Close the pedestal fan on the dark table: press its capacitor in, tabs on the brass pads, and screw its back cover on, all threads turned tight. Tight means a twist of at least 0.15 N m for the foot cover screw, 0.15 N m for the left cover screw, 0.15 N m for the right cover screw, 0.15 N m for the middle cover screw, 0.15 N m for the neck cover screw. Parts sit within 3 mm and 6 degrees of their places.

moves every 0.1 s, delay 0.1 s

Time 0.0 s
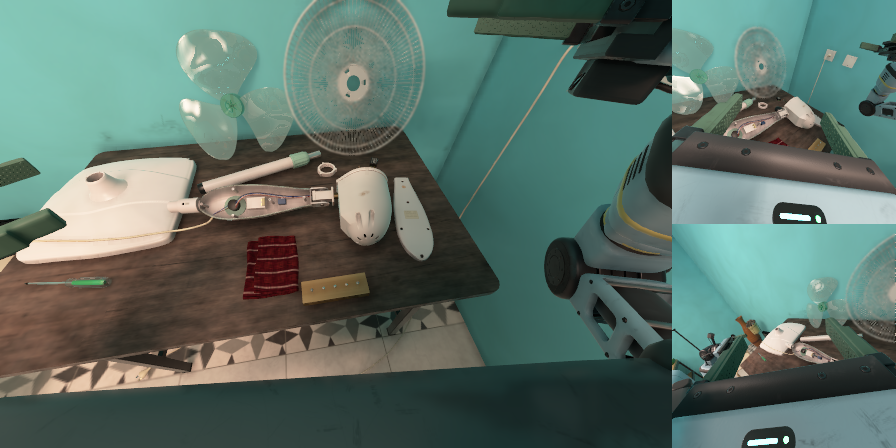C553 R525508306418507556556524579110e597577284 L419542293566507575575499434110e382603210 E497552

hold
B502499505
B508497518
B516494536
B523491552
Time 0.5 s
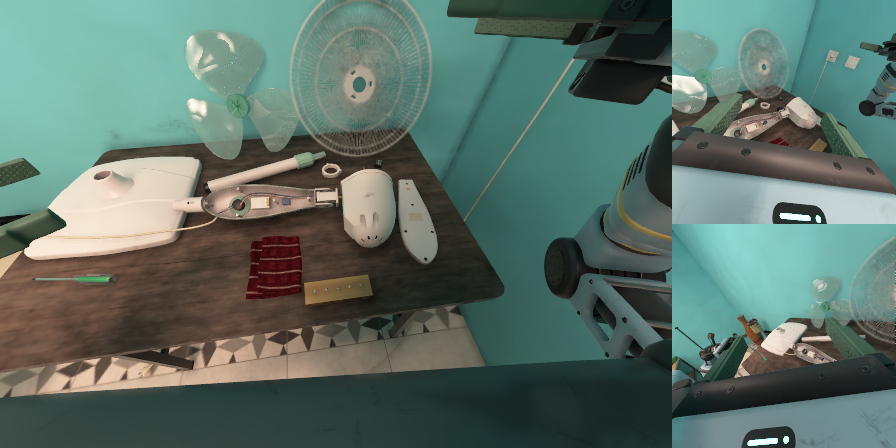C553 R525508306418507556556523579110e598577283 L419542293565507575575500434110e382603211 E497552

B528490562
B530489566
B529489564
B525491557
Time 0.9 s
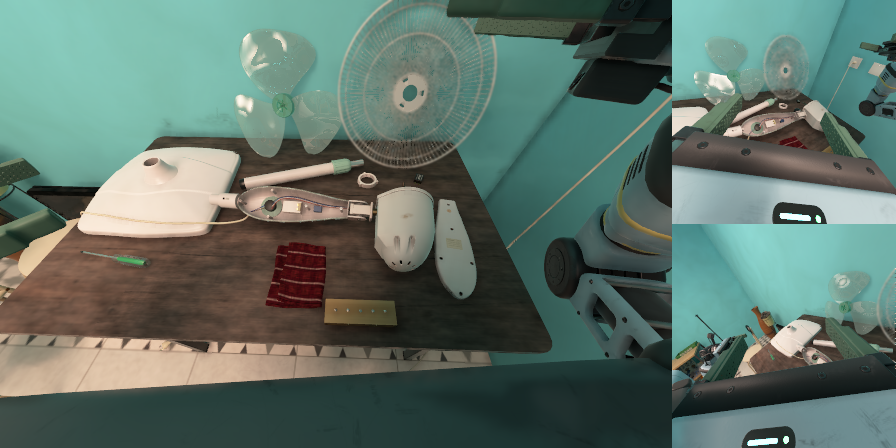C553 R525508306418507556556524579110e598577280 L419542293565507575575499434110e382603211 E497552

B519493544
B511496527
hold
hold
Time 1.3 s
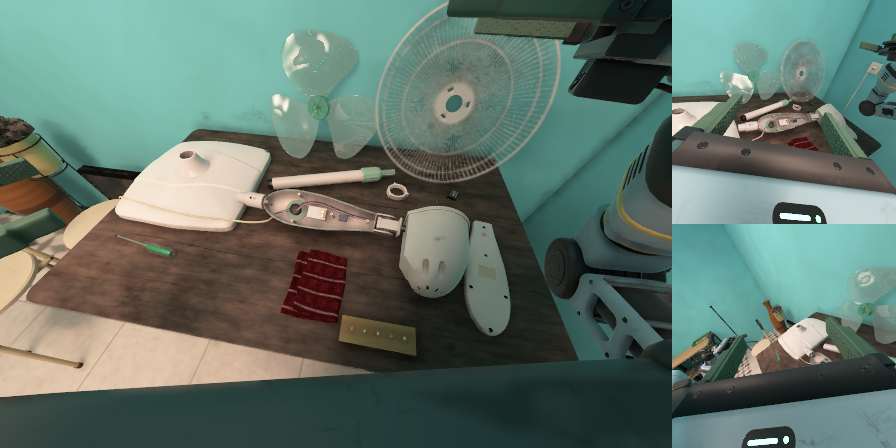C553 R525508306418507556556524579110e597577283 L419542293566507575575499434110e382603209 E497552

hold
hold
hold
hold
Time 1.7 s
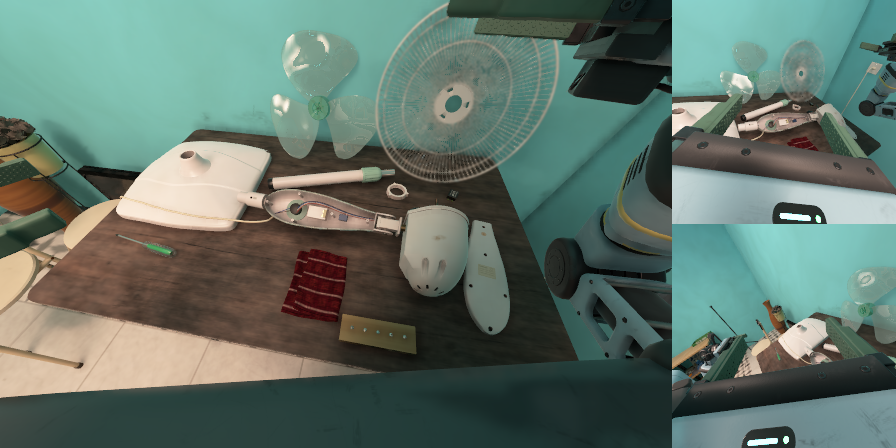C553 R525508306418507556556524579110e596577284 L419542293566507575575499434110e382603210 E497552

hold
E496498
E477491
E446480
E413468
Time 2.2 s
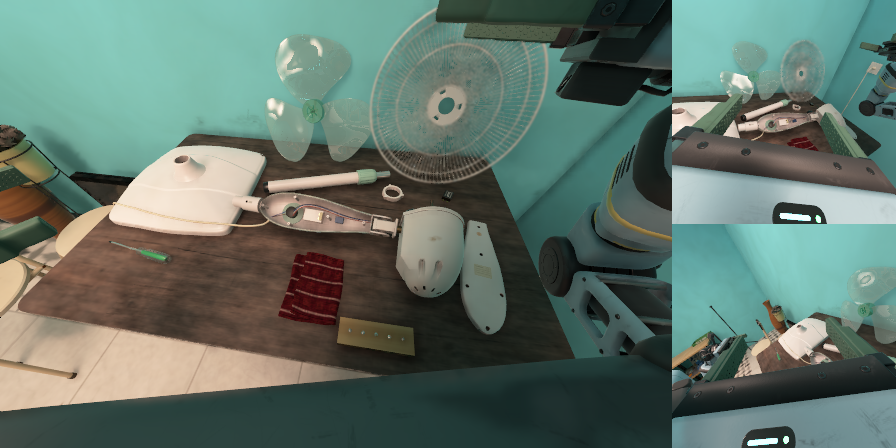C552 R521509307415507552552524582110e594577288 L416543289562507578578499438110e383604204 E494551

E391459
E389458
E406464
E439477
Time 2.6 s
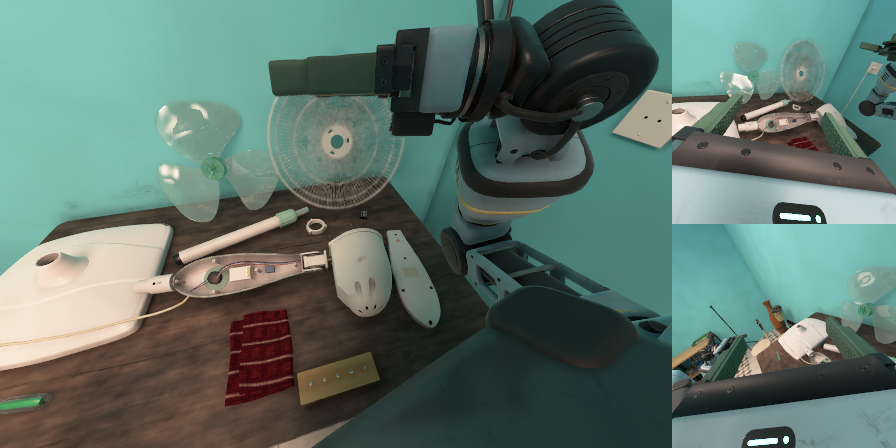C543 R486512307401507512513524596110e560581321 L398546247523507597597499477110e404607156 E469542

hold
hold
hold
hold
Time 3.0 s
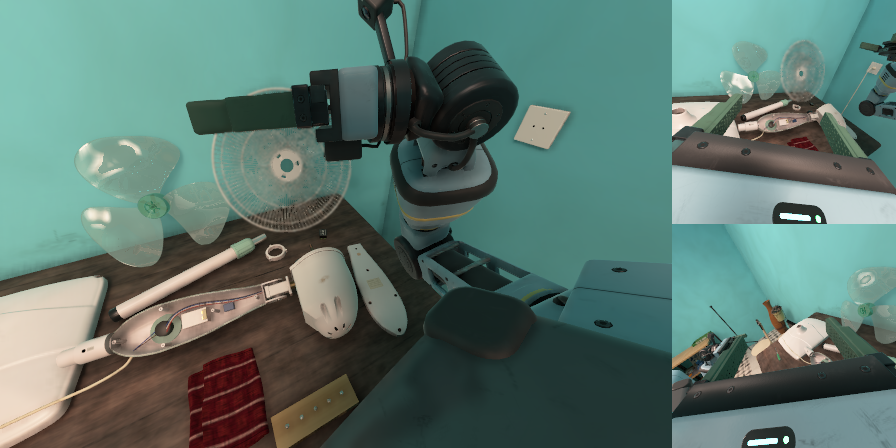C540 R474514304400507496498524597110e544583328 L396548230508507599600499492110e416609141 E461539

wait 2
R501509508498501496460
R502519517495502492460
R503528525492504489460
R503534530491505487460
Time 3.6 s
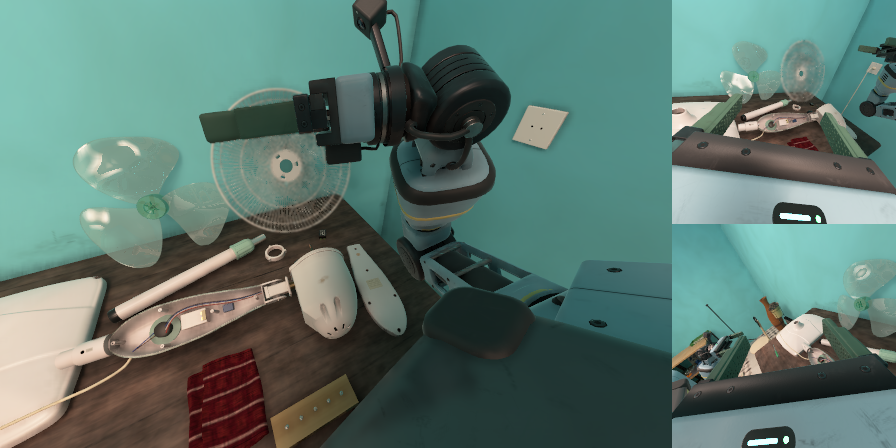C540 R474518307401512497501527596095e547584328 L396548230508507599600499492110e416609141 E460539

R503537533490506486470
R504537534490506485500
R505537534490507485500
R505536534491507485500e513503498
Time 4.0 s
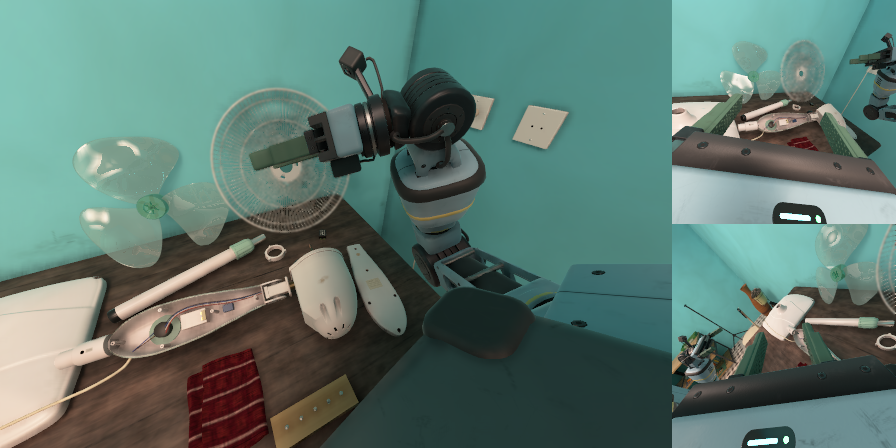C540 R475532321405532502515539591050e556587327 L396548230508507599600499492110e416609141 E460539

R505536534491508486500
R504536534491509486500
R505537534492509486500
R505536533492510486500
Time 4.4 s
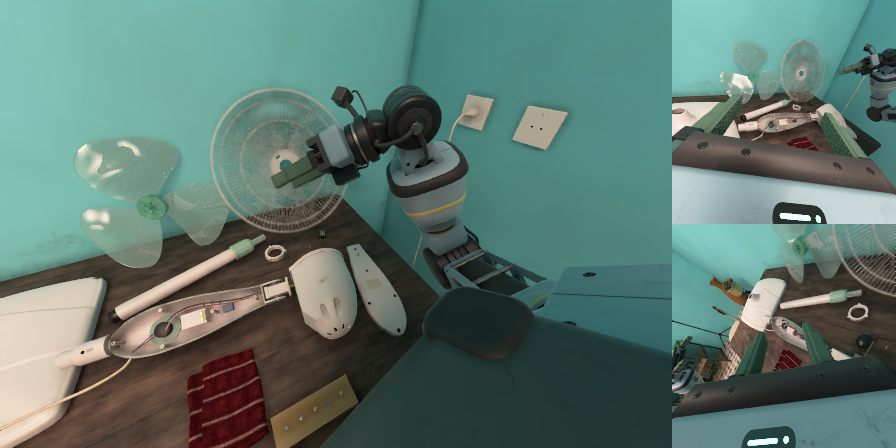C540 R477548336414551507534546582050e561588327 L396548230508507599600499492110e416609141 E460539

R505536533492510486500
R506535534493511486500
R506535534494511486500
R506535533494511486500e496498502
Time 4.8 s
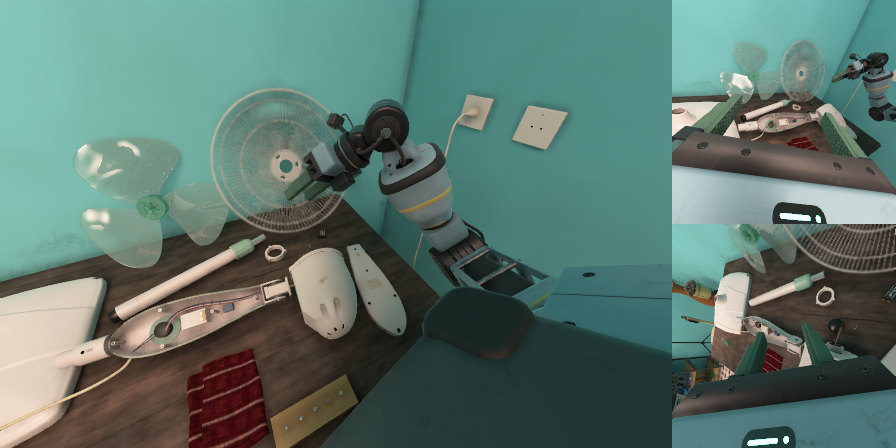C540 R480564350428569511555546570050e565586327 L396548230508507599600499492110e416609141 E460539

R506535533494512487500
R506536532494512487500
R506535533495513487500
R506535532496513487500
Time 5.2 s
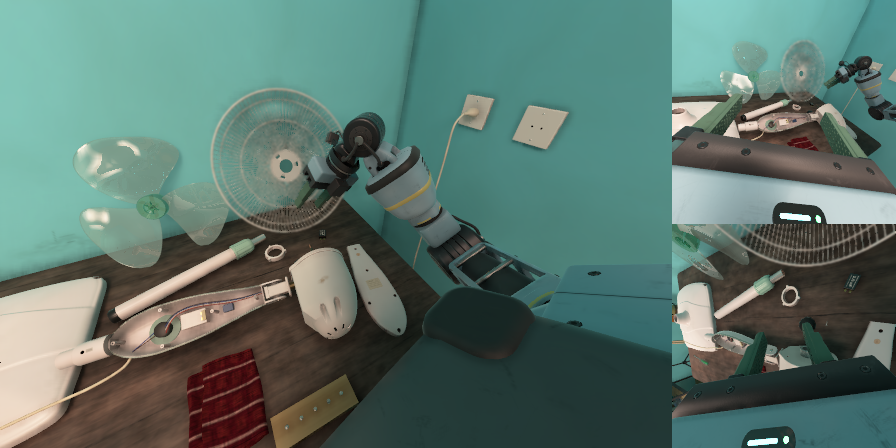C540 R482579365445582515574539554050e563585328 L396548230508507599600499492110e416609141 E460539

R506535532497513487500
R506536532497513487500
R506536531498514487500
R506536530498514487500
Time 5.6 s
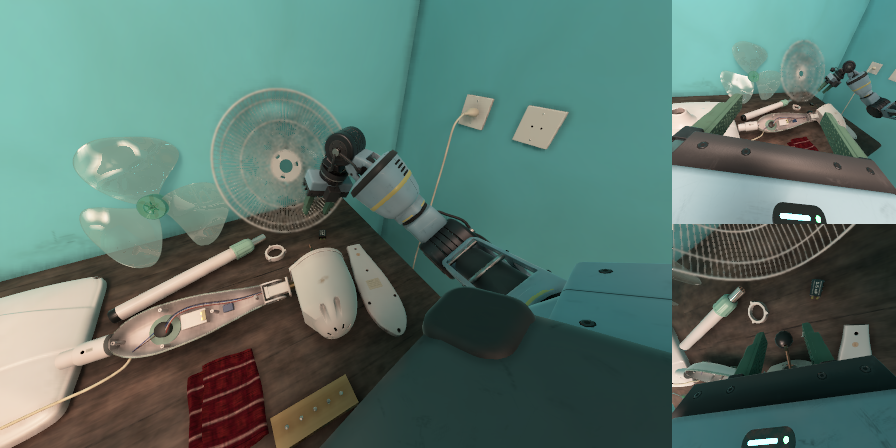C540 R485594379465592518589526536050e558582330 L396548230508507599600499492110e416609141 E460539

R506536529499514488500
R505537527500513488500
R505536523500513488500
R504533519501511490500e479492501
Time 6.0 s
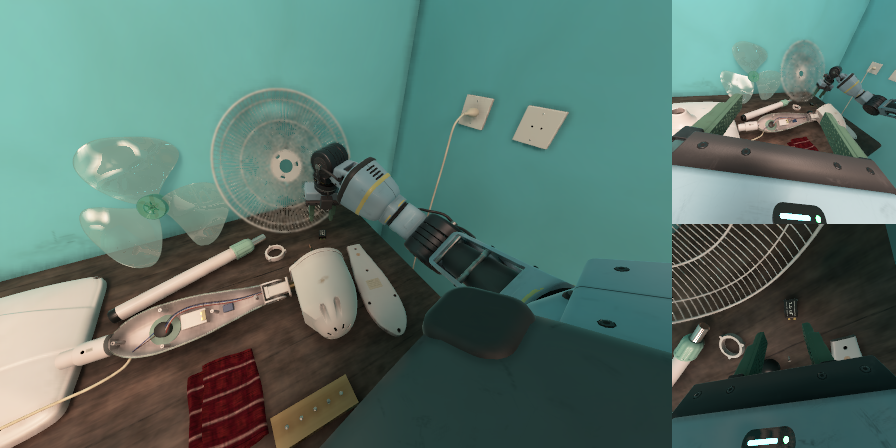C540 R488610391487597520598510516050e549580331 L396548230508507599600499492110e416609141 E460539

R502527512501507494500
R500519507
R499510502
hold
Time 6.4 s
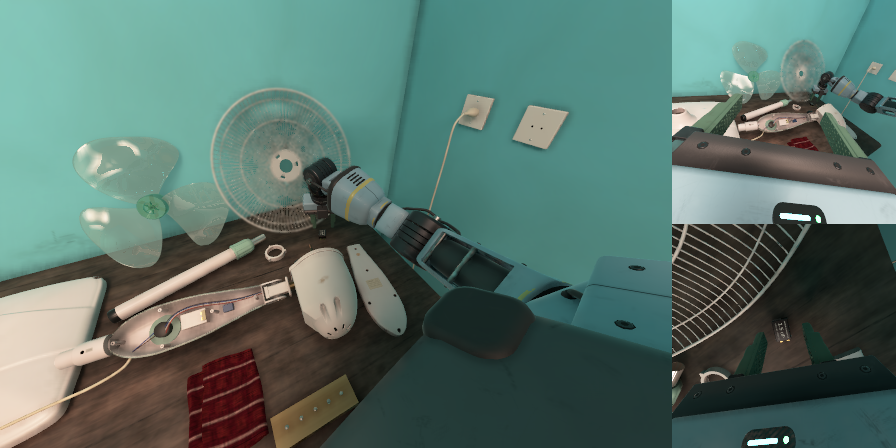C540 R489621397499598521600500505050e542578330 L396548230508507599600499492110e416609141 E460539

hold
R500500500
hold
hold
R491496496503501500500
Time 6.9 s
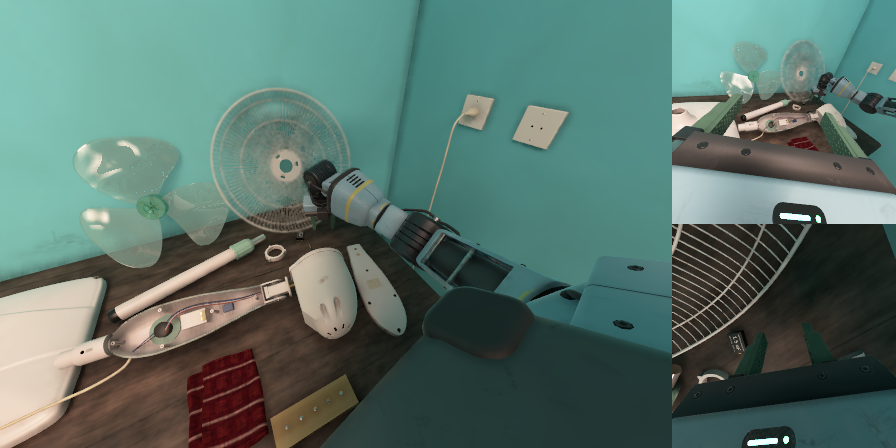C540 R489622397499598522600500505050e542578330 L396548230508507599600499492110e416609141 E460539

R480491491505501500500
R469485485508501500500
R463482482510502500500e490496499
R463488484511502500500e489492501
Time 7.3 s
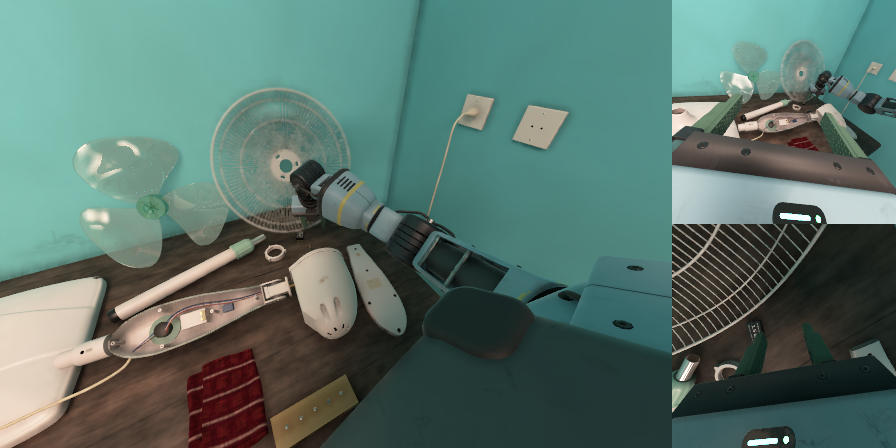C540 R479617393499595530600500504050e540579329 L396548230508507599600499492110e416609141 E460539

R469498490509502501500e487494499
R481509498505501501500
R493513504
R500510504
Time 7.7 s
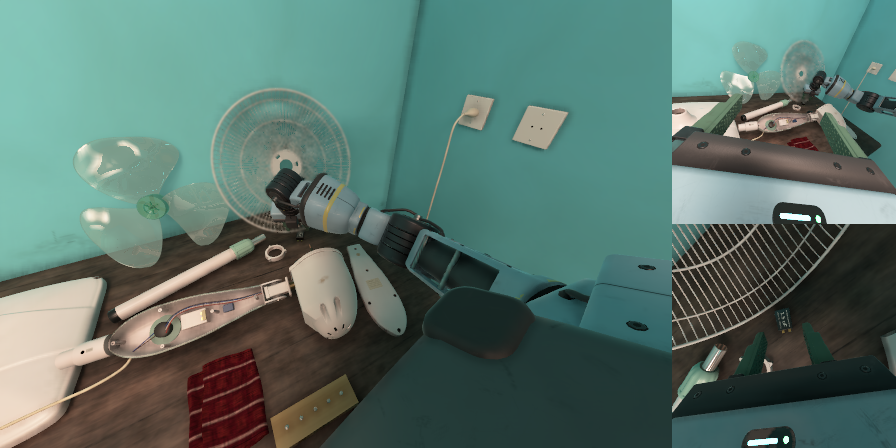C540 R468618390500591541600500501050e535577329 L396548230508507599600499492110e416609141 E460539

R500503502500500500500
hold
hold
hold
R500506503
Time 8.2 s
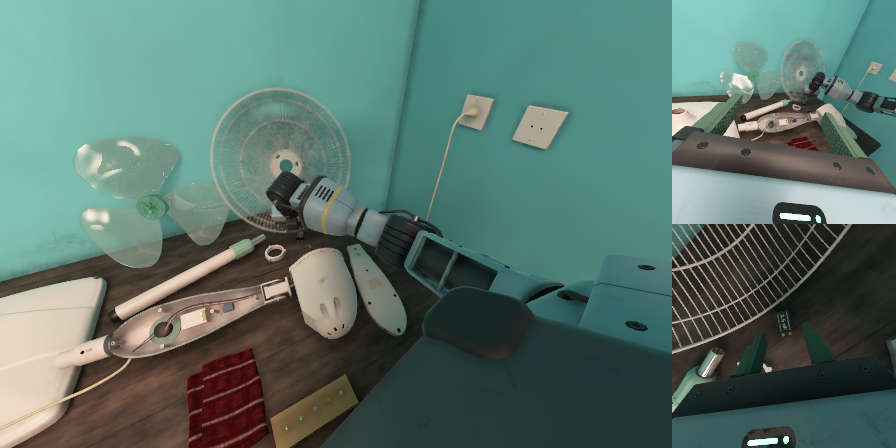C540 R468620391500591541600500501050e534577329 L396548230508507599600499492110e416609141 E460539

R500513505
R499516506
R499514505501500500500
R499512505
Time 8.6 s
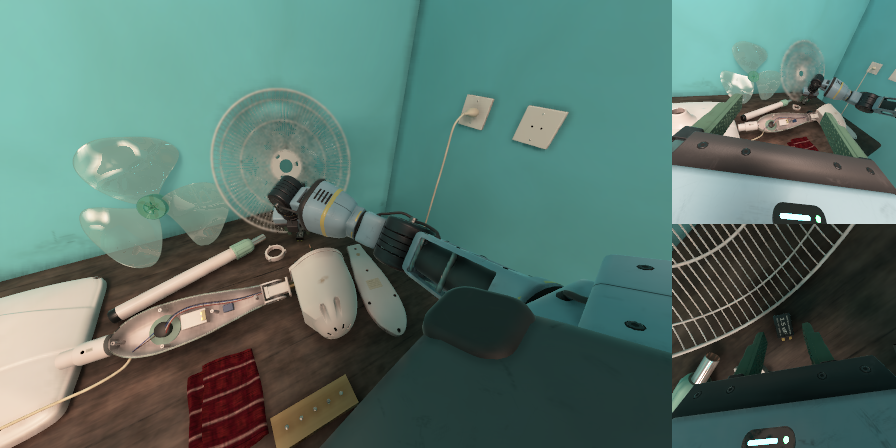C540 R468624392500591540600500501050e533578328 L396548230508507599600499492110e416609141 E460539

R500511504
R501510504
R501509504
hold
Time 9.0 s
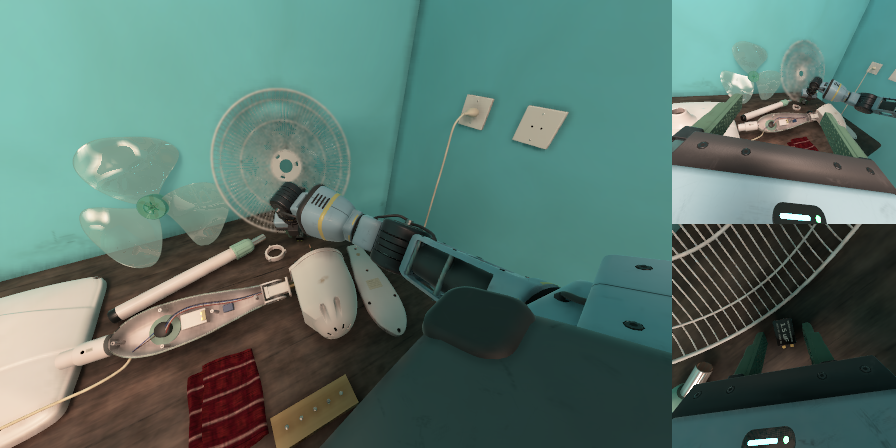C540 R468629394499591541600500501050e531579327 L396548230508507599600499492110e416609141 E460539

R499501501
hold
hold
R500500500500500500460
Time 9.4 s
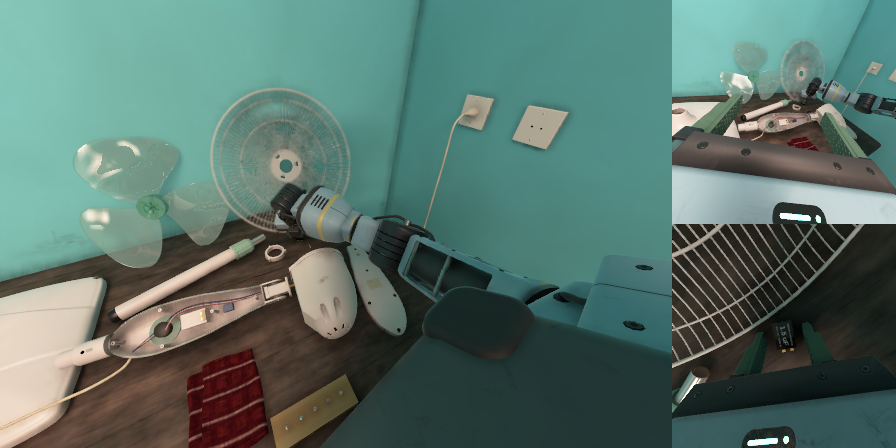C540 R468630395500591541600500501050e530579327 L396548230508507599600499492110e416609141 E460539

R500500500500500500460
R500500500500500500460
R500500500500500500467
hold
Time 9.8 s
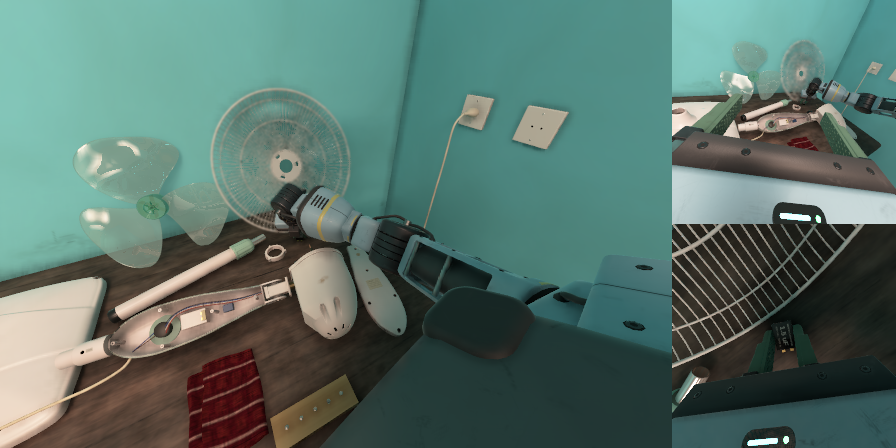C540 R468630395500591541600500501026e530579327 L396548230508507599600499492110e416609141 E460539

hold
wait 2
R500491500
R500482500
R498475498500497500500
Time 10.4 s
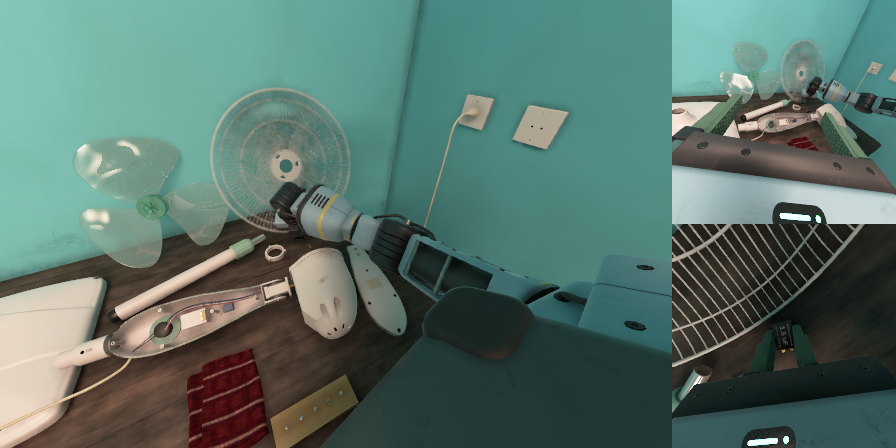C540 R468627395499591541600500501025e530578327 L396548230508507599600499492110e416609141 E460539

R496475494499494499500
R493475488499489498500
R489476482500484498500
R487478477500482498500
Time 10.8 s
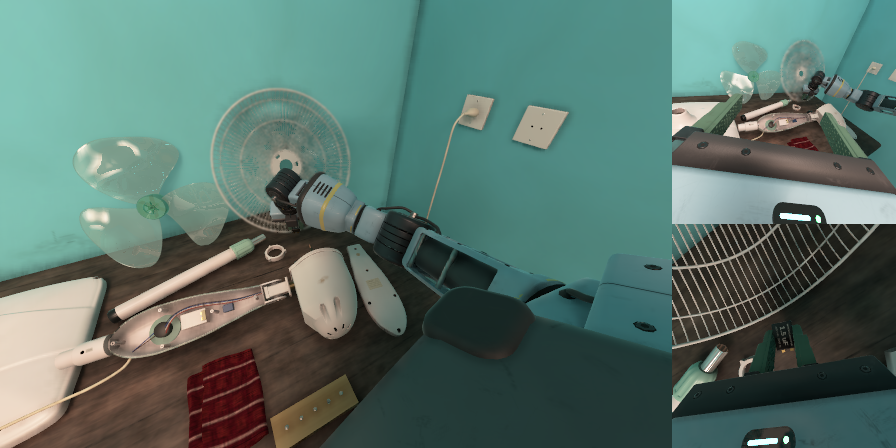C540 R465617391496591541599498513025e533575329 L396548230508507599600499492110e416609141 E460539

R486480475500482497500
R485482474500482497500e504493504
R484482474501482498500e503494503
R485483473501483498500
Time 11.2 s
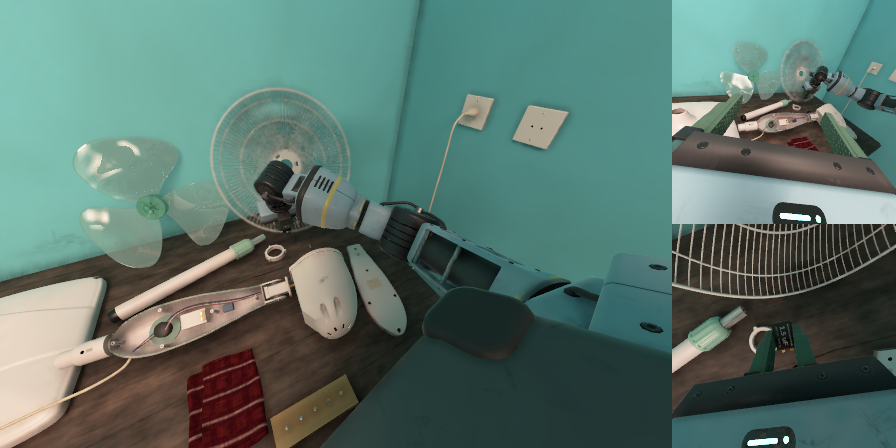C540 R460608380489591540592494539025e536574330 L396548230508507599600499492110e416609141 E460539

R484484473501483498500
R484485473501482498500
R484484472502482498500
R484484472502482498500
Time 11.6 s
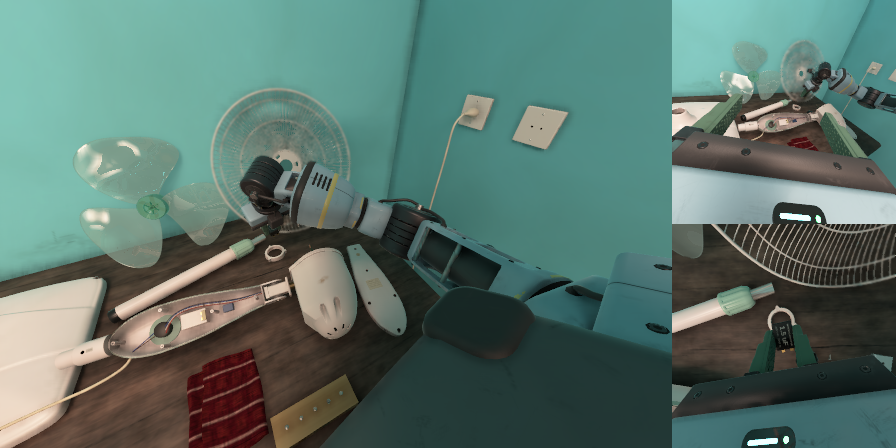C540 R453602369482591538578490562025e535572331 L396548230508507599600499492110e416609141 E460539

R484485472502482498500
R484485473503483498500
R484485473503483499500
R484485472503483499500
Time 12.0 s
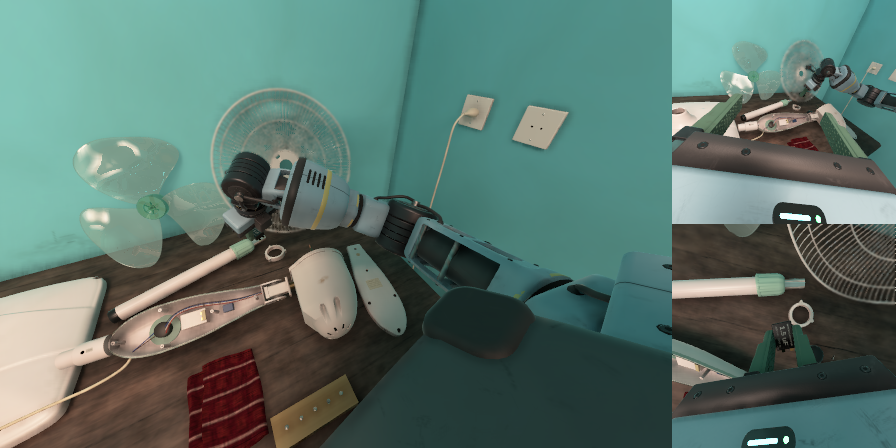C540 R446595357475590536559484579025e533570331 L396548230508507599600499492110e416609141 E460539

R485485472504483498500
R484485472504482498500
R484485472504482499500
R484485472505483499500
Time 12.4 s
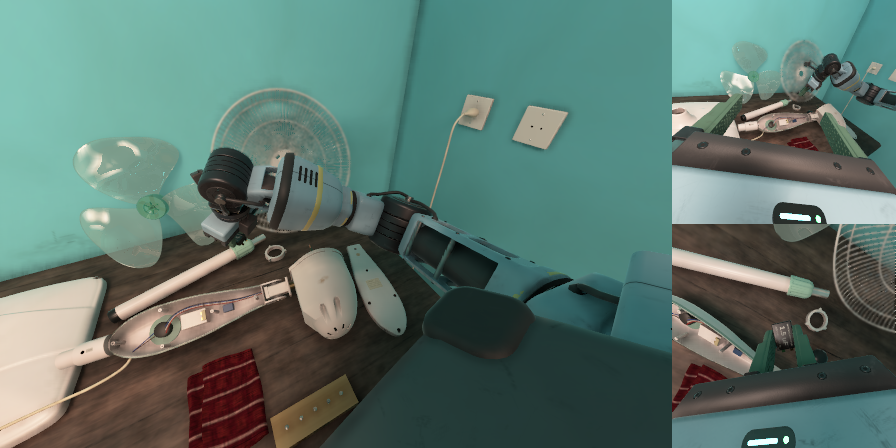C540 R439589345468589534536478591025e529567331 L396548230508507599600499492110e416609141 E460539

R485484472505483499500
R485485472505483499500
R485485474505484499500
R487487478505487499500
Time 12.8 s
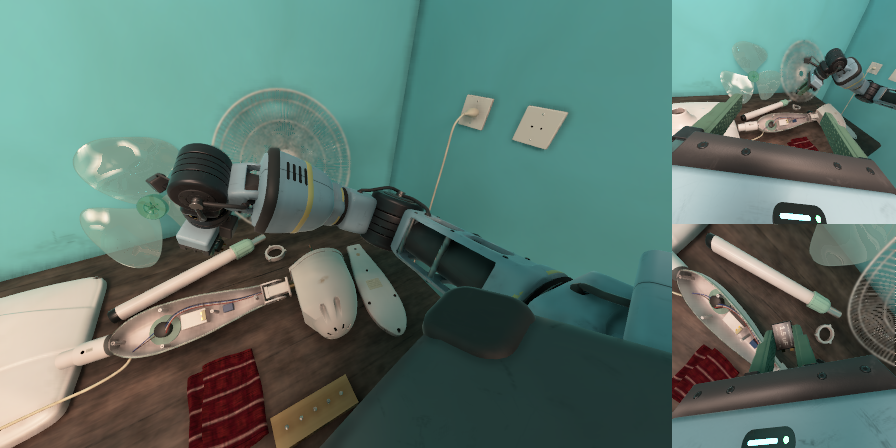C540 R433582333461587532512470595025e525564330 L396548230508507599600499492110e416609141 E460539

R491490483503490500500
R495495492501494500500
R498498498
R500500500500500500500
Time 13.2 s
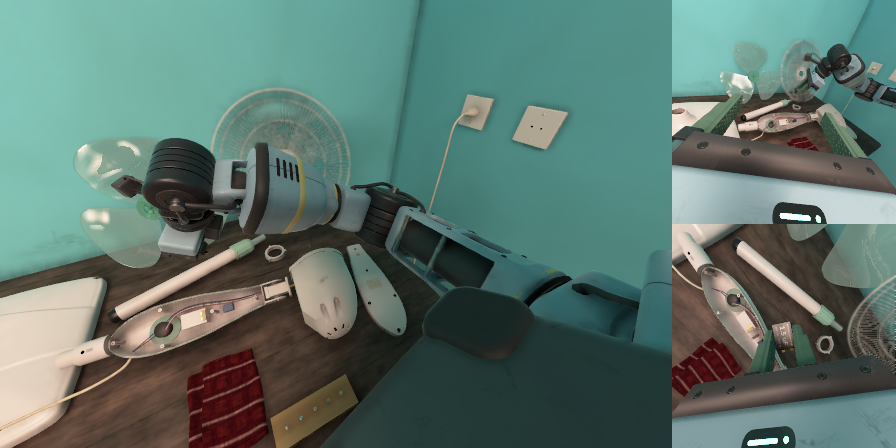C540 R429579327458586530500467594025e521561329 L396548230508507599600499492110e416609141 E460539

hold
L500501500
R500506501e500505501 L500506500e500502495
R500515501e500512502 L500514501e500507490
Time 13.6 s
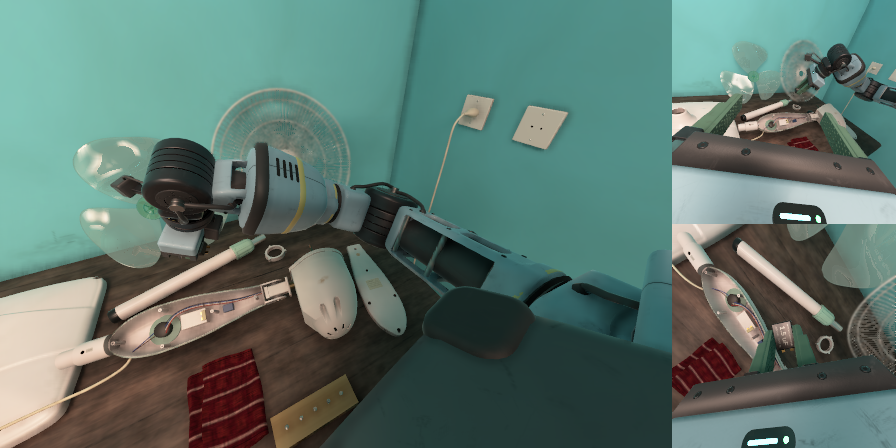C540 R429579327458585530500466594025e521561329 L396548230508507599600500492110e416609141 E460539

R500523500e500518503 L500521501e501513490
R500525500e500520503 L500525500500500499500e504518492
R500526500500500500500e500521503 L500526500e505519493
R500523500e499521503 L500523500500500500500e503518494
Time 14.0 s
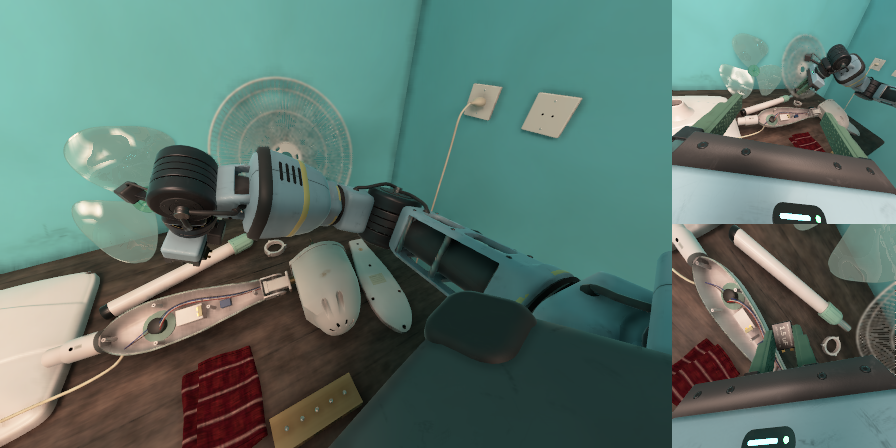C540 R431581325458586530500467594025e523560328 L398550229508507599600498492110e419606135 E460539

R500520500e499519503 L500520500e501517495
R500515500e498517503 L500517499e498515495
R500509500e498513503 L501511499500500501500e495510495
R500502500 L501503500
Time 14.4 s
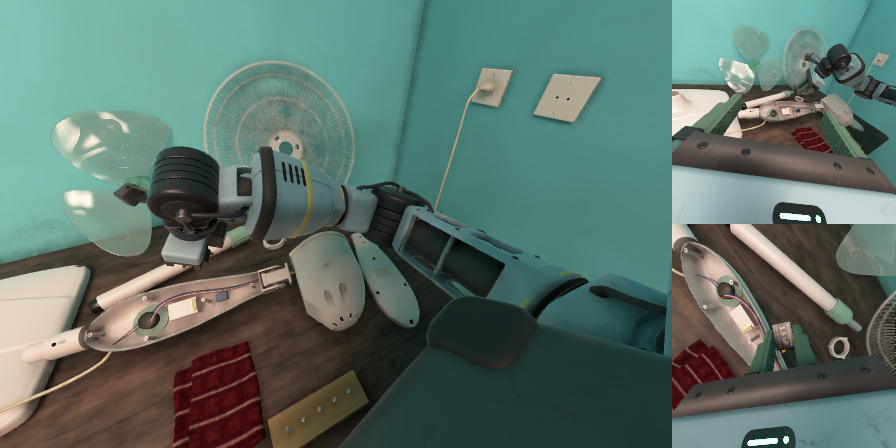C540 R432580323458586530500467594025e524559328 L399549227508507599600499492110e421604131 E460539

L500499500
hold
hold
hold
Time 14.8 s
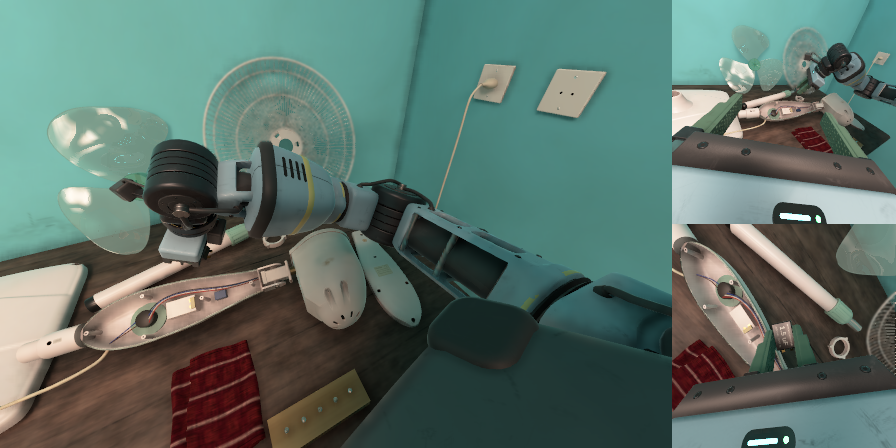C540 R433578323458586530500467594025e524559328 L400547226508507599600500492110e420604130 E460539

E506501
E527503
E560506
E594510
E621513
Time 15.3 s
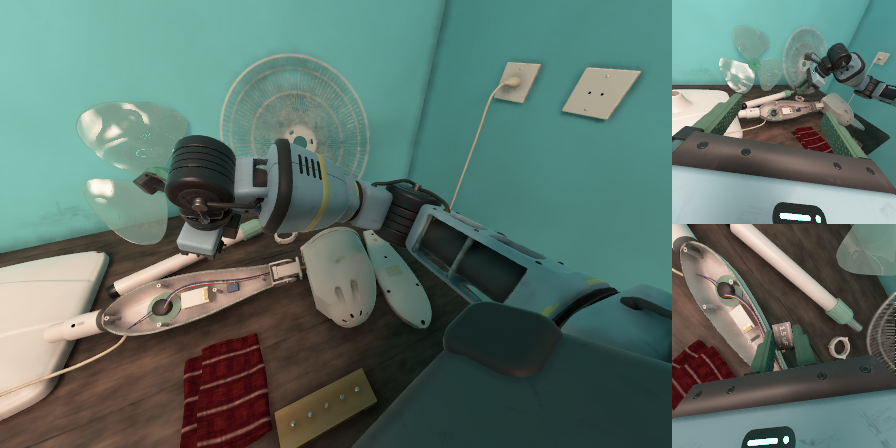C540 R442578329461586534509467594025e533559325 L400547236517507598599500483110e412604138 E466539

E633515
R500500500501500500500 E630514
E610512
E577508
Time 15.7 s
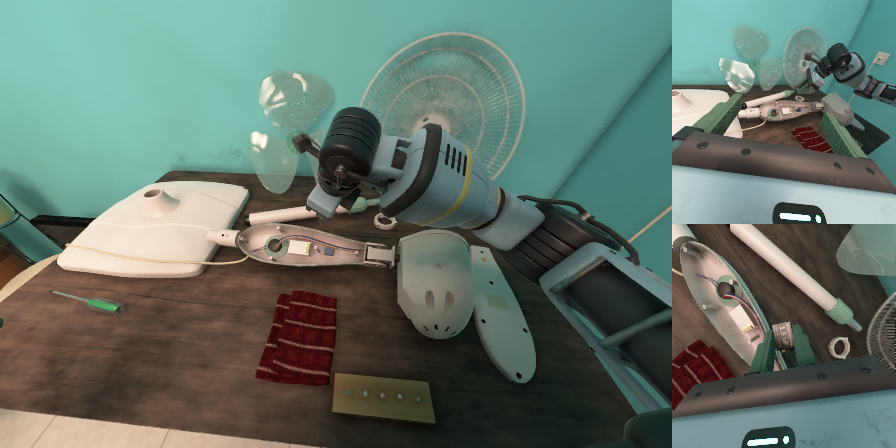C543 R502577344484585549555466576025e579558295 L419546285564507576576500435110e379602195 E496543

hold
hold
hold
hold
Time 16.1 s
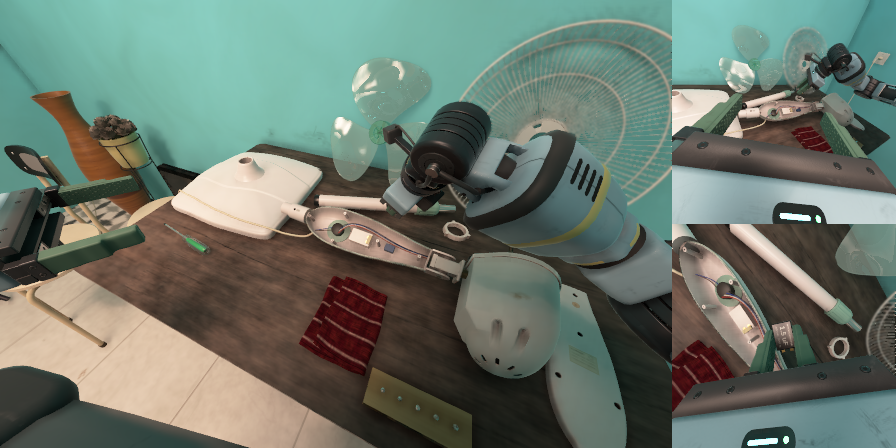C545 R532576340498585552573466559025e594557272 L436545304582507557557500418110e375602227 E511544

hold
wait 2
R492503497501497499500
R483506495501492497500
R474508492502488496500
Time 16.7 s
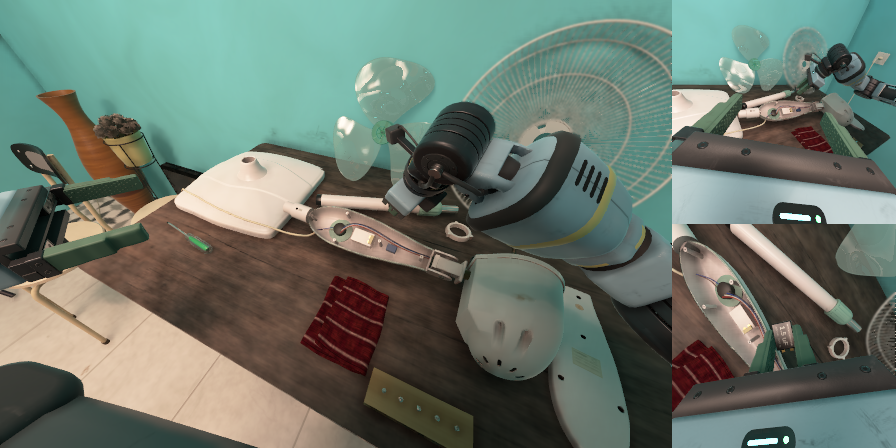C545 R532576339497585552572465560025e594557271 L437545304582507556557500418110e375602228 E512544

R470507491503487495500
R468510490504486495500
R470512492504486495500
R477517496504487495500
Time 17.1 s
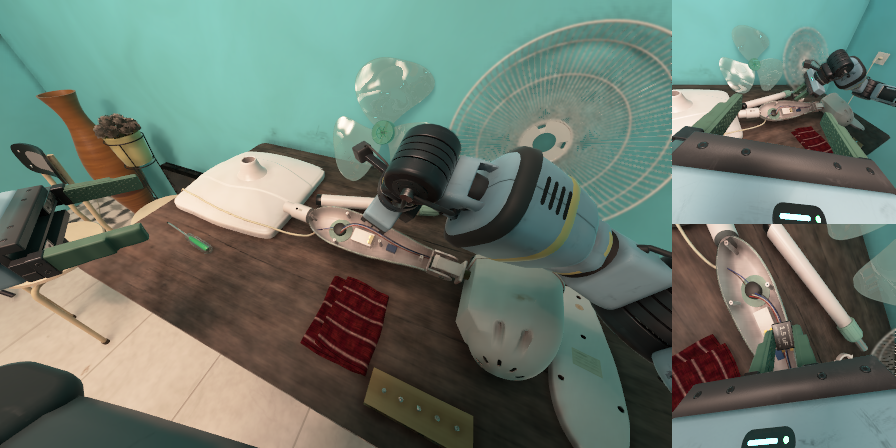C545 R520580336493583555557458570025e589559273 L437545304582507556557500418110e375602228 E512544

R486519501503489496500
R496518504502493498500
R502515505
R503508504
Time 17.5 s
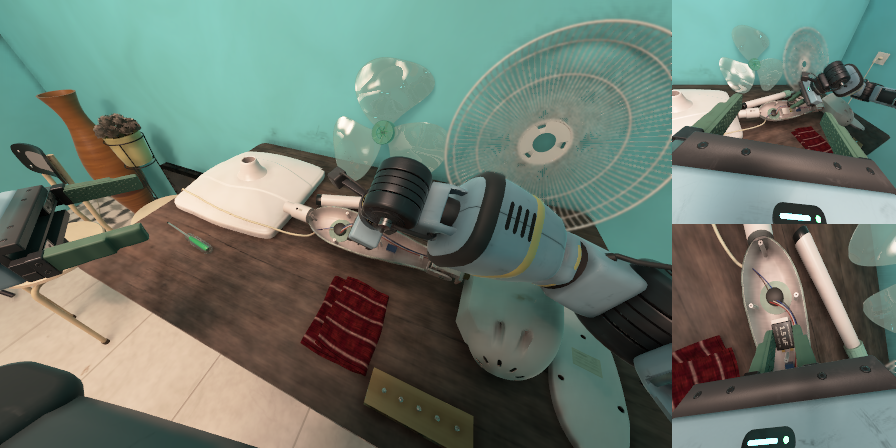C545 R513588335490581557543452576025e587562273 L437545304582507556557500418110e375602228 E512544

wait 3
R500500500
hold
hold
R498507501499501501500
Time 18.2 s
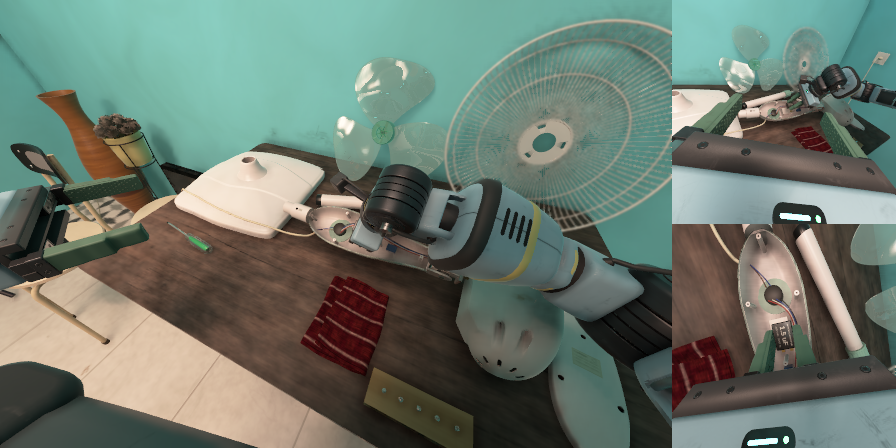C545 R514590336489581557543452576025e588563273 L437545304582507556557500418110e375602228 E512544

R496513502498501501500
R497515503498501501500
R500512503
R502509503
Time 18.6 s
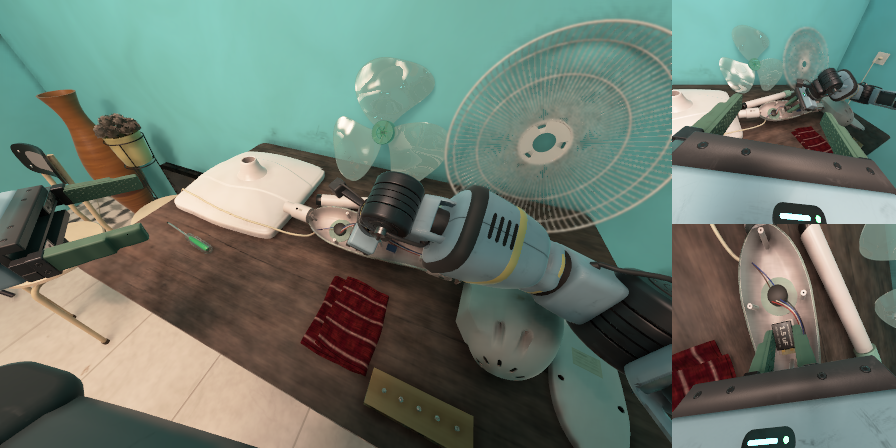C545 R513594337489582556544454577025e586565273 L437545304582507556557500418110e375602228 E512544

R502506503
R502504502
R501503501
R501503501
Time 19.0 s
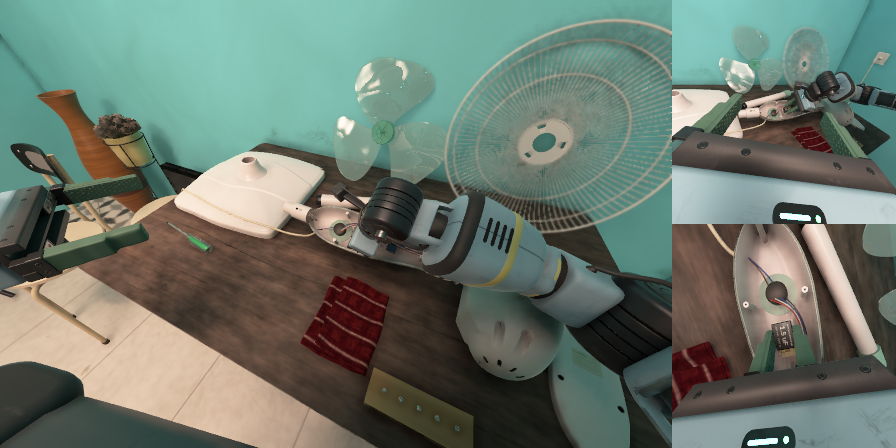C545 R514597338489582556544454577025e586566272 L437545304582507556557500418110e375602228 E512544

R500504501
R501507501
R501510502
R502513502
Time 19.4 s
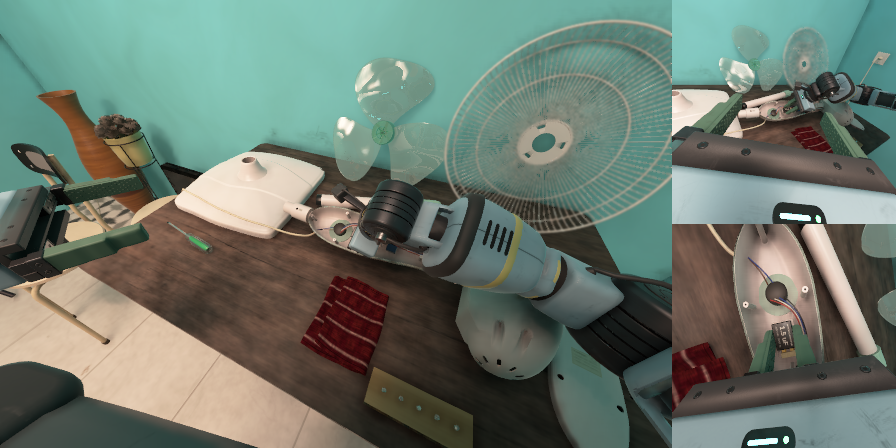C545 R513597339488581557544453576025e587567272 L437545304582507556557500418110e375602228 E512544

R503515502
R503517503
R503518503
hold
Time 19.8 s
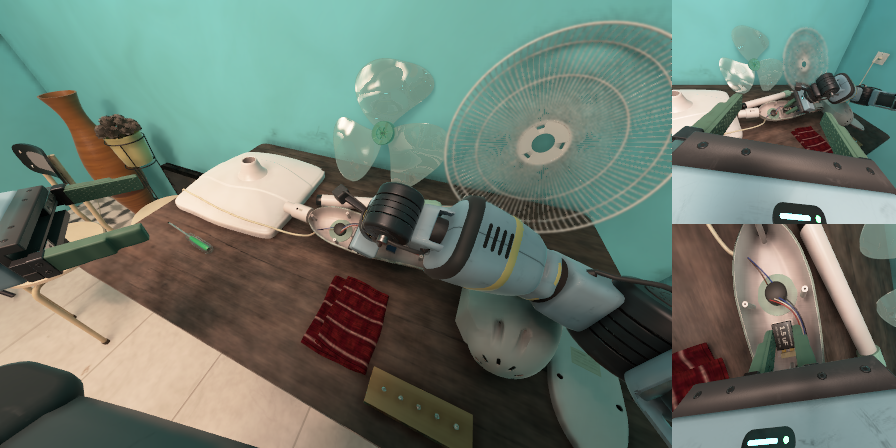C545 R514598339488581558544452576025e587567272 L437545305582507556557500418110e375602228 E512544

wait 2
R502514502
R501510501
R501506500
R500502499
R500501499
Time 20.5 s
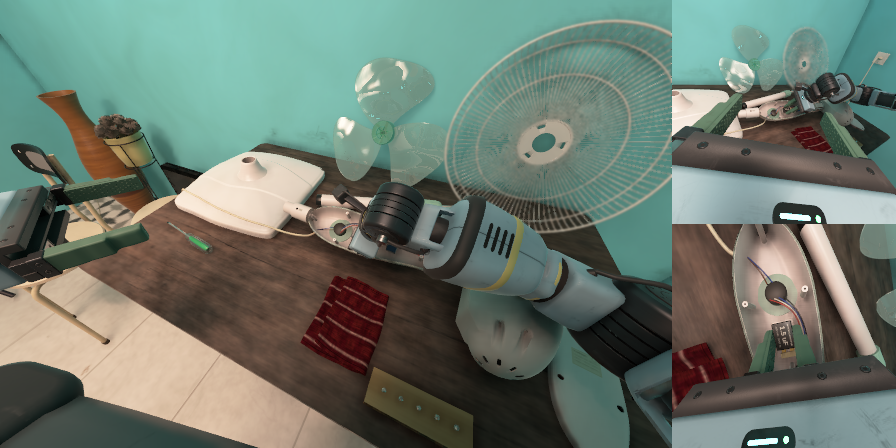C545 R514597339488581558544452576025e587567272 L437545304582507556557500418110e375602228 E512544

R499500498
R499499498
hold
hold
R499499498498500500500
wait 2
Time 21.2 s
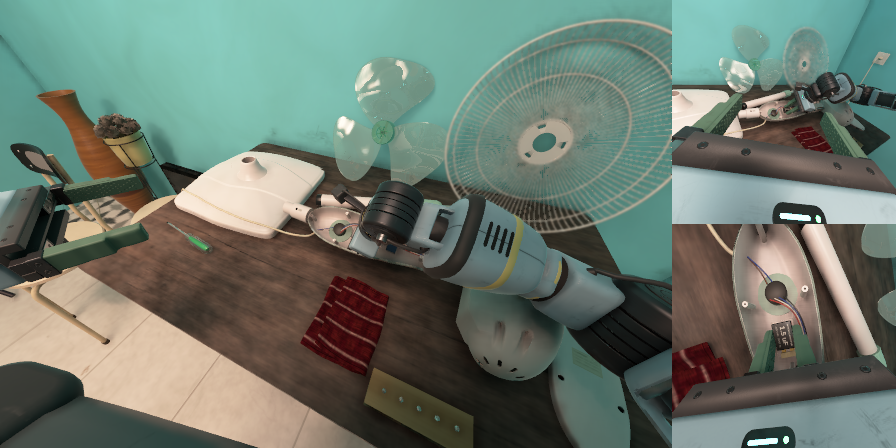C545 R513597338488581557544453576025e587567272 L437545304582507556557500418110e375602228 E512544

R500500499498500500518
hold
R500500500
R499499500
R497490495
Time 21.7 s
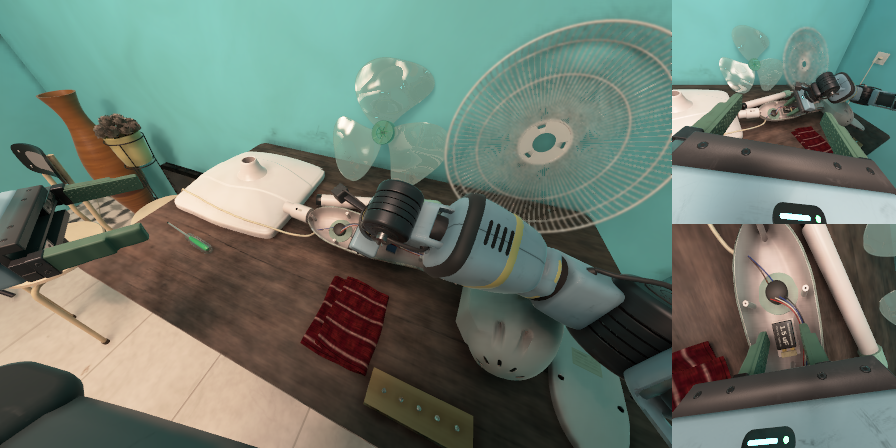C545 R513597338488582556544454577043e587567272 L437545304582507556557500418110e375602228 E512544

R495480491
R496473488
R502472487
R517470487
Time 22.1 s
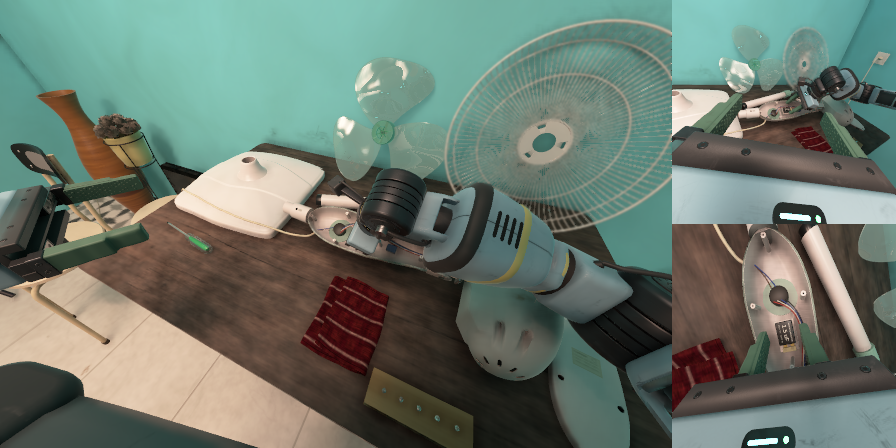C545 R512590335488582556544454577043e586563273 L437545304582507556557500417110e375602228 E512544

R532469487
R543471489
R548475490
R550477491
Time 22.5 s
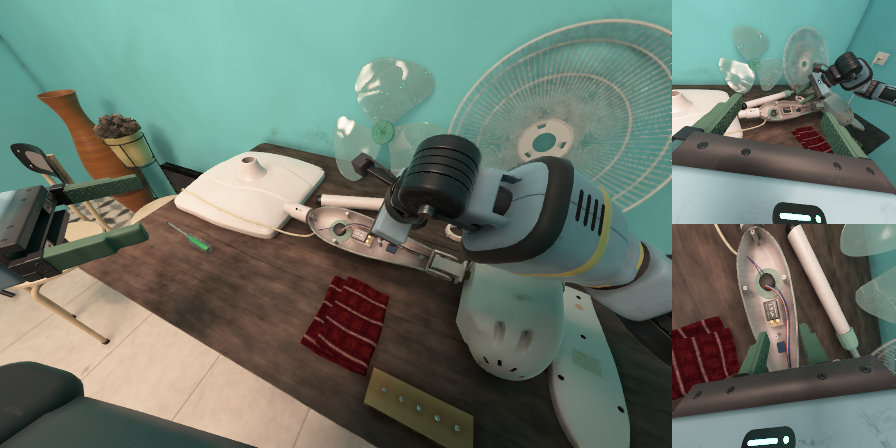C545 R524577329489582556544454577043e597558270 L437545304582507556556500417110e375602228 E512544

R550478491
R550479491
R551479491
R551479492
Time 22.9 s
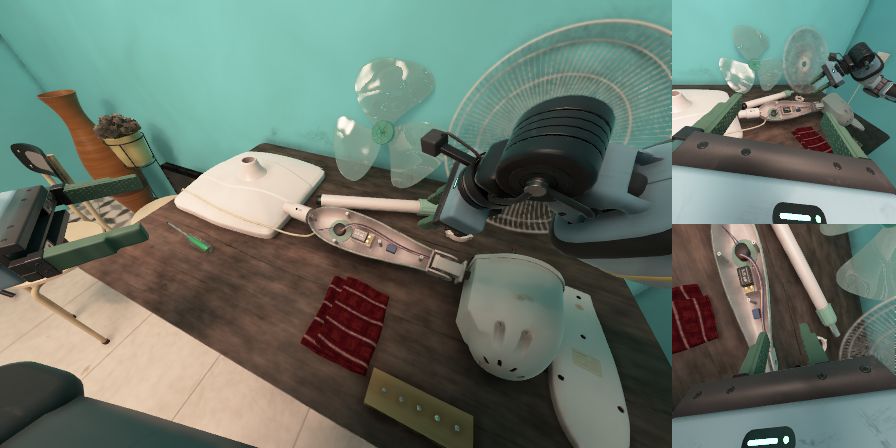C545 R545568325489582556544454577043e612554259 L437545304582507556556500417110e375602228 E512544

R551479492
R549479492
R546481492
R536485494
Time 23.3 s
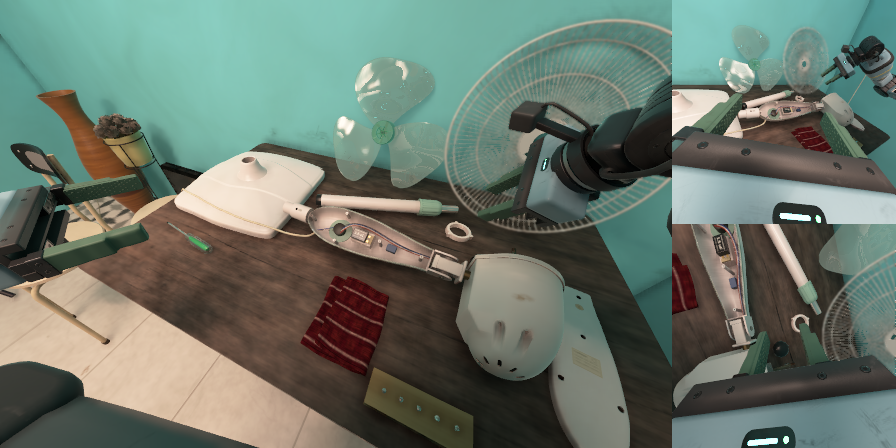C545 R567559321489582556544454577043e624550247 L437545304582507556556500417110e375602228 E512544

R525489496
R512494498
hold
hold
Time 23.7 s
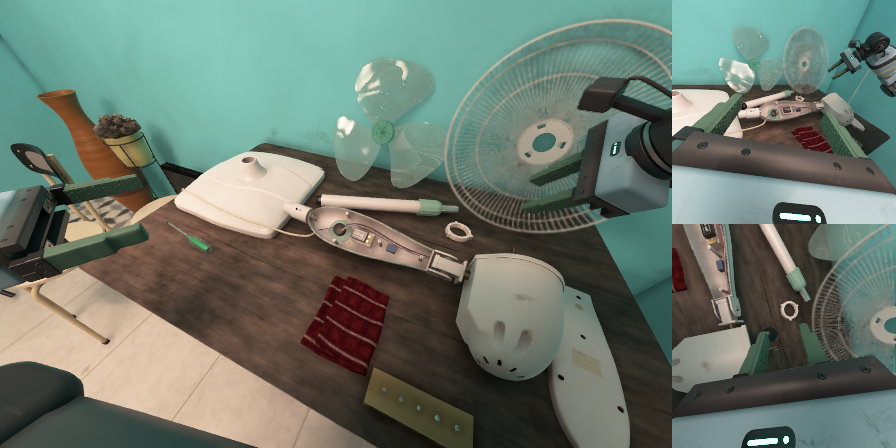C545 R578554319489582555544454577043e629548240 L437545304582507556557500417110e375602228 E512544

B499500499
B497500493
B492499482
B487499469
B481499456
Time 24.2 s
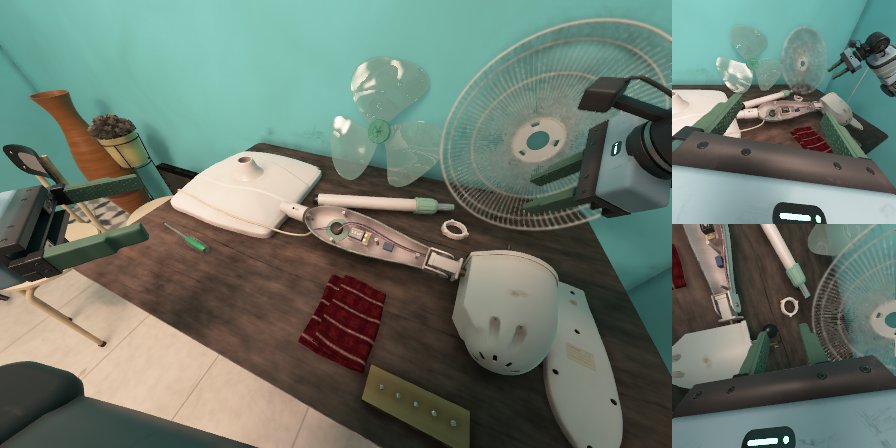C545 R578554319489583555544454577043e629548240 L437545304582507556556500417110e375601227 E512544

B476499445
B473499436
B470499430
B468498426
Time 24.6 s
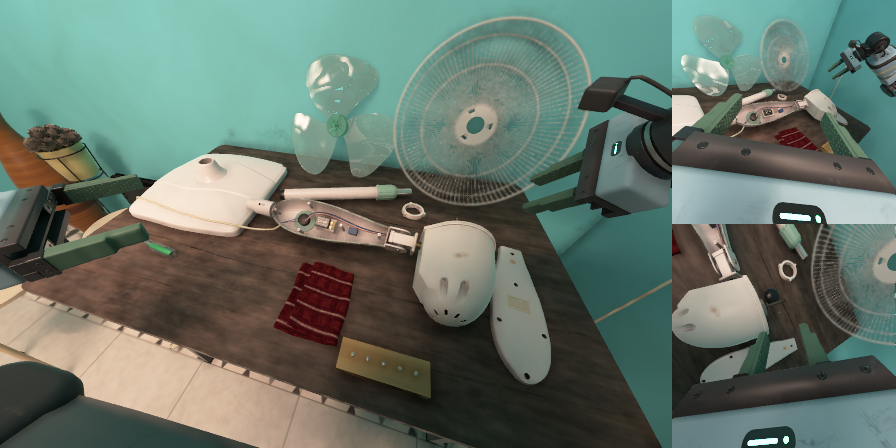C545 R578554319489582555544454577043e629548240 L437545304582507556556500417110e375602228 E512544

B467498423
B467499423
R500500500 B468499426
B471499432
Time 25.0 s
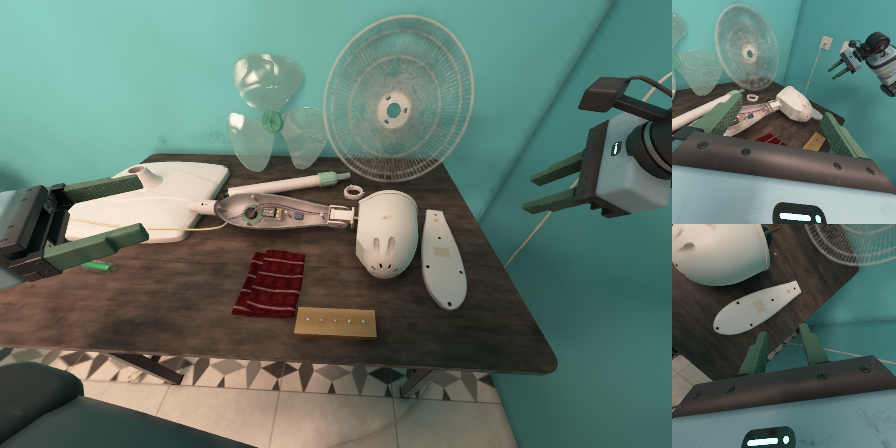C545 R578554319489582556544454577043e629548240 L437545304582507556556500417110e375602228 E512544

B474499438
B478499447
B482499458
B487499471
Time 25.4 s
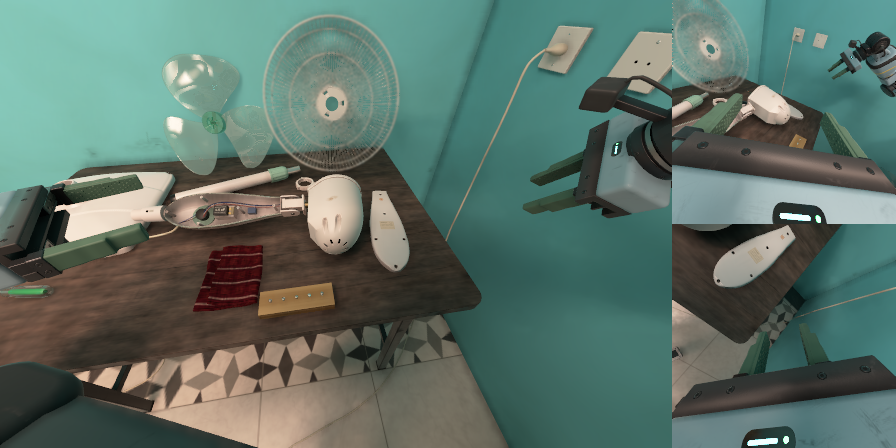C545 R578554319489582556544454577043e629548240 L437545304582507556557500418110e375602228 E512544

B493500484
hold
hold
hold
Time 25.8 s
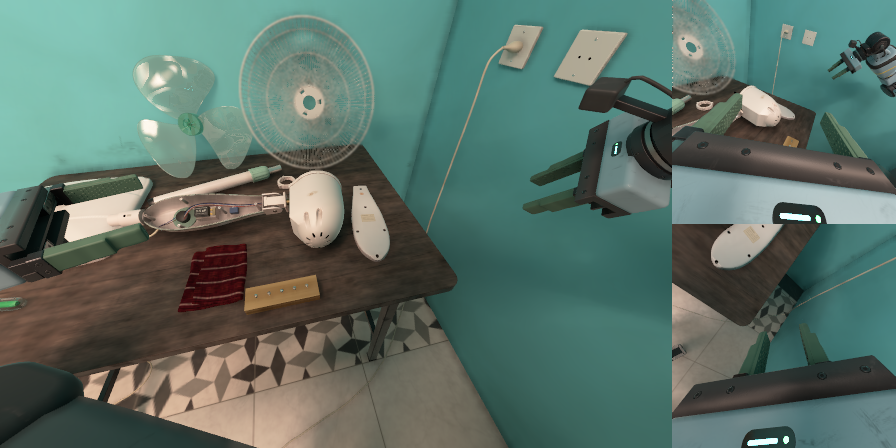C545 R578554319489582556544454577043e629548240 L437545304582507556557500418110e375602228 E512544

hold
hold
hold
hold
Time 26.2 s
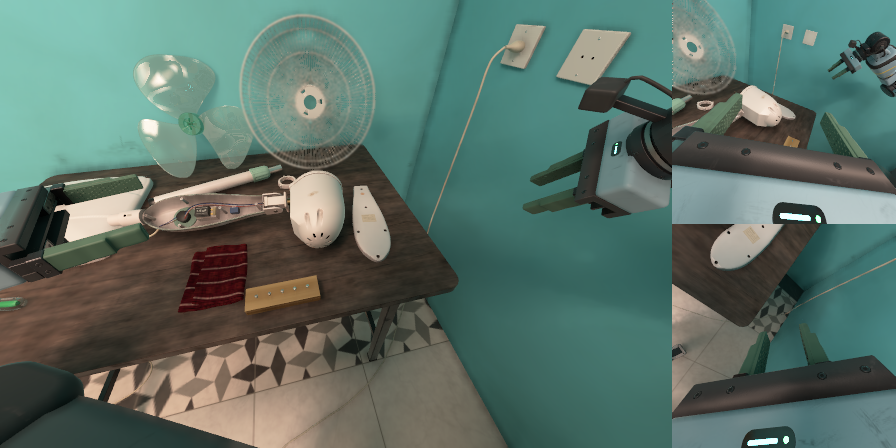C545 R578554319489582555544454577043e629548240 L437545304582507556557500418110e375602228 E512544

L510501505
L521501511
L532496518
L540490521
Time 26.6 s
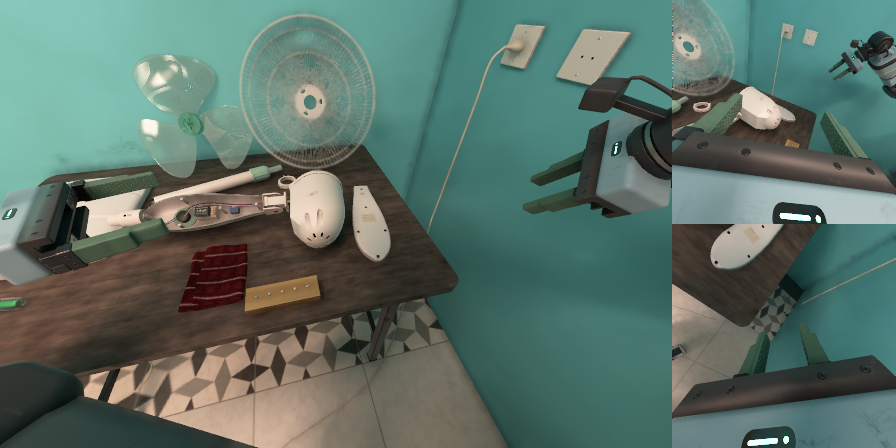C545 R578554319489582555544454577043e629548240 L443545308582507556557500418110e374600230 E512544

L545486521e486469547
L545485519e493469552
L539488517497499501500e497468549
L533492515494498502500e503470546
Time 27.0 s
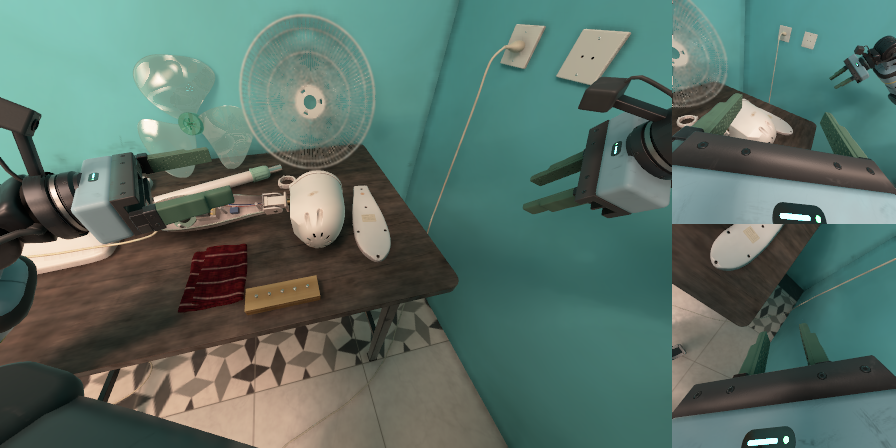C545 R578554319489583555544454577043e629548240 L462540316582508556557500418110e369588249 E512544

L530496514492496503500e520487548
L531500515489495505500e536498554
L534503516486494506500e544494557
L536507516485492507500
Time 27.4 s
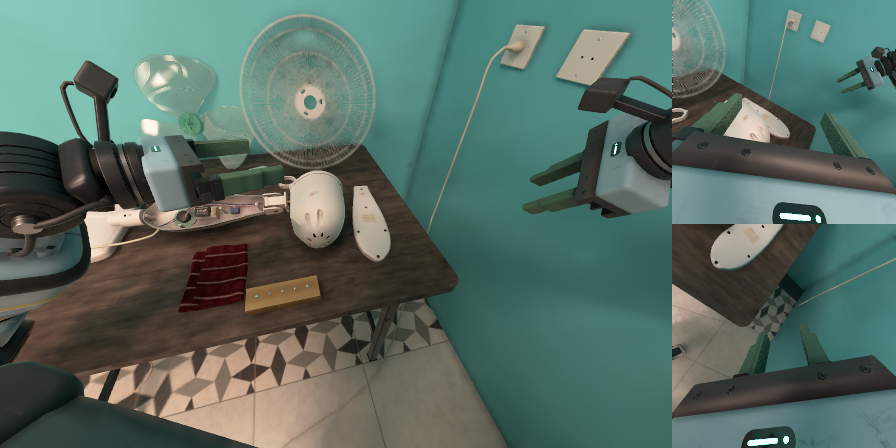C545 R578554319489582555544454577043e629548240 L475539323578521559562492422110e377581270 E512544

L537510515485491507500
L536514515486491507500
L535517514486491508500
L534520513485490508500
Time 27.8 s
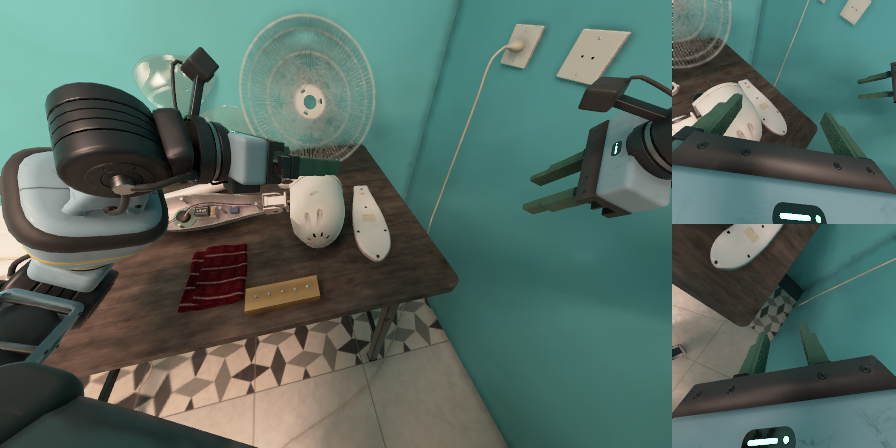C545 R578554319489583555544454577043e629548240 L491544329567542562573483433110e397576290 E512544

L533522513486490507500
L532525513487489507500
L530527512487489507500
L529528511487489507500e539492509
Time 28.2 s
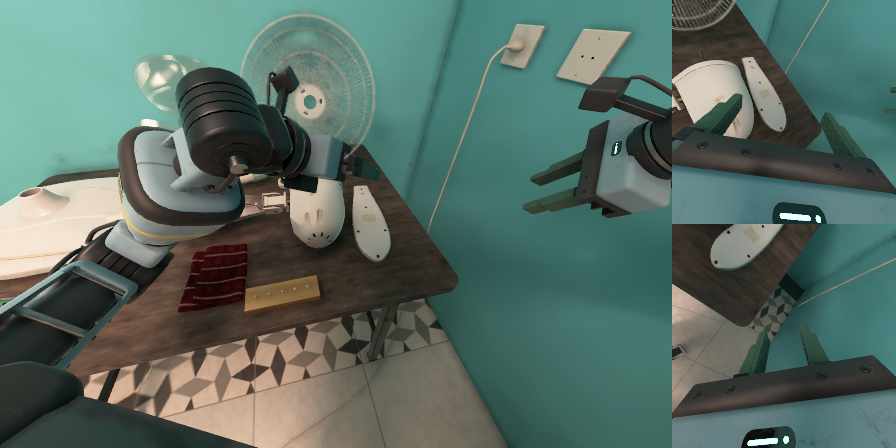C545 R578554319489583555544454577043e629548240 L505554335551561560584480450110e417572300 E512544

L528530511487488507500e532484509
L527531511488488508500e527478509
L524533510488488508500e526478507
L522534510489487508500e530487503
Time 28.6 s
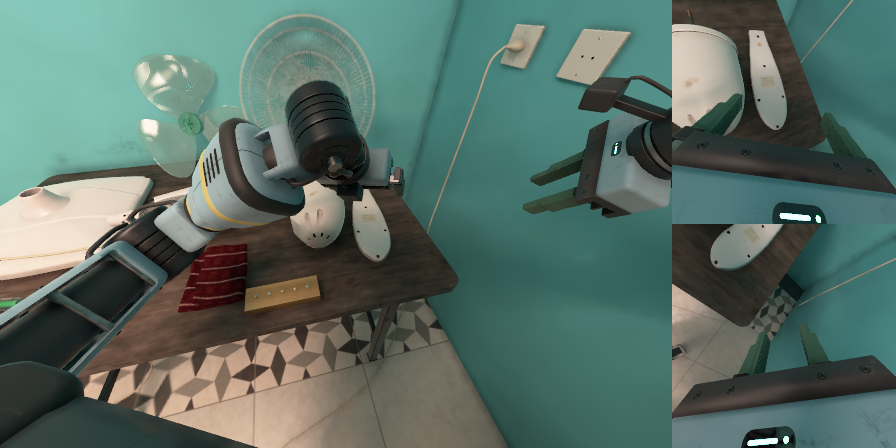C545 R578554319489582555544454577043e629548240 L517567340533577555594482469110e431566304 E512544

L521535510489487508500e533490501
L519537511490487508500e532490500
L515537512491486508500
L510537511491487508500
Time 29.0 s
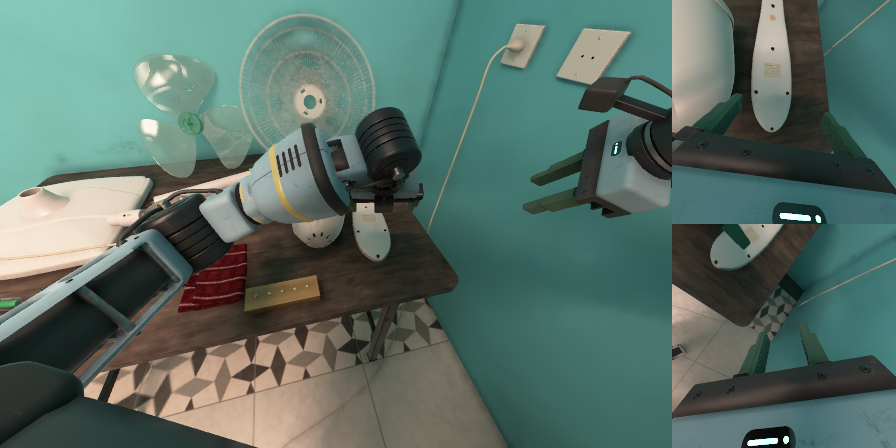C545 R578554319489583555544454577043e629548240 L525583345512587547599491491110e445561304 E512544

L506534510492489507500
L503528510495493504500
L501520508
L500510504
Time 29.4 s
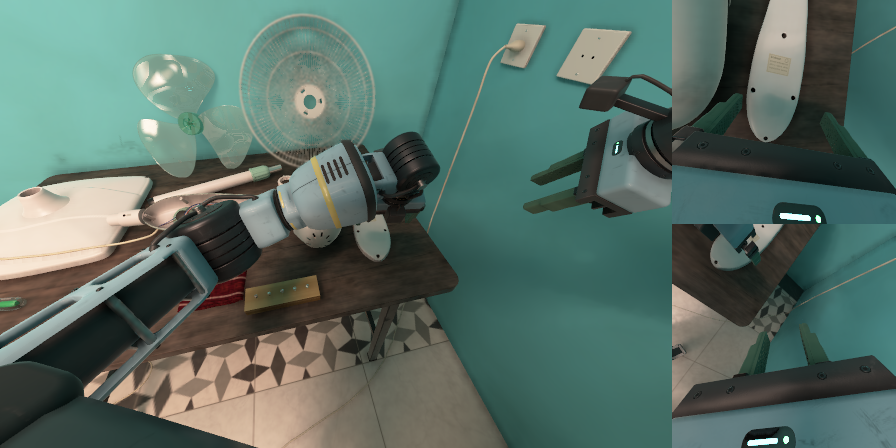C545 R578554319489582555544454577043e629548240 L527596349499592539600499506110e457561302 E512544

L500503501501500500500
hold
L500500500500500500500
hold
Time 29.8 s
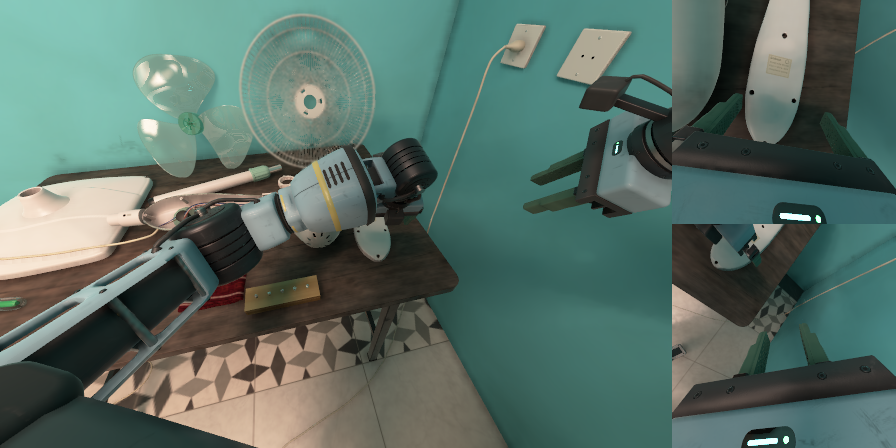C545 R578554319489582555544454577043e629548240 L527597350499592540600499506110e457562301 E512544

hold
L495507503500499500495
L490514506500499501500
L489518508500499501500
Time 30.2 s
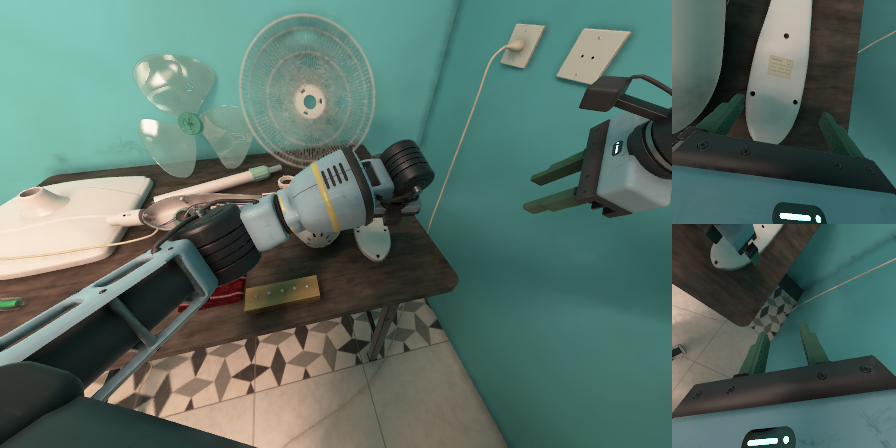C545 R578554319489582555544454577043e629548240 L526599350498592539600499506105e456563301 E512544

L492517509
L495516507
L498514505
L499512505
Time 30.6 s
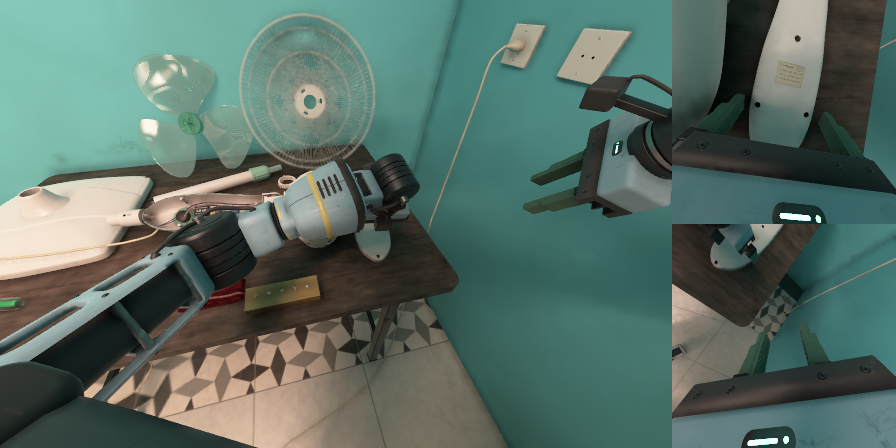C545 R578554319489582555544454577043e629548240 L523607354497592540600500507105e454566301 E512544

L500510505
L500507503
hold
hold
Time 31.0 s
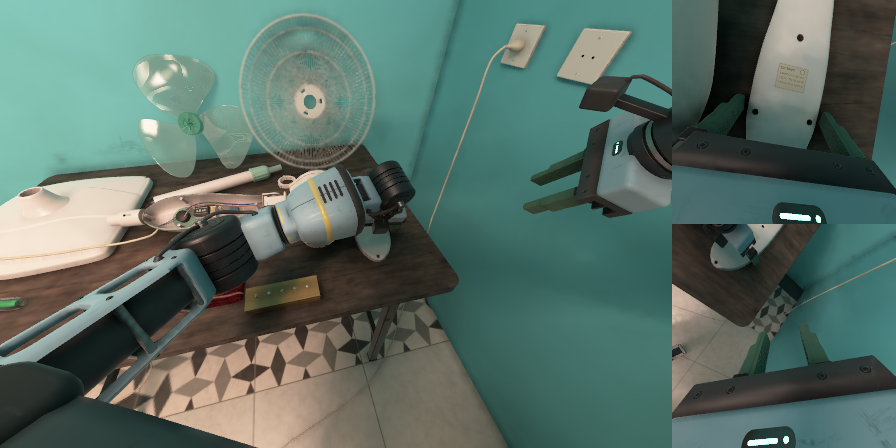C545 R578554319489582555544454577043e629548240 L522610355497592540600500507105e455567301 E512544

L500500500500500500460
L500500500500500500460
L501500500500500500460
L501500500500500500490
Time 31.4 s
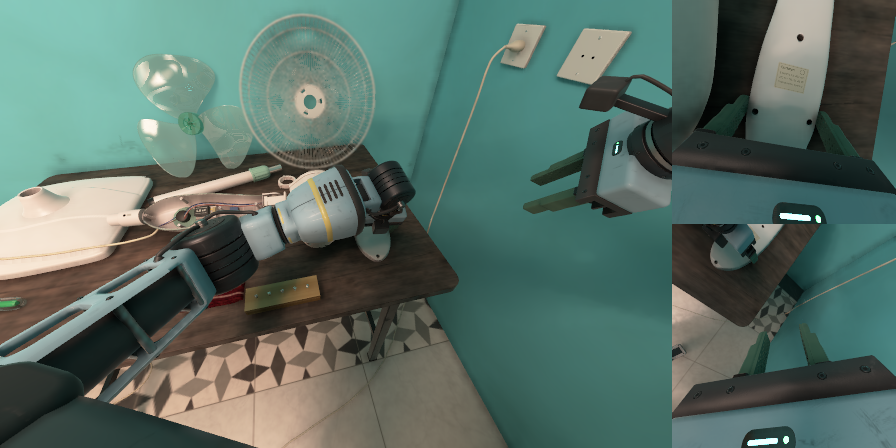C545 R578554319489582555544454577043e629548240 L522610355497592540600500507094e455567301 E512544

L500500500500500500490
L500500500500500500490
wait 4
L504491498
L508482496
L510474495500501500500
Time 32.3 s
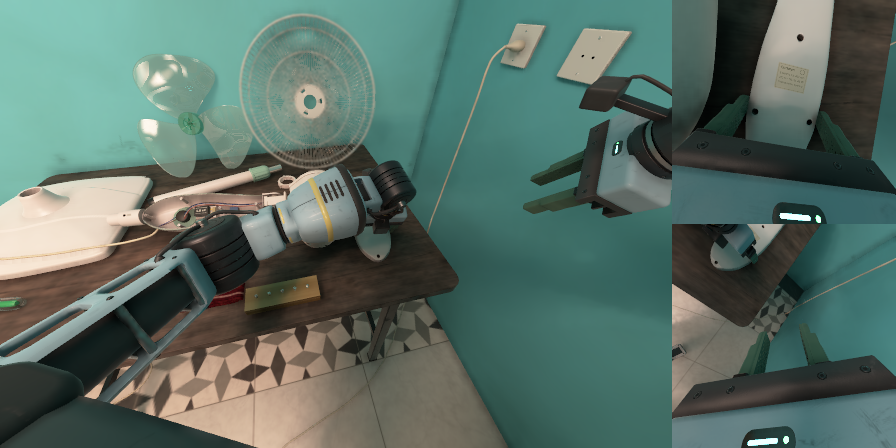C545 R578554319489582555544454577043e629548240 L523609355497592539600500507094e455567300 E512544

L508471495500504501500
L502462494501509502500
L495455492502513502500
L483452492502514502500
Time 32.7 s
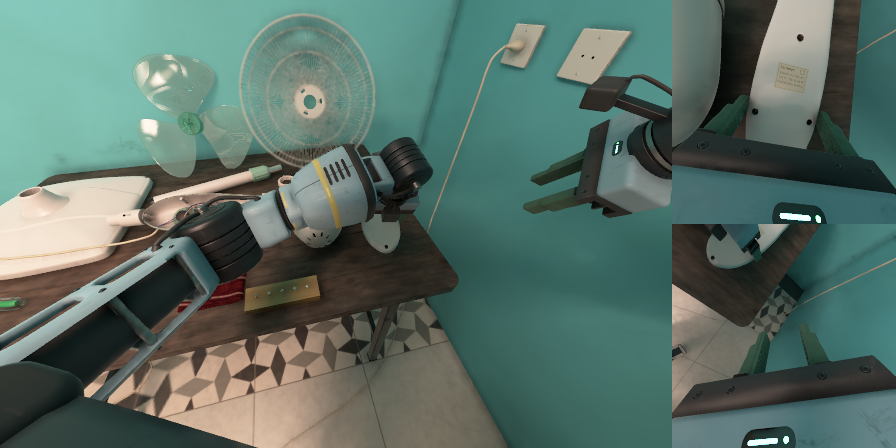C545 R578554319489582555544454577043e629548240 L526596352498592540600502500094e457560302 E512544

L474454492501515503500
L465460492502516503500
L459466491502516503500e452481507
L453473491502516503500e444485503
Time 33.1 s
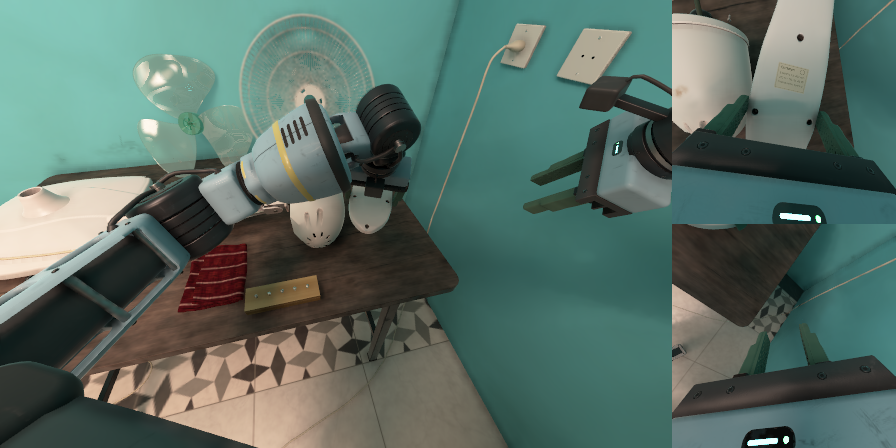C545 R578554319489582555544454577043e629548240 L516577349504591542597505478094e444553306 E512544

L449480491502515503500e445490499
L447489492503515503500
L446495492503515503500
L447498491503515504500
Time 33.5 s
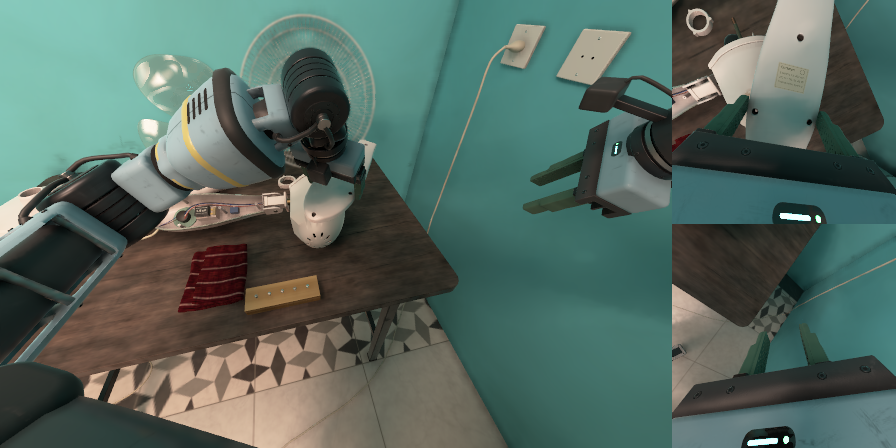C545 R578554319489582555544454577043e629548240 L496568345511589544589511457094e420549306 E512544

L451498491503514503500
L462498493503511502500
L474496495502507502500
L487497498501504502500
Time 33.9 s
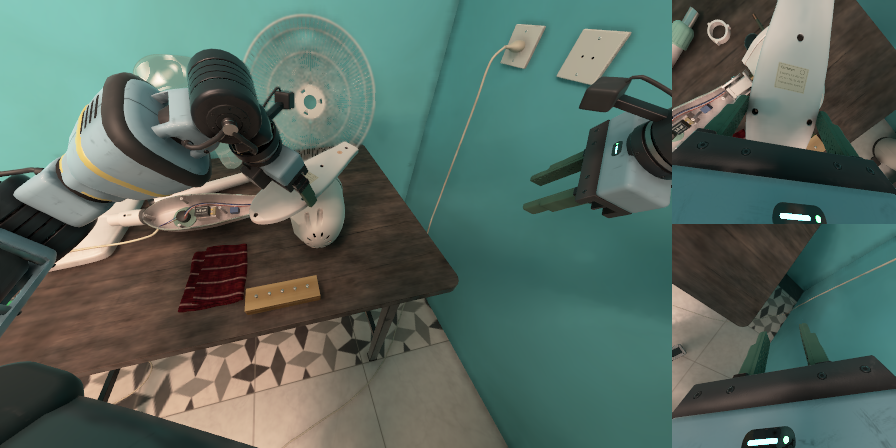C545 R578554319489582555544454577043e629548240 L476567342516588545578516440094e399550299 E512544

hold
hold
hold
hold
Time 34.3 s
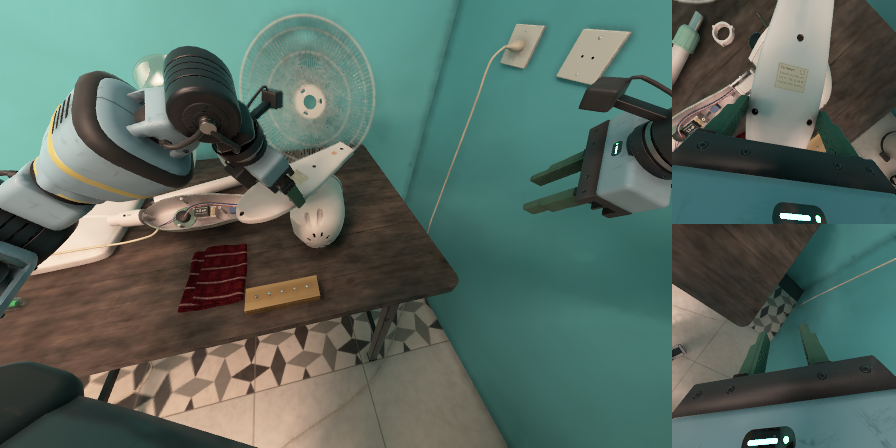C545 R578554319489582555544454577043e629548240 L472566341516588545576518437094e395550297 E512544

B498504500
B495510499
L499499499500500499500 B492517499
L498499499 B489523498
B486528498
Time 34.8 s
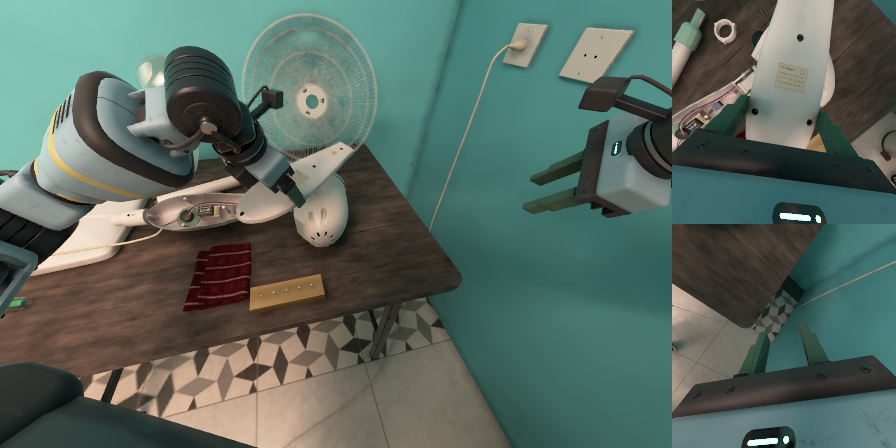C545 R578554319489582555544454577043e629548240 L472566341516588545576518438094e395550297 E512544

B484532498
B483534498
B483535497
B484533497
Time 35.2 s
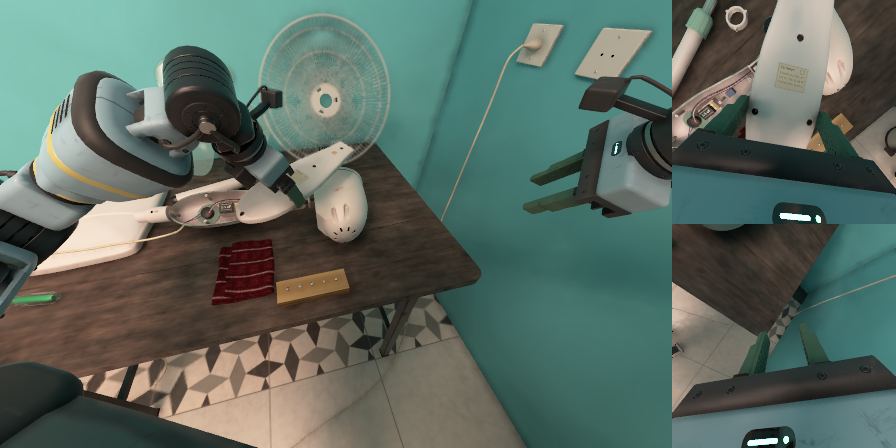C545 R578554319489582555544454577043e629548240 L472566341517588545576518438094e395550297 E512544

B485530497
B487526498
B490521499
B493514499
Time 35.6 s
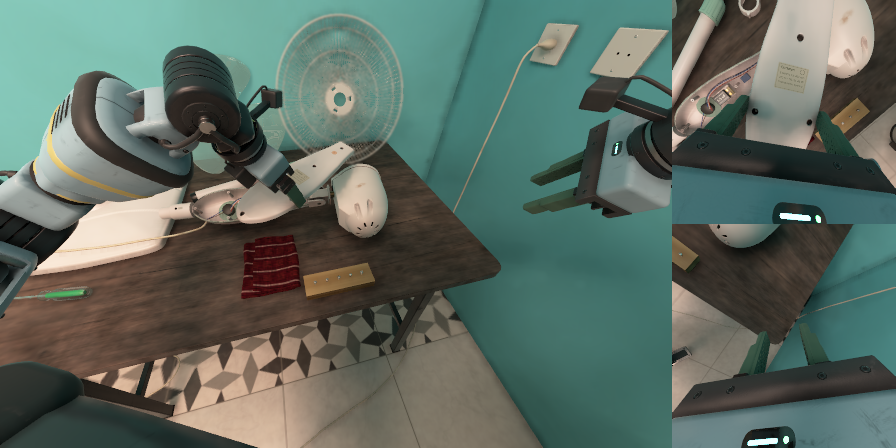C545 R578554319489582555544454577043e629548240 L472566341517587545576518437094e395550297 E512544

B496507499
hold
hold
hold
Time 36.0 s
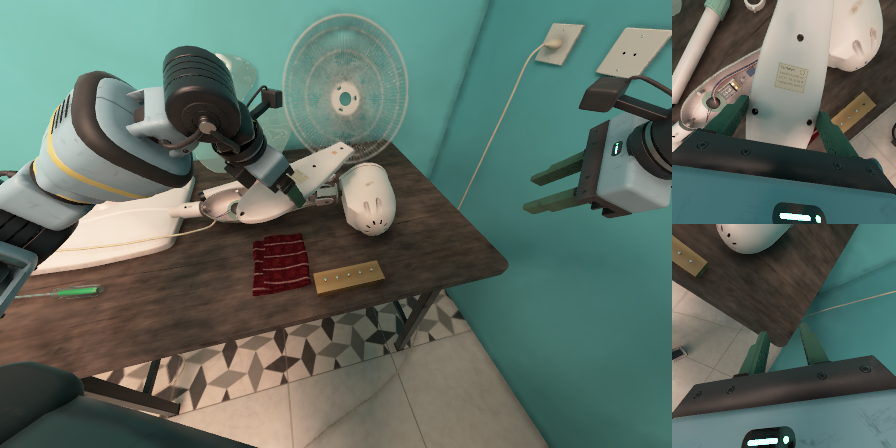C545 R578554319489582555544454577043e629548240 L472566341517587545576518437094e395550297 E512544

hold
hold
hold
hold
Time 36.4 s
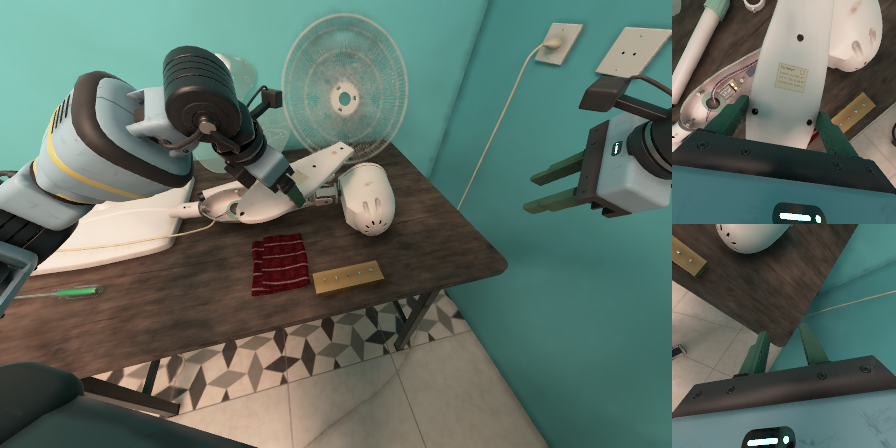C545 R578554319489582555544454577043e629548240 L472566341517588545576518437094e395550297 E512544

E510496
E534487
E564476
E584469
E583469
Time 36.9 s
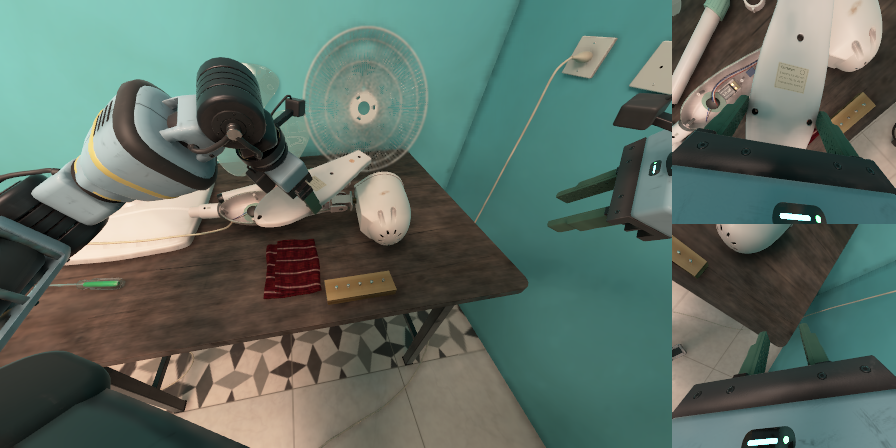C543 R588555309495582556552454572043e630549225 L485567343522588543569518429094e404551308 E518542

E559478
hold
hold
hold
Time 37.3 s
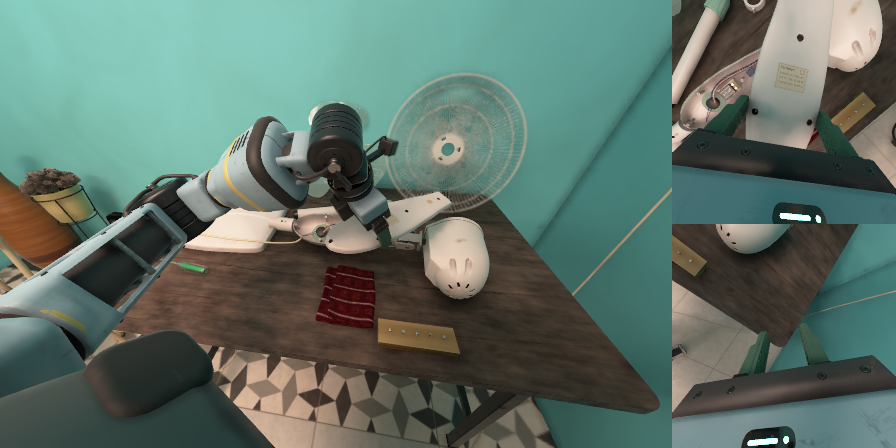C536 R608557280511582555571454554043e624552187 L519570341533588535546518413094e431554331 E535536

hold
hold
hold
L492505501502505500500
L483511502504510501500
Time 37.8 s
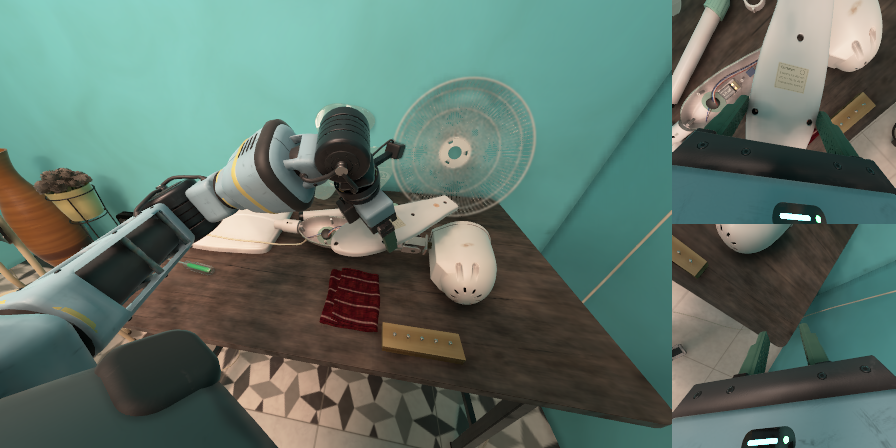C536 R609557278512582555571454553043e623552185 L520570341534587535544518412094e432554332 E535535

L475517502505514501500
L472519502506516501500
L471520502507517501500
L471519502507517501500
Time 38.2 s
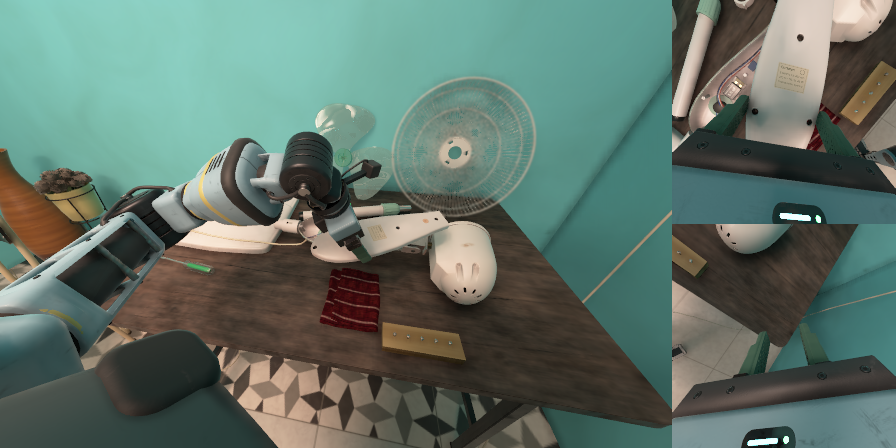C536 R609557278512582555571454553043e623552185 L510577342540585534524526406094e418557329 E535535

L470519502507517501500
L470520502508517501500
L471520504508517501500
L472520506508517501500
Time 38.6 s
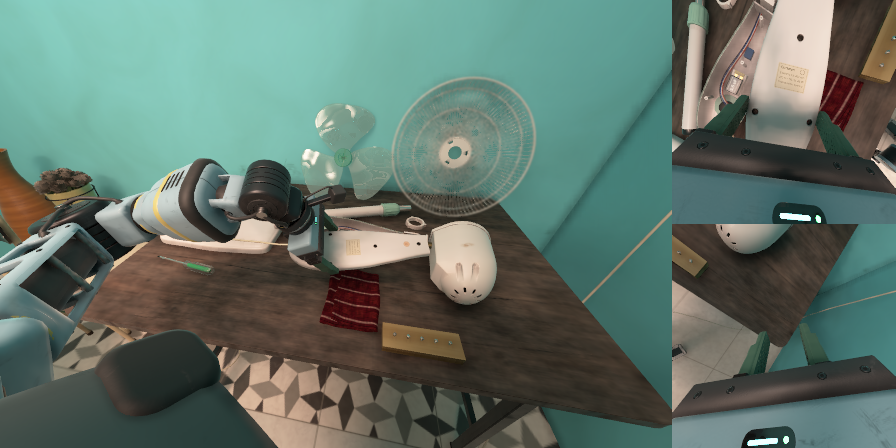C536 R609557278512582555571454553043e623552185 L497586343547582532499537407094e398557321 E535535

L477519511508516501500
L483516515508514501500
L492510518505508501500
L500504517502503500500
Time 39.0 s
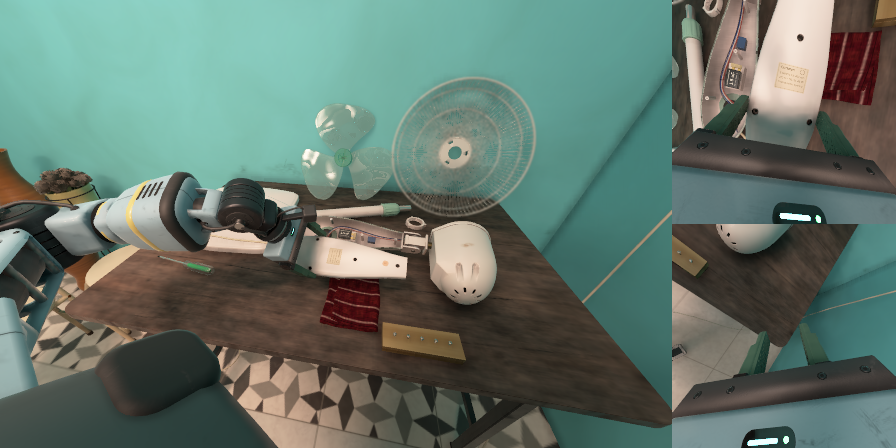C536 R609557278512582555571454553043e623552185 L488594348552580530478547414094e385554312 E535535

L503501510
hold
hold
hold
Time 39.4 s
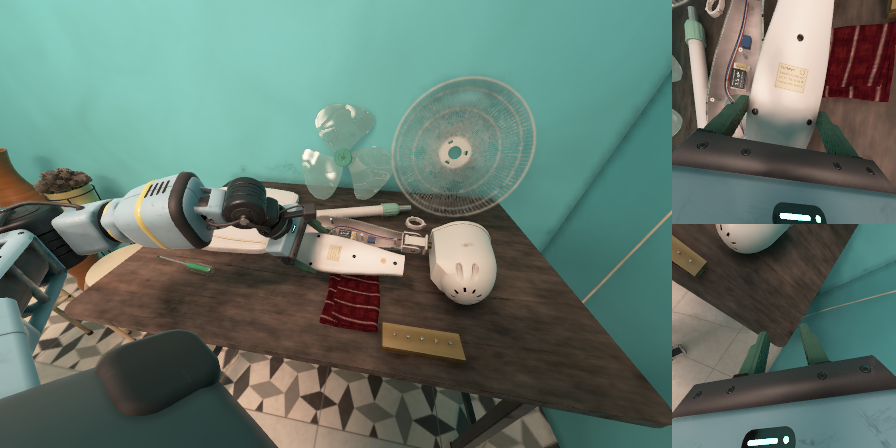C536 R609557278512582555571454553043e623552185 L488594351553579531477548415094e386555313 E535535

hold
L502498509
L503497518500499501500
L505496525501499502500
L505495529501498502500e516503511
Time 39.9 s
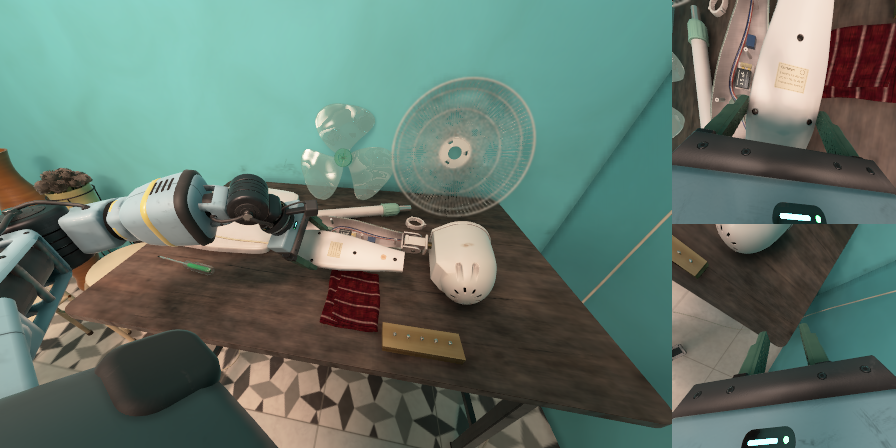C536 R609557278512582555571454553043e623552185 L489594355552580531477548415094e387556314 E535535

L505495531500498502500e518502512
L505495531500498502500e517503511
L506497529501498502500e519504511
L505498526
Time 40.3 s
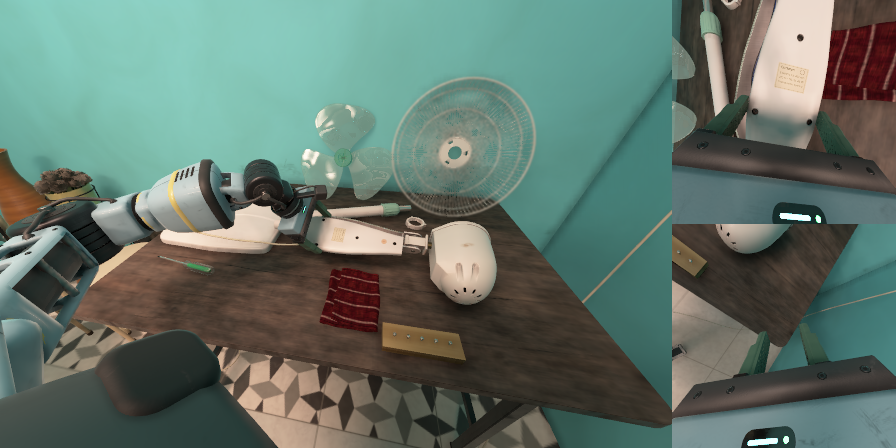C536 R609557278512582555571454553043e623552185 L491592368549581532478547414094e395557319 E535535

L504503519501499501500
L503507512
L502507506500499501500
L502505502
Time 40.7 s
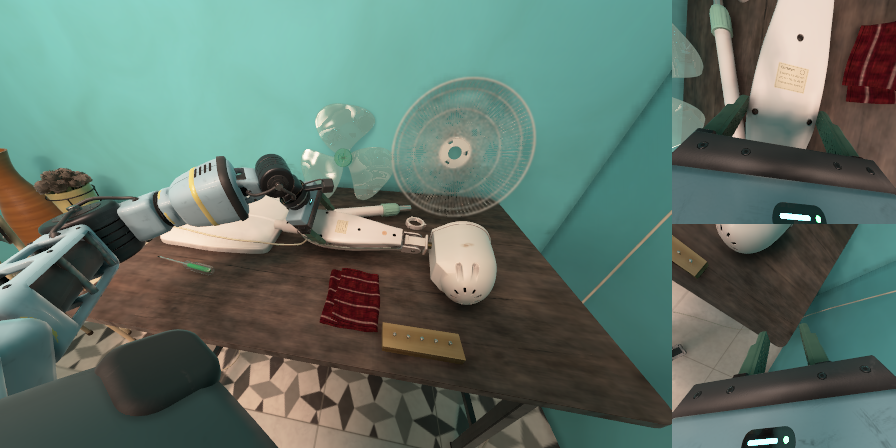C536 R609558278512582555571454553043e623552185 L493593376547582534478548415094e400559322 E535535

L504503500
L505501500
L504501500
L503501500500501499500
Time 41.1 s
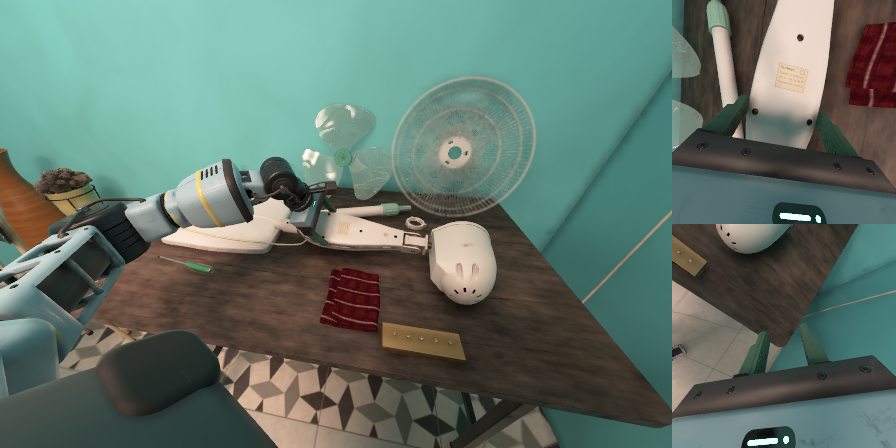C536 R609558278512582555571454553043e623552185 L494595377546582534479547414094e402560323 E535535

L502503501500501498500
L502504502500501497500
L501504502499502497500
L501504502
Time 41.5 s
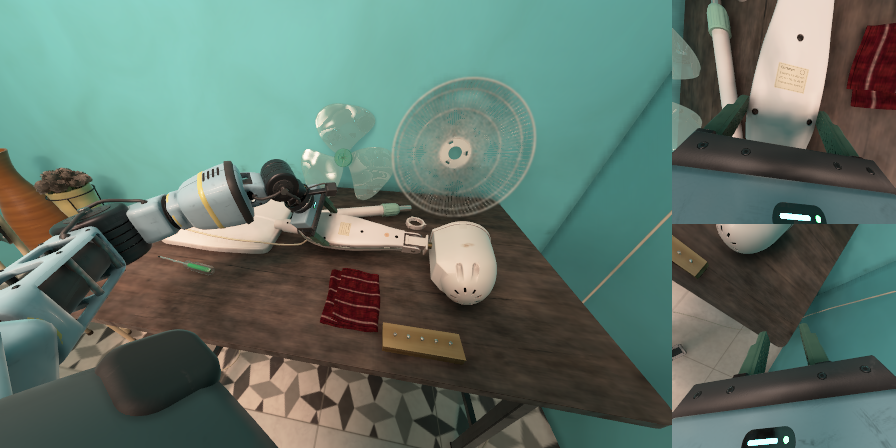C536 R609558278512582555571454553043e623552185 L495596377548581533479548415094e402560322 E535535

L501505502500501498500
L500506502500501498500
L500506502
L500508502
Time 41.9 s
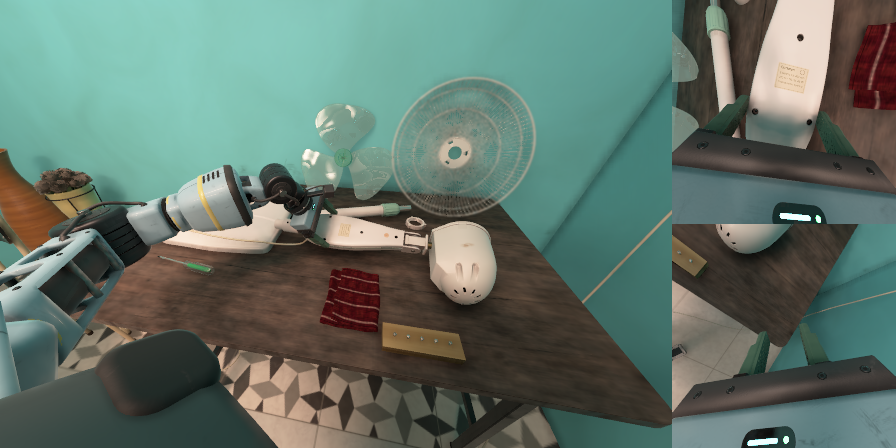C536 R609558278512582555571454553043e623552185 L495598378551580531479547414094e401561322 E535535

L501510502
L501512503
L501513503
L501514503
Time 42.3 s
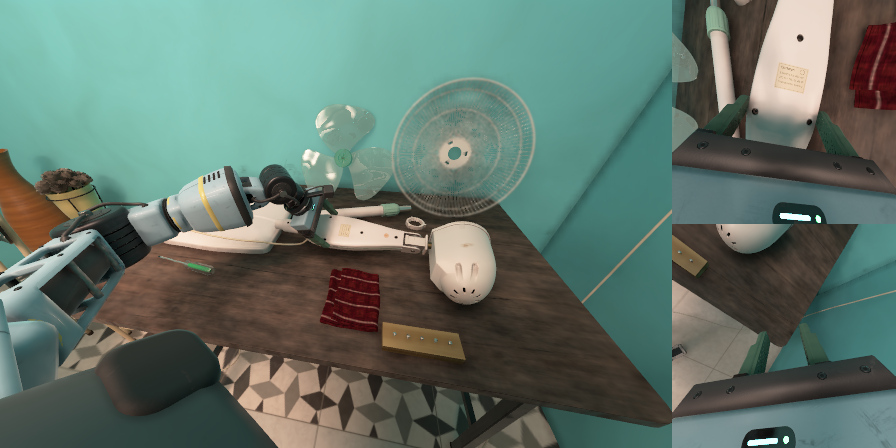C536 R609557278512582555571454553043e623552186 L495598379552580531479547415094e402562322 E535535

L501515503
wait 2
L500511502
L500507501
L500504501
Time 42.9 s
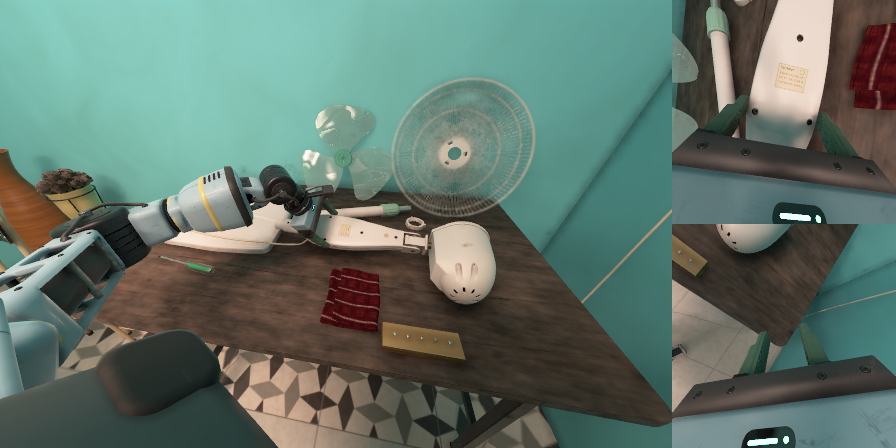C536 R609558278512582555571454553043e623552186 L495598379552580531479547415094e401562322 E535535

L500500500
L500499499
L500498499
hold
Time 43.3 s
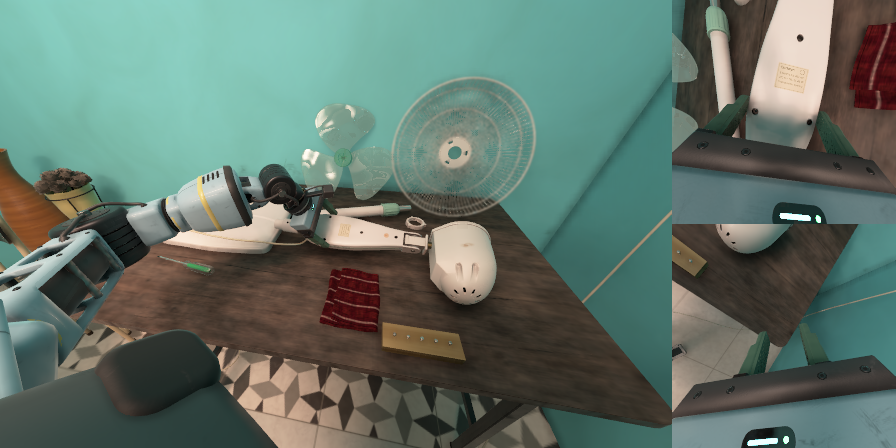C536 R609558278512583555571454553043e623552185 L495598378551580531479547415094e401561322 E535535

L499497499
hold
hold
hold
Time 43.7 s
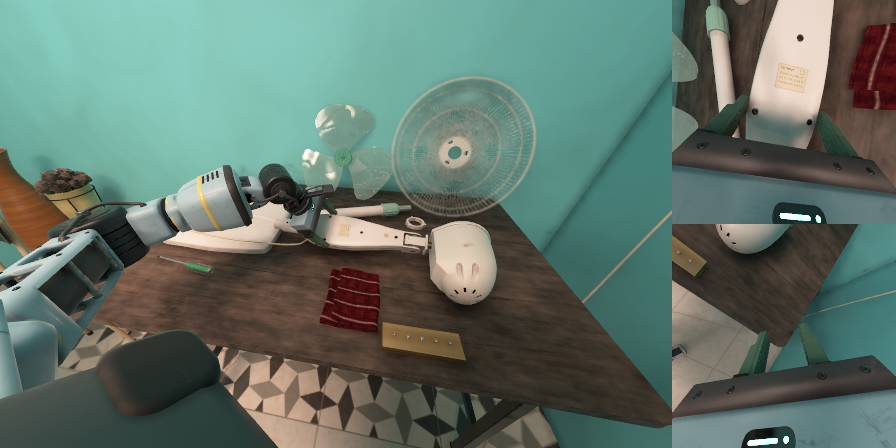C536 R609557278512582555571454553043e623552185 L495598378551580532479547414094e401561322 E535535

L500499500500500500516
L500500501
L500501501
L500501499
L499495496
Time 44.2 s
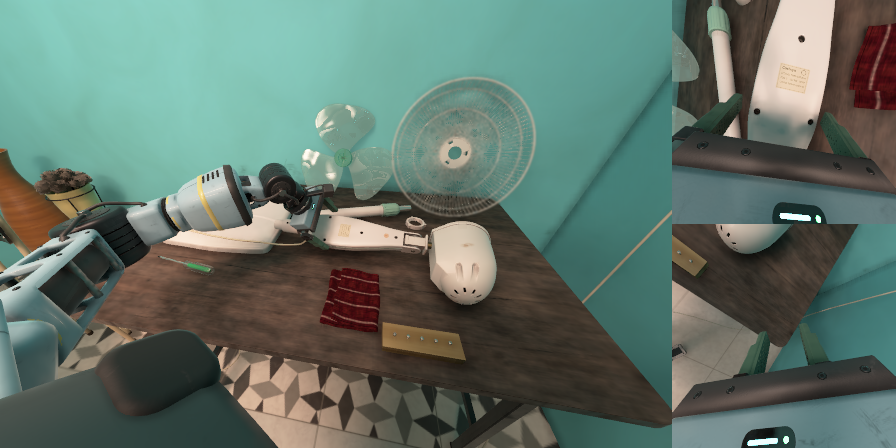C536 R609557278512582555571454553043e623552185 L495597379551580532479547415110e401561322 E535535

L497487493
L497485492
L498489494
L499494497
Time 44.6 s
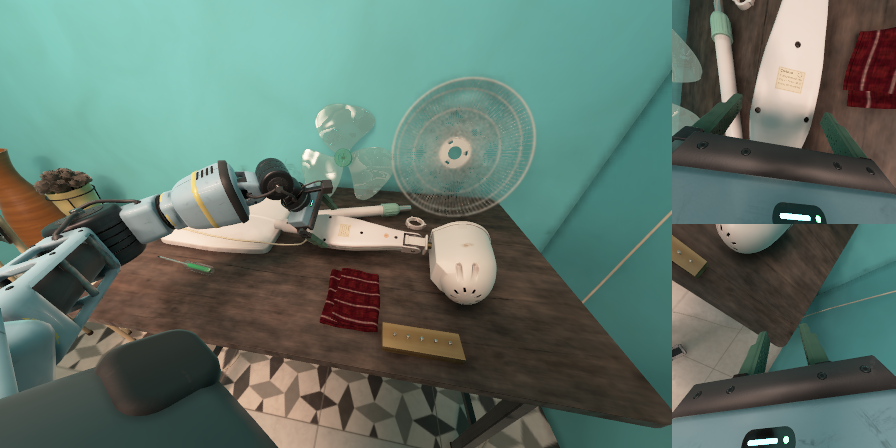C536 R609558278512582555571454553043e623552185 L494593376551580532479547415110e400560321 E535535

hold
hold
hold
L505501491501504504460
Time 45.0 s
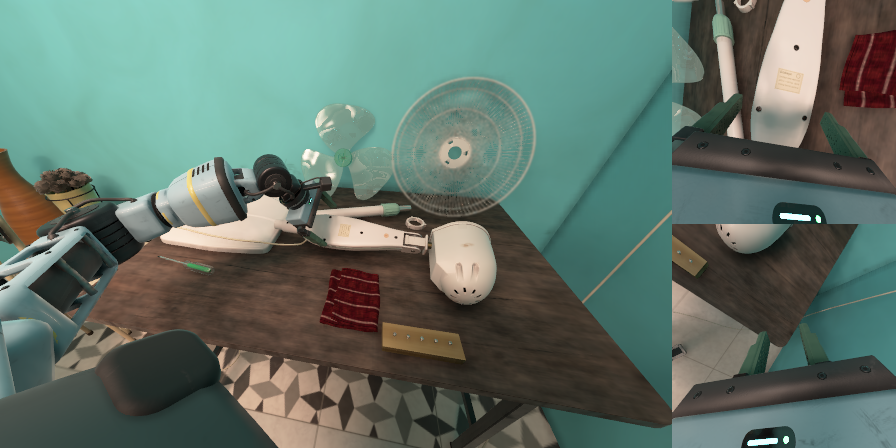C536 R609558278512582555571454553043e623552185 L494592375551580532479547414110e399559321 E535535

L509502482503509507460
L513502475504512509460
L514502471504514511460
L516502468503515512460e516498508
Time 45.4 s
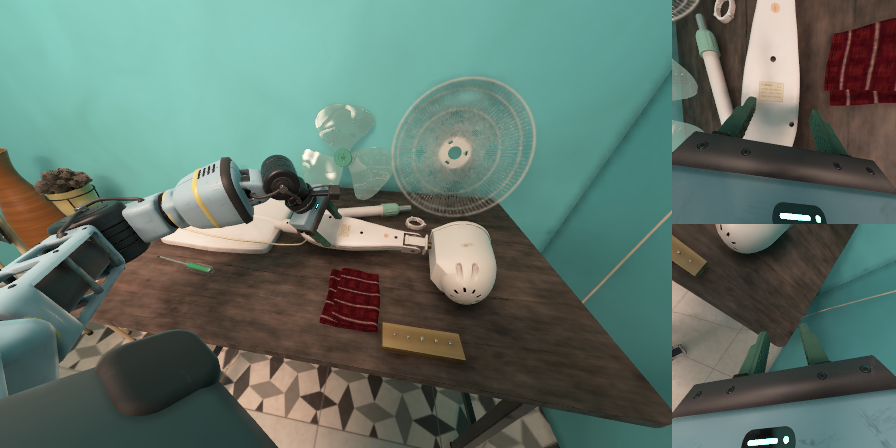C536 R609558278512582555571454553043e623552185 L498592367546584529463548420067e402560323 E535535

L516501468503515512460e519496509
L515501469503515511473
L515501469502516511500
L515501469502516511500
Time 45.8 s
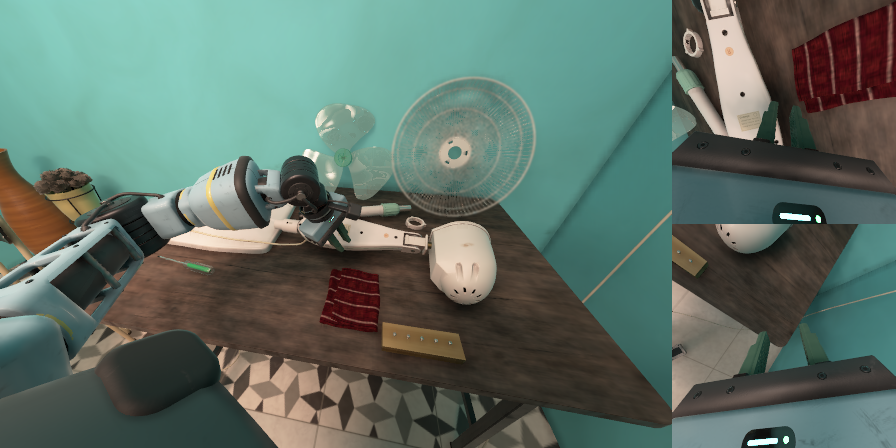C536 R609557278512582555571454553043e623552185 L505593354537590523438542434019e409559326 E535535

L515501469502516510500
L515501469501516510500
L515501469500517510500
L516501469500517510500
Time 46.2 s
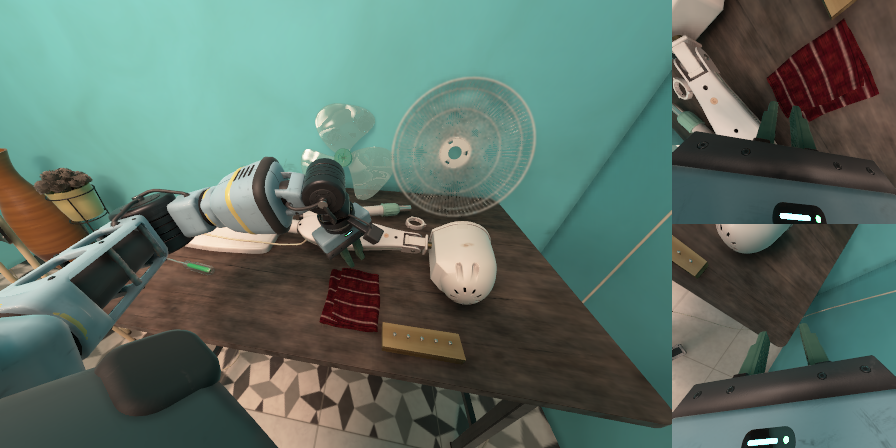C536 R609557278512582555571454553043e623552185 L511593340528595517419533452019e420558329 E535535

L515501469500517510500
L515501469499517509500
L515502469499517509500
L515503469498517508500
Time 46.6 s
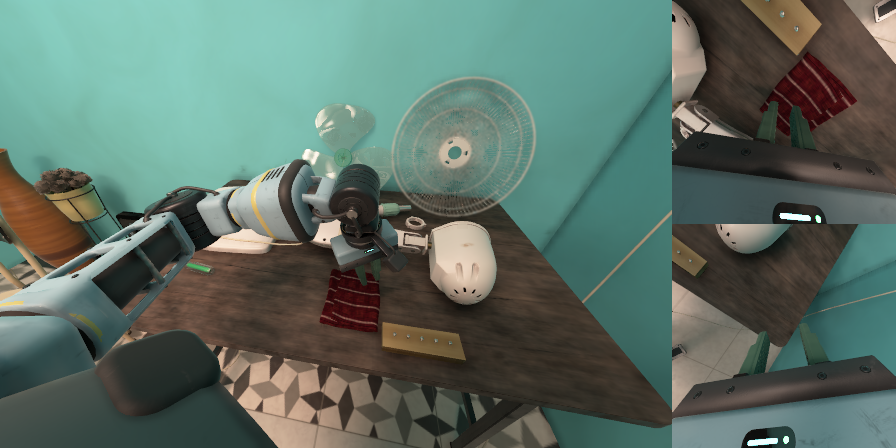C536 R609557278512582555571454553043e623552185 L518594327518598511405520475019e433558331 E535535

L515504469498517508500
L515504469498517508500
L515506470497517508500
L513510473497517507500
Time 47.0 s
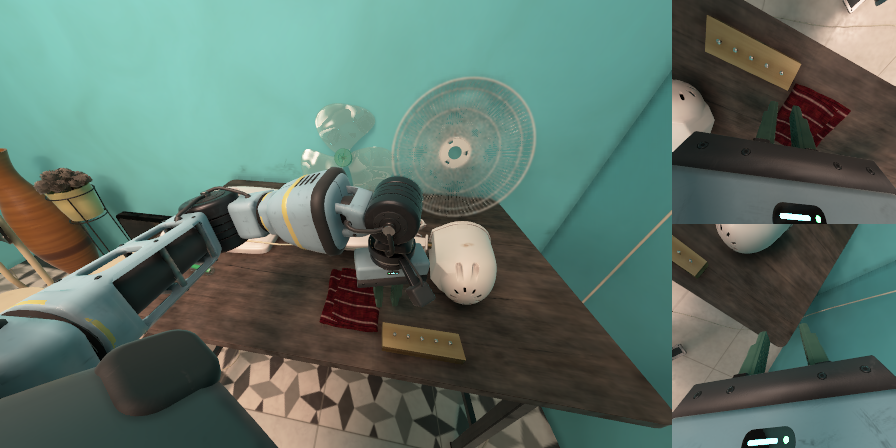C536 R609557278512582555571454553043e623552185 L525595314507600505400507499019e446558331 E535535

L510514479497515506500
L506516487498509504500
L503515495499504501500
L501509499499501500500
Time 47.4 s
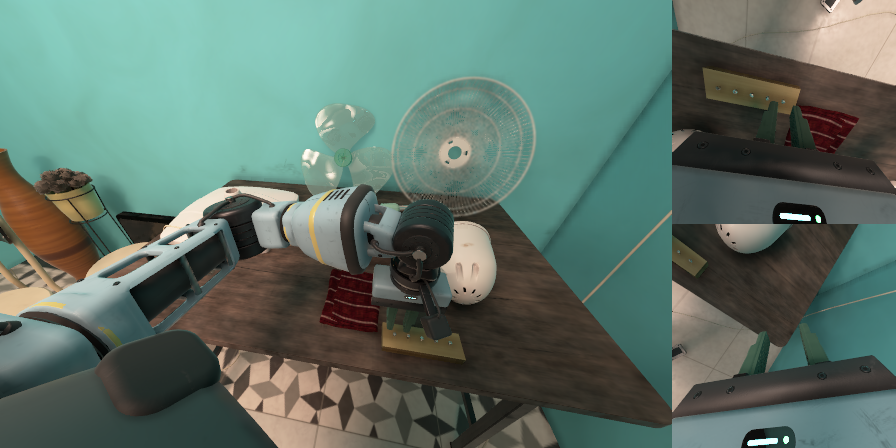C536 R609557278512582555571454553043e623552185 L528601306500600501401500517019e456560329 E535535

hold
hold
L500500500
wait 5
L500506502
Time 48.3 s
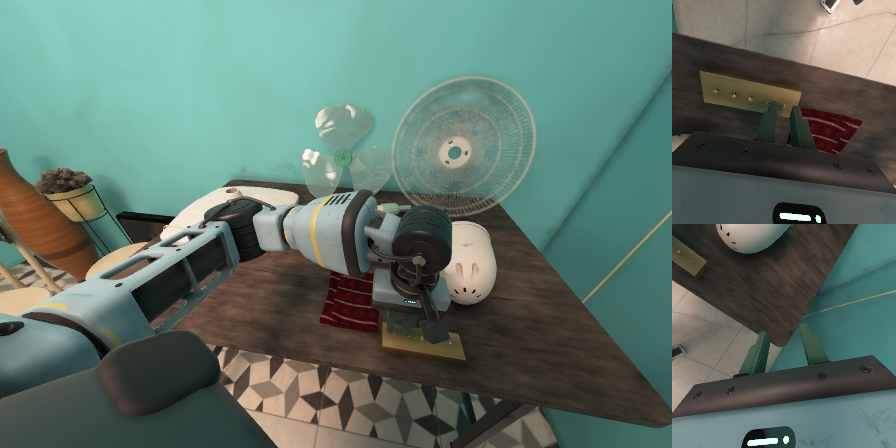C536 R609557278512582555571454553043e623552185 L528603306500600500402500517019e456561329 E535535

L500511504501499500500
L499512504
L500509503
L500508501500499500500e499501500
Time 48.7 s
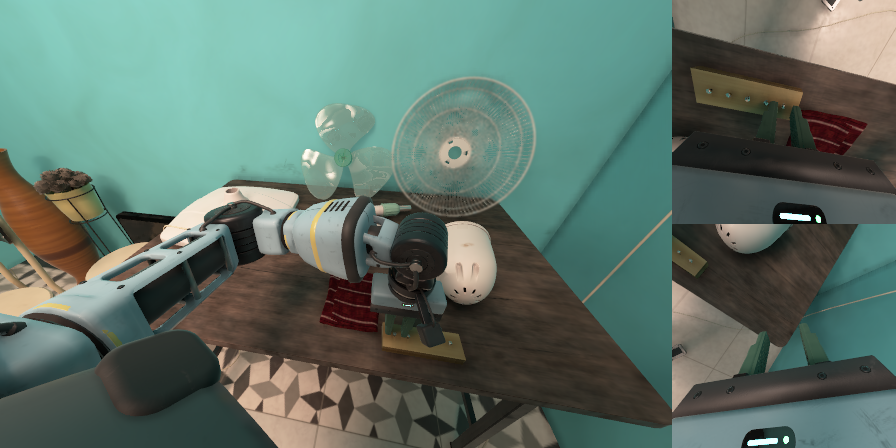C536 R609557278512582555571454553043e623552185 L528607307500600501401500517019e455563329 E535535

L500506500e500500500
L500504500e499500500
L500503500
L500502500
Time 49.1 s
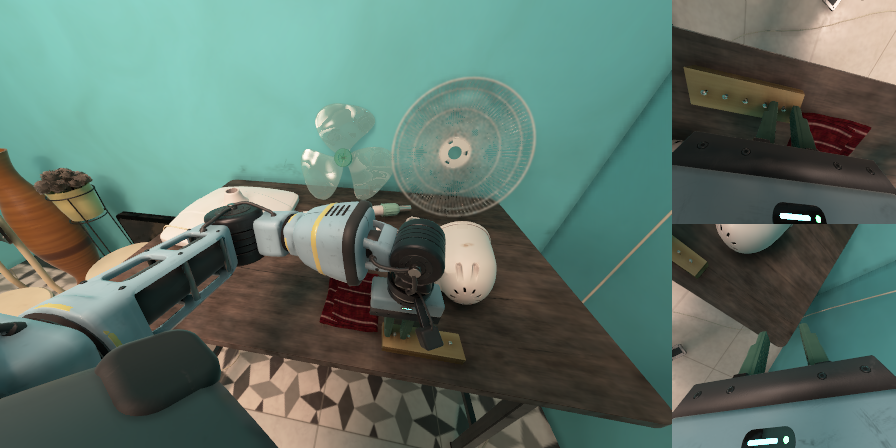C536 R609557278512582555571454553043e623552185 L528609307500600501401500516019e455563329 E535535

hold
hold
L500500500
hold
hold
L500500500500500500481
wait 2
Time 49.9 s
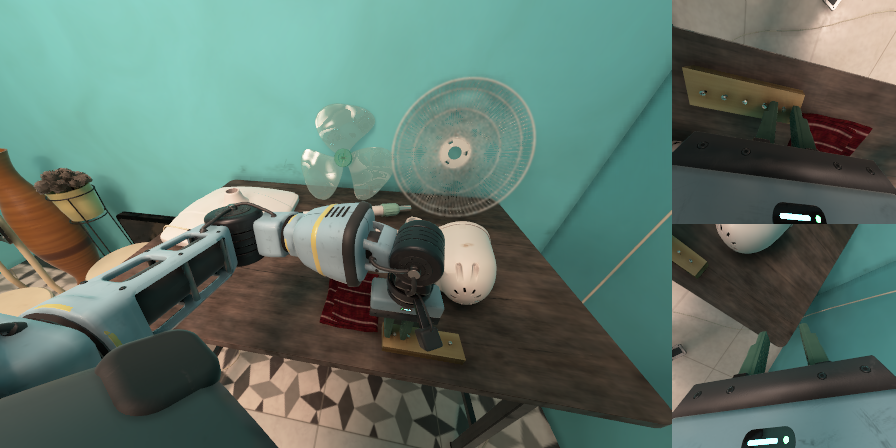C536 R609558278512582555571454553043e623552185 L528610307500600501401500516012e455563329 E535535

hold
hold
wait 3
L500493500
L499485501
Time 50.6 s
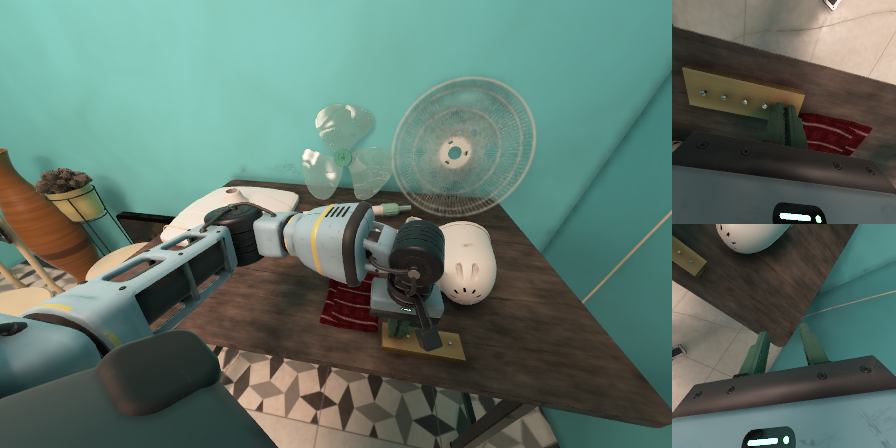C536 R609558278512582555571454553043e623552185 L528609307500600501401500516005e455563329 E535535

L494480507502501499500
L487479516504501499500
L477478526506501498500
L470479535507501498500
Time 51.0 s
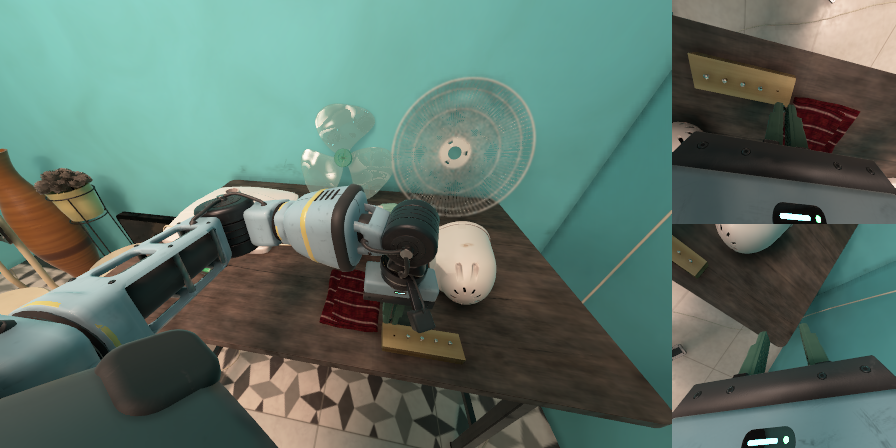C536 R609558278512582555571454553043e623552185 L525601312501600505401500517005e452559330 E535535

L466482539508501498500
L465485541508501498500
L465486542508502498500
L464488541508502498500
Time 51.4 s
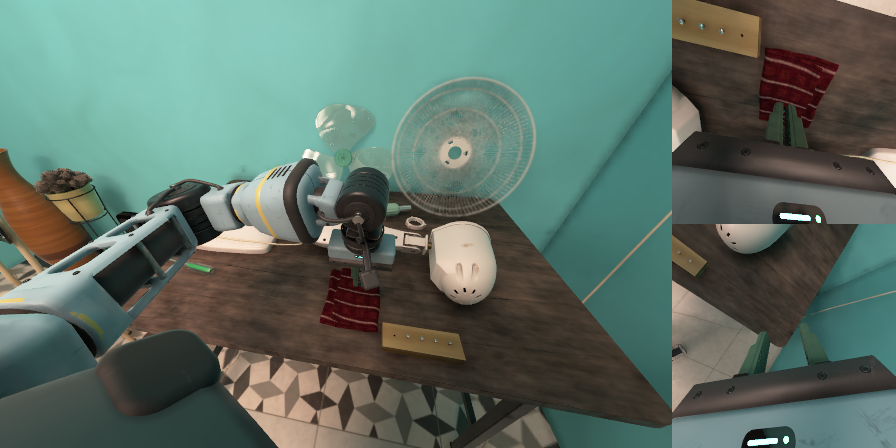C536 R609558278512582555571454553043e623552185 L510593329505599516402502519005e435554332 E535535

L464490542508501498500
L465490542508501498500
L465491543508501498500
L466492542508502498500
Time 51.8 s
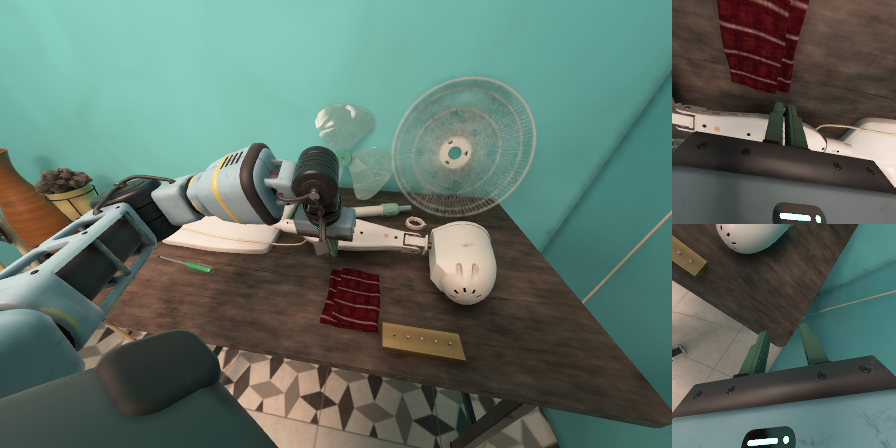C536 R609558278512582555571454553043e623552185 L495589347509596527402503521005e417552329 E535535

L466494543508502498500e465494487
L466495544508501498500e470494487
L467498544508501498500e473497487
L469501543508501498500
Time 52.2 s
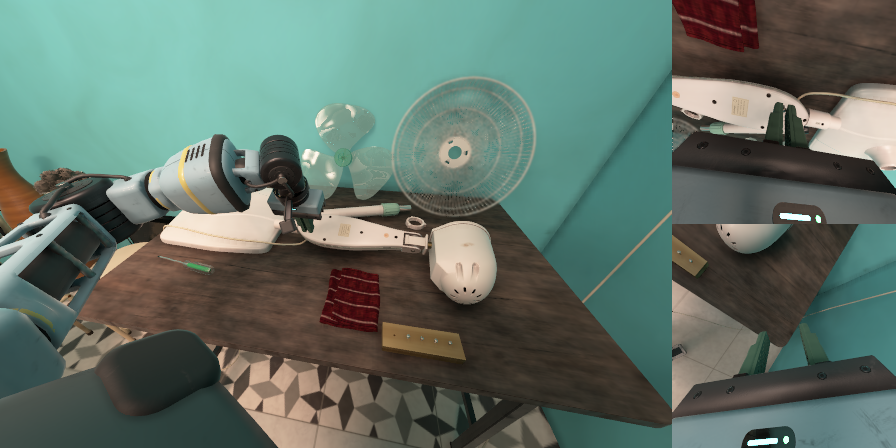C536 R609557278512582555571454553043e623552185 L480586365512592537403503524005e402549324 E535535

L477506536507501498500
L486510528505500499500
L495514517
L500514510501500500500
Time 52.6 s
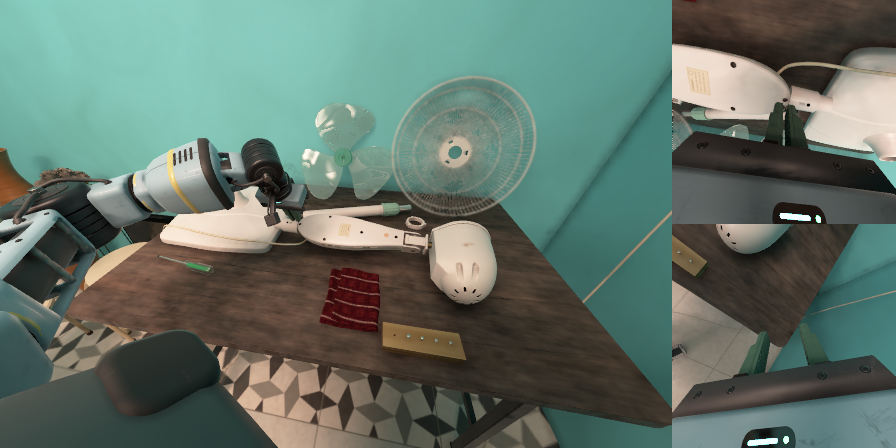C536 R608557278512582555571454553043e623552185 L471589380514588545403503525005e395550320 E535535

L502509504
hold
hold
hold
hold
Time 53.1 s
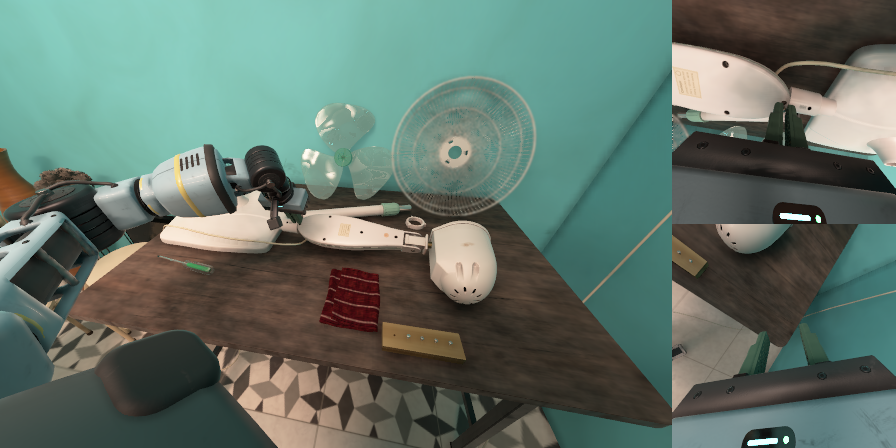C536 R608557278512582555571454553043e623552185 L471592381514588545403503526005e396551320 E535535

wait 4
L500502501
L501504503501499500500
L501507504
L501508503500499501500
L501507503
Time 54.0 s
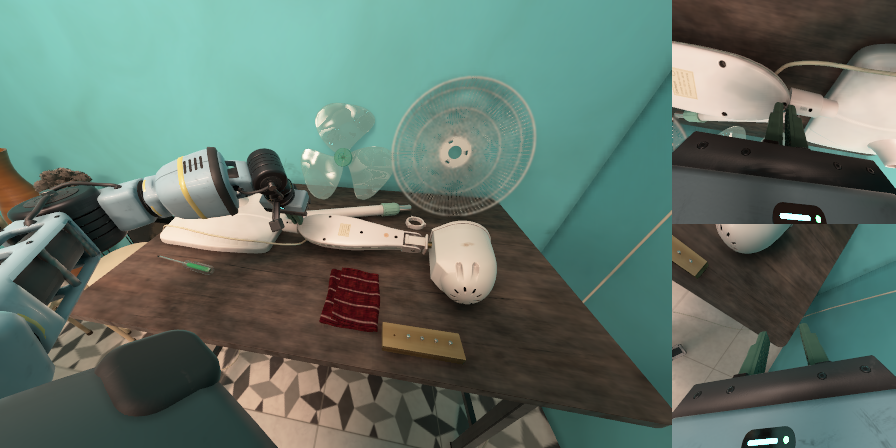C536 R608557278512582555571454553043e623552185 L471594382514588546403502525005e396551321 E535535

L501504502
L501503502
hold
L500502501
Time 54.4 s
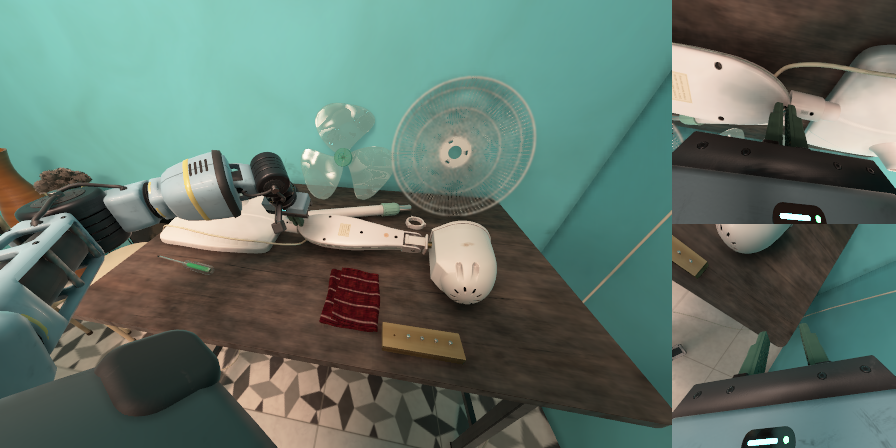C536 R608557278512582555571454553043e623552185 L472596383513588546403501524005e397552321 E535535

hold
L500501501
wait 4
L500501500500500500514
L500500500
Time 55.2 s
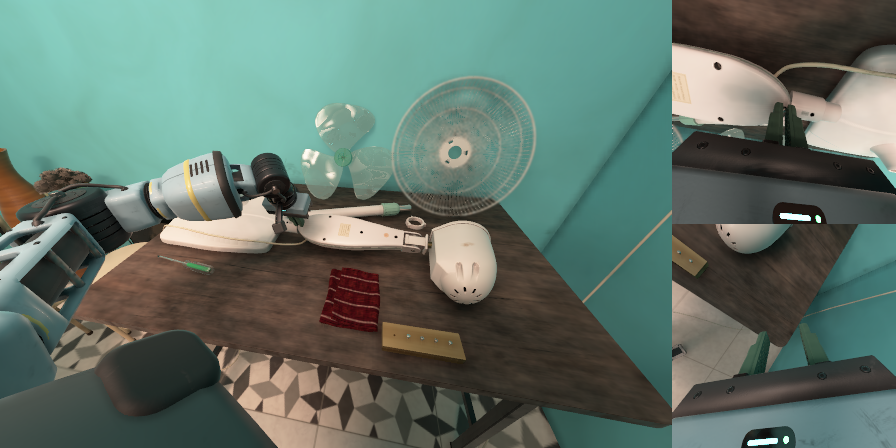C536 R608557278512582555571454553043e623552185 L472596383513588546403502524005e397552321 E535535

hold
hold
hold
hold
L500496497
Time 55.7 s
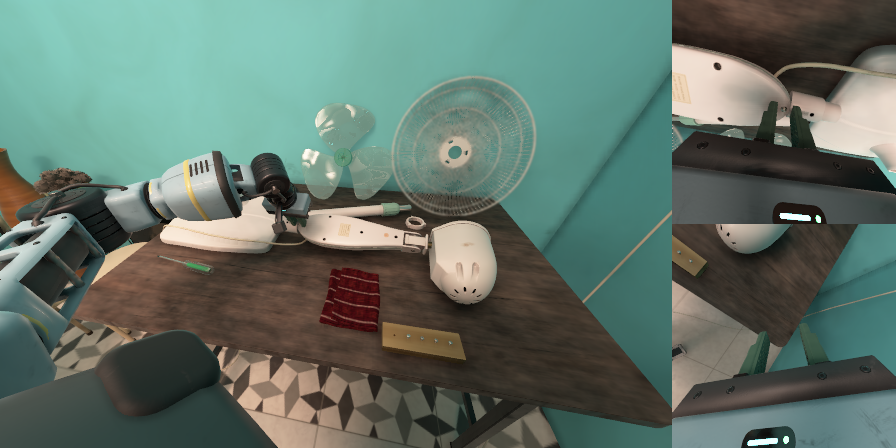C536 R608557278512582555571454553043e623552185 L472596383513588546403502524019e397552321 E535535

L500489492
L505484482498500500500
L515483470495499501500
L525487461493499502500
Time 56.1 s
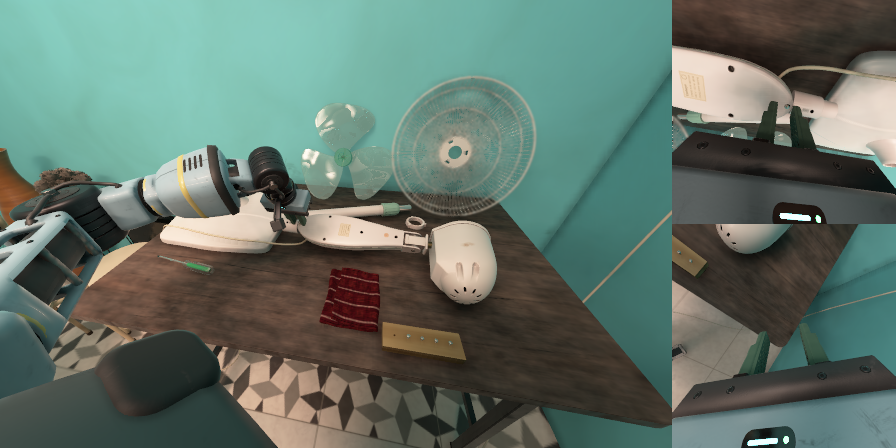C536 R609557278512582555571454553043e623552185 L474591378513589544403502524019e397551321 E535535

L531492458493499502500
L533497458492499502500e526498512
L534499459492499502500e531497513
L534500459492499502500
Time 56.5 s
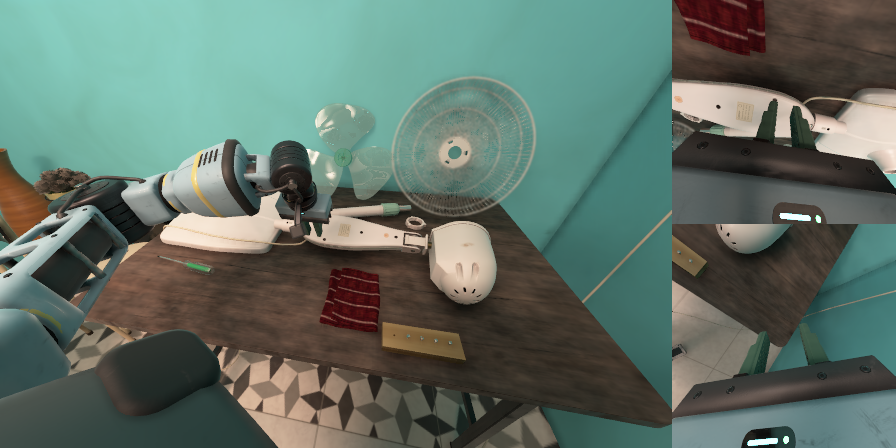C536 R609557278512582555571454553043e623552185 L487588360510593535402502522019e406551325 E535535

L535502458492499502500
L536502459493499502500
L536504459493499502500
L535505460492499502500
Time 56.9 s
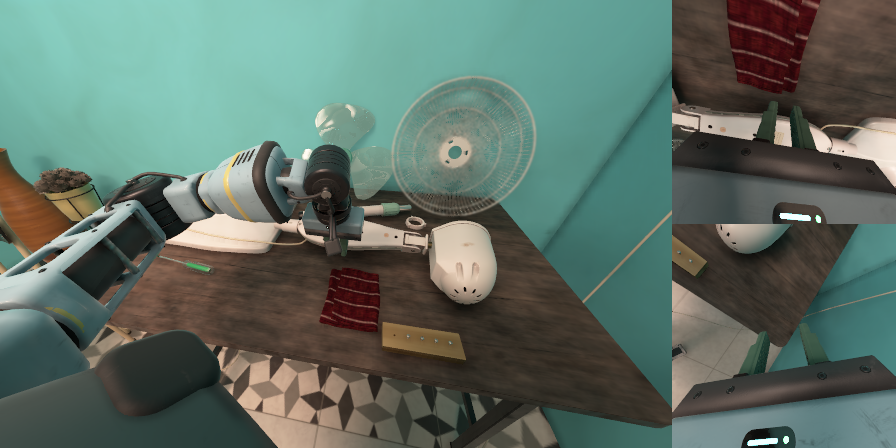C536 R608557278512582555571454553043e623552185 L502589342506597525402501520019e421551330 E535535

L535506460492499501500
L536507460492499501500
L536508460492499502500e544497499
L535510461493499502500e543492497
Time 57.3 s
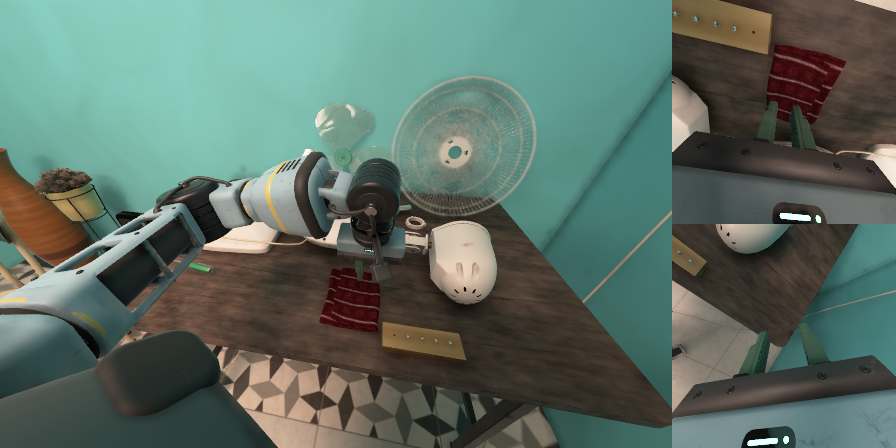C536 R608557278512583555571454553043e623552185 L518592325504599513402501518019e439553332 E535535

L535511461493499502500e541498495
L531515465493499502500e537507493
L525518473494499501500
L516520482496499500500
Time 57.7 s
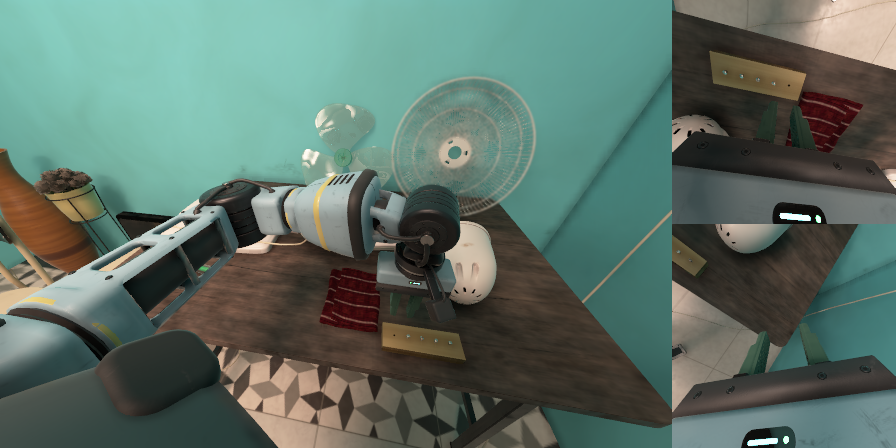C536 R609557278512582555571454553043e623552185 L532597310500600504401500517019e457553330 E535535

L507518492498500500500
L503512498499500500500
hold
L500501500
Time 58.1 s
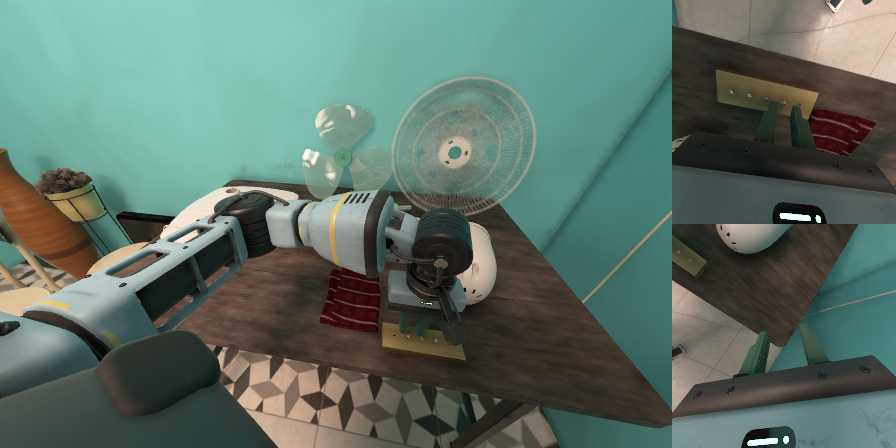C536 R609557278512582555571454553043e623552185 L535604306500600501401500516019e462557328 E535535

hold
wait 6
L500504500
L500507500
L500509500
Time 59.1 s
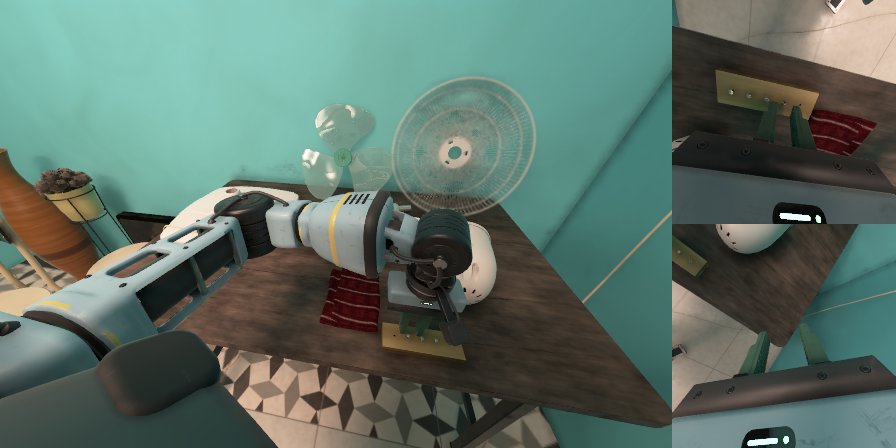C536 R609557278512582555571454553043e623552185 L535604306500600501401500516019e462558328 E535535

L500508500
L500507500
L500506500
L500504500
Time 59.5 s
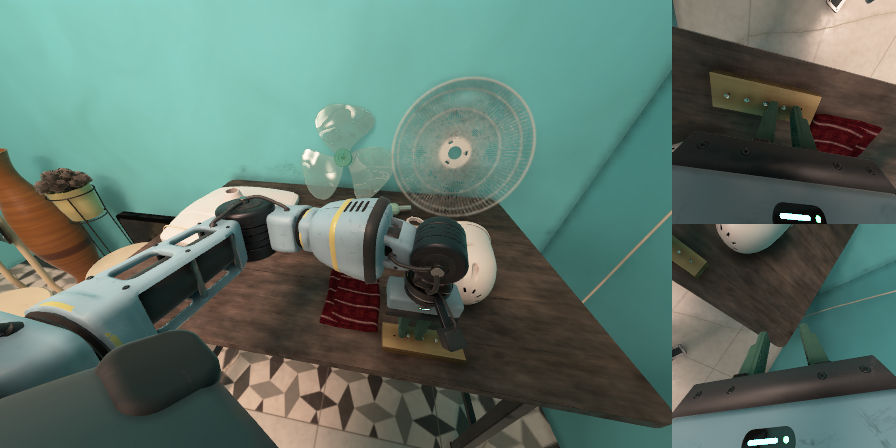C536 R609557278512582555571454553043e623552185 L535608306500600501401500516019e461560328 E535535

L500503500
L500502500
hold
hold
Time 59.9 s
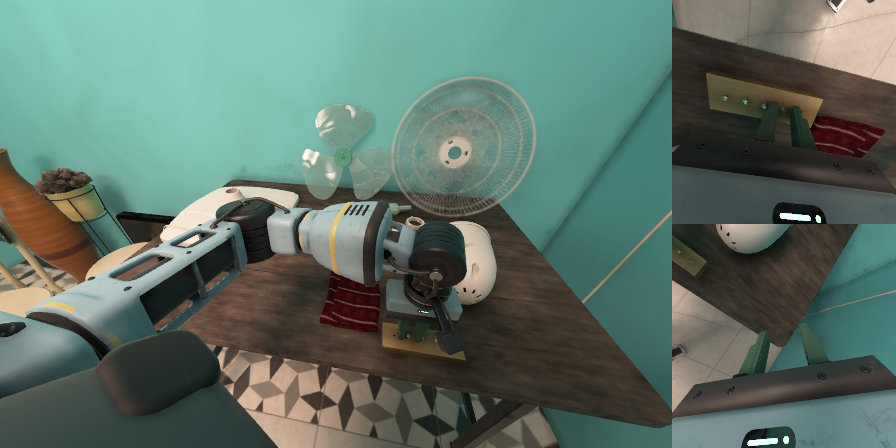C536 R609557278512582555571454553043e623552185 L535609306500600501401500516019e461560328 E535535

hold
hold
L500500500500500499481
hold
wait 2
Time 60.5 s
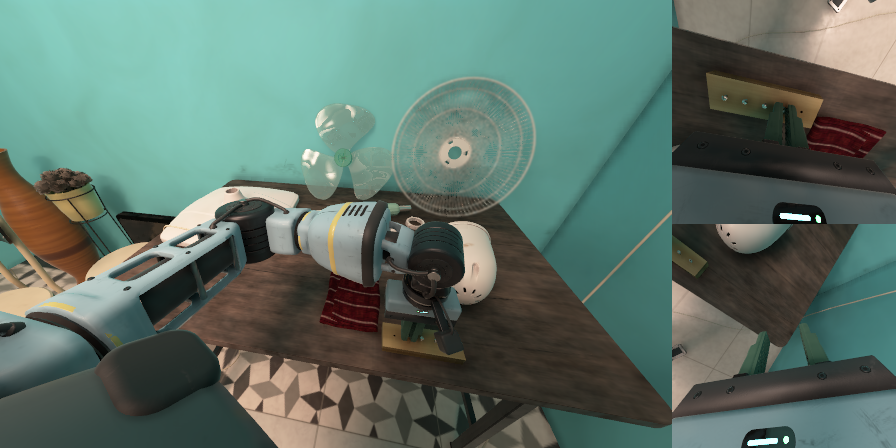C536 R609557278512582555571454553043e623552185 L535609306501600501401500516006e461560328 E535535

hold
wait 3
L500493500
L499486501
L496481507502501500500
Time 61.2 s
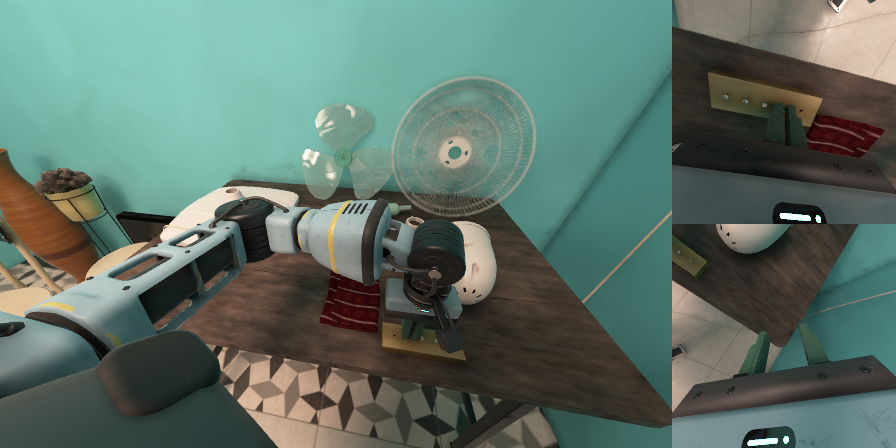C536 R609558278512582555571454553043e623552185 L535607306501600501401501516005e461560328 E535535

L491479515504501499500
L484478526505501498500
L479478536507501498500
L476480542508501498500
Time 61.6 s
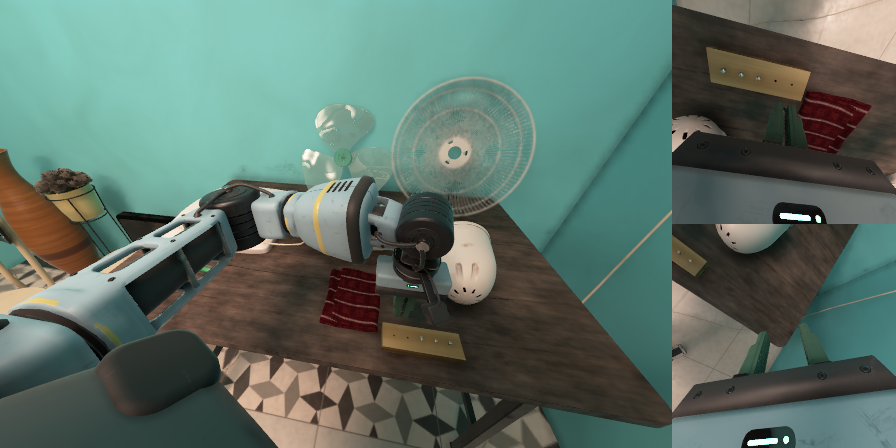C536 R609558278512582555571454553043e623552185 L530599315503600507402501517005e456555330 E535535

L475482544508501498500
L474484544508501498500
L474485545508502498500
L474487545508502498500
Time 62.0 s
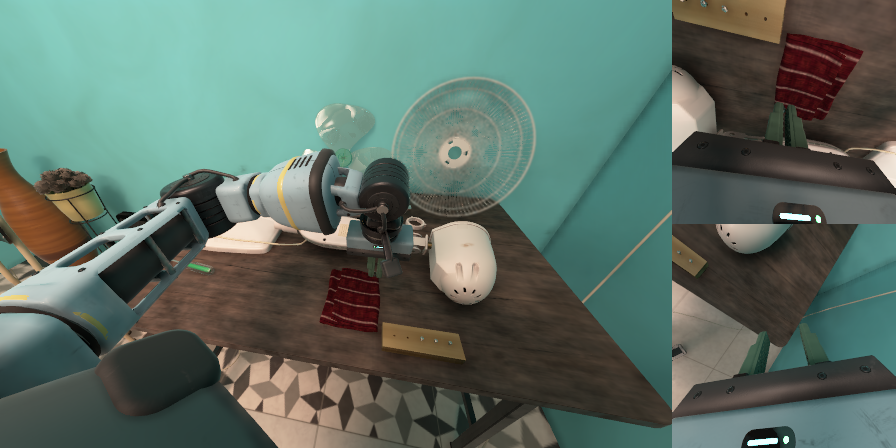C536 R609557278512582555571454553043e623552185 L519591333506598518402502520005e442550332 E535535

L474487546509501498500
L474488546509501498500
L474490546508501498500e471493496
L475492547508501498500
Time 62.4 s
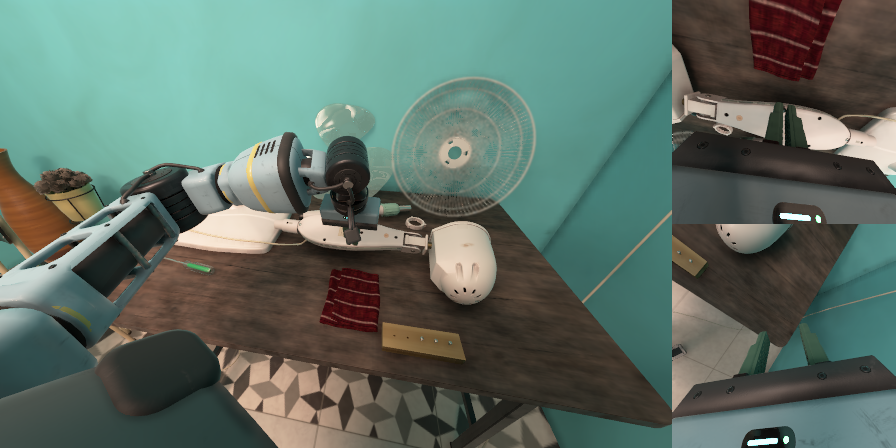C536 R609558278512582555571454553043e623552185 L508585353510595530403503522005e428548332 E535535

L475493547508501498500
L476496546508501498500
L479499545508501498500
L485504537507501499500
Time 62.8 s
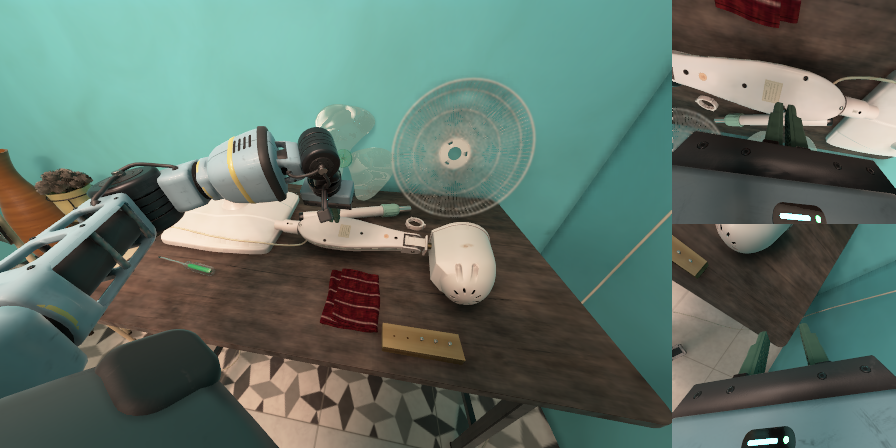C536 R609558278512582555571454553043e623552185 L497584373513591540403503524005e418547330 E535535

L491509527505501499500
L498512516
L501512510
L502508504
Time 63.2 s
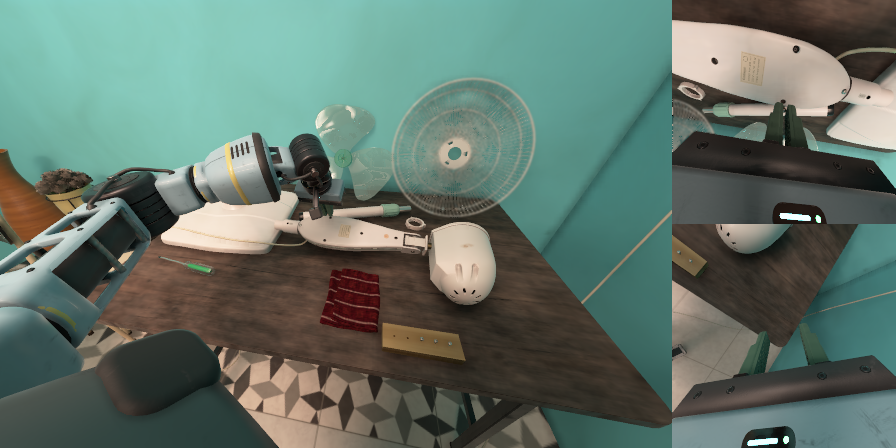C536 R609558278512582555571454553043e623552185 L494587384514588545403502525005e415549329 E535535

hold
hold
hold
L500500500
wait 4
L500501500501499500500
L501503501
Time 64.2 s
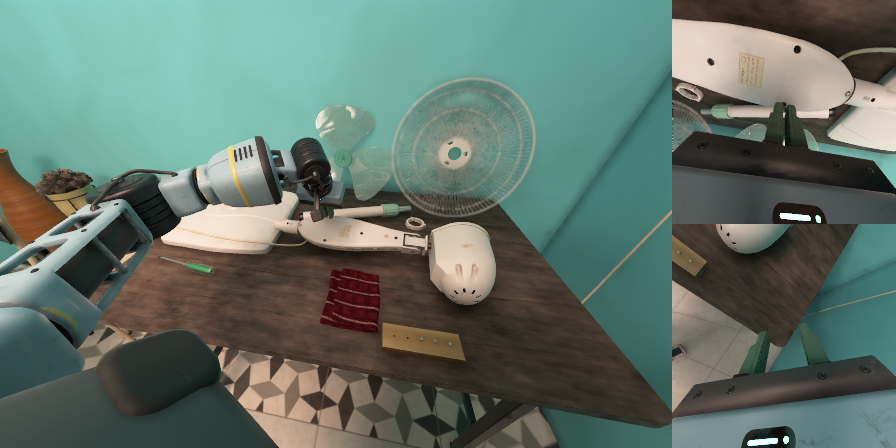C536 R609558278512582555571454553043e623552185 L494589384514588545403502525005e416550329 E535535

L501504502
L501504503
L501504502
L501504502
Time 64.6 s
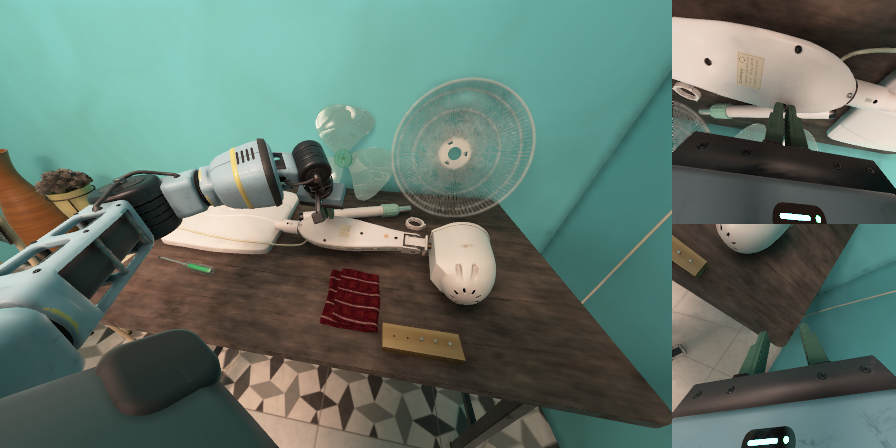C536 R609558278512582555571454553043e623552185 L494590385514588546403502525005e416550329 E535535

L501504502
L500503501500500501500
L500502501
L500501501
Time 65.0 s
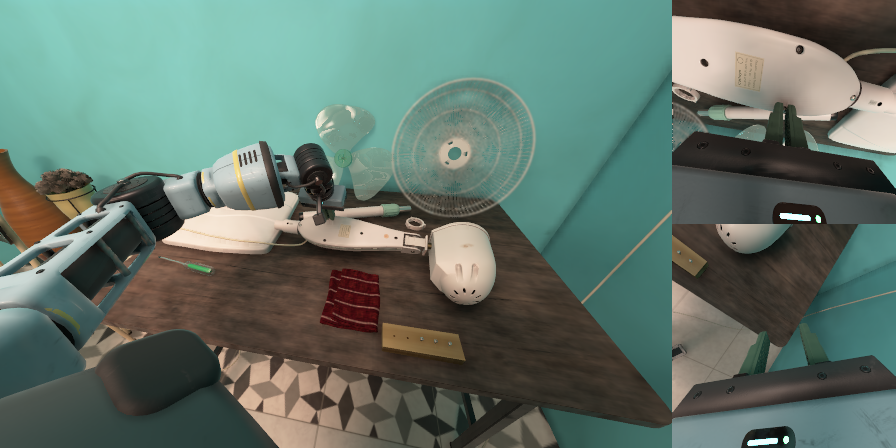C536 R609558278512582555571454553043e623552185 L494592386513588546403502525005e417551329 E535535

hold
hold
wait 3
L500500500500500500514
hold
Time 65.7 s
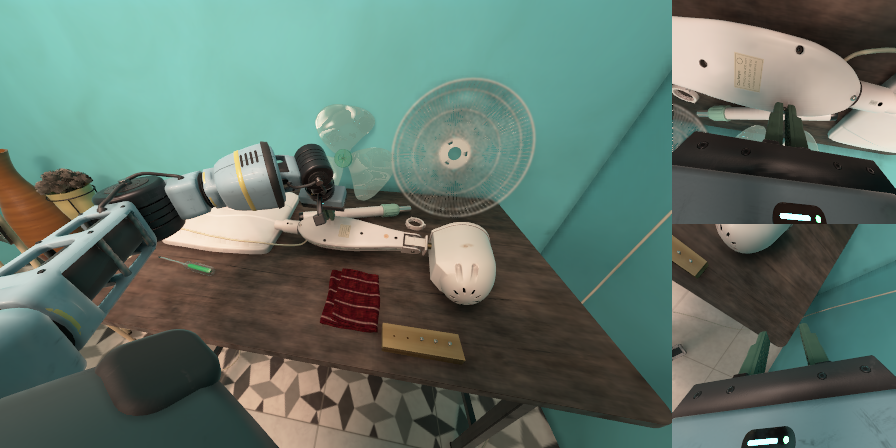C536 R609558278512582555571454553043e623552185 L495592386513588546403501525005e417551329 E535535

hold
hold
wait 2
L500496497
L500488490499500500500
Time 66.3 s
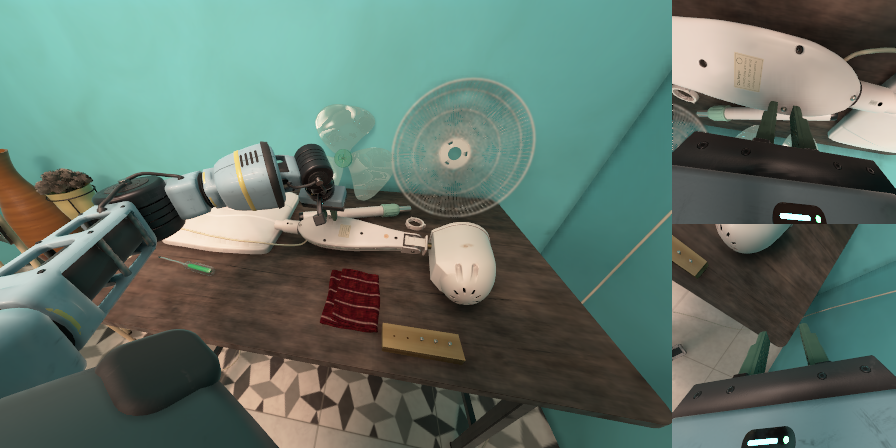C536 R609558278512582555571454553043e623552185 L494592386513588546403501525019e417551329 E535535

L505484479497499500500
L513485465495499501500
L521491455493499502500
L526497452492499502500e520494505
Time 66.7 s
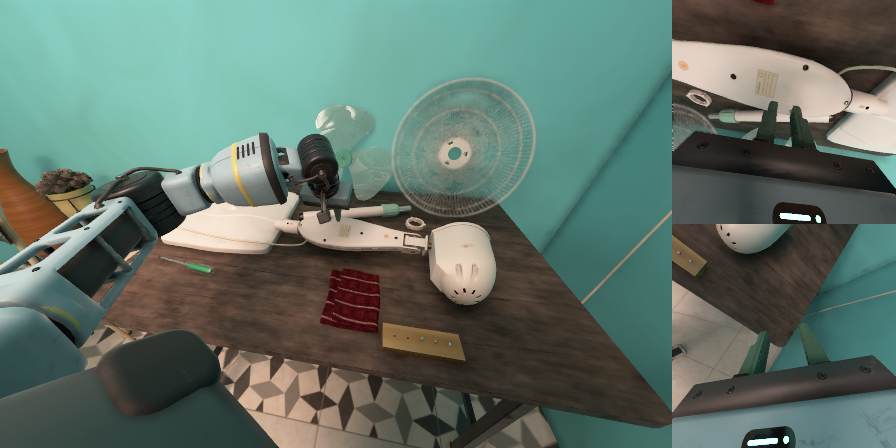C536 R609558278512582555571454553043e623552185 L498586375512590542403502524019e418549330 E535535

L528501451491499502500
L529503451491499503500
L530504452491499502500
L530506452491499502500
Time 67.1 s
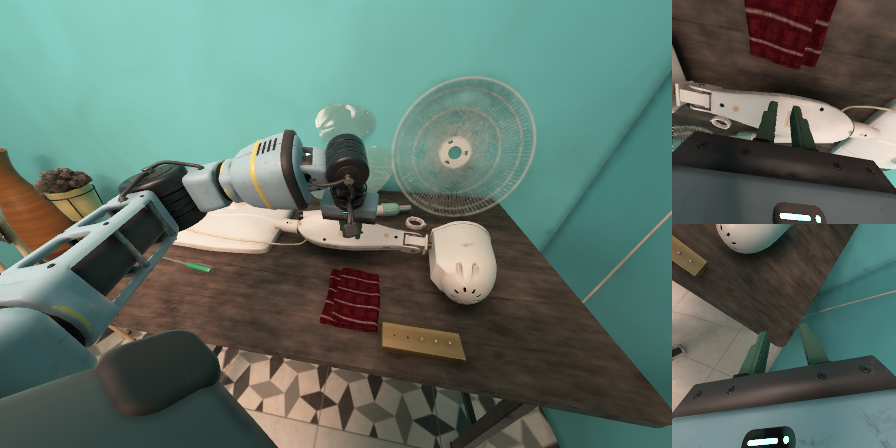C536 R609557278512582555571454553043e623552185 L510586354508595530402502522019e428547332 E535535

L529507452491498502500
L529508452492498502500
L530509453492499502500
L530511453491499502500
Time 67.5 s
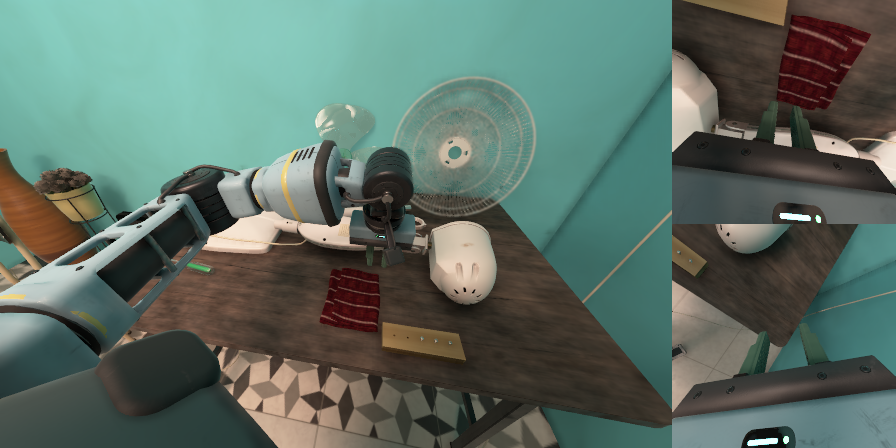C536 R609557278512582555571454553043e623552185 L523589333505598519402502519019e443548332 E535535

L530513454491499502500
L529515454492499502500
L526518459492499502500
L522521466493499502500
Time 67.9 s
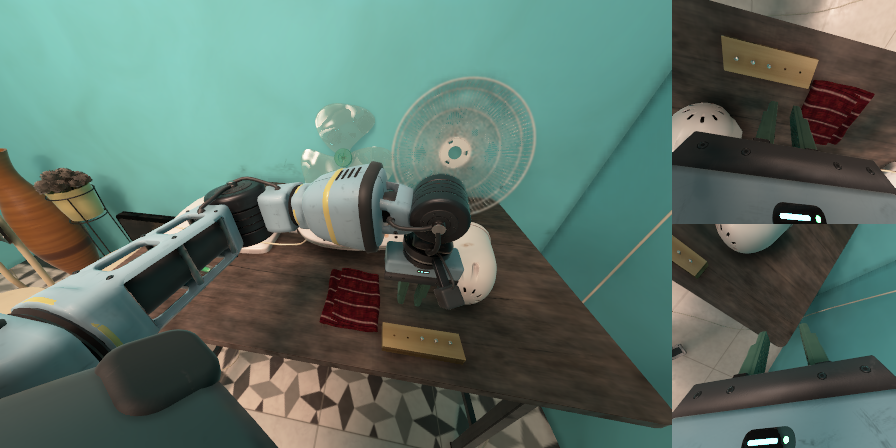C536 R609557278512583555571454553043e623552185 L536595313502600507402501517019e459552329 E535535

L515521478495499501500
L507518489
L501512497499500500500
L500506499
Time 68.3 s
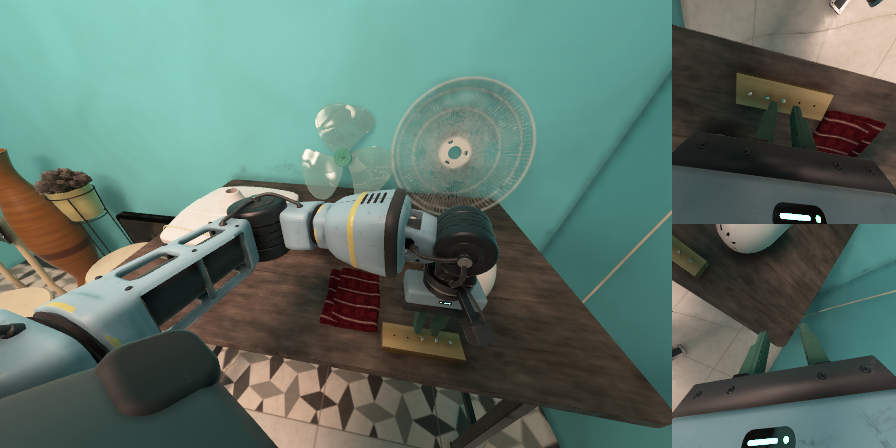C536 R609557278512582555571454553043e623552185 L541603305500600501401500516019e468557326 E535535

hold
hold
hold
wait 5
L500503501
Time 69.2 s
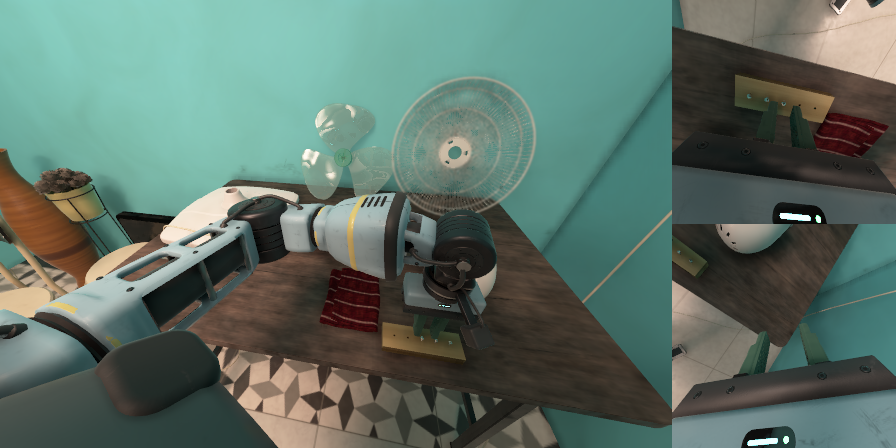C536 R609557278512582555571454553043e623552185 L541604305500600501401500516019e468558326 E535535

L500507501
L500509500
L500509499
L500507499
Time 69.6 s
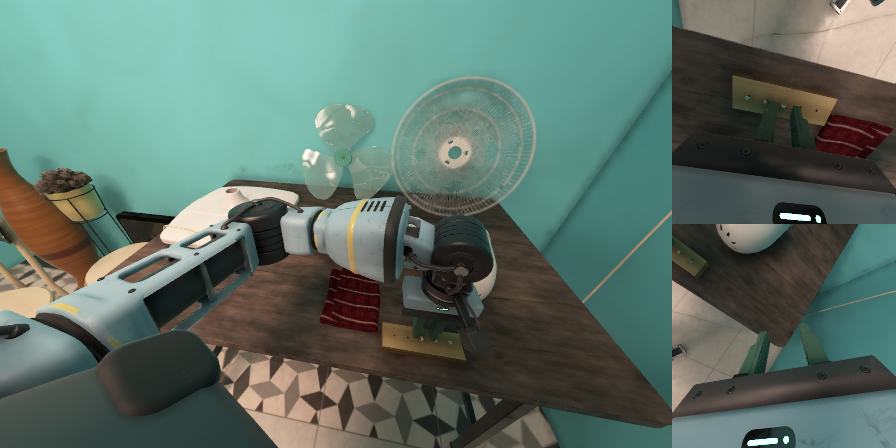C536 R609557278512582555571454553043e623552185 L541607305500600501401500516019e467559326 E535535

L500506500
L500504500
L500503500
L500502500
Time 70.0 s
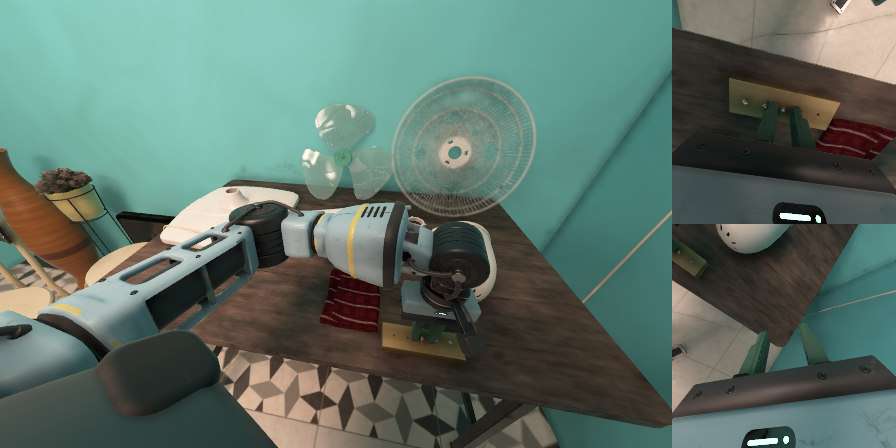C536 R609557278512582555571454553043e623552185 L541609305500600501401500516019e467561325 E535535

hold
hold
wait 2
L500500500500500500481
hold
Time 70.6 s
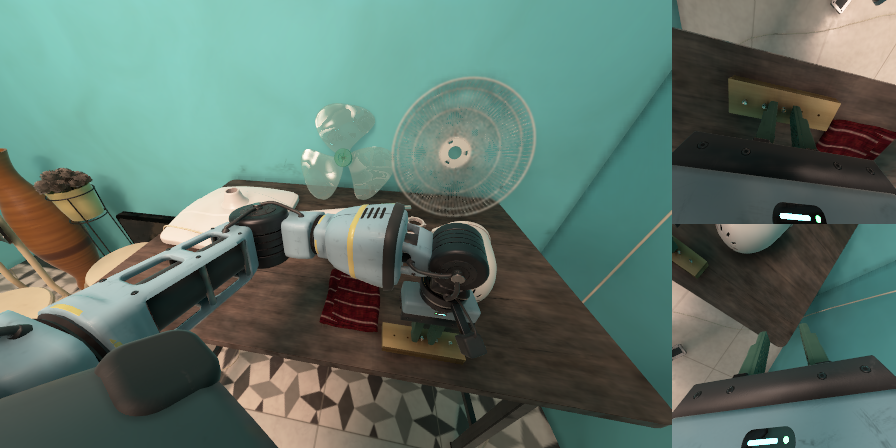C536 R609557278512582555571454553043e623552185 L541609305500600501401500516019e467561325 E535535

hold
hold
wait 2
L500493500
L499485501
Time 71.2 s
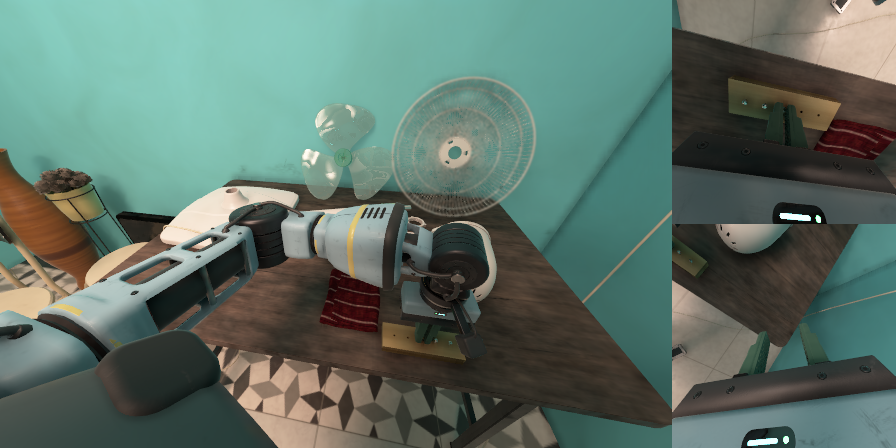C536 R609557278512582555571454553043e623552185 L541609305500600501401500516005e467561325 E535535

L494480508502500499500
L486480516504501498500
L476481526507501498500e471483511
L468483534508501498500
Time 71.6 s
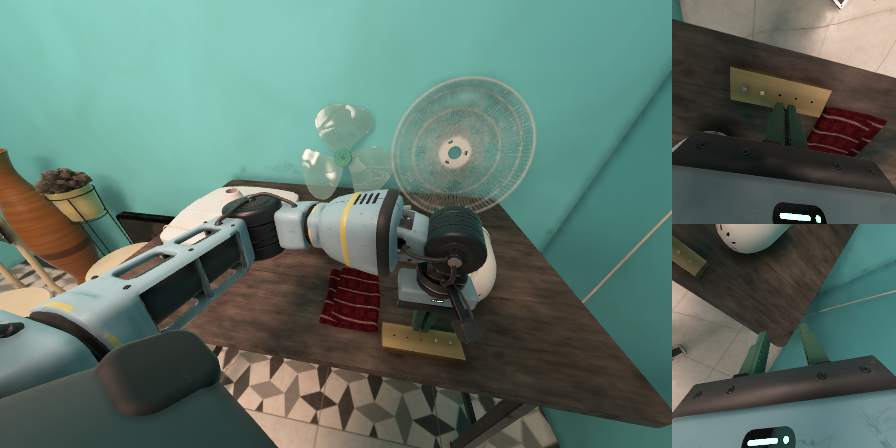C536 R609557278512582555571454553043e623552185 L538602309502600504401501517005e464557327 E535535

L465485539509501498500
L464487540509502498500
L464489541509502498500
L464491541509501498500
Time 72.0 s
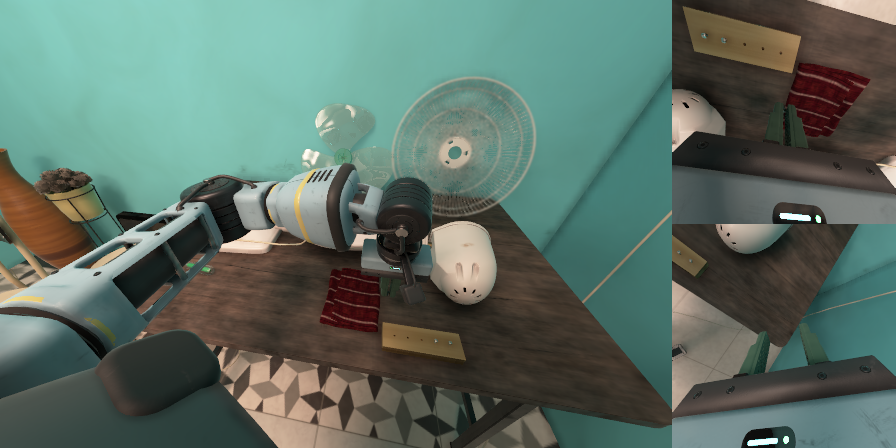C536 R609557278512582555571454553043e623552185 L524595324505599516402502519005e447552331 E535535

L464492541509501498500
L464493541510502498500
L464495542510502498500
L464496542509501498500
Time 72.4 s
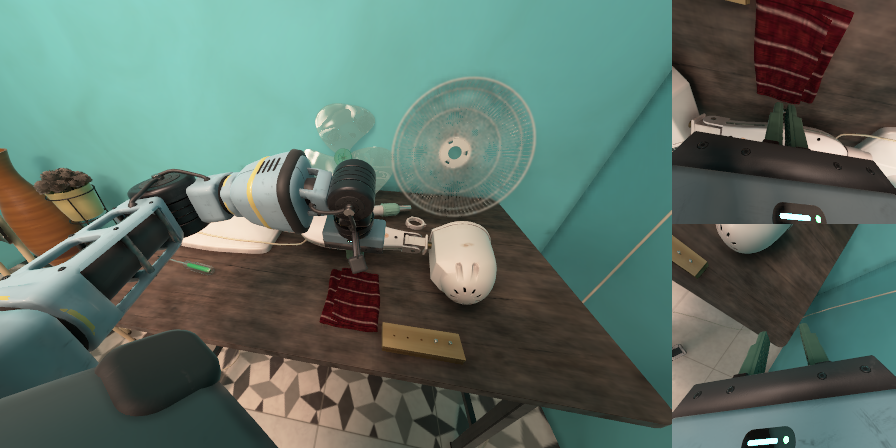C536 R609557278512582555571454553043e623552185 L508592342509595529402503522005e427550331 E535535

L466499543509501498500
L469502541509501498500
L476506535507501498500
L485510527506501498500
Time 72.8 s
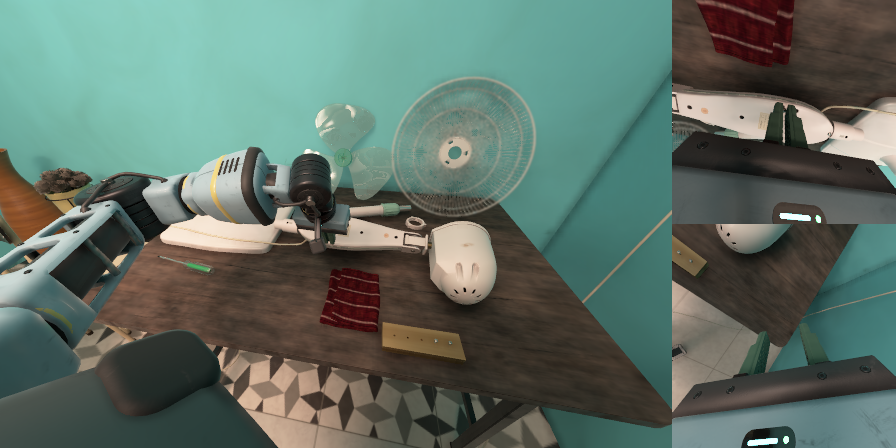C536 R609557278512582555571454553043e623552185 L494591360512590541403502524005e411550327 E535535

L494513517e493501497
L500513510
L502508505
hold
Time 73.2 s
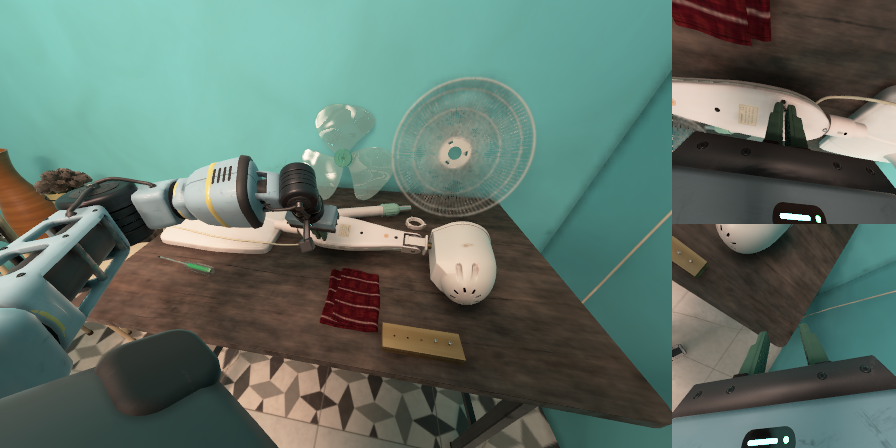C536 R609558278512582555571454553043e623552185 L490596368514588546403503525005e407551326 E535535

hold
L500500499
hold
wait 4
L500502501
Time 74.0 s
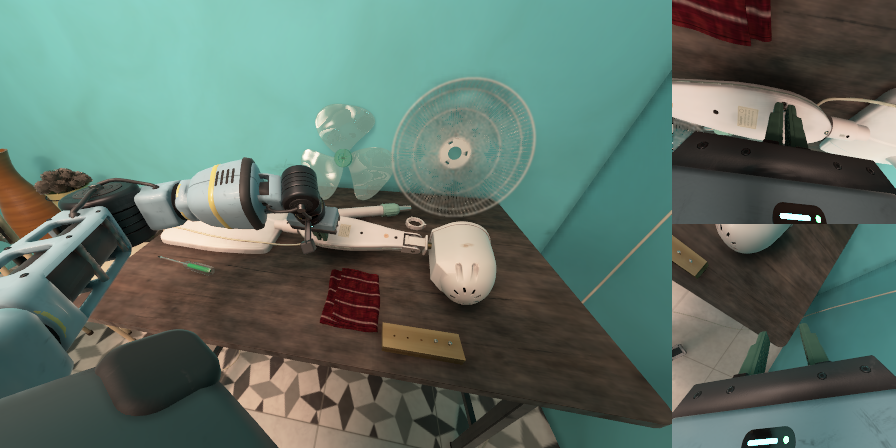C536 R609558278512582555571454553043e623552185 L490597369514588546403503525005e407552326 E535535

L500503502
L501505502
L501505502
L501504502
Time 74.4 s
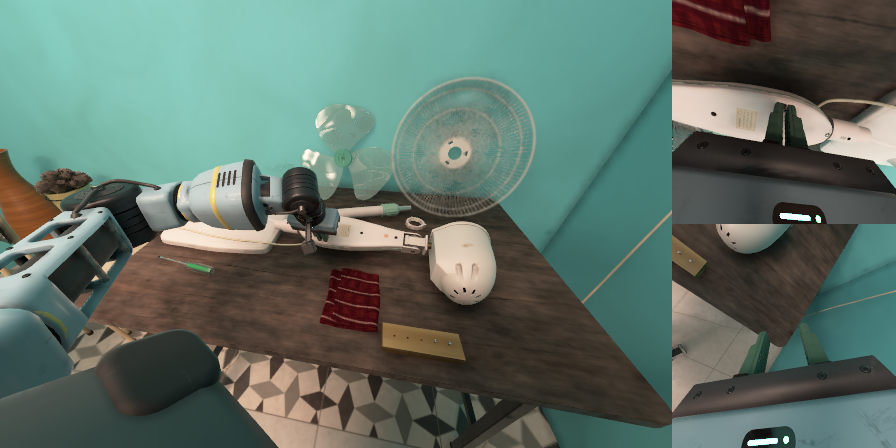C536 R609558278512582555571454553043e623552185 L490599369514588546403503525005e408552326 E535535

L501503502
L501503502
L500503502
L500502501
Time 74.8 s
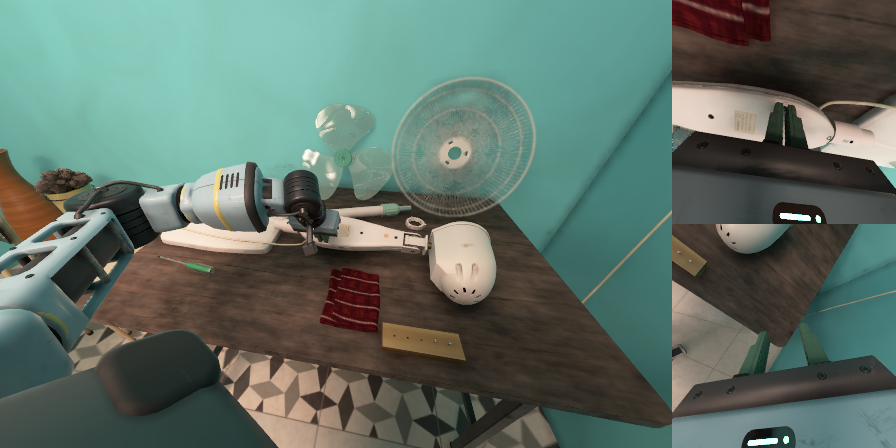C536 R609558278512582555571454553043e623552185 L491600370514588546403503525005e408553326 E535535

hold
L500501500501499501500
hold
L500501500500500500500
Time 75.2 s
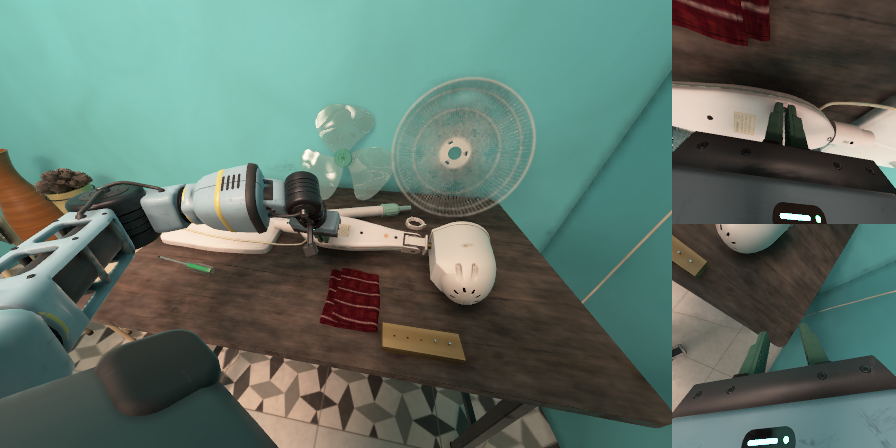C536 R609558278512582555571454553043e623552185 L491600370513587547403502524005e408553326 E535535

hold
hold
L500500500500500500514
hold
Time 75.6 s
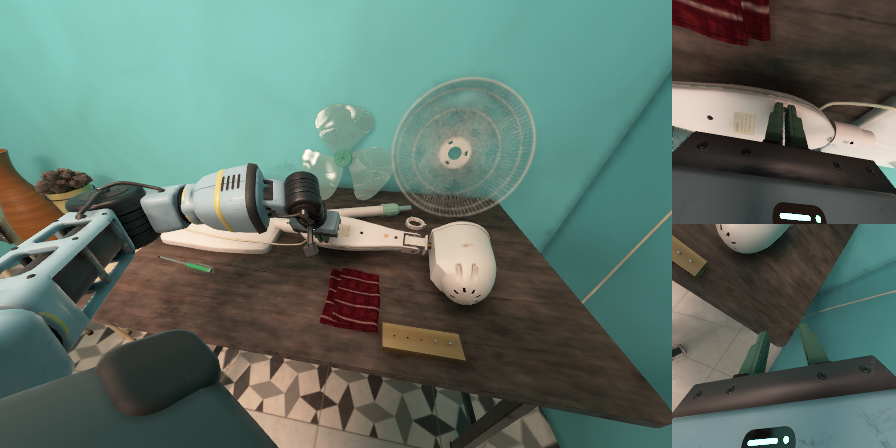C536 R609558278512582555571454553043e623552185 L491600370514588546403502525005e408553326 E535535

hold
hold
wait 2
L500496497
L500489492499500501500
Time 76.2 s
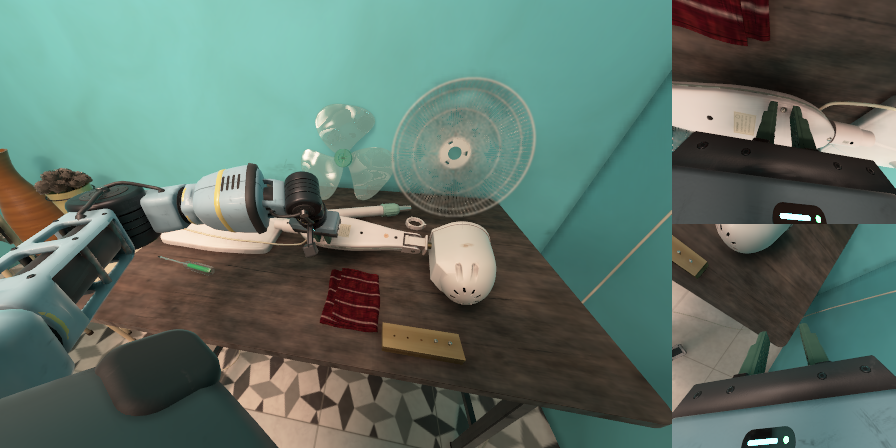C536 R609558278512582555571454553043e623552185 L491600370514588546403502525019e408553326 E535535

L506483482497500501500
L516483471495499501500
L526487463493499502500
L531492461492499502500
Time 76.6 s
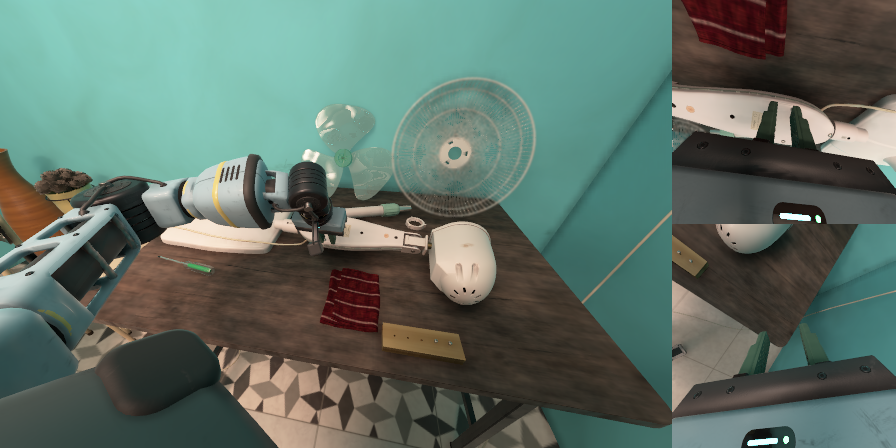C536 R609558278512582555571454553043e623552185 L495594361512590542403502524019e411551327 E535535

L534496460491499502500
L535498460491498502500e541496508
L536499461491498502500
L536500461491499502500
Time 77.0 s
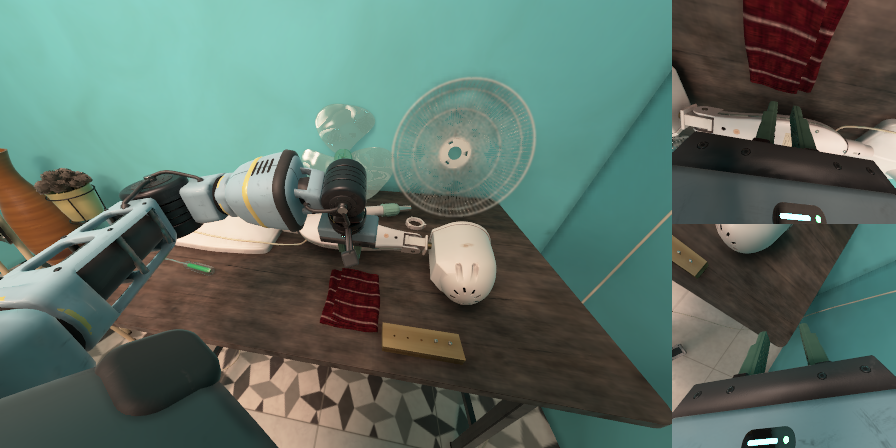C536 R609558278512583555571454553043e623552185 L510592344509595530402502521019e427550331 E535535

L537502460491499502500
L537503460492499502500
L537504461492499503500
L537505462492499502500
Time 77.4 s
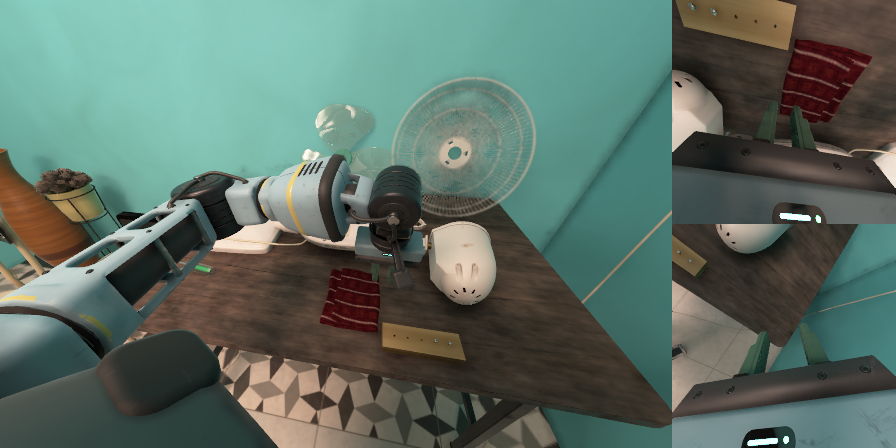C536 R609558278512583555571454553043e623552185 L526593327505598518402502519019e446551332 E535535

L536507462491499502500
L536509462491499502500
L533512466492499502500
L526516473494499501500
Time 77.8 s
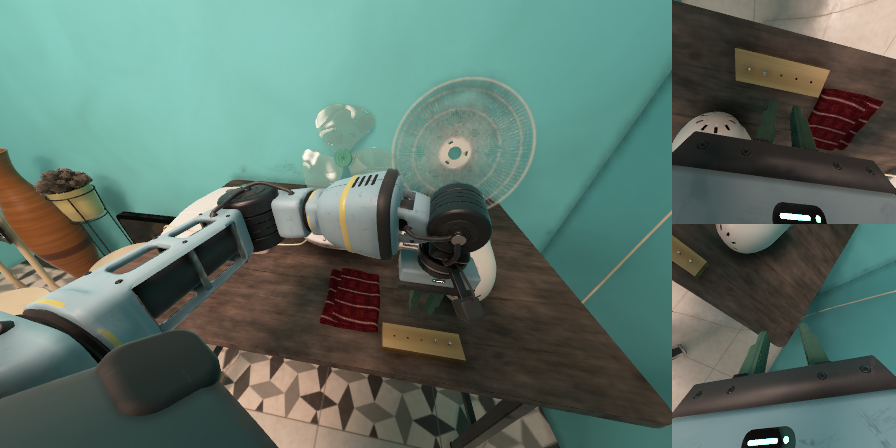C536 R609558278512583555571454553043e623552185 L541596310501600506402500518019e465553327 E535535

L517518483496499501500
L508516492
L502512498499500500500
hold
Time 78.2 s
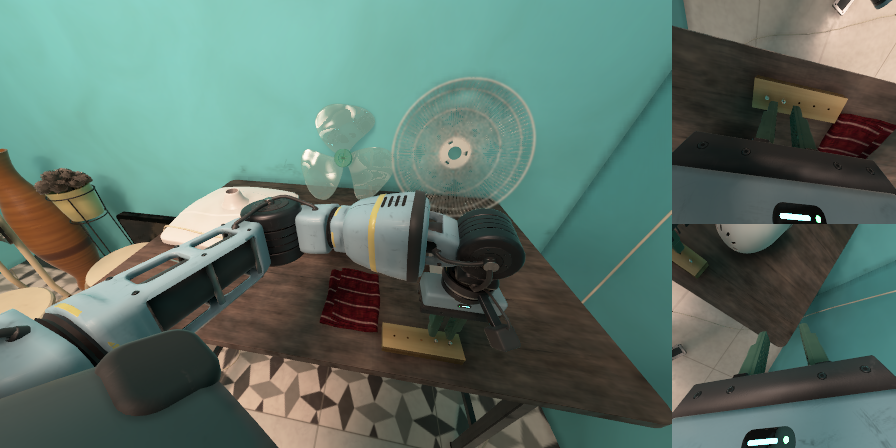C536 R609558278512582555571454553043e623552185 L548603304500600501401499516019e474557323 E535535

hold
hold
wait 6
L500503500
L500507500500499500500
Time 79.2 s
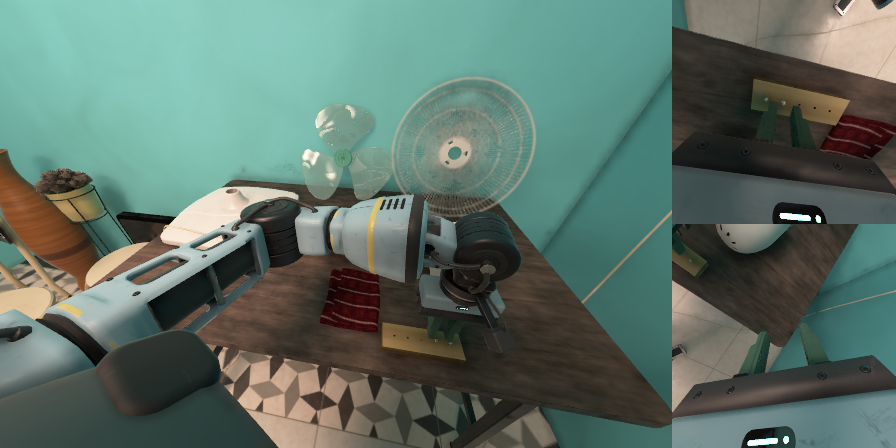C536 R609558278512582555571454553043e623552185 L547604304500600501401500517019e474558323 E535535

L500509500
L500509500
L500507500
L500506500
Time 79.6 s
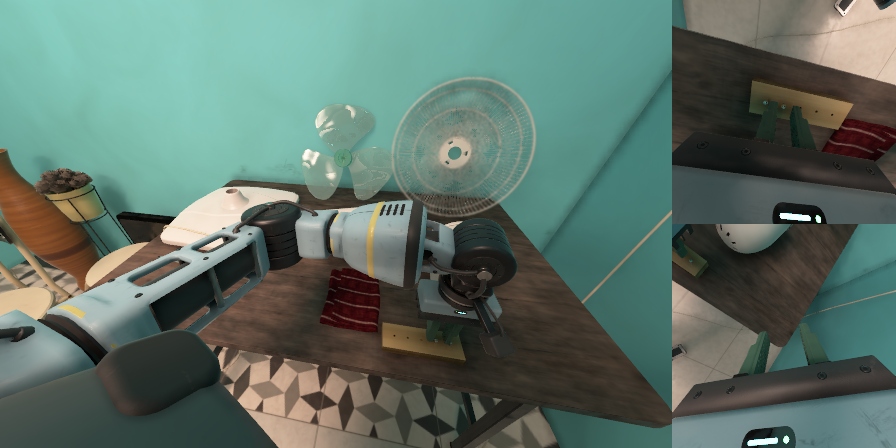C536 R609558278512582555571454553043e623552185 L548607304500600501401500516019e473560323 E535535

L500504500
L500503500
L500502500
hold
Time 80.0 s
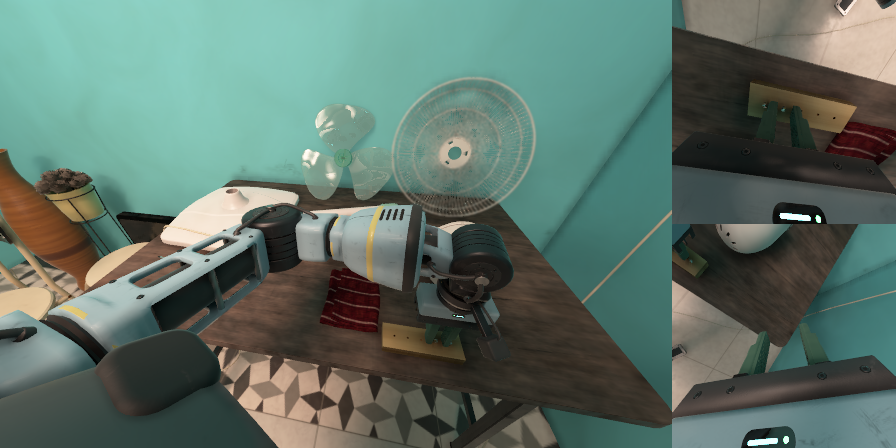C536 R609558278512582555571454553043e623552185 L547609304500600501401500516019e473561323 E535535

hold
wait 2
L500500500500500500481
hold
hold
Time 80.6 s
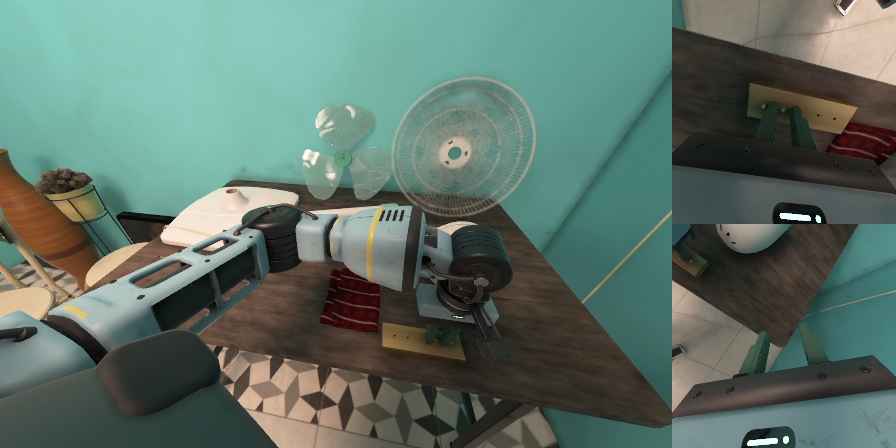C536 R609558278512582555571454553043e623552185 L547610304500600501401500516014e473561323 E535535

hold
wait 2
L500494500
L500487501
L497482507502501499500
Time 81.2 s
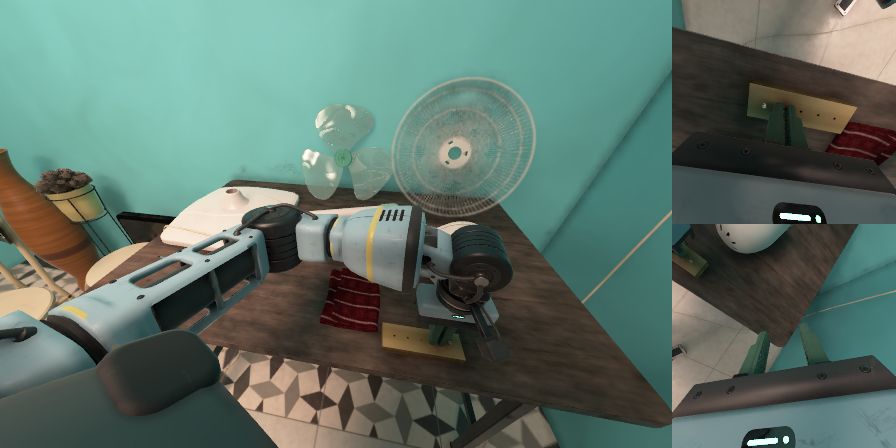C536 R609558278512582555571454553043e623552185 L547609304500600501401500516005e473561323 E535535

L492481514504501498500
L486480525506501498500
L481480535508501498500
L478481541509502498500
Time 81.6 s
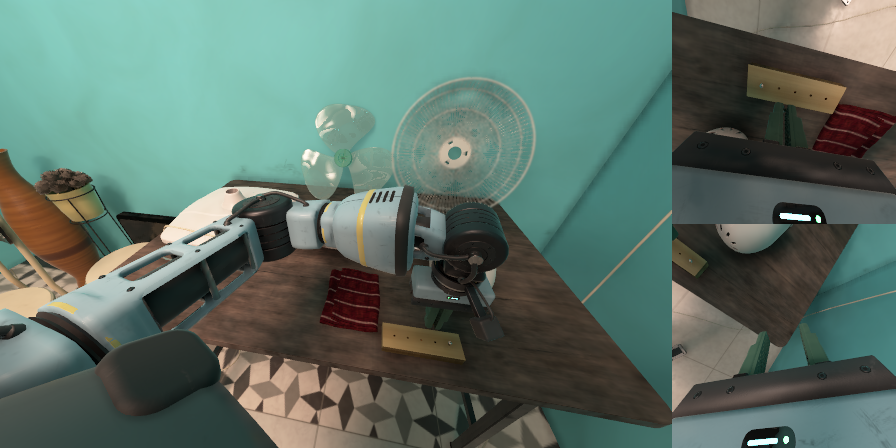C536 R609558278512582555571454553043e623552185 L544601310502600506401501517005e469556326 E535535

L477483543510502498500
L476486544510501497500
L476487544509501497500
L477488545509502498500
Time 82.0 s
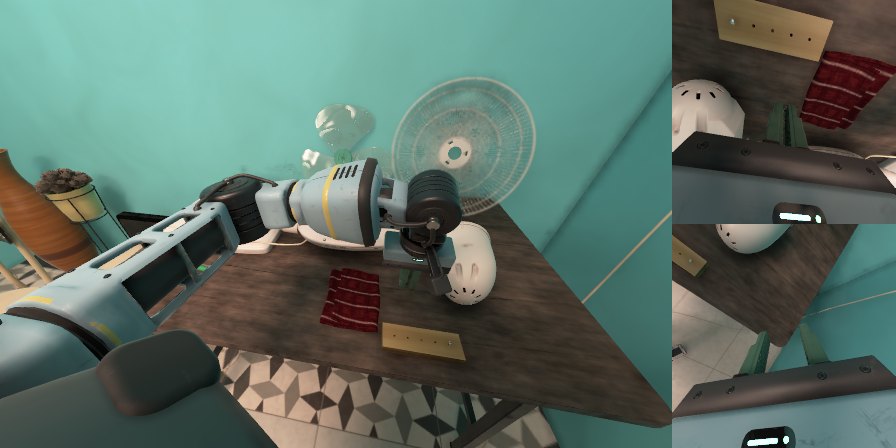C536 R609558278512582555571454553043e623552185 L534593328506598520402502520005e456551330 E535535

L477489545510502498500
L477491545510501498500
L477493546510501498500
L478495546510502498500
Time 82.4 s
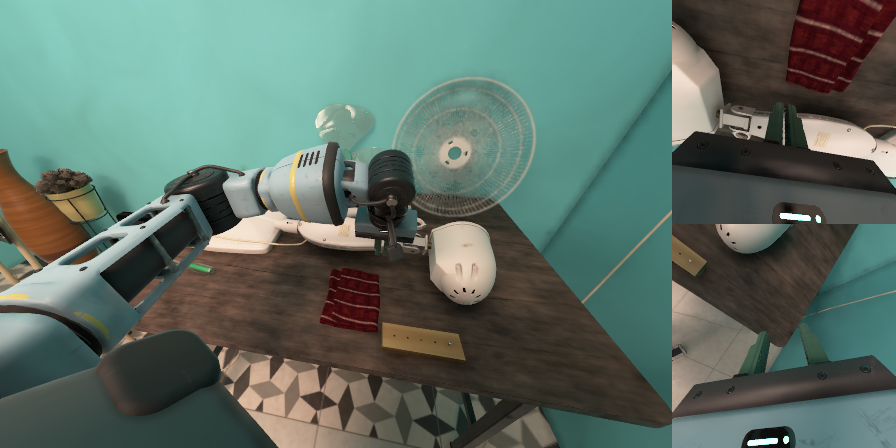C536 R609558278512582555571454553043e623552185 L524588347510594533403503522005e443548332 E535535

L481499543509502498500
L486504534507501498500
L492508524505500498500
L498511515
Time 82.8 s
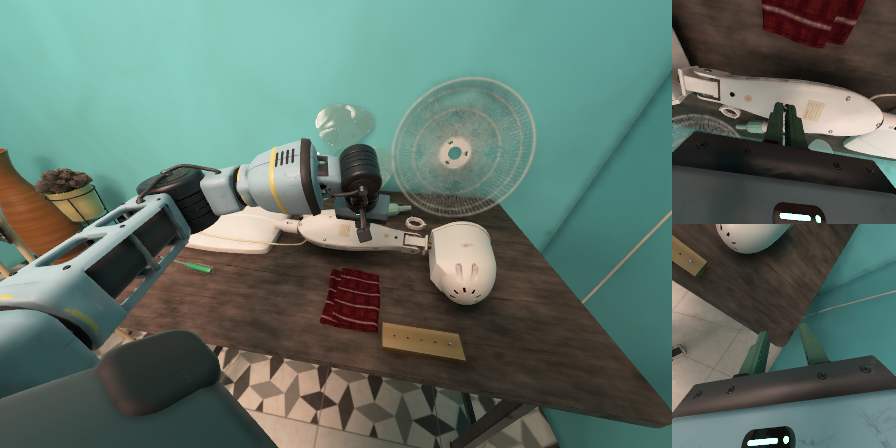C536 R609558278512582555571454553043e623552185 L516588365513589544403502525005e433549332 E535535

L501511509
L502507504e500500500
L501503501e499498500
hold
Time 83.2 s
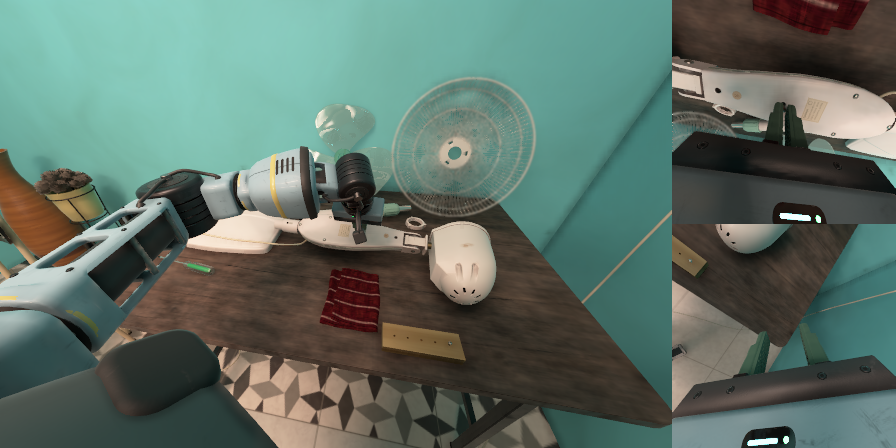C536 R609558278512582555571454553043e623552185 L516592370514588546403503525005e432550332 E535535

hold
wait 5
L501501501
L501502502500501501500
L501504502
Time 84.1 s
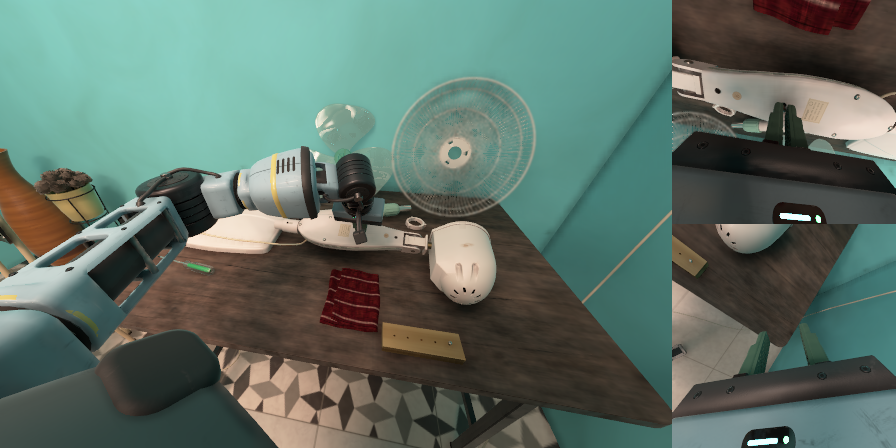C536 R609558278512582555571454553043e623552185 L516592370514588546403503525005e432550332 E535535

L501505503
L501505503
L501504502
L500503501
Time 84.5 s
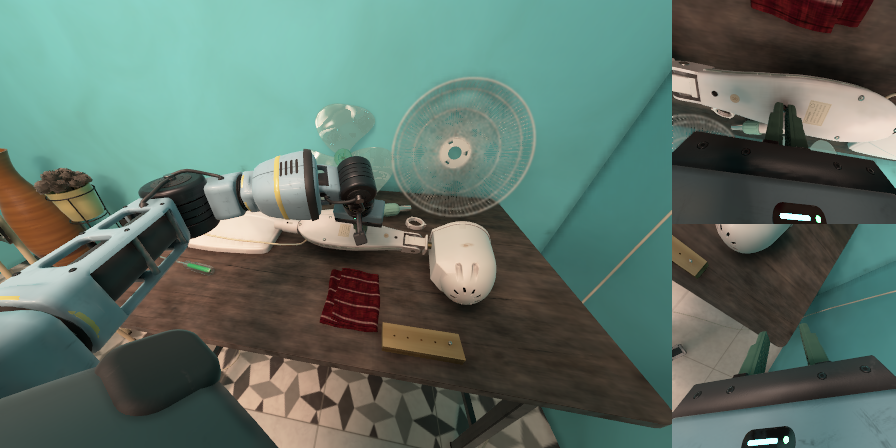C536 R609558278512582555571454553043e623552185 L516594371514588546403502526005e433550332 E535535

L500502501
L500502501
L500502501
L500501501
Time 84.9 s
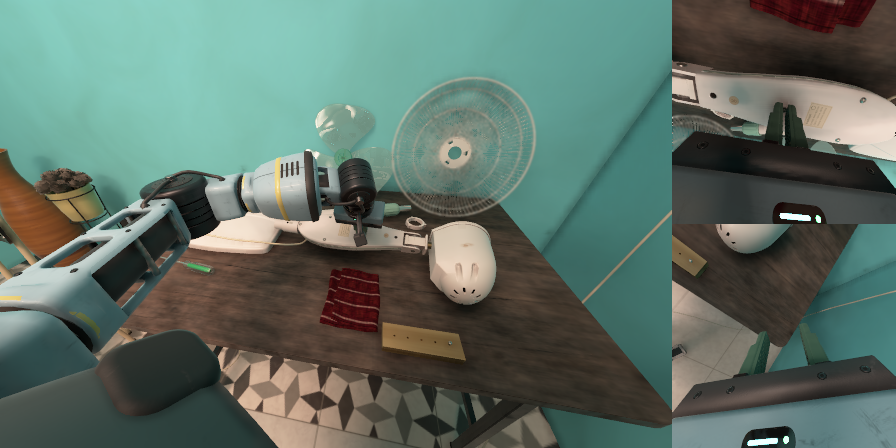C536 R609558278512582555571454553043e623552185 L516595372514588546403502526006e433551332 E535535

hold
hold
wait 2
L500500500501500500515
hold
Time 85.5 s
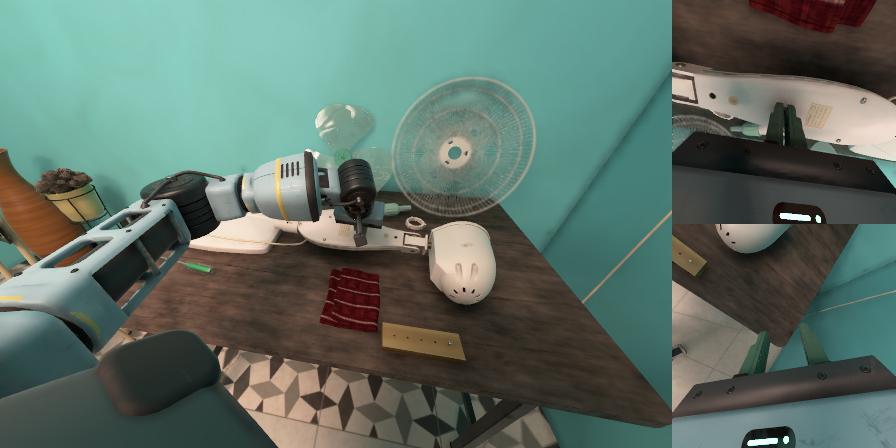C536 R609558278512582555571454553043e623552185 L516595372514588546403502526004e433551332 E535535

hold
hold
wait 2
L500496497499500500500
L500489491
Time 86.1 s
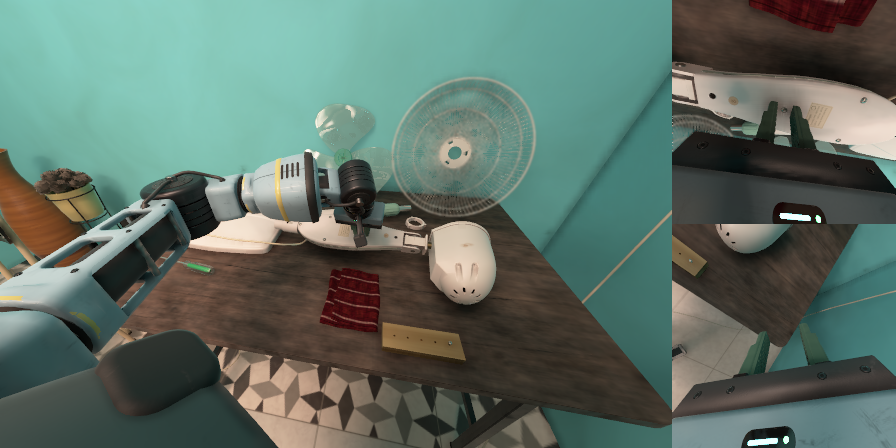C536 R609558278512582555571454553043e623552185 L516595372514588546403502526019e433551332 E535535

L504484480497499501500
L512486467494498502500
L520491457492499502500
L524496453490499502500
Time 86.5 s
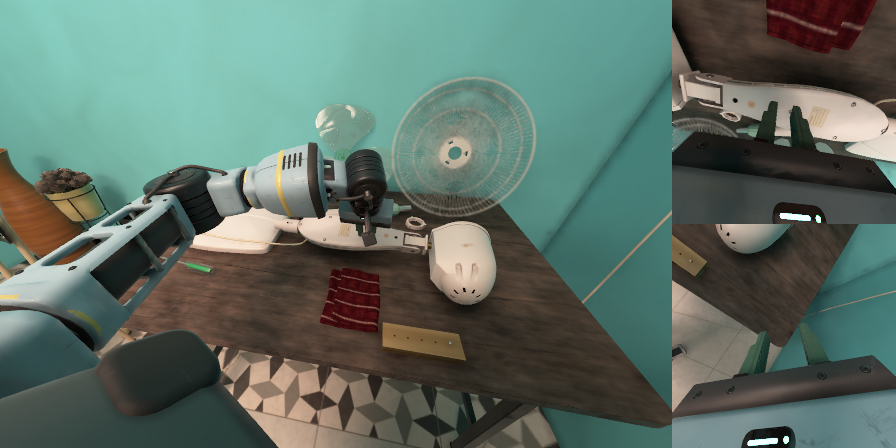C536 R609558278512582555571454553043e623552185 L520589361512591541403502524019e436549332 E535535

L526500452490498502500
L527503453490498503500
L528505453490499503500
L528506453490499502500
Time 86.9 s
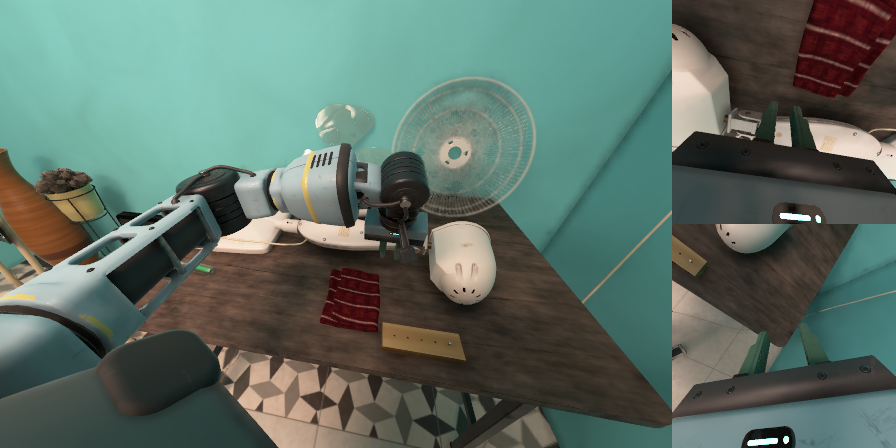C536 R609558278512582555571454553043e623552185 L531590341508596528402502522019e449548331 E535535

L528507453491498502500
L527508453491498503500
L528510453490498503500
L528512455490498502500
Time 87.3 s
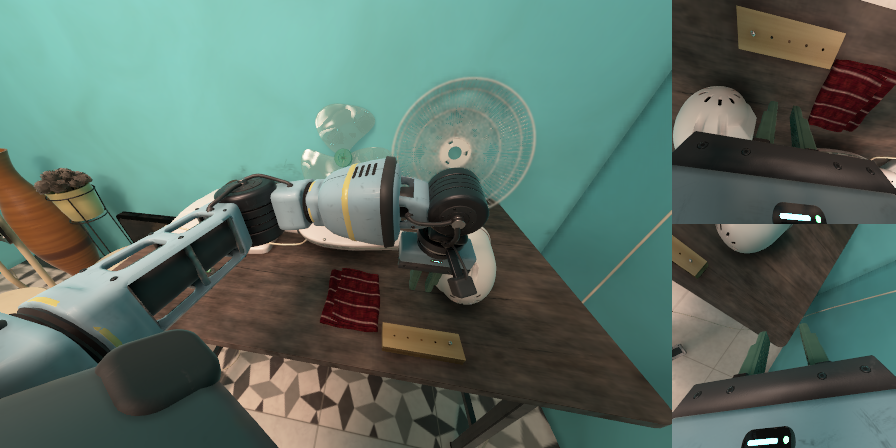C536 R609558278512582555571454553043e623552185 L543593320504599514402501519019e465550328 E535535

L525515460491499502500
L520518467492499502500
L513518478495499501500
L506517490
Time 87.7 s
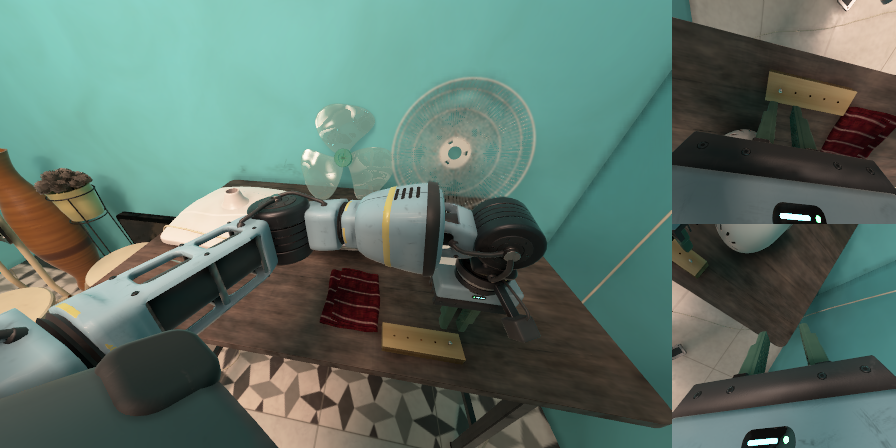C536 R609558278512582555571454553043e623552185 L553600304500600502401500517019e478555322 E535535

L502512498499500500500
L500506500
hold
L500500500
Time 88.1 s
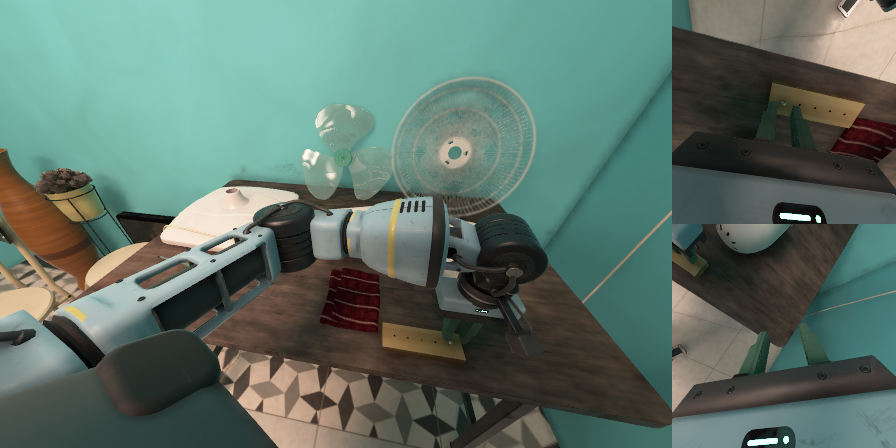C536 R609558278512582555571454553043e623552185 L554604303500600501401500516019e480558320 E535535

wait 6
L500503500
L500506500
L500509500
L500509500
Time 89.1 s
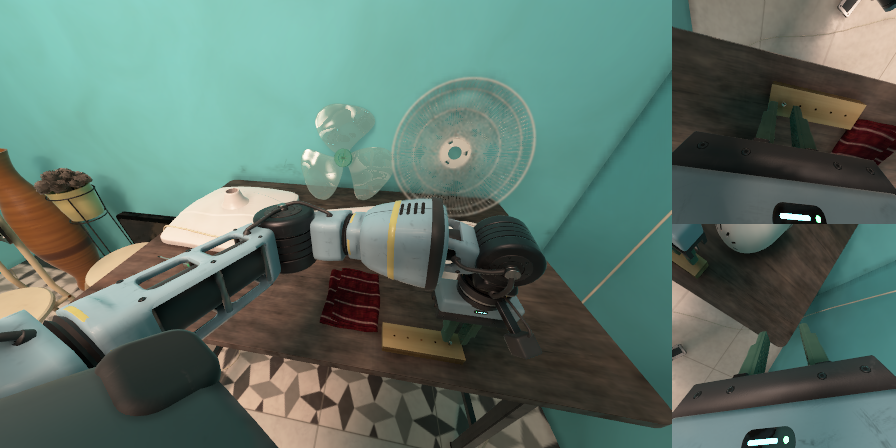C536 R609558278512582555571454553043e623552185 L554605303500600501401500516019e479559320 E535535

L500507500
L500505500
L500504500
L500504500
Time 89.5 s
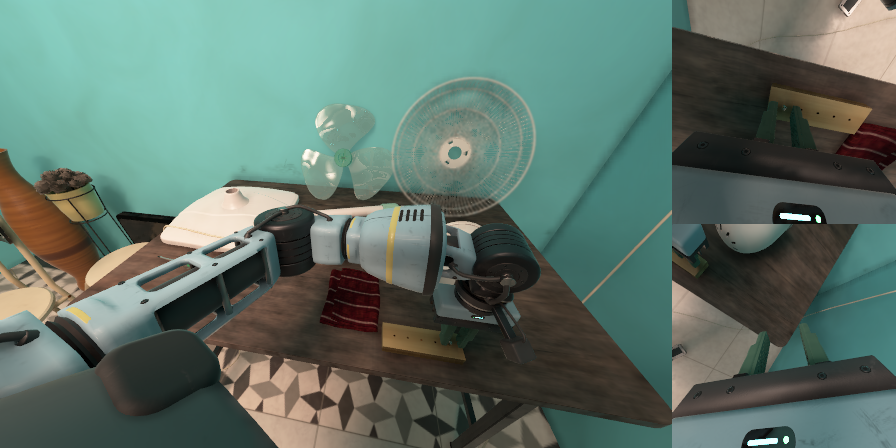C536 R609558278512582555571454553043e623552185 L554608303500600501401500516019e479560320 E535535

hold
hold
hold
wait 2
L500500500500500500481
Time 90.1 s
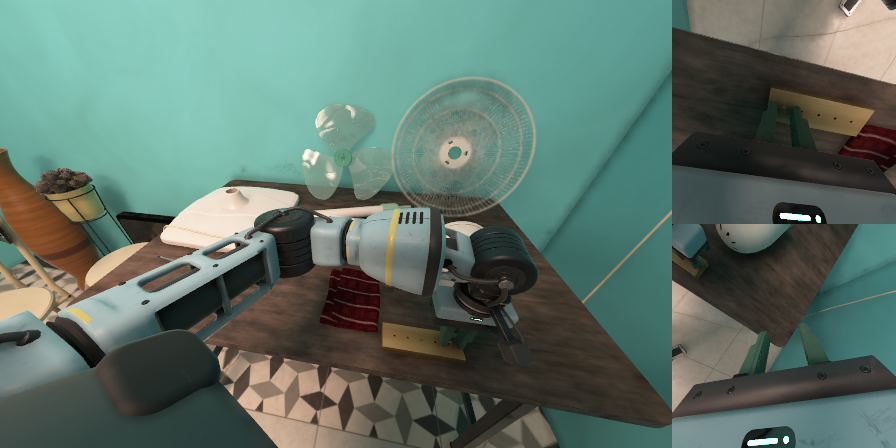C536 R609558278512582555571454553043e623552185 L554609303500600501401500516019e479561320 E535535

hold
hold
hold
hold
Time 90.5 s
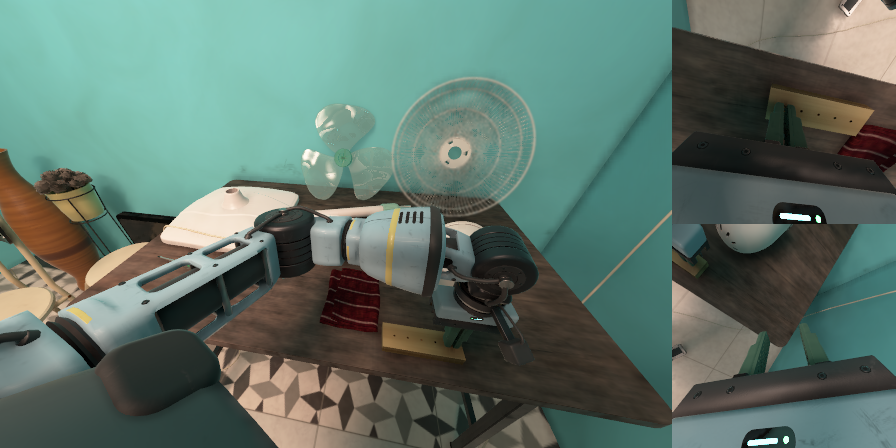C536 R609558278512582555571454553043e623552185 L554609303500600501401500516004e479560320 E535535

hold
L500494500
L499487501
L498482507502500499500
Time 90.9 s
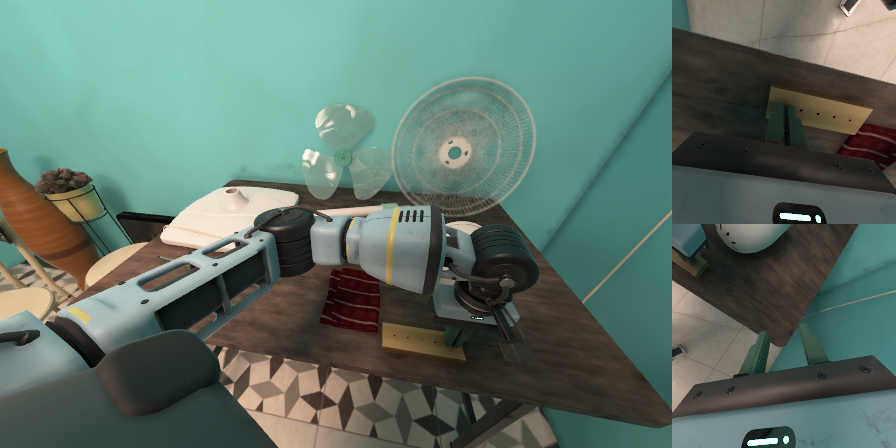C536 R609558278512582555571454553043e623552185 L554608303500600501401500516004e479560320 E535535

L495480515505501499500
L492479528508502498500
L489479538509502497500
L487480545510502497500
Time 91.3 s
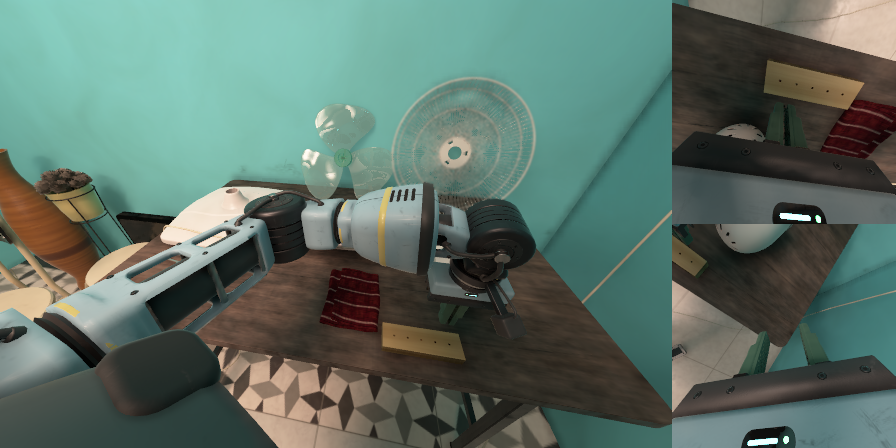C536 R609558278512582555571454553043e623552185 L551599312503600509402501518004e476555322 E535535

L486482548511502497500
L486484548511502497500
L486485549511501497500
L486486549512501497500
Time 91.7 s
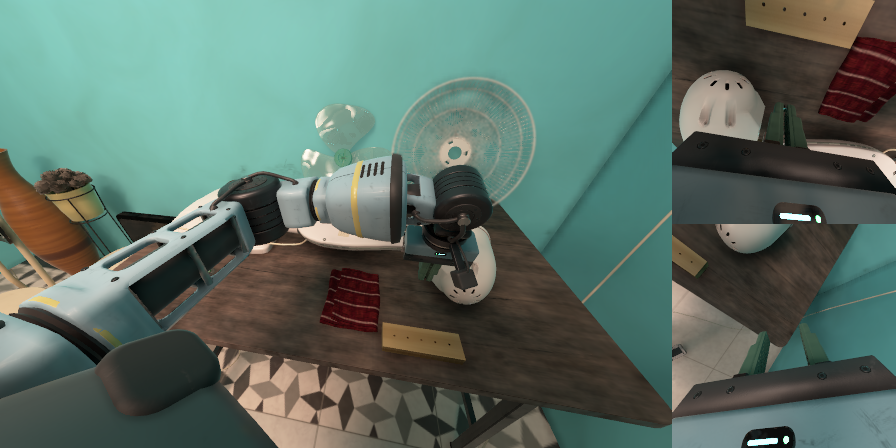C536 R609558278512582555571454553043e623552185 L545591332508597524402502521004e467549327 E535535

L486488549512502497500
L487492549511502497500
L489495547510502497500
L493501537508501498500
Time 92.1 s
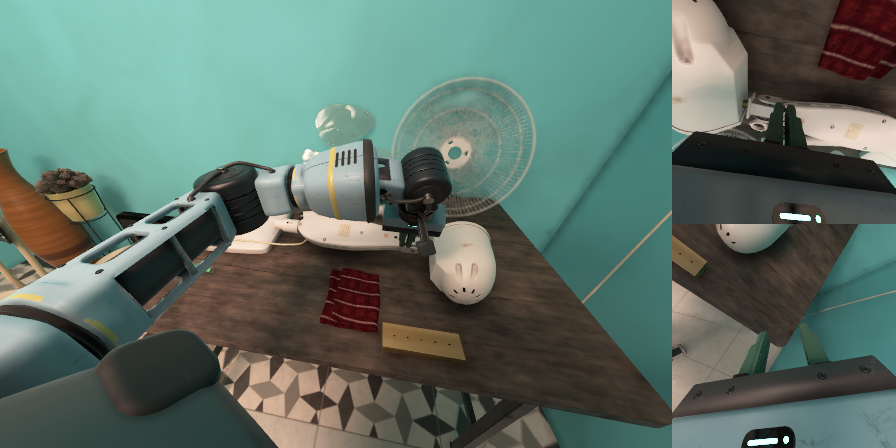C536 R609558278512582555571454553043e623552185 L539587353512591539403503524004e457546330 E535535

L496506527506501499500
L500511516
L501511509
L502508503
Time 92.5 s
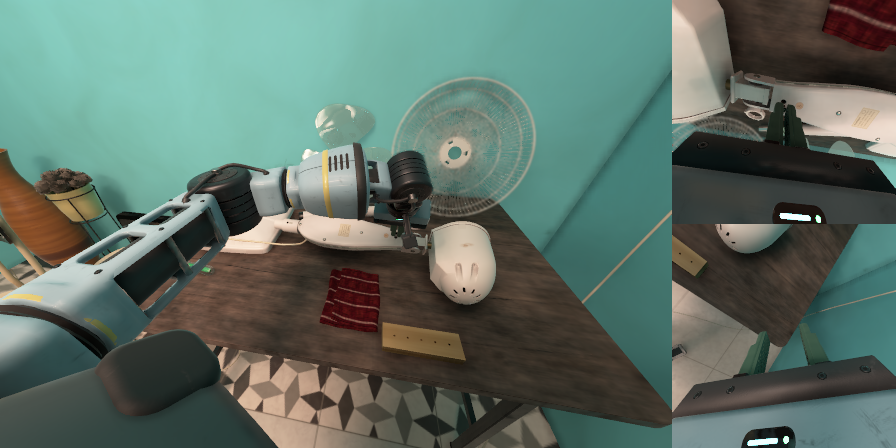C536 R609558278512582555571454553043e623552185 L538590364514588545403502526004e454547331 E535535

L501503501
hold
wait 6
L500501501501500499500
L501502502501500498500
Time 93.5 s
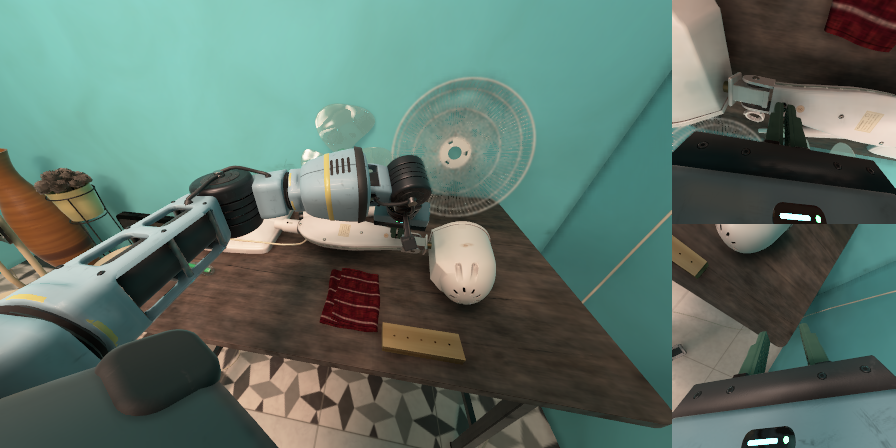C536 R609558278512582555571454553043e623552185 L538591364514588546403502526004e454548331 E535535

L501504502
L501504502
L501505502
L500504502
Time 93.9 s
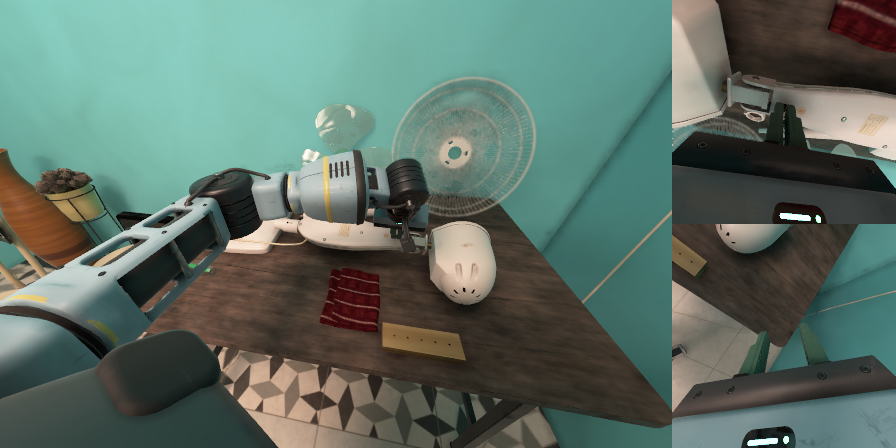C536 R609558278512582555571454553043e623552185 L539592365516587546403504526004e454549331 E535535

L500503502
L500502502
L501502501
L501503501
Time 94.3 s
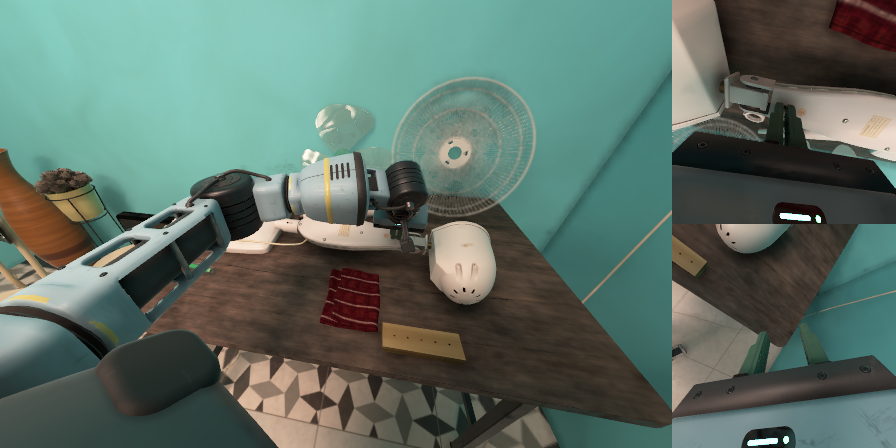C536 R609558278512582555571454553043e623552185 L539593366516587546403504526004e454550331 E535535

hold
hold
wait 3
L500501500
L500499499
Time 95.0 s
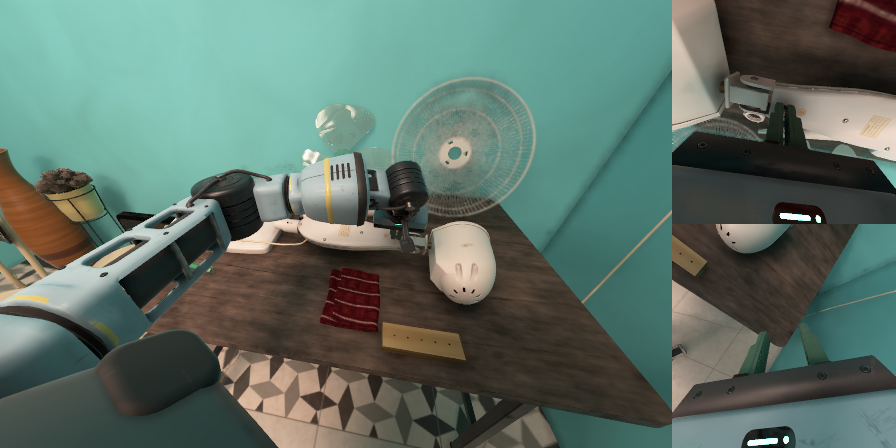C536 R609558278512582555571454553043e623552185 L539593366516587546403504526004e454550331 E535535

L500498498
hold
L500500499
L500502501
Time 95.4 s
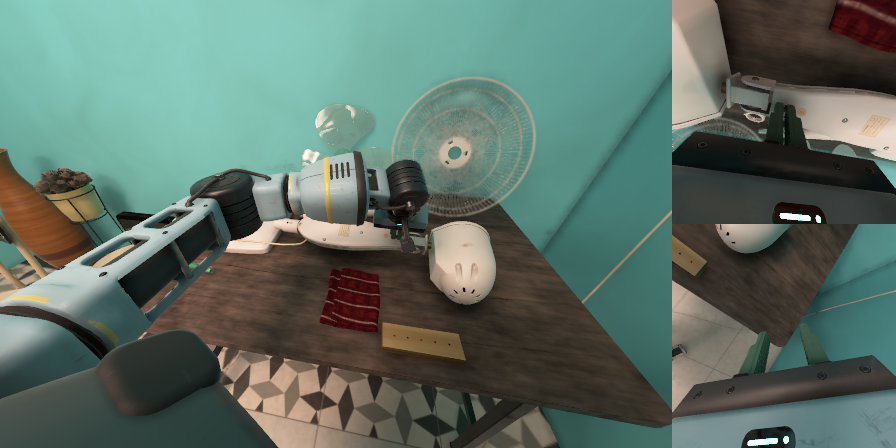C536 R609558278512582555571454553043e623552185 L539593365516587546403504526004e454549331 E535535

hold
L500502501
L500502501
L500502501
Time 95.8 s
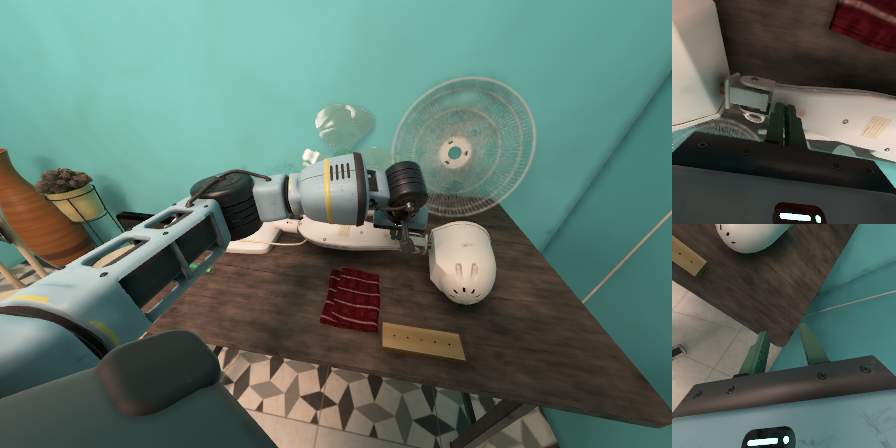C536 R609558278512582555571454553043e623552185 L539594366516587546403504526004e454550331 E535535

hold
L500501500
hold
hold
L500500500500500500532
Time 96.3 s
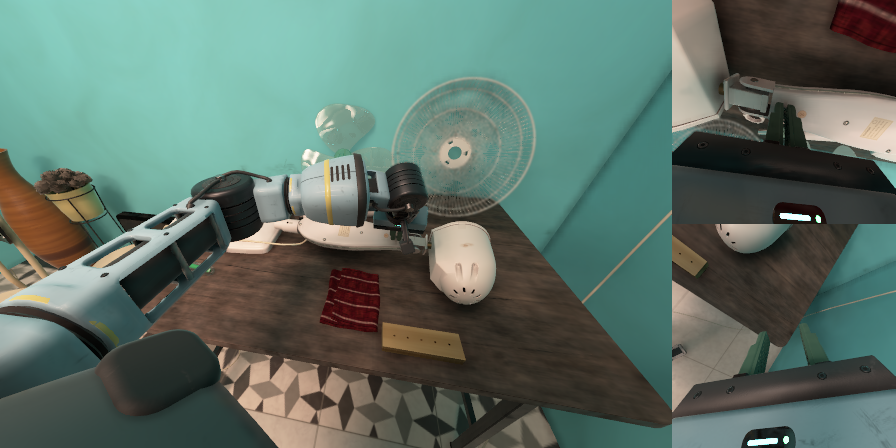C536 R609558278512582555571454553043e623552185 L539594366516587546403504526004e454550331 E535535

hold
hold
hold
hold
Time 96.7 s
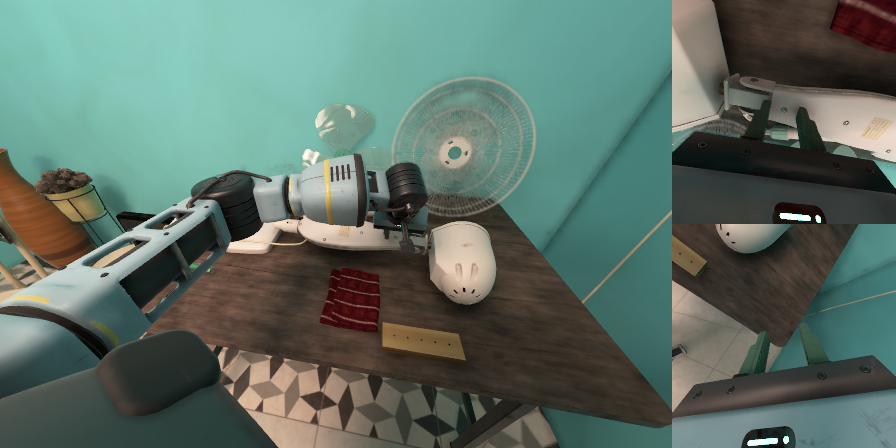C536 R609558278512582555571454553043e623552185 L539594366516587546403504526036e454550330 E535535

hold
L500499499
L498492496500499499500
L497485492498497498500
L494481487495492495500
L491480483491486493500
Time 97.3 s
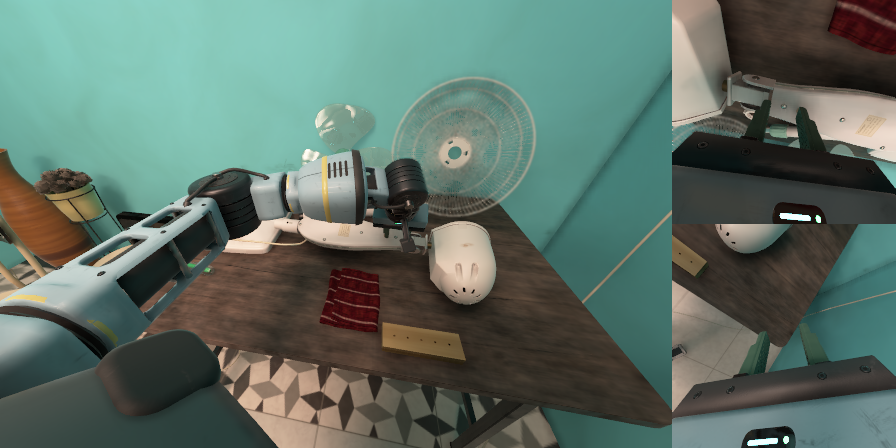C536 R609558278512582555571454553043e623552185 L538591364516588546403505524036e453549331 E535535

L484483480488482491500
L477489478487479490500
L471499477486478491500
L470505478486478492500e470507501
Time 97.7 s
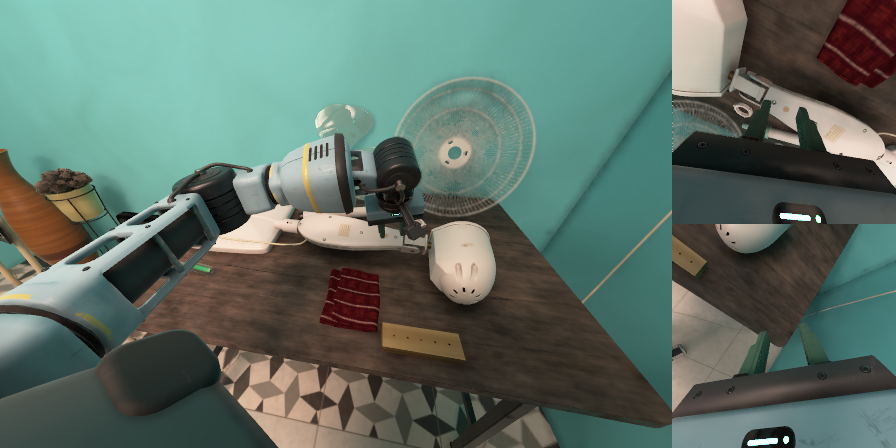C536 R609558278512582555571454553043e623552185 L532584356518592536402520497036e446548332 E535535

L472509480487479493500e472507500
L476508483489482494500e475507499
L482506487491486496500e482505499
L488502492494491498500
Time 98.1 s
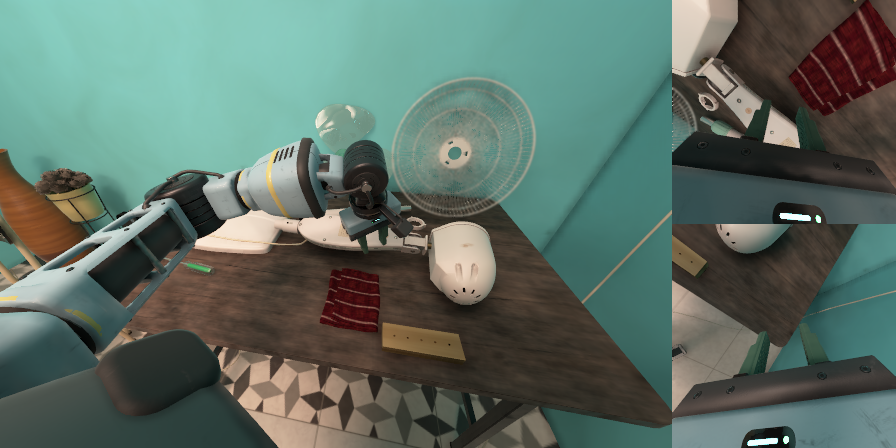C536 R609558278512582555571454553043e623552185 L520587347519595524411527464036e434551332 E535535

L494501496497496499500
L499500499499499500500
hold
hold
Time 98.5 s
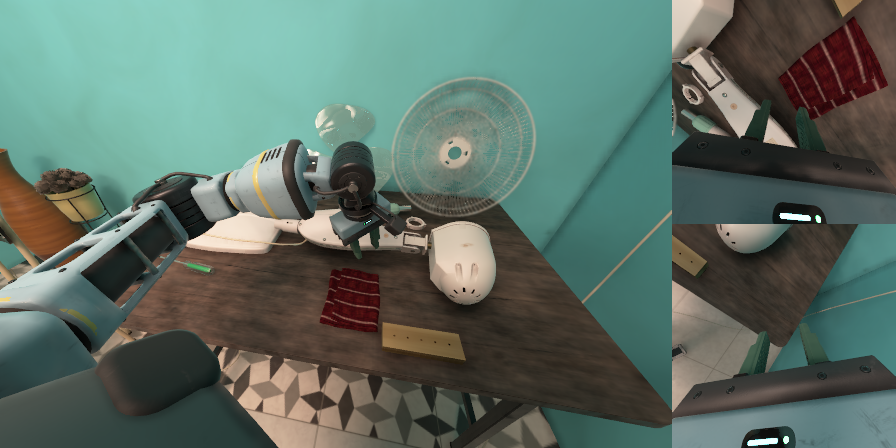C536 R609558278512582555571454553043e623552185 L517588345519596521415527455036e431552332 E535535

L500500500
B500501500
B499504500
B498508500
L499500500 B496511500
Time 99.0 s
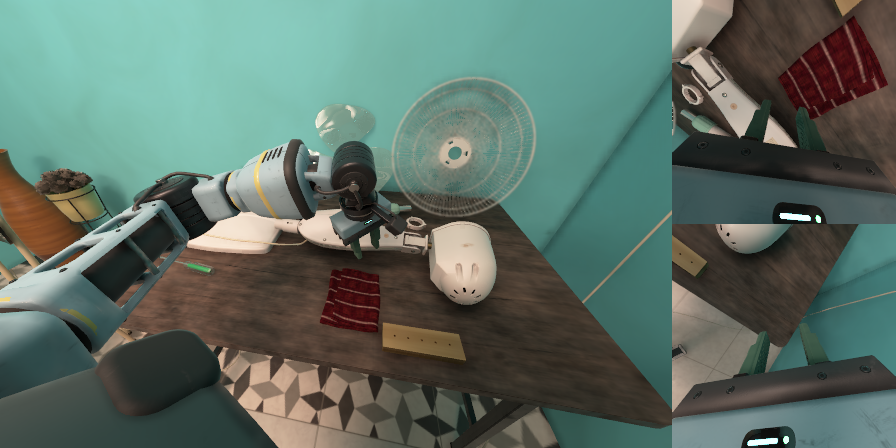C536 R609558278512582555572454553043e623552185 L517588345519596521415527455036e431552332 E535535

B495514500
B495517500
B494520500
B493522500
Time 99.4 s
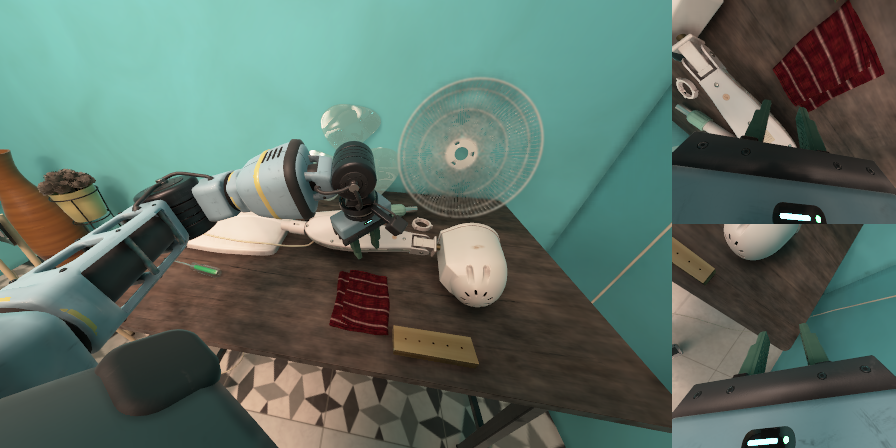C536 R609558278512582555571454553043e623552185 L517588345519596521415527455036e431552332 E535535

B492525499
B492528499
B491530500
B490532500
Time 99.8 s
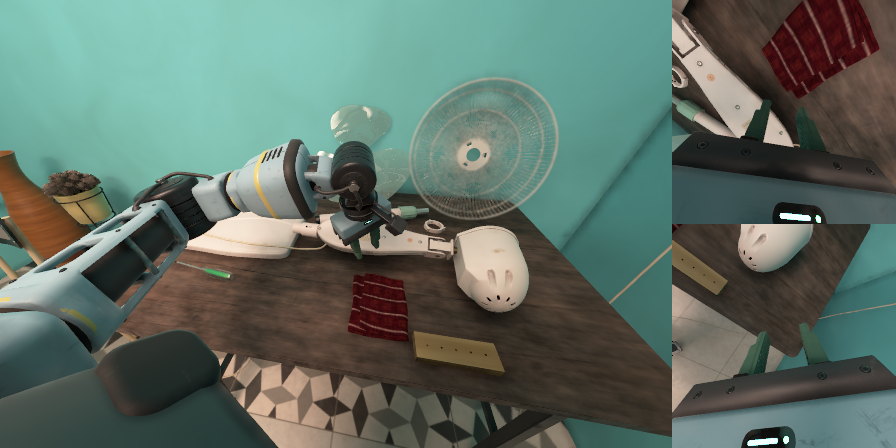C536 R609558278512582555571454553043e623552185 L517588345519596521415527455036e431552332 E535535

B489533500
B489535500
B489537500
B488538499
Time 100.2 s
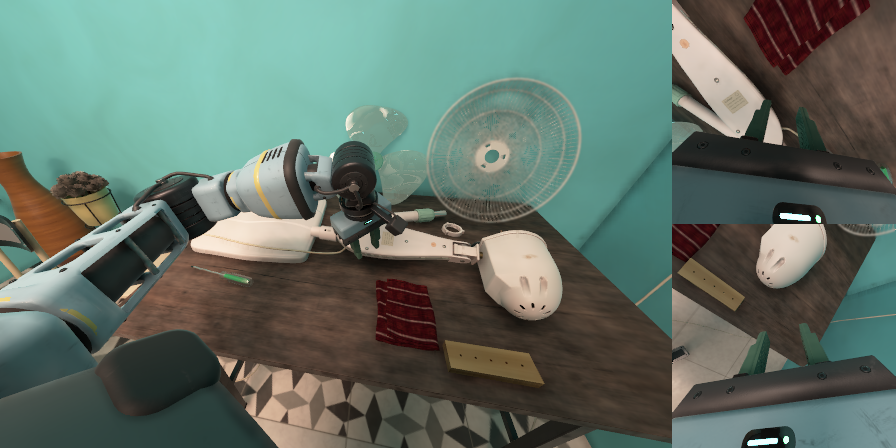C536 R609558278512582555571454553043e623552185 L517588345519596521415527455036e431552332 E535535

B488539499
B488539500
B488540500
B487540500
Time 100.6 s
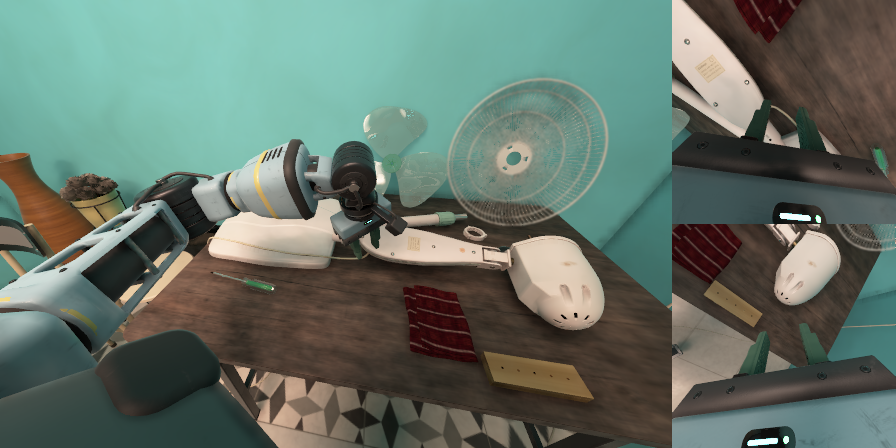C536 R609558278512582555571454553043e623552185 L517588345519596521415527455036e431552332 E535535

B487540499
B488540499
B488539500
B488538500
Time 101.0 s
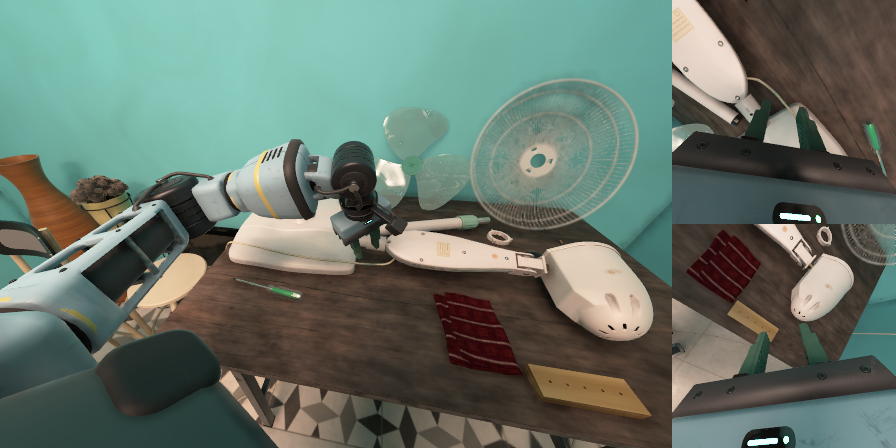C536 R609558278512582555571454553043e623552185 L517588345519596521415527455036e431552332 E535535

B489537500
B489536499
B489534500
B490532500
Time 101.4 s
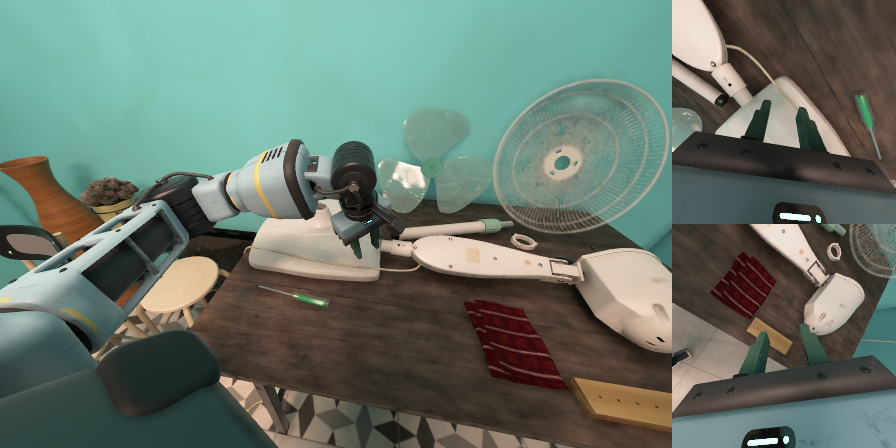C536 R609558278512582555571454553043e623552185 L517588345519596521415527455036e431552332 E535535

B491530500
B492528499
B492525499
B493523500
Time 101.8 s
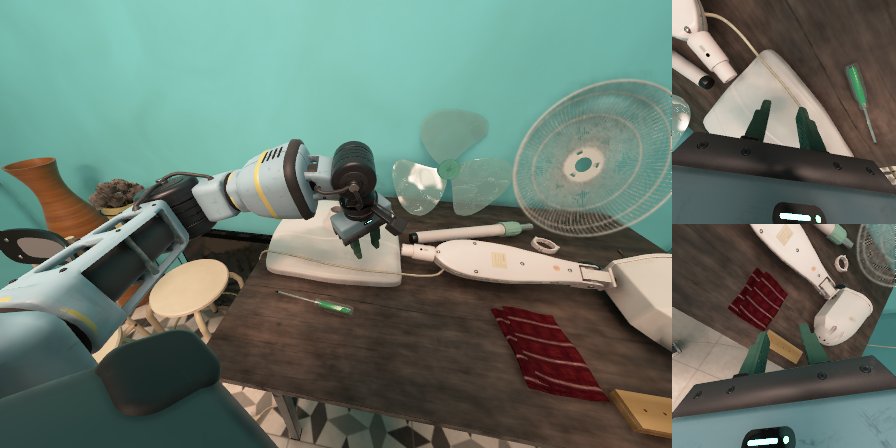C536 R609558278512582555571454553043e623552185 L517588345519596521415527455036e431552332 E535535

B493520500
B494518500
B496515500
B497511500
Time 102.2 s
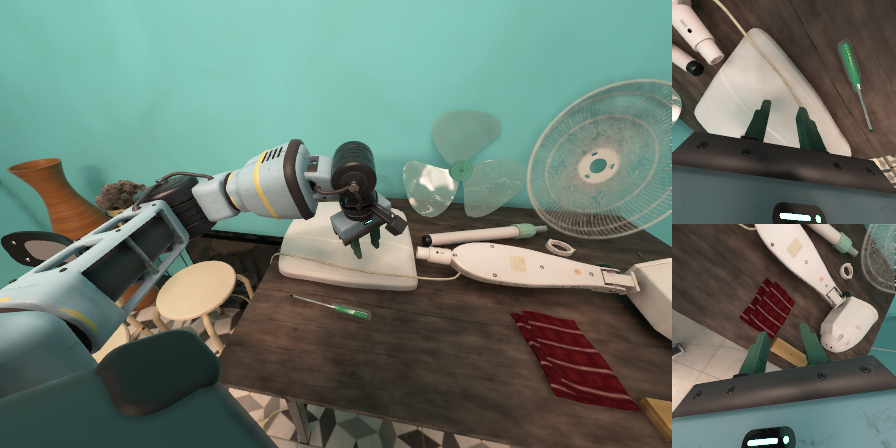C536 R609558278512582555571454553043e623552185 L517588345519596520415527455036e431552332 E535535

B497508500
B498505500
hold
hold
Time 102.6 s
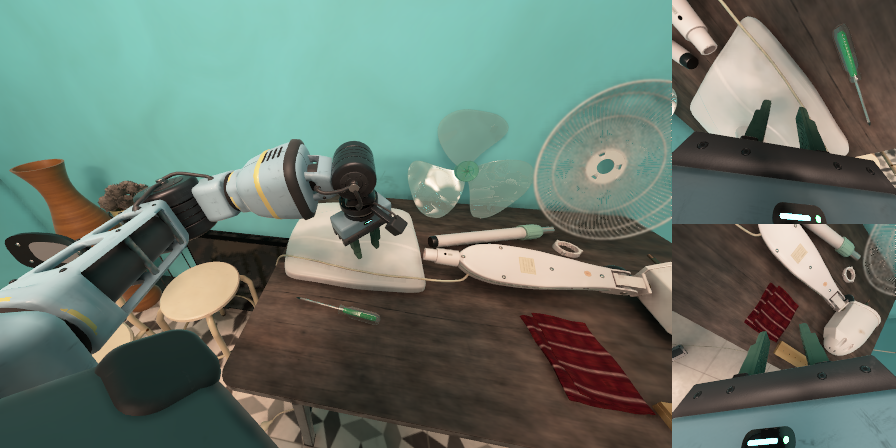C536 R609558278512582555571454553043e623552185 L517588345519596521415527455036e431552332 E535535

hold
hold
hold
E500502
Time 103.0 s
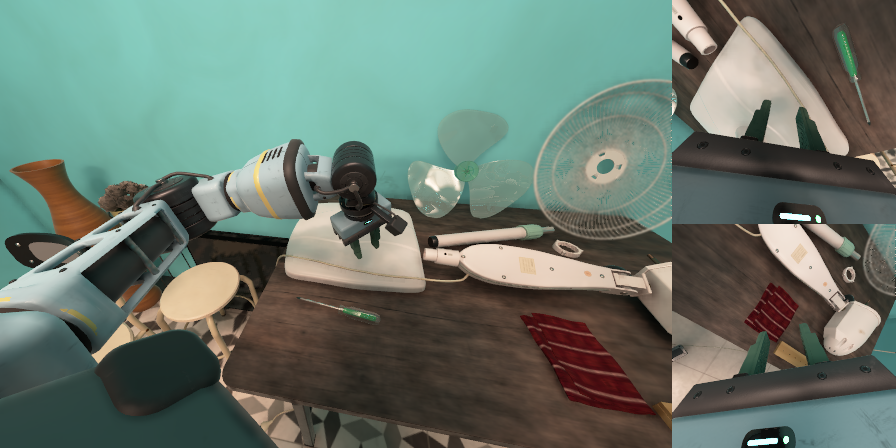C536 R609558278512582555571454553043e623552185 L517588345519596521415527455036e431552332 E535535

E500518
E499546
E497571
E497579
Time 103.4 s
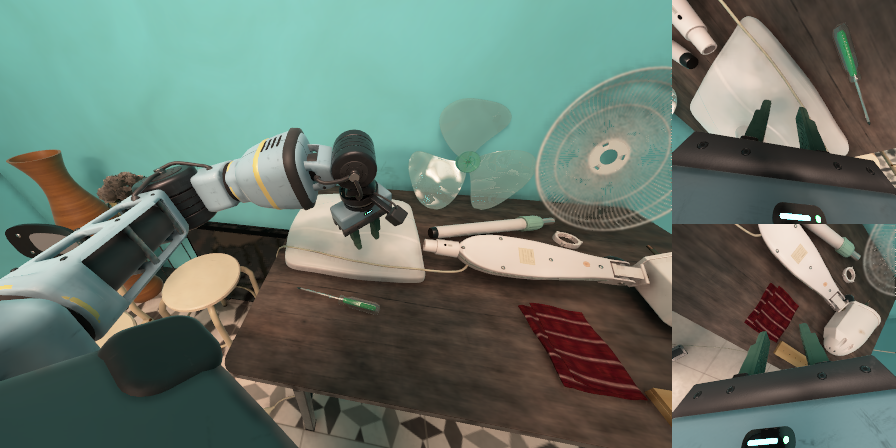C540 R609556279512582555571454553043e623550186 L517586345519596521415527455036e431550332 E535539

E497562
hold
hold
hold
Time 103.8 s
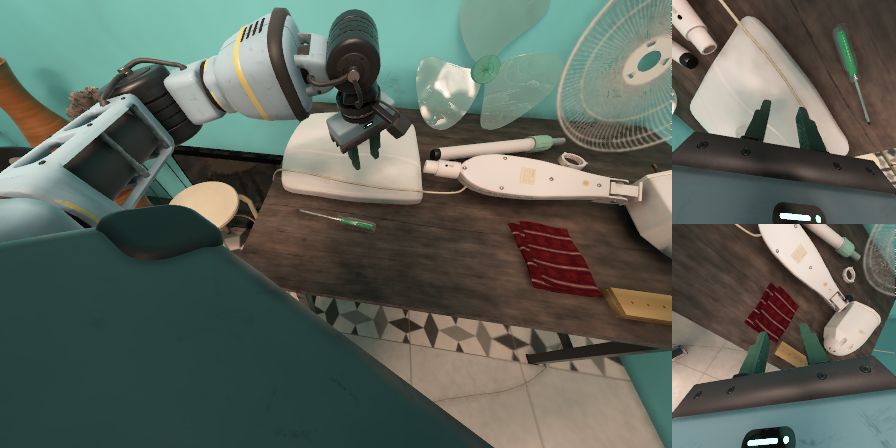C556 R608550284511582555571454554043e624544191 L515580349519596521415527454036e430544335 E535555

hold
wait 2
L499500499
L495502496498496499500
L489504491495491498500
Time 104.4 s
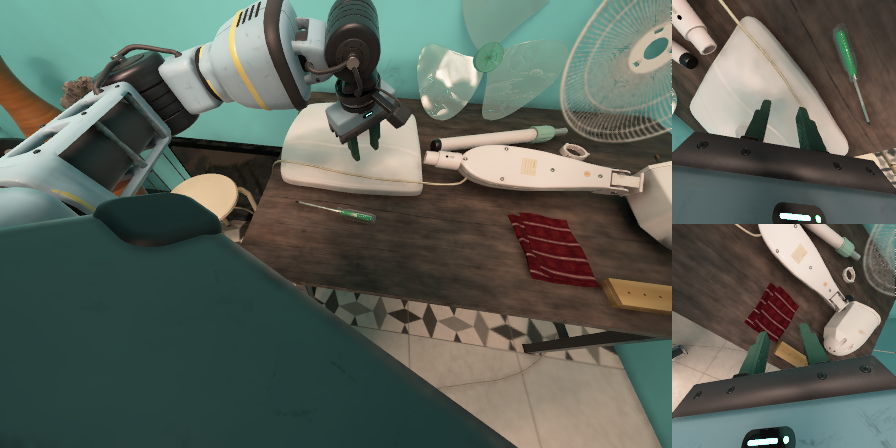C557 R608549284511582555571454554043e624544191 L515579349519596521416527453036e429543335 E535556

L480506485491485497500
L473507480488481497500
L469508476486478497500
L468508474485476497500
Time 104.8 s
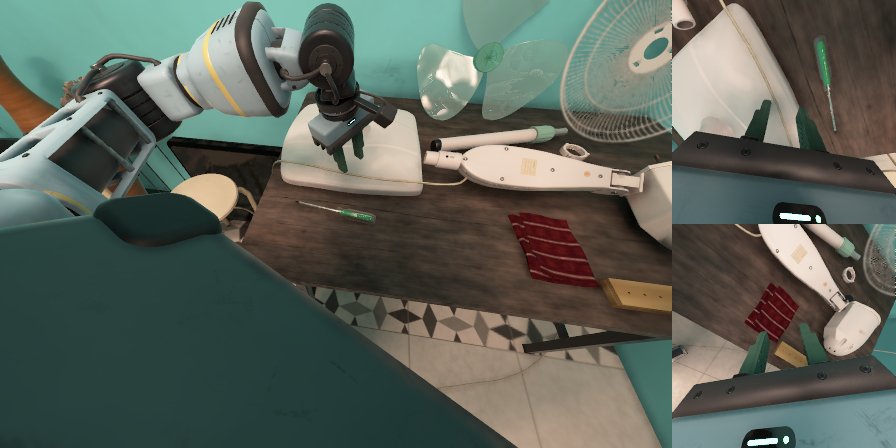C557 R608549284511582555571454554043e624544191 L506582342520597512431522432036e422546333 E535556

L469512474485475498500
L472515476485476499500
L481518482487480500500
L490519488490485501500
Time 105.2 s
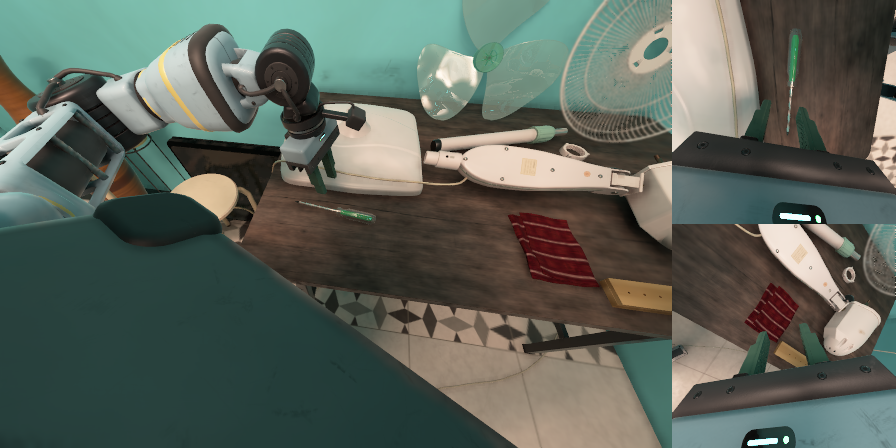C557 R608549284511582555571454554043e624544191 L493587331521598498460507409036e407548329 E535556

L498519493494491501500
L502517498
L503511500
hold
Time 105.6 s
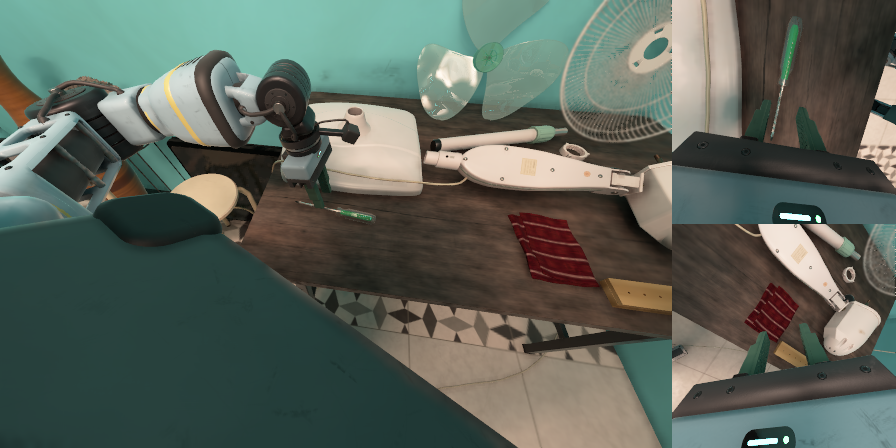C557 R608549284511582555571454554043e624544191 L492595329521598493471499404036e405551327 E535556

L500500500
hold
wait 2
L500507502e499498500
L500513503501499499500
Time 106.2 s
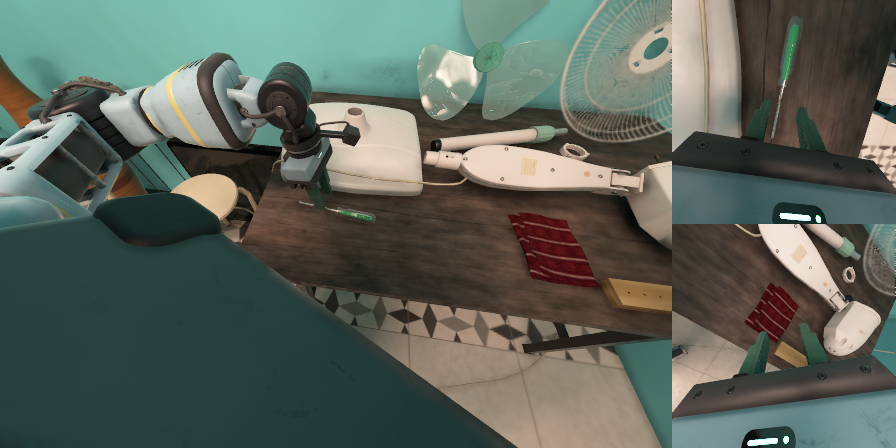C557 R608549284511582555571454554043e624544191 L492595329521598493470500405036e405551327 E535556

L500515503
L501515501
L502513501
L502511500
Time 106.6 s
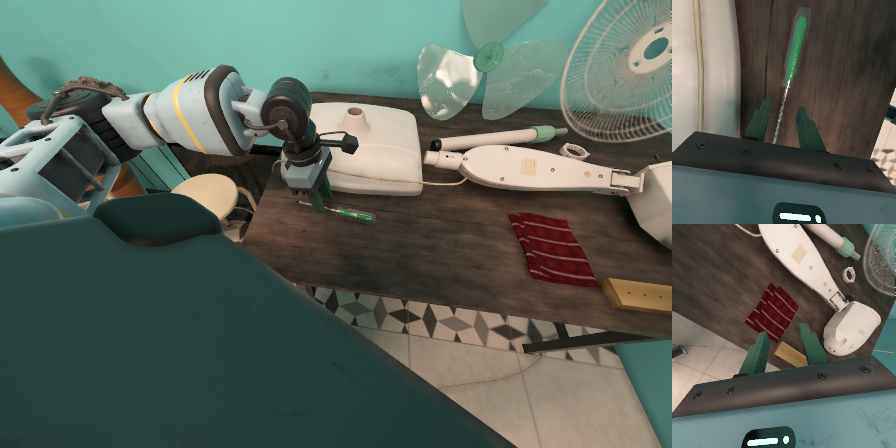C557 R608549284511582555571454554043e624544191 L493601330521597494471501404036e404552327 E535556

L502510500
L502510499
L502506499
hold
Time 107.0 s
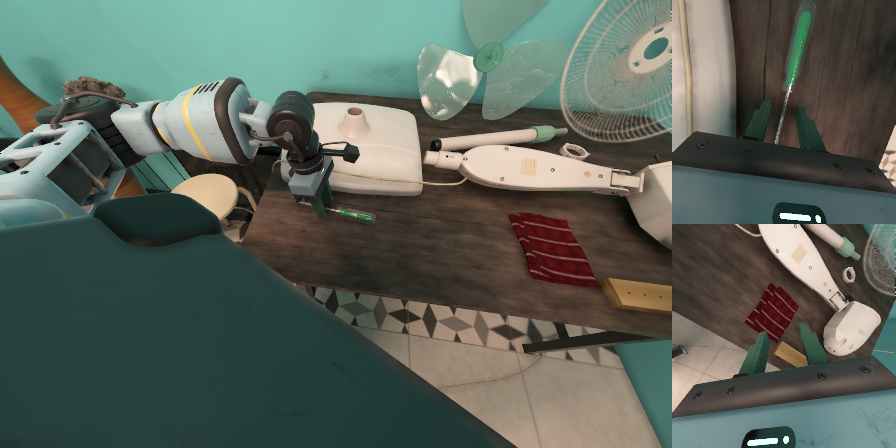C557 R608549284511582555571454554043e624544191 L493606330521597494471501404036e405554327 E535556

hold
hold
L500500500500500500464
hold
hold
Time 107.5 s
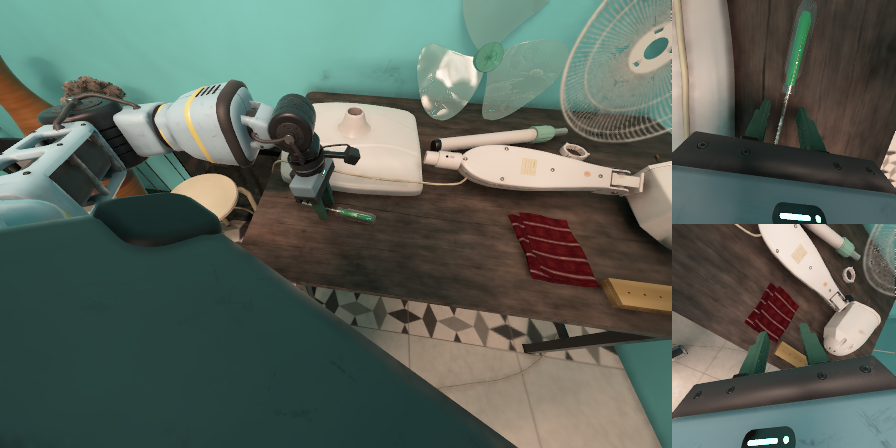C557 R608549284511582555571454554043e624544191 L494606330522597494471501404032e405555327 E535556

hold
hold
hold
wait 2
R496499501500495499503 L500492500
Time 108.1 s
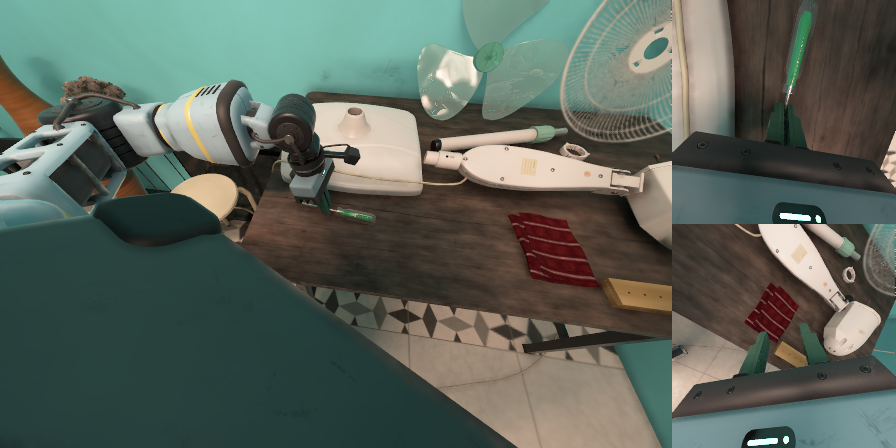C557 R608549284511582555571454554043e624544191 L494606330522597494471501404004e405555327 E535556

R491497502500490497500 L500483500
R484495502500484495500 L502477500499501498500
R479493502500478494500 L507476498498502496500
R476492503501474492500 L517475495497505493500
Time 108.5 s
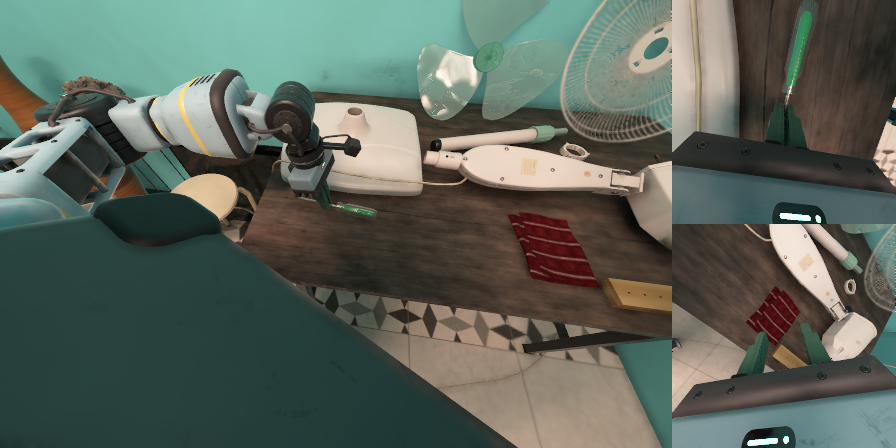C557 R604548285507582556561451563046e624543192 L494601330522597494471501404004e405553327 E535556

R475491503502472492500 L526475492496508489500
R474490503503472491500 L532477490496509487500
R475489502504472491500 L534479490496509486500
R474490502505472491500 L535481490497509485500e516501505
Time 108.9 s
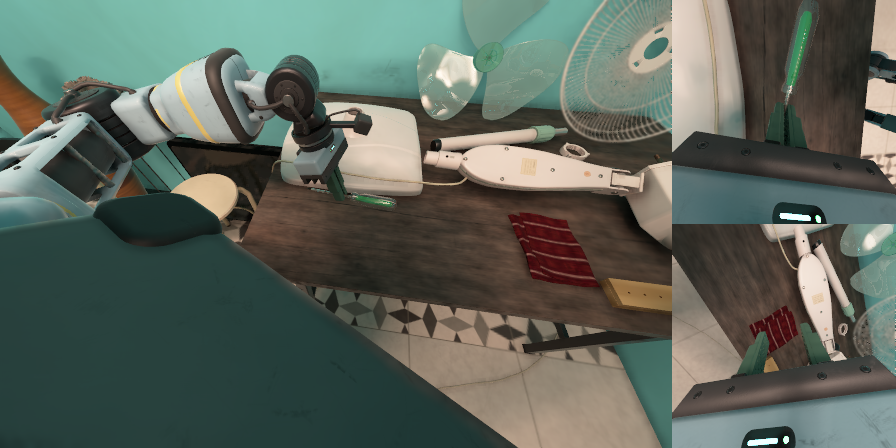C557 R594545286494581559525444579046e623543195 L504590327535593486461501408004e409552329 E535556

R474491503506472491500 L536482490497508485500
R474491503507473491500 L536481489497508485500
R474491503508473491500 L536482489497508485500
R474493504509473491500 L536482490498508485500
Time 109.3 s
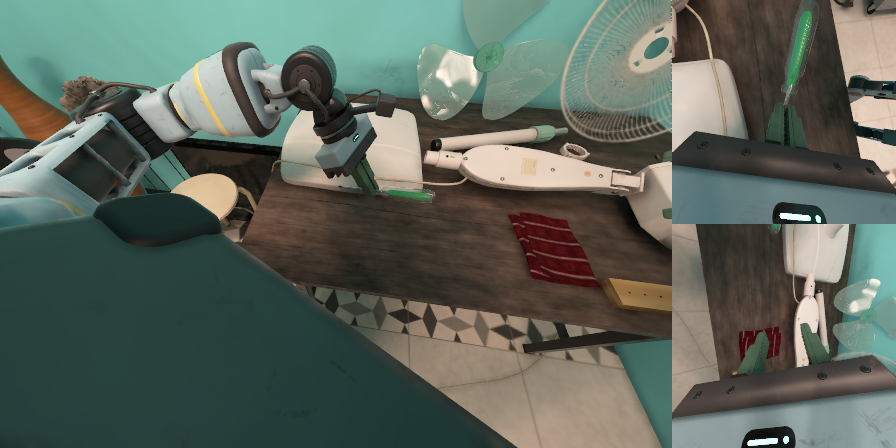C557 R582540287481578560484437576046e623543199 L519582322551583476451506413004e416554331 E535556

R474495505509474491500 L536482490498507485500
R474498507510474491500 L536482490498507485500
R476500509511475491500 L535482490499507485500
R481504510510478492500 L534482490499506484500
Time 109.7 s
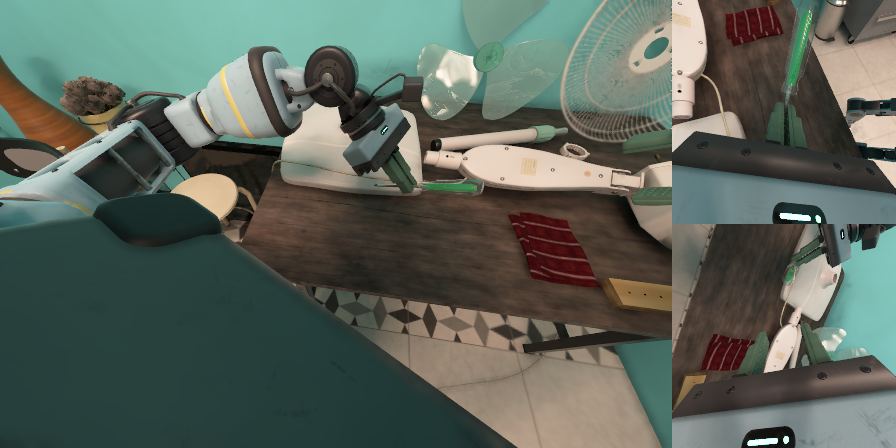C557 R571538289468573560449433554046e621545204 L535574318565569467443515419004e426558332 E535556

R485507509509482494500e497508506 L533482490499505485500
R489510510506490497500 L527485492500504488500
R492511509502496499500 L519489495500503491500
R496507506 L509494498
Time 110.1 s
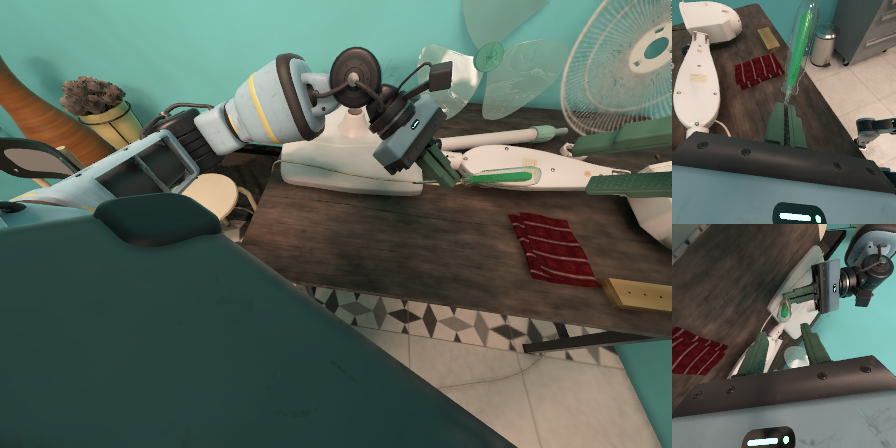C557 R564541293459569559431433530046e620548208 L549567314574555461441527424004e435562332 E535556

R499503502
L500499499500500499500
L500500499
R500500500
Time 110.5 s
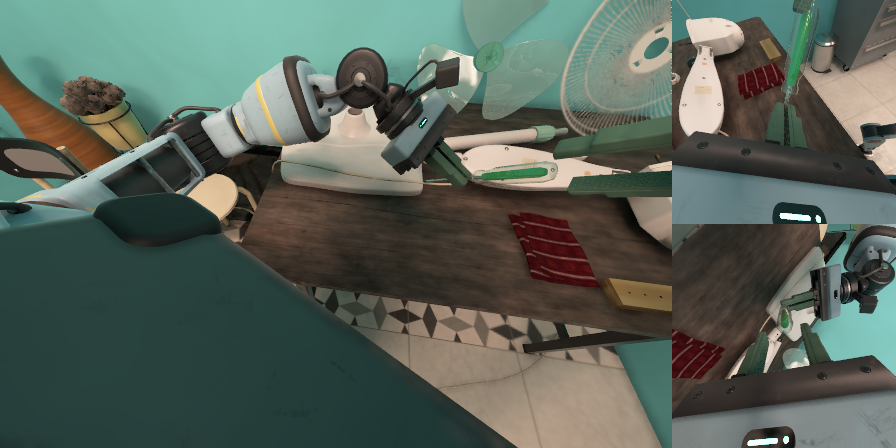C557 R563543295458569559431434529046e619549209 L551566313576551460441529425004e436563331 E535556

hold
hold
R495505504500500499500
R489511509499500498500
R487516512499500498500
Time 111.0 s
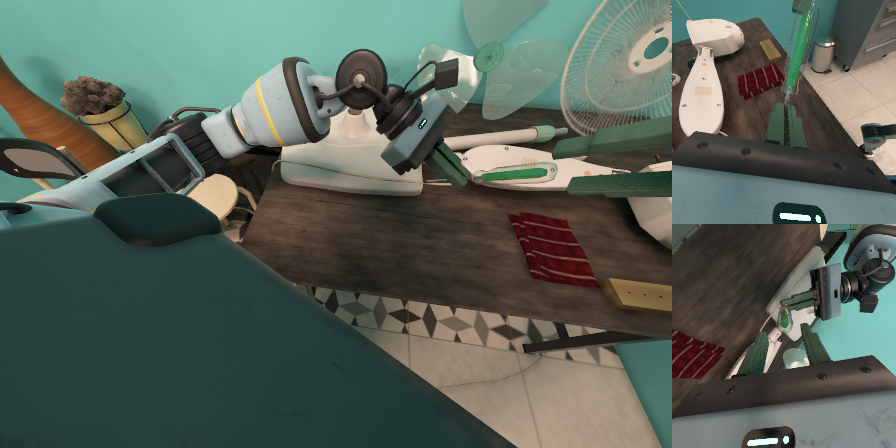C557 R563543295459569559431434529046e619550210 L551566313576551460441529425004e436564331 E535556

R488517513
R489517513
R490517514
R492515513
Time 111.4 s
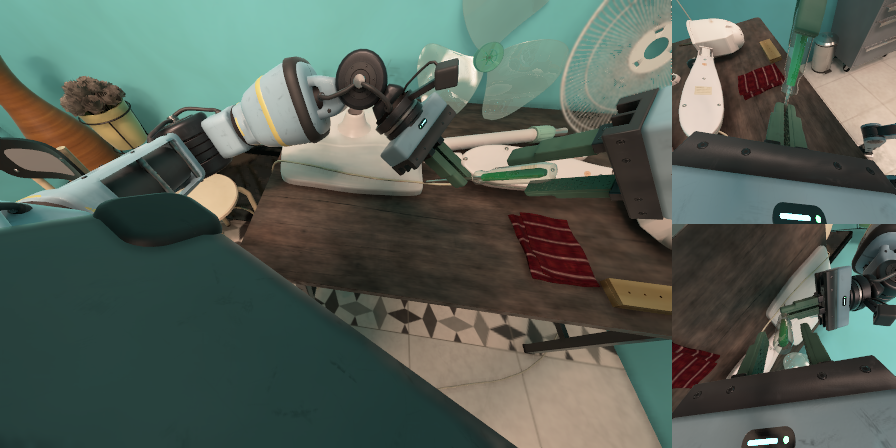C557 R557550301460571558430435530046e616552215 L551566313576551460441529425004e436563331 E535556

R493513510
R496507505
hold
R500500500
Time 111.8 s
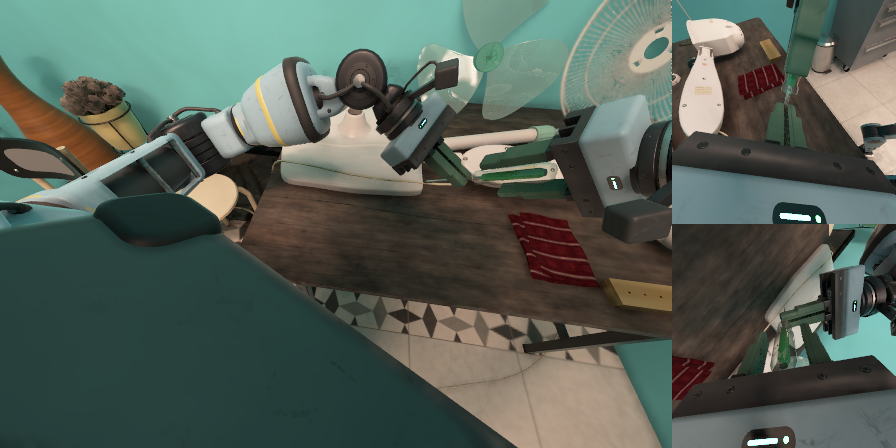C557 R554556305460571558430435530046e614555217 L551566313576551460441529425004e436563331 E535556

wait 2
R500500500500500500460
R500500500500500500460
R500500500500500500460
R500500500500500500468
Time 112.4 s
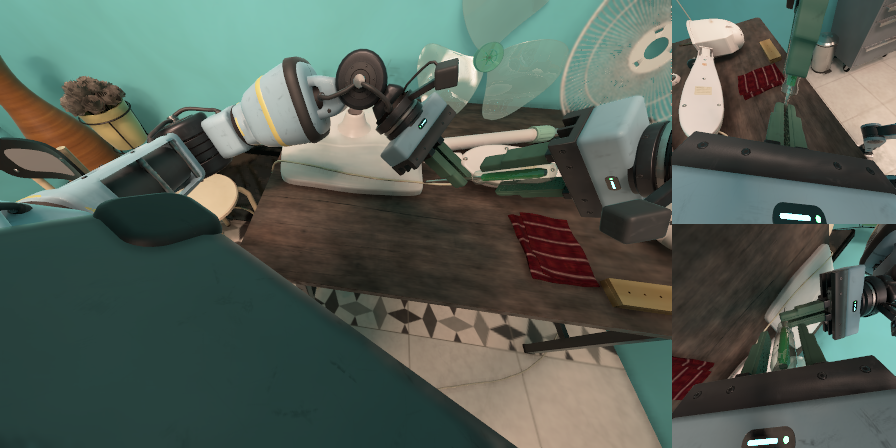C557 R554556305460571558430435530032e614555217 L551566313576551460441529425004e436564331 E535556

hold
hold
hold
hold
R501500500499500499500 L500500500500500500540
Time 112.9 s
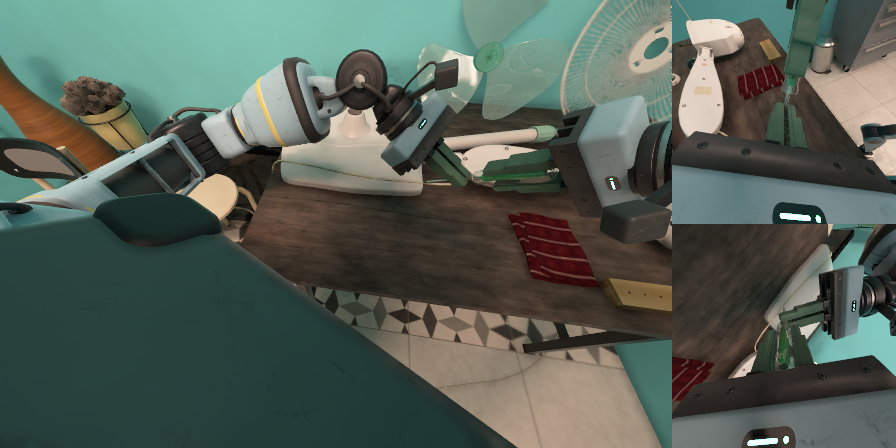C557 R554556305459570559430435529021e614555217 L551566313576551460441529425004e436564331 E535556

L500500500500500500540
L500500500500500500540
L500500500500500501540
L500500500500500501529
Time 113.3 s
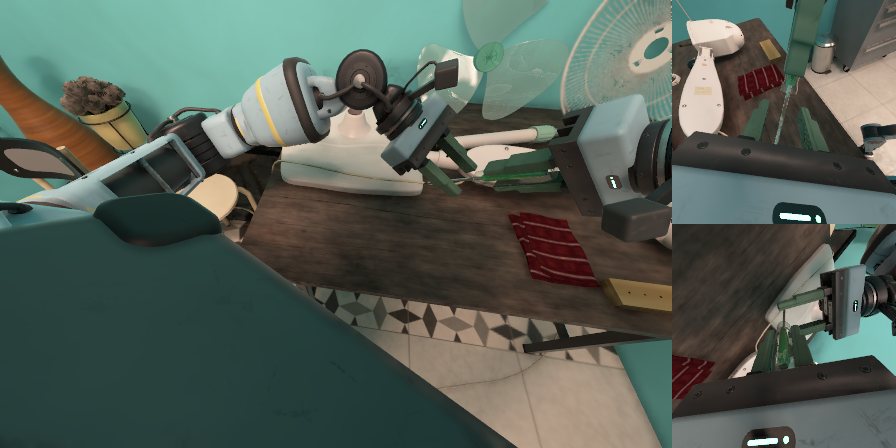C557 R555556305460571558429436530021e614555218 L551566313576551460441529425048e436564331 E535556

L500500500500500500500
hold
hold
R502502499 L497498502
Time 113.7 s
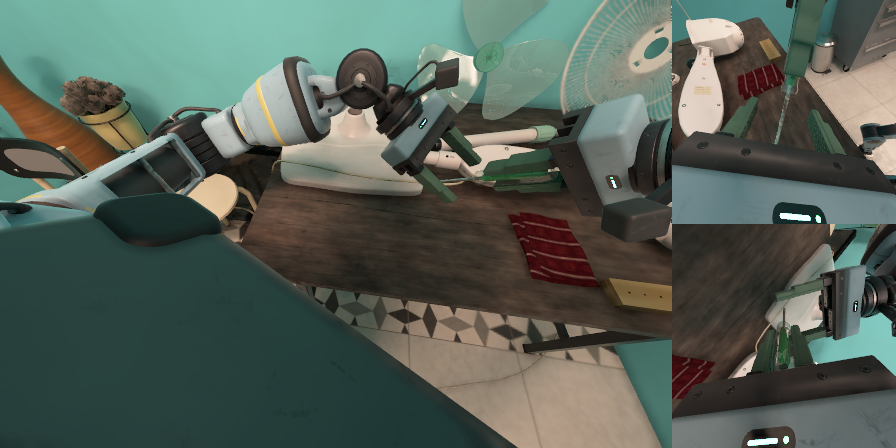C557 R555556305460571558429436530021e614555218 L551566313576551460441529425070e437563331 E535556

R506504496 L491494505
R512504497500500497500 L486492509501499500500
R517501501500499492500 L485493514502497501500
R518494509500498487500 L489498521503494502500
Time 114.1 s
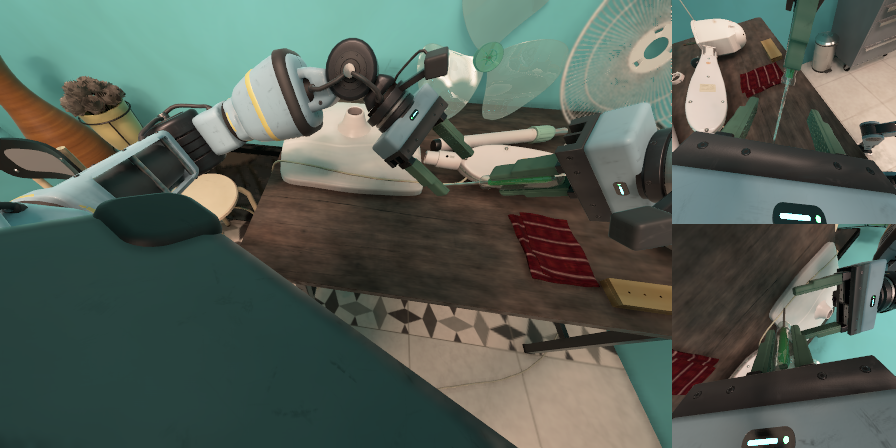C557 R558557304462572558427438530021e615555216 L547563316577551461442530424070e433562332 E535556

R515486518500498483500 L497507530505491503500
R511482525499497481500 L504516534506488504500e498492502
R509482528498497481500 L509520535507487504500
R508483528497496481500 L512521534508487504500
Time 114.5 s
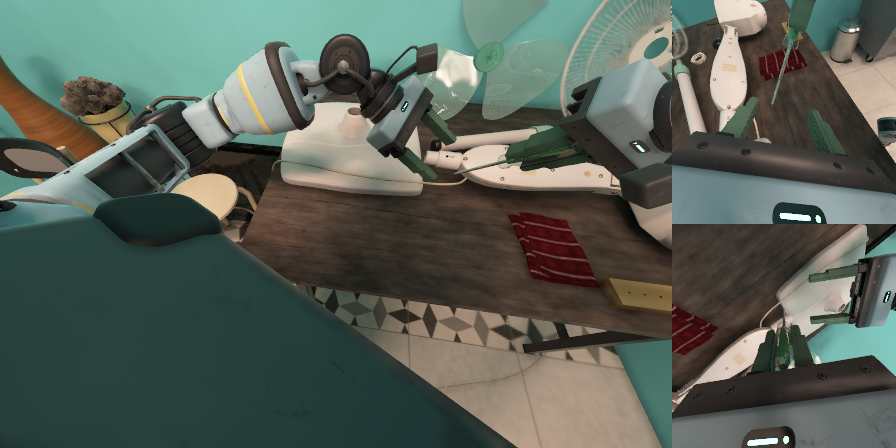C557 R564551313479580556413459527021e613546223 L546567329578557477452533419070e430560332 E535556

R507485529497496481500 L513522533507487504500
R506490530497496482500 L513522532507487503500
R506498531496496482500 L513522532507486503500
R507506529496496482500 L512522532507487503500
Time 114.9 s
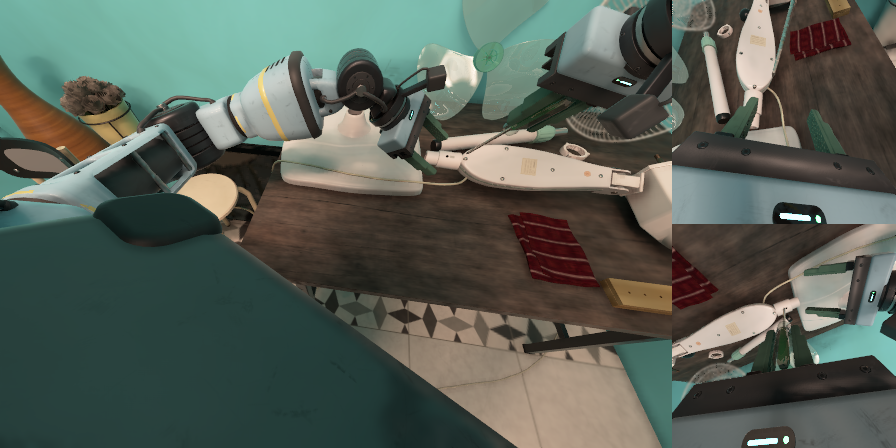C557 R567546325499586551404485523021e604533236 L552577343578563498466540415070e434559332 E535556

R508514525496496483500 L512521531507487503500
R506519519496497487500 L510517526506489502500
R504518514 L507512519505492502500
R502513508500500498500 L504508512503495501500
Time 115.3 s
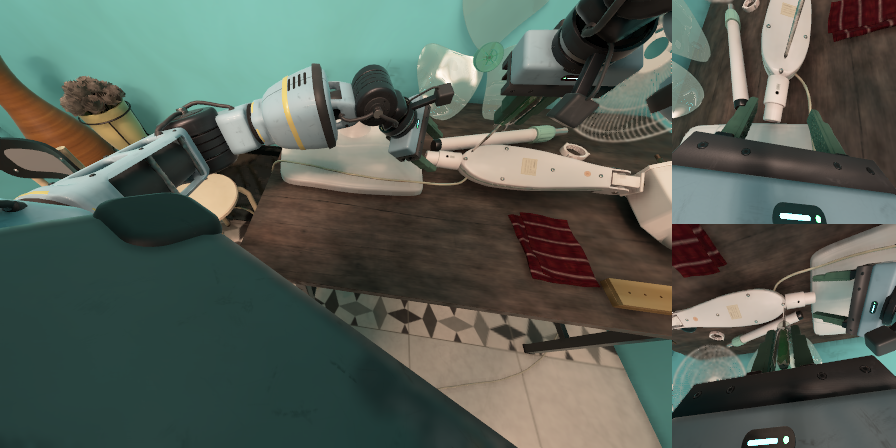C557 R570552335515588545402507518021e594529244 L556585355574565517479547414070e440561332 E535556

L502503505
R500501500 L500501501
R500500500
hold
hold
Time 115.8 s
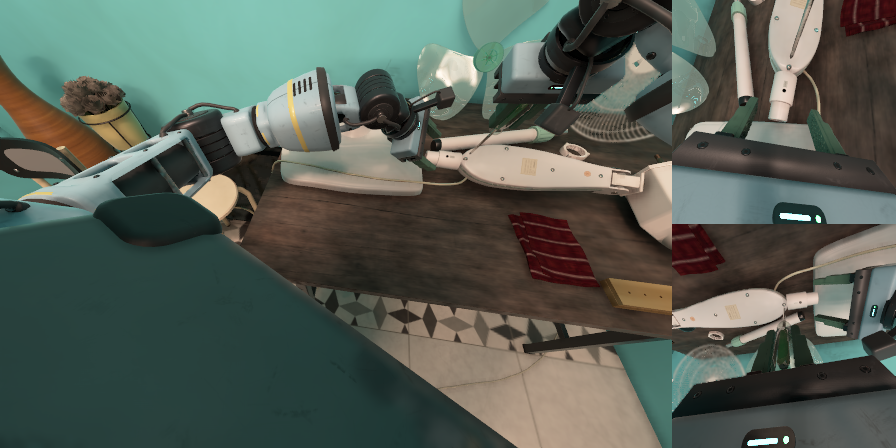C557 R571554337516588546402508519021e593530245 L557586357573565520481548415070e442562332 E535556

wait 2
L506506503
L512512507500499501500
L516515506
L515513505
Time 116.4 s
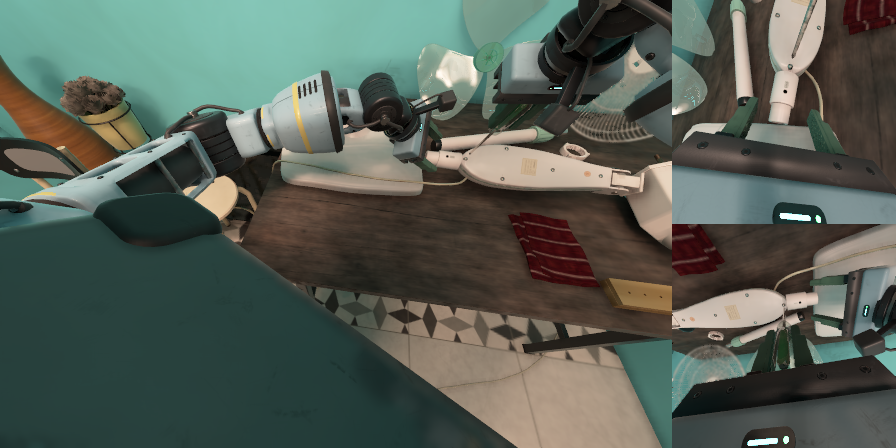C557 R571554337516588546402508519021e593530245 L559589358573566521481548414070e445563331 E535556

L513512504
L511510504
L507506502
hold
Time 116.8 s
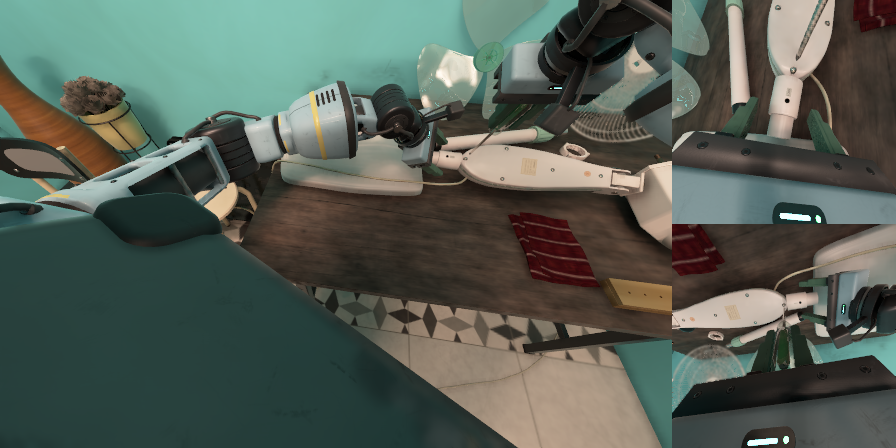C557 R571554337516588546402508519021e593530245 L565594360572566521481548414070e451564330 E535556

hold
hold
L500500500500500500460
L500500500500500500460
L500500500500500500460
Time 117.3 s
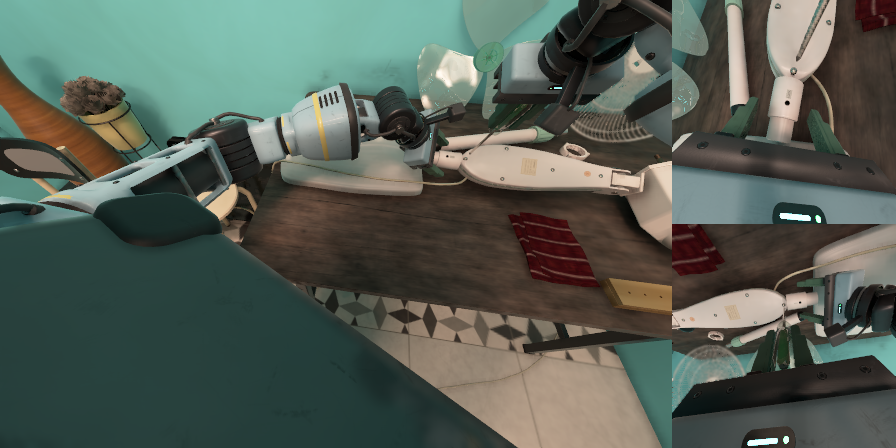C557 R571554337516588546402508519021e593530245 L566594360572566521481548414070e451564330 E535556

L500500500500500500460
L500500500500500500460
hold
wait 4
Re500495500
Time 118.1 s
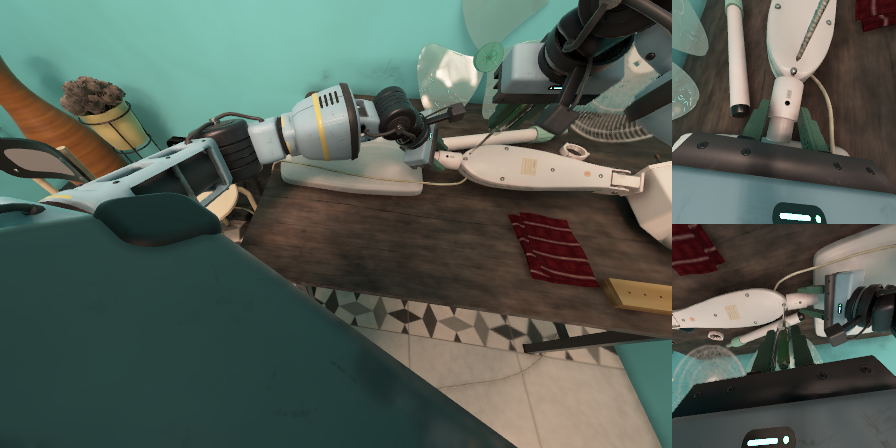C557 R571555337516588546402508519021e593530245 L566594360572566521481548414040e451564330 E535556

Re502485496
R500499500e502478495
Re501476494 Le500500500
Re500478494
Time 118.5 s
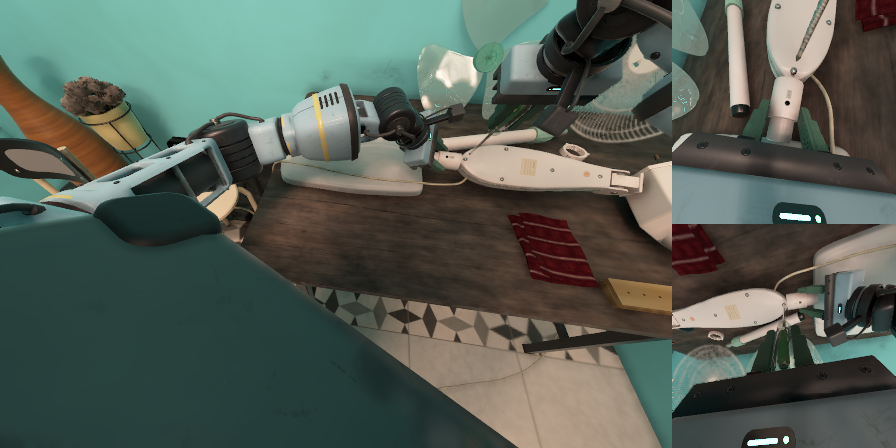C557 R570555337516588546402508519021e594525244 L566595361572566521481548414040e451565330 E535556

Re499476493
R500499500e496475495
Re495476495
Re495483497
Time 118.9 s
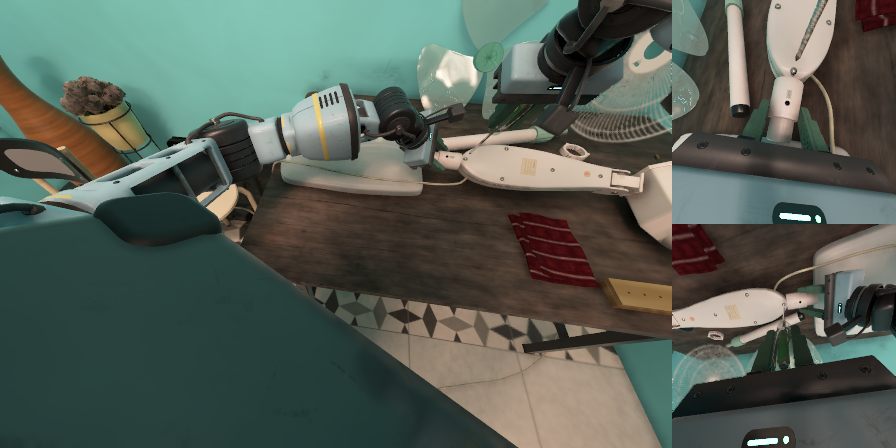C557 R571555337516588545402508519021e593515242 L566595361572566521481548414040e451565330 E535556

hold
hold
hold
hold
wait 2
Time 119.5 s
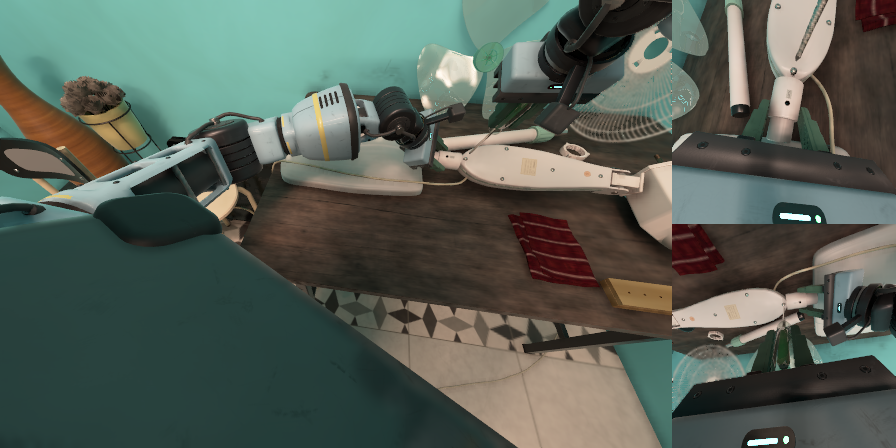C557 R571555337516588545402508519021e592510241 L566594361572566521481548414040e451564330 E535556

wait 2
R501504499
R501507498
R501508500
R501505502
R501504503
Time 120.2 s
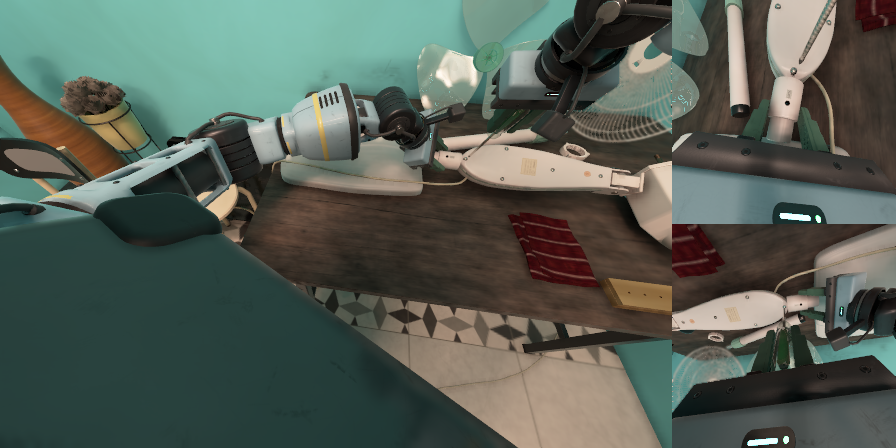C557 R571557336516588545402508519021e593511241 L566594361572566521481548414040e451564330 E535556

R501503503
R501503503
R501502502
R501502502
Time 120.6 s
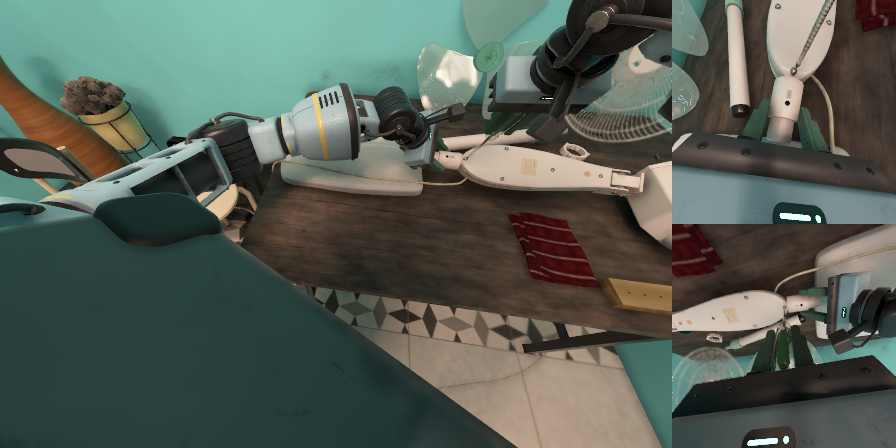C557 R571558338516588545402508519021e592512242 L566594360572566521481548414040e451564330 E535556

R501502502
R500502502
R500502502
R501503503
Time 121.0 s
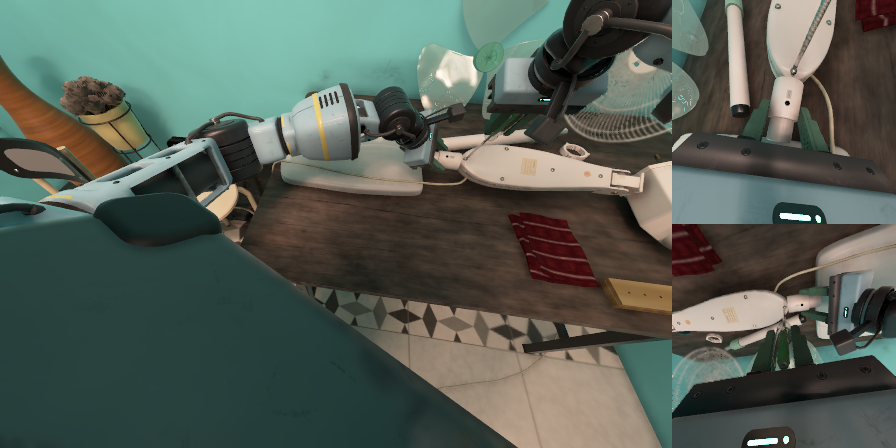C557 R572559338516588545402508519021e592513242 L566594361572566521481548414040e451564330 E535556

R501504503
R501504503
hold
hold
R500502502502504502500
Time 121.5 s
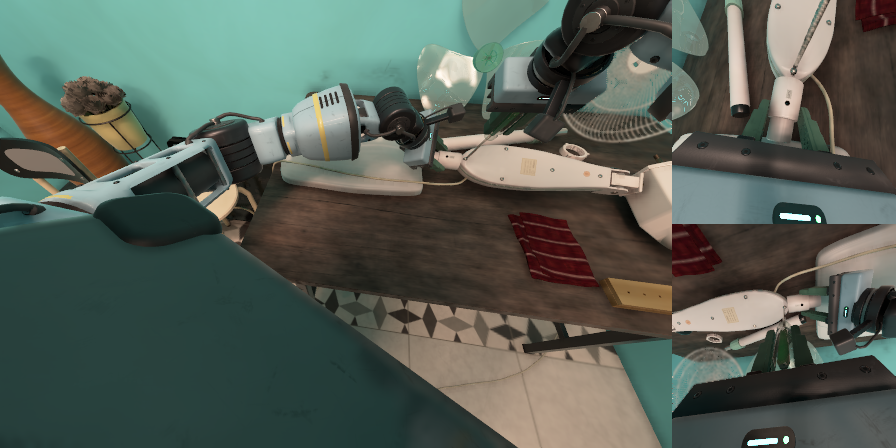C557 R572559339516588545402508519021e591513243 L566594361572566521481548414040e452565330 E535556

R499501501503509505500
R499501502503512506500
R500501502503511506500
R500502502502507504500
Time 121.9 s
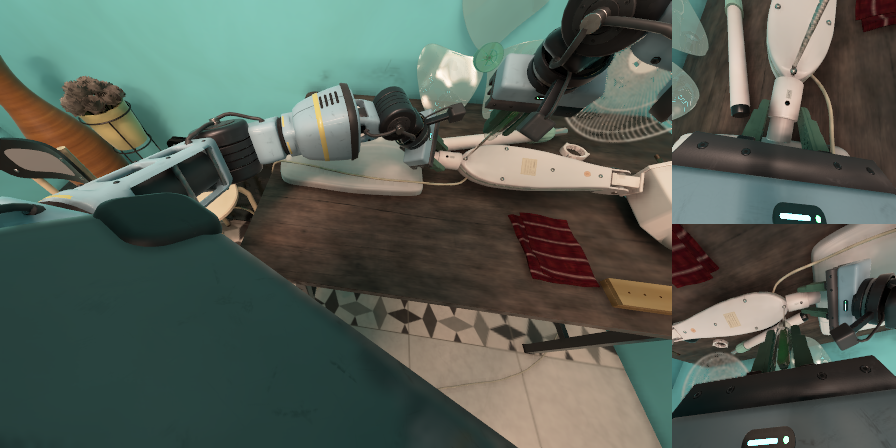C557 R571559339516588545405502530021e591513243 L566594361572566521481548414040e451564330 E535556

R501503501
hold
hold
R500503502
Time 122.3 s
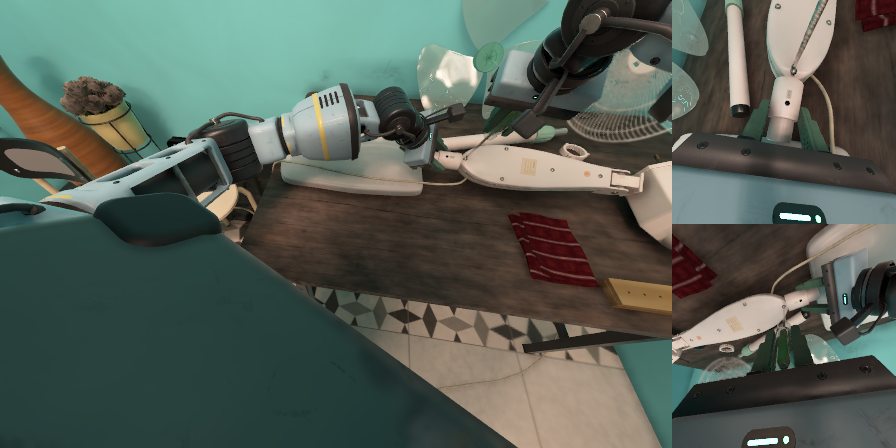C557 R572559339515588545407498536021e592513243 L566594361572566521481548414040e452565330 E535556

hold
hold
hold
R500500500
R500497498500499500500
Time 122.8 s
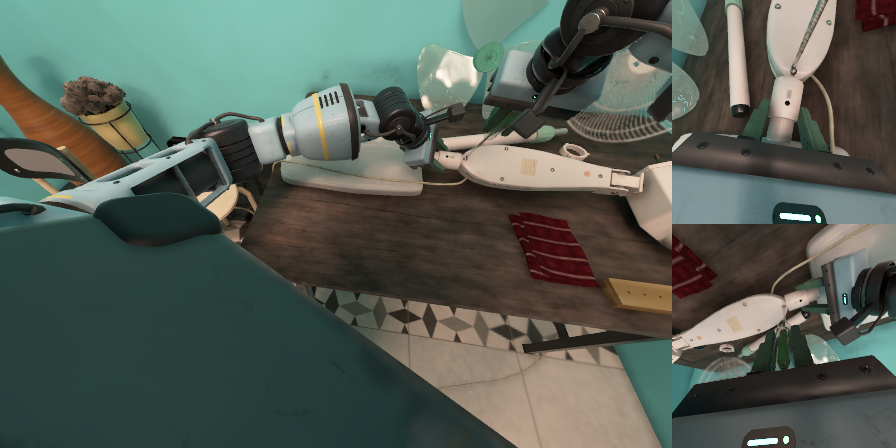C557 R571559339516588545407498536021e591513243 L566594361572566521481548414040e452565330 E535556

R500497498499495498500
R499498499499492496500
R499500499499491495500
R500500499499491495500
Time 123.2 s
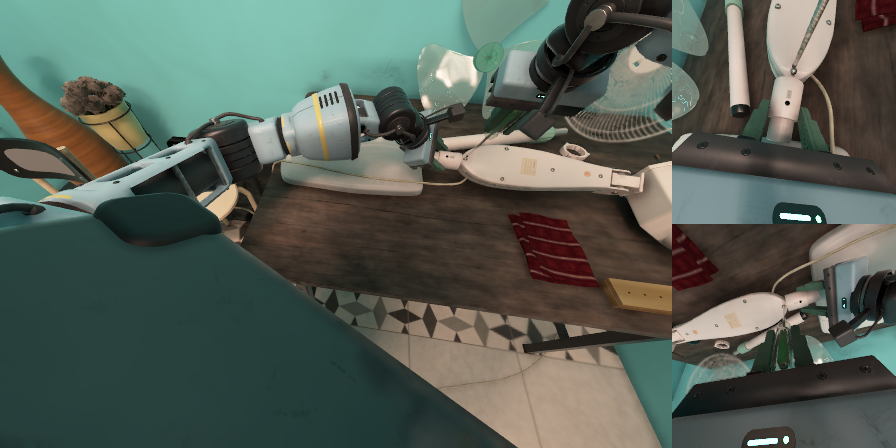C557 R571558338515588546404502528021e592513242 L566594361572566521481548414040e451564330 E535556

R501500500499493496500
R501501501499495497500
R500502501
R500502501
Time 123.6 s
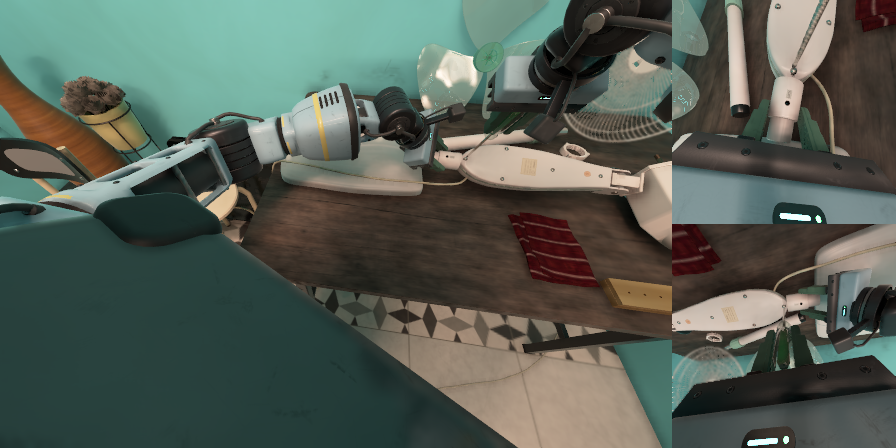C557 R571559338516588546402508519021e592513242 L566594360572566521481548414040e451564330 E535556

R500502501
hold
R501502500
R501503501
hold
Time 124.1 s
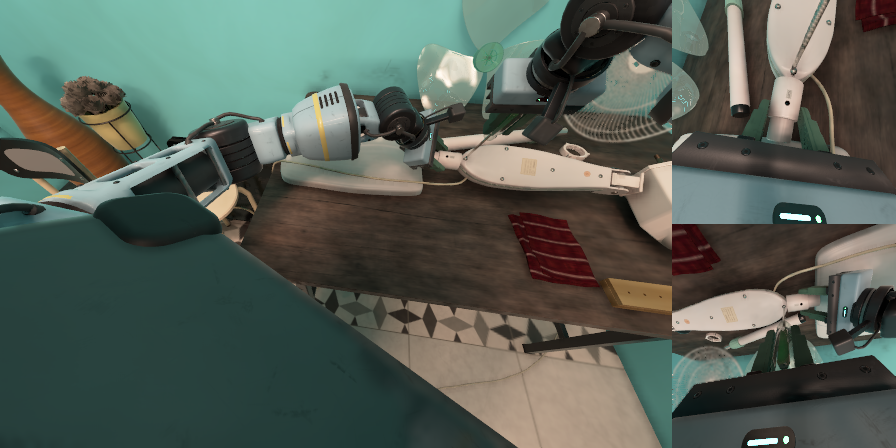C557 R571559339516587546402508519021e592513242 L566594361572566521481548414040e451564330 E535556

R501504502
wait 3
R500501500
R500498498
R500497498
hold
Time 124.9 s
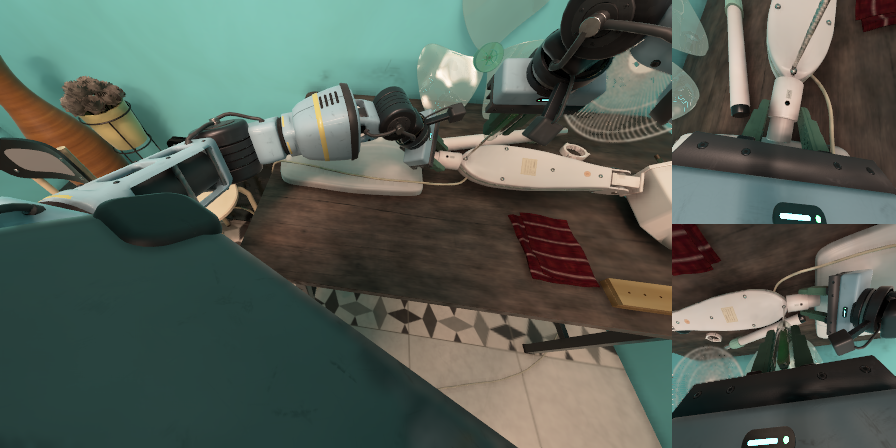C557 R571559338516587546402508519021e592513242 L566594360572566521481548414040e451564330 E535556

hold
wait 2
R500501501
hold
R500502501
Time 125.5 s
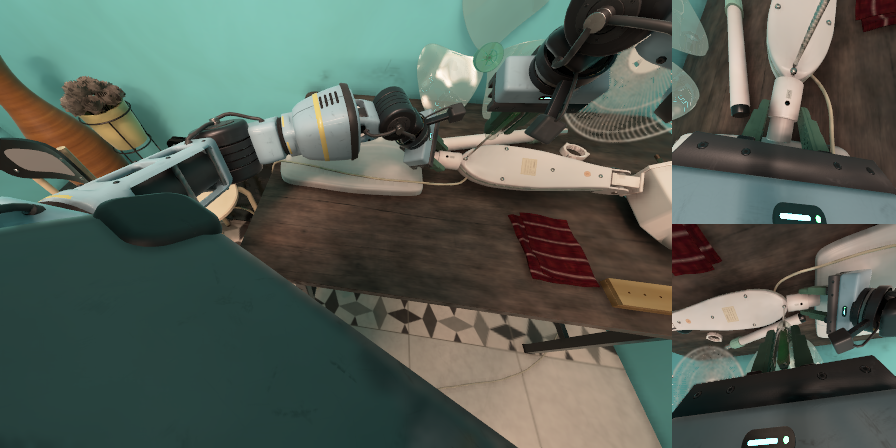C557 R571558338516587546402508519021e592513242 L566594360572566521481548414040e451564330 E535556

R500502501
R500502501
R501502501
hold
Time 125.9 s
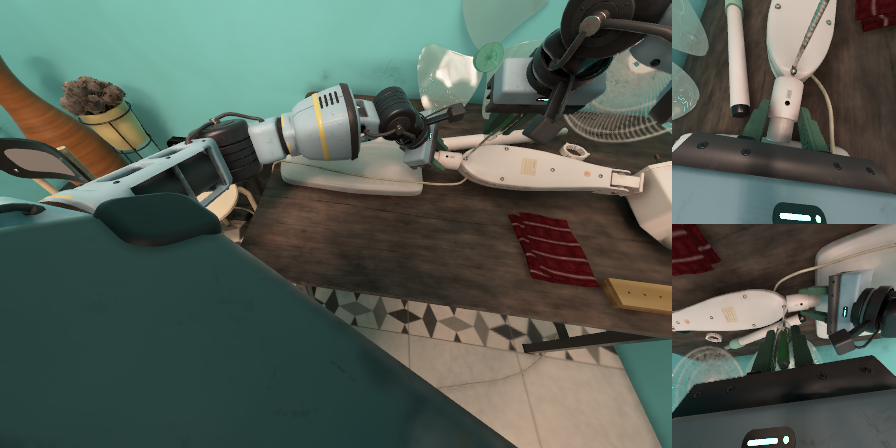C557 R572559339516588546402508519021e592513242 L566594361572566521481548414040e451565330 E535556

R501503501
R501504502
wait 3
R501503500501504502500
R500502498502509505500
R500502499502512506500
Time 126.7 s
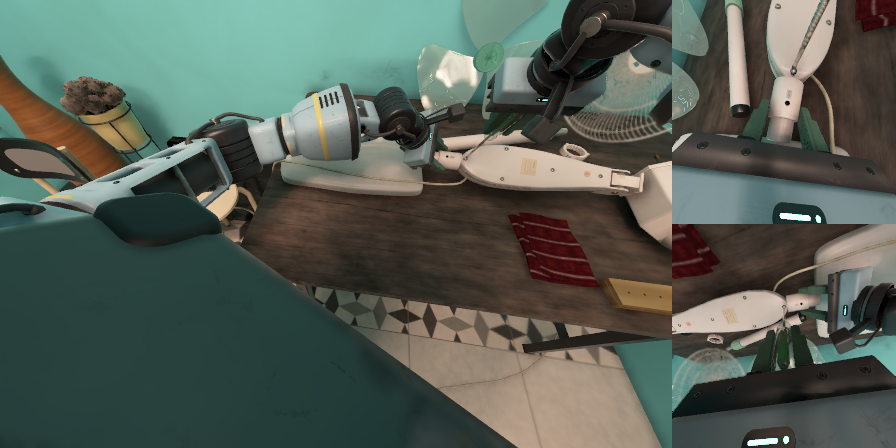C557 R572559338516587546403505523021e592513242 L566594361572566521481548414040e452565330 E535556

R501502500501512506500
R501503501500507504500
hold
R501504501500501500500
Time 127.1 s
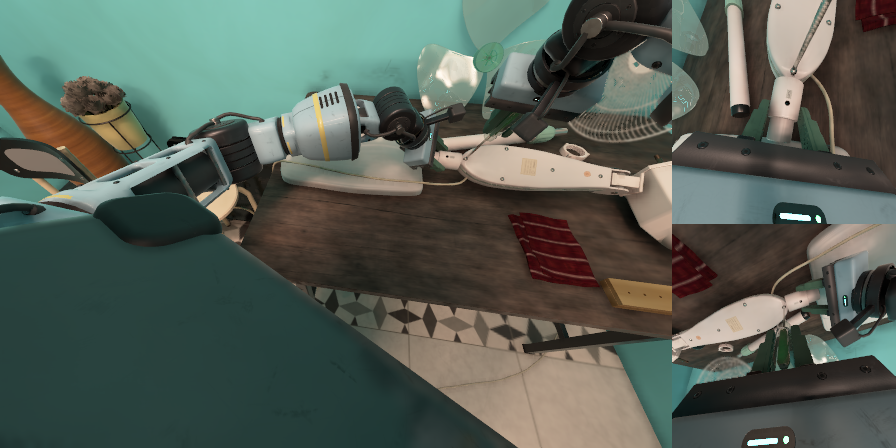C557 R572559338515588546406498535021e592514242 L566594361572566521481548414040e452565330 E535556

hold
hold
R502502500500505503500
R502502499501510505500
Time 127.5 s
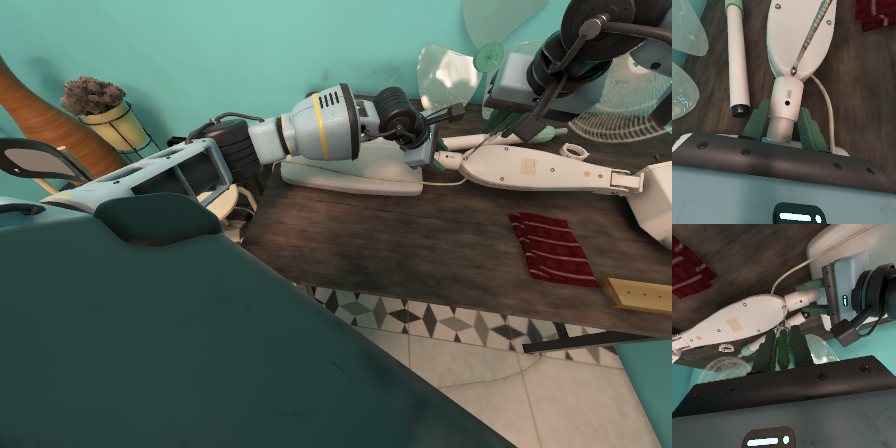C557 R571559338516587546407498536021e592514242 L566594361572566521481548414040e452565330 E535556

R501502499502512506500e500497499
R501501499501512506500
R501501500500508504500
R501502500
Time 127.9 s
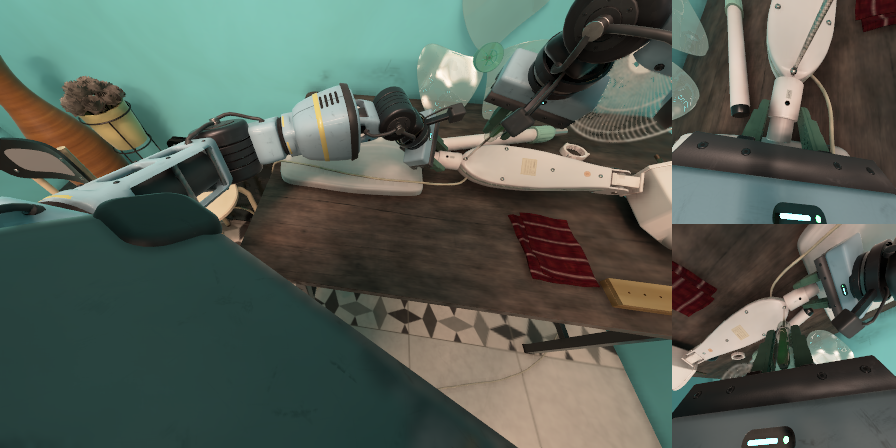C557 R572560338515587546414488550021e593513242 L566594360572566521481548414040e451564330 E535556

hold
hold
hold
R501502500503519509500
R500502501506539519500
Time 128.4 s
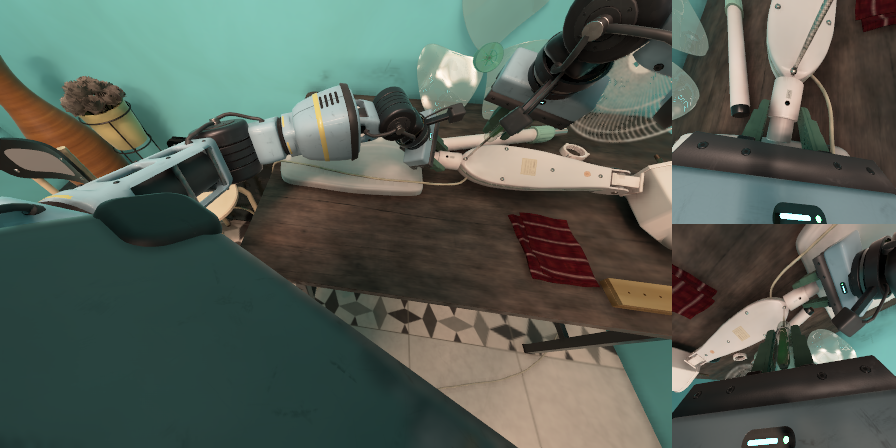C557 R572560338515587546416487553021e593513242 L566594361572566521481548414040e451565330 E535556

R500502501507547524500
R501502501507547524500
R501502501508547524500
R501502501508548525500
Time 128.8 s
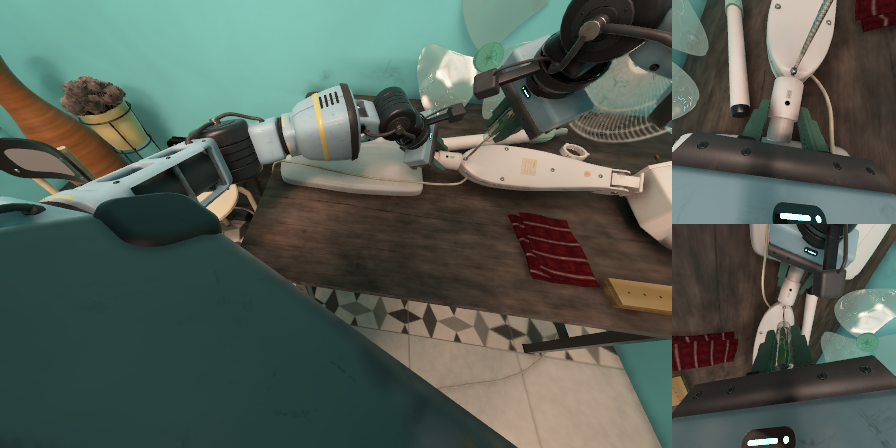C557 R571560338515587546475458587021e592514242 L566594361572566521481548414040e452565330 E535556

R501502501507548525500e498500502
R501502502507548524500
R501503501507548524500
R501503501508548524500
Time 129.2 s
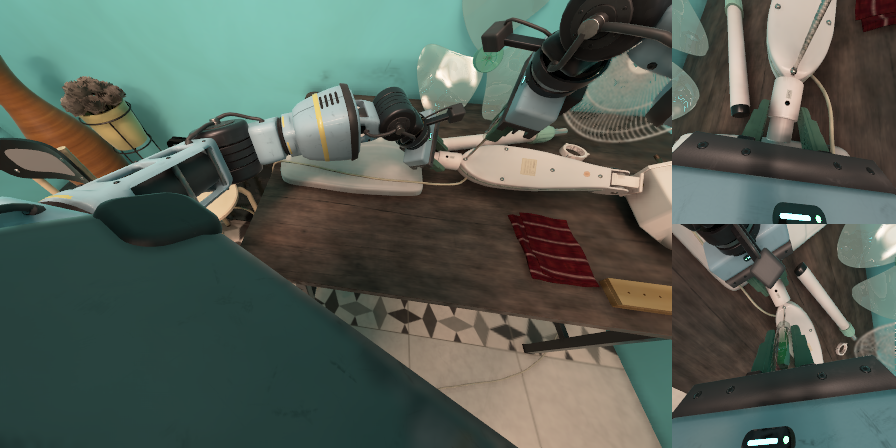C557 R571560339515588546550453573021e592514243 L566594361572566521481548414040e452565330 E535556

R501503501508548524500
R501503501507548524500
R501503501507548525500
R501503501507548525500e499502501
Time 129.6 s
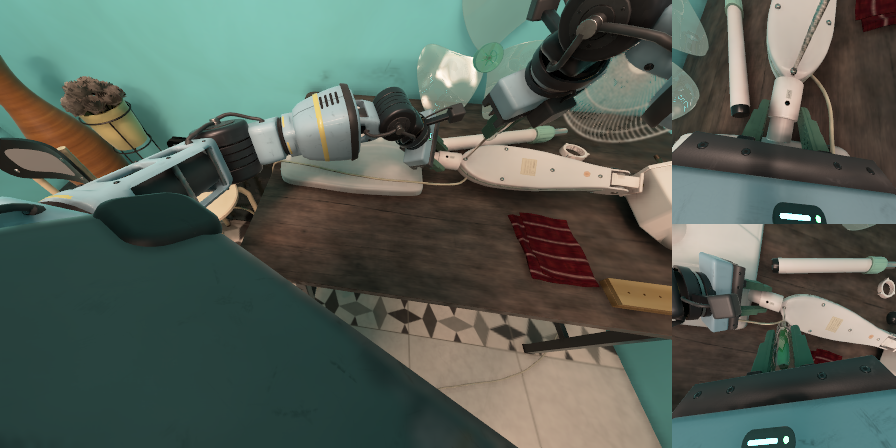C557 R571559339516587546596475515021e592515243 L566594361572566521481548414040e452565330 E535556

R501503501507547525500
R501503501507544523500
R500504501504529514500
R500503501501511506500
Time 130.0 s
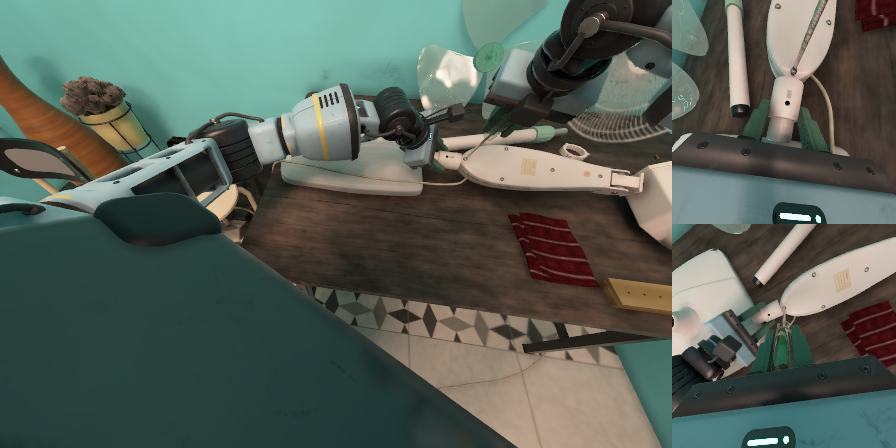C557 R572559339516587546588509453021e592516243 L566594361572566521481548414040e452565330 E535556

hold
hold
R500504501502514507500
R500504501504527514500
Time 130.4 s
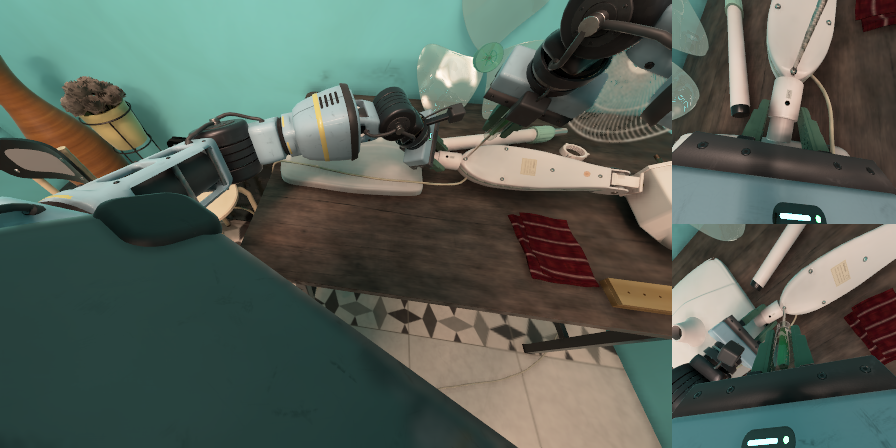C557 R572559339516588546584512448021e592516243 L566594361572566521481548414040e451565330 E535556

R501503501505532517500
R501503501505533517500e499499500
R501503501505534518500
R501503501506534517500
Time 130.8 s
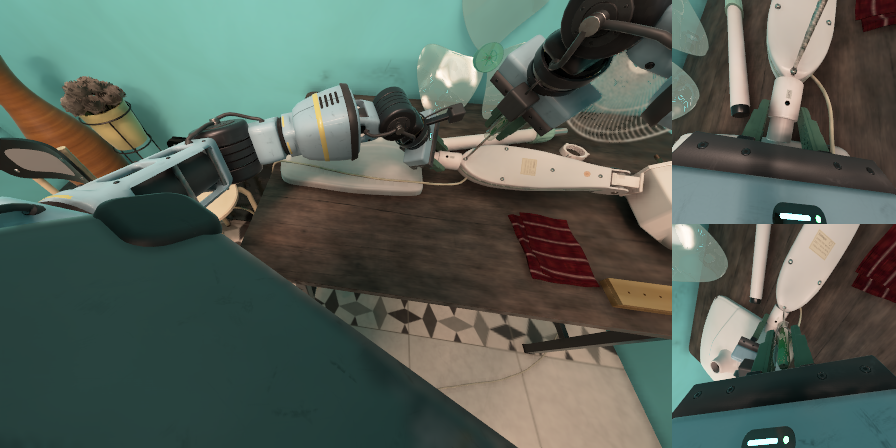C557 R572559339516588546546534418021e592516243 L566594361572566521481548414040e451564330 E535556

R501503501506533517500
R501503502506533517500
R501503502505533517500
R501503502505531516500
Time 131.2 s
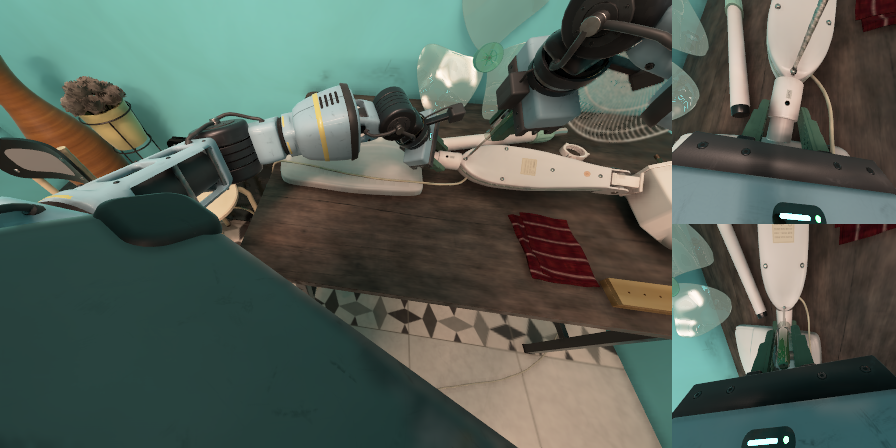C557 R572559339516588545494547412021e593517243 L566594361572566521481548414040e451565330 E535556

R501503501504520511500
R501503501502508504500
R500503502
R500503502
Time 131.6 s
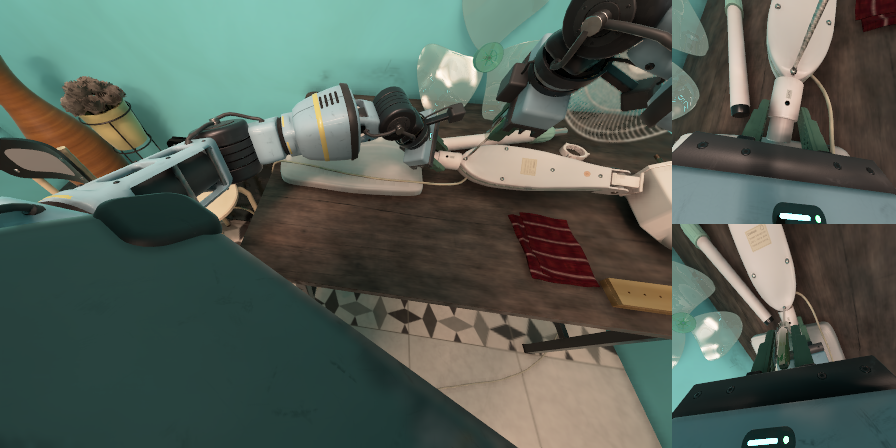C557 R572559339516588545468548418021e593518243 L566594361572566521481548414040e451565330 E535556

R500503502500499500500
R500501501499493497500
R499499500498484492500
R499499500495470485500
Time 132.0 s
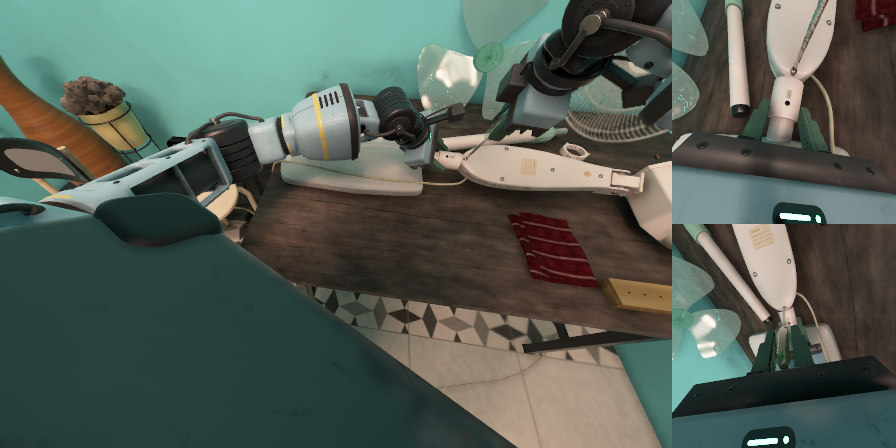C557 R572559339516588545475548416021e592518243 L566594360572566521481548414040e451564330 E535556

R499498500493459479500
R499499501492453476500
R499499501492452475500
R499499501492452476500e499496499
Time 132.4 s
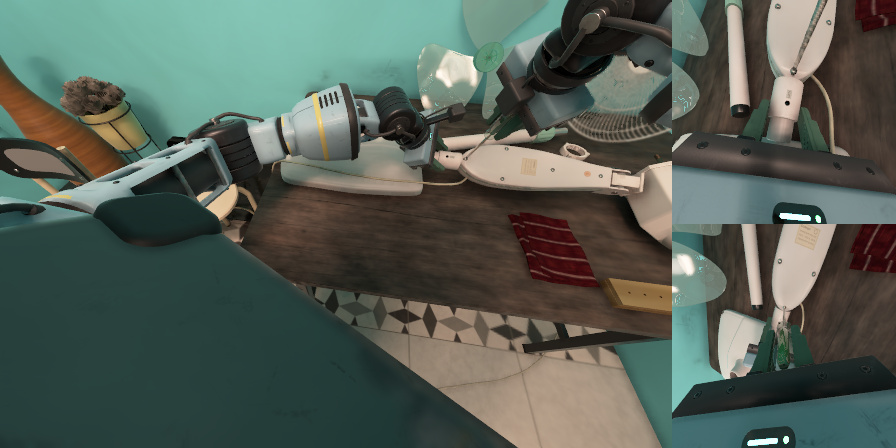C557 R572559339516588545541536416021e592517243 L566594360572566521481548414040e451564330 E535556

R499499500492452476500
R499499500492451475500
R499500500492451475500
R499500500492452475500
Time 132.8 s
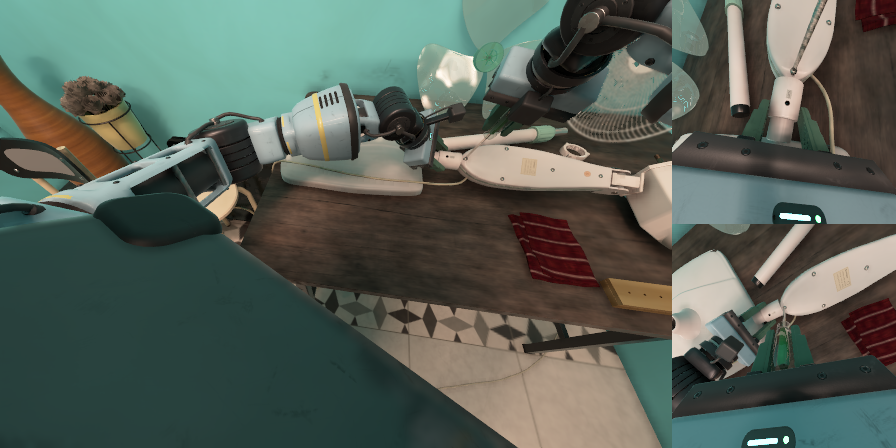C557 R571559339516588546593502464021e592516243 L566594360572566521481548414040e451564330 E535556

R499500500492452475500
R499500500492452475500
R499501499491452476500e499494498
R500501499491452475500
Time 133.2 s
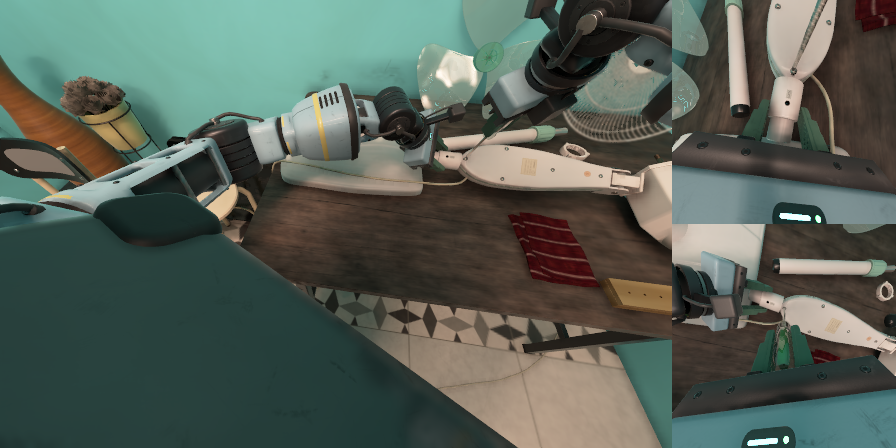C557 R571559339516587546588466534021e592515243 L566594360572566521481548414040e451564330 E535556

R500500499492452475500
R500500500492452476500
R500500500491451476500
R500500499491451475500
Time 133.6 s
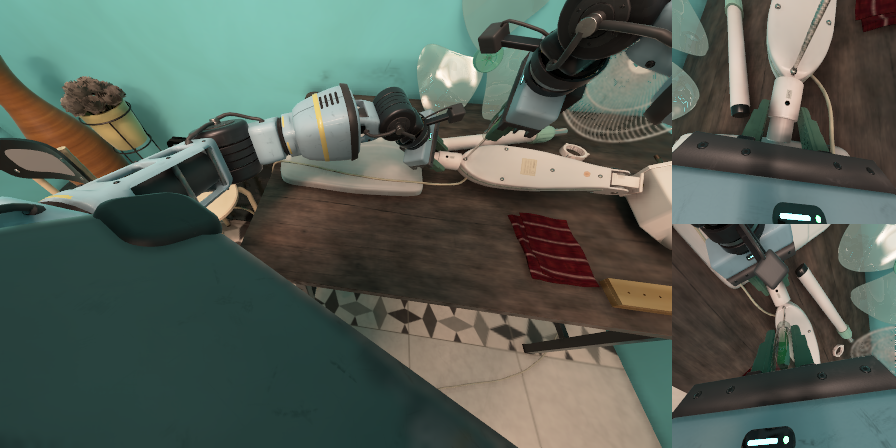C557 R571559339516588546528452583021e592514243 L566595361572566521481548414040e451565330 E535556

R500500499492452475500
R500500499492452476500
R501500499492452476500
R501501500492452475500
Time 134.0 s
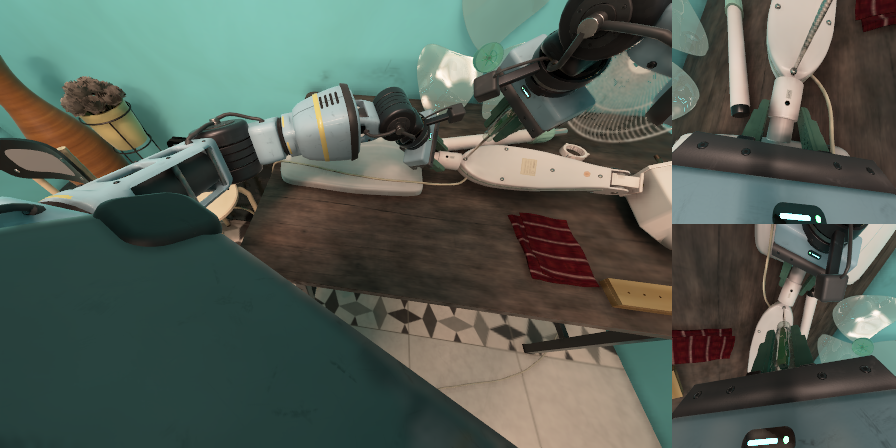C557 R571560338515588546451467580021e592514242 L566595361572566521481548414040e451565330 E535556

R502501500492452475500
R501502501491452475500
R502502501492458478500
R501503501498492495500e498497500
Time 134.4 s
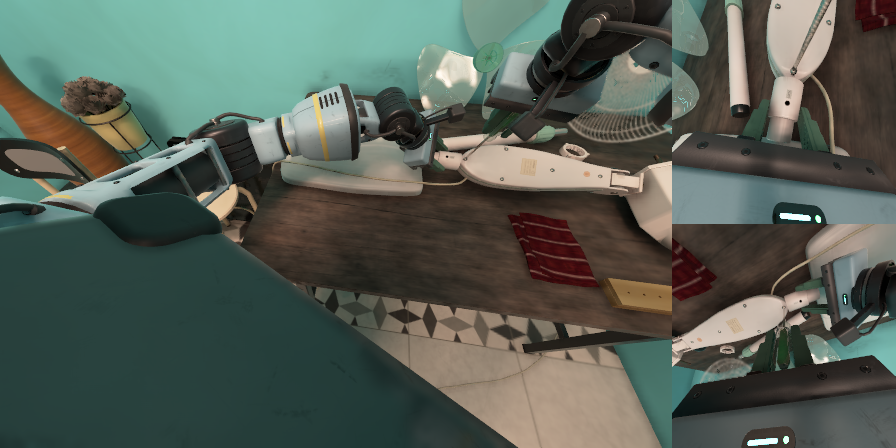C557 R571560339515588545404502529021e592514242 L566595361572566521481548414040e451565330 E535556

R501504501505528514500
R500504502508546523500
R500504502508550526500
R500504502509551526500
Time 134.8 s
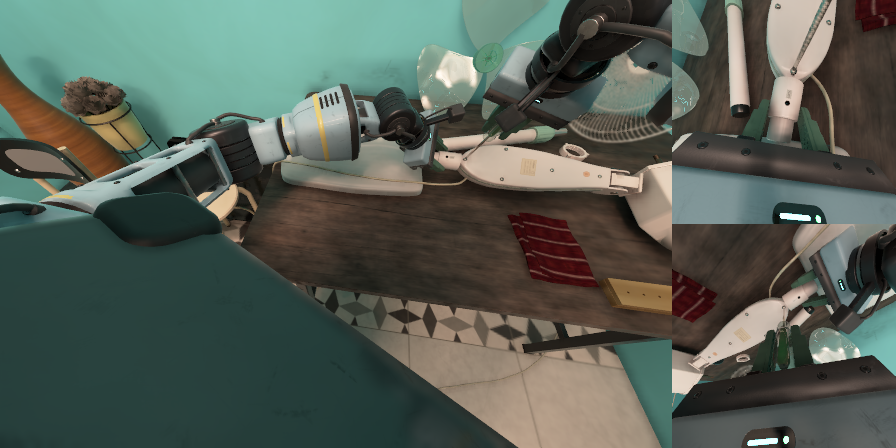C557 R571560339515588546423482561021e592514243 L566595361572566521481548414040e452565330 E535556

R500504502509551526500
R500504502509551526500
R500504503509551526500
R500504503509551526500e498501502
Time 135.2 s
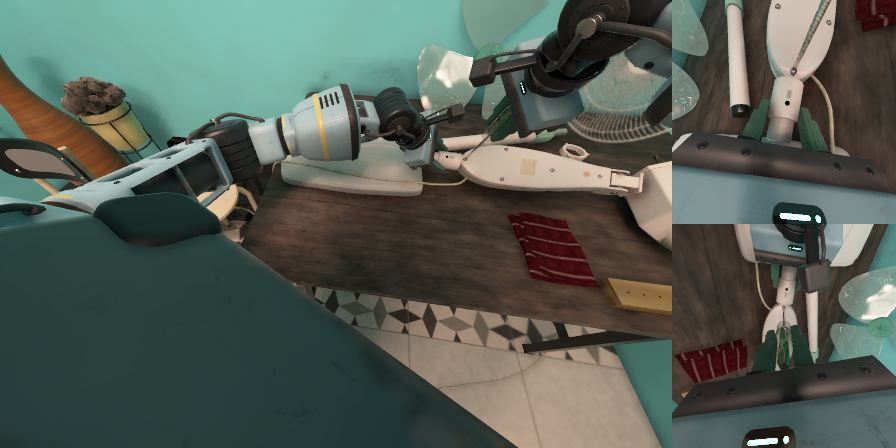C557 R571560339516588546494455589021e592515243 L566595361572566521481548414040e452565330 E535556

R501504503509551526500e499502501
R501504503509551526500e500503500
R501504503509551527500e500503501
R501504502509551526500
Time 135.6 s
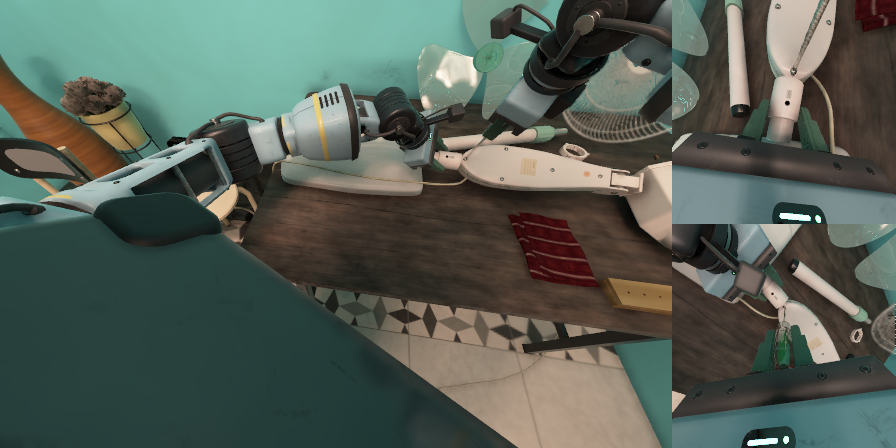C557 R571559339516588545569457558021e591515243 L566594361572566521481548414040e452565330 E535556

R501504502509551526500
R502504502509551526500
R502504502509551526500
R502505502509551526500
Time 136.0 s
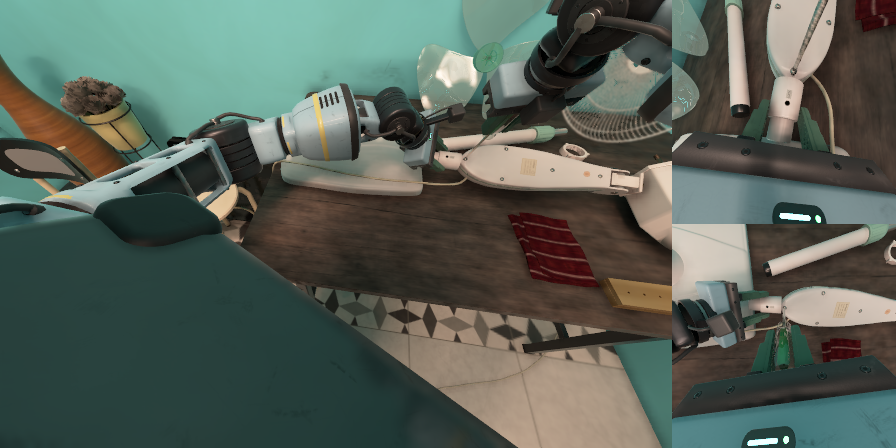C557 R571559339516588545599488489021e591515244 L566594361572566521481548414040e452565330 E535556

R502505502509551526500
R502505502509551526500e501503500
R502505502509551526500e501503500
R502505502509551526500e501503500
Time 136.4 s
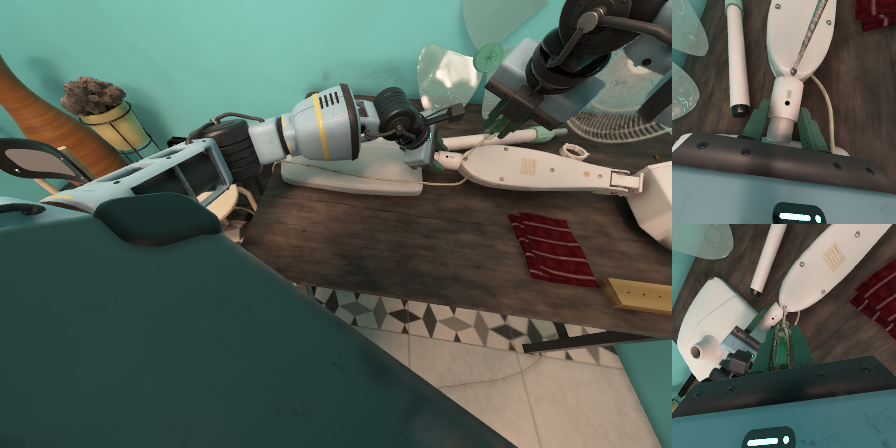C557 R571559339515588545563526427021e592517244 L566595361572566521481548414040e452565330 E535556

R502505501509551526500
R502505501509551525500
R502505501508548524500
R502505502505531515500
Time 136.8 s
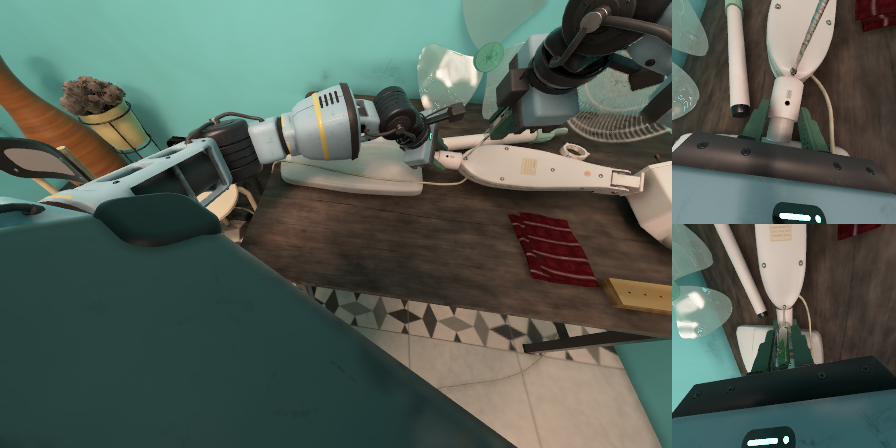C557 R572559339515588545487547413021e592517243 L566594361572566521481548414040e452564330 E535556

R502505502502512506500
hold
hold
R501502500499495497500
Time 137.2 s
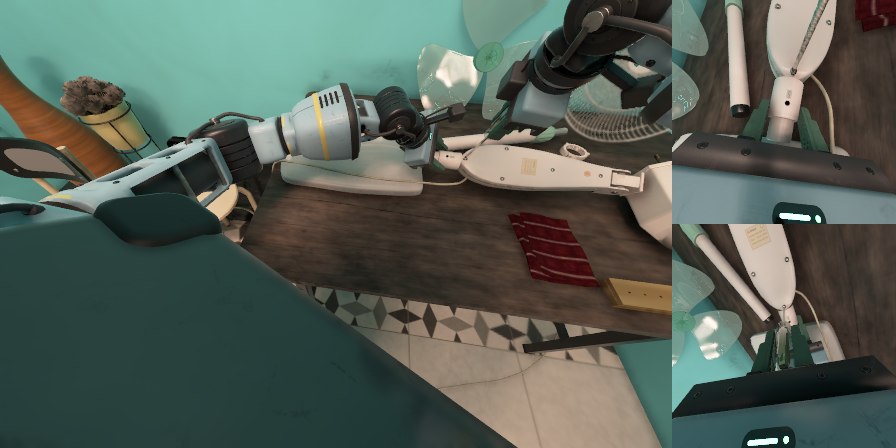C557 R572559339515588545468548418021e593518243 L566594361572566521481548414040e452564330 E535556

R501499499498488493500
R500496498496479488500
R499494497495471484500
R498493497493460480500
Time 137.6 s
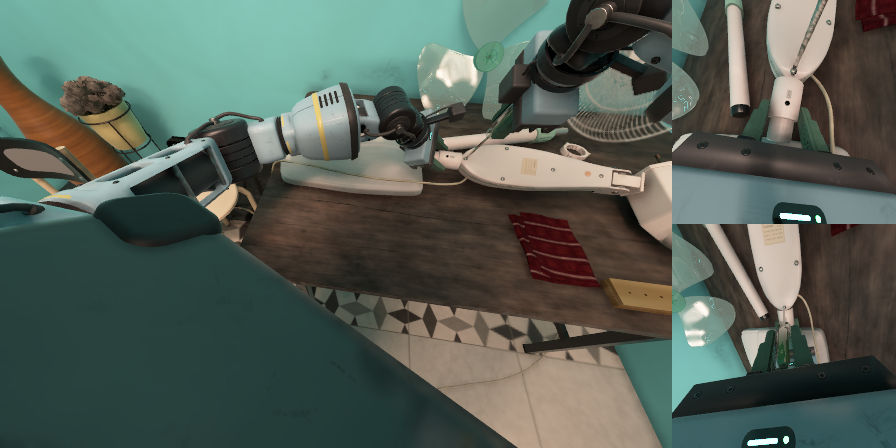C557 R572558338516588545494547412021e593517243 L566594360572566521481548414040e451564330 E535556

R499494497492452476500
R500496499492450474500
R500499499492451475500e499493499
R499499500492451475500
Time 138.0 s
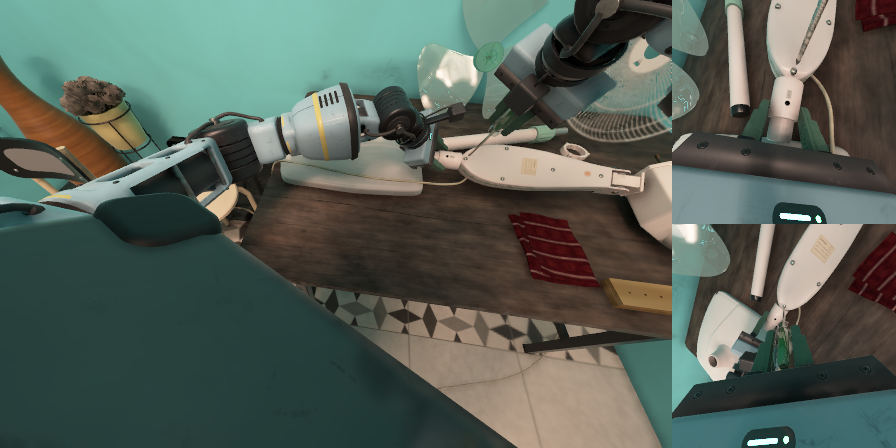C557 R571556337516588545565526428021e593515242 L566594360572566521481548414040e451564330 E535556

R499499500492451475500
R500499499492451475500
R500499499492451476500
R500499499492452476500
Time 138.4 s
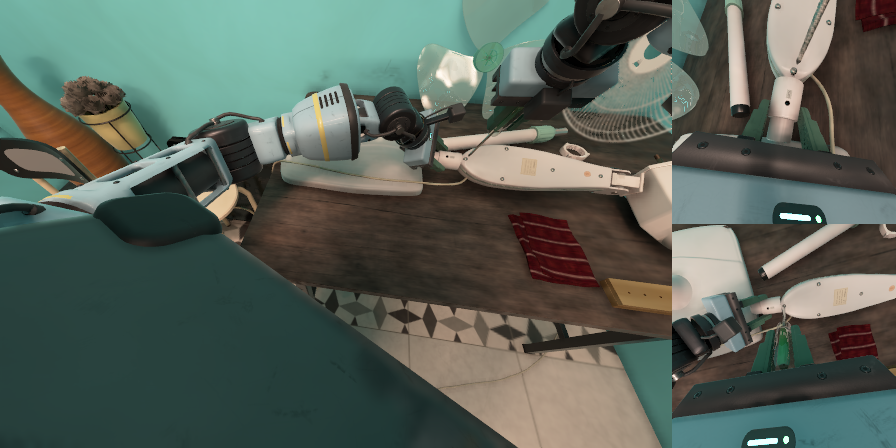C557 R571556337515588546599488490021e593514242 L566594360572566521481548414040e451564330 E535556

R499499499492452475500
R499499499492451475500
R499499499492451475500
R500499499492451475500
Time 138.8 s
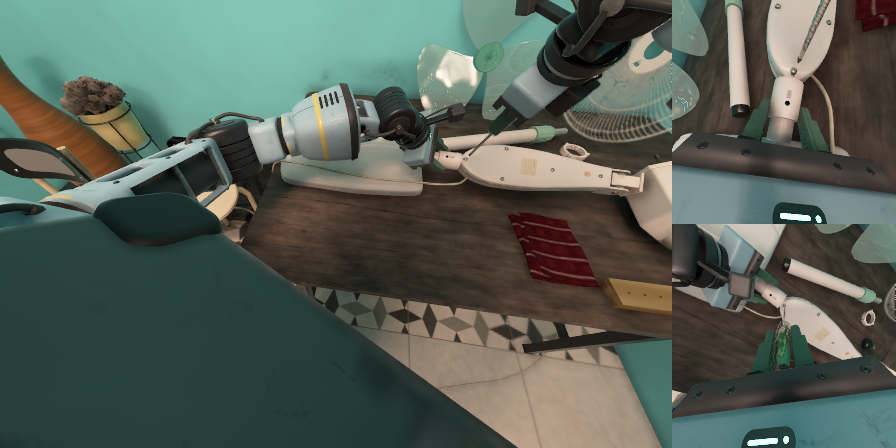C557 R571556337515588546571458557021e593513241 L566594361572566521481548414040e451564330 E535556

R500499499492451475500
R500500499492452475500e500496498
R500500499492452475500
R500500499492451475500
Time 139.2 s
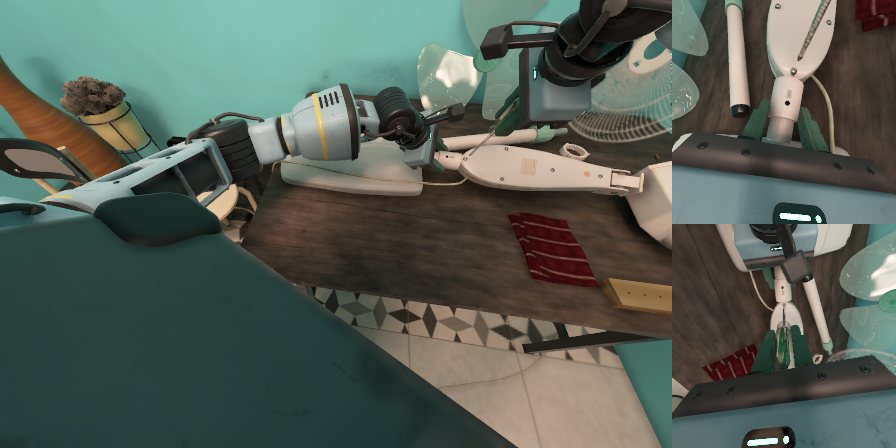C557 R571556336515588546498454589021e593513241 L566595361572566521481548414040e451565330 E535556

R500501500492451475500
R500500500492451475500
R500500500492451475500
R501500500492452475500
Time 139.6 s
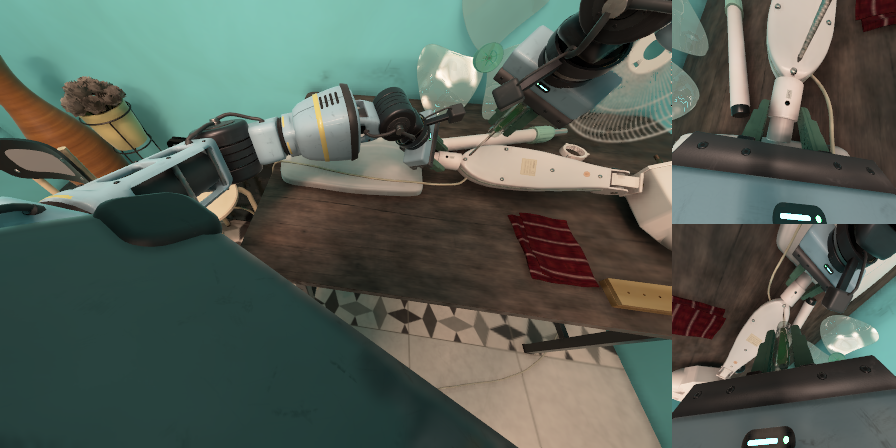C557 R571556336515588546426479564021e593513241 L566595361572566521481548414040e451565330 E535556

R501500500493455477500
R501501501496471485500
R500503501
R500504502
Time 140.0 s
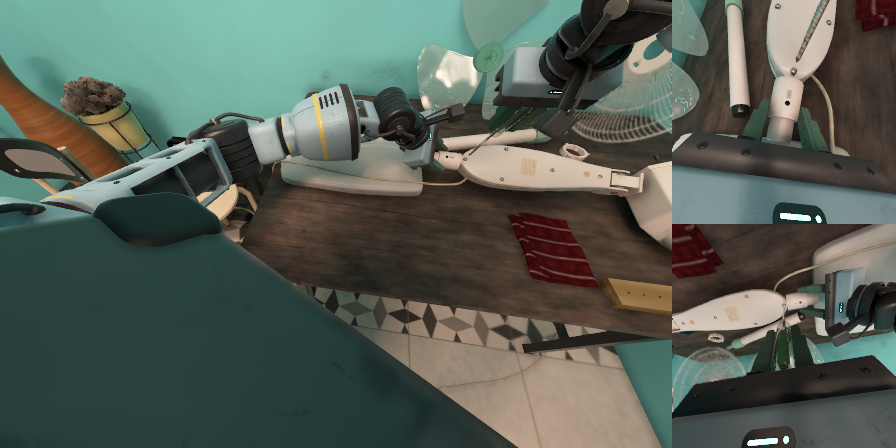C557 R571556337515588546402506519021e593513241 L566595361572566521481548414040e451565330 E535556

R500503502499500500500
hold
R500500500500500500500
hold
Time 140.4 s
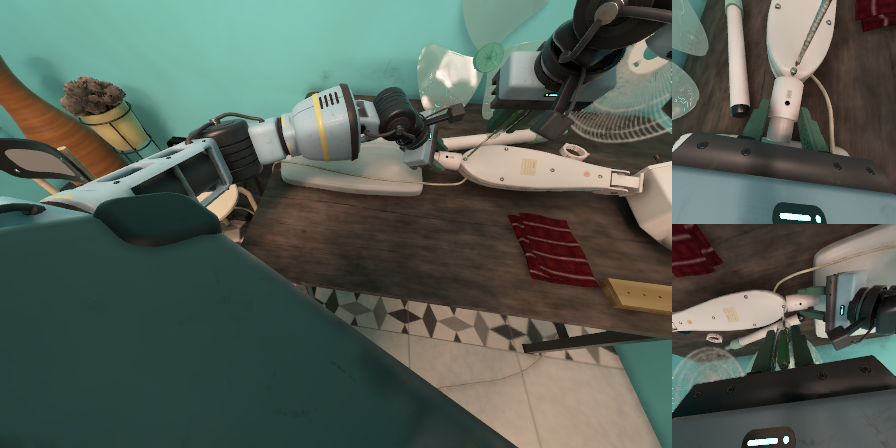C557 R571557337515588545402507519021e593514242 L566595361572566521481548414040e451565330 E535556

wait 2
R500500498
R500500496
R500501498
R501503502
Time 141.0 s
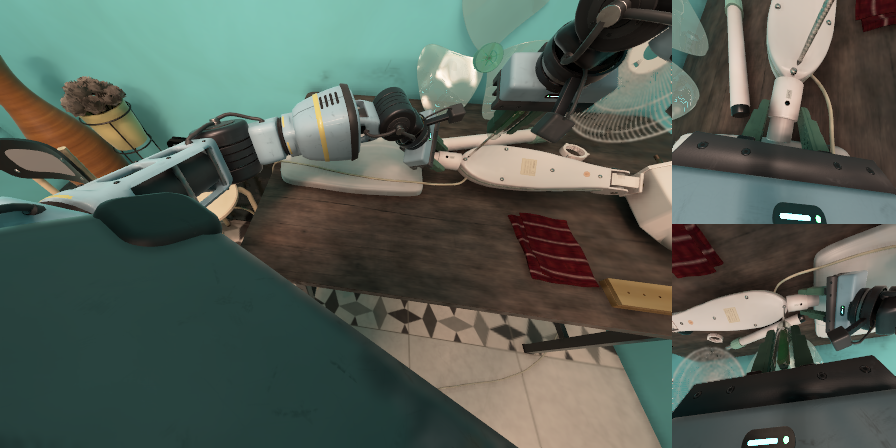C557 R571557336515588546402506519021e594513241 L566595361572566521481548414040e451565330 E535556

R501504504
R501504504
R501503503
R501502502
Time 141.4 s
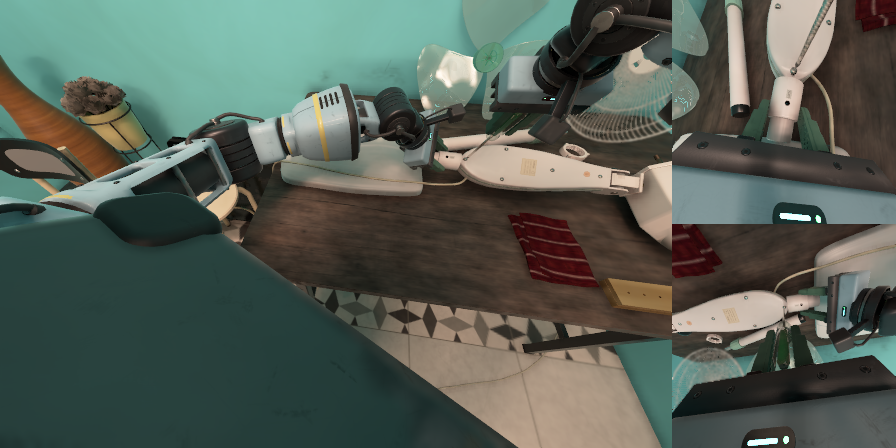C557 R572559337515588546402506519021e593514242 L566595361572566521481548414040e451565330 E535556

R501502502
R501502502
R501502502
R501502502
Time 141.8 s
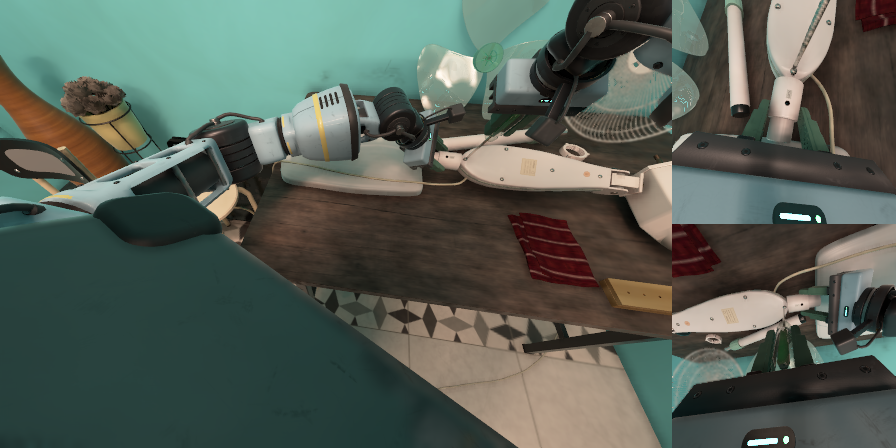C557 R572560338515588545402506519021e593515242 L566595361572566521481548414040e451565330 E535556

R501503502
R501504503
R501505503
hold
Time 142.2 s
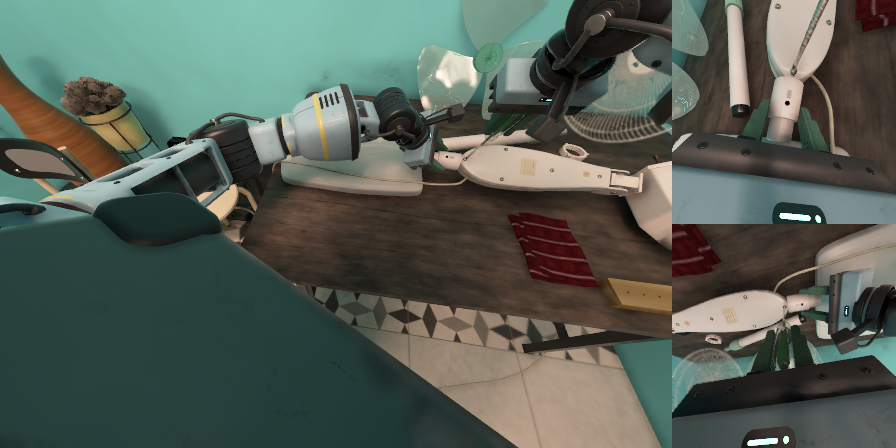C557 R572559339514588545402506519021e592515243 L566595361572566521481548414040e452565330 E535556

hold
R500503502502505503500e500497499
R499501501502510505500
R499501501503511506500
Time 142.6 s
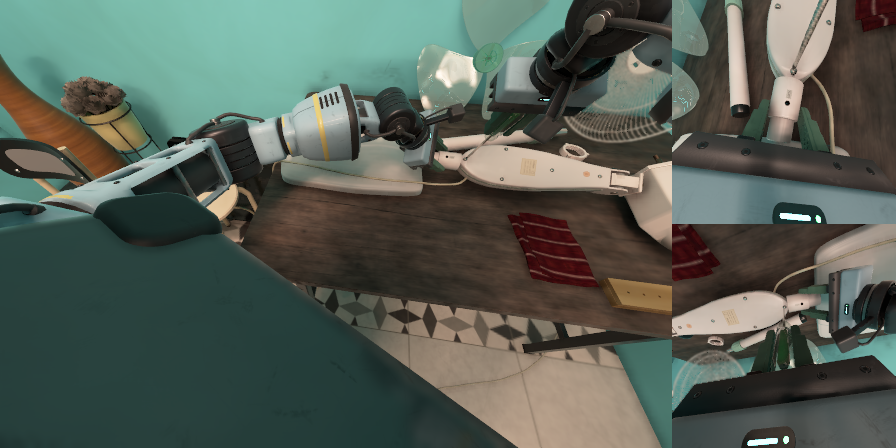C557 R572559339515588545403504524021e592514243 L566595361572566521481548414040e452565330 E535556

R499502501503511506500
R500503501
hold
hold
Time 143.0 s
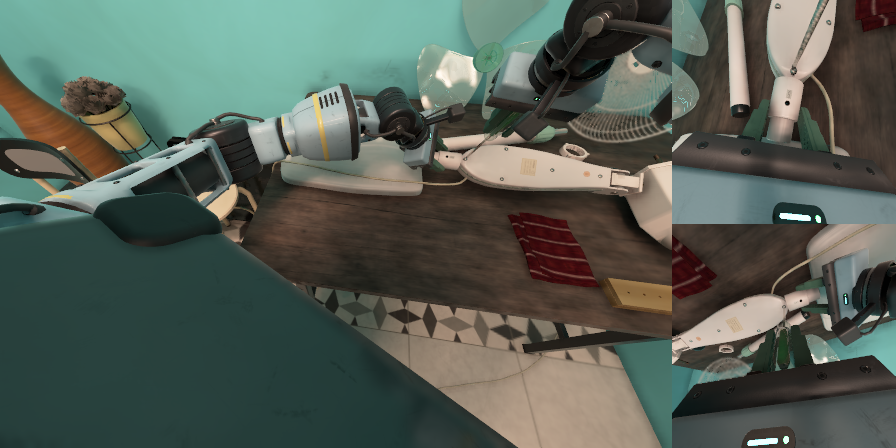C557 R572559339515588546407497535021e592514242 L566595361572566521481548414040e452565330 E535556

R500503502500500501500
hold
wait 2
R500503500501505503500
R499502499502510505500
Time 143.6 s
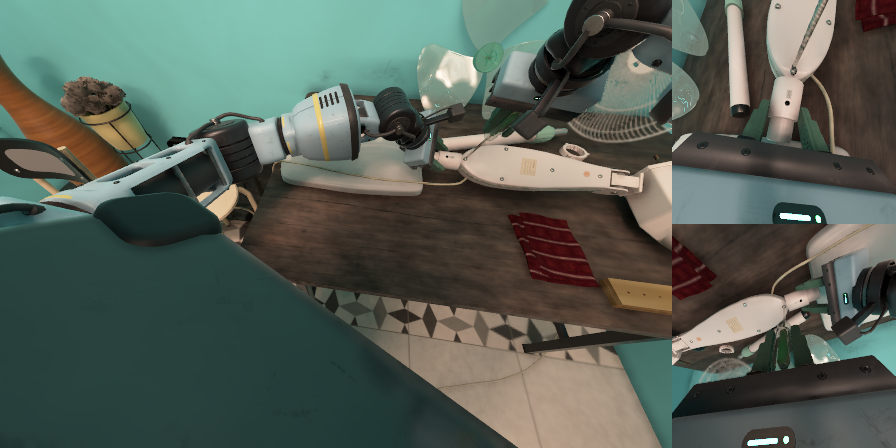C557 R572559339515588546407497536021e592514243 L566595361572566521481548414040e452565330 E535556

R500502499502511506500
R500502500501511506500
R500503500501507504500
R500504501500503502500
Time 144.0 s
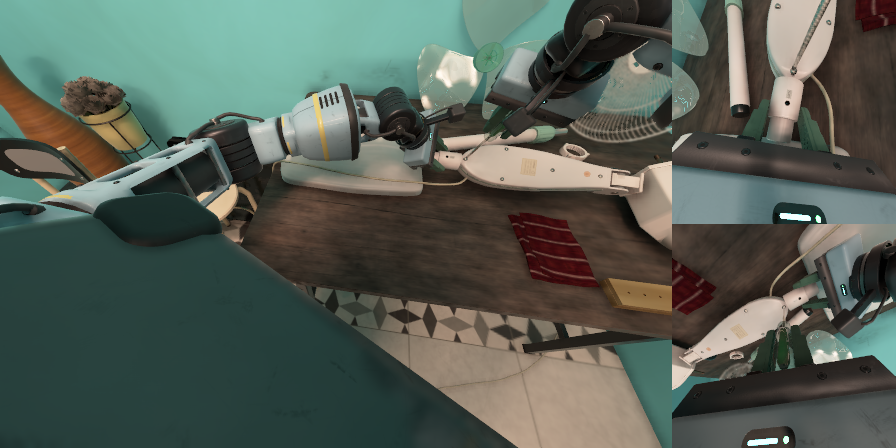C557 R572559338515587546414489549021e593514242 L566594361572566521481548414040e451565330 E535556

hold
hold
hold
R500500499
R500498498499499500500
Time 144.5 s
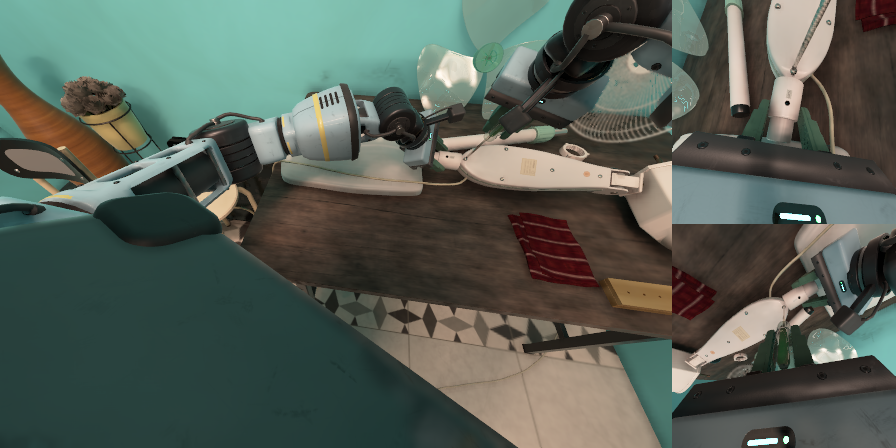C557 R572560339515587546415487552021e593514242 L566595361572566521481548414040e452565330 E535556

R500497498499495498500
R500497499499491495500
R500498500499489494500
R500500500498489494500
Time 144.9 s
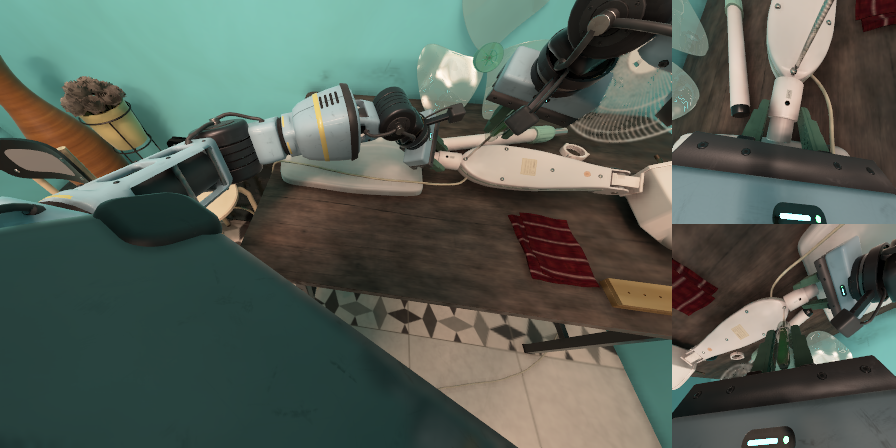C557 R572559338514588546412491546021e593514242 L566594361572566521481548414040e451565330 E535556

R500501500498490495500
R500501501498491496500
R500501501499492496500
R500501501499493496500
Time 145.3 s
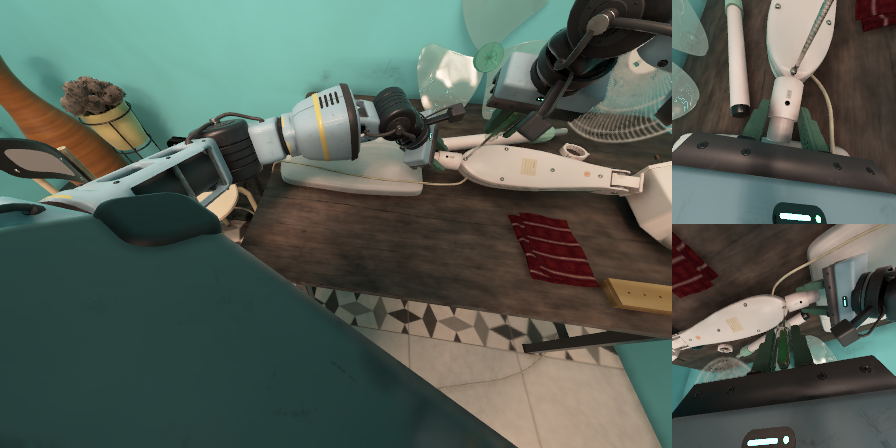C557 R572559338514588545405499532021e593514242 L566594361572566521481548414040e451565330 E535556

R500502501499493496500
R500502501499494497500
R501502501499495498500
R501502501500497498500
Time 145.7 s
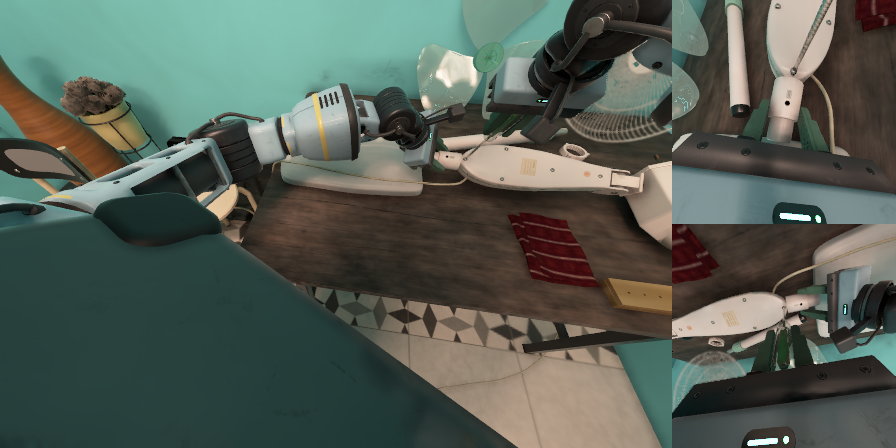C557 R572560338515588546403505522021e592514242 L566595361572566521481548414040e451565330 E535556

R501503501500498499500
R501504502
hold
hold
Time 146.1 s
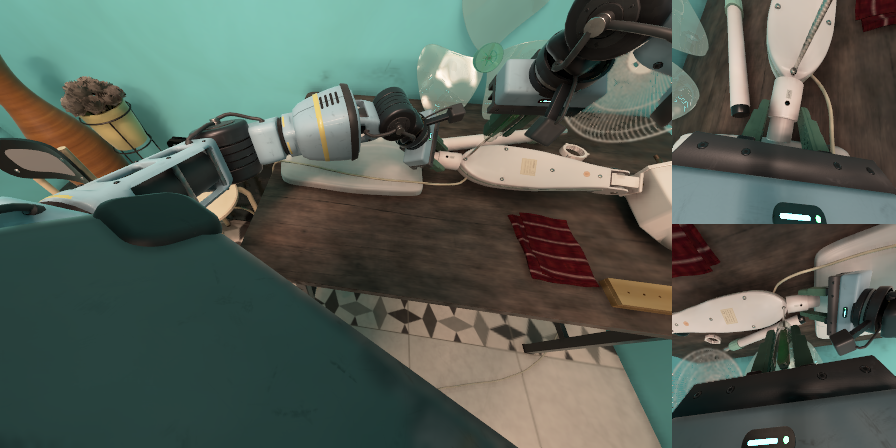C557 R572560338514588546402506518021e593515242 L566595361572566521481548414040e452565330 E535556

hold
R501502501501505502500
R502501501502510505500
R502501501502512506500
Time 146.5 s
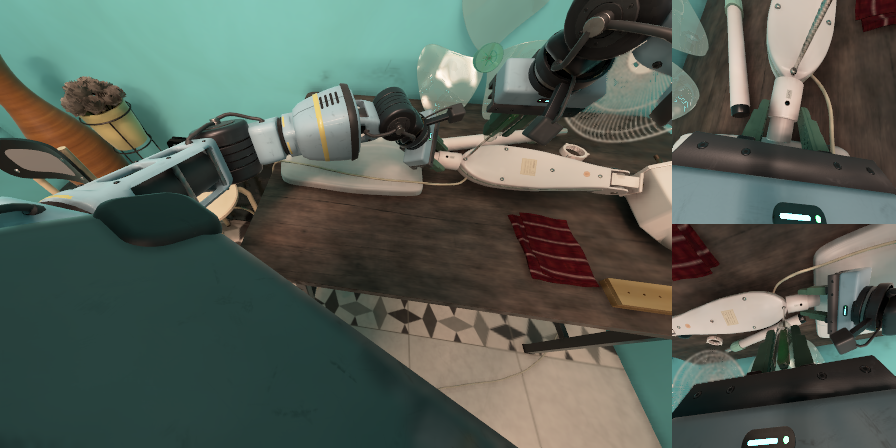C557 R572560338514588545403504523021e593514242 L566595361572566521481548414040e452565330 E535556

R502501501502512506500
R500502501
R501502501501503501500
hold
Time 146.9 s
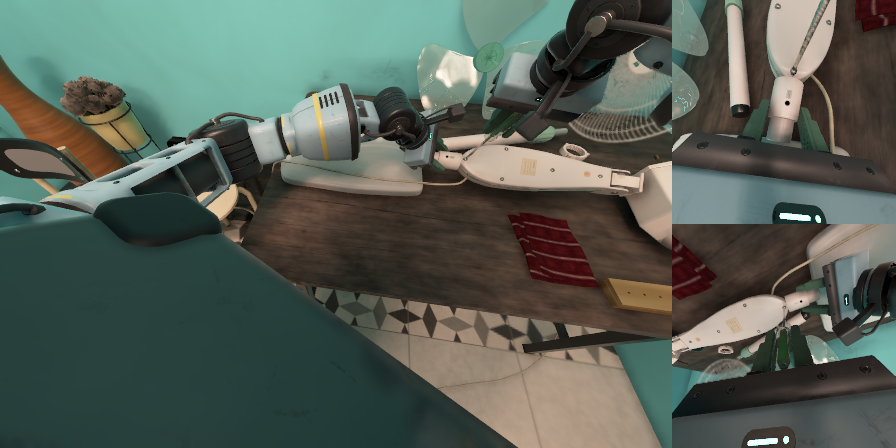C557 R572560339514588545406497535021e593515242 L566595361572566521481548414040e451565330 E535556

R501502501
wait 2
R500502501503519509500
R500502501506539519500
R500502501508547524500
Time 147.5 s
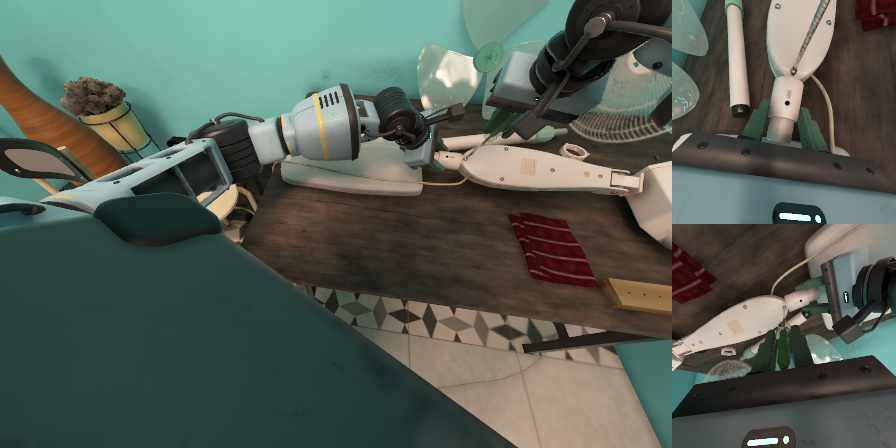C557 R572560339514588546411491545021e593515242 L566595361572566521481548414040e452565330 E535556

R501502501508547524500e500500500
R501502502508547524500
R501502502507548524500
R501503502508548524500
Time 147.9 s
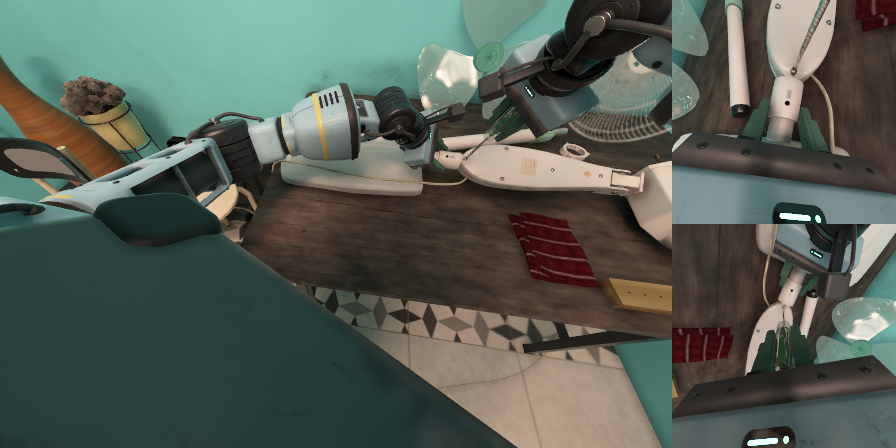C557 R572559339514588546467461586021e592515242 L566594361572566521481548414040e451564330 E535556

R501503501508548524500
R501503501508548524500
R501503502507547524500
R501503502507547524500e499500500
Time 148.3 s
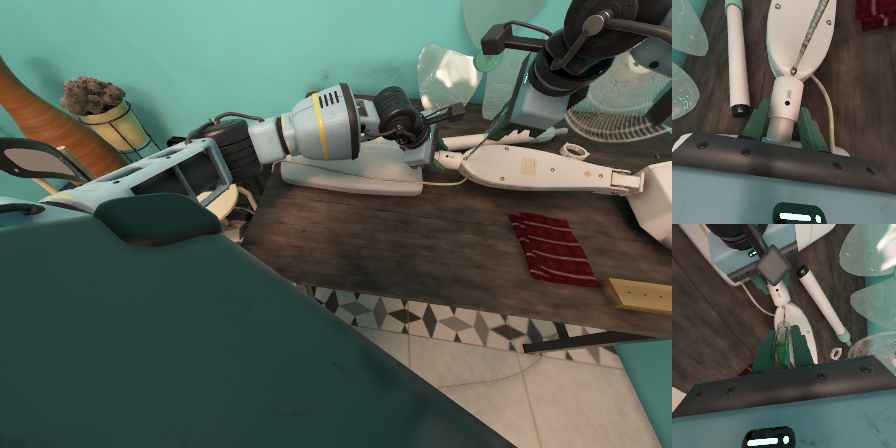C557 R572559339514588546543453577021e593516243 L566594361572566521481548414040e451564330 E535556

R501503501508548525500
R501503501508548525500
R501503502507548525500
R501503502507548525500
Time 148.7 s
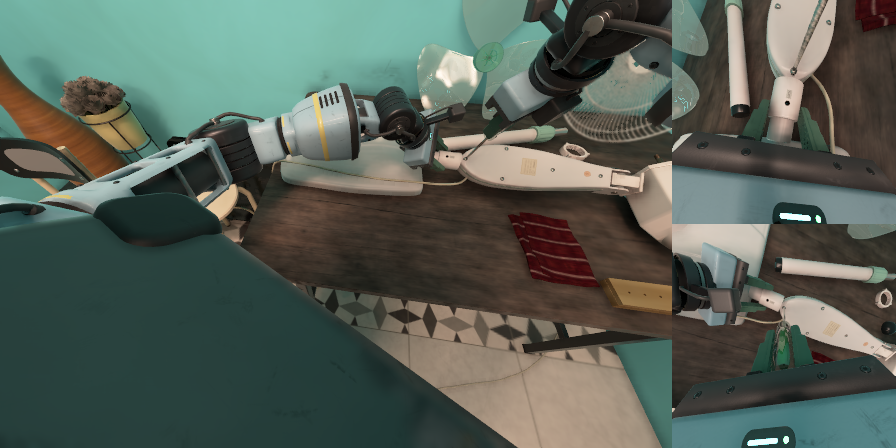C557 R572559339514588546593472524021e593516243 L566594361572566521481548414040e451564330 E535556

R500504501507545523500
R500504501505529515500
hold
hold
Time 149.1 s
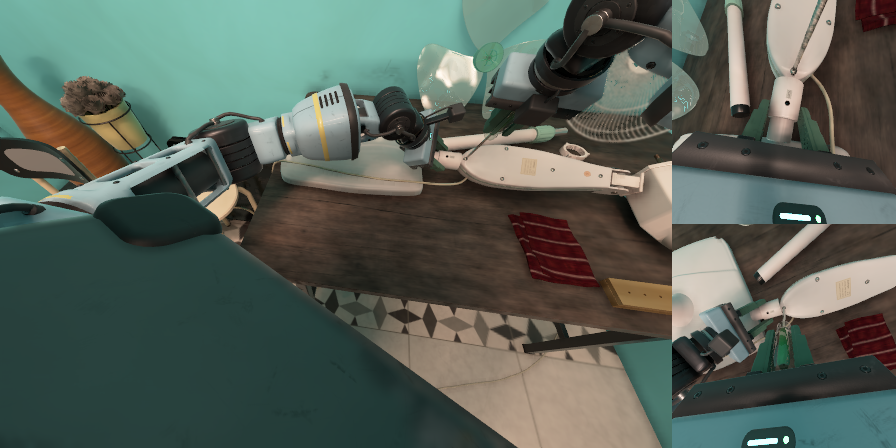C557 R572559339515588546594502466021e593517243 L566594361572566521481548414040e451564330 E535556

hold
R501504501503520510500
R501504501506539521500
R501504501508547525500
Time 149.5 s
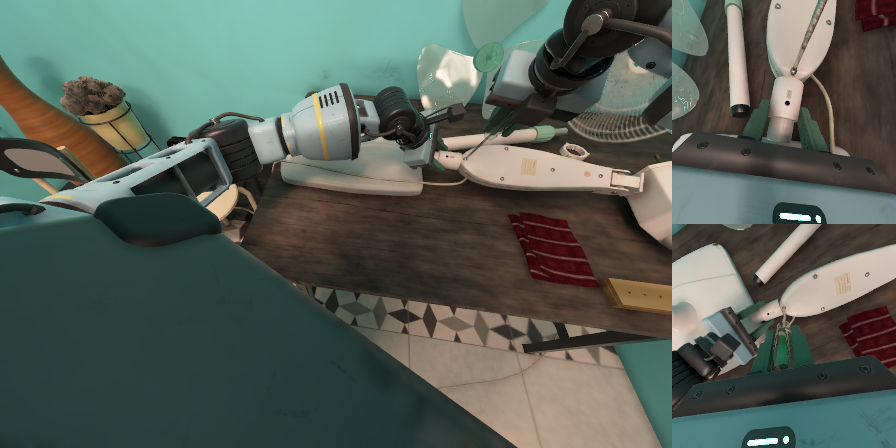C557 R572559339515588546589508455021e593518243 L566594361572566521481548414040e451564330 E535556

R501504501508548525500
R501504502508549525500e499502502
R501503502508549526500e500502501
R501504501508549525500
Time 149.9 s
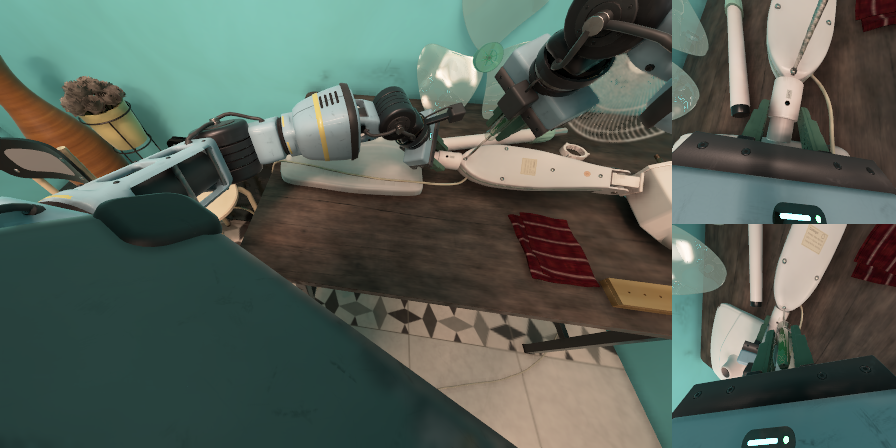C557 R572559339515588546532539414021e593519243 L566594361572566521481548414040e452564330 E535556

R501504501507545523500
R501503501505529515500
hold
hold
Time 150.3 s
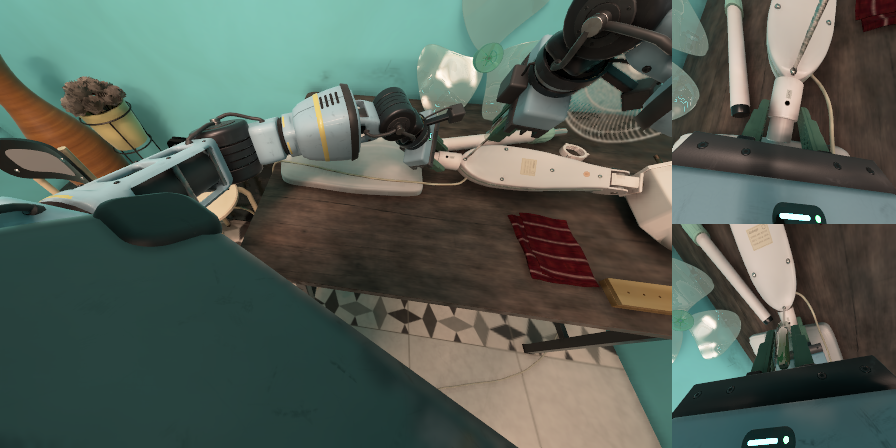C557 R572560339515588545467548418021e593520243 L566595361572566521481548415040e452565330 E535556

hold
R500501501499494497500
R500499500498485492500
R500499500496471485500
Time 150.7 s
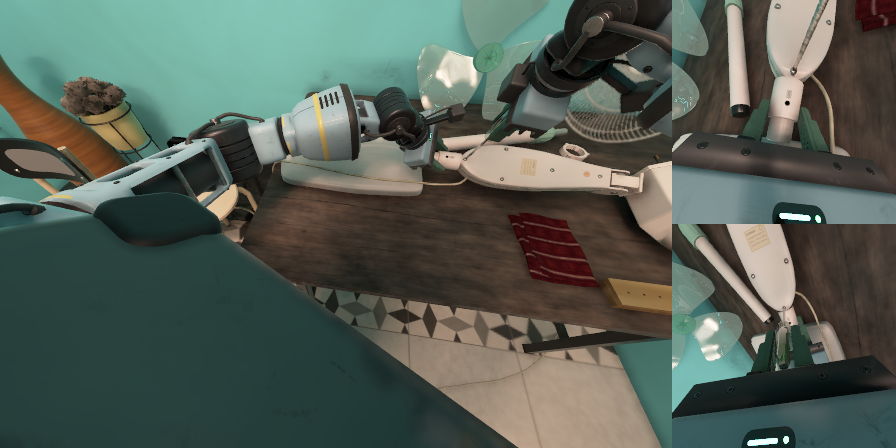C557 R572560339515588545469548418021e593520243 L566595361572566521481548415040e452565330 E535556

R500498500494458479500
R500498500492453476500
R500499500492452475500
R499500501493452475500e499495499
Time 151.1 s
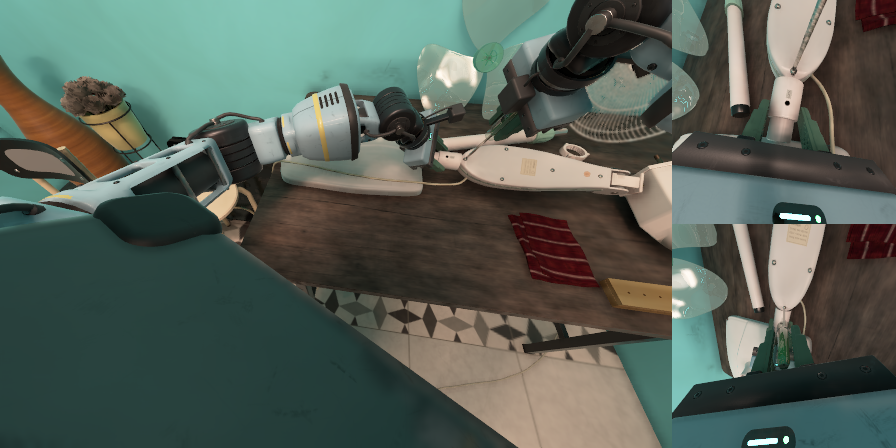C557 R572559339514588545529540413021e593519243 L566595361572566521481548415040e451565330 E535556

R499500501493452475500
R499499500492452475500
R499500500492451475500
R500500500492451475500
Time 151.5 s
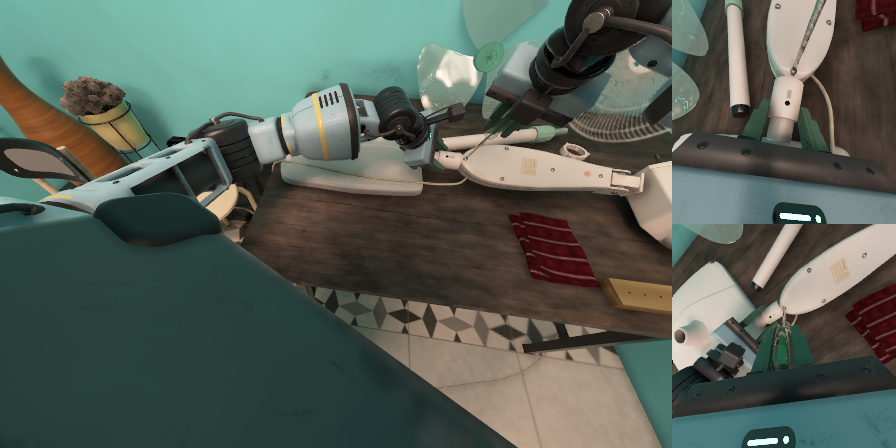C557 R572559339515588546588509454021e593517243 L566594360572566521481548415040e451564330 E535556

R500500500492452475500
R499500500493452476500
R499500500493452476500
R500500500492452475500
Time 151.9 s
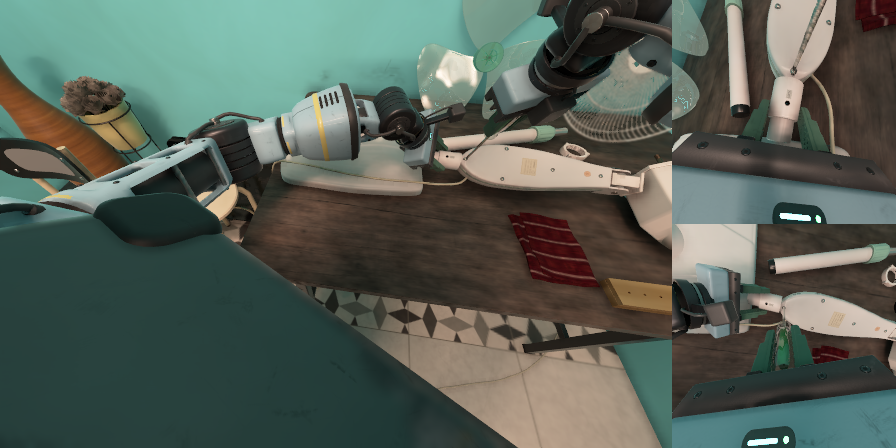C557 R572559339515588546593472524021e593517243 L566594360572566521481548415040e451564330 E535556

R499500499492452475500e498494500
R499500499492451475500
R500500499492451475500
R500500499492452475500
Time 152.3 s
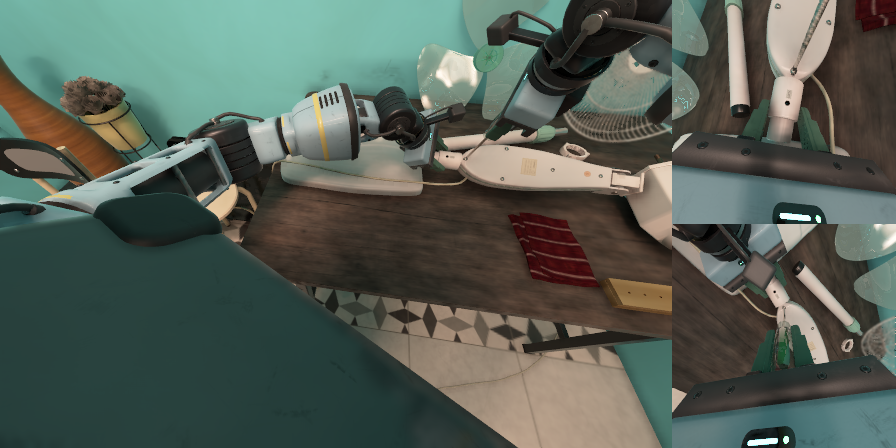C557 R571559339515588546540453579021e592515243 L566594360572566521481548415040e451564330 E535556

R500500499493452475500
R500500500492452475500
R501501500492452475500
R501501500492452475500
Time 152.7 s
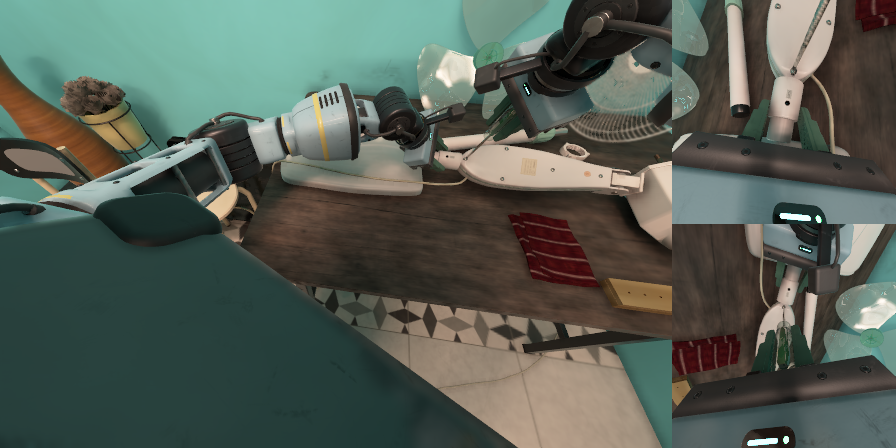C557 R572559339515588546462462585021e592515242 L566594361572566521481548415040e451564330 E535556

R501501500492451475500
R501502501492451475500
R501503501493458479500
R500504501499492496500e499497500
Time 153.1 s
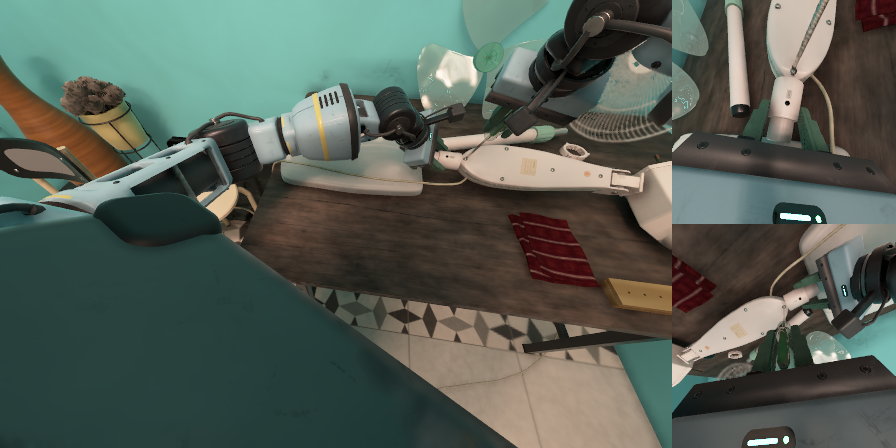C557 R572559339515588546407496538021e593515242 L566594361572566521481548415040e451564330 E535556

R500504502504528515500e498498501
R500504502507546524500e499504503
R500504502508550526500e500506503
R500504502508551526500e500504501
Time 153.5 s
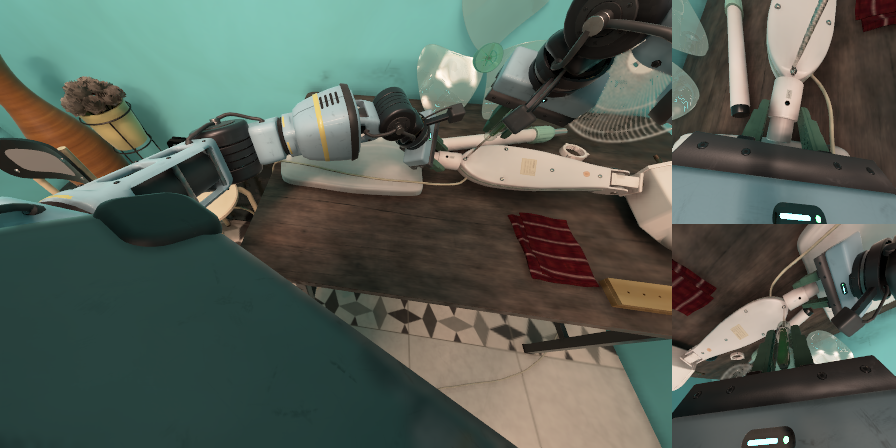C557 R572559339515588546418485556021e592515243 L566595361572566521481548415040e452565330 E535556

R500504502508551527500e500503501
R500504502508551526500e500504501
R501504502508551526500e500502500
R501504503508551526500
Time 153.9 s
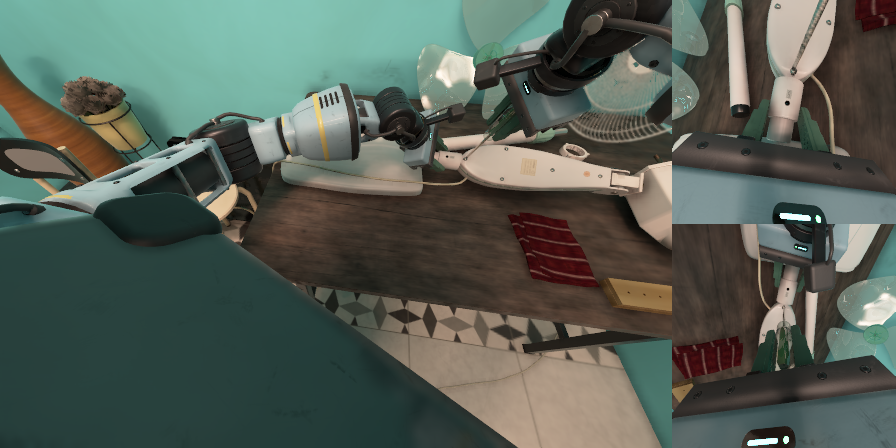C557 R572559339515588546486456589021e592515243 L566594361572566521481548415040e452565330 E535556

R501504503508551526500
R501504502508551526500
R501505502509551526500
R502505502508551526500
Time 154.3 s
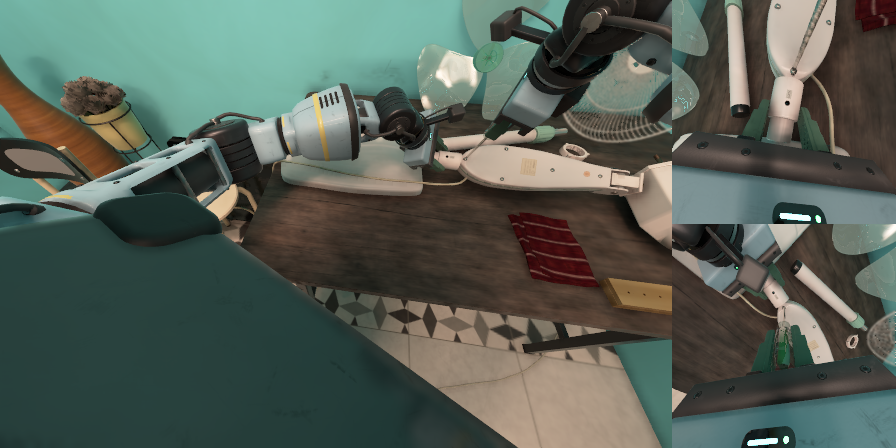C557 R572559339514588545563457564021e592516243 L566594361572566521481548415040e452565330 E535556

R502504502508551526500
R502505502508552526500
R502505502508552526500
R502505502508551526500
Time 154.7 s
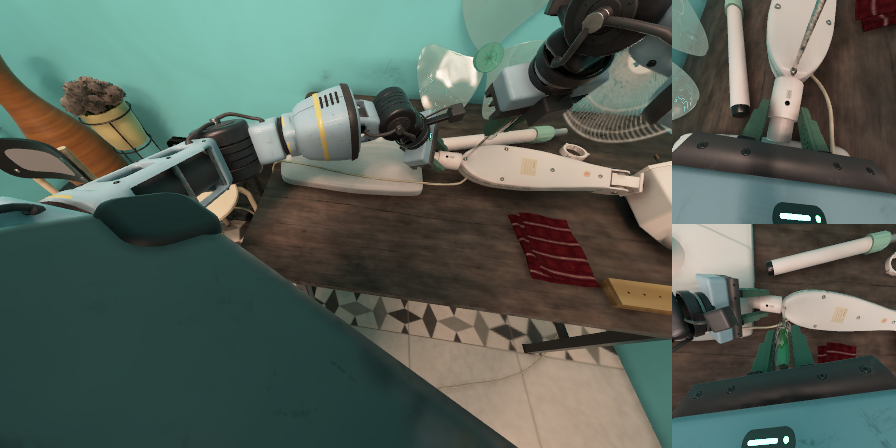C557 R572559339514588546599485497021e593517243 L566594361572566521481548415040e452565330 E535556

R502505502508551526500e500501500
R502505501508551526500e500501501
R502505501508551526500
R502505501508551526500
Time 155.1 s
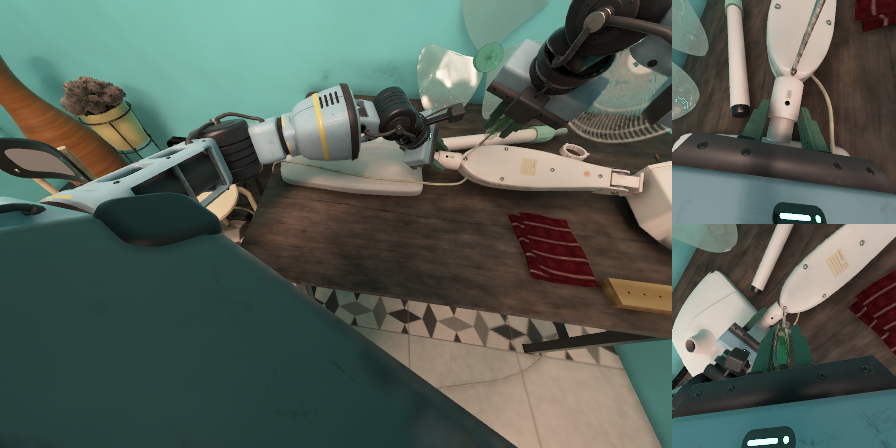C557 R572559339514588546570524432021e593518243 L566594361572566521481548415040e452565330 E535556

R502506501508551526500
R502506501507552526500
R502506501507548525500
R502506501504531516500
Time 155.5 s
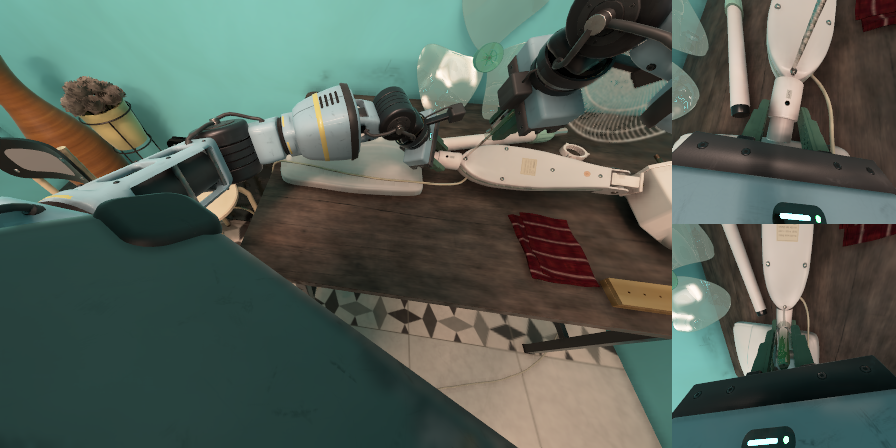C557 R572559339514588546495547412021e593519243 L566594361572566521481548415040e452565330 E535556

hold
hold
hold
R501503500499496497500
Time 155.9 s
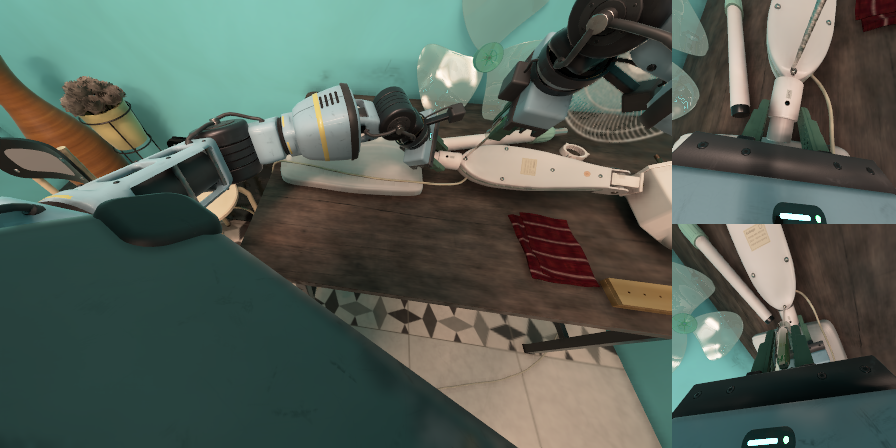C557 R572559339514588546466548419021e594520243 L566594361572566521481548415040e452565330 E535556

R500500499497489493500
R500497498496479489500
R499494497495470485500
R499493497494460479500
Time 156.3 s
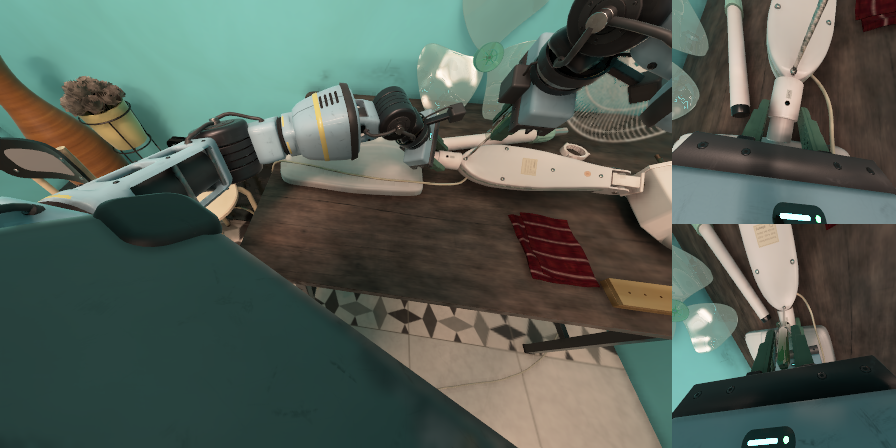C557 R572559338514588546484547413021e594519243 L566594360572566521481548415040e451564330 E535556

R499494497492452475500
R499496499492450474500e499492498
R499498500492450475500e499493498
R499499500492451475500
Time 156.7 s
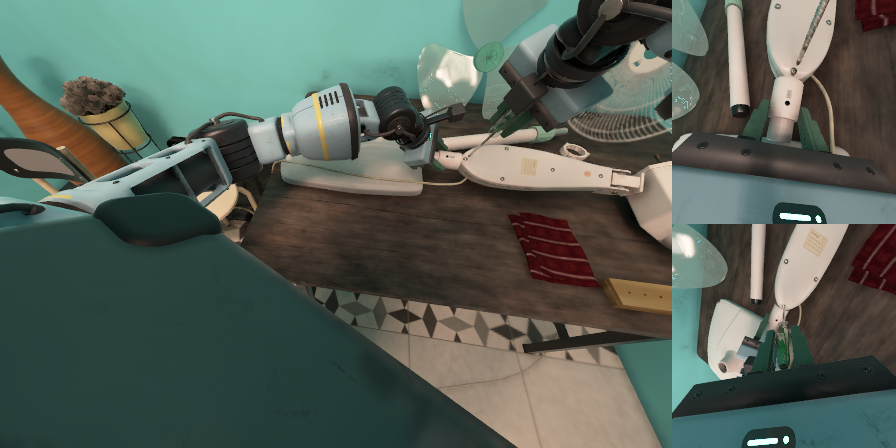C557 R572556337515588545555531422021e594517242 L566594360572566521481548415040e451564330 E535556

R500499500493451475500
R499499499493451475500
R499499499493451475500
R499499499493451475500
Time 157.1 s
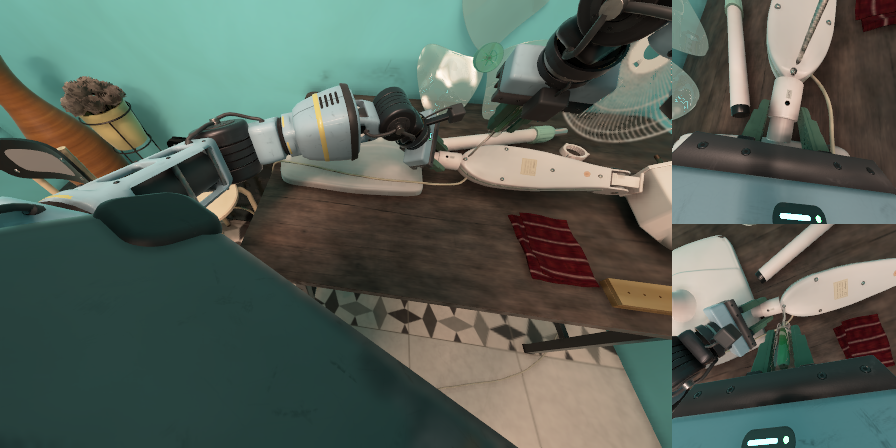C557 R571556337515588546598495479021e594516242 L566594361572566521481548415040e451565330 E535556

R499499499492451475500
R499499499492452475500
R499499499493452475500
R500500499493451475500
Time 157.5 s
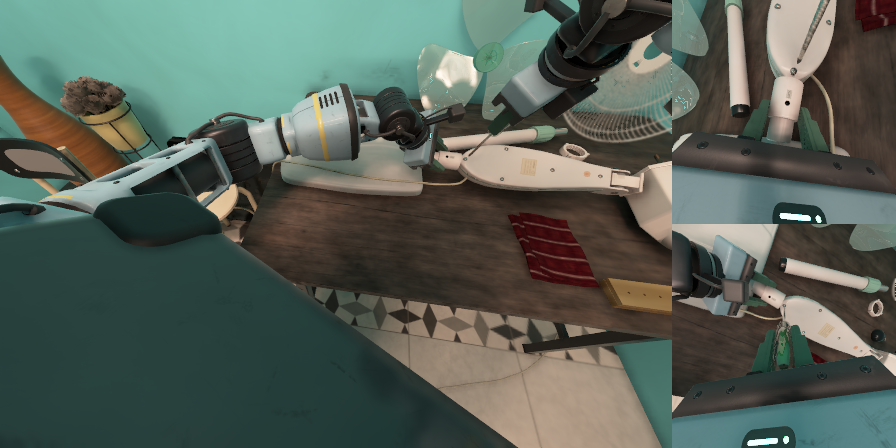C557 R571556337514588546579462549021e594515242 L566594361572566521481548415040e451565330 E535556

R500500499492451474500e499494498
R500500499492452474500
R499499499492452475500
R500500499492451475500
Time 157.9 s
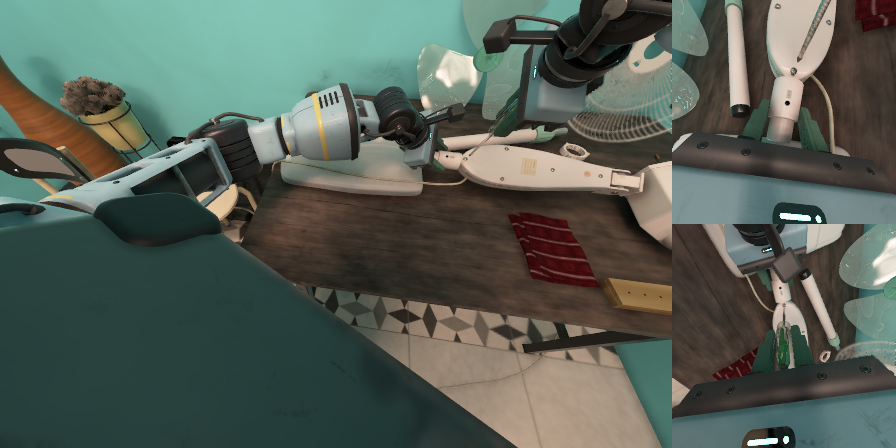C557 R571556337515587546510452587021e593513241 L566594360572566521481548415040e451564330 E535556

R500500500493451475500
R500500500493451475500
R501500500492451474500
R501500500492452474500
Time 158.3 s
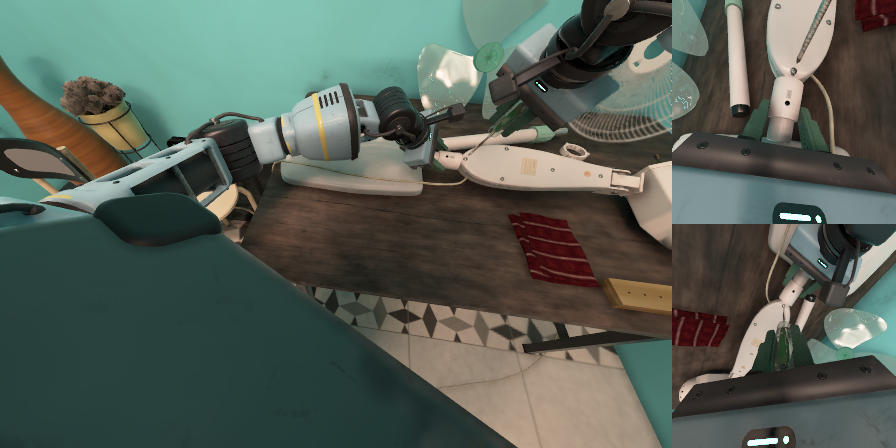C557 R571556336514587547435473571021e594513241 L566594360572566521481548415040e451564330 E535556

R500500500493455476500
R500501501495471485500
R501503501
R501504502
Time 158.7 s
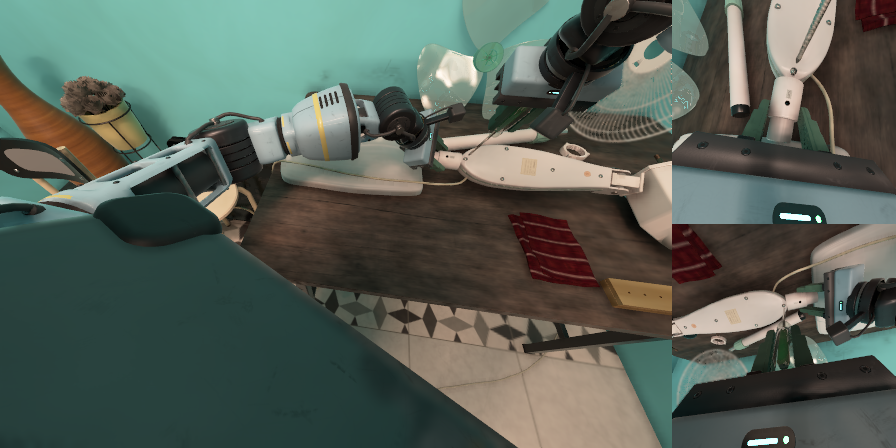C557 R571556336514588546402505522021e594513241 L566594361572566521481548415040e451564330 E535556

R500503502
hold
R500500500
hold
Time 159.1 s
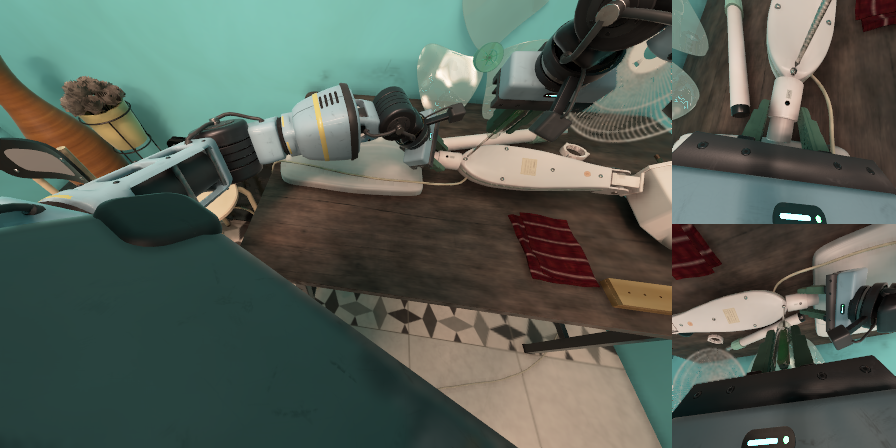C557 R571557337514588546402505521021e593514241 L566594360572566521481548415040e451564330 E535556

R500500500500499500500
hold
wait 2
R500500497
R499500496
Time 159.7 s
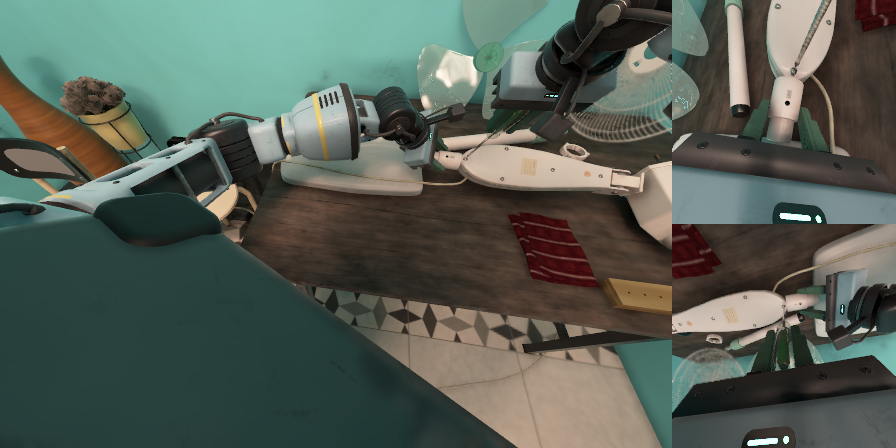C557 R571557337514588546402505520021e593514241 L566594360572566521481548415040e451564330 E535556

R500501498
R501503502
R502504504
R501504504
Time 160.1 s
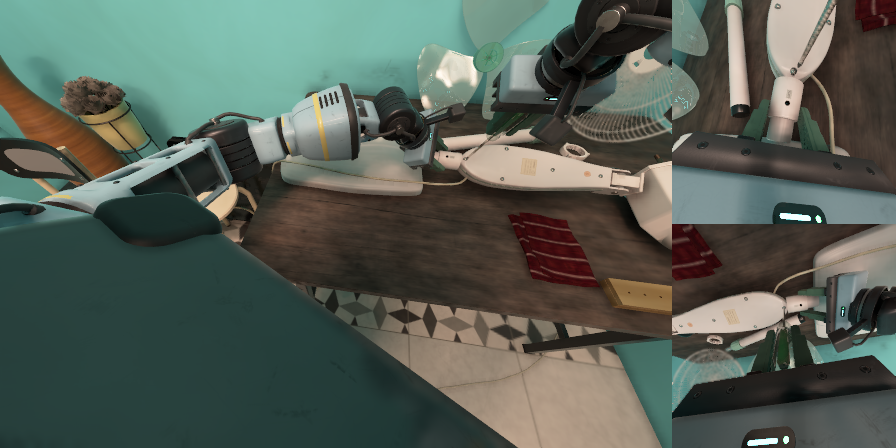C557 R571558337514588546402505520021e594514241 L566594360572566521481548415040e451564330 E535556

R500503502
R500502502
R501502502
R501502502
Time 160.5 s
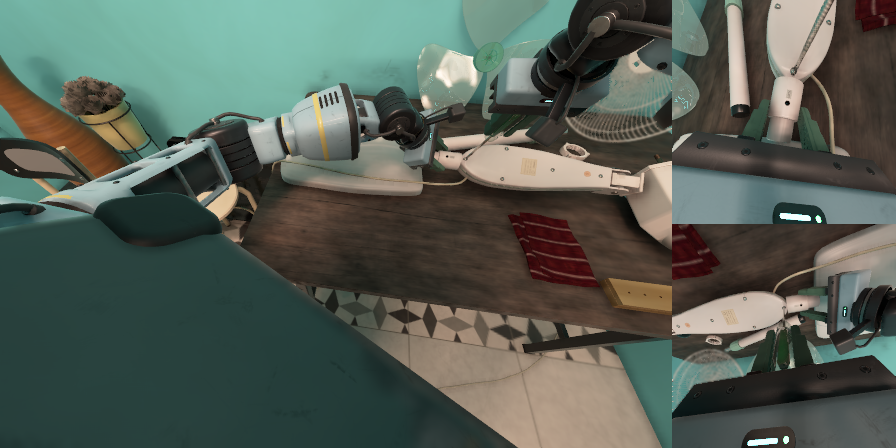C557 R572559338514588546402505520021e593515242 L566594361572566521481548415040e451564330 E535556

R501502502
R501503503
R501504503
R502505504
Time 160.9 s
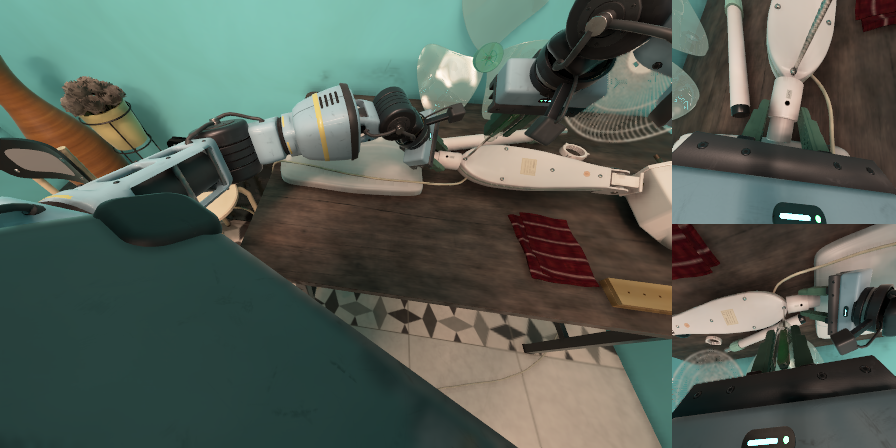C557 R572560339514588545402505520021e593516242 L566594361572566521481548415040e452565330 E535556

hold
hold
hold
R502503502502505502500
R502500502503510504500e501496497
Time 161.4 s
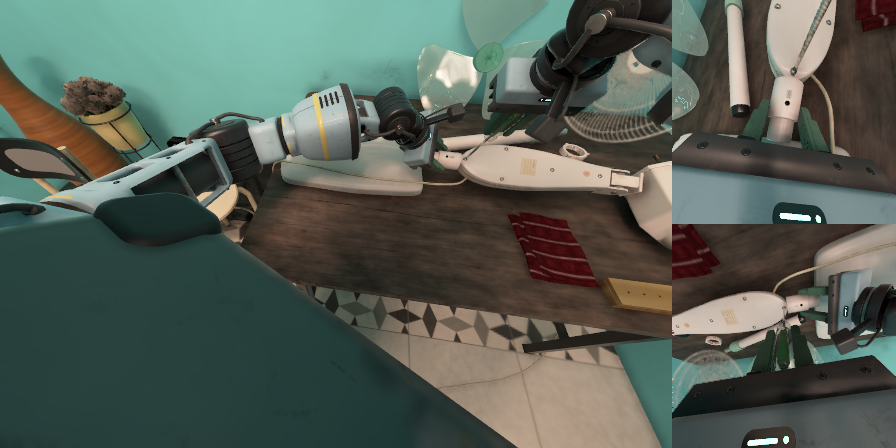C557 R572560339514588545402505520021e593516243 L566594361572566521481548415040e452565330 E535556

R502500502503512506500
R501500501503512506500
R501501501
R501501502
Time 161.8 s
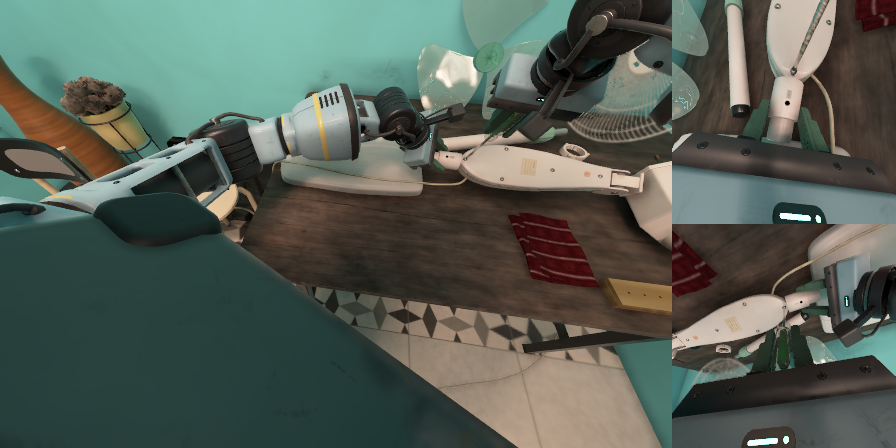C557 R572560339514588545406497534021e593515242 L566595361572566521481548415040e451565330 E535556

R501501502501501500500
hold
hold
R501502502504520509500
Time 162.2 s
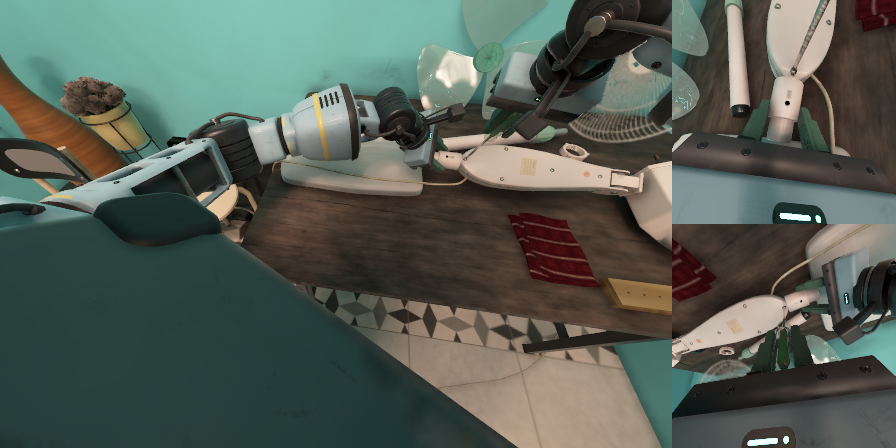C557 R572560339514588545407496536021e593515243 L566595361572566521481548415040e452565330 E535556

R501502502507539519500
R501502502509547524500
R501502502509547524500
R501502502508548524500
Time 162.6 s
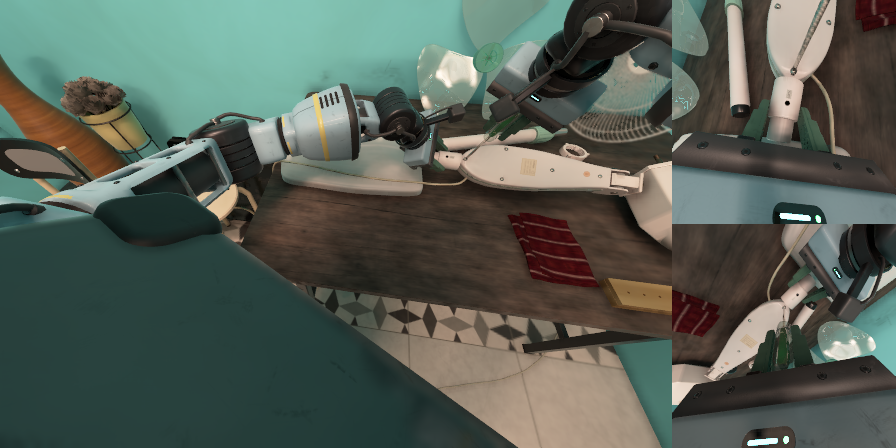C557 R572560339514588545435474571021e593516243 L566595361572566521481548415040e452565330 E535556

R501502502508548524500
R501502502509548524500
R501502502509548524500e501501499
R501502502508548524500
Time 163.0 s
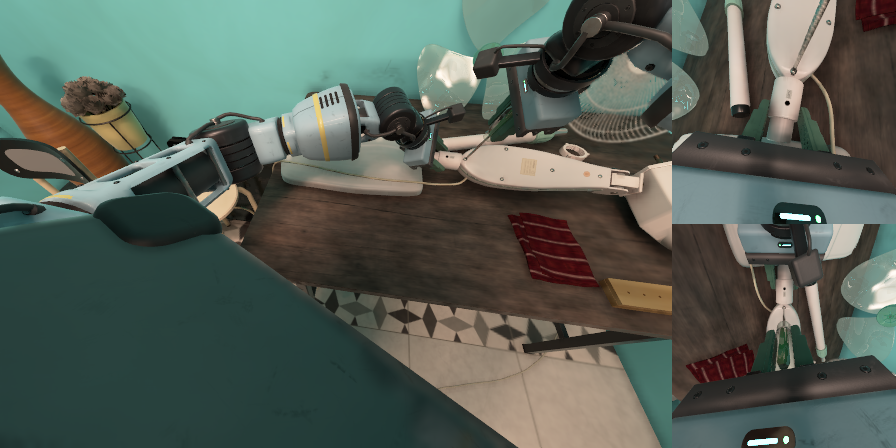C557 R572560339514588546506453588021e593517243 L566595361572566521481548415040e452565330 E535556

R501502502508548525500
R501503502508548525500
R501503501508547524500
R501503501508547524500
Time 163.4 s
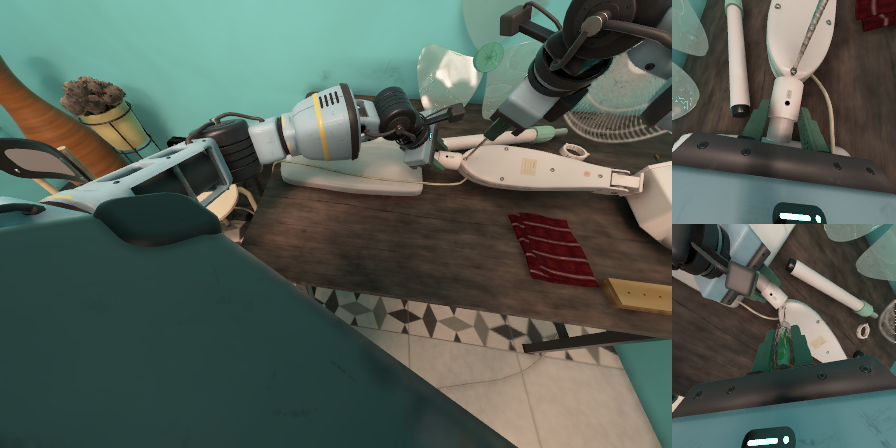C557 R572560339514588546575460553021e593518243 L566594361572566521481548415040e452565330 E535556

R501503501508548525500e501502500
R502503501508548525500
R501503501507544523500
R501503501505528515500
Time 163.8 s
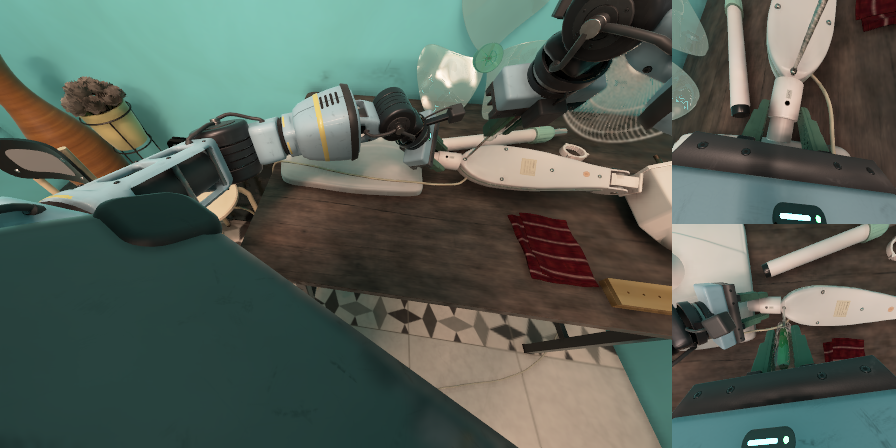C557 R572560339514588546599490488021e593519243 L566595361572566521481548415040e452565330 E535556

R501503501502511506500
hold
hold
R501503502503520510500
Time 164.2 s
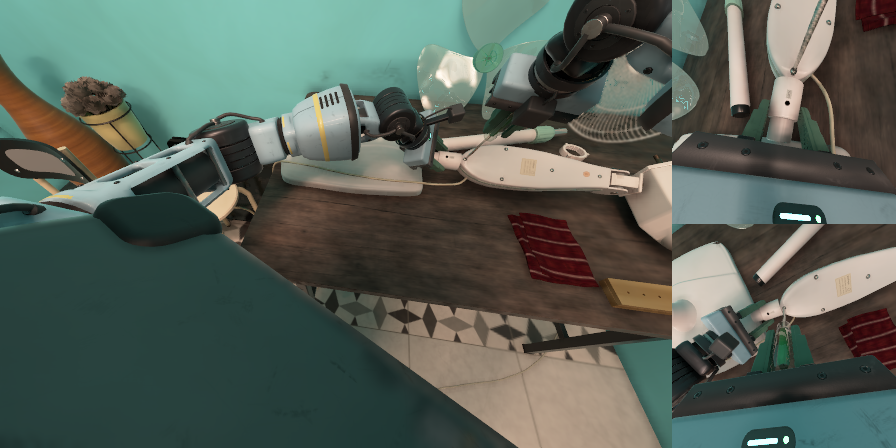C557 R572560339514588546593504464021e593519243 L566595361572566521481548415040e452565330 E535556

R501504501506540520500
R501504501508548525500
R501504501508548525500e501503500
R501503501508548525500e500502501
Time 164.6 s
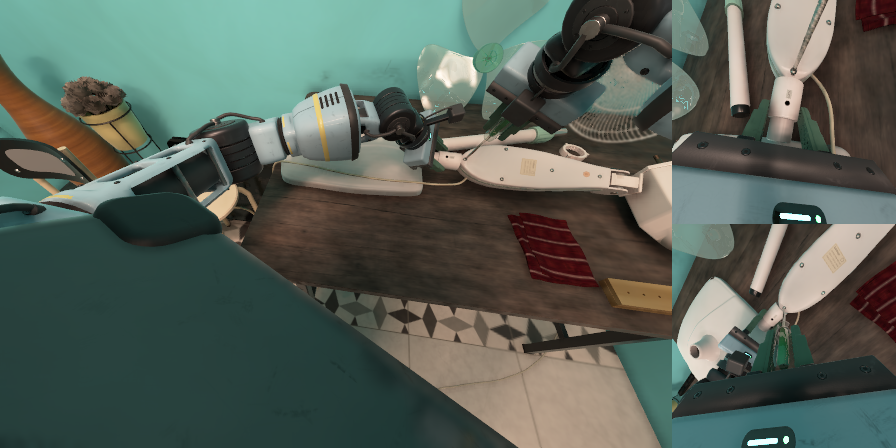C557 R572560339515587546565527429021e594521243 L566595361572566521481548415040e452565330 E535556

R501503501508548525500
R501504501508548525500
R501503501507545524500
R501503501505529516500
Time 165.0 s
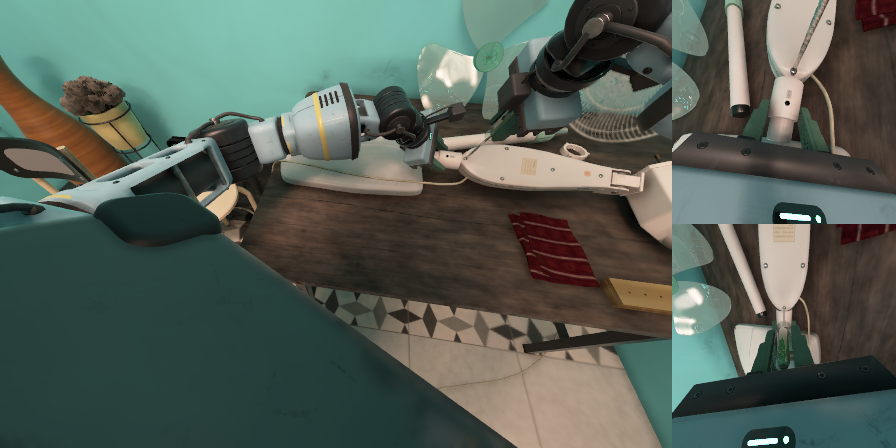C557 R572560339515588546492548412021e594521243 L566594361572566521481548415040e451564330 E535556

R501503502502511506500
hold
hold
R500501501500493497500
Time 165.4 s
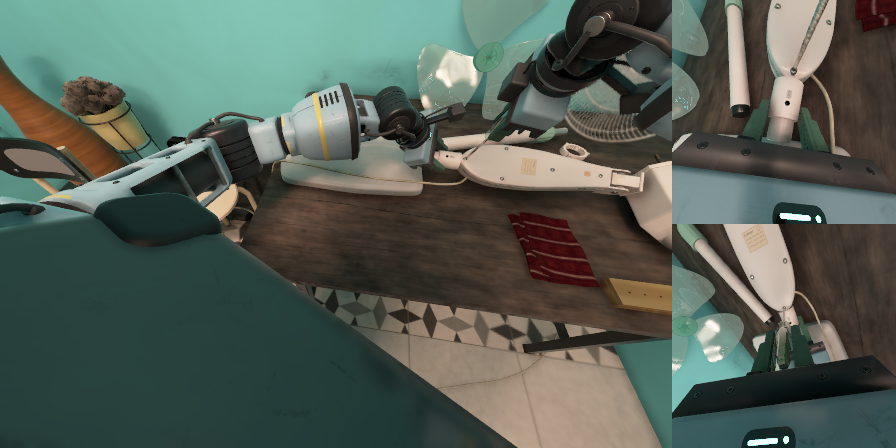C557 R572560339514588546464548420021e594522244 L566594361572566521481548415040e452564330 E535556

R500499500498484492500
R499499500496471485500
R499499500494459478500
R499499500493453475500
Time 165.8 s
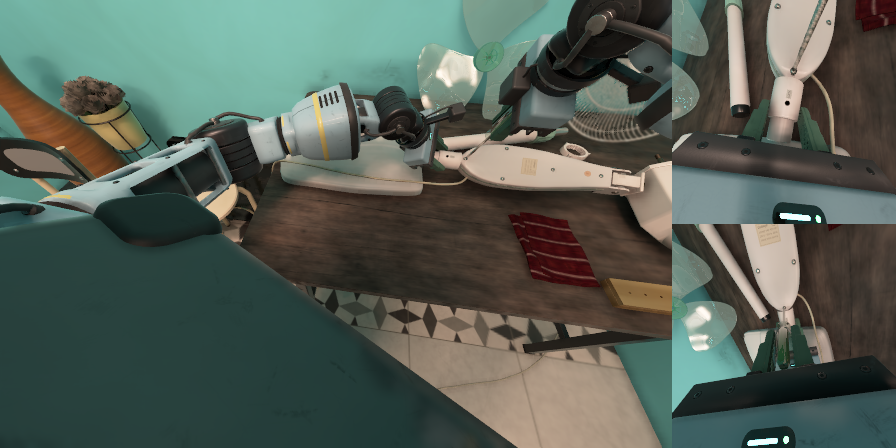C557 R572559339514588546489547413021e594521243 L566594360572566521481548415040e451564330 E535556

R499499501493452475500e499494499
R500499501492452475500
R500499501493451475500
R499499500493451475500
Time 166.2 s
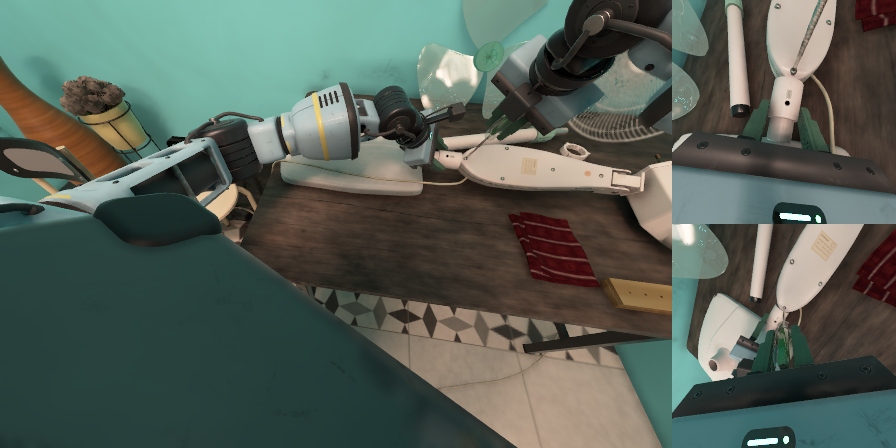C557 R572559339515588546563527427021e593519243 L566594360572566521481548415040e451564330 E535556

R499499500493452475500
R499500500493452475500
R500500500493452475500
R500500500492452475500
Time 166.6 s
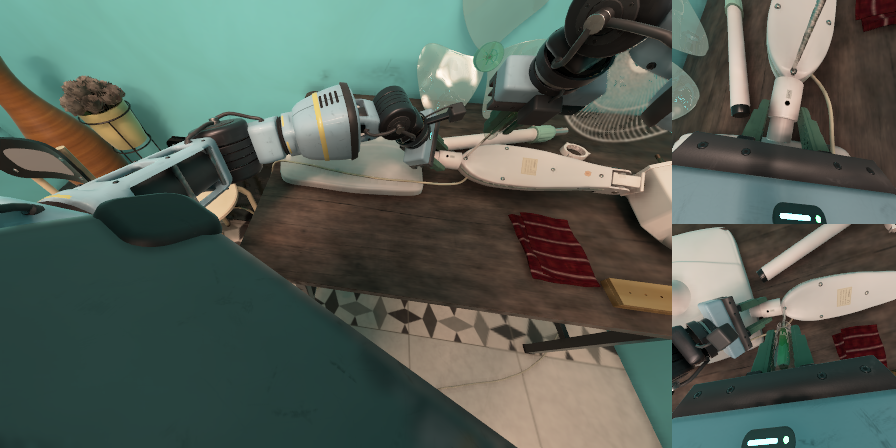C557 R572559339514587546599491487021e593518243 L566594360572566521481548415040e451564330 E535556

R500500500492452475500e498494500
R499501499492452475500
R499501499493452475500
R500500499492452475500
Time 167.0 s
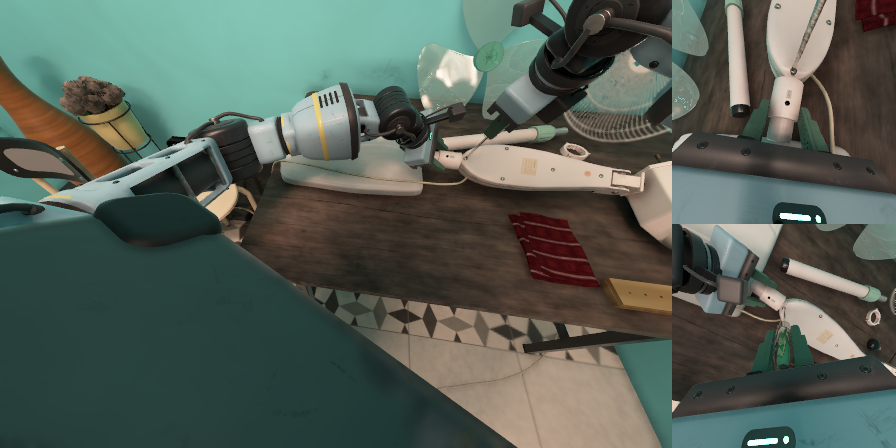C557 R572559339514588546573459555021e593517243 L566594360572566521481548415040e451564330 E535556

R500500500492452475500
R500500500492452475500
R500500499493452475500
R500500499493451475500
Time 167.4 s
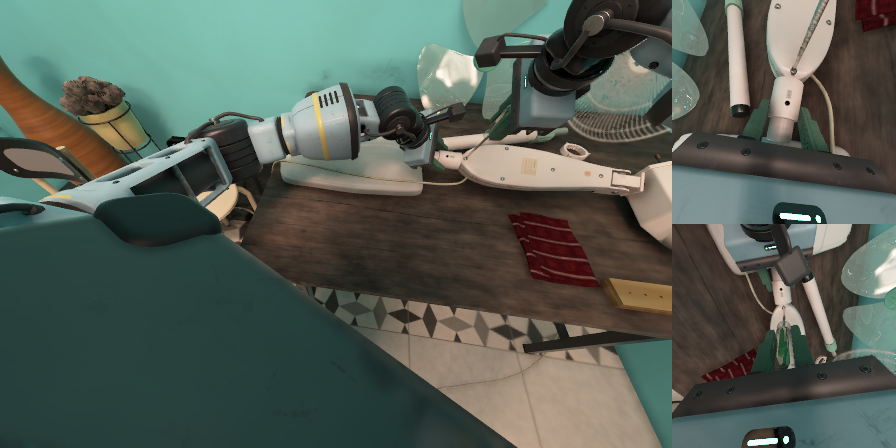C557 R572559339514588546503453588021e593516243 L566594360572566521481548415040e451564330 E535556

R501501499492451474500
R501501500492452474500
R501501500492452475500e499497500
R502502501492452475500
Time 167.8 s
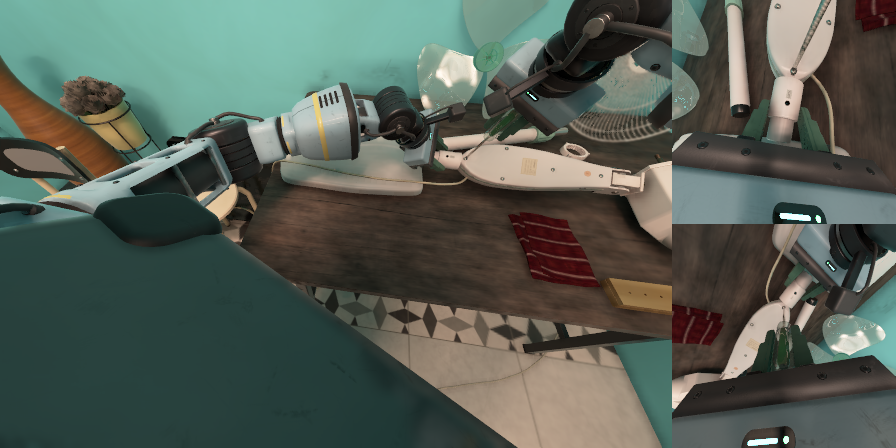C557 R572559339514587546430476567021e593516242 L566594360572566521481548415040e451564330 E535556

R501503501494459478500
R501504502499492496500
R500504502504528515500
R500504503507546524500
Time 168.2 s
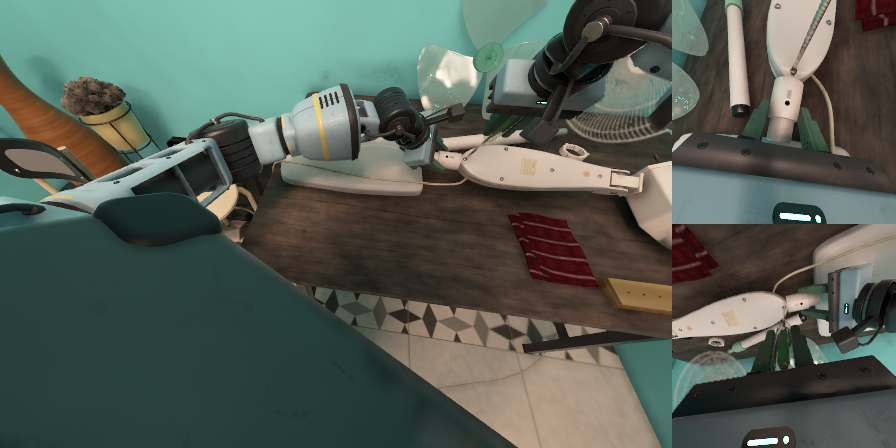C557 R572560339514588546404501528021e593516242 L566595361572566521481548415040e452565330 E535556

R500505502508551526500e499501501
R500504502509551527500
R500504502509551527500
R500504503508551527500
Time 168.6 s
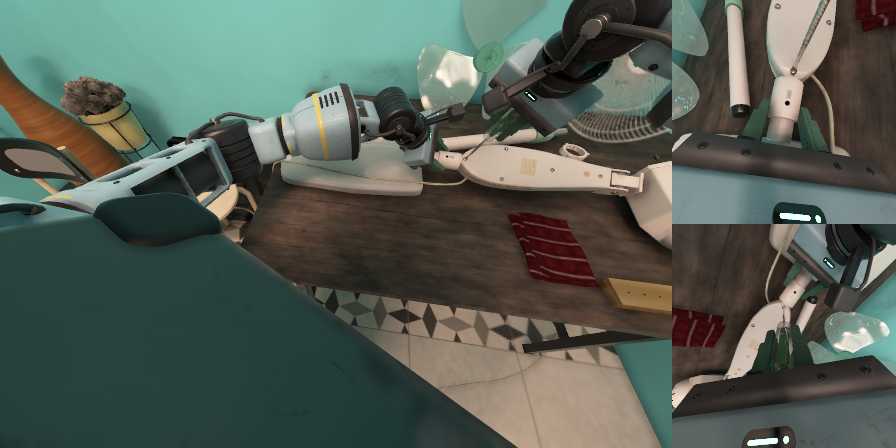C557 R572560339515587546449467579021e593516243 L566594361572566521481548415040e452565330 E535556

R500504503508551527500
R500504503508551527500
R501504503509551527500
R501504503509551527500
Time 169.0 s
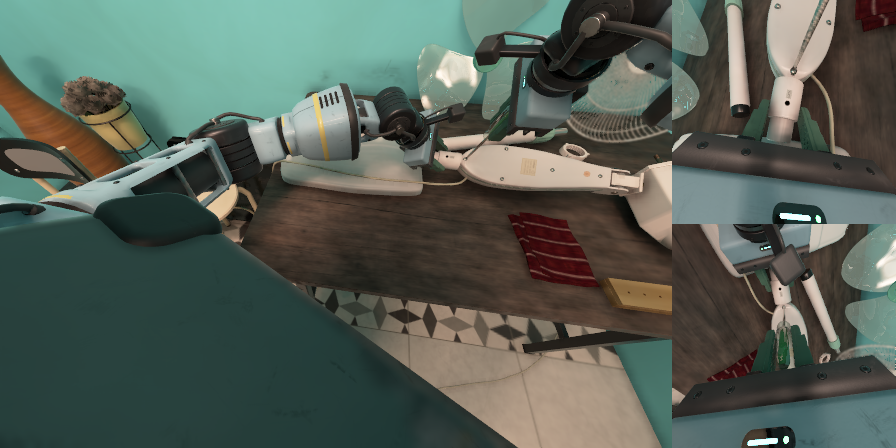C557 R572560339515588546528452583021e592517243 L566594361572566521481548415040e452565330 E535556

R501504503509551527500e501503500
R501504503509551527500e500502501
R501504503509551527500
R501504503509551527500
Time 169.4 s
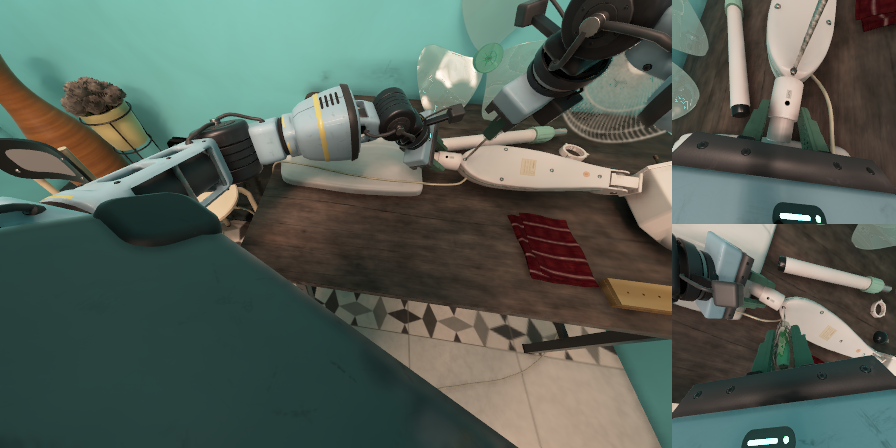C557 R572560339515588545589468532021e593518243 L566595361572566521481548415040e452565330 E535556

R501504503509551527500
R501504502509551526500
R501504502509551526500
R501504502509551527500
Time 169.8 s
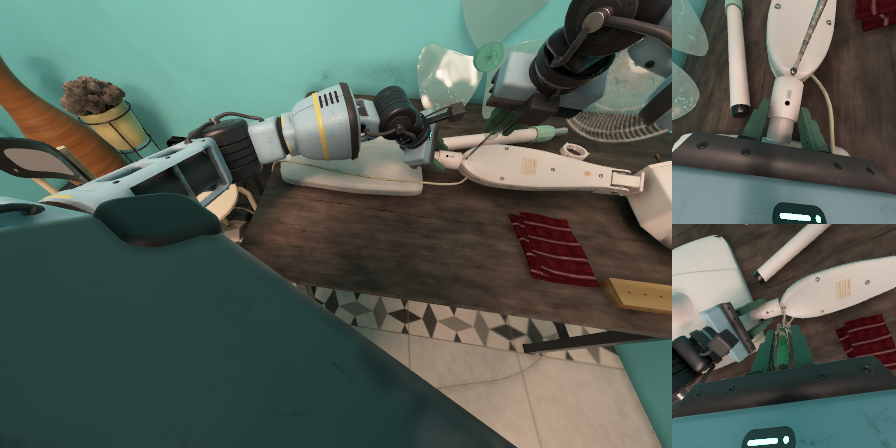C557 R572559339515588545592505461021e593519244 L566594361572566521481548415040e452564330 E535556

R501504502509552527500
R501505502509552527500
R501505502509551527500e501503501
R501505502509551527500e501503501
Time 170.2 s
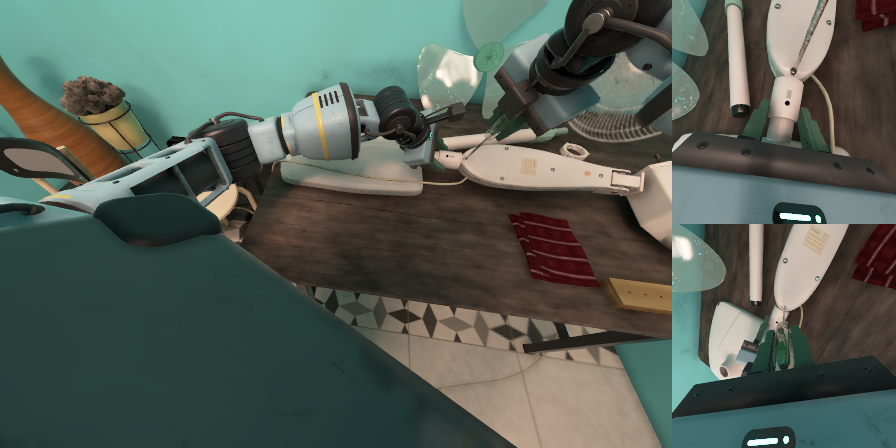C557 R572559339515588546534539414021e593521244 L566594361572566521481548415040e451564330 E535556

R501505502508548525500
R501505502505531516500
hold
R501504502501503502500
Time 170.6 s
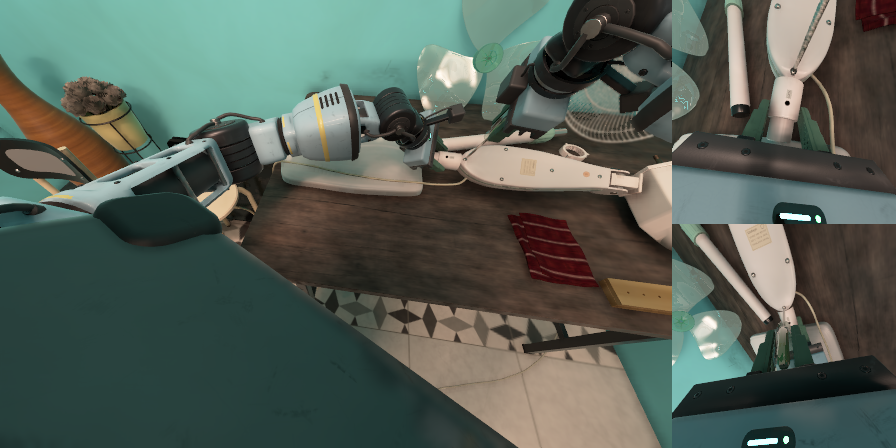C557 R572560339514588546466548419021e594522244 L566595361572566521481548415040e452565330 E535556

hold
hold
R500502501500494497500
R500499500498485492500
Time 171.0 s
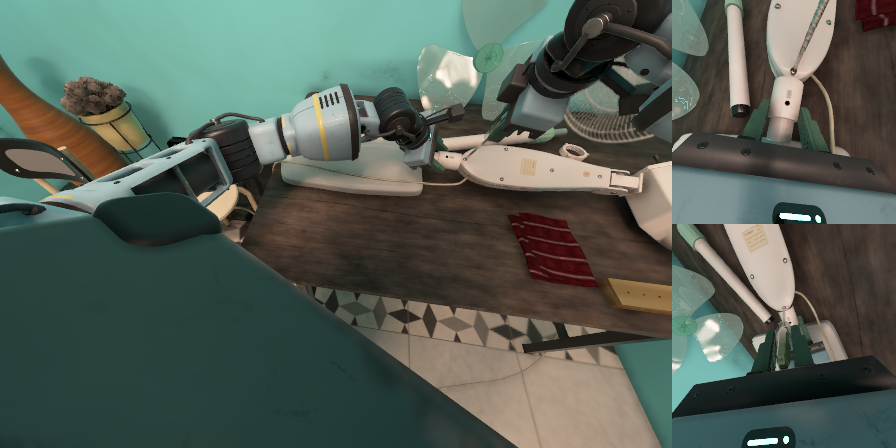C557 R572560339514588546464548420021e594522244 L566595361572566521481548415040e452565330 E535556

R500499500496471485500
R499499500494459479500
R499499500493453476500
R499499501492452475500
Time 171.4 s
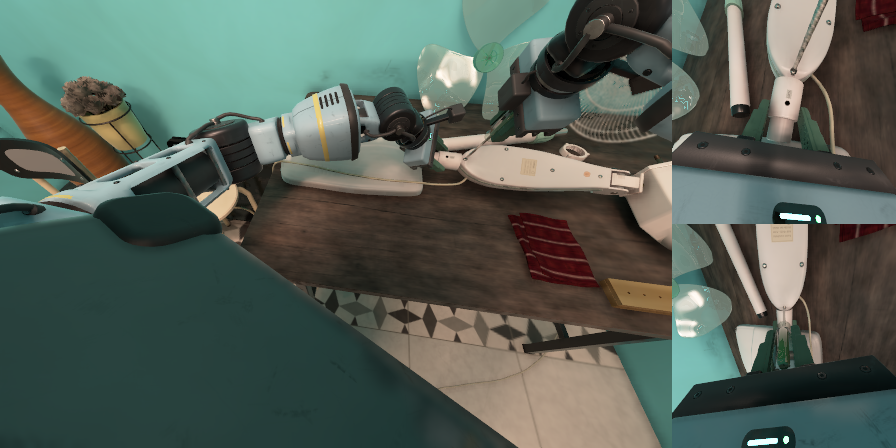C557 R572560339514588546509545411021e594521243 L566595361572566521481548415040e451565330 E535556

R500499501493452474500
R500499500493452475500
R500499500493452475500
R499500500492452475500
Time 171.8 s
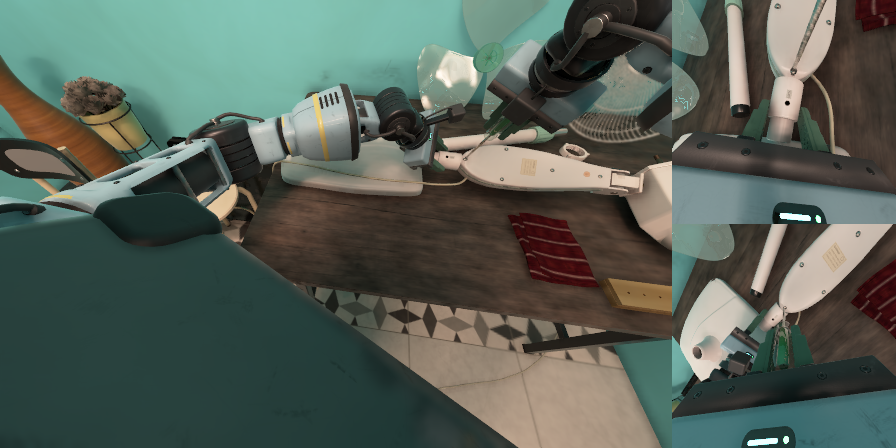C557 R572559339514588546577519439021e594520243 L566595361572566521481548415040e451565330 E535556

R499500500492452475500
R499500500493452475500
R500500500493452475500e499495500
R500500499492452475500
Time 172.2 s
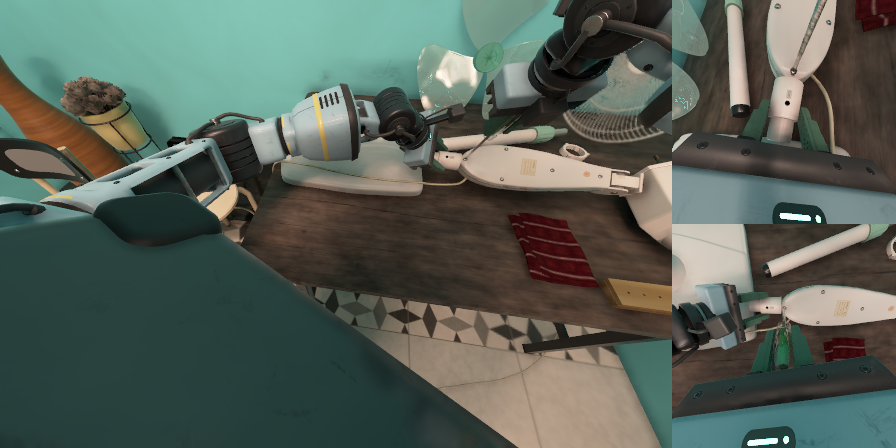C557 R572559339514588546598482505021e593519243 L566595361572566521481548415040e451565330 E535556

R499500499492452475500
R499500499493451475500
R500500500493451475500
R501500500492452475500
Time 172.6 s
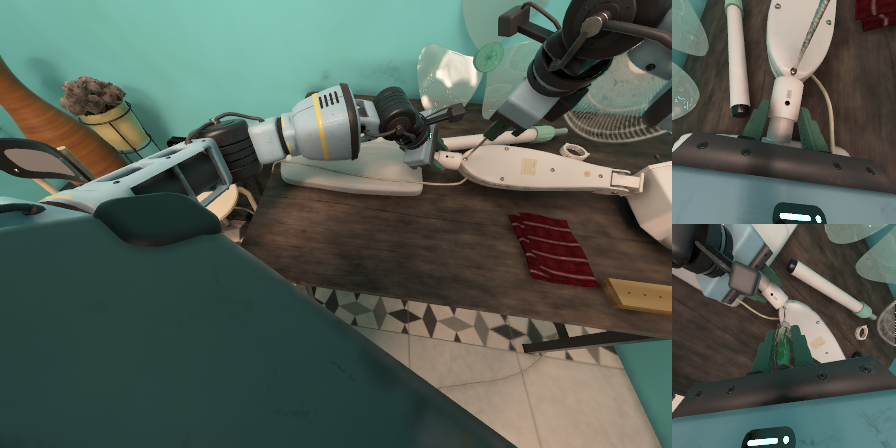C557 R571559339514588546558455568021e593517243 L566594361572566521481548415040e451564330 E535556

R500501499492452474500
R500500499493452475500
R500500499493452475500e501495497
R501500499492452475500
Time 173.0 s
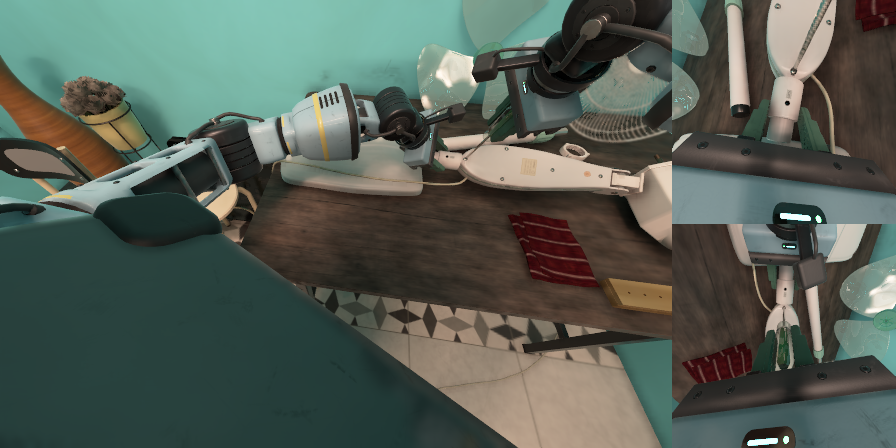C557 R571560339514587546482456588021e593517242 L566594361572566521481548415040e451564330 E535556

R500500500492452475500
R501501501492452475500
R501502501493452474500
R501502500494458478500
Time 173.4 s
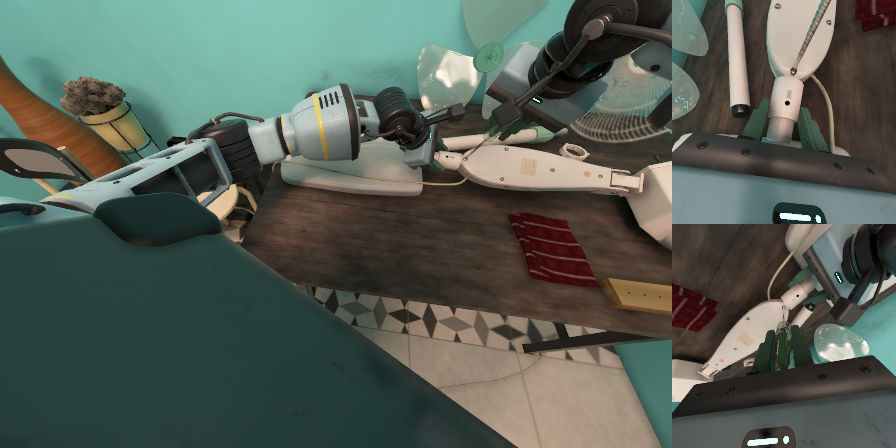C557 R572560339514588546417485554021e593516242 L566595361572566521481548415040e451565330 E535556

R501502501499492496500
R500503502504528515500
R500503502507546524500
R500504502508550526500e499501501
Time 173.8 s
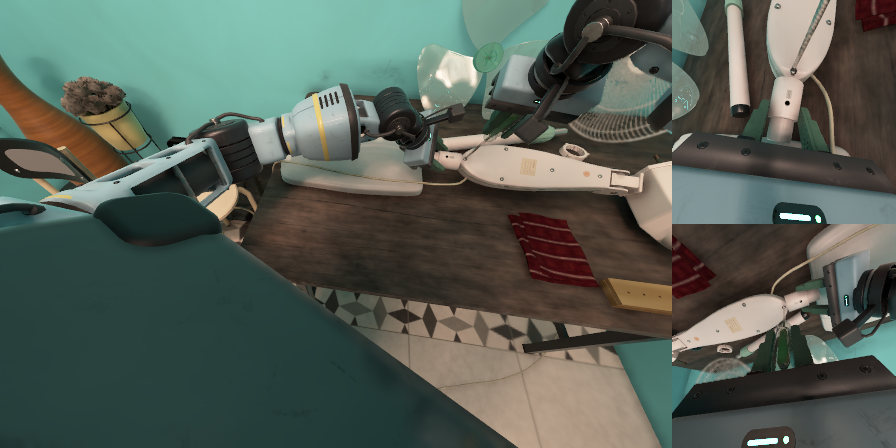C557 R572560339514587546409493542021e593516242 L566595361572566521481548415040e451565330 E535556

R500504502508551527500
R500503502508551526500
R500503502508551526500
R501503502508551527500
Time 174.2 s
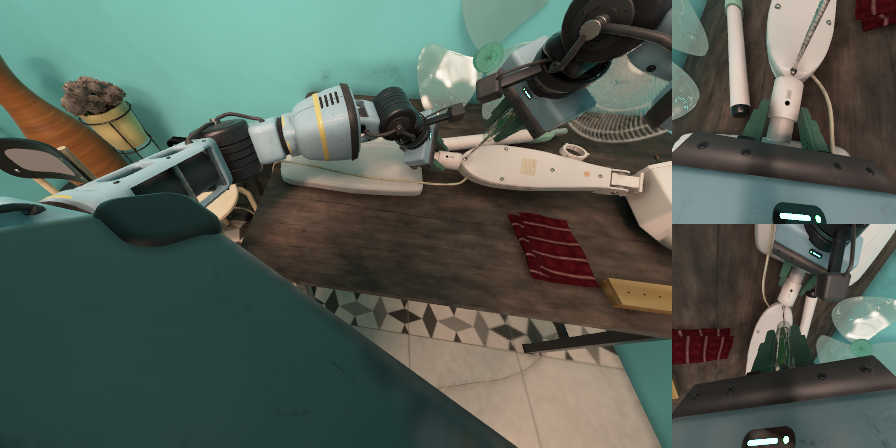C557 R572560339515588546468460586021e593516243 L566594361572566521481548415040e452565330 E535556

R501503502508550527500
R501504502508551526500
R501504502508551526500
R501504502508551526500e500502500
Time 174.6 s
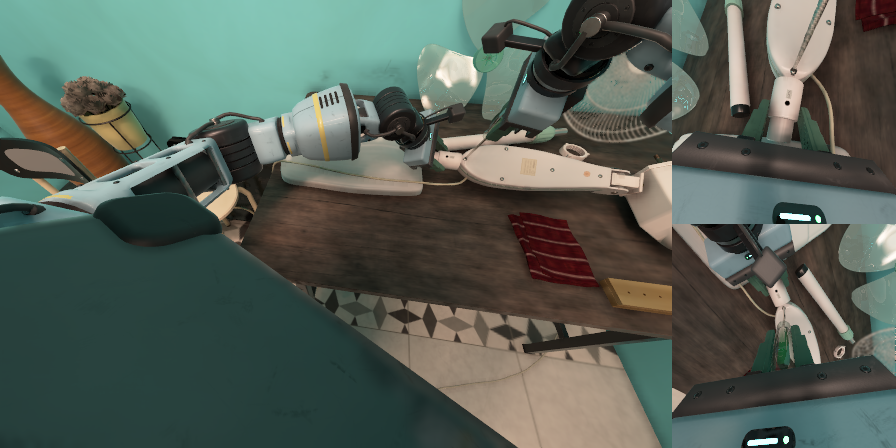C557 R572560339514588546548453574021e593518243 L566594361572566521481548415040e451565330 E535556

R502504502508551527500e500502501
R501504502508551526500e499503502
R501504502508551526500
R502504502508551526500
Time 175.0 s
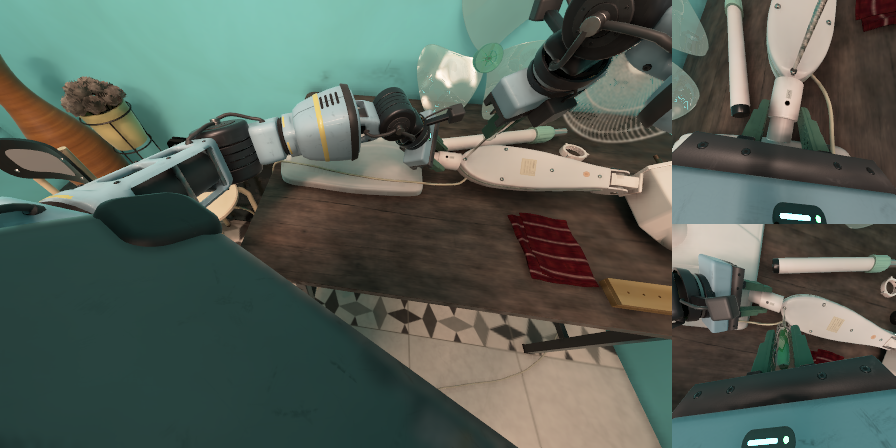C557 R572560340514588546596477514021e593518244 L566594361572566521481548415040e452565330 E535556

R502504502508551527500
R502504501509551526500
R501504501508551526500
R502504501508551526500
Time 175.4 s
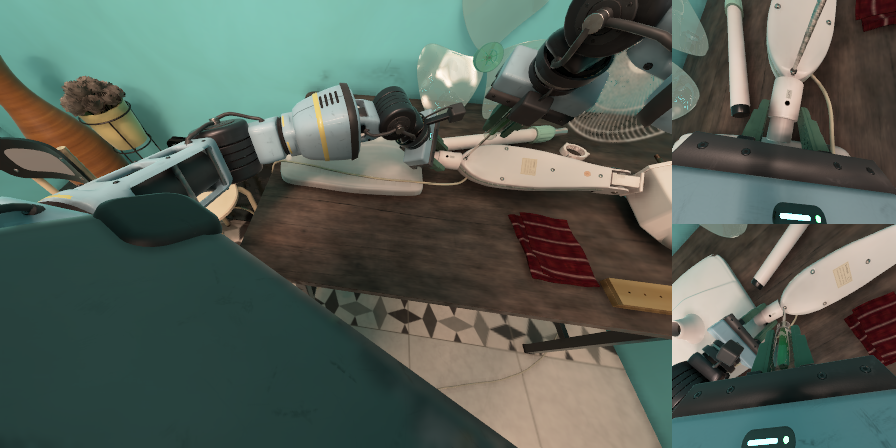C557 R572559339514588546582516445021e593520244 L566594361572566521481548415040e451564330 E535556

R502504501508551526500
R502505501508551526500e501504500
R502505501508551527500e501502500
R501505501507548525500e501505500
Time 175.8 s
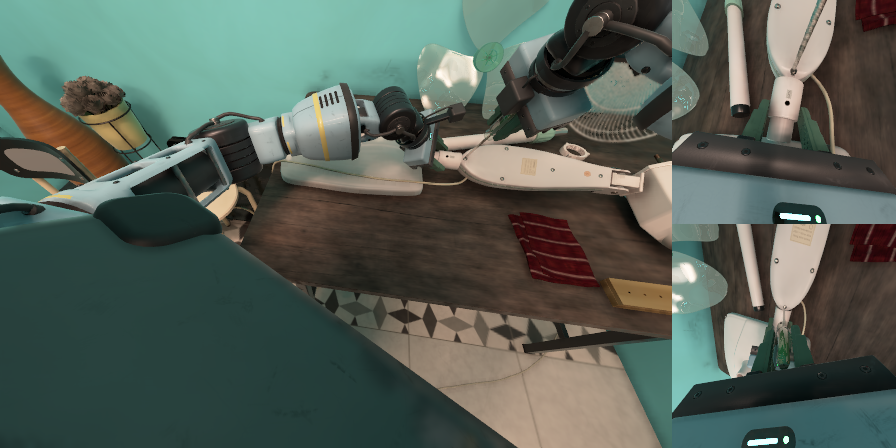C557 R572559339514588546514545412021e594522244 L566594361572566521481548415040e452565330 E535556

R501505501504531516500
hold
R501505501500503501500
hold
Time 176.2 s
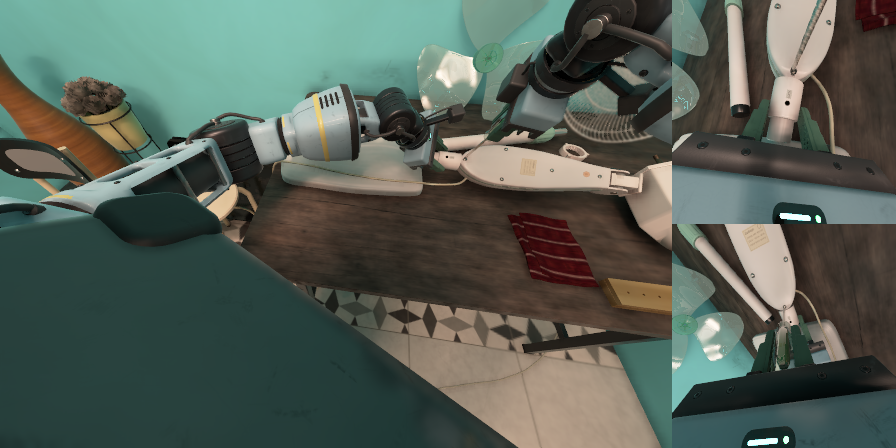C557 R572560339514587546464548420021e594523244 L566595361572566521481548415040e452565330 E535556

hold
R501502500499495497500
R501499499498488493500
R500497498496479489500
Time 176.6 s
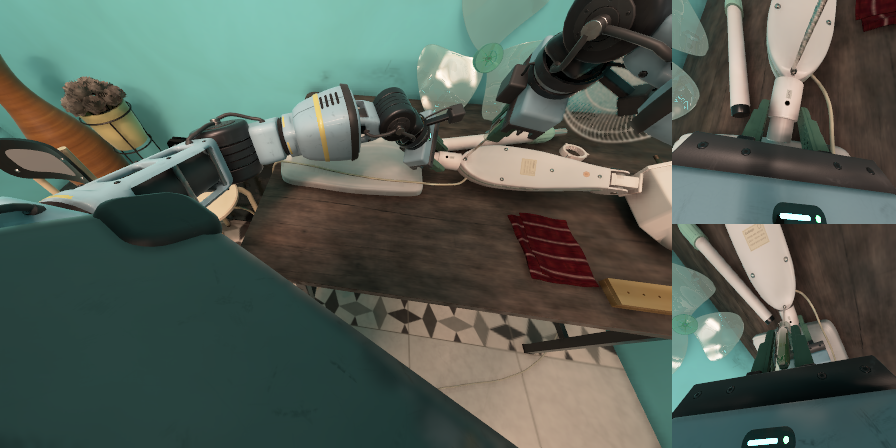C557 R572560339514587547467549419021e594523243 L566595361572566521481548415040e452565330 E535556

R499494497495470485500
R499493497493460479500
R499494498492452475500
R498496499492450474500
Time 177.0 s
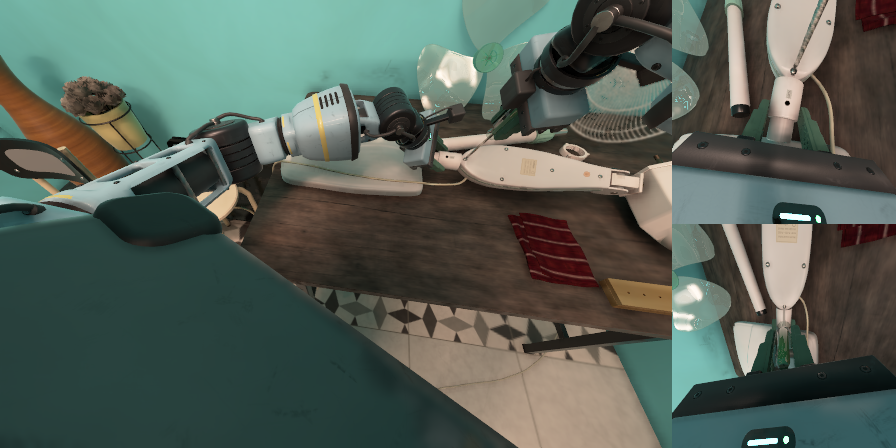C557 R572558338514588546515544411021e594521243 L566595361572566521481548415040e451565330 E535556

R499498499493451474500
R499499500493451475500
R500499500492451475500
R499499500492451474500
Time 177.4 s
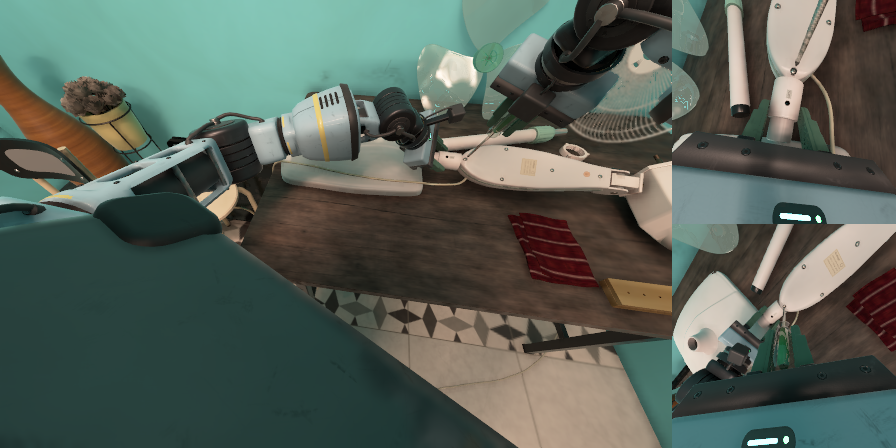C557 R572557338514587546582515445021e594519242 L566595361572566521481548415040e451565330 E535556

R499499499492451474500e499493498
R499498499492451475500
R500498499492451475500
R500499499492451475500
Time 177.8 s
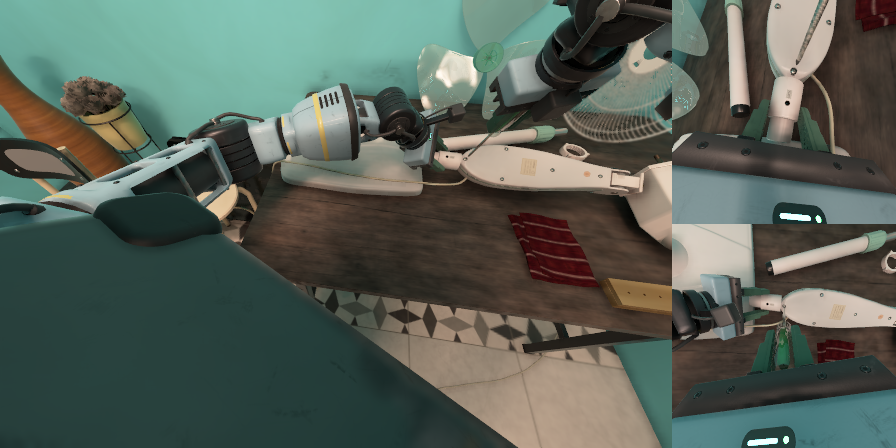C557 R571556337515588546596477514021e593516242 L566594361572566521481548415040e451564330 E535556

R499499499492451475500
R499499499493451475500
R499499499493451475500
R500499499492451475500
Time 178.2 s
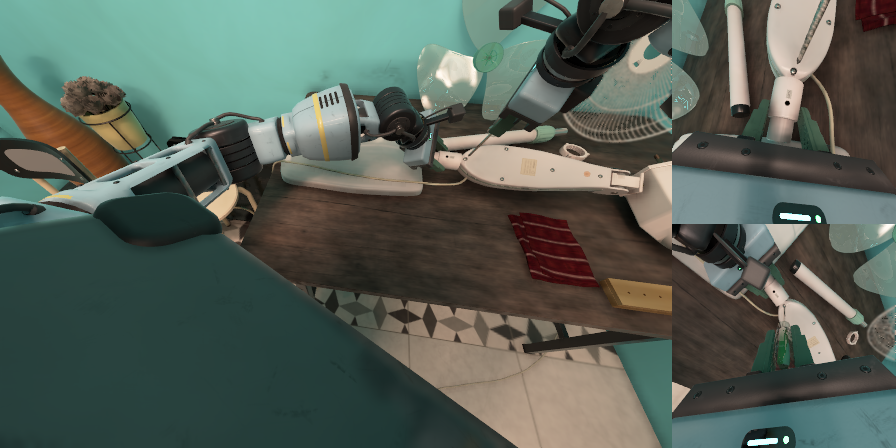C557 R571556337514588546549453574021e594516242 L566594361572566521481548415040e451565330 E535556

R500500499492451474500
R500501499492451474500
R500500500492451475500e499496499
R500500500492452475500
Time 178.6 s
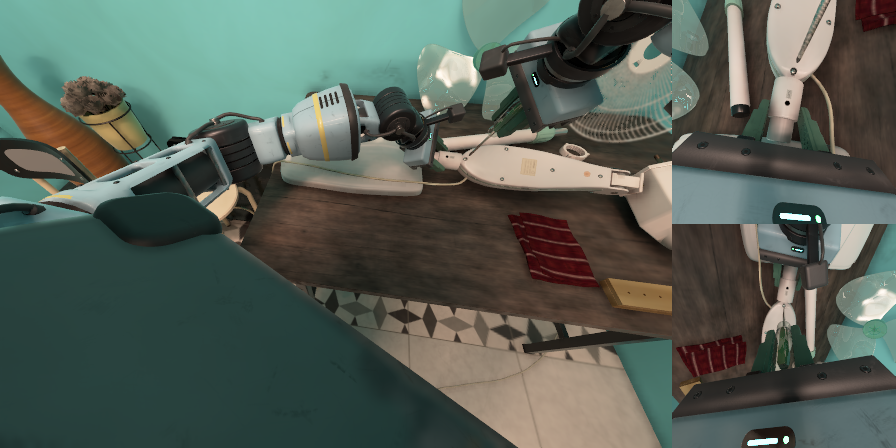C557 R571556337515588546470460586021e594515241 L566594361572566521481548415040e451565330 E535556

R500500500492451475500
R501500499492451475500
R501500500493455477500
R501501501496471485500
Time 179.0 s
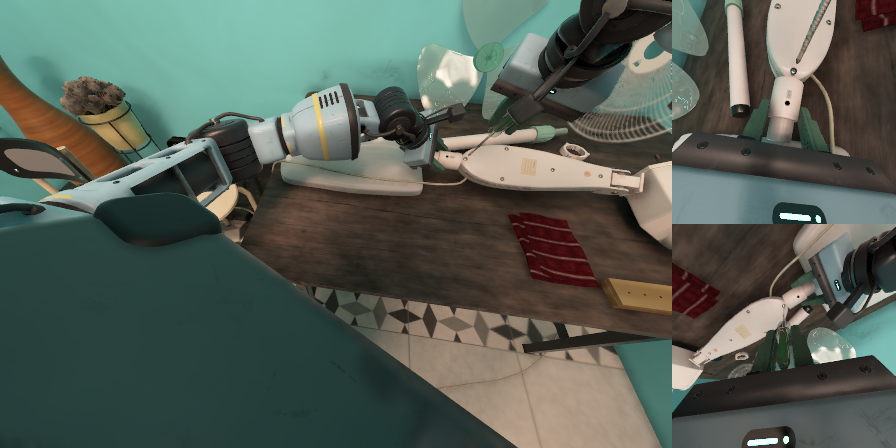C557 R571556337514588546411491544021e594514241 L566594360572566521481548415040e451564330 E535556

R500503502498489494500
R500504502
R500503501
hold
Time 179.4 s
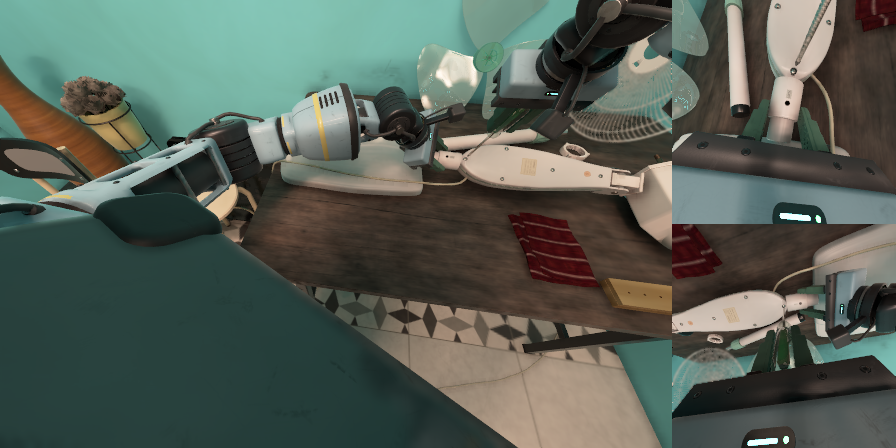C557 R571557337514588545402506520021e593514242 L566594360572566521481548415040e451564330 E535556

R501501500
hold
hold
hold
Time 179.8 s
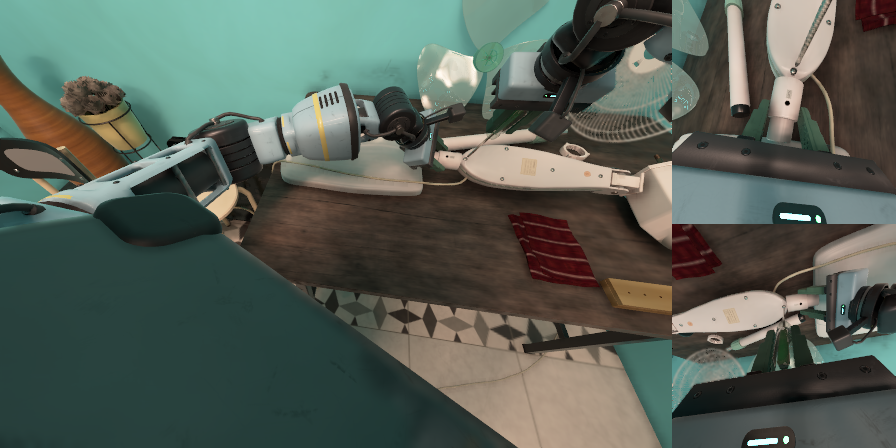C557 R571557337514588545402506520021e593515242 L566594361572566521481548415040e451564330 E535556

R500500498
R499500497
R500501499
R501503502
R501504503
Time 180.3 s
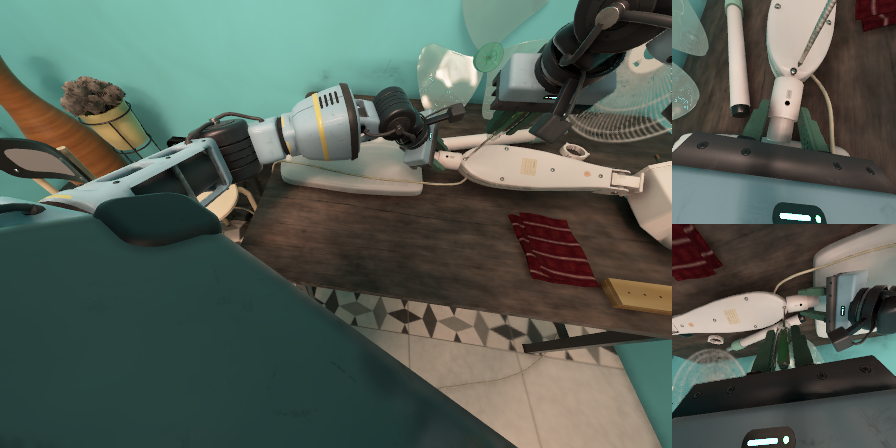C557 R571558337514588546402506520021e594515241 L566594361572566521481548415040e451564330 E535556

R501504503
R501503503
R501502502
R501502502
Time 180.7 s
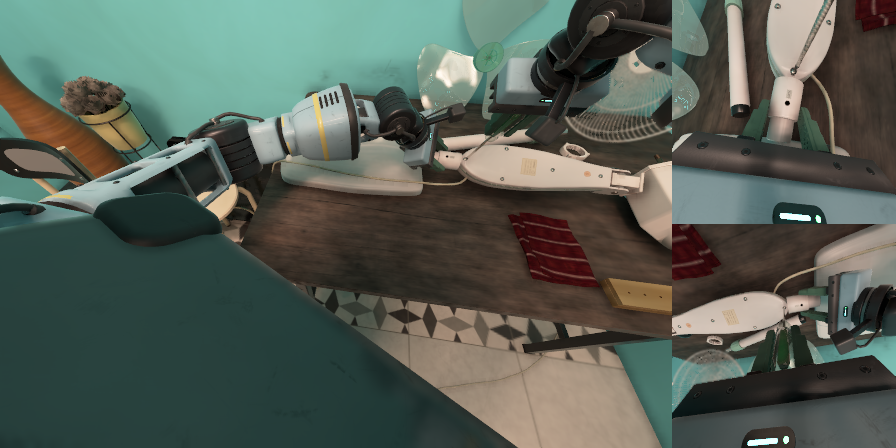C557 R572559338514588545402506520021e593516242 L566594361572566521481548415040e451564330 E535556

R501502502
R501502502
R501502502
R501503503
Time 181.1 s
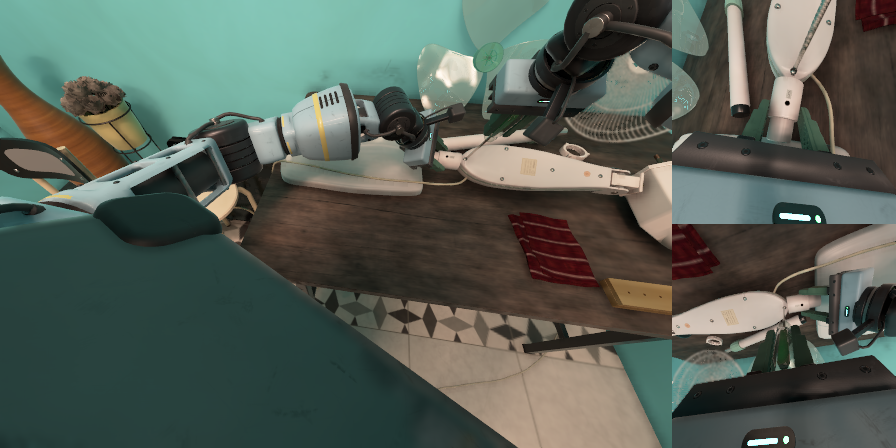C557 R572560339514588545402506520021e593516243 L566594361572566521481548415040e451564330 E535556

R501504504
hold
R502505503 L500500500
hold
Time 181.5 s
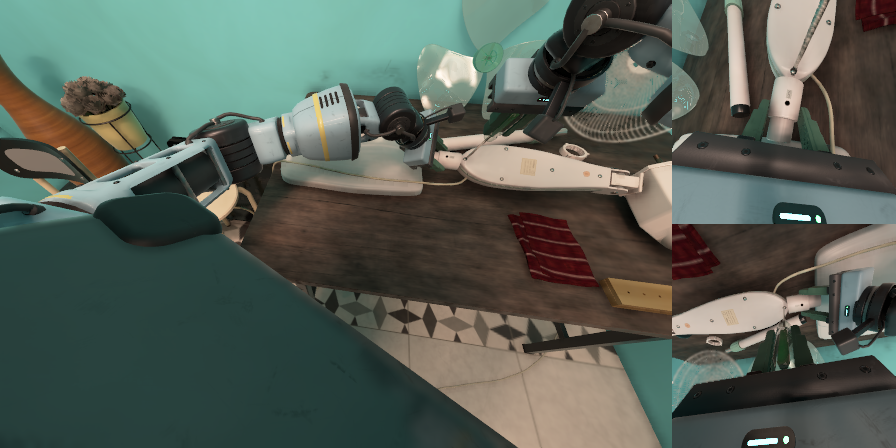C557 R572560339514588545402506520021e592516243 L566594361572566521481548415040e452565330 E535556

hold
R501502503502504502500
R500500502503509504500
R500501502503512506500
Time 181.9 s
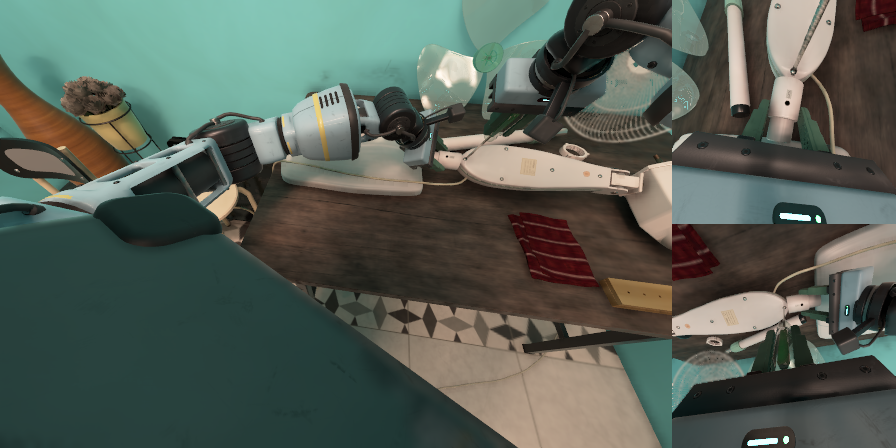C557 R572560339514588545403504522021e592516243 L566594361572566521481548415040e452565330 E535556

R500501502502511506500
R500502502502507504500
R500503502501503501500
hold
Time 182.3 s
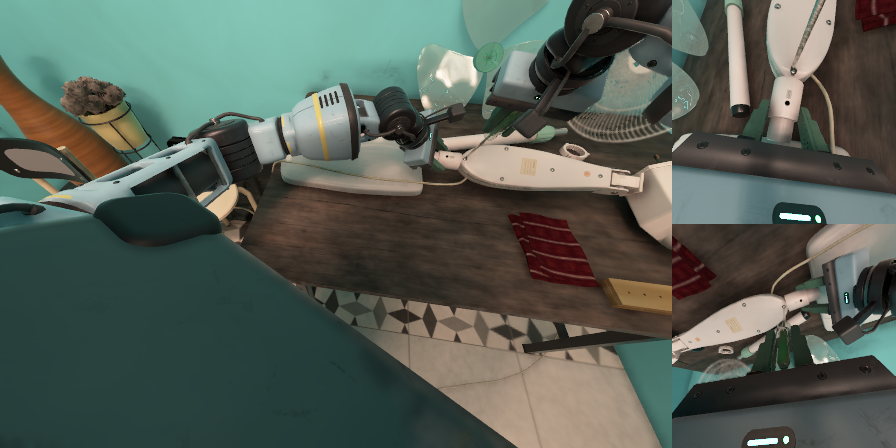C557 R572560339514588545407496536021e592517243 L566594361572566521481548415040e451564330 E535556

hold
hold
R500500500
R500497499501499500500
R500497498500495498500
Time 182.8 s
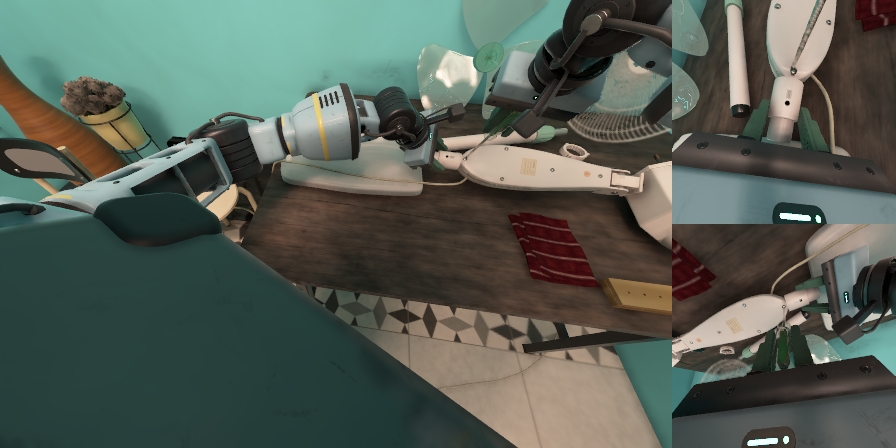C557 R572560339515588545407496537021e592517243 L566594361572566521481548415040e451564330 E535556

R500498499499492496500
R499500499498491495500
R499500500498491495500
R500500500499493496500
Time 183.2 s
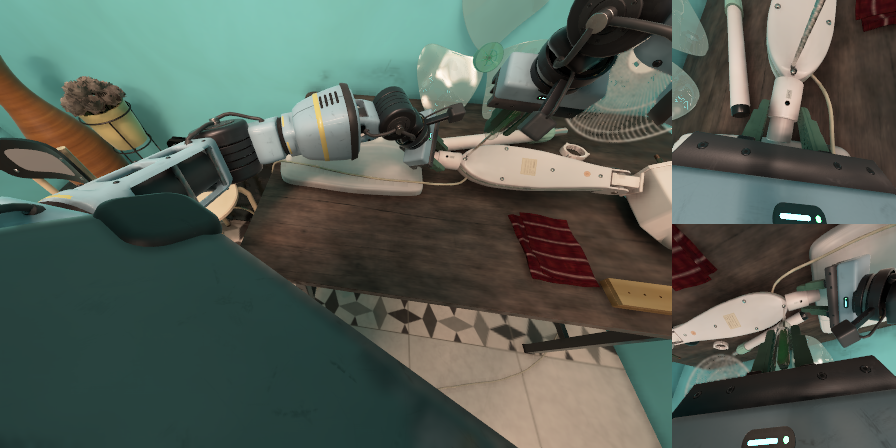C557 R572559339514588546404501528021e593516243 L566594361572566521481548415040e451564330 E535556

R500501500500495498500
R500502500500497499500
R501502501
hold
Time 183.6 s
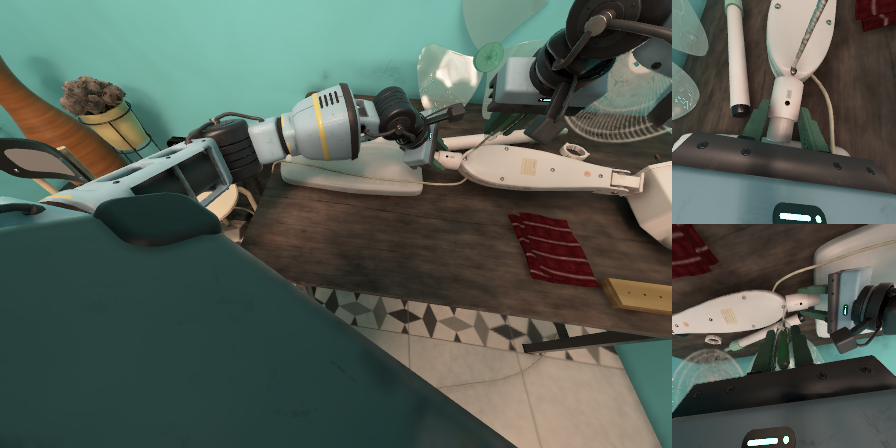C557 R572559339514588546402505520021e593516242 L566594361572566521481548415040e451564330 E535556

R500502501
hold
R500503501
hold
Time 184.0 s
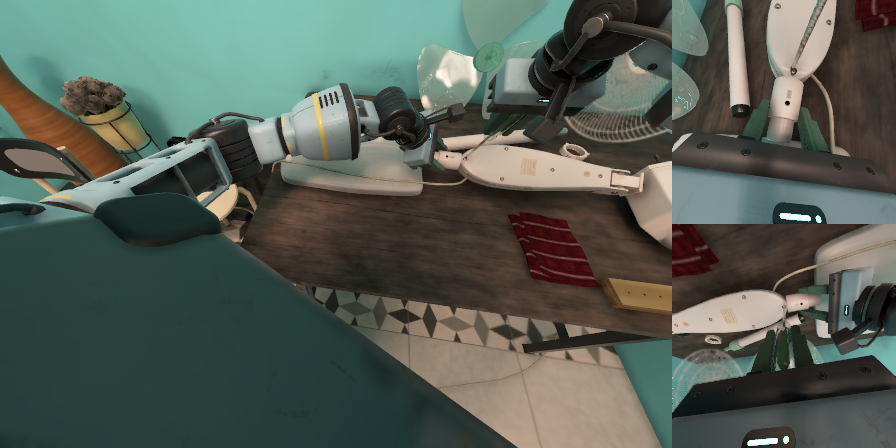C557 R572560339514588546402506520021e593517243 L566594361572566521481548415040e451564330 E535556

R501504502
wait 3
R500501500
R499498498e500493498
R499497498e500494498
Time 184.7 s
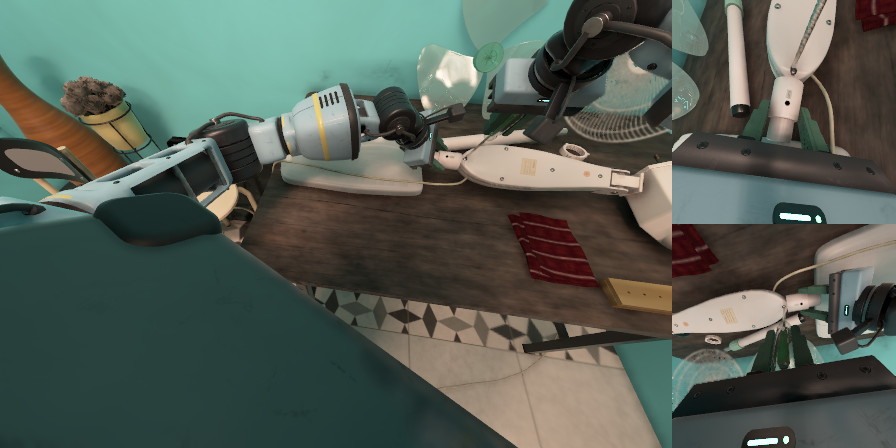C557 R572560339514588546402506520021e593517243 L566594361572566521481548415040e452564330 E535556

hold
hold
hold
R500500501
R500501501
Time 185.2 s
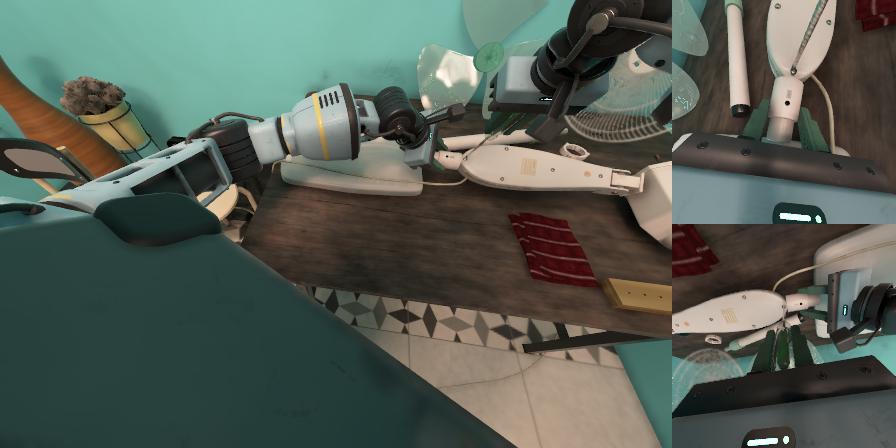C557 R572559339514588546402505520021e593515242 L566594361572566521481548415040e451564330 E535556

R500502501
hold
R500501501
R500502501
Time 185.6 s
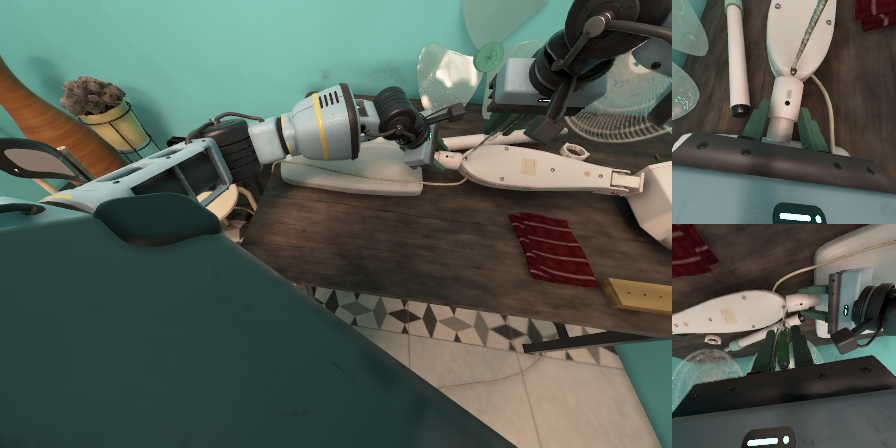C557 R572560339514588546402505520021e593515242 L566594361572566521481548415040e451564330 E535556

hold
R501503501
hold
R501504502
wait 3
R500501500
R500498498
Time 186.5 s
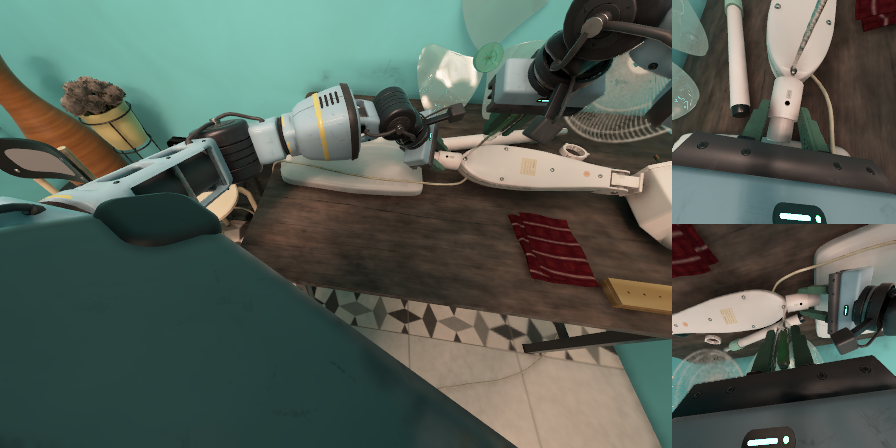C557 R572560339514588546402505520021e592516243 L566594361572566521481548415040e452565330 E535556

R500497498
R500498498
R500500498
R501500499
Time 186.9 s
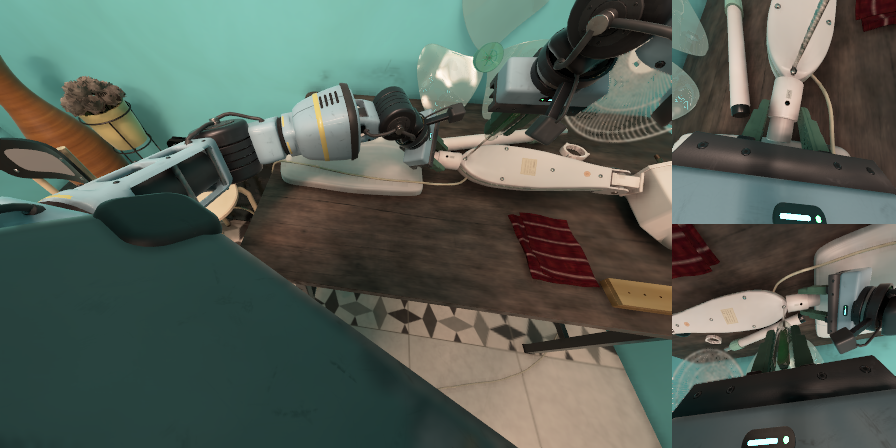C557 R572559338514588546402505520021e593515242 L566594361572566521481548415040e451564330 E535556

R501500500
R500501500
R500502501
R501502501
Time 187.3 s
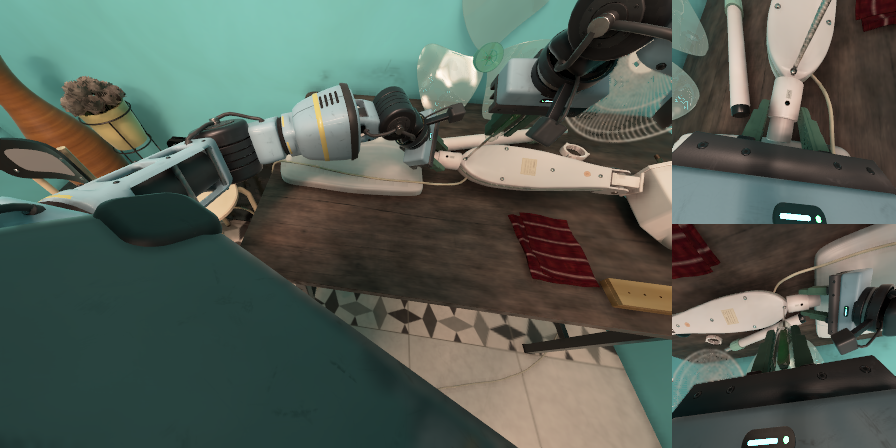C557 R572560338514588546402505520021e593515242 L566594361572566521481548415040e451564330 E535556

R500502501
R500502501
hold
R500503501
R501503502
R501504502
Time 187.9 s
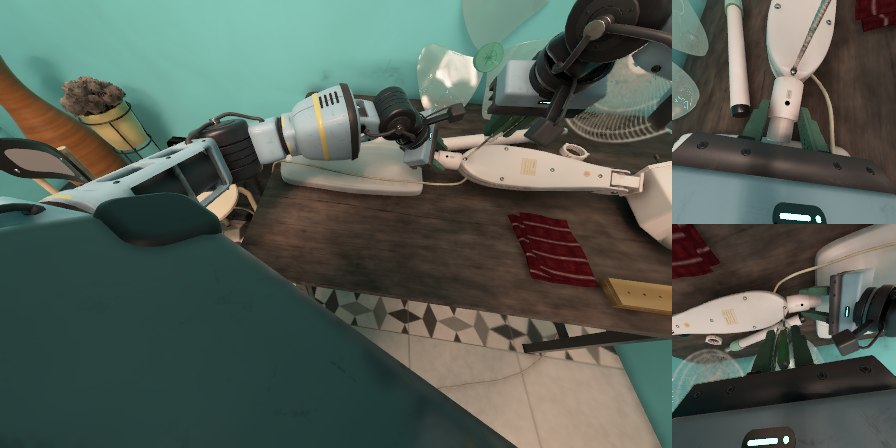C557 R572560339514588546402506520021e593516242 L566594361572566521481548415040e451564330 E535556

hold
hold
hold
R500503502501505502500
R499501501502510505500
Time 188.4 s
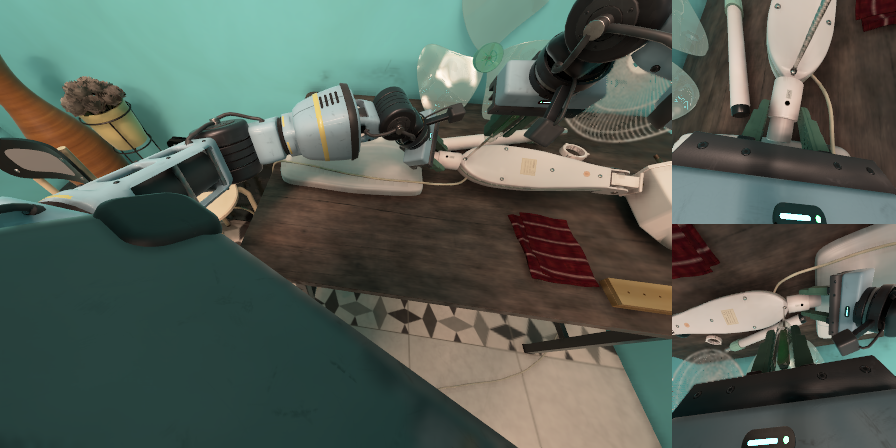C557 R572560339514588546402506520021e593516242 L566594361572566521481548415040e452565330 E535556

R499501501502512506500
R500502502502511506500
R500502502501507504500
R500503502
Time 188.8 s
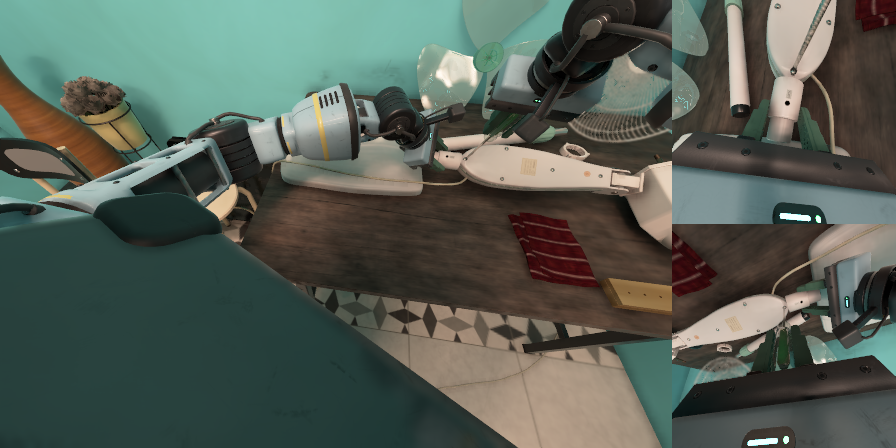C557 R572560339515588546406498535021e593516243 L566594361572566521481548415040e451564330 E535556

hold
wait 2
R500500500
R500498498500499500500
R500497498500495498500
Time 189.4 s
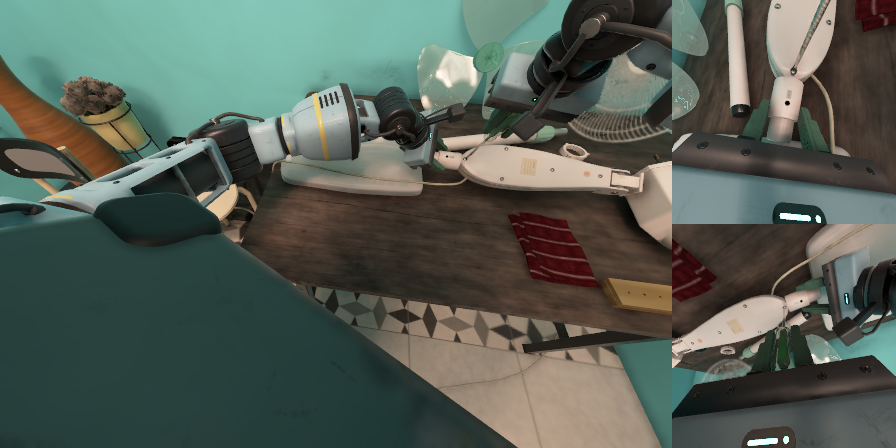C557 R572560339515588545407497537021e593516243 L566594361572566521481548415040e451564330 E535556

R500497499499491496500
R500499500498491495500
R500500500498492495500
R501501500499493496500
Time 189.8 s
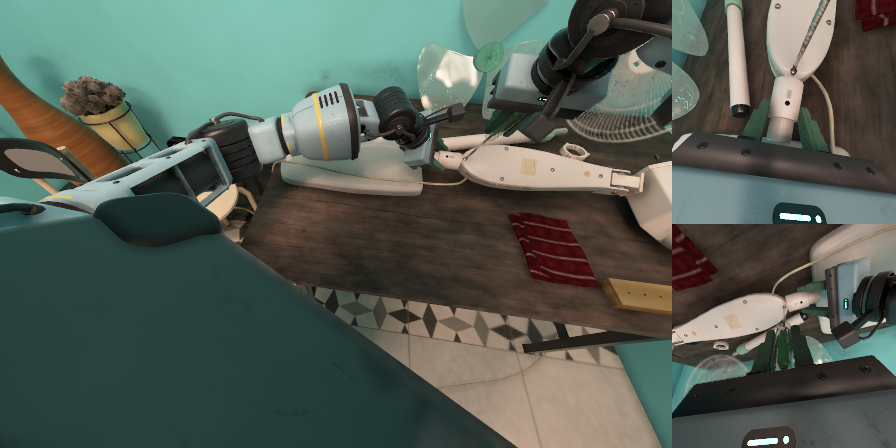C557 R572559338514588546404501528021e593515242 L566594361572566521481548415040e451564330 E535556

R501501500500495498500
R501502500500497499500
R500501501
R500501501
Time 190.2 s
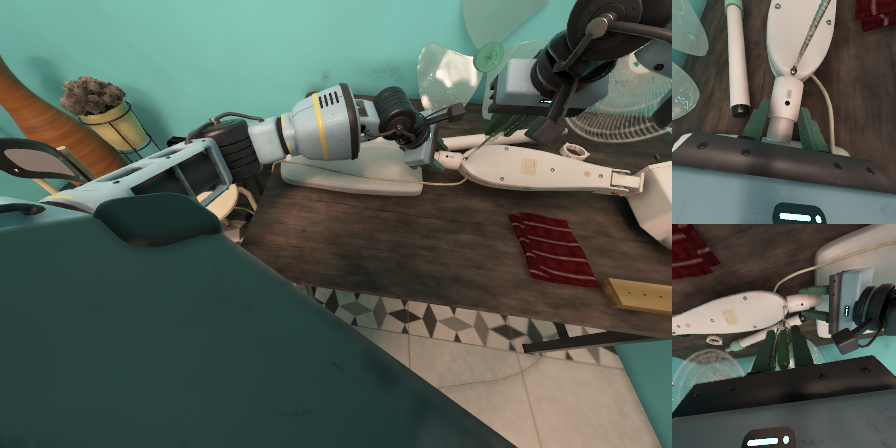C557 R572560338514588546402506520021e593516242 L566594361572566521481548415040e451564330 E535556

R500502501
R500502501
hold
R501503502
R501504502
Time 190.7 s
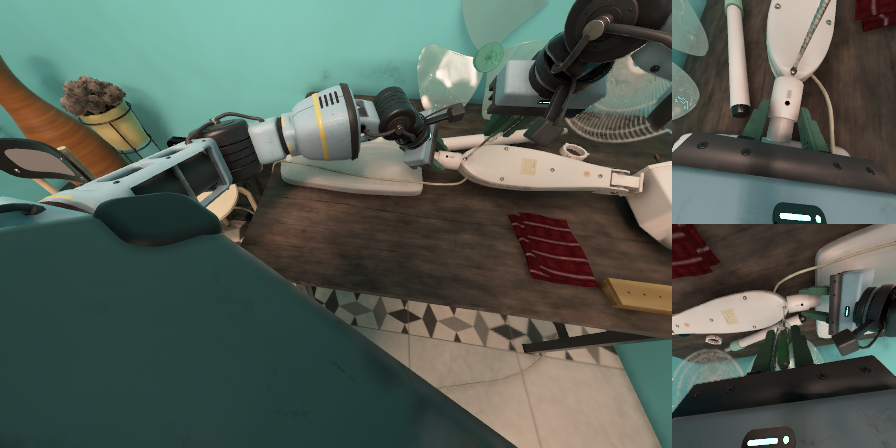C557 R572560339514588546402506520021e593516242 L566594361572566521481548415040e451564330 E535556

hold
hold
hold
R500503501501505503500
R499501501502510505500
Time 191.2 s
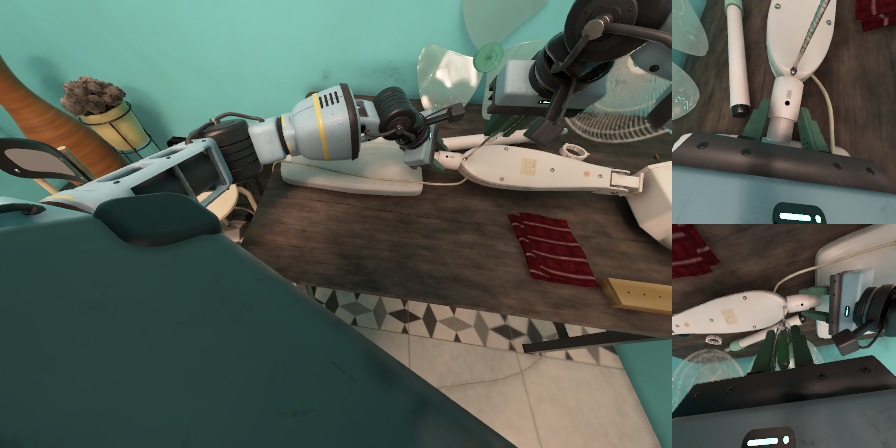C557 R572560339514588546402506520021e593516243 L566594361572566521481548415040e452565330 E535556

R499501501502512506500
R499502501502511506500
R500503501501507504500
R500503502
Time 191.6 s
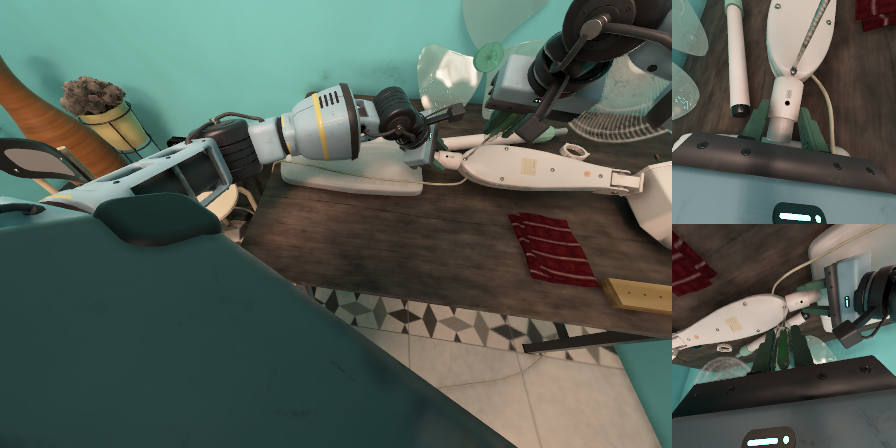C557 R572560339515588546406498535021e593516243 L566594361572566521481548415040e451564330 E535556

hold
hold
hold
R499502501501504503500
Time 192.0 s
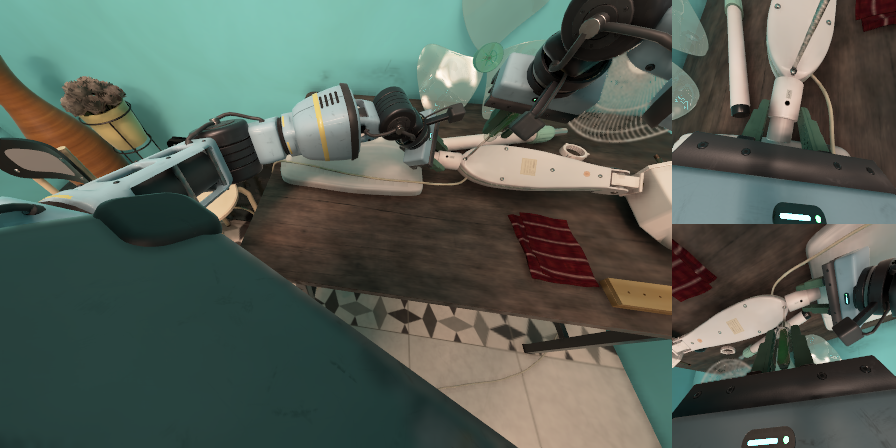C557 R572560339515588545407497537021e593516243 L566594361572566521481548415040e452565330 E535556

R499501500502509506500
R499502500502512507500
R499502500502511506500
R500503501501507504500
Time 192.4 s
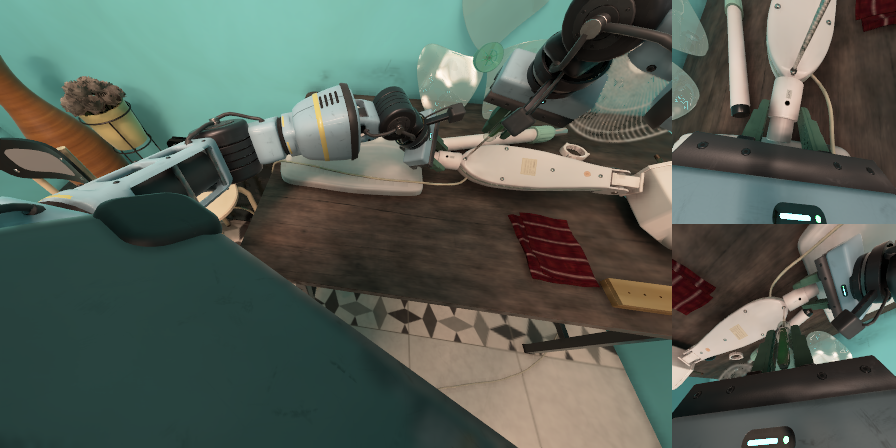C557 R572560339515588546414489549021e593516243 L566594361572566521481548415040e451564330 E535556

hold
hold
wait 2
R500502501501506503500
R500501500502513507500
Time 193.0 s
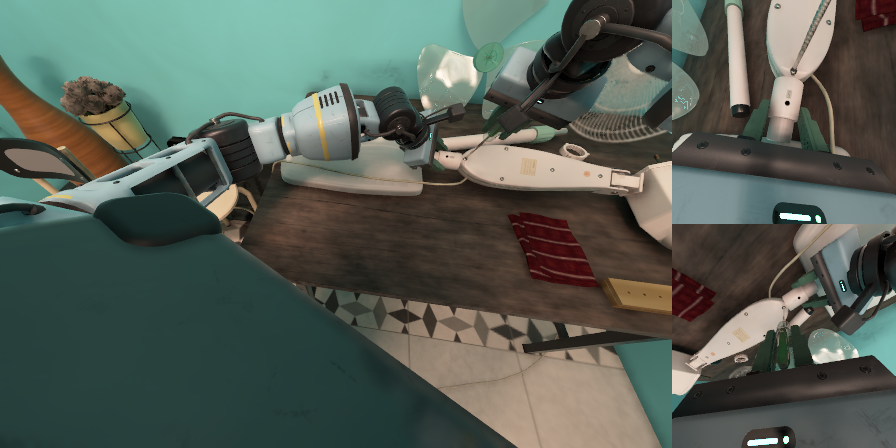C557 R572560339515588546416486552021e593517243 L566594361572566521481548415040e451565330 E535556

R500501500503516509500
R501501500503517509500
R501501500502517509500
R501500500502516508500
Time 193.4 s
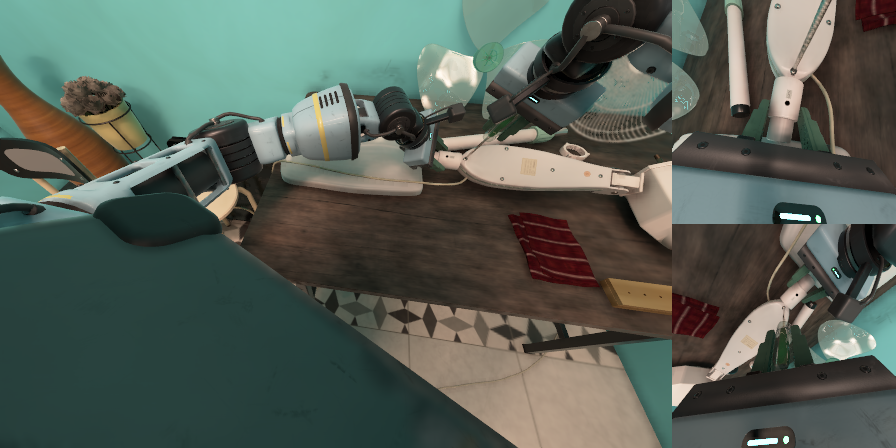C557 R572560339514587546431475568021e593517243 L566594361572566521481548415040e451564330 E535556

R500500501503516508500
R500500500503517508500e499497500
R501500500502517508500
R501500500502516508500
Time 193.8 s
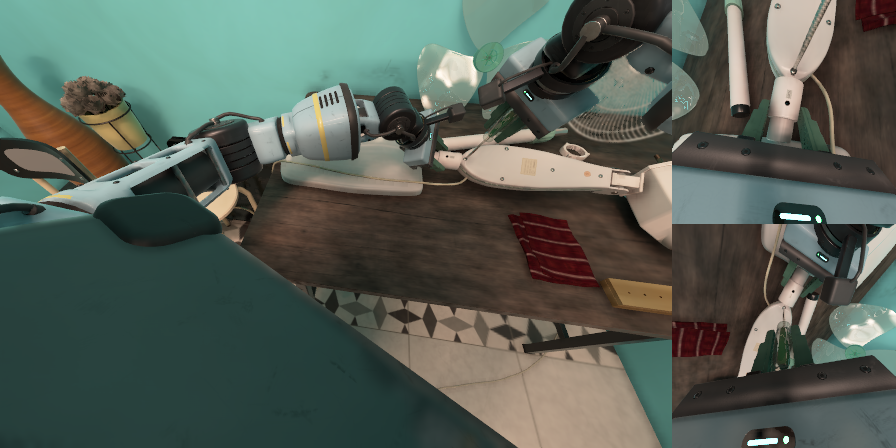C557 R572560339514588546454465581021e593517243 L566594361572566521481548415040e451564330 E535556

R501501500503516508500
R501502501503516507500
R501501501501510505500
hold
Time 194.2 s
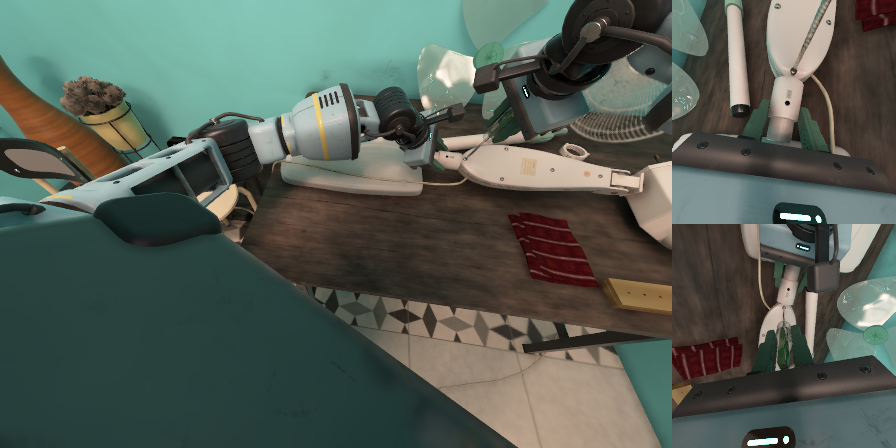C557 R572560339514588546479457588021e593517243 L566594361572566521481548415040e451565330 E535556

hold
hold
R500502501503520509500
R500502502506539519500
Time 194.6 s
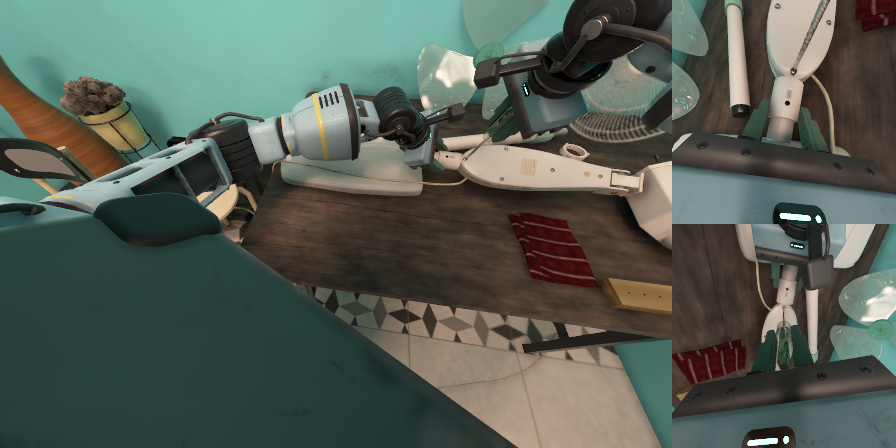C557 R572560339514588546485456589021e593517243 L566594361572566521481548415040e451565330 E535556

R500503502507547524500
R501503502508548524500
R501503502508549525500
R501503502508550526500
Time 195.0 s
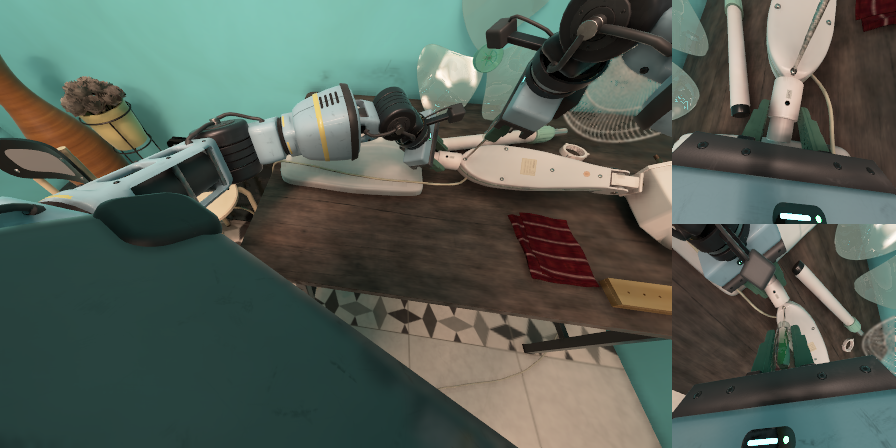C557 R572560339515588546558455568021e593519243 L566595361572566521481548415040e452565330 E535556

R501503502508550526500e499502502
R501503502508550525500
R501503502508550526500
R501503502508550526500
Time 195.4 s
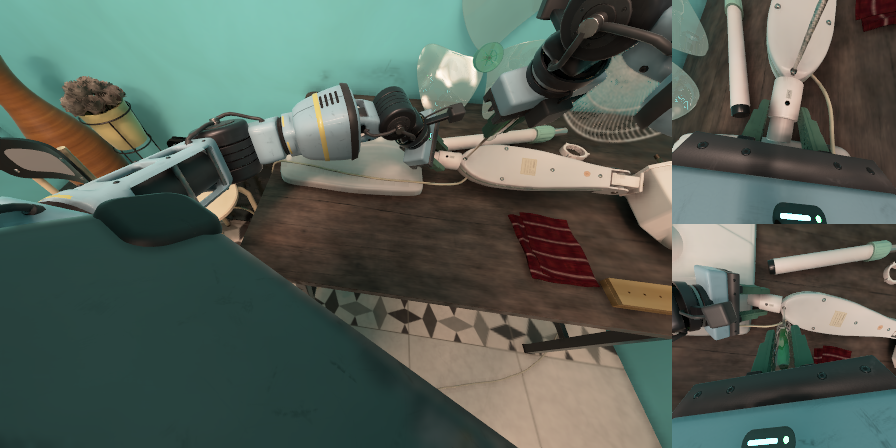C557 R572560340515588546598481504021e593519244 L566594361572566521481548415040e452564330 E535556

R501503502508550526500
R501504501508550526500
R501504501508550526500
R501504501508550526500
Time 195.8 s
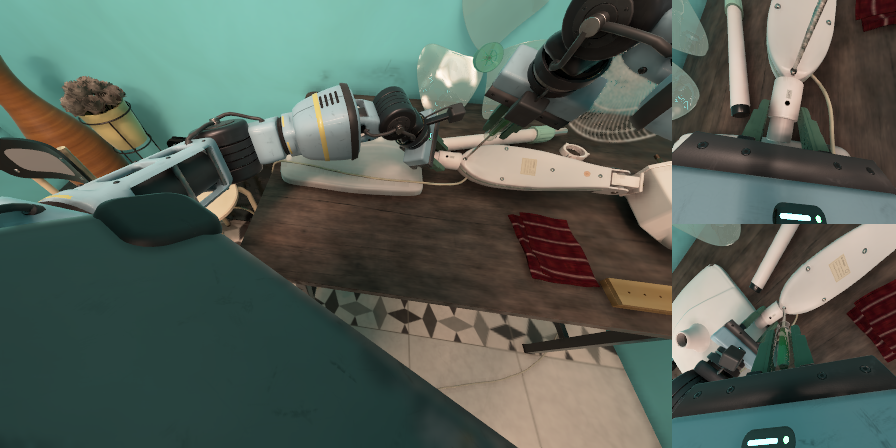C557 R572560339515588546575520437021e593521244 L566594361572566521481548415040e452564330 E535556

R501504501508550526500e500503501
R501504501508550526500
R501504501508550526500
R500504501507546524500
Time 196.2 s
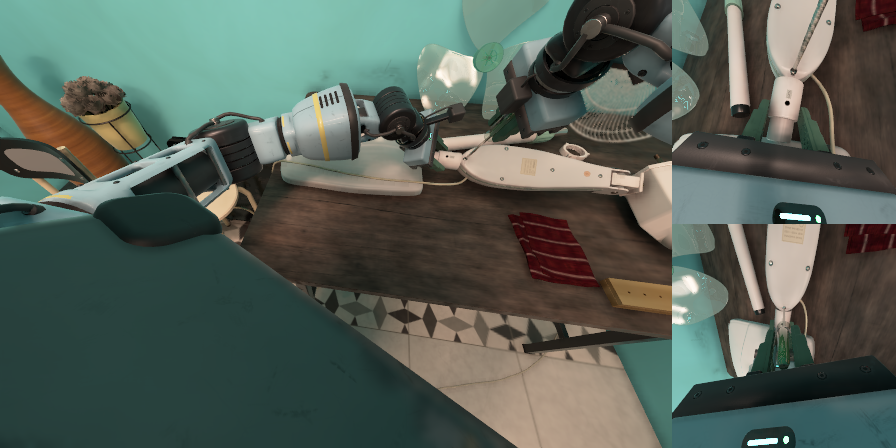C557 R572560339515588546504546411021e594523244 L566594361572566521481548415040e452564330 E535556

R500504502504529515500
R500504502501512506500
hold
hold
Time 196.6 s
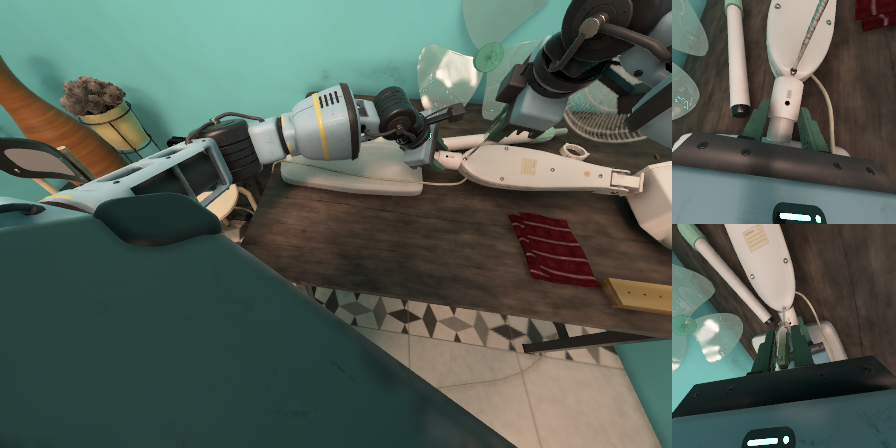C557 R572560339515588546465548420021e594524244 L566594361572566521481548415040e452564330 E535556

R501502501499493497500
R501500500497484492500
R500499500495470485500
R499499501494458478500
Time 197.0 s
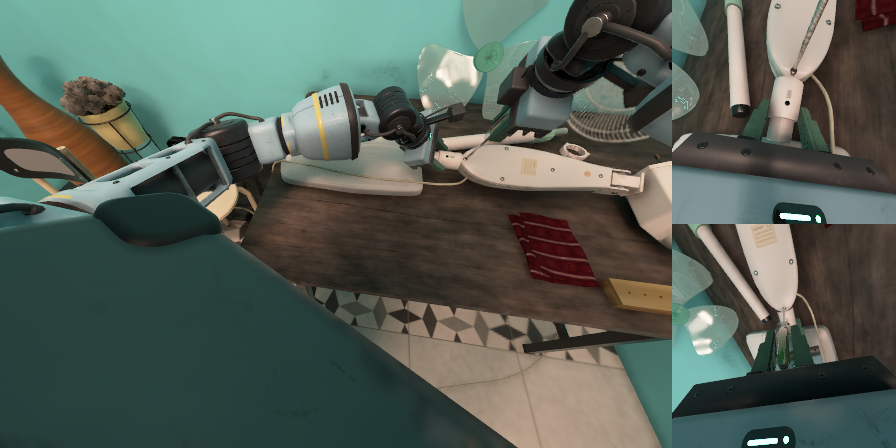C557 R572560339515588546482548414021e594524244 L566594360572566521481548415040e451564330 E535556

R499499500493453476500
R500499500492452475500
R500499501492452475500
R499500501492452475500
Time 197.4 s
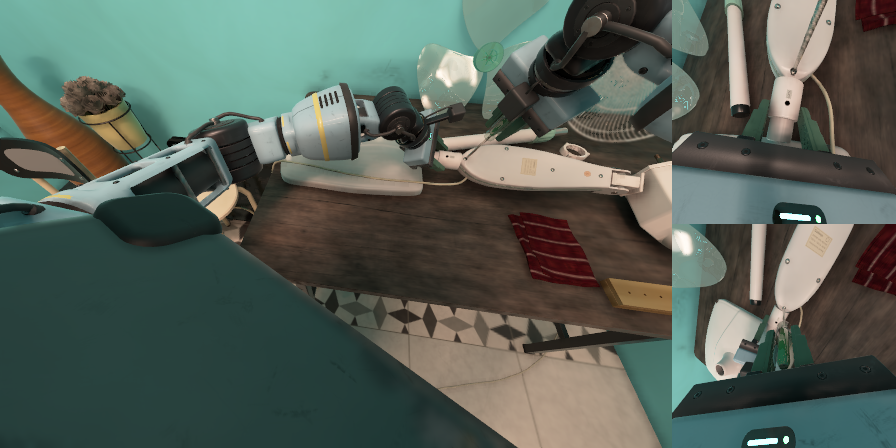C557 R572560339515588546556531423021e593522244 L566594361572566521481548415040e451564330 E535556

R499500500493451475500e499492500
R499500500493451475500
R500499500492452475500
R499500500492452475500
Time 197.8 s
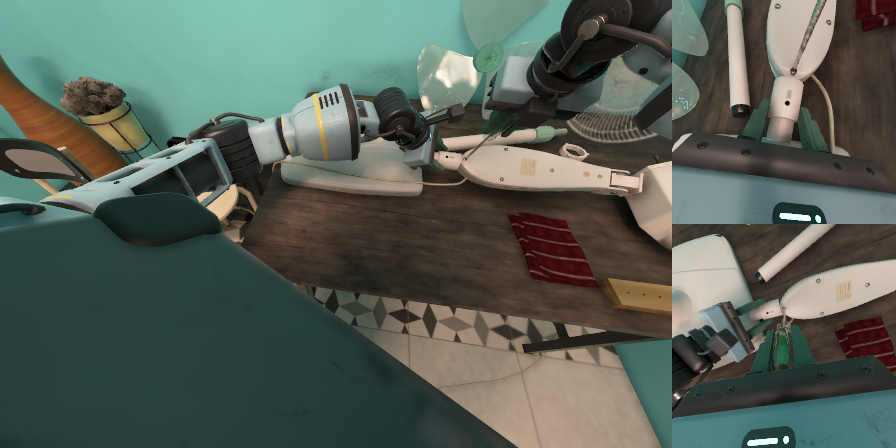C557 R572560339515588546598494479021e593520244 L566595361572566521481548415040e451565330 E535556

R499500500492452475500
R500500500492452476500
R500500500492452476500
R500500499493451475500
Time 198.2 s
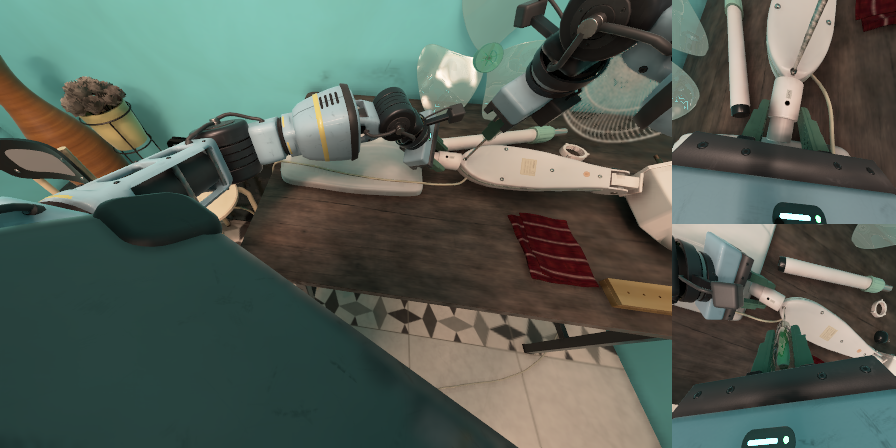C557 R572560340514588545579462548021e593519244 L566595361572566521481548415040e451565330 E535556

R499500499493451475500
R500500499492452475500
R500500500492452475500
R500500500492452475500
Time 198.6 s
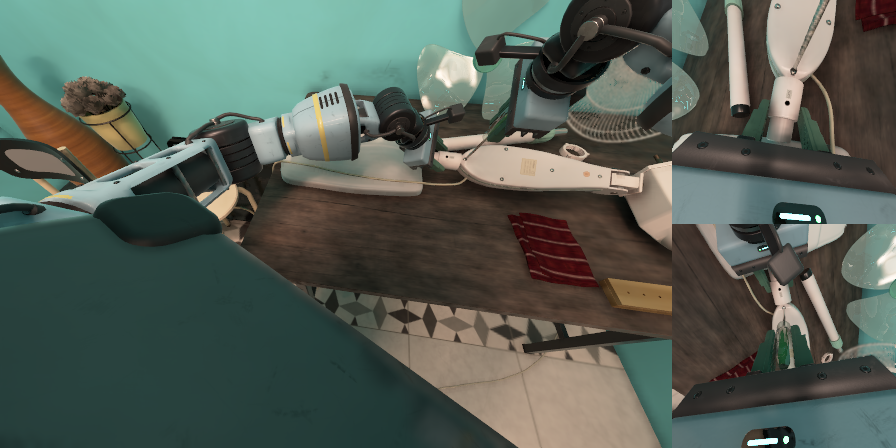C557 R572560339515588546511453587021e593518243 L566595361572566521481548415040e451565330 E535556

R500500499492452475500
R500500499492452475500
R501500500493451475500
R501500500493451475500
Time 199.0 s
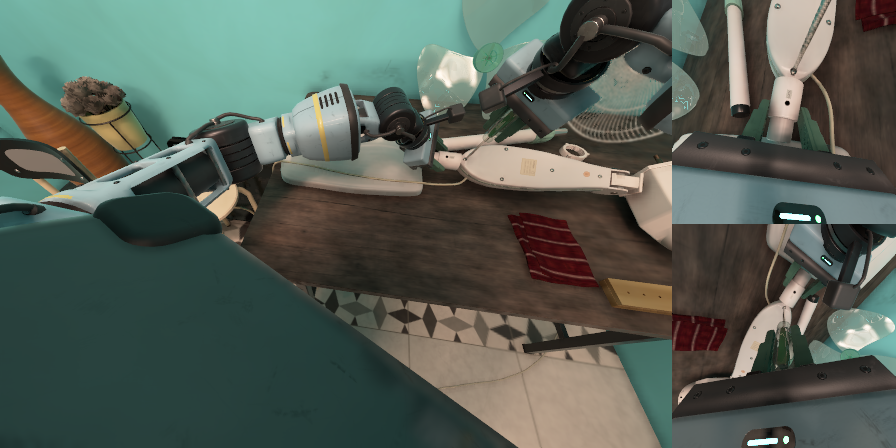C557 R572560339515588546437473573021e593518243 L566595361572566521481548415040e451565330 E535556

R501500500492452475500e499496499
R500500500493455477500
R500500500496472485500
R500499500499490494500
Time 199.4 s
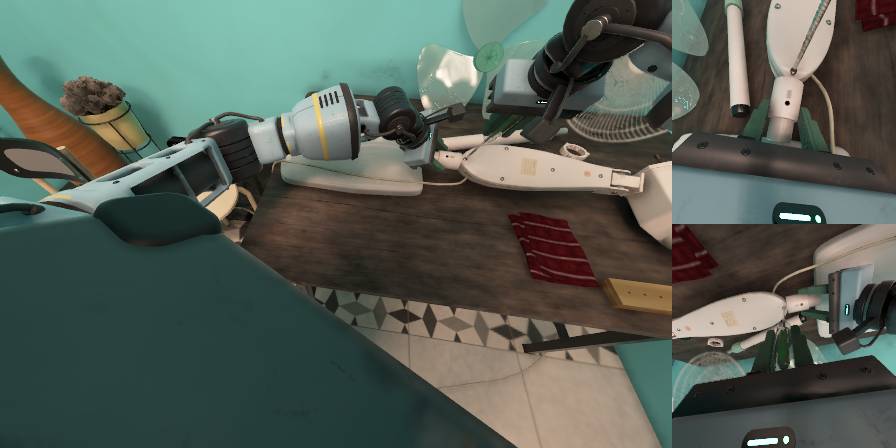C557 R572560339514588546402507517021e593516242 L566594361572566521481548415040e451564330 E535556

R500499500500498499500
hold
hold
R500501501501507503500
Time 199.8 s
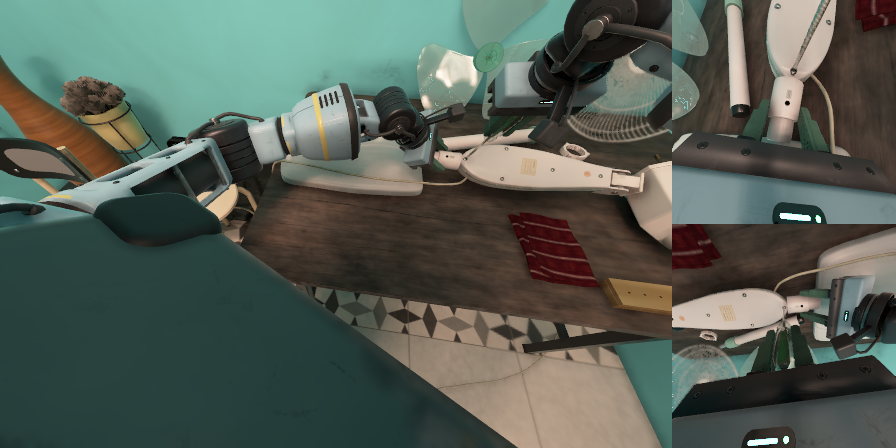C557 R572560339514588546401509513021e593516242 L566594361572566521481548415040e451564330 E535556

R500503502503516508500
R500503502505529515500
R500503502507541522500
R500503502508548525500
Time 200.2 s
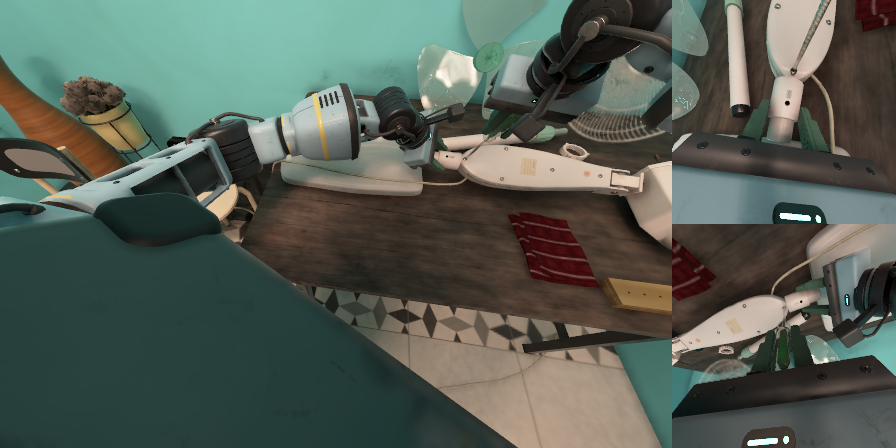C557 R572560339515588546410493543021e593517243 L566594361572566521481548415040e452564330 E535556

R500503502508549525500e499500501
R500503502509549525500
R500503502509549526500
R501503502509549526500
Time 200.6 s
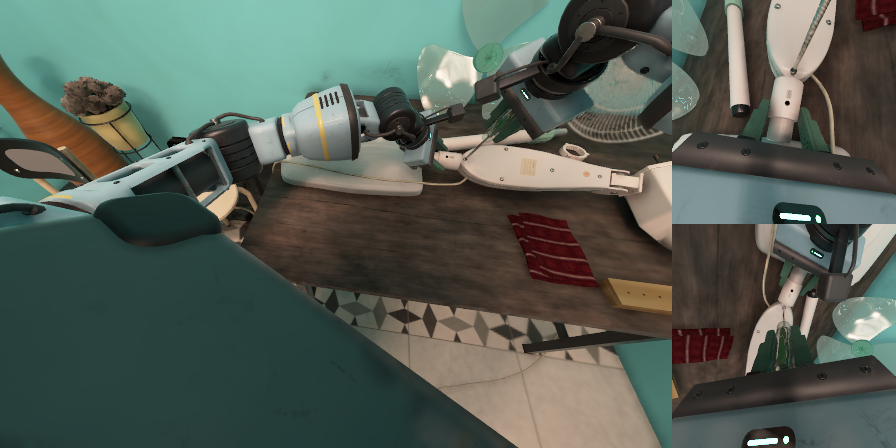C557 R572561339515588546467461586021e592517243 L566595361572566521481548415040e452565330 E535556

R501503502508549526500
R501503502508549526500
R501503502508549525500
R501503502508549525500
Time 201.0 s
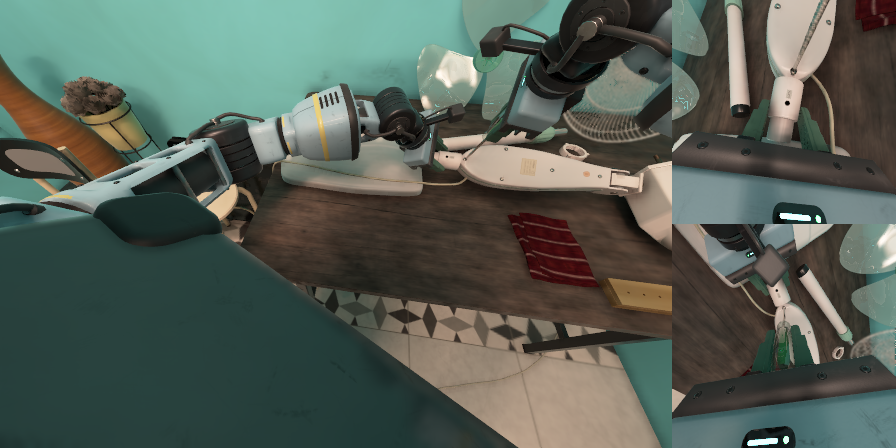C557 R572560340514588546545453576021e593519243 L566595361572566521481548415040e452565330 E535556

R501503502508550525500
R501503502508550526500e499502502
R501503502508549526500
R501503501508549525500
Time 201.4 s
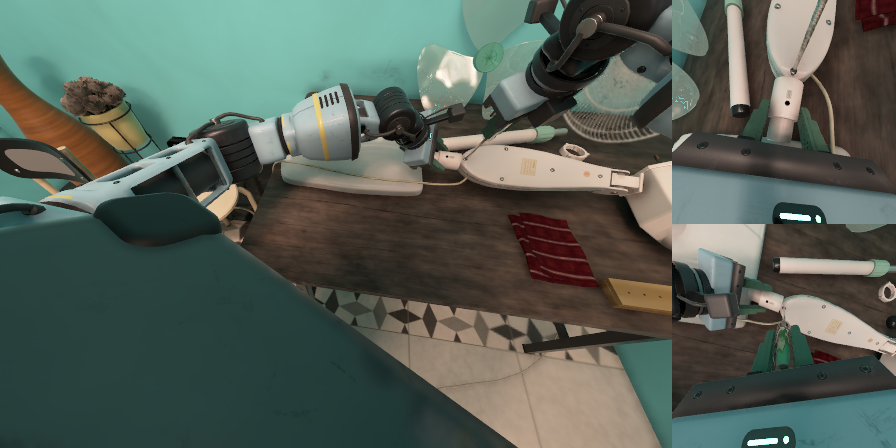C557 R572560340514588545595475518021e593520244 L566594361572566521481548415040e452564330 E535556

R501503501508549525500
R501504501508549525500
R501504501508549526500
R501504501508549526500
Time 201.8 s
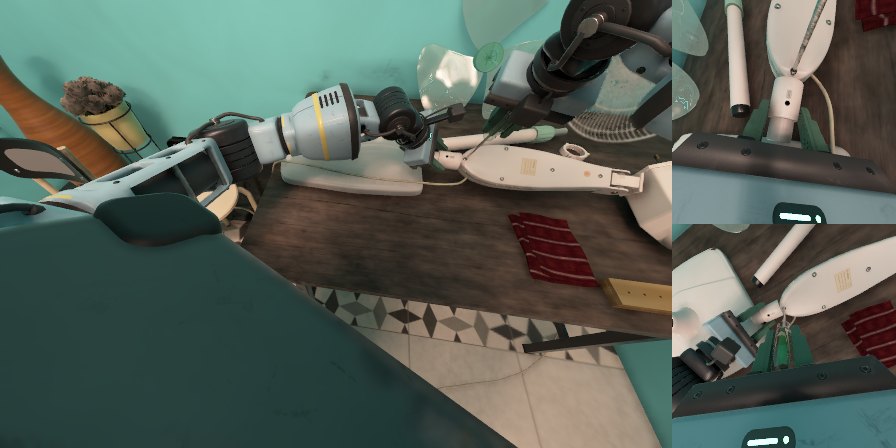C557 R572560340515588546586512450021e593521244 L566594361572566521481548415040e451564330 E535556

R501504501508549526500
R501504501508549525500
R501504501508549525500e500503502
R501504501508550526500
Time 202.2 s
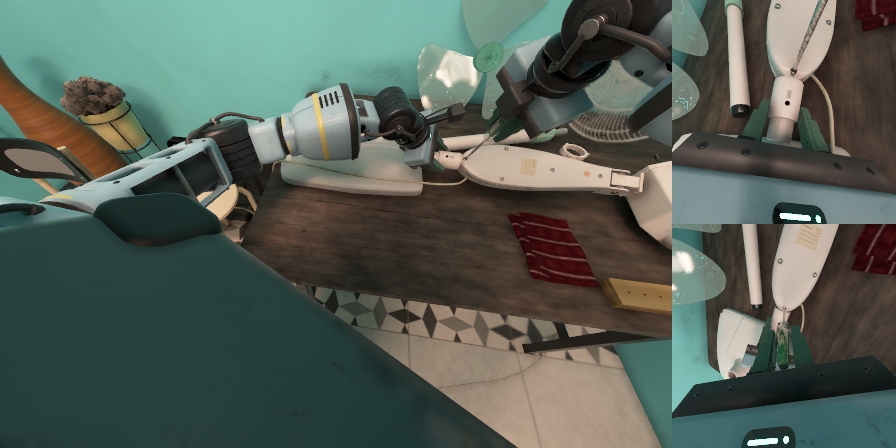C557 R572560340515588546524542412021e593523244 L566594361572566521481548415040e452564330 E535556

R501504501508546524500
R501504501505529515500
R501503502502512506500
hold
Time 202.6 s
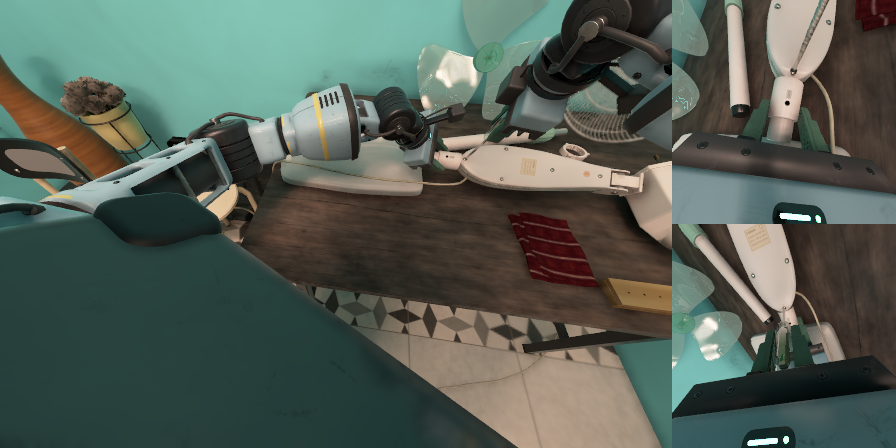C557 R572560339515588546466548419021e594525244 L566594361572566521481548415040e452565330 E535556

hold
R500501501499493497500
R500500500498484492500
R500499500496470485500
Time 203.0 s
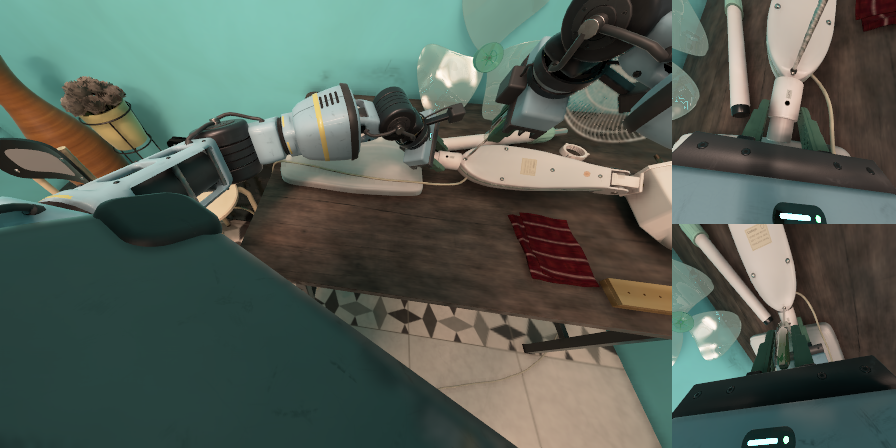C557 R572560339515588545472548417021e593524244 L566594361572566521481548415040e451564330 E535556

R500499500494459479500
R500499501493453476500
R499500501493452475500
R499499500493452475500
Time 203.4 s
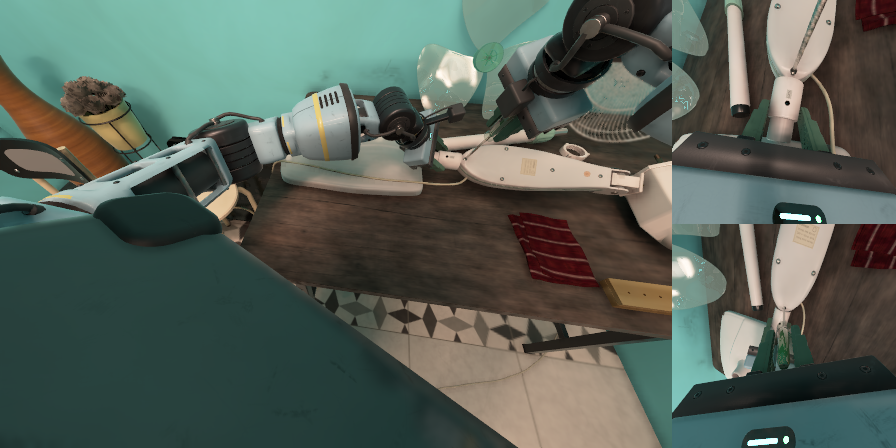C557 R572560339514588546539538416021e594523244 L566594361572566521481548415040e451564330 E535556

R499499500493452475500
R500500500492451475500
R500500500492452475500
R500501500492452475500
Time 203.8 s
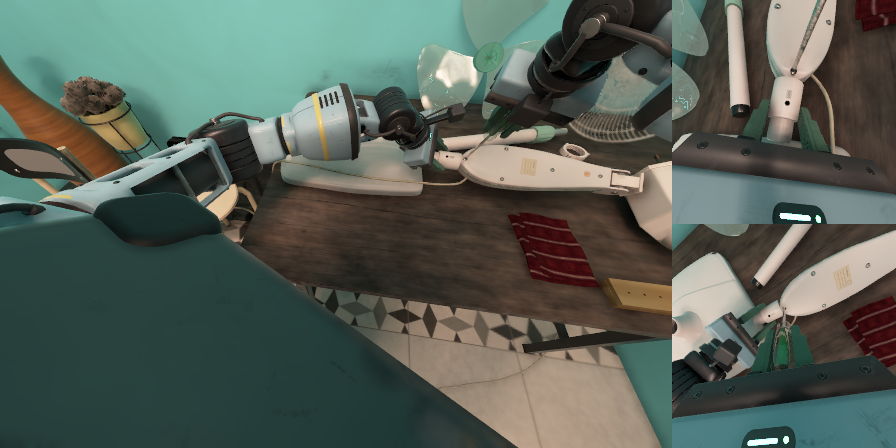C557 R572560339515588546593504463021e593522244 L566594361572566521481548415040e451564330 E535556

R499500500492452475500e498493500
R499500500492452475500
R499500500492451475500
R500501500492451475500
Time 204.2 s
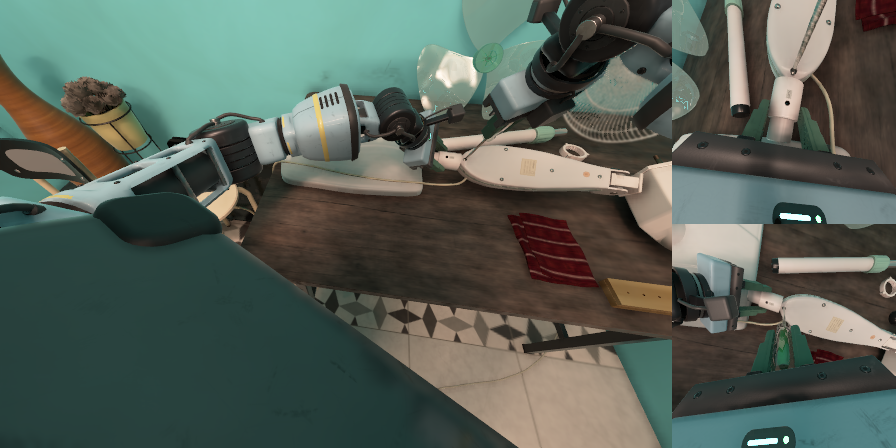C557 R572560340515588546589468532021e593520244 L566595361572566521481548415040e451565330 E535556

R500500500492452475500
R500500499493452475500
R500500499493452475500
R500500499492452475500
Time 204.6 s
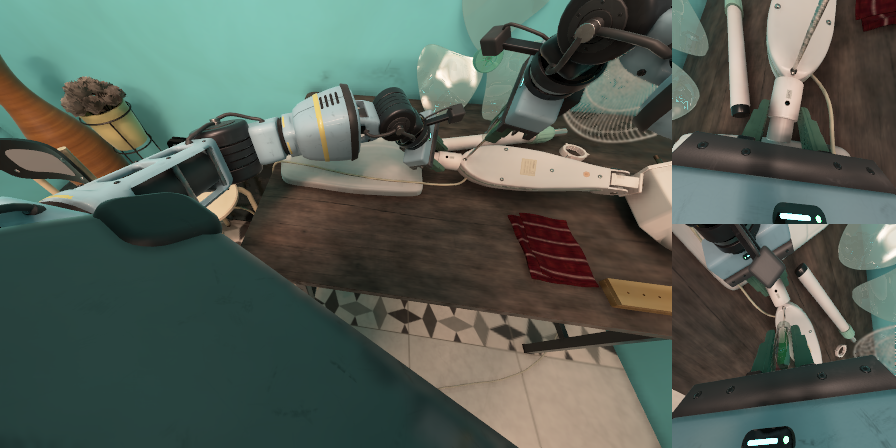C557 R572561339515587546530452582021e593519243 L566595361572566521481548415040e451565330 E535556

R500499500492452475500
R500500500492452475500
R500500499492452475500
R501500499492451475500
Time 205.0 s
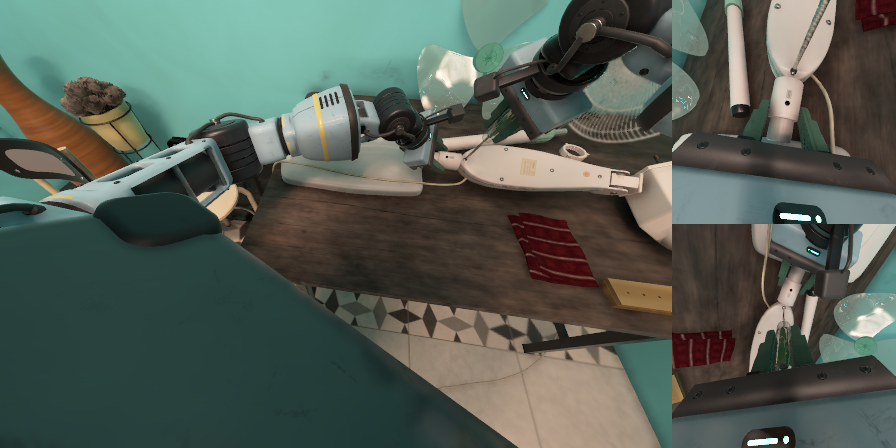C557 R572561339515588546453465581021e593518243 L566595361572566521481548415040e451565330 E535556

R501500500492451475500
R501501500493452475500
R500501500494459478500
R500501501499492496500e499498500
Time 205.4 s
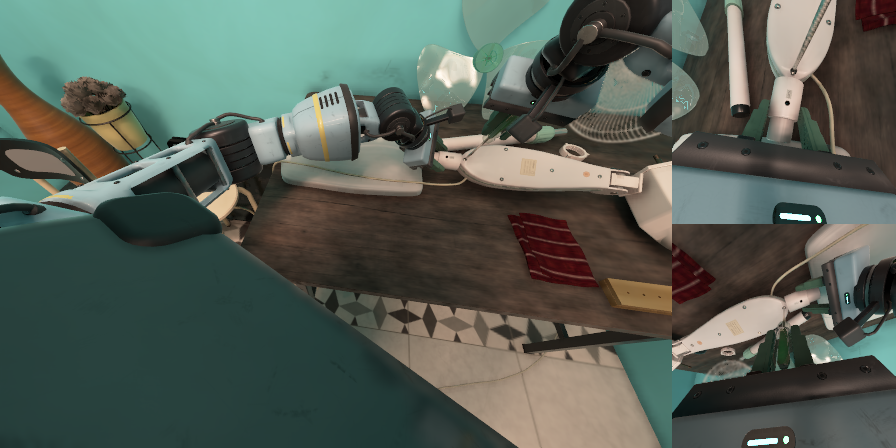C557 R572561339515588546405500531021e593517243 L566595361572566521481548415040e451565330 E535556

R500502502504528515500
R500503502508546524500
R500503502508550526500
R500503502508551526500
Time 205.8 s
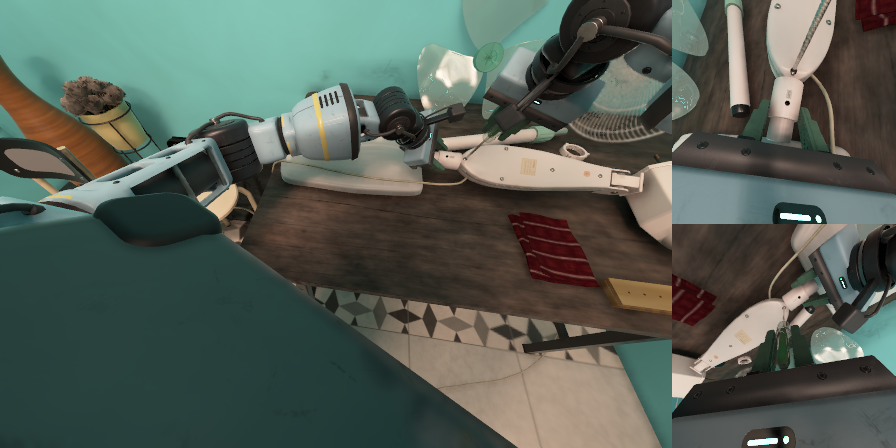C557 R572560339515588546425480563021e593517243 L566594361572566521481548415040e452564330 E535556

R500503502509551526500
R501503502509551526500e501503500
R501503502509551527500
R501503502508551526500
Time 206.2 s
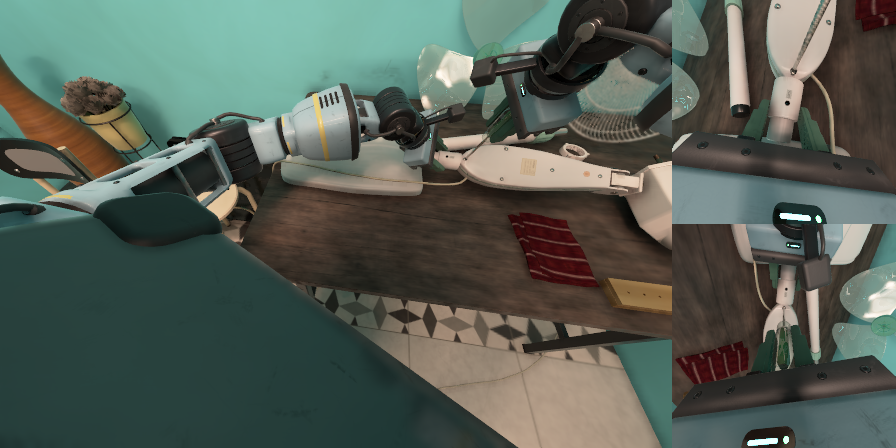C557 R572561340515588546497454589021e593518243 L566595361572566521481548415040e452565330 E535556

R501503502508551526500
R501503502508551526500
R501503502509551526500e500503501
R501503502509551526500
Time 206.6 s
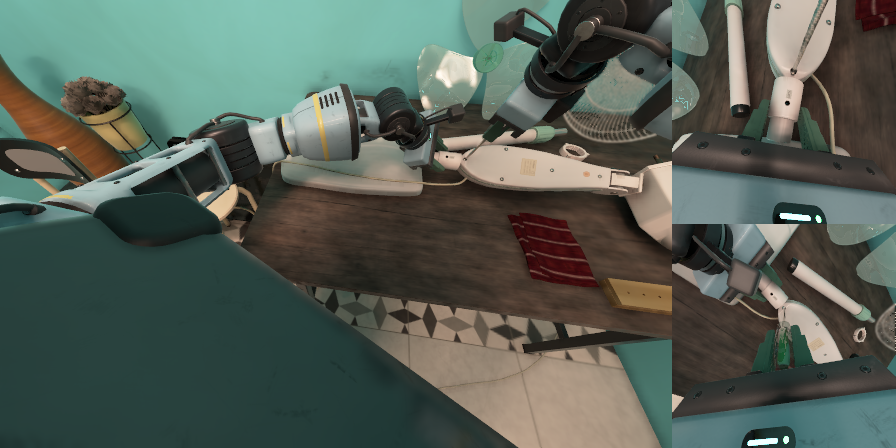C557 R572560340515588546571459557021e593520244 L566595361572566521481548415040e452565330 E535556

R501503502509551526500
R502503502508551526500
R502503502508551526500
R501503501509551526500
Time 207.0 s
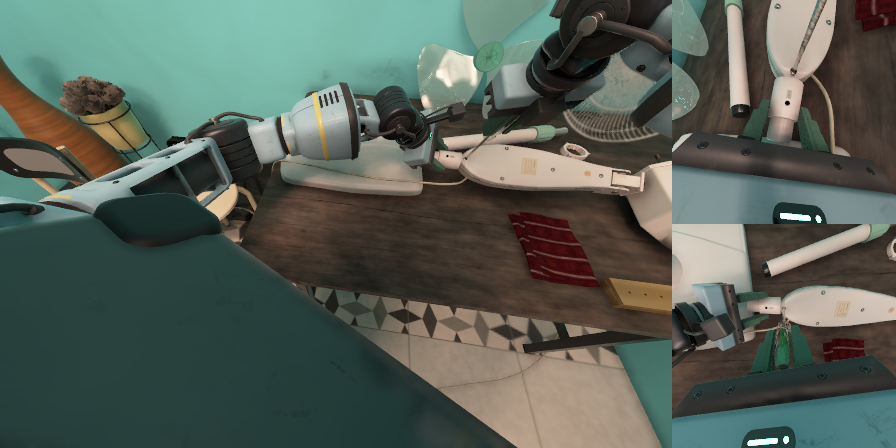C557 R572560340515588545599490487021e593520244 L566594361572566521481548415040e451564330 E535556

R501504501509551526500e502503499
R501503501509551526500
R501503501508551526500
R501504501508551527500
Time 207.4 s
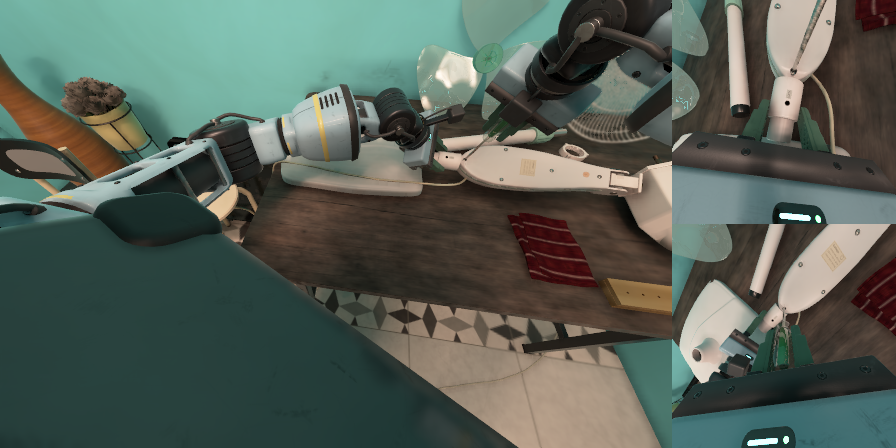C557 R572561340515588546561528426021e593522244 L566595361572566521481548415040e452565330 E535556

R501504501508551527500
R501504501508551526500
R500504501508547524500
R501504501505530516500
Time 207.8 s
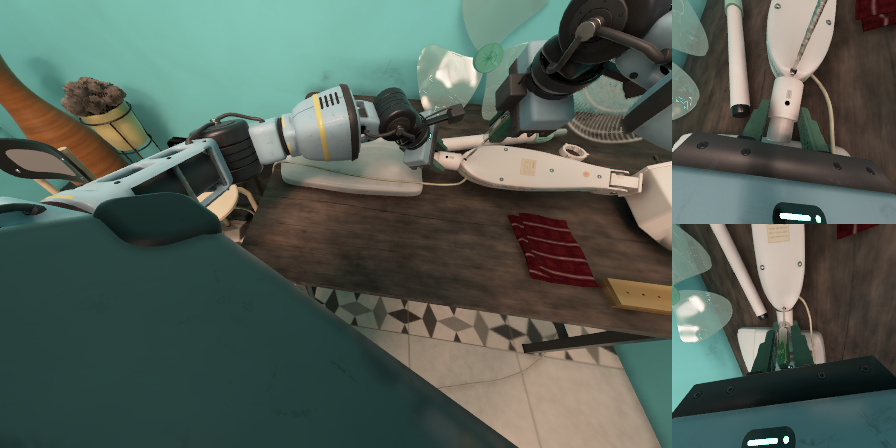C557 R573561340515588545485547413021e593525245 L566595361572566521481548415040e452565330 E535556

R501503501502512507500
hold
hold
R500501501499494497500
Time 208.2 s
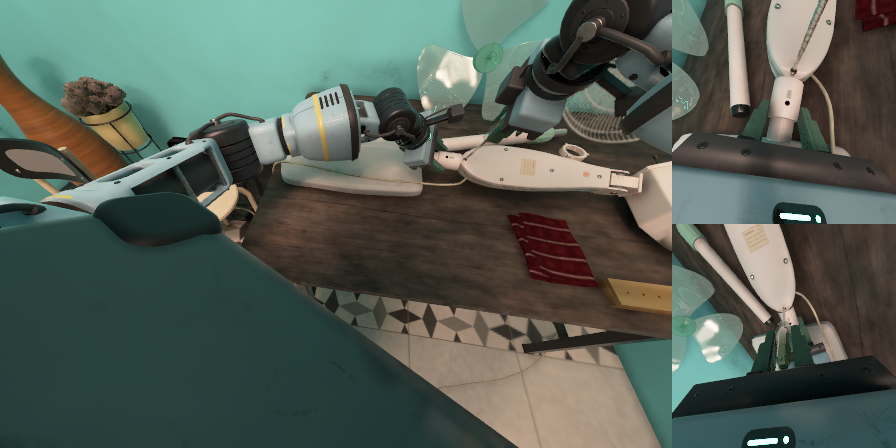C557 R573561340515588546465548419021e594526245 L566595361572566521481548415040e452565330 E535556

R500500500498484492500
R500499500496470485500
R500499500494459479500
R500499500493454476500
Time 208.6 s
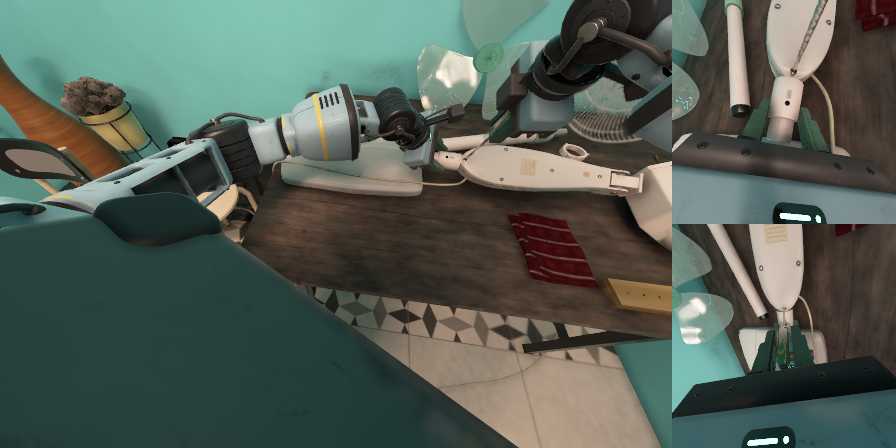C557 R573561339514588546500546411021e594525244 L566595361572566521481548415040e451565330 E535556

R499499501492452475500e498491499 Le500500501
R500499500492452475500
R500499500492452475500
R499500500493451475500
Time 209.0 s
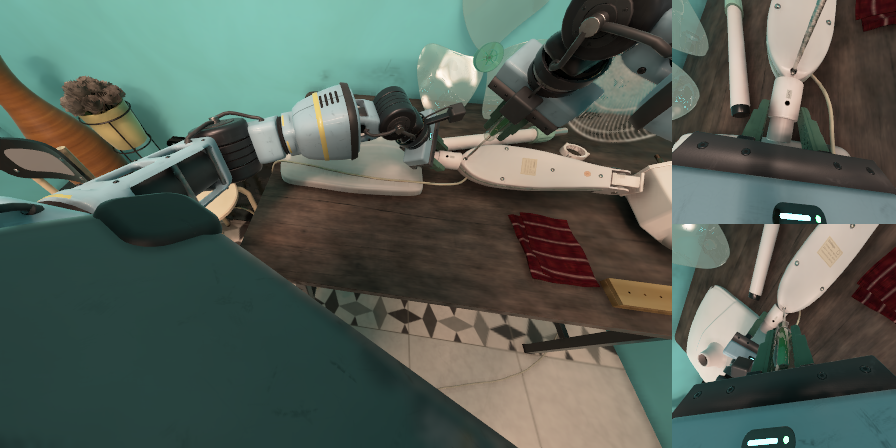C557 R572560339515588545571523433021e593522244 L566594361572566521481548415040e451564330 E535556

R499500500493451475500
R500500500492452475500
R500500500492452475500
R499500500492452475500
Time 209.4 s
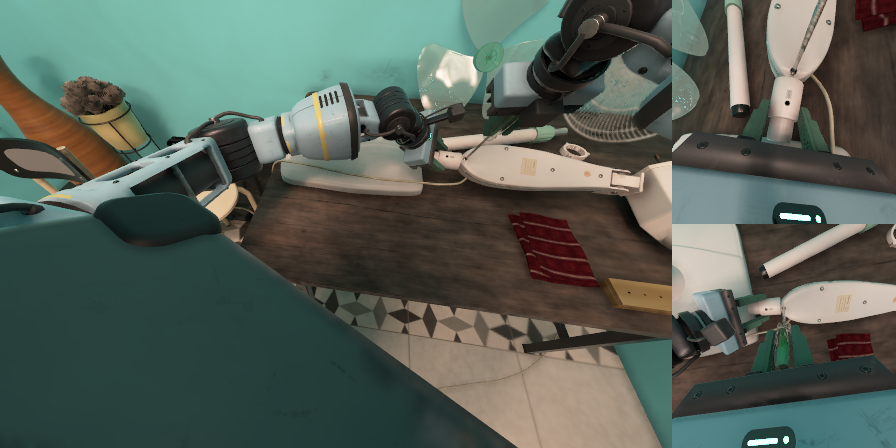C557 R572560340515588546599485497021e593520244 L566594361572566521481548415040e451564330 E535556

R499500500492452475500
R499500500492452475500
R500500500493452475500
R500500499493451475500
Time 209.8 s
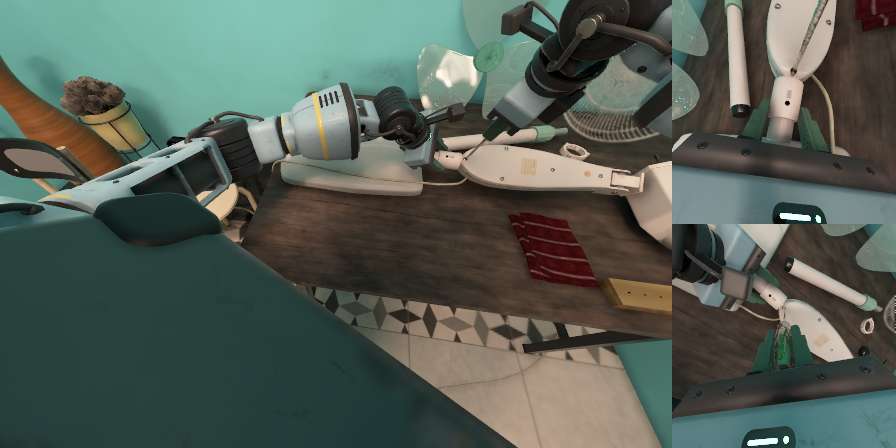C557 R572560340515588546565457562021e593519244 L566594361572566521481548415040e451564330 E535556

R500500499492452475500
R500500500492452475500e499495499
R500500500492452475500
R500500499492452475500
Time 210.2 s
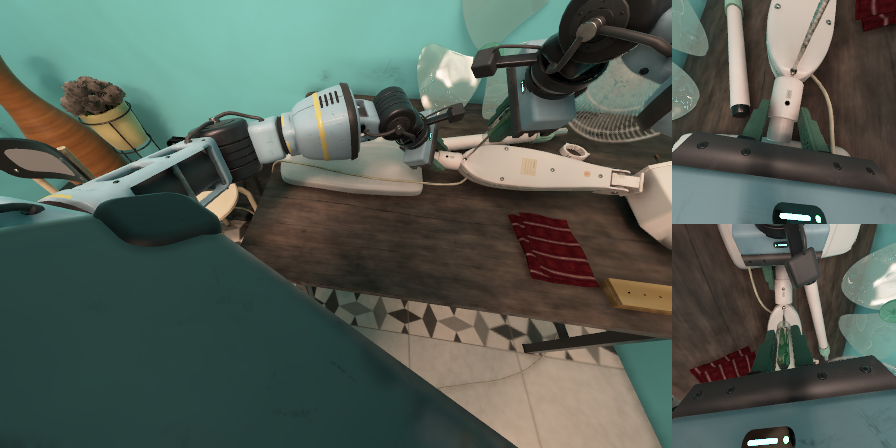C557 R572560339515588546491455589021e593518243 L566595361572566521481548415040e451564330 E535556

R500500499492452475500
R501500500492451475500
R501500500492451475500
R501501500493452475500
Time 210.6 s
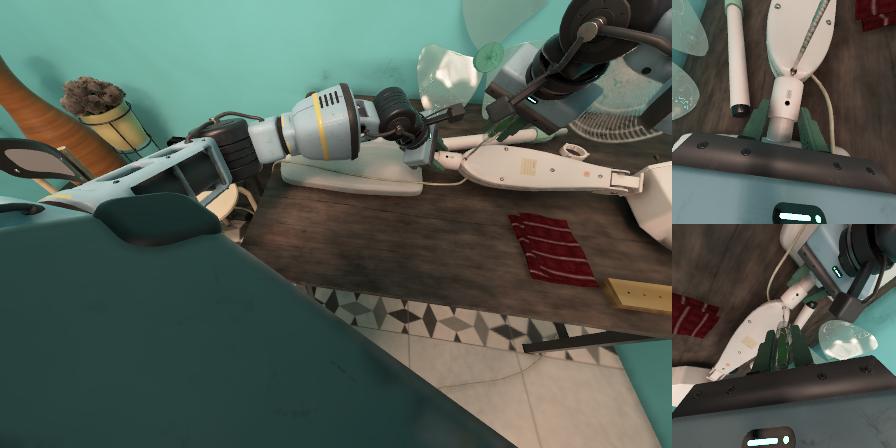C557 R572561339514588546422482560021e593517243 L566595361572566521481548415040e451564330 E535556

R501501500494459479500
R501501501499492496500
R500502502505528514500e498499502
R499503502508546523500
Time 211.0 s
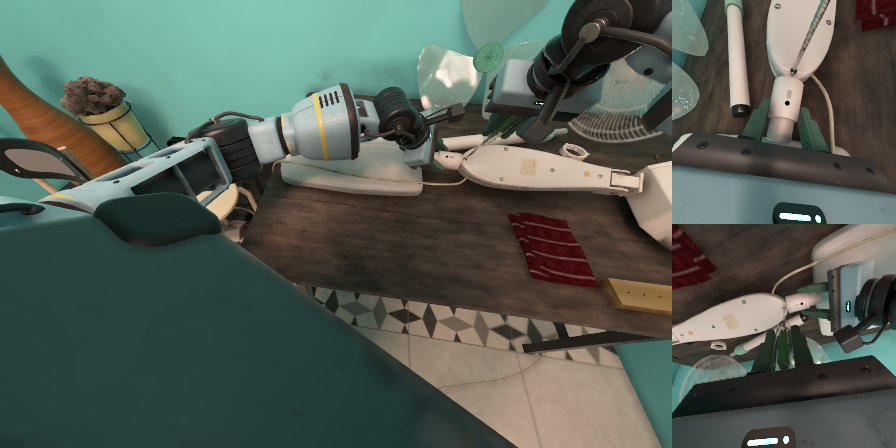C557 R572561339514588546406498533021e593517243 L566595361572566521481548415040e451564330 E535556

R500503502508550525500
R501503502508551526500
R501503502509551526500
R501503502509551526500
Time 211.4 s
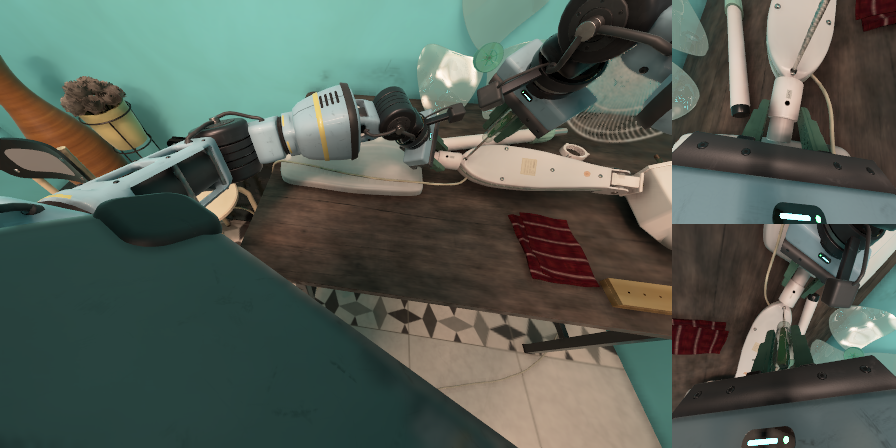C557 R572561339515588545457464583021e592517243 L566594361572566521481548415040e451564330 E535556

R501503502509550526500
R501503502508551526500
R501503502508551526500e499501501
R501503502508551526500
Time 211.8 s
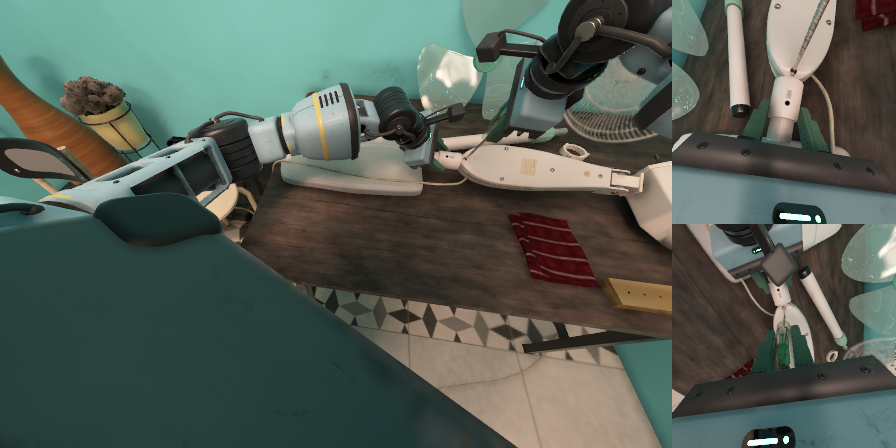C557 R572561340515588546537452580021e593519244 L566594361572566521481548415040e451564330 E535556

R501503502509551526500
R501503502509551526500
R501503502508551526500
R501503502508551526500
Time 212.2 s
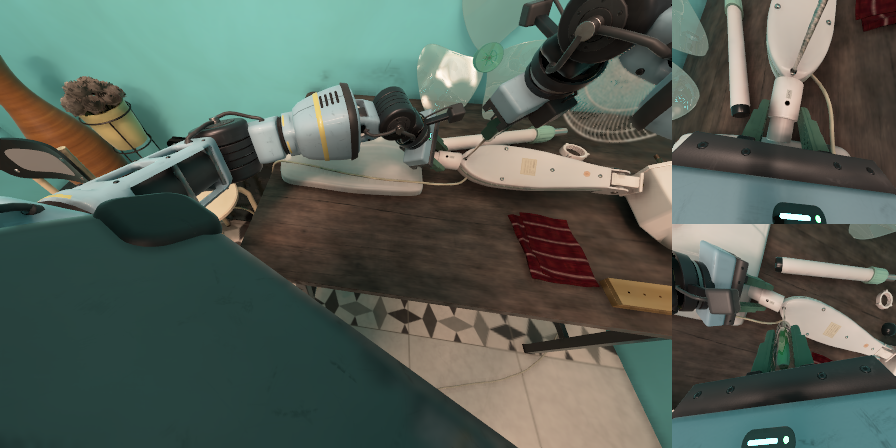C557 R572560340515588546593472524021e593520244 L566594361572566521481548415040e451564330 E535556

R501503502509551526500
R502503501509551526500
R502503501508550526500
R501503501508551526500
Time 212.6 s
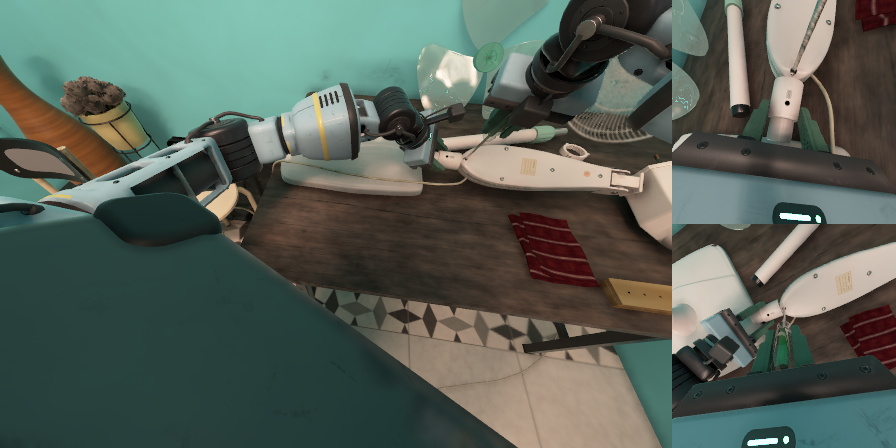C557 R572560340515588546587510453021e593522244 L566594361572566521481548415040e451564330 E535556

R501503501508551526500e499503502
R501503501508551526500
R501503501508551526500
R501504501509551526500
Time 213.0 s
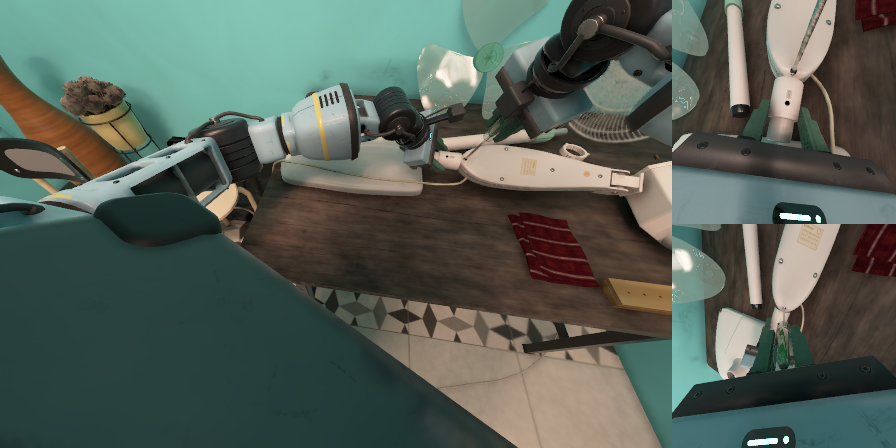C557 R573560340514588545525541412021e593523244 L566594361572566521481548415040e451564330 E535556

R500504501508548524500
R501503501505530515500
R501503501502512506500
hold
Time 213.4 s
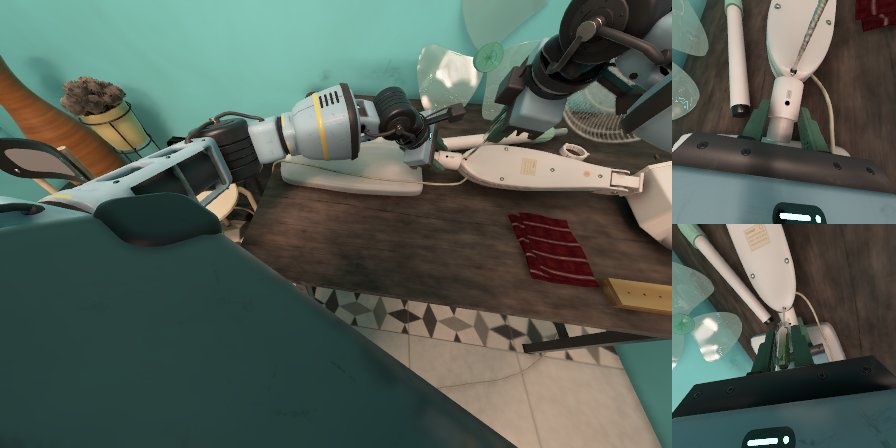C557 R573561340515588546466548419021e593525245 L566594361572566521481548415040e451564330 E535556

hold
R500501501499493497500
R500500500498484492500
R500499500495471485500
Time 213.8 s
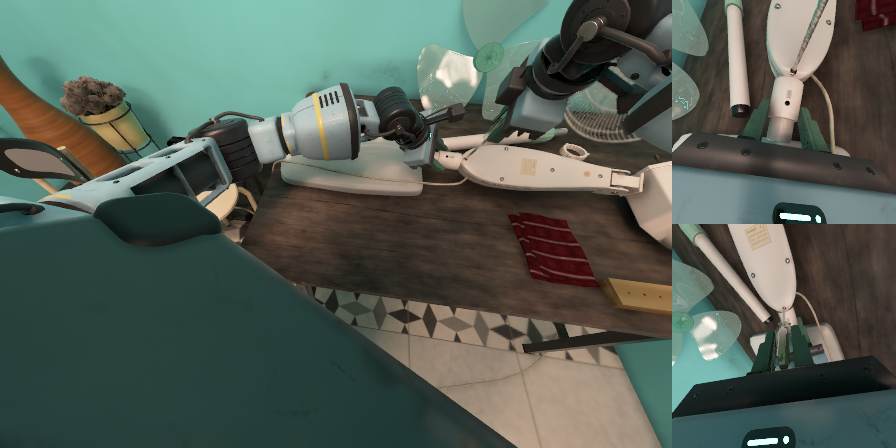C557 R573561340514588546472548417021e594525244 L566594361572566521481548415040e451564330 E535556

R500499500493459479500
R500499501493453476500
R500500501493451475500
R500500500492452475500e498493500
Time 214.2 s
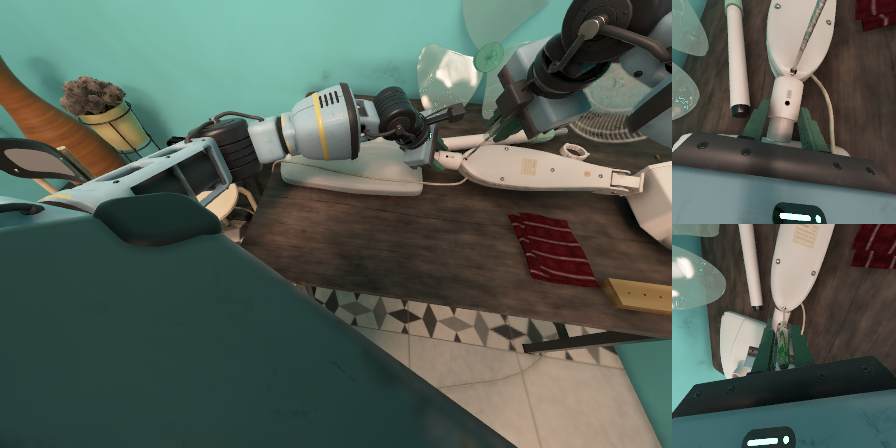C557 R573560340514588546538538416021e593524244 L566594361572566521481548415040e451564330 E535556

R499499500492452475500
R499499500493452475500
R499500500493452475500
R500500500492451475500
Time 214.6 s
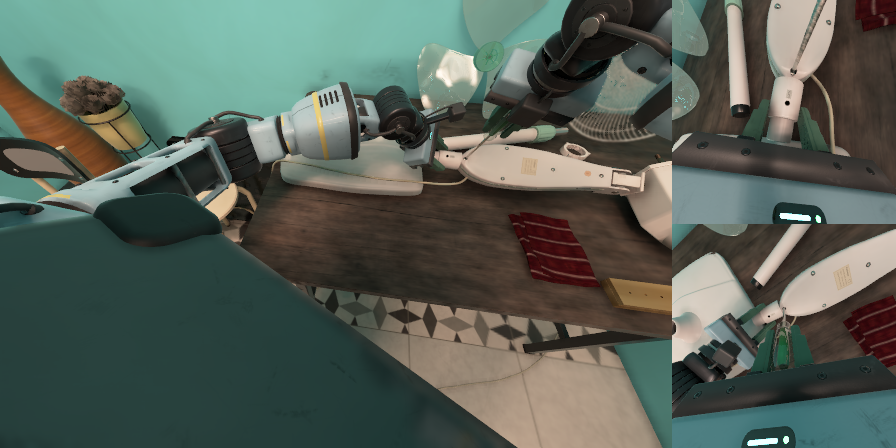C557 R572560340515588546592505462021e593521244 L566594360572566521481548415040e451564330 E535556

R500500500492451475500
R499500500492452475500
R499500500493452475500
R499500500492452475500
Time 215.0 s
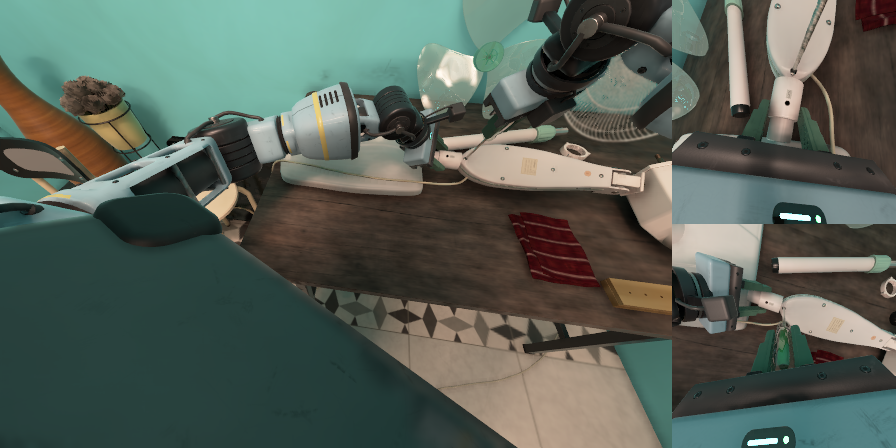C557 R572560340515588546589468532021e593520244 L566594360572566521481548415040e451564330 E535556

R500500499492452475500e499493499
R500500499492451475500
R500500499492451475500
R500501500492452475500
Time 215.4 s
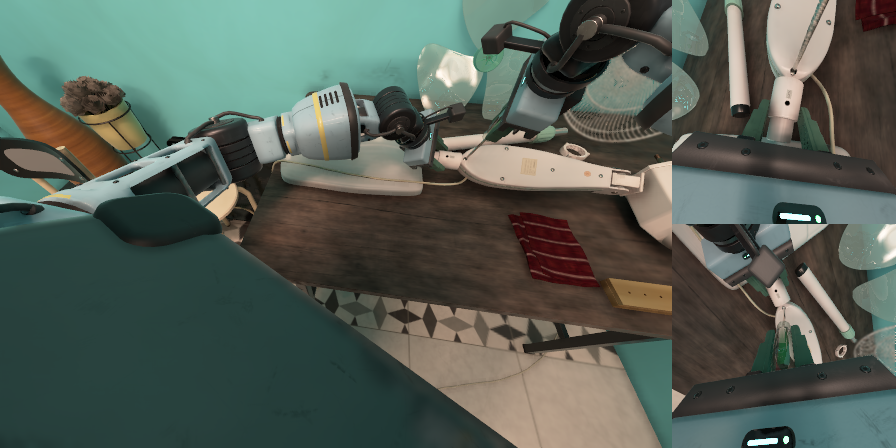C557 R572560339514588546530452582021e593518243 L566594361572566521481548415040e451564330 E535556

R500500500493452475500
R501500499492452475500
R501500499492452475500
R501500500492452475500
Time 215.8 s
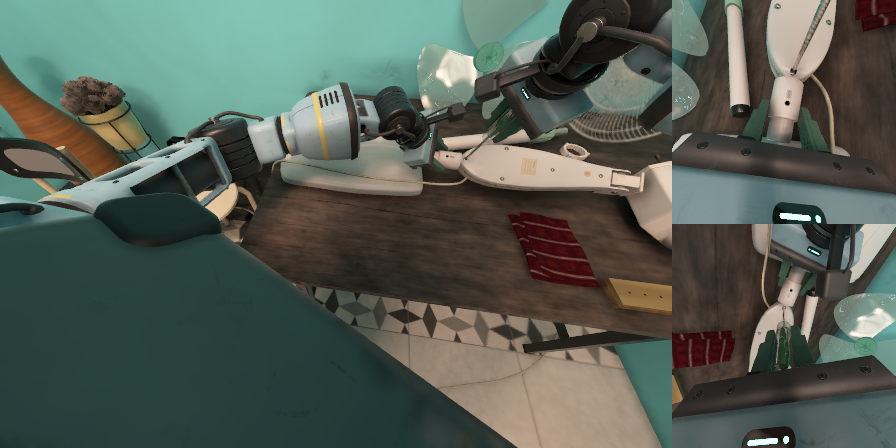C557 R572561339514588546453465581021e593518243 L566594361572566521481548415040e451564330 E535556

R501500500492452475500
R501500500493452475500
R501501500494458478500
R500502501499492495500
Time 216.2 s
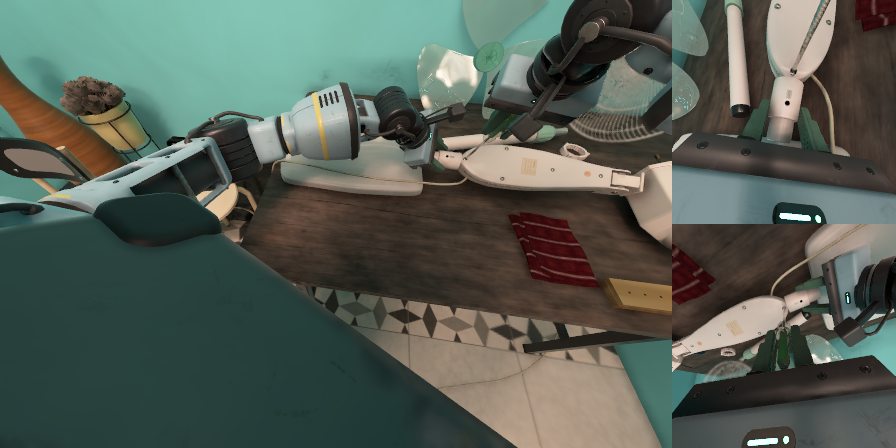C557 R572561339514588546405499531021e593517243 L566594361572566521481548415040e451564330 E535556

R500502502505528514500e499500501
R500503502508546523500
R501503502508550526500
R501503502508551526500
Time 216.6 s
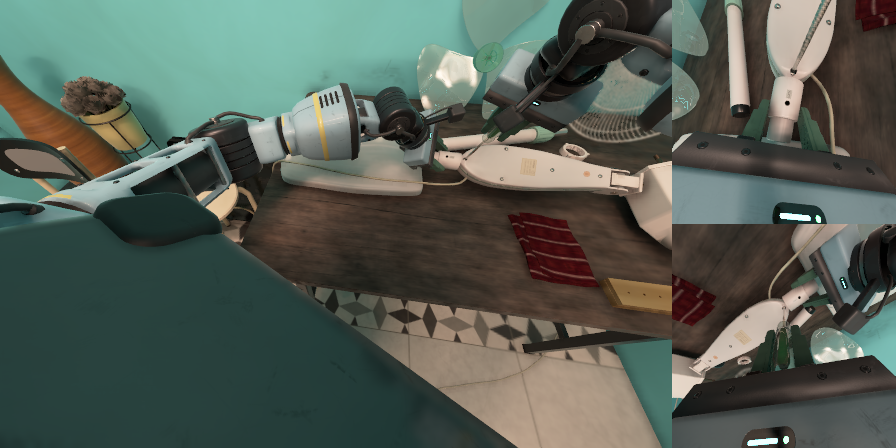C557 R572561339515588546425480563021e593517243 L566594361572566521481548415040e452564330 E535556

R501503502508551526500
R500503502509551526500e500502501
R501503502509551526500
R501503502508551526500
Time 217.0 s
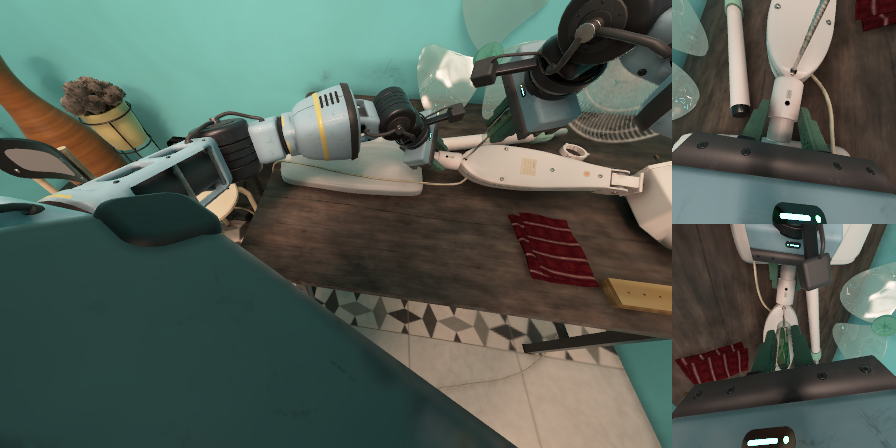C557 R572561340514588546497454589021e593518244 L566594361572566521481548415040e452564330 E535556

R501503502508551526500
R501503502508551526500
R501503502508551526500
R501503502508551526500
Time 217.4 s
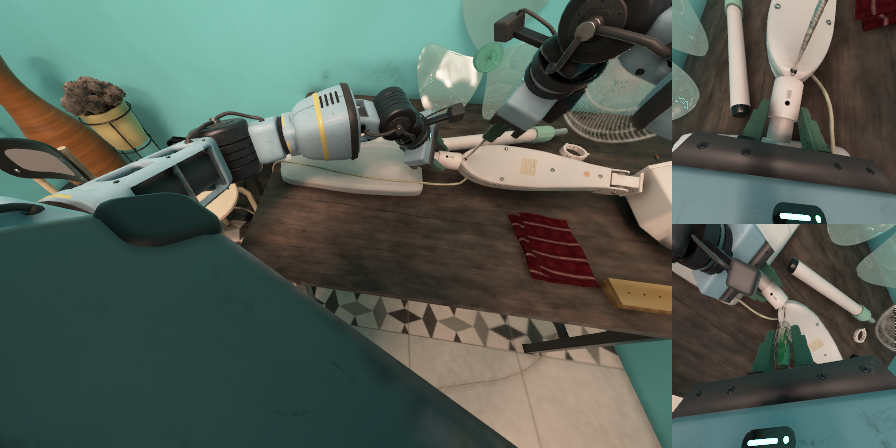C557 R572561340514588546571459557021e593520244 L566594361572566521481548415040e452564330 E535556

R501504502509551526500e500501501
R501504502509551526500e500502501
R501504502508552526500
R501504501508551526500
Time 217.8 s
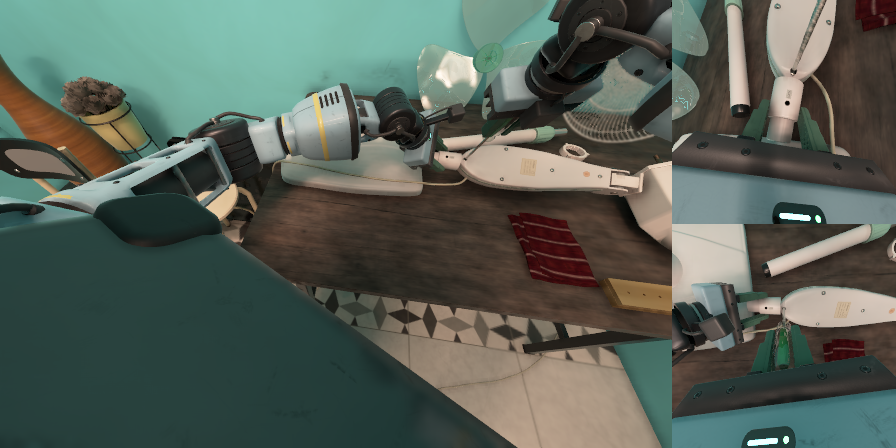C557 R572560340515588546599490488021e593520244 L566594361572566521481548415040e451564330 E535556

R502504501508551526500
R501504501509551526500
R501504501508552526500
R501504501508552527500
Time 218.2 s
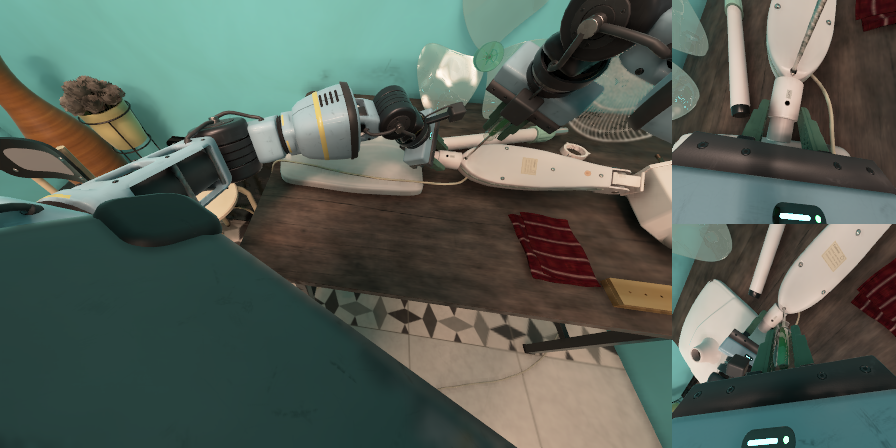C557 R572560340515588546562528427021e593522244 L566594361572566521481548415040e451564330 E535556

R501504501508551527500
R501504501509551526500
R501504501508548524500
R501504502505531516500
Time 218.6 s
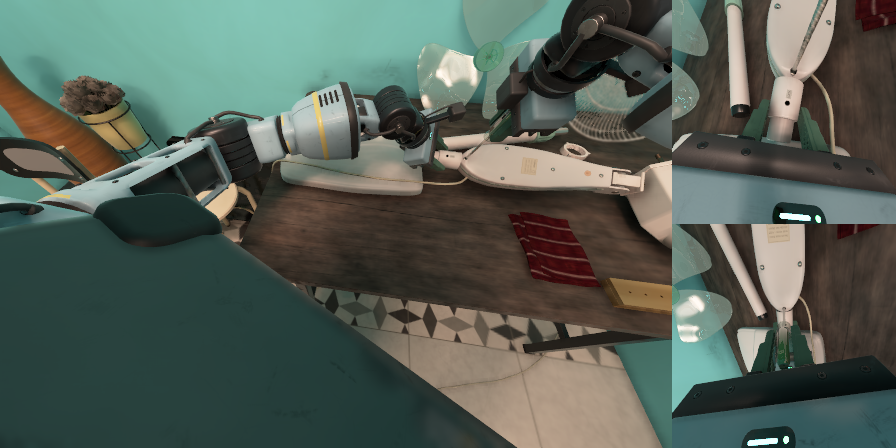C557 R572560340515588546485548413021e593524244 L566594361572566521481548415040e451564330 E535556

hold
hold
hold
R500502501500494497500
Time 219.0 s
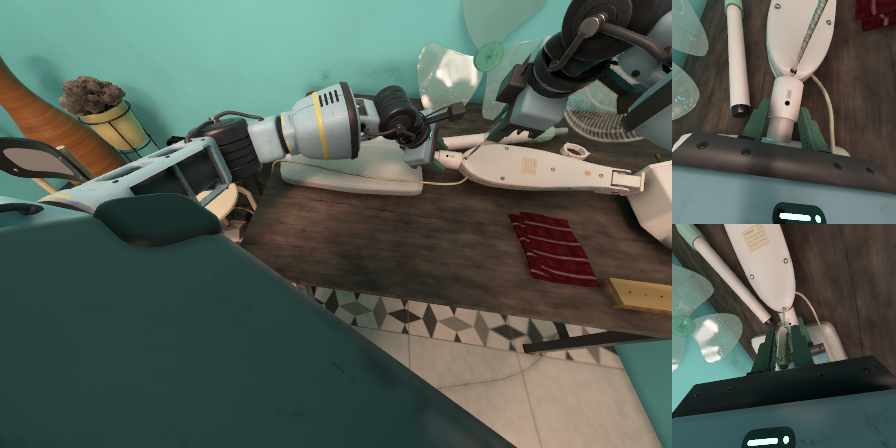C557 R573560340514588545465547419021e593525245 L566594361572566521481548415040e451564330 E535556

R500500500498485492500
R500499500495471485500e500493498
R500499500494459479500
R500499500493453476500
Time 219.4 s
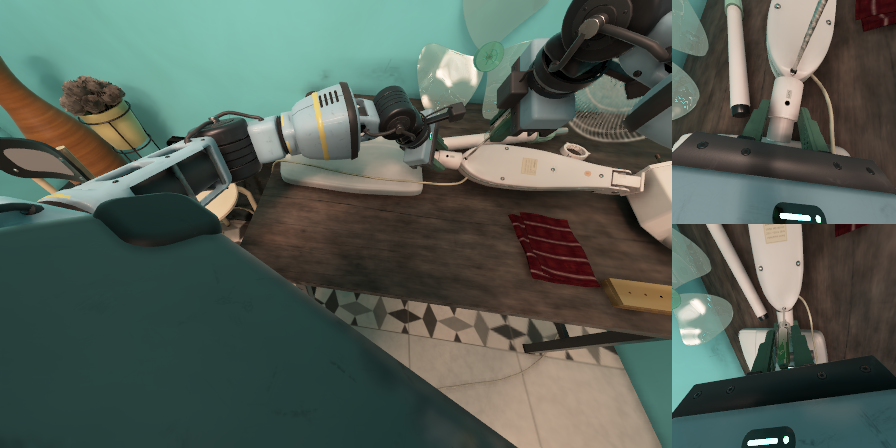C557 R573560340515588545500546411021e593525244 L566594360572566521481548415040e451564330 E535556

R500500500492452475500
R499500501492452475500
R499500501492452475500
R499499500492452475500
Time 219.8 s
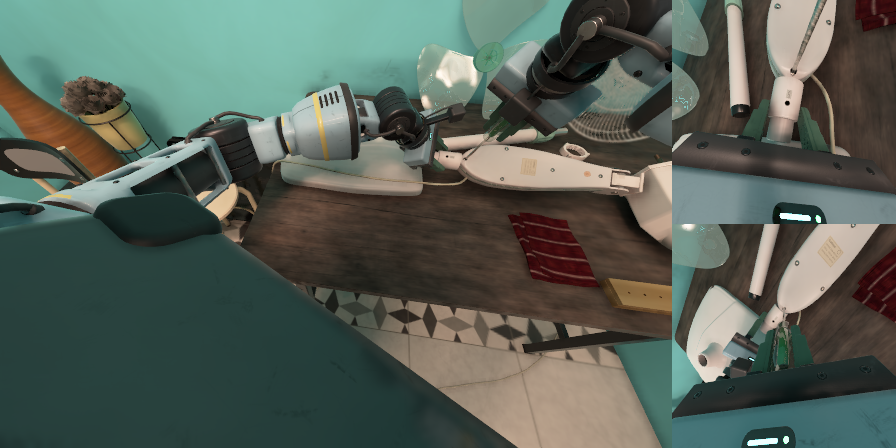C557 R572561340515588546571523433021e593523244 L566594361572566521481548415040e451564330 E535556

R499499500493452475500
R499500500493451475500
R500500500492451475500
R500500500492452475500
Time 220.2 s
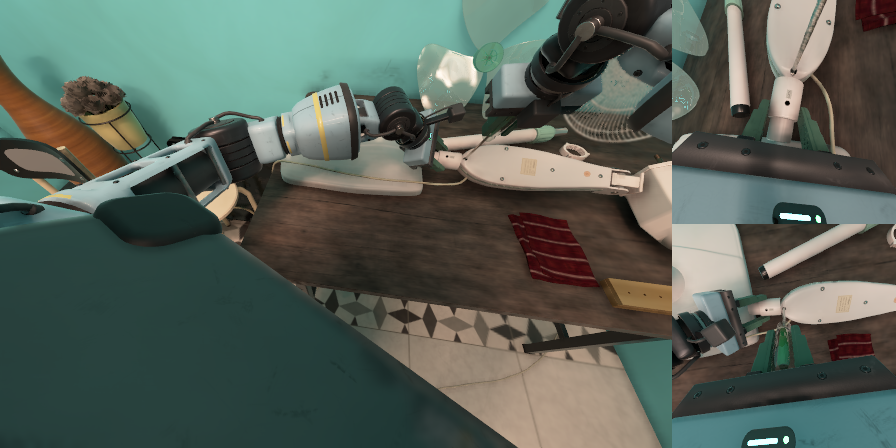C557 R572561340515588546599485497021e593521244 L566594361572566521481548415040e451564330 E535556

R500500500492452475500e499492498
R500500499492452475500
R500500499492452475500
R500501500492452475500
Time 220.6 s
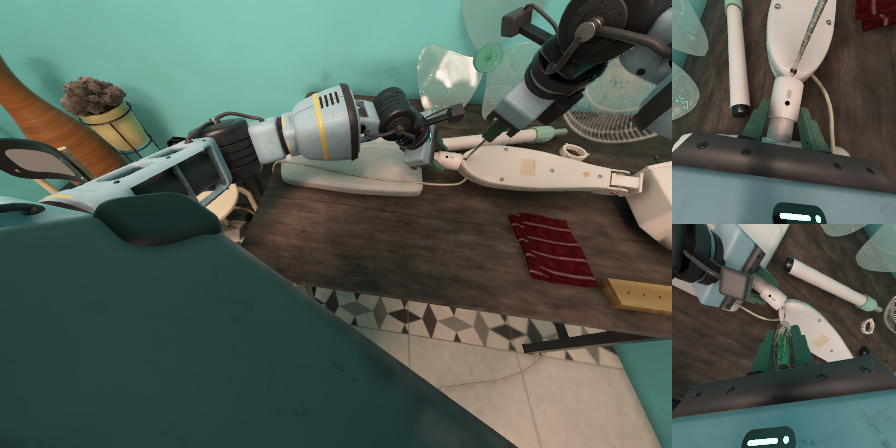C557 R572561340515588546565457562021e593519244 L566595361572566521481548415040e451564330 E535556

R500500500492452475500
R500500499492452475500
R500500499493452475500
R501500499493451475500
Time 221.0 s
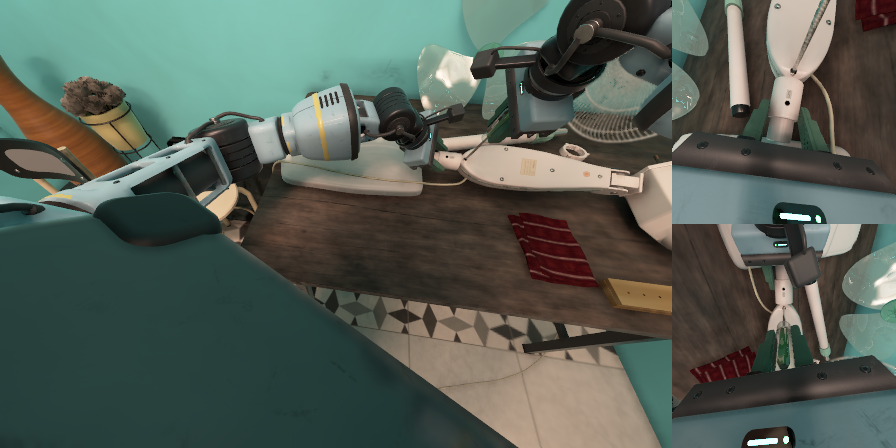C557 R572561339515588546492455589021e593518243 L566595361572566521481548415040e451564330 E535556

R501500500492451475500
R500500500492452475500
R500500500492452474500
R501500500493452474500
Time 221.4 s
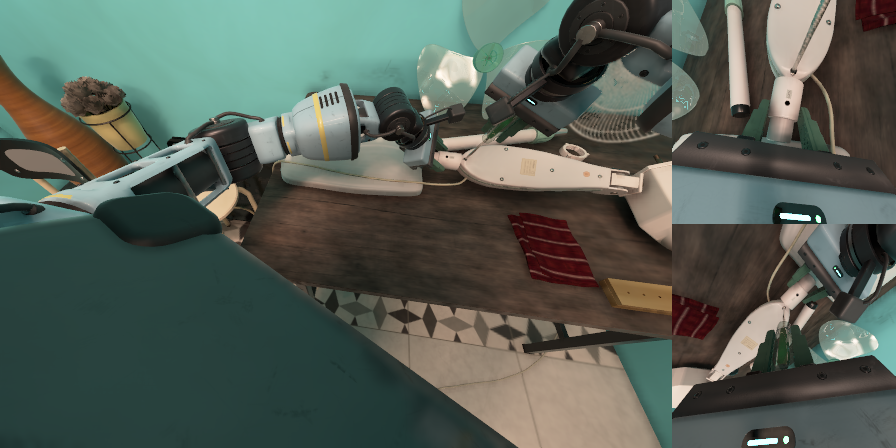C557 R572561339514588546423481560021e593518243 L566595361572566521481548415040e451564330 E535556

R501501500494458478500
R501502501499492496500
R500502502504528514500
R500503502507547524500e498499501
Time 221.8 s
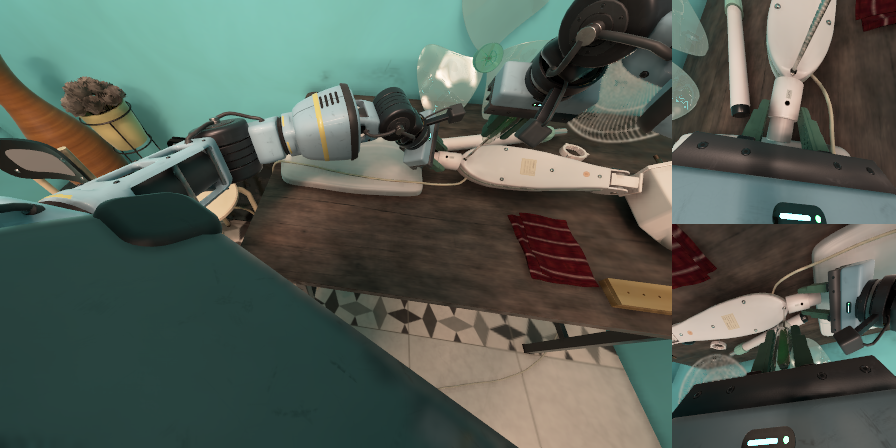C557 R572561339514588546406498533021e593518243 L566595361572566521481548415040e451564330 E535556

R500503502509551526500
R500503502509551526500
R501503502508551526500
R501503502508551526500
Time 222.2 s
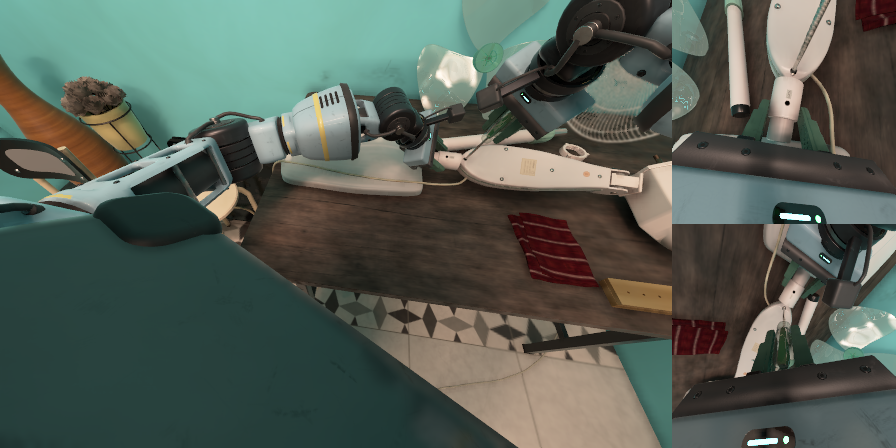C557 R572561340515588546457464583021e592517243 L566595361572566521481548415040e452564330 E535556

R501503502509551526500
R501503502509551526500
R501503502508552526500
R501503502508552526500
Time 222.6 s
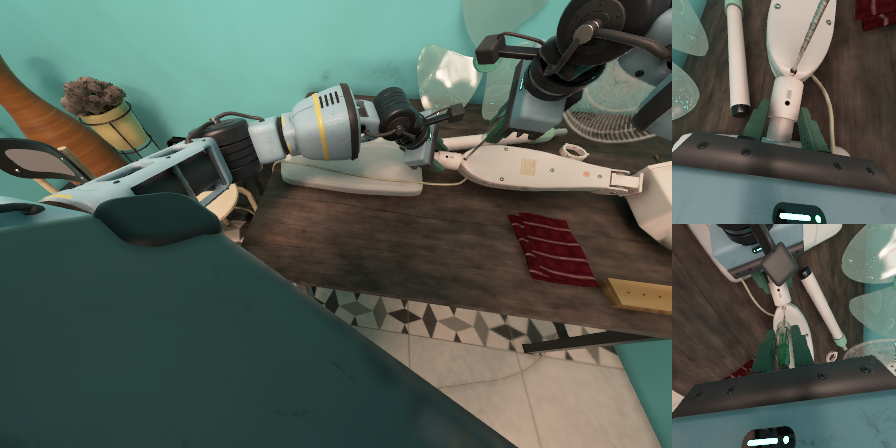C557 R572561340514588546537452580021e593519244 L566595361572566521481548415040e452564330 E535556

R501503502509551526500
R501503502509551526500
R501503502508551526500
R501503502508551526500
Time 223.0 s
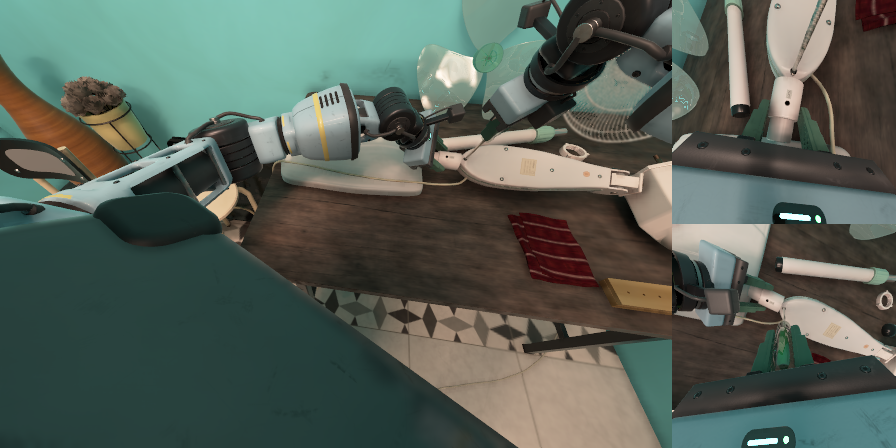C557 R572561340515588546593472525021e593521244 L566595361572566521481548415040e451564330 E535556

R501503501509552526500e501504500
R501503501509552526500
R502503501508551526500
R502503501508551526500
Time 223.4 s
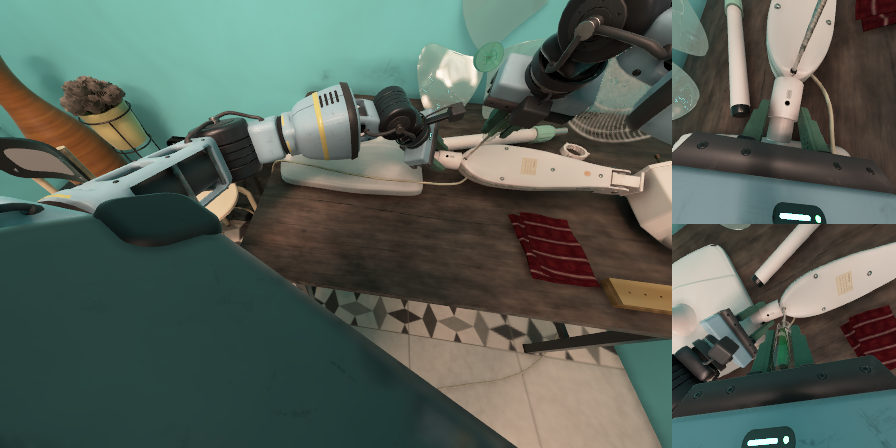C557 R572560340515588546588510453021e593522244 L566594361572566521481548415040e451564330 E535556

R501504501508551526500e501504500
R501504501509551526500
R501504501508552526500
R501504501508552526500
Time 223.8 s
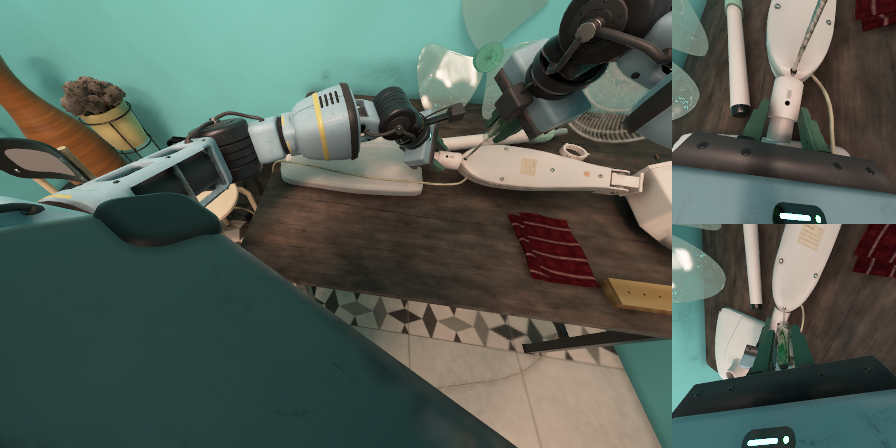C557 R573561340515588546525541413021e593524244 L566594361572566521481548415040e451564330 E535556

R501504501508548525500
R501504501505531516500
hold
hold
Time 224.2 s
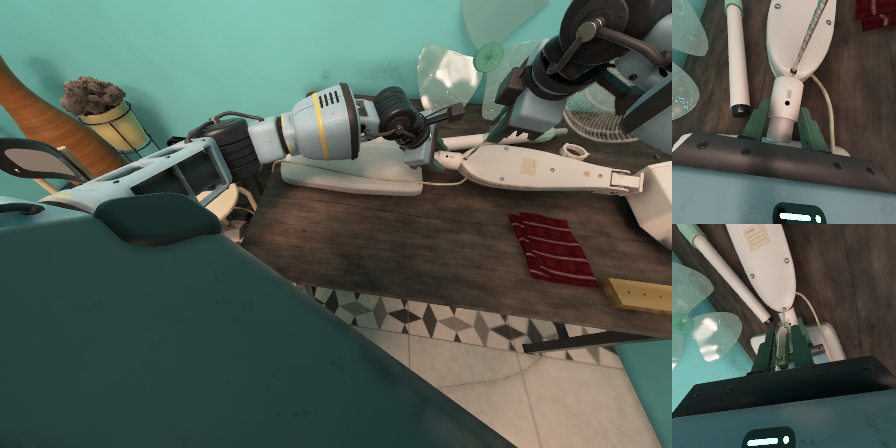C557 R573561340514588546466548419021e593526245 L566594361572566521481548415040e451564330 E535556

hold
R500502500499494497500
R500500500498485492500
R500500500496471485500
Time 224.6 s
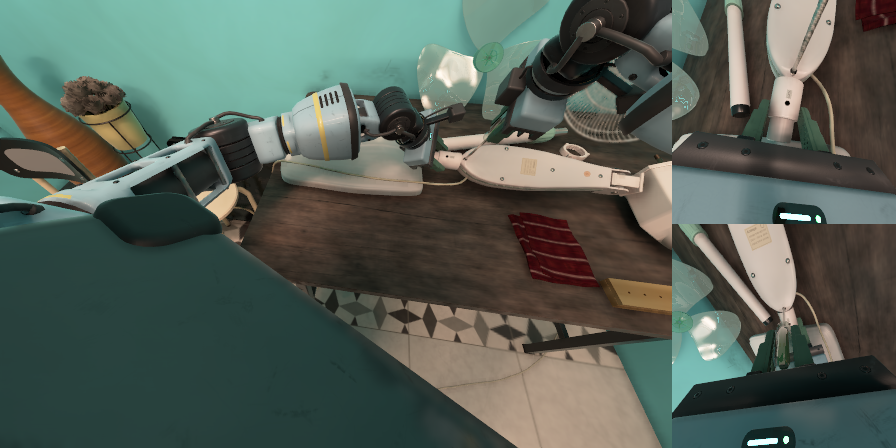C557 R573561340515588546473548417021e593526245 L566594361572566521481548415040e451564330 E535556

R500499500494459479500
R500499500492453476500
R500499501492452475500
R499500501492452475500
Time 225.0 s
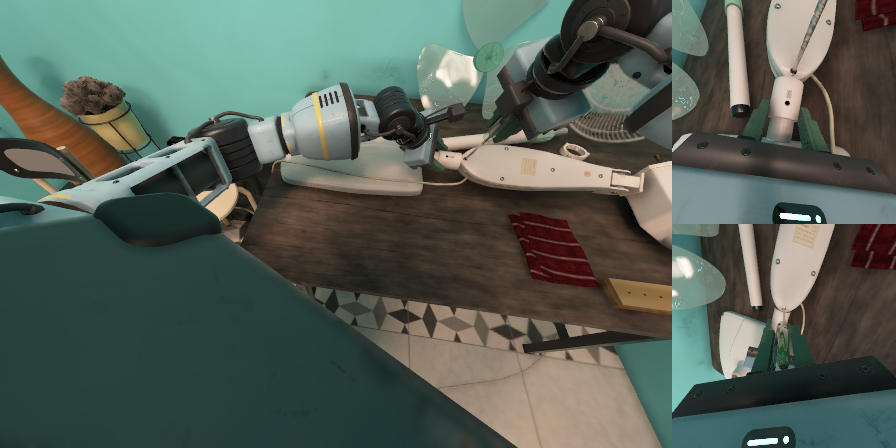C557 R573561340515588545538537416021e593524244 L566594361572566521481548415040e451564330 E535556

R499500500493452475500e500493498
R499500500493452475500
R500499500492452475500
R500500500492452475500
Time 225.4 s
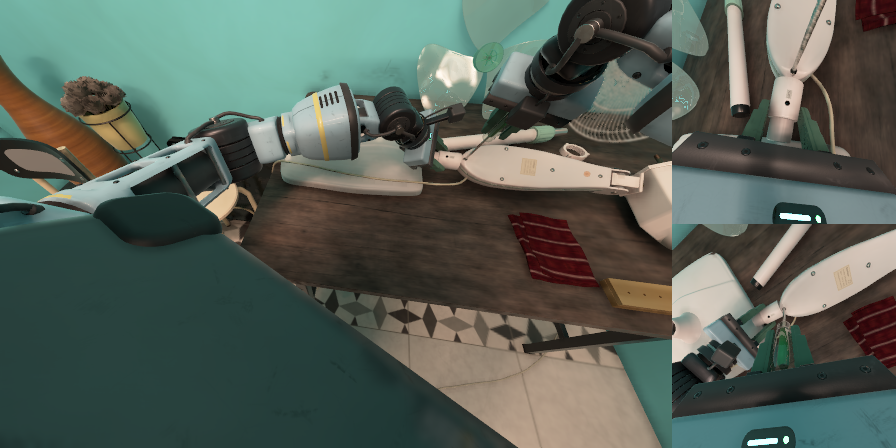C557 R572561340515588546592504462021e593522244 L566594361572566521481548415040e451564330 E535556

R500500500492451475500
R500500500492451475500
R499500500492452475500
R499500500492452475500
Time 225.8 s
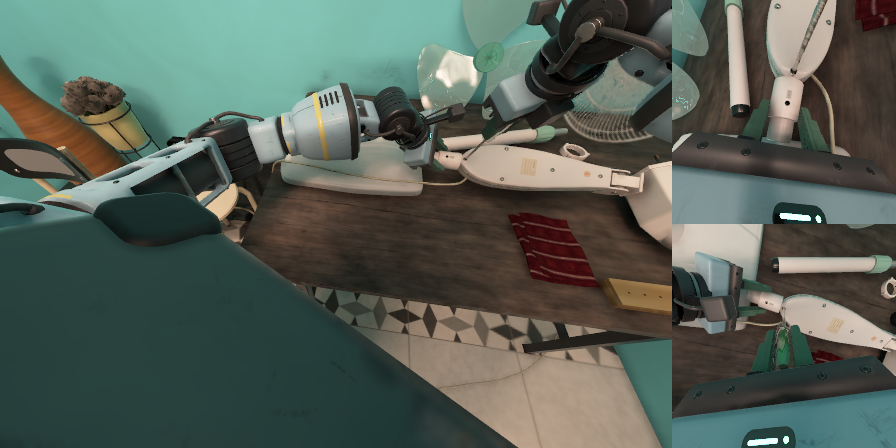C557 R572561340514588546589469532021e593521244 L566594361572566521481548415040e451564330 E535556

R499500499492452475500
R500500499493452475500
R500500499493451475500
R500500500492452475500
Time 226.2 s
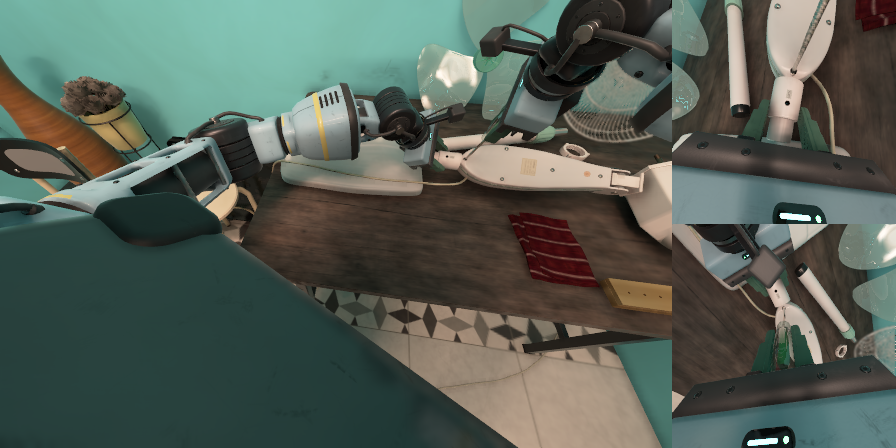C557 R572561340515588546531452582021e593520244 L566594361572566521481548415040e451564330 E535556

R500500500492452475500e498494500
R501500500492452475500
R501500499492451475500
R501500499492452475500
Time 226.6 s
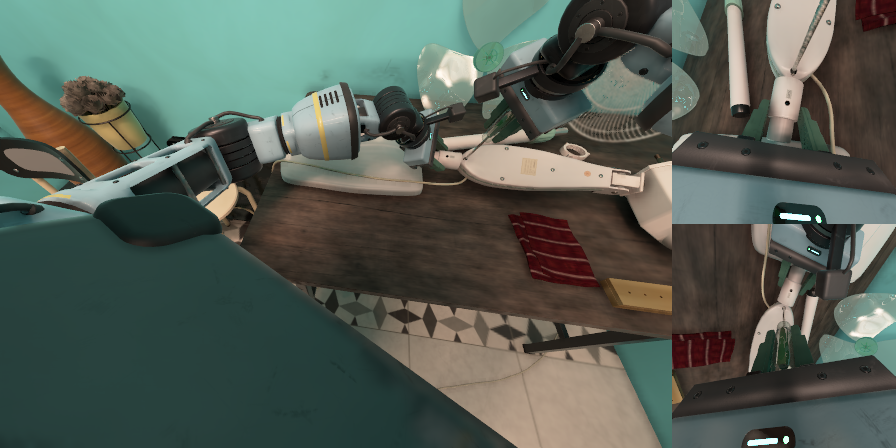C557 R572561339514588546453465581021e593518243 L566594361572566521481548415040e451564330 E535556

R500500499493452475500
R501501500493452475500
R501501501493458478500
R500501501498491495500
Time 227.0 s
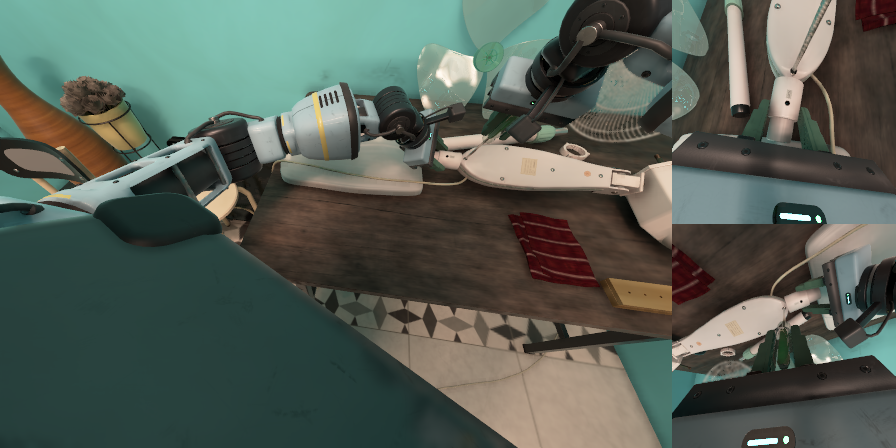C557 R572561339514588546405499531021e593517243 L566594361572566521481548415040e451564330 E535556

R500502501504527513500
R500503502508545523500
R501504502508549525500e499502502
R501504503508550526500e499501501
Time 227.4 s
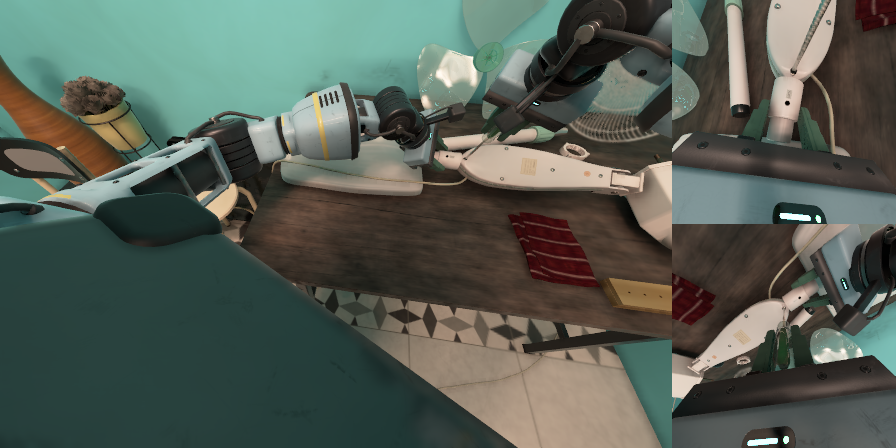C557 R572561340515588546424481562021e593518243 L566594361572566521481548415040e451564330 E535556

R501504503508550525500
R501505503508550525500
R501505502509549525500
R501505503509549525500
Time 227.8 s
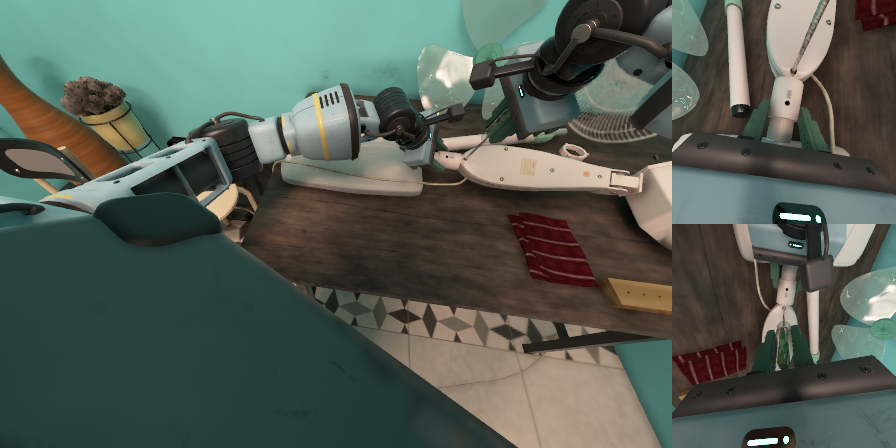C557 R572561340515588545494455589021e592518244 L566595361572566521481548415040e452564330 E535556

R501505503508546524500
R501505503505530515500
R501505503502512506500
hold
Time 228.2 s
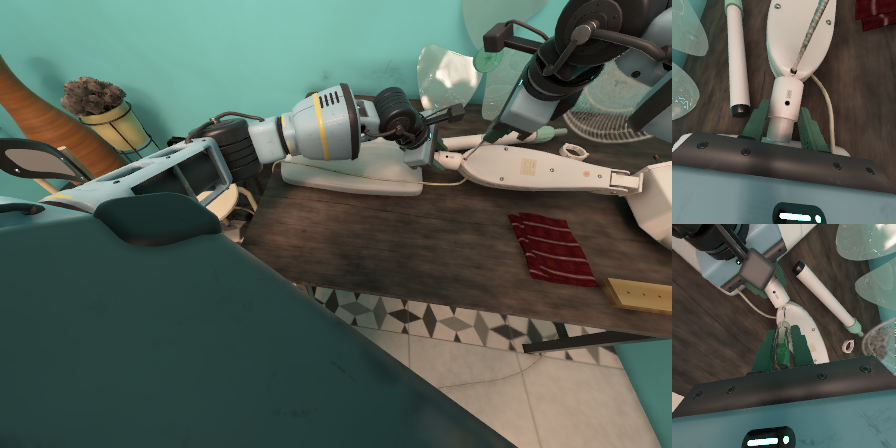C557 R572561340515588546550454573021e593520244 L566595361572566521481548415040e452564330 E535556

hold
R501505502503515507500
R501505502505530515500
R502505503506536519500
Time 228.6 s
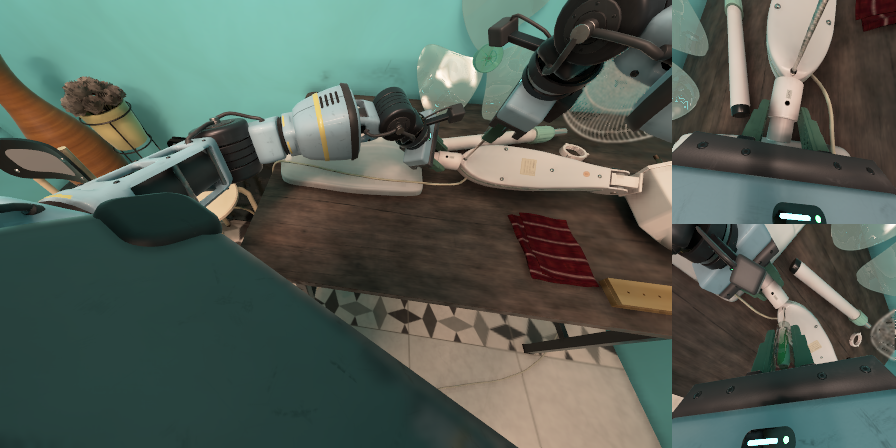C557 R572561340515588546564456563021e592520244 L566595361572566521481548415040e452564330 E535556

R502505503506534518500
R501505502504522511500
R501505502502509504500
hold
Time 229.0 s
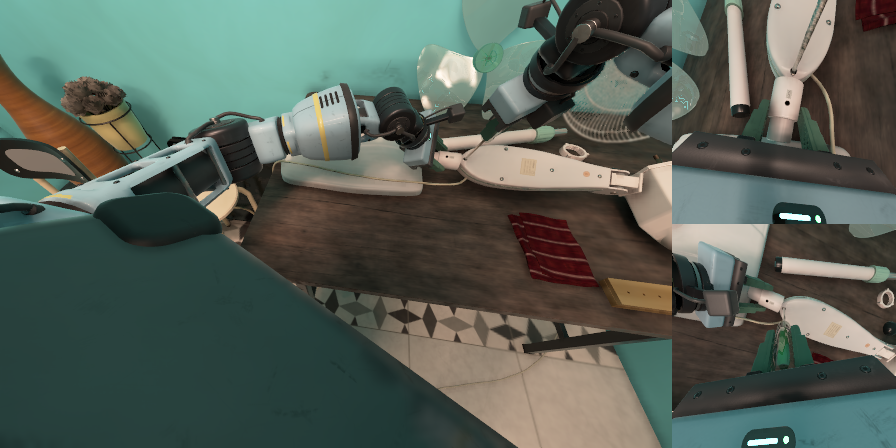C557 R572561340515588546590469531021e593521244 L566595361572566521481548415040e452564330 E535556

hold
R501505503503515508500
R501505503505530516500e500502500
R502505503506537519500
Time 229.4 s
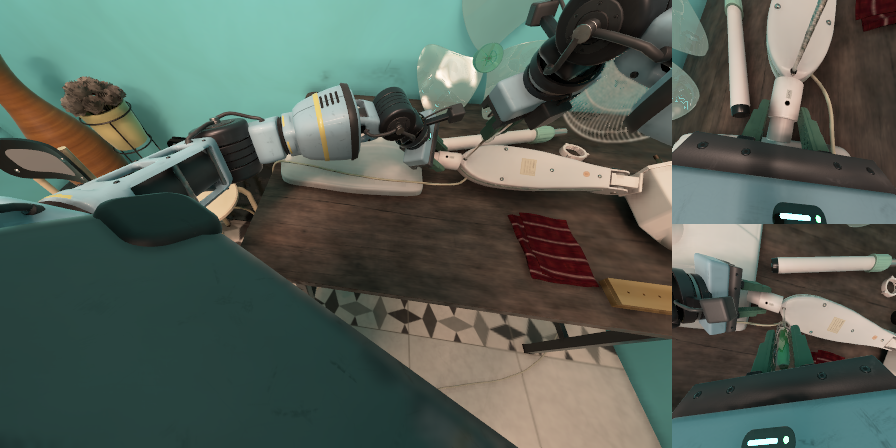C557 R572561340514588546596476516021e593521244 L566595361572566521481548415040e452564330 E535556

R501505503506535517500
R501505502504522511500
hold
R501505502501502501500
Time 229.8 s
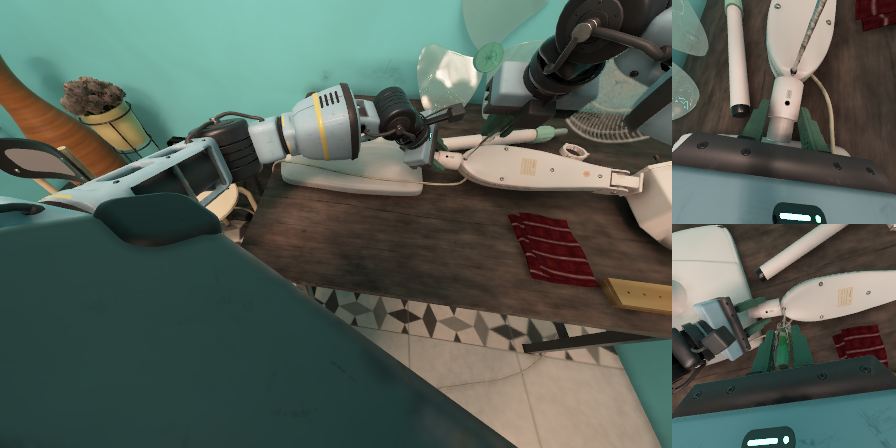C557 R572561340515588546597495477021e593521245 L566594361572566521481548415040e452564330 E535556

R501505503
hold
R501505503501503501500
R501505502503515508500
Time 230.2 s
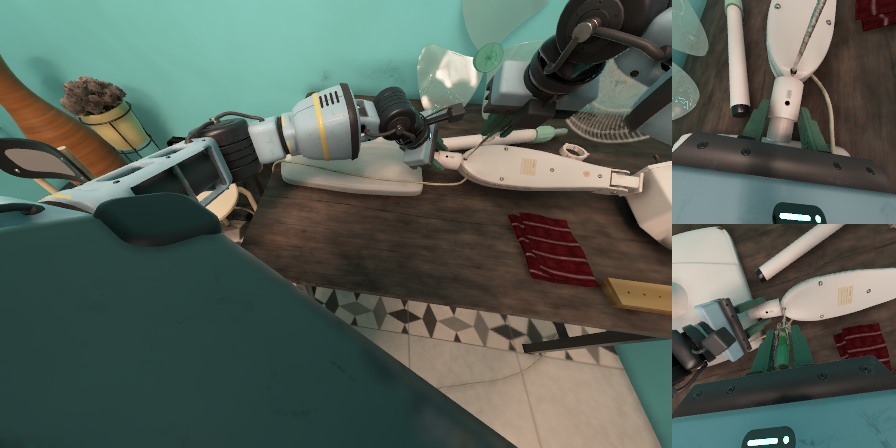C557 R572561340515588546597496476021e593522245 L566594361572566521481548415040e452564330 E535556

R502505502505528515500
R502505502506535518500
R501505502505535518500
R501505502504523511500
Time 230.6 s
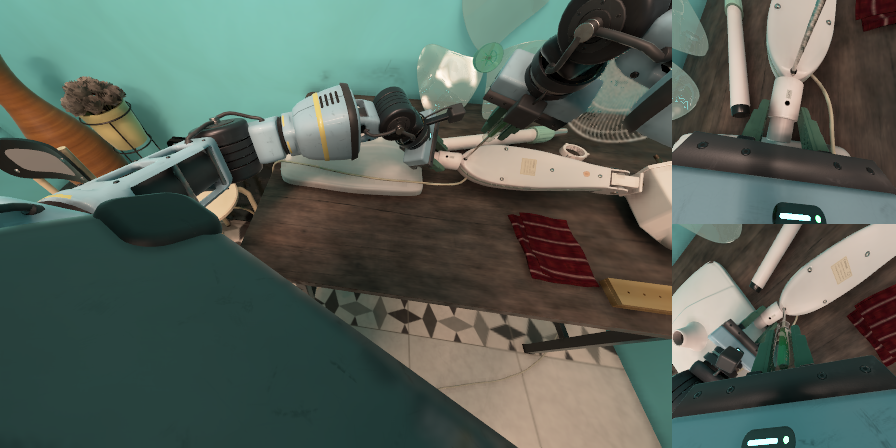C557 R573561340514588546579517441021e593523245 L566594361572566521481548415040e452564330 E535556

hold
hold
R501505502500501501500
hold
R501505502500503502500
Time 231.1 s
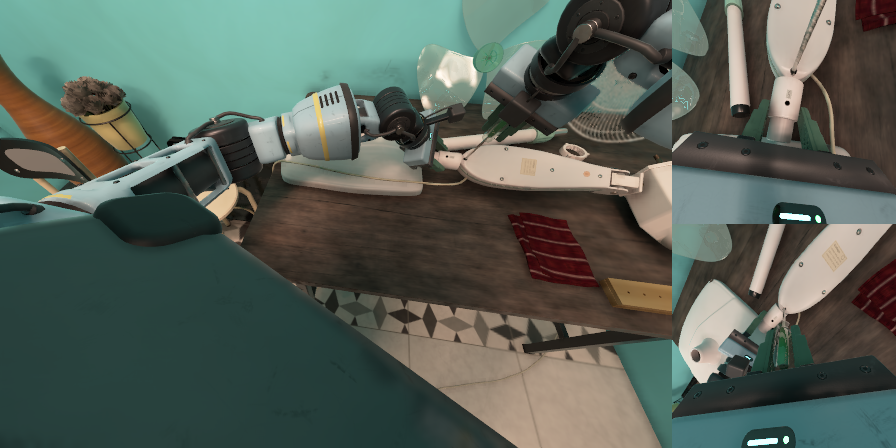C557 R572561340515588546569524432021e593523245 L566594361572566521481548415040e452564330 E535556

R501505502502516508500
R501505502505529515500
R501506502506536518500
R501505502506535518500
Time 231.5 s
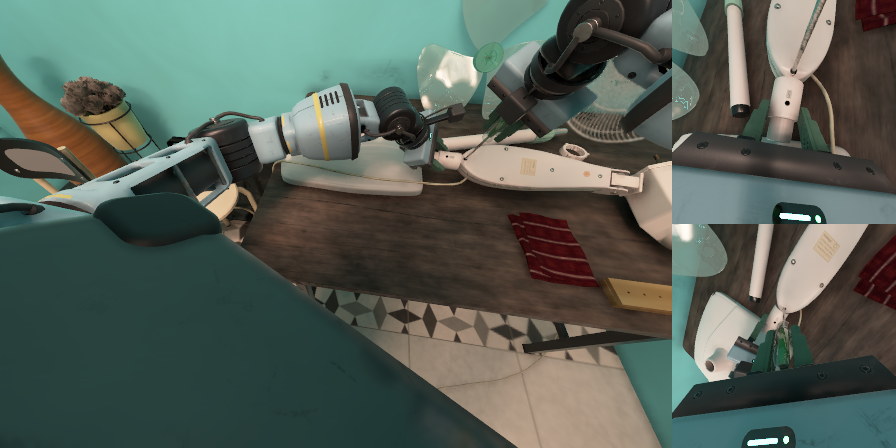C557 R573561340515588546551533420021e593524245 L566594361572566521481548415040e452564330 E535556

R501505502504523512500
hold
hold
hold
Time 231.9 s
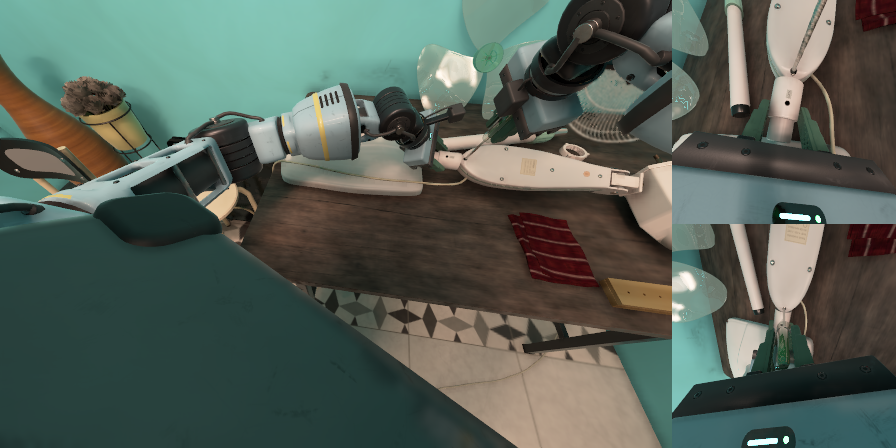C557 R573561340515588546517543411021e593525245 L566594361572566521481548415040e452564330 E535556

R501505502503516509500e500500501
R501505502505529515500
R501505502504522512500
R501505502501509505500
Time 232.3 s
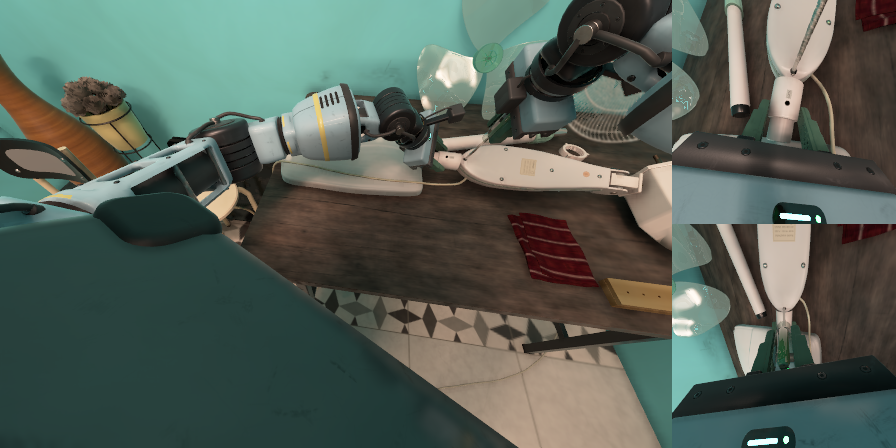C557 R573561340515588546495547412021e593525245 L566595361572566521481548415040e452564330 E535556

hold
hold
R500503501499495497500
R500500499498487493500
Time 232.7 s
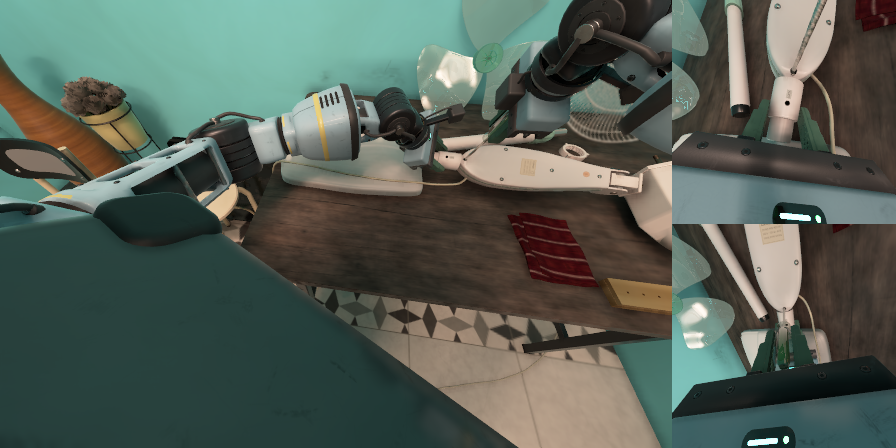C557 R573561340514588546486547413021e593525245 L566595361572566521481548415040e452564330 E535556

R499496498497478488500
R499493497495469484500
R498489495493459479500
R499487494492452476500
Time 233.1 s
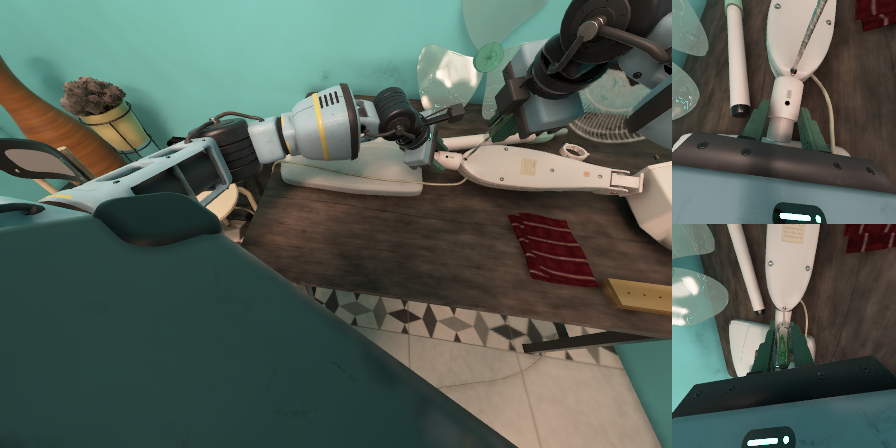C557 R572560339515588546520543412021e594524244 L566595361572566521481548415040e451564330 E535556

R502488495492451475500
R506491497493452475500
R512492499493453476500
R518491500493454477500
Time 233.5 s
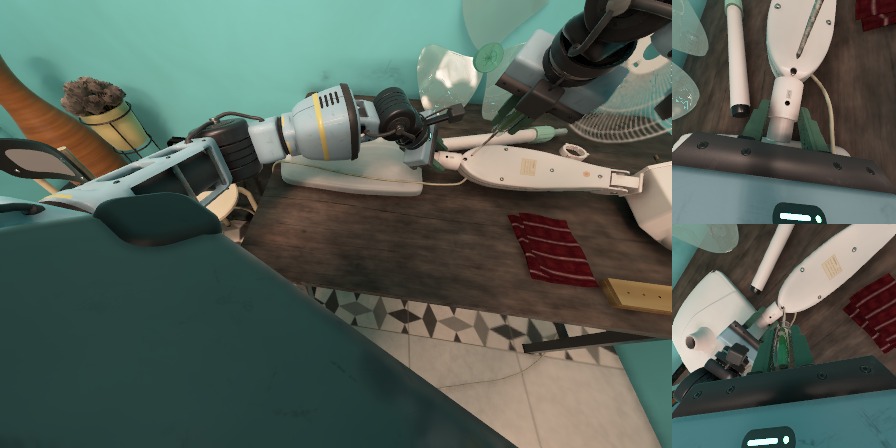C557 R573555337515588546584514447021e595520242 L566595361572566521481548415040e451564330 E535556

R522491501493455477500
R523492501493456478500
R524493502493457478500
R524495502493457478500
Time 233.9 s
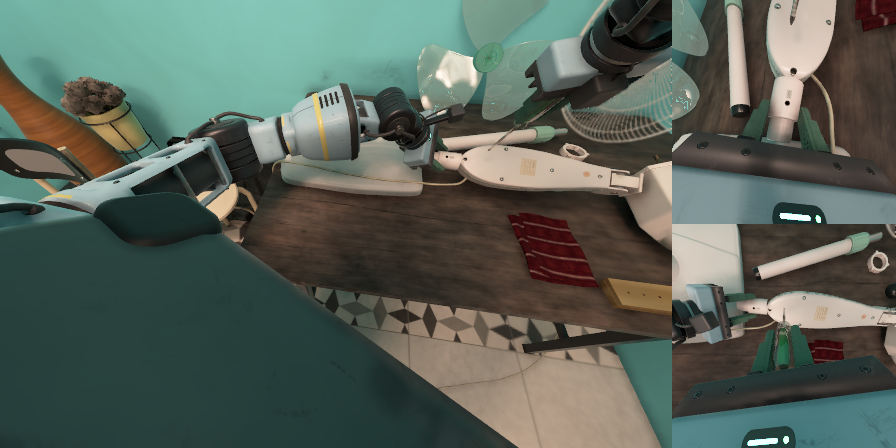C557 R582552337514588546597479510021e596518240 L566595361572566521481548415040e451564330 E535556

R521497502493456477500
R519498503493455477500
R514499503493455477500
R508501502493454476500
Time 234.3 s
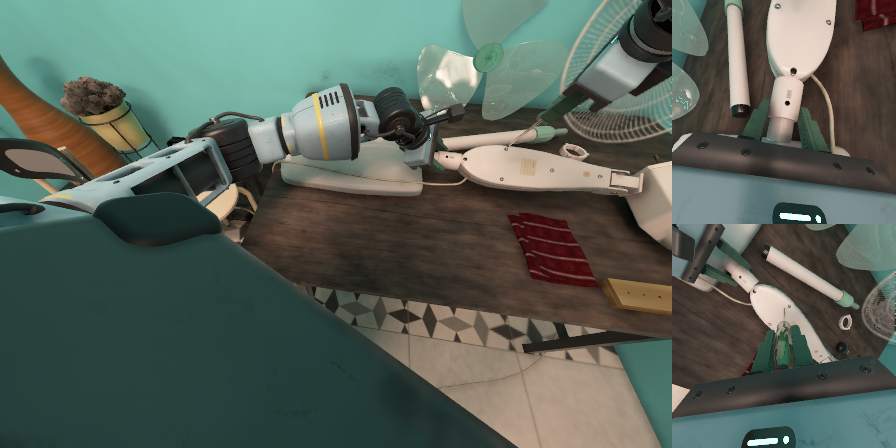C557 R591550338514588545560456567021e597518240 L566595361572566521481548415040e451564330 E535556

R503502501493452475500
R501501500493452475500
R500501500493452476500
R500500500492453476500
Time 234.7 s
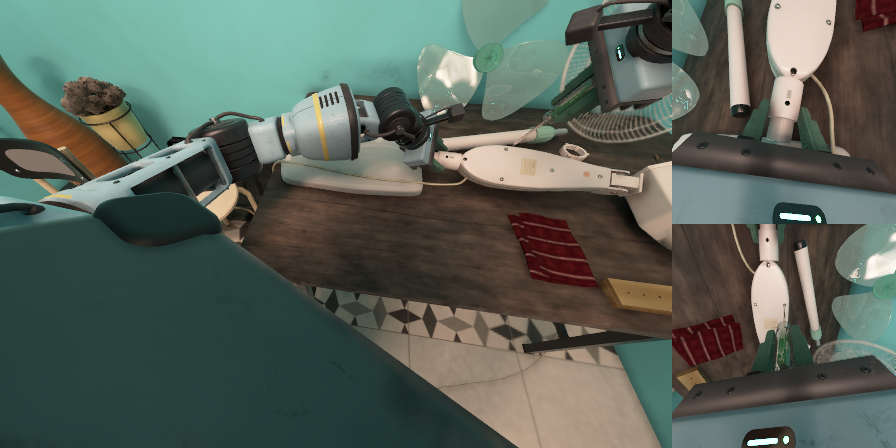C557 R593551339514588546487456589021e597518239 L566595361572566521481548415040e451564330 E535556

R501500499492453476500
R500499499493452476500
R501500500494461480500
R500502502497480489500
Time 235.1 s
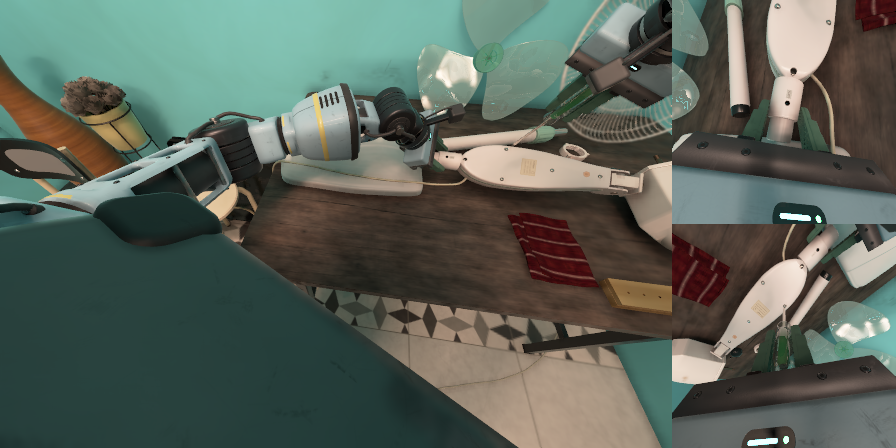C557 R594551339514588546421482558021e597518239 L566595361572566521481548415040e451564330 E535556

R500504502
R501504502
R501502501500500500500
hold
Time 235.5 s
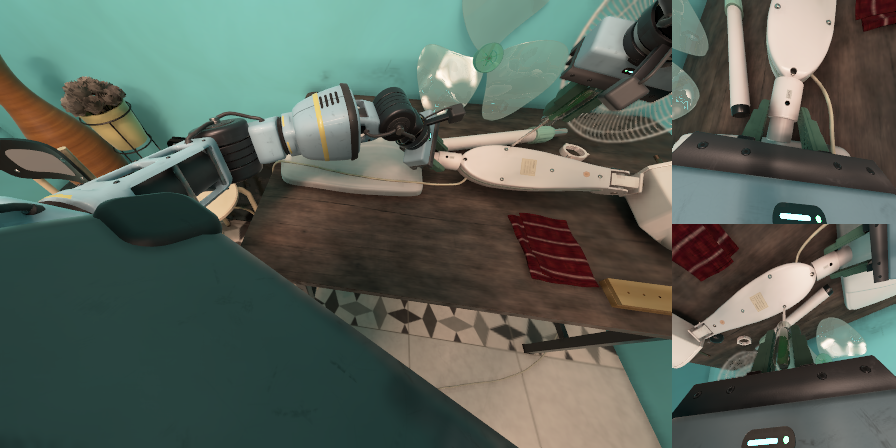C557 R594552340514588546410492544021e597518240 L566595361572566521481548415040e451564330 E535556

hold
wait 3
R500502501
R500503502
R500504503
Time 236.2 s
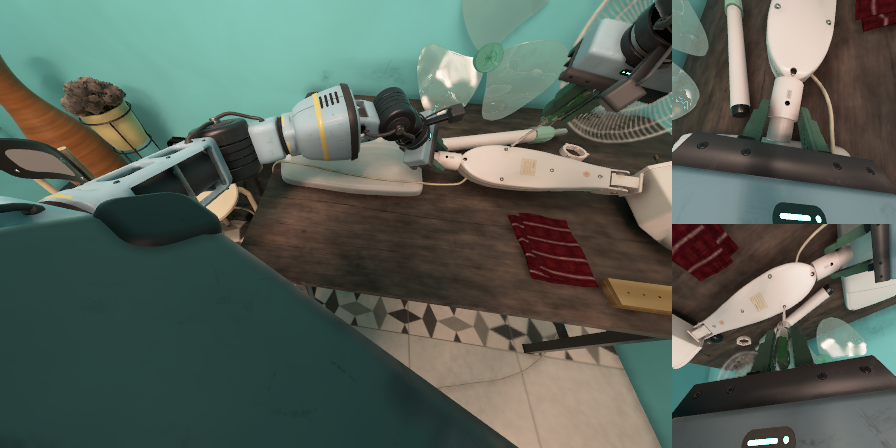C557 R594553340514588546410492543021e597519240 L566595361572566521481548415040e451564330 E535556

R500504503
R500504502
R501502501
R501502501501503502500
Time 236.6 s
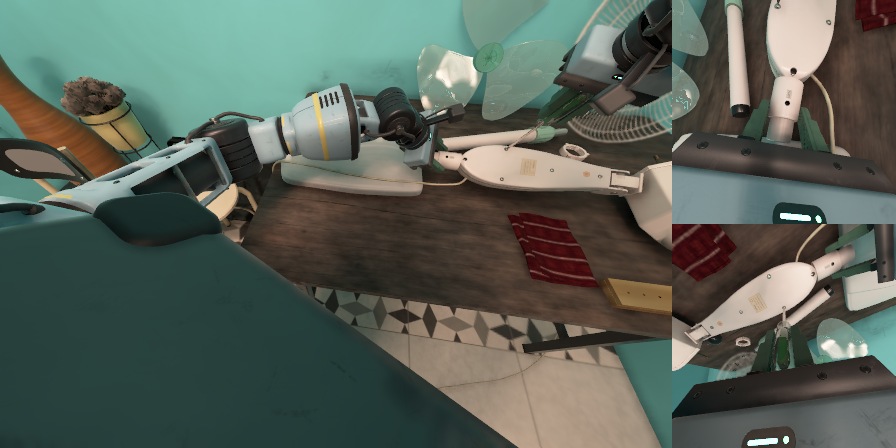C557 R594554341514588545410492544021e596520241 L566595361572566521481548415040e451564330 E535556

R500502501501507504500
R500501501501511506500
R500501501502514507500
R500502501503515508500
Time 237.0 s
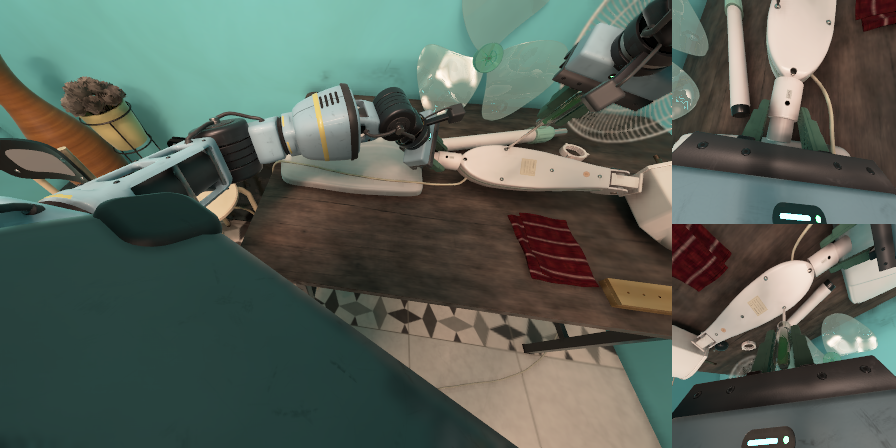C557 R594555341514588545417486554021e596520241 L566595361572566521481548415040e451564330 E535556

R500503501502514507500
R500503501501509505500e499498500
hold
R501503501
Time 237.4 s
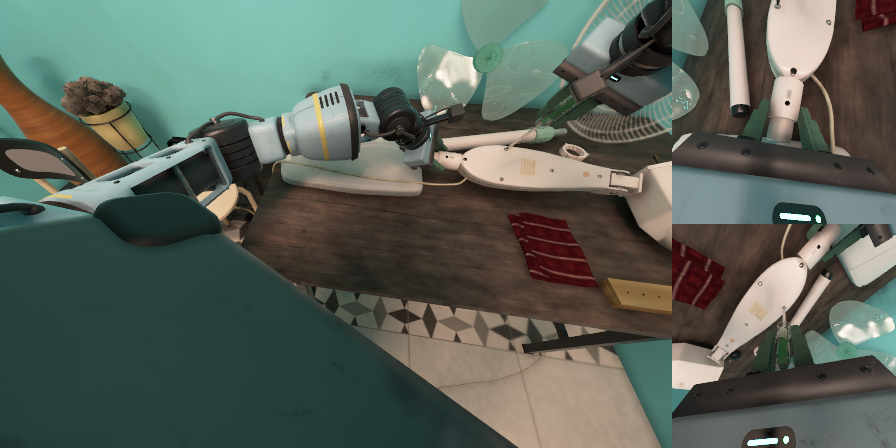C557 R594555341514588546428477566021e596520241 L566595361572566521481548415040e452564330 E535556

hold
hold
R500502501501507503500
R500501501502514507500
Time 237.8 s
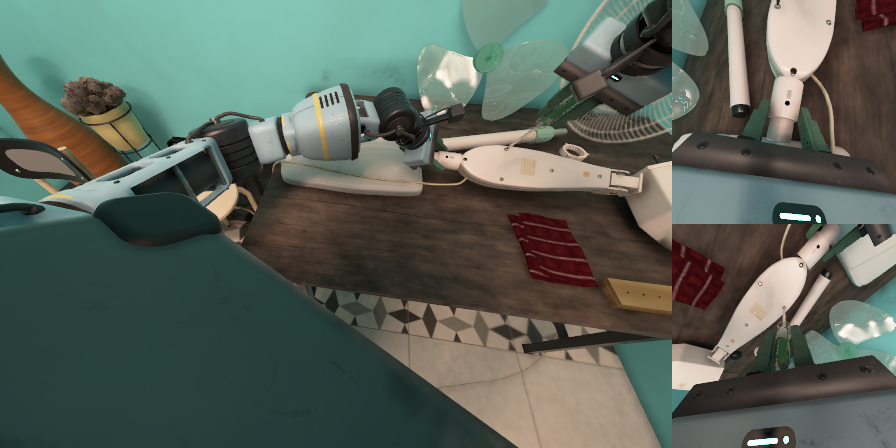C557 R594555341514588545429477567021e596519241 L566595361572566521481548415040e452564330 E535556

R500501501503516508500
R501501500503516508500
R501501500503516509500
R501501501503517509500
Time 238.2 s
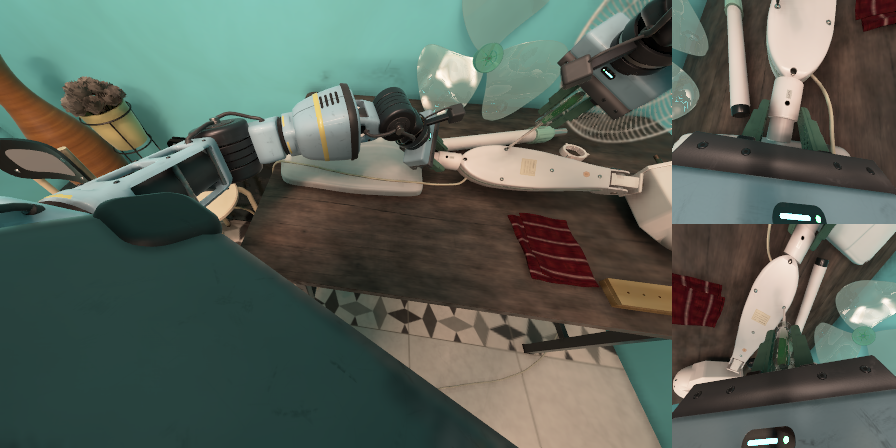C557 R594554341514588546450466580021e596519241 L566595361572566521481548415040e451564330 E535556

R500501501502517508500
R500501501502517508500
R501501501503516508500
R502501501503516508500
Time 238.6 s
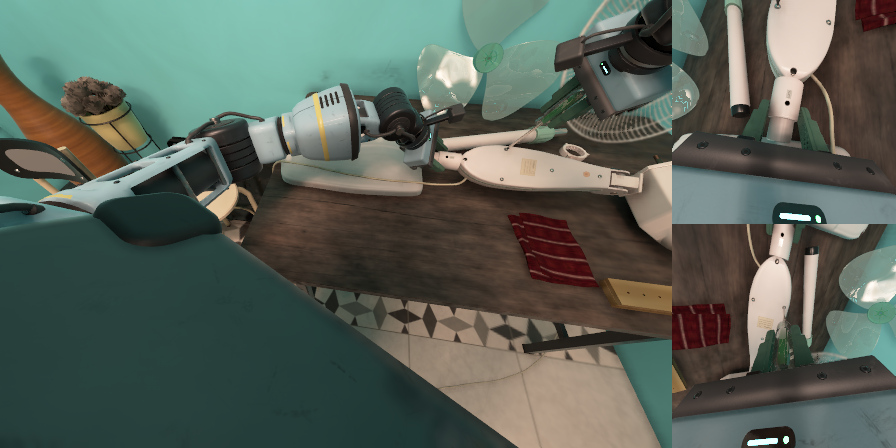C557 R594554342514588545477458588021e595520241 L566595361572566521481548415040e452564330 E535556

R501502501503517508500
R501503502502516508500
R501503502501510505500
hold
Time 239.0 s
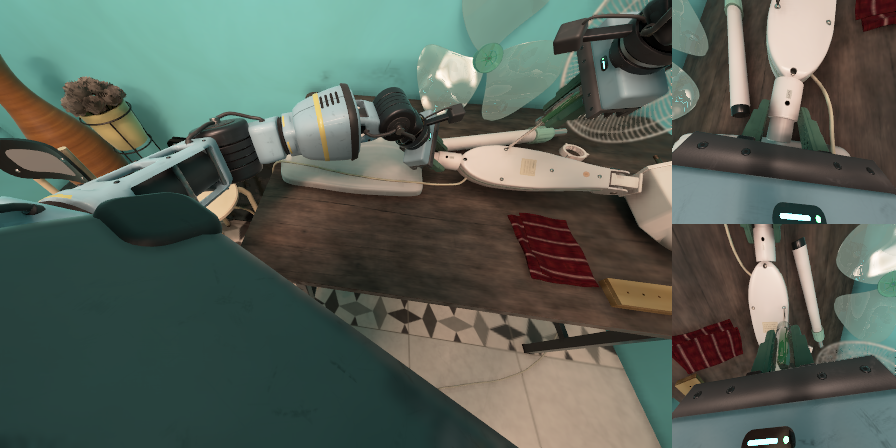C557 R594554342514588545502454589021e595520242 L566595361572566521481548415040e452564330 E535556

R501503501
hold
R501503501501503501500
R501503501503520509500
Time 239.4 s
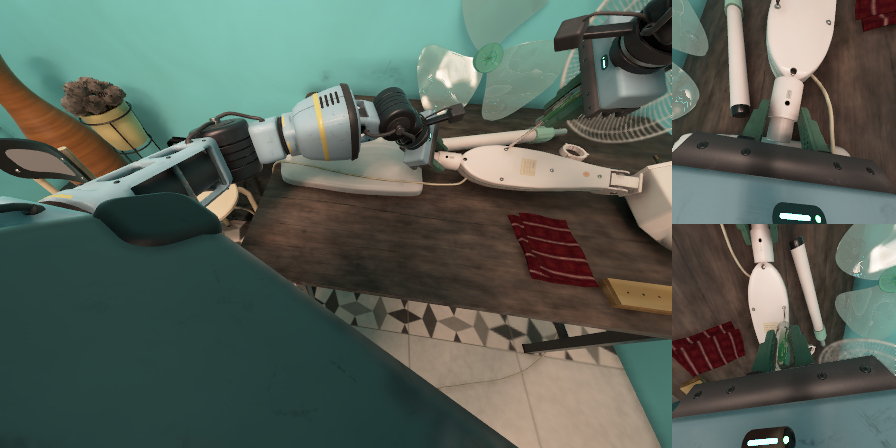C557 R594554342514588545505454588021e595520242 L566595361572566521481548415040e452564330 E535556

R501503502506538519500
R501502502507547524500
R501502502507549525500
R501502502507548524500
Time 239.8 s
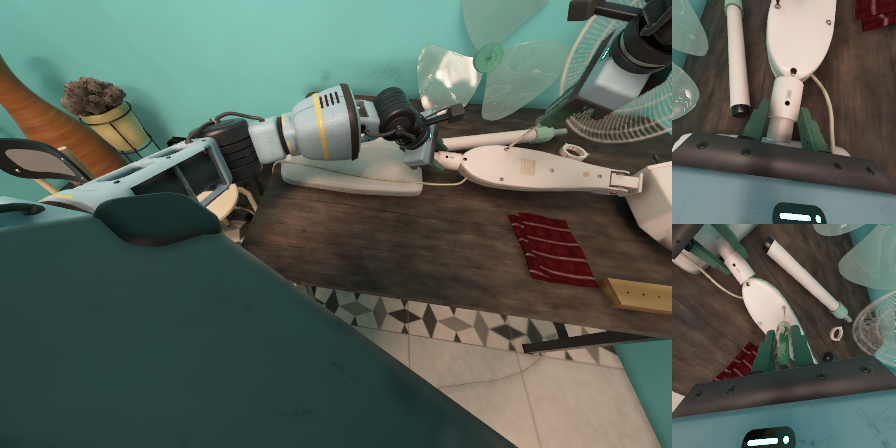C557 R594554342514588545561456566021e595521242 L566595361572566521481548415040e452564330 E535556

R501503501507546523500
R501503501507545522500
R501503501507544522500
R501502502507545523500e499498499
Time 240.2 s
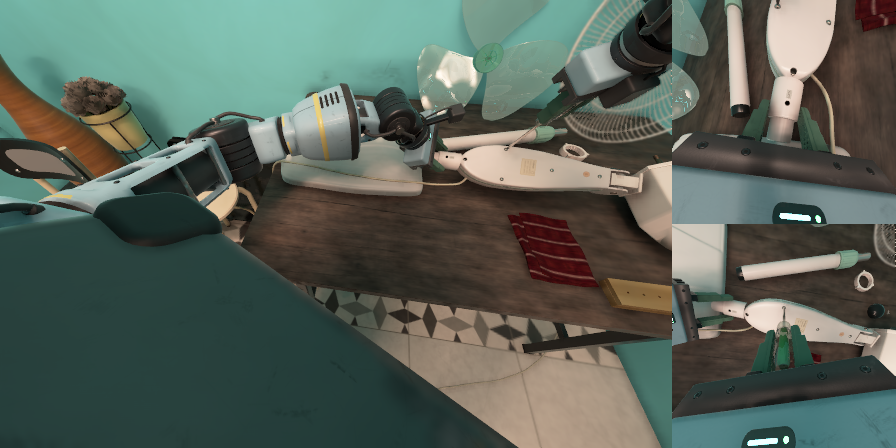C557 R594554342514588545598480507021e595521242 L566595361572566521481548415040e452564330 E535556

R502502501507545523500
R501503501507544523500
R501503501507544522500
R501503501507544522500
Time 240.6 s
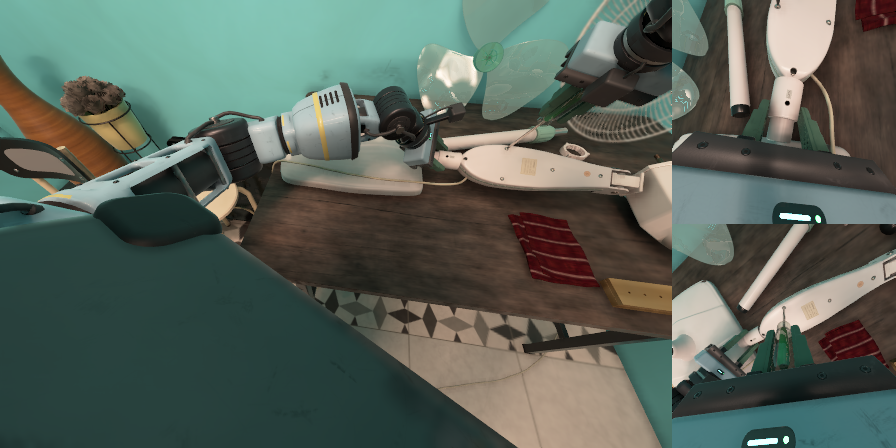C557 R595554342514588546582515445021e595521242 L566594361572566521481548415040e451564330 E535556

R501503501507545523500
R501503501507545523500
R501503501507544523500
R501503501507544522500
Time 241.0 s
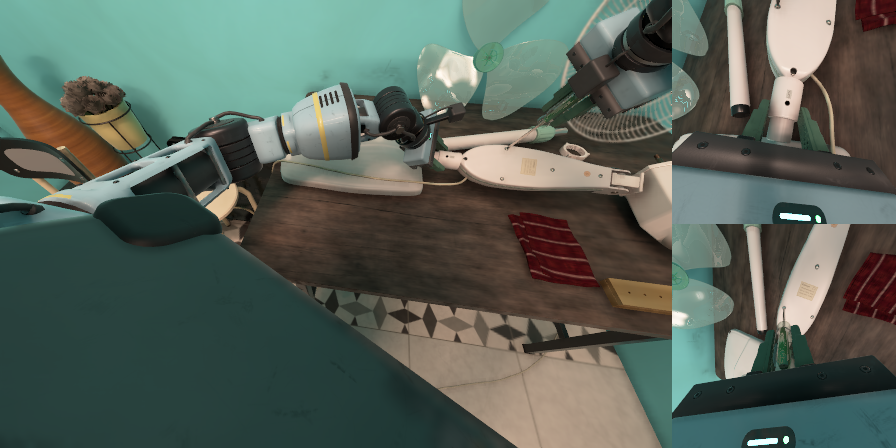C557 R595554342514588545524541412021e595521242 L566594361572566521481548415040e451564330 E535556

R500503501507544522500
R500503501507545523500
R500503501507542521500
R501503501504526514500
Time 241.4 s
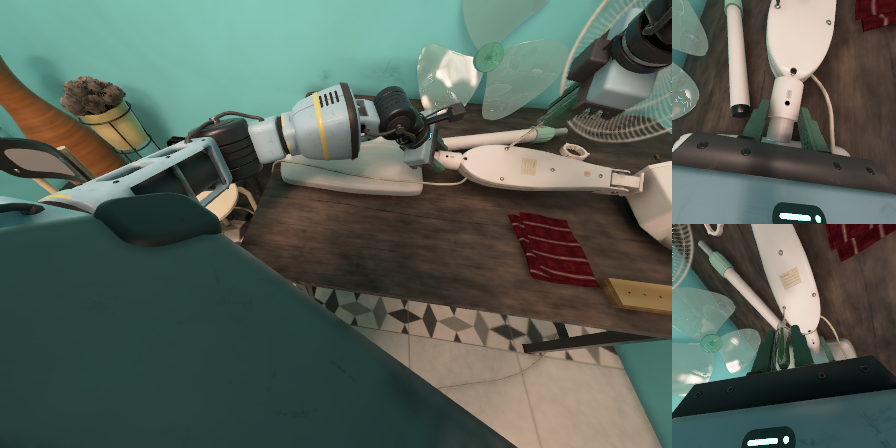C557 R595554342514588545454546424021e596522242 L566594361572566521481548414040e451564330 E535556

R501502502502510505500
hold
R500502502500500500500
hold
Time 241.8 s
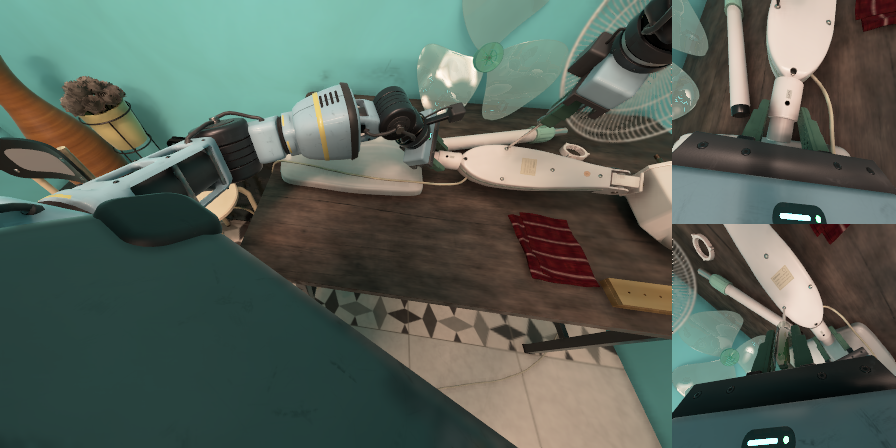C557 R595554342514588545439544434021e596523242 L566594361572566521481548414040e452564330 E535556

hold
R500501500499493496500
R500500499498484492500
R500499499496470485500
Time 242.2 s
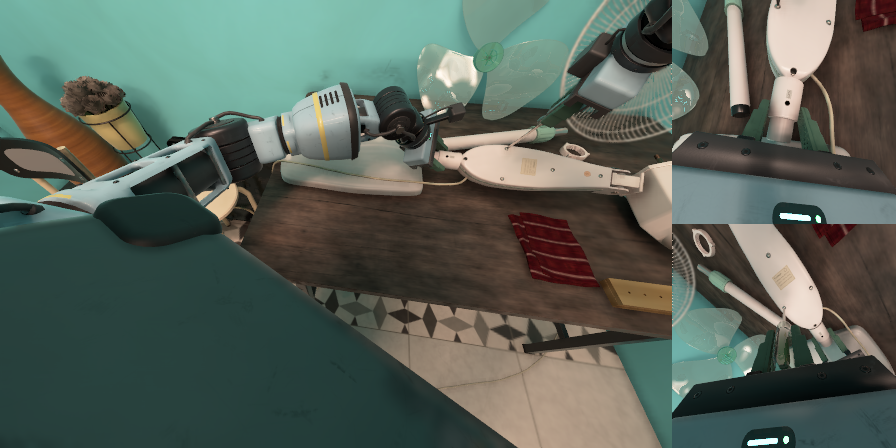C557 R595554341515588545446545429021e595523242 L566594361572566521481548414040e451564330 E535556

R500499500494458479500
R500499500492452476500
R500499501492452475500
R500499501493452475500
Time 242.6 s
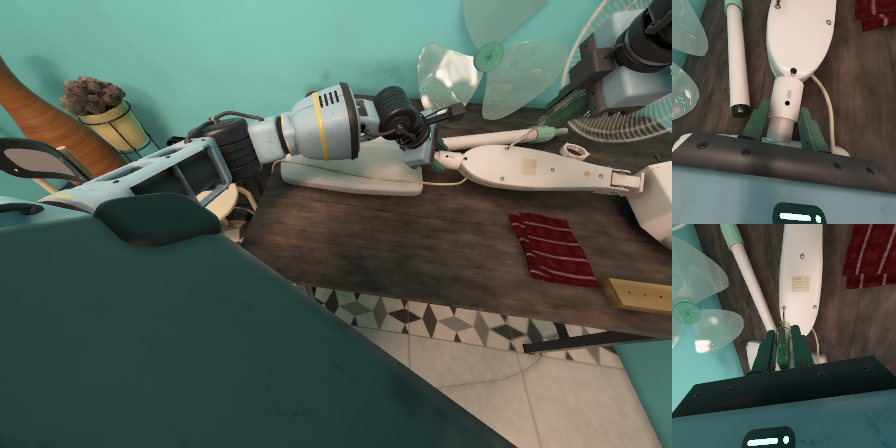C557 R595554341514588545510544411021e596522242 L566594361572566521481548415040e451564330 E535556

R500500500493452475500
R500500500492452475500
R499500500492451475500
R499500500492451475500
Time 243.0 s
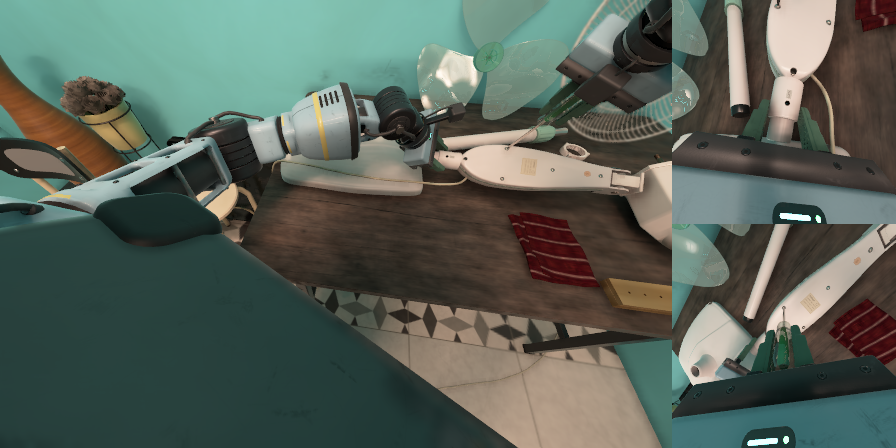C557 R594554342514588545578518440021e595521242 L566594361572566521481548415040e451564330 E535556

R499500500492452476500
R499500500492452476500
R499500500492451475500
R500500499492451475500
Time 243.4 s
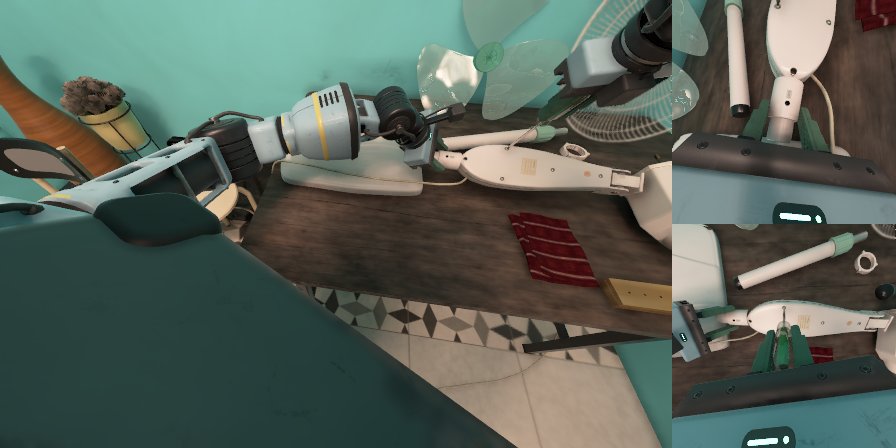C557 R594554342515588545598480507021e595521242 L566594361572566521481548415040e451564330 E535556

R500500499492452476500
R500500499492452476500
R500500499492452475500
R500500499492451475500
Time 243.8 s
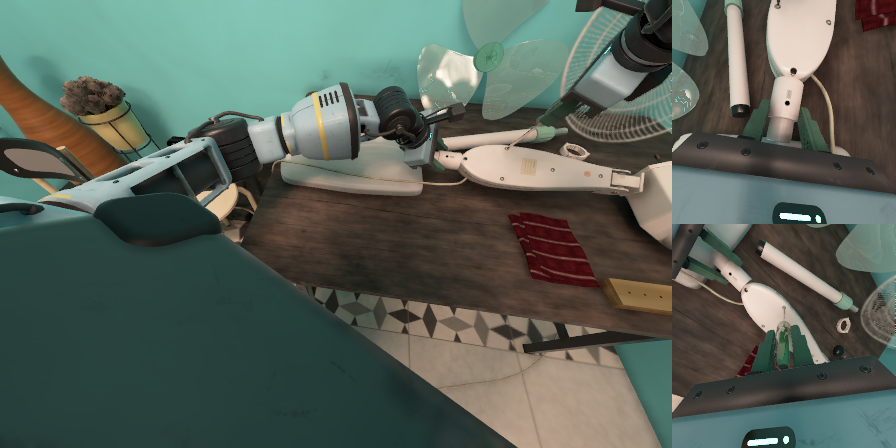C557 R594554342514588545557455569021e595520242 L566594361572566521481548415040e451564330 E535556

R500500499492451476500
R500500500492452476500
R500500500493452475500e500494498
R500500499493451475500
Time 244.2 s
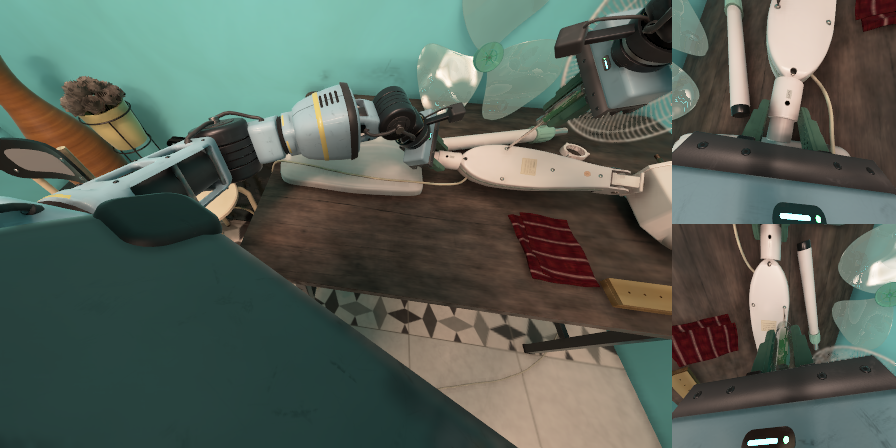C557 R594554341514588545481458589021e595520242 L566594361572566521481548415040e451564330 E535556

R501500499493451475500
R501501500492452475500
R500502501493459479500
R500502501499492496500
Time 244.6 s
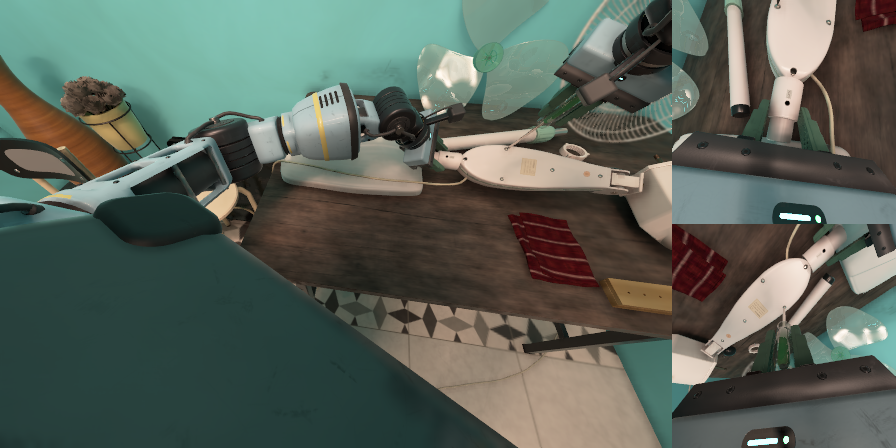C557 R594554341514588545417486554021e596519241 L566594361572566521481548415040e451564330 E535556

R500503501505528514500
R500504502507546524500
R500504503508550526500
R500504503508551526500
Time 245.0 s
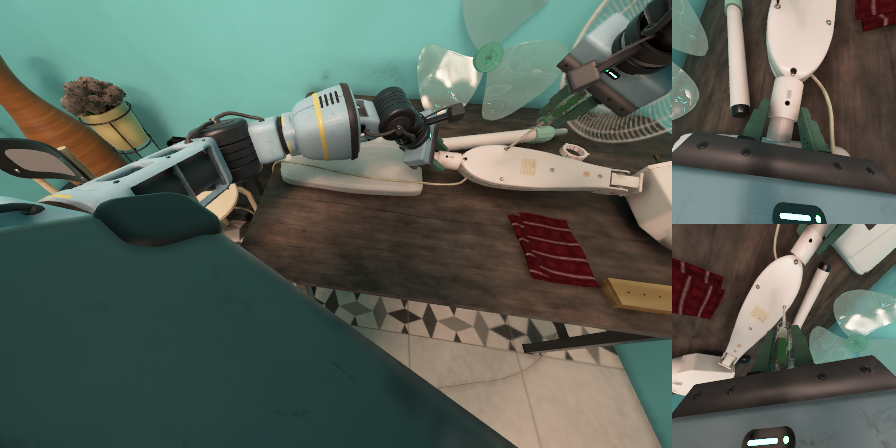C557 R594554341514588545447468579021e596519241 L566595361572566521481548414040e451564330 E535556

R500504502508551526500
R500504502508551526500
R500504502508551526500
R501504502508551526500
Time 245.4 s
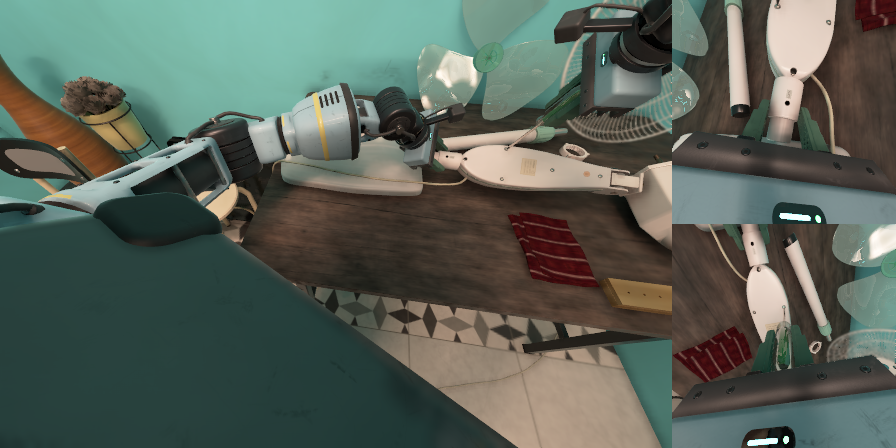C557 R594554342515588545526452584021e595520242 L566595361572566521481548414040e452564330 E535556

R501504502508551527500
R501504502508551527500
R501504502508551526500
R501503501508551525500
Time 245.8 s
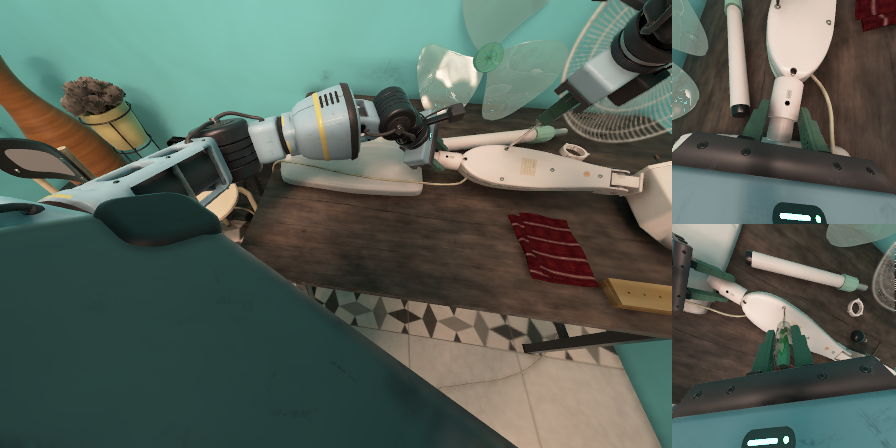C557 R594554342514588545588468534021e595521242 L566594361572566521481548414040e451564330 E535556

R501503501508551526500e500499500
R502503501508551526500
R501503501507551526500
R501504501507551526500
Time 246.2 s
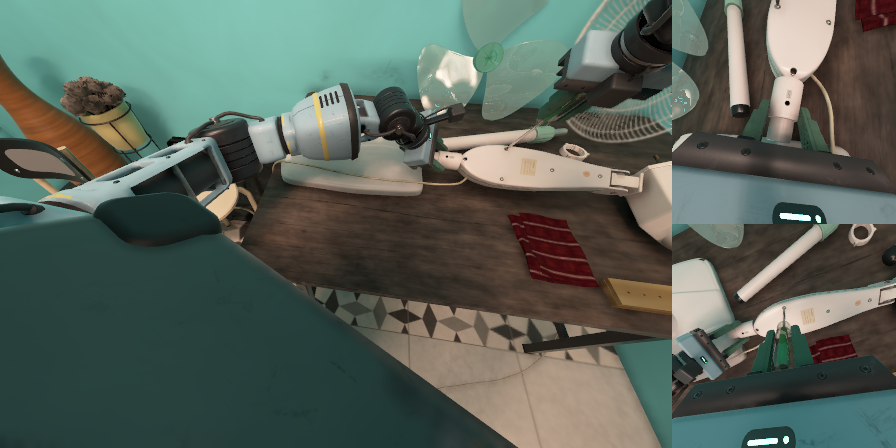C557 R595554342514588546592505462021e595521242 L566595361572566521481548414040e452564330 E535556

R501504501508551526500
R501504501508551526500
R501504501508551526500
R501504501508551526500
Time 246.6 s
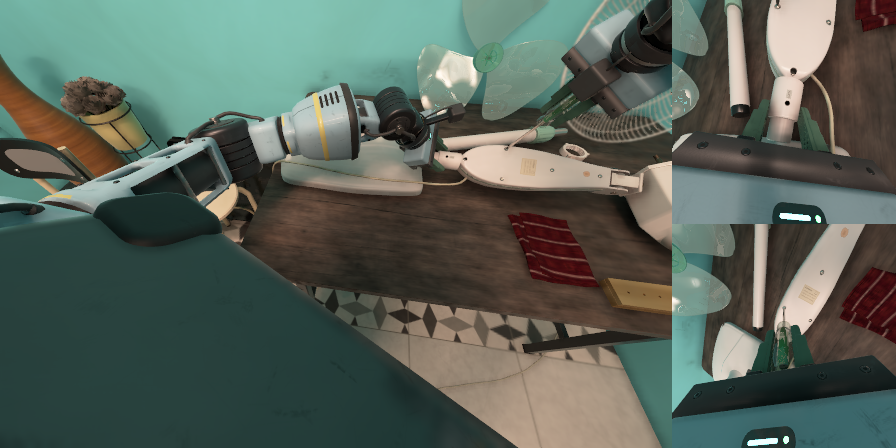C557 R595554342514588545536538415021e595522242 L566595361572566521481548414040e452564330 E535556

R501504501508551526500
R501504501508551526500
R501504501507548525500
R501504501505531516500
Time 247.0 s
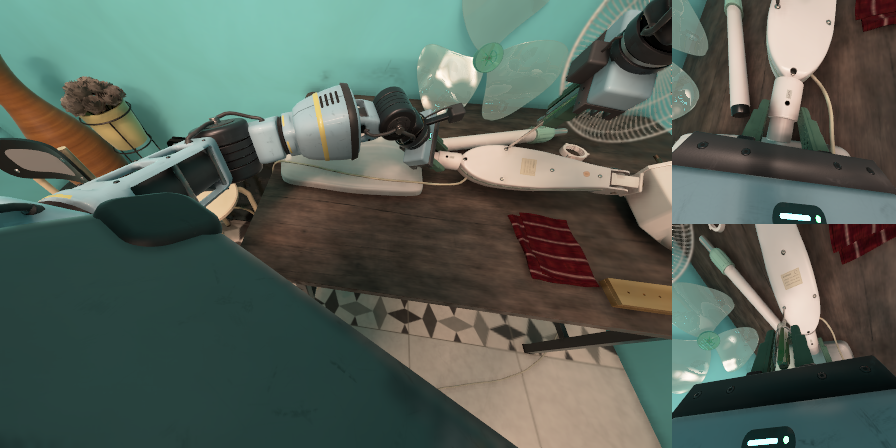C557 R595554342514588545457547423021e596523242 L566595361572566521481548414040e452564330 E535556

hold
hold
R501504501500501501500
R501503501500500500500
R500501500499494497500
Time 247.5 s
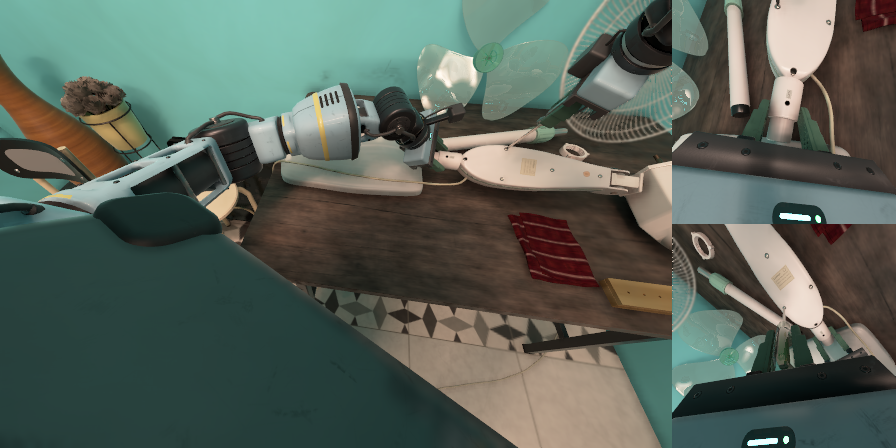C557 R595554342514588546440544433021e596523242 L566595361572566521481548414040e452564330 E535556

R500499500497485492500
R500499500495471485500
R500499500494459479500
R500499500493453476500
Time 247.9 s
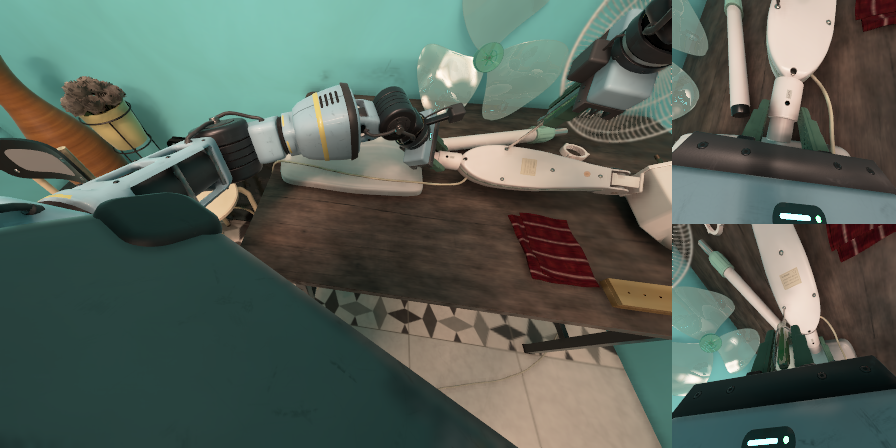C557 R595554342514588545471547417021e596523242 L566594361572566521481548414040e451564330 E535556

R500499500492452476500
R499499501492452475500
R499500500493452475500
R499500500493451476500
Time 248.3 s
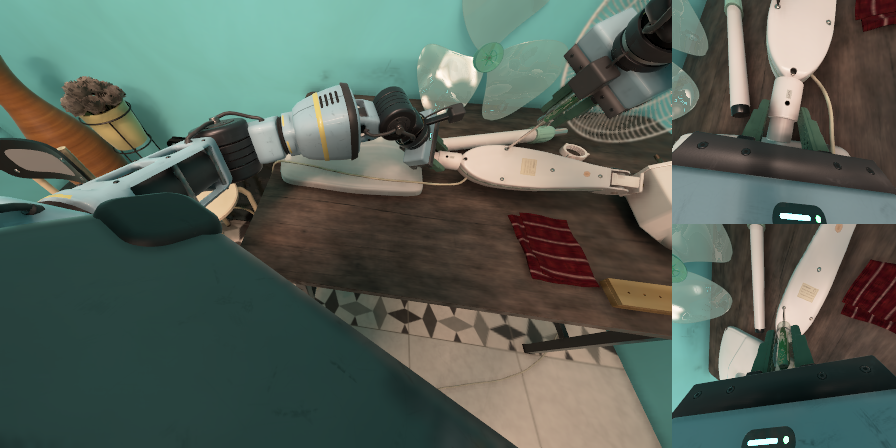C557 R594554342515588545548533419021e595522242 L566594361572566521481548414040e451564330 E535556

R500499500492451476500
R500499500492452475500
R499500500493452475500
R499500500493451476500
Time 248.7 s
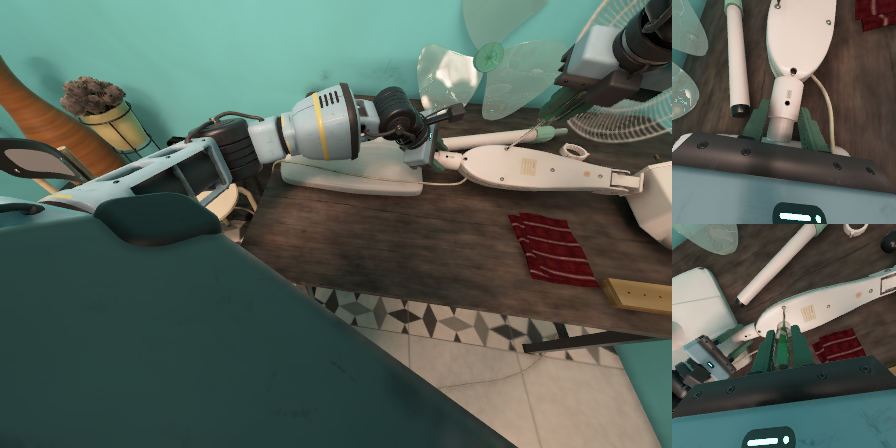C557 R594554342515588545596499471021e595521242 L566594361572566521481548414040e451564330 E535556

R500500500492451476500
R500500500493452475500
R499501500493452475500
R500500500493451475500
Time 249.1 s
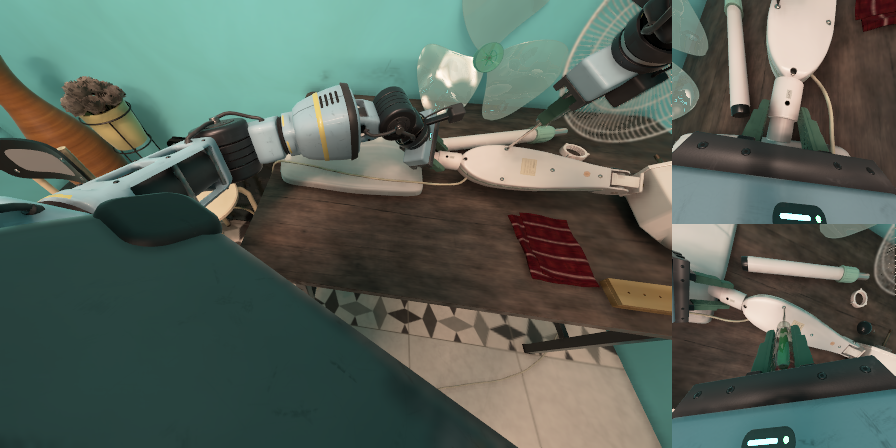C557 R594554342514588546584465541021e595521242 L566594361572566521481548414040e451564330 E535556

R500500500492451475500
R500500499492452475500
R499500499492452475500
R500500499492451475500
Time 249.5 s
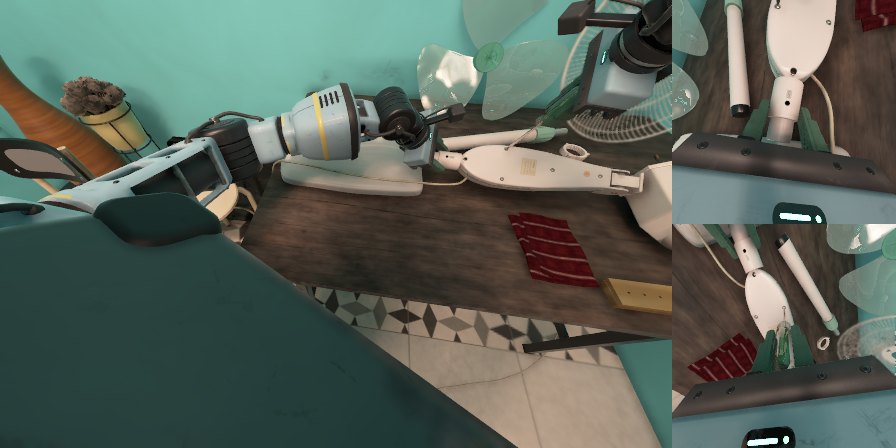C557 R594554342514588545520452586021e595520242 L566594361572566521481548414040e451564330 E535556

R500500499492452476500
R501500499493452476500
R501500500493452476500
R501501500492451475500e499497500
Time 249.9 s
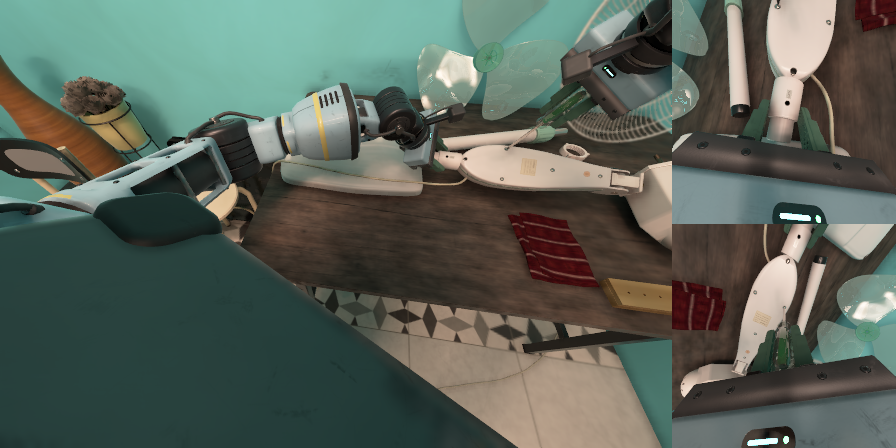C557 R594554341514588546444469577021e596520241 L566594361572566521481548414040e451564330 E535556

R500501501493458478500
R500502501499492496500
R500503502505528514500
R500503502507546523500
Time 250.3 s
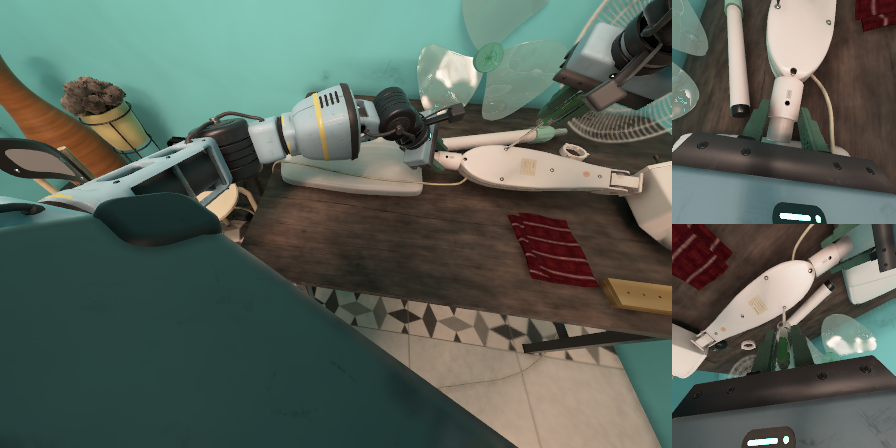C557 R594554341514588545419484556021e596519241 L566595361572566521481548414040e452564330 E535556

R500504502508550526500
R500504502508551526500
R500504502508551526500
R500504502508551526500
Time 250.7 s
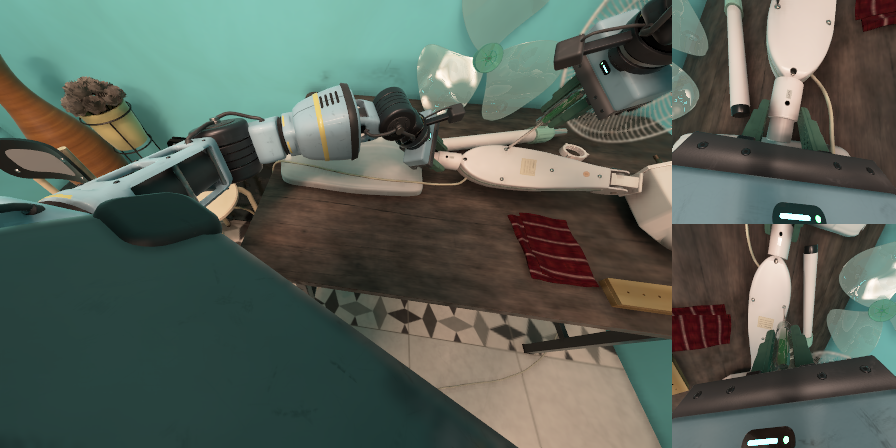C557 R594554342515588545485457589021e595520242 L566595361572566521481548414040e452564330 E535556

R501504502508551527500e500501499
R501504502508550526500
R501504502508550526500
R501504502508551526500
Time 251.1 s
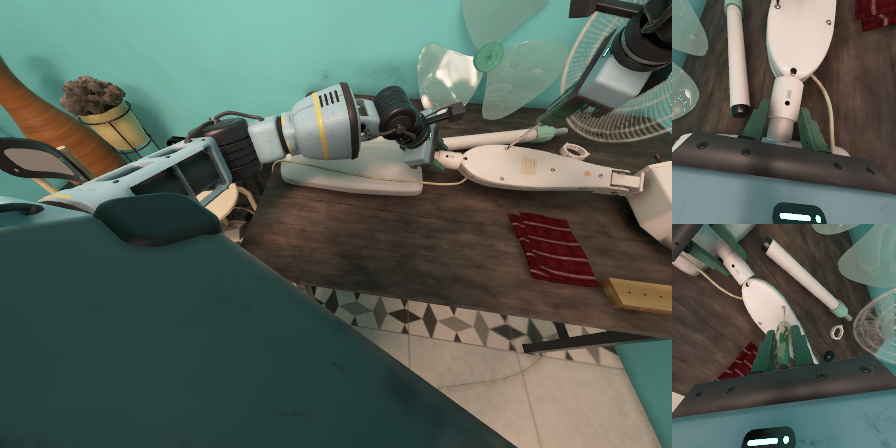C557 R594554342514588545562456565021e595520242 L566594361572566521481548414040e452564330 E535556

R501504502508551526500
R501503501508551526500
R501503501508551526500
R501503501508550526500
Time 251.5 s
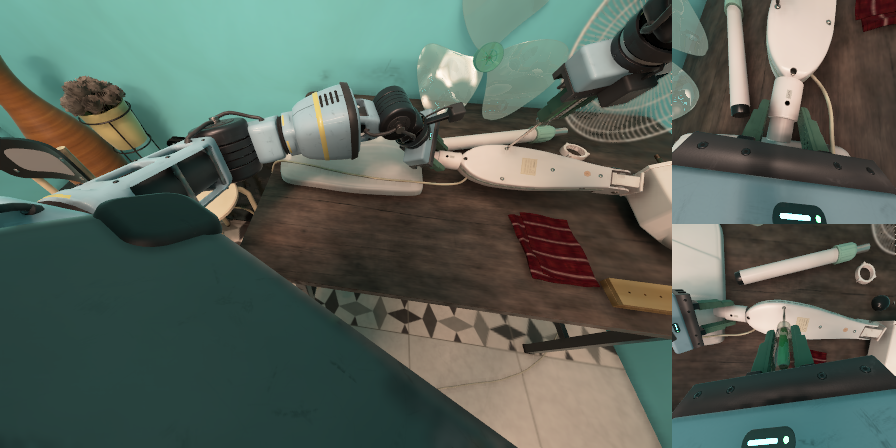C557 R594554342514588546599485498021e595520242 L566594361572566521481548414040e451564330 E535556

R501503501507550526500
R501503501507551526500
R501504501508551526500
R501504501508551526500
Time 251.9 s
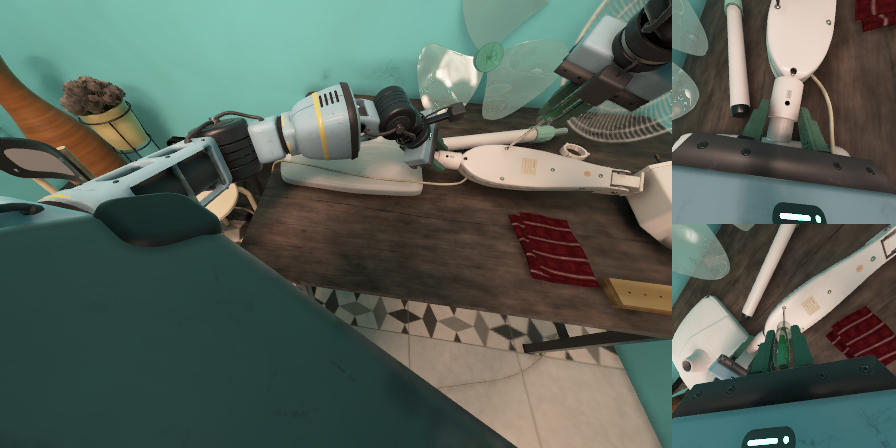C557 R595554342514588545570523433021e595521242 L566594361572566521481548414040e451564330 E535556

R501504501508551526500
R501504501508551526500
R501504500508551526500e501501500
R501504501508551526500
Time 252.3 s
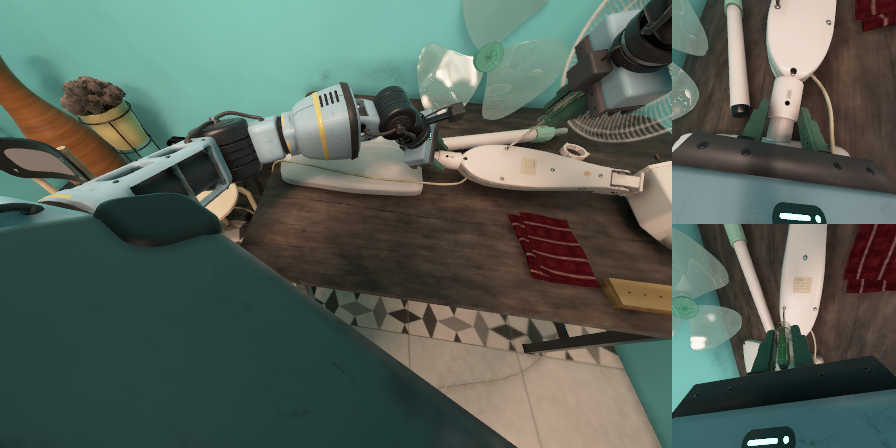C557 R595554342514588545495546412021e595523242 L566594361572566521481548414040e452564330 E535556

R501504501507547524500
R501504501505530516500
R501504501502512507500
hold
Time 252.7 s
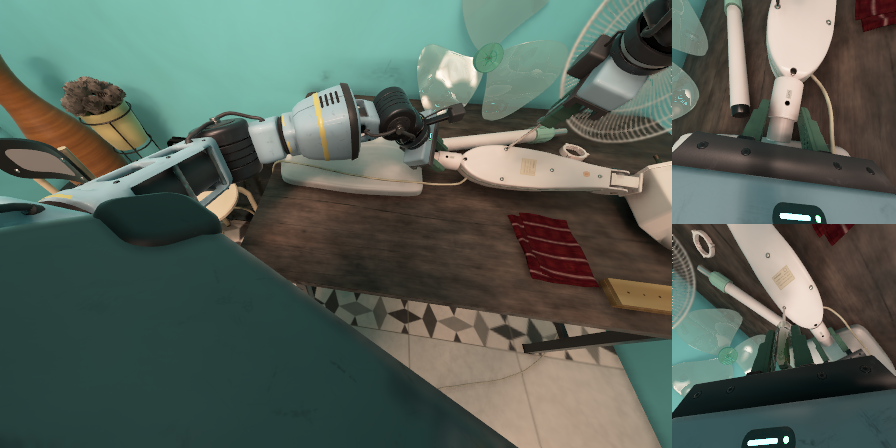C557 R595554342514588546440544433021e596523242 L566595361572566521481548414040e452564330 E535556

R500503501500501500500
hold
hold
R501501500499493497500
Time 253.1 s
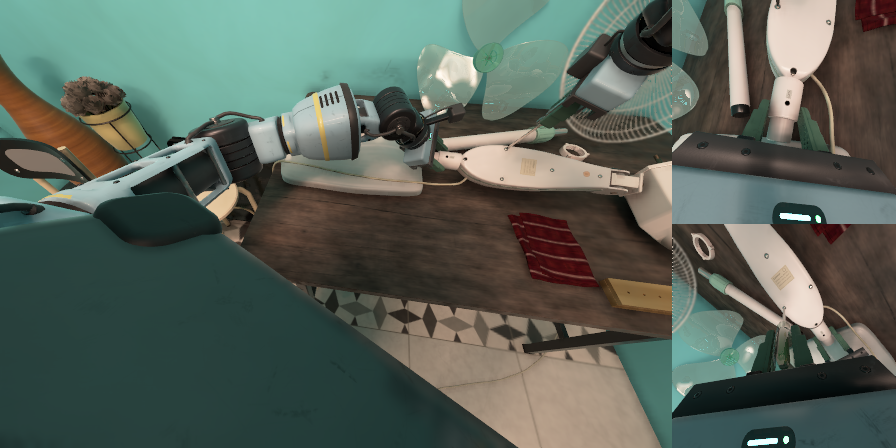C557 R595554342514588545439544434021e596523242 L566595361572566521481548414040e452564330 E535556

R500499499497484492500
R500499500495471485500
R500499500494459479500
R500499500493453476500
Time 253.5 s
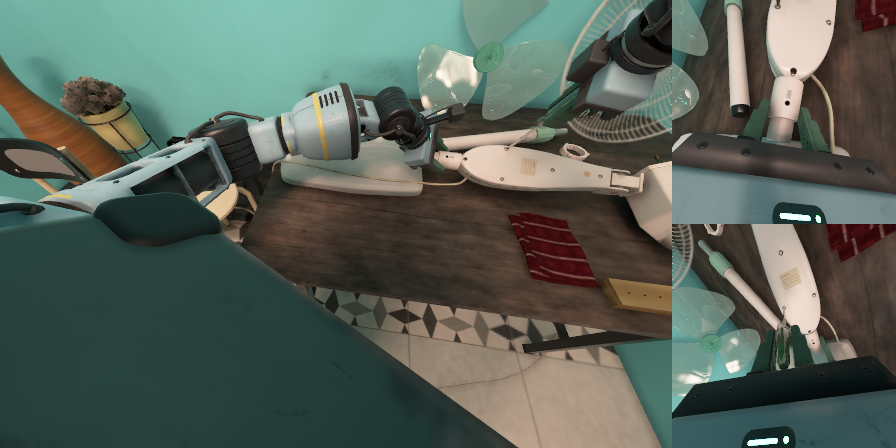C557 R595554342514588545471548417021e596523242 L566595361572566521481548414040e451564330 E535556

R500499500492452475500
R499499501492452475500
R500499501492451476500
R500500500493451476500
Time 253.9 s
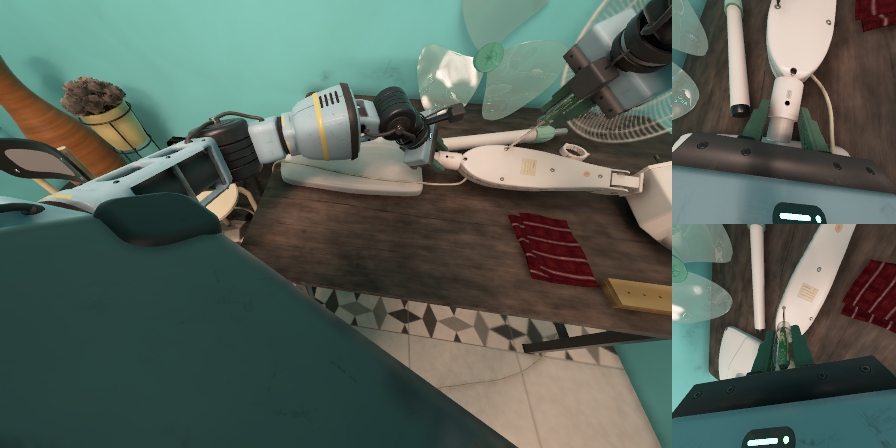C557 R595554342515588545548534419021e595522242 L566595361572566521481548414040e451564330 E535556

R500500500493452475500
R499500500493452475500
R499500501492451475500
R499500500492451476500
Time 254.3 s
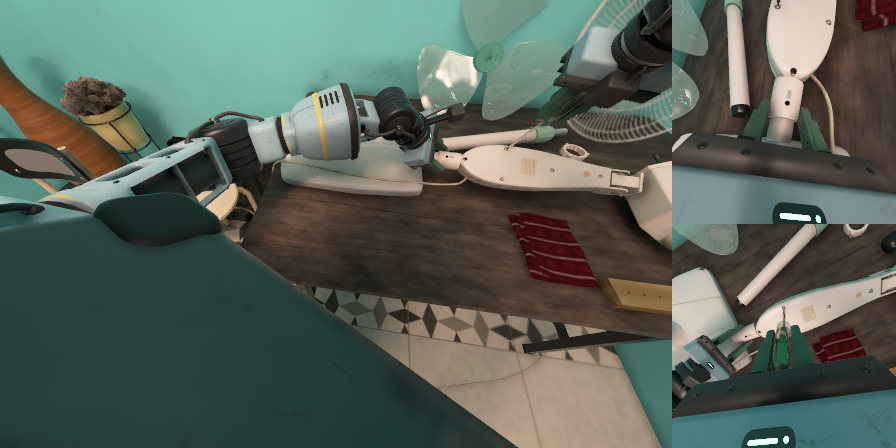C557 R594554342514588545596499471021e595521242 L566595361572566521481548414040e451564330 E535556

R499500500493452476500
R500500500493452475500
R500500500493451475500
R499500499492451475500
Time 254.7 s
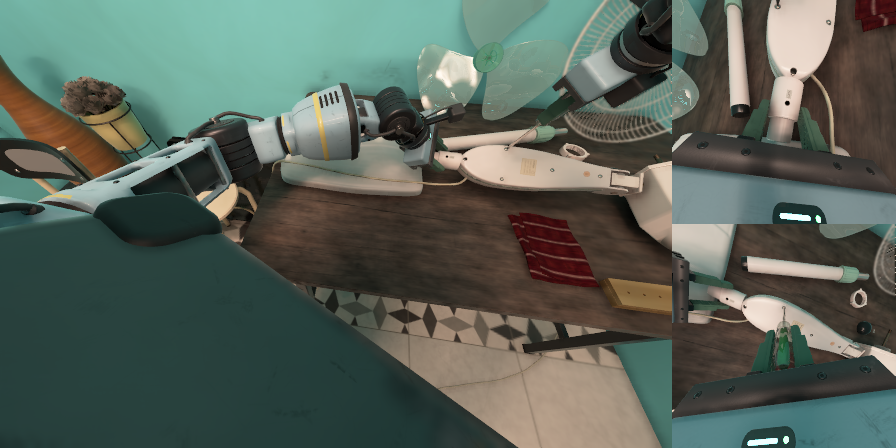C557 R594554342514588546584465541021e595521242 L566595361572566521481548414040e451564330 E535556

R500500499492452475500
R500500499492452476500
R500500500493452476500
R500500500493451475500
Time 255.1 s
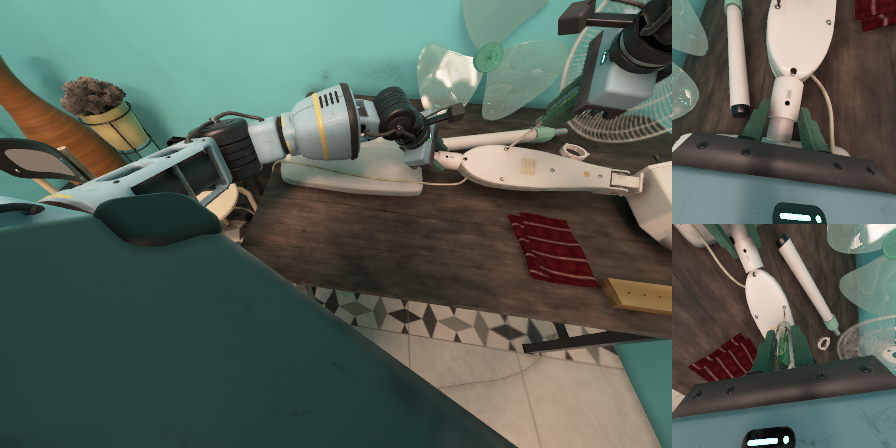C557 R594554342514588545521453586021e595520242 L566595361572566521481548414040e451564330 E535556

R500500499492451475500
R500500499492452475500
R500500500493452475500
R501501500493451476500
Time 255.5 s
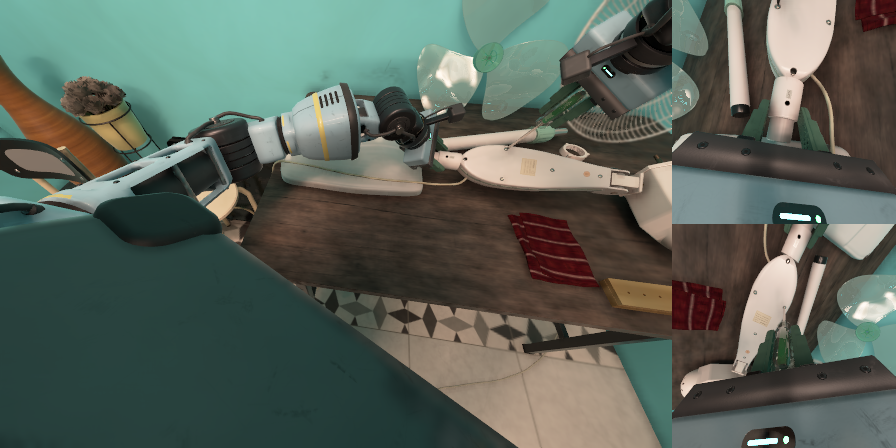C557 R594554341514588545444470577021e596520241 L566595361572566521481548414040e451564330 E535556

R501501500493458479500
R500502501498492496500
R500502501504528514500e498497502
R500502501507546523500
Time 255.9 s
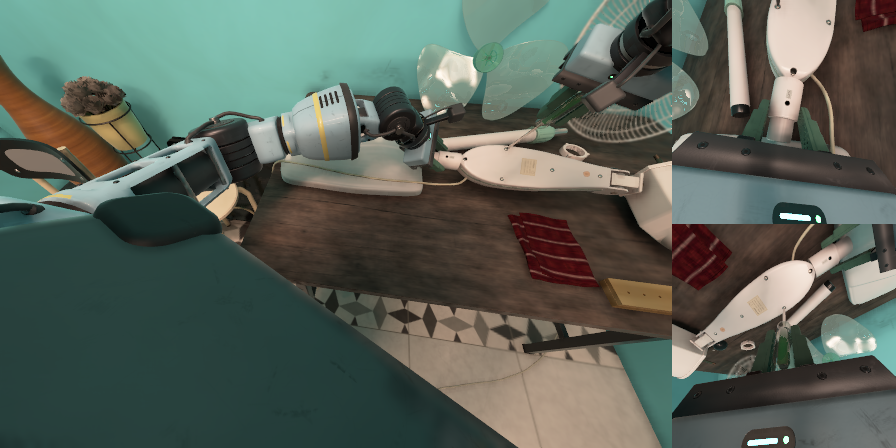C557 R594555342514588545419484556021e596520241 L566595361572566521481548414040e451564330 E535556

R500503502508550525500
R500503502508551526500
R501503502508551526500
R501503502508550526500
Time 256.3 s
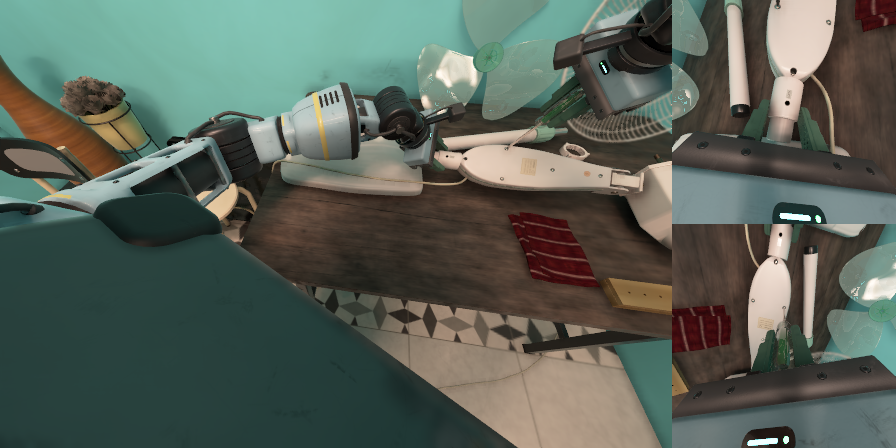C557 R594554342514588545486457589021e595519242 L566594361572566521481548414040e452564330 E535556

R501503502508550526500
R501503502508551526500
R501503502508551526500
R501503502508551525500
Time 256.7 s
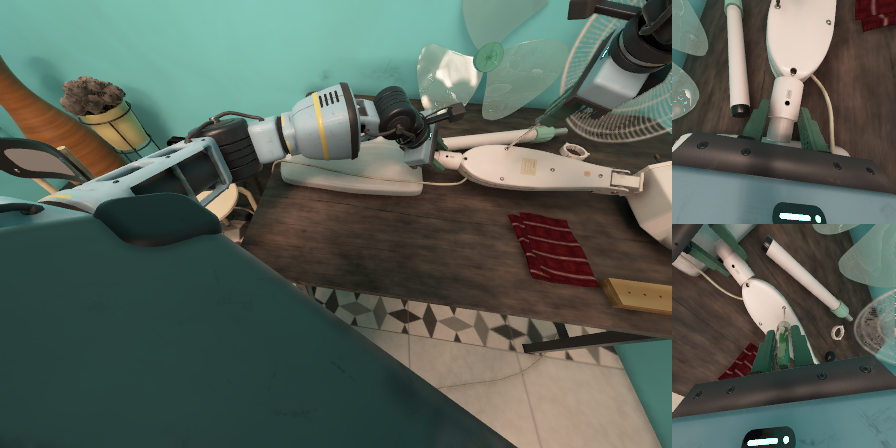C557 R594554342514588545563457565021e595520242 L566594361572566521481548414040e451564330 E535556

R501503501508551525500
R501503501508551526500
R502503501508550526500
R502503501508550526500
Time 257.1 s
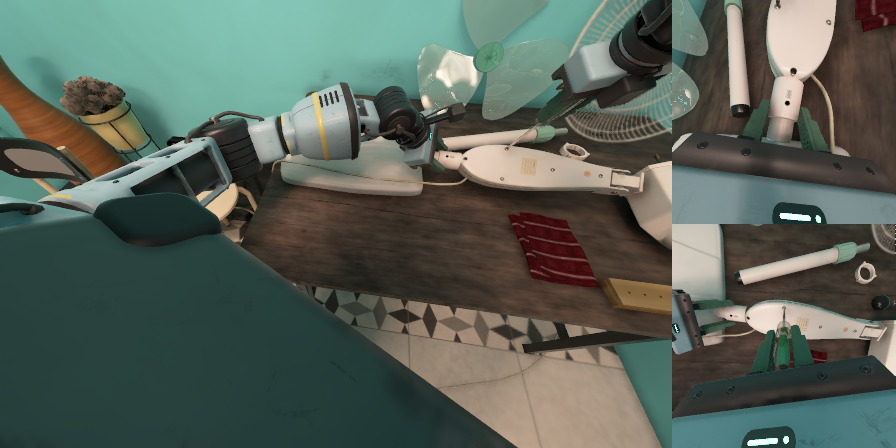C557 R594554342514588546599485498021e595521242 L566594361572566521481548414040e451564330 E535556

R501503501508551526500
R501503501507551526500
R501503501507550526500
R501503501508550526500
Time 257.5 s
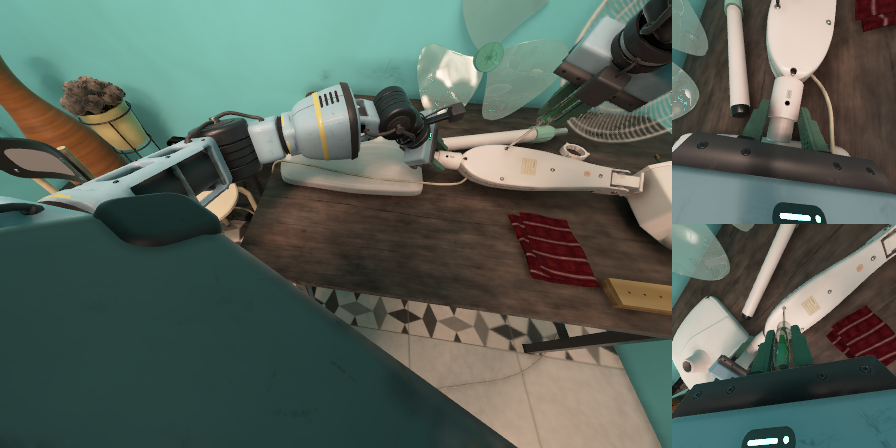C557 R595554342514588545570523432021e595522242 L566594361572566521481548414040e451564330 E535556

R501503500508551526500e501500499
R501503500508551526500
R500503500508550526500
R500503501507550526500
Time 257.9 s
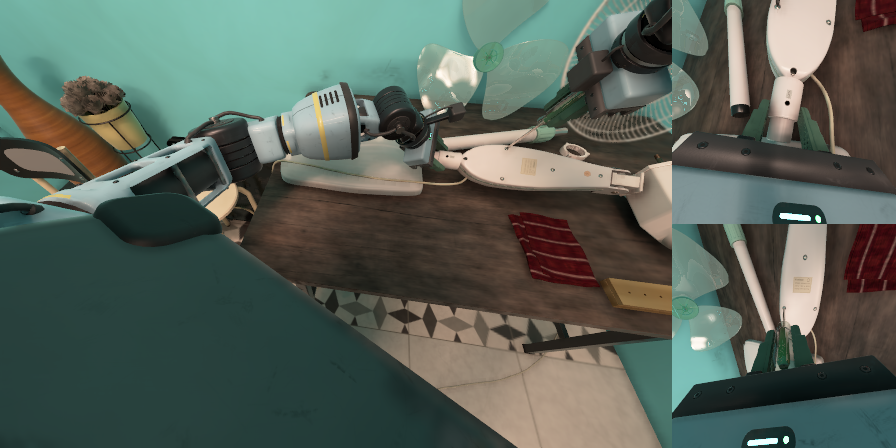C557 R595554342514588546495547412021e595522242 L566594361572566521481548414040e451564330 E535556

R500503501507547524500
R500503501504530515500
R501503501502512506500
R501503501
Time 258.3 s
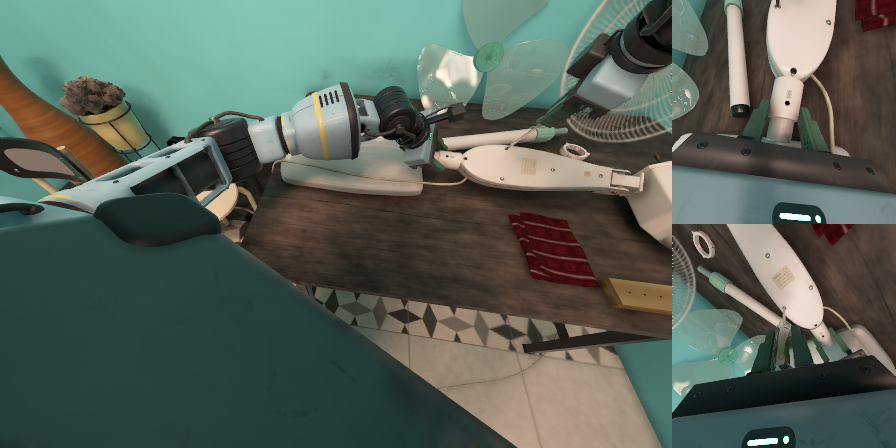C557 R595554342514588545440544433021e595523242 L566594361572566521481548414040e452564330 E535556

hold
R501503501500499500500
R500501500499493497500
R500499499497484492500
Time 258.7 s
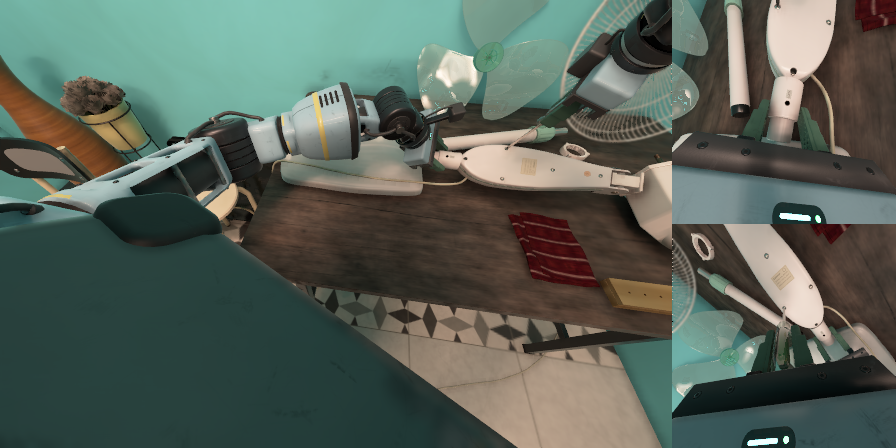C557 R595554342514588545440544433021e596523242 L566594361572566521481548414040e451564330 E535556

R500499499495470485500
R500499500494458479500
R500499500493453476500
R500499500492452475500
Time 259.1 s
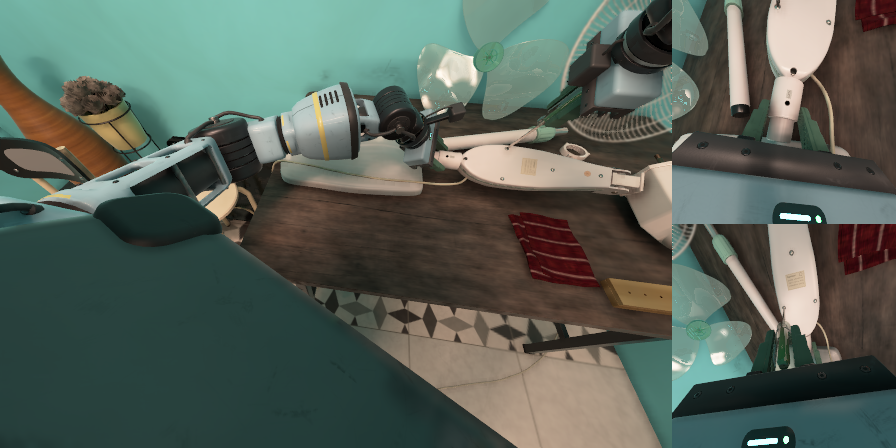C557 R595554342514588546490547412021e596523242 L566594360572566521481548414040e451564330 E535556

R500499501492452475500
R500500501493451476500
R499500501493451476500
R500500500493452475500
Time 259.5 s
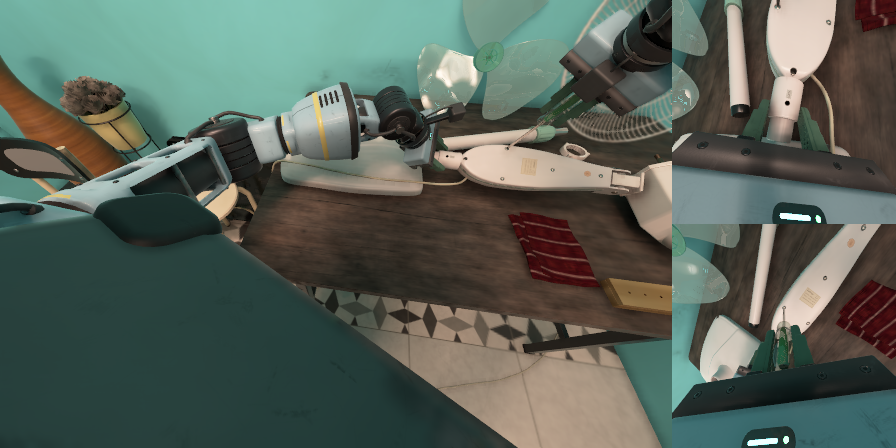C557 R595554342514588545564527428021e595522242 L566594360572566521481548414040e451564330 E535556

R499500500493452475500
R500500500493452475500
R500500500492451475500
R499500500492451475500
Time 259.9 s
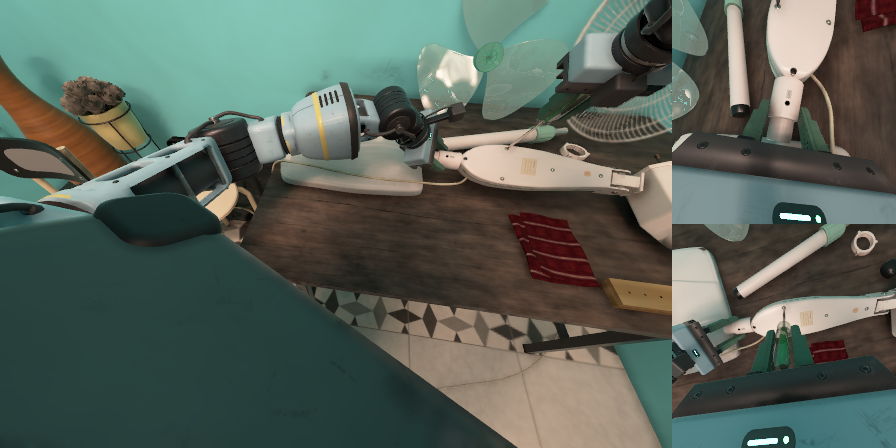C557 R594554342514588546599490488021e595521242 L566594361572566521481548414040e451564330 E535556

R499500500492452475500
R499500500493452476500
R500500499492452476500
R500500499492451475500
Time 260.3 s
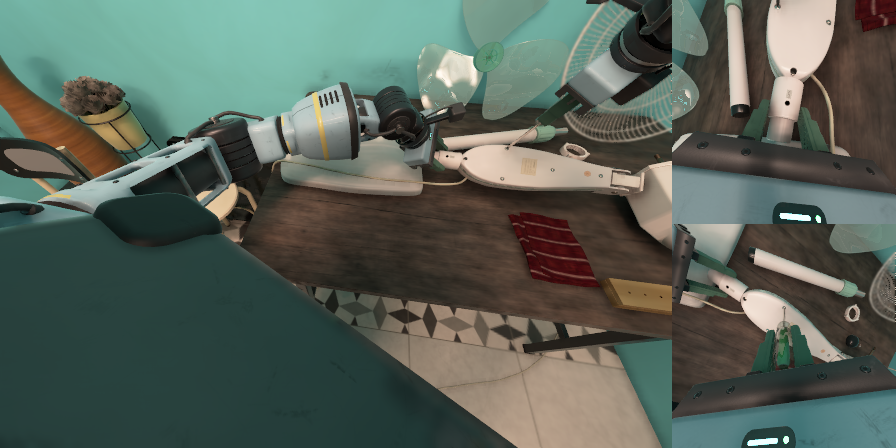C557 R594554342514588546572459556021e595521242 L566594361572566521481548414040e451564330 E535556

R500500499492451475500
R500500500493452475500
R500500500493452476500
R500500499492451476500
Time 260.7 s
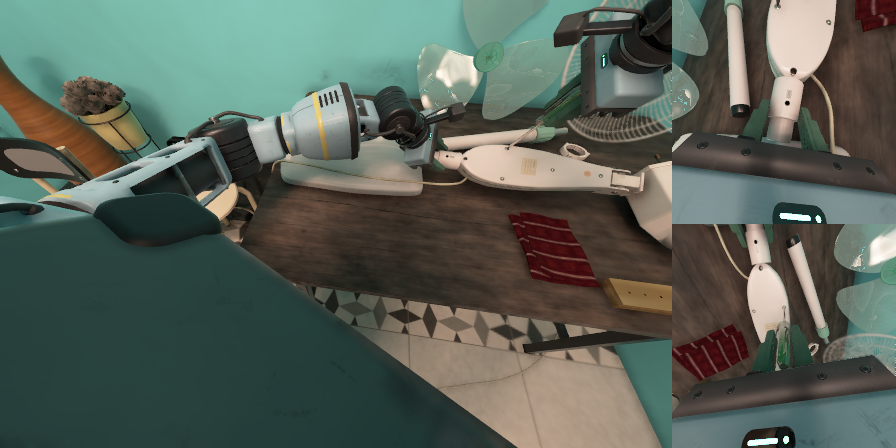C557 R594554342514588546501454589021e595520242 L566594361572566521481548414040e451564330 E535556

R501501499492451475500e500496499
R501502500493452475500
R501502501493452475500
R501503501493458479500
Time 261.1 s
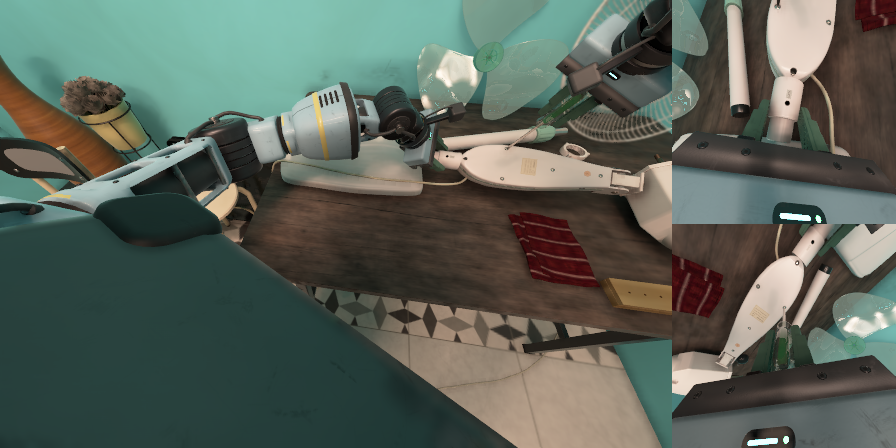C557 R594554341514588546429477566021e596519241 L566594361572566521481548414040e451564330 E535556

R500503502499492496500
R500504502504528514500
R500504502507546523500
R500504502508550526500
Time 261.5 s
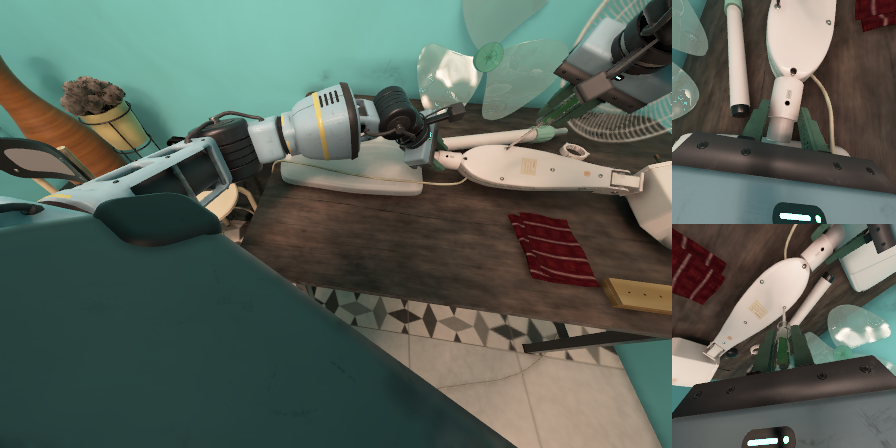C557 R594554342514588545431476568021e595519242 L566594361572566521481548414040e451564330 E535556

R500504502508551526500
R500504502508551526500
R500504503508551526500
R500504502508551527500
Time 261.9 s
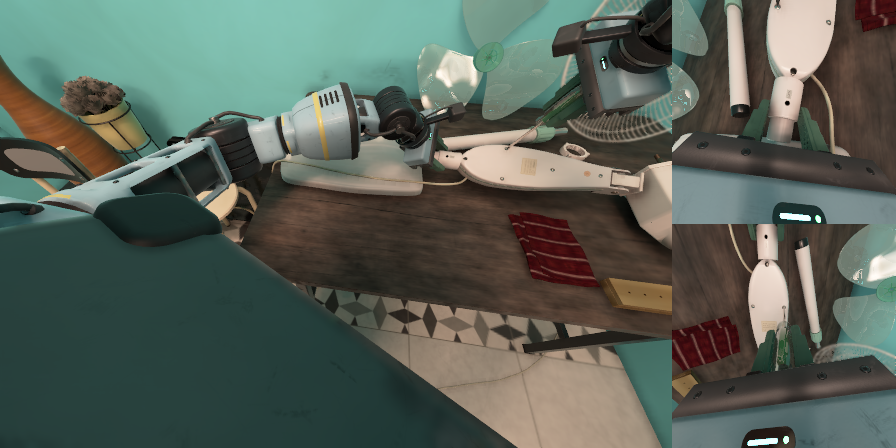C557 R594554342515588545505453588021e595520242 L566594361572566521481548414040e452564330 E535556

R501504502508551527500
R501504502508551526500
R501504502508551526500e499499501
R501504502508551526500
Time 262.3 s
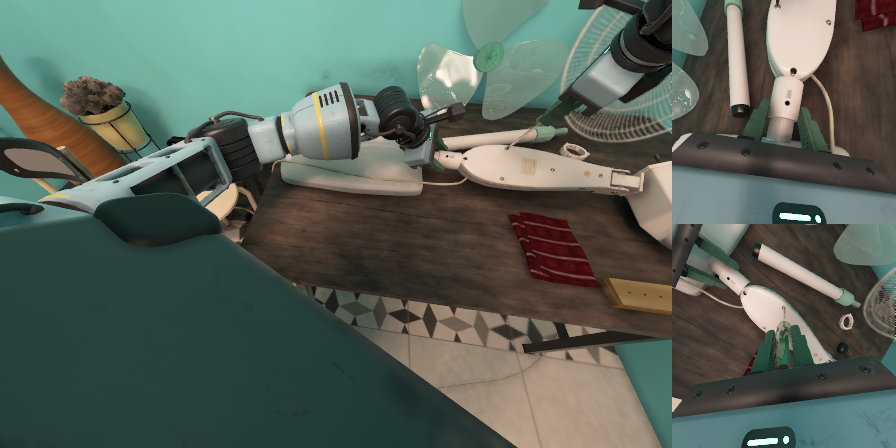C557 R594554342514588546577461551021e595521242 L566594361572566521481548414040e451564330 E535556

R501503501508551526500
R501503501508551526500
R501503501507551526500
R502503501507551526500
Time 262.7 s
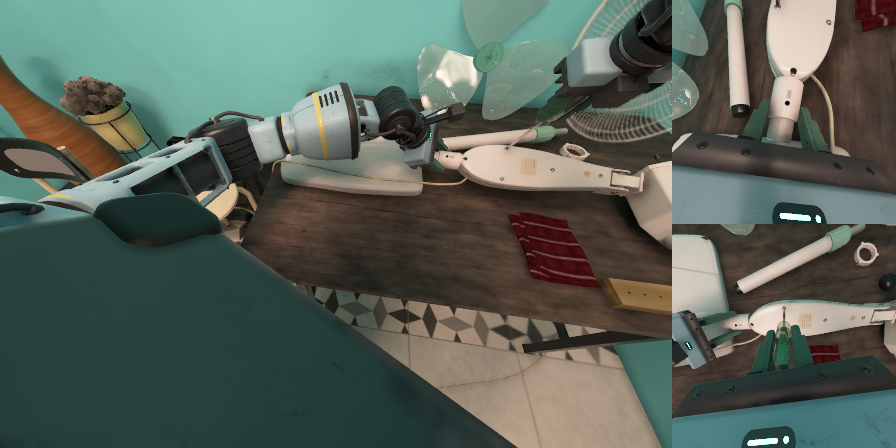C557 R594554342514588546598494480021e595521242 L566594361572566521481548414040e452564330 E535556

R501503501508551526500
R501504501508551526500
R501504501508551526500
R501504501508551526500
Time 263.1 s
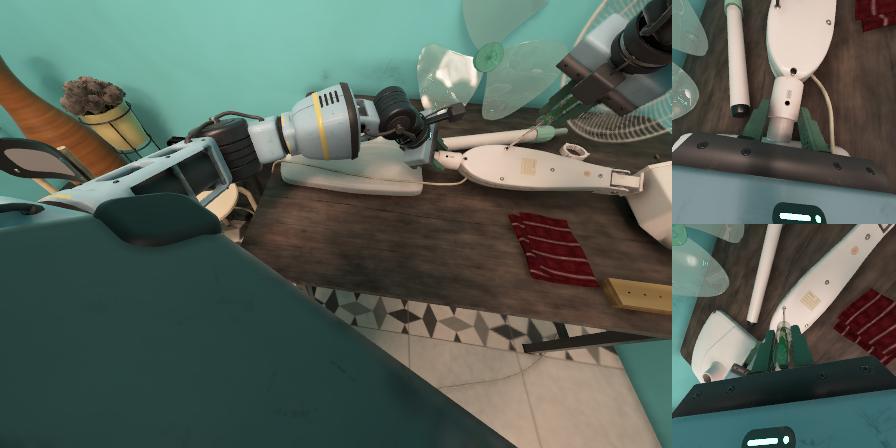C557 R595554342514588546555531422021e595522242 L566594361572566521481548414040e451564330 E535556

R501504501508551526500
R501504501508551527500
R501504501508551527500
R500504501507548525500
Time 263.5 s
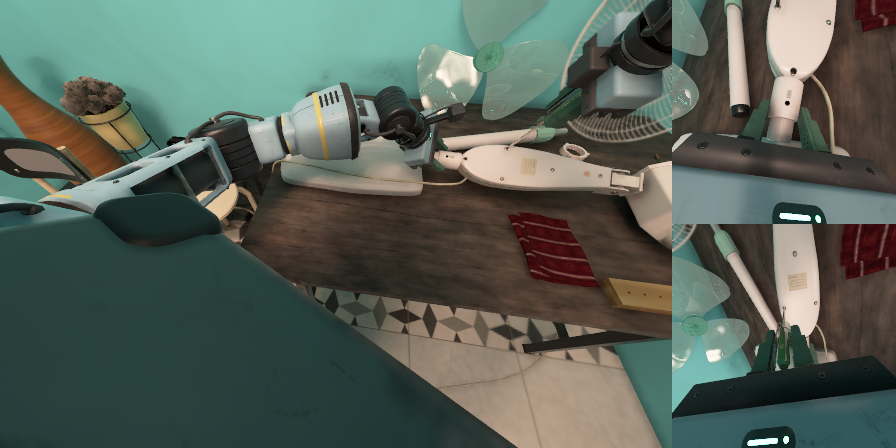C557 R595554342514588546476548415021e596523242 L566594361572566521481548414040e452564330 E535556

R500504501504531516500
R500504501502513506500
hold
R501503501500501501500
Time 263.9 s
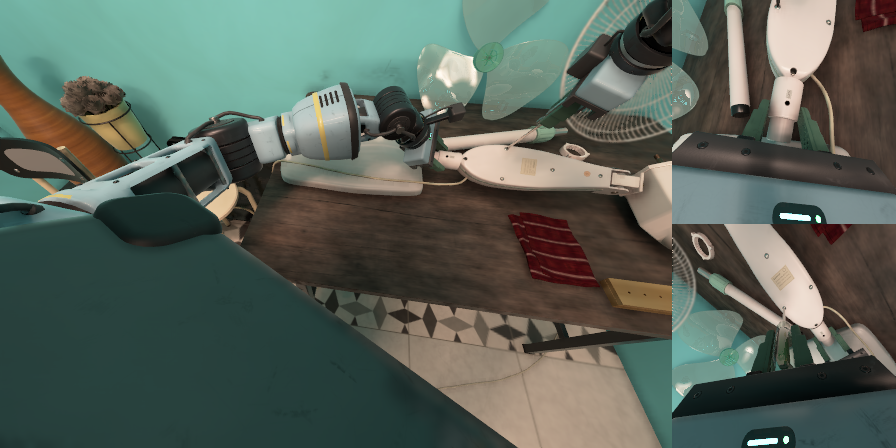C557 R595555342515588545440544434021e596524242 L566594361572566521481548414040e452564330 E535556

hold
hold
R500501500499494497500
R500499499498484492500
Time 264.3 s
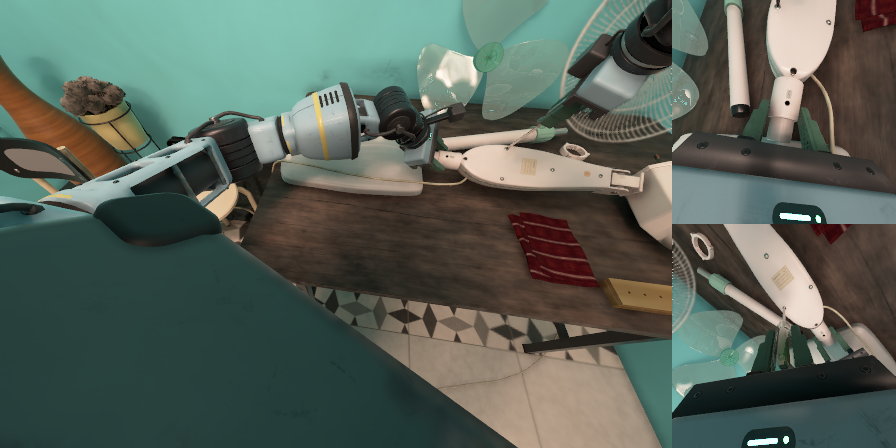C557 R595554342514588545440544433021e596524242 L566594361572566521481548414040e451564330 E535556

R500499500495470485500
R500499500493459479500
R499499500493453476500
R500499500493452475500
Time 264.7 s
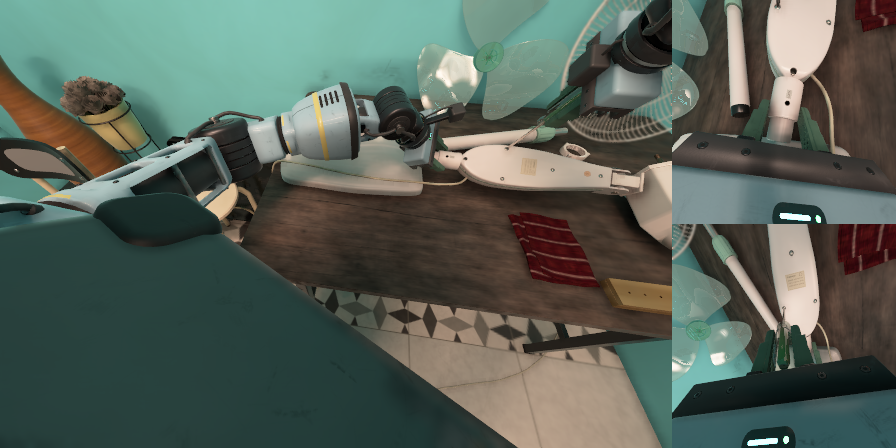C557 R595554342514588545490547412021e596523242 L566594360572566521481548414040e451564330 E535556

R500499500492452475500
R499499501492452475500
R499500501492451475500
R500500501493451476500
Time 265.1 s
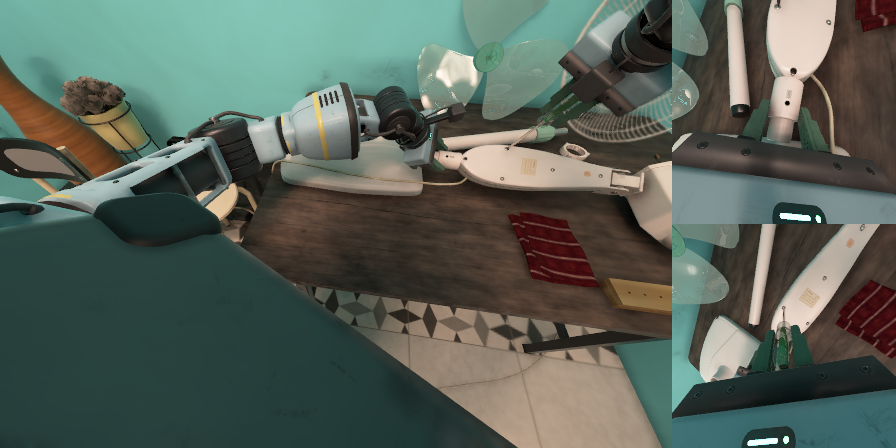C557 R594554342515588545564526428021e595522242 L566594361572566521481548414040e451564330 E535556

R500500500493451476500
R500500500493452475500
R499500500493452475500
R499500500493451475500
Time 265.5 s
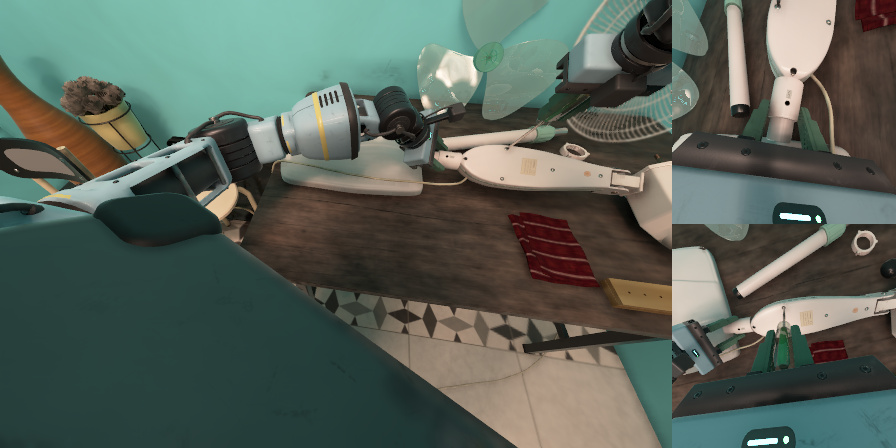C557 R594554342515588546599490488021e595522242 L566594361572566521481548414040e451564330 E535556

R500500500492451476500
R500500500492452475500e499495499
R499500500493452475500
R500500499493452475500
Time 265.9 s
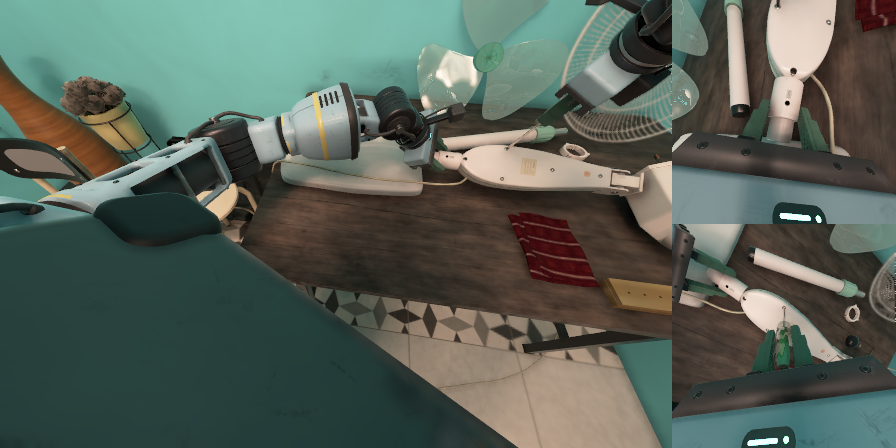C557 R594554342514588546572459556021e595521242 L566595361572566521481548414040e451564330 E535556

R500501499492452476500
R500500499492451475500
R500500500492451475500
R500500500492452475500
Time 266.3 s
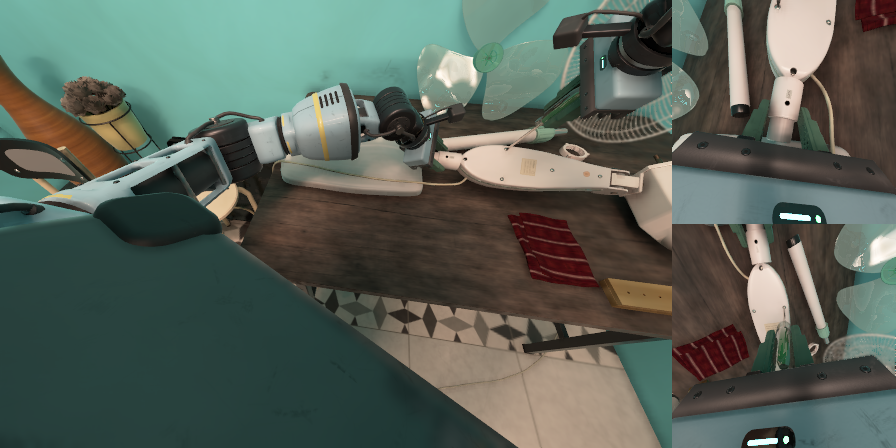C557 R594555342514588546500454589021e596520241 L566595361572566521481548414040e451564330 E535556

R500501500492452476500
R500502500493451476500
R501503500493451476500
R501503501494458478500
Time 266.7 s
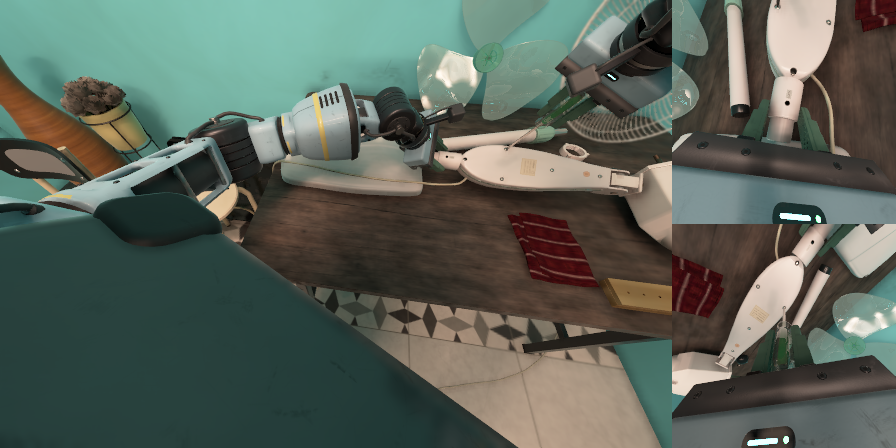C557 R594555342514588546429477566021e596520241 L566595361572566521481548414040e451564330 E535556

R501502501498492495500
R500503502504529514500
R500503502507547524500
R500503502508551526500
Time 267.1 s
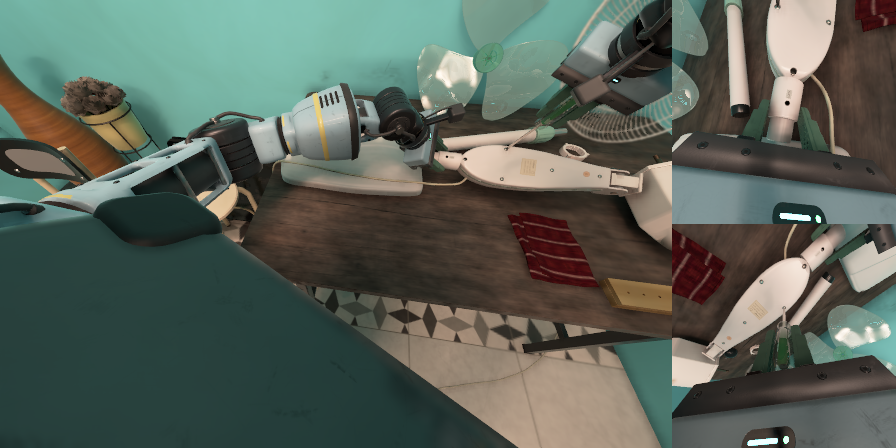C557 R594555342514588545431476568021e596520242 L566595361572566521481548414040e452564330 E535556

R501503502508551526500
R501503502508551526500e499500501
R501503502508551526500
R501503502508552526500
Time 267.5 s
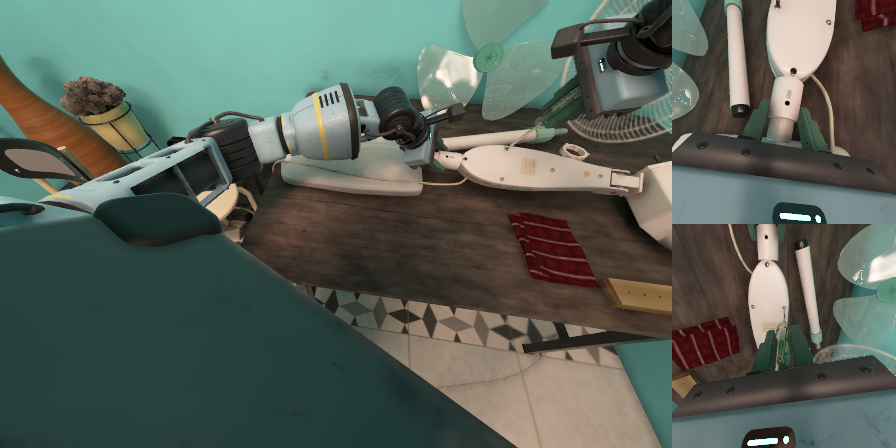C557 R594555342514588545505454588021e595520242 L566594361572566521481548414040e452564330 E535556

R501503502508552526500
R501503502508552526500
R501503502508552526500
R502503501508551526500
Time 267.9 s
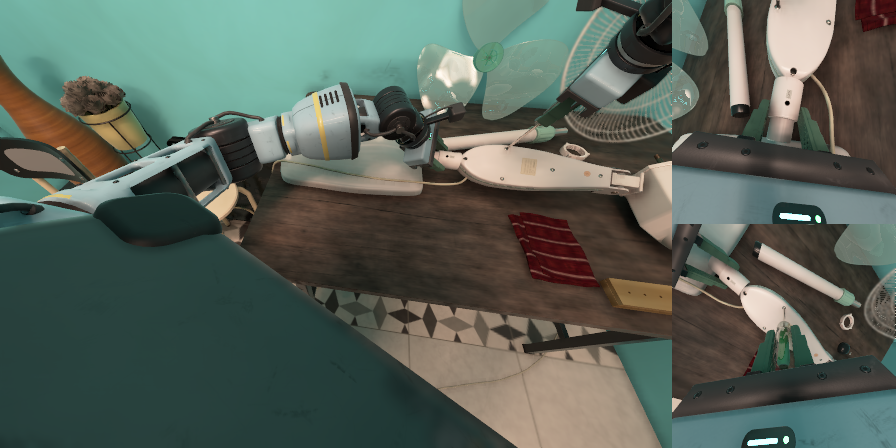C557 R594554342514588545577461551021e595520242 L566594361572566521481548414040e452564330 E535556

R502503501508551526500
R502503501508552526500
R501503501508552526500
R501503501508552526500
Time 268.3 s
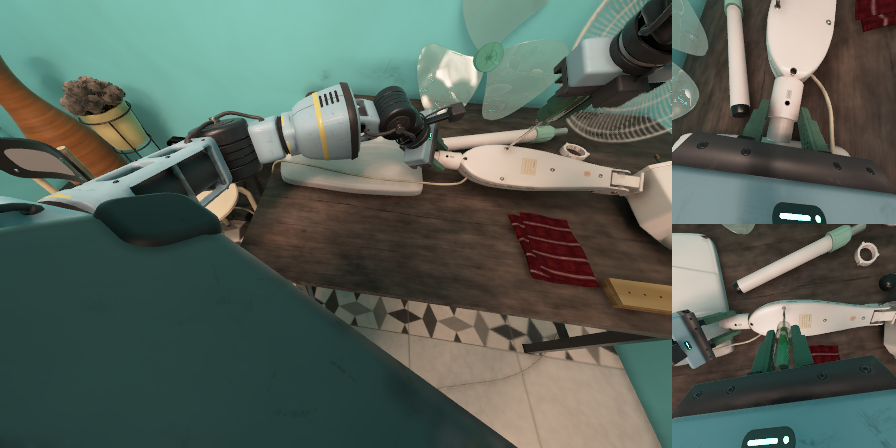C557 R594554342514588545598494480021e595521242 L566594361572566521481548414040e451564330 E535556

R502503501508552526500
R502503501508551526500e500500500
R501503501508551526500
R501503501508552526500
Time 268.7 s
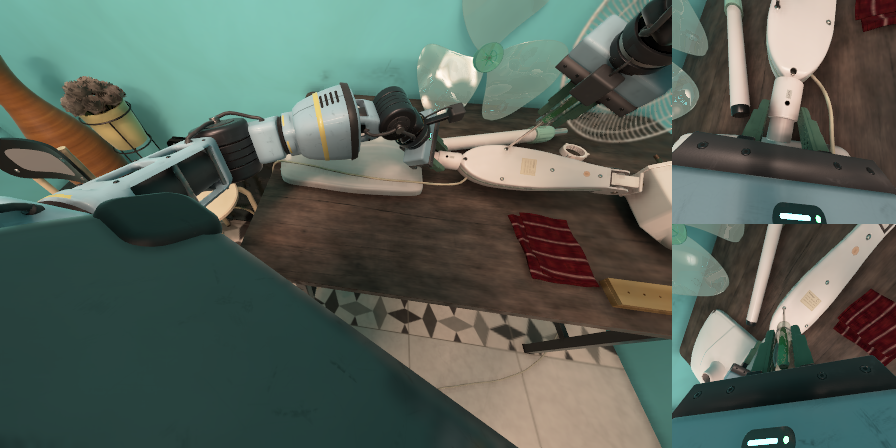C557 R595555342514588546555531423021e595522242 L566595361572566521481548414040e452564330 E535556

R501504500508552526500
R501504500508552527500
R501503501508551527500
R501503501507548525500
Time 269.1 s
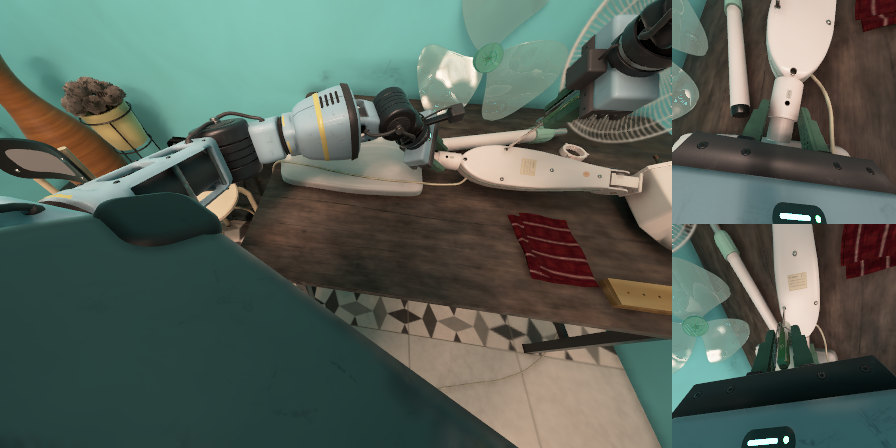C557 R595555342514588546475548416021e596523242 L566595361572566521481548414040e452564330 E535556

R500503501504531516500
hold
hold
hold
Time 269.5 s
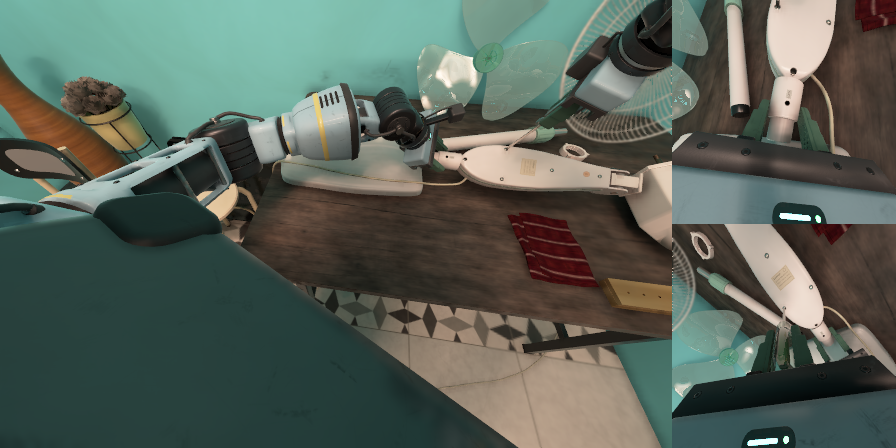C557 R595555342514588545440544433021e595524243 L566595361572566521481548414040e452564330 E535556

R500501500499494497500
R500499499498485492500
R500499499496471485500
R500499500494459479500
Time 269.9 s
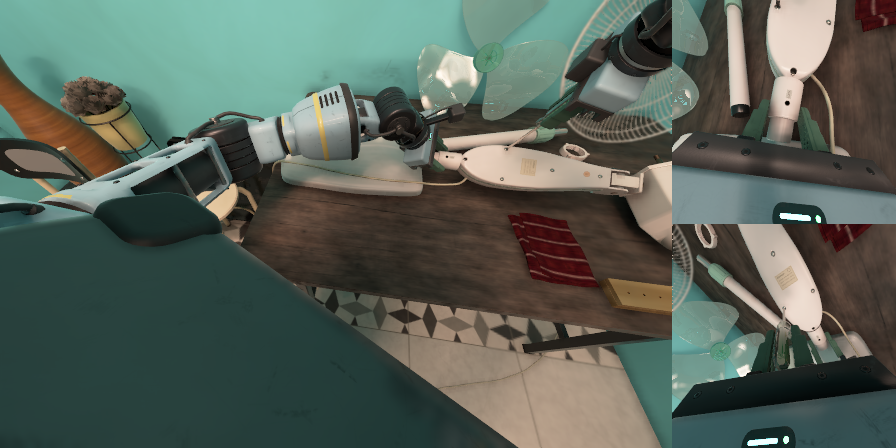C557 R595555342514588545455547424021e596524242 L566595361572566521481548414040e451564330 E535556

R500499501492453476500
R500499501492452476500
R500499500493452475500
R500500500493452475500
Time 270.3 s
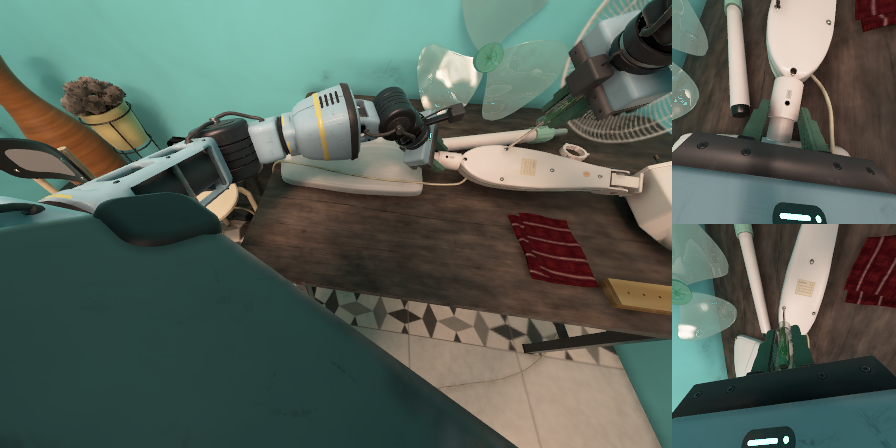C557 R595555342514588545529540413021e595523242 L566595361572566521481548414040e451564330 E535556

R500499500492451475500
R500499501492451475500
R499500500493452475500
R499500500493452476500
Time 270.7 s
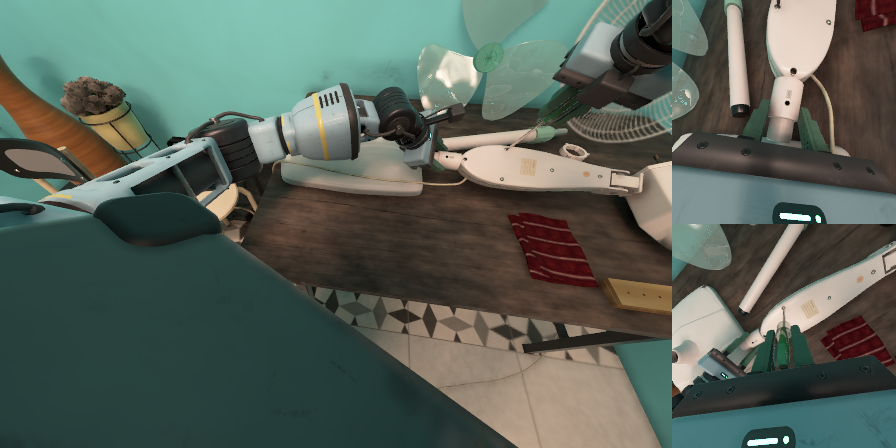C557 R595555342514588545589508455021e595522242 L566595361572566521481548414040e451564330 E535556

R500500500492452476500
R499500500492451475500
R499500500493451475500
R500500500493451476500
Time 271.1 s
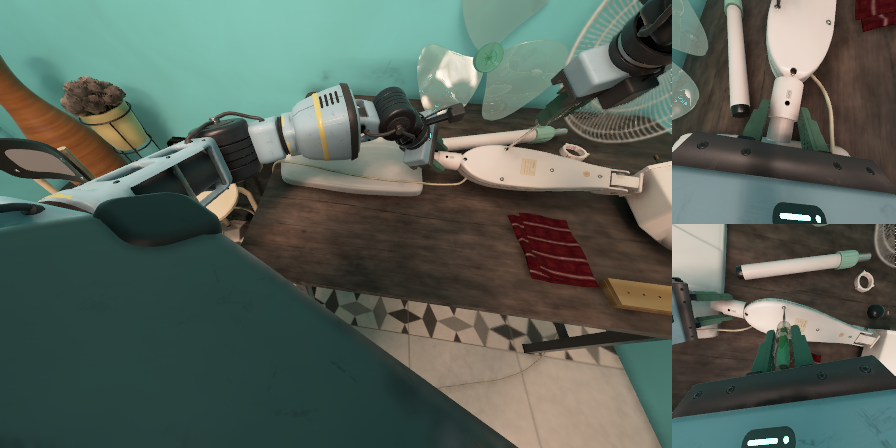C557 R594555342514588545593472525021e595521242 L566595361572566521481548414040e451564330 E535556

R500500499492452476500
R499500499492452475500
R499500500493451475500
R500501500493451475500
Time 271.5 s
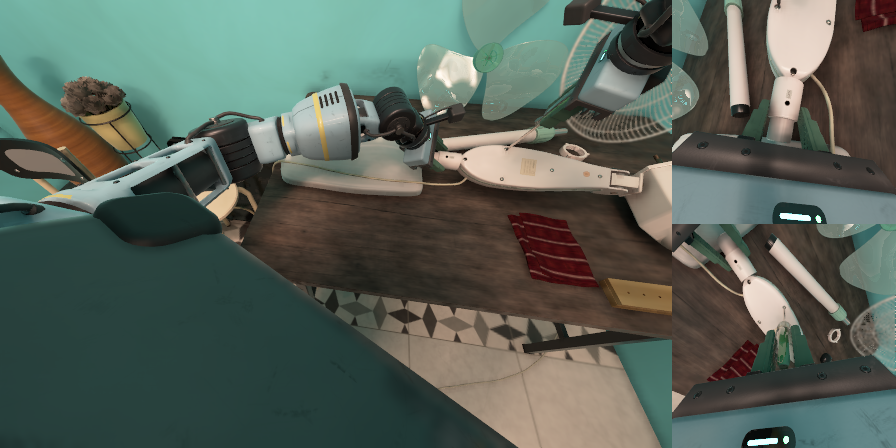C557 R594555342514588545539453579021e595521242 L566595361572566521481548414040e451564330 E535556

R501501499493452475500
R500500499492452475500
R501500500492452475500
R501501501492452475500
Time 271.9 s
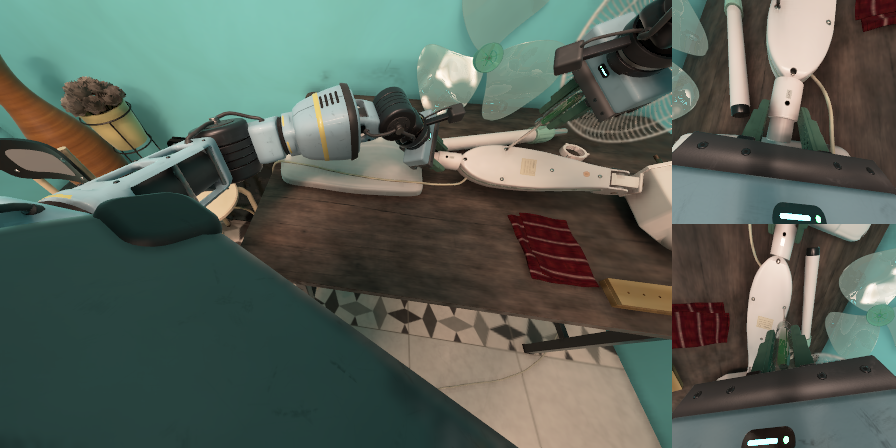C557 R594555342514588545461463584021e596521241 L566595361572566521481548414040e451564330 E535556

R501502501492452475500
R501502500493458478500
R501503501499492496500
R501503501504528514500e499499500
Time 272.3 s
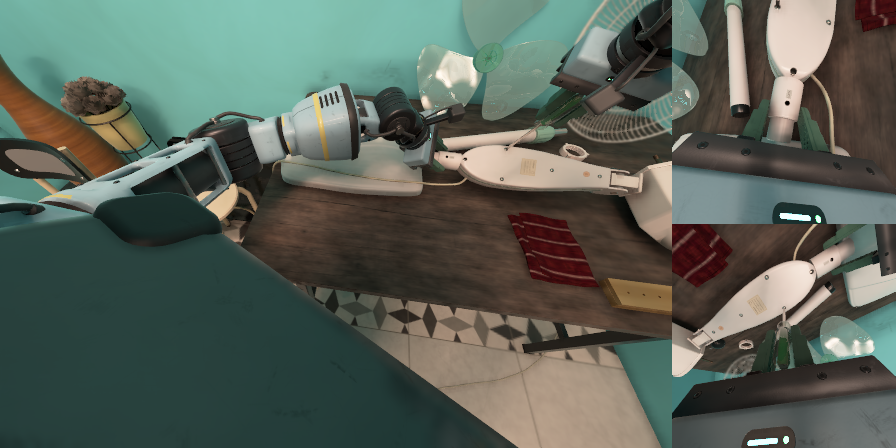C557 R594555342514588545412490546021e596520242 L566595361572566521481548414040e452564330 E535556

R500503502507547523500
R500503502508551526500
R501503502508552526500
R501503502508551526500
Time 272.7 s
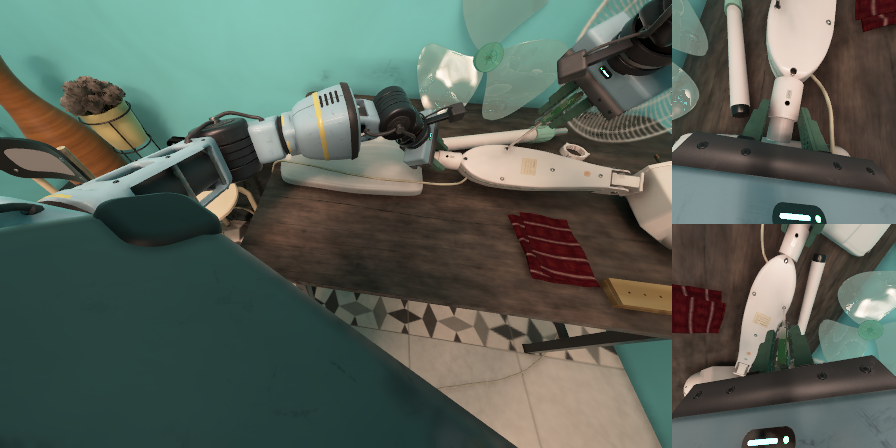C557 R594555342514588545465462585021e595520242 L566594361572566521481548414040e452564330 E535556

R501503502508552526500
R501503502508552526500
R501503502508552526500
R501503501508552526500
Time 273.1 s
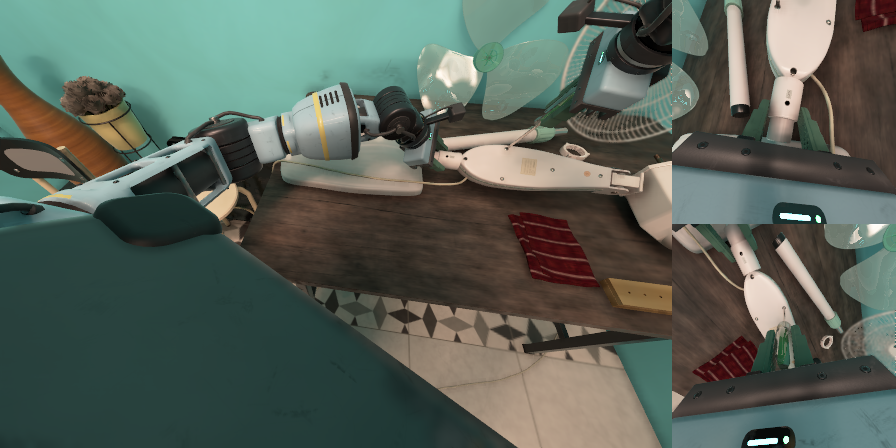C557 R594555342514588545545454576021e595520242 L566594361572566521481548414040e452564330 E535556

R501503501508552526500
R501503501508551526500
R501503501508551526500
R501503501508552526500
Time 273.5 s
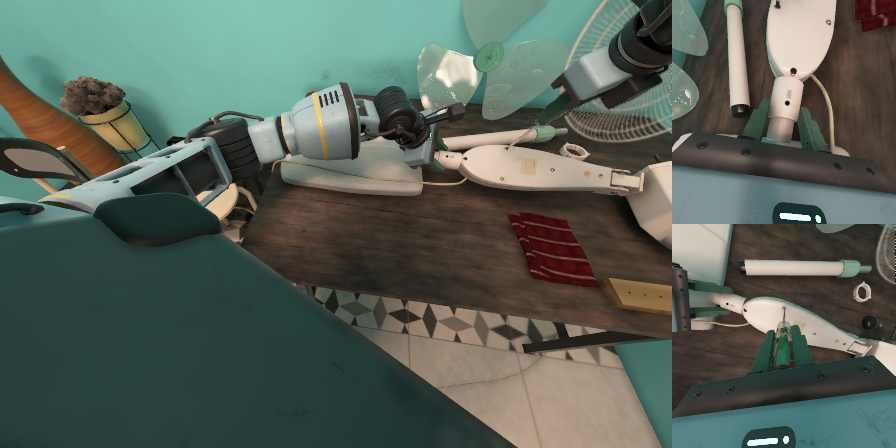C557 R594555342514588545595476517021e595521242 L566594361572566521481548414040e451564330 E535556

R501503501508552526500e500500499
R501503501508552526500
R502503501508551526500
R502503501508551526500
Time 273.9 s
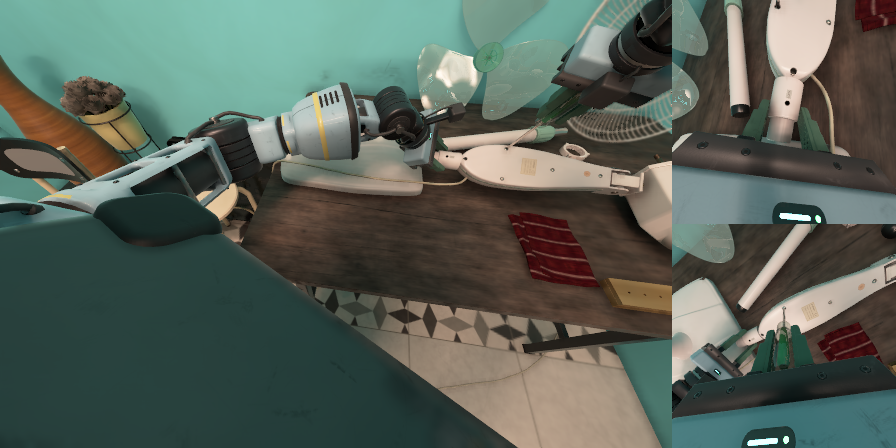C557 R595555342514588546583514447021e595521242 L566594361572566521481548414040e451564330 E535556

R501503501508552526500
R501503501508552526500
R501503501508552526500
R501503500508552526500
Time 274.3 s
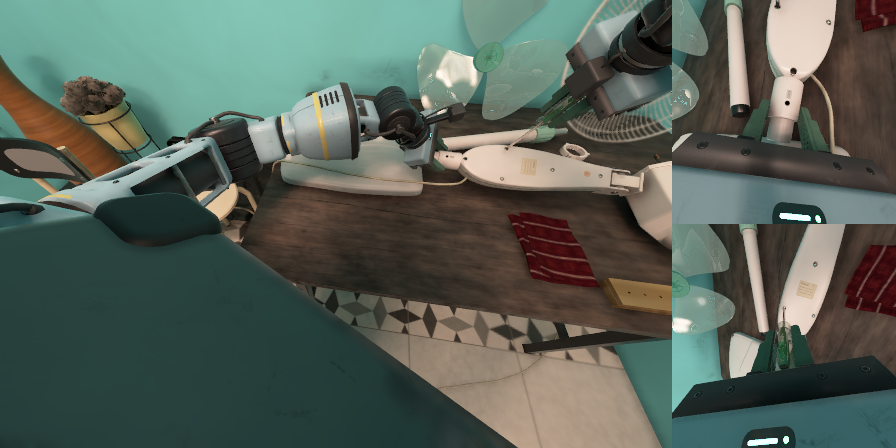C557 R595555342514588545517543411021e595523243 L566594361572566521481548414040e452564330 E535556

R501504500508551526500
R501504500507548524500
R501503501505531516500
R501503501502513506500
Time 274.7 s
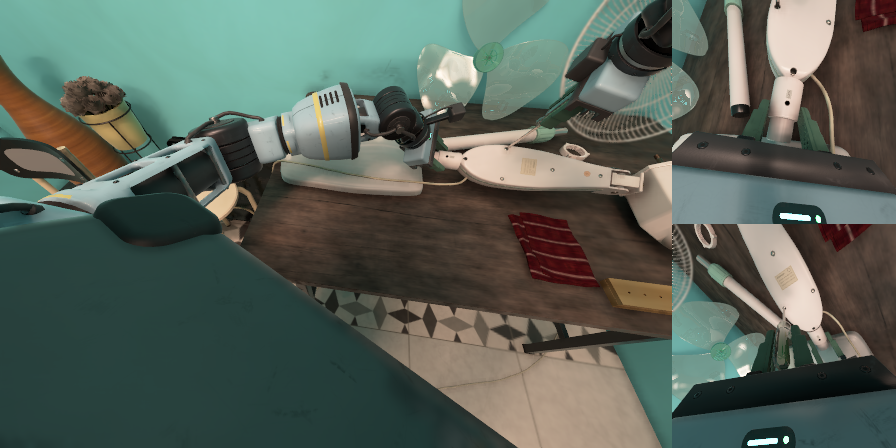C557 R595555342514588545444545430021e596524243 L566594361572566521481548414040e451564330 E535556

hold
hold
R500501500499494497500
R500499499497485492500
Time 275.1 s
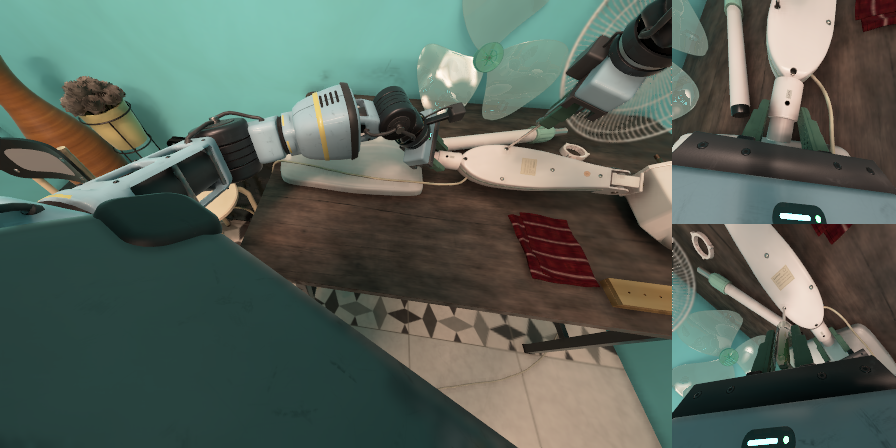C557 R595555342514588546441544433021e596524243 L566594361572566521481548414040e452564330 E535556

R500498500495471485500
R500499500493459479500
R500500501493453476500
R500499501493452476500
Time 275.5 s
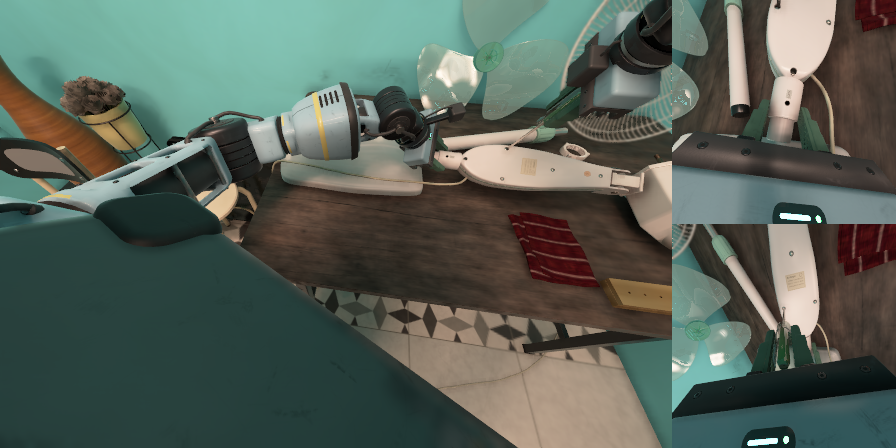C557 R595555342514588545490546412021e595523242 L566594361572566521481548414040e451564330 E535556

R500499501493452476500
R500500501493452475500
R499500500493451475500
R499500500492451475500
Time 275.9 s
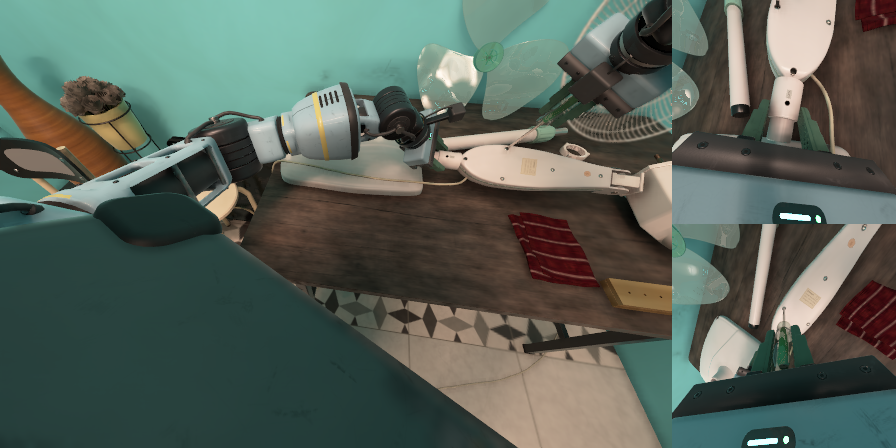C557 R595555342515588545564527428021e595523242 L566594361572566521481548414040e451564330 E535556

R500499500492452476500
R500500500493452476500
R499500500493451475500e501495497
R499500500493451475500
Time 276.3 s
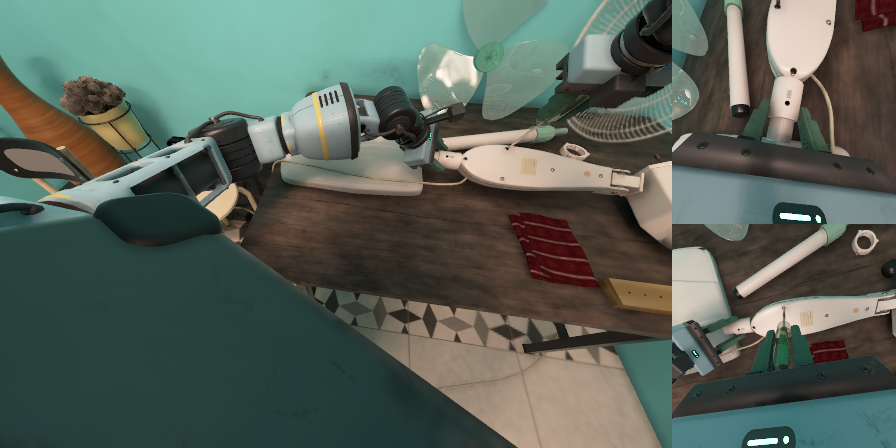C557 R594554342514588546599490489021e595522242 L566594361572566521481548414040e451564330 E535556

R499500500492452475500
R500500500492452475500
R500500500492452476500
R500500499493452476500
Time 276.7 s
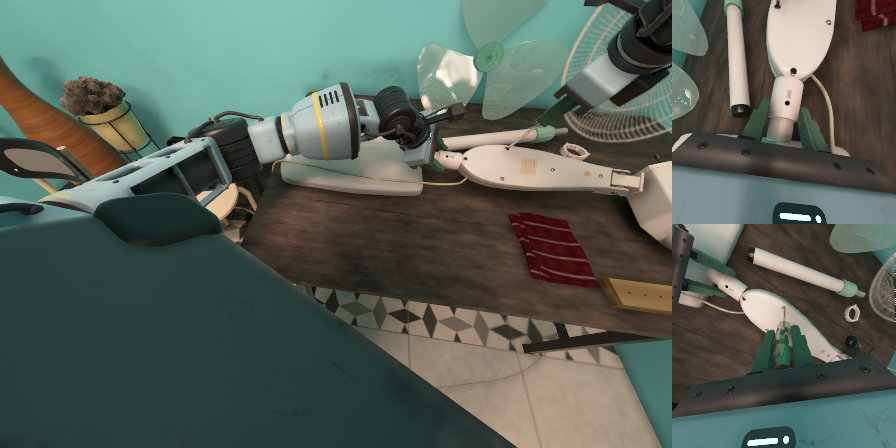C557 R594555342514588545572459556021e595520242 L566594361572566521481548414040e451564330 E535556

R500500499493451475500
R500500499492451475500
R500500500492451475500
R500501500493452475500
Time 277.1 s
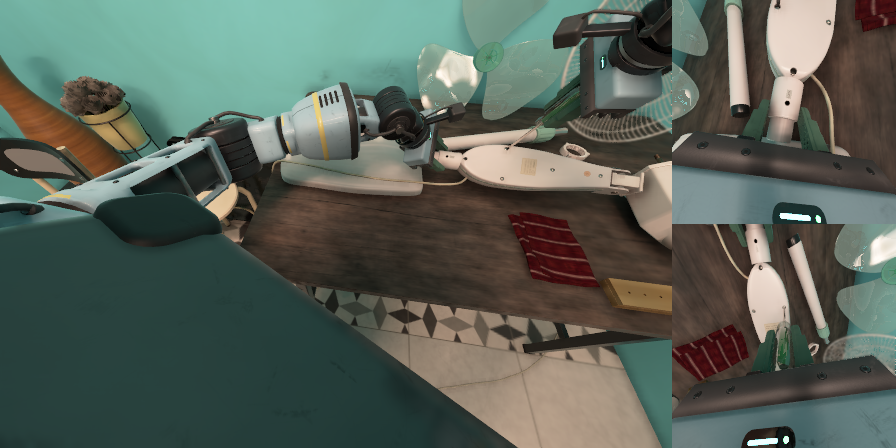C557 R594555342514588545500454589021e595520242 L566594361572566521481548414040e451564330 E535556

R500501500493452476500
R501502500492452475500
R501502501492451475500
R501503501493458479500
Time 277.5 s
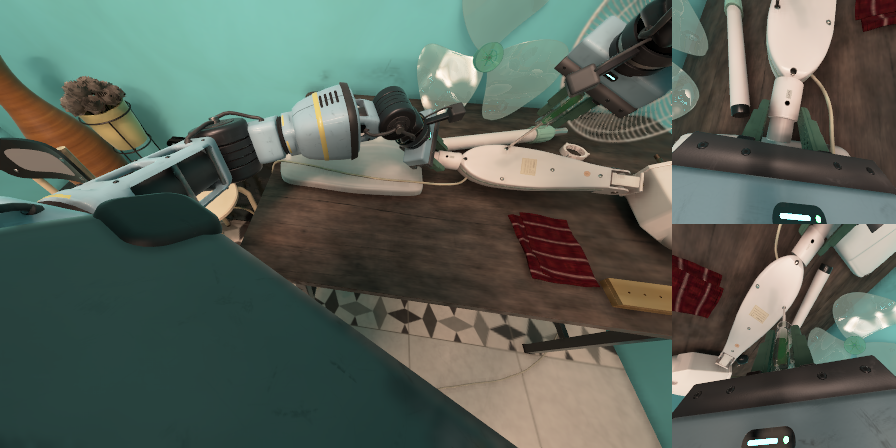C557 R594555342514588546429477566021e596520241 L566594361572566521481548414040e451564330 E535556

R501504501499492496500
R500504502504528514500
R500504502507546524500
R500504502508551526500
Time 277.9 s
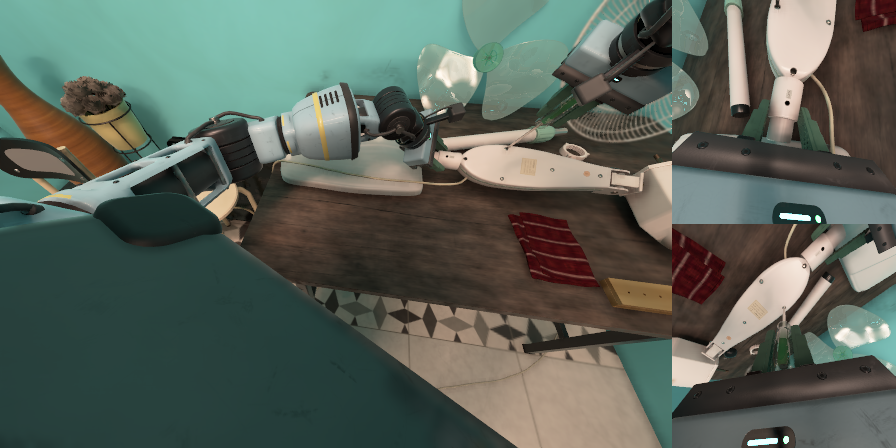C557 R594555342514588545430476568021e595520242 L566594361572566521481548414040e452564330 E535556

R500504502508552526500
R501504502508551527500e499499502
R501504502508551527500e499499502
R501504502508552527500
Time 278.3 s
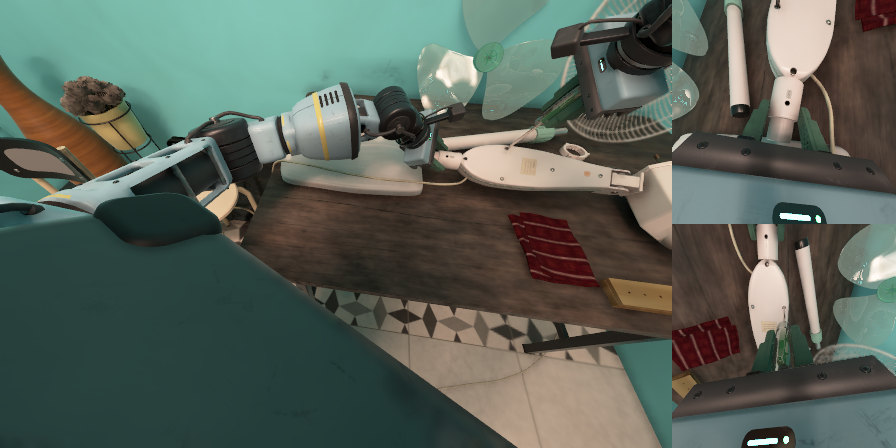C557 R594555342514588545505454588021e595520242 L566594361572566521481548414040e452564330 E535556

R500504502508552526500
R501504502508551526500
R501504502508551526500
R501504502508552526500
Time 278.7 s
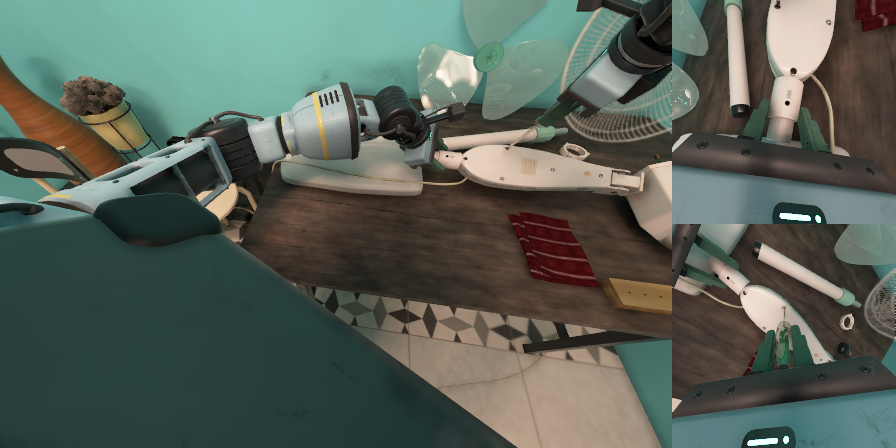C557 R594554342514588545577461551021e595520242 L566594361572566521481548414040e452564330 E535556

R501504502508552526500
R502504502508551526500
R502504502508551526500
R502504502508552526500
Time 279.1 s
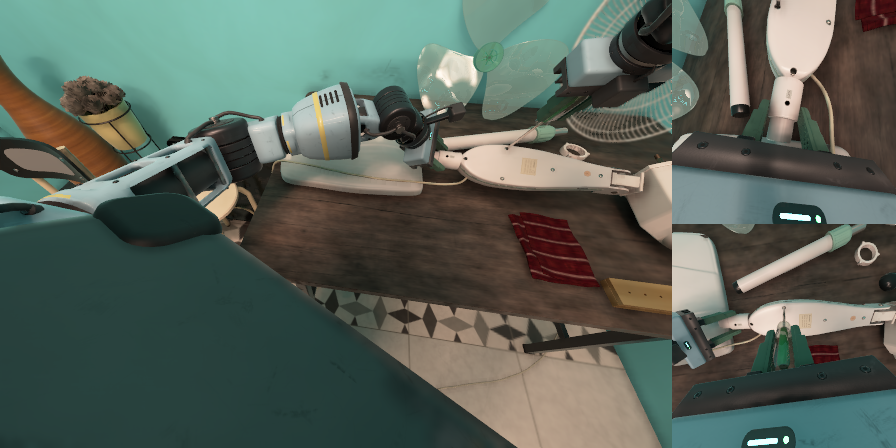C557 R595554342514588545598494481021e595521243 L566594361572566521481548414040e452564330 E535556

R501504502508552526500
R501504501508552526500
R501504501508552526500
R502504501508552526500
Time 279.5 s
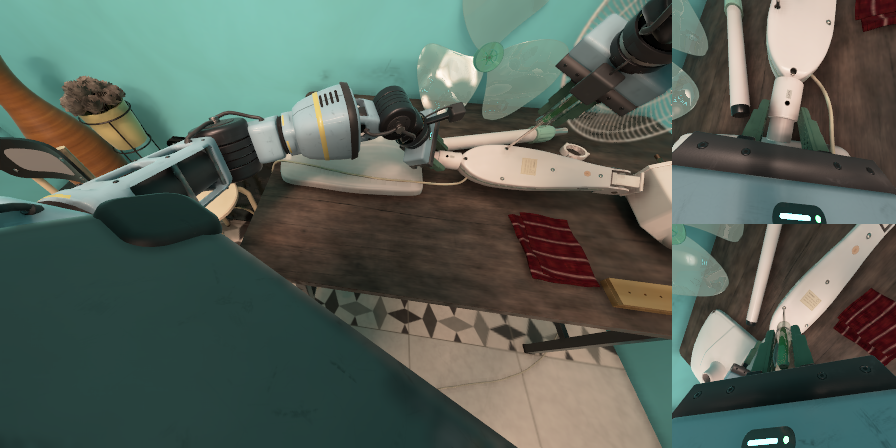C557 R595554342514588545555531422021e595522243 L566594361572566521481548414040e452564330 E535556

R501504501508551526500
R501505501508551526500
R501505501508552526500
R501505501507549524500
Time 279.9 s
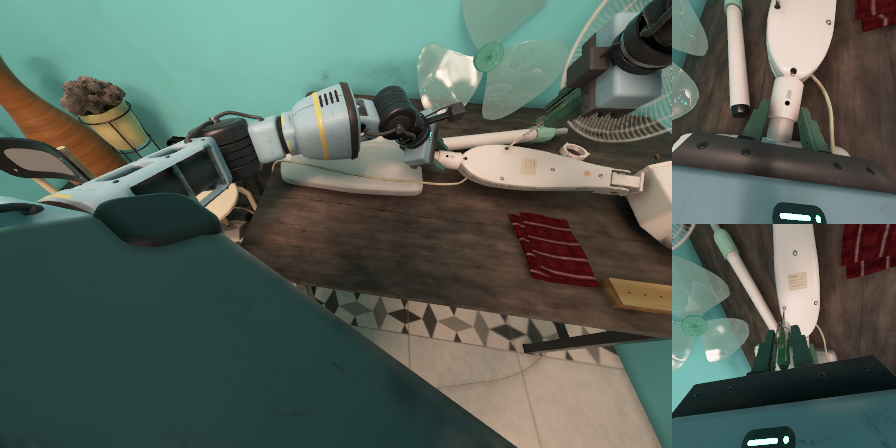C557 R595555342514588546476548415021e595523243 L566594361572566521481548414040e451564330 E535556

R501504501505531516500
hold
R501504502500503502500
R501504502
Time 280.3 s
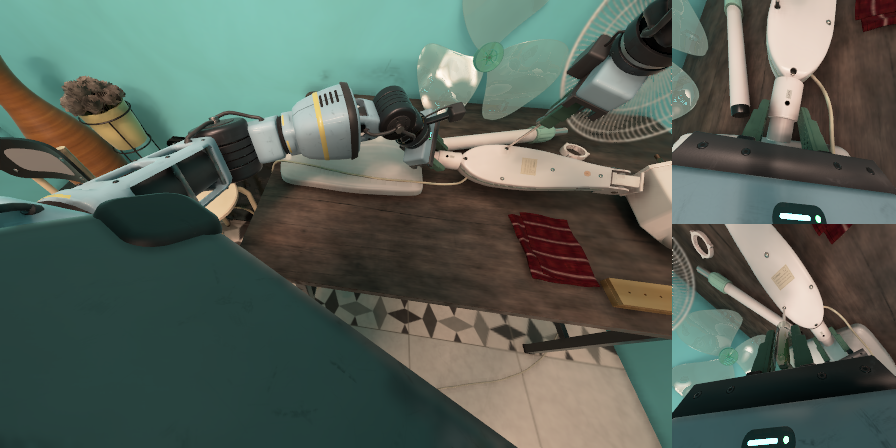C557 R595555342514588546440544433021e596524242 L566594361572566521481548414040e451564330 E535556

hold
R501504501500502500500
R500503501501504501500
R500502500501506503500
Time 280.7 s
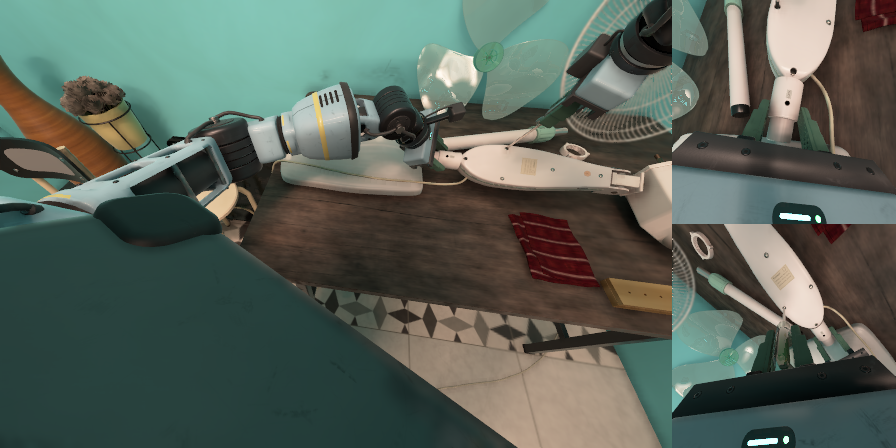C557 R595555342514588545439544434021e595524243 L566594361572566521481548414040e452564330 E535556

R501501500501507504500
R501501500501507504500
R501501500501507503500
R501502500501507503500
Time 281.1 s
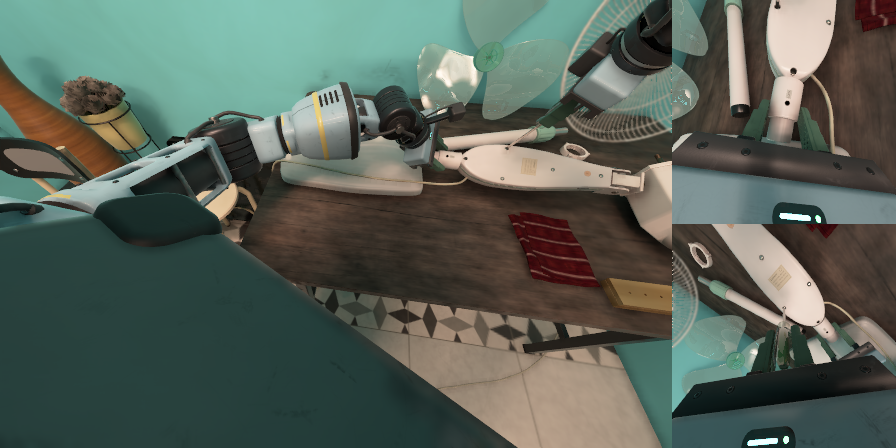C557 R595555342514588546432542440021e596524242 L566594361572566521481548414040e451564330 E535556

R501502500501507503500
R501501500501506503500
R501501500500506503500
R501501500500506503500
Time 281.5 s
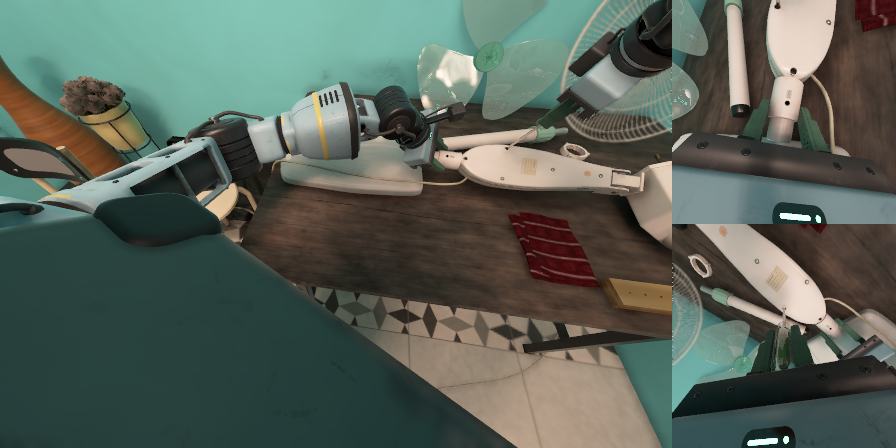C557 R595555342514588546425539447021e596525242 L566594361572566521481548414040e451564330 E535556

R500502500501506503500
R501503501501506503500
R501503501
R500503501500502500500
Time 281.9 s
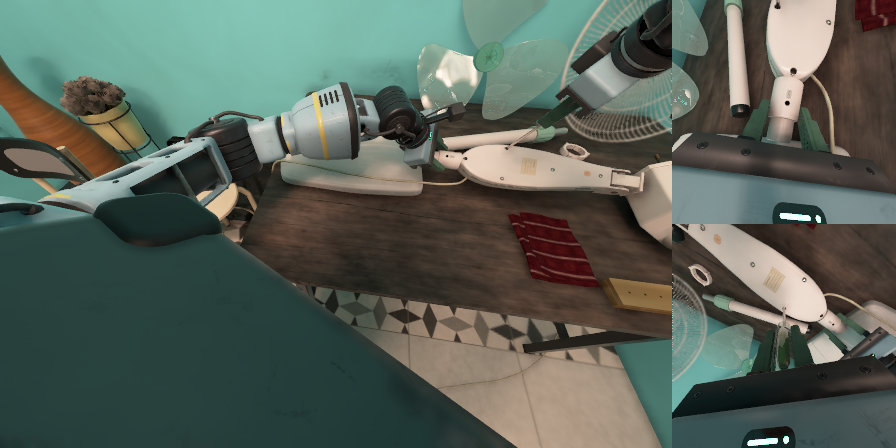C557 R595555342513588546419536454021e596525242 L566594361572566521481548414040e451564330 E535556

hold
R501503501
R501502501499499500500
R501500501498493496500
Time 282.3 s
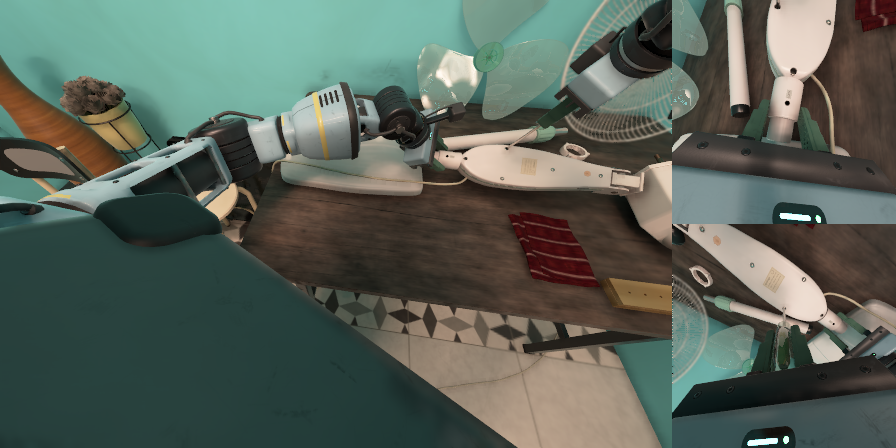C557 R595555342514588546419537454021e596525242 L566594361572566521481548414040e452564330 E535556

R499499500497485492500
R500498500495472485500
R500498500494460479500e500494499
R500499500493454476500
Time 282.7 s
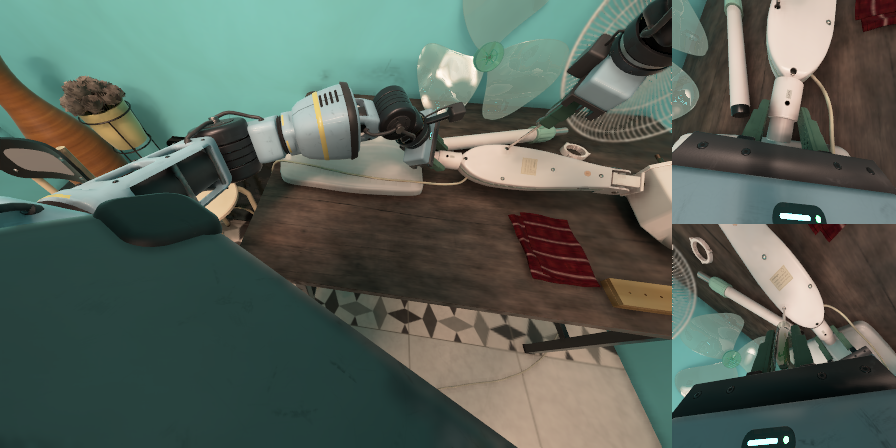C557 R595555342514588545444545431021e596524242 L565594360572566521481548414040e451564330 E535556

R500500500493452476500
R500501501492452476500
R500500501493453476500
R499500501493453476500
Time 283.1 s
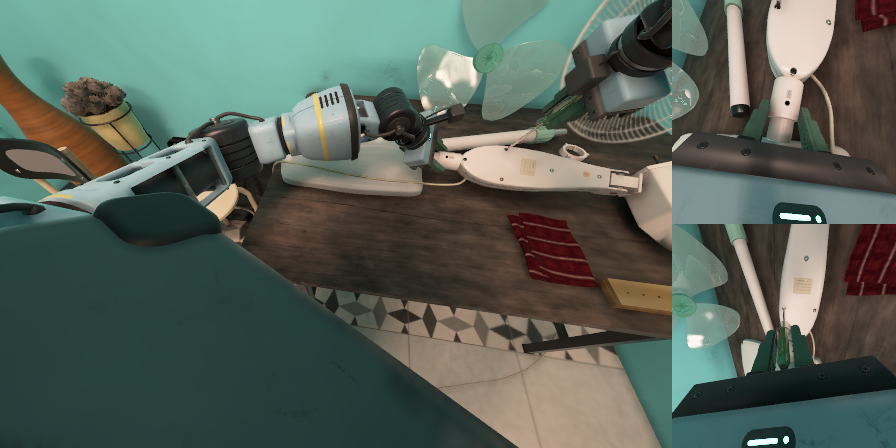C557 R595555342514588545518543411021e595523242 L566595361572566521481548414040e451564330 E535556

R500500501493452476500
R500500501493452475500
R499500501493452475500
R499500501493453476500
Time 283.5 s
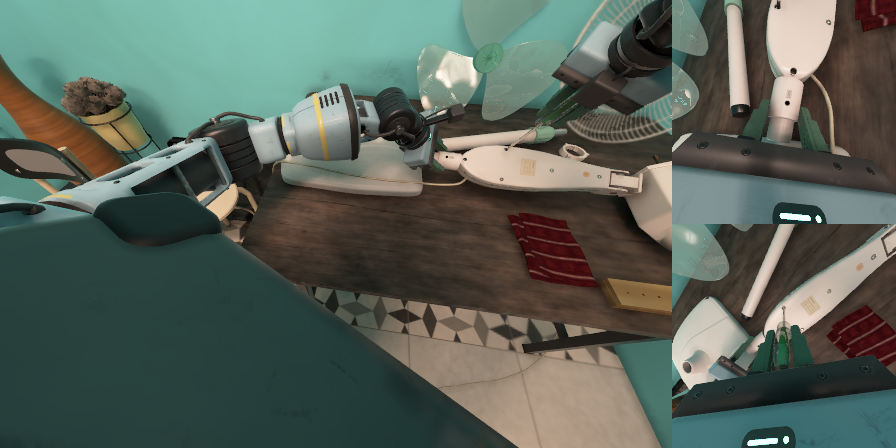C557 R595555342514588545582515445021e595523242 L566595361572566521481548414040e451564330 E535556

R500500501493453476500
R500500500493452476500
R499500499493452476500
R499500499492452476500
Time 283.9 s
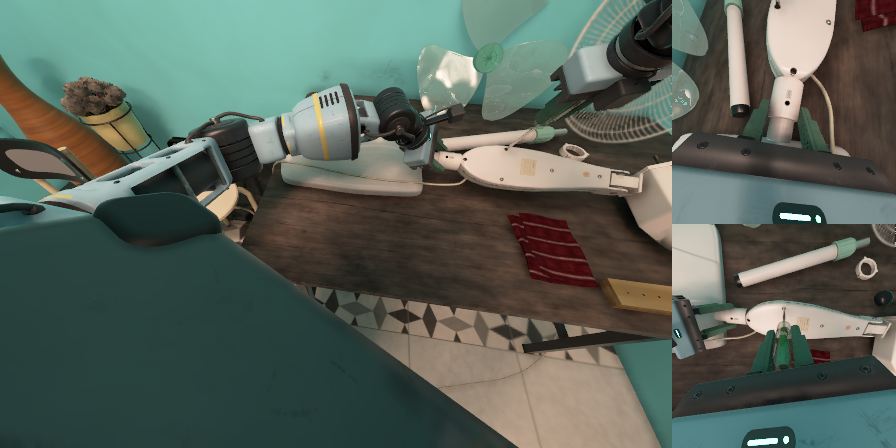C557 R594555342514588546597479511021e595522242 L566595361572566521481548414040e451564330 E535556

R500500500492453475500
R500500500493453476500
R500501500493453476500
R500501499493452476500
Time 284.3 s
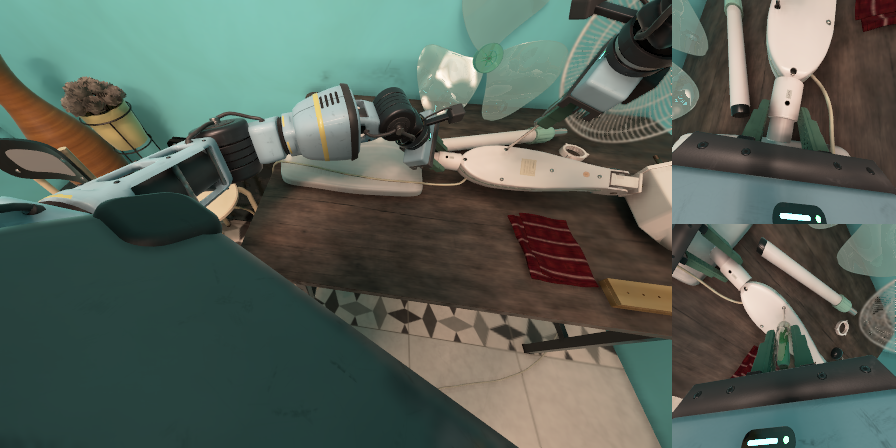C557 R594555342514588546554455571021e595521242 L566595361572566521481548414040e451564330 E535556

R500501499493452476500
R500501500492453476500
R500500500492453475500
R500501500493453475500
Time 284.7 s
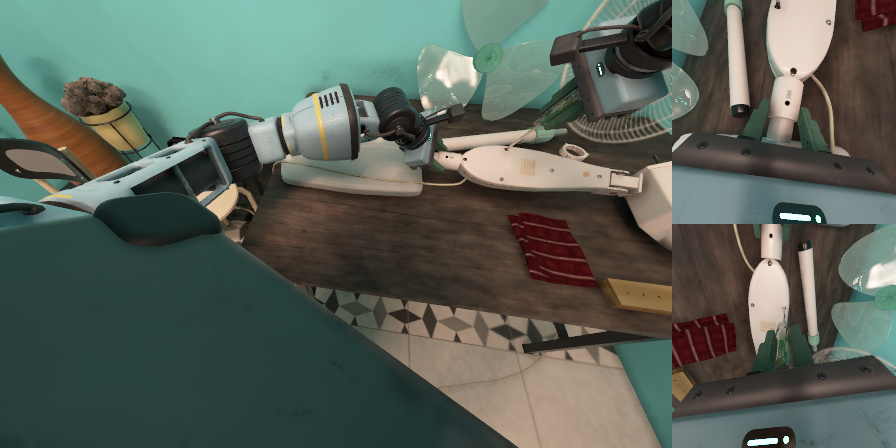C557 R594556342514588545479458588021e596521242 L566595361572566521481548414040e451564330 E535556

R501501500493452476500
R501501500492452476500
R501502501493459479500
R500503501499493496500
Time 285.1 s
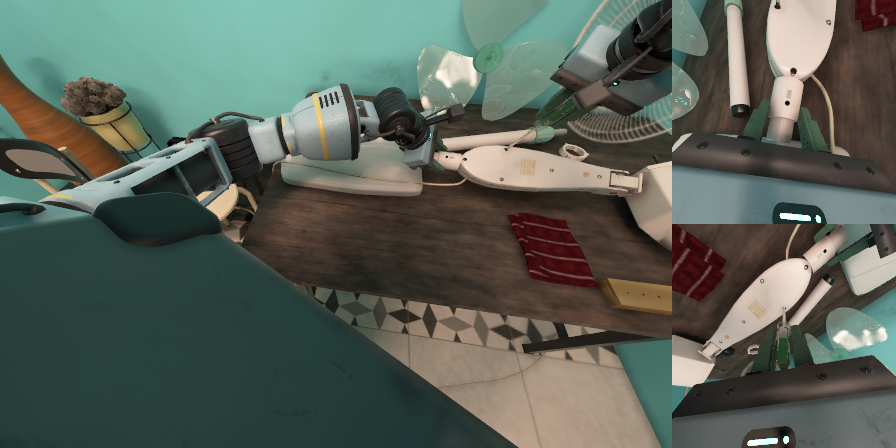C557 R594556342514588545416486553021e596521242 L566595361572566521481548414040e451564330 E535556

R500503501504529514500
R500503502507547524500e498498501
R500503502508551526500
R501503502508551526500
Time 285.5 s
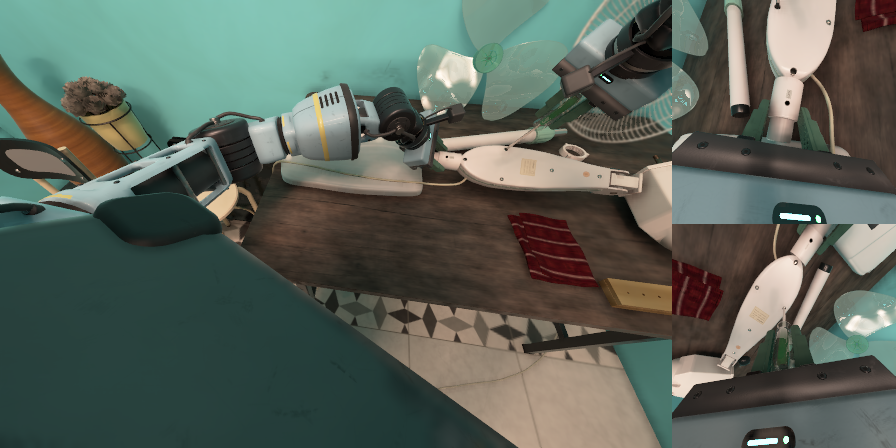C557 R594556342514588545447468578021e595520242 L566595361572566521481548414040e452564330 E535556

R501503502508551526500
R501503502508552526500
R501503502508552526500
R501503501508551526500
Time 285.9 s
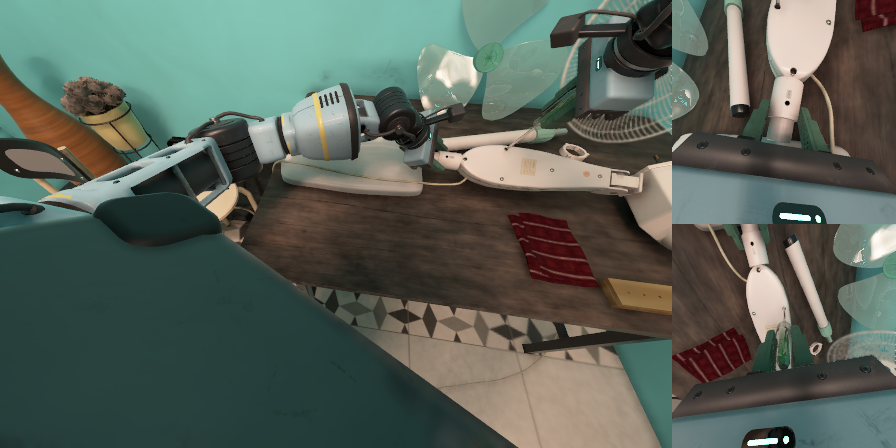C557 R594555342514588545526453584021e595520242 L566595361572566521481548414040e452564330 E535556

R501503501508551526500
R501503502508552526500
R501503502508552526500
R501503501508552526500
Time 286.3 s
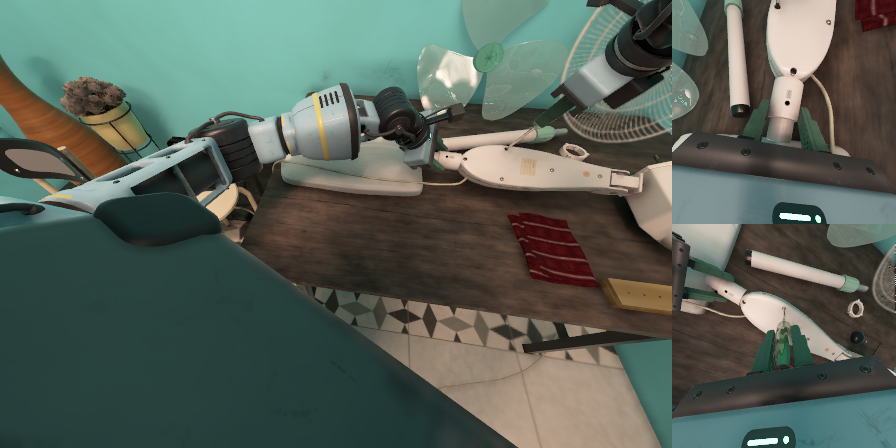C557 R594555343514588545588468535021e595521242 L566595361572566521481548414040e451564330 E535556

R502503501508552526500
R502503501508551526500
R502503501508552526500
R501503501508552526500
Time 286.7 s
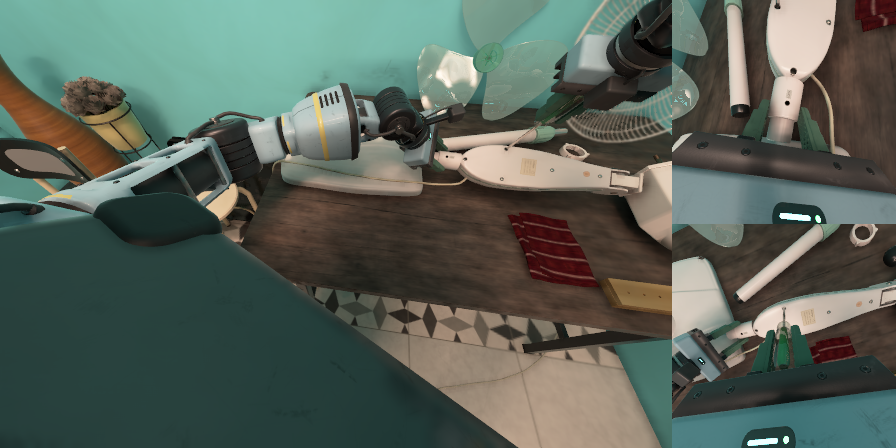C557 R595555343514588546593504463021e595522243 L566595361572566521481548414040e452564330 E535556

R501503501508552526500
R501503501508551526500
R501503500508551526500
R501503500508552526500
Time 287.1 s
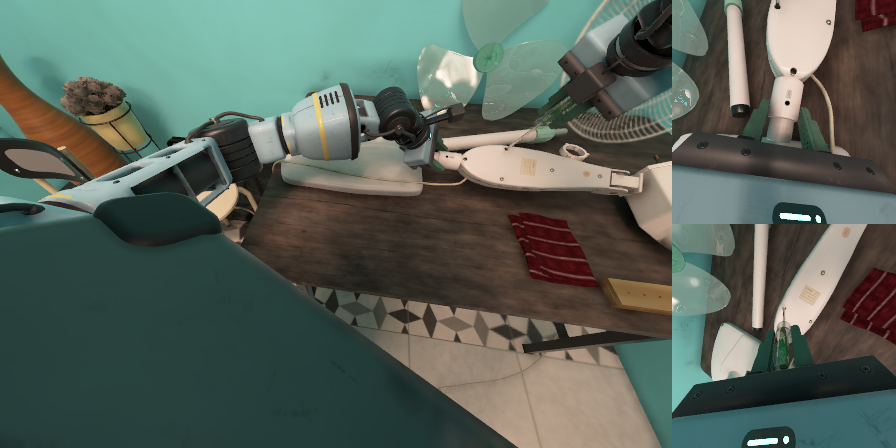C557 R595555343514588545537538415021e595523243 L566595361572566521481548414040e452564330 E535556

R501503500508552526500e501501500
R501503501508552527500
R501503501507548525500
R501503501504531516500
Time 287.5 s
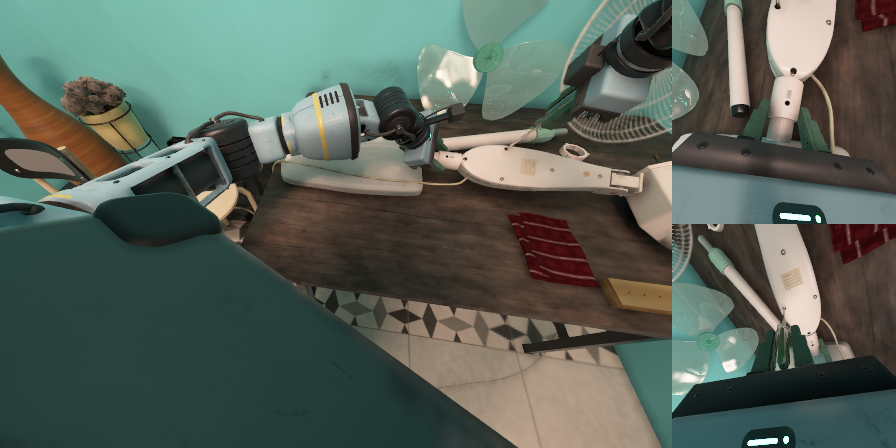C557 R595555342514588545457547423021e595524243 L566595361572566521481548414040e452564330 E535556

hold
hold
hold
R500501500499495497500
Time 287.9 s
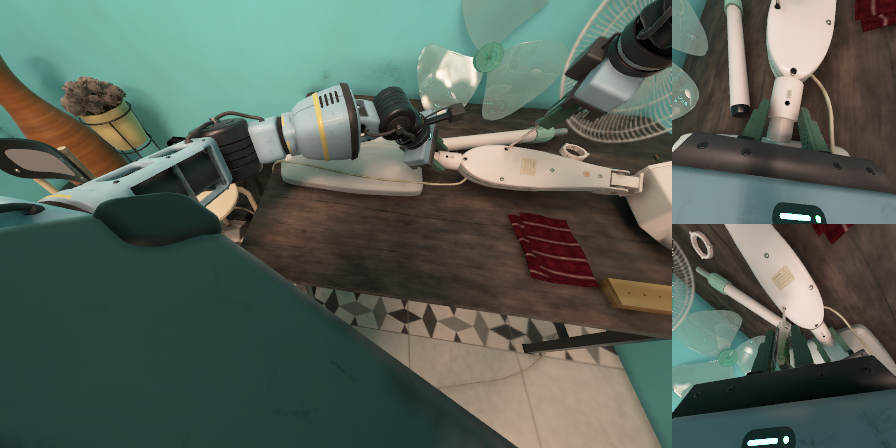C557 R595555342514588545440544433021e595524243 L566595361572566521481548414040e452564330 E535556

R500499499498485492500
R500499499496471485500
R500498500494459479500
R500499500493453476500
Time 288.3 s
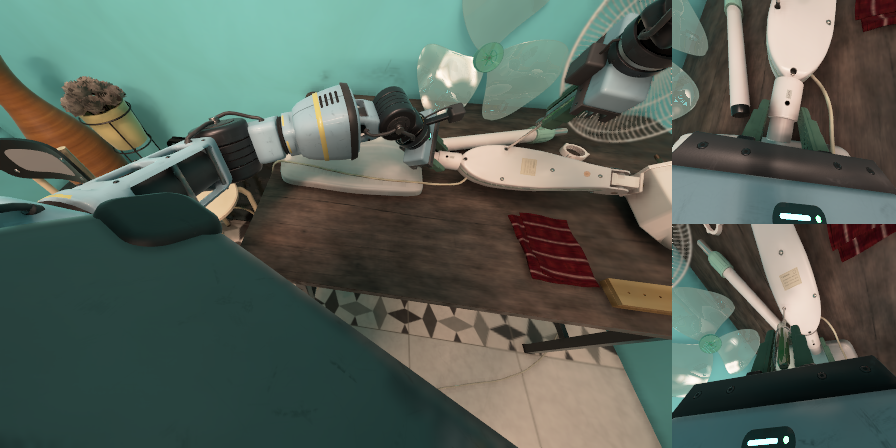C557 R595555342514588545471548417021e596524242 L566594361572566521481548414040e451564330 E535556

R500499501492452475500
R500500501493452475500
R499500501493451476500
R499500500492451476500
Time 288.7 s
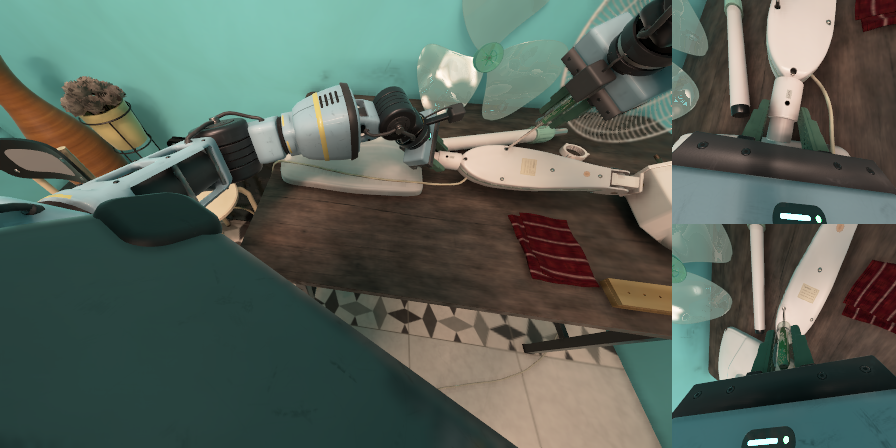C557 R595555342515588546548534419021e595523242 L566594361572566521481548414040e451564330 E535556

R500500501492452475500
R499500500493452475500
R499500500493451475500
R500500500493451475500
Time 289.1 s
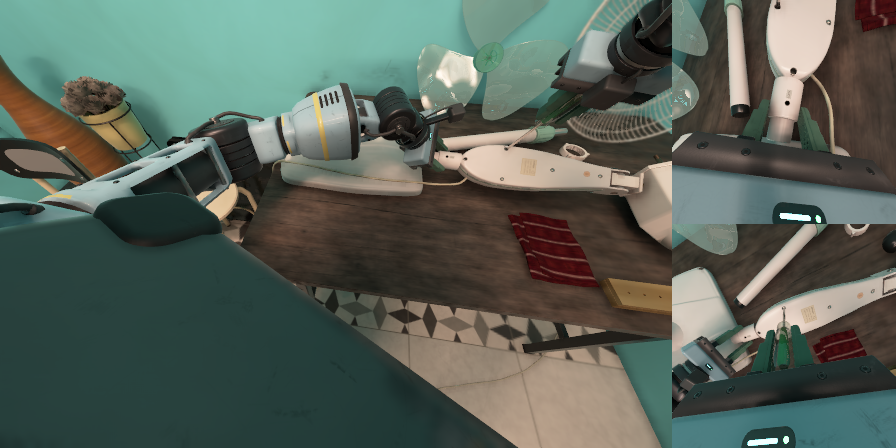C557 R594555342514588546596499471021e595522242 L566594361572566521481548414040e451564330 E535556

R500500500492452476500
R500501500492452476500
R499501500492452475500
R499501500493451475500
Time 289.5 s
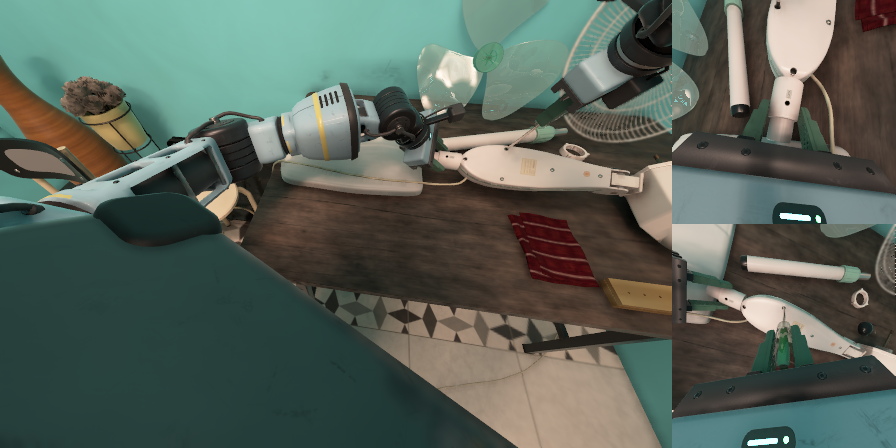C557 R594555342514588545584465541021e595522242 L566594361572566521481548414040e451564330 E535556

R500501500493451475500
R500501500493452476500
R500500500492452476500
R500500500492452475500
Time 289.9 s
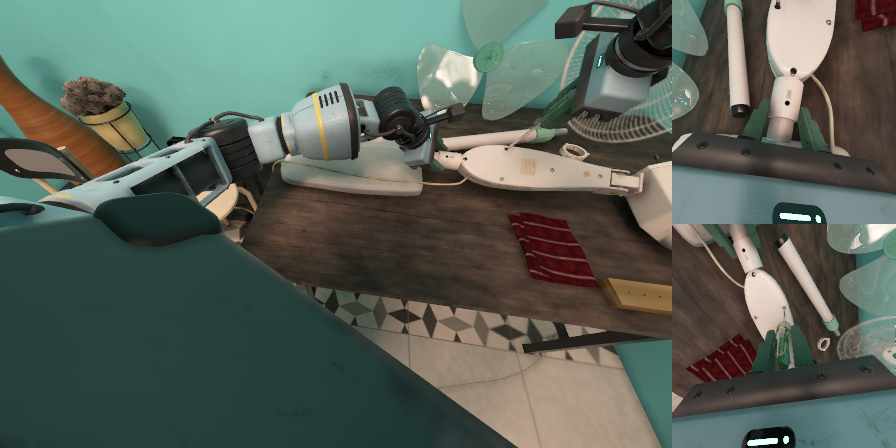C557 R594555342514588546521452585021e595521242 L566594361572566521481548414040e451564330 E535556

R500501500493451475500
R501501500493451475500
R501501500492452475500
R501501500492452475500
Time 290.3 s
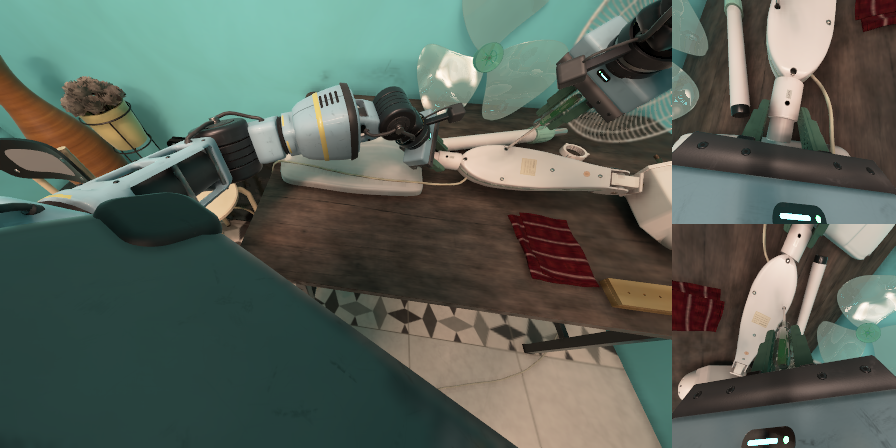C557 R594556342514588546444469577021e595521242 L566594361572566521481548414040e451564330 E535556

R501502501493458479500
R501503501499492496500
R500503501505528514500e500498501
R500503502507547524500
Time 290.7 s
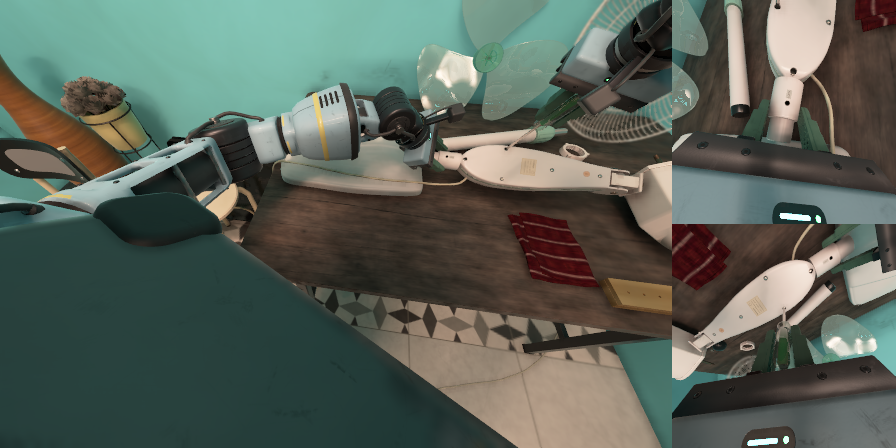C557 R594556342514588546418484556021e595521242 L566594361572566521481548414040e451564330 E535556

R501503502508551526500
R500503502508551526500
R501503502508551526500
R501503502508552526500
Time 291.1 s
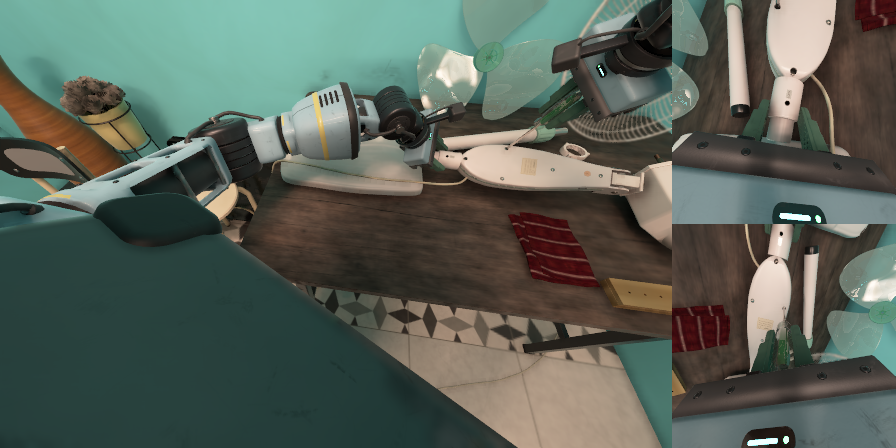C557 R594555342514588545484457589021e595520242 L566594361572566521481548414040e451564330 E535556

R501503502508552526500
R501503502508552526500
R501503502508552526500
R501503501508551526500
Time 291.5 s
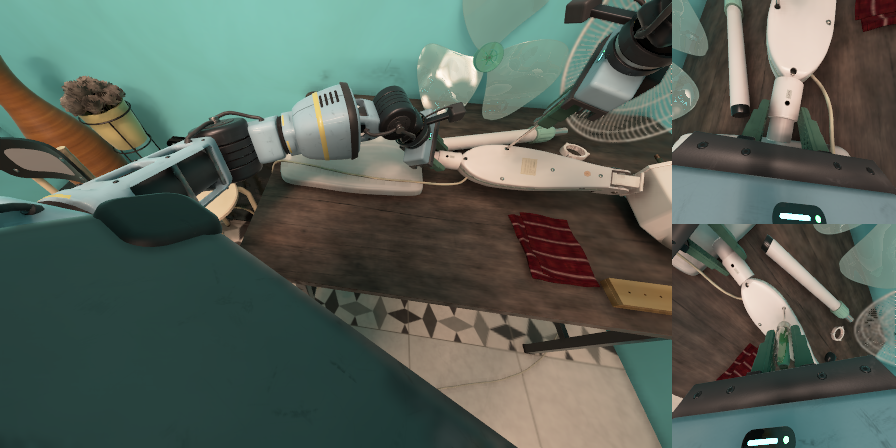C557 R594555343514588545562457565021e595521243 L566594361572566521481548414040e452564330 E535556

R501503501508551526500
R501503501508552526500
R501503502508552526500
R501503501508552526500
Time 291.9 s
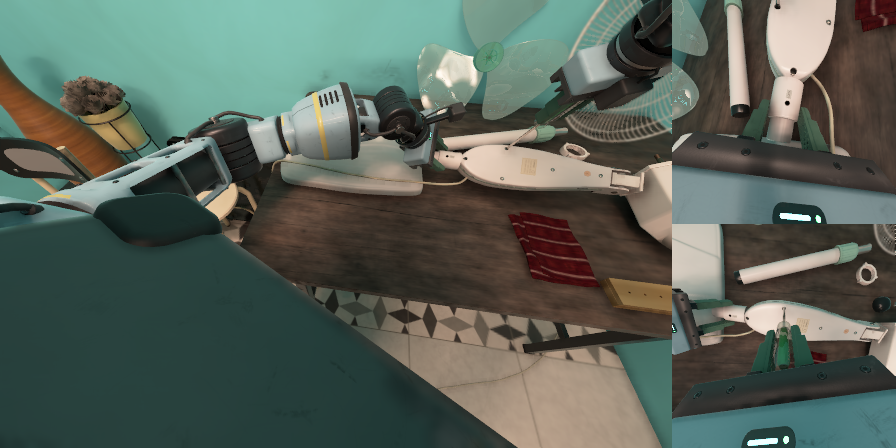C557 R595555343514588546599485499021e595522243 L566594361572566521481548414040e451564330 E535556

R501503501508552526500
R501503501508551526500
R501503501508551526500e500500499
R501503501508552526500
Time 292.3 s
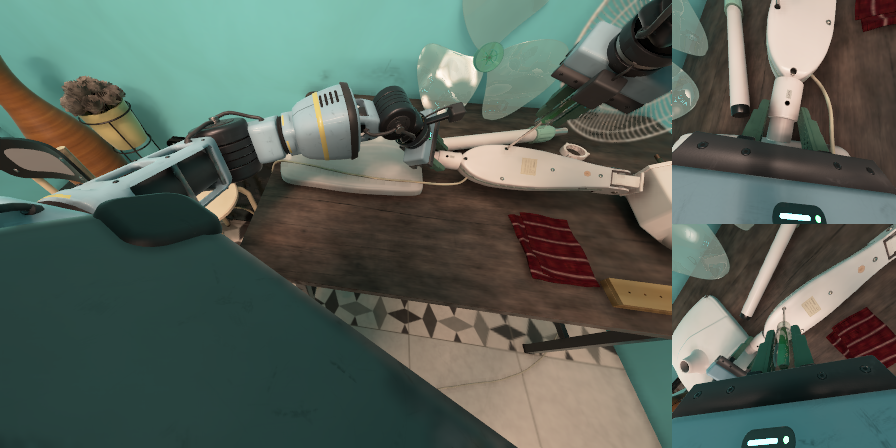C557 R595555343514588546571523433021e595523243 L566594361572566521481548414040e451564330 E535556

R501503501508552526500
R501503501508551526500
R501503500508551526500
R501503500508552526500
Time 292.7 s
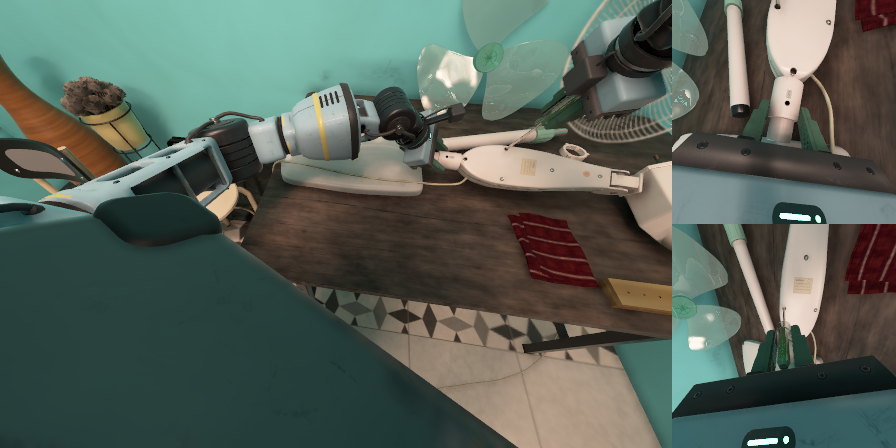C557 R595556343514588545496546411021e595523243 L566595361572566521481548414040e452564330 E535556

R500503501507548525500
R501503501505531516500
hold
hold
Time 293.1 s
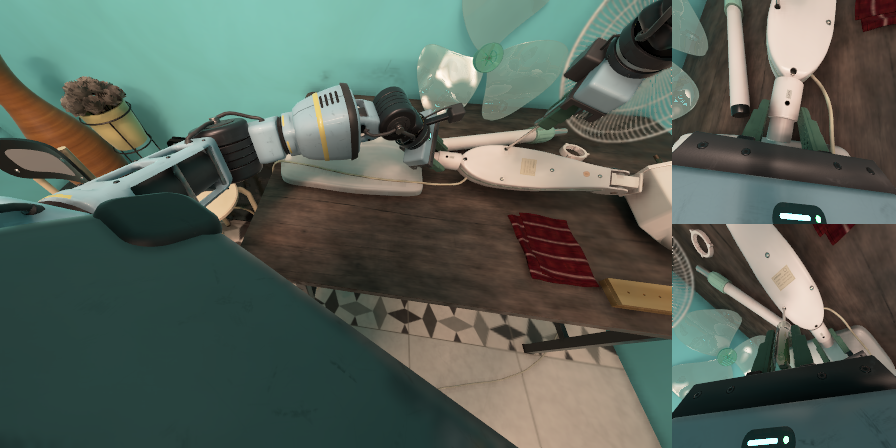C557 R595556342514588545440544433021e595524243 L566595361572566521481548414040e452564330 E535556

hold
R500501500499494497500
R500499499498485492500
R500499500495471485500
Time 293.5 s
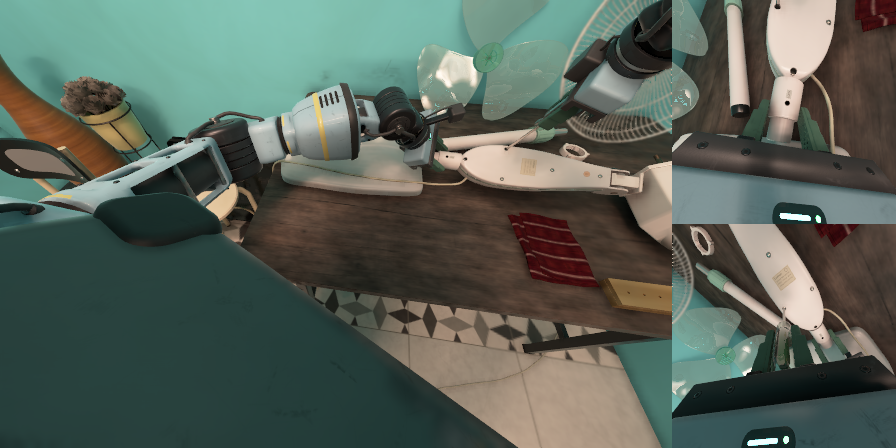C557 R595556342514588545446545429021e595524243 L566595361572566521481548414040e451564330 E535556

R500498500493459479500
R500499500493453476500
R500500500493452476500
R500500501493452475500
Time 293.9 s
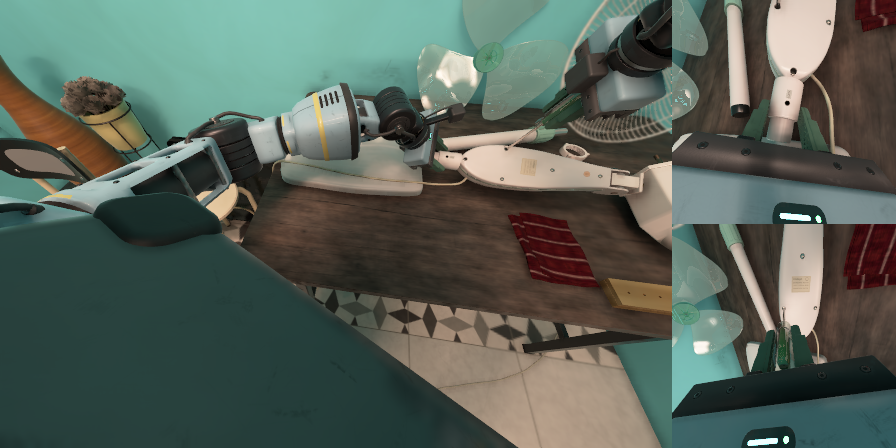C557 R595555342514588545510544411021e595523242 L566595361572566521481548414040e451564330 E535556

R500500501493452475500
R499500501493451475500
R500500501492451476500
R499500501492452475500
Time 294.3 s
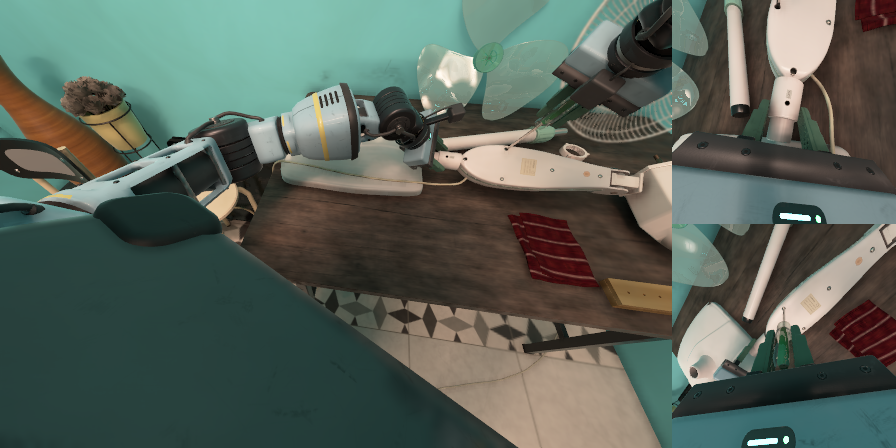C557 R595555342514588546578518441021e595523242 L566595361572566521481548414040e451564330 E535556

R499500501493452475500
R499500500493451475500
R500501500492451476500
R500500500492452476500
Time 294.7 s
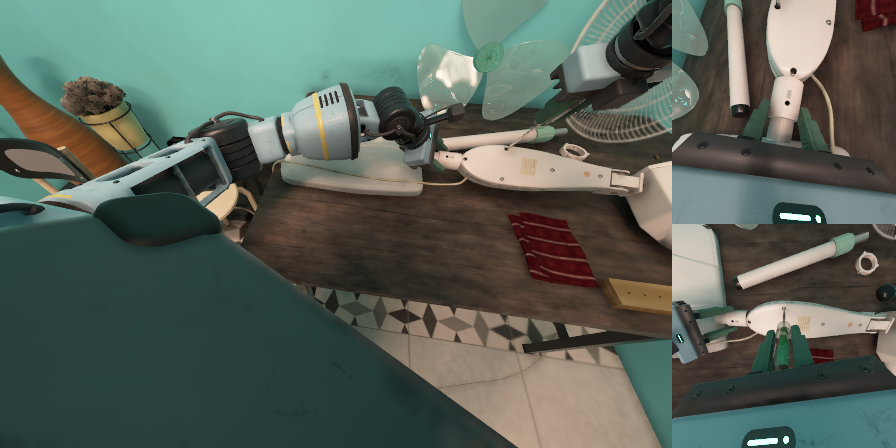C557 R594555342514588546598480507021e595522242 L566595361572566521481548414040e451564330 E535556

R500500500493452475500
R499500499493452475500
R500501499492452475500
R500500499492452475500
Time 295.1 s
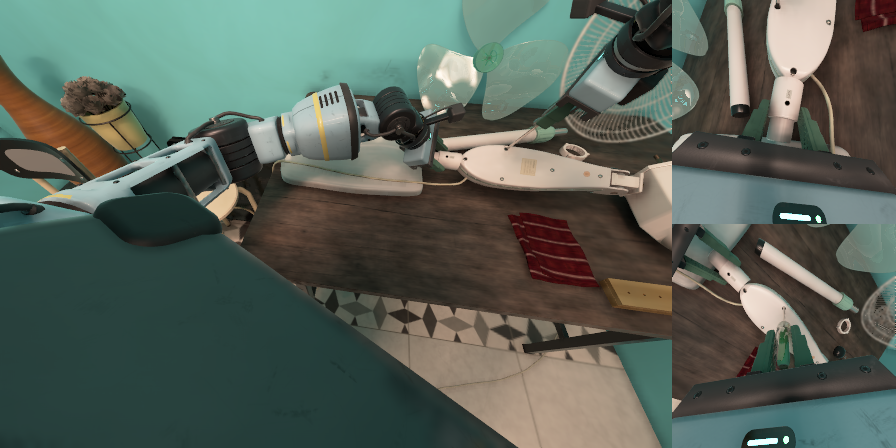C557 R594555342514588546557455569021e595522242 L566595361572566521481548414040e451564330 E535556

R500500499492451475500
R501500499492451475500
R501501500492452475500
R501501500492452475500
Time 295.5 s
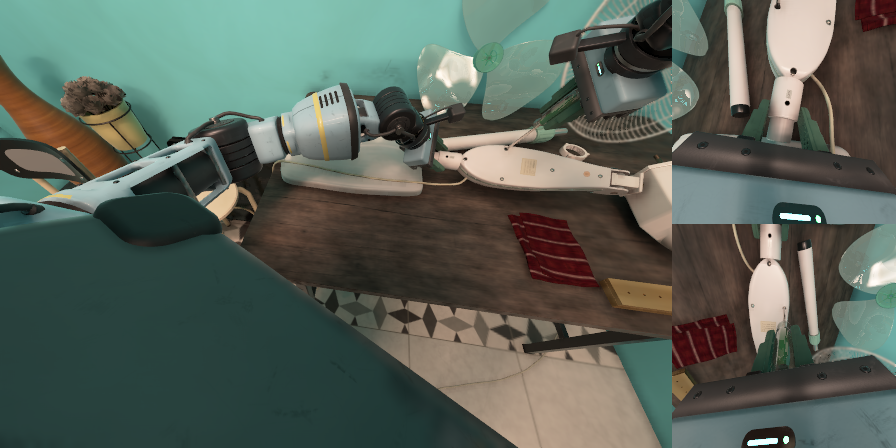C557 R594556342514588545480457588021e595521242 L566595361572566521481548414040e451564330 E535556

R501502500492452475500
R501502500492452475500
R501502501493458479500
R501503501499492496500
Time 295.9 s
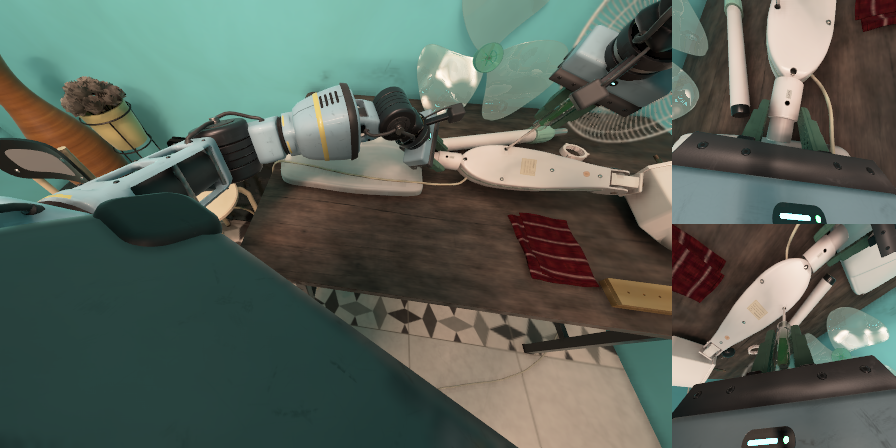C557 R594556342514588545417486554021e595521242 L566595361572566521481548414040e451564330 E535556

R500503501504529514500e499499500
R500503502507547523500
R500503502507551526500
R501503502508551526500
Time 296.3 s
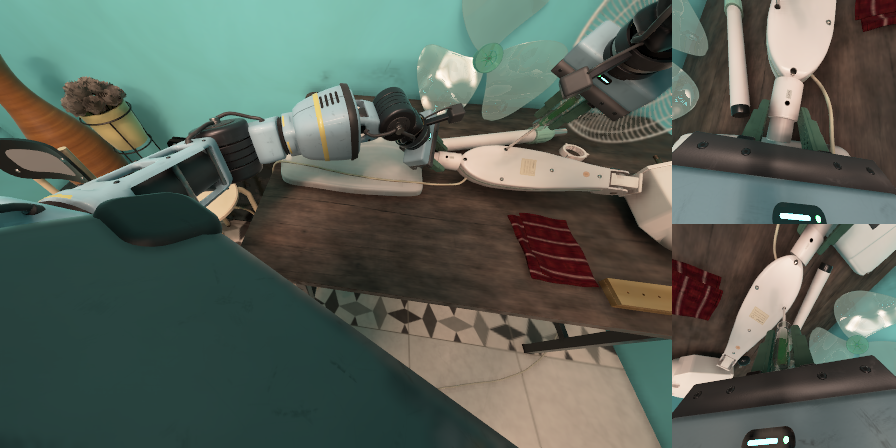C557 R594556342514588545446468578021e595521242 L566595361572566521481548414040e452564330 E535556

R501503502508551526500
R501503502508552526500
R501503502508552526500
R501503502508552526500
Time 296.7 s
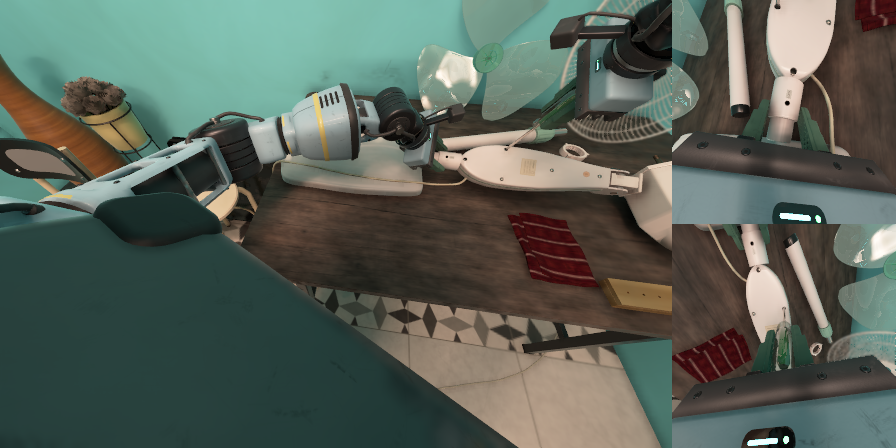C557 R594556343514588545526453584021e595521243 L566595361572566521481548414040e452564330 E535556

R501503502508552526500
R501503502508552525500
R501503501508552525500
R501503501508552526500e500500499
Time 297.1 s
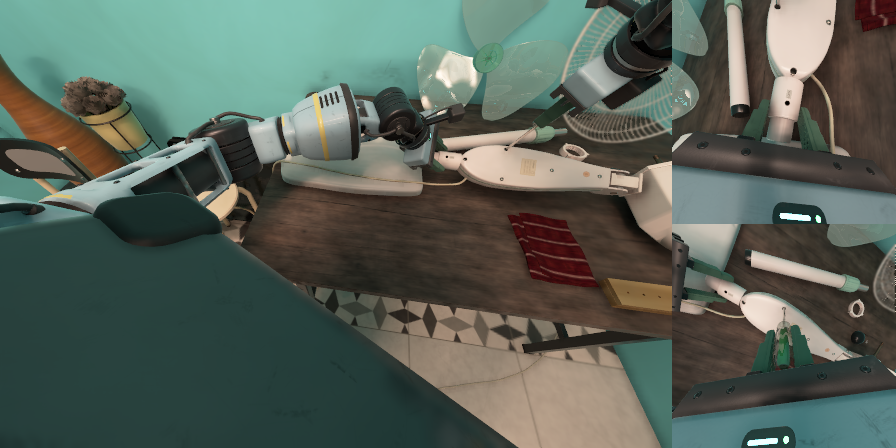C557 R595556343514588545588468535021e595522243 L566595361572566521481548414040e452564330 E535556

R502503501508551526500
R501503501508551526500
R501503501508552526500
R501503501508552526500
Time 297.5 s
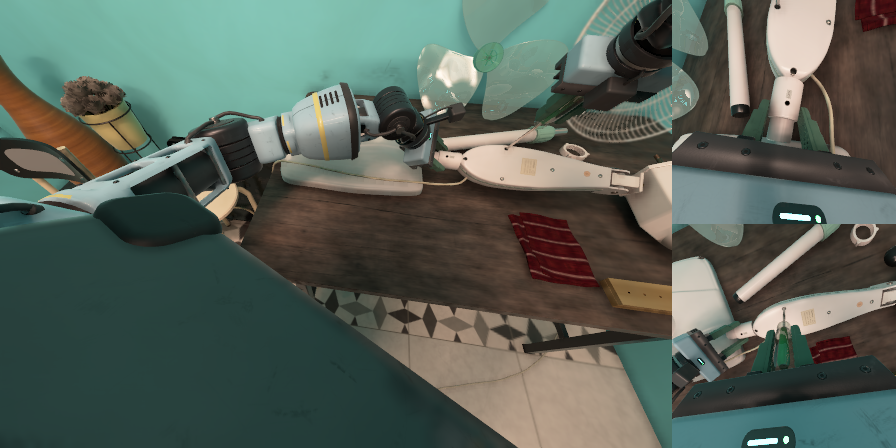C557 R595556343514588546593504463021e595522243 L566594361572566521481548414040e451564330 E535556

R501503501507552526500
R501503501507552526500
R501504501508552526500
R501504500508551526500
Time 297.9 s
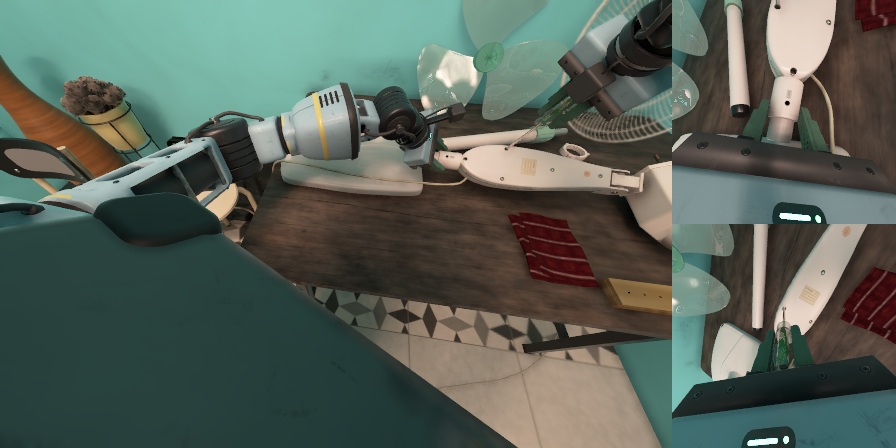C557 R595556343514588545536538415021e595523243 L566594361572566521481548414040e452564330 E535556

R501504500508551526500
R500504501507552526500
R500503501507549524500
R500503501505531515500
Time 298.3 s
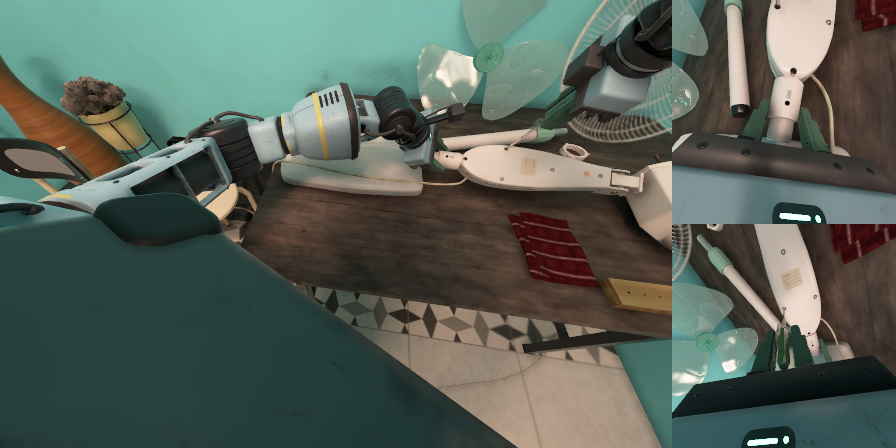C557 R595556343514588545457547423021e595524243 L566594361572566521481548414040e451564330 E535556

R501503501502512506500
R501503501
hold
R501503501500500500500
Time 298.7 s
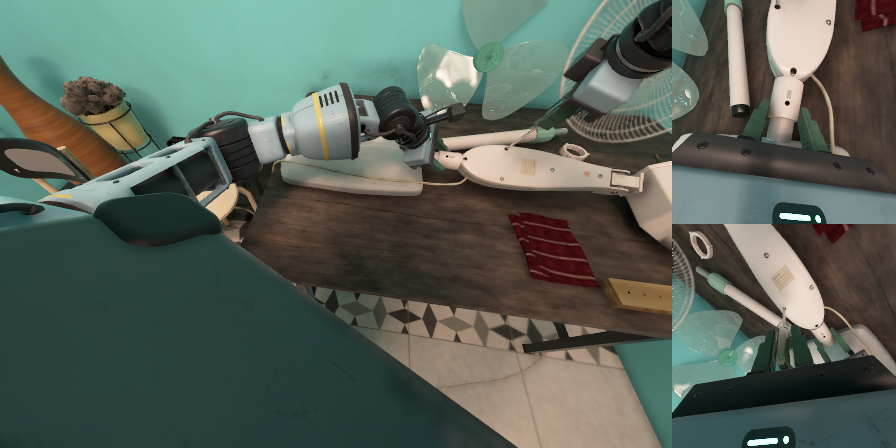C557 R595556342514588545440544433021e595525243 L566594361572566521481548414040e452564330 E535556

R500501500499494497500
R500499499497486492500
R500498500495472485500
R500498500493459479500
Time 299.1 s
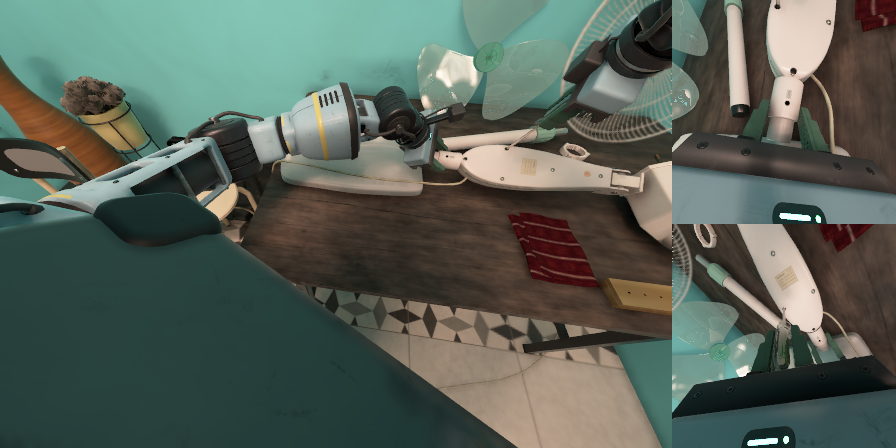C557 R595555342514588545455546424021e595525243 L566594360572566521481548414040e451564330 E535556

R500500500493452476500
R499500501493451475500
R500500501493451475500
R500500501492451475500
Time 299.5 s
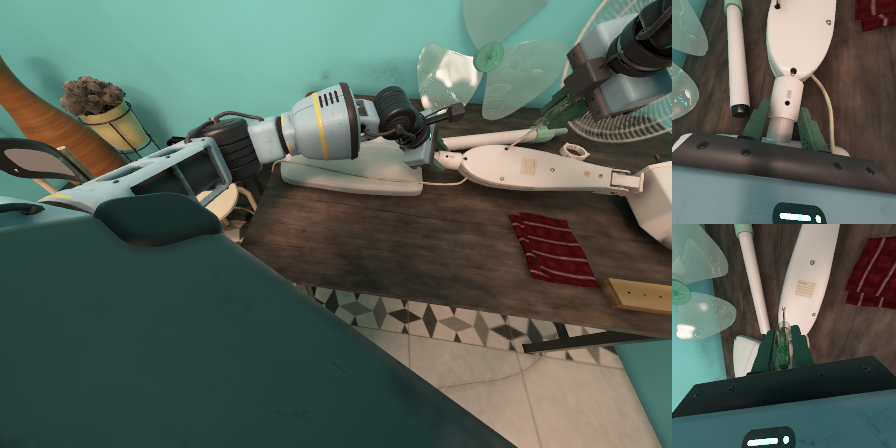C557 R595555342514588545530540413021e595524243 L566594361572566521481548414040e451564330 E535556

R500500501492451475500
R499500500493451475500e500495500
R499500500493451475500
R500500500492451475500
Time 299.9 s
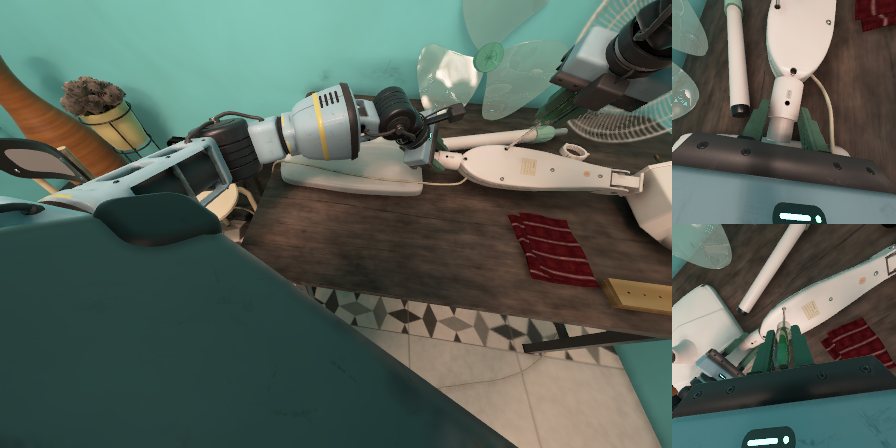C557 R595556343514588546590508456021e595523243 L566595361572566521481548414040e451564330 E535556

R500500500492450475500
R499500500492450474500
R499501500493451474500
R500502500492451475500
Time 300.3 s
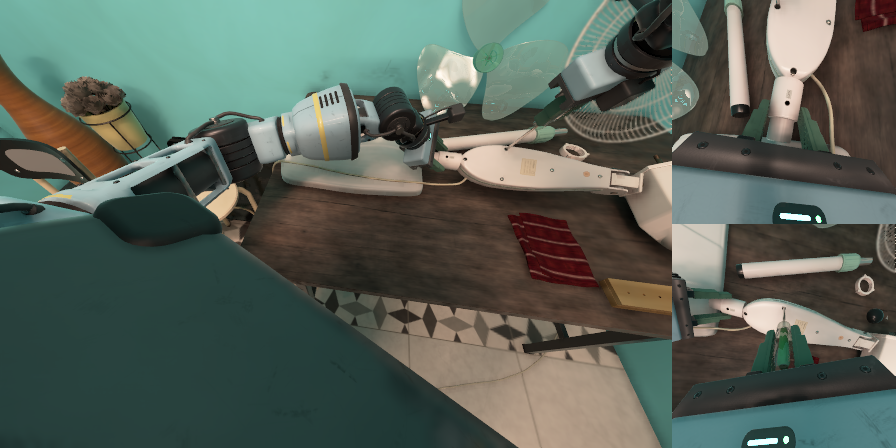C557 R594556343514588545591471528021e595522243 L566595361572566521481548414040e451564330 E535556

R501502500492451475500
R500502501493457478500
R501503501498490495500
R501503502504525513500
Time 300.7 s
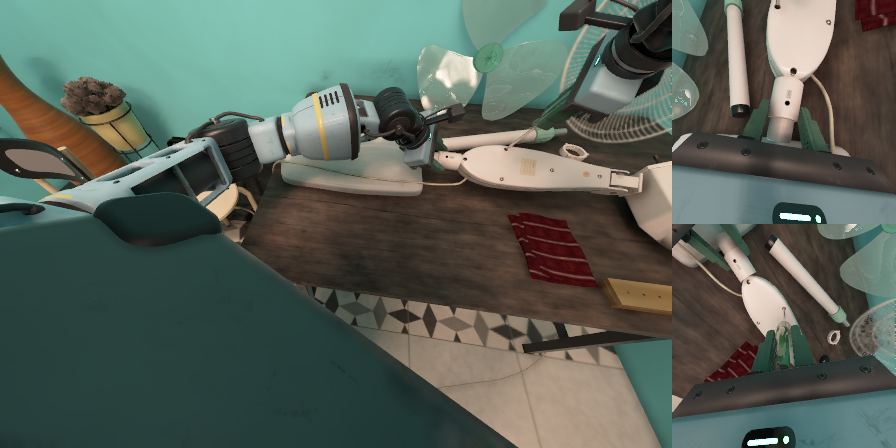C557 R594556343514588545545453576021e595522243 L566595361572566521481548414040e451564330 E535556

R501503501507543521500
R501503501507547523500
R501503502507547524500
R502503502507547524500
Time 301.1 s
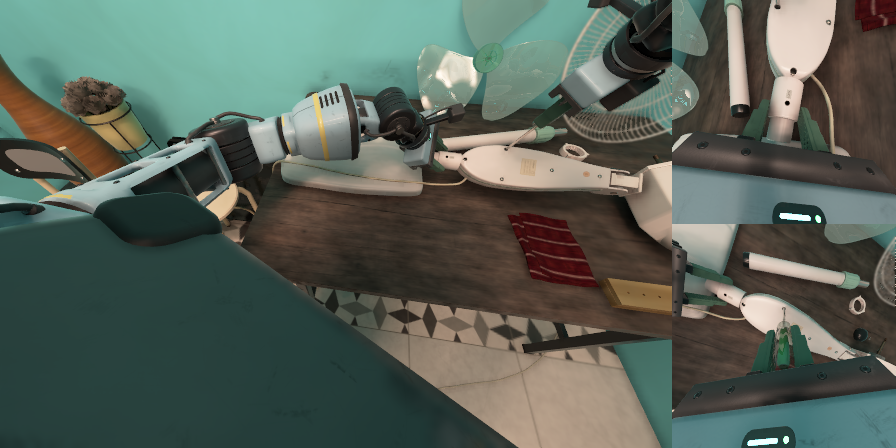C557 R595556343514588546590469532021e595522243 L566595361572566521481548414040e452564330 E535556

R501503501507547524500
R501503501507548524500e500500500 Le500501500
R501503501507548524500
R501503501507547524500
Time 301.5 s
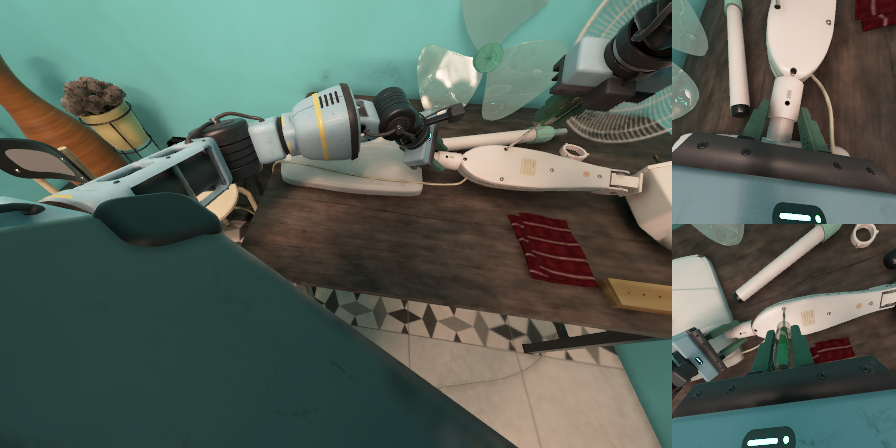C557 R595556343514588545594503465021e595522243 L566595361572566521481548414040e451564330 E535556

R501503501507547524500
R501503501507547524500
R501503501507547524500
R501504501508547524500
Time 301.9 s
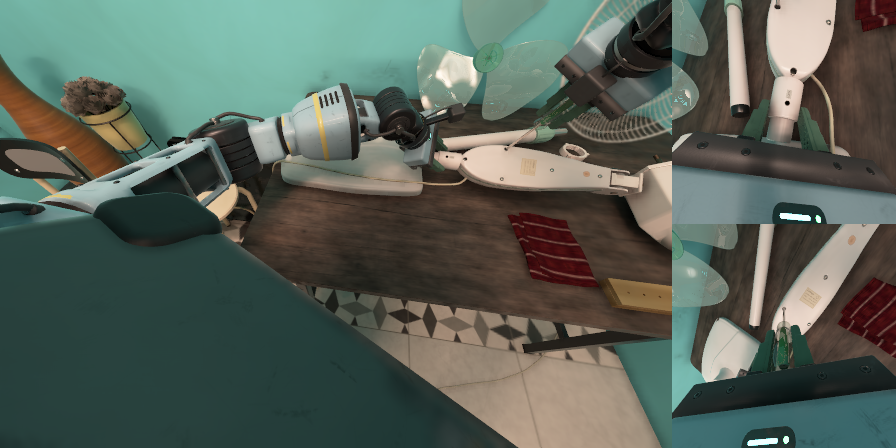C557 R595556343514588545546534418021e595523243 L566595361572566521481548414040e452564330 E535556

R501504500508548524500
R501503501507548524500
R501503501507547524500
R500503501507544522500
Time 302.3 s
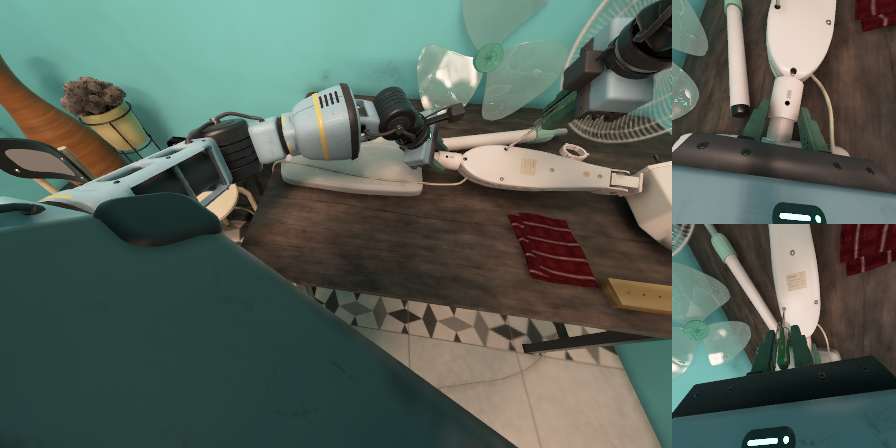C557 R595556343514588545472547416021e595524243 L566595361572566521481548414040e452564330 E535556

R501504501505529514500
R501503501502512506500
hold
hold
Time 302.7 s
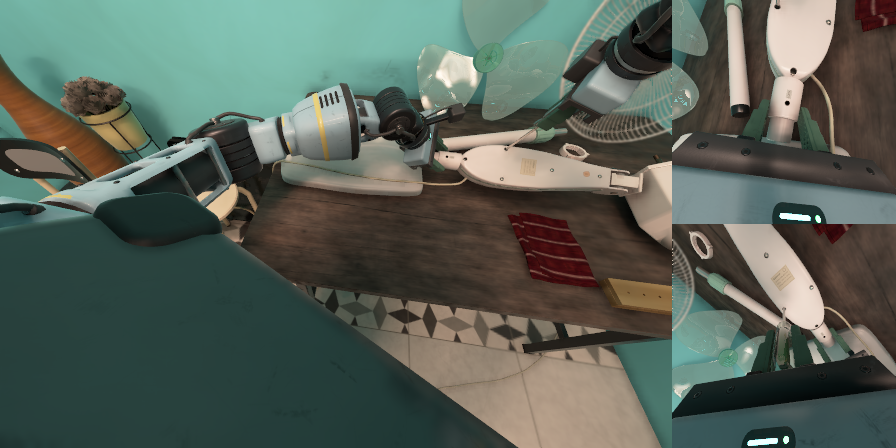C557 R595556343514588545440544433021e595525243 L566595361572566521481548414040e452564330 E535556

R500501500499494497500
R500499499498485492500
R500498500495471485500
R500498500493459479500
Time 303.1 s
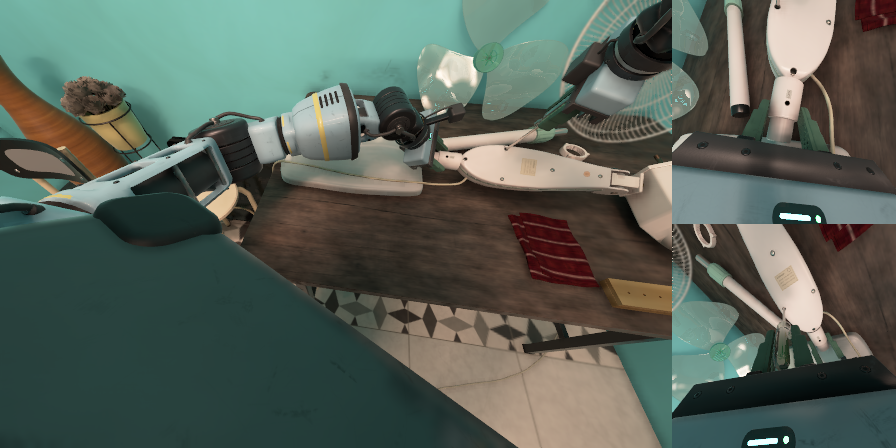C557 R595556342514588546455547424021e596525242 L566595360572566521481548414040e451564330 E535556

R500499501493453476500
R500500501493452475500
R500500500493452475500
R500500500492452475500
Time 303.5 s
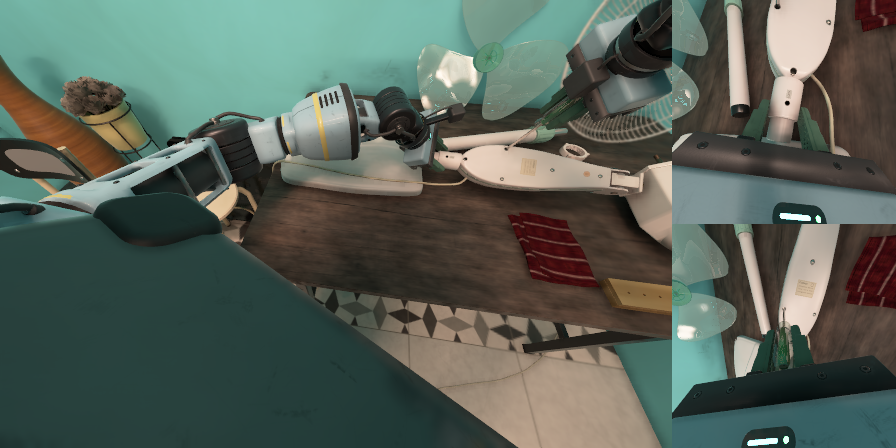C557 R595556343515588545529540413021e595524243 L566595361572566521481548414040e451564330 E535556

R500500501492451475500
R500500501492452475500
R499500501493451476500
R499500501493451476500
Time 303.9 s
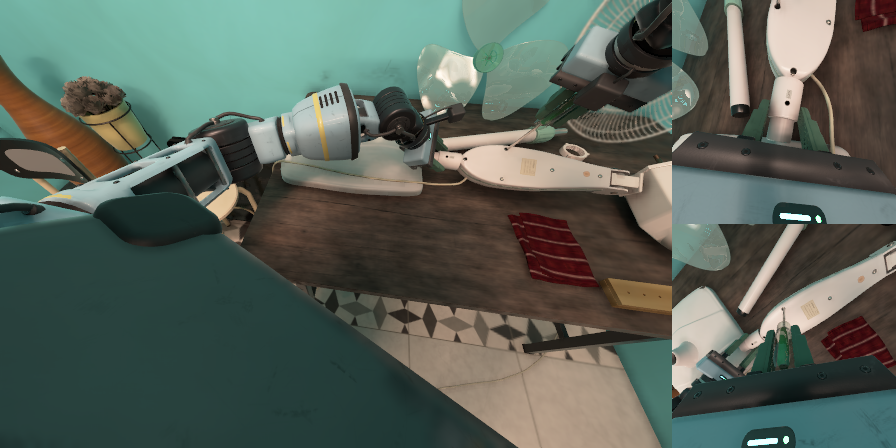C557 R595556343515588545589508454021e595523243 L566595361572566521481548414040e451564330 E535556

R499501500493452475500
R499501500493452475500
R500500500492452475500
R500500500492452476500
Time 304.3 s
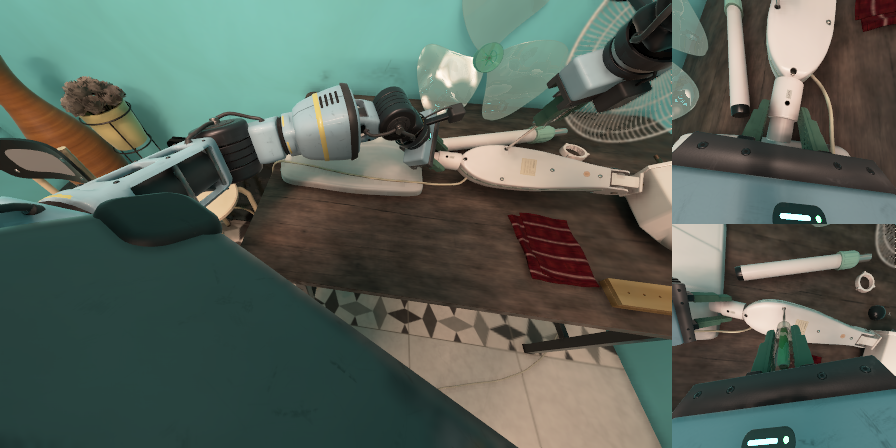C557 R594556343515588546593472524021e595522242 L566595361572566521481548414040e451564330 E535556

R500500499492451475500
R500500499492451475500
R500500499492452475500
R500500500492452475500
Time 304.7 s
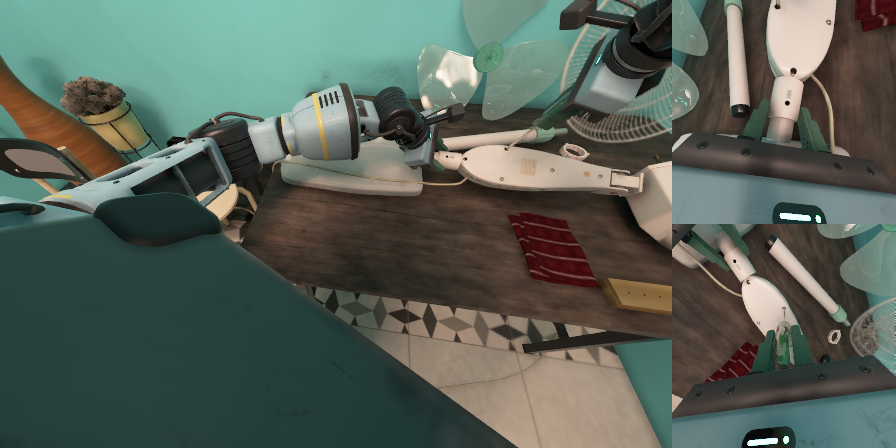C557 R594556343514588545539453579021e595522242 L566595361572566521481548414040e451564330 E535556

R501500500492452475500
R501501499492452476500e500495498
R501501499493452475500
R501501500492451475500
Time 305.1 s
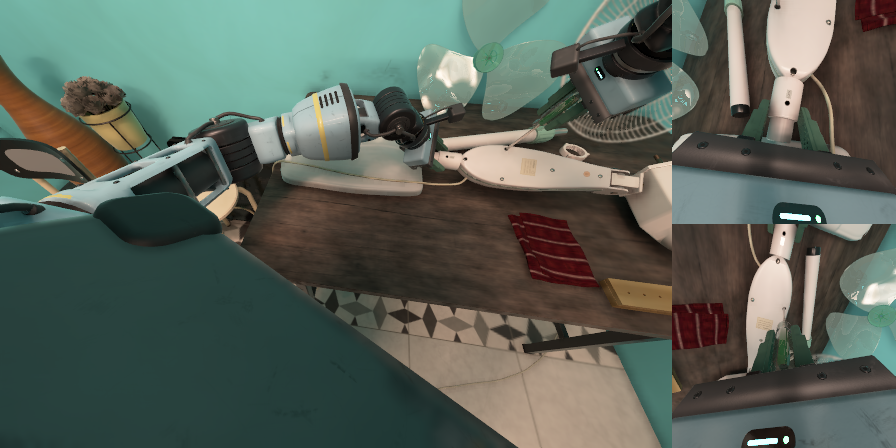C557 R594556342514588546462462584021e595521242 L566595361572566521481548414040e451564330 E535556

R501502501492452475500
R501502501493458478500
R501503501498489494500
R501503501504524512500
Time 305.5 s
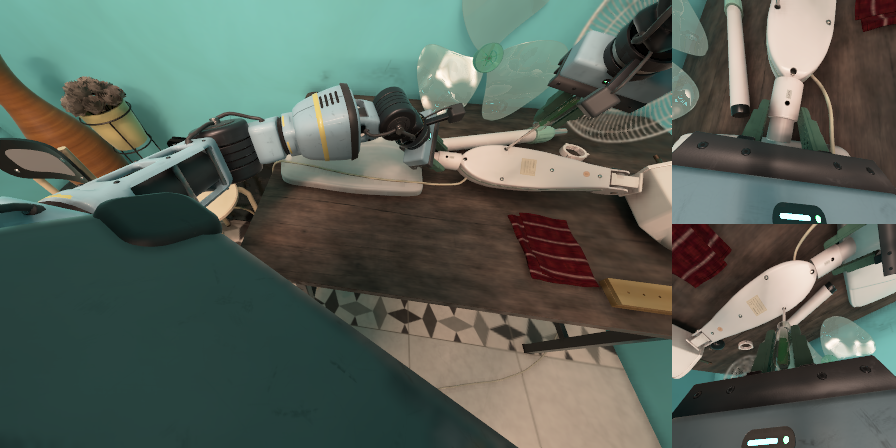C557 R595556342514588545412490546021e595520242 L566595361572566521481548414040e452564330 E535556

R500504502507542520500
R500504502507545522500
R501504502507545523500
R501504502507546523500
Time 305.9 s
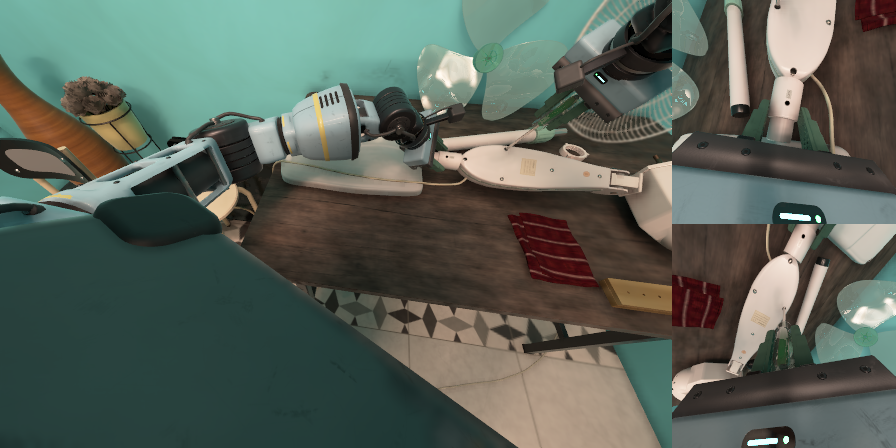C557 R594556343514588545456465582021e595521242 L566595361572566521481548414040e452564330 E535556

R501504502507546523500
R501504502507546523500
R501504502507546523500
R501504502507546523500
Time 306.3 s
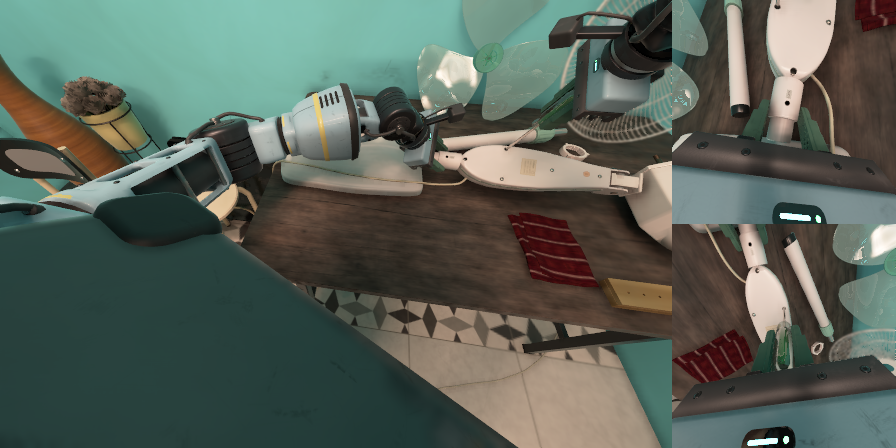C557 R594556343514588545527453584021e595521243 L566595361572566521481548414040e452564330 E535556

R501505502507546523500
R502505502507543521500
R501505502504528514500
hold
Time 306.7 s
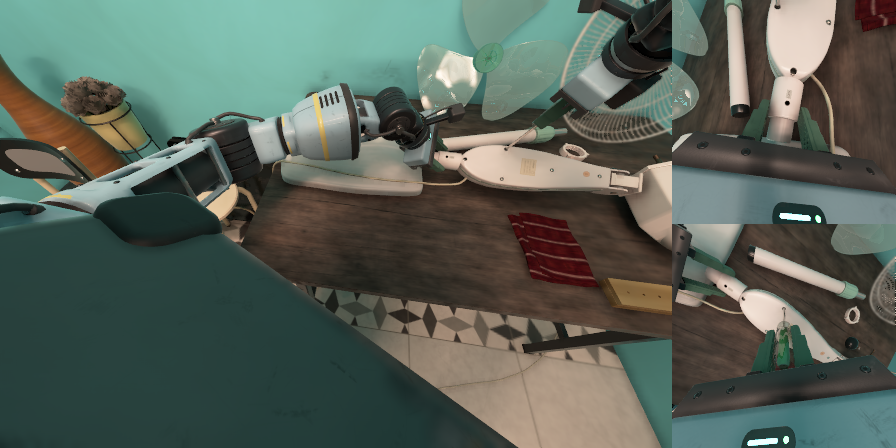C557 R595556343514588545581463546021e595522243 L566595361572566521481548414040e452564330 E535556

R501505502
hold
R501505502501505502500
R501505502503517508500
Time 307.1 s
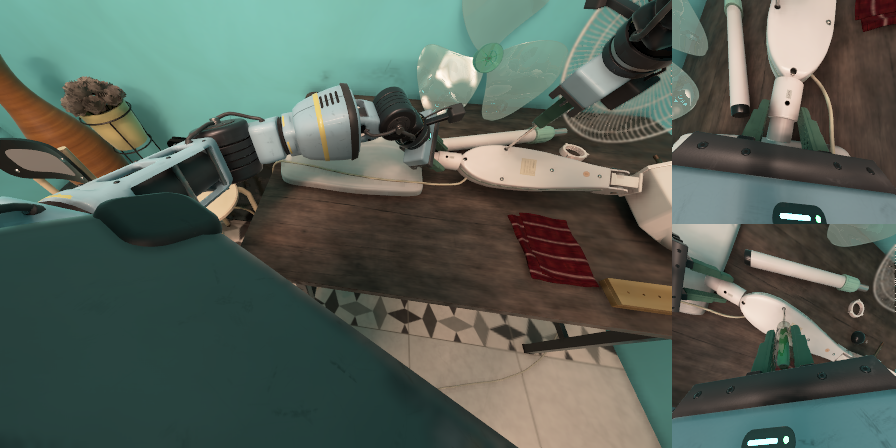C557 R595556343514588545583465543021e594522243 L566595361572566521481548414040e452564330 E535556

R502505502504527514500
R502505502503522511500
hold
hold
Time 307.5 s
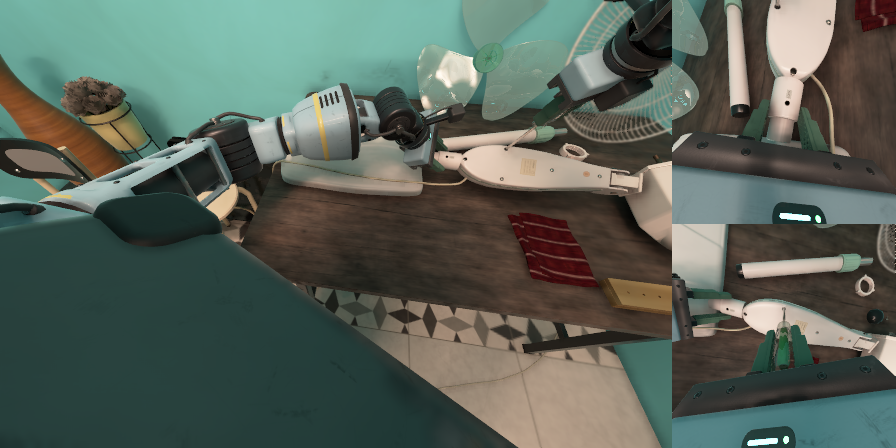C557 R595556343514588545595475518021e594523243 L566595361572566521481548414040e452564330 E535556

hold
R501502500500497498500
R500500499498489494500e503496497 Le499501500
R500497498496479489500
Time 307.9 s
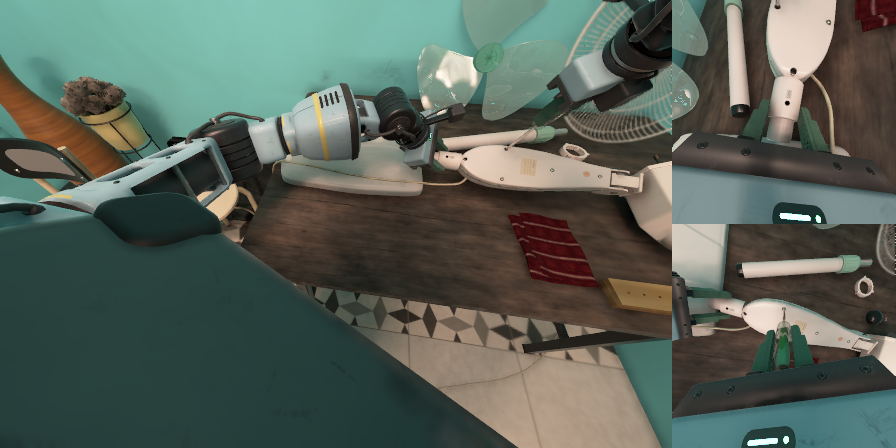C557 R595556343514588546594473522021e595523243 L566595361572566521481548414040e452564330 E535556

R499493496495470484500
R498489494494460480500
R497488493493454477500
R497491491493457478500
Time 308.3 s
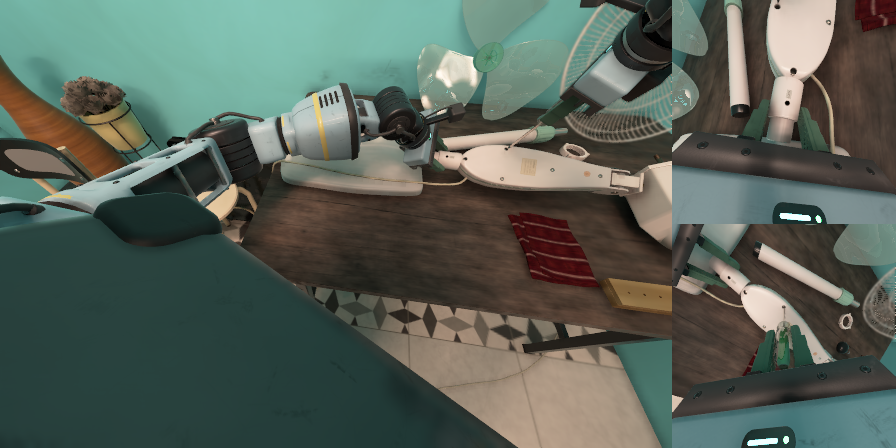C557 R594553341514588545562456565021e595520242 L566594361572566521481548414040e451564330 E535556

R496496489494464482500
R495501485495468484500
R495504481495469484500
R495507478495469484500
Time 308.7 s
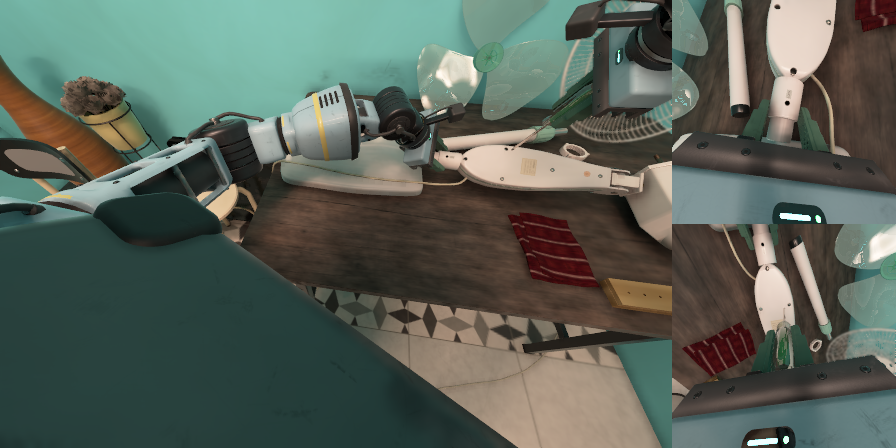C557 R592552335515588546507453588021e599518237 L566594361572566521481548414040e451564330 E535556

R494509478495469484500
R494510480495469485500
R495511483495469485500e511499485
R497511487495469484500
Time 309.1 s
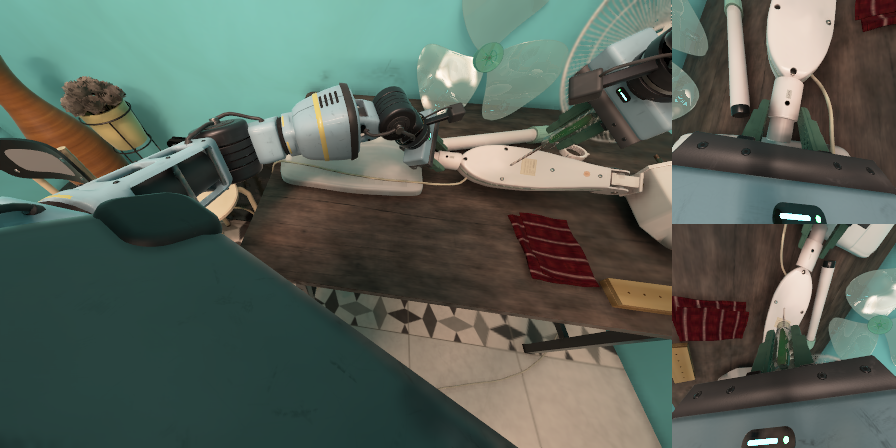C557 R590556327514588546457464583021e606519230 L566594361572566521481548414040e451564330 E535556

R499509492495469484500
R500506497494470484500
R500502499494469484500
R499500500495469484500
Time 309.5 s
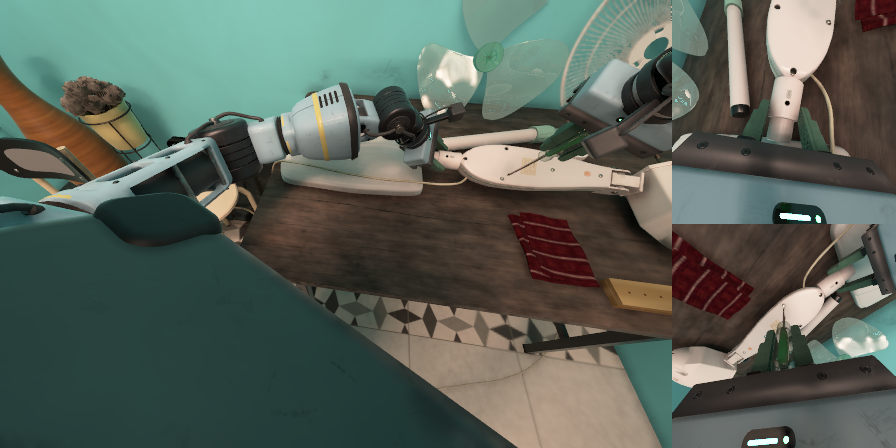C557 R589559324515588545418485556021e608518227 L565594361572566521481548414040e451564330 E535556

R500500500496471485500
R501501501497482491500
R501503502499493497500
R500504502
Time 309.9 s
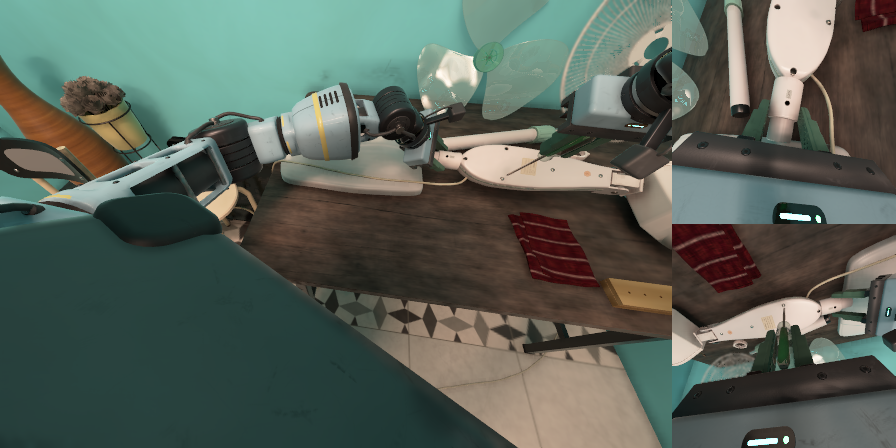C557 R589559324514588546403503526021e608518227 L566594361572566521481548414040e451564330 E535556

R500503501
hold
R500501500
hold
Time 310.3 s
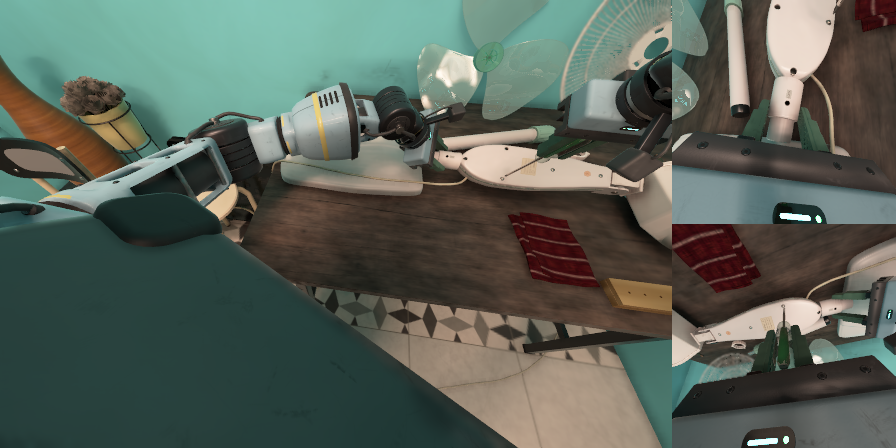C557 R589560324514588546403503525021e608519227 L566594361572566521481548414040e451564330 E535556

hold
hold
R501502501
R502504501
R502505502
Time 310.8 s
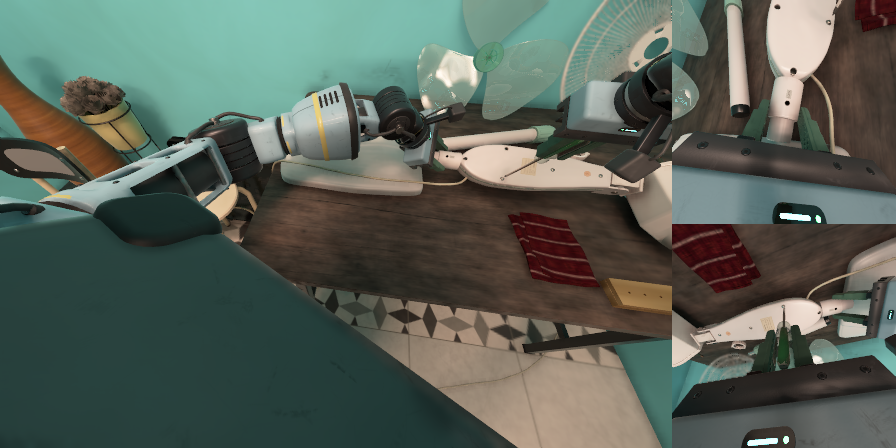C557 R590561324514588546403502525021e608519227 L566594361572566521481548414040e451564330 E535556

R502504502
R501503501
R501503501500501500500
R501502501500504501500
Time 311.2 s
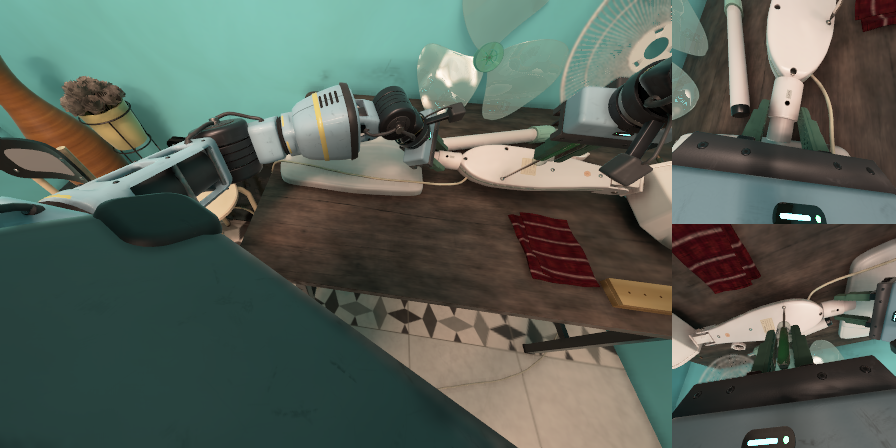C557 R590563325514588546403502525021e608520228 L566594360572566521481548414040e451564330 E535556

R500502501501507503500
R500501501502511506500
R501502501503514507500
R501502501503515508500
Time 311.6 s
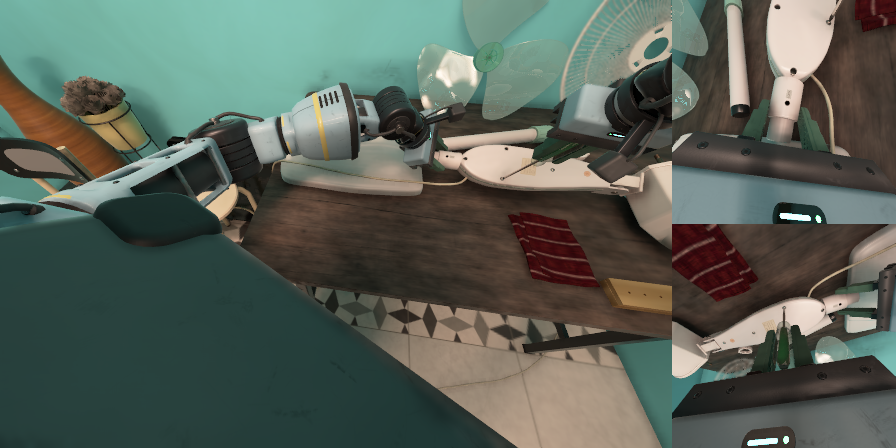C557 R590563325514588546407496537021e608521228 L566594361572566521481548414040e451564330 E535556

R501503502502514507500
R501503502501509505500
R501503501501504502500
hold
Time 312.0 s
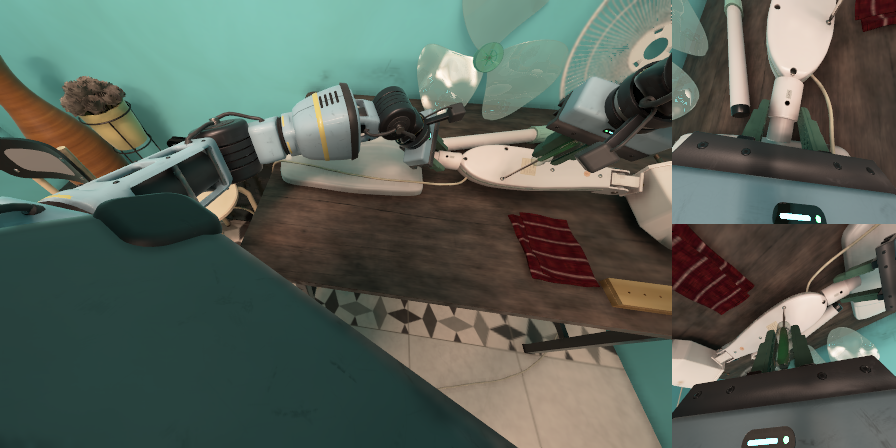C557 R590563326514588546415487551021e608521228 L566594361572566521481548414040e452564330 E535556

hold
hold
R500503502503521510500e499500501
R500503502506541521500
R500503502508549525500
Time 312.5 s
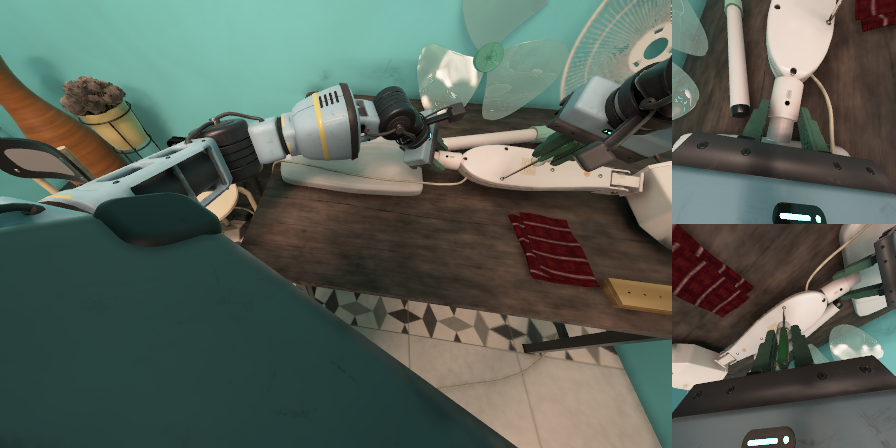C557 R590563326515588546422482560021e608521228 L566594361572566521481548414040e451564330 E535556

R501503502508550526500
R501503502508550526500
R501503502508551526500e500504500
R500503502509551525500
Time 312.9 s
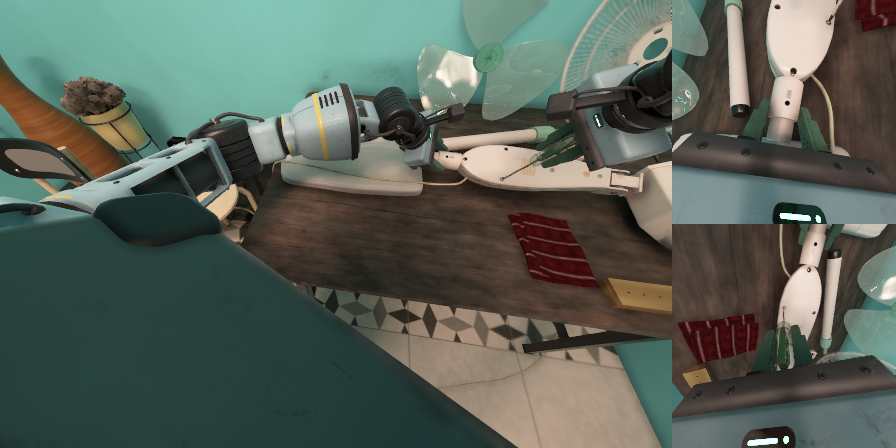C557 R590563326514588545491455589021e608524229 L566595361572566521481548414040e452565330 E535556

R501503502508551525500
R501503502508550526500
R502503502509550526500
R501503501509551526500
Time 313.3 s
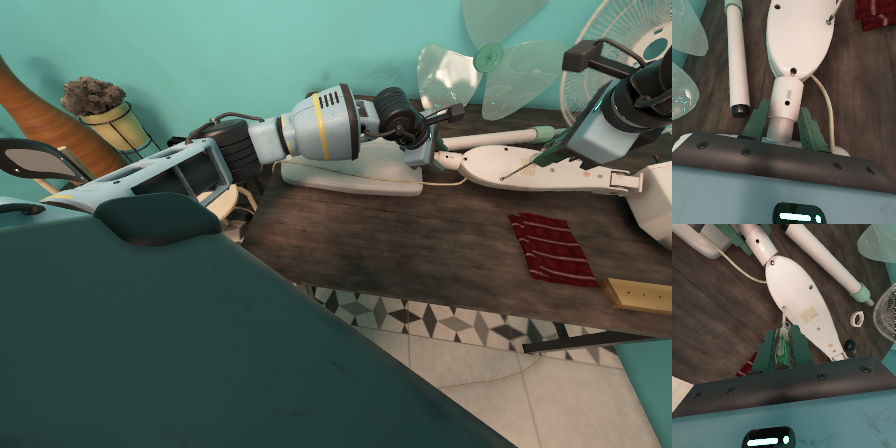C557 R590563326515588545567457561021e608525230 L566595361572566521481548415040e452565330 E535556

R502503502508551526500e500505501
R502503502508551526500
R501503501508551526500
R501503501508551526500
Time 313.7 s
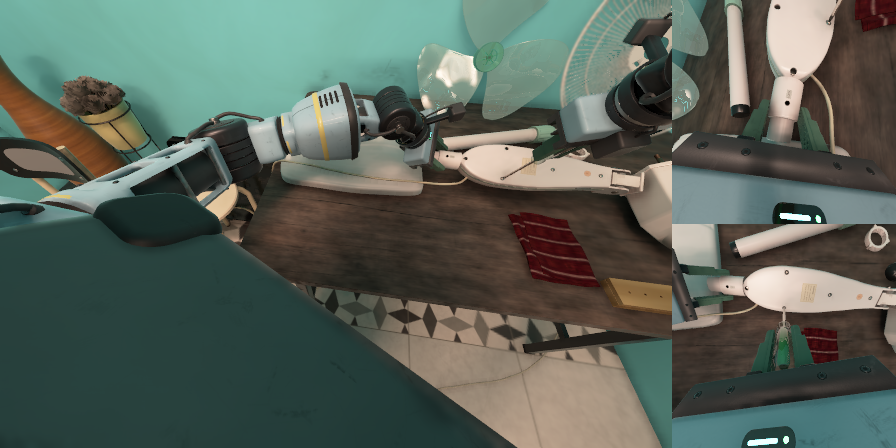C557 R590562326514588546599488492021e608527230 L566594361572566521481548415040e452564330 E535556

R501503501508550526500
R501504501508550526500
R501504501508551526500e500505500
R501504501508551526500
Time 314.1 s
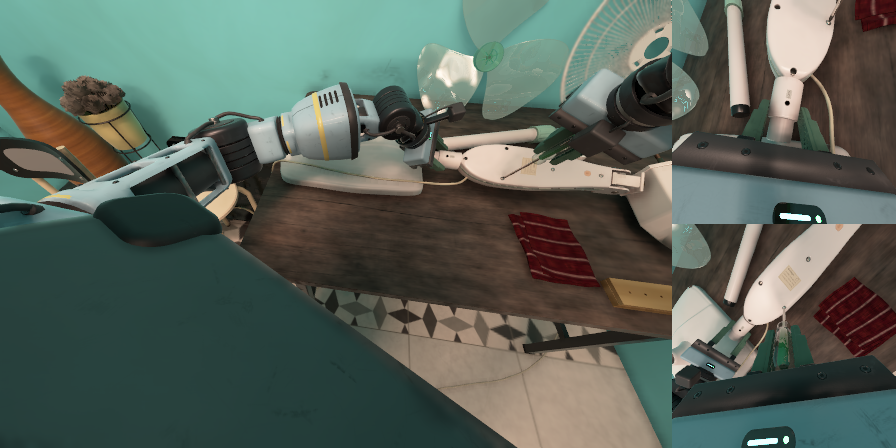C557 R591562326514588546566526429021e608530230 L566594361572566521481548415040e451564330 E535556

R501504500508550526500
R501504500508550526500
R501504501507547524500
R500504501504531516500
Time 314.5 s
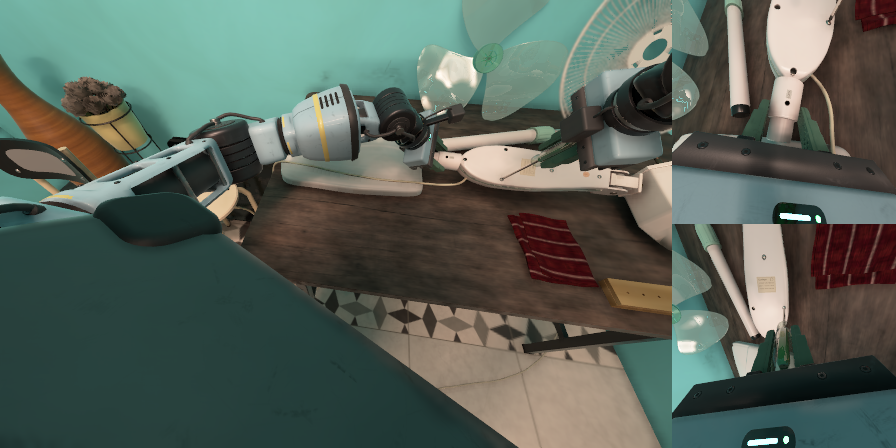C557 R591563326514587546489548413021e608534230 L566595361572566521481548415040e452565330 E535556

hold
hold
hold
R500501500499493496500
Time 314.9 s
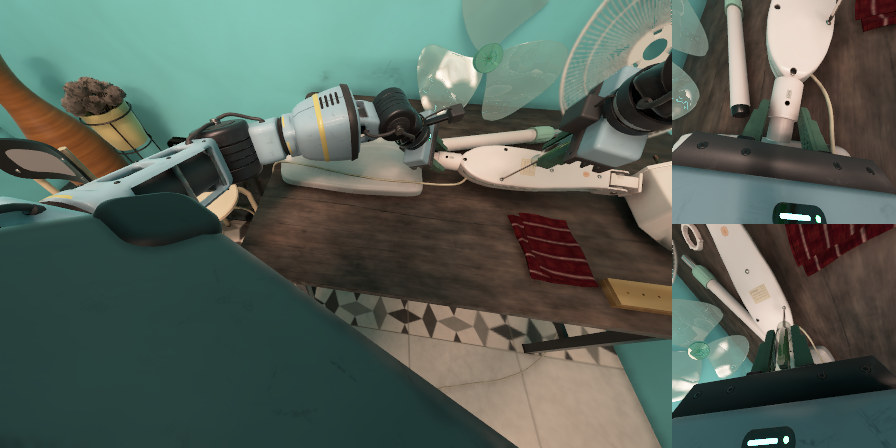C557 R591563326515588546460548422021e608535231 L566595361572566521481548415040e452565330 E535556

R500499500497484492500
R500498500495471485500
R500498500493459479500
R500499500493453476500
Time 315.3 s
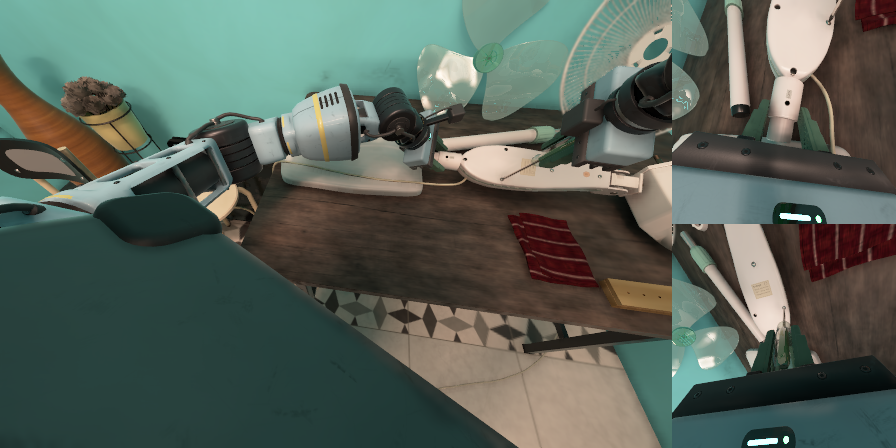C557 R591563326515588546486547413021e608534230 L566595361572566521481548415040e451565330 E535556

R500500501493452475500
R499500501492452475500e500489498
R499500501492452475500
R499500501492451475500
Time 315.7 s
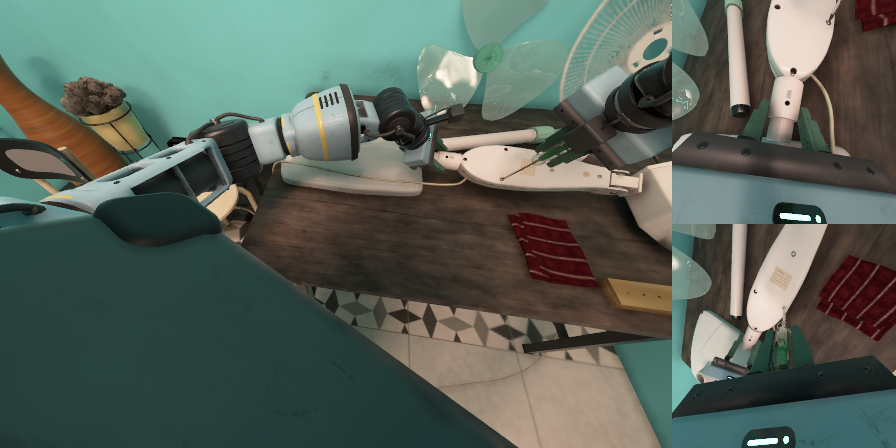C557 R591563326515588546560529425021e608530230 L566595361572566521481548415040e451565330 E535556

R500500500493451475500
R500500500493452475500
R499500500492452475500
R499500500492452475500
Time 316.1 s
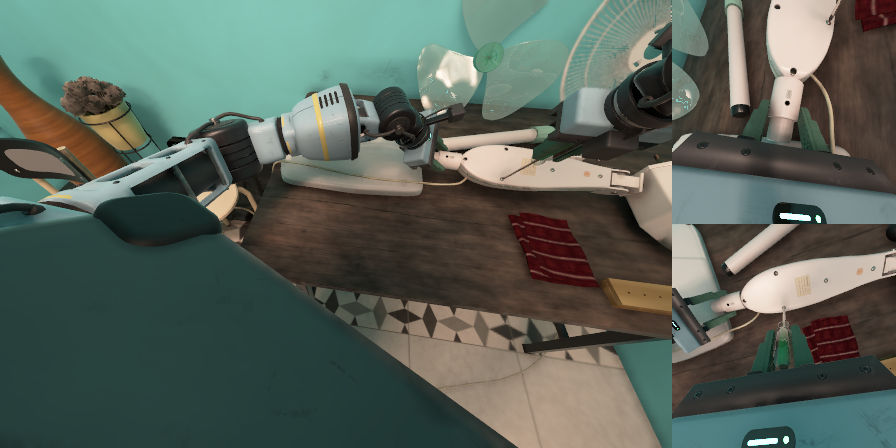C557 R590563326515587546598492483021e608528229 L566594361572566521481548415040e451564330 E535556

R500500500492452475500
R500500499492452475500
R500500499492452475500
R500500499492452475500e500493499
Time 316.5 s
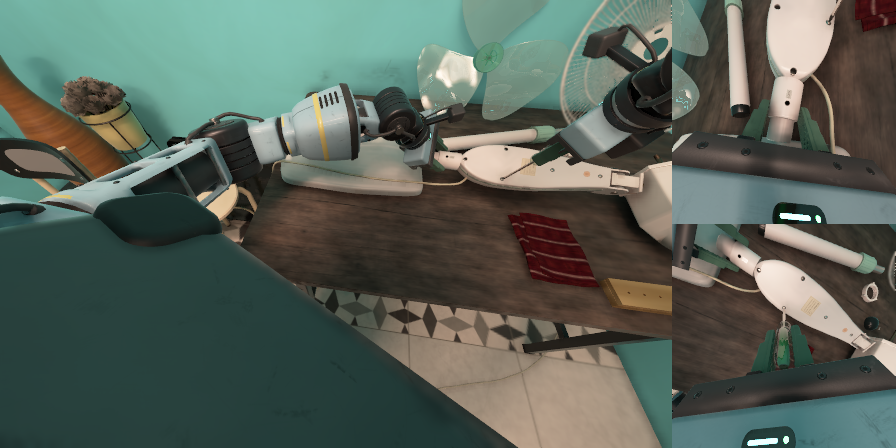C557 R590563326515588546576460552021e608526229 L566595361572566521481548415040e451564330 E535556

R500500500492452475500
R500500500492452475500
R500501499492452475500
R501500499492451475500
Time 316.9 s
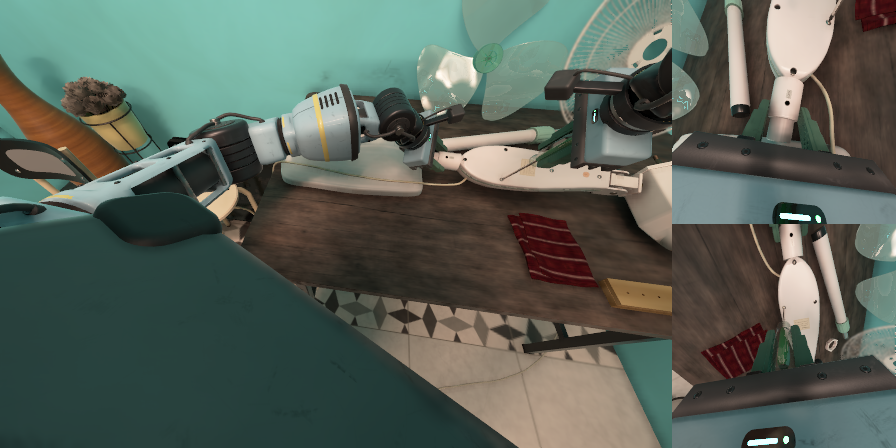C557 R590564326515588546507453588021e608524229 L566595361572566521481548415040e451565330 E535556

R501500499492451475500
R501501500492452475500
R501502500492452475500e499494499
R501502501492452475500
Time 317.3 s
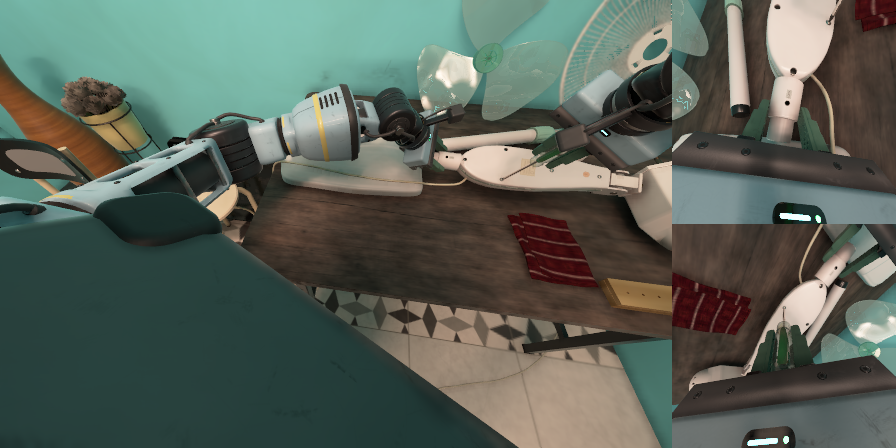C557 R590564326514588546433475570021e608523228 L566595361572566521481548415040e451565330 E535556

R501502501493459478500
R501503501499492495500
R500503501505528514500
R500503502507547524500
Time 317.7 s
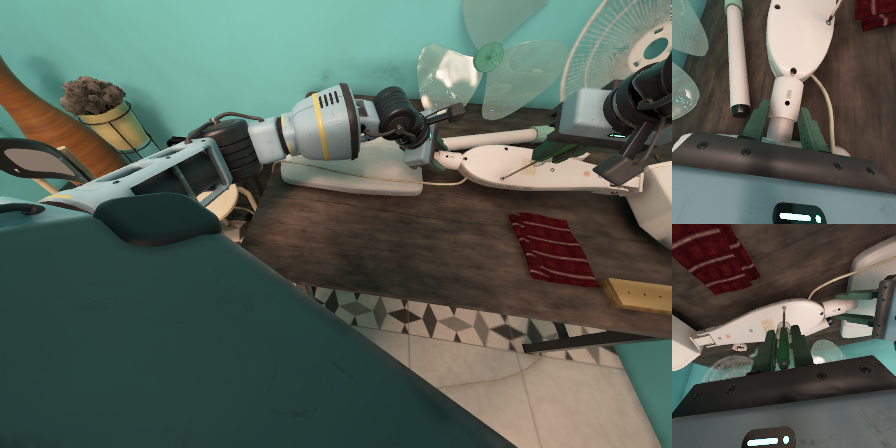C557 R590563326515588546405500531021e608521228 L566594361572566521481548415040e451564330 E535556

R500503502508551526500
R501503502509551526500e501503499
R501503502509551526500
R501503502508552527500
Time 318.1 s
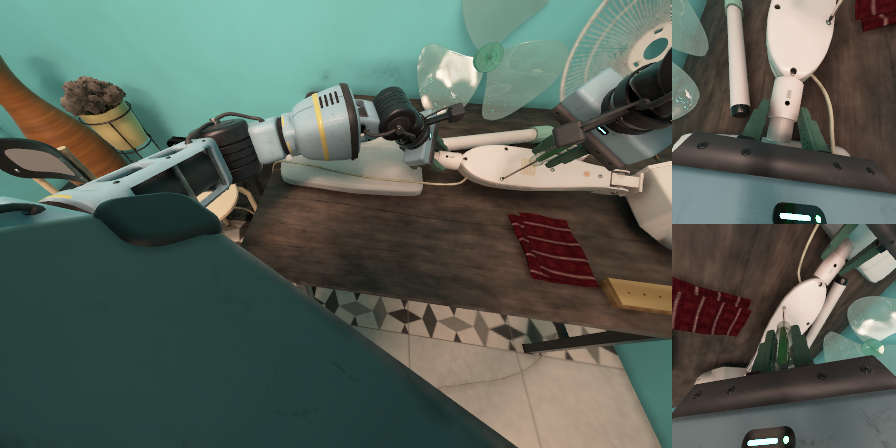C557 R590564326515588546452466581021e608522229 L566595361572566521481548415040e452565330 E535556

R501503502508552526500
R501503502509551526500
R501503502509551526500
R501503502509552526500
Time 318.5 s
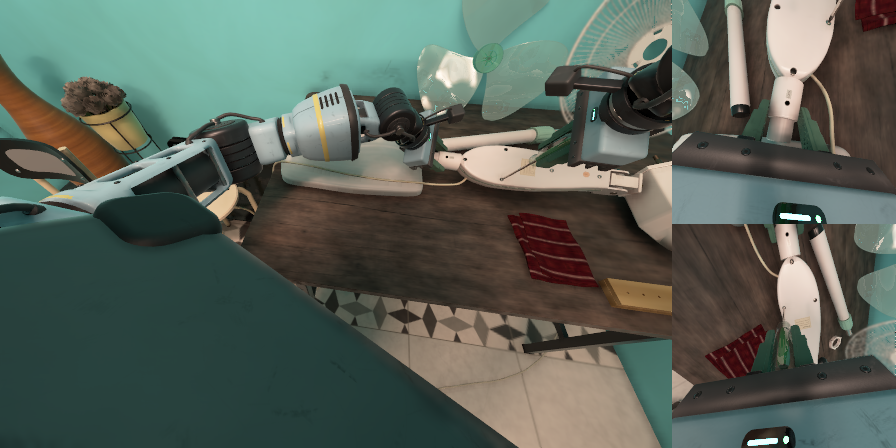C557 R590564326515588546532452582021e608525229 L566595361572566521481548415040e452565330 E535556

R501503502508552526500e500503500
R502503502508551526500
R502503502508551526500
R502503501509552526500
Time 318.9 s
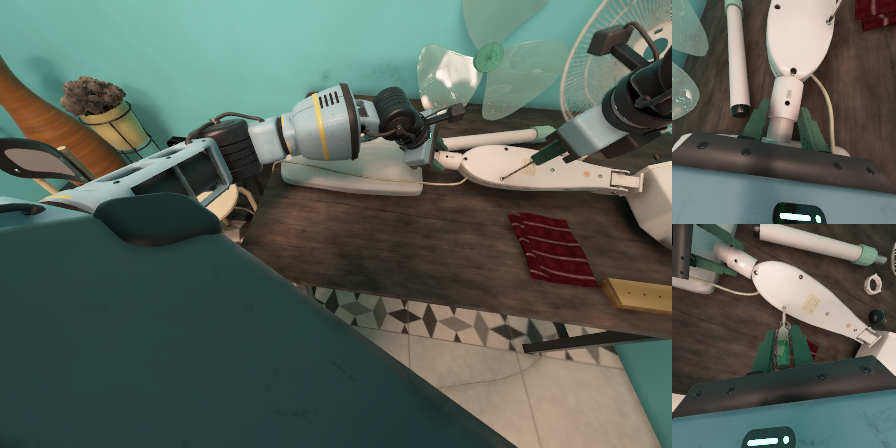C557 R590563326515588546591470529021e608526230 L566594361572566521481548415040e452564330 E535556

R501503501509552526500
R502503501508552526500
R502503501508552526500
R501503501508551526500
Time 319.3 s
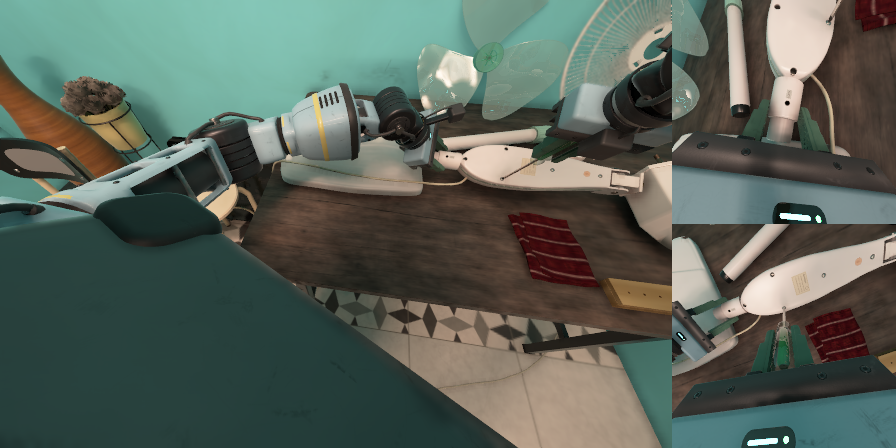C557 R591563326515588546590507457021e608529230 L566594361572566521481548415040e451564330 E535556

R501503501508552526500
R501503501508552526500e499506502
R501503500509552526500
R501504500509551526500
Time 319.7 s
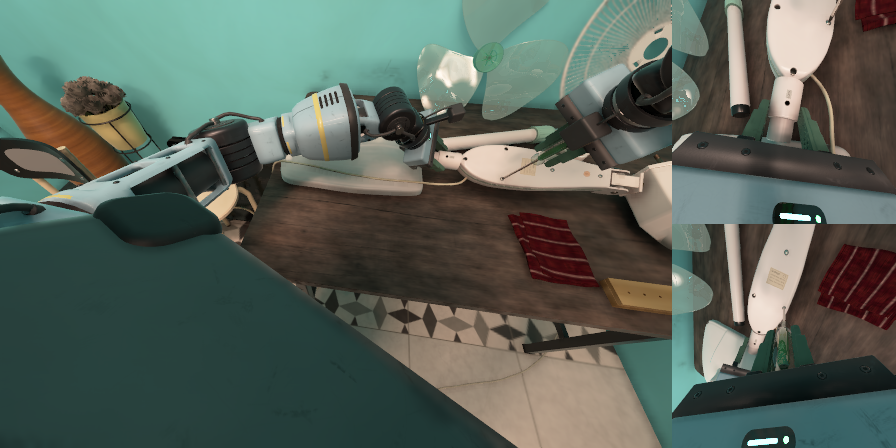C557 R591563326515588545530539413021e608532231 L566594361572566521481548415040e451564330 E535556

R501503501508548525500
R501503501505531516500
R501503501502513506500
hold
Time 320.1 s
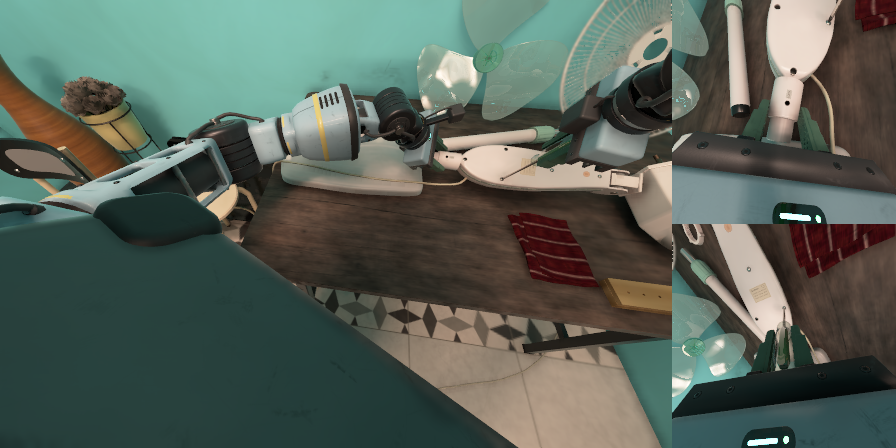C557 R591563326515588546463548420021e608535231 L566595361572566521481548415040e451565330 E535556

hold
R500501501499494497500
R500499500498485492500
R500499500495471485500
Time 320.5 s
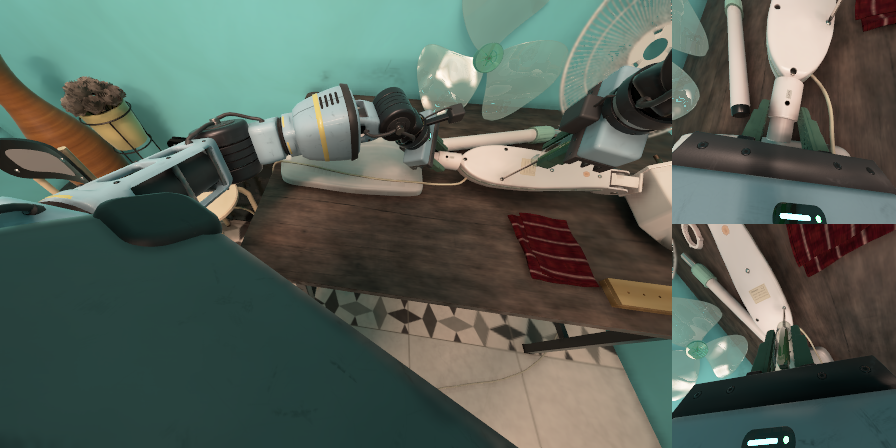C557 R591563326515588546465548420021e608535231 L566595361572566521481548415040e451565330 E535556

R500498500493459479500
R500499500492453476500e501489497
R500500500493452475500
R500500501492452476500
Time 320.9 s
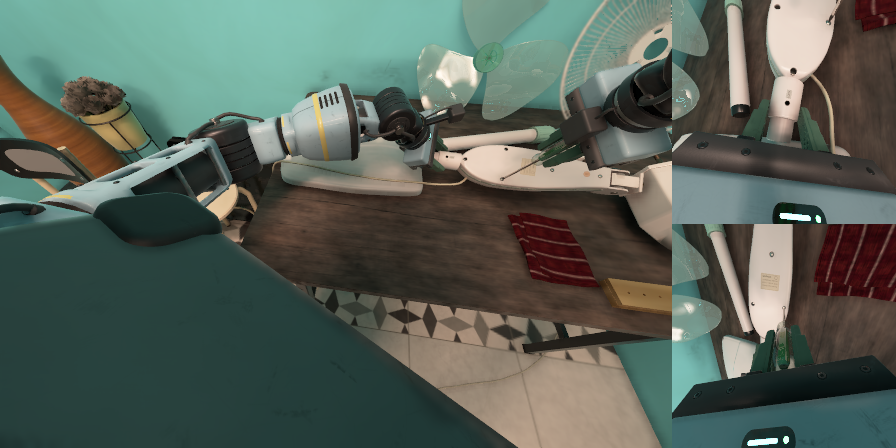C557 R591563326515588545524541412021e608532230 L566594361572566521481548415040e451564330 E535556

R500500501492452475500
R499500500492452475500
R499500500492452475500
R500500500492452475500
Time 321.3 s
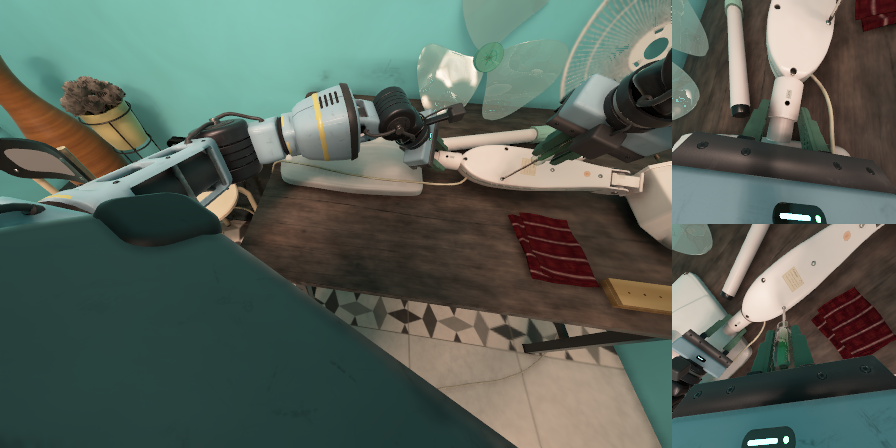C557 R591563326515588546586511450021e608529230 L566594361572566521481548415040e451564330 E535556

R500500500492451475500
R500500500492452475500
R499500500492452475500e500490497
R500500500492452475500
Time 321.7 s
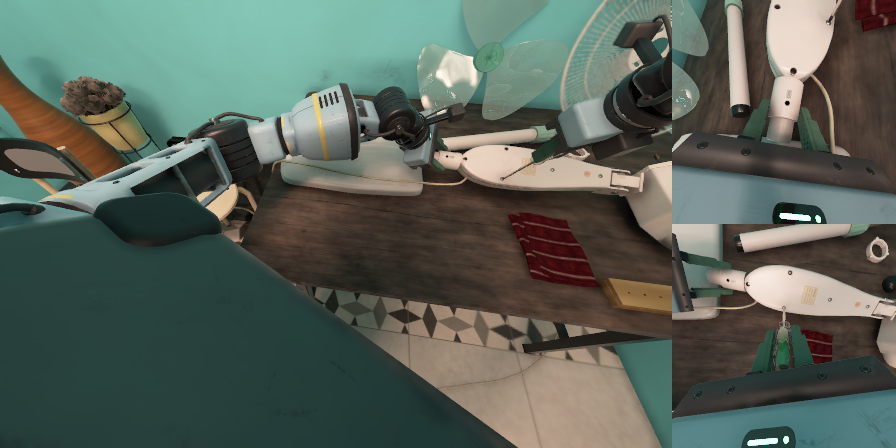C557 R590563326515588546595474519021e608527230 L566594361572566521481548415040e451564330 E535556

R500500499492452475500
R500501499492452475500
R500501499492452475500
R500500499492452475500
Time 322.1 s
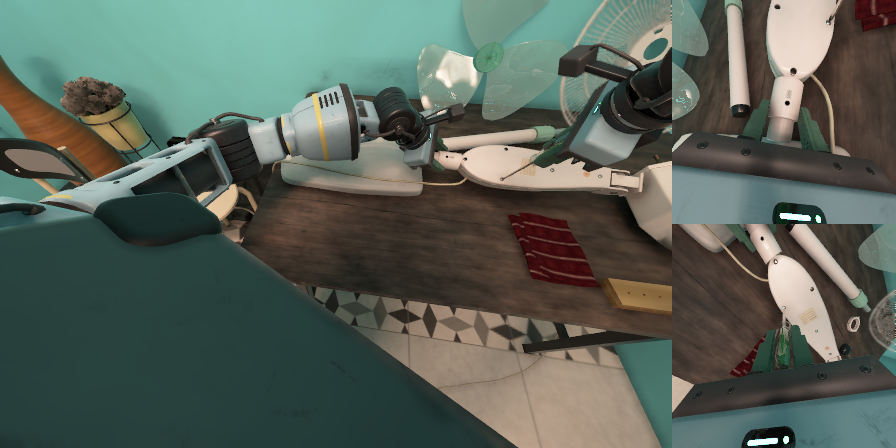C557 R590563326515588546545453576021e608524229 L566595361572566521481548415040e451564330 E535556

R500500499492452475500
R501500499492452475500
R501500500492452475500
R501501500492452475500
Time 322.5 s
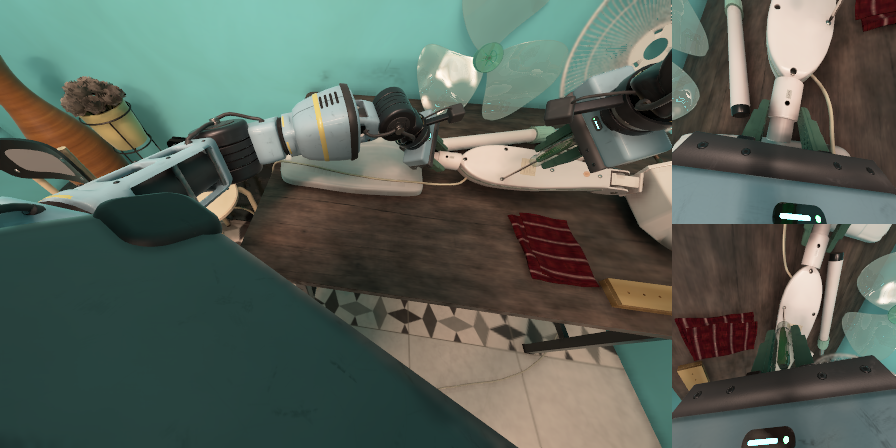C557 R590564326515588546467461586021e608523228 L566595361572566521481548415040e451564330 E535556

R501502500492452474500
R501502500492451474500e499495500
R502502501493458478500
R501502502498492496500
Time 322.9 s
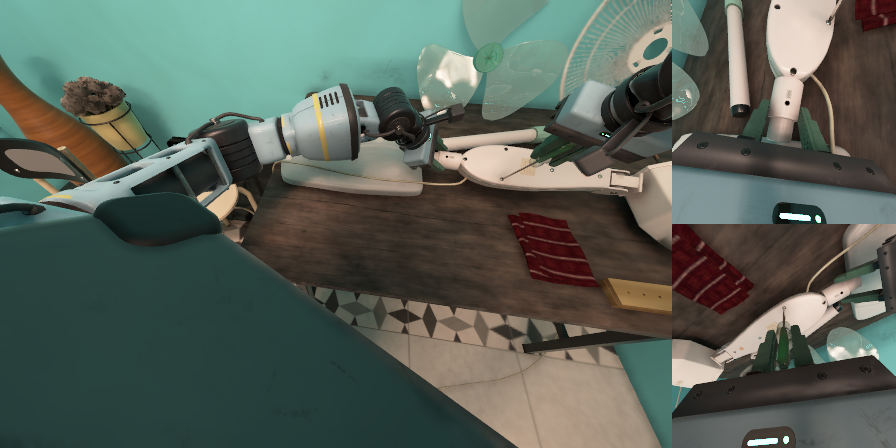C557 R590564326515588546410493542021e608522228 L566595361572566521481548415040e451565330 E535556

R500503502504529514500
R500503501508547523500
R501503501509550526500e501503500
R501503502508551526500
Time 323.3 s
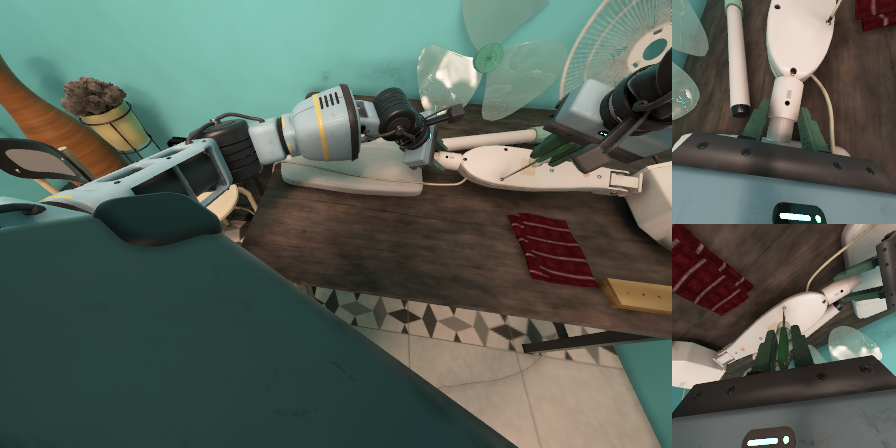C557 R590564326515588546421483559021e608522229 L566595361572566521481548415040e452565330 E535556

R501503502508552526500
R500503502509552526500
R501503502509552526500
R501503502508551526500
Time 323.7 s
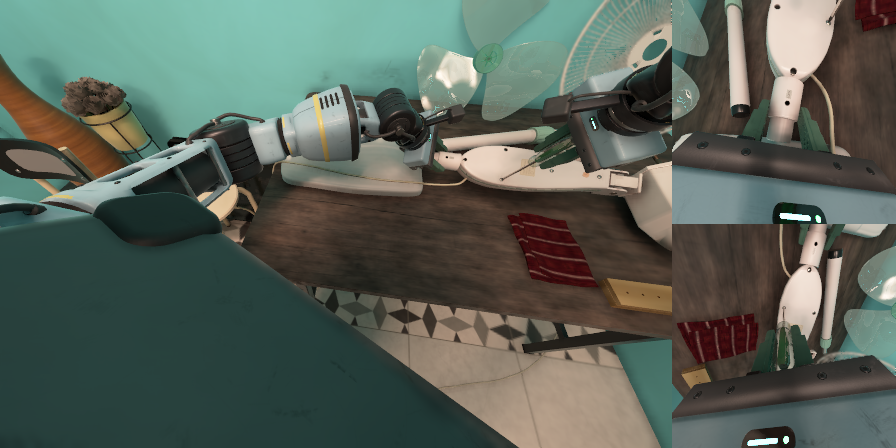C557 R590564326515588546491455589021e608524229 L566595361572566521481548415040e452565330 E535556

R501503502508551526500
R501503502509552526500e500503501
R502503502509552526500
R502503502508551526500
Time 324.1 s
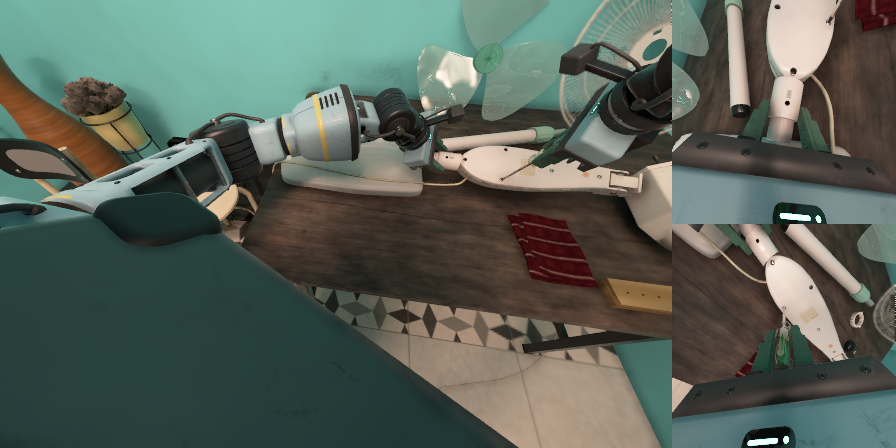C557 R590564326515588546567457561021e608526230 L566595361572566521481548415040e452565330 E535556

R502503502508551526500
R502503501509552526500
R501503501509552526500
R502503501508552526500
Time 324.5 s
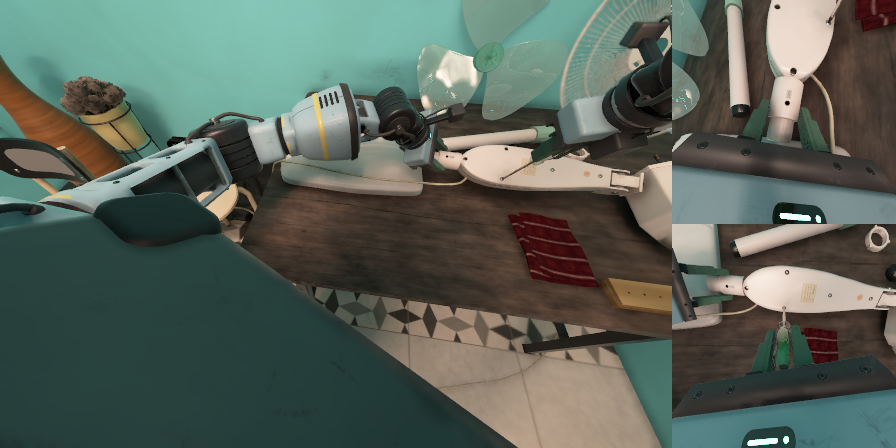C557 R591563326515588546599487493021e608528230 L566594361572566521481548415040e451564330 E535556

R501503501508552526500
R501503501508552526500e500505500
R501503501508551526500
R501503501508551526500
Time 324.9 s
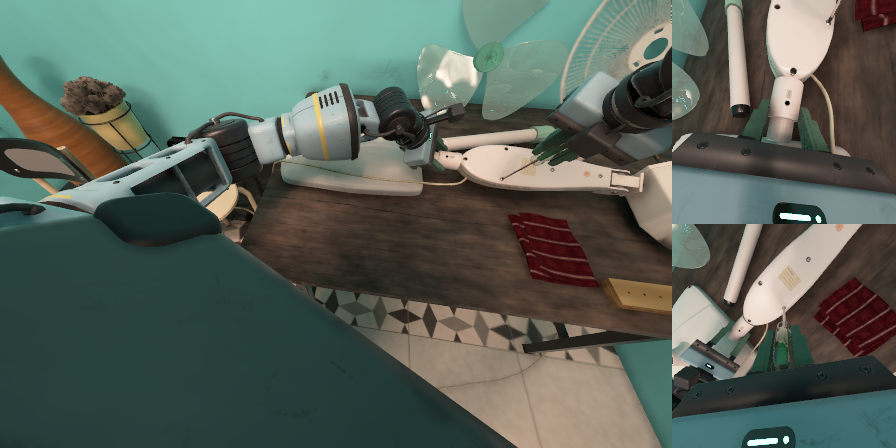C557 R591563326515588546566526429021e608530230 L566594361572566521481548415040e451564330 E535556

R501504501508552526500
R501504501509552526500
R501504501508548524500
R501503501505531516500
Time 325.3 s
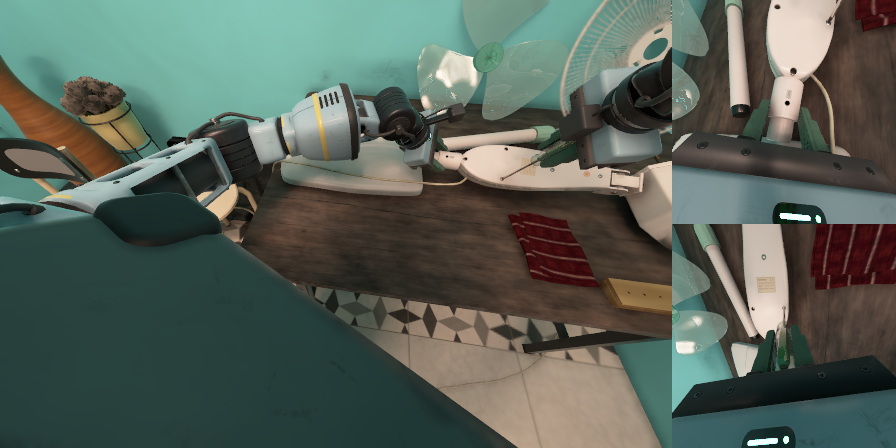C557 R591563326515588546490547412021e608534231 L566594361572566521481548415040e452564330 E535556

R501503501502513507500
hold
hold
R500501500499494496500
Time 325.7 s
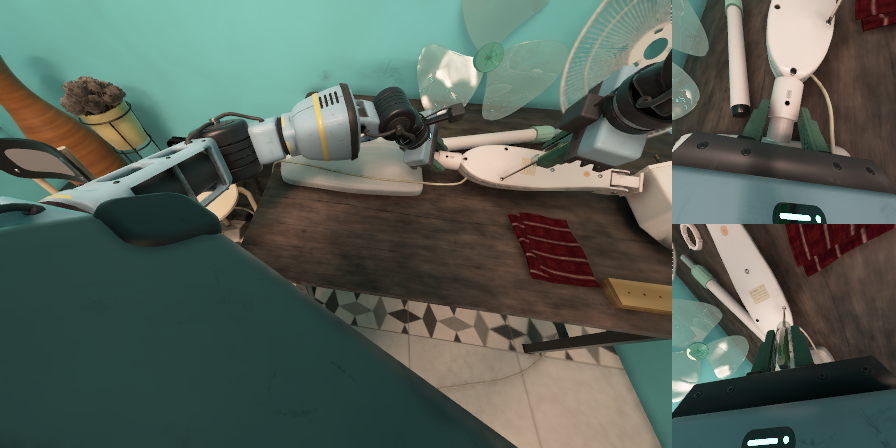C557 R591563326515588546461547421021e608535231 L566594361572566521481548415040e451564330 E535556

R500499499498485492500
R500498500495471485500
R500498500493459479500
R499499501492453475500e500488498
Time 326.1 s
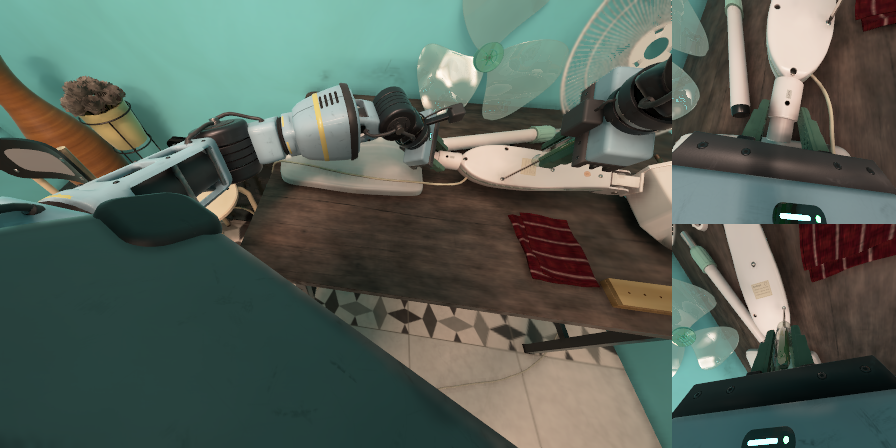C557 R591563326514588546486547413021e608534231 L566594361572566521481548415040e451564330 E535556

R500500501493452475500
R500500501493452476500
R500501500492452476500
R499500500492452475500
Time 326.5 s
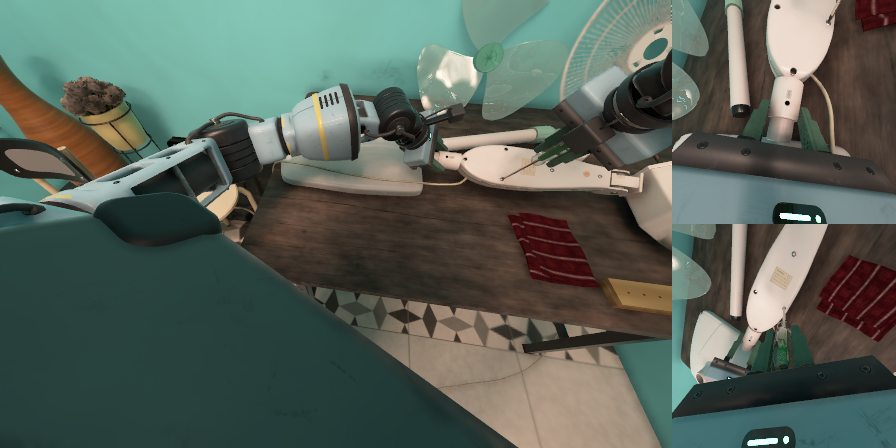C557 R591563326515588546560529425021e608531230 L566595361572566521481548415040e451565330 E535556

R499501501492452475500
R499500501492451475500
R500501500492451475500
R500501500493452475500
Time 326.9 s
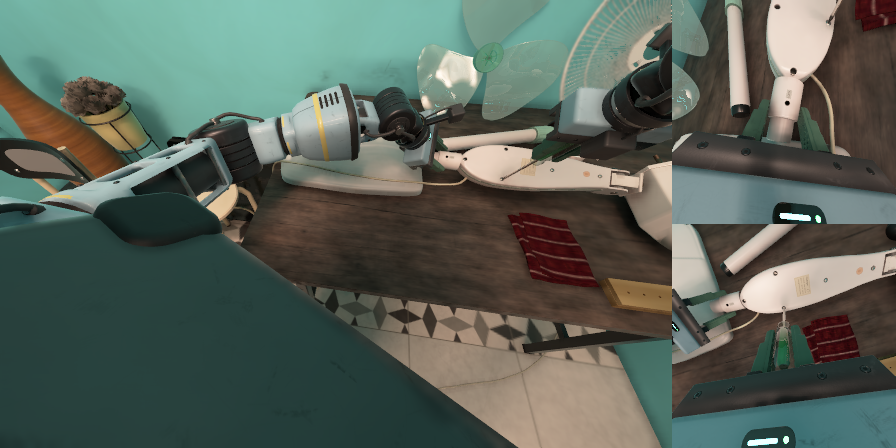C557 R591563326515588545598492483021e608528230 L566595361572566521481548415040e451565330 E535556

R500501500493452476500
R500501500492452475500
R499501500492452475500e499491500
R499501500492452475500
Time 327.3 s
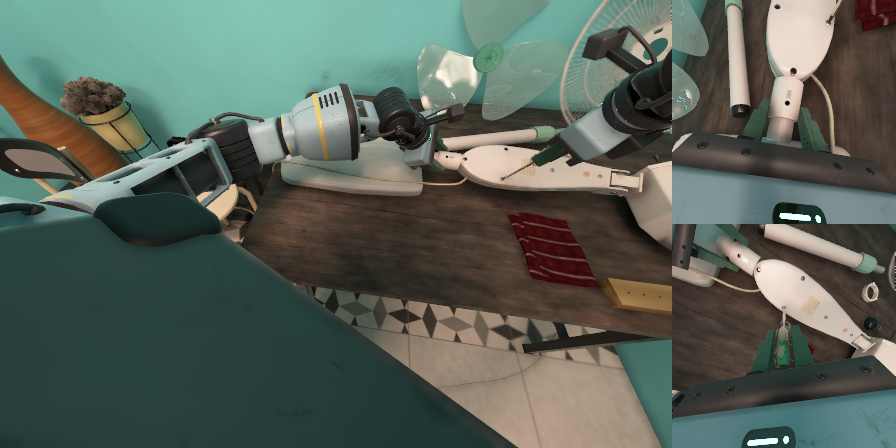C557 R590563326515588546576460552021e608526229 L566595361572566521481548415040e451565330 E535556

R500501500492451475500
R500501500492451475500
R501501500492452475500
R501500499492452475500
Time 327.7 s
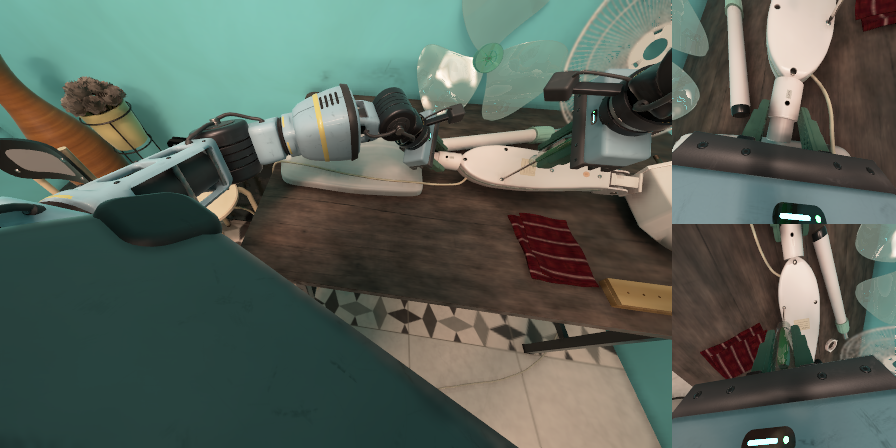C557 R590564326515588546506453588021e608524229 L566595361572566521481548415040e451565330 E535556

R501500499492452475500
R501500500492452475500
R501501500492452475500
R501502501492452475500
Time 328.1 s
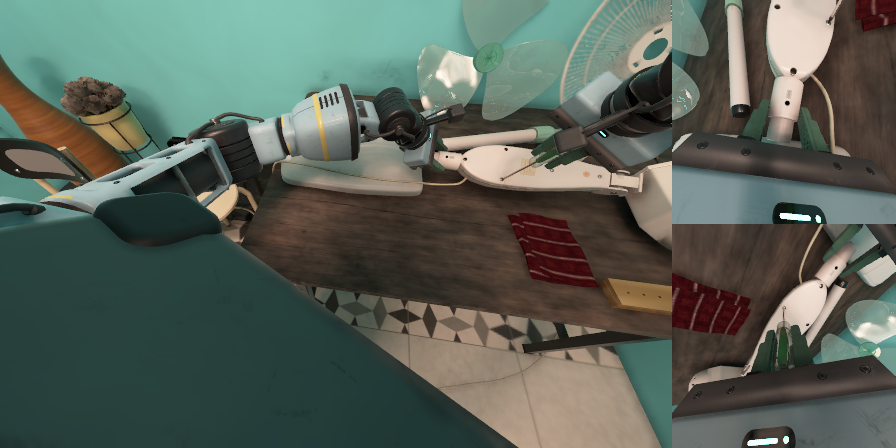C557 R590564326514588546433475569021e608523228 L566595361572566521481548415040e451565330 E535556

R501502501493459478500e498495501
R501503501498492495500
R500503501504528514500
R500503501508547524500
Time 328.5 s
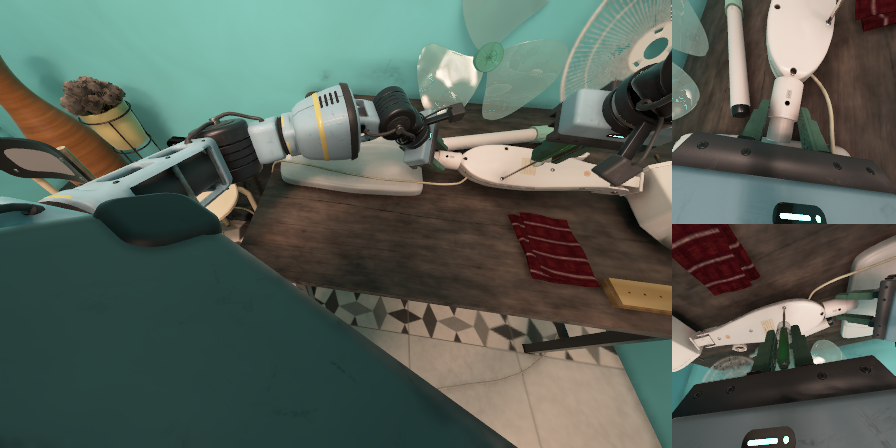C557 R590564326515588546405500531021e608521228 L566594361572566521481548415040e452564330 E535556

R500503501508551526500
R501503502508551526500
R501503502508551526500e500503500
R501503502508552526500
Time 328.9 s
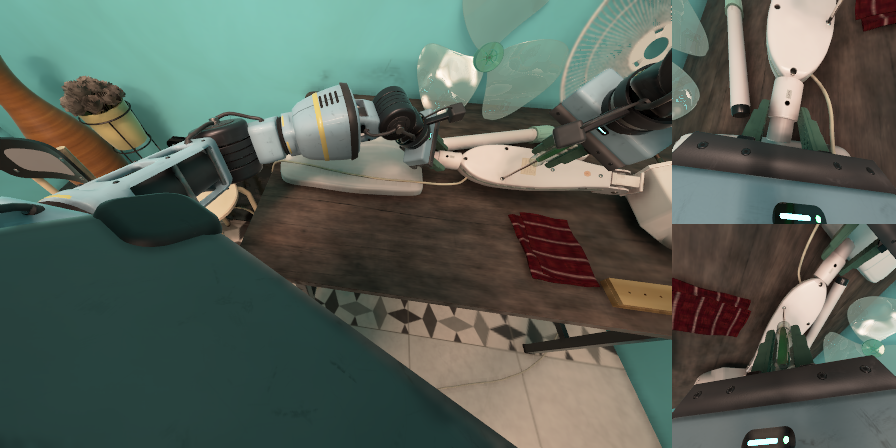C557 R590564326515588546452466581021e608523229 L566594361572566521481548415040e451564330 E535556

R501503502508552526500
R501503502509552526500
R501503501509551526500
R502503502508551526500
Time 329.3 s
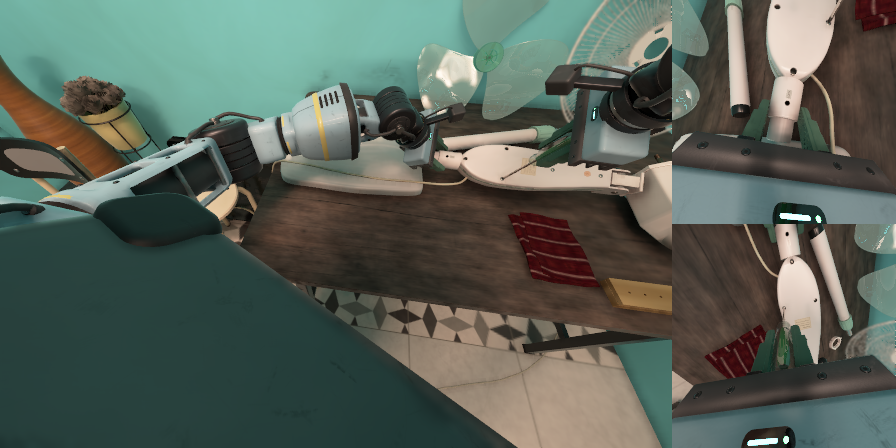C557 R590563326515588546532452582021e608524229 L566594361572566521481548415040e451564330 E535556

R502503502508551526500
R501503502508552526500e500504500
R501503501509552526500
R502503501508552526500
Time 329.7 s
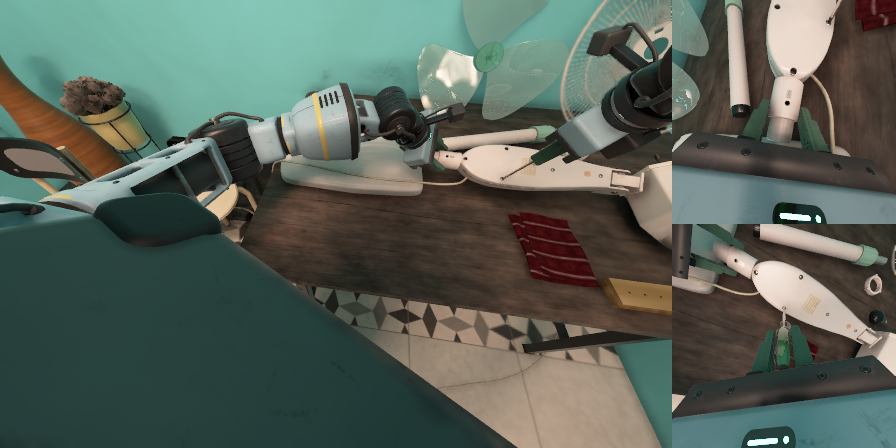C557 R590563327515588546591470529021e608526230 L566594361572566521481548415040e451564330 E535556

R502503501508552526500
R502503501508552526500
R501503501508551526500
R501503501508551526500
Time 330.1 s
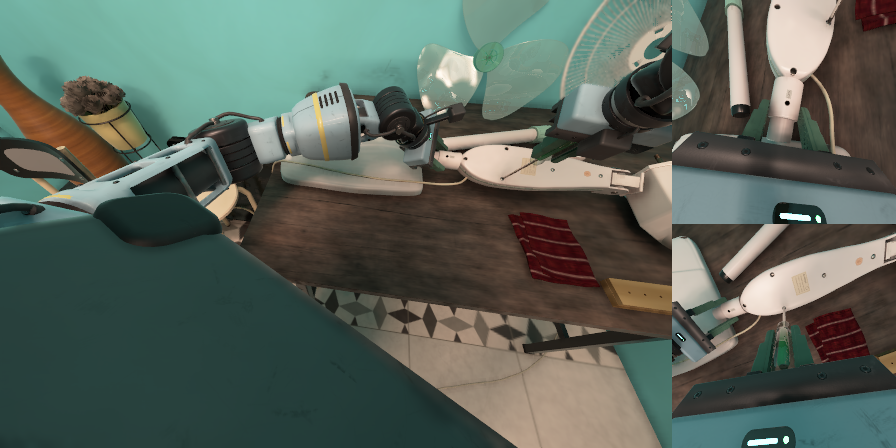C557 R591563327515588546590507457021e608529230 L566594361572566521481548415040e451564330 E535556

R501503501508552526500
R501503501508552526500e499507502
R501504500508552526500
R501504500509552526500
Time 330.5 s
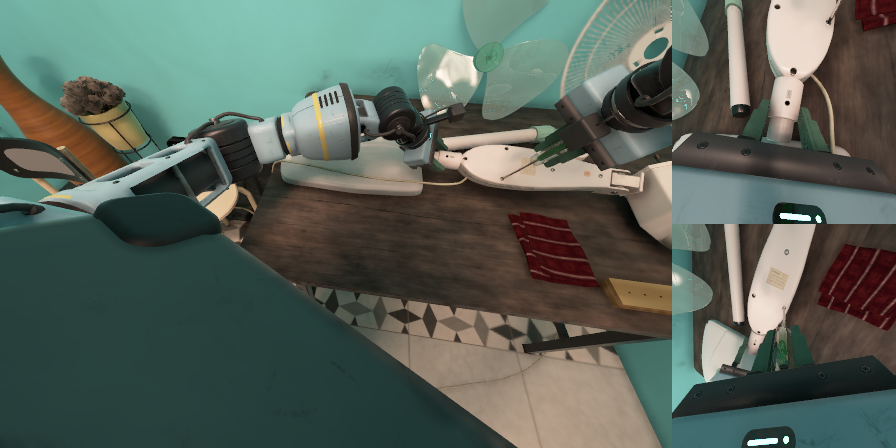C557 R591563326515588545531540413021e608532231 L566594361572566521481548415040e451564330 E535556

R501504500508548525500
R501503501505531516500
hold
R501503502500504502500
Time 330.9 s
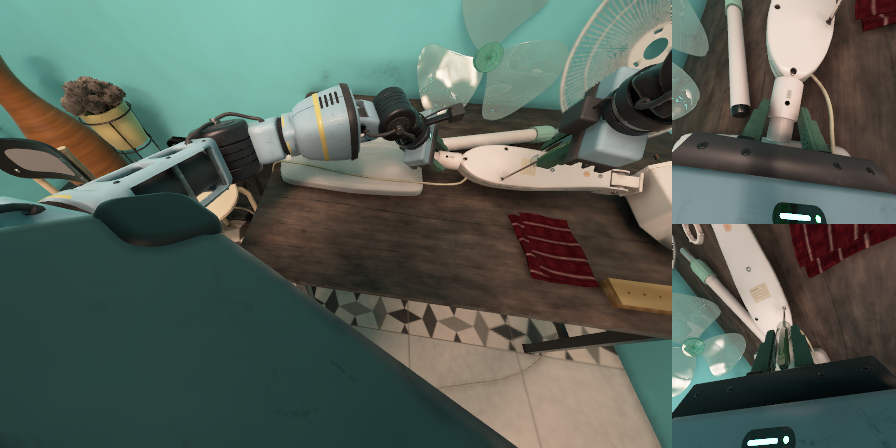C557 R591564326515588546463548420021e608536231 L566594361572566521481548415040e451564330 E535556

R501503501500502501500
hold
R501503501500500500500
R501501500499494497500
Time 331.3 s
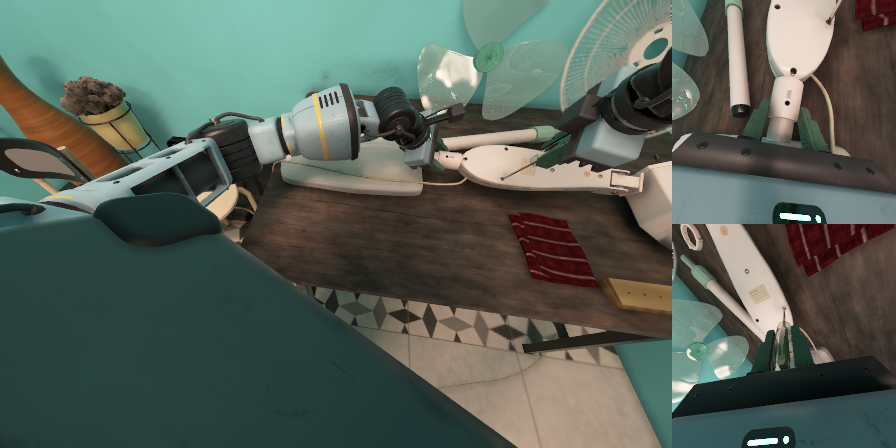C557 R591564326515588546461548421021e608536231 L566594361572566521481548415040e451564330 E535556

R500499499498485492500
R500498500495471485500
R500498500493459479500e500489499
R500499501492454476500
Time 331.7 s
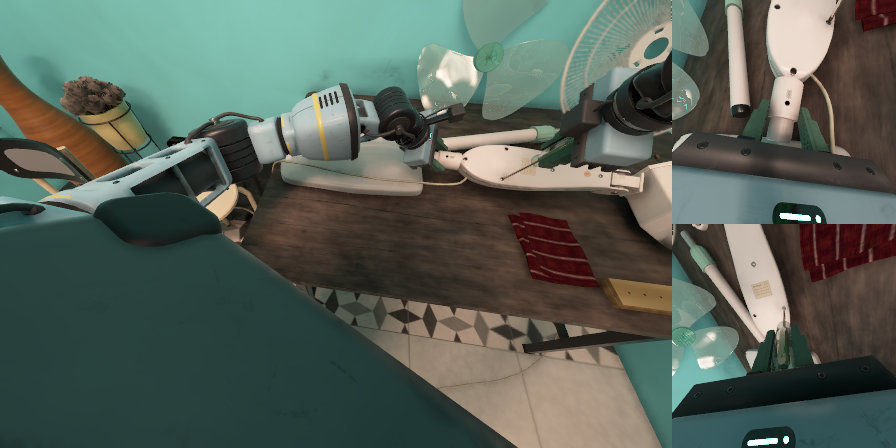C557 R591563326515588546486547413021e608535231 L566594361572566521481548415040e451564330 E535556

R500500500493452475500
R499501501493451476500
R499500501492452476500
R499500501492452475500
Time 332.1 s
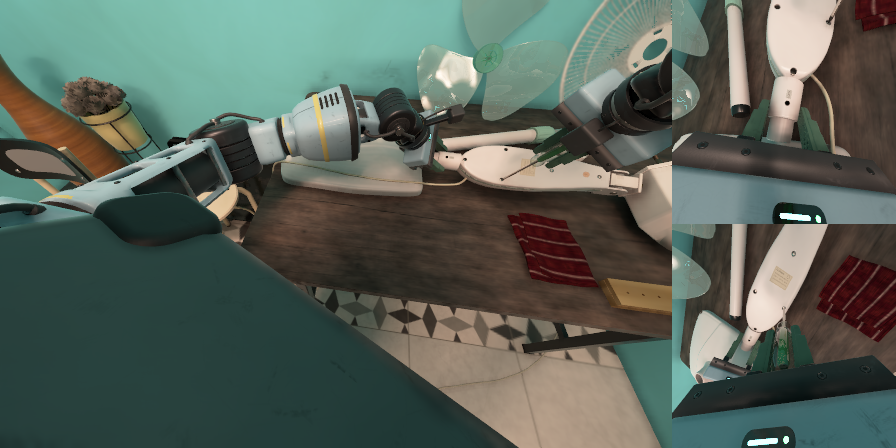C557 R591564326515588546560529425021e608532230 L566595361572566521481548415040e451565330 E535556

R499500500493452475500
R500500500493451475500
R500500500492452475500
R500500500492452475500e500491498
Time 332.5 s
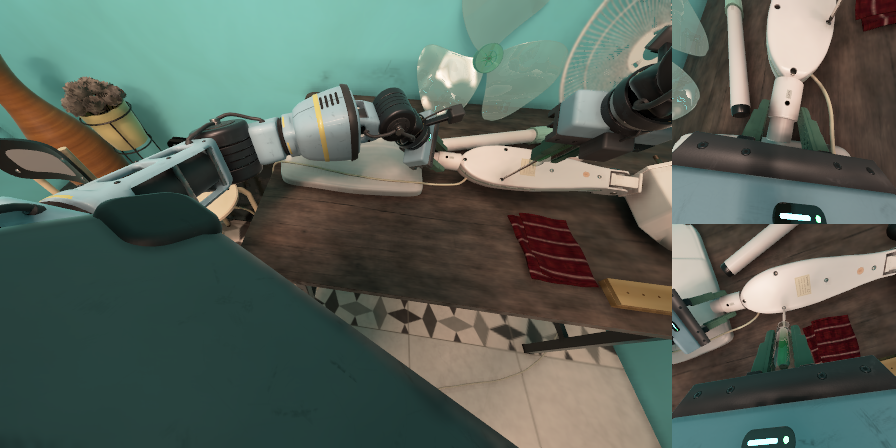C557 R591564326515588546598492483021e608529230 L566595361572566521481548415040e451565330 E535556

R499500500492452475500
R500500500492452475500
R500501500492452475500
R500500499492452475500
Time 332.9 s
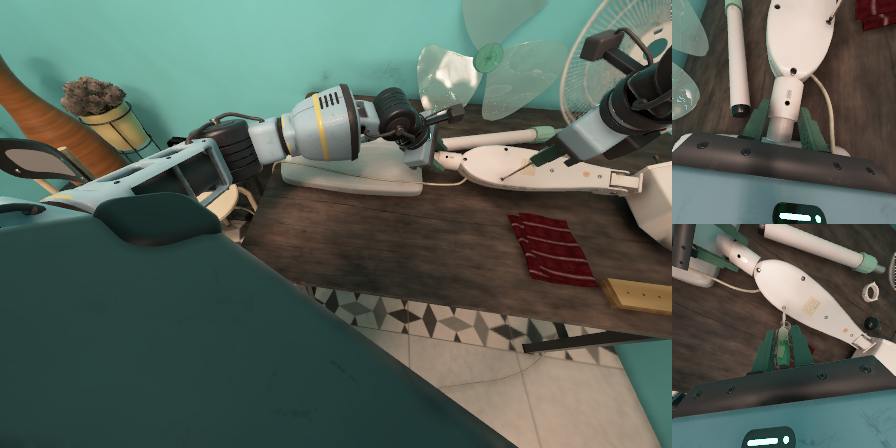C557 R590564326515588546576460552021e608526230 L566595361572566521481548415040e451565330 E535556

R500500499492452475500
R500500499492451475500
R500500499492452475500
R500500499492452475500
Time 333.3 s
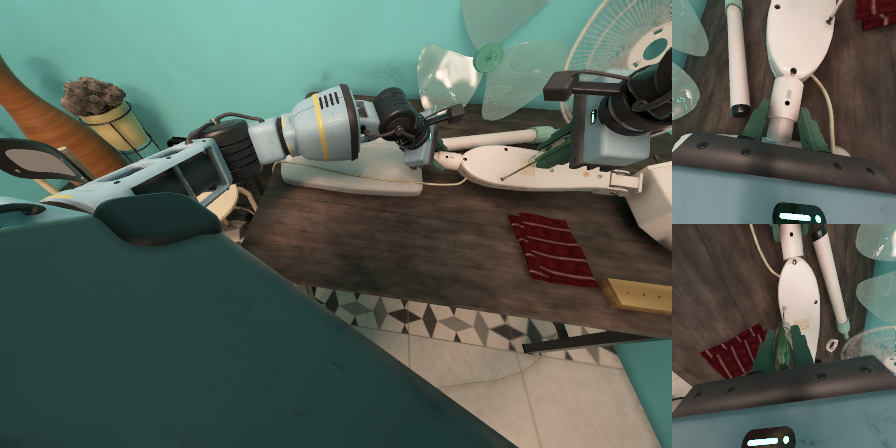C557 R590564326514588546506453588021e608525229 L566595361572566521481548415040e451565330 E535556

R501500500492452475500e499493499
R501501500492451475500
R501502500492452475500
R501502500492452475500
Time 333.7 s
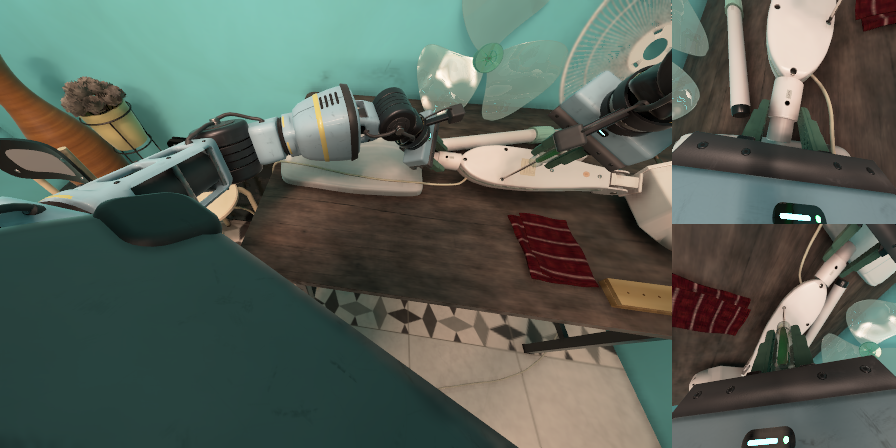C557 R590564326514588546433475570021e608522229 L566595361572566521481548415040e451565330 E535556

R501502501493458478500
R501503501498492495500
R500503501505528514500
R500503501508547524500e500503501
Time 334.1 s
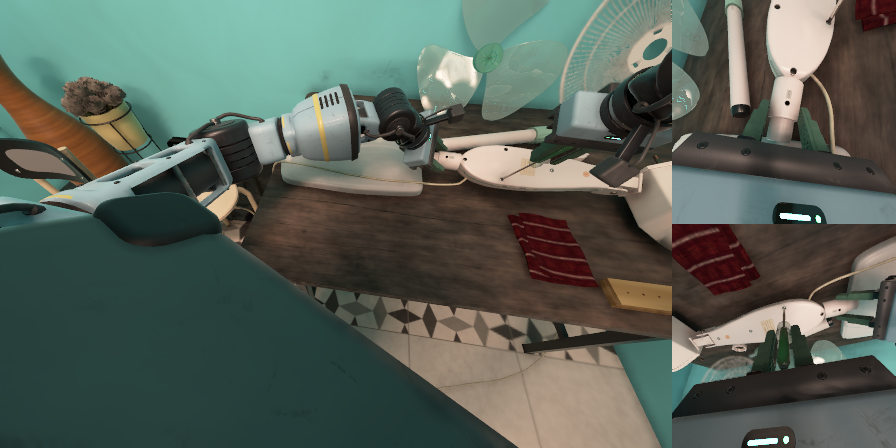C557 R590564326515588546405500531021e608522229 L566595361572566521481548415040e452565330 E535556

R501503502508551526500
R501503502508551526500
R501503502508551526500
R501503502508552526500
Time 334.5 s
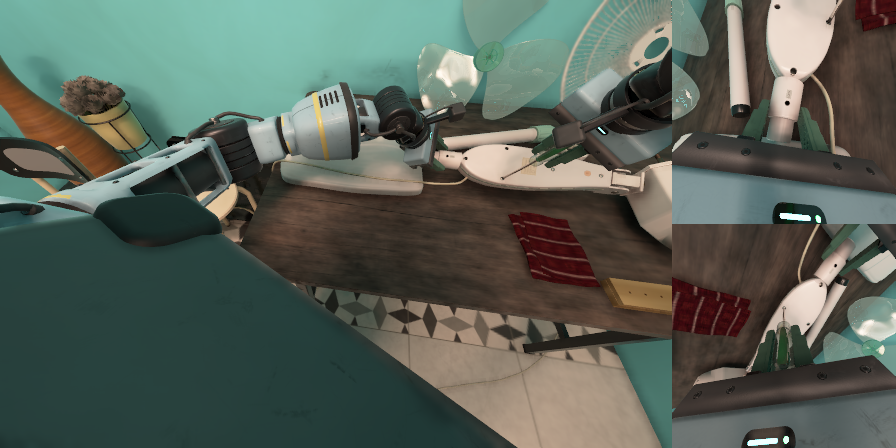C557 R590564326515588546452466581021e608522229 L566594361572566521481548415040e451564330 E535556

R501503502509552526500
R501503502509552526500e500504501
R502503502509551526500
R502503502508551526500
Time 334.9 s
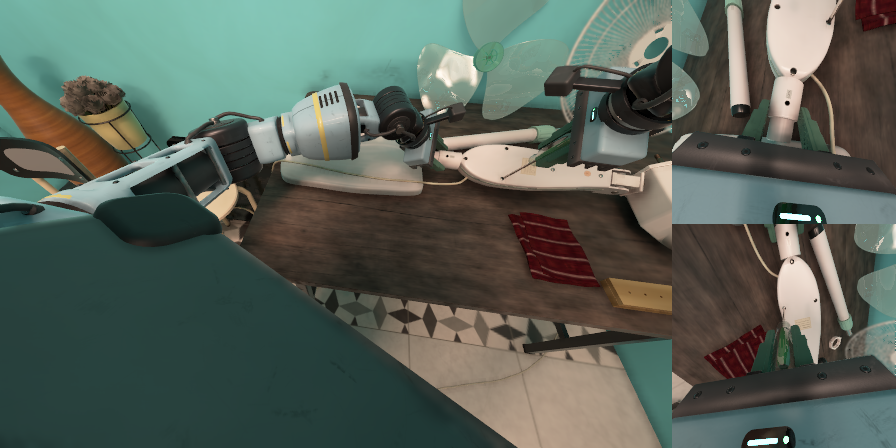C557 R590564326515588546532452582021e608525229 L566594361572566521481548415040e451564330 E535556

R501503502508552526500
R501503501508552526500
R502503501509552526500
R502503501509552527500e501506500
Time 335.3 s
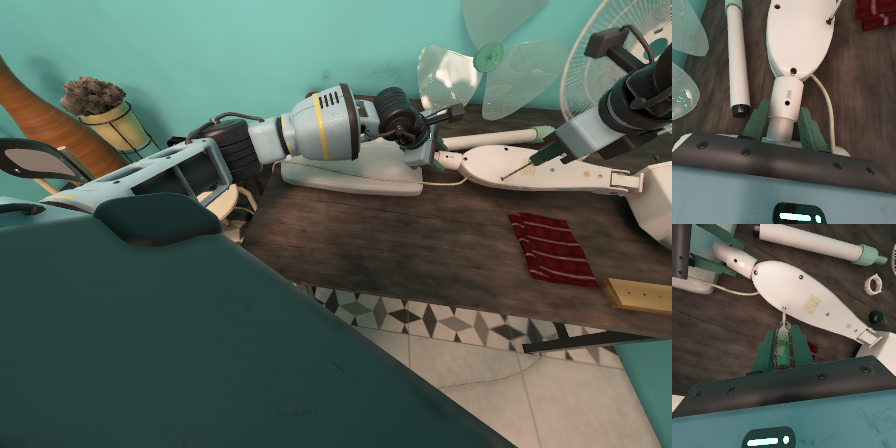C557 R590564327515588546591469529021e608527230 L566594361572566521481548415040e452564330 E535556

R502503501508551526500
R502503501508551526500
R502503501508552526500
R502503501508552526500
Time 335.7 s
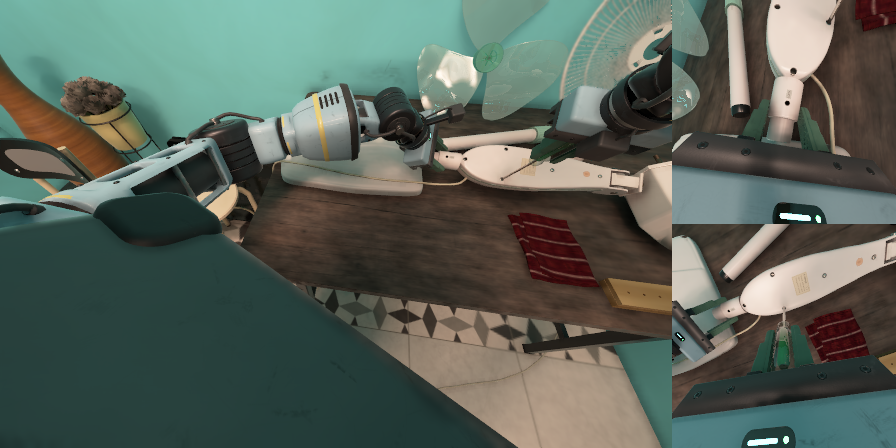C557 R591564327515588546590507458021e608530230 L566595361572566521481548415040e452564330 E535556

R501503501508552526500
R501503501508552526500e499507502
R501503501508551526500
R501503500508551526500
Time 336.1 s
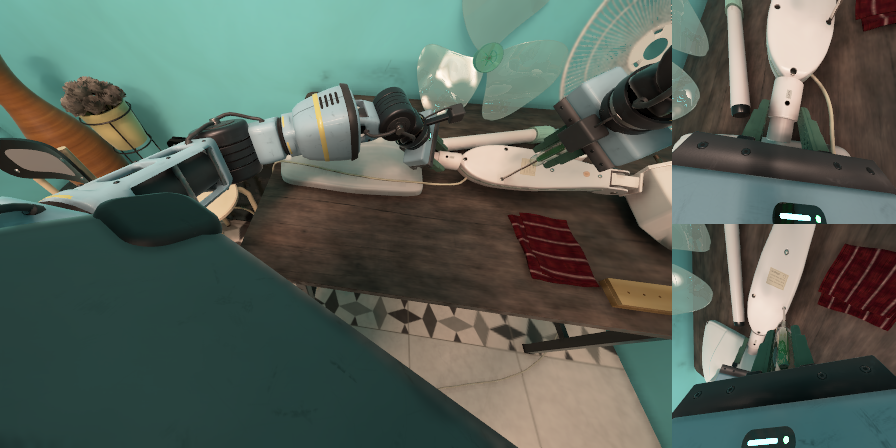C557 R591564327515588545530540413021e608533231 L566595361572566521481549415040e451565330 E535556

R501504500508549525500
R501503501505532516500
R501503501
hold
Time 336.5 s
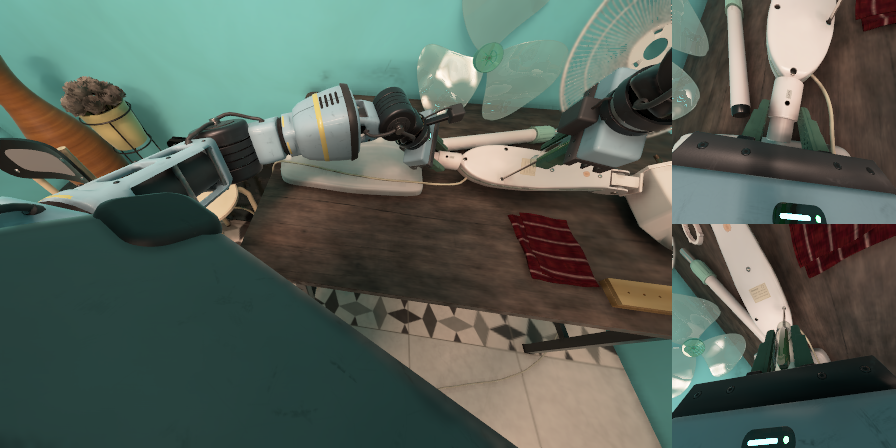C557 R591564326515588546463548420021e608536231 L566595361572566521481549415040e451565330 E535556

hold
R501501500499495497500
R500499499498485493500
R500498499495471485500
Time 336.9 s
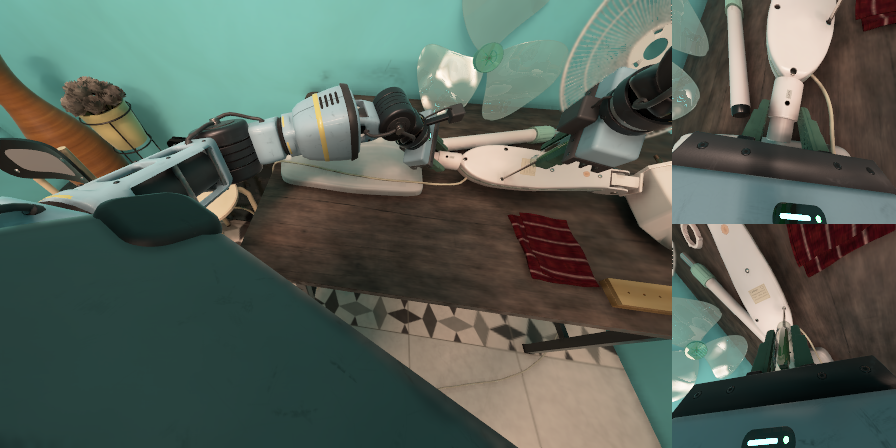C557 R591564326515588546465548420021e608536231 L566595361572566521481549415040e451564330 E535556

R500498500493459479500
R500500501492453476500e501490497
R500500501493452476500
R500500501493452475500
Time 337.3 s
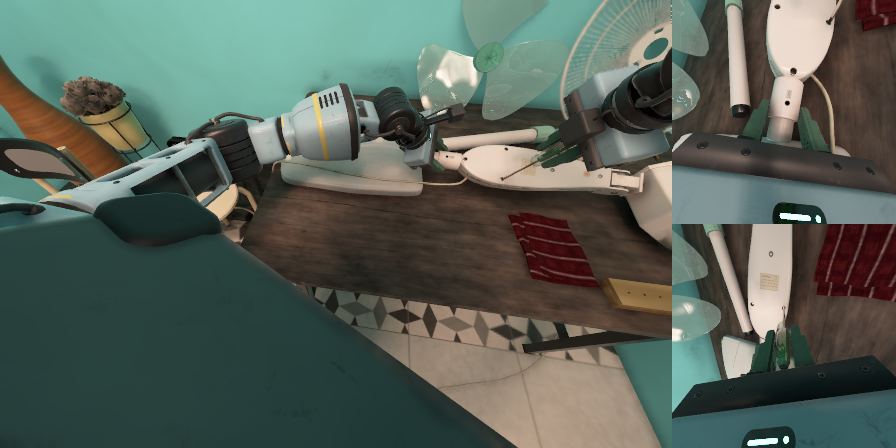C557 R591563326515588545524541412021e608533231 L566594361572566521481549415040e451564330 E535556

R499500501492452475500
R499500501492452475500
R499500500492451475500
R500500500492451475500
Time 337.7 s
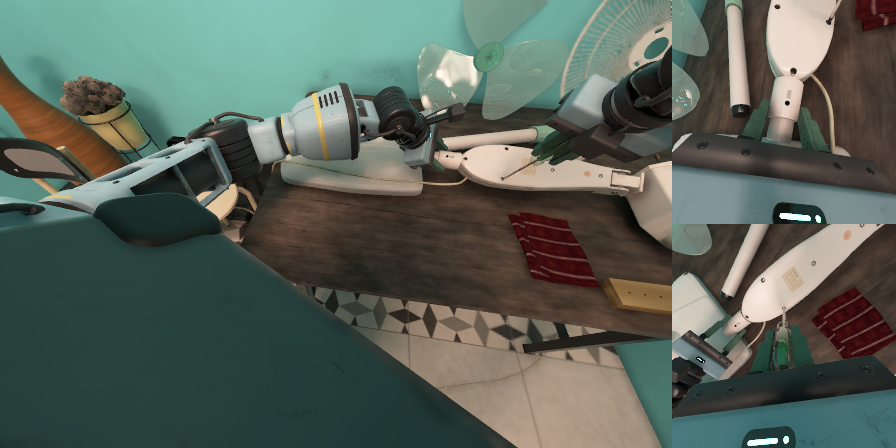C557 R591563326515588545586511450021e608530230 L566594361572566521481548415040e451564330 E535556

R500500500492452475500
R500500500492452476500e500492498
R500500499492452475500
R499500499492452475500
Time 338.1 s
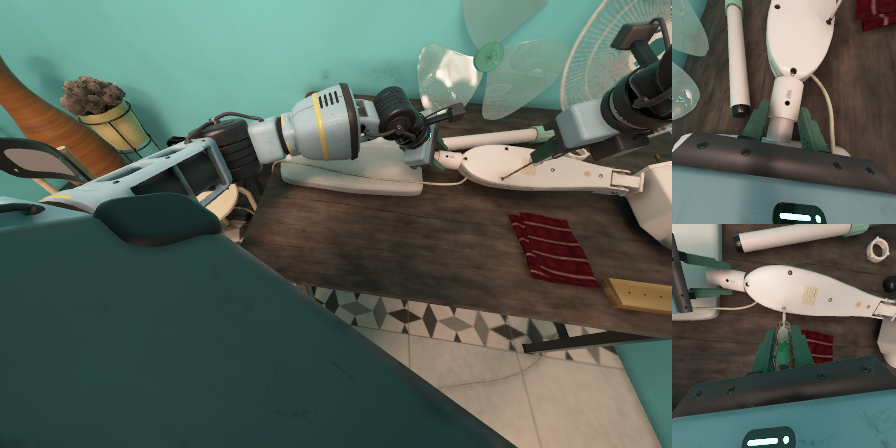C557 R590564327515588546595474519021e608527230 L566594361572566521481548415040e451564330 E535556

R499501499492452475500
R499501500492451475500
R500501500492451475500
R500501500492452476500
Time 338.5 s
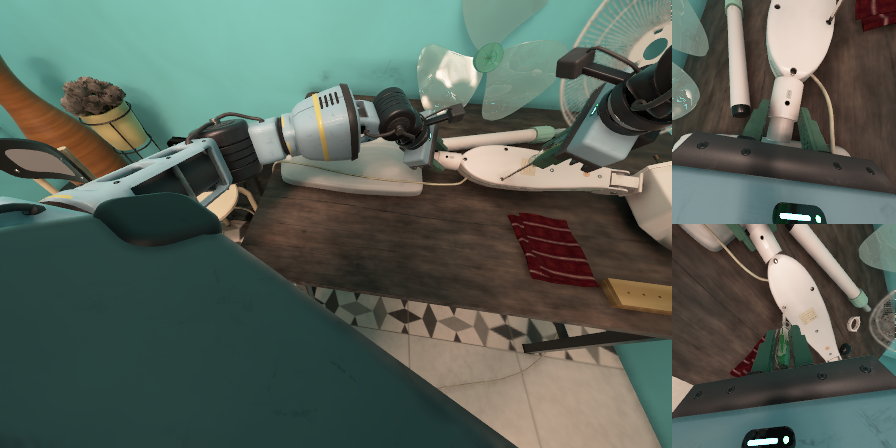C557 R590564326515588546544453576021e608525229 L566595361572566521481548415040e451565330 E535556

R501501500492452476500
R501501499492452475500e500493497
R501501499492452475500
R501501500492452475500
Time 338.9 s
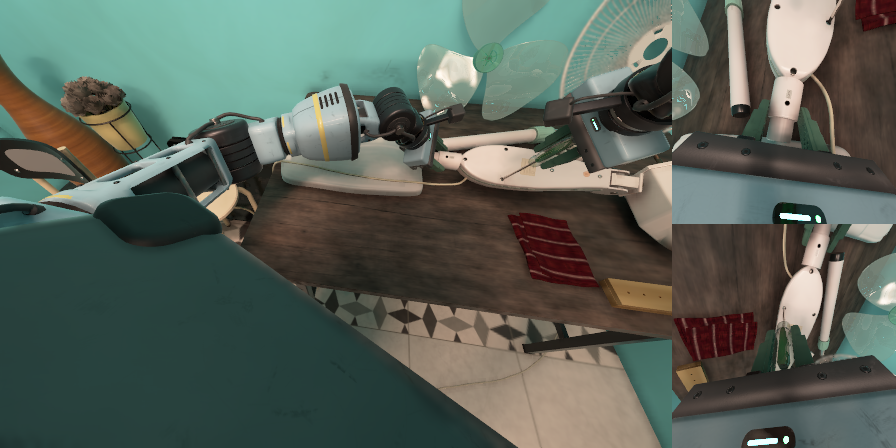C557 R590564326515588546467461586021e608523229 L566594361572566521481548415040e451564330 E535556

R501501500492452475500
R501502500492452475500
R501502501493458478500
R501502501498492495500
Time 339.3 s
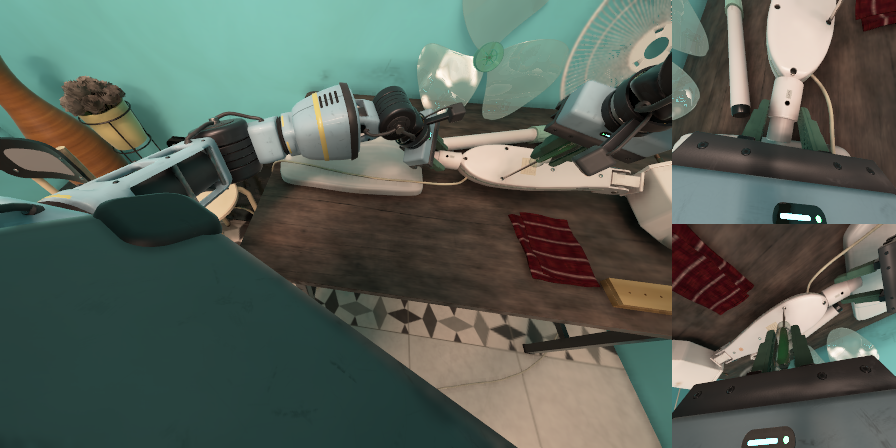C557 R590564326514588546410493542021e608522228 L566594361572566521481548415040e451564330 E535556

R500503502504528514500e499500501
R500503501507547524500
R500503501508551526500
R500503501508551526500
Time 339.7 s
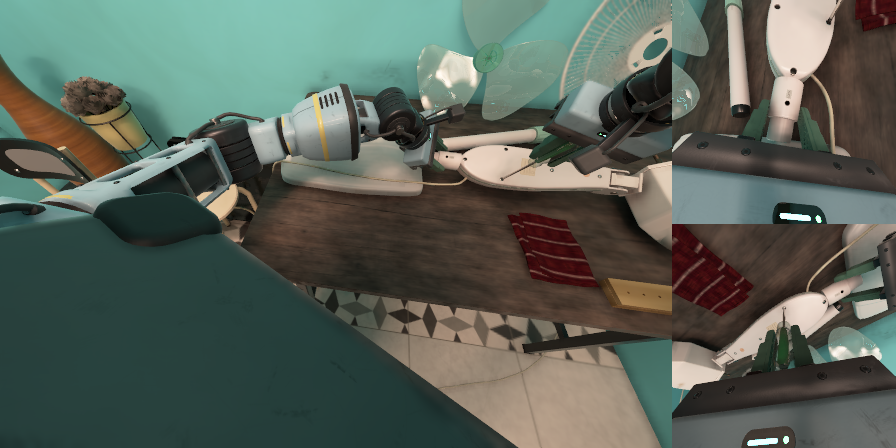C557 R590565326515588546421482559021e608522229 L566595361572566521481548415040e452565330 E535556

R501503502508551526500
R501503502508552527500
R501503502508552527500
R501503502508552526500
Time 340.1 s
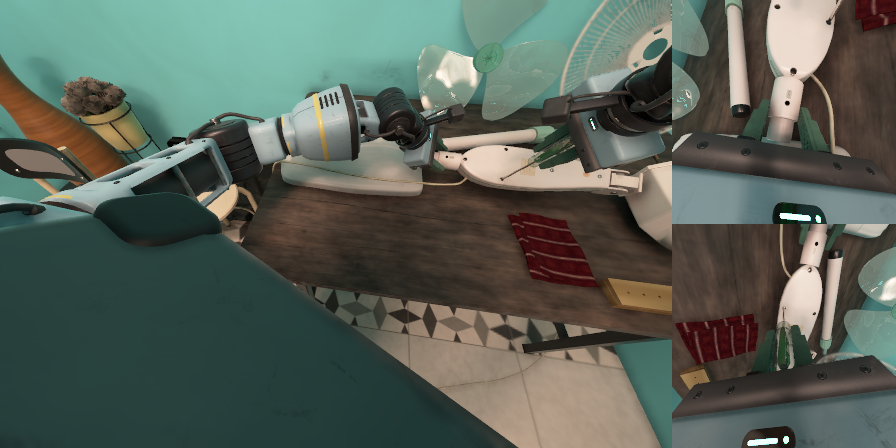C557 R590564326515588546491455589021e608524229 L566595361572566521481549415040e452565330 E535556

R501503502508552526500e500503500
R501503501508552526500
R501503501508551526500
R501503501508551526500
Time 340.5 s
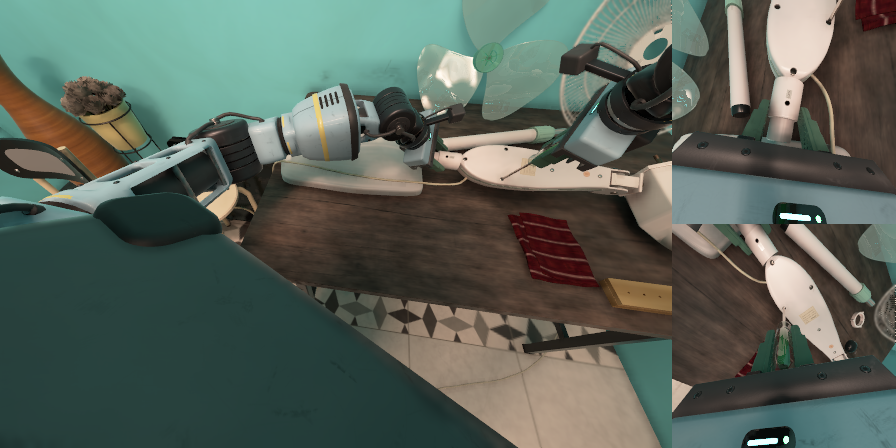C557 R590564327515588546567457560021e608526230 L566594361572566521481549415040e452564330 E535556

R502503501508552526500
R502503501508552526500
R502503501508552526500
R502503501508552526500
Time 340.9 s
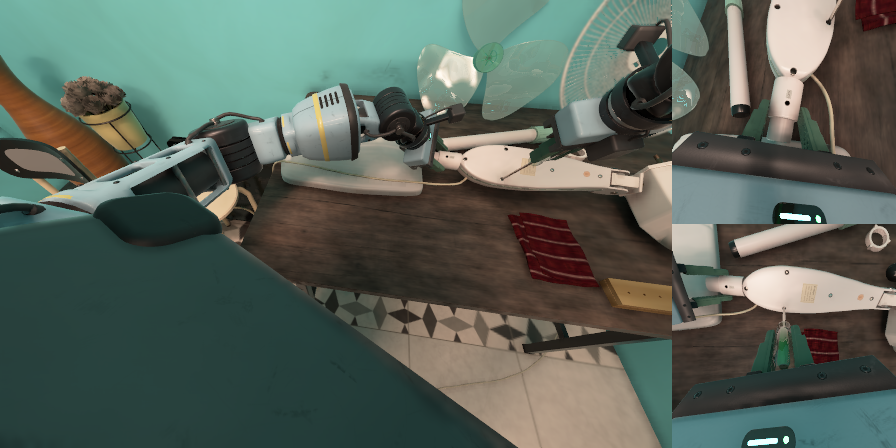C557 R591564327515588546599487493021e608529230 L566594361572566521481549415040e452564330 E535556

R501503501508552526500e500506500
R501503501508552526500
R501503501508551526500
R502503501508551526500
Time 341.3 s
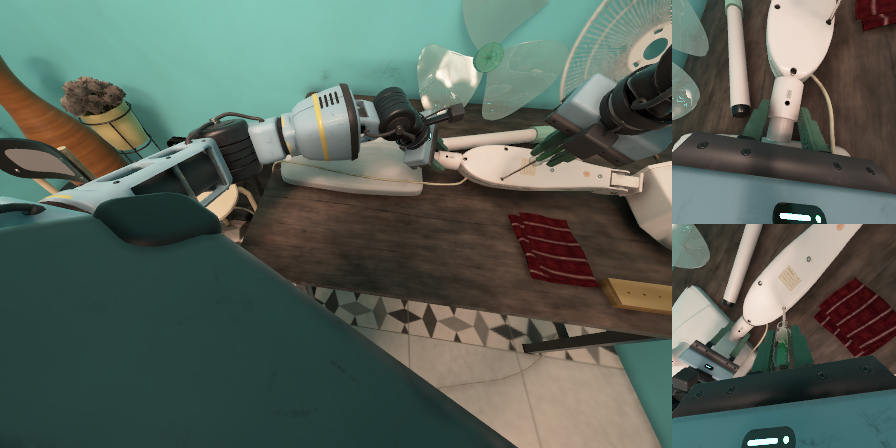C557 R591564327515588546566526429021e608531231 L566594361572566521481549415040e451564330 E535556

R501503500508552527500
R501504500508552527500
R501504500508548524500
R501503501505531516500
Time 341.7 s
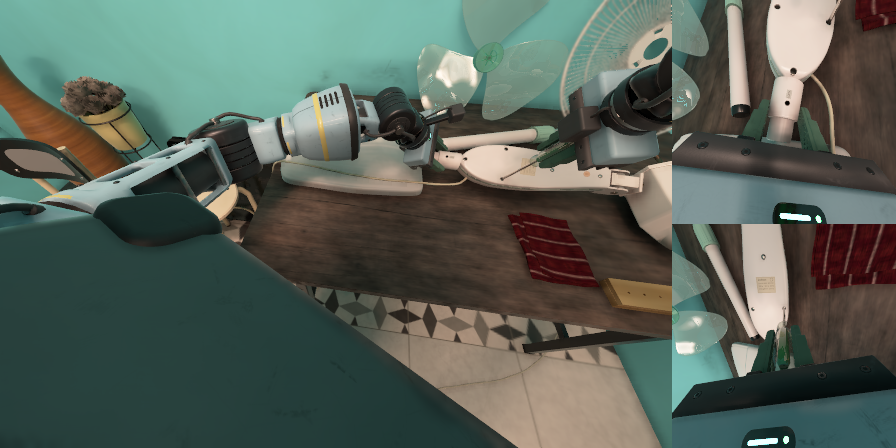C557 R591564327515588546489547413021e608535231 L566594361572566521481549415040e451564330 E535556

hold
hold
R500503501500502500500
hold
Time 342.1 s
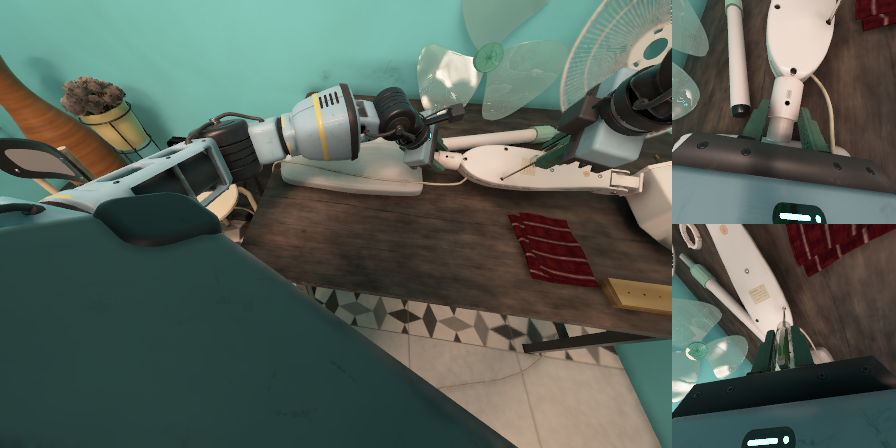C557 R591564326514588546461547421021e608537231 L566594361572566521481549415040e451564330 E535556

hold
R501501500499494497500e501495499
R501499499497485493500
R500498500495471486500
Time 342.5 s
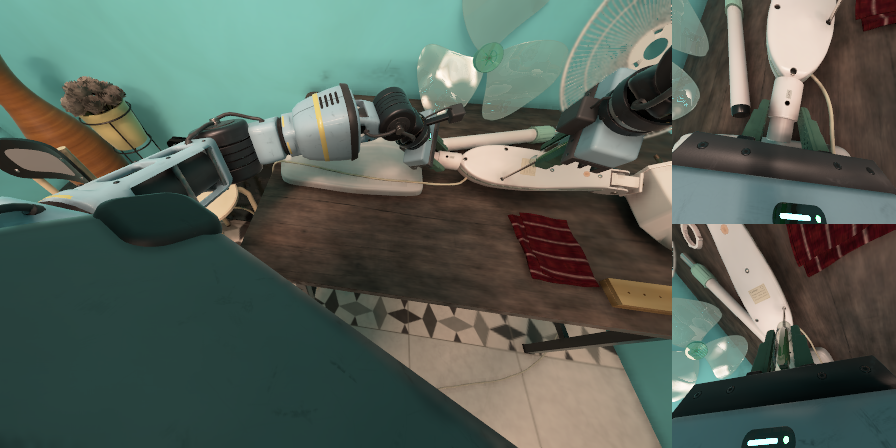C557 R591564326515588546465548420021e608536231 L566594361572566521481549415040e451564330 E535556

R500498500493459479500
R500499500492453475500
R500500501493452475500
R499500501493451476500
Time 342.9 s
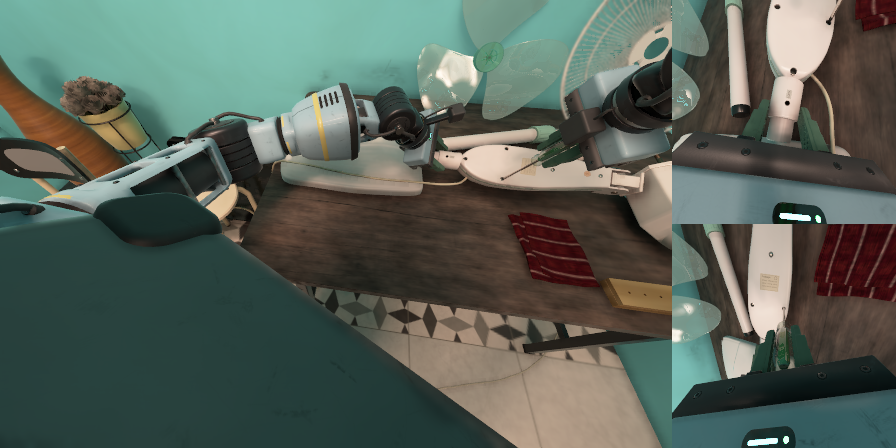C557 R591564326515588545524541412021e608533231 L566594361572566521481549415040e451564330 E535556

R499500500492451476500
R500500500492452475500
R500500501492452475500e499491500
R499500501493452475500
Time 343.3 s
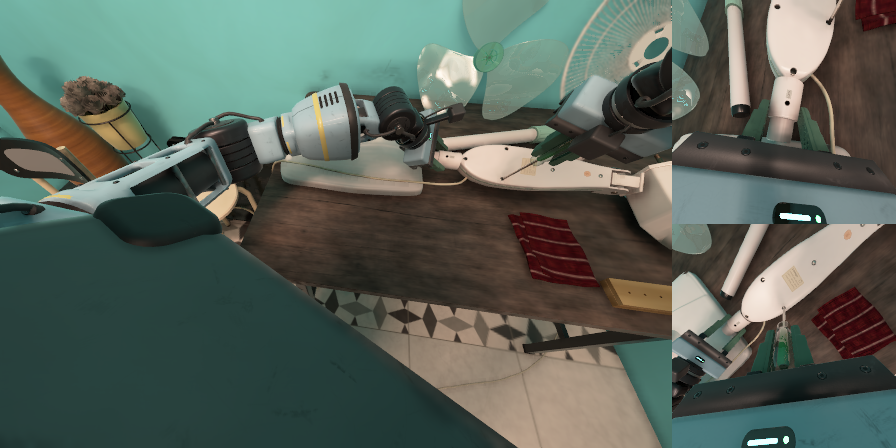C557 R591564326515588545586511450021e608530230 L566594361572566521481549415040e451564330 E535556

R499501500493452475500
R499501500492451475500
R499501500492451475500
R499501500492452476500
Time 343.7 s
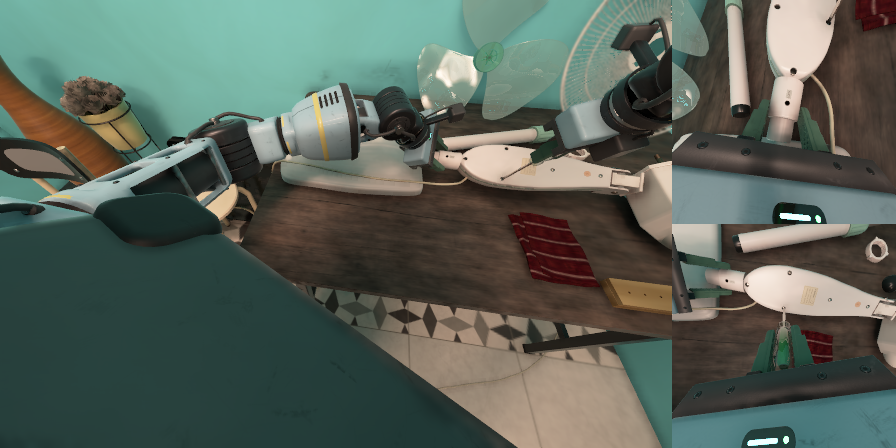C557 R590564327515588546595474519021e608527230 L566594361572566521481549415040e451564330 E535556

R500501500492452476500
R500501500492452475500e500492498
R500501500492451475500
R500500499492452475500
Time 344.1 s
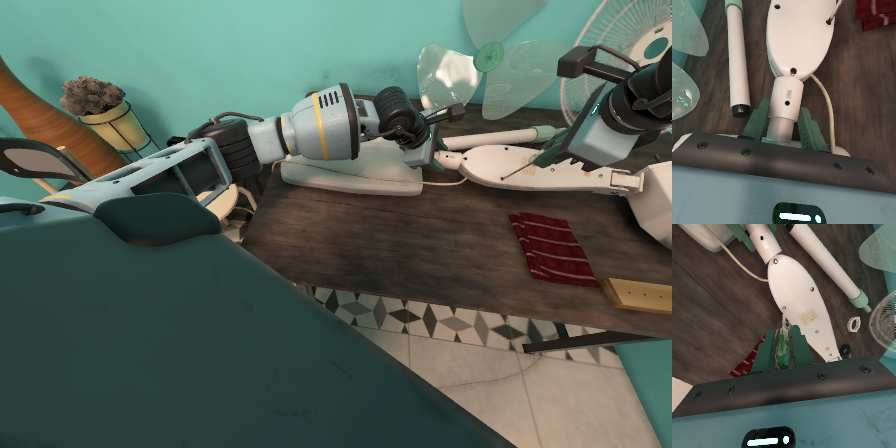C557 R590564326515588546545453576021e608525229 L566594361572566521481549415040e451564330 E535556

R500500499492452475500
R500500499492452475500
R501500500492452475500
R501500500492452475500
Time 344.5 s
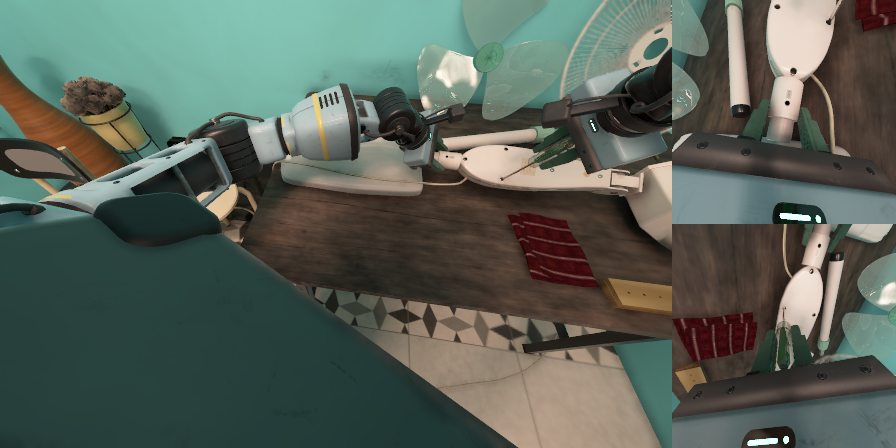C557 R590564326515588546467461586021e608523229 L566595361572566521481549415040e451564330 E535556

R501501500492452475500
R501502500492452475500
R501502501493458478500
R501503501498492495500e499496499
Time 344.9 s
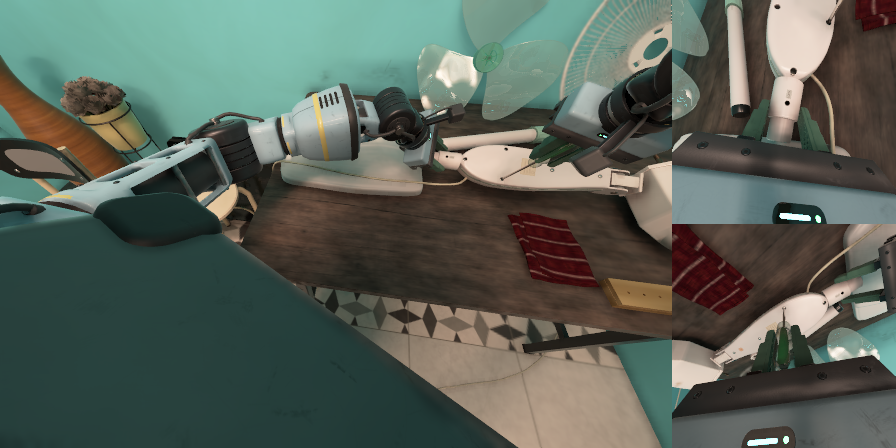C557 R590565326515588546410493542021e608522229 L566595361572566521481549415040e451565330 E535556

R500503501504528514500
R500503501508547524500
R501503502508551526500
R501503502508551527500
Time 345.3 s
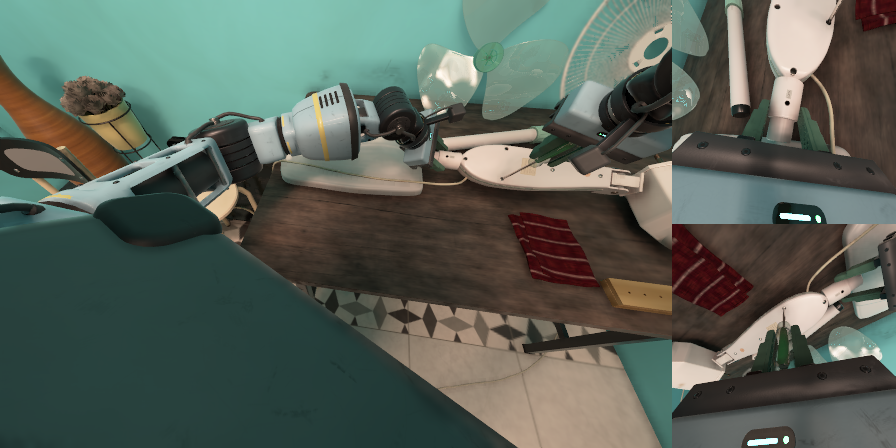C557 R590564326515588546421482559021e608522229 L566594361572566521481549415040e451564330 E535556

R501503502508551526500
R500503502509552526500
R501503502509552526500
R501503502508551526500e500505501
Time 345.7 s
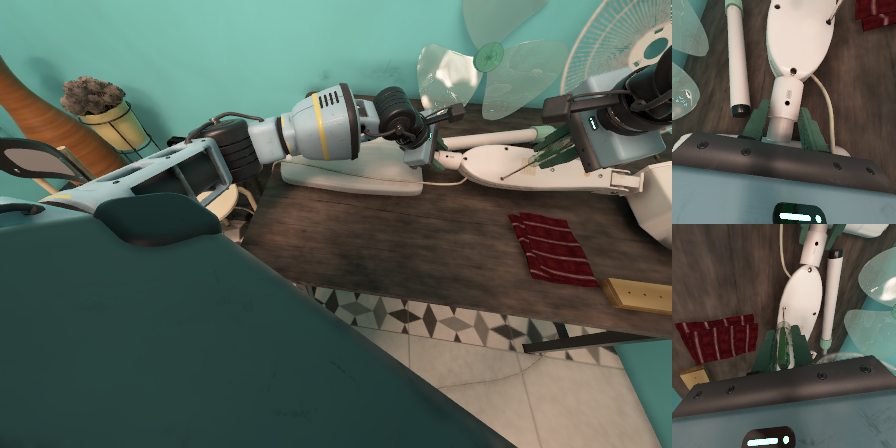C557 R590564326515588546491455589021e608524229 L566594361572566521481549415040e451564330 E535556

R501503502508551526500
R501503502508552526500
R502503502509552526500
R502503501509552526500
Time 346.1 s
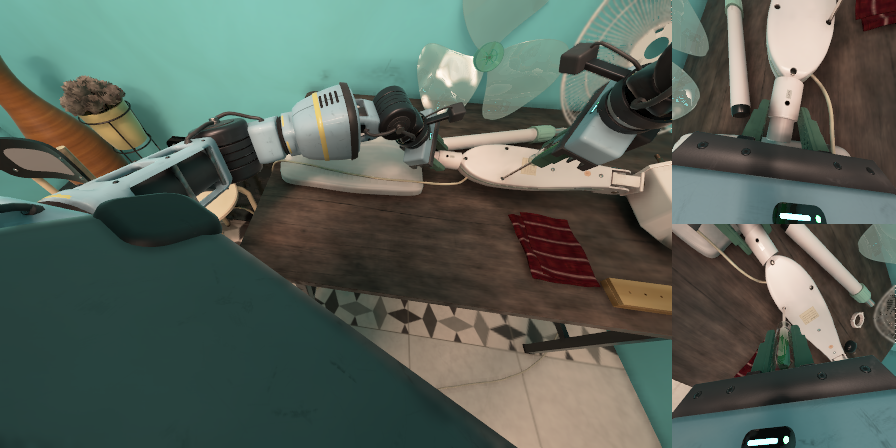C557 R590564327515588545567457561021e608526230 L566594361572566521481549415040e451564330 E535556

R502503501509552527500
R502503501508551526500e500506501
R502503501508551526500
R501503501508552526500
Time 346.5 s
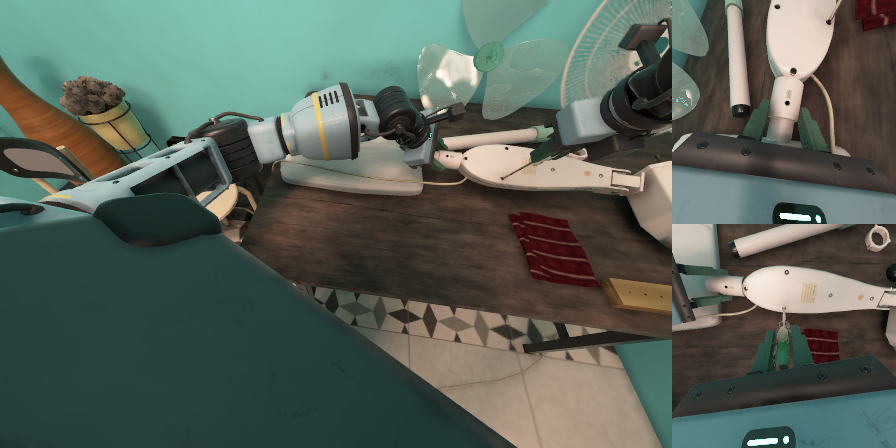C557 R591564327515588546599487493021e608529230 L566594361572566521481549415040e451564330 E535556

R501503501508552526500
R501503501508552526500
R502503501508551527500e500506500
R502503501508551527500
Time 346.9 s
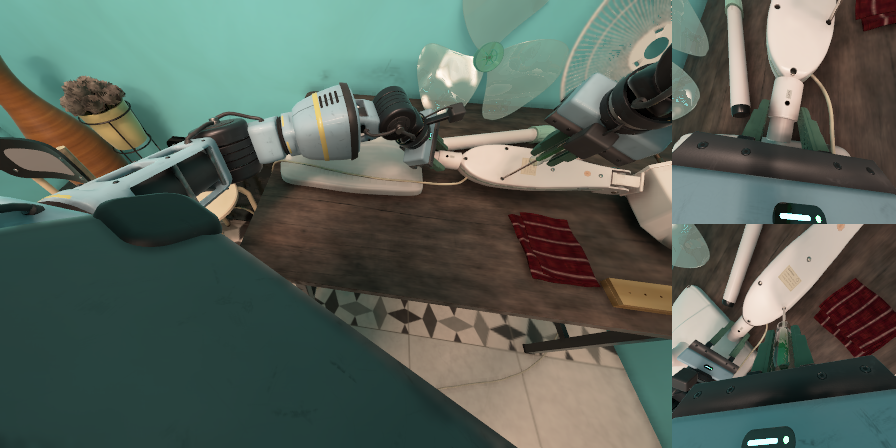C557 R591564327515588546566525429021e608532231 L566594361572566521481549415040e451564330 E535556

R501503501508552526500
R500504500508552526500
R500504500508548524500
R501503501505531516500
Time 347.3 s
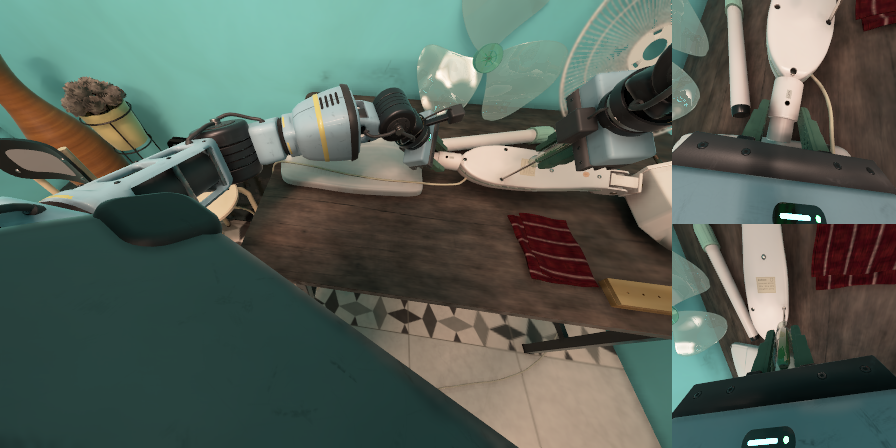C557 R591565327515588546490547412021e608535231 L566595361572566521481549415040e452565330 E535556

R501503501502513507500
hold
hold
R500501500499494497500
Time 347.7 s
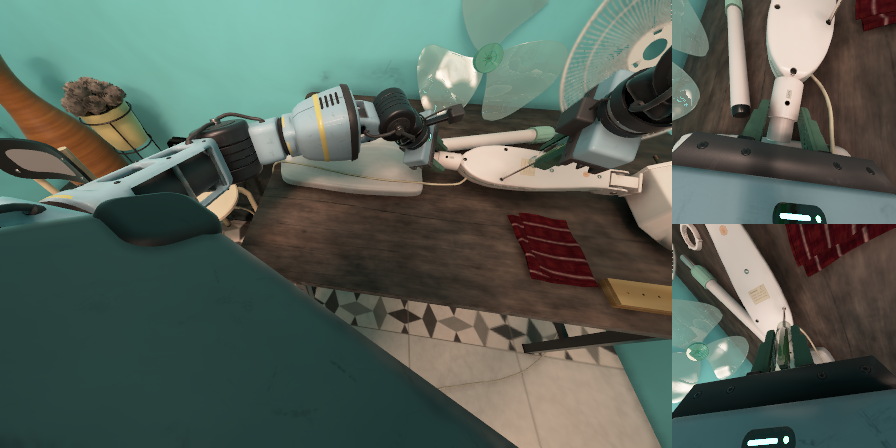C557 R591565327515588546460548422021e608537231 L566595361572566521481549415040e452565330 E535556

R500499500497485492500
R500498500495471485500
R500498500493459479500
R500499500493453476500
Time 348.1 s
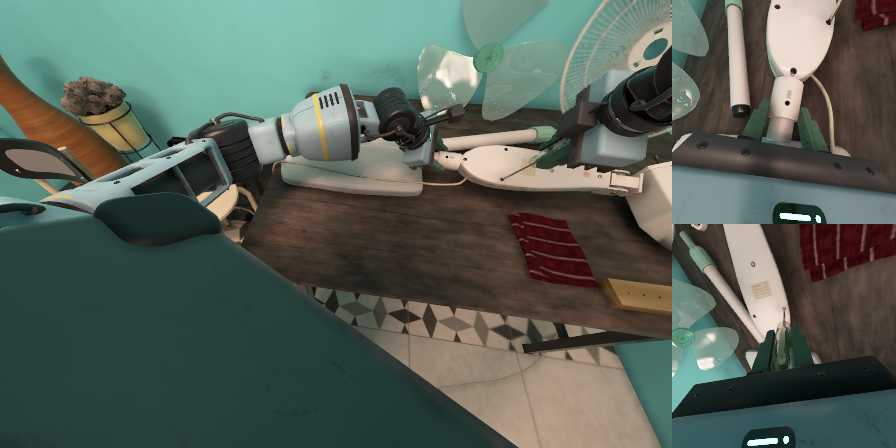C557 R591564326515588545486547413021e608535231 L566595361572566521481549415040e451565330 E535556

R500500500492452476500
R500500501492452475500e501490497
R499500501493451475500
R500500501492451475500
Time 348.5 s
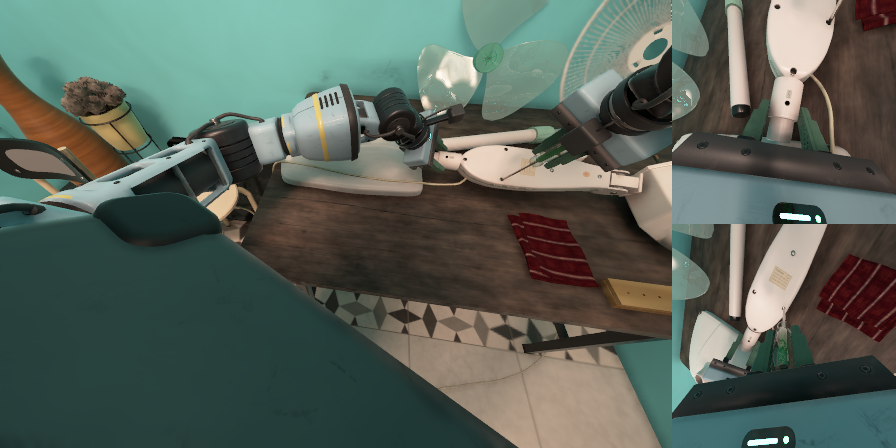C557 R591564327515588546560529425021e608532231 L566595361572566521481549415040e451565330 E535556

R500500501492452475500
R499500500492452475500
R499500499492452475500
R500500500492452475500
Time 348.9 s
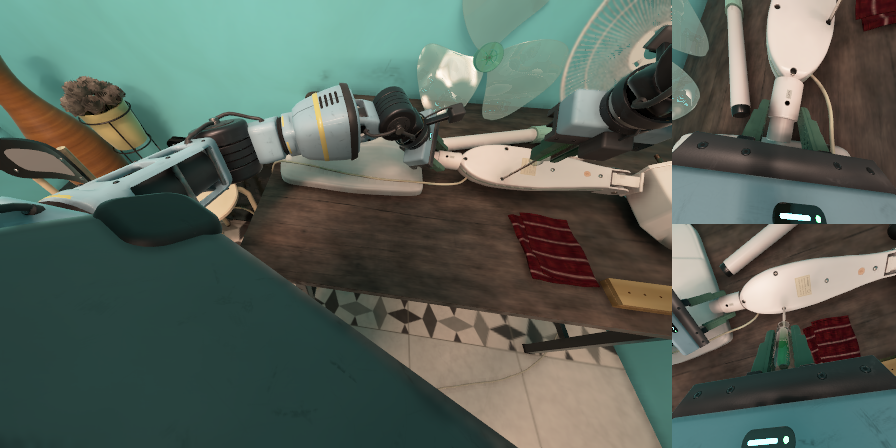C557 R591564327515588546598492483021e608529230 L566594361572566521481549415040e451564330 E535556

R500500500492452475500
R500500499492451475500e500493499
R500500499492452475500
R500500499492452475500
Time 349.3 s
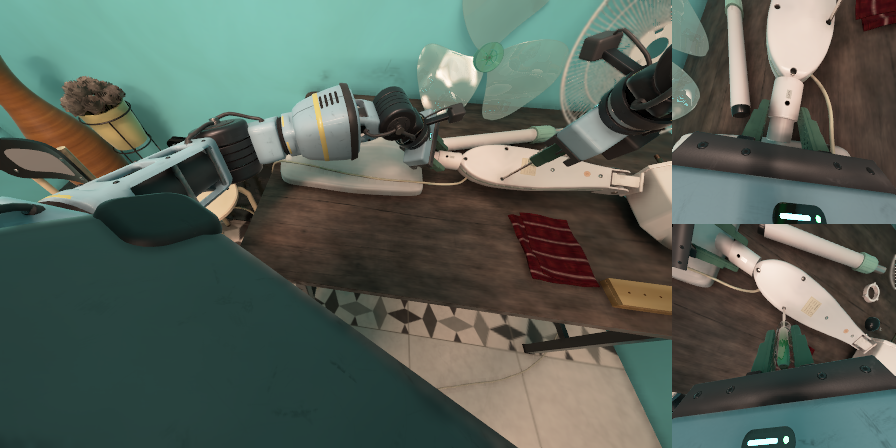C557 R590564327515588546576460552021e608527230 L566594361572566521481549415040e451564330 E535556

R500500499492452475500
R500501499492452475500
R500501500492452475500e499493497
R500501500492451475500
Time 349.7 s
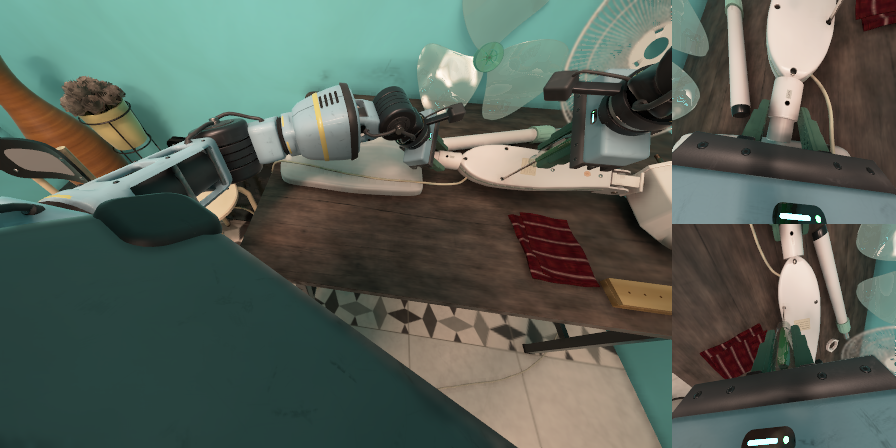C557 R590564326515588546506453588021e608525229 L566594361572566521481549415040e451564330 E535556

R500501500492451475500
R501501500492452475500
R501502501492452475500
R501503501492452475500
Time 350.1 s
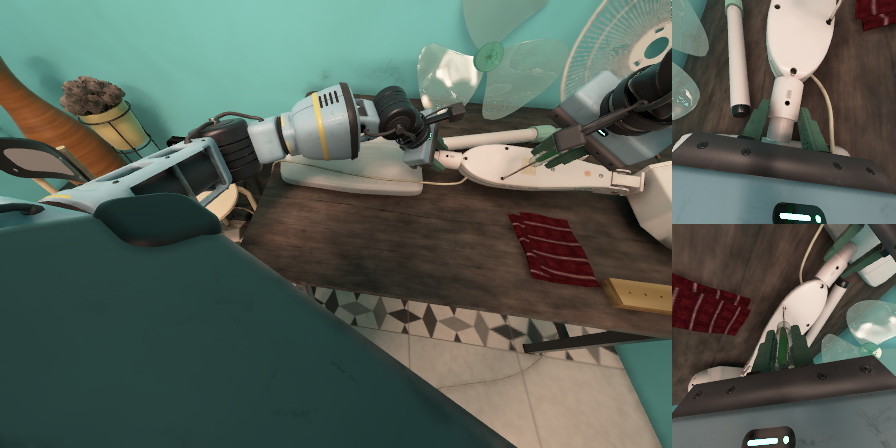C557 R590564326515588546433475570021e608522229 L566594361572566521481549415040e451564330 E535556

R501503501493458478500
R501504502499492496500
R501504502505528515500e500500500
R500504502508546524500e500502501
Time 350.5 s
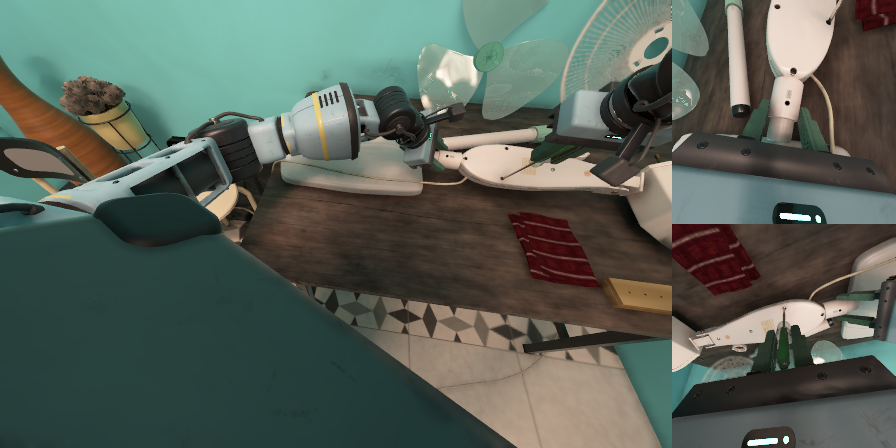C557 R591564326515588545405500531021e608522229 L566594361572566521481549415040e451564330 E535556

R500503502508550526500
R500503502508551526500
R500502502508551526500
R501502502508551526500
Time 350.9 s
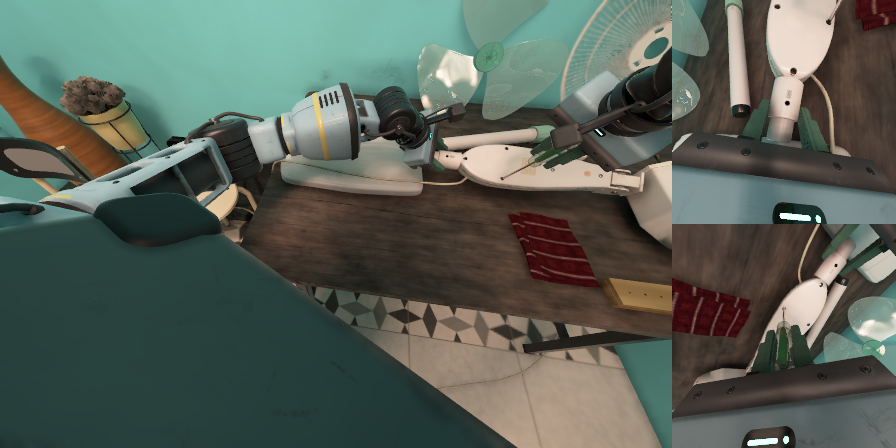C557 R590564326515588546452466581021e608523229 L566594361572566521481549415040e451564330 E535556

R501503502509551526500
R501503501509552526500
R501502502508552526500
R502502502508551527500e500505501
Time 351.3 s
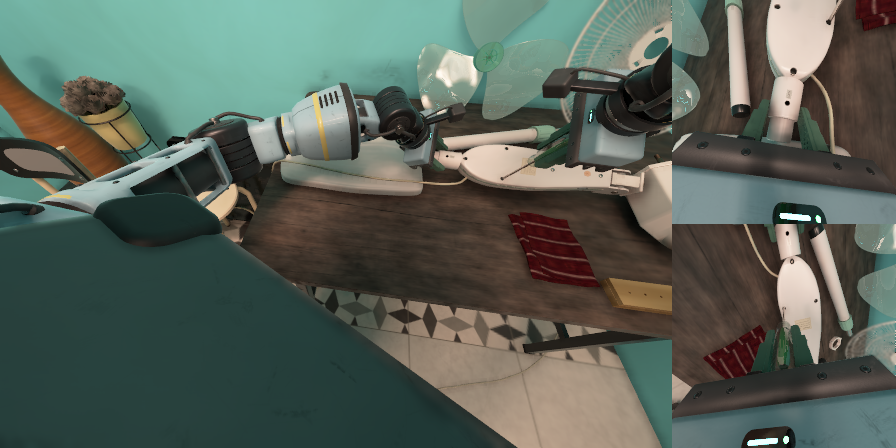C557 R590564327515588546532452582021e608525230 L566594361572566521481549415040e451564330 E535556

R501503502508551526500
R501503501509551526500
R501503501508551526500
R502503501508551527500
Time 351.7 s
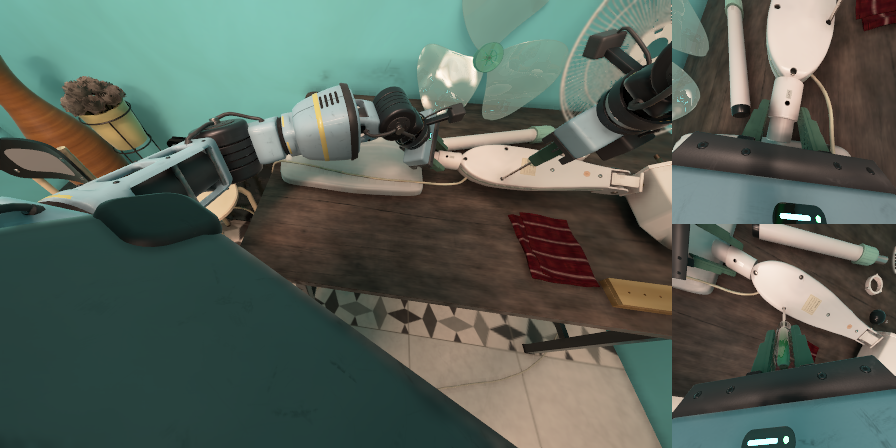C557 R590564327515588546591469529021e608527230 L566594361572566521481549415040e451564330 E535556

R502503501508552526500
R501503501508552526500e500506500
R501503501508551526500
R502503501508551526500
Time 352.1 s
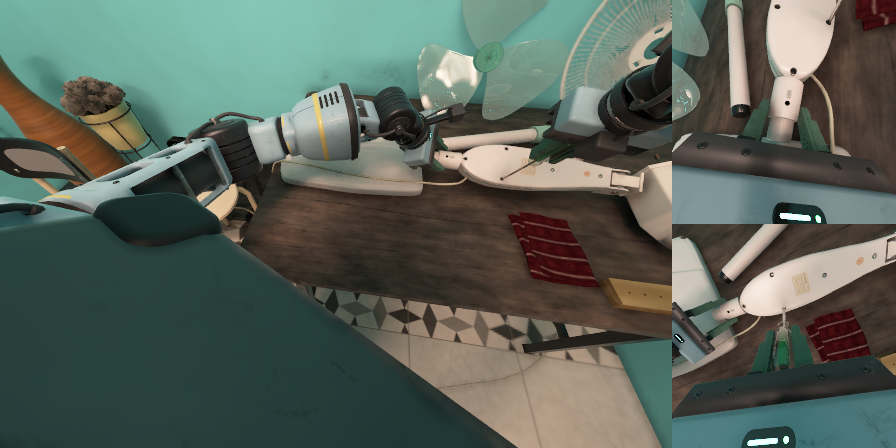C557 R591564327515588546590507457021e608530231 L566594361572566521481549415040e451564330 E535556

R501503501508551526500
R501503501508551526500
R501503501508551526500
R501503500508551527500e500507501
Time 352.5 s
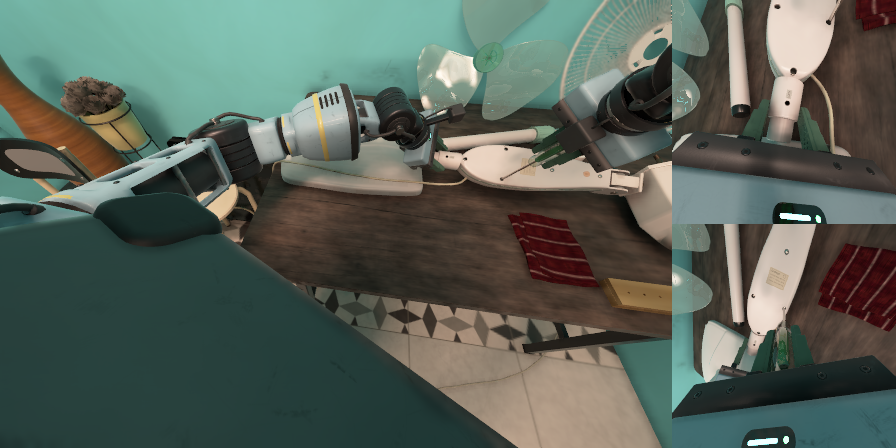C557 R591564327515588546531540413021e608534231 L566595361572566521481549415040e451564330 E535556

R501503500508548525500
R501503501505531516500
R501503501502513506500
hold
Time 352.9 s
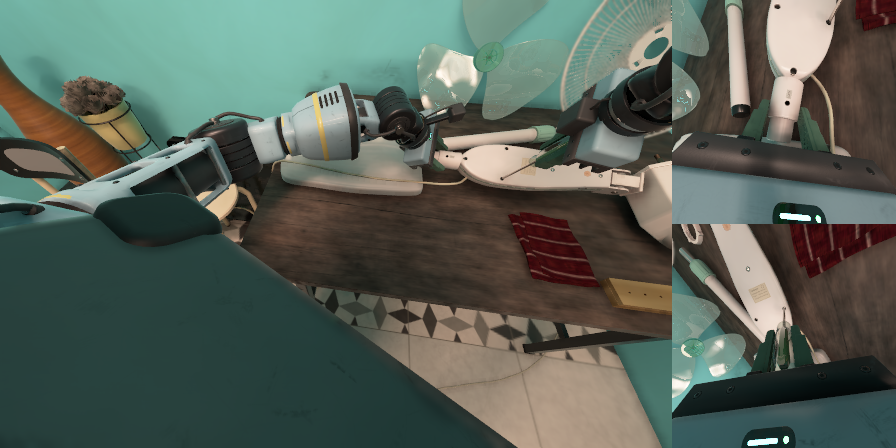C557 R591564327515588546463548420021e608536231 L566594361572566521481549415040e451564330 E535556

hold
R501501500499494497500
R501499500497485492500
R500498500495471485500
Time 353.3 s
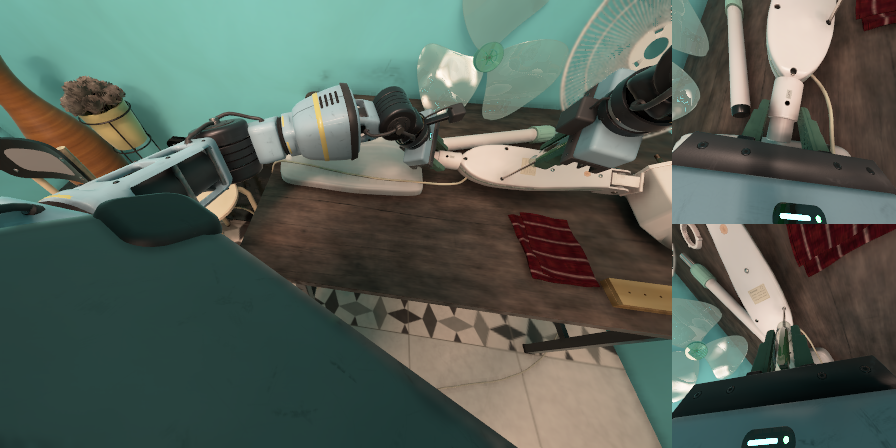C557 R591564327515588546464548420021e608536231 L566594361572566521481549415040e451564330 E535556

R500498500493459479500
R500499500493453476500
R500499500492452476500
R500500501492452475500
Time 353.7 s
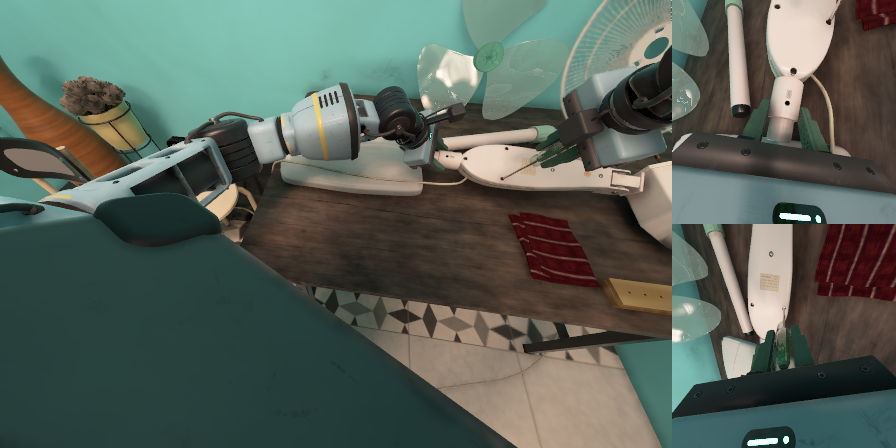C557 R591564327515588546524542412021e608533231 L566594361572566521481549415040e451564330 E535556

R499500501492451475500
R499500500492451475500
R500500500493452476500e501490497
R500500500493452476500
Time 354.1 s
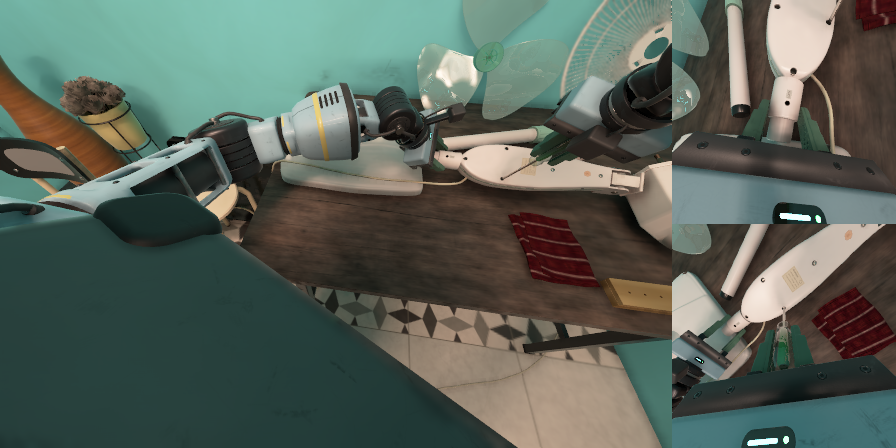C557 R591564327515588545586511450021e608531231 L566594361572566521481549415040e451564330 E535556

R499500501492452475500
R499501500492452475500
R499501500492451475500
R500501500492451475500
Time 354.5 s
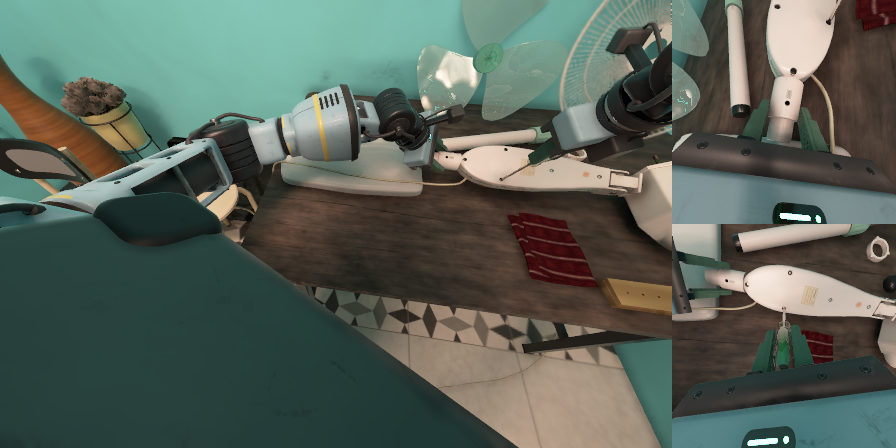C557 R591565327515588546595474519021e608528230 L566595361572566521481549415040e452565330 E535556

R499501500492452475500
R500501500493452476500
R500501500493452476500
R500501499492451475500
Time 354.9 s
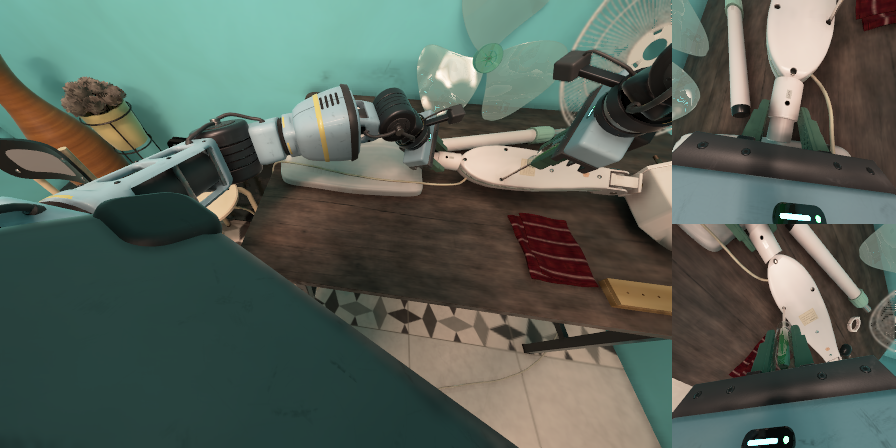C557 R590565327515588546545453576021e608526230 L566595361572566521481549415040e452565330 E535556

R500500499492451475500
R500500499492452475500
R501500499492452475500e499492498
R500500500492452475500
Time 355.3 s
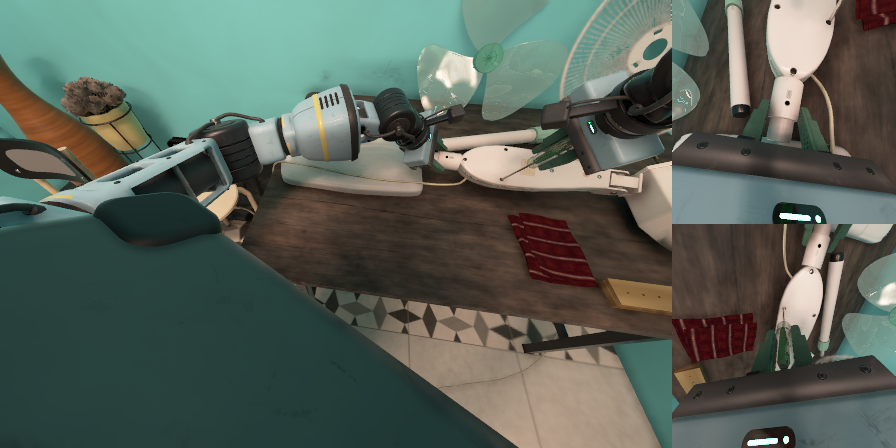C557 R590565326514588546467460586021e608525229 L566595361572566521481549415040e451565330 E535556

R501501500492452475500
R501501501492452475500
R501502501493458478500
R501503501498492495500
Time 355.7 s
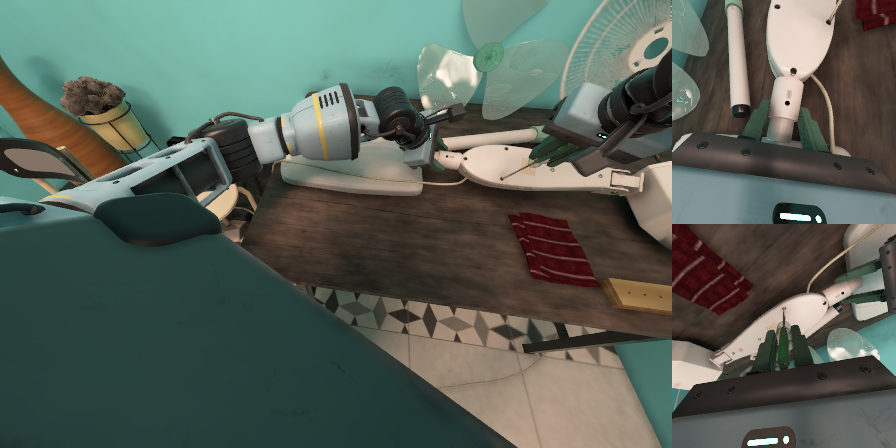C557 R591565326514588546410493542021e608522229 L566594361572566521481549415040e451564330 E535556

R500503501504528514500
R500503501508547524500
R500503501508551526500e500504501
R501503502508551527500
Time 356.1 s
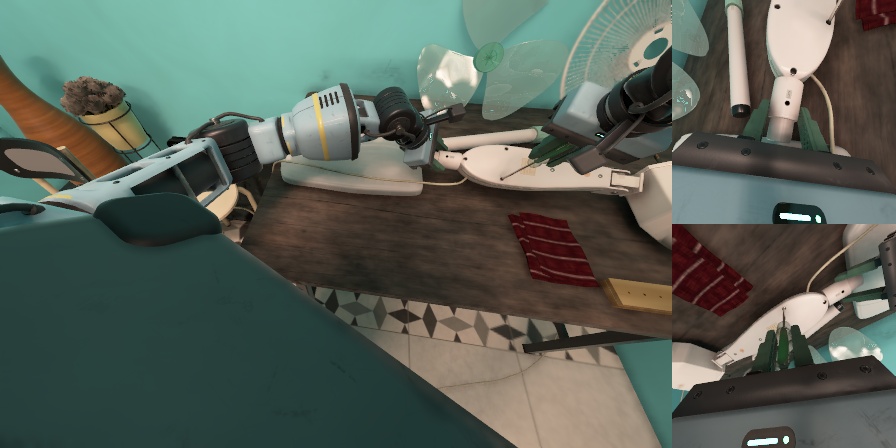C557 R590565326515588546421483559021e608523229 L566594361572566521481549415040e451564330 E535556

R501503502508551526500
R500503502508551526500
R501503502508552526500
R501503502509552526500
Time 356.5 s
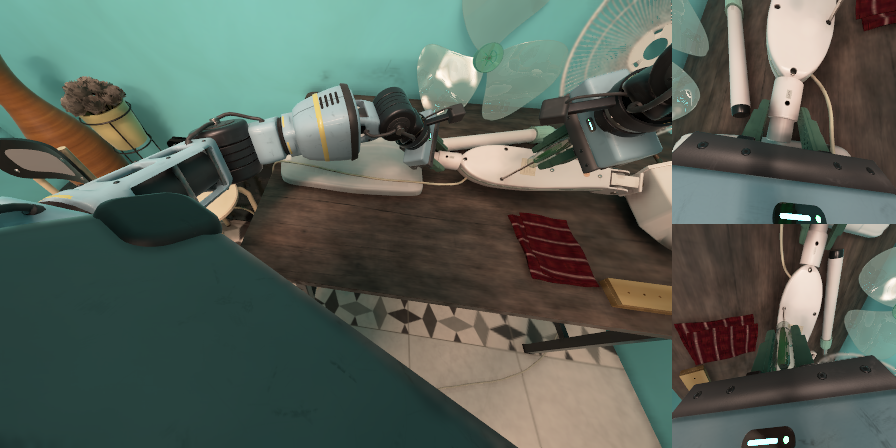C557 R590565327515588545491455589021e608525230 L566595361572566521481549415040e452564330 E535556

R501503501509552526500e501503499
R501503501509551527500
R502503502508551527500
R501502502508551526500
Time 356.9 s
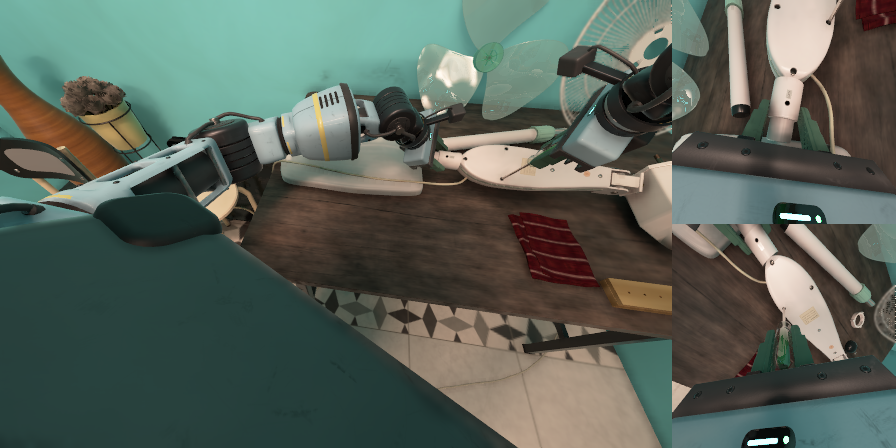C557 R590565327515588546567457560021e608526230 L566594361572566521481549415040e452564330 E535556

R501503502508552526500
R501503501508552526500
R502503501508551527500
R502503501508551527500
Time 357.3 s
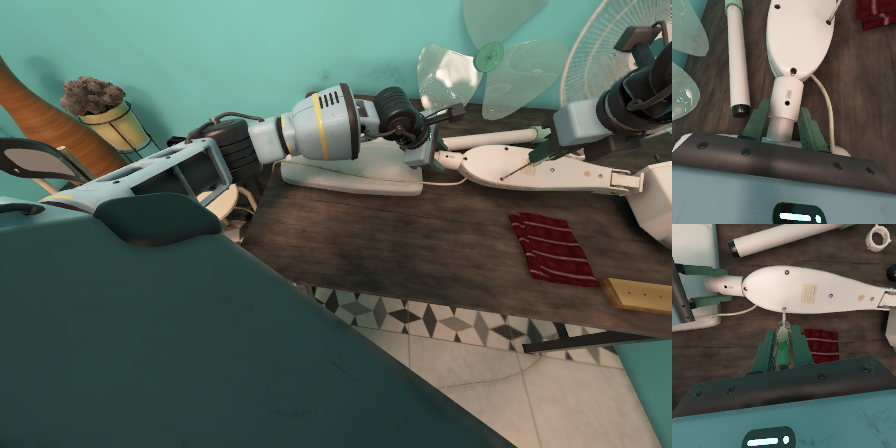C557 R591564327515588546599487492021e608529231 L566594361572566521481549415040e451564330 E535556

R501503501508552526500
R501503501508552526500
R501503500508552526500e500507500
R501503500508551527500
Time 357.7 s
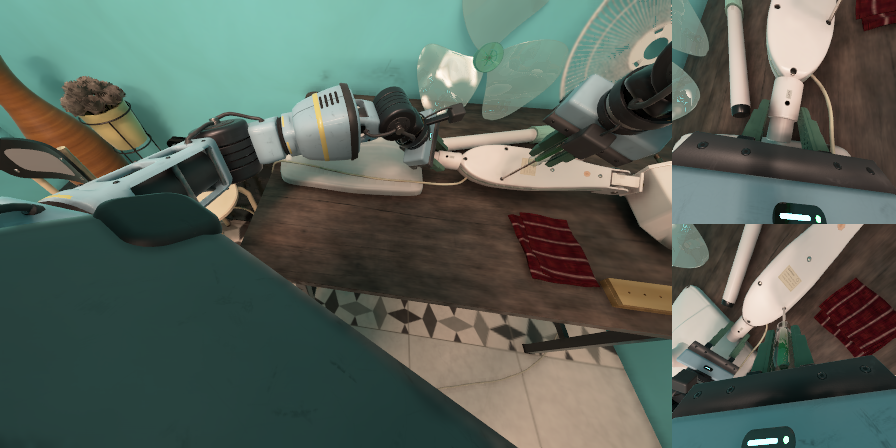C557 R591564327515588545566525429021e608532231 L566594361572566521481549415040e451564330 E535556

R501503500508551526500
R501504500508552526500
R501504501508549525500
R501503501505531516500
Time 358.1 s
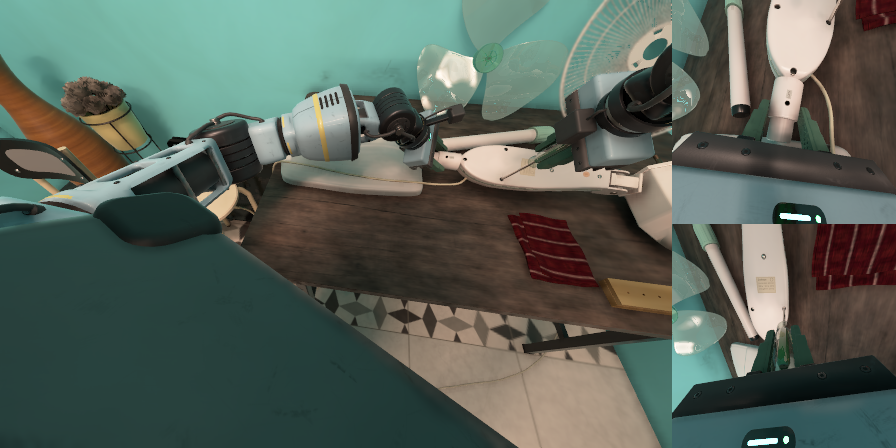C557 R591565327515588546490547412021e608536232 L566595361572566521481549415040e452565330 E535556

R501503501502513507500
hold
hold
R501501500499494497500
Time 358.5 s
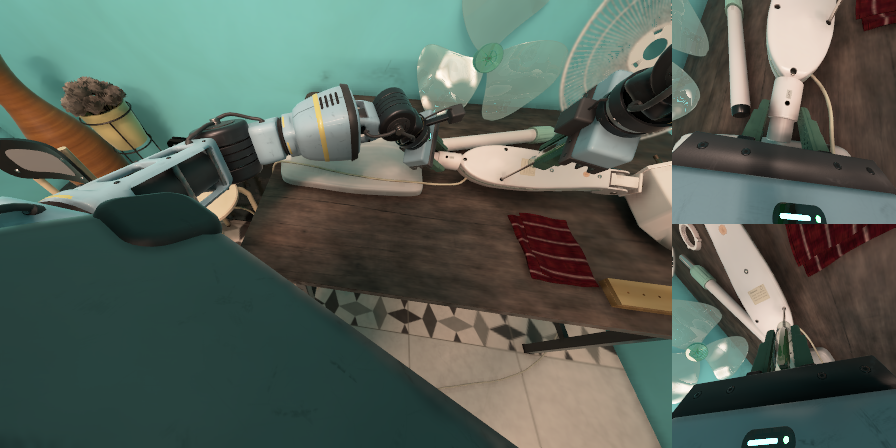C557 R591565327515588546460547421021e607538232 L566595361572566521481549415040e452565330 E535556

R500499499497484492500
R500498500495471485500e501491499
R500499500493459479500
R500499500493453476500
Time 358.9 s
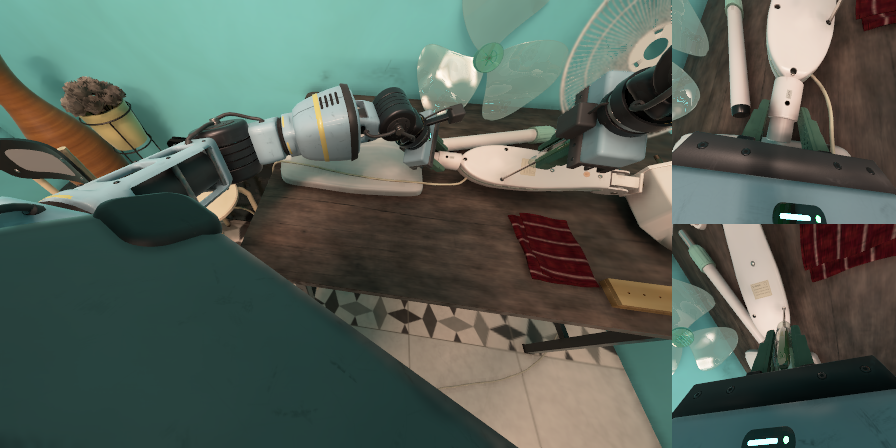C557 R591564327515588545486547413021e608536231 L566594361572566521481549415040e451564330 E535556

R500499500492452476500
R500500501492452475500
R499500501493451475500
R499500501493451475500
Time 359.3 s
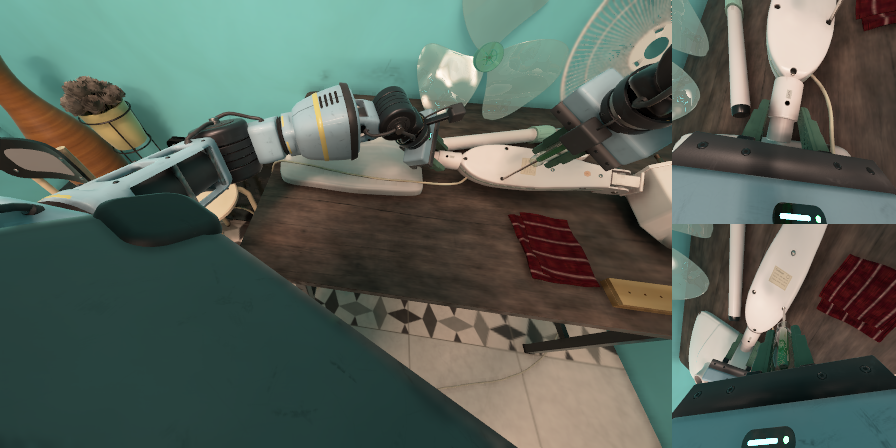C557 R591564327515588545560529425021e608532231 L566594361572566521481549415040e451564330 E535556

R500500501492452476500e500491498
R499500500492452475500
R499500499492452475500
R499501500492452475500
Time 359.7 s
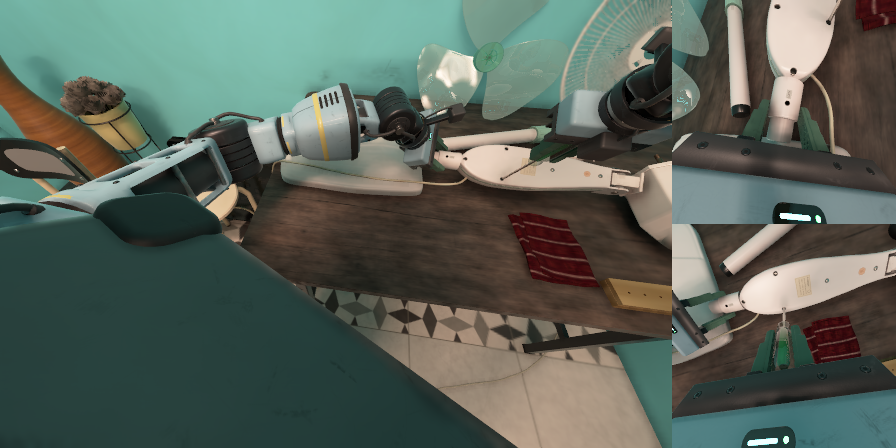C557 R591564327515588546598492483021e608529230 L566594361572566521481549415040e451564330 E535556

R500500500492451475500
R500500500492451475500
R500500499492452475500
R500500499492452475500
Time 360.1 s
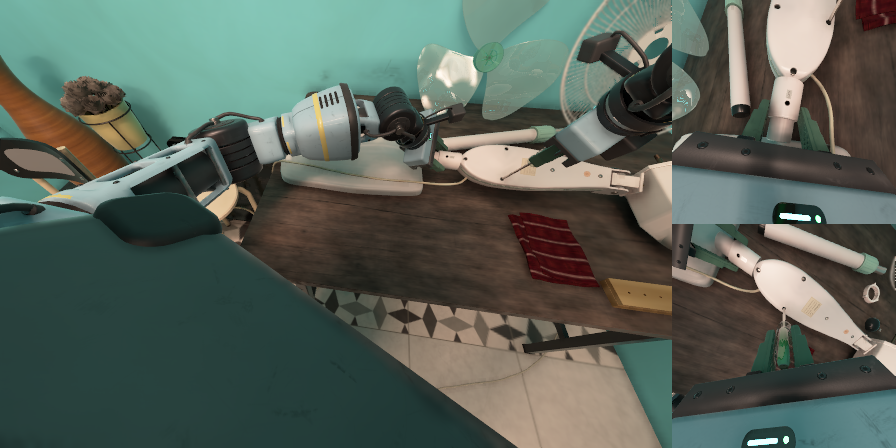C557 R590565327515588546576460552021e608527230 L566594361572566521481549415040e451564330 E535556

R500500499492452475500e500491499
R500500499492452475500
R500500499492452475500
R500500499492452475500
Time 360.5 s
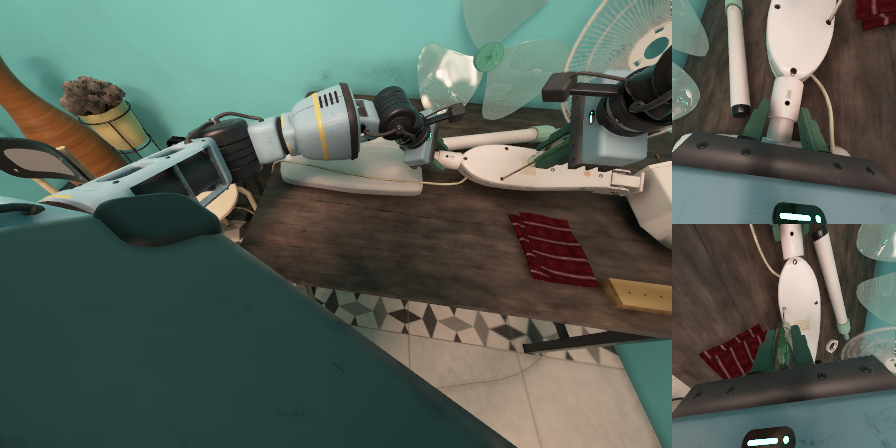C557 R590565327515588546506453588021e608524229 L566594361572566521481549415040e451564330 E535556

R501500500492452475500
R501501500492452475500
R501502500492452475500
R501502500492452475500
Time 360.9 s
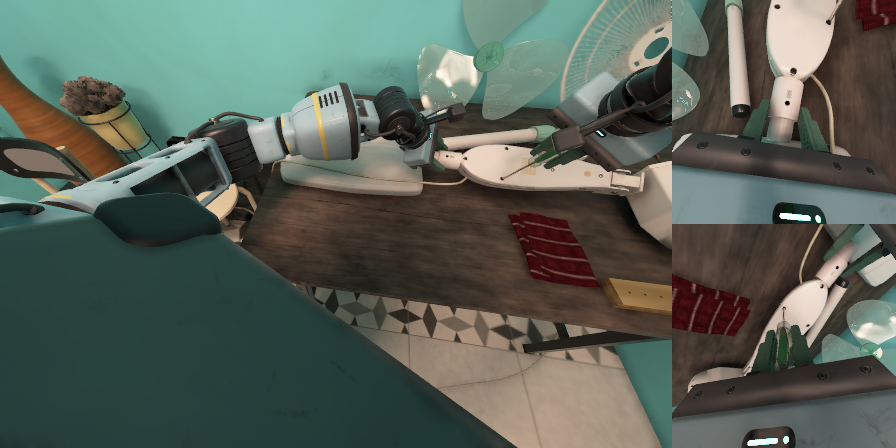C557 R590565326514588546433475570021e608523229 L566594361572566521481549415040e451564330 E535556

R501502501493458478500
R501503501498491495500e499497500
R500503501504527513500
R500503502507545522500
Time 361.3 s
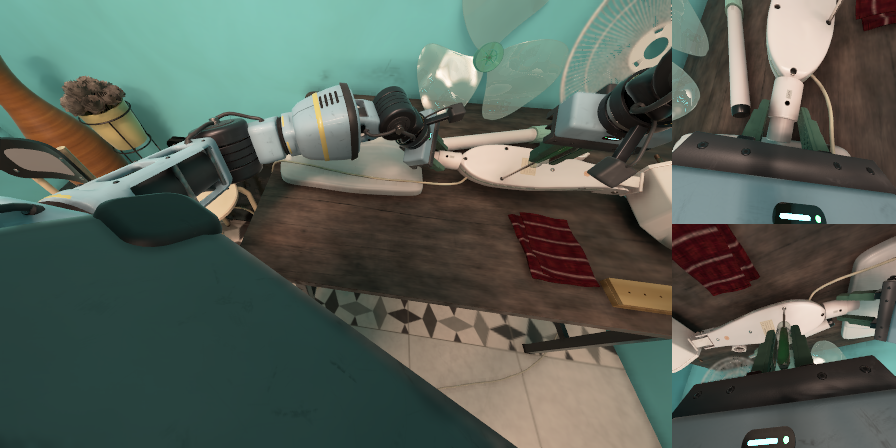C557 R591565326514588546405500531021e608522229 L566594361572566521481549415040e451564330 E535556

R500503502508548525500
R501503502508549525500
R501503502508550525500
R501504502508550525500
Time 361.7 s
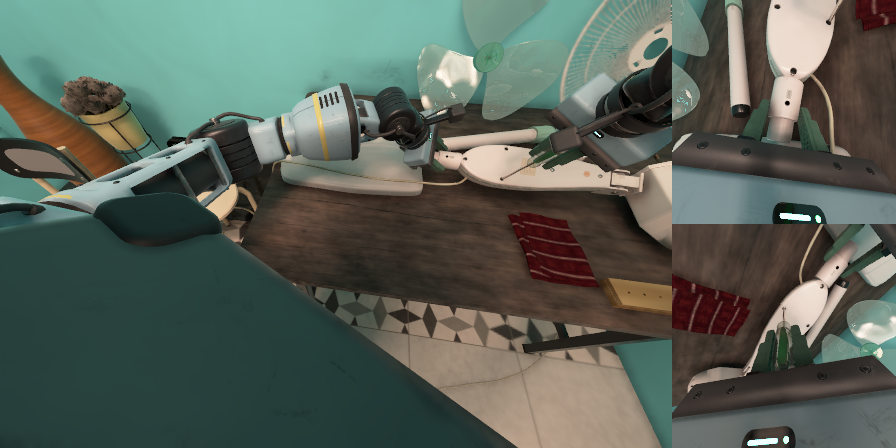C557 R590565327515588546449467579021e608523229 L566594361572566521481549415040e451564330 E535556

R501504502509550525500
R501504502509550525500e500503501
R502504502508549525500
R502504503508549526500
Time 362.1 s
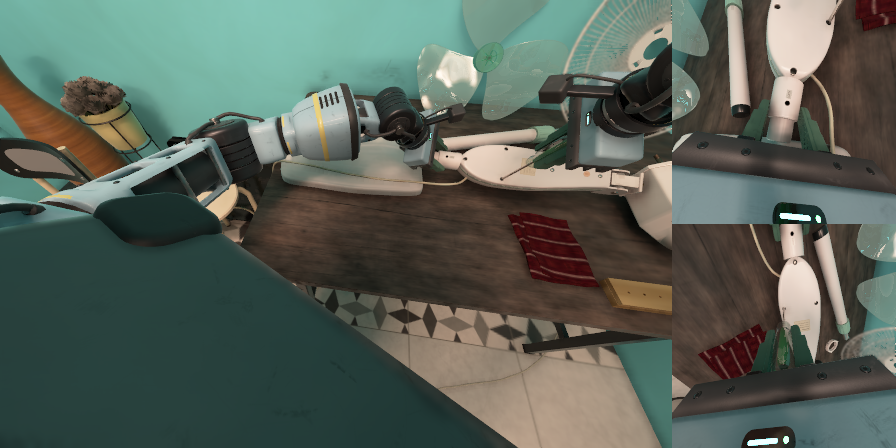C557 R590565327515588546525452584021e608525230 L566594361572566521481549415040e452564330 E535556

R502504502508550525500
R501504502508550525500
R502504502508550525500
R502504502508550525500
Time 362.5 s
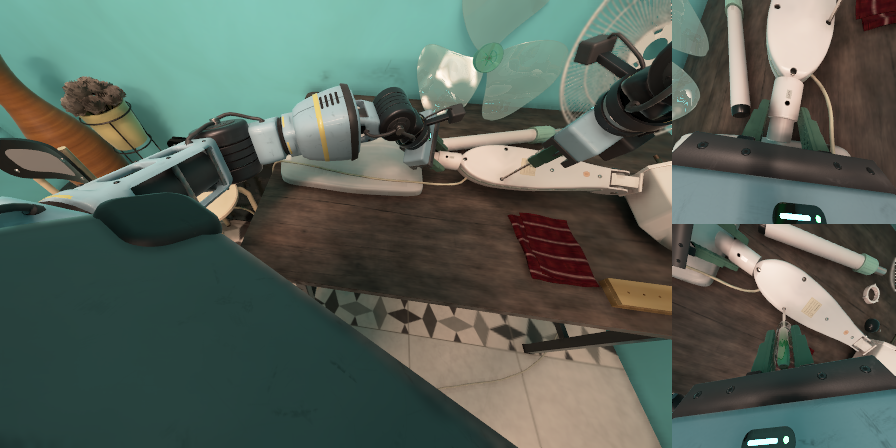C557 R591565327515588546586466537021e608528230 L566595361572566521481549415040e452565330 E535556

R502504502508550525500
R502505502508550525500
R502505502508550525500e500506500
R502505501508550525500
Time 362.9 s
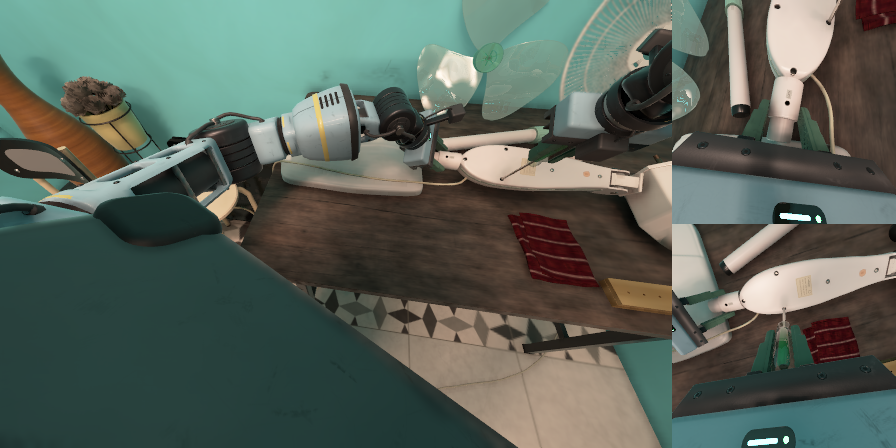C557 R591565327515588545595501468021e608531231 L566595361572566521481549415040e452565330 E535556

R502505501508546524500
R502505501505530515500
R501505502502513507500
R501505502
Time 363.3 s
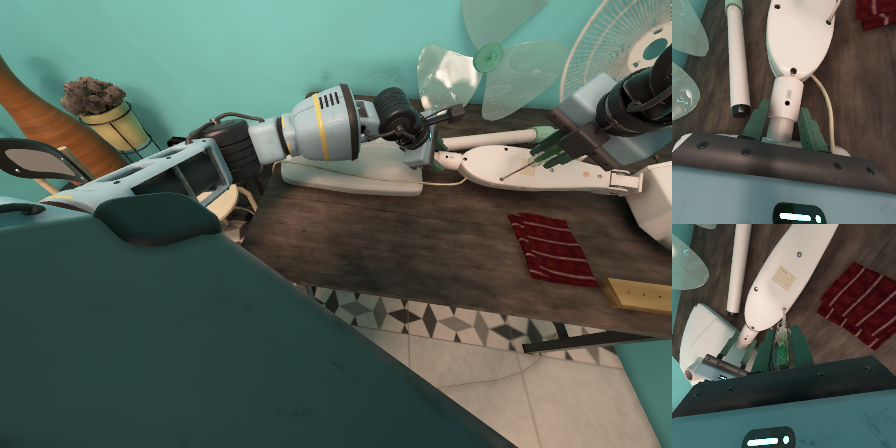C557 R591565327515588546557530424021e608533231 L566595361572566521481549415040e452565330 E535556

hold
R501505502501504502500
R501505502503516508500
R501505502504527514500
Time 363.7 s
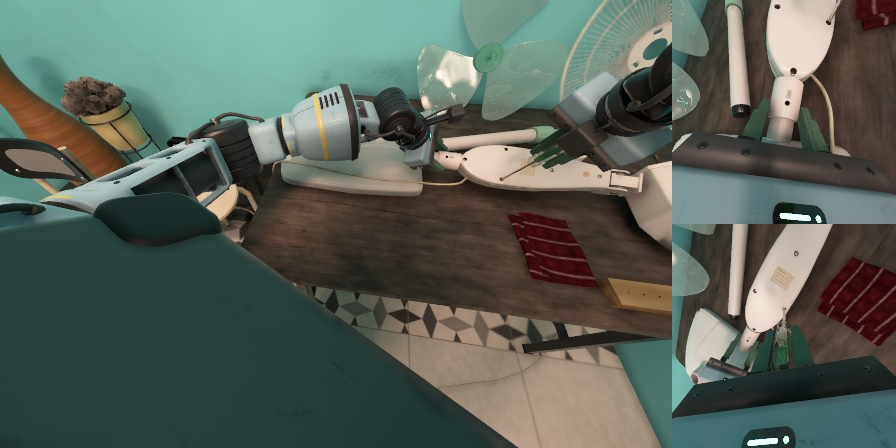C557 R591565327515588546554532422021e608533231 L566595361572566521481549415040e452565330 E535556

R501505502503522511500
R501505502502510505500
hold
hold
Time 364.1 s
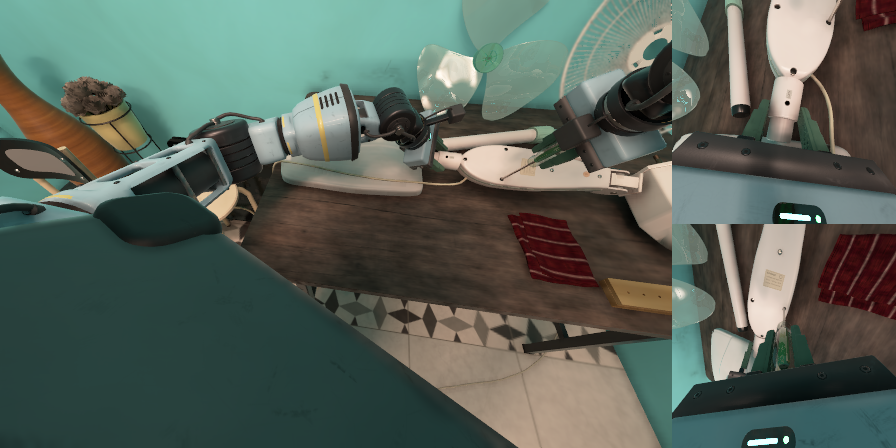C557 R591565327515588545529540413021e607534232 L566595361572566521481549415040e452565330 E535556

R502505502502514508500
R502505502504524513500
R501505502503520510500
hold
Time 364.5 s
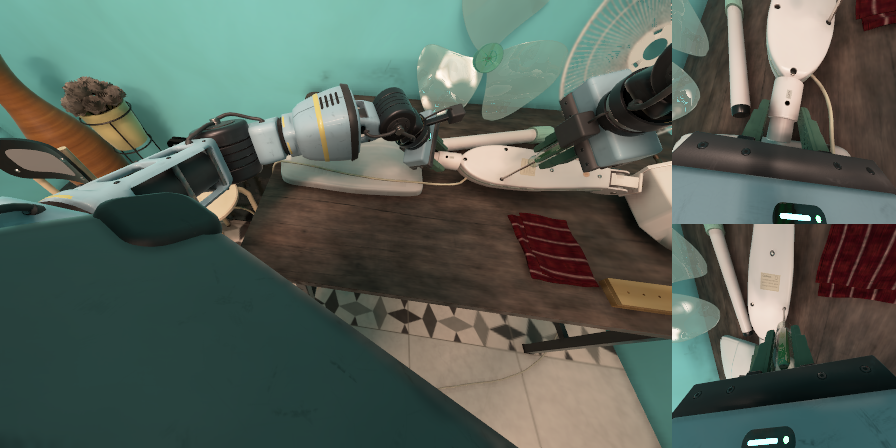C557 R591565327515588545511544411021e607535232 L566595361572566521481549415040e452565330 E535556

hold
hold
R501502500500496498500
R500500499499489494500
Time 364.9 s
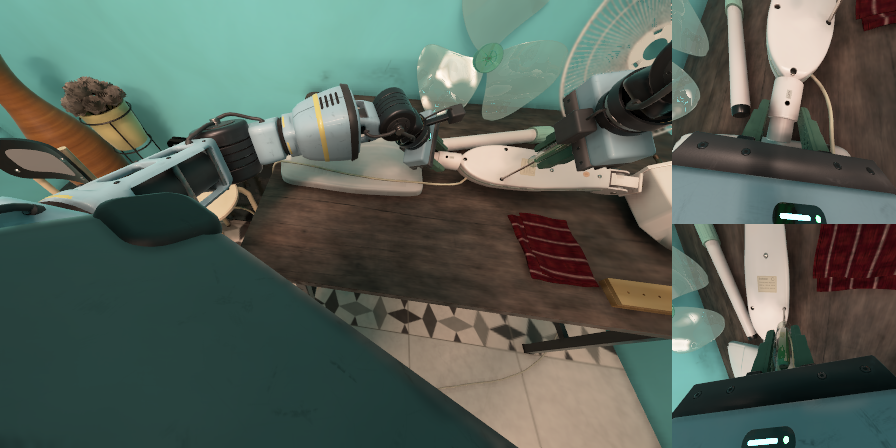C557 R591565327515588545504545411021e607535232 L566595361572566521481549415040e452565330 E535556

R500496498497479489500
R499493497495470485500
R498489495493460480500
R498487494492452476500e502485496
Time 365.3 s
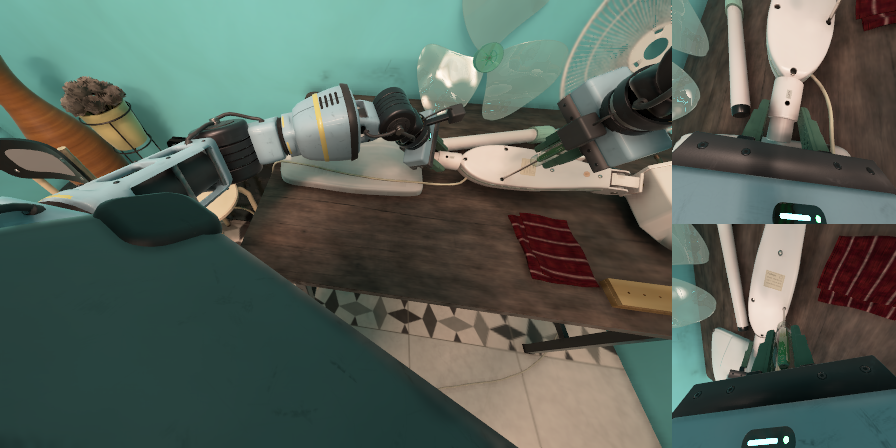C557 R591563326515588546536538415021e608534231 L566595361572566521481549415040e451564330 E535556

R503487496492450474500e503485493
R509489497492451475500e503488493
R517490498492453476500e503491494
R523491499493454477500e504492493
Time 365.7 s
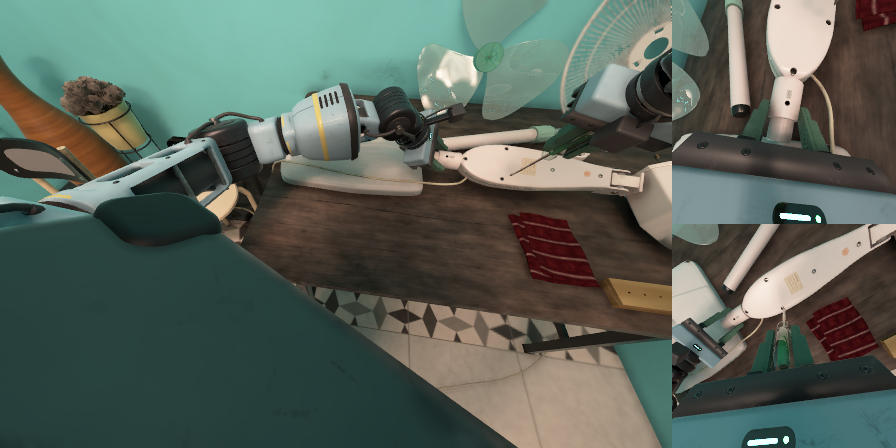C557 R592558324515588546591505460021e609528229 L566594361572566521481549415040e451564330 E535556

R528492500493455478500
R530492500493457478500
R529493501493457478500
R527495501493457478500
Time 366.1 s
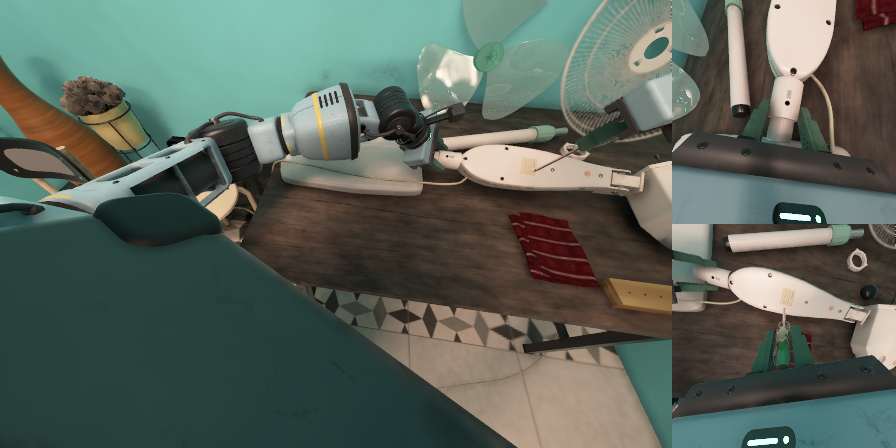C557 R603554324514588545593472524021e610525226 L565594361572566521481549415040e451564330 E535556

R524497502493456478500
R519500502493455477500
R513502502493454476500
R507501501493452475500
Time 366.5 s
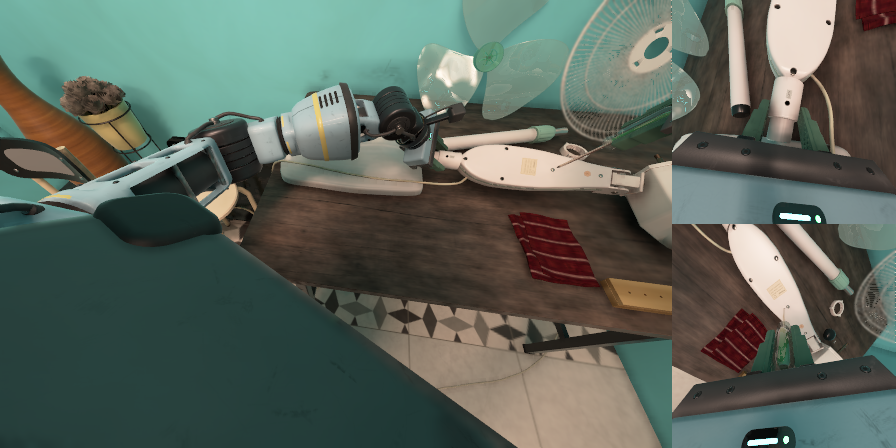C557 R613553325514588545546454576021e610524226 L565594361572566521481549415040e451564330 E535556

R502500500493451475500
R500500499492451475500
R499500499492451475500
R500500500492451475500
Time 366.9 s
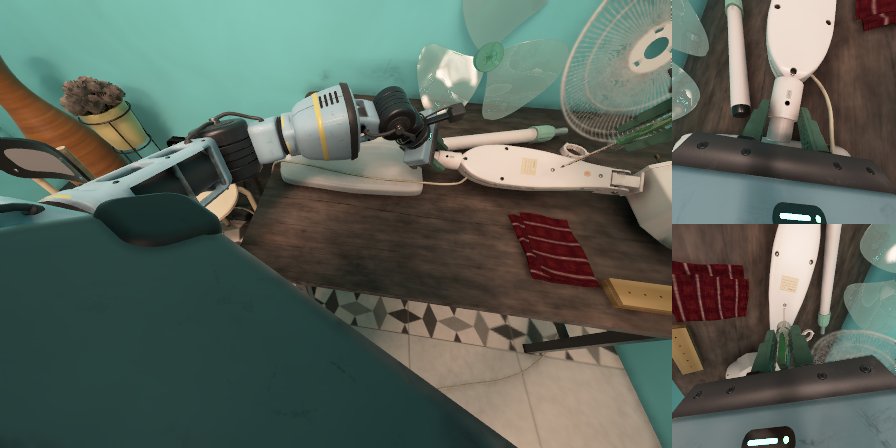C557 R615554325515588546469460586021e610524225 L566594361572566521481549415040e451564330 E535556

R500500500493455477500
R500502501495473486500
R501503501498490495500
R501504502
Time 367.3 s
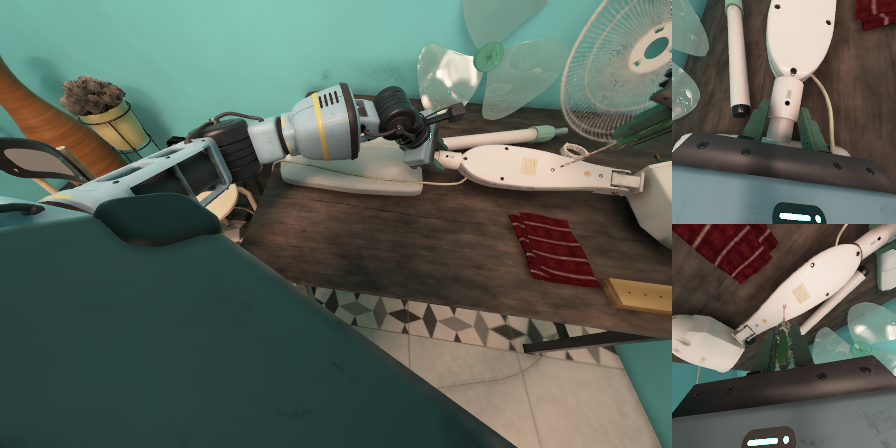C557 R615554325515588545417486554021e610523225 L566594361572566521481549415040e451564330 E535556

R501503501
R500502501
hold
hold
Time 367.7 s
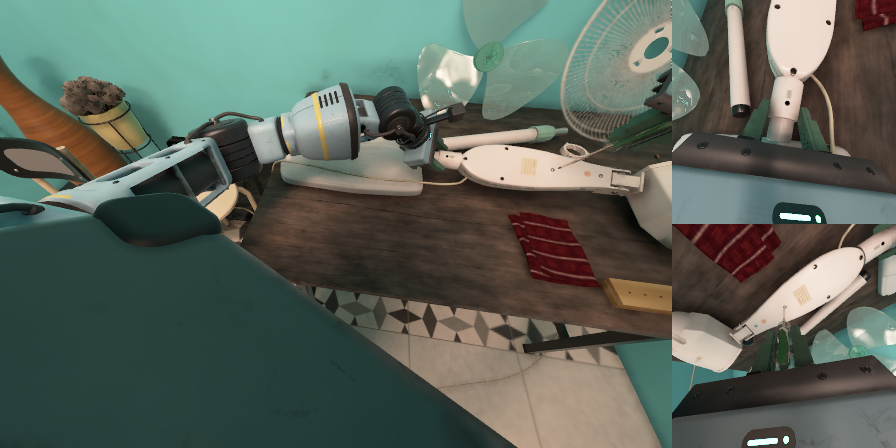C557 R616555325514588545416487553021e610524226 L566594361572566521481549415040e451564330 E535556

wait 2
R500501502
R500503503
R500504503
R501503503
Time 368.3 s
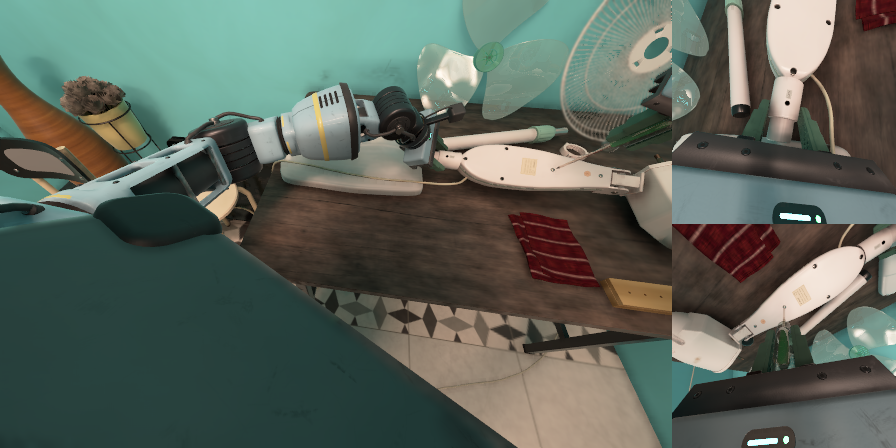C557 R616556326514588545416486553021e610524226 L566594361572566521481549415040e451564330 E535556

R501503502
R500503502
R500502501501504502500e500498501
R500502501501507504500
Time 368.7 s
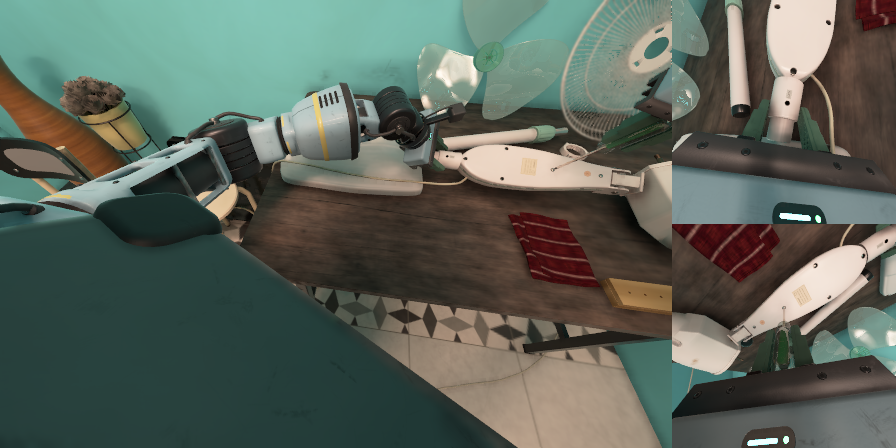C557 R616557327514588545416486553021e609525227 L566594361572566521481549415040e451564330 E535556

R501502501502511506500
R500503501502514507500
R500503502502515507500
R501504502502515507500
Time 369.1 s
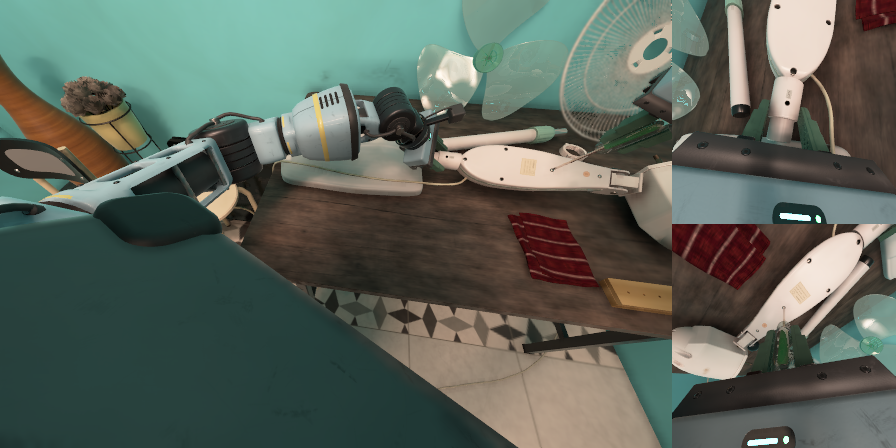C557 R616558328514588545427479564021e609525227 L566595361572566521481549415040e452565330 E535556

R501504502502510505500
hold
hold
R500503501501507503500
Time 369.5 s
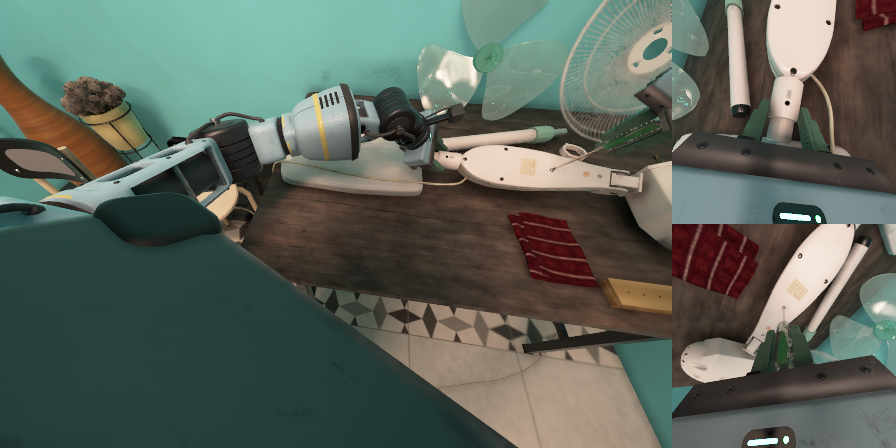C557 R616558328514588545438472573021e609525228 L566595361572566521481549415040e452565330 E535556

R500501501502513507500
R500501500503516508500
R500501500503517508500
R500501500503517508500
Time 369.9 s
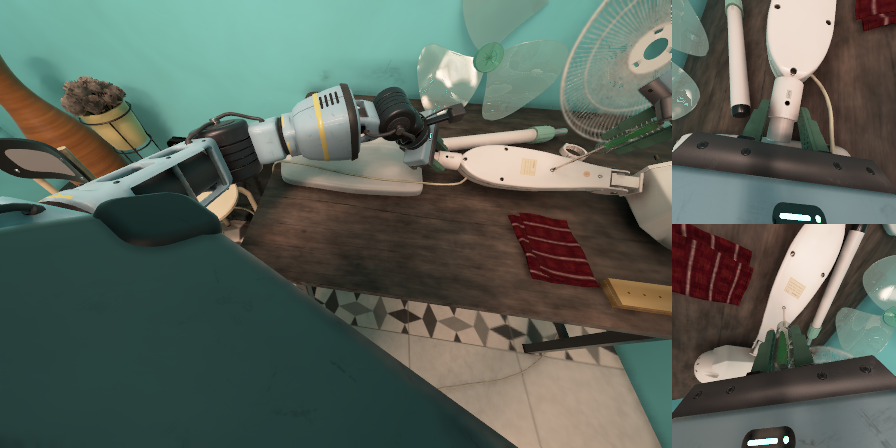C557 R616558328514588545453466581021e609525227 L566595361572566521481549415040e451564330 E535556

R501501500502516509500
R501501500502516509500
R501501500502517508500
R501501500502517508500
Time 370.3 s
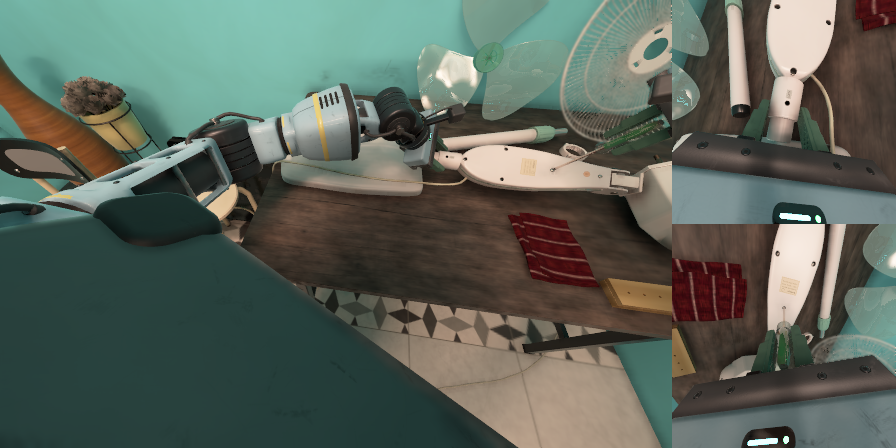C557 R616558328514588545479458588021e609526227 L566595361572566521481549415040e451564330 E535556

R500501500503516508500
R501501500503517508500
R501502501502516508500
R501502501501510505500
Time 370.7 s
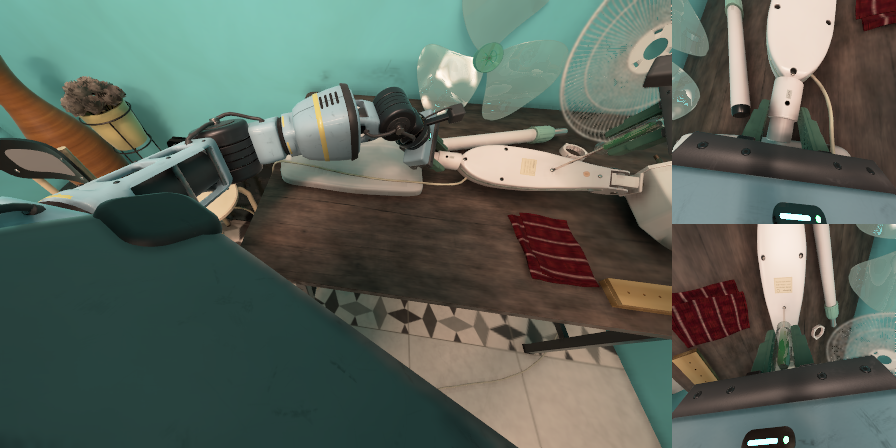C557 R616558328514588546506453588021e610526227 L566595361572566521481549415040e451564330 E535556

hold
hold
R501502501503520510500
R501502502506540520500
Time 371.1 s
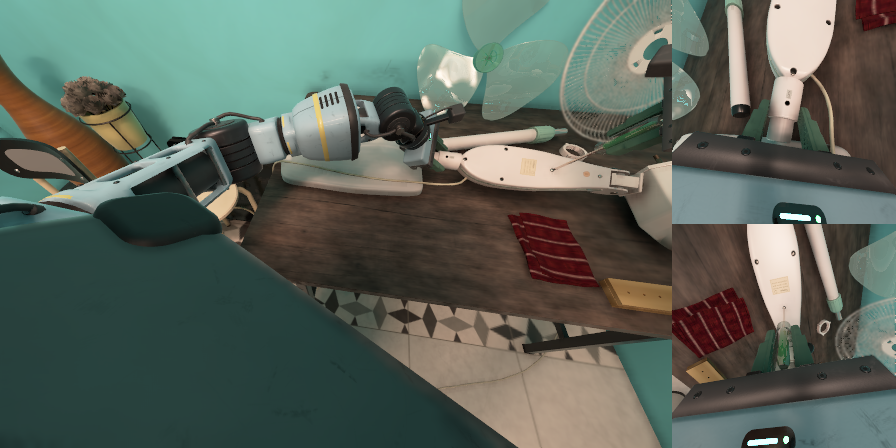C557 R616558328514588546517452586021e610527228 L566595361572566521481549415040e452564330 E535556

R501503502507549524500e498499503
R501503502507550525500
R501503502508550525500
R501503501508550525500
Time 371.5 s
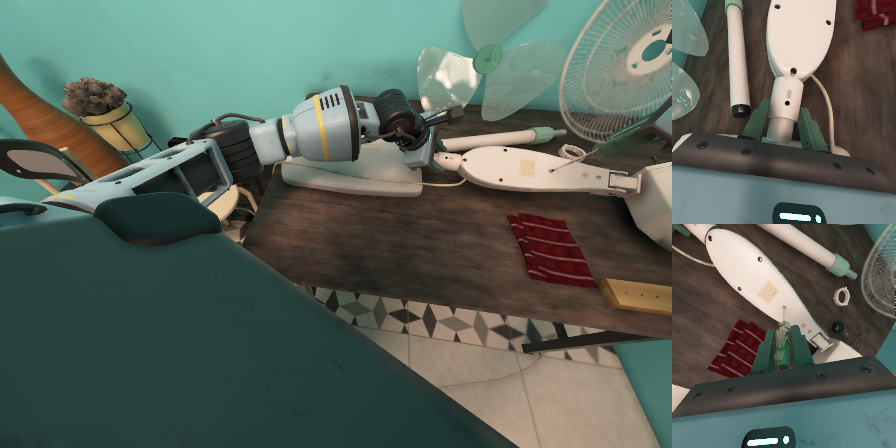C557 R616559328514588545578462550021e609527228 L566596361572566521481549415040e452565330 E535556

R501503502508550525500
R502503502508551526500
R501503501508551525500
R501504501508550525500
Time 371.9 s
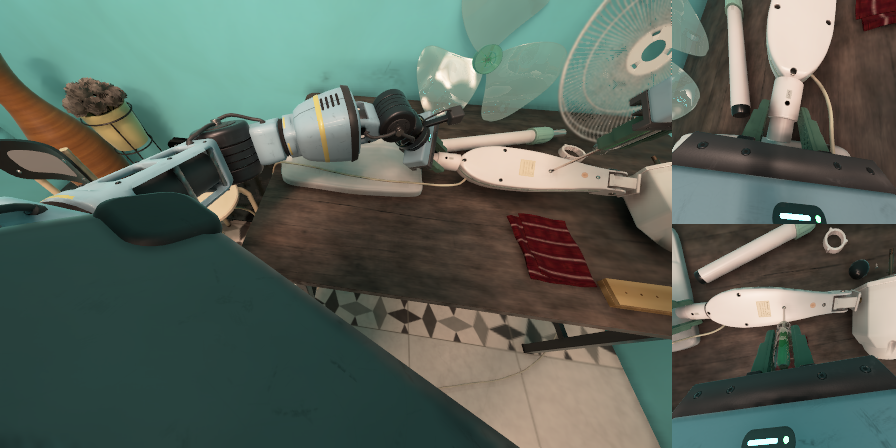C557 R617559329514588545598495479021e609529229 L566596361572566521481549415040e452565330 E535556

R502504501508550525500
R502504501508550526500
R501504501508551526500e500503502
R501504501507551526500e499501502
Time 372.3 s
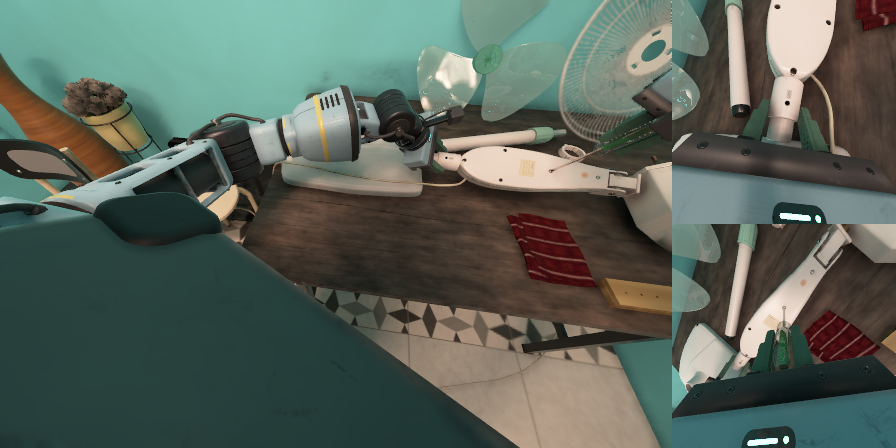C557 R617559328514588545554532422021e609531229 L566596361572566521481549415040e452565330 E535556

R501504501507550525500
R501504501508550525500
R500504501508551525500
R500504501507547524500
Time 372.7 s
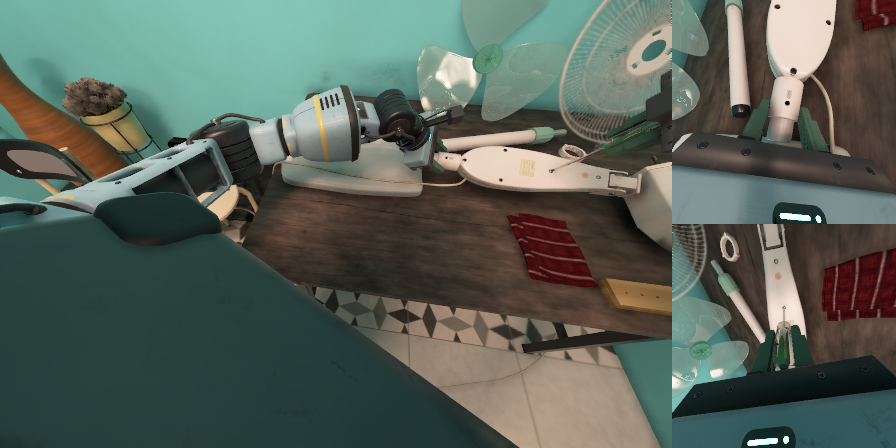C557 R617559328514588545475547416021e609531229 L566595361572566521481549415040e452565330 E535556

R501504501505530515500
R501504501502511506500
hold
hold
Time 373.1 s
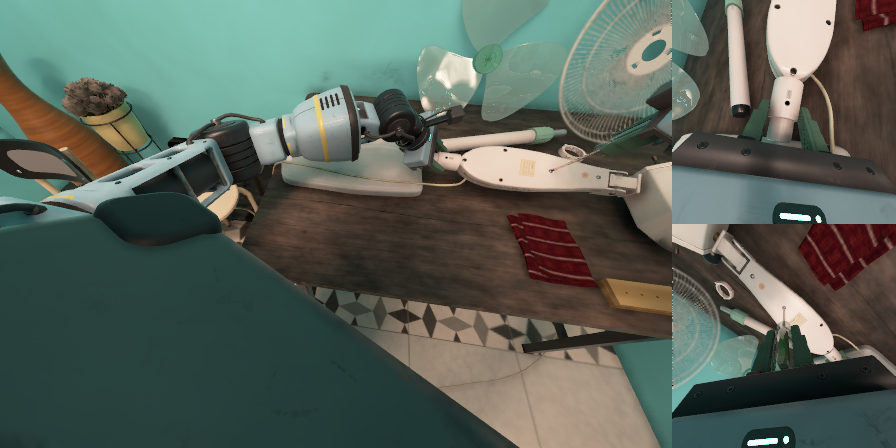C557 R617559328514588545431542440021e609533229 L566595361572566521481549415040e452565330 E535556

R500501501499493496500
R500499500497484492500
R500499500495470485500
R500499500494458479500
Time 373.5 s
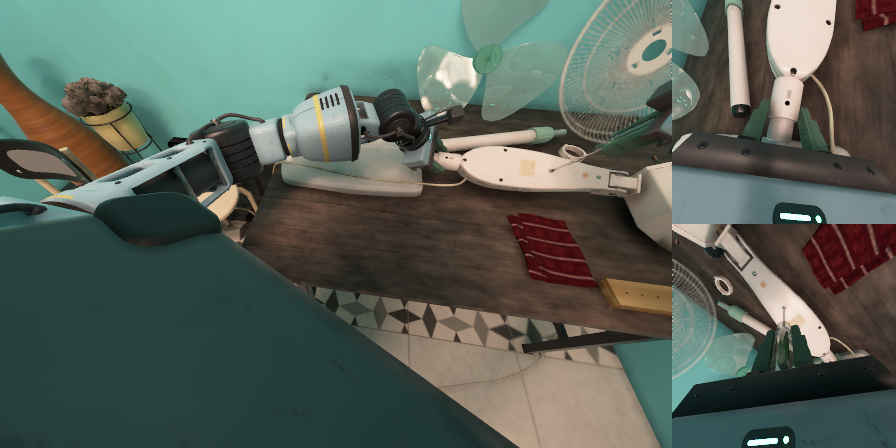C557 R617559328514588545440544433021e609532229 L566595361572566521481549415040e452565330 E535556

R500499500493452476500
R500499500493452475500
R499499501492452475500
R499499501492451475500
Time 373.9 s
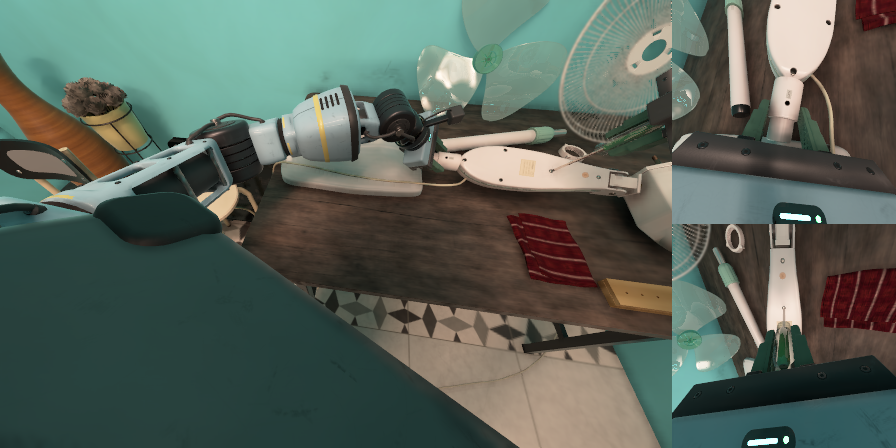C557 R617558328514588545509544411021e609531229 L566595361572566521481549415040e452565330 E535556

R500500501492451476500
R500500500493452476500
R500500500493452476500
R499500500493451475500
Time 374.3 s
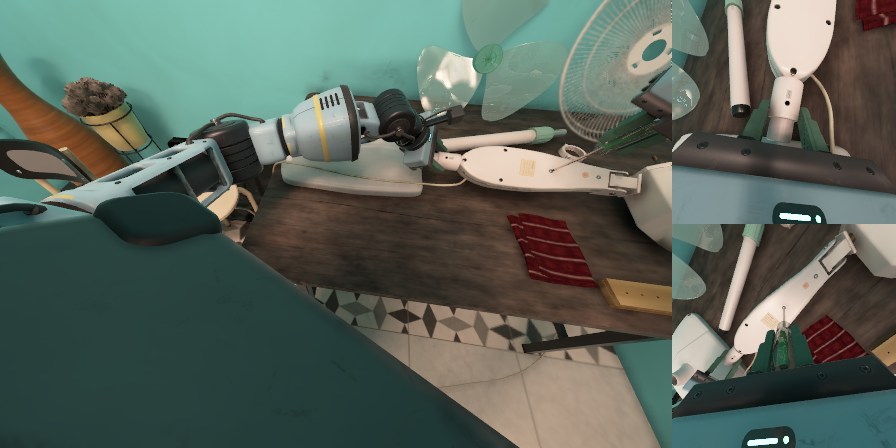C557 R617558328514588545578518440021e609530229 L566595361572566521481549415040e452565330 E535556

R499500500492451475500
R499500500492452475500
R499500500492452476500
R500500500493451476500
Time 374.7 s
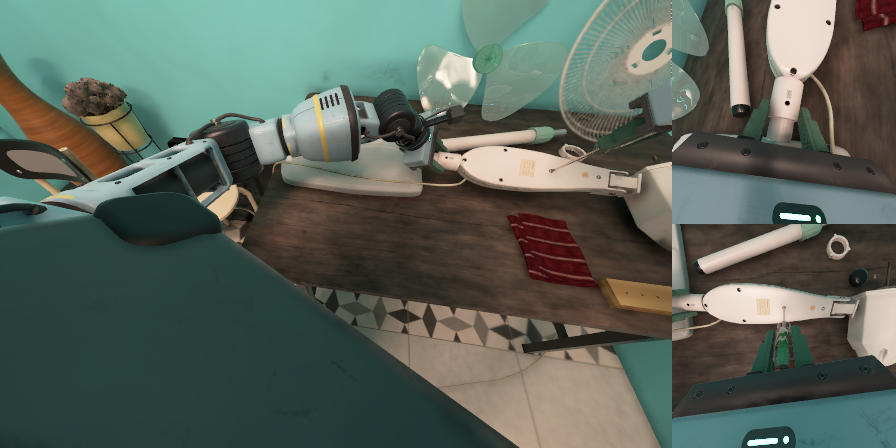C557 R616558328515588545598480506021e609528229 L566595361572566521481549415040e452565330 E535556

R500500500492451476500
R500500499492452475500
R499500499493452475500
R500500499493451476500
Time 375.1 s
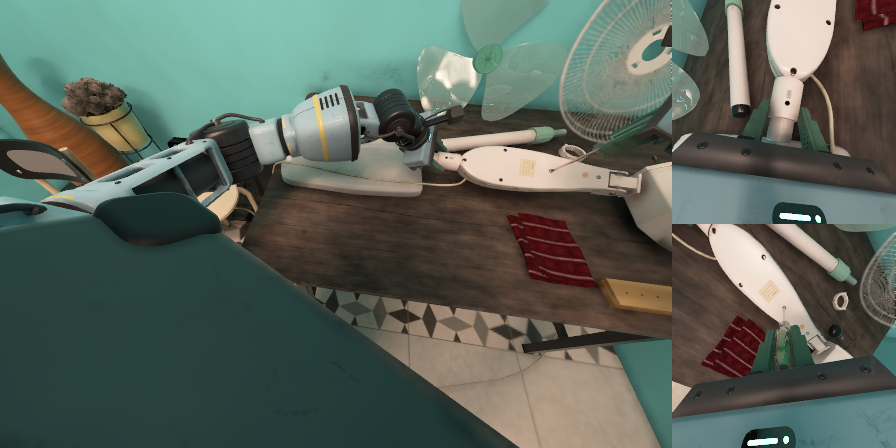C557 R616559328514588545557455569021e609528228 L566595361572566521481548415040e452565330 E535556

R500500500492451475500
R500500500492452475500
R500501500492452475500
R501502500493452476500
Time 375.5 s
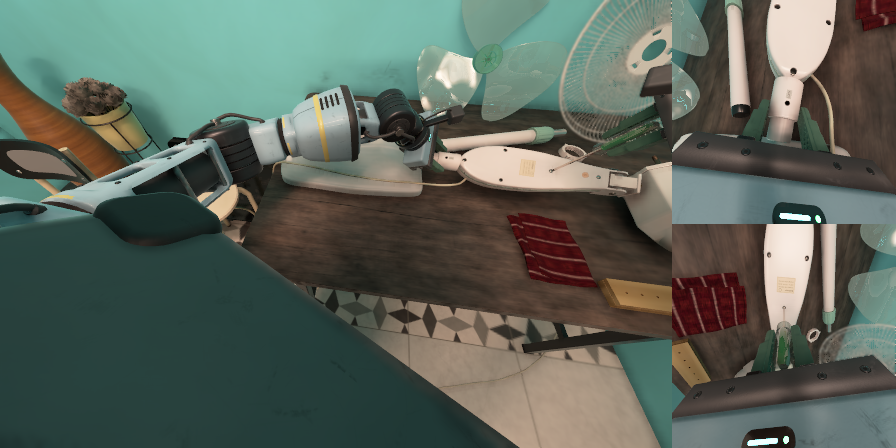C557 R616559328515588545481458589021e609527228 L566595361572566521481548415040e452565330 E535556

R501502500493452476500
R501503501493458478500
R501503501498491495500
R501503502504528514500e500499500
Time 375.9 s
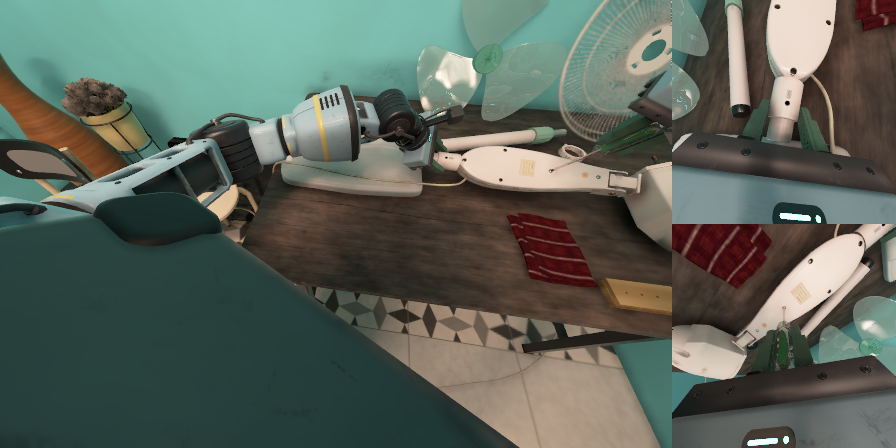C557 R616559328514588545419484556021e609526228 L566595361572566521481548415040e452565330 E535556

R500503502508547524500
R500503502508551525500
R501503502508551526500 L500500500
R501503502508552526500
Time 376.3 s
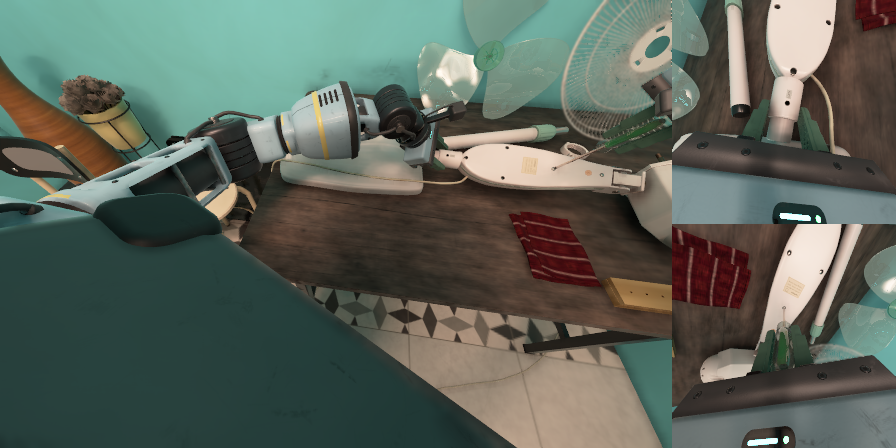C557 R616557328514588545465462586021e609524228 L565593360572566521481548415040e451564330 E535556

R501503502508552526500
R501503502508552526500
R501503502509552526500
R501503502508551526500
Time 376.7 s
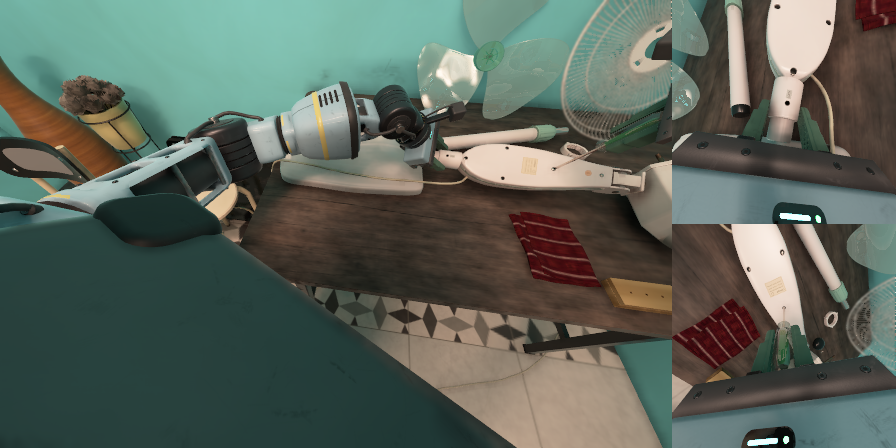C557 R616557328514588545545454576021e609525228 L565594360572566521481548415040e451564330 E535556

R501503502508551526500
R501503502508552526500
R501504501509552526500
R501504501509552526500
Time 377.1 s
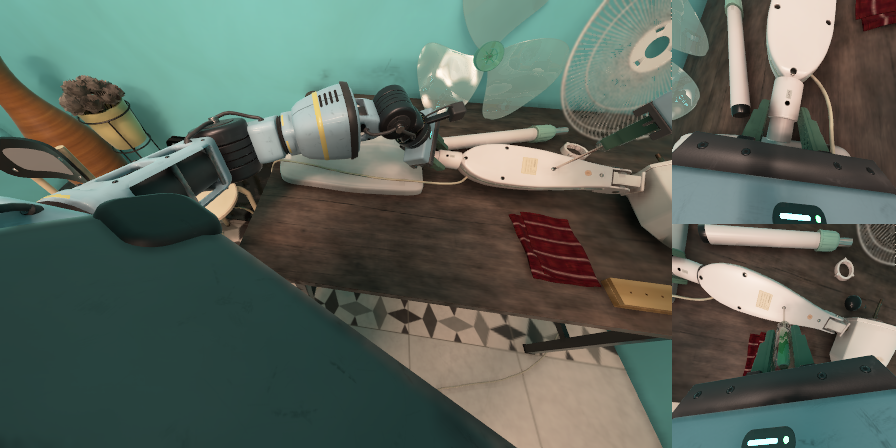C557 R616557328515588545595476517021e608526229 L565594361572566521481548415040e451564330 E535556

R502503501508551526500
R502503502508551526500
R501504501508552526500e500502499
R501504501509552526500
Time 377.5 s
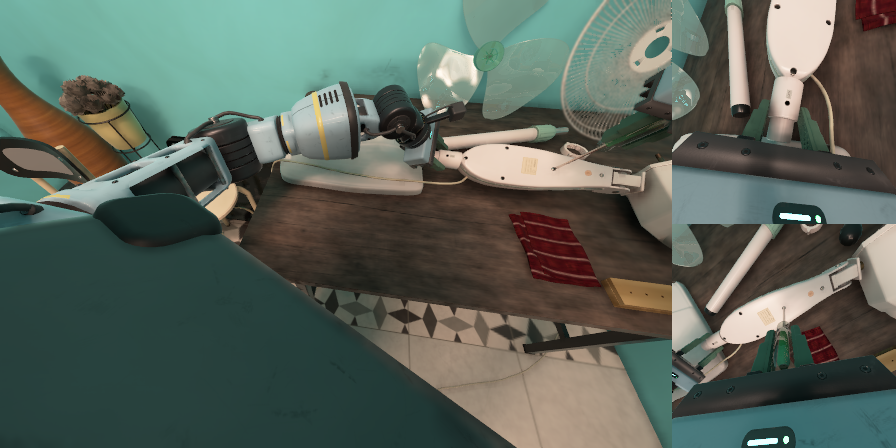C557 R616557328514588545584513447021e609528229 L565594360572566521481548415040e451564330 E535556

R501504501508552526500
R501504501508552526500
R501504501508551526500
R501504501509551526500
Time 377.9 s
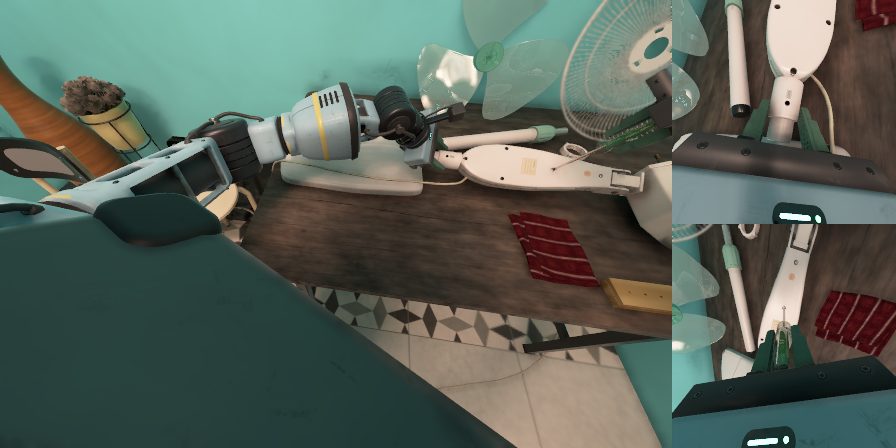C557 R617557328515588545517542411021e609529229 L566594361572566521481548415040e451564330 E535556

R501504501509552527500
R501504501508549525500
R501504501505531516500
R500504501502512506500
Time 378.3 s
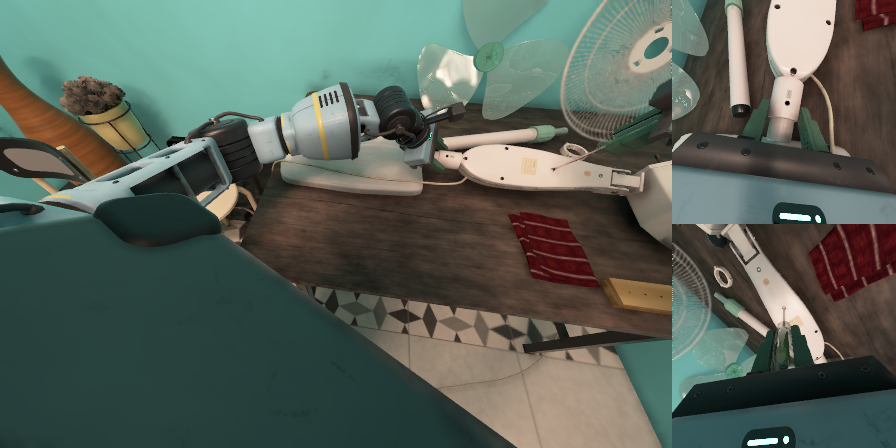C557 R617557328514588545440544433021e609531230 L566594361572566521481548415040e451564330 E535556

hold
hold
R501501501499494498500
R500499500498485493500
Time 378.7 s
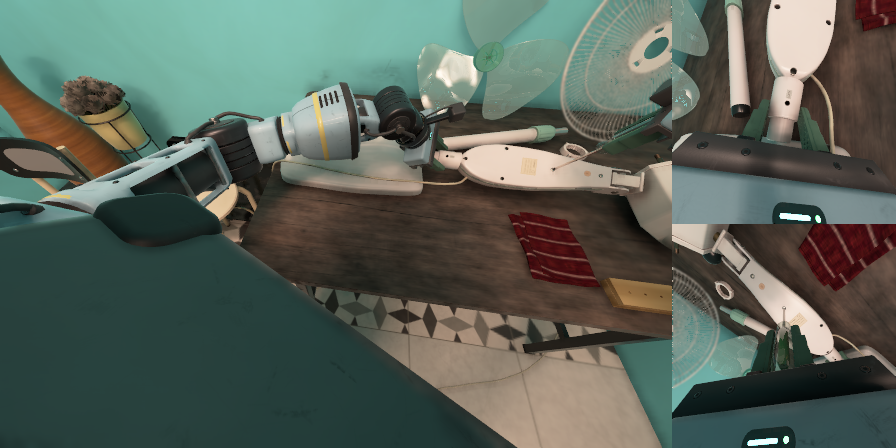C557 R617558328515588545432542440021e609532230 L566594361572566521481548415040e451564330 E535556

R500499500496471485500
R500499500494459479500
R500499500493453477500
R500499500492452476500
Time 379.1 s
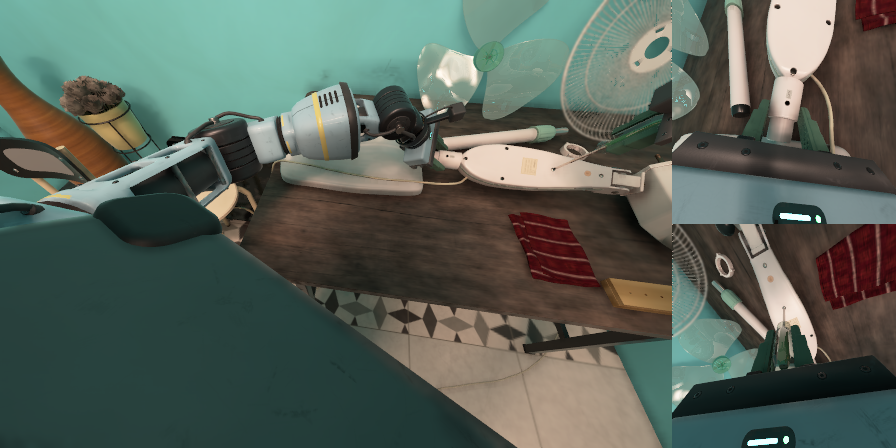C557 R617557328515588545470547417021e609531229 L565594360572566521481548415040e451564330 E535556

R500500501493452475500
R500500501493451475500
R500499500492451476500
R499500500492452475500e500493498
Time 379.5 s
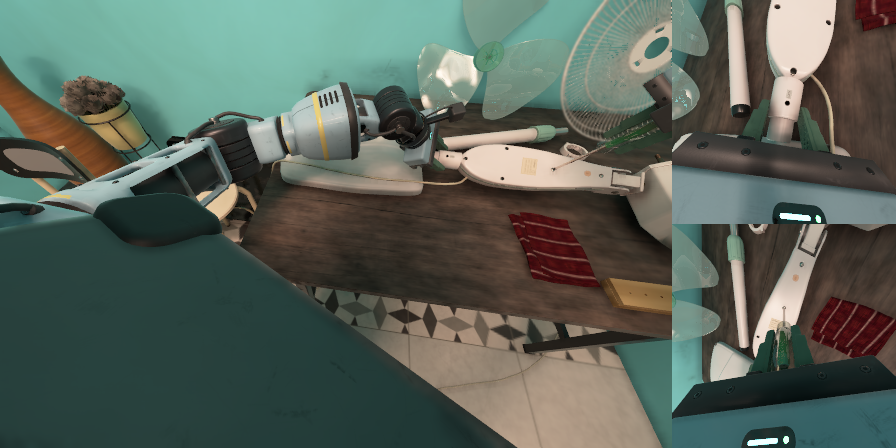C557 R617557328514588545548534419021e609529229 L565594360572566521481548415040e451564330 E535556

R499500501493452475500
R500500500492451476500
R499500500492451476500
R499500500493452475500
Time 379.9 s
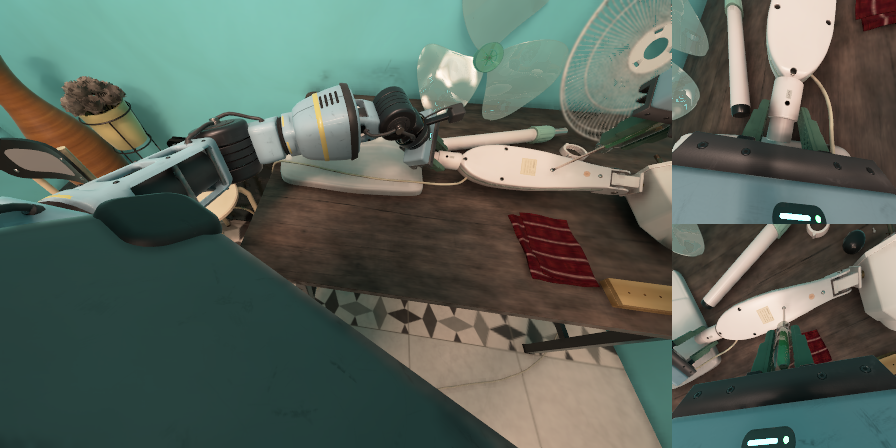C557 R616558328514588545596500471021e609528229 L566594361572566521481548415040e451564330 E535556

R500500500493452475500
R499500500492451476500
R499500500492451475500
R499500499492452475500
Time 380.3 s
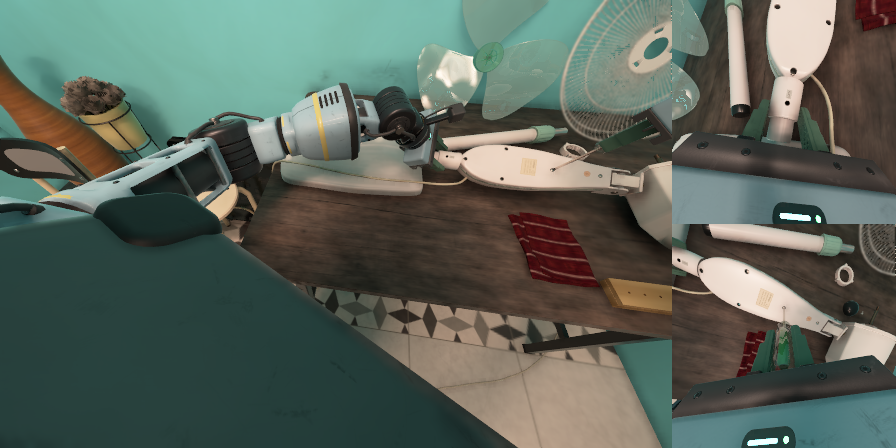C557 R616558328514588545585465541021e609527228 L566594361572566521481548415040e451564330 E535556

R500500499493452475500
R500500499492451476500
R500501499492451476500
R500500500492452475500
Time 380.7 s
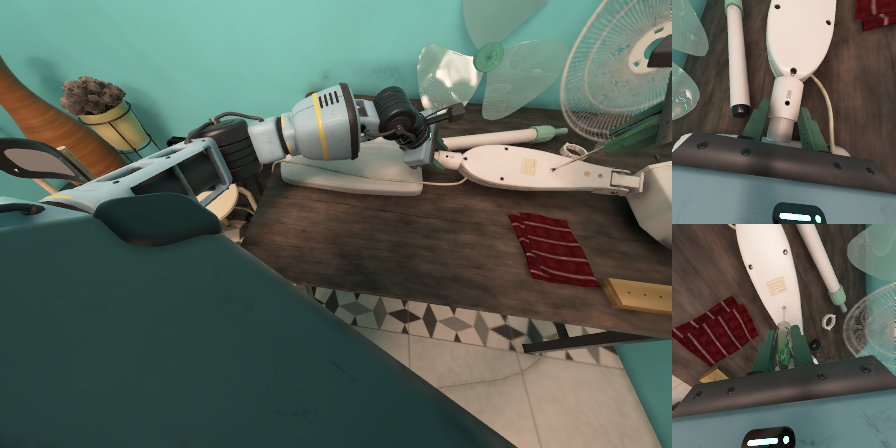C557 R616558328514588545521453586021e609526228 L565594361572566521481548415040e451564330 E535556

R500501500492452475500
R501501500492452475500
R501502500492452476500
R501503500493458479500
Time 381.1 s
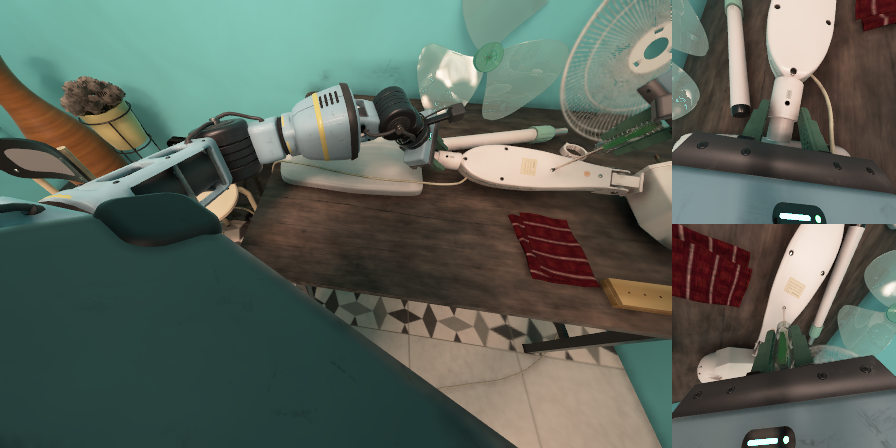C557 R616558328515588545444470577021e609526228 L566594361572566521481548415040e451564330 E535556

R501503501499492496500
R500503502504528514500e499499501
R500503502507547523500
R500503502508551525500
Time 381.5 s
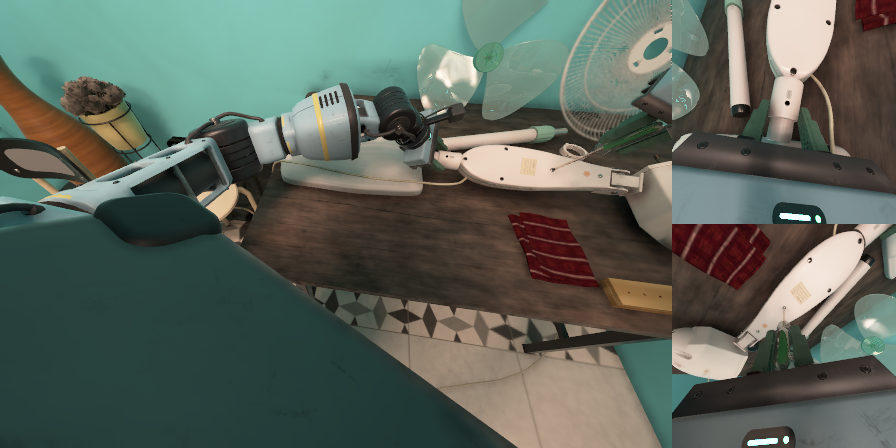C557 R616558328514588545431476568021e609525228 L566594361572566521481548415040e451564330 E535556

R501503502508551526500
R501503502508551526500
R500503502508552526500
R500503502508552526500
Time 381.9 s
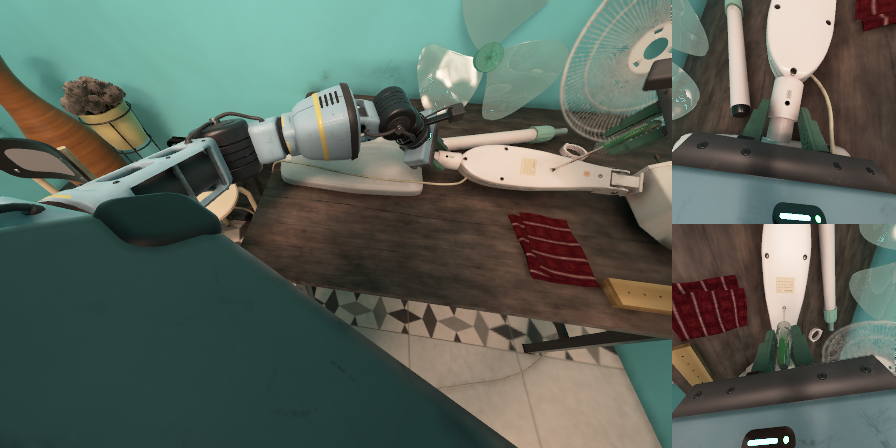C557 R616558328514588545505454589021e609526228 L566594361572566521481548415040e451564330 E535556

R501503502508552526500
R501503502508552526500
R501503502509552526500
R501504501509552526500
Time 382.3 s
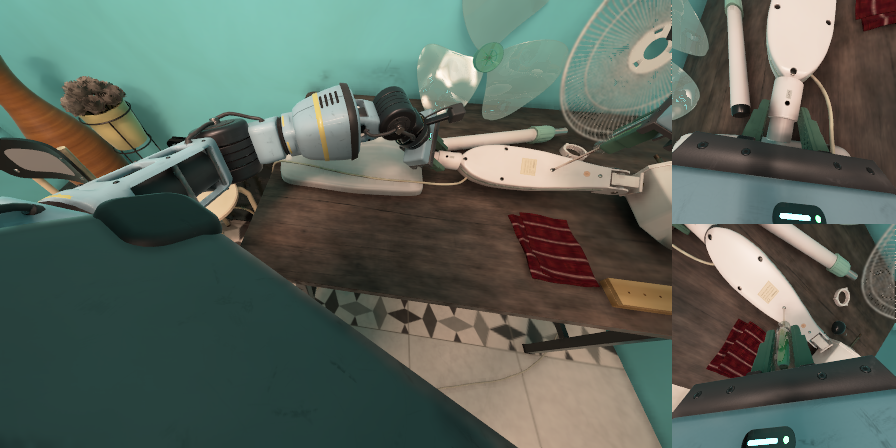C557 R616558328514588545577462551021e609527229 L566594361572566521481548415040e451564330 E535556

R502504501508551526500e500502501
R502503501508551526500
R501503501508552526500
R501504501508552526500
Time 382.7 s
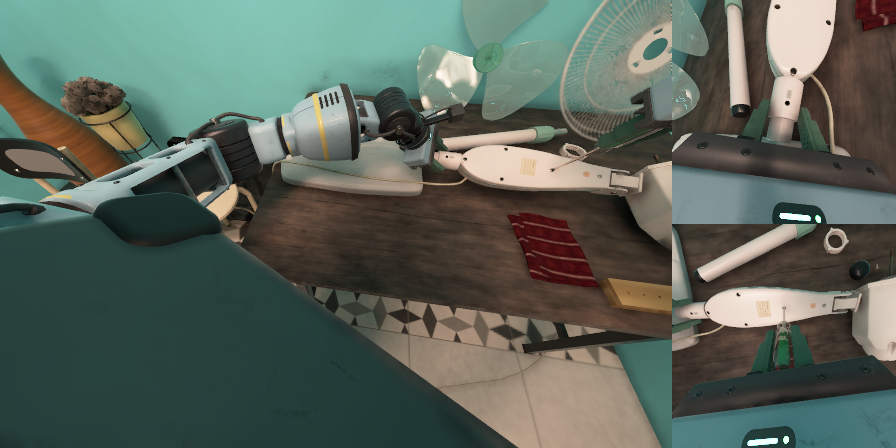C557 R617558329514588545598494480021e609528229 L566595361572566521481548415040e452565330 E535556

R501504501508552526500
R501504501508552526500
R501504501508551526500
R501504501508551526500
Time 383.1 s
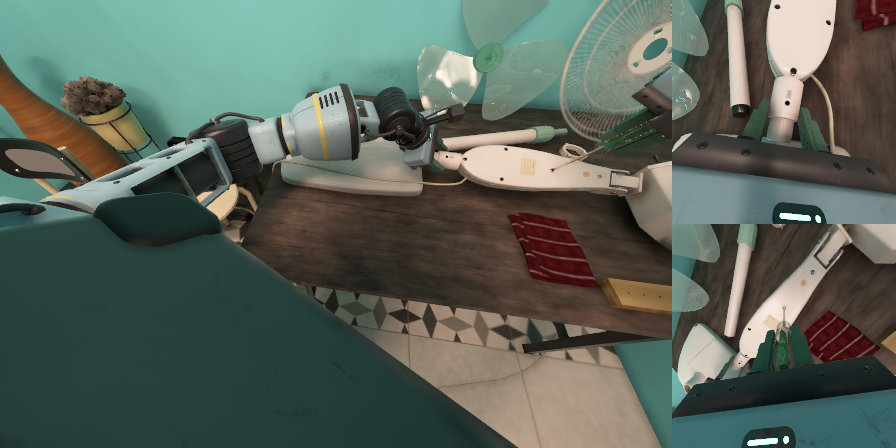C557 R617558328515588545555531422021e609529229 L566595361572566521481548415040e452565330 E535556

R501504501508552526500
R501504501508552526500
R501504501508552526500
R501504501508548525500e501503499
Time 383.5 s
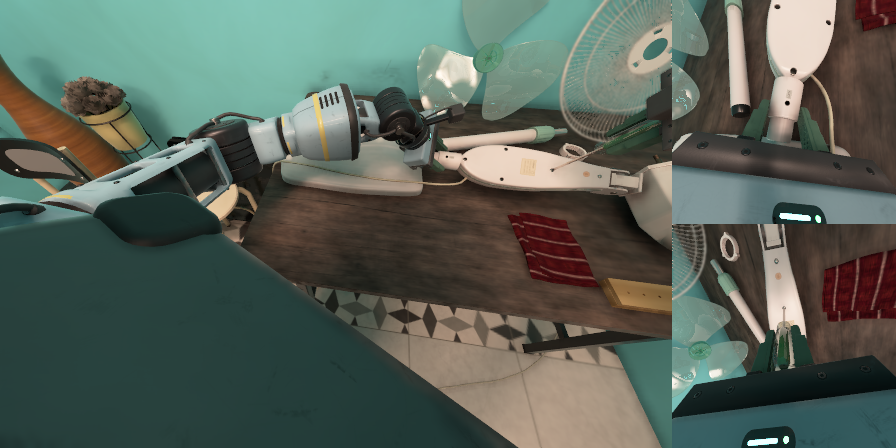C557 R617558328515588545476547415021e609531230 L566595361572566521481548415040e452565330 E535556

R501504501505531516500
R500504501502513506500
hold
hold
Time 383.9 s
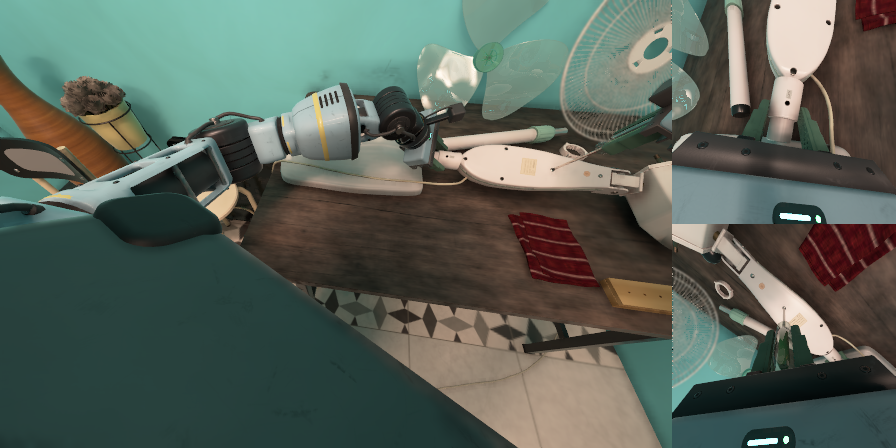C557 R617558328515588545432542440021e609531230 L566594361572566521481548415040e451564330 E535556

R501501500499494498500
R501499499498485493500
R500499500496471486500
R500499500494459479500
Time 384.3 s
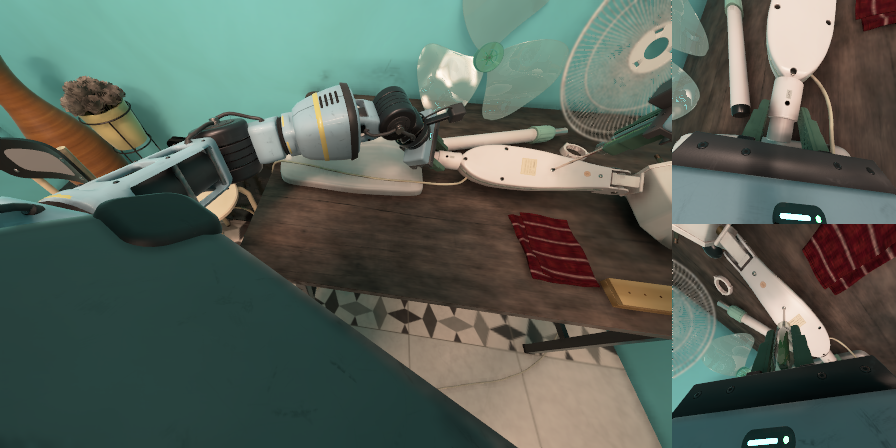C557 R617558328514588545441544433021e609531229 L566594360572566521481548415040e451564330 E535556

R500499500493453476500
R500499501492451475500
R500499501492451475500
R499500501493451475500
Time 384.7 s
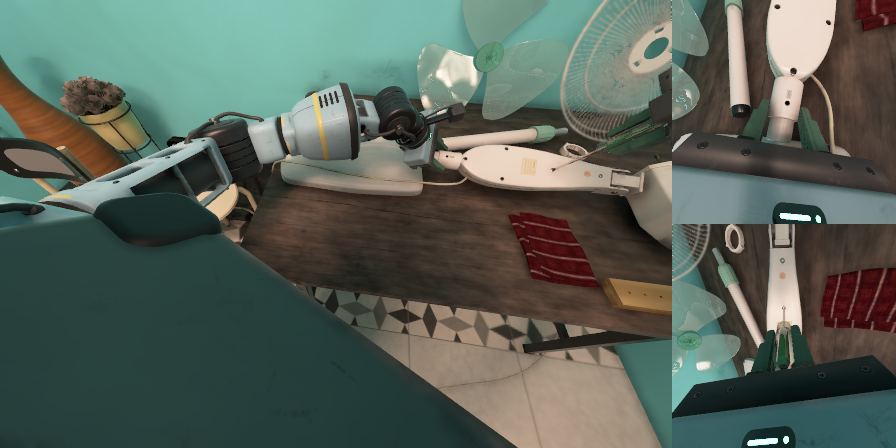C557 R617558328514588545509544411021e609530229 L565594361572566521481548415040e451564330 E535556

R500500500493452476500
R500500500492452476500
R499500501492452475500
R499500501493451475500
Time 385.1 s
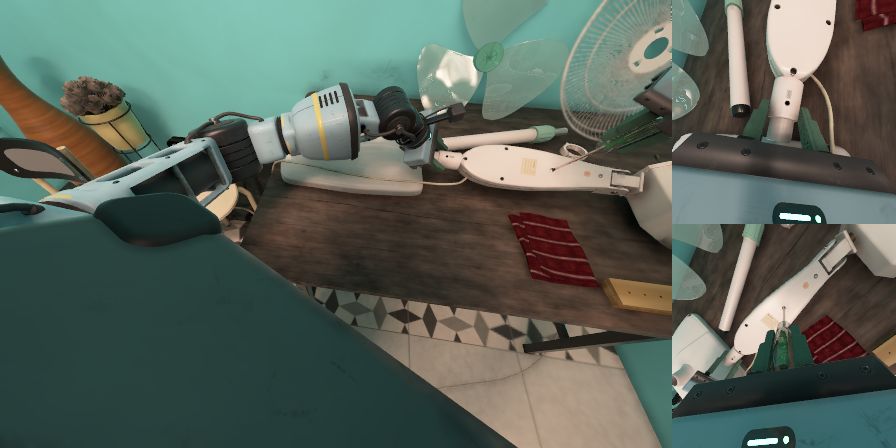C557 R617558328514588545578518440021e609529229 L565594361572566521481548415040e451564330 E535556

R500500500493451476500
R500500499492452476500
R499500500492452475500
R499500500492451475500
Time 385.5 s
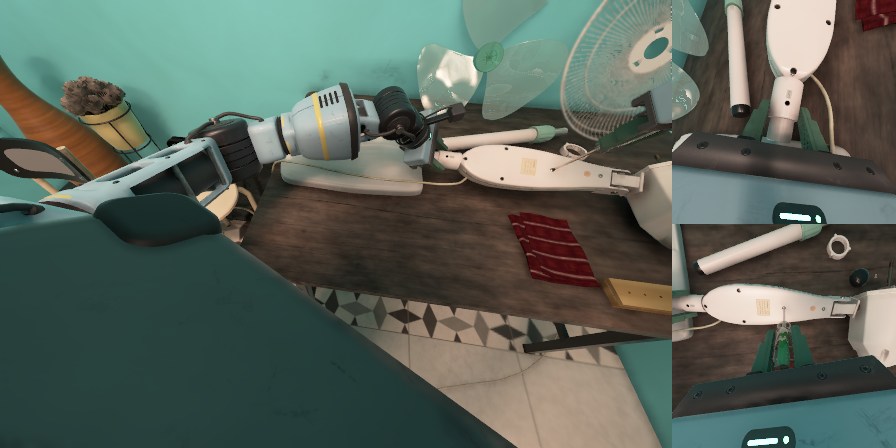C557 R616558328514588545598481506021e609528229 L565594361572566521481548415040e451564330 E535556

R499500499492451475500
R500500499493451476500
R500500499493452476500
R500500500492452475500e500493498
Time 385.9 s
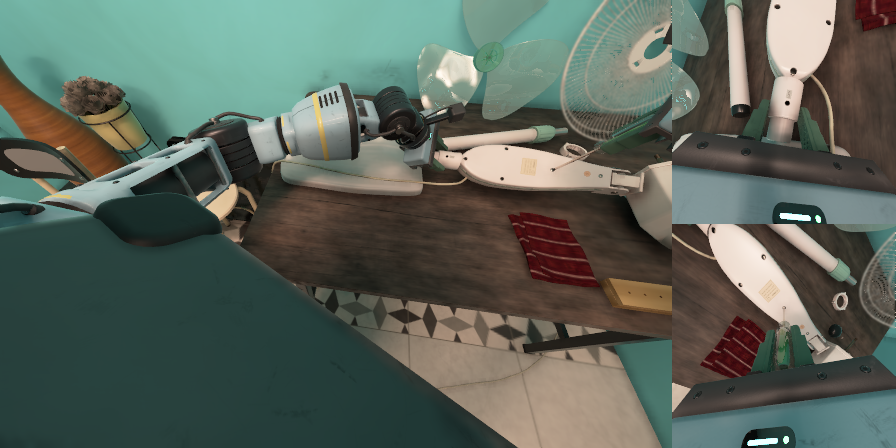C557 R616558328514588545557455569021e609527228 L566594361572566521481548415040e451564330 E535556

R499500500492452475500
R500500499492452475500
R501501499492451475500
R501502500492451475500
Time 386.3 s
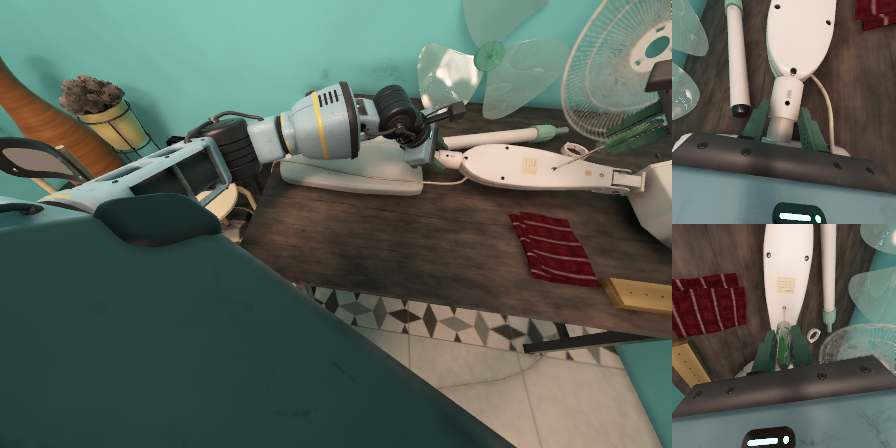C557 R616557328515588545481458589021e609524227 L565594360572566521481548415040e451564330 E535556

R501502501492452475500
R501502501493459479500
R501503501499492496500
R500503502505528514500
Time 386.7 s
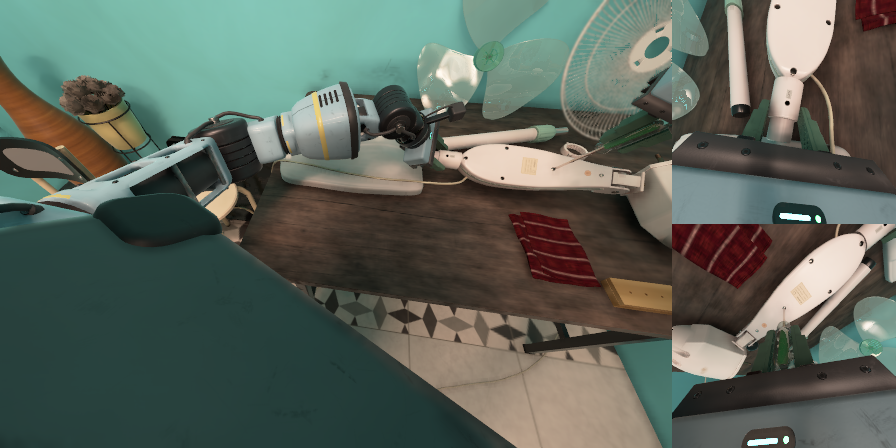C557 R616558328514588545419484556021e609524228 L566594361572566521481548415040e451564330 E535556

R500503502507546523500
R500503502508551525500
R500503502508552526500
R501503502508552526500
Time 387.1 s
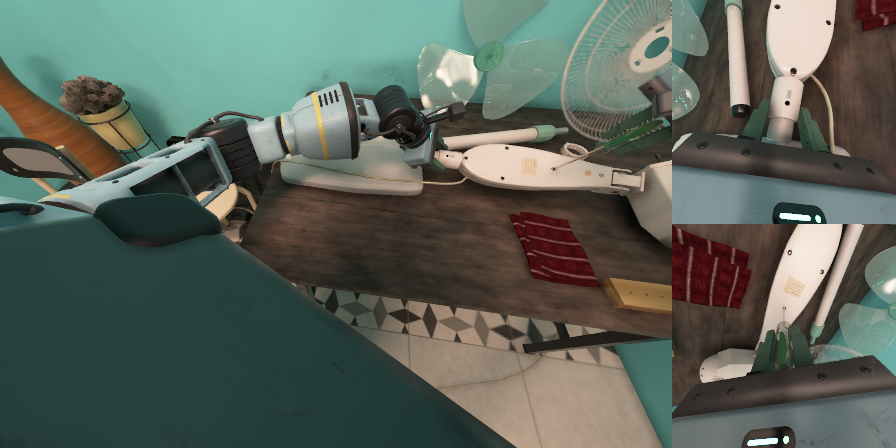C557 R616558328515588545465462586021e609525228 L566594361572566521481548415040e451564330 E535556

R501503502508552526500
R501503502509551526500
R501503502509551526500
R501503502508552526500e499501501
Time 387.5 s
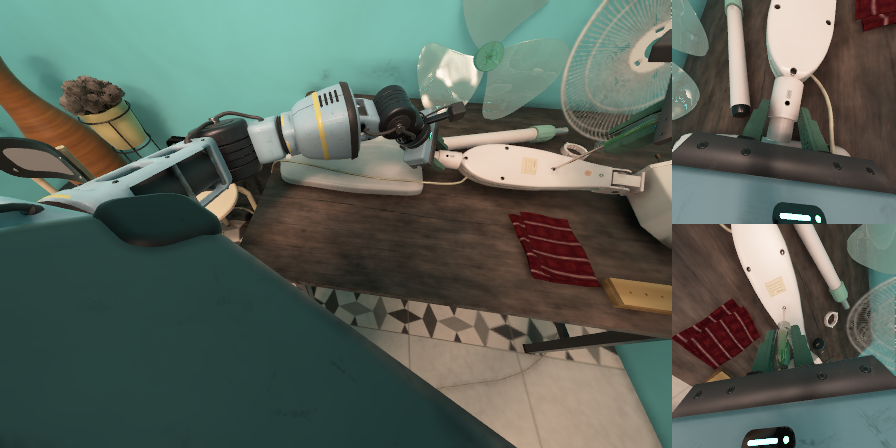C557 R616557328514588545545454576021e609526229 L566594361572566521481548415040e451564330 E535556

R501503502508552526500
R501503502508552526500
R502504501509552526500
R502504501508551526500
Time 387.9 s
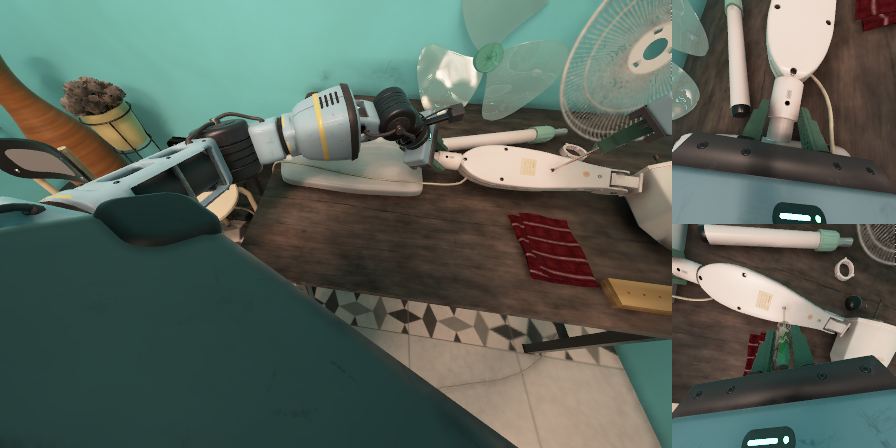C557 R616558329515588545596476517021e609527229 L566595361572566521481548415040e452564330 E535556

R502503501508551526500
R501503501508552526500
R501504501508552526500
R501504501508552526500
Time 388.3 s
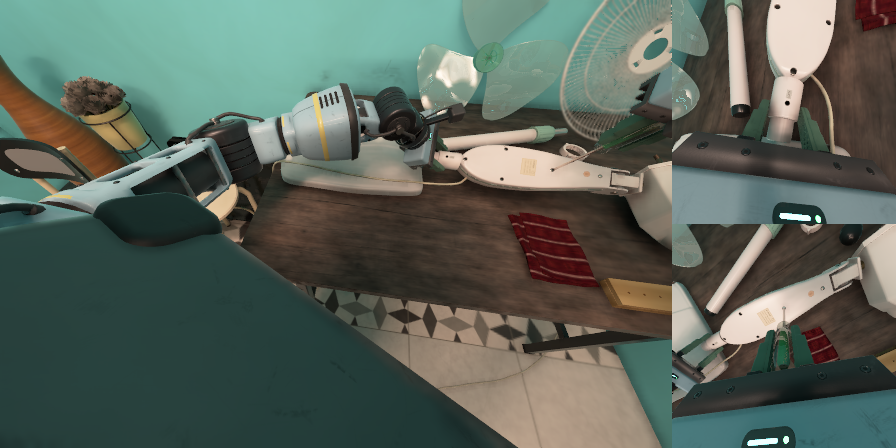C557 R617558329514588545583514446021e609529229 L566594361572566521481548415040e452564330 E535556

R501504501508551526500
R501504501508551526500e500502501
R501504501508552526500
R501504501508552526500
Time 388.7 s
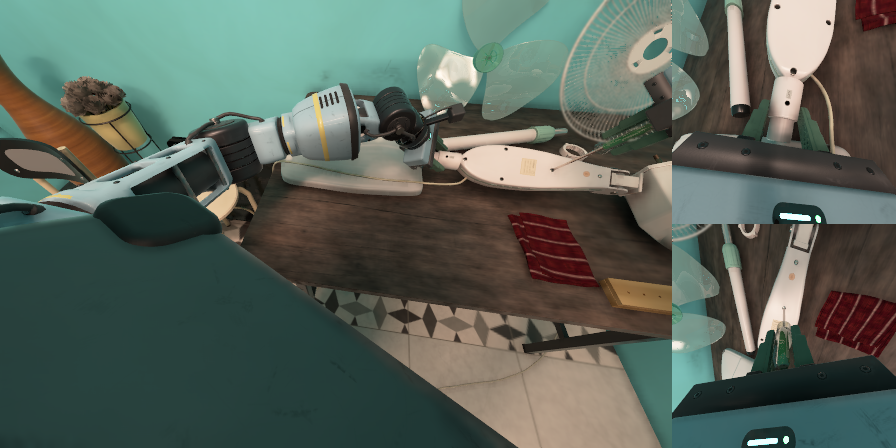C557 R617558329514588545517543411021e609530230 L566595361572566521481548415040e452565330 E535556

R500504501508551526500
R500504501508548524500
R500504501505531515500
R501504501502513507500
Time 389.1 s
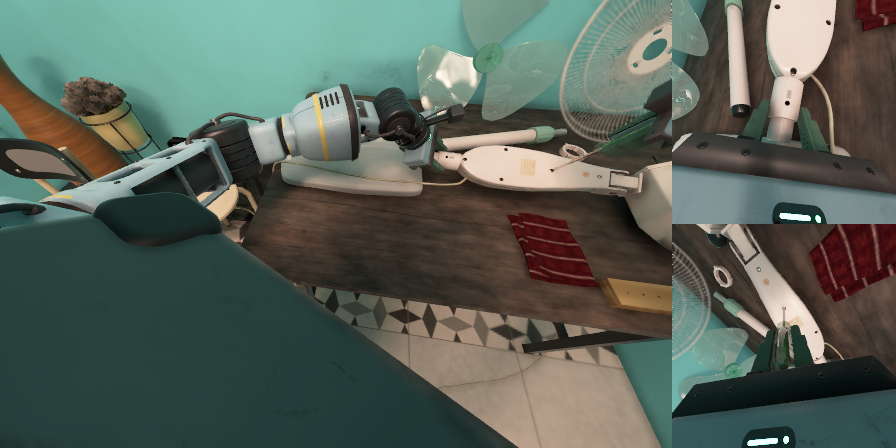C557 R617559328515588545441544433021e609532230 L566595361572566521481548415040e452565330 E535556

hold
hold
R500501500499494497500
R500499500498484492500
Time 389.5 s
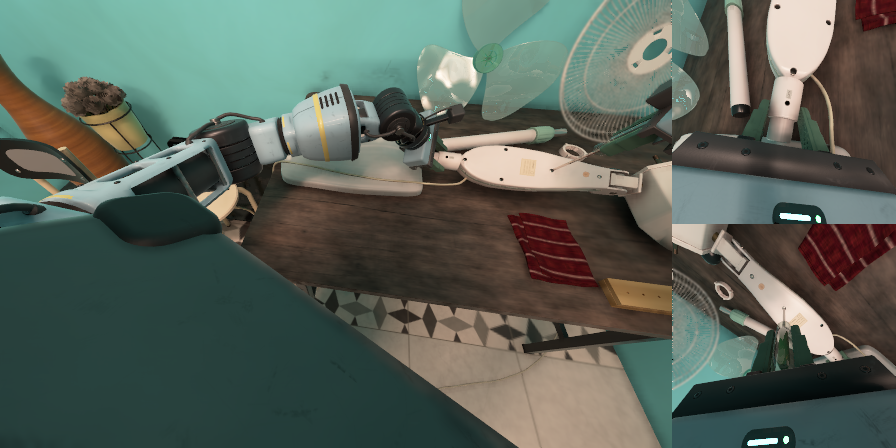C557 R617559328514588545432542440021e609532230 L566595361572566521481548415040e452565330 E535556

R500499500495471485500
R500499500494459479500
R500499500493453476500
R500499500493451476500
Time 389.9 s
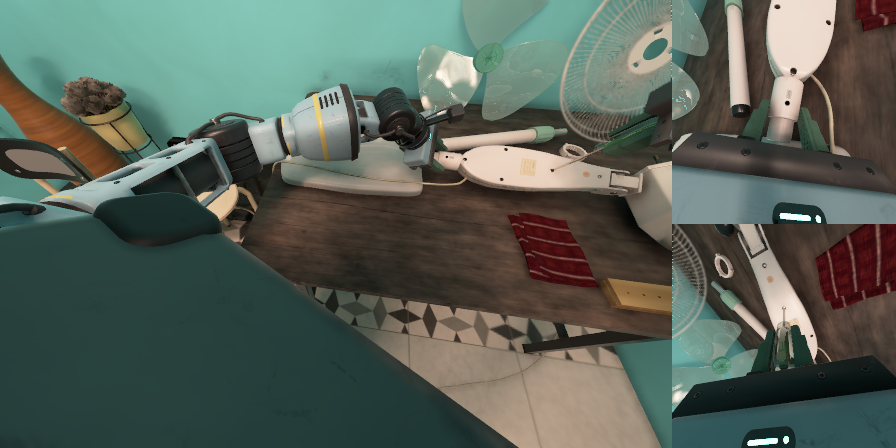C557 R617559328515588545470547417021e609531229 L566595361572566521481548415040e451565330 E535556

R500499501492451476500
R500500501492452475500
R499500501493452475500
R500500500493451476500
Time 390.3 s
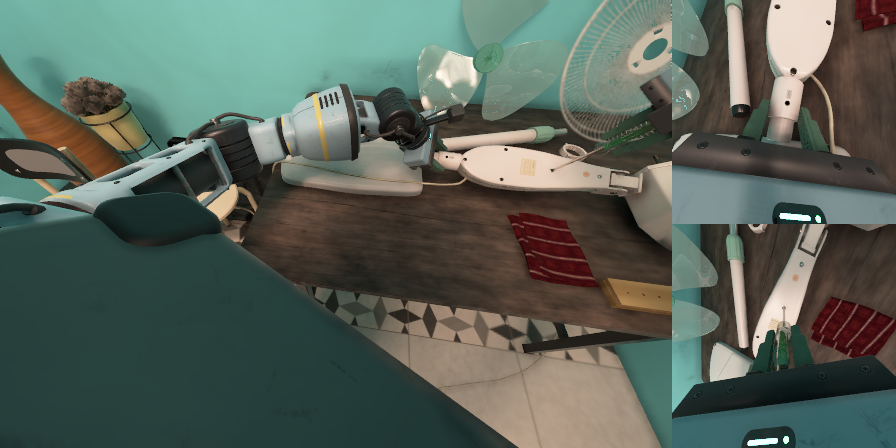C557 R617558328515588545547534419021e609530229 L566595361572566521481548415040e451565330 E535556

R500499500492451476500
R499500500492452475500
R499500500493452475500
R500500500493451476500
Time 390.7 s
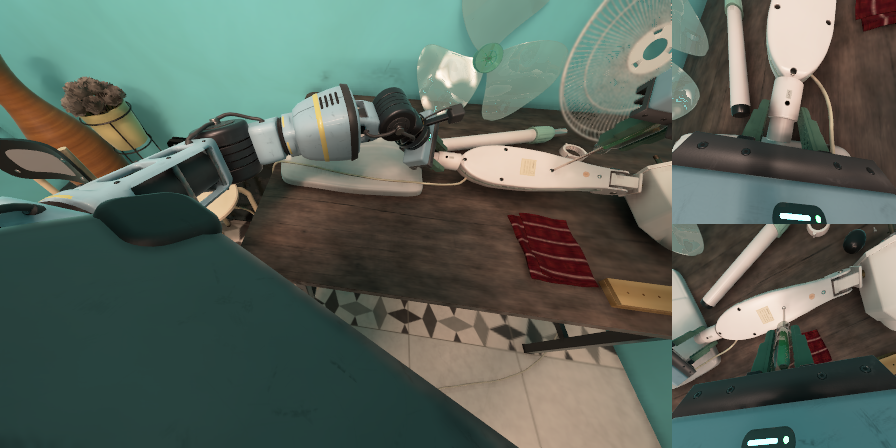C557 R616558329515588545596499471021e609529229 L566595361572566521481548415040e451565330 E535556

R500500500492451476500
R499500500492452475500
R499500500493452475500
R499500499493451475500
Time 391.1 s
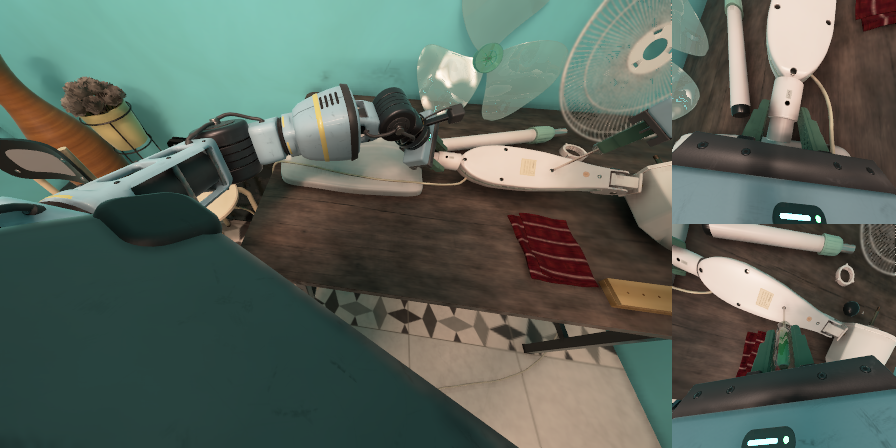C557 R616559329514588545584465541021e609528229 L566595361572566521481548415040e451565330 E535556

R500500499492451475500
R500500499492452475500
R500500500492452475500
R500501500492452475500e500494498
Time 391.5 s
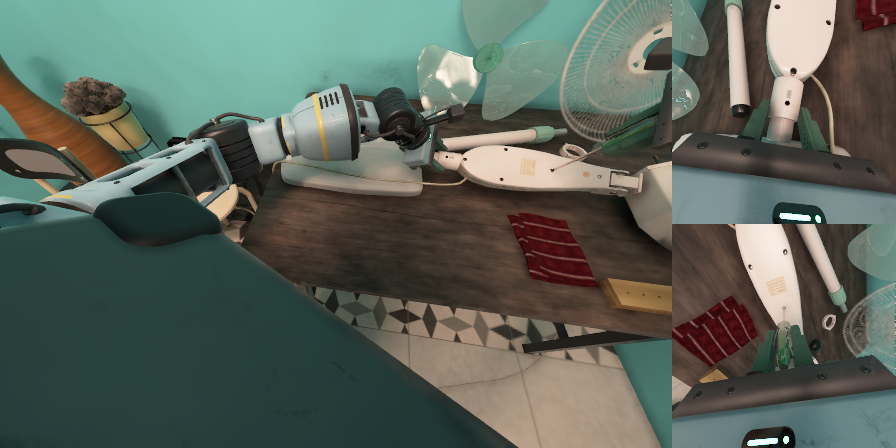C557 R616559328514588545521452585021e609527228 L566595361572566521481548415040e451565330 E535556

R500501500492452475500
R501501500492451475500
R501502500492452475500
R501503501493459479500
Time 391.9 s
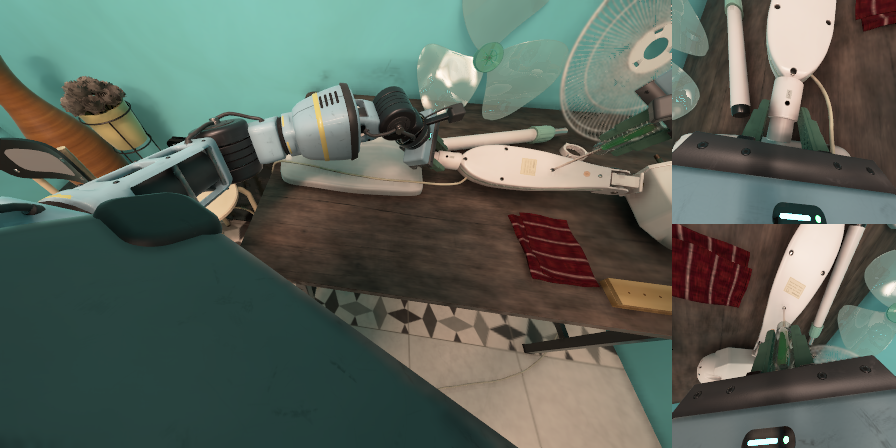C557 R616559328514588545444470577021e609525228 L566594361572566521481548415040e451564330 E535556

R501503501499492496500
R501503502505528514500
R500503502507546523500
R500503502508551525500
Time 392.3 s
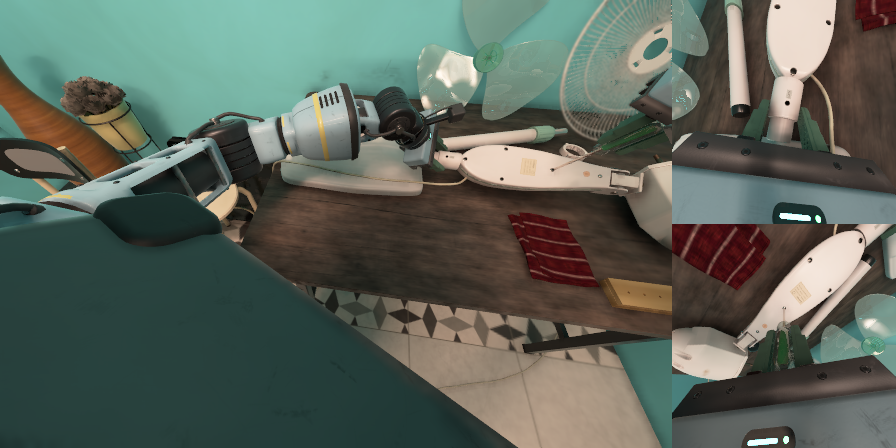C557 R616559328514588545431476568021e609525228 L566594361572566521481548415040e451564330 E535556

R500503502508552526500
R501503502509552526500
R501503502509552526500
R501503502508551526500
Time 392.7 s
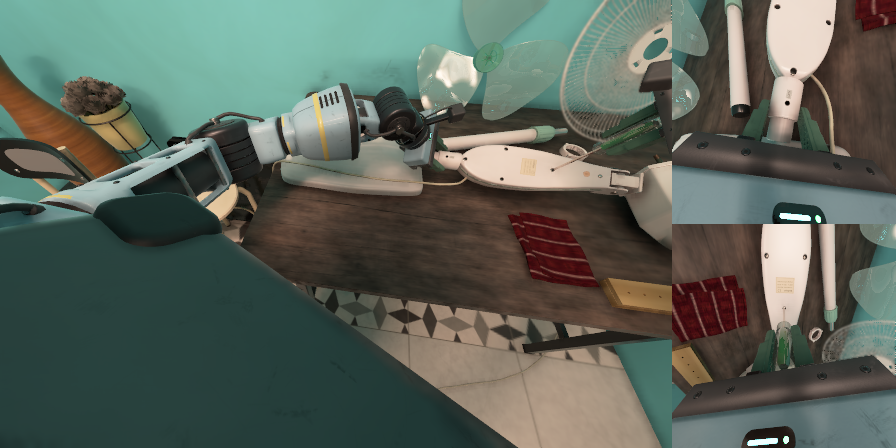C557 R616558328515588545506454589021e609526229 L566594361572566521481548415040e452564330 E535556

R501503502508551526500
R501503502508552526500e499501501
R501503502509552526500
R502503502509552526500
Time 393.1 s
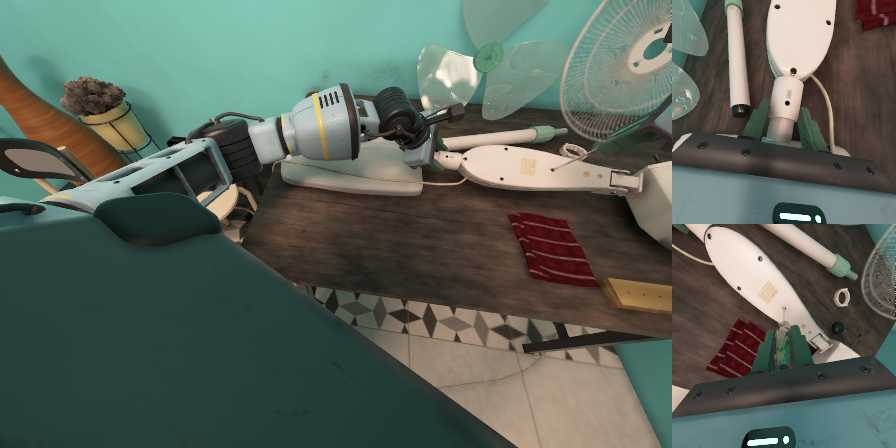C557 R616559329515588545577461551021e609527229 L566595361572566521481548415040e452565330 E535556

R502503501508552526500
R502503501508551526500
R501504501508551526500
R501504501508552526500
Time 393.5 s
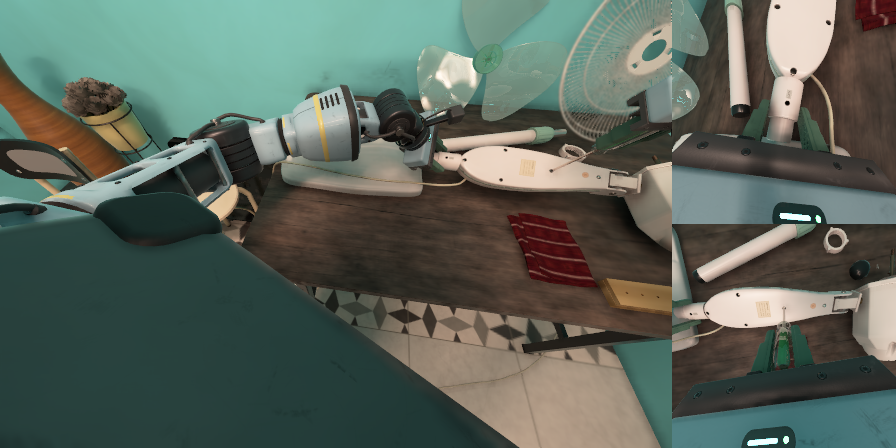C557 R617559329514588545598494480021e609529230 L566595361572566521481548415040e452565330 E535556

R501504501508552526500
R501504501508552526500
R501504501508552526500e500503501
R501504501508552526500e500502501
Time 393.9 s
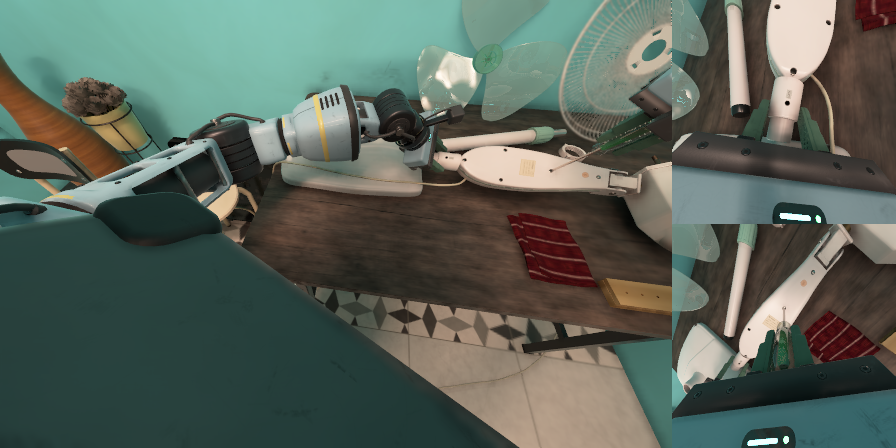C557 R617559329515588545555531422021e609531230 L566595361572566521481548415040e452565330 E535556

R501504501508551526500
R501504501508551526500
R501504500509552526500
R500504501508549524500
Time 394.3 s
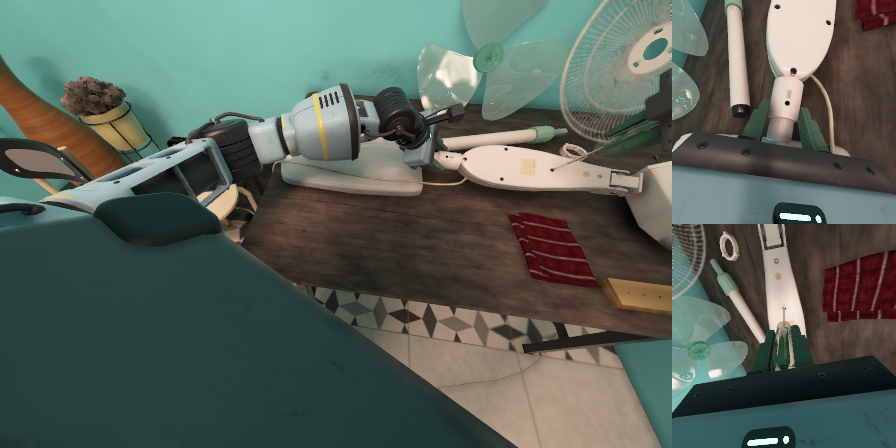C557 R617559329514588545476547415021e609531230 L566595361572566521481548415040e452565330 E535556

R501504501505531516500
hold
R501504501501504502500
hold
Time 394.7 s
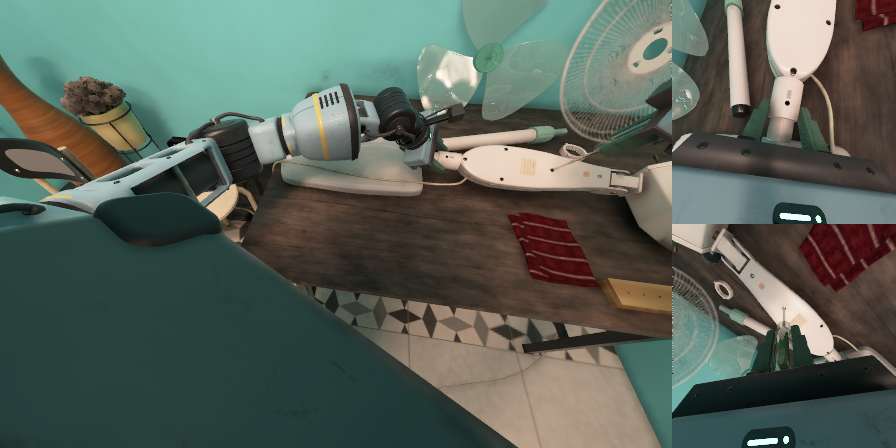C557 R617559328514588545432542439021e609532230 L566595361572566521481548415040e452565330 E535556

hold
R500501500499494497500
R500499499498484492500
R500499500495471485500
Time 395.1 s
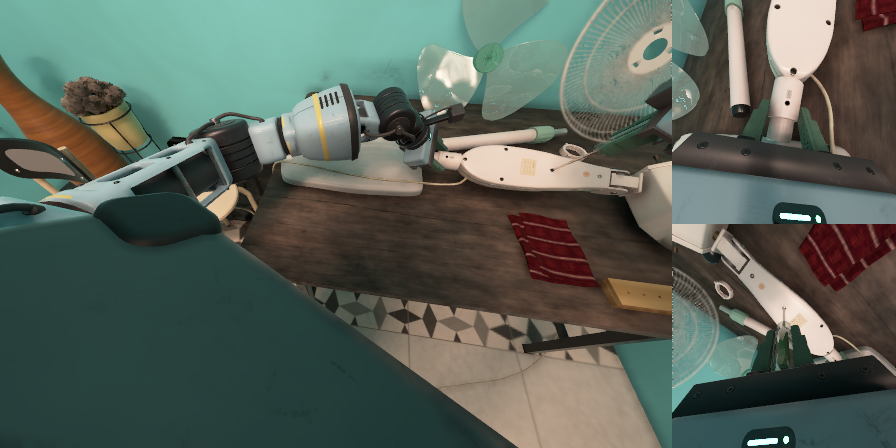C557 R617559328515588545435543438021e609532230 L566595361572566521481548415040e452565330 E535556

R500498500493459479500
R500499501493453476500
R501499500493452476500
R500500500492451476500
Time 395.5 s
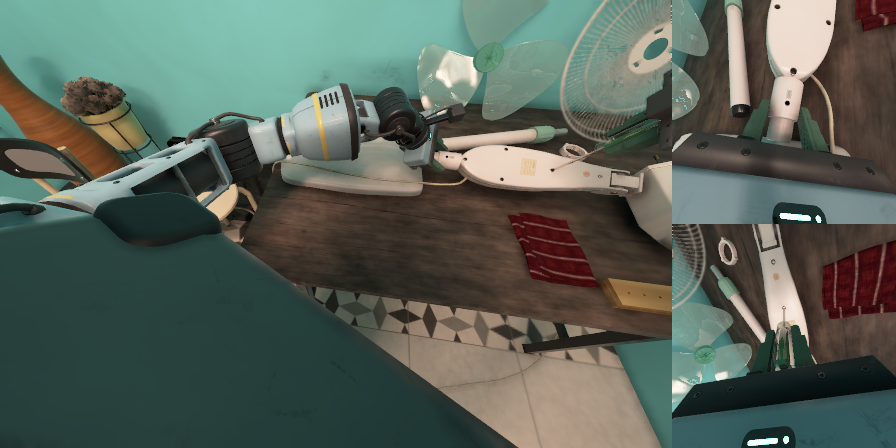C557 R617558328515588545490547412021e609531229 L566595361572566521481548415040e451564330 E535556

R500500501492451476500
R499500501493452475500
R499500501493452475500
R500500501493451475500
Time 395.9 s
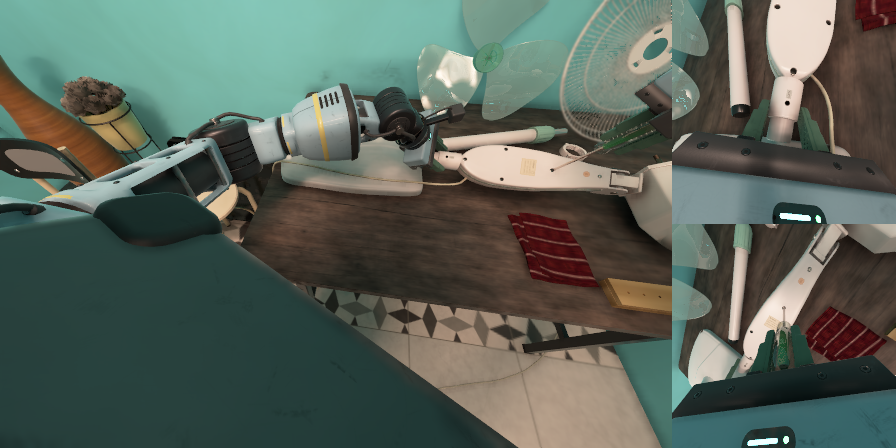C557 R617558328515588545564526428021e609530229 L566595361572566521481548415040e451564330 E535556

R500500500492451476500
R500500500492452476500
R499500500493452475500
R499500500493451475500
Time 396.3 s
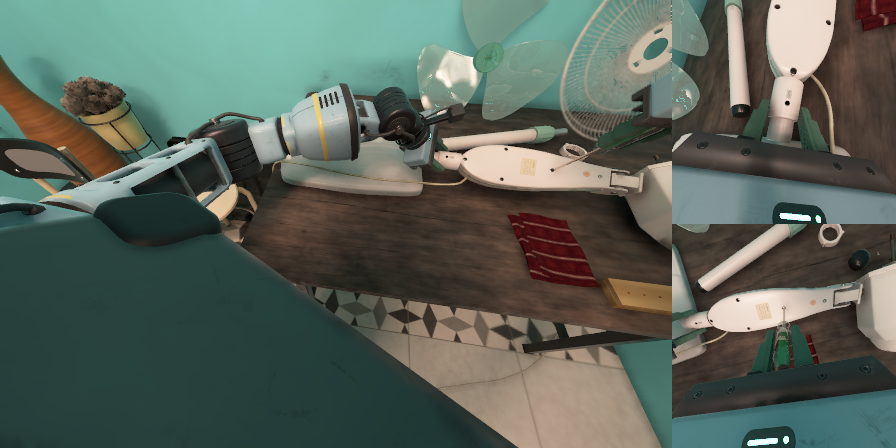C557 R616558329514588545599490488021e609529229 L566595361572566521481548415040e451564330 E535556

R499500499492451475500
R499500500492452476500
R500500500492452476500
R500500499492451475500e500494498 Le500501500
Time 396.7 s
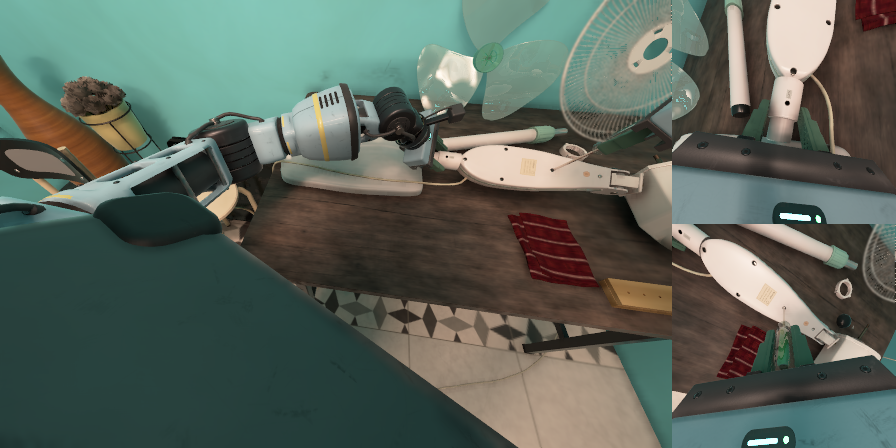C557 R616559328514588545572459556021e609528229 L566595361572566521481548415040e451564330 E535556

R500500499493451475500
R500500499493452476500
R500500500492452475500
R500501500492452475500
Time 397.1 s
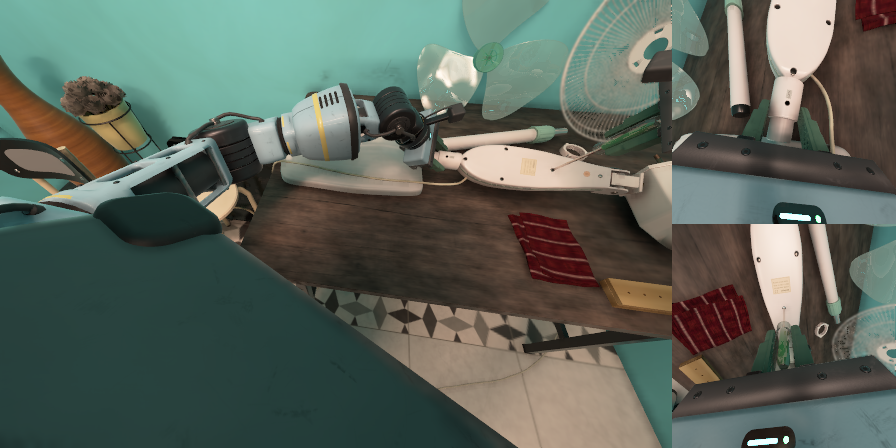C557 R616559328514588546501454589021e609526228 L566594361572566521481548415040e451565330 E535556

R500502500492452475500
R501502500492451475500
R501502501493458479500
R501503501499492496500
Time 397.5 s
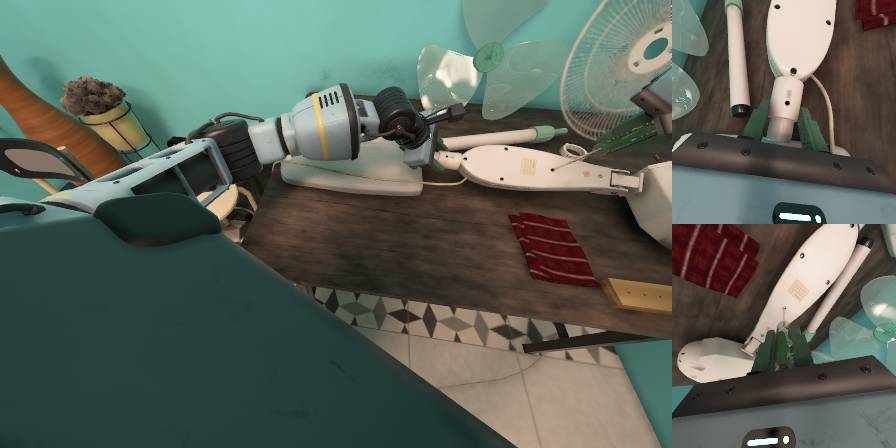C557 R616559328514588545429477567021e609525228 L566594361572566521481548415040e451565330 E535556

R500503502505528514500
R500503502507547523500
R500503502508551526500
R500503502508551526500
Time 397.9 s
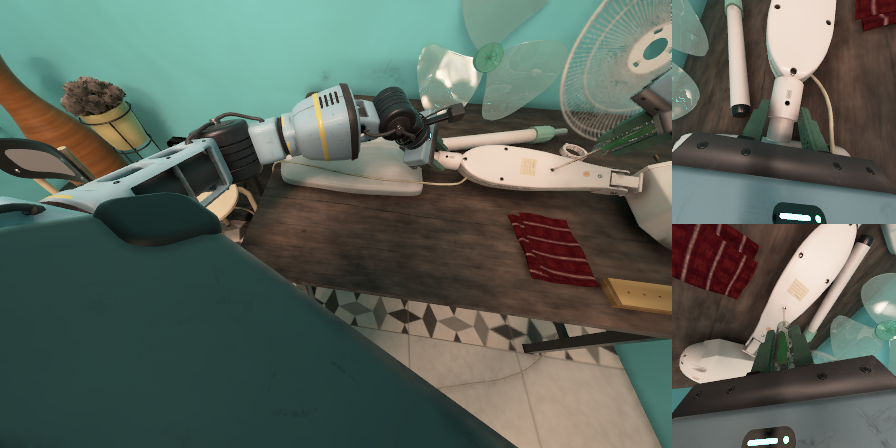C557 R616559328514588545447469579021e609526228 L566594361572566521481548415040e452565330 E535556

R501503502508551526500e499501502
R501503502508552526500
R501503502509552526500
R501503502509552526500
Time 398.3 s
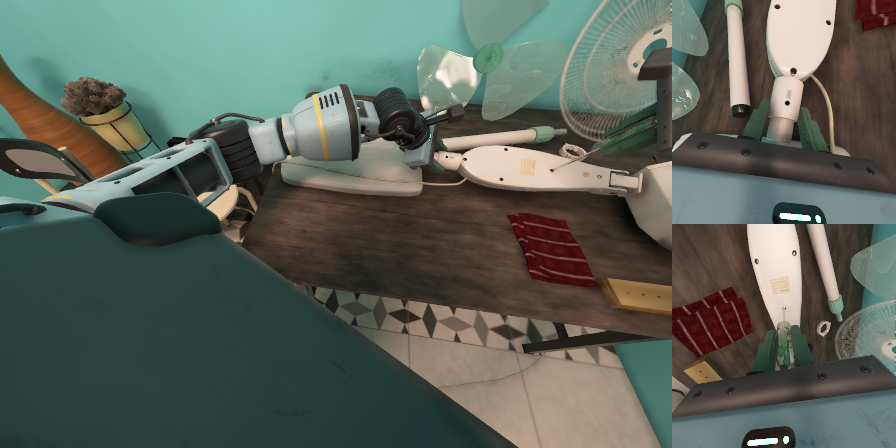C557 R616559329514588545526453584021e609527229 L566595361572566521481548415040e452565330 E535556

R501503502508552526500
R501503502508551526500
R502503502508551526500
R502503501509552526500
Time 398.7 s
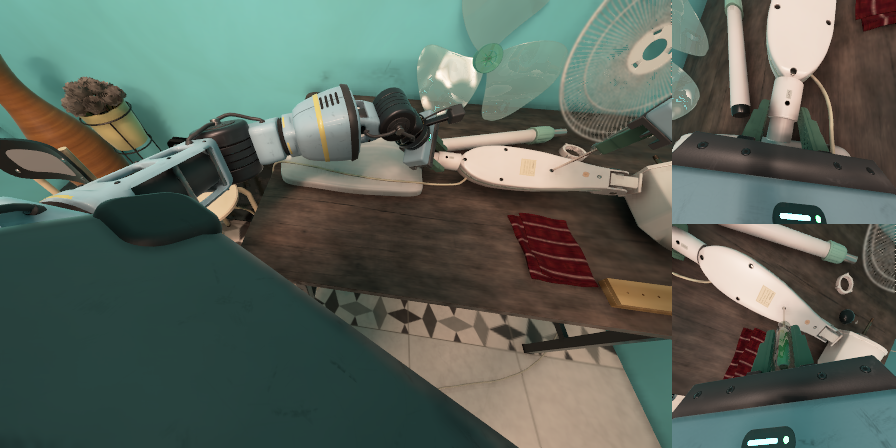C557 R616559329515588545588468535021e609528229 L566595361572566521481548415040e452565330 E535556

R501504501509552526500
R501504501508552526500e500502500
R502503501508551526500
R501504501508551526500
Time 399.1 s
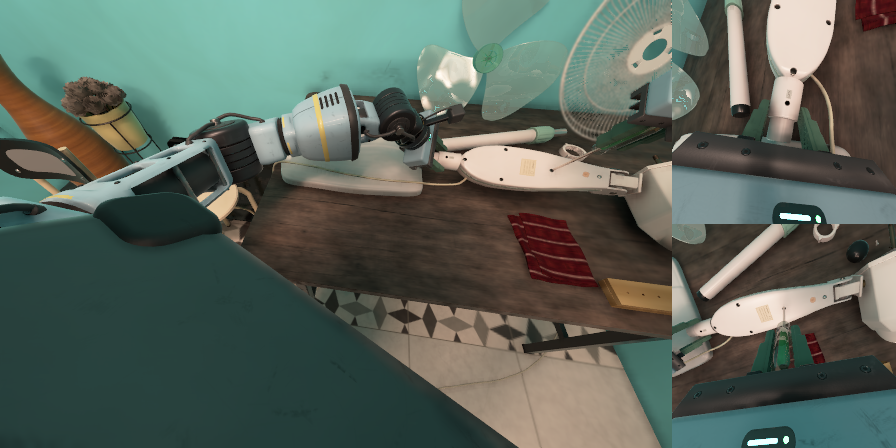C557 R617559329515588545593504462021e609529229 L566595361572566521481548415040e452565330 E535556

R501504501508552526500
R501504501508552526500
R501504501508552526500
R501504501508551526500
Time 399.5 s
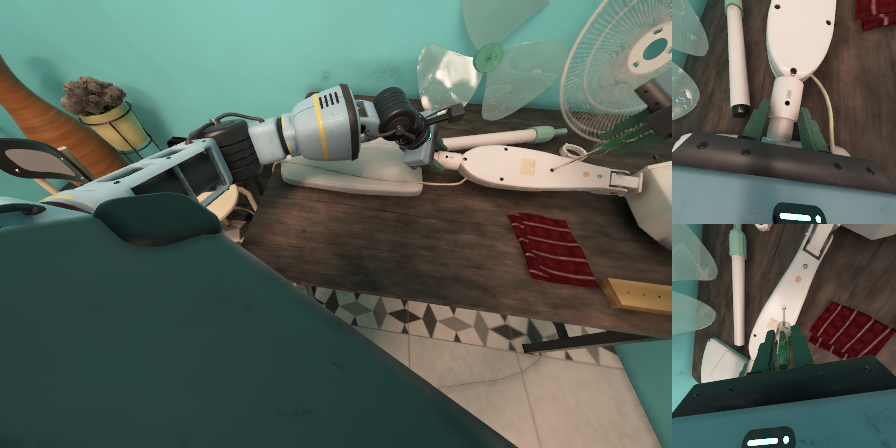C557 R617559329515588545536537415021e609530230 L566595361572566521481548415040e452565330 E535556

R501504501508551526500
R501504501509552526500
R500504501508549524500
R501504501505531516500
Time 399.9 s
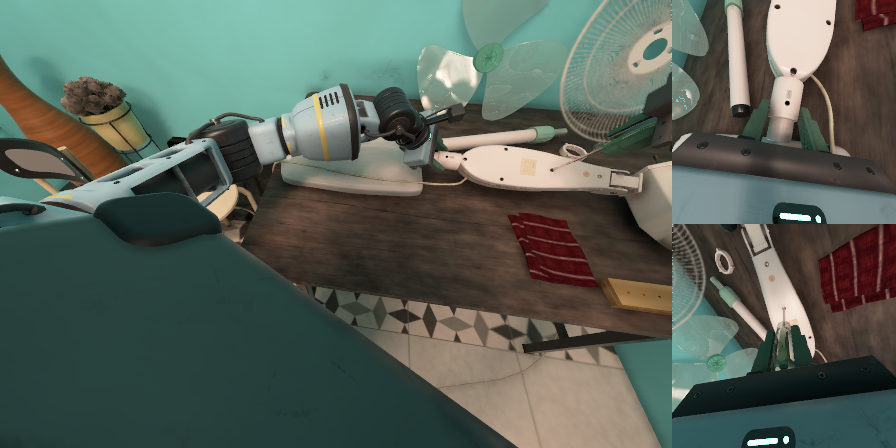C557 R617559329515588545456546423021e609532230 L566595361572566521481548415040e452565330 E535556

R501504501502512507500
hold
hold
R500501500499494497500
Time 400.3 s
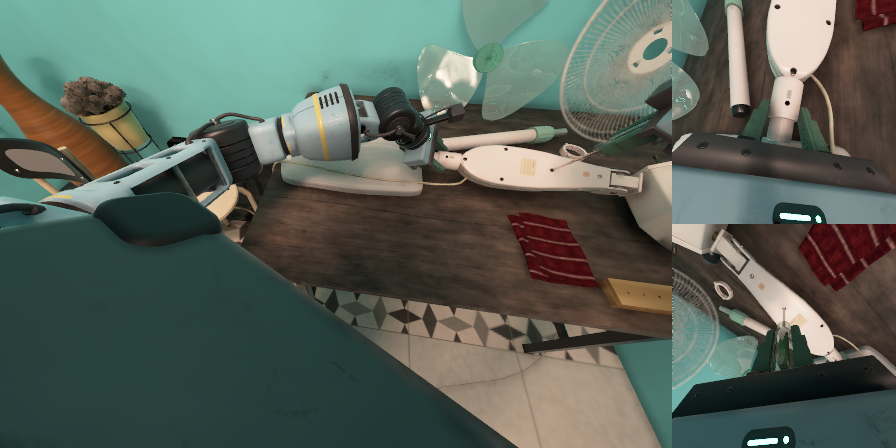C557 R617559328514588545432542440021e609533230 L566595361572566521481548415040e452565330 E535556

R500499499498485492500
R500499500496471485500
R500499500494459479500
R500499500492453476500
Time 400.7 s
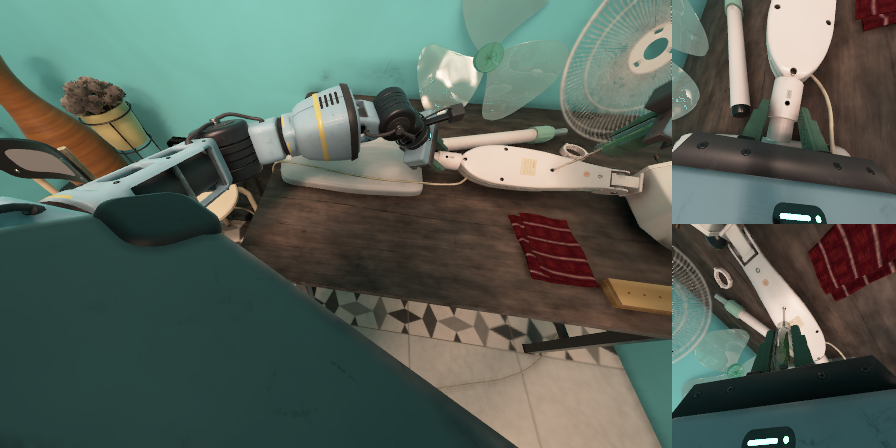C557 R617559328515588545453546425021e609532229 L566595361572566521481548415040e451565330 E535556

R500499501492452476500
R500499501492452476500
R500500501493452475500e501493497
R499500501493451475500
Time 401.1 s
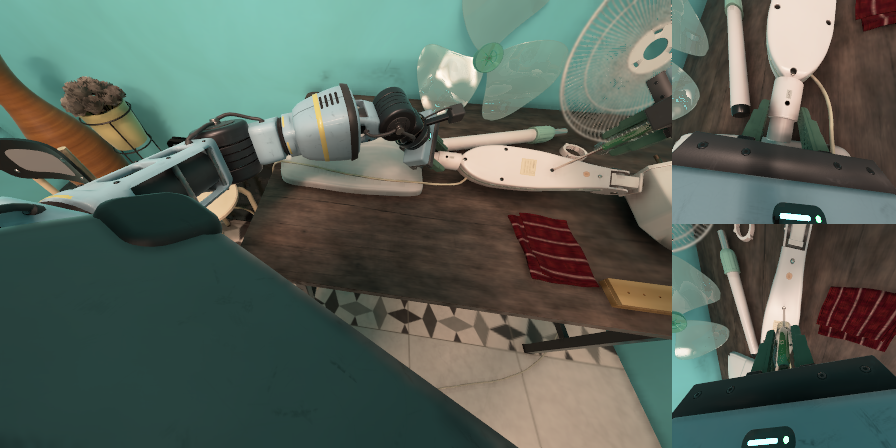C557 R617558328514588545529540413021e609531230 L566595361572566521481548415040e451565330 E535556

R500500500492451476500
R500500500492452476500
R499500500493452476500
R499500500493451475500
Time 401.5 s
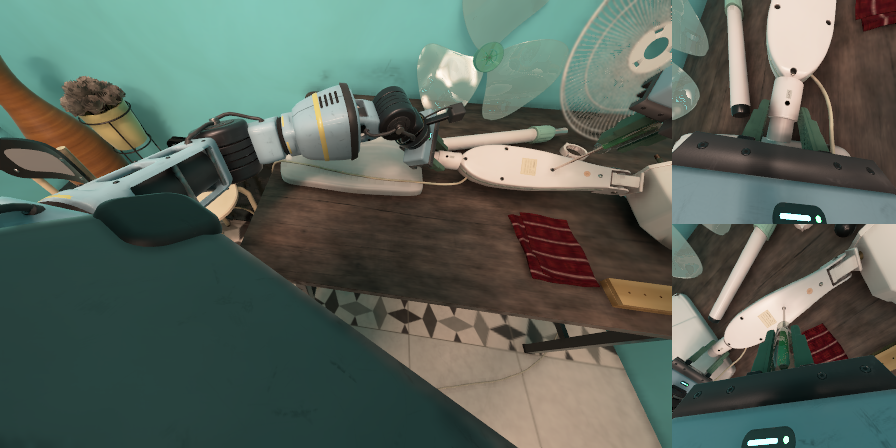C557 R617558329514588545588509454021e609528229 L566594361572566521481548415040e451564330 E535556

R499500500492451475500
R499500500492451475500
R499500500492452476500
R500500499492452476500
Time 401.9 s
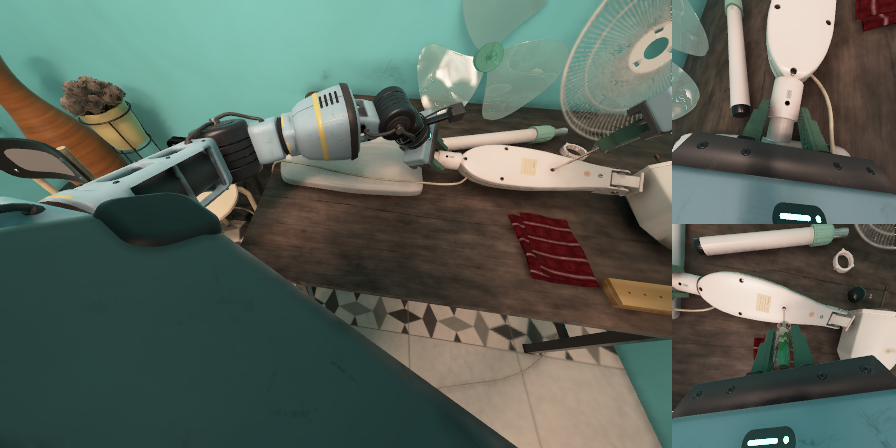C557 R616558329515588545593472524021e609527229 L566594361572566521481548415040e451564330 E535556

R500500499493451476500
R500500499493451476500
R500500499492452475500
R499500500492452475500
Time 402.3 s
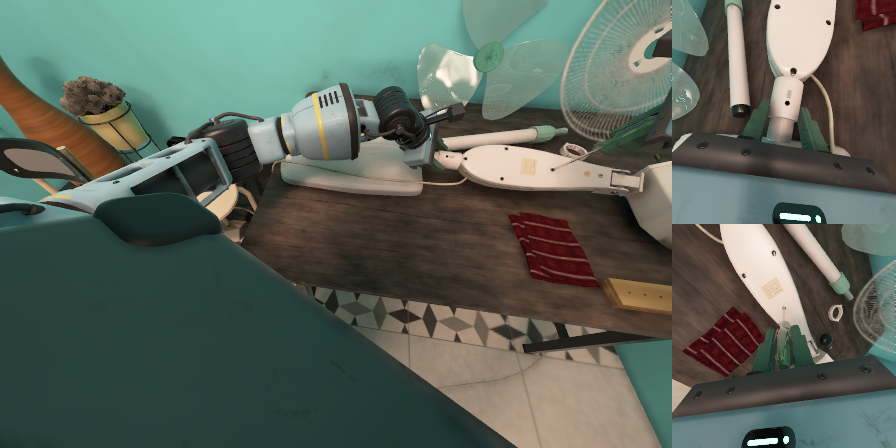C557 R616558328514588546540453579021e609527228 L565594361572566521481548415040e451564330 E535556

R500501500492452475500
R501501500493451475500
R501501500492451475500
R501502500492452475500
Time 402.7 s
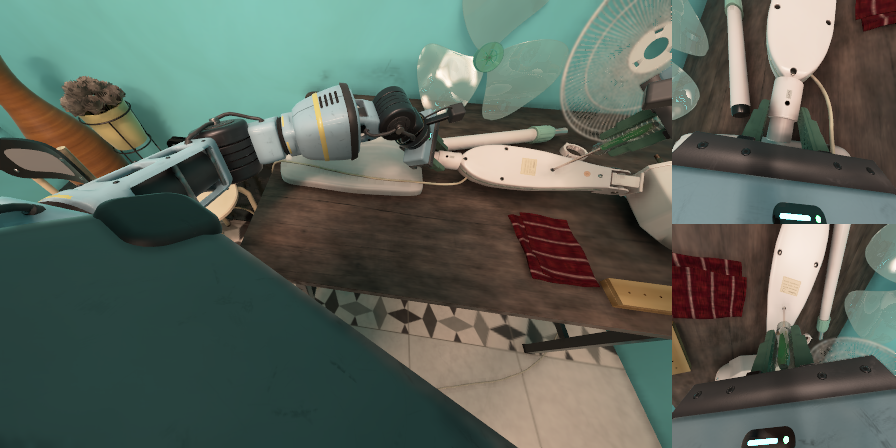C557 R616559328514588545462463584021e609526228 L566594361572566521481548415040e451564330 E535556

R501503501493459479500
R501503501499492496500
R500503502504528514500e499498500
R500503502507546523500
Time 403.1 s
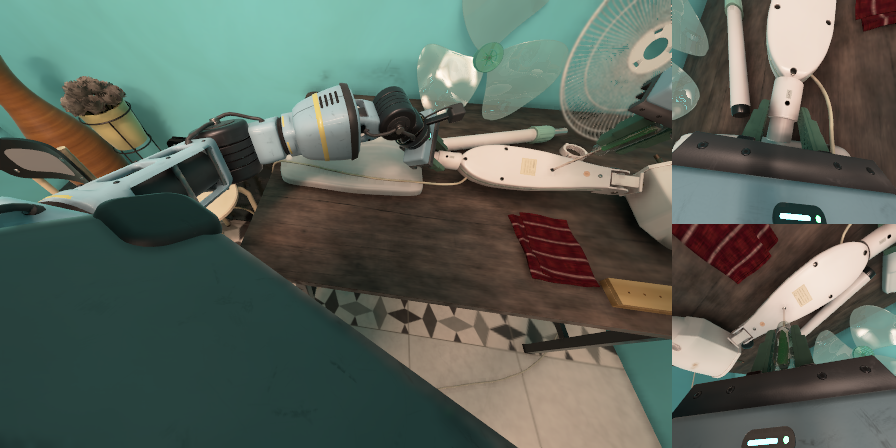C557 R616559328514588545420483558021e609526228 L566594361572566521481548415040e452564330 E535556

R500503502508551525500
R500503502509552526500
R501503502509552526500
R501503502508551526500
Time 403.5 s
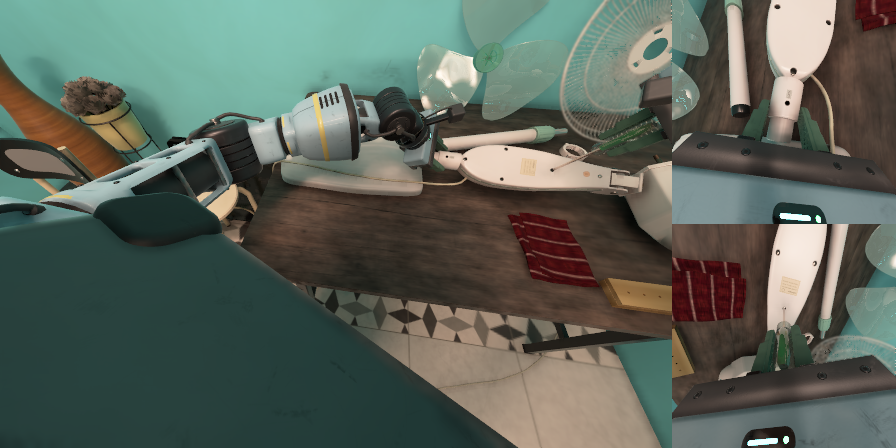C557 R616559329515588545485457589021e609526228 L566595361572566521481548415040e452565330 E535556

R501503502508551526500
R501503502508552526500
R501503502509552526500
R501503502509552526500
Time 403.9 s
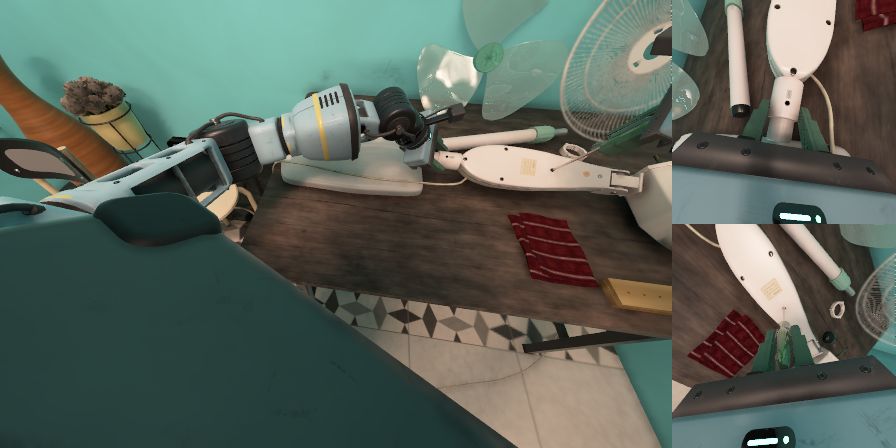C557 R616559329515588545562457565021e609527229 L566595361572566521481548415040e452565330 E535556

R502503501509552526500
R502503501508551526500
R502503501508552526500
R502503501508552526500
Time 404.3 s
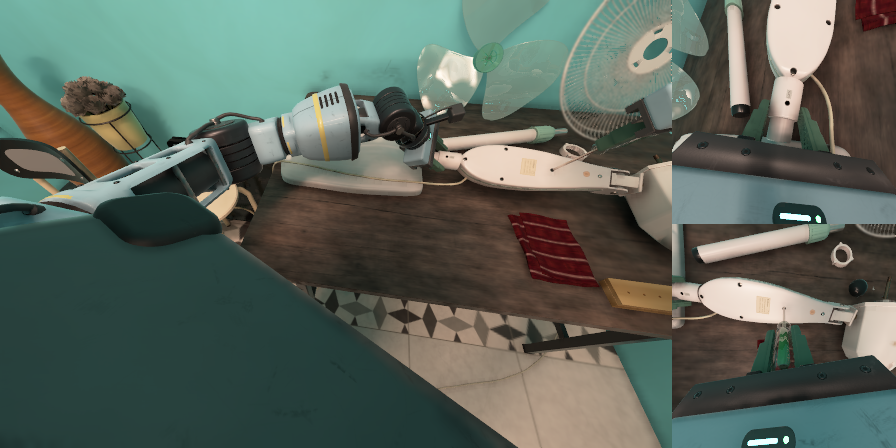C557 R616559329515588545599484499021e609528229 L566595361572566521481548415040e452565330 E535556

R501504501508552526500e500502499
R501504501508552526500
R501504501508552526500
R501504501508552526500
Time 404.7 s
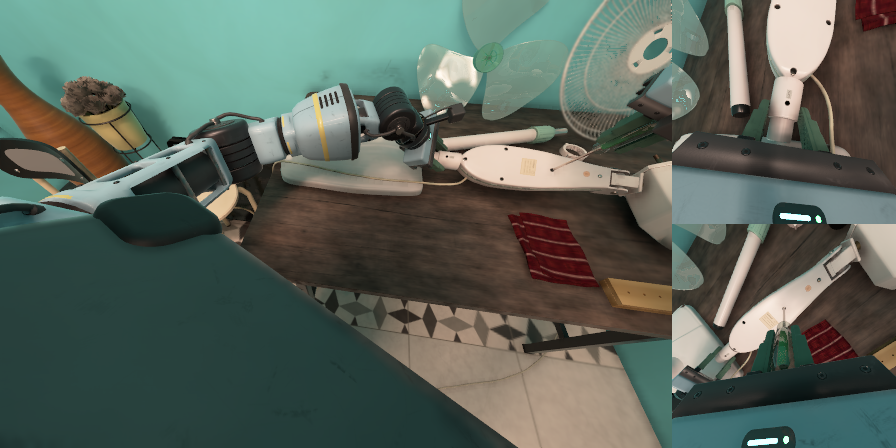C557 R617559329515588545571522433021e608529230 L566594361572566521481548415040e452565330 E535556

R501504501508551526500
R501504501508551526500
R501504501508552526500
R500504501508552526500
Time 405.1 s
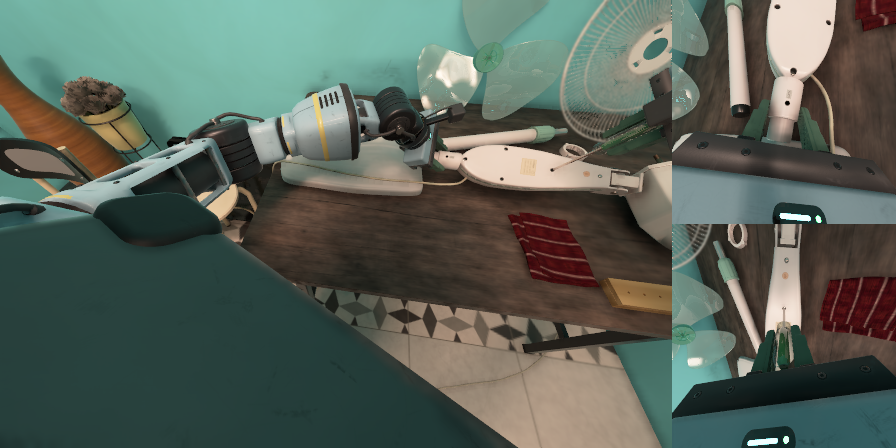C557 R617559329514588545496546411021e608531230 L566594361572566521481548415040e452565330 E535556

R500504500508548524500
R500504501505531516500
R501504501502513507500
hold
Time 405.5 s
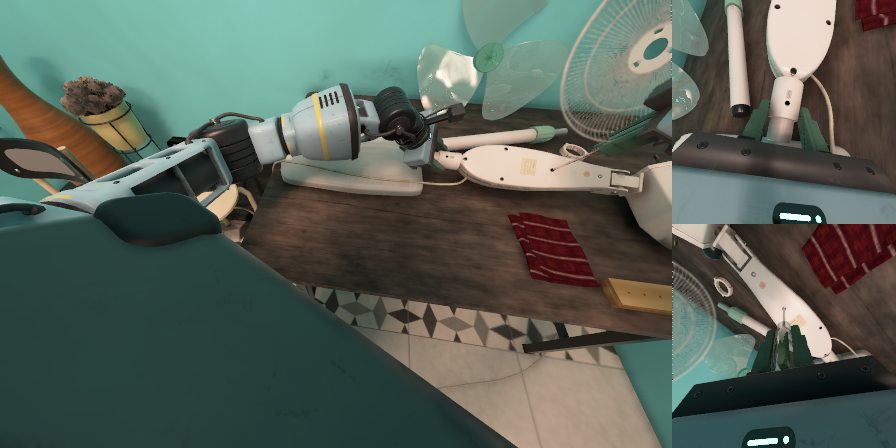C557 R617559329514588545434542438021e608532230 L566594361572566521481548415040e451565330 E535556

hold
R500501500499494497500
R500499499498485492500
R500499500496471486500
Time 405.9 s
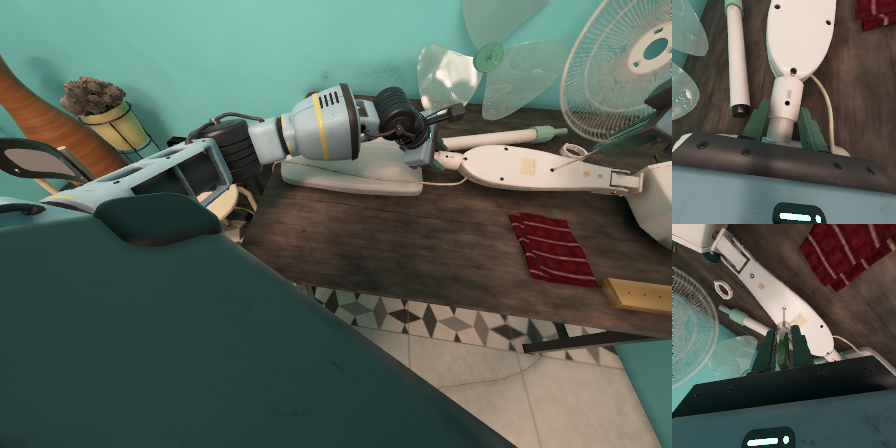C557 R617559328515588545435543437021e609532230 L566594361572566521481548415040e451565330 E535556

R500499500494459480500
R500499500493453476500
R500499501492451475500
R500499501492451476500
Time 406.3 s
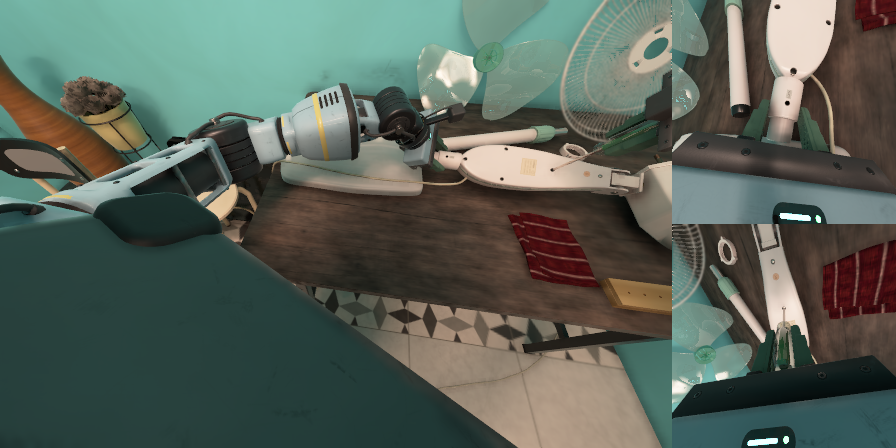C557 R617559328514588545490547412021e609531229 L566594361572566521481548415040e451564330 E535556

R500500501492452476500
R500500500493452475500
R499500500493451475500
R499500500493451476500
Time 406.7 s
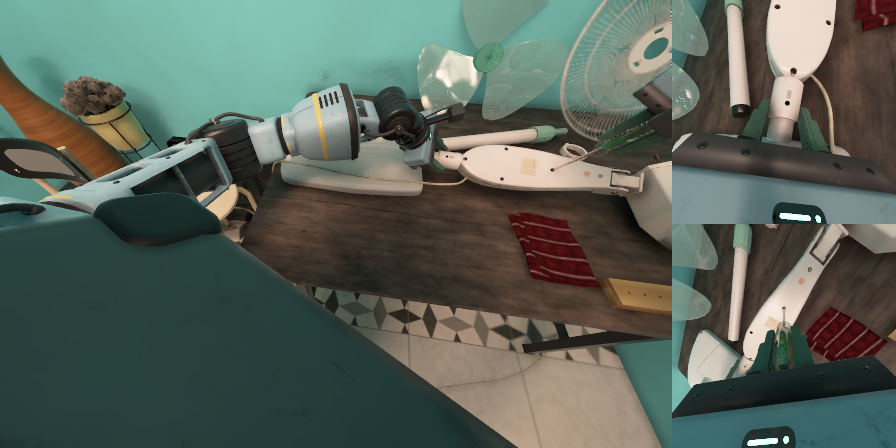C557 R617559329515588545564526428021e609530229 L566594361572566521481548415040e451565330 E535556

R499500501492452476500
R499500500492452475500e500494498
R499500500492452475500
R500500499492451476500
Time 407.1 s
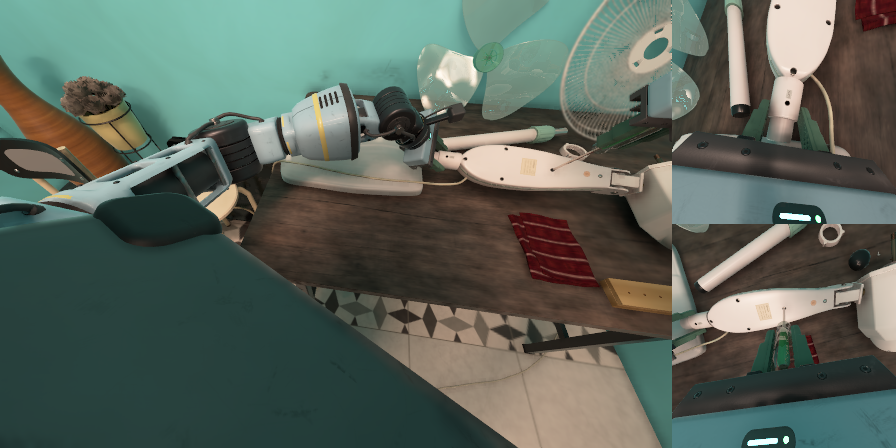C557 R616559329515588545599489488021e609528229 L566594361572566521481548415040e451564330 E535556

R500500500492451476500
R500500499493451476500
R499500499493452476500
R500500499492452475500
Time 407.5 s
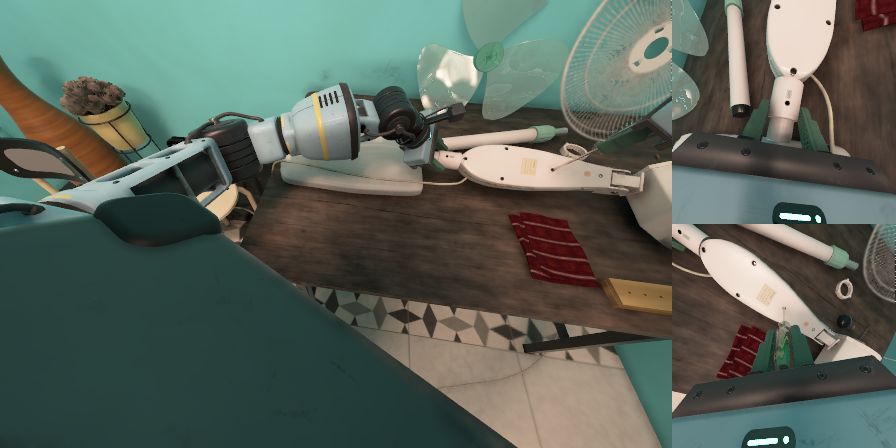C557 R616558329514588545572459556021e609527228 L565594361572566521481548415040e451564330 E535556

R499501500492452475500
R500500500492451475500
R500500499492451475500
R501501499492452476500
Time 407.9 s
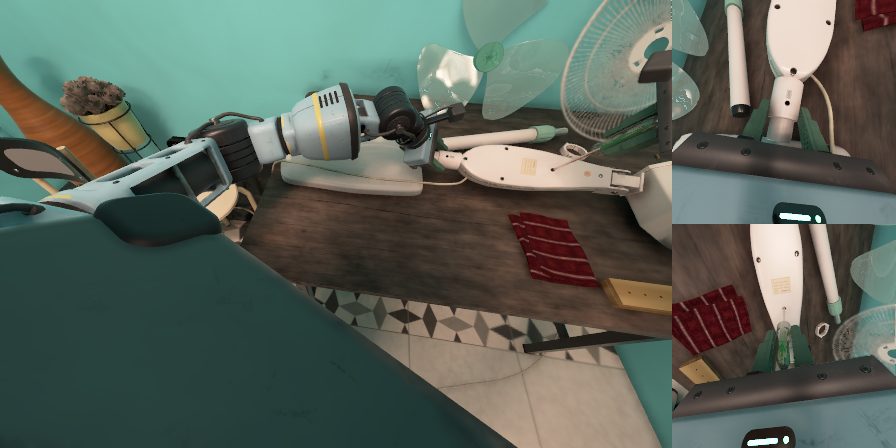C557 R616559328514588545501454589021e609526228 L566594361572566521481548415040e451564330 E535556

R501502500493452476500
R501502501492452475500
R501502501493458478500
R501503501498492495500
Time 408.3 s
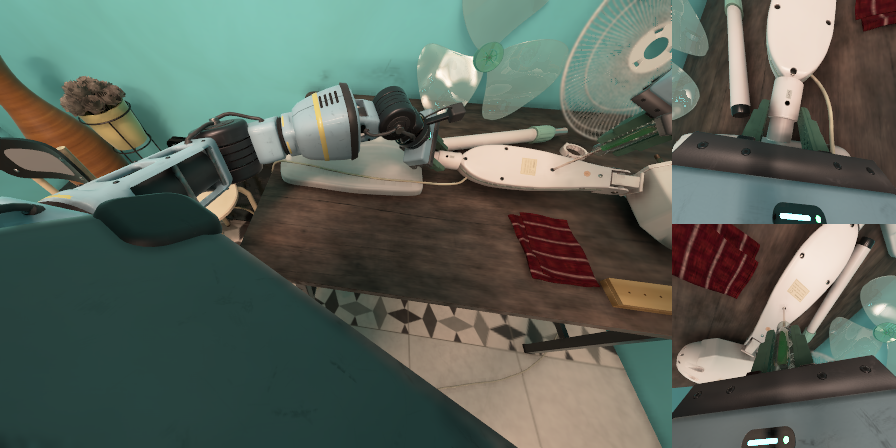C557 R616559328514588545429477567021e609526228 L565594361572566521481548415040e451564330 E535556

R500503502505528514500e500499500
R500503502507547523500
R500503502508551526500
R501503502508552526500
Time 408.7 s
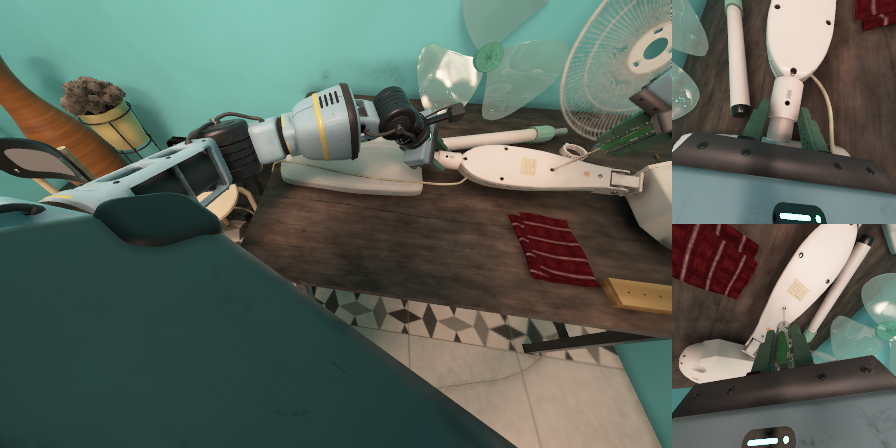C557 R616559328514588545447469578021e609525228 L566594361572566521481548415040e452565330 E535556

R501503502509551526500
R501503502508551526500
R501503502508552526500
R501503502508552526500
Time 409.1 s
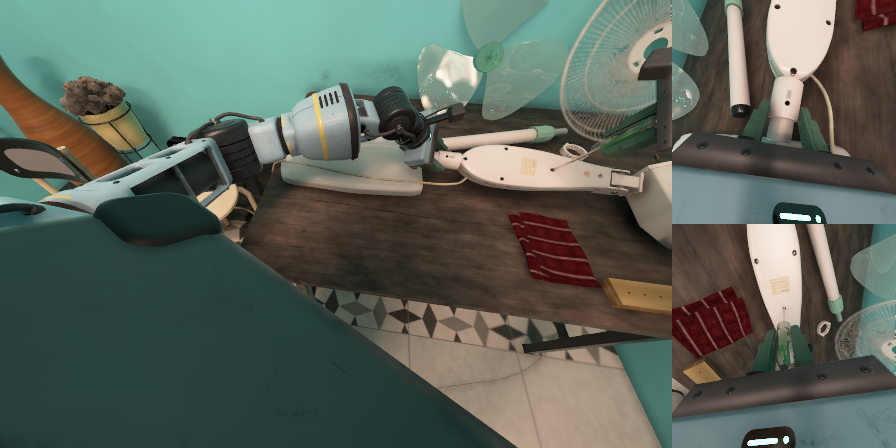C557 R616559329514588545525453584021e609526229 L566594361572566521481548415040e451564330 E535556

R501503502509552526500
R501503502509552526500
R501503502508552526500
R502503502508552526500
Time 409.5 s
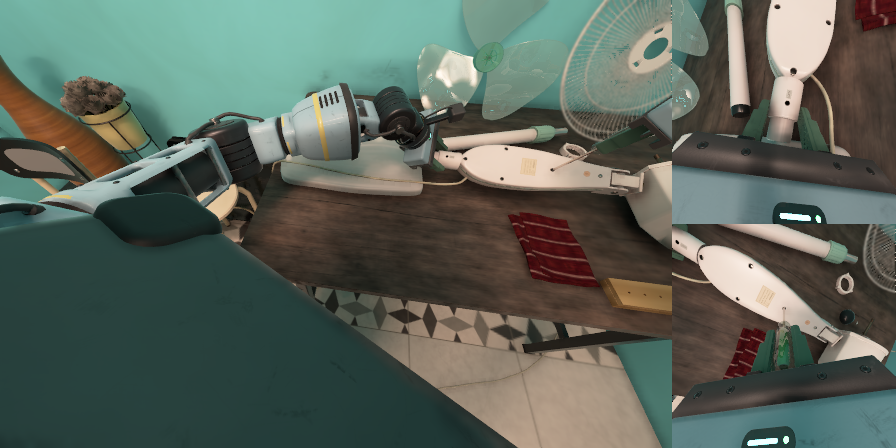C557 R616559329515588545588468535021e608528229 L566594361572566521481548415040e451564330 E535556

R502503501508551526500
R502504501509551526500e501502500
R501504501508552526500
R501504501508552526500
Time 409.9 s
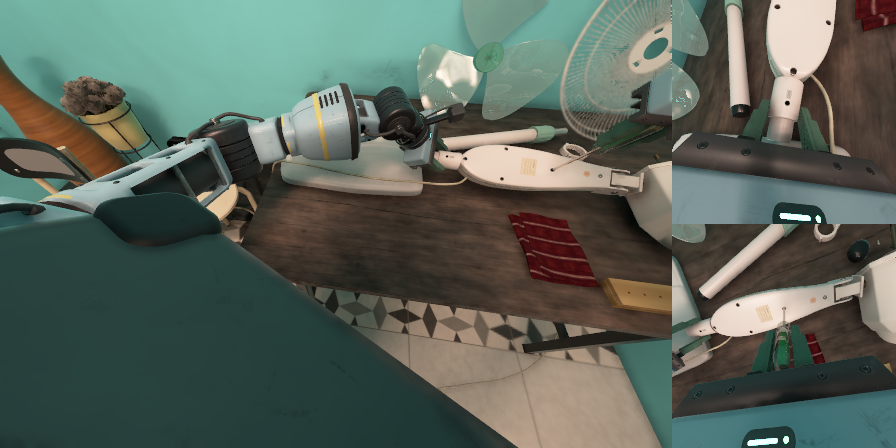C557 R617559329514588545593504463021e608529230 L566595361572566521481548415040e452565330 E535556

R501504501508552526500
R501504501508552526500
R501504501508552526500
R501504501508551526500
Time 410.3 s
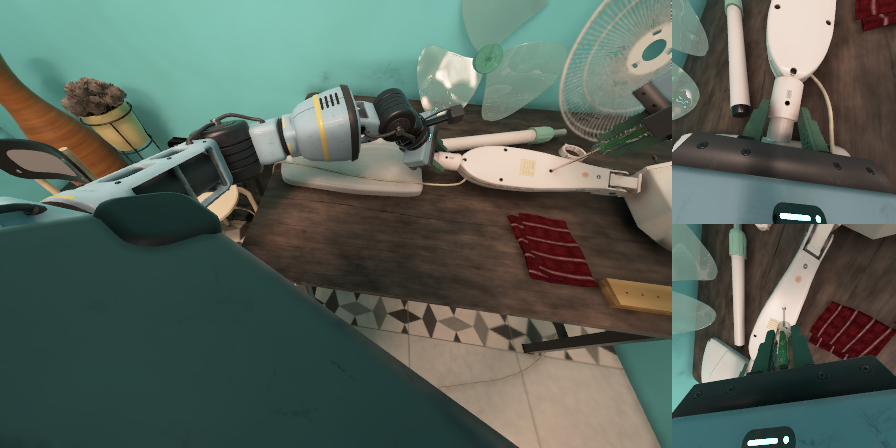C557 R617560329514588545536538415021e608531230 L566595361572566521481548415040e452565330 E535556

R501504501508551526500
R500504501508552526500
R500504501508549524500
R500504501505531515500
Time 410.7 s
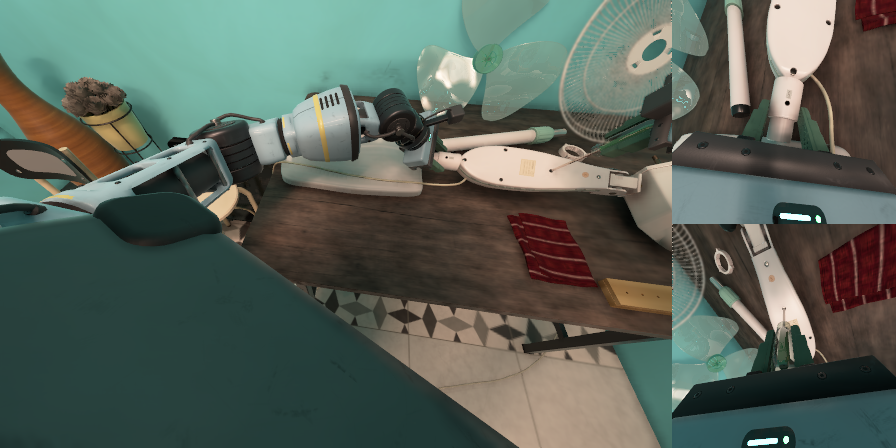C557 R617560329514588545456546423021e608533230 L566595361572566521481548415040e452565330 E535556

R501504501502512506500
hold
hold
R500501500499494497500
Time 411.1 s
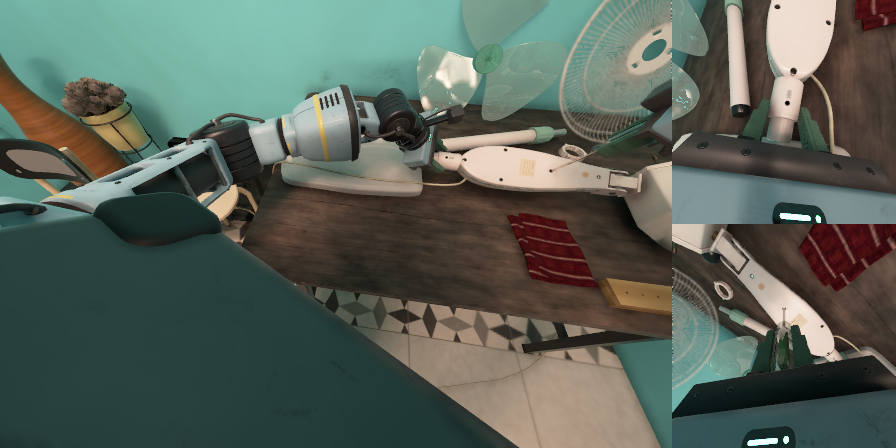C557 R617560329514588545432542440021e609534230 L566595361572566521481548415040e452565330 E535556

R500499499498485493500
R500499500495471486500
R500498500493459479500
R500499501493453476500
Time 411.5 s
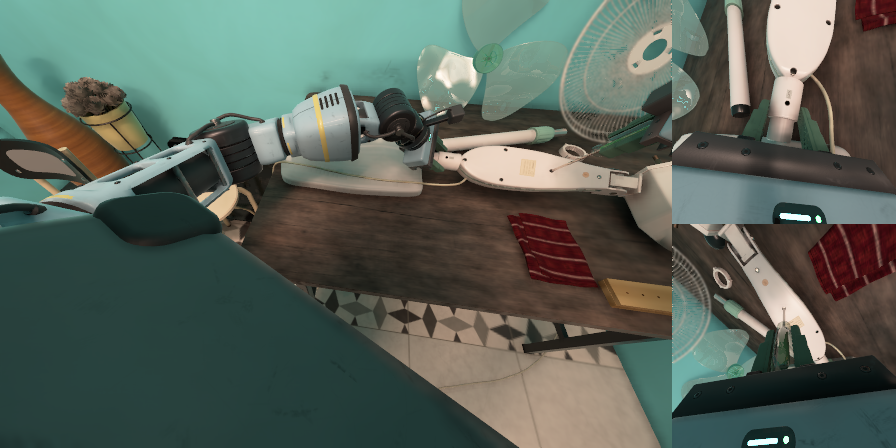C557 R617560328514588545453546425021e609533230 L566595361572566521481548415040e451565330 E535556

R500500501493452476500
R500500500493452476500
R500499500493451475500
R500499501492451475500
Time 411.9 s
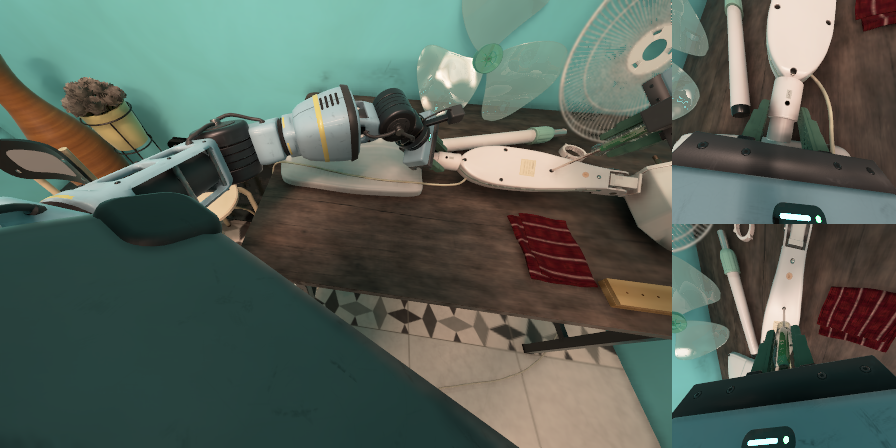C557 R617560329514588545529540413021e609532230 L566595361572566521481548415040e451565330 E535556

R499500501492452475500
R499500500492452476500
R499500500493451476500e501494499
R500500500493451476500
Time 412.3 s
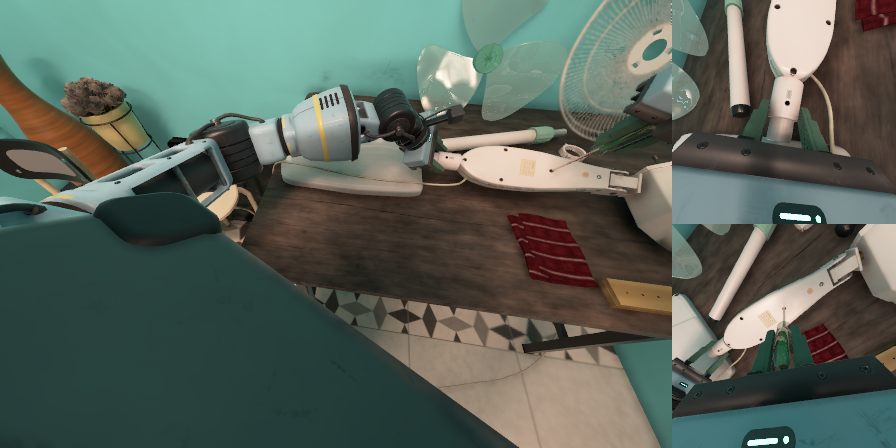C557 R617559329515588545588509454021e609530230 L566595361572566521481548415040e452565330 E535556

R499500500492451475500
R499500500492452475500
R499500500493452476500
R500500499493452476500
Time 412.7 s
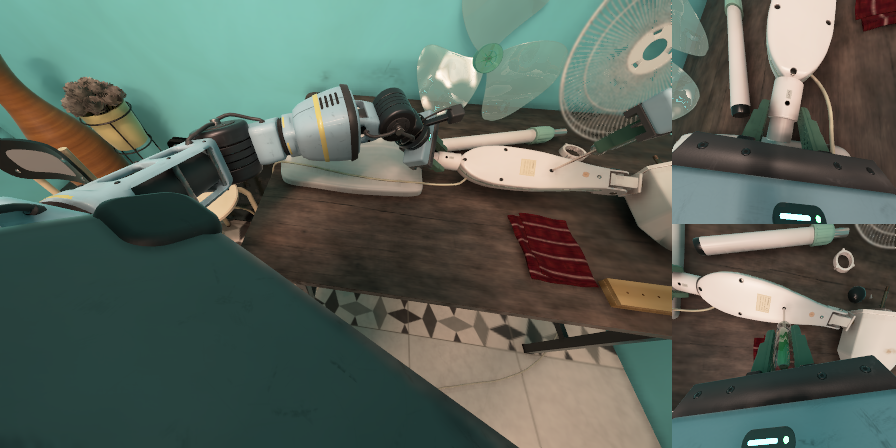C557 R616559329515588545593472524021e609528229 L566595361572566521481548415040e451565330 E535556

R500500499492451475500
R500500499492451475500
R500500500492452475500
R500500499492452476500
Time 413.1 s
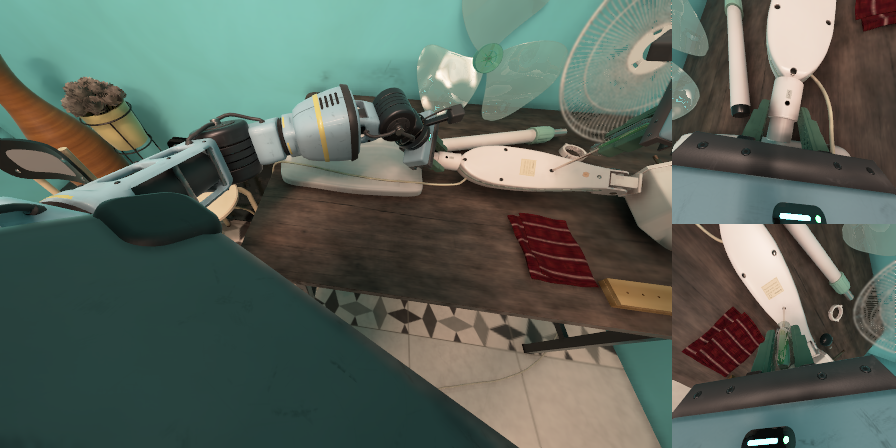C557 R616560329514588545539453579021e609527228 L566595361572566521481548415040e451565330 E535556

R500501499492451475500
R500501500493451475500
R501502500493452475500
R501502500492452475500
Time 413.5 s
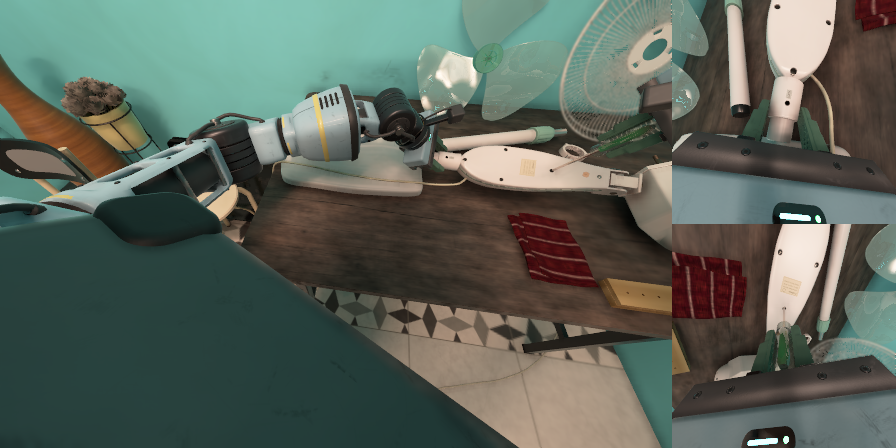C557 R616560328514588546462463584021e609527228 L566595361572566521481548415040e451565330 E535556

R501502501493458479500
R501503502498492496500
R500503502504529514500
R500503502507547523500
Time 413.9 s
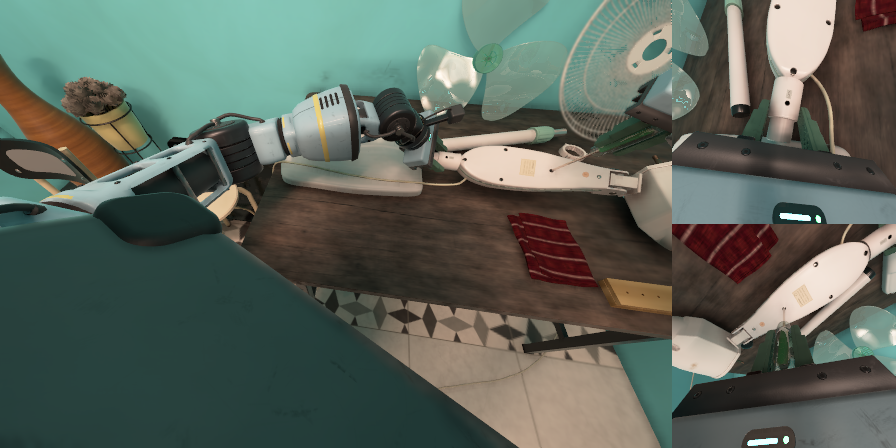C557 R617560329514588545420483558021e609526228 L566595361572566521481548415040e452565330 E535556

R500503502508551525500e500501500 Le500500501
R500503502509551526500
R501503502509551526500
R501503502508552526500
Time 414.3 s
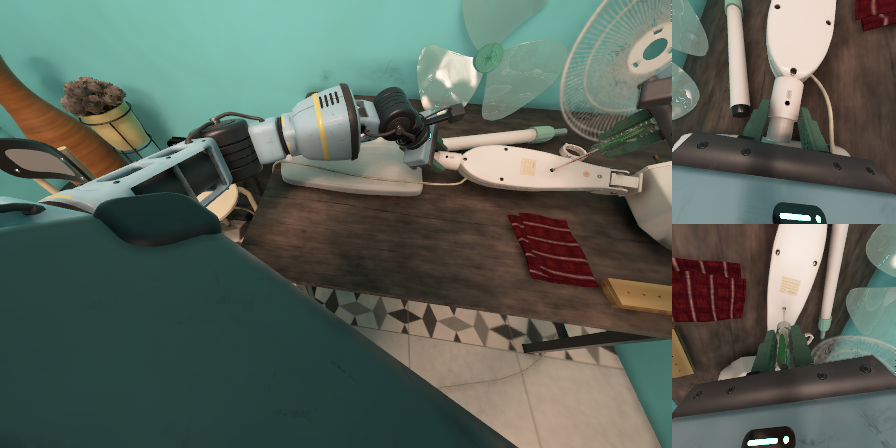C557 R616559329515588545485457589021e609526229 L566595361572566521481548415040e452564330 E535556

R501503502508552526500
R501503502509552526500
R502503502509552526500
R502503502508552526500
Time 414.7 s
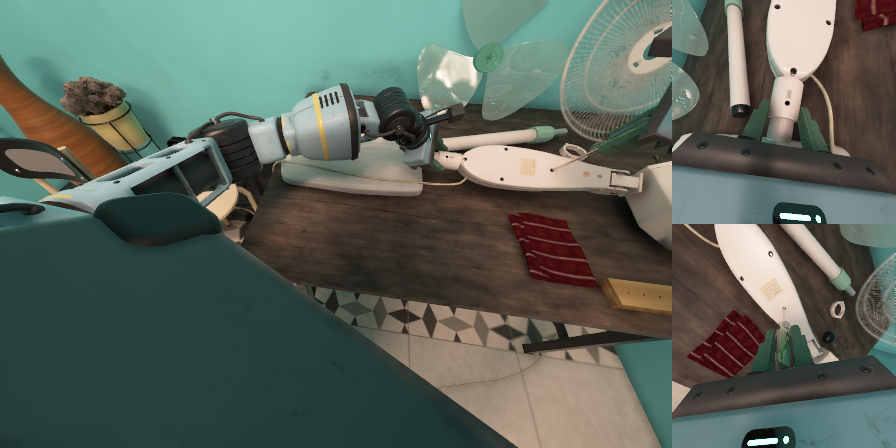C557 R616559329515588545562456565021e609527229 L566595361572566521481548415040e452564330 E535556

R502503502508551526500
R501503501509551526500e501502501
R501503501509552526500
R501503501508552526500
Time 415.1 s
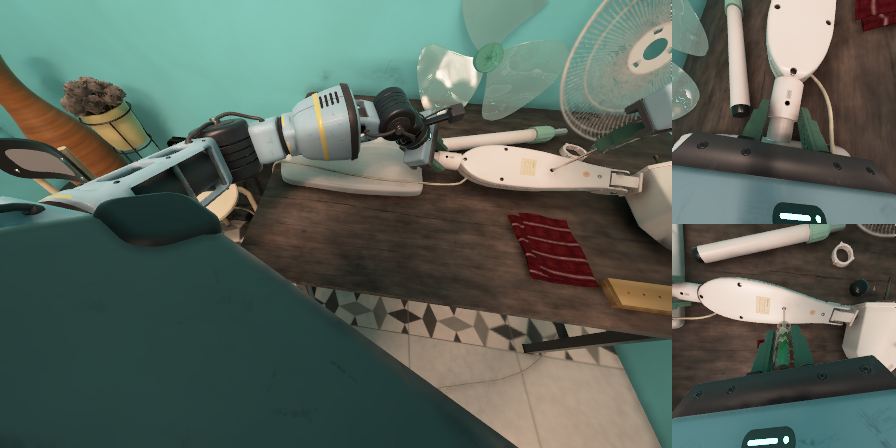C557 R617559329514588545599485499021e608529230 L566595361572566521481548415040e452564330 E535556

R501503501508552526500
R501503501508552526500
R501504501508551526500
R501504501508551526500
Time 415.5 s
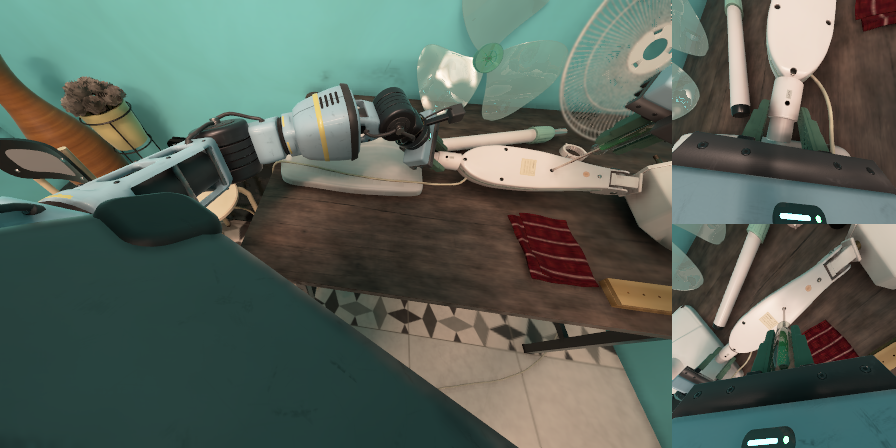C557 R617559329515588545570523433021e608530230 L566595361572566521481548415040e451564330 E535556

R501504501508552526500
R501504501508552526500
R501504501508552526500e500504500
R500504501508552526500e500503500
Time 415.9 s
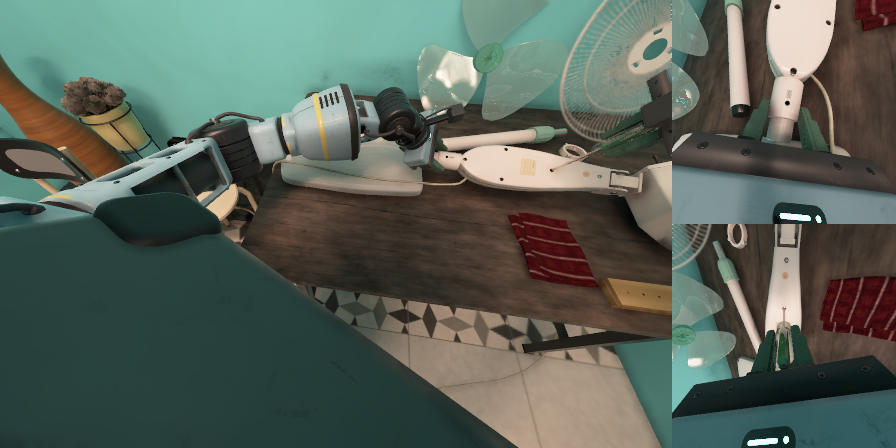C557 R617559329514588545496546411021e608532230 L566595361572566521481548415040e452564330 E535556

R500504501508548524500e501503499
R500504501505531516500e500505501
Re500502500
hold
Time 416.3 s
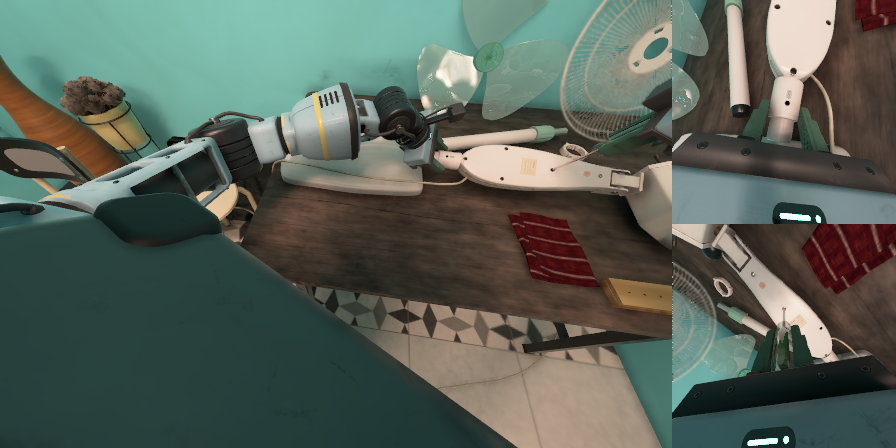C557 R617559329515588545434543439021e609532230 L566594361572566521481548415040e451564330 E535556

R501503501500502501500
hold
hold
R500501500499494497500
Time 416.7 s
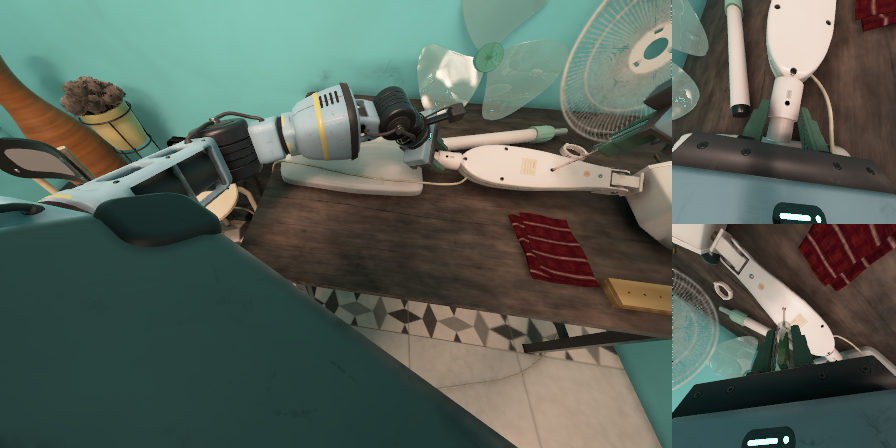C557 R617559329514588545432542440021e609532230 L566594361572566521481548415040e451564330 E535556

R500499499498485492500
R500499500495471485500
R500498500493458479500
R500499501493452476500
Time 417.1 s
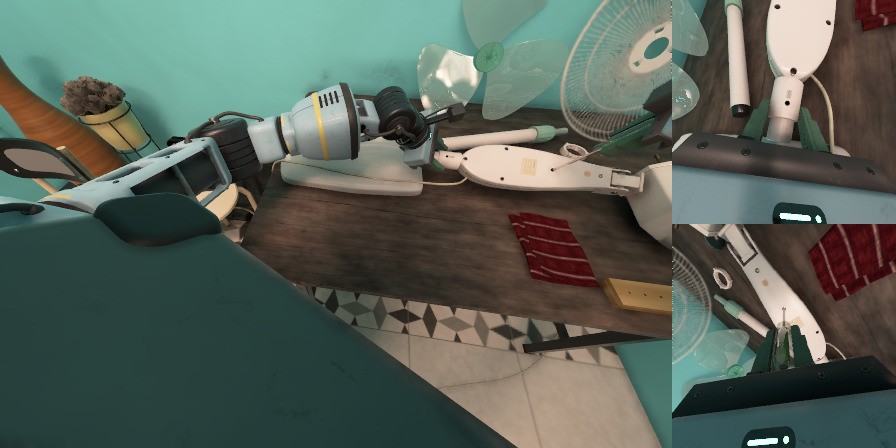C557 R617559328515588545453546425021e609531229 L565594361572566521481548415040e451564330 E535556

R500500501493451475500
R500500500492451475500
R500500500492451475500
R500500501492451475500
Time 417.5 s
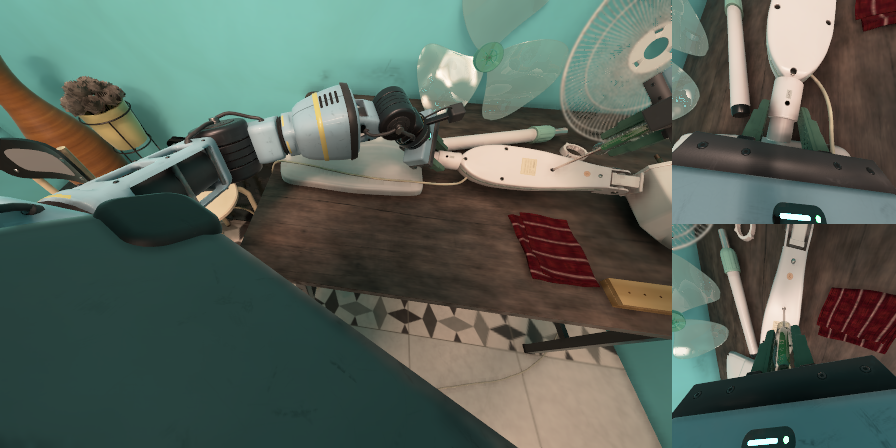C557 R617559329515588545530539413021e609530229 L565594361572566521481548415040e451564330 E535556

R499500501492451475500
R499500500492451475500
R499500500492451475500
R500500500492450476500
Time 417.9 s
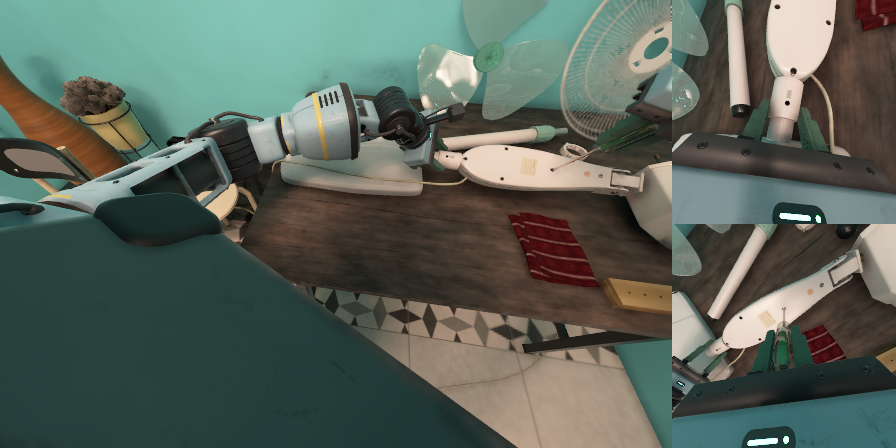C557 R616559329515588545590507456021e608529229 L566594361572566521481548415040e451564330 E535556

R500500500492450476500
R499501500492451475500
R499501500493451475500
R500502500492451475500
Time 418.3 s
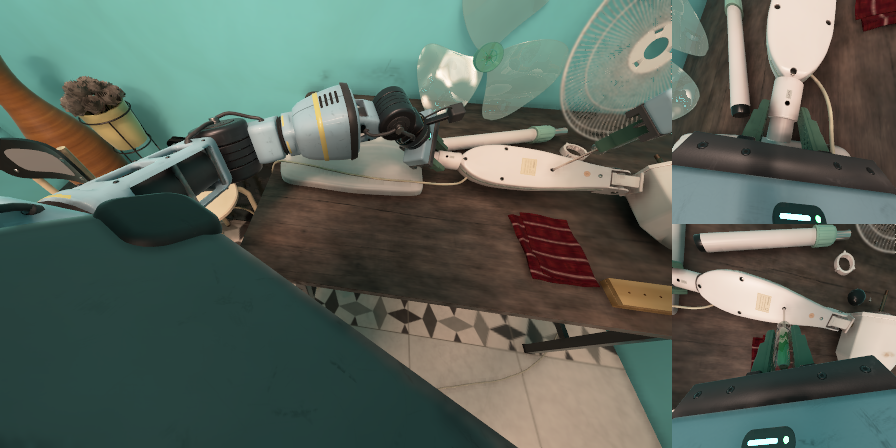C557 R616559329515588545592471527021e608528229 L565594361572566521481548415040e451564330 E535556

R501503501493457479500
R501503501498489495500
R501503501504525512500
R501503502506543521500
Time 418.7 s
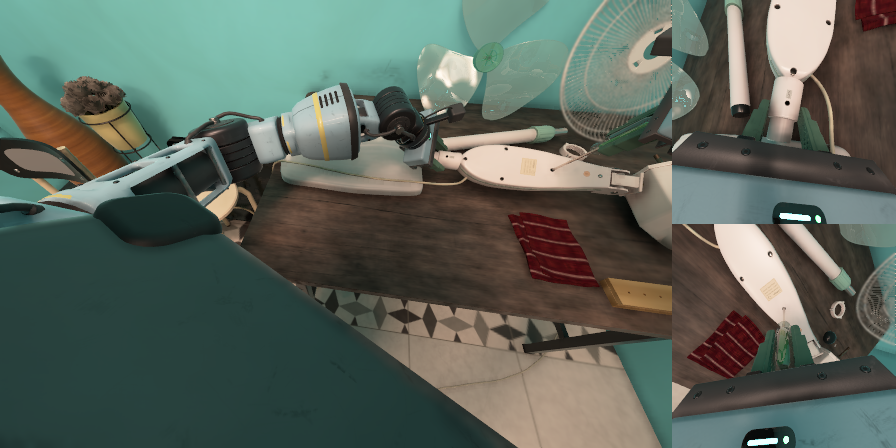C557 R616559329514588545558456569021e609527229 L566594361572566521481548415040e451564330 E535556

R501503502507546524500
R501503501507547524500e500502499
R501504501508547524500
R501503501507547524500
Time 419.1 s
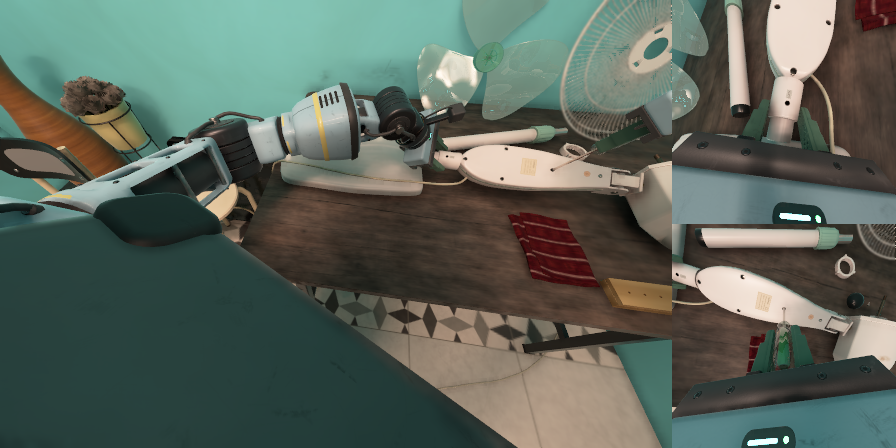C557 R617559329514588545596477514021e608528229 L566594361572566521481548415040e451564330 E535556

R501503502507547524500
R501503502507548524500
R501504501507548524500
R501504501508547524500
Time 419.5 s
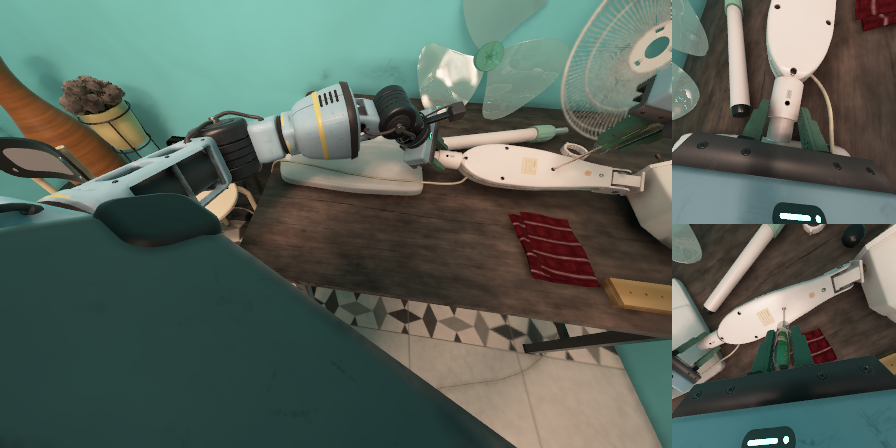C557 R617558329514588545585512449021e608528230 L566594361572566521481548415040e451564330 E535556

R500504501508547523500
R500504501507547524500
R501504501507547524500
R501504501507547524500
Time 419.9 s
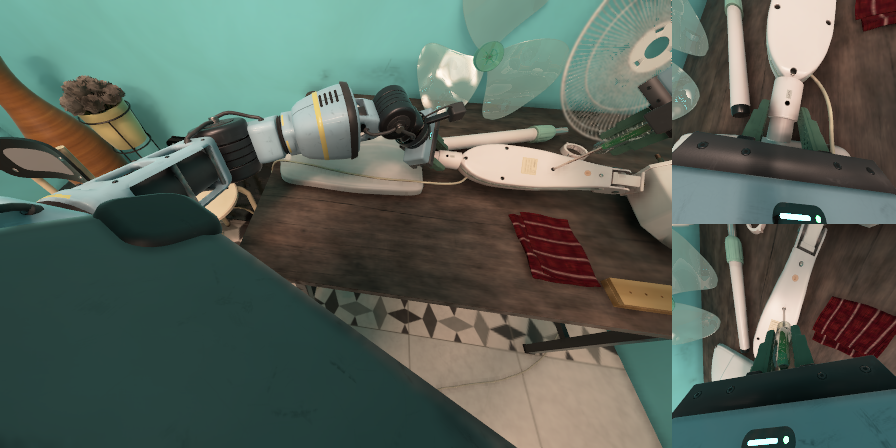C557 R617559329515588545528540413021e608530230 L565594361572566521481548415040e451564330 E535556

R500504501507548524500
R500504501507548524500e499502501
R500504501507544522500
R500504501505528514500
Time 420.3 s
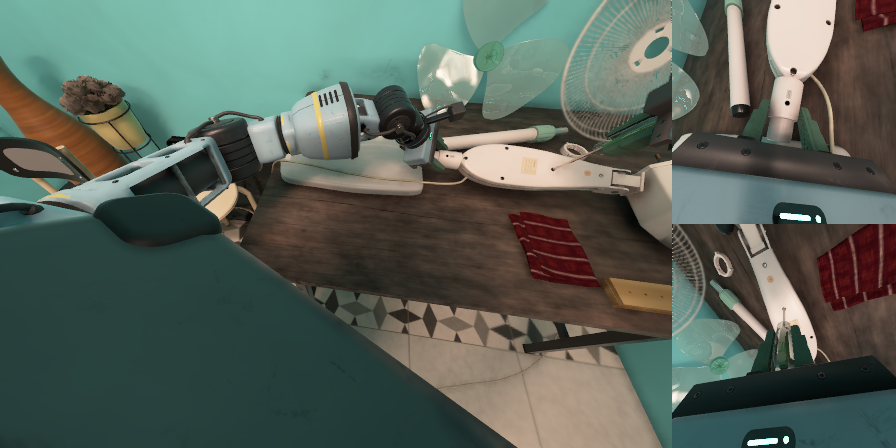C557 R617559329514588545454546424021e608532230 L566594361572566521481548415040e451564330 E535556

R500504501502512506500
hold
hold
R500501500499494497500
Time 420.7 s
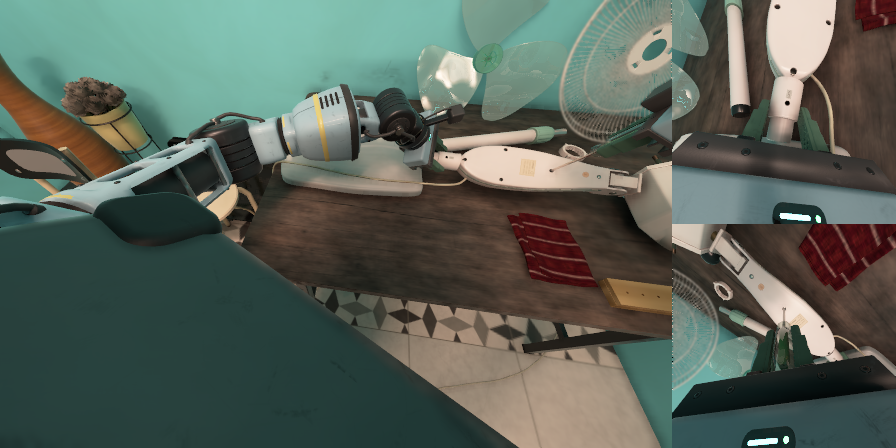C557 R617560329514588545432542440021e609533230 L566595361572566521481548415040e452565330 E535556

R500499499498484492500
R500499500495470485500
R500498500493458479500
R499499501493453476500
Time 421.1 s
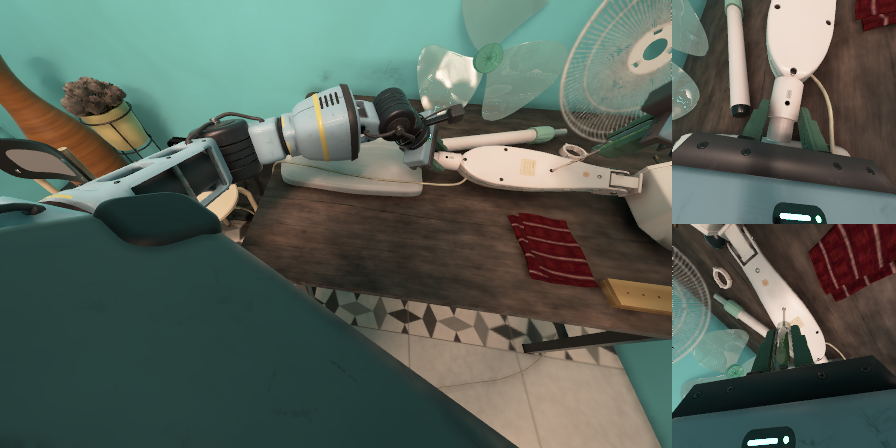C557 R617560329514588545453546425021e609532230 L566595361572566521481548415040e451564330 E535556

R500499500493451475500
R500500500492451475500
R500500501492451475500
R499500501492451475500
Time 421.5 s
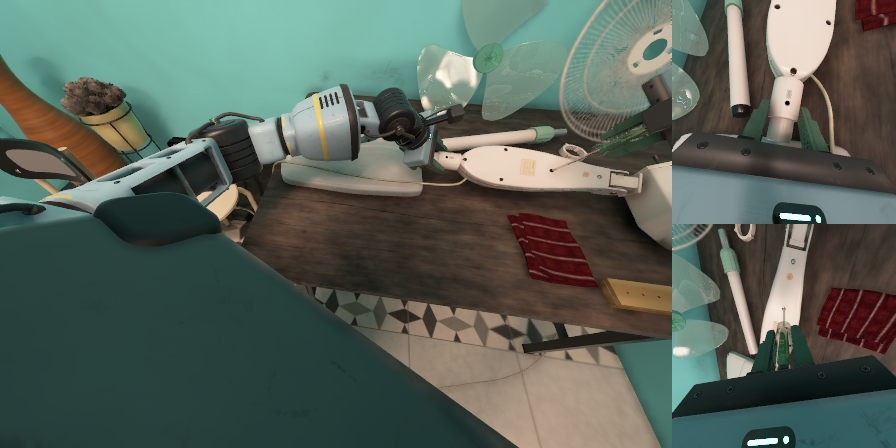C557 R617560329515588545530539413021e609531230 L566595361572566521481548415040e451564330 E535556

R499500501493450475500
R499500501493450475500
R500500501493451476500
R500500500492451475500
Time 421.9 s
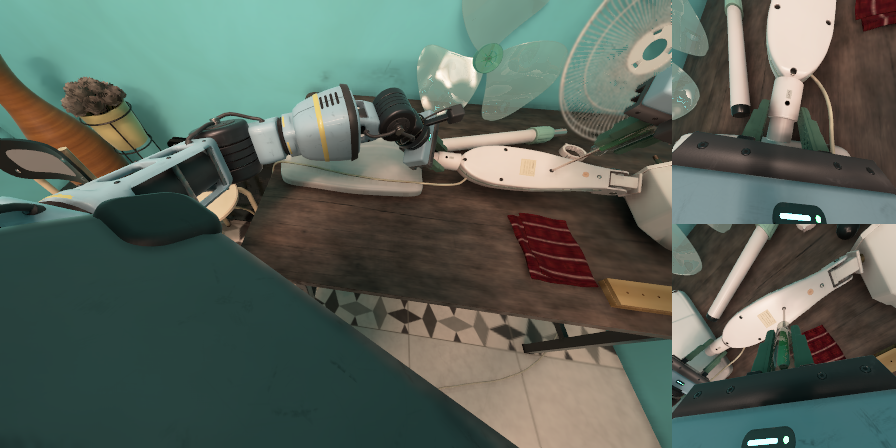C557 R617560329515588545590507457021e609530229 L566595361572566521481548415040e451565330 E535556

R499500500492451475500
R499501500492451475500
R500502500492451475500
R500502500492451475500
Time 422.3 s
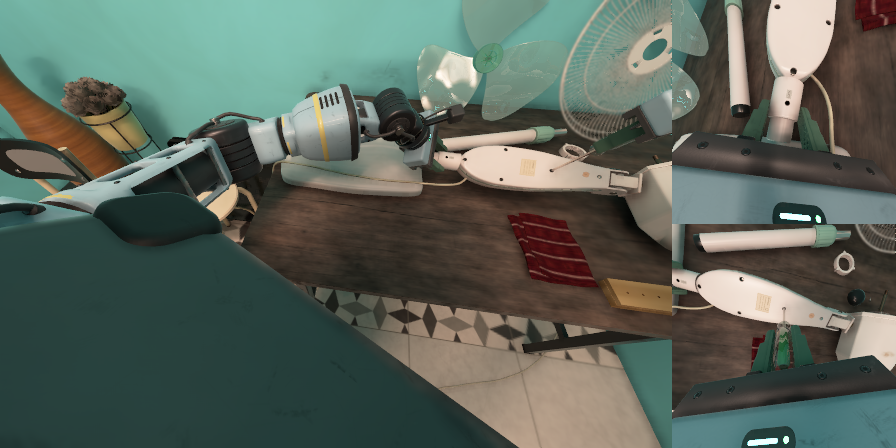C557 R616560329515588545592471527021e608529229 L566595361572566521481548415040e451564330 E535556

R500503500493457479500
R501503501498489495500
R501503502504523512500
R501503502506541521500
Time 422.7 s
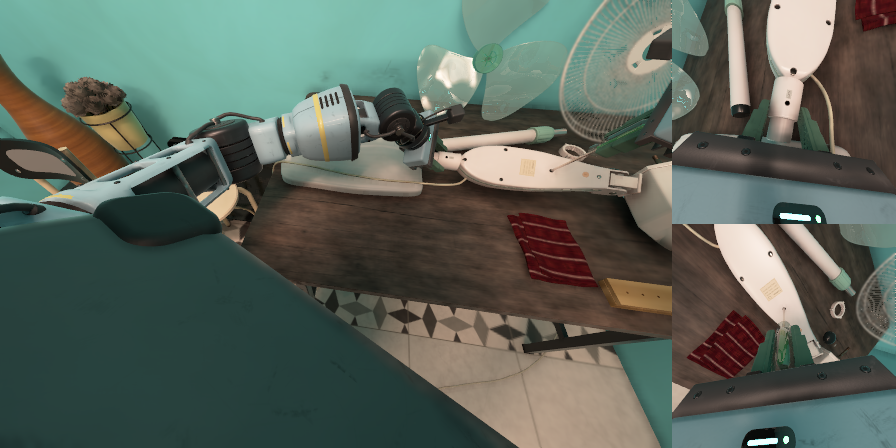C557 R616560329514588545557455569021e609528229 L566595361572566521481548415040e452565330 E535556

R501504502507545523500e500501500
R501504502507546523500
R501504502507546523500
R502504502507546523500
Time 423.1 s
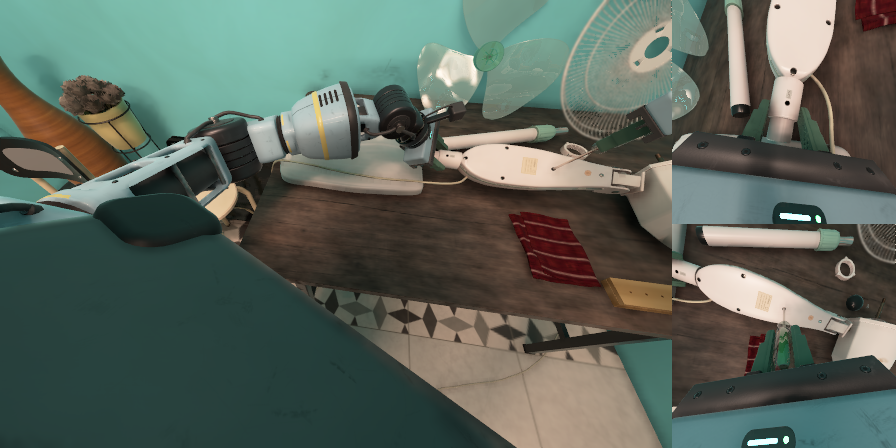C557 R616558329514588545596476517021e608527229 L565593361572566521481548415040e451564330 E535556

R501505502507546523500
R501505502507546523500
R501505502507546523500
R501506502508546523500
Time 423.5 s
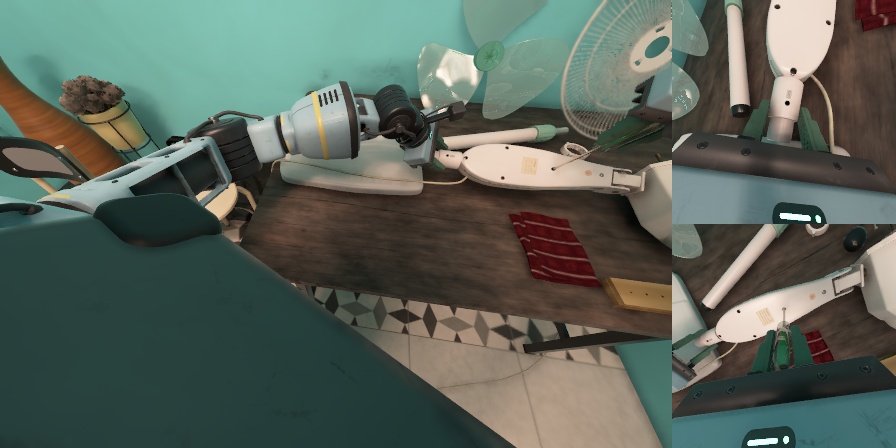C557 R617558329515588545588509453021e608528230 L565593361572566521481548415040e451564330 E535556

R501506502507543522500
R502506502505528515500
hold
hold
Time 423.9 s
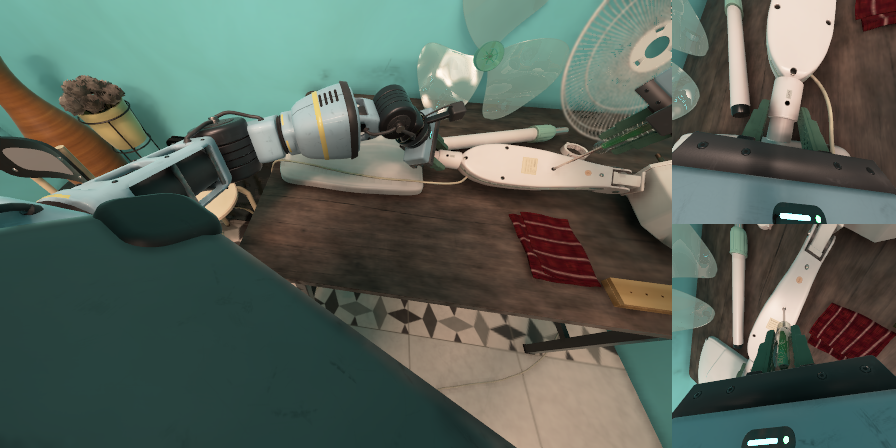C557 R617558329514588545546534418021e608529230 L565593361572566521481548415040e451564330 E535556

hold
R500505502502513506500
R501505502504524512500
R501506502504529515500
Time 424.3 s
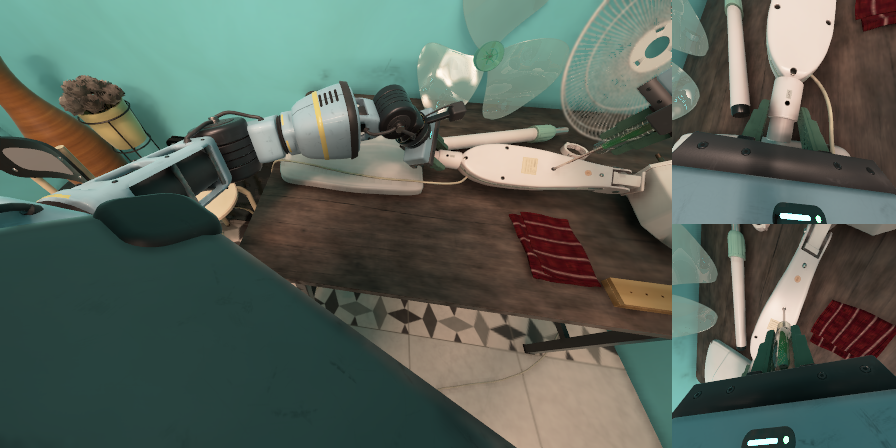C557 R617558329514588545539537416021e608529230 L566593361572566521481548415040e451564330 E535556

R501506502504528514500
R500506502503518509500
hold
hold
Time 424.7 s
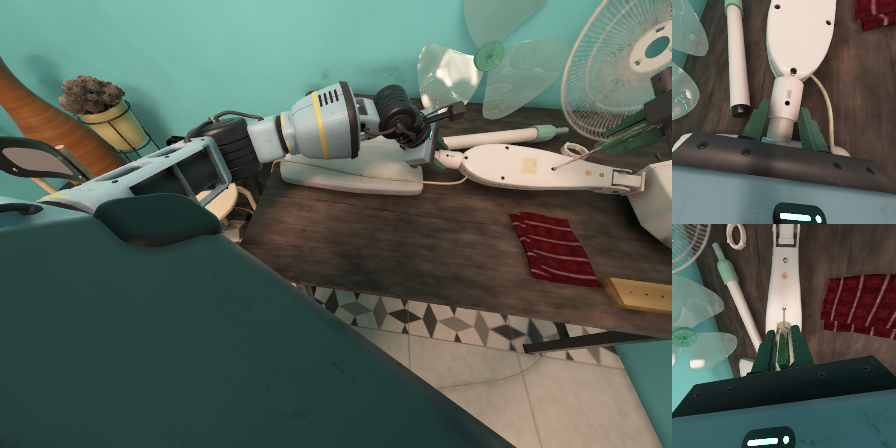C557 R617558329515588545503545411021e608530230 L566593361572566521481548415040e451564330 E535556

R500502501499497499500
R500499500498490495500
R499496498497479490500
R499493497496470485500
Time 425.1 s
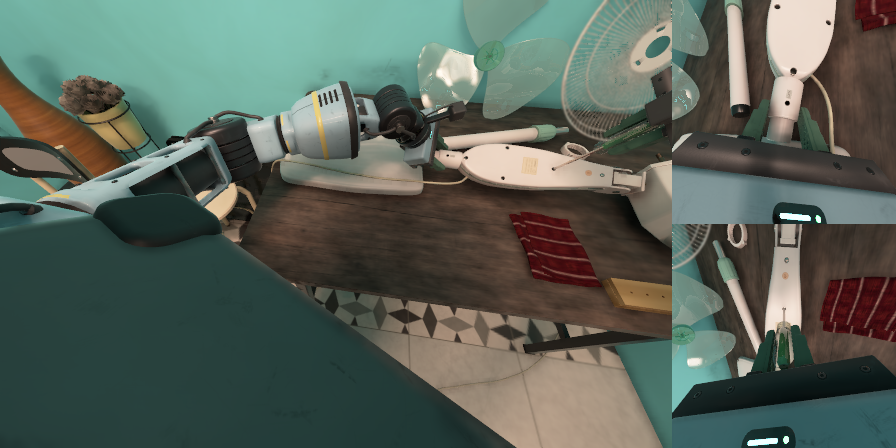C557 R617558329514588545510544411021e608530230 L565593360572566521481548415040e451564330 E535556

R498489495494460479500
R498487494492452475500
R502489494492449474500
R507492494492450475500
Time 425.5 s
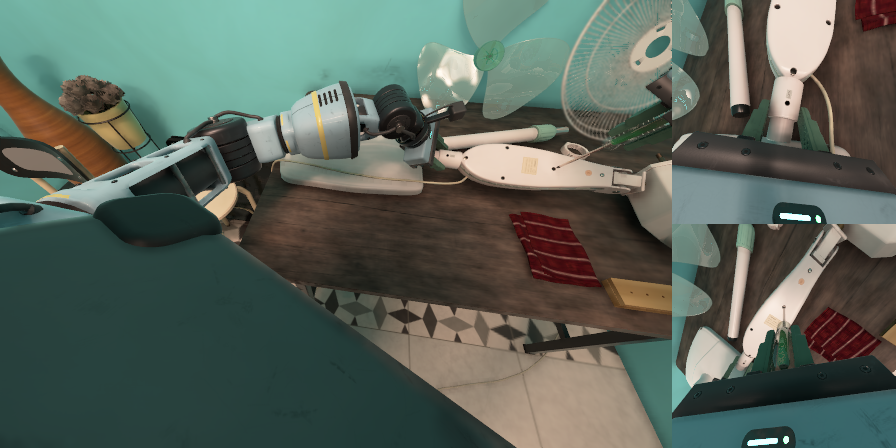C557 R616554327515588545567525430021e609527228 L565593360572566521481548415040e451564330 E535556

R514495493493452476500
R519495492493453476500e505493491
R523496492493453476500
R524496492493454476500
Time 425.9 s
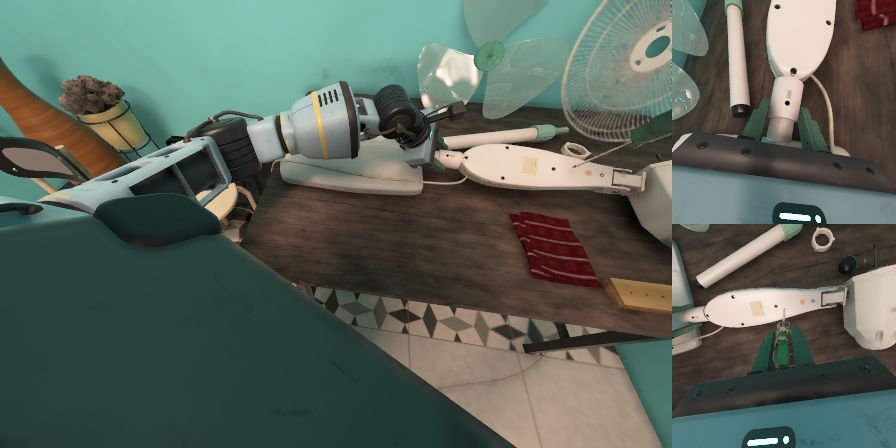C557 R622552324515588545599488492021e611525225 L565594360572566521481548415040e451564330 E535556

R526500492493455477500
R524499493494455477500
R521501494493454476500
R517503496493453475500
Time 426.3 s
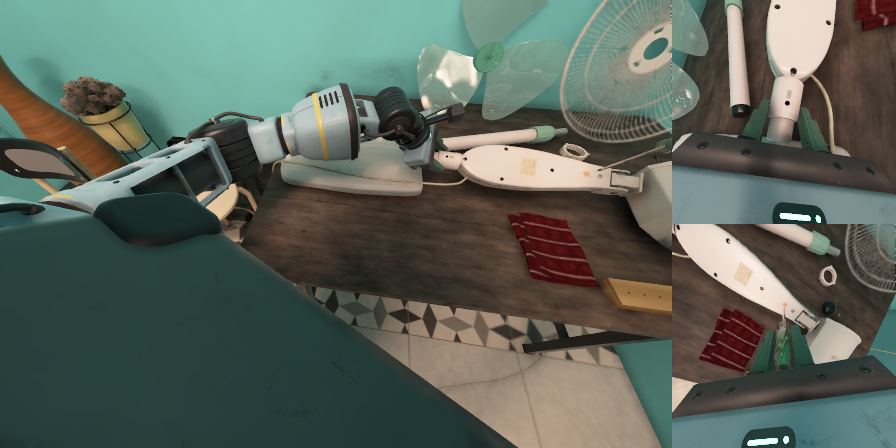C557 R632552321514588546573459555021e613525222 L565594361572566521481548415040e451564330 E535556

R512504498492452474500
R506503499492451474500
R502501500492449473500
R500500499492448473500
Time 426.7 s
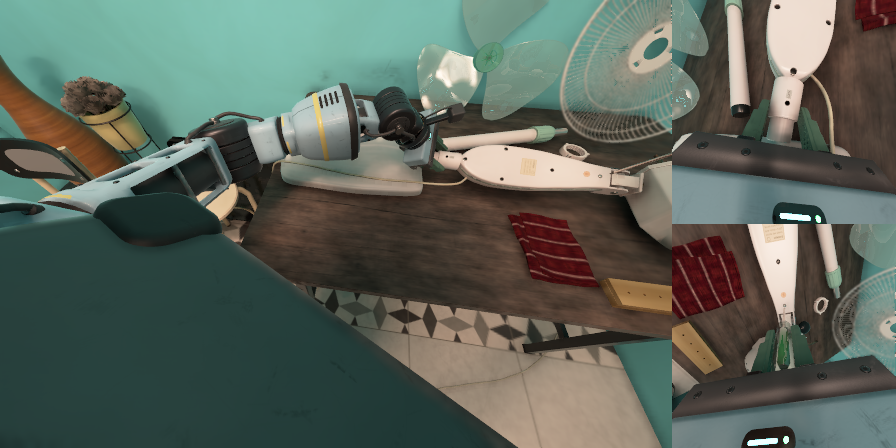C557 R637553319515587546502453588021e613526221 L565594361572566521481548415040e451564330 E535556

R500500499492452475500
R500501501495469484500
R500503502
R500504502
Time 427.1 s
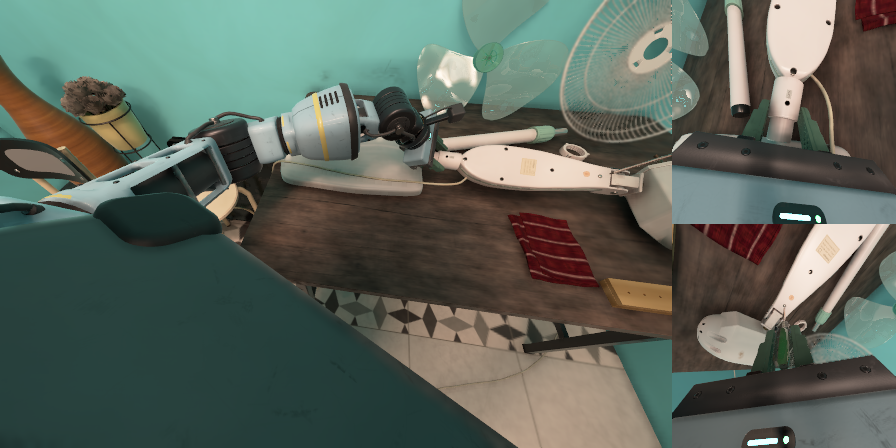C557 R638553319515587547436473572021e613526221 L566594361572566521481548415040e451564330 E535556

R501503502500500500500
R500502501
hold
hold
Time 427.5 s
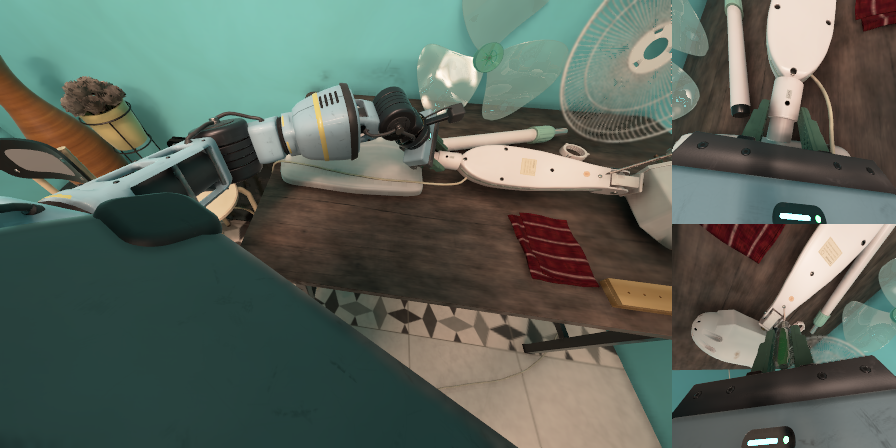C557 R638555320514587547434473570021e613526222 L566594361572566521481548415040e451564330 E535556

hold
hold
R501501501
R501503502
R501504502
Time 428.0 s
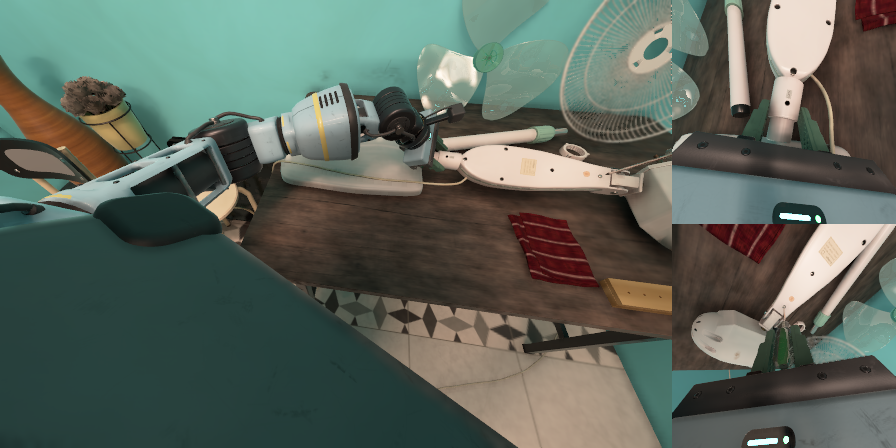C557 R638555320514587547434473571021e613526222 L566594361572566521481548415040e451564330 E535556

R501504502
R501503502
R500503501
R500502501500503501500
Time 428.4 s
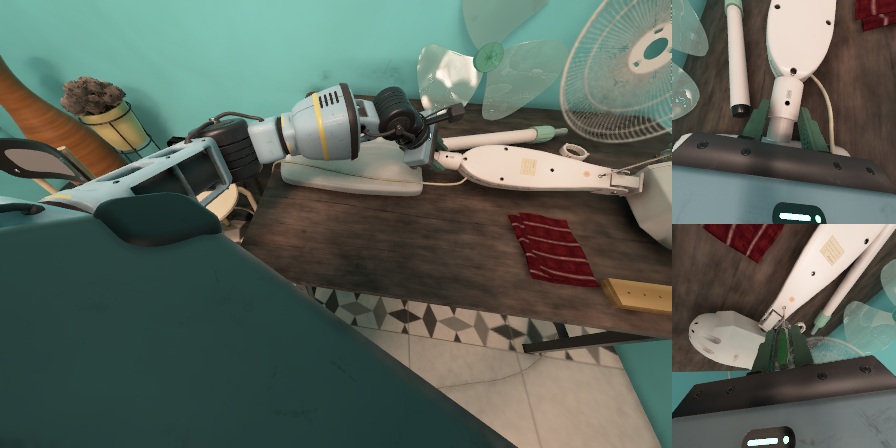C557 R638557321514587547434473571021e613527223 L566594361572566521481548415040e451564330 E535556

R500502501501507503500
R500501501502511506500
R501502501503514507500
R501503502503515508500
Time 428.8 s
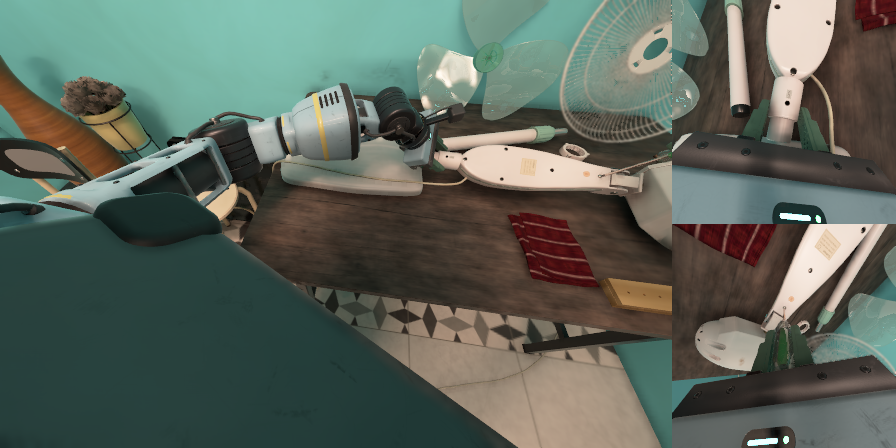C557 R638557321514587546445468577021e612527223 L566595361572566521481548415040e451564330 E535556

R501503502502515507500
R500503502501509504500
R501503502501503501500
hold
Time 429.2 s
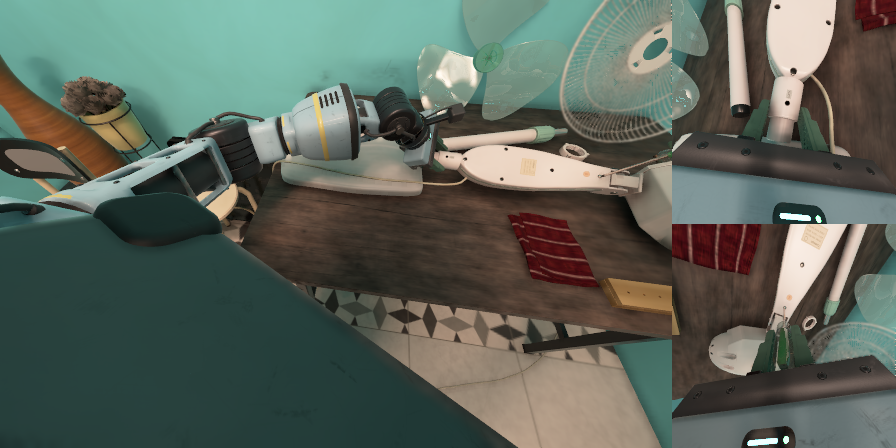C557 R638557322515588546461462584021e612527224 L566595361572566521481548415040e452564330 E535556

hold
hold
R500502501501507503500
R500501501503514507500
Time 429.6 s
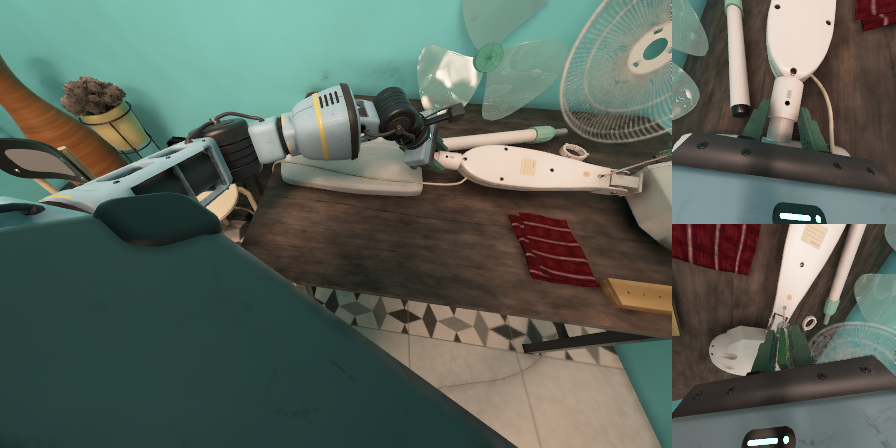C557 R638557322515587546463462584021e612527224 L566595361572566521481548415040e452564330 E535556

R500501501503516508500
R500500501503516508500
R500500501503517509500
R500500501503517509500
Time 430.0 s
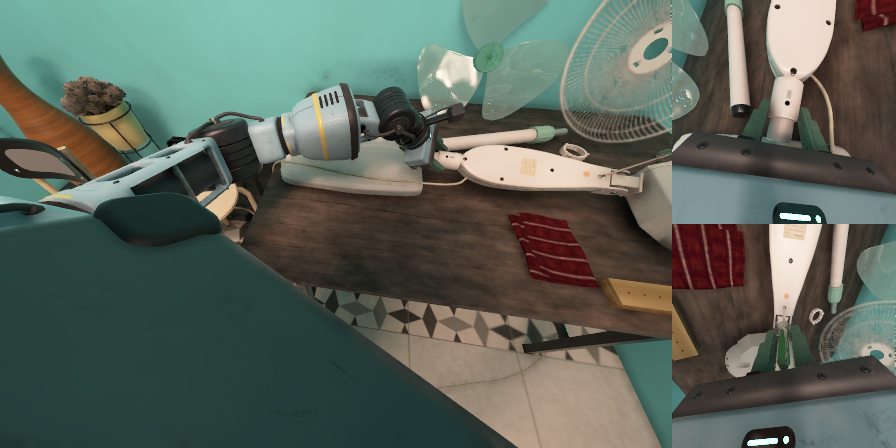C557 R638557322515587546489455589021e612528223 L566594361572566521481548415040e451564330 E535556

R500499501503516509500
R500499501503516508500
R500500501503516508500
R500500501503516508500
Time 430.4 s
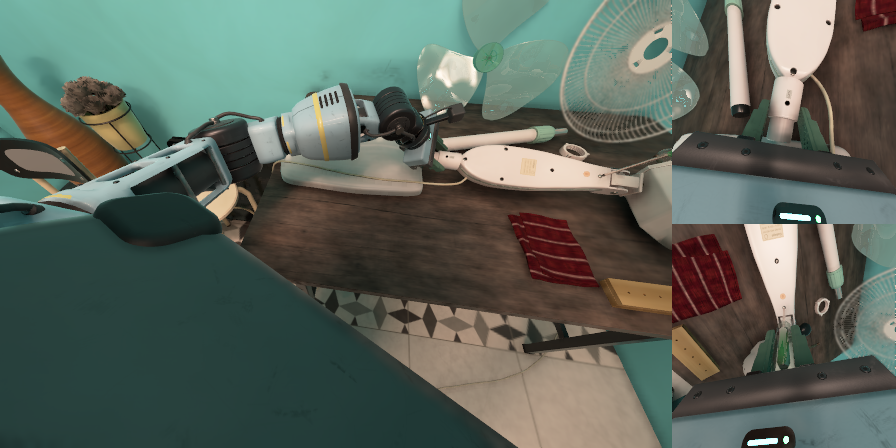C557 R638557322515587546517452586021e612528224 L566594361572566521481548415040e451564330 E535556

R500500502503516509500
R500501502503515508500
R500501502502510505500
hold
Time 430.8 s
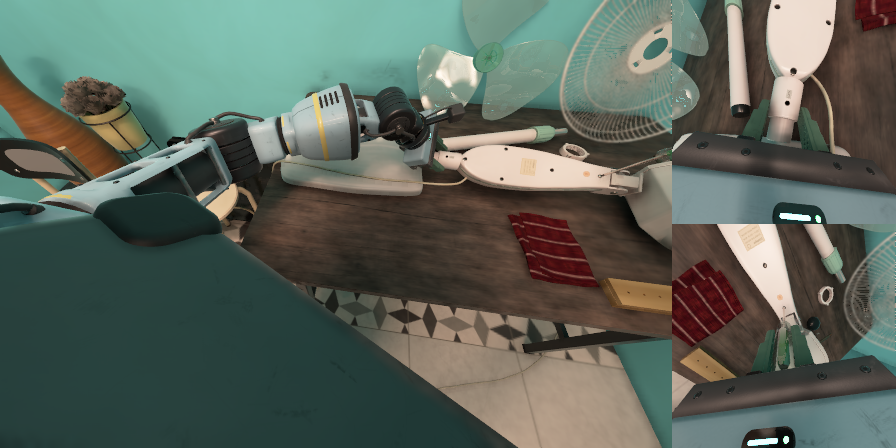C557 R638557322515588546541452578021e612528225 L566595361572566521481548415040e451564330 E535556

hold
R501502501504520510500
R501502502508540521500e501499499
R501503502509549526500
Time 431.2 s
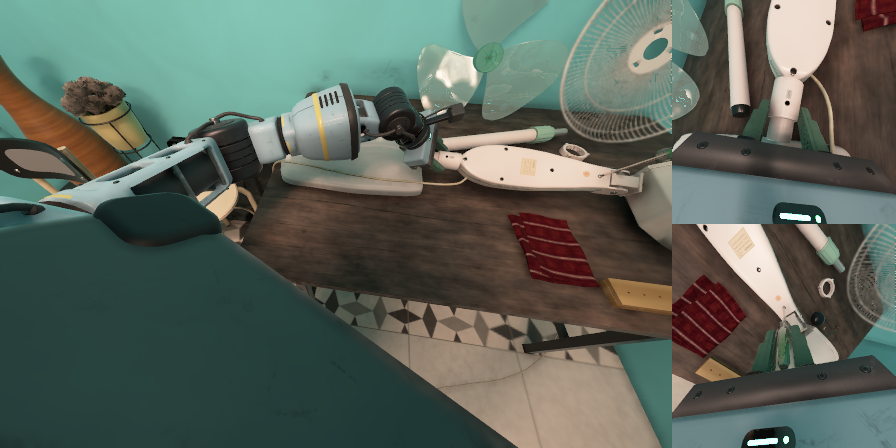C557 R638557322515588546561455566021e611528225 L566595361572566521481548415040e451564330 E535556

R502503502509550526500
R501503502509550526500
R501503502509549526500
R501503502509549526500
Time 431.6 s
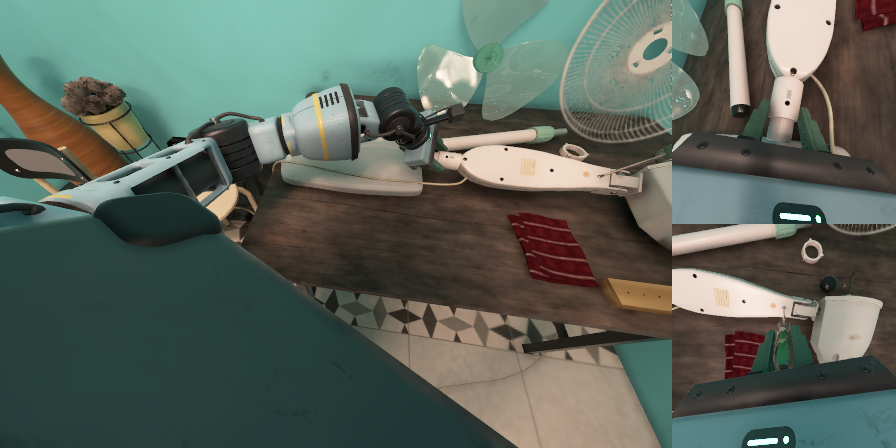C557 R639557322515587546599483500021e611528225 L566595361572566521481548415040e452564330 E535556

R501503502509550526500
R501503502509550526500
R501503501509550526500
R501504501509550526500
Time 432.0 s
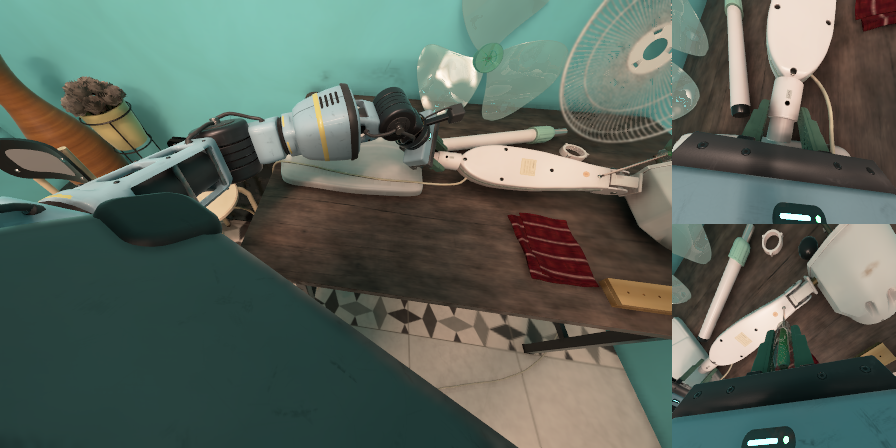C557 R639557322515588546572522434021e611529225 L566595361572566521481548415040e452564330 E535556

R501504501509549526500
R501504501509549526500
R501503501509550526500
R500503501509550526500
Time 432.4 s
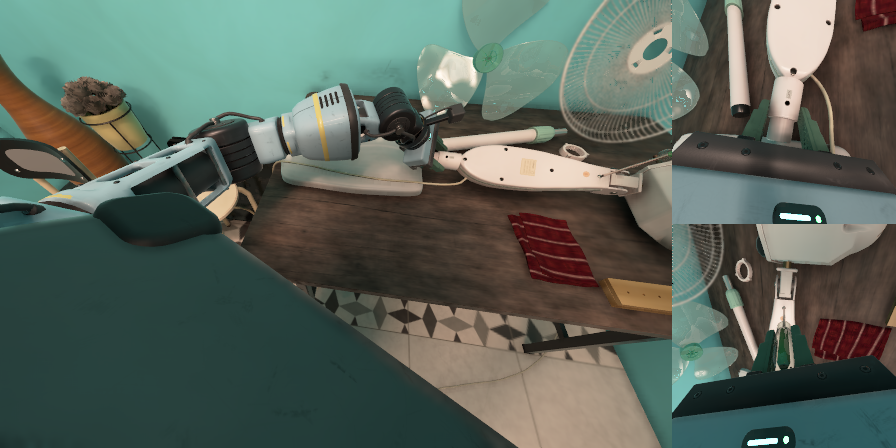C557 R639557322515588546499547411021e612530225 L566595361572566521481548415040e452564330 E535556

R500504502509550527500
R500504501509550527500
R500504501508546525500e501501499
R500503502506529516500
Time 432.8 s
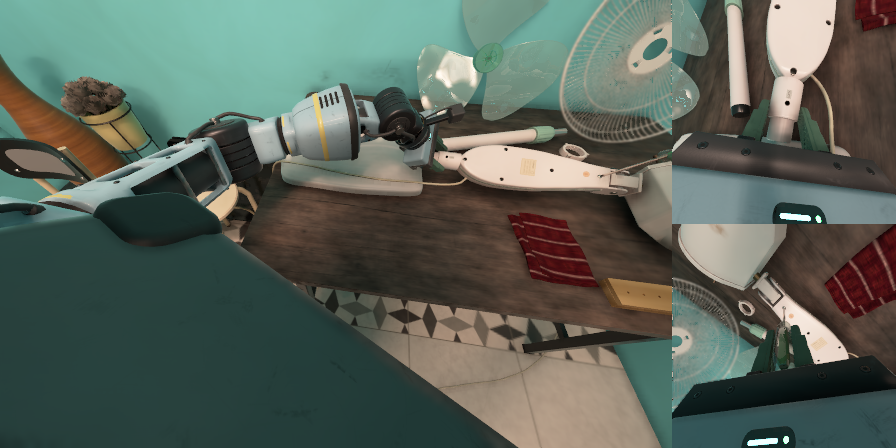C557 R639557322515588546426541446021e612531225 L566595361572566521481548415040e451564330 E535556

R500503502502511506500
R500503502501502501500
hold
hold
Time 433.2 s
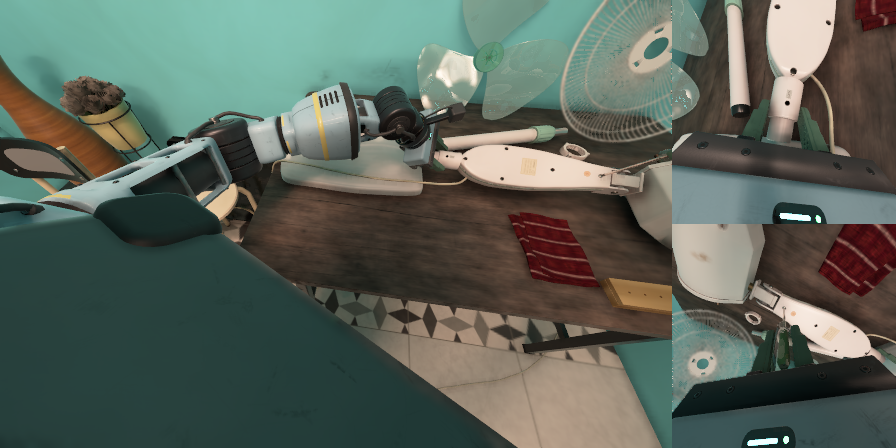C557 R639557322515588546415535461021e612530225 L566594361572566521481548415040e451564330 E535556

R501501500500493497500
R500499499498483492500
R500499499495470485500
R500498500493459478500
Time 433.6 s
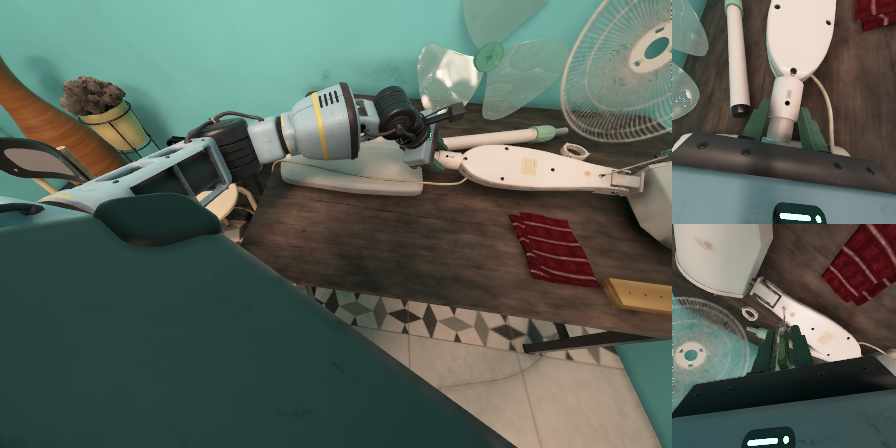C557 R639557321515587546425540447021e612530224 L565594360572566521481548415040e451564330 E535556

R500499501493453475500
R500499501492452475500
R501500500492452475500
R500500501492452475500
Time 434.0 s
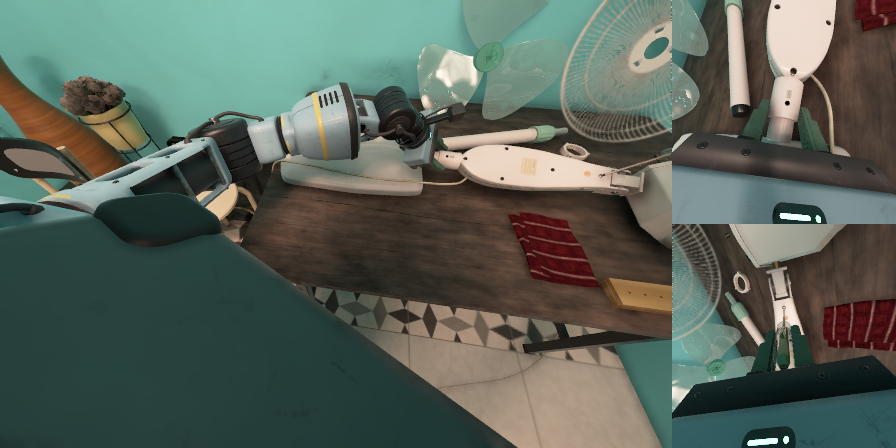C557 R639556322515588546493547412021e612529224 L565594361572566521481548415040e451564330 E535556

R500500500493452475500
R500500501493452475500
R500500501492452475500
R499500501492452474500
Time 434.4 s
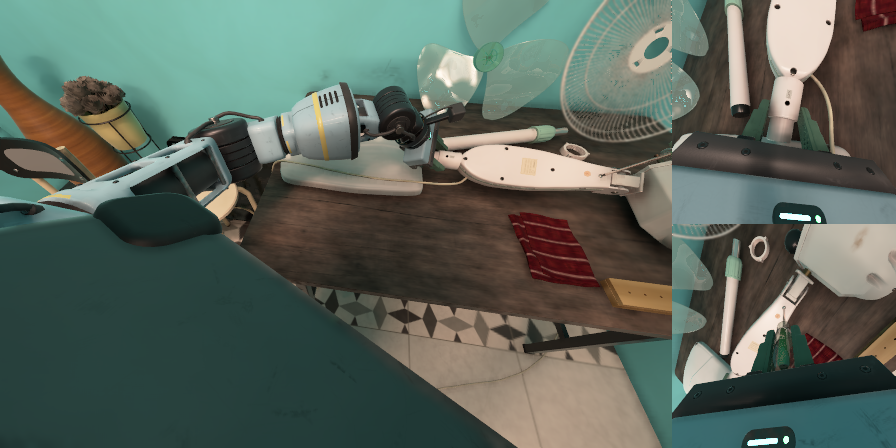C557 R639557322515587546566526430021e612529224 L565594361572566521481548415040e451564330 E535556

R499500500492452474500
R500500500492452475500
R500500500492452475500
R499500500492452475500
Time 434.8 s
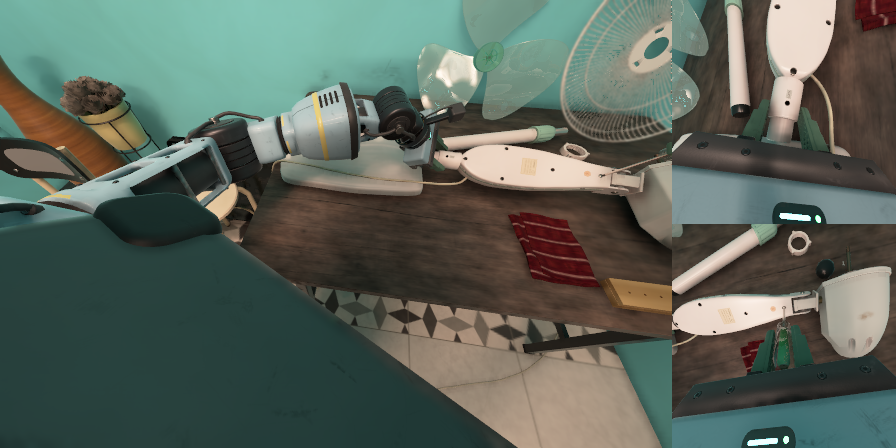C557 R639557322515587546599488490021e612528225 L565594361572566521481548415040e451564330 E535556

R499500499492452475500
R500500499492452475500
R500500499492451475500
R500500500492452475500
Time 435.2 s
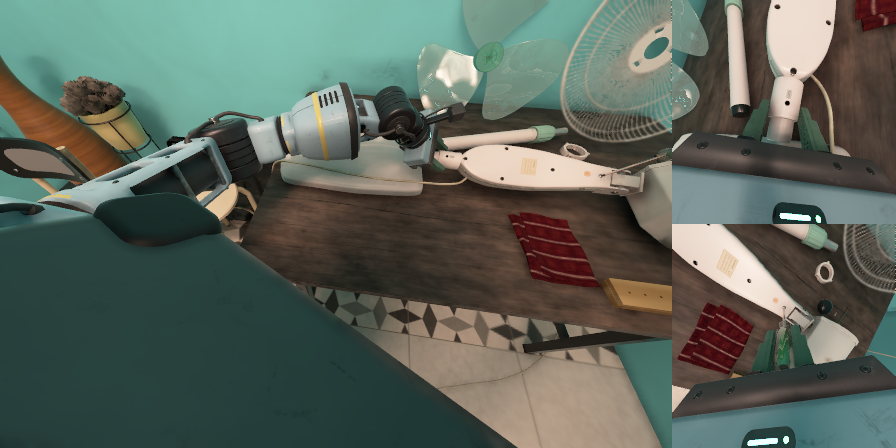C557 R638557322515587546570458557021e612528224 L565594361572566521481548415040e451564330 E535556

R500500500492452474500
R499500500492452474500
R500501499492452475500
R501502500492452475500
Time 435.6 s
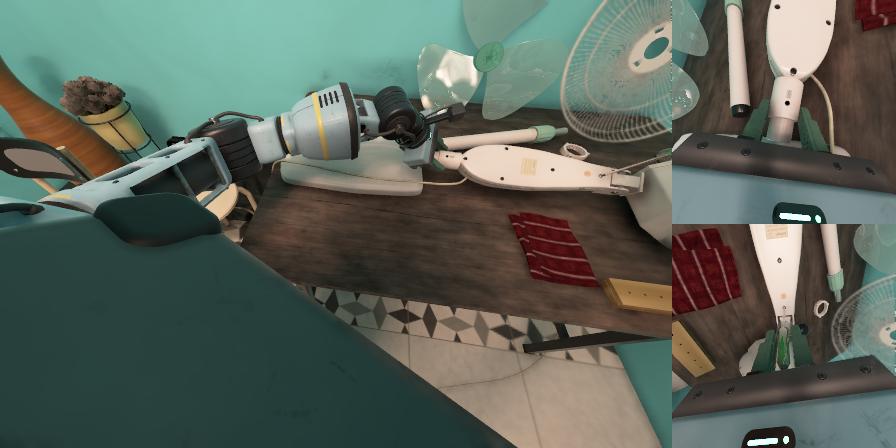C557 R638557322515587546498453588021e612528224 L565594361572566521481548415040e451564330 E535556

R501502500492452475500
R501502501493459478500
R500503501499492495500
R500503502505528514500
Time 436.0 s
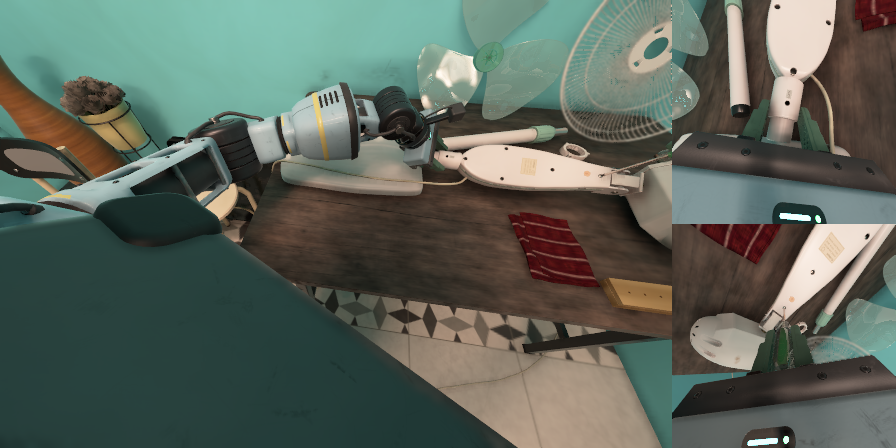C557 R638557322515587546435473571021e612527224 L566594361572566521481548415040e451564330 E535556

R501503502507546524500e498500501
R501503502508550527500
R501503502508551527500
R500503502509551526500
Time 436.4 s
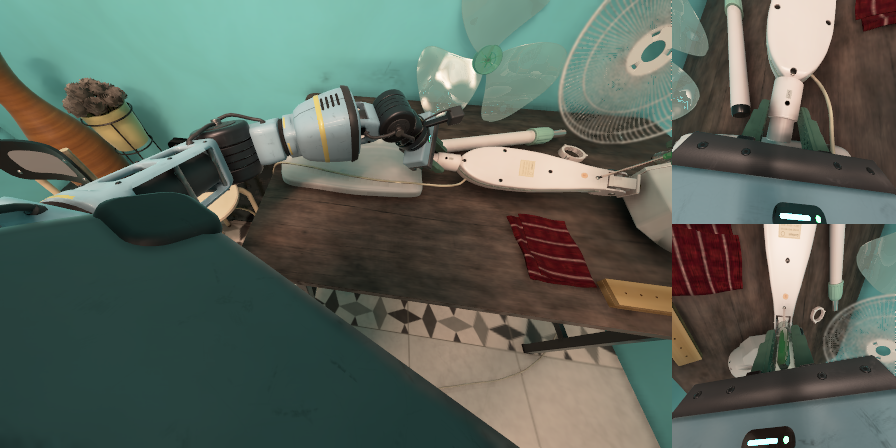C557 R639559322515587546501453588021e612529224 L566596361572566521481548415040e452565330 E535556

R500503502508551526500
R501503502508551527500
R501503502509552527500
R501503502509551527500
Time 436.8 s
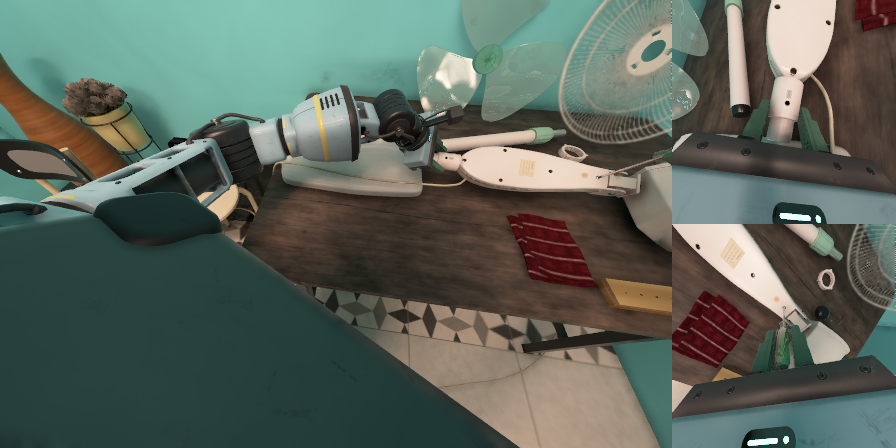C557 R639558323515588546574459553021e612529225 L566596361572566521481548415040e452565330 E535556

R501503502509551527500e500501500
R501503502508551527500
R501503501508551526500
R501503501509551526500
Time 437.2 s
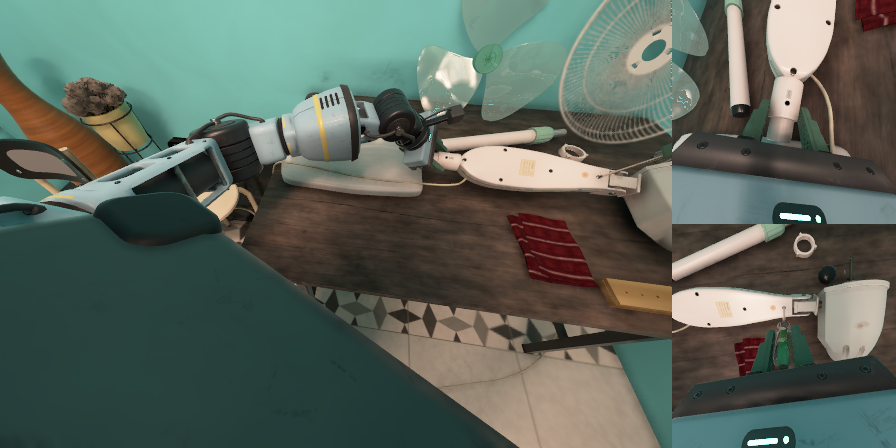C557 R639558323515588546598492483021e612529225 L566595361572566521481548415040e452565330 E535556

R501504501509551527500
R502503501509551527500
R501503501508551527500
R501504501508551527500
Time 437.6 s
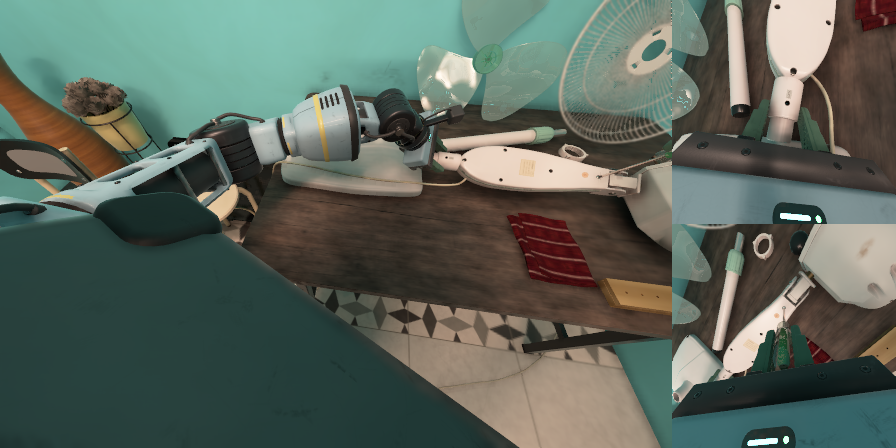C557 R639558322515587546558530424021e612530225 L566595361572566521481548415040e452565330 E535556

R501504501508551527500
R500504501508551527500
R500504501508552526500e500502499
R500504501508551526500e501500498
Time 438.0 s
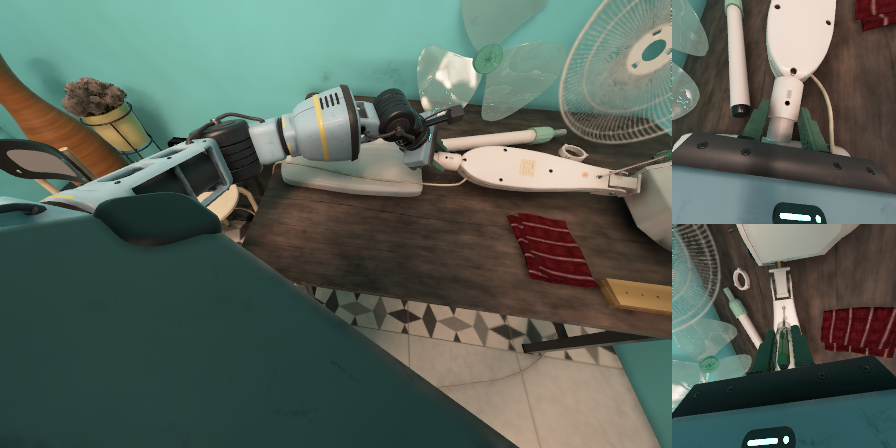C557 R639558322515588546479548415021e612531226 L566595361572566521481548415040e452565330 E535556

R501504500509551527500
R500504500508548525500
R500504501505531516500
hold
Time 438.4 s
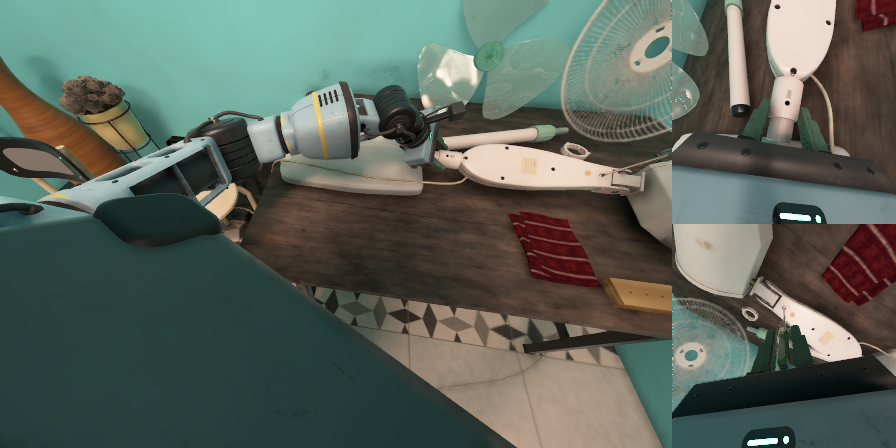C557 R639557322515587546418537457021e612530224 L565594360572566521481548415040e451564330 E535556

R501503501500503502500
hold
hold
R500501500499494497500
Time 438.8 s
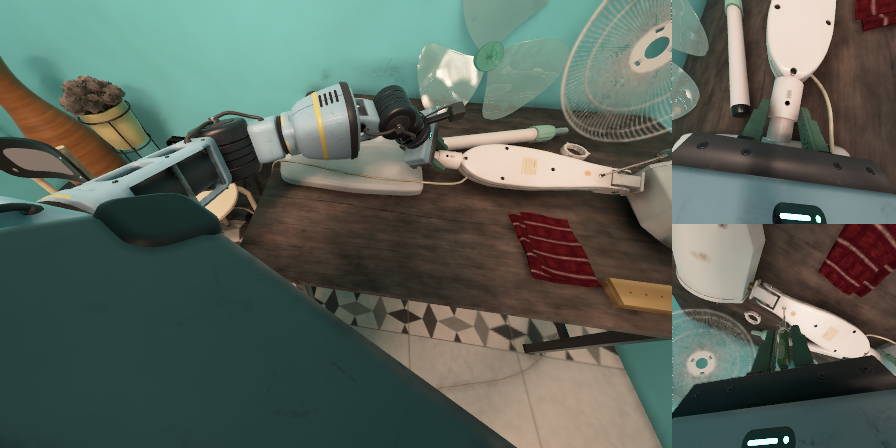C557 R639557322515587546415535461021e612530225 L565594360572566521481548415040e451564330 E535556

R500499499498485492500
R500499499495471485500
R500498500493459479500
R500499501492453476500
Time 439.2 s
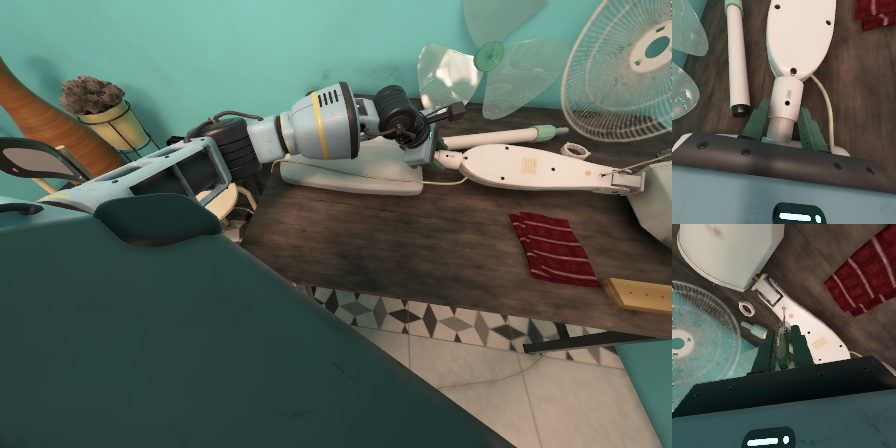C557 R639556321515587546438545435021e612529224 L565594360572566521481548415040e451564330 E535556

R500500501492452475500
R500500501493452475500
R500500501493452475500
R500500501493452475500
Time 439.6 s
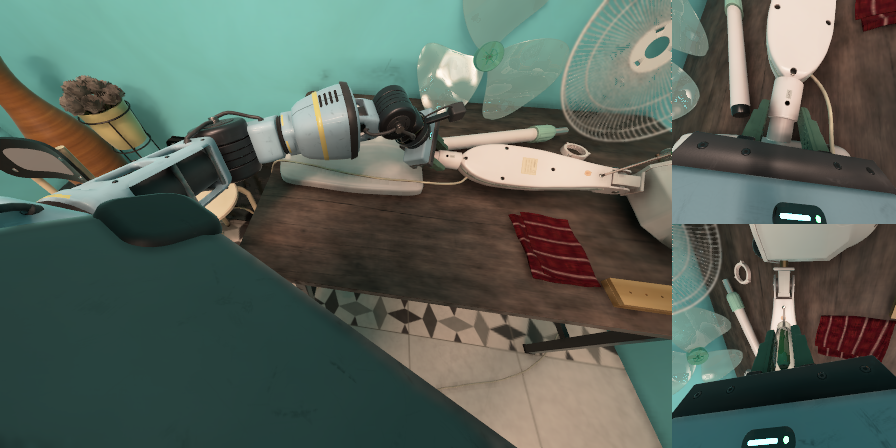C557 R639556322515588546512545411021e612529225 L565594360572566521481548415040e451564330 E535556

R500500501492452474500
R500500501492452474500
R500500501492452475500
R500500500492452475500
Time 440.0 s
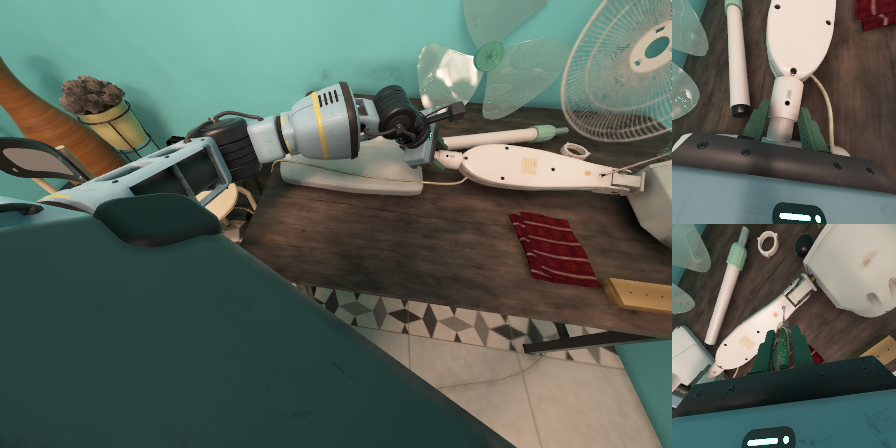C557 R639556322515587546580517442021e612528225 L565594360572566521481548415040e451564330 E535556

R499500500493452475500
R499500500492452475500
R500500500492452475500
R499500500492451475500
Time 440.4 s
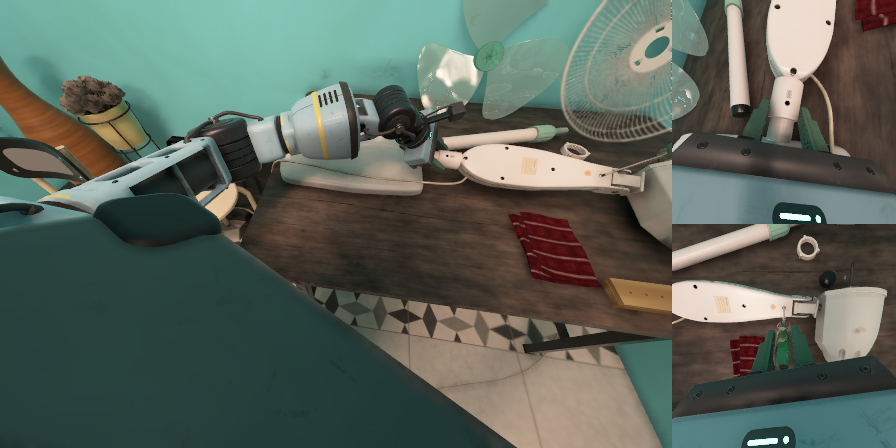C557 R638556322515587546597479508021e612528224 L565594360572566521481548415040e451564330 E535556

R500500499492452475500
R499500499492452475500
R500500499492452475500
R500500500492452475500
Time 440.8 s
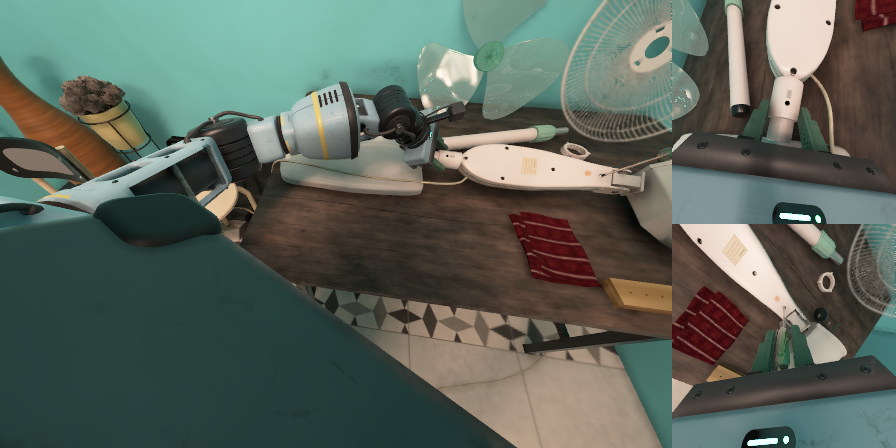C557 R638557322515587546555454570021e612527224 L565594360572566521481548415040e451564330 E535556

R500500500492452475500
R500501500492452474500
R500502500492451474500
R501502500492451475500
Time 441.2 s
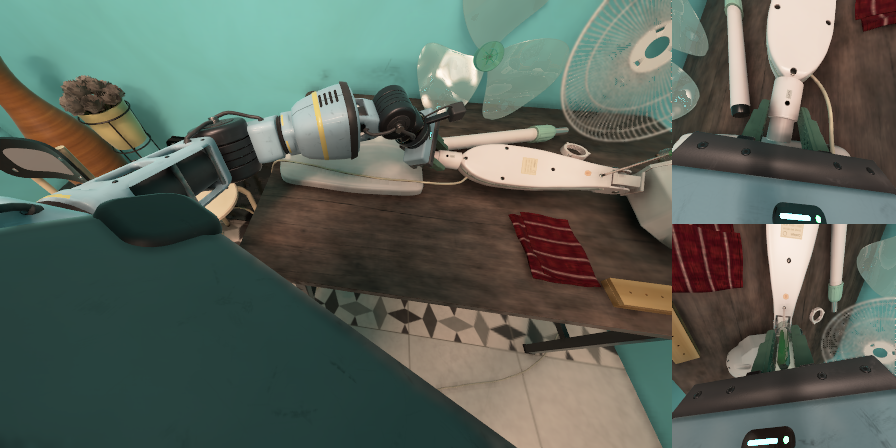C557 R638557322515587546478457588021e612527224 L565594360572566521481548415040e451564330 E535556

R501502501493459478500
R500503501499492495500e501496500
R500503502505528514500 Le499499499
R501503502508547524500e499503500
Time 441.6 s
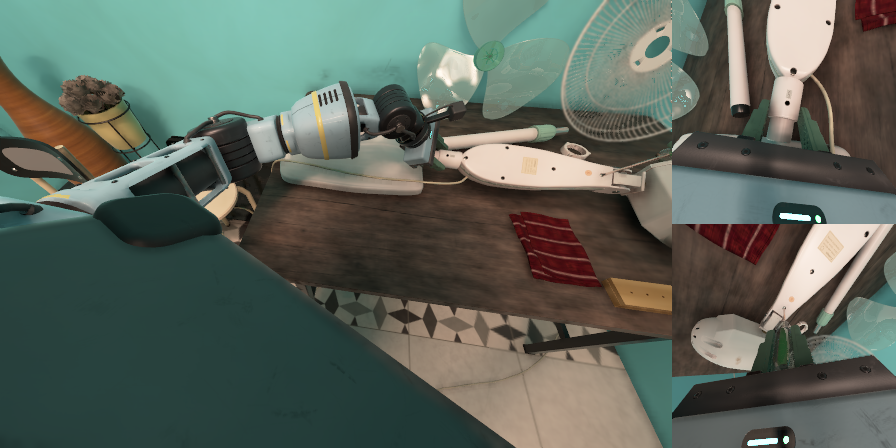C557 R638556322515587546445468577021e612526224 L565593360572566521481548415040e451564330 E535556

R501503502508551527500
R501503502509551527500
R501503502509551526500
R501503502508551526500
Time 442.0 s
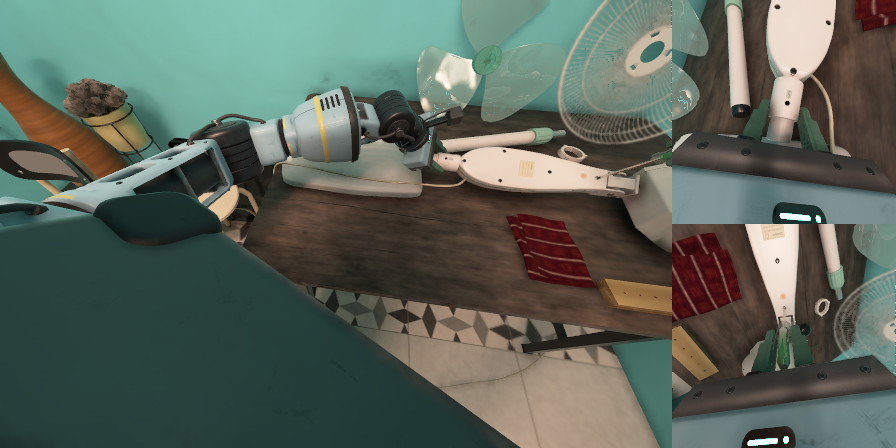C557 R639559323515587546522451584021e612529225 L566596361572566521481548415040e452565330 E535556

R501503502508551527500
R501503502509551527500
R501503501509551526500
R501503502509551526500e501499500
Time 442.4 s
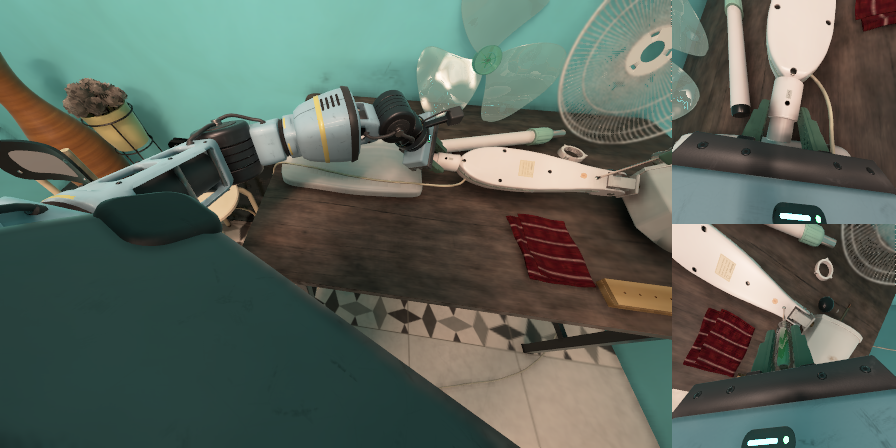C557 R639559323515587546586466537021e612530225 L566596361572566521481548415040e452565330 E535556

R502503501509551527500
R502503501509551527500
R502503502508551527500
R501503502508551527500
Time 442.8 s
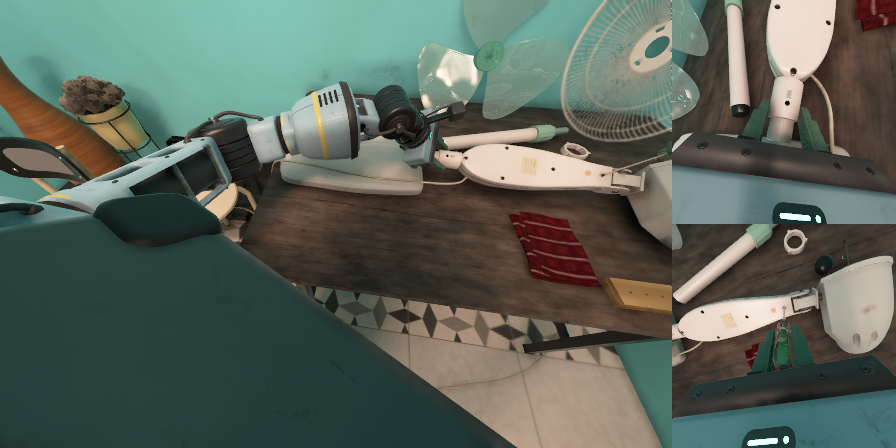C557 R639557322515587546594502466021e612527225 L565594360572566521481548415040e451564330 E535556

R501504501508551526500
R501504501509551526500
R501504501509551527500
R501504501508551527500
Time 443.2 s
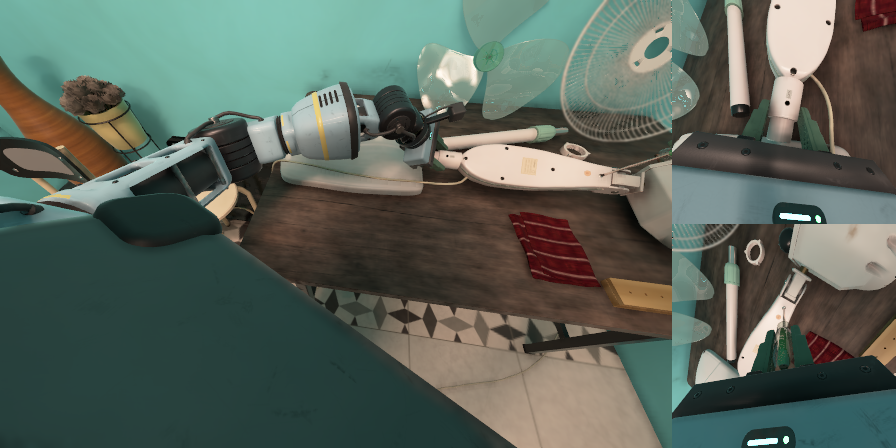C557 R639557322515587546540537416021e612528225 L565594361572566521481548415040e451564330 E535556

R501504501508551527500
R500504501508552527500
R500504501509551527500
R500504501509551527500
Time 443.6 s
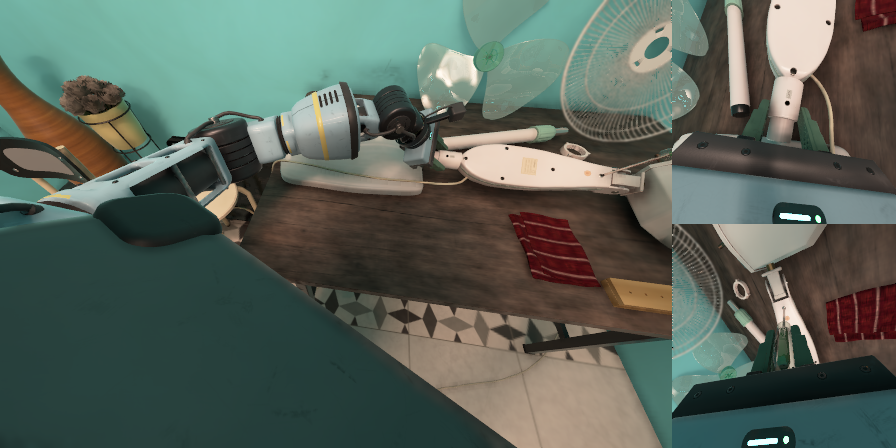C557 R639557322515588546460548422021e612529225 L565594360572566521481548415040e451564330 E535556

R501504501508548525500
R500504501505531516500
hold
R501504501501503502500
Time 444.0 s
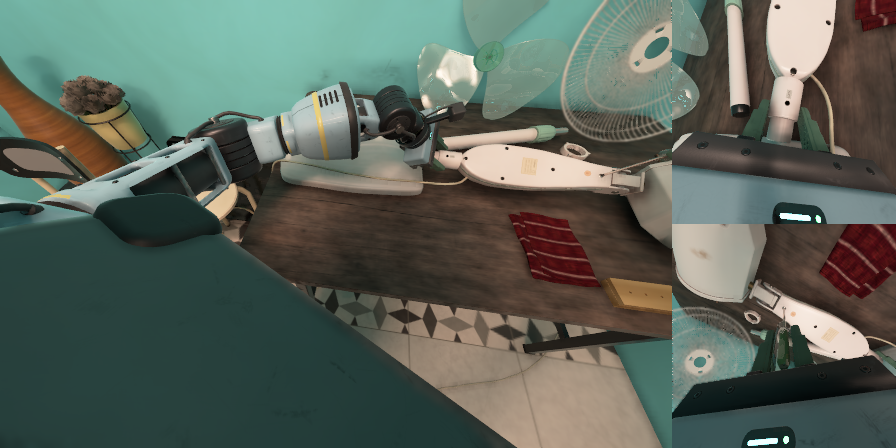C557 R639557322515587546415536460021e612530225 L566594360572566521481548415040e451564330 E535556

hold
R501503501500500500500
R500501501499494497500
R500499500497485492500
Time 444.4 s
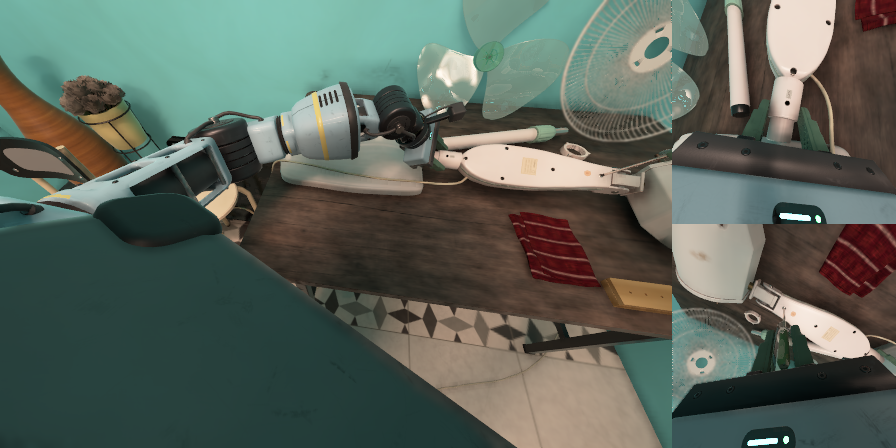C557 R639557322515587546416536460021e612530225 L565594360572566521481548415040e451564330 E535556

R500498500495471485500
R500498500493459479500
R500499500493454476500
R501500500493452475500
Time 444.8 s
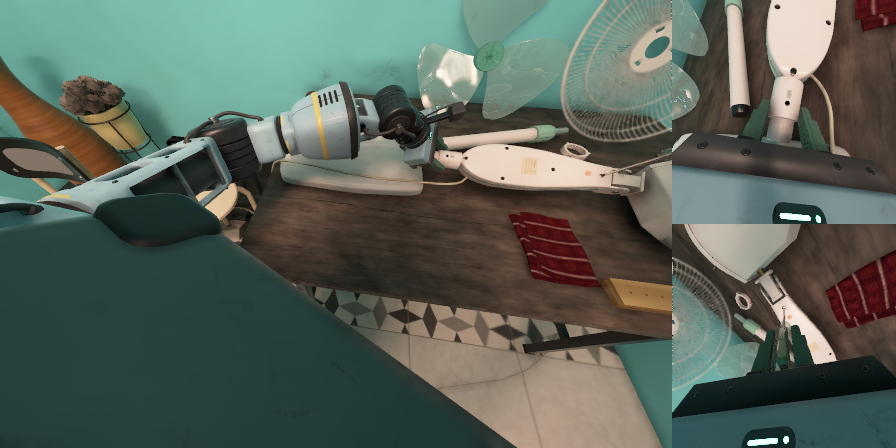C557 R639557322515588546455547425021e612530225 L565594360572566521481548415040e451564330 E535556

R501500501492452475500
R500500501492452475500
R499500501492452475500
R500500500492452475500
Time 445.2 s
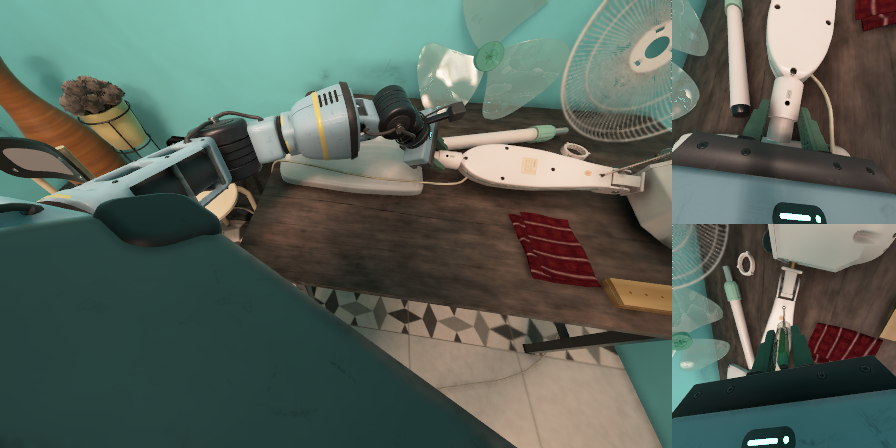C557 R639557322515587546532540414021e612529225 L565594360572566521481548415040e451564330 E535556

R500500500492452475500
R499500500492452475500
R499500500492452475500
R499500500492451475500
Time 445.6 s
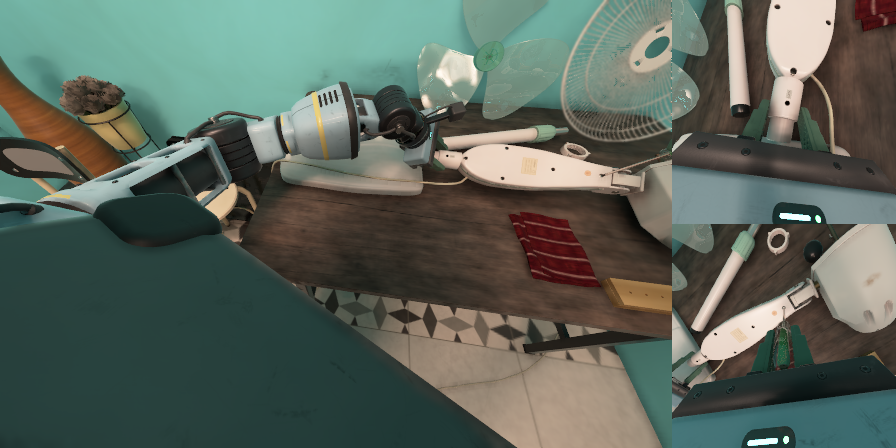C557 R639557322515587546590508456021e612528225 L565594360572566521481548415040e451564330 E535556

R500500500492451475500
R500500500492452475500
R499500500492452475500
R499500500492452475500
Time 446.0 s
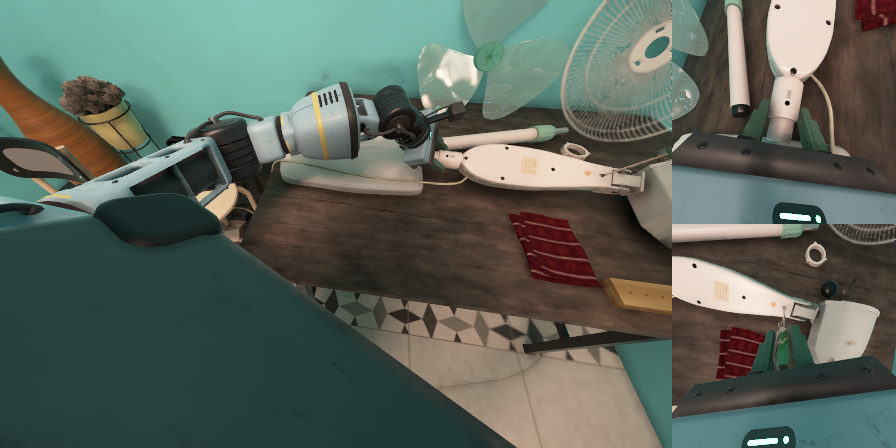C557 R638557322515587546592471526021e612528224 L565594360572566521481548415040e451564330 E535556

R500500500492452475500e500494498
R500500499492452475500
R500500499492452475500
R500500499492451475500
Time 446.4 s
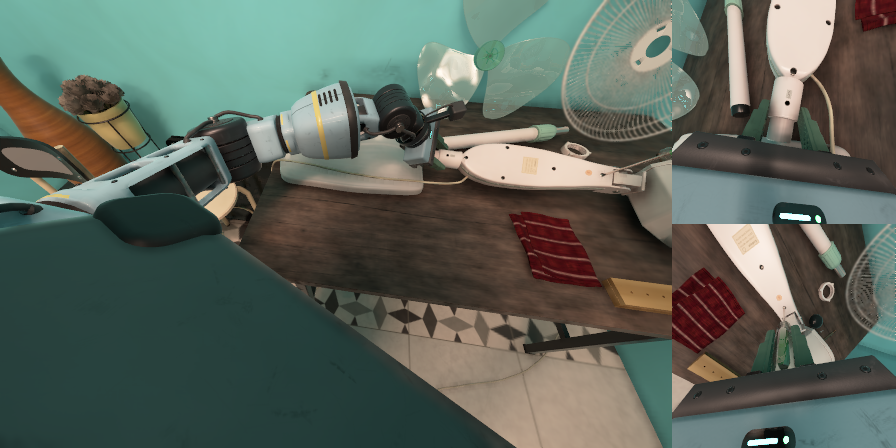C557 R638556322515587546538452579021e612526224 L565593360572566521481548415040e451564330 E535556

R500501500492452474500
R500502500492452474500
R501502500492452475500
R501502501493458478500
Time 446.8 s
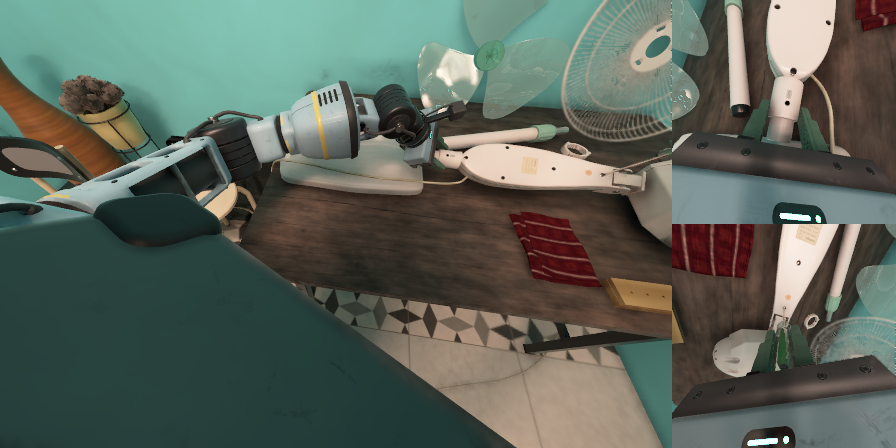C557 R638557322515587546459463583021e612526223 L565593360572566521481548415040e451564330 E535556

R501503501498492496500
R500503502504528514500
R500503502508547524500
R500503502508551526500
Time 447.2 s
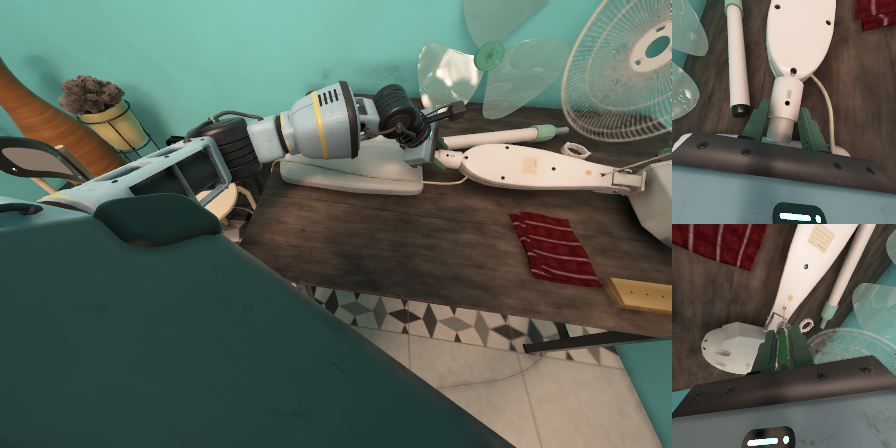C557 R638557322515587546461462584021e612526224 L565593360572566521481548415040e451564330 E535556

R501503502508551527500
R501503502509551527500
R501503502509551526500
R501503502508551526500
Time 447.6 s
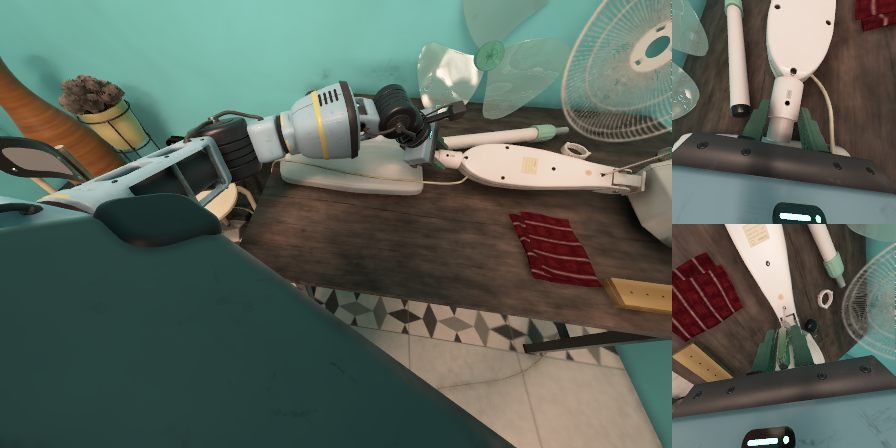C557 R638557322515587546542452577021e612527224 L565593360572566521481548415040e451564330 E535556

R501503502508551527500
R501503502509552527500
R501503501509552526500
R501503501509551526500
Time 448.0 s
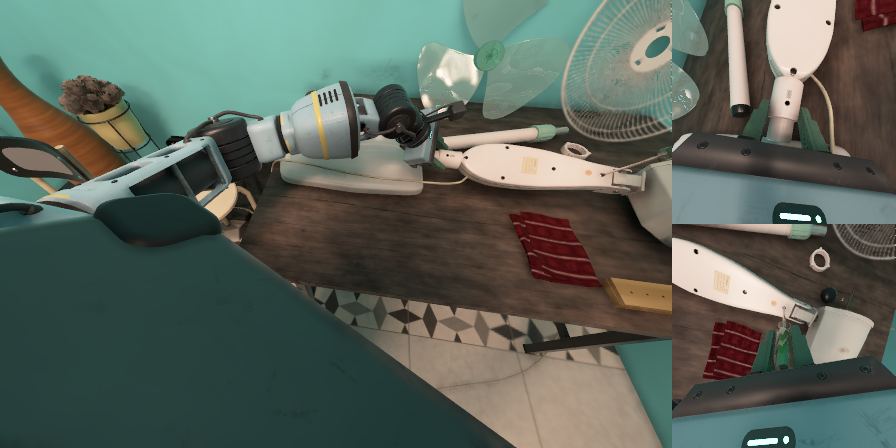C557 R638556322515588546594474520021e611527225 L565593360572566521481548415040e451564330 E535556

R502503501509551527500
R502503501508551527500
R501503501508551527500
R501504501508552526500
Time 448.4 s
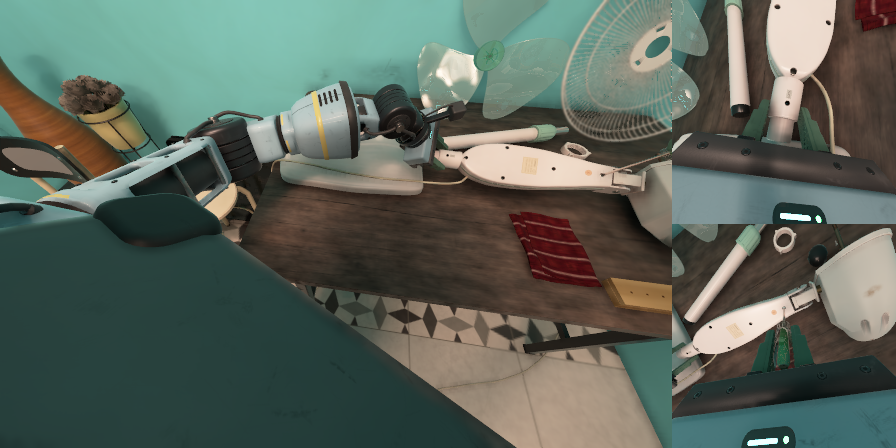C557 R639556322515587546586512450021e611528225 L565593360572566521481548415040e451564330 E535556

R501504501508552526500e499501500
R501504501508551527500e499501499
R501504501508551527500e501501499
R500504500508551526500 Le499501501
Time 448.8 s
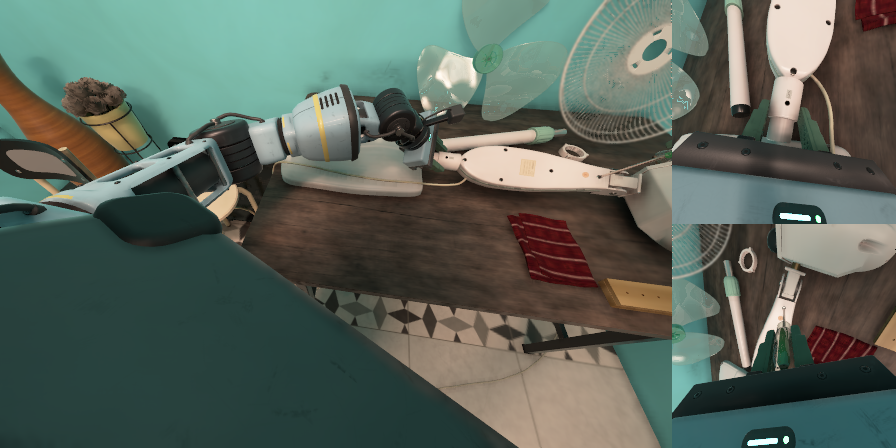C557 R639558322515587546520543412021e611530225 L566595361572566521481548415040e452564330 E535556

R500504500508551526500e501503500
R501504501508551527500
R500504500508551527500
R500504501508547525500
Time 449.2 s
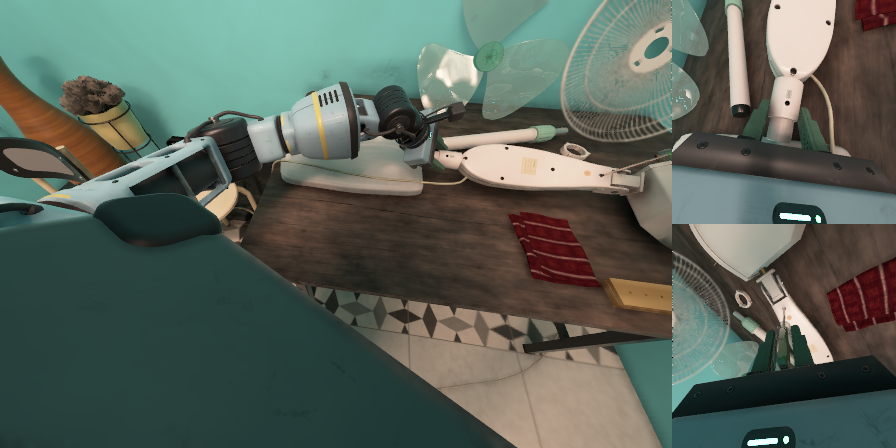C557 R639557322515587546442546433021e612529225 L566594361572566521481548415040e451564330 E535556

R500504501505530516500
hold
hold
R501503501500501501500
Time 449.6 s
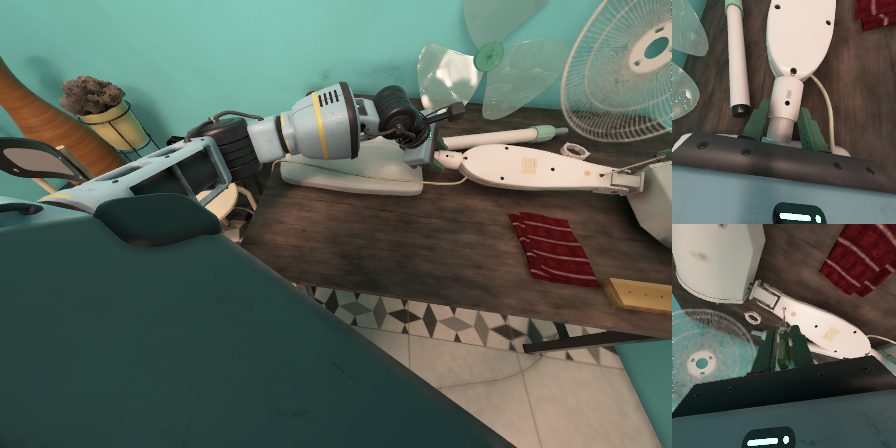C557 R639557322515587546415535461021e612530225 L566594361572566521481548415040e451564330 E535556

hold
R500503501500499500500
R500501500499493496500
R500499499497485492500
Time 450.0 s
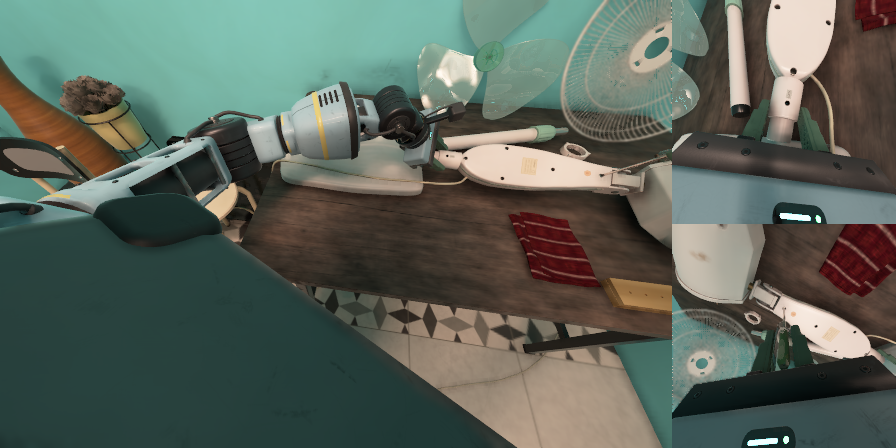C557 R639557322515587546416536460021e612530225 L565594361572566521481548415040e451564330 E535556

R500498499495471485500
R500498500493459479500
R500499500492453476500
R500500501492452475500
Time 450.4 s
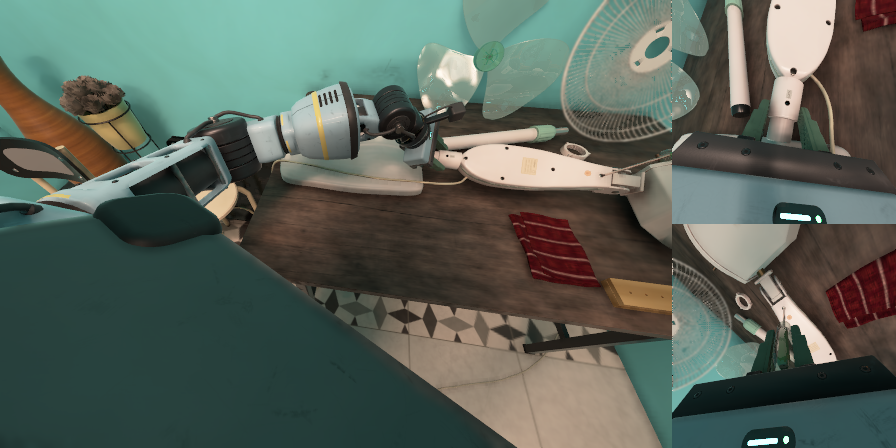C557 R639557322515588546454547425021e612529225 L565594360572566521481548415040e451564330 E535556

R501500501493452475500
R500500501493452475500
R500500501493452475500
R500500501492452474500
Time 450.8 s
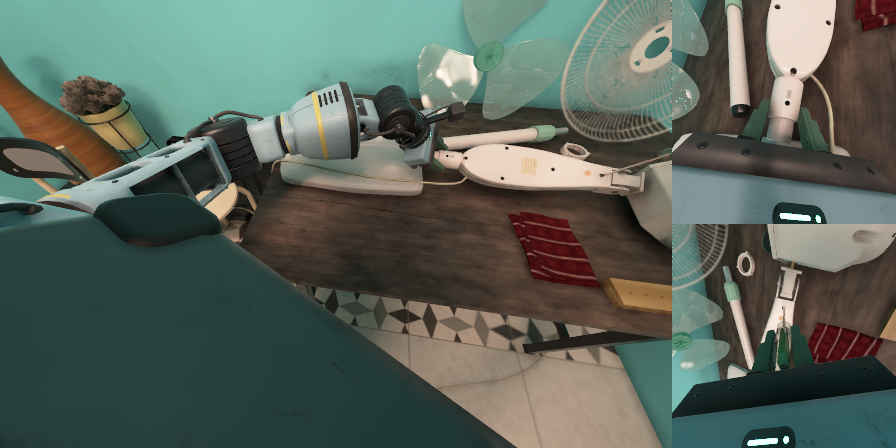C557 R639557322515587546532540414021e612529225 L565594360572566521481548415040e451564330 E535556

R500500501492452474500
R500500500492451475500
R500500500492452475500
R499500500492452475500
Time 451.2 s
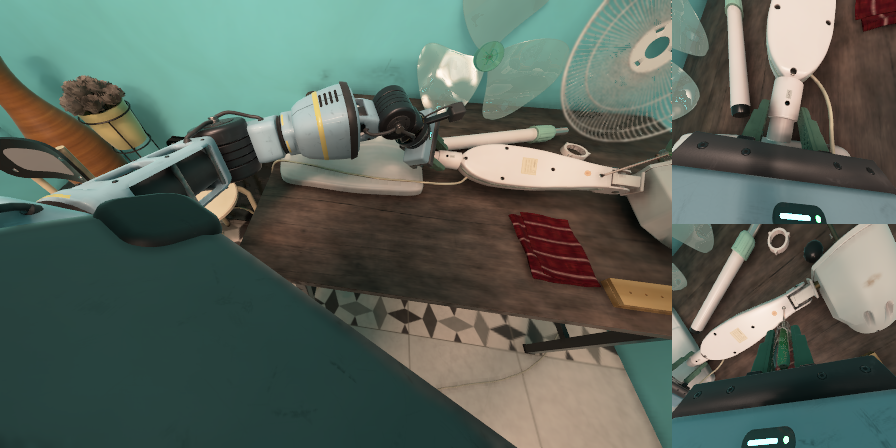C557 R639557322515587546590508457021e611528225 L565594360572566521481548415040e451564330 E535556

R499500500492452475500
R500500500492452475500
R500500499492452475500
R500500499492452475500
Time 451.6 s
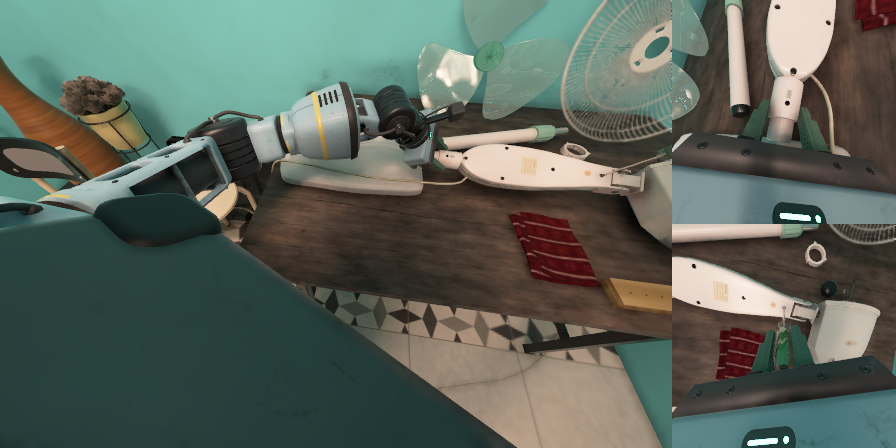C557 R638557322515587546592471526021e612528225 L565594360572566521481548415040e451564330 E535556

R500500499492452475500
R500500500492452474500
R500500499492452474500
R500500499492452474500
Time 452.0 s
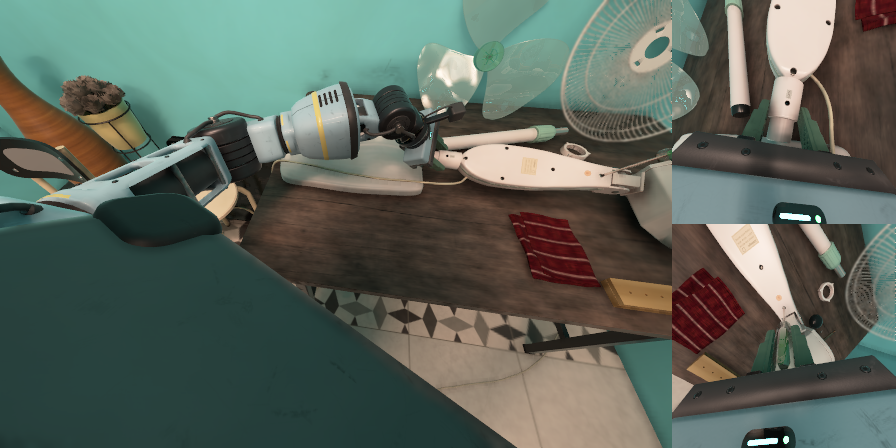C557 R638557322515587546537452579021e612528224 L565594360572566521481548415040e451564330 E535556

R500501500492452474500
R500502500491452474500
R501502501492452475500
R501502501493458478500
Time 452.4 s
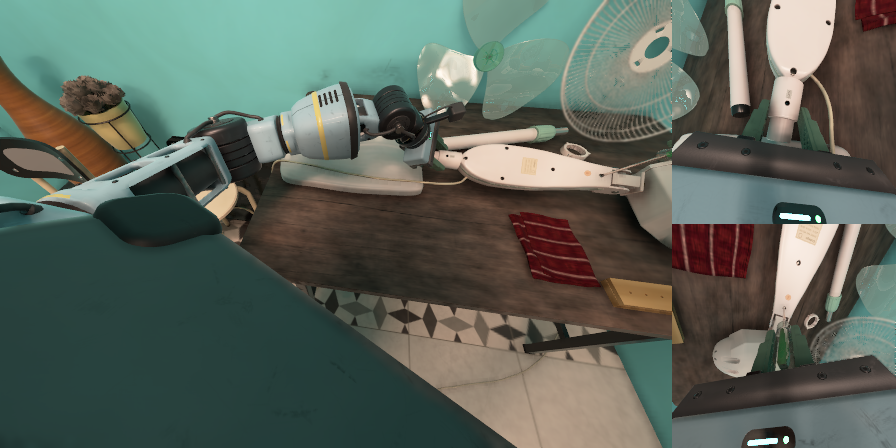C557 R638557322515587546459463583021e612527224 L565594360572566521481548415040e451564330 E535556

R501503501498492495500e499497501
R500503502504528514500
R501503502508546524500
R500503502508550526500
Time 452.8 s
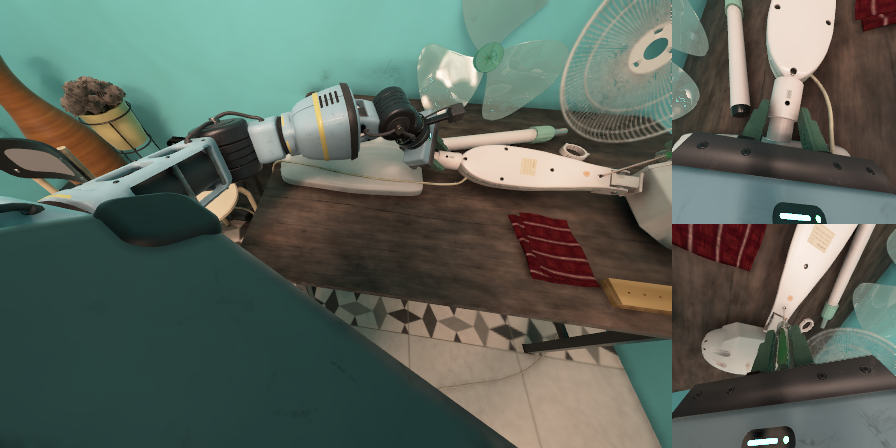C557 R639558322515588546462462584021e612527224 L566594361572566521481548415040e451564330 E535556

R501503502508551526500
R501503502508551526500
R501504501509551526500
R501504501509551526500
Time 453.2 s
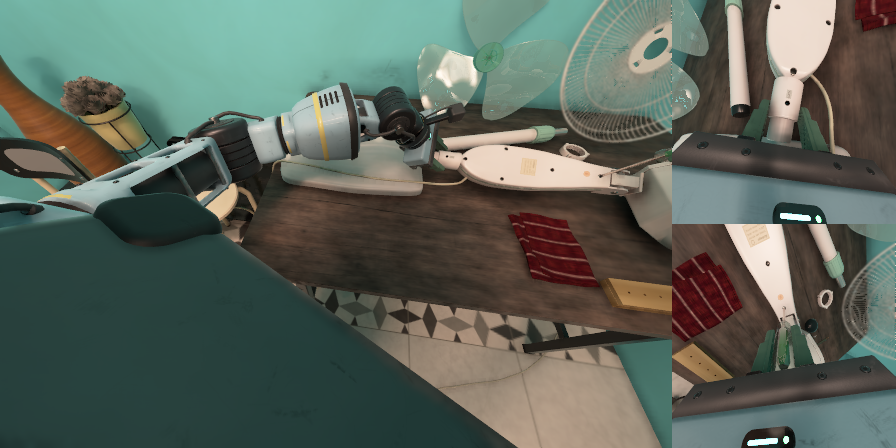C557 R638558323515588546542452577021e611527225 L566594361572566521481548415040e451564330 E535556

R501503502508551526500
R502503502508551527500
R502503501508551527500
R501504501509551526500
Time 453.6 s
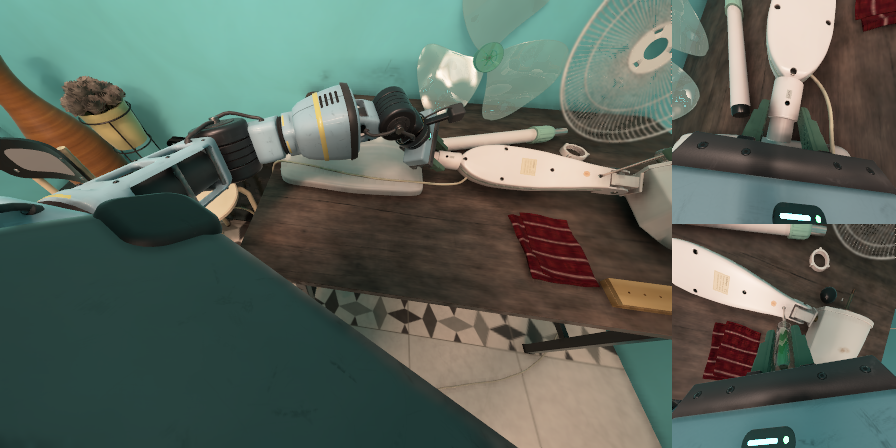C557 R639557323515588546594474520021e611528225 L566594361572566521481548415040e451564330 E535556

R501504501508551526500
R501504501508551526500
R502504501508551527500
R501504501508551527500
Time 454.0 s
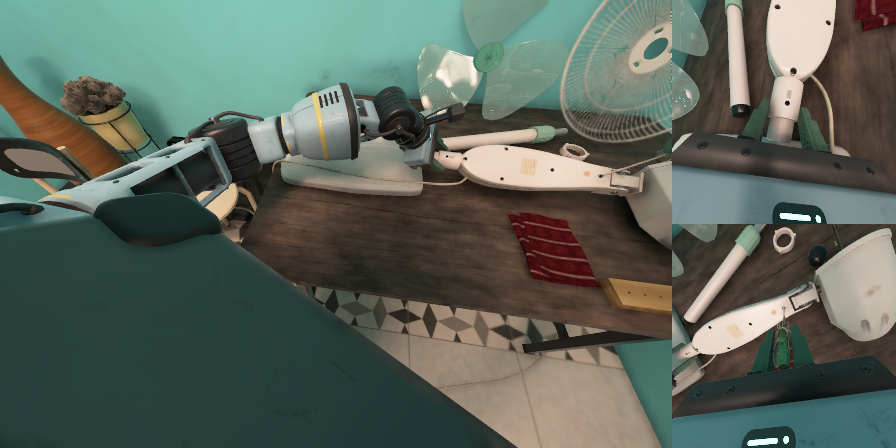C557 R639557323515587546585512449021e611529225 L566594361572566521481548415040e451564330 E535556

R501504501508552527500
R501504501508552526500e500500500
R501504501508551526500
R501504500508551526500
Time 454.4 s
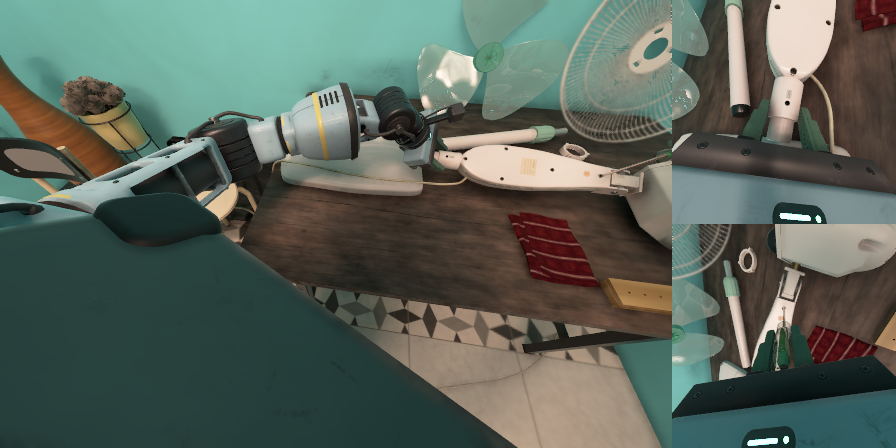C557 R639557322515588546520543412021e611529226 L566594361572566521481548415040e451564330 E535556

R501504501509551526500
R500504501509551526500
R500504501508551527500
R501504501508548525500
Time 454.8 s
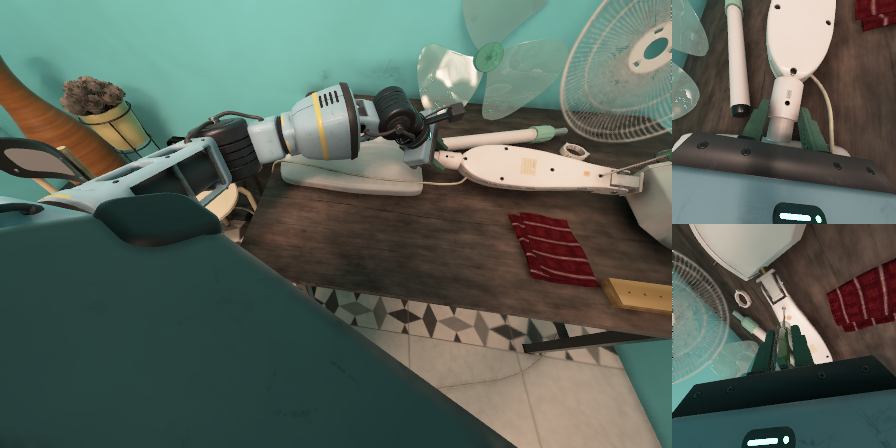C557 R639558322515587546442546432021e612530225 L566594361572566521481548415040e451564330 E535556

R501504501505531516500
R501504501502513506500
hold
hold
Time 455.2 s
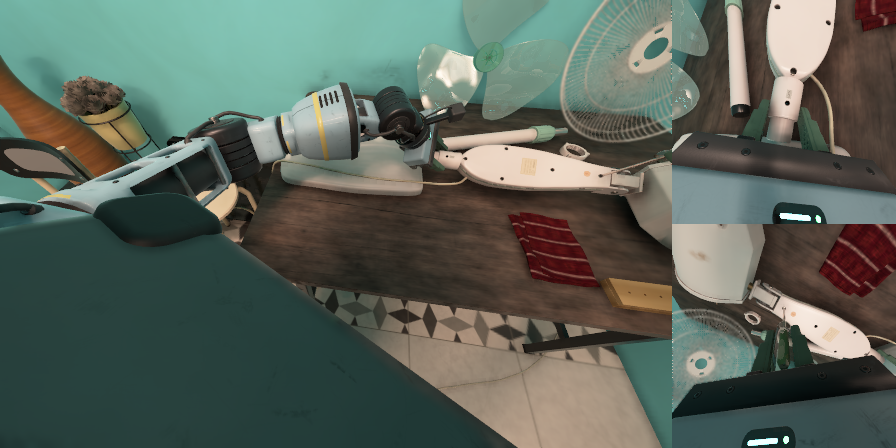C557 R639558322515588546415535461021e612531225 L566594361572566521481548415040e451564330 E535556

R501501500499494497500
R500499499498485492500
R500499499495471485500
R500499500493459479500
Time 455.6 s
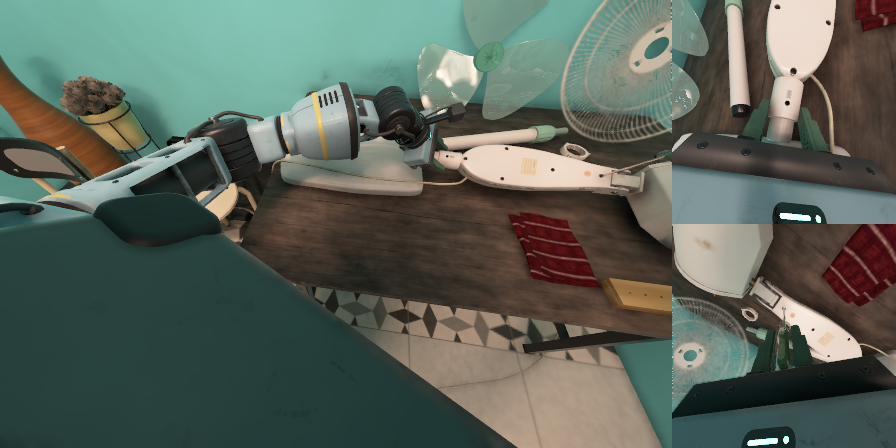C557 R639558322515587546425541447021e612531225 L565594360572566521481548415040e451564330 E535556

R500499501492453476500
R500499501492452475500
R500499500492452475500
R500500500493452475500
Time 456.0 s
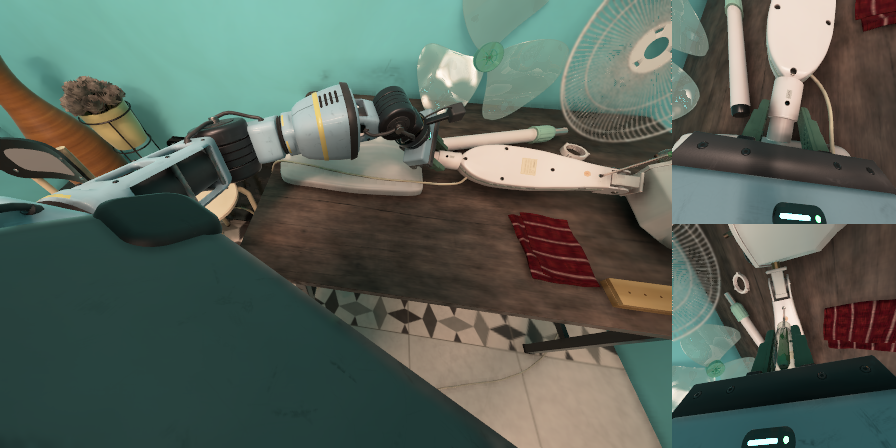C557 R639557322515588546492547412021e611530225 L565594360572566521481548415040e451564330 E535556

R500500501492451475500
R500500501492451475500
R500500501492452475500
R500500500493452475500
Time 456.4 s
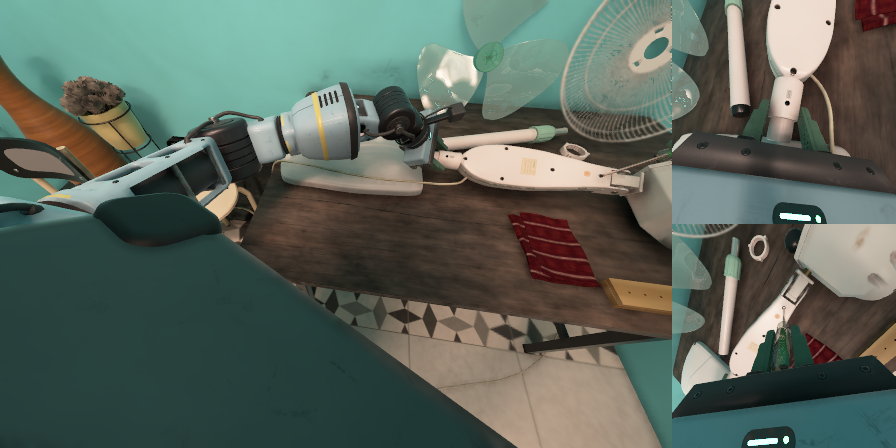C557 R639557322515588546566526430021e611529225 L565594361572566521481548415040e451564330 E535556

R499500501493452475500
R499500501492452475500
R499500500492452475500
R499500499493452475500
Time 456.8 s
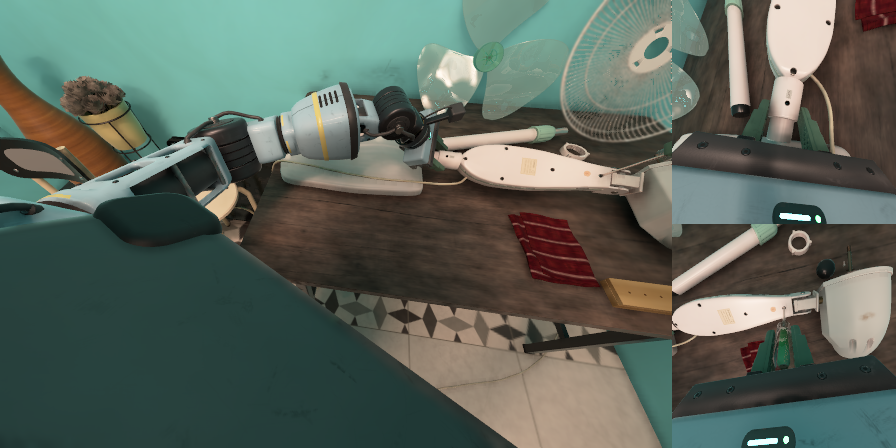C557 R639557323515588546599488490021e611529225 L565594361572566521481548415040e451564330 E535556

R500500499493451475500
R500500500492452475500
R500500500492452474500
R499500500492452474500
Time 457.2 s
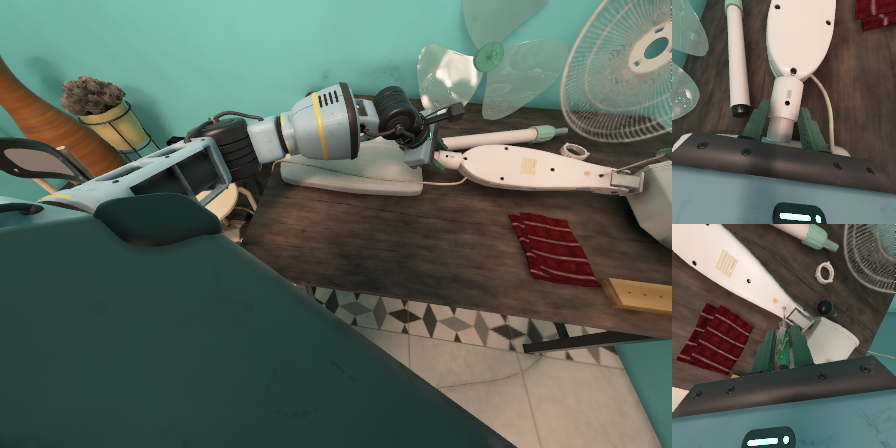C557 R638557322515587546570458557021e612528224 L565594361572566521481548415040e451564330 E535556

R500500499492452475500
R500500499492452475500e501495498
R500501500492452475500 Le500499500
R500502500492452475500
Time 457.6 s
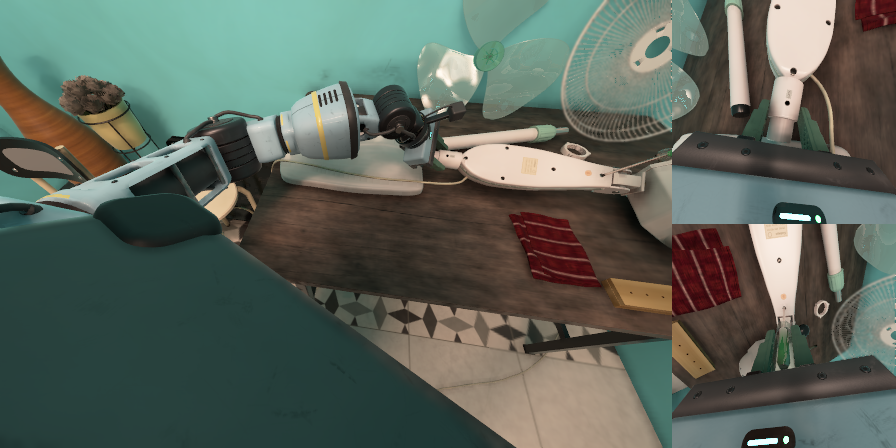C557 R638557322515587546498453588021e612526224 L565593360572566521481548415040e451563330 E535556

R501502500492452475500
R501504500493458478500
R501504501498492496500
R500504502504528515500
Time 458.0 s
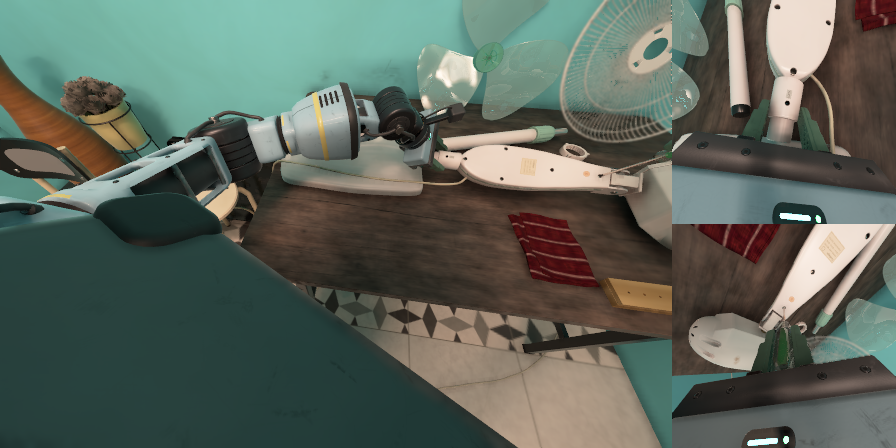C557 R639558322515587547435473571021e612526224 L566594361572566521481548415040e451564330 E535556

R500504502507546524500
R500504502508550526500
R500504502508551526500
R501504502508551527500
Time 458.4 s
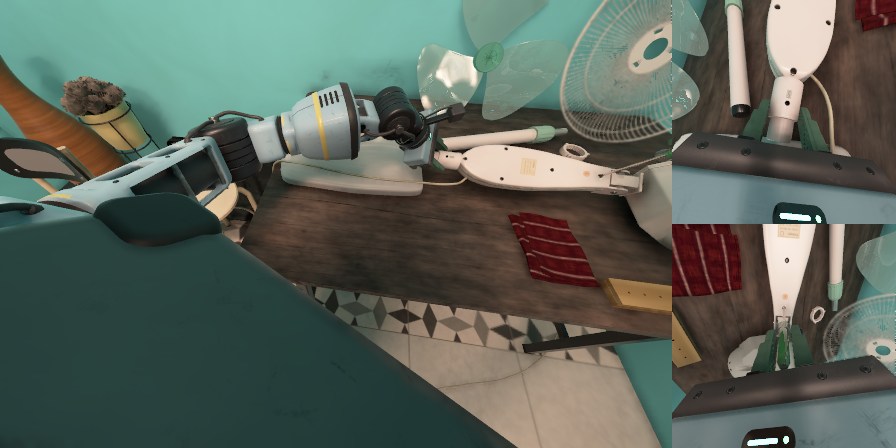C557 R638558322515587547502453588021e612527224 L566594361572566521481548415040e451564330 E535556

R501504502508551527500
R501505502508551527500
R501505502508551526500
R501503502508550526500
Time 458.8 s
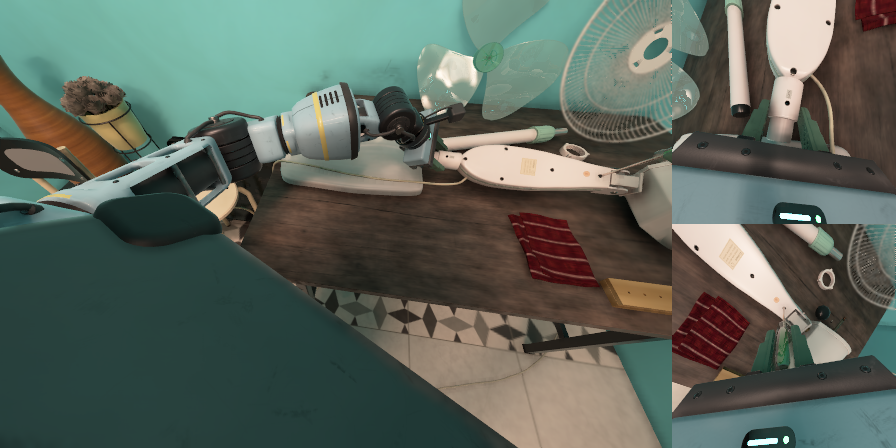C557 R639558323515587546575459553021e612527225 L566594361572566521481548415040e451564330 E535556

R502503501508551527500
R502503501509551527500
R501504501508551526500
R501503501508551526500
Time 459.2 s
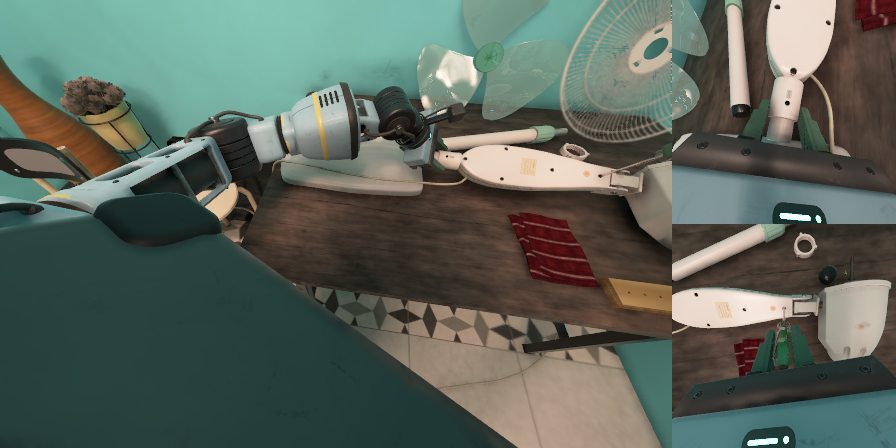C557 R639558323515587547598492483021e611528225 L566594361572566521481548415040e451564330 E535556

R501504501508551527500
R501504501508551527500
R501504501508551527500
R501504501508551527500
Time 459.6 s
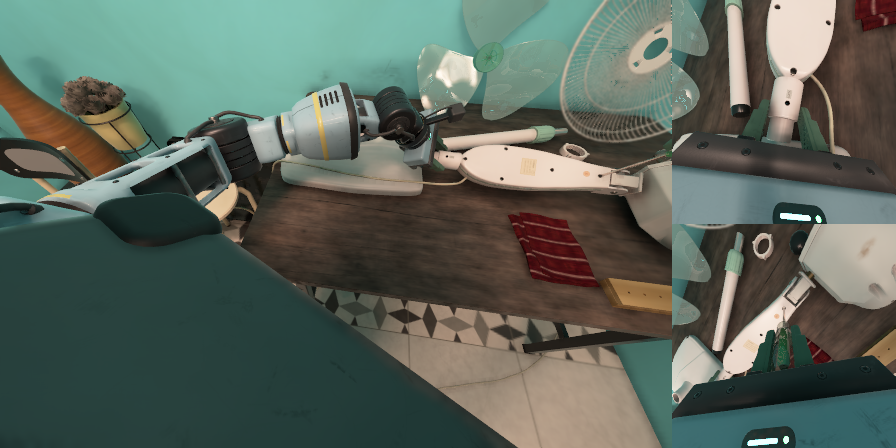C557 R639558323515587546558530424021e611529225 L566594361572566521481548415040e451564330 E535556

R501504500508551527500
R500504500508551526500
R500504501508551526500
R500504501508551527500
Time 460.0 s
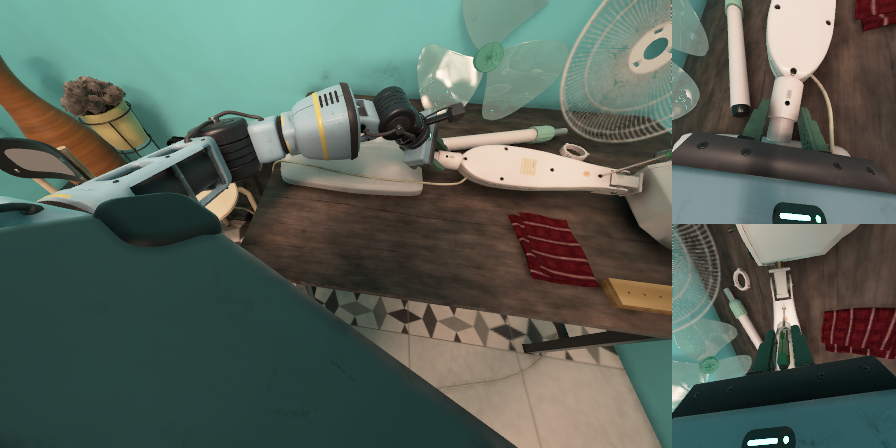C557 R639558322515587546479549415021e612530225 L566594361572566521481548415040e451564330 E535556

R500504501509551527500
R500504501508548525500
R501504501505530516500
R501504501502512507500
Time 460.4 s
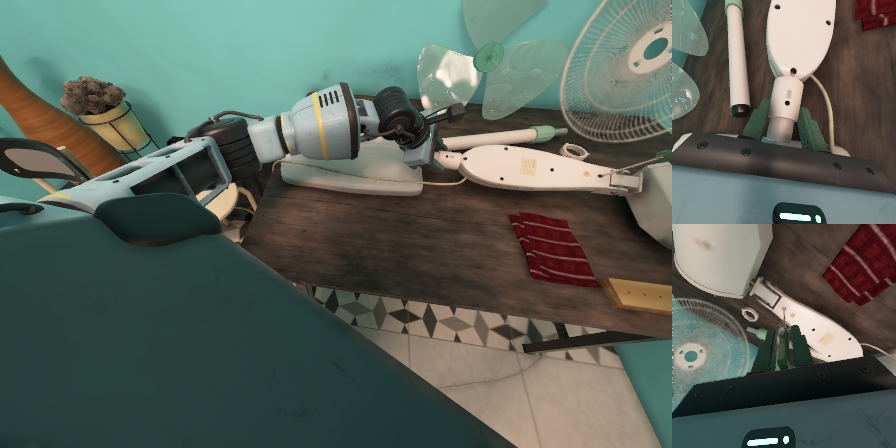C557 R639558322515587546418537457021e612531225 L566594361572566521481548415040e451564330 E535556

hold
hold
R500501500499494497500
R500499499498485492500
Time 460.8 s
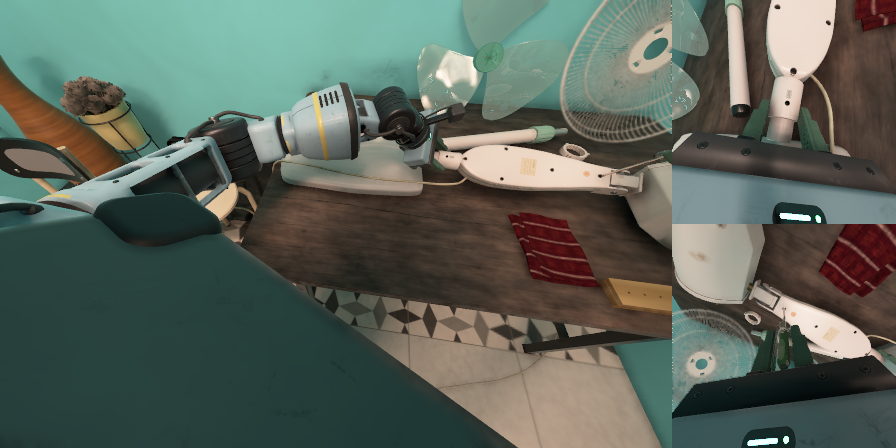C557 R639558322515587546415535460021e612531225 L566594361572566521481548415040e451564330 E535556

R500499499495471485500
R500498500493459479500
R500499501492453476500
R500500501492452475500
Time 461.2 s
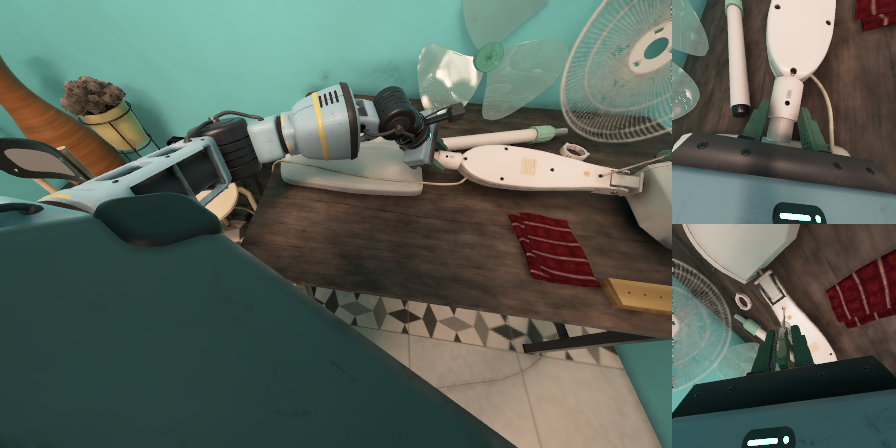C557 R639558322515588546454547425021e612530225 L565594361572566521481548415040e451564330 E535556

R500500501493452474500
R500500501493452475500
R501500501492451475500
R500500501492452475500
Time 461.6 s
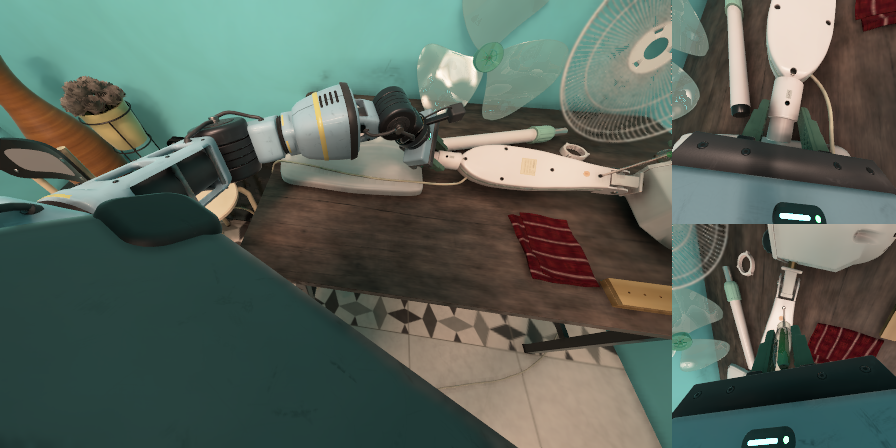C557 R639558322515587546532540414021e612530225 L565594361572566521481548415040e451564330 E535556

R500500501493452474500
R500500500493452475500
R500500500492452475500
R499500500492452475500
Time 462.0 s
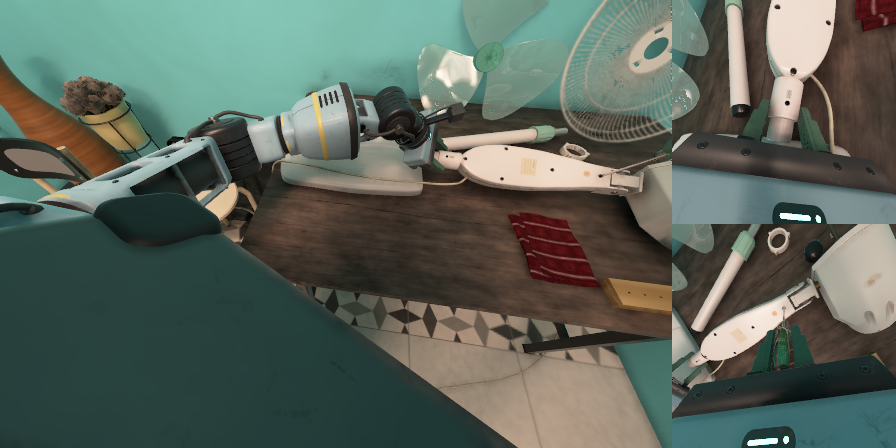C557 R639558322515587546590508457021e611529225 L565594361572566521481548415040e451564330 E535556

R499500500492452474500
R499500500492452475500
R500500500492452475500
R500501500492452475500
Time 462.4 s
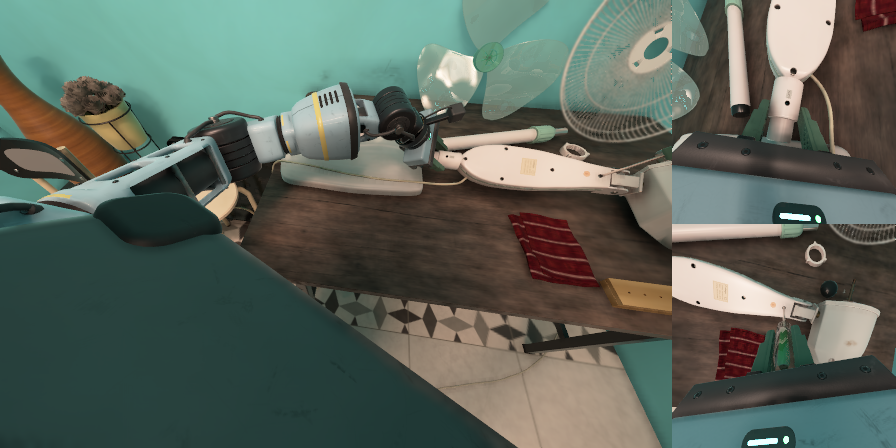C557 R639558323515587546592471526021e612529225 L565594361572566521481548415040e451564330 E535556

R500500499492451475500
R500500499492451475500
R500500499492452475500
R500501500492452475500e500496499
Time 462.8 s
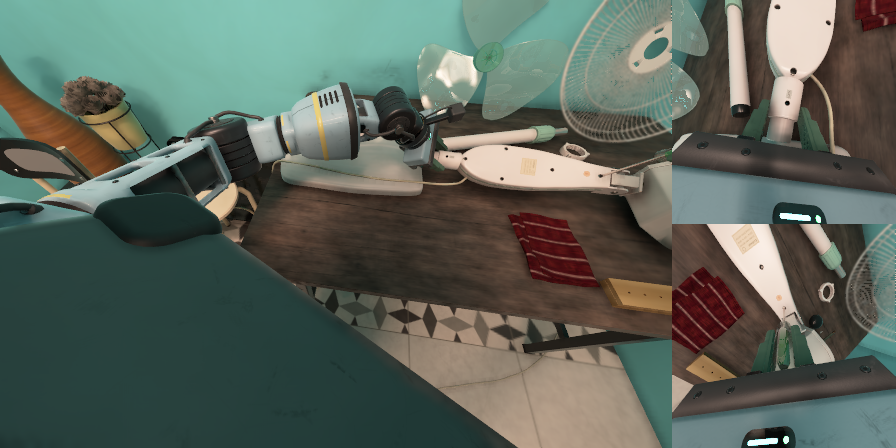C557 R638558322515587546537452579021e612528224 L565594361572566521481548415040e451564330 E535556

R500501500492452475500
R500501500492452475500
R501502500492452475500
R501502501493459478500
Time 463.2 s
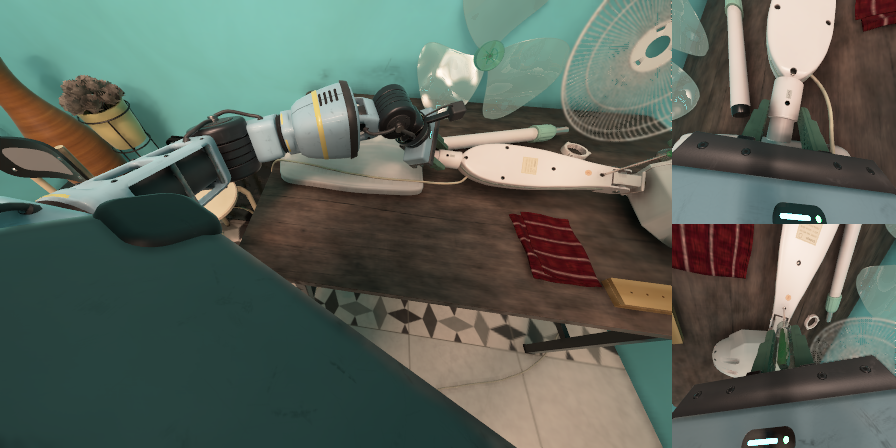C557 R638557322514588546459463583021e612526224 L565593360572566521481548415040e451564330 E535556

R501503501499492495500
R500503502505528514500
R501503502508546524500
R501503502508550526500
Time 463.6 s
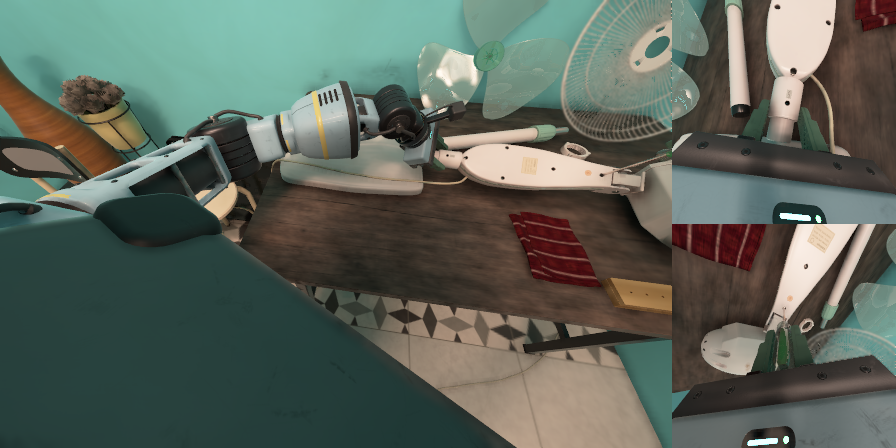C557 R638557322515587546462462584021e612527224 L565593361572566521481548415040e451564330 E535556

R501503502508551526500
R501503502508551526500
R501503502509552527500
R501503502509552527500
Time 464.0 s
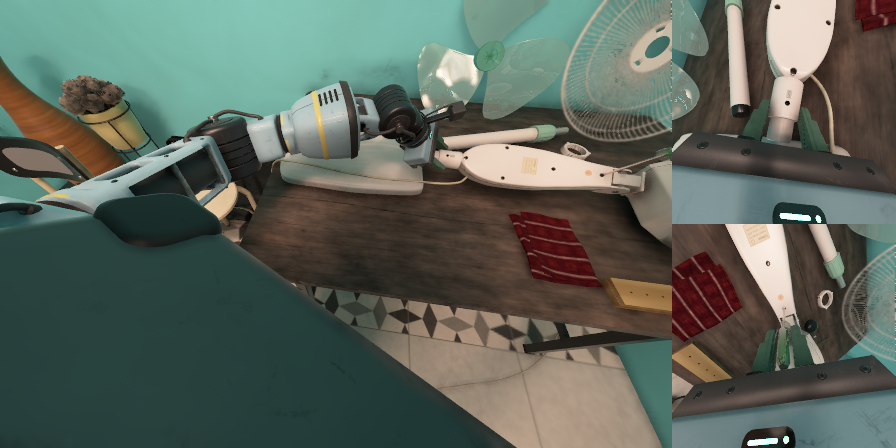C557 R638557323515588546541452578021e611527225 L565593360572566521481548415040e451564330 E535556

R501503502508551526500
R501503502508551526500
R501504501509551527500
R501504501509552527500
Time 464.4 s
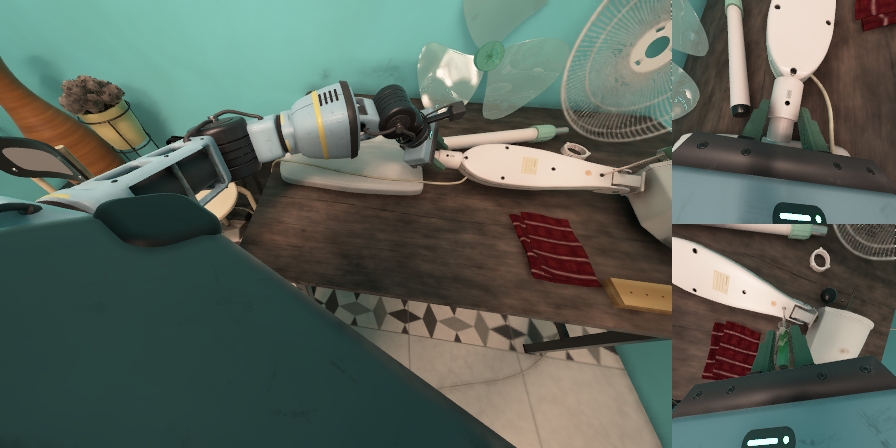C557 R639557323515588546594473520021e611528225 L565593360572566521481548415040e451564330 E535556

R501503501508551527500e499500501
R501503502508551526500
R501504501508551527500
R501504501508551527500
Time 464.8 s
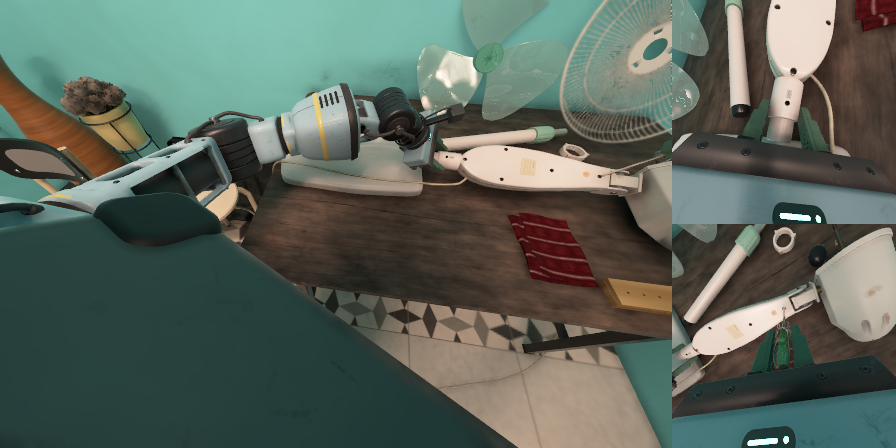C557 R639558323515587546585512449021e611529226 L566595361572566521481548415040e451564330 E535556

R501504501508551527500
R500504501508551526500
R500504501508551526500
R501504501508550527500
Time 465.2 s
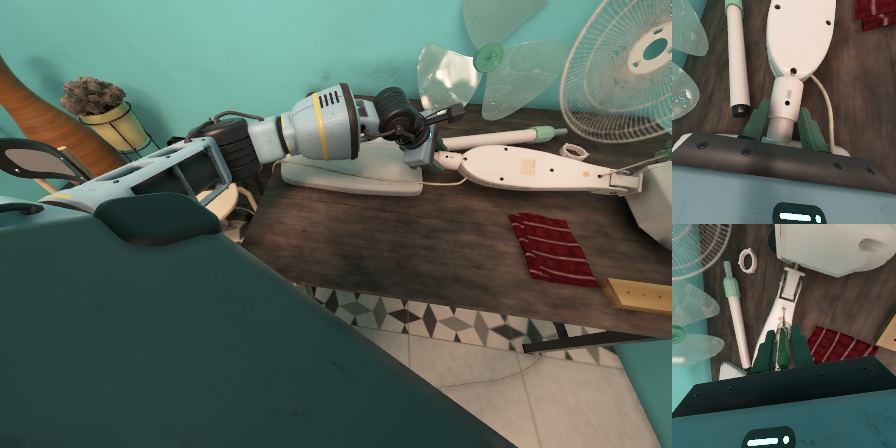C557 R639558323515587546520543412021e611530226 L566595361572566521481548415040e451564330 E535556

R501504501508550527500
R500504501508551526500
R499504501508551526500
R500504501508548525500
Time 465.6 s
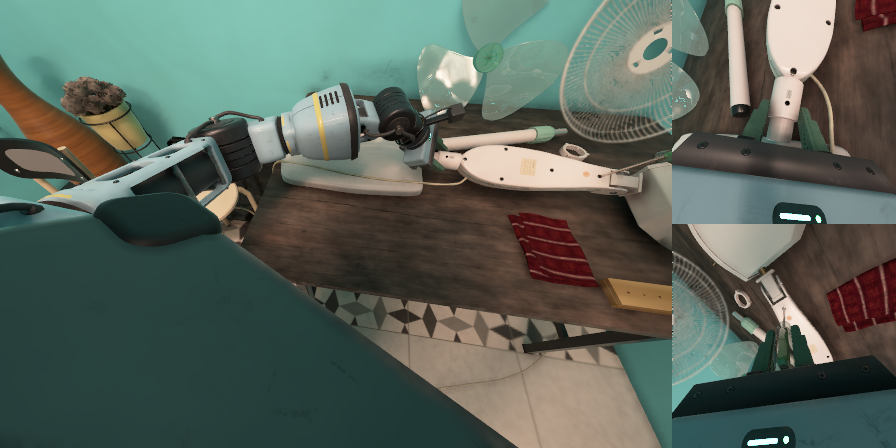C557 R639558323515588546442545432021e611531226 L566595361572566521481548415040e451564330 E535556

R500504501505530516500
R500504501502512506500
hold
hold
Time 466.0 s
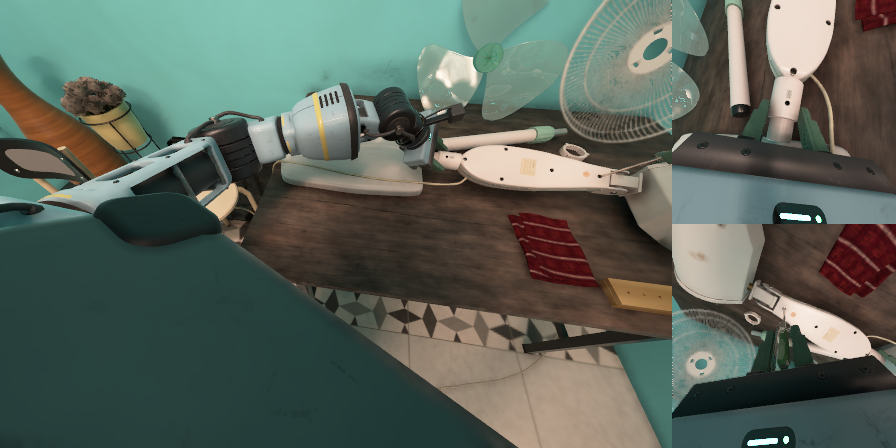C557 R639558322515587546415535461021e612532226 L566595361572566521481548415040e451564330 E535556

R501501500499493497500
R501499499498484492500
R500499499495471485500e501494498
R500498500493460479500
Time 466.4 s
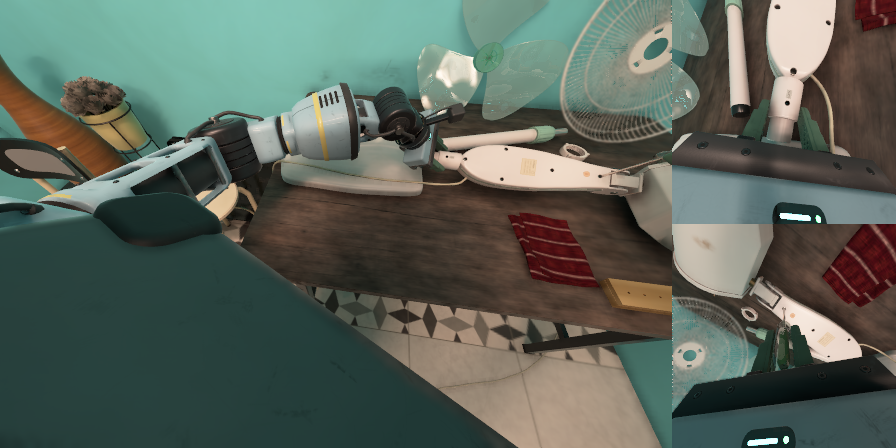C557 R639558322515587547426541447021e612532225 L565594361572566521481548415040e451564330 E535556

R500498500492453476500
R500499501492452475500
R501500501493452474500
R500500501493452475500
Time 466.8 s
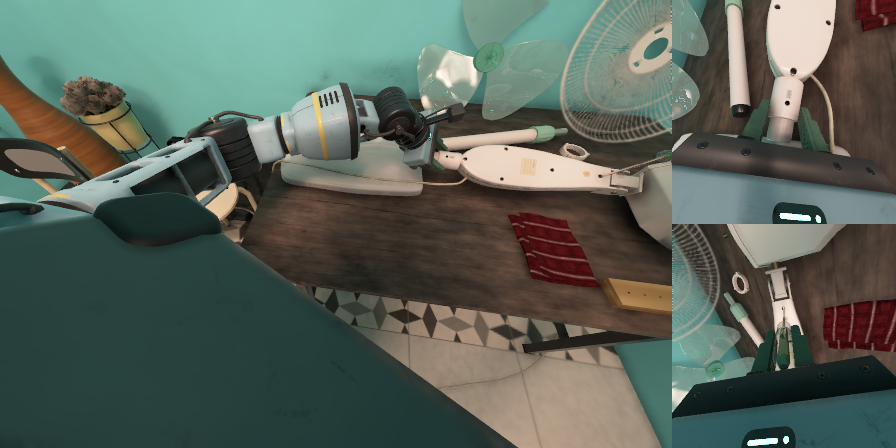C557 R639558322515588546492547412021e612530225 L565594361572566521481548415040e451564330 E535556

R500500501492452475500
R499500501492452475500
R499500501492452475500
R500500500492451475500
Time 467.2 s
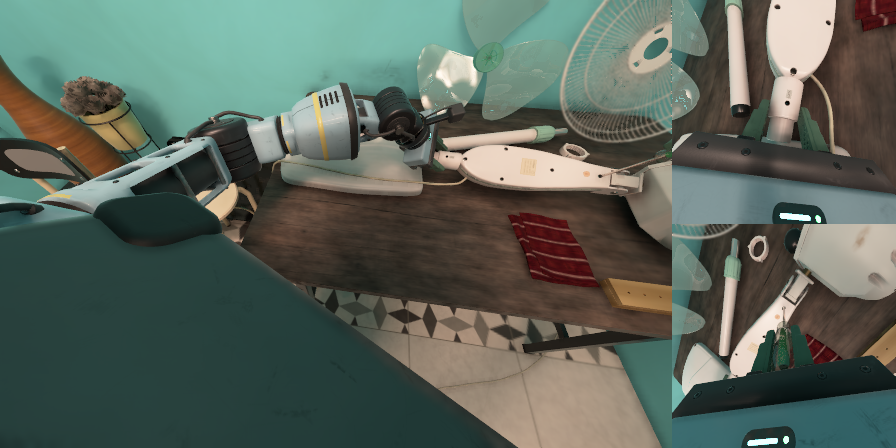C557 R639558323515587546566526429021e611529225 L566594361572566521481548415040e451564330 E535556

R499500500492451475500
R499500500492452475500
R499500500492452475500
R499500500492452475500
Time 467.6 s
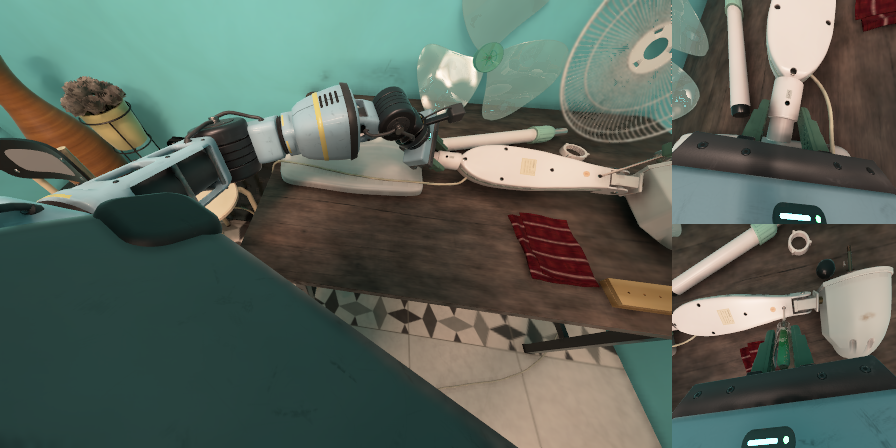C557 R639558323515587546599488490021e611529225 L565594361572566521481548415040e451564330 E535556

R500500499492452475500
R500500499492452475500
R500500499492452475500
R500500500492452475500
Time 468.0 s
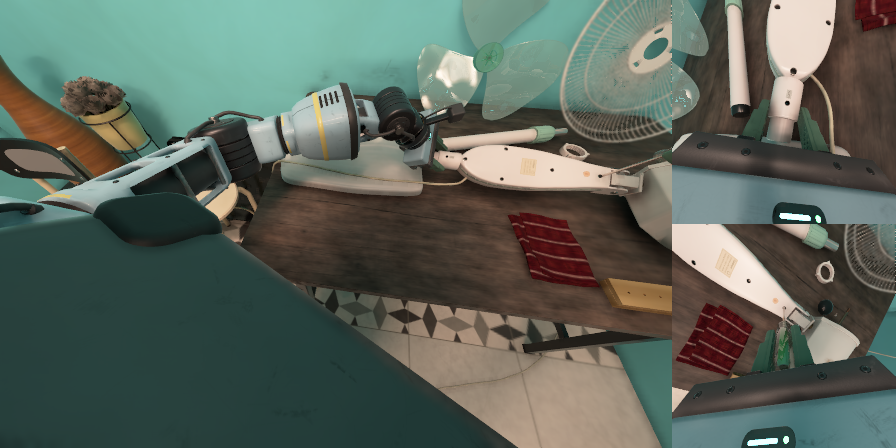C557 R638558323515587546570458557021e612528225 L565594361572566521481548415040e451564330 E535556

R500500500492452475500
R500501499492451474500
R500501499492452475500
R501501500492452475500
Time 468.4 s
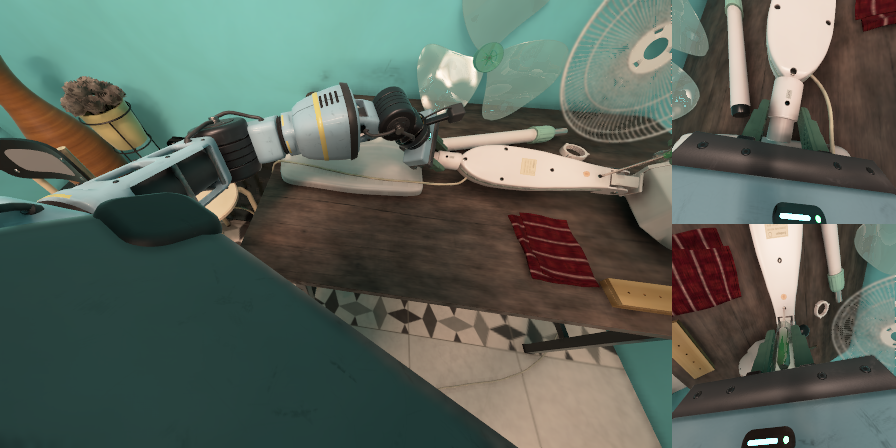C557 R638558322515587547498453588021e612528224 L565594361572566521481548415040e451564330 E535556

R501502501492452474500
R501502501493459478500
R501503501498492496500
R500503502504528514500
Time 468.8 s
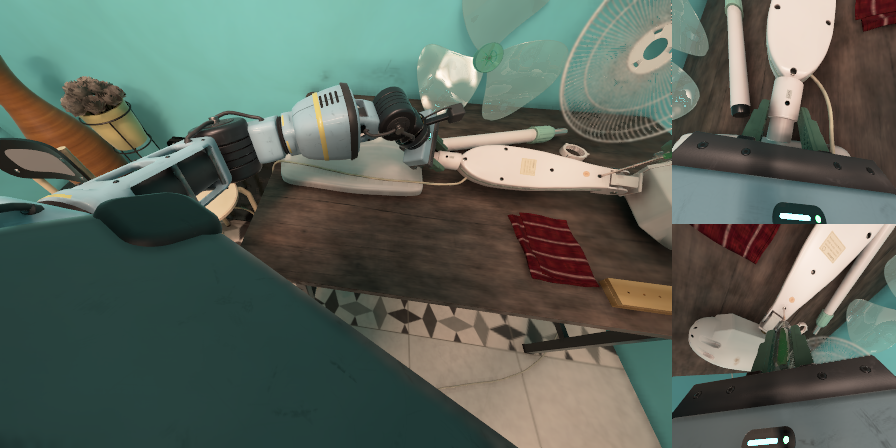C557 R639558322515587546435473571021e612528224 L566594361572566521481548415040e451564330 E535556

R500503502508546524500
R501503502509551526500
R501503502509551527500e500499500
R501503502508551526500
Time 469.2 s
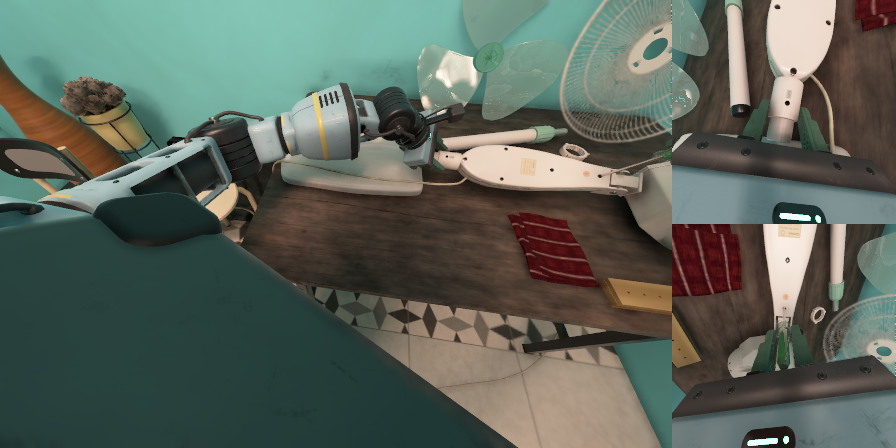C557 R639558323515587546502453588021e612528225 L566594361572566521481548415040e451564330 E535556

R501503502508551526500
R501503502509552527500
R501503501509552527500
R501503501509551526500
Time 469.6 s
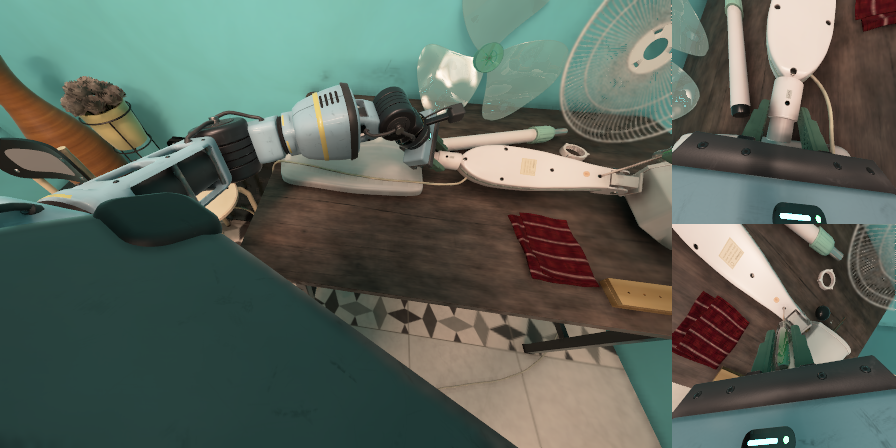C557 R639558323515587546574459553021e611528225 L566594361572566521481548415040e451564330 E535556

R501503502508551526500
R502503502508551527500
R502503501509552527500
R501504501509552526500
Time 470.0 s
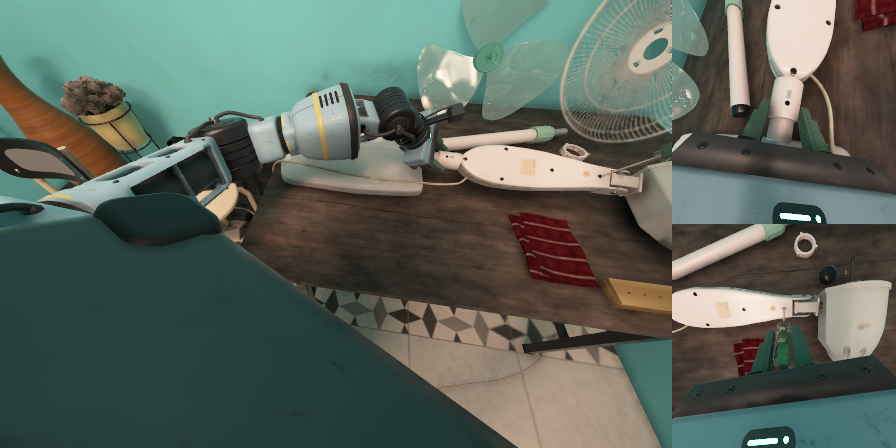C557 R639558323515588546598492483021e611528226 L566594361572566521481548415040e451564330 E535556

R501504501508551526500
R501504501508551527500
R501504500508551527500
R501504500508551527500
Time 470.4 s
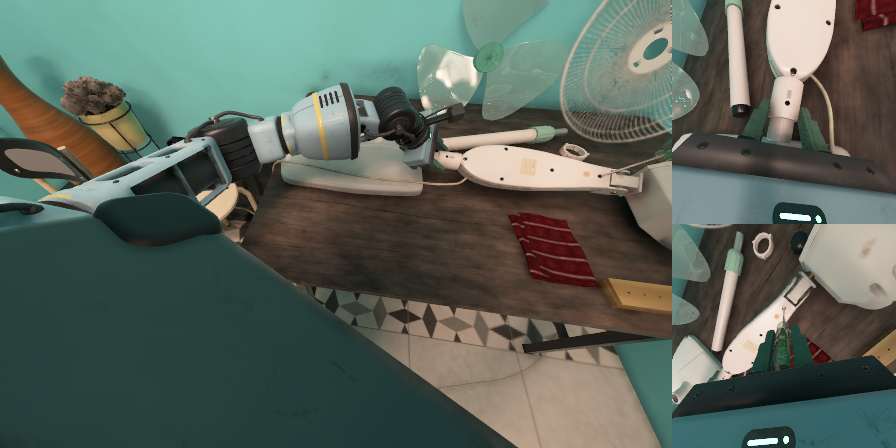C557 R639558323515588546558530424021e611529226 L566594361572566521481548415040e451564330 E535556

R501504501508551527500
R501504501508552527500
R500504501508552526500
R500504500508551526500
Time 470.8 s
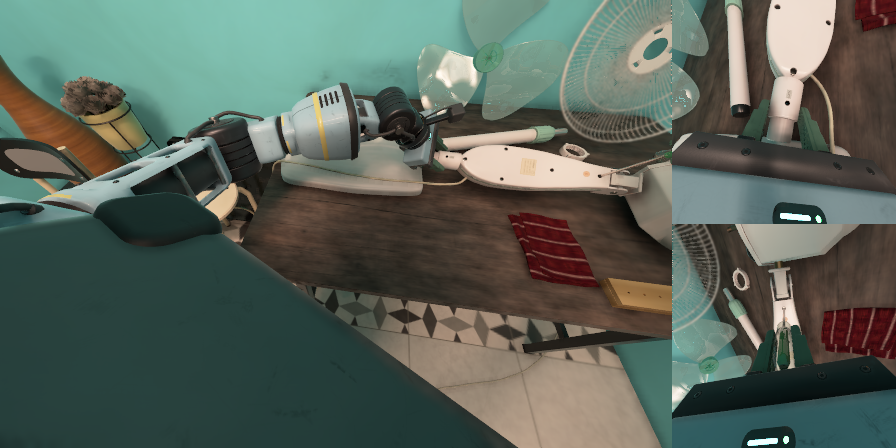C557 R639558323515588546479548415021e611530226 L566594361572566521481548415040e451564330 E535556

R500504500508551526500
R500504501508548525500
R500504501505531516500
R501504501502513507500
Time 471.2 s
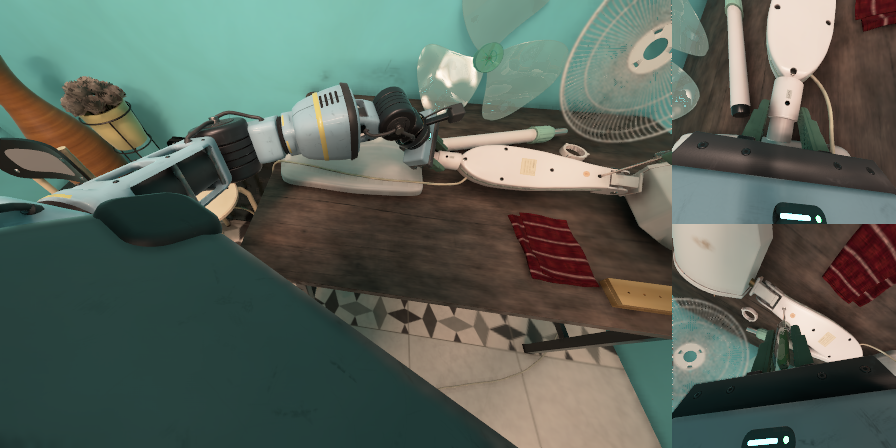C557 R639558323515587546418537457021e611531226 L566594361572566521481548415040e451564330 E535556

hold
hold
R500501500499494496500e501498499
R500499499497485492500
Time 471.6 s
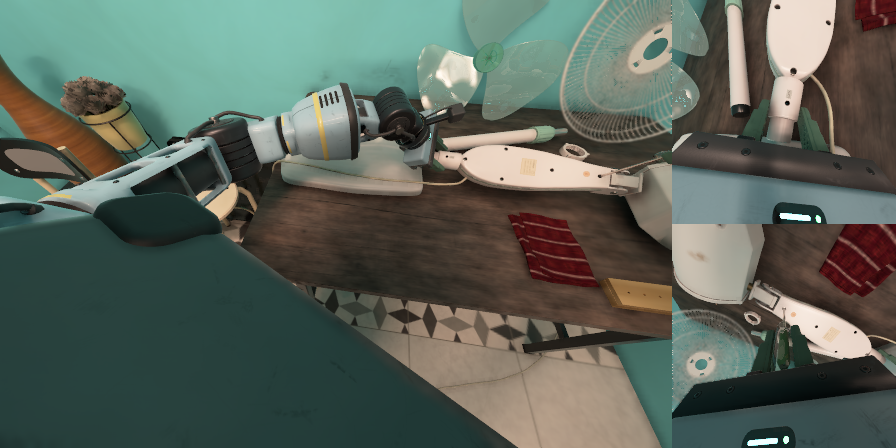C557 R639559322515587546415535460021e611532226 L566594361572566521481548415040e451564330 E535556

R500498499495471485500
R500499500493459479500
R500500501493453476500
R500500501493452475500
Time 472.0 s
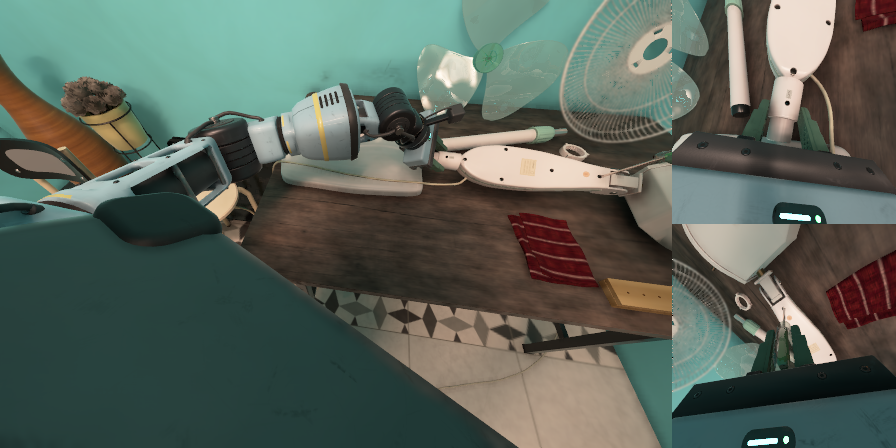C557 R639558322515588546454547425021e611531225 L566595361572566521481548415040e451564330 E535556

R500500501493452475500
R500500501492452475500
R500500501492452474500
R500500501492452474500
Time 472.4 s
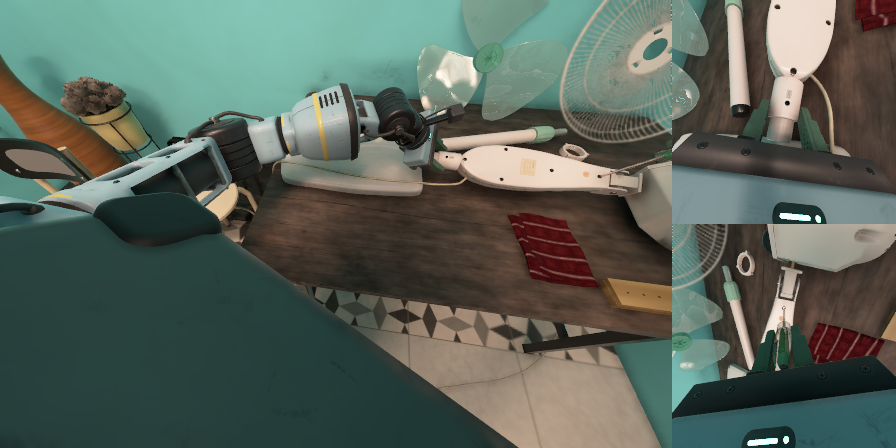C557 R639558323515588546532540414021e611530225 L566595361572566521481548415040e451564330 E535556

R500500501492452475500
R500500501492452475500
R499500500492452475500
R499500500492452475500
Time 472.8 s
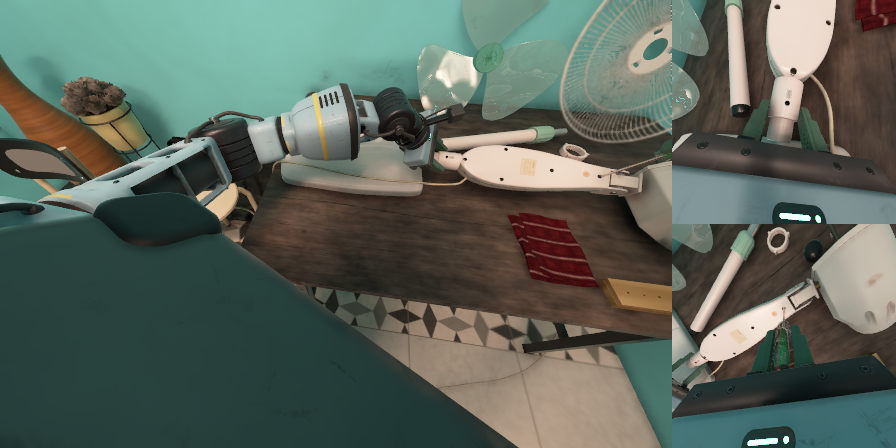C557 R639558323515587546590507456021e611529226 L566595361572566521481548415040e451564330 E535556

R500500500492451475500
R500500500492451475500
R499500499492452475500
R499500499492452475500
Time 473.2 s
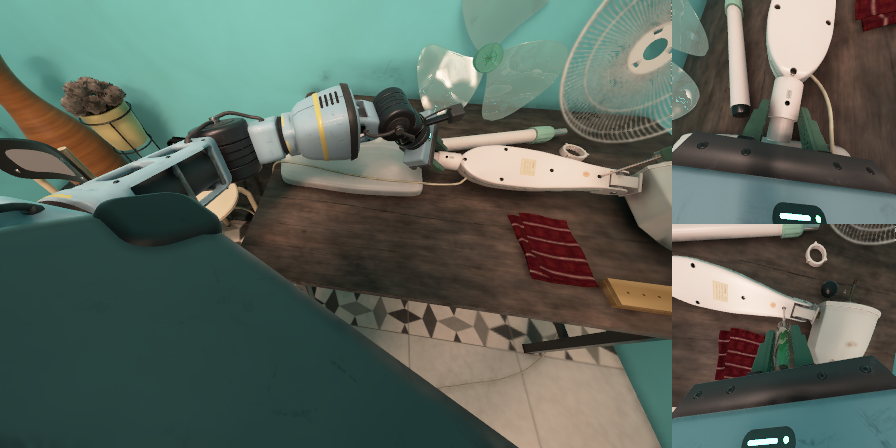C557 R639558323515587546592471526021e611529225 L566595361572566521481548415040e451564330 E535556

R500500499492452475500
R500501499492452475500
R500500500492452475500
R500500500492452475500
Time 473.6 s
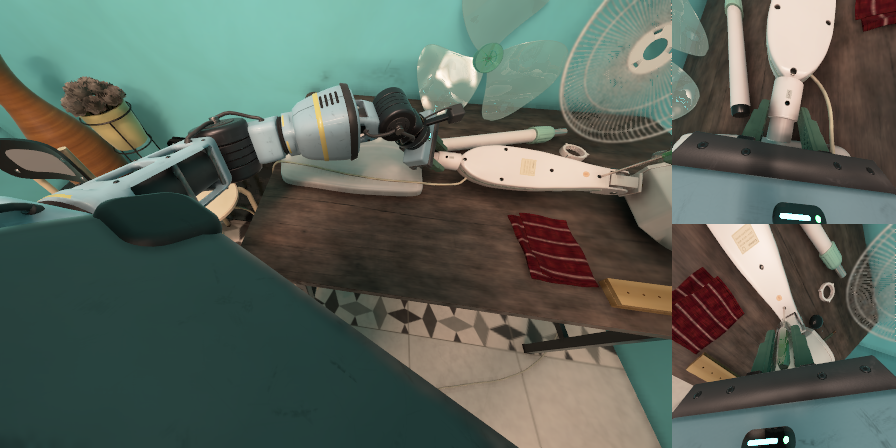C557 R638559323515587546537452579021e612529225 L566595361572566521481548415040e451564330 E535556

R500501500492452475500
R501502500492452475500
R501502500492452475500
R501502500493458478500
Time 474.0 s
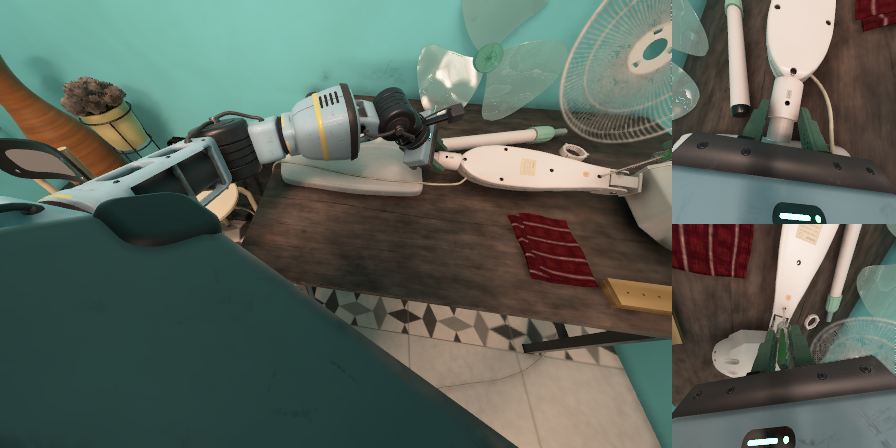C557 R639559323515587546459463583021e612528225 L566595361572566521481548415040e451564330 E535556

R501503501499492496500
R501503502505528515500
R500503502507546524500e499499502
R500503502508550526500
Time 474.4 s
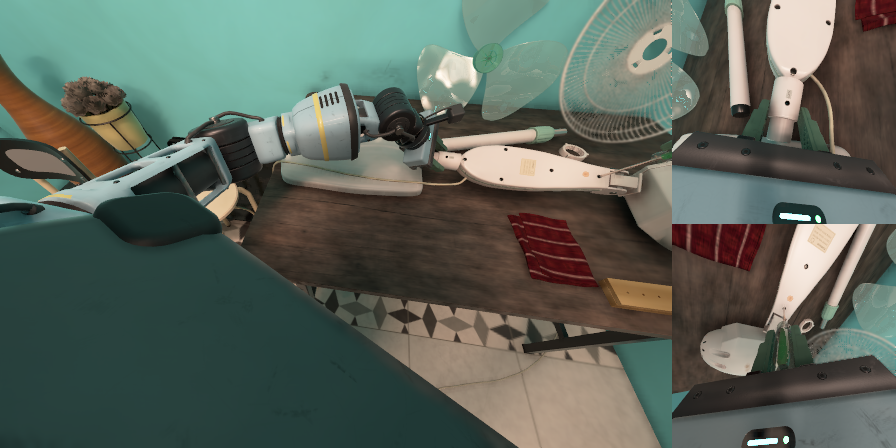C557 R639559323514587546461462584021e612529225 L566595361572566521481548415040e451564330 E535556

R500503502508551526500
R501503502508552527500
R501503502509552527500
R501503502509551527500
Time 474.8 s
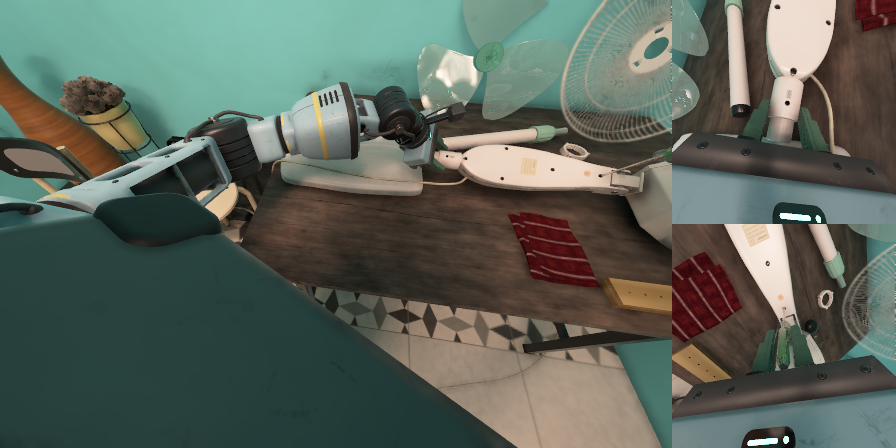C557 R639558323515588546542452577021e611528225 L566594361572566521481548415040e451564330 E535556

R501503502508551526500
R501503502508551526500
R501503502508552527500
R502503501509551527500
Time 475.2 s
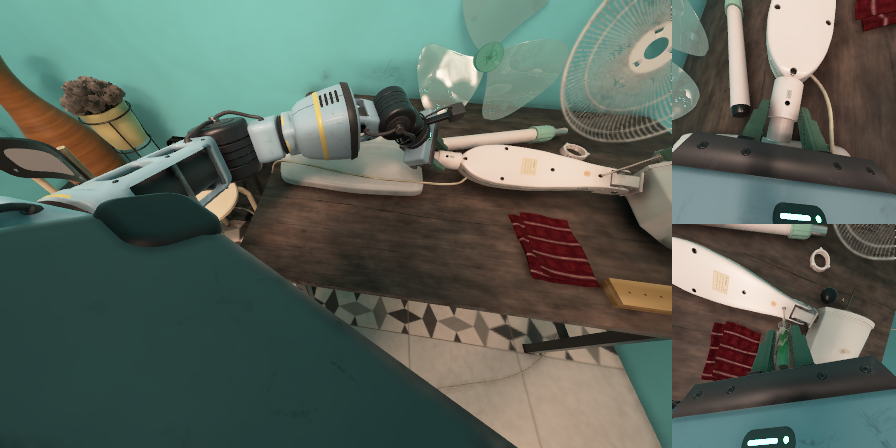C557 R639558323515587546594473520021e611528225 L566594361572566521481548415040e451564330 E535556

R501503501508551526500
R501504501508551526500
R501504501508552526500
R501504501508552527500
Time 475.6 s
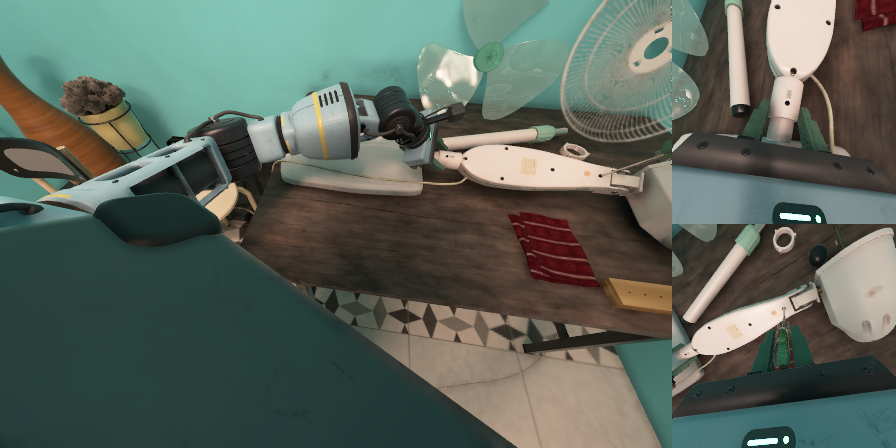C557 R639558323515587546586512450021e611529226 L566594361572566521481548415040e451564330 E535556

R501504501508551527500
R501504501508551526500
R501504501508551526500
R501504501508551527500e500499499
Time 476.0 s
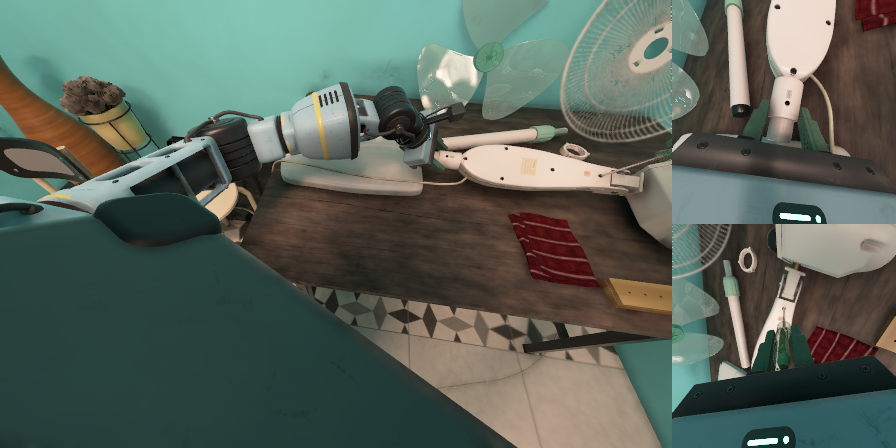C557 R639558323515587546521543412021e611530226 L566594361572566521481548415040e451564330 E535556

R501504501508552527500e500499499
R500504501508552527500e500502499
R500504501508551526500e500504499
R500504501508548525500e500505500
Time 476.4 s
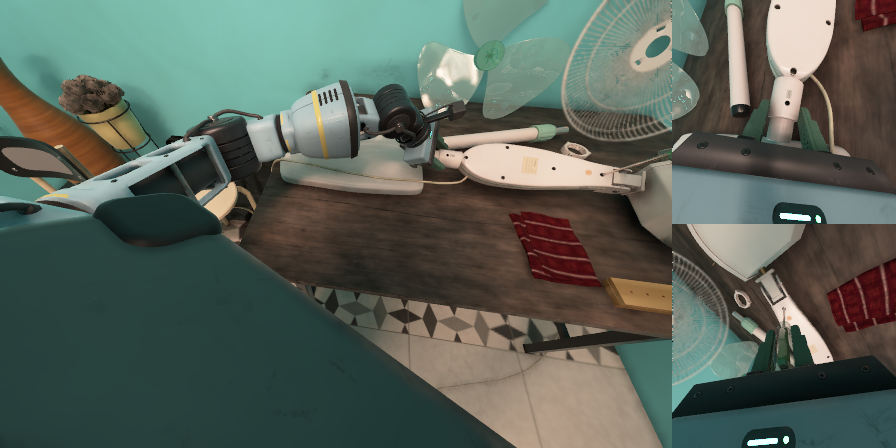C557 R639558322515588546442545432021e611529225 L565594360572566521481548415040e451564330 E535556

R500504501505531516500
hold
hold
R500504501500502501500
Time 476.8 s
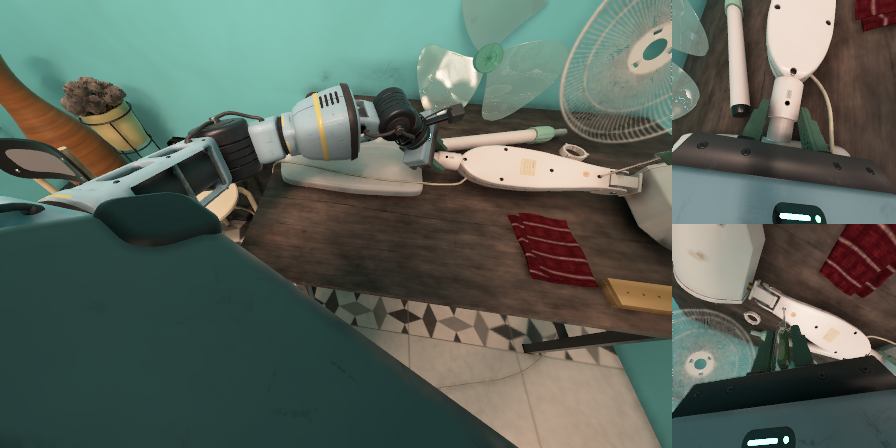C557 R639559323515587546415535460021e612531226 L566595361572566521481548415040e451564330 E535556

hold
hold
R500501500499494497500
R500499499497484492500
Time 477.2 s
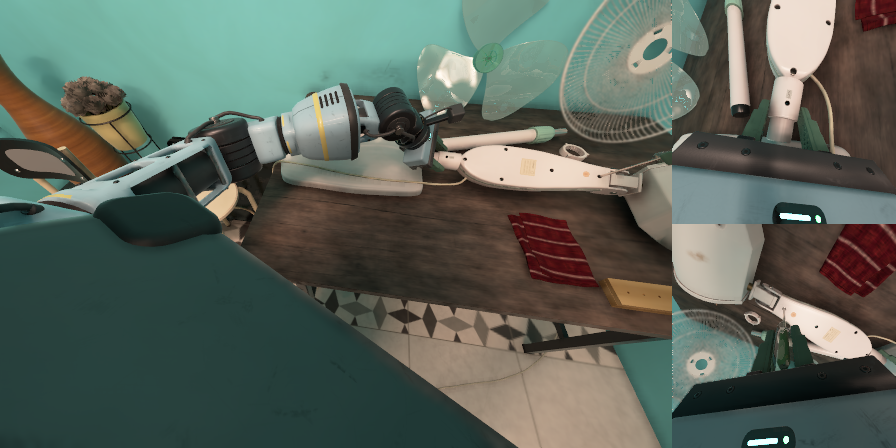C557 R639559323515587546415535460021e612531226 L566595361572566521481548415040e451564330 E535556

R500499500495470485500
R500499500493459479500
R500499500493453475500
R500499501492451474500
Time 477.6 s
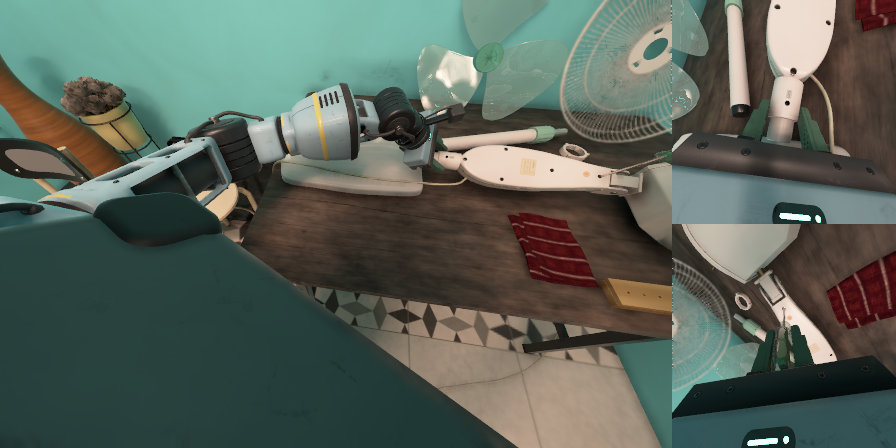C557 R639559322515587546454547425021e612531225 L566595361572566521481548415040e451564330 E535556

R500499501492451474500
R500500501492451475500
R500500501492451475500
R500500501492451474500
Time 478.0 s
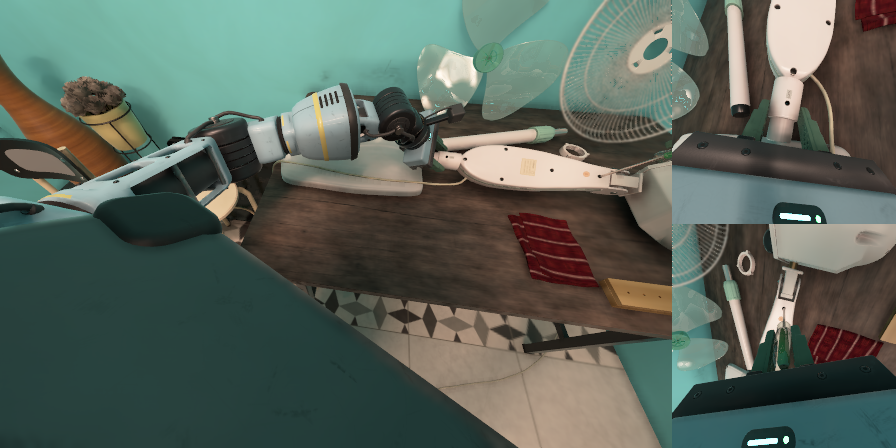C557 R639559323515587546534539414021e611530225 L566595361572566521481548415040e451564330 E535556

R499500500492451474500
R499499500492451475500
R500500500492451475500
R499500500492451474500
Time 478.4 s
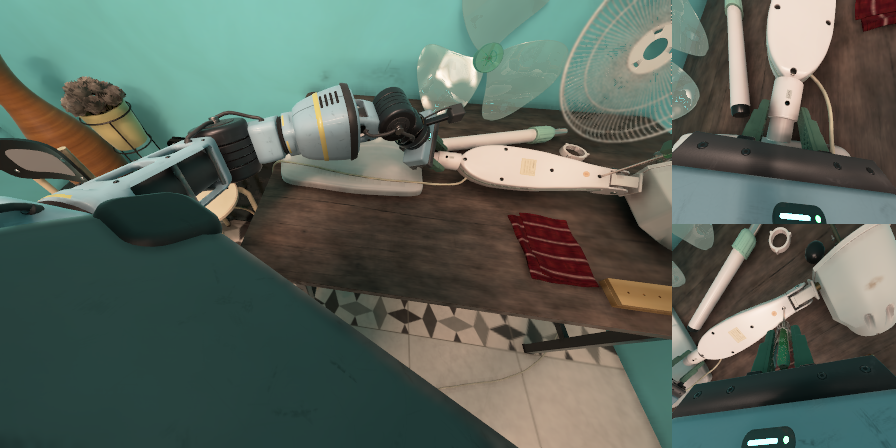C557 R639558323515587546591506459021e611529225 L566595361572566521481548415040e451564330 E535556

R499501500492451474500
R500501501492451475500
R500502501492451475500
R500503501493458478500
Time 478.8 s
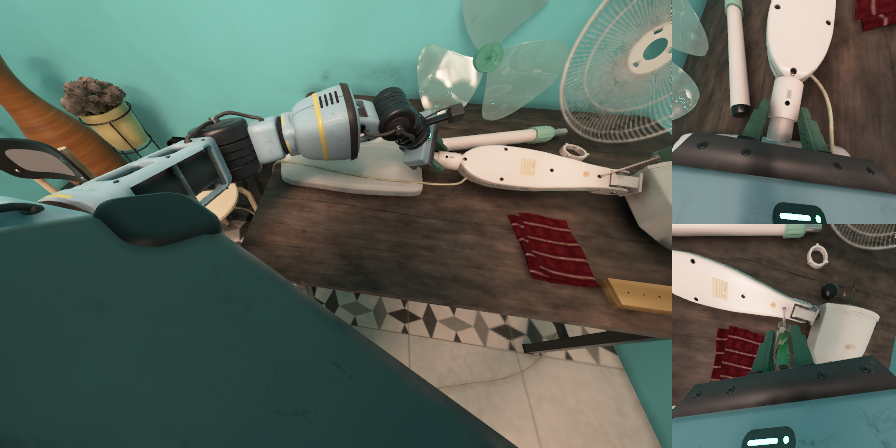C557 R639559323515587546590469530021e611529225 L566595361572566521481548415040e451564330 E535556

R500503501498490494500
R501503501504524513500
R501503502507542522500
R501503501507546524500
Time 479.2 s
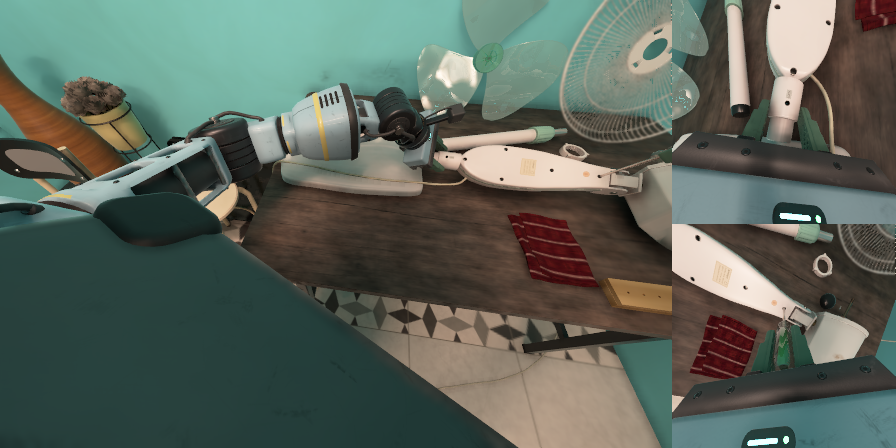C557 R639559323515587546590468531021e611529225 L566595361572566521481548415040e451564330 E535556

R501503501507547524500
R501504501508547525500
R501504501508547525500
R501504501508547525500e501498500
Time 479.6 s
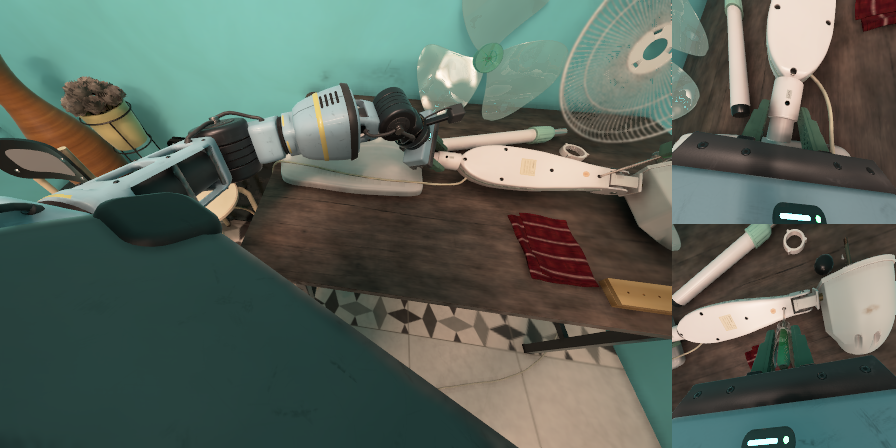C557 R639559323515587547594503465021e611530226 L566595361572566521481548415040e451564330 E535556

R501503501507547525500e499498501
R501504501507547525500
R501504501507547525500
R500504500508547524500
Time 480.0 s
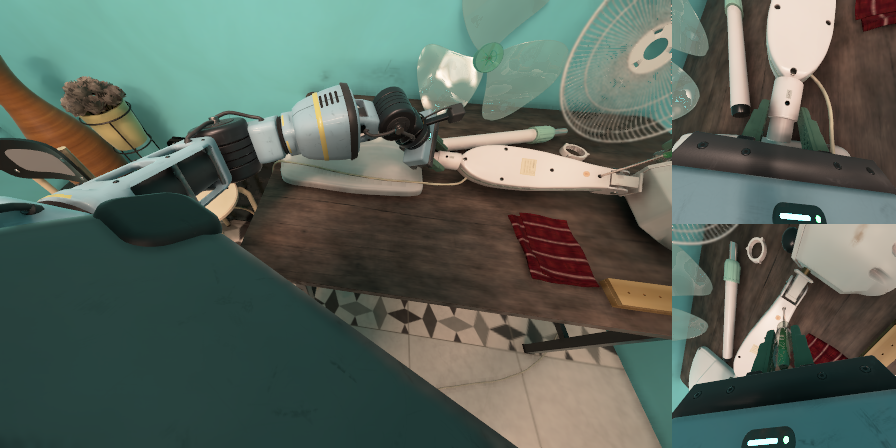C557 R639559323515587546546535418021e611529226 L566595361572566521481548415040e451564330 E535556

R501504501507547524500
R501504501507546525500
R500504501508546525500
R500504500508547524500
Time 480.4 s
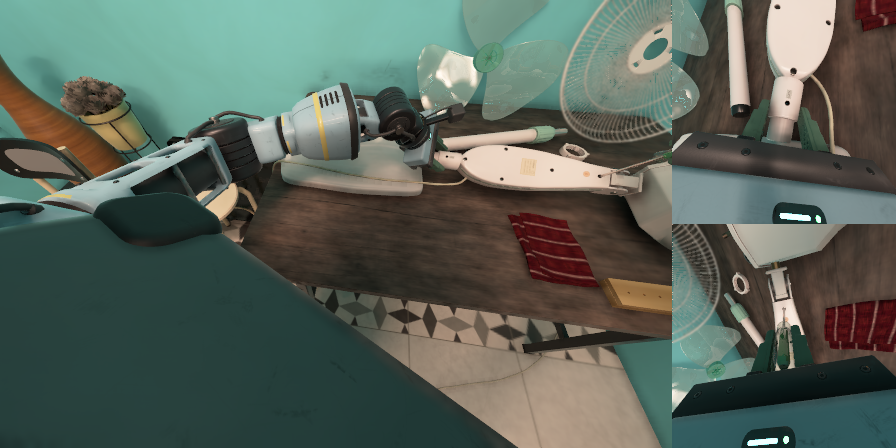C557 R640559323515587546473549417021e611530226 L566594361572566521481548415040e451564330 E535556

R500504501507547525500
R500504501507544523500
R500504501505528515500
R500504501502511506500
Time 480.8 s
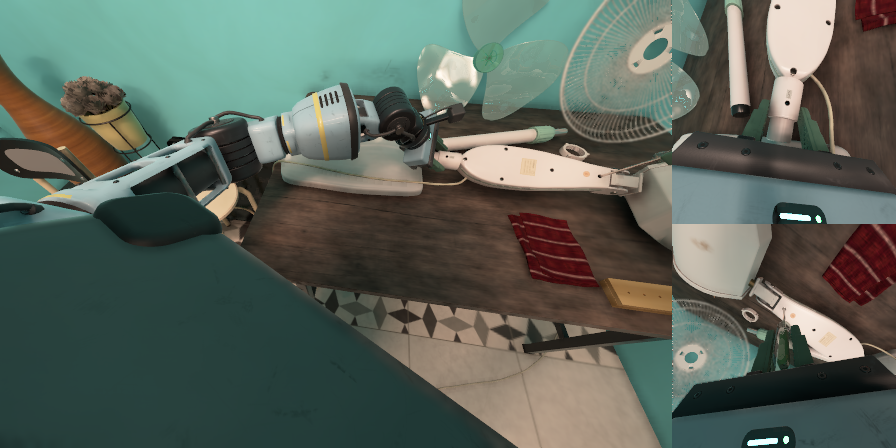C557 R639559323515587546417537458021e612531226 L566594361572566521481548415040e451564330 E535556

hold
hold
R500501500499494497500
R500499499497485493500
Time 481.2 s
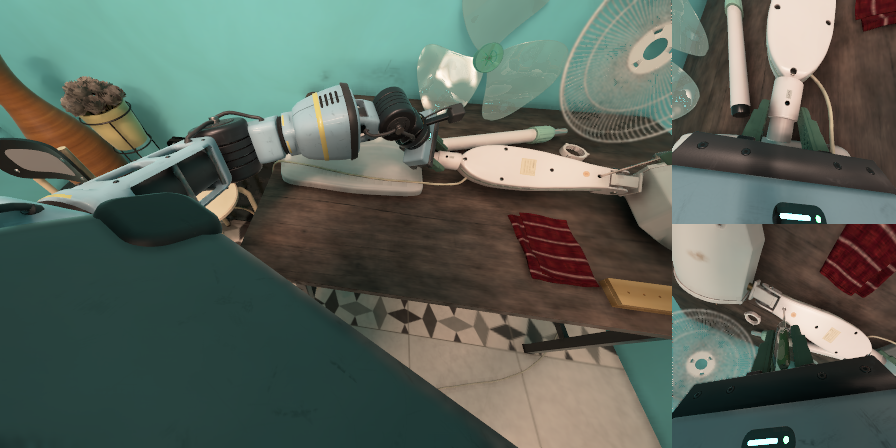C557 R639559323515587546416536460021e612531225 L566594361572566521481548415040e451564330 E535556

R501498500495471485500
R500498500493458479500
R500499500492452475500
R500500501492451474500
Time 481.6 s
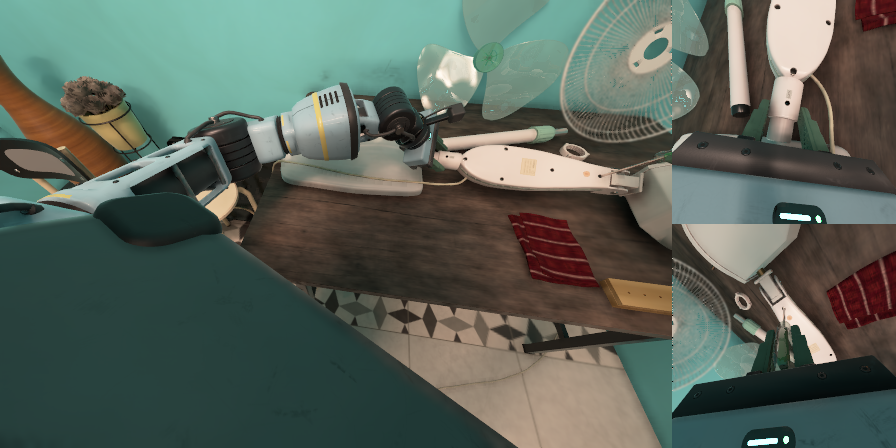C557 R639558322514588546455547424021e611531225 L566594361572566521481548415040e451564330 E535556

R500500501493451474500
R500500501493451475500
R500500501492451475500
R500500501492452474500
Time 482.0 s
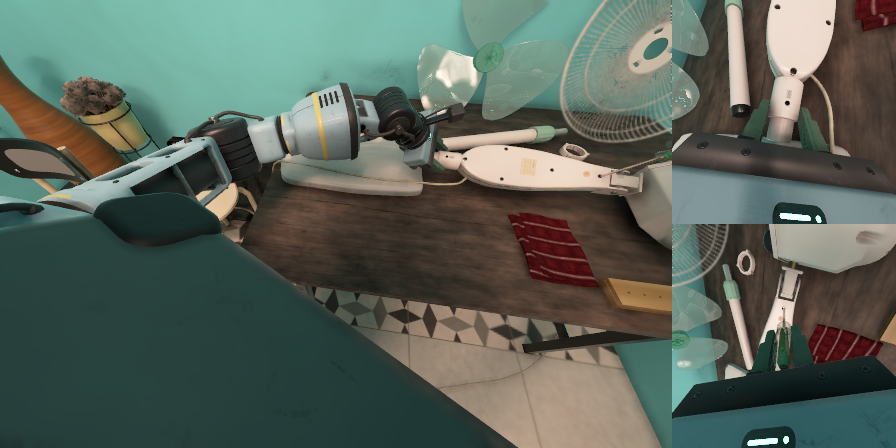C557 R639558323514587546534540415021e611530225 L565594361572566521481548415040e451564330 E535556

R500500501493451474500
R500500501492451474500
R500500501492451474500
R499500500492451474500
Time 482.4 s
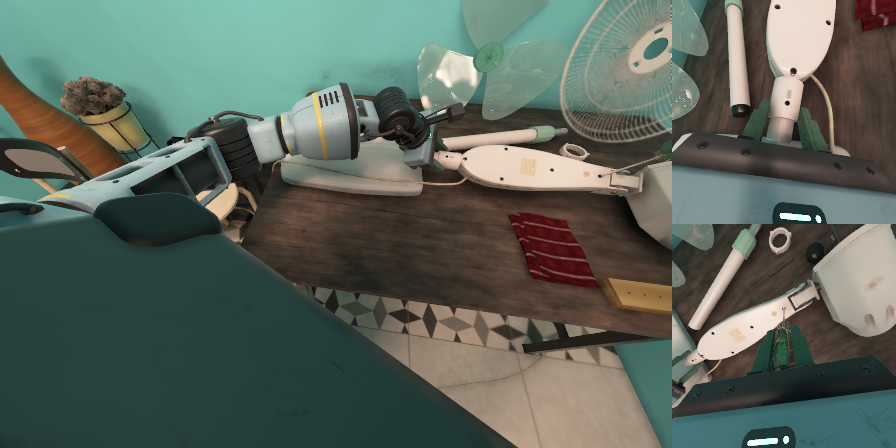C557 R639558323515587546591506459021e611529225 L565594361572566521481548415040e451564330 E535556

R499501500492451475500
R500502500492451475500
R500502501492451475500
R500503501493458478500
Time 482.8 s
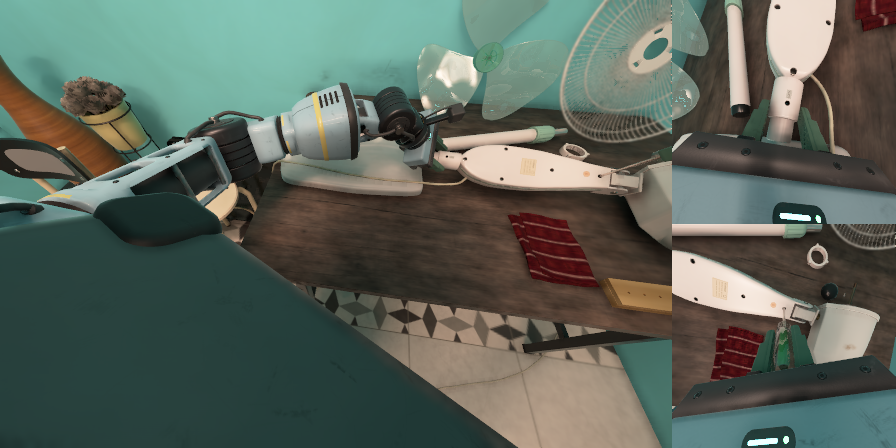C557 R639559323515587546590469530021e611529225 L566594361572566521481548415040e451564330 E535556

R500503501498490494500
R501504502504524512500
R502504502507541522500
R501504502508545524500
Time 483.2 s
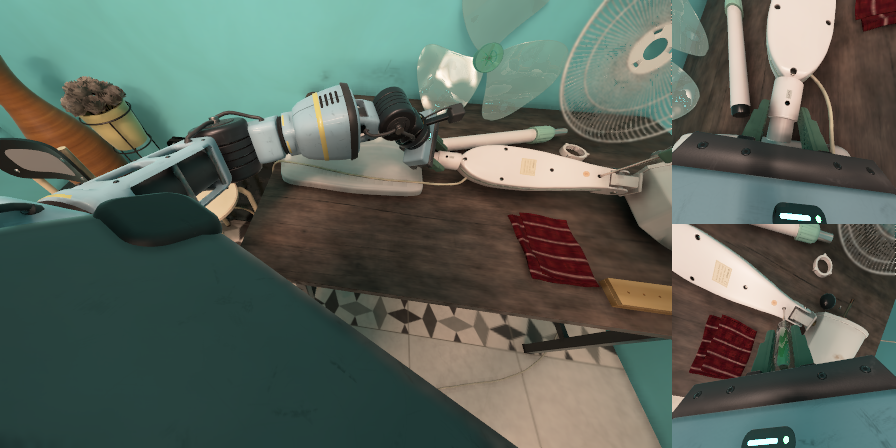C557 R639559323515587546589468532021e611529226 L566595361572566521481548415040e451564330 E535556

R501504502507546524500
R501504502507546524500e499498502
R501505502508546524500
R501505502508546524500
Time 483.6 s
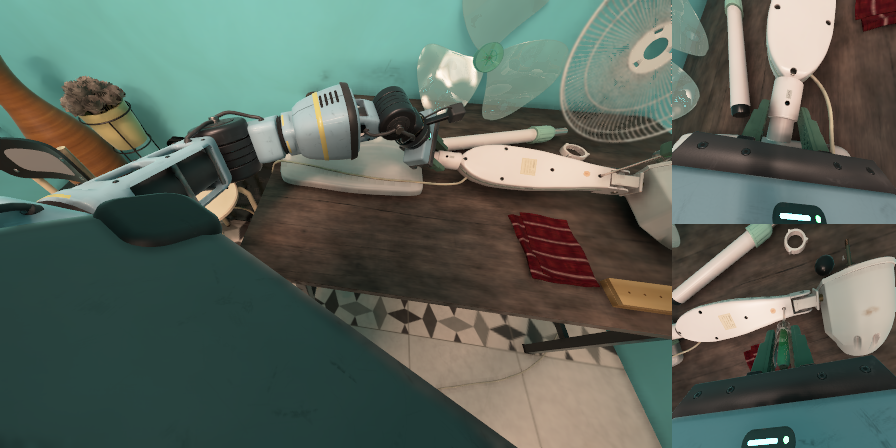C557 R639558323515587546594501467021e611528226 L566594361572566521481548415040e451564330 E535556

R502505502508546524500
R501505502507543523500
R501505502505528515500
R501505502502512506500
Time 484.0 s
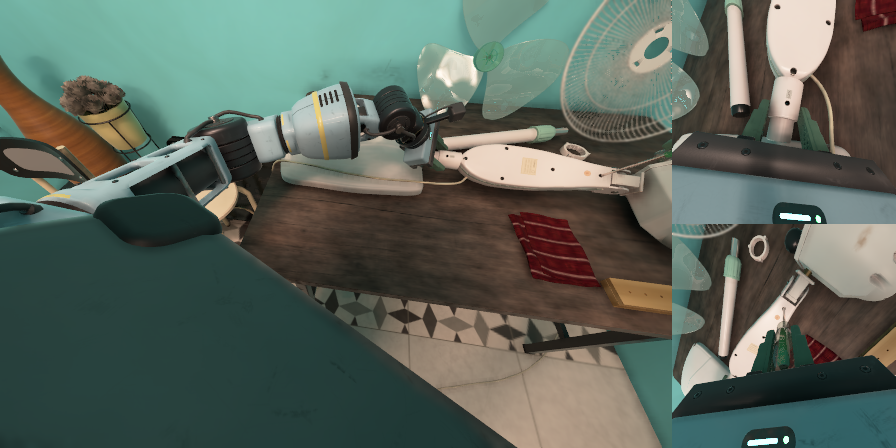C557 R639558323515587546554532422021e611529226 L566594361572566521481548415040e451564330 E535556

hold
hold
R501505502503515508500
R501506502505529515500
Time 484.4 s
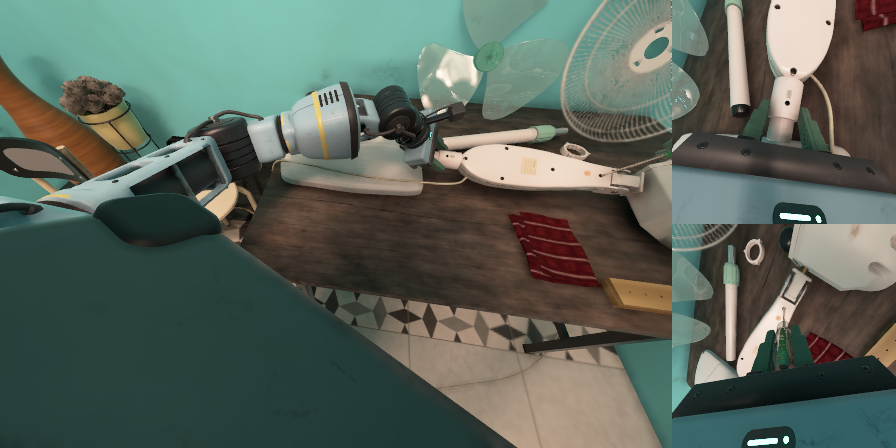C557 R639558323515587546548535419021e611529226 L566594361572566521481548415040e451564330 E535556

R501506502506534518500
R501506502506535518500
R501506502506535518500
R501506502505533517500
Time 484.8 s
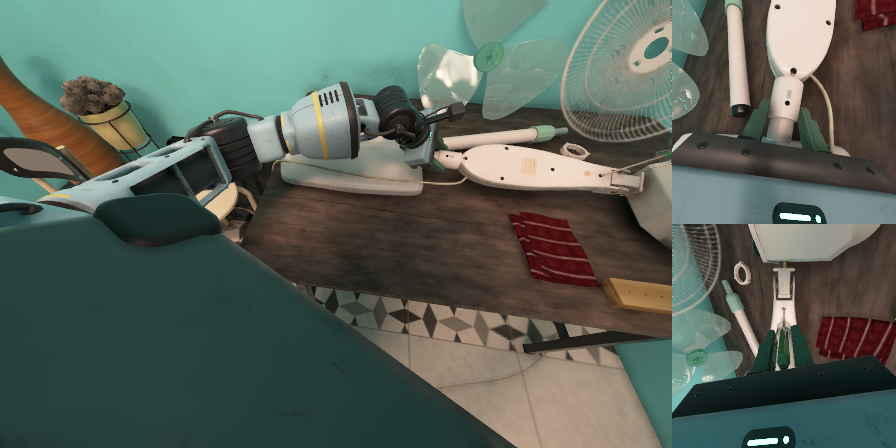C557 R639558323515587546495547412021e611529226 L566594361572566521481548415040e451564330 E535556

R501506502504521511500
R501506502502509505500
hold
hold
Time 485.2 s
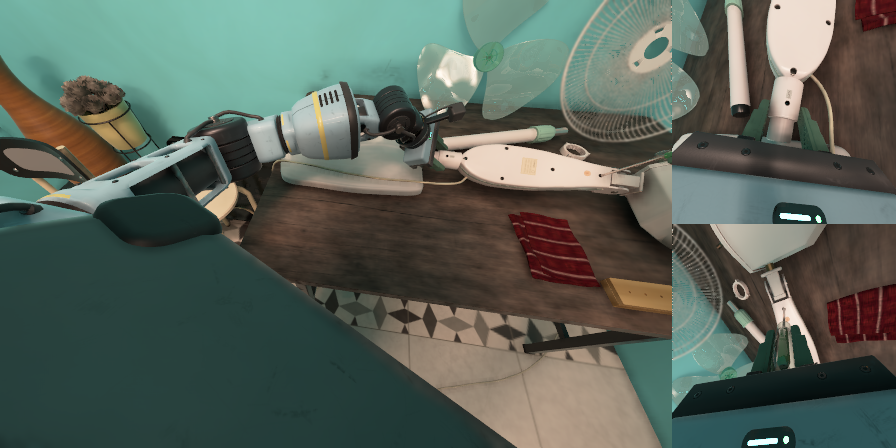C557 R639558323515587547468549419021e612530225 L566594361572566521481548415040e451564330 E535556

R500505503502513507500
R500506503504525513500
R500506502505530516500
R501506502505531516500
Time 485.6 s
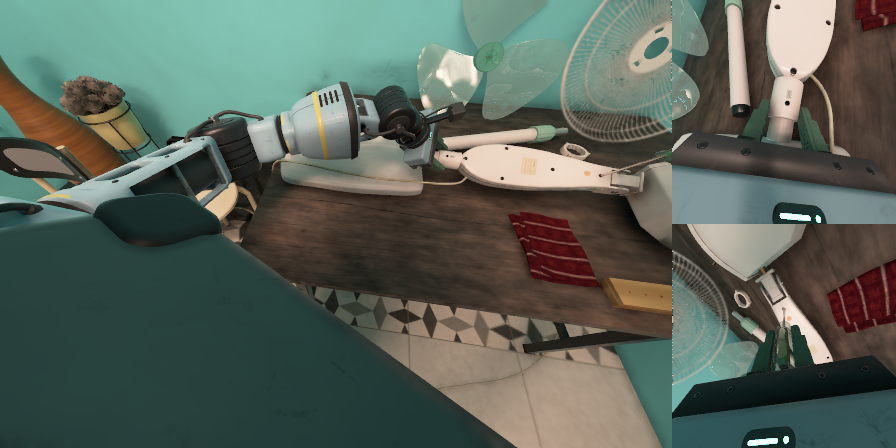C557 R639558323515587546446546430021e611530226 L566594361572566521481548415040e451564330 E535556

R501506502505531517500
R500506502505531516500
R500506502505531516500
R500506502505529515500
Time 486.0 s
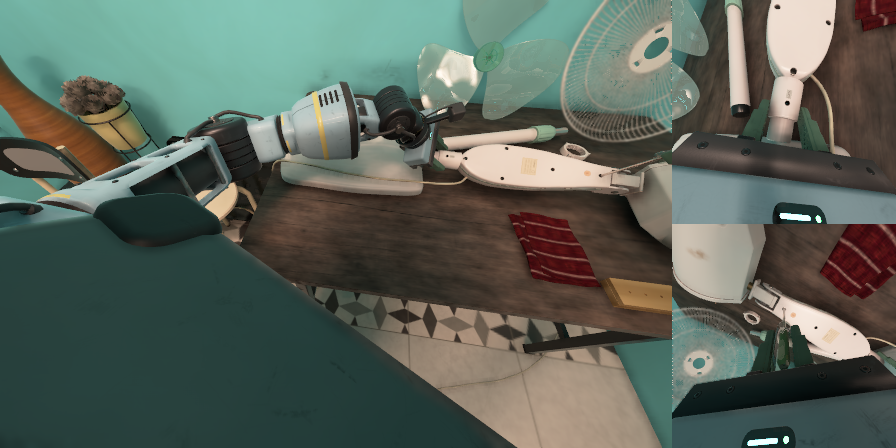C557 R639558323515587546413534464021e612531226 L566594361572566521481548415040e451564330 E535556

R501506502503519510500
hold
hold
hold
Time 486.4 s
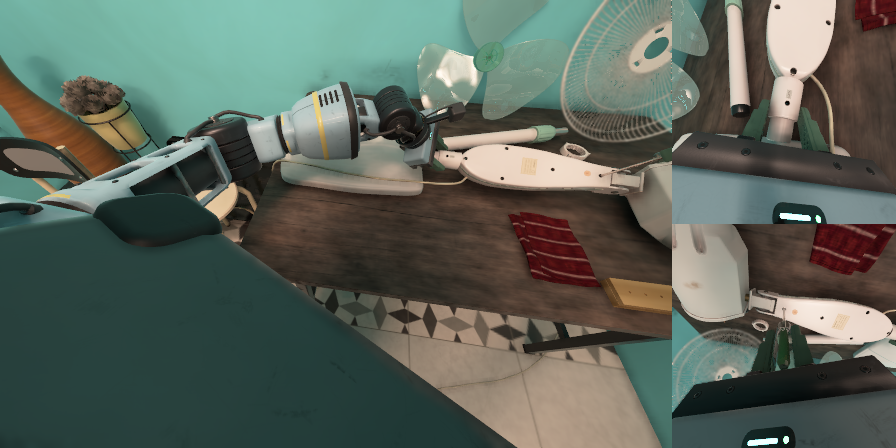C557 R639559323515587546404524485021e612531226 L566594361572566521481548415040e451564330 E535556

R500502500499495497500
R500499499498485492500
R501498499495471485500
R501498500493459479500
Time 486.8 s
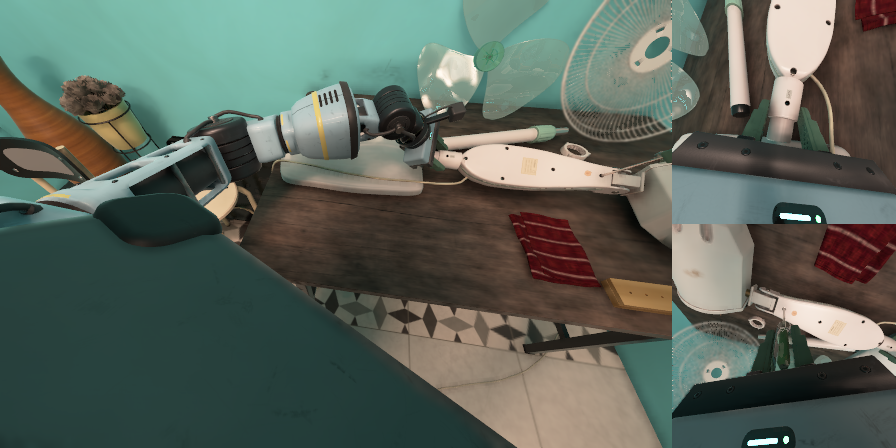C557 R639558322515587546410532469021e612531225 L565594360572566521481548415040e451564330 E535556

R500499500492453476500
R500500500492451475500
R500500501492451474500
R500500501493451474500
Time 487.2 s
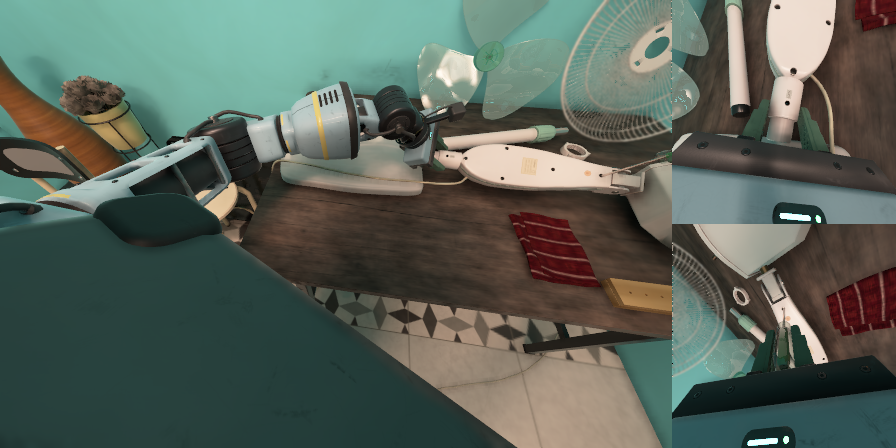C557 R639558322514588546466548419021e611530225 L565594360572566521481548415040e451564330 E535556

R500500501492451474500
R501500501492451474500
R500500501492451475500
R500500501492451475500
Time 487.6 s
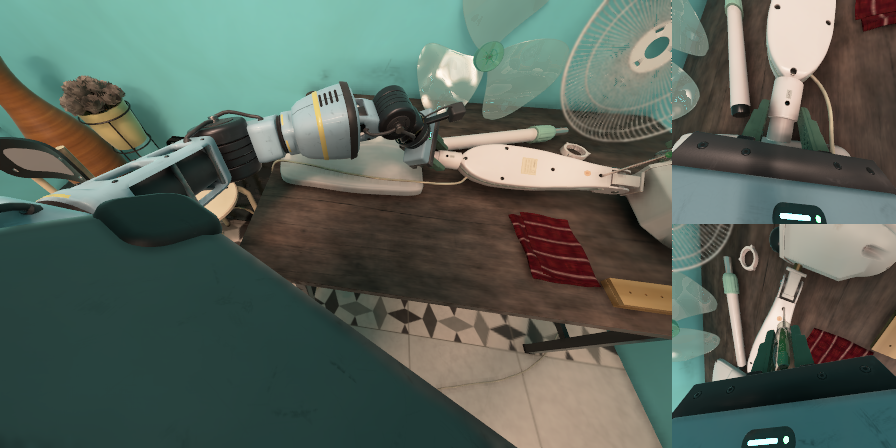C557 R639558323515588546545535418021e611529225 L565594360572566521481548415040e451564330 E535556

R499500501493451474500
R499500501493451474500
R500501500492452475500
R500501501492452475500
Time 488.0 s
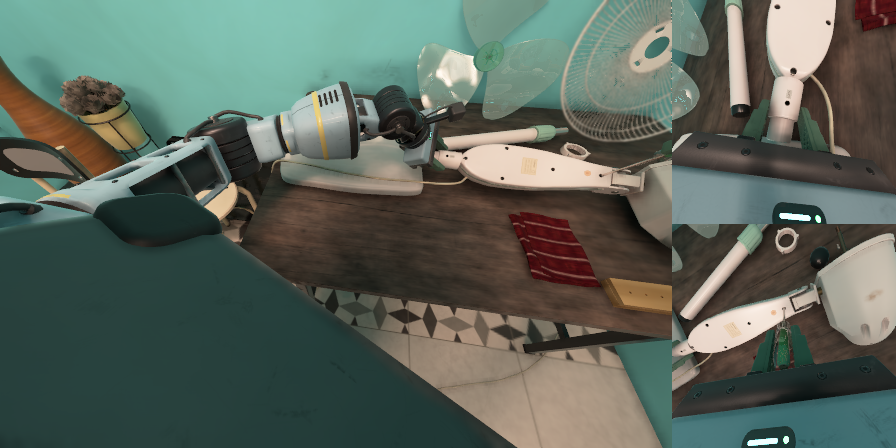C557 R639558323515587547595500469021e611529225 L565594360572566521481548415040e451564330 E535556

R500502501492451474500
R499502501493457478500
R500503501498491495500
R501504502504528514500
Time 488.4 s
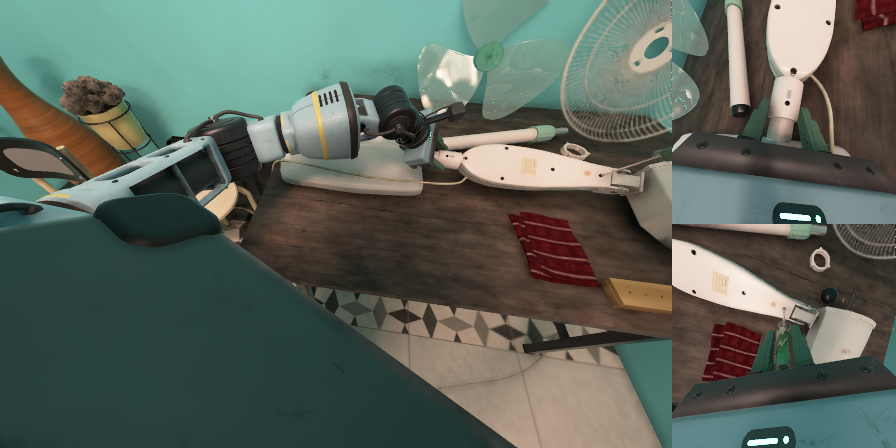C557 R639558323515587546590469530021e611529225 L565594361572566521481548415040e451564330 E535556

R501504502508547524500e500499500
R502505502508551527500
R502505502508551527500
R502505502508548525500
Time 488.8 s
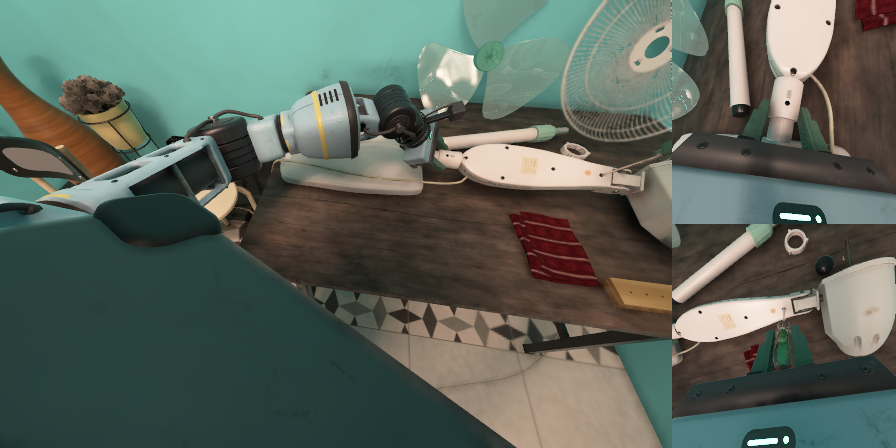C557 R639558323515587546594502467021e611528226 L565593361572566521481548415040e451564330 E535556

R501506501505531516500
hold
hold
R501505502500502501500
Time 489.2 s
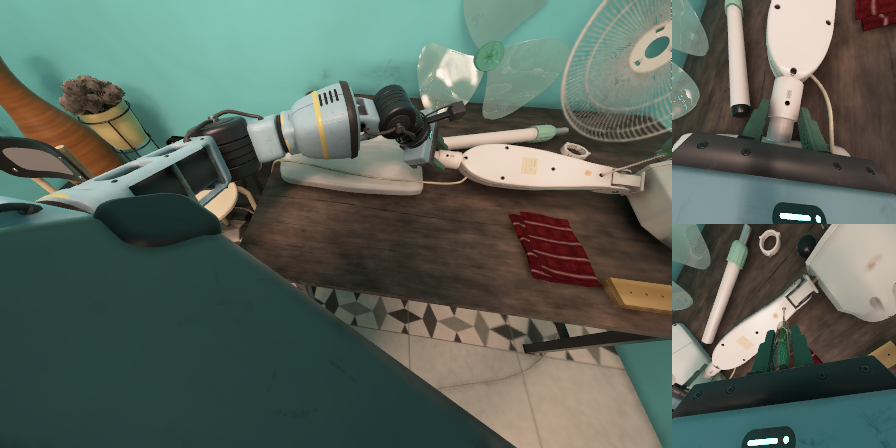C557 R639558323515587546575520438021e611528226 L565593361572566521481548415040e451564330 E535556

hold
R501505502500504502500
R501505502502514508500
R501506502504526514500
R501506502505532517500
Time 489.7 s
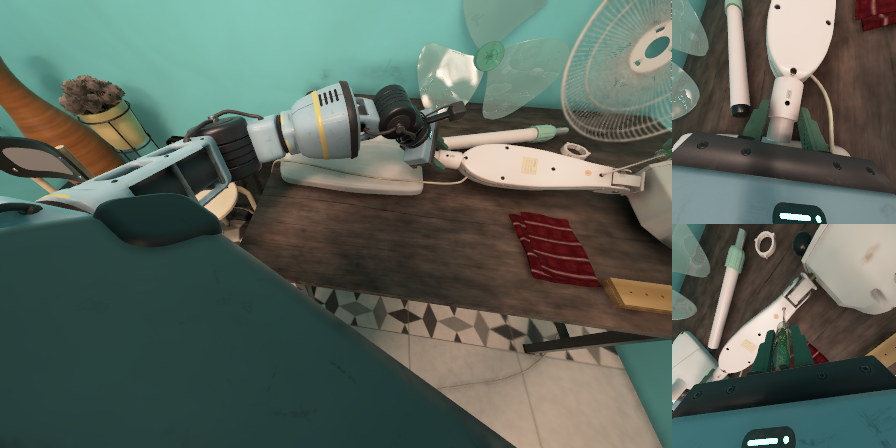C557 R639558323515587546566526429021e611528226 L565593361572566521481548415040e451564330 E535556

R501506502505531516500
R501506502503520510500
hold
R501506502501503502500
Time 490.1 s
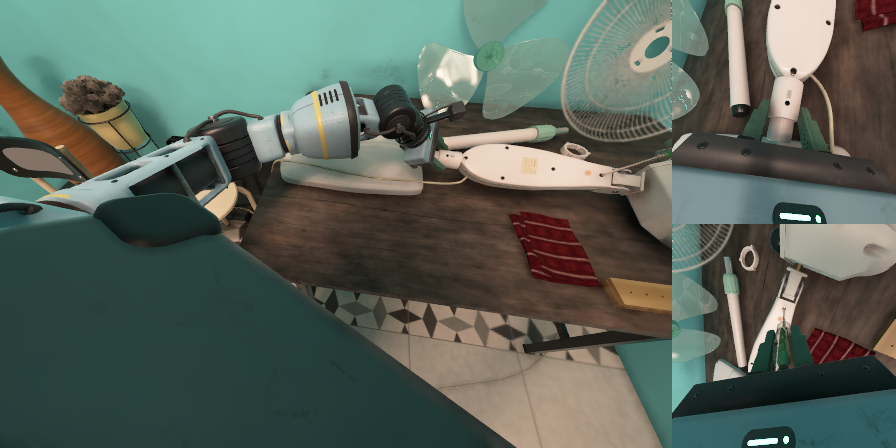C557 R639558323515587546534539415021e611528226 L565593361572566521481548415040e451564330 E535556

hold
L500500500500500500530
hold
hold
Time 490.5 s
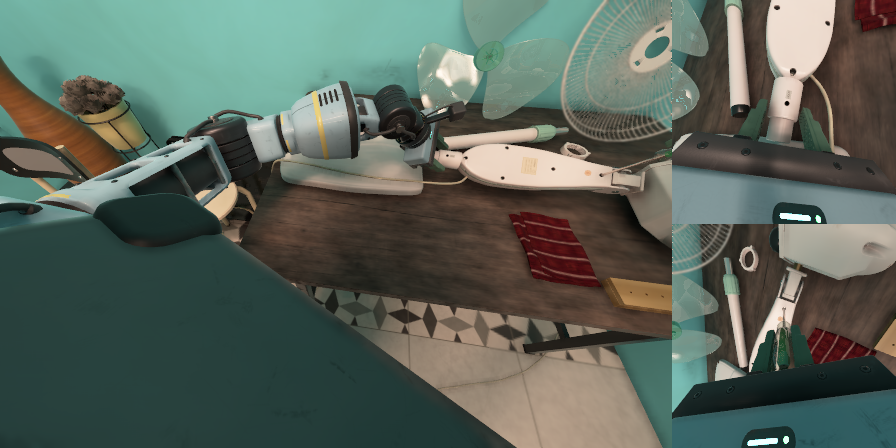C557 R639558323515587546534540415021e611529226 L566593360572566521481548415053e451564330 E535556

R501505502500502501500
R501504502
R500499499 L498499500
R499493496 L496497499
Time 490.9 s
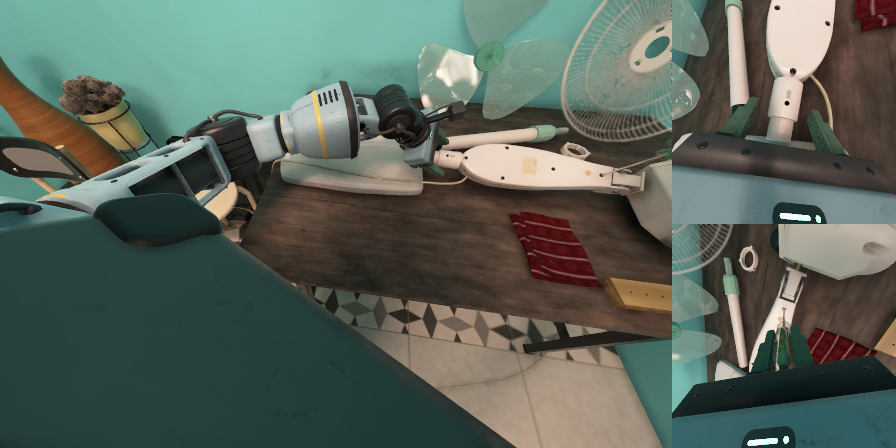C557 R639558323515587546533540414021e611529226 L565593360572566521481548415070e451564330 E535556

R498486493 L493494499
R497483491500499500500 L492492498
R495487492500494498500 L491492498
R492491494499488496500 L492493497
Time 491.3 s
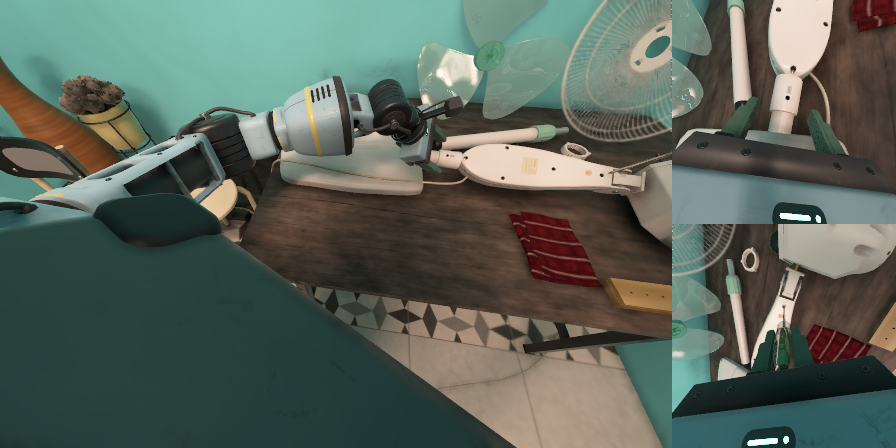C557 R638553320515587546534540415021e612527223 L562591360572566521481548415070e448563331 E535556

R487493495498481493500 L492493497
R481493495498475491500 L491492498
R477495494499471490500 L491492498
R476497493499470490500 L492493498
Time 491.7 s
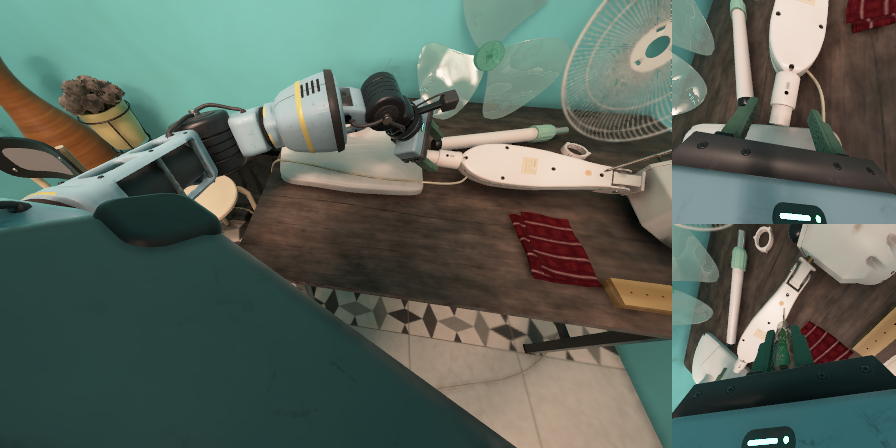C557 R632550317510587548562532429021e614526219 L559587358572566521481548415070e444562332 E535556

R475499494500470489500 L492492496499502499500
R475500495501469488500 L491491495498503499500
R474501496501469488500 L489490494498504499500
R474501496501470488500 L488488493497506499500
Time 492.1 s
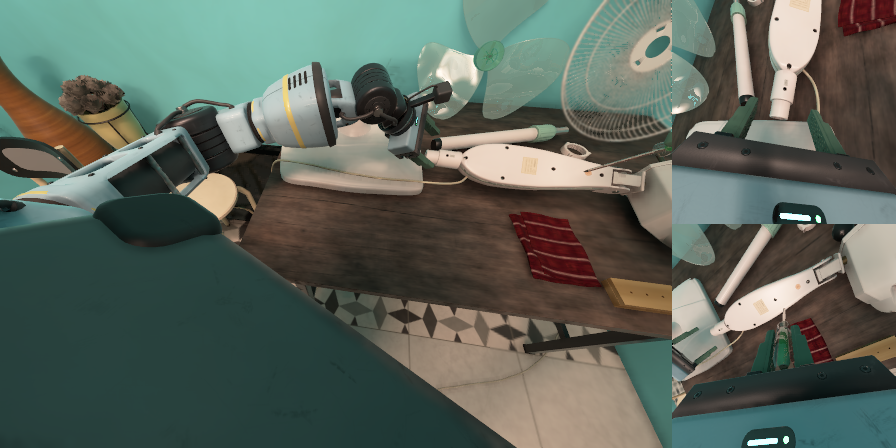C557 R621549315503586551592518464021e617527215 L555584357574565518479547414070e440561332 E535556

R474501496502470488500 L486486492496507499500
R474501496503470488500 L486485490496507499500
R474502496503470488500 L486485488497507498500
R474502496503470488500 L487484487497507498500
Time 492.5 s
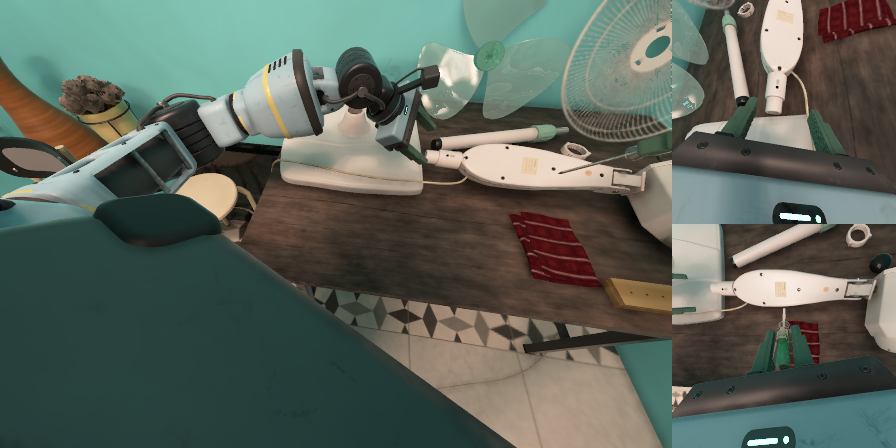C557 R610550313495584553600500508021e618529212 L549578353576565507471543414070e434559333 E535556

R474502497504470487500e501501497 L487485487496507498500
R474502497505470487500 L488485486496507498500
R474502496506471487500 L488486484496507498500
R475504496506471487500 L489488483496507499500
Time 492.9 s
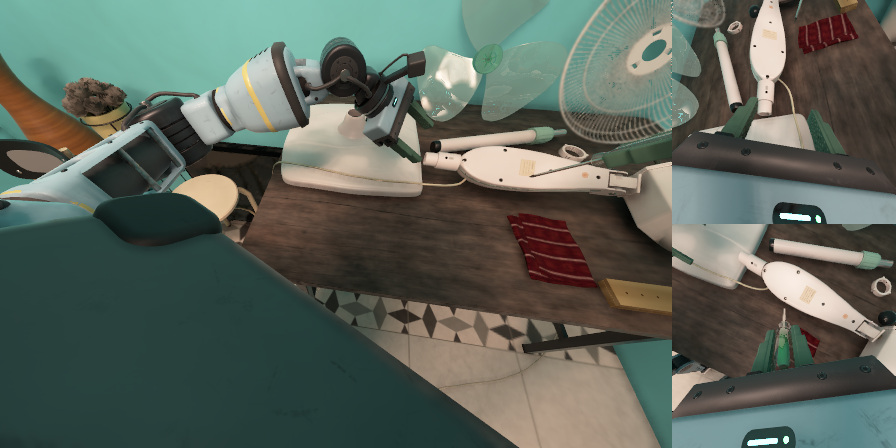C557 R599553312488583554585480549021e619532211 L544573347578562496464540416070e429558333 E535556

R475501497507471487500 L490485483496507499500
R474502496507471487500 L491486482496507498500
R474502496508471486500 L492486482496507498500
R474502496509471486500 L493487480496507498500
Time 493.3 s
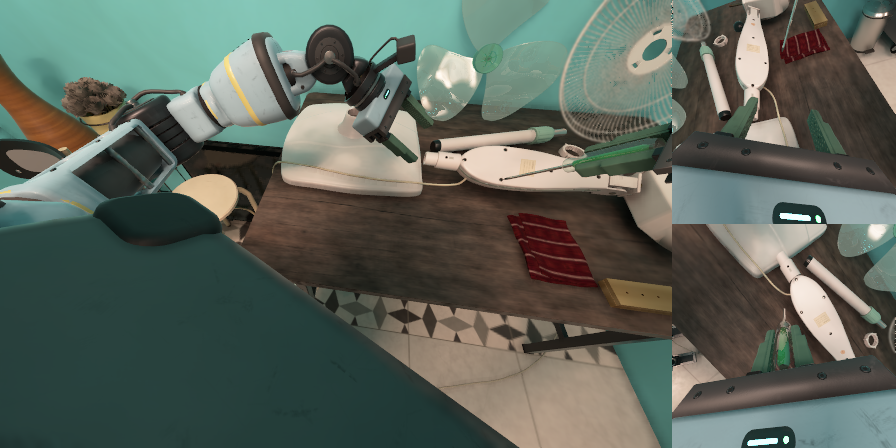C557 R588554310480581556551460576021e620535210 L540567340579560485457536417070e425557332 E535556

R474502497510472486500 L495487479496507498500
R474502497510472486500 L495489478496507498500
R474503496510472486500e500502501 L496490478496507498500
R474503496510473486500 L498492478496507498500
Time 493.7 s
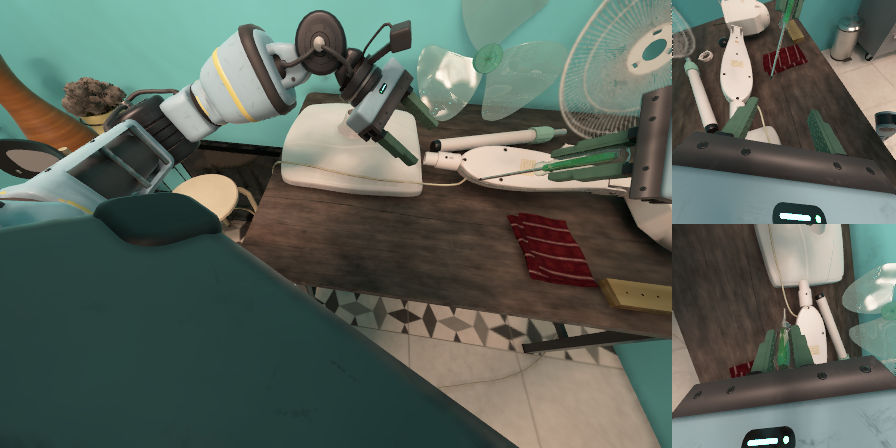C557 R576555309473577558506442581021e619537210 L537561331578556473449533420070e423557332 E535556

R475502496511473486500 L502493479496506498500
R474501496512473486500 L504495480497506498500
R474502496513474486500 L506499483497505498500
R475501496513474486500 L506501486497504498500e506503500
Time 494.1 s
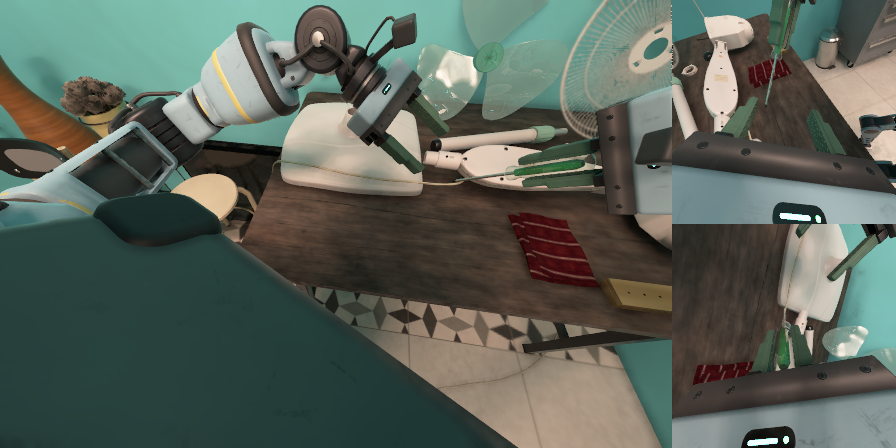C557 R565555307466574558463433564021e619538211 L538558322577552463443530423070e425558332 E535556

R478501497512477487500 L507503491e506500501
R481501497510480489500 L508504495500501500500
R485501497508485492500 L507504497
R490500498506490495500 L505503497
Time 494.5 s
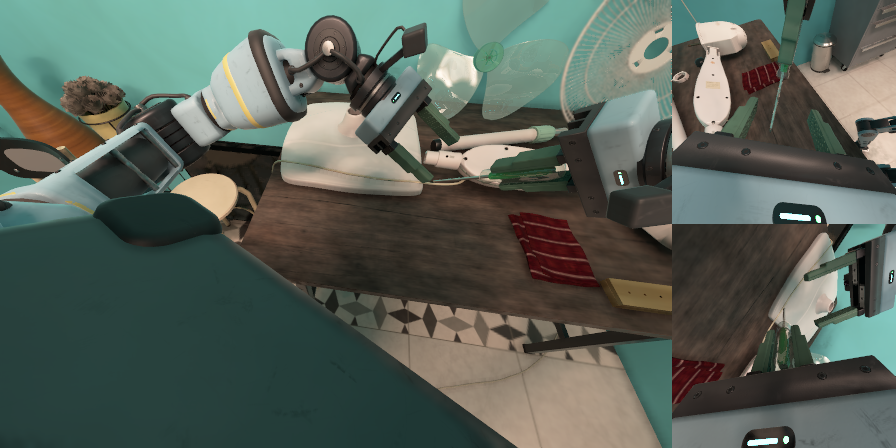C557 R556555306460571558434434536021e619540212 L541559318576551460441529425070e427559332 E535556

R495500499
R498500500501499499500
R500500500
hold
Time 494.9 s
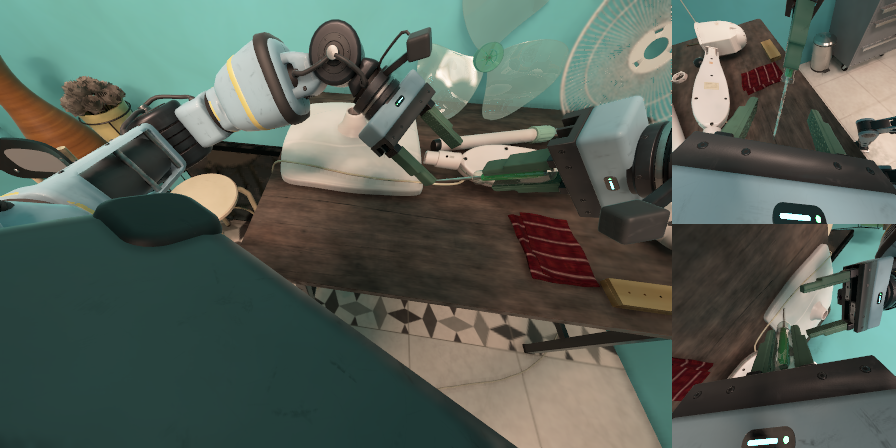C557 R554556305459570559430435529021e618541213 L542560317576551460441529425070e428559332 E535556

hold
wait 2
L507505497500500500466
L514509494
L516510492
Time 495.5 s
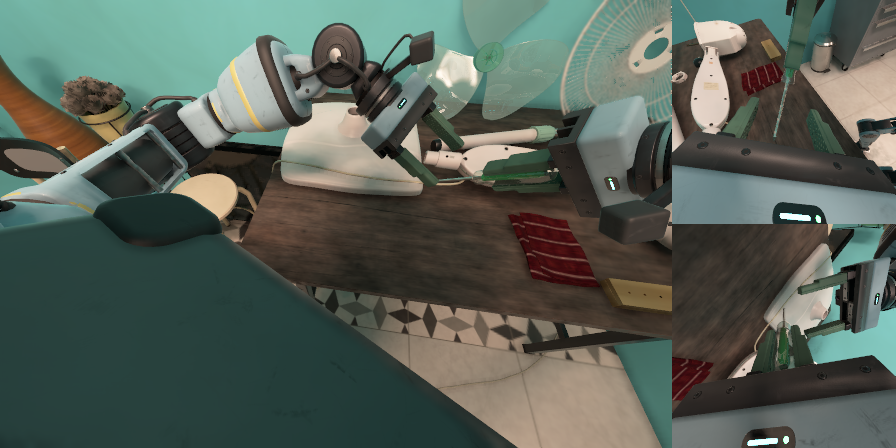C557 R554556305460570559430435529021e619541213 L544561317576551460441529425061e429560332 E535556

L514509493500501500500
L512508493
L510507495
L506504497
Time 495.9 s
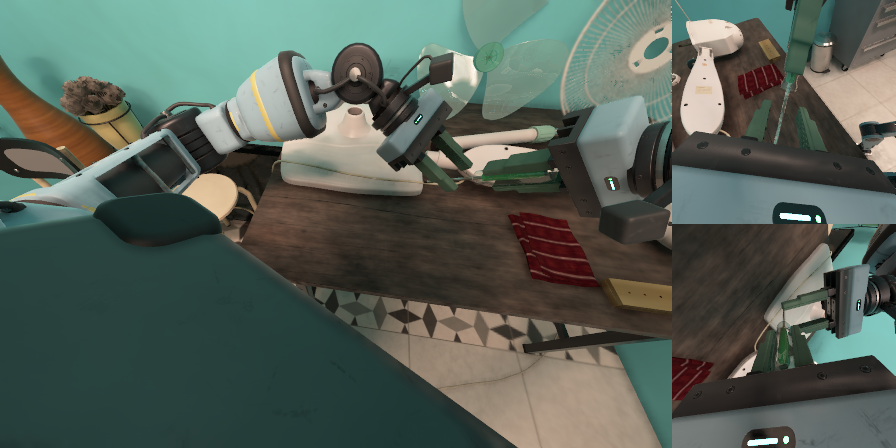C557 R554556305460570559430435529021e618541213 L550565314576551459440529425036e435562332 E535556

L502501499
hold
hold
L500500500500500500464
hold
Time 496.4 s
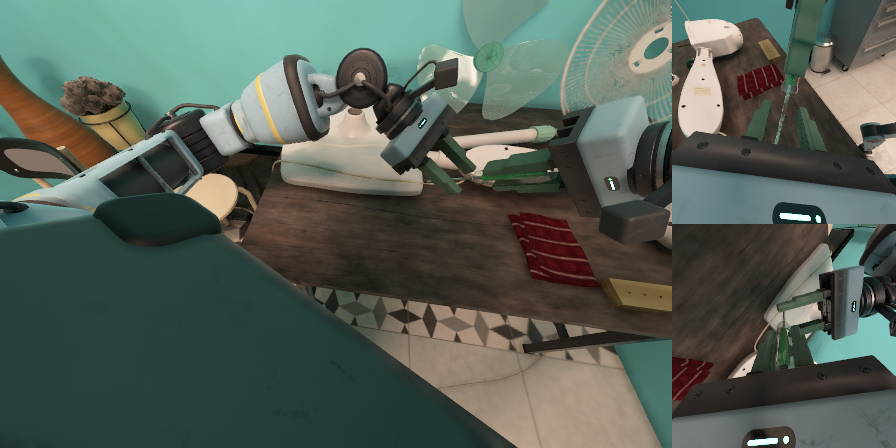C557 R554556305460570559430435529021e618541213 L551566313576551459440529425036e436562332 E535556

hold
hold
hold
hold
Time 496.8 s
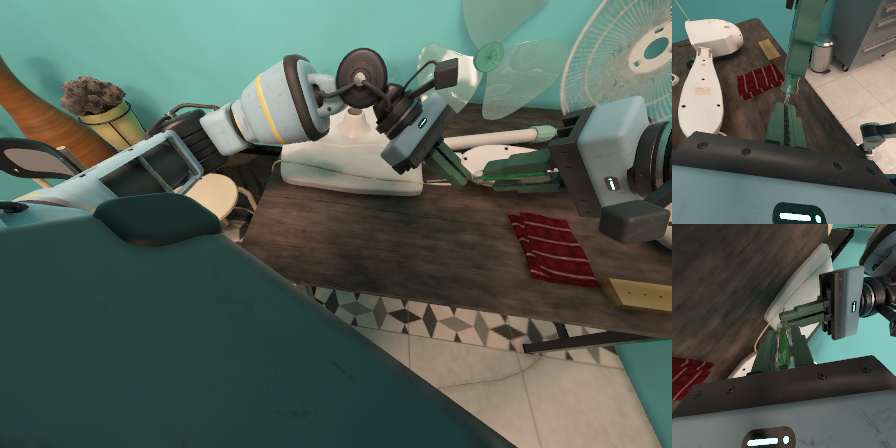C557 R554556305460570559430435529021e618541213 L551566313576551459441529425004e436562332 E535556

hold
hold
R500500500500500500524
hold
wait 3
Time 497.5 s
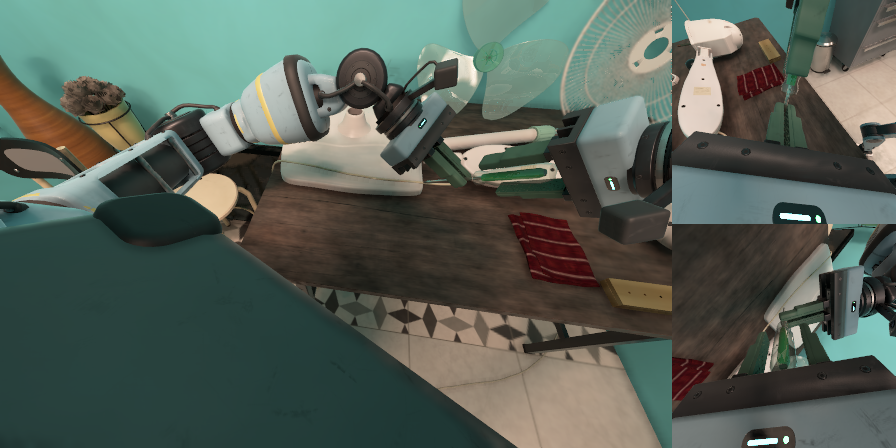C557 R554556305460570559430435529045e618541213 L551566313576551459440529425004e436562332 E535556

hold
R501498499 L498503502
R503495496 L495508507
R505492493 L492513511
R506489491 L491516513500499502500
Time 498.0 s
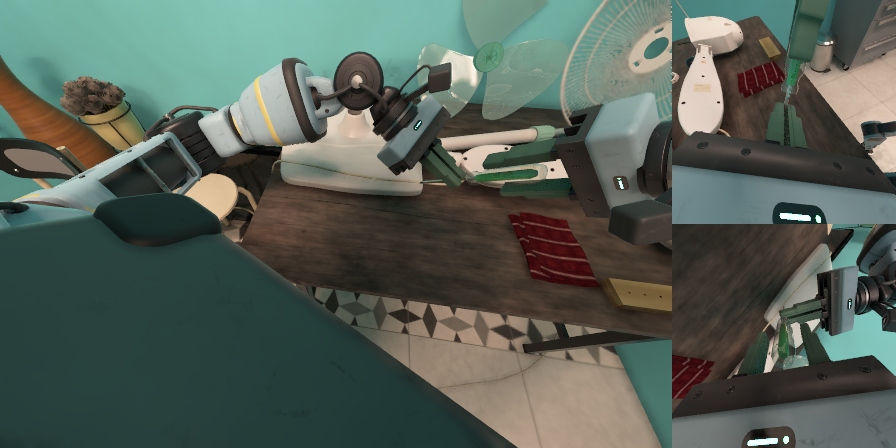C557 R555554304460570559430435529045e619541212 L550568315576551460441529425004e435563331 E535556

R507488490 L488520516500497506500
R507488490 L482524520500496512500
R507489490e504492489 L476526521500494515500
R509490489 L471525520501493516500
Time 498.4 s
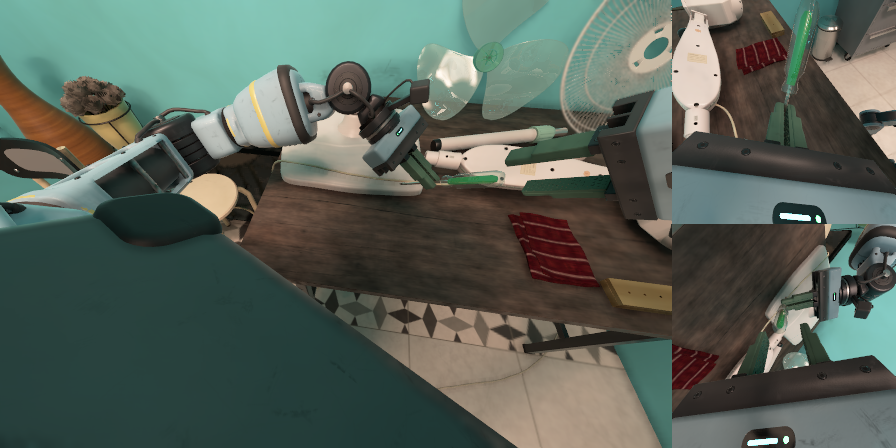C557 R558549300459570559430435529045e620539208 L543577323571560463441522422004e431564331 E535556

R513492486 L466522517502493517500
R517494484 L463518514502493517500
R520496482 L461515511502492517500
R521497481 L459512508502492516500
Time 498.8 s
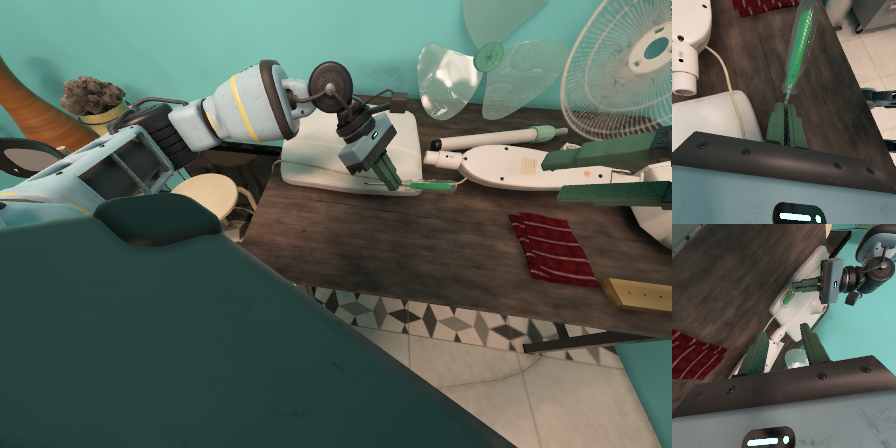C557 R564546294460570559430435529045e622537201 L528586329558576472446510416004e423559331 E535556

R522499480 L457510505502492516500
R522500480 L456508502503491516500e476484496
R522501480 L457508499504491516500
R522501481 L458510497504491515500
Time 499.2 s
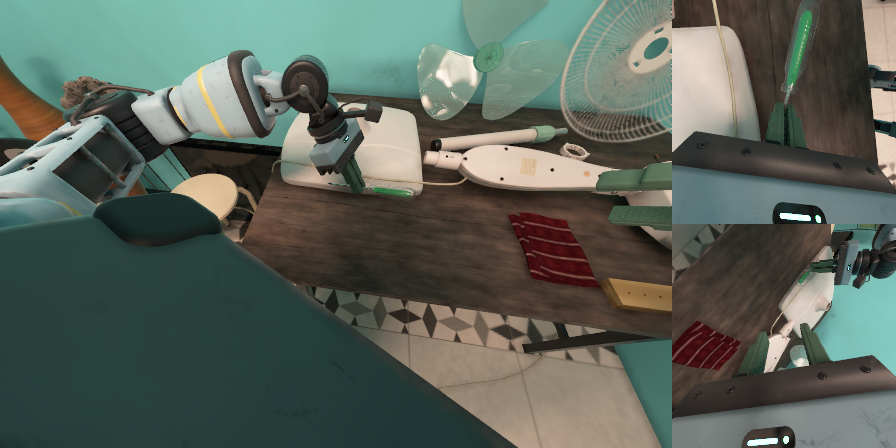C557 R573546285460570559430435529045e624538190 L510590331542589482456502410004e413554330 E535556

R523502481 L462516497503491514500
R523503481 L470521497504491513500
R522504481 L480523497503493511500
R521505482 L491519499502495507500
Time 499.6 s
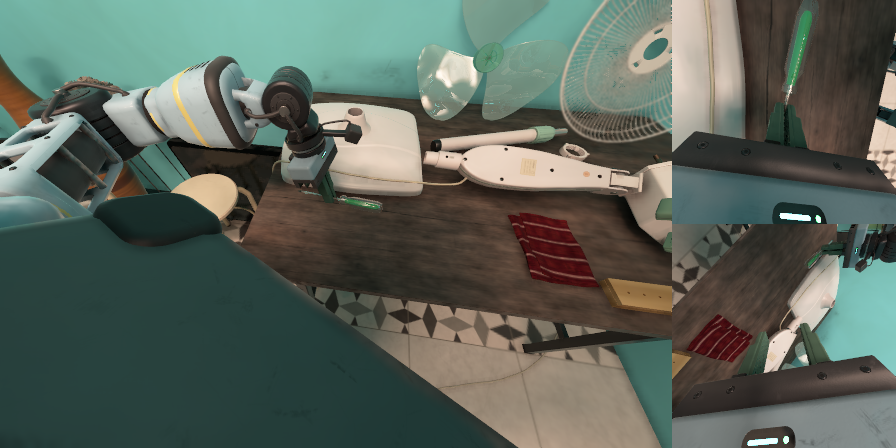C557 R583547277460570559430435529045e625540179 L495598330525596491469500405004e405551327 E535556

R519505484e498498477 L497514500
R515504486 L500511500
R511502489 L500511500500500500500
R508502492 L500511500
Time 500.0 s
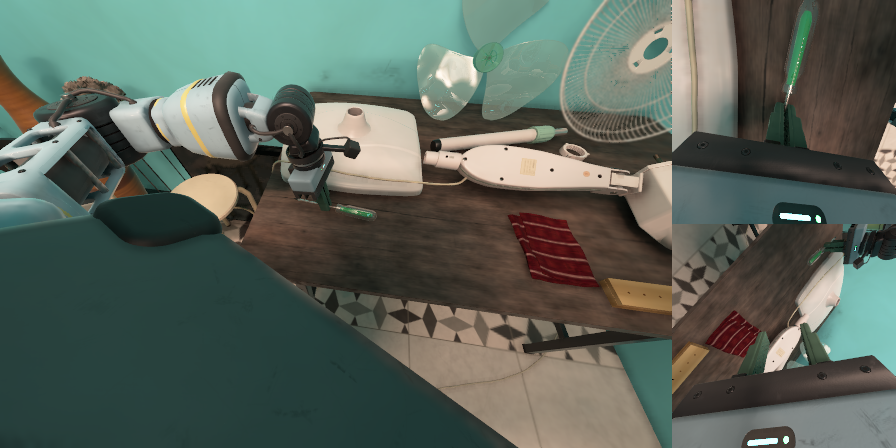C557 R590549270460570559430435529045e624540169 L493604330521598493472499404004e405553327 E535556

R505502495 L500508500
R503501498
L500501500
hold
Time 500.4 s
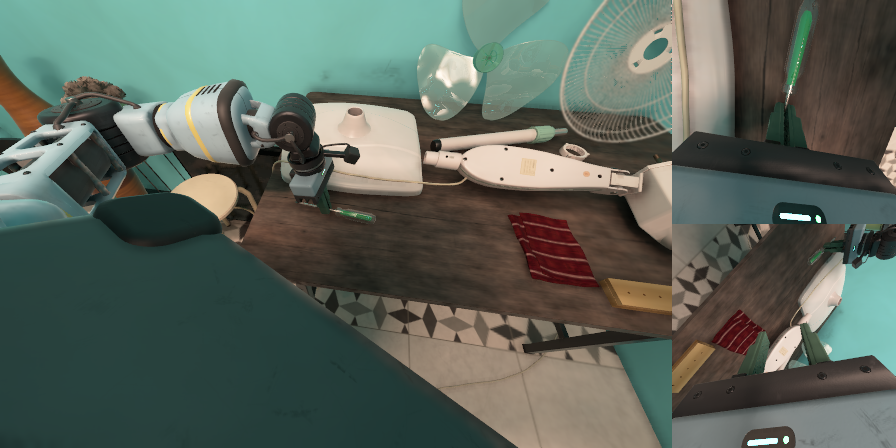C557 R592549269460570559430435530045e624540166 L493607330521598493472499404004e405554327 E535556

hold
L500501500500500500532
hold
hold
hold
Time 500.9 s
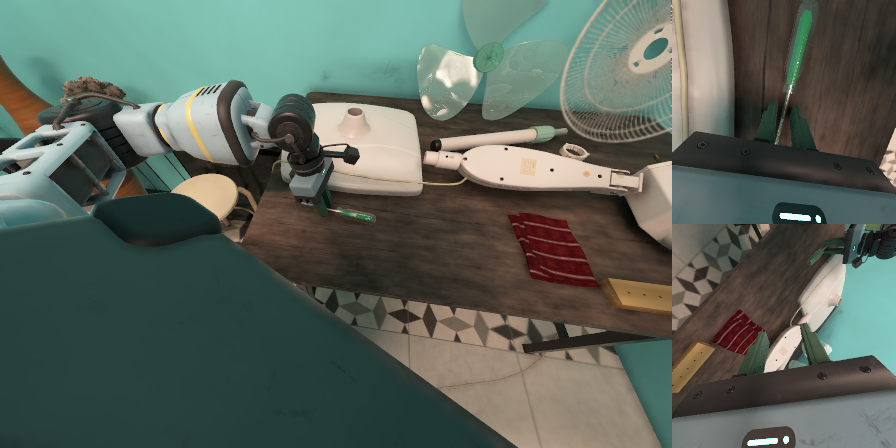C557 R592549269460570559430435530045e624540166 L493607330521597493472499404026e405555327 E535556

hold
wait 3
L500495500
L500488500
L500482500501500500500
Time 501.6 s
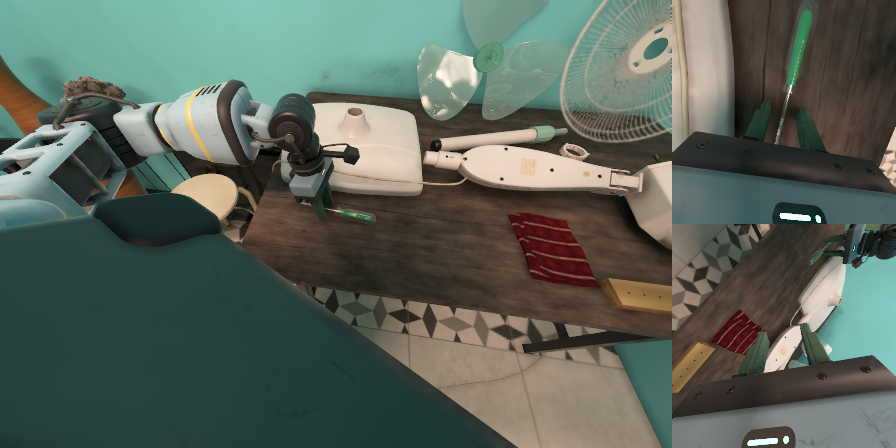C557 R592549269460570559430435530045e624540166 L493606330521598493472499404036e405554327 E535556

L501480501
L503475505504499500500
L507469511508498498500e507485505
L512464516512497497500
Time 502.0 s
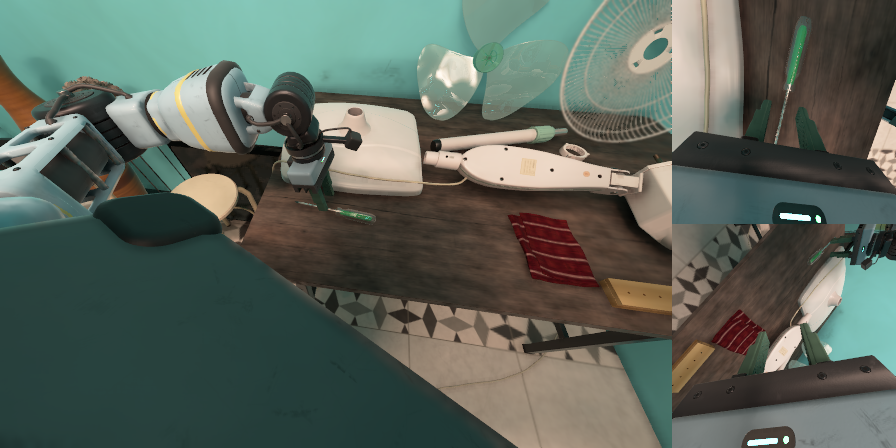C557 R592549269460570559430435530045e624540166 L494597331521598496472502404036e406552328 E535556

L516460521514497497500
L519458525515497497500
R500500500 L520459527515497497500
L520460526515497496500
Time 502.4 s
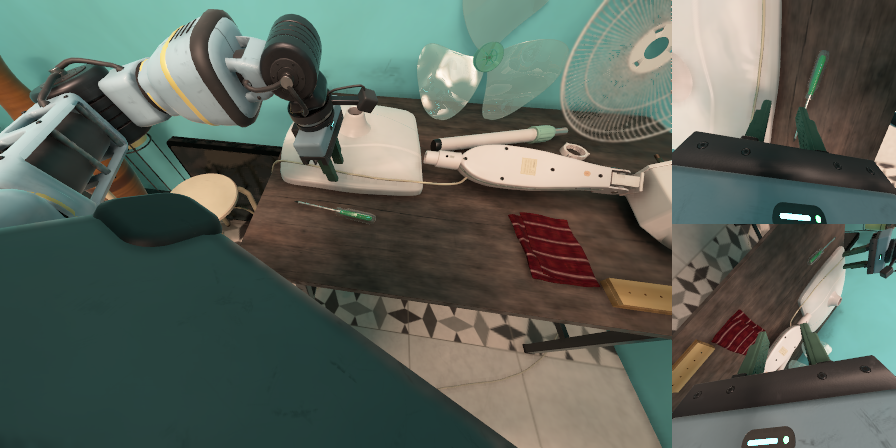C557 R592549269460570559430435530045e624540166 L500580339525595516477522405036e411545331 E535556

L519461525514496496500
L516467521512497497500
L511476515509498498500
L506486509506499499500
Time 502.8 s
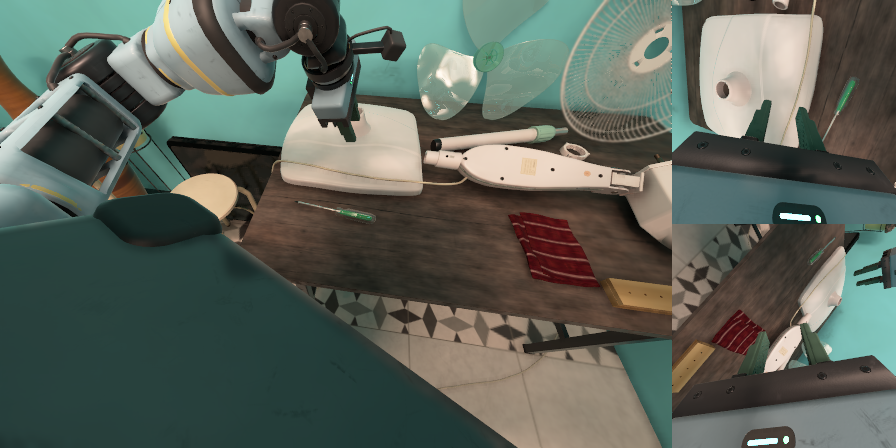C557 R592549269460570559430435530045e624540166 L508564350529589536483541411036e419540333 E535556

L503494504
L501499501
hold
hold
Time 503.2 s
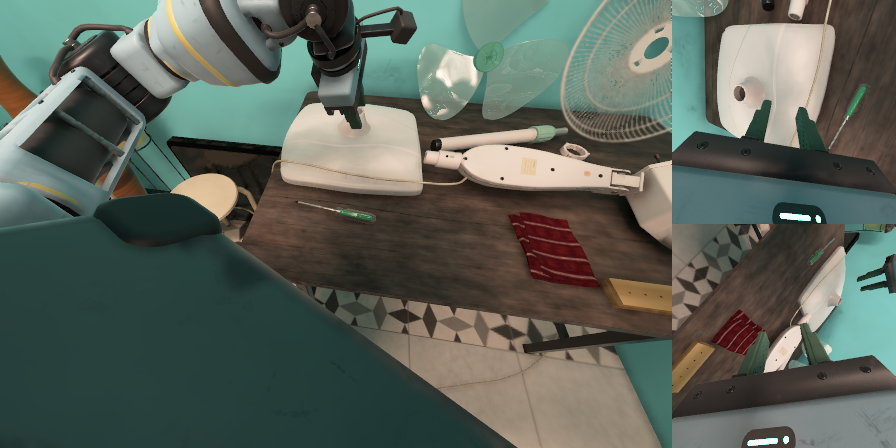C557 R592549269460570559430435530045e624540166 L510560352529587541484546413036e421538334 E535556

hold
hold
hold
hold
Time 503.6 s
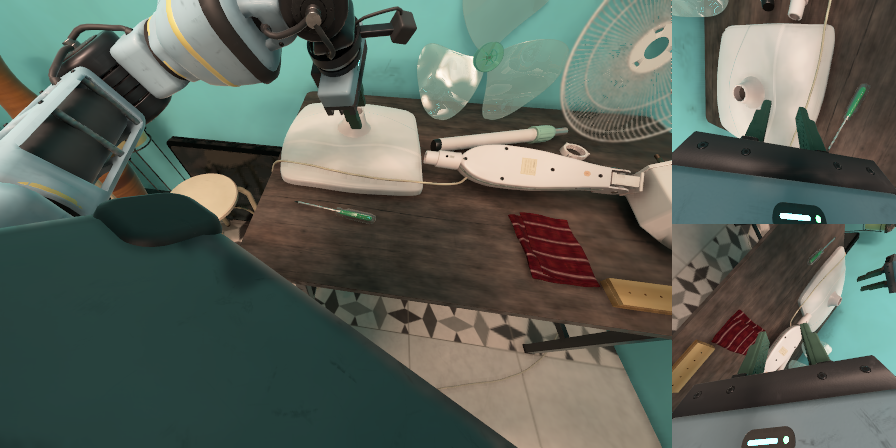C557 R592549269460570559430435530045e624540166 L510560352529587541484546413036e421538334 E535556

hold
hold
hold
hold
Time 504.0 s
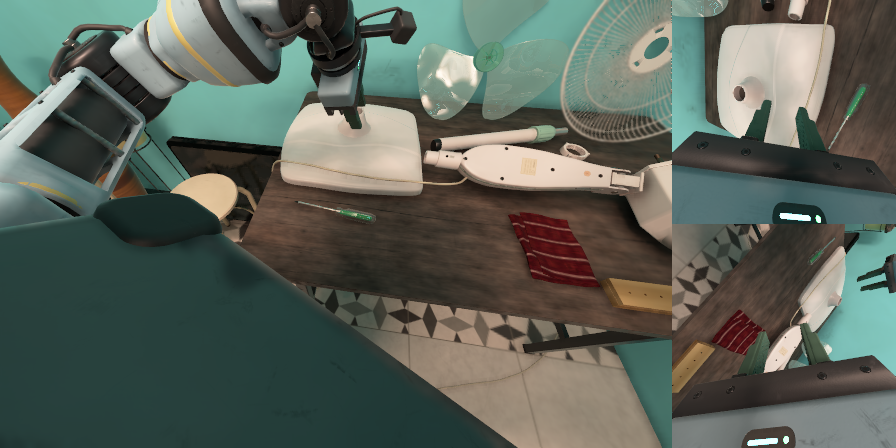C557 R592549269460570559430435530045e624540166 L510560352529587541484546413036e421538334 E535556

done
